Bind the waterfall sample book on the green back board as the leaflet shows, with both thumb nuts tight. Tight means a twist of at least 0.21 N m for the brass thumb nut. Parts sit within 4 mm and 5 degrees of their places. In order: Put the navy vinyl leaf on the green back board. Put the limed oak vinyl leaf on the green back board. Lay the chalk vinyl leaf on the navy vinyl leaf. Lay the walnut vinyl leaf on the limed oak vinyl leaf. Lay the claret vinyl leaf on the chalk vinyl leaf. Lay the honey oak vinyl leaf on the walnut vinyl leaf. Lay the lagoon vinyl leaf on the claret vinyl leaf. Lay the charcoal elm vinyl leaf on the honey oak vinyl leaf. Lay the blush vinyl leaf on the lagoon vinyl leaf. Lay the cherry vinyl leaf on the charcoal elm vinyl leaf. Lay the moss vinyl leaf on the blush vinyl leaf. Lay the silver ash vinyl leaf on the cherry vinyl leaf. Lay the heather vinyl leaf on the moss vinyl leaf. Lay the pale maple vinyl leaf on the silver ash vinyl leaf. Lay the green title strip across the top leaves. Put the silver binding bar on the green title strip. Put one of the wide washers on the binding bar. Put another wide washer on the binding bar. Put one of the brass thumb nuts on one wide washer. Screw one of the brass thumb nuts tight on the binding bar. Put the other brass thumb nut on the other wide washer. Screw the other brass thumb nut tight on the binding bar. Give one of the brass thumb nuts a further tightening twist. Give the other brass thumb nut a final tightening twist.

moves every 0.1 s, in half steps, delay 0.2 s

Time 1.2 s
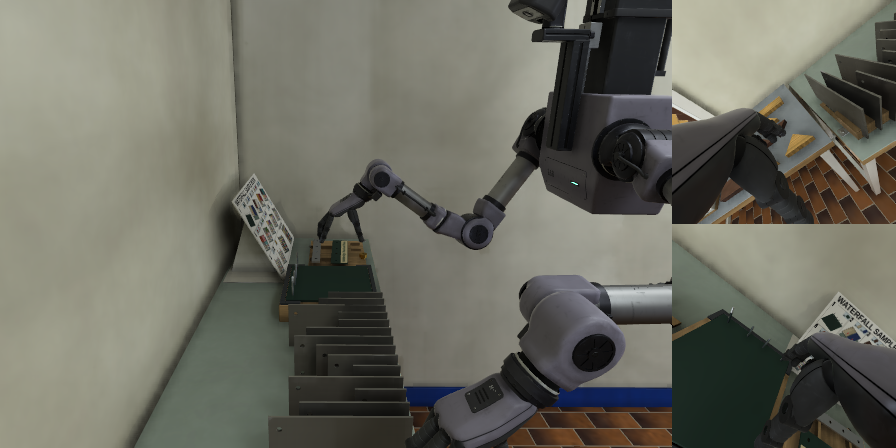C517 R504616584500600500400500501096t515488623i526605624m505606625r484606622l460602603e597606571 L534616370500600500600500499096t515512623i526395624m505394625r484394622l460398603e636564392

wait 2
Lr501511501l500502501
Lr504542494l505524507
Lr505562467l511553495
Lr503548448l512559467
Lr501519459l507535454
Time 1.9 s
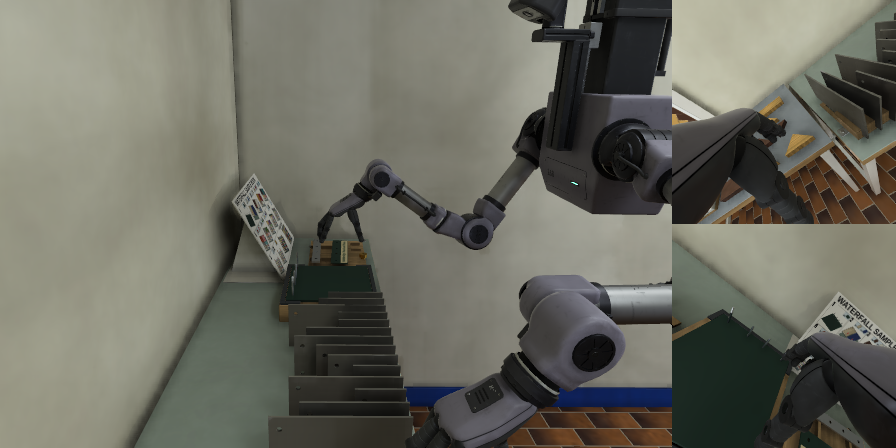C517 R504616584500600500400500501096t515488623i526605624m505606625r484606622l460602603e597606571 L534616370500600500600500499096t515512623i526395624m505394625r488440612l467428609e636564392

Lr500503479l501508468
Lr500500492l499498486
Ll500499494
R500496500 L500496500
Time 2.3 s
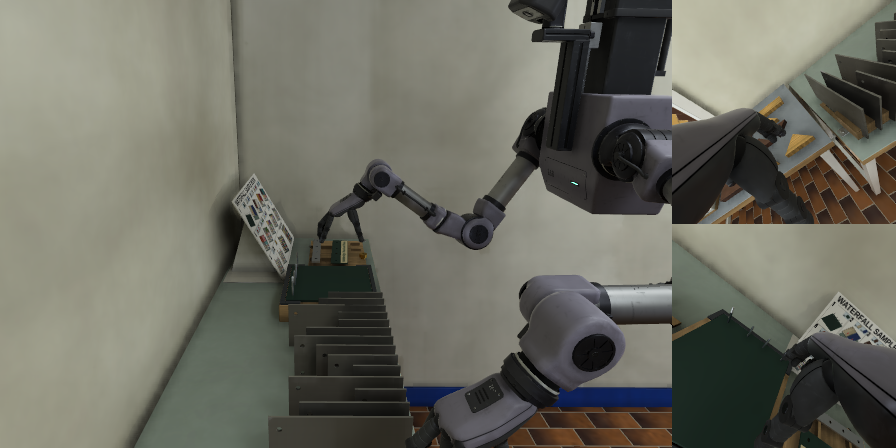C517 R504616584500600500400500501096t515488623i526605624m505606625r484606622l460602603e597606571 L534616370500600500600500499096t515512623i526395624m505394625r489460568l473462563e636564392

R500486500e500486500 L500486500e500486500
R500474500e500472500 L500474500e500474500
R498462499e500462500 L500462500e500462500
R500452500e498458499 L500452500e501452498
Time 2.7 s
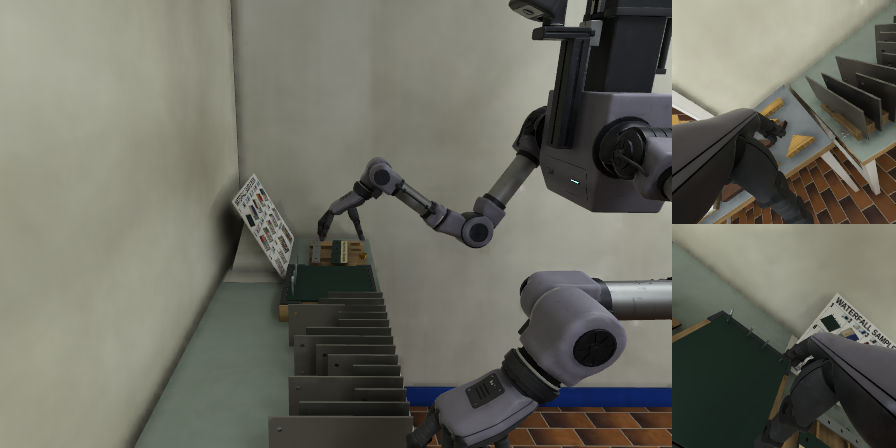C517 R504614584500600500400500501096t515488623i526605624m505606625r484606622l460602603e597605571 L534614370500600500600500499096t515512623i526395624m505394625r489460566l473462560e636563392

R500448500e496454498 L500448500e502448496
R500452500e498456499 L500452500e501452498
R500458500e500458500 L500458500e500458500
R500460500e500460500 L500462500e500462500
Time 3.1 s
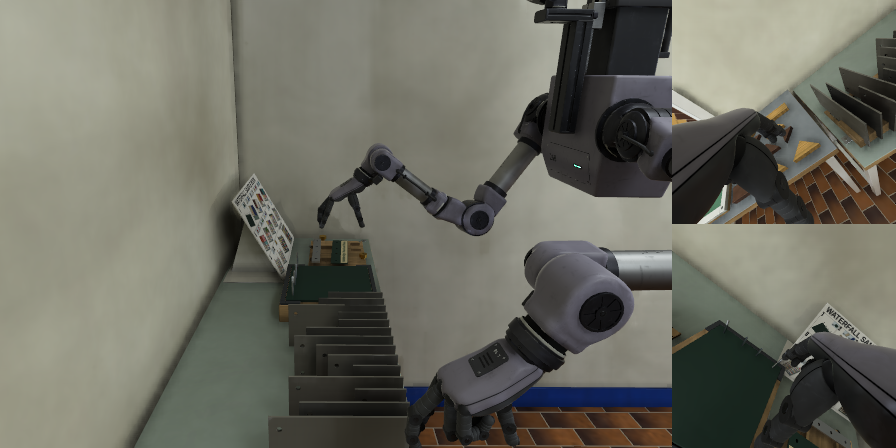C517 R504602584500600500400500501096t515488623i526605624m505606625r484606622l460602603e597593571 L534602370500600500600500499096t515512623i526395624m505394625r489460566l473462560e637550391

R500460500e500460500 L500460500e500458500
R500464500e502462501 L501462498e500462500
R500462500e500460500 L500460500e500460500
R500460500e500460500 L500462500e500462500
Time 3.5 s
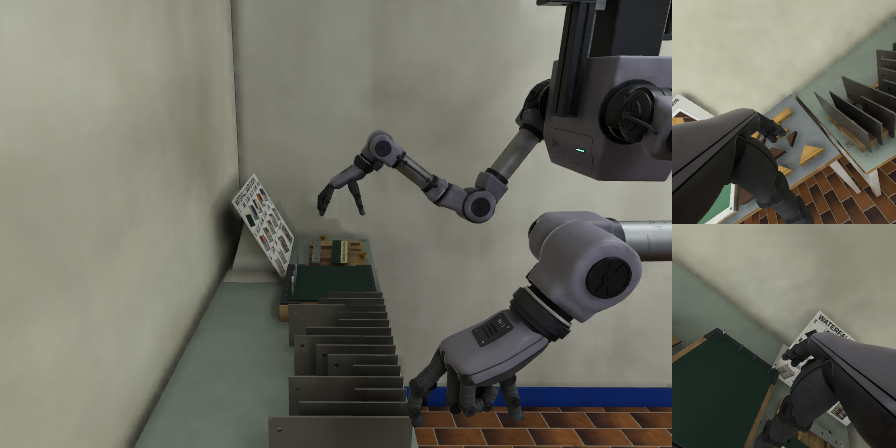C517 R504594584500600500400500501096t515488623i526605624m505606625r484606622l460602603e597584571 L534593370500600500600500499096t515512623i526395624m505394625r489460566l473462560e637541391

R500460500e500460500 L500462500e500462500
R500462500e500460500 L500462500e500462500
R500462500e502460501 L500462500e500462500
R500466500e504462502 L500466500e499466502
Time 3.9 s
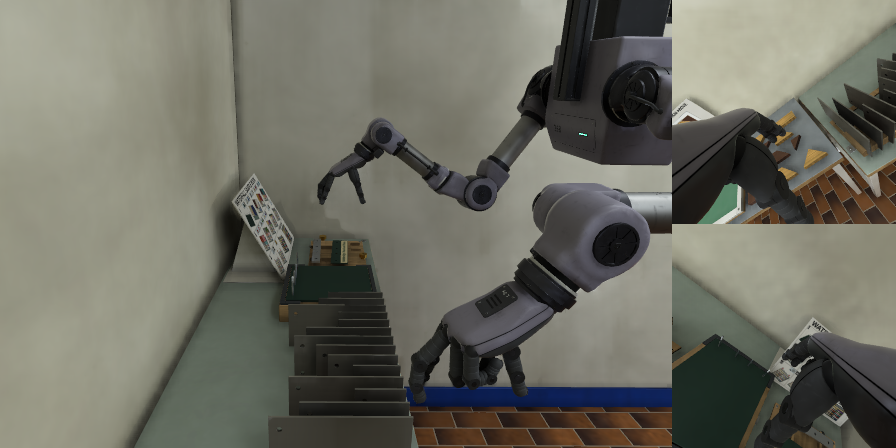C517 R504585584500600500400500501096t515488623i526605624m505606625r484606622l460602603e597576571 L534585370500600500600500499096t515512623i526395624m505394625r489460566l473462560e637533391

R500476500e506468500 L500476500e498476504
R500488500e504482500 L500488500
hold
hold
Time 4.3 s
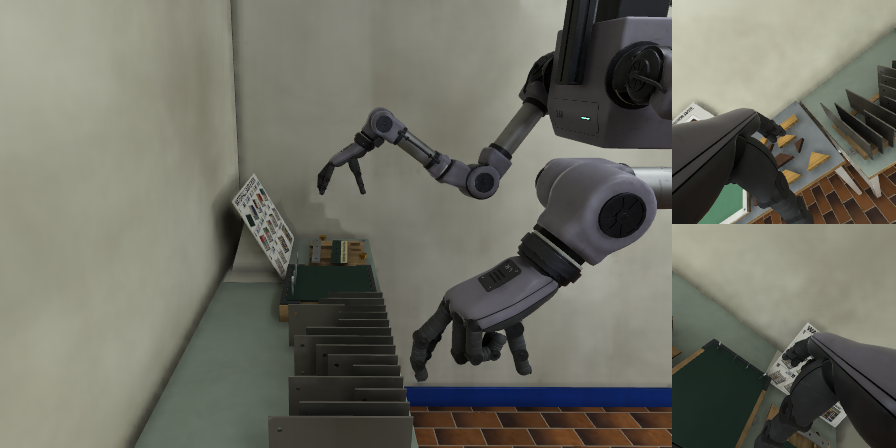C517 R504579584500600500400500501096t515488623i526605624m505606625r484606622l460602603e598569571 L534580370500600500600500499096t515512623i526395624m505394625r489460566l473462560e636527392

hold
hold
R500500500
B499494496
B496482488
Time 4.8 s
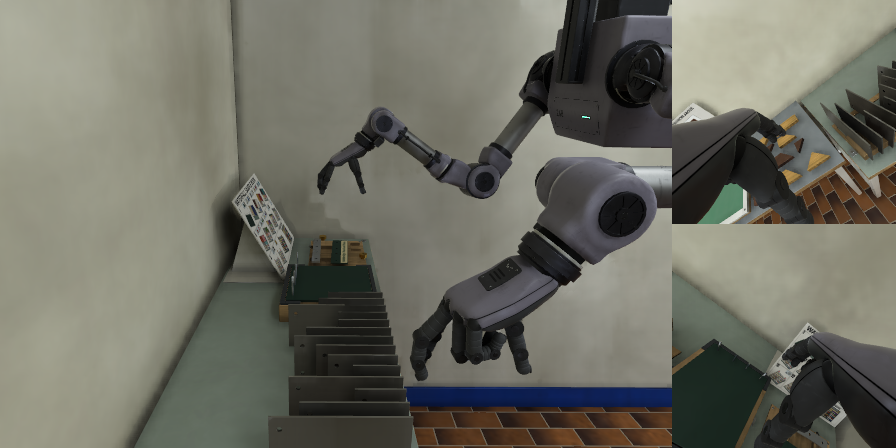C517 R504579584500600500400500501096t515488623i526605624m505606625r484606622l460602603e597569571 L534580370500600500600500499096t515512623i526395624m505394625r489460566l473462560e636527392

B492468478
B489456469
B487448463
B486444459
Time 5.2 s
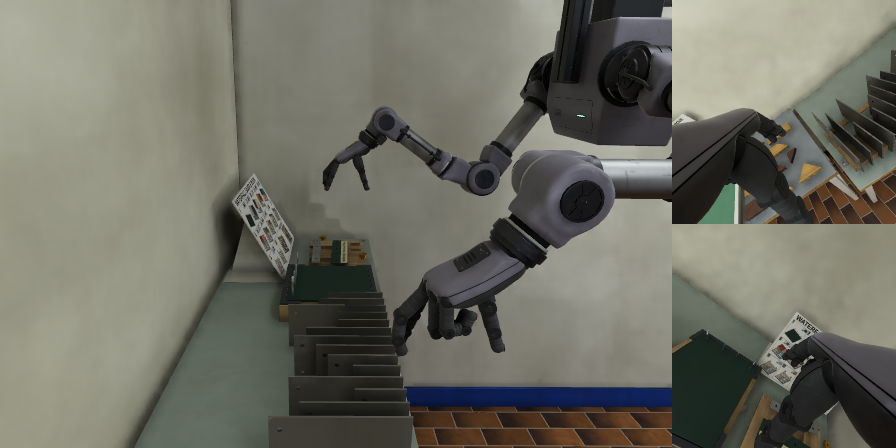C517 R509580600500600500400500505096t515488623i526605624m505606625r484606622l460602603e601569580 L529579385500600500600500495096t515512623i526395624m505394625r489460566l473462560e633527400

B486445460
B487448463
B489455469
B492466476
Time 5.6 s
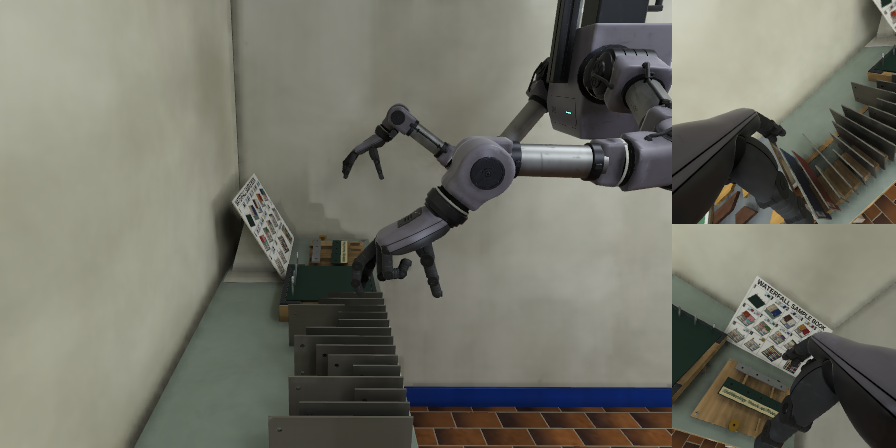C517 R528579646500600500402500519096t515488623i526605624m505606625r484606622l460602603e617569616 L519580430500600500598500481096t515512623i526395624m505394625r489460566l473462560e623528433

B496481486
hold
hold
hold
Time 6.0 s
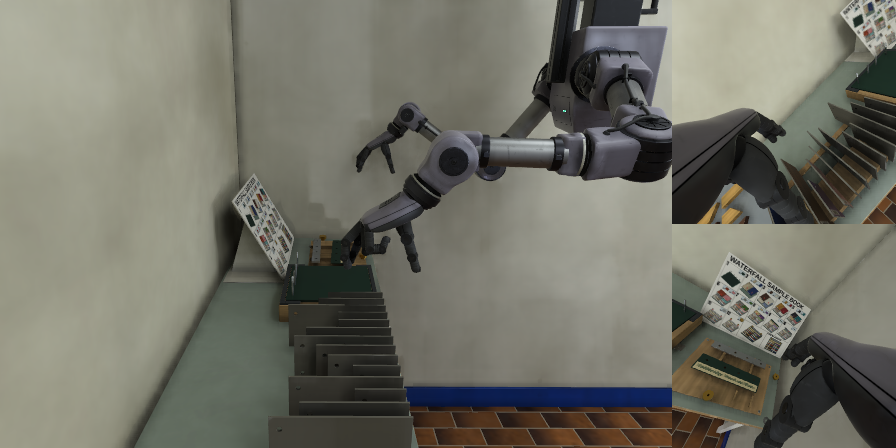C517 R537579662500600500403500523096t515488623i526605624m505606625r484606622l460602603e624569628 L517580447500600500597500477096t515512623i526395624m505394625r489460566l473462560e621528445

hold
hold
hold
R495502496500496500500 L502502496501496498500t500499500i500501500m500501500
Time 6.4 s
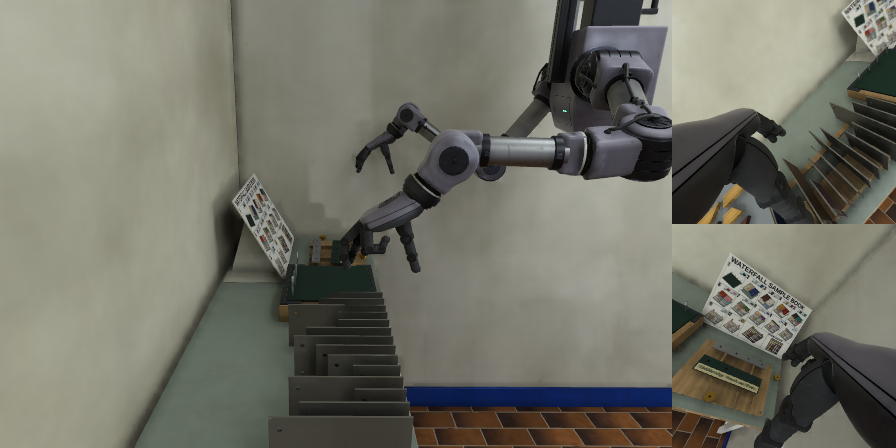C517 R536580661500600500403500523096t515488623i526605624m505606625r484606622l460602603e624569627 L517579446500600500597500477096t515512623i526395624m505394625r489460566l473462560e621527444

R486504492500492500500 L503506493501492498500t500496501i500504501m500504500
R470510483501486498500 L505514487502484496500t500493501i499507501m500508500
R459514474502478496500 L510520480504476495500t500491501i499509501m500510500
R451516467501472498500 L512522477504470495500t500490500i499510500m500511500
R447516461501470498500 L511522472504466495500t500490500i499510500m500510500
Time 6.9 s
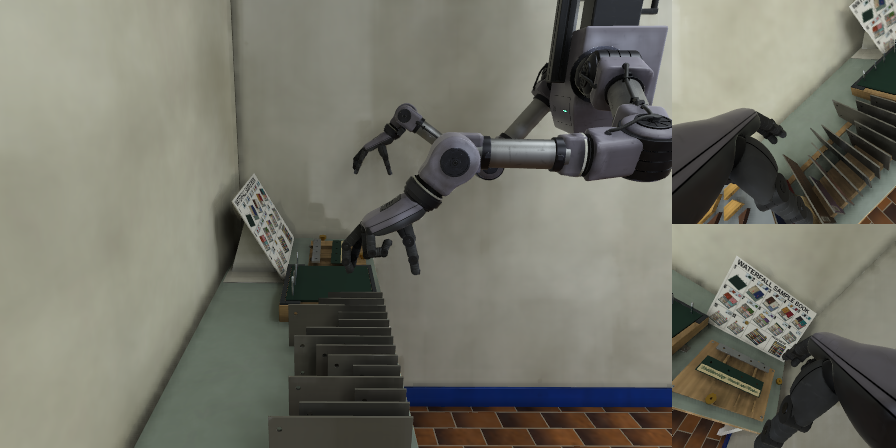C517 R531581658501600500401501515096t515488623i526605624m505606625r484606622l460602603e620566627 L518582444502600502599498486091t515506624i525401626m505400625r489460566l473462560e622528444

R448516459500468500500 L513524473504466495500t500489500i499510500m500510500
R449514457500468500500 L513522473503466497500t500489500i499510500m500510500
R450516453500468500500 L513522473503466499500t500489500i499510500m500511500
R453514452499468502500 L511520472503466499500t500489500i499510500m500511500
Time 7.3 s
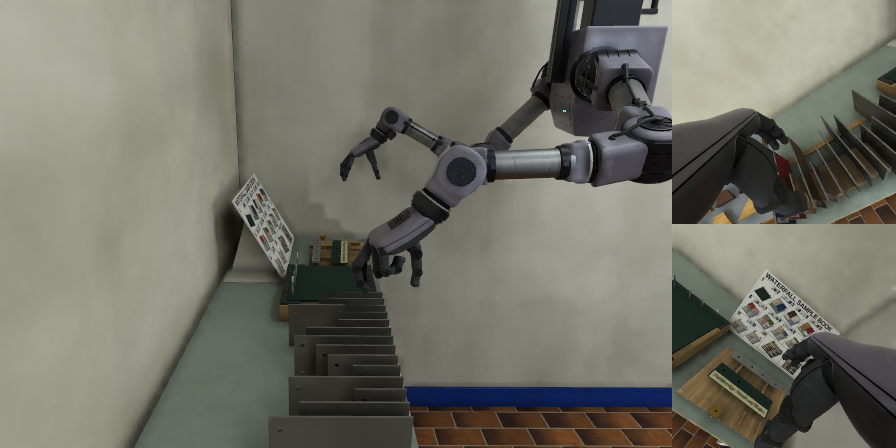C517 R520585650503600501400503491096t515488623i526605624m505606625r484606622l460602603e613560627 L521587438505600506599494511064t515493624i524415626m505414625r489460566l473462560e625528443

R455514451497468503500 L514522471504466500500t500490500i499510500m500511500
R460512451497468503500 L513520473504466502500t500490500i499511500m500511500
R464512451498470504500 L513520473503466503500t500491500i499511500m500511500
R473508456498476504500 L513518473502466505500t500490500m500505500
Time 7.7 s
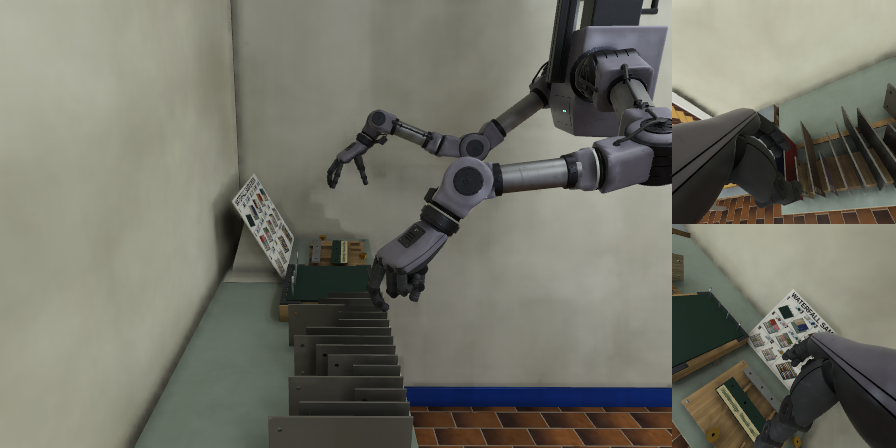C517 R510588639502600501406502467096t515488623i526605624m505606625r484606622l460602603e605551627 L524591432503599510593493536037t515480624i523428626m505428625r489460566l473462560e627529443

R483506469498482504500 L515516474502466505500t500491500i499506499m500505500
R488502482499488502500 L514516471501466507500t500496500m500504500
R494500493 L513516473502468510500t500500499m500501500
R499500497 L515516474502468510500t500495498i500504499m500503498r500500499l500500499
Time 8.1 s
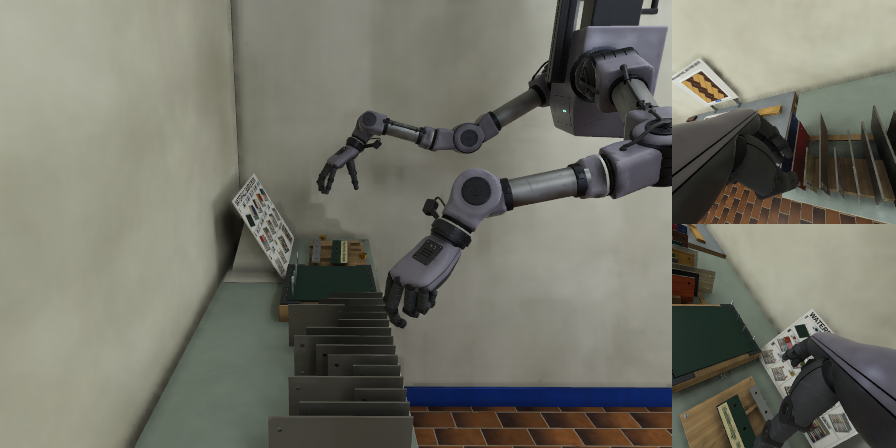C517 R504590631500600500412500452096t515488623i526605624m505606625r484606622l460602603e602547626 L526595427498599512582495557018t515469624i522437626m505436625r489460566l473462560e629529443

L516514472502466510500t500499500i500501500m500501500r500500499l500501500
L515514474504468512500t500499500m500502500
L514512476503468514500t501493498i500503499m500504499r500500498l500500498
L514512476503468514500t501485495i499507498m500508497r500500497
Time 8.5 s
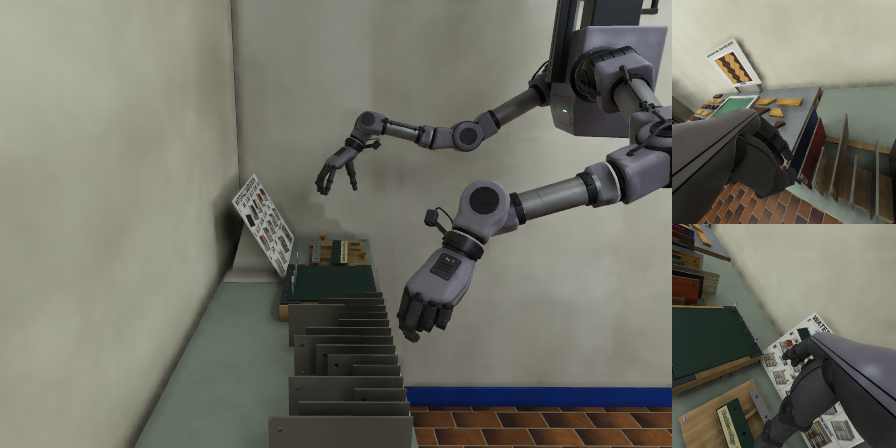C517 R504590630500600500413500451096t515488623i526605624m505606625r484606622l460602603e601546626 L529598421487598512566499575010t515466623i522441625m505440625r489460566l473462559e632530442

L516512476504470517500t499503502i500498501m500499501r500500501l500500501
L518510477503472519500t499508503l500500502
L518510477505470519500
L517508479505472519500m500498500
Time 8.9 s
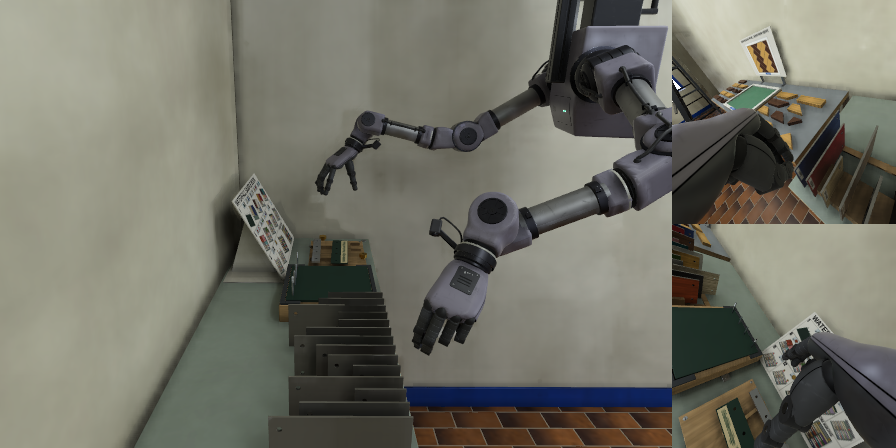C517 R504590630500600500413500451096t515488623i526605624m505606625r484606622l460602603e601546626 L532601415474596510546503589000t516458622i521444624m505445624r489460564l473463558e635530442

L519510480506474522500
L521508481506474522500
L521508485508474523500
L521508487507476525500
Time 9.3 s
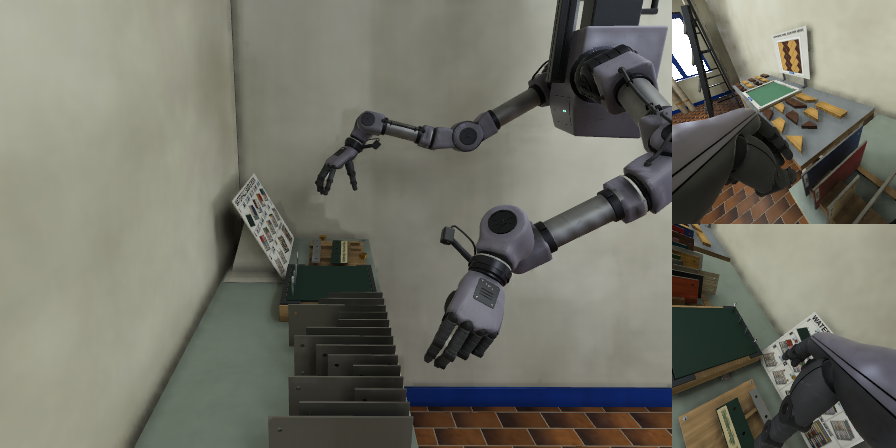C517 R504590630500600500413500451096t515488623i526605624m505606625r484606622l460602603e601546626 L536603410455589505523506597012t515467624i522439626m505440625r489460566l473463560e639529441

L520514482507478525500
L515518478508482523500
L498534478504486517500
L480556481501492509500
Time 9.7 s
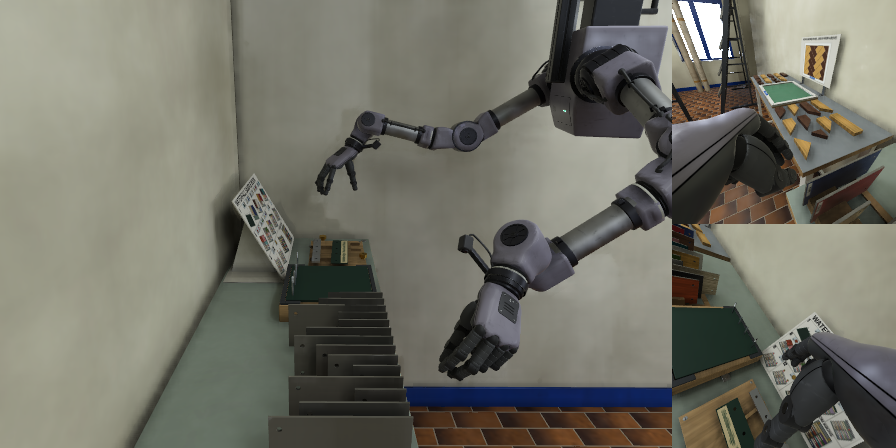C517 R504590630500600500413500451096t515488623i526605624m505606625r484606622l460602603e601546626 L539604406442581501507503600012t515467624i522439626m505440625r489460566l473463560e642531441

L462574504503496503500
L452576517502500501500
L457556519501502498500
L474532515
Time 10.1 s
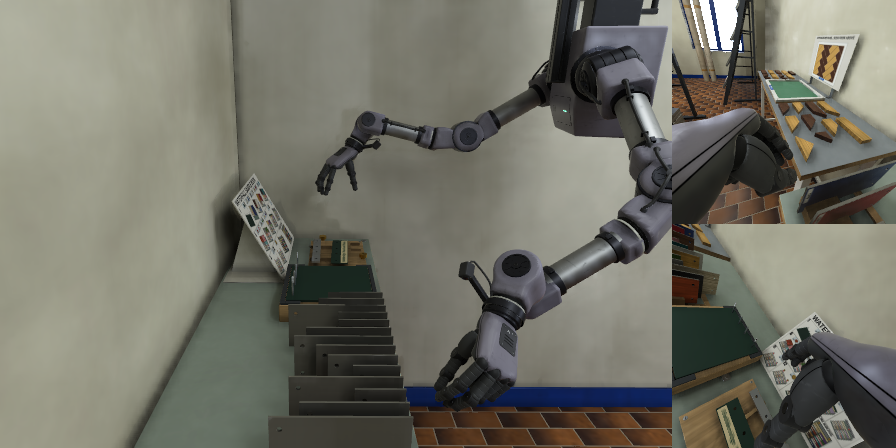C517 R504590630500600500413500451096t515488623i526605624m505606625r484606622l460602603e602546626 L534617404435576500500500600012t515467624i522439626m505440625r489460566l473463560e636556458

L490512504
hold
hold
hold
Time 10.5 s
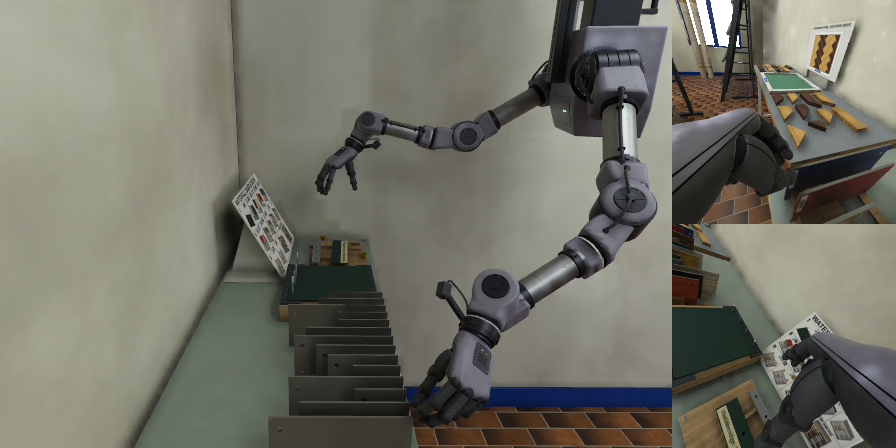C517 R504590630500600500413500451096t515488623i526605624m505606625r484606622l460602603e601546626 L529624406436577500501500600012t515467624i522439626m505440625r489460566l473463560e630560463

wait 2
L501500498
hold
L499498497
hold
L500500500
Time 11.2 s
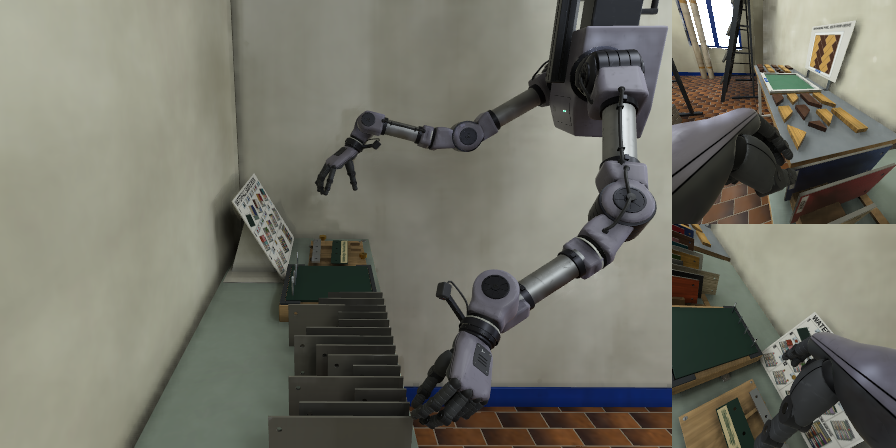C517 R504590630500600500413500451096t515488623i526605624m505606625r484606622l460602603e601546626 L529624406436577500501500600012t515467624i522439626m505440625r489460566l473463560e630560463

L500502500
L493512501
L484520502
L480524502
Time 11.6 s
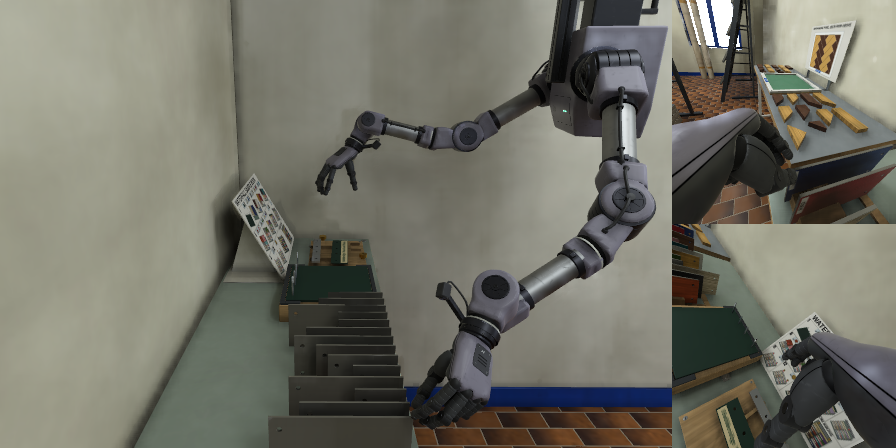C517 R504590630500600500413500451096t515488623i526605624m505606625r484606622l460602603e601546626 L529624406436577500501500600012t515467624i522439626m505440625r489460566l473463560e630560463

L480524501
L481522499
L482520501
hold
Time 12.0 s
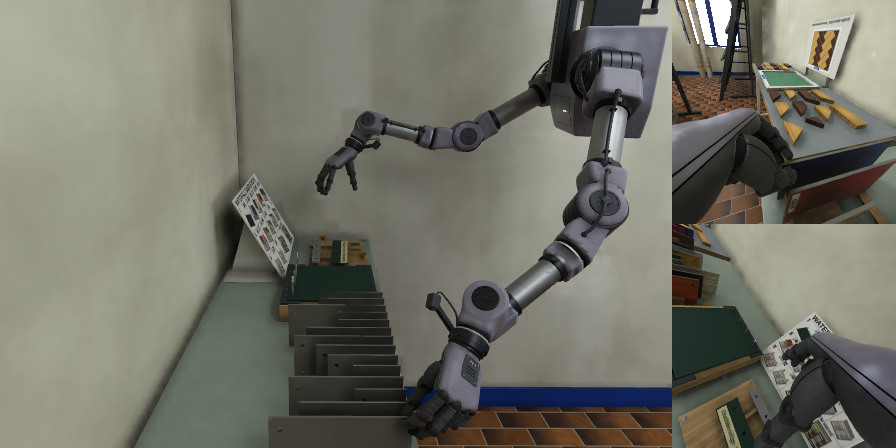C517 R504590630500600500413500451096t515488623i526605624m505606625r484606622l460602603e601546626 L525629406436577500501500600012t515467624i522439626m505440625r489460566l473463560e622563469

L497504501
hold
Lt500498500i500503500m500501500
Lt500494500i499506500m500505500
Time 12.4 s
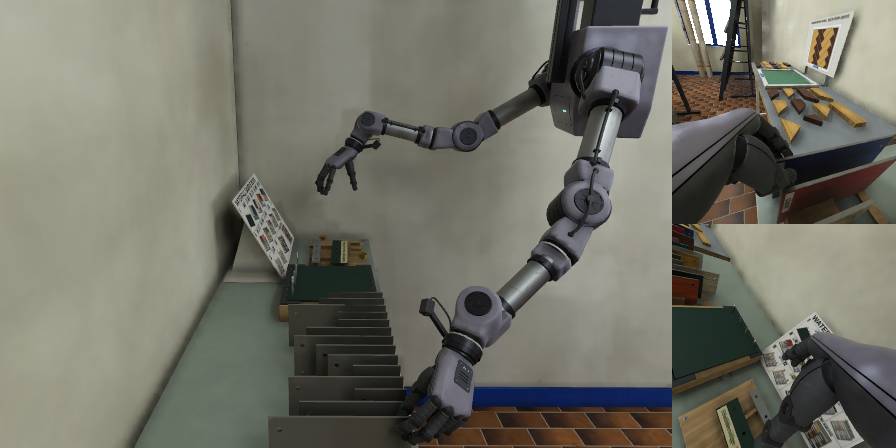C517 R504590630500600500413500451096t515488623i526605624m505606625r484606622l460602603e601546626 L523631406436577500501500600012t515467624i522439626m505440625r489460566l473463560e615562473

Li499506500
Lt500495500i499507500m500505500
Lt500495500m500505500
Lt500500499i500502499m500505500
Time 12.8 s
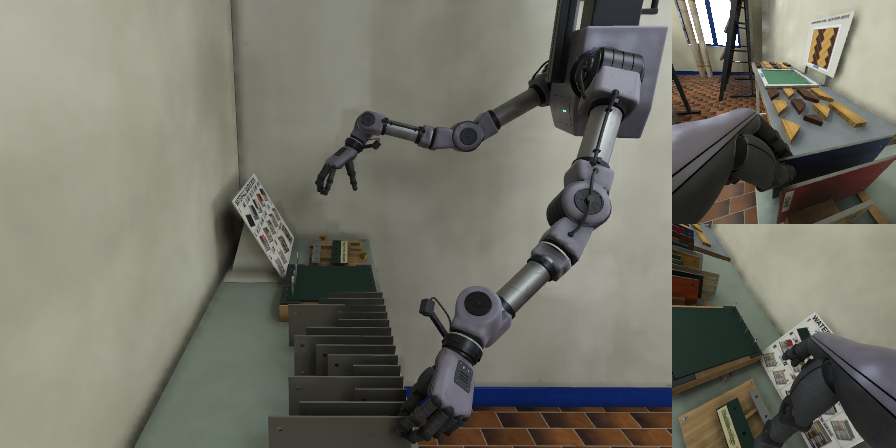C517 R504590630500600500413500451096t515488623i526605624m505606625r484606622l460602603e601546626 L523631406436577500501500600002t515462625i521445627m505444625r489460566l473463560e615562473

Lt501490497i499507497m500503498l500500499
Lt503476490i499513495m500508495r500500498l500500498
Lt505463481i499517492m500512491r500500497l500500497
Lt506461479i499518491m500513492r500500497
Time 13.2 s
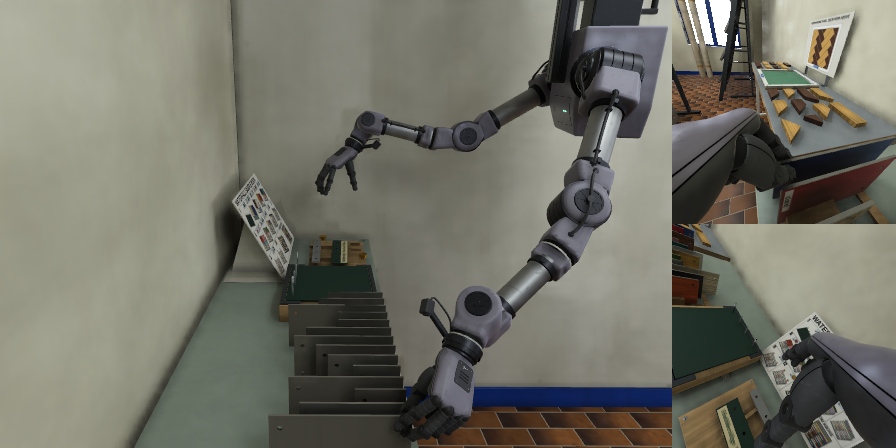C517 R504590630500600500413500451096t515488623i526605624m505606625r484606622l460602603e601546626 L523631406436577500501500600000t515463625i521449626m505447625r489460566l473463559e615562473

Lr500500497l500500498
Lt506464480i498520490r500500497l500500498
Lt506464481r500500497l500500498
L498490499500500496500
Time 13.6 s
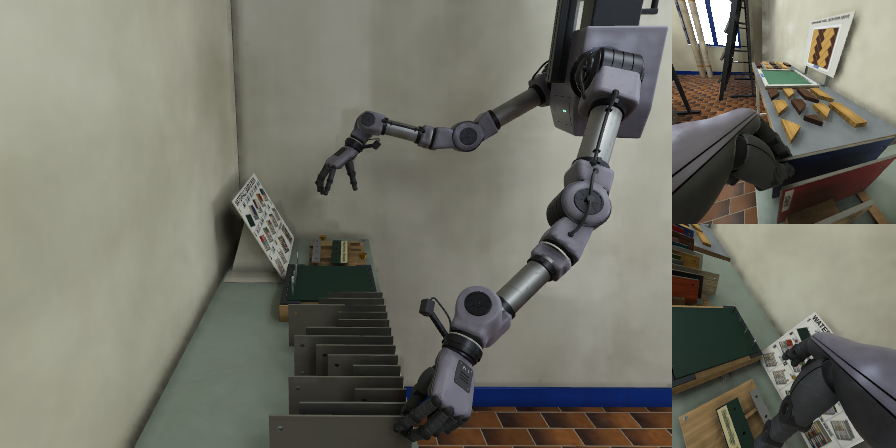C517 R504590630500600500413500451096t515488623i526605624m505606625r484606622l460602603e601546626 L523631406436577500500500600000t514460624i521448626m505447624r489460562l473463556e615562473

L494474500499500487500r500499497l500499498
L489456500499500476500
L487448501500500470500
L485442500499502465500t507464481r500499499l500499498
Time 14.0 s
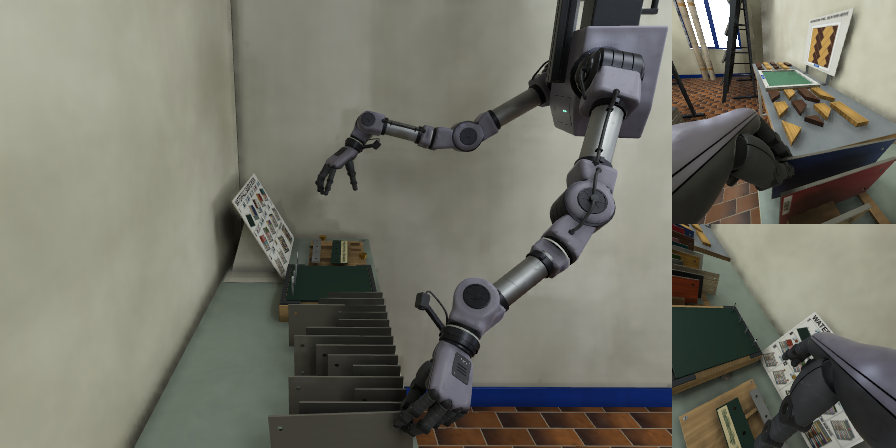C517 R504590630500600500413500451096t515488623i526605624m505606625r484606622l460602603e601546626 L522626406444583500500501600000t514460624i521448626m505447624r488459558l473462553e616561471

L482440501500502463500
L482444501500500463500
L480450501500500463500r500499499l500499499
L480446501500500463500
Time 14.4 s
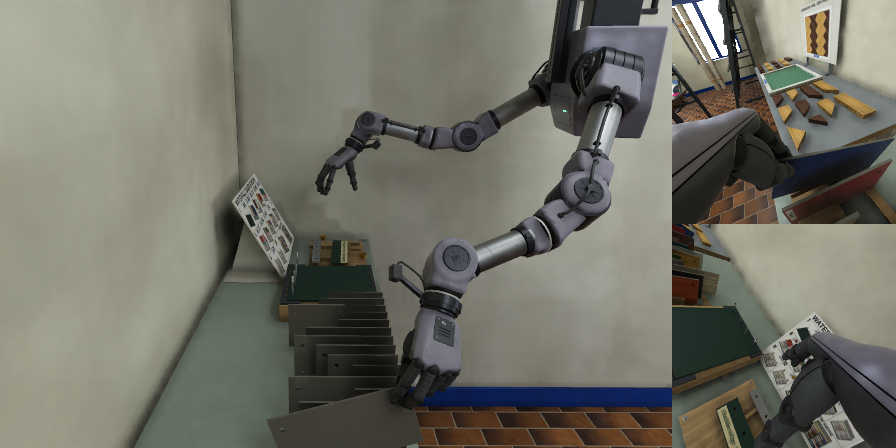C517 R504590630500600500413500451096t515488623i526605624m505606625r484606622l460602603e601546626 L520615406467594500501500600000t514460624i521447626m505447624r488458557l472461551e608555469

L481440499499500465500
L487428499500498474500
L493408501499498487500
L498396499
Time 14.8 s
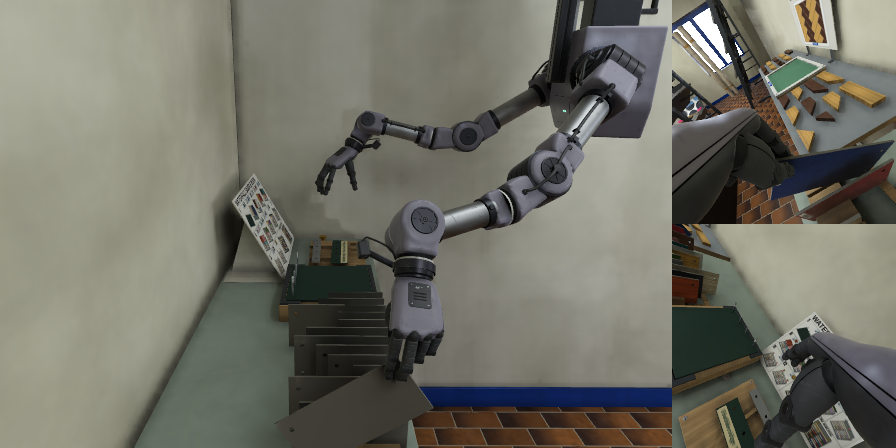C517 R504590630500600500413500451096t515488623i526605624m505606625r484606622l460602603e601546626 L517602407491600501501499600000t514460624i521447626m505447624r488457556l472460551e592545475

L499394497
L499392497
L498390499502500501500
L499416519509498504500
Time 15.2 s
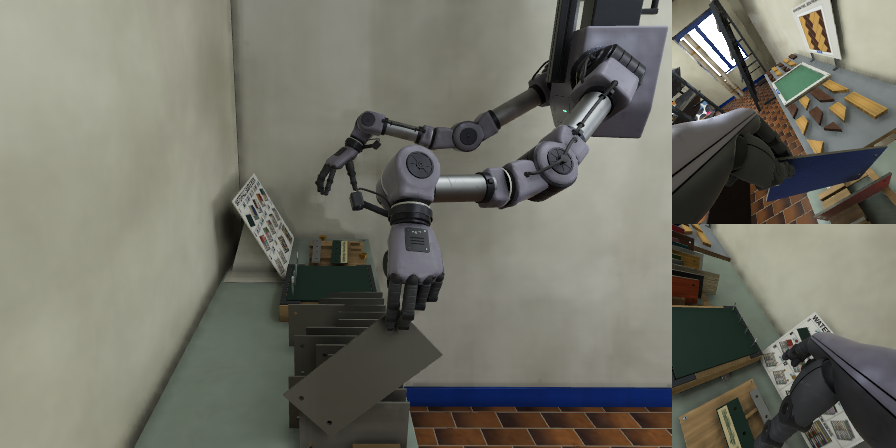C517 R504590630500600500413500451096t515488623i526605624m505606625r484606622l460602603e601546626 L517582407493600500501500600000t514460624i521447626m505447624r488457556l472460551e594543470

L501464550520494508500
L505502571530492512500
L505518578533492514500
L503520577533490514500
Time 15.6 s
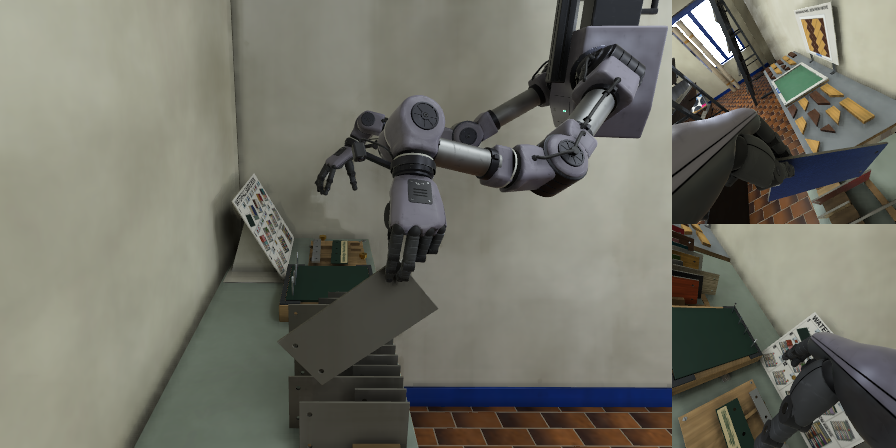C517 R504590630500600500413500451096t515488623i526605624m505606625r484606622l460602603e601546626 L517570417487598513498487599000t514460624i521447626m505447624r488457556l472460551e598540464

L502520579534490512500
L504522580536492513500
L503522577535490515500
L504522580535490515500
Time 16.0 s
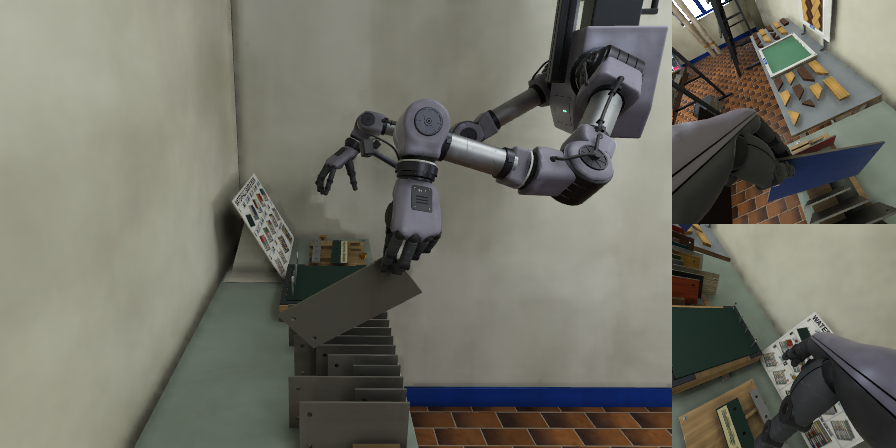C517 R504590630500600500413500451096t515488623i526605624m505606625r484606622l460602603e601546626 L517573432478592531494466594000t515460624i521447626m505447624r488457556l472460551e604542460

L503524581535490515500
L501524581535490515500i498523489m500512493
L501524581535490515500
L503524581536492513500
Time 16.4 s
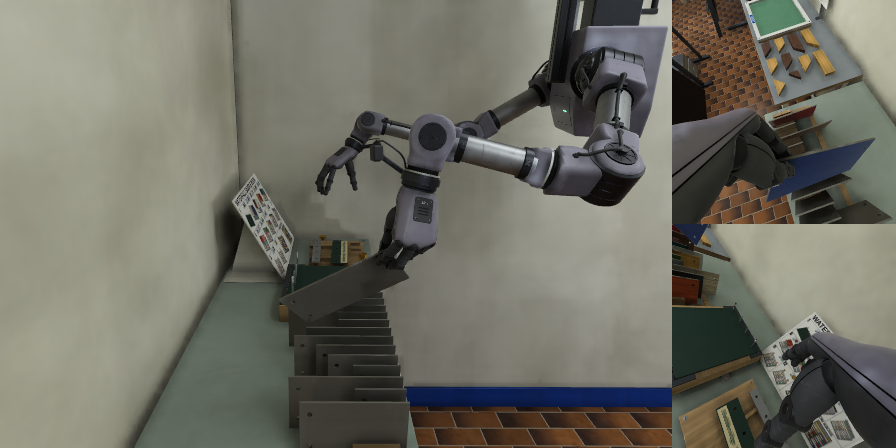C517 R504590630500600500413500451096t515488623i526605624m505606625r484606622l460602603e601546626 L518579453465577553492441581000t515460624i521447626m505448624r488457556l472460551e616540452

L503524581535492515500
L501524581535490515500
L503524581535490515500t506464480m500511495
L502526583535490515500
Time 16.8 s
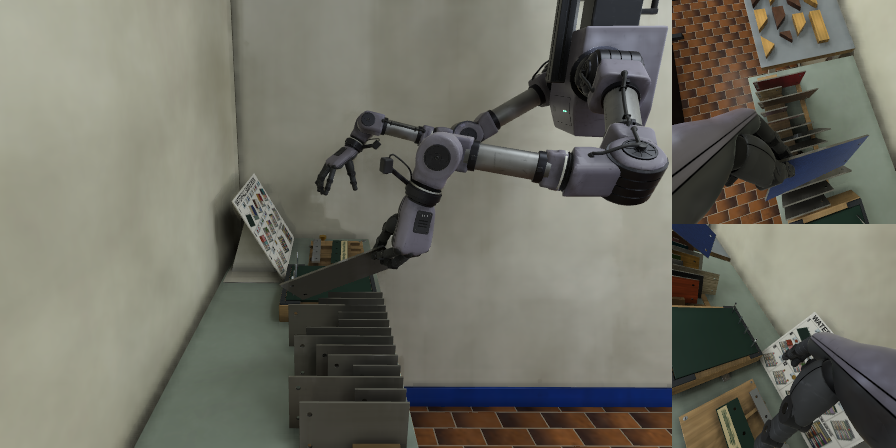C517 R504590630500600500413500451096t515488623i526605624m505606625r484606622l460602603e601546626 L518583471454559567494423563000t515460624i521447626m505448623r488457556l472460551e622539449

L503526581535490515500
L502526583535490515500
L502526583535490515500
L502528590533490514500
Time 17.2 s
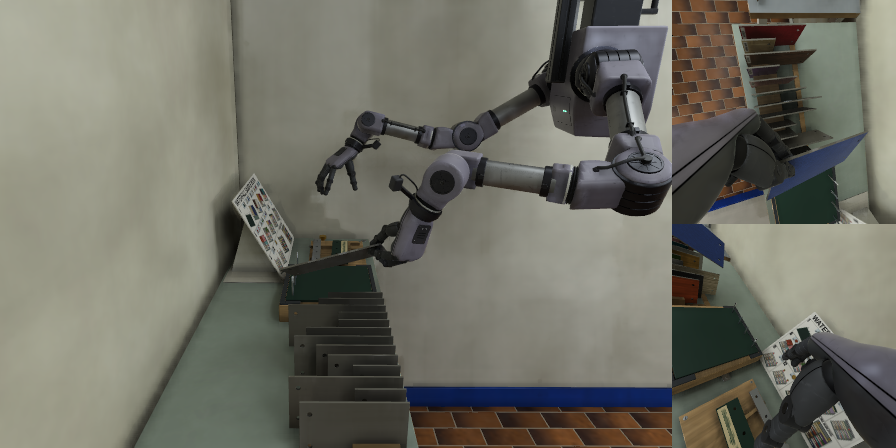C517 R504590630500600500413500451096t515488623i526605624m505606625r484606622l460602603e601546626 L518588490444536575499409542000t515460624i521447626m505448624r488457556l472460551e627546452

L502532594530492512500
L502536600528492511500
L503536598522494509500
L503538598517494507500
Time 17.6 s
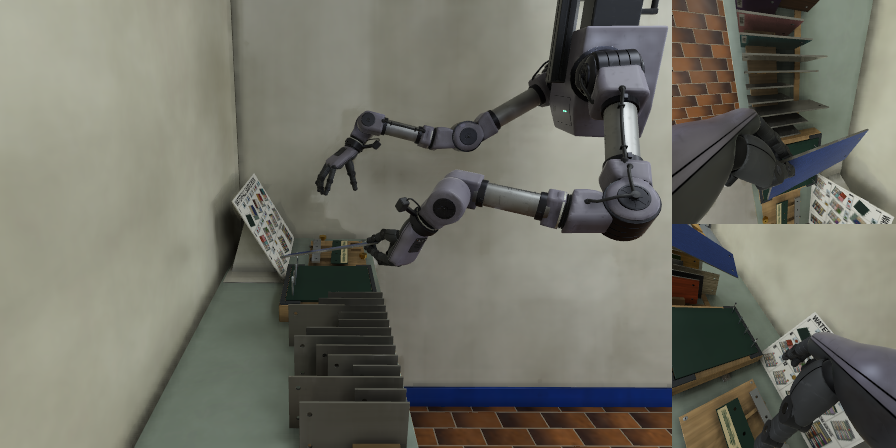C517 R504590630500600500413500451096t515488623i526605624m505606625r484606622l460602603e601546626 L518593507438516577504403523000t515460624i521447626m505448624r488457556l472460551e631559462

L501540598512496507500
L501540598512496507500
L501540596511496505500
L501540596511496505500
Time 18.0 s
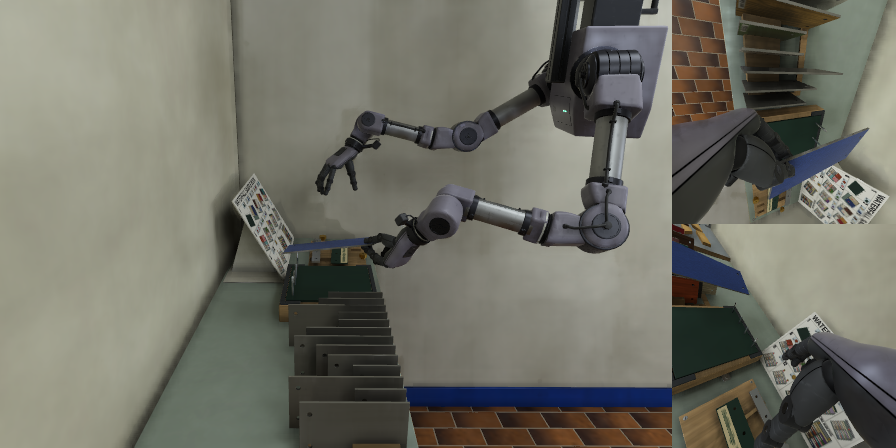C517 R504590630500600500413500451096t515488623i526605624m505606625r484606622l460602603e601546626 L519603532434502575509401510000t515460624i521446626m505448624r488457556l472460551e635579491

L503540598511498505500
L504540601511498505500
L503540597511496505500
L501536587510496506500
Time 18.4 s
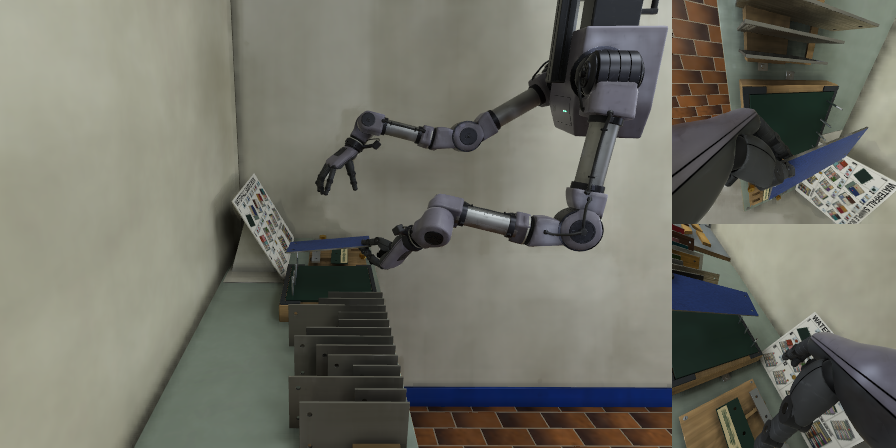C517 R504590630500600500413500451096t515488623i526605624m505606625r484606622l460602603e601546626 L519611553433494574512401503000t515460624i521446626m505448624r488457556l472460551e637584515

L501528570507498505500
L500516541504498502500m500510495
L500506515
L499500502
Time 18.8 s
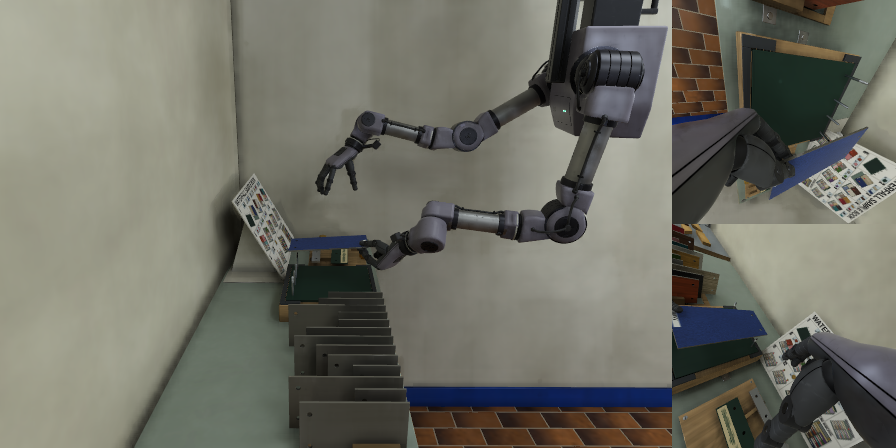C517 R504590630500600500413500451096t515488623i526605624m505606625r484606622l460602603e601546626 L519617568432488572515401497000t515460624i521446626m505448624r488457556l472460551e637584527

hold
hold
hold
L500500500501500503500
L500508500502500501500
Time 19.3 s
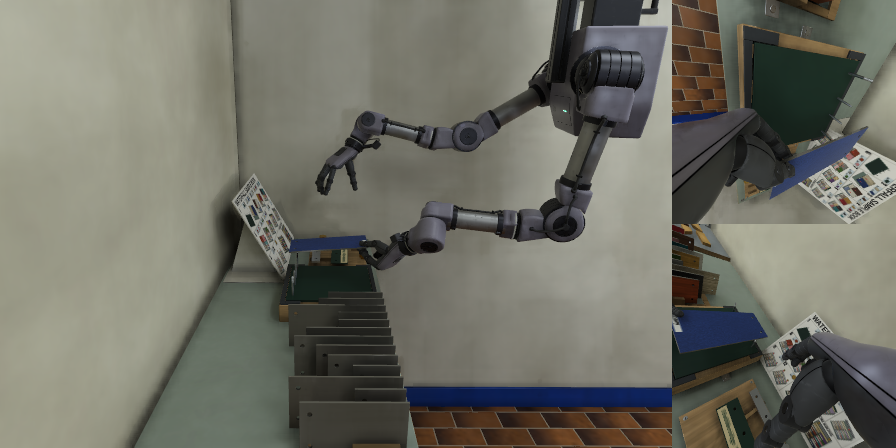C517 R504590630500600500413500451096t515488623i526605624m505606625r484606622l460602603e601546626 L519617569431488572514401497000t515460624i521446626m505448624r488457556l472460551e637584529

L500522500503502497500
L500528500506502496500
L500524500
L500522500501500498500
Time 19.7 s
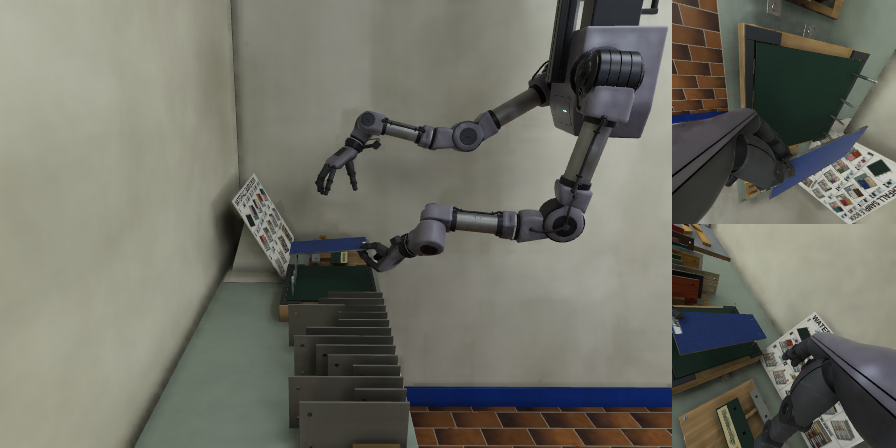C517 R504590630500600500413500451096t515488623i526605624m505606625r484606622l460602603e601546626 L519620569432488572513401496000t515460624i521446626m505448624r488457556l472460551e637584528

L500522500
L498524499501500498500
L500524500
L500518500t505464480m500509496
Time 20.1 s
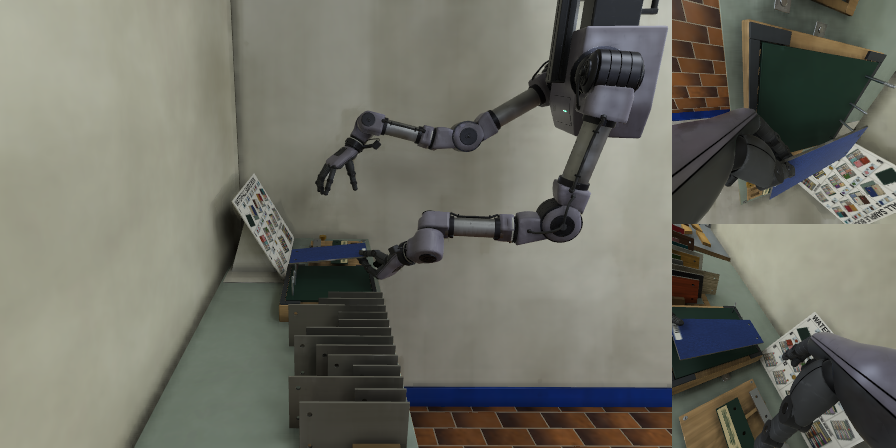C517 R504590630500600500413500451096t515488623i526605624m505606625r484606622l460602603e601546626 L519625569432488572511401494000t515460624i521446626m505448624r488457556l472460551e635584528

L500506500500500500500
hold
hold
L499500502
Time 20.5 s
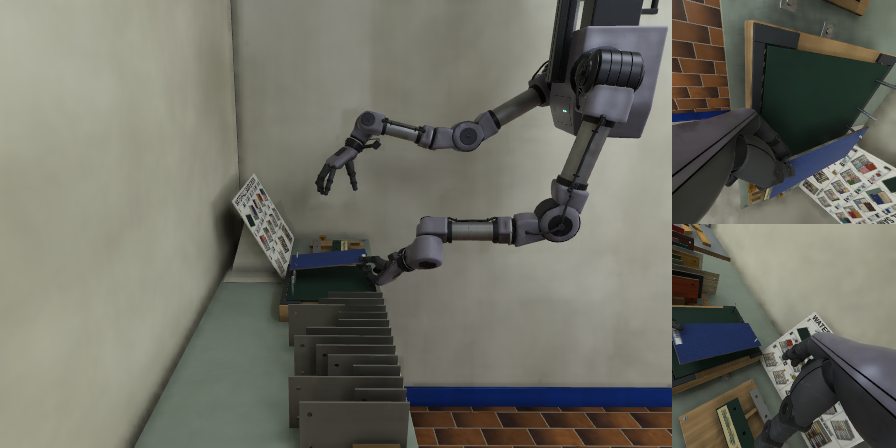C517 R504590630500600500413500451096t515488623i526605624m505606625r484606622l460602603e601546626 L519629569432489572510401494000t515460624i521446626m505448624r488457556l472460551e634584527

hold
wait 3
L497498501
hold
hold
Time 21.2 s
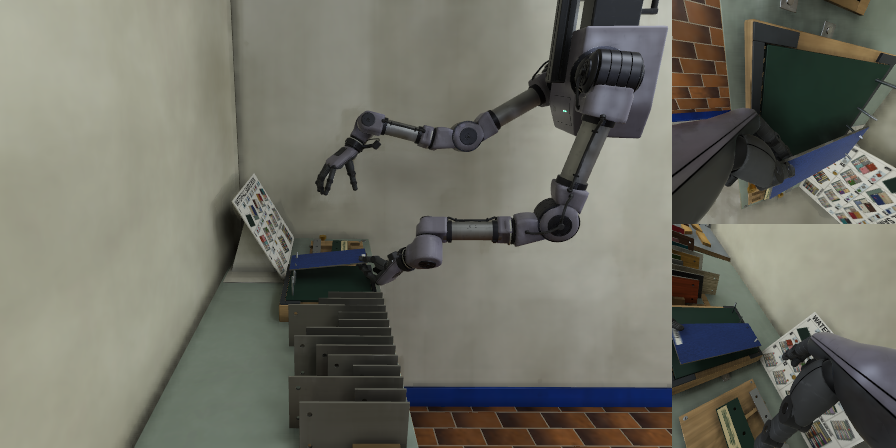C517 R504590630500600500413500451096t515488623i526605624m505606625r484606622l460602603e601546626 L519629569432489572510401494000t515460624i521446626m505448624r488457556l472460551e633584527

L500500500
hold
L500500500500500500500
L499500502493502495500
L499502502486502488500
L499502502482502482500
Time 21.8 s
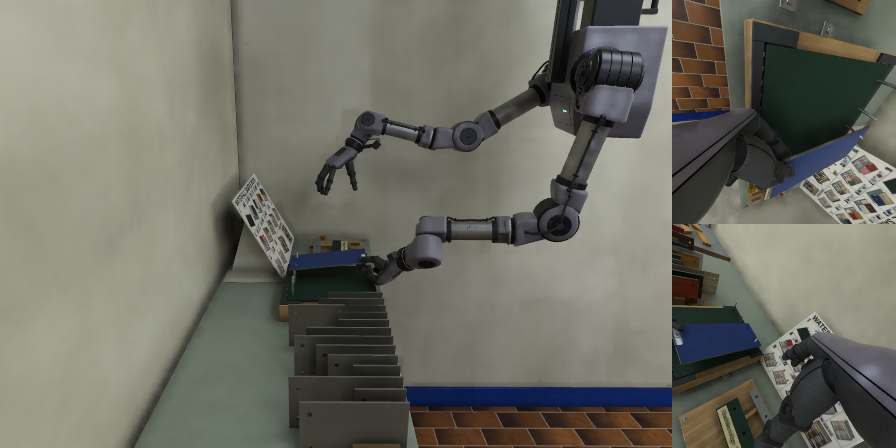C517 R504590630500600500413500451096t515488623i526605624m505606625r484606622l460602603e601546626 L519629569432490572509401495000t515460624i521446626m505448624r488457556l472460551e633584528

L499504502477504477500t503472487i498519492m500507497
L499506502476504475500t501490497i499506498m500502499
L497506501474504474500t500501500i500499500m500500499
L497506501475504477500
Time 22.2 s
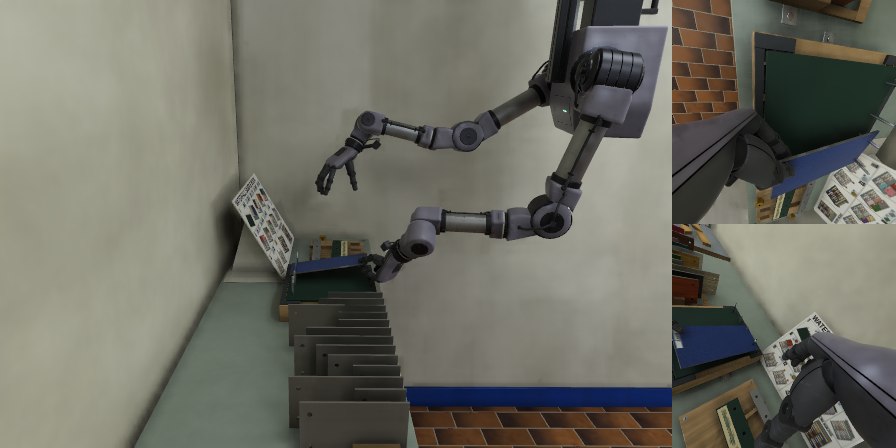C517 R504590630500600500413500451096t515488623i526605624m505606625r484606622l460602603e601546626 L519631570434515574491401512000t514461624i521447626m505447625r488457556l472460551e629582533

L499504502477502477500t500501500i500499500m500500499
L506504502482502482500i500499500
L513500501488502488500t500503500i500498500m500498500
L530498500t500506499i501493498m500494500r500501503l500501502
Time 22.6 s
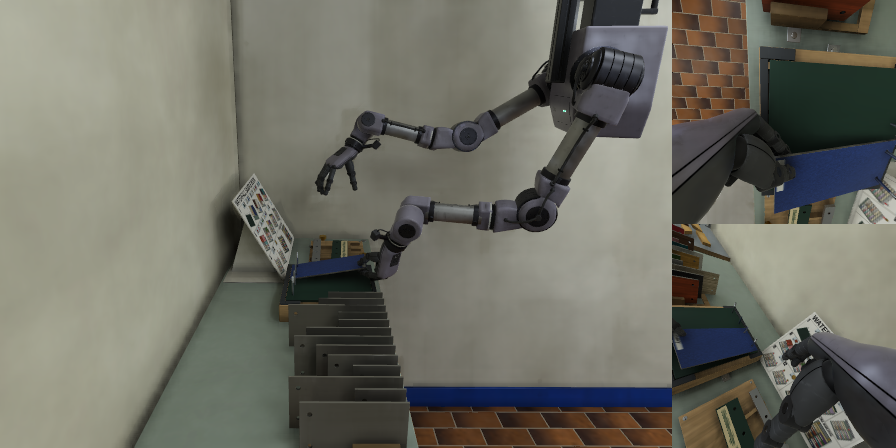C517 R504590630500600500413500451096t515488623i526605624m505606625r484606622l460602603e601546626 L519633570440536571477407528003t515462625i521444627m505445624r488457556l472460551e624580537

L543496496t500505500i501491500m500493501r500501505l500501504
L549486486t500502500i500495498r500501505l500501504
L548474472497500501500i500500498m500499500r500501505l500501505
L535476456484500507500i500503499m500501500r500501505l500501504
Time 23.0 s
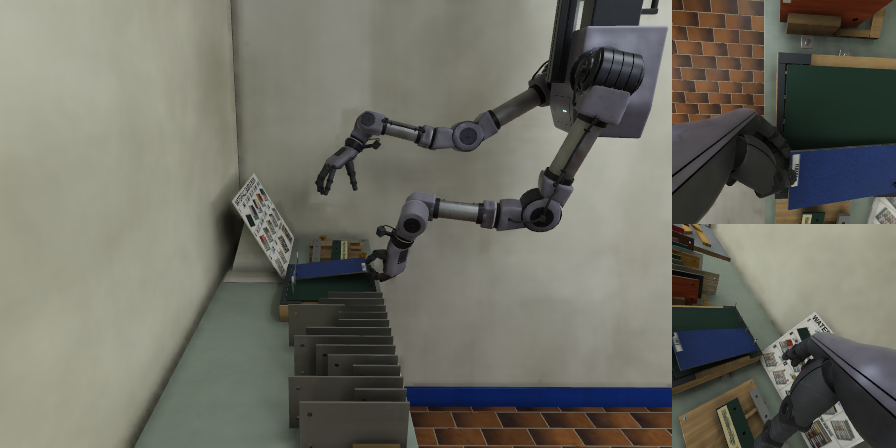C517 R504590630500600500413500451096t515488623i526605624m505606625r484606622l460602603e601546626 L528632568442541570474409532016t514468624i522435626m505438625r488458560l473461554e631582539

L521482444472502510500i500503501r500501504l500501504
L512486440468502510500m500501500
L508490438467500512500
L507490440467500512500
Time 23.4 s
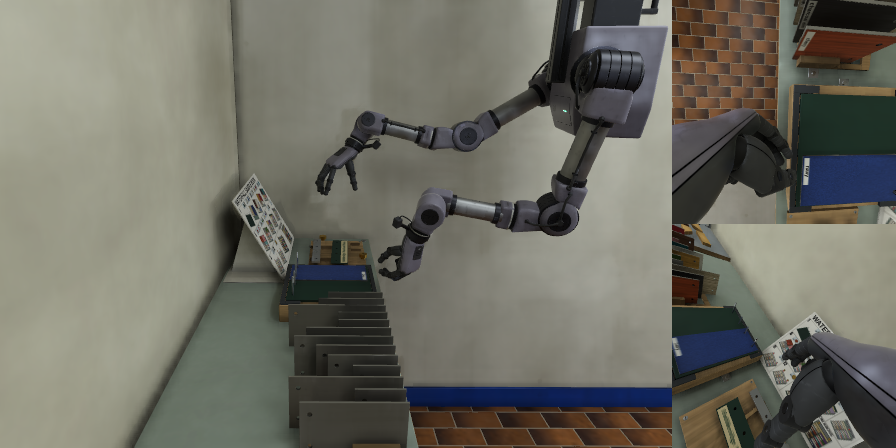C517 R504590630500600500413500451096t515488623i526605624m505606625r484606622l460602603e601546626 L533628558440548564479413545013t515467624i522438625m505439625r489460565l473462559e638583538

L507490442467500512500
L507490442465502511500
L509492441465502511500
L507492440466500514500
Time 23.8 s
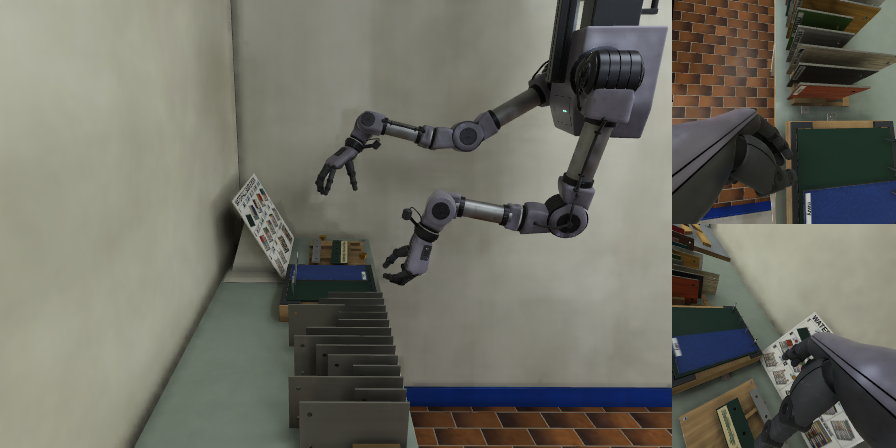C517 R504590630500600500413500451096t515488623i526605624m505606625r484606622l460602603e601546626 L535626543436558550487427568013t515467624i522439626m505439625r489460566l473462560e645584536

L508492443466500514500
L508490443467500512500
L508492443467500512500
L507492442467500512500
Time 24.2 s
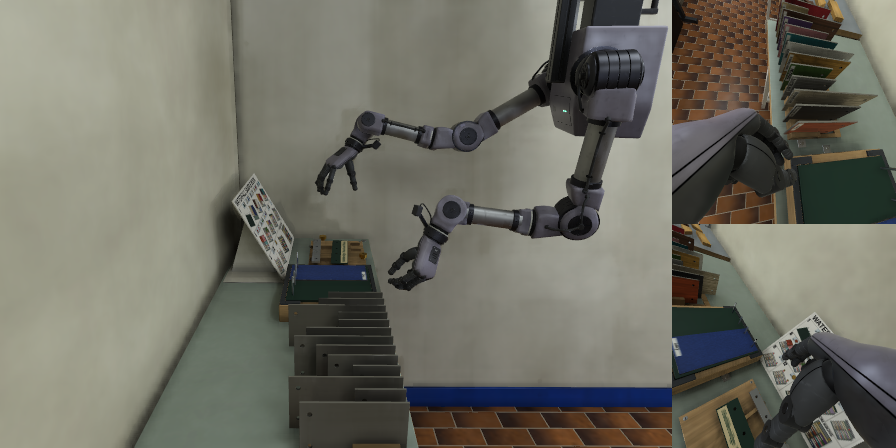C517 R504590630500600500413500451096t515488623i526605624m505606625r484606622l460602603e601546626 L537624531431562537493444582013t515467624i522439626m505439625r489460566l473462560e649584534

L508492443467500512500
L508492443467500512500
L509494441467500512500
L509494441467500512500
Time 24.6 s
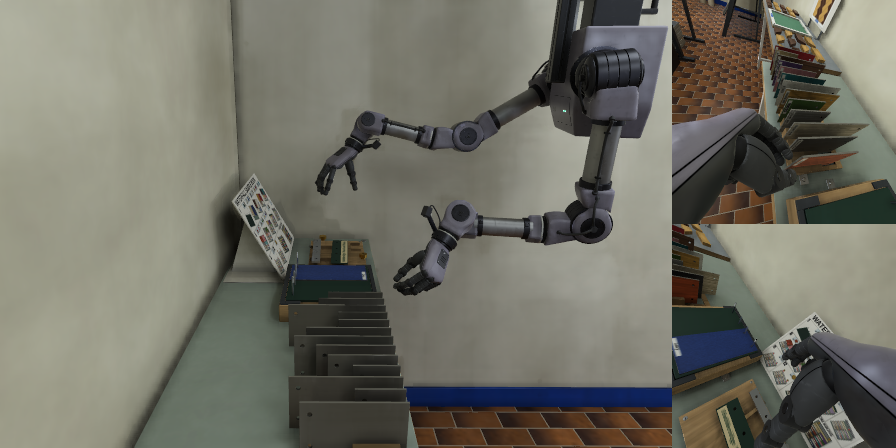C517 R504590630500600500413500451096t515488623i526605624m505606625r484606622l460602603e601546626 L538622518425563521498466594013t515467624i522439626m505439625r489460566l473462560e654585528

L506494444467502512500
L495502448469502511500
L482512456474500511500
L468522474484500507500
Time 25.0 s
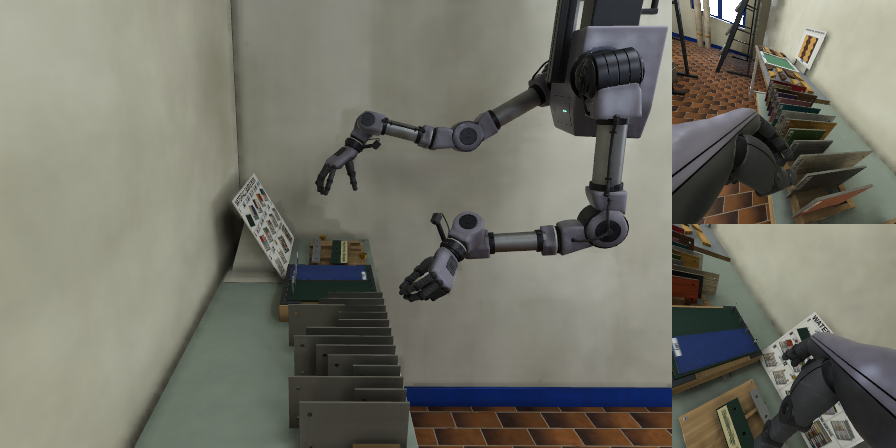C517 R504590630500600500413500451096t515488623i526605624m505606625r484606622l460602603e601546626 L540621505420560506501491600013t515467624i522439626m505439625r489460566l473462560e658584519

L463526491
L474516500
hold
hold
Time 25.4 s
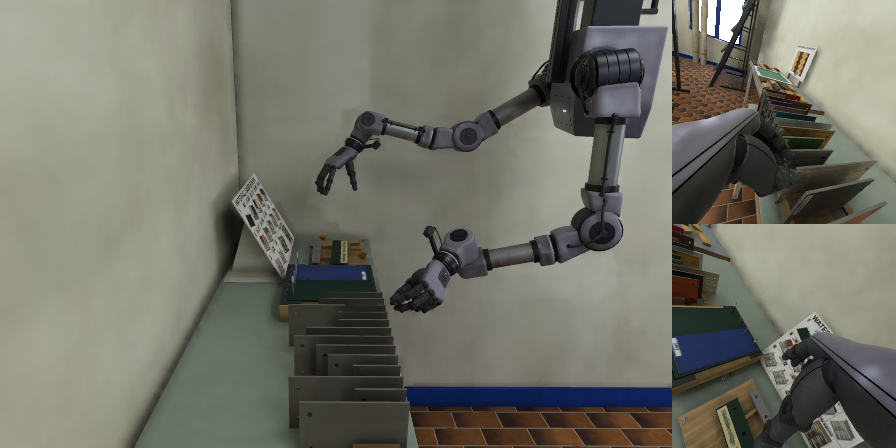C517 R504590630500600500413500451096t515488623i526605624m505606625r484606622l460602603e601546626 L533625500418557501501500600013t515467624i522439626m505439625r489460566l473462560e651585514

hold
L489510500
L478518500
L472518499500498500500
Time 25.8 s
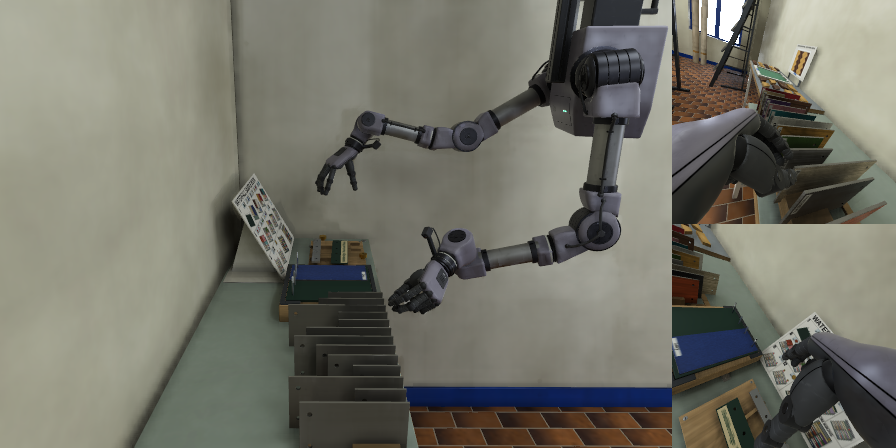C517 R504590630500600500413500451096t515488623i526605624m505606625r484606622l460602603e601546626 L532626500418557501501500600013t515467624i522439626m505439625r489460566l473462560e649585515

L474516500
L477516499
L478516500
hold
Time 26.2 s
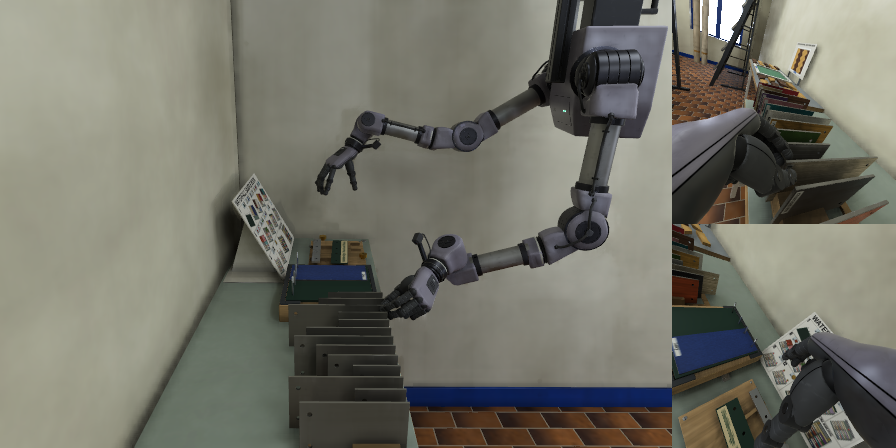C517 R504590630500600500413500451096t515488623i526605624m505606625r484606622l460602603e601546626 L527630500418557500500500600013t515467624i522439626m505440625r489460566l473462560e644585515

L496502498
L499500497m500498501
Lt500497500i500504500m500502501
Lt500495500i499506500m500503501
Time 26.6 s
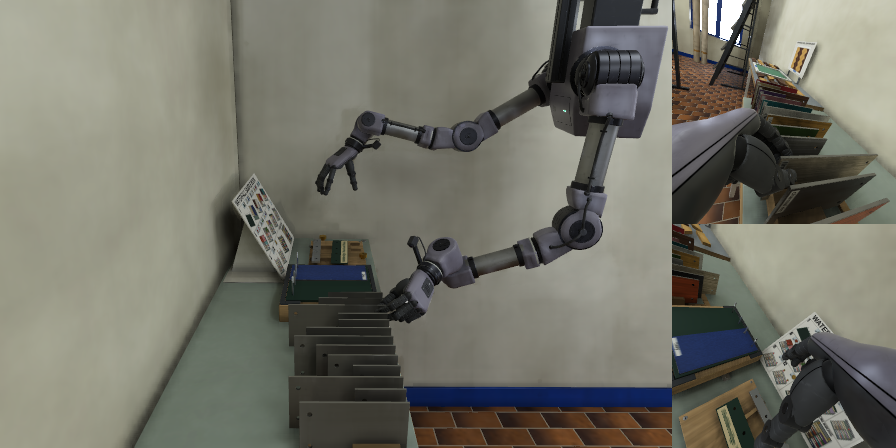C517 R504590630500600500413500451096t515488623i526605624m505606625r484606622l460602603e601546626 L525631500418557500500500600012t515467624i522439626m505442624r489460566l473462560e641585516

Lt500495500i499506500m500504500
Lt500495500i499506500m500505500
Lt500495500i500505500m500505500
Lt501493497i500505498m500503498
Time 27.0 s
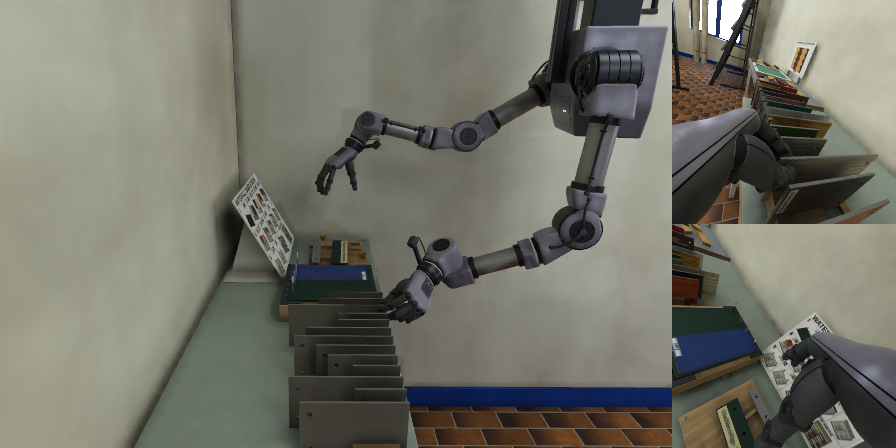C517 R504590630500600500413500451096t515488623i526605624m505606625r484606622l460602603e601546626 L524631499418557500500500600003t515463625i521445626m505445625r489460566l473462560e640585516

Lt503479491i499510495m500508495r500500498l500500498
Lt505467483i499516492m500514491r500500497
Lt505466482i499518491m500515491r500500497l500500497
Lt505466482i498519491m500516491r500500497
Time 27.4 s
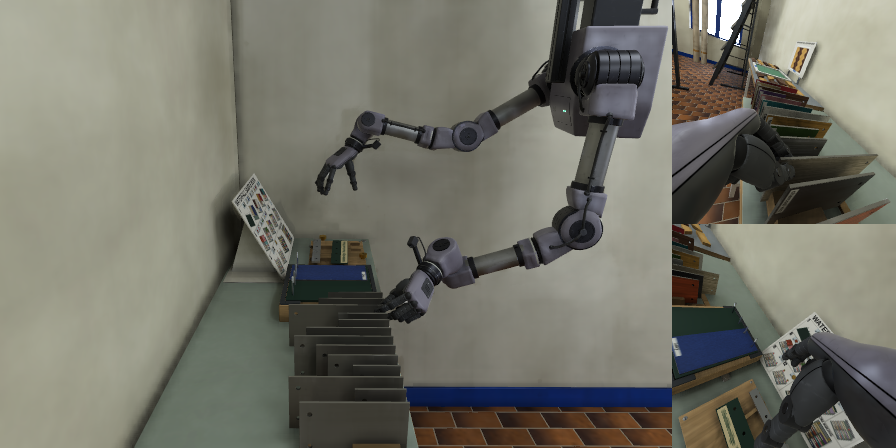C517 R504590630500600500413500451096t515488623i526605624m505606625r484606622l460602603e601546626 L525631499418557500500500600000t515461624i521447626m505447625r489460565l473462559e641585516

Lr500500497l500500498
Lr500500497l500500498
Lr500499497l500500498
L497490501502500496500
L494474500502500486500t506467482r500499498l500499498
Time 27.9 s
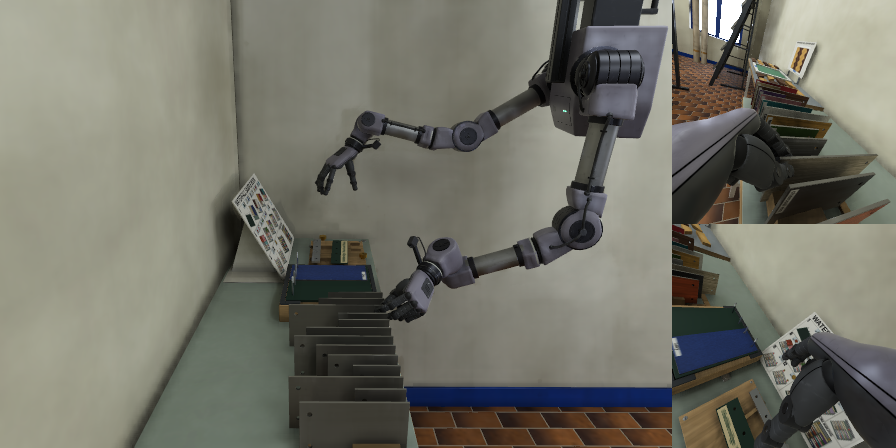C517 R504590630500600500413500451096t515488623i526605624m505606625r484606622l460602603e601546626 L524631499418557500500500600000t514460624i521447625m505447625r489460560l473462555e640585516

L489458500499500476500
L487444501500500470500r500499498l500499498
L484440502499500465500
L484442502500500463500
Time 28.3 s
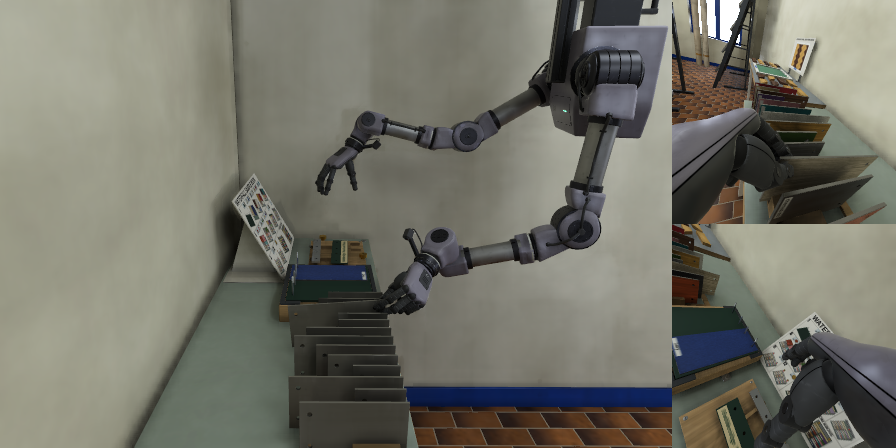C517 R504590630500600500413500451096t515488623i526605624m505606625r484606622l460602603e601546626 L524627499424565500500500600000t514460624i521447625m505447625r488458557l473462553e639584517

L482442501500500463500l500499499
L482448501500500463500
L480448501500500463500
L480446501499500465500
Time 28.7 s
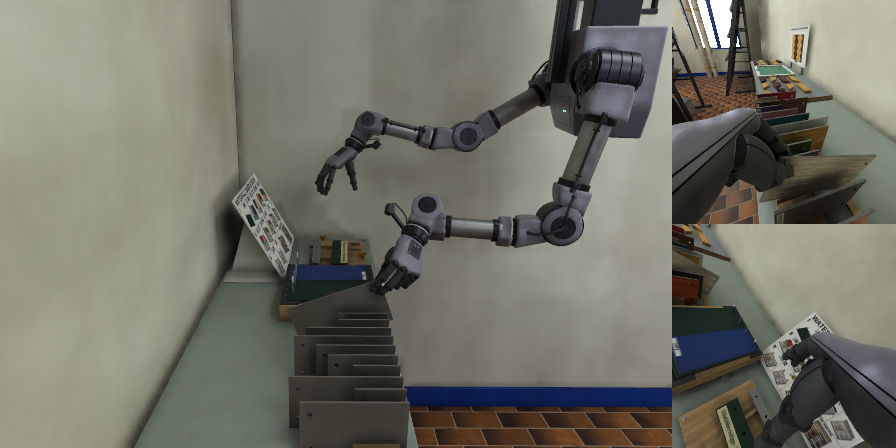C517 R504590630500600500413500451096t515488623i526605624m505606625r484606622l460602603e601546626 L521613500447585501500500600000t514460624i521447626m505447625r488458556l472461551e625582520

L485432500499500471500
L492412499501500483500
L496398498500500494500
L498394499
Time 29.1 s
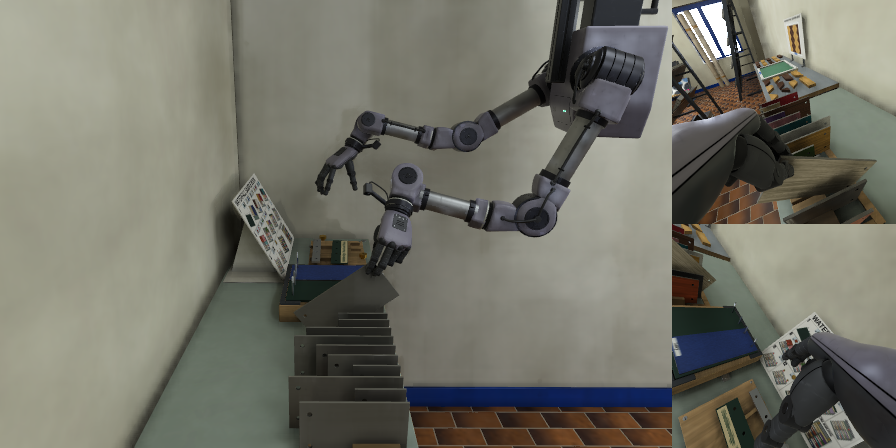C517 R504590630500600500413500451096t515488623i526605624m505606625r484606622l460602603e602546626 L518603500466594501501499600000t514460624i521447626m505447625r488458556l472460551e614578521

L498396499
L500394500
L499416502506498502500
L501452509517494507500
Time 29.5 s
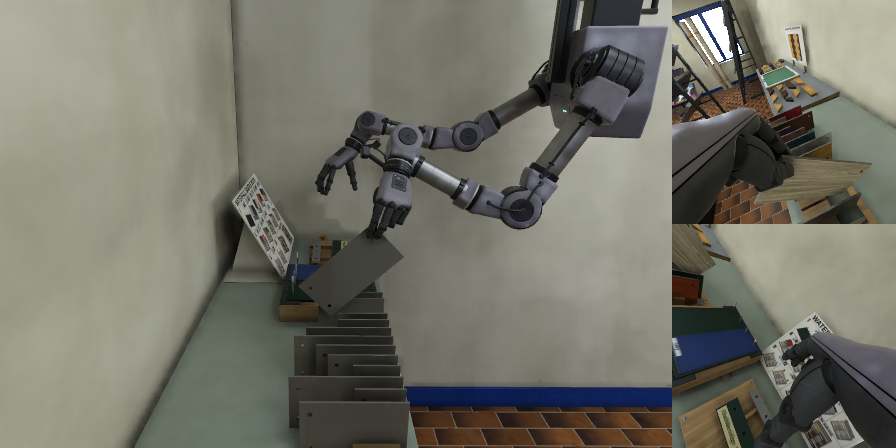C517 R504590630500600500413500451096t515488623i526605624m505606625r484606622l460602603e601546626 L518580500469595501501499600000t514460624i521447626m505447625r488458556l472460551e605573521

L503488514526492511500
L503510514530492512500
L502518516531490513500
L502522516531490513500
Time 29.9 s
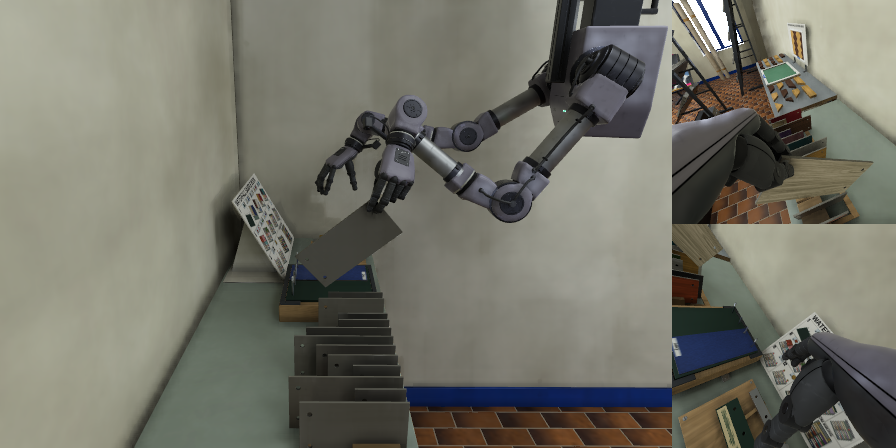C517 R504590630500600500413500451096t515488623i526605624m505606625r484606622l460602603e601546626 L518569503463592513497485599000t514460624i521447626m505447625r488458556l472460551e600571519

L502522516533492514500
L503522514533492514500
L504522517533490514500
L504522517531490515500t506467483i498520490r500499500
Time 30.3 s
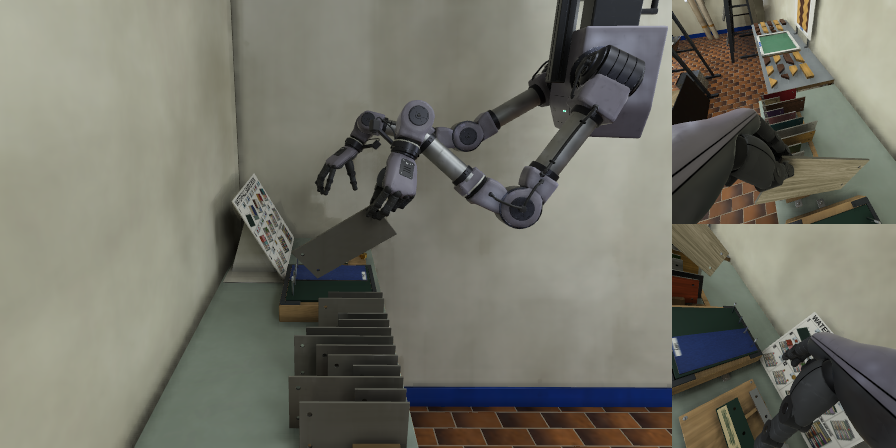C517 R504590630500600500413500451096t515488623i526605624m505606625r484606622l460602603e601546626 L518574507453582531493461592000t514460624i521447626m505447625r488458556l472460551e606573512

L503524519533492516500
L502524516533492514500
L502522516531492513500
L503522519531492513500
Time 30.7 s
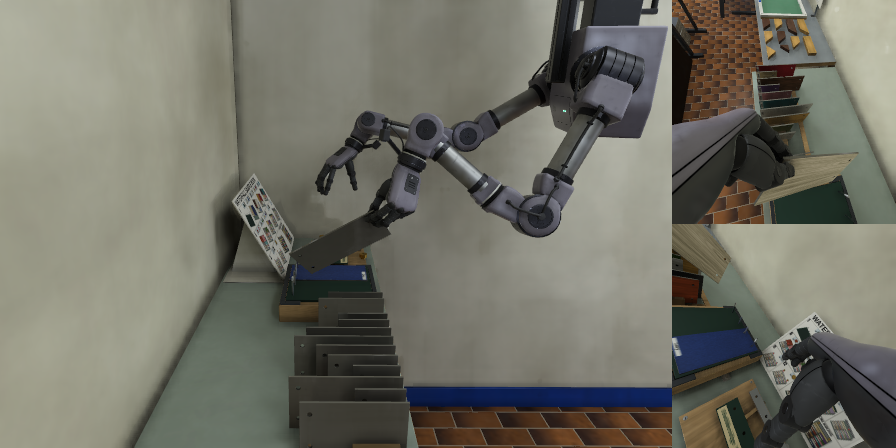C517 R504590630500600500413500451096t515488623i526605624m505606625r484606622l460602603e601546626 L518579511442568546492440579000t515461624i521447626m505449624r488457556l472460551e614576504

L503524519533492514500
L503524519533492514500t506465481m500513492
L504524517533490514500
L503524519533490516500
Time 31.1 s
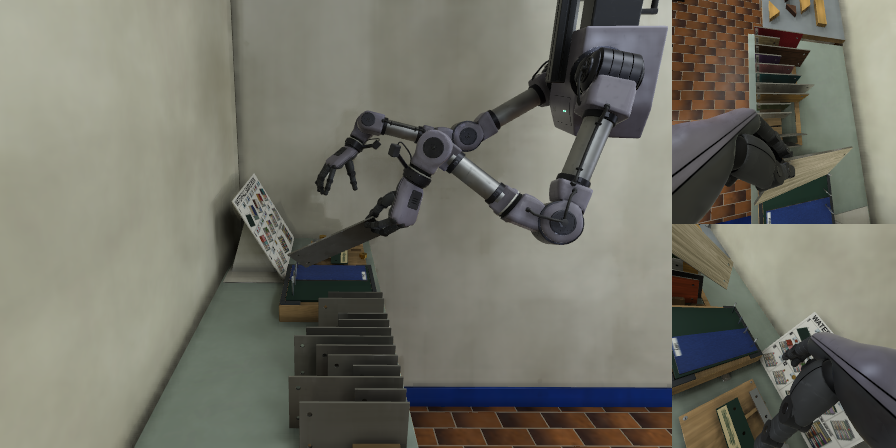C517 R504590630500600500413500451096t515488623i526605624m505606625r484606622l460602603e601546626 L518583516433550555493422562000t515461624i521447625m505449624r488457556l472460551e623578497

L503524519533492516500
L502524520533492516500
L502528522533492516500
L502538527533490516500
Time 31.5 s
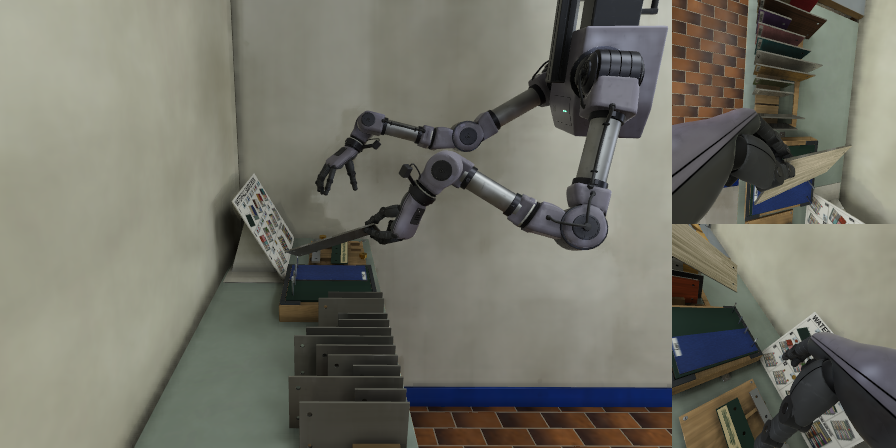C517 R504590630500600500413500451096t515488623i526605624m505606625r484606622l460602603e601546626 L519588520425528560498409541000t515461624i521447625m505449624r488457556l472460551e632579492

L501552533531490513500
L502568542531492515500
L504580549529492514500
L504588554527492513500
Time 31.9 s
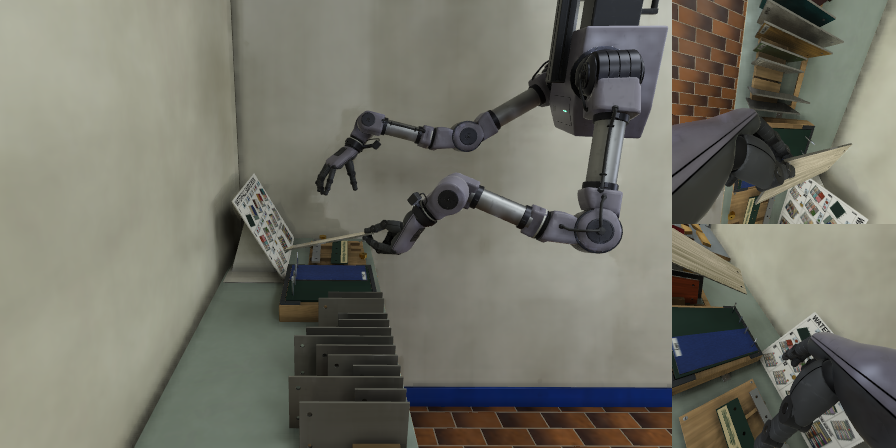C517 R504590630500600500413500451096t515488623i526605624m505606625r484606622l460602603e601546626 L519597527419506558505402518000t515461624i521447625m505449624r488457556l472460551e641582499

L504580549523494512500t505465481m500512493
L503566540518494509500
L502544527511496505500
hold
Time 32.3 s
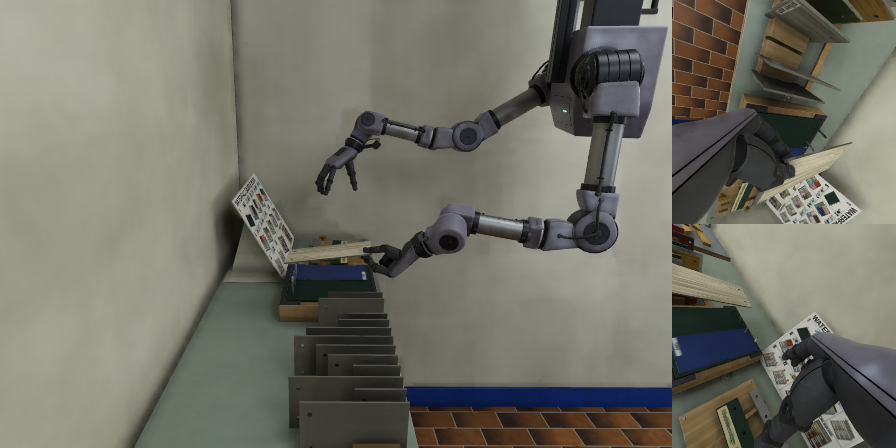C517 R504590630500600500413500451096t515488623i526605624m505606625r484606622l460602603e601546626 L519613538416488553513401499000t515461624i521447625m505448624r488457556l472460551e645584511

L499502502499500502500
hold
hold
hold
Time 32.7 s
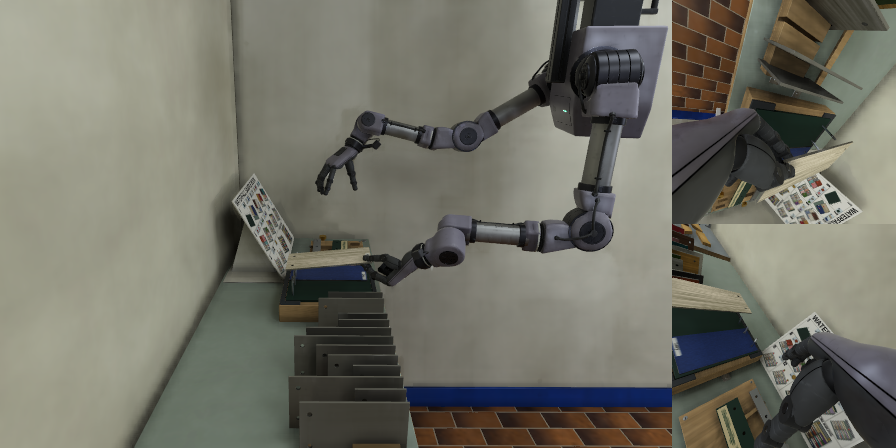C517 R504590630500600500413500451096t515488623i526605624m505606625r484606622l460602603e601546626 L519617540416486552515401496000t515461624i521447625m505448624r488457556l472460551e645585513

hold
L499514502
L499528502
L499530502
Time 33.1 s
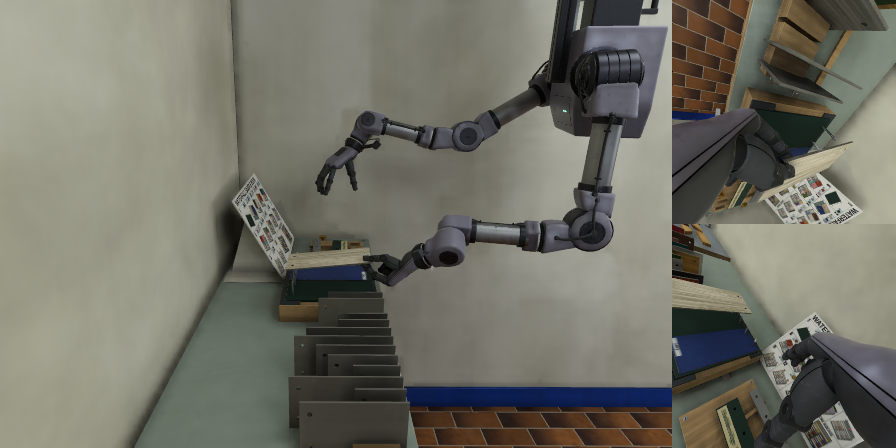C517 R504590630500600500413500451096t515488623i526605624m505606625r484606622l460602603e601546626 L519618540416486552515401497000t515461624i521447625m505448624r488457556l472460551e645585513

L499524502
L499522502500498500500
L500524500
L500524500501500498500
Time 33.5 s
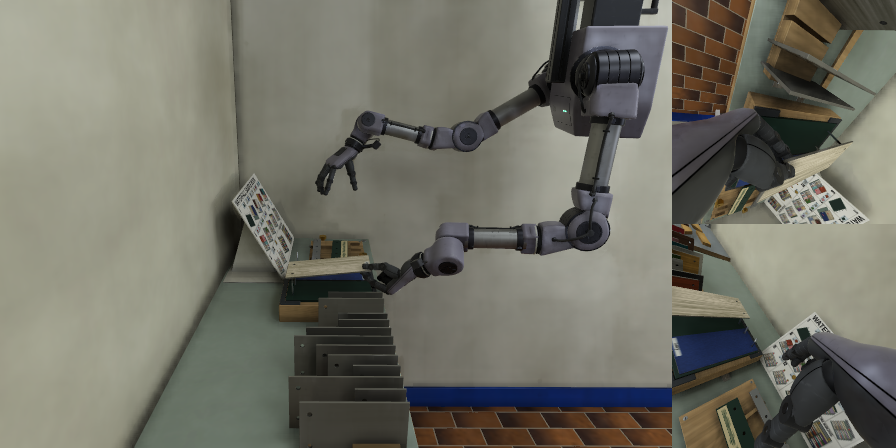C517 R504590630500600500413500451096t515488623i526605624m505606625r484606622l460602603e601546626 L519625540415486551515401497000t515461624i521447625m505448624r488457556l472460551e643585514

L498522499
L498512499
hold
hold
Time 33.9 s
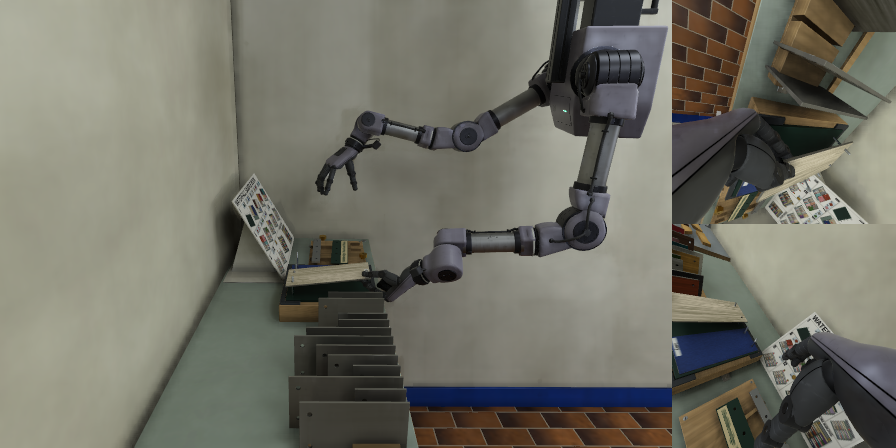C517 R504590630500600500413500451096t515488623i526605624m505606625r484606622l460602603e601546626 L519629540415487551513401497000t515461624i521447625m505448624r488457556l472460551e642585514

hold
L500498500495502491500
L500500500490502483500t505465481m500512494
L497500501488502478500
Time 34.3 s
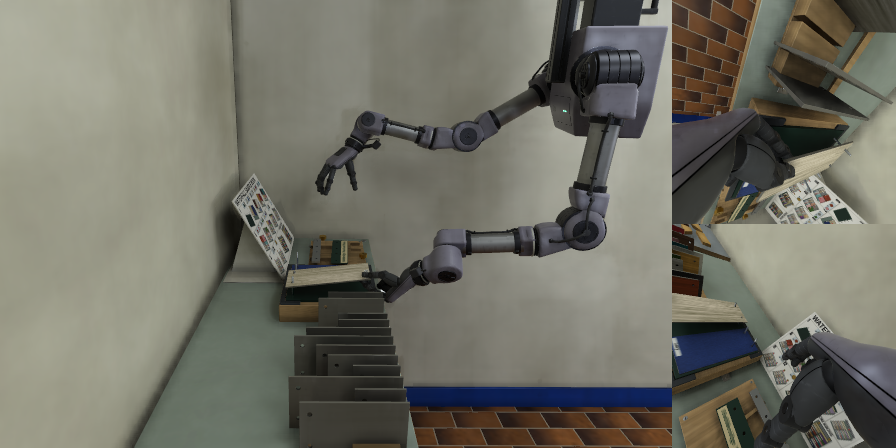C517 R504590630500600500413500451096t515488623i526605624m505606625r484606622l460602603e601546626 L519629540415490552510401498000t515461624i521447625m505448624r488457556l472460551e642585515

L500504500485504472500t503473487i499515493m500509496
L501504498485504474500t501491497i500505498m500503498
L499504497486502477500t500501500i500499500m500500499
L500506500487502475500m500500499
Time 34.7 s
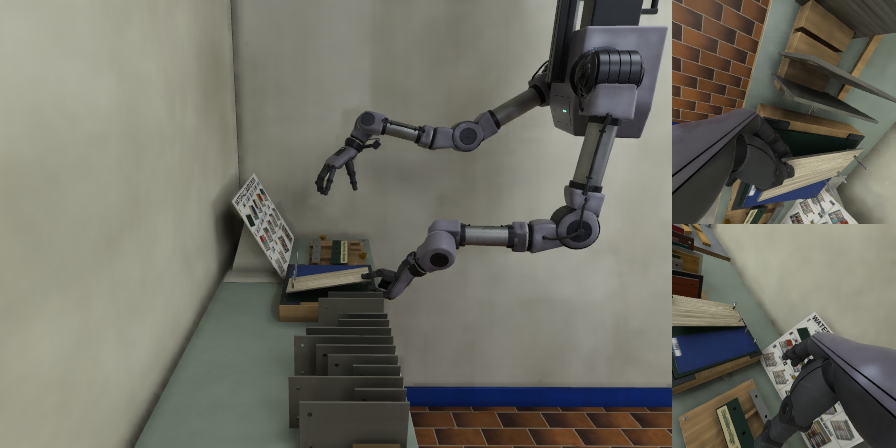C517 R504590630500600500413500451096t515488623i526605624m505606625r484606622l460602603e601546626 L519631540417512554492401509000t514461624i521447625m505447625r488457556l472460551e638584517

L499506502485504472500t500501500
L497506501485504472500t500501500i500499500m500500499
L500504500488502478500t500503500i500498500m500498500
L517500501491502485500t501505500i501494499m500494500r500501503l500501502
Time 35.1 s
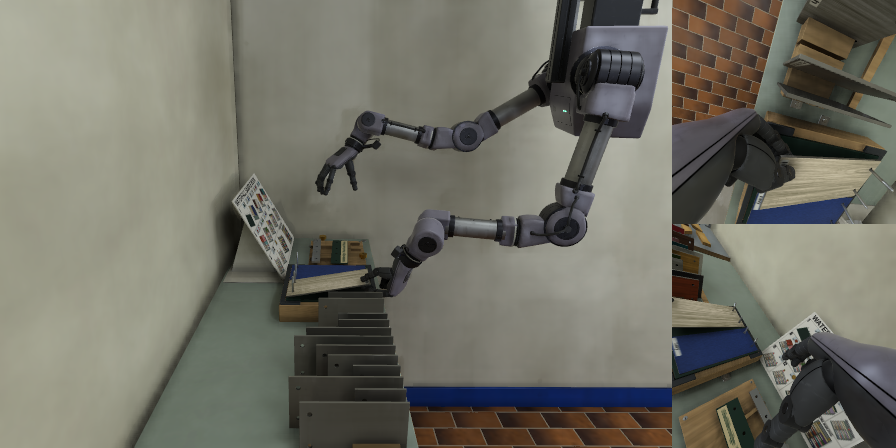C517 R504590630500600500413500451096t515488623i526605624m505606625r484606622l460602603e601546626 L519633540423534554473406520003t514463624i521445626m505446624r488457556l472460551e631583520

L537498500t501503500i501494499m500494500r500502506l500501504
L547494496i500495499m500495500r500503507l500501505
L545488484498500499500m500498501r500502506l500501505
L535480463489504500500i500501500m500500501l500501504
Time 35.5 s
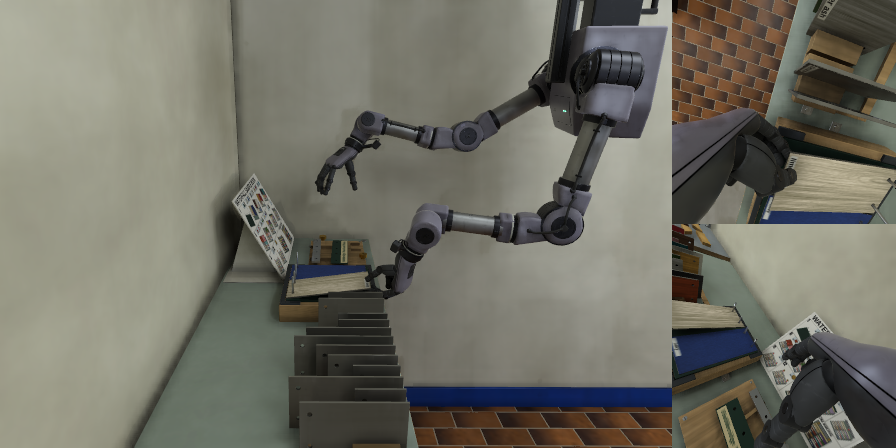C517 R504590630500600500413500451096t515488623i526605624m505606625r484606622l460602603e601546626 L525633540426541553467409524013t515467624i522438625m505440624r488459560l473461554e632584521

L524476441478508502500i500502500m500501500r500500502
L513478432471510501500
L505484435469510502500m500501500r500500501l500500501
L503484434467512501500
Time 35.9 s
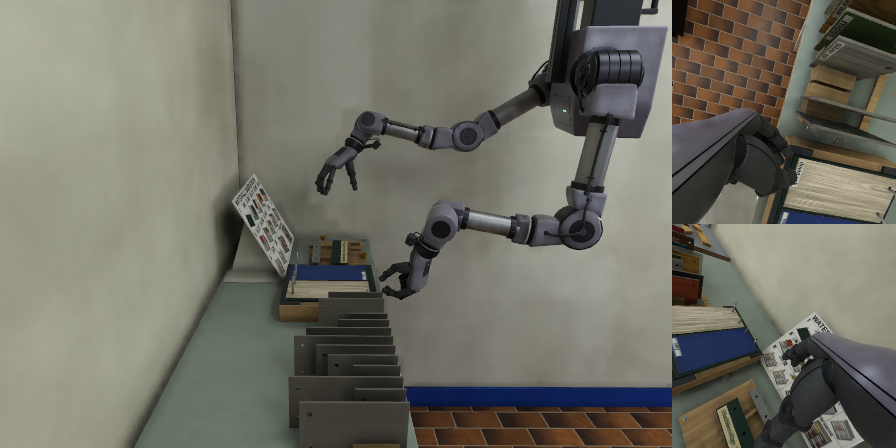C517 R504590630500600500413500451096t515488623i526605624m505606625r484606622l460602603e601546626 L532628529428548550469413538013t515467624i522439625m505439625r489460565l473462559e641584514

L503484434465512501500
L502484434465510501500i500501501
L503484434464510503500
L503484434464512503500
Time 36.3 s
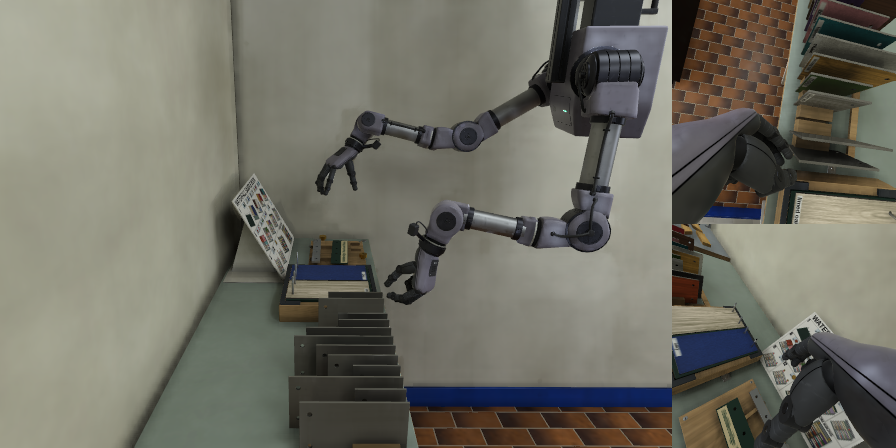C517 R504590630500600500413500451096t515488623i526605624m505606625r484606622l460602603e601546626 L533626516431558544473424559013t515467624i522439625m505440625r489460566l473462560e641584509

L503486434465512501500
L503486436465510501500
L504486437466510503500
L504486437466512503500
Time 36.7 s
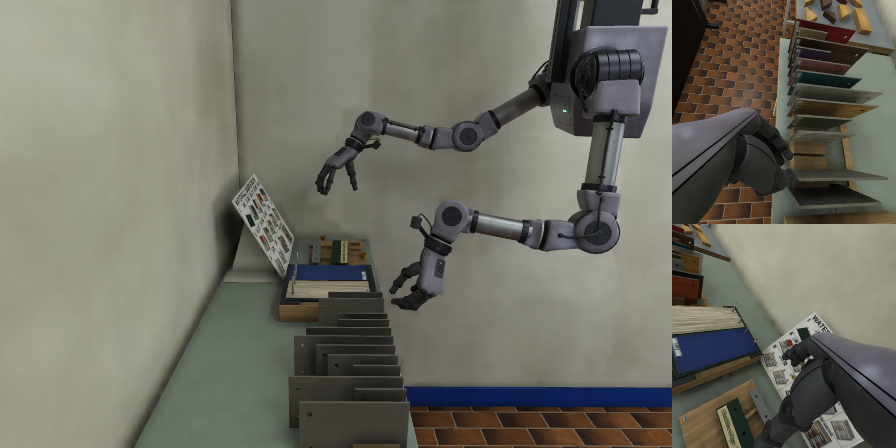C517 R504590630500600500413500451096t515488623i526605624m505606625r484606622l460602603e601546626 L534623500434568533480442579012t515467624i522440626m505440625r489460566l473462560e642583502

L504486437465512501500
L503486434465510501500
L503486434464510503500
L504486437466512503500
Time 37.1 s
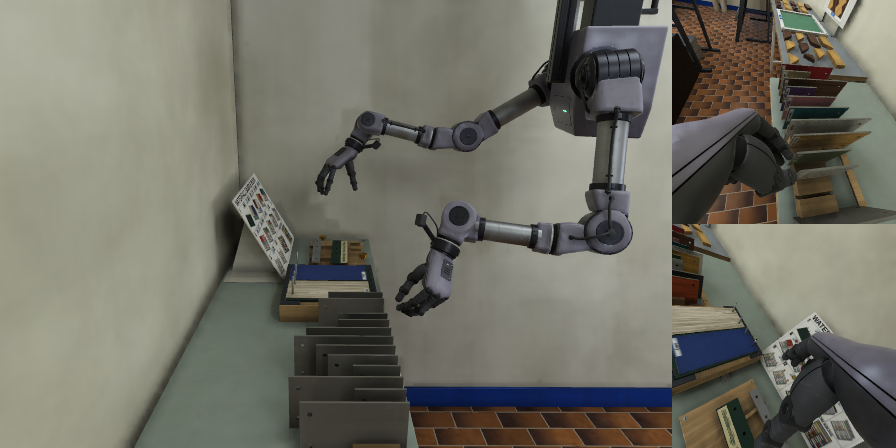C517 R504590630500600500413500451096t515488623i526605624m505606625r484606622l460602603e601546626 L535619484436575518489468594012t515467624i522440626m505440625r489460566l473462560e645580493

L503488436467512501500
L494498441469510502500
L484512450471508501500
L475528470482504501500
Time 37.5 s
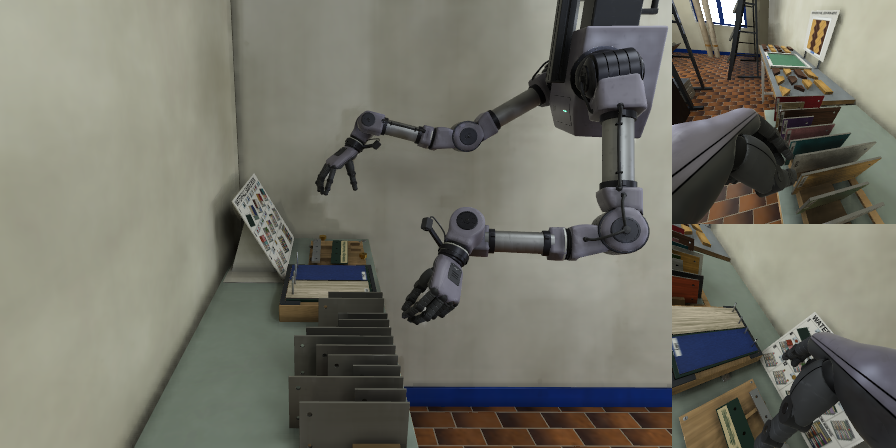C517 R504590630500600500413500451096t515488623i526605624m505606625r484606622l460602603e601546626 L535617470436577505498492600012t515467624i522440626m505440625r489460566l473462560e647577486

L470534490
L480524502
L493508501
hold
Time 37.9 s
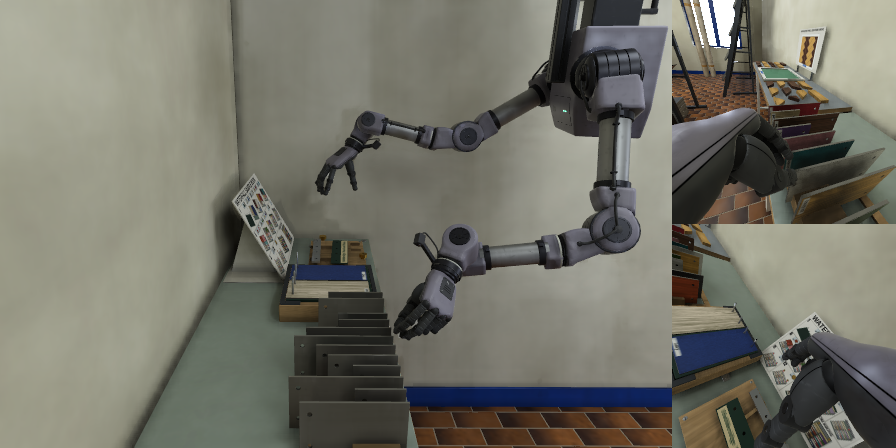C517 R504590630500600500413500451096t515488623i526605624m505606625r484606622l460602603e601546626 L530623466436577500500500600012t515467624i522440626m505440625r489460566l473462560e642578488

hold
L493510501
L485522500500502500500
L480526501
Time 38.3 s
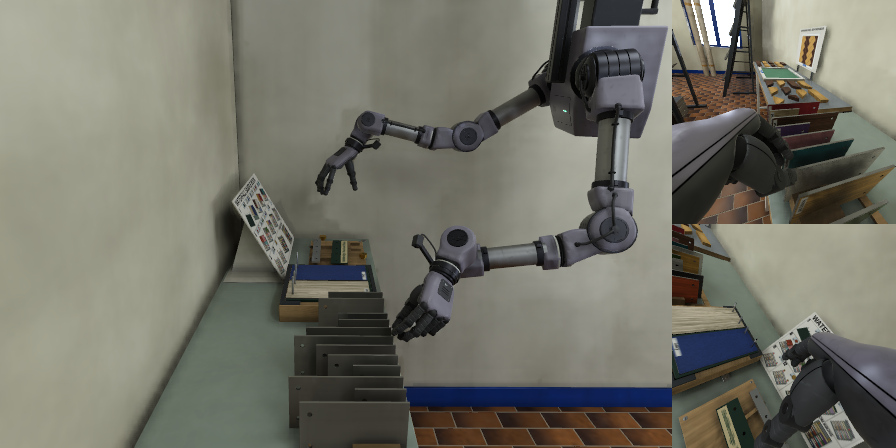C517 R504590630500600500413500451096t515488623i526605624m505606625r484606622l460602603e601546626 L529624465436577500500500600012t515467624i522440626m505440625r489460566l473462560e641579489

L480524501
L482522501
L482520501
L489510500
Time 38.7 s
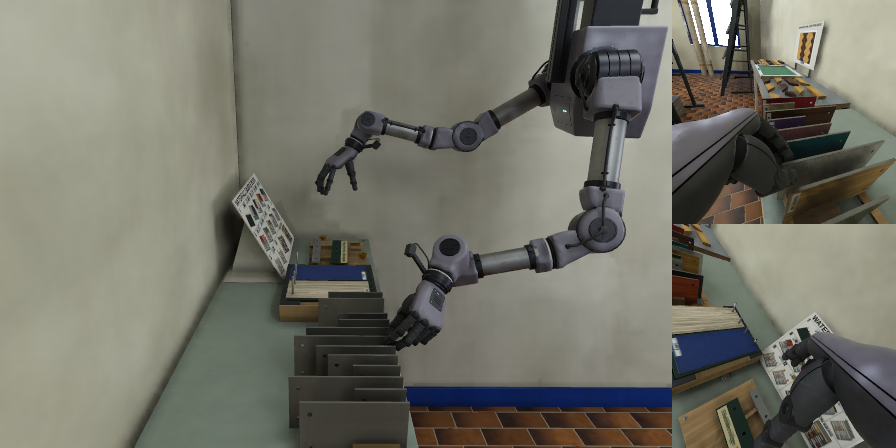C517 R504590630500600500413500451096t515488623i526605624m505606625r484606622l460602603e601546626 L525629466436576501501500600012t515467624i522440626m505440625r489460566l473462560e637579492

hold
Lm500498501
Lt500499500i500503500m500500501
Lt500495500i499506500m500504501
Li499507499m500505500
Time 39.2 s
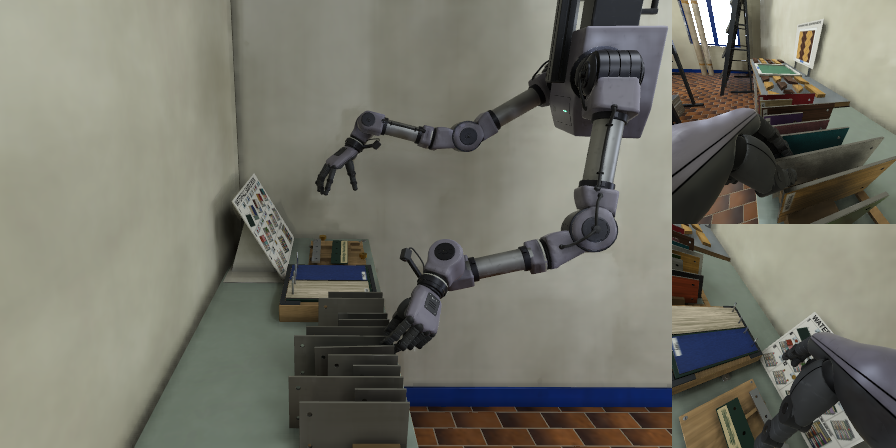C517 R504590630500600500413500451096t515488623i526605624m505606625r484606622l460602603e601546626 L524631466436576500501500600011t515467624i522440626m505442625r489460566l473462560e635579493

Lt500495500i499507499m500506500
Lt500495500m500505500
Lt501487496i500506498m500505497r500500499l500500499
Lt503474488i499512494m500511493r500500497l500500497
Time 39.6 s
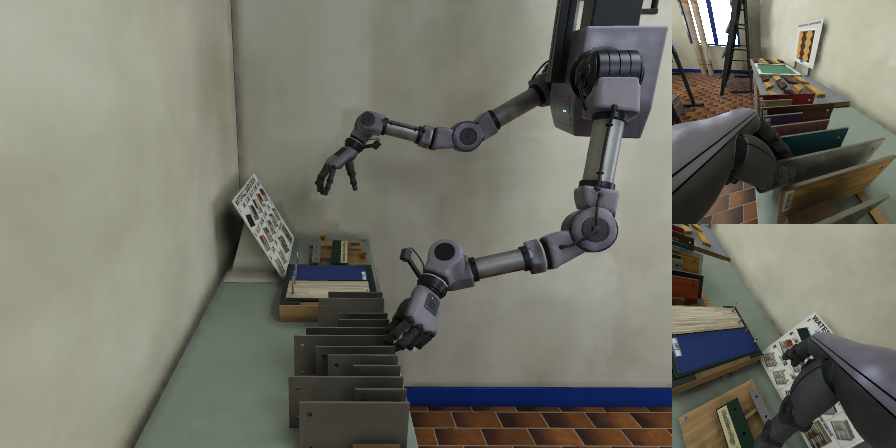C517 R504590630500600500413500451096t515488623i526605624m505606625r484606622l460602603e601546626 L524631466436576501501500600002t515463625i521447626m505447626r489460566l473462560e635579493

L500502500t505465480i499517491m500516489
Lt505467482r500500497l500500498
Lt505467482i498519491m500517490r500500497l500500498
L500496500501500498500r500500497l500500498
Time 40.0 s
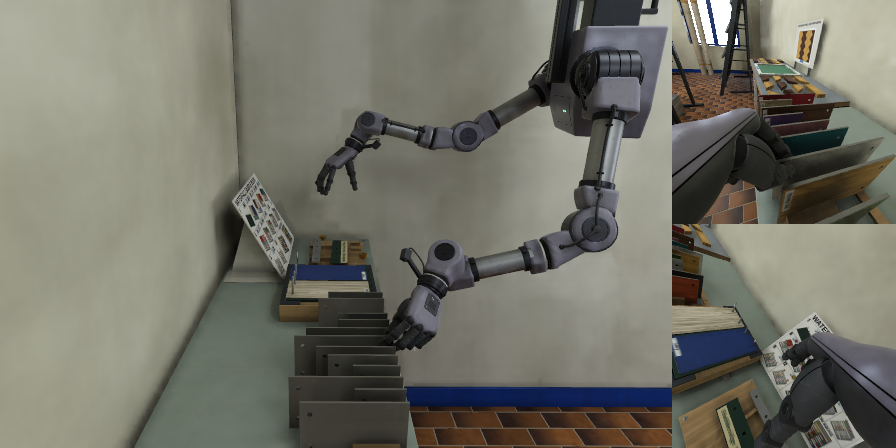C517 R504590630500600500413500451096t515488623i526605624m505606625r484606622l460602603e601546626 L524631466436576501501500600000t515460624i521447625m505447625r489460563l473462557e635579493

L496484500500500489500r500500497l500500498
L491470501499500480500
L487458499501498472500r500499497l500499498
L486450498499498465500
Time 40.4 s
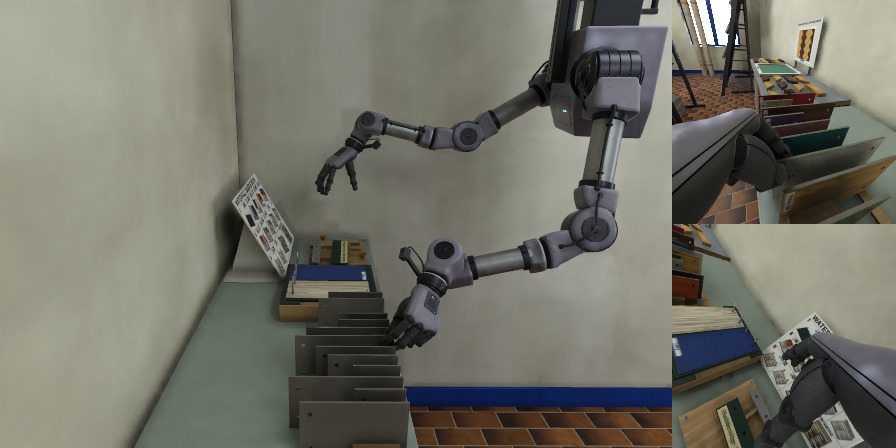C517 R504590630500600500413500451096t515488623i526605624m505606625r484606622l460602603e601546626 L523629466440580500501500600000t514460624i521447625m505447625r489460559l473462554e632579493

L482446501500500463500
L481446503500500463500t506467482r500499499l500499498
L487436501500500468500
L489420500500500474500
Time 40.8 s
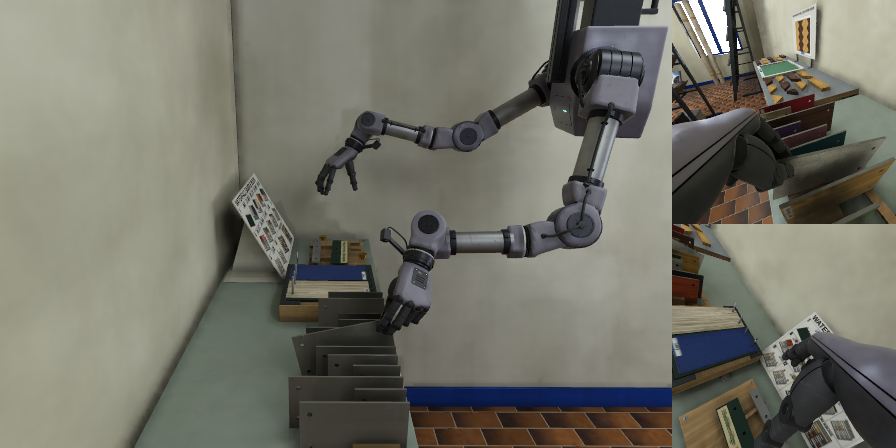C517 R504590630500600500413500451096t515488623i526605624m505606625r484606622l460602603e601546626 L521620466458591500500500600000t514460624i521447625m505447625r488459557l473461553e624577493

L494404500500500485500
L498396499
L499392497
L497392501
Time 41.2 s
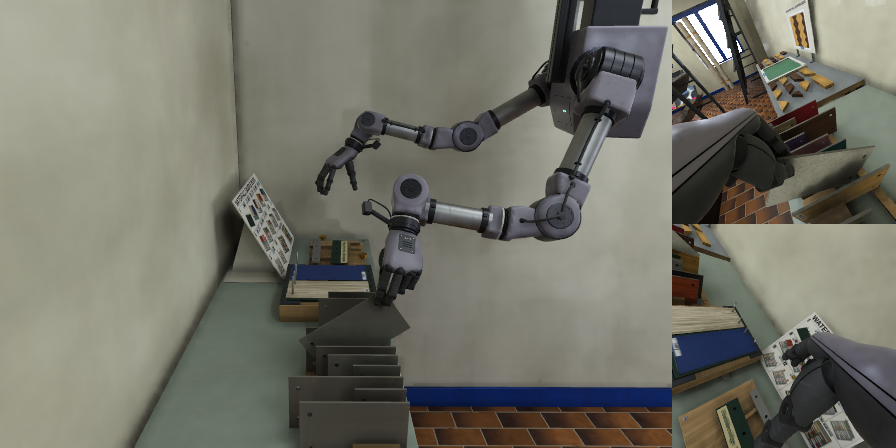C517 R504590630500600500413500451096t515488623i526605624m505606625r484606622l460602603e601546626 L520604466476597501501499600000t515460624i521447625m505448625r488458556l472461551e613572493

L497406507506498502500
L499422519513496505500
L500462532521496507500
L499500545529494508500
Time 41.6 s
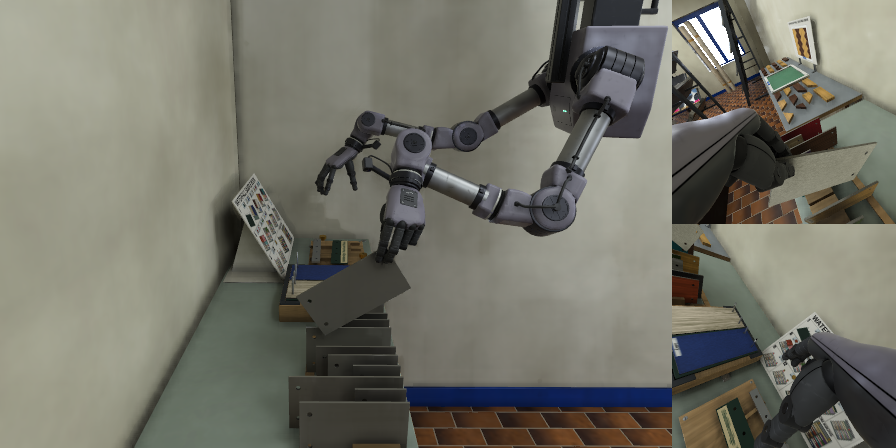C517 R504590630500600500413500451096t515488623i526605624m505606625r484606622l460602603e601546626 L520582467476597502500498600000t515460624i521447625m505448625r488458556l472461551e607567488

L498516551535492510500
L496516550535494510500
L498516551537494511500
L498518551537492511500
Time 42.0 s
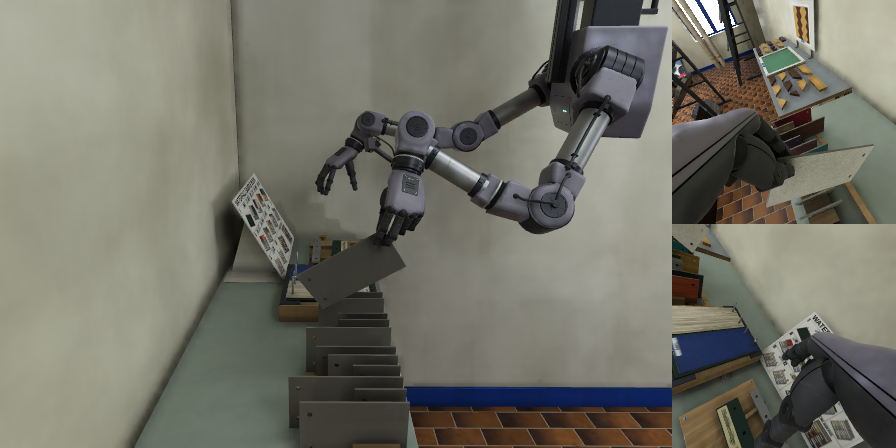C517 R504590630500600500413500451096t515488623i526605624m505606625r484606622l460602603e601546626 L519579478468592523496475597000t515460624i521447625m505448625r488458556l472461551e607566487

L498518551537492511500i498521490m500515491r500499499l500499500
L498518551535494510500
L498518553535494510500
L498518551535494510500
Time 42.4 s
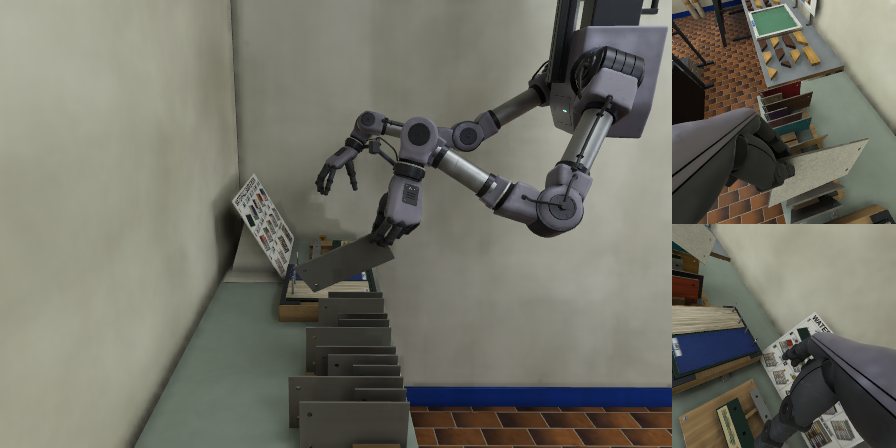C517 R504590630500600500413500451096t515488623i526605624m505606625r484606622l460602603e601546626 L518582490459580544494450586000t516460624i521446626m505449624r488457556l472460551e611567484

L498520551537494511500
L498520551537494511500m500514492
L498520553535492510500
L499520554537492511500
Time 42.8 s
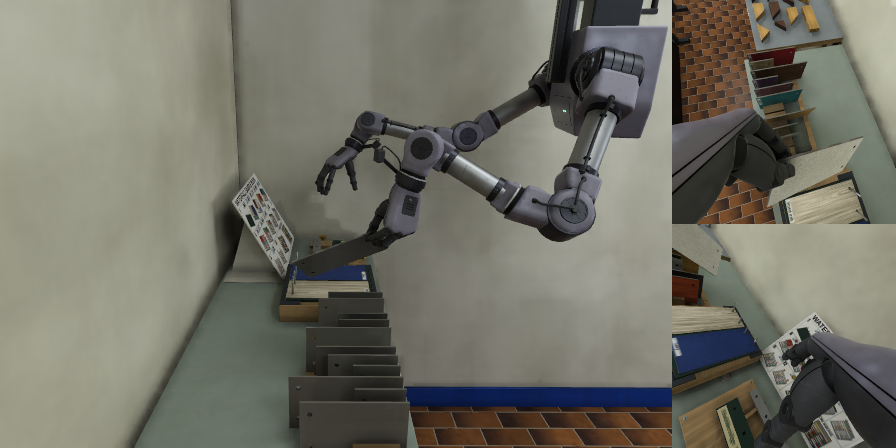C517 R504590630500600500413500451096t515488623i526605624m505606625r484606622l460602603e601546626 L517586501453566559494431572000t516460624i521447626m505449624r488457555l472460551e615568482

L499520554536494513500
L498520551534494512500
L497522555535492510500
L497524559537492511500m500513493
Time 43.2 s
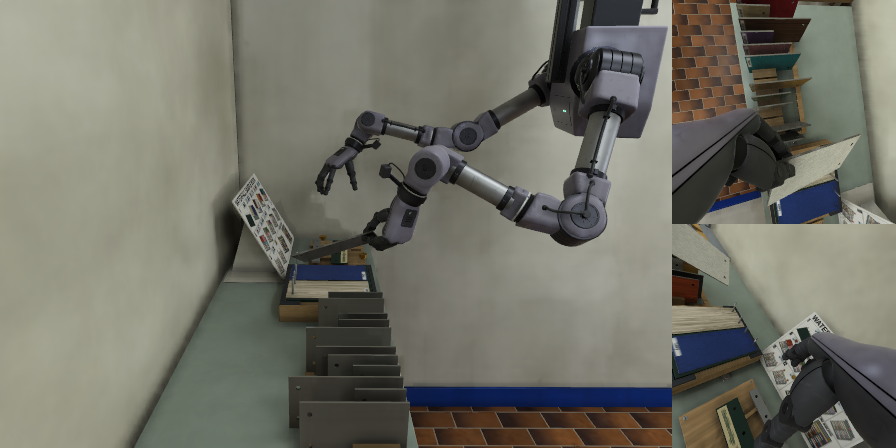C517 R504590630500600500413500451096t515488623i526605624m505606625r484606622l460602603e601546626 L517590515444542571497413549000t516460624i521447626m505449624r488457555l472460551e623572483

L498532568534494512500
L498540579532494511500
L496550587528494510500
L495556591525494508500
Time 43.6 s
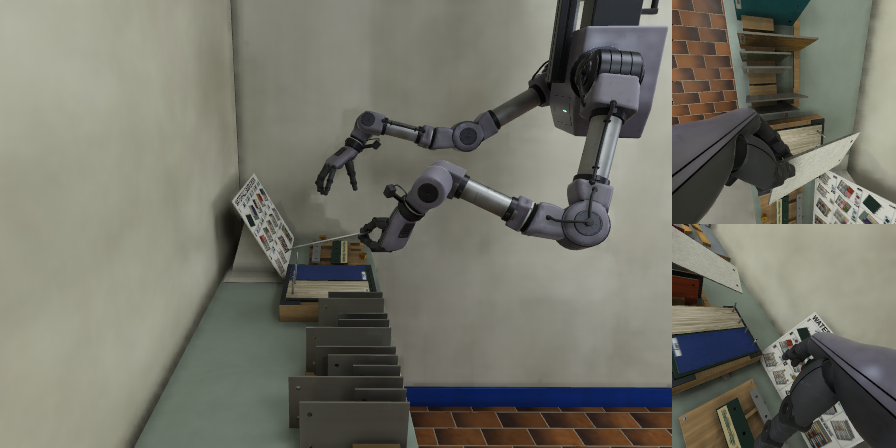C517 R504590630500600500413500451096t515488623i526605624m505606625r484606622l460602603e601546626 L516595529438518576502403525000t516460624i521446626m505449624r488457555l472460551e628578493

L495558591519496506500
L494560593517496507500
L494560593517496507500
L496558589515496506500
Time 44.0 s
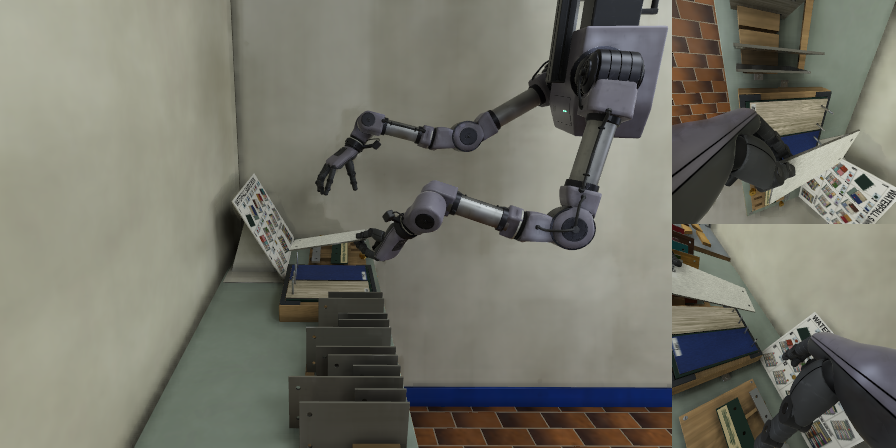C517 R504590630500600500413500451096t515488623i526605624m505606625r484606622l460602603e601546626 L515605546435504576505401509000t516460624i521447626m505449624r488457555l472460551e630582508

L497548575511496505500
L499534556509498504500t503466482i498522489m500512493
L499518528
hold
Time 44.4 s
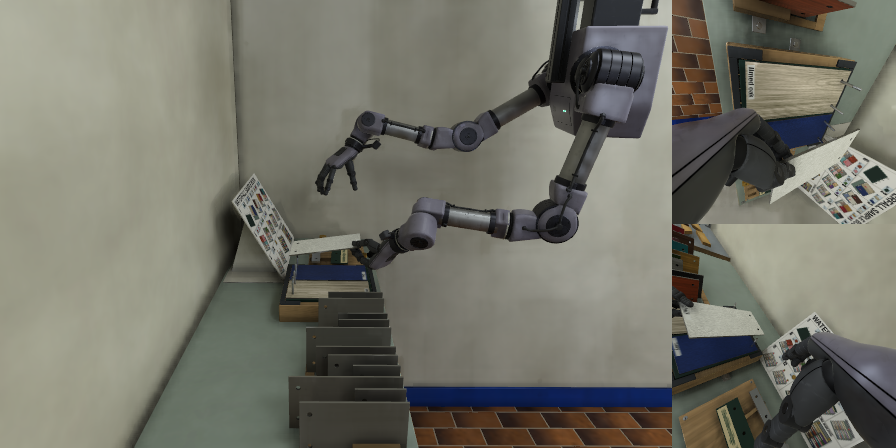C517 R504590630500600500413500451096t515488623i526605624m505606625r484606622l460602603e601546626 L514617567433492574510400497000t516461624i521447626m505449624r488457555l472460551e630583527

hold
hold
hold
L499516502499496502500
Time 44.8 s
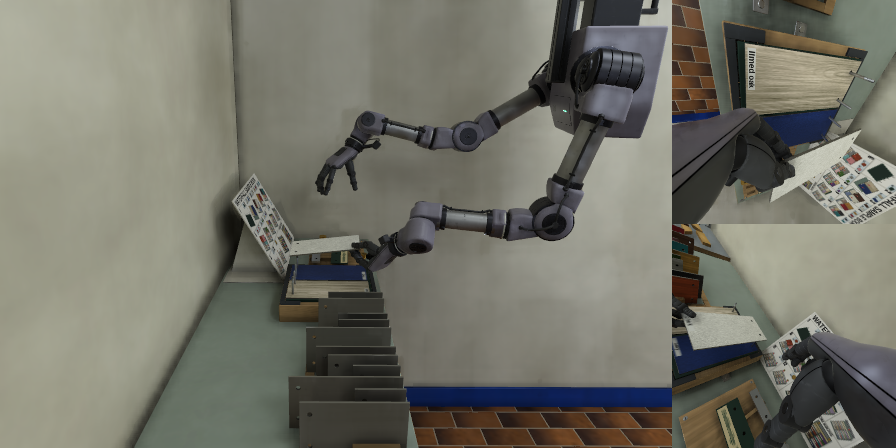C517 R504590630500600500413500451096t515488623i526605624m505606625r484606622l460602603e601546626 L513619569433491573510401496000t515461624i521447626m505449624r488457555l472460551e630583528

L498532504496494505500
L500532504497496503500
L499522502499498497500
L498520499499500493500
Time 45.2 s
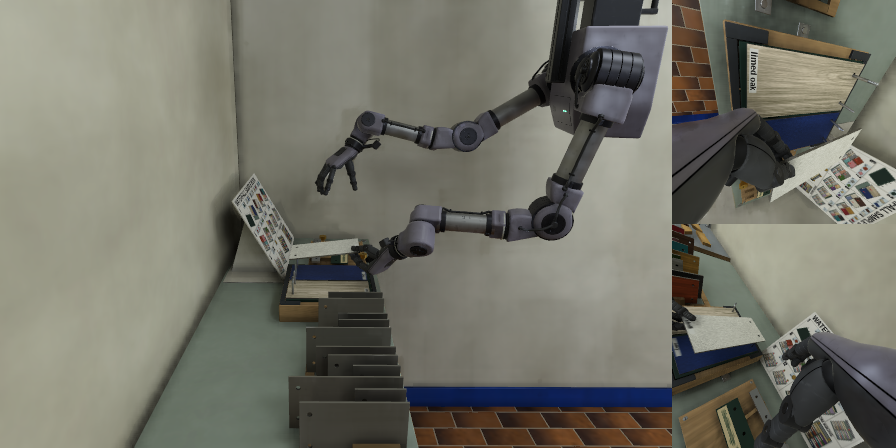C517 R504590630500600500413500451096t515488623i526605624m505606625r484606622l460602603e601546626 L513623569431491572512401498000t515461624i521447626m505449624r488457555l472460551e630583529

L498522499499500493500
L498516499500500496500
hold
hold
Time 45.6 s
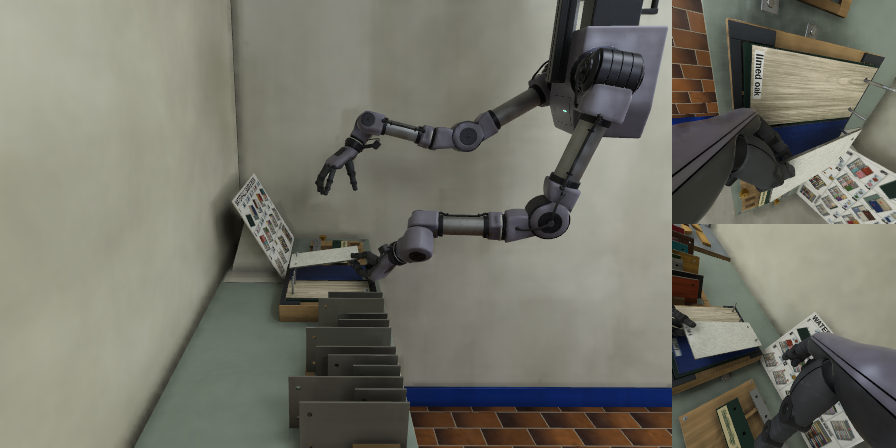C517 R504590630500600500413500451096t515488623i526605624m505606625r484606622l460602603e601546626 L513628569431495572507400499000t515461624i521447626m505449624r488457555l472460551e628582530

hold
L500500500494502493500m500512494
L500502500486502486500
L499502502483504482500
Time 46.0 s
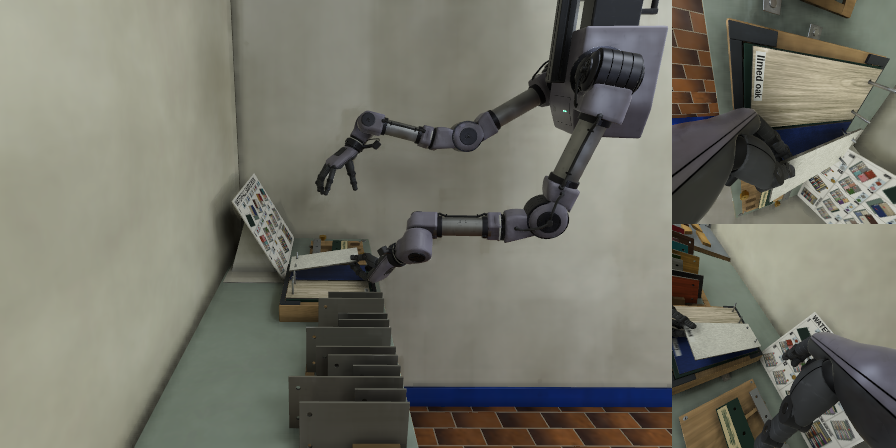C517 R504590630500600500413500451096t515488623i526605624m505606625r484606622l460602603e601546626 L513629569431496572506400500000t515461624i521447625m505449624r488457555l472460551e628582530

L498504504481504479500t503474488i499517493m500509496
L499506502479504478500t501491497i500506498m500503498
L497504501481504479500t500501500i500499500m500500499
L497504501481504479500m500500499
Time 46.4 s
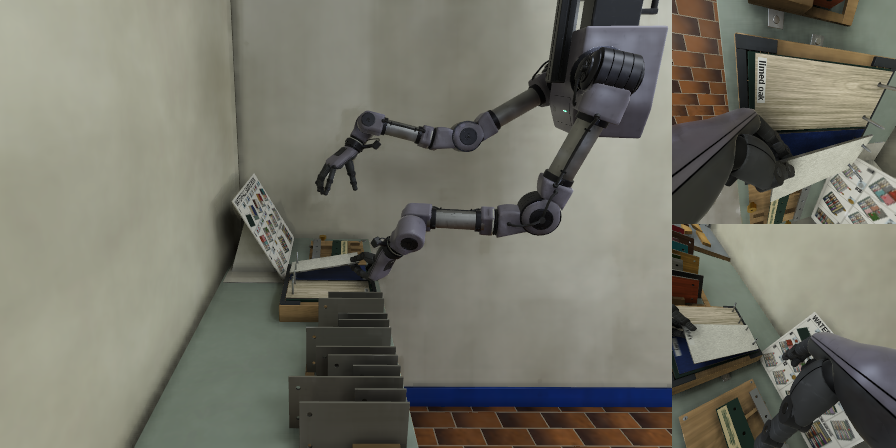C517 R504590630500600500413500451096t515488623i526605624m505606625r484606622l460602603e601546626 L513630569434516573491401513000t515461624i521447626m505448625r488457555l472460551e624581533

L499504502479504478500i500499500
L508502501483504484500t500501500i500499500m500500499
L519500501491502490500t500503500i500498500m500498500
L535498499t500506500i501493500m500493500r500501503l500501502
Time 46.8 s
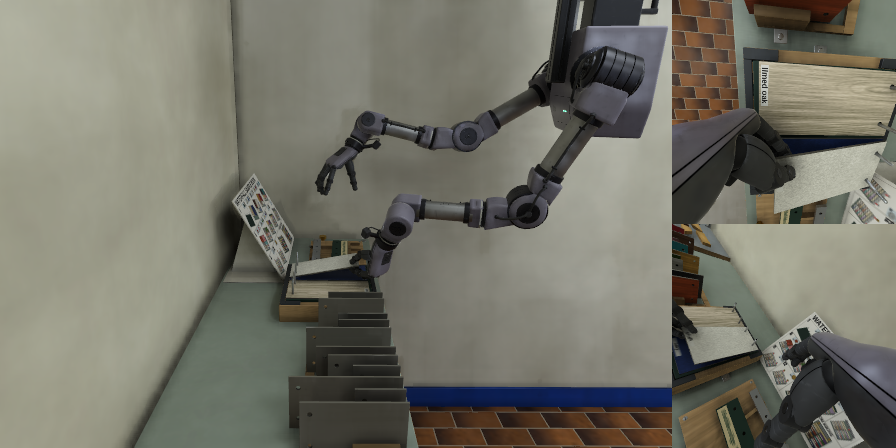C517 R504590630500600500413500451096t515488623i526605624m505606625r484606622l460602603e601546626 L514632569441538571476408530003t515463624i521444626m505446625r488457555l472460551e618578538

L545492497498500499500t500504500i501495499m500493500r500501505l500501504
L550474490t500501500i500497499r500501505l500501504
L549456475497500501500i500500499m500499500r500501506l500501505
L539456447490502502500i500501500r500501505
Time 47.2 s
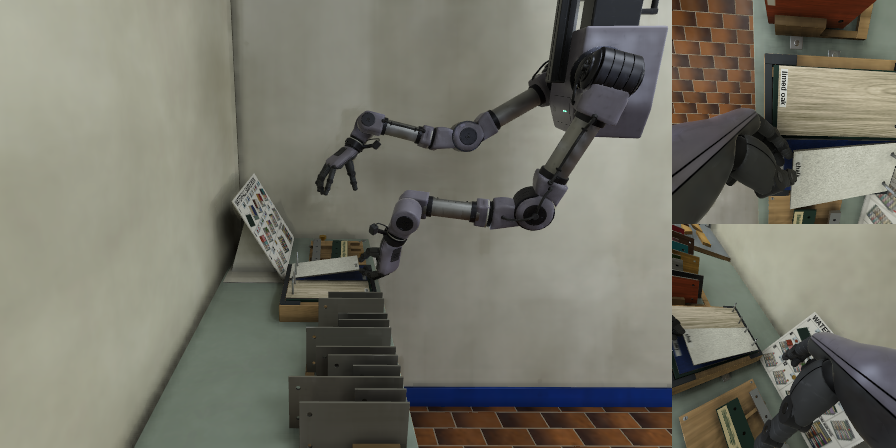C517 R504590630500600500413500451096t515488623i526605624m505606625r484606622l460602603e601546626 L523629568442541570474409531014t515467624i522438625m505439625r488458560l473461555e627580539

L528466421483502504500r500501504l500501503
L516478403476504505500
L509490395474504506500l500501501
L505494398473504508500
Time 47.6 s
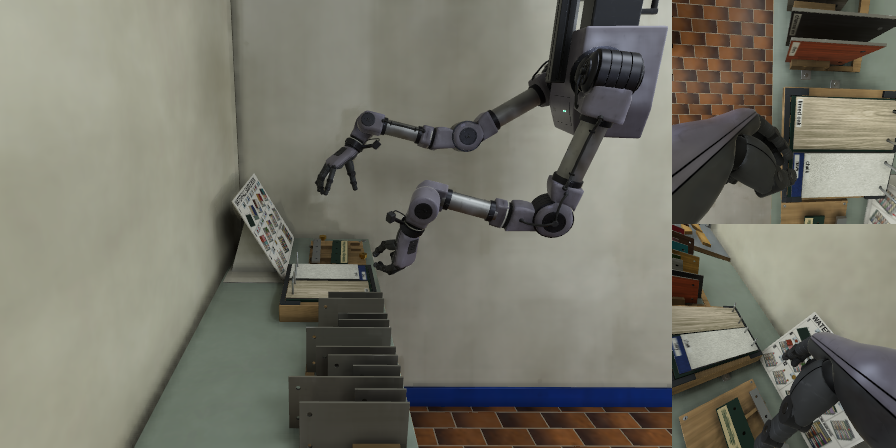C517 R504590630500600500413500451096t515488623i526605624m505606625r484606622l460602603e601546626 L530622552441547566477413543013t515467624i522439625m505439625r489460565l473462559e634583531

L506494396471502507500
L508494397472502506500
L505494398474504506500
L506494396471504507500
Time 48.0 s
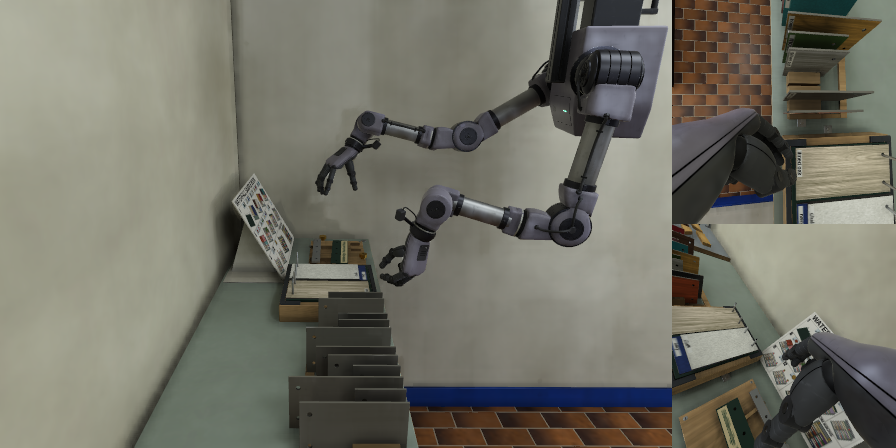C517 R504590630500600500413500451096t515488623i526605624m505606625r484606622l460602603e601546626 L531621532440556557482421559012t515467624i522439625m505439625r489460566l473463559e637584520

L507494399471502507500
L507494399473502508500
L506496396473502508500
L508496397471502507500
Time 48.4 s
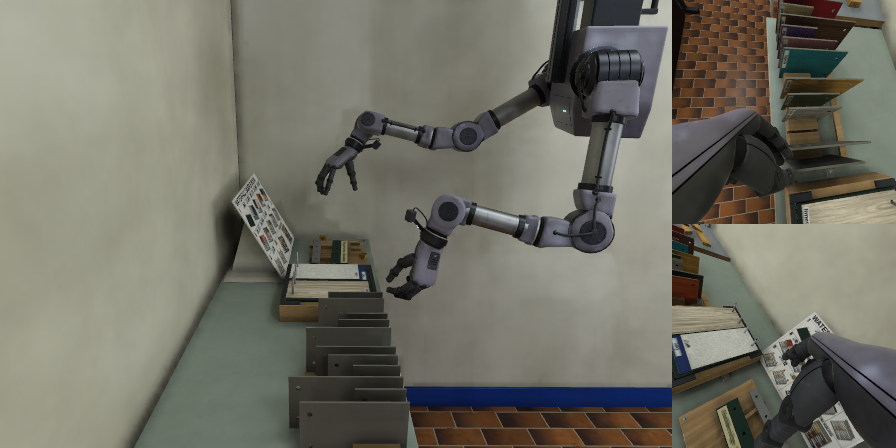C517 R504590630500600500413500451096t515488623i526605624m505606625r484606622l460602603e601546626 L533620506438565545489436576012t515467624i522439625m505439625r489460566l473463559e641582500

L507496399471502507500
L507494399471502507500
L506494396471502507500
L508496397472502506500
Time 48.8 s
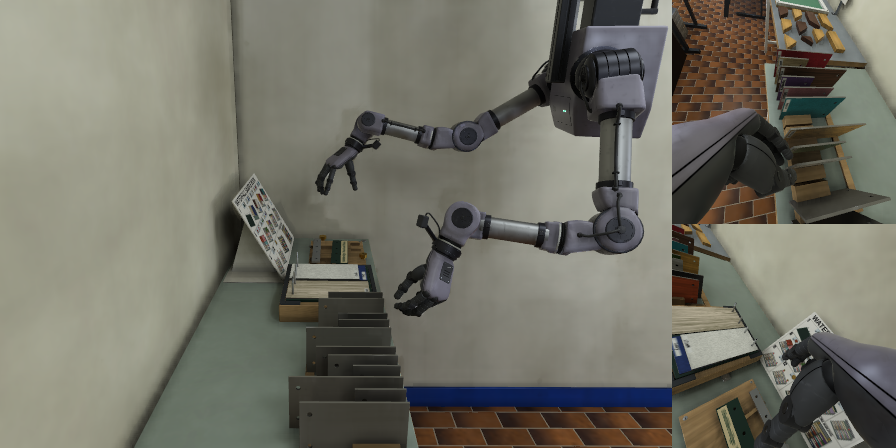C517 R504590630500600500413500451096t515488623i526605624m505606625r484606622l460602603e601546626 L534619486436569533493452587012t515467624i522439625m505439625r489460566l473463559e644578488

L507496399471504507500
L507496399473504508500
L509496400474502506500
L508496397471502507500
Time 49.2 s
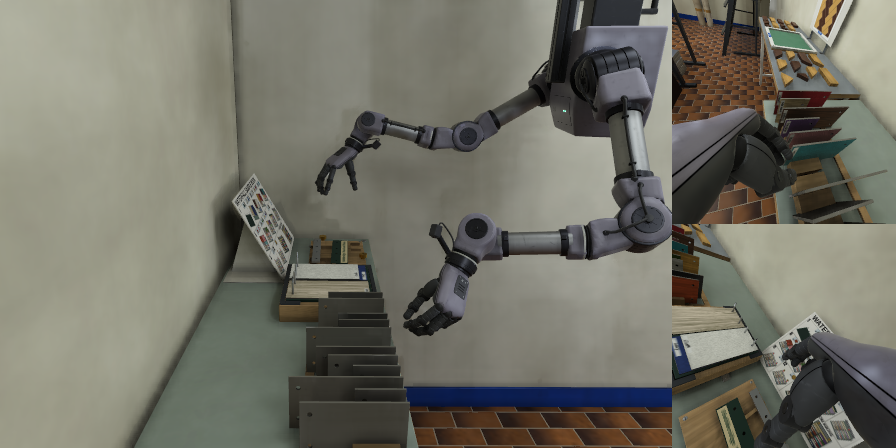C517 R504590630500600500413500451096t515488623i526605624m505606625r484606622l460602603e601546626 L536618460432571518498474596012t515467624i522439625m505439625r489460566l473463559e649568469

L505498398471502507500
L497508408474502506500
L485518422478502506500
L472530454487500505500
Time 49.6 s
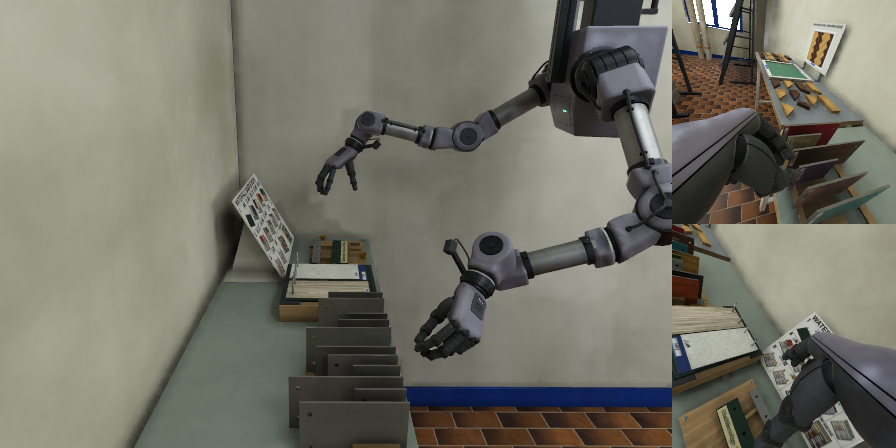C517 R504590630500600500413500451096t515488623i526605624m505606625r484606622l460602603e601546626 L537618440430571506501492600012t515467624i522439625m505439625r489460566l473463559e649562462

L467534486
L477524503
hold
hold
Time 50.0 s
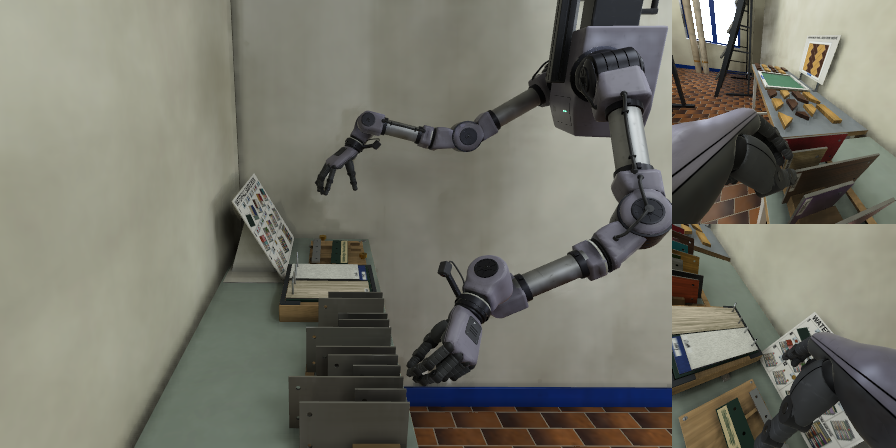C517 R504590630500600500413500451096t515488623i526605624m505606625r484606622l460602603e601546626 L531624431428569501501500600012t515467624i522439625m505439625r489460566l473463559e642566468

hold
hold
hold
L488510502
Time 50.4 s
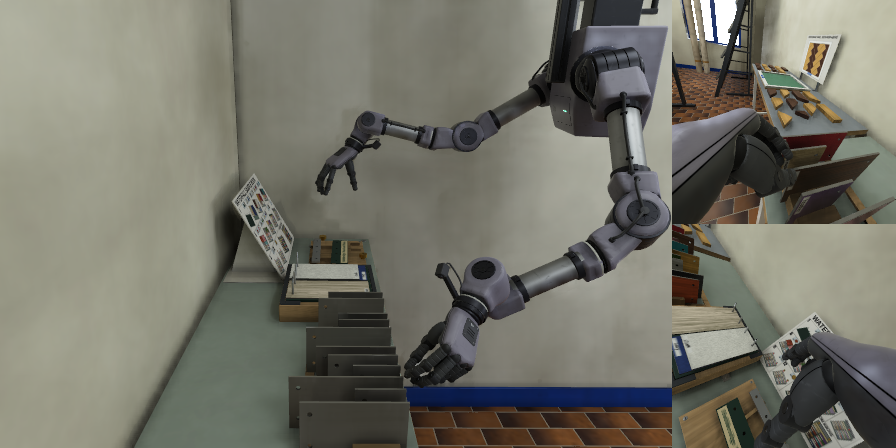C517 R504590630500600500413500451096t515488623i526605624m505606625r484606622l460602603e601546626 L531624431428569501501500600012t515467624i522439625m505439625r489460566l473463559e642566468

L480520502
L475524503
L478522502
L478520500
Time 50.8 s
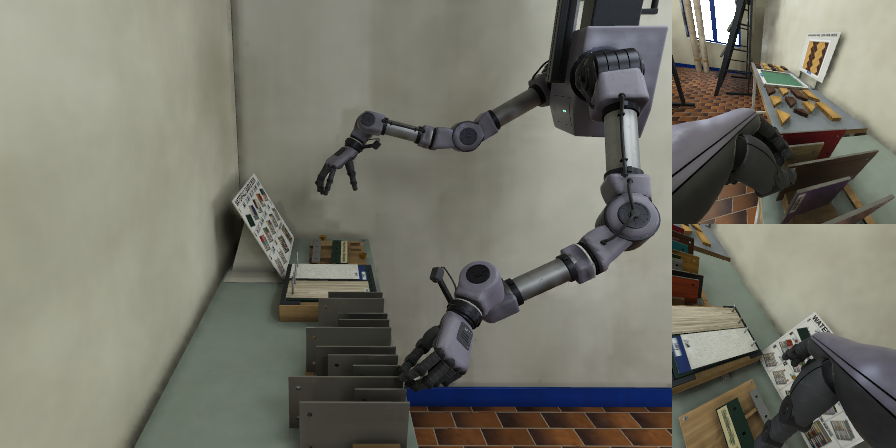C517 R504590630500600500413500451096t515488623i526605624m505606625r484606622l460602603e601546626 L528627432428569501501500600012t515467624i522439625m505439625r489460566l473463559e639568470

L481516499
L489510500
Lm500498501
hold
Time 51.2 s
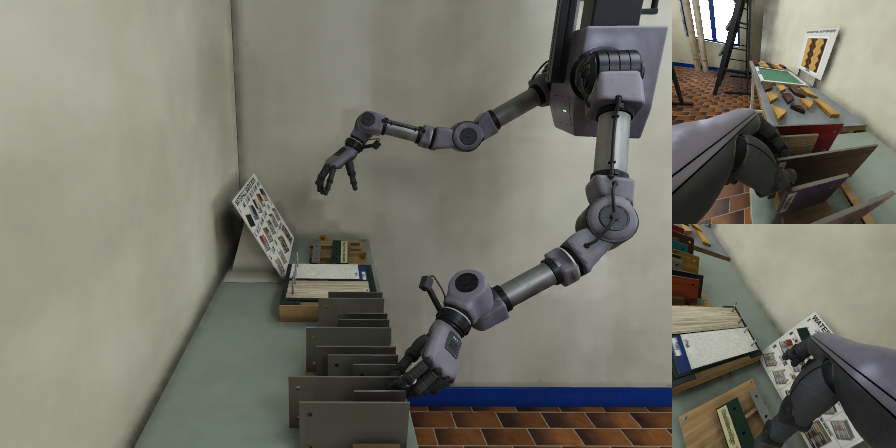C517 R504590630500600500413500451096t515488623i526605624m505606625r484606622l460602603e601546626 L524631432428569501501500600011t515467624i522439625m505441624r489460566l473463559e632570476

Lt500499500i500501500m500499501
Lt500496500i500505500m500503501
Lt500496500
Lt500496500i500505500m500505500
Lt500496500i500505500m500505500
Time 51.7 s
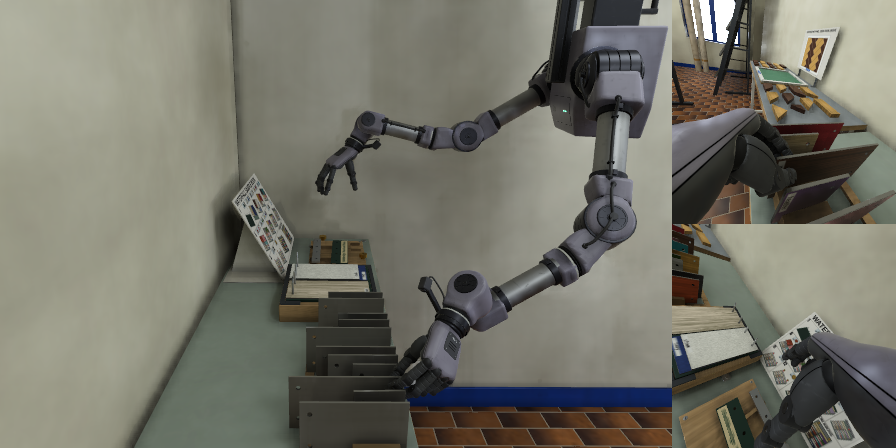C517 R504590630500600500413500451096t515488623i526605624m505606625r484606622l460602603e601546626 L523631432428569501501500600007t515464624i521442625m505443625r489460566l473463559e631570476

L500500500t500496500i500505500m500505500
Lt501488496i500506498m500505497r500500499l500500499
Lt503475488i499511494m500511493r500500497l500500498
Lt505465480i499516491m500516489l500500497
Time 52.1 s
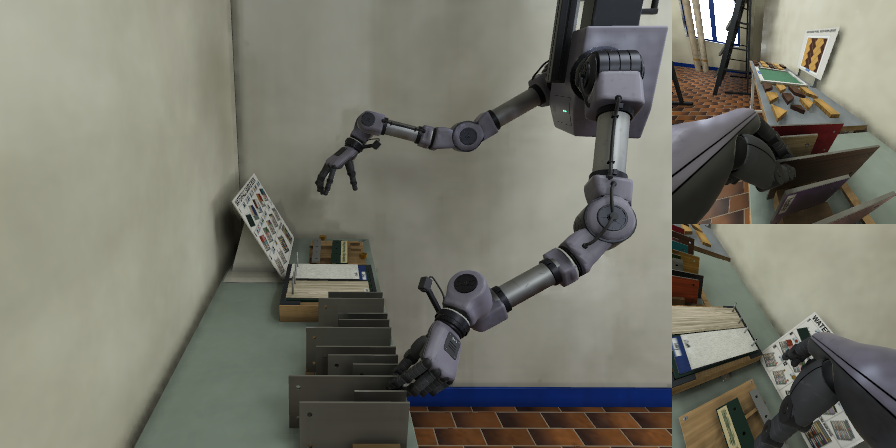C517 R504590630500600500413500451096t515488623i526605624m505606625r484606622l460602603e601546626 L523631432428569501501500600001t515463625i521447626m505447626r489460566l473463559e631570476

Lt505467482r500500497
Li499518492m500517490r500500497l500500498
Ll500500498
Lr500500497l500500498
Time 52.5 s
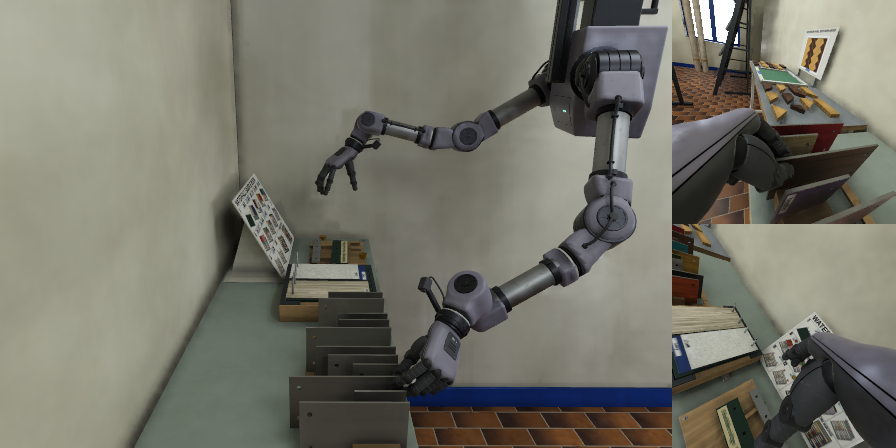C517 R504590630500600500413500451096t515488623i526605624m505606625r484606622l460602603e601546626 L523631432428569501501500600000t514460623i521447625m505447625r489460562l473463556e631570476

L500496500501500498500
L496484500500498489500r500499497l500499498
L492468499499498480500
L489454500500500470500
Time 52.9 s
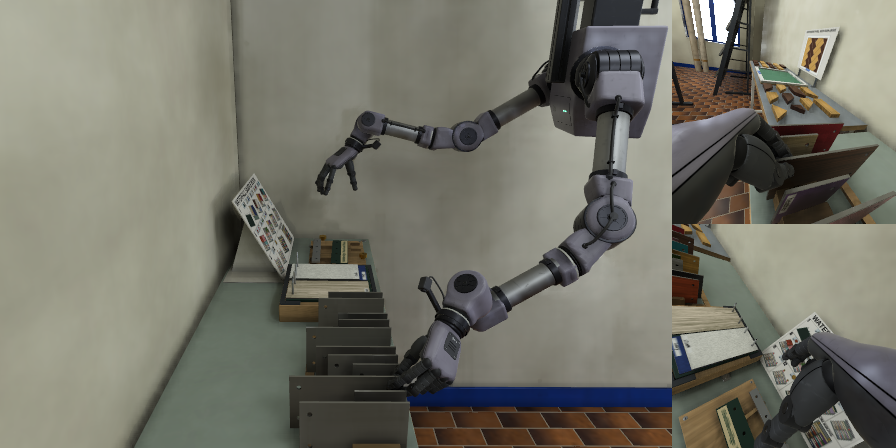C517 R504590630500600500413500451096t515488623i526605624m505606625r484606622l460602603e601546626 L523631432429570501501500600000t514460623i521447625m505447625r489460558l473463554e631570476

L488448502500500463500r500499499l500499499
L484448502500500463500
L482446501500500463500
L485432500500500468500t506468483r500499499l500499499
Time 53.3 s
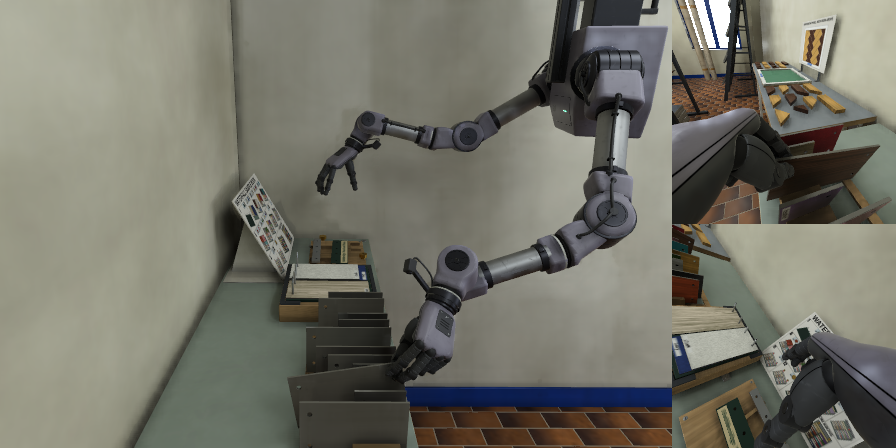C517 R504590630500600500413500451096t515488623i526605624m505606625r484606622l460602603e601546626 L522623432444583500500500600000t514460623i521447625m505447625r488458557l473461552e628567473

L489416500500500474500
L494404500500500485500
L496392500
L499388497
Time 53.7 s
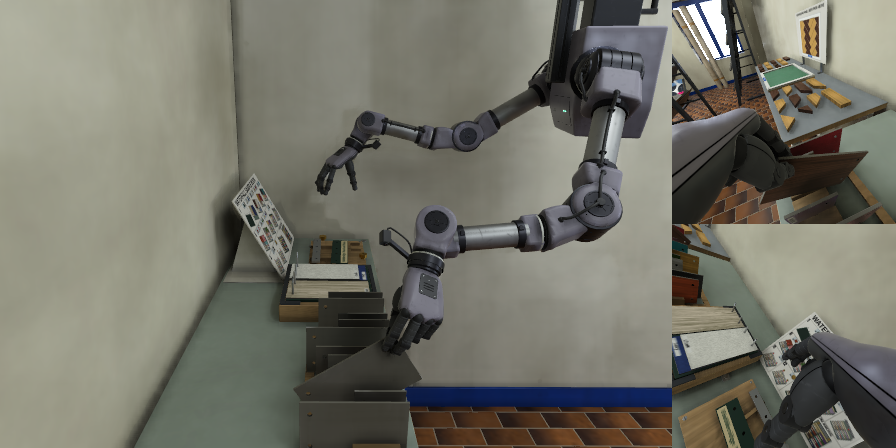C517 R504590630500600500413500451096t515488623i526605624m505606625r484606622l460602603e601546626 L520606432465594500500500600000t515460624i521446625m505448624r488457555l472460551e618561469

L500392500
L498404510506500502500i498519491m500515492
L498426521514498504500
L499466534526494506500
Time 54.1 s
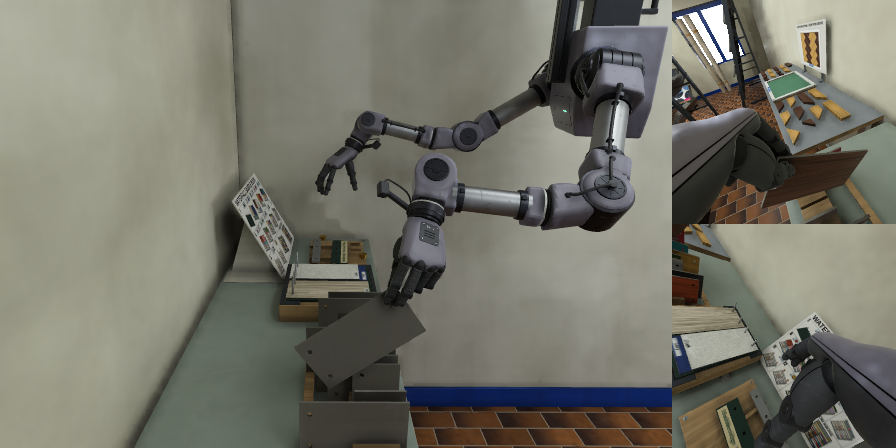C517 R504590630500600500413500451096t515488623i526605624m505606625r484606622l460602603e601546626 L520586432466594500500500600000t515460624i521446625m505448624r488457555l472460551e618554461

L497498549533492509500
L499516556535492510500
L499516556535494510500
L498516553537494511500
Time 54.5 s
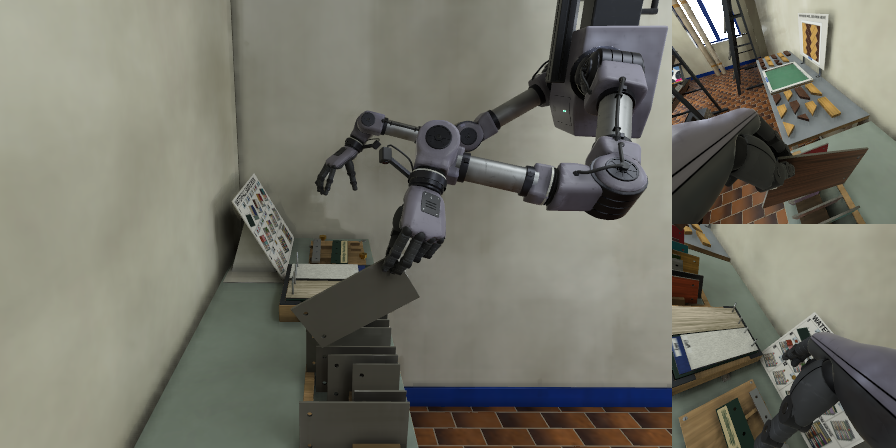C517 R504590630500600500413500451096t515488623i526605624m505606625r484606622l460602603e601546626 L519578442461590517496480598000t515460624i521446625m505448625r488457555l472460551e619546455

L498518553537492511500
L497518555535492510500
L497518555535494510500
L499518556535494510500
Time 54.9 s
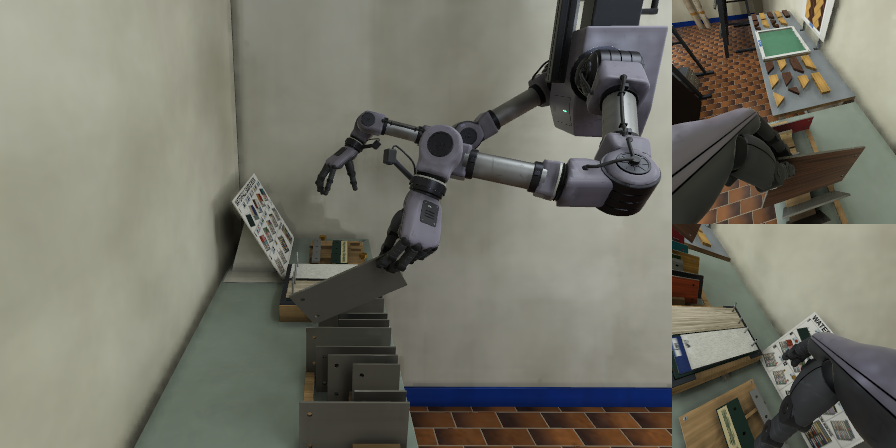C517 R504590630500600500413500451096t515488623i526605624m505606625r484606622l460602603e601546626 L518582455452580537493455589000t515460624i521446625m505448625r488457555l472460551e622544452

L499518556537494511500
L497518555537494511500
L497520555536492513500
L498520558536492513500
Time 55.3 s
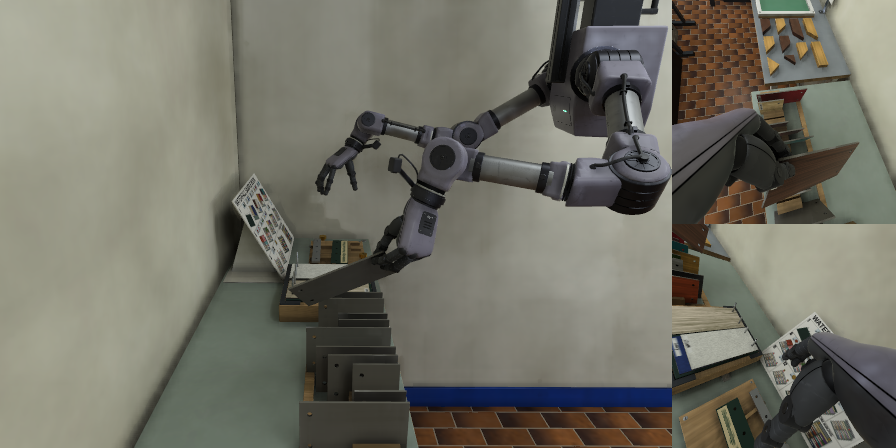C517 R504590630500600500413500451096t515488623i526605624m505606625r484606622l460602603e601546626 L518585468445564553493433574000t516460624i521446625m505449624r488457555l472460551e626543450

L498520558535494510500
L499520556535494510500t504467482m500513492
L498522558537494511500
L499522560537494511500
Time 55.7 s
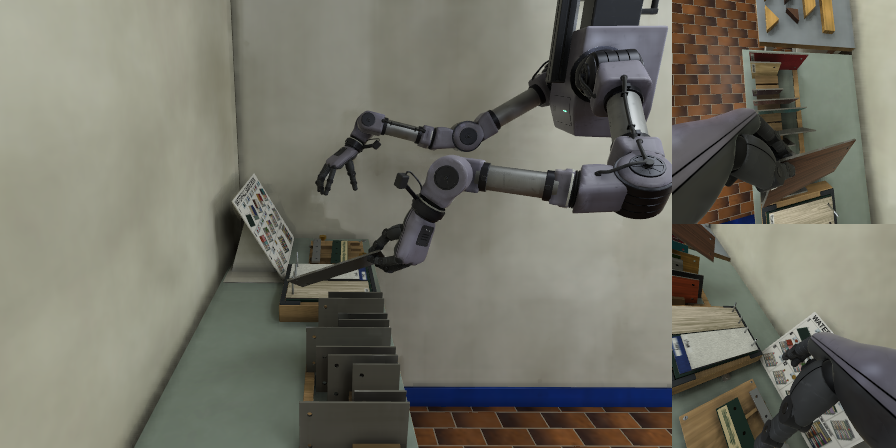C517 R504590630500600500413500451096t515488623i526605624m505606625r484606622l460602603e601546626 L517588479438547563495418556000t516460624i521446625m505449624r488457555l472460551e628546452

L497524564534492512500
L496532572534492512500
L497542585533494509500
L497548592527496507500
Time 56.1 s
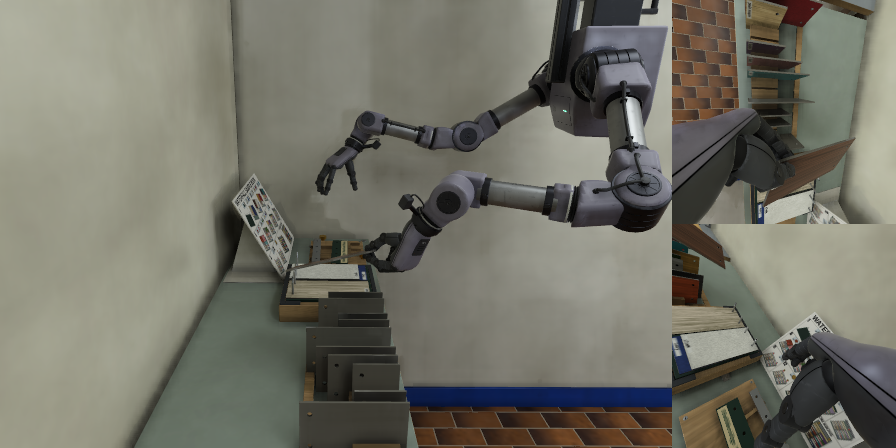C517 R504590630500600500413500451096t515488623i526605624m505606625r484606622l460602603e601546626 L516593493431524569500406533000t516460624i521446625m505449624r488457555l472460551e632554457

L493554595521496507500
L494556593517496507500
L496556594517496507500
L496556594516496504500
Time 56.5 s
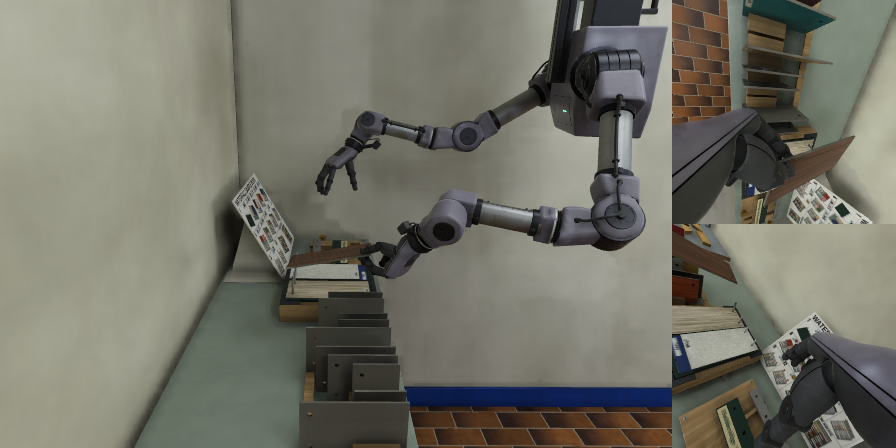C517 R504590630500600500413500451096t515488623i526605624m505606625r484606622l460602603e601546626 L515602512428505569505401512000t516460624i521446625m505449624r488457555l472460551e634571476

L496554589516496504500
L495544574514498504500
L498532553507498503500t503467482i498520490m500512493
L497518527504498502500
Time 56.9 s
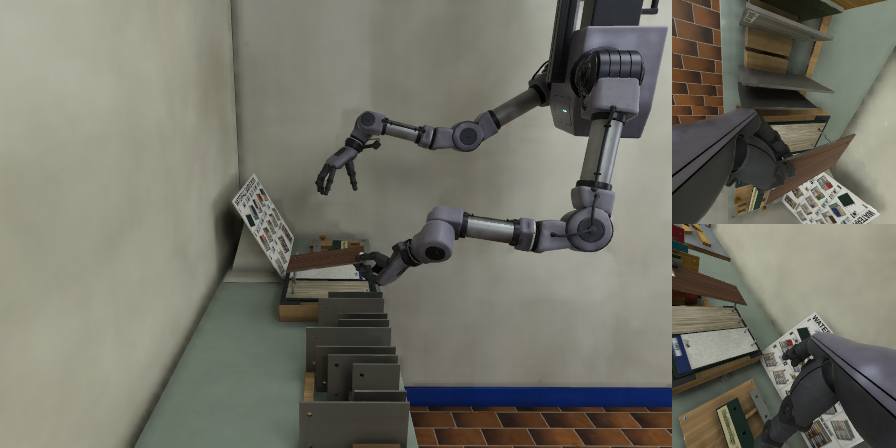C517 R504590630500600500413500451096t515488623i526605624m505606625r484606622l460602603e601546626 L514616535426493567509400499000t516460624i521446625m505449624r488457555l472460551e634582502

hold
hold
L501498498
hold
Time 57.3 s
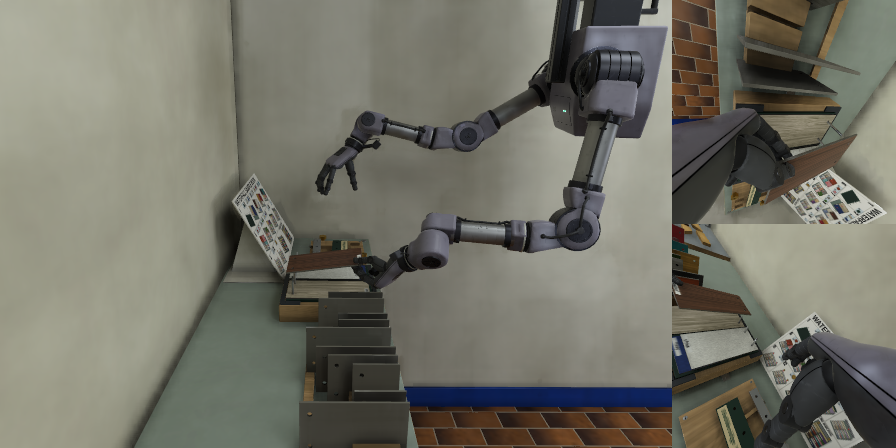C517 R504590630500600500413500451096t515488623i526605624m505606625r484606622l460602603e601546626 L513619540425491566509401497000t515460624i521447625m505449624r488457555l472460551e633582506

hold
L500516500498500506500
L497532501494500508500
L499534502494500504500
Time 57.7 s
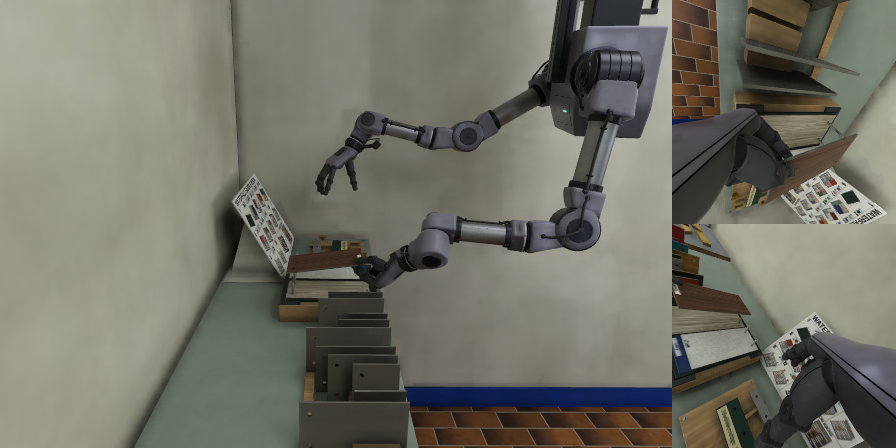C517 R504590630500600500413500451096t515488623i526605624m505606625r484606622l460602603e601546626 L513620540425490566511401497000t515460624i521447625m505449624r488457555l472460551e633582506

L498524499498500499500
L498524499500500496500
L498524499500500494500
L499514502
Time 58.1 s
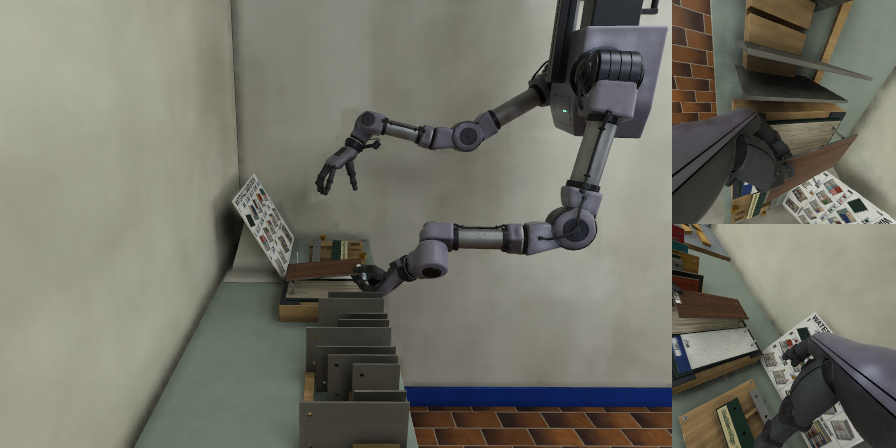C517 R504590630500600500413500451096t515488623i526605624m505606625r484606622l460602603e601546626 L513627540426492566511401500000t515461624i521447625m505449624r488457555l472460551e632582508

L500504500
hold
L500500500
L500500500498500499500
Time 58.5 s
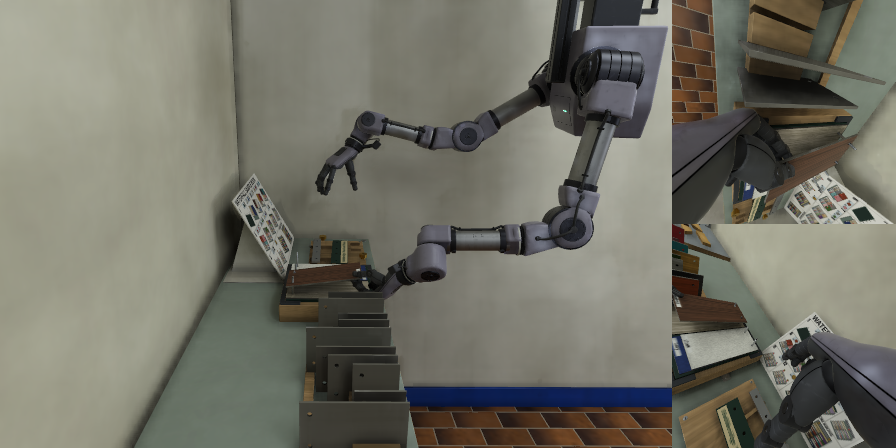C517 R504590630500600500413500451096t515488623i526605624m505606625r484606622l460602603e601546626 L513629540425493566509400500000t515461624i521447625m505449624r488457555l472460551e631582509

L499500502494500493500
L499500502489500485500
L499502502485502479500
L498502499483502478500t503474488i499515493m500509495
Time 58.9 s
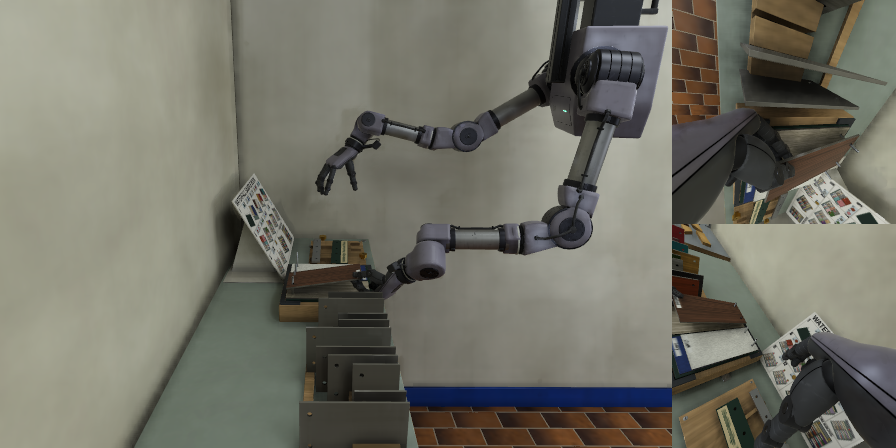C517 R504590630500600500413500451096t515488623i526605624m505606625r484606622l460602603e601546626 L513629540425501567503400504000t515460624i521447625m505448624r488457555l472460551e630582510

L498502499483502478500t501491497i500505498m500504498
L500504500485502479500t500501500i500499500m500501500
L499506502483502478500m500500499
L500506500480502475500t500501500i500499500m500500499
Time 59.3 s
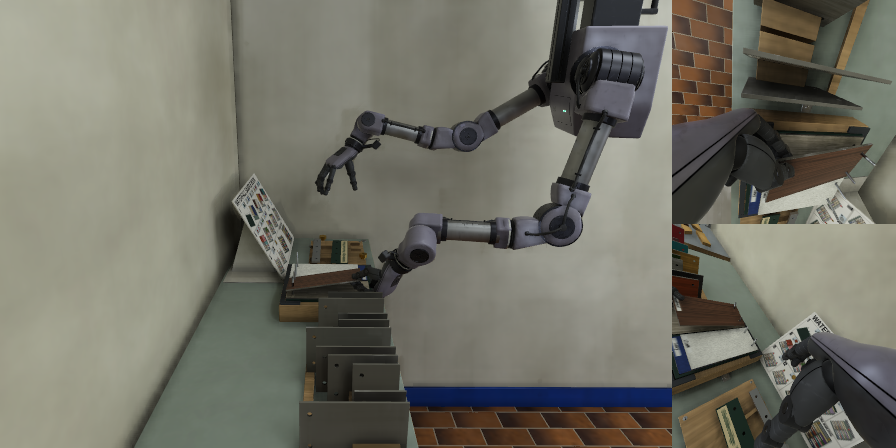C517 R504590630500600500413500451096t515488623i526605624m505606625r484606622l460602603e601546626 L513631540428522566486402517000t515462624i521446625m505447625r488457555l472460551e625582514

L504502502483502478500
L512500503489500485500t500503500i500498500m500498500
L530498501t500505500i501495500m500494500r500501503l500501502
L544494499m500493500r500503506l500502505
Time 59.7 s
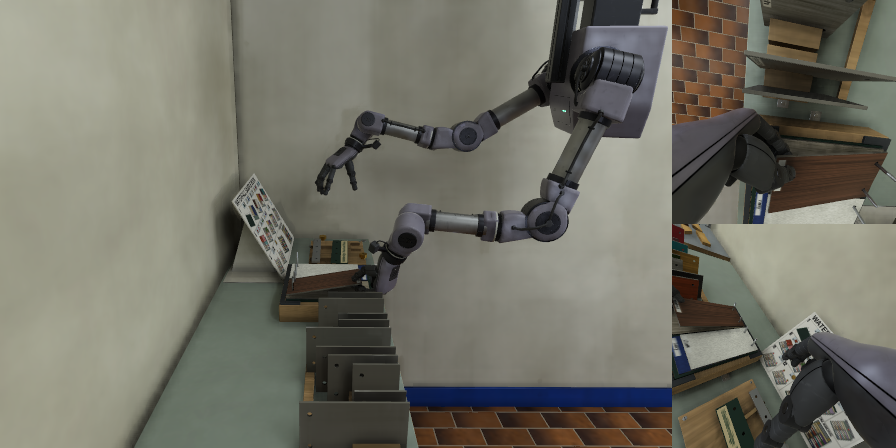C517 R504590630500600500413500451096t515488623i526605624m505606625r484606622l460602603e601546626 L514632540434539564473408527003t515463624i521444626m505446625r488457555l472460551e621581517

L548478494t500502500i500497499r500502508l501502505
L546460482498502499500i500499499m500499500l500501505
L540452456491504501500i500500499r500500504
L534454429484506502500i500501500l500500502
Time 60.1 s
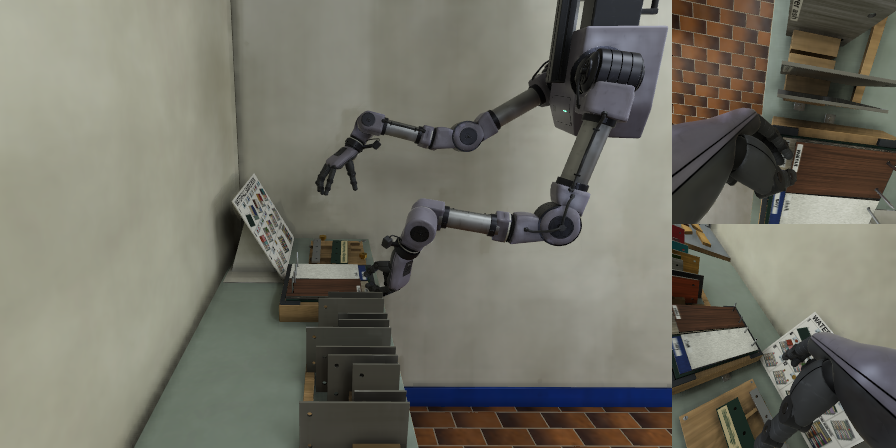C517 R504590630500600500413500451096t515488623i526605624m505606625r484606622l460602603e601546626 L524627539434542563470409529014t515467624i522439625m505439625r489460563l473462557e631583515

L522470410478508502500r500500502
L509486400474508500500l500500501
L502492395471510501500
L502494395469510502500
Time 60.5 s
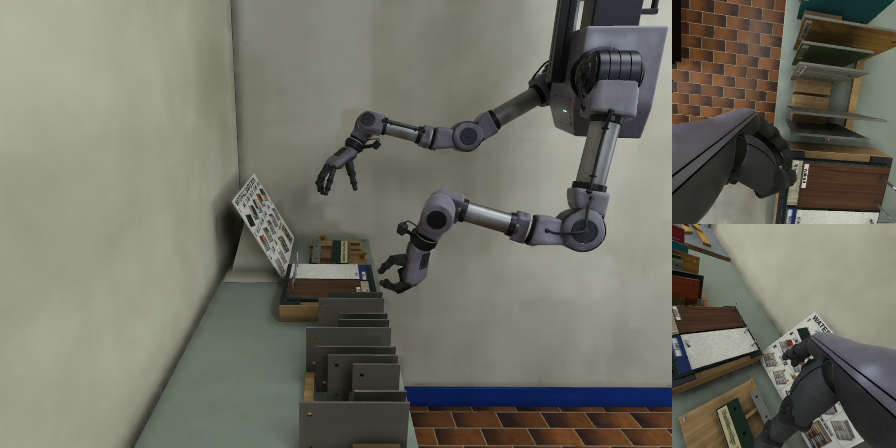C517 R504590630500600500413500451096t515488623i526605624m505606625r484606622l460602603e601546626 L530621523437549560473414543013t515467624i522440625m505439625r489460566l473462559e635582504

L503494398469508502500
L506494396470508500500
L505494394468510500500
L504494396469508502500
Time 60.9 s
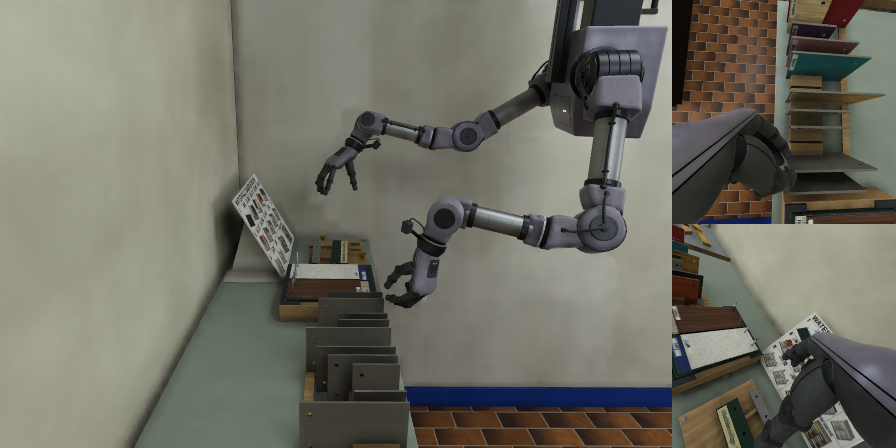C517 R504590630500600500413500451096t515488623i526605624m505606625r484606622l460602603e601546626 L531620496441563550478428565013t515467624i522440625m505439625r489460566l473462559e636576484

L503494398469508502500
L506496396470508500500
L504494396469510502500
L504494396469510502500
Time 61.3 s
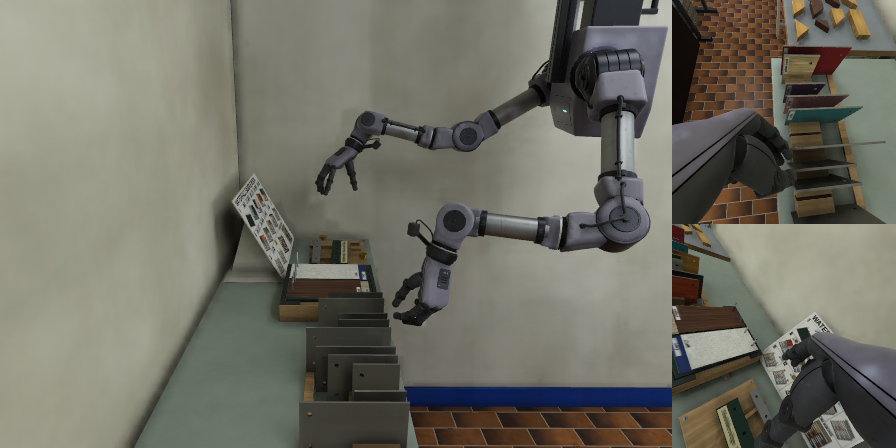C517 R504590630500600500413500451096t515488623i526605624m505606625r484606622l460602603e601546626 L532619473443573538483445582013t515467624i522440625m505439625r489460566l473462559e638568471

L505494398469508502500
L506496396467508501500
L506496396467508501500
L504496396469508502500
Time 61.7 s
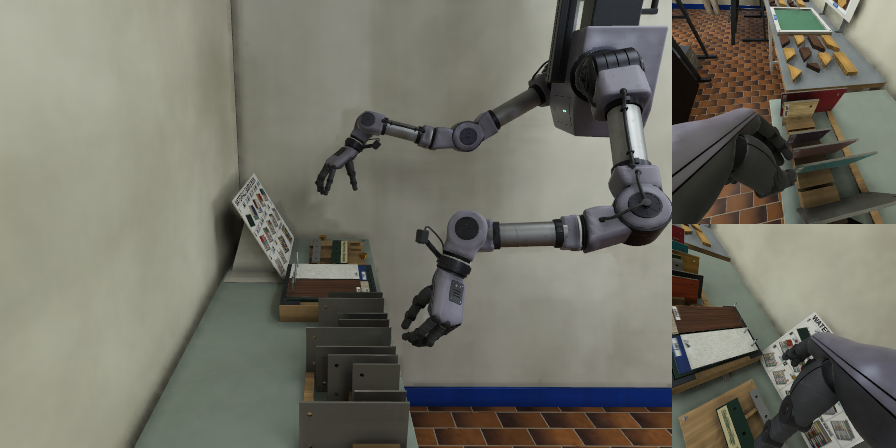C517 R504590630500600500413500451096t515488623i526605624m505606625r484606622l460602603e601546626 L533618452445579526490463592013t515467624i522440625m505439625r489460566l473462559e639562463

L505496398469508502500
L505498398469508502500
L497508408471508501500
L488522419476506501500
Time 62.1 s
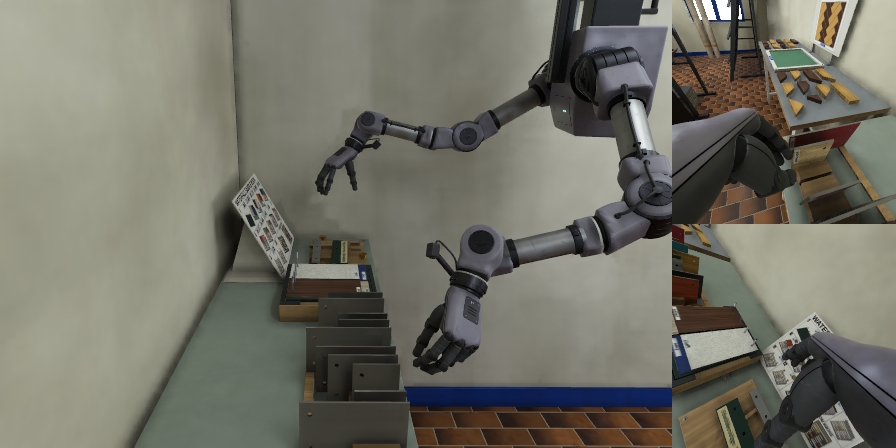C517 R504590630500600500413500451096t515488623i526605624m505606625r484606622l460602603e601546626 L534618429445583510497486599013t515467624i522440625m505439625r489460566l473462559e640556457

L480536455486502503500
L476542486
L482530501
L491512505
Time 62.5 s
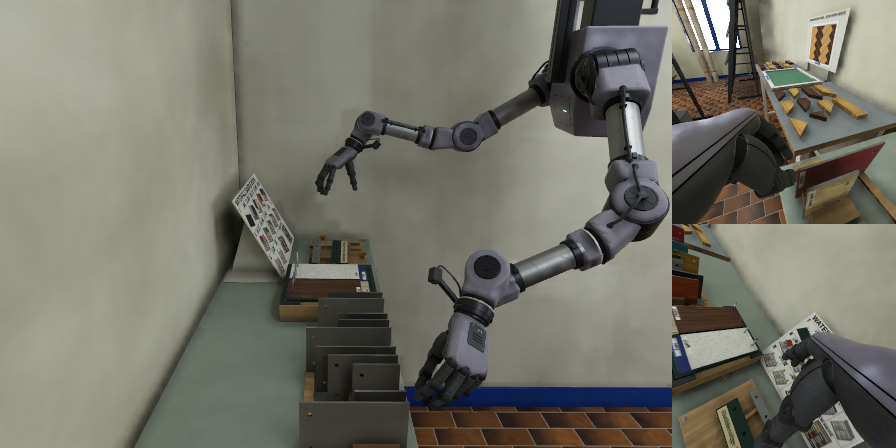C517 R504590630500600500413500451096t515488623i526605624m505606625r484606622l460602603e601546626 L531624414445583501501500600013t515467624i522440625m505439625r489460566l473462559e632561463

hold
hold
hold
L500500500
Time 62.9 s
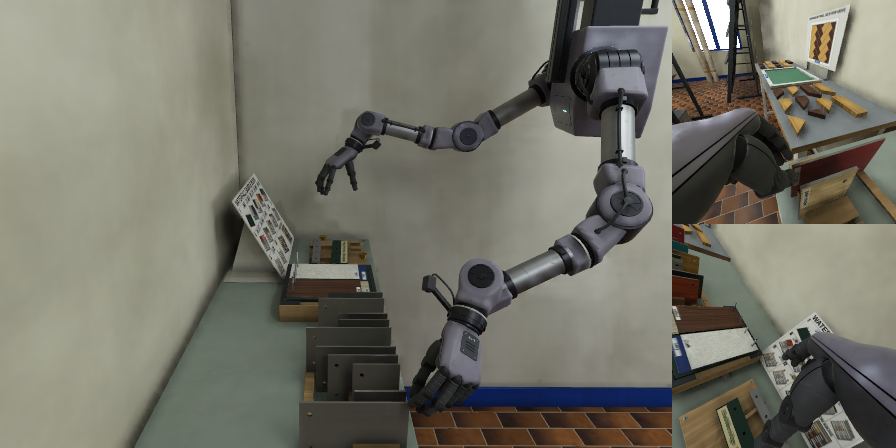C517 R504590630500600500413500451096t515488623i526605624m505606625r484606622l460602603e601546626 L529625415445583500501500600013t515467624i522440625m505439625r489460566l473462559e630562465

L498506499499500497500
L489516500
L484524502
L484526502
L485526500
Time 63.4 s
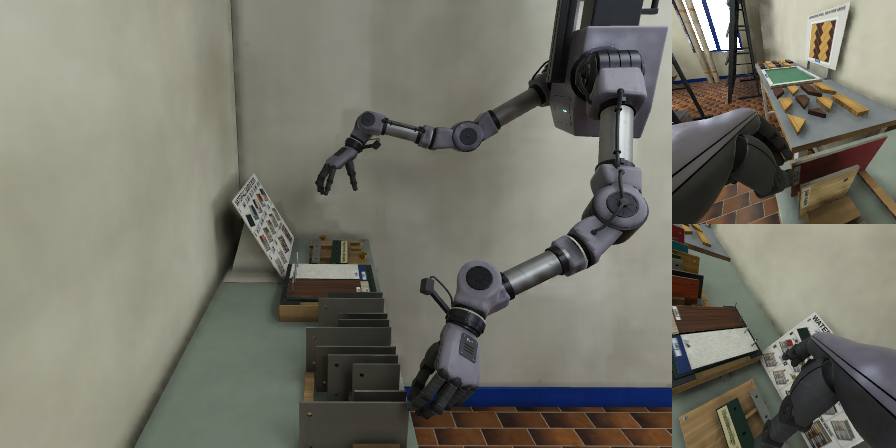C517 R504590630500600500413500451096t515488623i526605624m505606625r484606622l460602603e601546626 L529627414446584500501501600013t515467624i522440625m505439625r489460566l473462559e628563467

L483524499
L487518501
hold
hold
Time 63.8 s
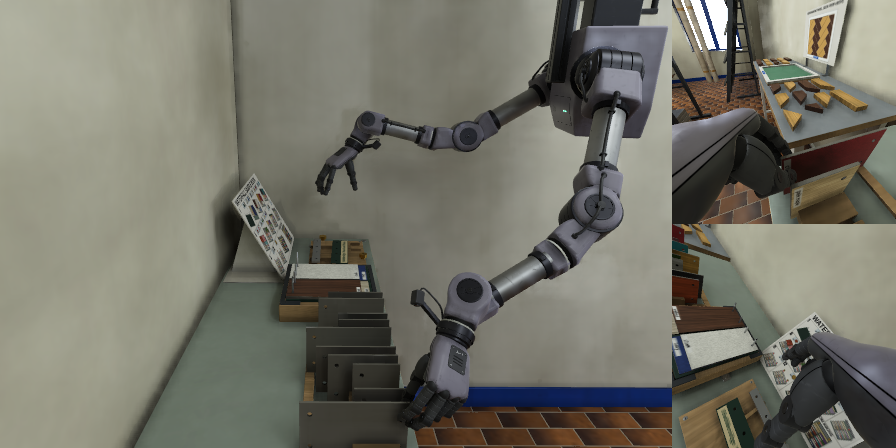C517 R504590630500600500413500451096t515488623i526605624m505606625r484606622l460602603e601546626 L524633415446584500501500600013t515467624i522440625m505439625r489460566l473462559e619565474

hold
Lt500498500i500502500m500502500
Lt500496500i500503500m500504500
Li500504500
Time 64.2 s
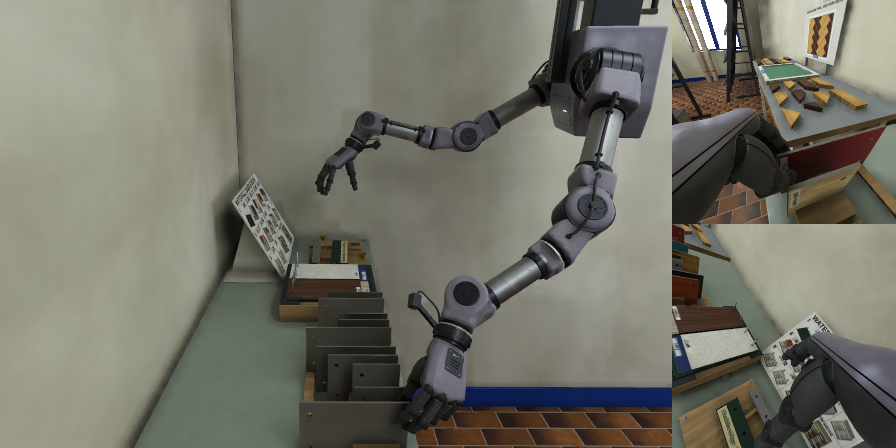C517 R504590630500600500413500451096t515488623i526605624m505606625r484606622l460602603e601546626 L524634415446584500501500600013t515467624i522440625m505439625r489460566l473462559e619565474

Lt500496500i500504500m500504500
Lt500496500i500504500m500504500
Li500504500m500504500
Lt500501500i500504500m500502500
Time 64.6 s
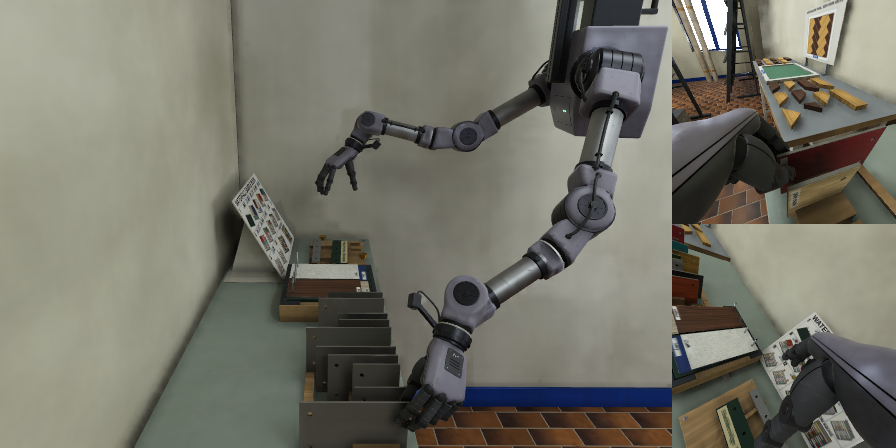C517 R504590630500600500413500451096t515488623i526605624m505606625r484606622l460602603e601546626 L524634415446584500501501600003t515463624i521444625m505444625r489460566l473462559e619565474

Lt502488496i500505498m500505498r500500499l500500499
Lt504474489i499510495m500510494r500500497l500500497
Lt505464481i499515492m500515491
Lt505467482i499516492m500515491r500500497l500500498
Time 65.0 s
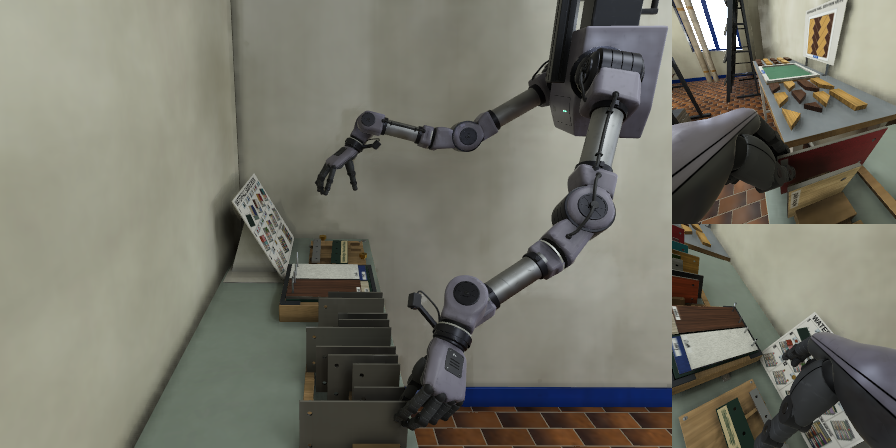C517 R504590630500600500413500451096t515488623i526605624m505606625r484606622l460602603e601546626 L524634415446584500501501600000t515461624i521447625m505447625r489460565l473462559e619565474

Li499517492m500516491r500500497l500500498
Ll500500498
Lt505468483i499518492r500500497l500500498
hold
L498492499500500494500r500499497l500499498
L496480500500500485500
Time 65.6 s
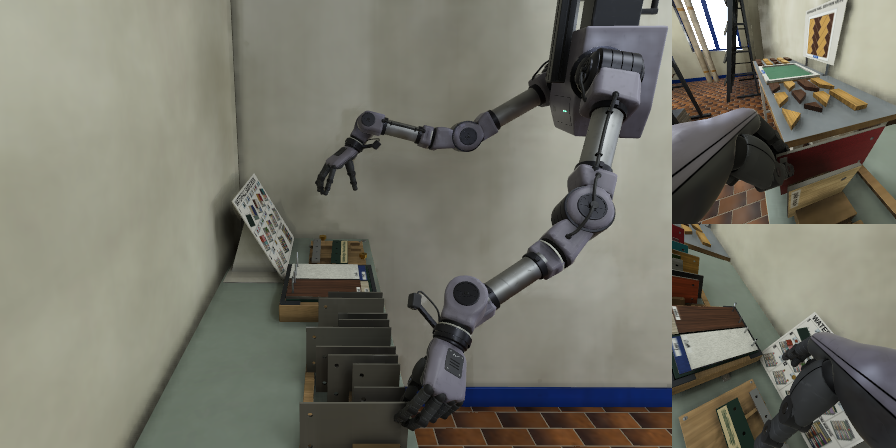C517 R504590630500600500413500451096t515488623i526605624m505606625r484606622l460602603e601546626 L524634415446584500501501600000t514459623i521446625m505446625r489459560l473462554e619565474

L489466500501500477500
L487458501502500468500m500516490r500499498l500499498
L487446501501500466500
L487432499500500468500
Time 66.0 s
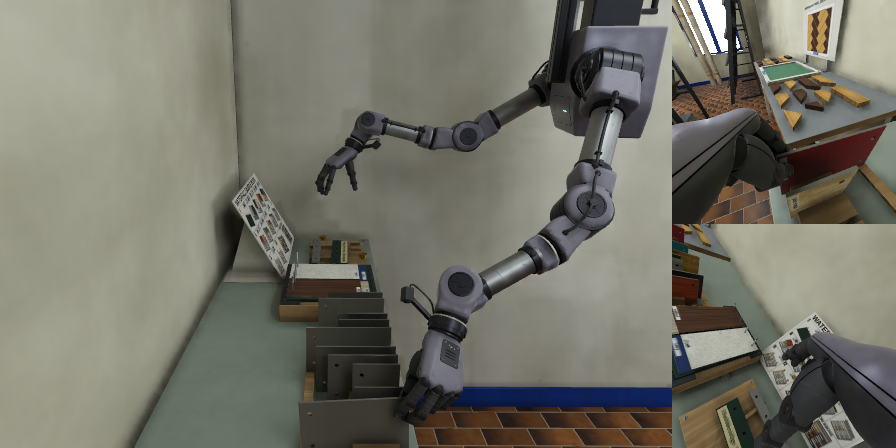C517 R504590630500600500413500451096t515488623i526605624m505606625r484606622l460602603e601546626 L524629415457590500500500600000t513459623i521446625m505446625r488458557l473461552e615562473

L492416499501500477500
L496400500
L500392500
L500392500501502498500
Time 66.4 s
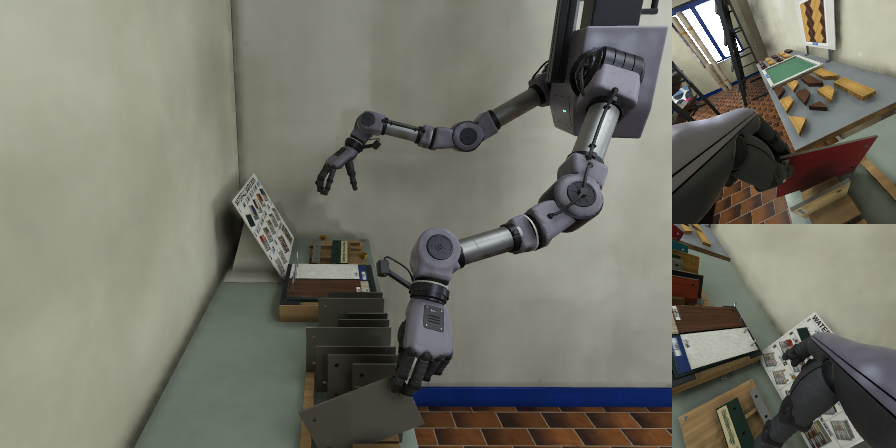C517 R504590630500600500413500451096t515488623i526605624m505606625r484606622l460602603e601546626 L522616415475597500500500600000t513459623i521446625m505447624r488458556l472460551e610558471

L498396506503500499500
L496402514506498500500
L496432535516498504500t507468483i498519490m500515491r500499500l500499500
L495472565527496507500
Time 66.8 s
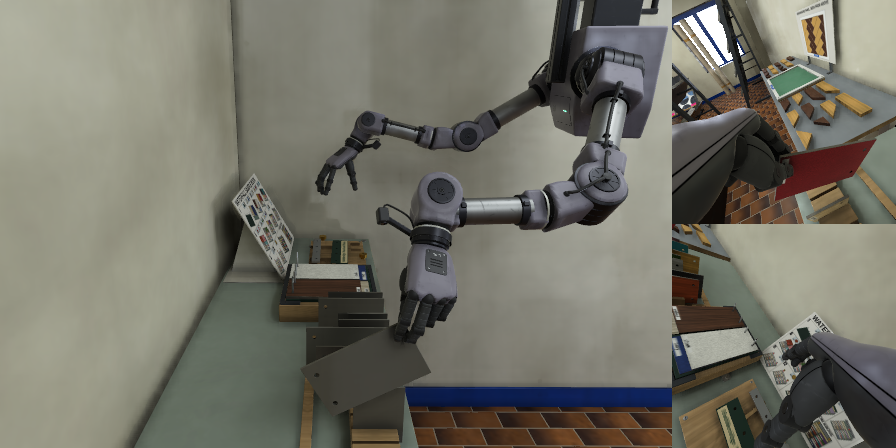C517 R504590630500600500413500451096t515488623i526605624m505606625r484606622l460602603e601546626 L522593415476597501501499600000t513459623i521446625m505447624r488458556l472460551e614550461

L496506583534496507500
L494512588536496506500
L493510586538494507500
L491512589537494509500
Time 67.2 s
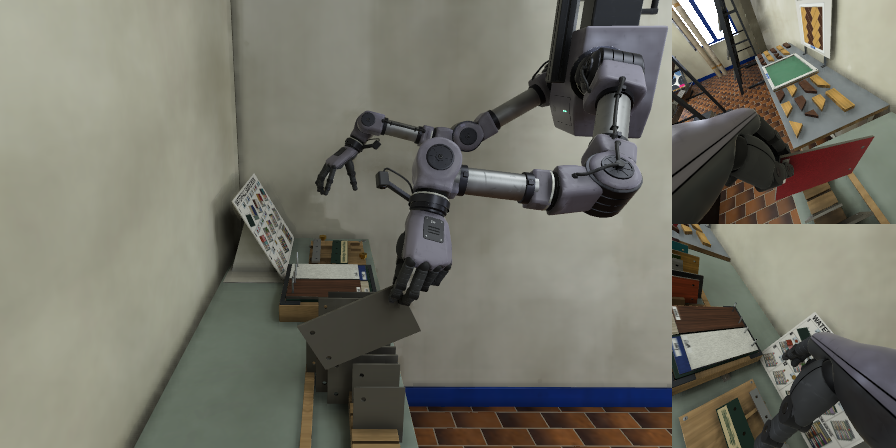C517 R504590630500600500413500451096t515488623i526605624m505606625r484606622l460602603e601546626 L521586431472594519498479598000t514459623i521446625m505447624r488457556l472460551e616546456

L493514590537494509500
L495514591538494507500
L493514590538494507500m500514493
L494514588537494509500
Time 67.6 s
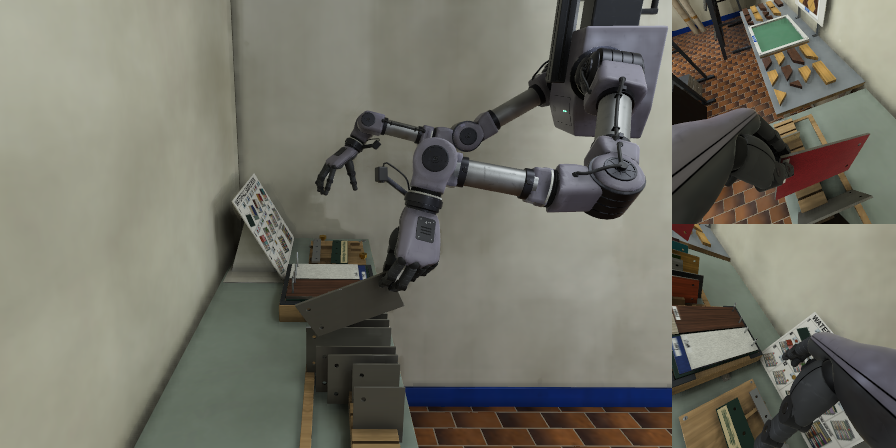C517 R504590630500600500413500451096t515488623i526605624m505606625r484606622l460602603e601546626 L519588449466585540496457590000t514459623i521446625m505447624r488457556l472460551e618547456

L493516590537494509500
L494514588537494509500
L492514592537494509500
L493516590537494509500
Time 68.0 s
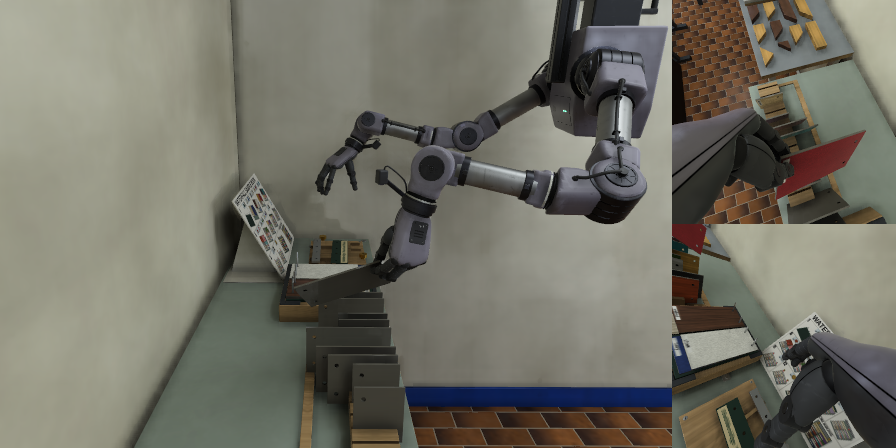C517 R504590630500600500413500451096t515488623i526605624m505606625r484606622l460602603e601546626 L517591472458567561496431572000t515459623i521446625m505448624r488457556l472460551e620551459

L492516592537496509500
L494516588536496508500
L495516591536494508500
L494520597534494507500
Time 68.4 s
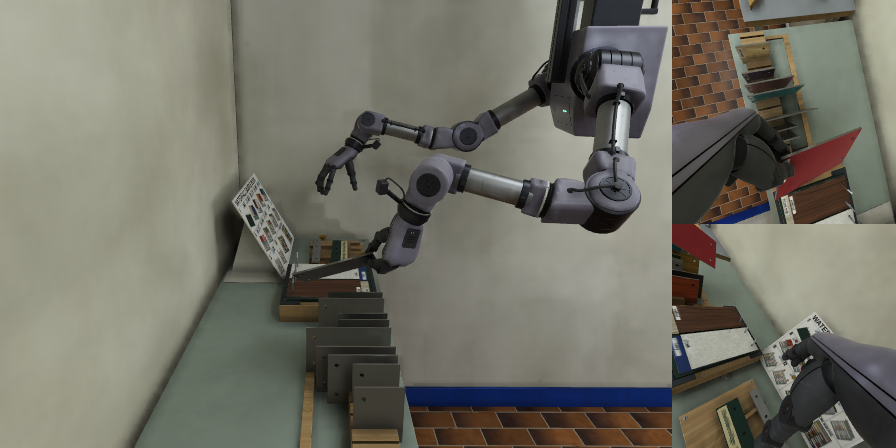C517 R504590630500600500413500451096t515488623i526605624m505606625r484606622l460602603e601546626 L515593493452545575498414551000t515459624i521445625m505448624r488457556l472460551e621559465

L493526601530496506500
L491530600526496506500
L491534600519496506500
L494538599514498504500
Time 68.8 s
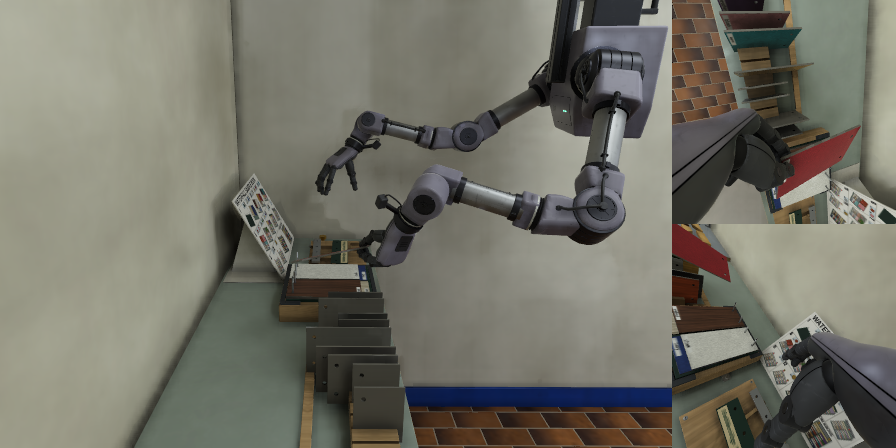C517 R504590630500600500413500451096t515488623i526605624m505606625r484606622l460602603e601546626 L514597512448526581500405531000t515460624i521445625m505448624r488457556l472460551e622567475

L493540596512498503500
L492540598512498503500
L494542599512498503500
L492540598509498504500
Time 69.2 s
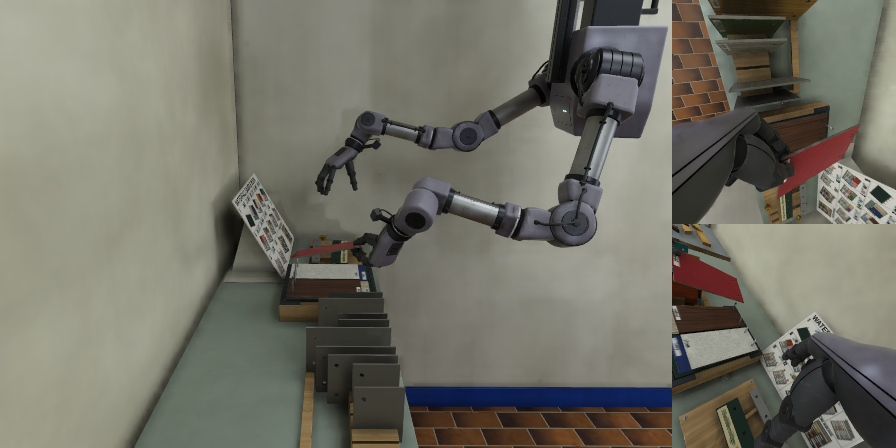C517 R504590630500600500413500451096t515488623i526605624m505606625r484606622l460602603e601546626 L512606537445514582503402518000t515460624i521446625m505448624r488457556l472460551e622579501

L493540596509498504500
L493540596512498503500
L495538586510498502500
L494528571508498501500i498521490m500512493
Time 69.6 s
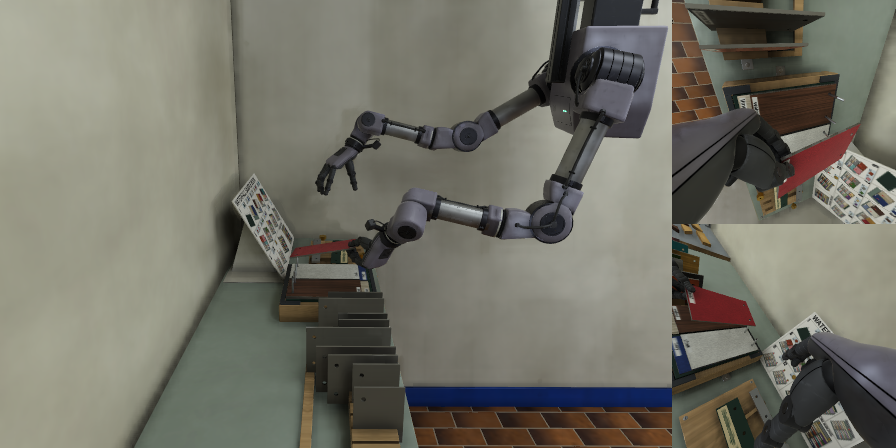C517 R504590630500600500413500451096t515488623i526605624m505606625r484606622l460602603e601546626 L510613556444507583505401511000t515460624i521446625m505448624r488457556l472460551e621581516

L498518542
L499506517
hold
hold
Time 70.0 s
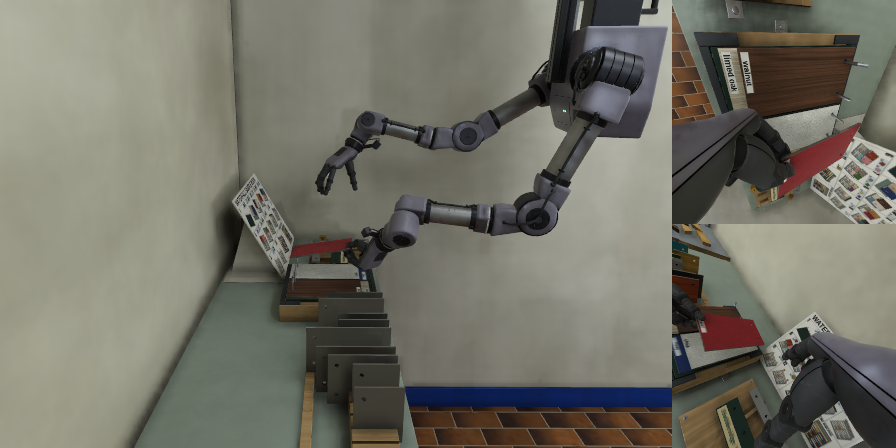C517 R504590630500600500413500451096t515488623i526605624m505606625r484606622l460602603e601546626 L509620572443501582506400505000t515460624i521445625m505448624r488457556l472460551e620580529

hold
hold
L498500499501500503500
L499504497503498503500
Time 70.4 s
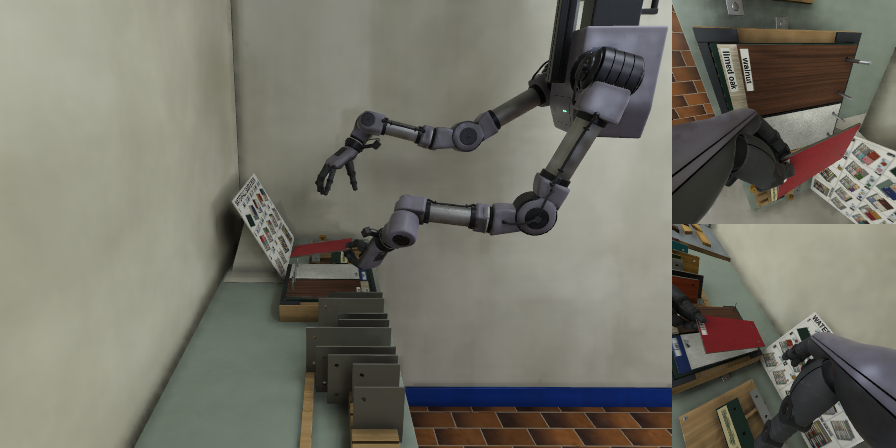C517 R504590630500600500413500451096t515488623i526605624m505606625r484606622l460602603e601546626 L509620572443502582505400506000t515460624i521445625m505448624r488457556l472460551e620580529

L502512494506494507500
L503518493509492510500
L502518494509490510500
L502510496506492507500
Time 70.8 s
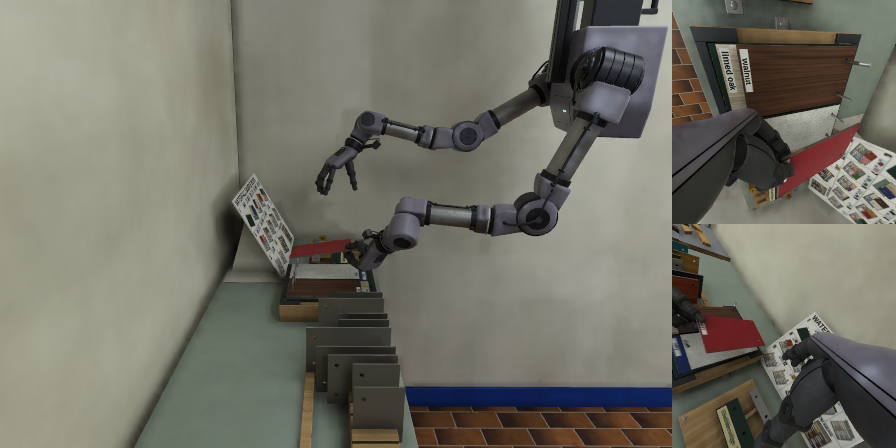C517 R504590630500600500413500451096t515488623i526605624m505606625r484606622l460602603e601546626 L509621571441497581509400503000t515460624i521445625m505448624r488457556l472460551e621581528

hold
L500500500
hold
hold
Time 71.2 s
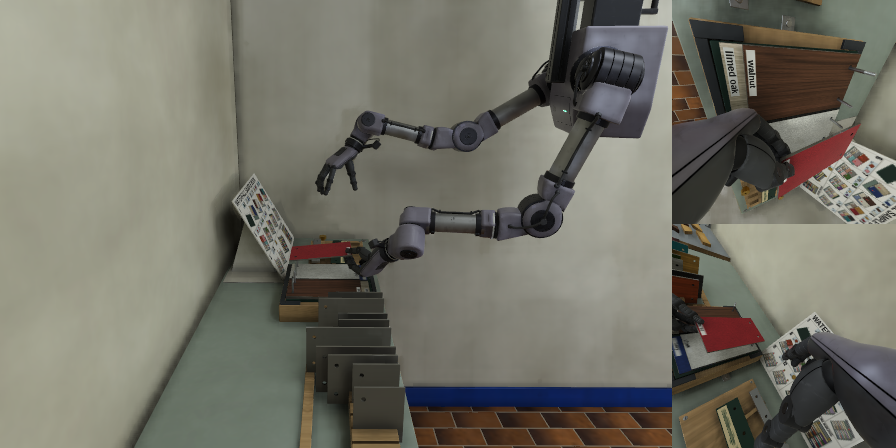C517 R504590630500600500413500451096t515488623i526605624m505606625r484606622l460602603e601546626 L509623570438492578513401500000t515460624i521445625m505448624r488457556l472460551e623581528

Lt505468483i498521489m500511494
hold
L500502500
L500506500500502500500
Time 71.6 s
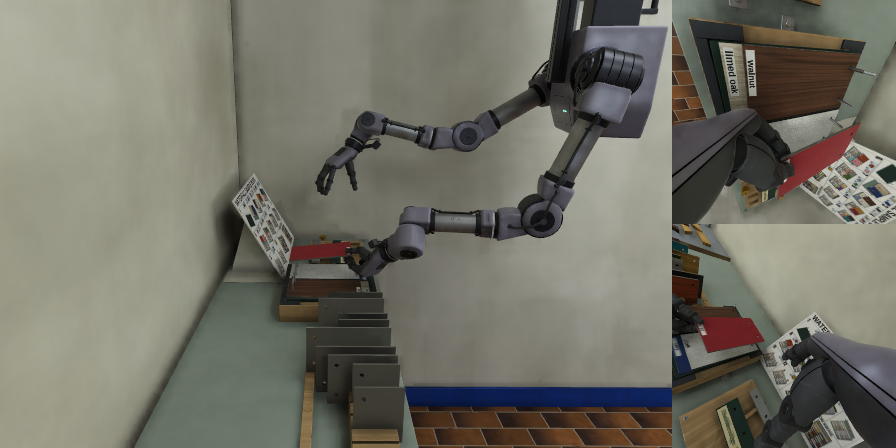C517 R504590630500600500413500451096t515488623i526605624m505606625r484606622l460602603e601546626 L509623570438492578512401500000t515460624i521446625m505448624r488457556l472460551e623581528

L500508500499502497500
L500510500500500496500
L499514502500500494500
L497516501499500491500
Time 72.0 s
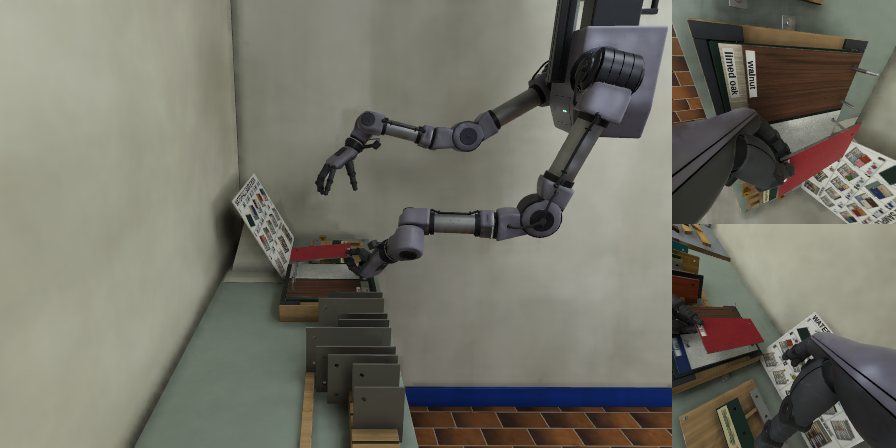C517 R504590630500600500413500451096t515488623i526605624m505606625r484606622l460602603e601546626 L509625570438493578511401500000t515460624i521446625m505448624r488457556l472460551e622581528

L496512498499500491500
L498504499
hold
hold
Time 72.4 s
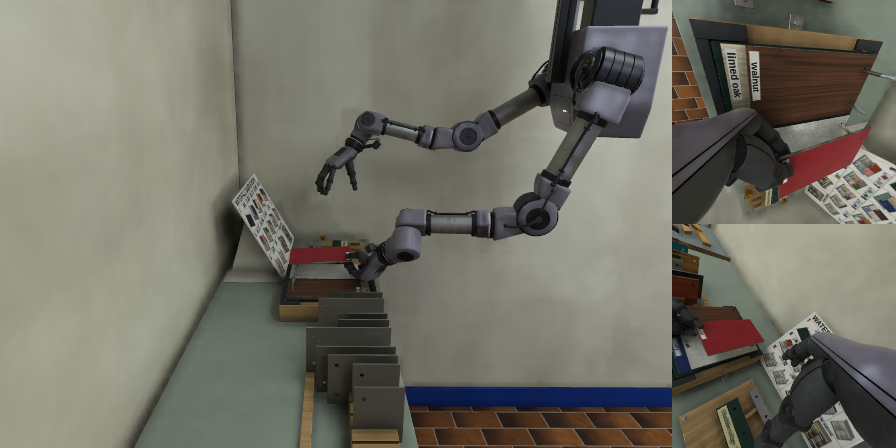C517 R504590630500600500413500451096t515488623i526605624m505606625r484606622l460602603e601546626 L509627570438497578506400500000t514459623i521446625m505447624r488457556l472460551e620580528

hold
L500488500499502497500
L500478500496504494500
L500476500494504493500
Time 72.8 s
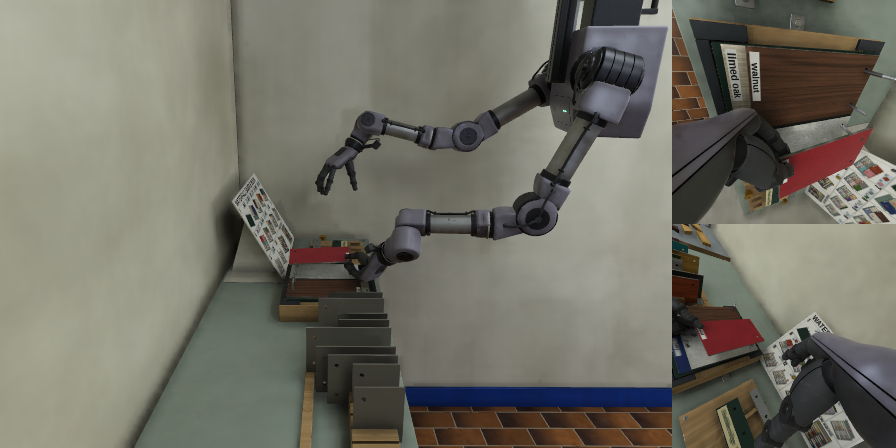C517 R504590630500600500413500451096t515488623i526605624m505606625r484606622l460602603e601546626 L509627570438498579504400501000t514459623i521446625m505447624r488457556l472460551e620580528

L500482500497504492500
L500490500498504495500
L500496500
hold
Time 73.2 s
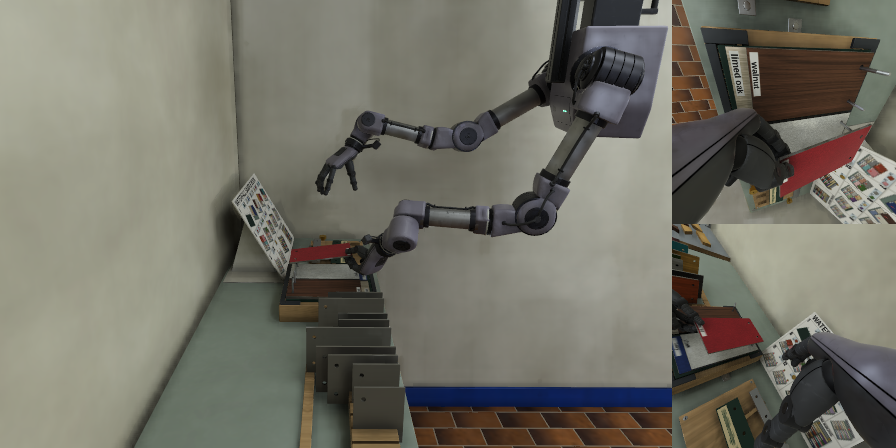C517 R504590630500600500413500451096t515488623i526605624m505606625r484606622l460602603e601546626 L509623570441503580499400503000t514459623i521446625m505447624r488457556l472460551e619580528

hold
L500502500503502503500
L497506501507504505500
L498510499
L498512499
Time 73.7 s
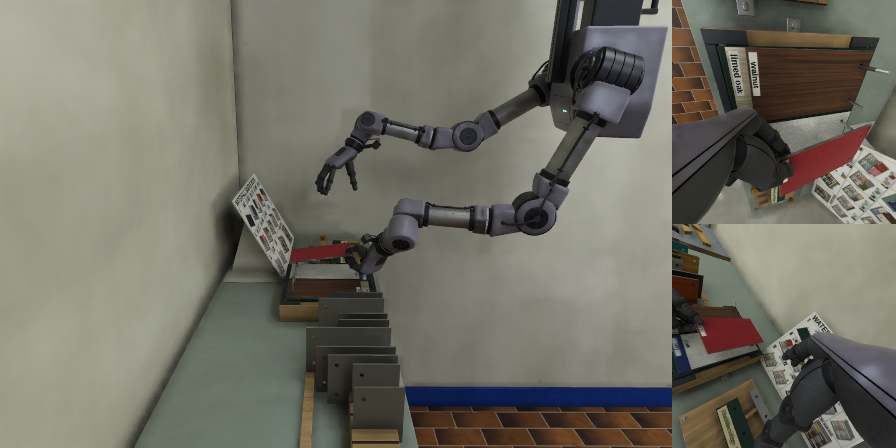C517 R504590630500600500413500451096t515488623i526605624m505606625r484606622l460602603e601546626 L509623570442503581500400503000t514459623i521446625m505447624r488457556l472460551e619580528

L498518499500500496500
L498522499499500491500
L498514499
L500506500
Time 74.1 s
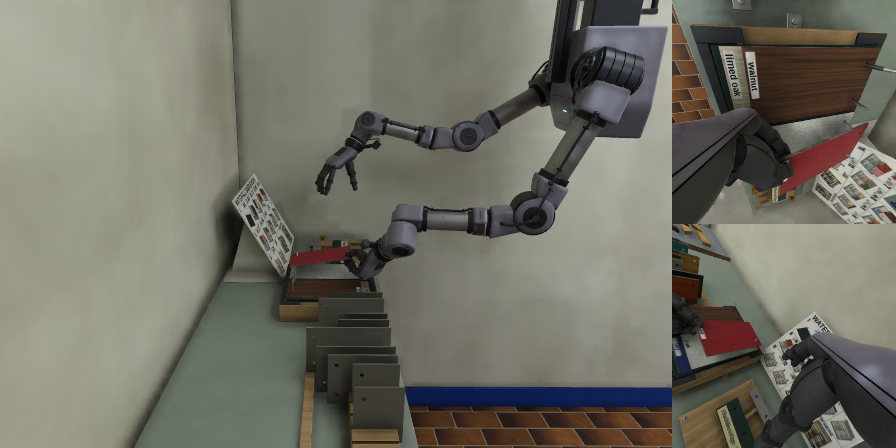C517 R504590630500600500413500451096t515488623i526605624m505606625r484606622l460602603e601546626 L509627570442501582499400501000t514459624i521446625m505447624r488457556l472460551e617579527

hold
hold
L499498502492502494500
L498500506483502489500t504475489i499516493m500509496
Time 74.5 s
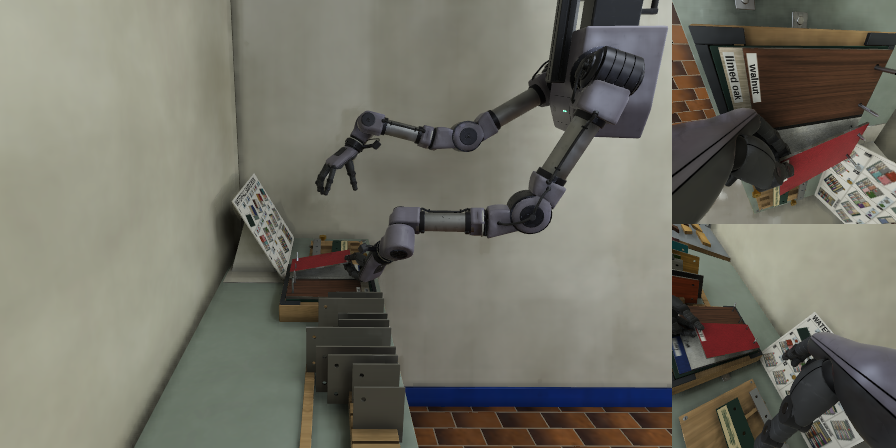C517 R504590630500600500413500451096t515488623i526605624m505606625r484606622l460602603e601546626 L509629570443503582497400501000t514459624i521446625m505447624r488457556l472460551e616579527

L496502509478504486500t501491497i500506498m500503499
L498504510472504484500t500501500i500499500m500500499
L497502507470504483500m500500499
L500504506473504482500i500499500m500500499
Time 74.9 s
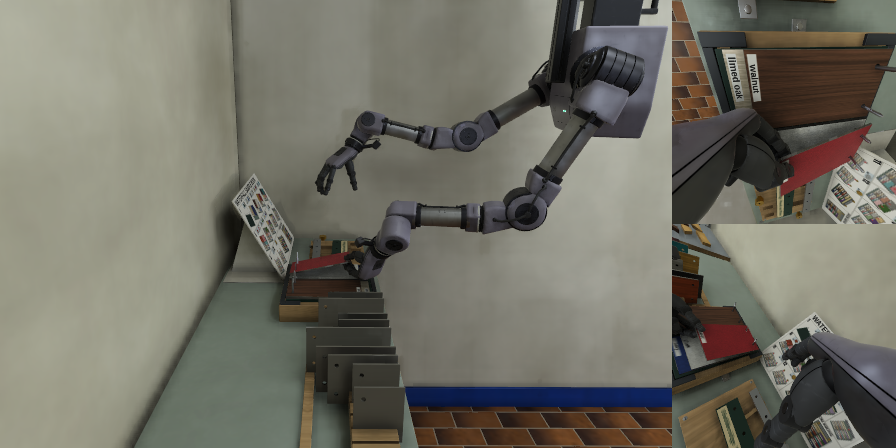C517 R504590630500600500413500451096t515488623i526605624m505606625r484606622l460602603e601546626 L509630571445516582490401512000t514460624i521446625m505447625r488457556l472460551e613577531

L507502503479502487500t500500499m500499500
L519500501488500493500t500503500i500498500m500497500
L535498499t500504500i500496500m500496500
L544490499498500499500i500496499
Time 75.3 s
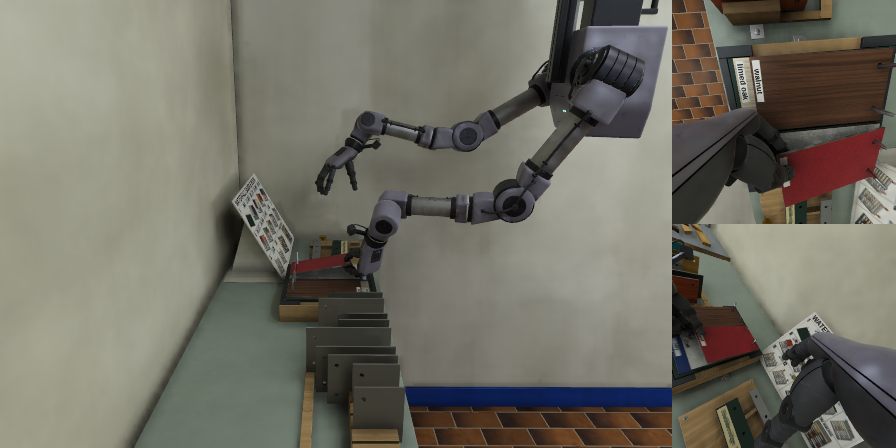C517 R504590630500600500413500451096t515488623i526605624m505606625r484606622l460602603e601546626 L509631572450538578479407531003t514462624i521443625m505445625r488457556l472460551e609574537

L544466492m500499500
L541442485i500500499r500501502l500501501
L537436463492502503500i500501500m500499500r500501505l500501504
L537438442482502506500t501501501i500501501r500501505l500501504
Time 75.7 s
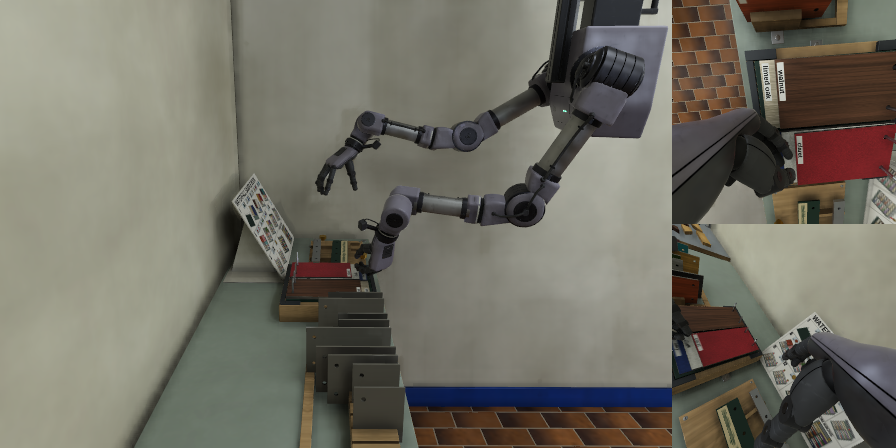C517 R504590630500600500413500451096t515488623i526605624m505606625r484606622l460602603e601546626 L519626571450541577478409534010t514465624i522439624m505441625r488457556l472460551e621579538

L531464424475500507500r500501505l500501505
L520490415470500509500r500501505l500501504
L515500411467502512500r500501504l500501504
L515502411465502511500r500501503
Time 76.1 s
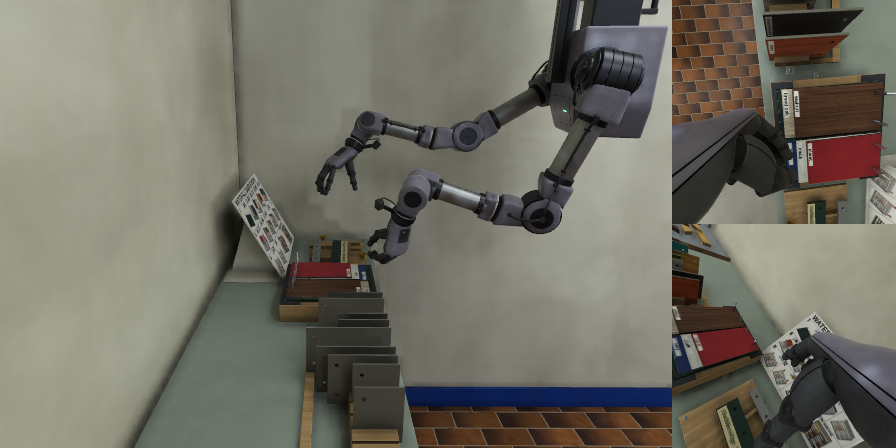C517 R504590630500600500413500451096t515488623i526605624m505606625r484606622l460602603e601546626 L526616557448549570482414547011t515466625i522440625m505440625r488459562l473461556e629582533

L516504409465500511500
L514504413467500512500
L516504409464500513500
L516504414465500511500
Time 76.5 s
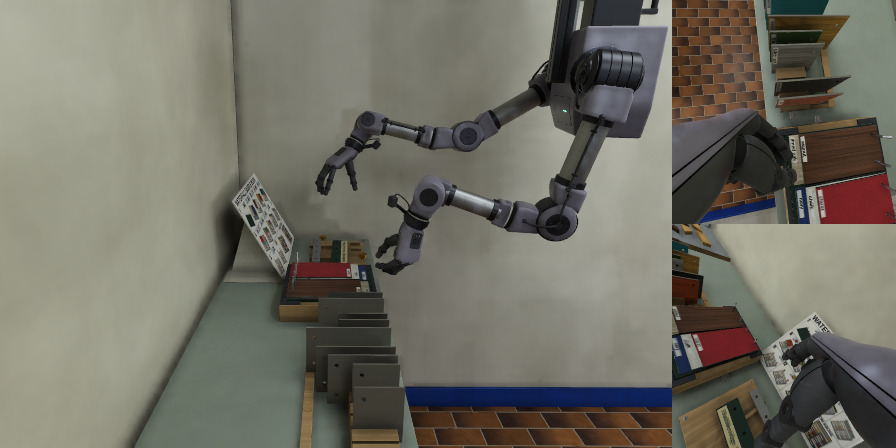C517 R504590630500600500413500451096t515488623i526605624m505606625r484606622l460602603e601546626 L529617540445560559489425565011t515466625i522440625m505440625r489460566l473462559e634584528

L517504412465500511500
L515504411465500511500
L514504413467498512500
L516504414467498512500
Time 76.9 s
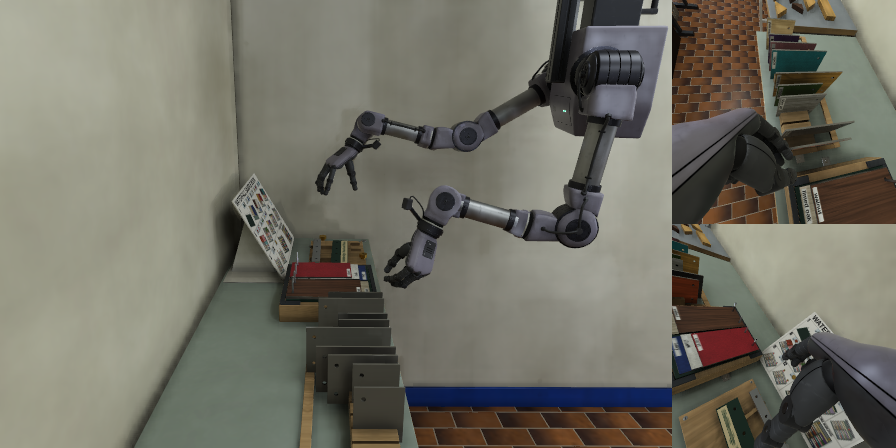C517 R504590630500600500413500451096t515488623i526605624m505606625r484606622l460602603e601546626 L533618516439569540496447585011t515466625i522440625m505440625r489460566l473462559e643585515

L516506414465500511500
L517506412464500513500
L516506414467500512500
L514508415467500512500
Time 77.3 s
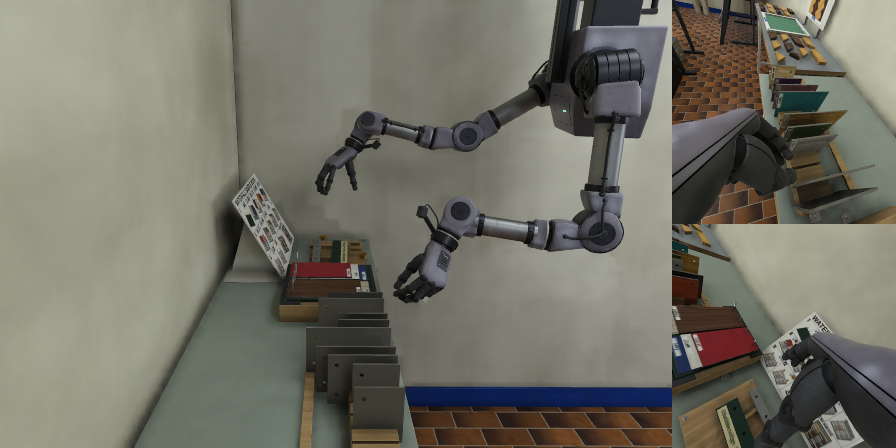C517 R504590630500600500413500451096t515488623i526605624m505606625r484606622l460602603e601546626 L536619499434571523499468595011t515466625i522440625m505440625r489460566l473462559e649584506

L503516419468500510500
L492526432472500510500
L475530461
L468532489497498503500
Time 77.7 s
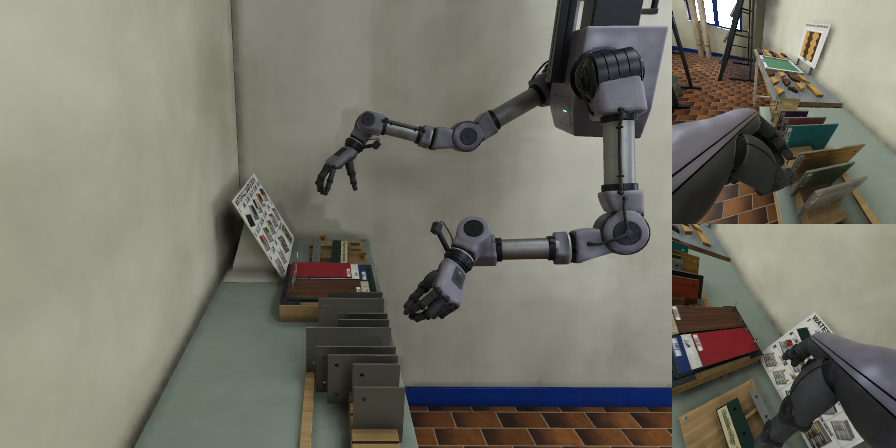C517 R504590630500600500413500451096t515488623i526605624m505606625r484606622l460602603e601546626 L538621479428569506501493600011t515466625i522440625m505440625r489460566l473462559e653581494

L478520502
L492508503
hold
hold
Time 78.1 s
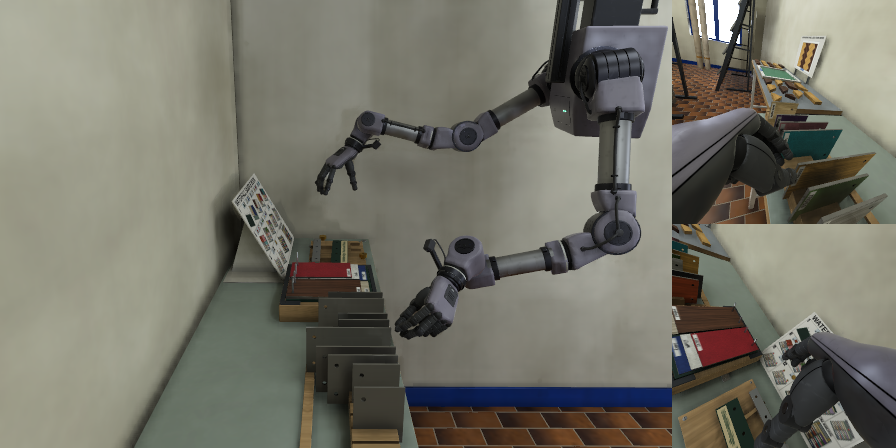C517 R504590630500600500413500451096t515488623i526605624m505606625r484606622l460602603e601546626 L533627474426567501501499600011t515466625i522440625m505440625r489460566l473462559e648581495

L489508500498500499500
L481518499
L477522499
L477522499
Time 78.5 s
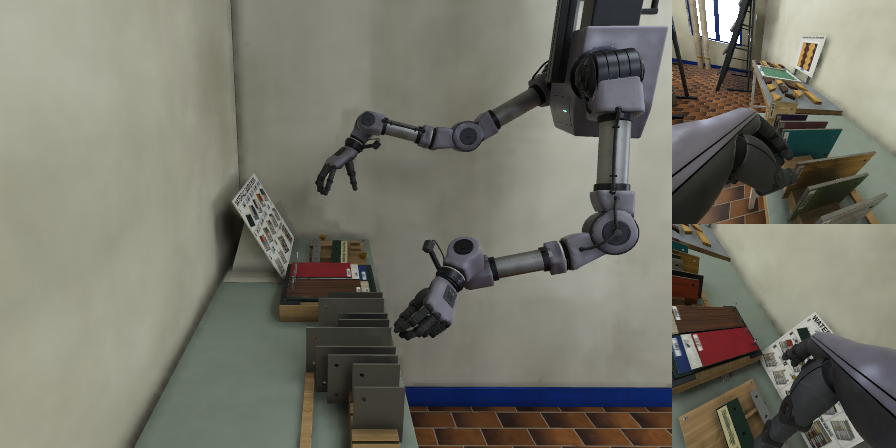C517 R504590630500600500413500451096t515488623i526605624m505606625r484606622l460602603e601546626 L532628474426567500501500600011t515466625i522440625m505440625r489460566l473462559e647581495

L478520500
L480518501
L488510502
hold
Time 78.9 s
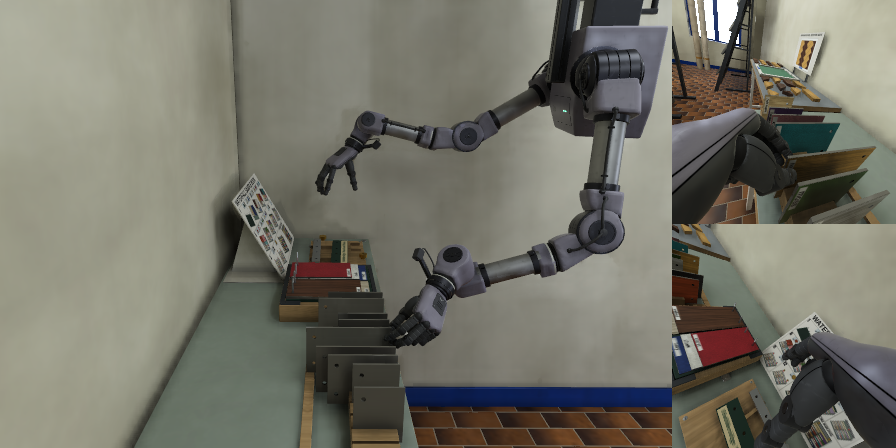C517 R504590630500600500413500451096t515488623i526605624m505606625r484606622l460602603e601546626 L526633474426567500501500600011t515466625i522440625m505440625r489460566l473462559e639582498

hold
Lt500496500i500504500m500502501
Lt500494500i500505500m500504501
Lt500494500i499505500m500505500
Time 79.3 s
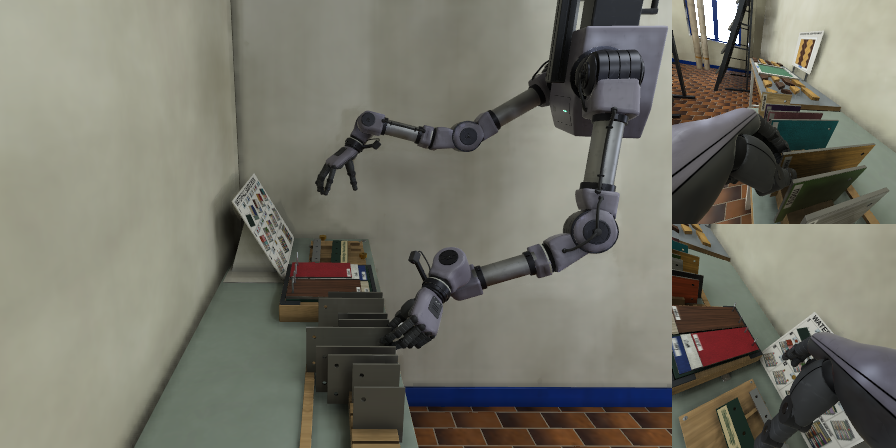C517 R504590630500600500413500451096t515488623i526605624m505606625r484606622l460602603e601546626 L525634474426567500501500600011t515466625i522440625m505440625r489460566l473462559e639582499

Lt500494500i499506500m500506500
Lt500499500i500501500m500506500
Lt501485495i499507497m500506497r500500499l500500499
Lt504472487i499513494m500511493r500500497l500500497
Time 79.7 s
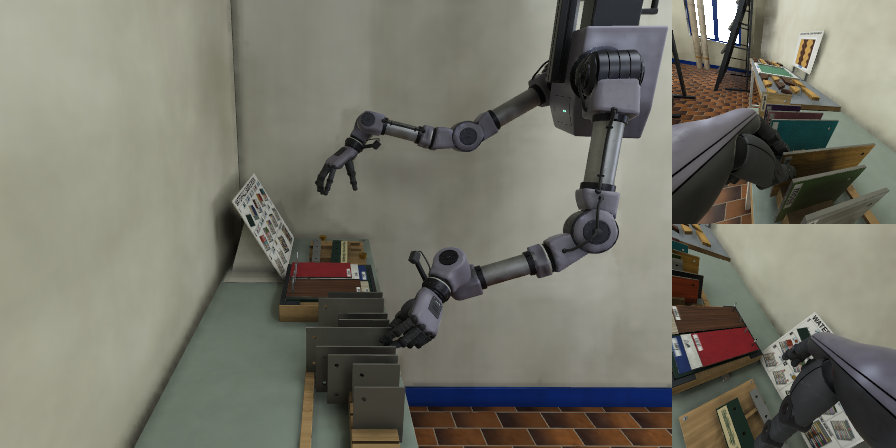C517 R504590630500600500413500451096t515488623i526605624m505606625r484606622l460602603e601546626 L525634474426567500501500600001t515462625i521445626m505445626r489460566l473462559e639582499

Lt505463479i499517491m500515489
Lt505465480i499518491r500500497l500500498
L498492499500500496500t506465481i498520491m500517490r500500497l500500498
L494480500500500485500l500500498
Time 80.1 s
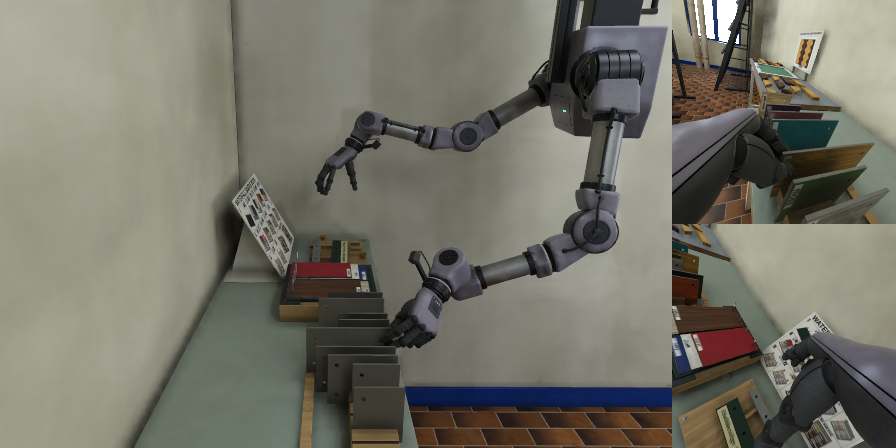C517 R504590630500600500413500451096t515488623i526605624m505606625r484606622l460602603e601546626 L525634474426567500501500600000t514458624i521446625m505446625r489460563l473462557e639582499

L489466500499500476500r500500497l500500498
L487456501500500470500
L488450502501500466500r500499497l500499498
L487442501501500466500
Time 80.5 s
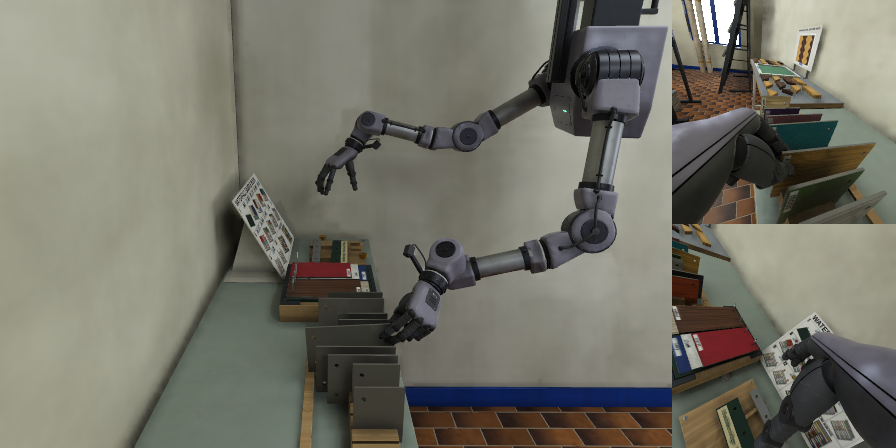C517 R504590630500600500413500451096t515488623i526605624m505606625r484606622l460602603e601546626 L524629474435576500500500600000t514459624i521446626m505446625r489460560l473462554e635581498

L489430500501500472500
L493408501500500485500r500499498l500499498
L496398500
L498392499499500497500
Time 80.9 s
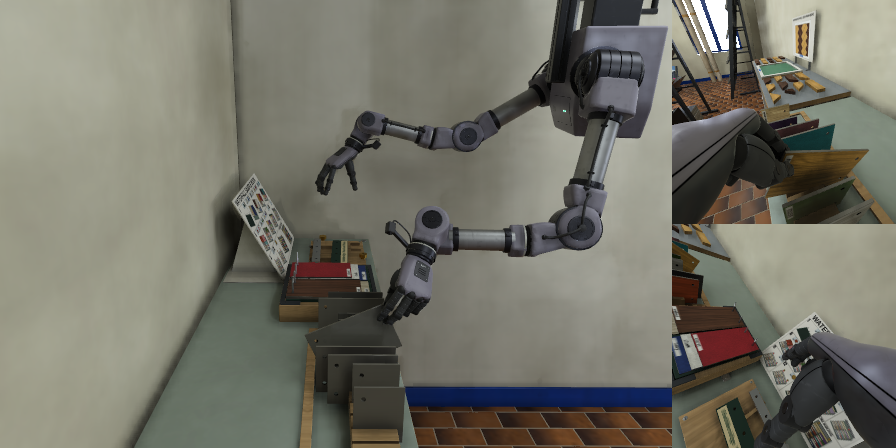C517 R504590630500600500413500451096t515488623i526605624m505606625r484606622l460602603e601546626 L523615474453588501501499600000t515459624i521446626m505446625r488459557l473461552e627579497

L498390499
L498392499500500500500
L498416506507498503500
L496454520521496507500
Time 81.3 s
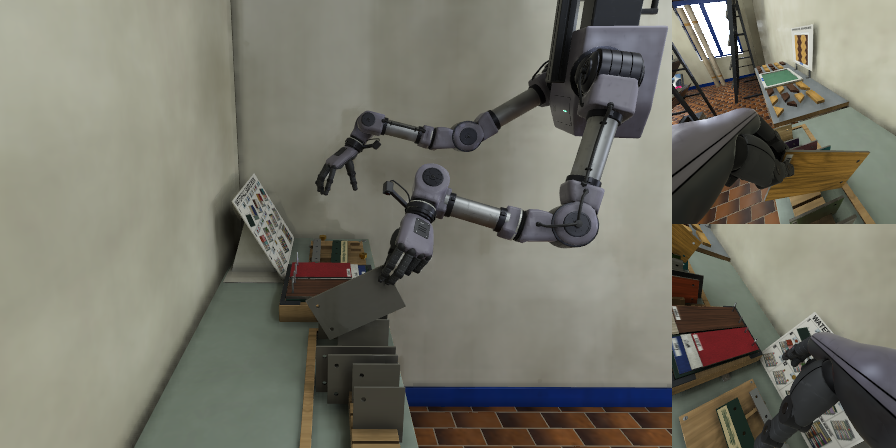C517 R504590630500600500413500451096t515488623i526605624m505606625r484606622l460602603e601546626 L523595474455589501501500600000t515459624i521446626m505446625r488458556l472460551e623576493

L493488532531494509500
L494506534534494507500
L494510536536494508500
L494512536536494508500
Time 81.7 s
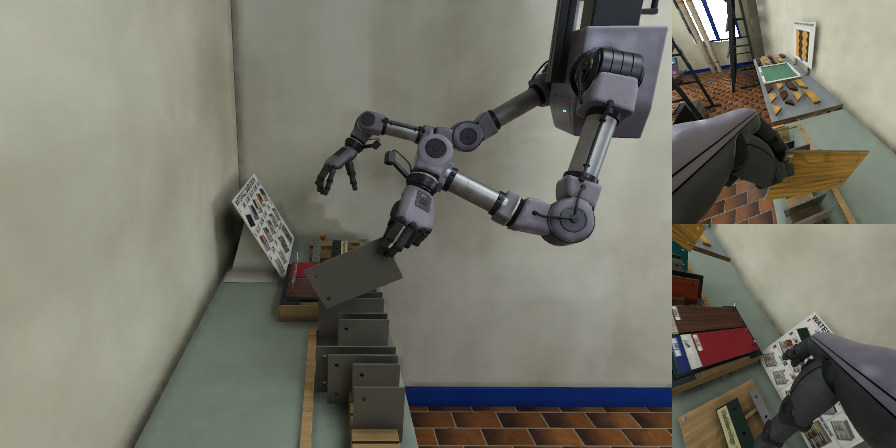C517 R504590630500600500413500451096t515488623i526605624m505606625r484606622l460602603e601546626 L521584480451586514498483599000t515459624i521446626m505446625r488458556l472460551e619574489

L494512534534494507500
L494514534536494508500
L493514534535496510500
L493512534535496510500
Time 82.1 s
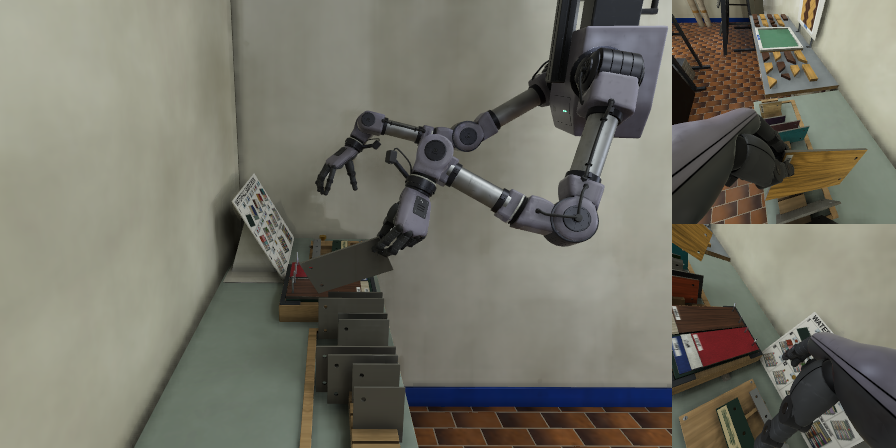C517 R504590630500600500413500451096t515488623i526605624m505606625r484606622l460602603e601546626 L520587489445577533495458590000t515459624i521446626m505446625r488458556l472460551e621573486

L494512536534494507500i498521489m500515491r500499500
L494514536534494507500
L494516536536494508500
L494514534536494508500
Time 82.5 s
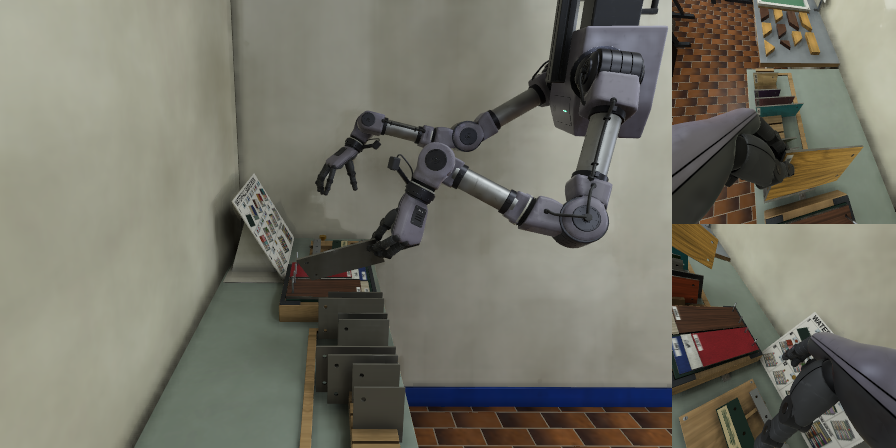C517 R504590630500600500413500451096t515488623i526605624m505606625r484606622l460602603e601546626 L518589496439564546495438578000t515459624i521446626m505447625r488458556l472460551e623572484

L494514536535496510500
L493514538535496510500
L495516537535494510500i498521490m500514493
L495518539535494510500
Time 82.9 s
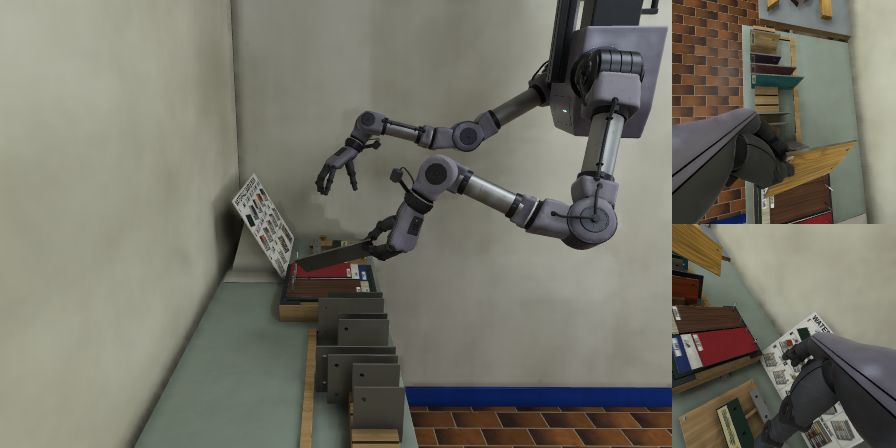C517 R504590630500600500413500451096t515488623i526605624m505606625r484606622l460602603e601546626 L516592506432544559496418557000t515459624i521446625m505447624r488457556l472460551e627573482

L494528547536494508500
L488540560536494508500
L486554570531496509500
L486566574525496508500
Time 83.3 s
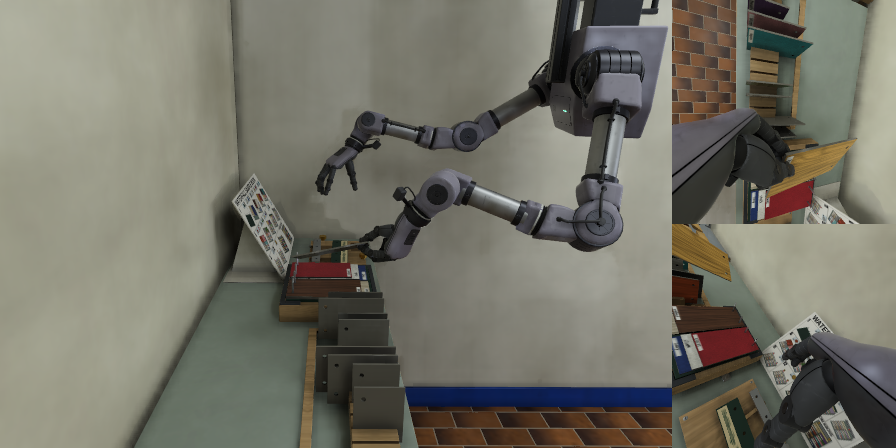C517 R504590630500600500413500451096t515488623i526605624m505606625r484606622l460602603e601546626 L514597516427523565500406533000t515459624i521446625m505447624r488457556l472460551e631576487

L486570576521496507500
L485572578519496506500
L489564569517496505500
L491550553514498504500
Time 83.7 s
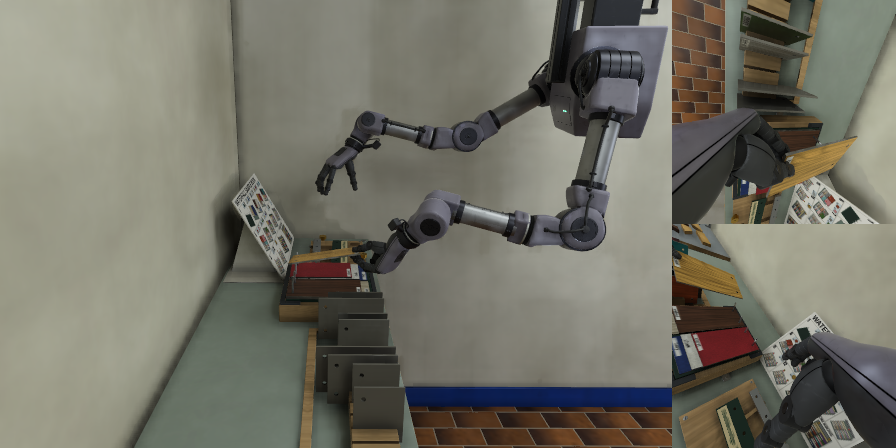C517 R504590630500600500413500451096t515488623i526605624m505606625r484606622l460602603e601546626 L511611533424506565504401514000t515459624i521446625m505447625r488457556l472460551e631582505

L495534533
L498514516502500501500
hold
hold
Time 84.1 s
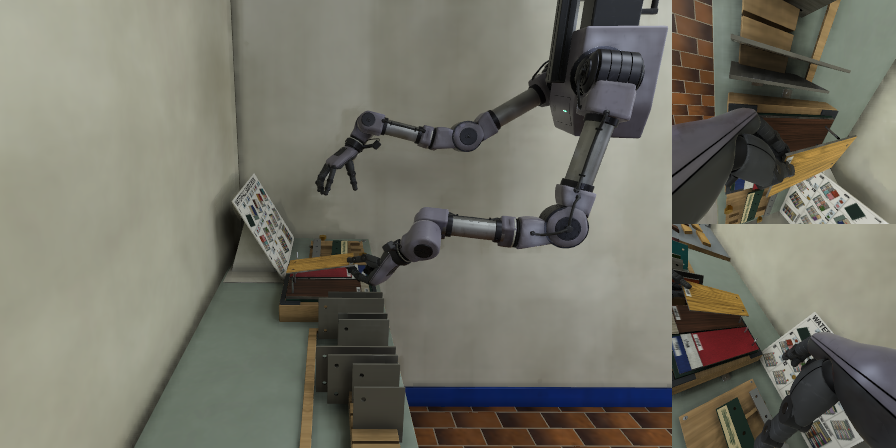C517 R504590630500600500413500451096t515488623i526605624m505606625r484606622l460602603e601546626 L509619542423499564506400506000t515459624i521446625m505447625r488457556l472460551e629583512

hold
hold
L498512499507500505500
L498522499512498507500
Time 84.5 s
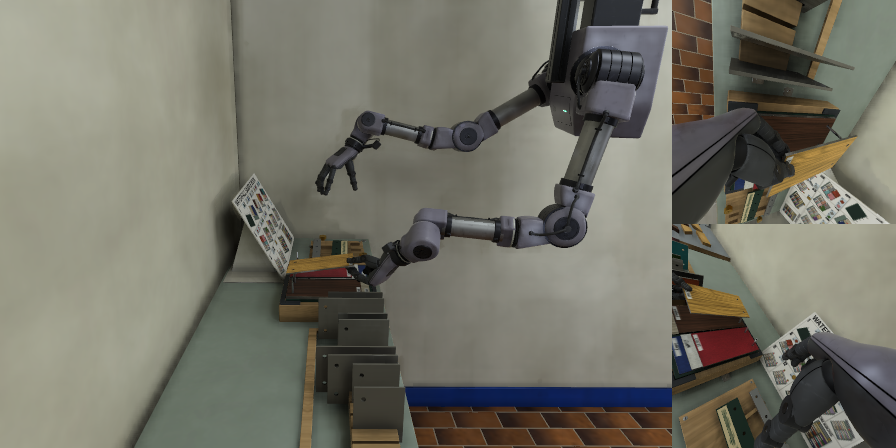C517 R504590630500600500413500451096t515488623i526605624m505606625r484606622l460602603e601546626 L509620543423499564506400505000t515459624i521446625m505447625r488457556l472460551e629583513

L499522497510496506500
L501516498507498503500
L500512500503500499500
L497512501500500496500
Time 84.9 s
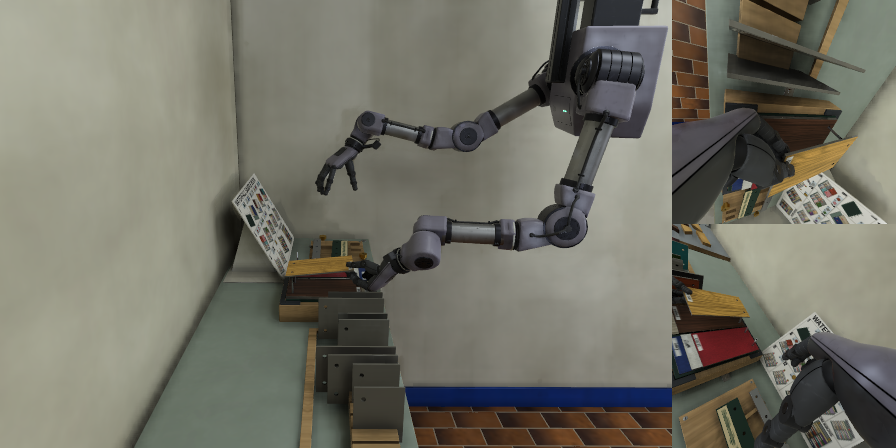C517 R504590630500600500413500451096t515488623i526605624m505606625r484606622l460602603e601546626 L509624543423492563509400499000t515459624i521446625m505447625r488457556l472460551e629582512

L497516501501500492500
L498518499501500492500
L498512499500500494500
hold
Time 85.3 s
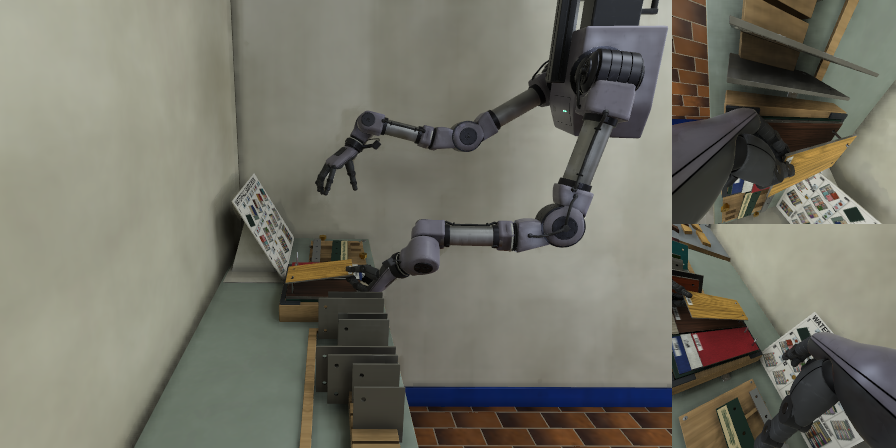C517 R504590630500600500413500451096t515488623i526605624m505606625r484606622l460602603e601546626 L509626543422494563506400498000t515459624i521446625m505447625r488457556l472460551e628582512

hold
hold
L500500500492502492500m500513493
L499500502485504485500t504472487i499516493m500510495
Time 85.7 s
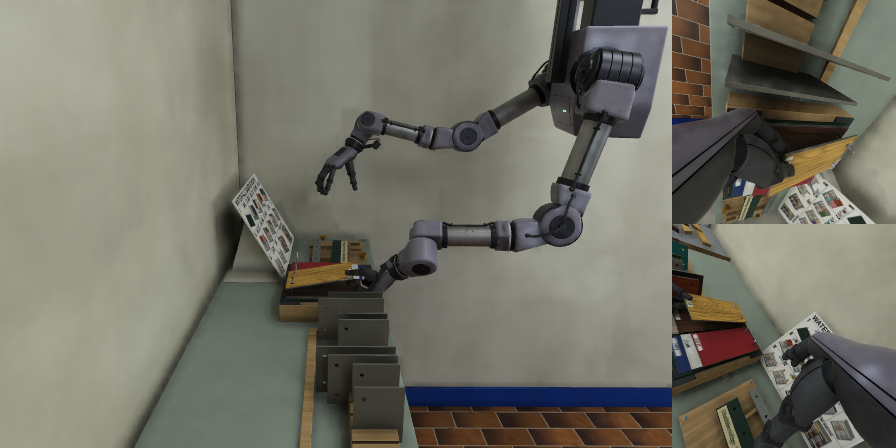C517 R504590630500600500413500451096t515488623i526605624m505606625r484606622l460602603e601546626 L509628543422496563503400498000t515459624i521446625m505447625r488457556l472460551e627582512

L499500502481504479500t501490497i500506498m500503499
L499502502478504474500t500501500i500499500m500500499
L499504502477504473500m500499500
L499506502477504473500i500499500
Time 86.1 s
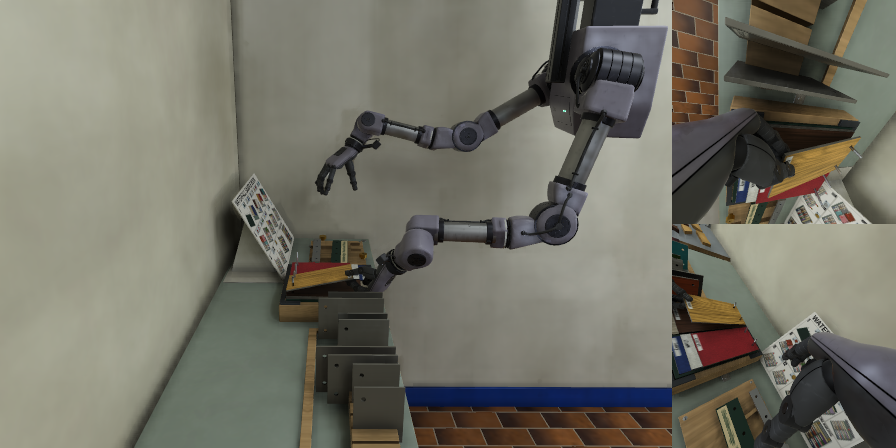C517 R504590630500600500413500451096t515488623i526605624m505606625r484606622l460602603e601546626 L509629543424510564493401507000t515460625i521446625m505447625r488457556l472460551e624582515

L502508501479504476500t500500499m500499500
L504504502483502482500t500503499i500498499m500498499
L523500503491500490500t500507499i501494499m500494499r500501503l500501502
L540494502t500506500m500494500r500502506l500501504
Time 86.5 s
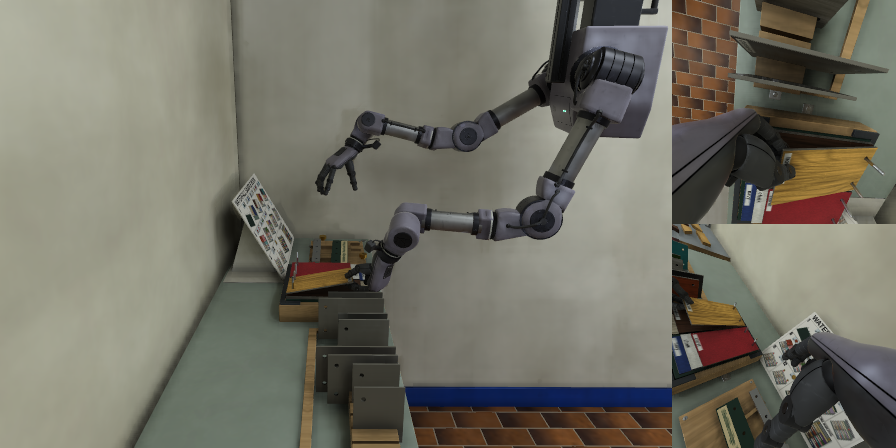C517 R504590630500600500413500451096t515488623i526605624m505606625r484606622l460602603e601546626 L509631543431537562473407525003t515462624i521443626m505444625r488457556l472460551e617579521

L547482496t500503501i500496500m500496501r500503507l500501505
L543462490m500500501r500502506l500501505
L542440476496502500500t500499500i500502500r500501504l500501504
L543430459491506501500l500501503
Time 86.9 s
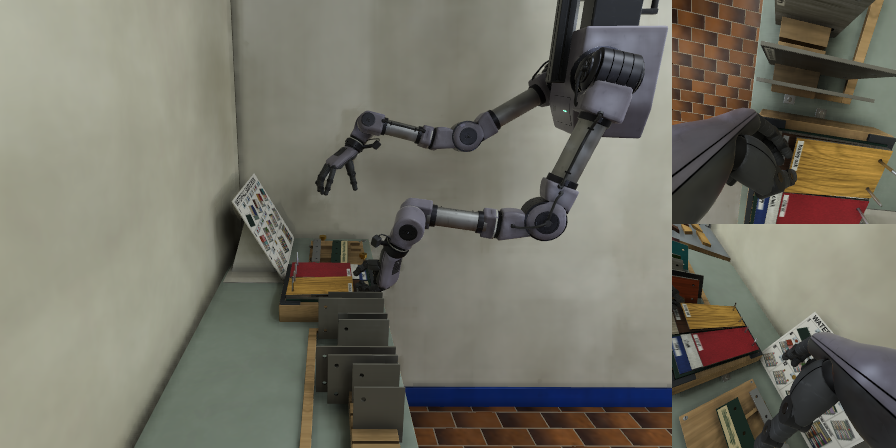C517 R504590630500600500413500451096t515488623i526605624m505606625r484606622l460602603e601546626 L516630543432541561470409528015t515468624i522437625m505438625r489459561l473461555e623581521

L530450439480508501500r500500501
L517474423470510500500i500501500
L510490418465512501500r500500501
L509496420465512501500
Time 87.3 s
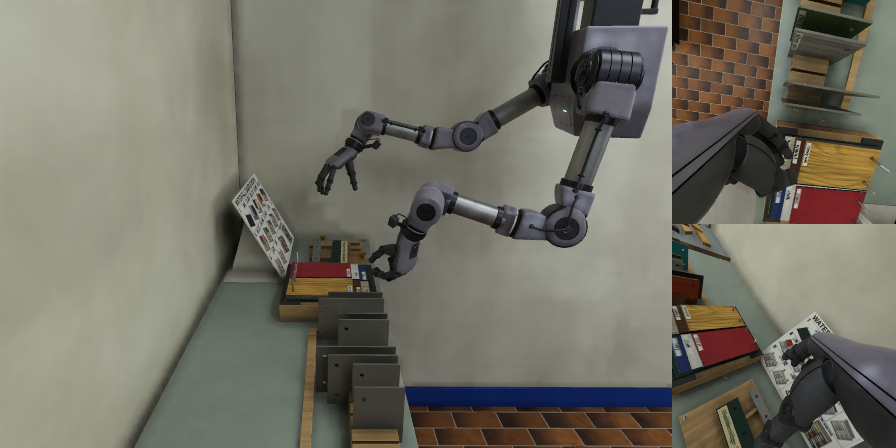C517 R504590630500600500413500451096t515488623i526605624m505606625r484606622l460602603e601546626 L525617534434546559471411536013t515467624i522439625m505439626r489460565l473463559e631583513

L509500420465512501500
L509498420465512501500
L509498421465510501500
L509498420464510503500
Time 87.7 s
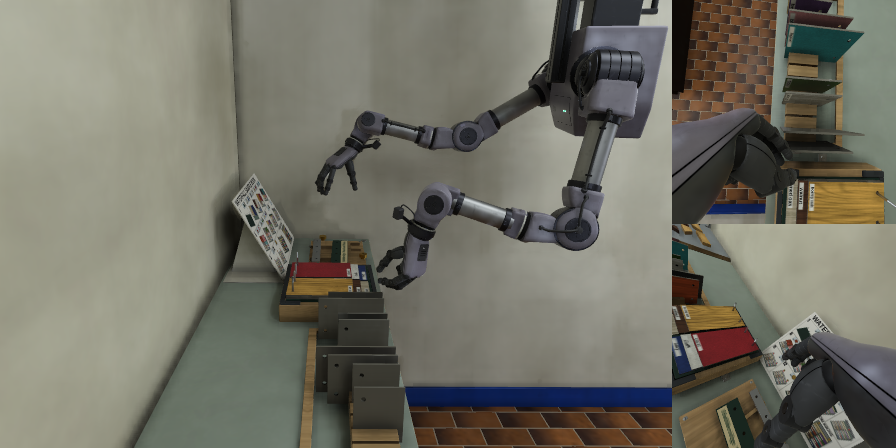C517 R504590630500600500413500451096t515488623i526605624m505606625r484606622l460602603e601546626 L528617516439560551476424561012t515467624i522439625m505439626r489460566l473463559e632582504

L511500422464512503500
L511500420463512500500
L509498421463510500500
L509498421465510501500
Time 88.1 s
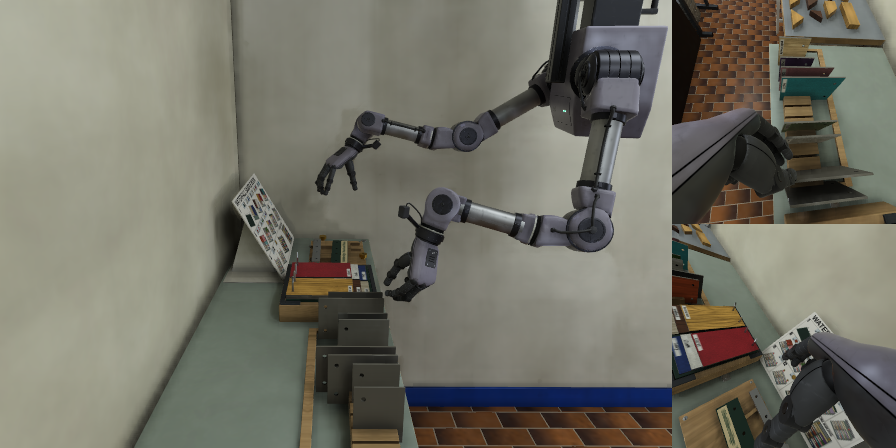C517 R504590630500600500413500451096t515488623i526605624m505606625r484606622l460602603e601546626 L530617495443573537484446583012t515467624i522439625m505439626r489460566l473463559e635579493

L511500422465510501500
L511500420462510502500
L510500424464510503500
L510502424465512501500
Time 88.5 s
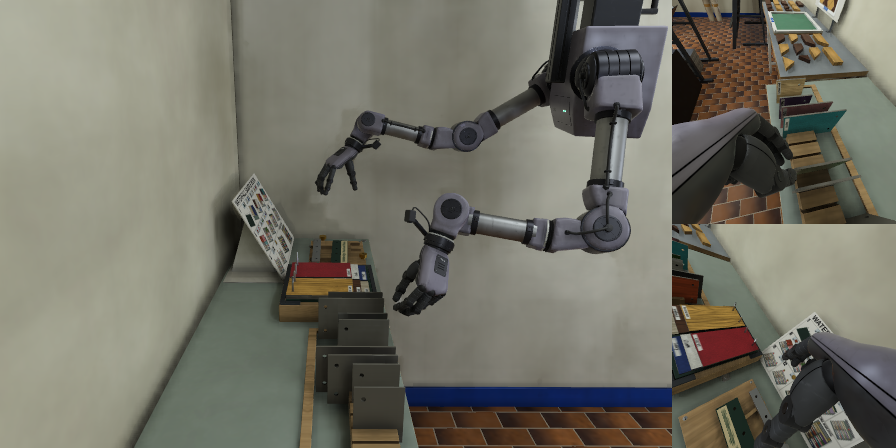C517 R504590630500600500413500451096t515488623i526605624m505606625r484606622l460602603e601546626 L533617477445581521491470595012t515467624i522439625m505439626r489460566l473463559e639577485

L501512429469510502500
L494524437471508501500
L483538463482504501500
L475542487
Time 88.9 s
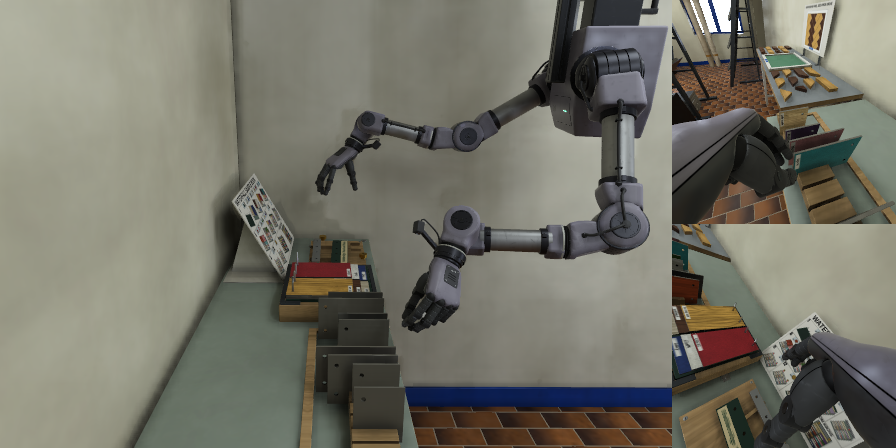C517 R504590630500600500413500451096t515488623i526605624m505606625r484606622l460602603e601546626 L534619460446584504500495600012t515467624i522439625m505439626r489460566l473463559e641574479

L480528501
L492510503500500500500
hold
hold
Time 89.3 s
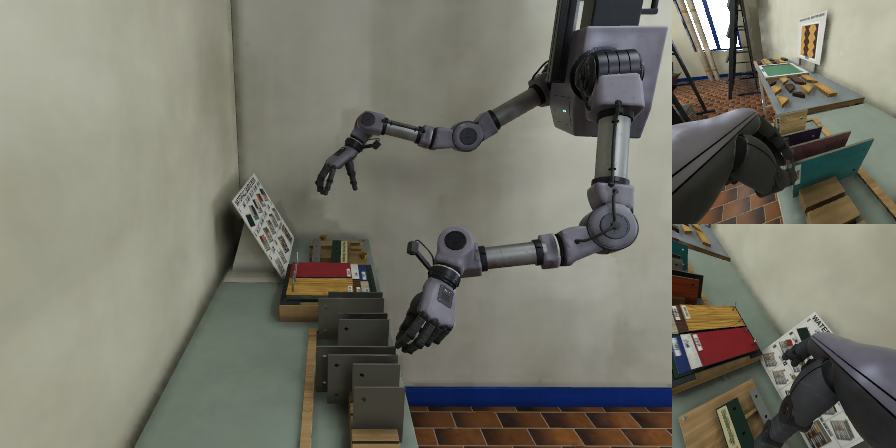C517 R504590630500600500413500451096t515488623i526605624m505606625r484606622l460602603e601546626 L530625457445584501501500600012t515467624i522439625m505439626r489460566l473463559e638576483

L494512498
L486524496502498501500
L483526499
L483526499
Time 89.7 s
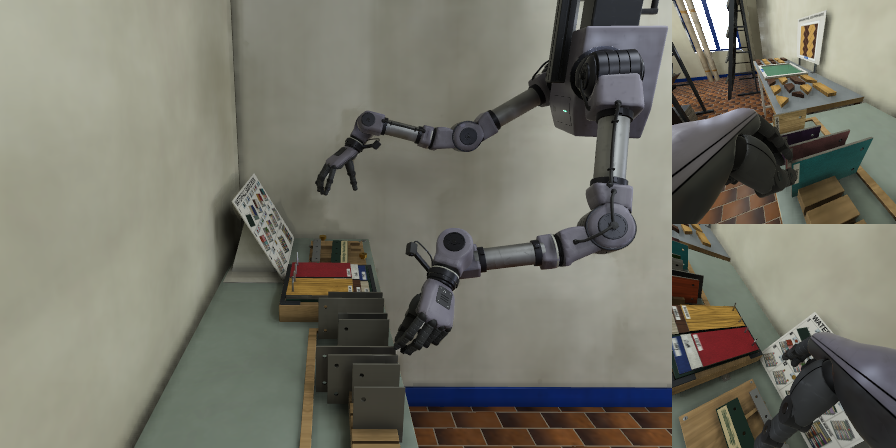C517 R504590630500600500413500451096t515488623i526605624m505606625r484606622l460602603e601546626 L529627457446584501501500600012t515467624i522439625m505439626r489460566l473463559e636576485

L483524499
L487522501
L492512499
L496504498
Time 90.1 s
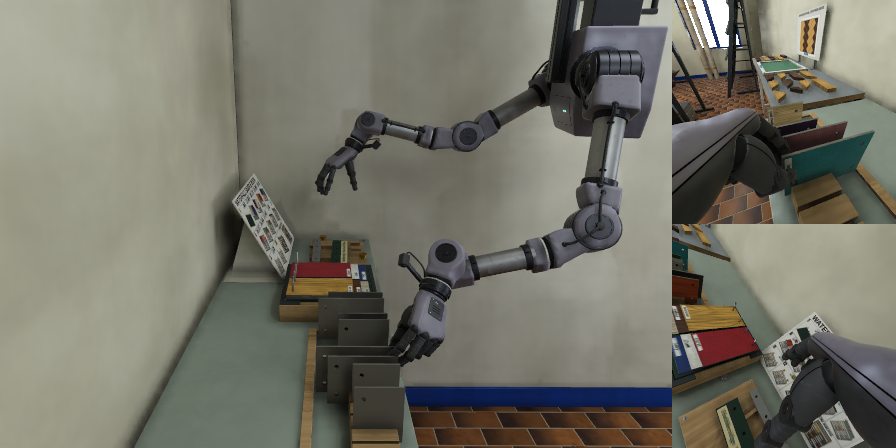C517 R504590630500600500413500451096t515488623i526605624m505606625r484606622l460602603e601546626 L525633457446584501501499600012t515467624i522439625m505440625r489460566l473463559e631577489

hold
Lt500499500i500501500m500501500
Lt500496500i500504500m500504500
hold
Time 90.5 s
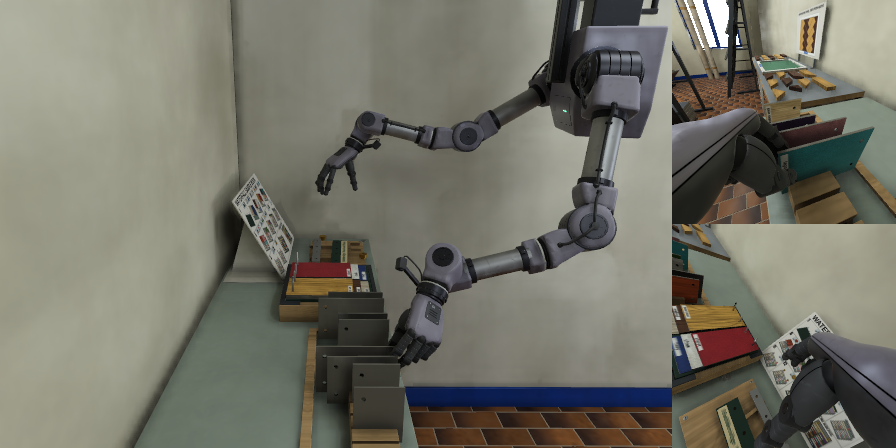C517 R504590630500600500413500451096t515488623i526605624m505606625r484606622l460602603e601546626 L525634457446584500500500600011t515467624i522440625m505441625r489460566l473463559e631577489

Lt500496500i500504500m500504500
Lt500496500i500504500m500504500
Lt500500501i500504500m500500501
Lt500499500m500501500
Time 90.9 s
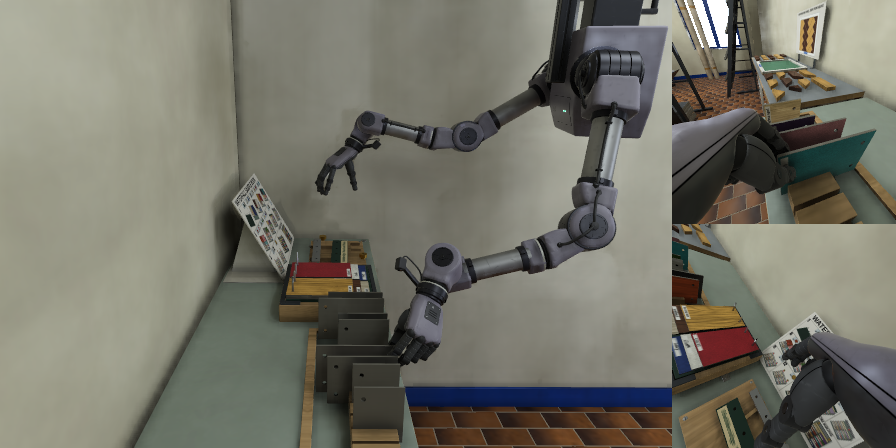C517 R504590630500600500413500451096t515488623i526605624m505606625r484606622l460602603e601546626 L525634457445584501500499600003t515463624i521444625m505446625r489460566l473463559e631577489

Lt501486495i500505498m500507497r500499499l500500499
Lt503472488i499511495m500513493r500500497l500500498
Lt505465481i499516492m500517490l500500497
Lr500500497
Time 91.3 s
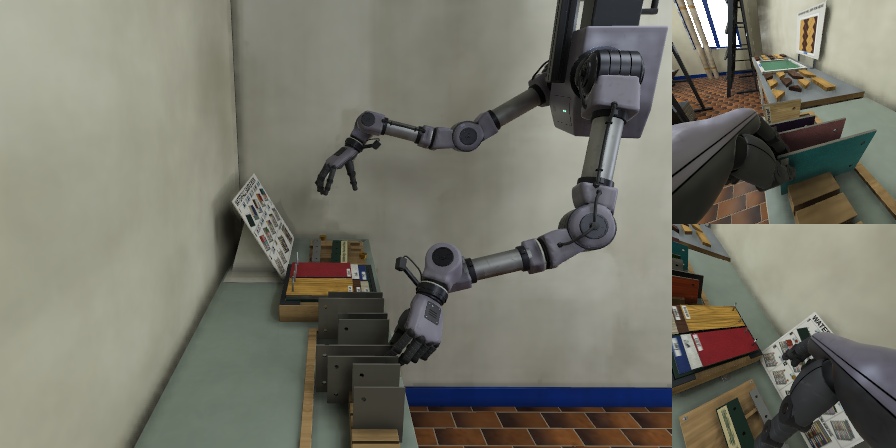C517 R504590630500600500413500451096t515488623i526605624m505606625r484606622l460602603e601546626 L525634457445584501501499600000t515461624i521447625m505447626r489460565l473463559e631577489

Lt506466482i499517492m500518490r500500497l500500498
Lm500518489r500500497l500500498
Lr500500497l500500498
hold
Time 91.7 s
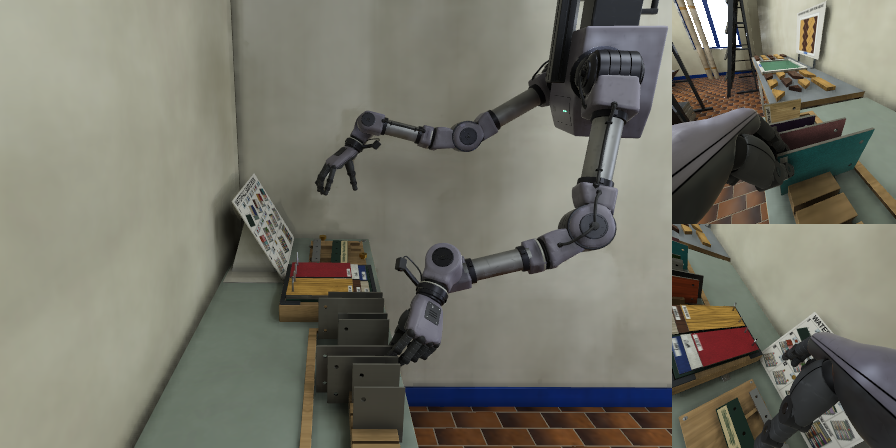C517 R504590630500600500413500451096t515488623i526605624m505606625r484606622l460602603e601546626 L525634457445584501501500600000t514460624i521447625m505447625r489460561l473463556e631577489

L500496500r500499497l500499498
L500470500
L500440500
L500412500i499518492m500517490r500499499l500499498
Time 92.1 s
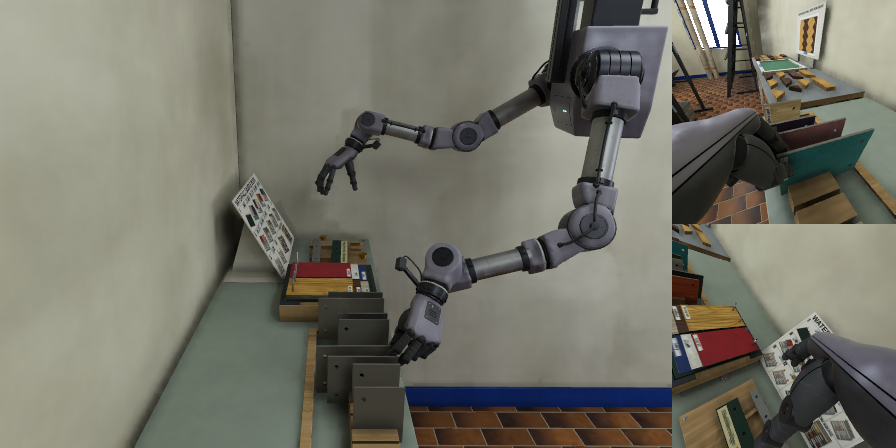C517 R504590630500600500413500451096t515488623i526605624m505606625r484606622l460602603e601546626 L525633457445584501501500600000t514460624i521447625m505447625r489460558l473462554e631577489

L499396502499500502500
L497390501
L498394504i498519491m500516491r500499499l500499499
L495412517509500499500
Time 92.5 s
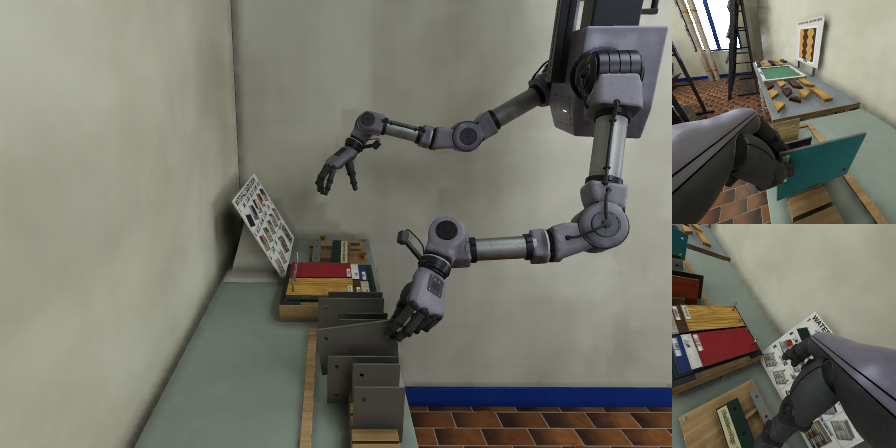C517 R504590630500600500413500451096t515488623i526605624m505606625r484606622l460602603e601546626 L525616457445584500500500600000t515460624i521446625m505448625r488458557l473461551e633574482

L492438536520500499500
L488466551528500501500
L488490560534500501500
L488500564537500500500
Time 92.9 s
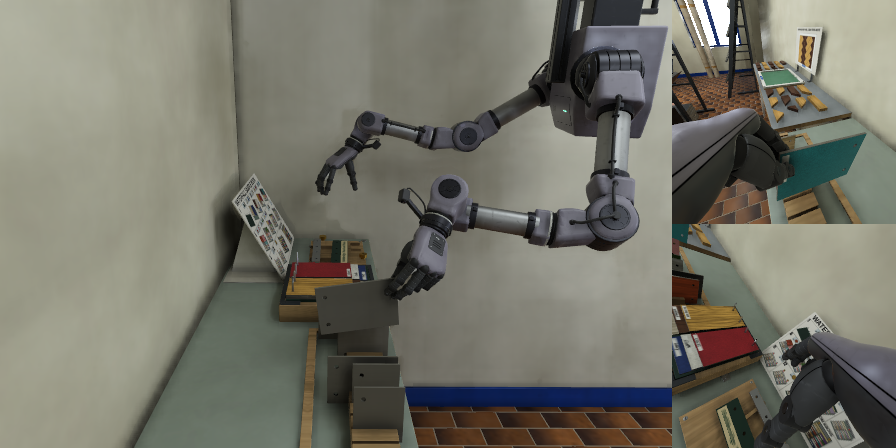C517 R504590630500600500413500451096t515488623i526605624m505606625r484606622l460602603e601546626 L524597461445583506500493600000t515460624i521446625m505448625r488457556l472460550e631570475

L486500566537500500500
L486500566537502500500
L488500566539502501500
L488502566539500501500
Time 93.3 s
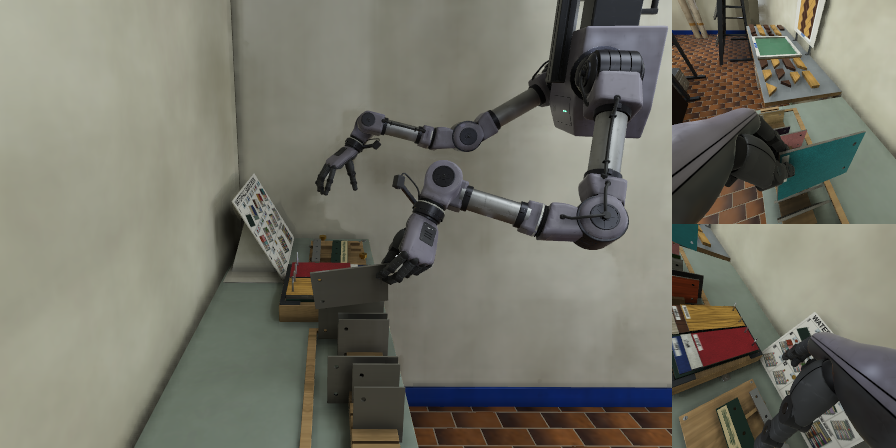C517 R504590630500600500413500451096t515488623i526605624m505606625r484606622l460602603e601546626 L521596476445579527500467594000t515460624i521446625m505448625r488457556l472460550e628570477

L486502566539500501500
L486504566537500500500
L488504566537500500500
L487504568539500501500
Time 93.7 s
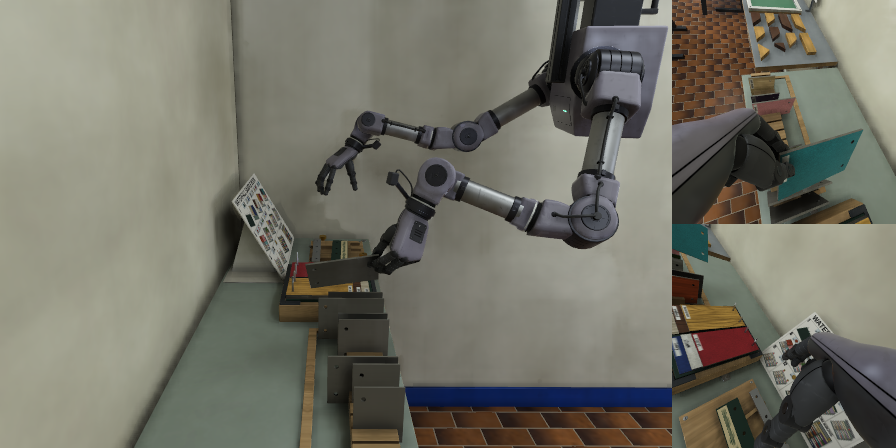C517 R504590630500600500413500451096t515488623i526605624m505606625r484606622l460602603e601546626 L518596493444566551500439579000t515460624i521446625m505448625r488457556l472460550e624571481

L488504566536500502500i498519490m500514492
L488504566536502502500
L487504568539502501500
L486506570539500501500
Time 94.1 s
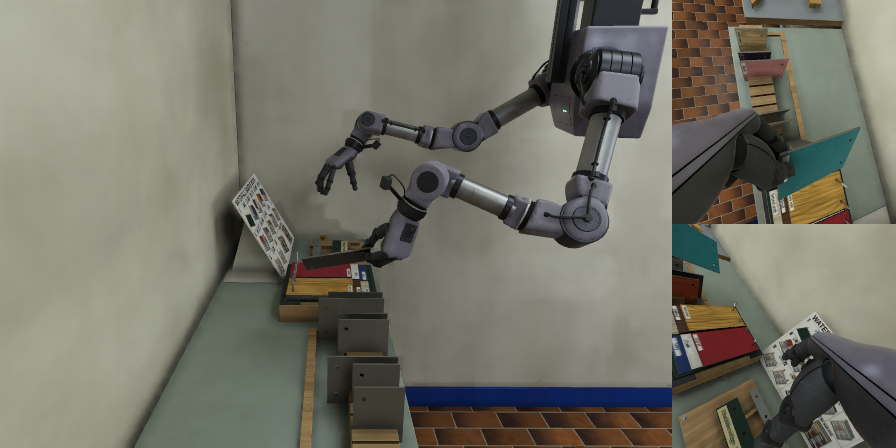C517 R504590630500600500413500451096t515488623i526605624m505606625r484606622l460602603e601546626 L515597507444551565500422562000t515460624i521446625m505449625r488457556l472460550e623573485

L487510573536500502500
L486522585534500501500
L483534595530500501500
L482542596523500501500
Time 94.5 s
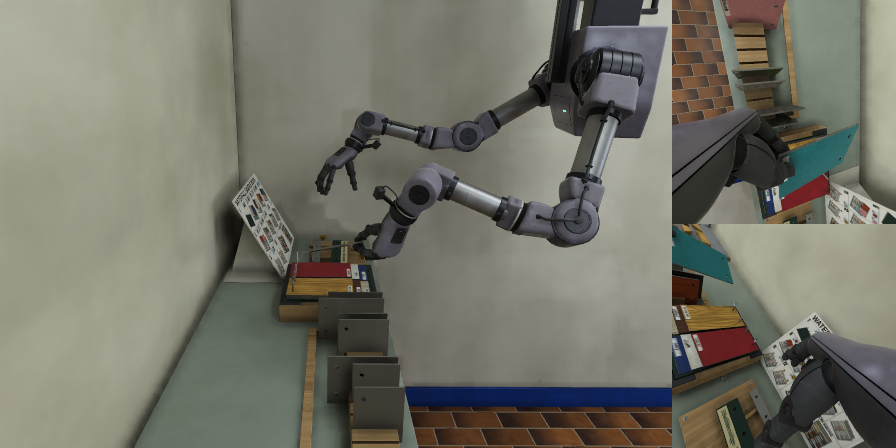C517 R504590630500600500413500451096t515488623i526605624m505606625r484606622l460602603e601546626 L512598525443528577501406535000t516460624i521446625m505449625r488457556l472460550e621576494

L483548593519500501500
L483552593515500500500
L483552593513500499500
L483552593513500501500
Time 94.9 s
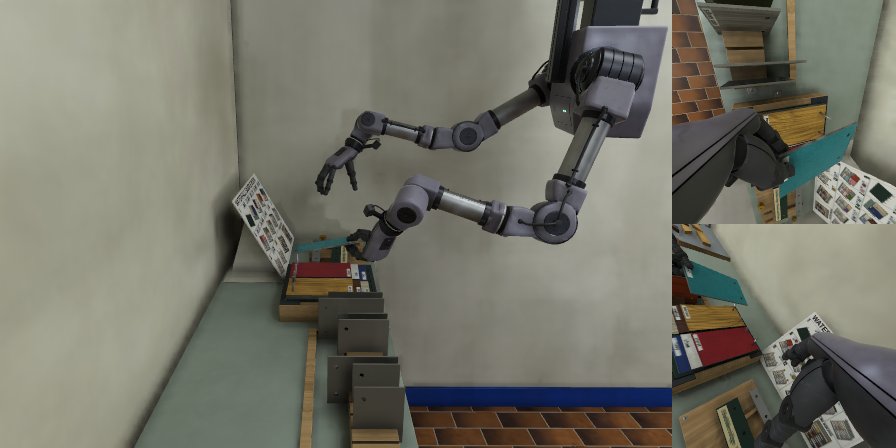C517 R504590630500600500413500451096t515488623i526605624m505606625r484606622l460602603e601546626 L508607546444514581502402518000t516460624i521446625m505449625r488457556l472460550e618579512

L483550588513498501500
L486542574511498500500
L490532554506500500500
L496518524
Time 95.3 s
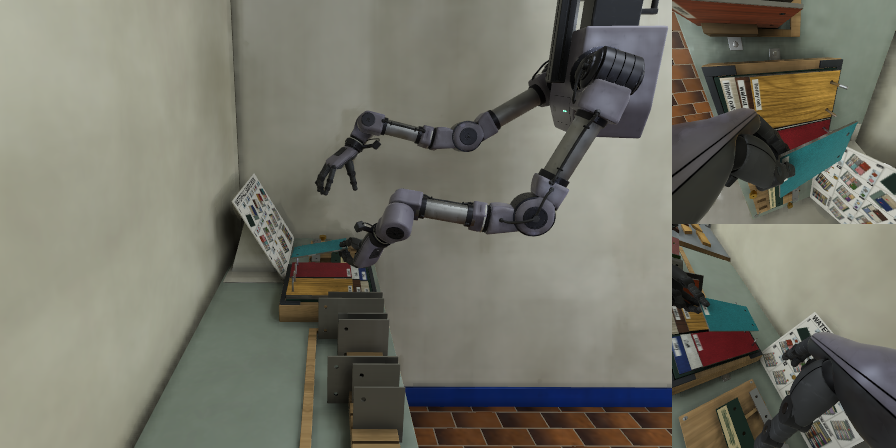C517 R504590630500600500413500451096t515488623i526605624m505606625r484606622l460602603e601546626 L504617564443507582502400509000t516460624i521446625m505449625r488457556l472460550e615578524

L500504506500500500500t504466481i498520490m500513493
hold
L500500500
hold
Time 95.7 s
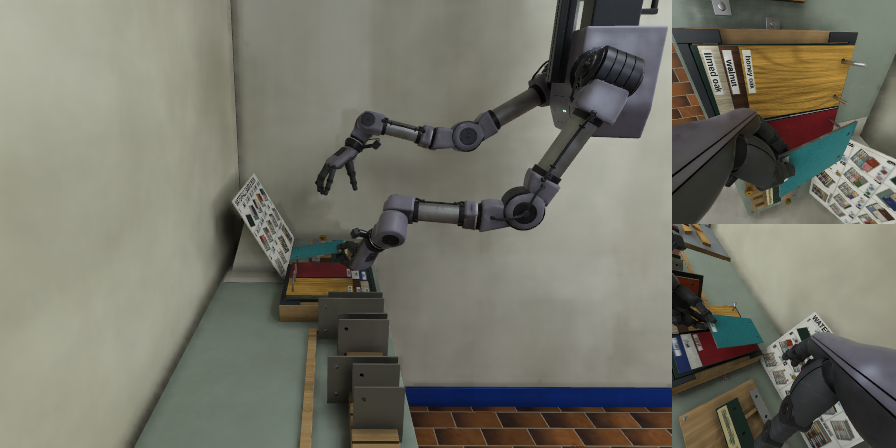C517 R504590630500600500413500451096t515488623i526605624m505606625r484606622l460602603e601546626 L503621572443504582502400506000t516460624i521446625m505449625r488457556l472460550e612577529

hold
L499510502503500508500
L499520502507498514500
L501520498506498511500
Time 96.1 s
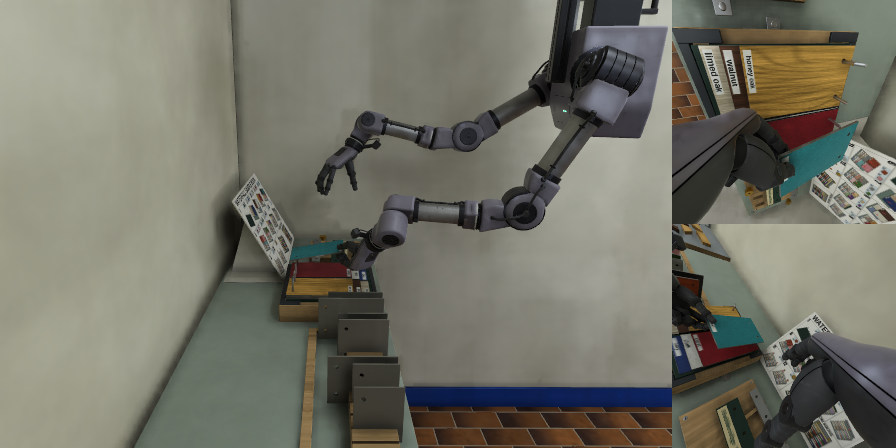C517 R504590630500600500413500451096t515488623i526605624m505606625r484606622l460602603e601546626 L503621572443503582502400506000t515460624i521446625m505448625r488457556l472460550e612577529

L501512498
L498510499502500496500
L497510501500500489500
L496510498500500485500
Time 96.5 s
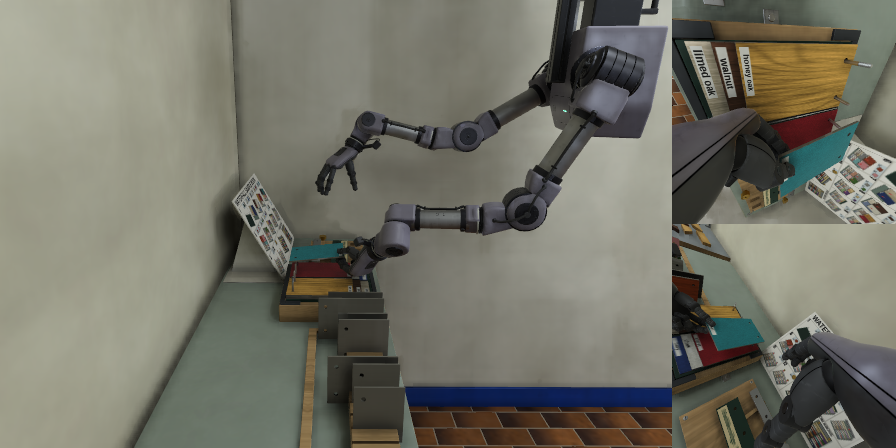C517 R504590630500600500413500451096t515488623i526605624m505606625r484606622l460602603e601546626 L503625572443497582508400502000t515460624i521446625m505448625r488457556l472460550e612577528

L498510499500500485500
hold
hold
L500500500
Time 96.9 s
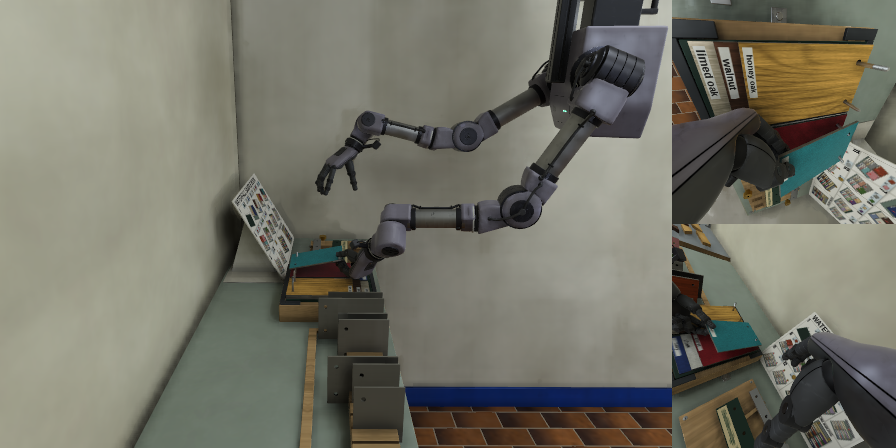C517 R504590630500600500413500451096t515488623i526605624m505606625r484606622l460602603e601546626 L503627572443503582499400502000t515460624i521446625m505448625r488457556l472460550e610576529

L500500500500500500500
L498500499498500499500
L497500501492502494500
L499502502485502489500t502474488i499516493m500510495
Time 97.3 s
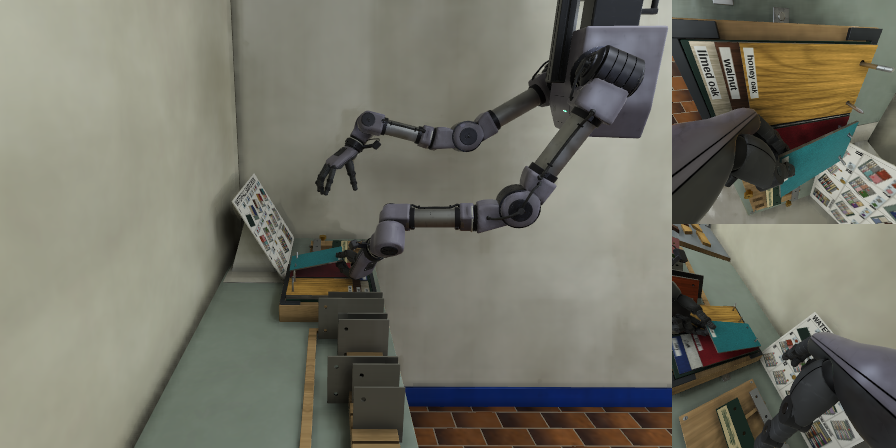C517 R504590630500600500413500451096t515488623i526605624m505606625r484606622l460602603e601546626 L503627572443504582497400503000t515460624i521446625m505448625r488457556l472460550e609575529

L498504504478502486500t500491497i500505498m500503499
L498506504473504482500t500501500i500499500m500499500
L497504503471504481500
L497502501473502482500
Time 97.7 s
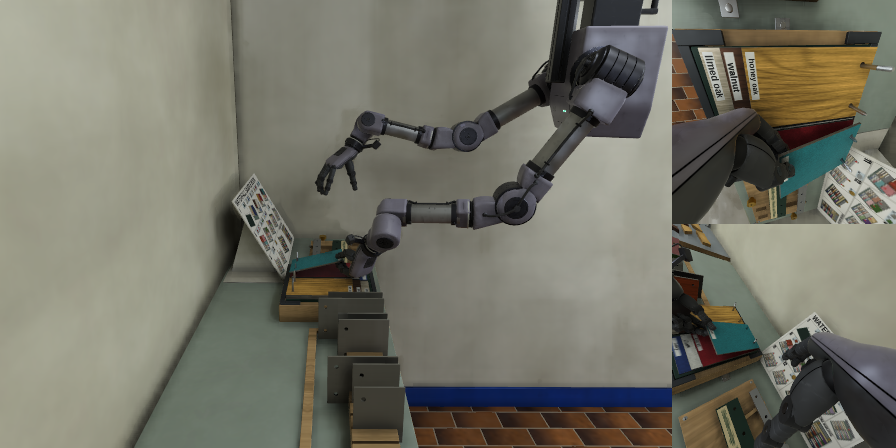C517 R504590630500600500413500451096t515488623i526605624m505606625r484606622l460602603e601546626 L503629572445520581489402516000t515461624i521445625m505448625r488457556l472460550e605573534

L508502501479502487500t500501500i500500499m500499500
L521500502488502493500t500503500i500498500m500497500
L537498500t500505500i500495500m500493500r500501503l500501503
L544490499r500502506l500501504
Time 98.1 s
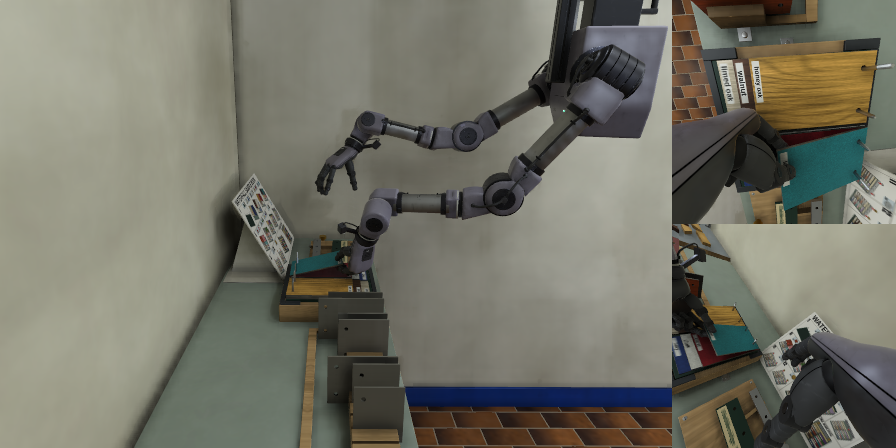C517 R504590630500600500413500451096t515488623i526605624m505606625r484606622l460602603e601546626 L503630572450538578479408532003t516462624i521443625m505446625r488457556l472460550e602570538

L542464493i500497499m500497500r500503506l500501505
L537438485500500500500i500499500r500501506l500501505
L540426471492500503500i500501500r500500504l500501504
L543430459485500505500r500500503l500501503
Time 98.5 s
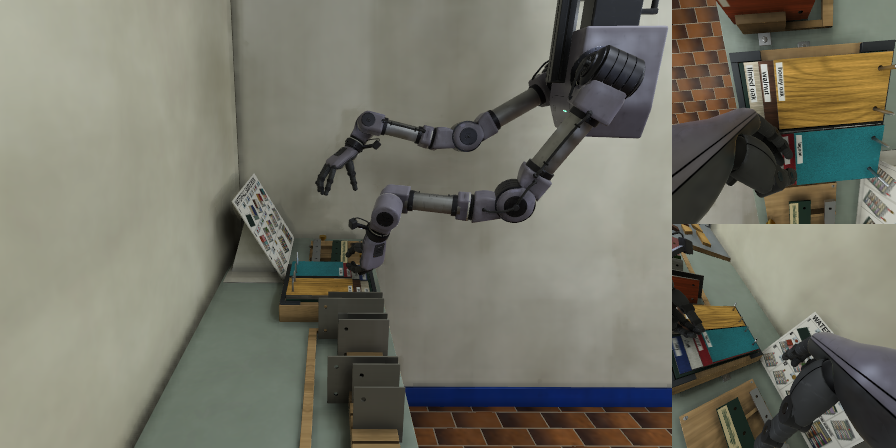C517 R504590630500600500413500451096t515488623i526605624m505606625r484606622l460602603e601546626 L512627571451541577478409534013t515467624i522438625m505440625r489460561l473461554e612575538

L535456452477502508500
L525486445469502511500r500500501l500500501
L521502444465502511500
L523508445465500511500
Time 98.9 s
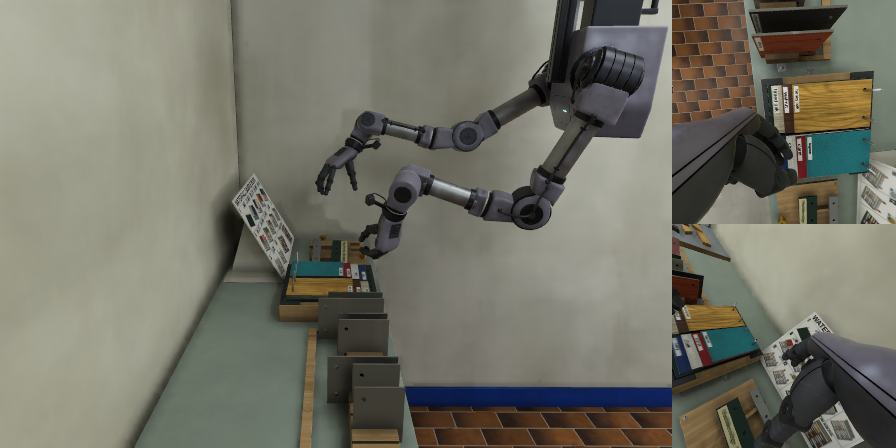C517 R504590630500600500413500451096t515488623i526605624m505606625r484606622l460602603e601546626 L520613563449547572481412544013t515467624i522439625m505440625r489460565l473463559e621579537

L521508444465500511500
L521508444465500511500
L520506446465500511500
L523508445464500513500
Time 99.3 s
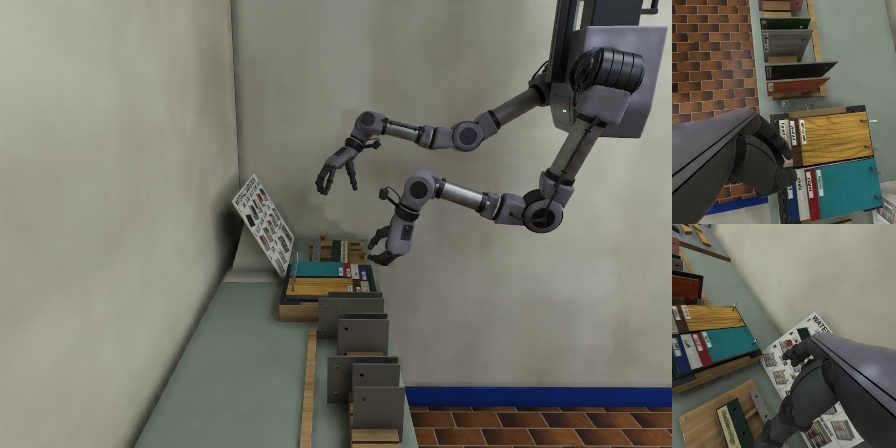C517 R504590630500600500413500451096t515488623i526605624m505606625r484606622l460602603e601546626 L525615550445560558488425566013t515467624i522439625m505440625r489460566l473462559e629581538

L522508446467500512500
L523508445465500511500
L521508444464500513500
L522508446464500513500
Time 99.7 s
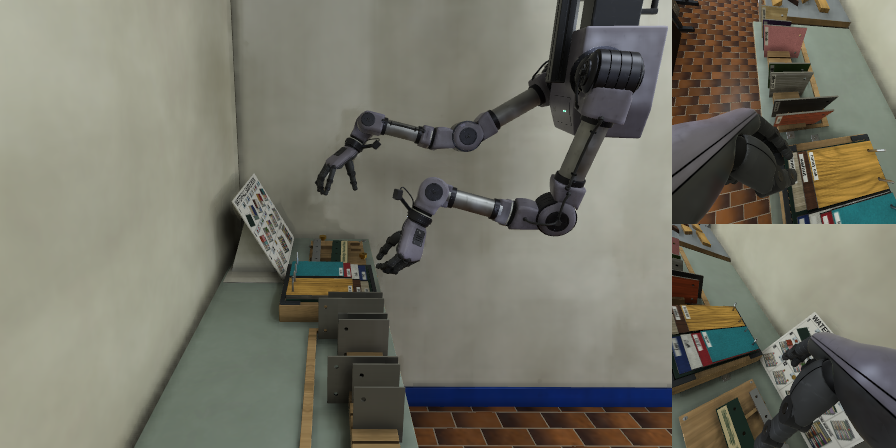C517 R504590630500600500413500451096t515488623i526605624m505606625r484606622l460602603e601546626 L530616537440568542494444583013t516467624i522439625m505440625r489460566l473462559e638583537

L522508446467500512500
L523510445465500511500
L523510445465500511500
L520512447467500512500
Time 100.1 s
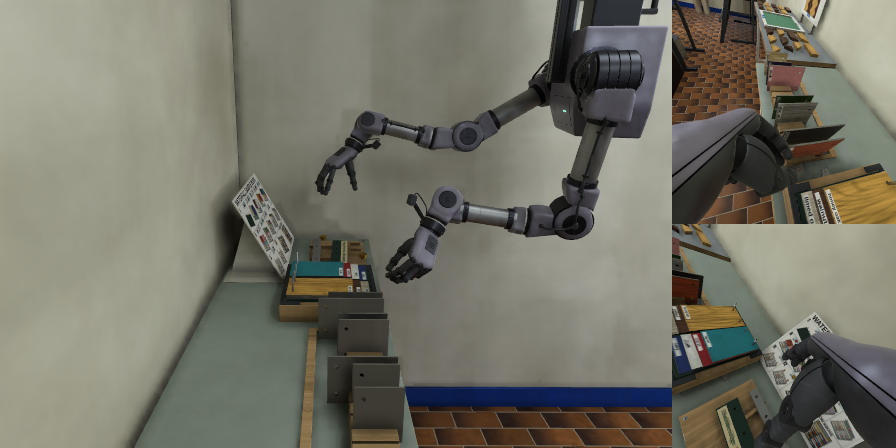C517 R504590630500600500413500451096t515488623i526605624m505606625r484606622l460602603e601546626 L535618523433571521499471596013t516467624i522439625m505440625r489460566l473462559e649584532

L509518452469500511500
L495526455472500510500
L477534471484500507500
L467534491
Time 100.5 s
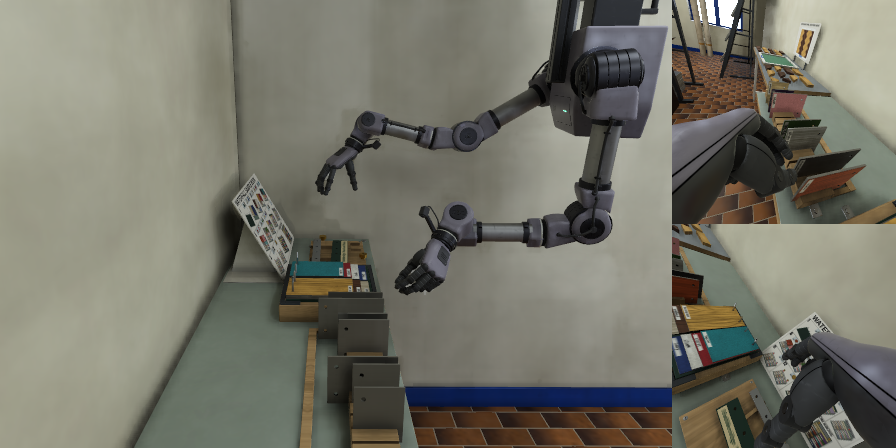C517 R504590630500600500413500451096t515488623i526605624m505606625r484606622l460602603e601546626 L538622510427568504501495600013t516467624i522439625m505440625r489460566l473462559e653585524

L476520501
L493506501500498500500
hold
L502500501500500500500
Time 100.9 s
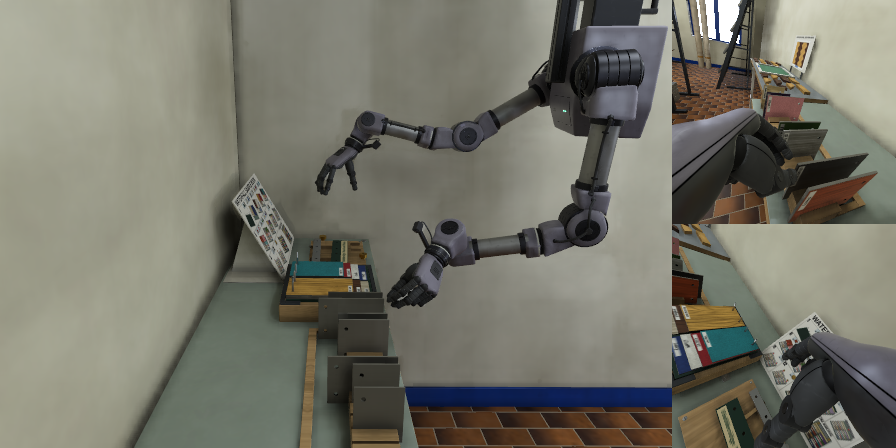C517 R504590630500600500413500451096t515488623i526605624m505606625r484606622l460602603e601546626 L532627508426567501501500600013t516467624i522439625m505440625r489460566l473462559e647585523

L497502501
L491510501
L482518501500502500500
L476520501
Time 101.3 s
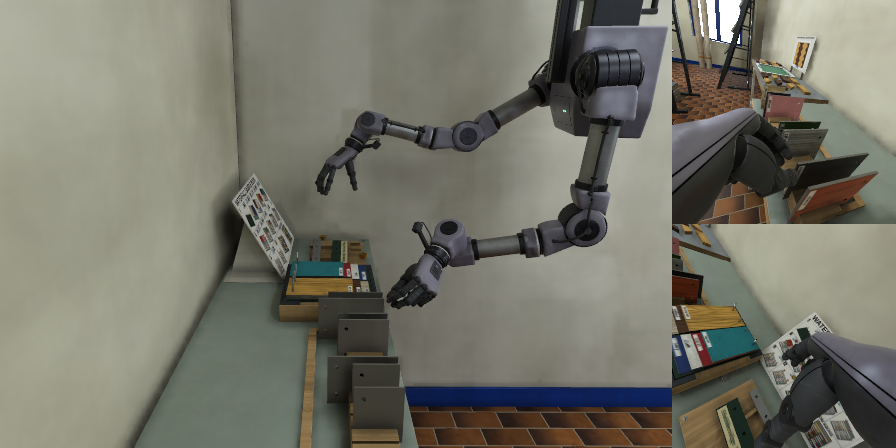C517 R504590630500600500413500451096t515488623i526605624m505606625r484606622l460602603e601546626 L532628508426567500500500600013t516467624i522439625m505440625r489460566l473462559e647585523

L477520499
L478518500
L482516501
L489510500
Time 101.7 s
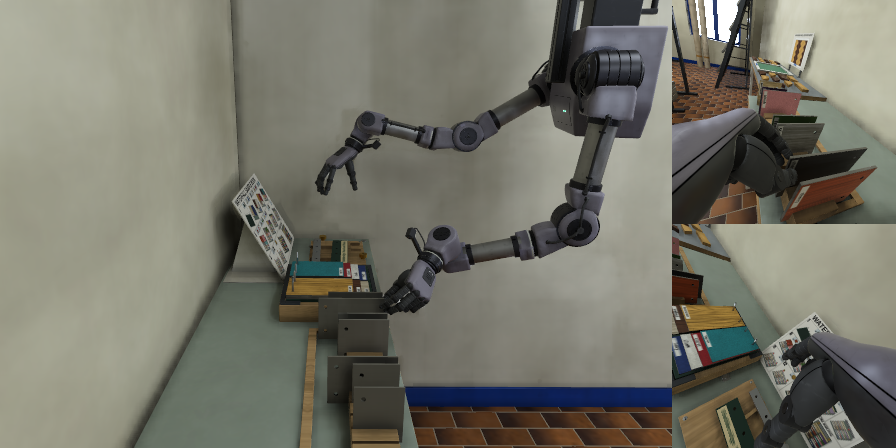C517 R504590630500600500413500451096t515488623i526605624m505606625r484606622l460602603e601546626 L528632508426567501501500600013t516467624i522439625m505440625r489460566l473462559e642585523

L498504499
hold
Lt499499500i500501500m500502500
Lt499496500i500504500m500505500
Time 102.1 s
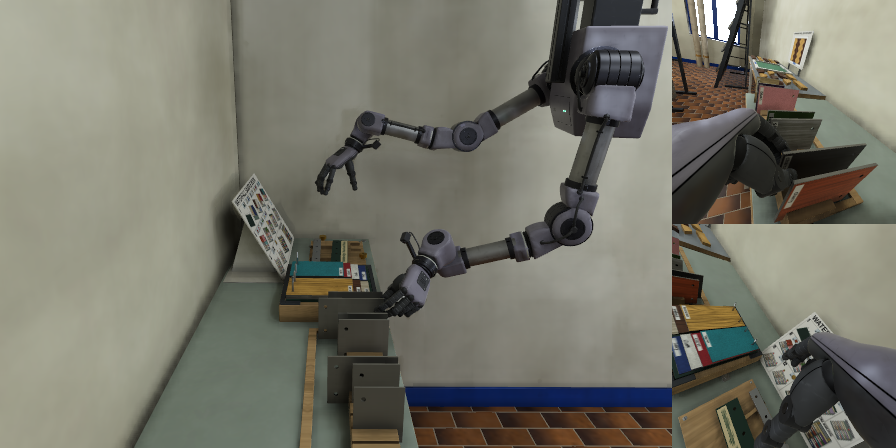C517 R504590630500600500413500451096t515488623i526605624m505606625r484606622l460602603e601546626 L526634508426567501501500600013t516467624i522439625m505440625r489460566l473462559e639585523

Lt500496500i500504500m500505500
Lt500496500i500505500m500505500
Lt500496500i500505500m500505500
Lt500496500i500505500m500502500
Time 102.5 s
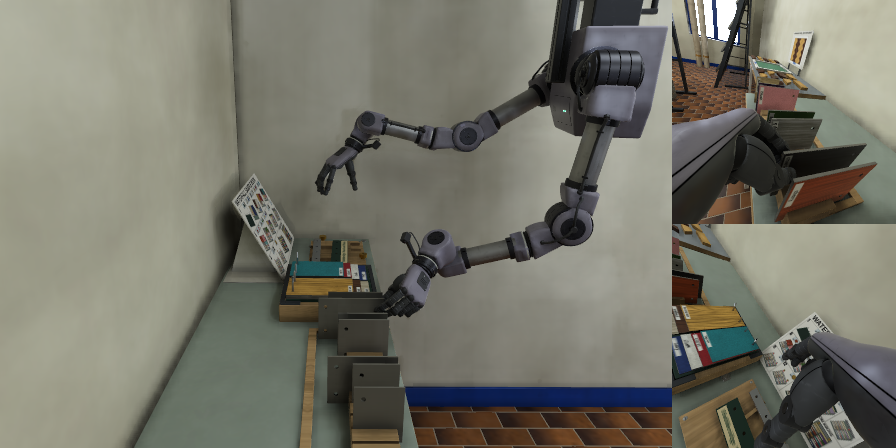C517 R504590630500600500413500451096t515488623i526605624m505606625r484606622l460602603e601546626 L526634508426567501501500600005t515464624i521443625m505445625r489460566l473462559e639585523

Lt501494498i500502499m500504498
Lt502481492i499508496m500510494r500500498l500500498
Lt504469484i499514492m500516490r500500497
Lt505467482i499516492m500517489r500500497l500500497
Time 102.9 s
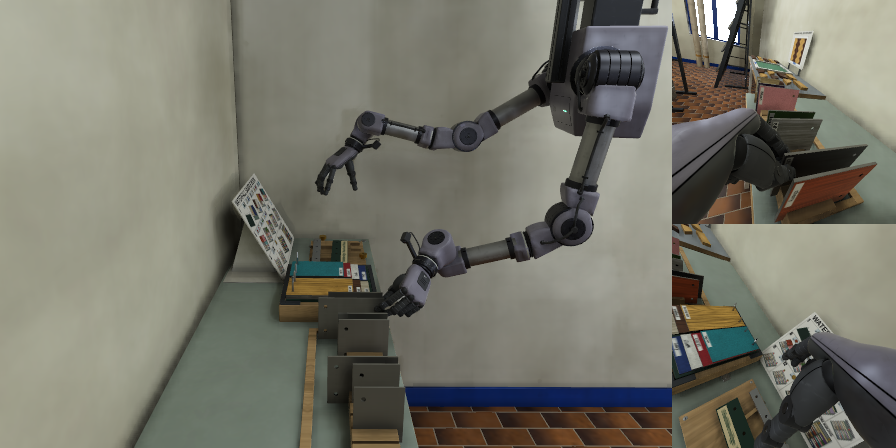C517 R504590630500600500413500451096t515488623i526605624m505606625r484606622l460602603e601546626 L526634508426567501501500600000t515462624i521446625m505447626r489460566l473462559e639585523

Li499517493m500517490r500500497
Lt505468483i499517493r500500497l500500498
Li499517492r500500497l500500498
Lr500499497l500500498
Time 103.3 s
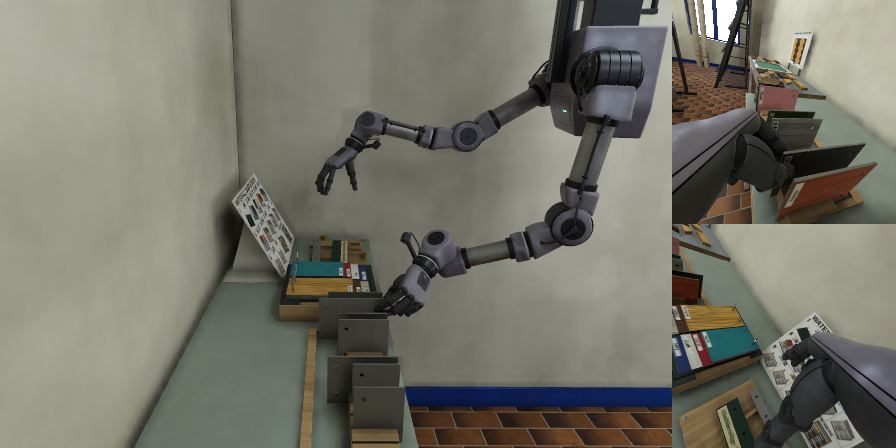C517 R504590630500600500413500451096t515488623i526605624m505606625r484606622l460602603e601546626 L526634508426567501501500600000t515460623i521447625m505447625r489460561l473462556e639585523

hold
L499496502r500499498l500499498
L499470502
L500438500r500499498l500499498
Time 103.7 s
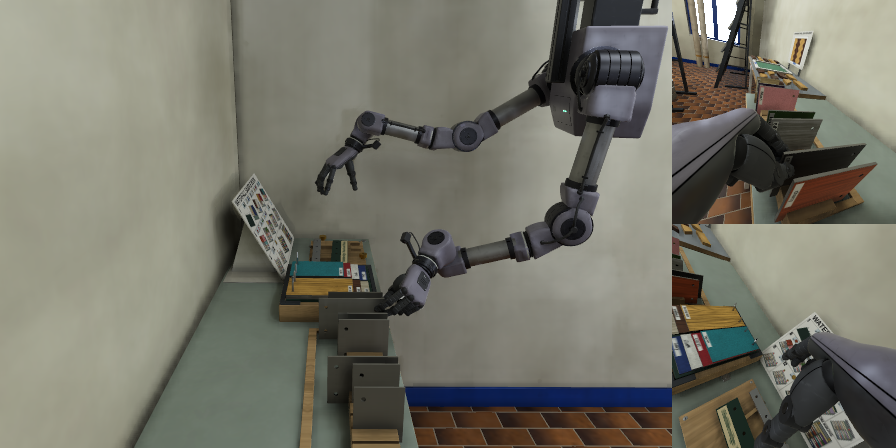C517 R504590630500600500413500451096t515488623i526605624m505606625r484606622l460602603e601546626 L526634508426567501501500600000t514460624i521447625m505447625r488459558l473462553e639585523

L500412500
L499398502500498500500
L499390502r500499499l500499499
L497392501
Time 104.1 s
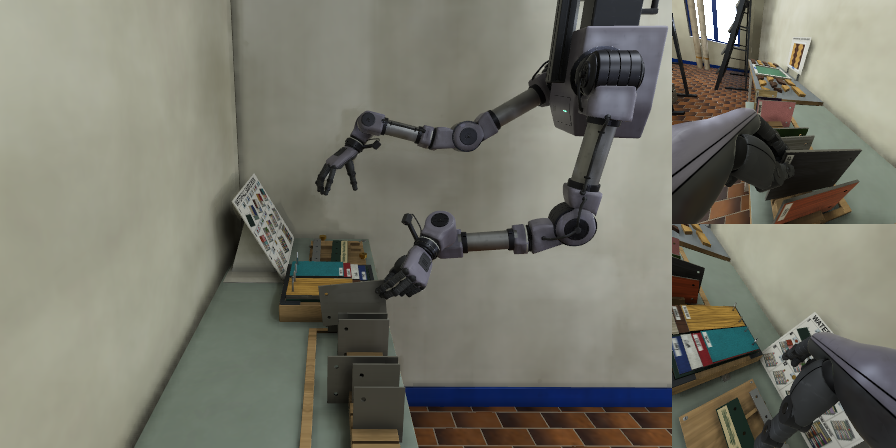C517 R504590630500600500413500451096t515488623i526605624m505606625r484606622l460602603e601546626 L526616508426567501501500600000t514460624i521447625m505447625r488458556l473461552e642585524

L494414504510500502500
L490438509521500502500
L488468512528500501500
L487488516534500501500
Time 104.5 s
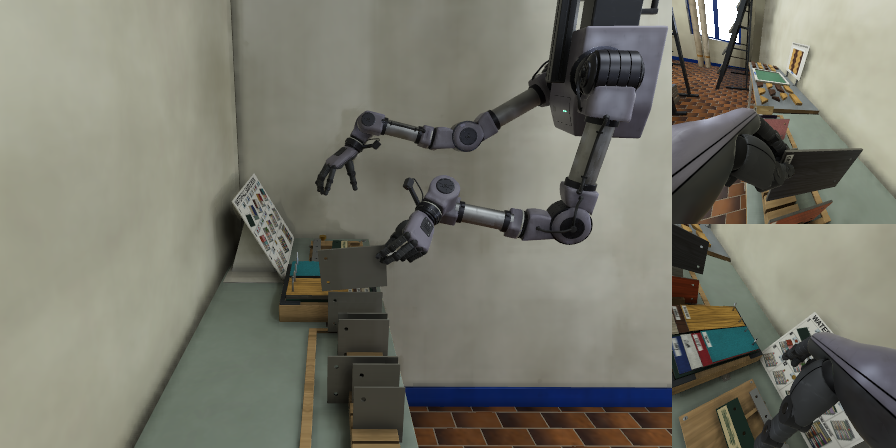C517 R504590630500600500413500451096t515488623i526605624m505606625r484606622l460602603e601546626 L525598510426567506501492600000t515460624i521447625m505448625r488457555l472460551e639584526

L486500518536498502500
L486502518537498500500
L486500518537500500500
L487502516537500500500
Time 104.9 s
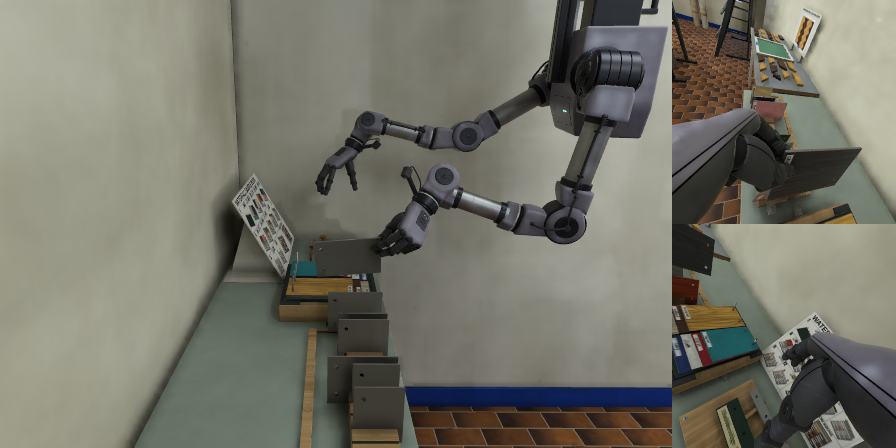C517 R504590630500600500413500451096t515488623i526605624m505606625r484606622l460602603e601546626 L522596514425563521500469595000t515460624i521447625m505448625r488457555l472460551e636584525

L489502517537500500500
L486502518539500501500
L486502518538500503500
L486502518536502502500
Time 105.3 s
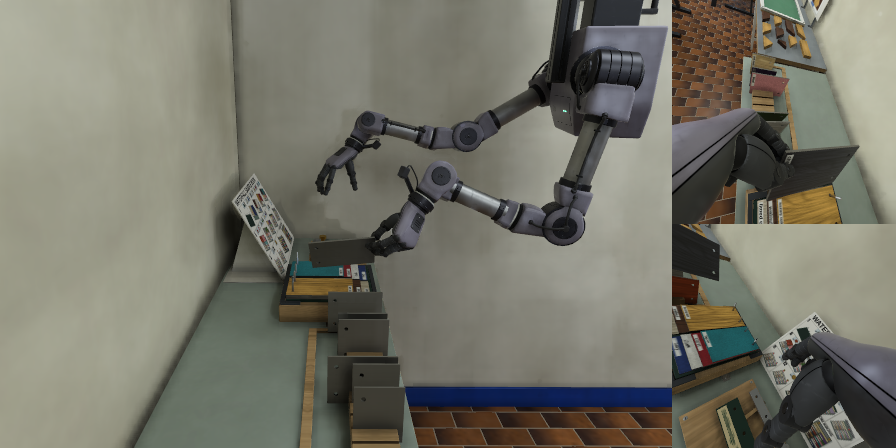C517 R504590630500600500413500451096t515488623i526605624m505606625r484606622l460602603e601546626 L519597519425553539500441581000t515460624i521446625m505448625r488457555l472460551e632584519

L489502517537502500500
L486502518537500500500
L486502518537500500500
L486504518539500501500
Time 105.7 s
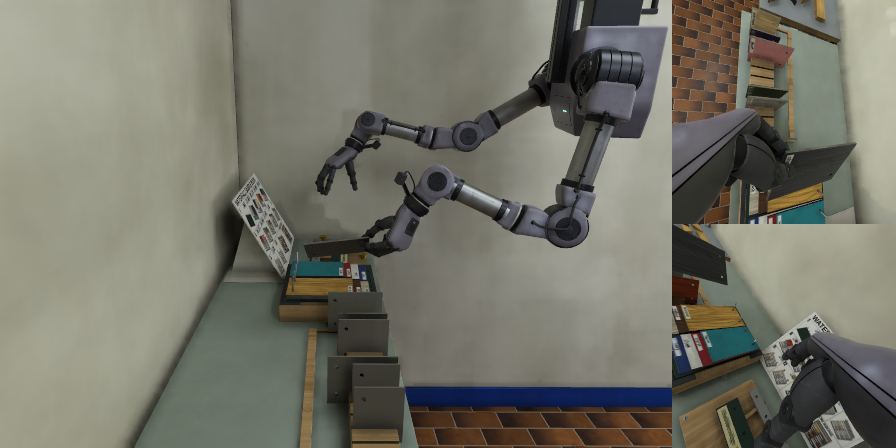C517 R504590630500600500413500451096t515488623i526605624m505606625r484606622l460602603e601546626 L516597523424540552500421561000t515460624i521446625m505448625r488457555l472460551e630583512

L485508520539500501500
L484518524536502502500
L480538533536502502500
L474562541537500500500
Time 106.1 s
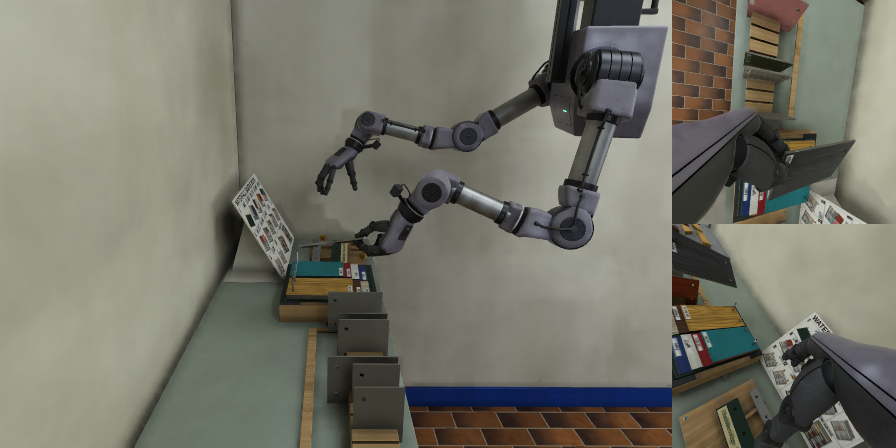C517 R504590630500600500413500451096t515488623i526605624m505606625r484606622l460602603e601546626 L512598529424523561501407536000t515460624i521446625m505448625r488457555l472460551e629582506

L469580548532500500500
L469588550527500503500
L475576539521500502500
L484556528515500500500
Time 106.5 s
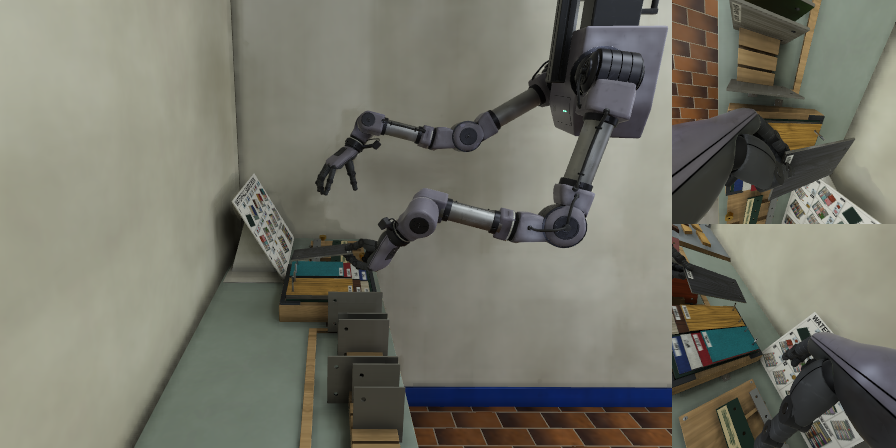C517 R504590630500600500413500451096t515488623i526605624m505606625r484606622l460602603e601546626 L506613539424507565502401512000t515460624i521446625m505448625r488457555l472460551e625581511

L492530514
L498510506
Li499518491m500515492
hold
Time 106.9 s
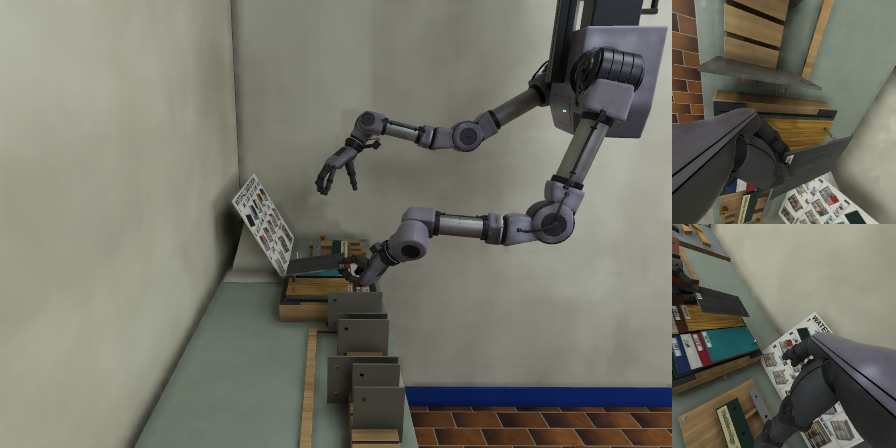C517 R504590630500600500413500451096t515488623i526605624m505606625r484606622l460602603e601546626 L503621543424502565502400505000t515460624i521446625m505448625r488457555l472460551e622581514

hold
L499512502502498505500
L501524503502498510500
L503522503
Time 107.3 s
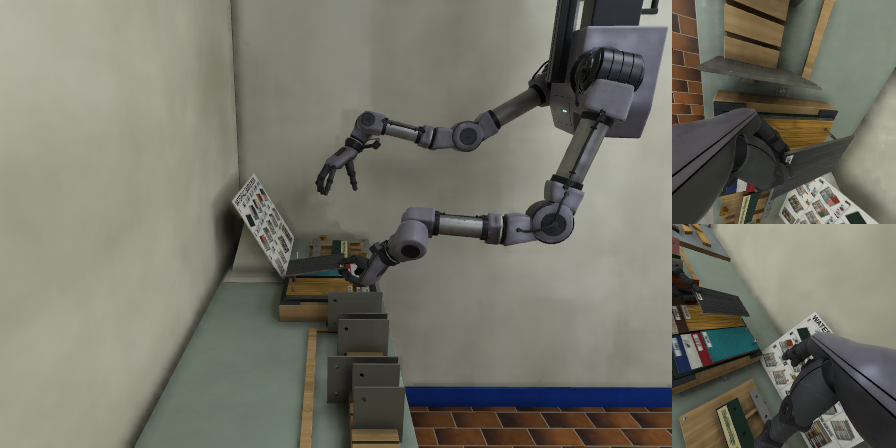C517 R504590630500600500413500451096t515488623i526605624m505606625r484606622l460602603e601546626 L503622543424501565503400505000t515460624i521446625m505448625r488457555l472460551e622581514

L500514500501500503500
L496510498502498496500
L498510499500498489500
L498510499499500487500
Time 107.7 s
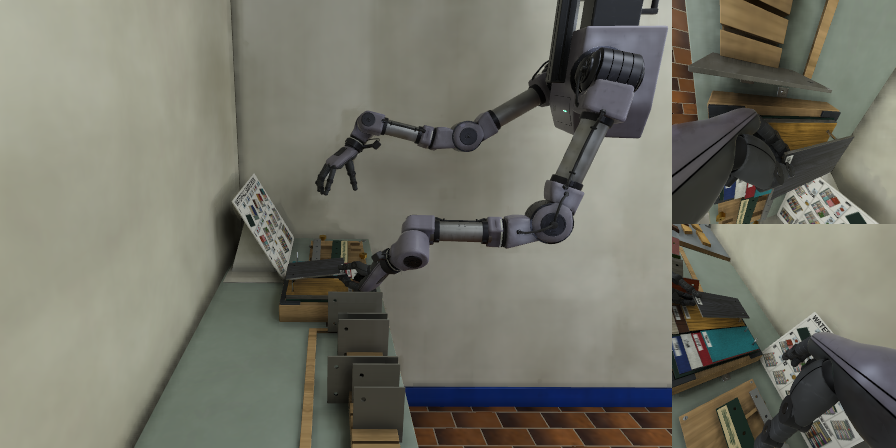C517 R504590630500600500413500451096t515488623i526605624m505606625r484606622l460602603e601546626 L503626543423499564505400504000t515460624i521446625m505448625r488457555l472460551e622581515

L498510499500500489500
L498504499500500494500
hold
L498500499
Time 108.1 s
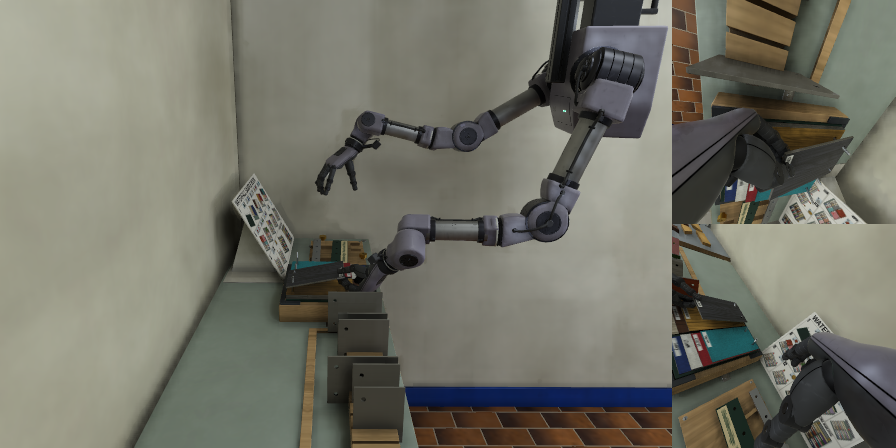C517 R504590630500600500413500451096t515488623i526605624m505606625r484606622l460602603e601546626 L503628543423505564496400504000t515460624i521446625m505448625r488457555l472460551e620580515

hold
L500500500498500499500
L500500500492502492500
L498500499487502484500t503475488i499514494m500511494
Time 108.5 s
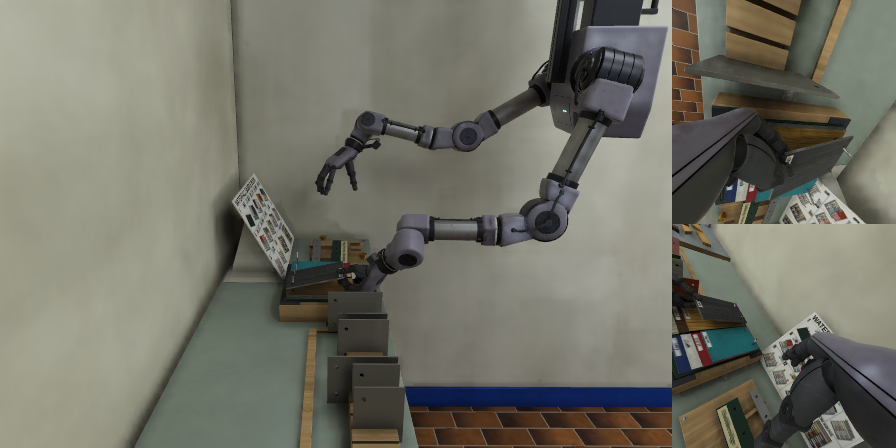C517 R504590630500600500413500451096t515488623i526605624m505606625r484606622l460602603e601546626 L503628543424506564496400505000t515460624i521446625m505448625r488457555l472460551e619580515

L497502501484502481500t501491497i500505498m500504498
L497504501481504477500t500501500i500499500m500499500
L500506500480504475500
L500506500479502476500t500501500
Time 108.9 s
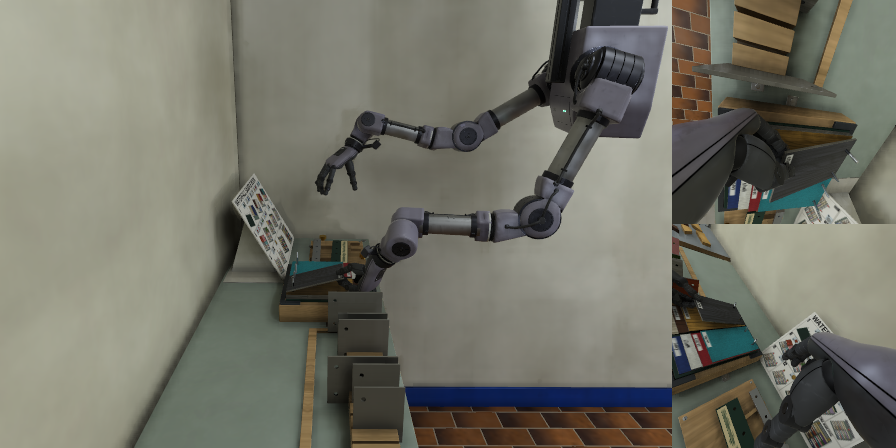C517 R504590630500600500413500451096t515488623i526605624m505606625r484606622l460602603e601546626 L503629543427525564482403517000t515461624i521445625m505447625r488457555l472460551e614578519

L511504500485502485500i500500499m500500499
L525500502493502491500t500503500i500498500m500497500
L539496501498500495500t500505500i501495500m500493500r500501503l500501502
L541486500i501494500r500503506l501502505
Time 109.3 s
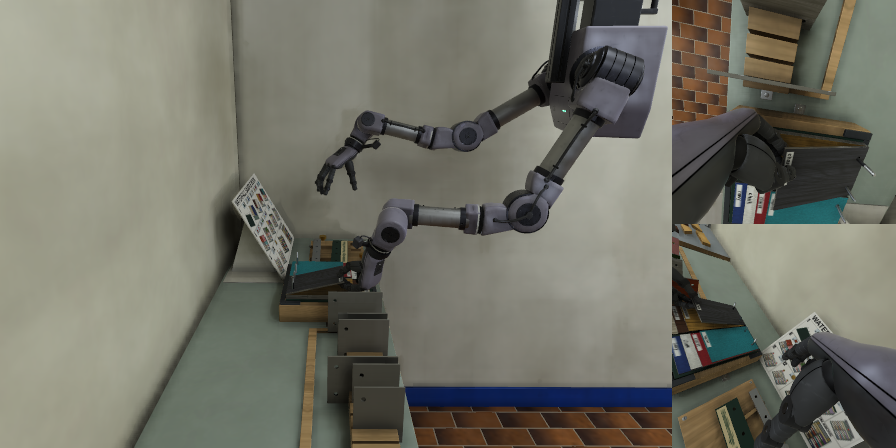C517 R504590630500600500413500451096t515488623i526605624m505606625r484606622l460602603e601546626 L506631543433540562470408527004t515463624i521443625m505446625r488457555l472460551e612577522

L542460493t500502500r500503507l501502505
L537432483497500501500i500499500r500501506l500501505
L535424463491502501500i500502500r500500504l500500504
L534432445485506500500r500500503
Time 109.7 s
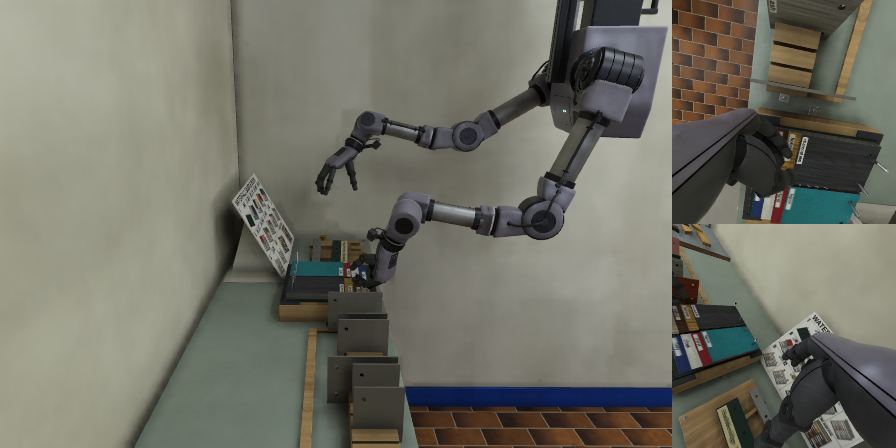C517 R504590630500600500413500451096t515488623i526605624m505606625r484606622l460602603e601546626 L514624542433541561470409528014t515467624i522437625m505440625r489460562l473462556e620580520

L528460427476510501500
L519486417470512500500
L514498415467512501500
L512502414467512501500
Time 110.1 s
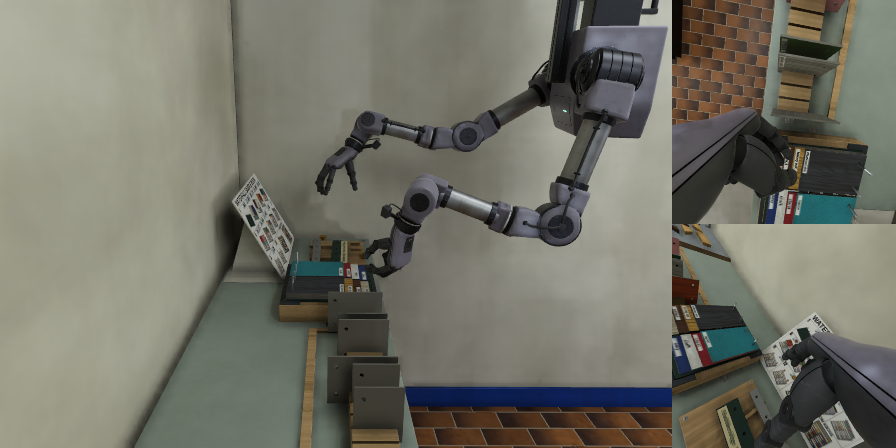C517 R504590630500600500413500451096t515488623i526605624m505606625r484606622l460602603e601546626 L521613526436552557472415545013t515467624i522440625m505439625r489460566l473462559e626581509

L514502413465512501500
L516502414465510501500
L516502414465510501500
L515502415465510501500
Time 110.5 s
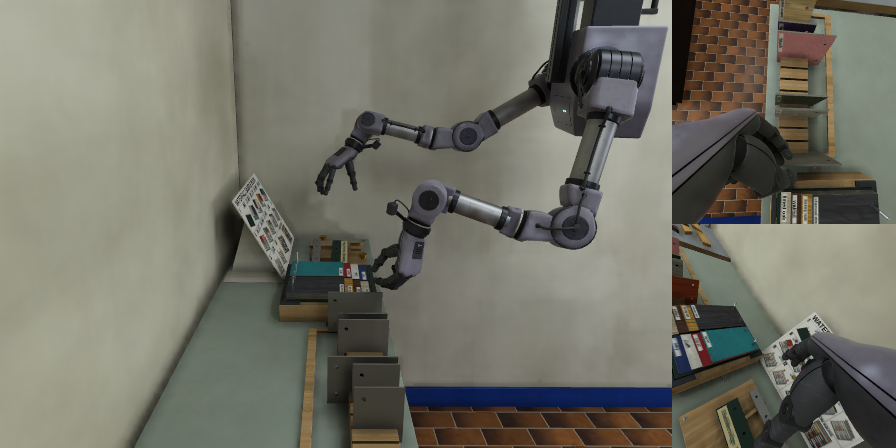C517 R504590630500600500413500451096t515488623i526605624m505606625r484606622l460602603e601546626 L525614506440565547478430568013t515467624i522440625m505439625r489460566l473462559e629580498

L514504415465510501500
L514504413465510501500
L515502415465510501500
L515504415465512501500
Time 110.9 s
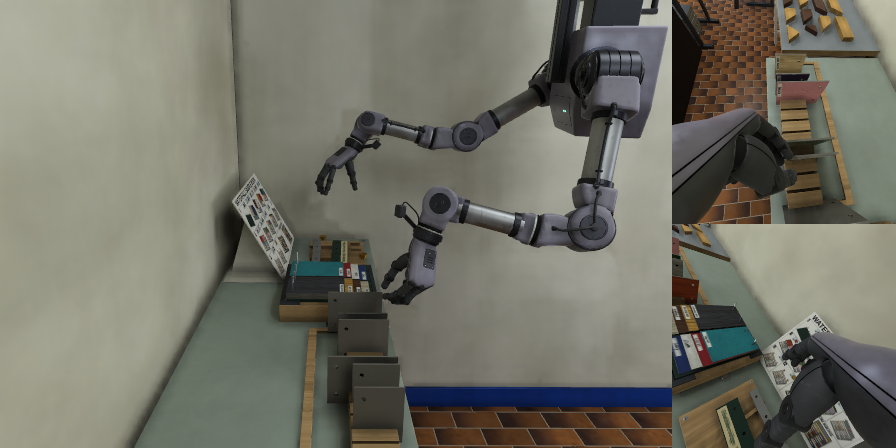C517 R504590630500600500413500451096t515488623i526605624m505606625r484606622l460602603e601546626 L528615489443574536483447583013t515467624i522440625m505439625r489460566l473462559e632578491

L515504417467510501500
L515504415465510501500
L517504416465510501500
L515506417467510501500
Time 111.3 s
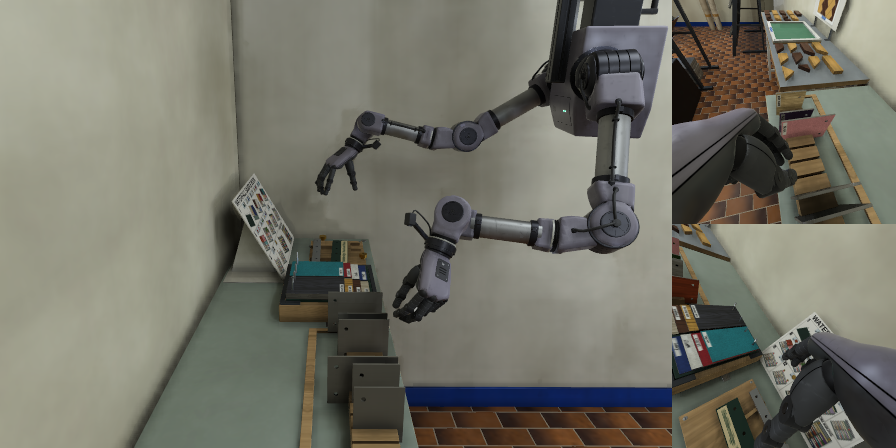C517 R504590630500600500413500451096t515488623i526605624m505606625r484606622l460602603e601546626 L532616467446582518492474596013t515467624i522440625m505439625r489460566l473462559e638573478

L505516424469510502500
L496530436473508502500
L483540463484504502500
L477542488
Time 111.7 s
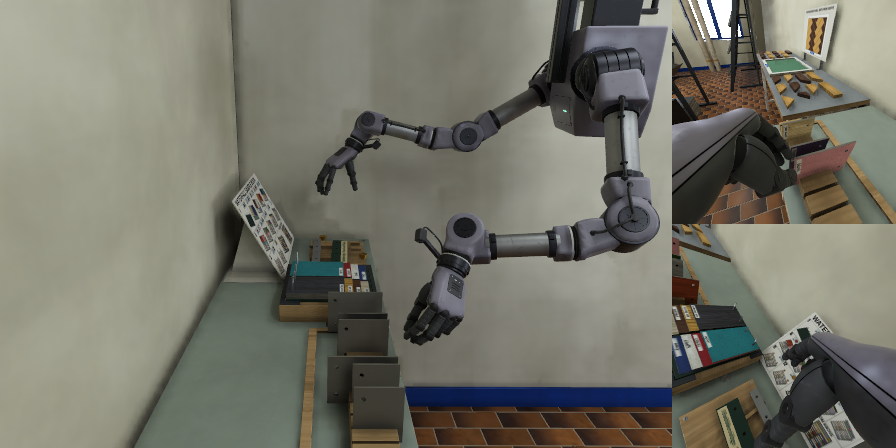C517 R504590630500600500413500451096t515488623i526605624m505606625r484606622l460602603e601546626 L533620450446584502500497600013t515467624i522440625m505439625r489460566l473462559e641570473

L482526501
hold
hold
hold
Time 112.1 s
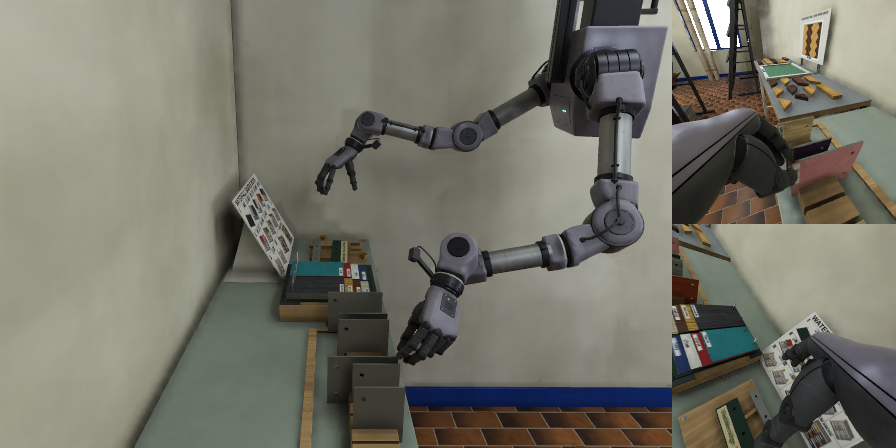C517 R504590630500600500413500451096t515488623i526605624m505606625r484606622l460602603e601546626 L530625448446584501501500600013t515467624i522440625m505439625r489460566l473462559e637573478

L493512501498500499500
L487524499
L483528499
L483526499
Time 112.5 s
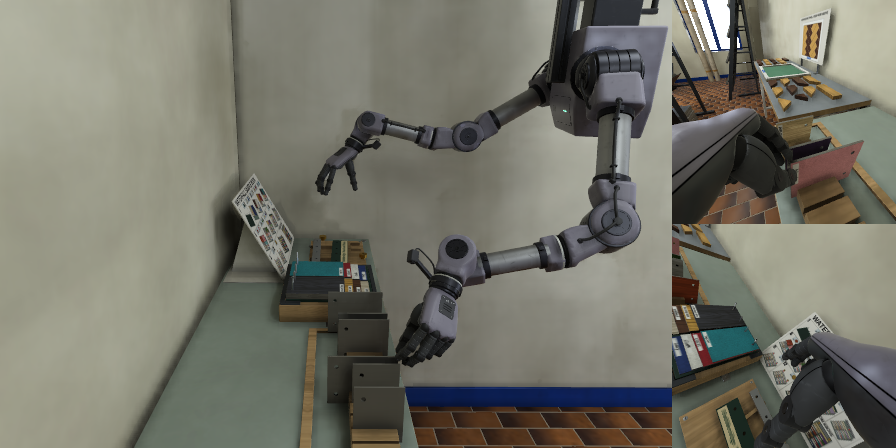C517 R504590630500600500413500451096t515488623i526605624m505606625r484606622l460602603e601546626 L528628448446584500501500600013t515467624i522440625m505439625r489460566l473462559e635574480

L485524500
L487522501
L491512501
L496504498
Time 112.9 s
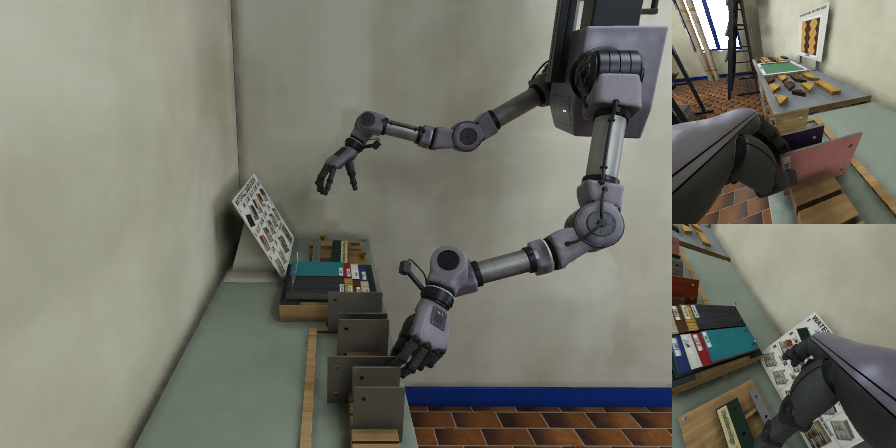C517 R504590630500600500413500451096t515488623i526605624m505606625r484606622l460602603e601546626 L525633448446584500501500600012t515467624i522440625m505440625r489460566l473462559e631575484

hold
Lm500500501
Lt500496500i500504500m500503501
Lm500504500
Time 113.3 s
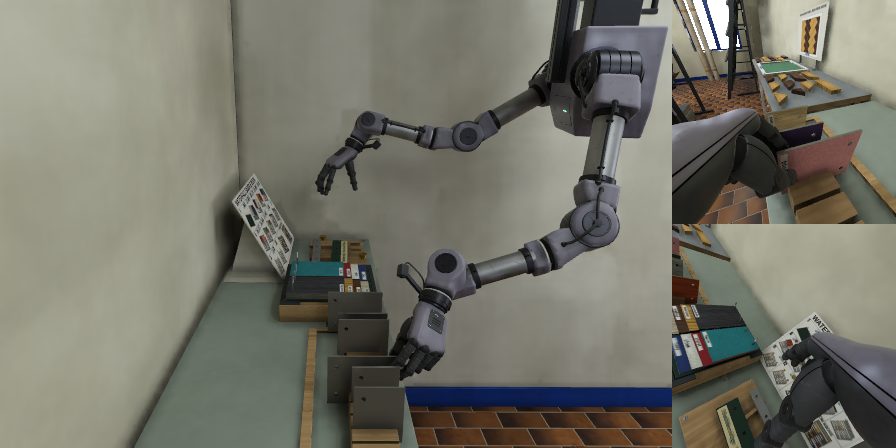C517 R504590630500600500413500451096t515488623i526605624m505606625r484606622l460602603e601546626 L525634448446584500500501600011t515467624i522440625m505442624r489460566l473462559e629575485

Lt500496500i500504500m500505500
Lt500496500i500504500m500505500
Li500504500
Lt500501500i500504500m500499500
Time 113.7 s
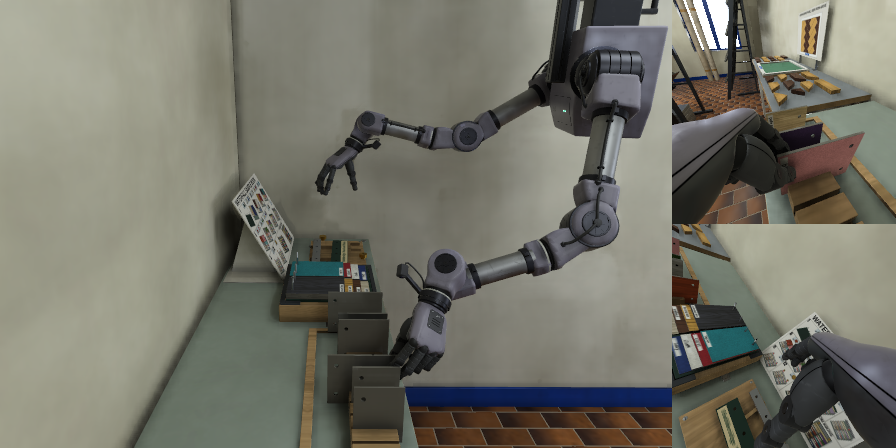C517 R504590630500600500413500451096t515488623i526605624m505606625r484606622l460602603e601546626 L524634448446584500501501600003t515463624i521445625m505446626r489460566l473462559e629575485

L500500500t500493498i500502499m500504498
Lt502479491i499508496m500511494r500499498l500500498
Lt504467484i499514493m500516491r500500497
Lt505466482i499516492m500517489r500500497l500500497
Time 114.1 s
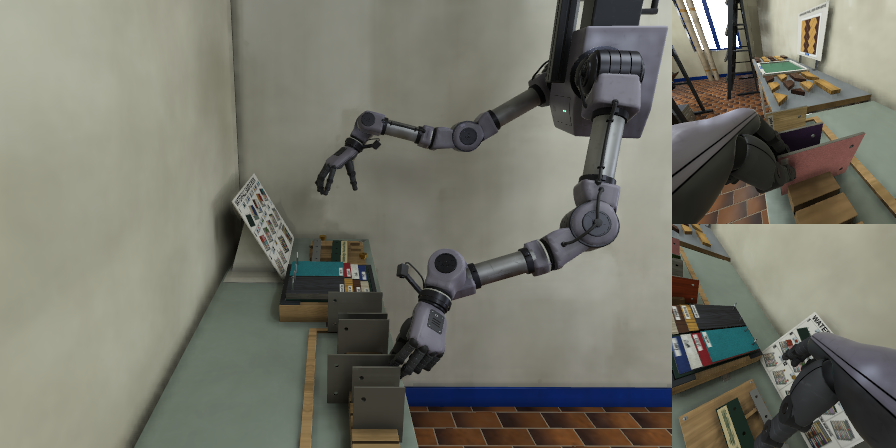C517 R504590630500600500413500451096t515488623i526605624m505606625r484606622l460602603e601546626 L524634448446584500501501600000t515462624i521447625m505448625r489460565l473462559e629575485

Lr500500497
Lm500518490r500500497l500500498
Lr500500497l500500498
Lr500499497l500500498
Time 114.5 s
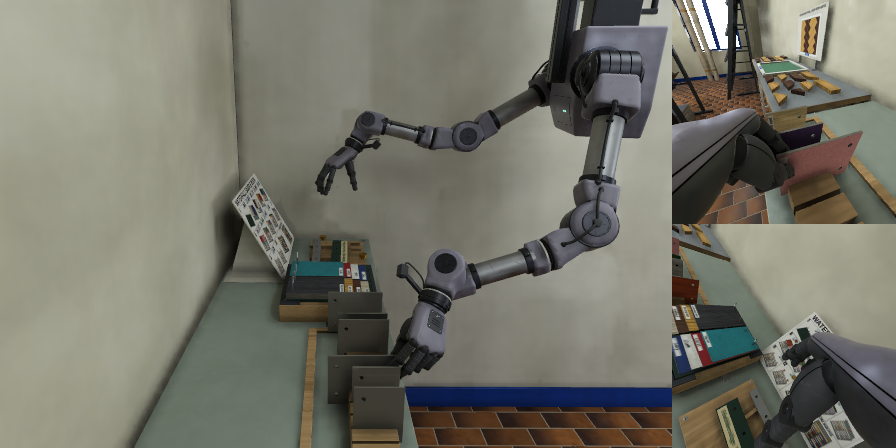C517 R504590630500600500413500451096t515488623i526605624m505606625r484606622l460602603e601546626 L524634448446584500501501600000t515460623i521447624m505448625r489460561l473462556e629575485

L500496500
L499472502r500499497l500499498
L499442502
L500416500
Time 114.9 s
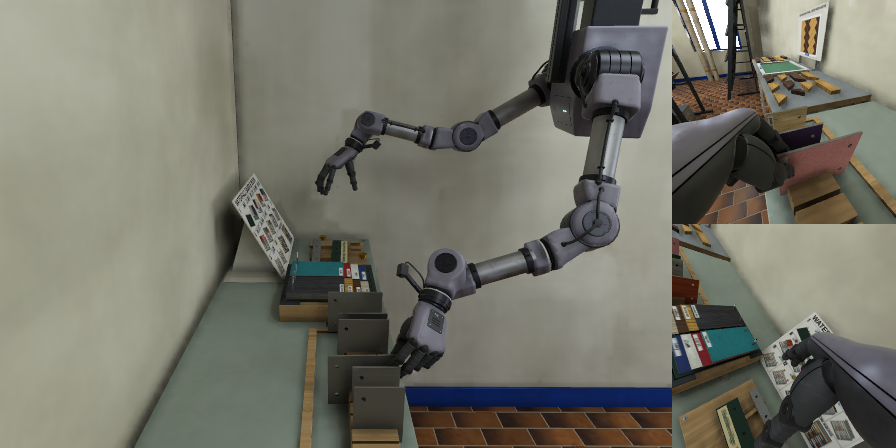C517 R504590630500600500413500451096t515488623i526605624m505606625r484606622l460602603e601546626 L525633448446584500501501600000t515460624i521447624m505448625r488459558l473462554e629575485

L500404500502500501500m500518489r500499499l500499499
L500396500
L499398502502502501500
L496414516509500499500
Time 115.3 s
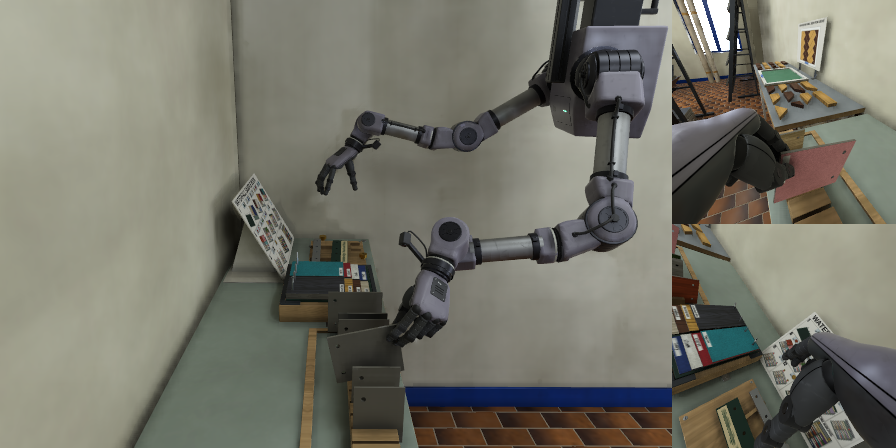C517 R504590630500600500413500451096t515488623i526605624m505606625r484606622l460602603e601546626 L525611448445584500500500600000t515460624i521447625m505449625r488458556l472461552e633569474

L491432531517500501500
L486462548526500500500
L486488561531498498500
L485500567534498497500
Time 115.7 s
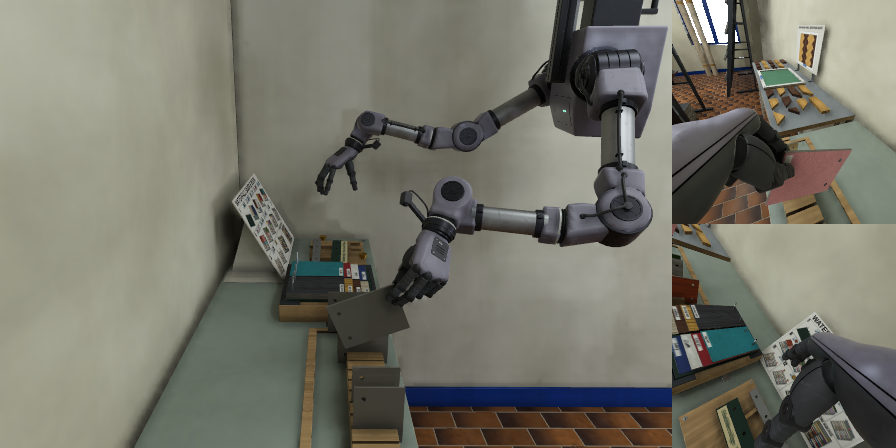C517 R504590630500600500413500451096t515488623i526605624m505606625r484606622l460602603e601546626 L523597454445583508501491600000t515460624i521447625m505449625r488457556l472460552e632564467

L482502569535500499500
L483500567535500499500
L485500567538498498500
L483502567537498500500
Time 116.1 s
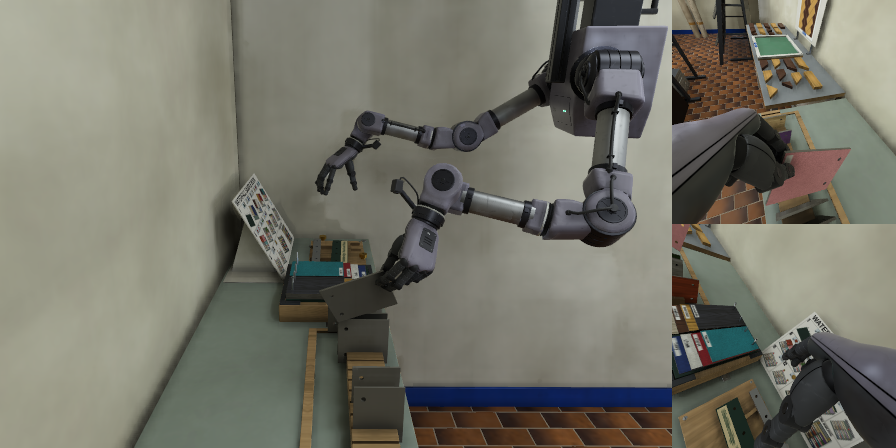C517 R504590630500600500413500451096t515488623i526605624m505606625r484606622l460602603e601546626 L520597469446579528499466594000t515460624i521447625m505449625r488457556l472460552e627566471

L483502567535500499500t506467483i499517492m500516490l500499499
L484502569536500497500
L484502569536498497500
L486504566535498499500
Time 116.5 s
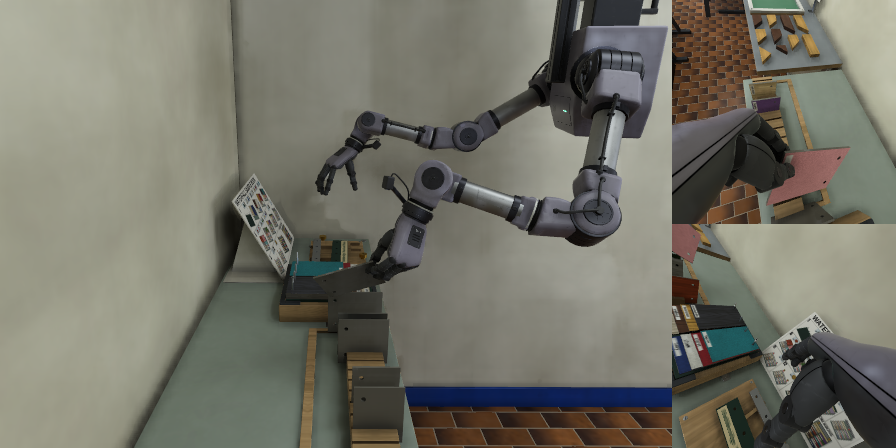C517 R504590630500600500413500451096t515488623i526605624m505606625r484606622l460602603e601546626 L516597487446568550497439579000t515460624i521447625m505449625r488457556l472460551e622568477

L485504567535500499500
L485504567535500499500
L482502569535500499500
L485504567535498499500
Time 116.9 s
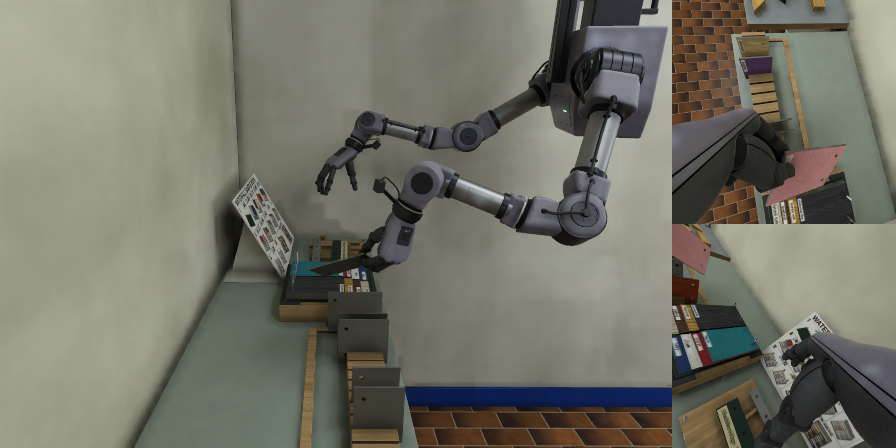C517 R504590630500600500413500451096t515488623i526605624m505606625r484606622l460602603e601546626 L512598503446553566496421561000t516460624i521447625m505449624r488457556l472460551e619570482

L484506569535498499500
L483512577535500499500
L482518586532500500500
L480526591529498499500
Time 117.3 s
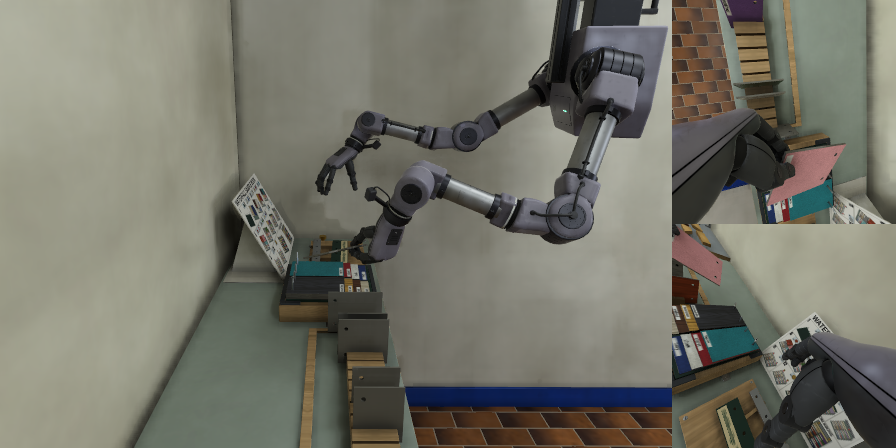C517 R504590630500600500413500451096t515488623i526605624m505606625r484606622l460602603e601546626 L509598517445537575495409541000t516460624i521447625m505449624r488457556l472460551e617572487

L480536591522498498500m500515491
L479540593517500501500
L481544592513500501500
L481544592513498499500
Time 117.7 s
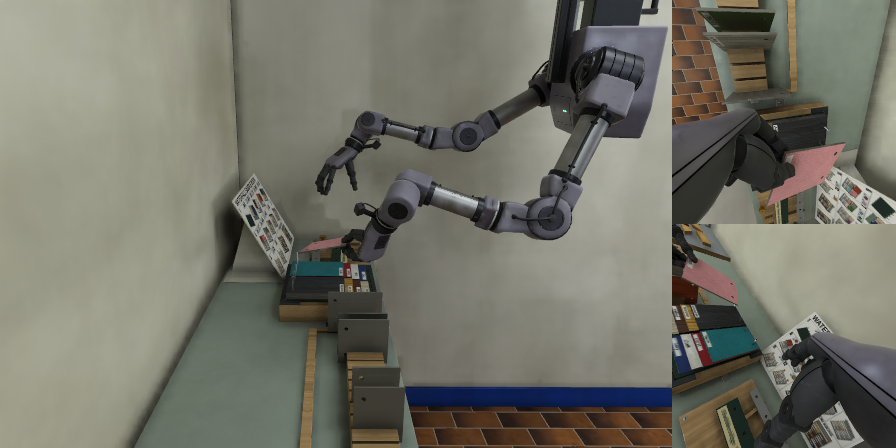C517 R504590630500600500413500451096t515488623i526605624m505606625r484606622l460602603e601546626 L504605540445520581494402521000t516460624i521447625m505449625r488457556l472460551e612576506

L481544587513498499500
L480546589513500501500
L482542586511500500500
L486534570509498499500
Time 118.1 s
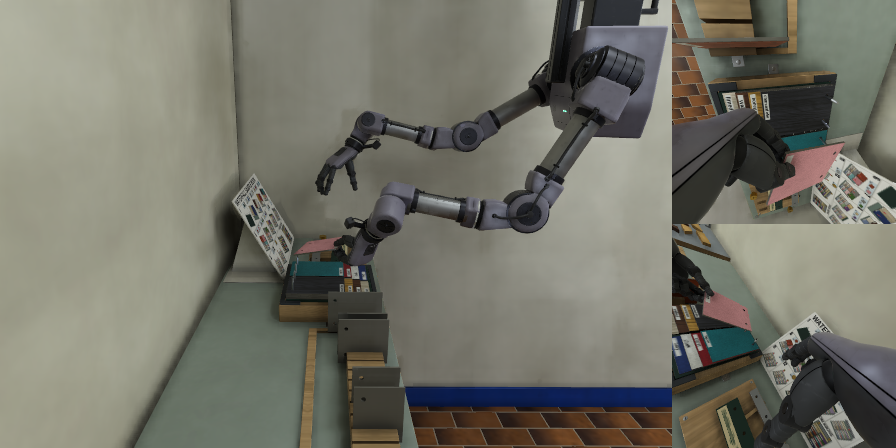C517 R504590630500600500413500451096t515488623i526605624m505606625r484606622l460602603e601546626 L500614557445513582494401511000t516460624i521447625m505449625r488457556l472460551e609576518

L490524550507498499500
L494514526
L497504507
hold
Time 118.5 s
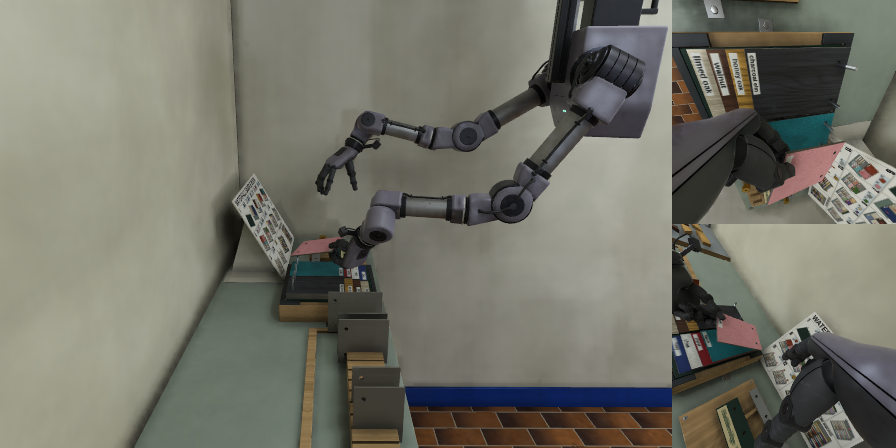C517 R504590630500600500413500451096t515488623i526605624m505606625r484606622l460602603e601546626 L497620572444508583494400505000t516460624i521447625m505449624r488457556l472460551e603572530

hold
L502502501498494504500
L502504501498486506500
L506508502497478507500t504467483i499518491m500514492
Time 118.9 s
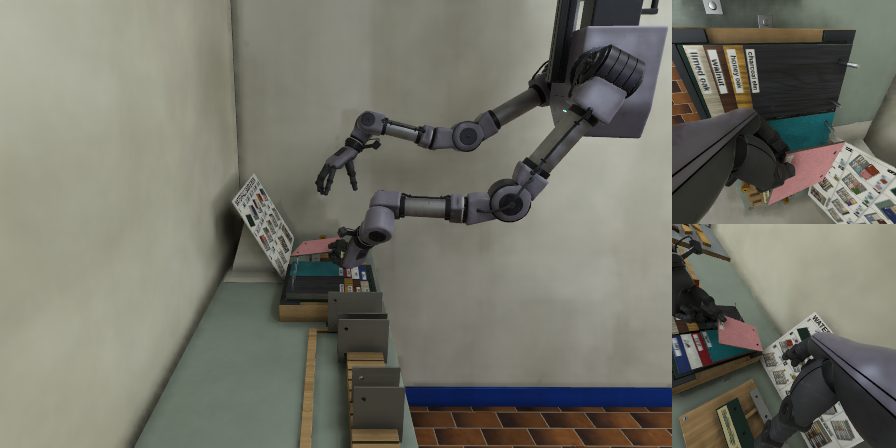C517 R504590630500600500413500451096t515488623i526605624m505606625r484606622l460602603e601546626 L497621572443508582494400506000t516460624i521447625m505449625r488457556l472460551e604573530

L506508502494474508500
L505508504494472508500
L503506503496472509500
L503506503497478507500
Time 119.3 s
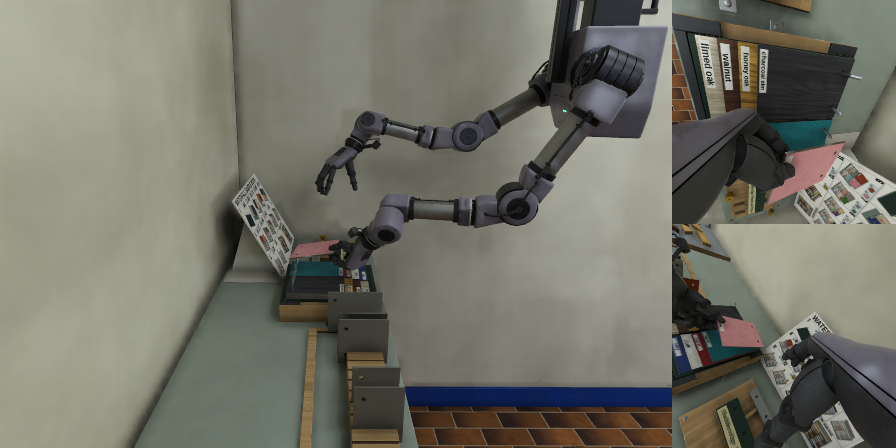C517 R504590630500600500413500451096t515488623i526605624m505606625r484606622l460602603e601546626 L498622572429507570498400509000t515461624i521447625m505449625r488457556l472460551e612576535

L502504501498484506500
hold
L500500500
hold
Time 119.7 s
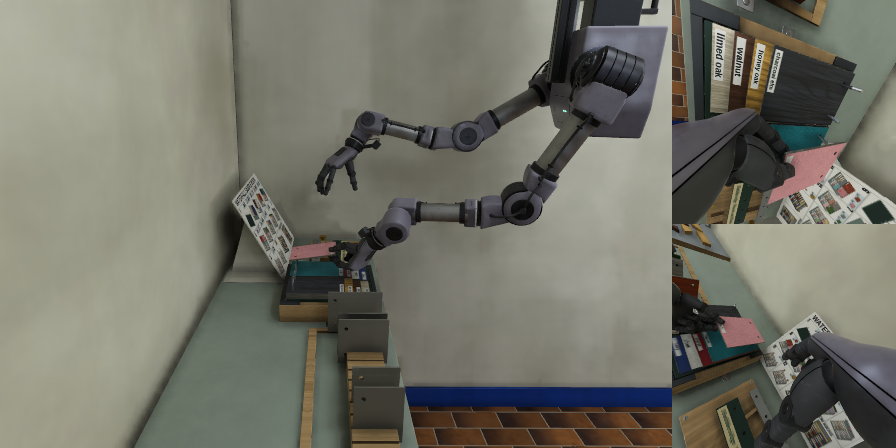C517 R504590630500600500413500451096t515488623i526605624m505606625r484606622l460602603e601546626 L498623572421506561501401511000t515461624i521447625m505449625r488457556l472460551e616577539

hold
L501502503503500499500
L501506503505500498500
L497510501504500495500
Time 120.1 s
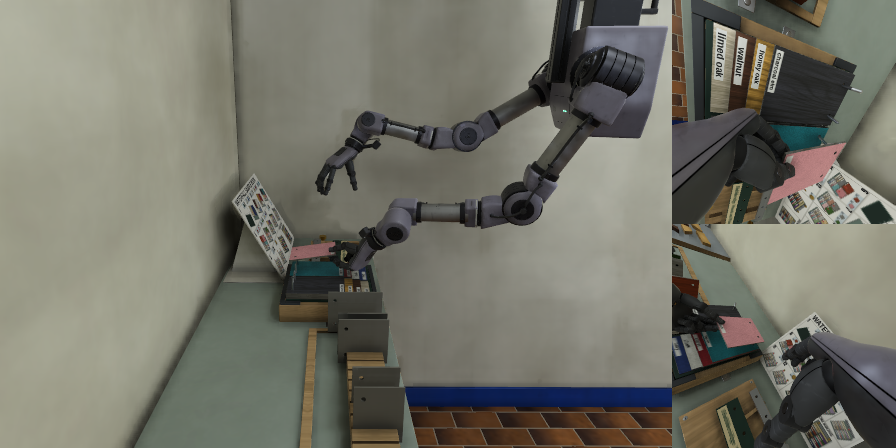C517 R504590630500600500413500451096t515488623i526605624m505606625r484606622l460602603e601546626 L498623572421506561501401510000t515461624i521447625m505449625r488457556l472460551e616577539

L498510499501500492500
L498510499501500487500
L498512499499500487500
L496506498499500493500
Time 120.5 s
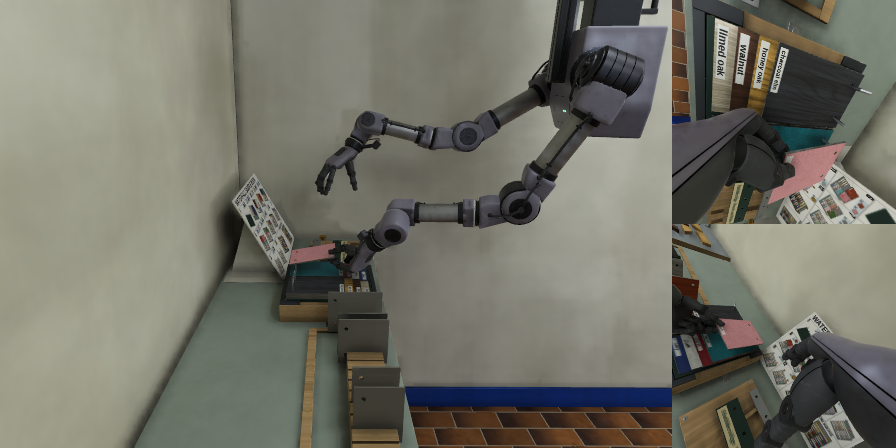C517 R504590630500600500413500451096t515488623i526605624m505606625r484606622l460602603e601546626 L498625572421508561496400508000t515461624i521447625m505449625r488457556l472460551e614576539

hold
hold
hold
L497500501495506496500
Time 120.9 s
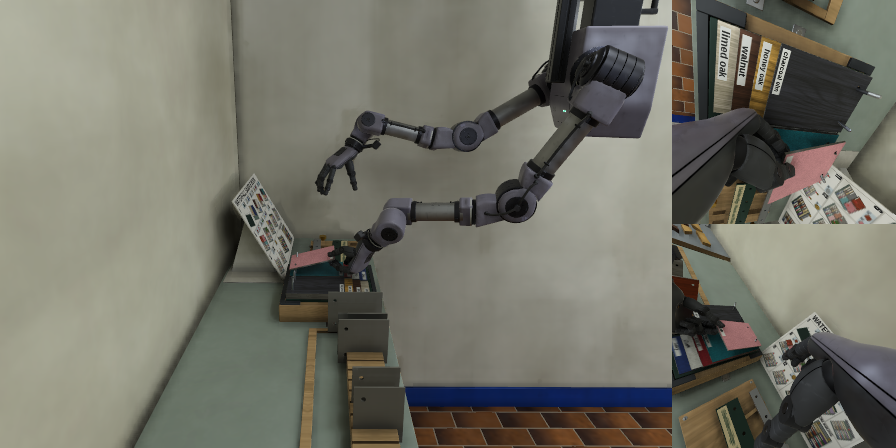C517 R504590630500600500413500451096t515488623i526605624m505606625r484606622l460602603e601546626 L497627572422512561491401508000t515461624i521447625m505449625r488457556l472460551e612575539

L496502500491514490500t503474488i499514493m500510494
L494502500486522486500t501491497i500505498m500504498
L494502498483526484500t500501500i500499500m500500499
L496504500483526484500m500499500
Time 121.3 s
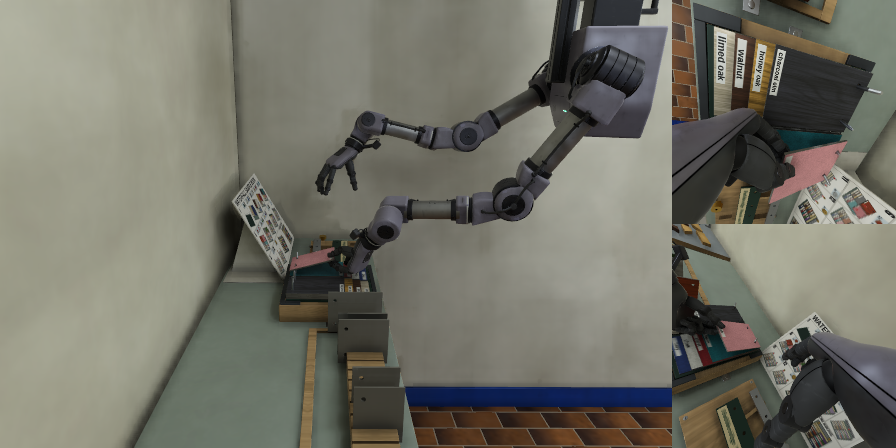C517 R504590630500600500413500451096t515488623i526605624m505606625r484606622l460602603e601546626 L497628572429521567486402516000t515461624i521446625m505449625r488457556l472460551e607573539

L494504500485526485500i500499500
L496502498486524486500t500500499m500499500
L503500499488518488500t500503500i500498500m500497500
L520500499492510492500t500505500i500495500m500493500r500501503l500501502
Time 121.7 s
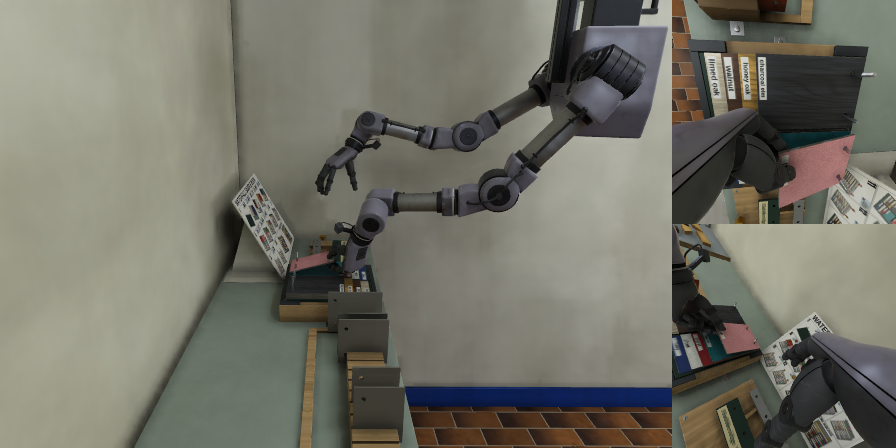C517 R504590630500600500413500451096t515488623i526605624m505606625r484606622l460602603e601546626 L497629572446536576480407530003t515463624i521444625m505447625r488457556l472460551e597567538

L537496500497504497500i501494500r500502506l501502505
L545486495t500501500r500502506l501503506
L540468488500504500500i500498500r500501506l500502505
L535446478498506499500i500501500l500500504
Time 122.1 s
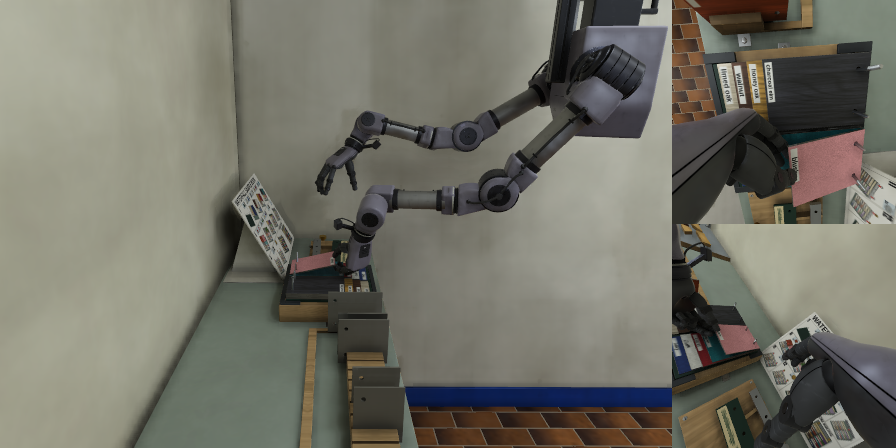C517 R504590630500600500413500451096t515488623i526605624m505606625r484606622l460602603e601546626 L504628572451541577478409535014t515467624i522437625m505440625r489460561l473462555e603570538

L537432468496506500500i500502500r500500503
L542438457488506504500
L538458449479506509500
L534476445473506513500
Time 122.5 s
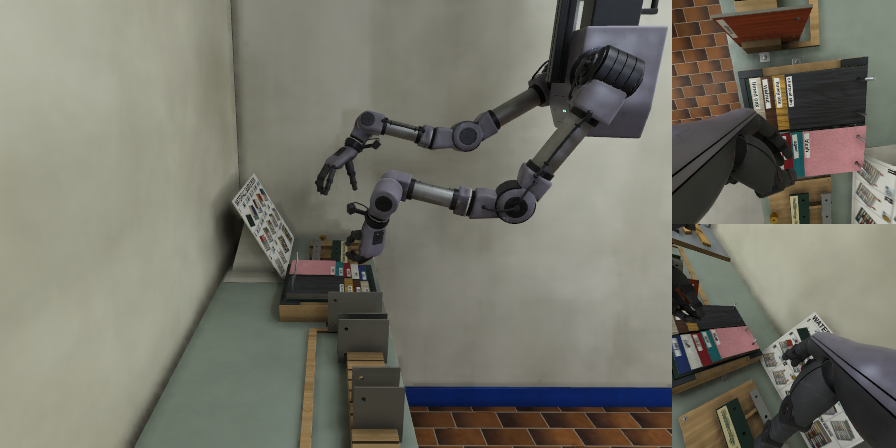C517 R504590630500600500413500451096t515488623i526605624m505606625r484606622l460602603e601546626 L512615565454545576480411540012t515467624i522439625m505440625r489460566l473462559e612576535

L532488444470508514500
L530498443470508514500
L527502446470506514500
L527504446470504516500
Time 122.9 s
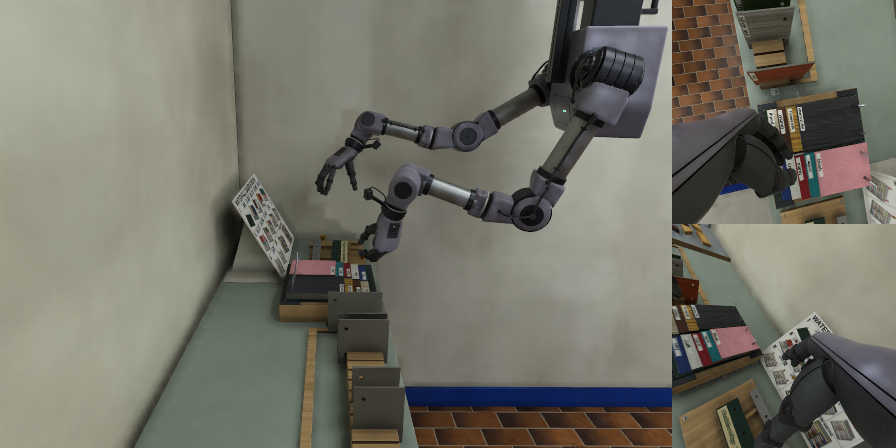C517 R504590630500600500413500451096t515488623i526605624m505606625r484606622l460602603e601546626 L519612552453556568491420559012t515467624i522439625m505440625r489460566l473462559e621580533

L526504448472504516500
L528504449472504516500
L527506451472504516500
L528508453472504516500
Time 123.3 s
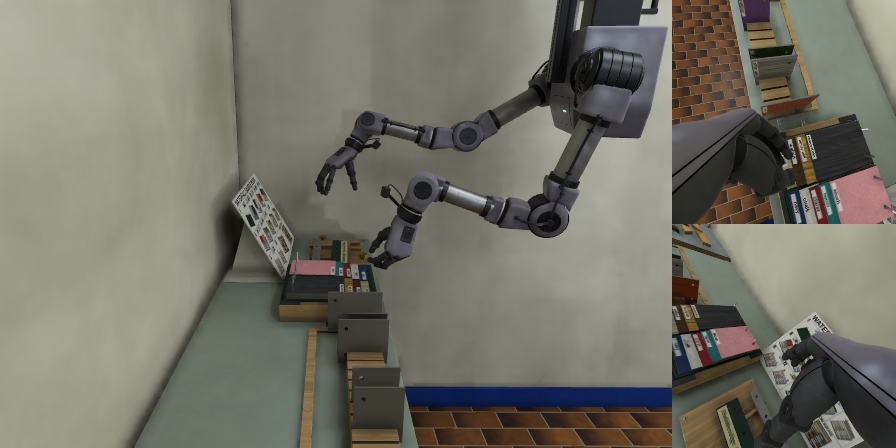C517 R504590630500600500413500451096t515488623i526605624m505606625r484606622l460602603e601546626 L525613540448564556502435576012t515467624i522439625m505440625r489460566l473462559e632583531

L527508455472502516500
L526508459471500518500
L527510461473498519500
L526512468473494519500
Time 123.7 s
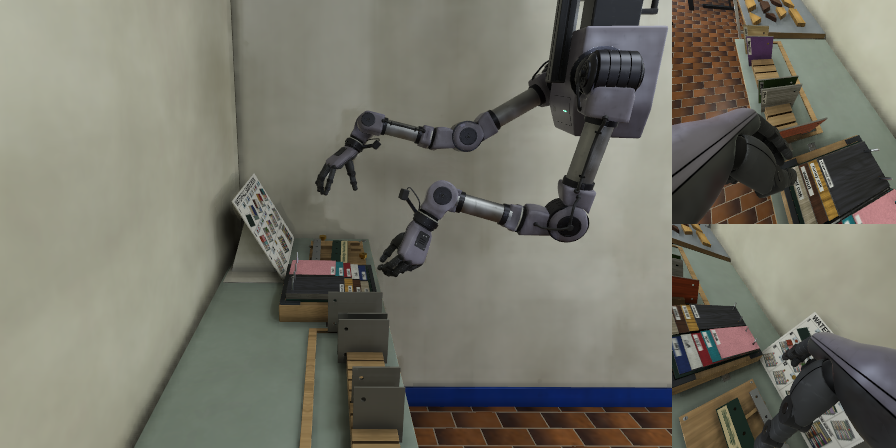C517 R504590630500600500413500451096t515488623i526605624m505606625r484606622l460602603e601546626 L531615529441568543511454588012t515467624i522439625m505440625r489460566l473462559e643584530

L525516476475488518500
L522518488475484518500
L520520493475484518500
L523522492475484518500
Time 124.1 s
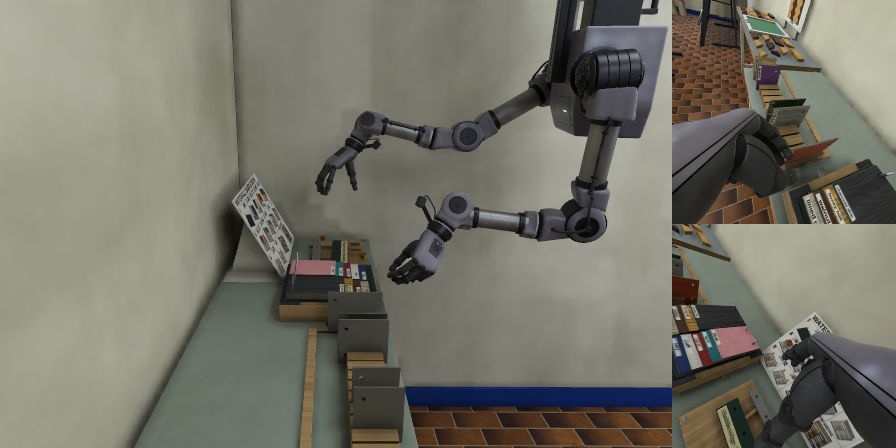C517 R504590630500600500413500451096t515488623i526605624m505606625r484606622l460602603e601546626 L536618523429566525509473596012t515467624i522439625m505440625r489460566l473462559e653584531

L521522487475484518500
L511524479474490515500
L496528472475496513500
L476530479
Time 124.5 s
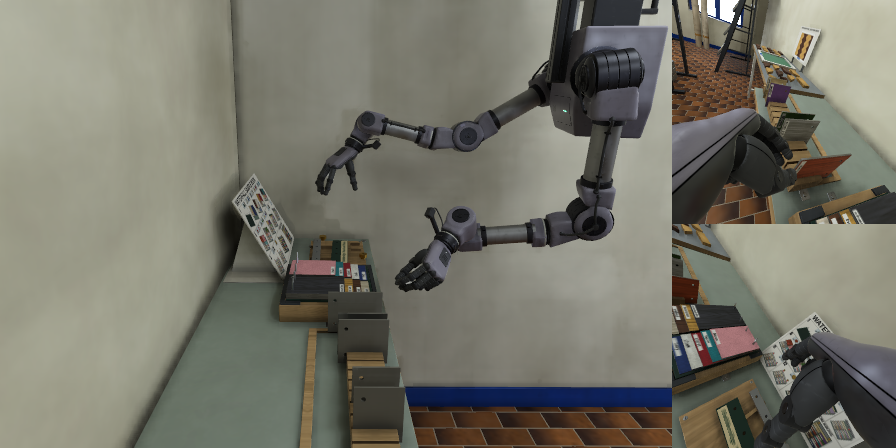C517 R504590630500600500413500451096t515488623i526605624m505606625r484606622l460602603e601546626 L540623520420560505501493600012t515467624i522439625m505440625r489460566l473462559e657584531

L464528492495500502500
L472516499
hold
hold
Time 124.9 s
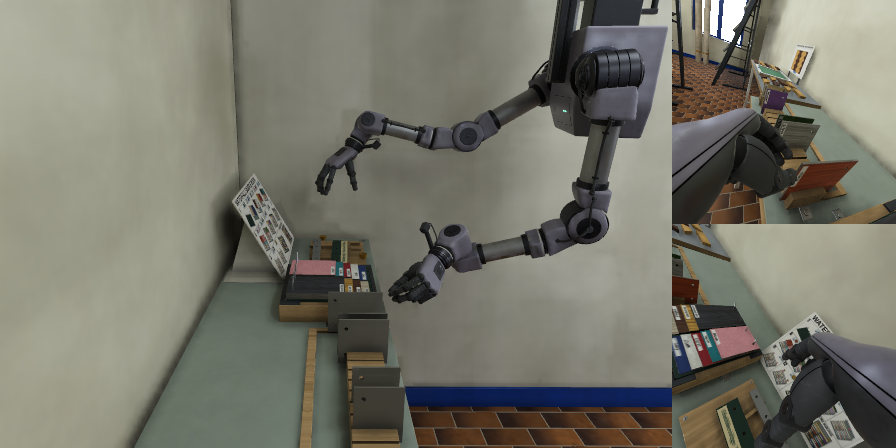C517 R504590630500600500413500451096t515488623i526605624m505606625r484606622l460602603e601546626 L534628517418557500500501600012t515467624i522439625m505440625r489460566l473462559e650585528

hold
L489508500
L478516500503500499500
L474518500
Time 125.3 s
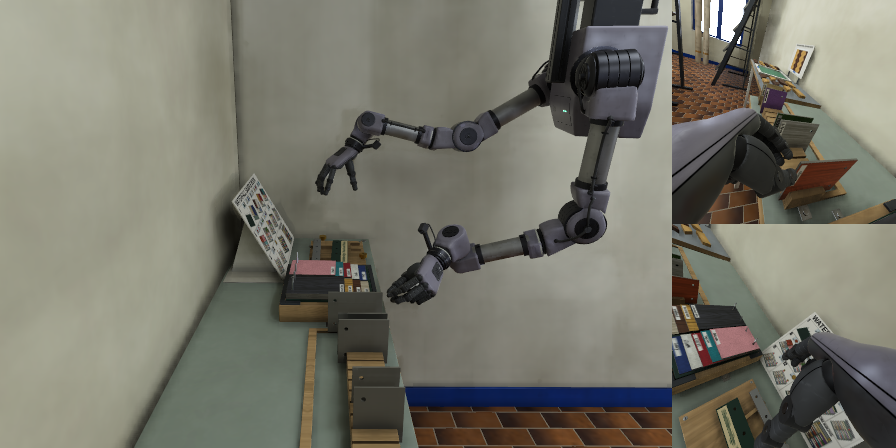C517 R504590630500600500413500451096t515488623i526605624m505606625r484606622l460602603e601546626 L534628517418557500500500600012t515467624i522439625m505440625r489460566l473462559e650585528

L474518500
L477518499
L478514500
L487508499
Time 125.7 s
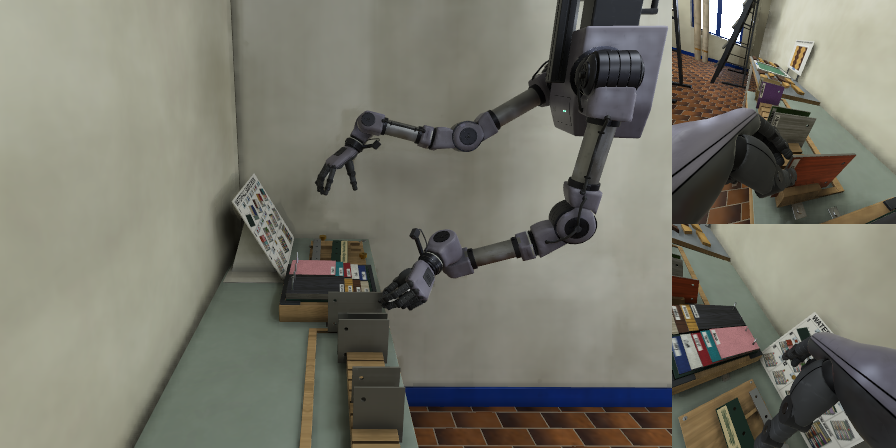C517 R504590630500600500413500451096t515488623i526605624m505606625r484606622l460602603e601546626 L528632517418557501500499600012t515467624i522439625m505440625r489460566l473462559e644585528

hold
L502500501
Li500501500m500502500
Lt500497500i500504500m500505500
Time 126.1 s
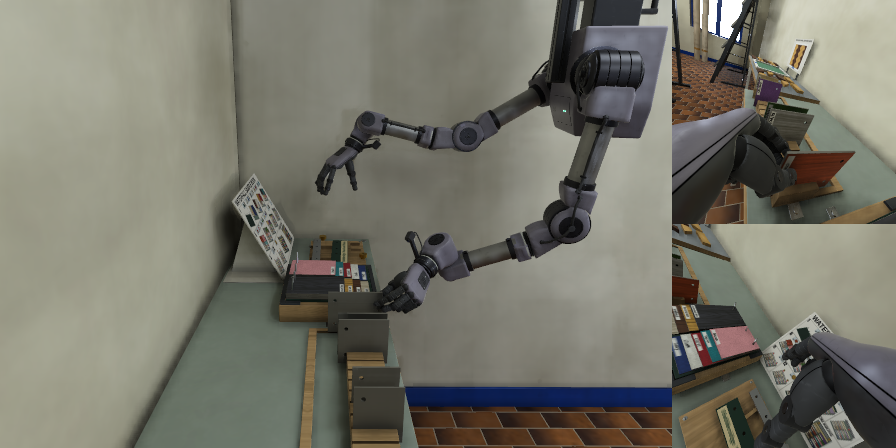C517 R504590630500600500413500451096t515488623i526605624m505606625r484606622l460602603e601546626 L526634516418558501500499600012t515467624i522439625m505440625r489460566l473462559e640584527

Li500504500
Lt500497500i500505500m500505500
Lt500497500i500505500m500505500
Lt500497500i500505500m500505500
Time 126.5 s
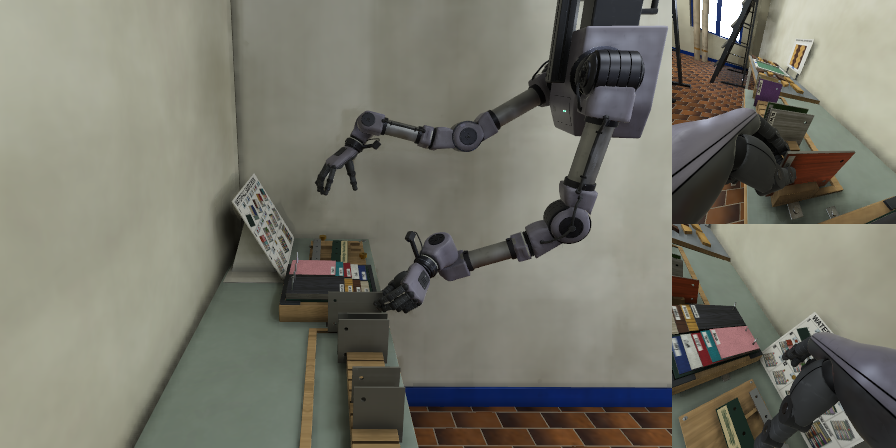C517 R504590630500600500413500451096t515488623i526605624m505606625r484606622l460602603e601546626 L526634517418558501500499600005t515464624i521443625m505445625r489460566l473462559e640584527

Lt500496499i500502499m500503498
Lt502482493i499508496m500508495r500500498l500500498
Lt504470485i499513493m500514491r500500497
Lt504468483i499515492m500516490r500500497l500500498
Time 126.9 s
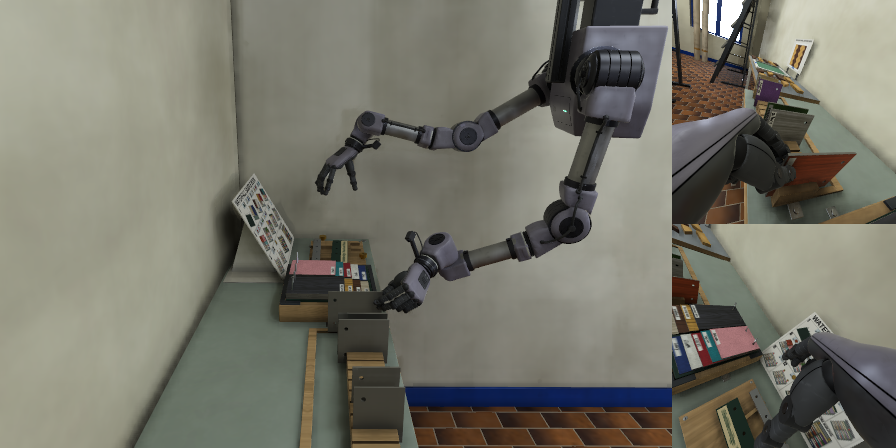C517 R504590630500600500413500451096t515488623i526605624m505606625r484606622l460602603e601546626 L526634517418558501500499600001t515463624i521447625m505447625r489460566l473462559e640584527

Li499516492m500517490r500500497l500500498
Lr500500497l500500498
Lr500500497l500500498
Lr500499497l500500498
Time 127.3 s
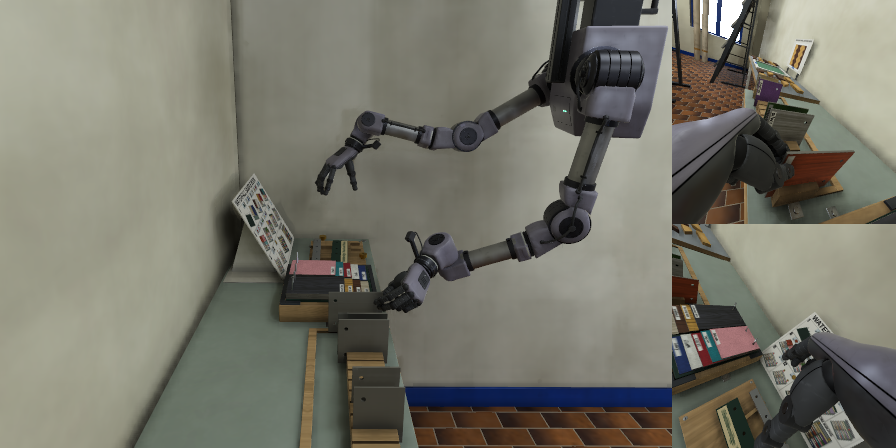C517 R504590630500600500413500451096t515488623i526605624m505606625r484606622l460602603e601546626 L526634517418558501500499600000t515460623i521447624m505447625r489460562l473462556e640584527

hold
L500496500t505470484r500499498l500499498
L500470500
L499440502i499516493r500499498l500499498
L499414502
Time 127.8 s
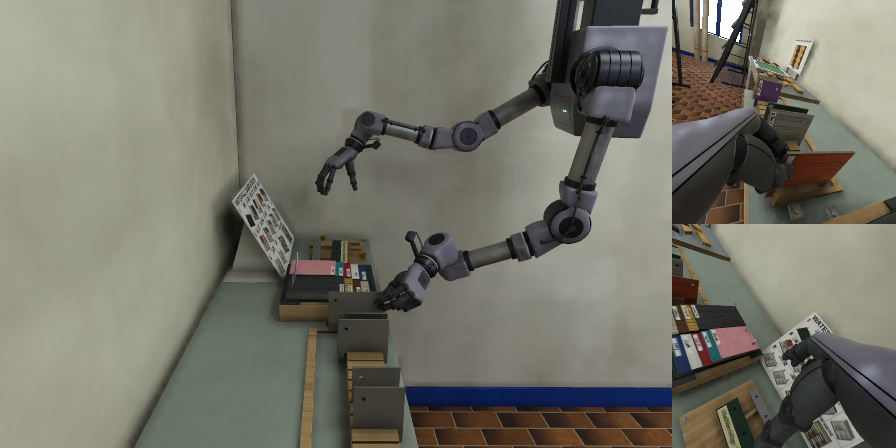C517 R504590630500600500413500451096t515488623i526605624m505606625r484606622l460602603e601546626 L526634517418558501500500600000t515460623i521447624m505447625r488459558l473462554e640584527

L499398502499500502500
L499390502i499517492r500499500l500499499
L500396500
L494418504511500500500
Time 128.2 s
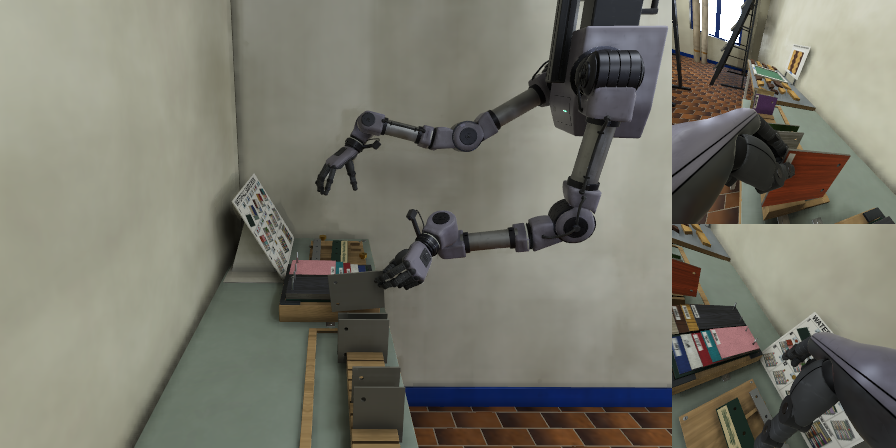C517 R504590630500600500413500451096t515488623i526605624m505606625r484606622l460602603e601546626 L526613517418558501501500600000t516460623i521446625m505448624r488458556l472461552e645584531

L488440508522500500500
L485472511528498501500
L482492512532498500500
L482500512537498500500
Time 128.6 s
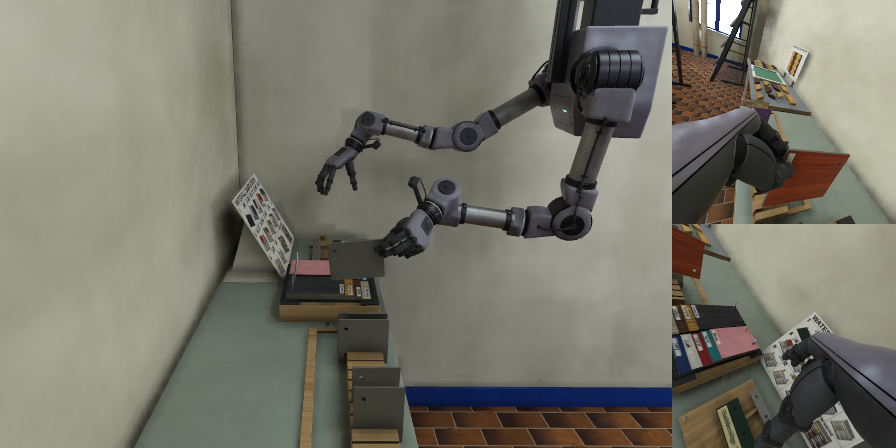C517 R504590630500600500413500451096t515488623i526605624m505606625r484606622l460602603e601546626 L524597518418557507501489599000t516460623i521446625m505448624r488457556l472460551e642584534

L482500512537498500500
L484502513536498497500
L484502513536498497500
L482500512538498498500
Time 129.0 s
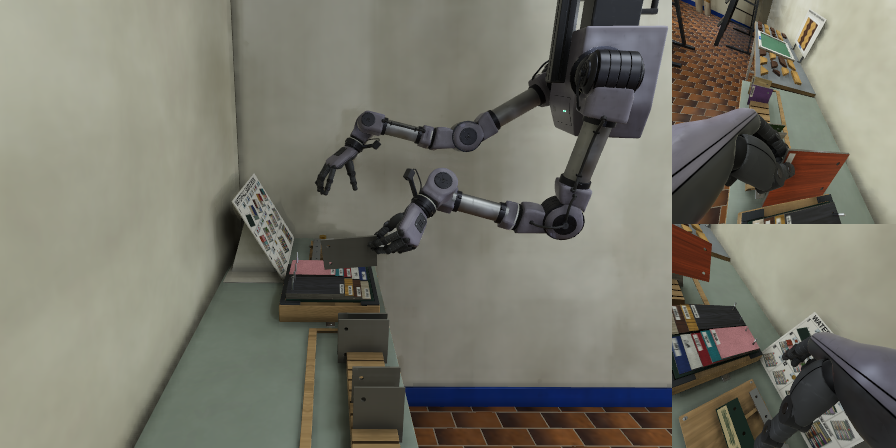C517 R504590630500600500413500451096t515488623i526605624m505606625r484606622l460602603e601546626 L521597522418553521499462593000t516460623i521446625m505448624r488457556l472460551e637584532

L482502512537500500500
L484502513535500499500i499518491m500515491
L484502513536498497500
L484502513538498498500
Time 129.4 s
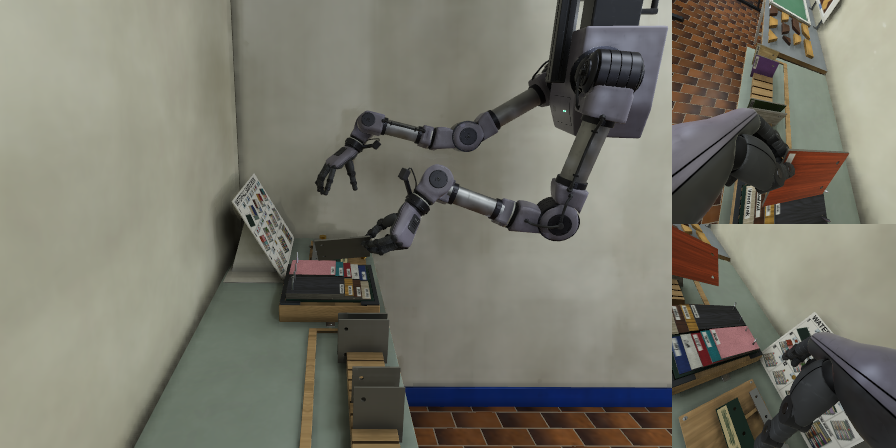C517 R504590630500600500413500451096t515488623i526605624m505606625r484606622l460602603e601546626 L517598525418547533498441581000t516460623i521446625m505448624r488457556l472460551e634584529

L484502513537500500500
L483502515538500498500
L481502514536500497500
L481506514535498499500
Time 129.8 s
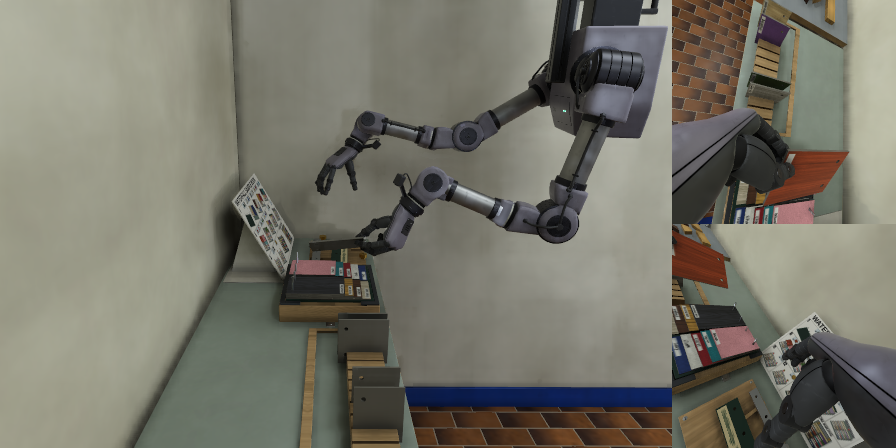C517 R504590630500600500413500451096t515488623i526605624m505606625r484606622l460602603e601546626 L513598529418536545496419558000t516460623i521446625m505448624r488457556l472460551e629583521

L481514516537498500500
L476532522538500498500
L466554529538500498500
L459574535533500499500
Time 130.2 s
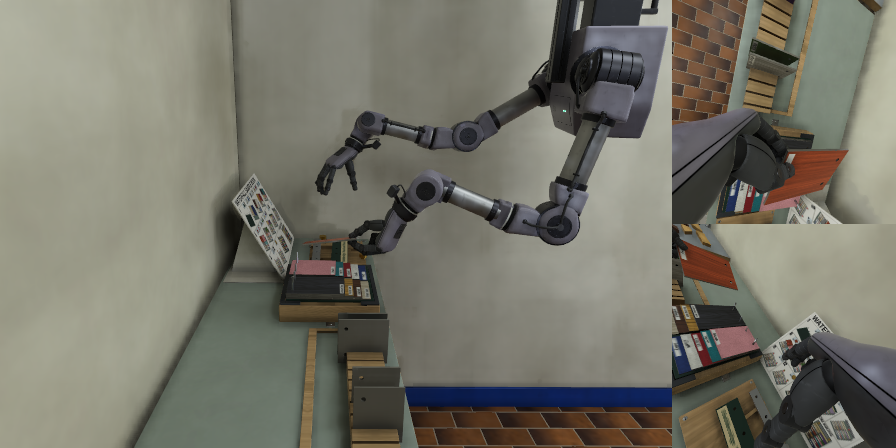C517 R504590630500600500413500451096t515488623i526605624m505606625r484606622l460602603e601546626 L509600533418523552495406534000t516460623i521446625m505448624r488457556l472460551e626582515

L461582538528498501500
L467574532522498500500
L477556523515500500500
L489530511
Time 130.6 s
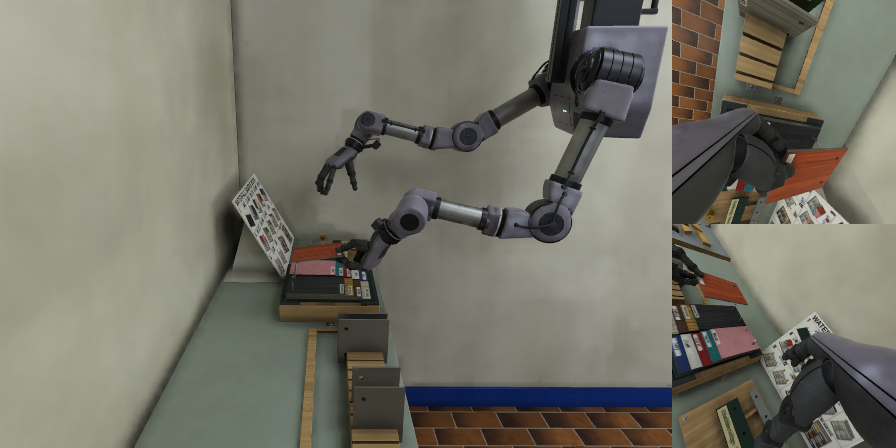C517 R504590630500600500413500451096t515488623i526605624m505606625r484606622l460602603e601546626 L501613540417512555494401512000t516460623i521446625m505448624r488457556l472460551e621581517

L497510503
hold
hold
L501512503494500498500
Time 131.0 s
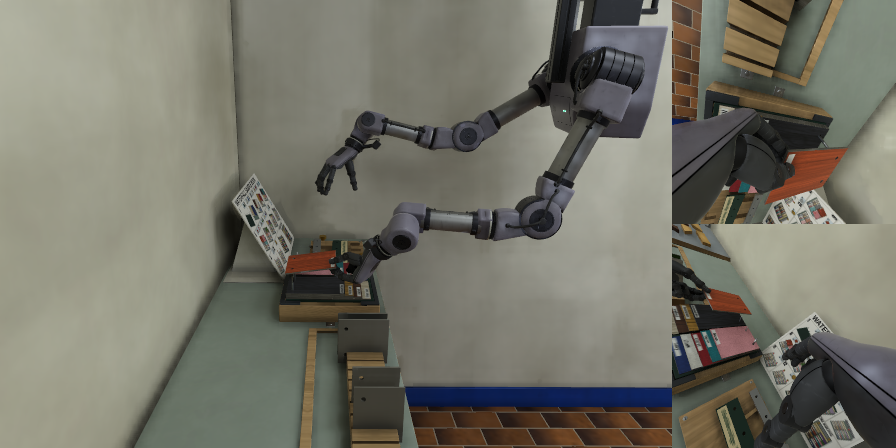C517 R504590630500600500413500451096t515488623i526605624m505606625r484606622l460602603e601546626 L498620543417508556494400506000t516460623i521446625m505448624r488457556l472460551e617579519

L500522504490500498500
L500520504493500497500
L499514502498498495500
L498516499499498491500
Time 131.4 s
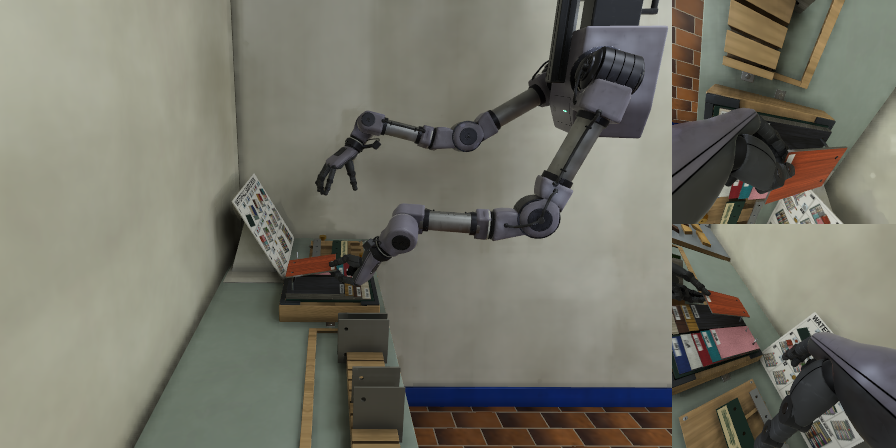C517 R504590630500600500413500451096t515488623i526605624m505606625r484606622l460602603e601546626 L498623543418511556493401510000t516460623i521446625m505448624r488457556l472460551e617579520

L498518499498500488500
L498512499499500491500
L498504499
hold
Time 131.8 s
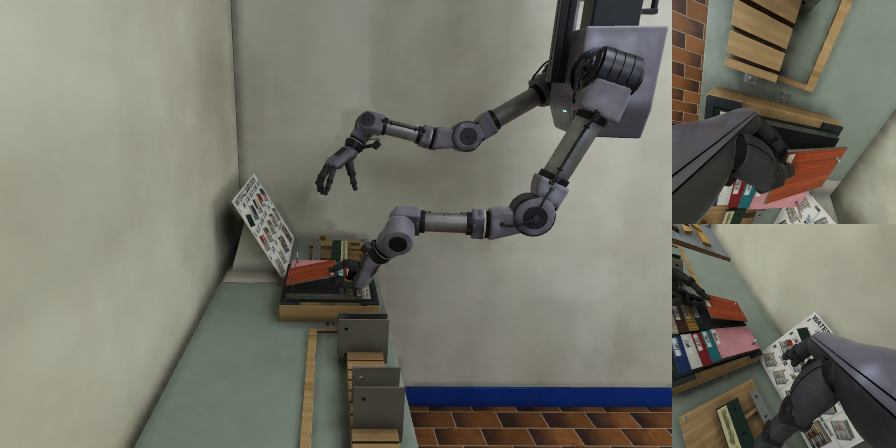C517 R504590630500600500413500451096t515488623i526605624m505606625r484606622l460602603e601546626 L498627543418518555486402511000t516460623i521446625m505448624r488457556l472460551e614578522

hold
L498500499495502491500
L498502499490504483500t502477490i499514494m500511494
L498504499485502479500t501492497i500505498m500504498
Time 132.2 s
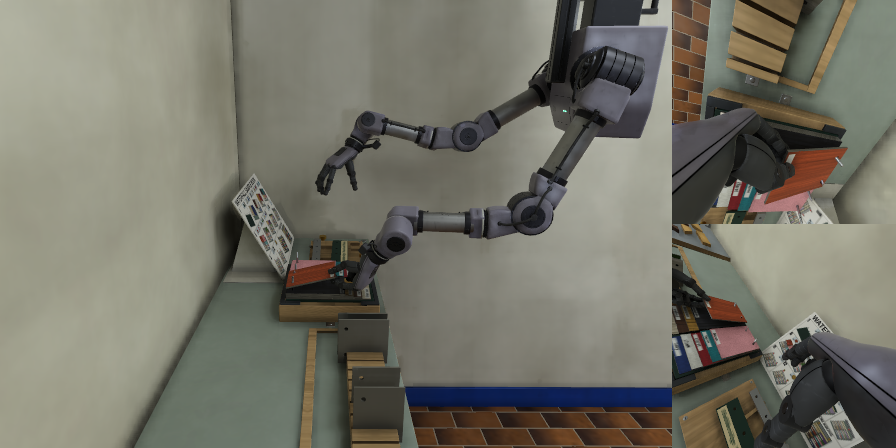C517 R504590630500600500413500451096t515488623i526605624m505606625r484606622l460602603e601546626 L498628543419520555484402512000t516460623i521446625m505448624r488457556l472460551e614578522

L500506500484502476500t500501500i500499500m500499500
L513504501490502483500
L526498500495502491500
L543494501t500500499i500500499m500500499
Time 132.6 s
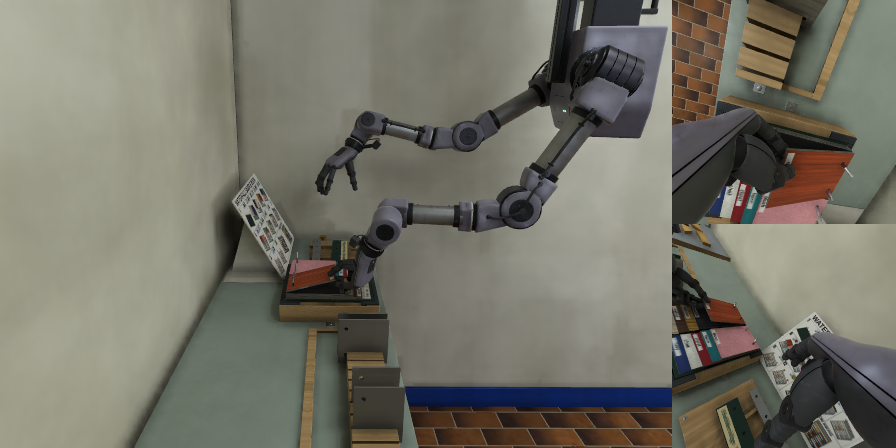C517 R504590630500600500413500451096t515488623i526605624m505606625r484606622l460602603e601546626 L498629543425538554469408522002t516462623i521444625m505446625r488457556l472460551e608575525

L546484499498500499500t500503500i500498500m500497500
L540456493i500496500m500496500
L538432481498500499500m500495501r500502504l500501504
L541430465488504502500t499502501m500496500r500503506l501503505
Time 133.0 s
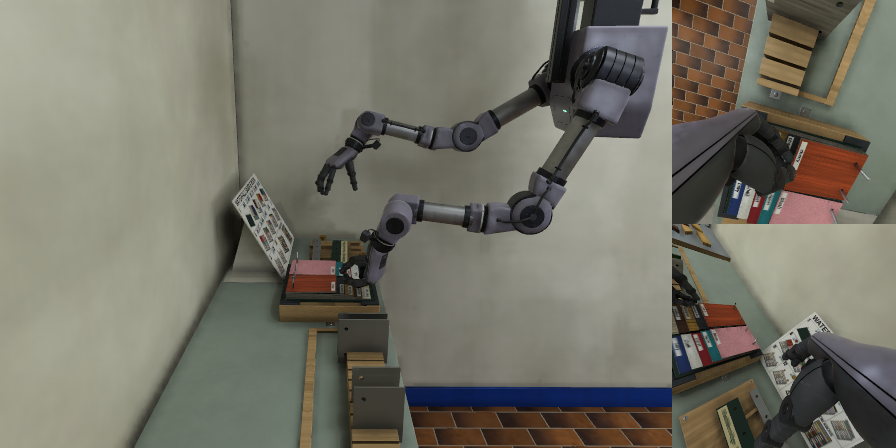C517 R504590630500600500413500451096t515488623i526605624m505606625r484606622l460602603e601546626 L507625542426541553467409524006t516464623i521442625m505444625r488457556l472460551e617579524

L541442454480506502500i500499500m500497500r500502507l501502506
L534470449472508504500i500499500r500501505l500501504
L526494448467510506500t500501500r500500504l500500503
L524504447465510505500
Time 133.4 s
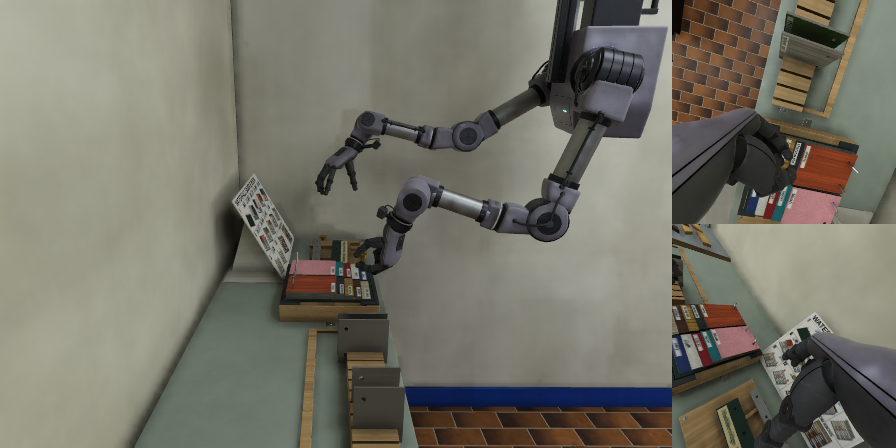C517 R504590630500600500413500451096t515488623i526605624m505606625r484606622l460602603e601546626 L516613533427547550469413538011t515466624i522440625m505440625r489460564l473462558e624582519

L526508448464510504500l500500501
L523506449465508505500
L524508447465508505500
L526508448464508504500
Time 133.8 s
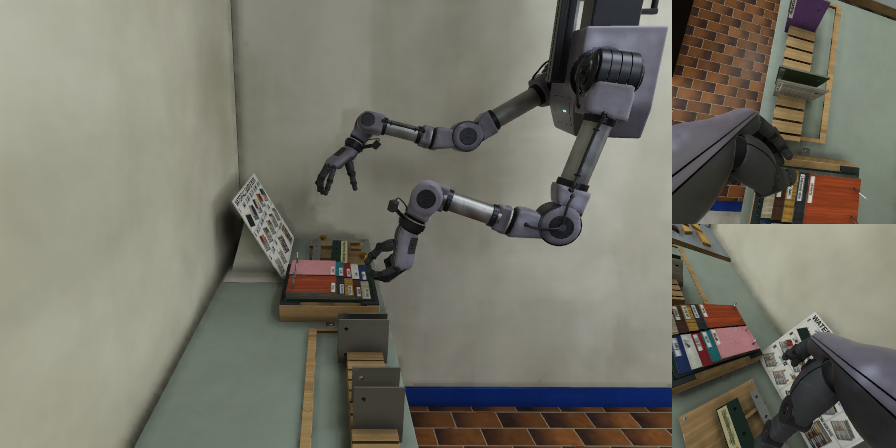C517 R504590630500600500413500451096t515488623i526605624m505606625r484606622l460602603e601546626 L521614523429556543475423559012t515467624i522440625m505440625r489460566l473462559e629583517

L525506450464508504500
L525506450465508505500
L526508448465510507500
L525508450465510505500
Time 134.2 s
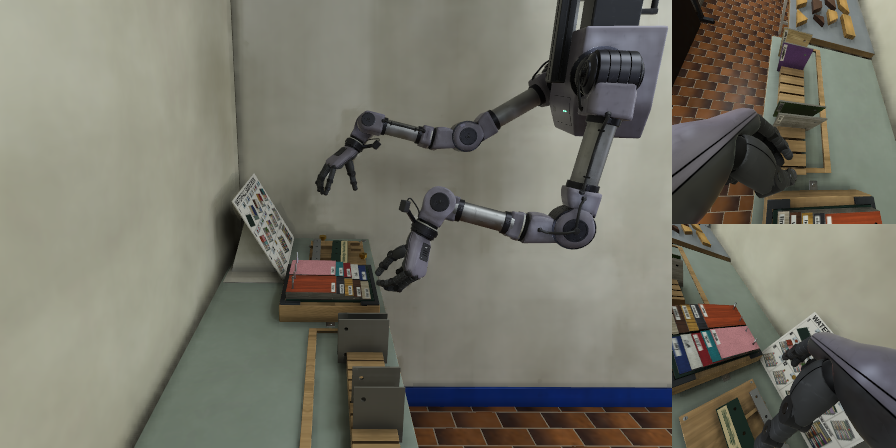C517 R504590630500600500413500451096t515488623i526605624m505606625r484606622l460602603e601546626 L527616509429564530483444581012t515467624i522440625m505440625r489460566l473462559e638584513

L525508450465508505500
L523506449465508505500
L526508448465508505500
L526510448465508505500
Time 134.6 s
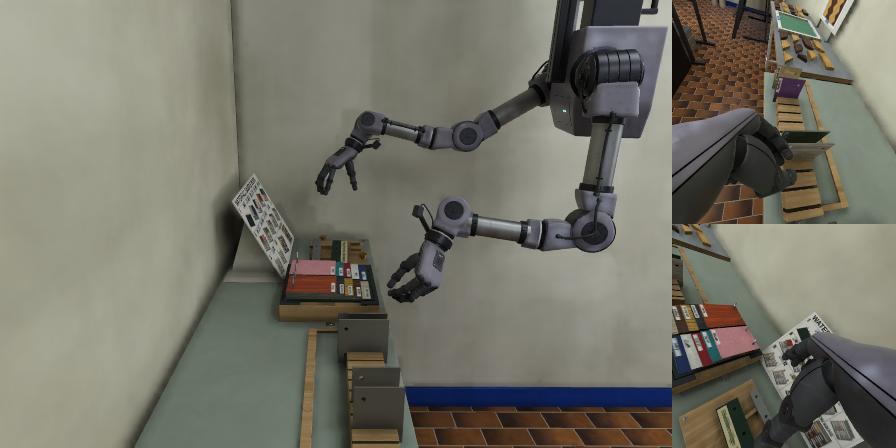C517 R504590630500600500413500451096t515488623i526605624m505606625r484606622l460602603e601546626 L532618499428567519491464593012t515467624i522440625m505440625r489460566l473462559e644584510

L525512450465508505500
L514516452467508506500
L500526459472508506500
L479532476483504504500
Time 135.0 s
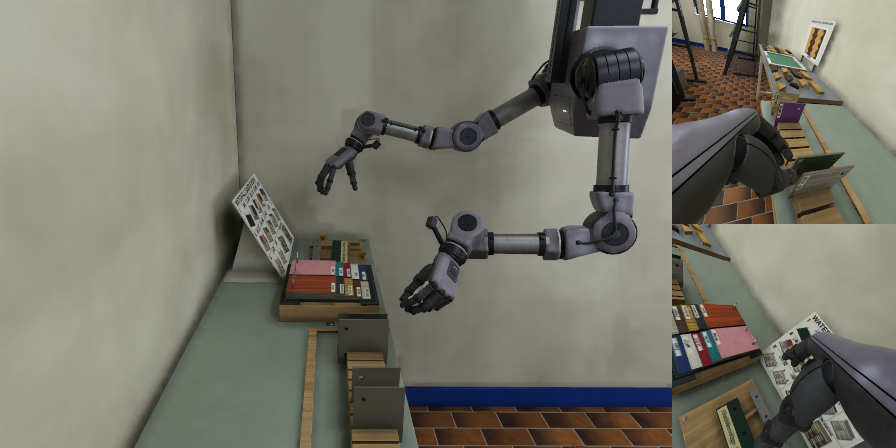C517 R504590630500600500413500451096t515488623i526605624m505606625r484606622l460602603e601546626 L538620487427568506498489599012t515467624i522440625m505440625r489460566l473462559e652583503

L468534493
L473522502500500500500
hold
hold
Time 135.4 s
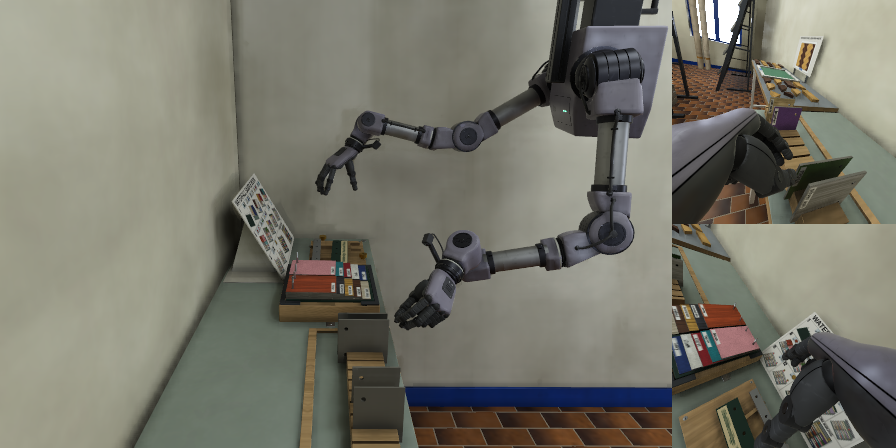C517 R504590630500600500413500451096t515488623i526605624m505606625r484606622l460602603e601546626 L532627483426567501501500600012t515467624i522440625m505440625r489460566l473462559e648583502

hold
L491508501
L481518499
L477522499497500501500
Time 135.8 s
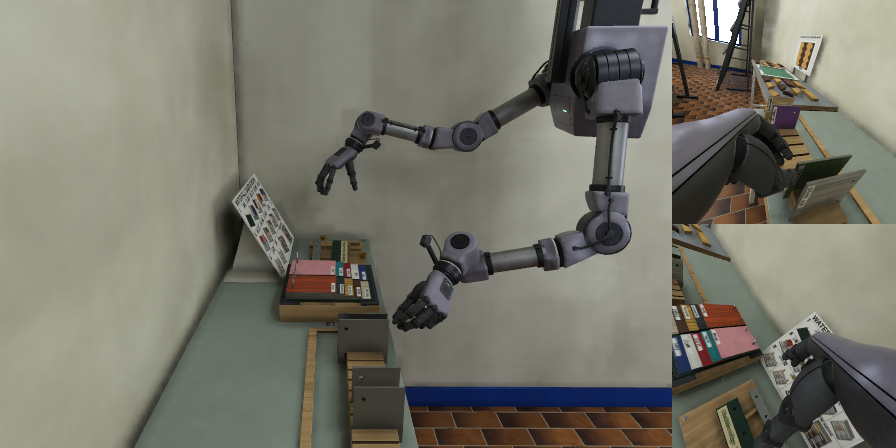C517 R504590630500600500413500451096t515488623i526605624m505606625r484606622l460602603e601546626 L532628483426567501501500600012t515467624i522440625m505440625r489460566l473462559e647583502

L478522500
L480520502
L480516501
L489508500
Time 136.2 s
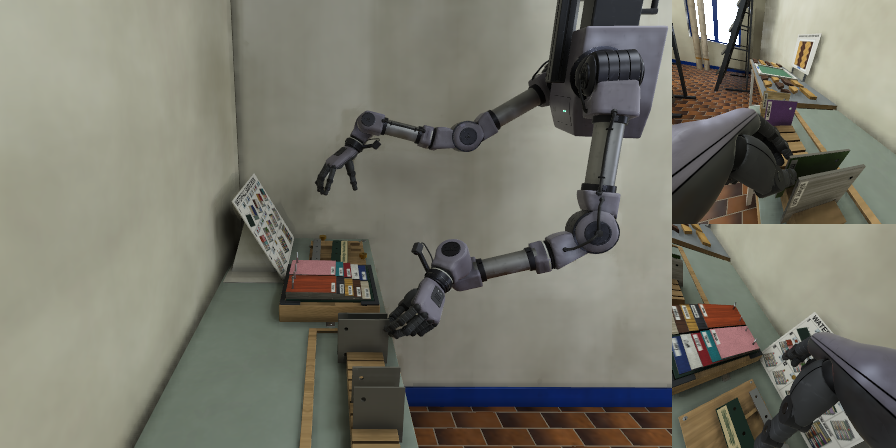C517 R504590630500600500413500451096t515488623i526605624m505606625r484606622l460602603e601546626 L528632483426567500501501600012t515467624i522440625m505440625r489460566l473462559e643583504

hold
L500500500
Lt500498500i500502500m500502500
Lt500496500i500504500m500504500
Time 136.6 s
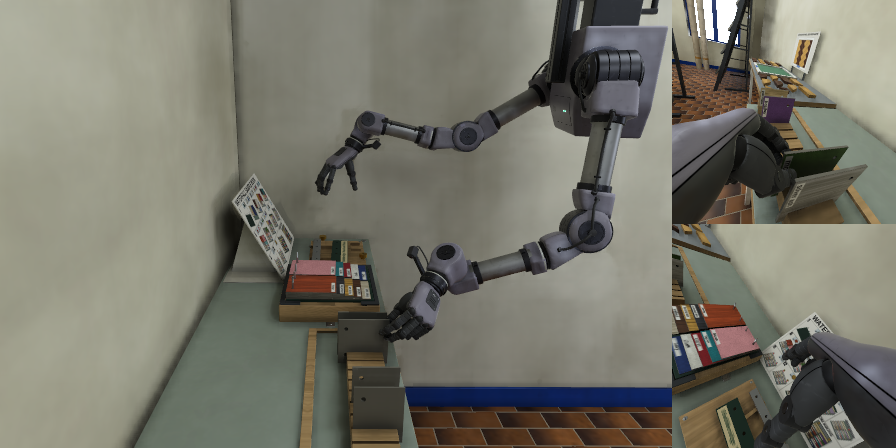C517 R504590630500600500413500451096t515488623i526605624m505606625r484606622l460602603e601546626 L526634483426567500501501600012t515467624i522440625m505440625r489460566l473462559e639583505

hold
Lt500496500i500504500m500504500
Lt500497500i500504500m500504500
Lt500497500i500504500m500504500
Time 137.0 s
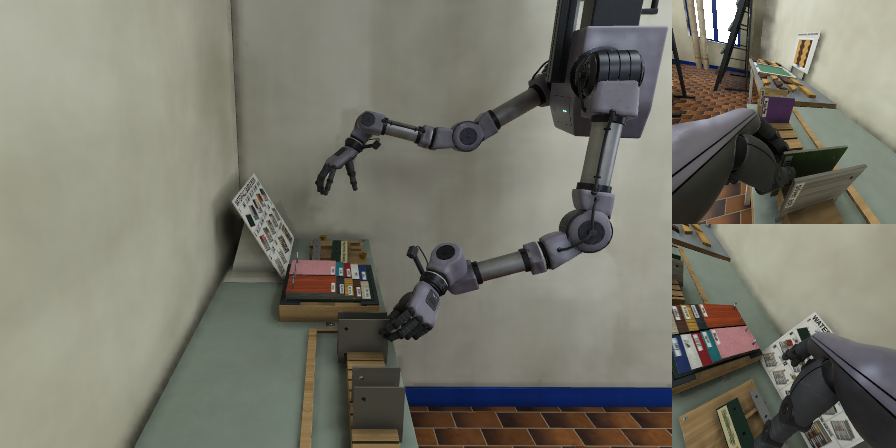C517 R504590630500600500413500451096t515488623i526605624m505606625r484606622l460602603e601546626 L525634483426567500501501600004t515463624i521444625m505444625r489460566l473462559e639583505

Lt500501500m500499500
Lt501487495i500505498m500505497r500500499l500500499
Lt503474488i499511495m500511494r500500497l500500497
Lt505466482i499516492m500516491
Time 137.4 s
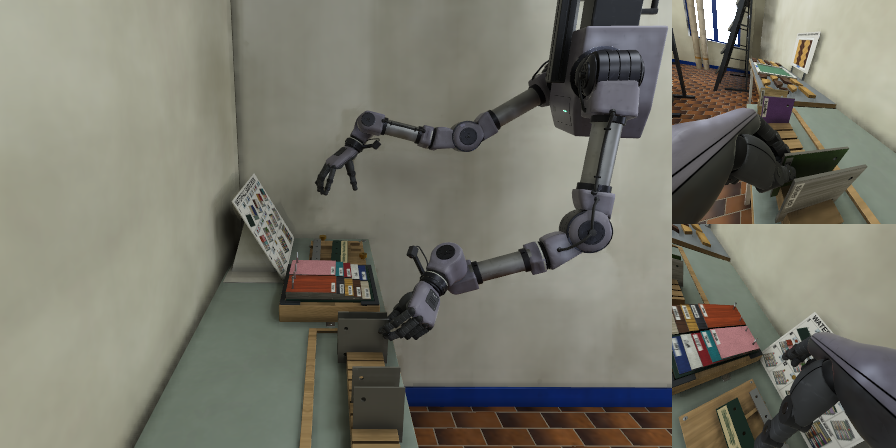C517 R504590630500600500413500451096t515488623i526605624m505606625r484606622l460602603e601546626 L525634483426567500501501600002t515463624i521446625m505445625r489460566l473462559e639583505

Lr500500497l500500498
L500500500r500500497l500500498
Li499517492l500500498
Lr500500497l500500498
hold
L500484500r500499497l500499498
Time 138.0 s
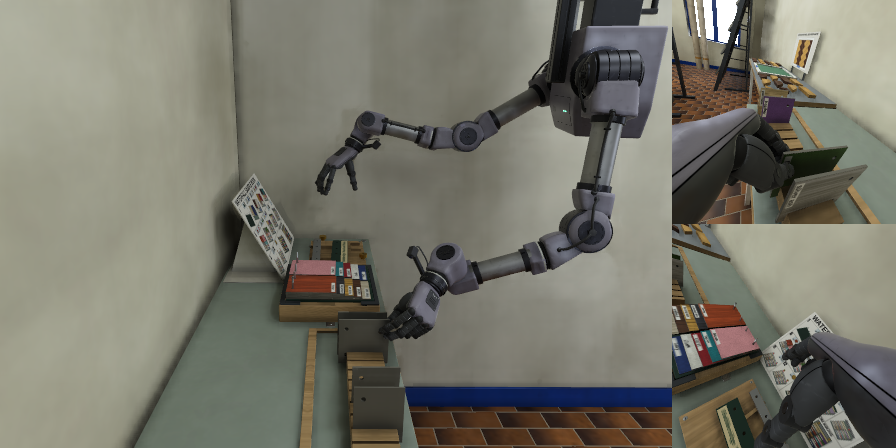C517 R504590630500600500413500451096t515488623i526605624m505606625r484606622l460602603e601546626 L525634483426567500501501600000t515460623i521447625m505447624r489460560l473462554e639583505

L500458500
L500430500502500501500
L500412500r500499498l500499499
L500400500
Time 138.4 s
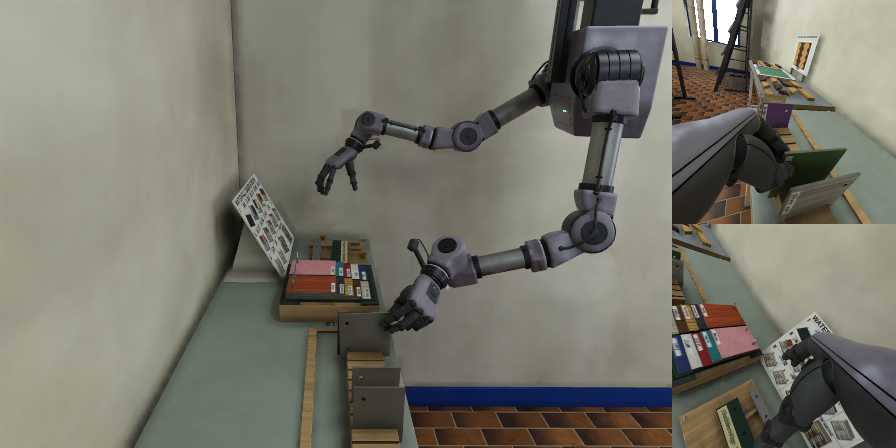C517 R504590630500600500413500451096t515488623i526605624m505606625r484606622l460602603e601546626 L526625483426567500501500600000t514460623i521447625m505447624r488459557l473462552e641583503

L498396499
L495410507504498500500t505469484r500499500l500499499
L492428520513498499500
L487452531522498498500
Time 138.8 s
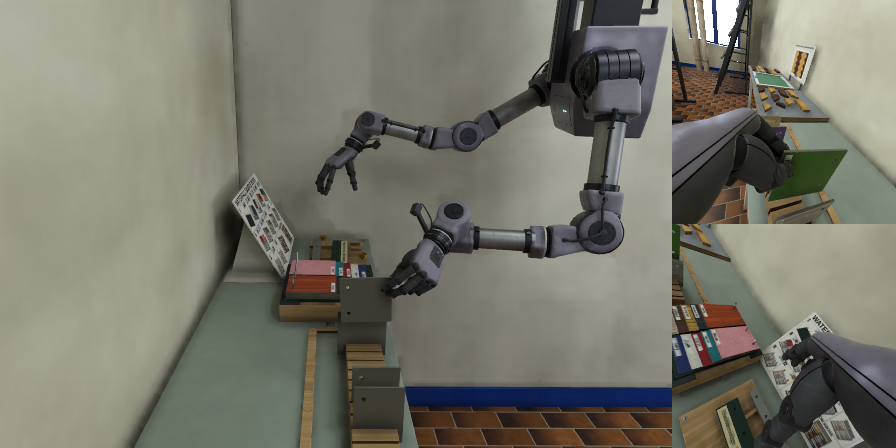C517 R504590630500600500413500451096t515488623i526605624m505606625r484606622l460602603e601546626 L526606483426567501501499600000t515459623i521446625m505447624r488458556l472461552e642582500

L481480540529498499500
L481496546533498499500
L482502549536498497500
L479502550536498497500
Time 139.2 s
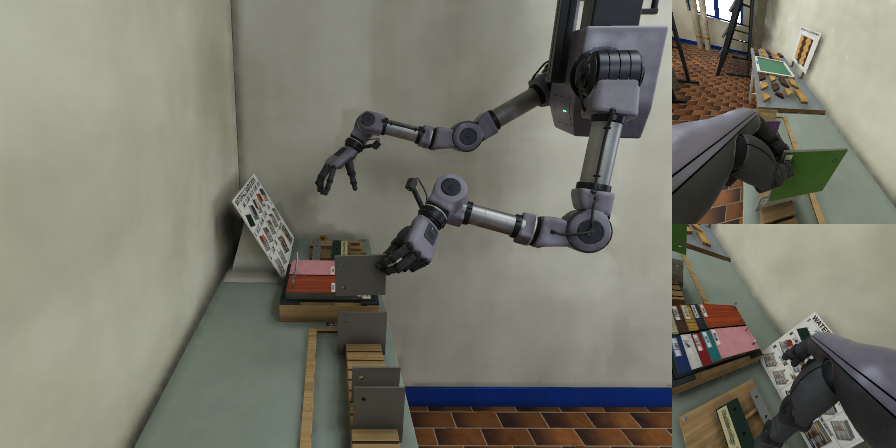C517 R504590630500600500413500451096t515488623i526605624m505606625r484606622l460602603e601546626 L522598492426566514499478598000t515459623i521446625m505447624r488457556l472460551e636582503

L479502550536498497500
L482502549535498499500
L480500548535500499500
L481502546534500497500
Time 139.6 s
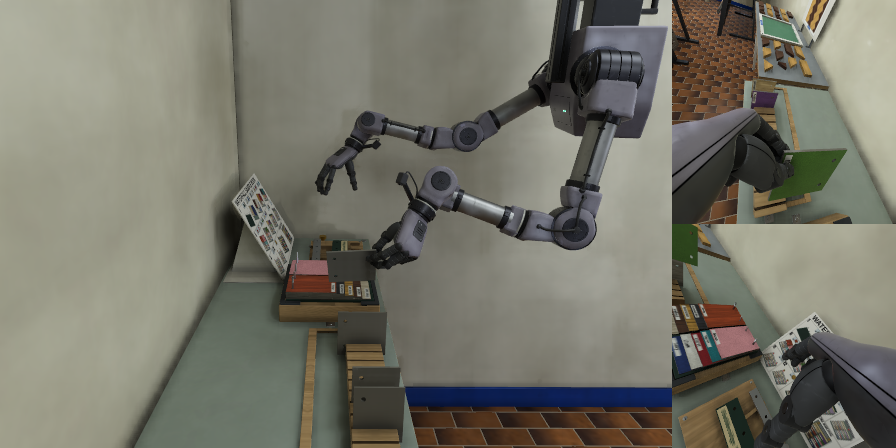C517 R504590630500600500413500451096t515488623i526605624m505606625r484606622l460602603e601546626 L518598502427562528497455589000t515459623i521446625m505447624r488457556l472460551e631582507

L480502548536498497500
L482504549535498499500
L482502549535498499500
L480502548536500497500t506469484i499518491
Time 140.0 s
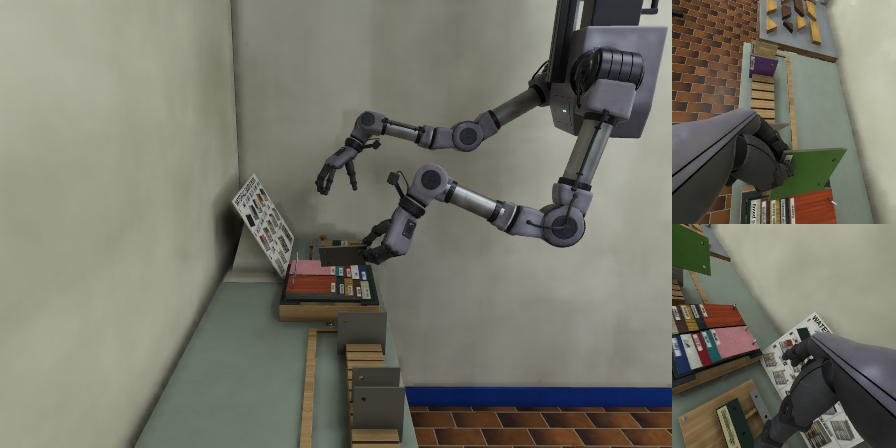C517 R504590630500600500413500451096t515488623i526605624m505606625r484606622l460602603e601546626 L513599515427552544495431572000t515459623i521446625m505447624r488457556l472460551e625581510

L480502548536500497500
L482504549535498499500
L482504549535498499500
L480508554533500499500
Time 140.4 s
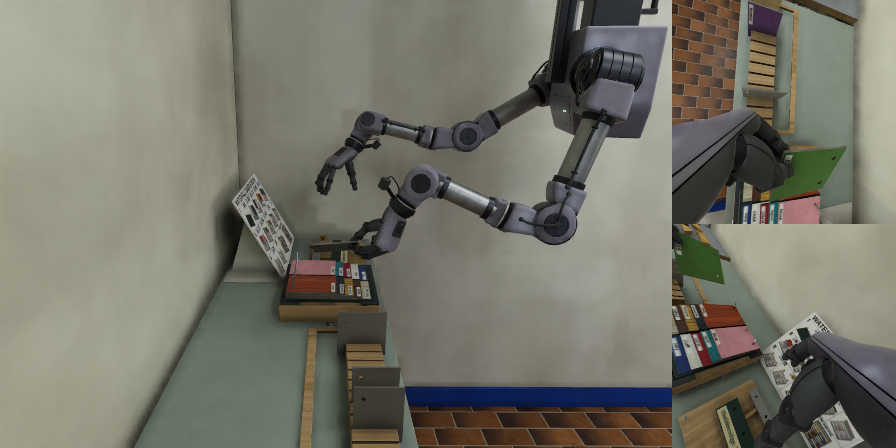C517 R504590630500600500413500451096t515488623i526605624m505606625r484606622l460602603e601546626 L509599525427541555494416554000t515459623i521446625m505447624r488457556l472460551e622581511

L477518562534500497500
L473530575533498499500
L469542580529498499500
L470550583522500498500
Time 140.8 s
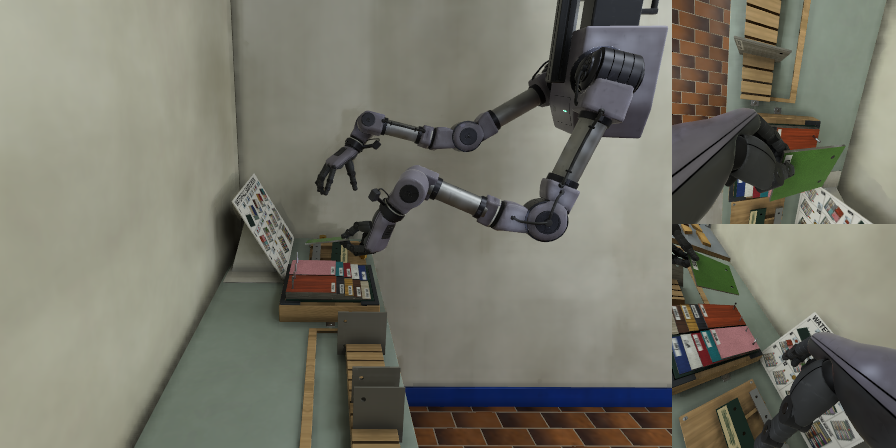C517 R504590630500600500413500451096t515488623i526605624m505606625r484606622l460602603e601546626 L504601538427527562492405531000t515459623i521446625m505447624r488457556l472460551e619580515

L471552581517500501500
L471556581515498500500
L472558579513498499500
L475548570512500498500
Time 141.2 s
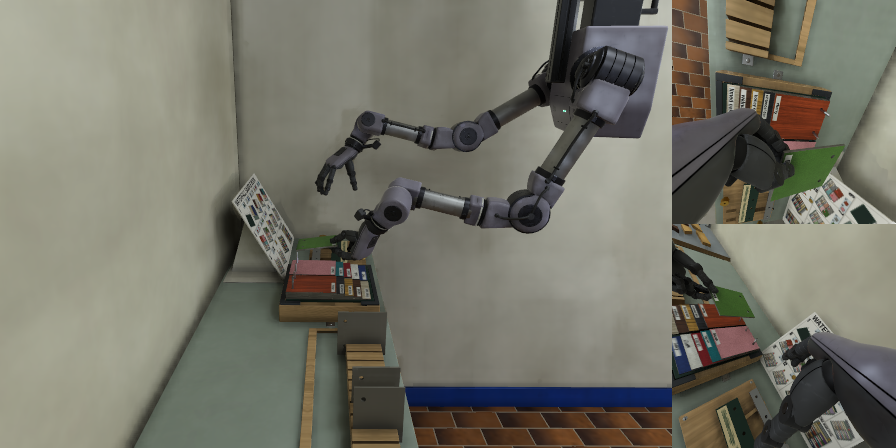C517 R504590630500600500413500451096t515488623i526605624m505606625r484606622l460602603e601546626 L497613559426515565491401513000t515459623i521446625m505447624r488457556l472460551e612577529

L481540557511500500500
L487526536506500500500
hold
L500502500
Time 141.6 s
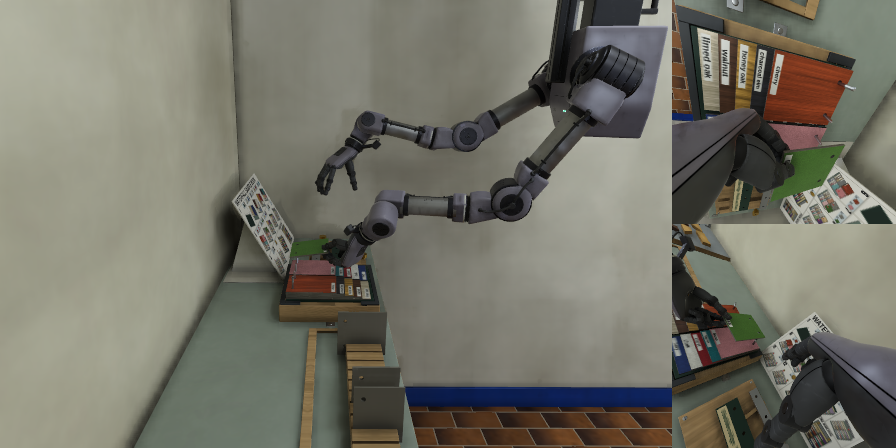C517 R504590630500600500413500451096t515488623i526605624m505606625r484606622l460602603e601546626 L492621572426510566491401505000t515459623i521446625m505447624r488457556l472460551e606572536

hold
hold
hold
L499510502496500498500
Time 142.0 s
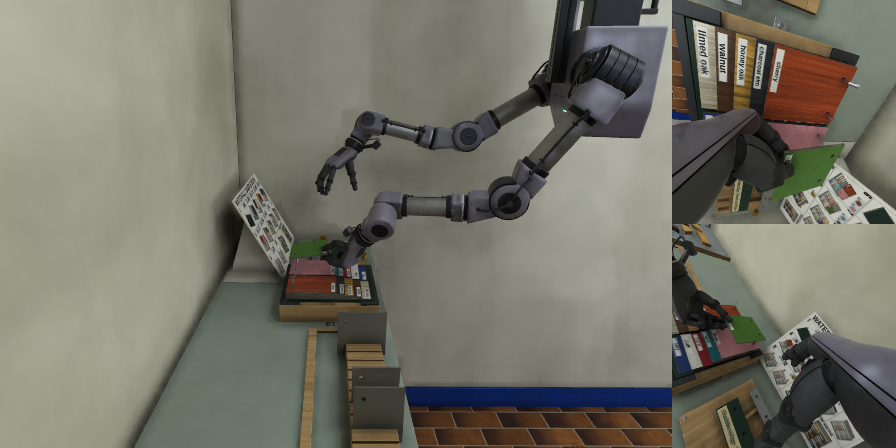C517 R504590630500600500413500451096t515488623i526605624m505606625r484606622l460602603e601546626 L492622572426510566491401505000t515459623i521446625m505447624r488457556l472460551e606572536

L498520504493500497500t504470484i498519490m500514492
L498520506495500491500
L497514501498500484500
L496512498499500482500
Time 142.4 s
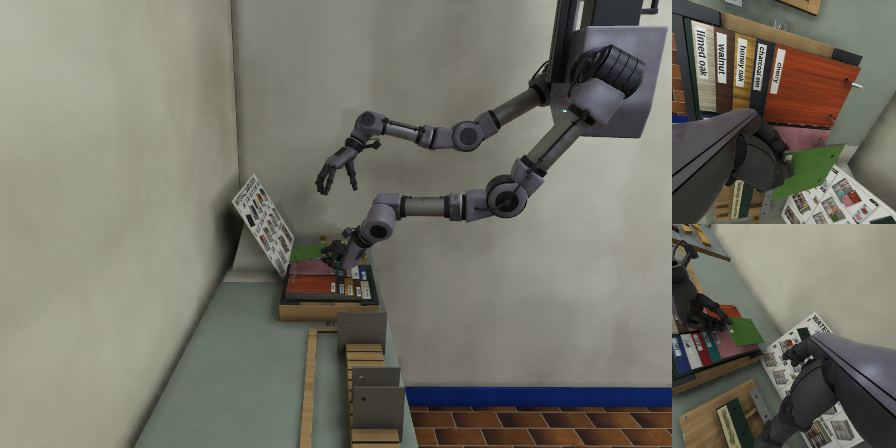C517 R504590630500600500413500451096t515488623i526605624m505606625r484606622l460602603e601546626 L492625572426515566487401508000t515460623i521446625m505447624r488457556l472460551e603571538

L496510498500500485500
L497504501
hold
L500500500
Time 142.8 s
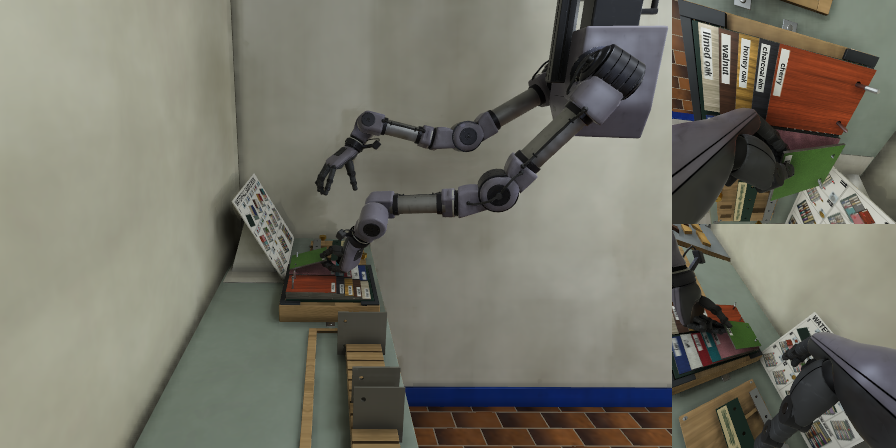C517 R504590630500600500413500451096t515488623i526605624m505606625r484606622l460602603e601546626 L491627572428523566477403508000t515460623i521446625m505447624r488457556l472460551e599568538

hold
Lt503476489i499515493m500510494
Lt501492497i500505498m500504498
Lt500501500i500499500m500499500
hold
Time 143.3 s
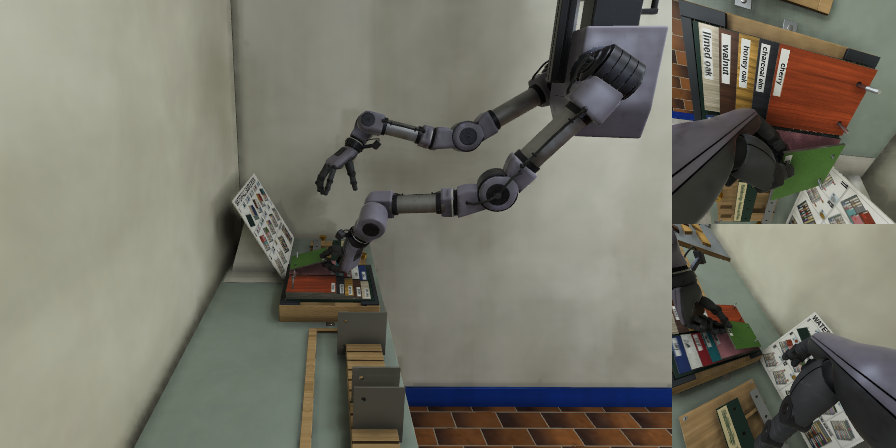C517 R504590630500600500413500451096t515488623i526605624m505606625r484606622l460602603e601546626 L491628572428523566477403508000t515460623i521446625m505447624r488457556l472460551e599568538

Lm500499500
Lt500500499i500499500
Lt500502500i500498500m500497500
Lt500503500i500497500m500496500
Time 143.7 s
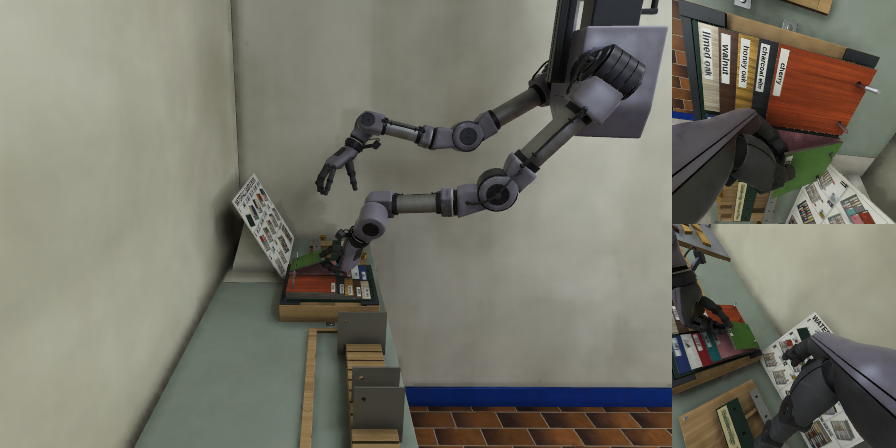C517 R504590630500600500413500451096t515488623i526605624m505606625r484606622l460602603e601546626 L491627572428523566477403508002t515462624i521444625m505445625r488457556l472460551e599568538

Li500497499m500497500
Lt500501500m500499500
L502500501
L520500499
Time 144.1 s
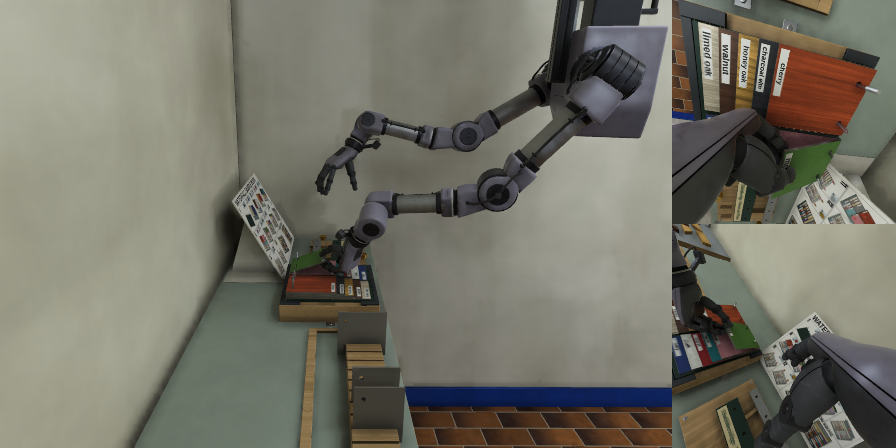C517 R504590630500600500413500451096t515488623i526605624m505606625r484606622l460602603e601546626 L491628572428523566477403508009t515465623i522440625m505442625r488457556l472460551e599568538

L538500498i500501500
L545490497
L542470493i500502501
L542444483498500499500t500501500m500499500r500501503l500501502
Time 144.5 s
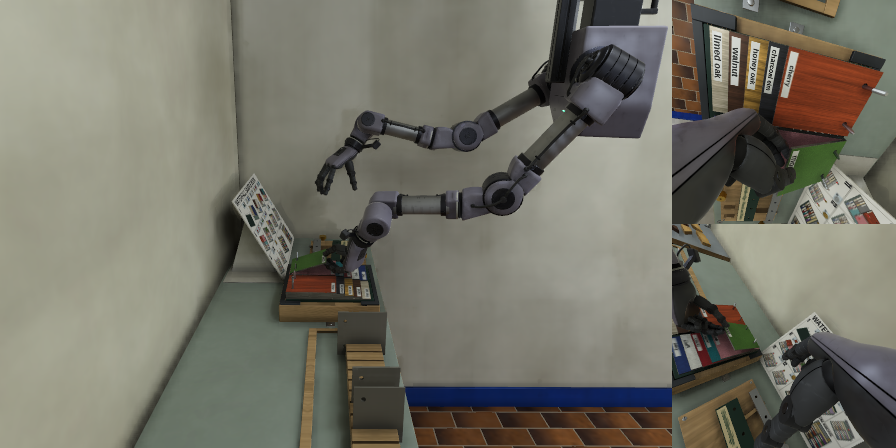C517 R504590630500600500413500451096t515488623i526605624m505606625r484606622l460602603e601546626 L497627572428523566477403509009t515465623i522440625m505442625r488457556l472460551e607573537

L545428469494502500500i500500501r500501505l500501504
L541444452481502503500t500502501i500499500m500499501r500501505l500501504
L535472441472504506500m500499501r500501505l500501505
L530490437467506506500r500501505l500501504
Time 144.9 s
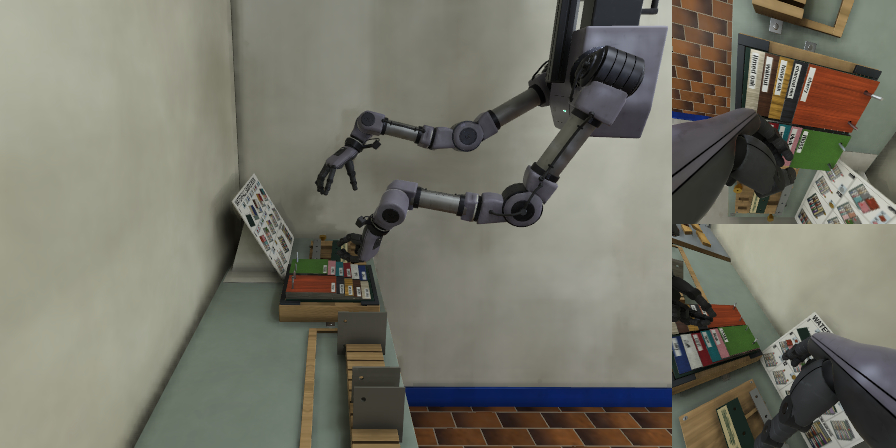C517 R504590630500600500413500451096t515488623i526605624m505606625r484606622l460602603e601546626 L506615567429526565477404513010t515465623i522441626m505441625r488458560l473461554e618578535

L528500433465504505500r500501504l500501503
L527504435464504504500r500501502l500501502
L527506435464504504500
L525506439464504504500
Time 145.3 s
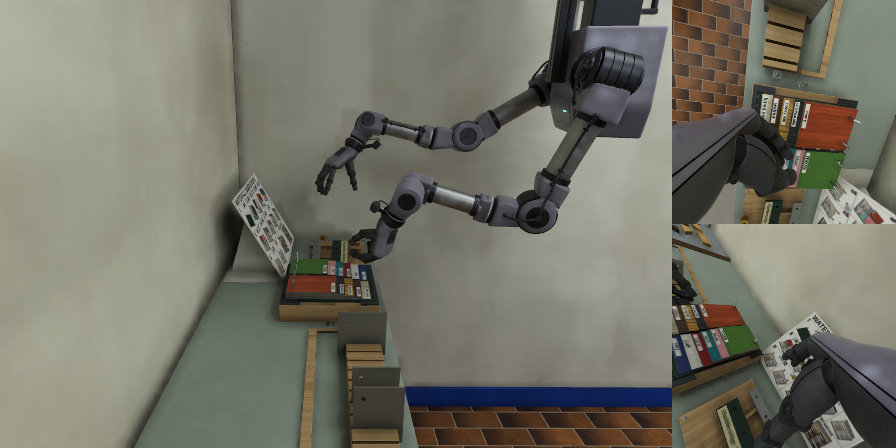C517 R504590630500600500413500451096t515488623i526605624m505606625r484606622l460602603e601546626 L513613555429537560481408533012t515467624i522440625m505440625r489459565l473462558e623581533

L526506437464504504500
L528504438465504505500
L528506438465504505500
L527506440464504504500
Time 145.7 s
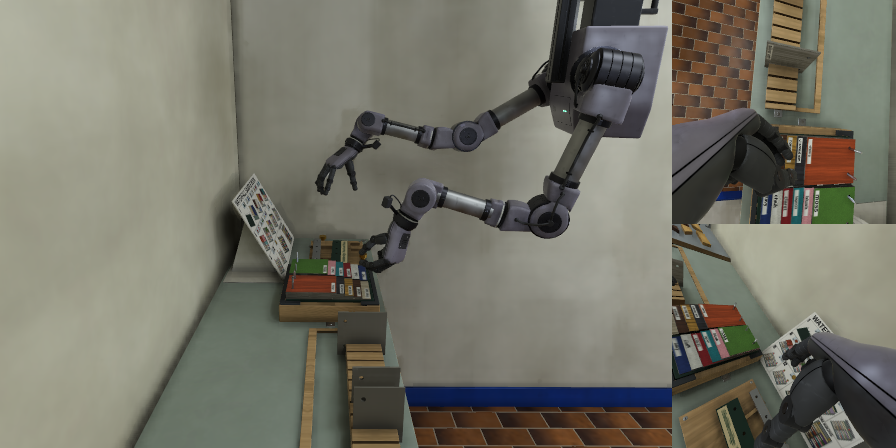C517 R504590630500600500413500451096t515488623i526605624m505606625r484606622l460602603e601546626 L520615538430551550486422561012t515467624i522440625m505440625r489460566l473463559e631583529

L525506439464504504500
L524506441465504505500
L527506440465504505500
L530506439465504505500
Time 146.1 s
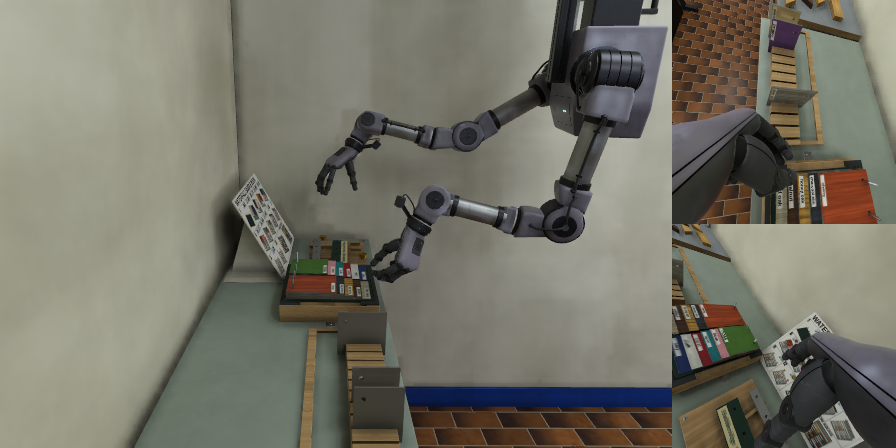C517 R504590630500600500413500451096t515488623i526605624m505606625r484606622l460602603e601546626 L525617526430560538490438578012t515467624i522440625m505440625r489460566l473463559e637584526

L528506438465504505500
L527506440464504504500
L527508440463504506500
L527508440465504507500
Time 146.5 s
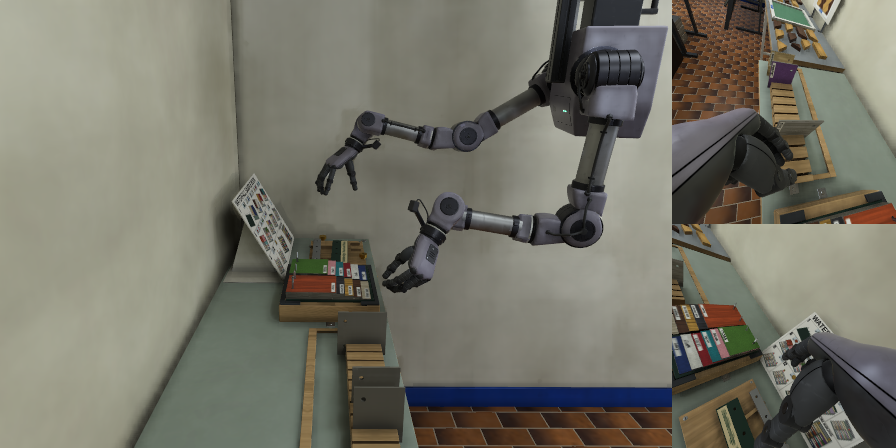C517 R504590630500600500413500451096t515488623i526605624m505606625r484606622l460602603e601546626 L532618510429566523495463593012t515467624i522440625m505440625r489460566l473463559e647585519

L527510440465504505500
L515518443468502504500
L498526452472502504500
L481532473483502504500
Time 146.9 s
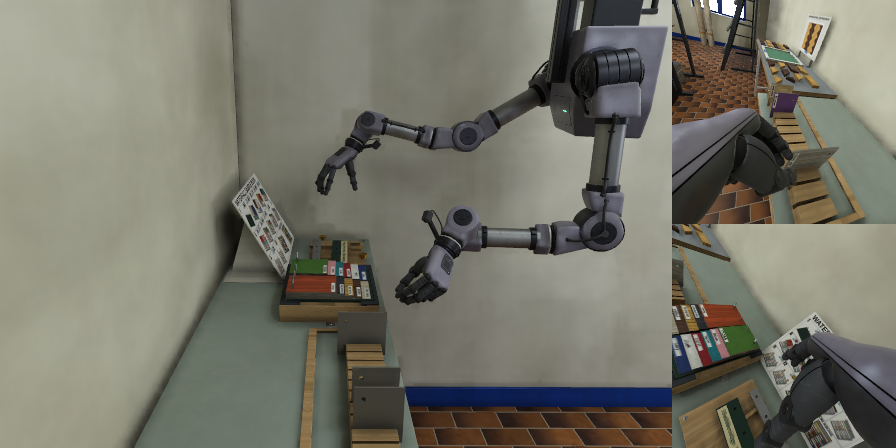C517 R504590630500600500413500451096t515488623i526605624m505606625r484606622l460602603e601546626 L537620496427568506499490599012t515467624i522440625m505440625r489460566l473463559e653584510

L469532491
L476520501
hold
hold
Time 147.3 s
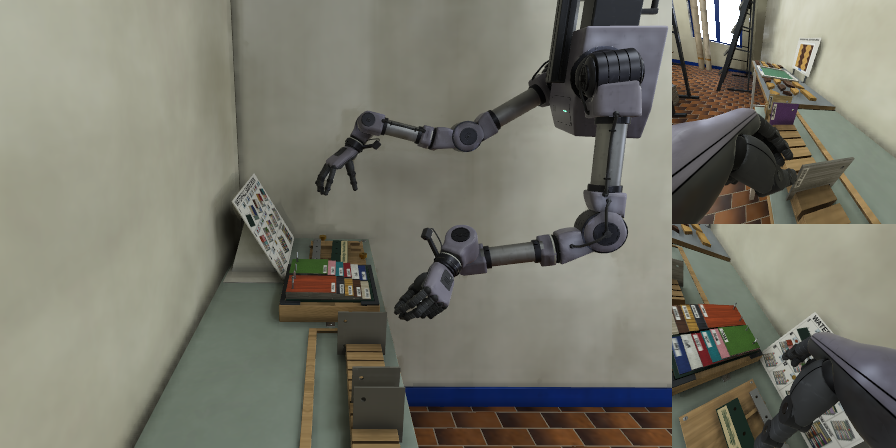C517 R504590630500600500413500451096t515488623i526605624m505606625r484606622l460602603e601546626 L533627491425567500501500600012t515467624i522440625m505440625r489460566l473463559e648584509

hold
L491510501
L480520501501500498500
L476520501
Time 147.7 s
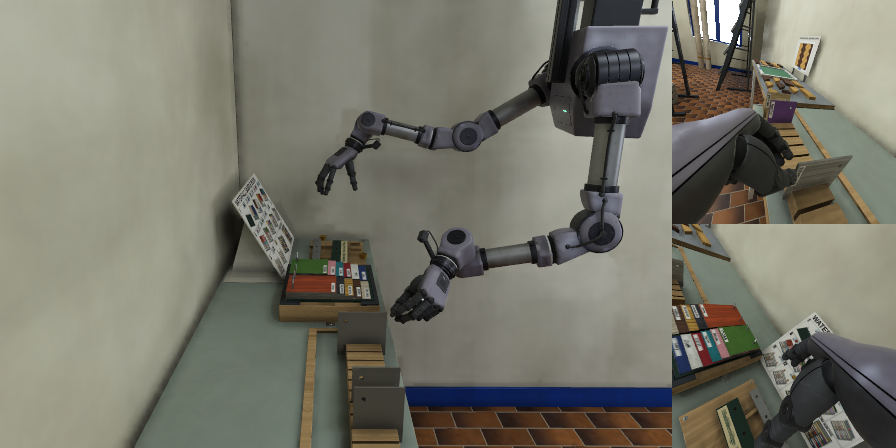C517 R504590630500600500413500451096t515488623i526605624m505606625r484606622l460602603e601546626 L532627491425567500500500600012t515467624i522440625m505440625r489460566l473463559e647584509

L476520501
L480520501
L483516499
L489508500
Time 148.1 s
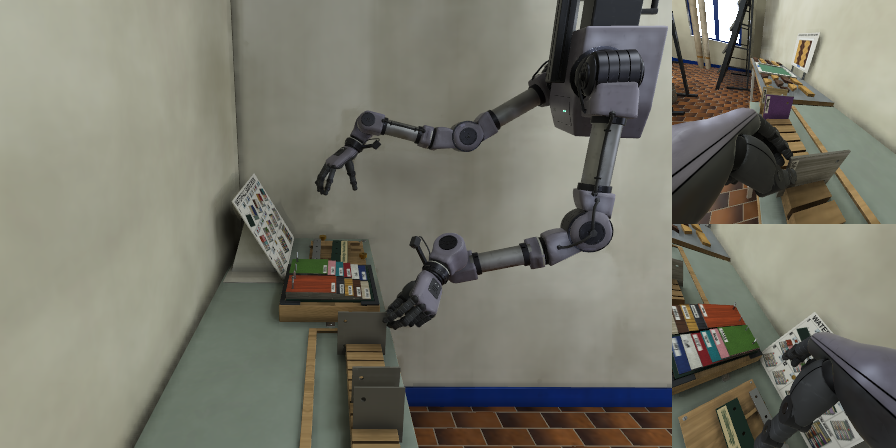C517 R504590630500600500413500451096t515488623i526605624m505606625r484606622l460602603e601546626 L528632491426567500500500600012t515467624i522440625m505440625r489460566l473463559e642584510

hold
L500502500
Lt500498500i500502500m500502500
Lt500495500i500505500m500505500
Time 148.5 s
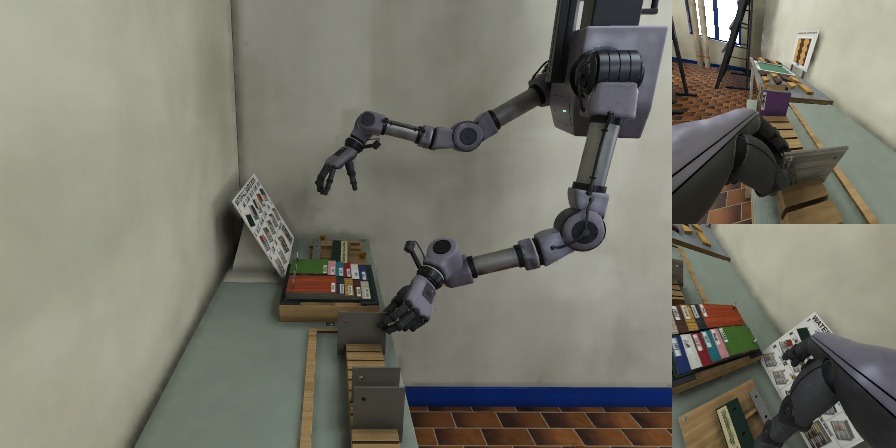C517 R504590630500600500413500451096t515488623i526605624m505606625r484606622l460602603e601546626 L525634491426567501500500600012t515467624i522440625m505440625r489460566l473463559e639584511

Lt500495500i499505500m500505500
Lt500495500i499506500m500506500
Lt500495500i499506500m500505500
Lt501494498i500504498m500503498
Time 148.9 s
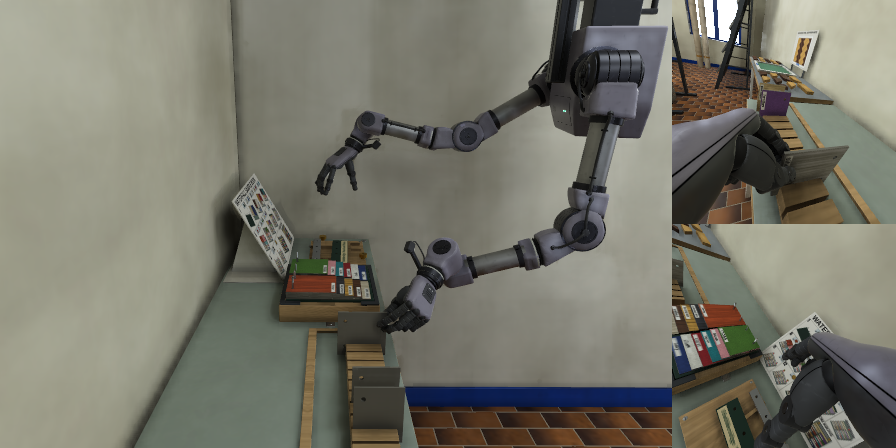C517 R504590630500600500413500451096t515488623i526605624m505606625r484606622l460602603e601546626 L525634491426567501500500600004t515463624i521444626m505444626r489460566l473463559e639584511

Lt503480491i499509495m500509494r500500498l500499498
Lt504468483i499515492m500514491r500500497l500500497
Lt505466481i499517491m500516490r500500497
Lt505467482i499518491r500500497l500500498
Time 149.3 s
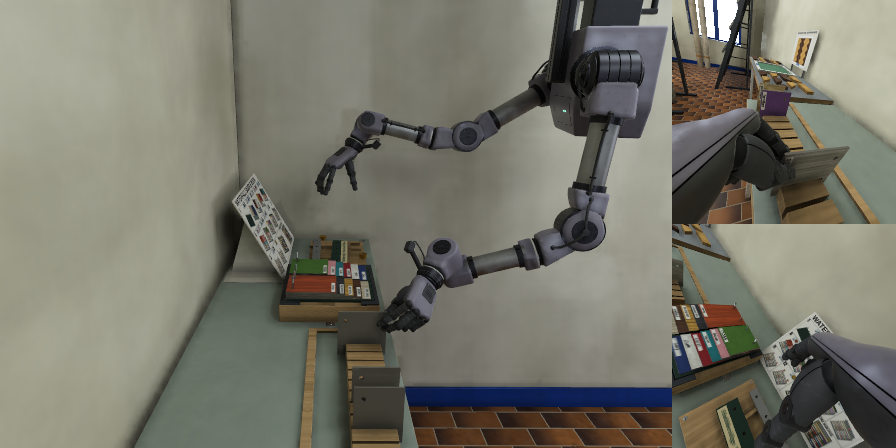C517 R504590630500600500413500451096t515488623i526605624m505606625r484606622l460602603e601546626 L525634491426567501500500600000t515460624i521447625m505447625r489460565l473462558e639584511

Lt505468483r500500497l500500498
Lr500500497l500500498
Lr500499497l500500498
L500494500
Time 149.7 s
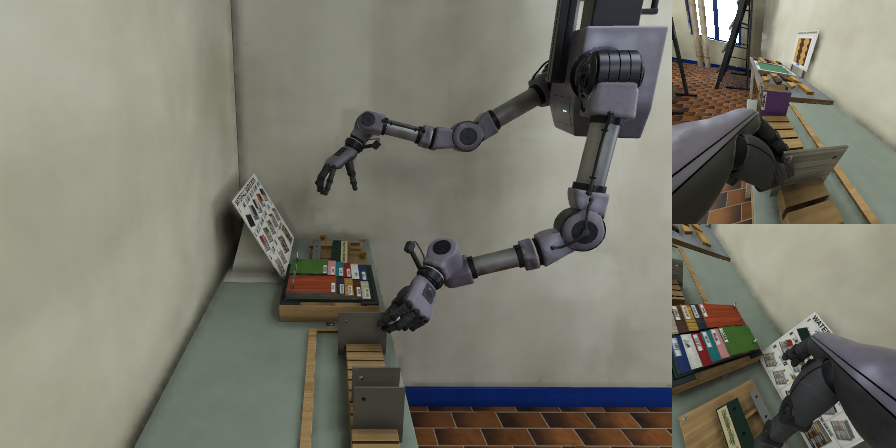C517 R504590630500600500413500451096t515488623i526605624m505606625r484606622l460602603e601546626 L525634491426567500500500600000t514460624i521447625m505447625r489460561l473462555e639584511

L500470500r500499498l500499498
L500444500
L499420502
L497402501m500516491r500499499l500499499
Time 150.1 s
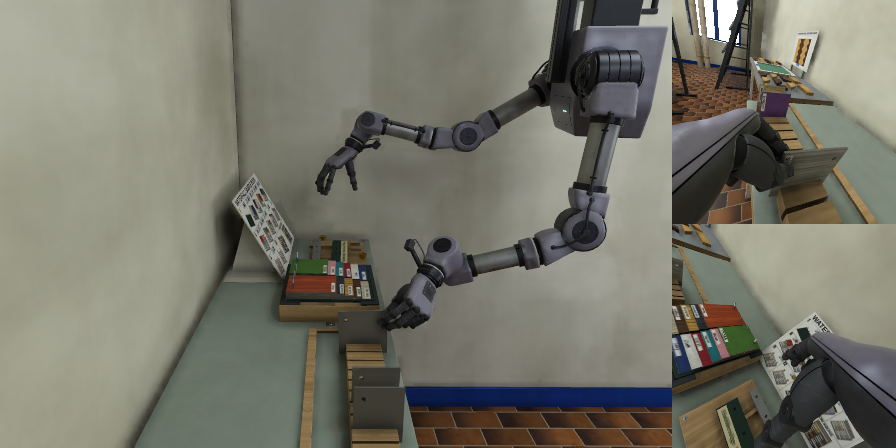C517 R504590630500600500413500451096t515488623i526605624m505606625r484606622l460602603e601546626 L525631491426567500500500600000t514460624i521447625m505447625r488459558l473462553e640584511

L498396499499500502500
L498400499
L495416507509500499500t506468483r500499499l500499499
L488438514518500499500
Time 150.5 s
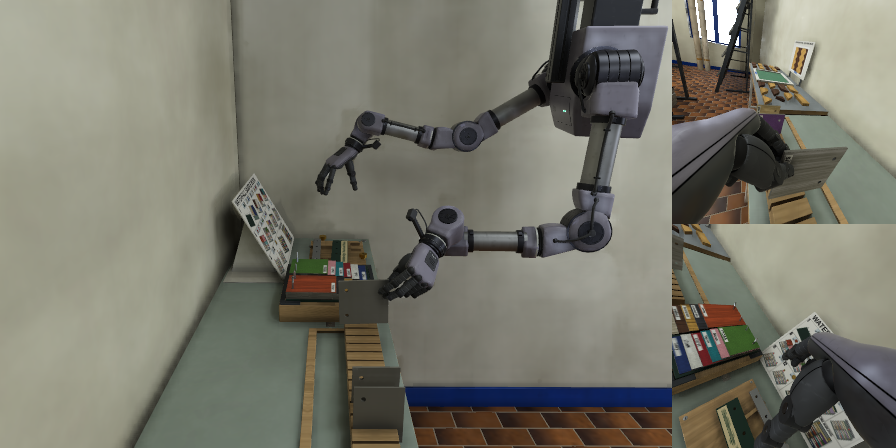C517 R504590630500600500413500451096t515488623i526605624m505606625r484606622l460602603e601546626 L525609491426567501501500600000t514459624i521447625m505447625r488458556l472461552e642584508

L483466521526498500500
L481490525533498499500
L480500528535498499500
L480500528535498499500
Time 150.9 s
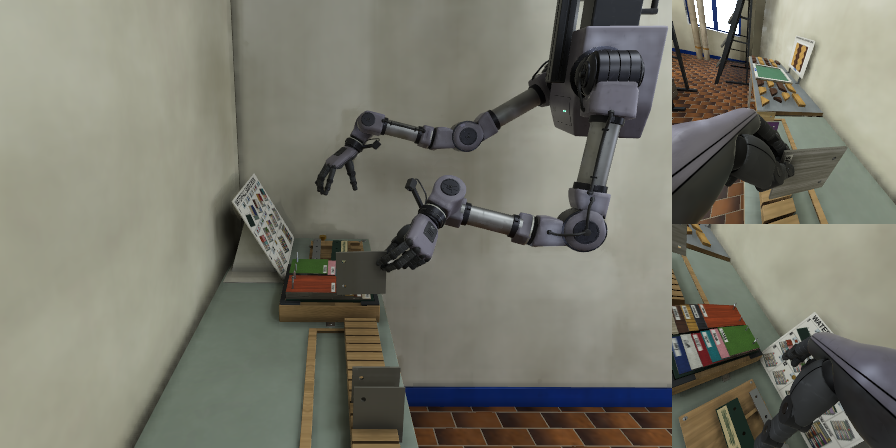C517 R504590630500600500413500451096t515488623i526605624m505606625r484606622l460602603e601546626 L523598495426567510500484599000t515460624i521447625m505447625r488457556l472460551e636583508

L480500527536498497500
L480502527536498497500
L480502527534498497500
L482502527534498497500
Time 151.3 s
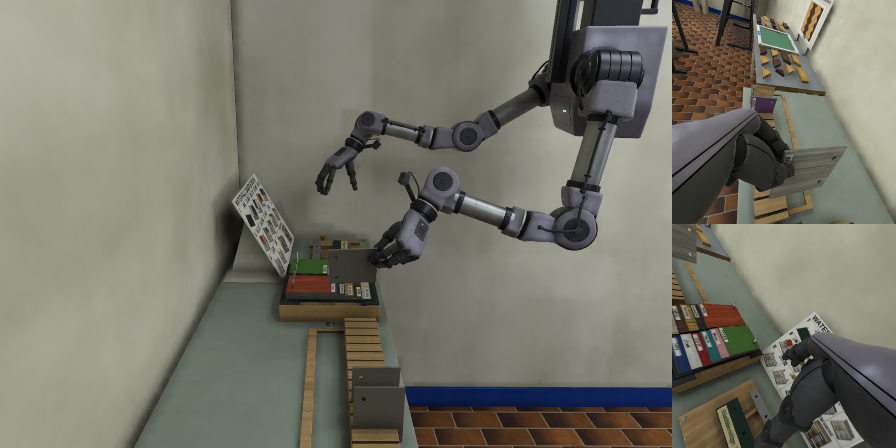C517 R504590630500600500413500451096t515488623i526605624m505606625r484606622l460602603e601546626 L519598501426563525498462592000t515460624i521447625m505447625r488457556l472460551e632582508

L480502527535498499500
L480502527535500499500
L480502527536500497500
L480502527536498497500
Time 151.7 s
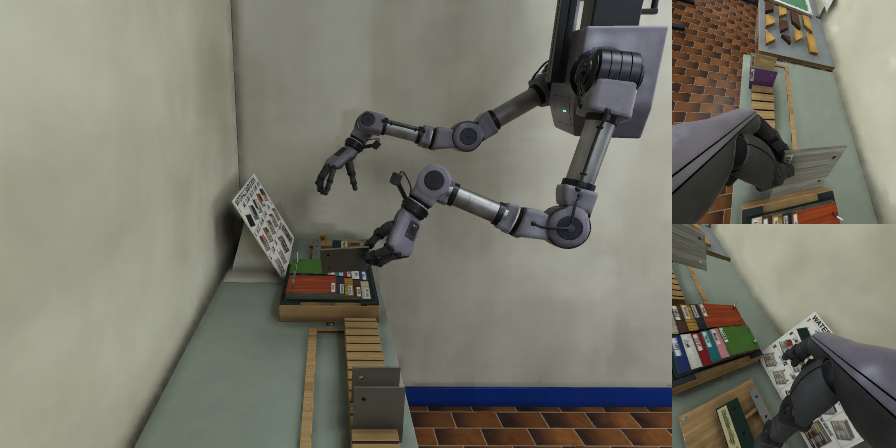C517 R504590630500600500413500451096t515488623i526605624m505606625r484606622l460602603e601546626 L514598508427555539496439579000t515460624i521447625m505447625r488457556l472460551e627581506

L482504527536498497500
L482504527535498499500
L480504528535500499500
L479506530536500497500
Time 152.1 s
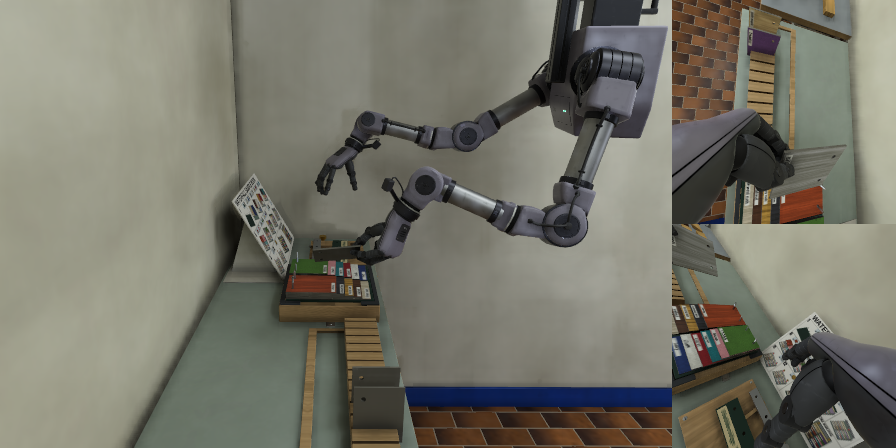C517 R504590630500600500413500451096t515488623i526605624m505606625r484606622l460602603e601546626 L510599514427544552494420560000t515460624i521447625m505447625r488457556l472460551e623579502

L477516536536498497500
L471530544535498499500
L464548555532500500500
L460564561529500499500
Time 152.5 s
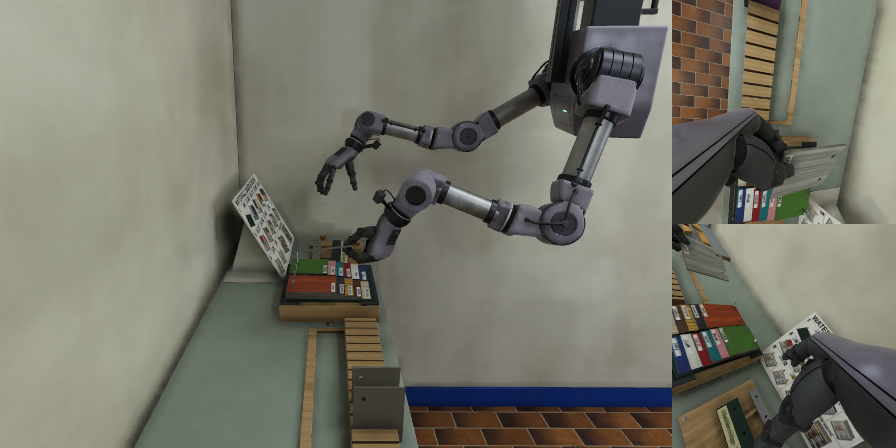C517 R504590630500600500413500451096t515488623i526605624m505606625r484606622l460602603e601546626 L505601523426528561492406533000t515460624i521446625m505447625r488457556l472460551e619578502

L461570562524498499500
L461572562520498498500
L470560551516500498500
L478544537511500500500
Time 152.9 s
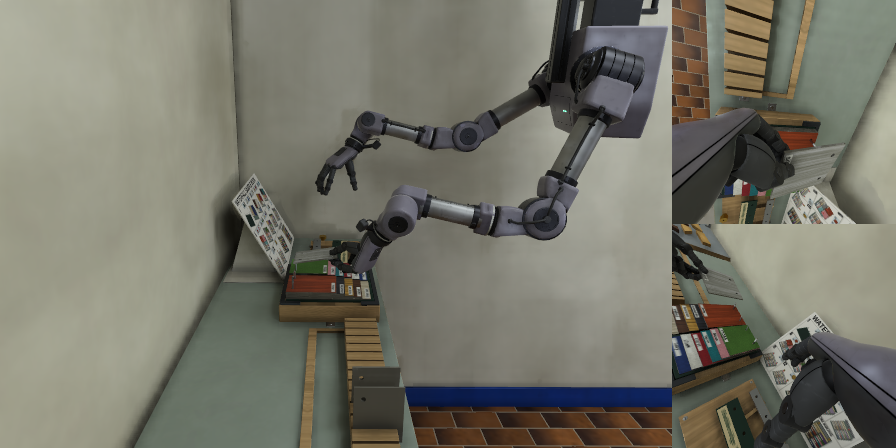C517 R504590630500600500413500451096t515488623i526605624m505606625r484606622l460602603e601546626 L496614536426515565491401512000t515460624i521446625m505447625r488457556l472460551e611576512

L491524518
L498508506
hold
hold
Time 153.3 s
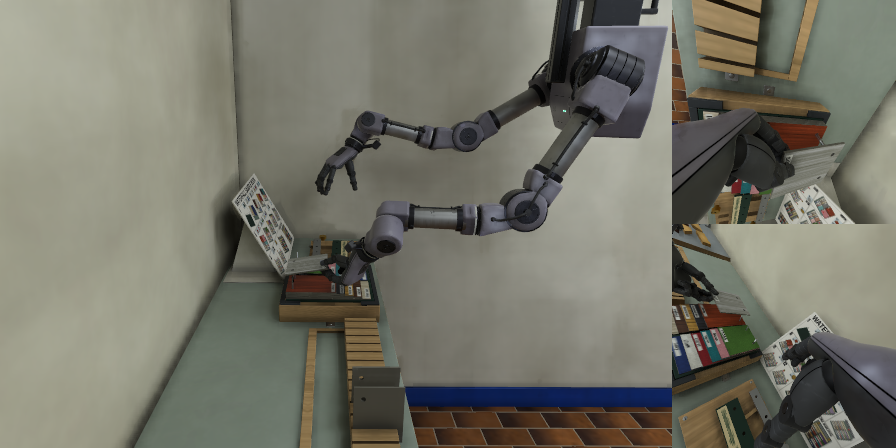C517 R504590630500600500413500451096t515488623i526605624m505606625r484606622l460602603e601546626 L492622543426510566491401505000t515460624i521446625m505447625r488457556l472460551e607574516

hold
L498510504503500499500
L498520506
L498518504503502497500
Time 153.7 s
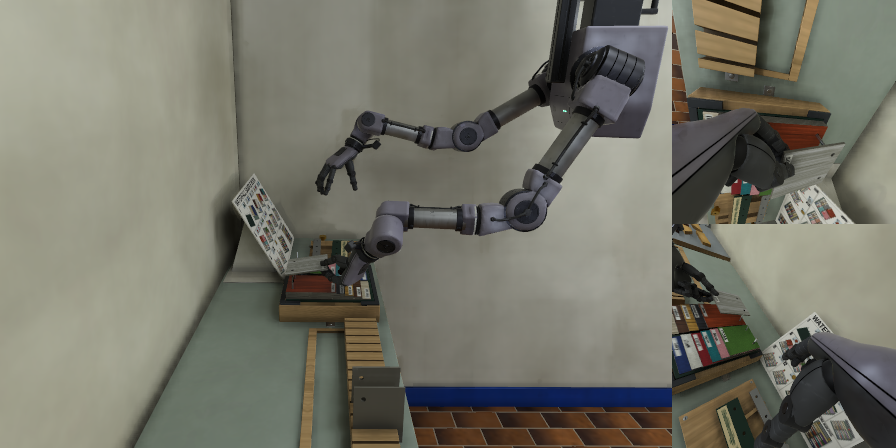C517 R504590630500600500413500451096t515488623i526605624m505606625r484606622l460602603e601546626 L492623543426510566491401505000t515460624i521446625m505447625r488457556l472460551e606574516

L499510502500502494500
L498506499498500488500
L498508499501500483500
L496508500501500483500
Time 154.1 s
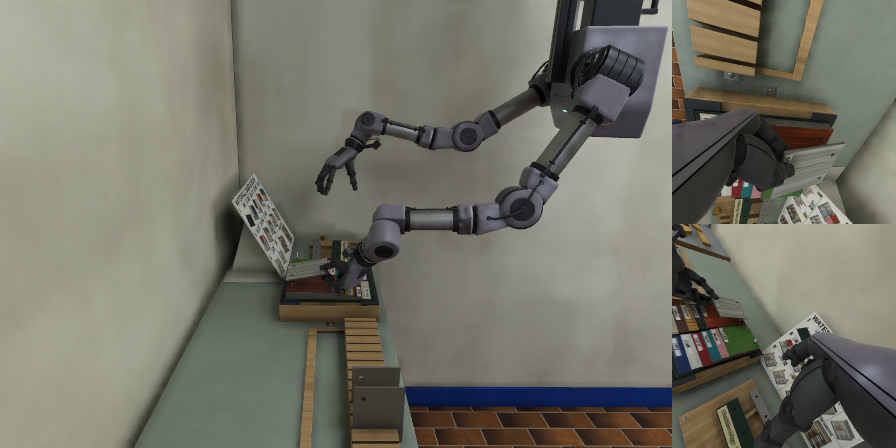C517 R504590630500600500413500451096t515488623i526605624m505606625r484606622l460602603e601546626 L492625543427513567487401505000t515460624i521446625m505447625r488457556l472460551e604573517

L496506498499500487500
hold
L500502500
hold
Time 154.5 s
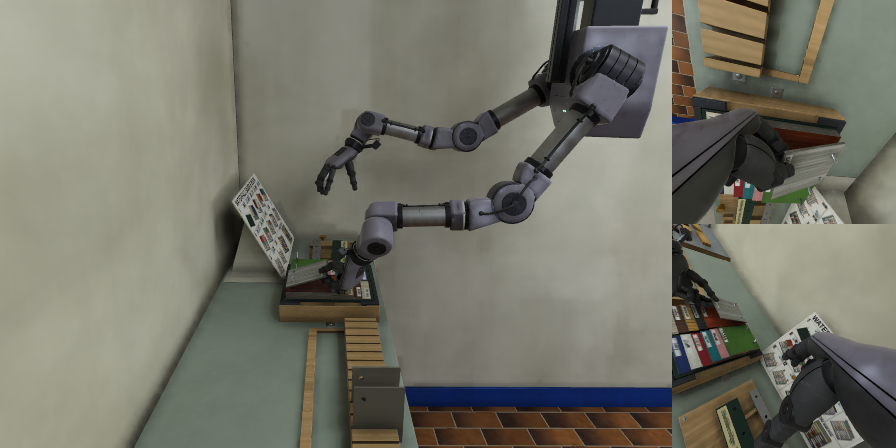C517 R504590630500600500413500451096t515488623i526605624m505606625r484606622l460602603e601546626 L491627544429520567476403504000t515460624i521446625m505447625r488457556l472460551e599570518

hold
Lt503475488i499514494m500511494
Lt501491497i500505498m500504498
Lt500501500i500499500m500499500
hold
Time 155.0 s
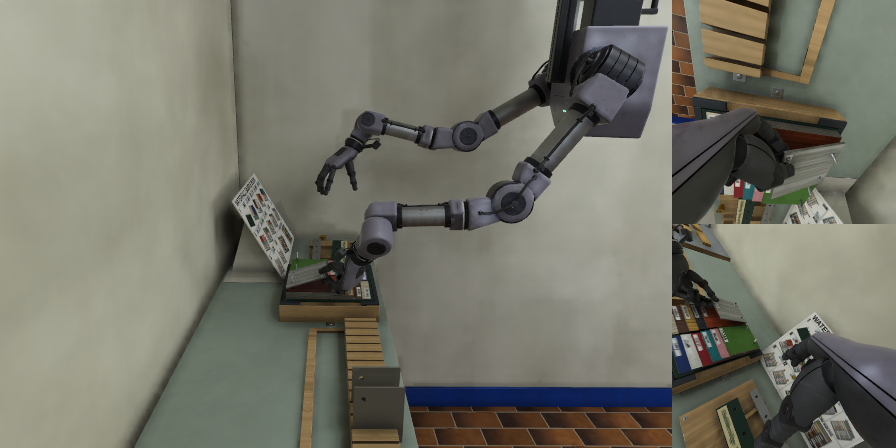C517 R504590630500600500413500451096t515488623i526605624m505606625r484606622l460602603e601546626 L491627543429521567476403505000t515460624i521446625m505447625r488457556l472460551e599570518

hold
Lt500500499i500499500m500499500
Lt500502500i500497500m500497500
Lt500505500i500495500m500495500r500501503l500501502
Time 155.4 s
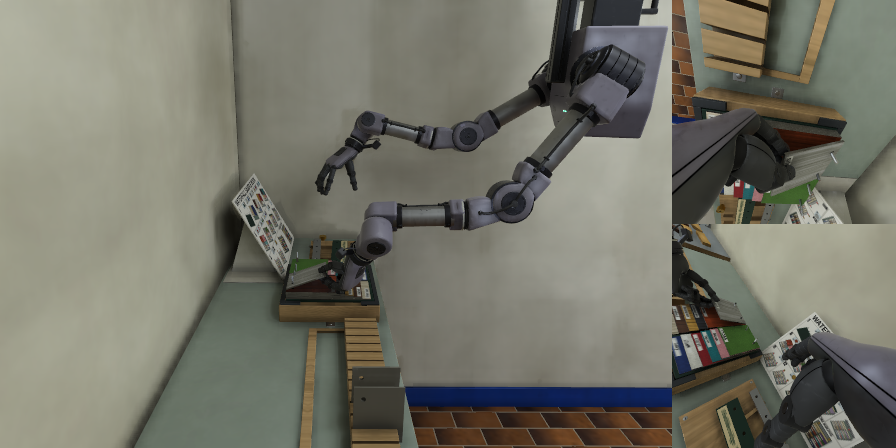C517 R504590630500600500413500451096t515488623i526605624m505606625r484606622l460602603e601546626 L491627544429521567476403505003t515462624i521444625m505445625r488457556l472460551e599570518

Li500495500r500502506l501502505
Lr500503507l501502506
L503500499m500499500r500502506l500501505
L520502499i500501500m500499500r500501504l500500503
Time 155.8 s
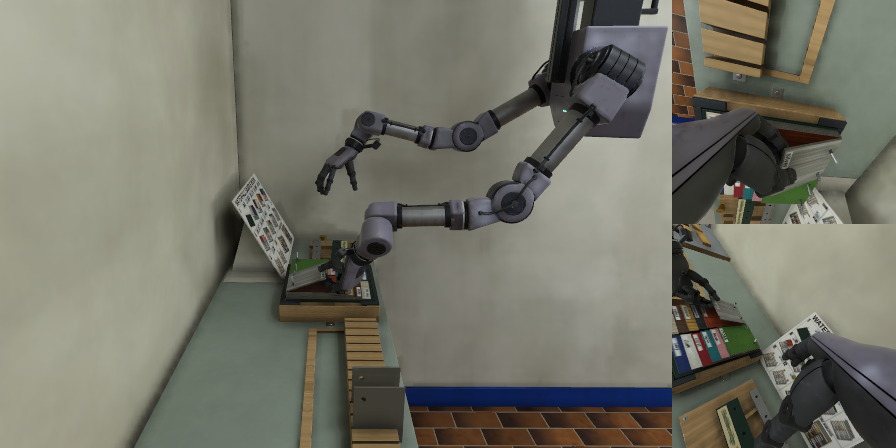C517 R504590630500600500413500451096t515488623i526605624m505606625r484606622l460602603e601546626 L491627544429520567476403504012t515467624i522439625m505441625r488459560l473462555e599570518

L539500499l500500502
L547488496
L543466490r500500501
L541440478497500501500
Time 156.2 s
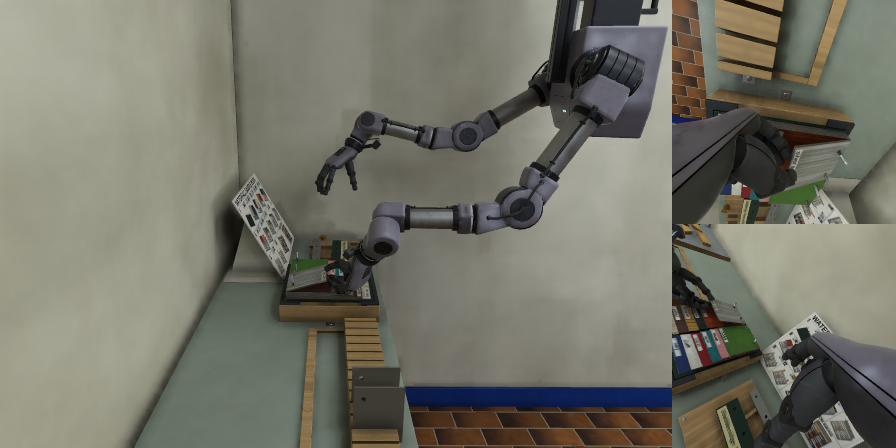C517 R504590630500600500413500451096t515488623i526605624m505606625r484606622l460602603e601546626 L498626543429521567476403505013t515467624i522439626m505440625r489460565l473462559e607575516

L544428466493502501500
L540448445481504503500
L533474425472504504500
L530490417465506505500
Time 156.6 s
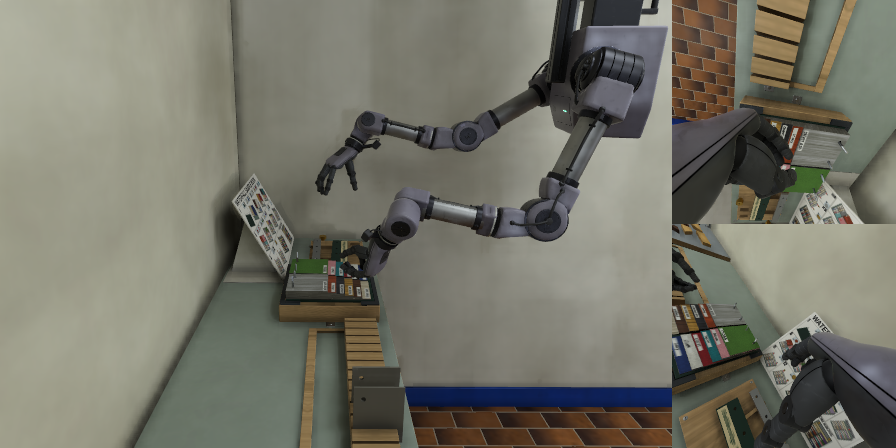C517 R504590630500600500413500451096t515488623i526605624m505606625r484606622l460602603e601546626 L506615537429524566477403509013t515467624i522439625m505440625r489460566l473462559e616578510

L528500416464506504500
L527504420465504505500
L525504419465504507500
L526506422465504505500
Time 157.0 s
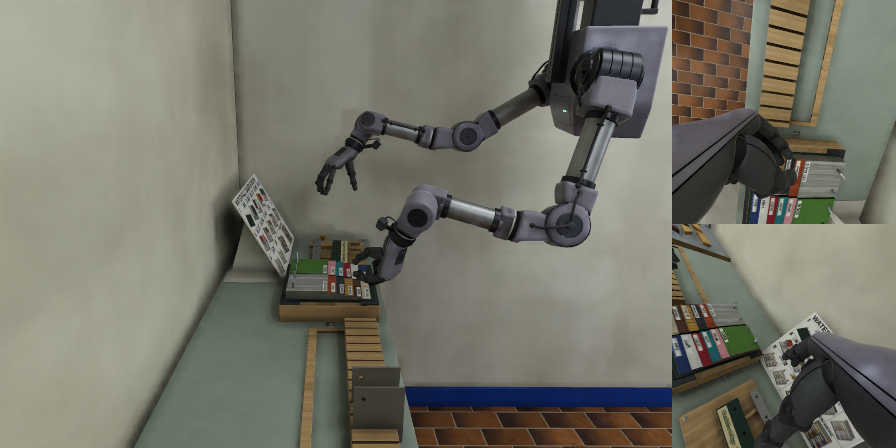C517 R504590630500600500413500451096t515488623i526605624m505606625r484606622l460602603e601546626 L514614517430540560481409538013t515467624i522439625m505440625r489460566l473462559e625578497

L526506422465504505500
L527504420464504504500
L527504418464504504500
L526506422464504504500
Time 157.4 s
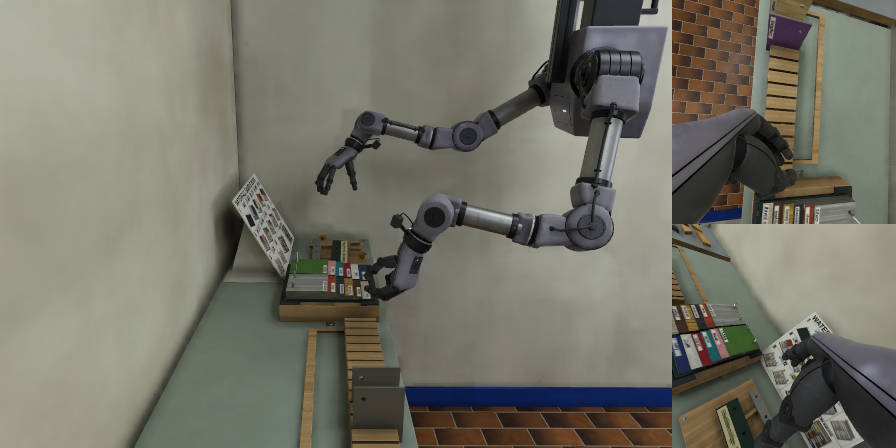C517 R504590630500600500413500451096t515488623i526605624m505606625r484606622l460602603e601546626 L519615501430550551486420559013t515467624i522439625m505440625r489460566l473462559e630577490

L528506423463504506500
L528506421463504506500
L527506420465504505500
L526506422465504505500
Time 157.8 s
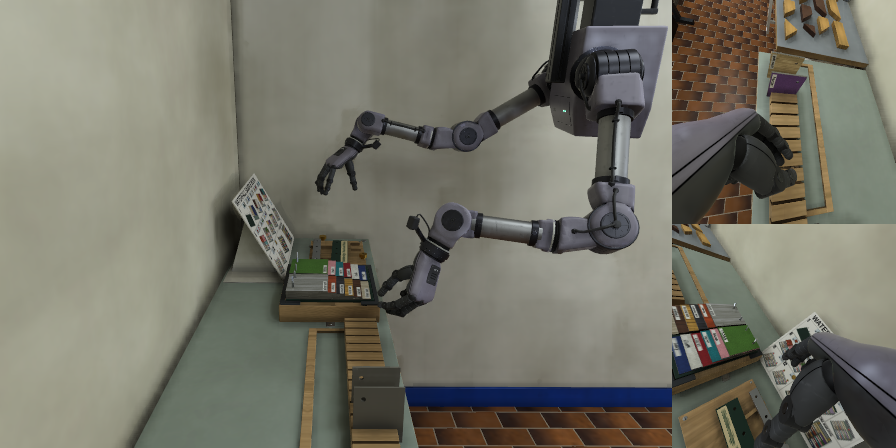C517 R504590630500600500413500451096t515488623i526605624m505606625r484606622l460602603e601546626 L526617481430561536491442581013t515467624i522439625m505440625r489460566l473462559e640574480

L528506423465502505500
L528508423464502504500
L528508423463504506500
L528506421463504506500
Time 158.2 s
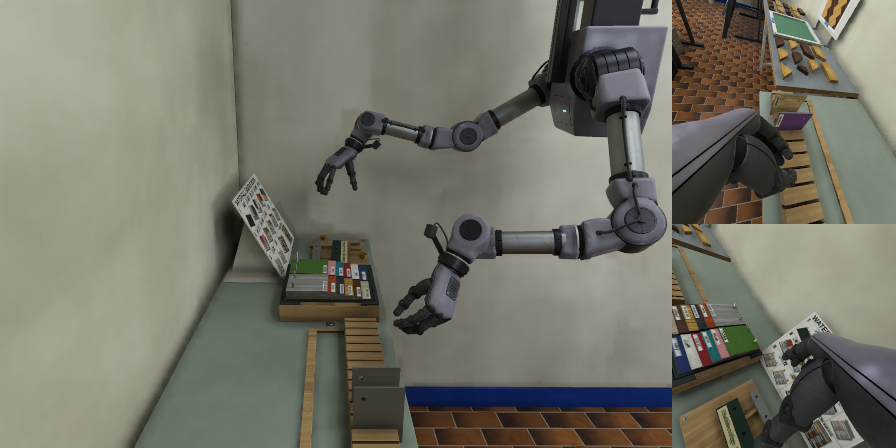C517 R504590630500600500413500451096t515488623i526605624m505606625r484606622l460602603e601546626 L532618463429567521495466594013t515467624i522439625m505440625r489460566l473462559e646570472

L527508420465504505500
L513516427467504506500
L500526437470502505500
L482534465483502504500
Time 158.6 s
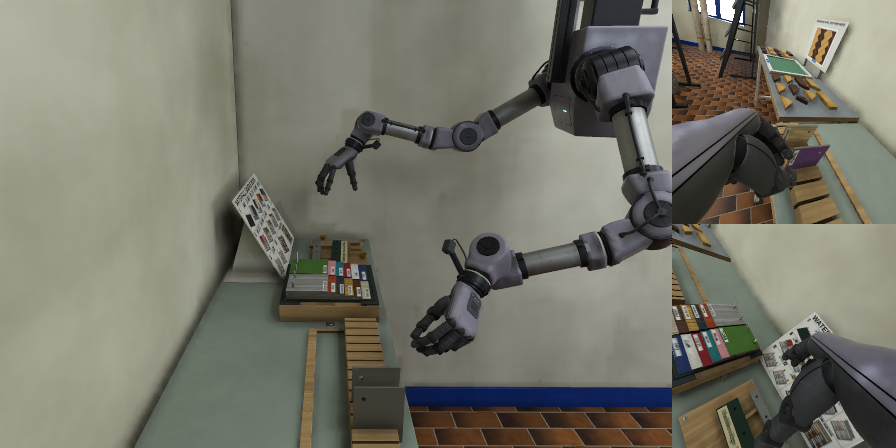C517 R504590630500600500413500451096t515488623i526605624m505606625r484606622l460602603e601546626 L537621445427568505500492600013t515467624i522439625m505440625r489460566l473462559e650566467

L468534489495500502500
L476520501
L490508502
hold
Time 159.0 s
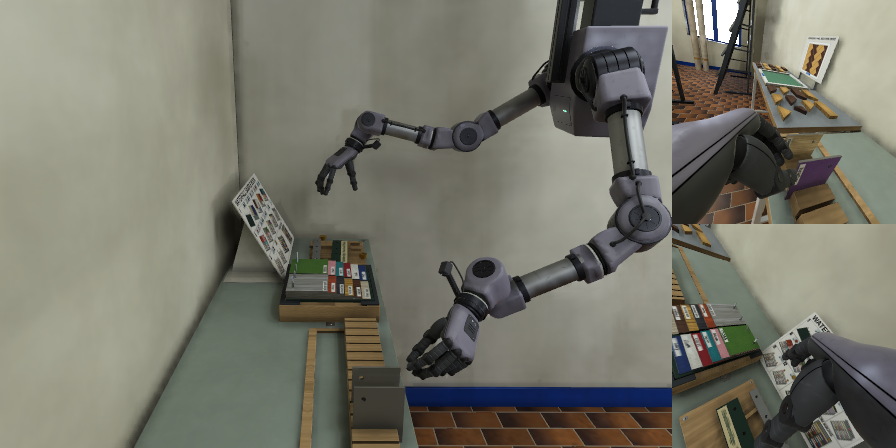C517 R504590630500600500413500451096t515488623i526605624m505606625r484606622l460602603e601546626 L532627440426567501501500600013t515467624i522439625m505440625r489460566l473462559e644570472

hold
L490508498
L481518494498500499500
L476520496
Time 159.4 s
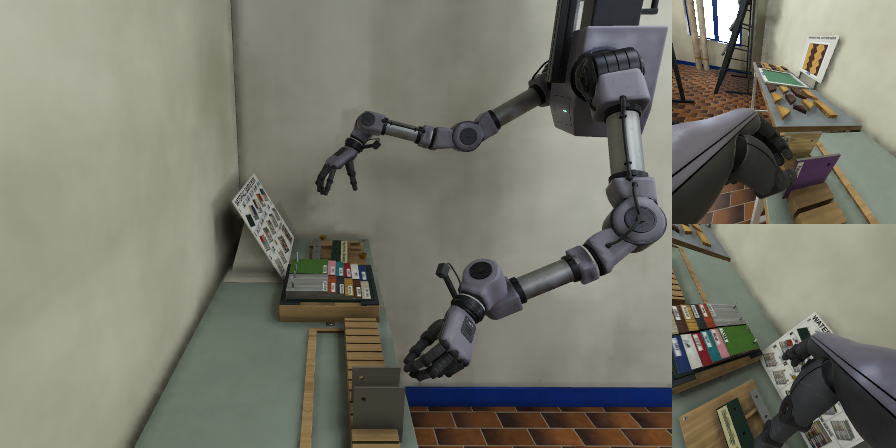C517 R504590630500600500413500451096t515488623i526605624m505606625r484606622l460602603e601546626 L531628440426567501501500600013t515467624i522439625m505440625r489460566l473462559e643571474

L477520499
L478520500
L482518501
L488510502
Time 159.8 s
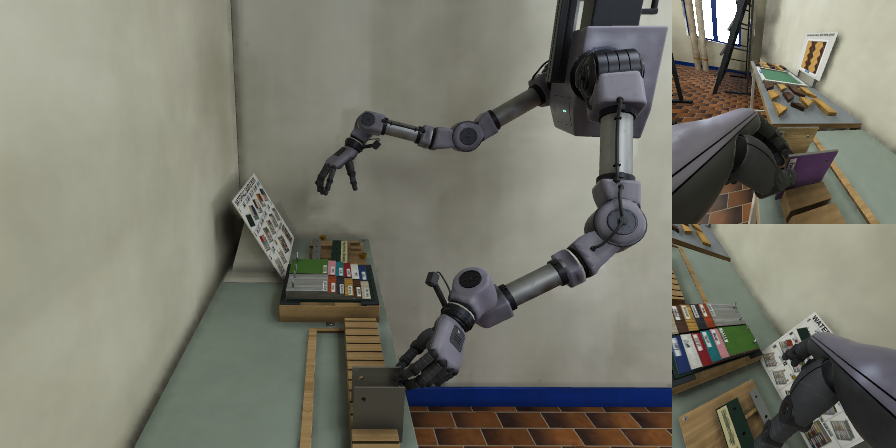C517 R504590630500600500413500451096t515488623i526605624m505606625r484606622l460602603e601546626 L526632439426567500501500600013t515467624i522439625m505440625r489460566l473462559e636573478

hold
hold
Li500502500m500501500
Lt500497501i499505500m500505500
Li499505500
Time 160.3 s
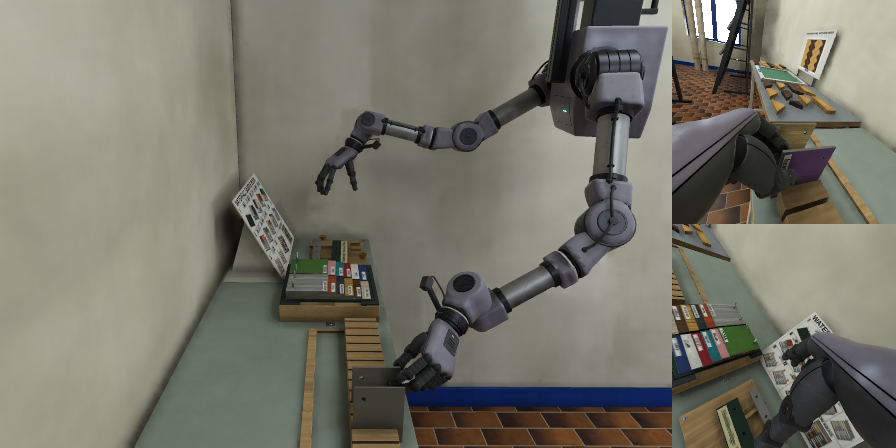C517 R504590630500600500413500451096t515488623i526605624m505606625r484606622l460602603e601546626 L525634440426567500501500600013t515467624i522439625m505440625r489460566l473462559e634573480

Lt500496500i499506500m500505500
Lt500494500i499506500m500505500
Lm500505500
Lt501494498i500505498m500502499
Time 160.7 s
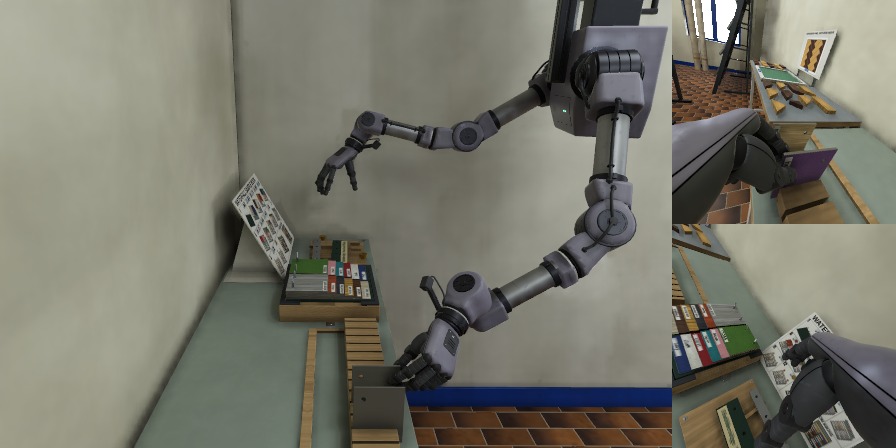C517 R504590630500600500413500451096t515488623i526605624m505606625r484606622l460602603e601546626 L525634440426567500501500600003t515464625i521445626m505445625r489460566l473462559e634573480

Lt502481492i499511495m500508495r500499498l500500498
Lt504468484i499516492m500514491r500500497
Lt505466481i499518491m500515490r500500497l500500497
Lt505466482i498520491m500516491r500500497
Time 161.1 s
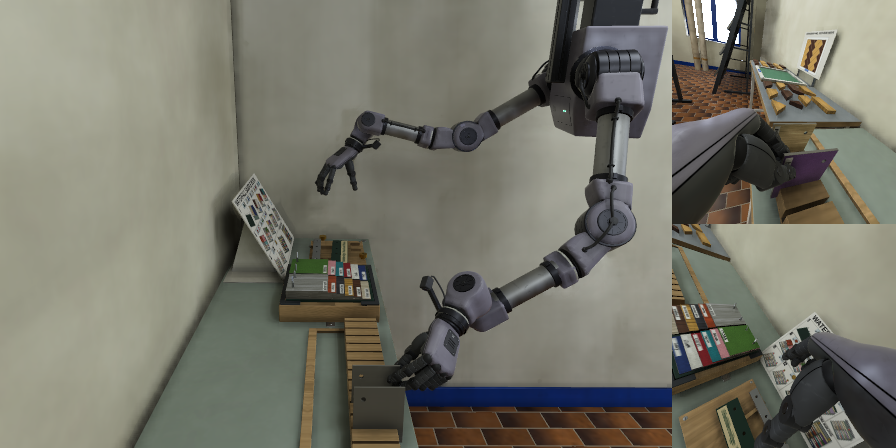C517 R504590630500600500413500451096t515488623i526605624m505606625r484606622l460602603e601546626 L525634440426567500501500600000t515461624i521448626m505448625r489460565l473462558e634573480

L500496500r500500497l500500498
L500472500r500500497l500500498
L500442500r500500497l500500498
L498416499
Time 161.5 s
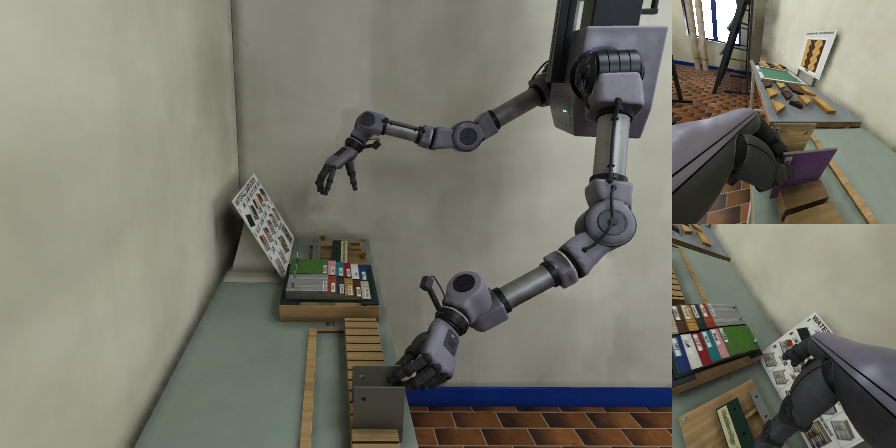C517 R504590630500600500413500451096t515488623i526605624m505606625r484606622l460602603e601546626 L525633440426567500501500600000t514461624i521448626m505448625r489460561l473462555e635573478

L498400499t506466482r500499498l500499498
L500396500
L498398506502500501500
L492420525511500500500i498520490r500499499l500499499
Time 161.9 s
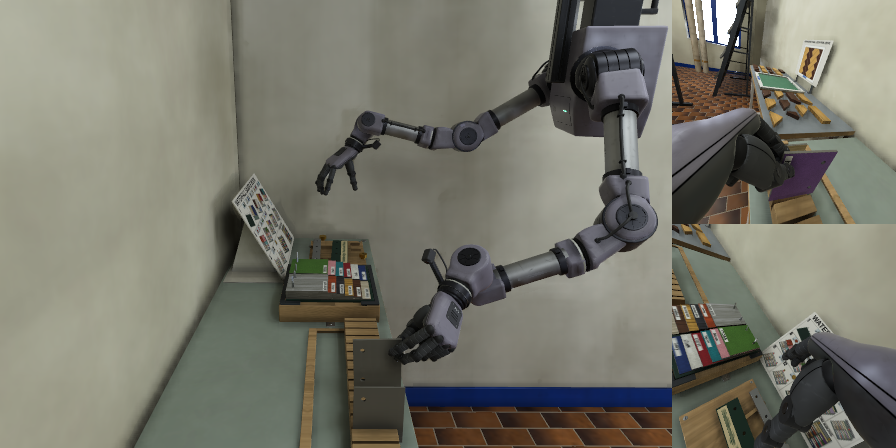C517 R504590630500600500413500451096t515488623i526605624m505606625r484606622l460602603e601546626 L525614440426567500501500600000t514461624i521448626m505448625r488459558l473462553e641566467

L486446544522500498500
L481474561529498497500
L477492571533498499500r500499499l500499499
L476500574536498497500
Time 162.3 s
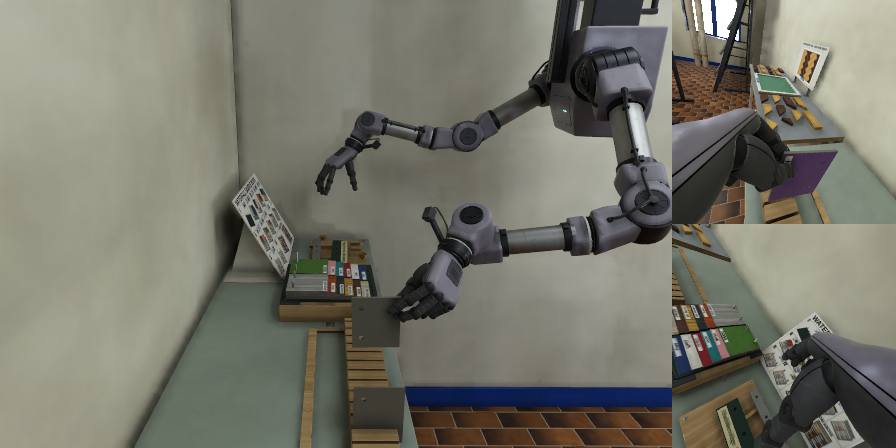C517 R504590630500600500413500451096t515488623i526605624m505606625r484606622l460602603e601546626 L524600445426567506500492600000t514461624i521448626m505448625r488458557l472461552e640560461

L476502573536498497500
L475500576536498497500
L477502577536498497500
L478502573536498497500
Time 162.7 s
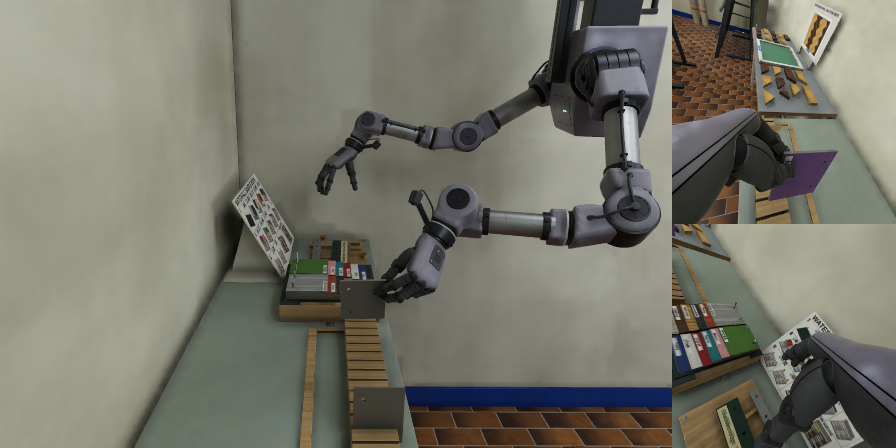C517 R504590630500600500413500451096t515488623i526605624m505606625r484606622l460602603e601546626 L518599464427564524498463593000t515461624i521448626m505448625r488457556l472460551e633567470

L478502573536498497500
L478504575536498497500
L477504577536498497500
L478504573536498497500
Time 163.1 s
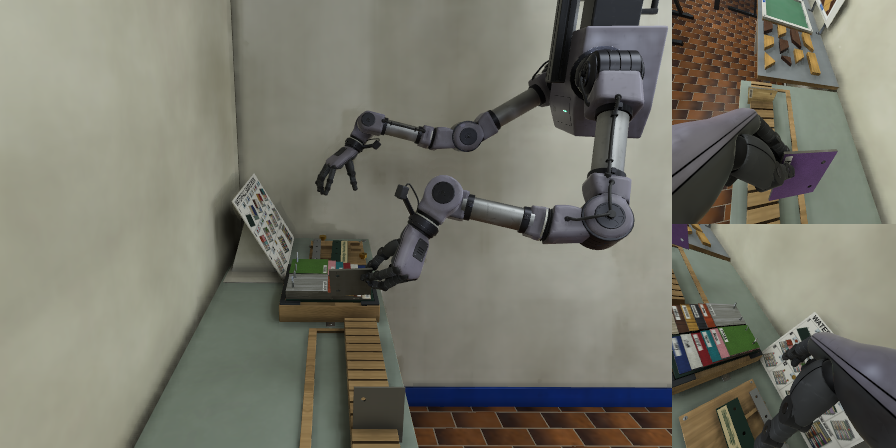C517 R504590630500600500413500451096t515488623i526605624m505606625r484606622l460602603e601546626 L514599479427558537496442582000t515461624i521448626m505448625r488457556l472460551e629570476

R500500500 L478502575536500497500
L478502573534500497500
L478504575536498497500
L477506577536498497500
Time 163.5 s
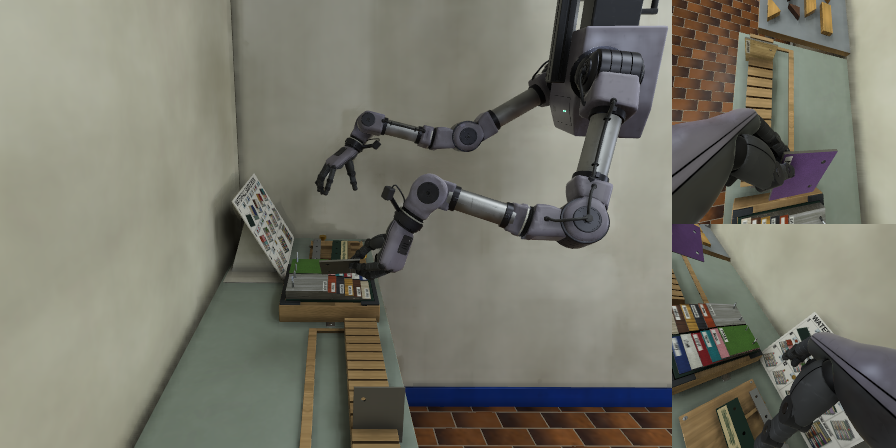C517 R504590630500600500413500451096t515488623i526605624m505606625r484606622l460602603e601546626 L508599496427547550494423563000t515461624i521448626m505448625r488457556l472460551e623573485

L477508577536498497500
L476514585533498499500
L475522591529498499500
L474530593522500498500
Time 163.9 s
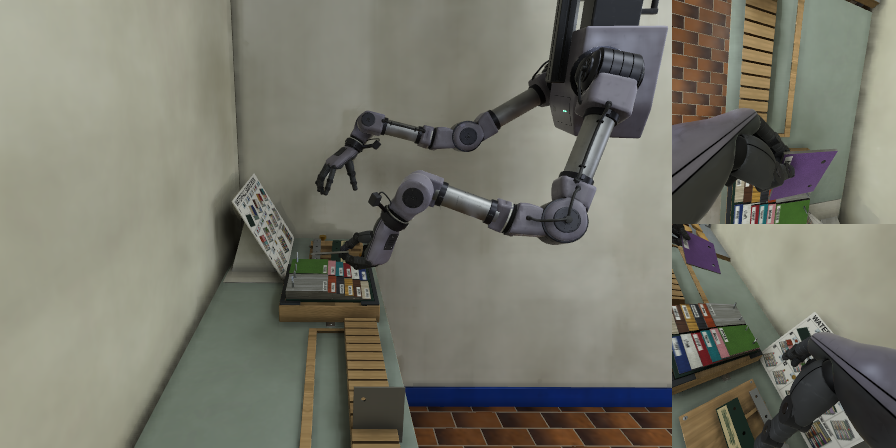C517 R504590630500600500413500451096t515488623i526605624m505606625r484606622l460602603e601546626 L502600516427531561491407537000t515461624i521448626m505448625r488457556l472460551e616576498

L473536591518500499500
L473540591513498499500
L475542591512498498500
L476542590512500498500
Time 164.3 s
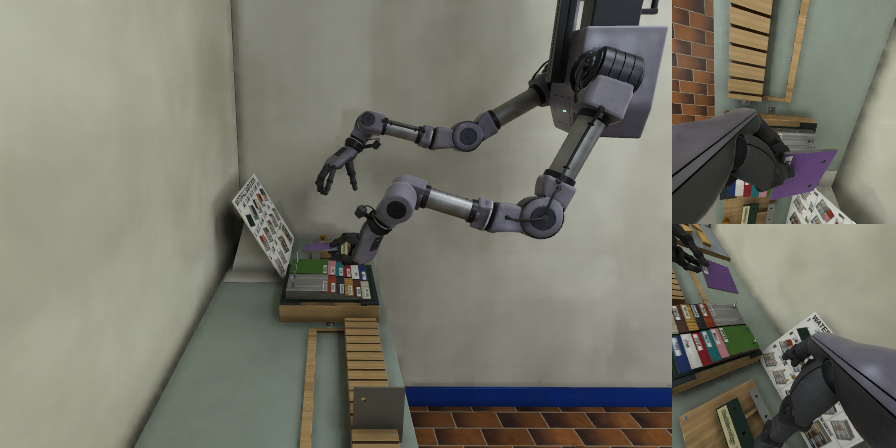C517 R504590630500600500413500451096t515488623i526605624m505606625r484606622l460602603e601546626 L496607537427521565490403520000t515461624i521448626m505448625r488457556l472460551e611576515

L474542589511500500500
L474542589511498500500
L475542587512498498500
L480534570509498499500
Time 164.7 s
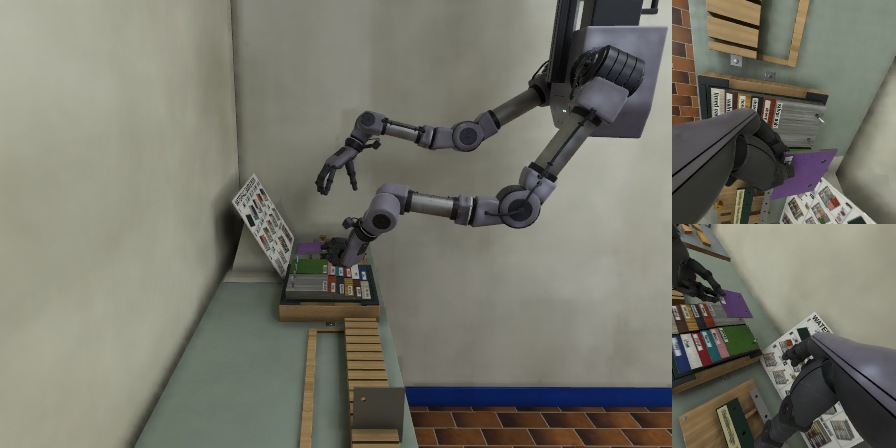C517 R504590630500600500413500451096t515488623i526605624m505606625r484606622l460602603e601546626 L490616557427516566489401512000t515461624i521448626m505448625r488457556l472460551e604572530

L486524550506500500500
L494514526503500499500
hold
L501500498
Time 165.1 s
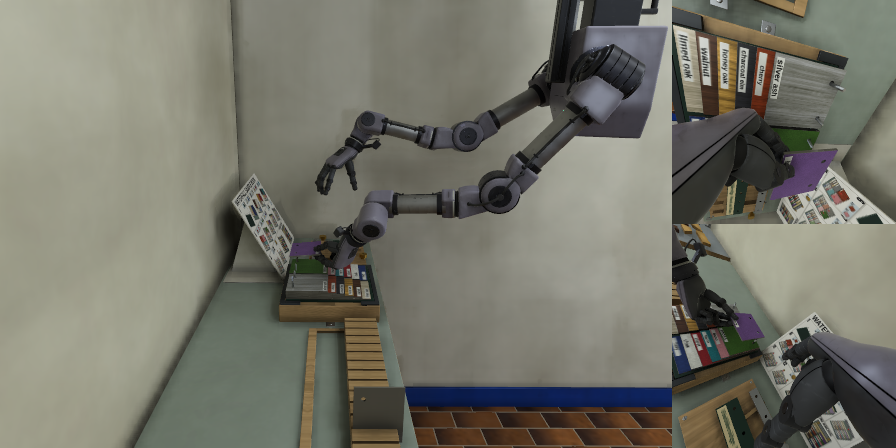C517 R504590630500600500413500451096t515488623i526605624m505606625r484606622l460602603e601546626 L487622571427512567489401505000t515461624i521448626m505448625r488457556l472460551e598568536

L501500498
hold
hold
L497508501500500494500
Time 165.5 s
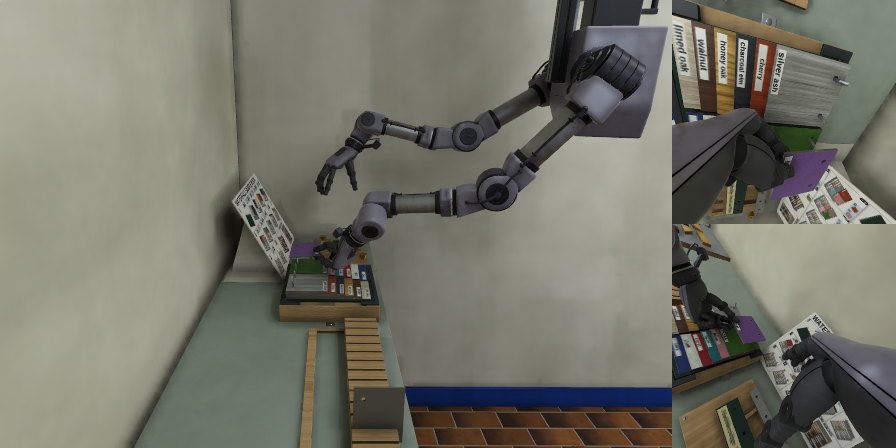C517 R504590630500600500413500451096t515488623i526605624m505606625r484606622l460602603e601546626 L486623572426512567488401505000t515461624i521448626m505448625r488457556l472460551e598567537

L497514501500498489500
L497512501500498489500t507466482m500515491
L500510500501500487500
L498508499501500483500
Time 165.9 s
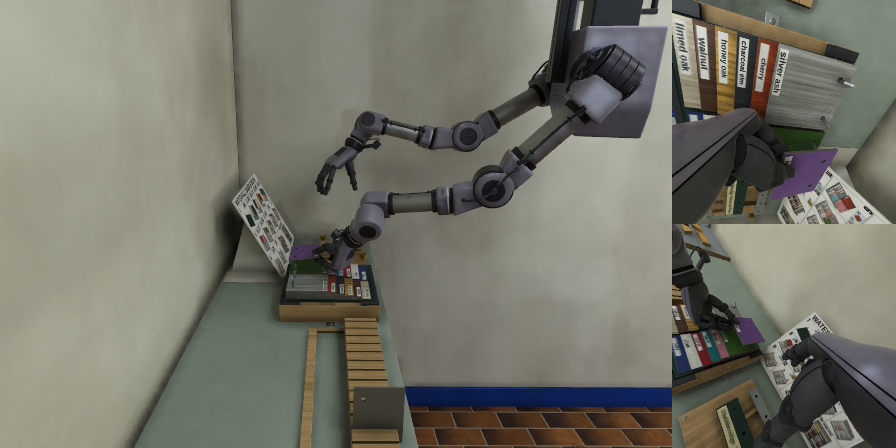C517 R504590630500600500413500451096t515488623i526605624m505606625r484606622l460602603e601546626 L486625572427516566483402505000t515461624i521448626m505448625r488457556l472460551e595565537

L496506500498500478500
L495506502498500478500
L496504500500500485500
L498502499499500491500
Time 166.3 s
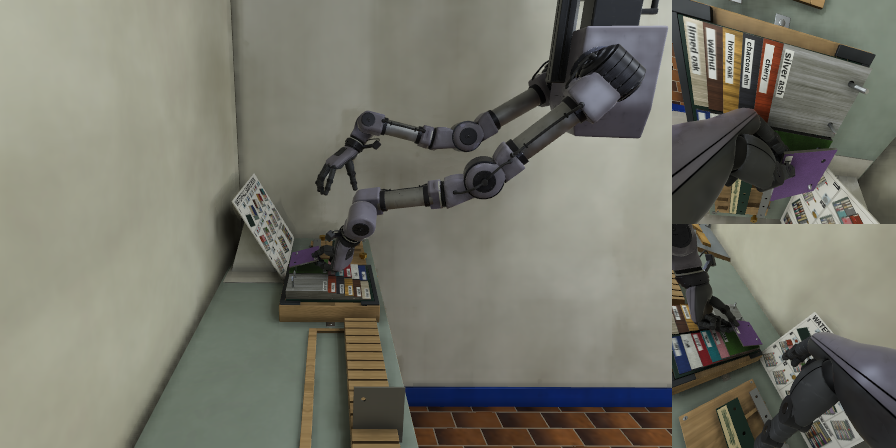C517 R504590630500600500413500451096t515488623i526605624m505606625r484606622l460602603e601546626 L486628572430527566468405505000t515461624i521448626m505448625r488457556l472460551e587557538

hold
hold
Lt505474488i499516493m500511494
Lt501491497i500506498m500504498
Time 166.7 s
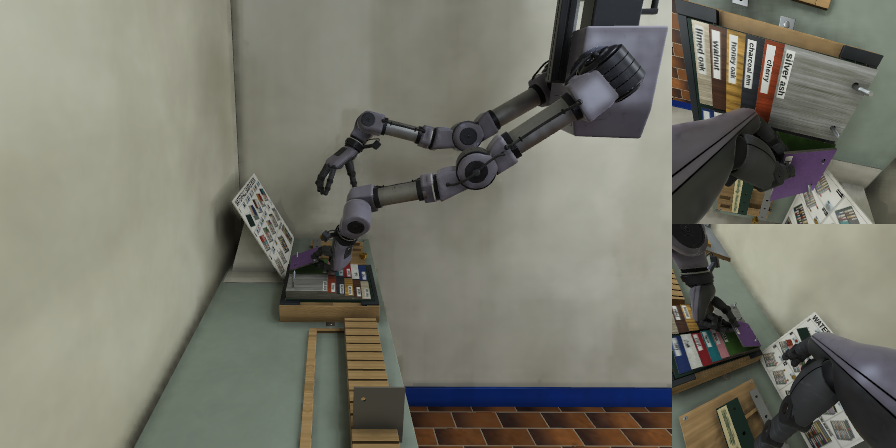C517 R504590630500600500413500451096t515488623i526605624m505606625r484606622l460602603e601546626 L486628572431530566464407505000t515461624i521448626m505448625r488457556l472460551e584554539

Lt500501500i500499500m500499500
hold
Li500499500
Lt500500499i500499500m500499500
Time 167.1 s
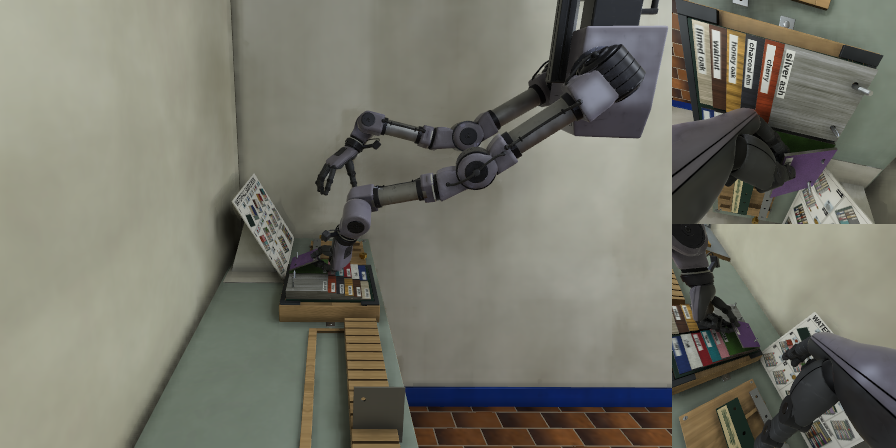C517 R504590630500600500413500451096t515488623i526605624m505606625r484606622l460602603e601546626 L486628572431530566465407505002t515463624i521446626m505446625r488457556l472460551e584554539

Lt500502500i500497500m500497500
Lt500505500i501492499m500493500r500501503l500501502
Li501494499r500501505l500501504
Lt500502500m500497500r500501505l500501504
L504500500t500499500r500501505l500501505
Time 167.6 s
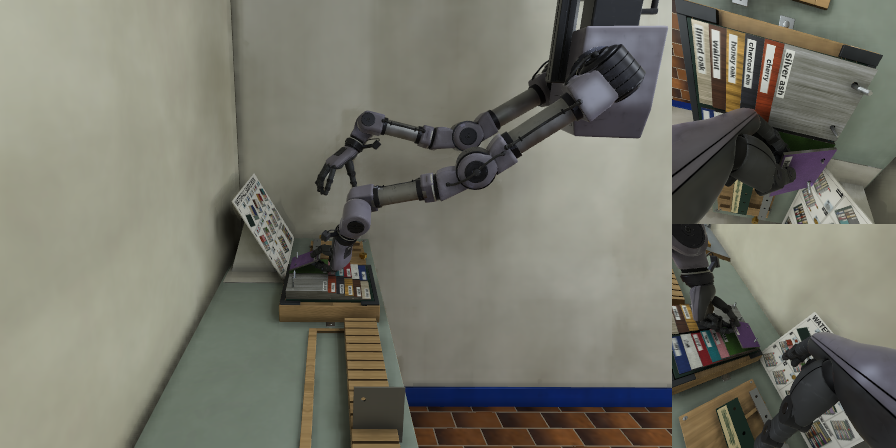C517 R504590630500600500413500451096t515488623i526605624m505606625r484606622l460602603e601546626 L485628572431530566465407505008t515465624i521443626m505443625r488458557l472460551e584554539

L520502499t500499500m500499500r500501505l500501504
L537500500i500501500r500501504l500501504
L546488498
L544468492
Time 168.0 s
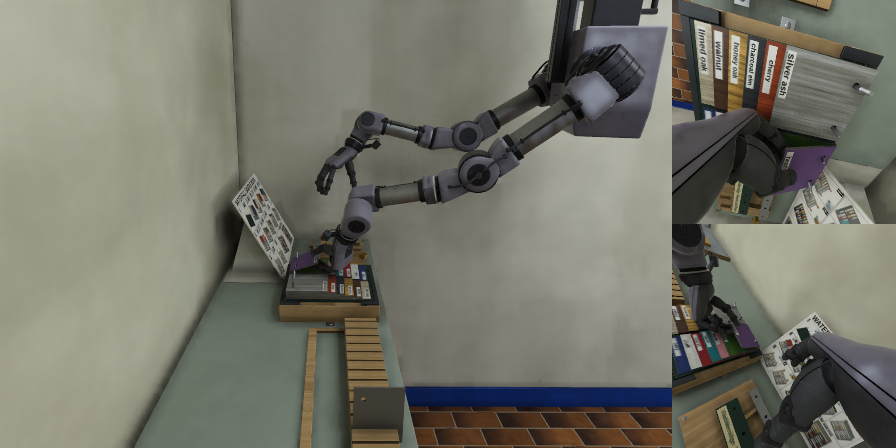C517 R504590630500600500413500451096t515488623i526605624m505606625r484606622l460602603e601546626 L488628572431530566464407505013t515467624i522439625m505439625r489459565l473462558e591561538

L541442478
L541426463497502503500
L540440439486504503500
L534468417479506504500
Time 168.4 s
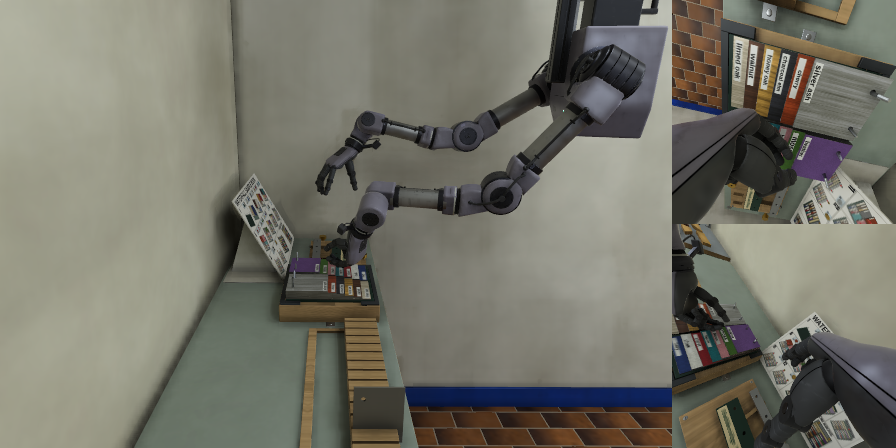C517 R504590630500600500413500451096t515488623i526605624m505606625r484606622l460602603e601546626 L497621570431530566464407506012t515467624i522440625m505439625r489460566l473462560e602570536

L530488402474506506500
L528500397469506507500
L525504398469506507500
L524504400471506507500
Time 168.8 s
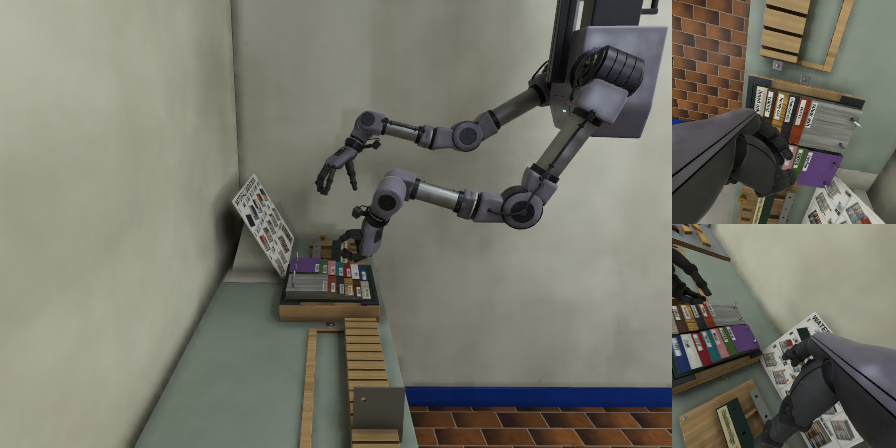C517 R504590630500600500413500451096t515488623i526605624m505606625r484606622l460602603e601546626 L505613553432538563468408520012t515467624i522440625m505439625r489460566l473462560e611577527

L524504400470506505500
L528504397468506504500
L526502400469506507500
L527504399469506507500
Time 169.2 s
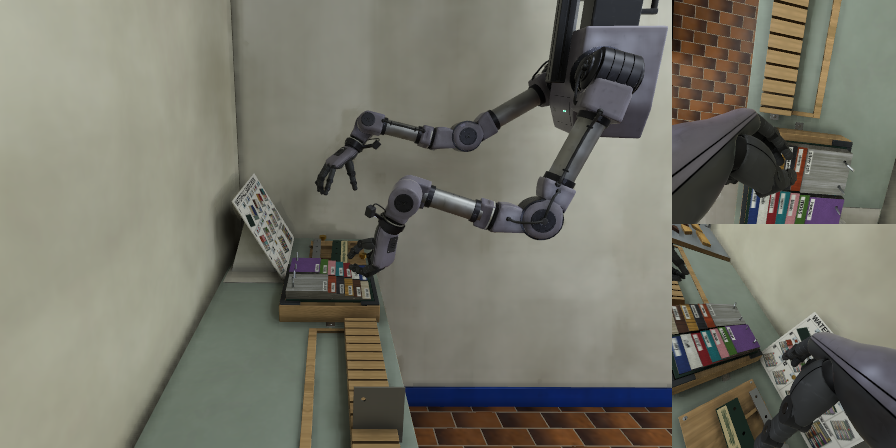C517 R504590630500600500413500451096t515488623i526605624m505606625r484606622l460602603e601546626 L512614527433550555474415546012t515467624i522440625m505439625r489460566l473462560e619580512

L526506400470506505500
L527504399469506507500
L529506399469504507500
L529506399469506507500
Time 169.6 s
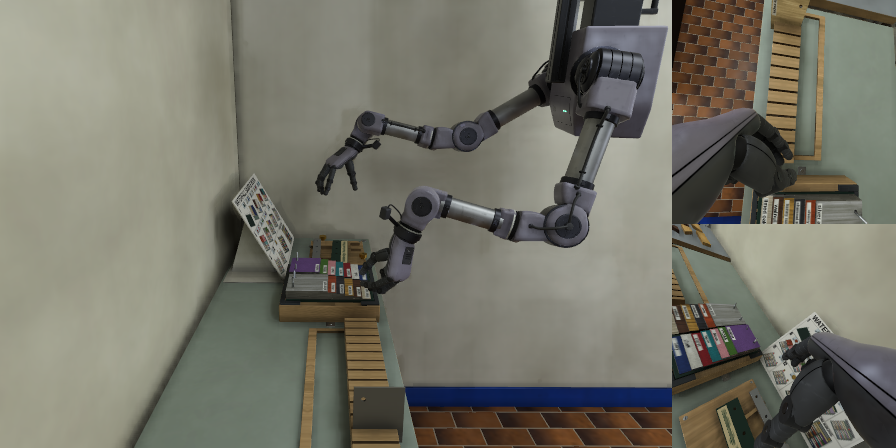C517 R504590630500600500413500451096t515488623i526605624m505606625r484606622l460602603e601546626 L517615508433558547479425563012t515467624i522440625m505439625r489460566l473462560e625579501

L526504400469506507500
L527504399469504507500
L527506399469504507500
L528506401469506507500
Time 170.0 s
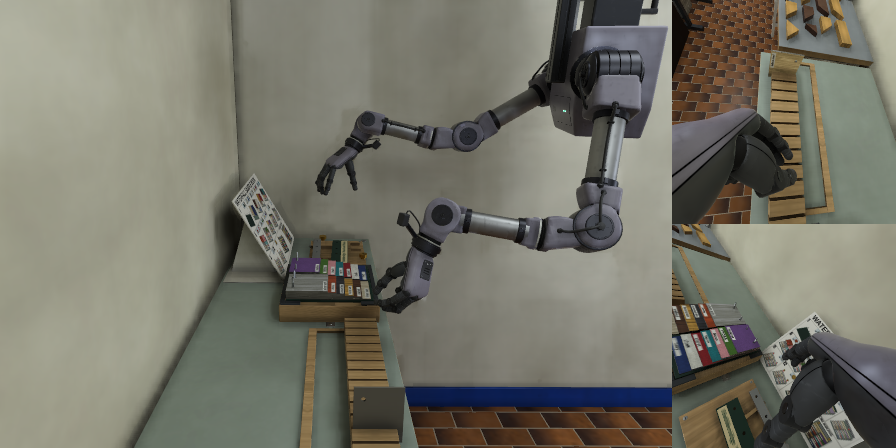C517 R504590630500600500413500451096t515488623i526605624m505606625r484606622l460602603e601546626 L523617485432564536486441580012t515467624i522440625m505439625r489460566l473462560e634576486

L528506401469506507500
L529506397469506507500
L527506403472504506500
L526506400470504505500
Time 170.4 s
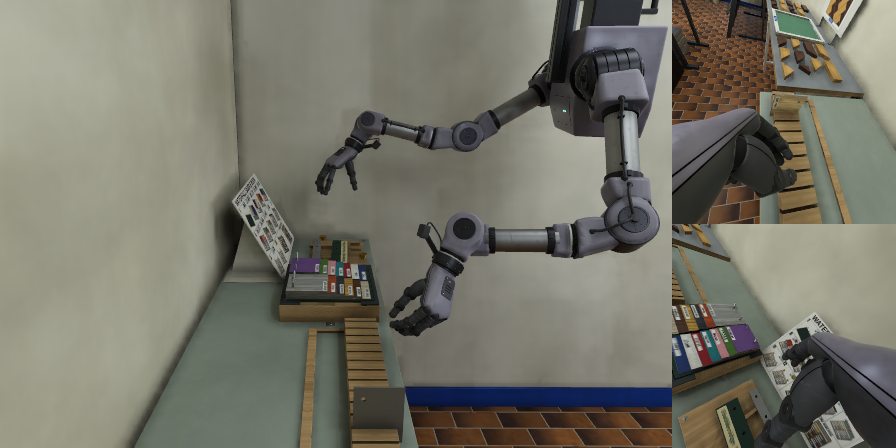C517 R504590630500600500413500451096t515488623i526605624m505606625r484606622l460602603e601546626 L530618459430568521493463593012t515467624i522440625m505439625r489460566l473462560e644567469

L527506399469506507500
L525508402471506507500
L515516411472504506500
L502524423476502505500
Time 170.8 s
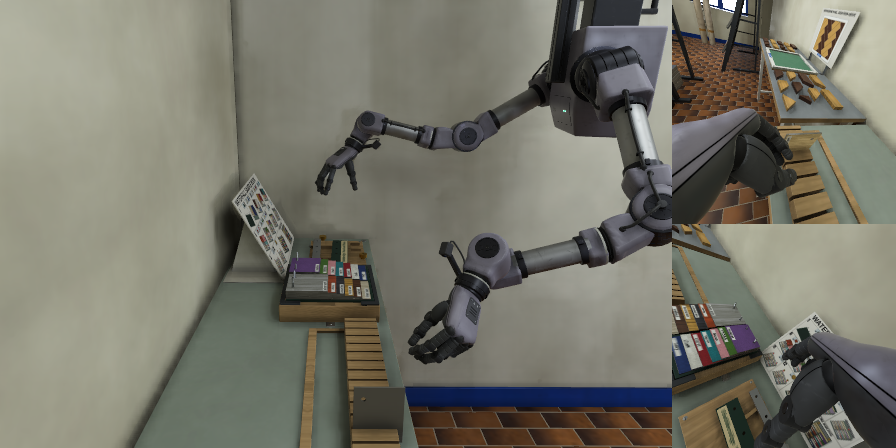C517 R504590630500600500413500451096t515488623i526605624m505606625r484606622l460602603e601546626 L535619440428569510498483598012t515467624i522440625m505439625r489460566l473462560e647561462

L482532456485502505500
L469536485
L473524502
hold
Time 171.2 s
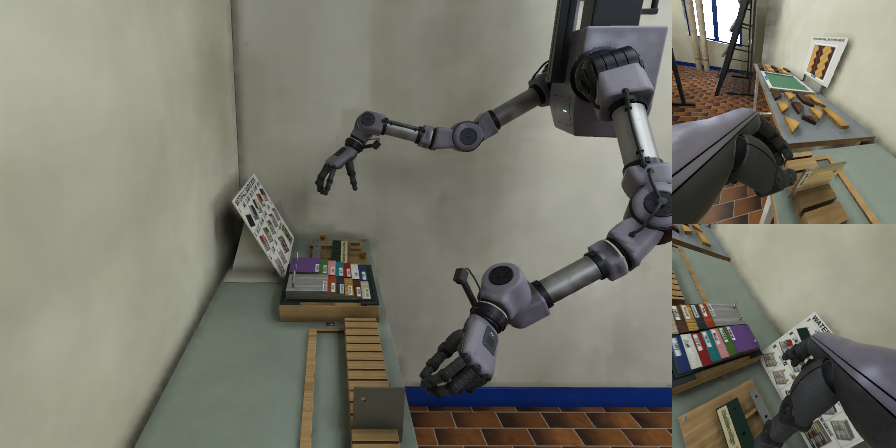C517 R504590630500600500413500451096t515488623i526605624m505606625r484606622l460602603e601546626 L535625423426567501501500600012t515467624i522440625m505439625r489460566l473462560e642564465

hold
hold
L490510504
L480520507
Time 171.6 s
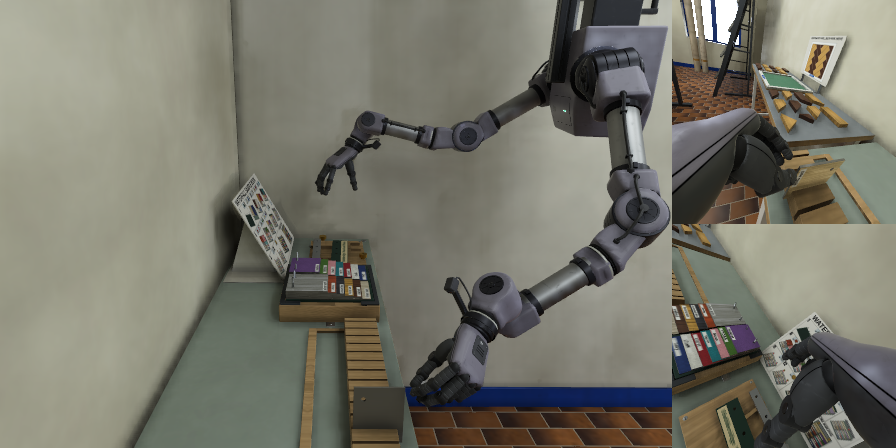C517 R504590630500600500413500451096t515488623i526605624m505606625r484606622l460602603e601546626 L532627423426567501501500600012t515467624i522440625m505439625r489460566l473462560e640565466

L476522505
L476520501
L477520497
L481518499
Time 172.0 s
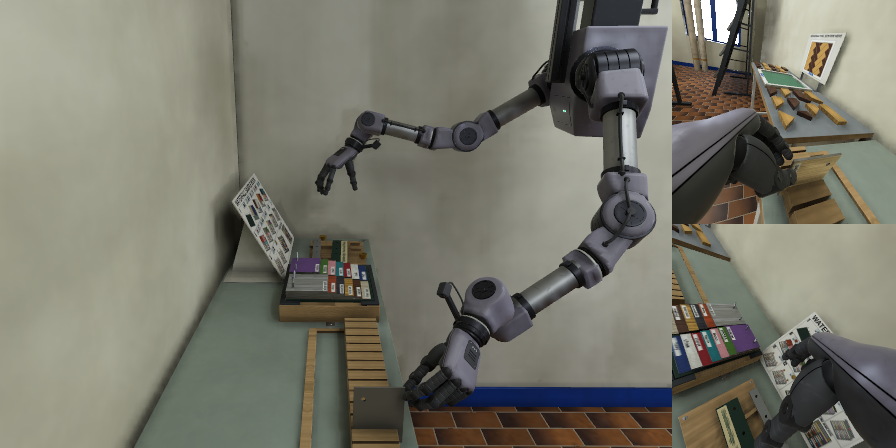C517 R504590630500600500413500451096t515488623i526605624m505606625r484606622l460602603e601546626 L529630424426567501501500600012t515467624i522440625m505439625r489460566l473462560e635567470

L488512502
hold
hold
Lt500499500i500501500m500501500
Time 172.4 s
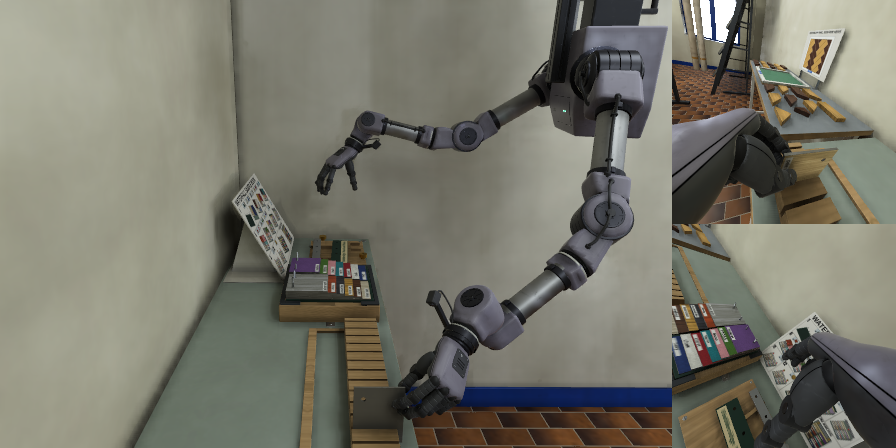C517 R504590630500600500413500451096t515488623i526605624m505606625r484606622l460602603e601546626 L524634424426567501501500600012t515467624i522440625m505439625r489460566l473462560e628569475

Lt500496500i500504500m500504500
Lt500496500m500504500
Lt500496500i500504500m500505500
Lt500496500i500504500m500505500
Lt500496500i500504500m500505500
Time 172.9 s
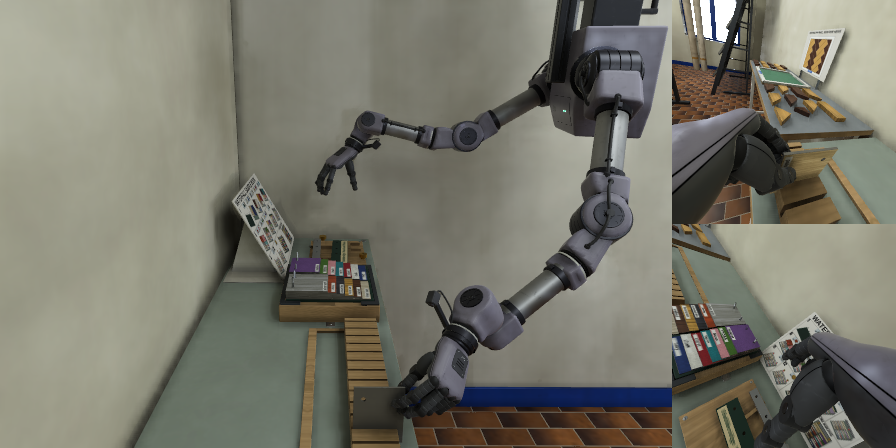C517 R504590630500600500413500451096t515488623i526605624m505606625r484606622l460602603e601546626 L525634424426567501501500600005t515463624i521443625m505443625r489460566l473462560e628569475

Lt500499500m500501500
Lt502487495i500505498m500506497r500500499l500500499
Lt503474488i499512495m500512493r500500497l500500497
Lt505465481i499517491m500517489
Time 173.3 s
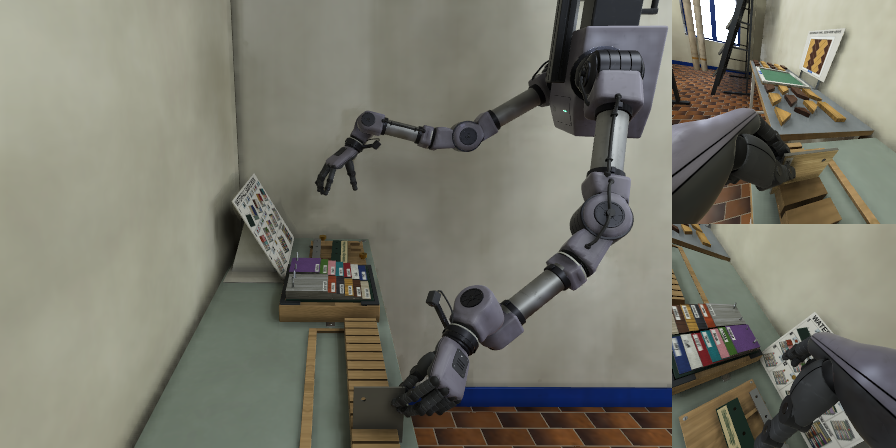C517 R504590630500600500413500451096t515488623i526605624m505606625r484606622l460602603e601546626 L525634424426567501501500600002t515462625i521446626m505445626r489460566l473462560e629569475

Lt505467483r500500497l500500498
Lt505467482i499518491m500517490r500500497l500500498
Li499517492l500500498
Lt506467482r500500497l500500498
hold
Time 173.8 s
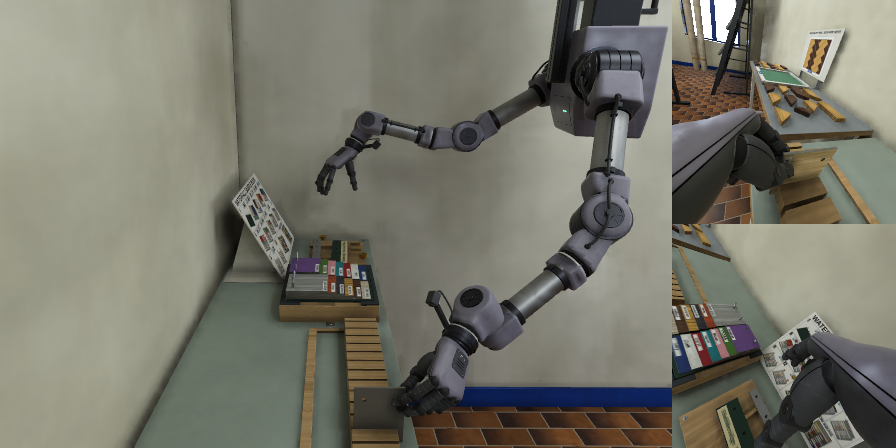C517 R504590630500600500413500451096t515488623i526605624m505606625r484606622l460602603e601546626 L525634424426567500501500600000t514459624i521447625m505446625r489460561l473462556e628569475

L500494500r500499497l500499498
L500468500502498501500
L501438498
L499412497r500499499l500499498
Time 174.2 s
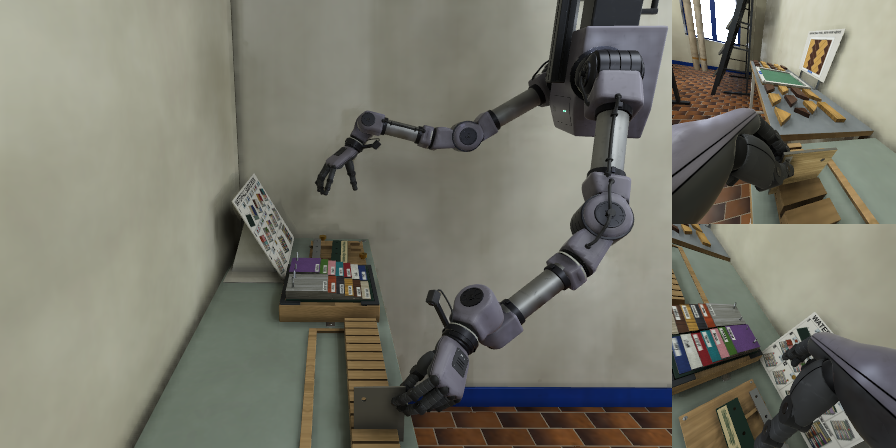C517 R504590630500600500413500451096t515488623i526605624m505606625r484606622l460602603e601546626 L525631424426567500500500600000t514459624i521447625m505446625r488459557l473461553e630568473

L499398497
L498390499
L498398504503500499500
L490422524513500499500
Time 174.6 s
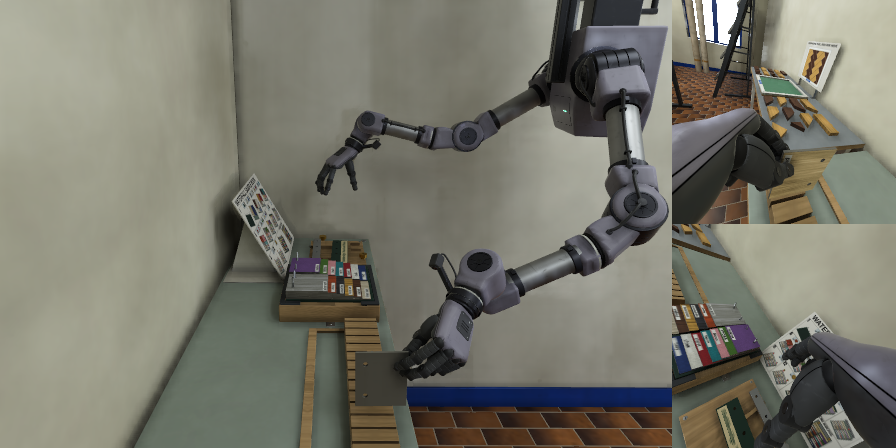C517 R504590630500600500413500451096t515488623i526605624m505606625r484606622l460602603e601546626 L525613423426567500500499600000t515459623i521446625m505446625r488458556l472460551e637562464

L483452547524500499500
L478478563531498498500
L477496566536498497500
L475500570538498498500
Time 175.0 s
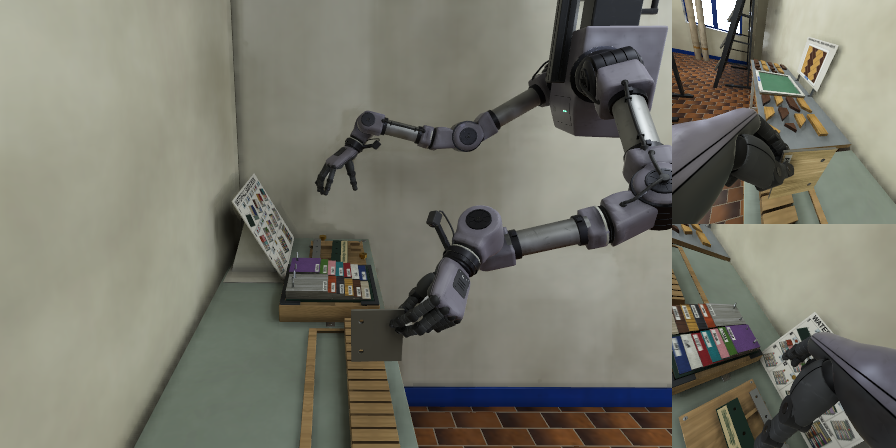C517 R504590630500600500413500451096t515488623i526605624m505606625r484606622l460602603e601546626 L522599431426567508499487599000t515459623i521446625m505446625r488458556l472460551e639551453

L476502568536498497500
L476502568536498496500
L475502570538498496500
L478502569536498497500t506468483i498519491r500499499l500499500
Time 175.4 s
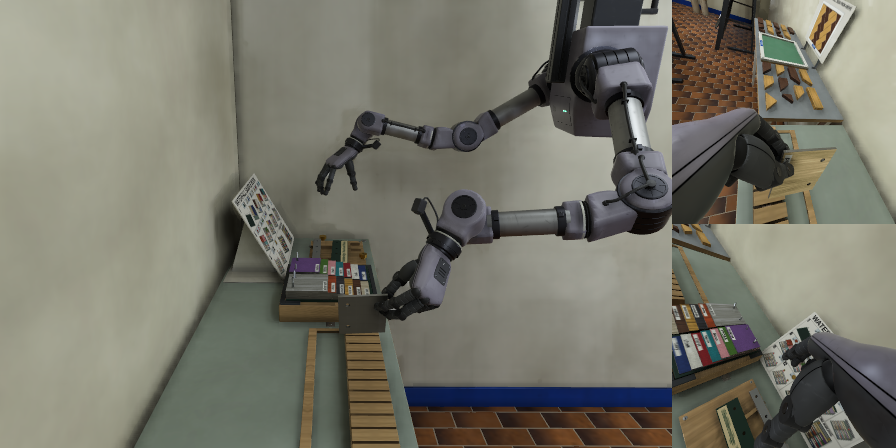C517 R504590630500600500413500451096t515488623i526605624m505606625r484606622l460602603e601546626 L516599449427563527497457590000t515459623i521446625m505446625r488458556l472460551e633555457

L477502571538498498500
L478502569538498498500
L475502570538498498500
L475504570536498497500
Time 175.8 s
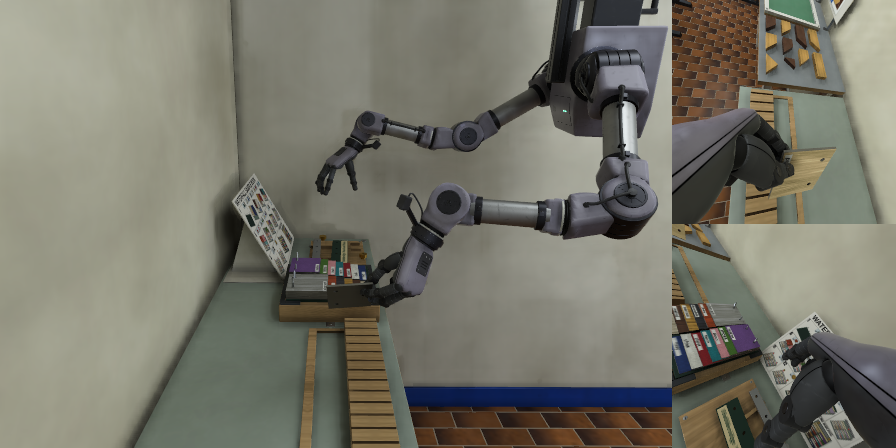C517 R504590630500600500413500451096t515488623i526605624m505606625r484606622l460602603e601546626 L512599463427555541495436577000t515459624i521446625m505446625r488457556l472460551e629558461

L477504571536500497500
L477504571538500498500
L476504573538498496500
L476508574536498496500
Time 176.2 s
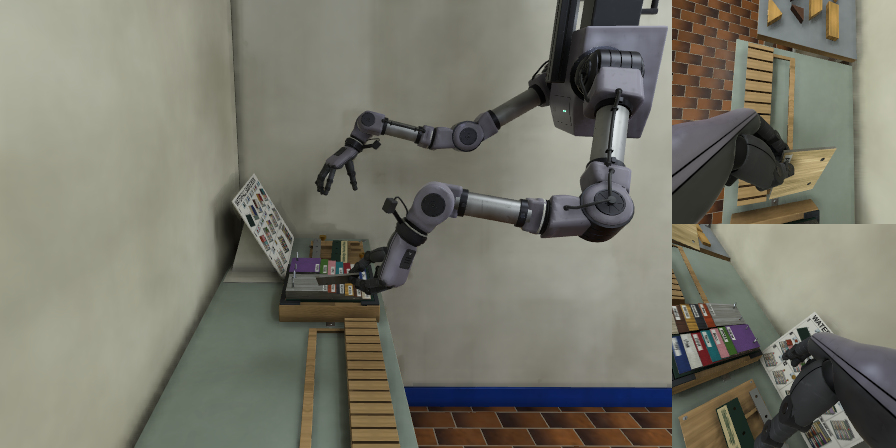C517 R504590630500600500413500451096t515488623i526605624m505606625r484606622l460602603e601546626 L506599481427541555493415553000t515459624i521446625m505446625r488457555l472459551e622563470

L473514582536498497500
L472524588531498498500
L472534594527498498500
L470540594520500499500
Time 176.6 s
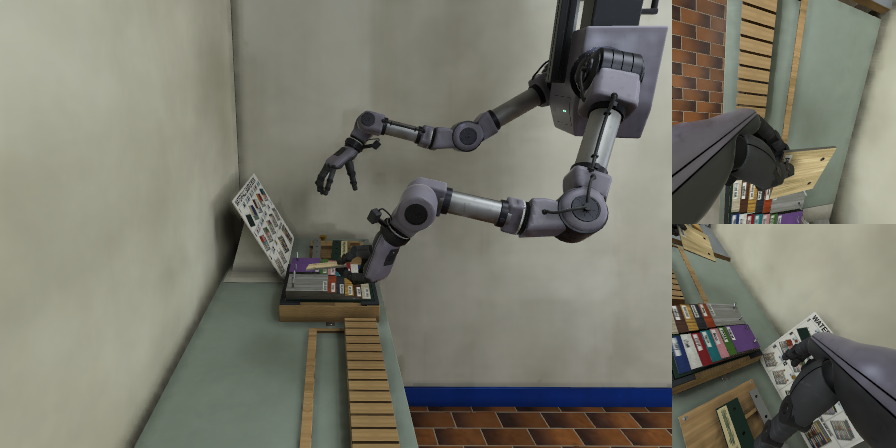C517 R504590630500600500413500451096t515488623i526605624m505606625r484606622l460602603e601546626 L500602499427527563490405528000t515459624i521446625m505447625r488457555l472459551e615568481

L471546592515500500500
L470548594513498499500
L473548591512498498500
L471546590512498498500
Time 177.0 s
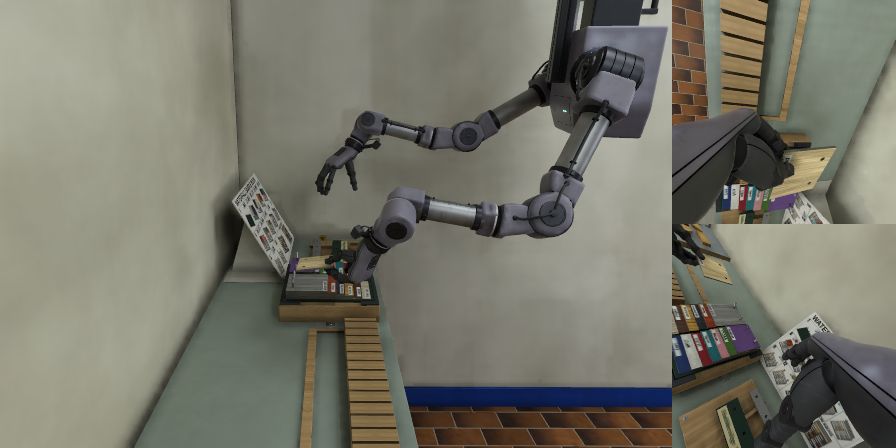C517 R504590630500600500413500451096t515488623i526605624m505606625r484606622l460602603e601546626 L493612520427518566489402515000t515459624i521446625m505447625r488457555l472459551e608572500

L471546590513498499500
L477538577511500500500
L484530554507500499500
L491516527
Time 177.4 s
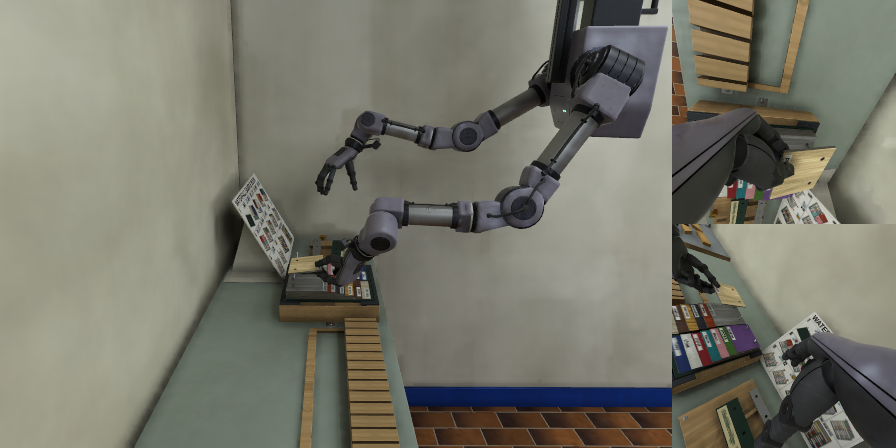C517 R504590630500600500413500451096t515488623i526605624m505606625r484606622l460602603e601546626 L487621539427512567489401506000t515459624i521446625m505447625r488457555l472459551e601571515

hold
hold
L501500498
hold
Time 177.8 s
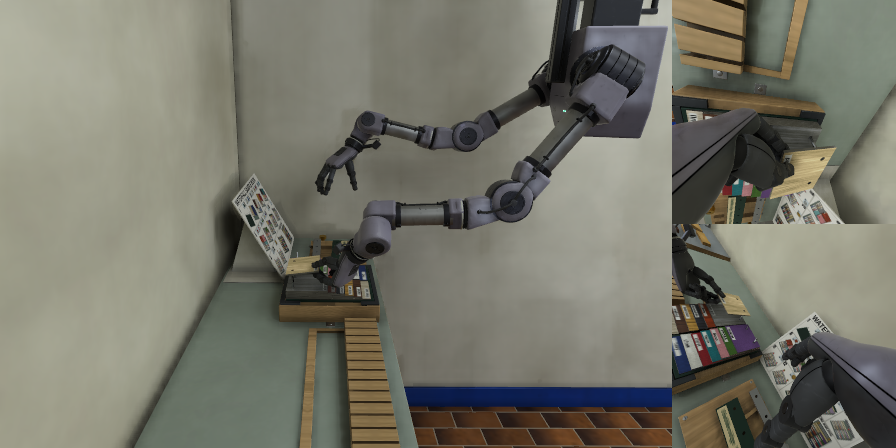C517 R504590630500600500413500451096t515488623i526605624m505606625r484606622l460602603e601546626 L486623543427512567488401505000t515459624i521446625m505447625r488457555l472459551e598569518

hold
L499510502500498496500
L497518503500498489500
L496516505499500480500
L495510502499500476500
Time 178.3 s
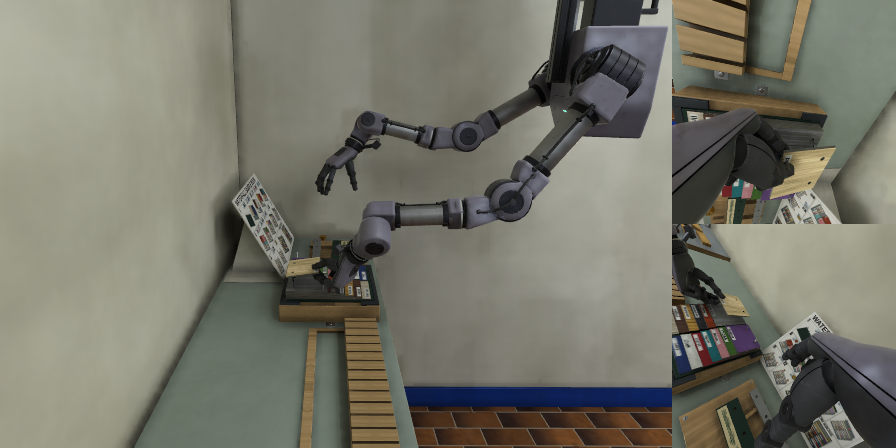C517 R504590630500600500413500451096t515488623i526605624m505606625r484606622l460602603e601546626 L486625543426514566485401505000t515459624i521446625m505447625r488457555l472459551e598569518

L494506500500500478500
L496504500499500482500
L498502499500500489500
hold
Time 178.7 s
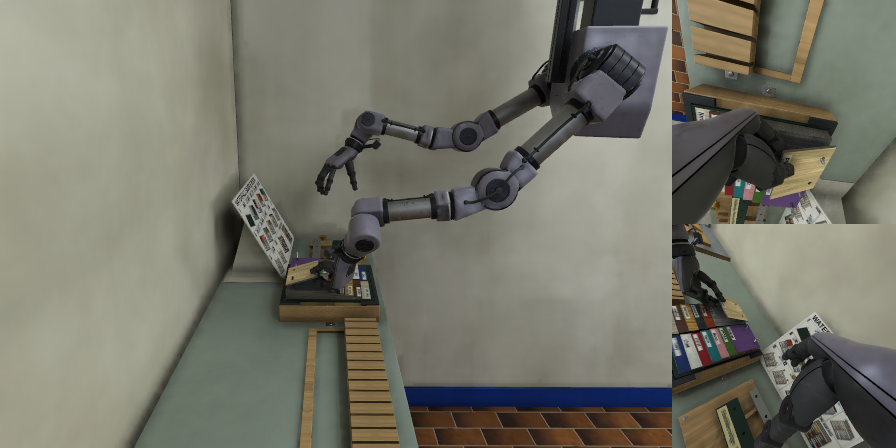C517 R504590630500600500413500451096t515488623i526605624m505606625r484606622l460602603e601546626 L485627543430525566470405505000t515459624i521446625m505447625r488457555l472459551e590563520

hold
Lt505469484
hold
Rr500499500
Rr502480500l502492504
Rr504448487l508464505
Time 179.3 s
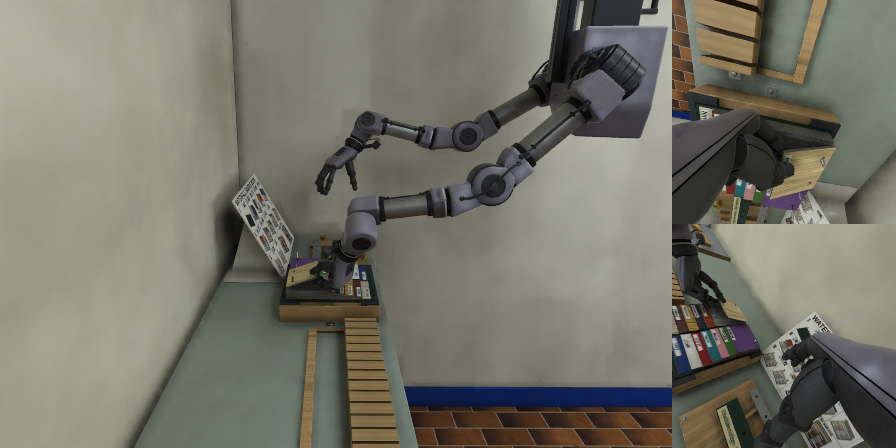C517 R504590630500600500413500451096t515488623i526605624m505606625r484606622l460602603e601546626 L485628543430528566467406505000t515459624i521446625m505447625r488457555l472459551e587560521

Rr505439457l512440485
Rr502461448l510449457
Rl504477455
Rr500501487l500498476
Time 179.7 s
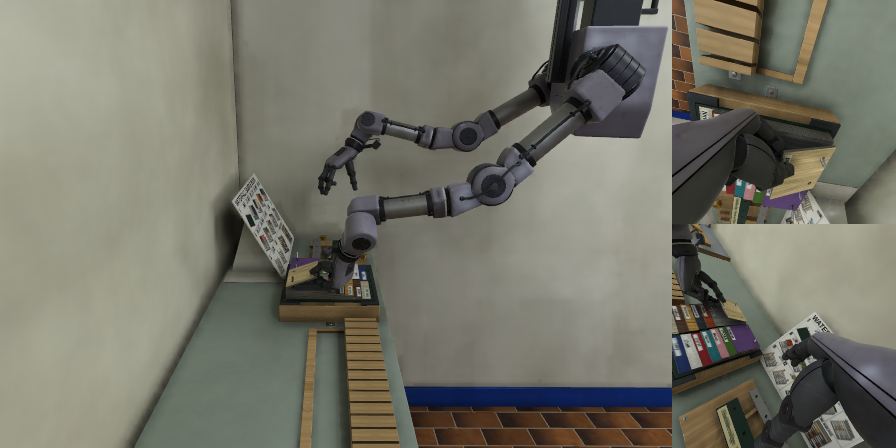C517 R504590630500600500413500451096t515488623i526605624m505606625r489543592l472548598e601546626 L485628543430528566467406505000t515459624i521446625m505447625r488457555l472459551e587560521

Rr500500495l500500493
R500504500500502500500t500501501i500499501m500498500l500500496 Lt503476489i499515493m500512493
R503522503501508503500t500503501l500500497 Lt501491497i500505498m500504498
R507546509503514503500t500512503i499493502m500492500r500500498l500500498 L503500499t500501500i500499500m500499500
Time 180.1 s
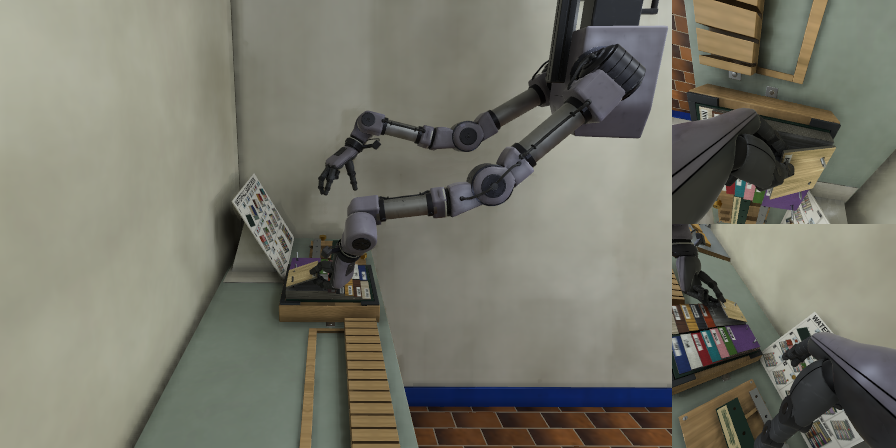C517 R504590630500600500413500451096t515488623i526605625m505606625r489540567l473537561e602546626 L485628543430528566467406505000t515459624i521446625m505447625r488457555l472459551e588560521

R512568514503522503500t500505501i500498500m500498500r500501500 L518502499
R512578518504526506500t500503500i500498500m500496500 L535500499i500499500
R517586518506528507500t500501499i500502499m500495500r500500501 L544496494t500500499m500500499
R515588517506530507500t500503500i500501499m500495500 L540488482t500502500i500498500m500497500
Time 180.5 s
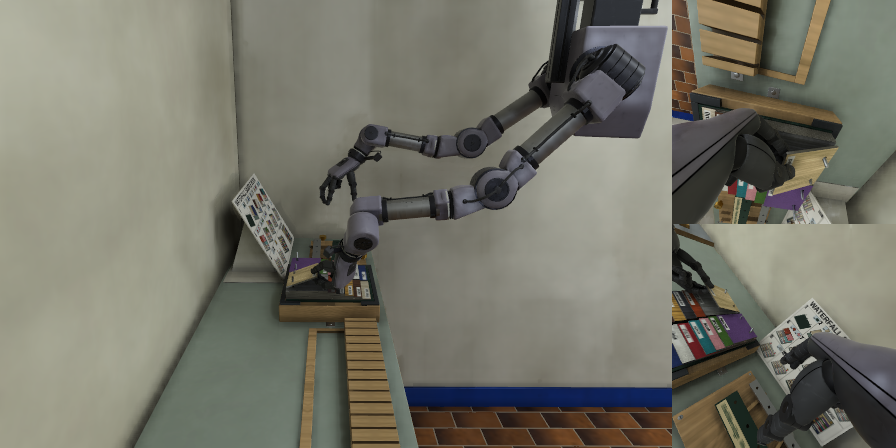C517 R506603633497600502406498465088t515496625i525597627m505601625r489540566l473537559e607553624 L489627543430528566467406505002t515461624i521444625m505445625r488457555l472459551e593565520

R510584517503528508500t500504500i500499498m500495500 L532466464t500505500i500496499m500495500r500501503l500501502
R510580517503526508500t500504500i500498498m500495500 L530450448501502503500t500505501i500496500r500503506l501502505
R512568514504524506500t500504500i501509498m500495500 L530444437503510508500r500503507l501502506
R508546506505516504500t500504500m500496500 L528448433505516513500r500501506l500501505
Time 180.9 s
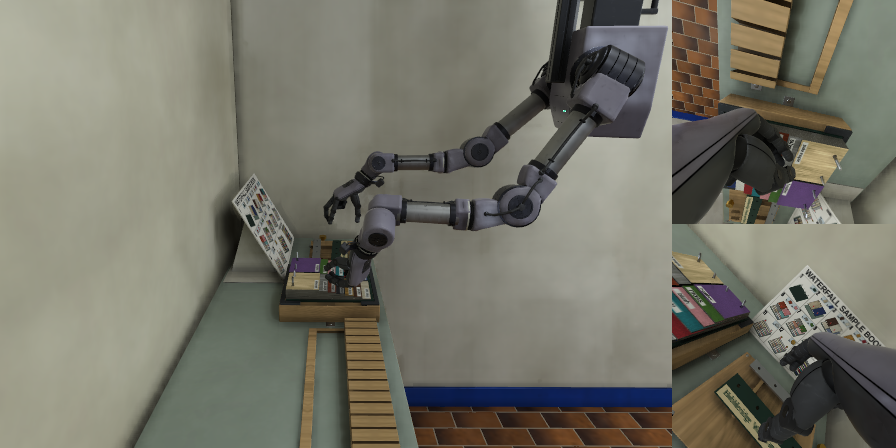C517 R508622637494600506401494486078t515500625i525593626m505594625r489540566l473537559e612558623 L497621536430527566468406505009t515465624i522441625m505441625r488459559l473461553e604572511

R501522503503508503500t500506501i500495500r500500499l500501500 L520456435506522518500r500500504l500501503
Rt500517500i499484501m500493499r500500497l500501498 L518464440508526518500r500500503
Rt500500499i500502499m500499500r500499500l500500501 L517466442509526519500l500500501
Rt500495499i501506499r500500501l500500501 L516464440509526521500l500500501
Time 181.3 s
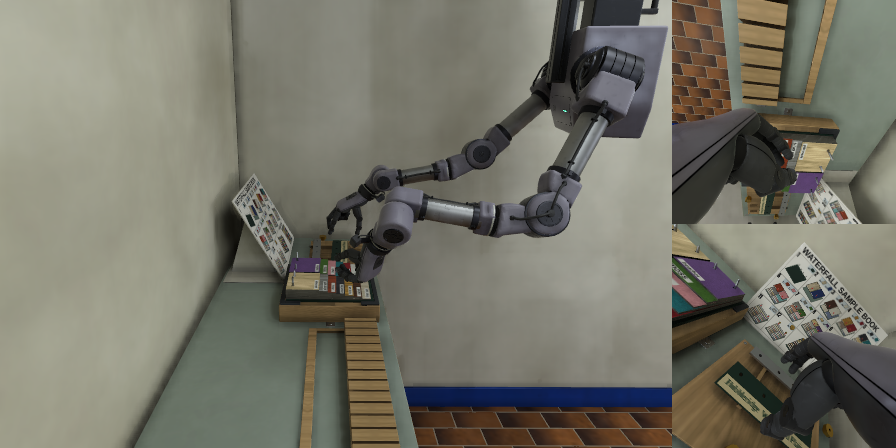C517 R509628638492599508401492493065t515509625i525591627m505588625r489540565l473538559e613559623 L503611523438517577479402505012t515466624i522439625m505440625r489460565l473462559e610571493

Ri500502499 L516466441507526520500
Ri500495499 L514468445507524520500
L511476457507520516500
Ri500496500 L510484470504514510500
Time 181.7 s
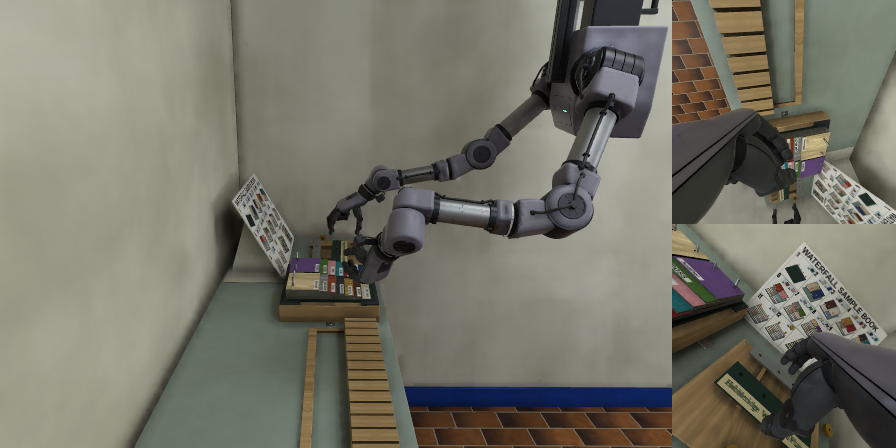C517 R509628638492599508401492493071t515505624i525594625m505589625r489540566l473538560e613559623 L507603511452504588495400502012t515466624i522439625m505440625r489460566l473462560e612564478

Ri500497500 L505490483502508505500
Ri500497500
hold
hold
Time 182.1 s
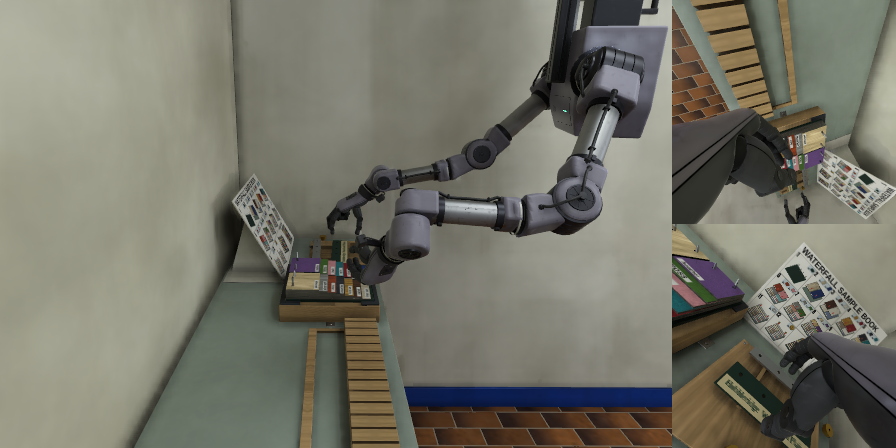C517 R509628638492599508401492493070t515504624i524590625m505589625r489540566l473538560e613559623 L508600506458500591500400500012t515466624i522439625m505440625r489460566l473462560e611561474

hold
L499500502
R501500503
R504500506 L500500504 B500501502
R505502509500502500500 L499500508500502500500 B501501503
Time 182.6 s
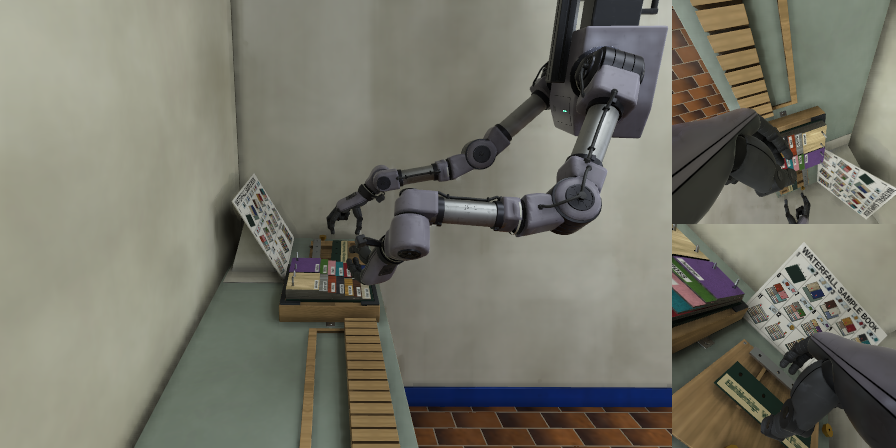C517 R509628639492599509401492493070t515504624i524589625m505589625r489540566l473538560e613559623 L508600507458500591500400500012t515466624i522439625m505440625r489460566l473462560e611561474

R505502509 L499500508 B501500504
R505500513500502500500 L495498513500502500500 B501500505
R511500515500504500500 L498500516500502500500 B502500507
R513500516 L498500516500502500500 B502500508
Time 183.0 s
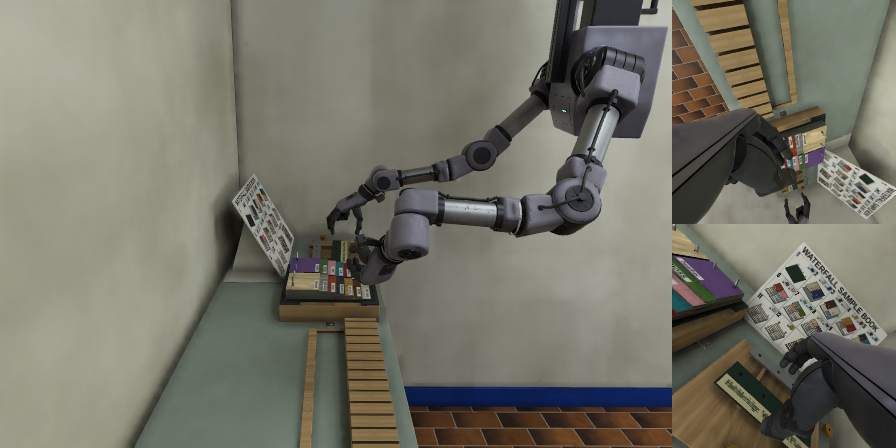C517 R509628639492599508401493493070t515504624i524589625m505589625r489540566l473538560e613561622 L508600507458500591500400500012t515466624i522439625m505440625r489460566l473462560e611561475

R511498520500504500500 L496500520500504500500 B502501509
R514500523 L495502522500504500500 B502501509
R514500523500504500500 L495500524500504500500 B503501511
R517500527500506500500 L493500527500506500500 B503500512
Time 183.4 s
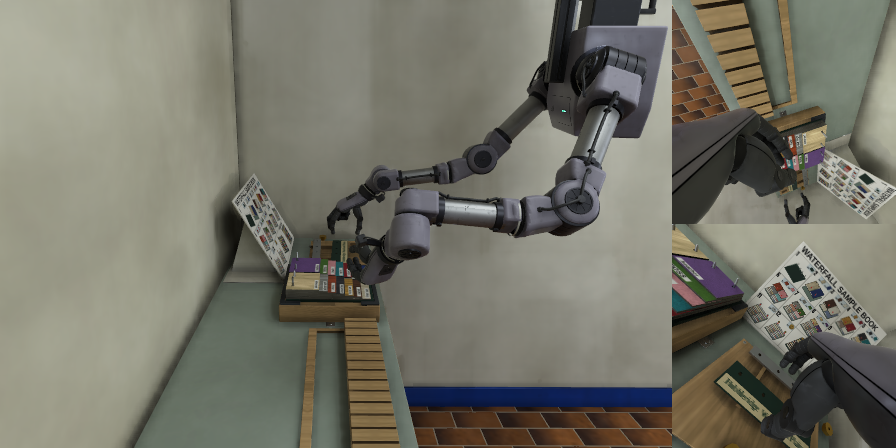C517 R510628639492599508400493494070t515504624i524589625m505589625r489540566l473538560e614563622 L508600507458500591500400500012t515466624i522439625m505440625r489460566l473462560e611562476

R518500529500506500500 L492500529500506500500 B503500513
R521500533500506500500 L495500533500506500500 B503501514
R523502533500506500500 L494500534500506500500 B503501515
R523500533500506500500 L492500536500506500500 B504501516
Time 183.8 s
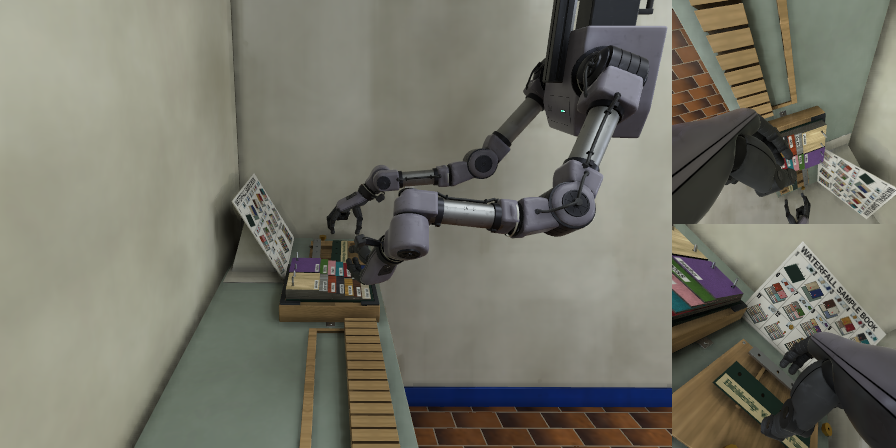C517 R510628639492599508400492494070t515504624i524589625m505589625r489540566l473538560e615567622 L508600507458500591500400500012t515466624i522439625m505440625r489460566l473462560e611564478

R523500538501506498500 L493502538500506500500 B504501517
R524500540500506500500 L490500539500506500500 B504501518
R526500541500508500500 L492500540500508500500 B504501518
R529502545500508500500 L492500546500508500500 B505501519
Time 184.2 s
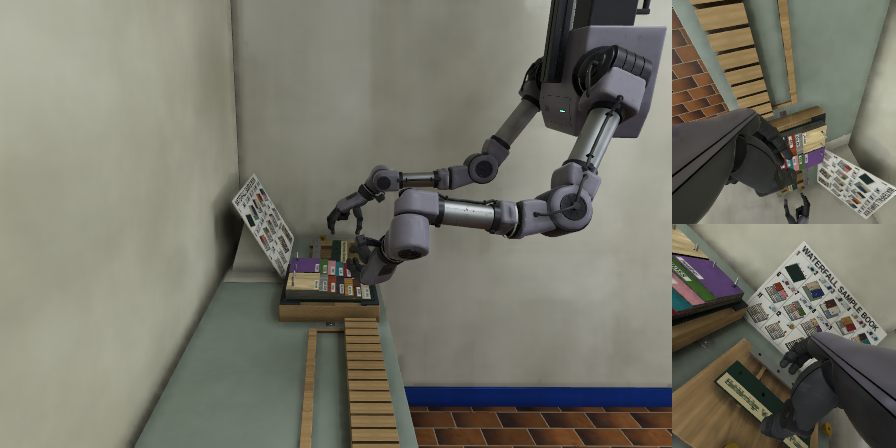C517 R509628639492599508401492493070t515504624i524589625m505589625r489540566l473538560e615571622 L508600507458500591500400500012t515466624i522439625m505440625r489460566l473462560e610565481

R527500544500508500500 L490498546500508500500 B505501520
R528500546500508500500 L489500547500508500500 B505501521
R530500547500508500500 L491500548500508500500 B505501522
R533500551500510500500 L490500550500510500500 B505501522
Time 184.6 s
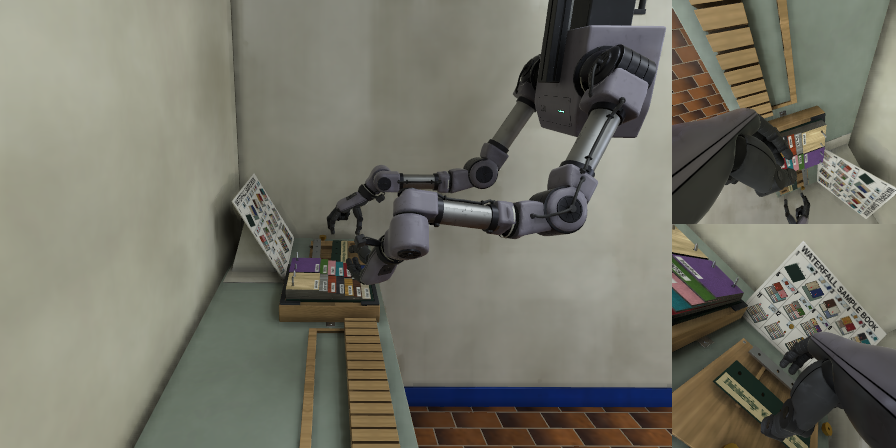C517 R509628639492599508401492493070t515504624i524589625m505589625r489540566l473538560e616575624 L508600507458500591500400500012t515466624i522439625m505440625r489460566l473462560e610566484

R533500551500510500500 L489500552500510500500 B505501523
R533500551500508500500 L489500552500508500500 B505502523
R533500551500508500500 L491502553500508500500 B505502523
R533500551500510500500 L489500552500510500500 B506501523
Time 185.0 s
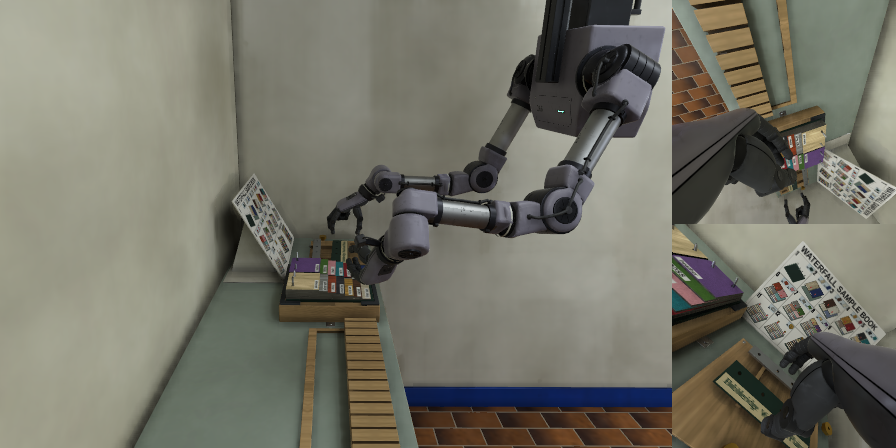C517 R509628639492599508401492493070t515504624i524589625m505589625r489540566l473538560e617578626 L508600507458500591500400500012t515466624i522439625m505440625r489460566l473462560e609567486

R534500553501510498500 L489498554500510500500 B506501524
R534500553500510500500 L488498556500510500500 B506501525
R538502555500510500500 L490500554500510500500 B505502525
R538502555500510500500 L490502556500510500500 B506502525
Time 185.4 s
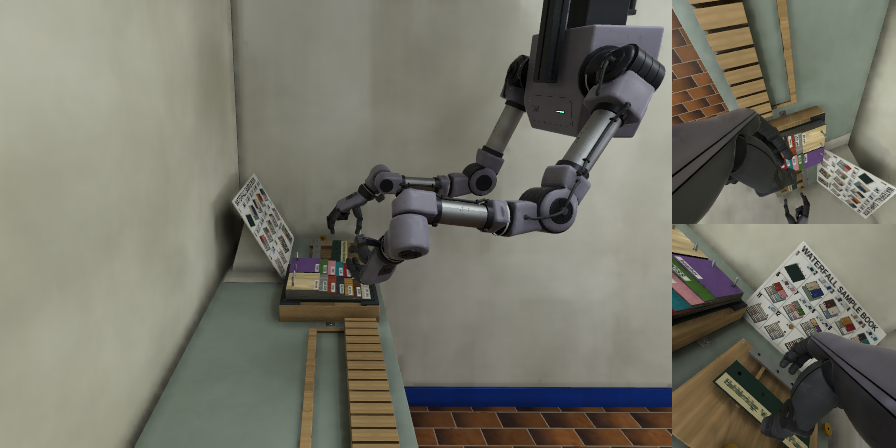C517 R509628639492599509401492493070t515504624i524589625m505589625r489540566l473538560e618581631 L508600507458500591500400500012t515466624i522439625m505440625r489460566l473462560e608567490

R535500556500510500500 L489500558500510500500 B506501525
R534500555500510500500 L488498556500510500500 B506501525
R535500556500510500500 L490500556500510500500 B505501525
R539500553498510499500 L490502554500510500500 B506502525
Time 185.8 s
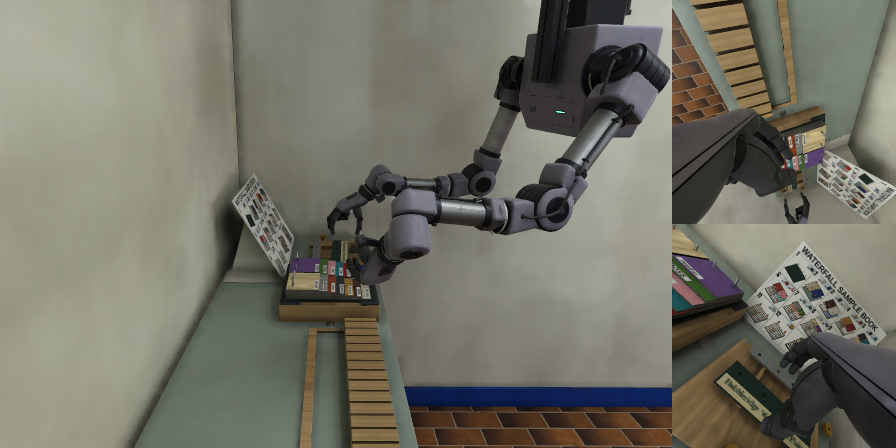C517 R509628639492599509401492493070t515504624i524589625m505589625r489540566l473538560e618582636 L508600507458500591500400500012t515466624i522439625m505440625r489460566l473462560e607566493

R536500554500510500500 L489500554500510500500 B506502524
R534500553500510500500 L488498556500510500500 B506501524
R534500553500510500500 L490500554500510500500 B505501524
R534500553500508500500 L490502554500510500500 B505501524
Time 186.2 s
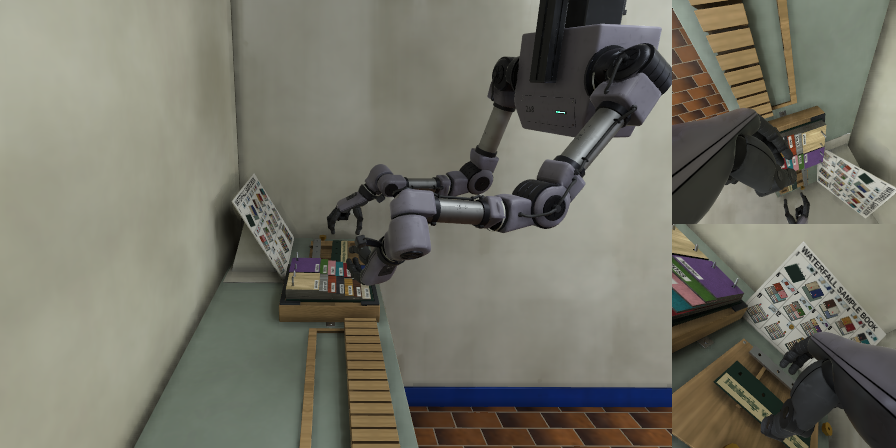C517 R509628639492599509401492494070t515504624i524589625m505589625r489540566l473538560e619581641 L508600507458500591500400500012t515466624i522439625m505440625r489460566l473462560e606565494

R533500551500508500500 L489500552500510500500 B505501524
R531500550501510498500 L488500549500508500500 B506501522
R531500550501510498500 L490500550498508499500 B506502522
R532502548500508500500 L490500550498508499500 B505502522
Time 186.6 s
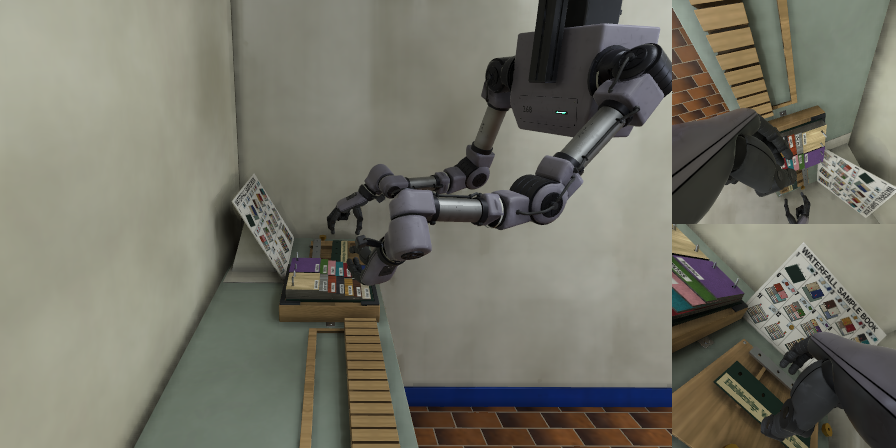C517 R509628639492599509400493494070t515504624i524589625m505589625r489540566l473538560e617578651 L508600507458500591500400500012t515466624i522439625m505440625r489460566l473462560e604562497

R531500545498508499500 L492500546500508500500 B504501522
R532500548498508499500 L491500548500508500500 B505501521
R527500546500508500500 L490500546500508500500 B505501519
R526500541500508500500 L489498543500508500500 B505501519
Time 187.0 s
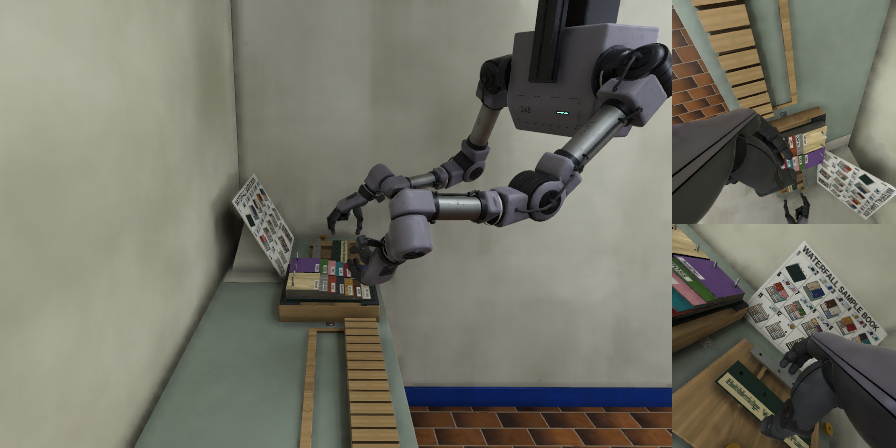C517 R510628639492599508400493493070t515504624i524589625m505589625r489540566l473538560e615572659 L508601507458500591500400500012t515466624i522439625m505440625r489460566l473462560e604561498

R527500539500508500500 L492500540500508500500 B504501518
R526500541500506500500 L492500540500508500500 B504501518
R524500536500506500500 L494500536500506500500 B504501517
R521500533500506500500 L493500534500506500500 B504501516
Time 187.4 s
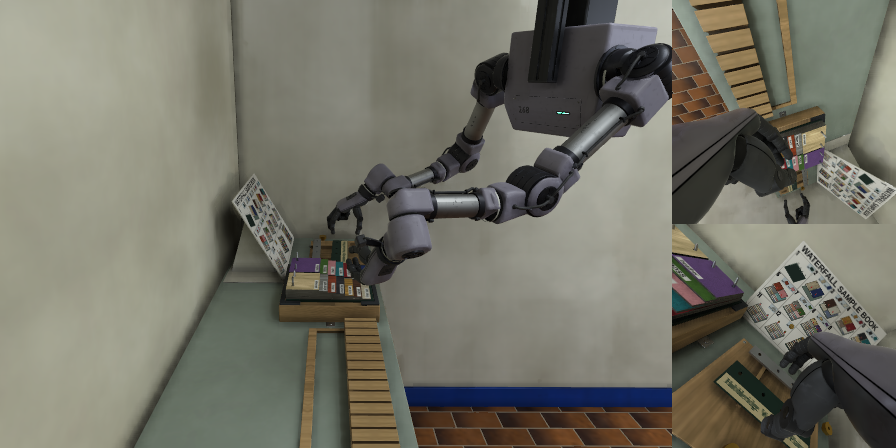C517 R509628639492599509400493493070t515504624i524589625m505589625r489540566l473538560e612566666 L508600507458500591500400500012t515466624i522439625m505440625r489460566l473462560e603558498

R521500533500506500500 L494500534500506500500 B503501515
R519500532500506500500 L493498532500506500500 B503501514
R518500529500504500500 L495502528500506500500 B503500513
R515500526500504500500 L494500526500504500500 B503500512
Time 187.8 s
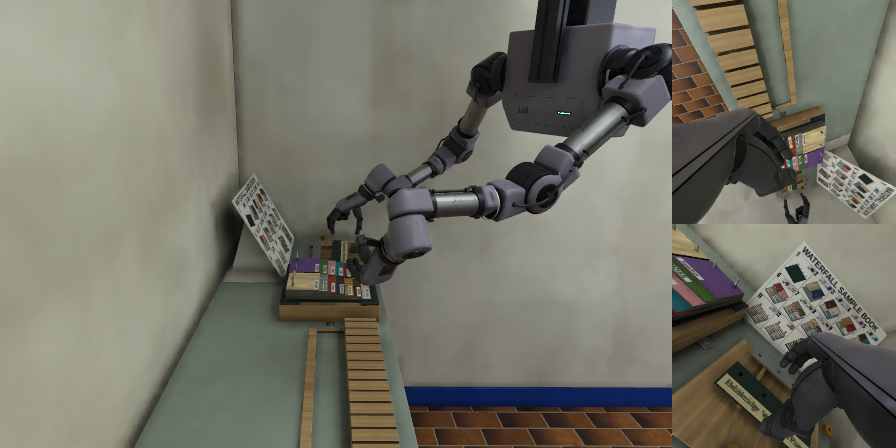C517 R509628639492599509400493493070t515504624i524589625m505589625r489540566l473538560e608559671 L508600507458500591500400500012t515466624i522439625m505440625r489460566l473462560e602557498

R514500523500504500500 L495500524500504500500 B502501510
R515502521500504500500 L497502523 B502501509
R514502519498504499500 L497500518500504500500 B502500509
R510500517 L495498517 B502500508
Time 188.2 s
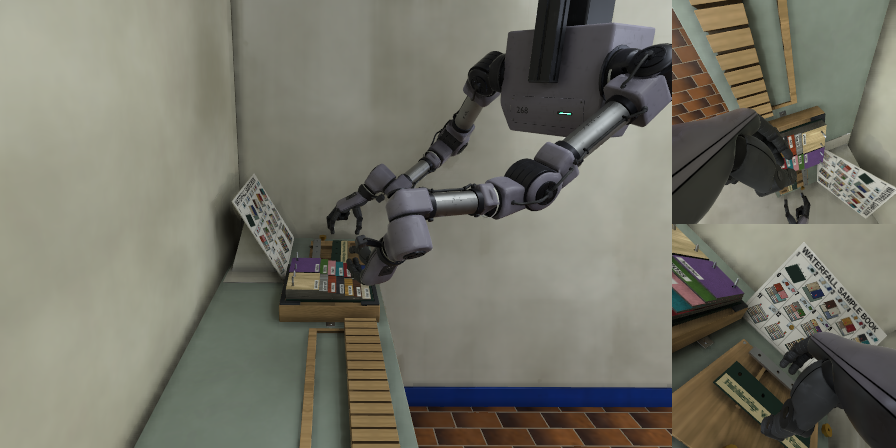C517 R509628639492599509401492493070t515504624i524589625m505589625r489540566l473538560e605554673 L508600507458500591500400500012t515466624i522439625m505440625r489460566l473462560e602555498

R507498514500502500500 L495498513500502500500 B502500506
R509500510 L498502510 B501501505
R505500509500502500500 L499500508500502500500 B501501504
R504500506 L500500506 B501500503
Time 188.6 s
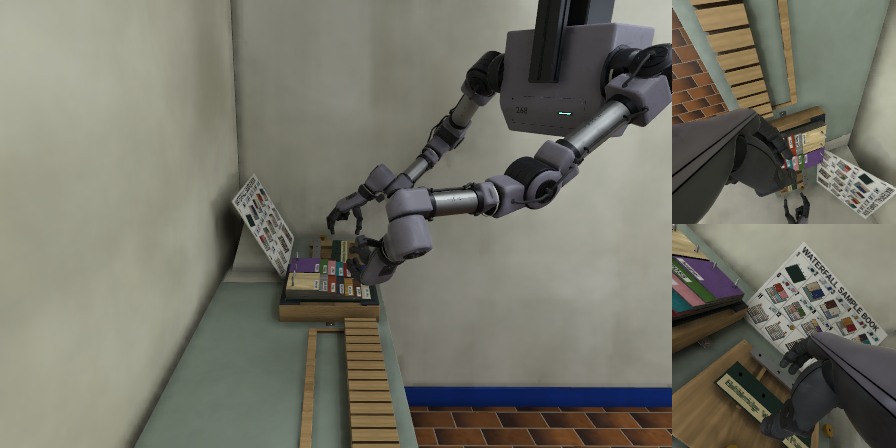C517 R509628638492599508401492493070t515504624i524589625m505589625r489540566l473538560e602549675 L508600506458500591500400500012t515466624i522439625m505440625r489460566l473462560e602554498

R500500504 L498498504
hold
R502500501
hold
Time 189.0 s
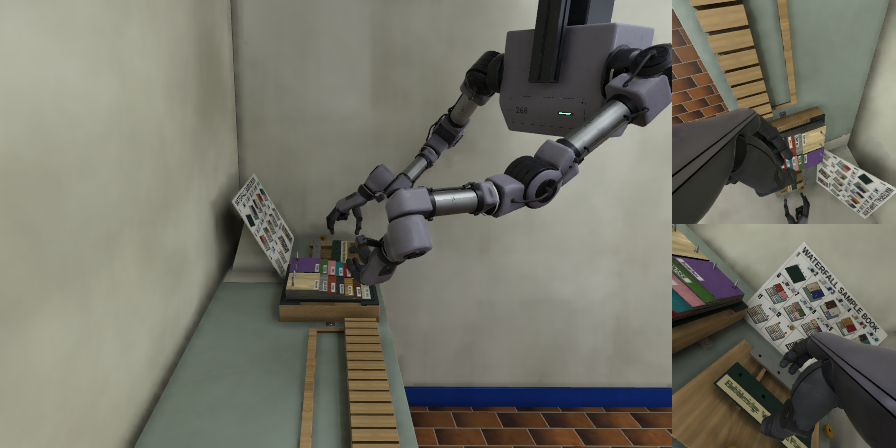C517 R509628639492599508401492493070t515504624i524589625m505589625r489540566l473538560e601548676 L508600507458500591500400500012t515466624i522439625m505440625r489460566l473462560e602554498

R500500500
hold
hold
R493506517495506496500
R485514535490510492500
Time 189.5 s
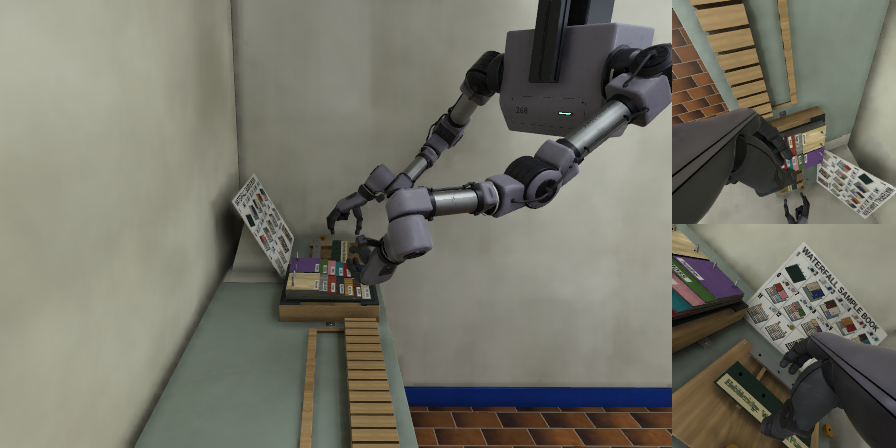C517 R509628639492599508401492493070t515504624i524589625m505589625r489540566l473538560e601548676 L508600507458500591500400500012t515466624i522439625m505440625r489460566l473462560e602554498

R481528546489514491500
R483542545489514491500
R491548527494508493500
R496542509499504497500
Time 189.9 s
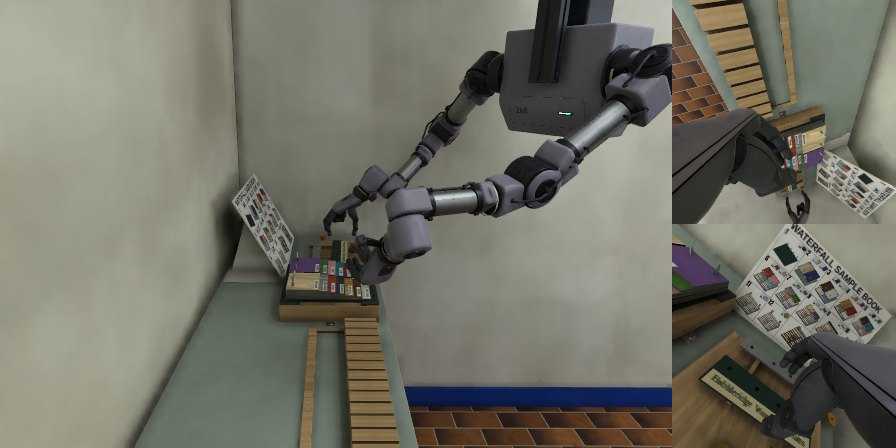C517 R506634647499600501400499503070t515504624i524589625m505589625r489540566l473538560e597548676 L508600507458500591500400500012t515466624i522439625m505440625r489460566l473462560e602554498

R501524498
hold
R499500502
hold
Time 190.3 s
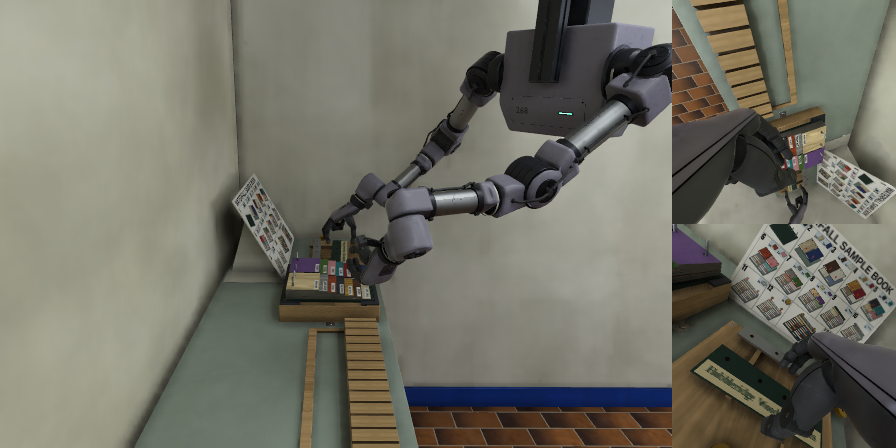C517 R506640648500600500400500504070t515504624i524589625m505589625r489540566l473538560e598554671 L508600506458500591500400500012t515466624i522439625m505440625r489460566l473462560e602554498

hold
R498516499499500502500
R498530499498498504500
R499532497
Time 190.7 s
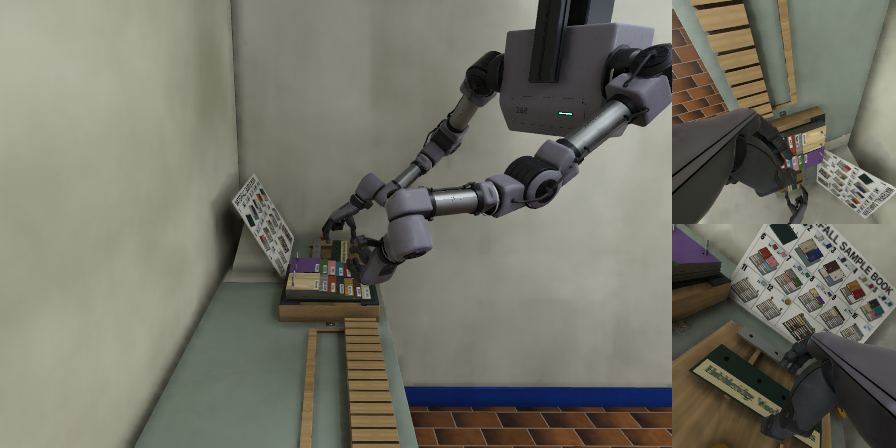C517 R505642648500600500400500504070t515504624i524589625m505589625r489540566l473538560e599555670 L508600507458500591500400500012t515466624i522439625m505440625r489460566l473462560e602554498

R500528500501500503500
R499524502
R500522500
R498514499
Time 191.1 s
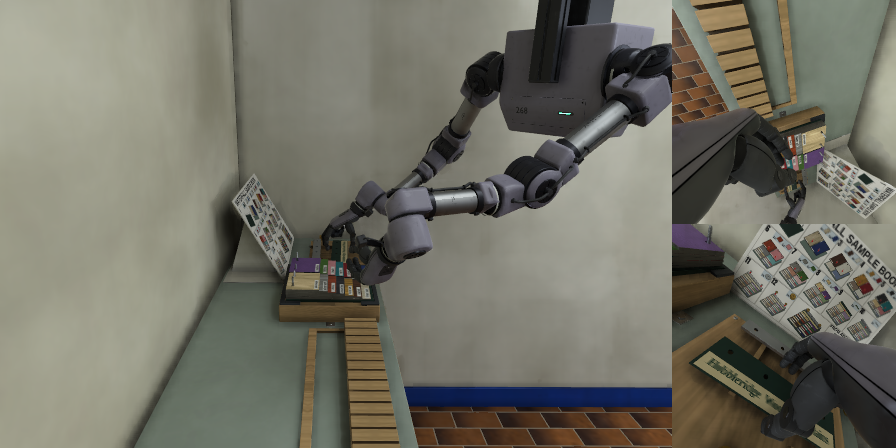C517 R505648648498600500400498504070t515504624i524589625m505589625r489540566l473538560e600561665 L508600507458500591500400500012t515466624i522439625m505440625r489460566l473462560e602554498

R500504500
hold
Rt500502500i500497500m500498500
Rt500506500i499494500m500495500
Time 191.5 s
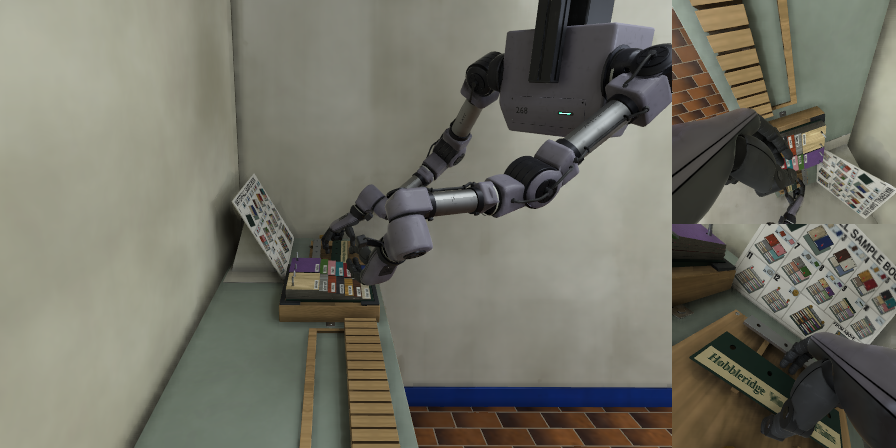C517 R505650648498600500400498504070t515504624i524589625m505589625r489540566l473538560e600562663 L508600507458500591500400500012t515466624i522439625m505440625r489460566l473462560e602554498

Rt500509500i499494500m500492500
Rt500505500i499494500m500495500
Rt500504500i499495500m500495500
Rt500501500i500499500m500499500
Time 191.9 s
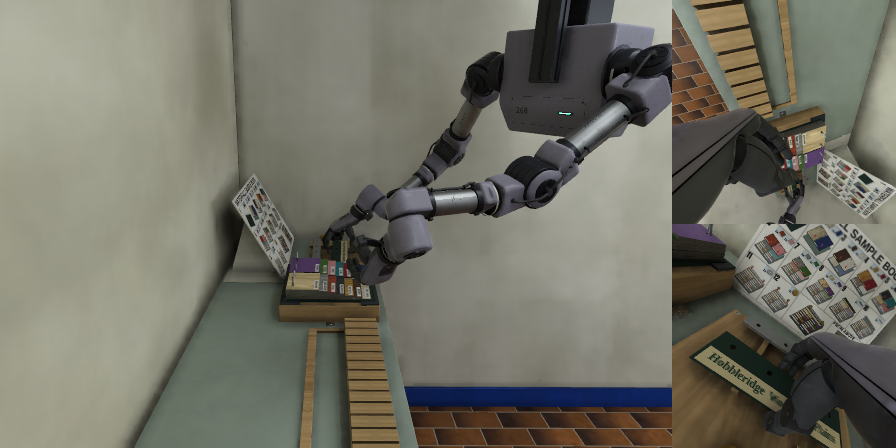C517 R505650648498600500400498504057t515511624i524583625m505583625r489540566l473538560e600562663 L508600507458500591500400500012t515466624i522439625m505440625r489460566l473462560e602554498

Rt500506500i500498500m500498500r500500498l500500498
Ri500499500r500500497
Rt500507499i500497500m500497499r500500497l500500497
Rr500500497
Rt500506500r500500497l500500498
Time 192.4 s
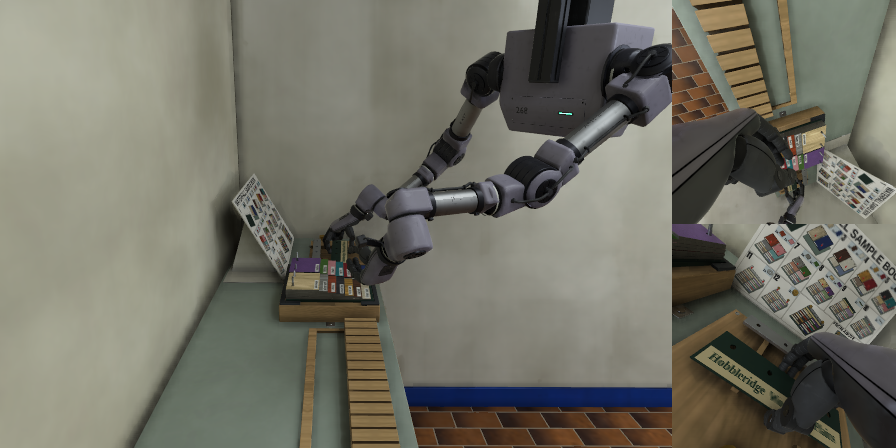C517 R505650648498600500400498504054t515512624i524582625m505582625r489540563l473538557e600562663 L508600507458500591500400500012t515466624i522439625m505440625r489460566l473462560e602554498

Rl500500498
Rr500501498l500501498
R500498500
R500488500
R499474502
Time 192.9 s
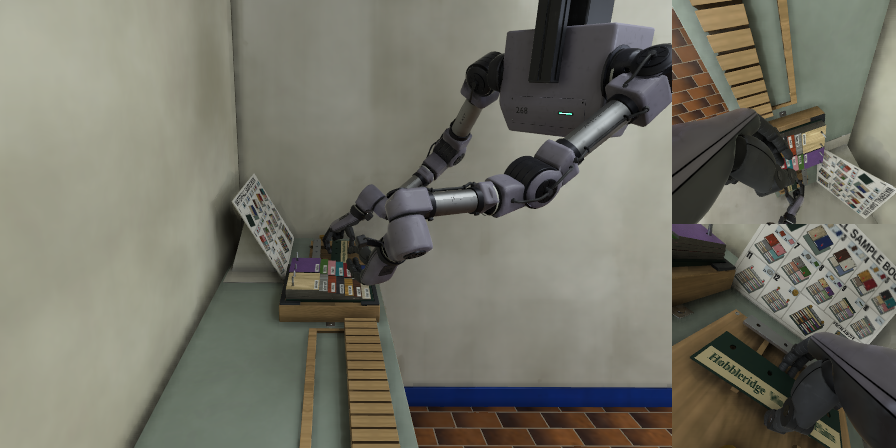C517 R505650648498600500400498504054t515512625i524581625m505581625r488541560l473538554e600562663 L508600507458500591500400500012t515466624i522439625m505440625r489460566l473462560e602554498

R499454502
R498434499
R498414499
R495406491
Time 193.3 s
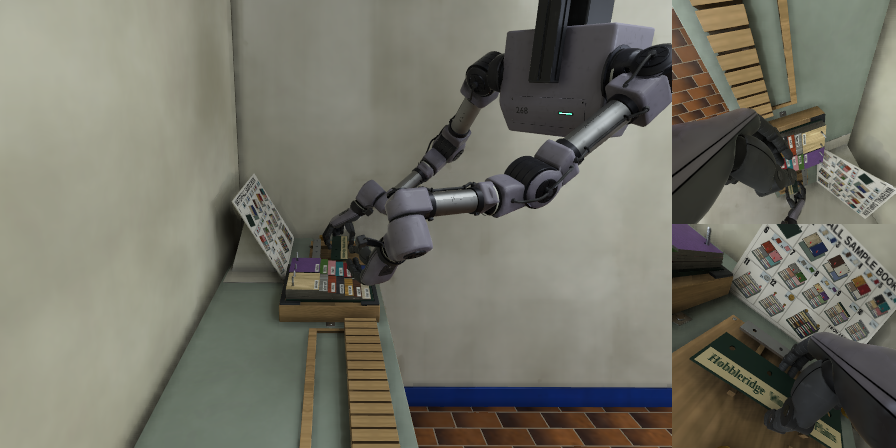C517 R505644648498600500400498504054t515512625i524581625m505581625r488541559l473539554e600558668 L508600506458500591500400500012t515466624i522439625m505440625r489460566l473462560e602554498

R486420462
R474444431
R469470412
R465484406501498498500
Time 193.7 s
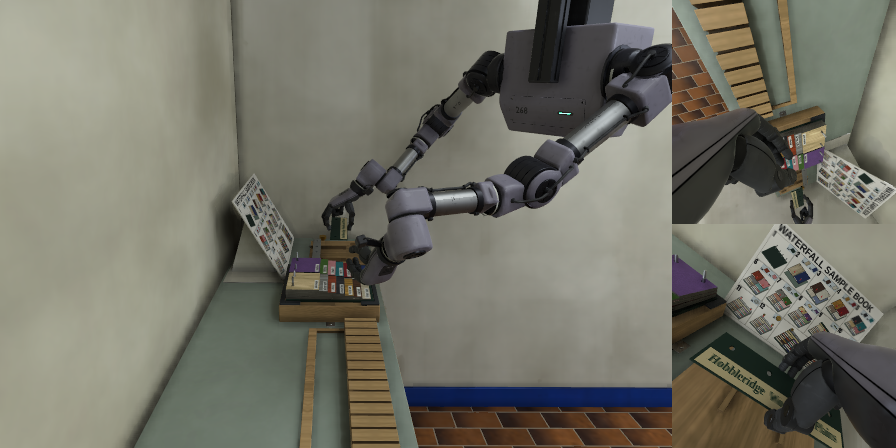C517 R503624643497600500400497504054t515512625i524581625m505581625r488541559l473539554e591541679 L508600507458500591500400500012t515466624i522439625m505440625r489460566l473462560e602554498

R463490402500496500500
R461490401t502506499m500497500l500500499
R464492405500498500500
R463492400
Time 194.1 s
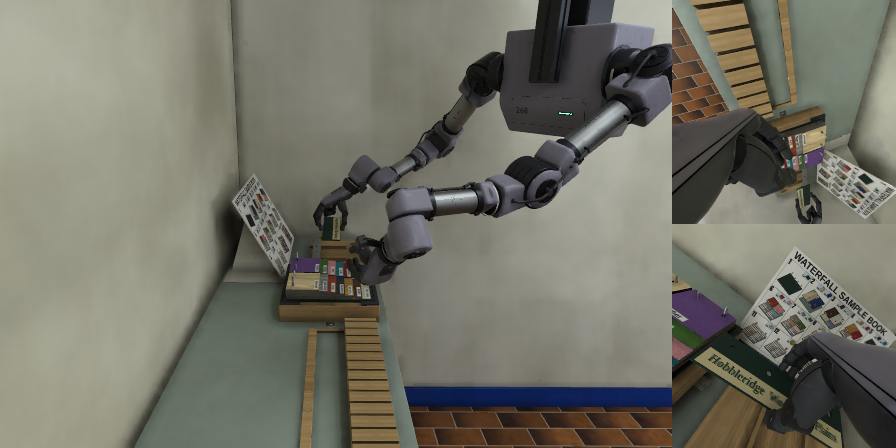C517 R495621622498600500400498502054t515512625i524581625m505581625r488541559l473539554e592564659 L508600506458500591500400500012t515466624i522439625m505440625r489460566l473462560e602554498

R463494400500498500500
R462496404
R462498404
R463502402t499506500
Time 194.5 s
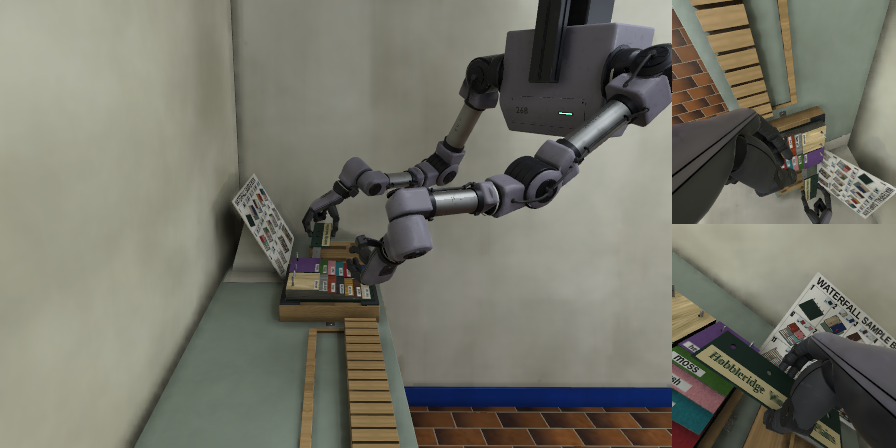C517 R487619601498600499400498501054t516512624i524582625m505581625r488541559l473539553e586578632 L508600506458500591500400500012t515466624i522439625m505440625r489460566l473462560e602554498

R464504405
R465506406
R467506408
R469508418
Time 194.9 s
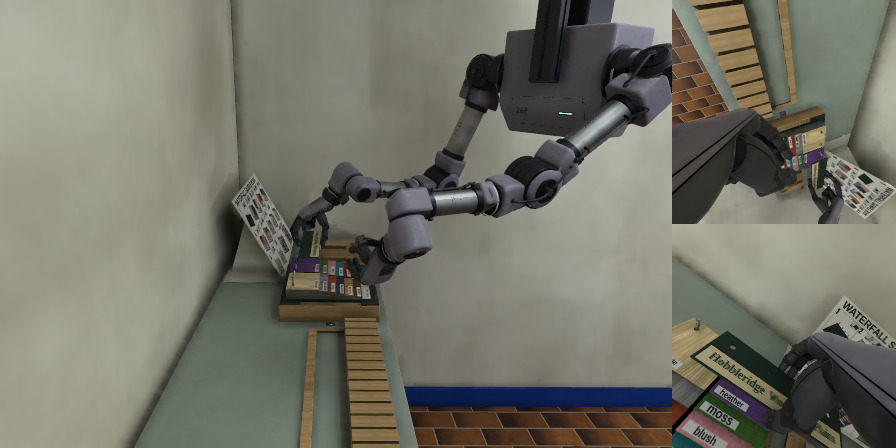C517 R479620580499600500400499501054t515512624i524581625m505581625r488541559l473539553e579580607 L508600507458500591500400500012t515466624i522439625m505440625r489460566l473462560e602554498

R478518448
R492528477
R500522496
hold
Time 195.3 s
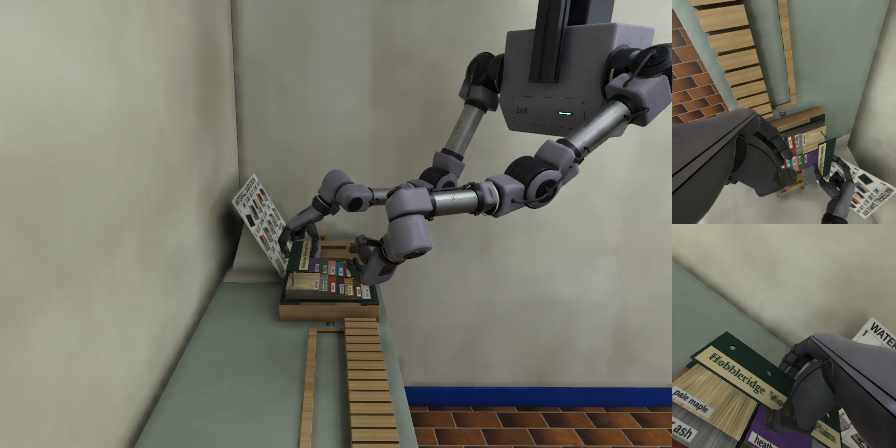C517 R474623565499600500400499501054t515512624i524581625m505581625r488541559l473539553e575578594 L508600506458500591500400500012t515466624i522439625m505440625r489460566l473462560e602554498

hold
hold
hold
hold
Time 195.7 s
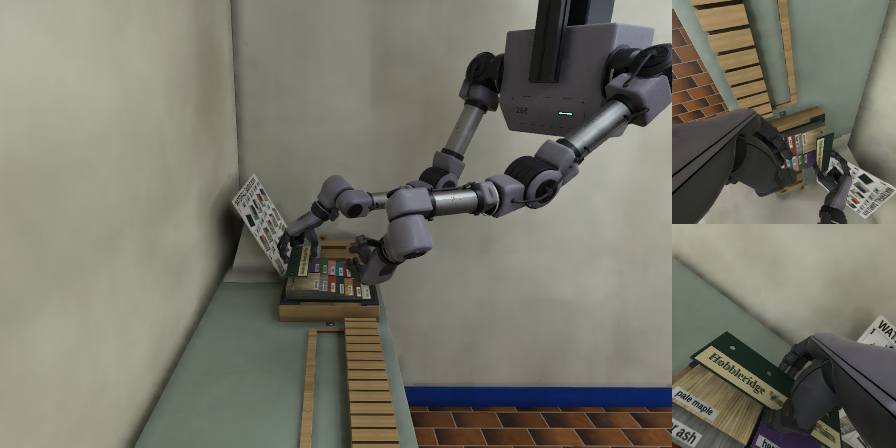C517 R474625565498600500400498501054t515512624i524581625m505581625r488541559l473539553e575578594 L508600507458500591500400500012t515466624i522439625m505440625r489460566l473462560e602554498

R499504502500498500500
R499510502
R501512503
R502510501499500502500
R500510500
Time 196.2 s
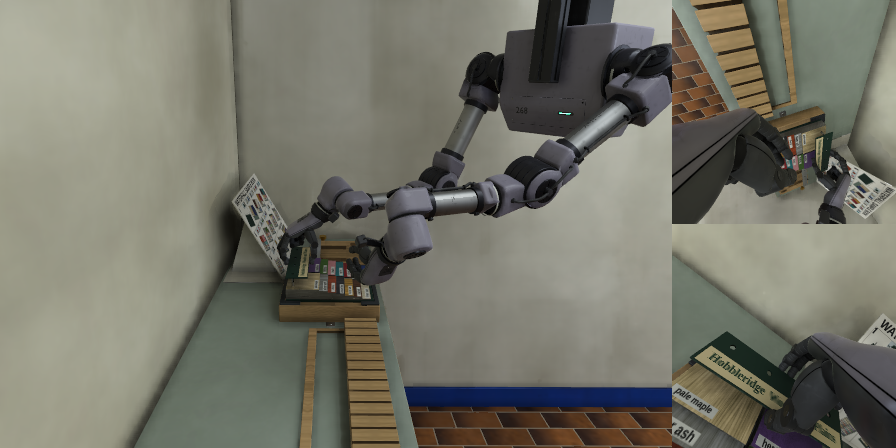C517 R474626565498600500400498500054t515512624i524581625m505581625r488541559l473539553e575578594 L508600507458500591500400500012t515466624i522439625m505440625r489460566l473462560e602554498

R500510500
hold
hold
hold
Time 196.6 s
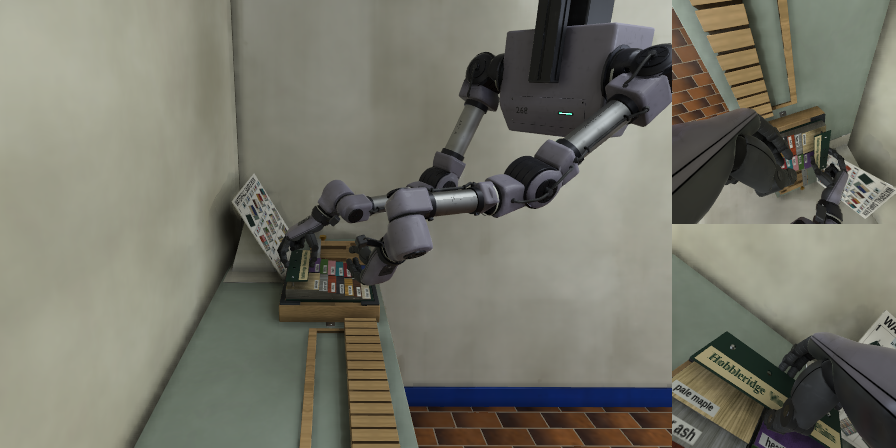C517 R474628565497600499400497500054t515512624i524581625m505581625r488541559l473539553e576578595 L508600507458500591500400500012t515466624i522439625m505440625r489460566l473462560e602554498

R501510498
R499520497503500499500
R499520497
R501514498t501504500m500498500
R500506500t500501500i500499500m500499500
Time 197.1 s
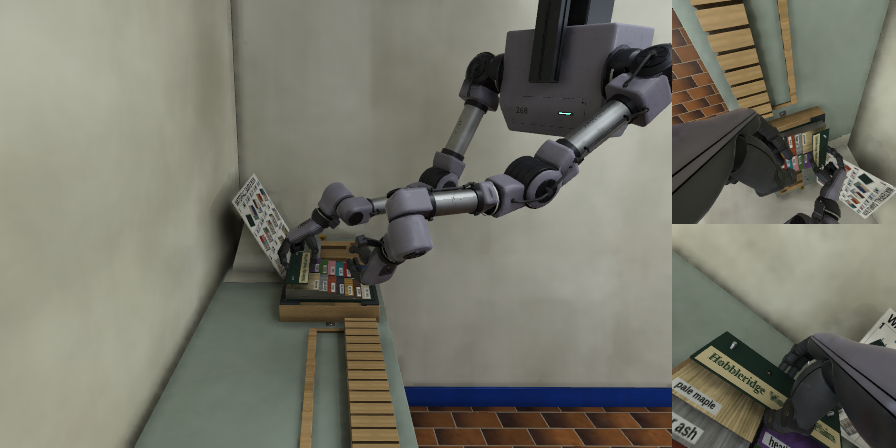C517 R474631565498600500400498500054t515512624i524581625m505581625r488541559l473539553e575577593 L508600507458500591500400500012t515466624i522439625m505440625r489460566l473462560e602554498

Rt500499500i500501500m500501500
R502504501
Rt500499500i500501500m500501500
Ri500501500m500501500
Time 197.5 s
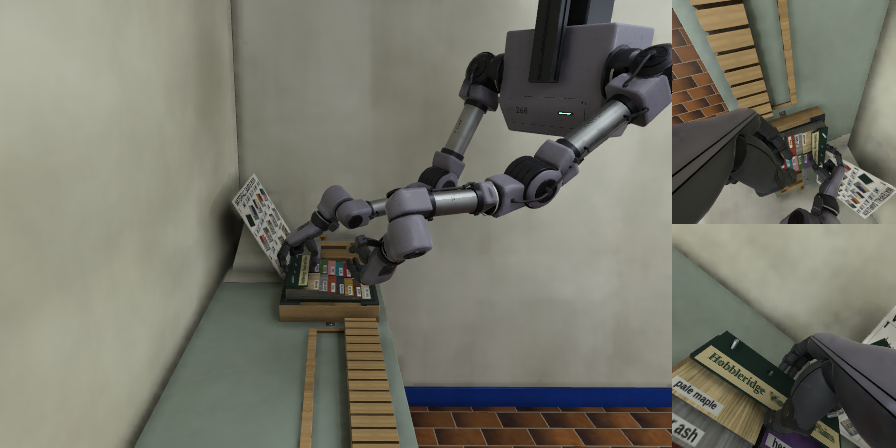C517 R473632565498600500400498500056t515511624i524582625m505582626r488541559l473539553e575577593 L508600507458500591500400500012t515466624i522439625m505440625r489460566l473462560e602554498

Rt500496500i500503500m500503500
R502504501t500495500i500503500m500503500
Rt500495500
Rt500495500i500501500m500501500
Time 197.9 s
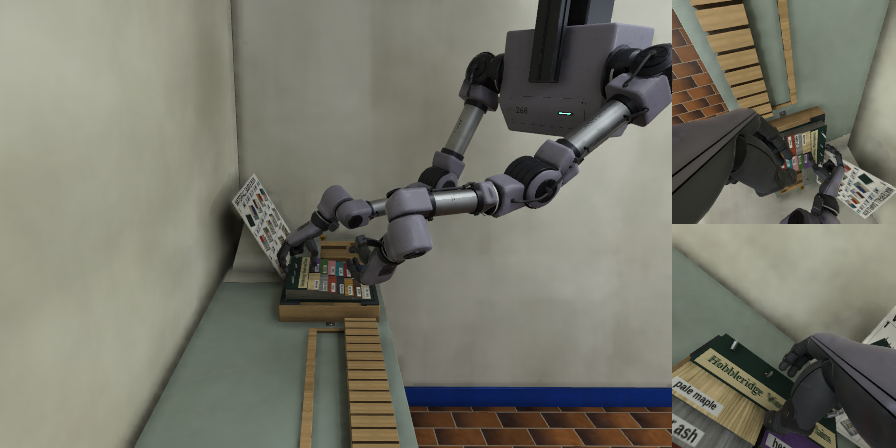C517 R474632565498600500400498500058t515510624i524584625m505584626r488541559l473539553e575577593 L508600507458500591500400500012t515466624i522439625m505440625r489460566l473462560e602554498

R502500501
R502476501
R503450508
R505448539t500501500r500499503l500499503
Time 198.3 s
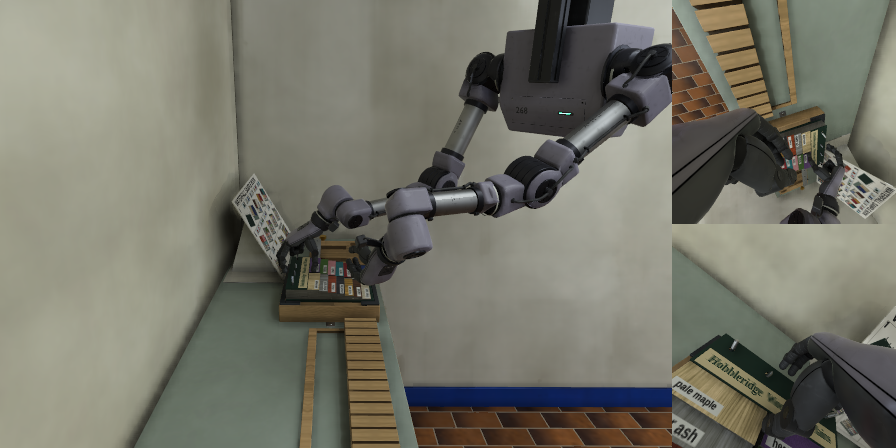C517 R474630565498600500400498500066t515505624i524586625m505586626r488541559l473539553e575578594 L508600507458500591500400500012t515466624i522439625m505440625r489460566l473462560e602554498

R509464573t500502500r500499505l500499504
R511482593r500499505l500499505
R513494599t500502500r500500503
R514500601499502497500r500500502l500500502
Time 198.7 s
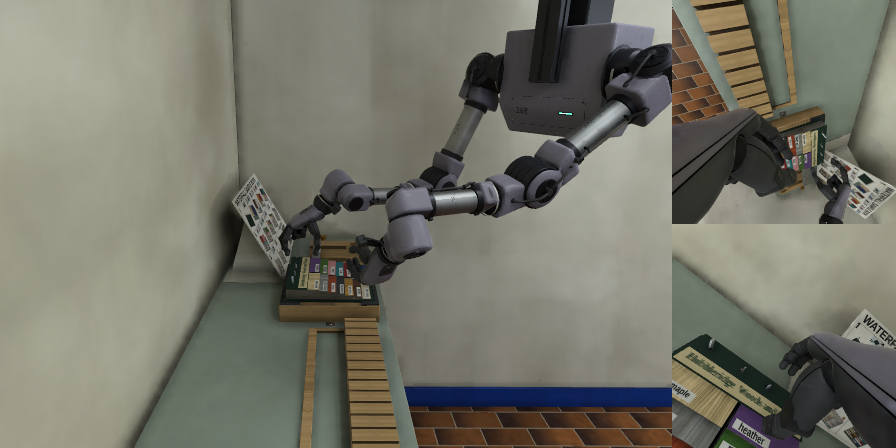C517 R475622578498600500400498500065t515506624i524586625m505586626r489540564l473538557e577579607 L508600507458500591500400500012t515466624i522439625m505440625r489460566l473462560e602554498

R514500603
R512500602501500498500
R514500603
R514500603
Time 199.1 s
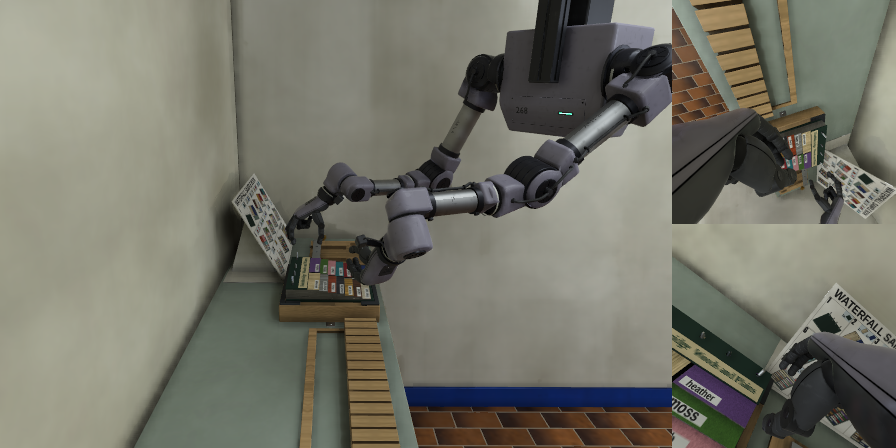C517 R478622601499600500400499500063t515507624i524586625m505586626r489540566l473538559e580577630 L508600507458500591500400500012t515466624i522439625m505440625r489460566l473462560e602554498

R514502603t500501500i500499500m500499500
R514506601499500497500
R514514603t500502500i500498500m500498500
R511522598t500505500i500495500m500495500
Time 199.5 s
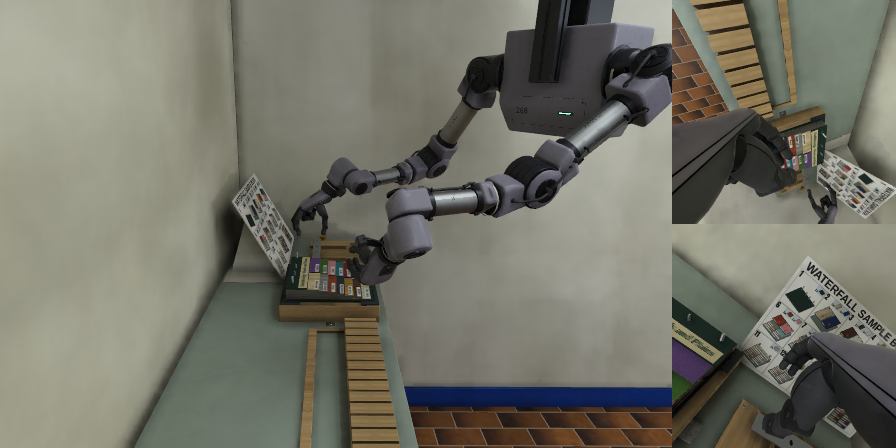C517 R481622620499600501400499500063t515508624i524586625m505586626r489540566l473538559e582569648 L508600506458500591500400500012t515466624i522439625m505440625r489460566l473462560e602554498

R514534592t500507500i499493500m500493500
R513546588t500505500
R512556576t500504500i500495500m500494500
R506556544t500504500i500496500
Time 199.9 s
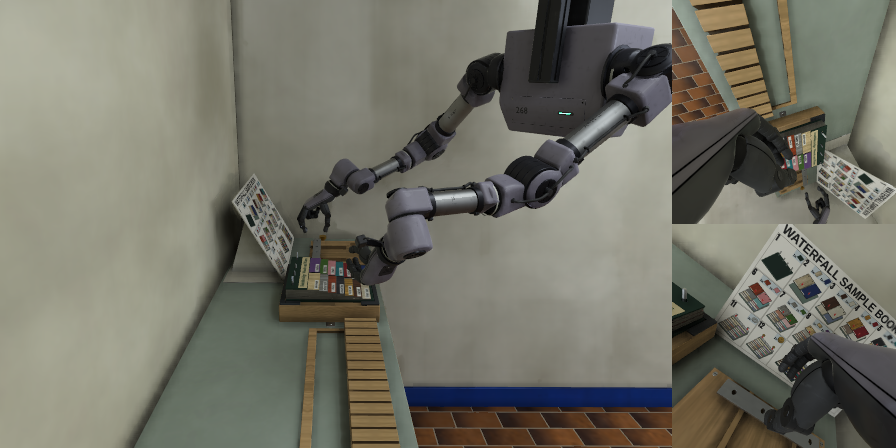C517 R484628642500600500400500500051t515513624i523579625m505580626r489540566l473538559e583557664 L508600507458500591500400500012t515466624i522439625m505440625r489460566l473462560e602554498

R501550513t500504500
R501532498t500501500i500499500
Rt500504500i500497500m500497499r500500499l500500499
R499500502t500501500i500499500m500499500r500500501l500500501
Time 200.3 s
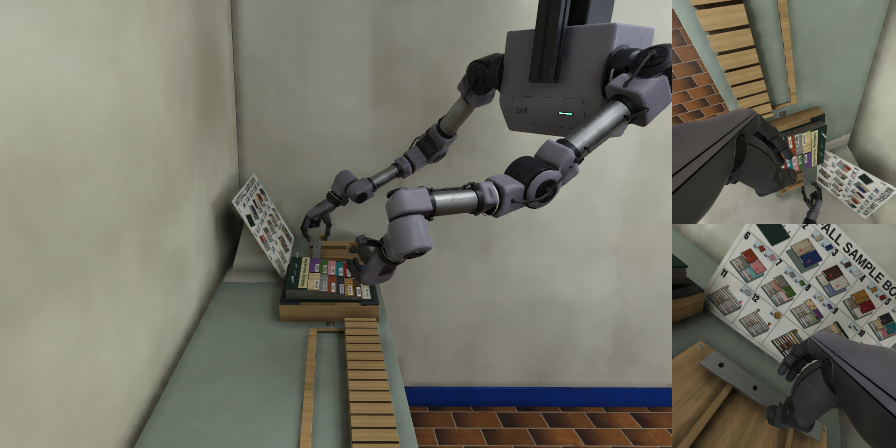C517 R485640649500600500400500500042t515518624i523575625m505575626r489540566l473538559e584560661 L508600506458500591500400500012t515466624i522439625m505440625r489460566l473462560e602554498

Rt500502500i500499500m500499500r500500501l500500501
Rt500500501i500501500m500501500
Rt500500501
R500504500t500499500
R497520501501502503500t500500499
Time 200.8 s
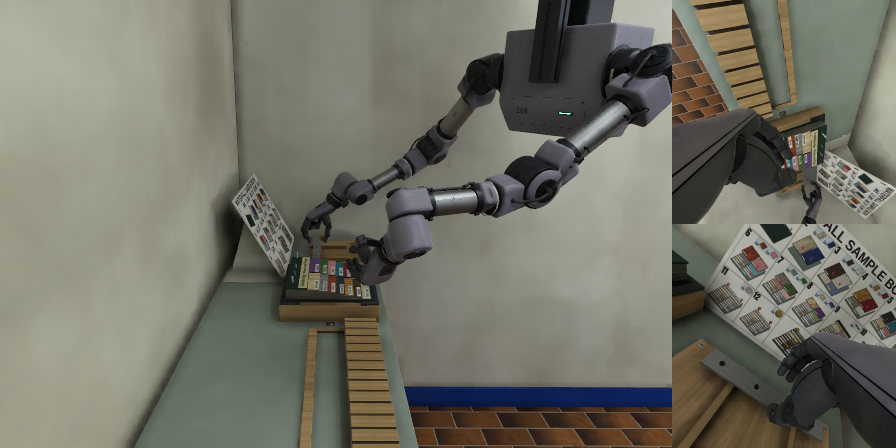C517 R485640650500600500400500500039t515519625i523574625m505574625r489540567l473538560e584561661 L508600507458500591500400500012t515466624i522439625m505440625r489460566l473462560e602554498

R497536501500502504500
R501542498
R500538500
R498522499
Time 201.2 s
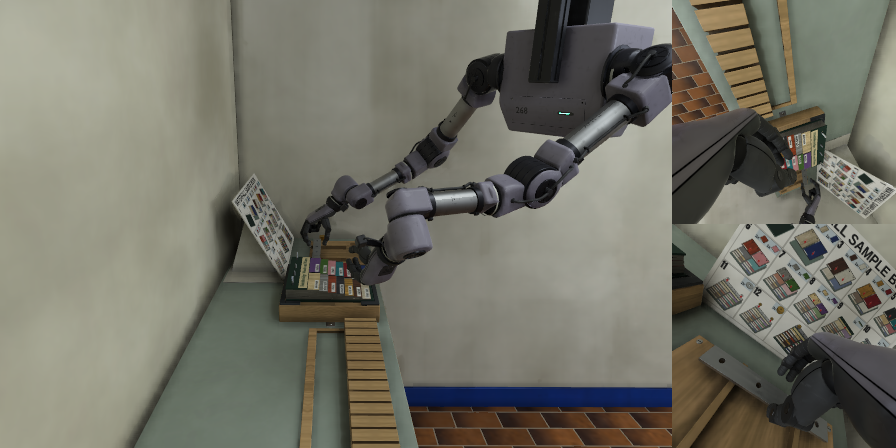C517 R485645650498600500400498501040t515519624i523574625m505574625r489540567l473538560e584565655 L508600506458500591500400500012t515466624i522439625m505440625r489460566l473462560e602554498

hold
hold
Rt500501500i500498500m500499500
Rt500505500i500495500m500495500
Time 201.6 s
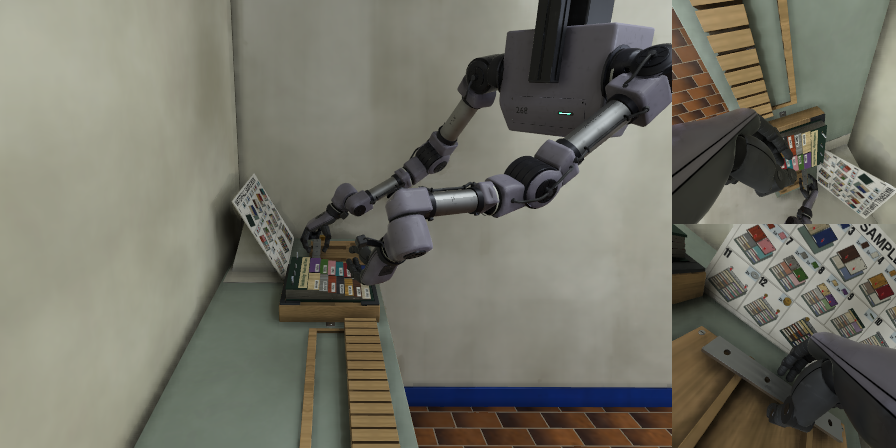C517 R484649650498600500400498501040t515519624i523574625m505574625r489540567l473538560e583566653 L508600507458500591500400500012t515466624i522439625m505440625r489460566l473462560e602554498

Rt500508500i499492500m500492500
Rt500510500i499490500m500490500
Rt500509500i500495500m500495500
Rt500499500i500499500m500499500
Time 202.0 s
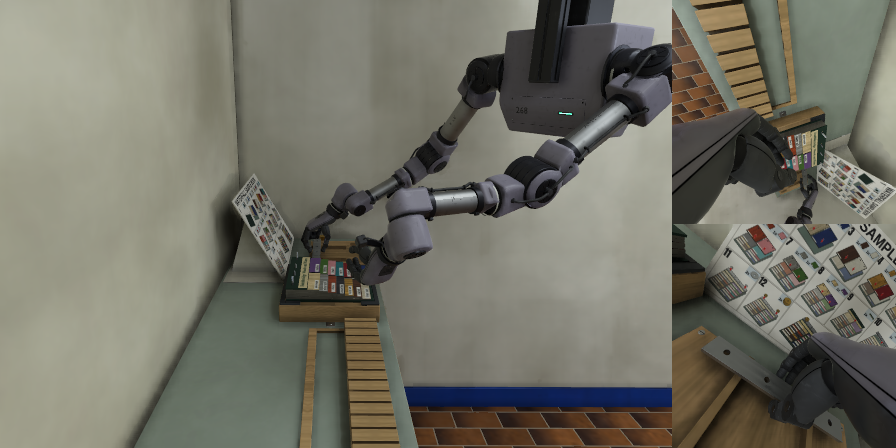C517 R484649650498600500400498501025t515526624i522567626m505567625r489540567l473538560e583566653 L508600507458500591500400500012t515466624i522439625m505440625r489460566l473462560e602554498

Rt501505499i500497499m500498499r500500499l500500499
Rt501510497i500494498m500495498r500500497l500500497
Rt501514496i499493498m500493497
Rr500500497l500500497
Rt501514496i499492498m500492497r500500497
Rr500500497l500500498
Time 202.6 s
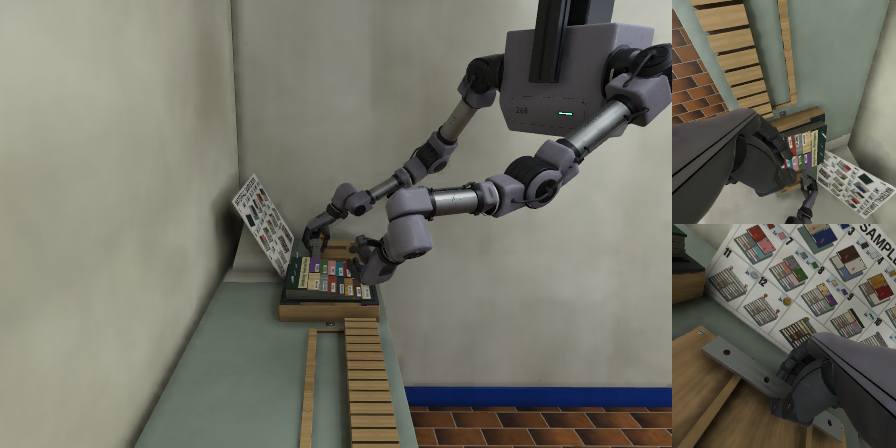C517 R485649650498600500400498501023t515527624i522565625m505566625r489540564l473538557e583566653 L508600507458500591500400500012t515466624i522439625m505440625r489460566l473462560e602554498

Rr500500497l500500498
R500498500
R499488502m500493498r500501497l500501498
R499472502
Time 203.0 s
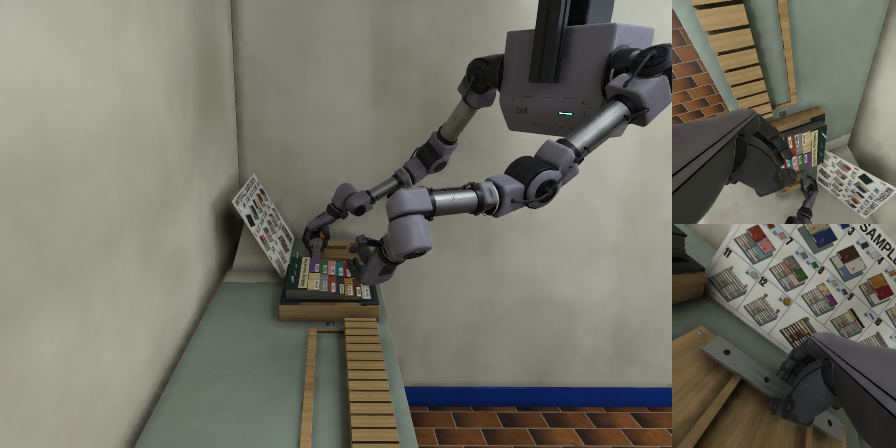C517 R485649650498600500400498501023t515527624i522565625m505565625r489540560l473538554e583566653 L508600507458500591500400500012t515466624i522439625m505440625r489460566l473462560e602554498

R500448500
R499430493r500501498l500501498
R495420474
R491416453
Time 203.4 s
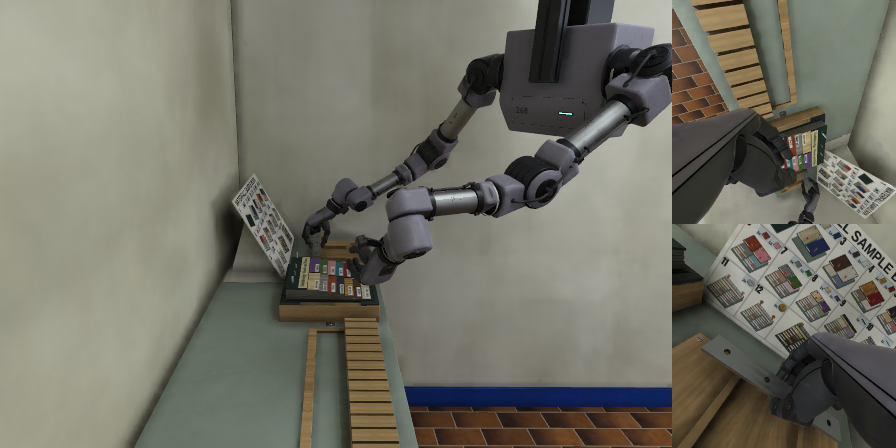C517 R485641650498600501400498501023t515527624i522565625m505565625r488541557l473539553e585561661 L508600507458500591500400500012t515466624i522439625m505440625r489460566l473462560e602554498

R488426430
R485444416
R485464405
R484478398
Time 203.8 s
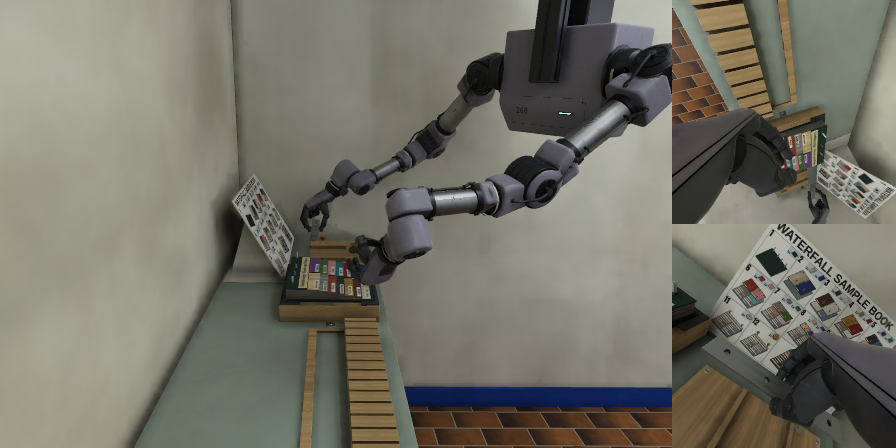C517 R483626640498600501400498501023t515527624i522565625m505565625r488542556l472539551e584556665 L508600507458500591500400500012t515466624i522439625m505440625r489460566l473462560e602554498

R482486397
R482488397
R482490397
R483492395
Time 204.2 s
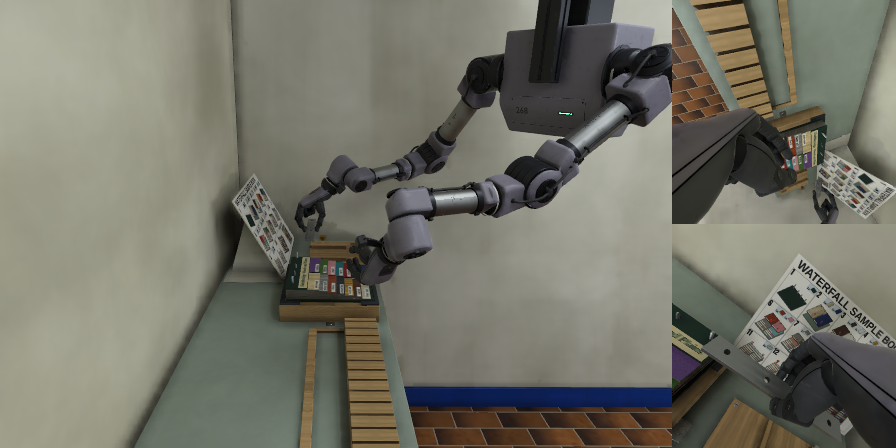C517 R479620616498600500400498501023t515527624i522565625m505565625r488542556l472539551e580571643 L508600507458500591500400500012t515466624i522439625m505440625r489460566l473462560e602554498

R483496395
R482500393
R483504395
R482506397
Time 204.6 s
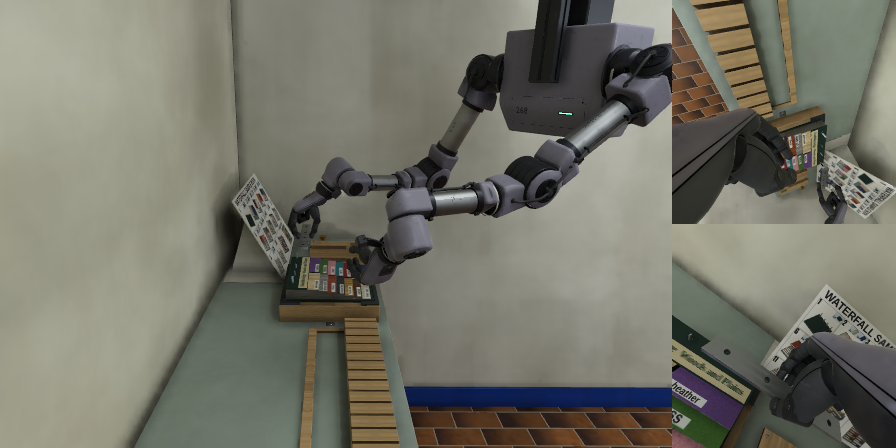C517 R475618593498600500400498501023t515527624i522565625m505565625r488542556l472539551e576578618 L508600507458500591500400500012t515466624i522439625m505440625r489460566l473462560e602554498

R483506400
R485508411
R491520442
R497528475
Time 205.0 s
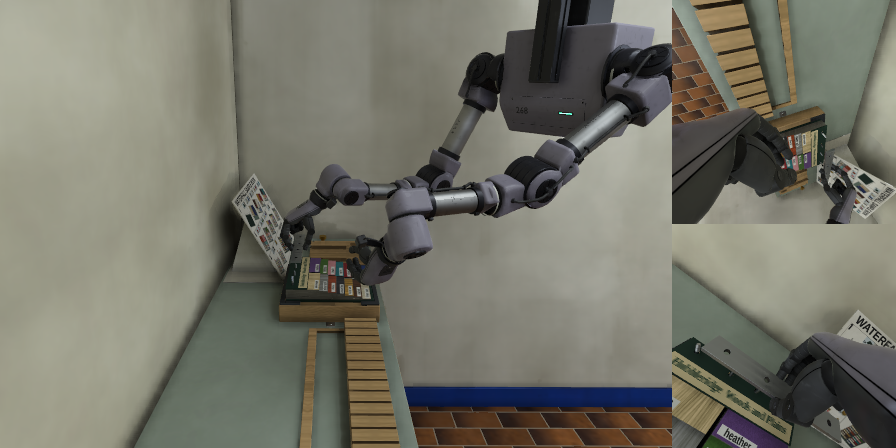C517 R472620571499600500400498501023t515527624i522565625m505565625r488542556l472539551e573577596 L508600507458500591500400500012t515466624i522439625m505440625r489460566l473462560e602554498

R500522494
hold
hold
hold
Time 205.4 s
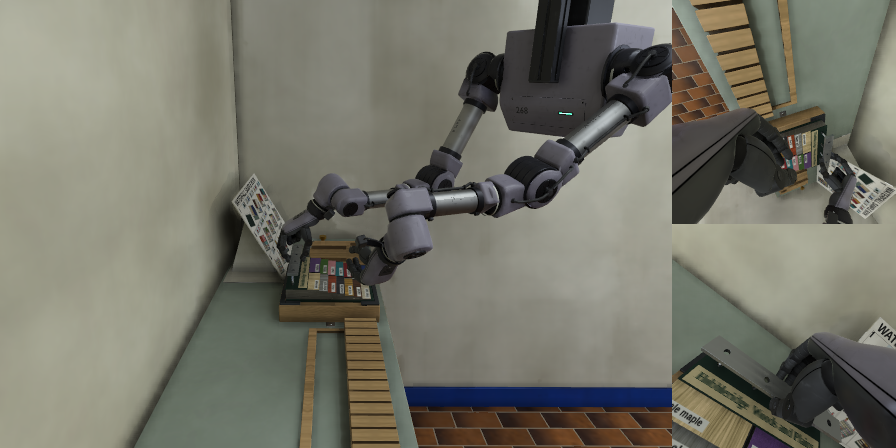C517 R471624565498600501400498501023t515527624i522565625m505565625r488542556l472539551e572576593 L508600507458500591500400500012t515466624i522439625m505440625r489460566l473462560e602554498

hold
R498504499501500503500
R498508499503498503500
R501510498
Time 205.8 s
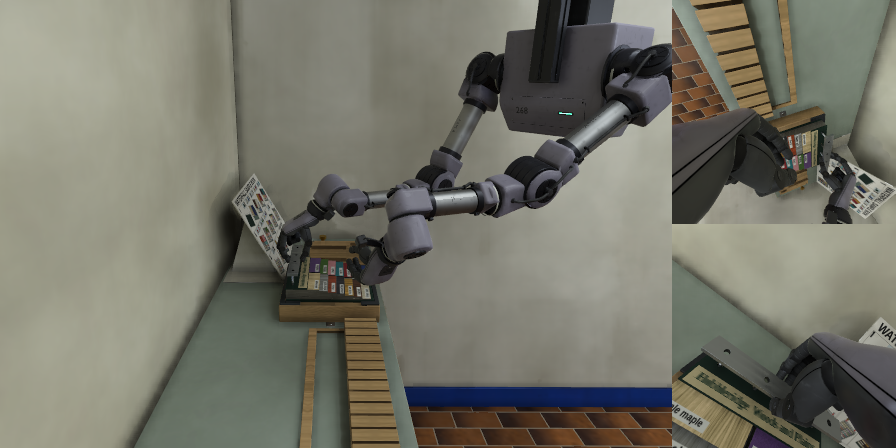C517 R471624565498600501400498501023t515527624i522565625m505565625r488542556l472539551e572576593 L508600507458500591500400500012t515466624i522439625m505440625r489460566l473462560e602554498

R500510500501500503500
R500510500
R500510500
hold
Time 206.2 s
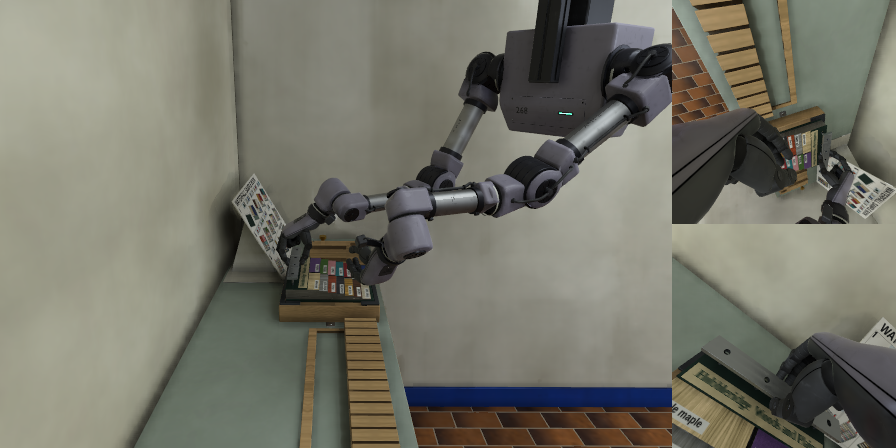C517 R471627565496600502400496501023t515527624i522565625m505565625r488542556l472539551e573577593 L508600507458500591500400500012t515466624i522439625m505440625r489460566l473462560e602554498

hold
R500500500
hold
R500502500
R500510500
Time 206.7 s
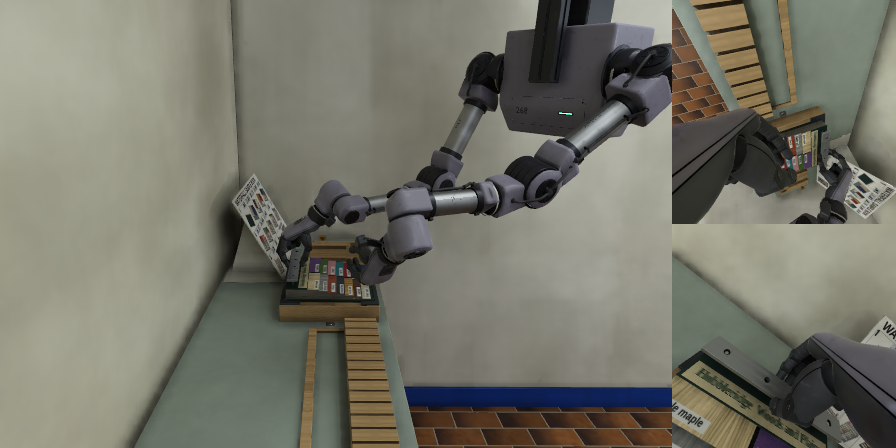C517 R471628565496600502400496501023t515527624i522565625m505565625r488542556l472539551e573576593 L508600507458500591500400500012t515466624i522439625m505440625r489460566l473462560e602554498

R500516500
R500516500499502497500t502514497m500492497r500501500l500501500
R500512500t502511498i500494499m500494498
R500506500500500500500t501504499i500498499m500498499
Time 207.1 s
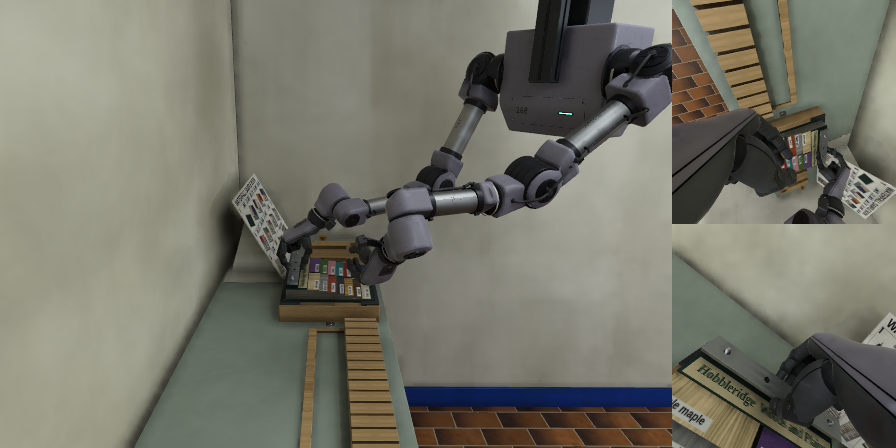C517 R471631565497600502400497501023t515527624i522565625m505565625r488542556l472540551e573576592 L508600507458500591500400500012t515466624i522439625m505440625r489460566l473462560e602554498

R500504500t500500499i500501500m500501500r500499500l500499500
hold
Rt500499500i500501500m500501500
Ri500501500m500501500
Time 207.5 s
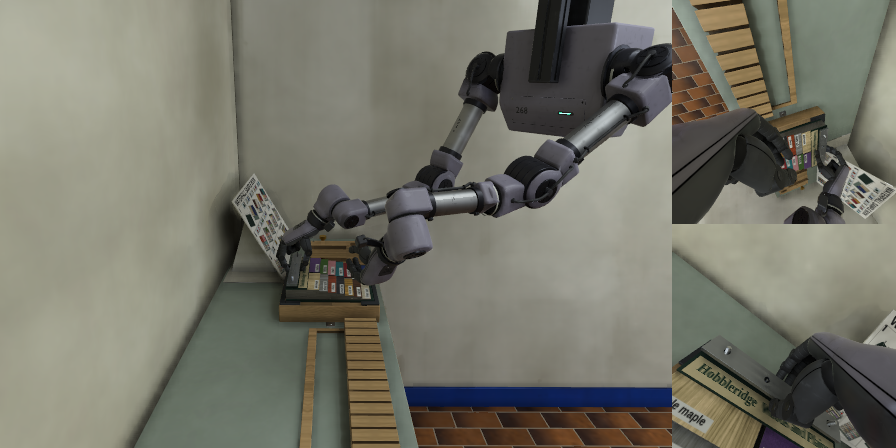C517 R470631565497600502400497501026t515525624i522566625m505566626r488542556l472540551e572576592 L508600507458500591500400500012t515466624i522439625m505440625r489460566l473462560e602554498

Rt500497501i500503500m500503500
Rt500496500m500503500
Ri500502500
Rt500496500
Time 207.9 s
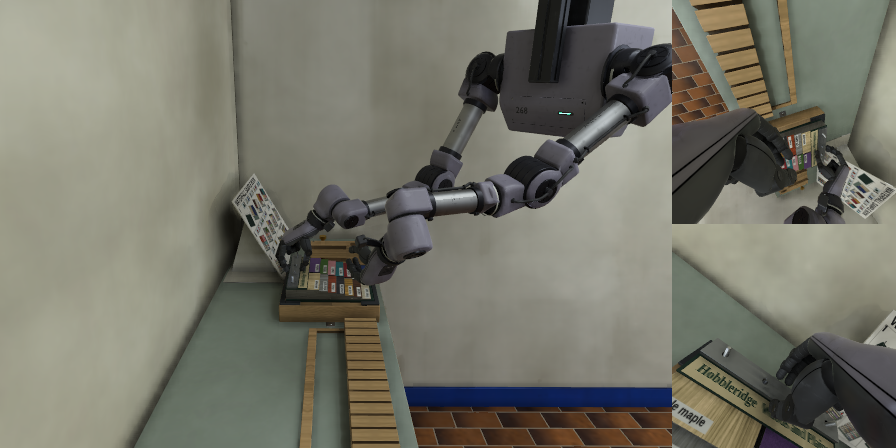C517 R470631565497600502400497501029t515525624i522568625m505568626r488542556l472539551e572576592 L508600507458500591500400500012t515466624i522439625m505440625r489460566l473462560e602554498

R502500501
R502482501
R502462501t500498501
R500454500t500501501i500501500m500501500r500499504l500499503
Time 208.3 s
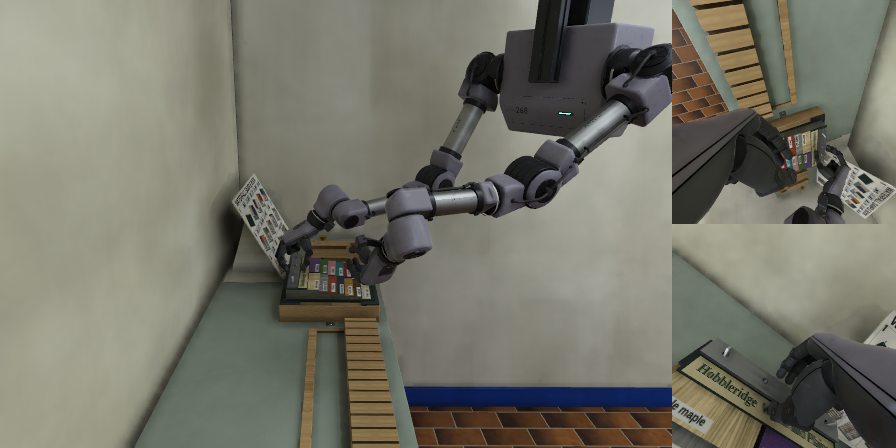C517 R471630565497600502400497501033t515521624i522570626m505570626r488542556l472539551e573576592 L508600507458500591500400500012t515466624i522439625m505440625r489460566l473462560e602554498

R500460500t500502500r500499505l500499504
R500478500i500501500r500500507l500499506
R500492500r500499506l500499505
Rt500501500
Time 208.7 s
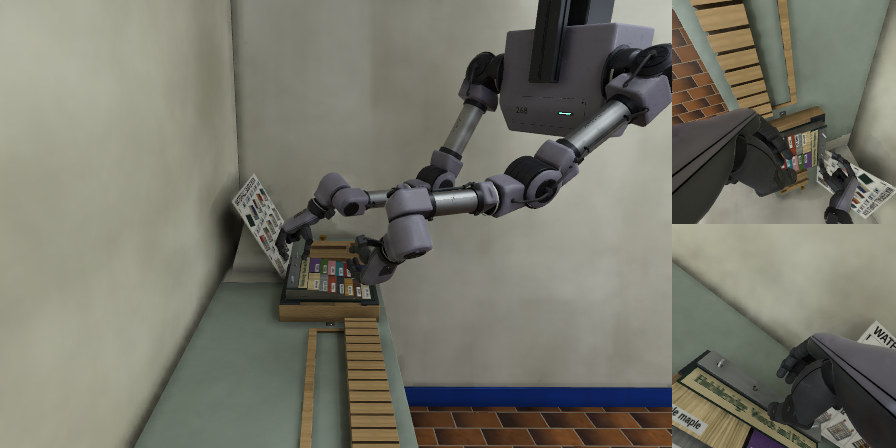C517 R471622565497600502400497501033t515522624i523570626m505571626r489541560l473538554e573576593 L508600507458500591500400500012t515466624i522439625m505440625r489460566l473462560e602554498

Rl500500502
Rr500500501
Rt500496501i500505501m500496498
Rt500486502i502516502m500483486
Rt500474501i502523501m500476470
Rt501472498i503526498m500480457
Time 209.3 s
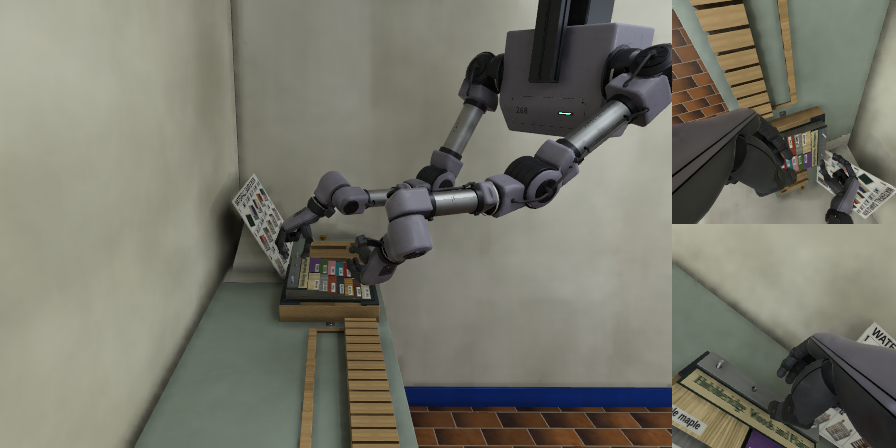C517 R471622565497600502400497501035t515520625i523574626m505567624r489540566l473538559e573576593 L508600507458500591500400500012t515466624i522439625m505440625r489460566l473462560e602554498

Rt501480496i502518497m500490469
hold
Rm500500494
Rm500501496
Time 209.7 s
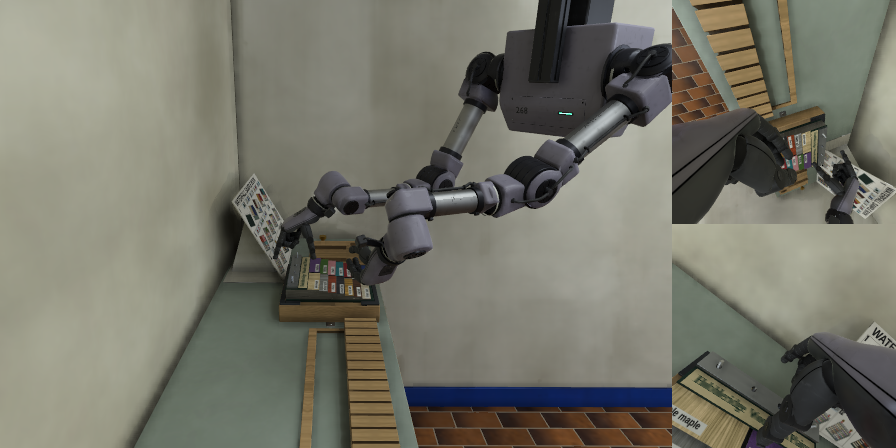C517 R471622565497600502400497501068t515490624i526604625m505543579r489540566l473538559e573576593 L508600507458500591500400500012t515466624i522439625m505440625r489460566l473462560e602554498

hold
hold
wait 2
R501500529t500510502i500497501
R503500560t499514502i499494501
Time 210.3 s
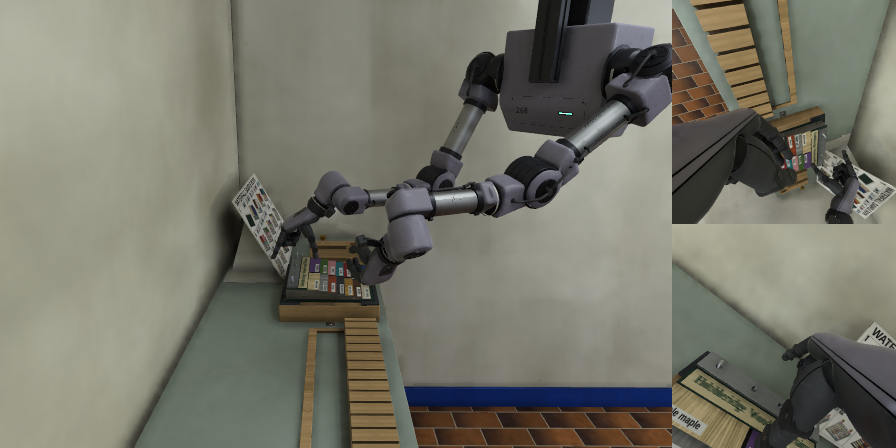C517 R471622565497600502400497501071t515488623i526605625m505544575r489540566l473538559e573576593 L508600507458500591500400500012t515466624i522439625m505440625r489460566l473462560e602554498

R508500586t499515499i499491501
R509500599499500497500t500512493i499490500
R509500603t500511489i499490498
R508500605t500510487i499490493
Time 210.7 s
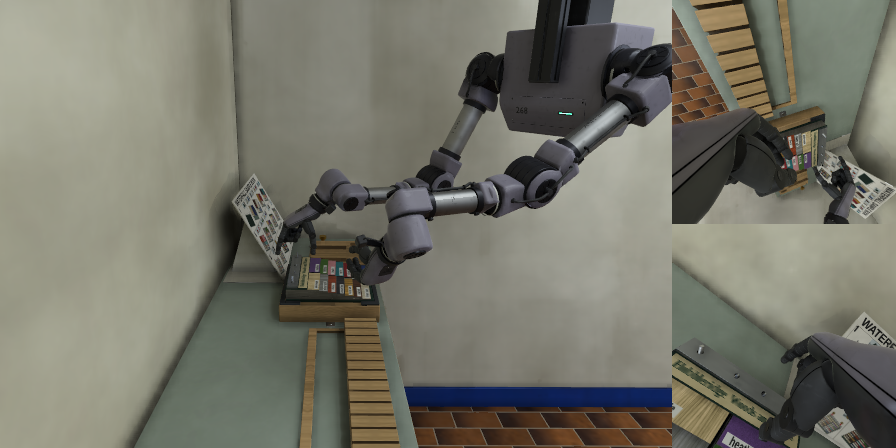C517 R472622576497600502400497501054t515502624i525598626m505544575r489540566l473538559e574578603 L508600507458500591500400500012t515466624i522439625m505440625r489460566l473462560e602554498

R508502601t500510491i499491489
R508502601498500499500t501510495i500491486
R509506603499500497500t500503499i499491491
R508512605t500503500i499491496
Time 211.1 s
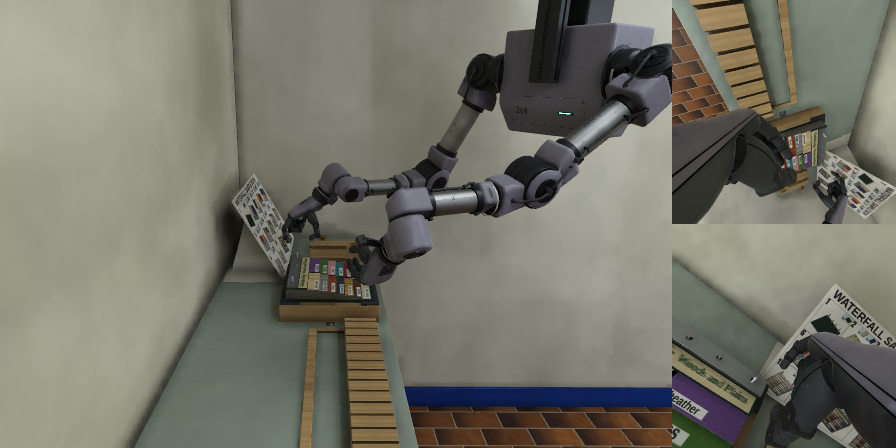C517 R474622601498600501400498501029t515518609i524581616m505544575r489540566l473538559e577575630 L508600506458500591500400500012t515466624i522439625m505440625r489460566l473462560e602554498

R510520602t500502499i500500501
R509526599t500507499i500498499m500500498r500500499l500500499
R510530602t500501500i500497499m500500499r500500501l500500501
R509528599498500499500t500498500r500500501l500500501
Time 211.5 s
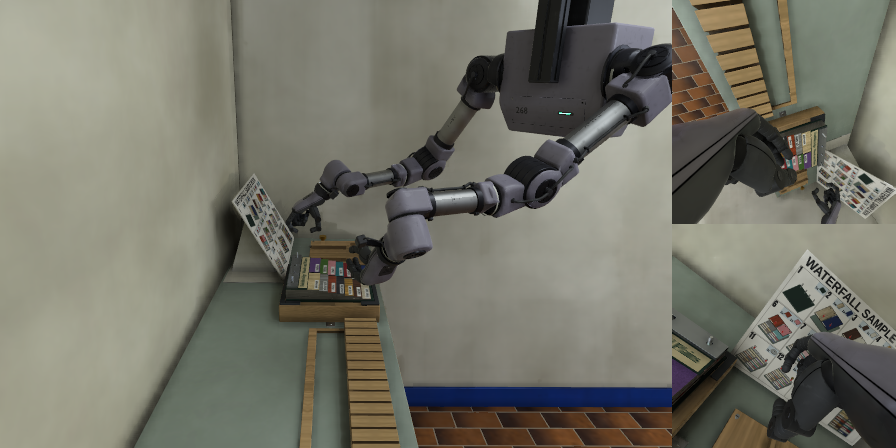C517 R475625621499600501400499501021t515522609i523573610m505544575r489540566l473538559e578569646 L508600507458500591500400500012t515466624i522439625m505440625r489460566l473462560e602554498

R509530599t500501499i499494498m500500498r500500498l500500498
R509530599t500499500i500499500m500500501r500500499l500500499
R510530602t500501500i500498500m500500501
R508530596t500499501i500502501r500500501l500500501
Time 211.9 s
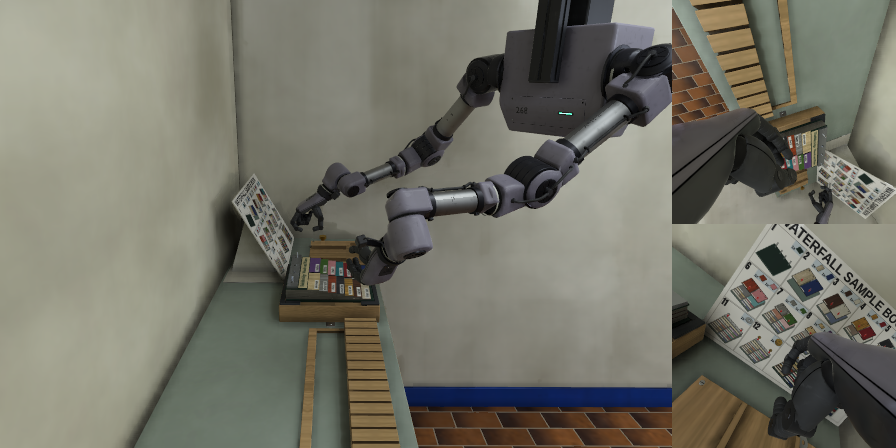C517 R477632646500600500400500501016t516524608i523568608m505544572r489540565l473538558e579559660 L508600507458500591500400500012t515466624i522439625m505440625r489460566l473462560e602554498

R507538592r500500501l500500501
R508546581
R504552547
R502550516
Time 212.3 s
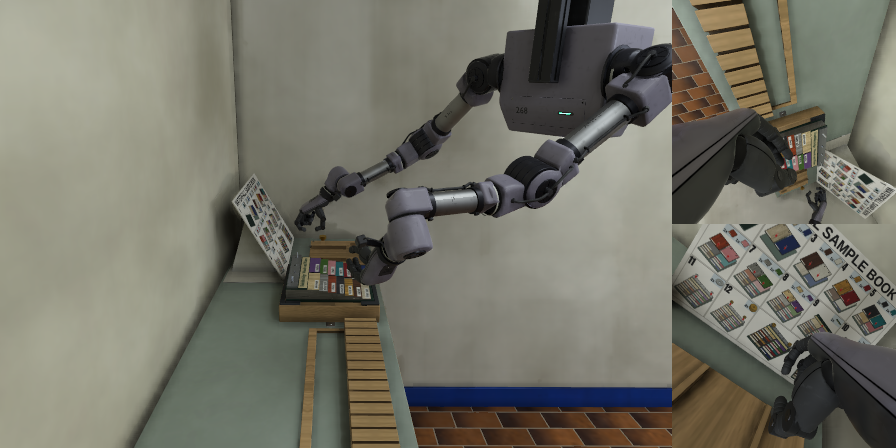C517 R479640666499600500400499501018t515524609i523569609m505544574r489540566l473538559e577557661 L508600507458500591500400500012t515466624i522439625m505440625r489460566l473462560e602554498

R500532500
hold
R499500502501500498500
hold
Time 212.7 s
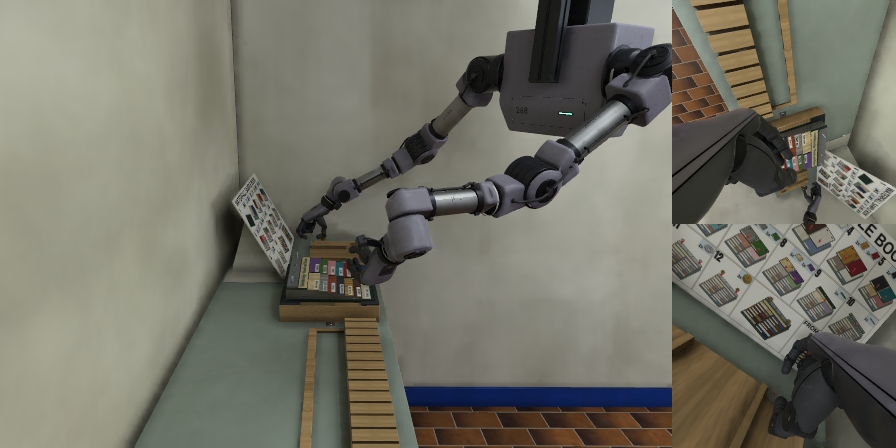C517 R480648670499600500400499501018t515523609i523570609m505544574r489540566l473538559e574560656 L508600506458500591500400500012t515466624i522439625m505440625r489460566l473462560e602554498

R499500497
hold
R500504500
R500518504
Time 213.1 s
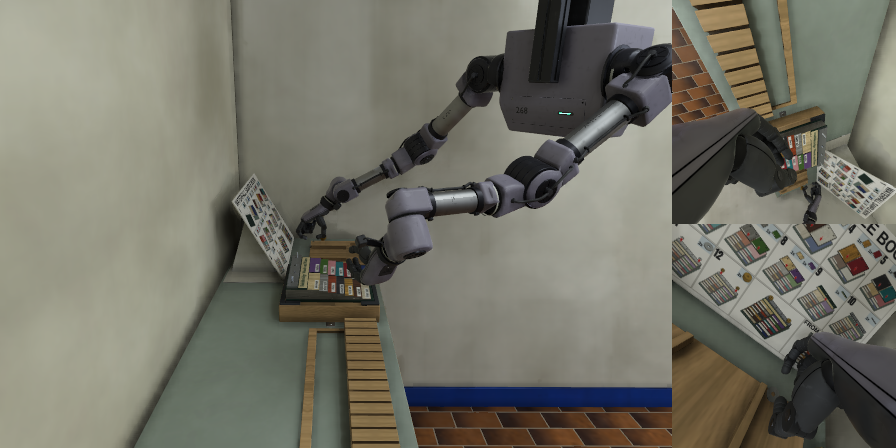C517 R480648670500600500400500501018t515523609i523570609m505544574r489540566l473538559e573560655 L508600507458500591500400500012t515466624i522439625m505440625r489460566l473462560e602554498

R501532509
R500534504
R499526502502500501500
R502518501
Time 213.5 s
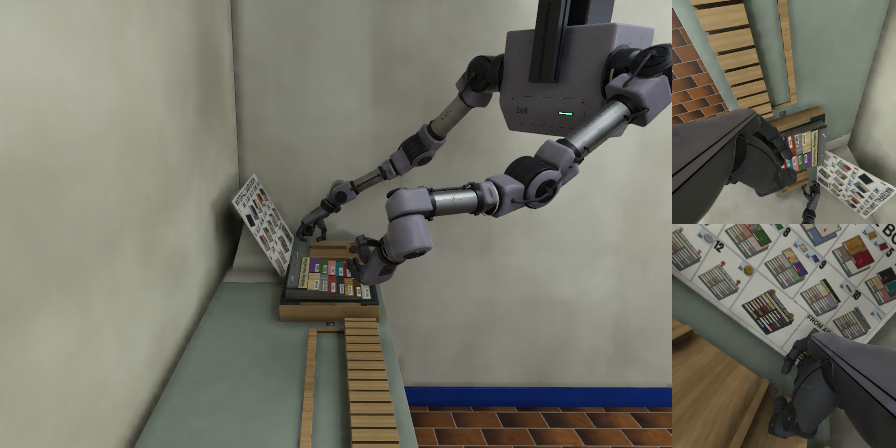C517 R480652671500600500400500501018t515523609i523570609m505544574r489540566l473538559e570561652 L508600507458500591500400500012t515466624i522439625m505440625r489460566l473462560e602554498

hold
R499500502
hold
hold
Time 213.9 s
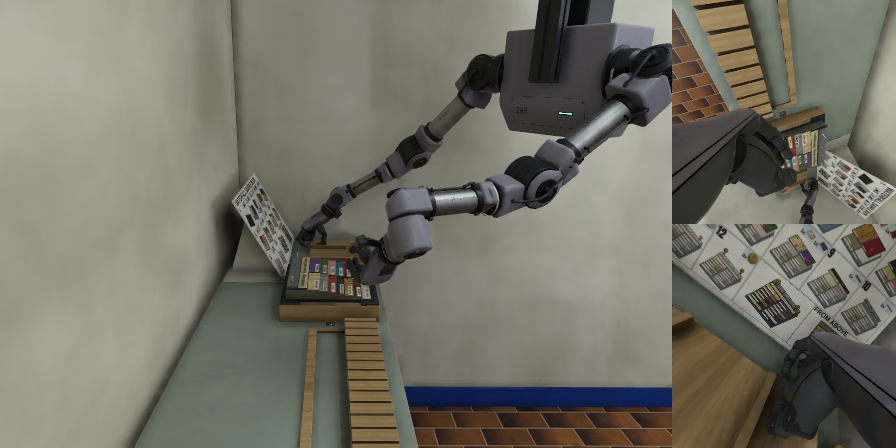C517 R480656671500600500400500501018t516523609i523570609m505544574r489540566l473538559e566562647 L508600507458500591500400500012t515466624i522439625m505440625r489460566l473462560e602554498

hold
hold
R500502500
R500504500
hold
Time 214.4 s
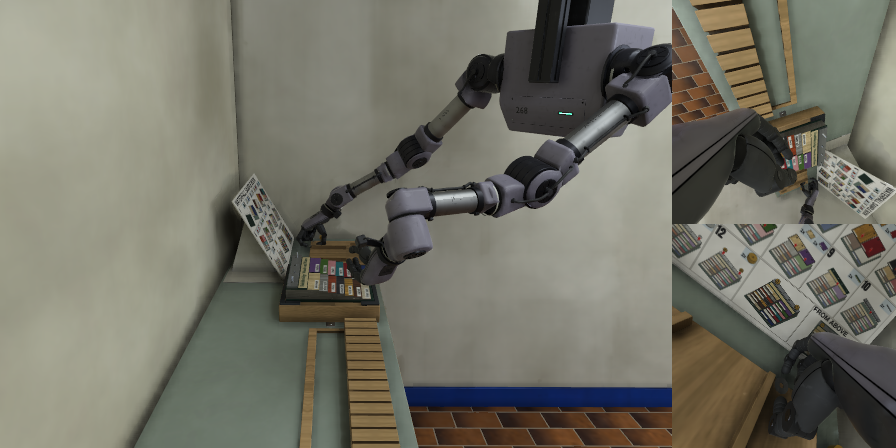C517 R480656672500600500400500501018t516523609i523570609m505544574r489540566l473538559e566561647 L508600507458500591500400500012t515466624i522439625m505440625r489460566l473462560e602554498

R501504498
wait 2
R501502498t500501500i500499500
Rt500505500i500495500
hold
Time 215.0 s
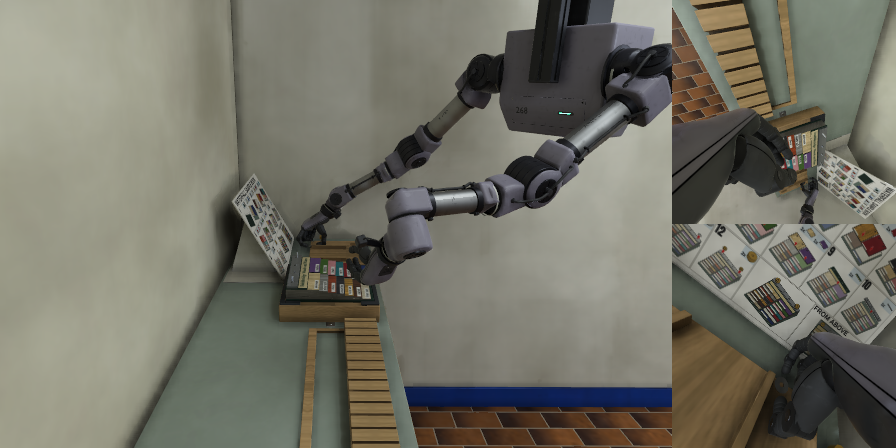C517 R480656672500600500400500501018t516524608i523570609m505544574r489540566l473538559e566561647 L508600507458500591500400500012t515466624i522439625m505440625r489460566l473462560e602554498

Ri500495500
Ri500495500
Ri500495500
Rt500502501i500495500
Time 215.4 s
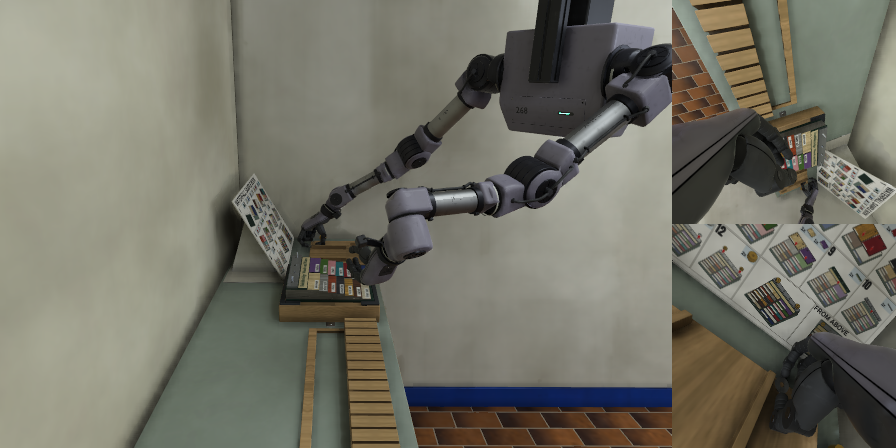C517 R480656672500600500400500501010t516528608i522563609m505544574r489540566l473538559e566561647 L508600507458500591500400500012t515466624i522439625m505440625r489460566l473462560e602554498

Rt500503501i500495500
Rt500503501i500495500
Rt500501500i500499499
R501502498t500504498i500497497m500500498r500500498l500500498
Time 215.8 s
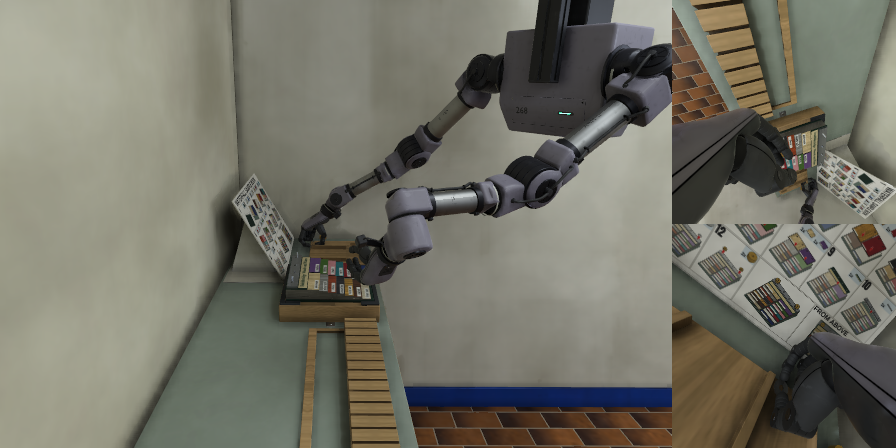C517 R480656672500600500400500501007t516529608i522558610m505544574r489540566l473538559e566561647 L508600507458500591500400500012t515466624i522439625m505440625r489460566l473462560e602554498

Rm500500497r500500497
R500500500t501505499i500495498m500500497r500500497l500500497
Rt501505499m500500497r500500497
Rm500500497r500500497l500500498
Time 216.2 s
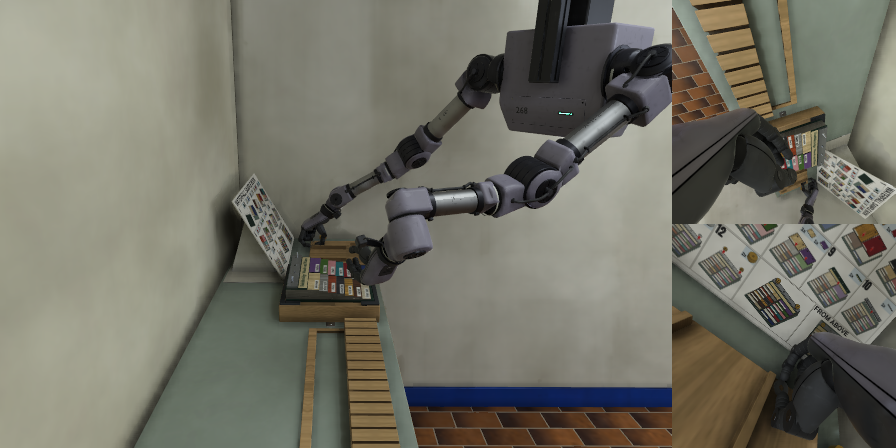C517 R480656672500600500400500501007t515529608i522559609m505544572r489540563l473538558e566561647 L508600507458500591500400500012t515466624i522439625m505440625r489460566l473462560e602554498

Rm500500497r500500497l500500498
hold
R500498500m500500497r500501498l500501498
R500488500
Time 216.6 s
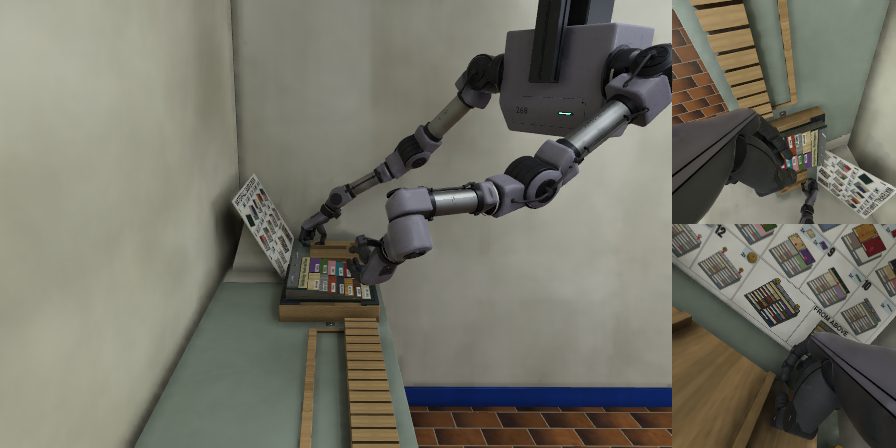C517 R480656672500600500400500501007t516529608i522558610m505544568r489540560l473538555e566561647 L508600507458500591500400500012t515466624i522439625m505440625r489460566l473462560e602554498

R500474500
R501452498m500501499r500501499l500501499
R499434487
R498438452
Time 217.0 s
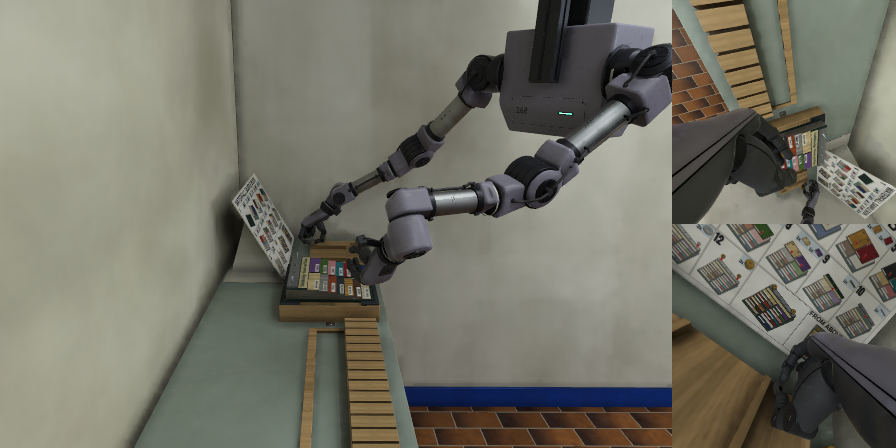C517 R480650671500600501400500501007t516529608i522558610m505544565r488541558l473539553e572560654 L508600506458500591500400500012t515466624i522439625m505440625r489460566l473462560e602554498

R496452416
R493466397
R491472397
R490472398
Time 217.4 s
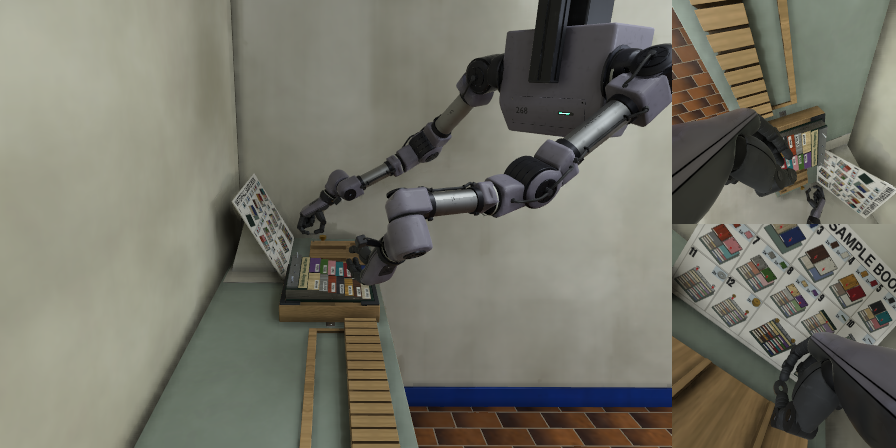C517 R479639656500600501400500501007t515529608i522558610m505545565r488542558l472539553e579559659 L508600506458500591500400500012t515466624i522439625m505440625r489460566l473462560e602554498

R493472397
R492472393
R492472395
R491472397
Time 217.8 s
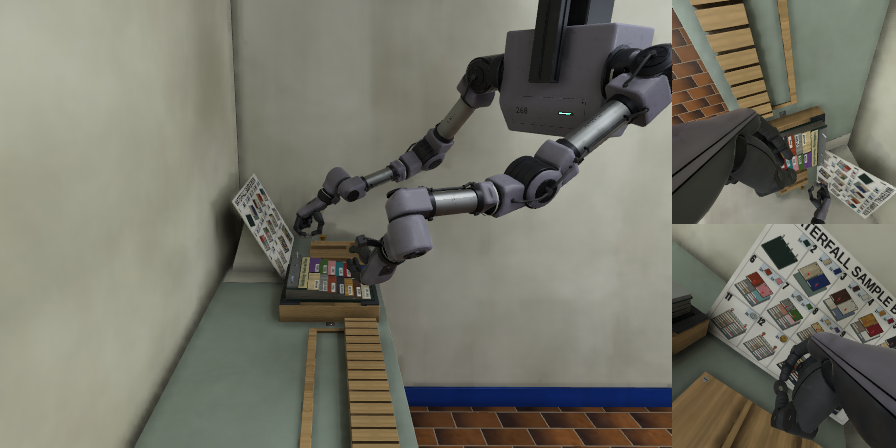C517 R477633636500600501400500501007t515529608i522558610m505545565r488542558l472539552e580564654 L508600507458500591500400500012t515466624i522439625m505440625r489460566l473462560e602554498

R490472398
R491472397
R493474397
R492478393
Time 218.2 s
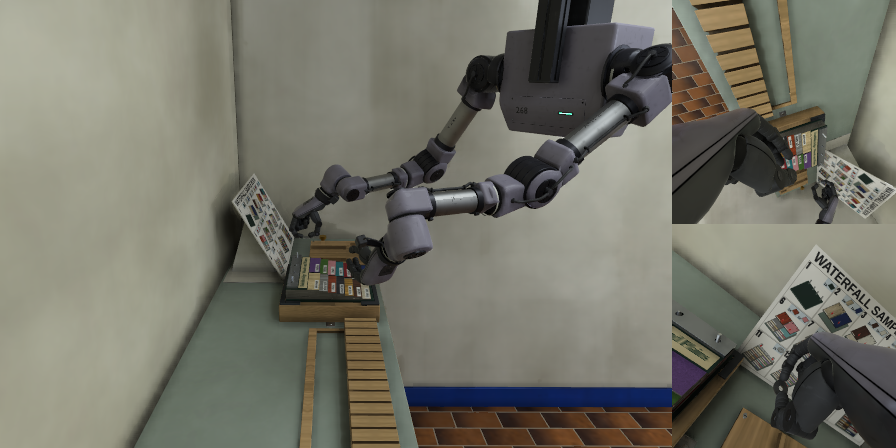C517 R475627613500600501400500501007t515529608i522558610m505545565r488542558l472539552e578572640 L508600507458500591500400500012t515466624i522439625m505440625r489460566l473462560e602554498

R492484395
R492490395
R491496392
R492502393
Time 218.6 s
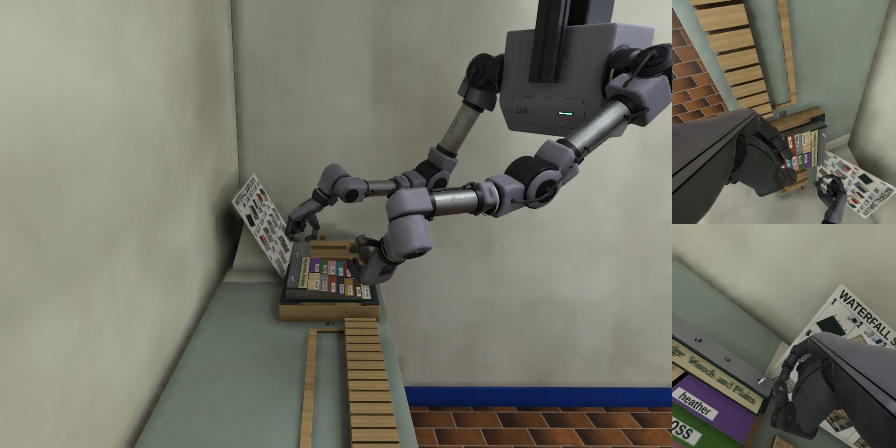C517 R473622587500600500400500501007t515529608i522558610m505545565r488542558l472539552e575578614 L508600507458500591500400500012t515466624i522439625m505440625r489460566l473462560e602554498

R492504393
R492506393
R491506397
R491506397
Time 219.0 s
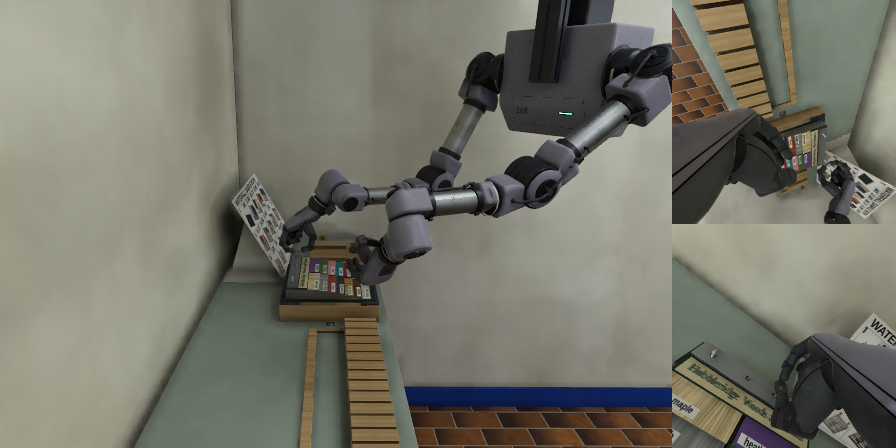C517 R472623564500600501400500501007t515529608i522558610m505545565r488542558l472539552e572576593 L508600506458500591500400500012t515466624i522439625m505440625r489460566l473462560e602554498

R493508406
R497518440
R499528471
R501522492
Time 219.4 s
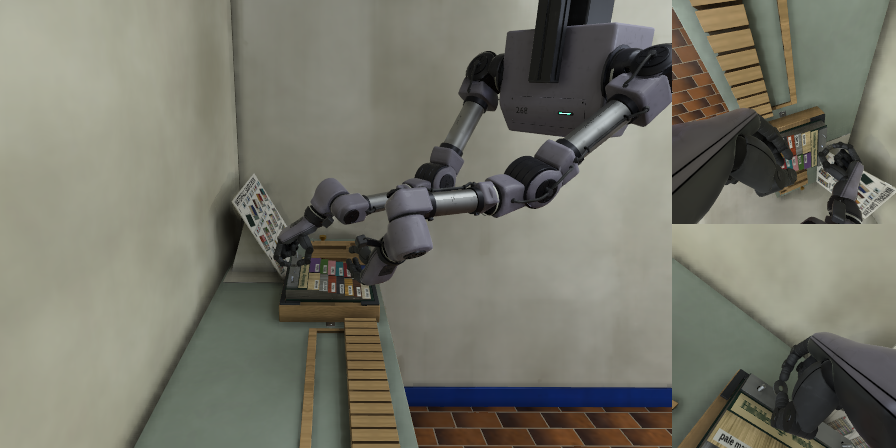C517 R470625545500600501400500501007t515529608i522558610m505545565r488542558l472539552e569570578 L508600506458500591500400500012t515466624i522439625m505440625r489460566l473462560e602554498

hold
hold
hold
R496504500
R493510501
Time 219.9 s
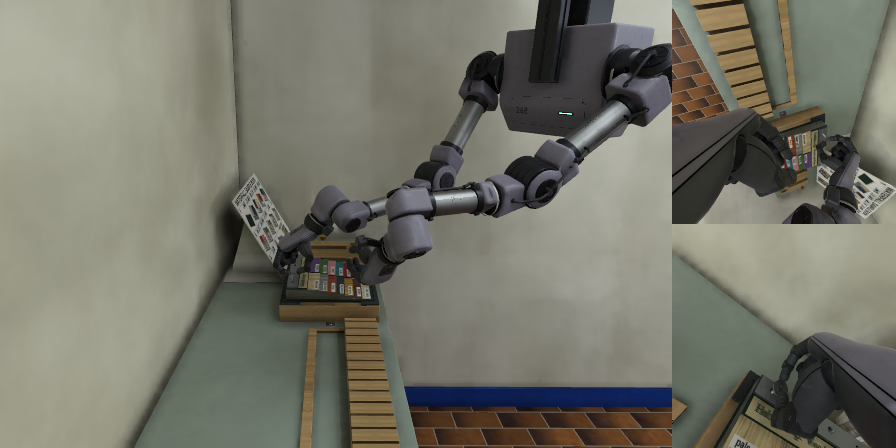C517 R470628544500600501400500501007t515529608i522558610m505545565r488542558l472539552e569570577 L508600507458500591500400500012t515466624i522439625m505440625r489460566l473462560e602554498

R495510502
R499510502
R500514500
R500520500
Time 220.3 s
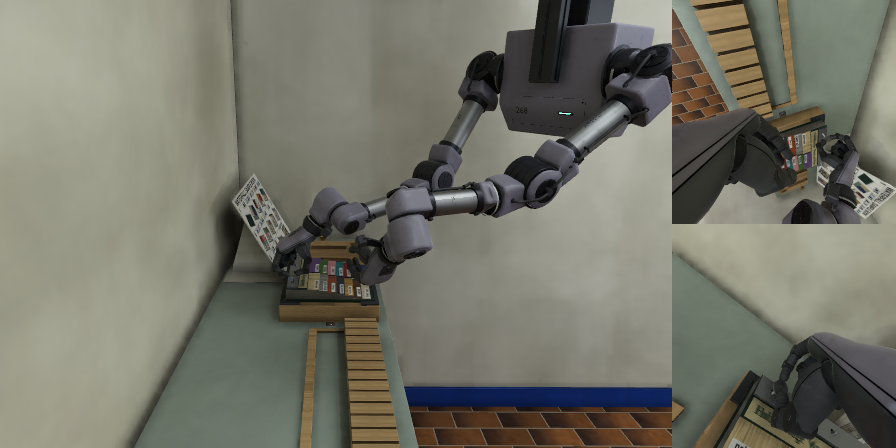C517 R469630544500600500400500501007t515529608i522558610m505545565r488542558l472539552e567569577 L508600507458500591500400500012t515466624i522439625m505440625r489460566l473462560e602554498

R500518500
R500512500
R500508500
R500502500
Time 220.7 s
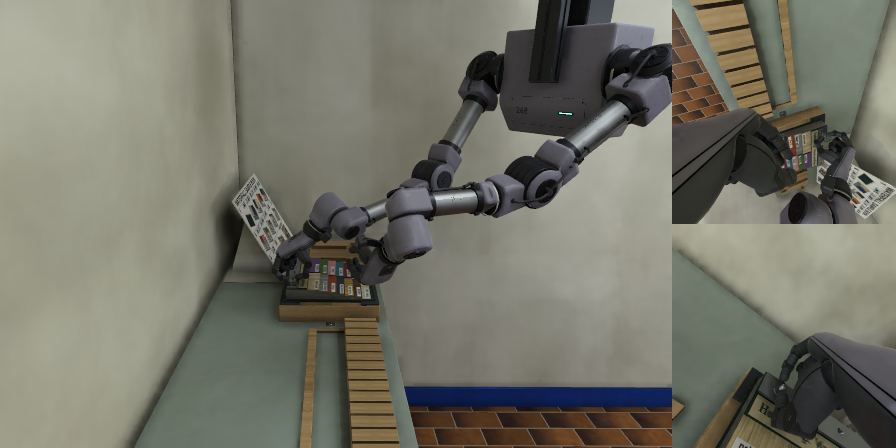C517 R470633544500600500400500501007t515529609i522558610m505545565r488542558l472539552e567568576 L508600507458500591500400500012t515466624i522439625m505440625r489460566l473462560e602554498

hold
hold
Rt501503499i500498499
Rt500501500i500499500
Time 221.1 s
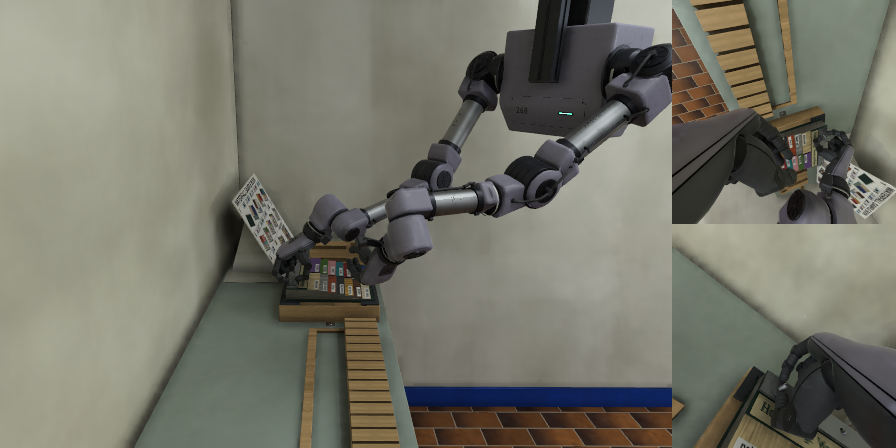C517 R470634544500600500400500501007t515529608i522558610m505545565r488542558l472539552e566568576 L508600507458500591500400500012t515466624i522439625m505440625r489460566l473462560e602554498

Rt500499500i500501500
hold
Rt500498500i500502500
Rt500498500i500502500
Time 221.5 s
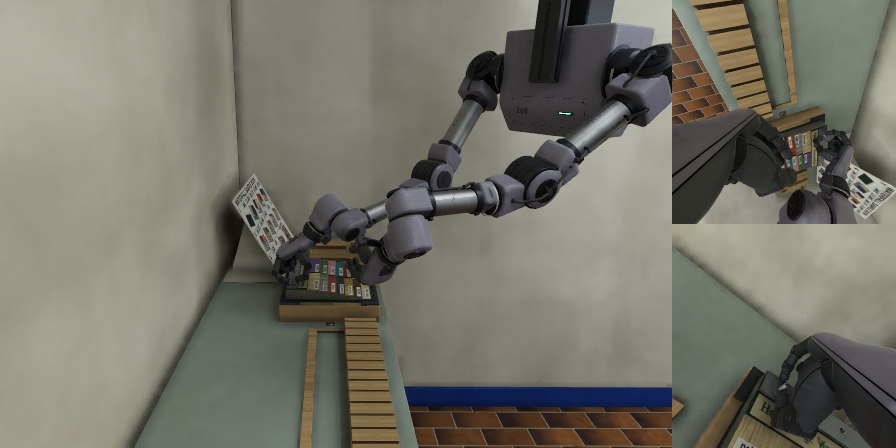C517 R470634544500600500400500501008t516529608i522559610m505545565r488542558l472539552e567568576 L508600507458500591500400500012t515466624i522439625m505440625r489460566l473462560e602554498

Rt500496500i500503500
hold
Rt500499500i500503500m500500501r500500501l500500501
Rt500501500
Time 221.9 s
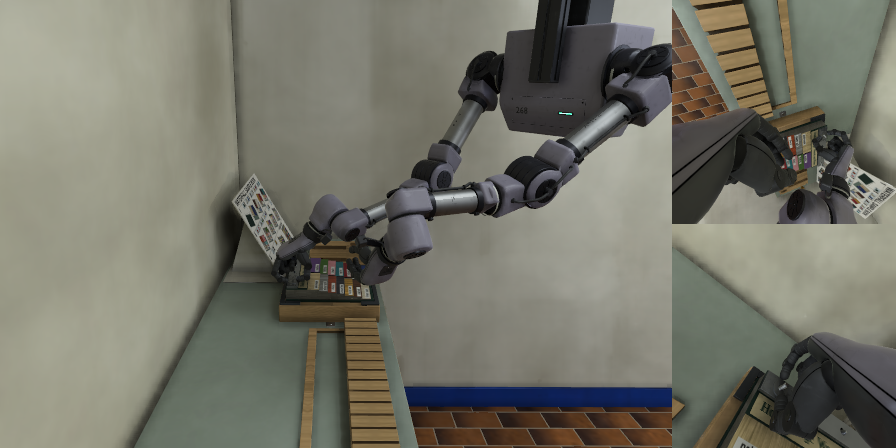C517 R470634544500600500400500501012t515525608i522561610m505545565r488542558l472539552e567568576 L508600507458500591500400500012t515466624i522439625m505440625r489460566l473462560e602554498

R500484500t500502500i500502500m500499502r500499502l500499502
R500454500t500502500m500499505r500499504l500499503
R508442518502500501500t500502500m500500506r500499505l500499504
R521448550506502500500m500500506r500499505l500499504
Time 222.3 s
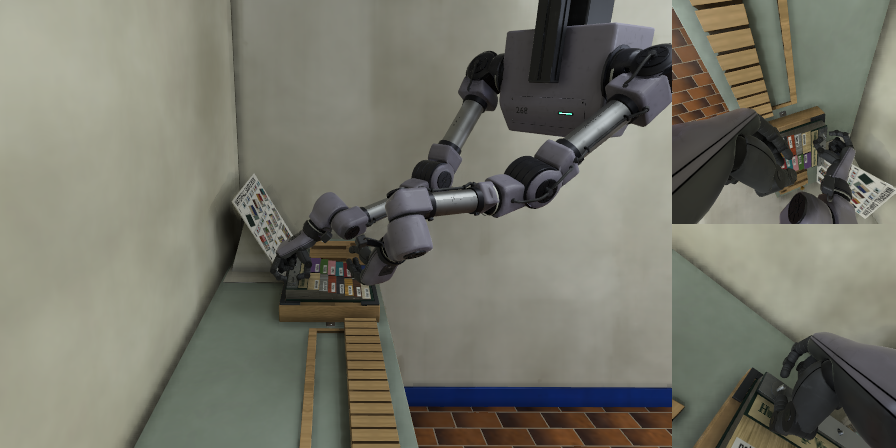C517 R470631544500600500400500501013t516526608i522564610m505544567r488541559l473539554e567569577 L508600507458500591500400500012t515466624i522439625m505440625r489460566l473462560e602554498

R534470579509506499500
R539488594512508498500r500500502
R541498599513508499500m500500501l500500501
R542502602513506499500r500500501
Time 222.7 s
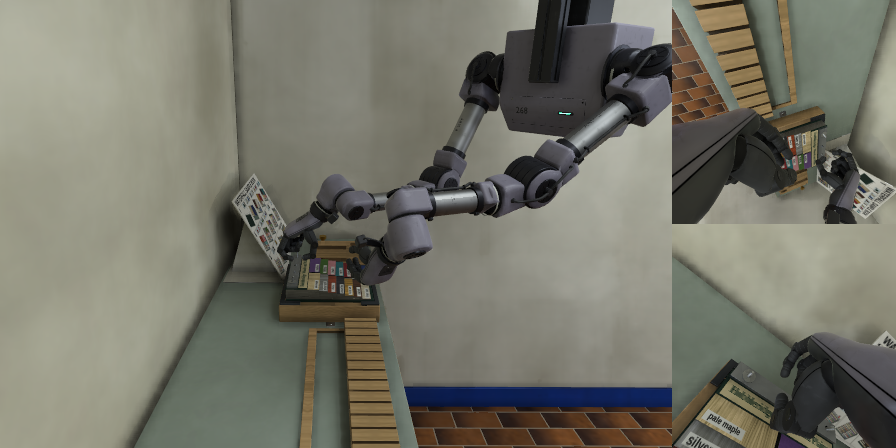C517 R475622556499600505400499504011t516528608i522564610m505544573r489540565l473538559e573574583 L508600507458500591500400500012t515466624i522439625m505440625r489460566l473462560e602554498

R541502599513506499500
R539502599513508499500
R539502599513508499500
R542502602513508499500
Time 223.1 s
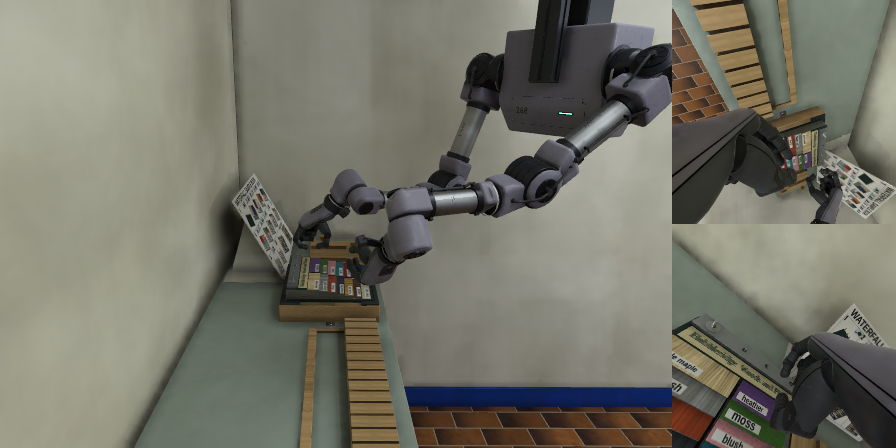C517 R484622578500599514400498509011t516528608i522564610m505544574r489540566l473538559e582581598 L508600507458500591500400500012t515466624i522439625m505440625r489460566l473462560e602554498

R543502600511506500500
R541502599511506500500
R541506599512506498500i500501500
R540510597511506500500
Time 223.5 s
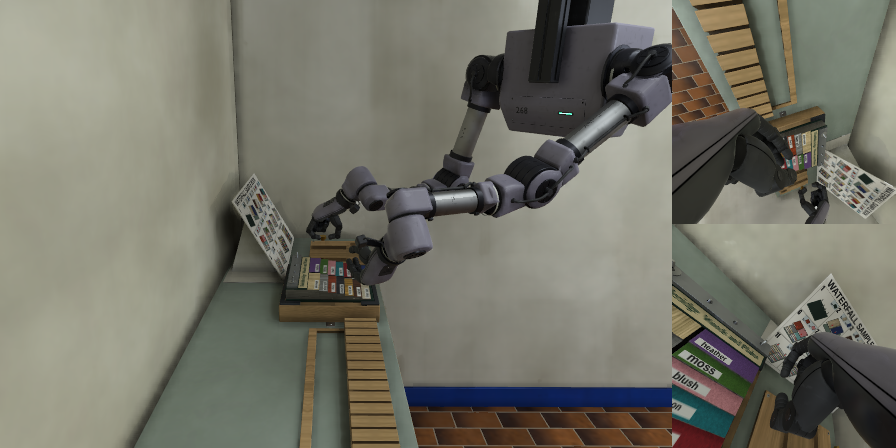C517 R493622600500597523401497514011t516528608i522564610m505544574r489540566l473538559e591583616 L508600506458500591500400500012t515466624i522439625m505440625r489460566l473462560e602554498

R538516596508506501500t500499500
R540520597506504500500
R539522599505504498500t500499500i500501500
R540524597505504498500
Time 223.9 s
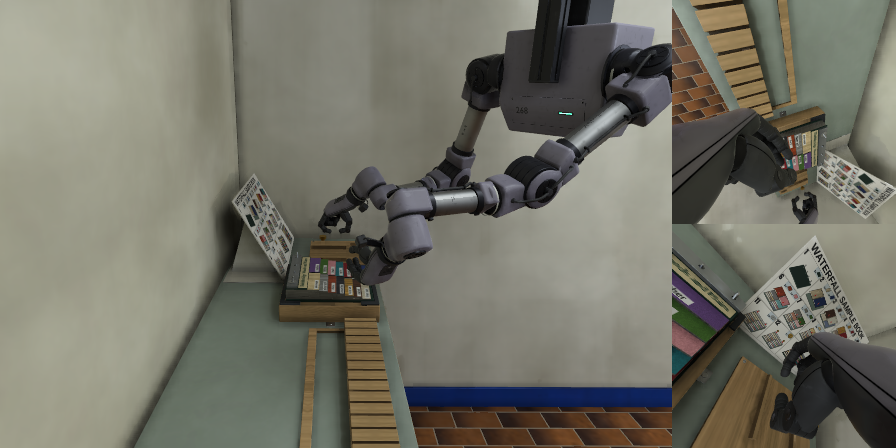C517 R502624622501596530402496518012t516527608i523565610m505544574r489540566l473538559e598578637 L508600506458500591500400500012t515466624i522439625m505440625r489460566l473462560e602554498

R539524594506502500500t500499500i500501500
R540524597506502500500i500501500
R541524599504504500500t500498500i500501500
R540522597504504500500i500501500
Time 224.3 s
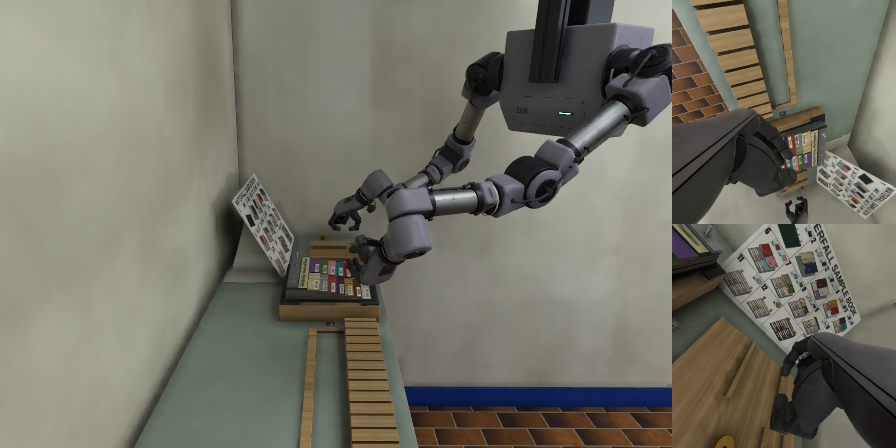C517 R510630644502594534402495519013t516527608i523566610m505544574r489540566l473538559e603567658 L508600506458500591500400500012t515466624i522439625m505440625r489460566l473462560e602554498

R539522594506504500500i500501500
R540524597t500499500i500501500
R541524599504502500500t500499500i500501500
R541524599506504500500i500501500
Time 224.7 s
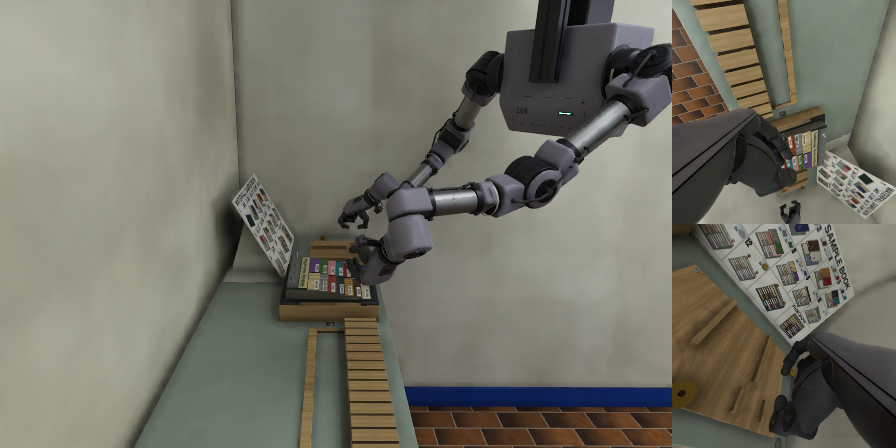C517 R519635665503593537403494522015t516525608i523568610m505544574r489540566l473538559e606552673 L508600507458500591500400500012t515466624i522439625m505440625r489460566l473462560e602554498

R540528592506504500500t500499500i500501500
R536536586504502500500t500499500
R527544570504502500500
R515552532
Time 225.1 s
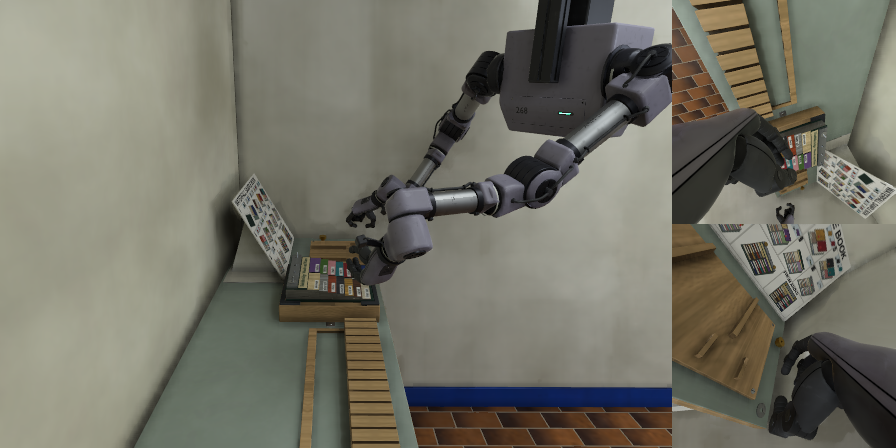C517 R529642689504591541403493524017t515524608i523569610m505544574r489540566l473538559e608543680 L508600507458500591500400500012t515466624i522439625m505440625r489460566l473462560e602554498

R505544504
R499520497
R499504502
hold
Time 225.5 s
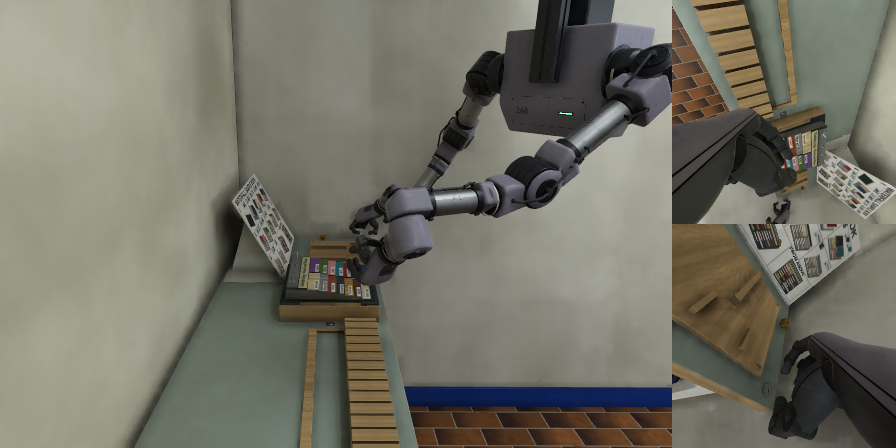C517 R531650693504591542403493525017t515524608i523569610m505544574r489540566l473538559e610551674 L508600506458500591500400500012t515466624i522439625m505440625r489460566l473462560e602554498

hold
hold
hold
R498506504496494500500t500501500i500499499
R497512507491486501500t501503499i500496498m500500499r500500499l500500499
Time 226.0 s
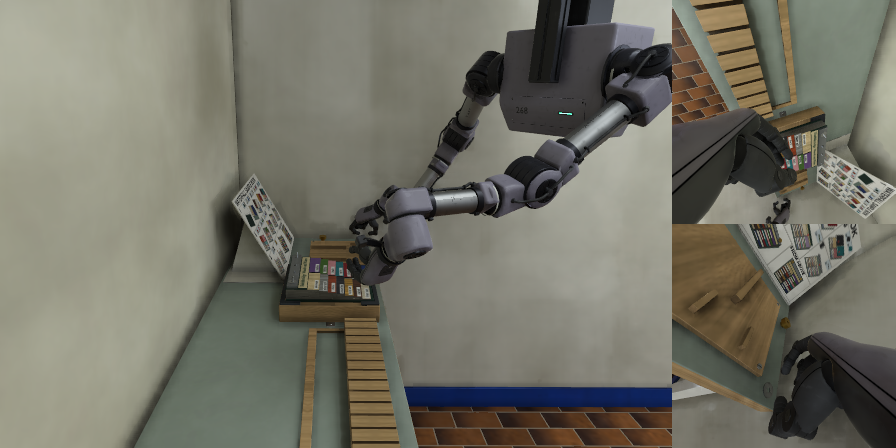C517 R531650693504591542403493525017t515524608i523569610m505544574r489540566l473538559e610551674 L508600507458500591500400500012t515466624i522439625m505440625r489460566l473462560e602554498

R497514512488482502500t500501500i500498500m500500501r500500501l500500501
R497514512488484502500t500501500i500499500m500499500r500501500l500500501
R501520509491490501500t500503499i500498499m500500498r500500498l500500498
R501524503t500499500i500500501m500500499r500500499l500500499
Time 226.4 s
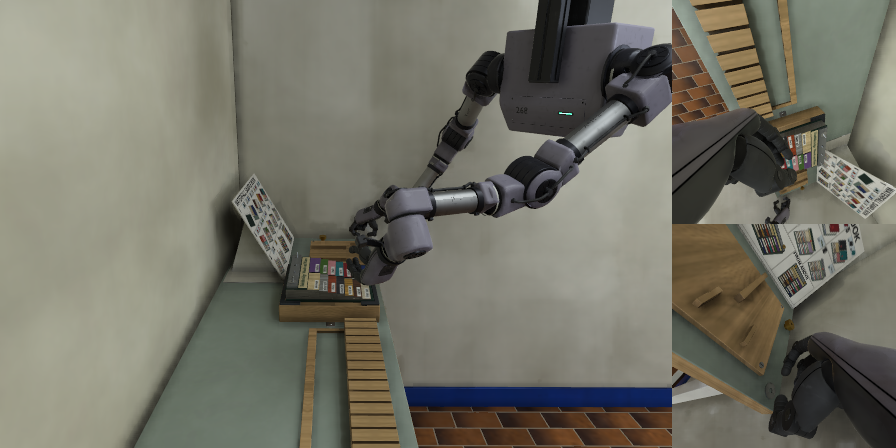C517 R530653695499593536401494515014t516525608i523566609m505544574r489540566l473538560e609550675 L508600507458500591500400500012t515466624i522439625m505440625r489460566l473462560e602554498

R501518498t500499501i500501501m500500501r500500501
Rl500500501
Rr500500501
hold
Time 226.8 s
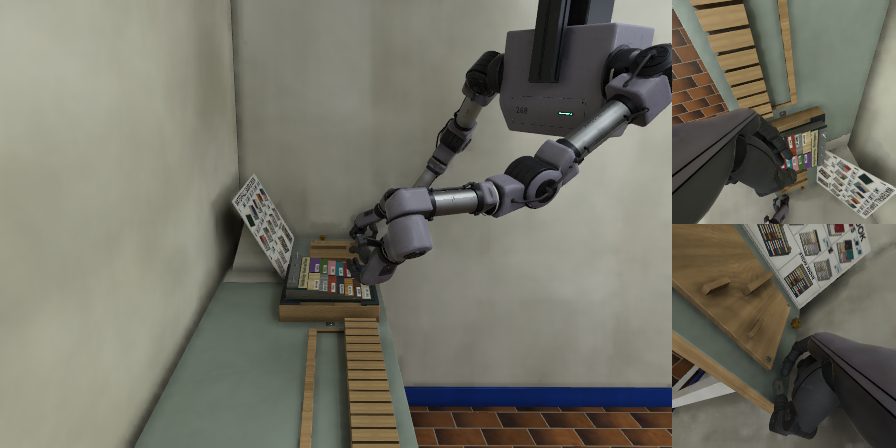C517 R530657695498594534401494512014t516525608i523566610m505543574r489540566l473538559e608552673 L508600506458500591500400500012t515466624i522439625m505440625r489460566l473462560e602554498

hold
hold
R500502500
hold
R500502500
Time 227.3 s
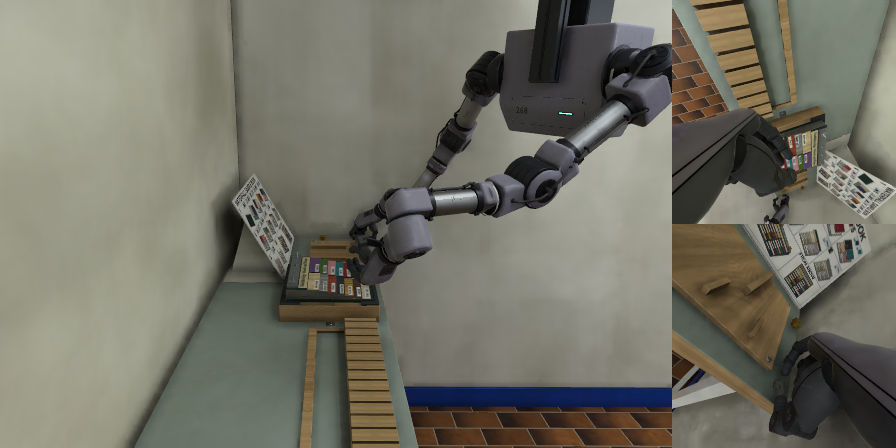C517 R530657695498594534401494512015t516525609i523567610m505543574r489540566l473538559e608552673 L508600507458500591500400500012t515466624i522439625m505440625r489460566l473462560e602554498

R500504500t500501500
Rt500502500i500498500
Rt500505500i499495500
hold
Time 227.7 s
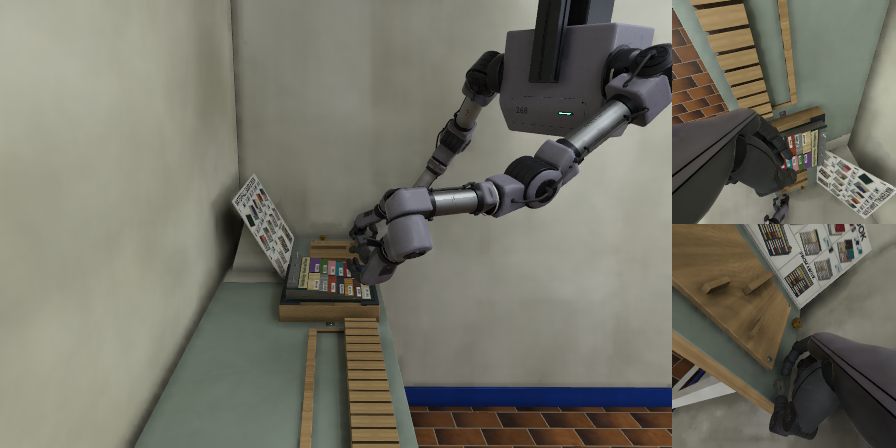C517 R530657695498594534401494512014t515526608i523567609m505543574r489540566l473538559e608553673 L508600507458500591500400500012t515466624i522439625m505440625r489460566l473462560e602554498

Ri499495500
Rt500502500i499496500
Rt500502500i499496500
Rt501499500i500499500
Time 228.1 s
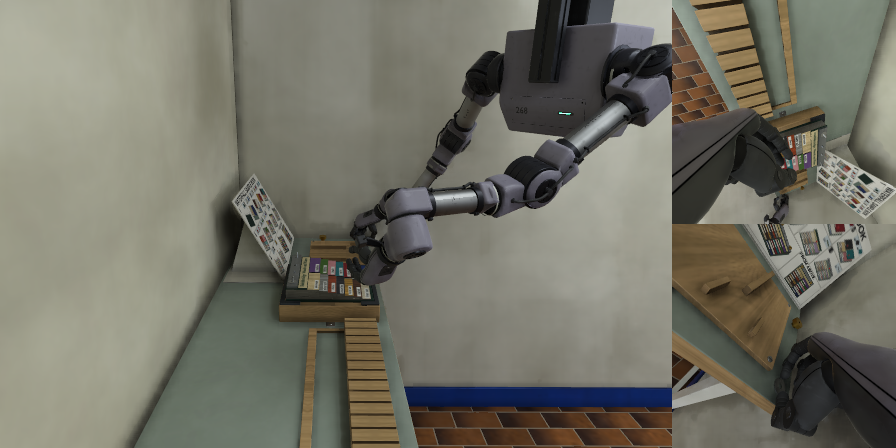C517 R530657695498594534401494512007t515530608i522561609m505543574r489540566l473538559e607553673 L508600507458500591500400500012t515466624i522439625m505440625r489460566l473462560e602554498

Rt501502498i500497498m500500497r500500497l500500498
hold
Rt501505499i500496499m500500497r500500497l500500497
Rm500500497r500500497
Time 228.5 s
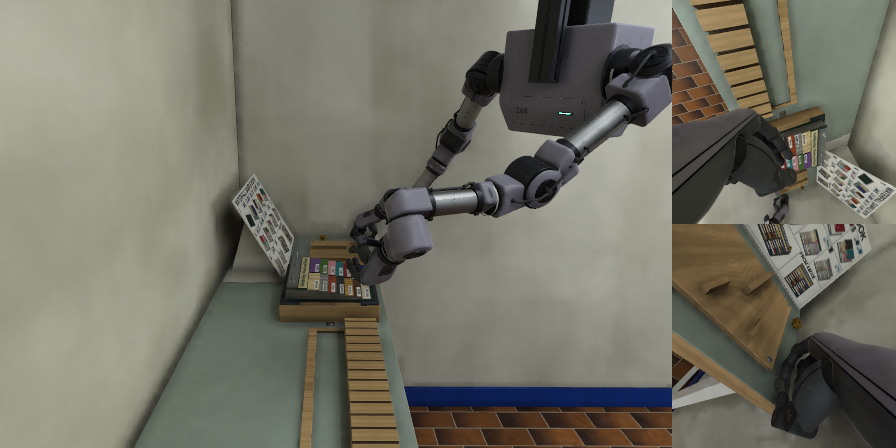C517 R530657695498594534401494512007t515529608i522560609m505543573r489540565l473538558e607553673 L508600507458500591500400500012t515466624i522439625m505440625r489460566l473462560e602554498

hold
Rt501504499m500500497r500500497l500500498
R502500501
R502494501m500500497r500501497l500501498
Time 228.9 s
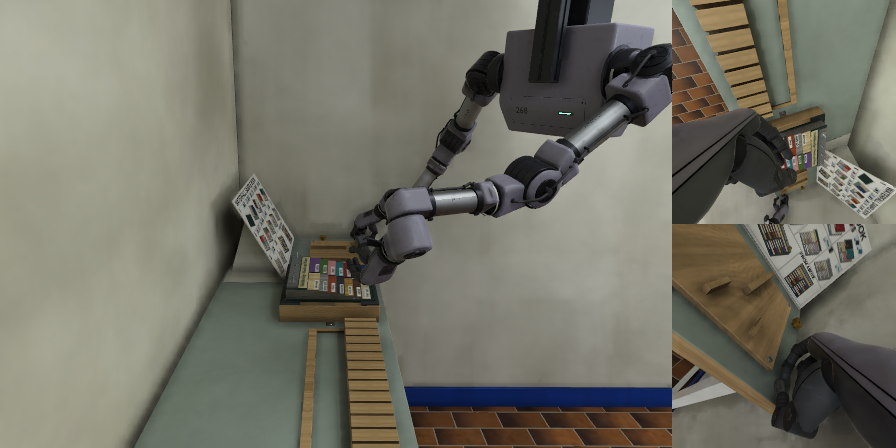C517 R530657695498594534401494512007t515530608i522560609m505543569r489540561l473538556e608553673 L508600507458500591500400500012t515466624i522439625m505440625r489460566l473462560e602554498

R500488500
R498482499t501503499i500497499m500501499r500501499l500501499
R496484498m500501501r500500501l500501500
R490488492r500500502l500500501
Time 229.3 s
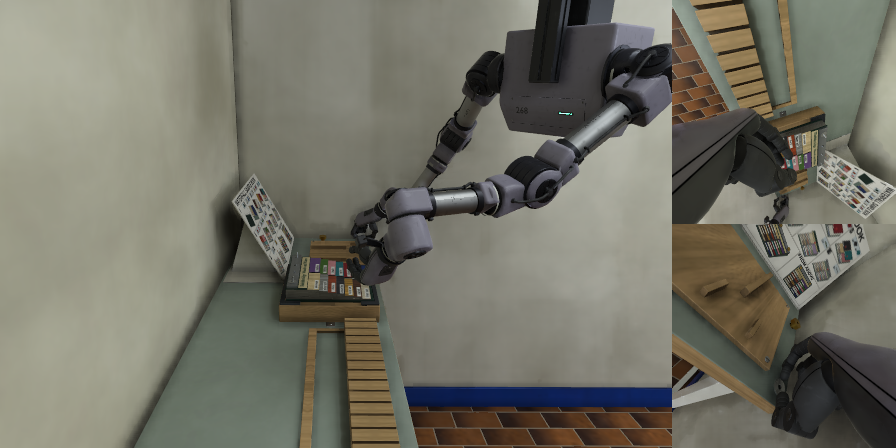C517 R530655695498594534401494512007t515530608i522560610m505544566r488541558l473539553e608550675 L508600507458500591500400500012t515466624i522439625m505440625r489460566l473462560e602554498

R479494483m500500501
R469498474
R468500472
R468500474
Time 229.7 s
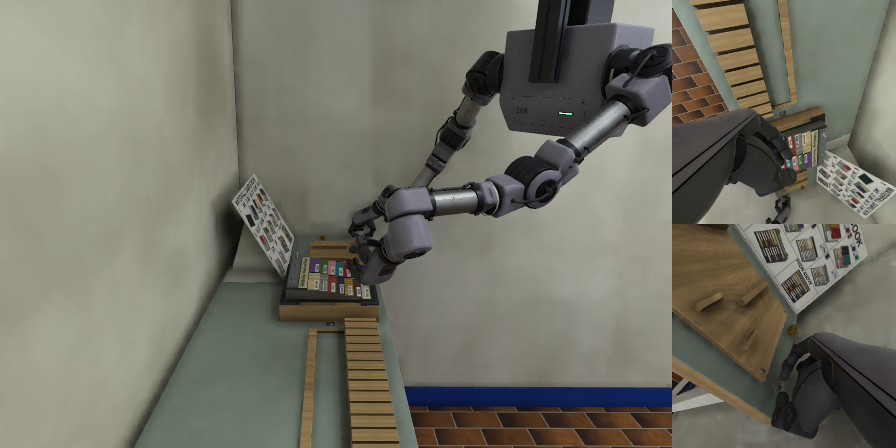C517 R527653693498594534401494512007t515530608i522560610m505544567r488541560l473539554e608550675 L508600507458500591500400500012t515466624i522439625m505440625r489460566l473462560e602554498

R465500475
R463500478
R461500479
R460500486
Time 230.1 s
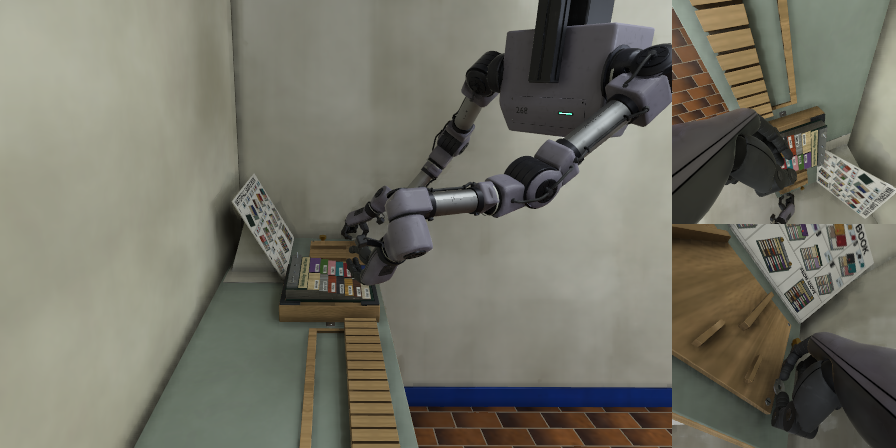C517 R519653687498594534401494512007t515530608i522560610m505544567r488541560l473539554e605555671 L508600507458500591500400500012t515466624i522439625m505440625r489460566l473462560e602554498

R459500489
R462500493
R466502493
R478506495
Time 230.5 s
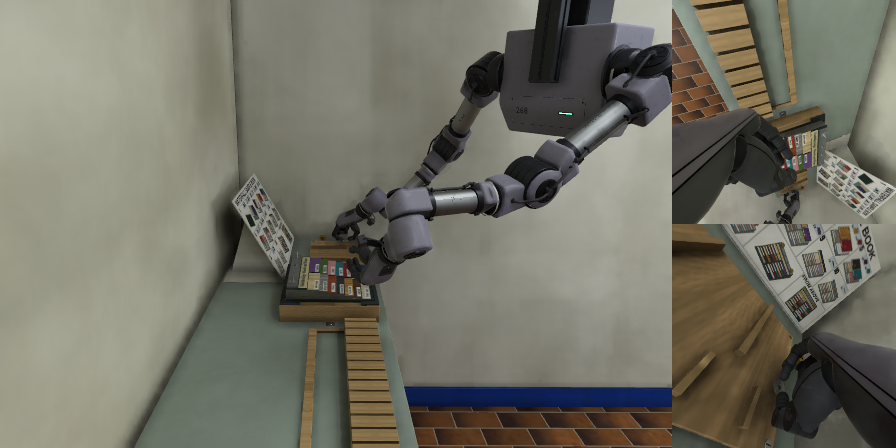C517 R511653684498594534401494512007t515530608i522560610m505544567r488541560l473539554e600559667 L508600507458500591500400500012t515466624i522439625m505440625r489460566l473462560e602554498

R492512499
hold
hold
hold
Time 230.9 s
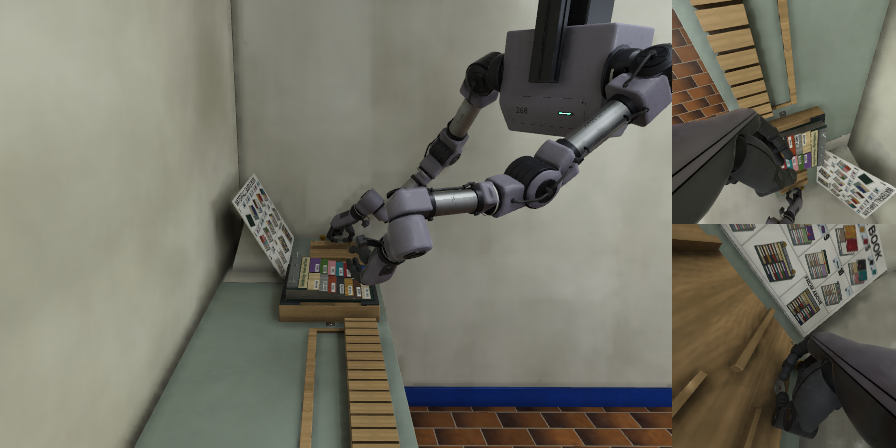C517 R507655684499594534401494513006t515530608i522559610m505544567r488541560l473539554e597563662 L508600507458500591500400500012t515466624i522439625m505440625r489460566l473462560e602554498

R500500500500498500500m500500501
R498498499t500501500i500499500m500500501
R498486499496502500500t500499500i500501500m500500499
R500474500489506500500m500500499
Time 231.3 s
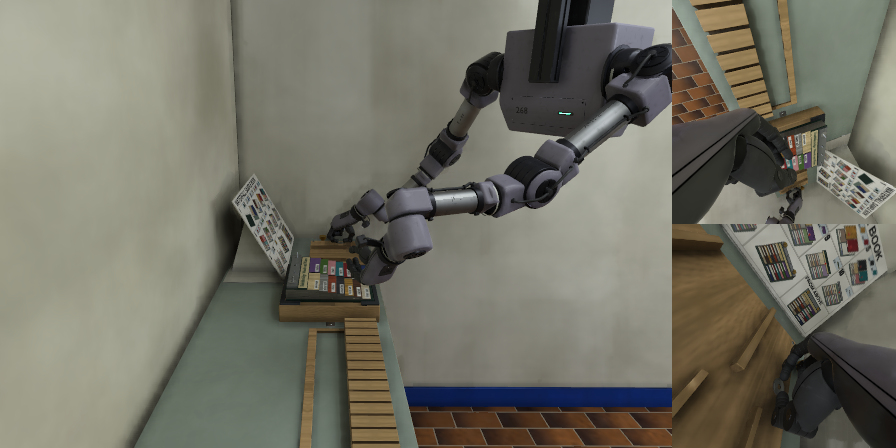C517 R507655683498594534401494512006t515530609i522559610m505544568r488541560l473539554e597562663 L508600507458500591500400500012t515466624i522439625m505440625r489460566l473462560e602554498

R502474501480508501500t500498500i500502500
R501482498471510501500t500496500i500506500m500499503r500499503l500499502
R501486498470512500500t500493500i501509500m500499505r500499504l500499504
R501488498470512500500m500500505r500499504
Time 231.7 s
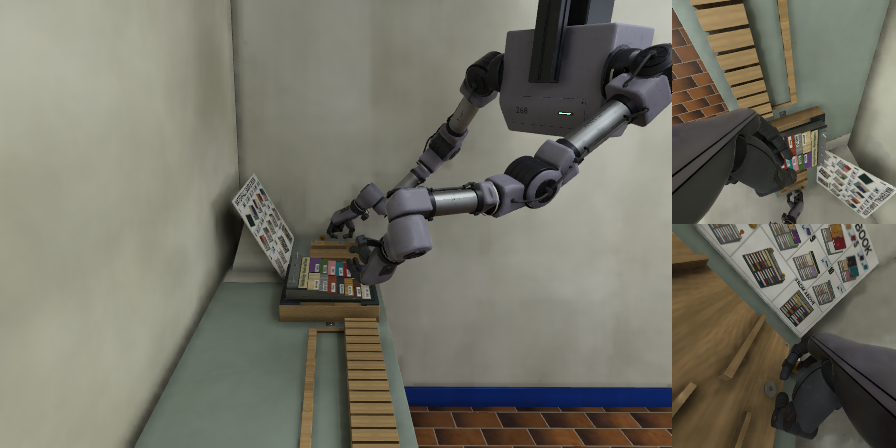C517 R507650683499598520402496518010t515528608i522562610m505544568r488541561l473538555e597556669 L508600507458500591500400500012t515466624i522439625m505440625r489460566l473462560e602554498

R501490498476508501500t500498500m500500504r500500503l500500503
R500492500483506499500r500500502
R500496500492504499500
R500498500496502500500
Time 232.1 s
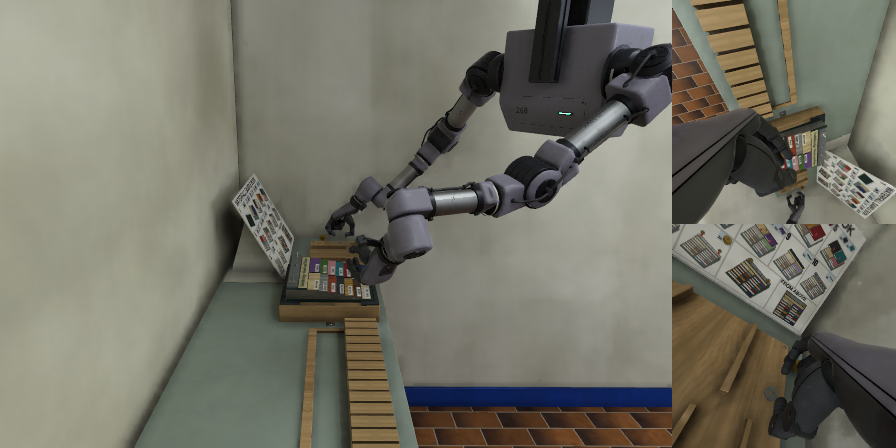C517 R507648682500600502403500525018t515523608i523569610m505543573r489540565l473538559e596552673 L508600507458500591500400500012t515466624i522439625m505440625r489460566l473462560e602554498

hold
hold
hold
R499518502
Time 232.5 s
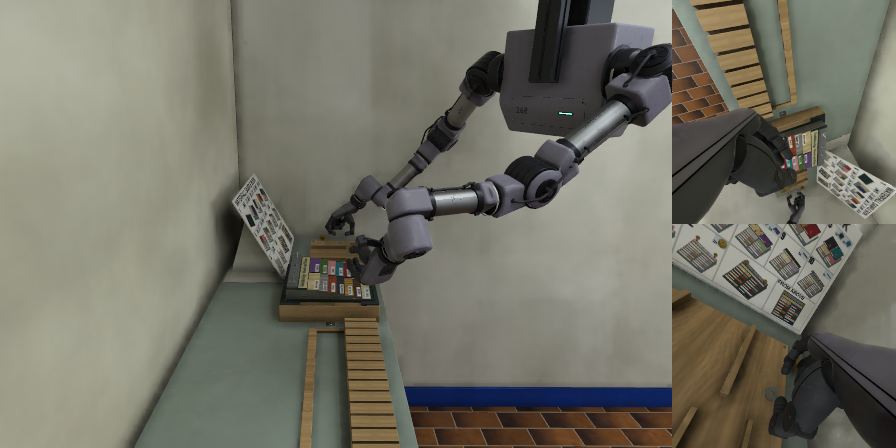C517 R507648682500600500403500526017t515523608i523569610m505543574r489540566l473538559e596551673 L508600507458500591500400500012t515466624i522439625m505440625r489460566l473462560e602554498

R500534504
R501534503
R499526502
R499516502
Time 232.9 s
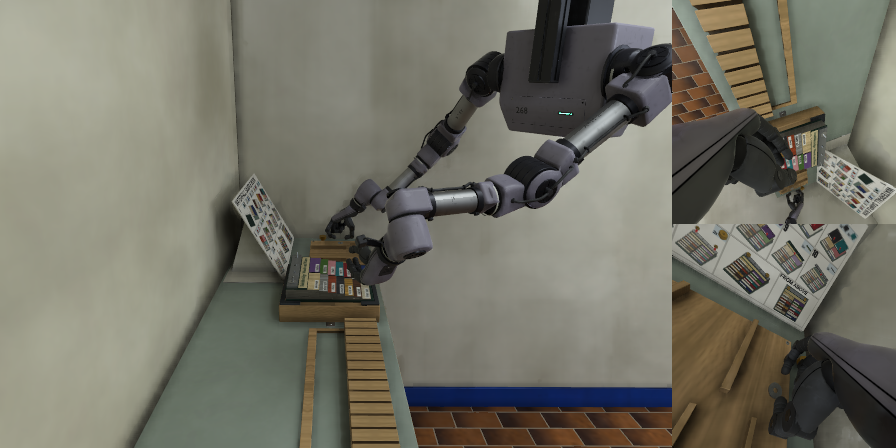C517 R507653682500600500403500526017t515523608i523569610m505543574r489540566l473538559e596555670 L508600506458500591500400500012t515466624i522439625m505440625r489460566l473462560e602554498

R500506500
hold
hold
hold
R500502500
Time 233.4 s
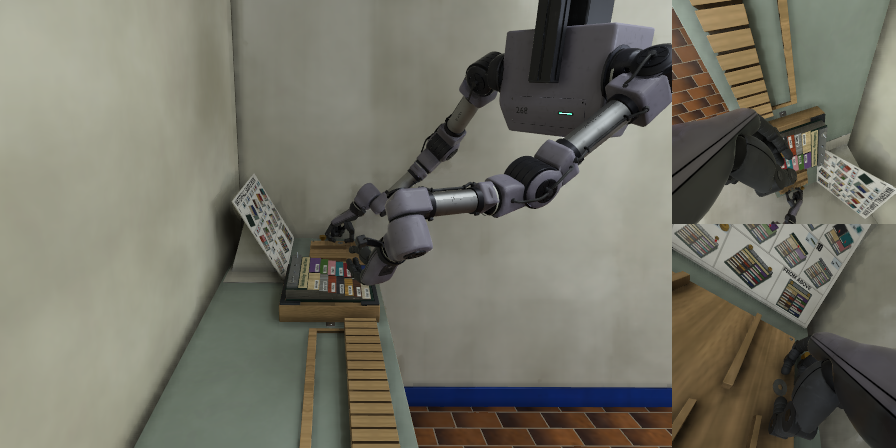C517 R507655682500600500403500526017t515523608i523569610m505543574r489540566l473538559e595558667 L508600507458500591500400500012t515466624i522439625m505440625r489460566l473462560e602554498

R500504500
hold
R500502500
hold
R500504500t500504500i500497500
Rt500505500i499495500
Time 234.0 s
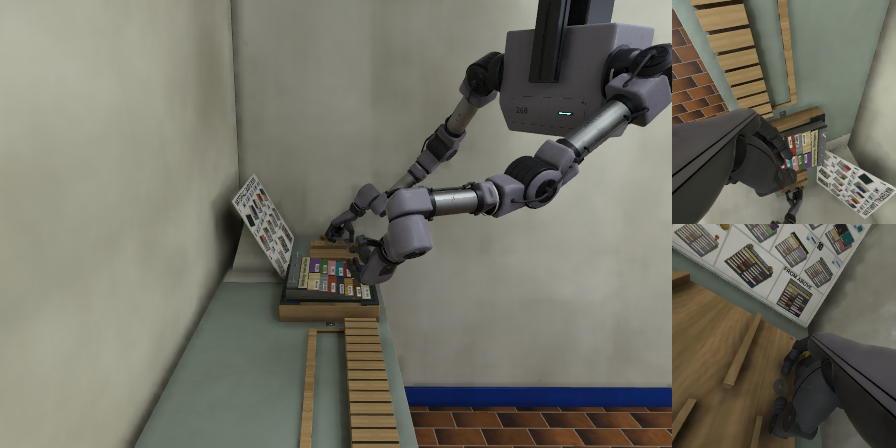C517 R507656682500600500403500526017t515523608i523569609m505543574r489540566l473538559e595559666 L508600507458500591500400500012t515466624i522439625m505440625r489460566l473462560e602554498

R502502501
Ri499495500
Ri499495500
Rt500501500
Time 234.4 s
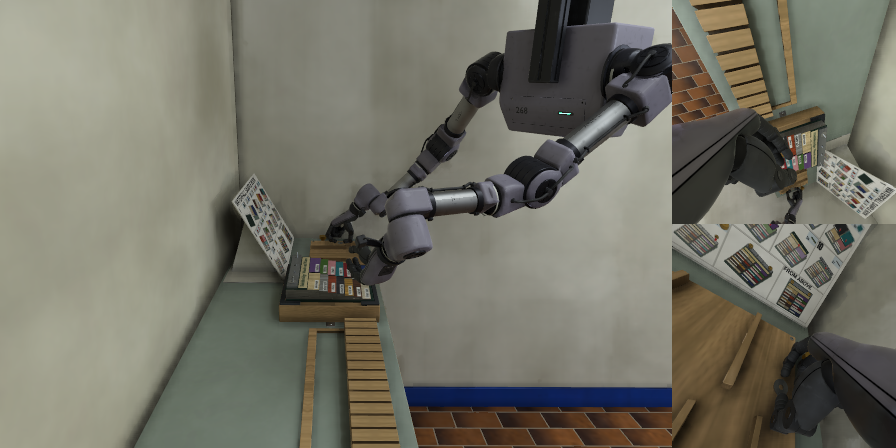C517 R507656682500600500403500526010t515528608i522563609m505543574r489540566l473538559e595559666 L508600507458500591500400500012t515466624i522439625m505440625r489460566l473462560e602554498

Rt500503500i500496500
Rt500504500i500496500
R501502498t500501500i500498500
Rt500502499i500498499
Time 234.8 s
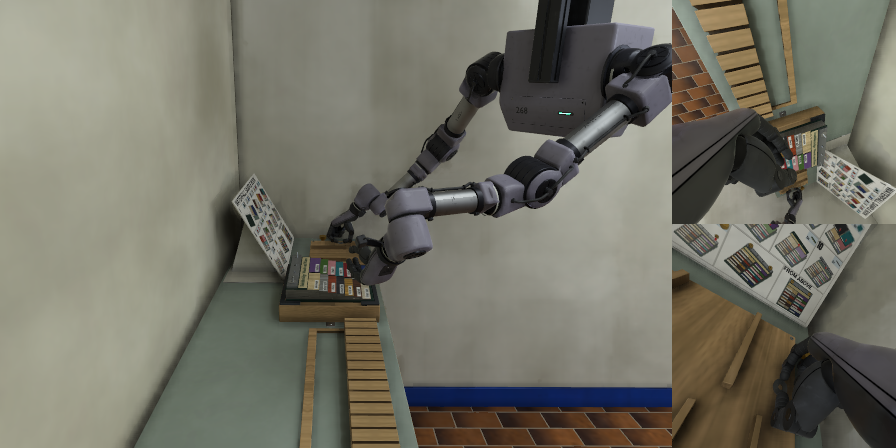C517 R507656682500600500403500526006t515529608i522559610m505543574r489540566l473538559e595559666 L508600507458500591500400500012t515466624i522439625m505440625r489460566l473462560e602554498

Rt501504499i500497498m500500497r500500497l500500497
hold
Rt501505499i500495498m500500497r500500497
Rm500500497r500500497l500500498
hold
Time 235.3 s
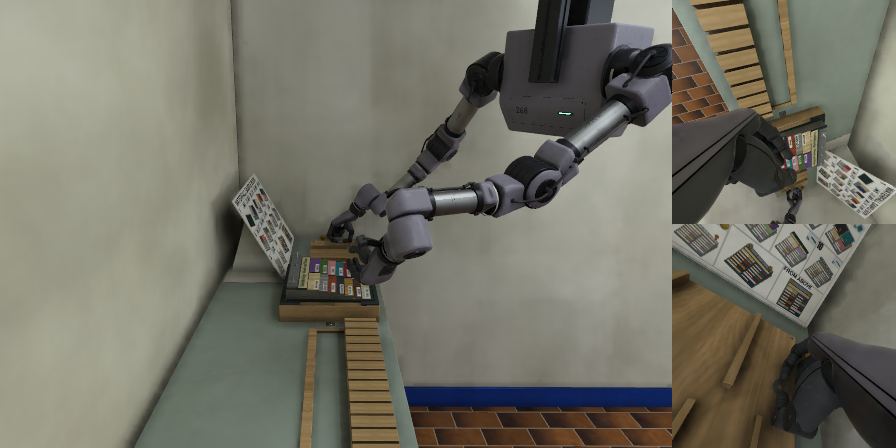C517 R507656682500600500403500526006t516530608i522559609m505543571r489540563l473538557e595559666 L508600507458500591500400500012t515466624i522439625m505440625r489460566l473462560e602554498

Rm500500497r500500497l500500498
hold
R500496500m500500497r500501498l500501498
R500486500
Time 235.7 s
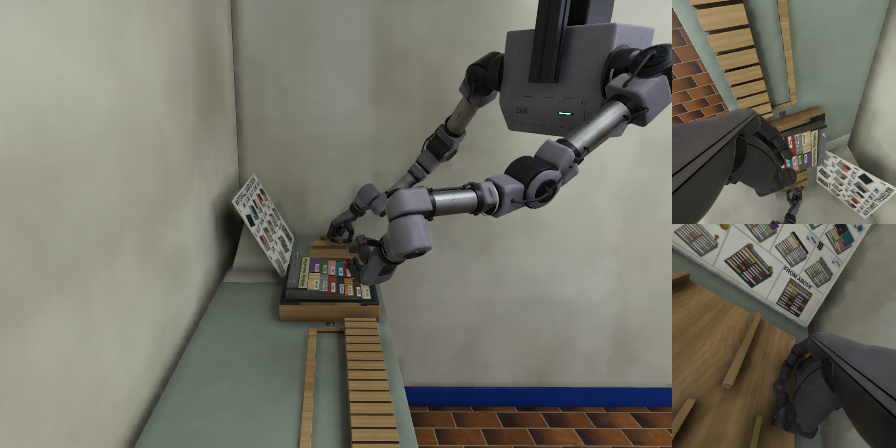C517 R507656682500600500403500526006t516530608i522559610m505543567r489540559l473538554e595559666 L508600507458500591500400500012t515466624i522439625m505440625r489460566l473462560e602554498

R500464500
R497442497m500501499r500501499l500501499
R490436476
R479448441
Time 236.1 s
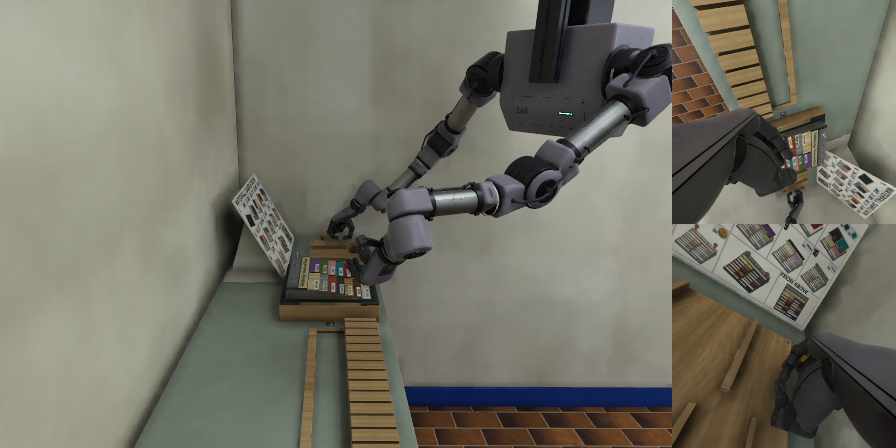C517 R507650682500600500404500526006t516529609i522559610m505543565r488541558l473539553e596555669 L508600506458500591500400500012t515466624i522439625m505440625r489460566l473462560e602554498

R468462415
R465472407
R464474405
R463476402
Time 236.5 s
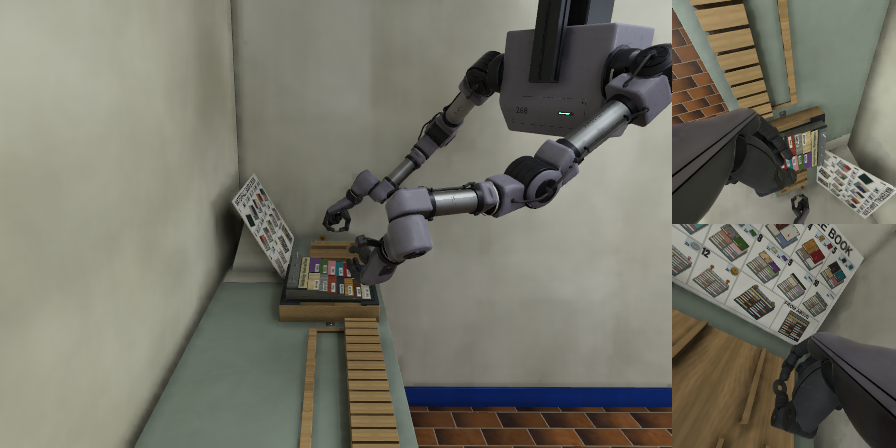C517 R501639666500600500404500526007t516529609i522559610m505544564r488542557l472540552e594549674 L508600506458500591500400500012t515466624i522439625m505440625r489460566l473462560e602554498

R462476404
R463476407
R462474404
R464476405
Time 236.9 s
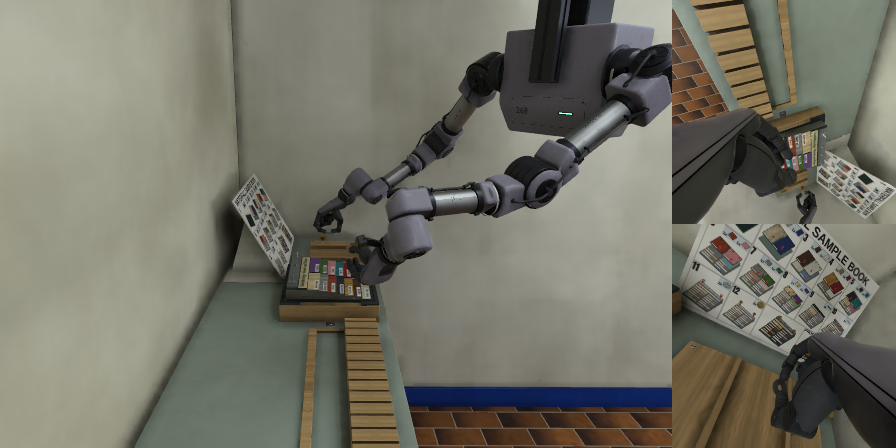C517 R493634645500600500404500526007t516529609i522559610m505544564r488542557l472540552e591560664 L508600507458500591500400500012t515466624i522439625m505440625r489460566l473462560e602554498

R464476405
R462476404
R463474407
R464472405
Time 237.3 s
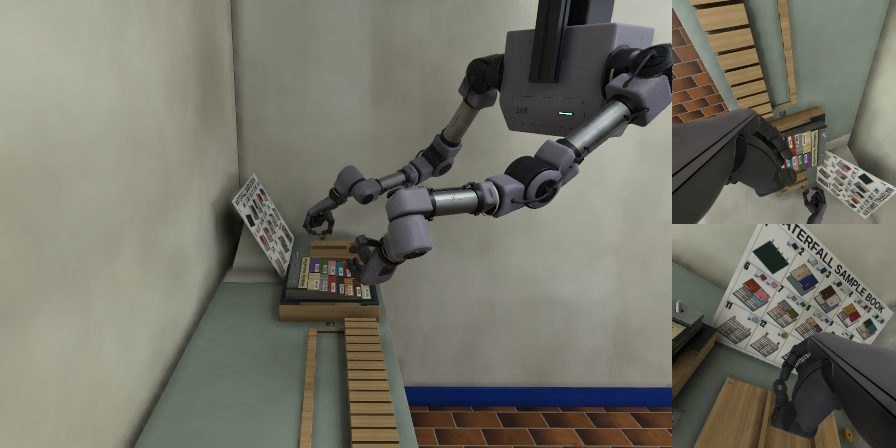C517 R486629627500600500403500526007t516529609i522559610m505544564r488542557l472540552e587569651 L508600506458500591500400500012t515466624i522439625m505440625r489460566l473462560e602554498

R465478407
R464484405
R465492407
R465504412
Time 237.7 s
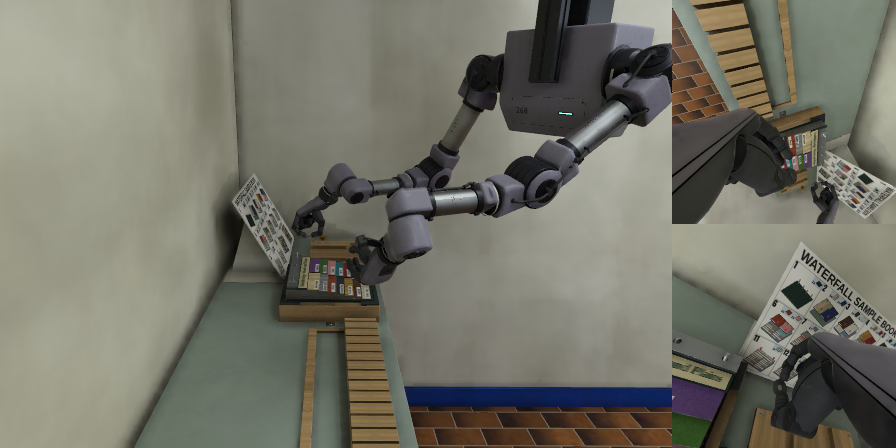C517 R477623604500600500404500526007t516529609i522559610m505544564r488542557l472540552e578577624 L508600507458500591500400500012t515466624i522439625m505440625r489460566l473462560e602554498

R474516433
R486528462
R496528488
R501516498
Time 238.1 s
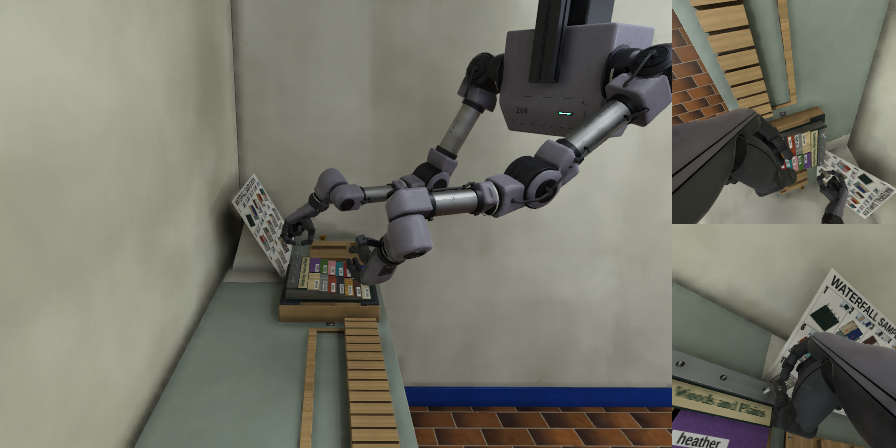C517 R471625589500600500403500526007t516529609i522559610m505544564r488542557l472540552e573577610 L508600506458500591500400500012t515466624i522439625m505440625r489460566l473462560e602554498

hold
hold
hold
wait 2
R498504504
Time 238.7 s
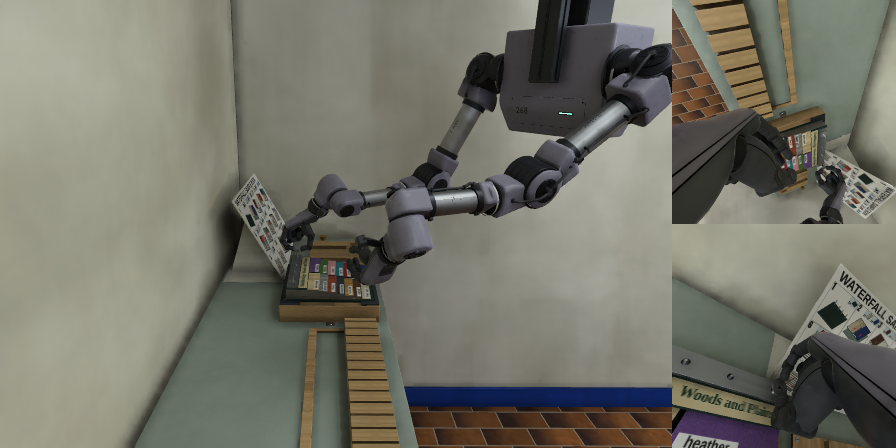C517 R471628589500600500403500526007t516529609i522559610m505544564r488542557l472540552e573577607 L508600507458500591500400500012t515466624i522439625m505440625r489460566l473462560e602554498

R496508505
R497508503
R497508501
R500514500
R500516500
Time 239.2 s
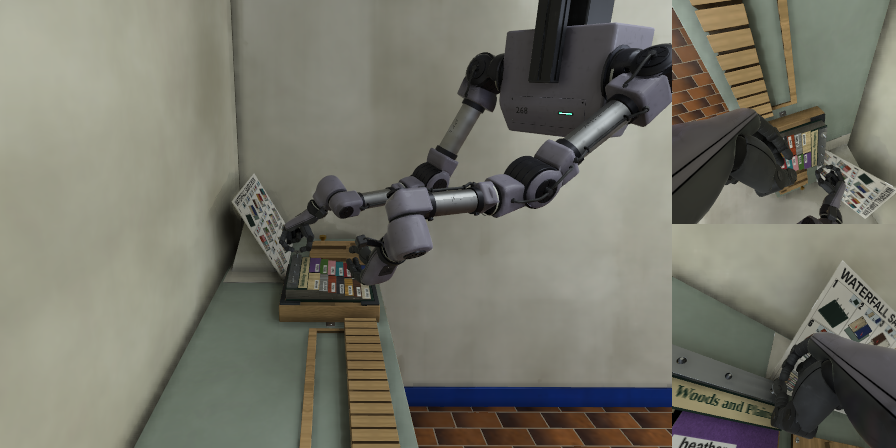C517 R470630589500600500404500526007t516529609i522559610m505544564r488542557l472540552e572577607 L508600507458500591500400500012t515466624i522439625m505440625r489460566l473462560e602554498

R500514500
R500512500
hold
R500502500
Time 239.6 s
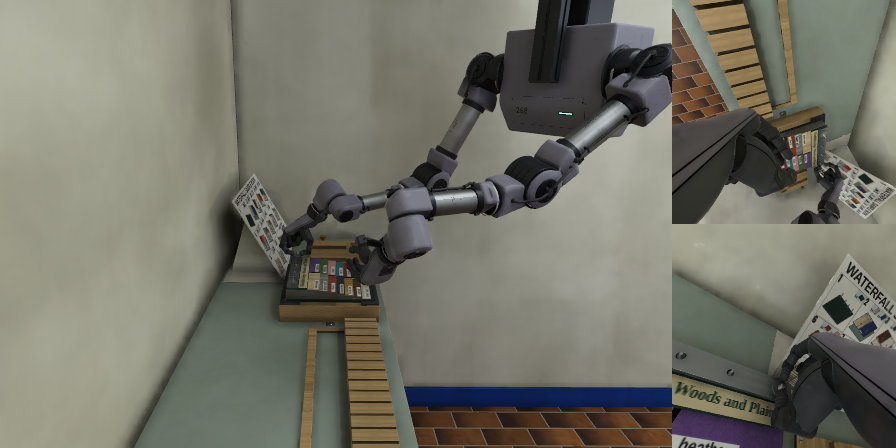C517 R470633589500600500403500526007t516529609i522559610m505544564r488542557l472540552e572577607 L508600507458500591500400500012t515466624i522439625m505440625r489460566l473462560e602554498

hold
hold
Rt500504498i500497499
Rt500501500i500499500
Rt500499500i500501500
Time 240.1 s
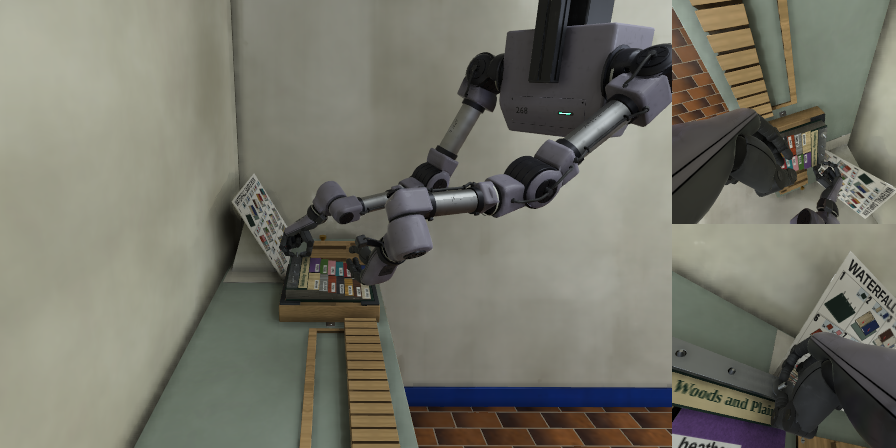C517 R470634589500600500403500526007t516529609i522559610m505544564r488542557l472540552e572577607 L508600507458500591500400500012t515466624i522439625m505440625r489460566l473462560e602554498

hold
Rt500498500i500501500
Rt500497500i500505500m500499504r500499504l500499503
Rt500499500m500500506r500499505l500499504
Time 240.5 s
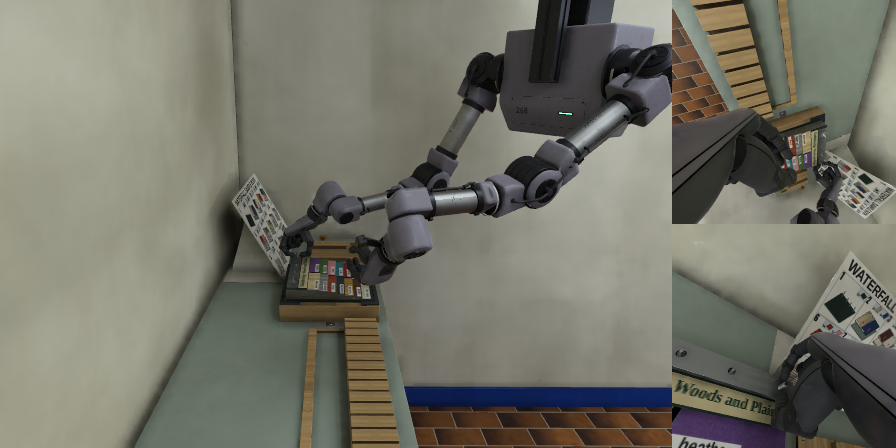C517 R470634589500600500403500526008t515529609i522559610m505544564r488542557l472540552e572577607 L508600507458500591500400500012t515466624i522439625m505440625r489460566l473462560e602554498

Rm500500506r500498506l500499505
R500496500t500501500m500500505r500499505l500499504
R500474500m500500504
R500452500
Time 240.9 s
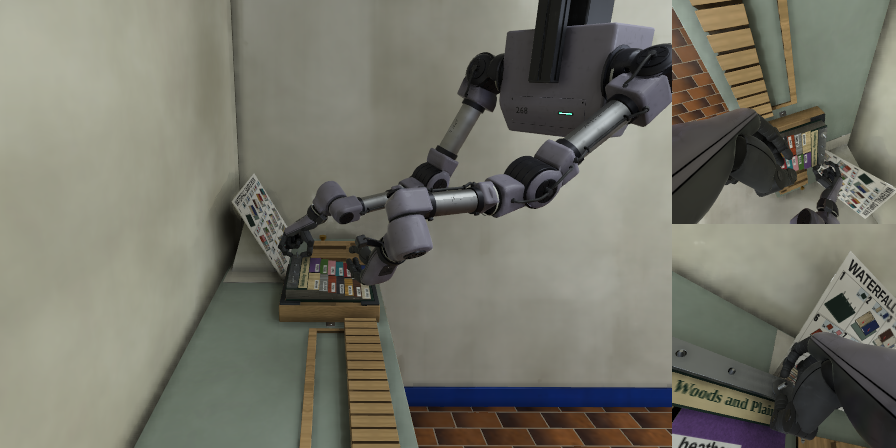C517 R470634589500600500403500526011t515527609i522564610m505544571r489540563l473538557e572577607 L508600507458500591500400500012t515466624i522439625m505440625r489460566l473462560e602554498

R500444500m500500501r500500501l500500501
R500454500
R500472500
hold
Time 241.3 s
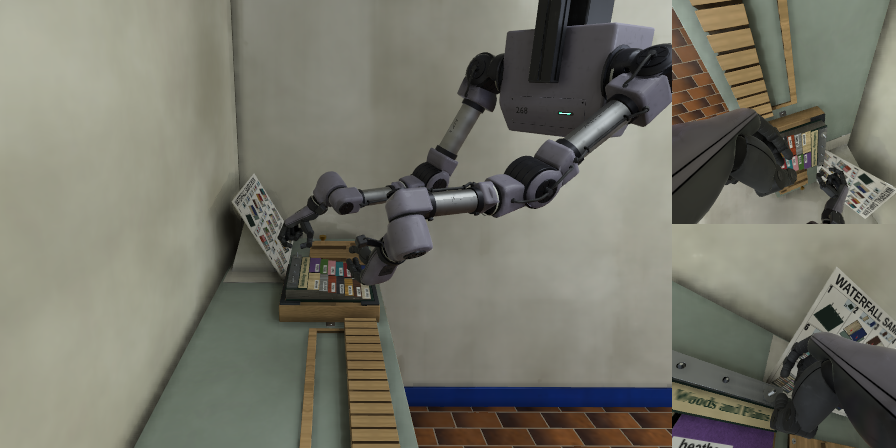C517 R470625589500600500404500526011t515528609i522564610m505544574r489540566l473538559e572577608 L508600507458500591500400500012t515466624i522439625m505440625r489460566l473462560e602554498

hold
hold
Rt500500501i500502502m500500501
Rt500494508i501510510m500501512
Rt499480515i502525516m500514535
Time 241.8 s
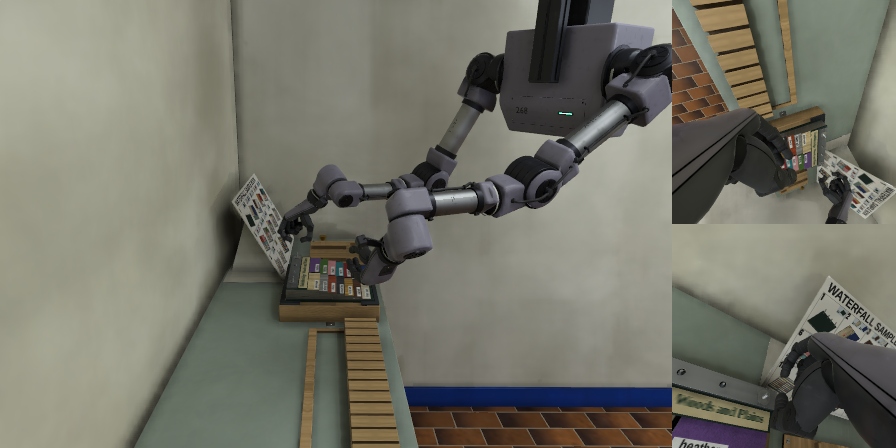C517 R470622589500600500404500526011t515528609i522565610m505544574r489540566l473538559e572577609 L508600507458500591500400500012t515466624i522439625m505440625r489460566l473462560e602554498

Rt500467513i503533511m500544546
Rt500470506i502527503m500557535
Rt501482499i501512499m500543514
Rt500492498i501505499m500523501
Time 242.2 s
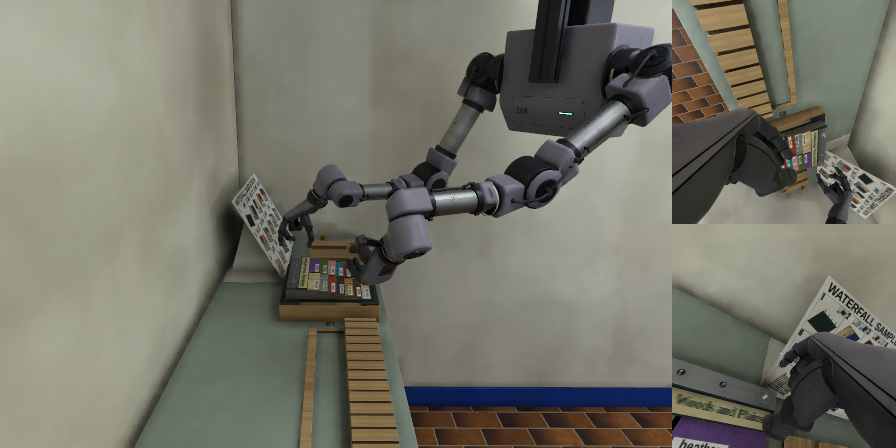C517 R470622589500600500404500526068t515501625i525597626m505572620r489540566l473538559e572577609 L508600507458500591500400500012t515466624i522439625m505440625r489460566l473462560e602554498

hold
hold
hold
R522500520500496500500t500505501i500497501m500497500
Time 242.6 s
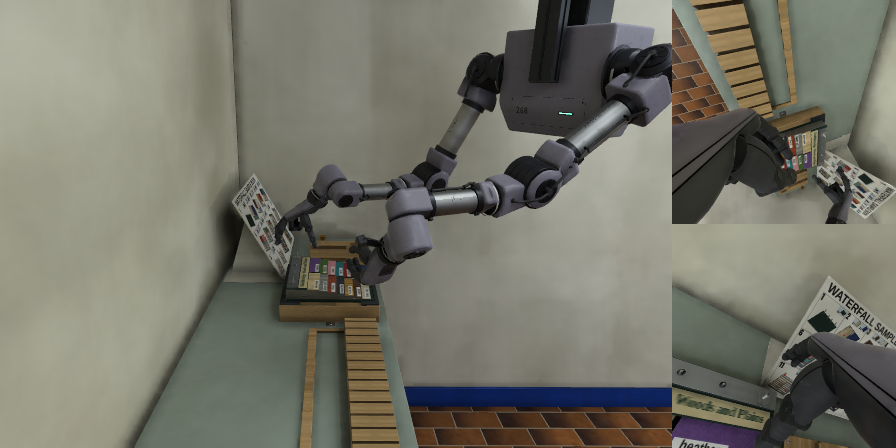C517 R470622589500600500403500526096t515488623i526605624m505606625r489540566l473538559e572577609 L508600507458500591500400500012t515466624i522439625m505440625r489460566l473462560e602554498

R547500543500492500500t500508501i499494501m500493500
R565502564501488498500t500510501i499491501m500490500
R573502569501486498500t500510500i499490500m500489500
R576502573500486500500t500511500i499490500m500489500
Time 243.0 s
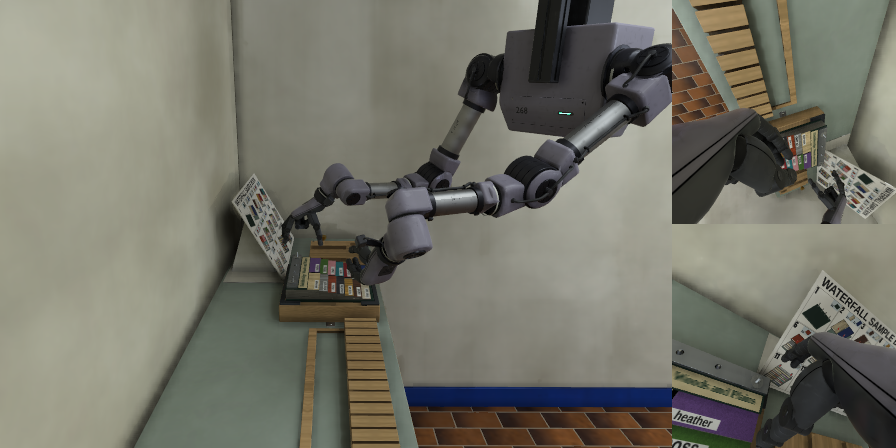C517 R477622596500600500402500522091t515495624i525600626m505601625r489540566l473538559e577578616 L508600507458500591500400500012t515466624i522439625m505440625r489460566l473462560e602554498

R580506574500486500500t500511500i499490500m500490500
R580512574500488500500t500511500i499490500m500490500
R579518571498490499500t500511500i499490500m500490500
R577524571499492497500t500509500i499490500m500489500
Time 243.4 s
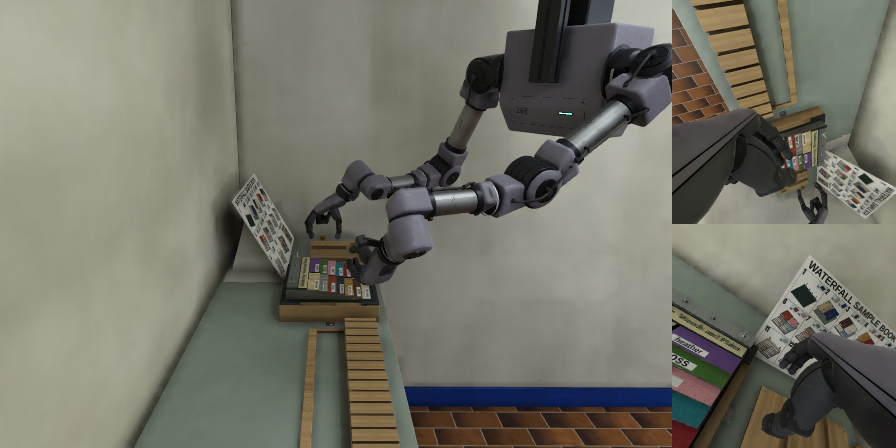C517 R496623613499600501401499511060t515510624i524585626m505586625r489540566l473538559e594573648 L508600507458500591500400500012t515466624i522439625m505440625r489460566l473462560e602554498

R576526573499492497500t500503500i500496500m500495500
R577528571498492499500t500502500i500496500m500496500
R575530570500494500500i500497500
R571536564500494500500t500506499i500494499m500496499r500500497l500500498
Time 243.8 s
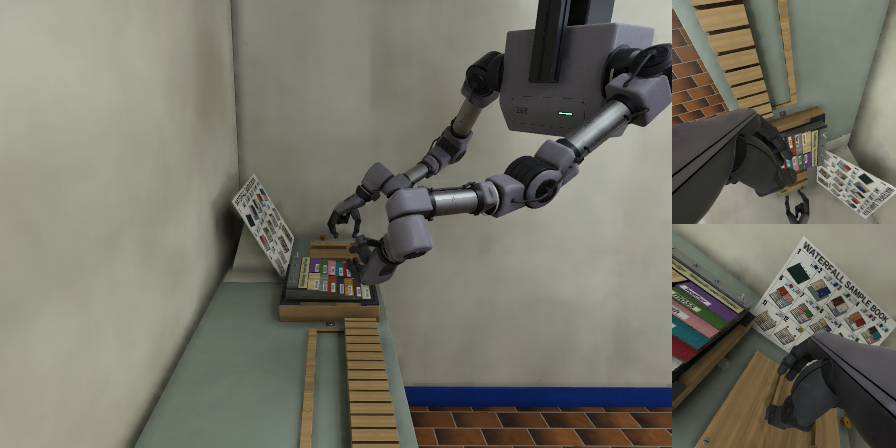C517 R513628629500600501400500505044t515517624i523576626m505576625r489540566l473538559e604555670 L508600507458500591500400500012t515466624i522439625m505440625r489460566l473462560e602554498

R564544559500494500500t500501500i500500499m500499500r500500501l500499500
R539550536r500500501l500500501
R512552512i500502500l500500501
R501534498
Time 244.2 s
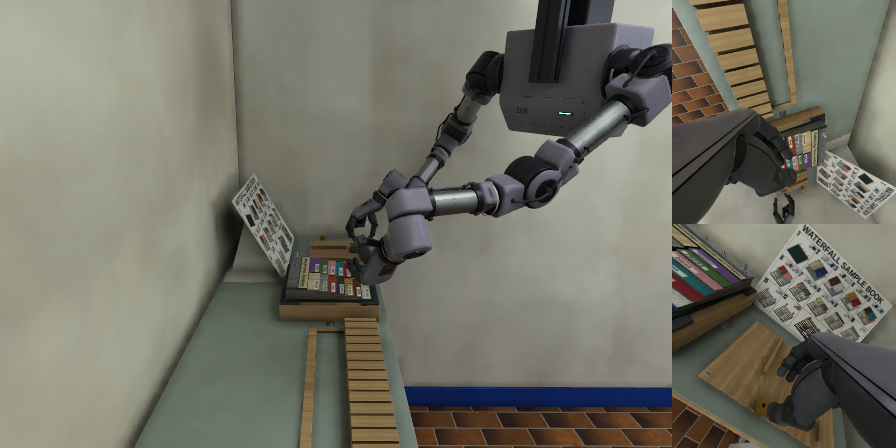C517 R526636641500600501400500501038t515520624i523573625m505574625r489540566l473537559e609546678 L508600507458500591500400500012t515466624i522439625m505440625r489460566l473462560e602554498

hold
hold
hold
hold
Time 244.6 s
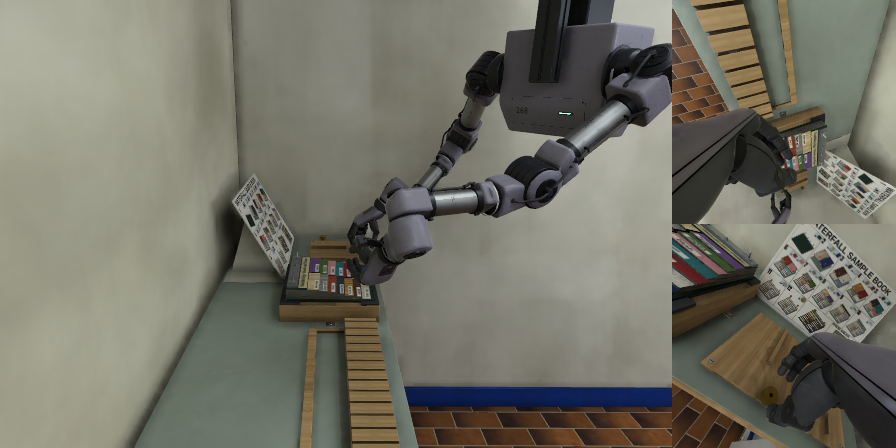C517 R526642641500600501400500501040t515519624i523574625m505574625r489540566l473538560e613552673 L508600507458500591500400500012t515466624i522439625m505440625r489460566l473462560e602554498

hold
R496518500498498499500
R494536500
R496542498
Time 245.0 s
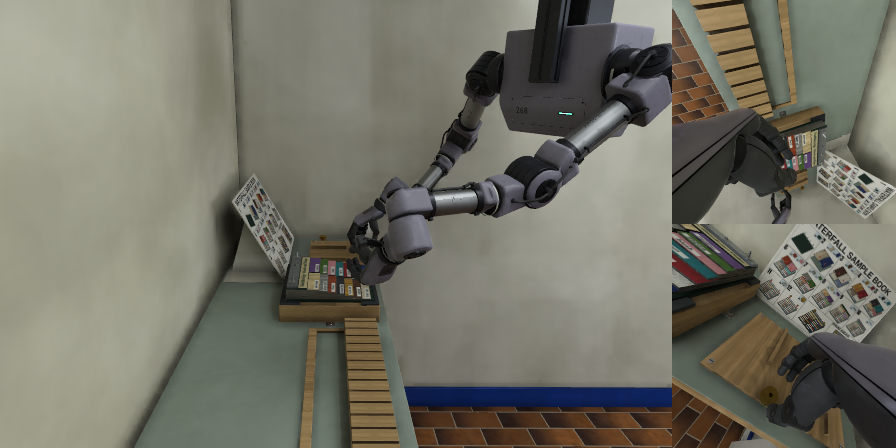C517 R526643641500600500400500500040t515519624i523574625m505574625r489540566l473537560e613553672 L508600507458500591500400500012t515466624i522439625m505440625r489460566l473462560e602554498

R500536500
R500520500
hold
hold
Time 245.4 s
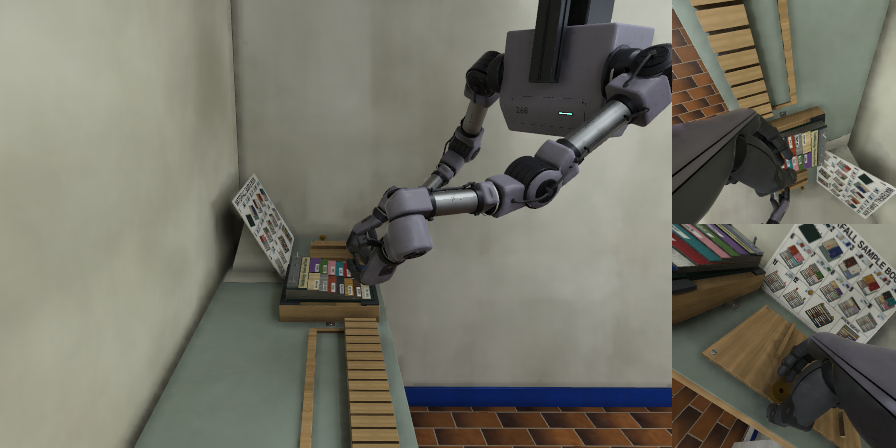C517 R525651641500600500400500500040t515519624i523574625m505574625r489540566l473537560e614560666 L508600507458500591500400500012t515466624i522439625m505440625r489460566l473462560e602554498

Rt500502500i500499500m500498500
Rt500506500i500496500m500495500
Rt500509500i499493500m500491500
Rt500510500i499490500m500490500
Rt500504500i499494500m500495500
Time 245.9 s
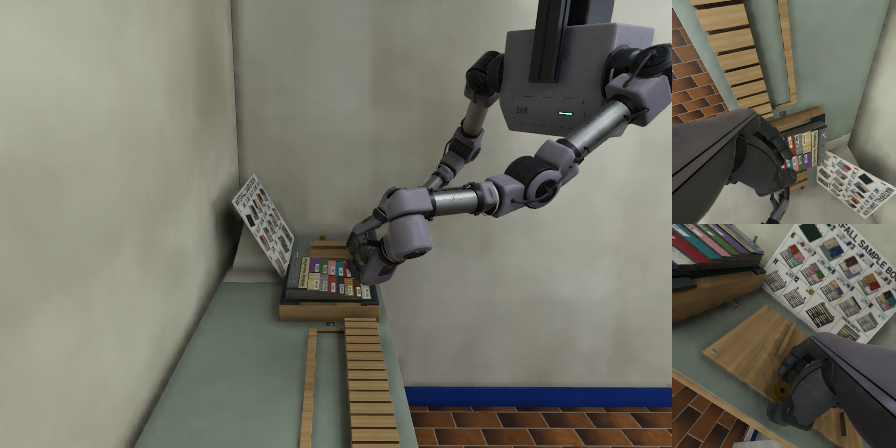C517 R525651641500600500400500500033t515523624i523571625m505571625r489540566l473537560e614560666 L508600507458500591500400500012t515466624i522439625m505440625r489460566l473462560e602554498

Rt500499500i500496500
Rt500504499i500499500m500497499
Rt501510497i500498499m500495498r500500498l500500498
Rt501516496i500495498m500493497r500500497
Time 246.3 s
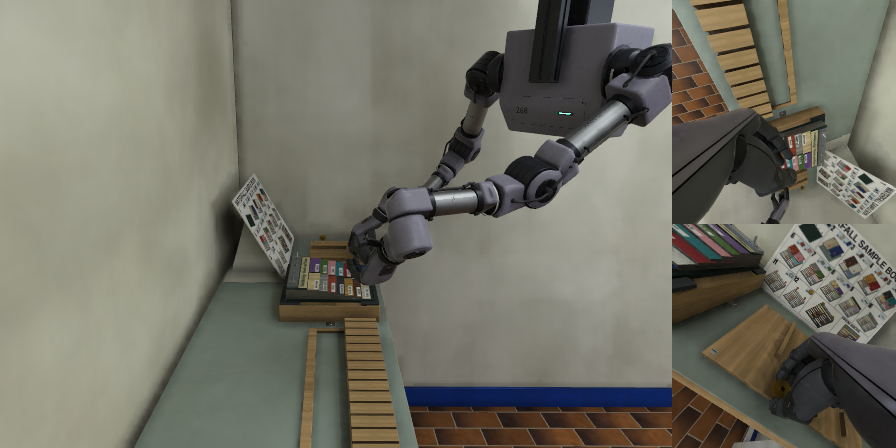C517 R525651641500600500400500500023t515526625i522565625m505565626r489540566l473537560e614560666 L508600507458500591500400500012t515466624i522439625m505440625r489460566l473462560e602554498

Ri500494498r500500497l500500497
R500500500m500493497r500500497
Rr500500497l500500498
Rr500500497l500500498
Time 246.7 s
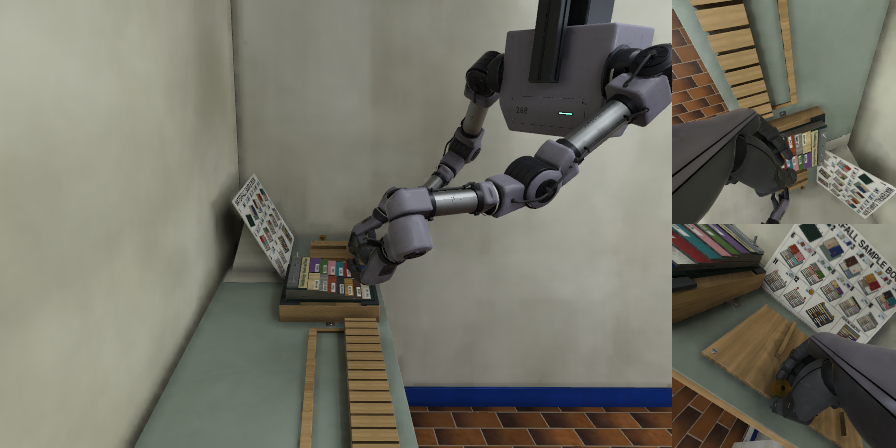C517 R525651641500600500400500500020t515529624i522565625m505564625r489540563l473538557e614560666 L508600507458500591500400500012t515466624i522439625m505440625r489460566l473462560e602554498

Rr500500497l500500498
hold
R500498500r500501497l500501498
R500488500
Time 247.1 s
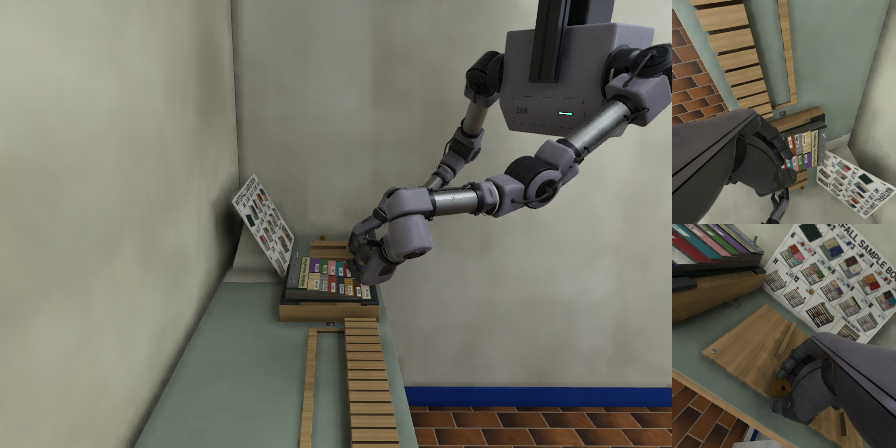C517 R525651641500600500400500500020t515529624i522565625m505564625r489540560l473538555e614560666 L508600507458500591500400500012t515466624i522439625m505440625r489460566l473462560e602554498

R500474500
R496450498i499493498r500501499l500501498
R491430490500496500500
R479428463500488500500
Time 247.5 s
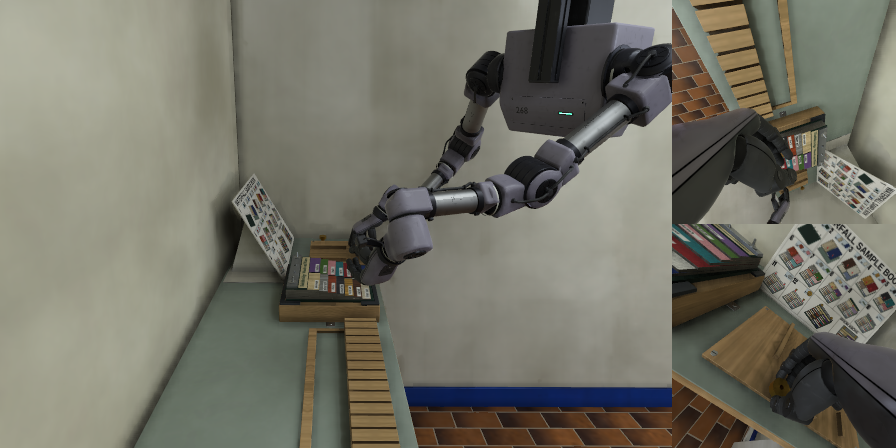C517 R525648641500600500400500500019t515530624i522565625m505563625r488541557l473538553e614558668 L508600506458500591500400500012t515466624i522439625m505440625r489460566l473462560e602554498

R466440436500480500500
R456446419498474499500
R453448416498472499500
R452452417500472500500
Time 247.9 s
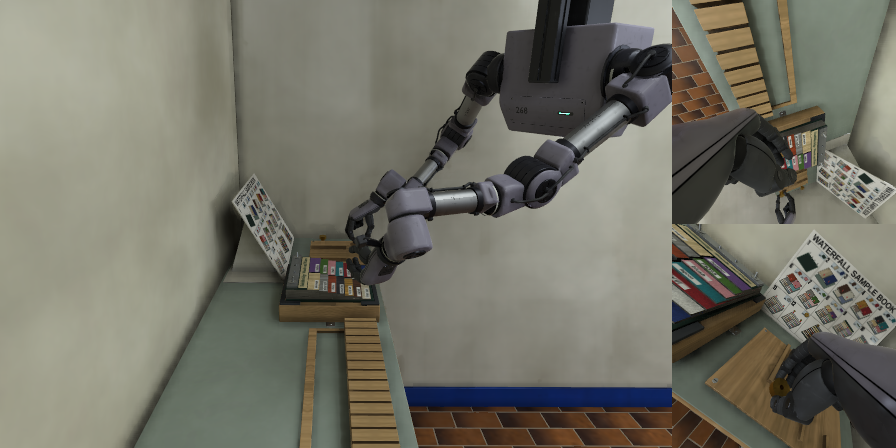C517 R520632631500600500401500489019t515530624i522565625m505562625r488542556l472539551e606551674 L508600507458500591500400500012t515466624i522439625m505440625r489460566l473462560e602554498

R453456416500470500500
R452464411500468500500
R452472413500466500500
R453480416500464500500
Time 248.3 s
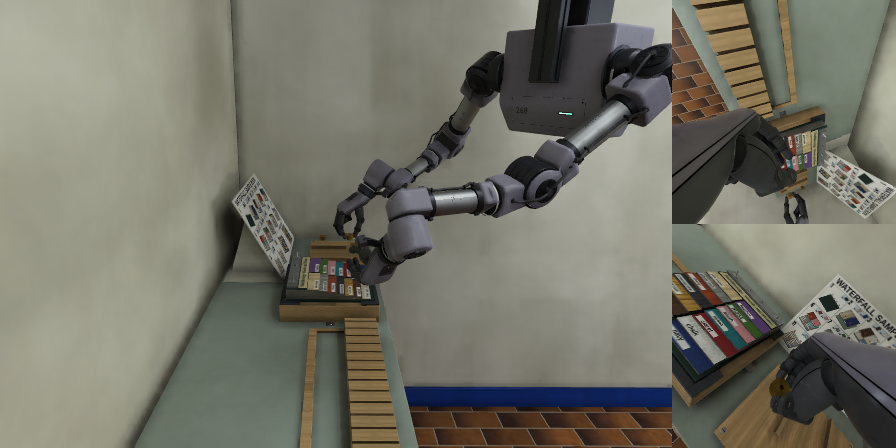C517 R509622612500600500405500467019t515530624i522565625m505562625r488542556l472539551e598561664 L508600507458500591500400500012t515466624i522439625m505440625r489460566l473462560e602554498

R452484417500464500500
R453488416500464500500
R452490413500466500500
R449492410499474502500
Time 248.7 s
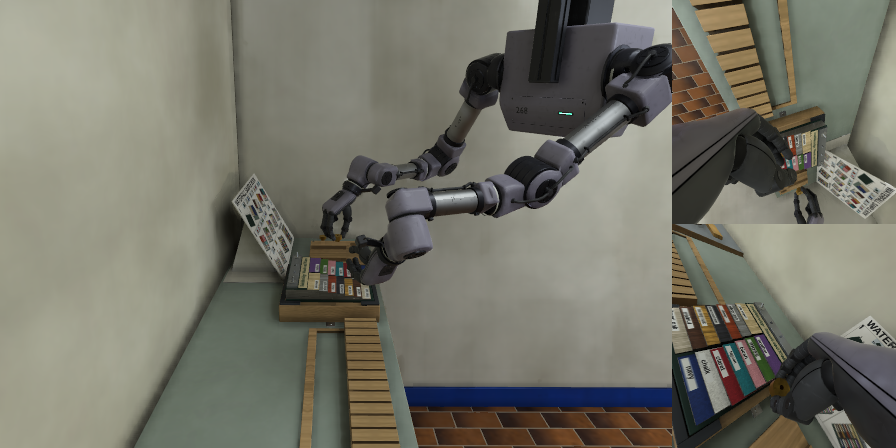C517 R500619596501600500415501447019t515530624i522565625m505562625r488542556l472539551e591570651 L508600507458500591500400500012t515466624i522439625m505440625r489460566l473462560e602554498

R446496406499482502500
R449500408502492501500
R449502408502498501500
R448504405
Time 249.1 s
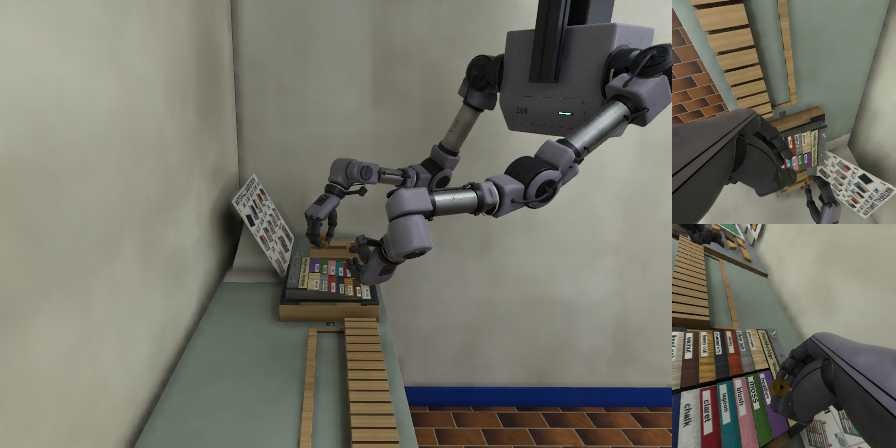C517 R488617573501600500429500430019t515530624i522565625m505562625r488542556l472539551e577578619 L508600506458500591500400500012t515466624i522439625m505440625r489460566l473462560e602554498

R449504408
R451506410t503513496m500495499r500501500l500501500
R455508421
R471518449
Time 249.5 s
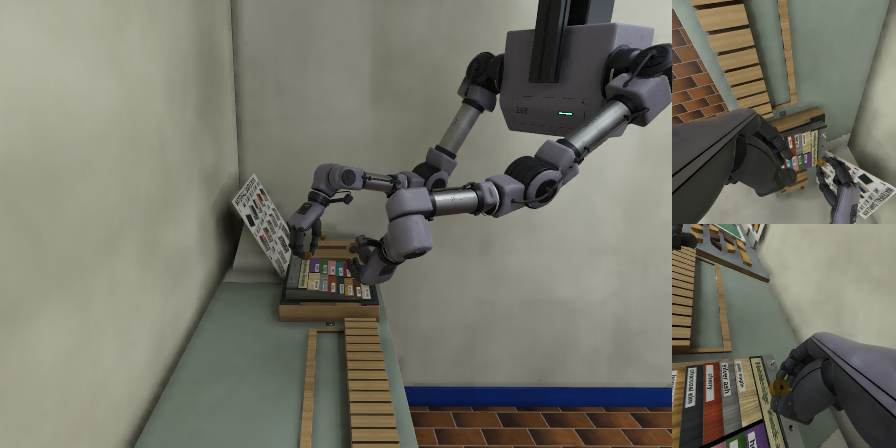C517 R477618553501600500429501429019t515530624i522565625m505562625r488542556l472539551e567574595 L508600507458500591500400500012t515466624i522439625m505440625r489460566l473462560e602554498

R487528479
R497522497
hold
R499502502
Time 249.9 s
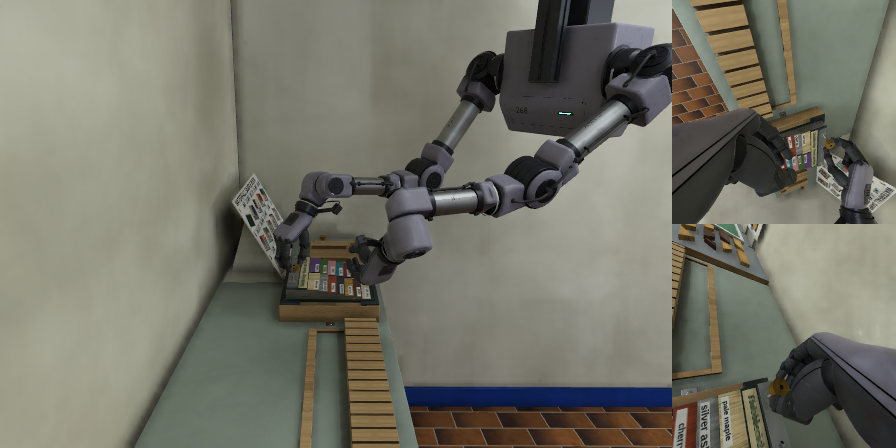C517 R472622543501600500429501429019t516530624i522566625m505562625r488543556l472540551e563570588 L508600507458500591500400500012t515466624i522439625m505440625r489460566l473462560e602554498

Rt500512497i499492498
hold
hold
R497498501498500504500
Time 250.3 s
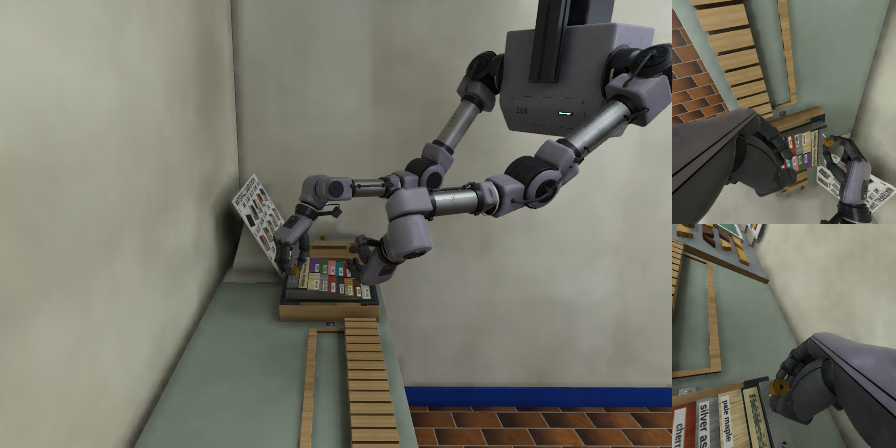C517 R472623543500600500429500430019t516530624i522566625m505562625r488543556l472540551e563570588 L508600507458500591500400500012t515466624i522439625m505440625r489460566l473462560e602554498

R495496502497500507500
R497498503497500507500
R497502501498500506500
hold
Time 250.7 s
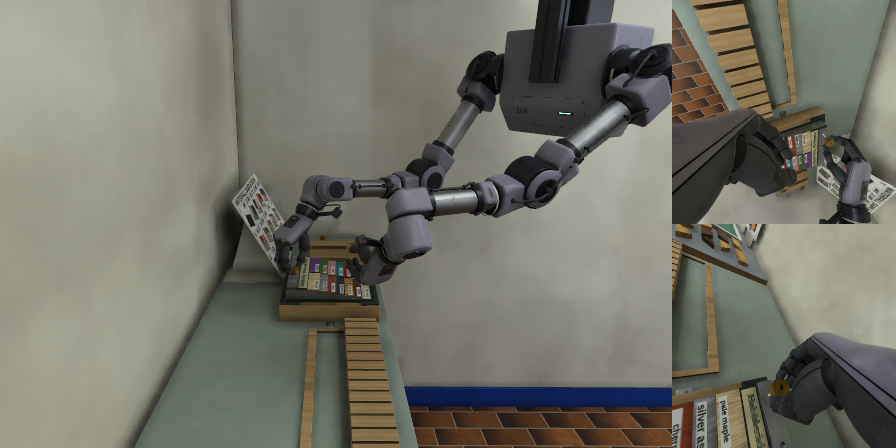C517 R471622543497600499429497430019t515530624i522565625m505562625r488543556l472540551e564571589 L508600507458500591500400500012t515466624i522439625m505440625r489460566l473462560e602554498

hold
hold
R500504500
R500510500
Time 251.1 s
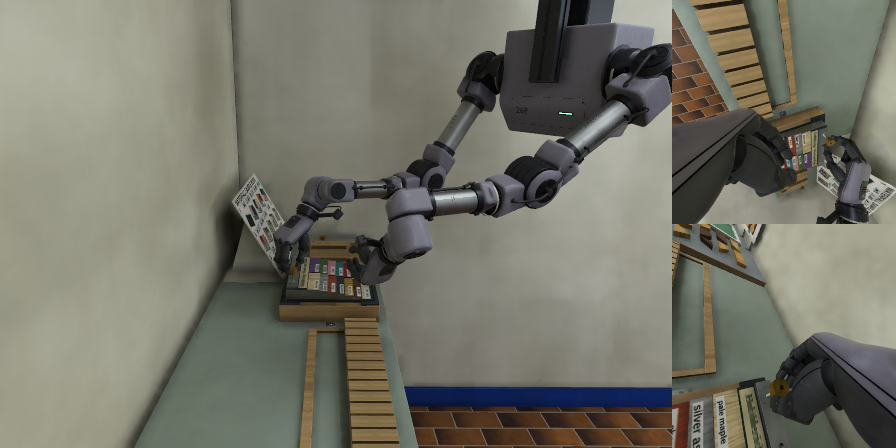C517 R471623543495600498429495430019t515530624i522565625m505562625r488543556l472540551e564571589 L508600507458500591500400500012t515466624i522439625m505440625r489460566l473462560e602554498

R500514500
R500514500
R500514500
R500512500
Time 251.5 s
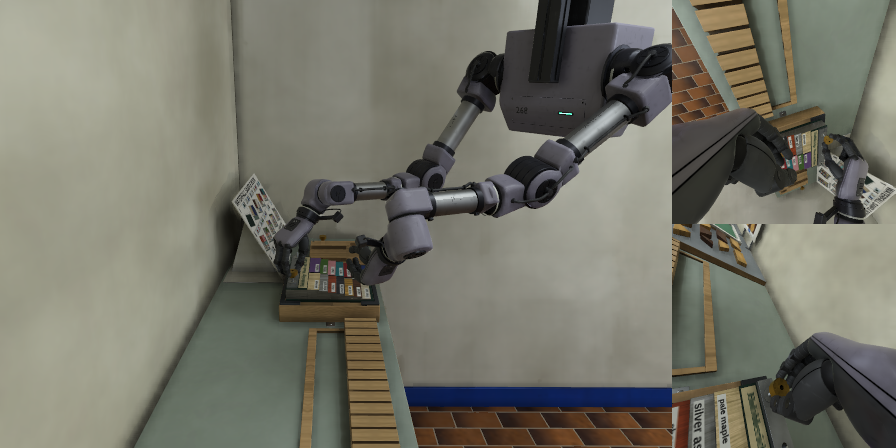C517 R471625543495600498429495430019t515530624i522565625m505562625r488543556l472540551e564571589 L508600507458500591500400500012t515466624i522439625m505440625r489460566l473462560e602554498

R500508500
hold
hold
R500502500t501507498i500496499m500498499
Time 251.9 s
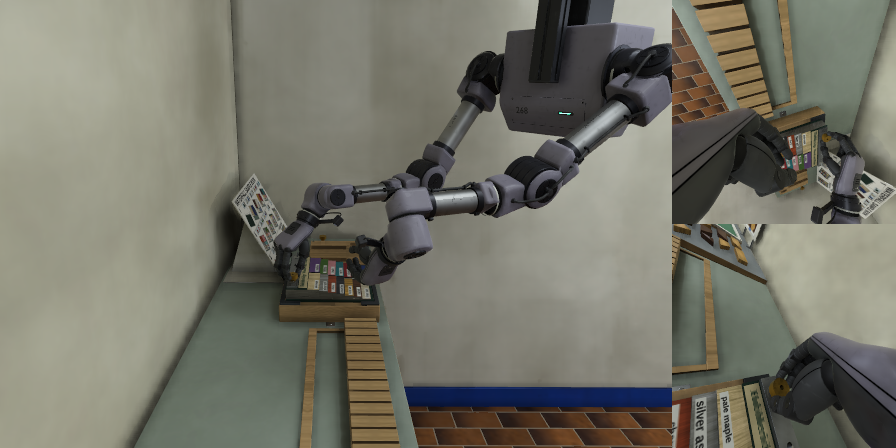C517 R471627543495600498429495430021t515528624i522565625m505563625r488543556l472540551e564571589 L508600507458500591500400500012t515466624i522439625m505440625r489460566l473462560e602554498

Rt500499500i500499500m500499500
Ri500501500m500501500
hold
Rt500499500i500501500m500502500
Ri500501500
Rt500495500i501505500m500505500
Ri501505500m500507500r500498504l500499504
Rt500497500m500505500r500497506l501497505
Ri500501500r500498507l501498506
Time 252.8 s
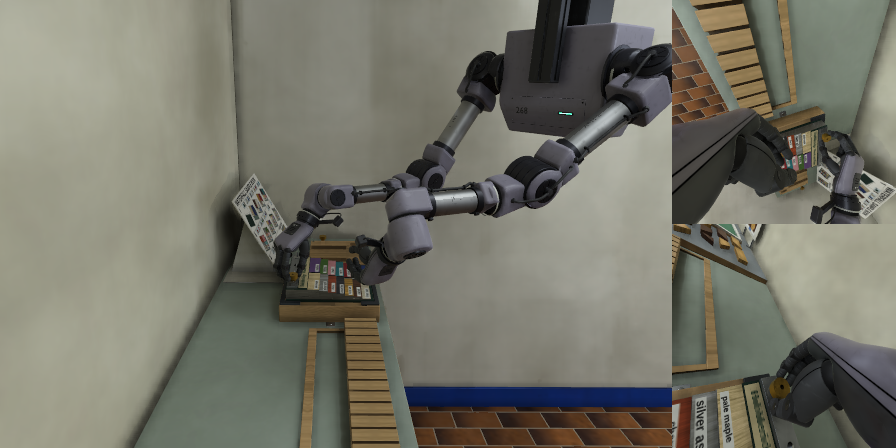C517 R471628543495600498429495430031t515524624i523571625m505568625r488542557l472540552e564571589 L508600507458500591500400500012t515466624i522439625m505440625r489460566l473462560e602554498

Ri500499500r500499505l500499504
Rr500500504l500500503
hold
Rl500500501
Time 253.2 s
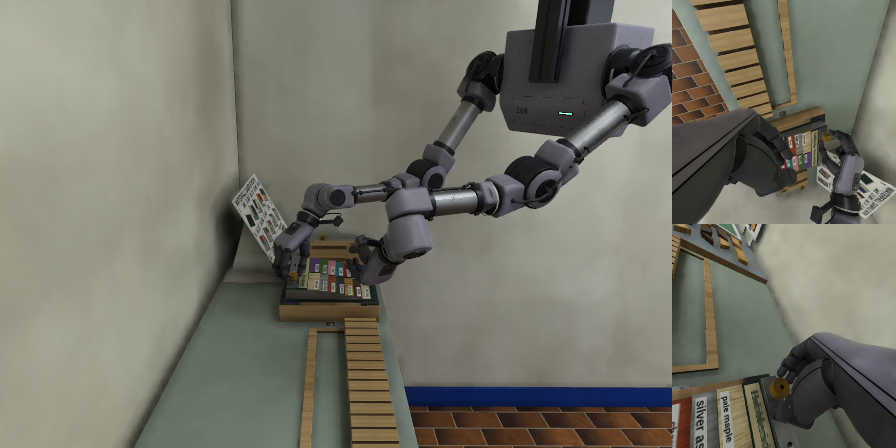C517 R471628543495600498429495430033t515523624i523571625m505571626r489540565l473538559e564571589 L508600507458500591500400500012t515466624i522439625m505440625r489460566l473462560e602554498

hold
R498500499501500498500
R493500495503500493500
R494500493504500491500
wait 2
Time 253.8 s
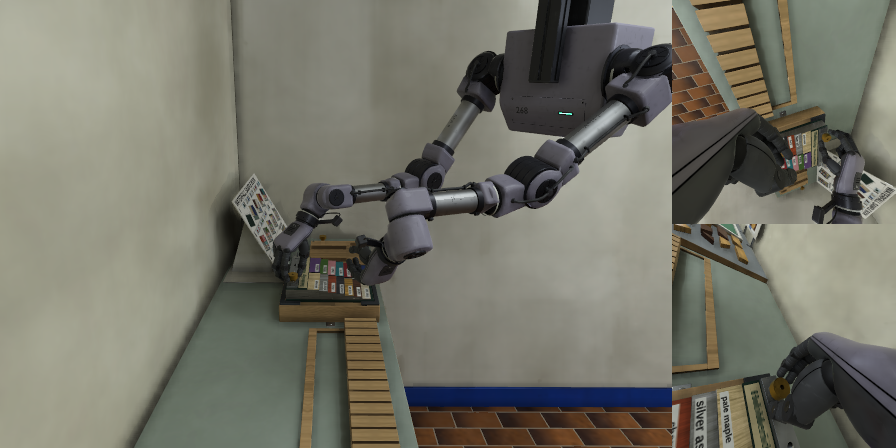C517 R470628543498600499429498430033t515523624i523571625m505571626r489540566l473538559e563570587 L508600507458500591500400500012t515466624i522439625m505440625r489460566l473462560e602554498

hold
hold
R500498500500474500500t500501500i500499500m500499500
R500500500500448500500t500502500m500498500
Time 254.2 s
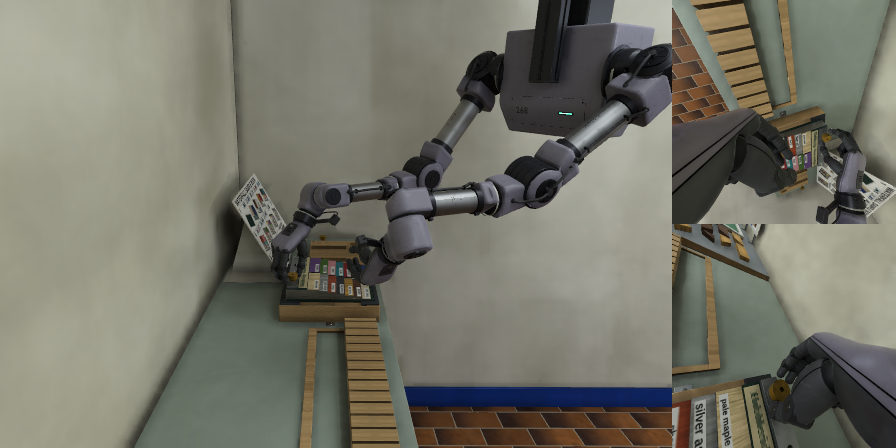C517 R470628542500600500429500430033t515523624i523571625m505571626r489540566l473538559e561569586 L508600507458500591500400500012t515466624i522439625m505440625r489460566l473462560e602554498

R497498501500442500500t500505500i500496500m500494500
R500498500500440500500i500496500
R500498500500438500500t500499500i500496500m500495500
R498498499498448499500t500501500i500501500m500499500
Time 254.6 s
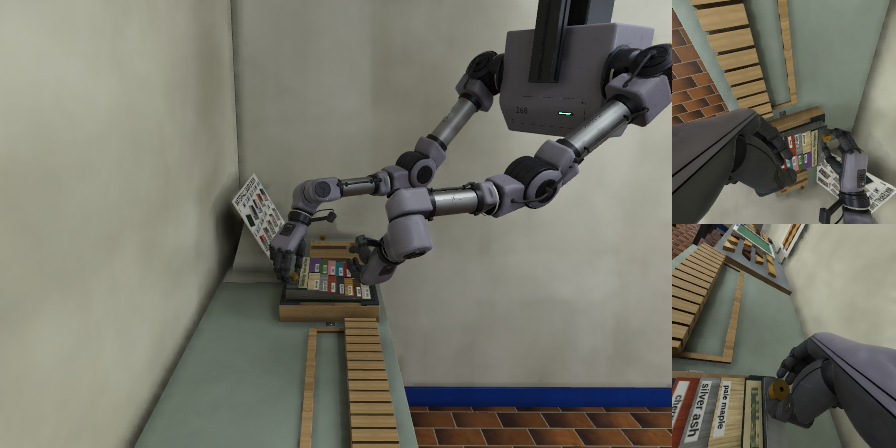C517 R470628542500600500453500412029t515524624i522569625m505568626r489540566l473538559e555564588 L508600507458500591500400500012t515466624i522439625m505440625r489460566l473462560e602554498

R496498500498492499500t500506499i500499500m500498499r500500499
R500500500500540500500t501512497i500497499m500496498r500500497l500500498
R506502500500560500500t501515496i500494498m500495497
R503500497498576499500m500496498r500500497l500500497
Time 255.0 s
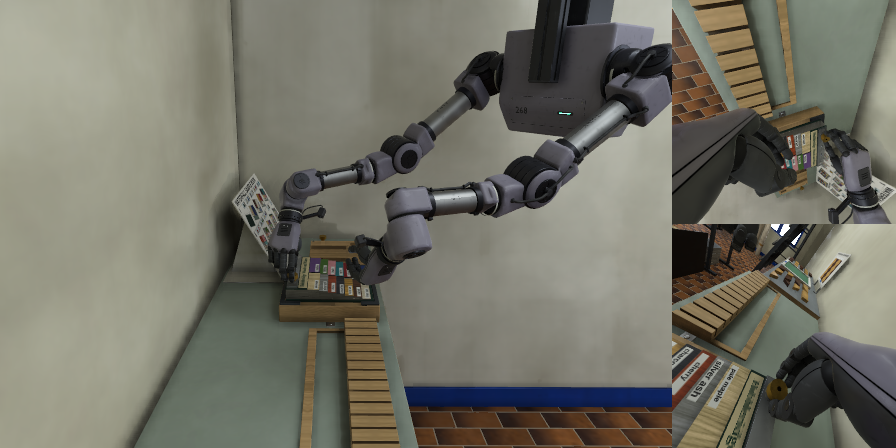C517 R469627543500600500476500403023t515526624i522566625m505563625r489540565l473538559e549559587 L508600507458500591501400500012t515466624i522439625m505440625r489460566l473462560e602554498

R500500496498592499500t503512497i499494498m500495498r500500497
R500500496500602500500i500494499m500496499l500500498
R498500495499606502500t504513497r500500497l500500498
R498500495501606503500l500500498
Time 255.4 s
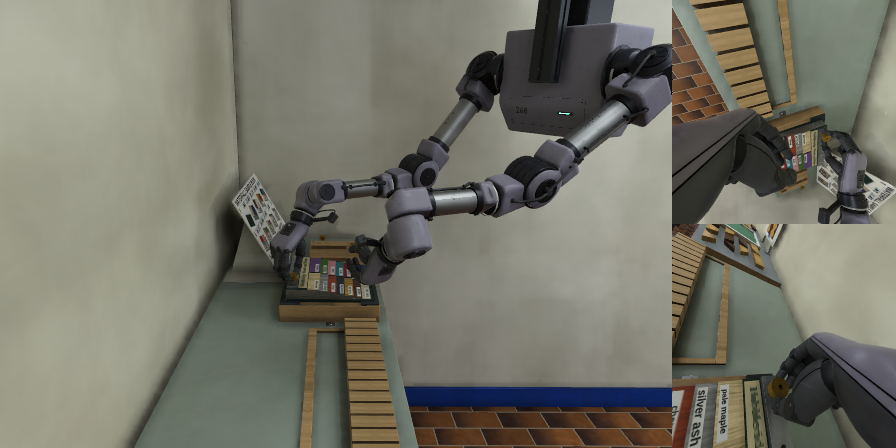C517 R470628543501600500431501427019t513529624i522565624m505561624r489540562l473538556e560568587 L508600507458500591500400500012t515466624i522439625m505440625r489460566l473462560e602554498

R498500495501604503500i500496499r500501497l500501498
R496498494501606503500t503508498i500498499m500499499r500500499l500500499
R496498494501602503500t501502500i500499500m500500501r500500501l500500501
R496498494501582503500t501500500i500501500m500501500
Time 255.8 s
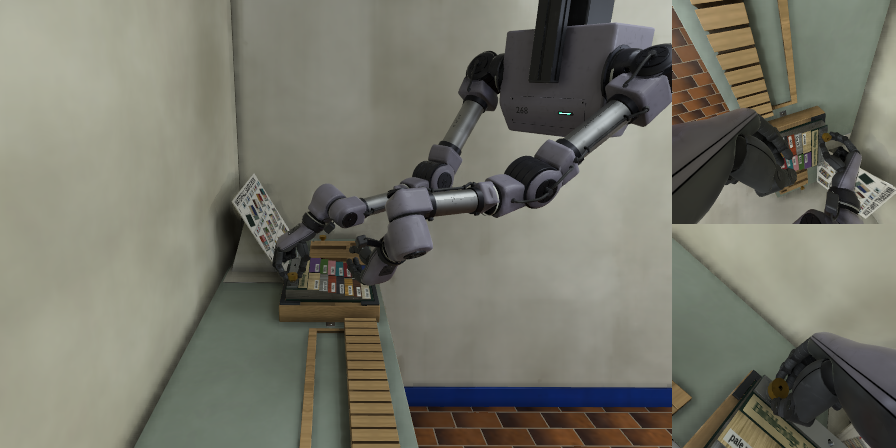C517 R470628543501600500400501508018t512528624i522563624m505560624r488541558l473538553e567567574 L508600507458500591500400500012t515466624i522439625m505440625r489460566l473462560e602554498

R496498494501506503500m500501500
R497498497502434501500t501501499i500502500m500501499
R501500503500402500500t501502499i500502500
R500498500499396502500t500499500i500504501m500503500
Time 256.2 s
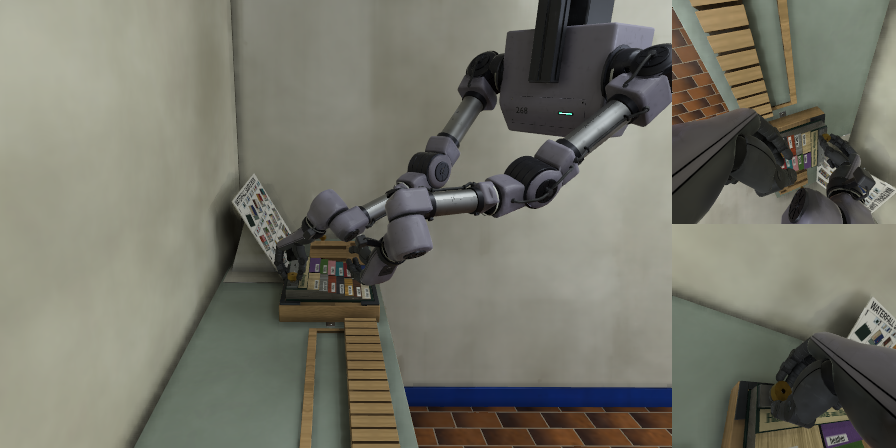C517 R470628542501600500406501535024t512524624i522564624m505562624r489540559l473538555e565566572 L508600506458500591500400500012t515466624i522439625m505440625r489460566l473462560e602554498

R499498497499396502500t500498500i500502500
R498498499499394502500t502500501i500501501m500502502r500500507l500500505
R497498501498394499500t502501500i500497500m500498501
R500498500498394499500i500496500r500500505
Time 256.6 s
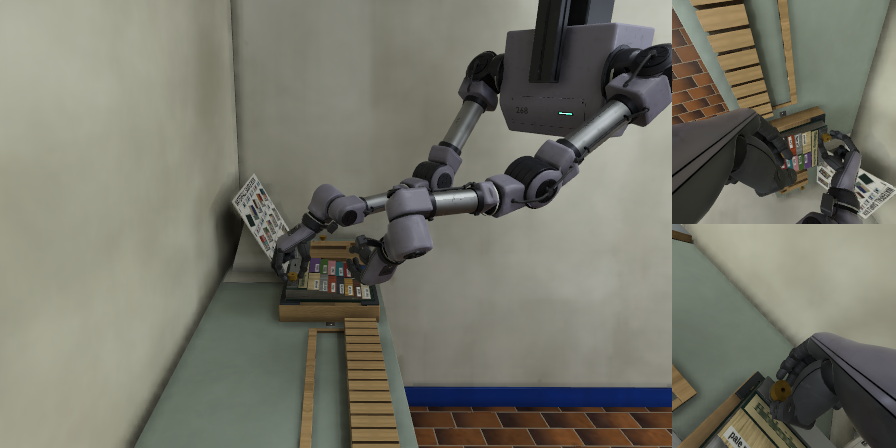C517 R470628542500600501409500459028t513523624i522567625m505565624r489540560l473538555e565570583 L508600506458500591500400500012t515466624i522439625m505440625r489460566l473462560e602554498

R501496498498406499500t501505500i500499500m500499500l500500501
R500496500498422499500t501511498i500498499m500498499r500500498l500500499
R500498500499434497500t501516497i500496499m500496498r500500497l500500497
R501498498499456497500t501515496i500495499m500495498r500500497
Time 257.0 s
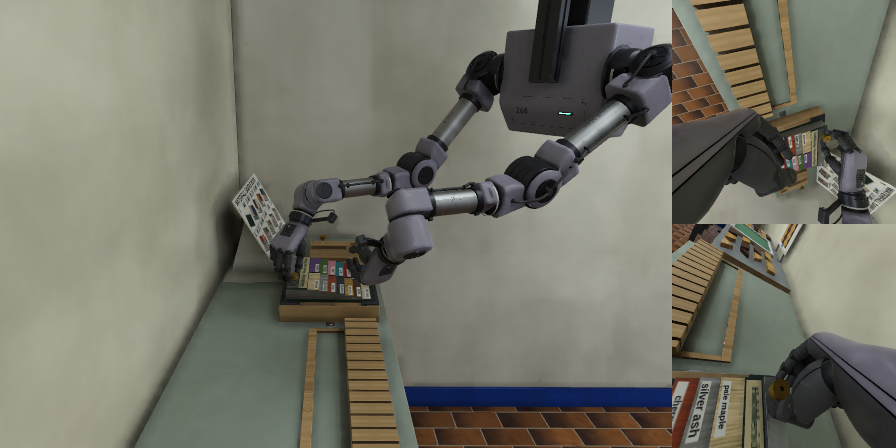C517 R470628542499600501454501411024t515524624i522564625m505563625r489540566l473538559e555564587 L508600507458500591500400500012t515466624i522439625m505440625r489460566l473462560e602554498

R499496497498506499500i499493498r500500497l500500498
R499498497498548499500t501514496m500496499r500500497l500500498
R502498496498566499500r500500497l500500498
R499498497498582499500r500500497l500500498
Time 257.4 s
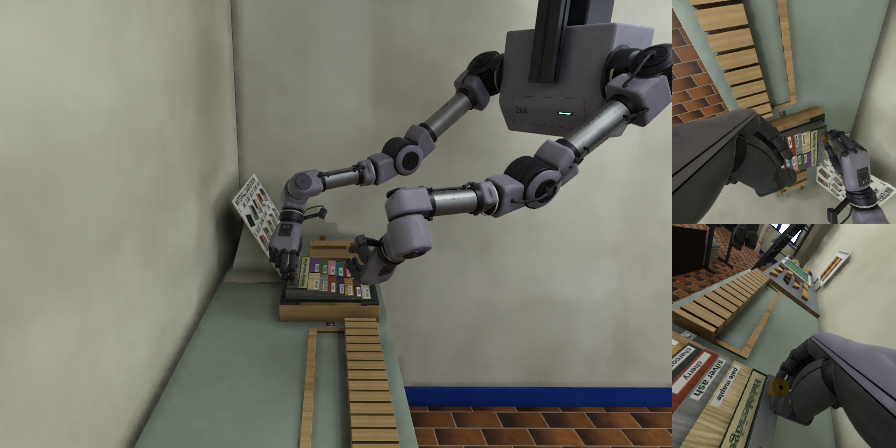C517 R470628543499600501473500404018t515529624i522564625m505561624r489540562l473538556e551561587 L508600507458500591500400500012t515466624i522439625m505440625r489460566l473462560e602554498

R497500497498596499500r500501497l500501498
R497498497500604500500l500501498
R497498497500606500500
R497498497499606502500r500501498l500501498
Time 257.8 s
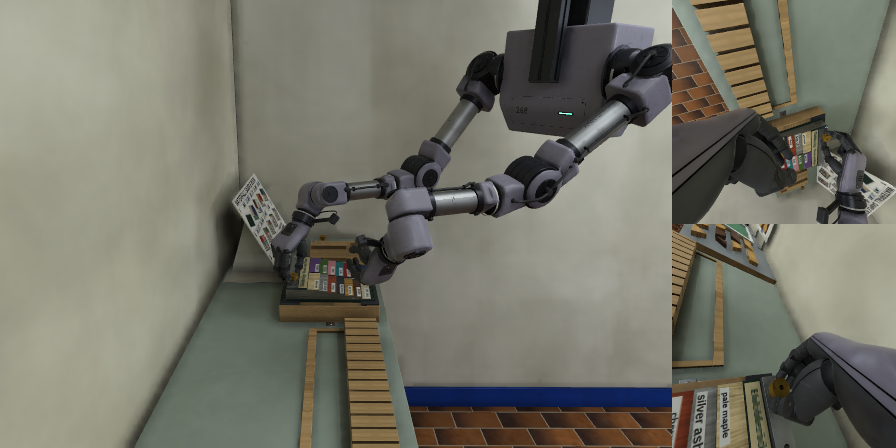C517 R470628543501600500421501439018t514528624i522564625m505561624r488541558l473538553e565570584 L508600507458500591500400500012t515466624i522439625m505440625r489460566l473462560e602554498

R495498496501606503500t503513497
R495498496502606501500t502507499i500497500m500499500r500501500l500500499
R495498496502602501500t500501500i500501500m500501500r500499501l500499501
R495496496501562503500t501500500
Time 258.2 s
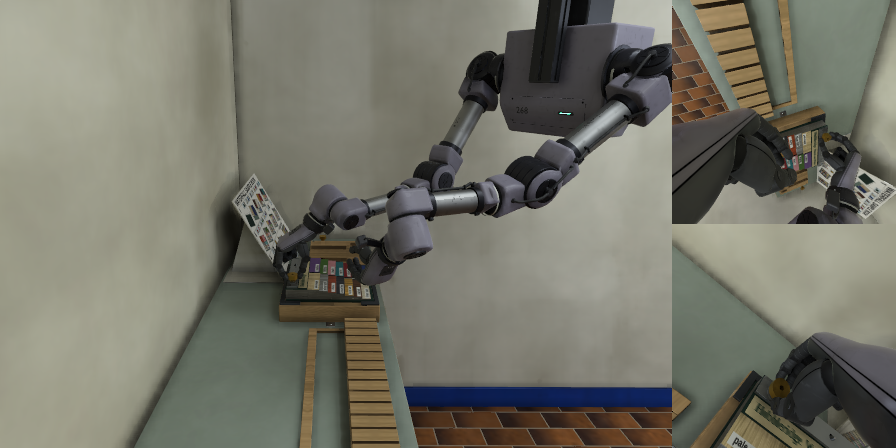C517 R470628543501600500400501504019t513528624i522563624m505560624r488542556l472540551e567569576 L508600507458500591500400500012t515466624i522439625m505440625r489460566l473462560e602554498

R497496497501482503500i500502500m500501500r500499501
R498500499502422501500t502501499i500502500m500501500
R499500502502398501500t501501499i500503500m500501500
R498498499499394502500t500498499i500503500m500503499
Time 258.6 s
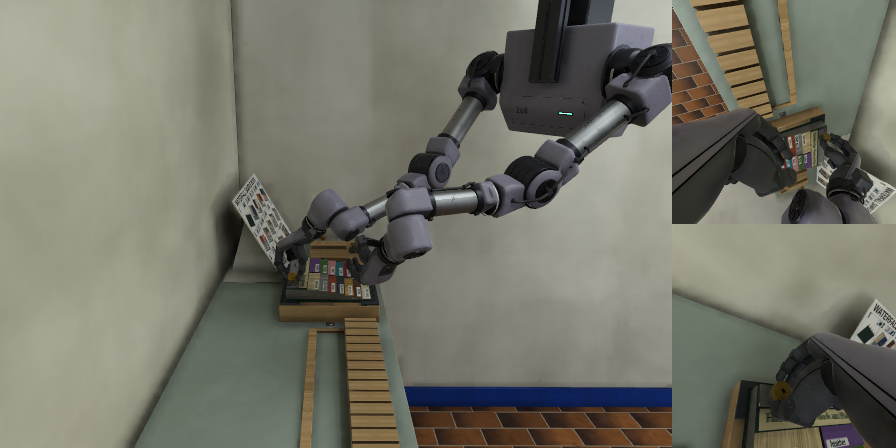C517 R470628542501600500408501538024t513524625i522564625m505562624r488541557l473539552e564564570 L508600506458500591500400500012t515466624i522439625m505440625r489460566l473462560e602554498

R498498499497396501500
R500498500498394499500t501501500i500500501m500499501r500499509l500499507
R500498500498396499500t501500501i500498501m500498502
R501498498498398499500i500496500m500498501
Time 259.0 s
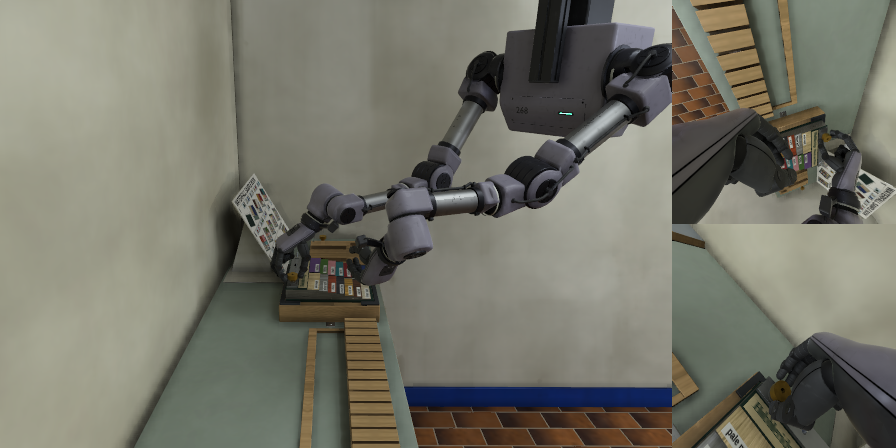C517 R470628542500600501411500453028t514523624i522567625m505565624r488541558l473538553e564570584 L508600507458500591500400500012t515466624i522439625m505440625r489460566l473462560e602554498

R500496500498412499500t501503500i500499500r500500501
R500498500498428499500t501509499i500497499m500497499r500500499l500500499
R500500500499434497500t501514497i500495499m500495498r500500497l500500497
R500498500499470497500t501515496i499494498m500494497r500500497
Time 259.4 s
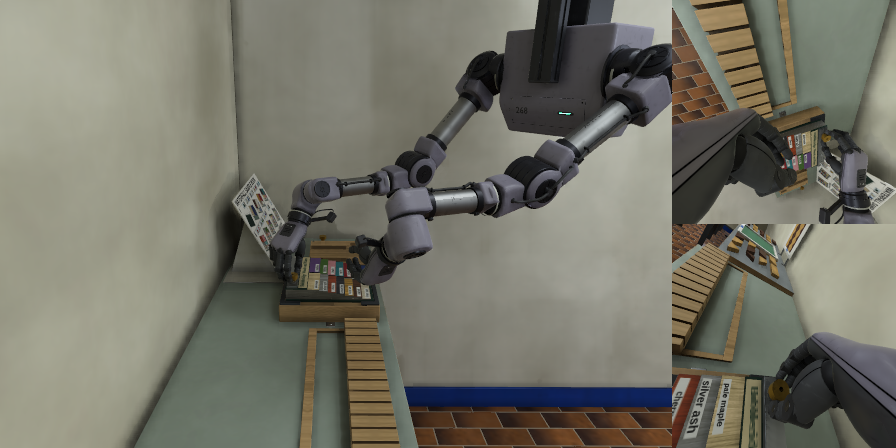C517 R470628542499600501457500410025t515524625i522565625m505563625r489540566l473538559e554564588 L508600507458500591500400500012t515466624i522439625m505440625r489460566l473462560e602554498

R501496498499522497500m500496498r500500497l500500498
R503500497499554497500i499493498m500496499r500500497l500500498
R502500496498570499500t502513497r500500497l500500498
R501500498500588500500r500500497l500500498
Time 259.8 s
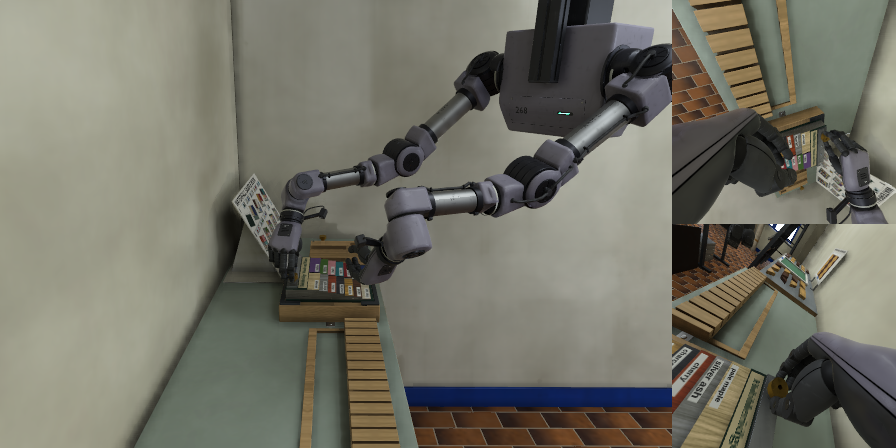C517 R470628543499600500475500403018t514528624i522564625m505559623r489540563l473538556e548558587 L508600507458500591500400500012t515466624i522439625m505440625r489460566l473462560e602554498

R499500497500600500500t504513497r500501497l500501498
R499500497500604500500
R500500496500606500500t503512497i500495499m500497499r500501498l500501498
R500500496499606502500m500498499r500501498
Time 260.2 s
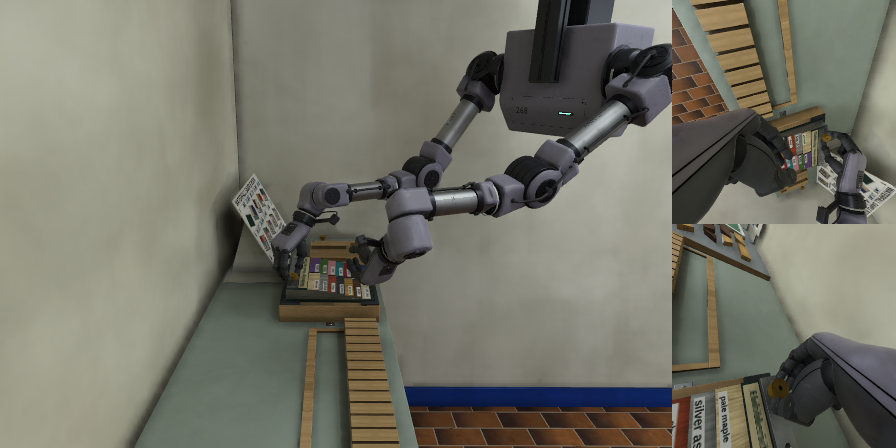C517 R470628543500600500417500444018t514528624i522563625m505559624r488541558l473538553e565570584 L508600507458500591500400500012t515466624i522439625m505440625r489460566l473462560e602554498

R498500495501604503500t503509498i500496499m500499500r500501499
R498500495502604501500t501504500i500499500
R495498496502600501500t501500500i500501500m500501500r500499501l500500501
R495498496501538503500
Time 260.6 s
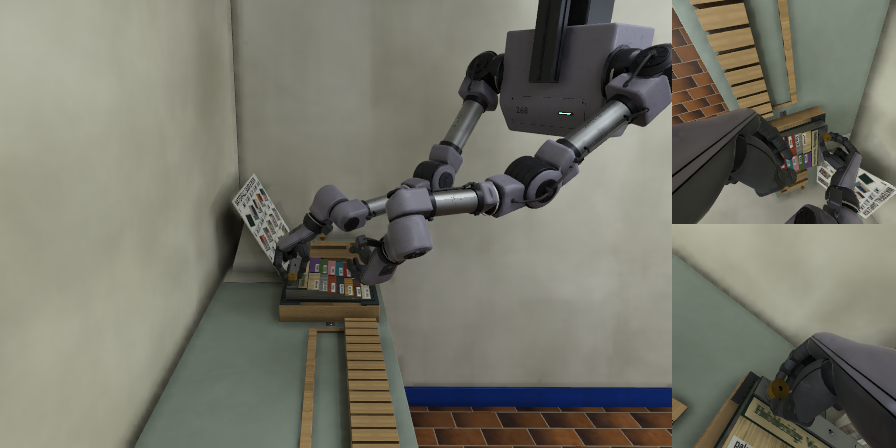C517 R470628543501600500402501520019t513527624i522562625m505559624r488542556l473539552e565566572 L508600507458500591500400500012t515466624i522439625m505440625r489460566l473462560e602554498

R498496495501456503500t502501500i500502500
R502500501500410500500t502502499i500502500m500500499
R502500501500396500500t501500499i500503500m500502499
R499500497500396500500t500497499i500504500m500504500
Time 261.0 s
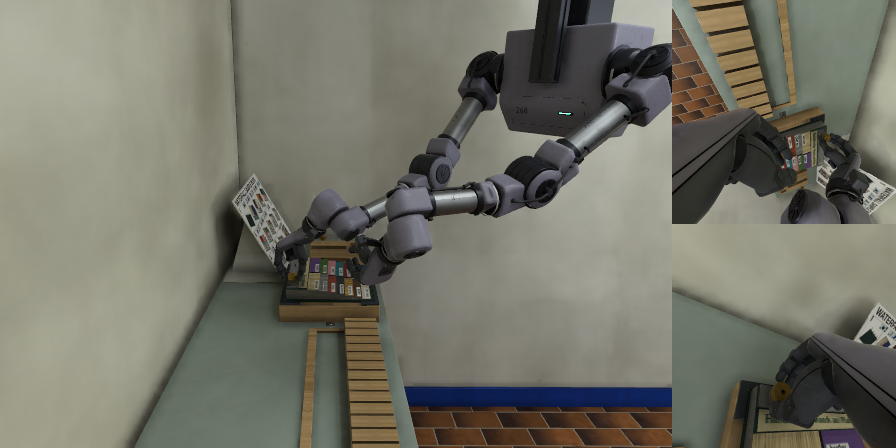C517 R470628543500600500403500524023t514524625i522564625m505561624r488541557l473539553e567567574 L508600507458500591500400500012t515466624i522439625m505440625r489460566l473462560e602554498

R501500498500396500500
R500498500500394500500t500501500i500497500m500500501r500499509l500499507
R502500501498396499500t501501500i500497500m500499501
R500498500498402499500i500496500l500499505
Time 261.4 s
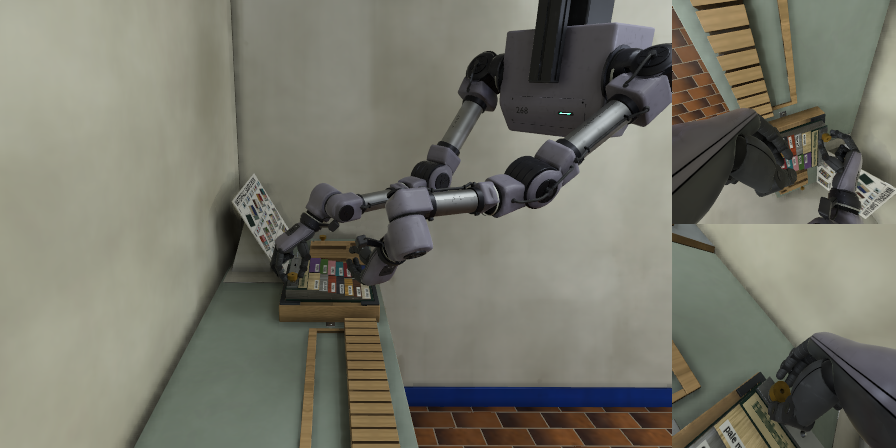C517 R470628542500600501410500457029t514522624i522568625m505564624r488541557l473539553e566570582 L508600506458500591500400500012t515466624i522439625m505440625r489460566l473462560e602554498

R500498500498416499500t501505500i500499500
R500498500499428497500t500500501i500501500
R502500501500436496500i500499500
R502498501499460497500t500504500i500498500m500498500r500500499l500500499
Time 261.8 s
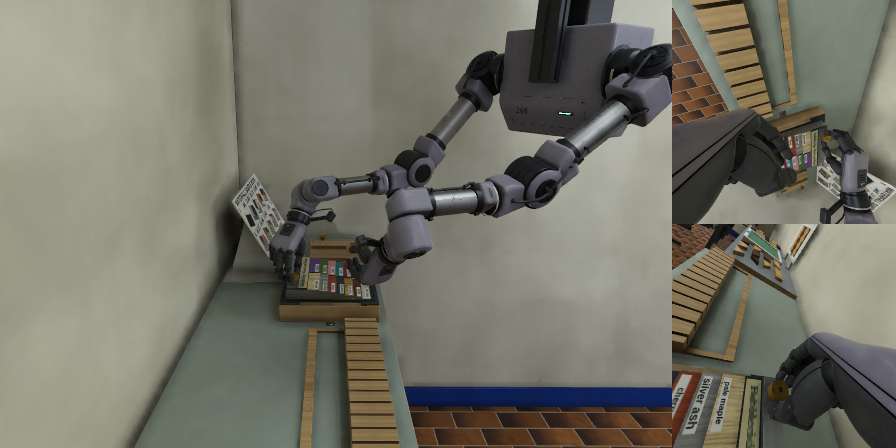C517 R470628542498600501460500408025t515524624i522564625m505563625r489540566l473538560e553563588 L508600507458500591500400500012t515466624i522439625m505440625r489460566l473462560e602554498

Rt501512498i500494499m500495499r500500497l500500498
R506502502501498498500t501516496i499493498m500493498l500500497
Rt501513497i499492498r500500497
R503502499501502498500t502513496i499489497m500495498r500500497l500500498
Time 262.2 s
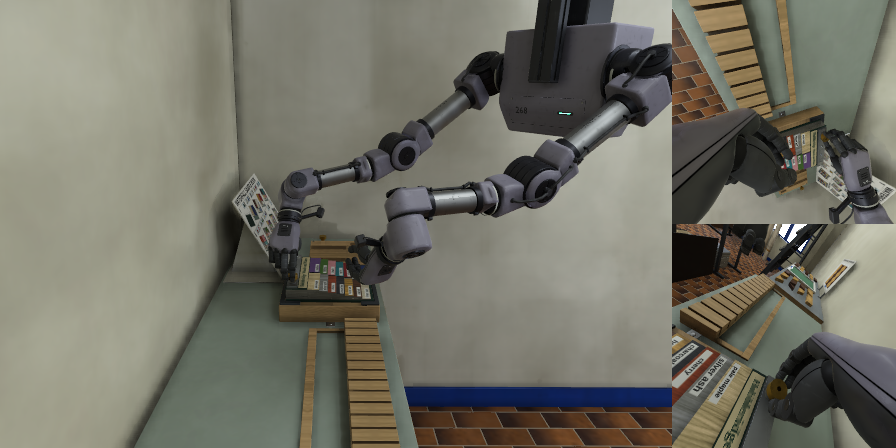C517 R470627542499600500489499401020t515527624i522564625m505560624r489540564l473537558e543551585 L508600507458500591500400500012t515466624i522439625m505440625r489460566l473462560e602554498

R503502499501524498500r500500497l500500498
R501502498501550498500t502513497m500496499r500500497l500500498
R503500499500562500500t503513497i499491497m500497499r500501497l500500498
R500500500500574500500
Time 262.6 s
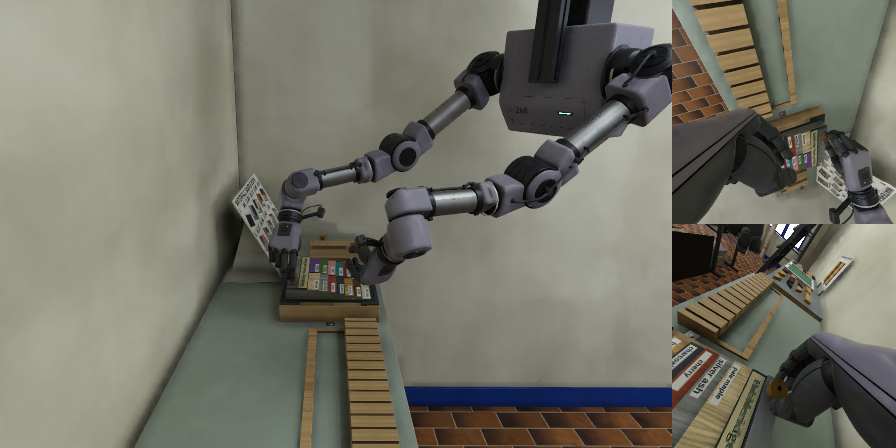C517 R470627542500600500483500402018t514527624i522563625m505558624r489540561l473537556e546554585 L508600507458500591501400500012t515466624i522439625m505440625r489460566l473462560e602554498

R500502500500592500500t504512497i499494498m500498499r500501498l500501498
R501502498499602502500t504510498m500499500r500501498
R501500498499604502500t504509498i499495499l500501498
R499500497500606500500i499494499r500501499l500501499
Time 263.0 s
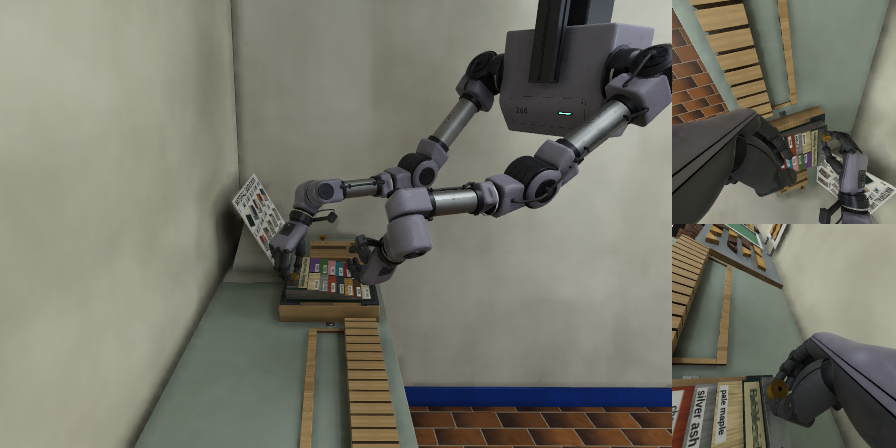C517 R470628543501600500432501426018t514527624i522562625m505558624r488541558l473538553e560568587 L508600507458500591500400500012t515466624i522439625m505440625r489460566l473462560e602554498

R499502497502606501500r500501499l500501499
R500500496502604501500t502506499i500496499m500499500r500501500
R498500495501602503500t501502500i500500499m500501500r500499500
R497500497503588503500t500501500i500501500l500499501
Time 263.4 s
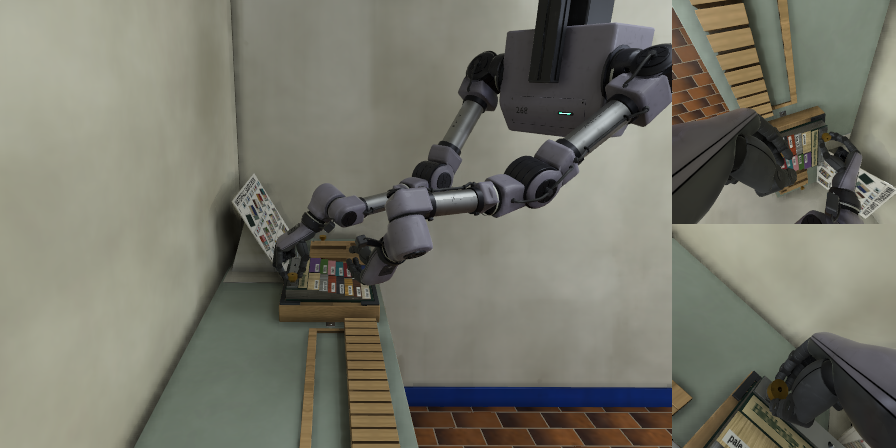C517 R470628543501600500400501496019t514526624i522562625m505558624r488542556l472539551e567569577 L508600507458500591500400500012t515466624i522439625m505440625r489460566l473462560e602554498

R498498495502516501500t501501500i500502501m500501500
R499498497502438501500t501501500i500502501
R504502502502402501500t501501499i500502499m500500499
R502500501500396500500t500498499i500504499m500503499
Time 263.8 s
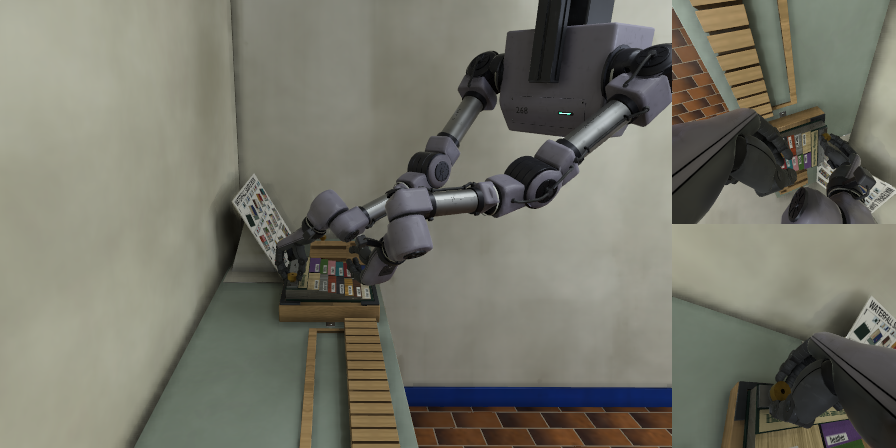C517 R469627542500600500410500544024t513523625i522563626m505561625r488541556l473539552e563562569 L508600506458500591500400500012t515466624i522439625m505440625r489460566l473462560e602554498

R499498497498396499500t500496500i501506500m500508500r500499504l500500503
R501498498497396501500t501501501i500501501m500503501r500499510l500499507
R503500499499396502500t501506500i500496500m500498501
R503500499500396500500t501507500
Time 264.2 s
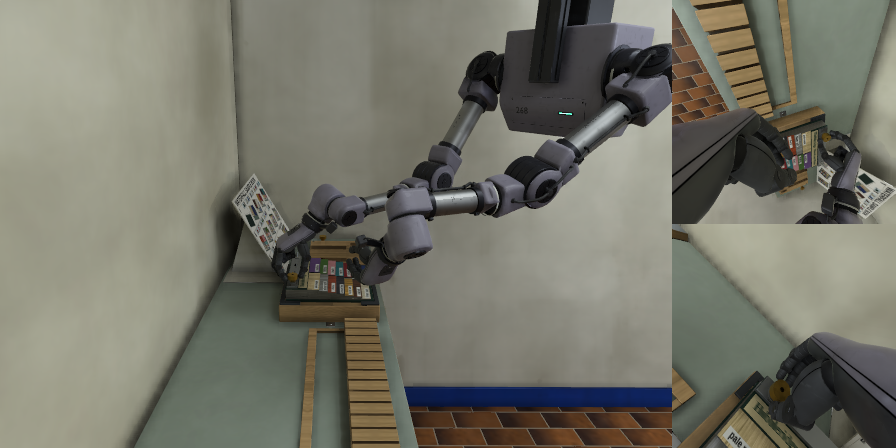C517 R470628542500600501408500460031t514521624i522568625m505567625r488541558l473538554e566571583 L508600506458500591500400500012t515466624i522439625m505440625r489460566l473462560e602554498

R500498500499404497500t500503500i500499500m500499500
R497496501497420497500t500507499i500498500m500498499
R498498499499430497500t500513497i500495499m500496498r500500497l500500498
R501498498499454497500t501515496i499493498m500495498
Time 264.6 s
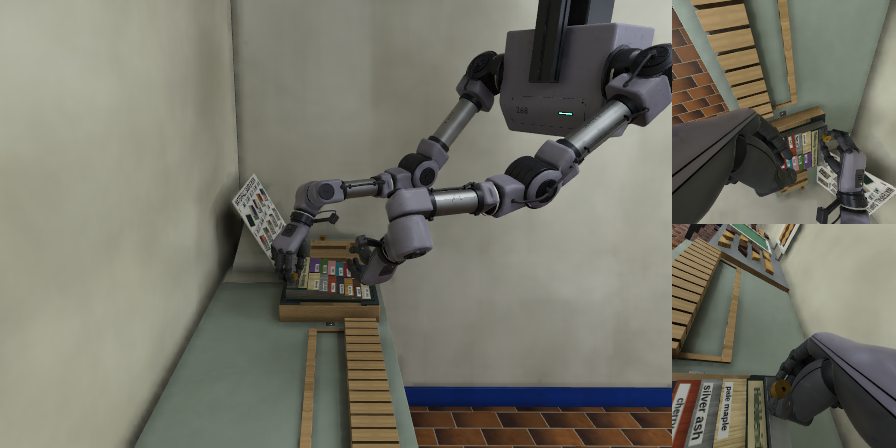C517 R471628542499600501459500409023t515526625i522565625m505564625r489540566l473538559e552562588 L508600507458500591500400500012t515466624i522439625m505440625r489460566l473462560e602554498

R500498500499506497500r500500497l500500497
R499498497498550499500t501515496i499492498m500495499r500500497
R501498498498568499500m500496499l500500498
R499498497500582500500t502514496r500500497l500500498
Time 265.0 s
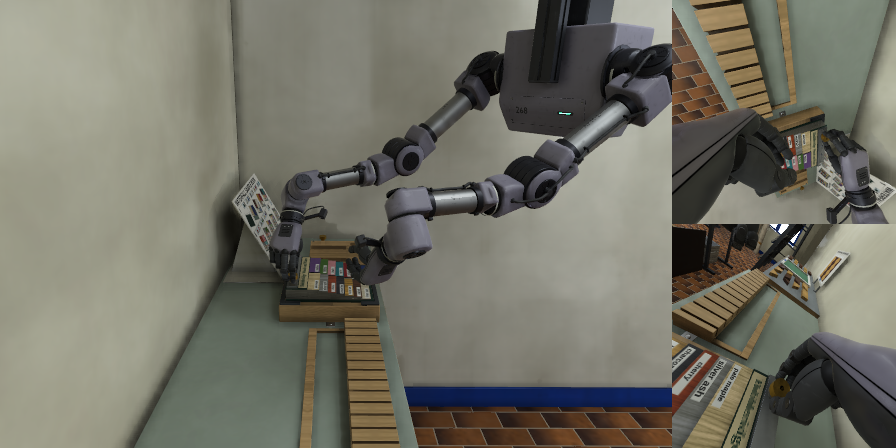C517 R470628543500600500472500404019t515528624i522564625m505561624r489541562l473538556e551561588 L508600507458500591500400500012t515466624i522439625m505440625r489460566l473462560e602554498

R497500497501598498500t503512497i500494498m500497499r500501497l500500498
R498500499500604500500t503510497i500495498m500498499l500501498
R498498499500608500500t503509498i500496499r500501498l500501498
R498498499502606501500r500501498
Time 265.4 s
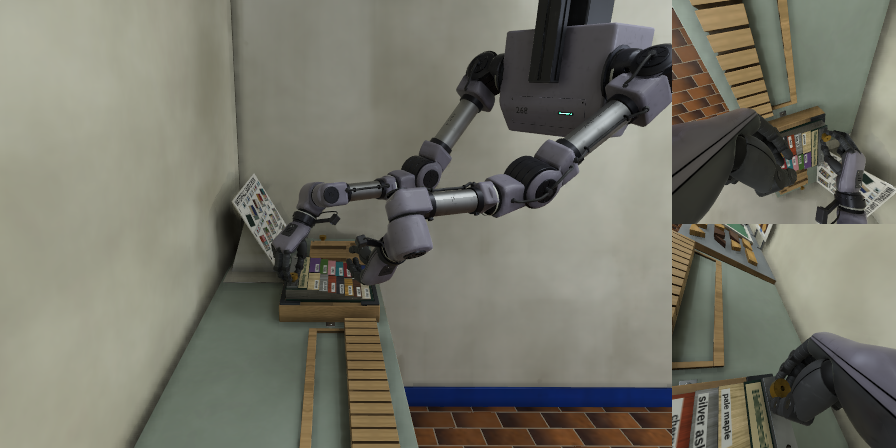C517 R470628543501600500420501441019t514528624i522563625m505561625r488541558l473538554e565570584 L508600507458500591500400500012t515466624i522439625m505440625r489460566l473462560e602554498

R496498498502606501500l500501499
R496498498502606501500t501504499i500498499m500499500r500500501
R496498498502604501500t500501500i500501500m500501500l500500501
R496498498503548503500t500500499l500499501
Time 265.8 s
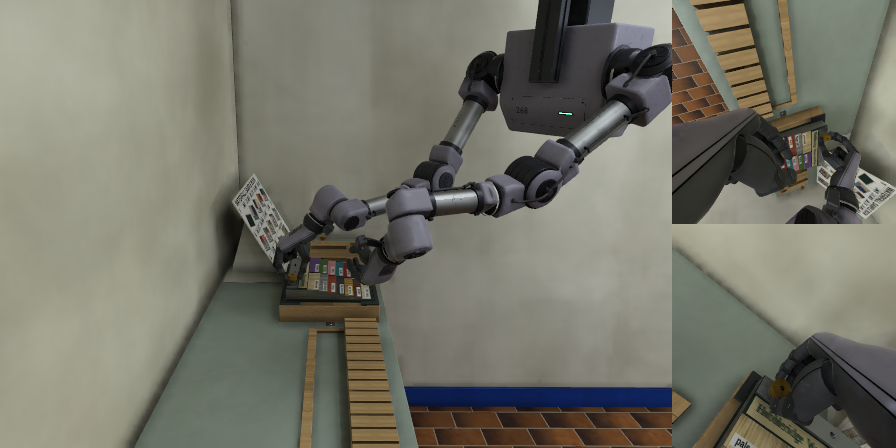C517 R470628543501600499401501516020t515528624i522564625m505562624r488542556l473539552e566566573 L508600507458500591500400500012t515466624i522439625m505440625r489460566l473462560e602554498

R497496497503464503500t501500500i500502500m500501500
R502500501503410499500t501501500m500501500
R501500503500394500500t501500500i500503500m500502500
R498500499500396500500t500497500i500504500m500504500
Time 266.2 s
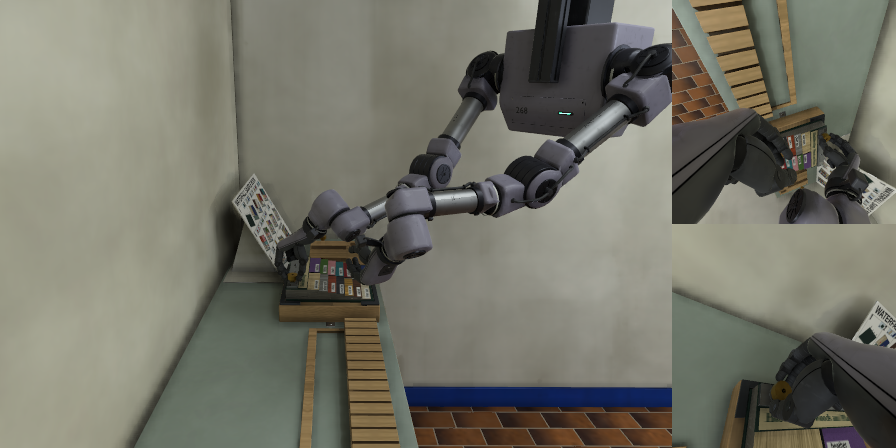C517 R470628542500600500403500525024t514525624i522565625m505564625r488542558l473538553e567567574 L508600506458500591500400500012t515466624i522439625m505440625r489460566l473462560e602554498

R500500500500396500500t500497499
R500500500498394499500t500502500i500496500m500497501r500498508l500499507
R502500501498392499500t500501500
R500498500498402499500i500495500
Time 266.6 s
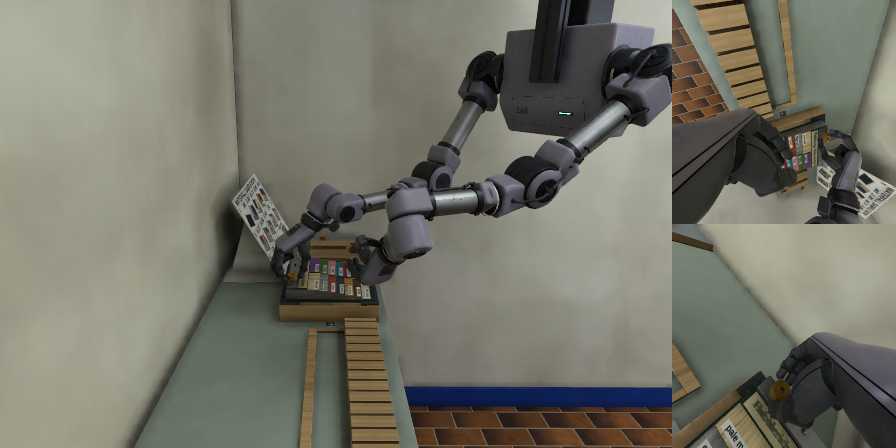C517 R470628542500600501414500448030t515523624i522569625m505567625r488542558l473538553e564570585 L508600506458500591500400500012t515466624i522439625m505440625r489460566l473462560e602554498

R501496498498416499500t500505499i500499499m500498499l500500501
R500498500499428497500t501511498i500497499m500496498r500500498l500501498
R502500501499444497500t501516496i500494498m500494497r500500497l500500497
R500498500499490497500r500500497
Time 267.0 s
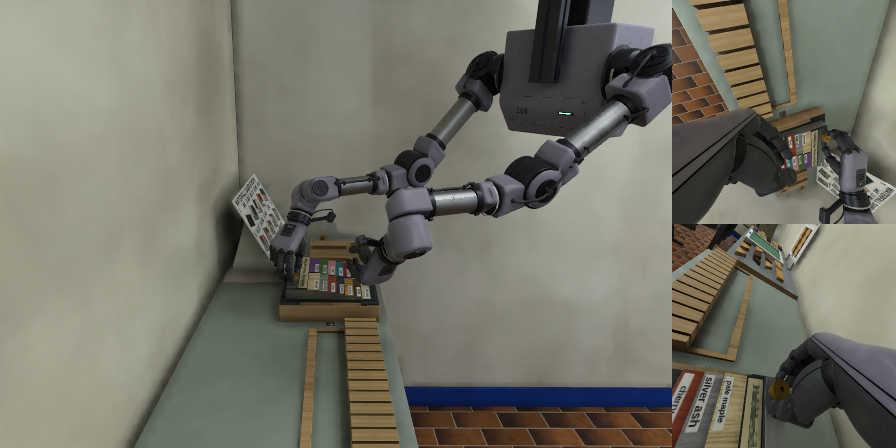C517 R470628542498600501462500408023t515525624i522564625m505563626r489540566l473537560e553563588 L508600507458500591500400500012t515466624i522439625m505440625r489460566l473462560e602554498

R500498500499538497500i499493498r500500497l500500498
R501498498499564497500r500500497l500500498
R501500498501580498500t502513497r500500497l500500498
R499500497500594500500r500501497l500500498
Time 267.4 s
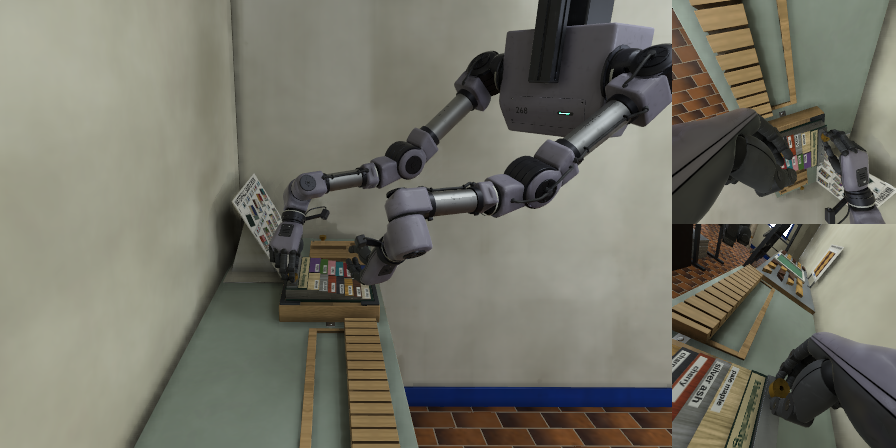C517 R470628543499600500464500407019t514528624i522563625m505561624r489540561l473538556e554563588 L508600507458500591500400500012t515466624i522439625m505440625r489460566l473462560e602554498

R498500499500602500500
R498500499500606500500t503513497r500501498l500501498
R498500499502606501500
R498500499502604501500
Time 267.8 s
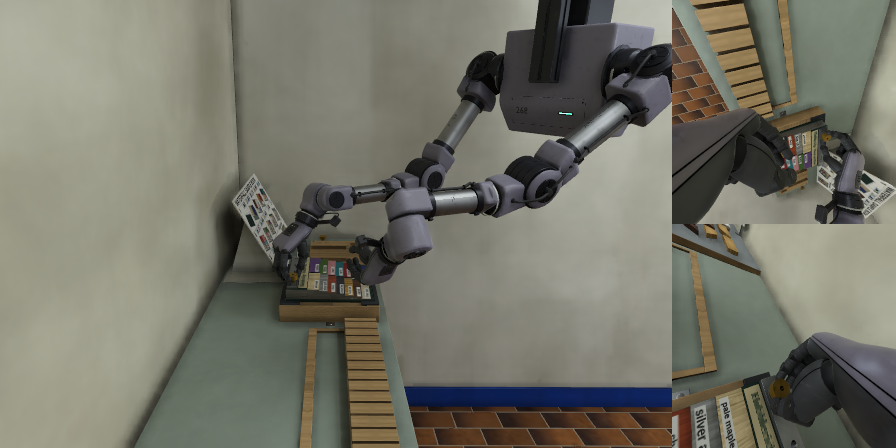C517 R470628543500600500417500444019t514528624i522563625m505561624r488541558l473538554e564570585 L508600507458500591500400500012t515466624i522439625m505440625r489460566l473462560e602554498

R499500497502606501500t501507498i500496499m500498499
R498500499502604501500t500501500i500499500m500499500l500500501
R496498498502574501500t500499500i500501500m500501500r500500501
R499498497502488501500
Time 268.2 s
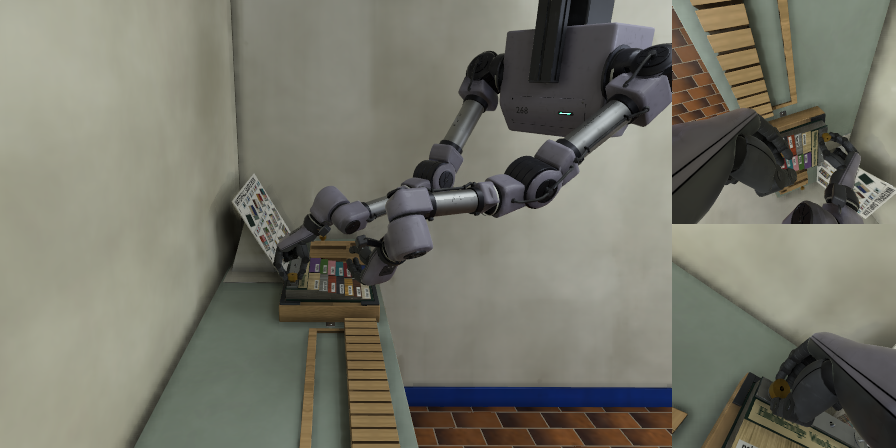C517 R470628543501600499402501519019t514527624i522563625m505561624r488541557l473538553e567567574 L508600507458500591500400500012t515466624i522439625m505440625r489460566l473462560e602554498

R501500498502422501500t501501500i500502500m500501500
R502502501502400501500t501501500i500502500m500501500
R501500498500394500500t501497500i500504500m500504500
R499498497500396500500
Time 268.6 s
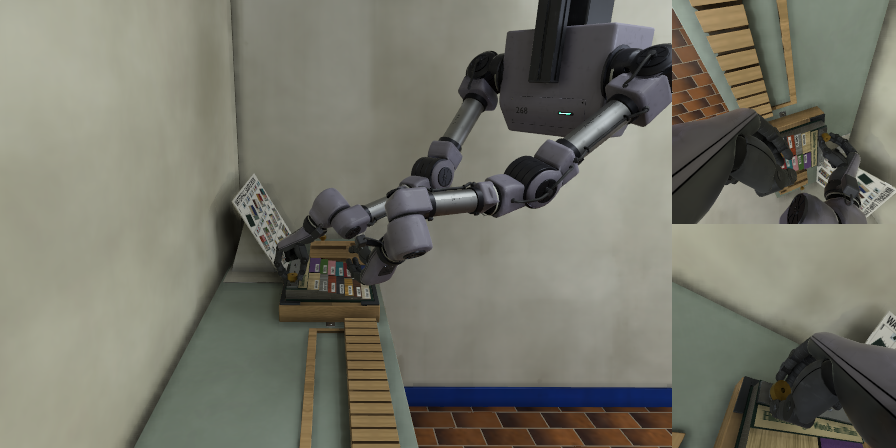C517 R470628543500600500401500511023t513525624i522565625m505563624r488541558l473538554e568569576 L508600507458500591500400500012t515466624i522439625m505440625r489460566l473462560e602554498

R500498500498398499500t501502500i500499501m500499501r500499508l500499506
R500500500498396499500t501502500
R500498500498398499500i500496500
R500496500498408499500t501506499i500498499m500499499
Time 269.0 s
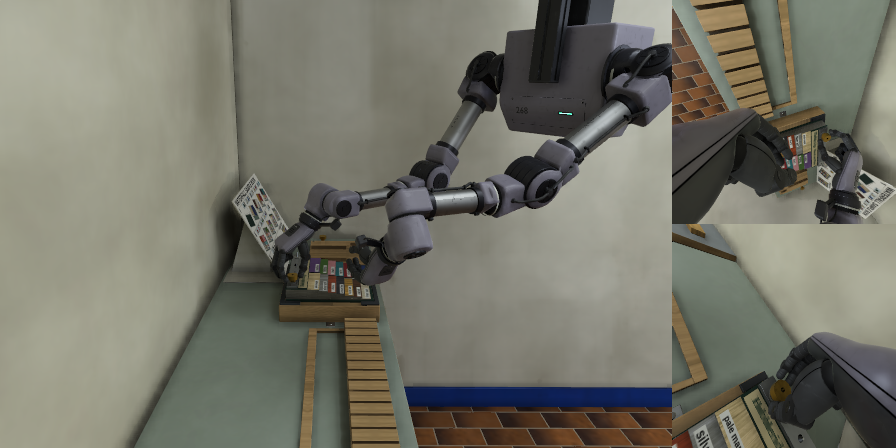C517 R470628542500600501422500438026t515524624i522567626m505565625r489540563l473538557e562569586 L508600507458500591500400500012t515466624i522439625m505440625r489460566l473462560e602554498

R500496500499424497500t501511498i500496499m500497499r500500498l500500498
R500500500499434497500t501516496i500495498m500495497r500500497
R501498498499454497500i500494498m500495498r500500497l500500497
R503496499499480497500i499493498r500500497
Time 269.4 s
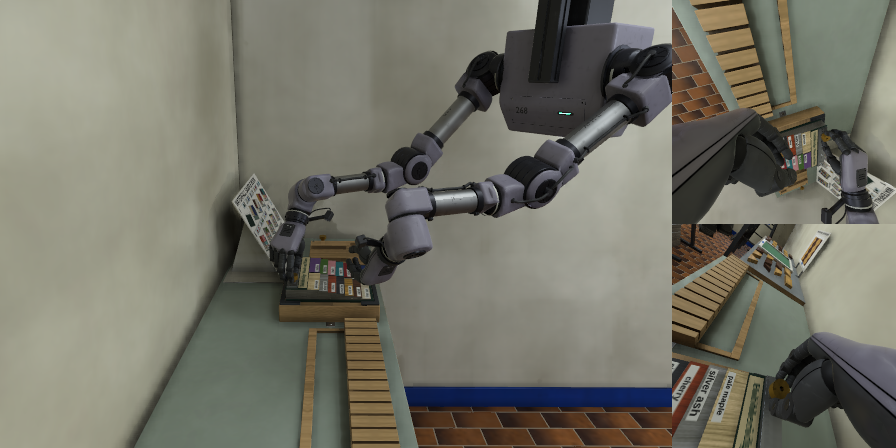C517 R470628542498600501470500405021t516527624i522564625m505563625r489540565l473538559e551561587 L508600507458500591500400500012t515466624i522439625m505440625r489460566l473462560e602554498

Rr500500497l500500498
R501498498r500500497l500500498
Rr500501497l500500498
Rr500501497l500501498
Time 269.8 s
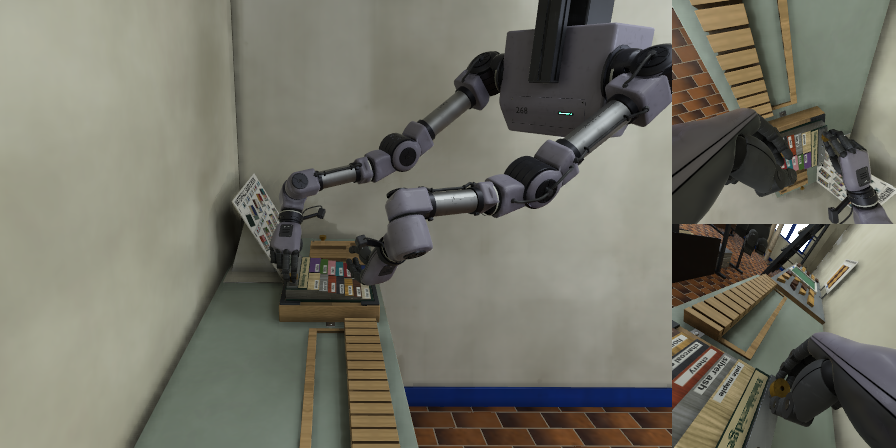C517 R471628543499600500490500400019t515528624i522564625m505561624r489540561l473538555e543552585 L508600507458500591500400500012t515466624i522439625m505440625r489460566l473462560e602554498

Rt501509498i500495499m500498500l500501498
R499500497501520498500t501510498r500501498l500501498
R499500497500548500500t501512497i500494498m500497499
R501500498500566500500t501514496i500494498m500496498r500501499l500501499
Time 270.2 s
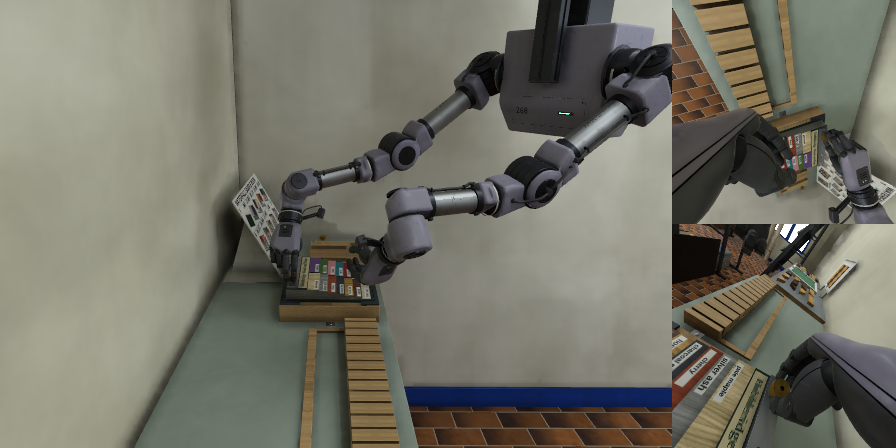C517 R470628543500600500488500401020t515528624i522564625m505562625r488541557l473538553e545554585 L508600507458500591500400500012t515466624i522439625m505440625r489460566l473462560e602554498

R501500498500578500500
R499500497499588502500t503515496i499493498m500495498l500501499
R498498499499592502500l500501499
R498498499499594502500
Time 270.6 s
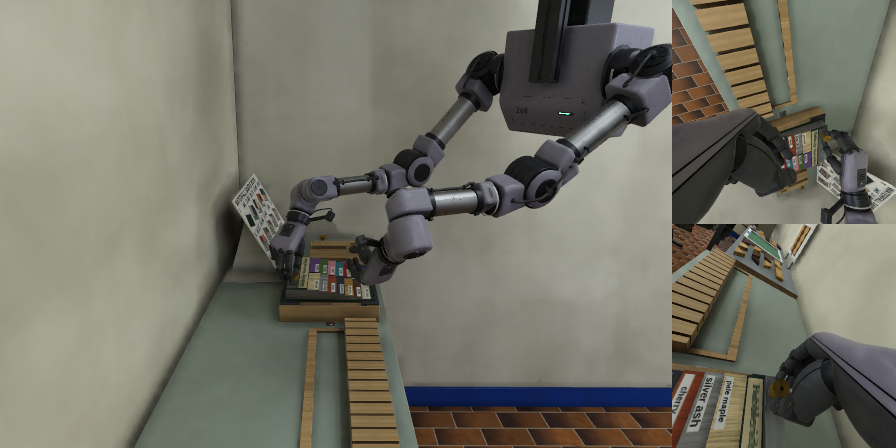C517 R470628543500600501440501420019t514528624i522563625m505561624r488543556l472539551e560568587 L508600507458500591500400500012t515466624i522439625m505440625r489460566l473462560e602554498

R498498499499592502500
R496498498502594501500
R496498498502592501500
R496498498501592503500t503511498i500495499m500496499
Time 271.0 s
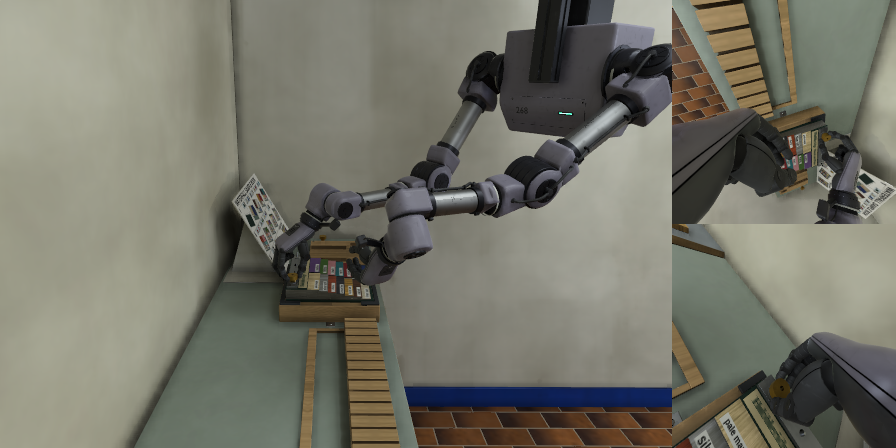C517 R470628543501600499405500469019t514528624i522563625m505561624r488543556l472540551e567571582 L508600507458500591500400500012t515466624i522439625m505440625r489460566l473462560e602554498

R496498498502592501500t501504500i500498500m500499500
R496498498502578501500t500501500i500501500m500501500
R496498498502510501500t500500499
R499500497502434501500i500502500m500501500
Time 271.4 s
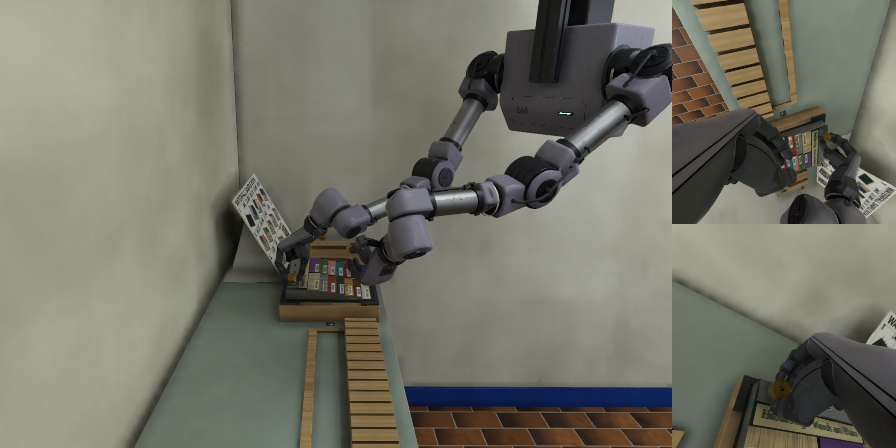C517 R470628543501600499410501544021t513526625i522563625m505561625r488543556l472540551e562561568 L508600507458500591500400500012t515466624i522439625m505440625r489460566l473462560e602554498

R502502501502402501500t502501499i500502500m500501499
R500500500500396500500t501498500i500504500m500503500
R501498498499394502500t500497500m500504500
R500498500499394502500t501499501i500501501m500501501r500498505l500498504
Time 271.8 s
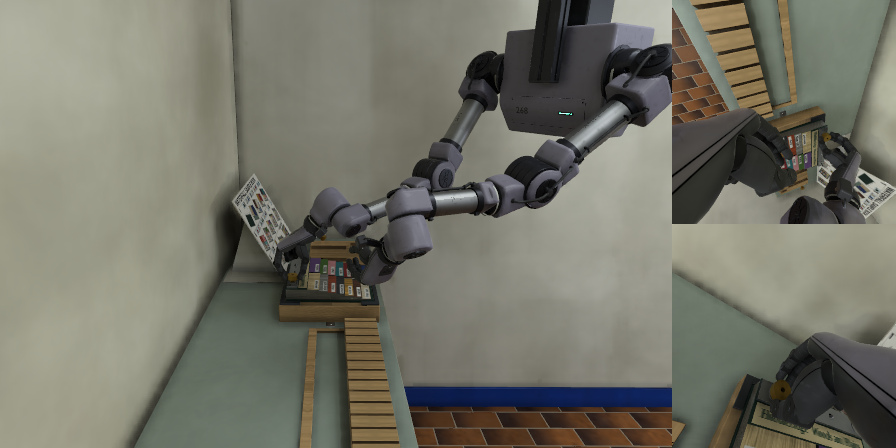C517 R470628543501600501401500510024t514525624i522565625m505564625r488543556l472540551e567568574 L508600507458500591500400500012t515466624i522439625m505440625r489460566l473462560e602554498

R502500501498396499500i500497500m500497500r500497510l501497509
R498498499498394499500t501501500i500495500m500496500
R500498500498402499500t500506499i500498499m500499499
R500498500498420499500t501511498i500497499m500498499r500501499l500501499
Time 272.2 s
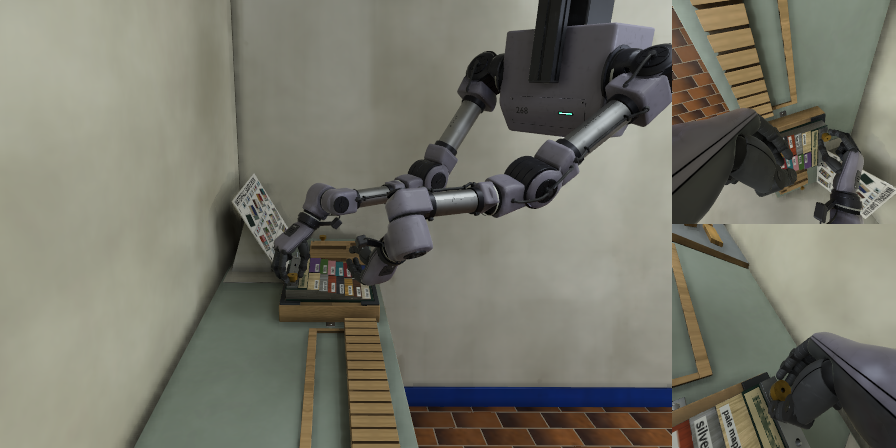C517 R471628542499600501430500428026t515523625i522566625m505564625r489540563l473537557e560567587 L508600507458500591500400500012t515466624i522439625m505440625r489460566l473462560e602554498

R500500500499430497500t501516497i500496499m500496499r500500497l500500497
R500498500499456497500t501515496i500495499m500495498r500500497
R498496499499512497500i500494499m500496499r500500497l500500498
R499498497499554497500t500514496r500500497l500500498
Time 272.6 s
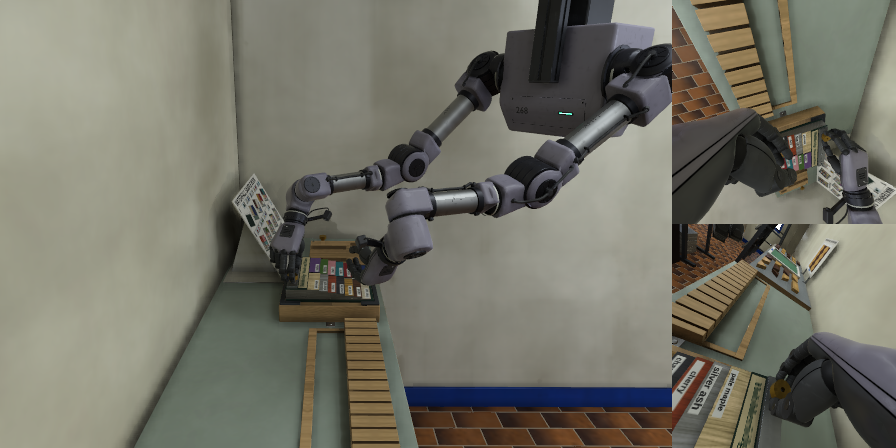C517 R471628542499600500477500403021t516527624i522563625m505562624r489540564l473538558e548558586 L508600507458500591500400500012t515466624i522439625m505440625r489460566l473462560e602554498

R500498496498574499500r500500497l500500498
R499500497500588500500r500501497l500500498
R499500497500600500500r500501497l500501498
R497498497500602500500
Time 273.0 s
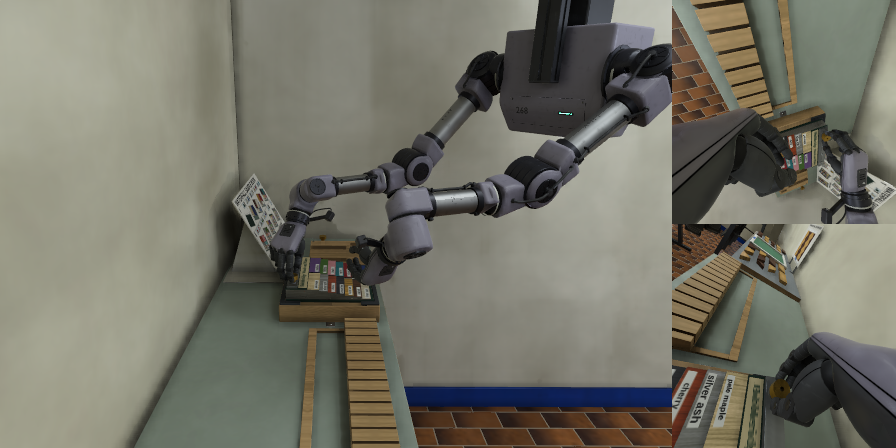C517 R470628542500600500444500417019t514527624i522563625m505561624r489540560l473537555e560568587 L508600507458500591500400500012t515466624i522439625m505440625r489460566l473462560e602554498

R496498498500602500500
R496500498502602501500t503514497r500501499l500501498
R496500498502606501500t503512497i500495498m500497499
R498498499502604501500t501505499i500498499m500499499l500500499
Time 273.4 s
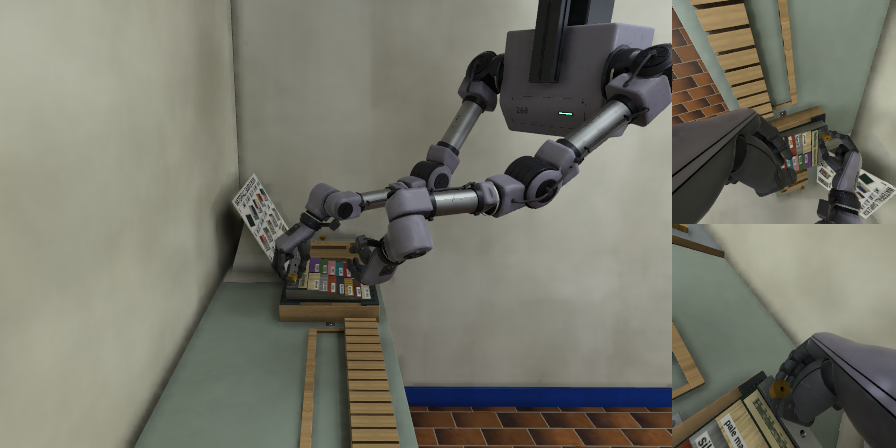C517 R470628543501600500405501469019t514527624i522563625m505561624r488541557l473538553e567571581 L508600507458500591500400500012t515466624i522439625m505440625r489460566l473462560e602554498

R498498499502604501500t500500499i500501500m500501500r500499501l500499502
R497498497501548503500t500499500l500499502
R499498497501466503500i500501500m500501500
R504502502503414499500t501501500i500502500
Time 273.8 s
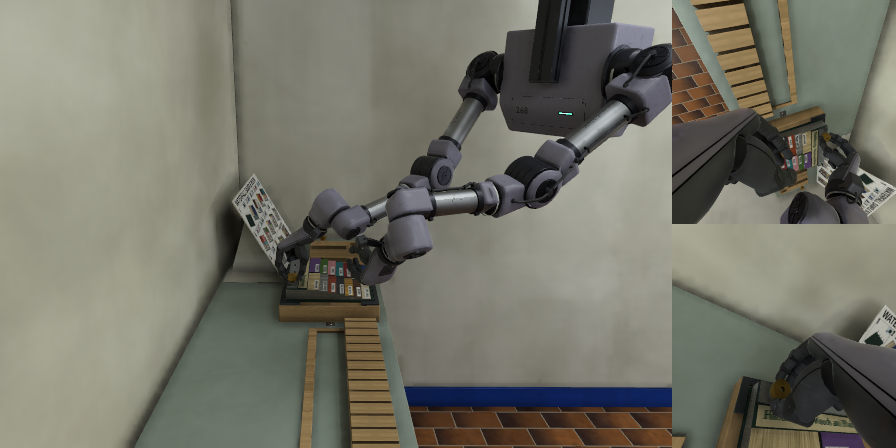C517 R470628542501600499412501548023t513525624i522563625m505563624r488541557l473538553e563562568 L508600507458500591500400500012t515466624i522439625m505440625r489460566l473462560e602554498

R502502501502398501500t500499500i500503501m500501500
R499500497499396502500t500497500i500504500m500503500
R500498500500398500500i500503500
R499498502500400500500t501504500i500497500m500499501r500499509l500499506
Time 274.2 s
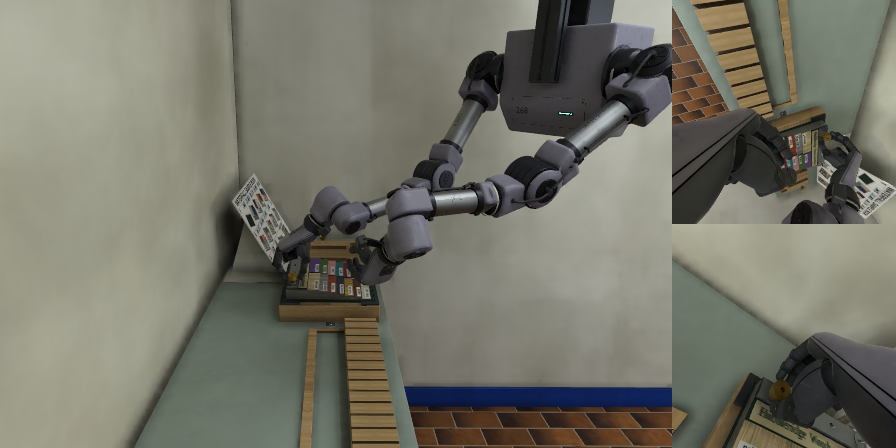C517 R470628542500600501401500488026t514524624i522566625m505564624r488541557l473538553e568570579 L508600507458500591500400500012t515466624i522439625m505440625r489460566l473462560e602554498

R500500500498396499500t502506500m500497501
R502500501498398499500t501506500i500496500
R500496500498412499500t501503499i500500499m500500499r500500501
R498496499499424497500t500508498i500499499m500499499r500501498l500501499
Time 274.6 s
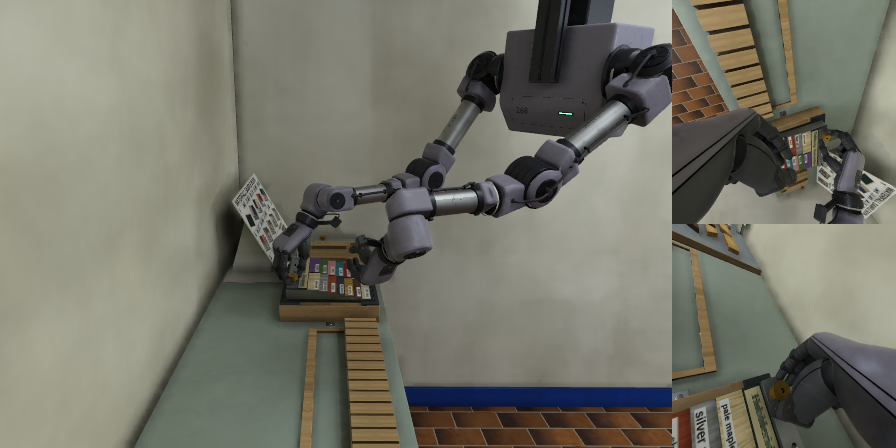C517 R471628542499600501437500422024t515525625i522564625m505564625r489540566l473537559e558567587 L508600507458500591500400500012t515466624i522439625m505440625r489460566l473462560e602554498

R496498498499436497500t500513497i500496499m500496498r500500497l500500497
R498496499499482497500t500514496r500500497
R499496497499536497500t500514497i500494499m500496499r500500497l500500498
R503500497499564497500t501514496m500497499r500500497l500500498
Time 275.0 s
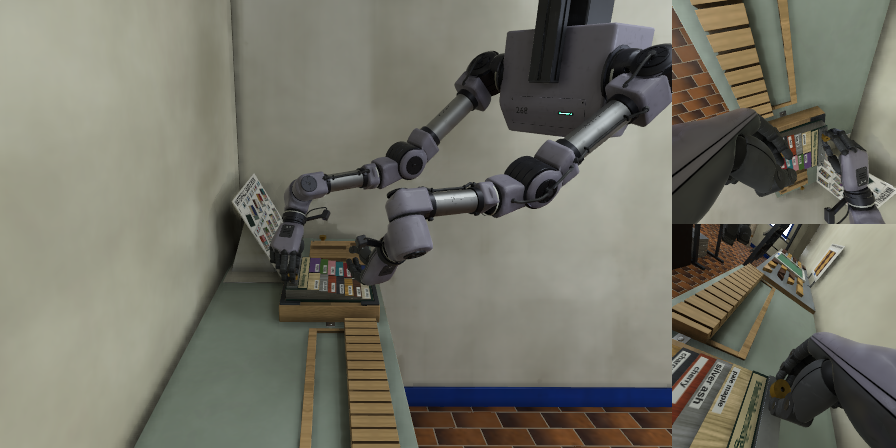C517 R470628542499600501481500402021t516527624i522564625m505563624r489540564l473538558e547556586 L508600507458500591500400500012t515466624i522439625m505440625r489460566l473462560e602554498

R502500496498580499500i499493498r500500497l500500498
R500500496500598500500t504514497m500496499r500500497l500500498
R500500496500604500500r500501497l500501498
R500500496500602500500m500497499l500501498
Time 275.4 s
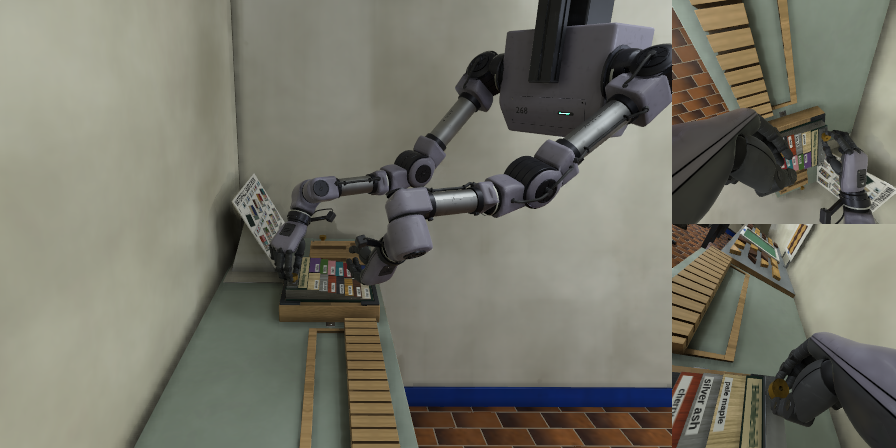C517 R470628543500600500437500423019t514528624i522563625m505561624r489540560l473537554e561569587 L508600507458500591500400500012t515466624i522439625m505440625r489460566l473462560e602554498

R500500496500602500500
R500500496500604500500t504513497i500495499r500501499l500501499
R498500495500604500500t503508498i500497499m500499499
R498500495501602503500t500501500i500499500m500499500r500499500l500500501
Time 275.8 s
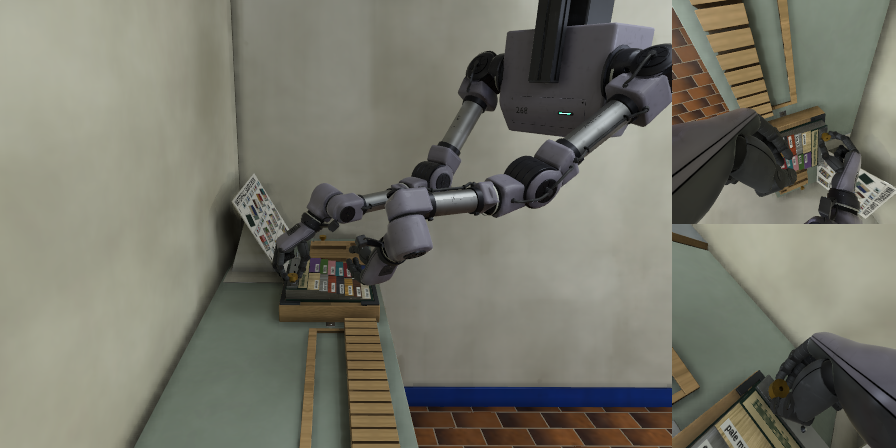C517 R470628543501600500402501479019t514528624i522563625m505560624r488541557l473538552e568570580 L508600507458500591500400500012t515466624i522439625m505440625r489460566l473462560e602554498

R497500497501584503500t500499500i500501500m500501500r500499501l500499501
R498498495502508501500
R500498496502436501500t501501500i500502500m500501500
R504502502500404500500t501501500i500502500
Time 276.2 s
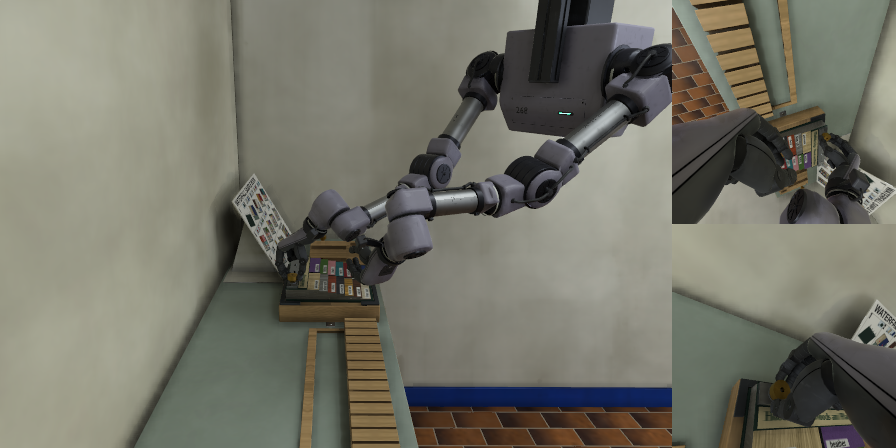C517 R470628543500600500412500548022t512525625i522563625m505562624r488541557l473538553e563562568 L508600507458500591500400500012t515466624i522439625m505440625r489460566l473462560e602554498

R502500501500396500500t500497500i500504500m500503500
R499498497500396500500m500503500
R501500498500400500500t501503500i500500501m500502501r500499504l500500504
R502500501500398500500t502508499i500496500m500498501r500499508l500499507
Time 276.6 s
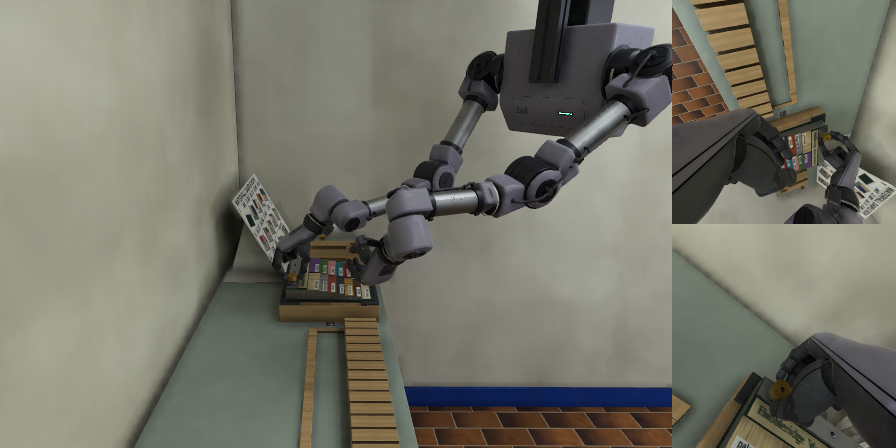C517 R470628542500600500402500479027t513523625i522567625m505565624r488541558l473538553e567570580 L508600507458500591500400500012t515466624i522439625m505440625r489460566l473462560e602554498

R500500500498396499500t501508500m500497501
R500498500498406499500t501506498i500499499m500499499l500500502
R497496501498420499500t501510497i500498499m500498498r500501499l500501498
R498498499499428497500t500516496i500496499m500496498r500500497l500500497
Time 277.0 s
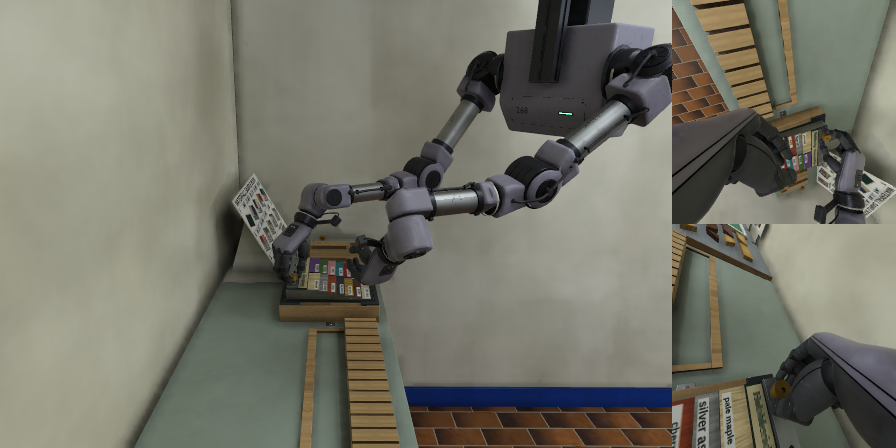C517 R471628542499600501438500422023t515526625i522564625m505564625r489540565l473537559e560568587 L508600507458500591500400500012t515466624i522439625m505440625r489460566l473462560e602554498

R496494498499446497500t500515496r500500497
R497494497499472497500r500500497l500500498
Rt499513496i500496499r500500497l500500498
Rl500500498
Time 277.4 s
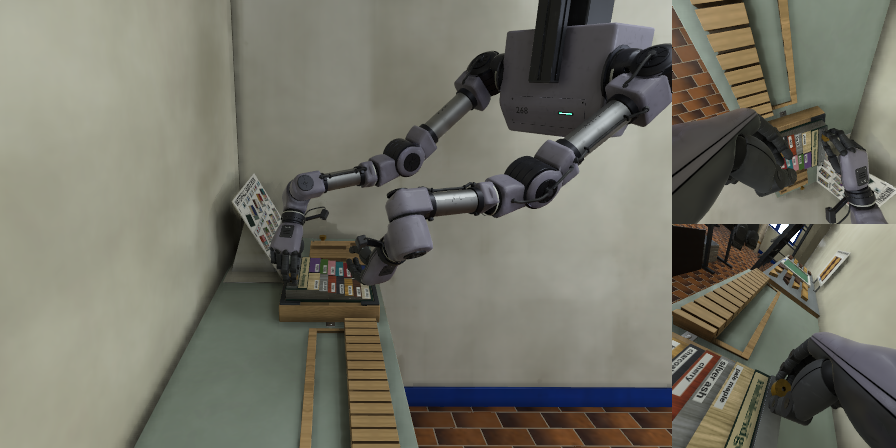C517 R471628542499600500488500401019t517529624i522563625m505563624r489540562l473537557e544552585 L508600507458500591500400500012t515466624i522439625m505440625r489460566l473462560e602554498

Rr500501497l500500498
R497496497500514500500l500501498
R495496496500540500500r500501497l500501498
R497496497500562500500r500501498l500501498
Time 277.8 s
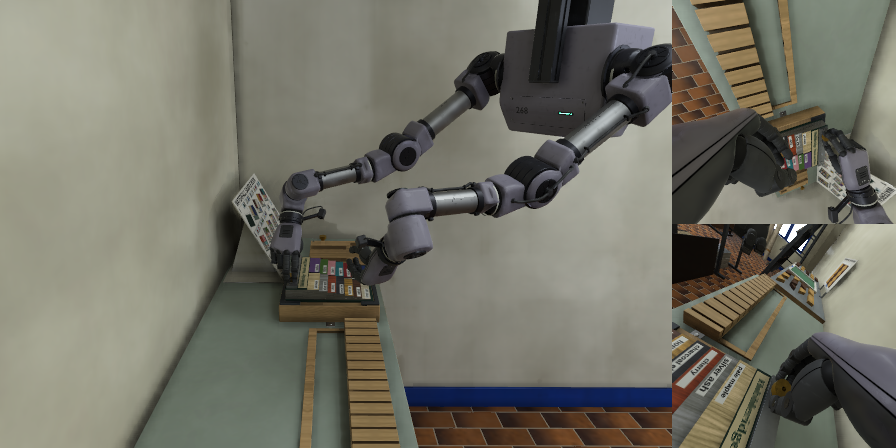C517 R471628542500600500488500401019t517529624i522563625m505563624r488541559l473538554e545554585 L508600507458500591500400500012t515466624i522439625m505440625r489460566l473462560e602554498

R497496497500574500500
R494496498500586500500
R494496498500598500500m500495498r500501499l500501499
R494496500500608500500
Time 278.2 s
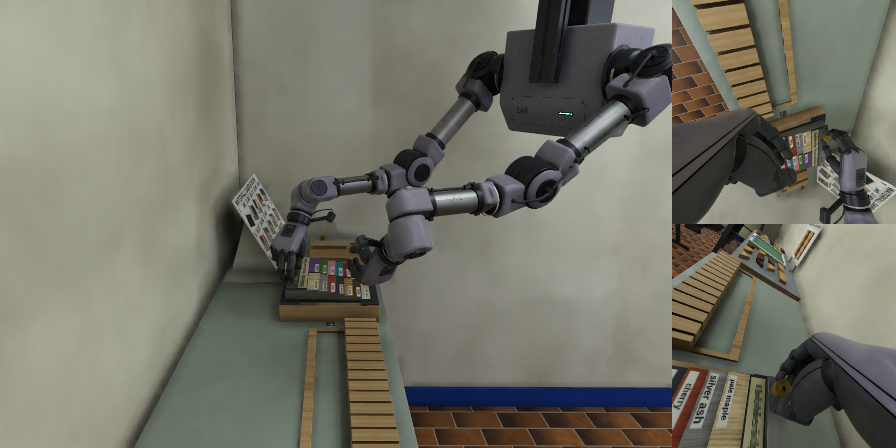C517 R471628542500600500451500413019t515529624i522563625m505564625r488542556l473539552e556565588 L508600507458500591500400500012t515466624i522439625m505440625r489460566l473462560e602554498

R494496500500608500500
R496496500502606501500t502514497i500495499m500493498l500501500
R495496502504606502500t502511497i500496499m500495498
R495496502504604502500t500504499i500498499m500498499
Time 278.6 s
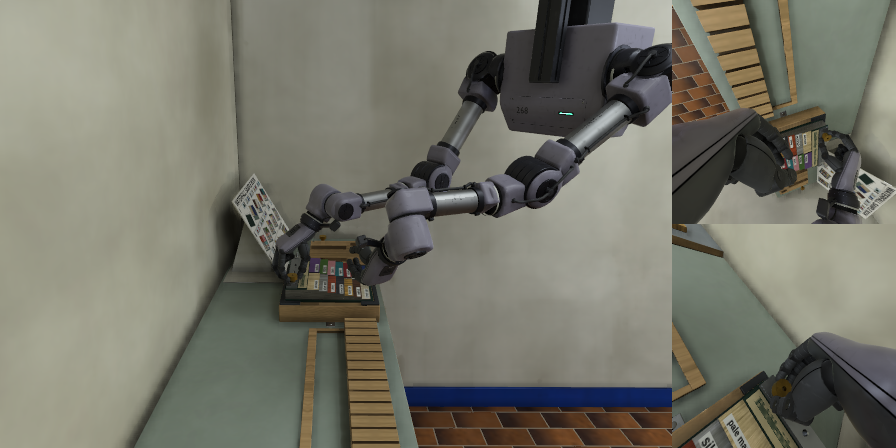C517 R471628542501600499402501480019t515529624i522563625m505564625r488543555l472540551e568570578 L508600506458500591500400500012t515466624i522439625m505440625r489460566l473462560e602554498

R497496503502598501500t499500500i500500499m500501500l500499500
R497496501502540501500t499500500i500501500
R498498499502456501500t500500499m500501500
R503502503502410501500t500500499i500502500m500501500
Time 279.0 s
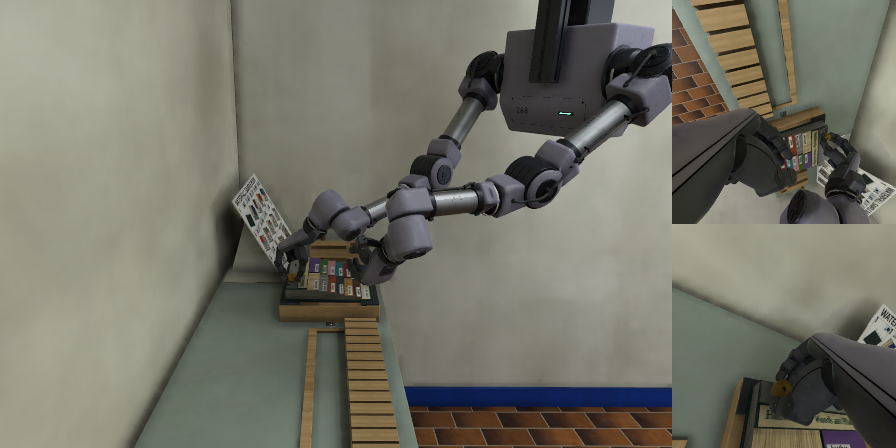C517 R470628542500600499413500549022t515527625i522563624m505565625r488543555l472540551e562561568 L508600506458500591500400500012t515466624i522439625m505440625r489460566l473462560e602554498

R501500503502396501500t500498499i500503500m500503500
R498498499500394500500t500498500i500503500
R498498499497398501500
R500498500497396501500t500502501i500499501m500498501r500497511l501498509
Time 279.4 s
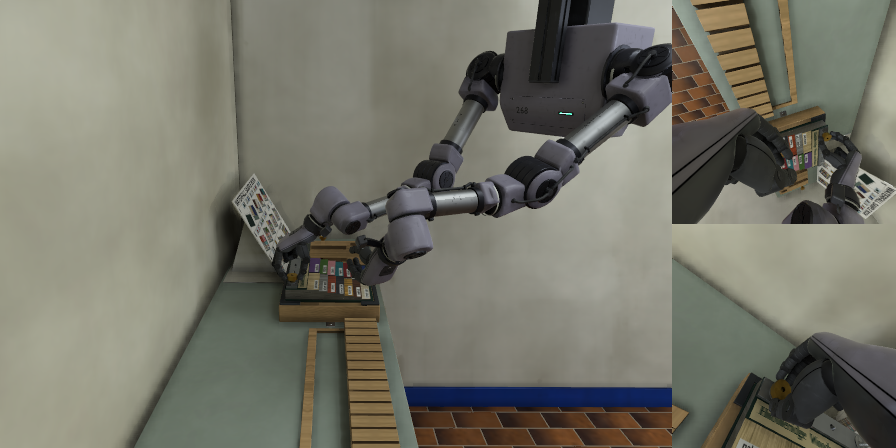C517 R470628542501600501401501487026t515525624i522566625m505567625r488543555l472539551e567570579 L508600507458500591500400500012t515466624i522439625m505440625r489460566l473462560e602554498

R501498498498394499500t500500501i500498501m500496501
R499496497497400501500i500496500m500495500
R499496497497412501500t500505499i500498499m500498499r500500502l500500501
R500498500498428499500t500511498i500497499m500498499r500500498l500501498
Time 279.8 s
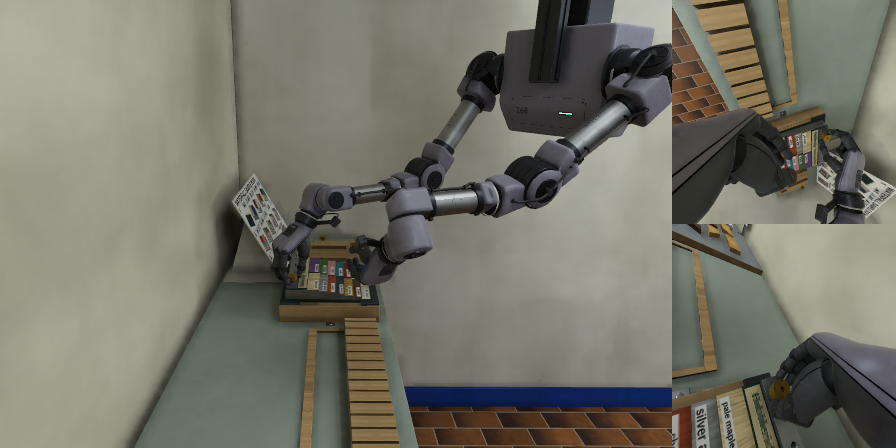C517 R470628542500600501438501422026t515524625i522566626m505565626r489540565l473537559e557566587 L508600507458500591500400500012t515466624i522439625m505440625r489460566l473462560e602554498

R500498500498436499500t501516496i500496499m500496498r500500497l500500497
R499496497498478499500t501516496i500495499r500500497
R497496497498530499500i500494498m500495498r500500497l500500498
R500496496497558501500r500500497l500500498
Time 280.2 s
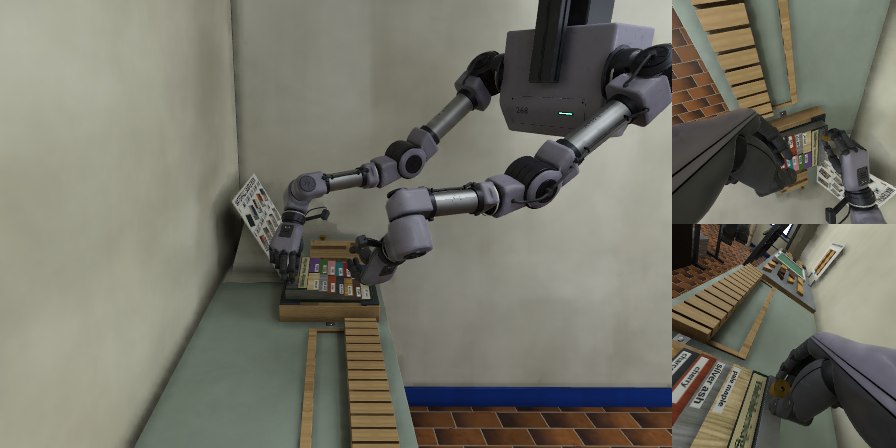C517 R470628542500600501483501401020t516527624i522564625m505563624r489540564l473538557e546555585 L508600507458500591500400500012t515466624i522439625m505440625r489460566l473462560e602554498

R497496497497572501500r500500497l500500498
R495498496499588502500r500500497l500500498
R495496496499600502500r500501497l500501498
R497496497499604502500
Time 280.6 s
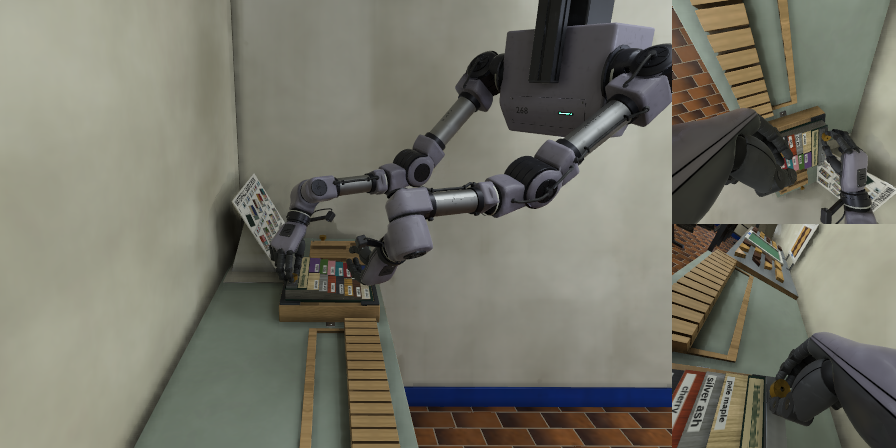C517 R470628542500600500448500414020t515528624i522563624m505563624r489540560l473538555e556565588 L508600507458500591500400500012t515466624i522439625m505440625r489460566l473462560e602554498

R496496498501602503500i500495499r500501498l500501498
R496496498501602503500
R496496498501604503500t501511497i500496499m500496499r500501499
R496496498502600501500t501504499i500499499m500499499r500500501l500500501
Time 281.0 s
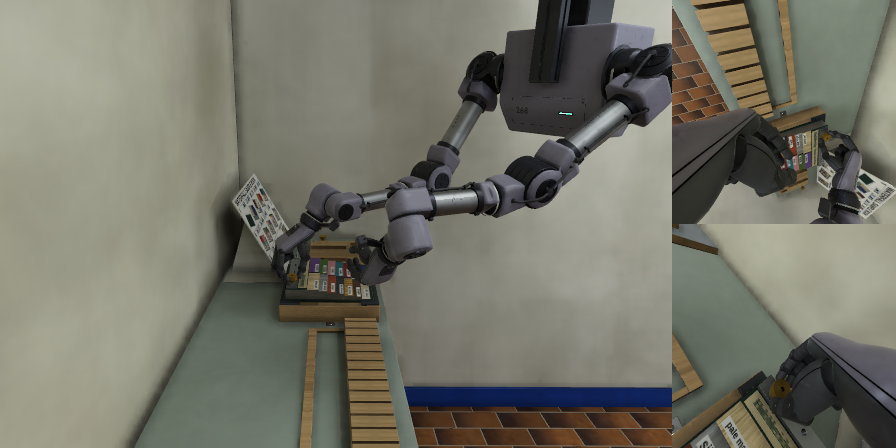C517 R470628542501600500401501483020t515528624i522563625m505563624r488541557l473539552e568569577 L508600507458500591500400500012t515466624i522439625m505440625r489460566l473462560e602554498

R496498498502596501500t500499500i500501500m500500499
R496496498502538501500m500501500
R498496499502456501500t501500500i500501500
R504502502500408500500t501500500i500502500m500501500
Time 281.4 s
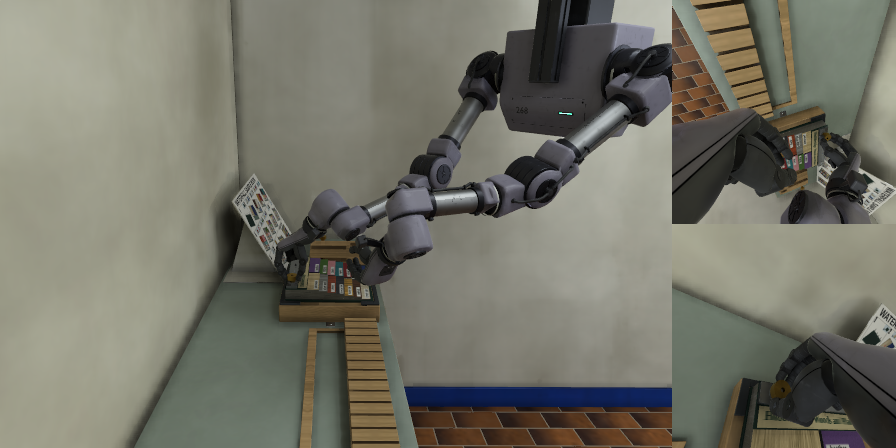C517 R470628542500600500411501546022t514526624i522563624m505564624r488541557l473539553e562561568 L508600507458500591500400500012t515466624i522439625m505440625r489460566l473462560e602554498

R504502502500396500500t500498500i500504500m500503500
R498498499499396502500t500497500i500502500
R498498499499396502500i500501500
R500500500500398500500t500505500i500499501m500498501r500499509l500499507
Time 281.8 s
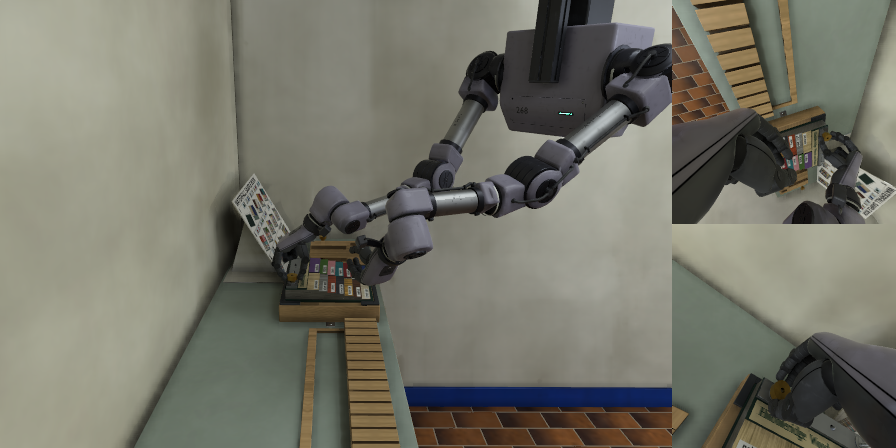C517 R470628542501600501401501487027t515524625i522566625m505566624r488541558l473539553e567570579 L508600507458500591500400500012t515466624i522439625m505440625r489460566l473462560e602554498

R503500499498394499500t500507500i500498501m500497501
R501496498498400499500t500504500i500497501m500496501
R499496497498414499500t500505499i500500499m500500499r500500501l500500501
R499498497496426498500t500509498i500498499m500499499r500500498l500500498
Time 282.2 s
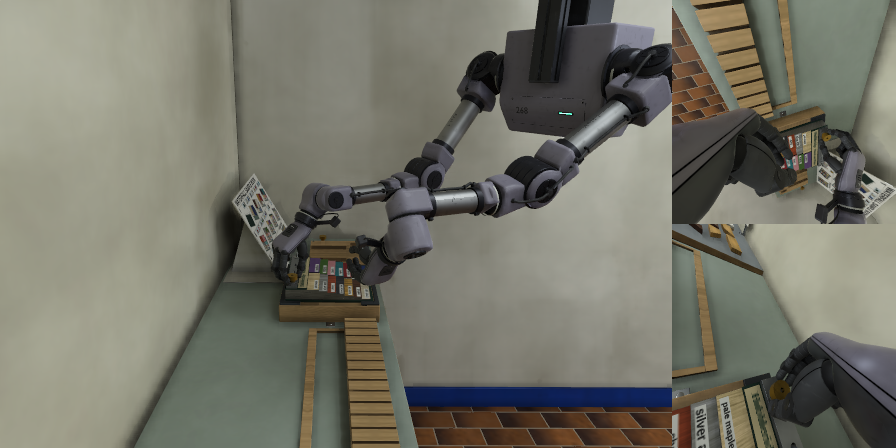C517 R470628542500600501431501427025t515525625i522566625m505565625r489540565l473538558e561568586 L508600507458500591500400500012t515466624i522439625m505440625r489460566l473462560e602554498

R498498499496436498500t501514496i500496498m500497498r500500497
R499496497498480499500t501515496m500496498r500500497l500500497
R498494495498530499500t500515496i500494499m500494498r500500497
R500496496498558499500m500495499r500500497l500500498
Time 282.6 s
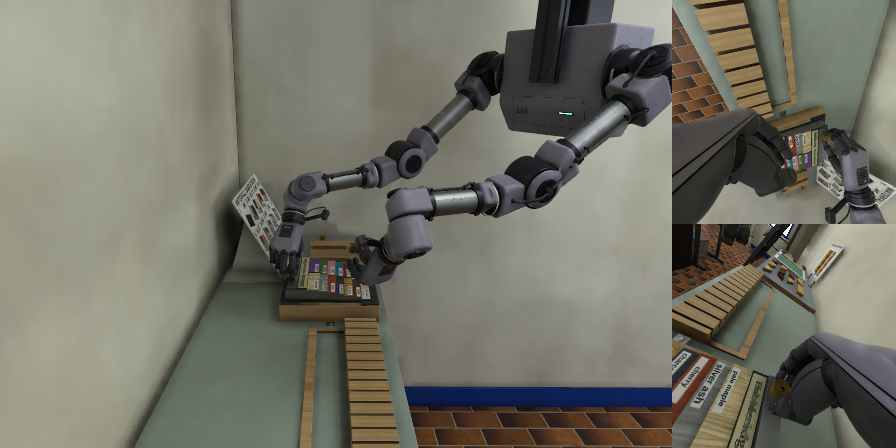C517 R470628542500600500483500401021t517528624i522564625m505563624r489540564l473538558e546555586 L508600507458500591500400500012t515466624i522439625m505440625r489460566l473462560e602554498

R497496497500572500500r500500497l500500498
R495498496500588500500m500495498r500500497l500500498
R495498496499600502500t502515496r500501497l500501498
R496496498499604502500
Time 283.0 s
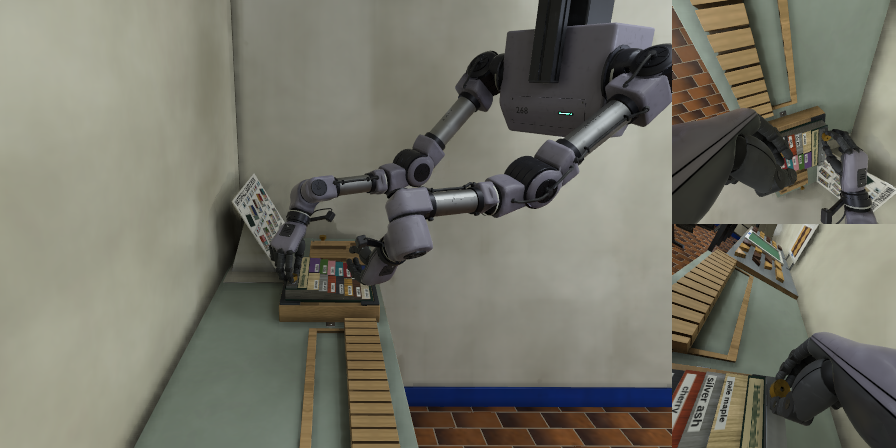C517 R470628542501600501442501419020t515528624i522563625m505563625r489540560l473538555e560567587 L508600507458500591500400500012t515466624i522439625m505440625r489460566l473462560e602554498

R496496498501604503500t502514496i500496498r500501498l500501498
R496498498501604503500
R496498498501606503500t502510497i500497499m500497499r500501499
R496496498502602501500t501503499i500499500m500499499r500500501l500500501
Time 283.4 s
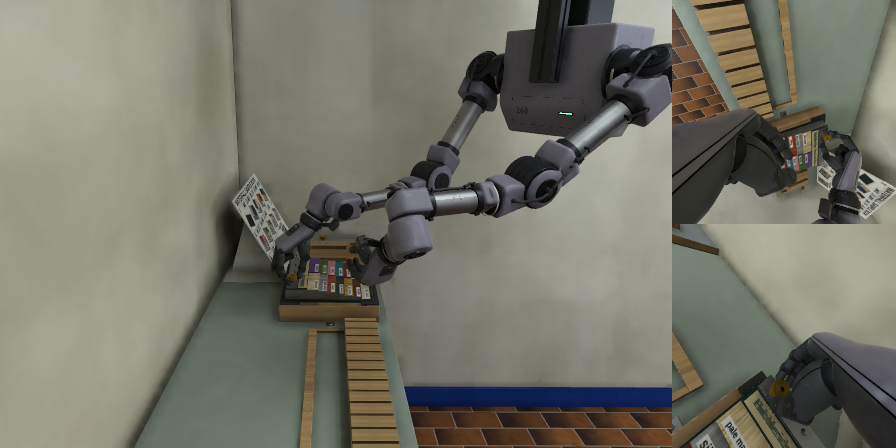C517 R470628542501600500404501473020t515528624i522563625m505563624r488541557l473539553e567570580 L508600507458500591500400500012t515466624i522439625m505440625r489460566l473462560e602554498

R496496498502596501500t500499500i500500501m500501500
R496496498501538503500i500501500
R499498497502456501500i500501500m500501500
R504502502501410498500t500501500i500502500m500501500
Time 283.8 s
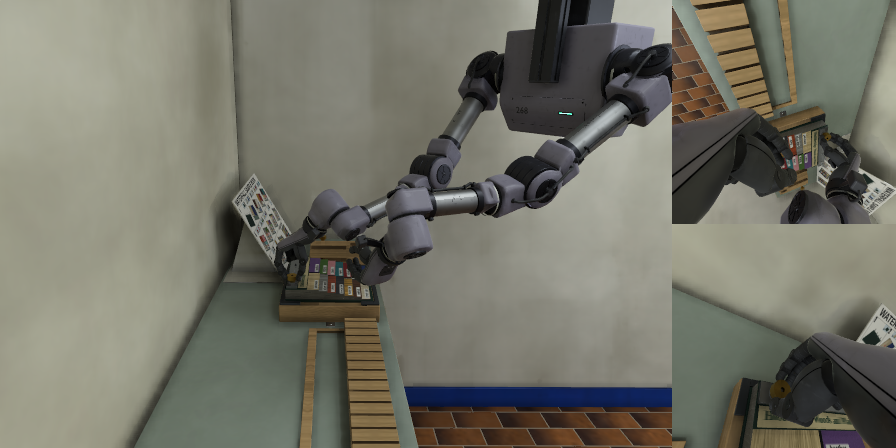C517 R470628542501600500411501546022t515526624i522564625m505564624r488542557l473539553e562561568 L508600507458500591500400500012t515466624i522439625m505440625r489460566l473462560e602554498

R501500503500398500500t500498500i500503500m500503500
R498498499499394502500t500497500i500504500m500503500
R498498499499396502500t500497500
R501498498498398499500t500502500i500498501m500498501r500498509l500499506
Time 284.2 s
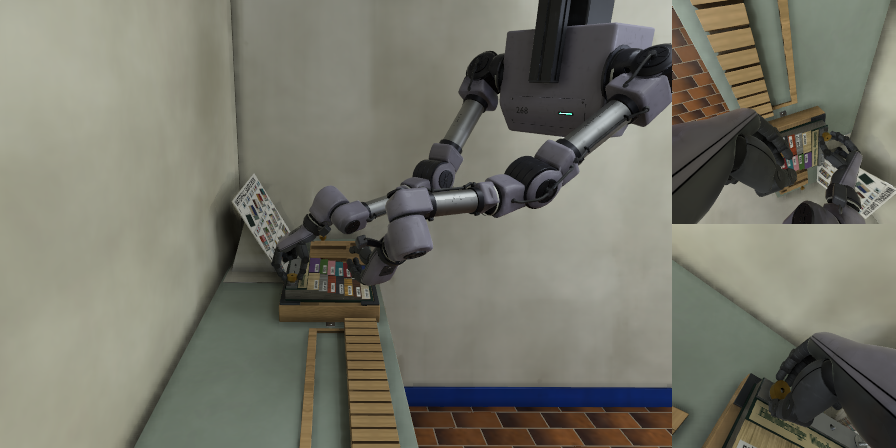C517 R470628542500600501401501486027t515524625i522566625m505566624r488542558l473539553e567570579 L508600507458500591500400500012t515466624i522439625m505440625r489460566l473462560e602554498

R501500498498396499500t500502500m500497501
R501498498498398499500i500495500m500496501l500499505
R500496500498414499500t500505499i500499499m500500499r500501501l500500501
R501498498498426499500t501512498i500496499m500497499r500501498l500500499
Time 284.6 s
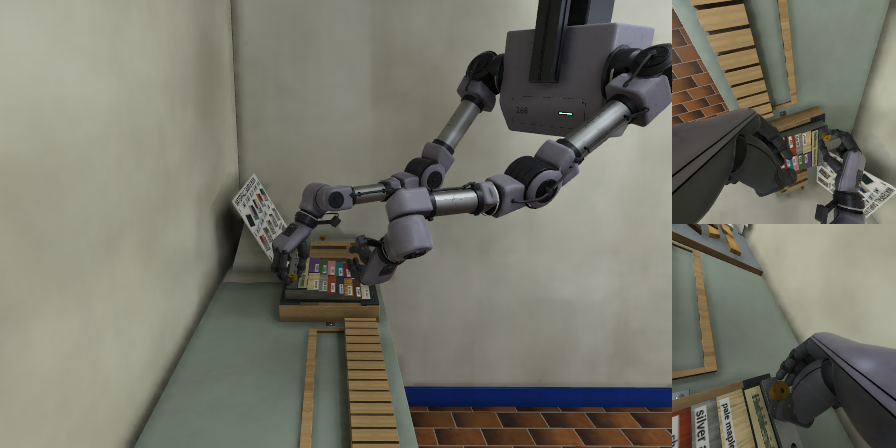C517 R470628542500600501431501428027t515524625i522566626m505566625r489539565l473538558e561568586 L508600507458500591500400500012t515466624i522439625m505440625r489460566l473462560e602554498

R501500498499436497500t501516496i500494498m500495497r500500497l500500497
R499496497497458497500t501516496m500494498r500500497
Rr500500497l500500498
R500496496498496499500i500494498m500496499r500500497l500500498
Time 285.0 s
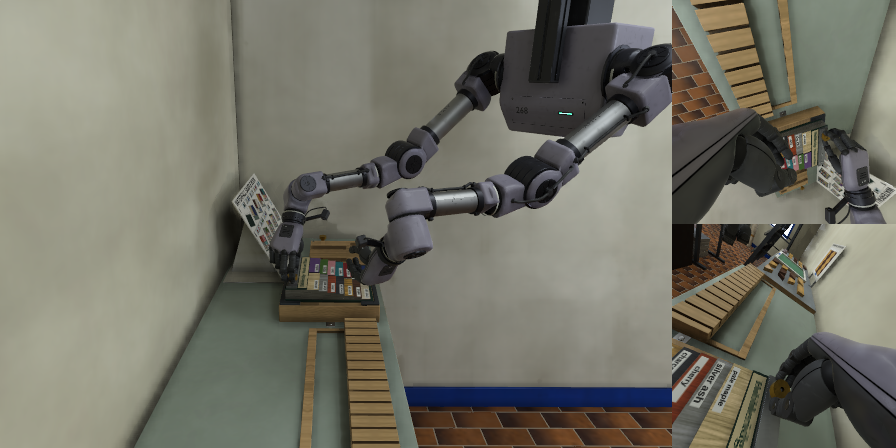C517 R470628542499600501486501401020t516527624i522563625m505563624r489540564l473538557e543551584 L508600507458500591500400500012t515466624i522439625m505440625r489460566l473462560e602554498

Rr500500497l500500498
Rr500500497l500500498
R500496496500502500500t500516495m500495498r500501497l500501498
R497496497500522500500t500519495i499493498m500494498l500501498
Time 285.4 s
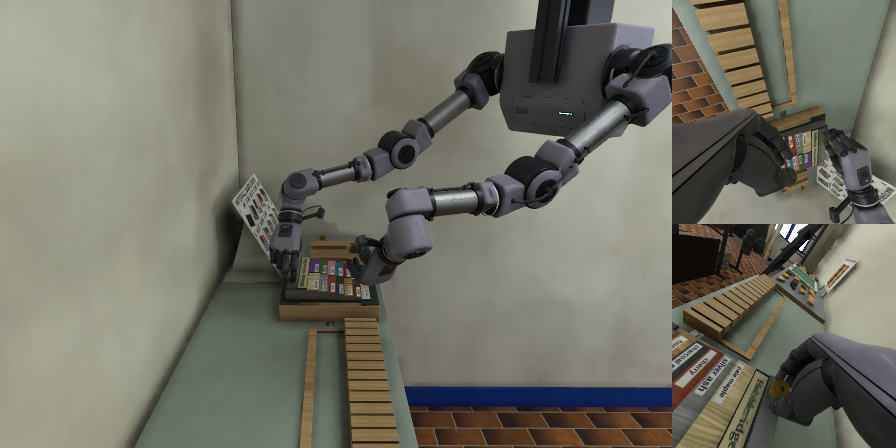C517 R470628542500600500490500401020t516528624i522563625m505563624r489540560l473538555e543550584 L508600507458500591500400500012t515466624i522439625m505440625r489460566l473462560e602554498

R498498495500548500500t500519494i499492498m500494497r500501498l500501498
R498496495497564501500r500501498l500501498
R495496496497574501500t501518495i499493498r500501499
R495498496500590500500
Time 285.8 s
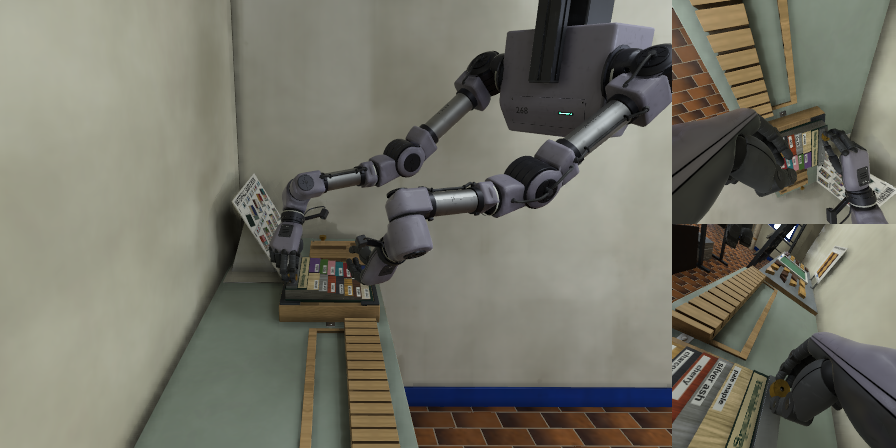C517 R471628542500600501467501406019t514528624i522563625m505563624r488541557l473539552e553562587 L508600507458500591500400500012t515466624i522439625m505440625r489460566l473462560e602554498

R495498496500602500500t502516496i500494498m500494498r500501500l500501499
R494496498499600502500
R494496498499600502500t503515496
R494498498501602503500m500495498
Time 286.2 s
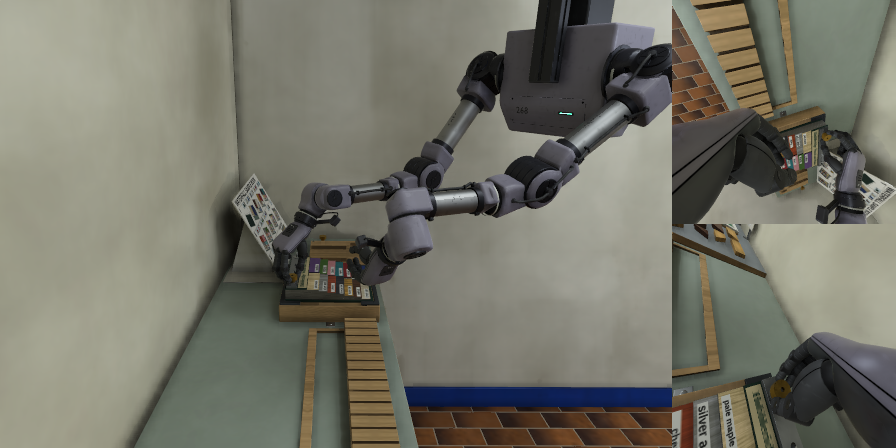C517 R470628542501600500415501448020t514528624i522562625m505563624r488543556l472540551e566570583 L508600507458500591500400500012t515466624i522439625m505440625r489460566l473462560e602554498

R496498498502606501500t502511497i500496499m500496499
R496496498502604501500t500504499i500499500m500499500
R496498500502596501500t499500500i500501500m500501500
R496498498501536503500t500499500
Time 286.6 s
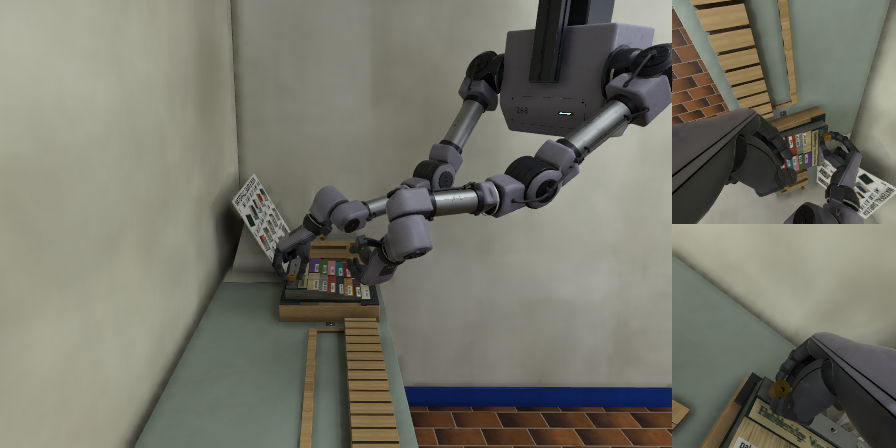C517 R470628542501600500401501512020t514528624i522563625m505563625r488543556l472540550e567568574 L508600507458500591500400500012t515466624i522439625m505440625r489460566l473462560e602554498

R499498497501456503500i500501500m500501500
R504502502502410501500t501501500i500502500m500501500
R501500503502396501500t500498500i500504500m500503500
R498498499500394500500t500497500m500504500
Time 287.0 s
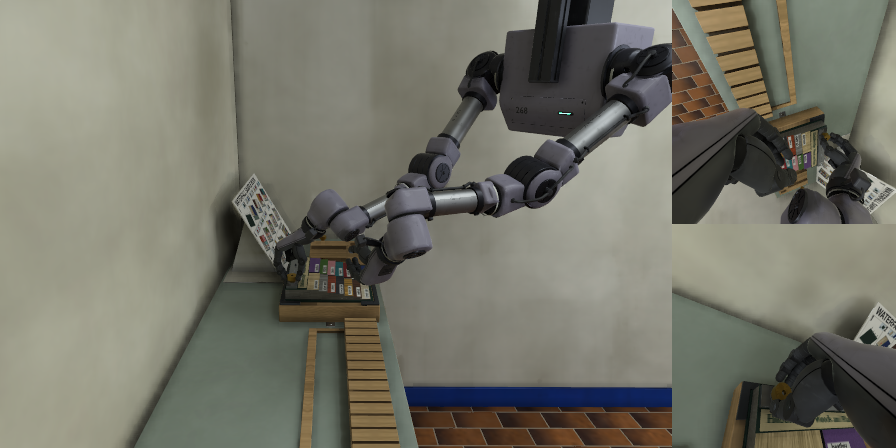C517 R470628542500600500403500526024t514525625i522564625m505565625r488543556l472540550e566567573 L508600506458500591500400500012t515466624i522439625m505440625r489460566l473462560e602554498

R499498497498396499500t500497499m500503500
R499500497498400499500t501506500i500498501m500497501r500497510l501497509
R501500498498398499500i500497500
R499498497498400499500t501501500i500496500m500495500
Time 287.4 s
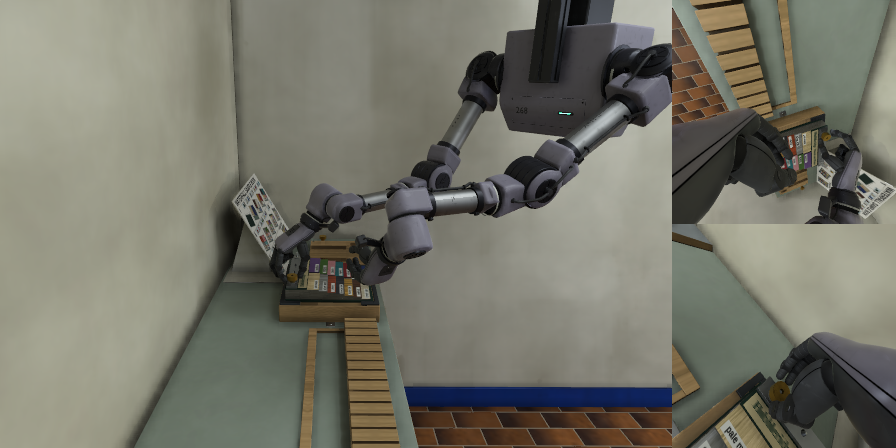C517 R470628542500600501413500450030t514523624i522567625m505568625r488543556l472540551e564569584 L508600507458500591500400500012t515466624i522439625m505440625r489460566l473462560e602554498

R496496498496416498500t501505499i500499500m500500499
R498496499496430498500t501511497i500497499m500498498r500500498l500501499
R501498498498438499500t501519495i500494498m500495497r500500497l500500497
R499496497498470499500t501520494i499493497m500494497r500500497
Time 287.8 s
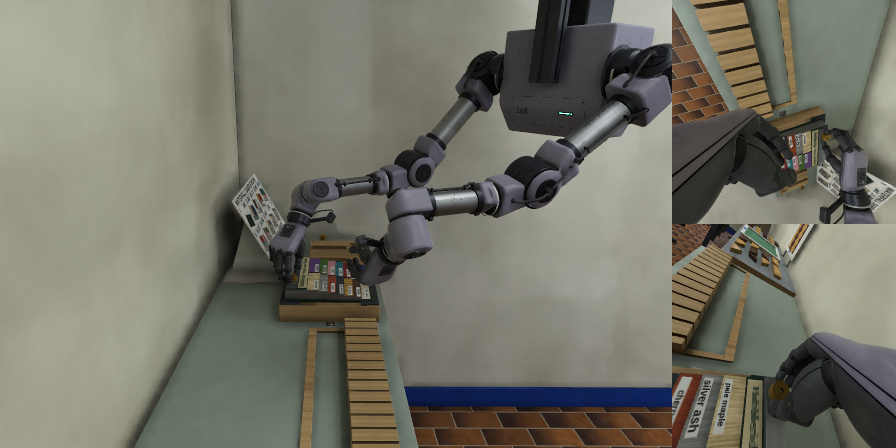C517 R470628542499600501464500407024t516525625i522564625m505564625r489540566l473537559e550560587 L508600507458500591500400500012t515466624i522439625m505440625r489460566l473462560e602554498

R498494495499520497500t501520494i499491497m500493498r500500497l500500498
R498496495499550497500r500500497l500500498
R496494494498562499500r500500497l500500498
R495496496500578500500i499492498r500501497l500500498
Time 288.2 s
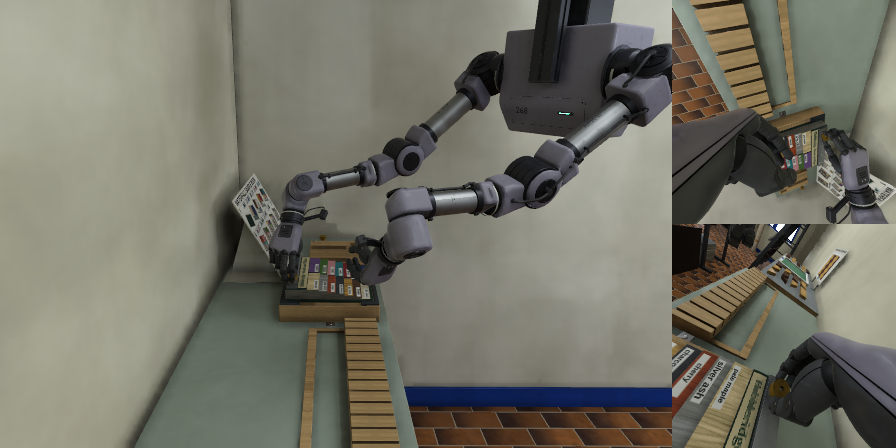C517 R470628542500600501471501404019t515528624i522563624m505562624r489540562l473538556e551560587 L508600507458500591500400500012t515466624i522439625m505440625r489460566l473462560e602554498

R495496496500596500500r500501497l500501498
R495496496499604502500
R495496496499604502500
R495496496499604502500t503518495i499493498m500495498r500501499l500501498
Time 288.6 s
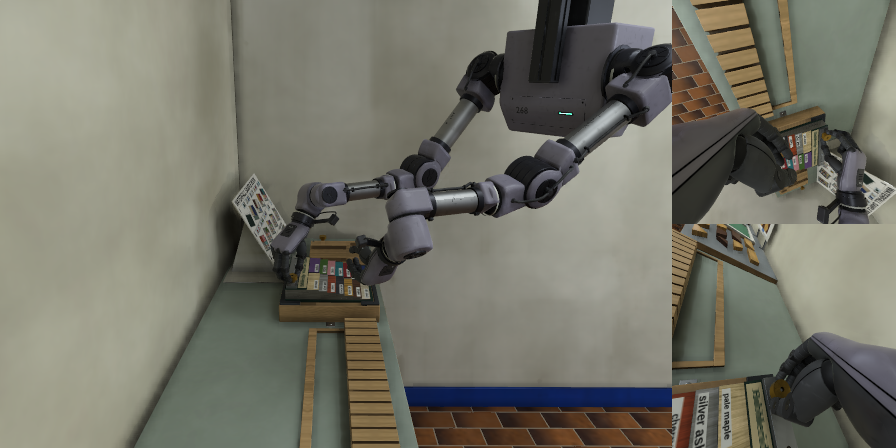C517 R470628542501600501421501439019t515527624i522562625m505562624r488541558l473538553e564570584 L508600507458500591500400500012t515466624i522439625m505440625r489460566l473462560e602554498

R495496496501606503500i500494498
R497496497502606501500t502509498i500497499m500497499l500500499
R497496497502602501500t499500500i500499500m500499500r500499501l500499501
R497496497501574503500t500499500i500501500m500501500l500499502
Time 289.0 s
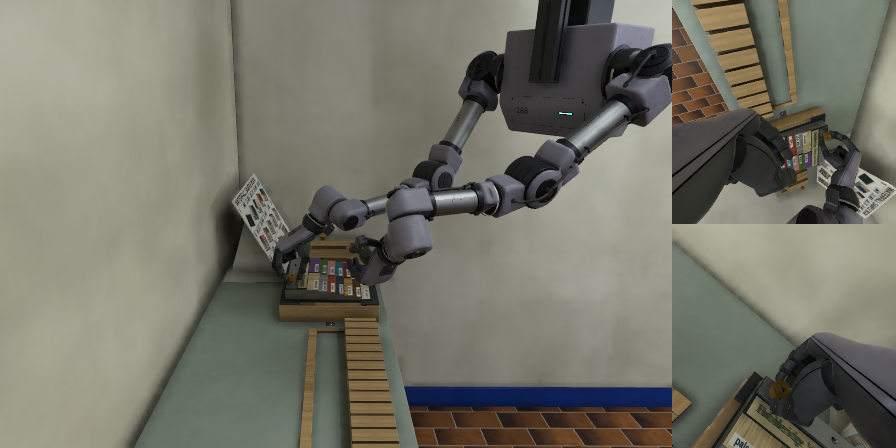C517 R470628542501600500401501511020t514527624i522562625m505562624r488542557l472539551e566566573 L508600507458500591500400500012t515466624i522439625m505440625r489460566l473462560e602554498

R497496497501500503500
R501500498500432500500t501500500i500502500
R504502502501402498500i500502500m500501500
R500500500500398500500t500497500i500504500m500503500
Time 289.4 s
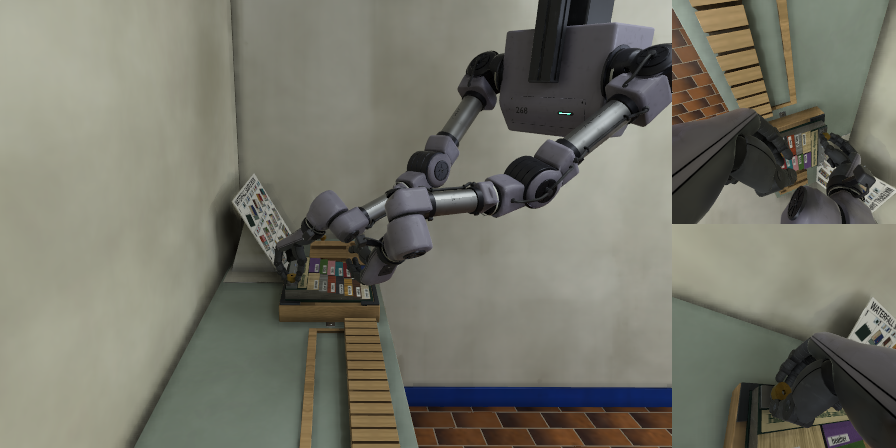C517 R469628542500600500410500543023t514525624i522563625m505564624r488541557l473538553e563562568 L508600506458500591501400500012t515466624i522439625m505440625r489460566l473462560e602554498

R499498497499396502500t500497499m500503500
R500498500499396502500t500501500i500501501m500501501r500499504l500499504
R500498500498396499500t501501500i500497500m500497501r500499509l500499506
R500498500498396499500i500496500
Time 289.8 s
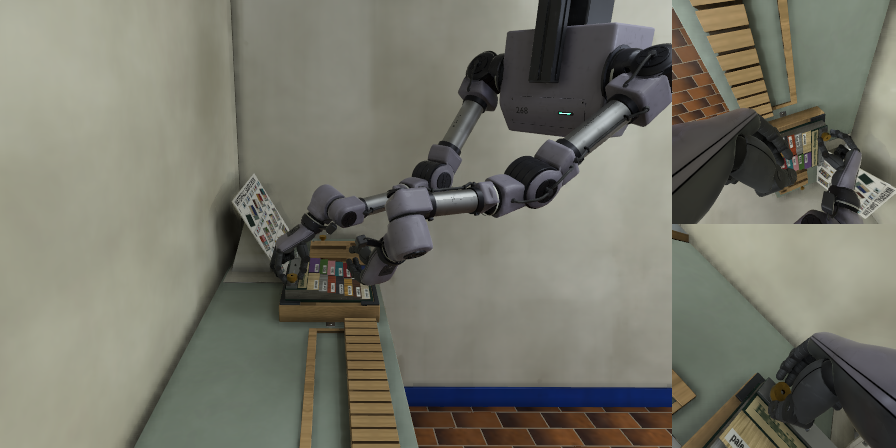C517 R470628542500600501408500461029t514522624i522567625m505567624r488541558l473538553e565570583 L508600507458500591500400500012t515466624i522439625m505440625r489460566l473462560e602554498

R499496497498408499500t500505499i500499499m500500499r500500504
R501498498498422499500t501513498i500496499m500497498r500501498l500501499
R501498498499434497500t501519495i499493498m500494497r500500497l500500497
R498498499499448497500t501521494i499492498m500492497r500500497
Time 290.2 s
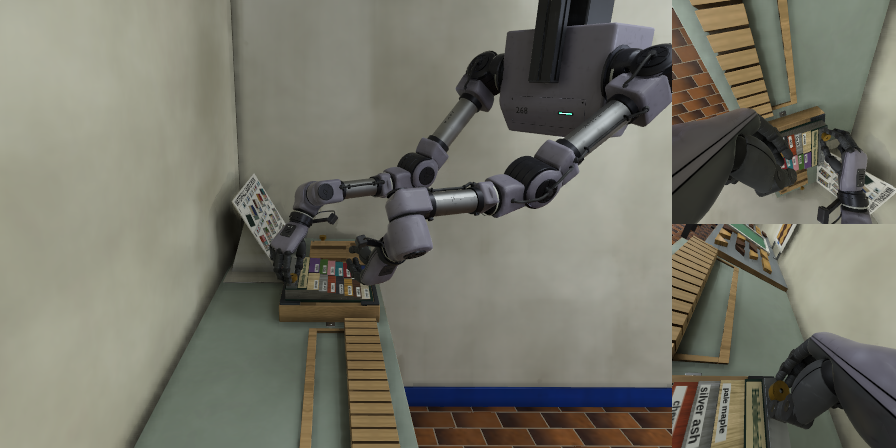C517 R470628542499600501451500413025t515524624i522564625m505564625r489540566l473537559e556565587 L508600507458500591500400500012t515466624i522439625m505440625r489460566l473462560e602554498

R497496497496490498500r500500497l500500498
R497496497498534499500i499492498m500494498r500500497l500500498
R497496497498556499500r500500497l500500498
R495496496498566499500r500501497l500500498
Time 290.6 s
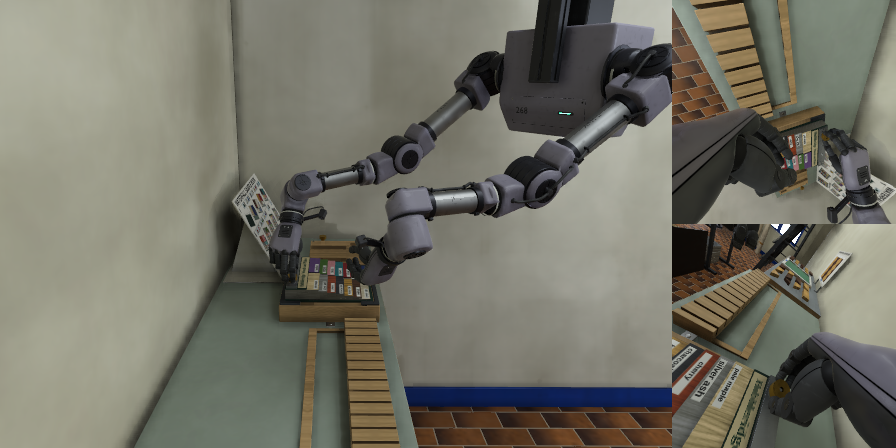C517 R470628542499600500476500403019t516528624i522562625m505562624r489540561l473538556e549559587 L508600507458500591500400500012t515466624i522439625m505440625r489460566l473462560e602554498

R495496496500584500500r500501497l500501498
R495498496500600500500
R494498498499604502500i499493498r500501498l500501498
R494496498499602502500
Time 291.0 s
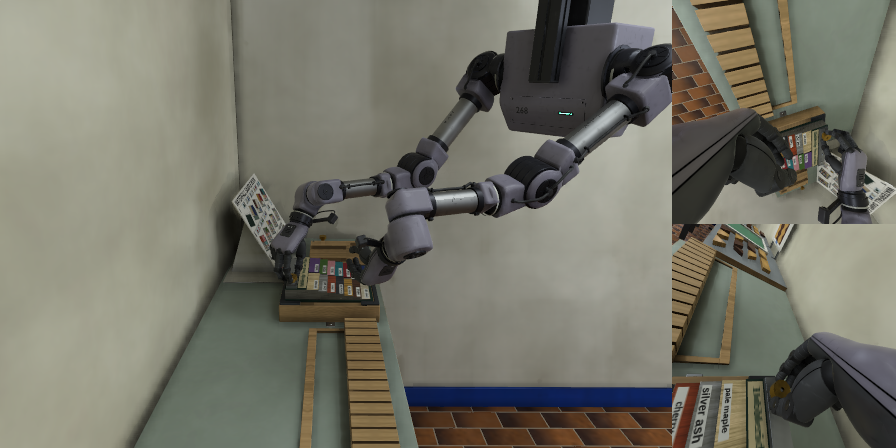C517 R470628542500600501436501423019t515528624i522562625m505562624r488541558l473538553e559567587 L508600507458500591500400500012t515466624i522439625m505440625r489460566l473462560e602554498

R496496498502606501500t502517495r500501499l500501499
R496496498502606501500t502514496i500495498m500495498
R496498498501604503500t501505499i500498499m500498499
R496498498501598503500t500499500i500501500m500499500l500499500
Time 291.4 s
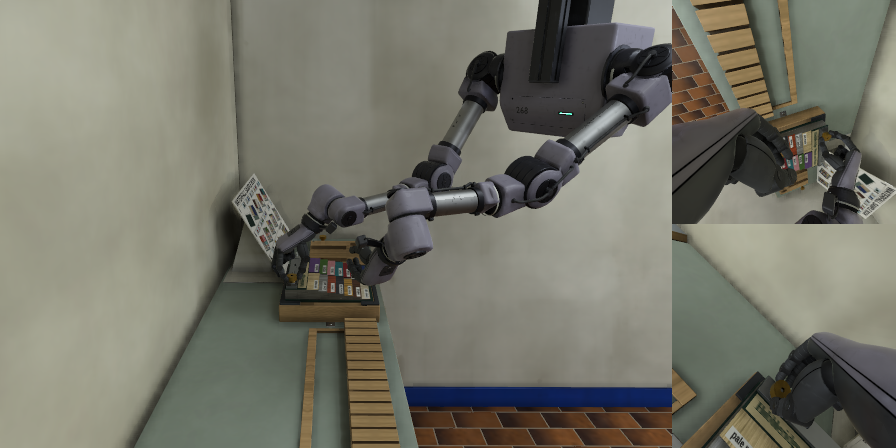C517 R470628542501600500401501490019t515528624i522562625m505563624r488542556l473539551e567569577 L508600507458500591500400500012t515466624i522439625m505440625r489460566l473462560e602554498

R496496498502546501500m500501500r500499500
R499496497502468501500t501500500i500501500
R504502502500416500500t501500500i500502500m500501500
R504502502500400500500t500498500i500503500m500503500
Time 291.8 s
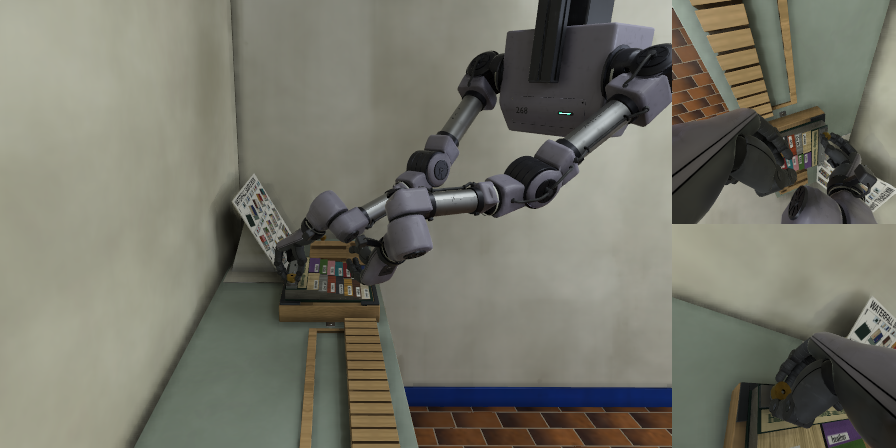C517 R469628542500600500410500544023t514525624i522563625m505564624r488542556l473539551e564563569 L508600506458500591501400500012t515466624i522439625m505440625r489460566l473462560e602554498

R498498499500394500500i500503500m500503500
R496496498499396502500
R500498500497400501500t500503500i500499500m500499501r500499510l500499508
R503500499498396499500t500503500i500497500m500497501
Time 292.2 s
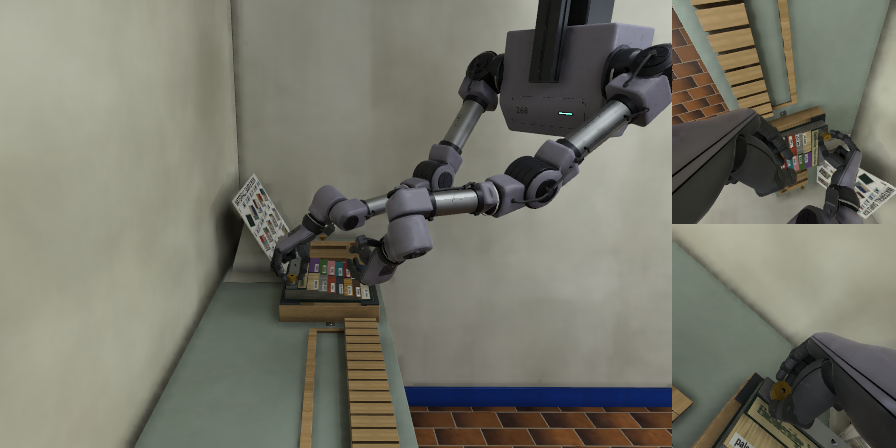C517 R470628542500600501404500471028t515523624i522566625m505567624r488541556l473538551e566570581 L508600507458500591500400500012t515466624i522439625m505440625r489460566l473462560e602554498

R501498498499398497500t500501500m500496500
R497496497498412499500t500504499i500501500m500500499r500500502
R499496497498430499500t501510498i500499500m500499499r500500498l500500499
R500498500499438497500t501518496i500495499m500496498r500500497l500500497
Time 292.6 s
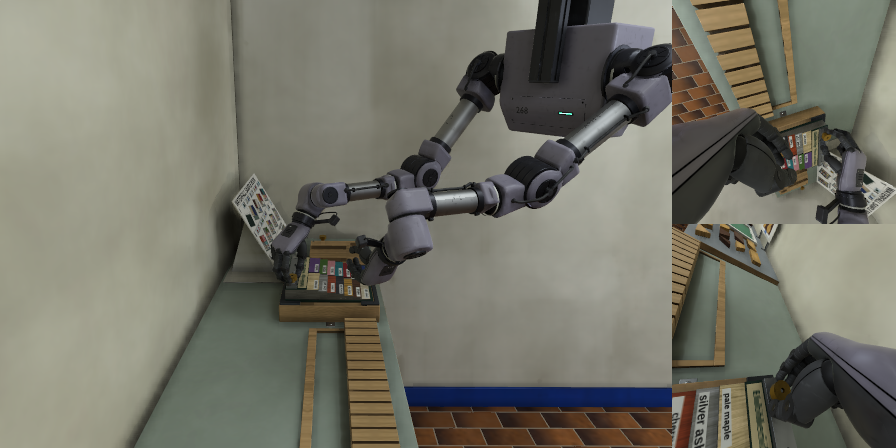C517 R470628542499600501450501413024t515524624i522564625m505564625r489540566l473537559e554563587 L508600507458500591500400500012t515466624i522439625m505440625r489460566l473462560e602554498

R499496497497452497500t501520495i499493498m500493498r500500497
R498494495496476498500t501518495r500500497l500500498
R498494495498492499500t500519495i499492498m500493498r500500497l500500498
Rt500519494r500500497l500500498
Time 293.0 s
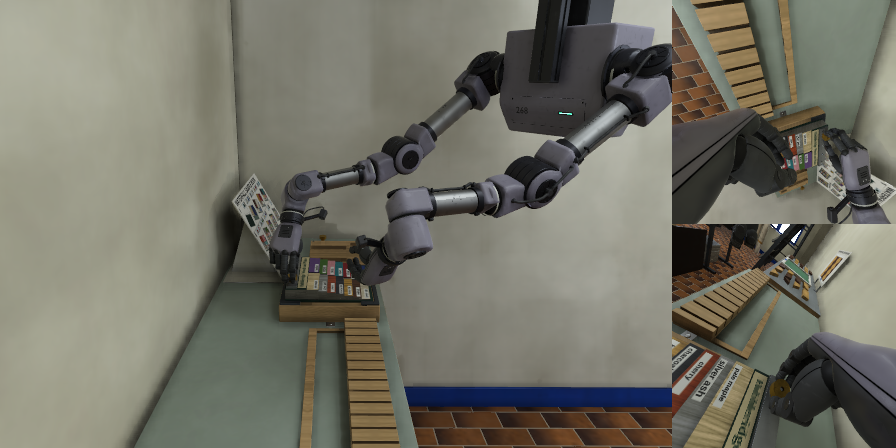C517 R470628542499600500488500401020t516528624i522563625m505563624r489540563l473537556e543551584 L508600507458500591500400500012t515466624i522439625m505440625r489460566l473462560e602554498

Rr500501497l500500498
R498496495500512500500t500518495m500494498r500501497l500501498
R496496494500536500500t499517495i500493498l500501498
R496496494498552499500t499516495i500494498m500495498r500501498l500501498
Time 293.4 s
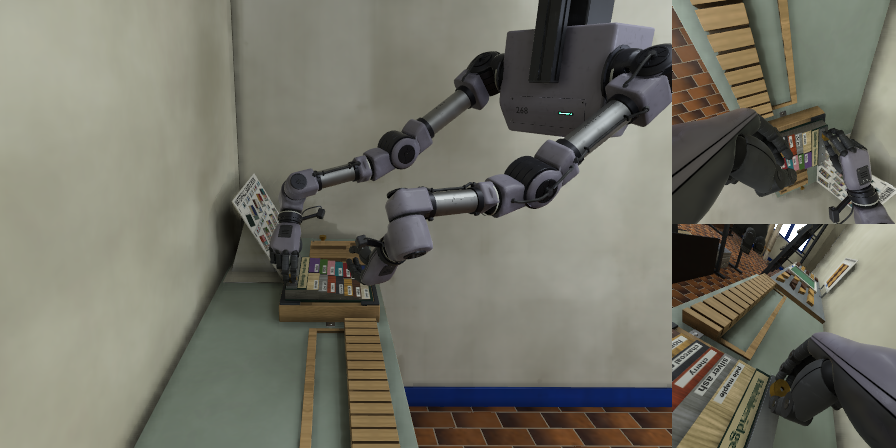C517 R470628542500600500488500401019t517528624i522563625m505562624r488541559l473538554e544553585 L508600507458500591500400500012t515466624i522439625m505440625r489460566l473462560e602554498

R496496494498560499500t500515496i500495498m500496498
R495496496500574500500t501514496i500496498r500501499l500501499
R495496496500592500500t502514496i500496499
R494496498499602502500m500495498l500501499
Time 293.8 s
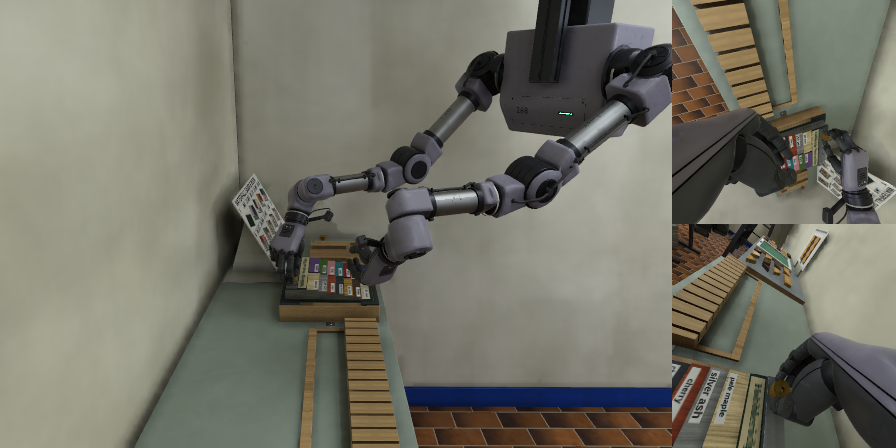C517 R470628542500600501451501413020t514528624i522562625m505563625r488542556l473539552e557566587 L508600507458500591500400500012t515466624i522439625m505440625r489460566l473462560e602554498

R494496498499604502500t503516495i500494498m500493497
R494496498499606502500t501509498i500497499m500496499
R494498498501604503500t500501500i500499500m500499500l500500501
R494496498501572503500t500499500i500501500m500501500
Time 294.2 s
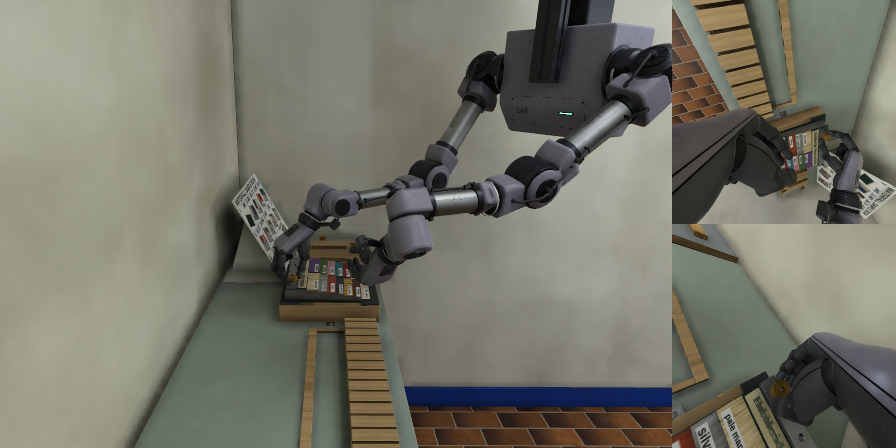C517 R470628542501600500405501469019t515528624i522563625m505563624r488543556l472540551e567570579 L508600506458500591500400500012t515466624i522439625m505440625r489460566l473462560e602554498

R497496497501494503500
R499498497502426501500t501500500i500502500m500501500
R500500500500402500500i500502500m500502500
R498498499500400500500t500500499i500502500
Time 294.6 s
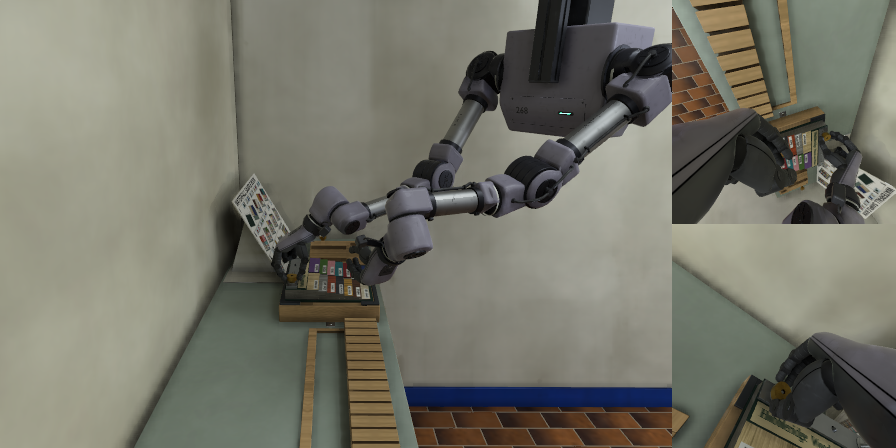C517 R470628542500600500400500491023t514525624i522563625m505564625r488543556l472540552e567570578 L508600506458500591500400500012t515466624i522439625m505440625r489460566l473462560e602554498

R498498499500398500500t499497499i500504500m500504500
R498498499498398499500
R499496497496414498500
R499498497496434498500
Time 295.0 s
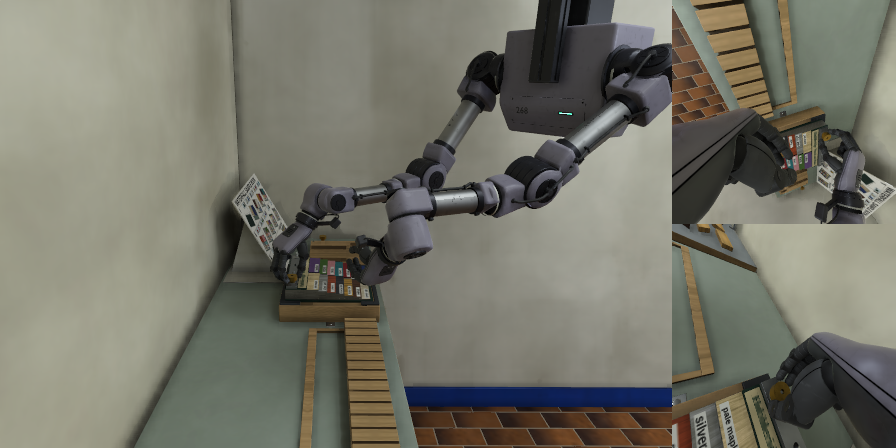C517 R470628542499600501434501425030t515523624i522567625m505568625r488543556l472540552e558566586 L508600507458500591500400500012t515466624i522439625m505440625r489460566l473462560e602554498

R501500498499442497500
R500498500501446498500t500501500
R500496500499466497500
hold
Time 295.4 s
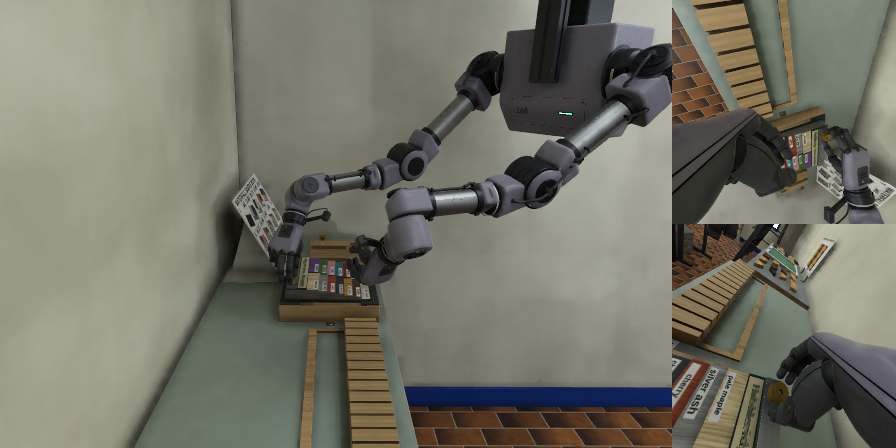C517 R470628541499600500475500403032t514521624i522568625m505569625r488543556l472540552e548557585 L508600507458500591500400500012t515466624i522439625m505440625r489460566l473462560e602554498

hold
R503500499500500500500
hold
R500500500
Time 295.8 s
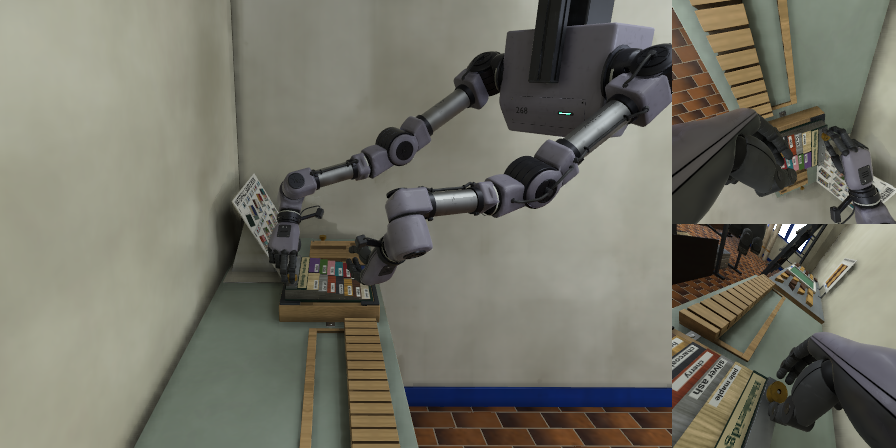C517 R470628541500600500489500401032t514522624i522568625m505569625r488543556l472540552e541548583 L508600507458500591500400500012t515466624i522439625m505440625r489460566l473462560e602554498

R501498503
R501482509500504500500
R503464519502508501500
R507470542502518501500t500501500i500501500m500501500r500498504l500498503
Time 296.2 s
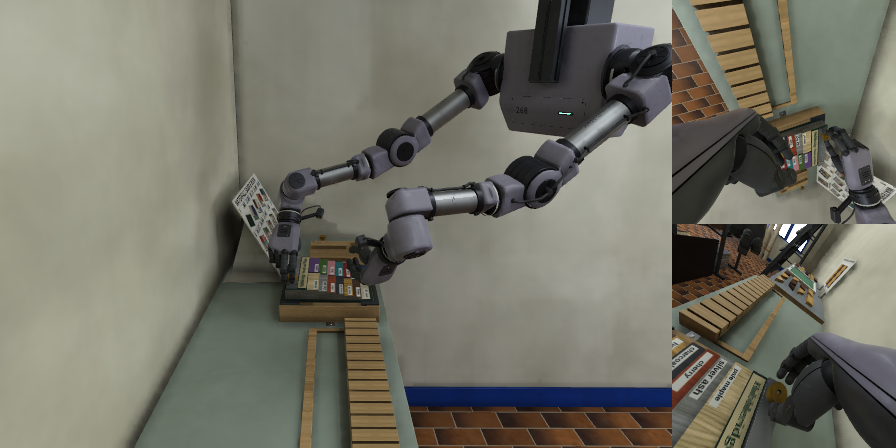C517 R470627542500600500489500401032t514522624i522568625m505569625r488543556l472540552e544552585 L508600506458500591500400500012t515466624i522439625m505440625r489460566l473462560e602554498

R510486569504528502500i500502500r500497506l500499504
R513498588504534502500r500498506l500499505
R513502588503536503500m500501500r500500506l500499504
R513500588503538503500l500499503
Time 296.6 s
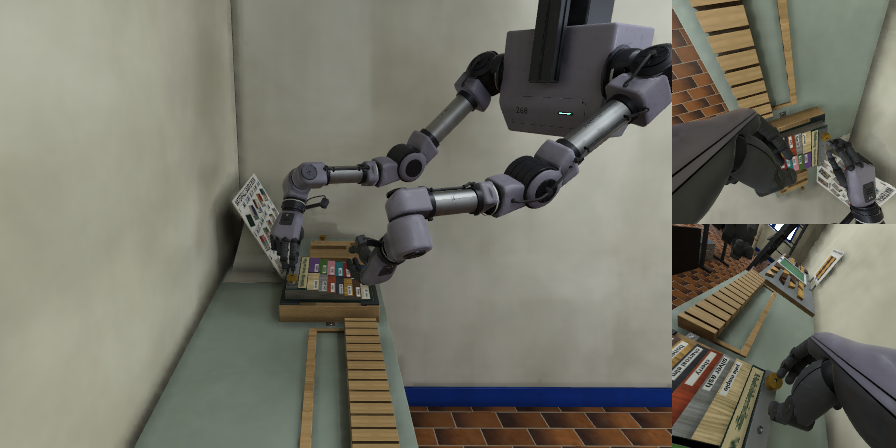C517 R471622553499600502473502404032t514522624i523570625m505570625r489540561l473539555e554566599 L508600507458500591500400500012t515466624i522439625m505440625r489460566l473462560e602554498

R513500590503538503500t501500501
R511502589504536502500r500500501l500500501
R512502587506536502500
R513500590505536504500
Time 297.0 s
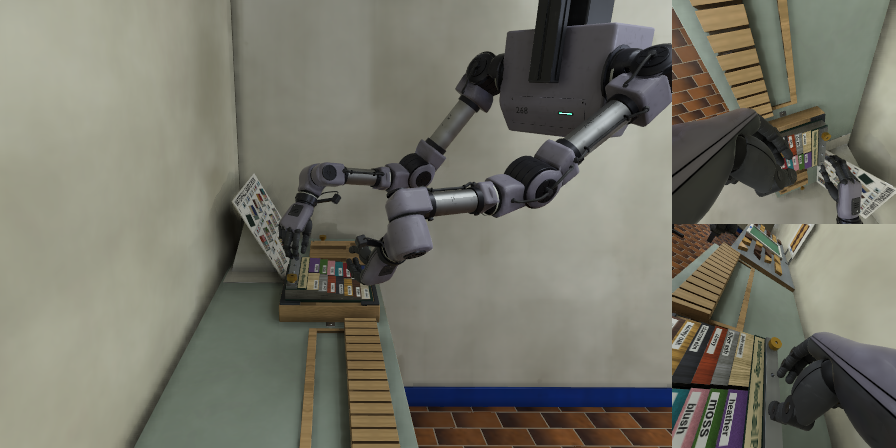C517 R474622572497600505448503415033t515522624i523570625m505571625r489540565l473538559e564572616 L508600507458500591500400500012t515466624i522439625m505440625r489460566l473462560e602554498

R513502588503536503500
R512502587504536502500
R512500585506536502500
R513502590505536504500
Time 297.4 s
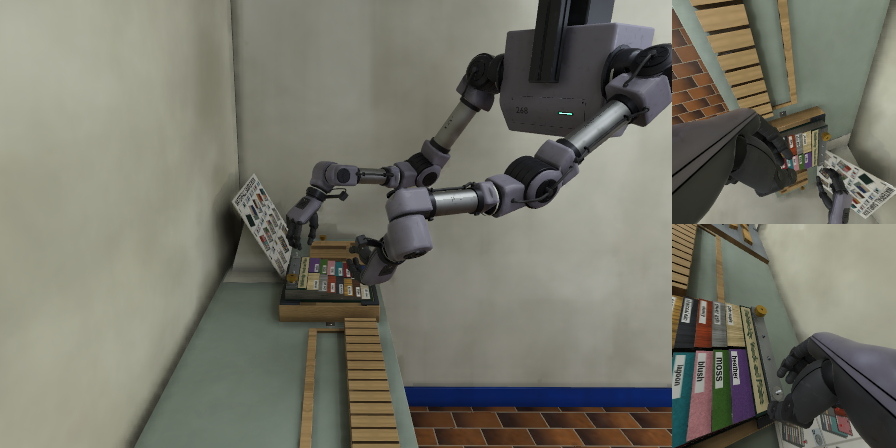C517 R476622590497600508428504430033t515522625i523570625m505571625r489540566l473538559e571573629 L508600507458500591500400500012t515466624i522439625m505440625r489460566l473462560e602554498

R513506599503534503500i500501501
R514510603504530502500
R514514608504526502500m500501500
R515516604503522503500t500499500i500501500
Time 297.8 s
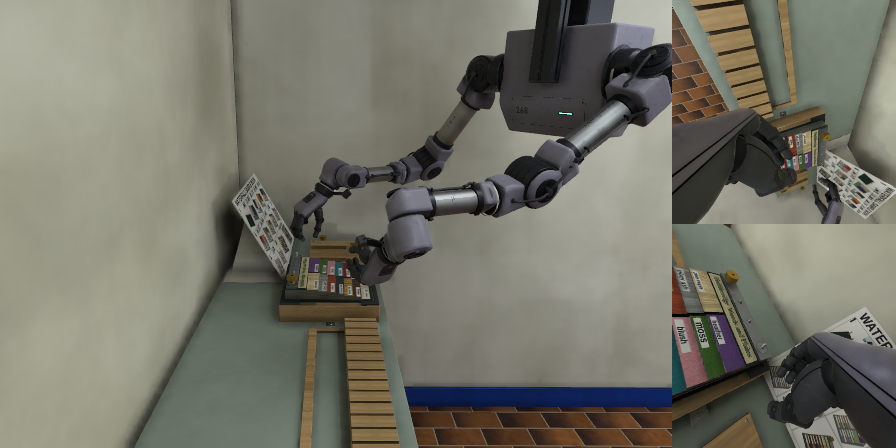C517 R480622613498599513411504455033t515522625i523571625m505571625r489540566l473538559e578567649 L508600507458500591500400500012t515466624i522439625m505440625r489460566l473462560e602554498

R515518606503520503500t500500499i500500499
R514518608502520501500t500499500i500501500
R515516606502520501500
R516518608504520502500t500499500i500501500m500501500
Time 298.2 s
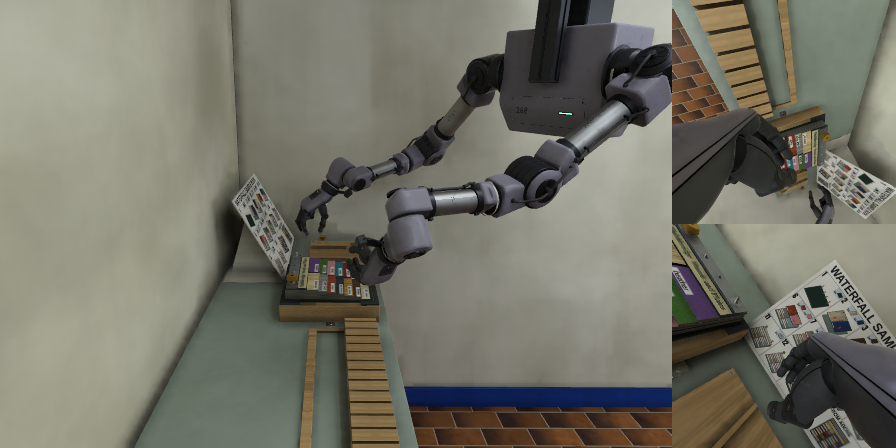C517 R483626636498599515405503470034t515522624i523572625m505572625r489540566l473538559e582557664 L508600507458500591500400500012t515466624i522439625m505440625r489460566l473462560e602554498

R517518606504520502500
R514516603501520503500t500499500i500501500m500502501
R514516603501520503500m500501500
R515518606504520502500t500499500i500501500m500501500
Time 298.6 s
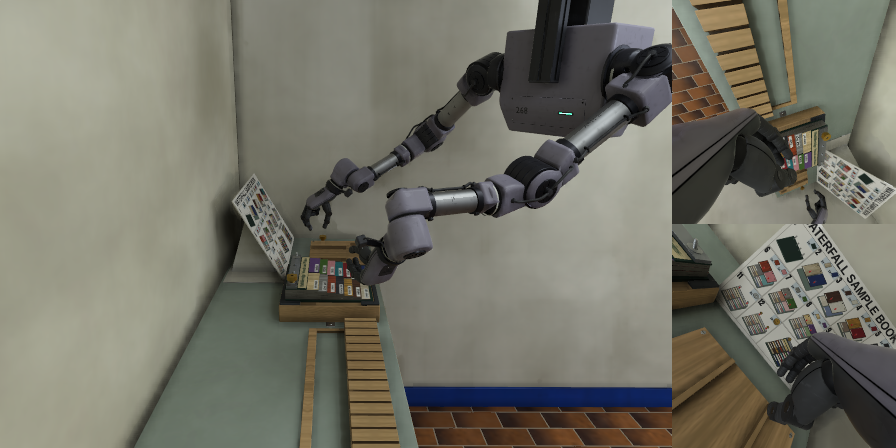C517 R486630660500599517401502486036t515521624i523573625m505573625r489540566l473538559e583548672 L508600507458500591500400500012t515466624i522439625m505440625r489460566l473462560e602554498

R515518604504518502500
R514524603504518502500t500499500i500501500m500501500
R513532594504518502500
R510544565502514501500
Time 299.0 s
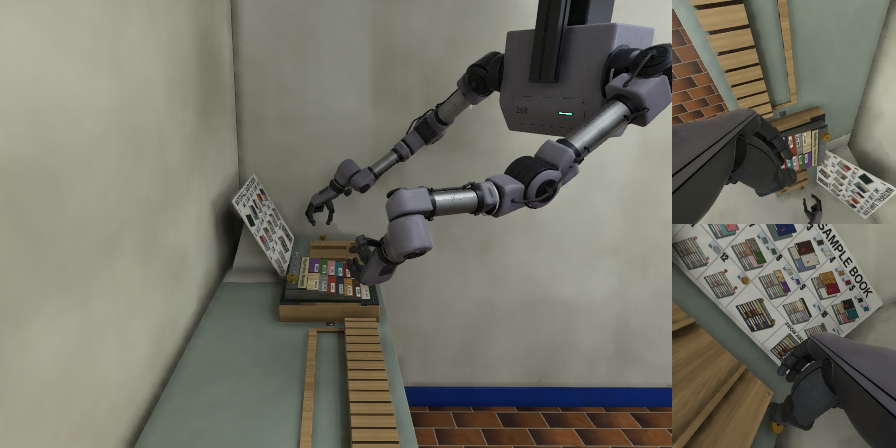C517 R489633680501598518400501498038t515520624i523574625m505574625r489540566l473538559e584545674 L508600506458500591500400500012t515466624i522439625m505440625r489460566l473462560e602554498

R503552529
R499540502
R500518496
hold
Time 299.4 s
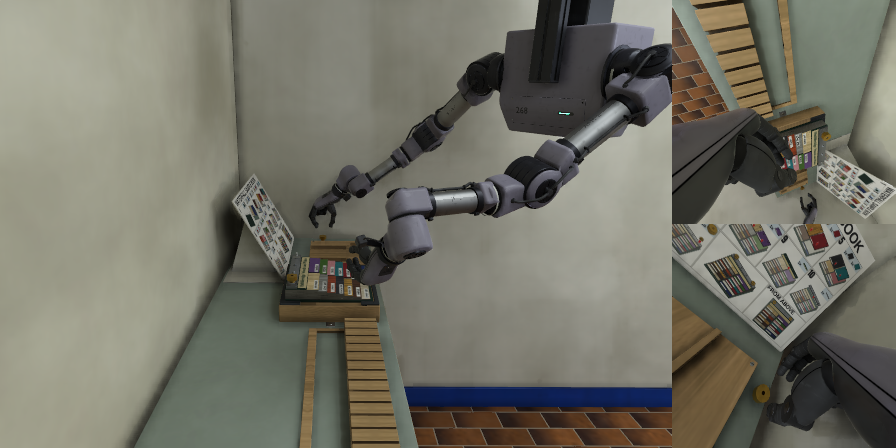C517 R491643694502598518400501508039t515520624i523574625m505574625r489540566l473538559e581554666 L508600507458500591500400500012t515466624i522439625m505440625r489460566l473462560e602554498

hold
R498500499
hold
hold
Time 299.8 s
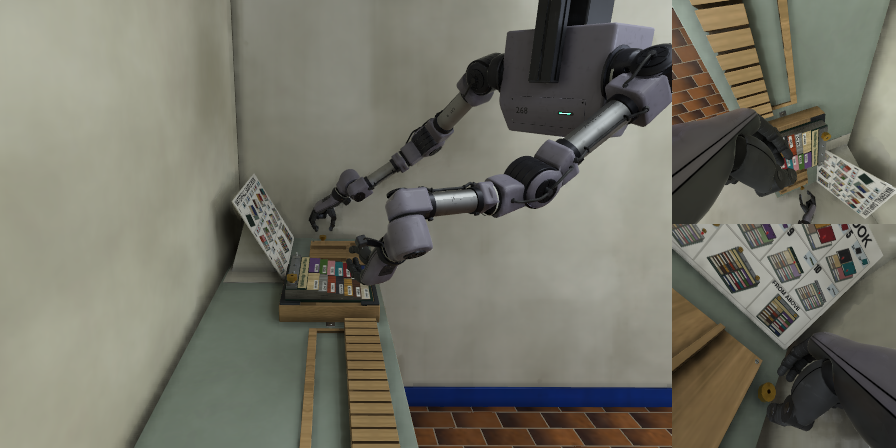C517 R491644694502598519400501508039t515520624i523574625m505574625r489540566l473538559e581554666 L508600507458500591500400500012t515466624i522439625m505440625r489460566l473462560e602554498

R497512501
R493530501501500503500
R492538499
R496538498
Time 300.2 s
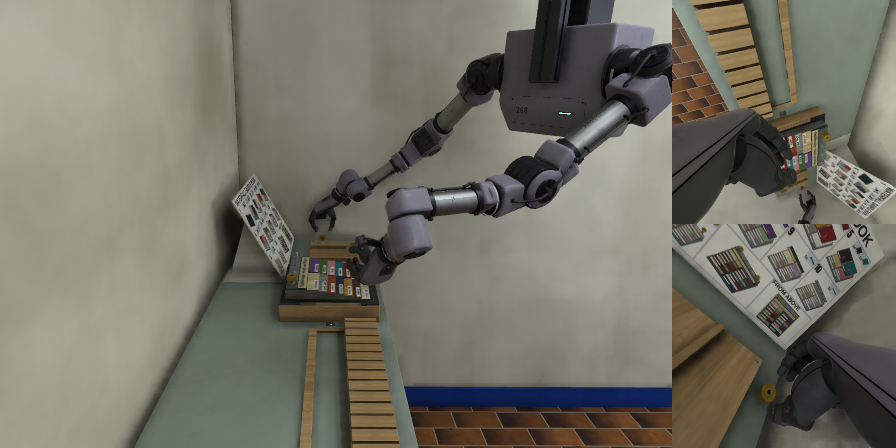C517 R490646695502598519400500508039t515520624i523574625m505574625r489540566l473538559e579557662 L508600507458500591500400500012t515466624i522439625m505440625r489460566l473462560e602554498

R498526499
hold
hold
Rt500501500i500499500
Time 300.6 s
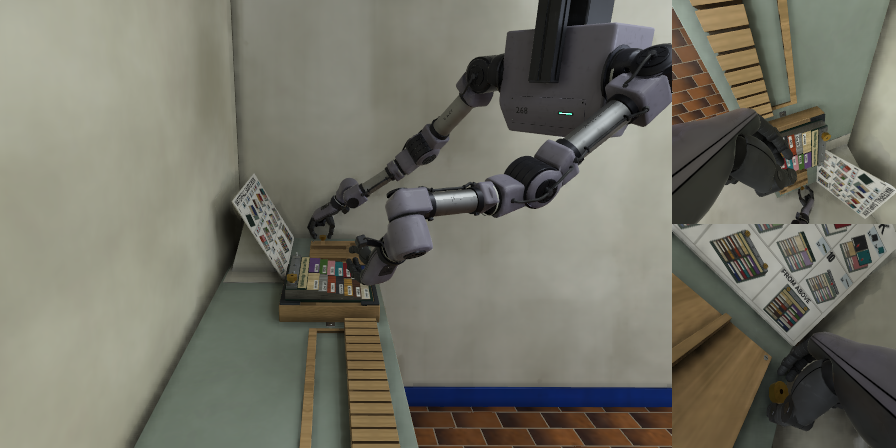C517 R489653694501598519400499508039t515520624i523574625m505574625r489540566l473538559e575560656 L508600506458500591500400500012t515466624i522439625m505440625r489460566l473462560e602554498

Rt500505500i500495500m500496500
Rt500508500i499492500m500492500
Rt500510500i499490500m500490500
Rt500505500i499494500m500495500
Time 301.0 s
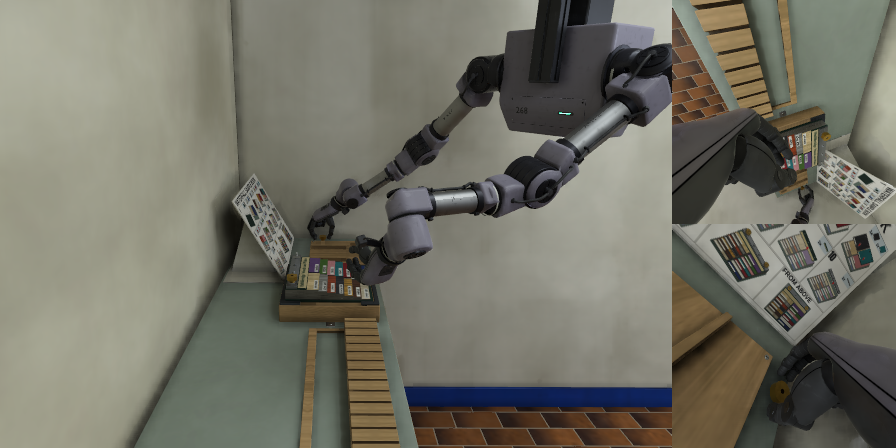C517 R489653694501598519400499508034t515523625i523571626m505572625r489540566l473538559e575560656 L508600507458500591500400500012t515466624i522439625m505440625r489460566l473462560e602554498

Ri500495500m500495500
Rt500504499i500497499m500499499
Rt501510497i500495498m500497498r500500498l500500498
Rt502516495i499493497m500495497r500500497
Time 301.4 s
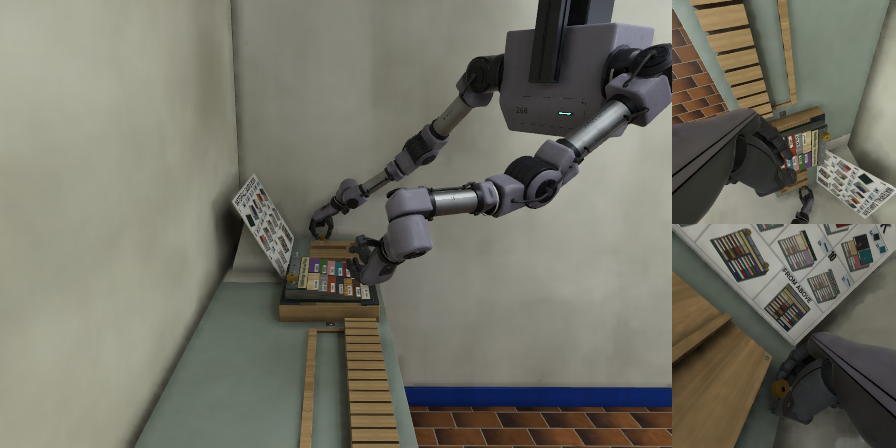C517 R489652694501598519400499508022t515527625i522564626m505565625r489540566l473538559e575560656 L508600507458500591500400500012t515466624i522439625m505440625r489460566l473462560e602554498

Rr500500497l500500497
Ri499491498m500494498r500500497
Rr500500497l500500498
Rr500500497l500500498
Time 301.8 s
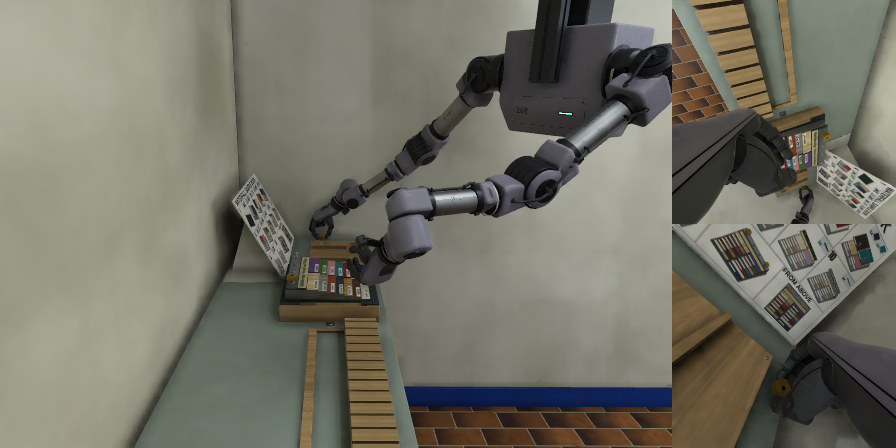C517 R489653694501598519400499508020t515530624i522565625m505565624r489540563l473538556e575560656 L508600507458500591500400500012t515466624i522439625m505440625r489460566l473462560e602554498

hold
R499492502r500501497l500501498
R499480502
R500460500
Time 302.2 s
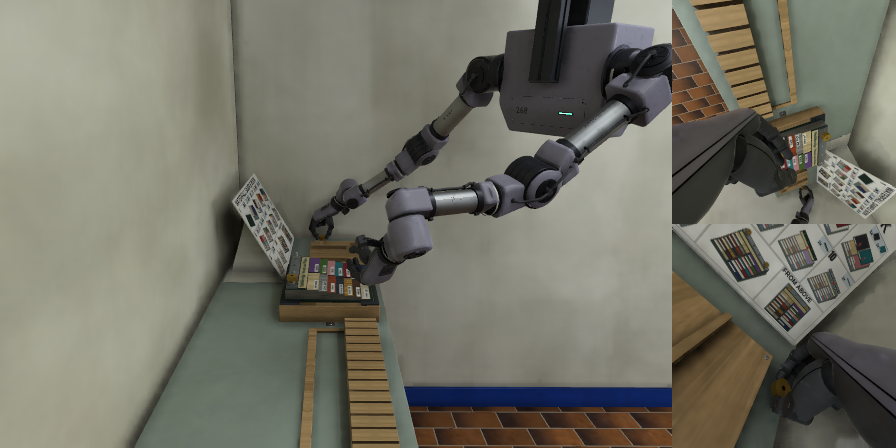C517 R489652694501598519400499508020t515530624i522565626m505564625r488541559l473538554e575560656 L508600506458500591500400500012t515466624i522439625m505440625r489460566l473462560e602554498

R500438496500498500500r500501498l500501498
R496438468498492499500
R489448433498484499500
R486462408500480500500
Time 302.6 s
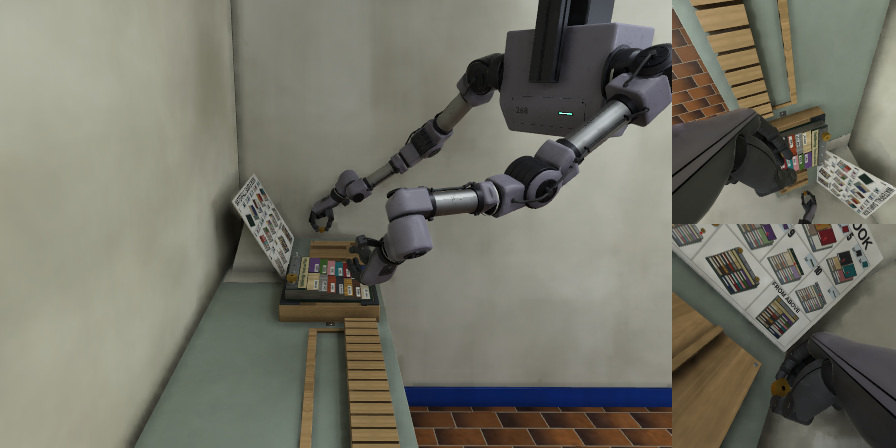C517 R489642693501598520400499507020t515530624i522565626m505564625r488542556l472539552e580555664 L508600507458500591500400500012t515466624i522439625m505440625r489460566l473462560e602554498

R485470401500478500500
R483474400498476499500
R482476402498476499500
R482476402498478499500
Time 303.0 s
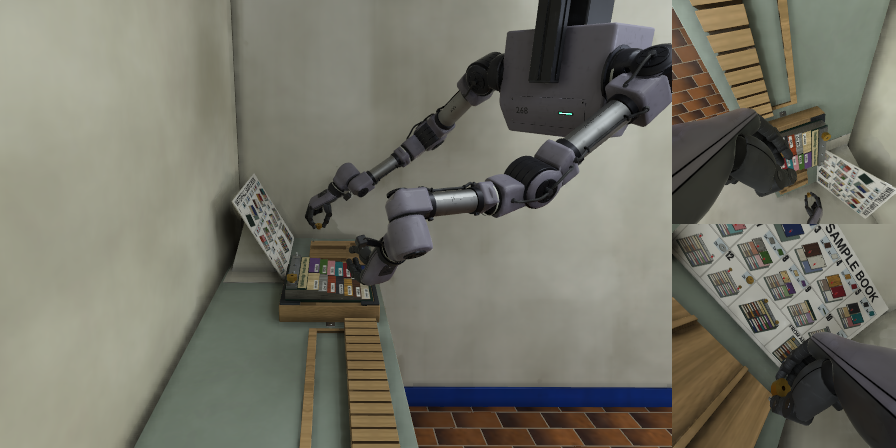C517 R485634671497598519401500489020t515530624i522565626m505564625r488542556l472539551e584550671 L508600507458500591500400500012t515466624i522439625m505440625r489460566l473462560e602554498

R484476403498478499500
R483474400500476500500
R482474402500476500500
R482474402498478499500
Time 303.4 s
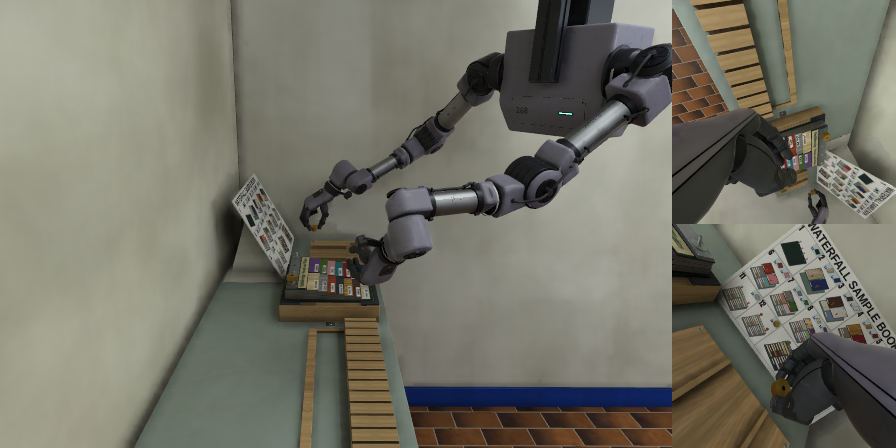C517 R482628649494598519404500472020t515530624i522565626m505564625r488542556l472539551e582554666 L508600507458500591500400500012t515466624i522439625m505440625r489460566l473462560e602554498

R483474400498478499500
R484476403500476500500
R485474401500472500500
R484474407500470500500
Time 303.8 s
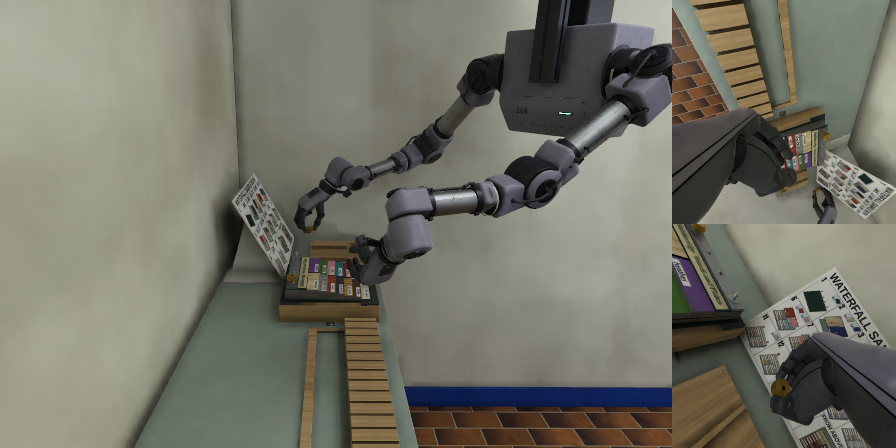C517 R478623627491598517411500455020t515530624i522565626m505564625r488542556l472539551e579562657 L508600507458500591500400500012t515466624i522439625m505440625r489460566l473462560e602554498

R485476416500468500500t501513497i499491497m500495499r500501500l500501499
R484482413500468500500
R484488407498474499500
R483498404498484499500
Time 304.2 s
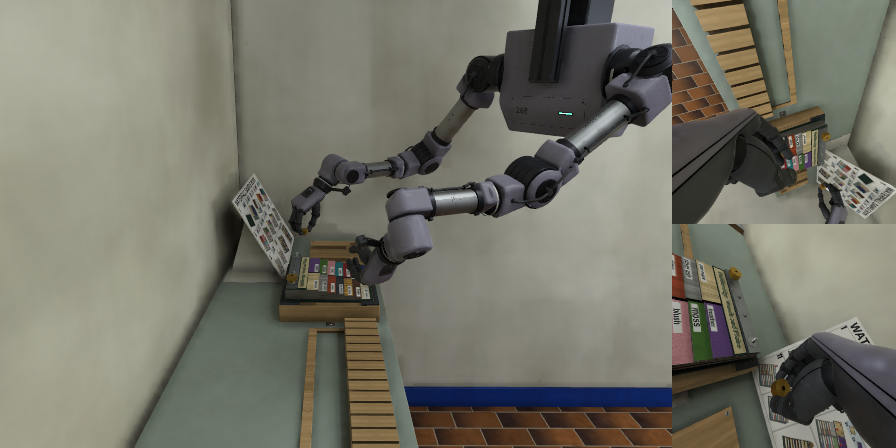C517 R475618610488598516422500438020t515529624i522564625m505564625r488543556l472540551e576566648 L508600507458500591500400500012t515466624i522439625m505440625r489460566l473462560e602554498

R484508409500492500500
R489520433
R495530465
R499524491
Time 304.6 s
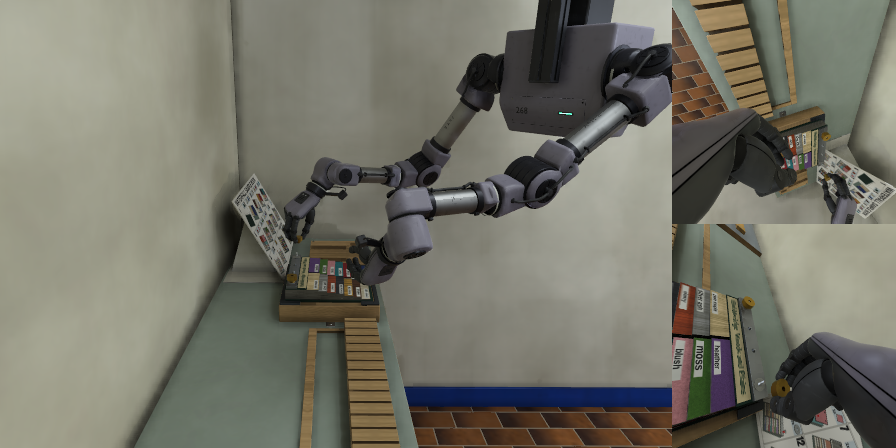C517 R471620588486598513429500429020t515529624i522564625m505564625r488543556l472540550e571574626 L508600506458500591500400500012t515466624i522439625m505440625r489460566l473462560e602554498

R500510500
hold
hold
R500506500
R500512500
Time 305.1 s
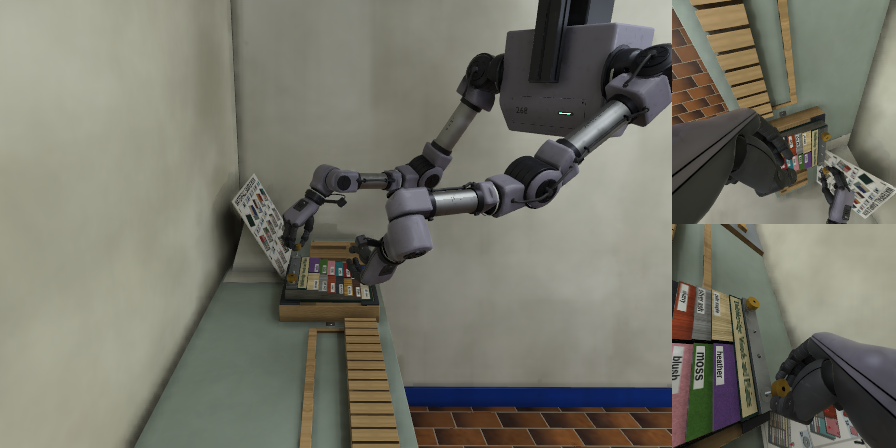C517 R471623587486598514429500430020t515529624i522564625m505564625r488543556l472540550e571574623 L508600507458500591500400500012t515466624i522439625m505440625r489460566l473462560e602554498

R500514500
R500514500
R500514500
R500514500
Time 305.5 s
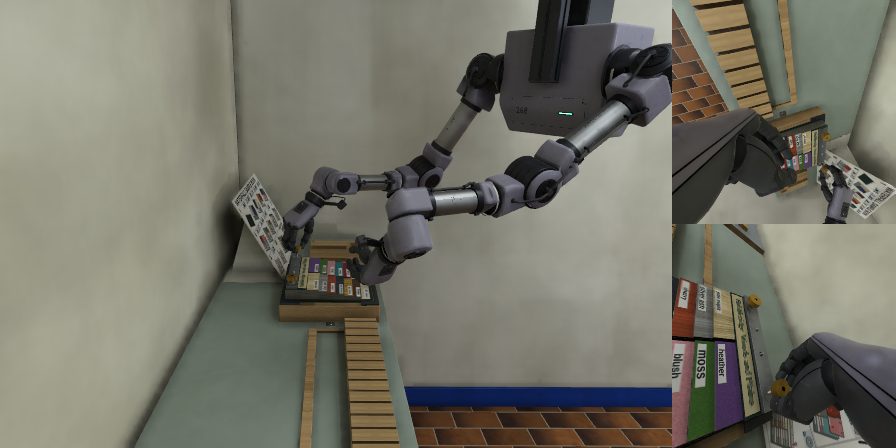C517 R471625587486598514429500430020t515529624i522564625m505564625r488543556l472540550e571575622 L508600507458500591500400500012t515466624i522439625m505440625r489460566l473462560e602554498

R500508500
hold
hold
Rt502510497i500494498m500496498
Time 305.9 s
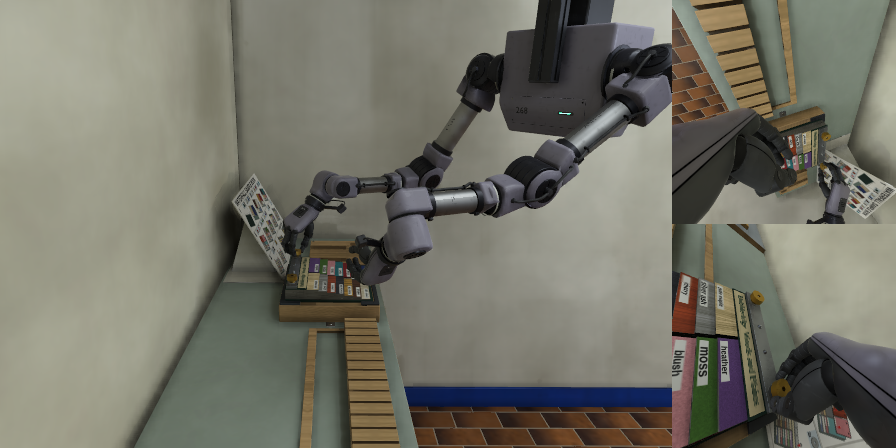C517 R471627587486598513429500430023t515528624i522566625m505565625r488543556l472540550e571575622 L508600507458500591500400500012t515466624i522439625m505440625r489460566l473462560e602554498

Rt501504499i500498499m500499499
Rt500499500i500501500m500501500
hold
Rt500499500m500501500
R500502500t500499500i500501500m500501500
Rt500497500i500503500m500503500
R500500500t500495500i501506500m500505500r500499503l500499503
Rt500496500i500504500m500504500r500499505l501498505
Rr500499505l501497506
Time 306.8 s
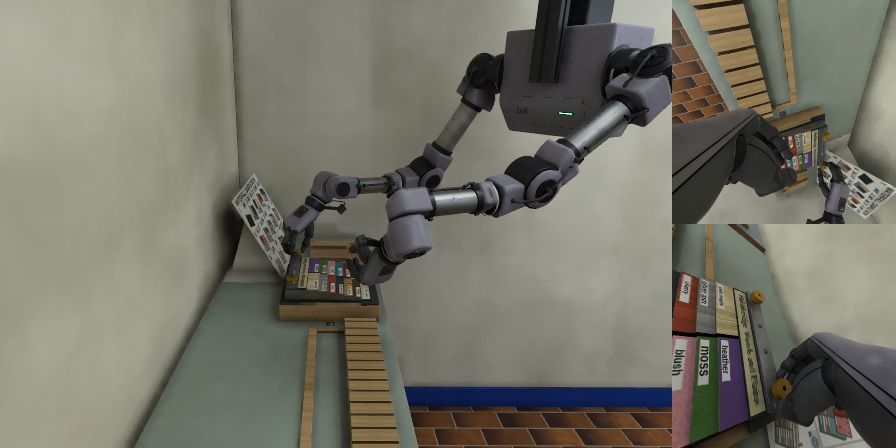C517 R471628587486598514429500430029t515524624i522569625m505569625r488543556l472540551e571575621 L508600507458500591500400500012t515466624i522439625m505440625r489460566l473462560e602554498

Rr500499505l500499505
Rr500499505l500500504
Rr500499504
hold
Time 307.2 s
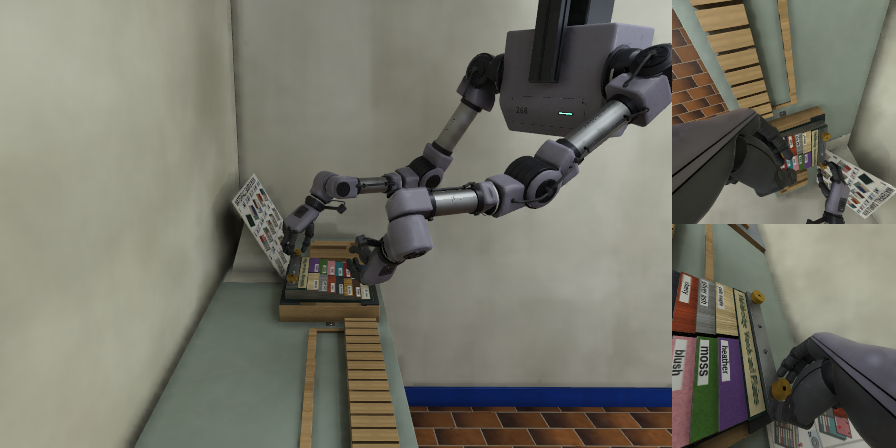C517 R471628587486598514429500430033t514522624i523571625m505571625r489541564l473538558e571575621 L508600507458500591500400500012t515466624i522439625m505440625r489460566l473462560e602554498

hold
R498500499495500496500
R496500500491500490500
R494498500486500486500
R496498500485500485500
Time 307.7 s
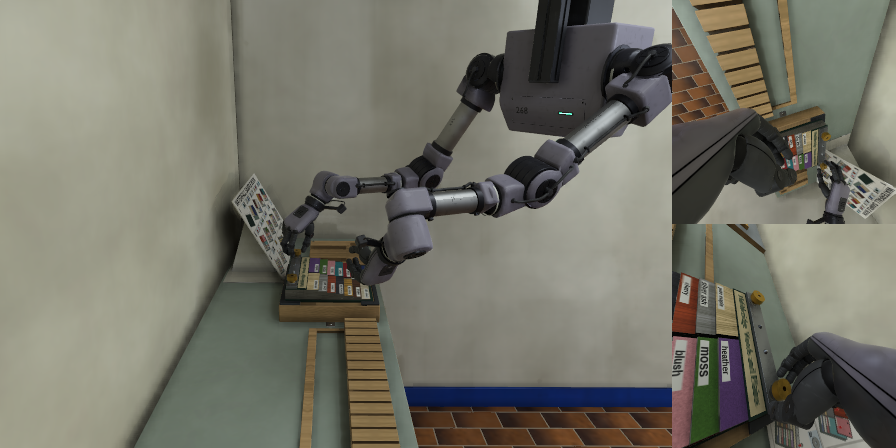C517 R471628587489599511429500430033t514522624i523571625m505571625r489540566l473538559e569574622 L508600506458500591500400500012t515466624i522439625m505440625r489460566l473462560e602554498

R497498501486500488500
R496498498490500492500
R498500499496500494500
hold
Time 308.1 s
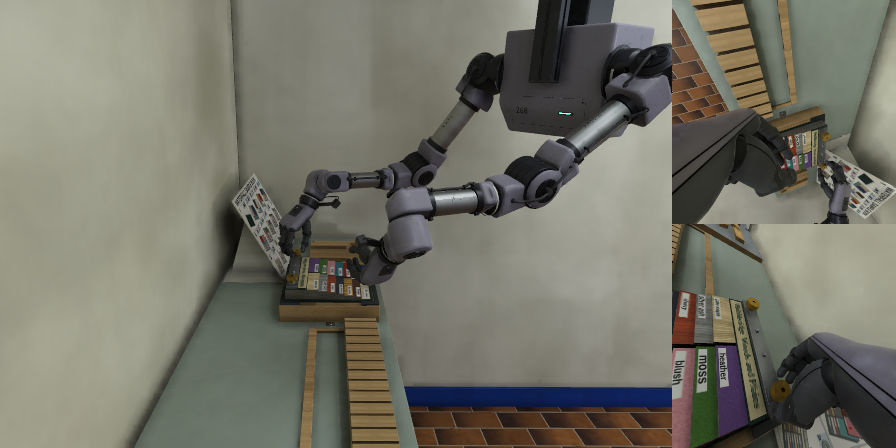C517 R471627587498600502429500430033t514522624i523571625m505571625r489540566l473538559e566572624 L508600507458500591500400500012t515466624i522439625m505440625r489460566l473462560e602554498

hold
R500500500500492500500t501501500i500499500m500499500
R500500500500482500500t501505499i500498499m500498499
R500500500499476502500t500502500i500499500m500499500
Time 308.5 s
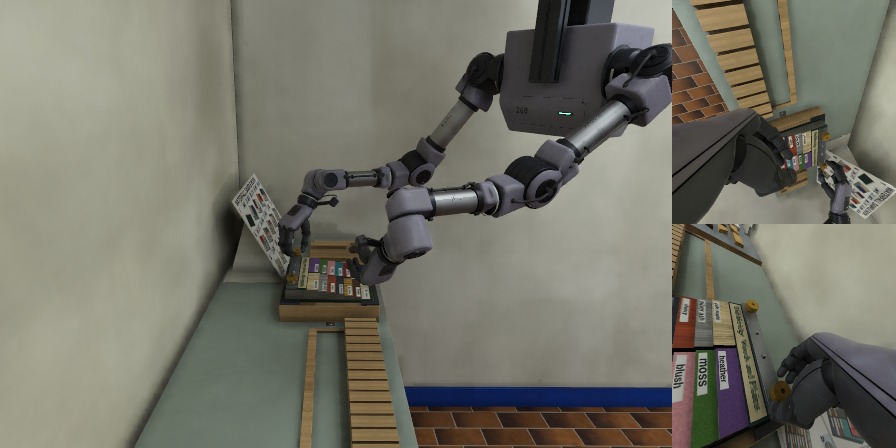C517 R471628587500600500430500429033t515522624i523571625m505571625r489540566l473538559e564570624 L508600507458500591500400500012t515466624i522439625m505440625r489460566l473462560e602554498

R500500500500476500500t500499500i500496500m500496500
R500500500500478500500t500499500
R498498499498486499500i500496500m500496500
R499502502501532498500i500496500m500496500
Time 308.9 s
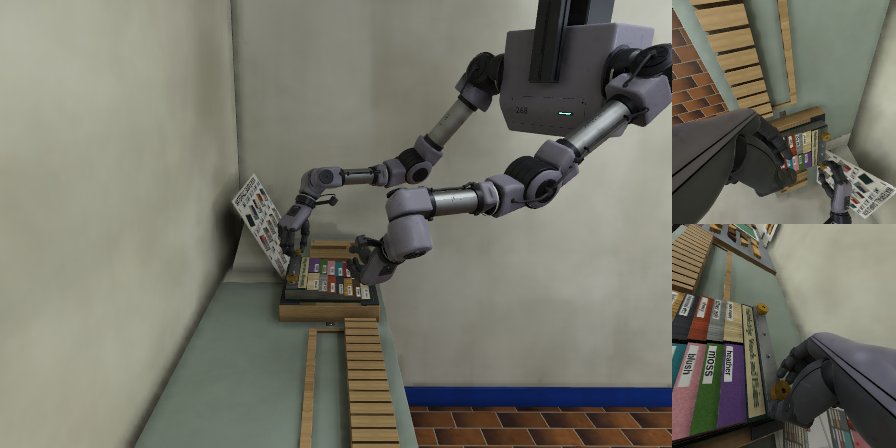C517 R471628587500600500441500419030t515524624i522569625m505569625r489540566l473538559e561569624 L508600507458500591500400500012t515466624i522439625m505440625r489460566l473462560e602554498

R499502502501584498500t500505500i500499500m500499500
R503502499500606500500t501512498i500497499m500497499r500500497l500500498
R501500498499610502500t500500501i500499500m500499500r500500501l500500501
R496498498501610503500t500502500i500498500m500498500r500500501l500500501
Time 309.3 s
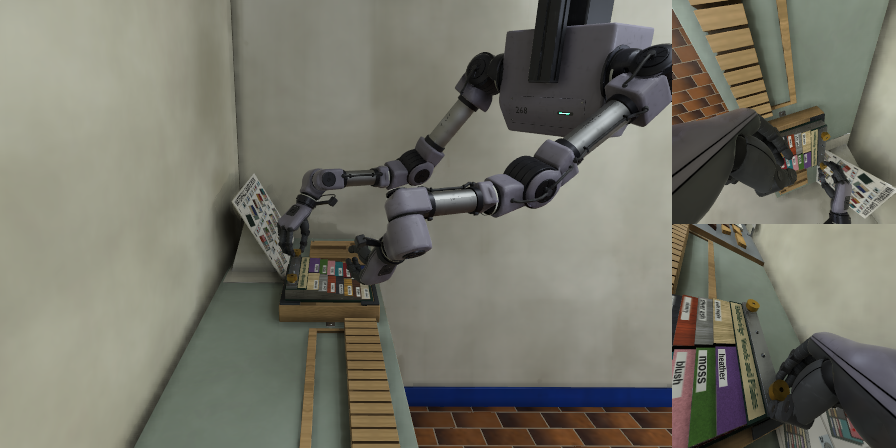C517 R471628587502600500417502444024t515525624i522564625m505564625r489540566l473538559e568574621 L508600507458500591500400500012t515466624i522439625m505440625r489460566l473462560e602554498

R498498499501612503500t501508498i500496499m500495498r500500499l500500498
R500500500502610501500t501514496i499494498m500494497r500500497
R498500499502610501500m500495498r500500497
R498498499504612502500t502513496i499492498m500494498r500500497l500500498
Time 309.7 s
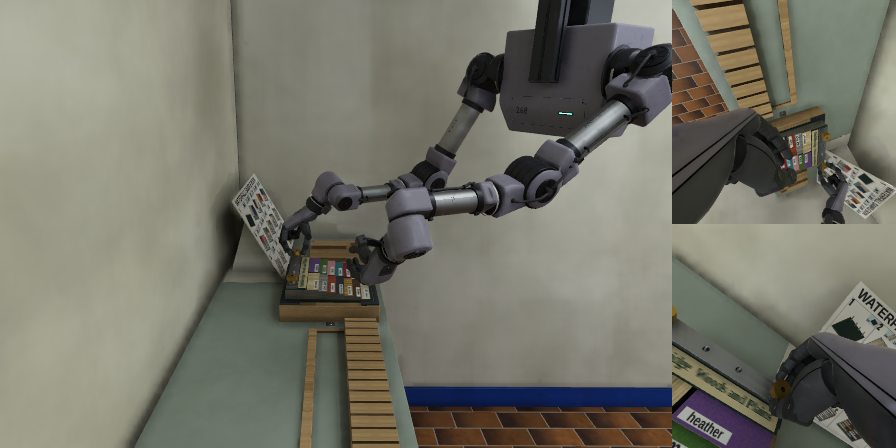C517 R470628587501600499401501513021t514526624i522563625m505563625r489540565l473538559e572577610 L508600507458500591500400500012t515466624i522439625m505440625r489460566l473462560e602554498

R498498499504610502500t502510498i500494499m500495499
R498498499503602499500t501503500i500498500m500498500r500500501l500501500
R500498500503598499500t501500500i500501500m500501500l500500501
R501498498502546501500t501500500
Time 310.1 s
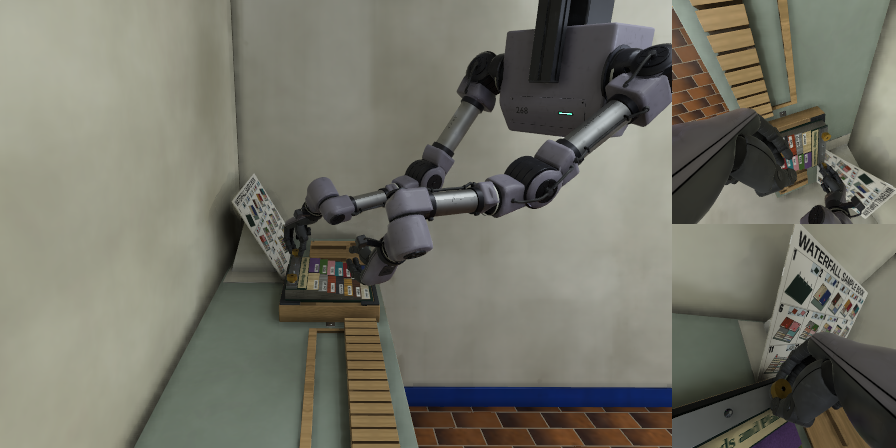C517 R470628588500600499450501586020t513527624i522563625m505562625r489540561l473538555e559567588 L508600507458500591500400500012t515466624i522439625m505440625r489460566l473462560e602554498

R499498497502470501500t501500500i500502500m500501500
R503502499500422500500t500499500m500500499
R503502499500402500500t500498500i500503500m500502499
R499500497500392500500
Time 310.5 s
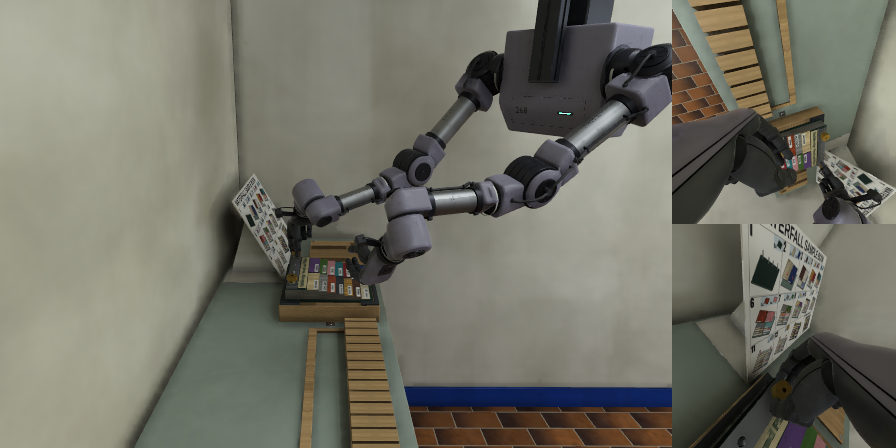C517 R470627588500600500467500594024t514526624i522564625m505565625r489540563l473538556e556565586 L508600506458500591500400500012t515466624i522439625m505440625r489460566l473462560e602554498

R498500499500390500500t500499500
R500498500499388502500i500502500m500503501r500500502l500500502
R500498500497392501500t501500500i500502500
R501500498497392501500t501503500i500498500m500499501r500500503l500500503
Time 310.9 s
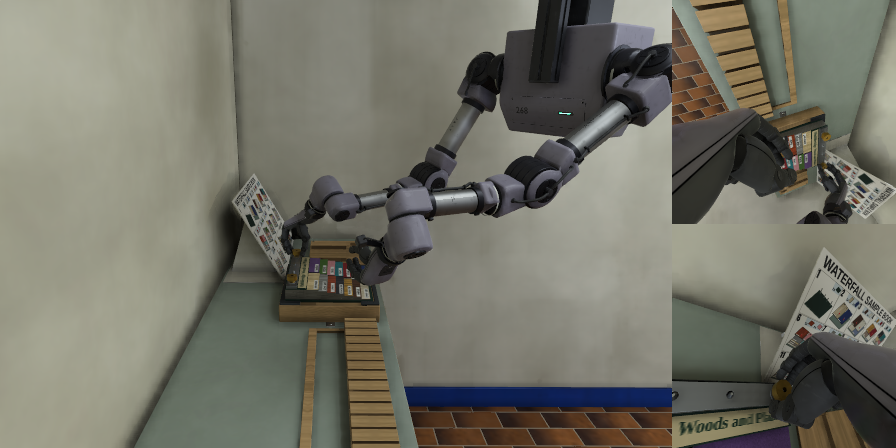C517 R470628587501600501406501533028t514524624i522567625m505567624r489540563l473538556e572577606 L508600506458500591500400500012t515466624i522439625m505440625r489460566l473462560e602554498

R500498500497394501500t501505500i500496500m500496500
R500498500498392499500t500502500i500496500m500495500
R500498500498388499500t500502500i500501500m500500499
R498496499496416498500t500506498i500499499m500499499r500500498l500500499
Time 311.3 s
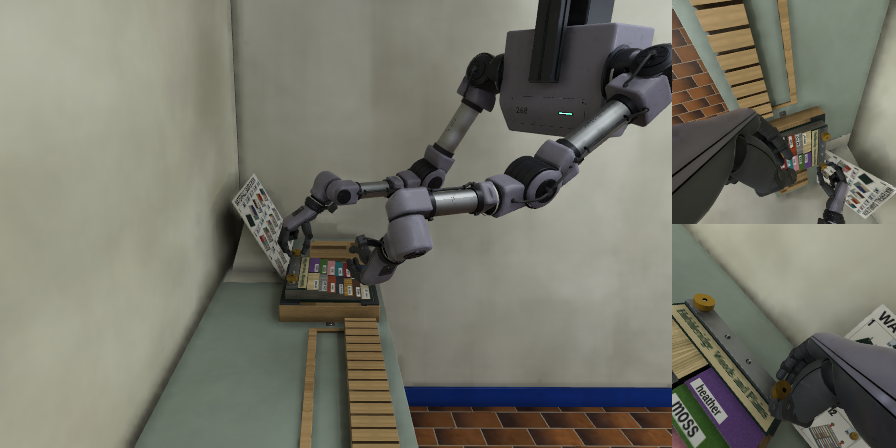C517 R471628587500600501411501454024t515526624i522565625m505566625r489540566l473538560e568573621 L508600507458500591500400500012t515466624i522439625m505440625r489460566l473462560e602554498

R497498501496502498500t501512497i500496499m500497499r500500497l500500497
R496500500498576499500t500515496i500495499m500495499r500500497
R499500497498606499500t500515496i500495499m500495499r500500497l500500498
R496498498498612499500t502514497r500500497l500500498
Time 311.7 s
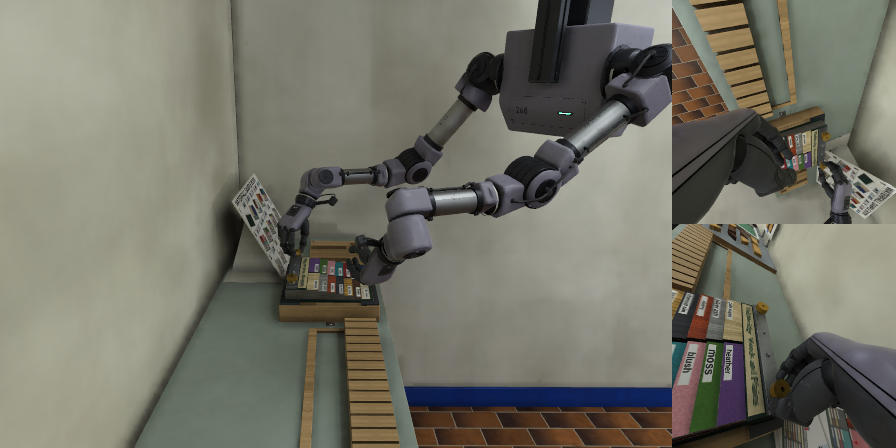C517 R470628587500600501434501425022t516527624i522564624m505564624r489540564l473538558e563570624 L508600507458500591500400500012t515466624i522439625m505440625r489460566l473462560e602554498

R496498498500612500500i500495499m500494498r500500497l500500498
R496500498502614501500r500500497l500500498
R496500498501614503500r500501497l500500498
R497500501502612501500
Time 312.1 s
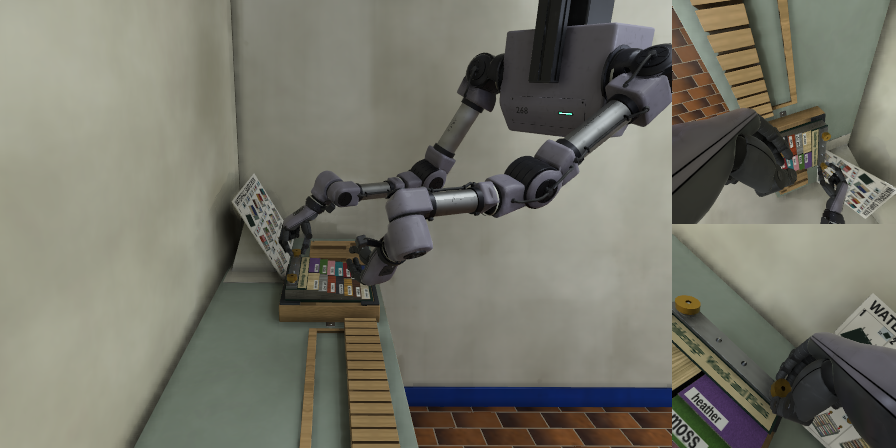C517 R471628587501600500400501495020t514529624i522564625m505564625r489541561l473538556e572577613 L508600507458500591500400500012t515466624i522439625m505440625r489460566l473462560e602554498

R497500501502614501500t503514496r500501498l500501498
R497500501502610501500t502509498i500497499m500497499l500500499
R500498500502602501500t500502500i500499500m500499500r500500501l500500501
R500498500503590499500t500499500i500501500m500501500
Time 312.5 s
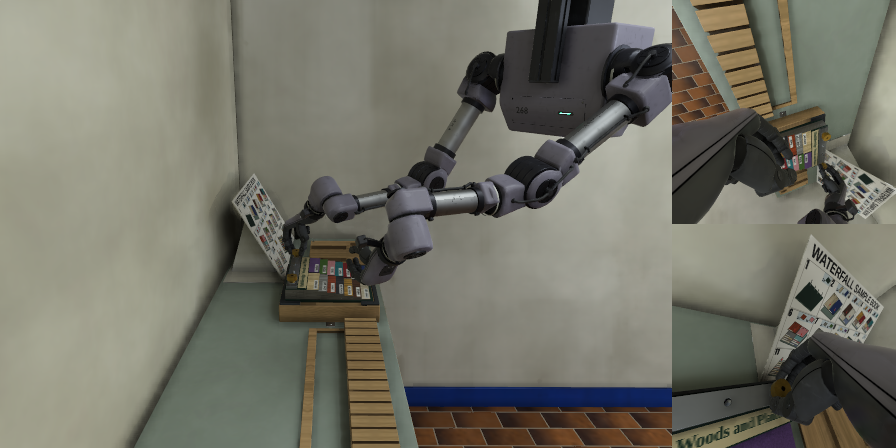C517 R470628588500600499430501571020t515528624i522563625m505563625r488542557l473538553e566573595 L508600506458500591500400500012t515466624i522439625m505440625r489460566l473462560e602554498

R498498499501532498500i500501500
R500498500501458498500i500501500m500501500
R506504502502416501500t500499500i500502500
R503502499500400500500t500496500i500504500m500503500
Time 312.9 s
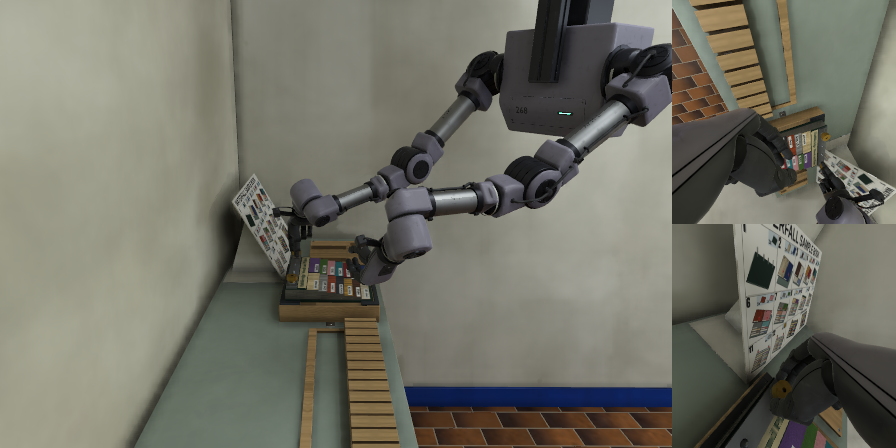C517 R469627587500600499476501597023t514527625i522564625m505566625r488542558l473538554e554562584 L507600506458500591501400500012t515466624i522439625m505440625r489460566l473462560e602554498

R498498499500392500500
R498498499499390502500r500499501l500500501
R501500498499392502500i500501500m500501500r500499504l500499503
R500500500497390501500t500501500i500501500m500501500r500499505l500499504
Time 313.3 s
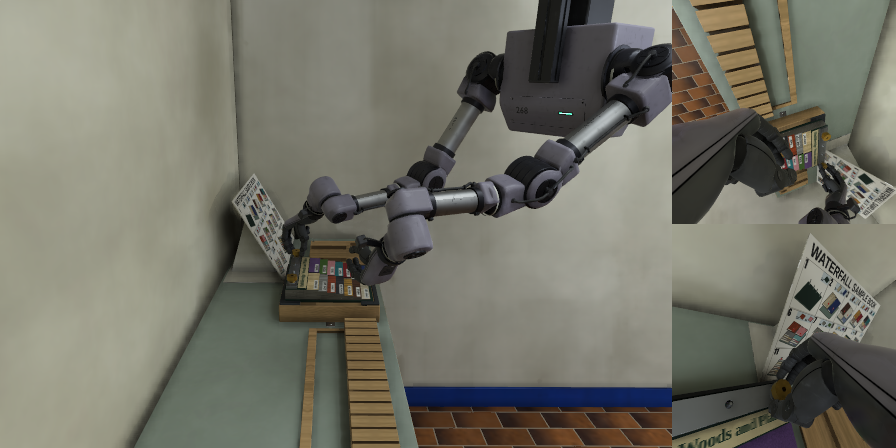C517 R470628587501600500418501557029t514524625i522568625m505568625r488542558l473538554e568575598 L508600506458500591500400500012t515466624i522439625m505440625r489460566l473462560e602554498

R498498499497390501500t501505500i500498501m500497501r500499506l500500504
R498498499497390501500t501506500i500497501m500496501
R500498500498392499500t500506500i500496500m500495500
R500498500498392499500t500503499i500499499m500499499
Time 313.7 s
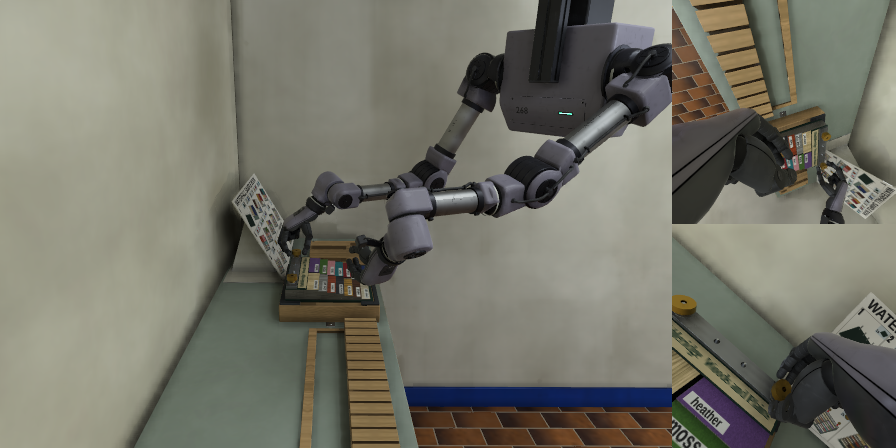C517 R470628587500600501402500478029t515524625i522568625m505568625r489540564l473537558e572576616 L508600507458500591500400500012t515466624i522439625m505440625r489460566l473462560e602554498

R497496501496410498500t500507498i500498499m500498498r500501499l500500499
R496494500496456498500t500512497i500496499m500496498r500500497l500500497
R496494498496486498500t500514496i500495499m500495498r500500497
Rt500515496i500495499m500495499r500500497l500500498
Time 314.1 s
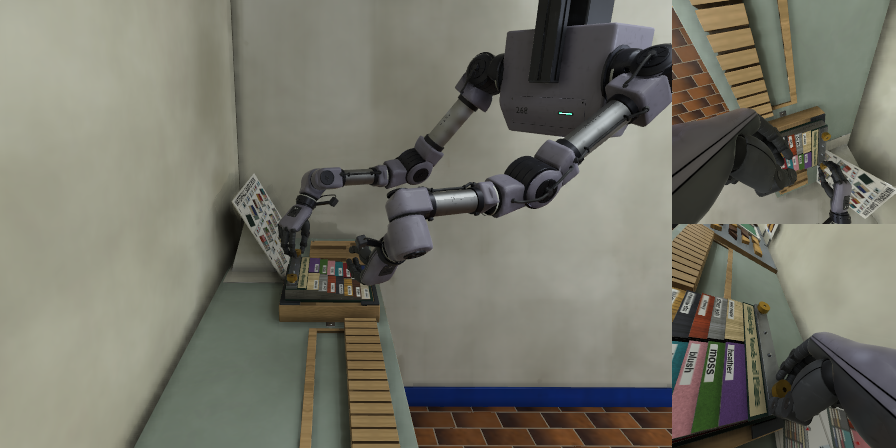C517 R471628587500600501448501415022t516527624i522565625m505564624r489540565l473538559e560568624 L508600507458500591500400500012t515466624i522439625m505440625r489460566l473462560e602554498

R494496498498502499500m500494498r500500497l500500498
Rr500500497l500500498
Rr500500497l500500498
R494496498500522500500r500501497l500501498
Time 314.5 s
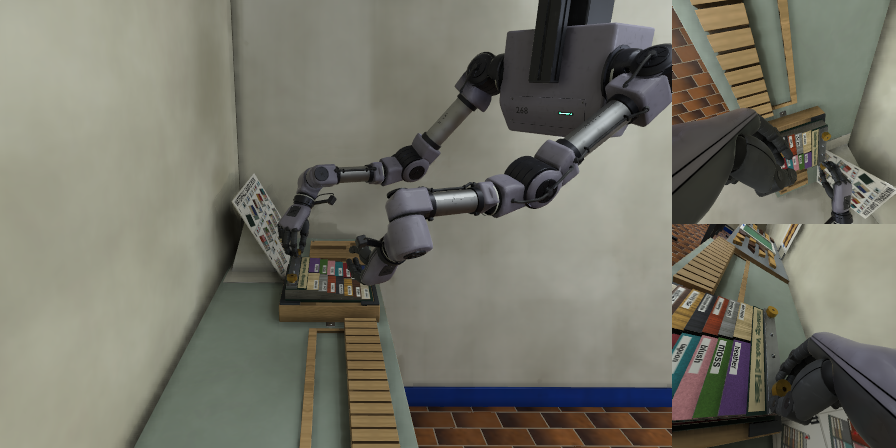C517 R471628587500600500450500413019t516528624i522563625m505563624r489540561l473538555e559567624 L508600507458500591500400500012t515466624i522439625m505440625r489460566l473462560e602554498

R494498498501566498500
R494498500499598497500t500515496r500501498l500501498
R494498500500610500500
R494498500501612503500
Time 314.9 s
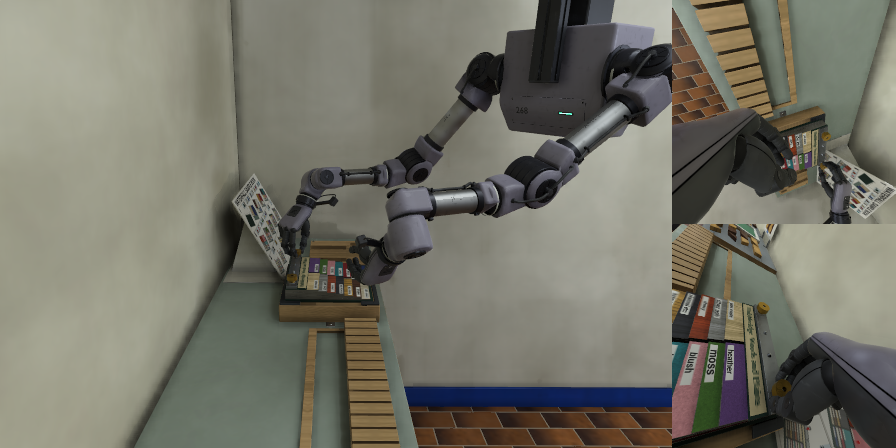C517 R471628587500600501432501427019t516528624i522562625m505563624r488541558l473539553e564570624 L508600507458500591500400500012t515466624i522439625m505440625r489460566l473462560e602554498

R496498500501612503500r500501499l500501499
R495498502500612500500
R495498502502614501500
R497498503502612501500
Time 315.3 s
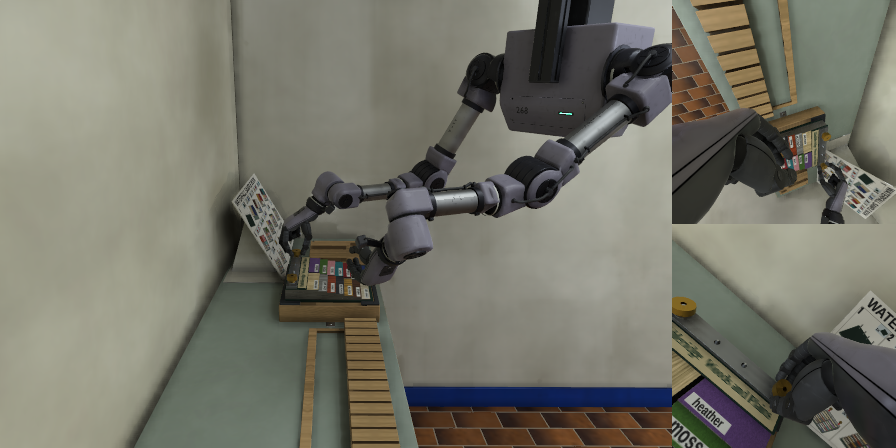C517 R471628587501600499401501510019t515529624i522563625m505564625r488542556l472540551e572577607 L508600506458500591500400500012t515466624i522439625m505440625r489460566l473462560e602554498

R498498504502612501500
R498498504503610499500t501508498i500498499m500496499
R500498504503600499500t500501500i500499500m500499500
R501498503503578499500t500499500i500501500m500501500
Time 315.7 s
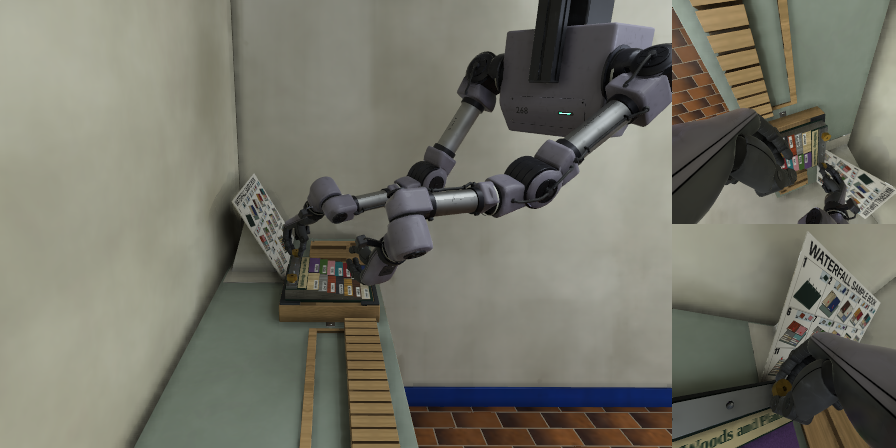C517 R470628587500600498433501574019t515529624i522563625m505564625r488542556l472540551e565573594 L508600506458500591500400500012t515466624i522439625m505440625r489460566l473462560e602554498

R502498501503516499500
R500498500501446498500t500500499i500501500m500501500
R504504500501410498500t500499500i500502500m500501500
R500500500500394500500t500497500i500504500m500504500
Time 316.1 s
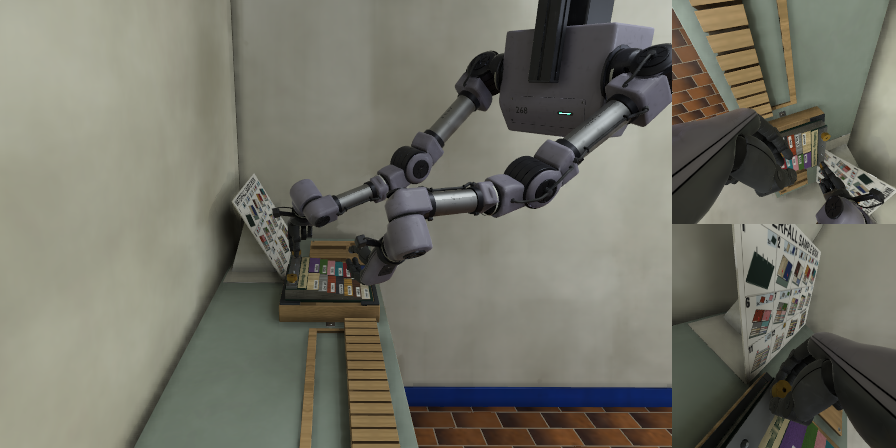C517 R470627587500600500470500595022t515527625i522564625m505565625r488542556l472540551e557566587 L508600506458500591501400500012t515466624i522439625m505440625r489460566l473462560e602554498

R496498498499390502500t500497500m500503500
R498498499499388502500i500502500r500499502l500499501
R499498497497388501500t500499500i500502500m500501500r500499505l500499504
R499496497497388501500t500501500r500498508l501498507
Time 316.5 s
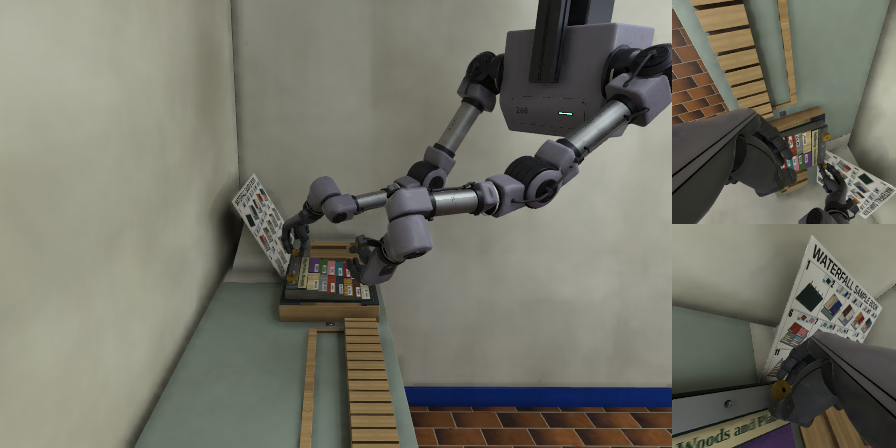C517 R470628587501600500417500556028t515524624i522567625m505569625r488542556l472540551e568575598 L508600507458500591500400500012t515466624i522439625m505440625r489460566l473462560e602554498

R499496497497388501500t500505500i500498500m500497500r500499508l500498507
R501496498497388501500t500506500m500496500
R499496497497388503500t500501500i500497501m500496501r500500502
R498494499497388503500i500497501m500496501
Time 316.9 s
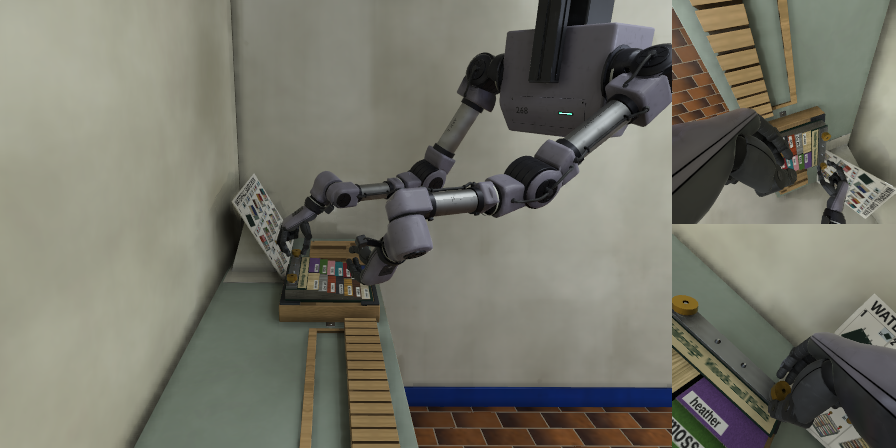C517 R470628587502600501403502476029t515525624i522568625m505569625r489540564l473538558e571576616 L508600507458500591500400500012t515466624i522439625m505440625r489460566l473462560e602554498

R496492500497446503500t499502499i500501500m500500499
R496494498497536501500t500508498i500499499m500499498r500500499l500500499
R502502496498590499500t500514497i500497499m500497498r500500497l500500498
R500500496497606501500t502517496i500495498m500495498l500500497
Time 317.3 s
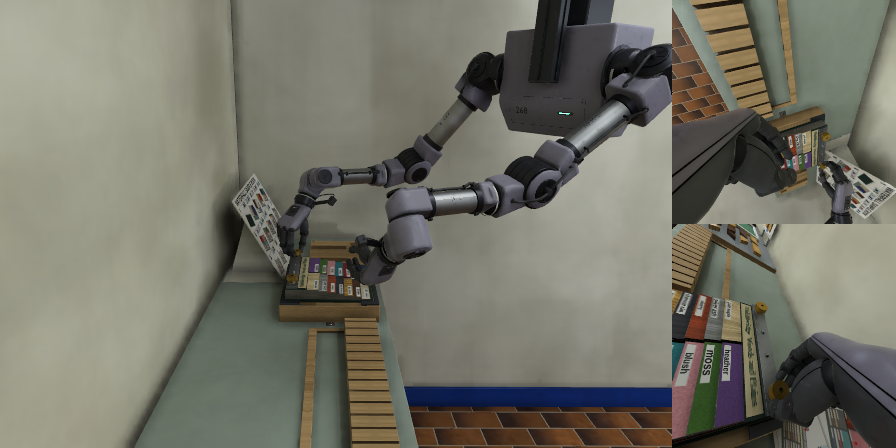C517 R470627587500600501438501421026t515524625i522565626m505564625r489540566l473537560e562569623 L508600507458500591501400500012t515466624i522439625m505440625r489460566l473462560e602554498

R495496496499610502500i500496499m500496499r500500497
R495496496501610503500i500496499m500496499r500500497l500500498
R493496495501610503500l500500498
R493496495501610503500r500500497l500500498
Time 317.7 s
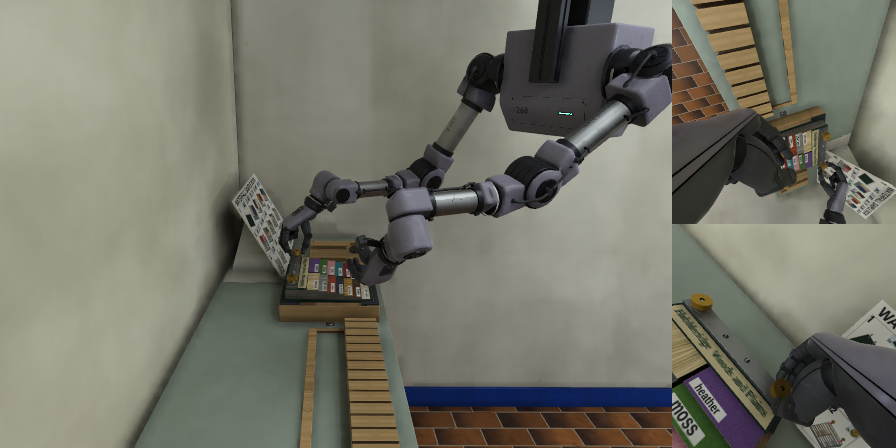C517 R470628588502600499401502484020t514528624i522564624m505562624r489540563l473537557e571576615 L508600507458500591500400500012t515466624i522439625m505440625r489460566l473462560e602554498

R495496496504610502500l500500498
R494496498504610502500r500501498l500500498
R494496498502602501500t502506499i500498500m500498500r500501500l500500499
R494496498502594501500t500499500i500499500m500499500r500500501l500500501
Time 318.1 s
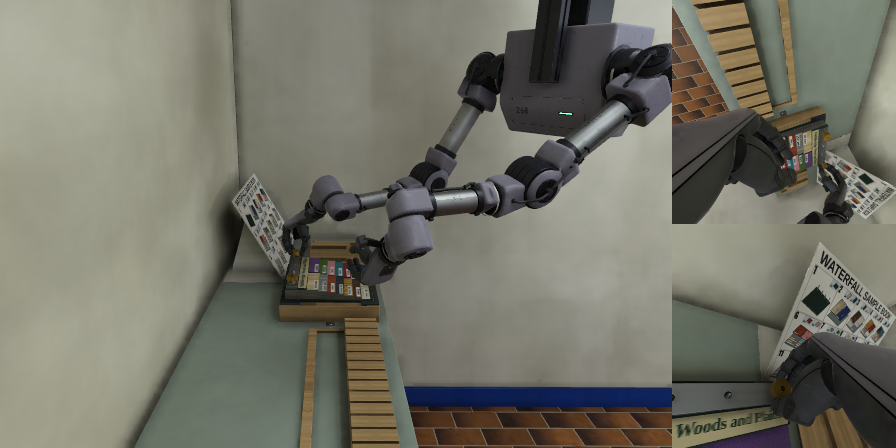C517 R470628587501600499429501571020t513528624i522564625m505562624r489540559l473537554e564572593 L508600507458500591500400500012t515466624i522439625m505440625r489460566l473462560e602554498

R494496498502572501500i500501500m500500499
R496496498500508500500t501499500m500501500r500499501
R499498497501444498500i500502500m500500499
R504502500501412498500t500498500i500502500m500500499
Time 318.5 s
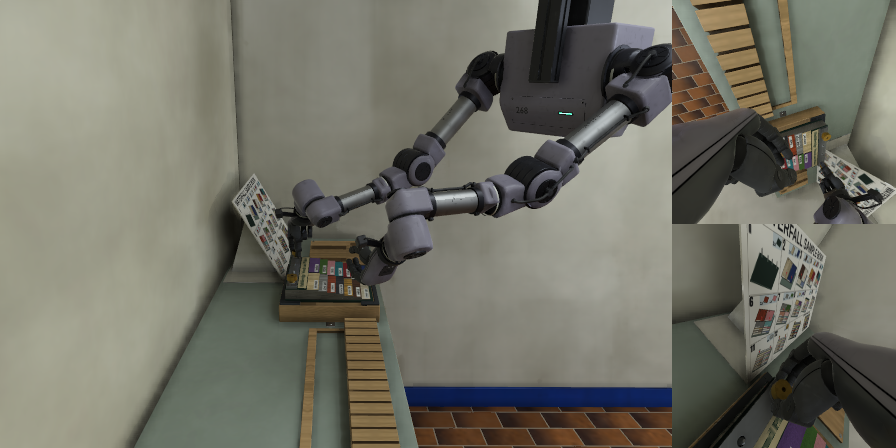C517 R470628587499600500479500598023t512526624i522564625m505564625r489541559l473537554e553561583 L508600507458500591500400500012t515466624i522439625m505440625r489460566l473462560e602554498

R501502498500398500500t500498500i500502500m500501499
R498500499499390502500m500501500
R498500499499390502500i500501500m500502500r500500501l500500501
R499498497497388501500t501500500i500502500m500503501r500500503l500500503
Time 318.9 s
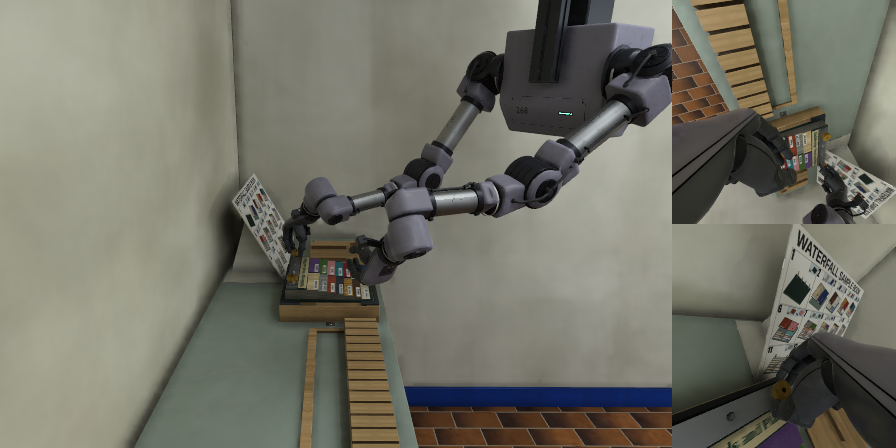C517 R470628587501600500429500571026t513525624i522566625m505566624r489540560l473537555e565573594 L508600506458500591500400500012t515466624i522439625m505440625r489460566l473462560e602554498

R501498498497392501500t502501500m500502501r500500506l500500504
R500498500497392501500t502505500i500497500m500497501l500500504
R500500500498390499500t501505500
R498498499498392499500t499500500m500495500
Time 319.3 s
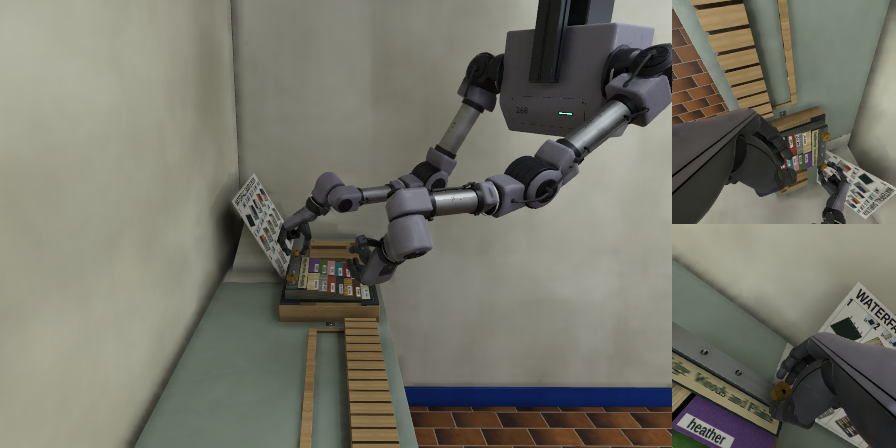C517 R470628586500600501401501485029t515524624i522568625m505569625r489540565l473537558e571576616 L508600507458500591500400500012t515466624i522439625m505440625r489460566l473462560e602554498

R497496501498390499500t499502500i500501501m500499500
R496494500496446500500t500507499i500499500m500498499r500500499l500500499
R496496500496534500500t501513497i500497499m500497498r500500497l500500497
R501500498498594499500t501517495i500495498m500495497
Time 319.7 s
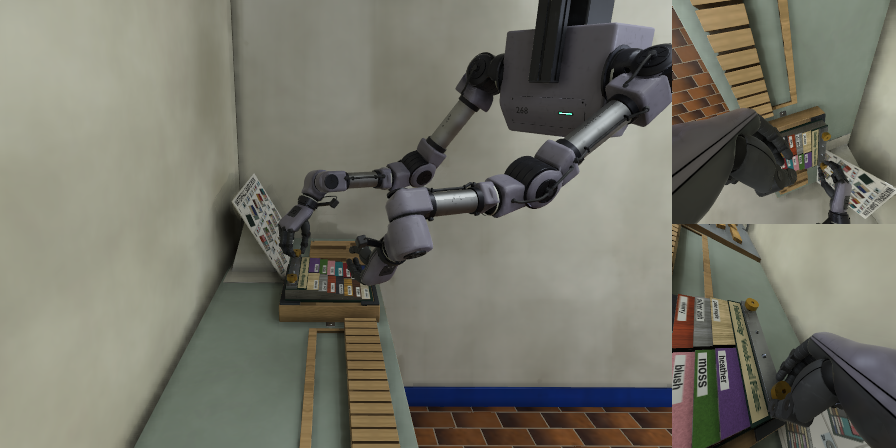C517 R470628587500600502439501420026t515524625i522566625m505564625r489540566l473537560e562569623 L508600507458500591500400500012t515466624i522439625m505440625r489460566l473462560e602554498

R498500495498610499500m500496499r500500497l500500497
R495498496497612501500t503514497i499494499m500495499r500500497
R495498496499612502500r500500497l500500498
R495498496502612501500r500500497l500500498
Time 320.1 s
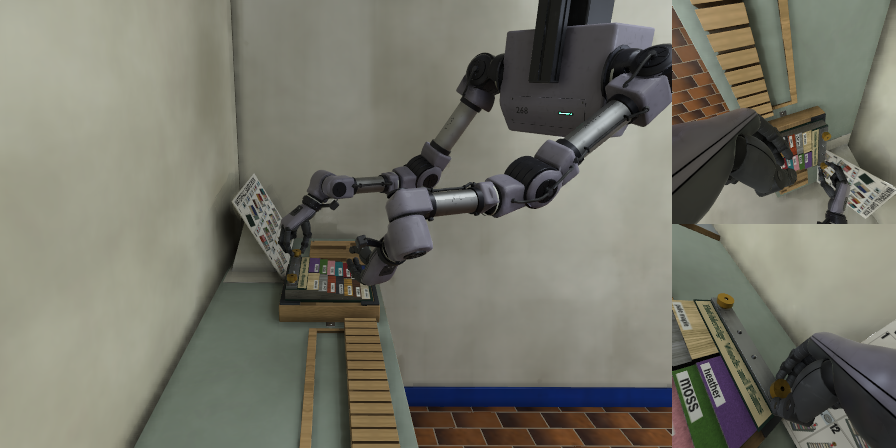C517 R470628587501600500404501473020t513528624i522564624m505562624r489540562l473537556e572576615 L508600507458500591500400500012t515466624i522439625m505440625r489460566l473462560e602554498

R495498496502614501500r500501497l500500498
R495498496501614503500t504514496r500501497l500501498
R495498496502614501500t504513497l500501498
R495498496500604500500t502506498i500498499m500498499r500499500l500500499
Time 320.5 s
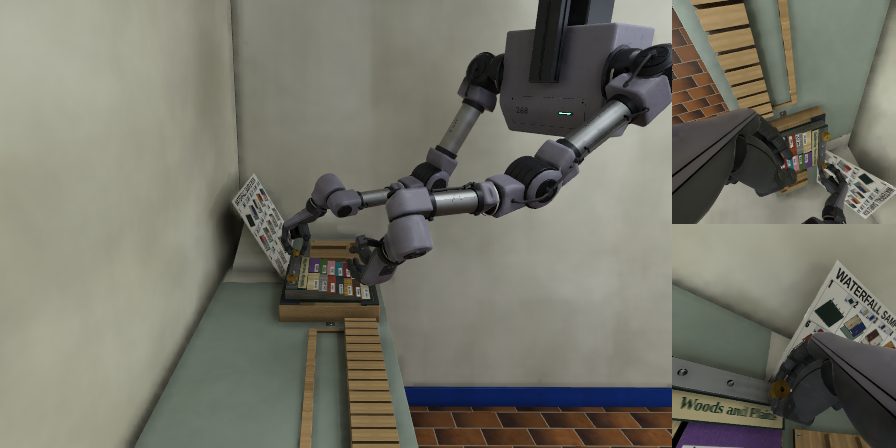C517 R470628588501600500410501543020t513528624i522563625m505562624r489540559l473537554e570576602 L508600507458500591500400500012t515466624i522439625m505440625r489460566l473462560e602554498

R495498496502596501500t500499500i500500499m500499500r500499502l500499501
R496498498502574501500i500501500m500500499
R499496497500510500500t501500500m500501500
R501498498501446498500t501500500i500502501
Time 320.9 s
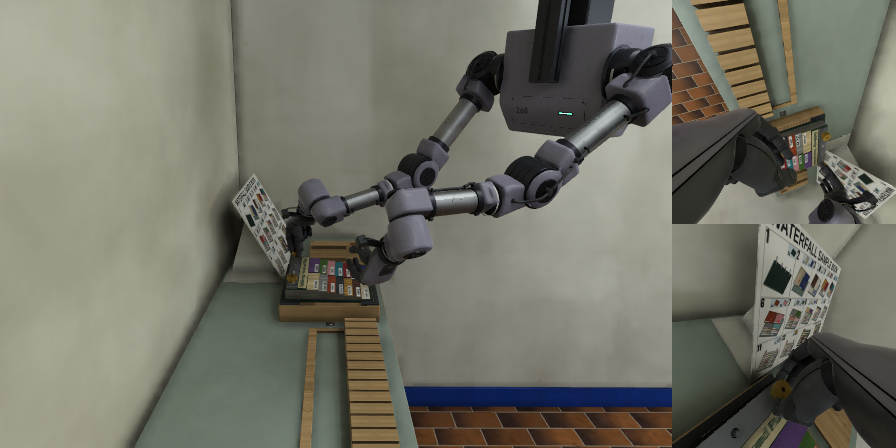C517 R470628588500600500467500594021t512527624i522563624m505563625r489540558l473538553e556565586 L508600507458500591500400500012t515466624i522439625m505440625r489460566l473462560e602554498

R503502499501412498500t500498500i500502500m500499499
R499502497500398500500t500496500i500504500m500502499
R499500497499392502500
R500500500499390502500t500498500m500503500l500500501
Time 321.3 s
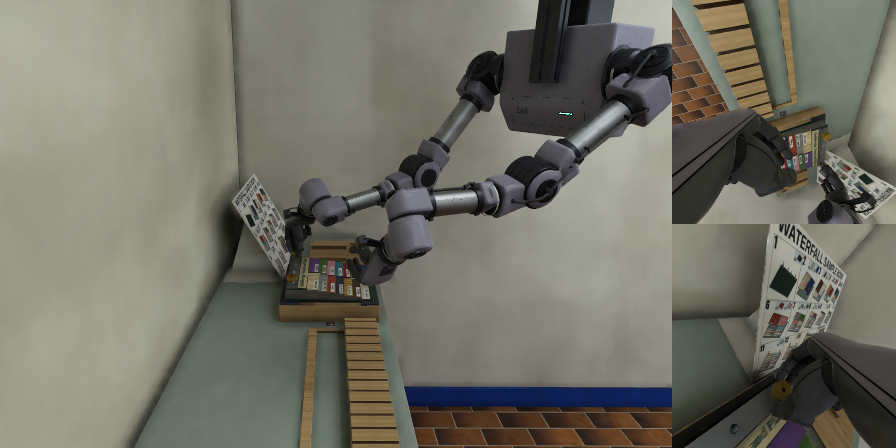C517 R470627587501600500445500584025t513525624i522566625m505565625r489540559l473537554e561569590 L508600507458500591500400500012t515466624i522439625m505440625r489460566l473462560e602554498

R500500500499390502500t501500500i500501500r500500503l500500503
R500498500497390501500t502502500m500502501r500500507l500500506
R500498500498392499500t502505500i500497500m500498501
R500500500498392499500t501506500i500496500m500497501
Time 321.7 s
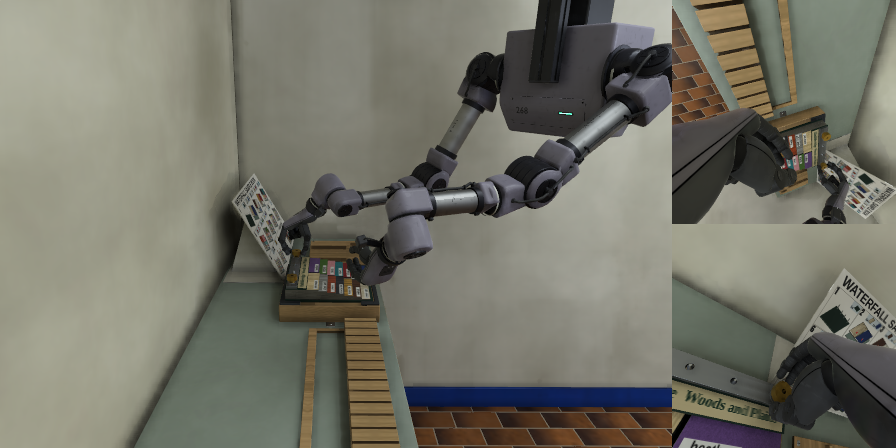C517 R470628587500600501400500506031t514522624i522569625m505568624r489540561l473537556e572577612 L508600507458500591500400500012t515466624i522439625m505440625r489460566l473462560e602554498

R498500499498392499500t500501500i500496500m500495500
R497496501496390498500t500502500i500501500m500499500
R496494498496418498500t500506499i500499500m500499499r500500499l500500499
R496494498496464500500t500511497i500497499m500497498r500500497l500500498
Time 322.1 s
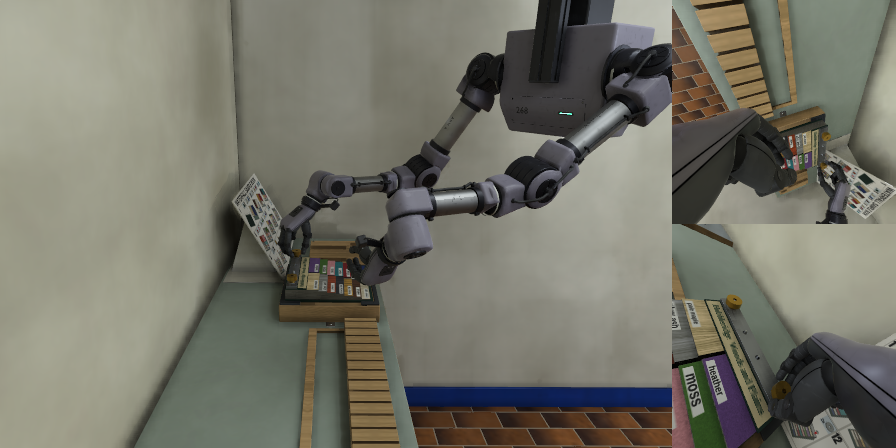C517 R471628587500600502429501430025t515525625i522565625m505565625r489540566l473537560e562570623 L508600507458500591500400500012t515466624i522439625m505440625r489460566l473462560e602554498

Rt500517496i500494499m500495498l500500497
Rt500516496i500496499r500500497
Rt500515496i500496499m500496499r500500497l500500497
R494498498499530497500
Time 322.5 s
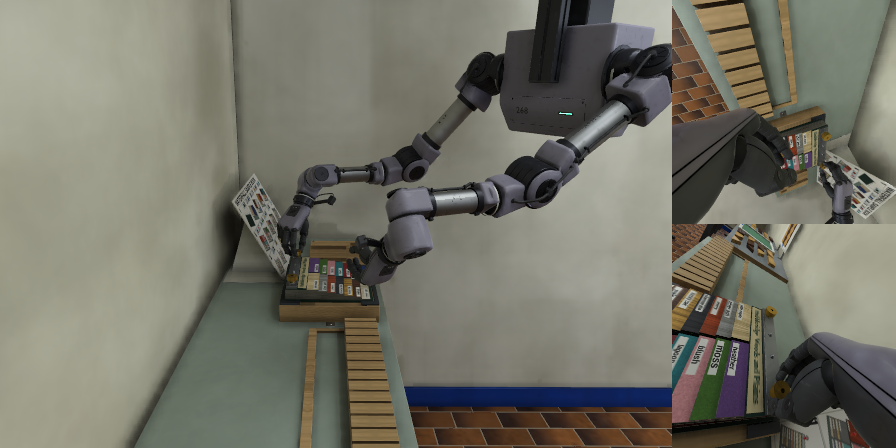C517 R471628587499600500450500414021t516526624i522563624m505562624r489540563l473537558e559567624 L508600507458500591500400500012t515466624i522439625m505440625r489460566l473462560e602554498

R494498498501576498500t500515496i500497499r500500497l500500498
R494498498500604500500t501515496l500501498
R494498498498608499500r500501497l500501498
R494498498500610500500l500501498
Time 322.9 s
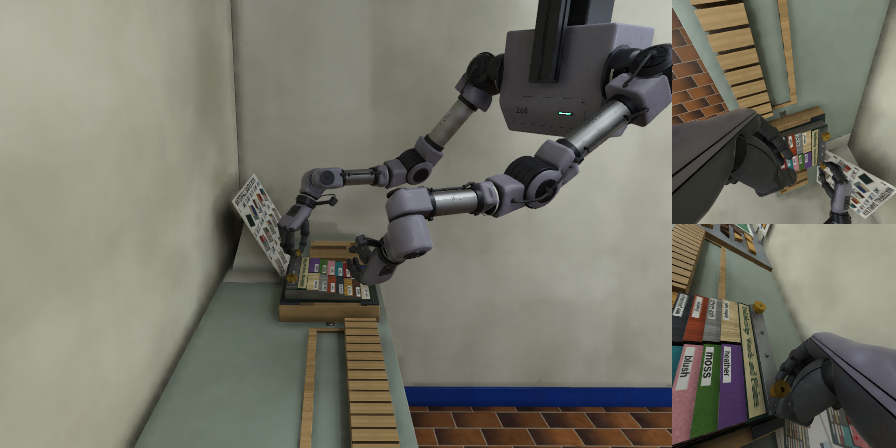C517 R471628587500600501429501430020t515527624i522562624m505562624r489540560l473537555e564571623 L508600507458500591500400500012t515466624i522439625m505440625r489460566l473462560e602554498

R494498498502614501500r500501498l500501498
R494498500501614503500
R496498500501612503500
R496498500502612501500t503514496m500495498r500502499l500501499
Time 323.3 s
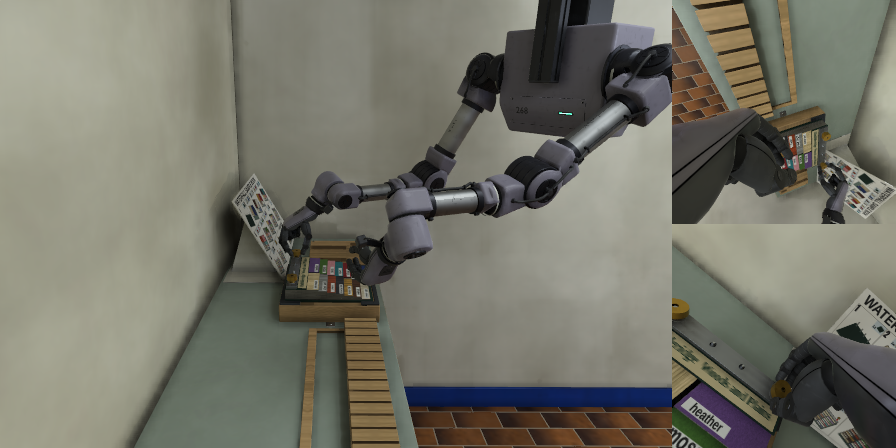C517 R470628587501600500401501515019t514528624i522562624m505563624r488541557l473539552e572577606 L508600506458500591500400500012t515466624i522439625m505440625r489460566l473462560e602554498

R496498500501612498500t503513497
R497498501502606501500t501506499i500498500m500497499r500501500
R498498499502596501500t499500500i500501500m500500501r500498501l500499501
R498498499503574499500t500499500m500501500
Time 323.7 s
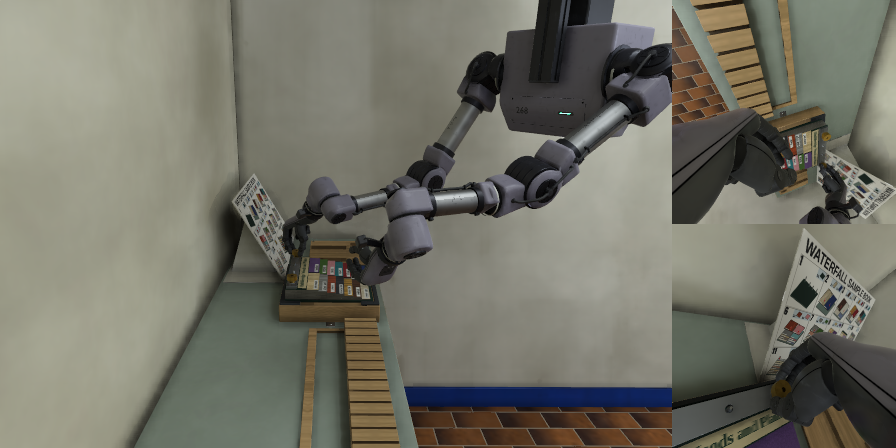C517 R470628587500600499436501577019t515528624i522562624m505563624r488543556l472540551e564572593 L508600507458500591500400500012t515466624i522439625m505440625r489460566l473462560e602554498

R500498500501510498500t500499500i500501500
R501500498501446498500t500499500i500501500m500500499
R506504500501412498500t500498500i500502500m500500499
R501500498500400500500t500497500i500503500m500502500
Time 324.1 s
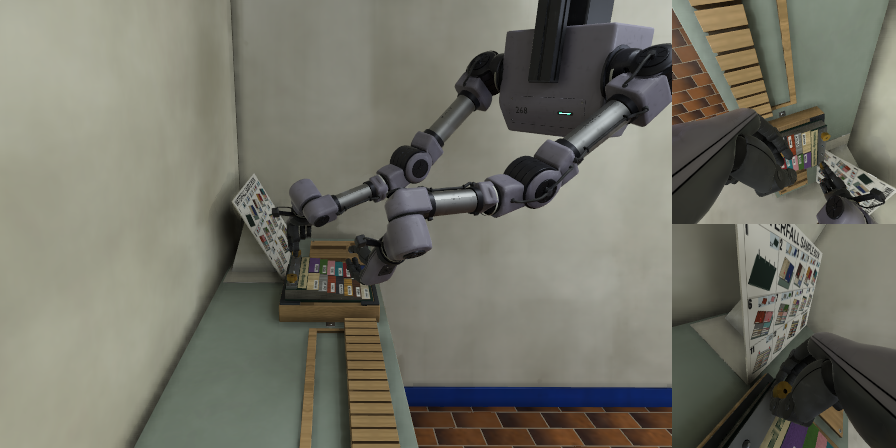C517 R469627587499600499474501597023t514527624i522563624m505566625r488541557l473539552e554562584 L507600506458500591501400500012t515466624i522439625m505440625r489460566l473462560e602554498

R496498498499394502500m500502500
R498500499499392502500
R501500498499388502500i500502501m500502501r500499504l500499503
R499500497497390501500t501501500i500503501r500499508l500499507
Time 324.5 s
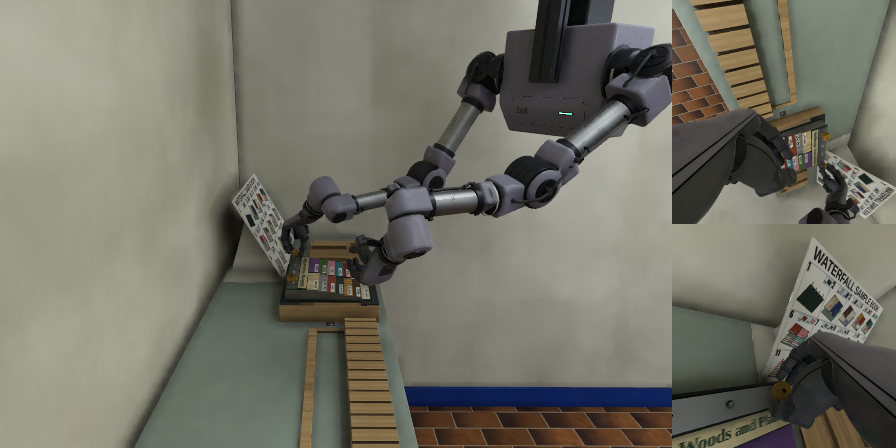C517 R470628587501600500411501546028t514524624i522566624m505567624r488541557l473539552e570576603 L508600506458500591500400500012t515466624i522439625m505440625r489460566l473462560e602554498

R498498499497392501500t501505500i500499501m500498501r500499508l500499507
R498498499498392499500t500502500i500495500m500495500r500500505
R498498499498390499500t500501500m500495500
R497496501496392498500t500504499i500499499m500500499
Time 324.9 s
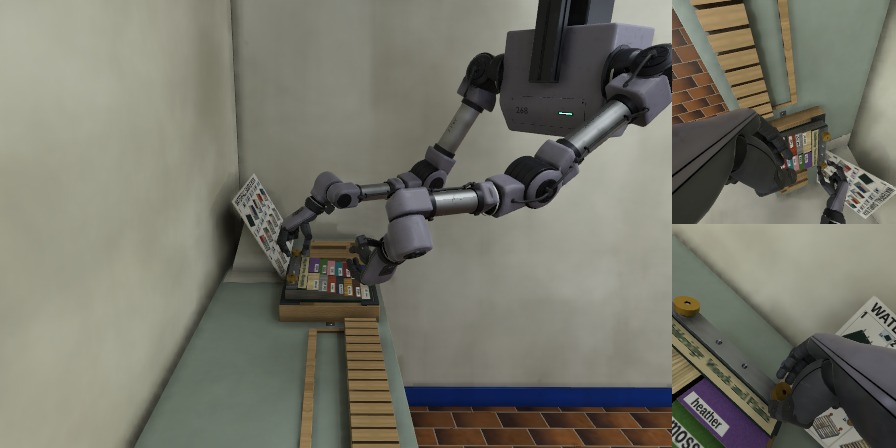C517 R470628586500600501403500475029t515524624i522568625m505568625r489540564l473538558e571576616 L508600507458500591500400500012t515466624i522439625m505440625r489460566l473462560e602554498

R495496502496448500500t500510498i500499499m500499499r500500498l500500498
R493496501496536500500t500515497i500497499m500497498r500500497
R497498497499592497500t500517496i500496499m500496498r500500497l500500497
R495498496498608499500t501516496i500495499m500496499r500500497
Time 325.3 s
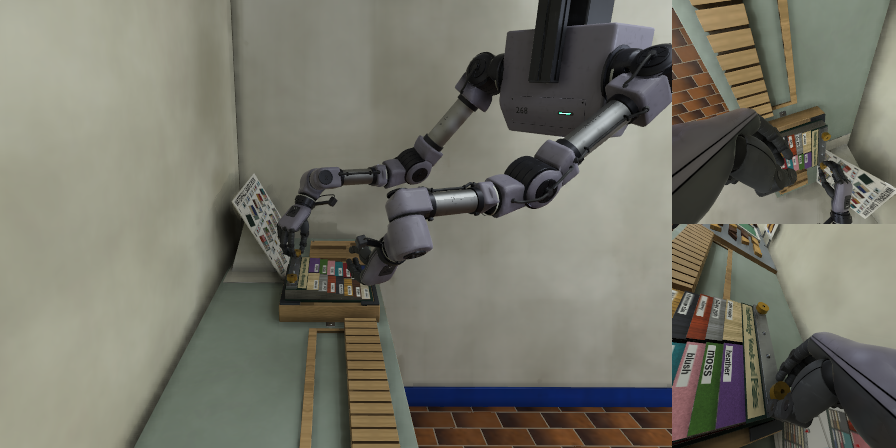C517 R470628587499600501439500421025t517524625i522564625m505565625r489540565l473537559e562569623 L508600507458500591500400500012t515466624i522439625m505440625r489460566l473462560e602554498

R493498495499614502500i500494499m500495499r500500497l500500498
R494496498499614502500t504515496r500500497l500500498
R494498498499612502500r500501497l500500498
R494498498502612501500r500501497l500501498
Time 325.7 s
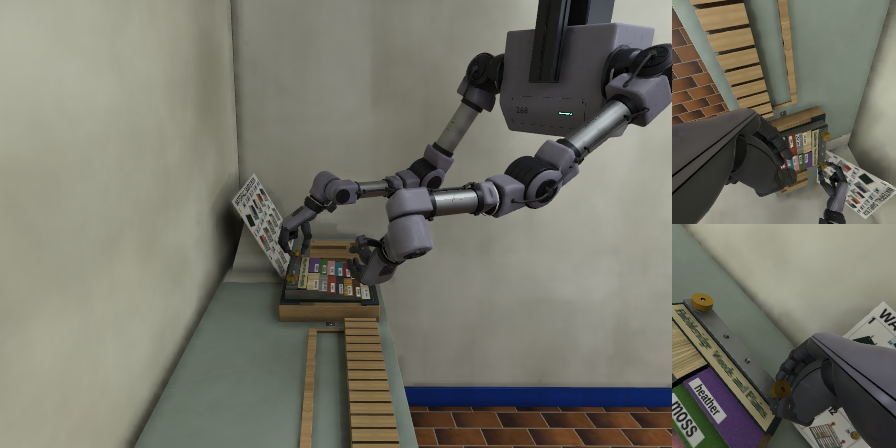C517 R470628587501600500400501494020t514527624i522562625m505563624r489540561l473537555e572577611 L508600507458500591500400500012t515466624i522439625m505440625r489460566l473462560e602554498

R495498496502614501500l500501498
R495498496502614501500t503514496r500501498
R494496498502606501500t502506499i500498499m500498499r500501500
R496496498500596500500t500499500i500501500m500499500r500500501l500499501
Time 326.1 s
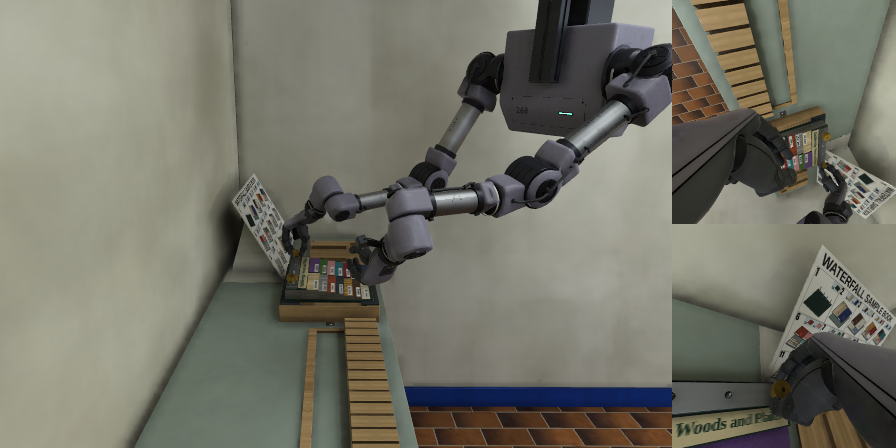C517 R470628587500600499428501569020t515528624i522562625m505563625r488541557l473538553e564572593 L508600507458500591500400500012t515466624i522439625m505440625r489460566l473462560e602554498

R497498497500576500500m500499500
R497498497502518501500t500499500i500501500m500500499r500499501
R500498496503454499500t500499500i500501500m500500499
R505502498501418498500t500498500i500502500m500500499
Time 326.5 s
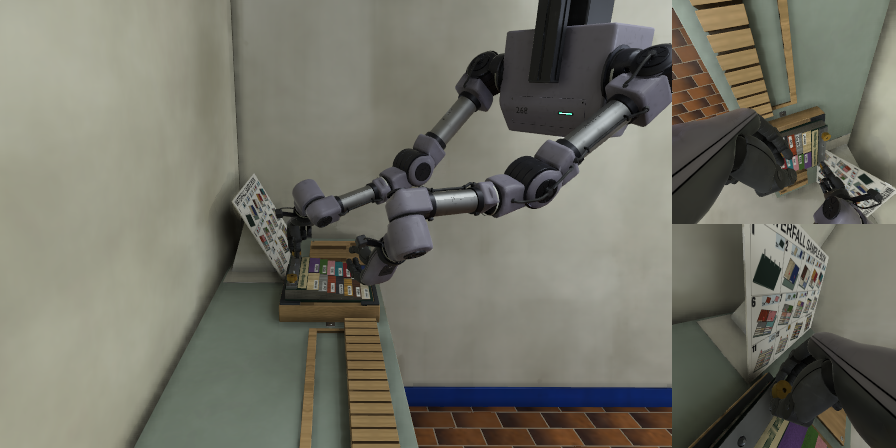C517 R469628587499600499479500598023t514526624i522563625m505566625r488541558l473538553e553561584 L508600507458500591500400500012t515466624i522439625m505440625r489460566l473462560e602554498

R501500498500400500500t500497500i500504500m500502500
R498498499499394502500m500502500
R500498500499390502500
R500500500498390499500i500502500m500501500r500499503l500500503
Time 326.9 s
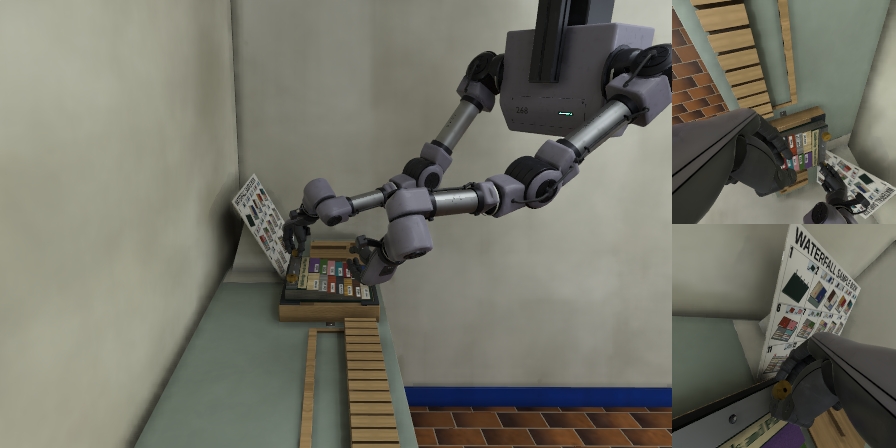C517 R469628587500600500425500566028t514524624i522567625m505567625r488541558l473537554e568574597 L508600506458500591500400500012t515466624i522439625m505440625r489460566l473462560e602554498

R498500499498390499500m500501500r500499505l500500504
R498498499497392501500t501504500i500498500m500498500r500500507l500500505
R500498500497392501500t501505500m500496500
R498498499498390499500t500501500i500497501m500496501
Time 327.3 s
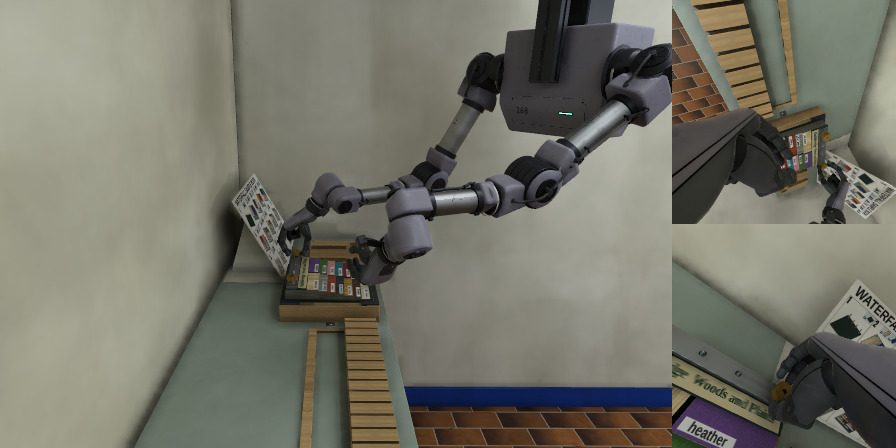C517 R470628586501600501401501489030t515523624i522569625m505569625r489540562l473537557e571576615 L508600507458500591500400500012t515466624i522439625m505440625r489460566l473462560e602554498

R496496500498390499500t500499500i500497501m500496501r500500501
R496494500496432500500t500503500i500501500m500501500
R496494500496518500500t500509499i500499499m500499499r500500499l500500499
R498500499497584497500t500516497i500497498m500497498r500500497l500500497
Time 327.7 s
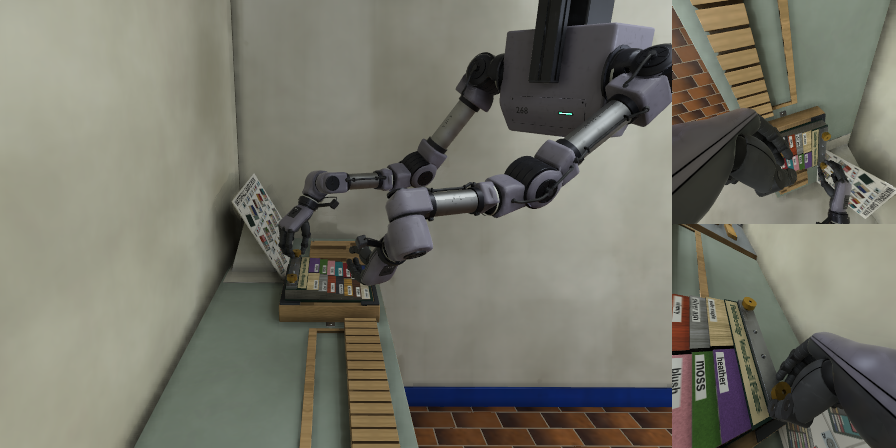C517 R470628586500600502433501426026t516523625i522565626m505564626r489540566l473537559e563570622 L508600507458500591500400500012t515466624i522439625m505440625r489460566l473462560e602554498

R500502496496608498500t501517496i500495499m500495498
R495498496499612502500i500496499r500500497l500500498
R493498495499610502500t503516496i500495499m500496499r500500497l500500498
R493498495499612502500r500500497l500500498
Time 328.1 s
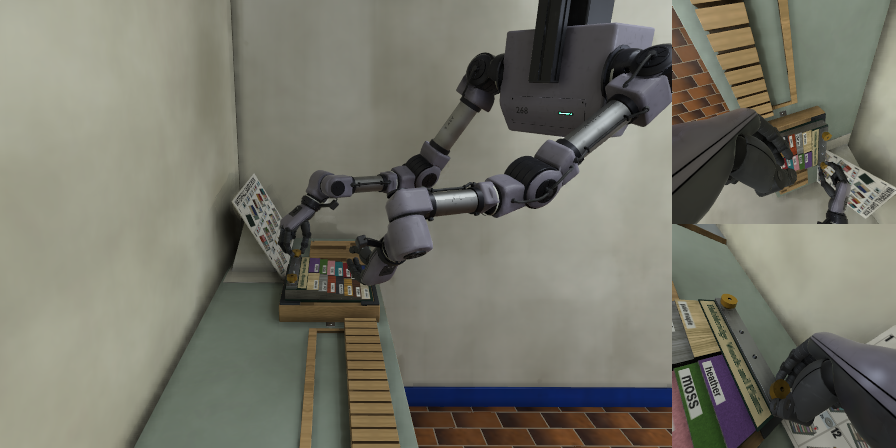C517 R470628587501600500405501469020t513527624i522563624m505562624r489540563l473537557e571576616 L508600507458500591500400500012t515466624i522439625m505440625r489460566l473462560e602554498

R493498495502612501500t504515496r500500497l500500498
R493498495502612501500r500501497l500501498
R494498498502614501500r500501497l500501498
R494498498502608501500t503508498i500498499m500498499r500500499l500500499
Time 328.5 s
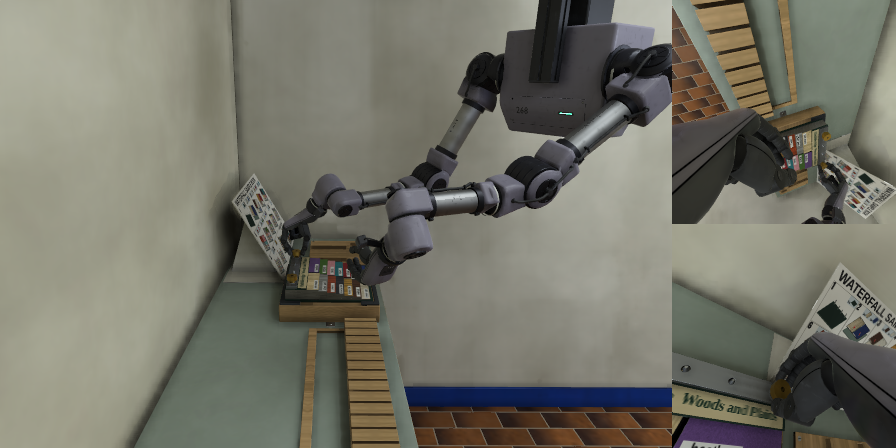C517 R470628587501600499408501540020t512527624i522563624m505562624r489540560l473537554e570576603 L508600507458500591500400500012t515466624i522439625m505440625r489460566l473462560e602554498

R495498496502596501500t500501500i500499500m500499500r500499502l500499501
R494496498502586501500t500499500i500501500m500501500
R495496496500530500500t501499500
R499498497500462500500t501499500i500501500
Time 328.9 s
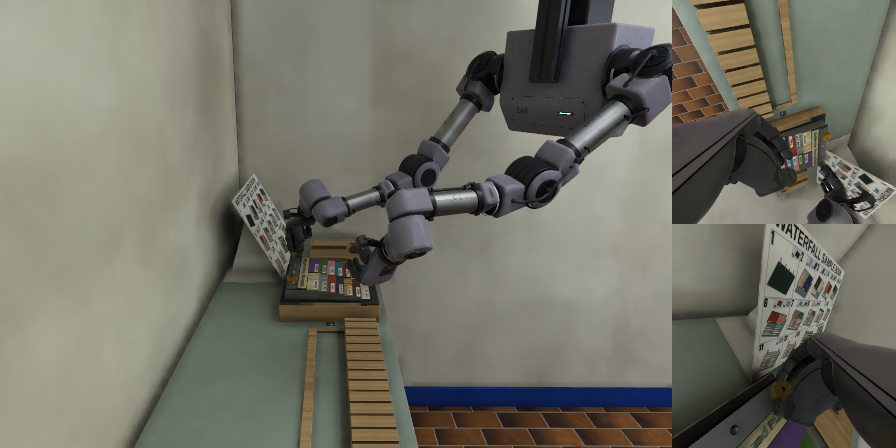C517 R470628587500600500470500596022t511527624i522563625m505564625r489540559l473538553e553561584 L508600507458500591500400500012t515466624i522439625m505440625r489460566l473462560e602554498

R504504500501422498500t500498500i500502500m500498499
R501500498500404500500t500497500i500503500m500501499
R497498497499396502500t500497500
R500500500499390502500t500498500m500501499
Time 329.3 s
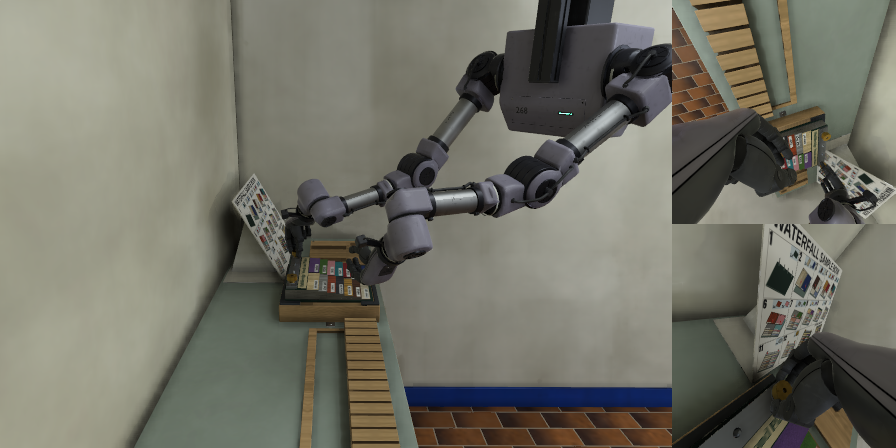C517 R470628587501600500451501587024t513525624i522565625m505565625r489540560l473537554e560568589 L508600507458500591500400500012t515466624i522439625m505440625r489460566l473462560e602554498

R502500501500392500500t501500500i500502500m500503500r500500503l500500503
R498498499499392502500t502501500i500502501m500503501r500500504l500500504
R498498499497392501500t502504500i500500501m500500501r500500506l500500505
R500500500498390499500t502506500i500497500m500497501r500500504
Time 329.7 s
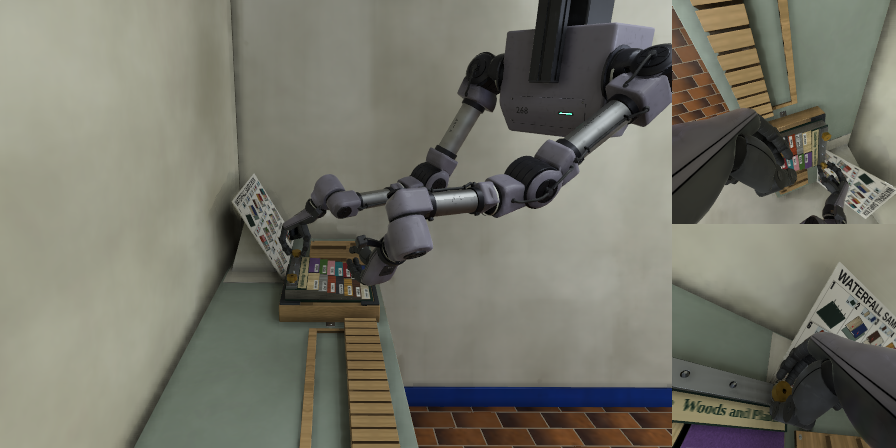C517 R470628587501600501401501514030t513523624i522568625m505568624r489540562l473537556e572577610 L508600507458500591500400500012t515466624i522439625m505440625r489460566l473462560e602554498

R500498500498390499500t501500500i500495500m500496500
R497496501498390499500i500496500m500496500
R497496503496406498500t499505499i500500499m500500499
R496496500496444500500t500511498i500499499m500499499r500500498l500501498
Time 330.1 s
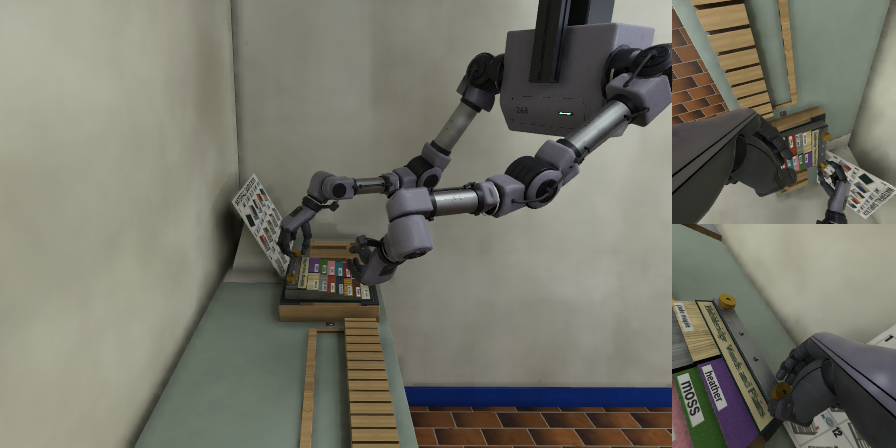C517 R470628586500600502423501437026t516523625i522565625m505566625r489540566l473537560e564571622 L508600507458500591500400500012t515466624i522439625m505440625r489460566l473462560e602554498

R499498497496482498500t500516497i500497499m500497499r500500497l500500497
R499498497t500517496i500496499m500496499r500500497
Rt501516496i500496499m500496499r500500497l500500498
R495498496498516499500r500500497l500500498
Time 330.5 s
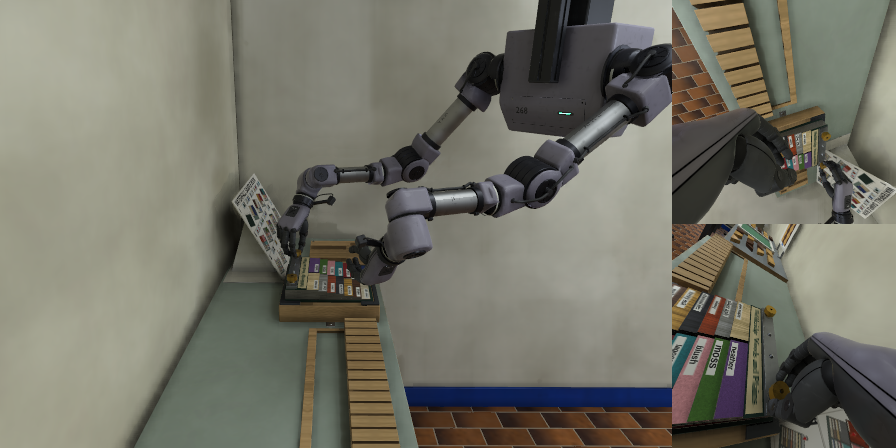C517 R470628587499600501450500414022t516526624i522563624m505564624r489540564l473538558e559567623 L508600507458500591500400500012t515466624i522439625m505440625r489460566l473462560e602554498

R493498495500556500500r500500497l500500498
R493498497500594500500r500500497l500500498
R493498497498610499500r500501497l500501498
R493498497498612499500r500501497l500501498
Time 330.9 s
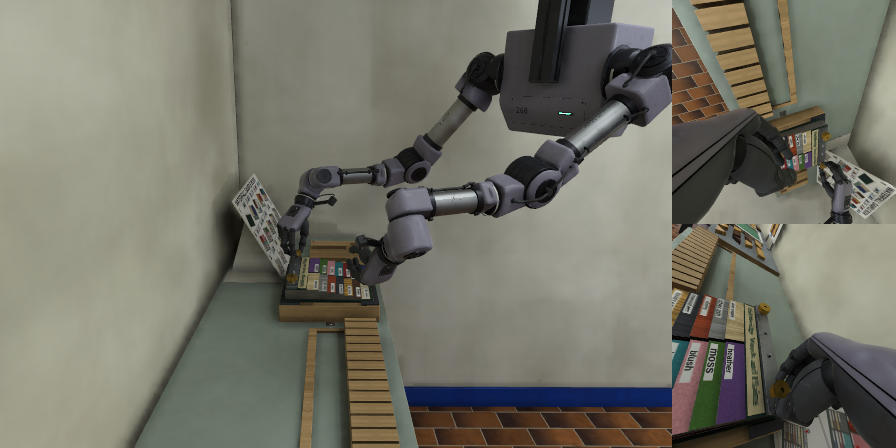C517 R470628587500600501435501424020t515527624i522562624m505562624r489540561l473538555e563570623 L508600507458500591500400500012t515466624i522439625m505440625r489460566l473462560e602554498

R494498498499612502500l500501498
R494498498501612503500r500501498l500501498
R494498498502612501500
R494498498502614501500
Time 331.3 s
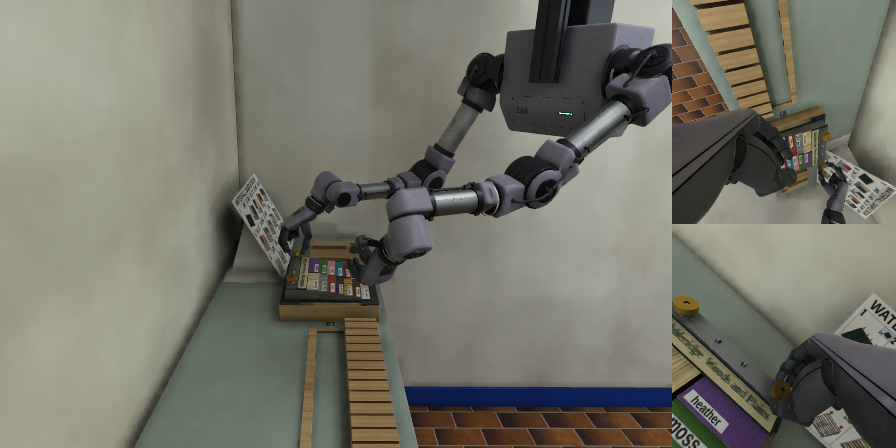C517 R470628587501600499400501496020t514527624i522562624m505563624r488541557l473539553e572577613 L508600507458500591500400500012t515466624i522439625m505440625r489460566l473462560e602554498

R494498498502614501500
R496498498502610501500t502509498i500498499m500497499r500501500l500501500
R496498498502600501500t501502500i500499500m500499500r500501500l500501500
R498498499503592499500t500499500i500501500m500499500r500499500l500499500
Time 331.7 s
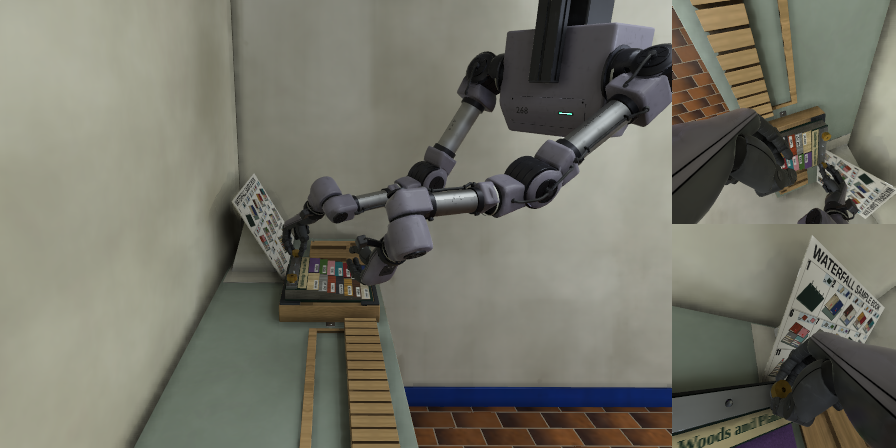C517 R470628587500600499437501577020t514528624i522562624m505564624r488542556l472539551e562570591 L508600507458500591500400500012t515466624i522439625m505440625r489460566l473462560e602554498

R498498499501544498500t500499500m500500499r500499500l500499500
R501498498501474498500t500499500i500501500m500500499
R504502500503428499500t500498500i500502500
R503500499500408500500t500497500i500503500m500501500
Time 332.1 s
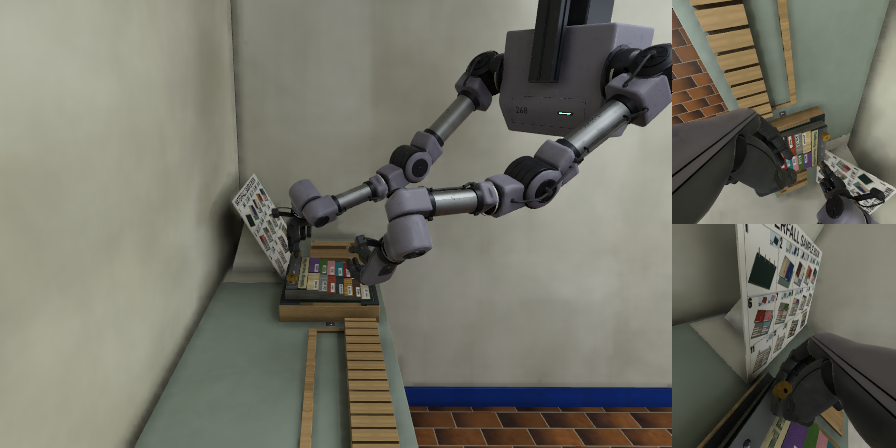C517 R469628587500600499474501597023t513527624i522563624m505566625r488542556l473539551e555563585 L507600506458500591501400500012t515466624i522439625m505440625r489460566l473462560e602554498

R498498499499396502500m500502500
R500500500499392502500
R500500500500392500500t501499500r500500502l500500501
R498498499497388501500i500502501m500501501r500499505l500499504
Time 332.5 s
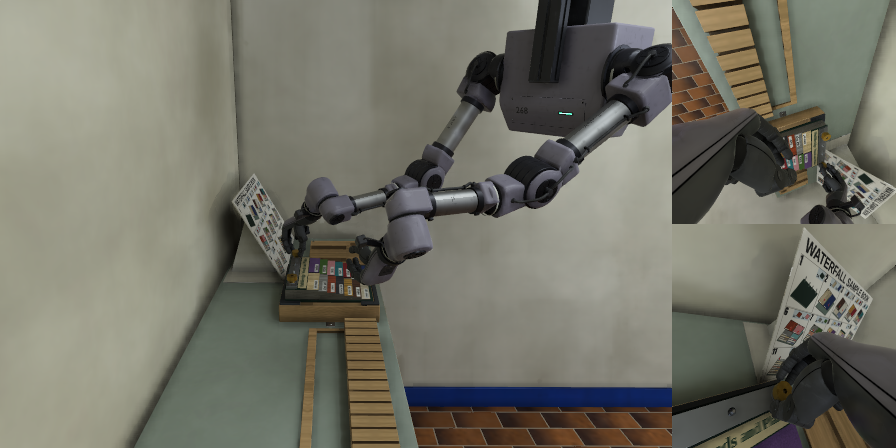C517 R470628587500600500418500557027t513524624i522566624m505568624r488542556l472539551e569575600 L508600507458500591500400500012t515466624i522439625m505440625r489460566l473462560e602554498

R498498499497388501500t501502500r500498510l500499508
R500500500498392499500t501500500i500498501m500497501l500499507
R498500499498390499500i500496500m500496500
R497496501498392499500i500496500m500495500
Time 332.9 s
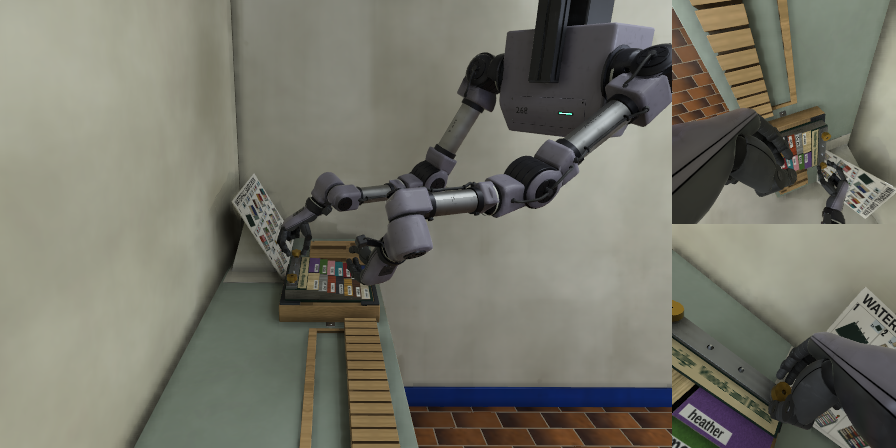C517 R470628586501600501403501476029t515524624i522568625m505569625r489540564l473538557e570575617 L508600507458500591500400500012t515466624i522439625m505440625r489460566l473462560e602554498

R497496501496406500500t500505499i500500499m500500499
R496496500496484500500t500511498i500498499m500499499r500501498l500500498
R496498498498566499500t501516497i500496499m500497498r500500497
R502502496497604497500t501516497r500500497l500500497
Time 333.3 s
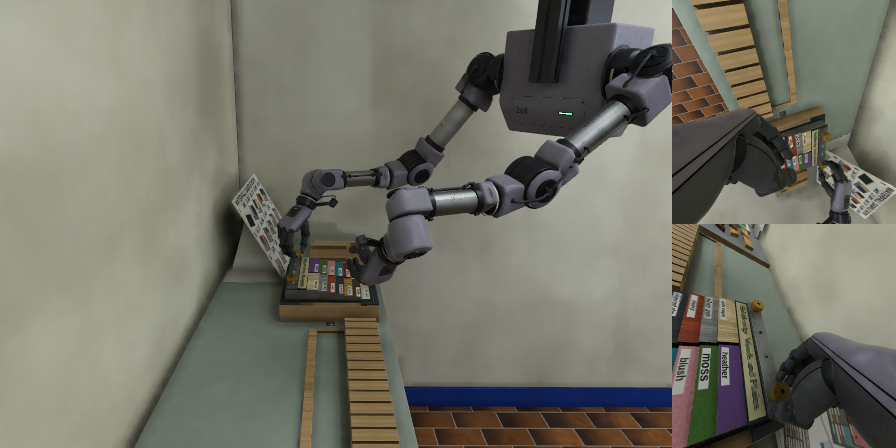C517 R470628587499600501440500420026t515523624i522564625m505565625r489540566l473538560e562570623 L508600507458500591500400500012t515466624i522439625m505440625r489460566l473462560e602554498

R498498495496610498500t503514497i500496499m500496499r500500497
R494498493499612502500i500494498r500500497l500500498
R494500493501612503500t504513497r500500497l500500498
R494498493499612502500r500500497l500500498
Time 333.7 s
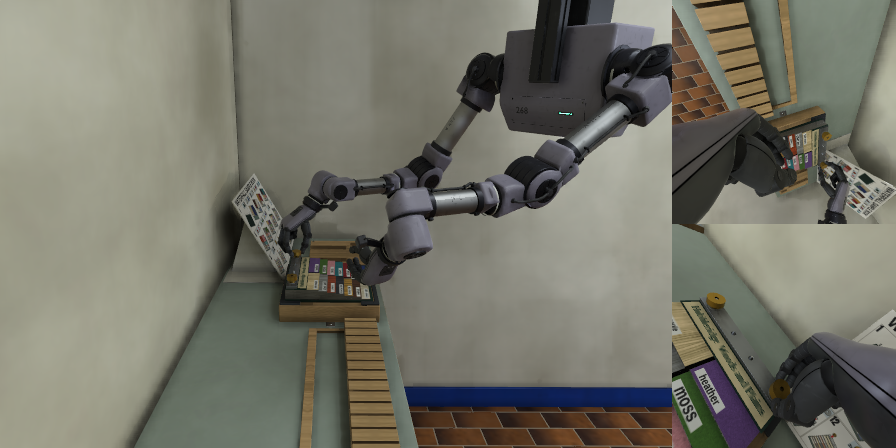C517 R470628587501600500402501482020t513527624i522563625m505562624r489540562l473538556e572577613 L508600507458500591500400500012t515466624i522439625m505440625r489460566l473462560e602554498

R495498496500614500500r500501497l500500498
R495498496502612501500l500501498
R493498495502610501500t504510498i500496499
R495498496502600501500t501503500i500499500m500499500r500500501l500500501
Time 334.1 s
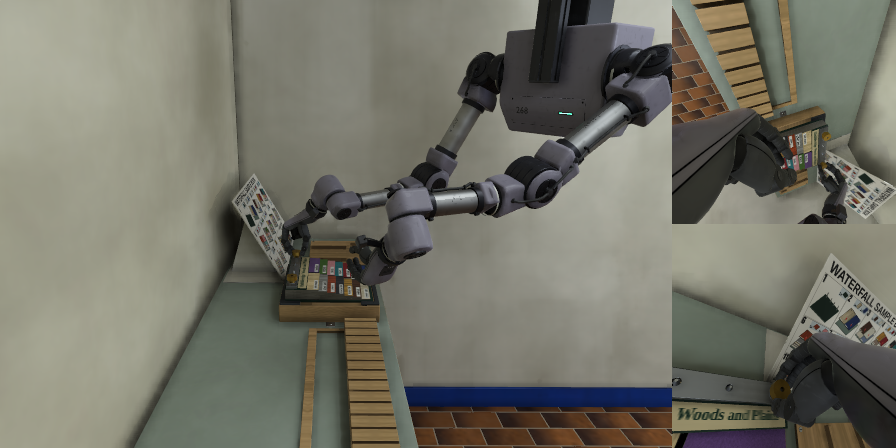C517 R470628588501600499420501561019t512528624i522563624m505562624r488541558l473538554e566573595 L508600507458500591500400500012t515466624i522439625m505440625r489460566l473462560e602554498

R495498496502592501500t500499500i500501500m500500499r500499501
R495498496502556501500m500501500
R497496497500488500500t501500500i500501500
R501500498501436498500t500499500i500501500m500499500
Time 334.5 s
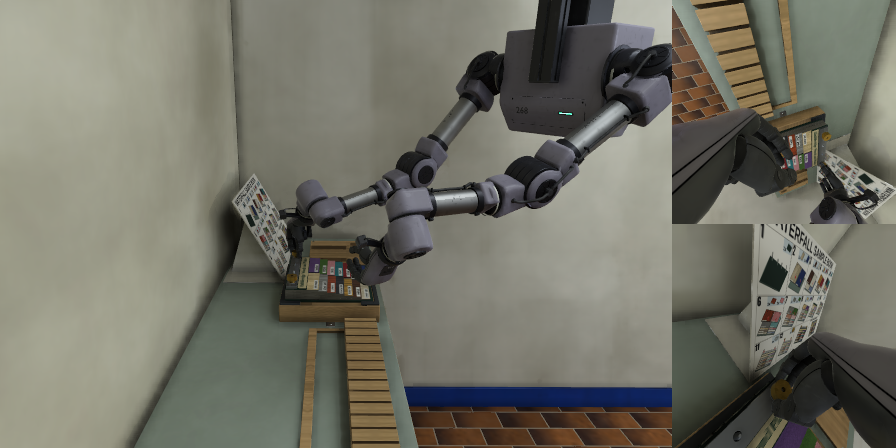C517 R469628587500600500477500597023t512526624i522563624m505564624r488540558l473538554e552560583 L508600507458500591500400500012t515466624i522439625m505440625r489460566l473462560e602554498

R503502499500412500500t500497500i500503500m500500499
R499498497499400502500t500497500
R499498497500392500500t500499500
R500500500500390500500i500501500m500501500r500500501
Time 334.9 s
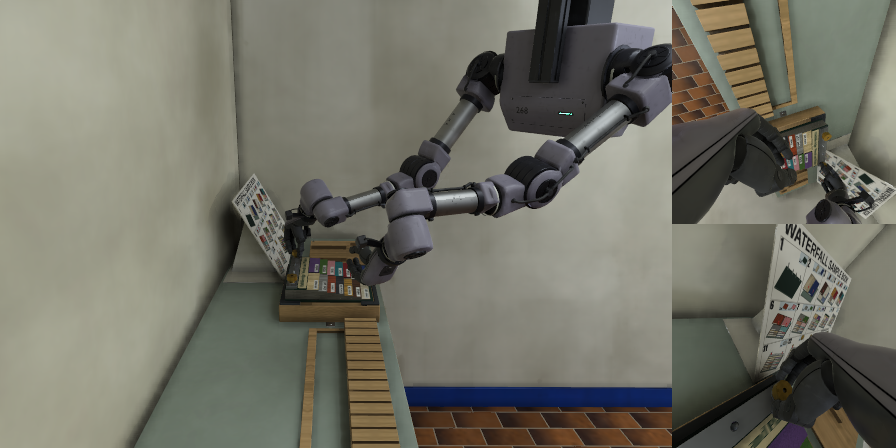C517 R469628587500600500441500581025t512525624i522565624m505566624r489540558l473538554e562570591 L508600507458500591500400500012t515466624i522439625m505440625r489460566l473462560e602554498

R500498500499390502500t502500500i500502501m500503501r500500504l500499503
R500498500497390501500t503502500m500502501r500500507l500499505
R498500499498390499500t503506500i500498500m500497501r500500506
R498498499498390499500t501505500i500495500
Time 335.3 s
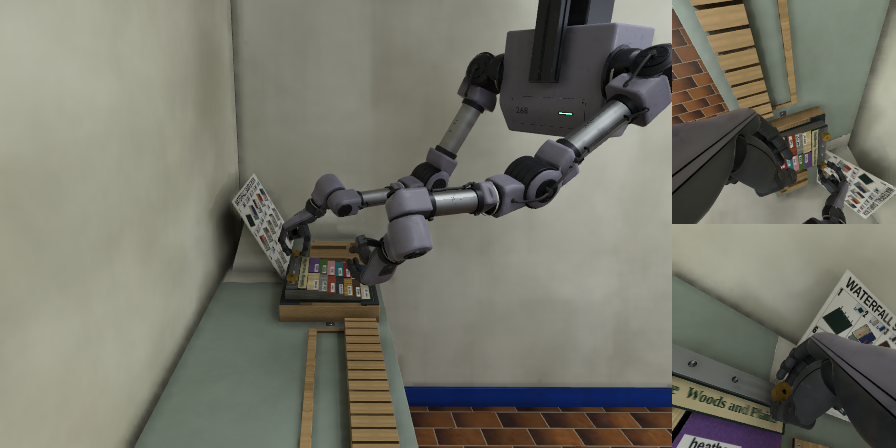C517 R470628586500600501400500502029t513524624i522568625m505568624r489540561l473537556e572577612 L508600507458500591500400500012t515466624i522439625m505440625r489460566l473462560e602554498

R498496499498392499500t500499500m500496500
R497496503496398498500t499504499i500501500m500501500
R495496502496466500500t499510498i500499499m500499499r500500498l500501498
R493496501498554499500t500516496i500497498m500497498r500500497l500500497
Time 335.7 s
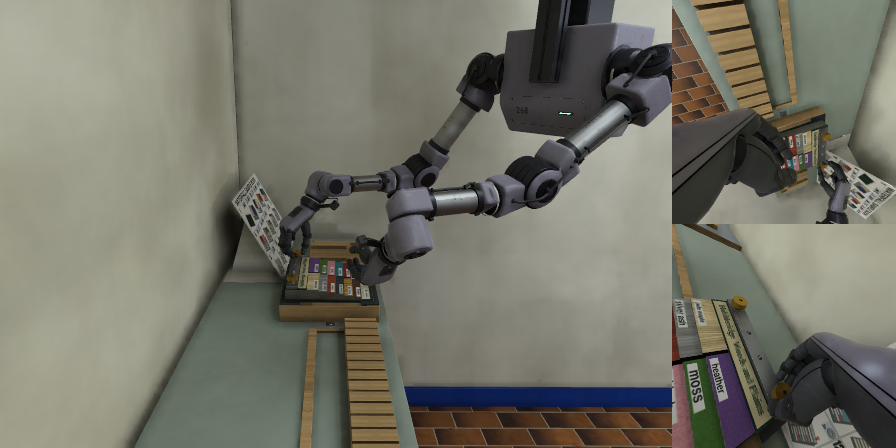C517 R471628586500600502431501427025t516523625i522564625m505564625r489540566l473537559e562569623 L508600507458500591500400500012t515466624i522439625m505440625r489460566l473462560e602554498

R502502496497600497500t501517496i500496499m500496498r500500497
R498500495497610501500t502515496i500496499m500496499r500500497l500500498
R494498493499614502500t504514497r500500497l500500498
R494498493499614502500r500500497l500500498
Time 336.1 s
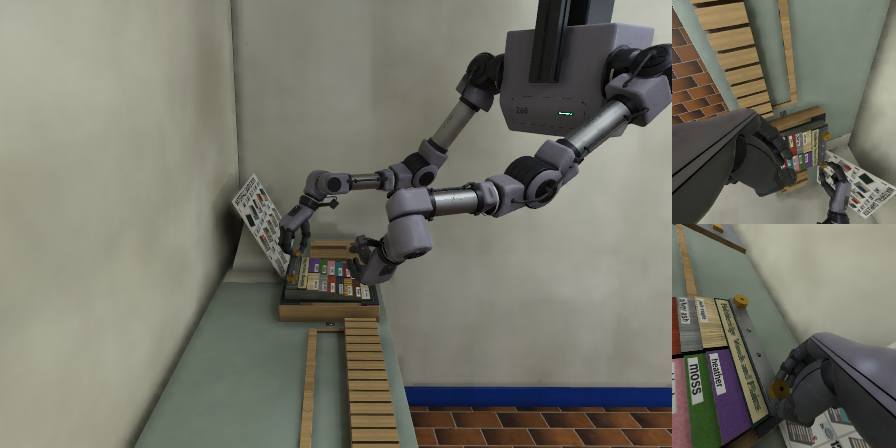C517 R470628587501600501410501457020t513528624i522563624m505562623r489540563l473537557e570575618 L508600507458500591500400500012t515466624i522439625m505440625r489460566l473462560e602554498

R493498495499610502500r500500497l500500498
R493500495500612500500m500498499r500501497l500501498
R493498495502612501500l500501498
R493498495502612501500t504512497
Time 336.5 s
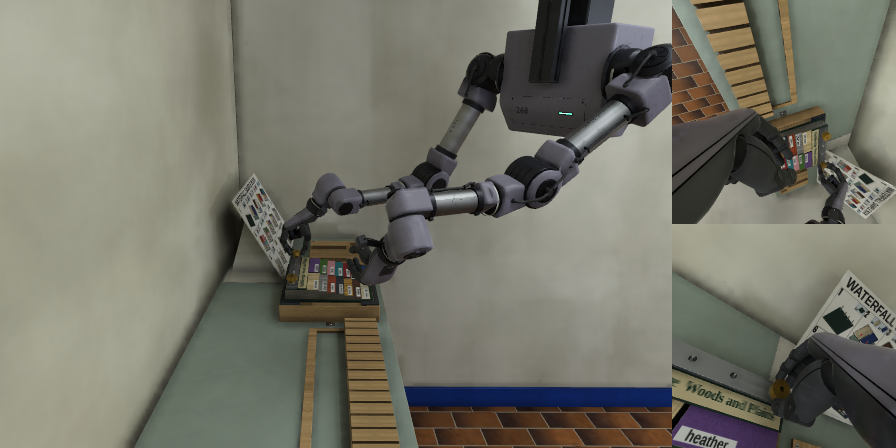C517 R470628588501600499407501538019t512528624i522563624m505561624r489540559l473537554e570576601 L508600507458500591500400500012t515466624i522439625m505440625r489460566l473462560e602554498

R493498495502606501500t502505499i500499500m500499500l500499500
R493498495502596501500t500499500i500501500m500499500r500499501l500499501
R495496496502568501500t501499500m500499500
R497496497502500501500t501499500i500501500m500499499
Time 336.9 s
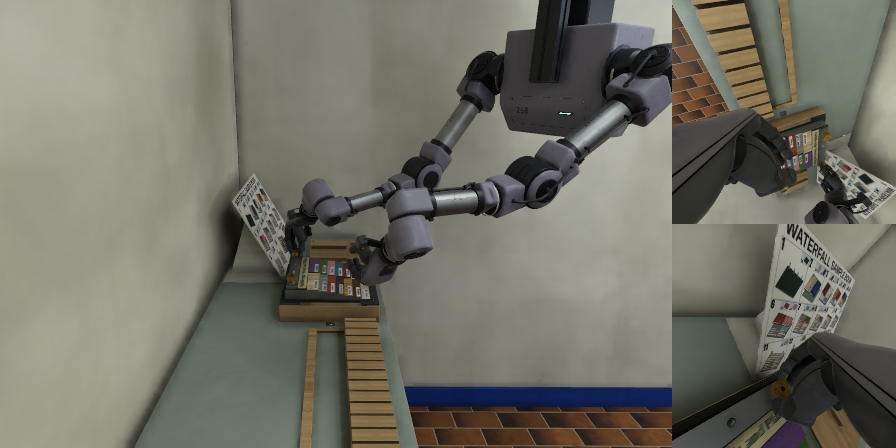C517 R470628587500600499462501593021t511527624i522563624m505563624r488541557l473538553e555563585 L508600507458500591500400500012t515466624i522439625m505440625r489460566l473462560e602554498

R501498498500444500500i500501500m500499499
R504502500500414500500t500497500i500503500m500500499
R499500497500400500500t500497500i500502500m500501499
R497498497500390500500t500498500
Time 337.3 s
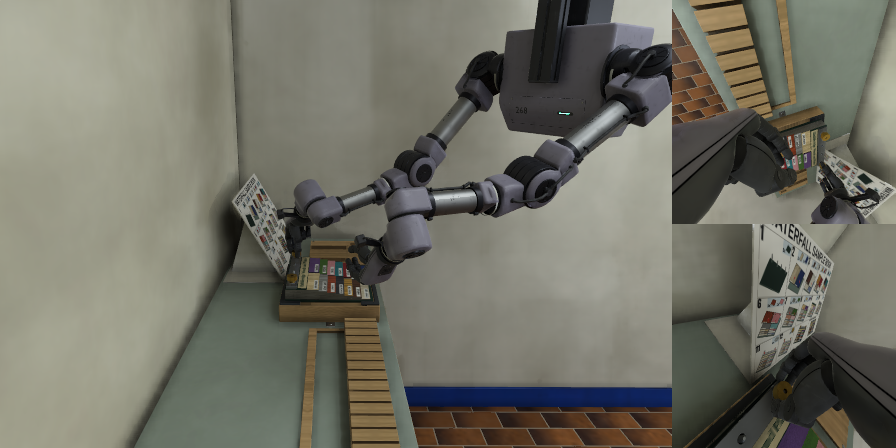C517 R470628587500600500460500592024t512526624i522564624m505565624r489540558l473537553e557566587 L508600507458500591500400500012t515466624i522439625m505440625r489460566l473462560e602554498

R498498499499390502500
R500500500499392502500t501500500i500502500m500502501r500500504l500500503
R500500500498390499500t503501500i500503501m500503502r500500507l500500506
R500498500498390499500t503504500i500499501m500499501r500500507
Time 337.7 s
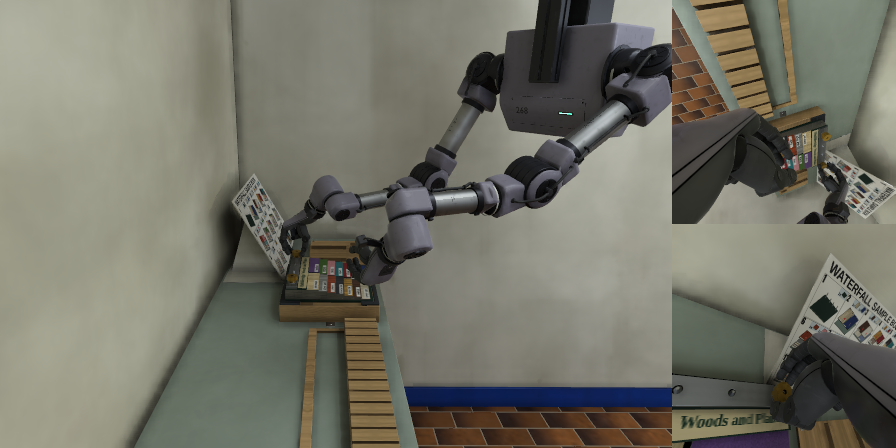C517 R469628587500600500407500536028t512523624i522566624m505566623r489540558l473537553e570576603 L508600506458500591500400500012t515466624i522439625m505440625r489460566l473462560e602554498

R498496499497392501500t502505501m500496501
R500498500498390499500t500500501i500496500
R497498501498390499500t499502500i500499500m500501500
R496494500496420500500t500508498i500498500m500500499r500500498l500500499
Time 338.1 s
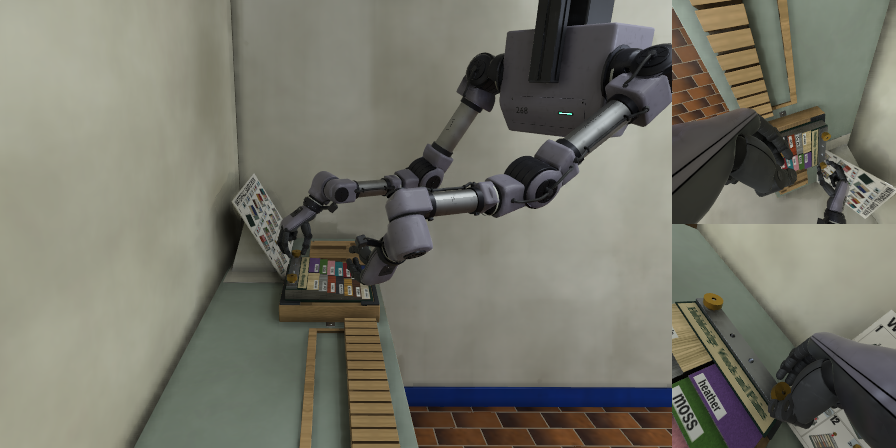C517 R470628586500600501410501455026t516524625i522567625m505566625r489540566l473537559e569574619 L508600507458500591500400500012t515466624i522439625m505440625r489460566l473462560e602554498

R496494498496464498500t501513497i500496499m500497498r500500497l500500497
Rt500516496i500495498m500495498r500500497
Rt500517495i500494498m500494498r500500497l500500497
Rm500496499r500500497
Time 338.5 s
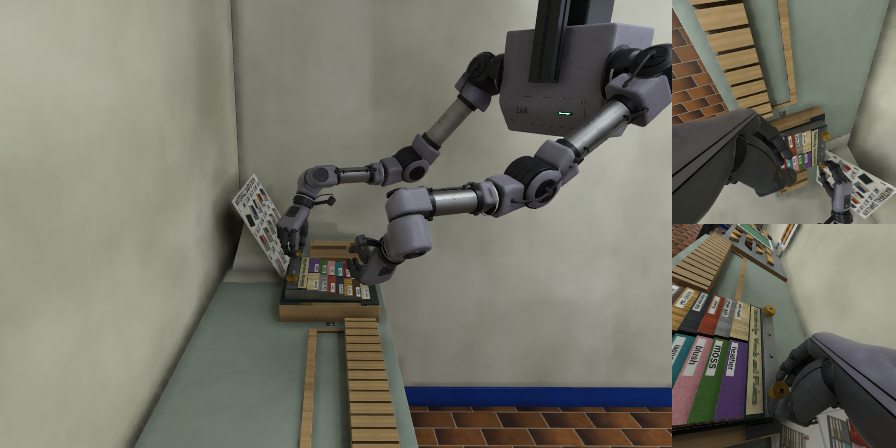C517 R471628587499600501449501414022t516526625i522562625m505563624r489540564l473537557e559567623 L508600507458500591500400500012t515466624i522439625m505440625r489460566l473462560e602554498

R495494496498500499500t501516496r500500497l500500498
Rr500500497l500501498
R493496497498530499500t501520494i500495499m500494498r500501497l500501498
R493498497499576497500t501521494i500494499l500501498
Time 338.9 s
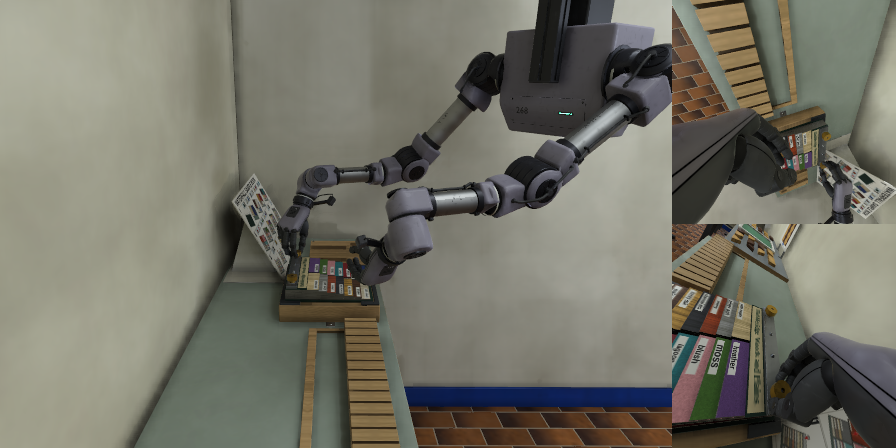C517 R471628587500600501450500414020t516526624i522561624m505562624r489540561l473537555e559567623 L508600507458500591500400500012t515466624i522439625m505440625r489460566l473462560e602554498

R493496497500604500500r500501498l500501498
R493496497499610502500t502519494i500495498r500501498
R494498498499614502500t502518495i500496498m500495498l500501499
R494498498500612500500t502516496i500497499m500496498r500501499l500501499
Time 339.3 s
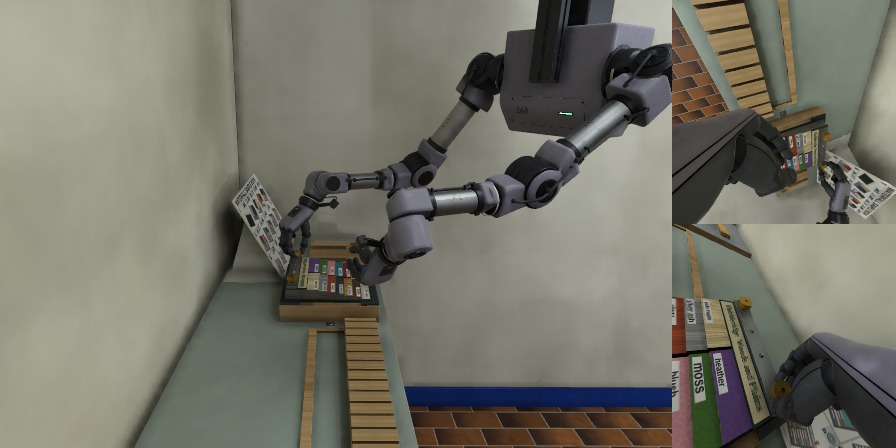C517 R470628587501600500411501454019t515527624i522561625m505562624r488541557l473539552e570575619 L508600507458500591500400500012t515466624i522439625m505440625r489460566l473462560e602554498

R494496498500612500500t502515496
R494496500502612501500t503514496m500495498r500501500
R494498500502614501500m500494498
R496498500502614501500
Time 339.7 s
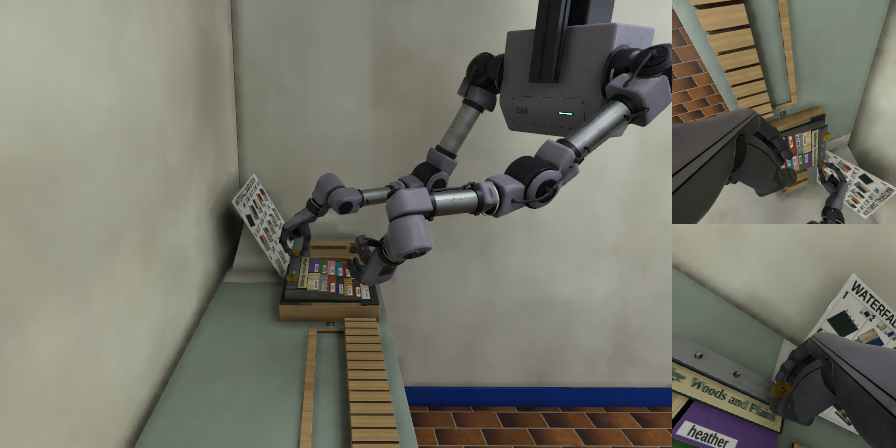C517 R470628587501600499403501524019t514528624i522562625m505563624r488542556l472540551e572577606 L508600507458500591500400500012t515466624i522439625m505440625r489460566l473462560e602554498

R496496498503604499500t501506498i500498499m500497499
R496496498503594499500t499500500i500501500m500501500
R498496499502578501500t500499500
R501496498502518501500i500501500
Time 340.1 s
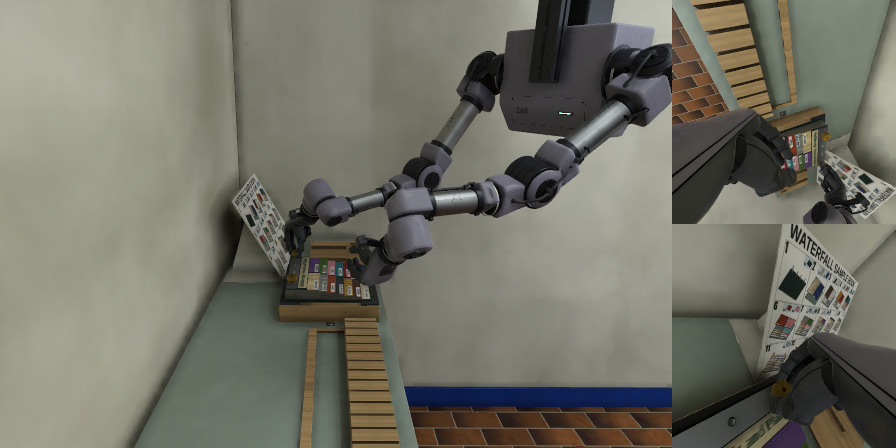C517 R470628587500600499458501591020t515528624i522562624m505564624r488543556l472540551e556564586 L508600507458500591500400500012t515466624i522439625m505440625r489460566l473462560e602554498

R501498498501454498500t501499500i500502500m500499499
R504502500501418498500t500498500i500502500m500500499
R501500498500402500500t500496500i500504500m500503500
R499500497500394500500
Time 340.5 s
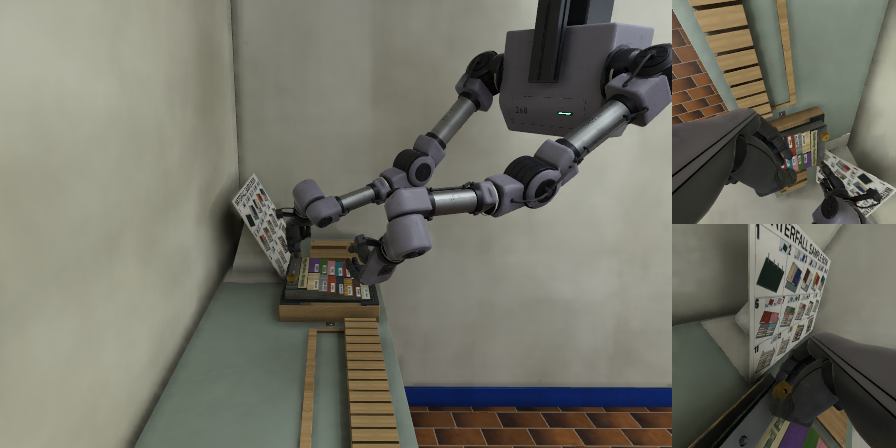C517 R469628587500600500463500593023t515526624i522563624m505565624r488543556l472540551e556565586 L508600507458500591500400500012t515466624i522439625m505440625r489460566l473462560e602554498

R498498499499392502500t500498500r500499500
R498498499499392502500i500502500r500498504l500499504
R500498500497388501500t500501500i500502501m500501501r500499505
R498498499498388499500t500504500i500500501m500499501r500498509l501498508
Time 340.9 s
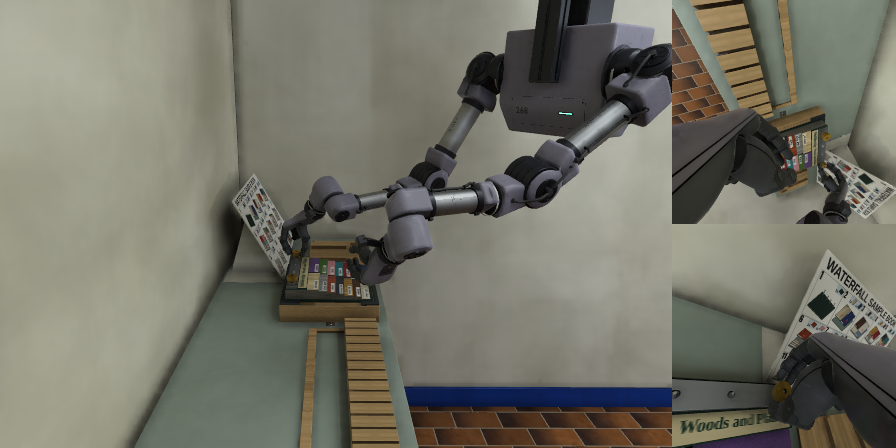C517 R470628586500600501405500531030t515523624i522567624m505568624r488542556l472540551e571577606 L508600506458500591500400500012t515466624i522439625m505440625r489460566l473462560e602554498

R498498499498392499500t500505500i500497500m500496500
R498498499498392499500t501500500i500495500m500495500
R497496501496390498500t500502500i500499500m500499500
R496494500496432500500t500508498i500498499m500499499r500500499l500500499
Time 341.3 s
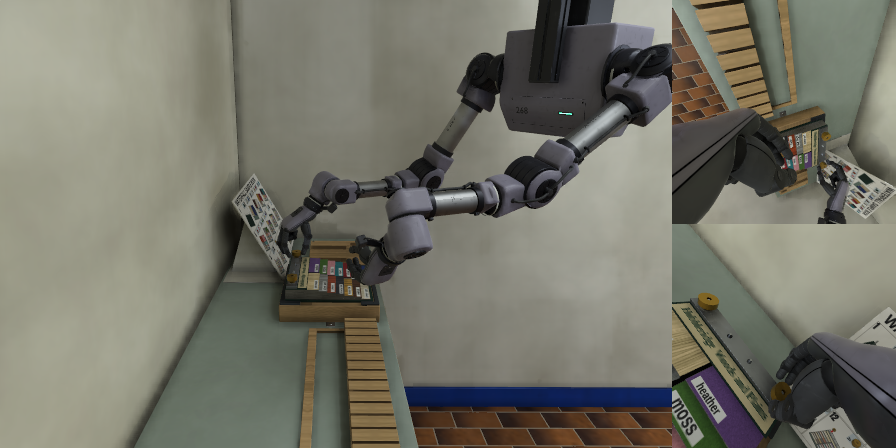C517 R470628586501600501409501459027t515524624i522567625m505567625r489540565l473538559e569575618 L508600507458500591500400500012t515466624i522439625m505440625r489460566l473462560e602554498

R494494500496520500500t500516496i500496498m500496497r500500497l500500497
R499500497497586497500t502522494i499493498m500493497
R500500496498610499500r500500497l500500497
R494498493499612502500t504518495i499493498m500496499r500500497
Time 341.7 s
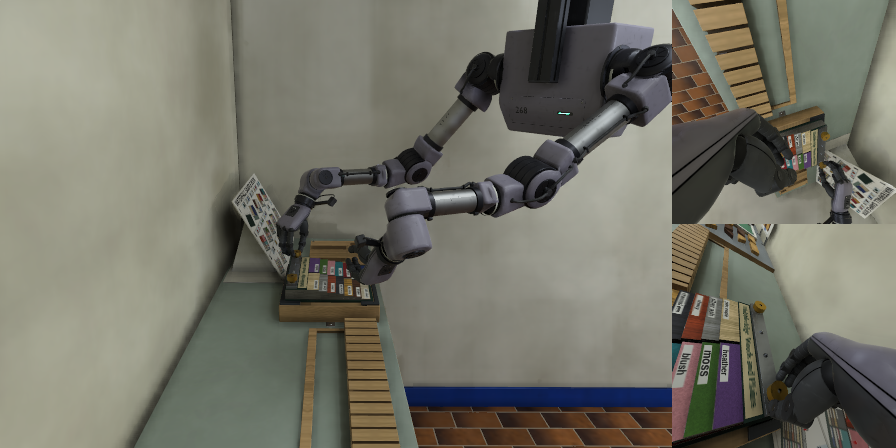C517 R470628587500600501425501433021t514527624i522563624m505562623r489540564l473538558e566572622 L508600507458500591500400500012t515466624i522439625m505440625r489460566l473462560e602554498

R494498493499610502500m500496499l500500498
R494498493499612502500r500500497l500500498
R493498495499612502500t505519495l500501498
R493498495500612500500t506519495r500501497l500501498
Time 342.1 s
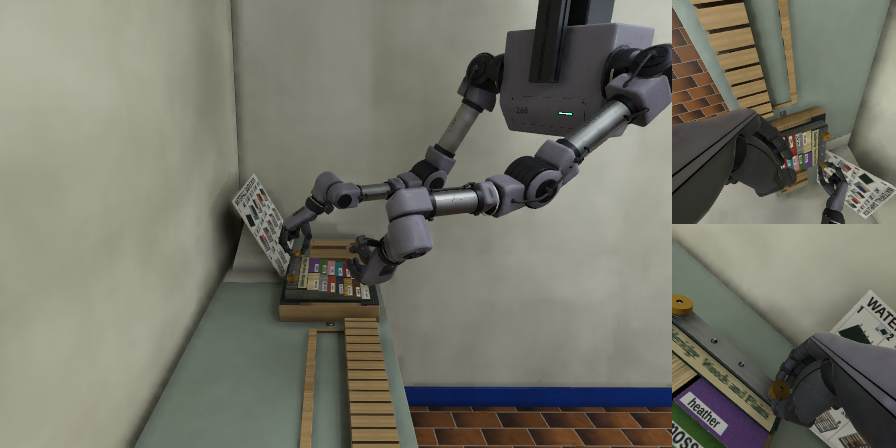C517 R470628588501600500400501499019t512528624i522562624m505561623r489540561l473538555e572577612 L508600507458500591500400500012t515466624i522439625m505440625r489460566l473462560e602554498

R493498495502614501500l500501498
R493498495502610501500t504510498i500496499m500498499r500500499l500500499
R493498495502598501500t500501500i500499500m500499500r500499501l500499501
R493498495502584501500t500499500i500501500m500499500r500499502
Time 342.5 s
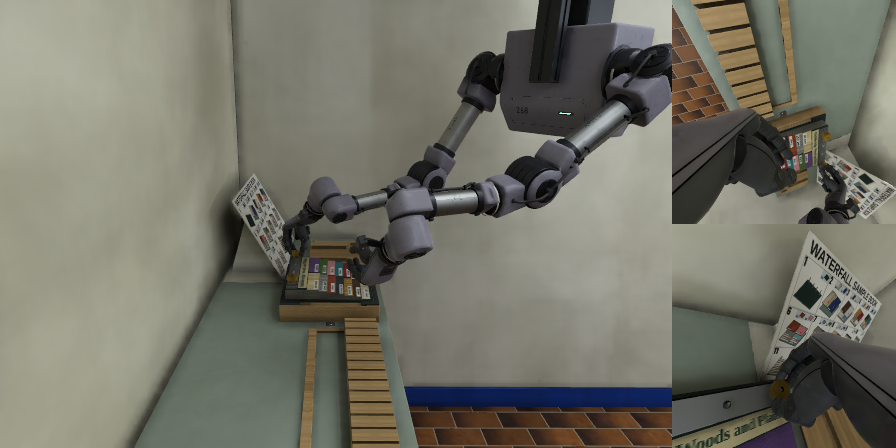C517 R470628588500600499440501580019t512528624i522563624m505561623r488541557l473539552e561569590 L508600507458500591500400500012t515466624i522439625m505440625r489460566l473462560e602554498

R495496496502530501500t501499500m500500499l500500501
R497496497500462500500i500501500m500500499
R505502498501422498500t500499500i500502500
R501500498500404500500t500497500i500502500m500500499
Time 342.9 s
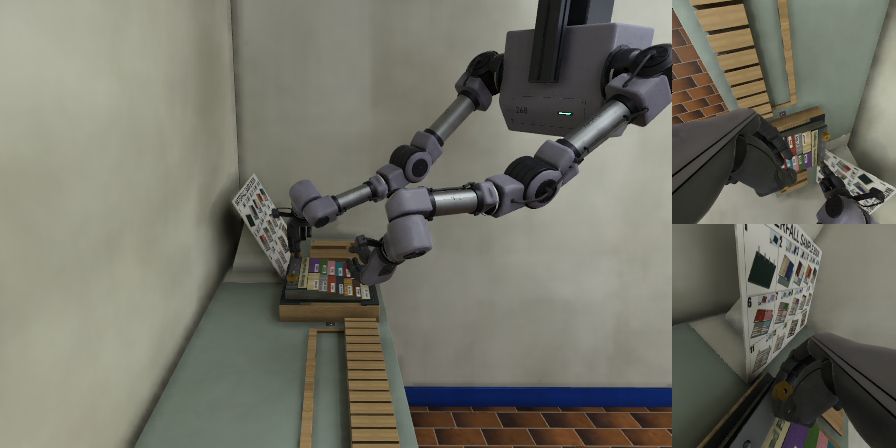C517 R469628587500600500473500596023t512526624i522563624m505565624r489540559l473538553e556564586 L508600506458500591501400500012t515466624i522439625m505440625r489460566l473462560e602554498

R497498497499396502500
R499498497499392502500
R501500498500390500500t501500500i500501500m500502501r500500501l500500501
R500498500500392500500i500502500r500500502l500500502
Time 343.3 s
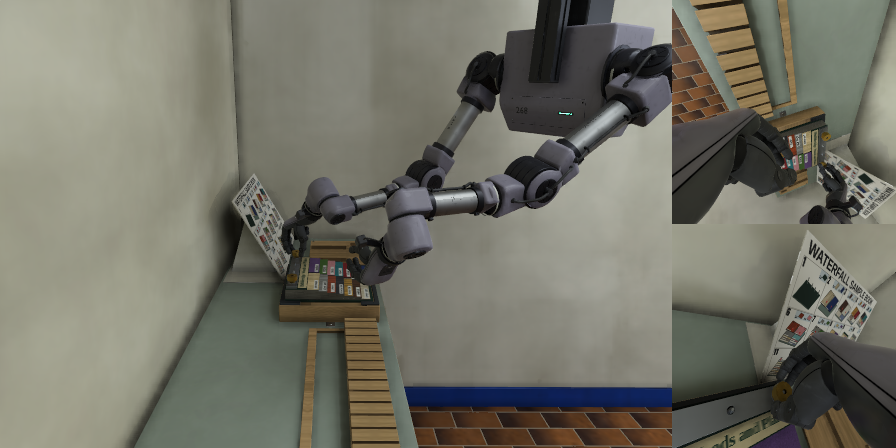C517 R469628587500600500421500561026t512524624i522565624m505565623r489540559l473538553e567574597 L508600506458500591500400500012t515466624i522439625m505440625r489460566l473462560e602554498

R498498499497392501500t503503500i500501501m500501502r500500507l500499506
R500500500497392501500t502505500i500499501m500498501
R499498502498390499500t502500500m500497501
R497498501498392499500i500496500m500497500
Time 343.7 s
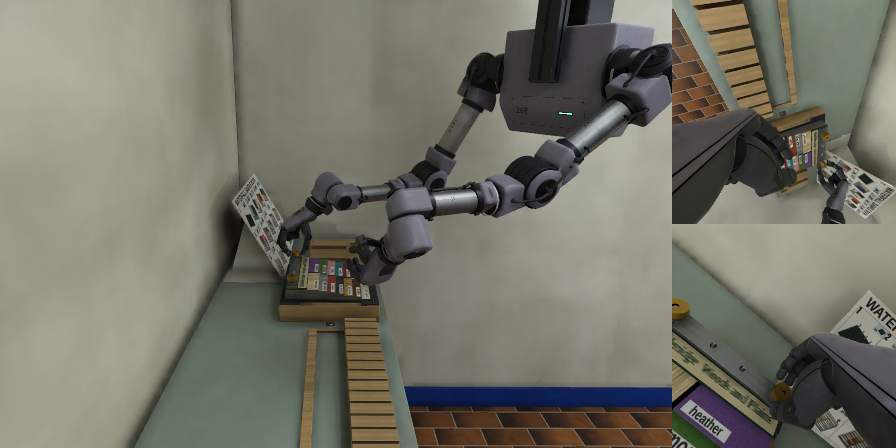C517 R470628586500600501404500472028t514524624i522567625m505567625r489539564l473537558e570575618 L508600506458500591500400500012t515466624i522439625m505440625r489460566l473462560e602554498

R495494502496420498500t500505499i500499500m500500499r500501500
R496496500496498498500t500513497i500497499m500497498r500500498l500500498
R498500499499574497500t501520495i500495498m500494497r500500497l500500497
R502502496498606499500t501522494i500494498m500494498r500500497
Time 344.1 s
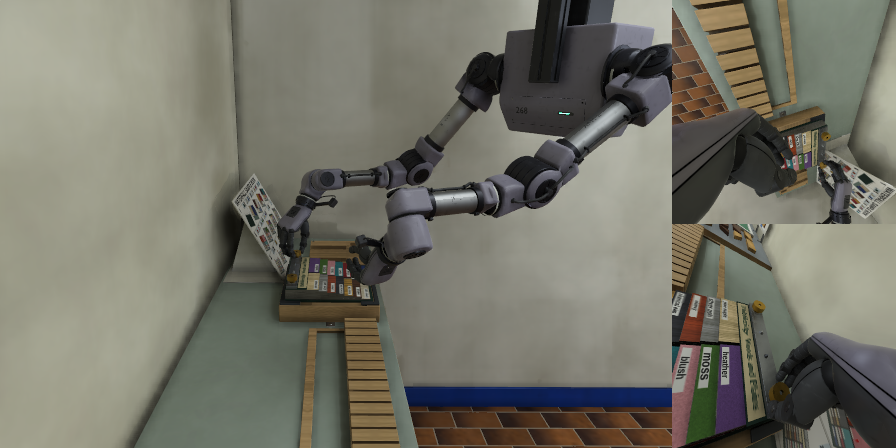C517 R470628587499600501439500421026t516523624i522564625m505564624r489540566l473537559e563570623 L508600507458500591500400500012t515466624i522439625m505440625r489460566l473462560e602554498

R495498496497614501500i499493498m500495499r500500497l500500498
R493498495497612501500t505518495r500500497l500500498
R493498495500612500500m500495498r500500497l500500498
R495498496502614501500t506519495r500500497l500500498
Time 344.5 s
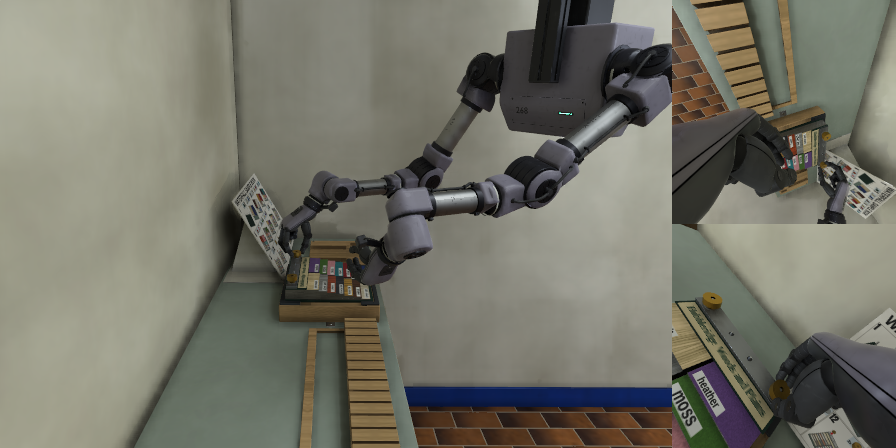C517 R470628587501600500403501475019t512528623i522563624m505561623r489540562l473537556e571576617 L508600507458500591500400500012t515466624i522439625m505440625r489460566l473462560e602554498

R495498496502612501500t507519495r500501497l500501498
R495498496502614501500
R493498495502608501500t505512497i500495499m500497499r500500499l500500499
R495498496502600501500t501503500i500499500m500499500r500499501l500499501
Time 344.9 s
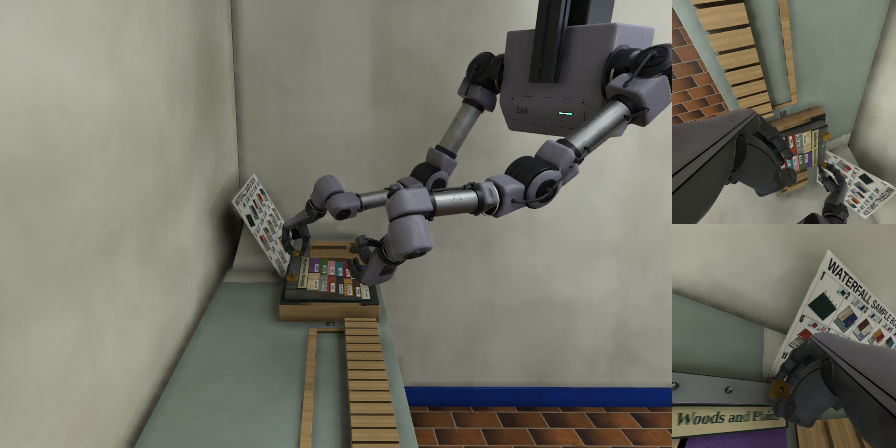C517 R470628588501600499422501563019t512528624i522563624m505561623r488541558l473538553e566573595 L508600507458500591500400500012t515466624i522439625m505440625r489460566l473462560e602554498

R495498496502590501500t500499500i500501500m500499500
R497498497502544501500m500499500
R499496497500476500500t501500499i500501500m500499499
R503500497501430498500t500499500i500502500m500499499
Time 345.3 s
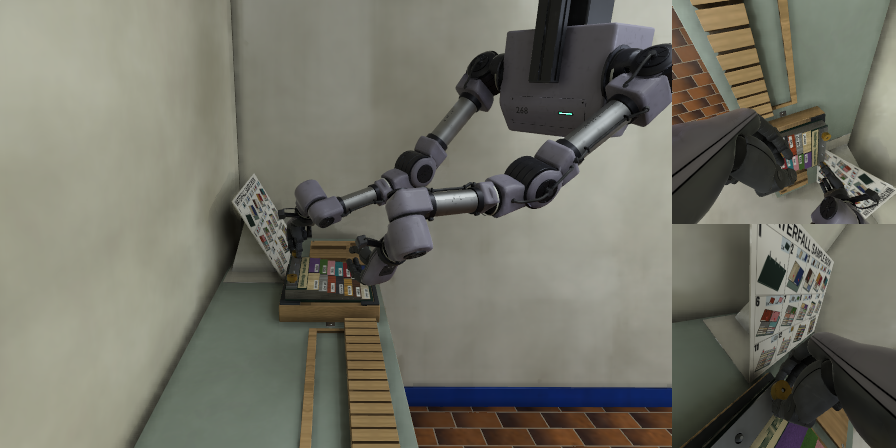C517 R469628587500600500478500598022t512526624i522563625m505564625r489540558l473537554e552561583 L508600507458500591500400500012t515466624i522439625m505440625r489460566l473462560e602554498

R501500498500406500500t500497500i500503500m500500499
R497500497500396500500m500501499
R499498497500394500500
R501498498499392502500i500501500m500501500r500500501l500500501
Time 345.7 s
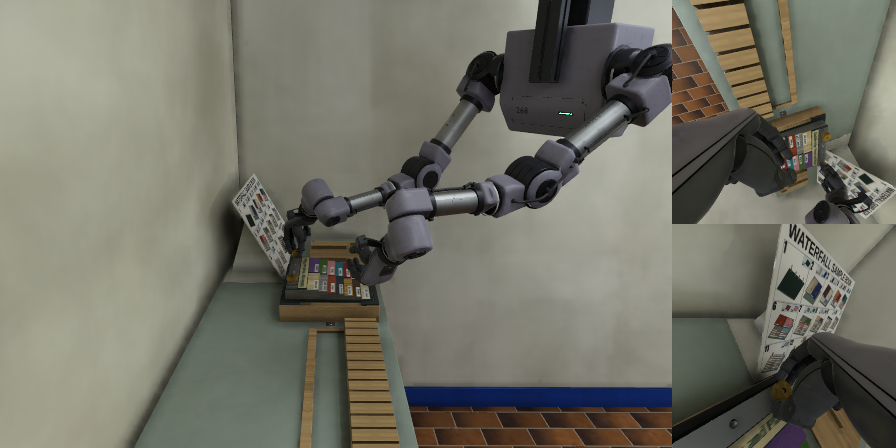C517 R469628587501600500430501571026t512524624i522566625m505565624r489540559l473537554e566574596 L508600507458500591500400500012t515466624i522439625m505440625r489460566l473462560e602554498

R499500502499392502500t501500500i500501500m500502501r500500503l500500502
R499500502497388501500t501499500i500503500m500503501r500500504l500500502
R498498499498388499500m500503501l500500502
R500498500498390499500t501500500r500500502
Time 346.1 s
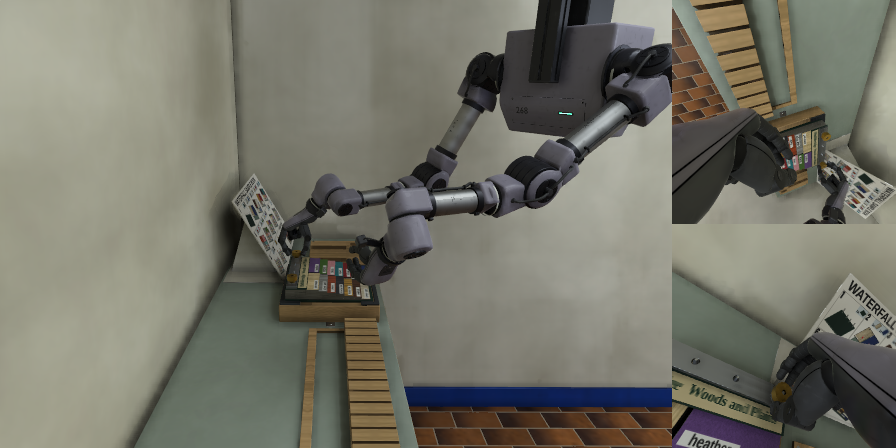C517 R470628586500600501400500497028t513523624i522567625m505567624r489540561l473537556e572576613 L508600507458500591500400500012t515466624i522439625m505440625r489460566l473462560e602554498

R500498500498390499500
R499496502496400498500
R498496499496436498500
R498496499496478498500
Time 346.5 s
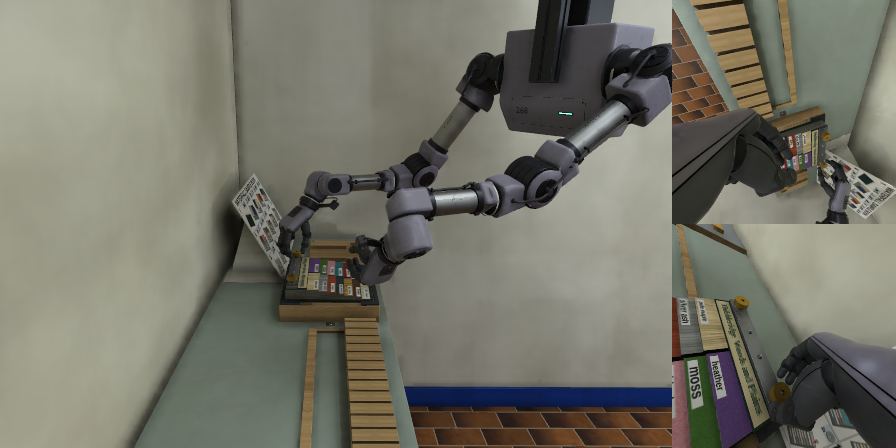C517 R470628586499600502434501425032t514522624i523570625m505569625r489540563l473537557e561569623 L508600507458500591500400500012t515466624i522439625m505440625r489460566l473462560e602554498

hold
R498498499
Rt501501501i500501501m500499501r500500503l500500502
R502502501t501500501i500498501m500496501
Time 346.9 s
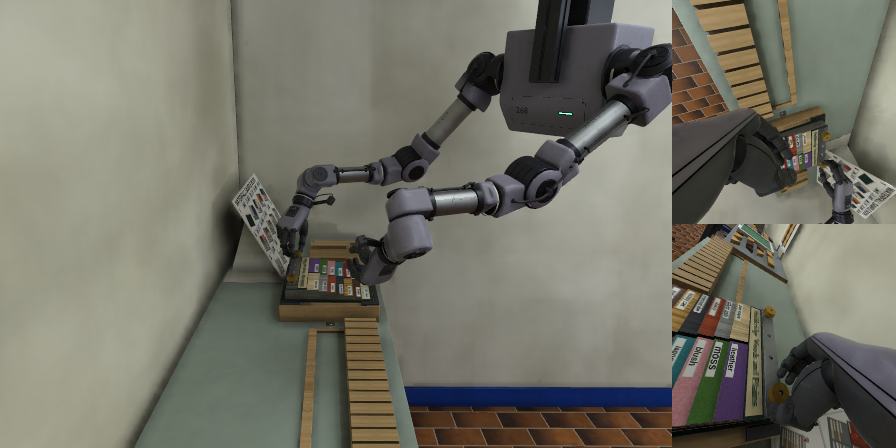C517 R470628586500600500449500414033t514521624i523570625m505569625r489540563l473537557e559567623 L508600507458500591500400500012t515466624i522439625m505440625r489460566l473462560e602554498

R503504503t501501500i500497500m500495500
R503504503i499495500m500494500
R502502501500502500500i500495500m500494500
R500500500500518500500i500495500m500494500
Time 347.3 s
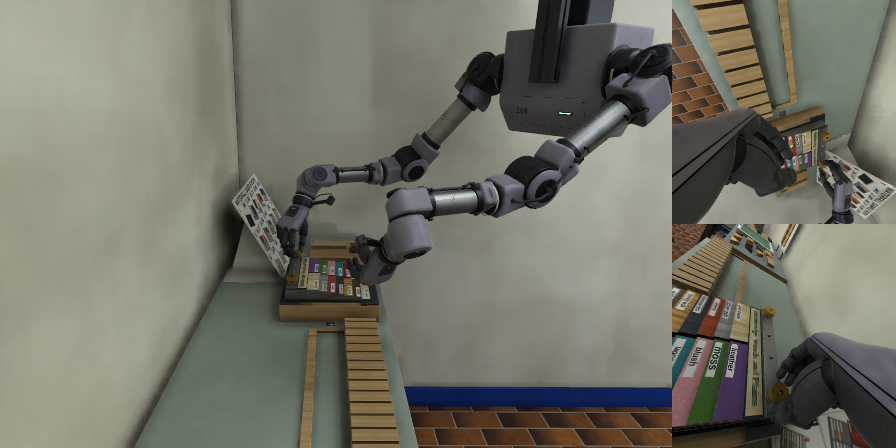C517 R470628586500600500449500414031t515521625i522568625m505566626r489540566l473537559e559567623 L508600507458500591500400500012t515466624i522439625m505440625r489460566l473462560e602554498

R500500500500536500500i500495500m500494500
R500502500500544500500i500495500m500499499
R500502500500544500500i500495500
R501502503500542500500i499494500
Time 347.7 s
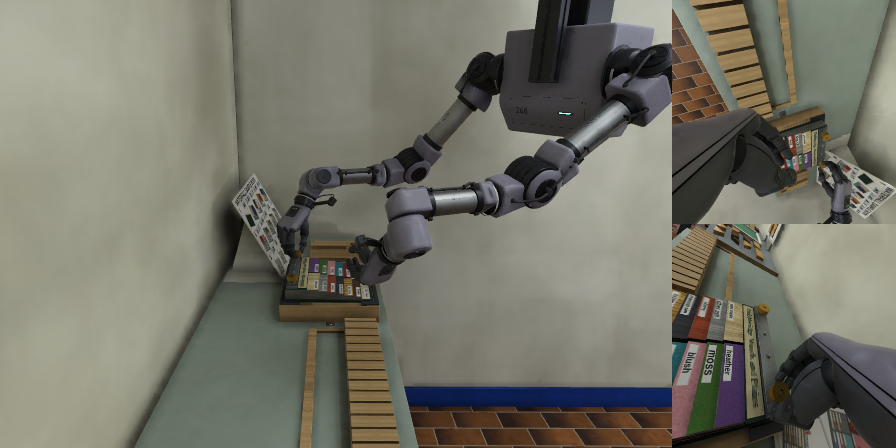C517 R470628586500600499435500424024t515522624i522561625m505560627r489540566l473537559e563570623 L508600506458500591500400500012t515466624i522439625m505440625r489460566l473462560e602554498

R501500503502536501500t500509499i500496499m500494498r500500499
R501502503502534501500t502523494i499490495m500487495r500500497l500501498
R501502503502534501500t503534488i499484492m500481491l500500497
R499500502500532500500t505536486i499482492m500480490r500500497
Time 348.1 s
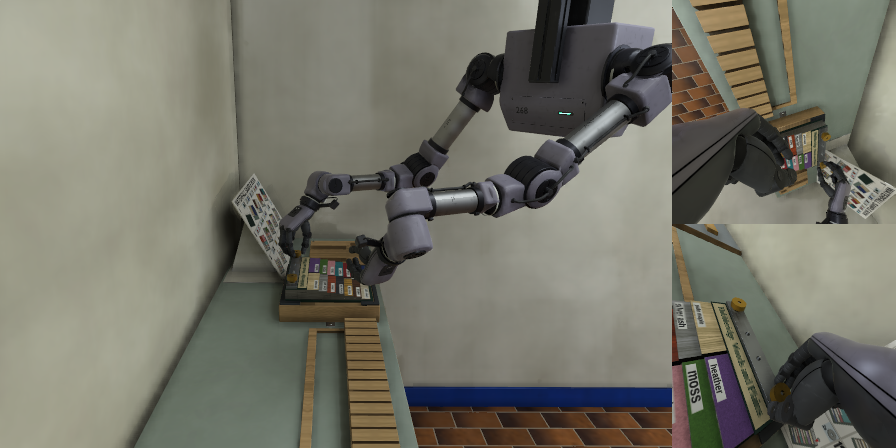C517 R470628586500600499417500444022t515523624i521559626m505561626r489540566l473537559e567573622 L508600506458500591500400500012t515466624i522439625m505440625r489460566l473462560e602554498

R499500502500532500500t505534487r500500497l500500498
R499500502501534498500r500500497l500500498
R501500503501534498500t505531489i499484493m500482491r500500497l500500498
R501500503502534501500t505525492i499487495m500484493r500501497l500501498
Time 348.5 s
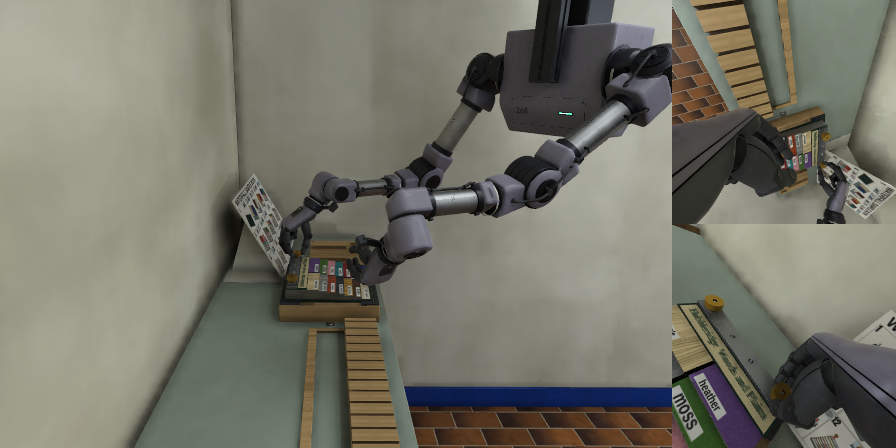C517 R470628586500600499406499467019t514525624i521558625m505560626r489540562l473537556e571575618 L508600506458500591500400500012t515466624i522439625m505440625r489460566l473462560e602554498

R501500503502532501500t505529490i499485494m500483492r500501497l500501498
R501500503500532500500t505533488i499483493m500481490l500501498
R501500503500534500500t505534486i499482492m500480489r500501498l500501498
R502502501501532498500
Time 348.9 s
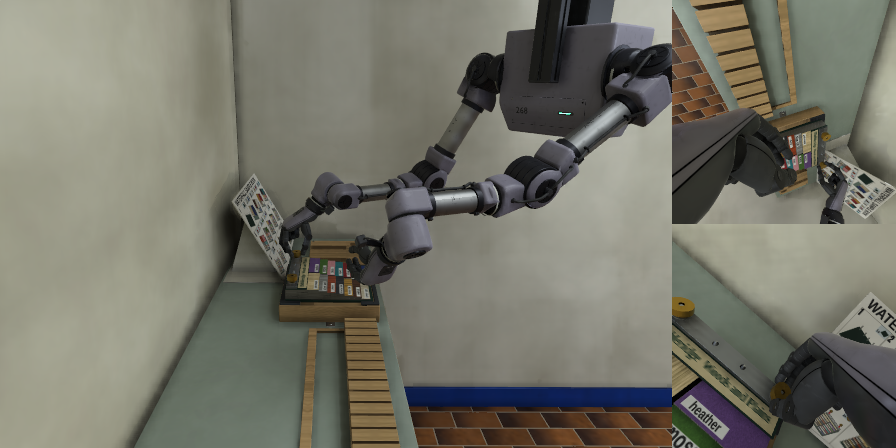C517 R470628587500600500400500491019t514525624i521559625m505560626r488541558l473538553e572577613 L508600506458500591500400500012t515466624i522439625m505440625r489460566l473462560e602554498

R502500501501532498500r500501499l500501499
R502500501500534500500r500501499l500501499
R502500501500534500500
R502500501501534498500
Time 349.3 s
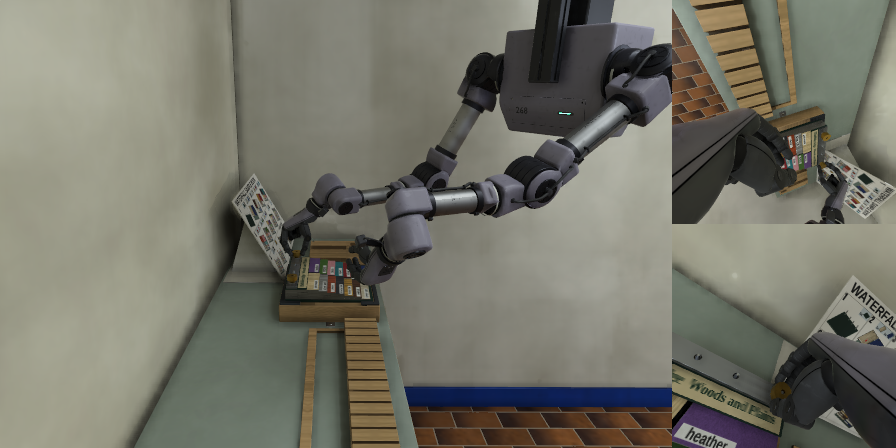C517 R470628587500600500401500516018t514526624i521559625m505560626r488542556l472539551e572577608 L508600507458500591500400500012t515466624i522439625m505440625r489460566l473462560e602554498

R502500501501534498500
R502500501501532498500
R502500501501534498500t507533487
R503500499500534500500
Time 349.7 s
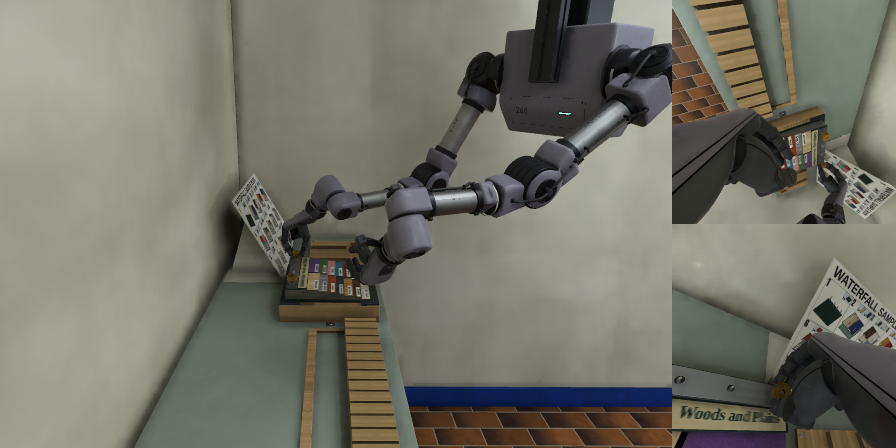C517 R470628587500600500410500544018t514526624i521559625m505560626r488543555l472540550e570576601 L508600507458500591500400500012t515466624i522439625m505440625r489460566l473462560e602554498

R503500499500532500500
R503500499501534498500
R503500499499534497500
R503500499498534499500
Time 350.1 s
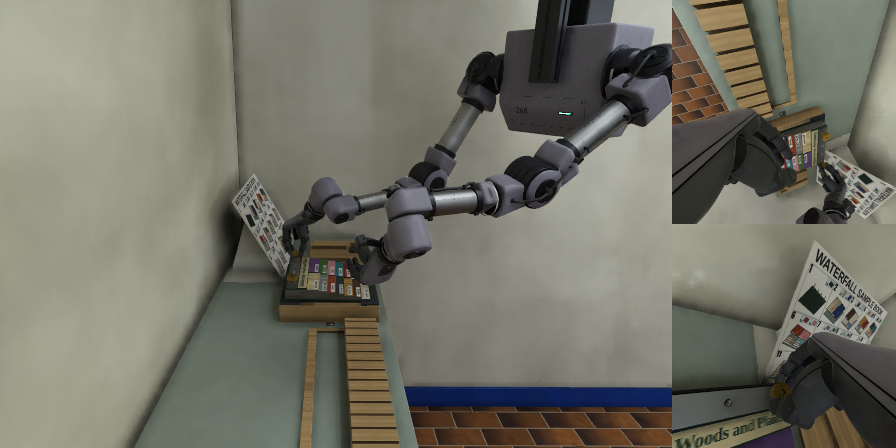C517 R470628588499600500423499564019t515526624i522559625m505560626r488543555l472540550e567574596 L508600507458500591500400500012t515466624i522439625m505440625r489460566l473462560e602554498

R503500497500534500500
R503500497501534498500
R503500497499534497500
R503500497499534497500
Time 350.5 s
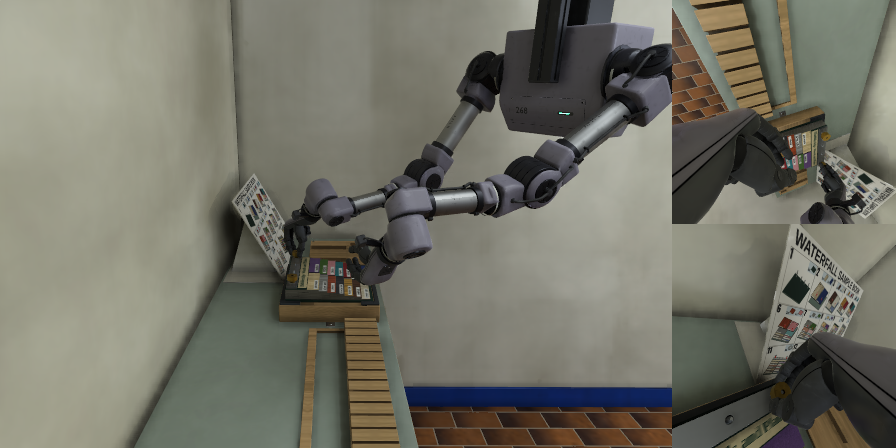C517 R470628588499600500442499582019t515526624i522559625m505560626r488543555l472540550e562570591 L508600507458500591500400500012t515466624i522439625m505440625r489460566l473462560e602554498

R503500497499532497500
R503500497499534497500
R506500496500534500500t501530488i499485494m500478488
R506500496500534500500
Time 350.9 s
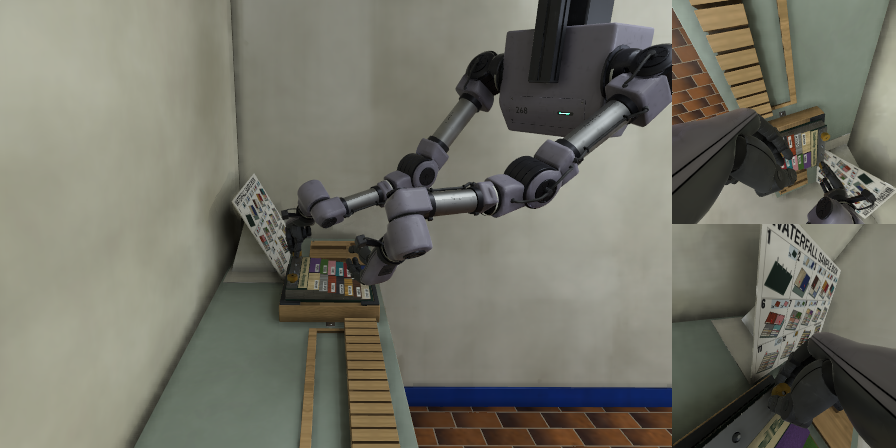C517 R469628588499600500461500592015t518528623i521557625m505560626r488543555l472540550e557566587 L508600507458500591500400500012t515466624i522439625m505440625r489460566l473462560e602554498

R506502496499532497500
R506502496497520497500
hold
R507502494
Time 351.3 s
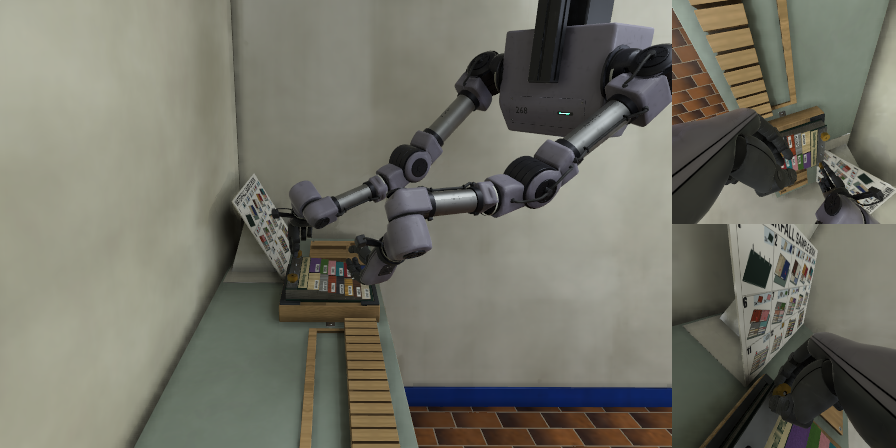C517 R469628588499600501485499599015t516528623i521556625m505561626r488543555l472540550e550558582 L508600507458500591500400500012t515466624i522439625m505440625r489460566l473462560e602554498

hold
R503502499500500500500
hold
hold
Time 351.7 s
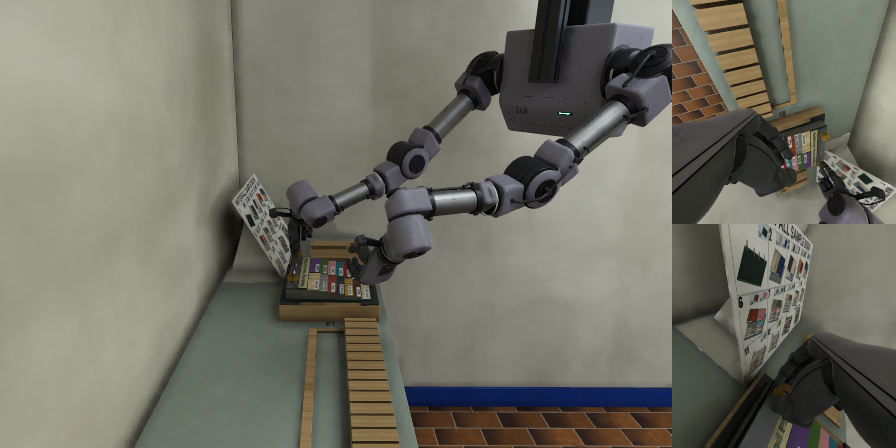C517 R469628588499600500488500599015t516528623i521556625m505561626r488543555l472540550e549557582 L508600507458500591500400500012t515466624i522439625m505440625r489460566l473462560e602554498

Rt503531488i499488495m500477487
R500500500500500500500
hold
hold
hold
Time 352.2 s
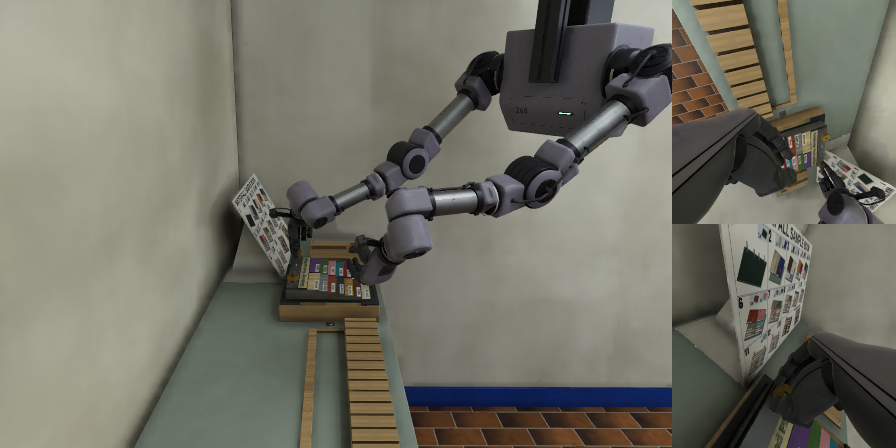C517 R469628588498600501488499599015t516528624i521555624m505560626r488543555l472540550e549557582 L508600507458500591500400500012t515466624i522439625m505440625r489460566l473462560e602554498

Rt503530488i499489495m500479488
Rt501515496i500495498m500489495
Rt500499500i500501500m500499500
Rm500501500
hold
Rt500501500i500501500m500501500
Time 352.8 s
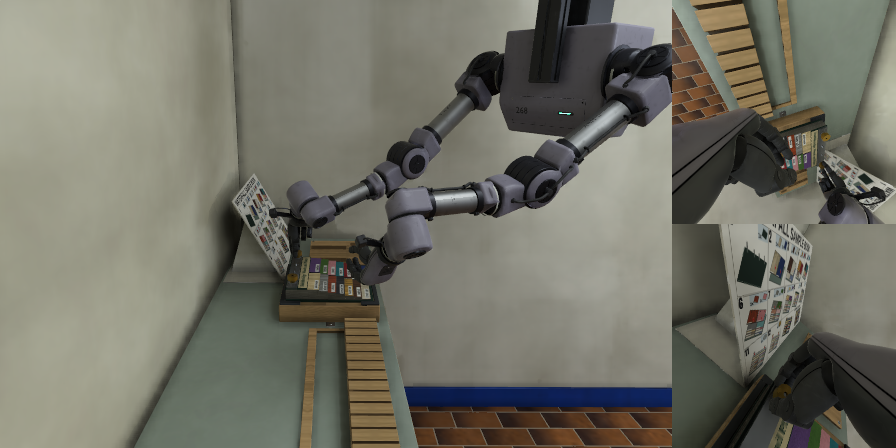C517 R469628589498600501488499599019t515525624i521557625m505562626r488543555l472540550e549557582 L508600507458500591500400500012t515466624i522439625m505440625r489460566l473462560e602554498

Rt500499500i500501500m500501500
Rt500496500i501506500m500505500r500500501l500500501
Rt500493500i501512500m500509499r500499505l500499504
Rt500496500m500507499l500499505
Rt500500501i501507501r500499505l500499505
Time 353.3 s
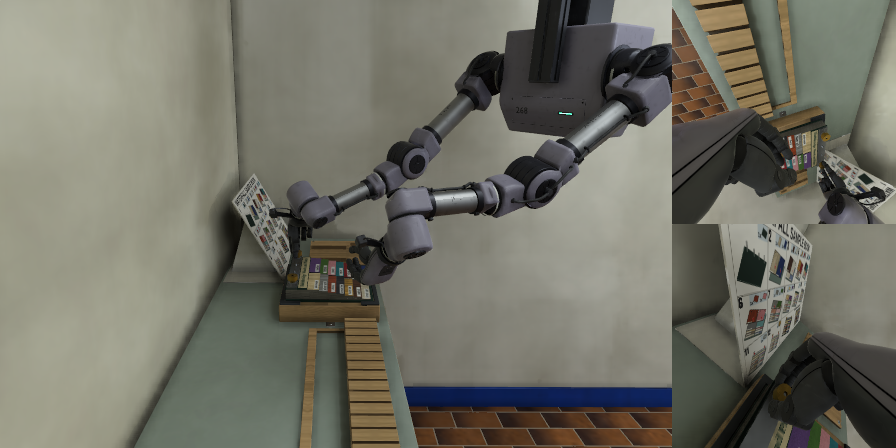C517 R469628588498600501488499599026t515522624i522561625m505566626r488542556l472540551e549557582 L508600507458500591500400500012t515466624i522439625m505440625r489460566l473462560e602554498

Rt500503500r500499505l500499504
Rt500503500r500499505l500499504
hold
hold
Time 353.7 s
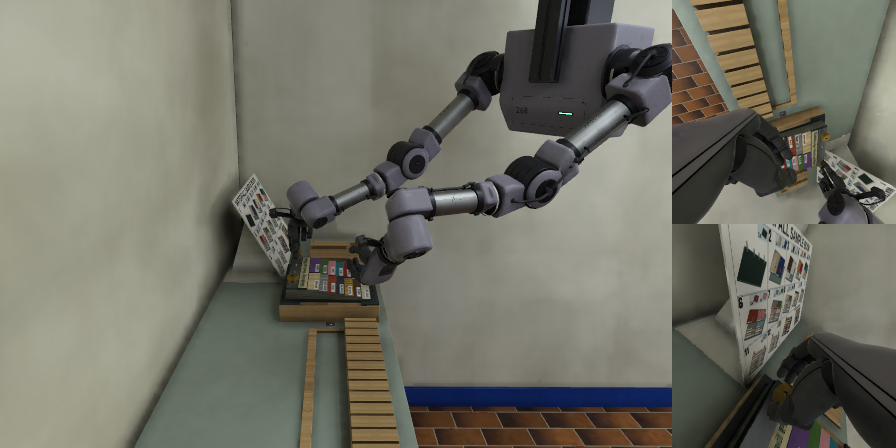C517 R469628588498600501488499599034t515522624i523571626m505571625r489541564l473538558e549557582 L508600507458500591500400500012t515466624i522439625m505440625r489460566l473462560e602554498

R510502496497500497500
R519502491496500494500
R516502493
Rr500500501
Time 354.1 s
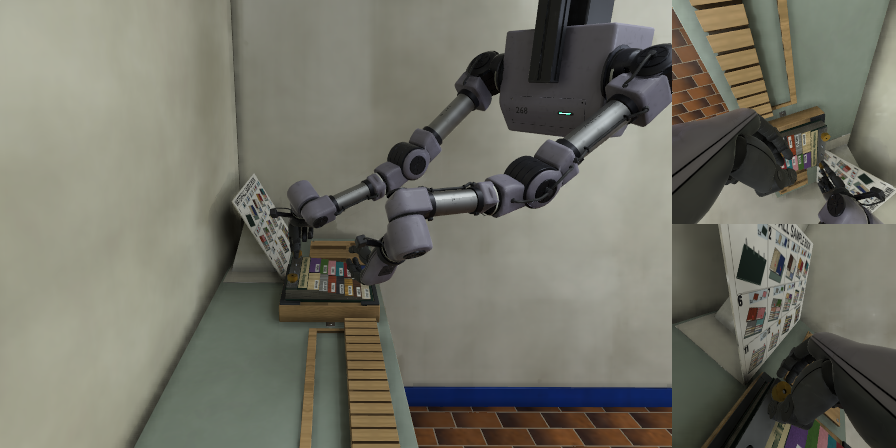C517 R471629588501600499488501599033t515523624i523571626m505571625r489540565l473538560e551559582 L508600507458500591500400500012t515466624i522439625m505440625r489460566l473462560e602554498

R500500500
hold
R500500500500494500500
R498500499500456500500
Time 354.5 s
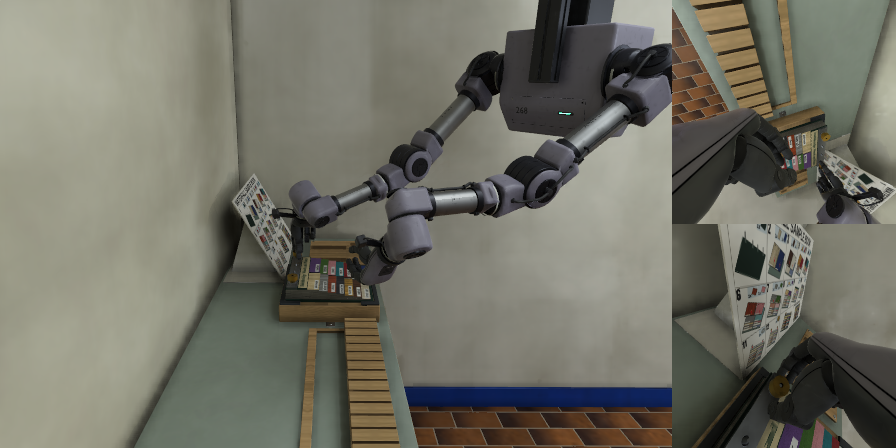C517 R472629587501600499488501599033t515523624i523571626m505571625r489540566l473538560e551559582 L508600507458500591500400500012t515466624i522439625m505440625r489460566l473462560e602554498

R498502499500416500500
R502502501500398500500
R498500499500390500500
R496498498499390502500
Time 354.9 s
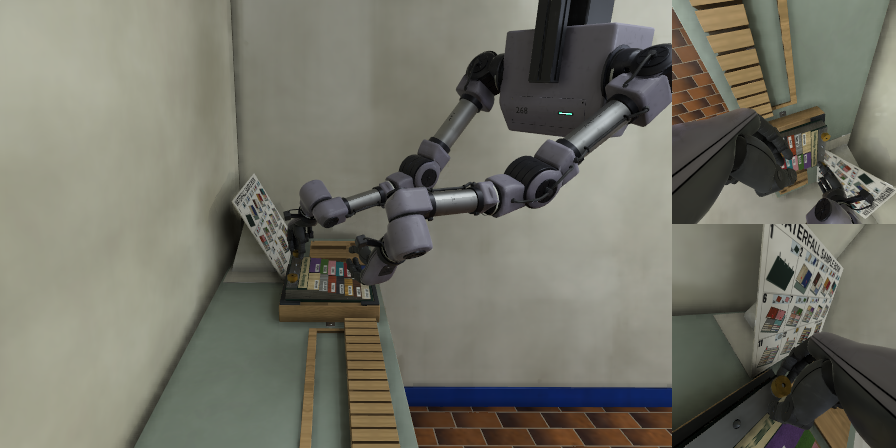C517 R472629587502600500440502580033t515523624i523571626m505571625r489540566l473538560e564571592 L508600507458500591500400500012t515466624i522439625m505440625r489460566l473462560e602554498

R498498499499392502500
R500498500499390502500
R500498500497388501500
R500498500497388501500
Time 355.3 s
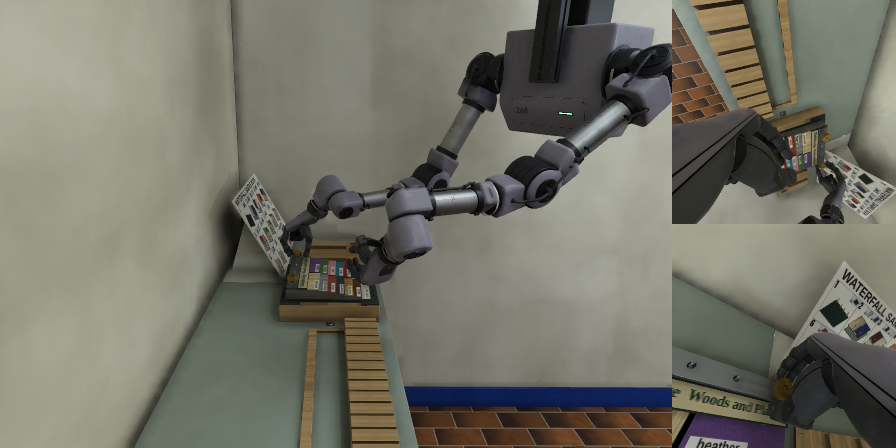C517 R472629587502600502402502521033t515523624i523571626m505571625r489540566l473538560e572577604 L508600507458500591500400500012t515466624i522439625m505440625r489460566l473462560e602554498

R498498499497388501500
R500498500498390499500
R500496500497394501500
R498494499496430500500
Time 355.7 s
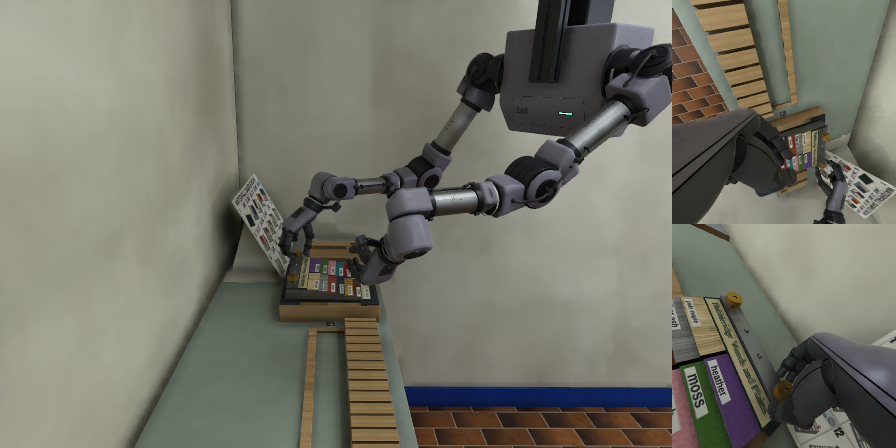C517 R472629586501600503419502441033t515523624i523571626m505571625r489540566l473538560e569574620 L508600507458500591500400500012t515466624i522439625m505440625r489460566l473462560e602554498

R498496499496474500500
hold
hold
R496500505501500498500t500501500i500498500m500499500
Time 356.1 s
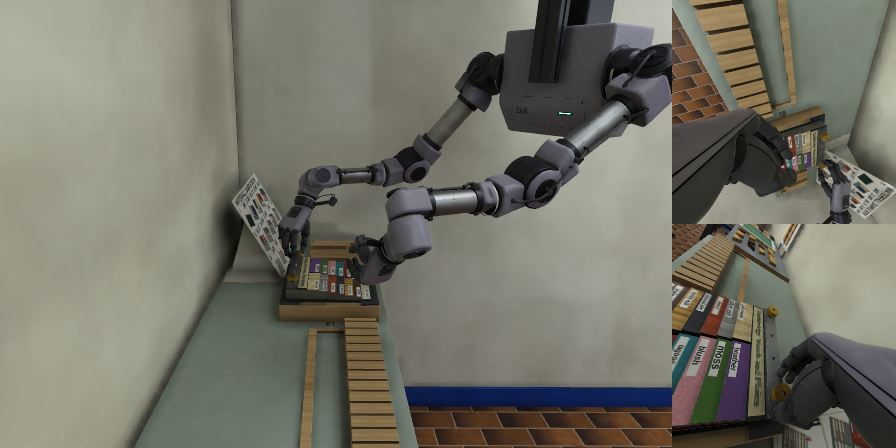C517 R472629586499600501450500414033t515522624i523571626m505571625r489540566l473538560e561568623 L508600507458500591500400500012t515466624i522439625m505440625r489460566l473462560e602554498

R496500505t500504500i499494500m500495500
R498500504t500505500
R499500502500502500500t500499500i499494500m500495500
R498498499500514500500t500498500i499494500m500495500
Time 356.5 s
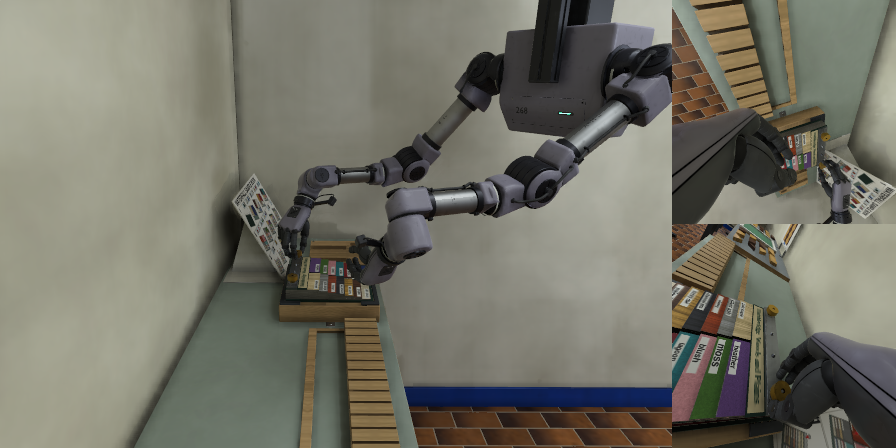C517 R471629587500600502450501414027t515525624i522566626m505567625r489540566l473538560e560568624 L508600507458500591500400500012t515466624i522439625m505440625r489460566l473462560e602554498

R499498497499526502500i499494500m500495500
R500500500499532502500i499493499m500495500
R501502503500532500500i500499499m500495500
R501502503500534500500t500507499i500495498m500497499r500500499
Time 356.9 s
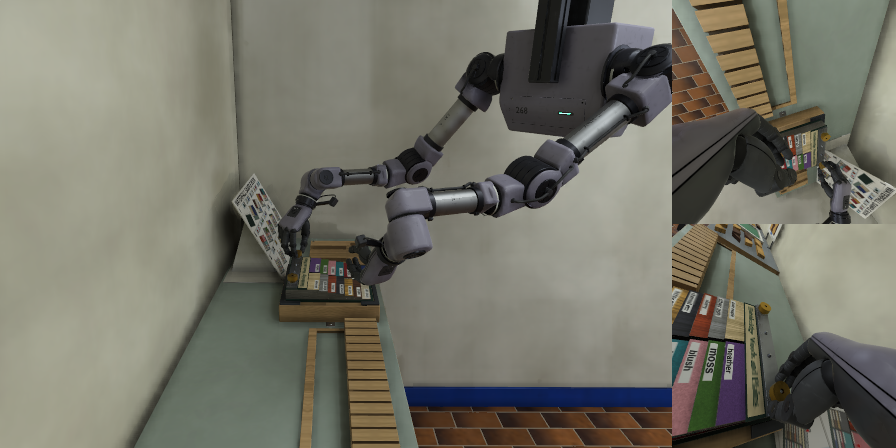C517 R471628587499600501439501421023t515523624i522561626m505562625r489540566l473538560e562569624 L508600506458500591500400500012t515466624i522439625m505440625r489460566l473462560e602554498

R501502503500534500500t501521495i499488496m500492496r500500497l500500498
R501502503500534500500t503533488i499482493m500485492
R499500502502532501500t505534486i498480492m500482490r500500497l500500497
R498500504502532501500t506535486i498480492m500481490r500500497
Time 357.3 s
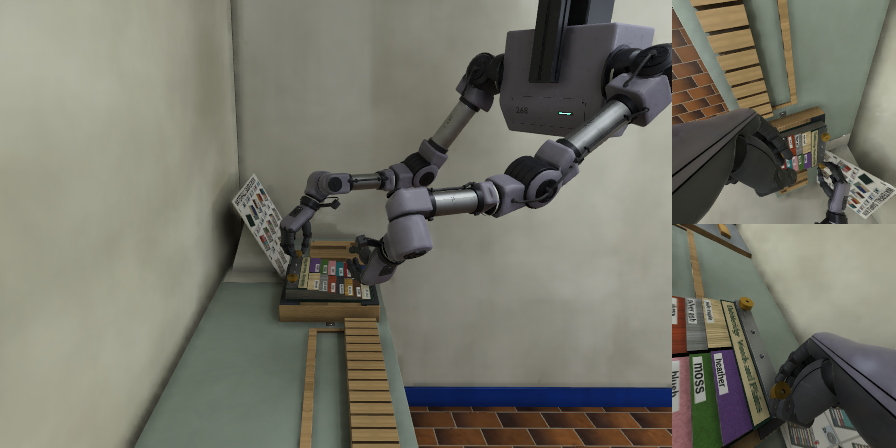C517 R471628587500600501421500439019t514526624i521559625m505562626r489540564l473538558e567572623 L508600506458500591500400500012t515466624i522439625m505440625r489460566l473462560e602554498

R498500506500532500500r500500497l500500498
R500500506500534500500t508535486r500500497l500500498
R500500506502532501500r500501497l500500498
R500502504502524501500
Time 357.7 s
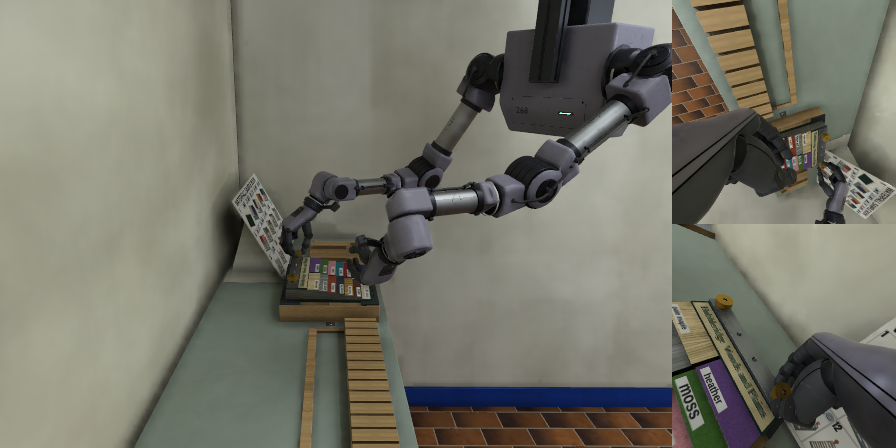C517 R471628587500600500407500463018t512527624i521558625m505561625r489541560l473538555e571575619 L508600506458500591500400500012t515466624i522439625m505440625r489460566l473462560e602554498

R500502504502516501500r500501497l500501498
R500500504502512501500
R500500504500512500500
R500502504500512500500t509535485r500501499l500501498
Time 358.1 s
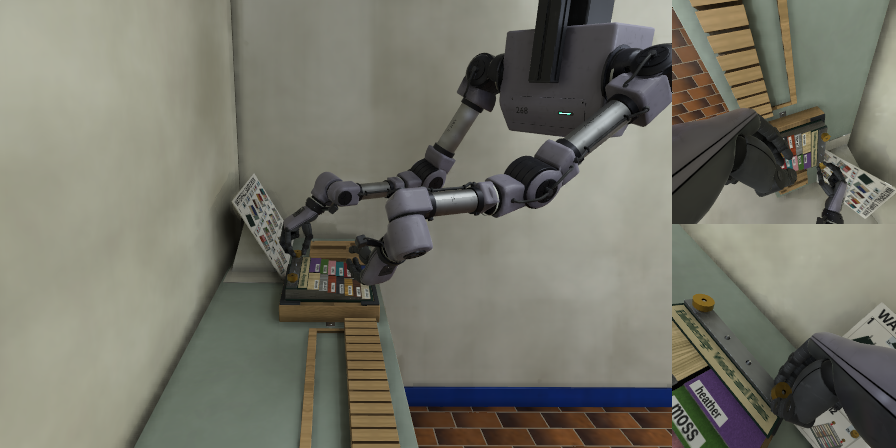C517 R471628587499600501403499476018t513527624i521558625m505561625r488542557l473539553e572576616 L508600506458500591500400500012t515466624i522439625m505440625r489460566l473462560e602554498

R500502504502512501500
R500500504503512499500
R501500503501512498500
R501502503500510500500
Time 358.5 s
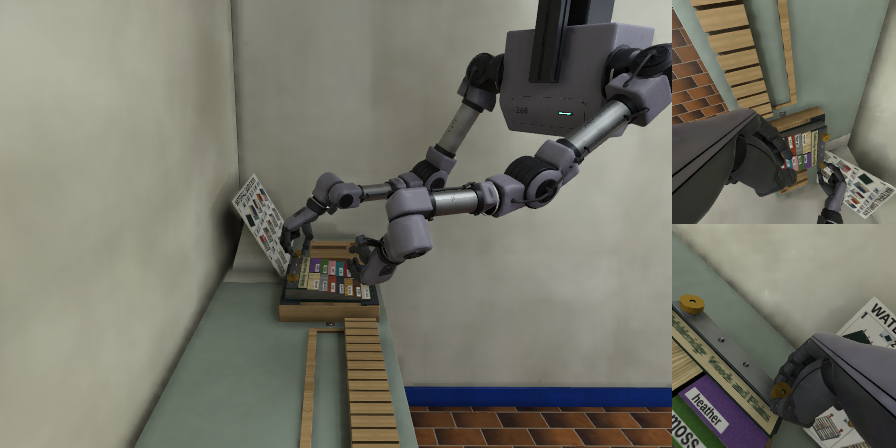C517 R471628587499600501401499485018t514527624i521558626m505561625r488543556l472540551e573577615 L508600506458500591500400500012t515466624i522439625m505440625r489460566l473462560e602554498

R501502503500510500500
R501502503501512498500
R501502503501514498500
R501500503500522500500
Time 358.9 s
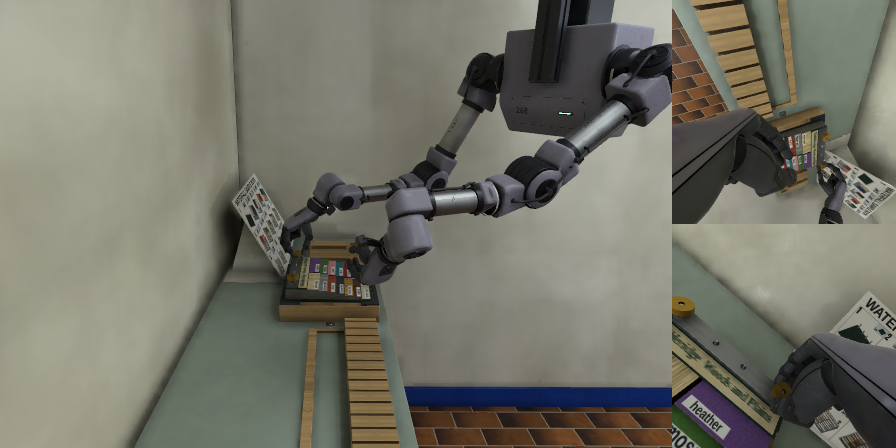C517 R471628587499600500400499492018t514527624i521558626m505561625r488543556l472540551e573577613 L508600506458500591500400500012t515466624i522439625m505440625r489460566l473462560e602554498

R503500503502530501500
R501502503502532501500
R501502503500534500500t509534486i498479491m500481491l500501500
R503500503500534500500
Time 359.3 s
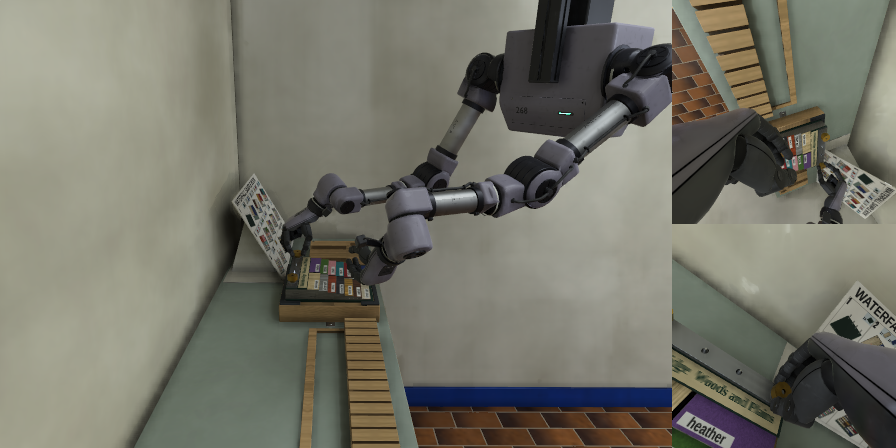C517 R470628587499600501401499512018t514527624i521558626m505561625r488543556l472540551e573578609 L508600506458500591500400500012t515466624i522439625m505440625r489460566l473462560e602554498

R503502503500532500500
R501502503501524498500
R504502502501516498500
R504502502500512500500
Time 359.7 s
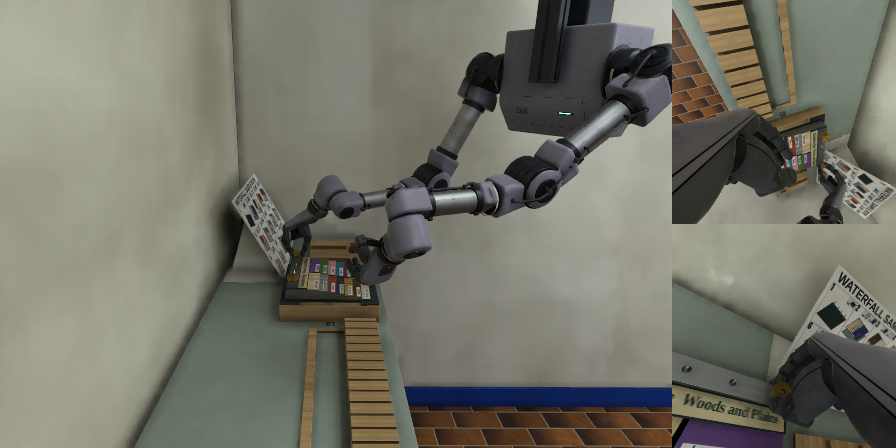C517 R470628587499600500405499531018t515527624i521558626m505561626r488543556l472541551e573577606 L508600506458500591500400500012t515466624i522439625m505440625r489460566l473462560e602554498

R504502502500512500500
R504502502501514498500
R504502502501512498500
R504502502501512498500
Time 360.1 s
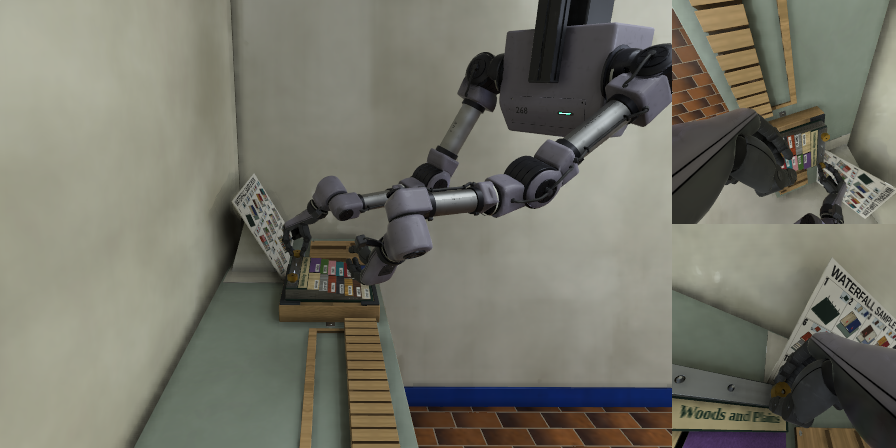C517 R470628587499600500408499540018t515527624i521558626m505561626r488543556l472541551e572577603 L508600507458500591500400500012t515466624i522439625m505440625r489460566l473462560e602554498

R504502502500512500500
R504502502500512500500
R504502502501512498500
R504502502501512498500
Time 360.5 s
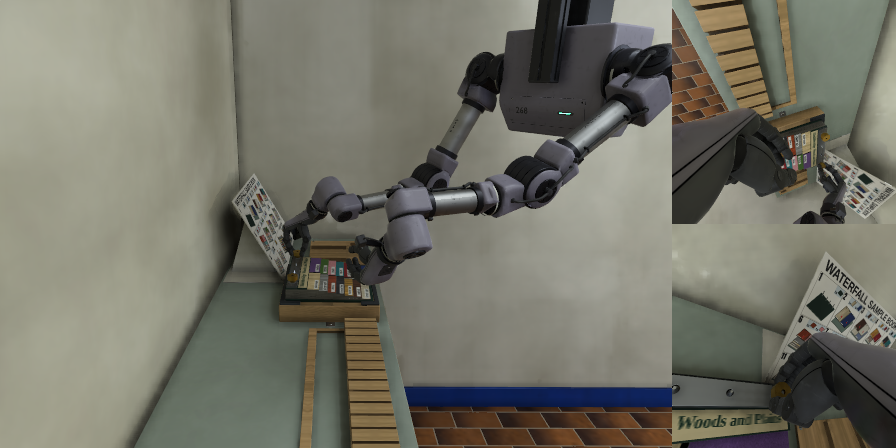C517 R470628588498600500412498548018t516527624i521558626m505561626r488543556l472541551e571576601 L508600506458500591500400500012t515466624i522439625m505440625r489460566l473462560e602554498

R504502502500512500500
R504502502500512500500
R504502502501512498500
R504502502501512498500
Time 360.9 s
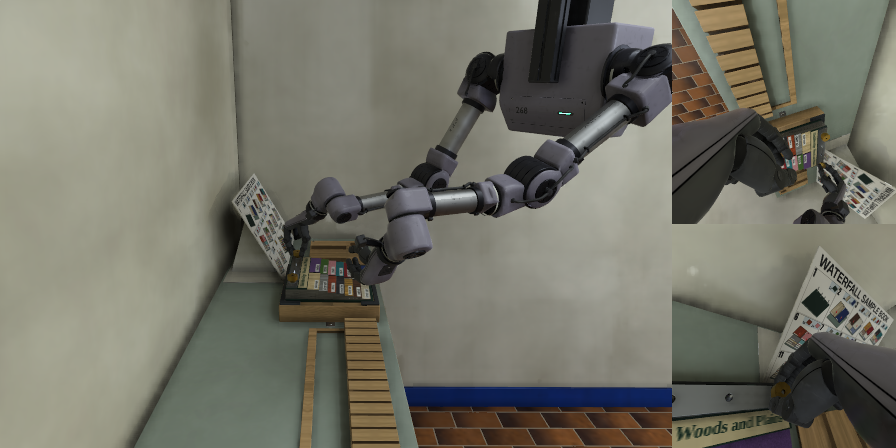C517 R470628588498600500416498554018t515527624i521558626m505561626r488543556l472541551e570576600 L508600506458500591500400500012t515466624i522439625m505440625r489460566l473462560e602554498

R504502502499514497500
R504502502499514497500
R504502500500514500500
R504502500500520500500
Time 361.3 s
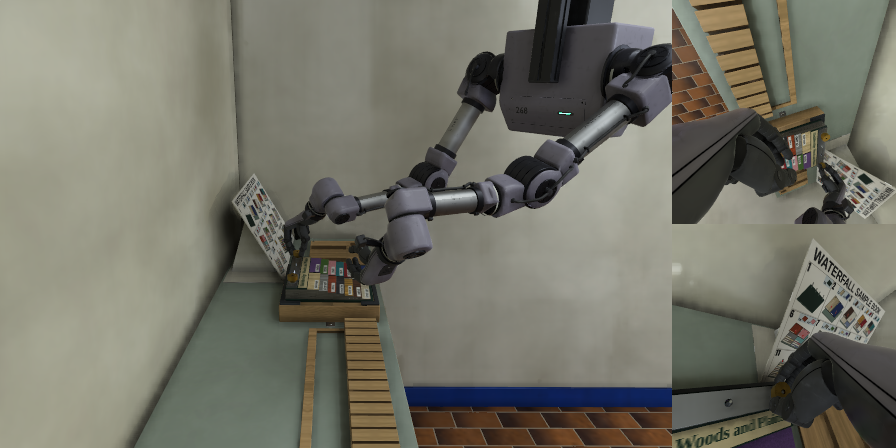C517 R470628588499600500422499562018t515527624i521558626m505561626r488543556l472541551e568575597 L508600506458500591500400500012t515466624i522439625m505440625r489460566l473462560e602554498

R504502502501530498500
R504502500501534498500
R504502500500534500500
R504502500498534499500
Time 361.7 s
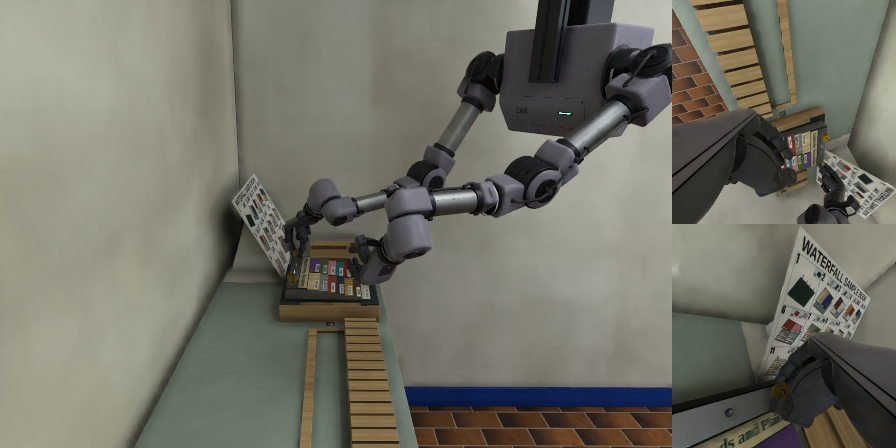C517 R470628588499600501433499574018t515527624i521558626m505561626r488543556l472541551e566573595 L508600506458500591500400500012t515466624i522439625m505440625r489460566l473462560e602554498

R506502500498536499500
R506502500499536497500
R504502500501532498500
R505502498501524498500
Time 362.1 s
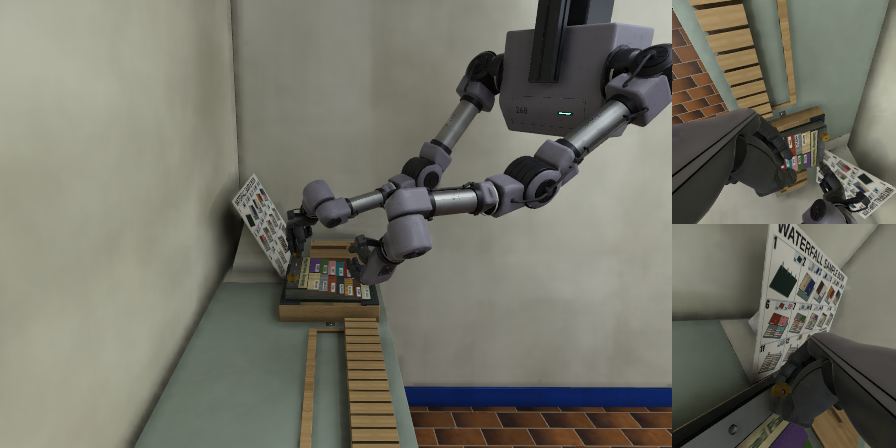C517 R470628588498600500453499588018t515527624i521558626m505561626r488543556l472541551e562570590 L508600507458500591500400500012t515466624i522439625m505440625r489460566l473462560e602554498

R505502498498516499500
R505502498498514499500
R505502498499514497500
R505502498499512497500
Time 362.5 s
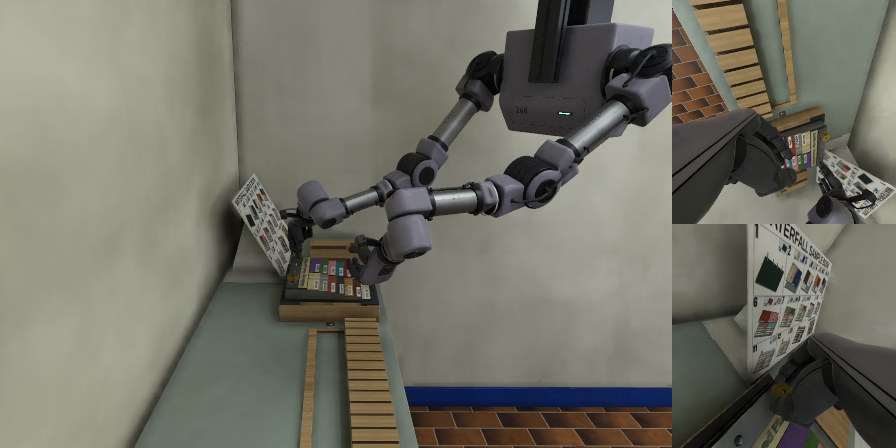C517 R470628588498600501468499595018t515527624i521558626m505561626r488543556l472541551e557566586 L508600507458500591500400500012t515466624i522439625m505440625r489460566l473462560e602554498

R505502498501512498500t507535486i498478490
R507502499500514500500
R502502501500498500500
hold
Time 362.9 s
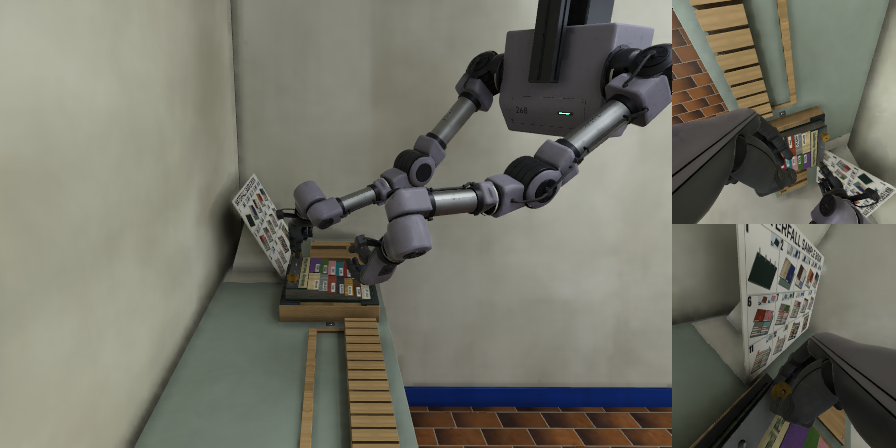C517 R470628588498600501477498597018t513527624i521558626m505562626r488543556l472541551e555563585 L508600507458500591501400500012t515466624i522439625m505440625r489460566l473462560e602554498

hold
Rt509536485m500482491
hold
Rt507526492i499485494m500487494
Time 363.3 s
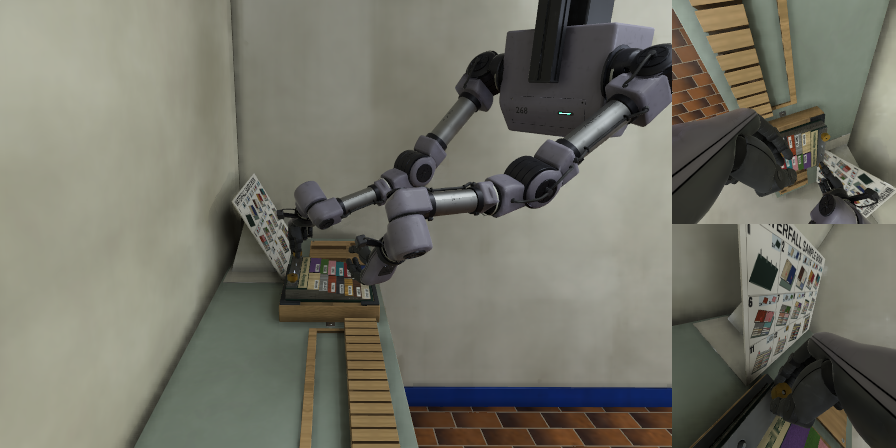C517 R470628588498600501473498596018t514526624i521557626m505561626r488543556l472541551e555564585 L508600506458500591500400500012t515466624i522439625m505440625r489460566l473462560e602554498

Rt502508499i500496499m500496499
Rt500499500i500501500m500501500
hold
Ri500501500
Rt501500500m500501500
Rt500498500i500503500m500503500
Rt501495499i501509499m500507499r500499503l500499503
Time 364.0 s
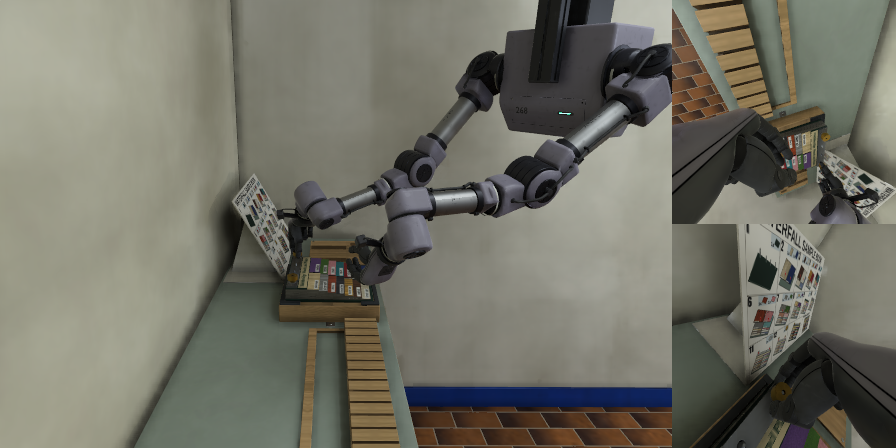C517 R470628589498600501474498596023t513524624i522560626m505563626r488543556l472541551e555564585 L508600507458500591500400500012t515466624i522439625m505440625r489460566l473462560e602554498

R501500498t501495499i501514498m500507499r500498506l500499504
Rt501498500i501509499r500497507l500499504
Rt501502500i500503500r500499506l500499504
Rt500504501r500500504l500499504
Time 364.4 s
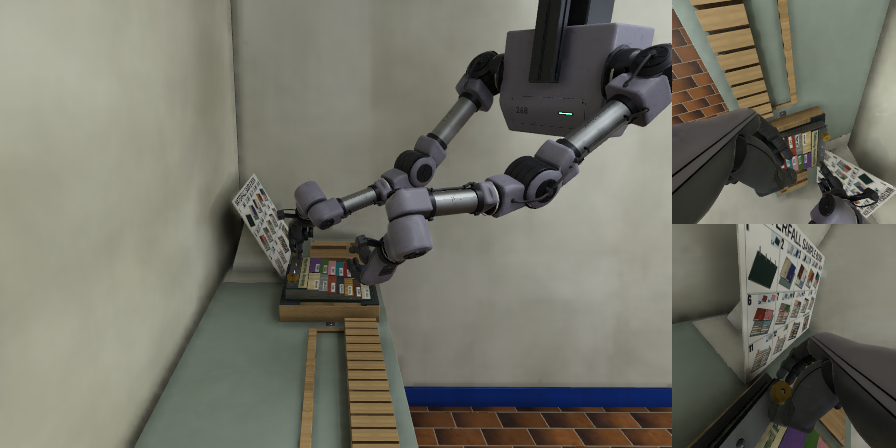C517 R470629588498600501474498596037t514519624i523572625m505571625r489540561l472539555e555564585 L508600507458500591500400500012t515466624i522439625m505440625r489460566l473462560e602554498

Rl500499503
Rt500502500i500499500l500499502
Rr500500501
hold
hold
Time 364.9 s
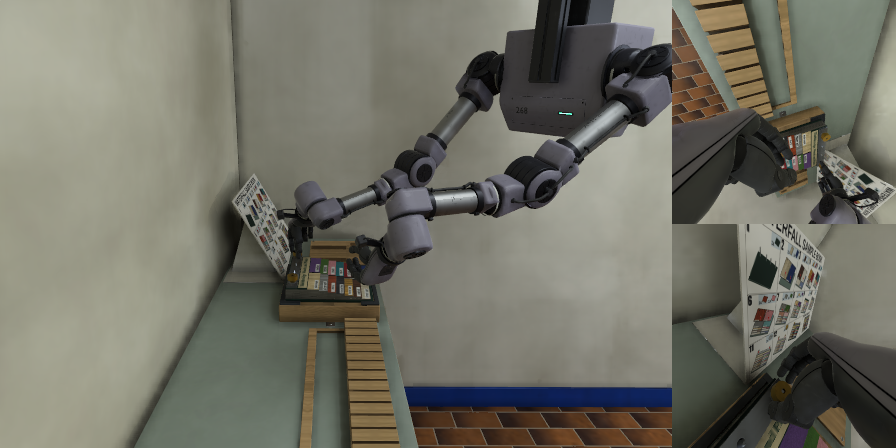C517 R470628588498600501474498596033t515523624i523571625m505571625r489540566l473538559e555564585 L508600507458500591500400500012t515466624i522439625m505440625r489460566l473462560e602554498

R500500500500460500500
R501500498501420498500
R506504500503406499500
R501500498502404501500
R498498499500404500500
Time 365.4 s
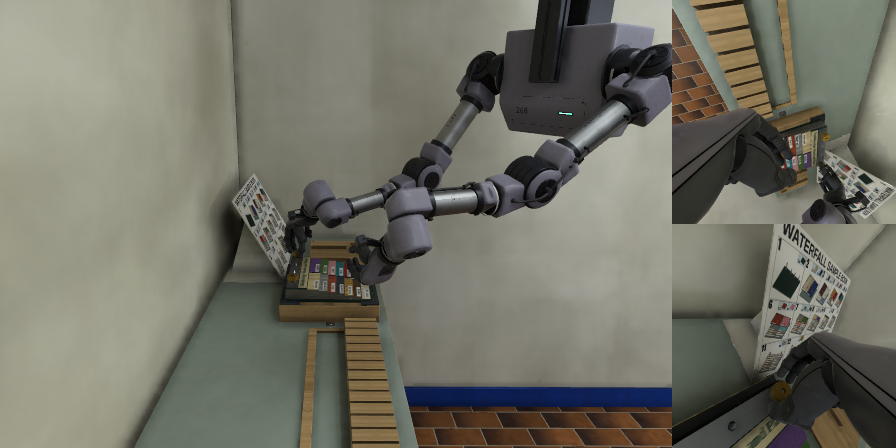C517 R471629588499600501440499580033t515523624i523571625m505571625r489540566l473538559e562570590 L508600507458500591500400500012t515466624i522439625m505440625r489460566l473462560e602554498

R500500500500410500500
R502500501500444500500
R500498500500480500500
hold
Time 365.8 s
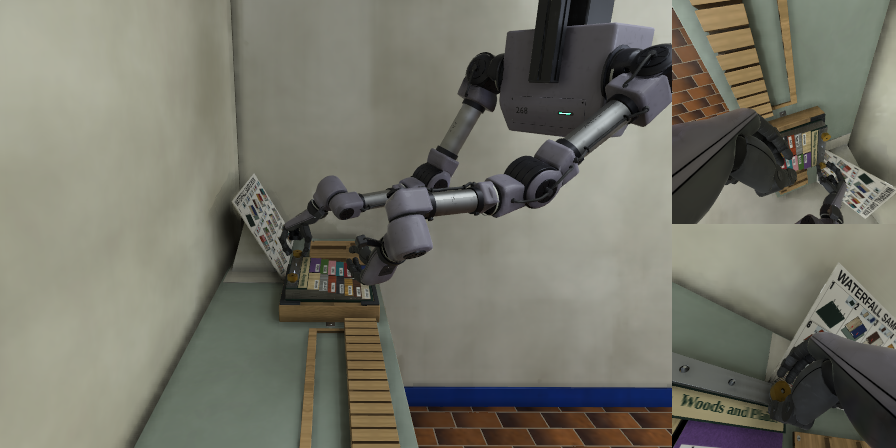C517 R471629588499600501404498527033t515523624i523571625m505571625r489540566l473538559e572577605 L508600507458500591500400500012t515466624i522439625m505440625r489460566l473462560e602554498

R500500500
Rt500501500m500499500
R503500499t500504500i500496500m500495500
hold
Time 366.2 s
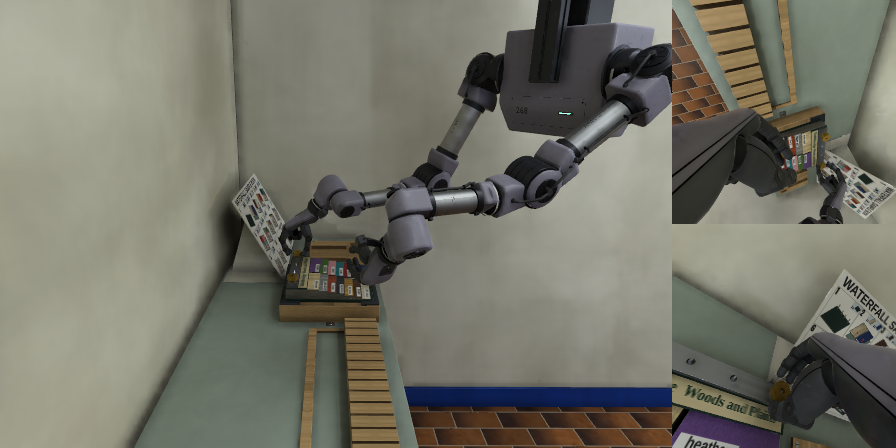C517 R471628588499600501403499522033t515523624i523571625m505571625r489540566l473538559e573577607 L508600507458500591500400500012t515466624i522439625m505440625r489460566l473462560e602554498

Rt500504500i500496500m500495500
R500500500500502500500t500499500i500496500m500495500
R500500500499514502500i500496500m500495500
R500500500499526502500i500496500m500495500
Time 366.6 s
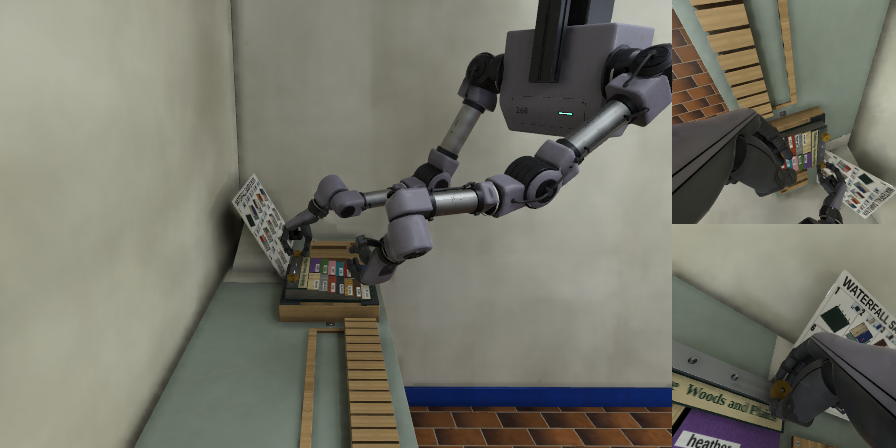C517 R471628587499600501403499523024t515526624i522566625m505565625r489540566l473538559e573578607 L508600507458500591500400500012t515466624i522439625m505440625r489460566l473462560e602554498

R501500498500532500500i500496500m500501500
R500502500500532500500i500496500
R502502501500532500500t501507499i500498499m500495498
R502500501500532500500t502520495i499492497m500488496r500500497l500500498
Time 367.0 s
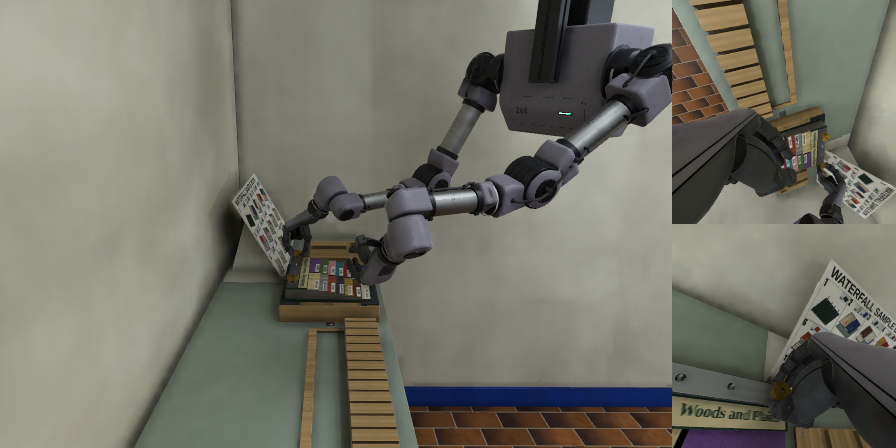C517 R471628588498600501410498544023t515525624i522562625m505565626r489540566l473538559e572577602 L508600506458500591500400500012t515466624i522439625m505440625r489460566l473462560e602554498

R502502501500532500500t503526492i499488496m500485494
R502500501500532500500t504527490i499486495m500484493r500500497l500500497
R501500503501532498500t505530488i499485494m500483492r500500497
R501500503501532498500t507533486i499483493m500481491l500500498
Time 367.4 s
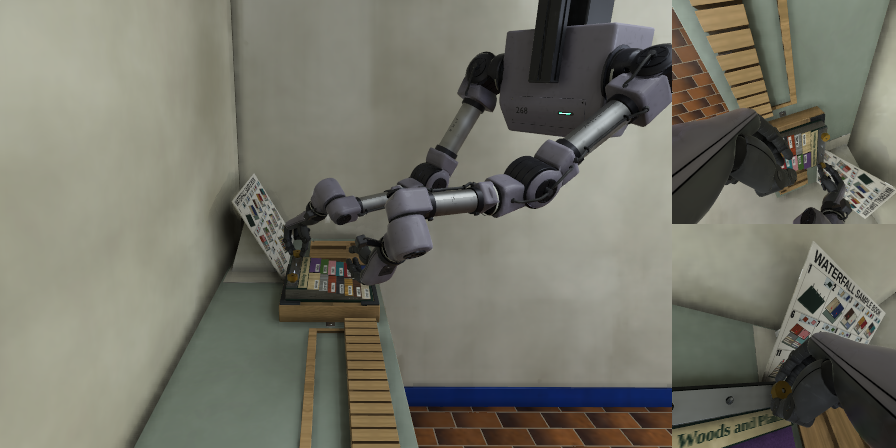C517 R471628587498600501423498564019t512528624i522561625m505563626r489540563l473538557e569575597 L508600506458500591500400500012t515466624i522439625m505440625r489460566l473462560e602554498

R501500503500532500500r500500497l500500498
R503500503500534500500t509533486r500501497l500500498
R503500503500534500500l500501498
R505500504501534498500t506531487m500480490r500501497l500501498
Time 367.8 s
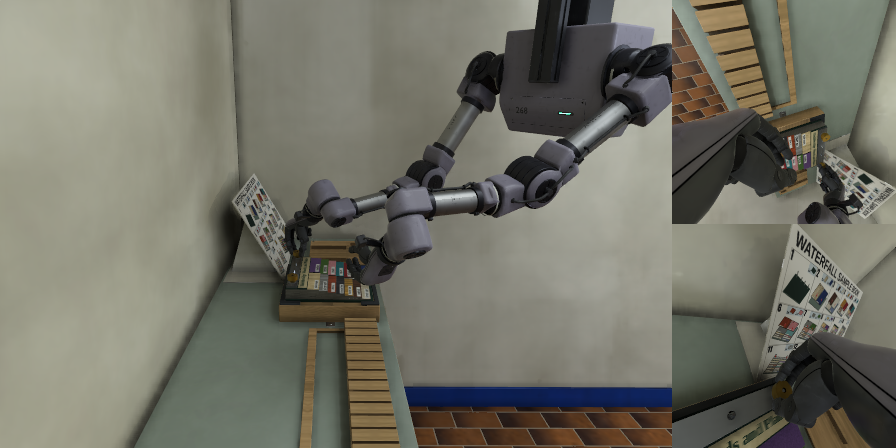C517 R470628587498600501441498580017t514529623i522560624m505563626r488541559l473538554e564572592 L508600506458500591500400500012t515466624i522439625m505440625r489460566l473462560e602554498

R507502505501532498500
R507502503500530500500i499487495r500501498l500501498
R509502504500524500500
R509502504501518498500
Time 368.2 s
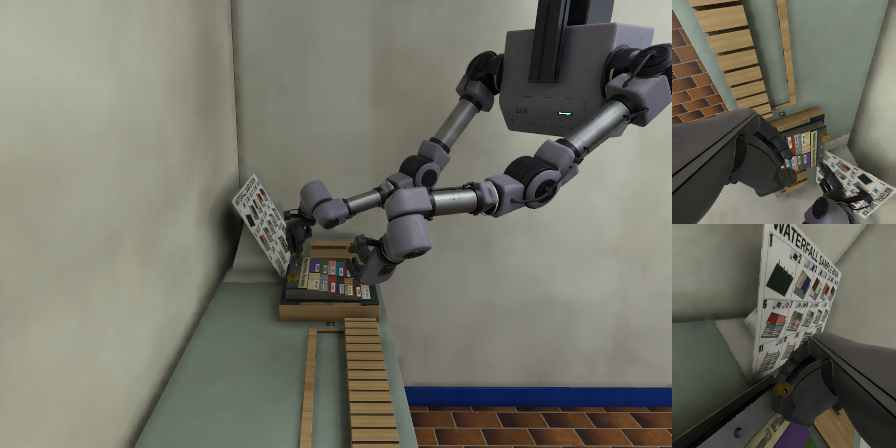C517 R470628587497600501461498592016t513529623i521558624m505564626r488542556l473539552e559567587 L508600506458500591501400500012t515466624i522439625m505440625r489460566l473462560e602554498

R509502504501514498500
R504502502500496500500
hold
hold
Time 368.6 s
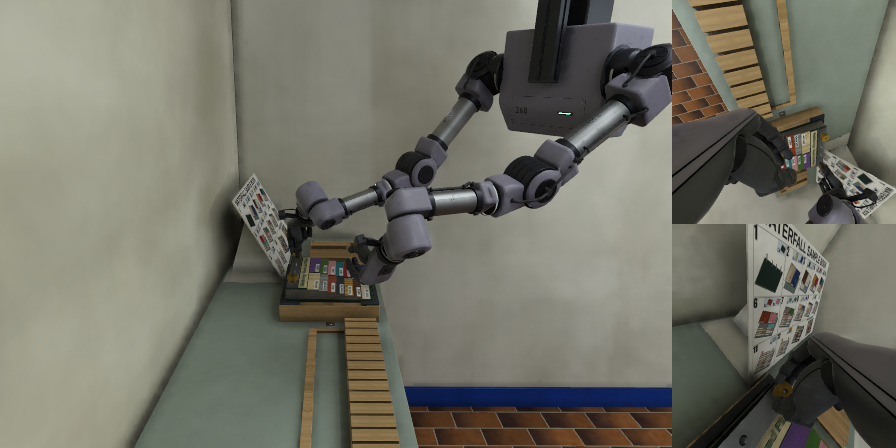C517 R470628587497600501466498594016t512529623i521558624m505564626r488542556l472539551e557566586 L508600506458500591501400500012t515466624i522439625m505440625r489460566l473462560e602554498

hold
Rt509531487m500478489r500501500l500501500
R502500501500500500500
hold
hold
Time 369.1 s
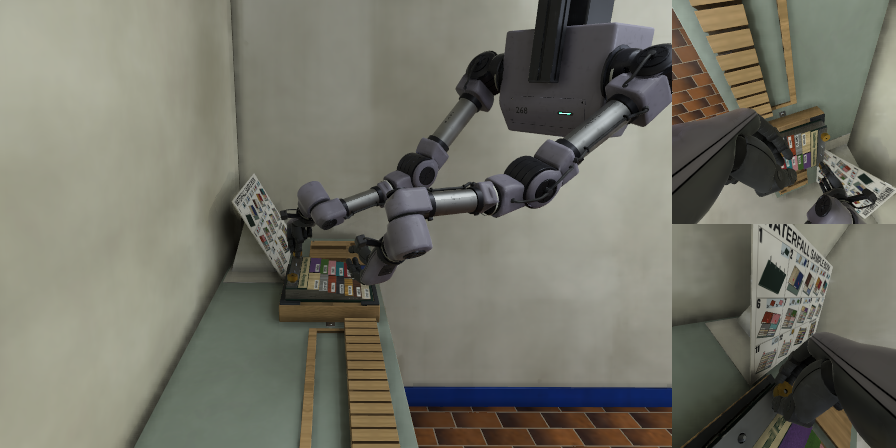C517 R470628587497600501464498593016t514529623i521558624m505564626r488543556l472540551e558566586 L508600506458500591500400500012t515466624i522439625m505440625r489460566l473462560e602554498

hold
R500500500500500500500
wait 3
Rt506524492i499492497m500483492
Rt502509498i500497499m500494498
Rt500499500i500501500m500501500
hold
Rt501500500i500501500
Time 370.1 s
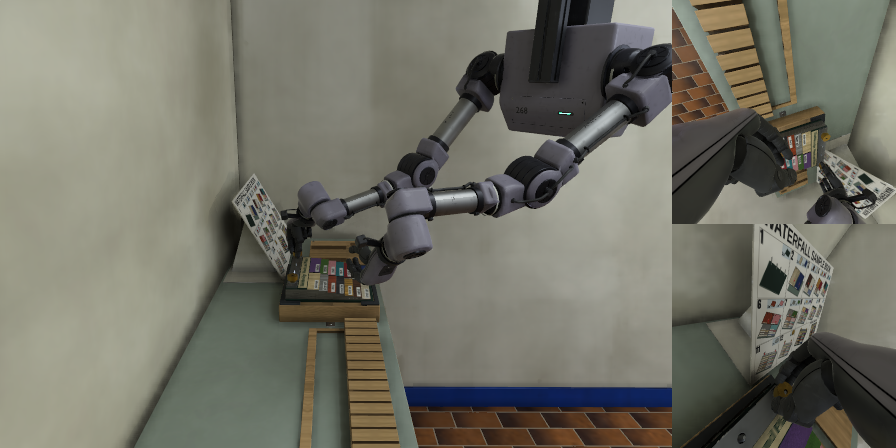C517 R470628587497600501464498593019t513528624i521559624m505565626r488543556l472540551e558566586 L508600507458500591500400500012t515466624i522439625m505440625r489460566l473462560e602554498

Rt501500500i500501500m500501500
Rt501498500i500503500m500503500
Rt501494500i501509500m500507499r500499503l500499502
Ri501510501m500505499r500497506l500499504
R500500500t501498501r500497507l500499504
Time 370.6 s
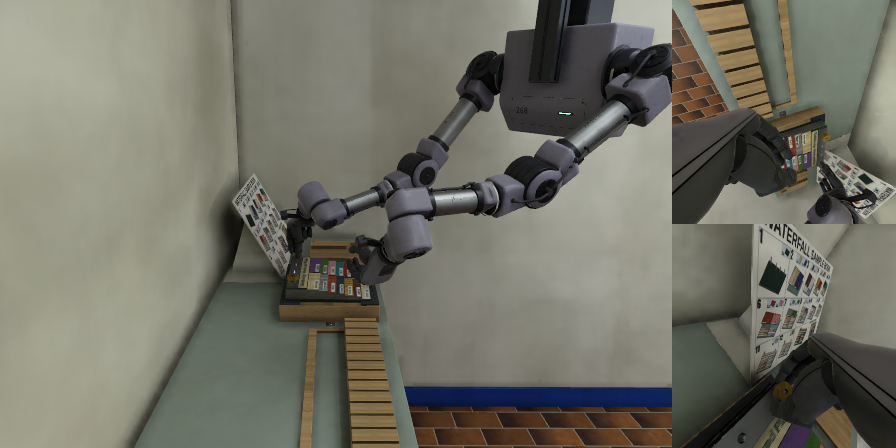C517 R470628587497600501464498593027t514524624i522564624m505569626r488543556l472540552e558566586 L508600507458500591500400500012t515466624i522439625m505440625r489460566l473462560e602554498

Rm500499500r500499506l500499504
Rm500499500r500500504l500499504
Rl500499503
Rl500499502
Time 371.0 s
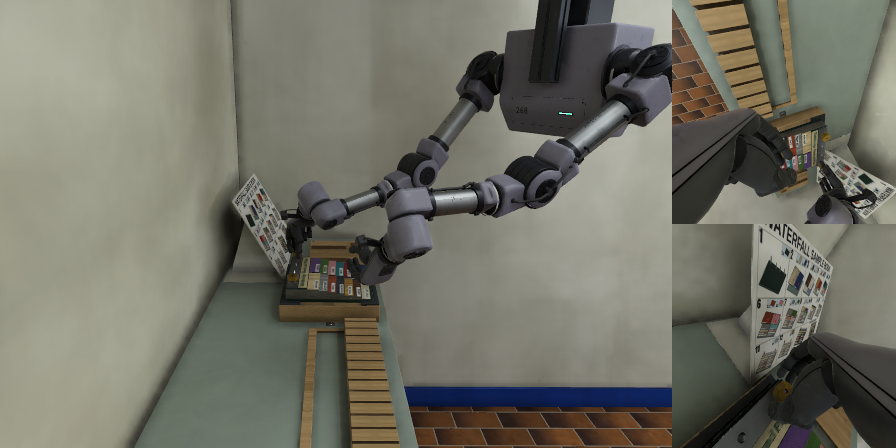C517 R470628587497600501464498593034t515522625i523571625m505571625r489540564l473539557e558566586 L508600507458500591500400500012t515466624i522439625m505440625r489460566l473462560e602554498

Rr500500501
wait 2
R507500503498500495500
R510502506497502492500
R508502506498502495500
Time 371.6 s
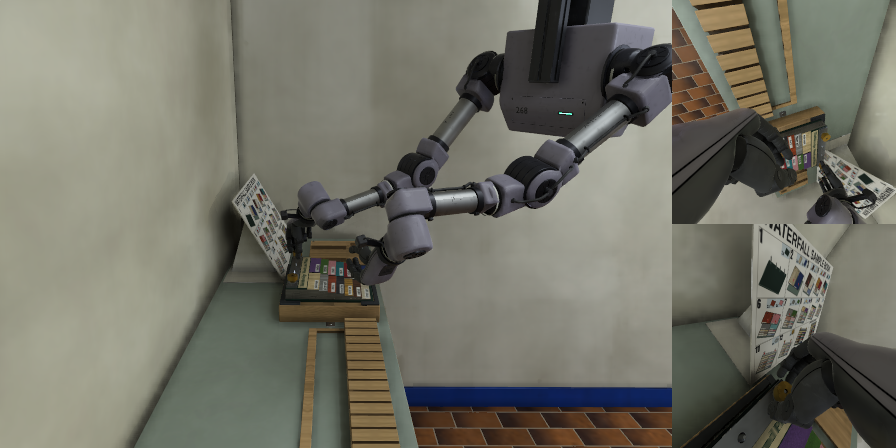C517 R470628588498600501464499593033t515522625i523571625m505571625r489540566l473538559e558566587 L508600506458500591500400500012t515466624i522439625m505440625r489460566l473462560e602554498

hold
hold
hold
R498500499500464500500
R496500498500428500500
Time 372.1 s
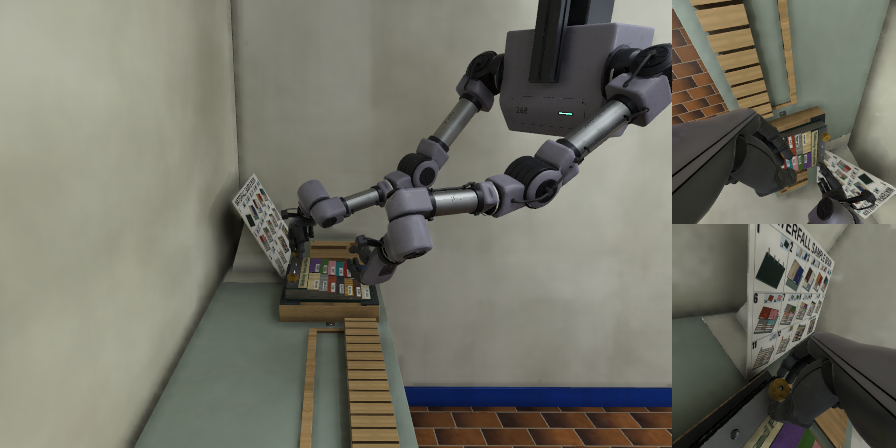C517 R472628588500600500465500594033t515522625i523571625m505571625r489540566l473538559e558566587 L508600507458500591500400500012t515466624i522439625m505440625r489460566l473462560e602554498

R502502501500414500500
R500500500500412500500
R498498499499412502500
R498498499499420502500
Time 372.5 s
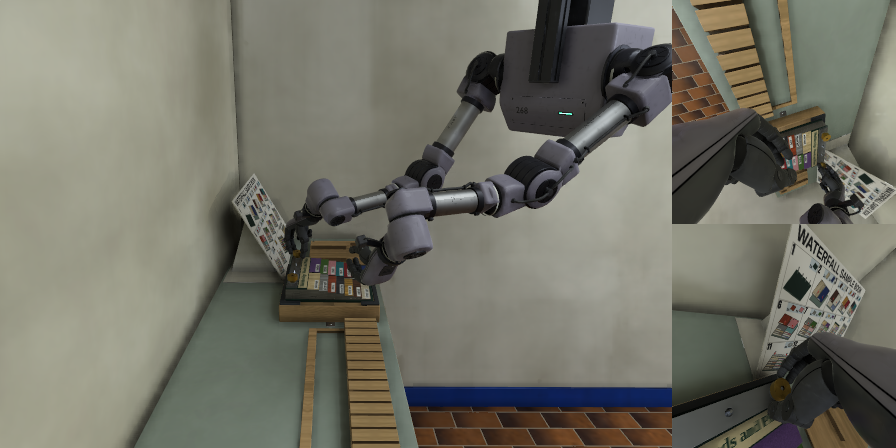C517 R471629588501600500424501565033t515522625i523571625m505571625r489540566l473538559e569575598 L508600507458500591500400500012t515466624i522439625m505440625r489460566l473462560e602554498

R498498499499450502500
R498498499
hold
hold
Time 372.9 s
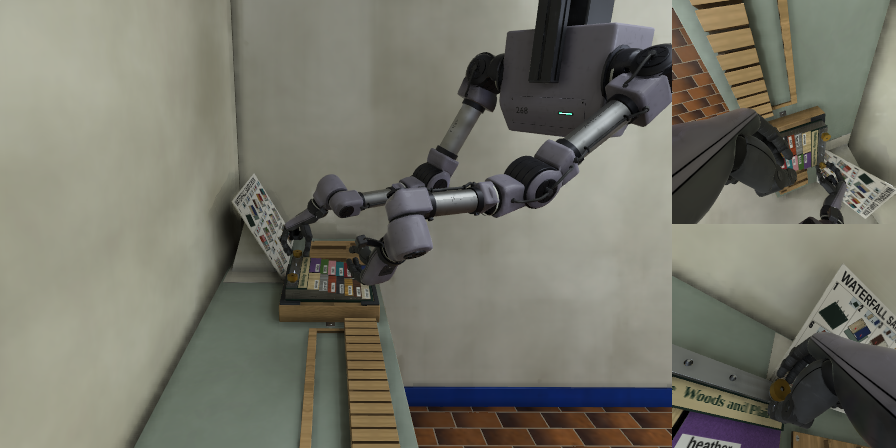C517 R471629588501600501403500525033t515522625i523571625m505571625r489540566l473538559e573577606 L508600507458500591500400500012t515466624i522439625m505440625r489460566l473462560e602554498

R498500499t500503500i500499500m500498500
Rt500507500i500495500m500495500
R498500499500498500500m500495500
R500500500500500500500t500506500i500495500m500495500
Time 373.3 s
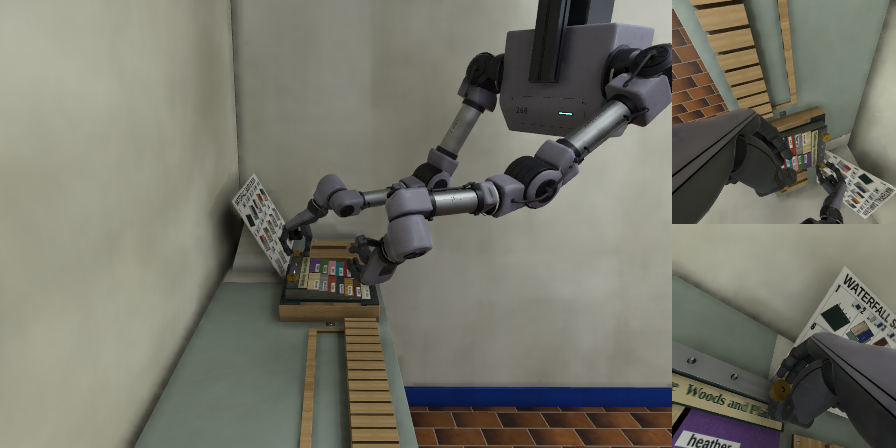C517 R471629588500600500403500523031t515524625i523570625m505570625r489540566l473538559e573577607 L508600507458500591500400500012t515466624i522439625m505440625r489460566l473462560e602554498

R499498502500514500500t500500499i500495500m500495500
R497498501500526500500t500500499i500495500m500495500
R498500499500530500500i500495500m500500499
R500502500500532500500i499495500
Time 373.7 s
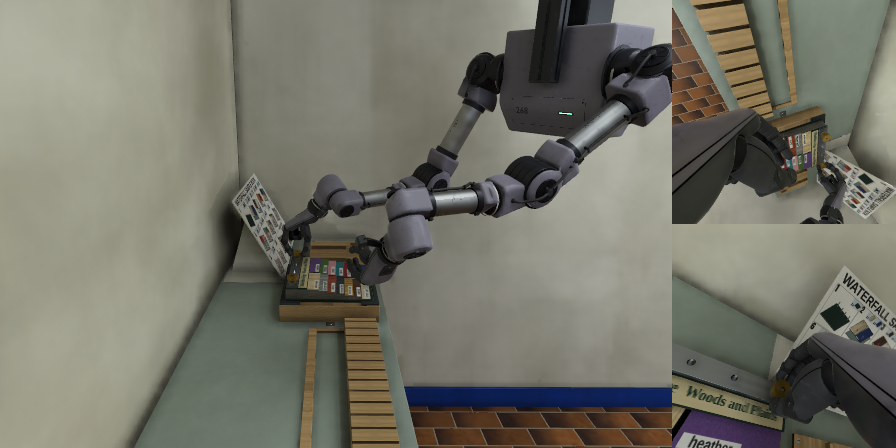C517 R471628588500600500405500530022t515526625i522563625m505564626r489540566l473538559e572577605 L508600507458500591500400500012t515466624i522439625m505440625r489460566l473462560e602554498

R502500501500532500500t502514497i500494498m500492497r500500499l500500499
R502500501501532498500t503526492i499490495m500486495r500500497l500500497
R502502501501532498500t503524493i499490496m500488496
R501500503500534500500t504526491i499488495m500486494r500500497l500500498
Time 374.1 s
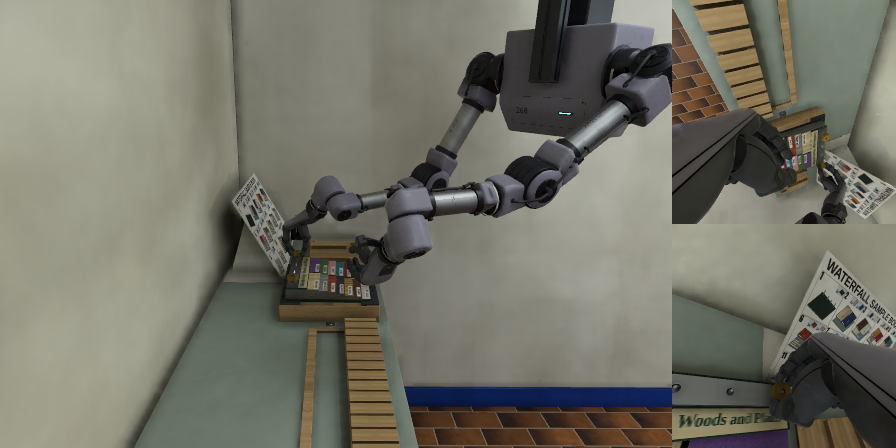C517 R470628587500600500414500551020t514527624i522561626m505563625r489540565l473538559e569576599 L508600506458500591500400500012t515466624i522439625m505440625r489460566l473462560e602554498

R501500503500532500500t507529489i499486495m500484493r500500497l500500498
R503500503503532499500t508533487i499484494m500483492l500500498
R502500501501532498500t510536485i499482493m500482492r500500497l500500498
R502500501500532500500l500501498
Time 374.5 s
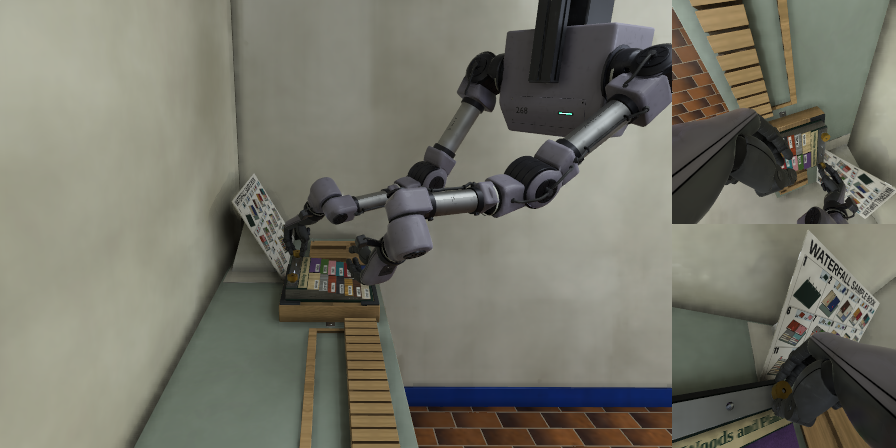C517 R470628587500600499427501569019t511528624i522561625m505563625r489540562l473538556e567574596 L508600506458500591500400500012t515466624i522439625m505440625r489460566l473462560e602554498

R502500501500524500500r500501497l500501498
R502500501500516500500t512536484l500501498
R502500501501512498500
R504500502501512498500t512535485m500481491r500501498l500501499
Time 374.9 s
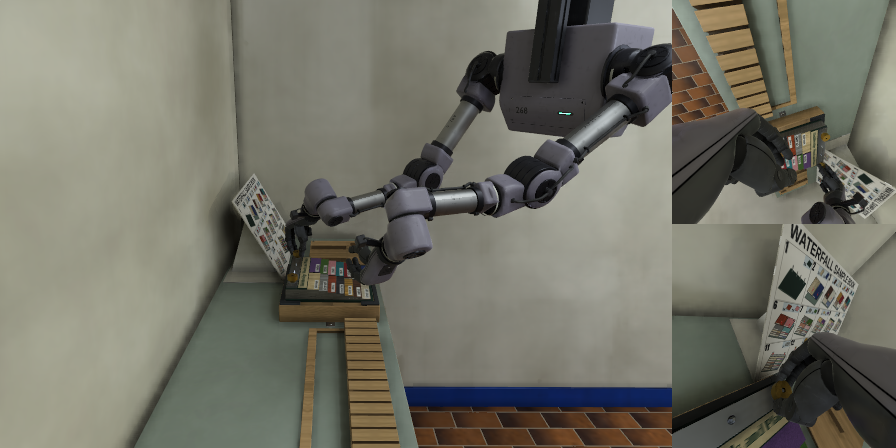C517 R470628588500600500444500583018t510528624i522560625m505563625r488541558l473538553e562570591 L508600506458500591500400500012t515466624i522439625m505440625r489460566l473462560e602554498

R506502502500512500500t506533485m500481490
R506502502500514500500
R506502502501520498500
R506502502501526498500
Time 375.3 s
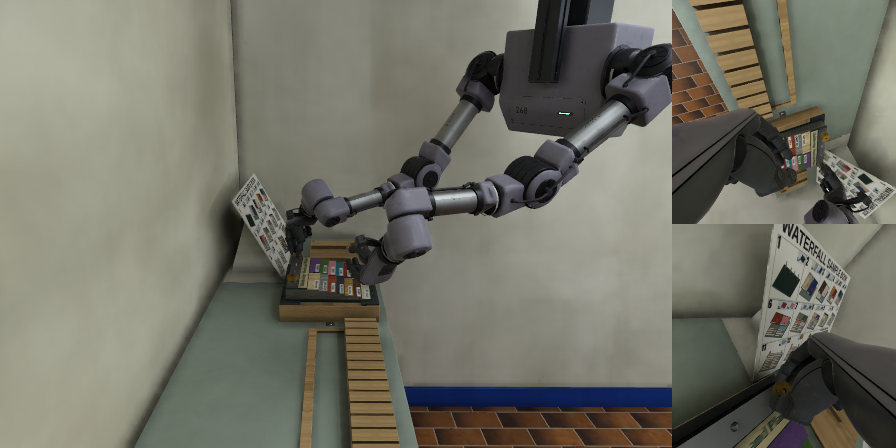C517 R470628588500600500450500587016t516530624i522559625m505563626r488542556l472539551e561569590 L508600506458500591500400500012t515466624i522439625m505440625r489460566l473462560e602554498

R507502503501524498500
R507502503501518498500t506533486i499485494m500479490r500501500l500501499
R507502503501514498500
R504502502500500500500
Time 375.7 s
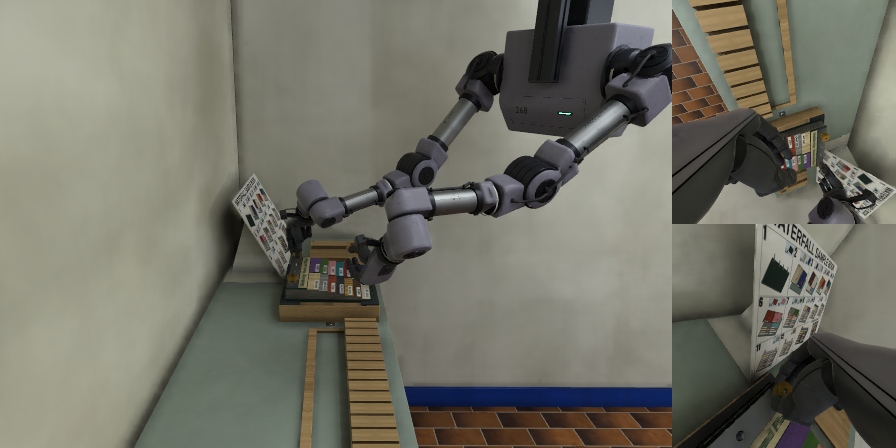C517 R470628587500600500464500593016t514530624i521559625m505564626r488542556l472540551e557566587 L508600506458500591501400500012t515466624i522439625m505440625r489460566l473462560e602554498

hold
Rt509533486i499487495m500478489
hold
hold
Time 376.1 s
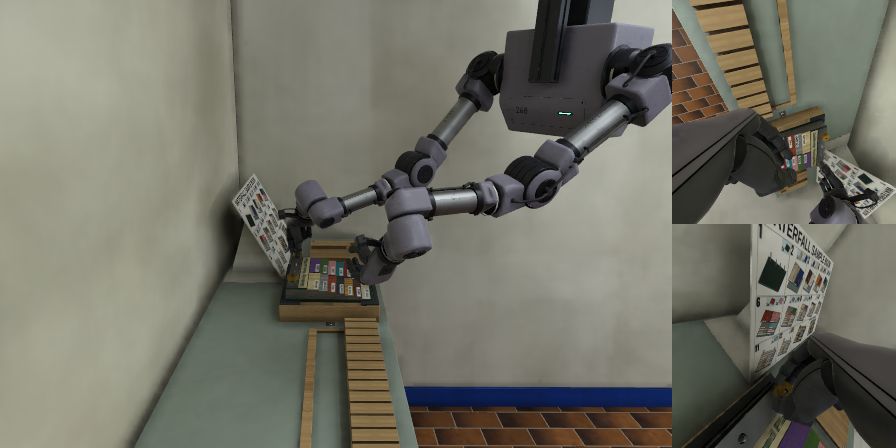C517 R470628587499600500466500594016t513530624i521558625m505564626r488543556l472540550e556565586 L508600507458500591500400500012t515466624i522439625m505440625r489460566l473462560e602554498

R502500501500500500500
hold
hold
hold
hold
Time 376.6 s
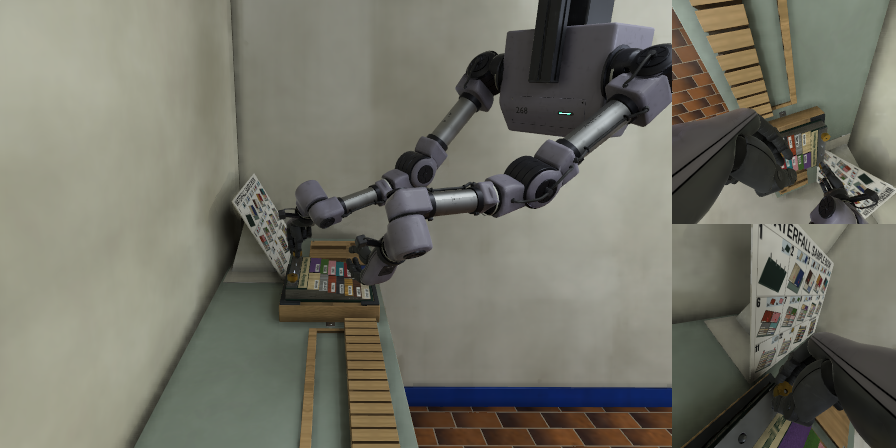C517 R470628587499600500466500594016t513530624i521558625m505564626r488543556l472540550e556565586 L508600507458500591500400500012t515466624i522439625m505440625r489460566l473462560e602554498

R500500500500500500500
Rt510533485i499487494m500478488
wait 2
Rt506523492i499492497m500485493
Rt501506499i500498500m500496499
Rt499500500i500501500m500501500
Rt500499500
Ri500501500
Rt501500500i500501500m500501500
Rt501497500i500504500m500503500
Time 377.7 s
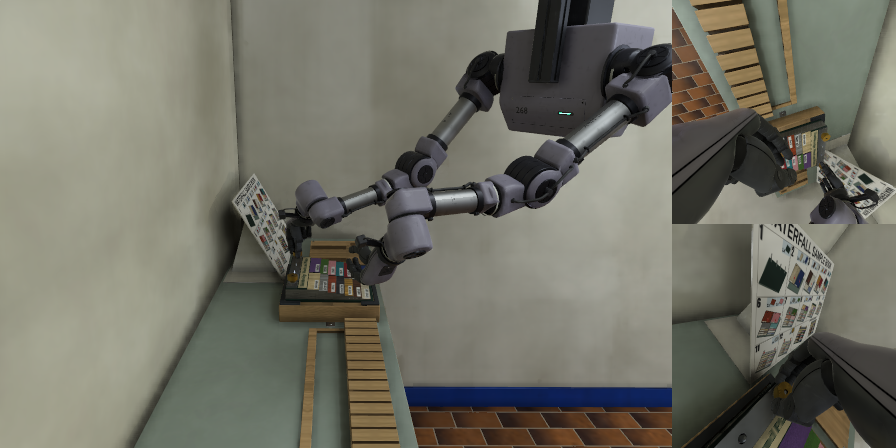C517 R470628587499600500466500594021t513527624i522560625m505566626r488543556l472540550e556565586 L508600507458500591500400500012t515466624i522439625m505440625r489460566l473462560e602554498

Rt501494500i501510500m500507500r500498504l500499503
Rt501495500i501510500m500505499r500497506l501497505
Rt501498500m500502499r500497507l501498506
Rm500499500r500499506l500499505
Rt501501500l500500504
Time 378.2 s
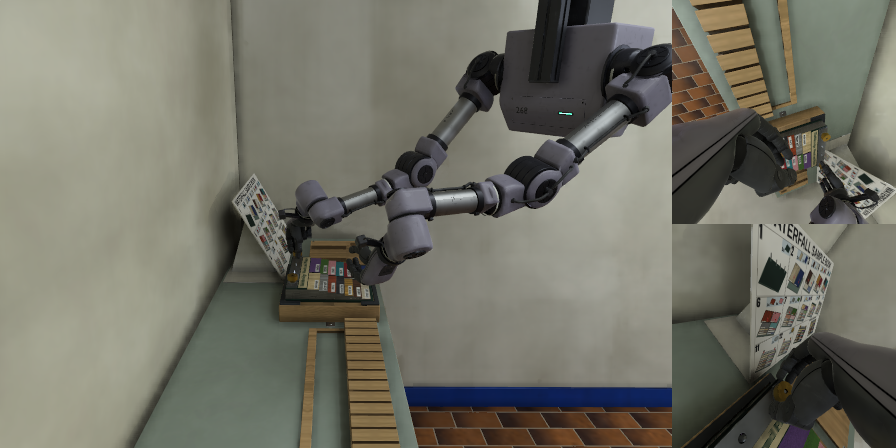C517 R470628587499600500466500594033t514522624i522569625m505572625r488541559l473539553e556565586 L508600507458500591500400500012t515466624i522439625m505440625r489460566l473462560e602554498

hold
Rr500500501
Ri500500501
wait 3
R503474499501498498500t500499500i500501500m500501500
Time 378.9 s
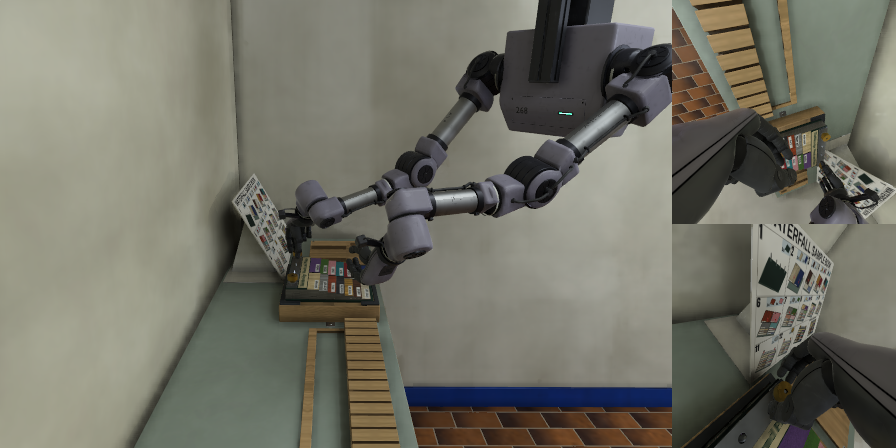C517 R470628587499600500466500594033t515523624i523571626m505571625r489540566l473538559e556565586 L508600507458500591500400500012t515466624i522439625m505440625r489460566l473462560e602554498

R503452497501494498500
R502464490500482500500
R501486481500468500500
R502500479500464500500
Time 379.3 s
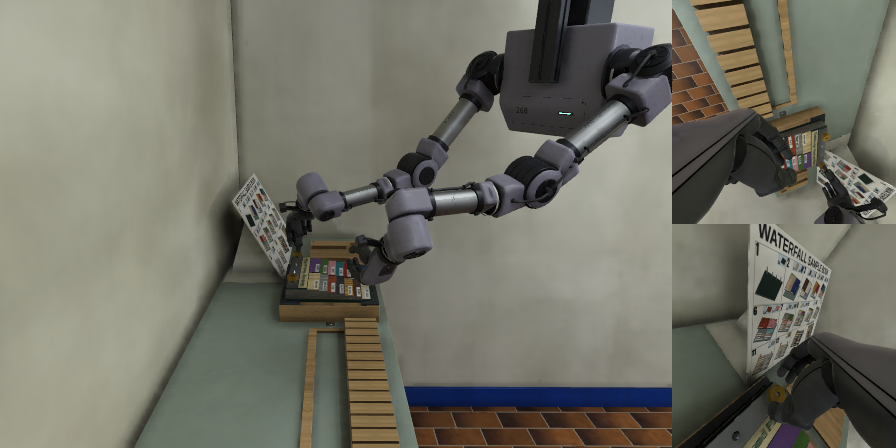C517 R470621586499600500460500592035t515522624i523572626m505572625r489540566l473538559e559567587 L508600507458500591500400500012t515466624i522439625m505440625r489460566l473462560e602554498

R500500478500462500500
R500500478500462500500
R500502478500464500500
R499500480500464500500
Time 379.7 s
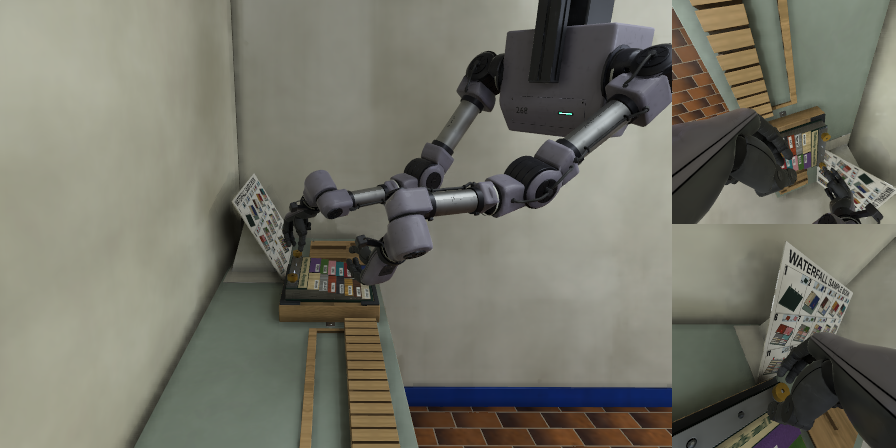C517 R470621582500600500436500577035t515522624i523572626m505572625r489540566l473538559e564571589 L508600507458500591500400500012t515466624i522439625m505440625r489460566l473462560e602554498

R499500480500464500500
R500500478500462500500
R500500478498464499500
R500500478497464501500
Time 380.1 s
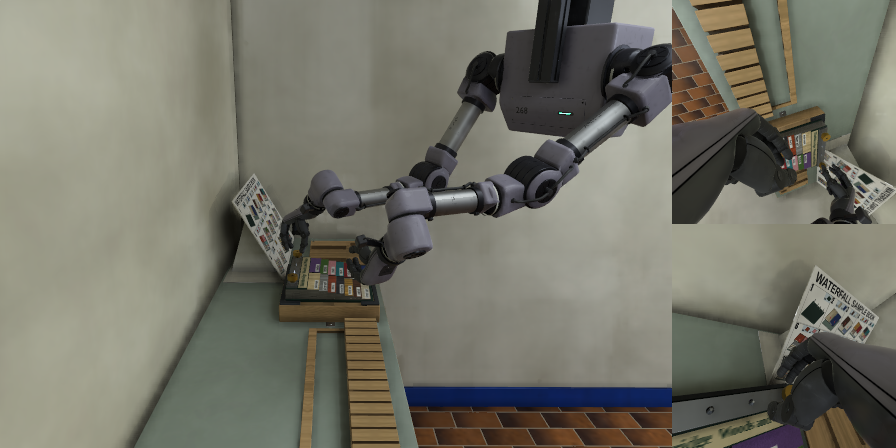C517 R470621578500600501419500559035t515522624i523572626m505572625r489540566l473538559e567573590 L508600507458500591500400500012t515466624i522439625m505440625r489460566l473462560e602554498

R499500480499462502500
R502500479500462500500
R500500478500464500500
R499500480500464500500
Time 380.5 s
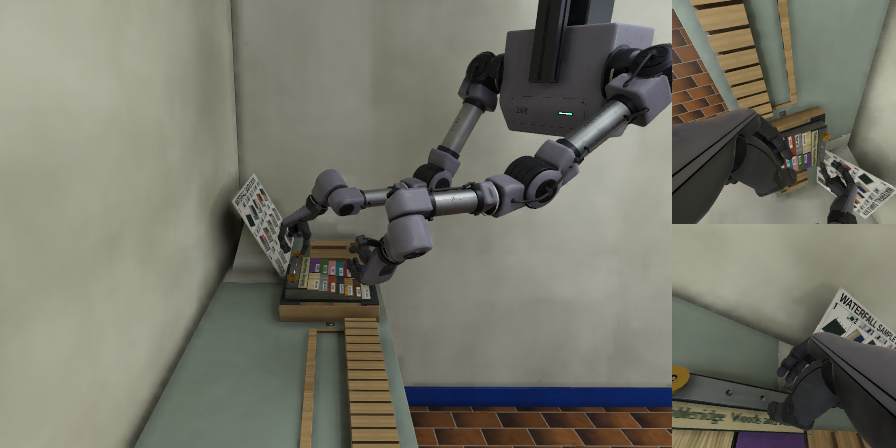C517 R470621572500600500405500530035t515522624i523572626m505572625r489540566l473538559e571575593 L508600507458500591500400500012t515466624i522439625m505440625r489460566l473462560e602554498

R499500480500464500500
R500500478498464499500
R500500478498464499500
R499500480500464500500
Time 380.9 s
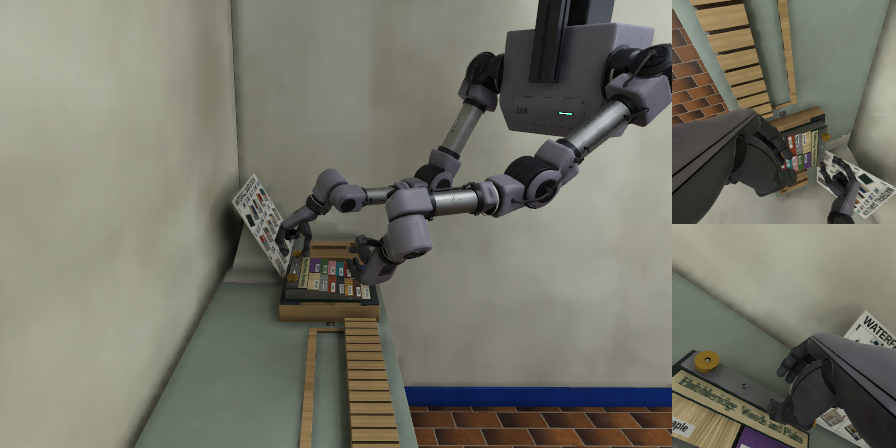C517 R470621568500600501400500506035t515522624i523572626m505572625r489540566l473538559e571576595 L508600507458500591500400500012t515466624i522439625m505440625r489460566l473462560e602554498

R500500478500464500500
R500498478500464500500
R500498478500464500500
R499500480498464499500
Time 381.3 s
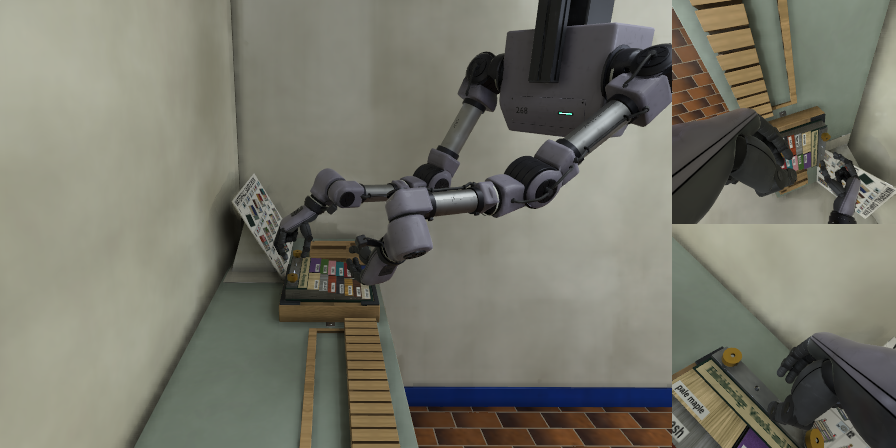C517 R471621563500600501403500475035t515522624i523572626m505572625r489540566l473538559e570576596 L508600507458500591500400500012t515466624i522439625m505440625r489460566l473462560e602554498

R499500480498462499500
R500500478500462500500
R500500478500464500500
R500500478498464499500
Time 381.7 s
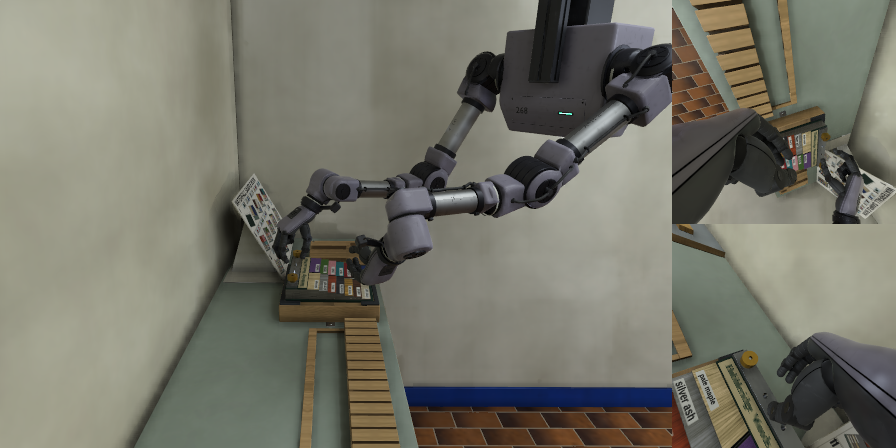C517 R471621559500600501412500452035t515522624i523572626m505572625r489540566l473538559e568575597 L508600507458500591500400500012t515466624i522439625m505440625r489460566l473462560e602554498

R499498480498464499500
R501500481500462500500
R500500478500464500500
R500500478500464500500
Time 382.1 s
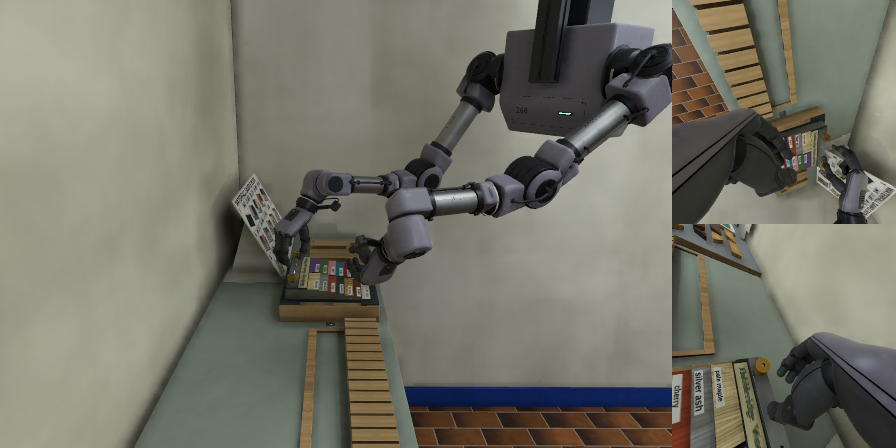C517 R471621554499600501431500427035t515522624i523572626m505572625r489540566l473538559e563572597 L508600507458500591500400500012t515466624i522439625m505440625r489460566l473462560e602554498

R500498478500464500500
R499498480500464500500
R499500480500464500500
R499500480500464500500
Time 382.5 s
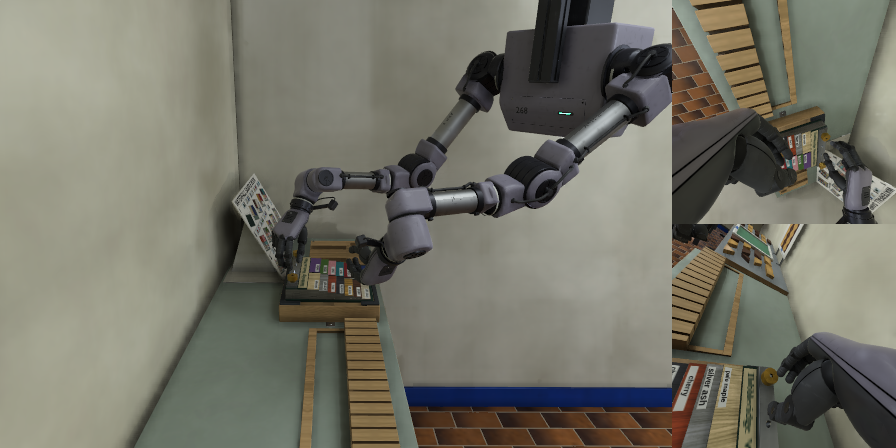C517 R471621550499600501451500413035t515522624i523572626m505572625r489540566l473538559e559568595 L508600507458500591500400500012t515466624i522439625m505440625r489460566l473462560e602554498

R500500478498464499500
R500498478498466499500
R501502483500468500500
R501516487501478498500
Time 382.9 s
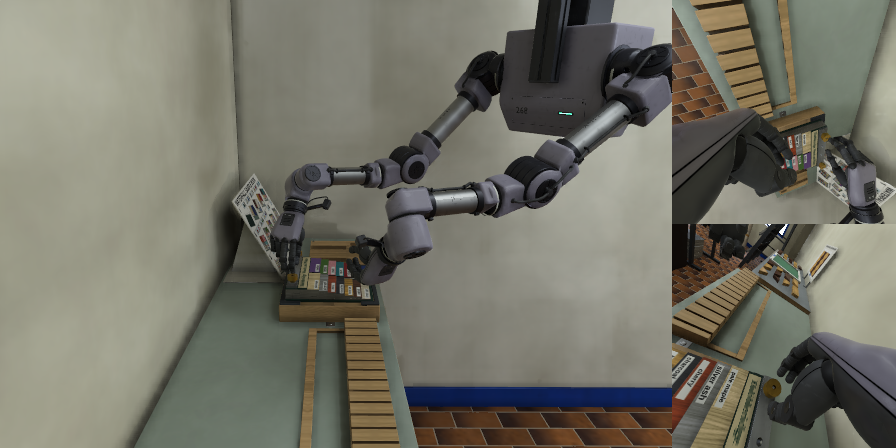C517 R471621544499600500480500402035t515522624i523572626m505572625r489540566l473538559e550560590 L508600507458500591500400500012t515466624i522439625m505440625r489460566l473462560e602554498

R500530494501490498500t500501500i500499500m500499500
R499532497
R500528500
R500516500
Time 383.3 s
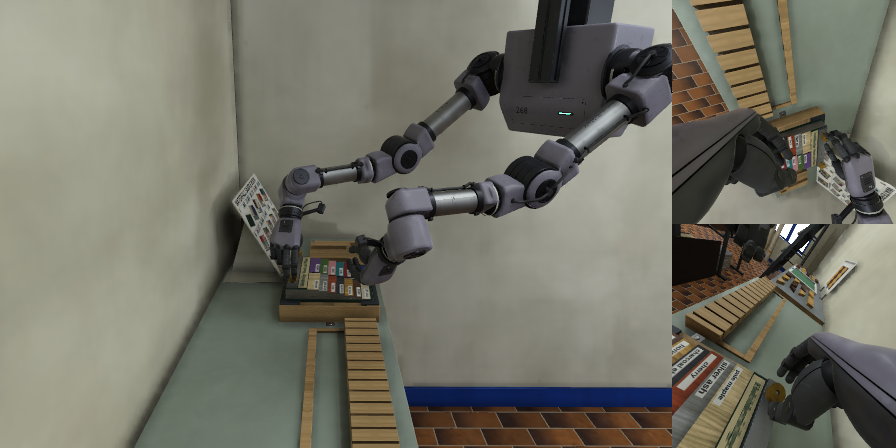C517 R471626543500600500491500400034t515522624i523572626m505571625r489540566l473538559e545554586 L508600507458500591500400500012t515466624i522439625m505440625r489460566l473462560e602554498

hold
hold
Rt500501500i500497500m500498500
R498500499t500504500i499493500m500495500
Rm500495500
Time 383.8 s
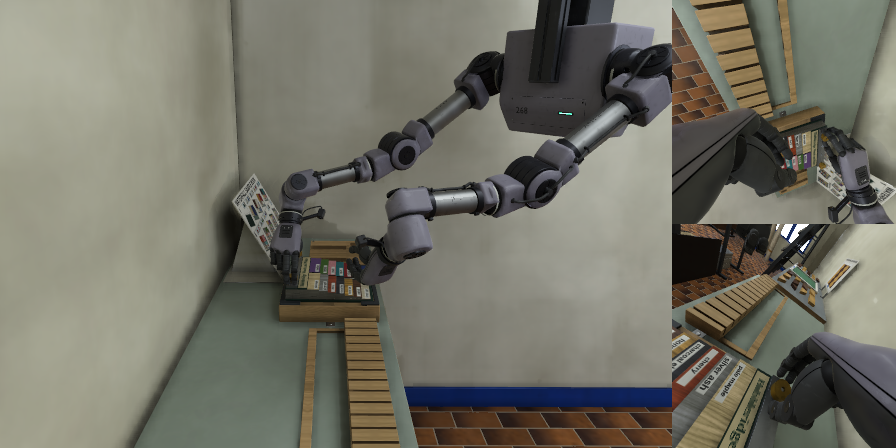C517 R471629543500600500490500400032t515523624i523571626m505570625r489540566l473538559e543551584 L508600507458500591500400500012t515466624i522439625m505440625r489460566l473462560e602554498

R498500499500504500500t500504501i499493500m500495500
R498502499502524501500t500504500i499493499m500495500
R500500500500548500500t500499500i500498499m500495500
R502500501499562502500m500495500
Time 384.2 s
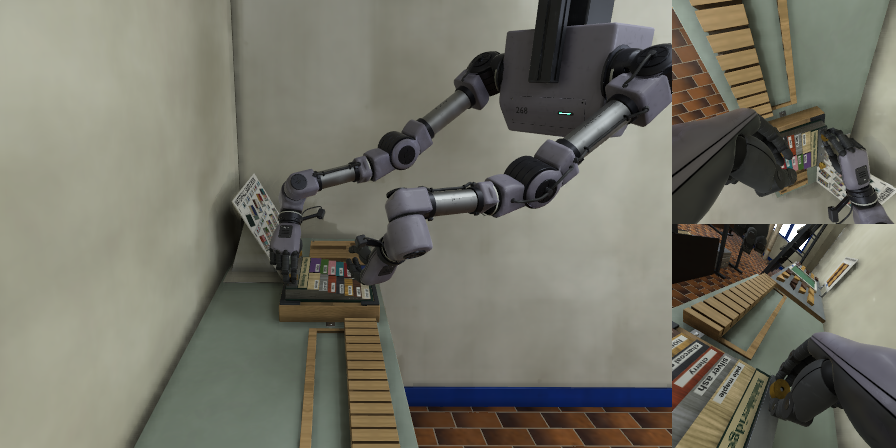C517 R470629543500600501487500401023t515526625i522564626m505564625r489540566l473538559e543551584 L508600507458500591500400500012t515466624i522439625m505440625r489460566l473462560e602554498

R500502500499570502500m500497500
R498502499500578500500t501515496i499492498m500494497r500500499l500500499
R499500502500580500500t502529491i499486496m500488494r500500497l500500497
R499500502502580501500t504538484i498482493m500482490
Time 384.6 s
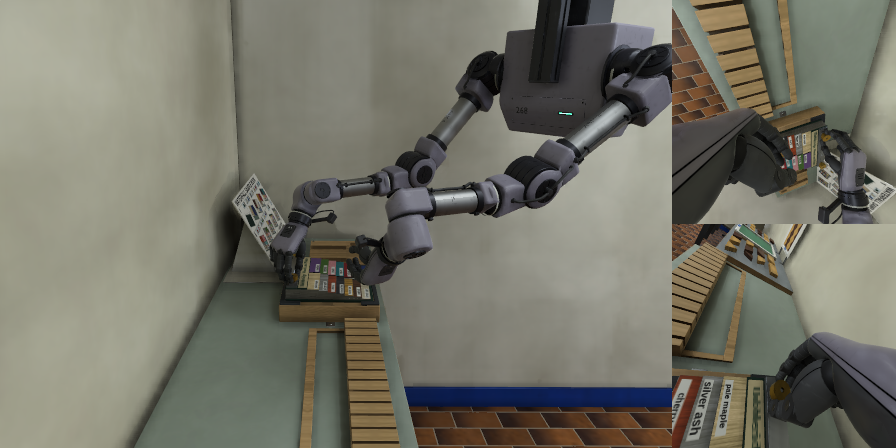C517 R470629542500600501436501423021t515526624i522562625m505562626r489540566l473538559e559567587 L508600506458500591500400500012t515466624i522439625m505440625r489460566l473462560e602554498

R497500503502580501500t506536485r500500497l500500498
R497500503501578503500m500481490r500500497l500500498
R497500503501580503500t507533487i499484494m500482491l500500498
R498500504502578501500t506525491i499488496m500486493r500500497l500500498
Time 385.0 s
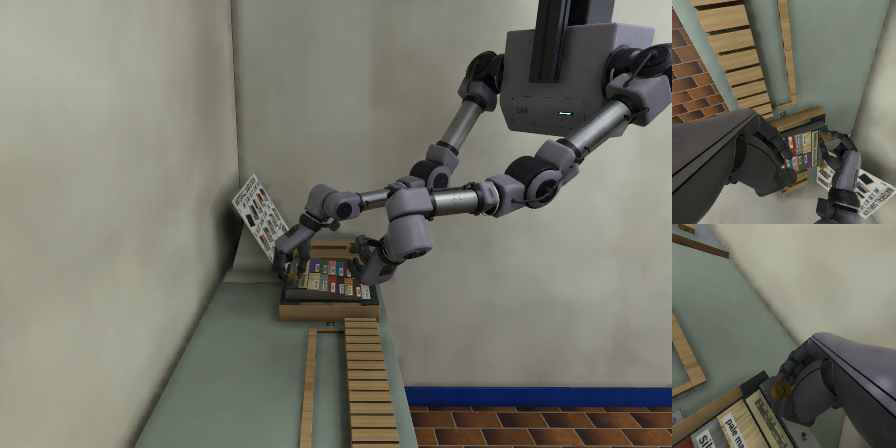C517 R470629542501600500404501472018t513528624i522560625m505562626r489540561l473538556e567570580 L508600506458500591500400500012t515466624i522439625m505440625r489460566l473462560e602554498

R498500504502580501500t506527490m500485492l500501498
R498500504502578501500t506527491m500485493r500501497l500501498
R498500504500580500500t506526491m500486493l500501498
R500498504500564500500l500501498
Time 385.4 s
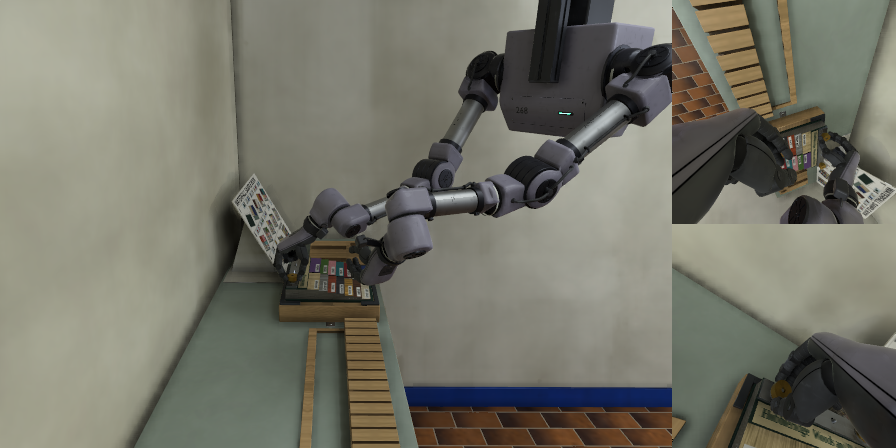C517 R470629543501600500405500531018t513528624i522561625m505562626r489540558l473539553e565565571 L508600506458500591500400500012t515466624i522439625m505440625r489460566l473462560e602554498

R501498503502534501500t506530489i499486495m500484492r500501499
Rt506533487i499484494m500483491l500501499
Rt507536485i499482493m500481490r500502499
hold
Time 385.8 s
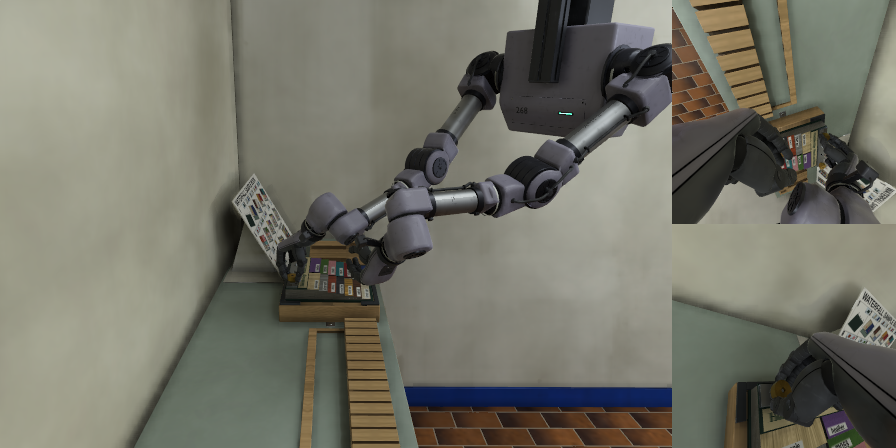C517 R470629543500600500418500557018t513528624i522561625m505562625r488542556l472540551e560558566 L508600506458500591500400500012t515466624i522439625m505440625r489460566l473462560e602554498

R499500502
hold
hold
hold
hold
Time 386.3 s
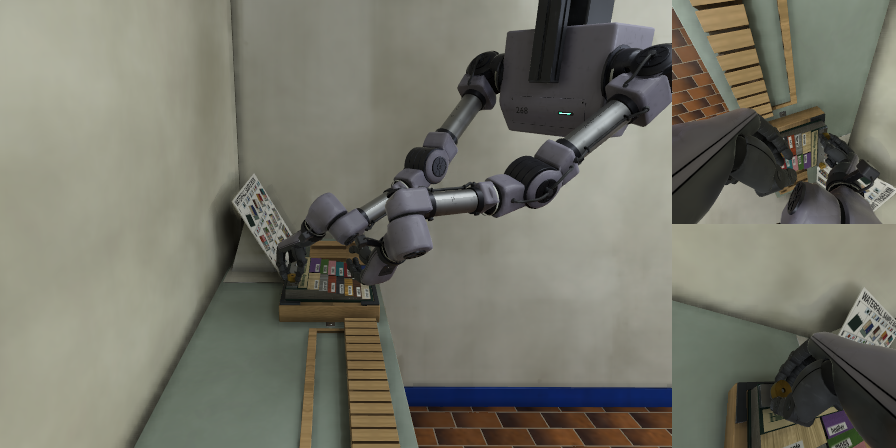C517 R470629543500600501418500557019t513527624i522561625m505562626r488543556l472540551e559558566 L508600506458500591500400500012t515466624i522439625m505440625r489460566l473462560e602554498

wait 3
Rt506528490i499487495m500486493
Rt502510498i500496499m500495498
Rt500499500i500501500m500501500
hold
Ri500501500
Rt501500500m500501500
Rt500498500i500502500m500503500
Rt501495500i501508500m500507500r500499503l500499502
Ri501510500m500507500r500498506l500499504
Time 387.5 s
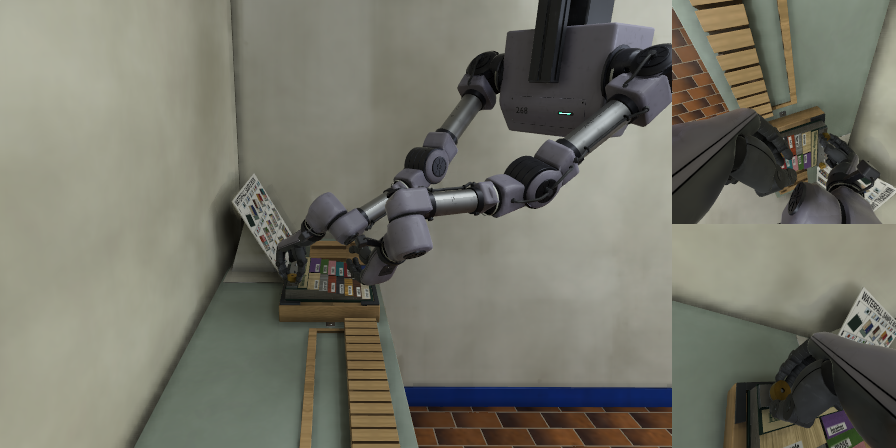C517 R470629543500600501418500557025t513524625i522563625m505564626r488543556l472540551e559558566 L508600507458500591500400500012t515466624i522439625m505440625r489460566l473462560e602554498

Rt501499500i501506500r500497507l500499504
Rt501502500i500501500r500498506l500499505
Rl500499504
R501500498500494500500r500500502l500499503
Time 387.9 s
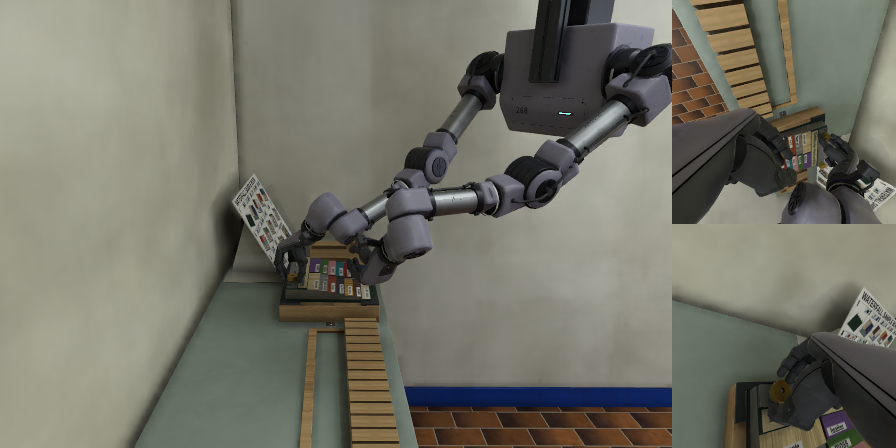C517 R470629543500600501418500557035t514521625i523571625m505571626r489540563l473539556e560558566 L508600507458500591500400500012t515466624i522439625m505440625r489460566l473462560e602554498

R501500498498462499500l500499502
R500500500498426499500r500500501
R501500503500410500500
R499498502500408500500
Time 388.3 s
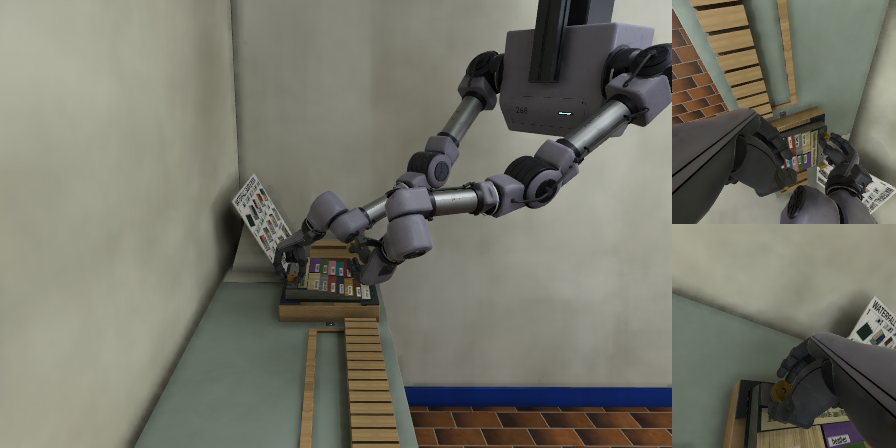C517 R470629543501600500405501532033t515523625i523571625m505571626r489540565l473537559e565565571 L508600506458500591500400500012t515466624i522439625m505440625r489460566l473462560e602554498

R498496499499406502500
R498498499499408502500
R500498500497408501500
R500498500498406499500
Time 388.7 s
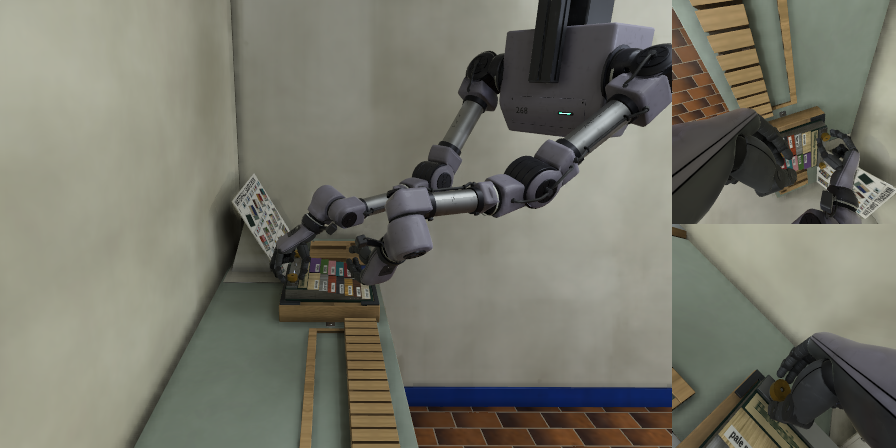C517 R470629543500600502407501464033t515523625i523571625m505571626r489540566l473537559e567570581 L508600507458500591500400500012t515466624i522439625m505440625r489460566l473462560e602554498

R500498500498406499500
R498496499498410499500
R498496499498422499500
R499496502498436499500
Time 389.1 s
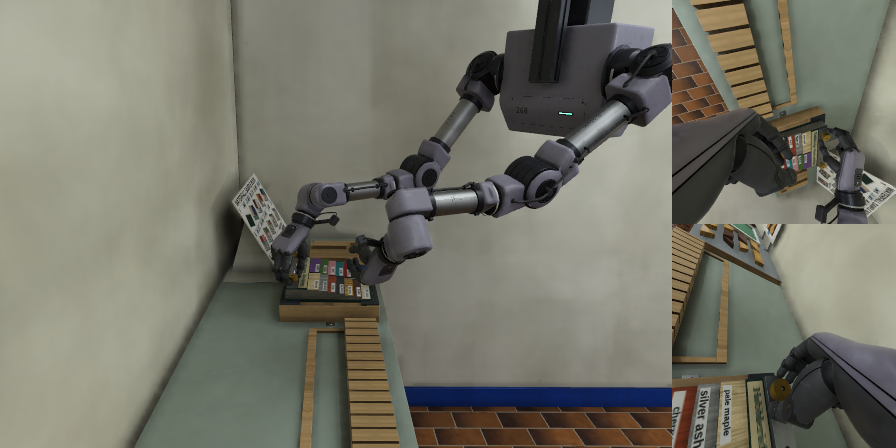C517 R470629543499600502452501412033t515523625i523571625m505571626r489540566l473537559e555565587 L508600507458500591500400500012t515466624i522439625m505440625r489460566l473462560e602554498

R502498501498442499500
R499498502498462499500
R500496500
R502500501501498498500
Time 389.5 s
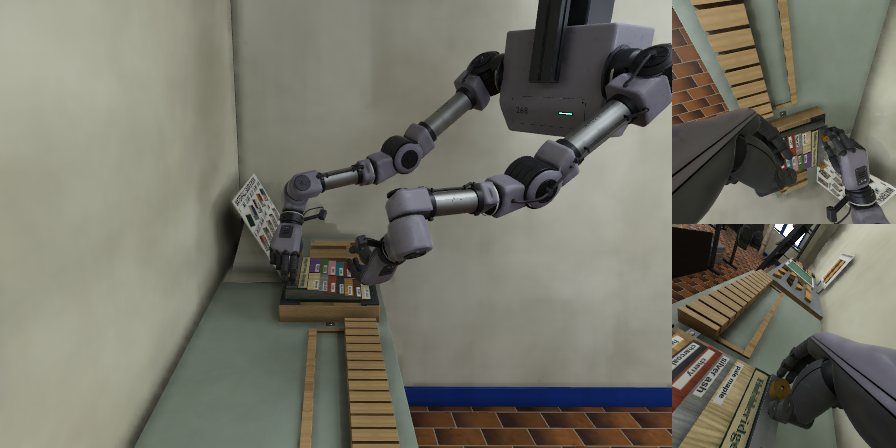C517 R470628543499600500490500400033t515523625i523571625m505571626r489540566l473537559e543551584 L508600507458500591500400500012t515466624i522439625m505440625r489460566l473462560e602554498

hold
hold
hold
hold
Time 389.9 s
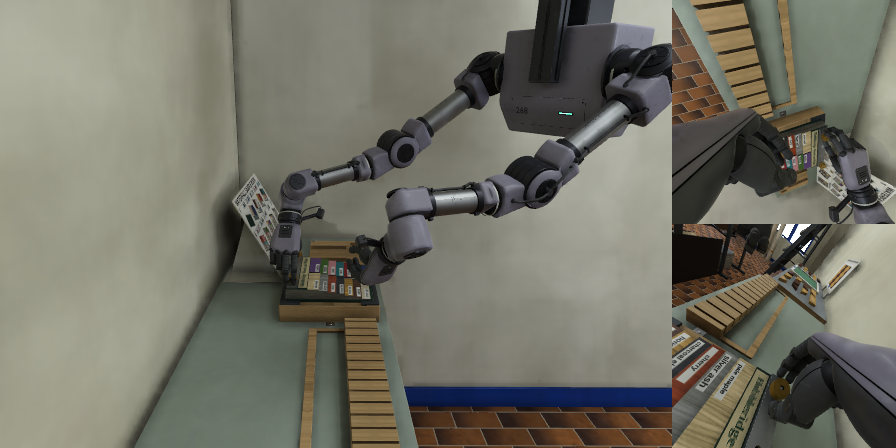C517 R470628543499600501491500400033t515523625i523571625m505571626r489540566l473537559e542549584 L508600507458500591500400500012t515466624i522439625m505440625r489460566l473462560e602554498

R502500496t500503500i500497500m500496500
R504498495t500506500i500495500m500494500
Ri500495500m500494500
R502502501500504500500t501500500i500495500m500494500
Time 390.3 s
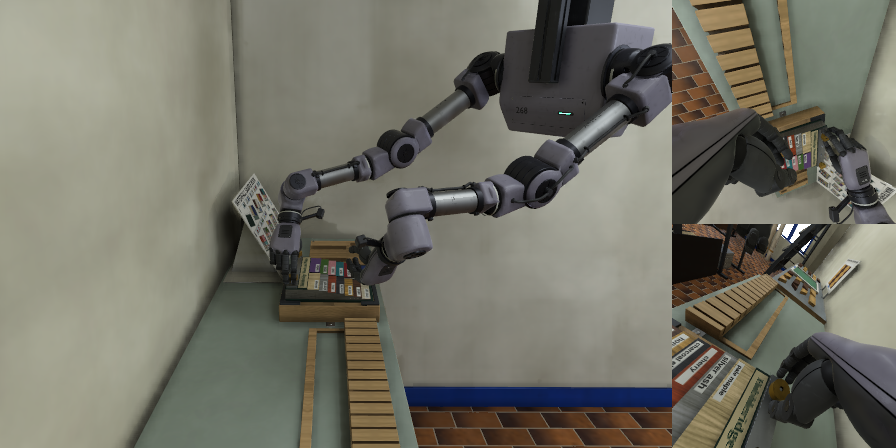C517 R471628542499600500491500400028t515525625i522568625m505568626r489540566l473537559e543551584 L508600507458500591500400500012t515466624i522439625m505440625r489460566l473462560e602554498

R498502499500524500500t501499500i500495500m500494500
R501502498500546500500i500495500m500494500
R503502499500560500500i499494500m500494500
R500502500500570500500t501510498i500497499m500496498
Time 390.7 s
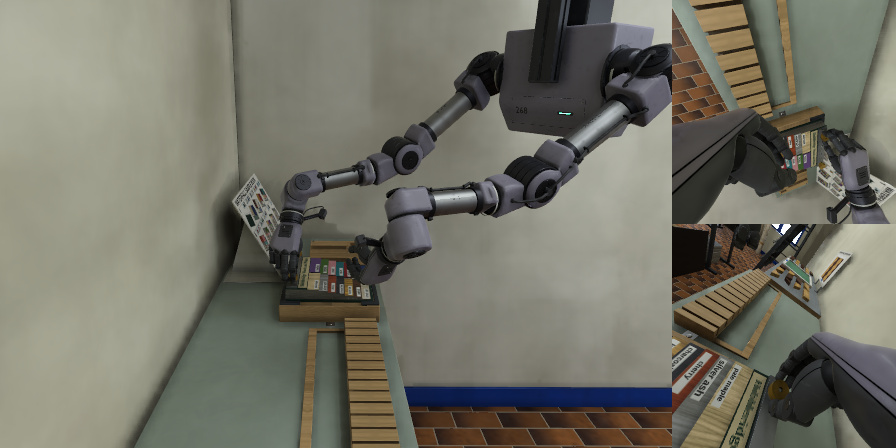C517 R471628542500600501474501403023t515524625i522562626m505561626r489540566l473537559e549559586 L508600507458500591500400500012t515466624i522439625m505440625r489460566l473462560e602554498

R498502504500572500500t502524493i499492497m500490494r500501498l500501498
R498502504499574502500t504536486i499487494m500483490r500500497l500500497
R497500503501576503500t505537485i499484493m500479489r500500497
R497500503502576501500t507535485r500500497l500500498
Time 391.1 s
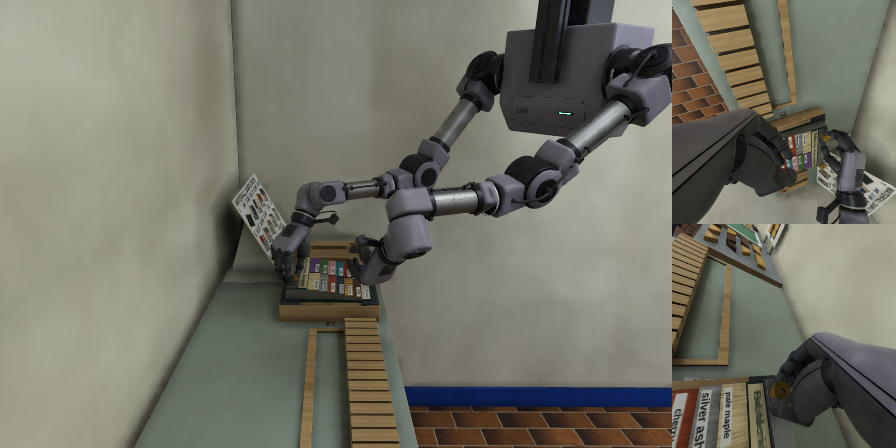C517 R471628542501600500433501425019t513527624i522560625m505562626r489540565l473538558e559567587 L508600506458500591500400500012t515466624i522439625m505440625r489460566l473462560e602554498

R497500503502566501500i499485494r500500497l500500498
R498498504502548501500r500500497l500500498
R498498504500536500500r500501497l500500498
R498500504500534500500
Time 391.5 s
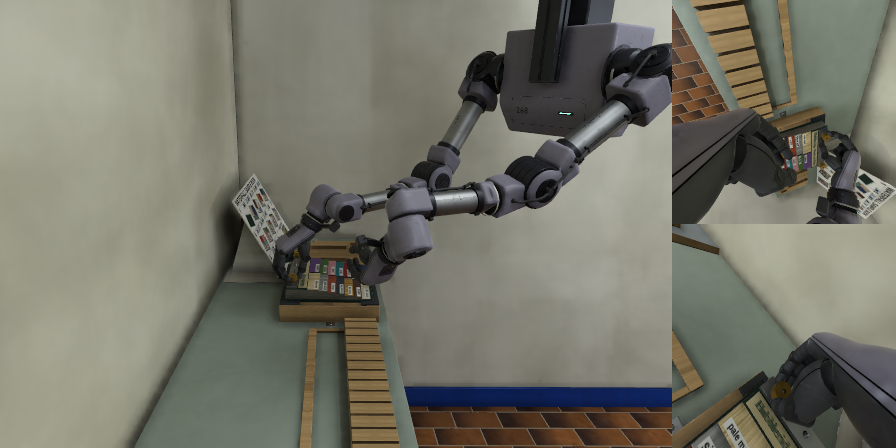C517 R470628542500600501405500468018t512528624i522559625m505562626r489540561l473538555e567571581 L508600506458500591500400500012t515466624i522439625m505440625r489460566l473462560e602554498

R498500504502532501500t508535486m500478489r500501498l500501498
R498500504502532501500
R498500504500534500500r500501498l500501498
R500500504500532500500
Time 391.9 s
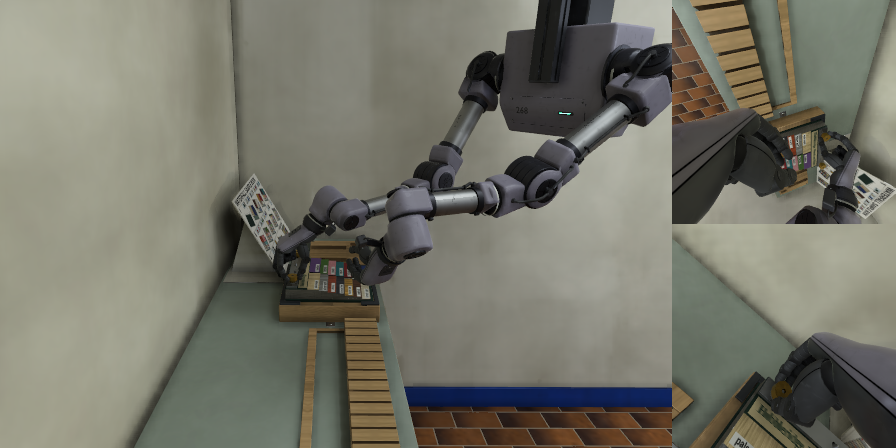C517 R470628542500600500400500491018t513528624i522559625m505562626r488541558l473538553e568570578 L508600506458500591500400500012t515466624i522439625m505440625r489460566l473462560e602554498

R500500504501528498500
R500500504501520498500t509535485r500501499l500501499
R500500504502514501500
R501500503502510501500
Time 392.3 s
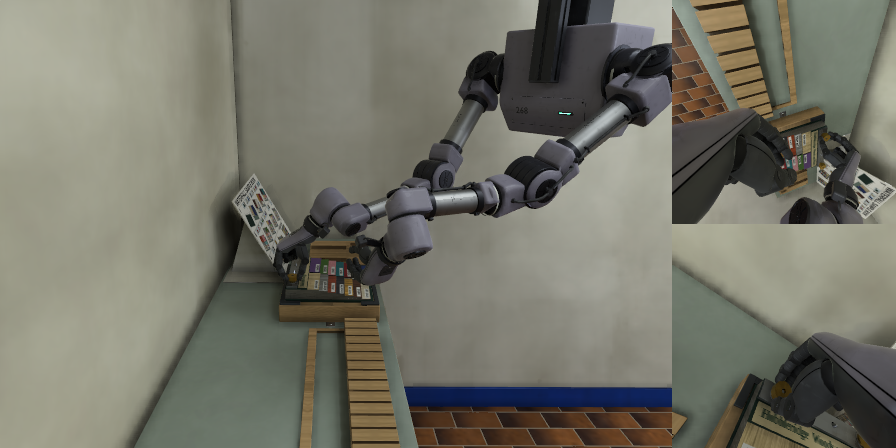C517 R470628542500600500401500514018t513528624i522560625m505562626r488543556l472539551e567568574 L508600506458500591500400500012t515466624i522439625m505440625r489460566l473462560e602554498

R501500503501510498500
R501500503501512498500
R501500503500512500500
R501500503500512500500
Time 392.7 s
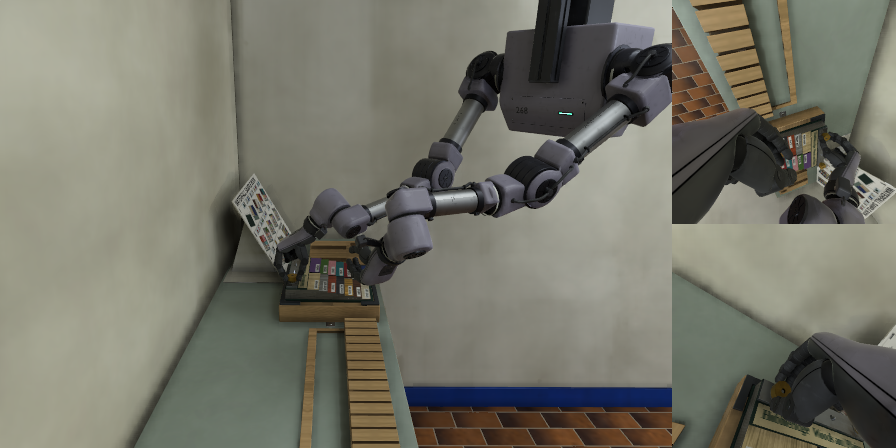C517 R470628542500600501402500521018t514528624i522560625m505562626r488543555l472540551e566567573 L508600506458500591500400500012t515466624i522439625m505440625r489460566l473462560e602554498

R501500503501512498500
R501500503501510498500
R501500503500510500500
R501500503500512500500
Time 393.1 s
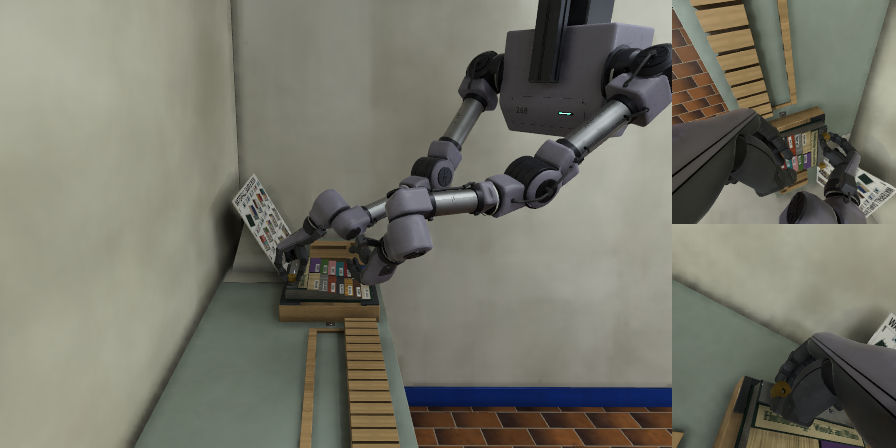C517 R470628542500600501405500530018t514528624i522560625m505562626r488543555l472540551e565565571 L508600506458500591500400500012t515466624i522439625m505440625r489460566l473462560e602554498

R501500503500518500500
R501500503501526498500
R501500503501530498500
R501500503500532500500
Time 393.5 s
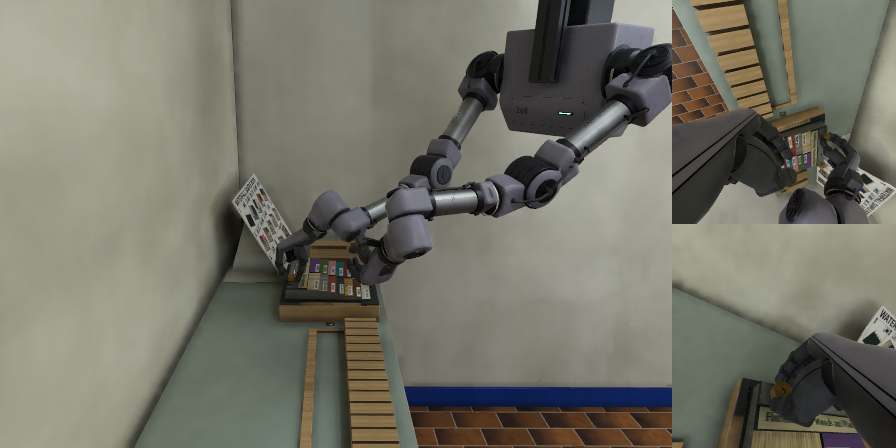C517 R470628543500600500408500540018t514528624i522560625m505562626r488543555l472540551e564564570 L508600506458500591500400500012t515466624i522439625m505440625r489460566l473462560e602554498

R503498503500524500500
R503498503501512498500
R501500503501504498500
hold
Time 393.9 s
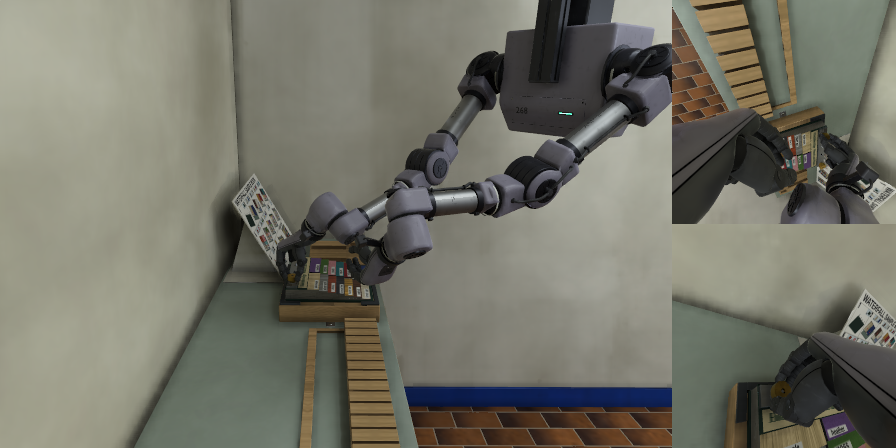C517 R470628543500600500417500556018t514528624i522560625m505562626r488543555l472540551e560559566 L508600506458500591500400500012t515466624i522439625m505440625r489460566l473462560e602554498

hold
Rt504519495i499492498m500488495
Rt500499500i500499500m500499500
Ri500501500m500501500
hold
Rt501501499i500501499m500501499
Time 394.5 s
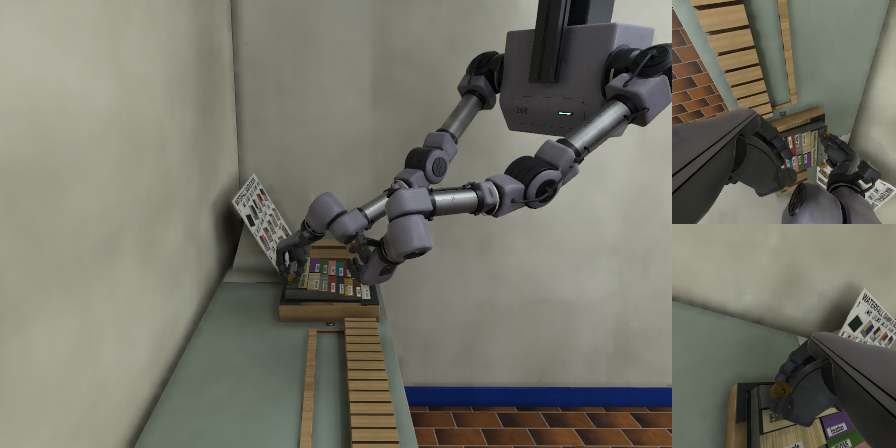C517 R470628543500600501418500557021t514525625i522561625m505563627r488543555l472540551e560558566 L508600506458500591500400500012t515466624i522439625m505440625r489460566l473462560e602554498

Rt500500499
Rt500497500i500504500m500505500r500500501
Rt500494500i501509500m500508500r500498505l500499504
Rt501496500r500499505l501498506
Rt501500500i500504500r500499505l500498506
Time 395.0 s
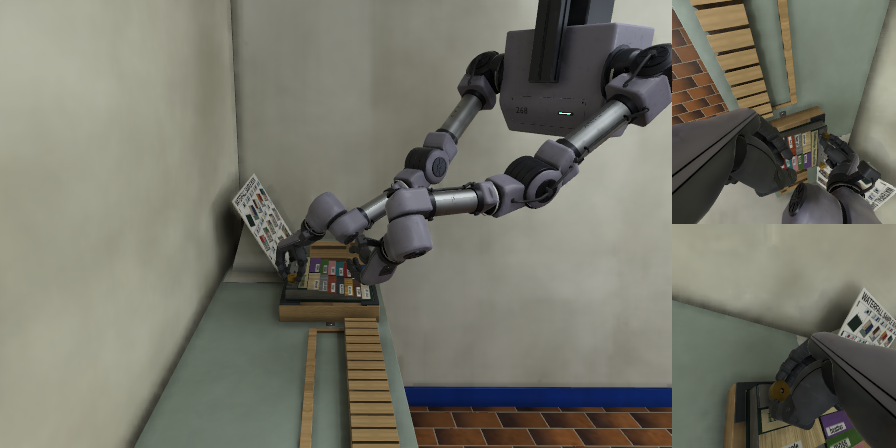C517 R470628543501600501418500557025t514524624i522564625m505565626r488543555l472540551e560558566 L508600507458500591500400500012t515466624i522439625m505440625r489460566l473462560e602554498

R501500498500480500500r500499505l500499504
R501500498500442500500t500502500r500499505l500500503
R502502501500416500500m500499499r500499504
R501500503500410500500t500501500
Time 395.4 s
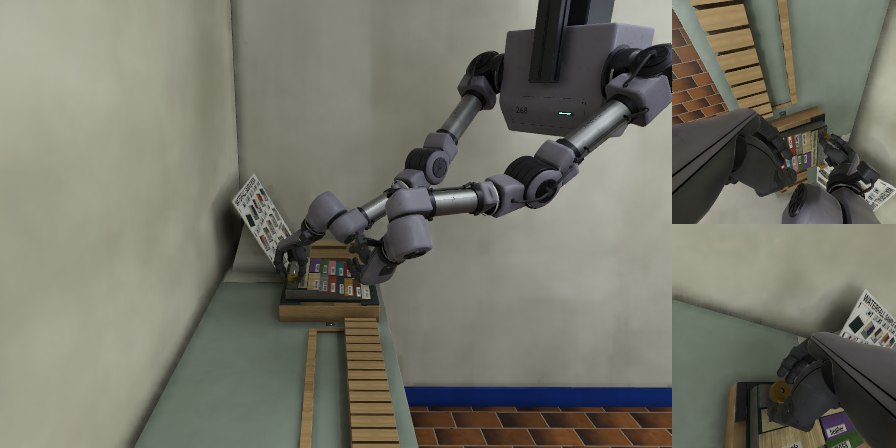C517 R470628543501600501411500547035t515521624i523571625m505571626r489541563l473537558e564563569 L508600506458500591500400500012t515466624i522439625m505440625r489460566l473462560e602554498

R498498499497410501500
R498498499497408501500
R500498500500408500500
R500498500500408500500
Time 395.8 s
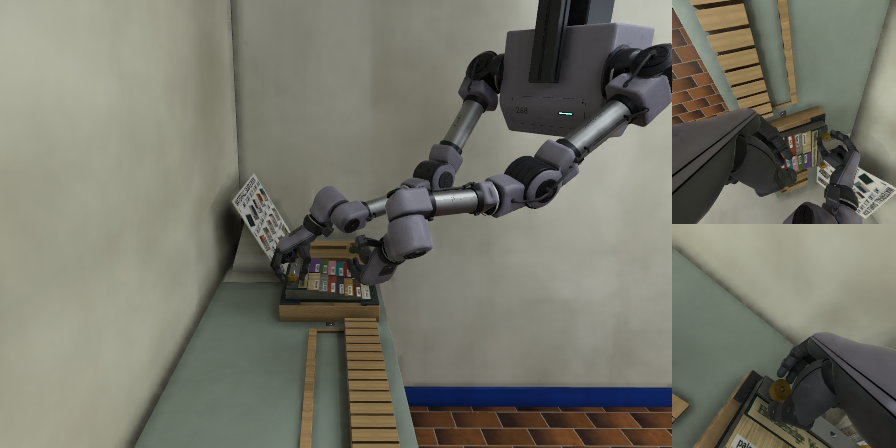C517 R470629543501600501401501490033t515522624i523571625m505570625r489540566l473538559e568570578 L508600507458500591500400500012t515466624i522439625m505440625r489460566l473462560e602554498

R500498500498406499500
R500498500498406499500
R500496500498412499500
R500496500498424499500
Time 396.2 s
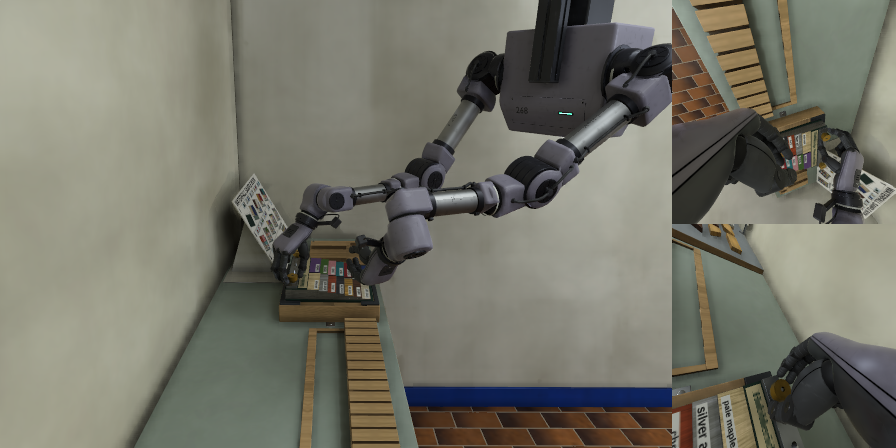C517 R471629543500600502430501428033t515523624i523571625m505570625r489540566l473538559e561569586 L508600507458500591500400500012t515466624i522439625m505440625r489460566l473462560e602554498

R499498502498432499500
R499498502499454497500
R500496500499482497500
hold
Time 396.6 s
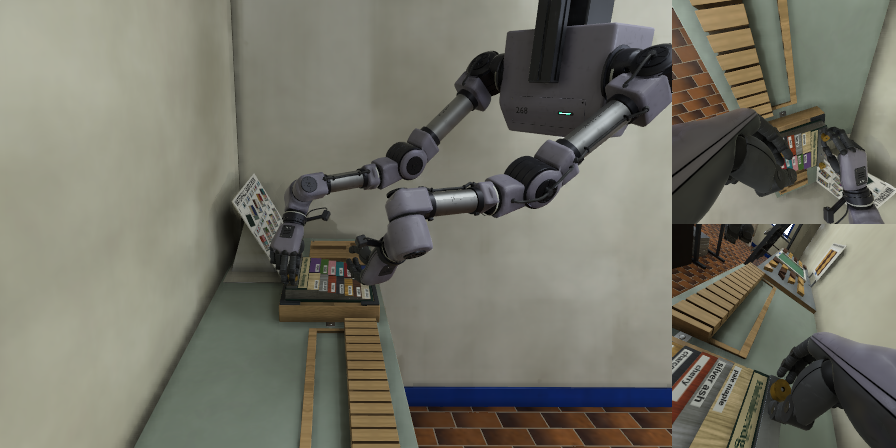C517 R471629543498600501483501402033t515523624i523571625m505570625r489540566l473538559e547556586 L508600507458500591500400500012t515466624i522439625m505440625r489460566l473462560e602554498

hold
Rt500499500
R496498498t500503500i500497500m500497500
Rt500504500i500496500m500496500
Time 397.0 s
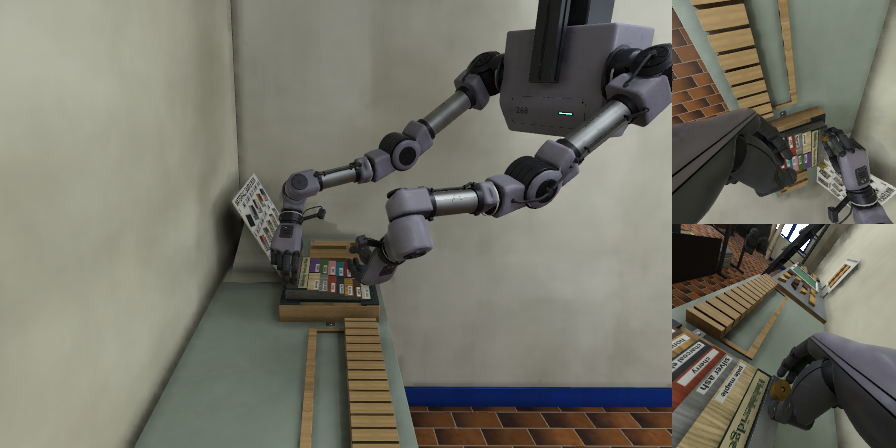C517 R471629543499600501490500400033t515523624i523571625m505570625r489540566l473538559e543551584 L508600507458500591500400500012t515466624i522439625m505440625r489460566l473462560e602554498

R500500500500502500500i500496500m500496500
R500502500500514500500t500499500i500496500m500496500
R500502500500526500500i500496500m500496500
R501500498500532500500i500496500m500496500
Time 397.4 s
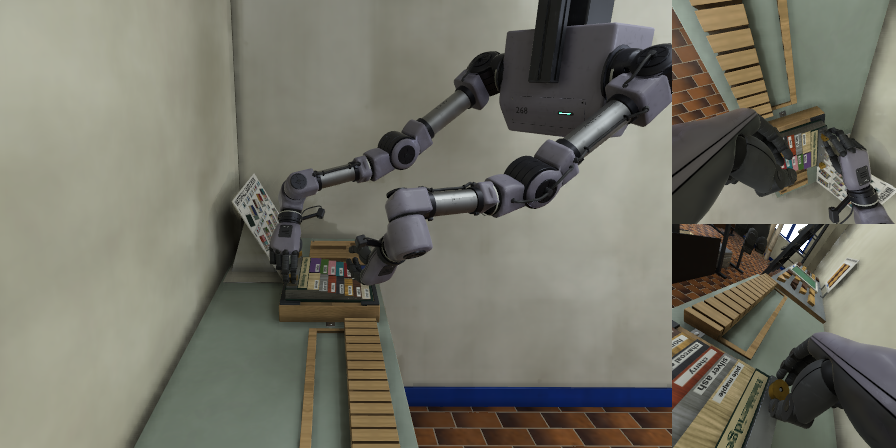C517 R470628543499600501488501401026t515525624i522567625m505566625r489540566l473538559e545553585 L508600507458500591500400500012t515466624i522439625m505440625r489460566l473462560e602554498

R501500498500534500500i500496500m500496500
R500500500499536502500i500496500m500496500
R499500502499536502500i500495500m500501500
R499500502500534500500t500508499i500497499m500497499r500500499
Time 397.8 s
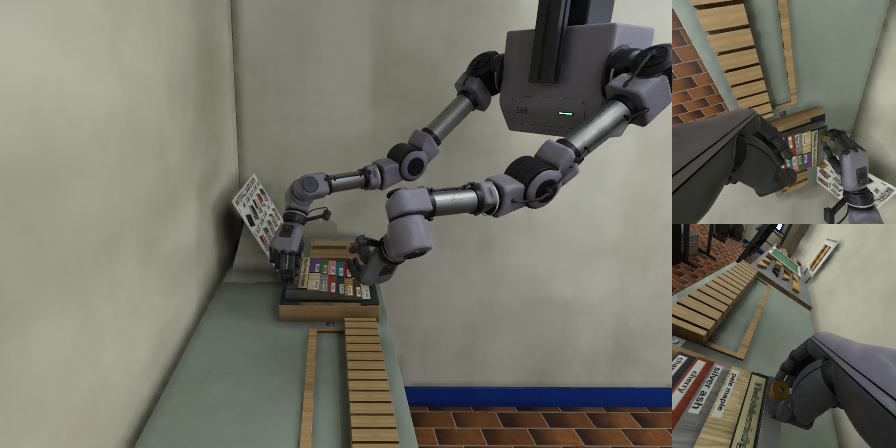C517 R470628542500600501465501406023t515523624i522562625m505562625r489540566l473538559e553562588 L508600506458500591500400500012t515466624i522439625m505440625r489460566l473462560e602554498

R497500501500534500500t502521495i499491497m500490496r500500497l500500498
R497502503500534500500t503531489i499486494m500485493
R497500503500534500500t503526491i499487495m500487494r500500497l500500497
R497500501502534501500t505528490i499485494m500486493r500500497
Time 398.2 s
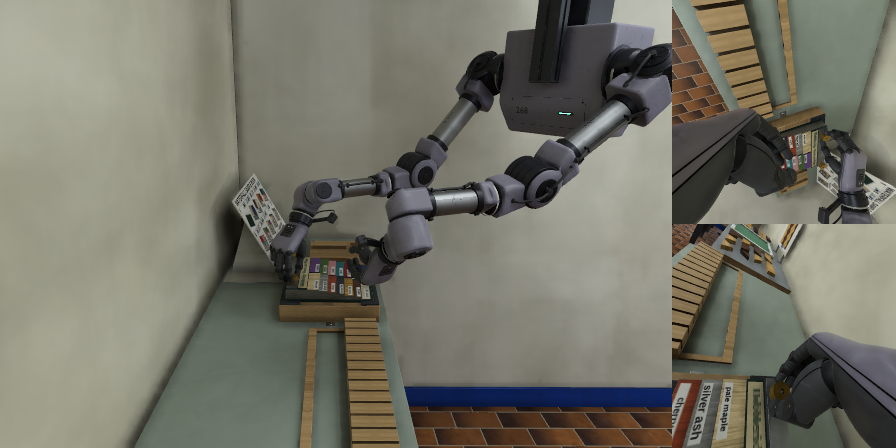C517 R471628542500600500441500419019t514526624i522561625m505561625r489540564l473538558e559567587 L508600506458500591500400500012t515466624i522439625m505440625r489460566l473462560e602554498

R497500503502534501500t507531488i499484494m500485493r500500497l500500498
R497500501500534500500t508533487i499483493m500485493r500500497l500500498
R499500502499534502500r500501497l500500498
R500500500502534501500r500501497l500501498
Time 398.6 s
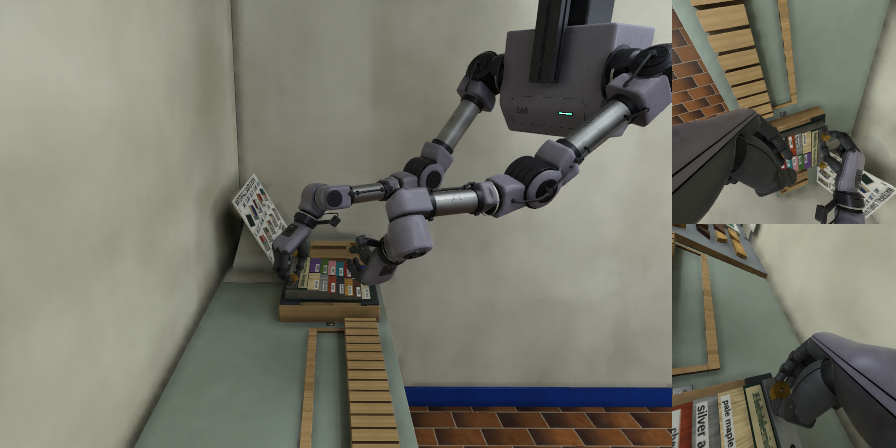C517 R470628542500600500423501437018t512527624i522561625m505560624r489540560l473538555e563570585 L508600506458500591500400500012t515466624i522439625m505440625r489460566l473462560e602554498

R498500499502534501500t510533487l500501498
R498500499500526500500
R500500500500516500500t512533486r500501499l500501498
R500500500500512500500
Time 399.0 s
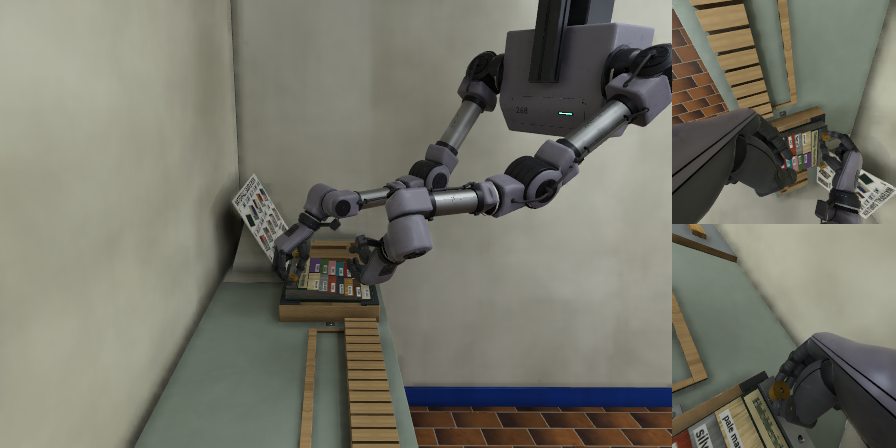C517 R470628542500600500410500457017t510527624i522560625m505560625r488541557l473539553e566570582 L508600507458500591500400500012t515466624i522439625m505440625r489460566l473462560e602554498

R500500500502512501500
R500500500500514500500
R498500499500514500500t512533486r500501499l500501500
R498500499500512500500
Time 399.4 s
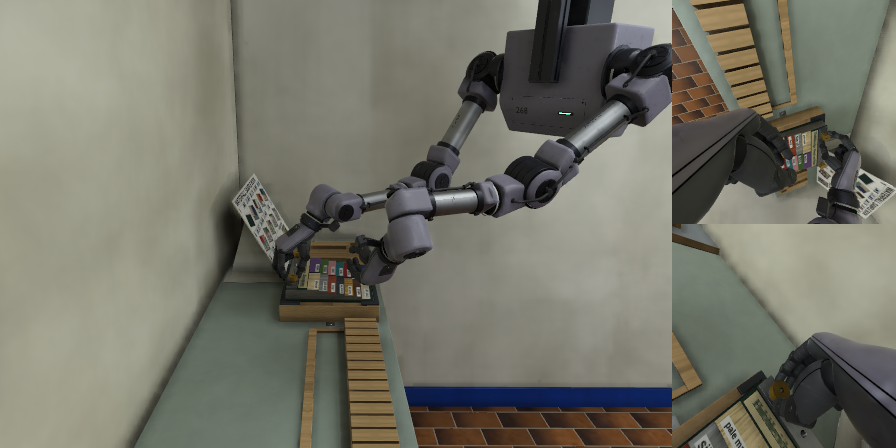C517 R470628543500600501407500464017t511528623i522560625m505560625r488542556l472539551e567571582 L508600507458500591500400500012t515466624i522439625m505440625r489460566l473462560e602554498

R500500500500512500500
R500500500500512500500
R499500497500512500500t513533486
R499500497500514500500
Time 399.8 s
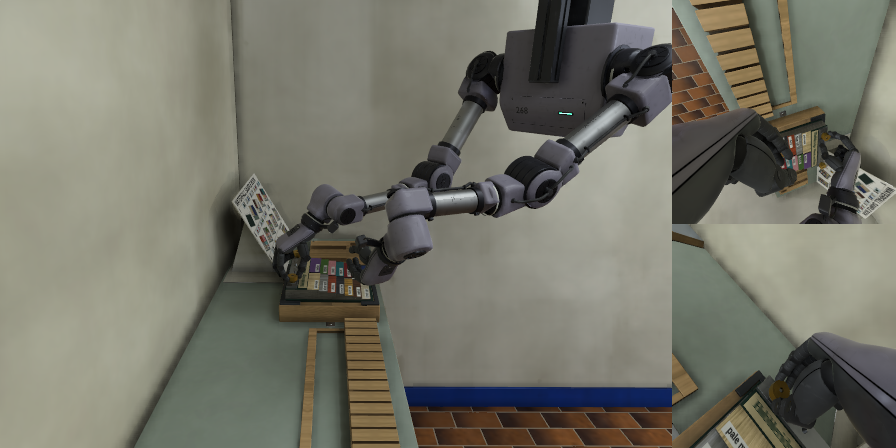C517 R470628543500600500404500474017t512527624i522561625m505560624r488543555l472540551e568570580 L508600507458500591500400500012t515466624i522439625m505440625r489460566l473462560e602554498

R501500498500514500500
R501500498500512500500
R499500497500512500500
R499500497500514500500
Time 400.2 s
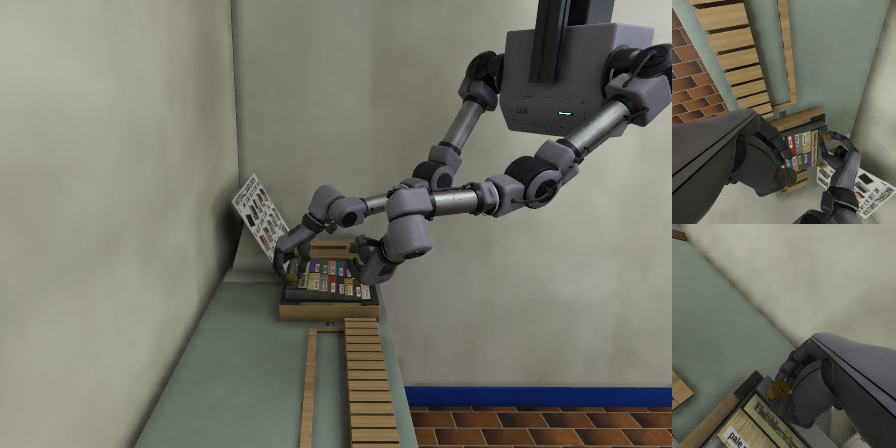C517 R470628543500600500402500482017t514527624i522561625m505559624r488543555l472540551e568570579 L508600507458500591500400500012t515466624i522439625m505440625r489460566l473462560e602554498

R499500497500514500500
R499500497500512500500
R499500497500512500500
R499500497500514500500
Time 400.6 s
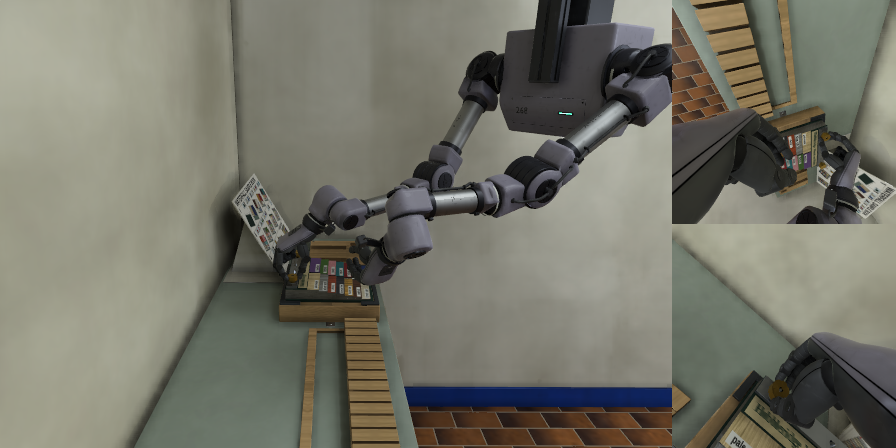C517 R470628543500600501400500491017t514527624i522561625m505559624r488543555l472540551e568570578 L508600507458500591500400500012t515466624i522439625m505440625r489460566l473462560e602554498

R500500496500514500500
R499500497500512500500
R499500497500512500500
R499500497500514500500
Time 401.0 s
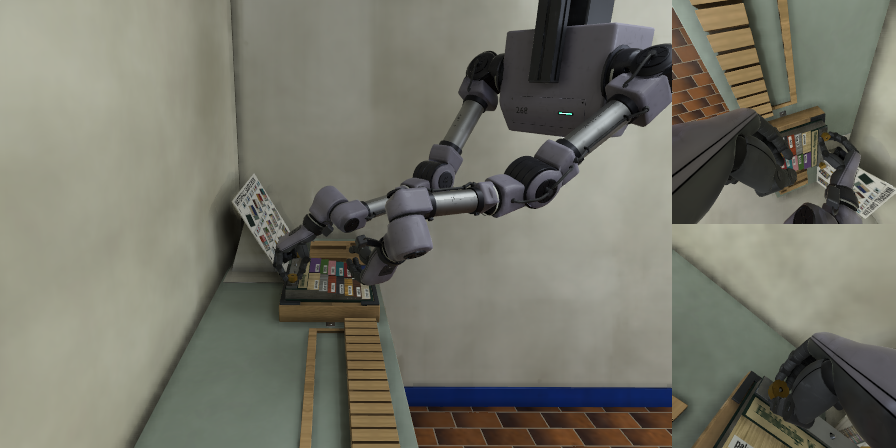C517 R470628543500600501400500500017t514527624i522561625m505559624r488543555l472540551e568569576 L508600507458500591500400500012t515466624i522439625m505440625r489460566l473462560e602554498

R498500499500496500500
Rt512534485m500488494
hold
R499500497
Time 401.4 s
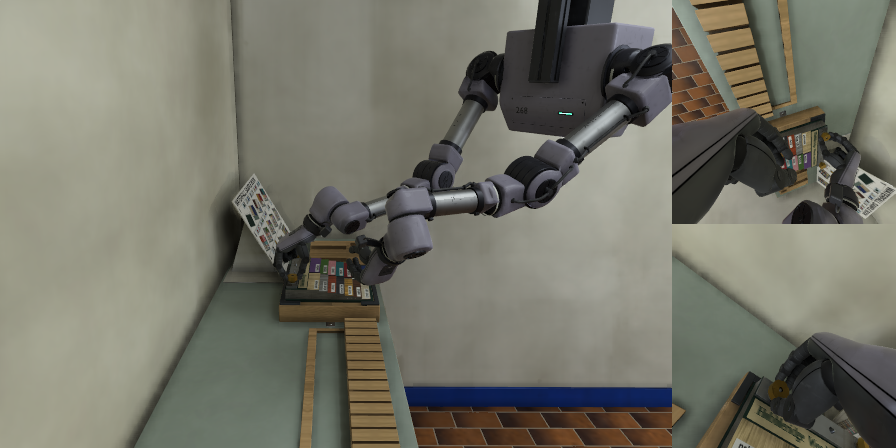C517 R470628543500600501400500500017t514527624i522561625m505558624r488543555l472540551e567569576 L508600507458500591500400500012t515466624i522439625m505440625r489460566l473462560e602554498

hold
R498500499500500500500
hold
hold
hold
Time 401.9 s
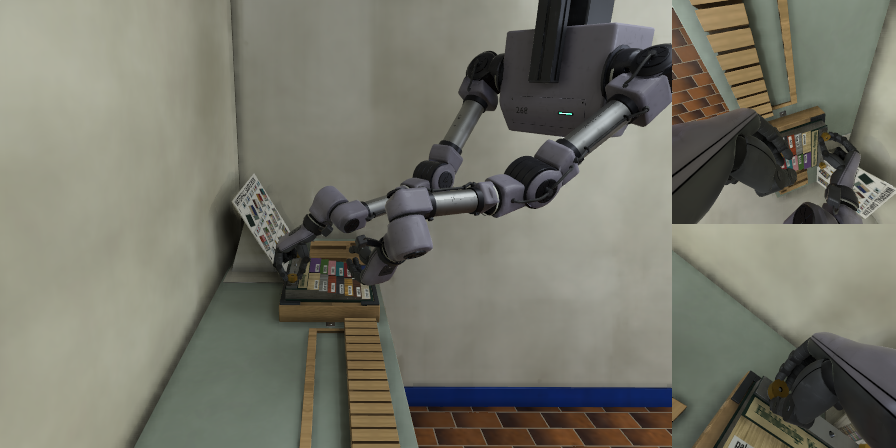C517 R470628543500600501400500499018t515527624i522561625m505559624r488543555l472540551e568569577 L508600507458500591500400500012t515466624i522439625m505440625r489460566l473462560e602554498

Rt508525491i499487495m500492496
Rt503507498i500496499m500497499
Rt500499500i500501500m500501500
hold
R501500498i500501500m500501500
Rt501501500i500501500m500501500
Rt501498500i500504500m500504500
R500500500t501495500i501507500m500511500r500499503l500499503
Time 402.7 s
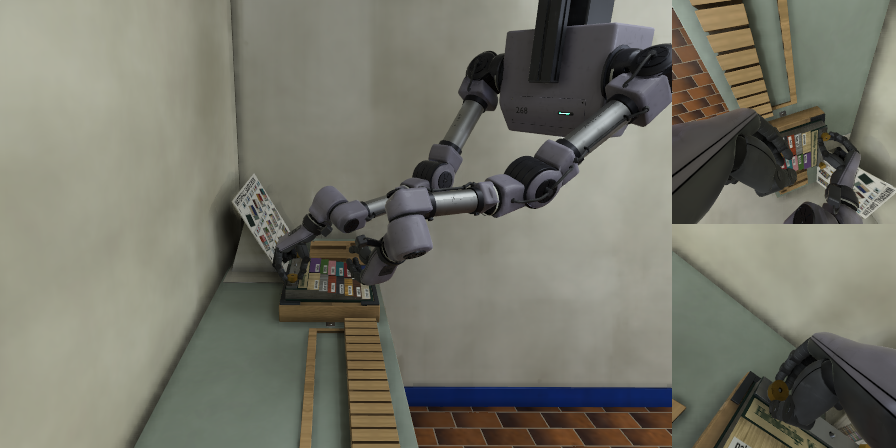C517 R470628543500600501400500500022t514524624i522563625m505560624r488543555l472540551e567569576 L508600507458500591500400500012t515466624i522439625m505440625r489460566l473462560e602554498

Rt501496500m500509500r500499505l501498505
Rt501499500i500504500r500499505l501498506
Rt500502500m500501500r500499505
Rm500501501r500499505l500499503
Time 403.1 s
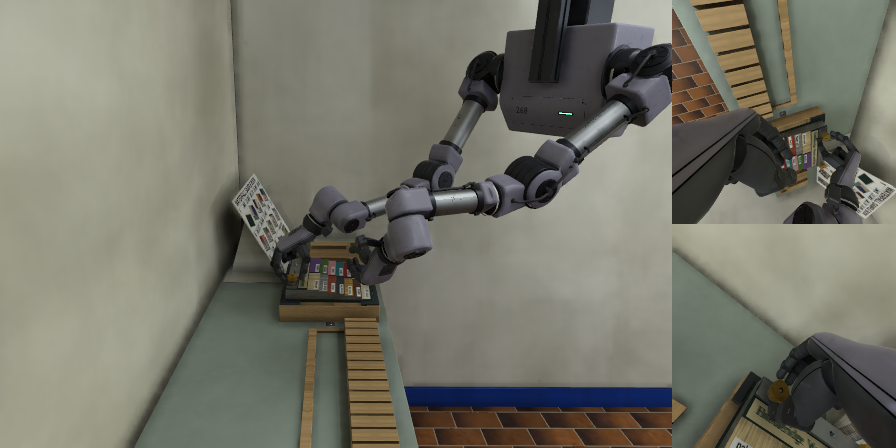C517 R470628543500600501400500500034t515520624i522569625m505570624r488542559l473538555e567569576 L508600507458500591500400500012t515466624i522439625m505440625r489460566l473462560e602554498

Rr500499504
hold
Rr500499501
hold
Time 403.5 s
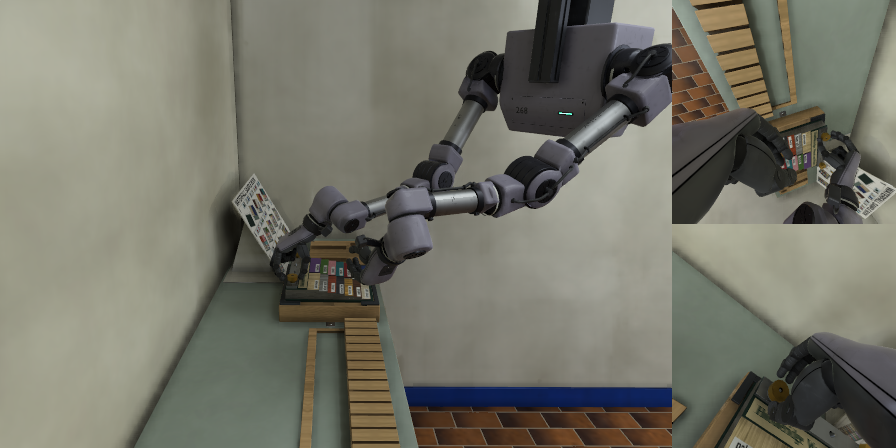C517 R470628543500600501400500500034t515522624i523570625m505571625r489541565l473537559e567569576 L508600507458500591500400500012t515466624i522439625m505440625r489460566l473462560e602554498

hold
R501500498500468500500
R501500498500434500500
R500500500500420500500
R501498498498424499500
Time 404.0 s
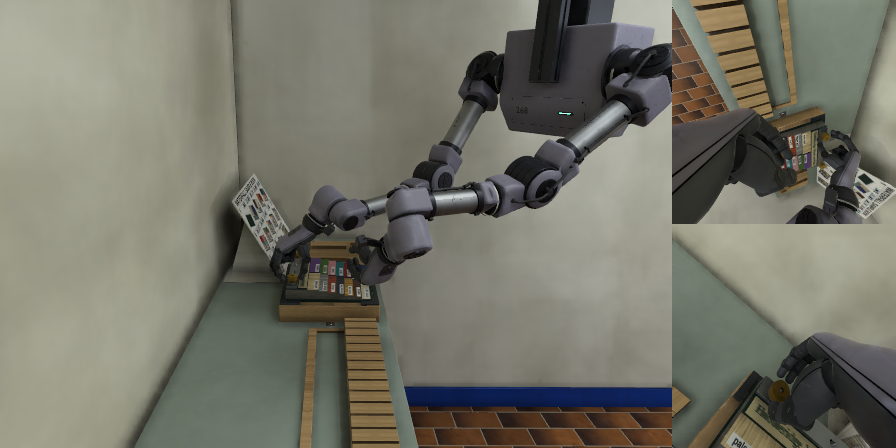C517 R470629543500600501403501476033t515522624i523570625m505571625r489540566l473537559e567570580 L508600506458500591500400500012t515466624i522439625m505440625r489460566l473462560e602554498

R501498498497452501500
hold
hold
R501500498
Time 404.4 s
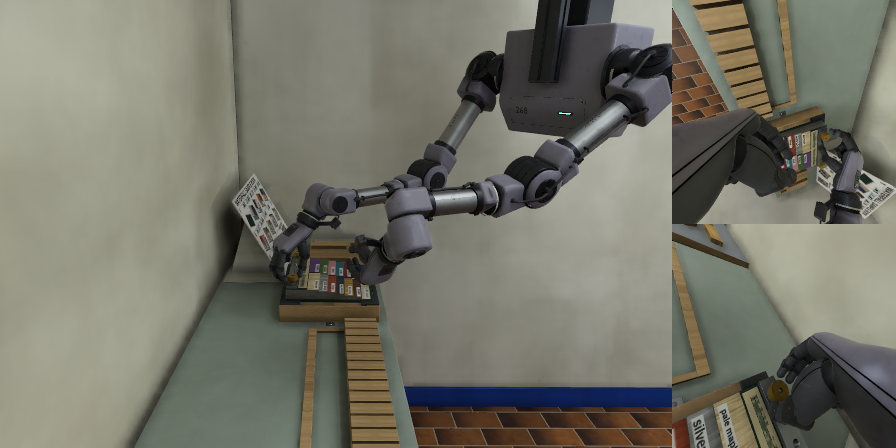C517 R470628543499600501418500443033t515522624i523570625m505571625r489540566l473537559e565570584 L508600507458500591500400500012t515466624i522439625m505440625r489460566l473462560e602554498

Rt500501500i500499500m500498500
Rt500504500i500496500m500495500
R499500497m500495500
Rt500503500i500496500m500495500
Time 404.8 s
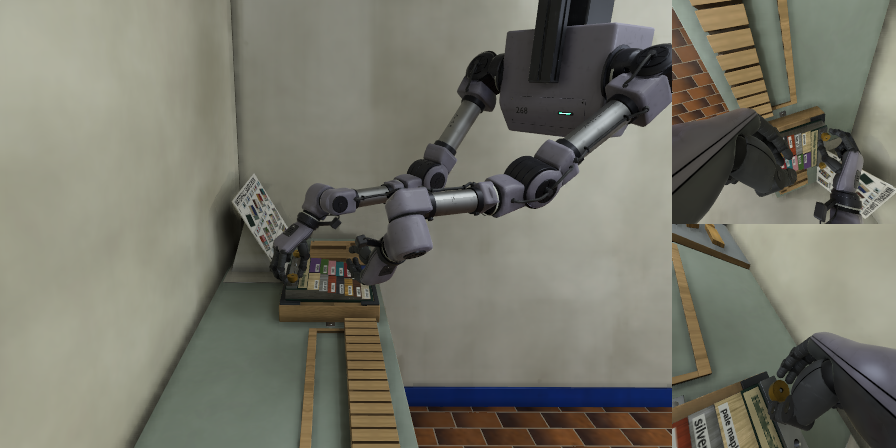C517 R470628543499600501418500443032t515523624i523570625m505570625r489540566l473537559e565570585 L508600507458500591500400500012t515466624i522439625m505440625r489460566l473462560e602554498

R499500497500502500500t500498500i500496500m500495500
R500500500500512500500i500496500m500495500
R500500500500524500500i500496500m500495500
R500500500500530500500i500495500m500494500
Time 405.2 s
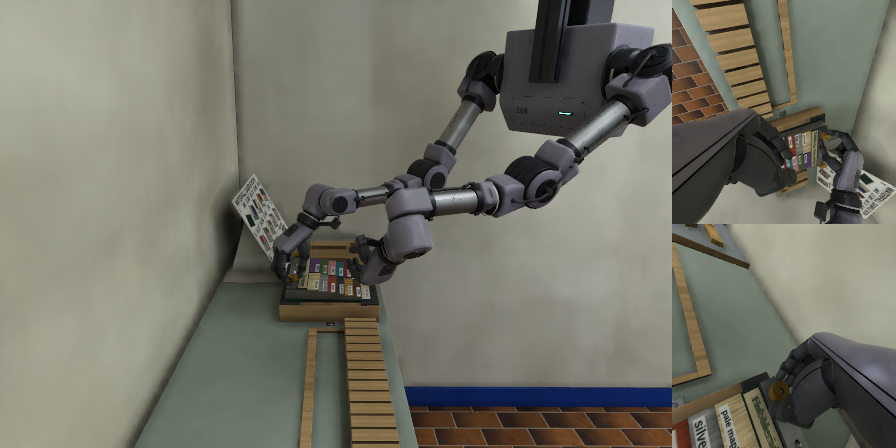C517 R470628542500600501415500447025t515523624i522564625m505562626r489540566l473537559e565570584 L508600507458500591500400500012t515466624i522439625m505440625r489460566l473462560e602554498

R500500500500532500500i500495500m500499499
R502502501500532500500t500501500i500499500m500498499
R501502503500532500500t501514497i500495497m500492496r500500499
R501502503503532499500t503528492i499488495m500485493r500500497l500500498
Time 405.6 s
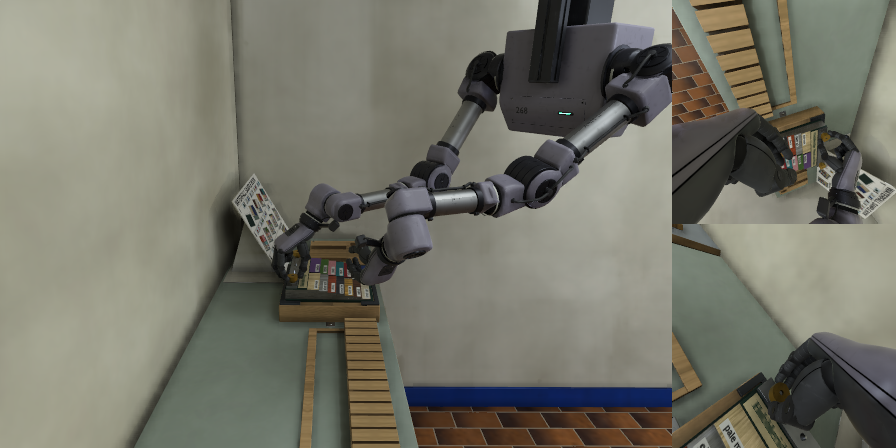C517 R470628542500600500405500468023t515522624i522560626m505561626r489540566l473537559e567570581 L508600506458500591500400500012t515466624i522439625m505440625r489460566l473462560e602554498

R499502502503532499500t504535487i499482493m500481491
R499500502500532500500m500482491r500500497l500500497
R501500503500532500500t506535486m500481491r500500497
R501500503500532500500t508535486l500500498
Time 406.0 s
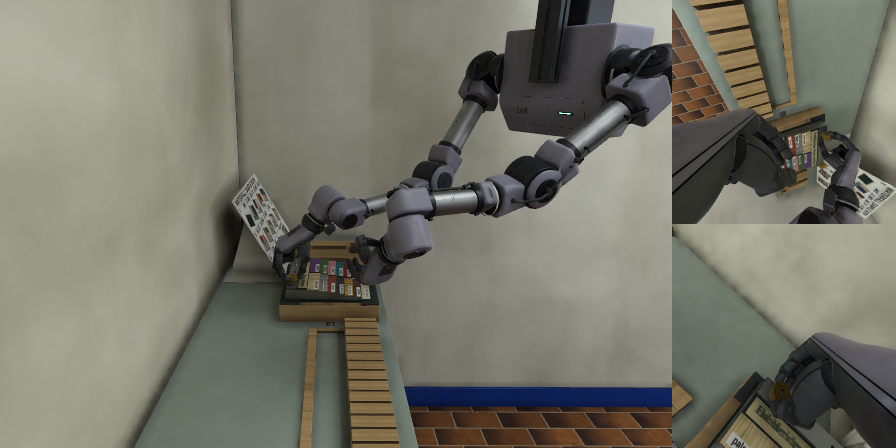C517 R470628542500600500400500492018t512526624i522559625m505559625r489540563l473537557e567569577 L508600506458500591500400500012t515466624i522439625m505440625r489460566l473462560e602554498

R499500502502534501500r500500497l500500498
R499500502502534501500
R502500501500530500500t512535486m500481490r500501497l500501498
R502500501500522500500
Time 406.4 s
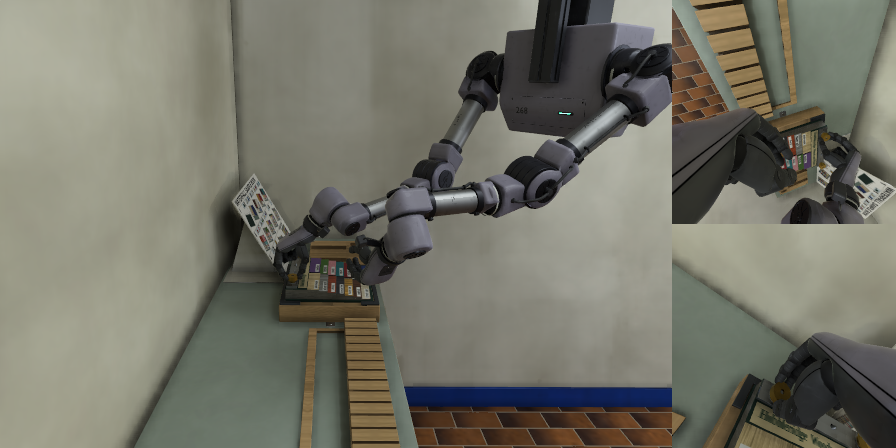C517 R470628542500600501401500516018t508526623i521558625m505559626r489540559l473537554e566567573 L508600506458500591500400500012t515466624i522439625m505440625r489460566l473462560e602554498

R502500501501516498500
R500500500500500500500t515535486r500501499l500501498
hold
R502500501t516536485r500502499l500501499
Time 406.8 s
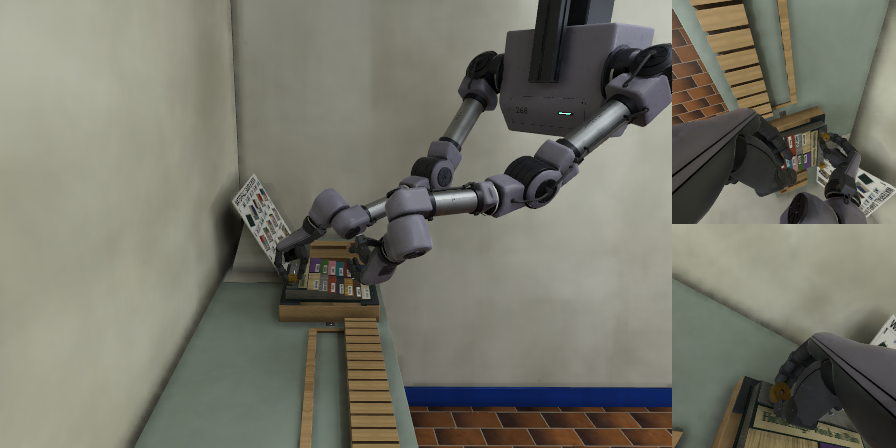C517 R469628543500600501403500525018t508526623i521558625m505559626r488541557l473538552e566566572 L508600506458500591500400500012t515466624i522439625m505440625r489460566l473462560e602554498

hold
hold
Rt505531489i499486494m500482491l500501500
Rt500514496i499494497m500491496
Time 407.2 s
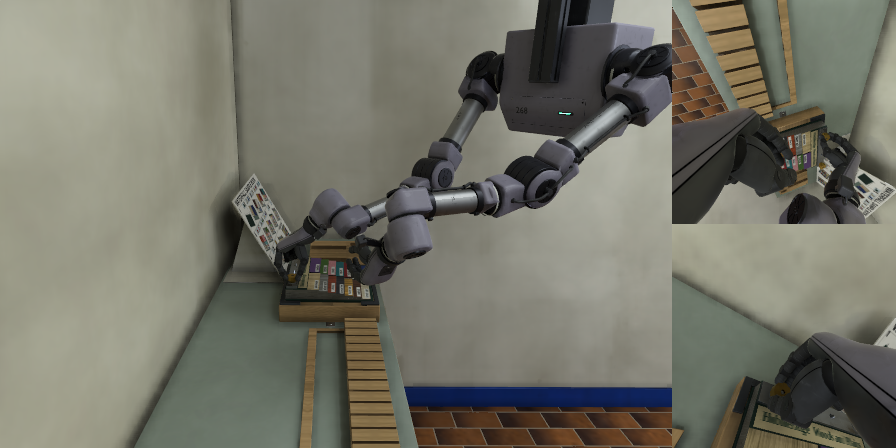C517 R469628542500600500403499523016t519527624i521558625m505560626r488543556l472539551e566566572 L508600506458500591500400500012t515466624i522439625m505440625r489460566l473462560e602554498

Rt498499500i500501500m500500501l500499500
Rm500501500l500499500
Rt499499500
Ri500501500m500500499
Rt499499500i500501500m500501500
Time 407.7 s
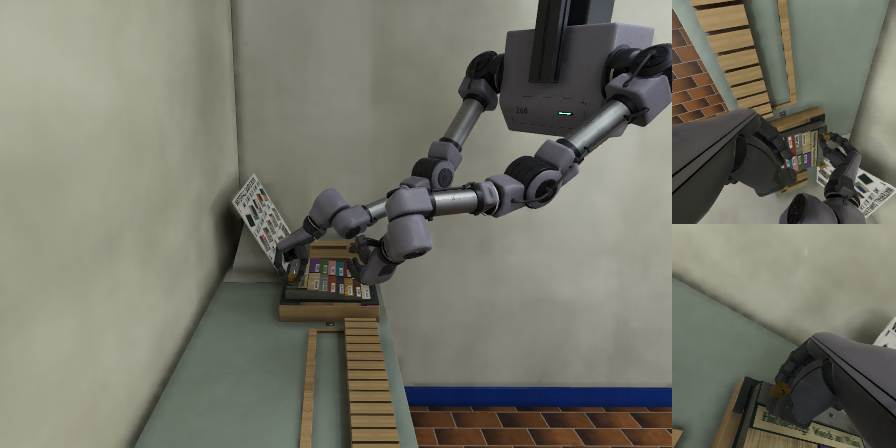C517 R470628542500600500403499524021t518525624i522560625m505562627r488543556l472539551e566566572 L508600506458500591500400500012t515466624i522439625m505440625r489460566l473462560e602554498

Rt499495500i501507500m500506499r500499502l500500501
Rt498493500i501511500m500511499r500499505l500499504
Rt498496500m500508499r500499505l500498505
Rt498501500i500504500m500503500r500499505l500499505
Rt499503500r500499505l500500504
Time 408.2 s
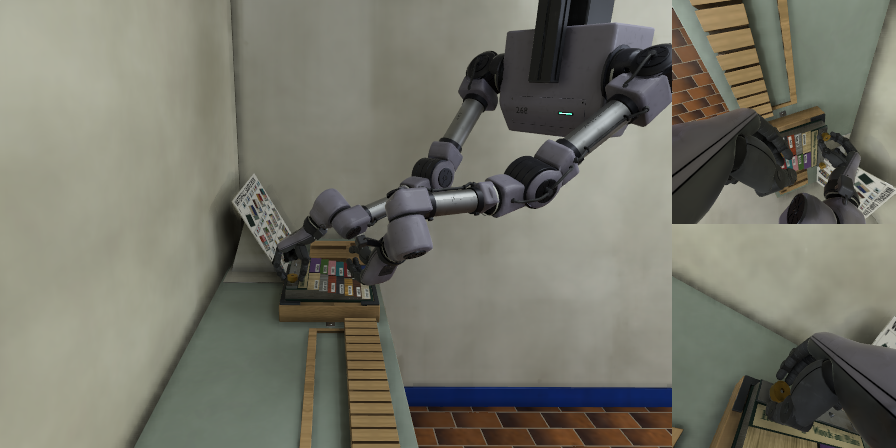C517 R470628543500600501403500524037t516519624i523570625m505571625r488542560l473538555e566566572 L508600507458500591500400500012t515466624i522439625m505440625r489460566l473462560e602554498

Rt499503500r500499504
Rr500499503l500500502
hold
hold
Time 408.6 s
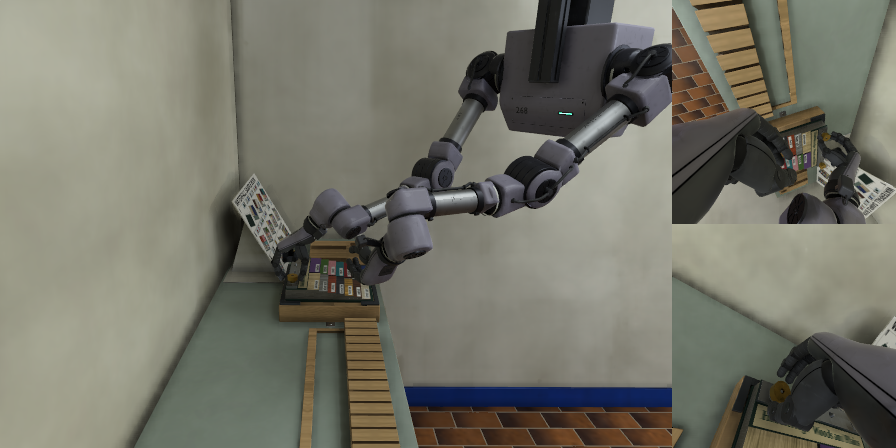C517 R470628543500600501403500524034t515522624i523571625m505571625r489540566l473538559e566566572 L508600507458500591500400500012t515466624i522439625m505440625r489460566l473462560e602554498

R500500500500468500500
R500500500500436500500
R501502503500424500500
R500500500500424500500
R501498498500424500500
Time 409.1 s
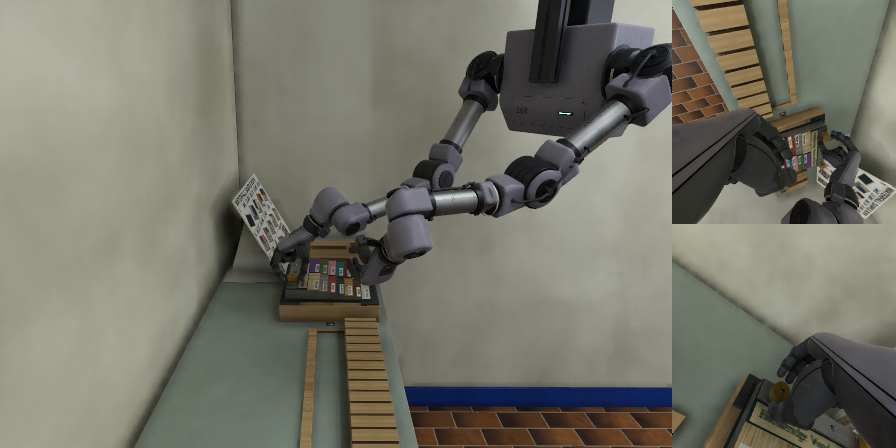C517 R470628543500600501400500494033t515522624i523571625m505571625r489540566l473538560e568570578 L508600507458500591500400500012t515466624i522439625m505440625r489460566l473462560e602554498

R500500500497430501500
R500500500497454501500
R500498500
hold
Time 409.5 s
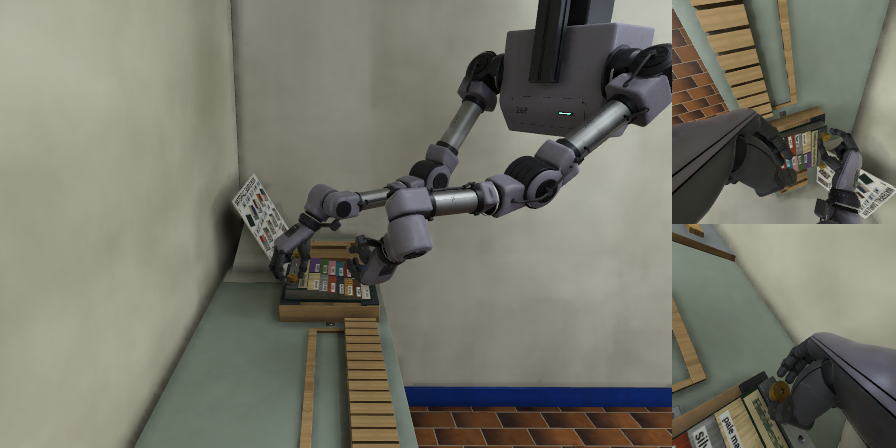C517 R470629543499600500416499445033t515522624i523571625m505571625r489540566l473538560e565570585 L508600507458500591500400500012t515466624i522439625m505440625r489460566l473462560e602554498

hold
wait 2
Rt500502501i500498501m500496500
Rt500504501i500496501m500495500
Rt500505500i500495500m500495500
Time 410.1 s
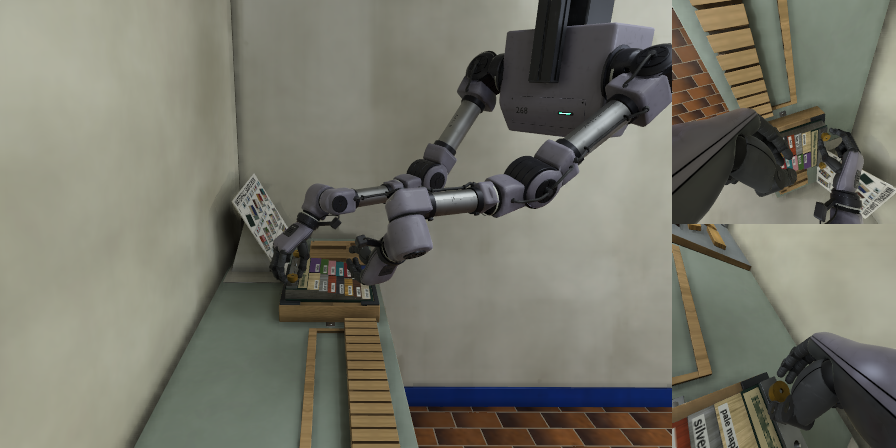C517 R470628542499600500418499443033t515522624i523571625m505571625r489540566l473538560e564570585 L508600507458500591500400500012t515466624i522439625m505440625r489460566l473462560e602554498

Rt500501500i499493500m500495500
R500500500i499493500m500495500
Ri499494500m500494500
Ri499493500m500494500
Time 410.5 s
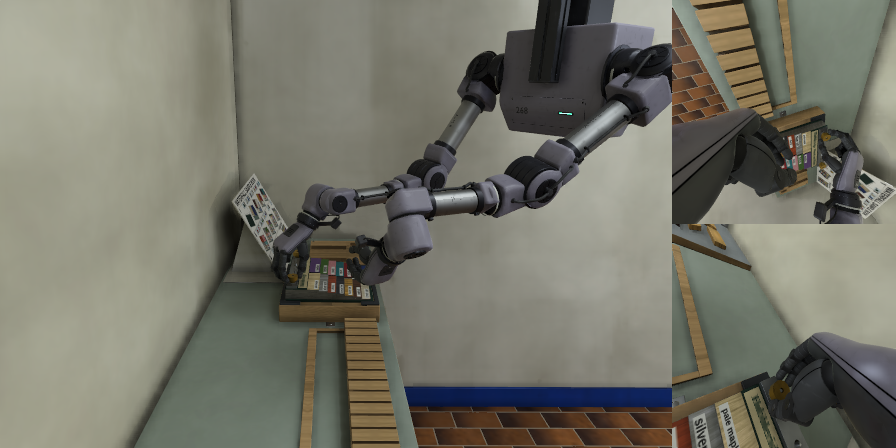C517 R470628542499600500418499443025t515524625i522564626m505564626r489540566l473538560e564570585 L508600507458500591500400500012t515466624i522439625m505440625r489460566l473462560e602554498

Rt500503499i500497499m500499499
Rt501518496i499492497m500494497r500500499l500500499
Rt503531490i499486494m500488494r500500497l500500497
Rt504539484i498480491m500483491
Rt504537484r500500497l500500497
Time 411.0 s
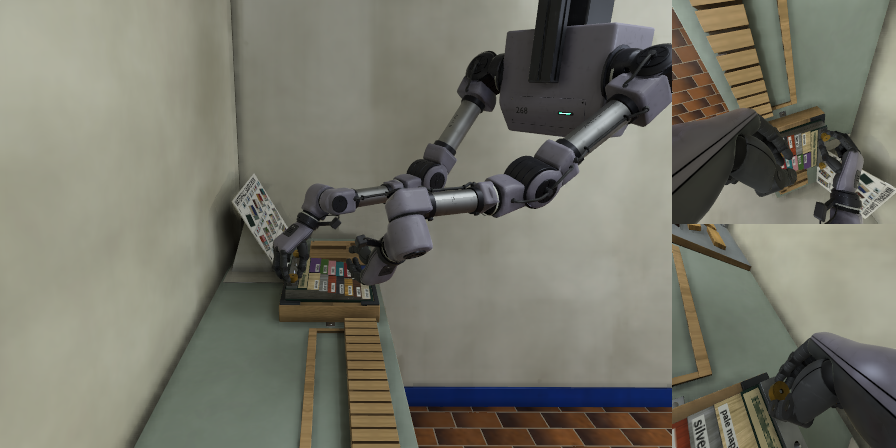C517 R470628542499600500418499443020t515526625i522560626m505560625r489540565l473538559e565570585 L508600507458500591500400500012t515466624i522439625m505440625r489460566l473462560e602554498

Ri498480492m500482491r500500497
Rr500500497l500500498
R499500502500506500500r500500497l500500498
R497500501500520500500
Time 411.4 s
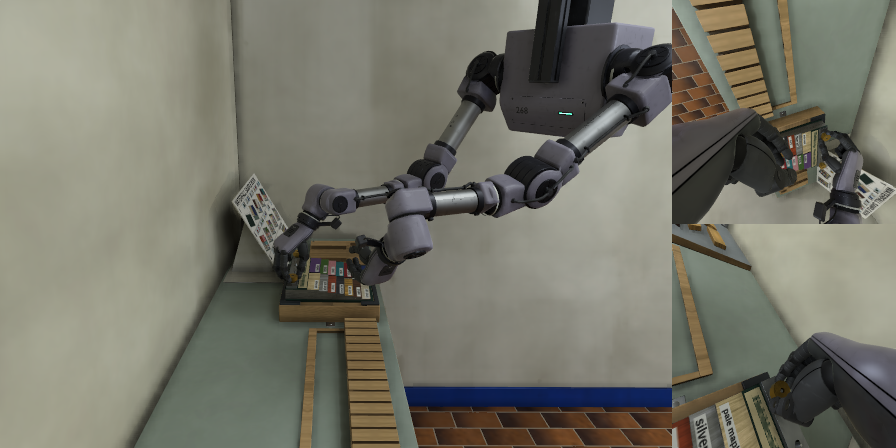C517 R470628542499600500418499443018t515527624i522560626m505560625r489540561l473538555e565570585 L508600507458500591500400500012t515466624i522439625m505440625r489460566l473462560e602554498

R497500501500528500500r500501497l500501498
R499500502500532500500
R498500504502532501500
R498500504502532501500t508537485m500481490r500501499l500501499
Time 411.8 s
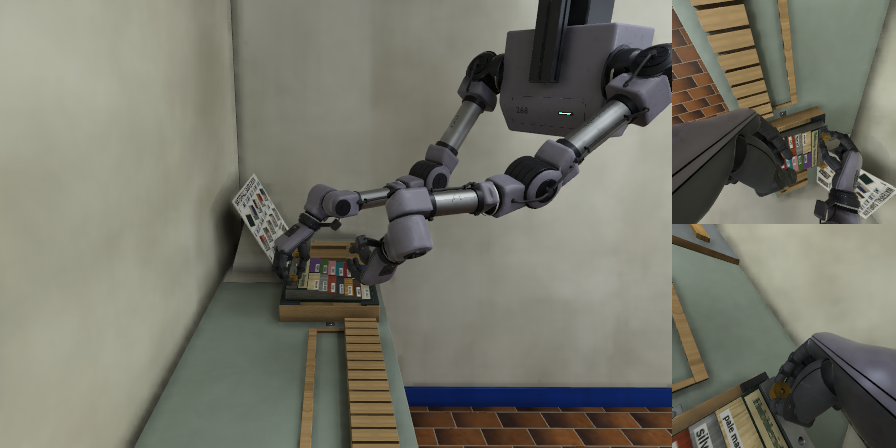C517 R470628542499600500410499456018t512527624i521559626m505561625r488541558l473538553e567571583 L508600506458500591500400500012t515466624i522439625m505440625r489460566l473462560e602554498

R498500504500532500500
R498500506501532498500t511537485m500480490r500501499l500501499
R498500506503528499500
R500500506502522501500t514537484r500501499l500501499
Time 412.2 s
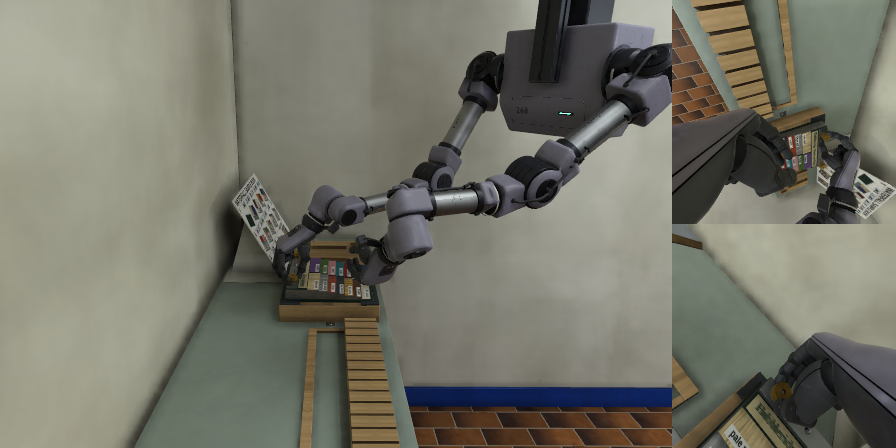C517 R470628542499600499402499478017t509527624i521558625m505562626r488542556l472539552e568570579 L508600506458500591500400500012t515466624i522439625m505440625r489460566l473462560e602554498

R499500508502516501500
R499500508501512498500
R499500502500500500500t515538484m500479489
hold
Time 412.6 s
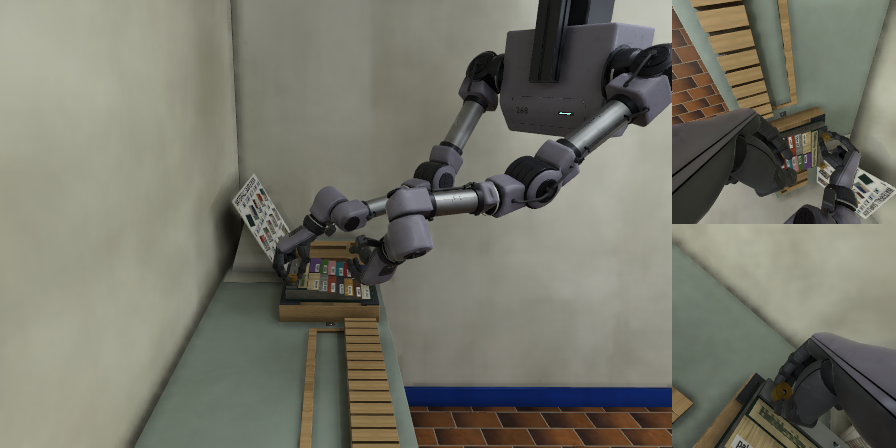C517 R470628542499600500400499491017t509527624i521557625m505562626r488543555l472540551e568570577 L508600506458500591500400500012t515466624i522439625m505440625r489460566l473462560e602554498

hold
Rt515538484i499484493
hold
Rt514536487i499485494m500481491
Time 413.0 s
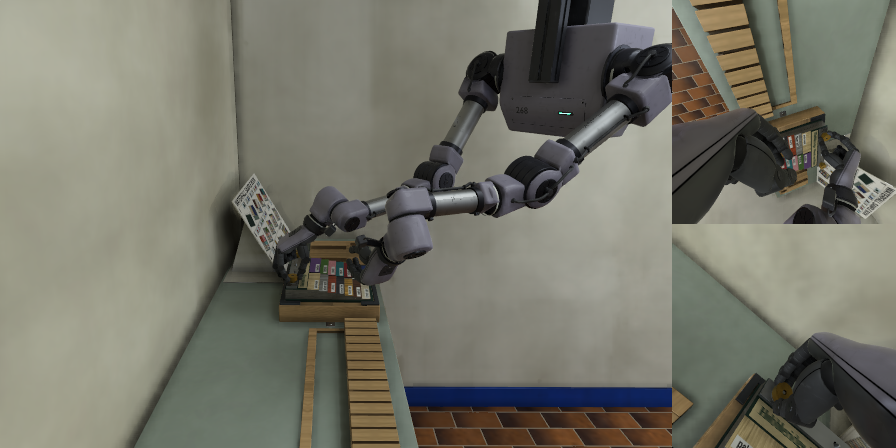C517 R470628542499600500400499490018t511526624i521557625m505562626r488543555l472540551e568570577 L508600506458500591500400500012t515466624i522439625m505440625r489460566l473462560e602554498

Rt506517496i499493497m500491496
Rt499500500i500501500m500499500
Rm500501500
R500500504t501500500i500501500
Rt501500500m500501500
Rt501499499i500501499m500502499
Rt501496499i501505499m500505499r500499502l500499501
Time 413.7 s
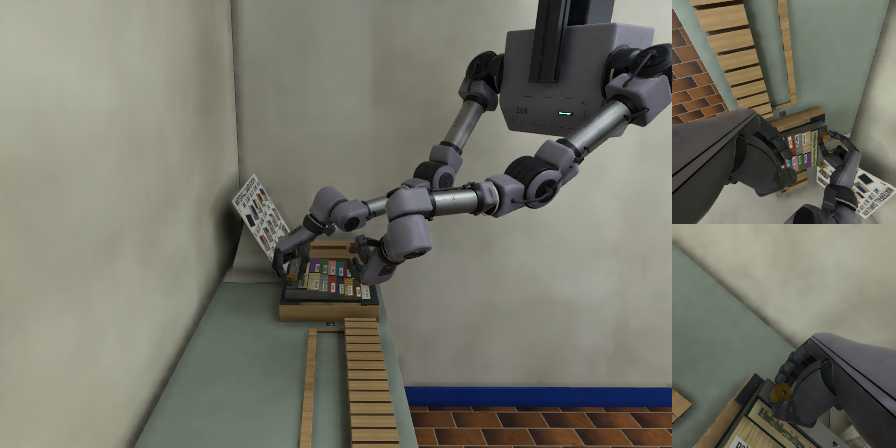C517 R470628542499600500400499491023t510524625i522560626m505563626r488543555l472540551e568570577 L508600507458500591500400500012t515466624i522439625m505440625r489460566l473462560e602554498

Rt503495499i501512499m500507499r500499505l500499504
Rt503498500i501511500m500506500r500499505l500499504
Rt503502501i500505501r500499505l500499505
Rr500499505l500499504
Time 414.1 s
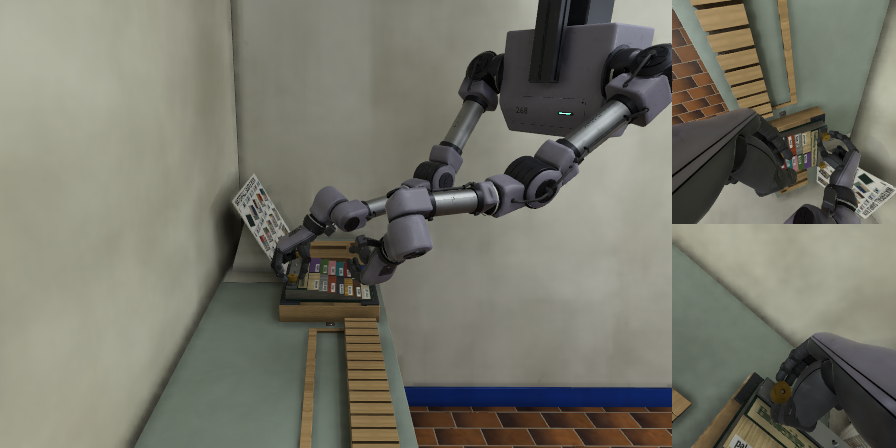C517 R470628542499600500400499491031t511520624i522566625m505568625r488542558l472540552e568570578 L508600507458500591500400500012t515466624i522439625m505440625r489460566l473462560e602554498

Rr500499504l500499504
Rt501501500r500499503
hold
hold
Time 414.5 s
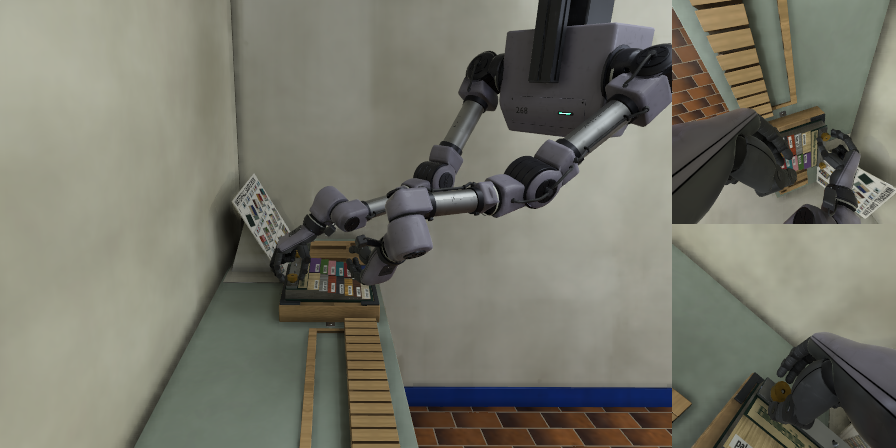C517 R470628542499600500400499491034t514522625i523571626m505571625r489540565l473538559e568570577 L508600507458500591500400500012t515466624i522439625m505440625r489460566l473462560e602554498

R500474504t500499500i500501500m500501500
R499452517
R500464552500498500500
R502484585
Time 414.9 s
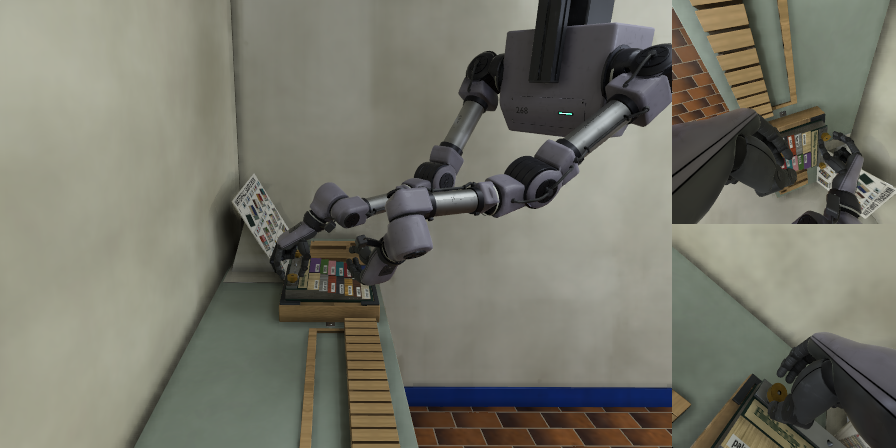C517 R470623544499600500400499491035t515522624i523572626m505572625r489540566l473538559e569571579 L508600506458500591500400500012t515466624i522439625m505440625r489460566l473462560e602554498

R503498603501498498500
R502500605501498498500
R503500603
R503500598500498500500
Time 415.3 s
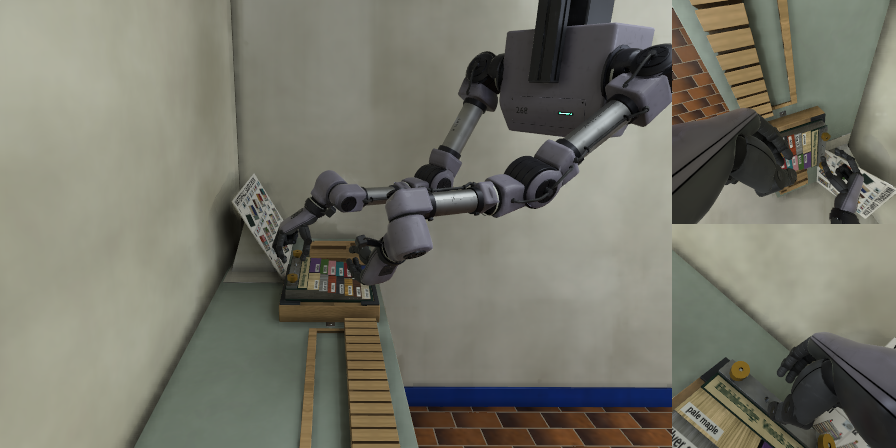C517 R470621561499600500401499490035t515522624i523572626m505572625r489540566l473538559e571575590 L508600507458500591500400500012t515466624i522439625m505440625r489460566l473462560e602554498

R502500594500496500500
R500504584
R501518550
R502532522t500501500i500499500m500499500
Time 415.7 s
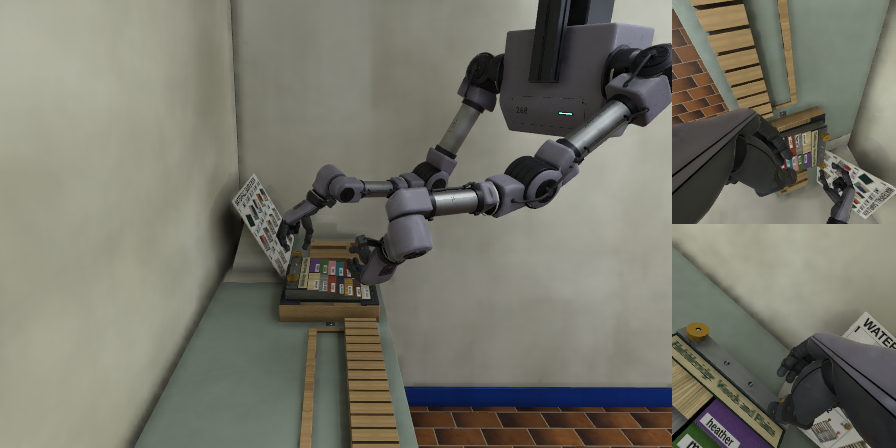C517 R471622584499600500401499487035t515522624i523572626m505572625r489540566l473538559e572577613 L508600507458500591500400500012t515466624i522439625m505440625r489460566l473462560e602554498

R500534504
R500526500
R500514500
hold
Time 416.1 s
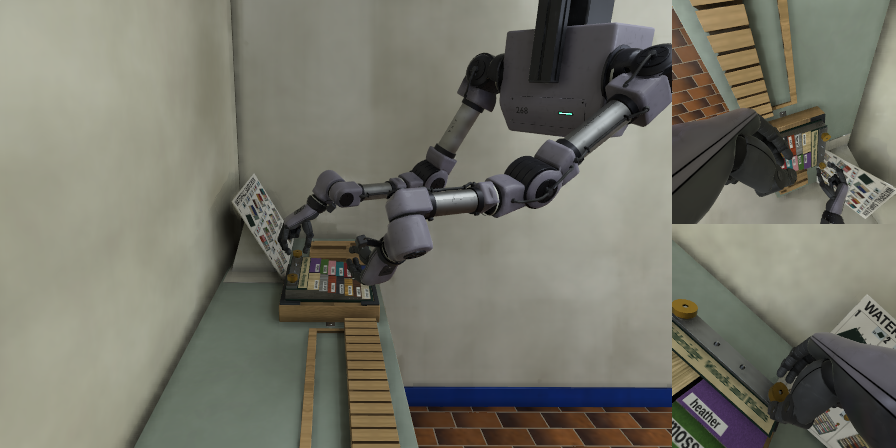C517 R471628587500600500401500487033t515523624i523571626m505571625r489540566l473538559e573577615 L508600507458500591500400500012t515466624i522439625m505440625r489460566l473462560e602554498

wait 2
Rt500504500i500495500m500497500
R501500498t500505500i499494500m500495500
Rt500505500i499494500m500495500
Rt500499500i499494500m500495500
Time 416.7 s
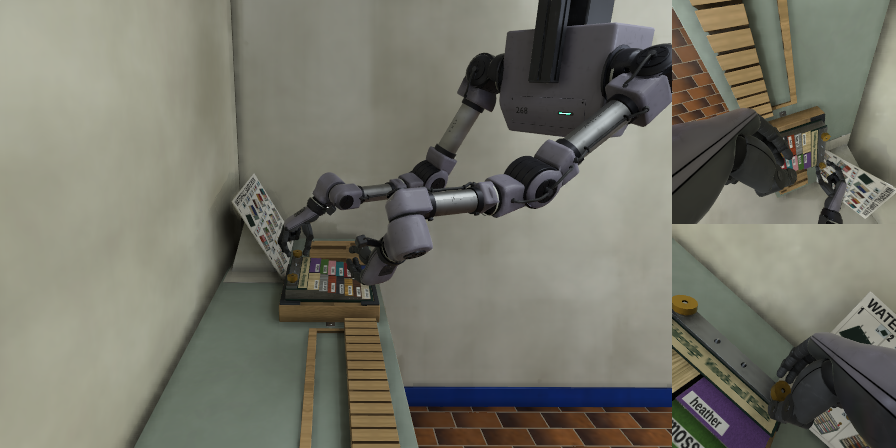C517 R471629587499600500401499488031t515524624i523570626m505570625r489540566l473538559e573577615 L508600507458500591500400500012t515466624i522439625m505440625r489460566l473462560e602554498

Rt500499500i499494500m500495500
Ri499493499m500495500
Rt501502499i500497499m500499500
R500500500t502517496i499493497m500495497r500500499l500500499
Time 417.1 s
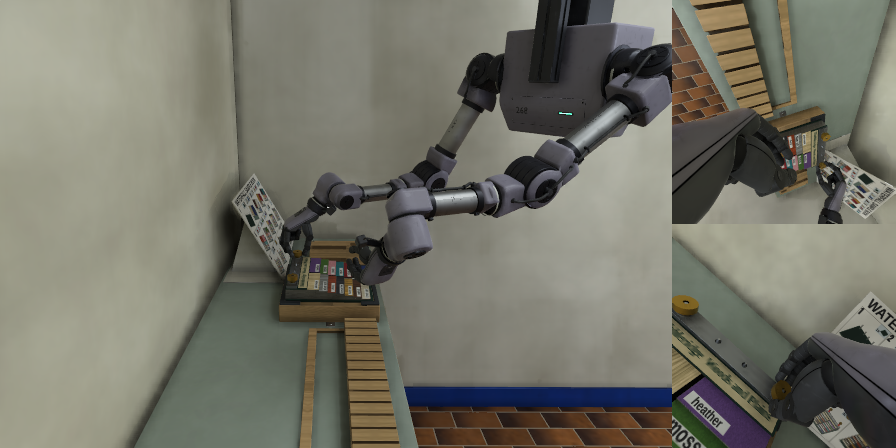C517 R471628587499600500401499488024t514524625i522562626m505564625r489540566l473538559e573577614 L508600507458500591500400500012t515466624i522439625m505440625r489460566l473462560e602554498

Rt503530490i499486495m500489494r500500497l500500497
Rt504538485i498481492m500484492
Rt504536485r500500497l500500498
Rt504533487i499482493m500485493r500500497l500500498
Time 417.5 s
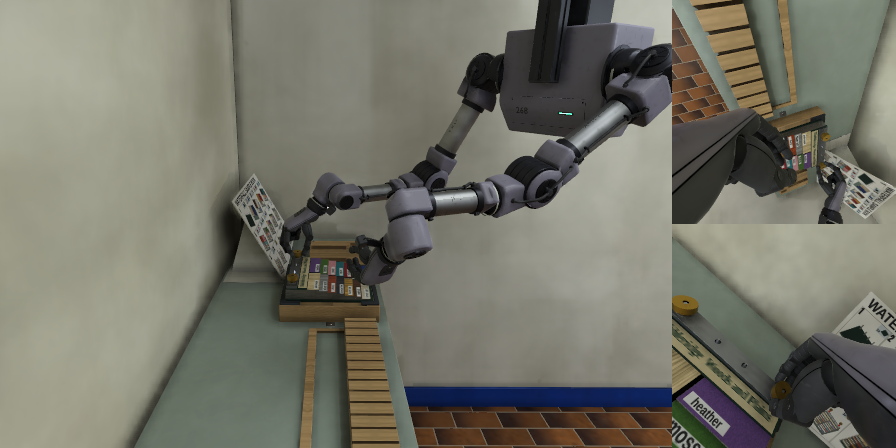C517 R471629587499600500401499488020t515527624i522561625m505562625r489540564l473538558e573577614 L508600507458500591500400500012t515466624i522439625m505440625r489460566l473462560e602554498

R497498501500508500500t504534486i498482493l500500498
R497498501500520500500t503535485i498481492m500484492r500500497l500500498
R499498502500530500500l500501498
R498498504500534500500m500483492r500501497l500501498
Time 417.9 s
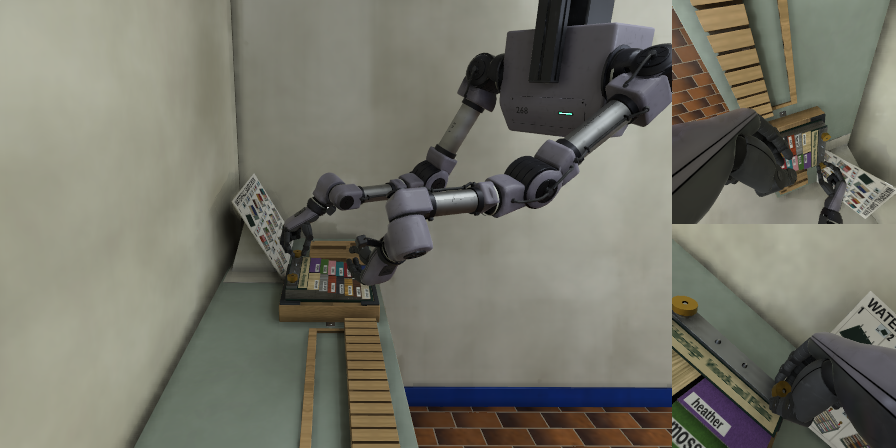C517 R471629587500600500401500490018t515528624i522560625m505562625r489540561l473538555e573577614 L508600507458500591500400500012t515466624i522439625m505440625r489460566l473462560e602554498

R498498504500536500500
R500498504501534498500l500501498
R500498504503534499500i499483493r500501499
R500498506503536499500
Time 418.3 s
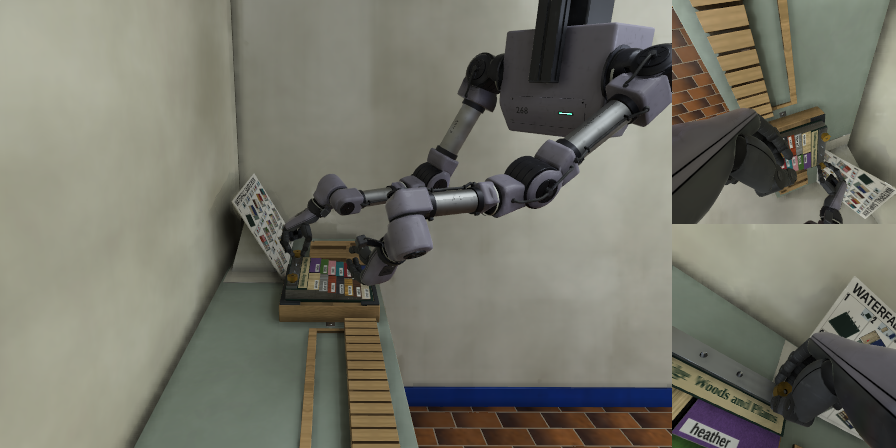C517 R471629586500600499401500514016t514529624i521559625m505563625r488541557l473539553e573577609 L508600506458500591500400500012t515466624i522439625m505440625r489460566l473462560e602554498

R501498507502536501500
R501498507502534501500t508533486i499485494m500481491r500501499
R502500510501530498500
R502500510501522498500t511533486m500480490
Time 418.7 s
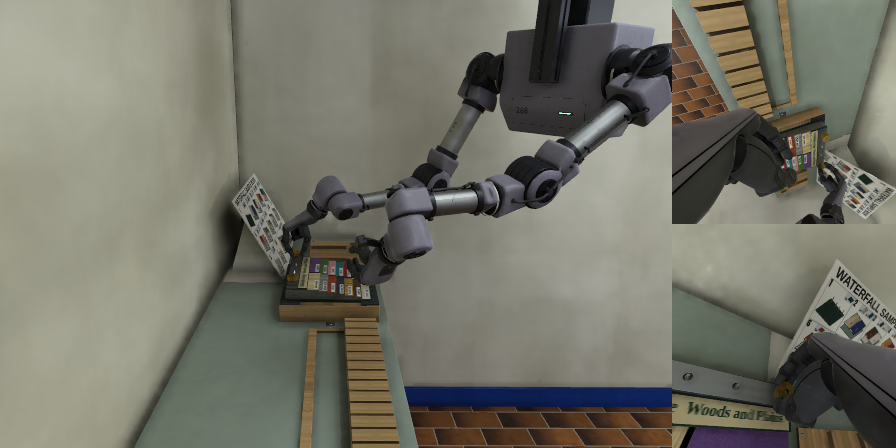C517 R470629586499600500408500539016t510529623i521557624m505564625r488542556l472540551e572577603 L508600506458500591500400500012t515466624i522439625m505440625r489460566l473462560e602554498

R503498508503516499500
R504500510503514499500
R501500503500498500500t512534486m500479490
hold
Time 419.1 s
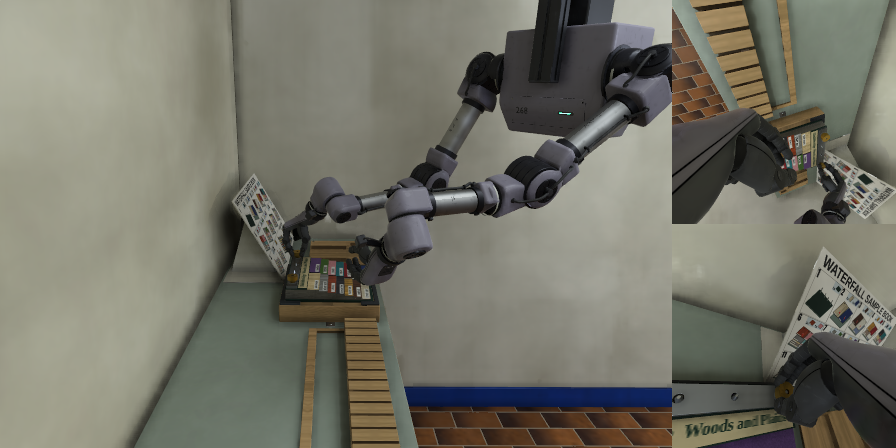C517 R470628586499600500416500554016t509529623i521556624m505565625r488543555l472540551e570576599 L508600506458500591500400500012t515466624i522439625m505440625r489460566l473462560e602554498

hold
Rt512534485i499488494
Rt504526488i499489495m500478489
Rt498518491i499487494m500481491
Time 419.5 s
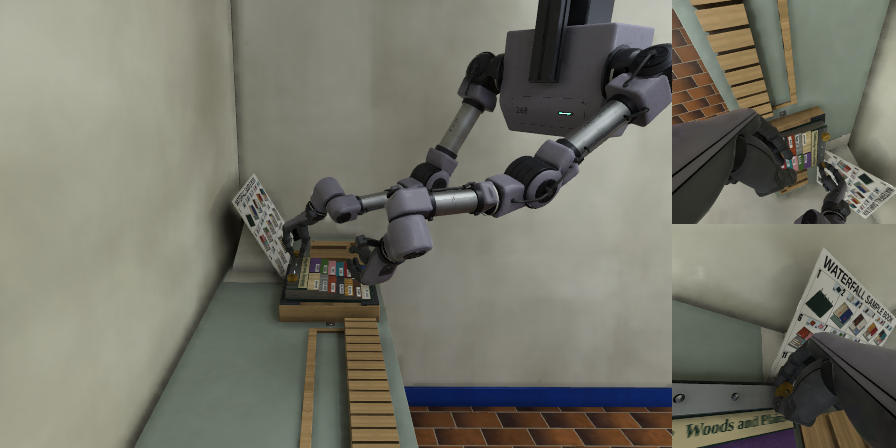C517 R470628586499600499415499552009t517535623i521554624m505564625r488543555l472540551e570576599 L508600506458500591500400500012t515466624i522439625m505440625r489460566l473462560e602554498

R504502500500500500500t497515493m500482492
Rt497516492i499484493
Ri499482493m500481491
Rt498517492m500481491
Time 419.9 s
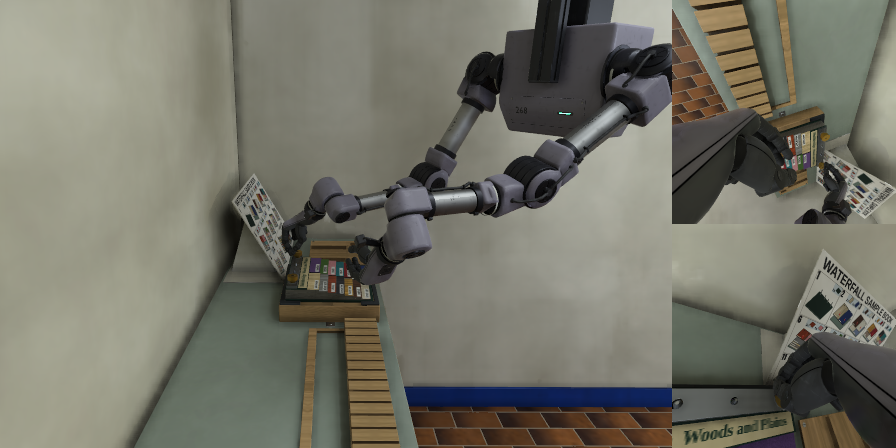C517 R469628586498600499415499552000t522548618i521554624m505561625r488543555l472540551e569575599 L508600506458500591500400500012t515466624i522439625m505440625r489460566l473462560e602554498

Ri499482493
Rt497512495i499486494m500486493r500500501l500500501
Rt495495501i500499498m500498497r500499505l500499504
Rt493477504i501515501m500509499r500497507l501498506
R508504501t493473505i501516501m500511500r500499505l500498507
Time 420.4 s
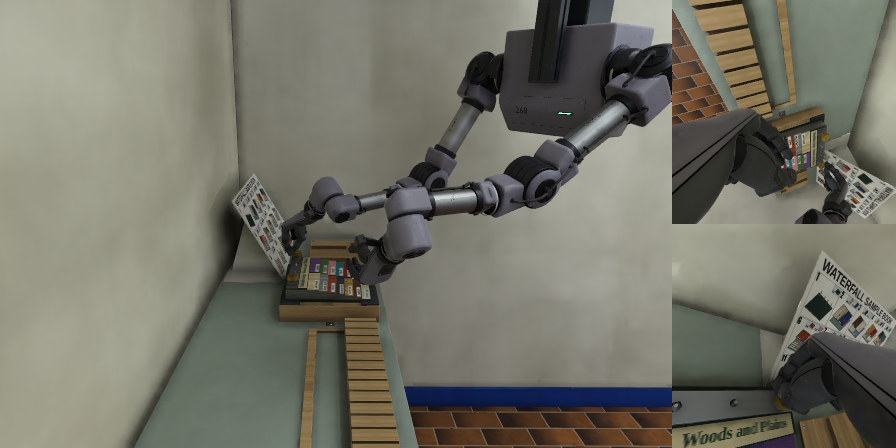C517 R469628586498600499415498552000t522549619i521556626m505559626r488543556l472540552e569575599 L508600507458500591501400500012t515466624i522439625m505440625r489460566l473462560e602554498

Rt493472505i501512500m500511500r500499506
Rt494480502m500505500
Rt498495500m500501500
Rt500502500
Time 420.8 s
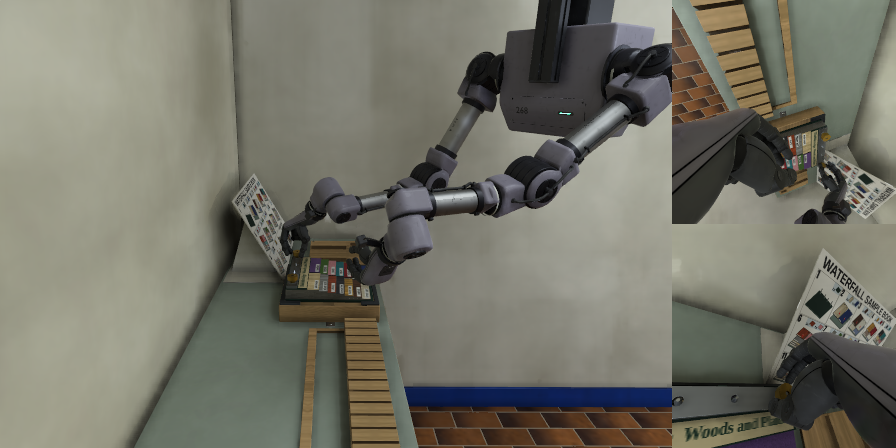C517 R470629586499600499415499553036t514520624i523572626m505572625r489540565l473537559e570576599 L508600507458500591500400500012t515466624i522439625m505440625r489460566l473462560e602554498

Rt501505501i500499500
hold
hold
hold
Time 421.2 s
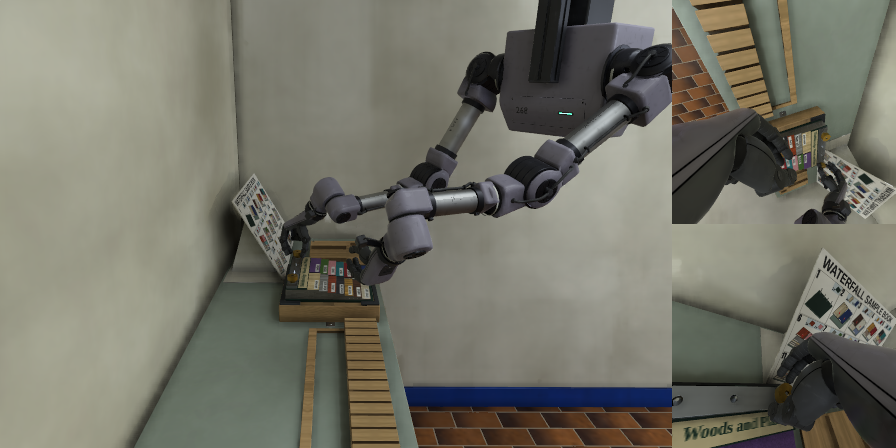C517 R470628586499600499415499553034t514522624i523571625m505571625r489540566l473537560e569576599 L508600507458500591500400500012t515466624i522439625m505440625r489460566l473462560e602554498

hold
R506500507501500498500
R512500512502500496500
R511500509502500496500
hold
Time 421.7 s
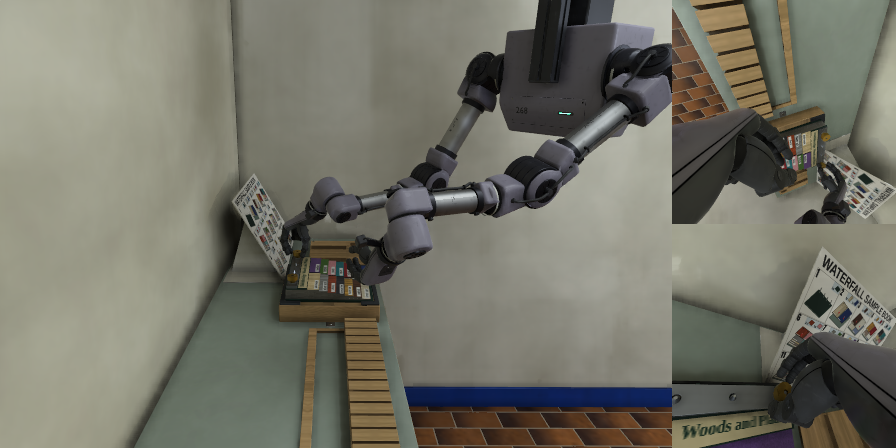C517 R471628588500600500415500553033t515523625i523571625m505571625r489540566l473537560e570576600 L508600507458500591500400500012t515466624i522439625m505440625r489460566l473462560e602554498

R498500499
hold
R500500500500498500500
R500500500500482500500
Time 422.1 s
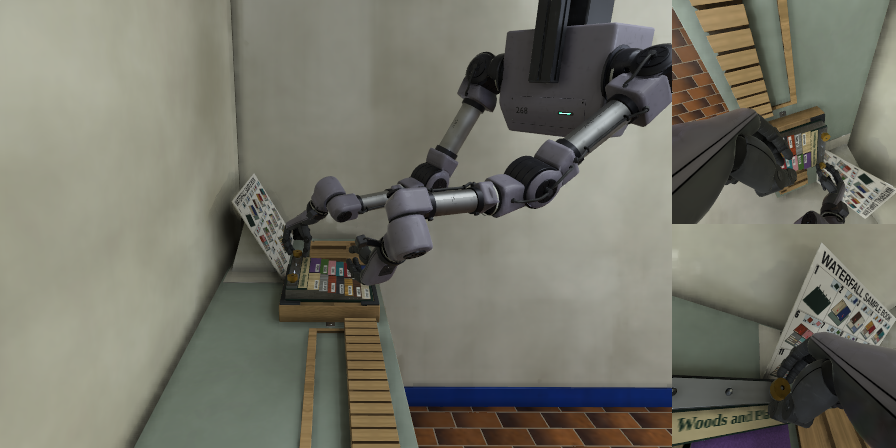C517 R471629588501600500415500553033t515523625i523571625m505571625r489540566l473537560e570576600 L508600507458500591500400500012t515466624i522439625m505440625r489460566l473462560e602554498

R500500500500466500500
R500500500500458500500
R498500499500460500500
R498500499500474500500
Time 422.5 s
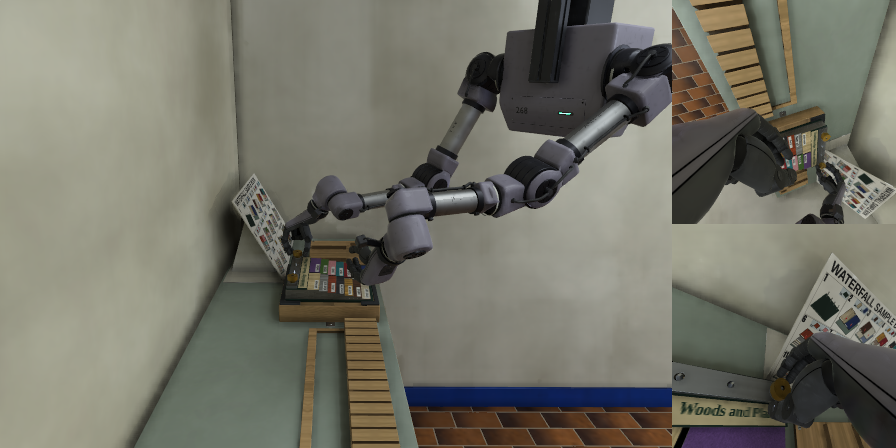C517 R471629588501600501406501534033t515523625i523571625m505571625r489540566l473537560e572577605 L508600507458500591500400500012t515466624i522439625m505440625r489460566l473462560e602554498

R500500500
hold
hold
R497500501t500503499i500498500m500499500
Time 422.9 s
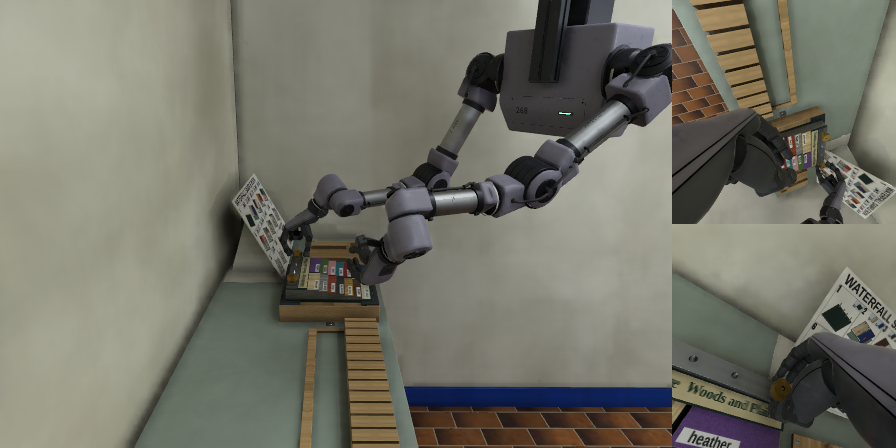C517 R471629588501600501403501522033t515523625i523571625m505571625r489540566l473537560e573577607 L508600507458500591500400500012t515466624i522439625m505440625r489460566l473462560e602554498

R496500498t500506500i500495500m500496500
Ri500495500m500496500
R498500499500502500500t500501500i499495500m500495500
R499500502500514500500t500499499i499495500m500495500
R499498502500526500500i499495500m500495500
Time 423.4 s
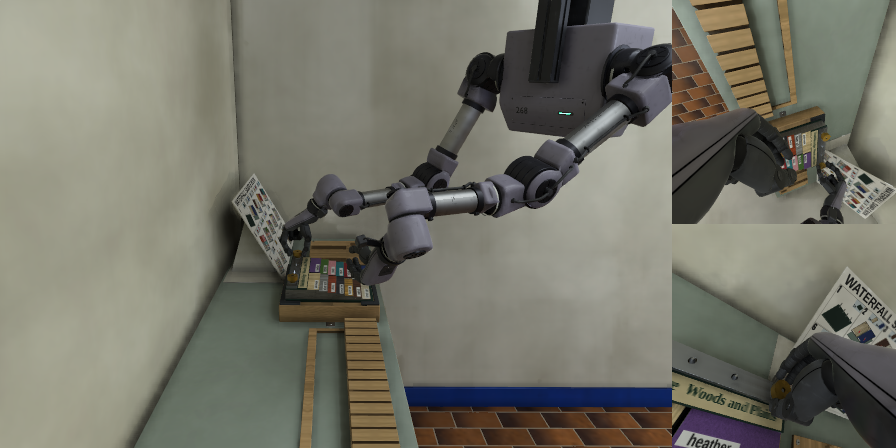C517 R471629587501600501403501523025t515526625i522566625m505567625r489540566l473537560e572577607 L508600507458500591500400500012t515466624i522439625m505440625r489460566l473462560e602554498

R500500500500532500500i499494500m500495500
R500500500500532500500i500499500m500500499
R502500501500532500500t502514497i499493497m500494497r500500499l500500499
R502502501500532500500t503528492i499487495m500488495r500500497l500500497
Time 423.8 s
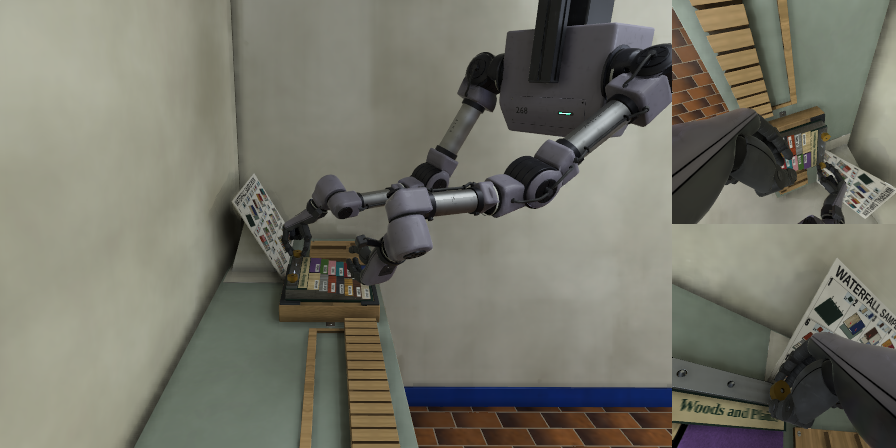C517 R470628588501600500409501541022t514524624i522561626m505563626r489540566l473537560e571576602 L508600507458500591500400500012t515466624i522439625m505440625r489460566l473462560e602554498

R502502501500532500500t504536485i498481492m500483492
R502500501500532500500t505531488i499483493m500486493r500500497l500500497
R501500503503532499500t507533486i498481492m500484492r500500497
R501500503503532499500t509533486r500500497l500500498
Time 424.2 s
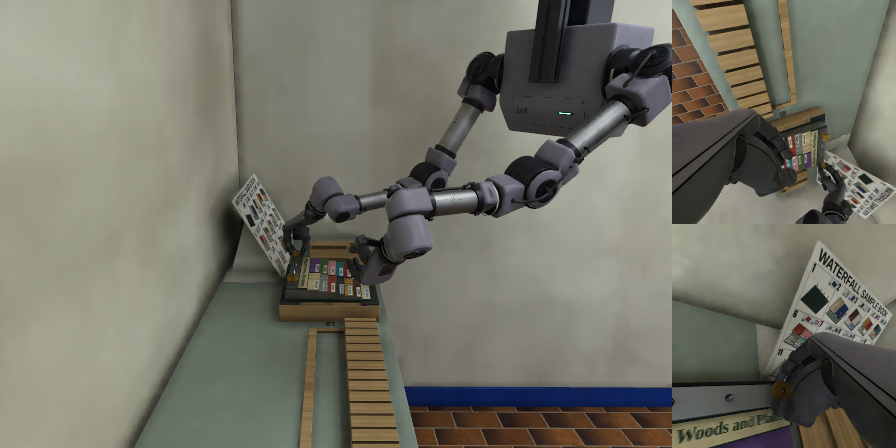C517 R471628588500600499421501562018t512528624i522561625m505562625r489540563l473538557e568575597 L508600506458500591500400500012t515466624i522439625m505440625r489460566l473462560e602554498

R502500501500534500500m500485493r500500497l500500498
R501500503500532500500r500501497l500501498
R501500503501524498500
R500500500501516498500t513533486r500501498l500501498
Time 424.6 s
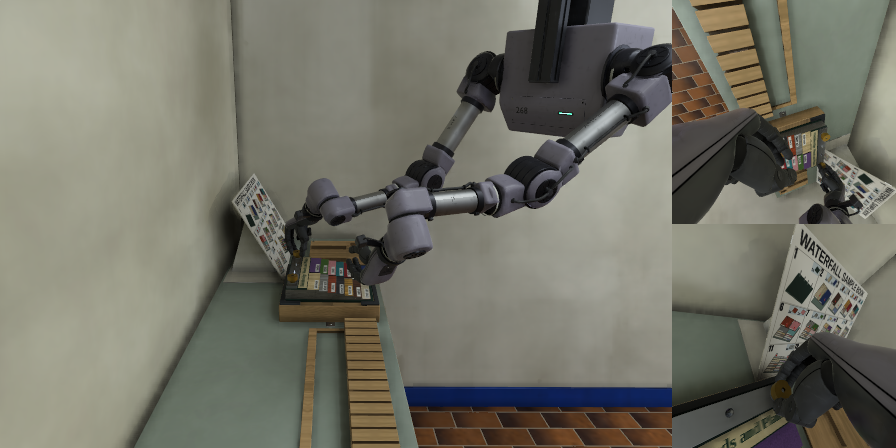C517 R471628588500600500436500577018t510529623i522561625m505562624r489540560l473538554e565572593 L508600506458500591500400500012t515466624i522439625m505440625r489460566l473462560e602554498

R502500501500512500500
R502500501500512500500
R500500500500498500500t515534486r500501499l500501499
hold
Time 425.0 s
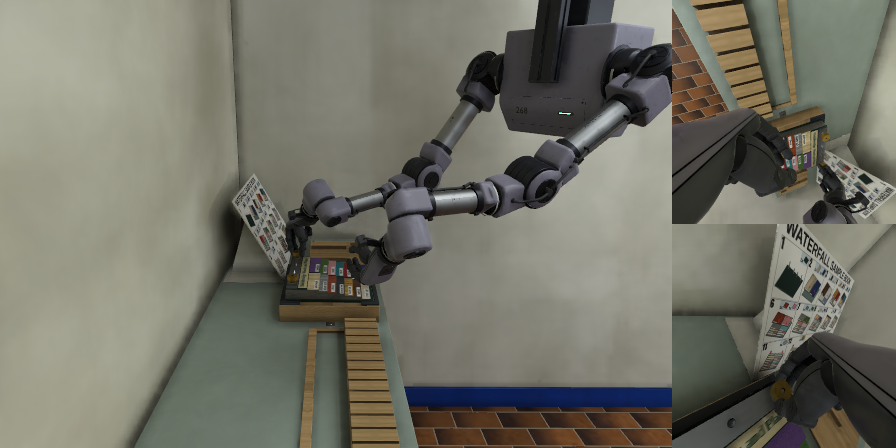C517 R471628588500600500447500585017t508528623i522560625m505562624r488541557l473539552e562570590 L508600507458500591500400500012t515466624i522439625m505440625r489460566l473462560e602554498

Rt516534485r500501499l500501499
hold
hold
Rt511525491i499487495m500489495
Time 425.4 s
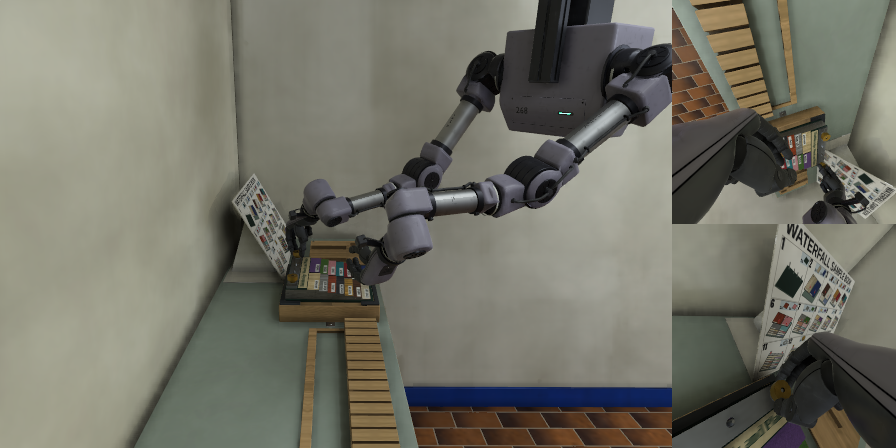C517 R471628588501600500445500584018t510528624i522561625m505562624r488543556l472540551e562570591 L508600507458500591500400500012t515466624i522439625m505440625r489460566l473462560e602554498

Rt502508498i500496499m500497499
Rt494498500i500501500m500501500
Rt494498500i500501500
Rt494499500i500501500
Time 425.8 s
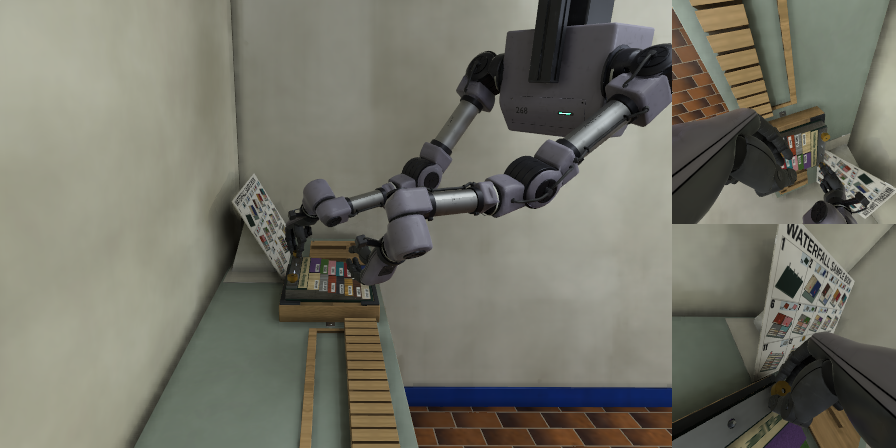C517 R470628588500600500446500584020t516527624i522561625m505563625r488543556l472540551e562570591 L508600506458500591500400500012t515466624i522439625m505440625r489460566l473462560e602554498

Rt496500500i500501500m500501500
Rt497498500i500503500m500503500
Rt500495500i501509500m500508500r500499503l500499503
Rt503496500m500506500r500498506l501498505
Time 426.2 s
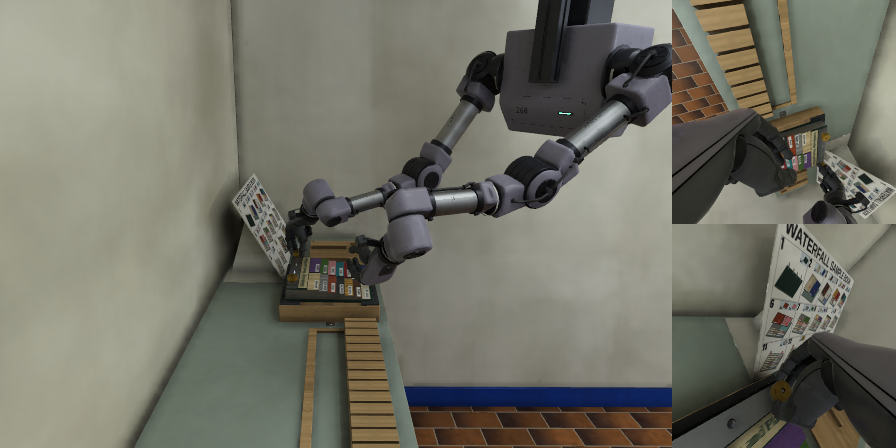C517 R471628588500600500446500584024t510525624i522563625m505564625r488543556l472540551e562570591 L508600507458500591500400500012t515466624i522439625m505440625r489460566l473462560e602554498

Rt504499500i500505500r500497507l501498506
Rt504501500i500501500r500499506l500499505
Rr500500504
Rl500500502
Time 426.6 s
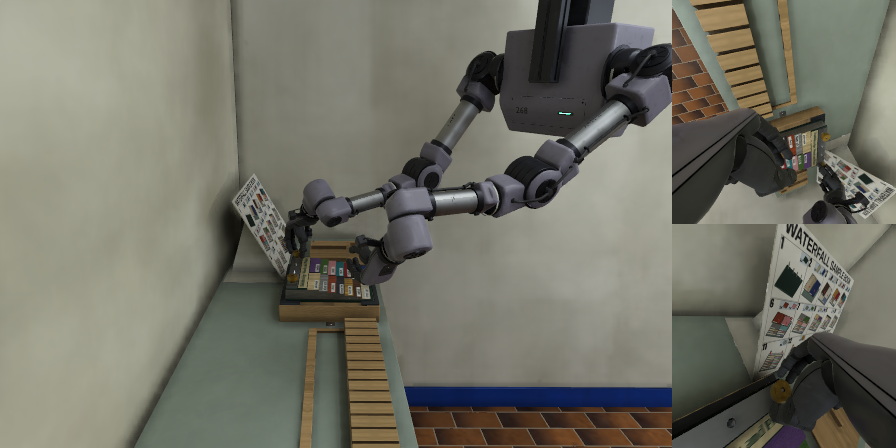C517 R471628588501600500446500584034t513521624i523571625m505571625r489540562l473538556e562570591 L508600507458500591500400500012t515466624i522439625m505440625r489460566l473462560e602554498

hold
Rt500501500r500500501
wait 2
R505472504500498500500
R515446511500494500500t500498500i500502500m500502500
R542442528500486500500
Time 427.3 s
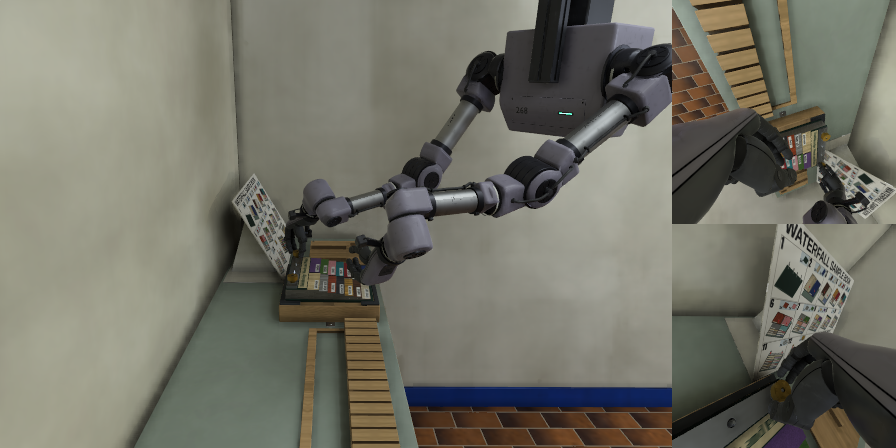C517 R471628588501600500446500584033t515523624i523571625m505571625r489540566l473538559e562570591 L508600507458500591500400500012t515466624i522439625m505440625r489460566l473462560e602554498

R572454545501478498500t500497500i500502500m500502500
R588460554501472498500i500502500m500502500
R587460556500470500500t500498500
R581460555500472500500t500497500i500502500m500503500
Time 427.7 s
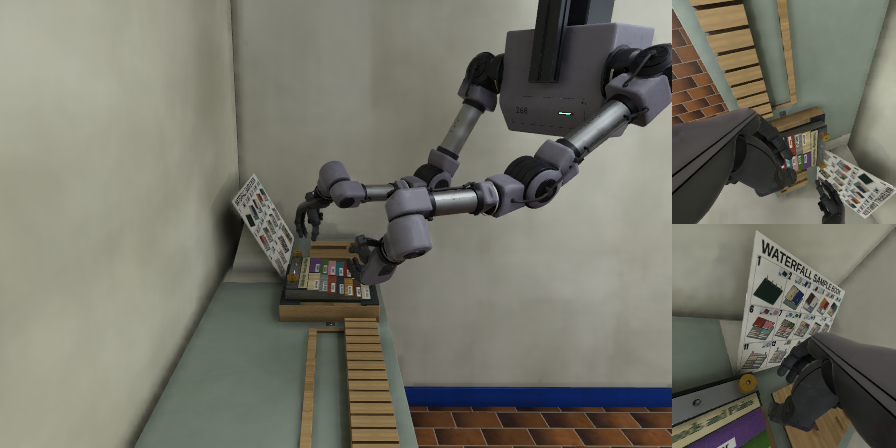C517 R484615597500600500433500575038t515520624i523574625m505573625r489540566l473538559e577579606 L508600507458500591500400500012t515466624i522439625m505440625r489460566l473462560e602554498

R582460553501472498500
R567468543501478498500i500502500
R550476531499484497500
R528486516499490497500
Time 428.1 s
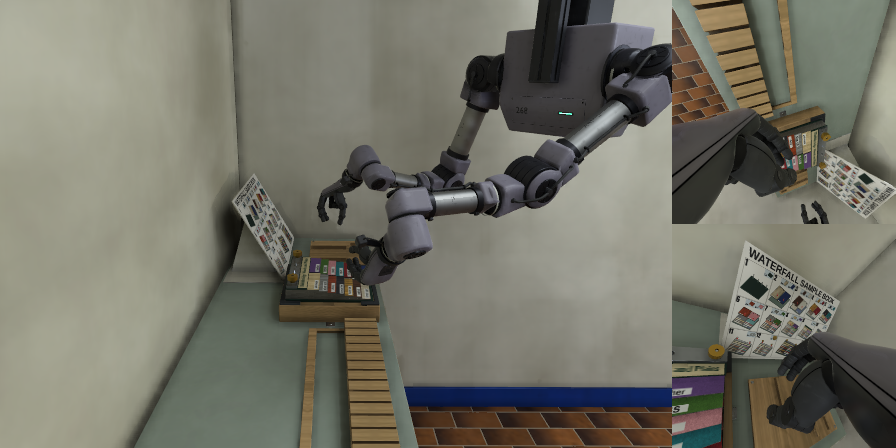C517 R501606607500600501420499560043t515518624i523576625m505576625r489540566l473538559e592580628 L508600507458500591500400500012t515466624i522439625m505440625r489460566l473462560e602554498

R508496506
hold
hold
hold
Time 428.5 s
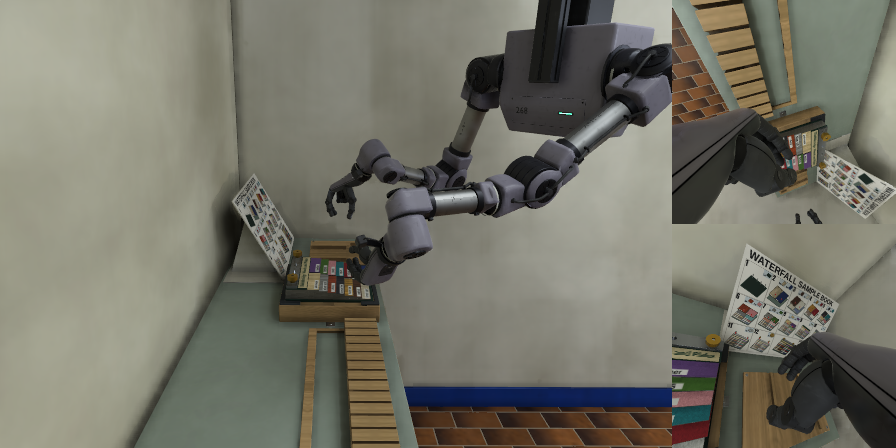C517 R504605609500600500417500556044t515517624i523577625m505576625r489540566l473538559e594579634 L508600506458500591500400500012t515466624i522439625m505440625r489460566l473462560e602554498

hold
hold
hold
hold
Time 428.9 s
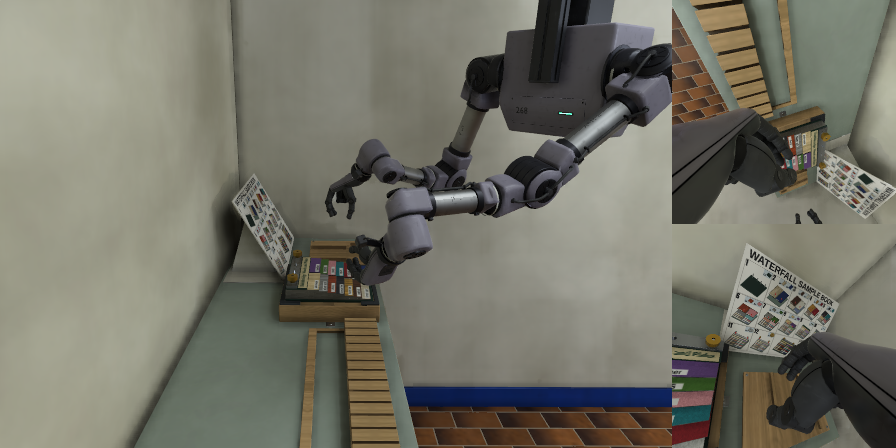C517 R504605610501600500418500557044t515517624i523577625m505576625r489540566l473538559e594579634 L508600507458500591500400500012t515466624i522439625m505440625r489460566l473462560e602554498

hold
hold
hold
hold
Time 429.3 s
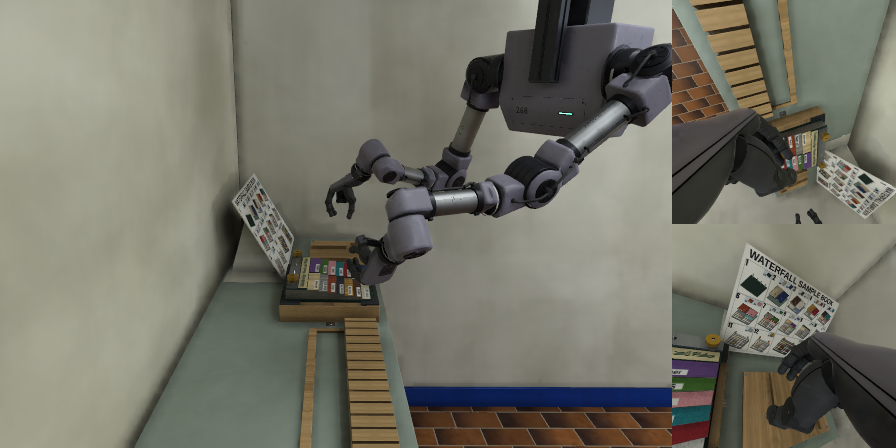C517 R504605610501600500418500557044t515517624i523577625m505576625r489540566l473538559e594579634 L508600507458500591500400500012t515466624i522439625m505440625r489460566l473462560e602554498

done
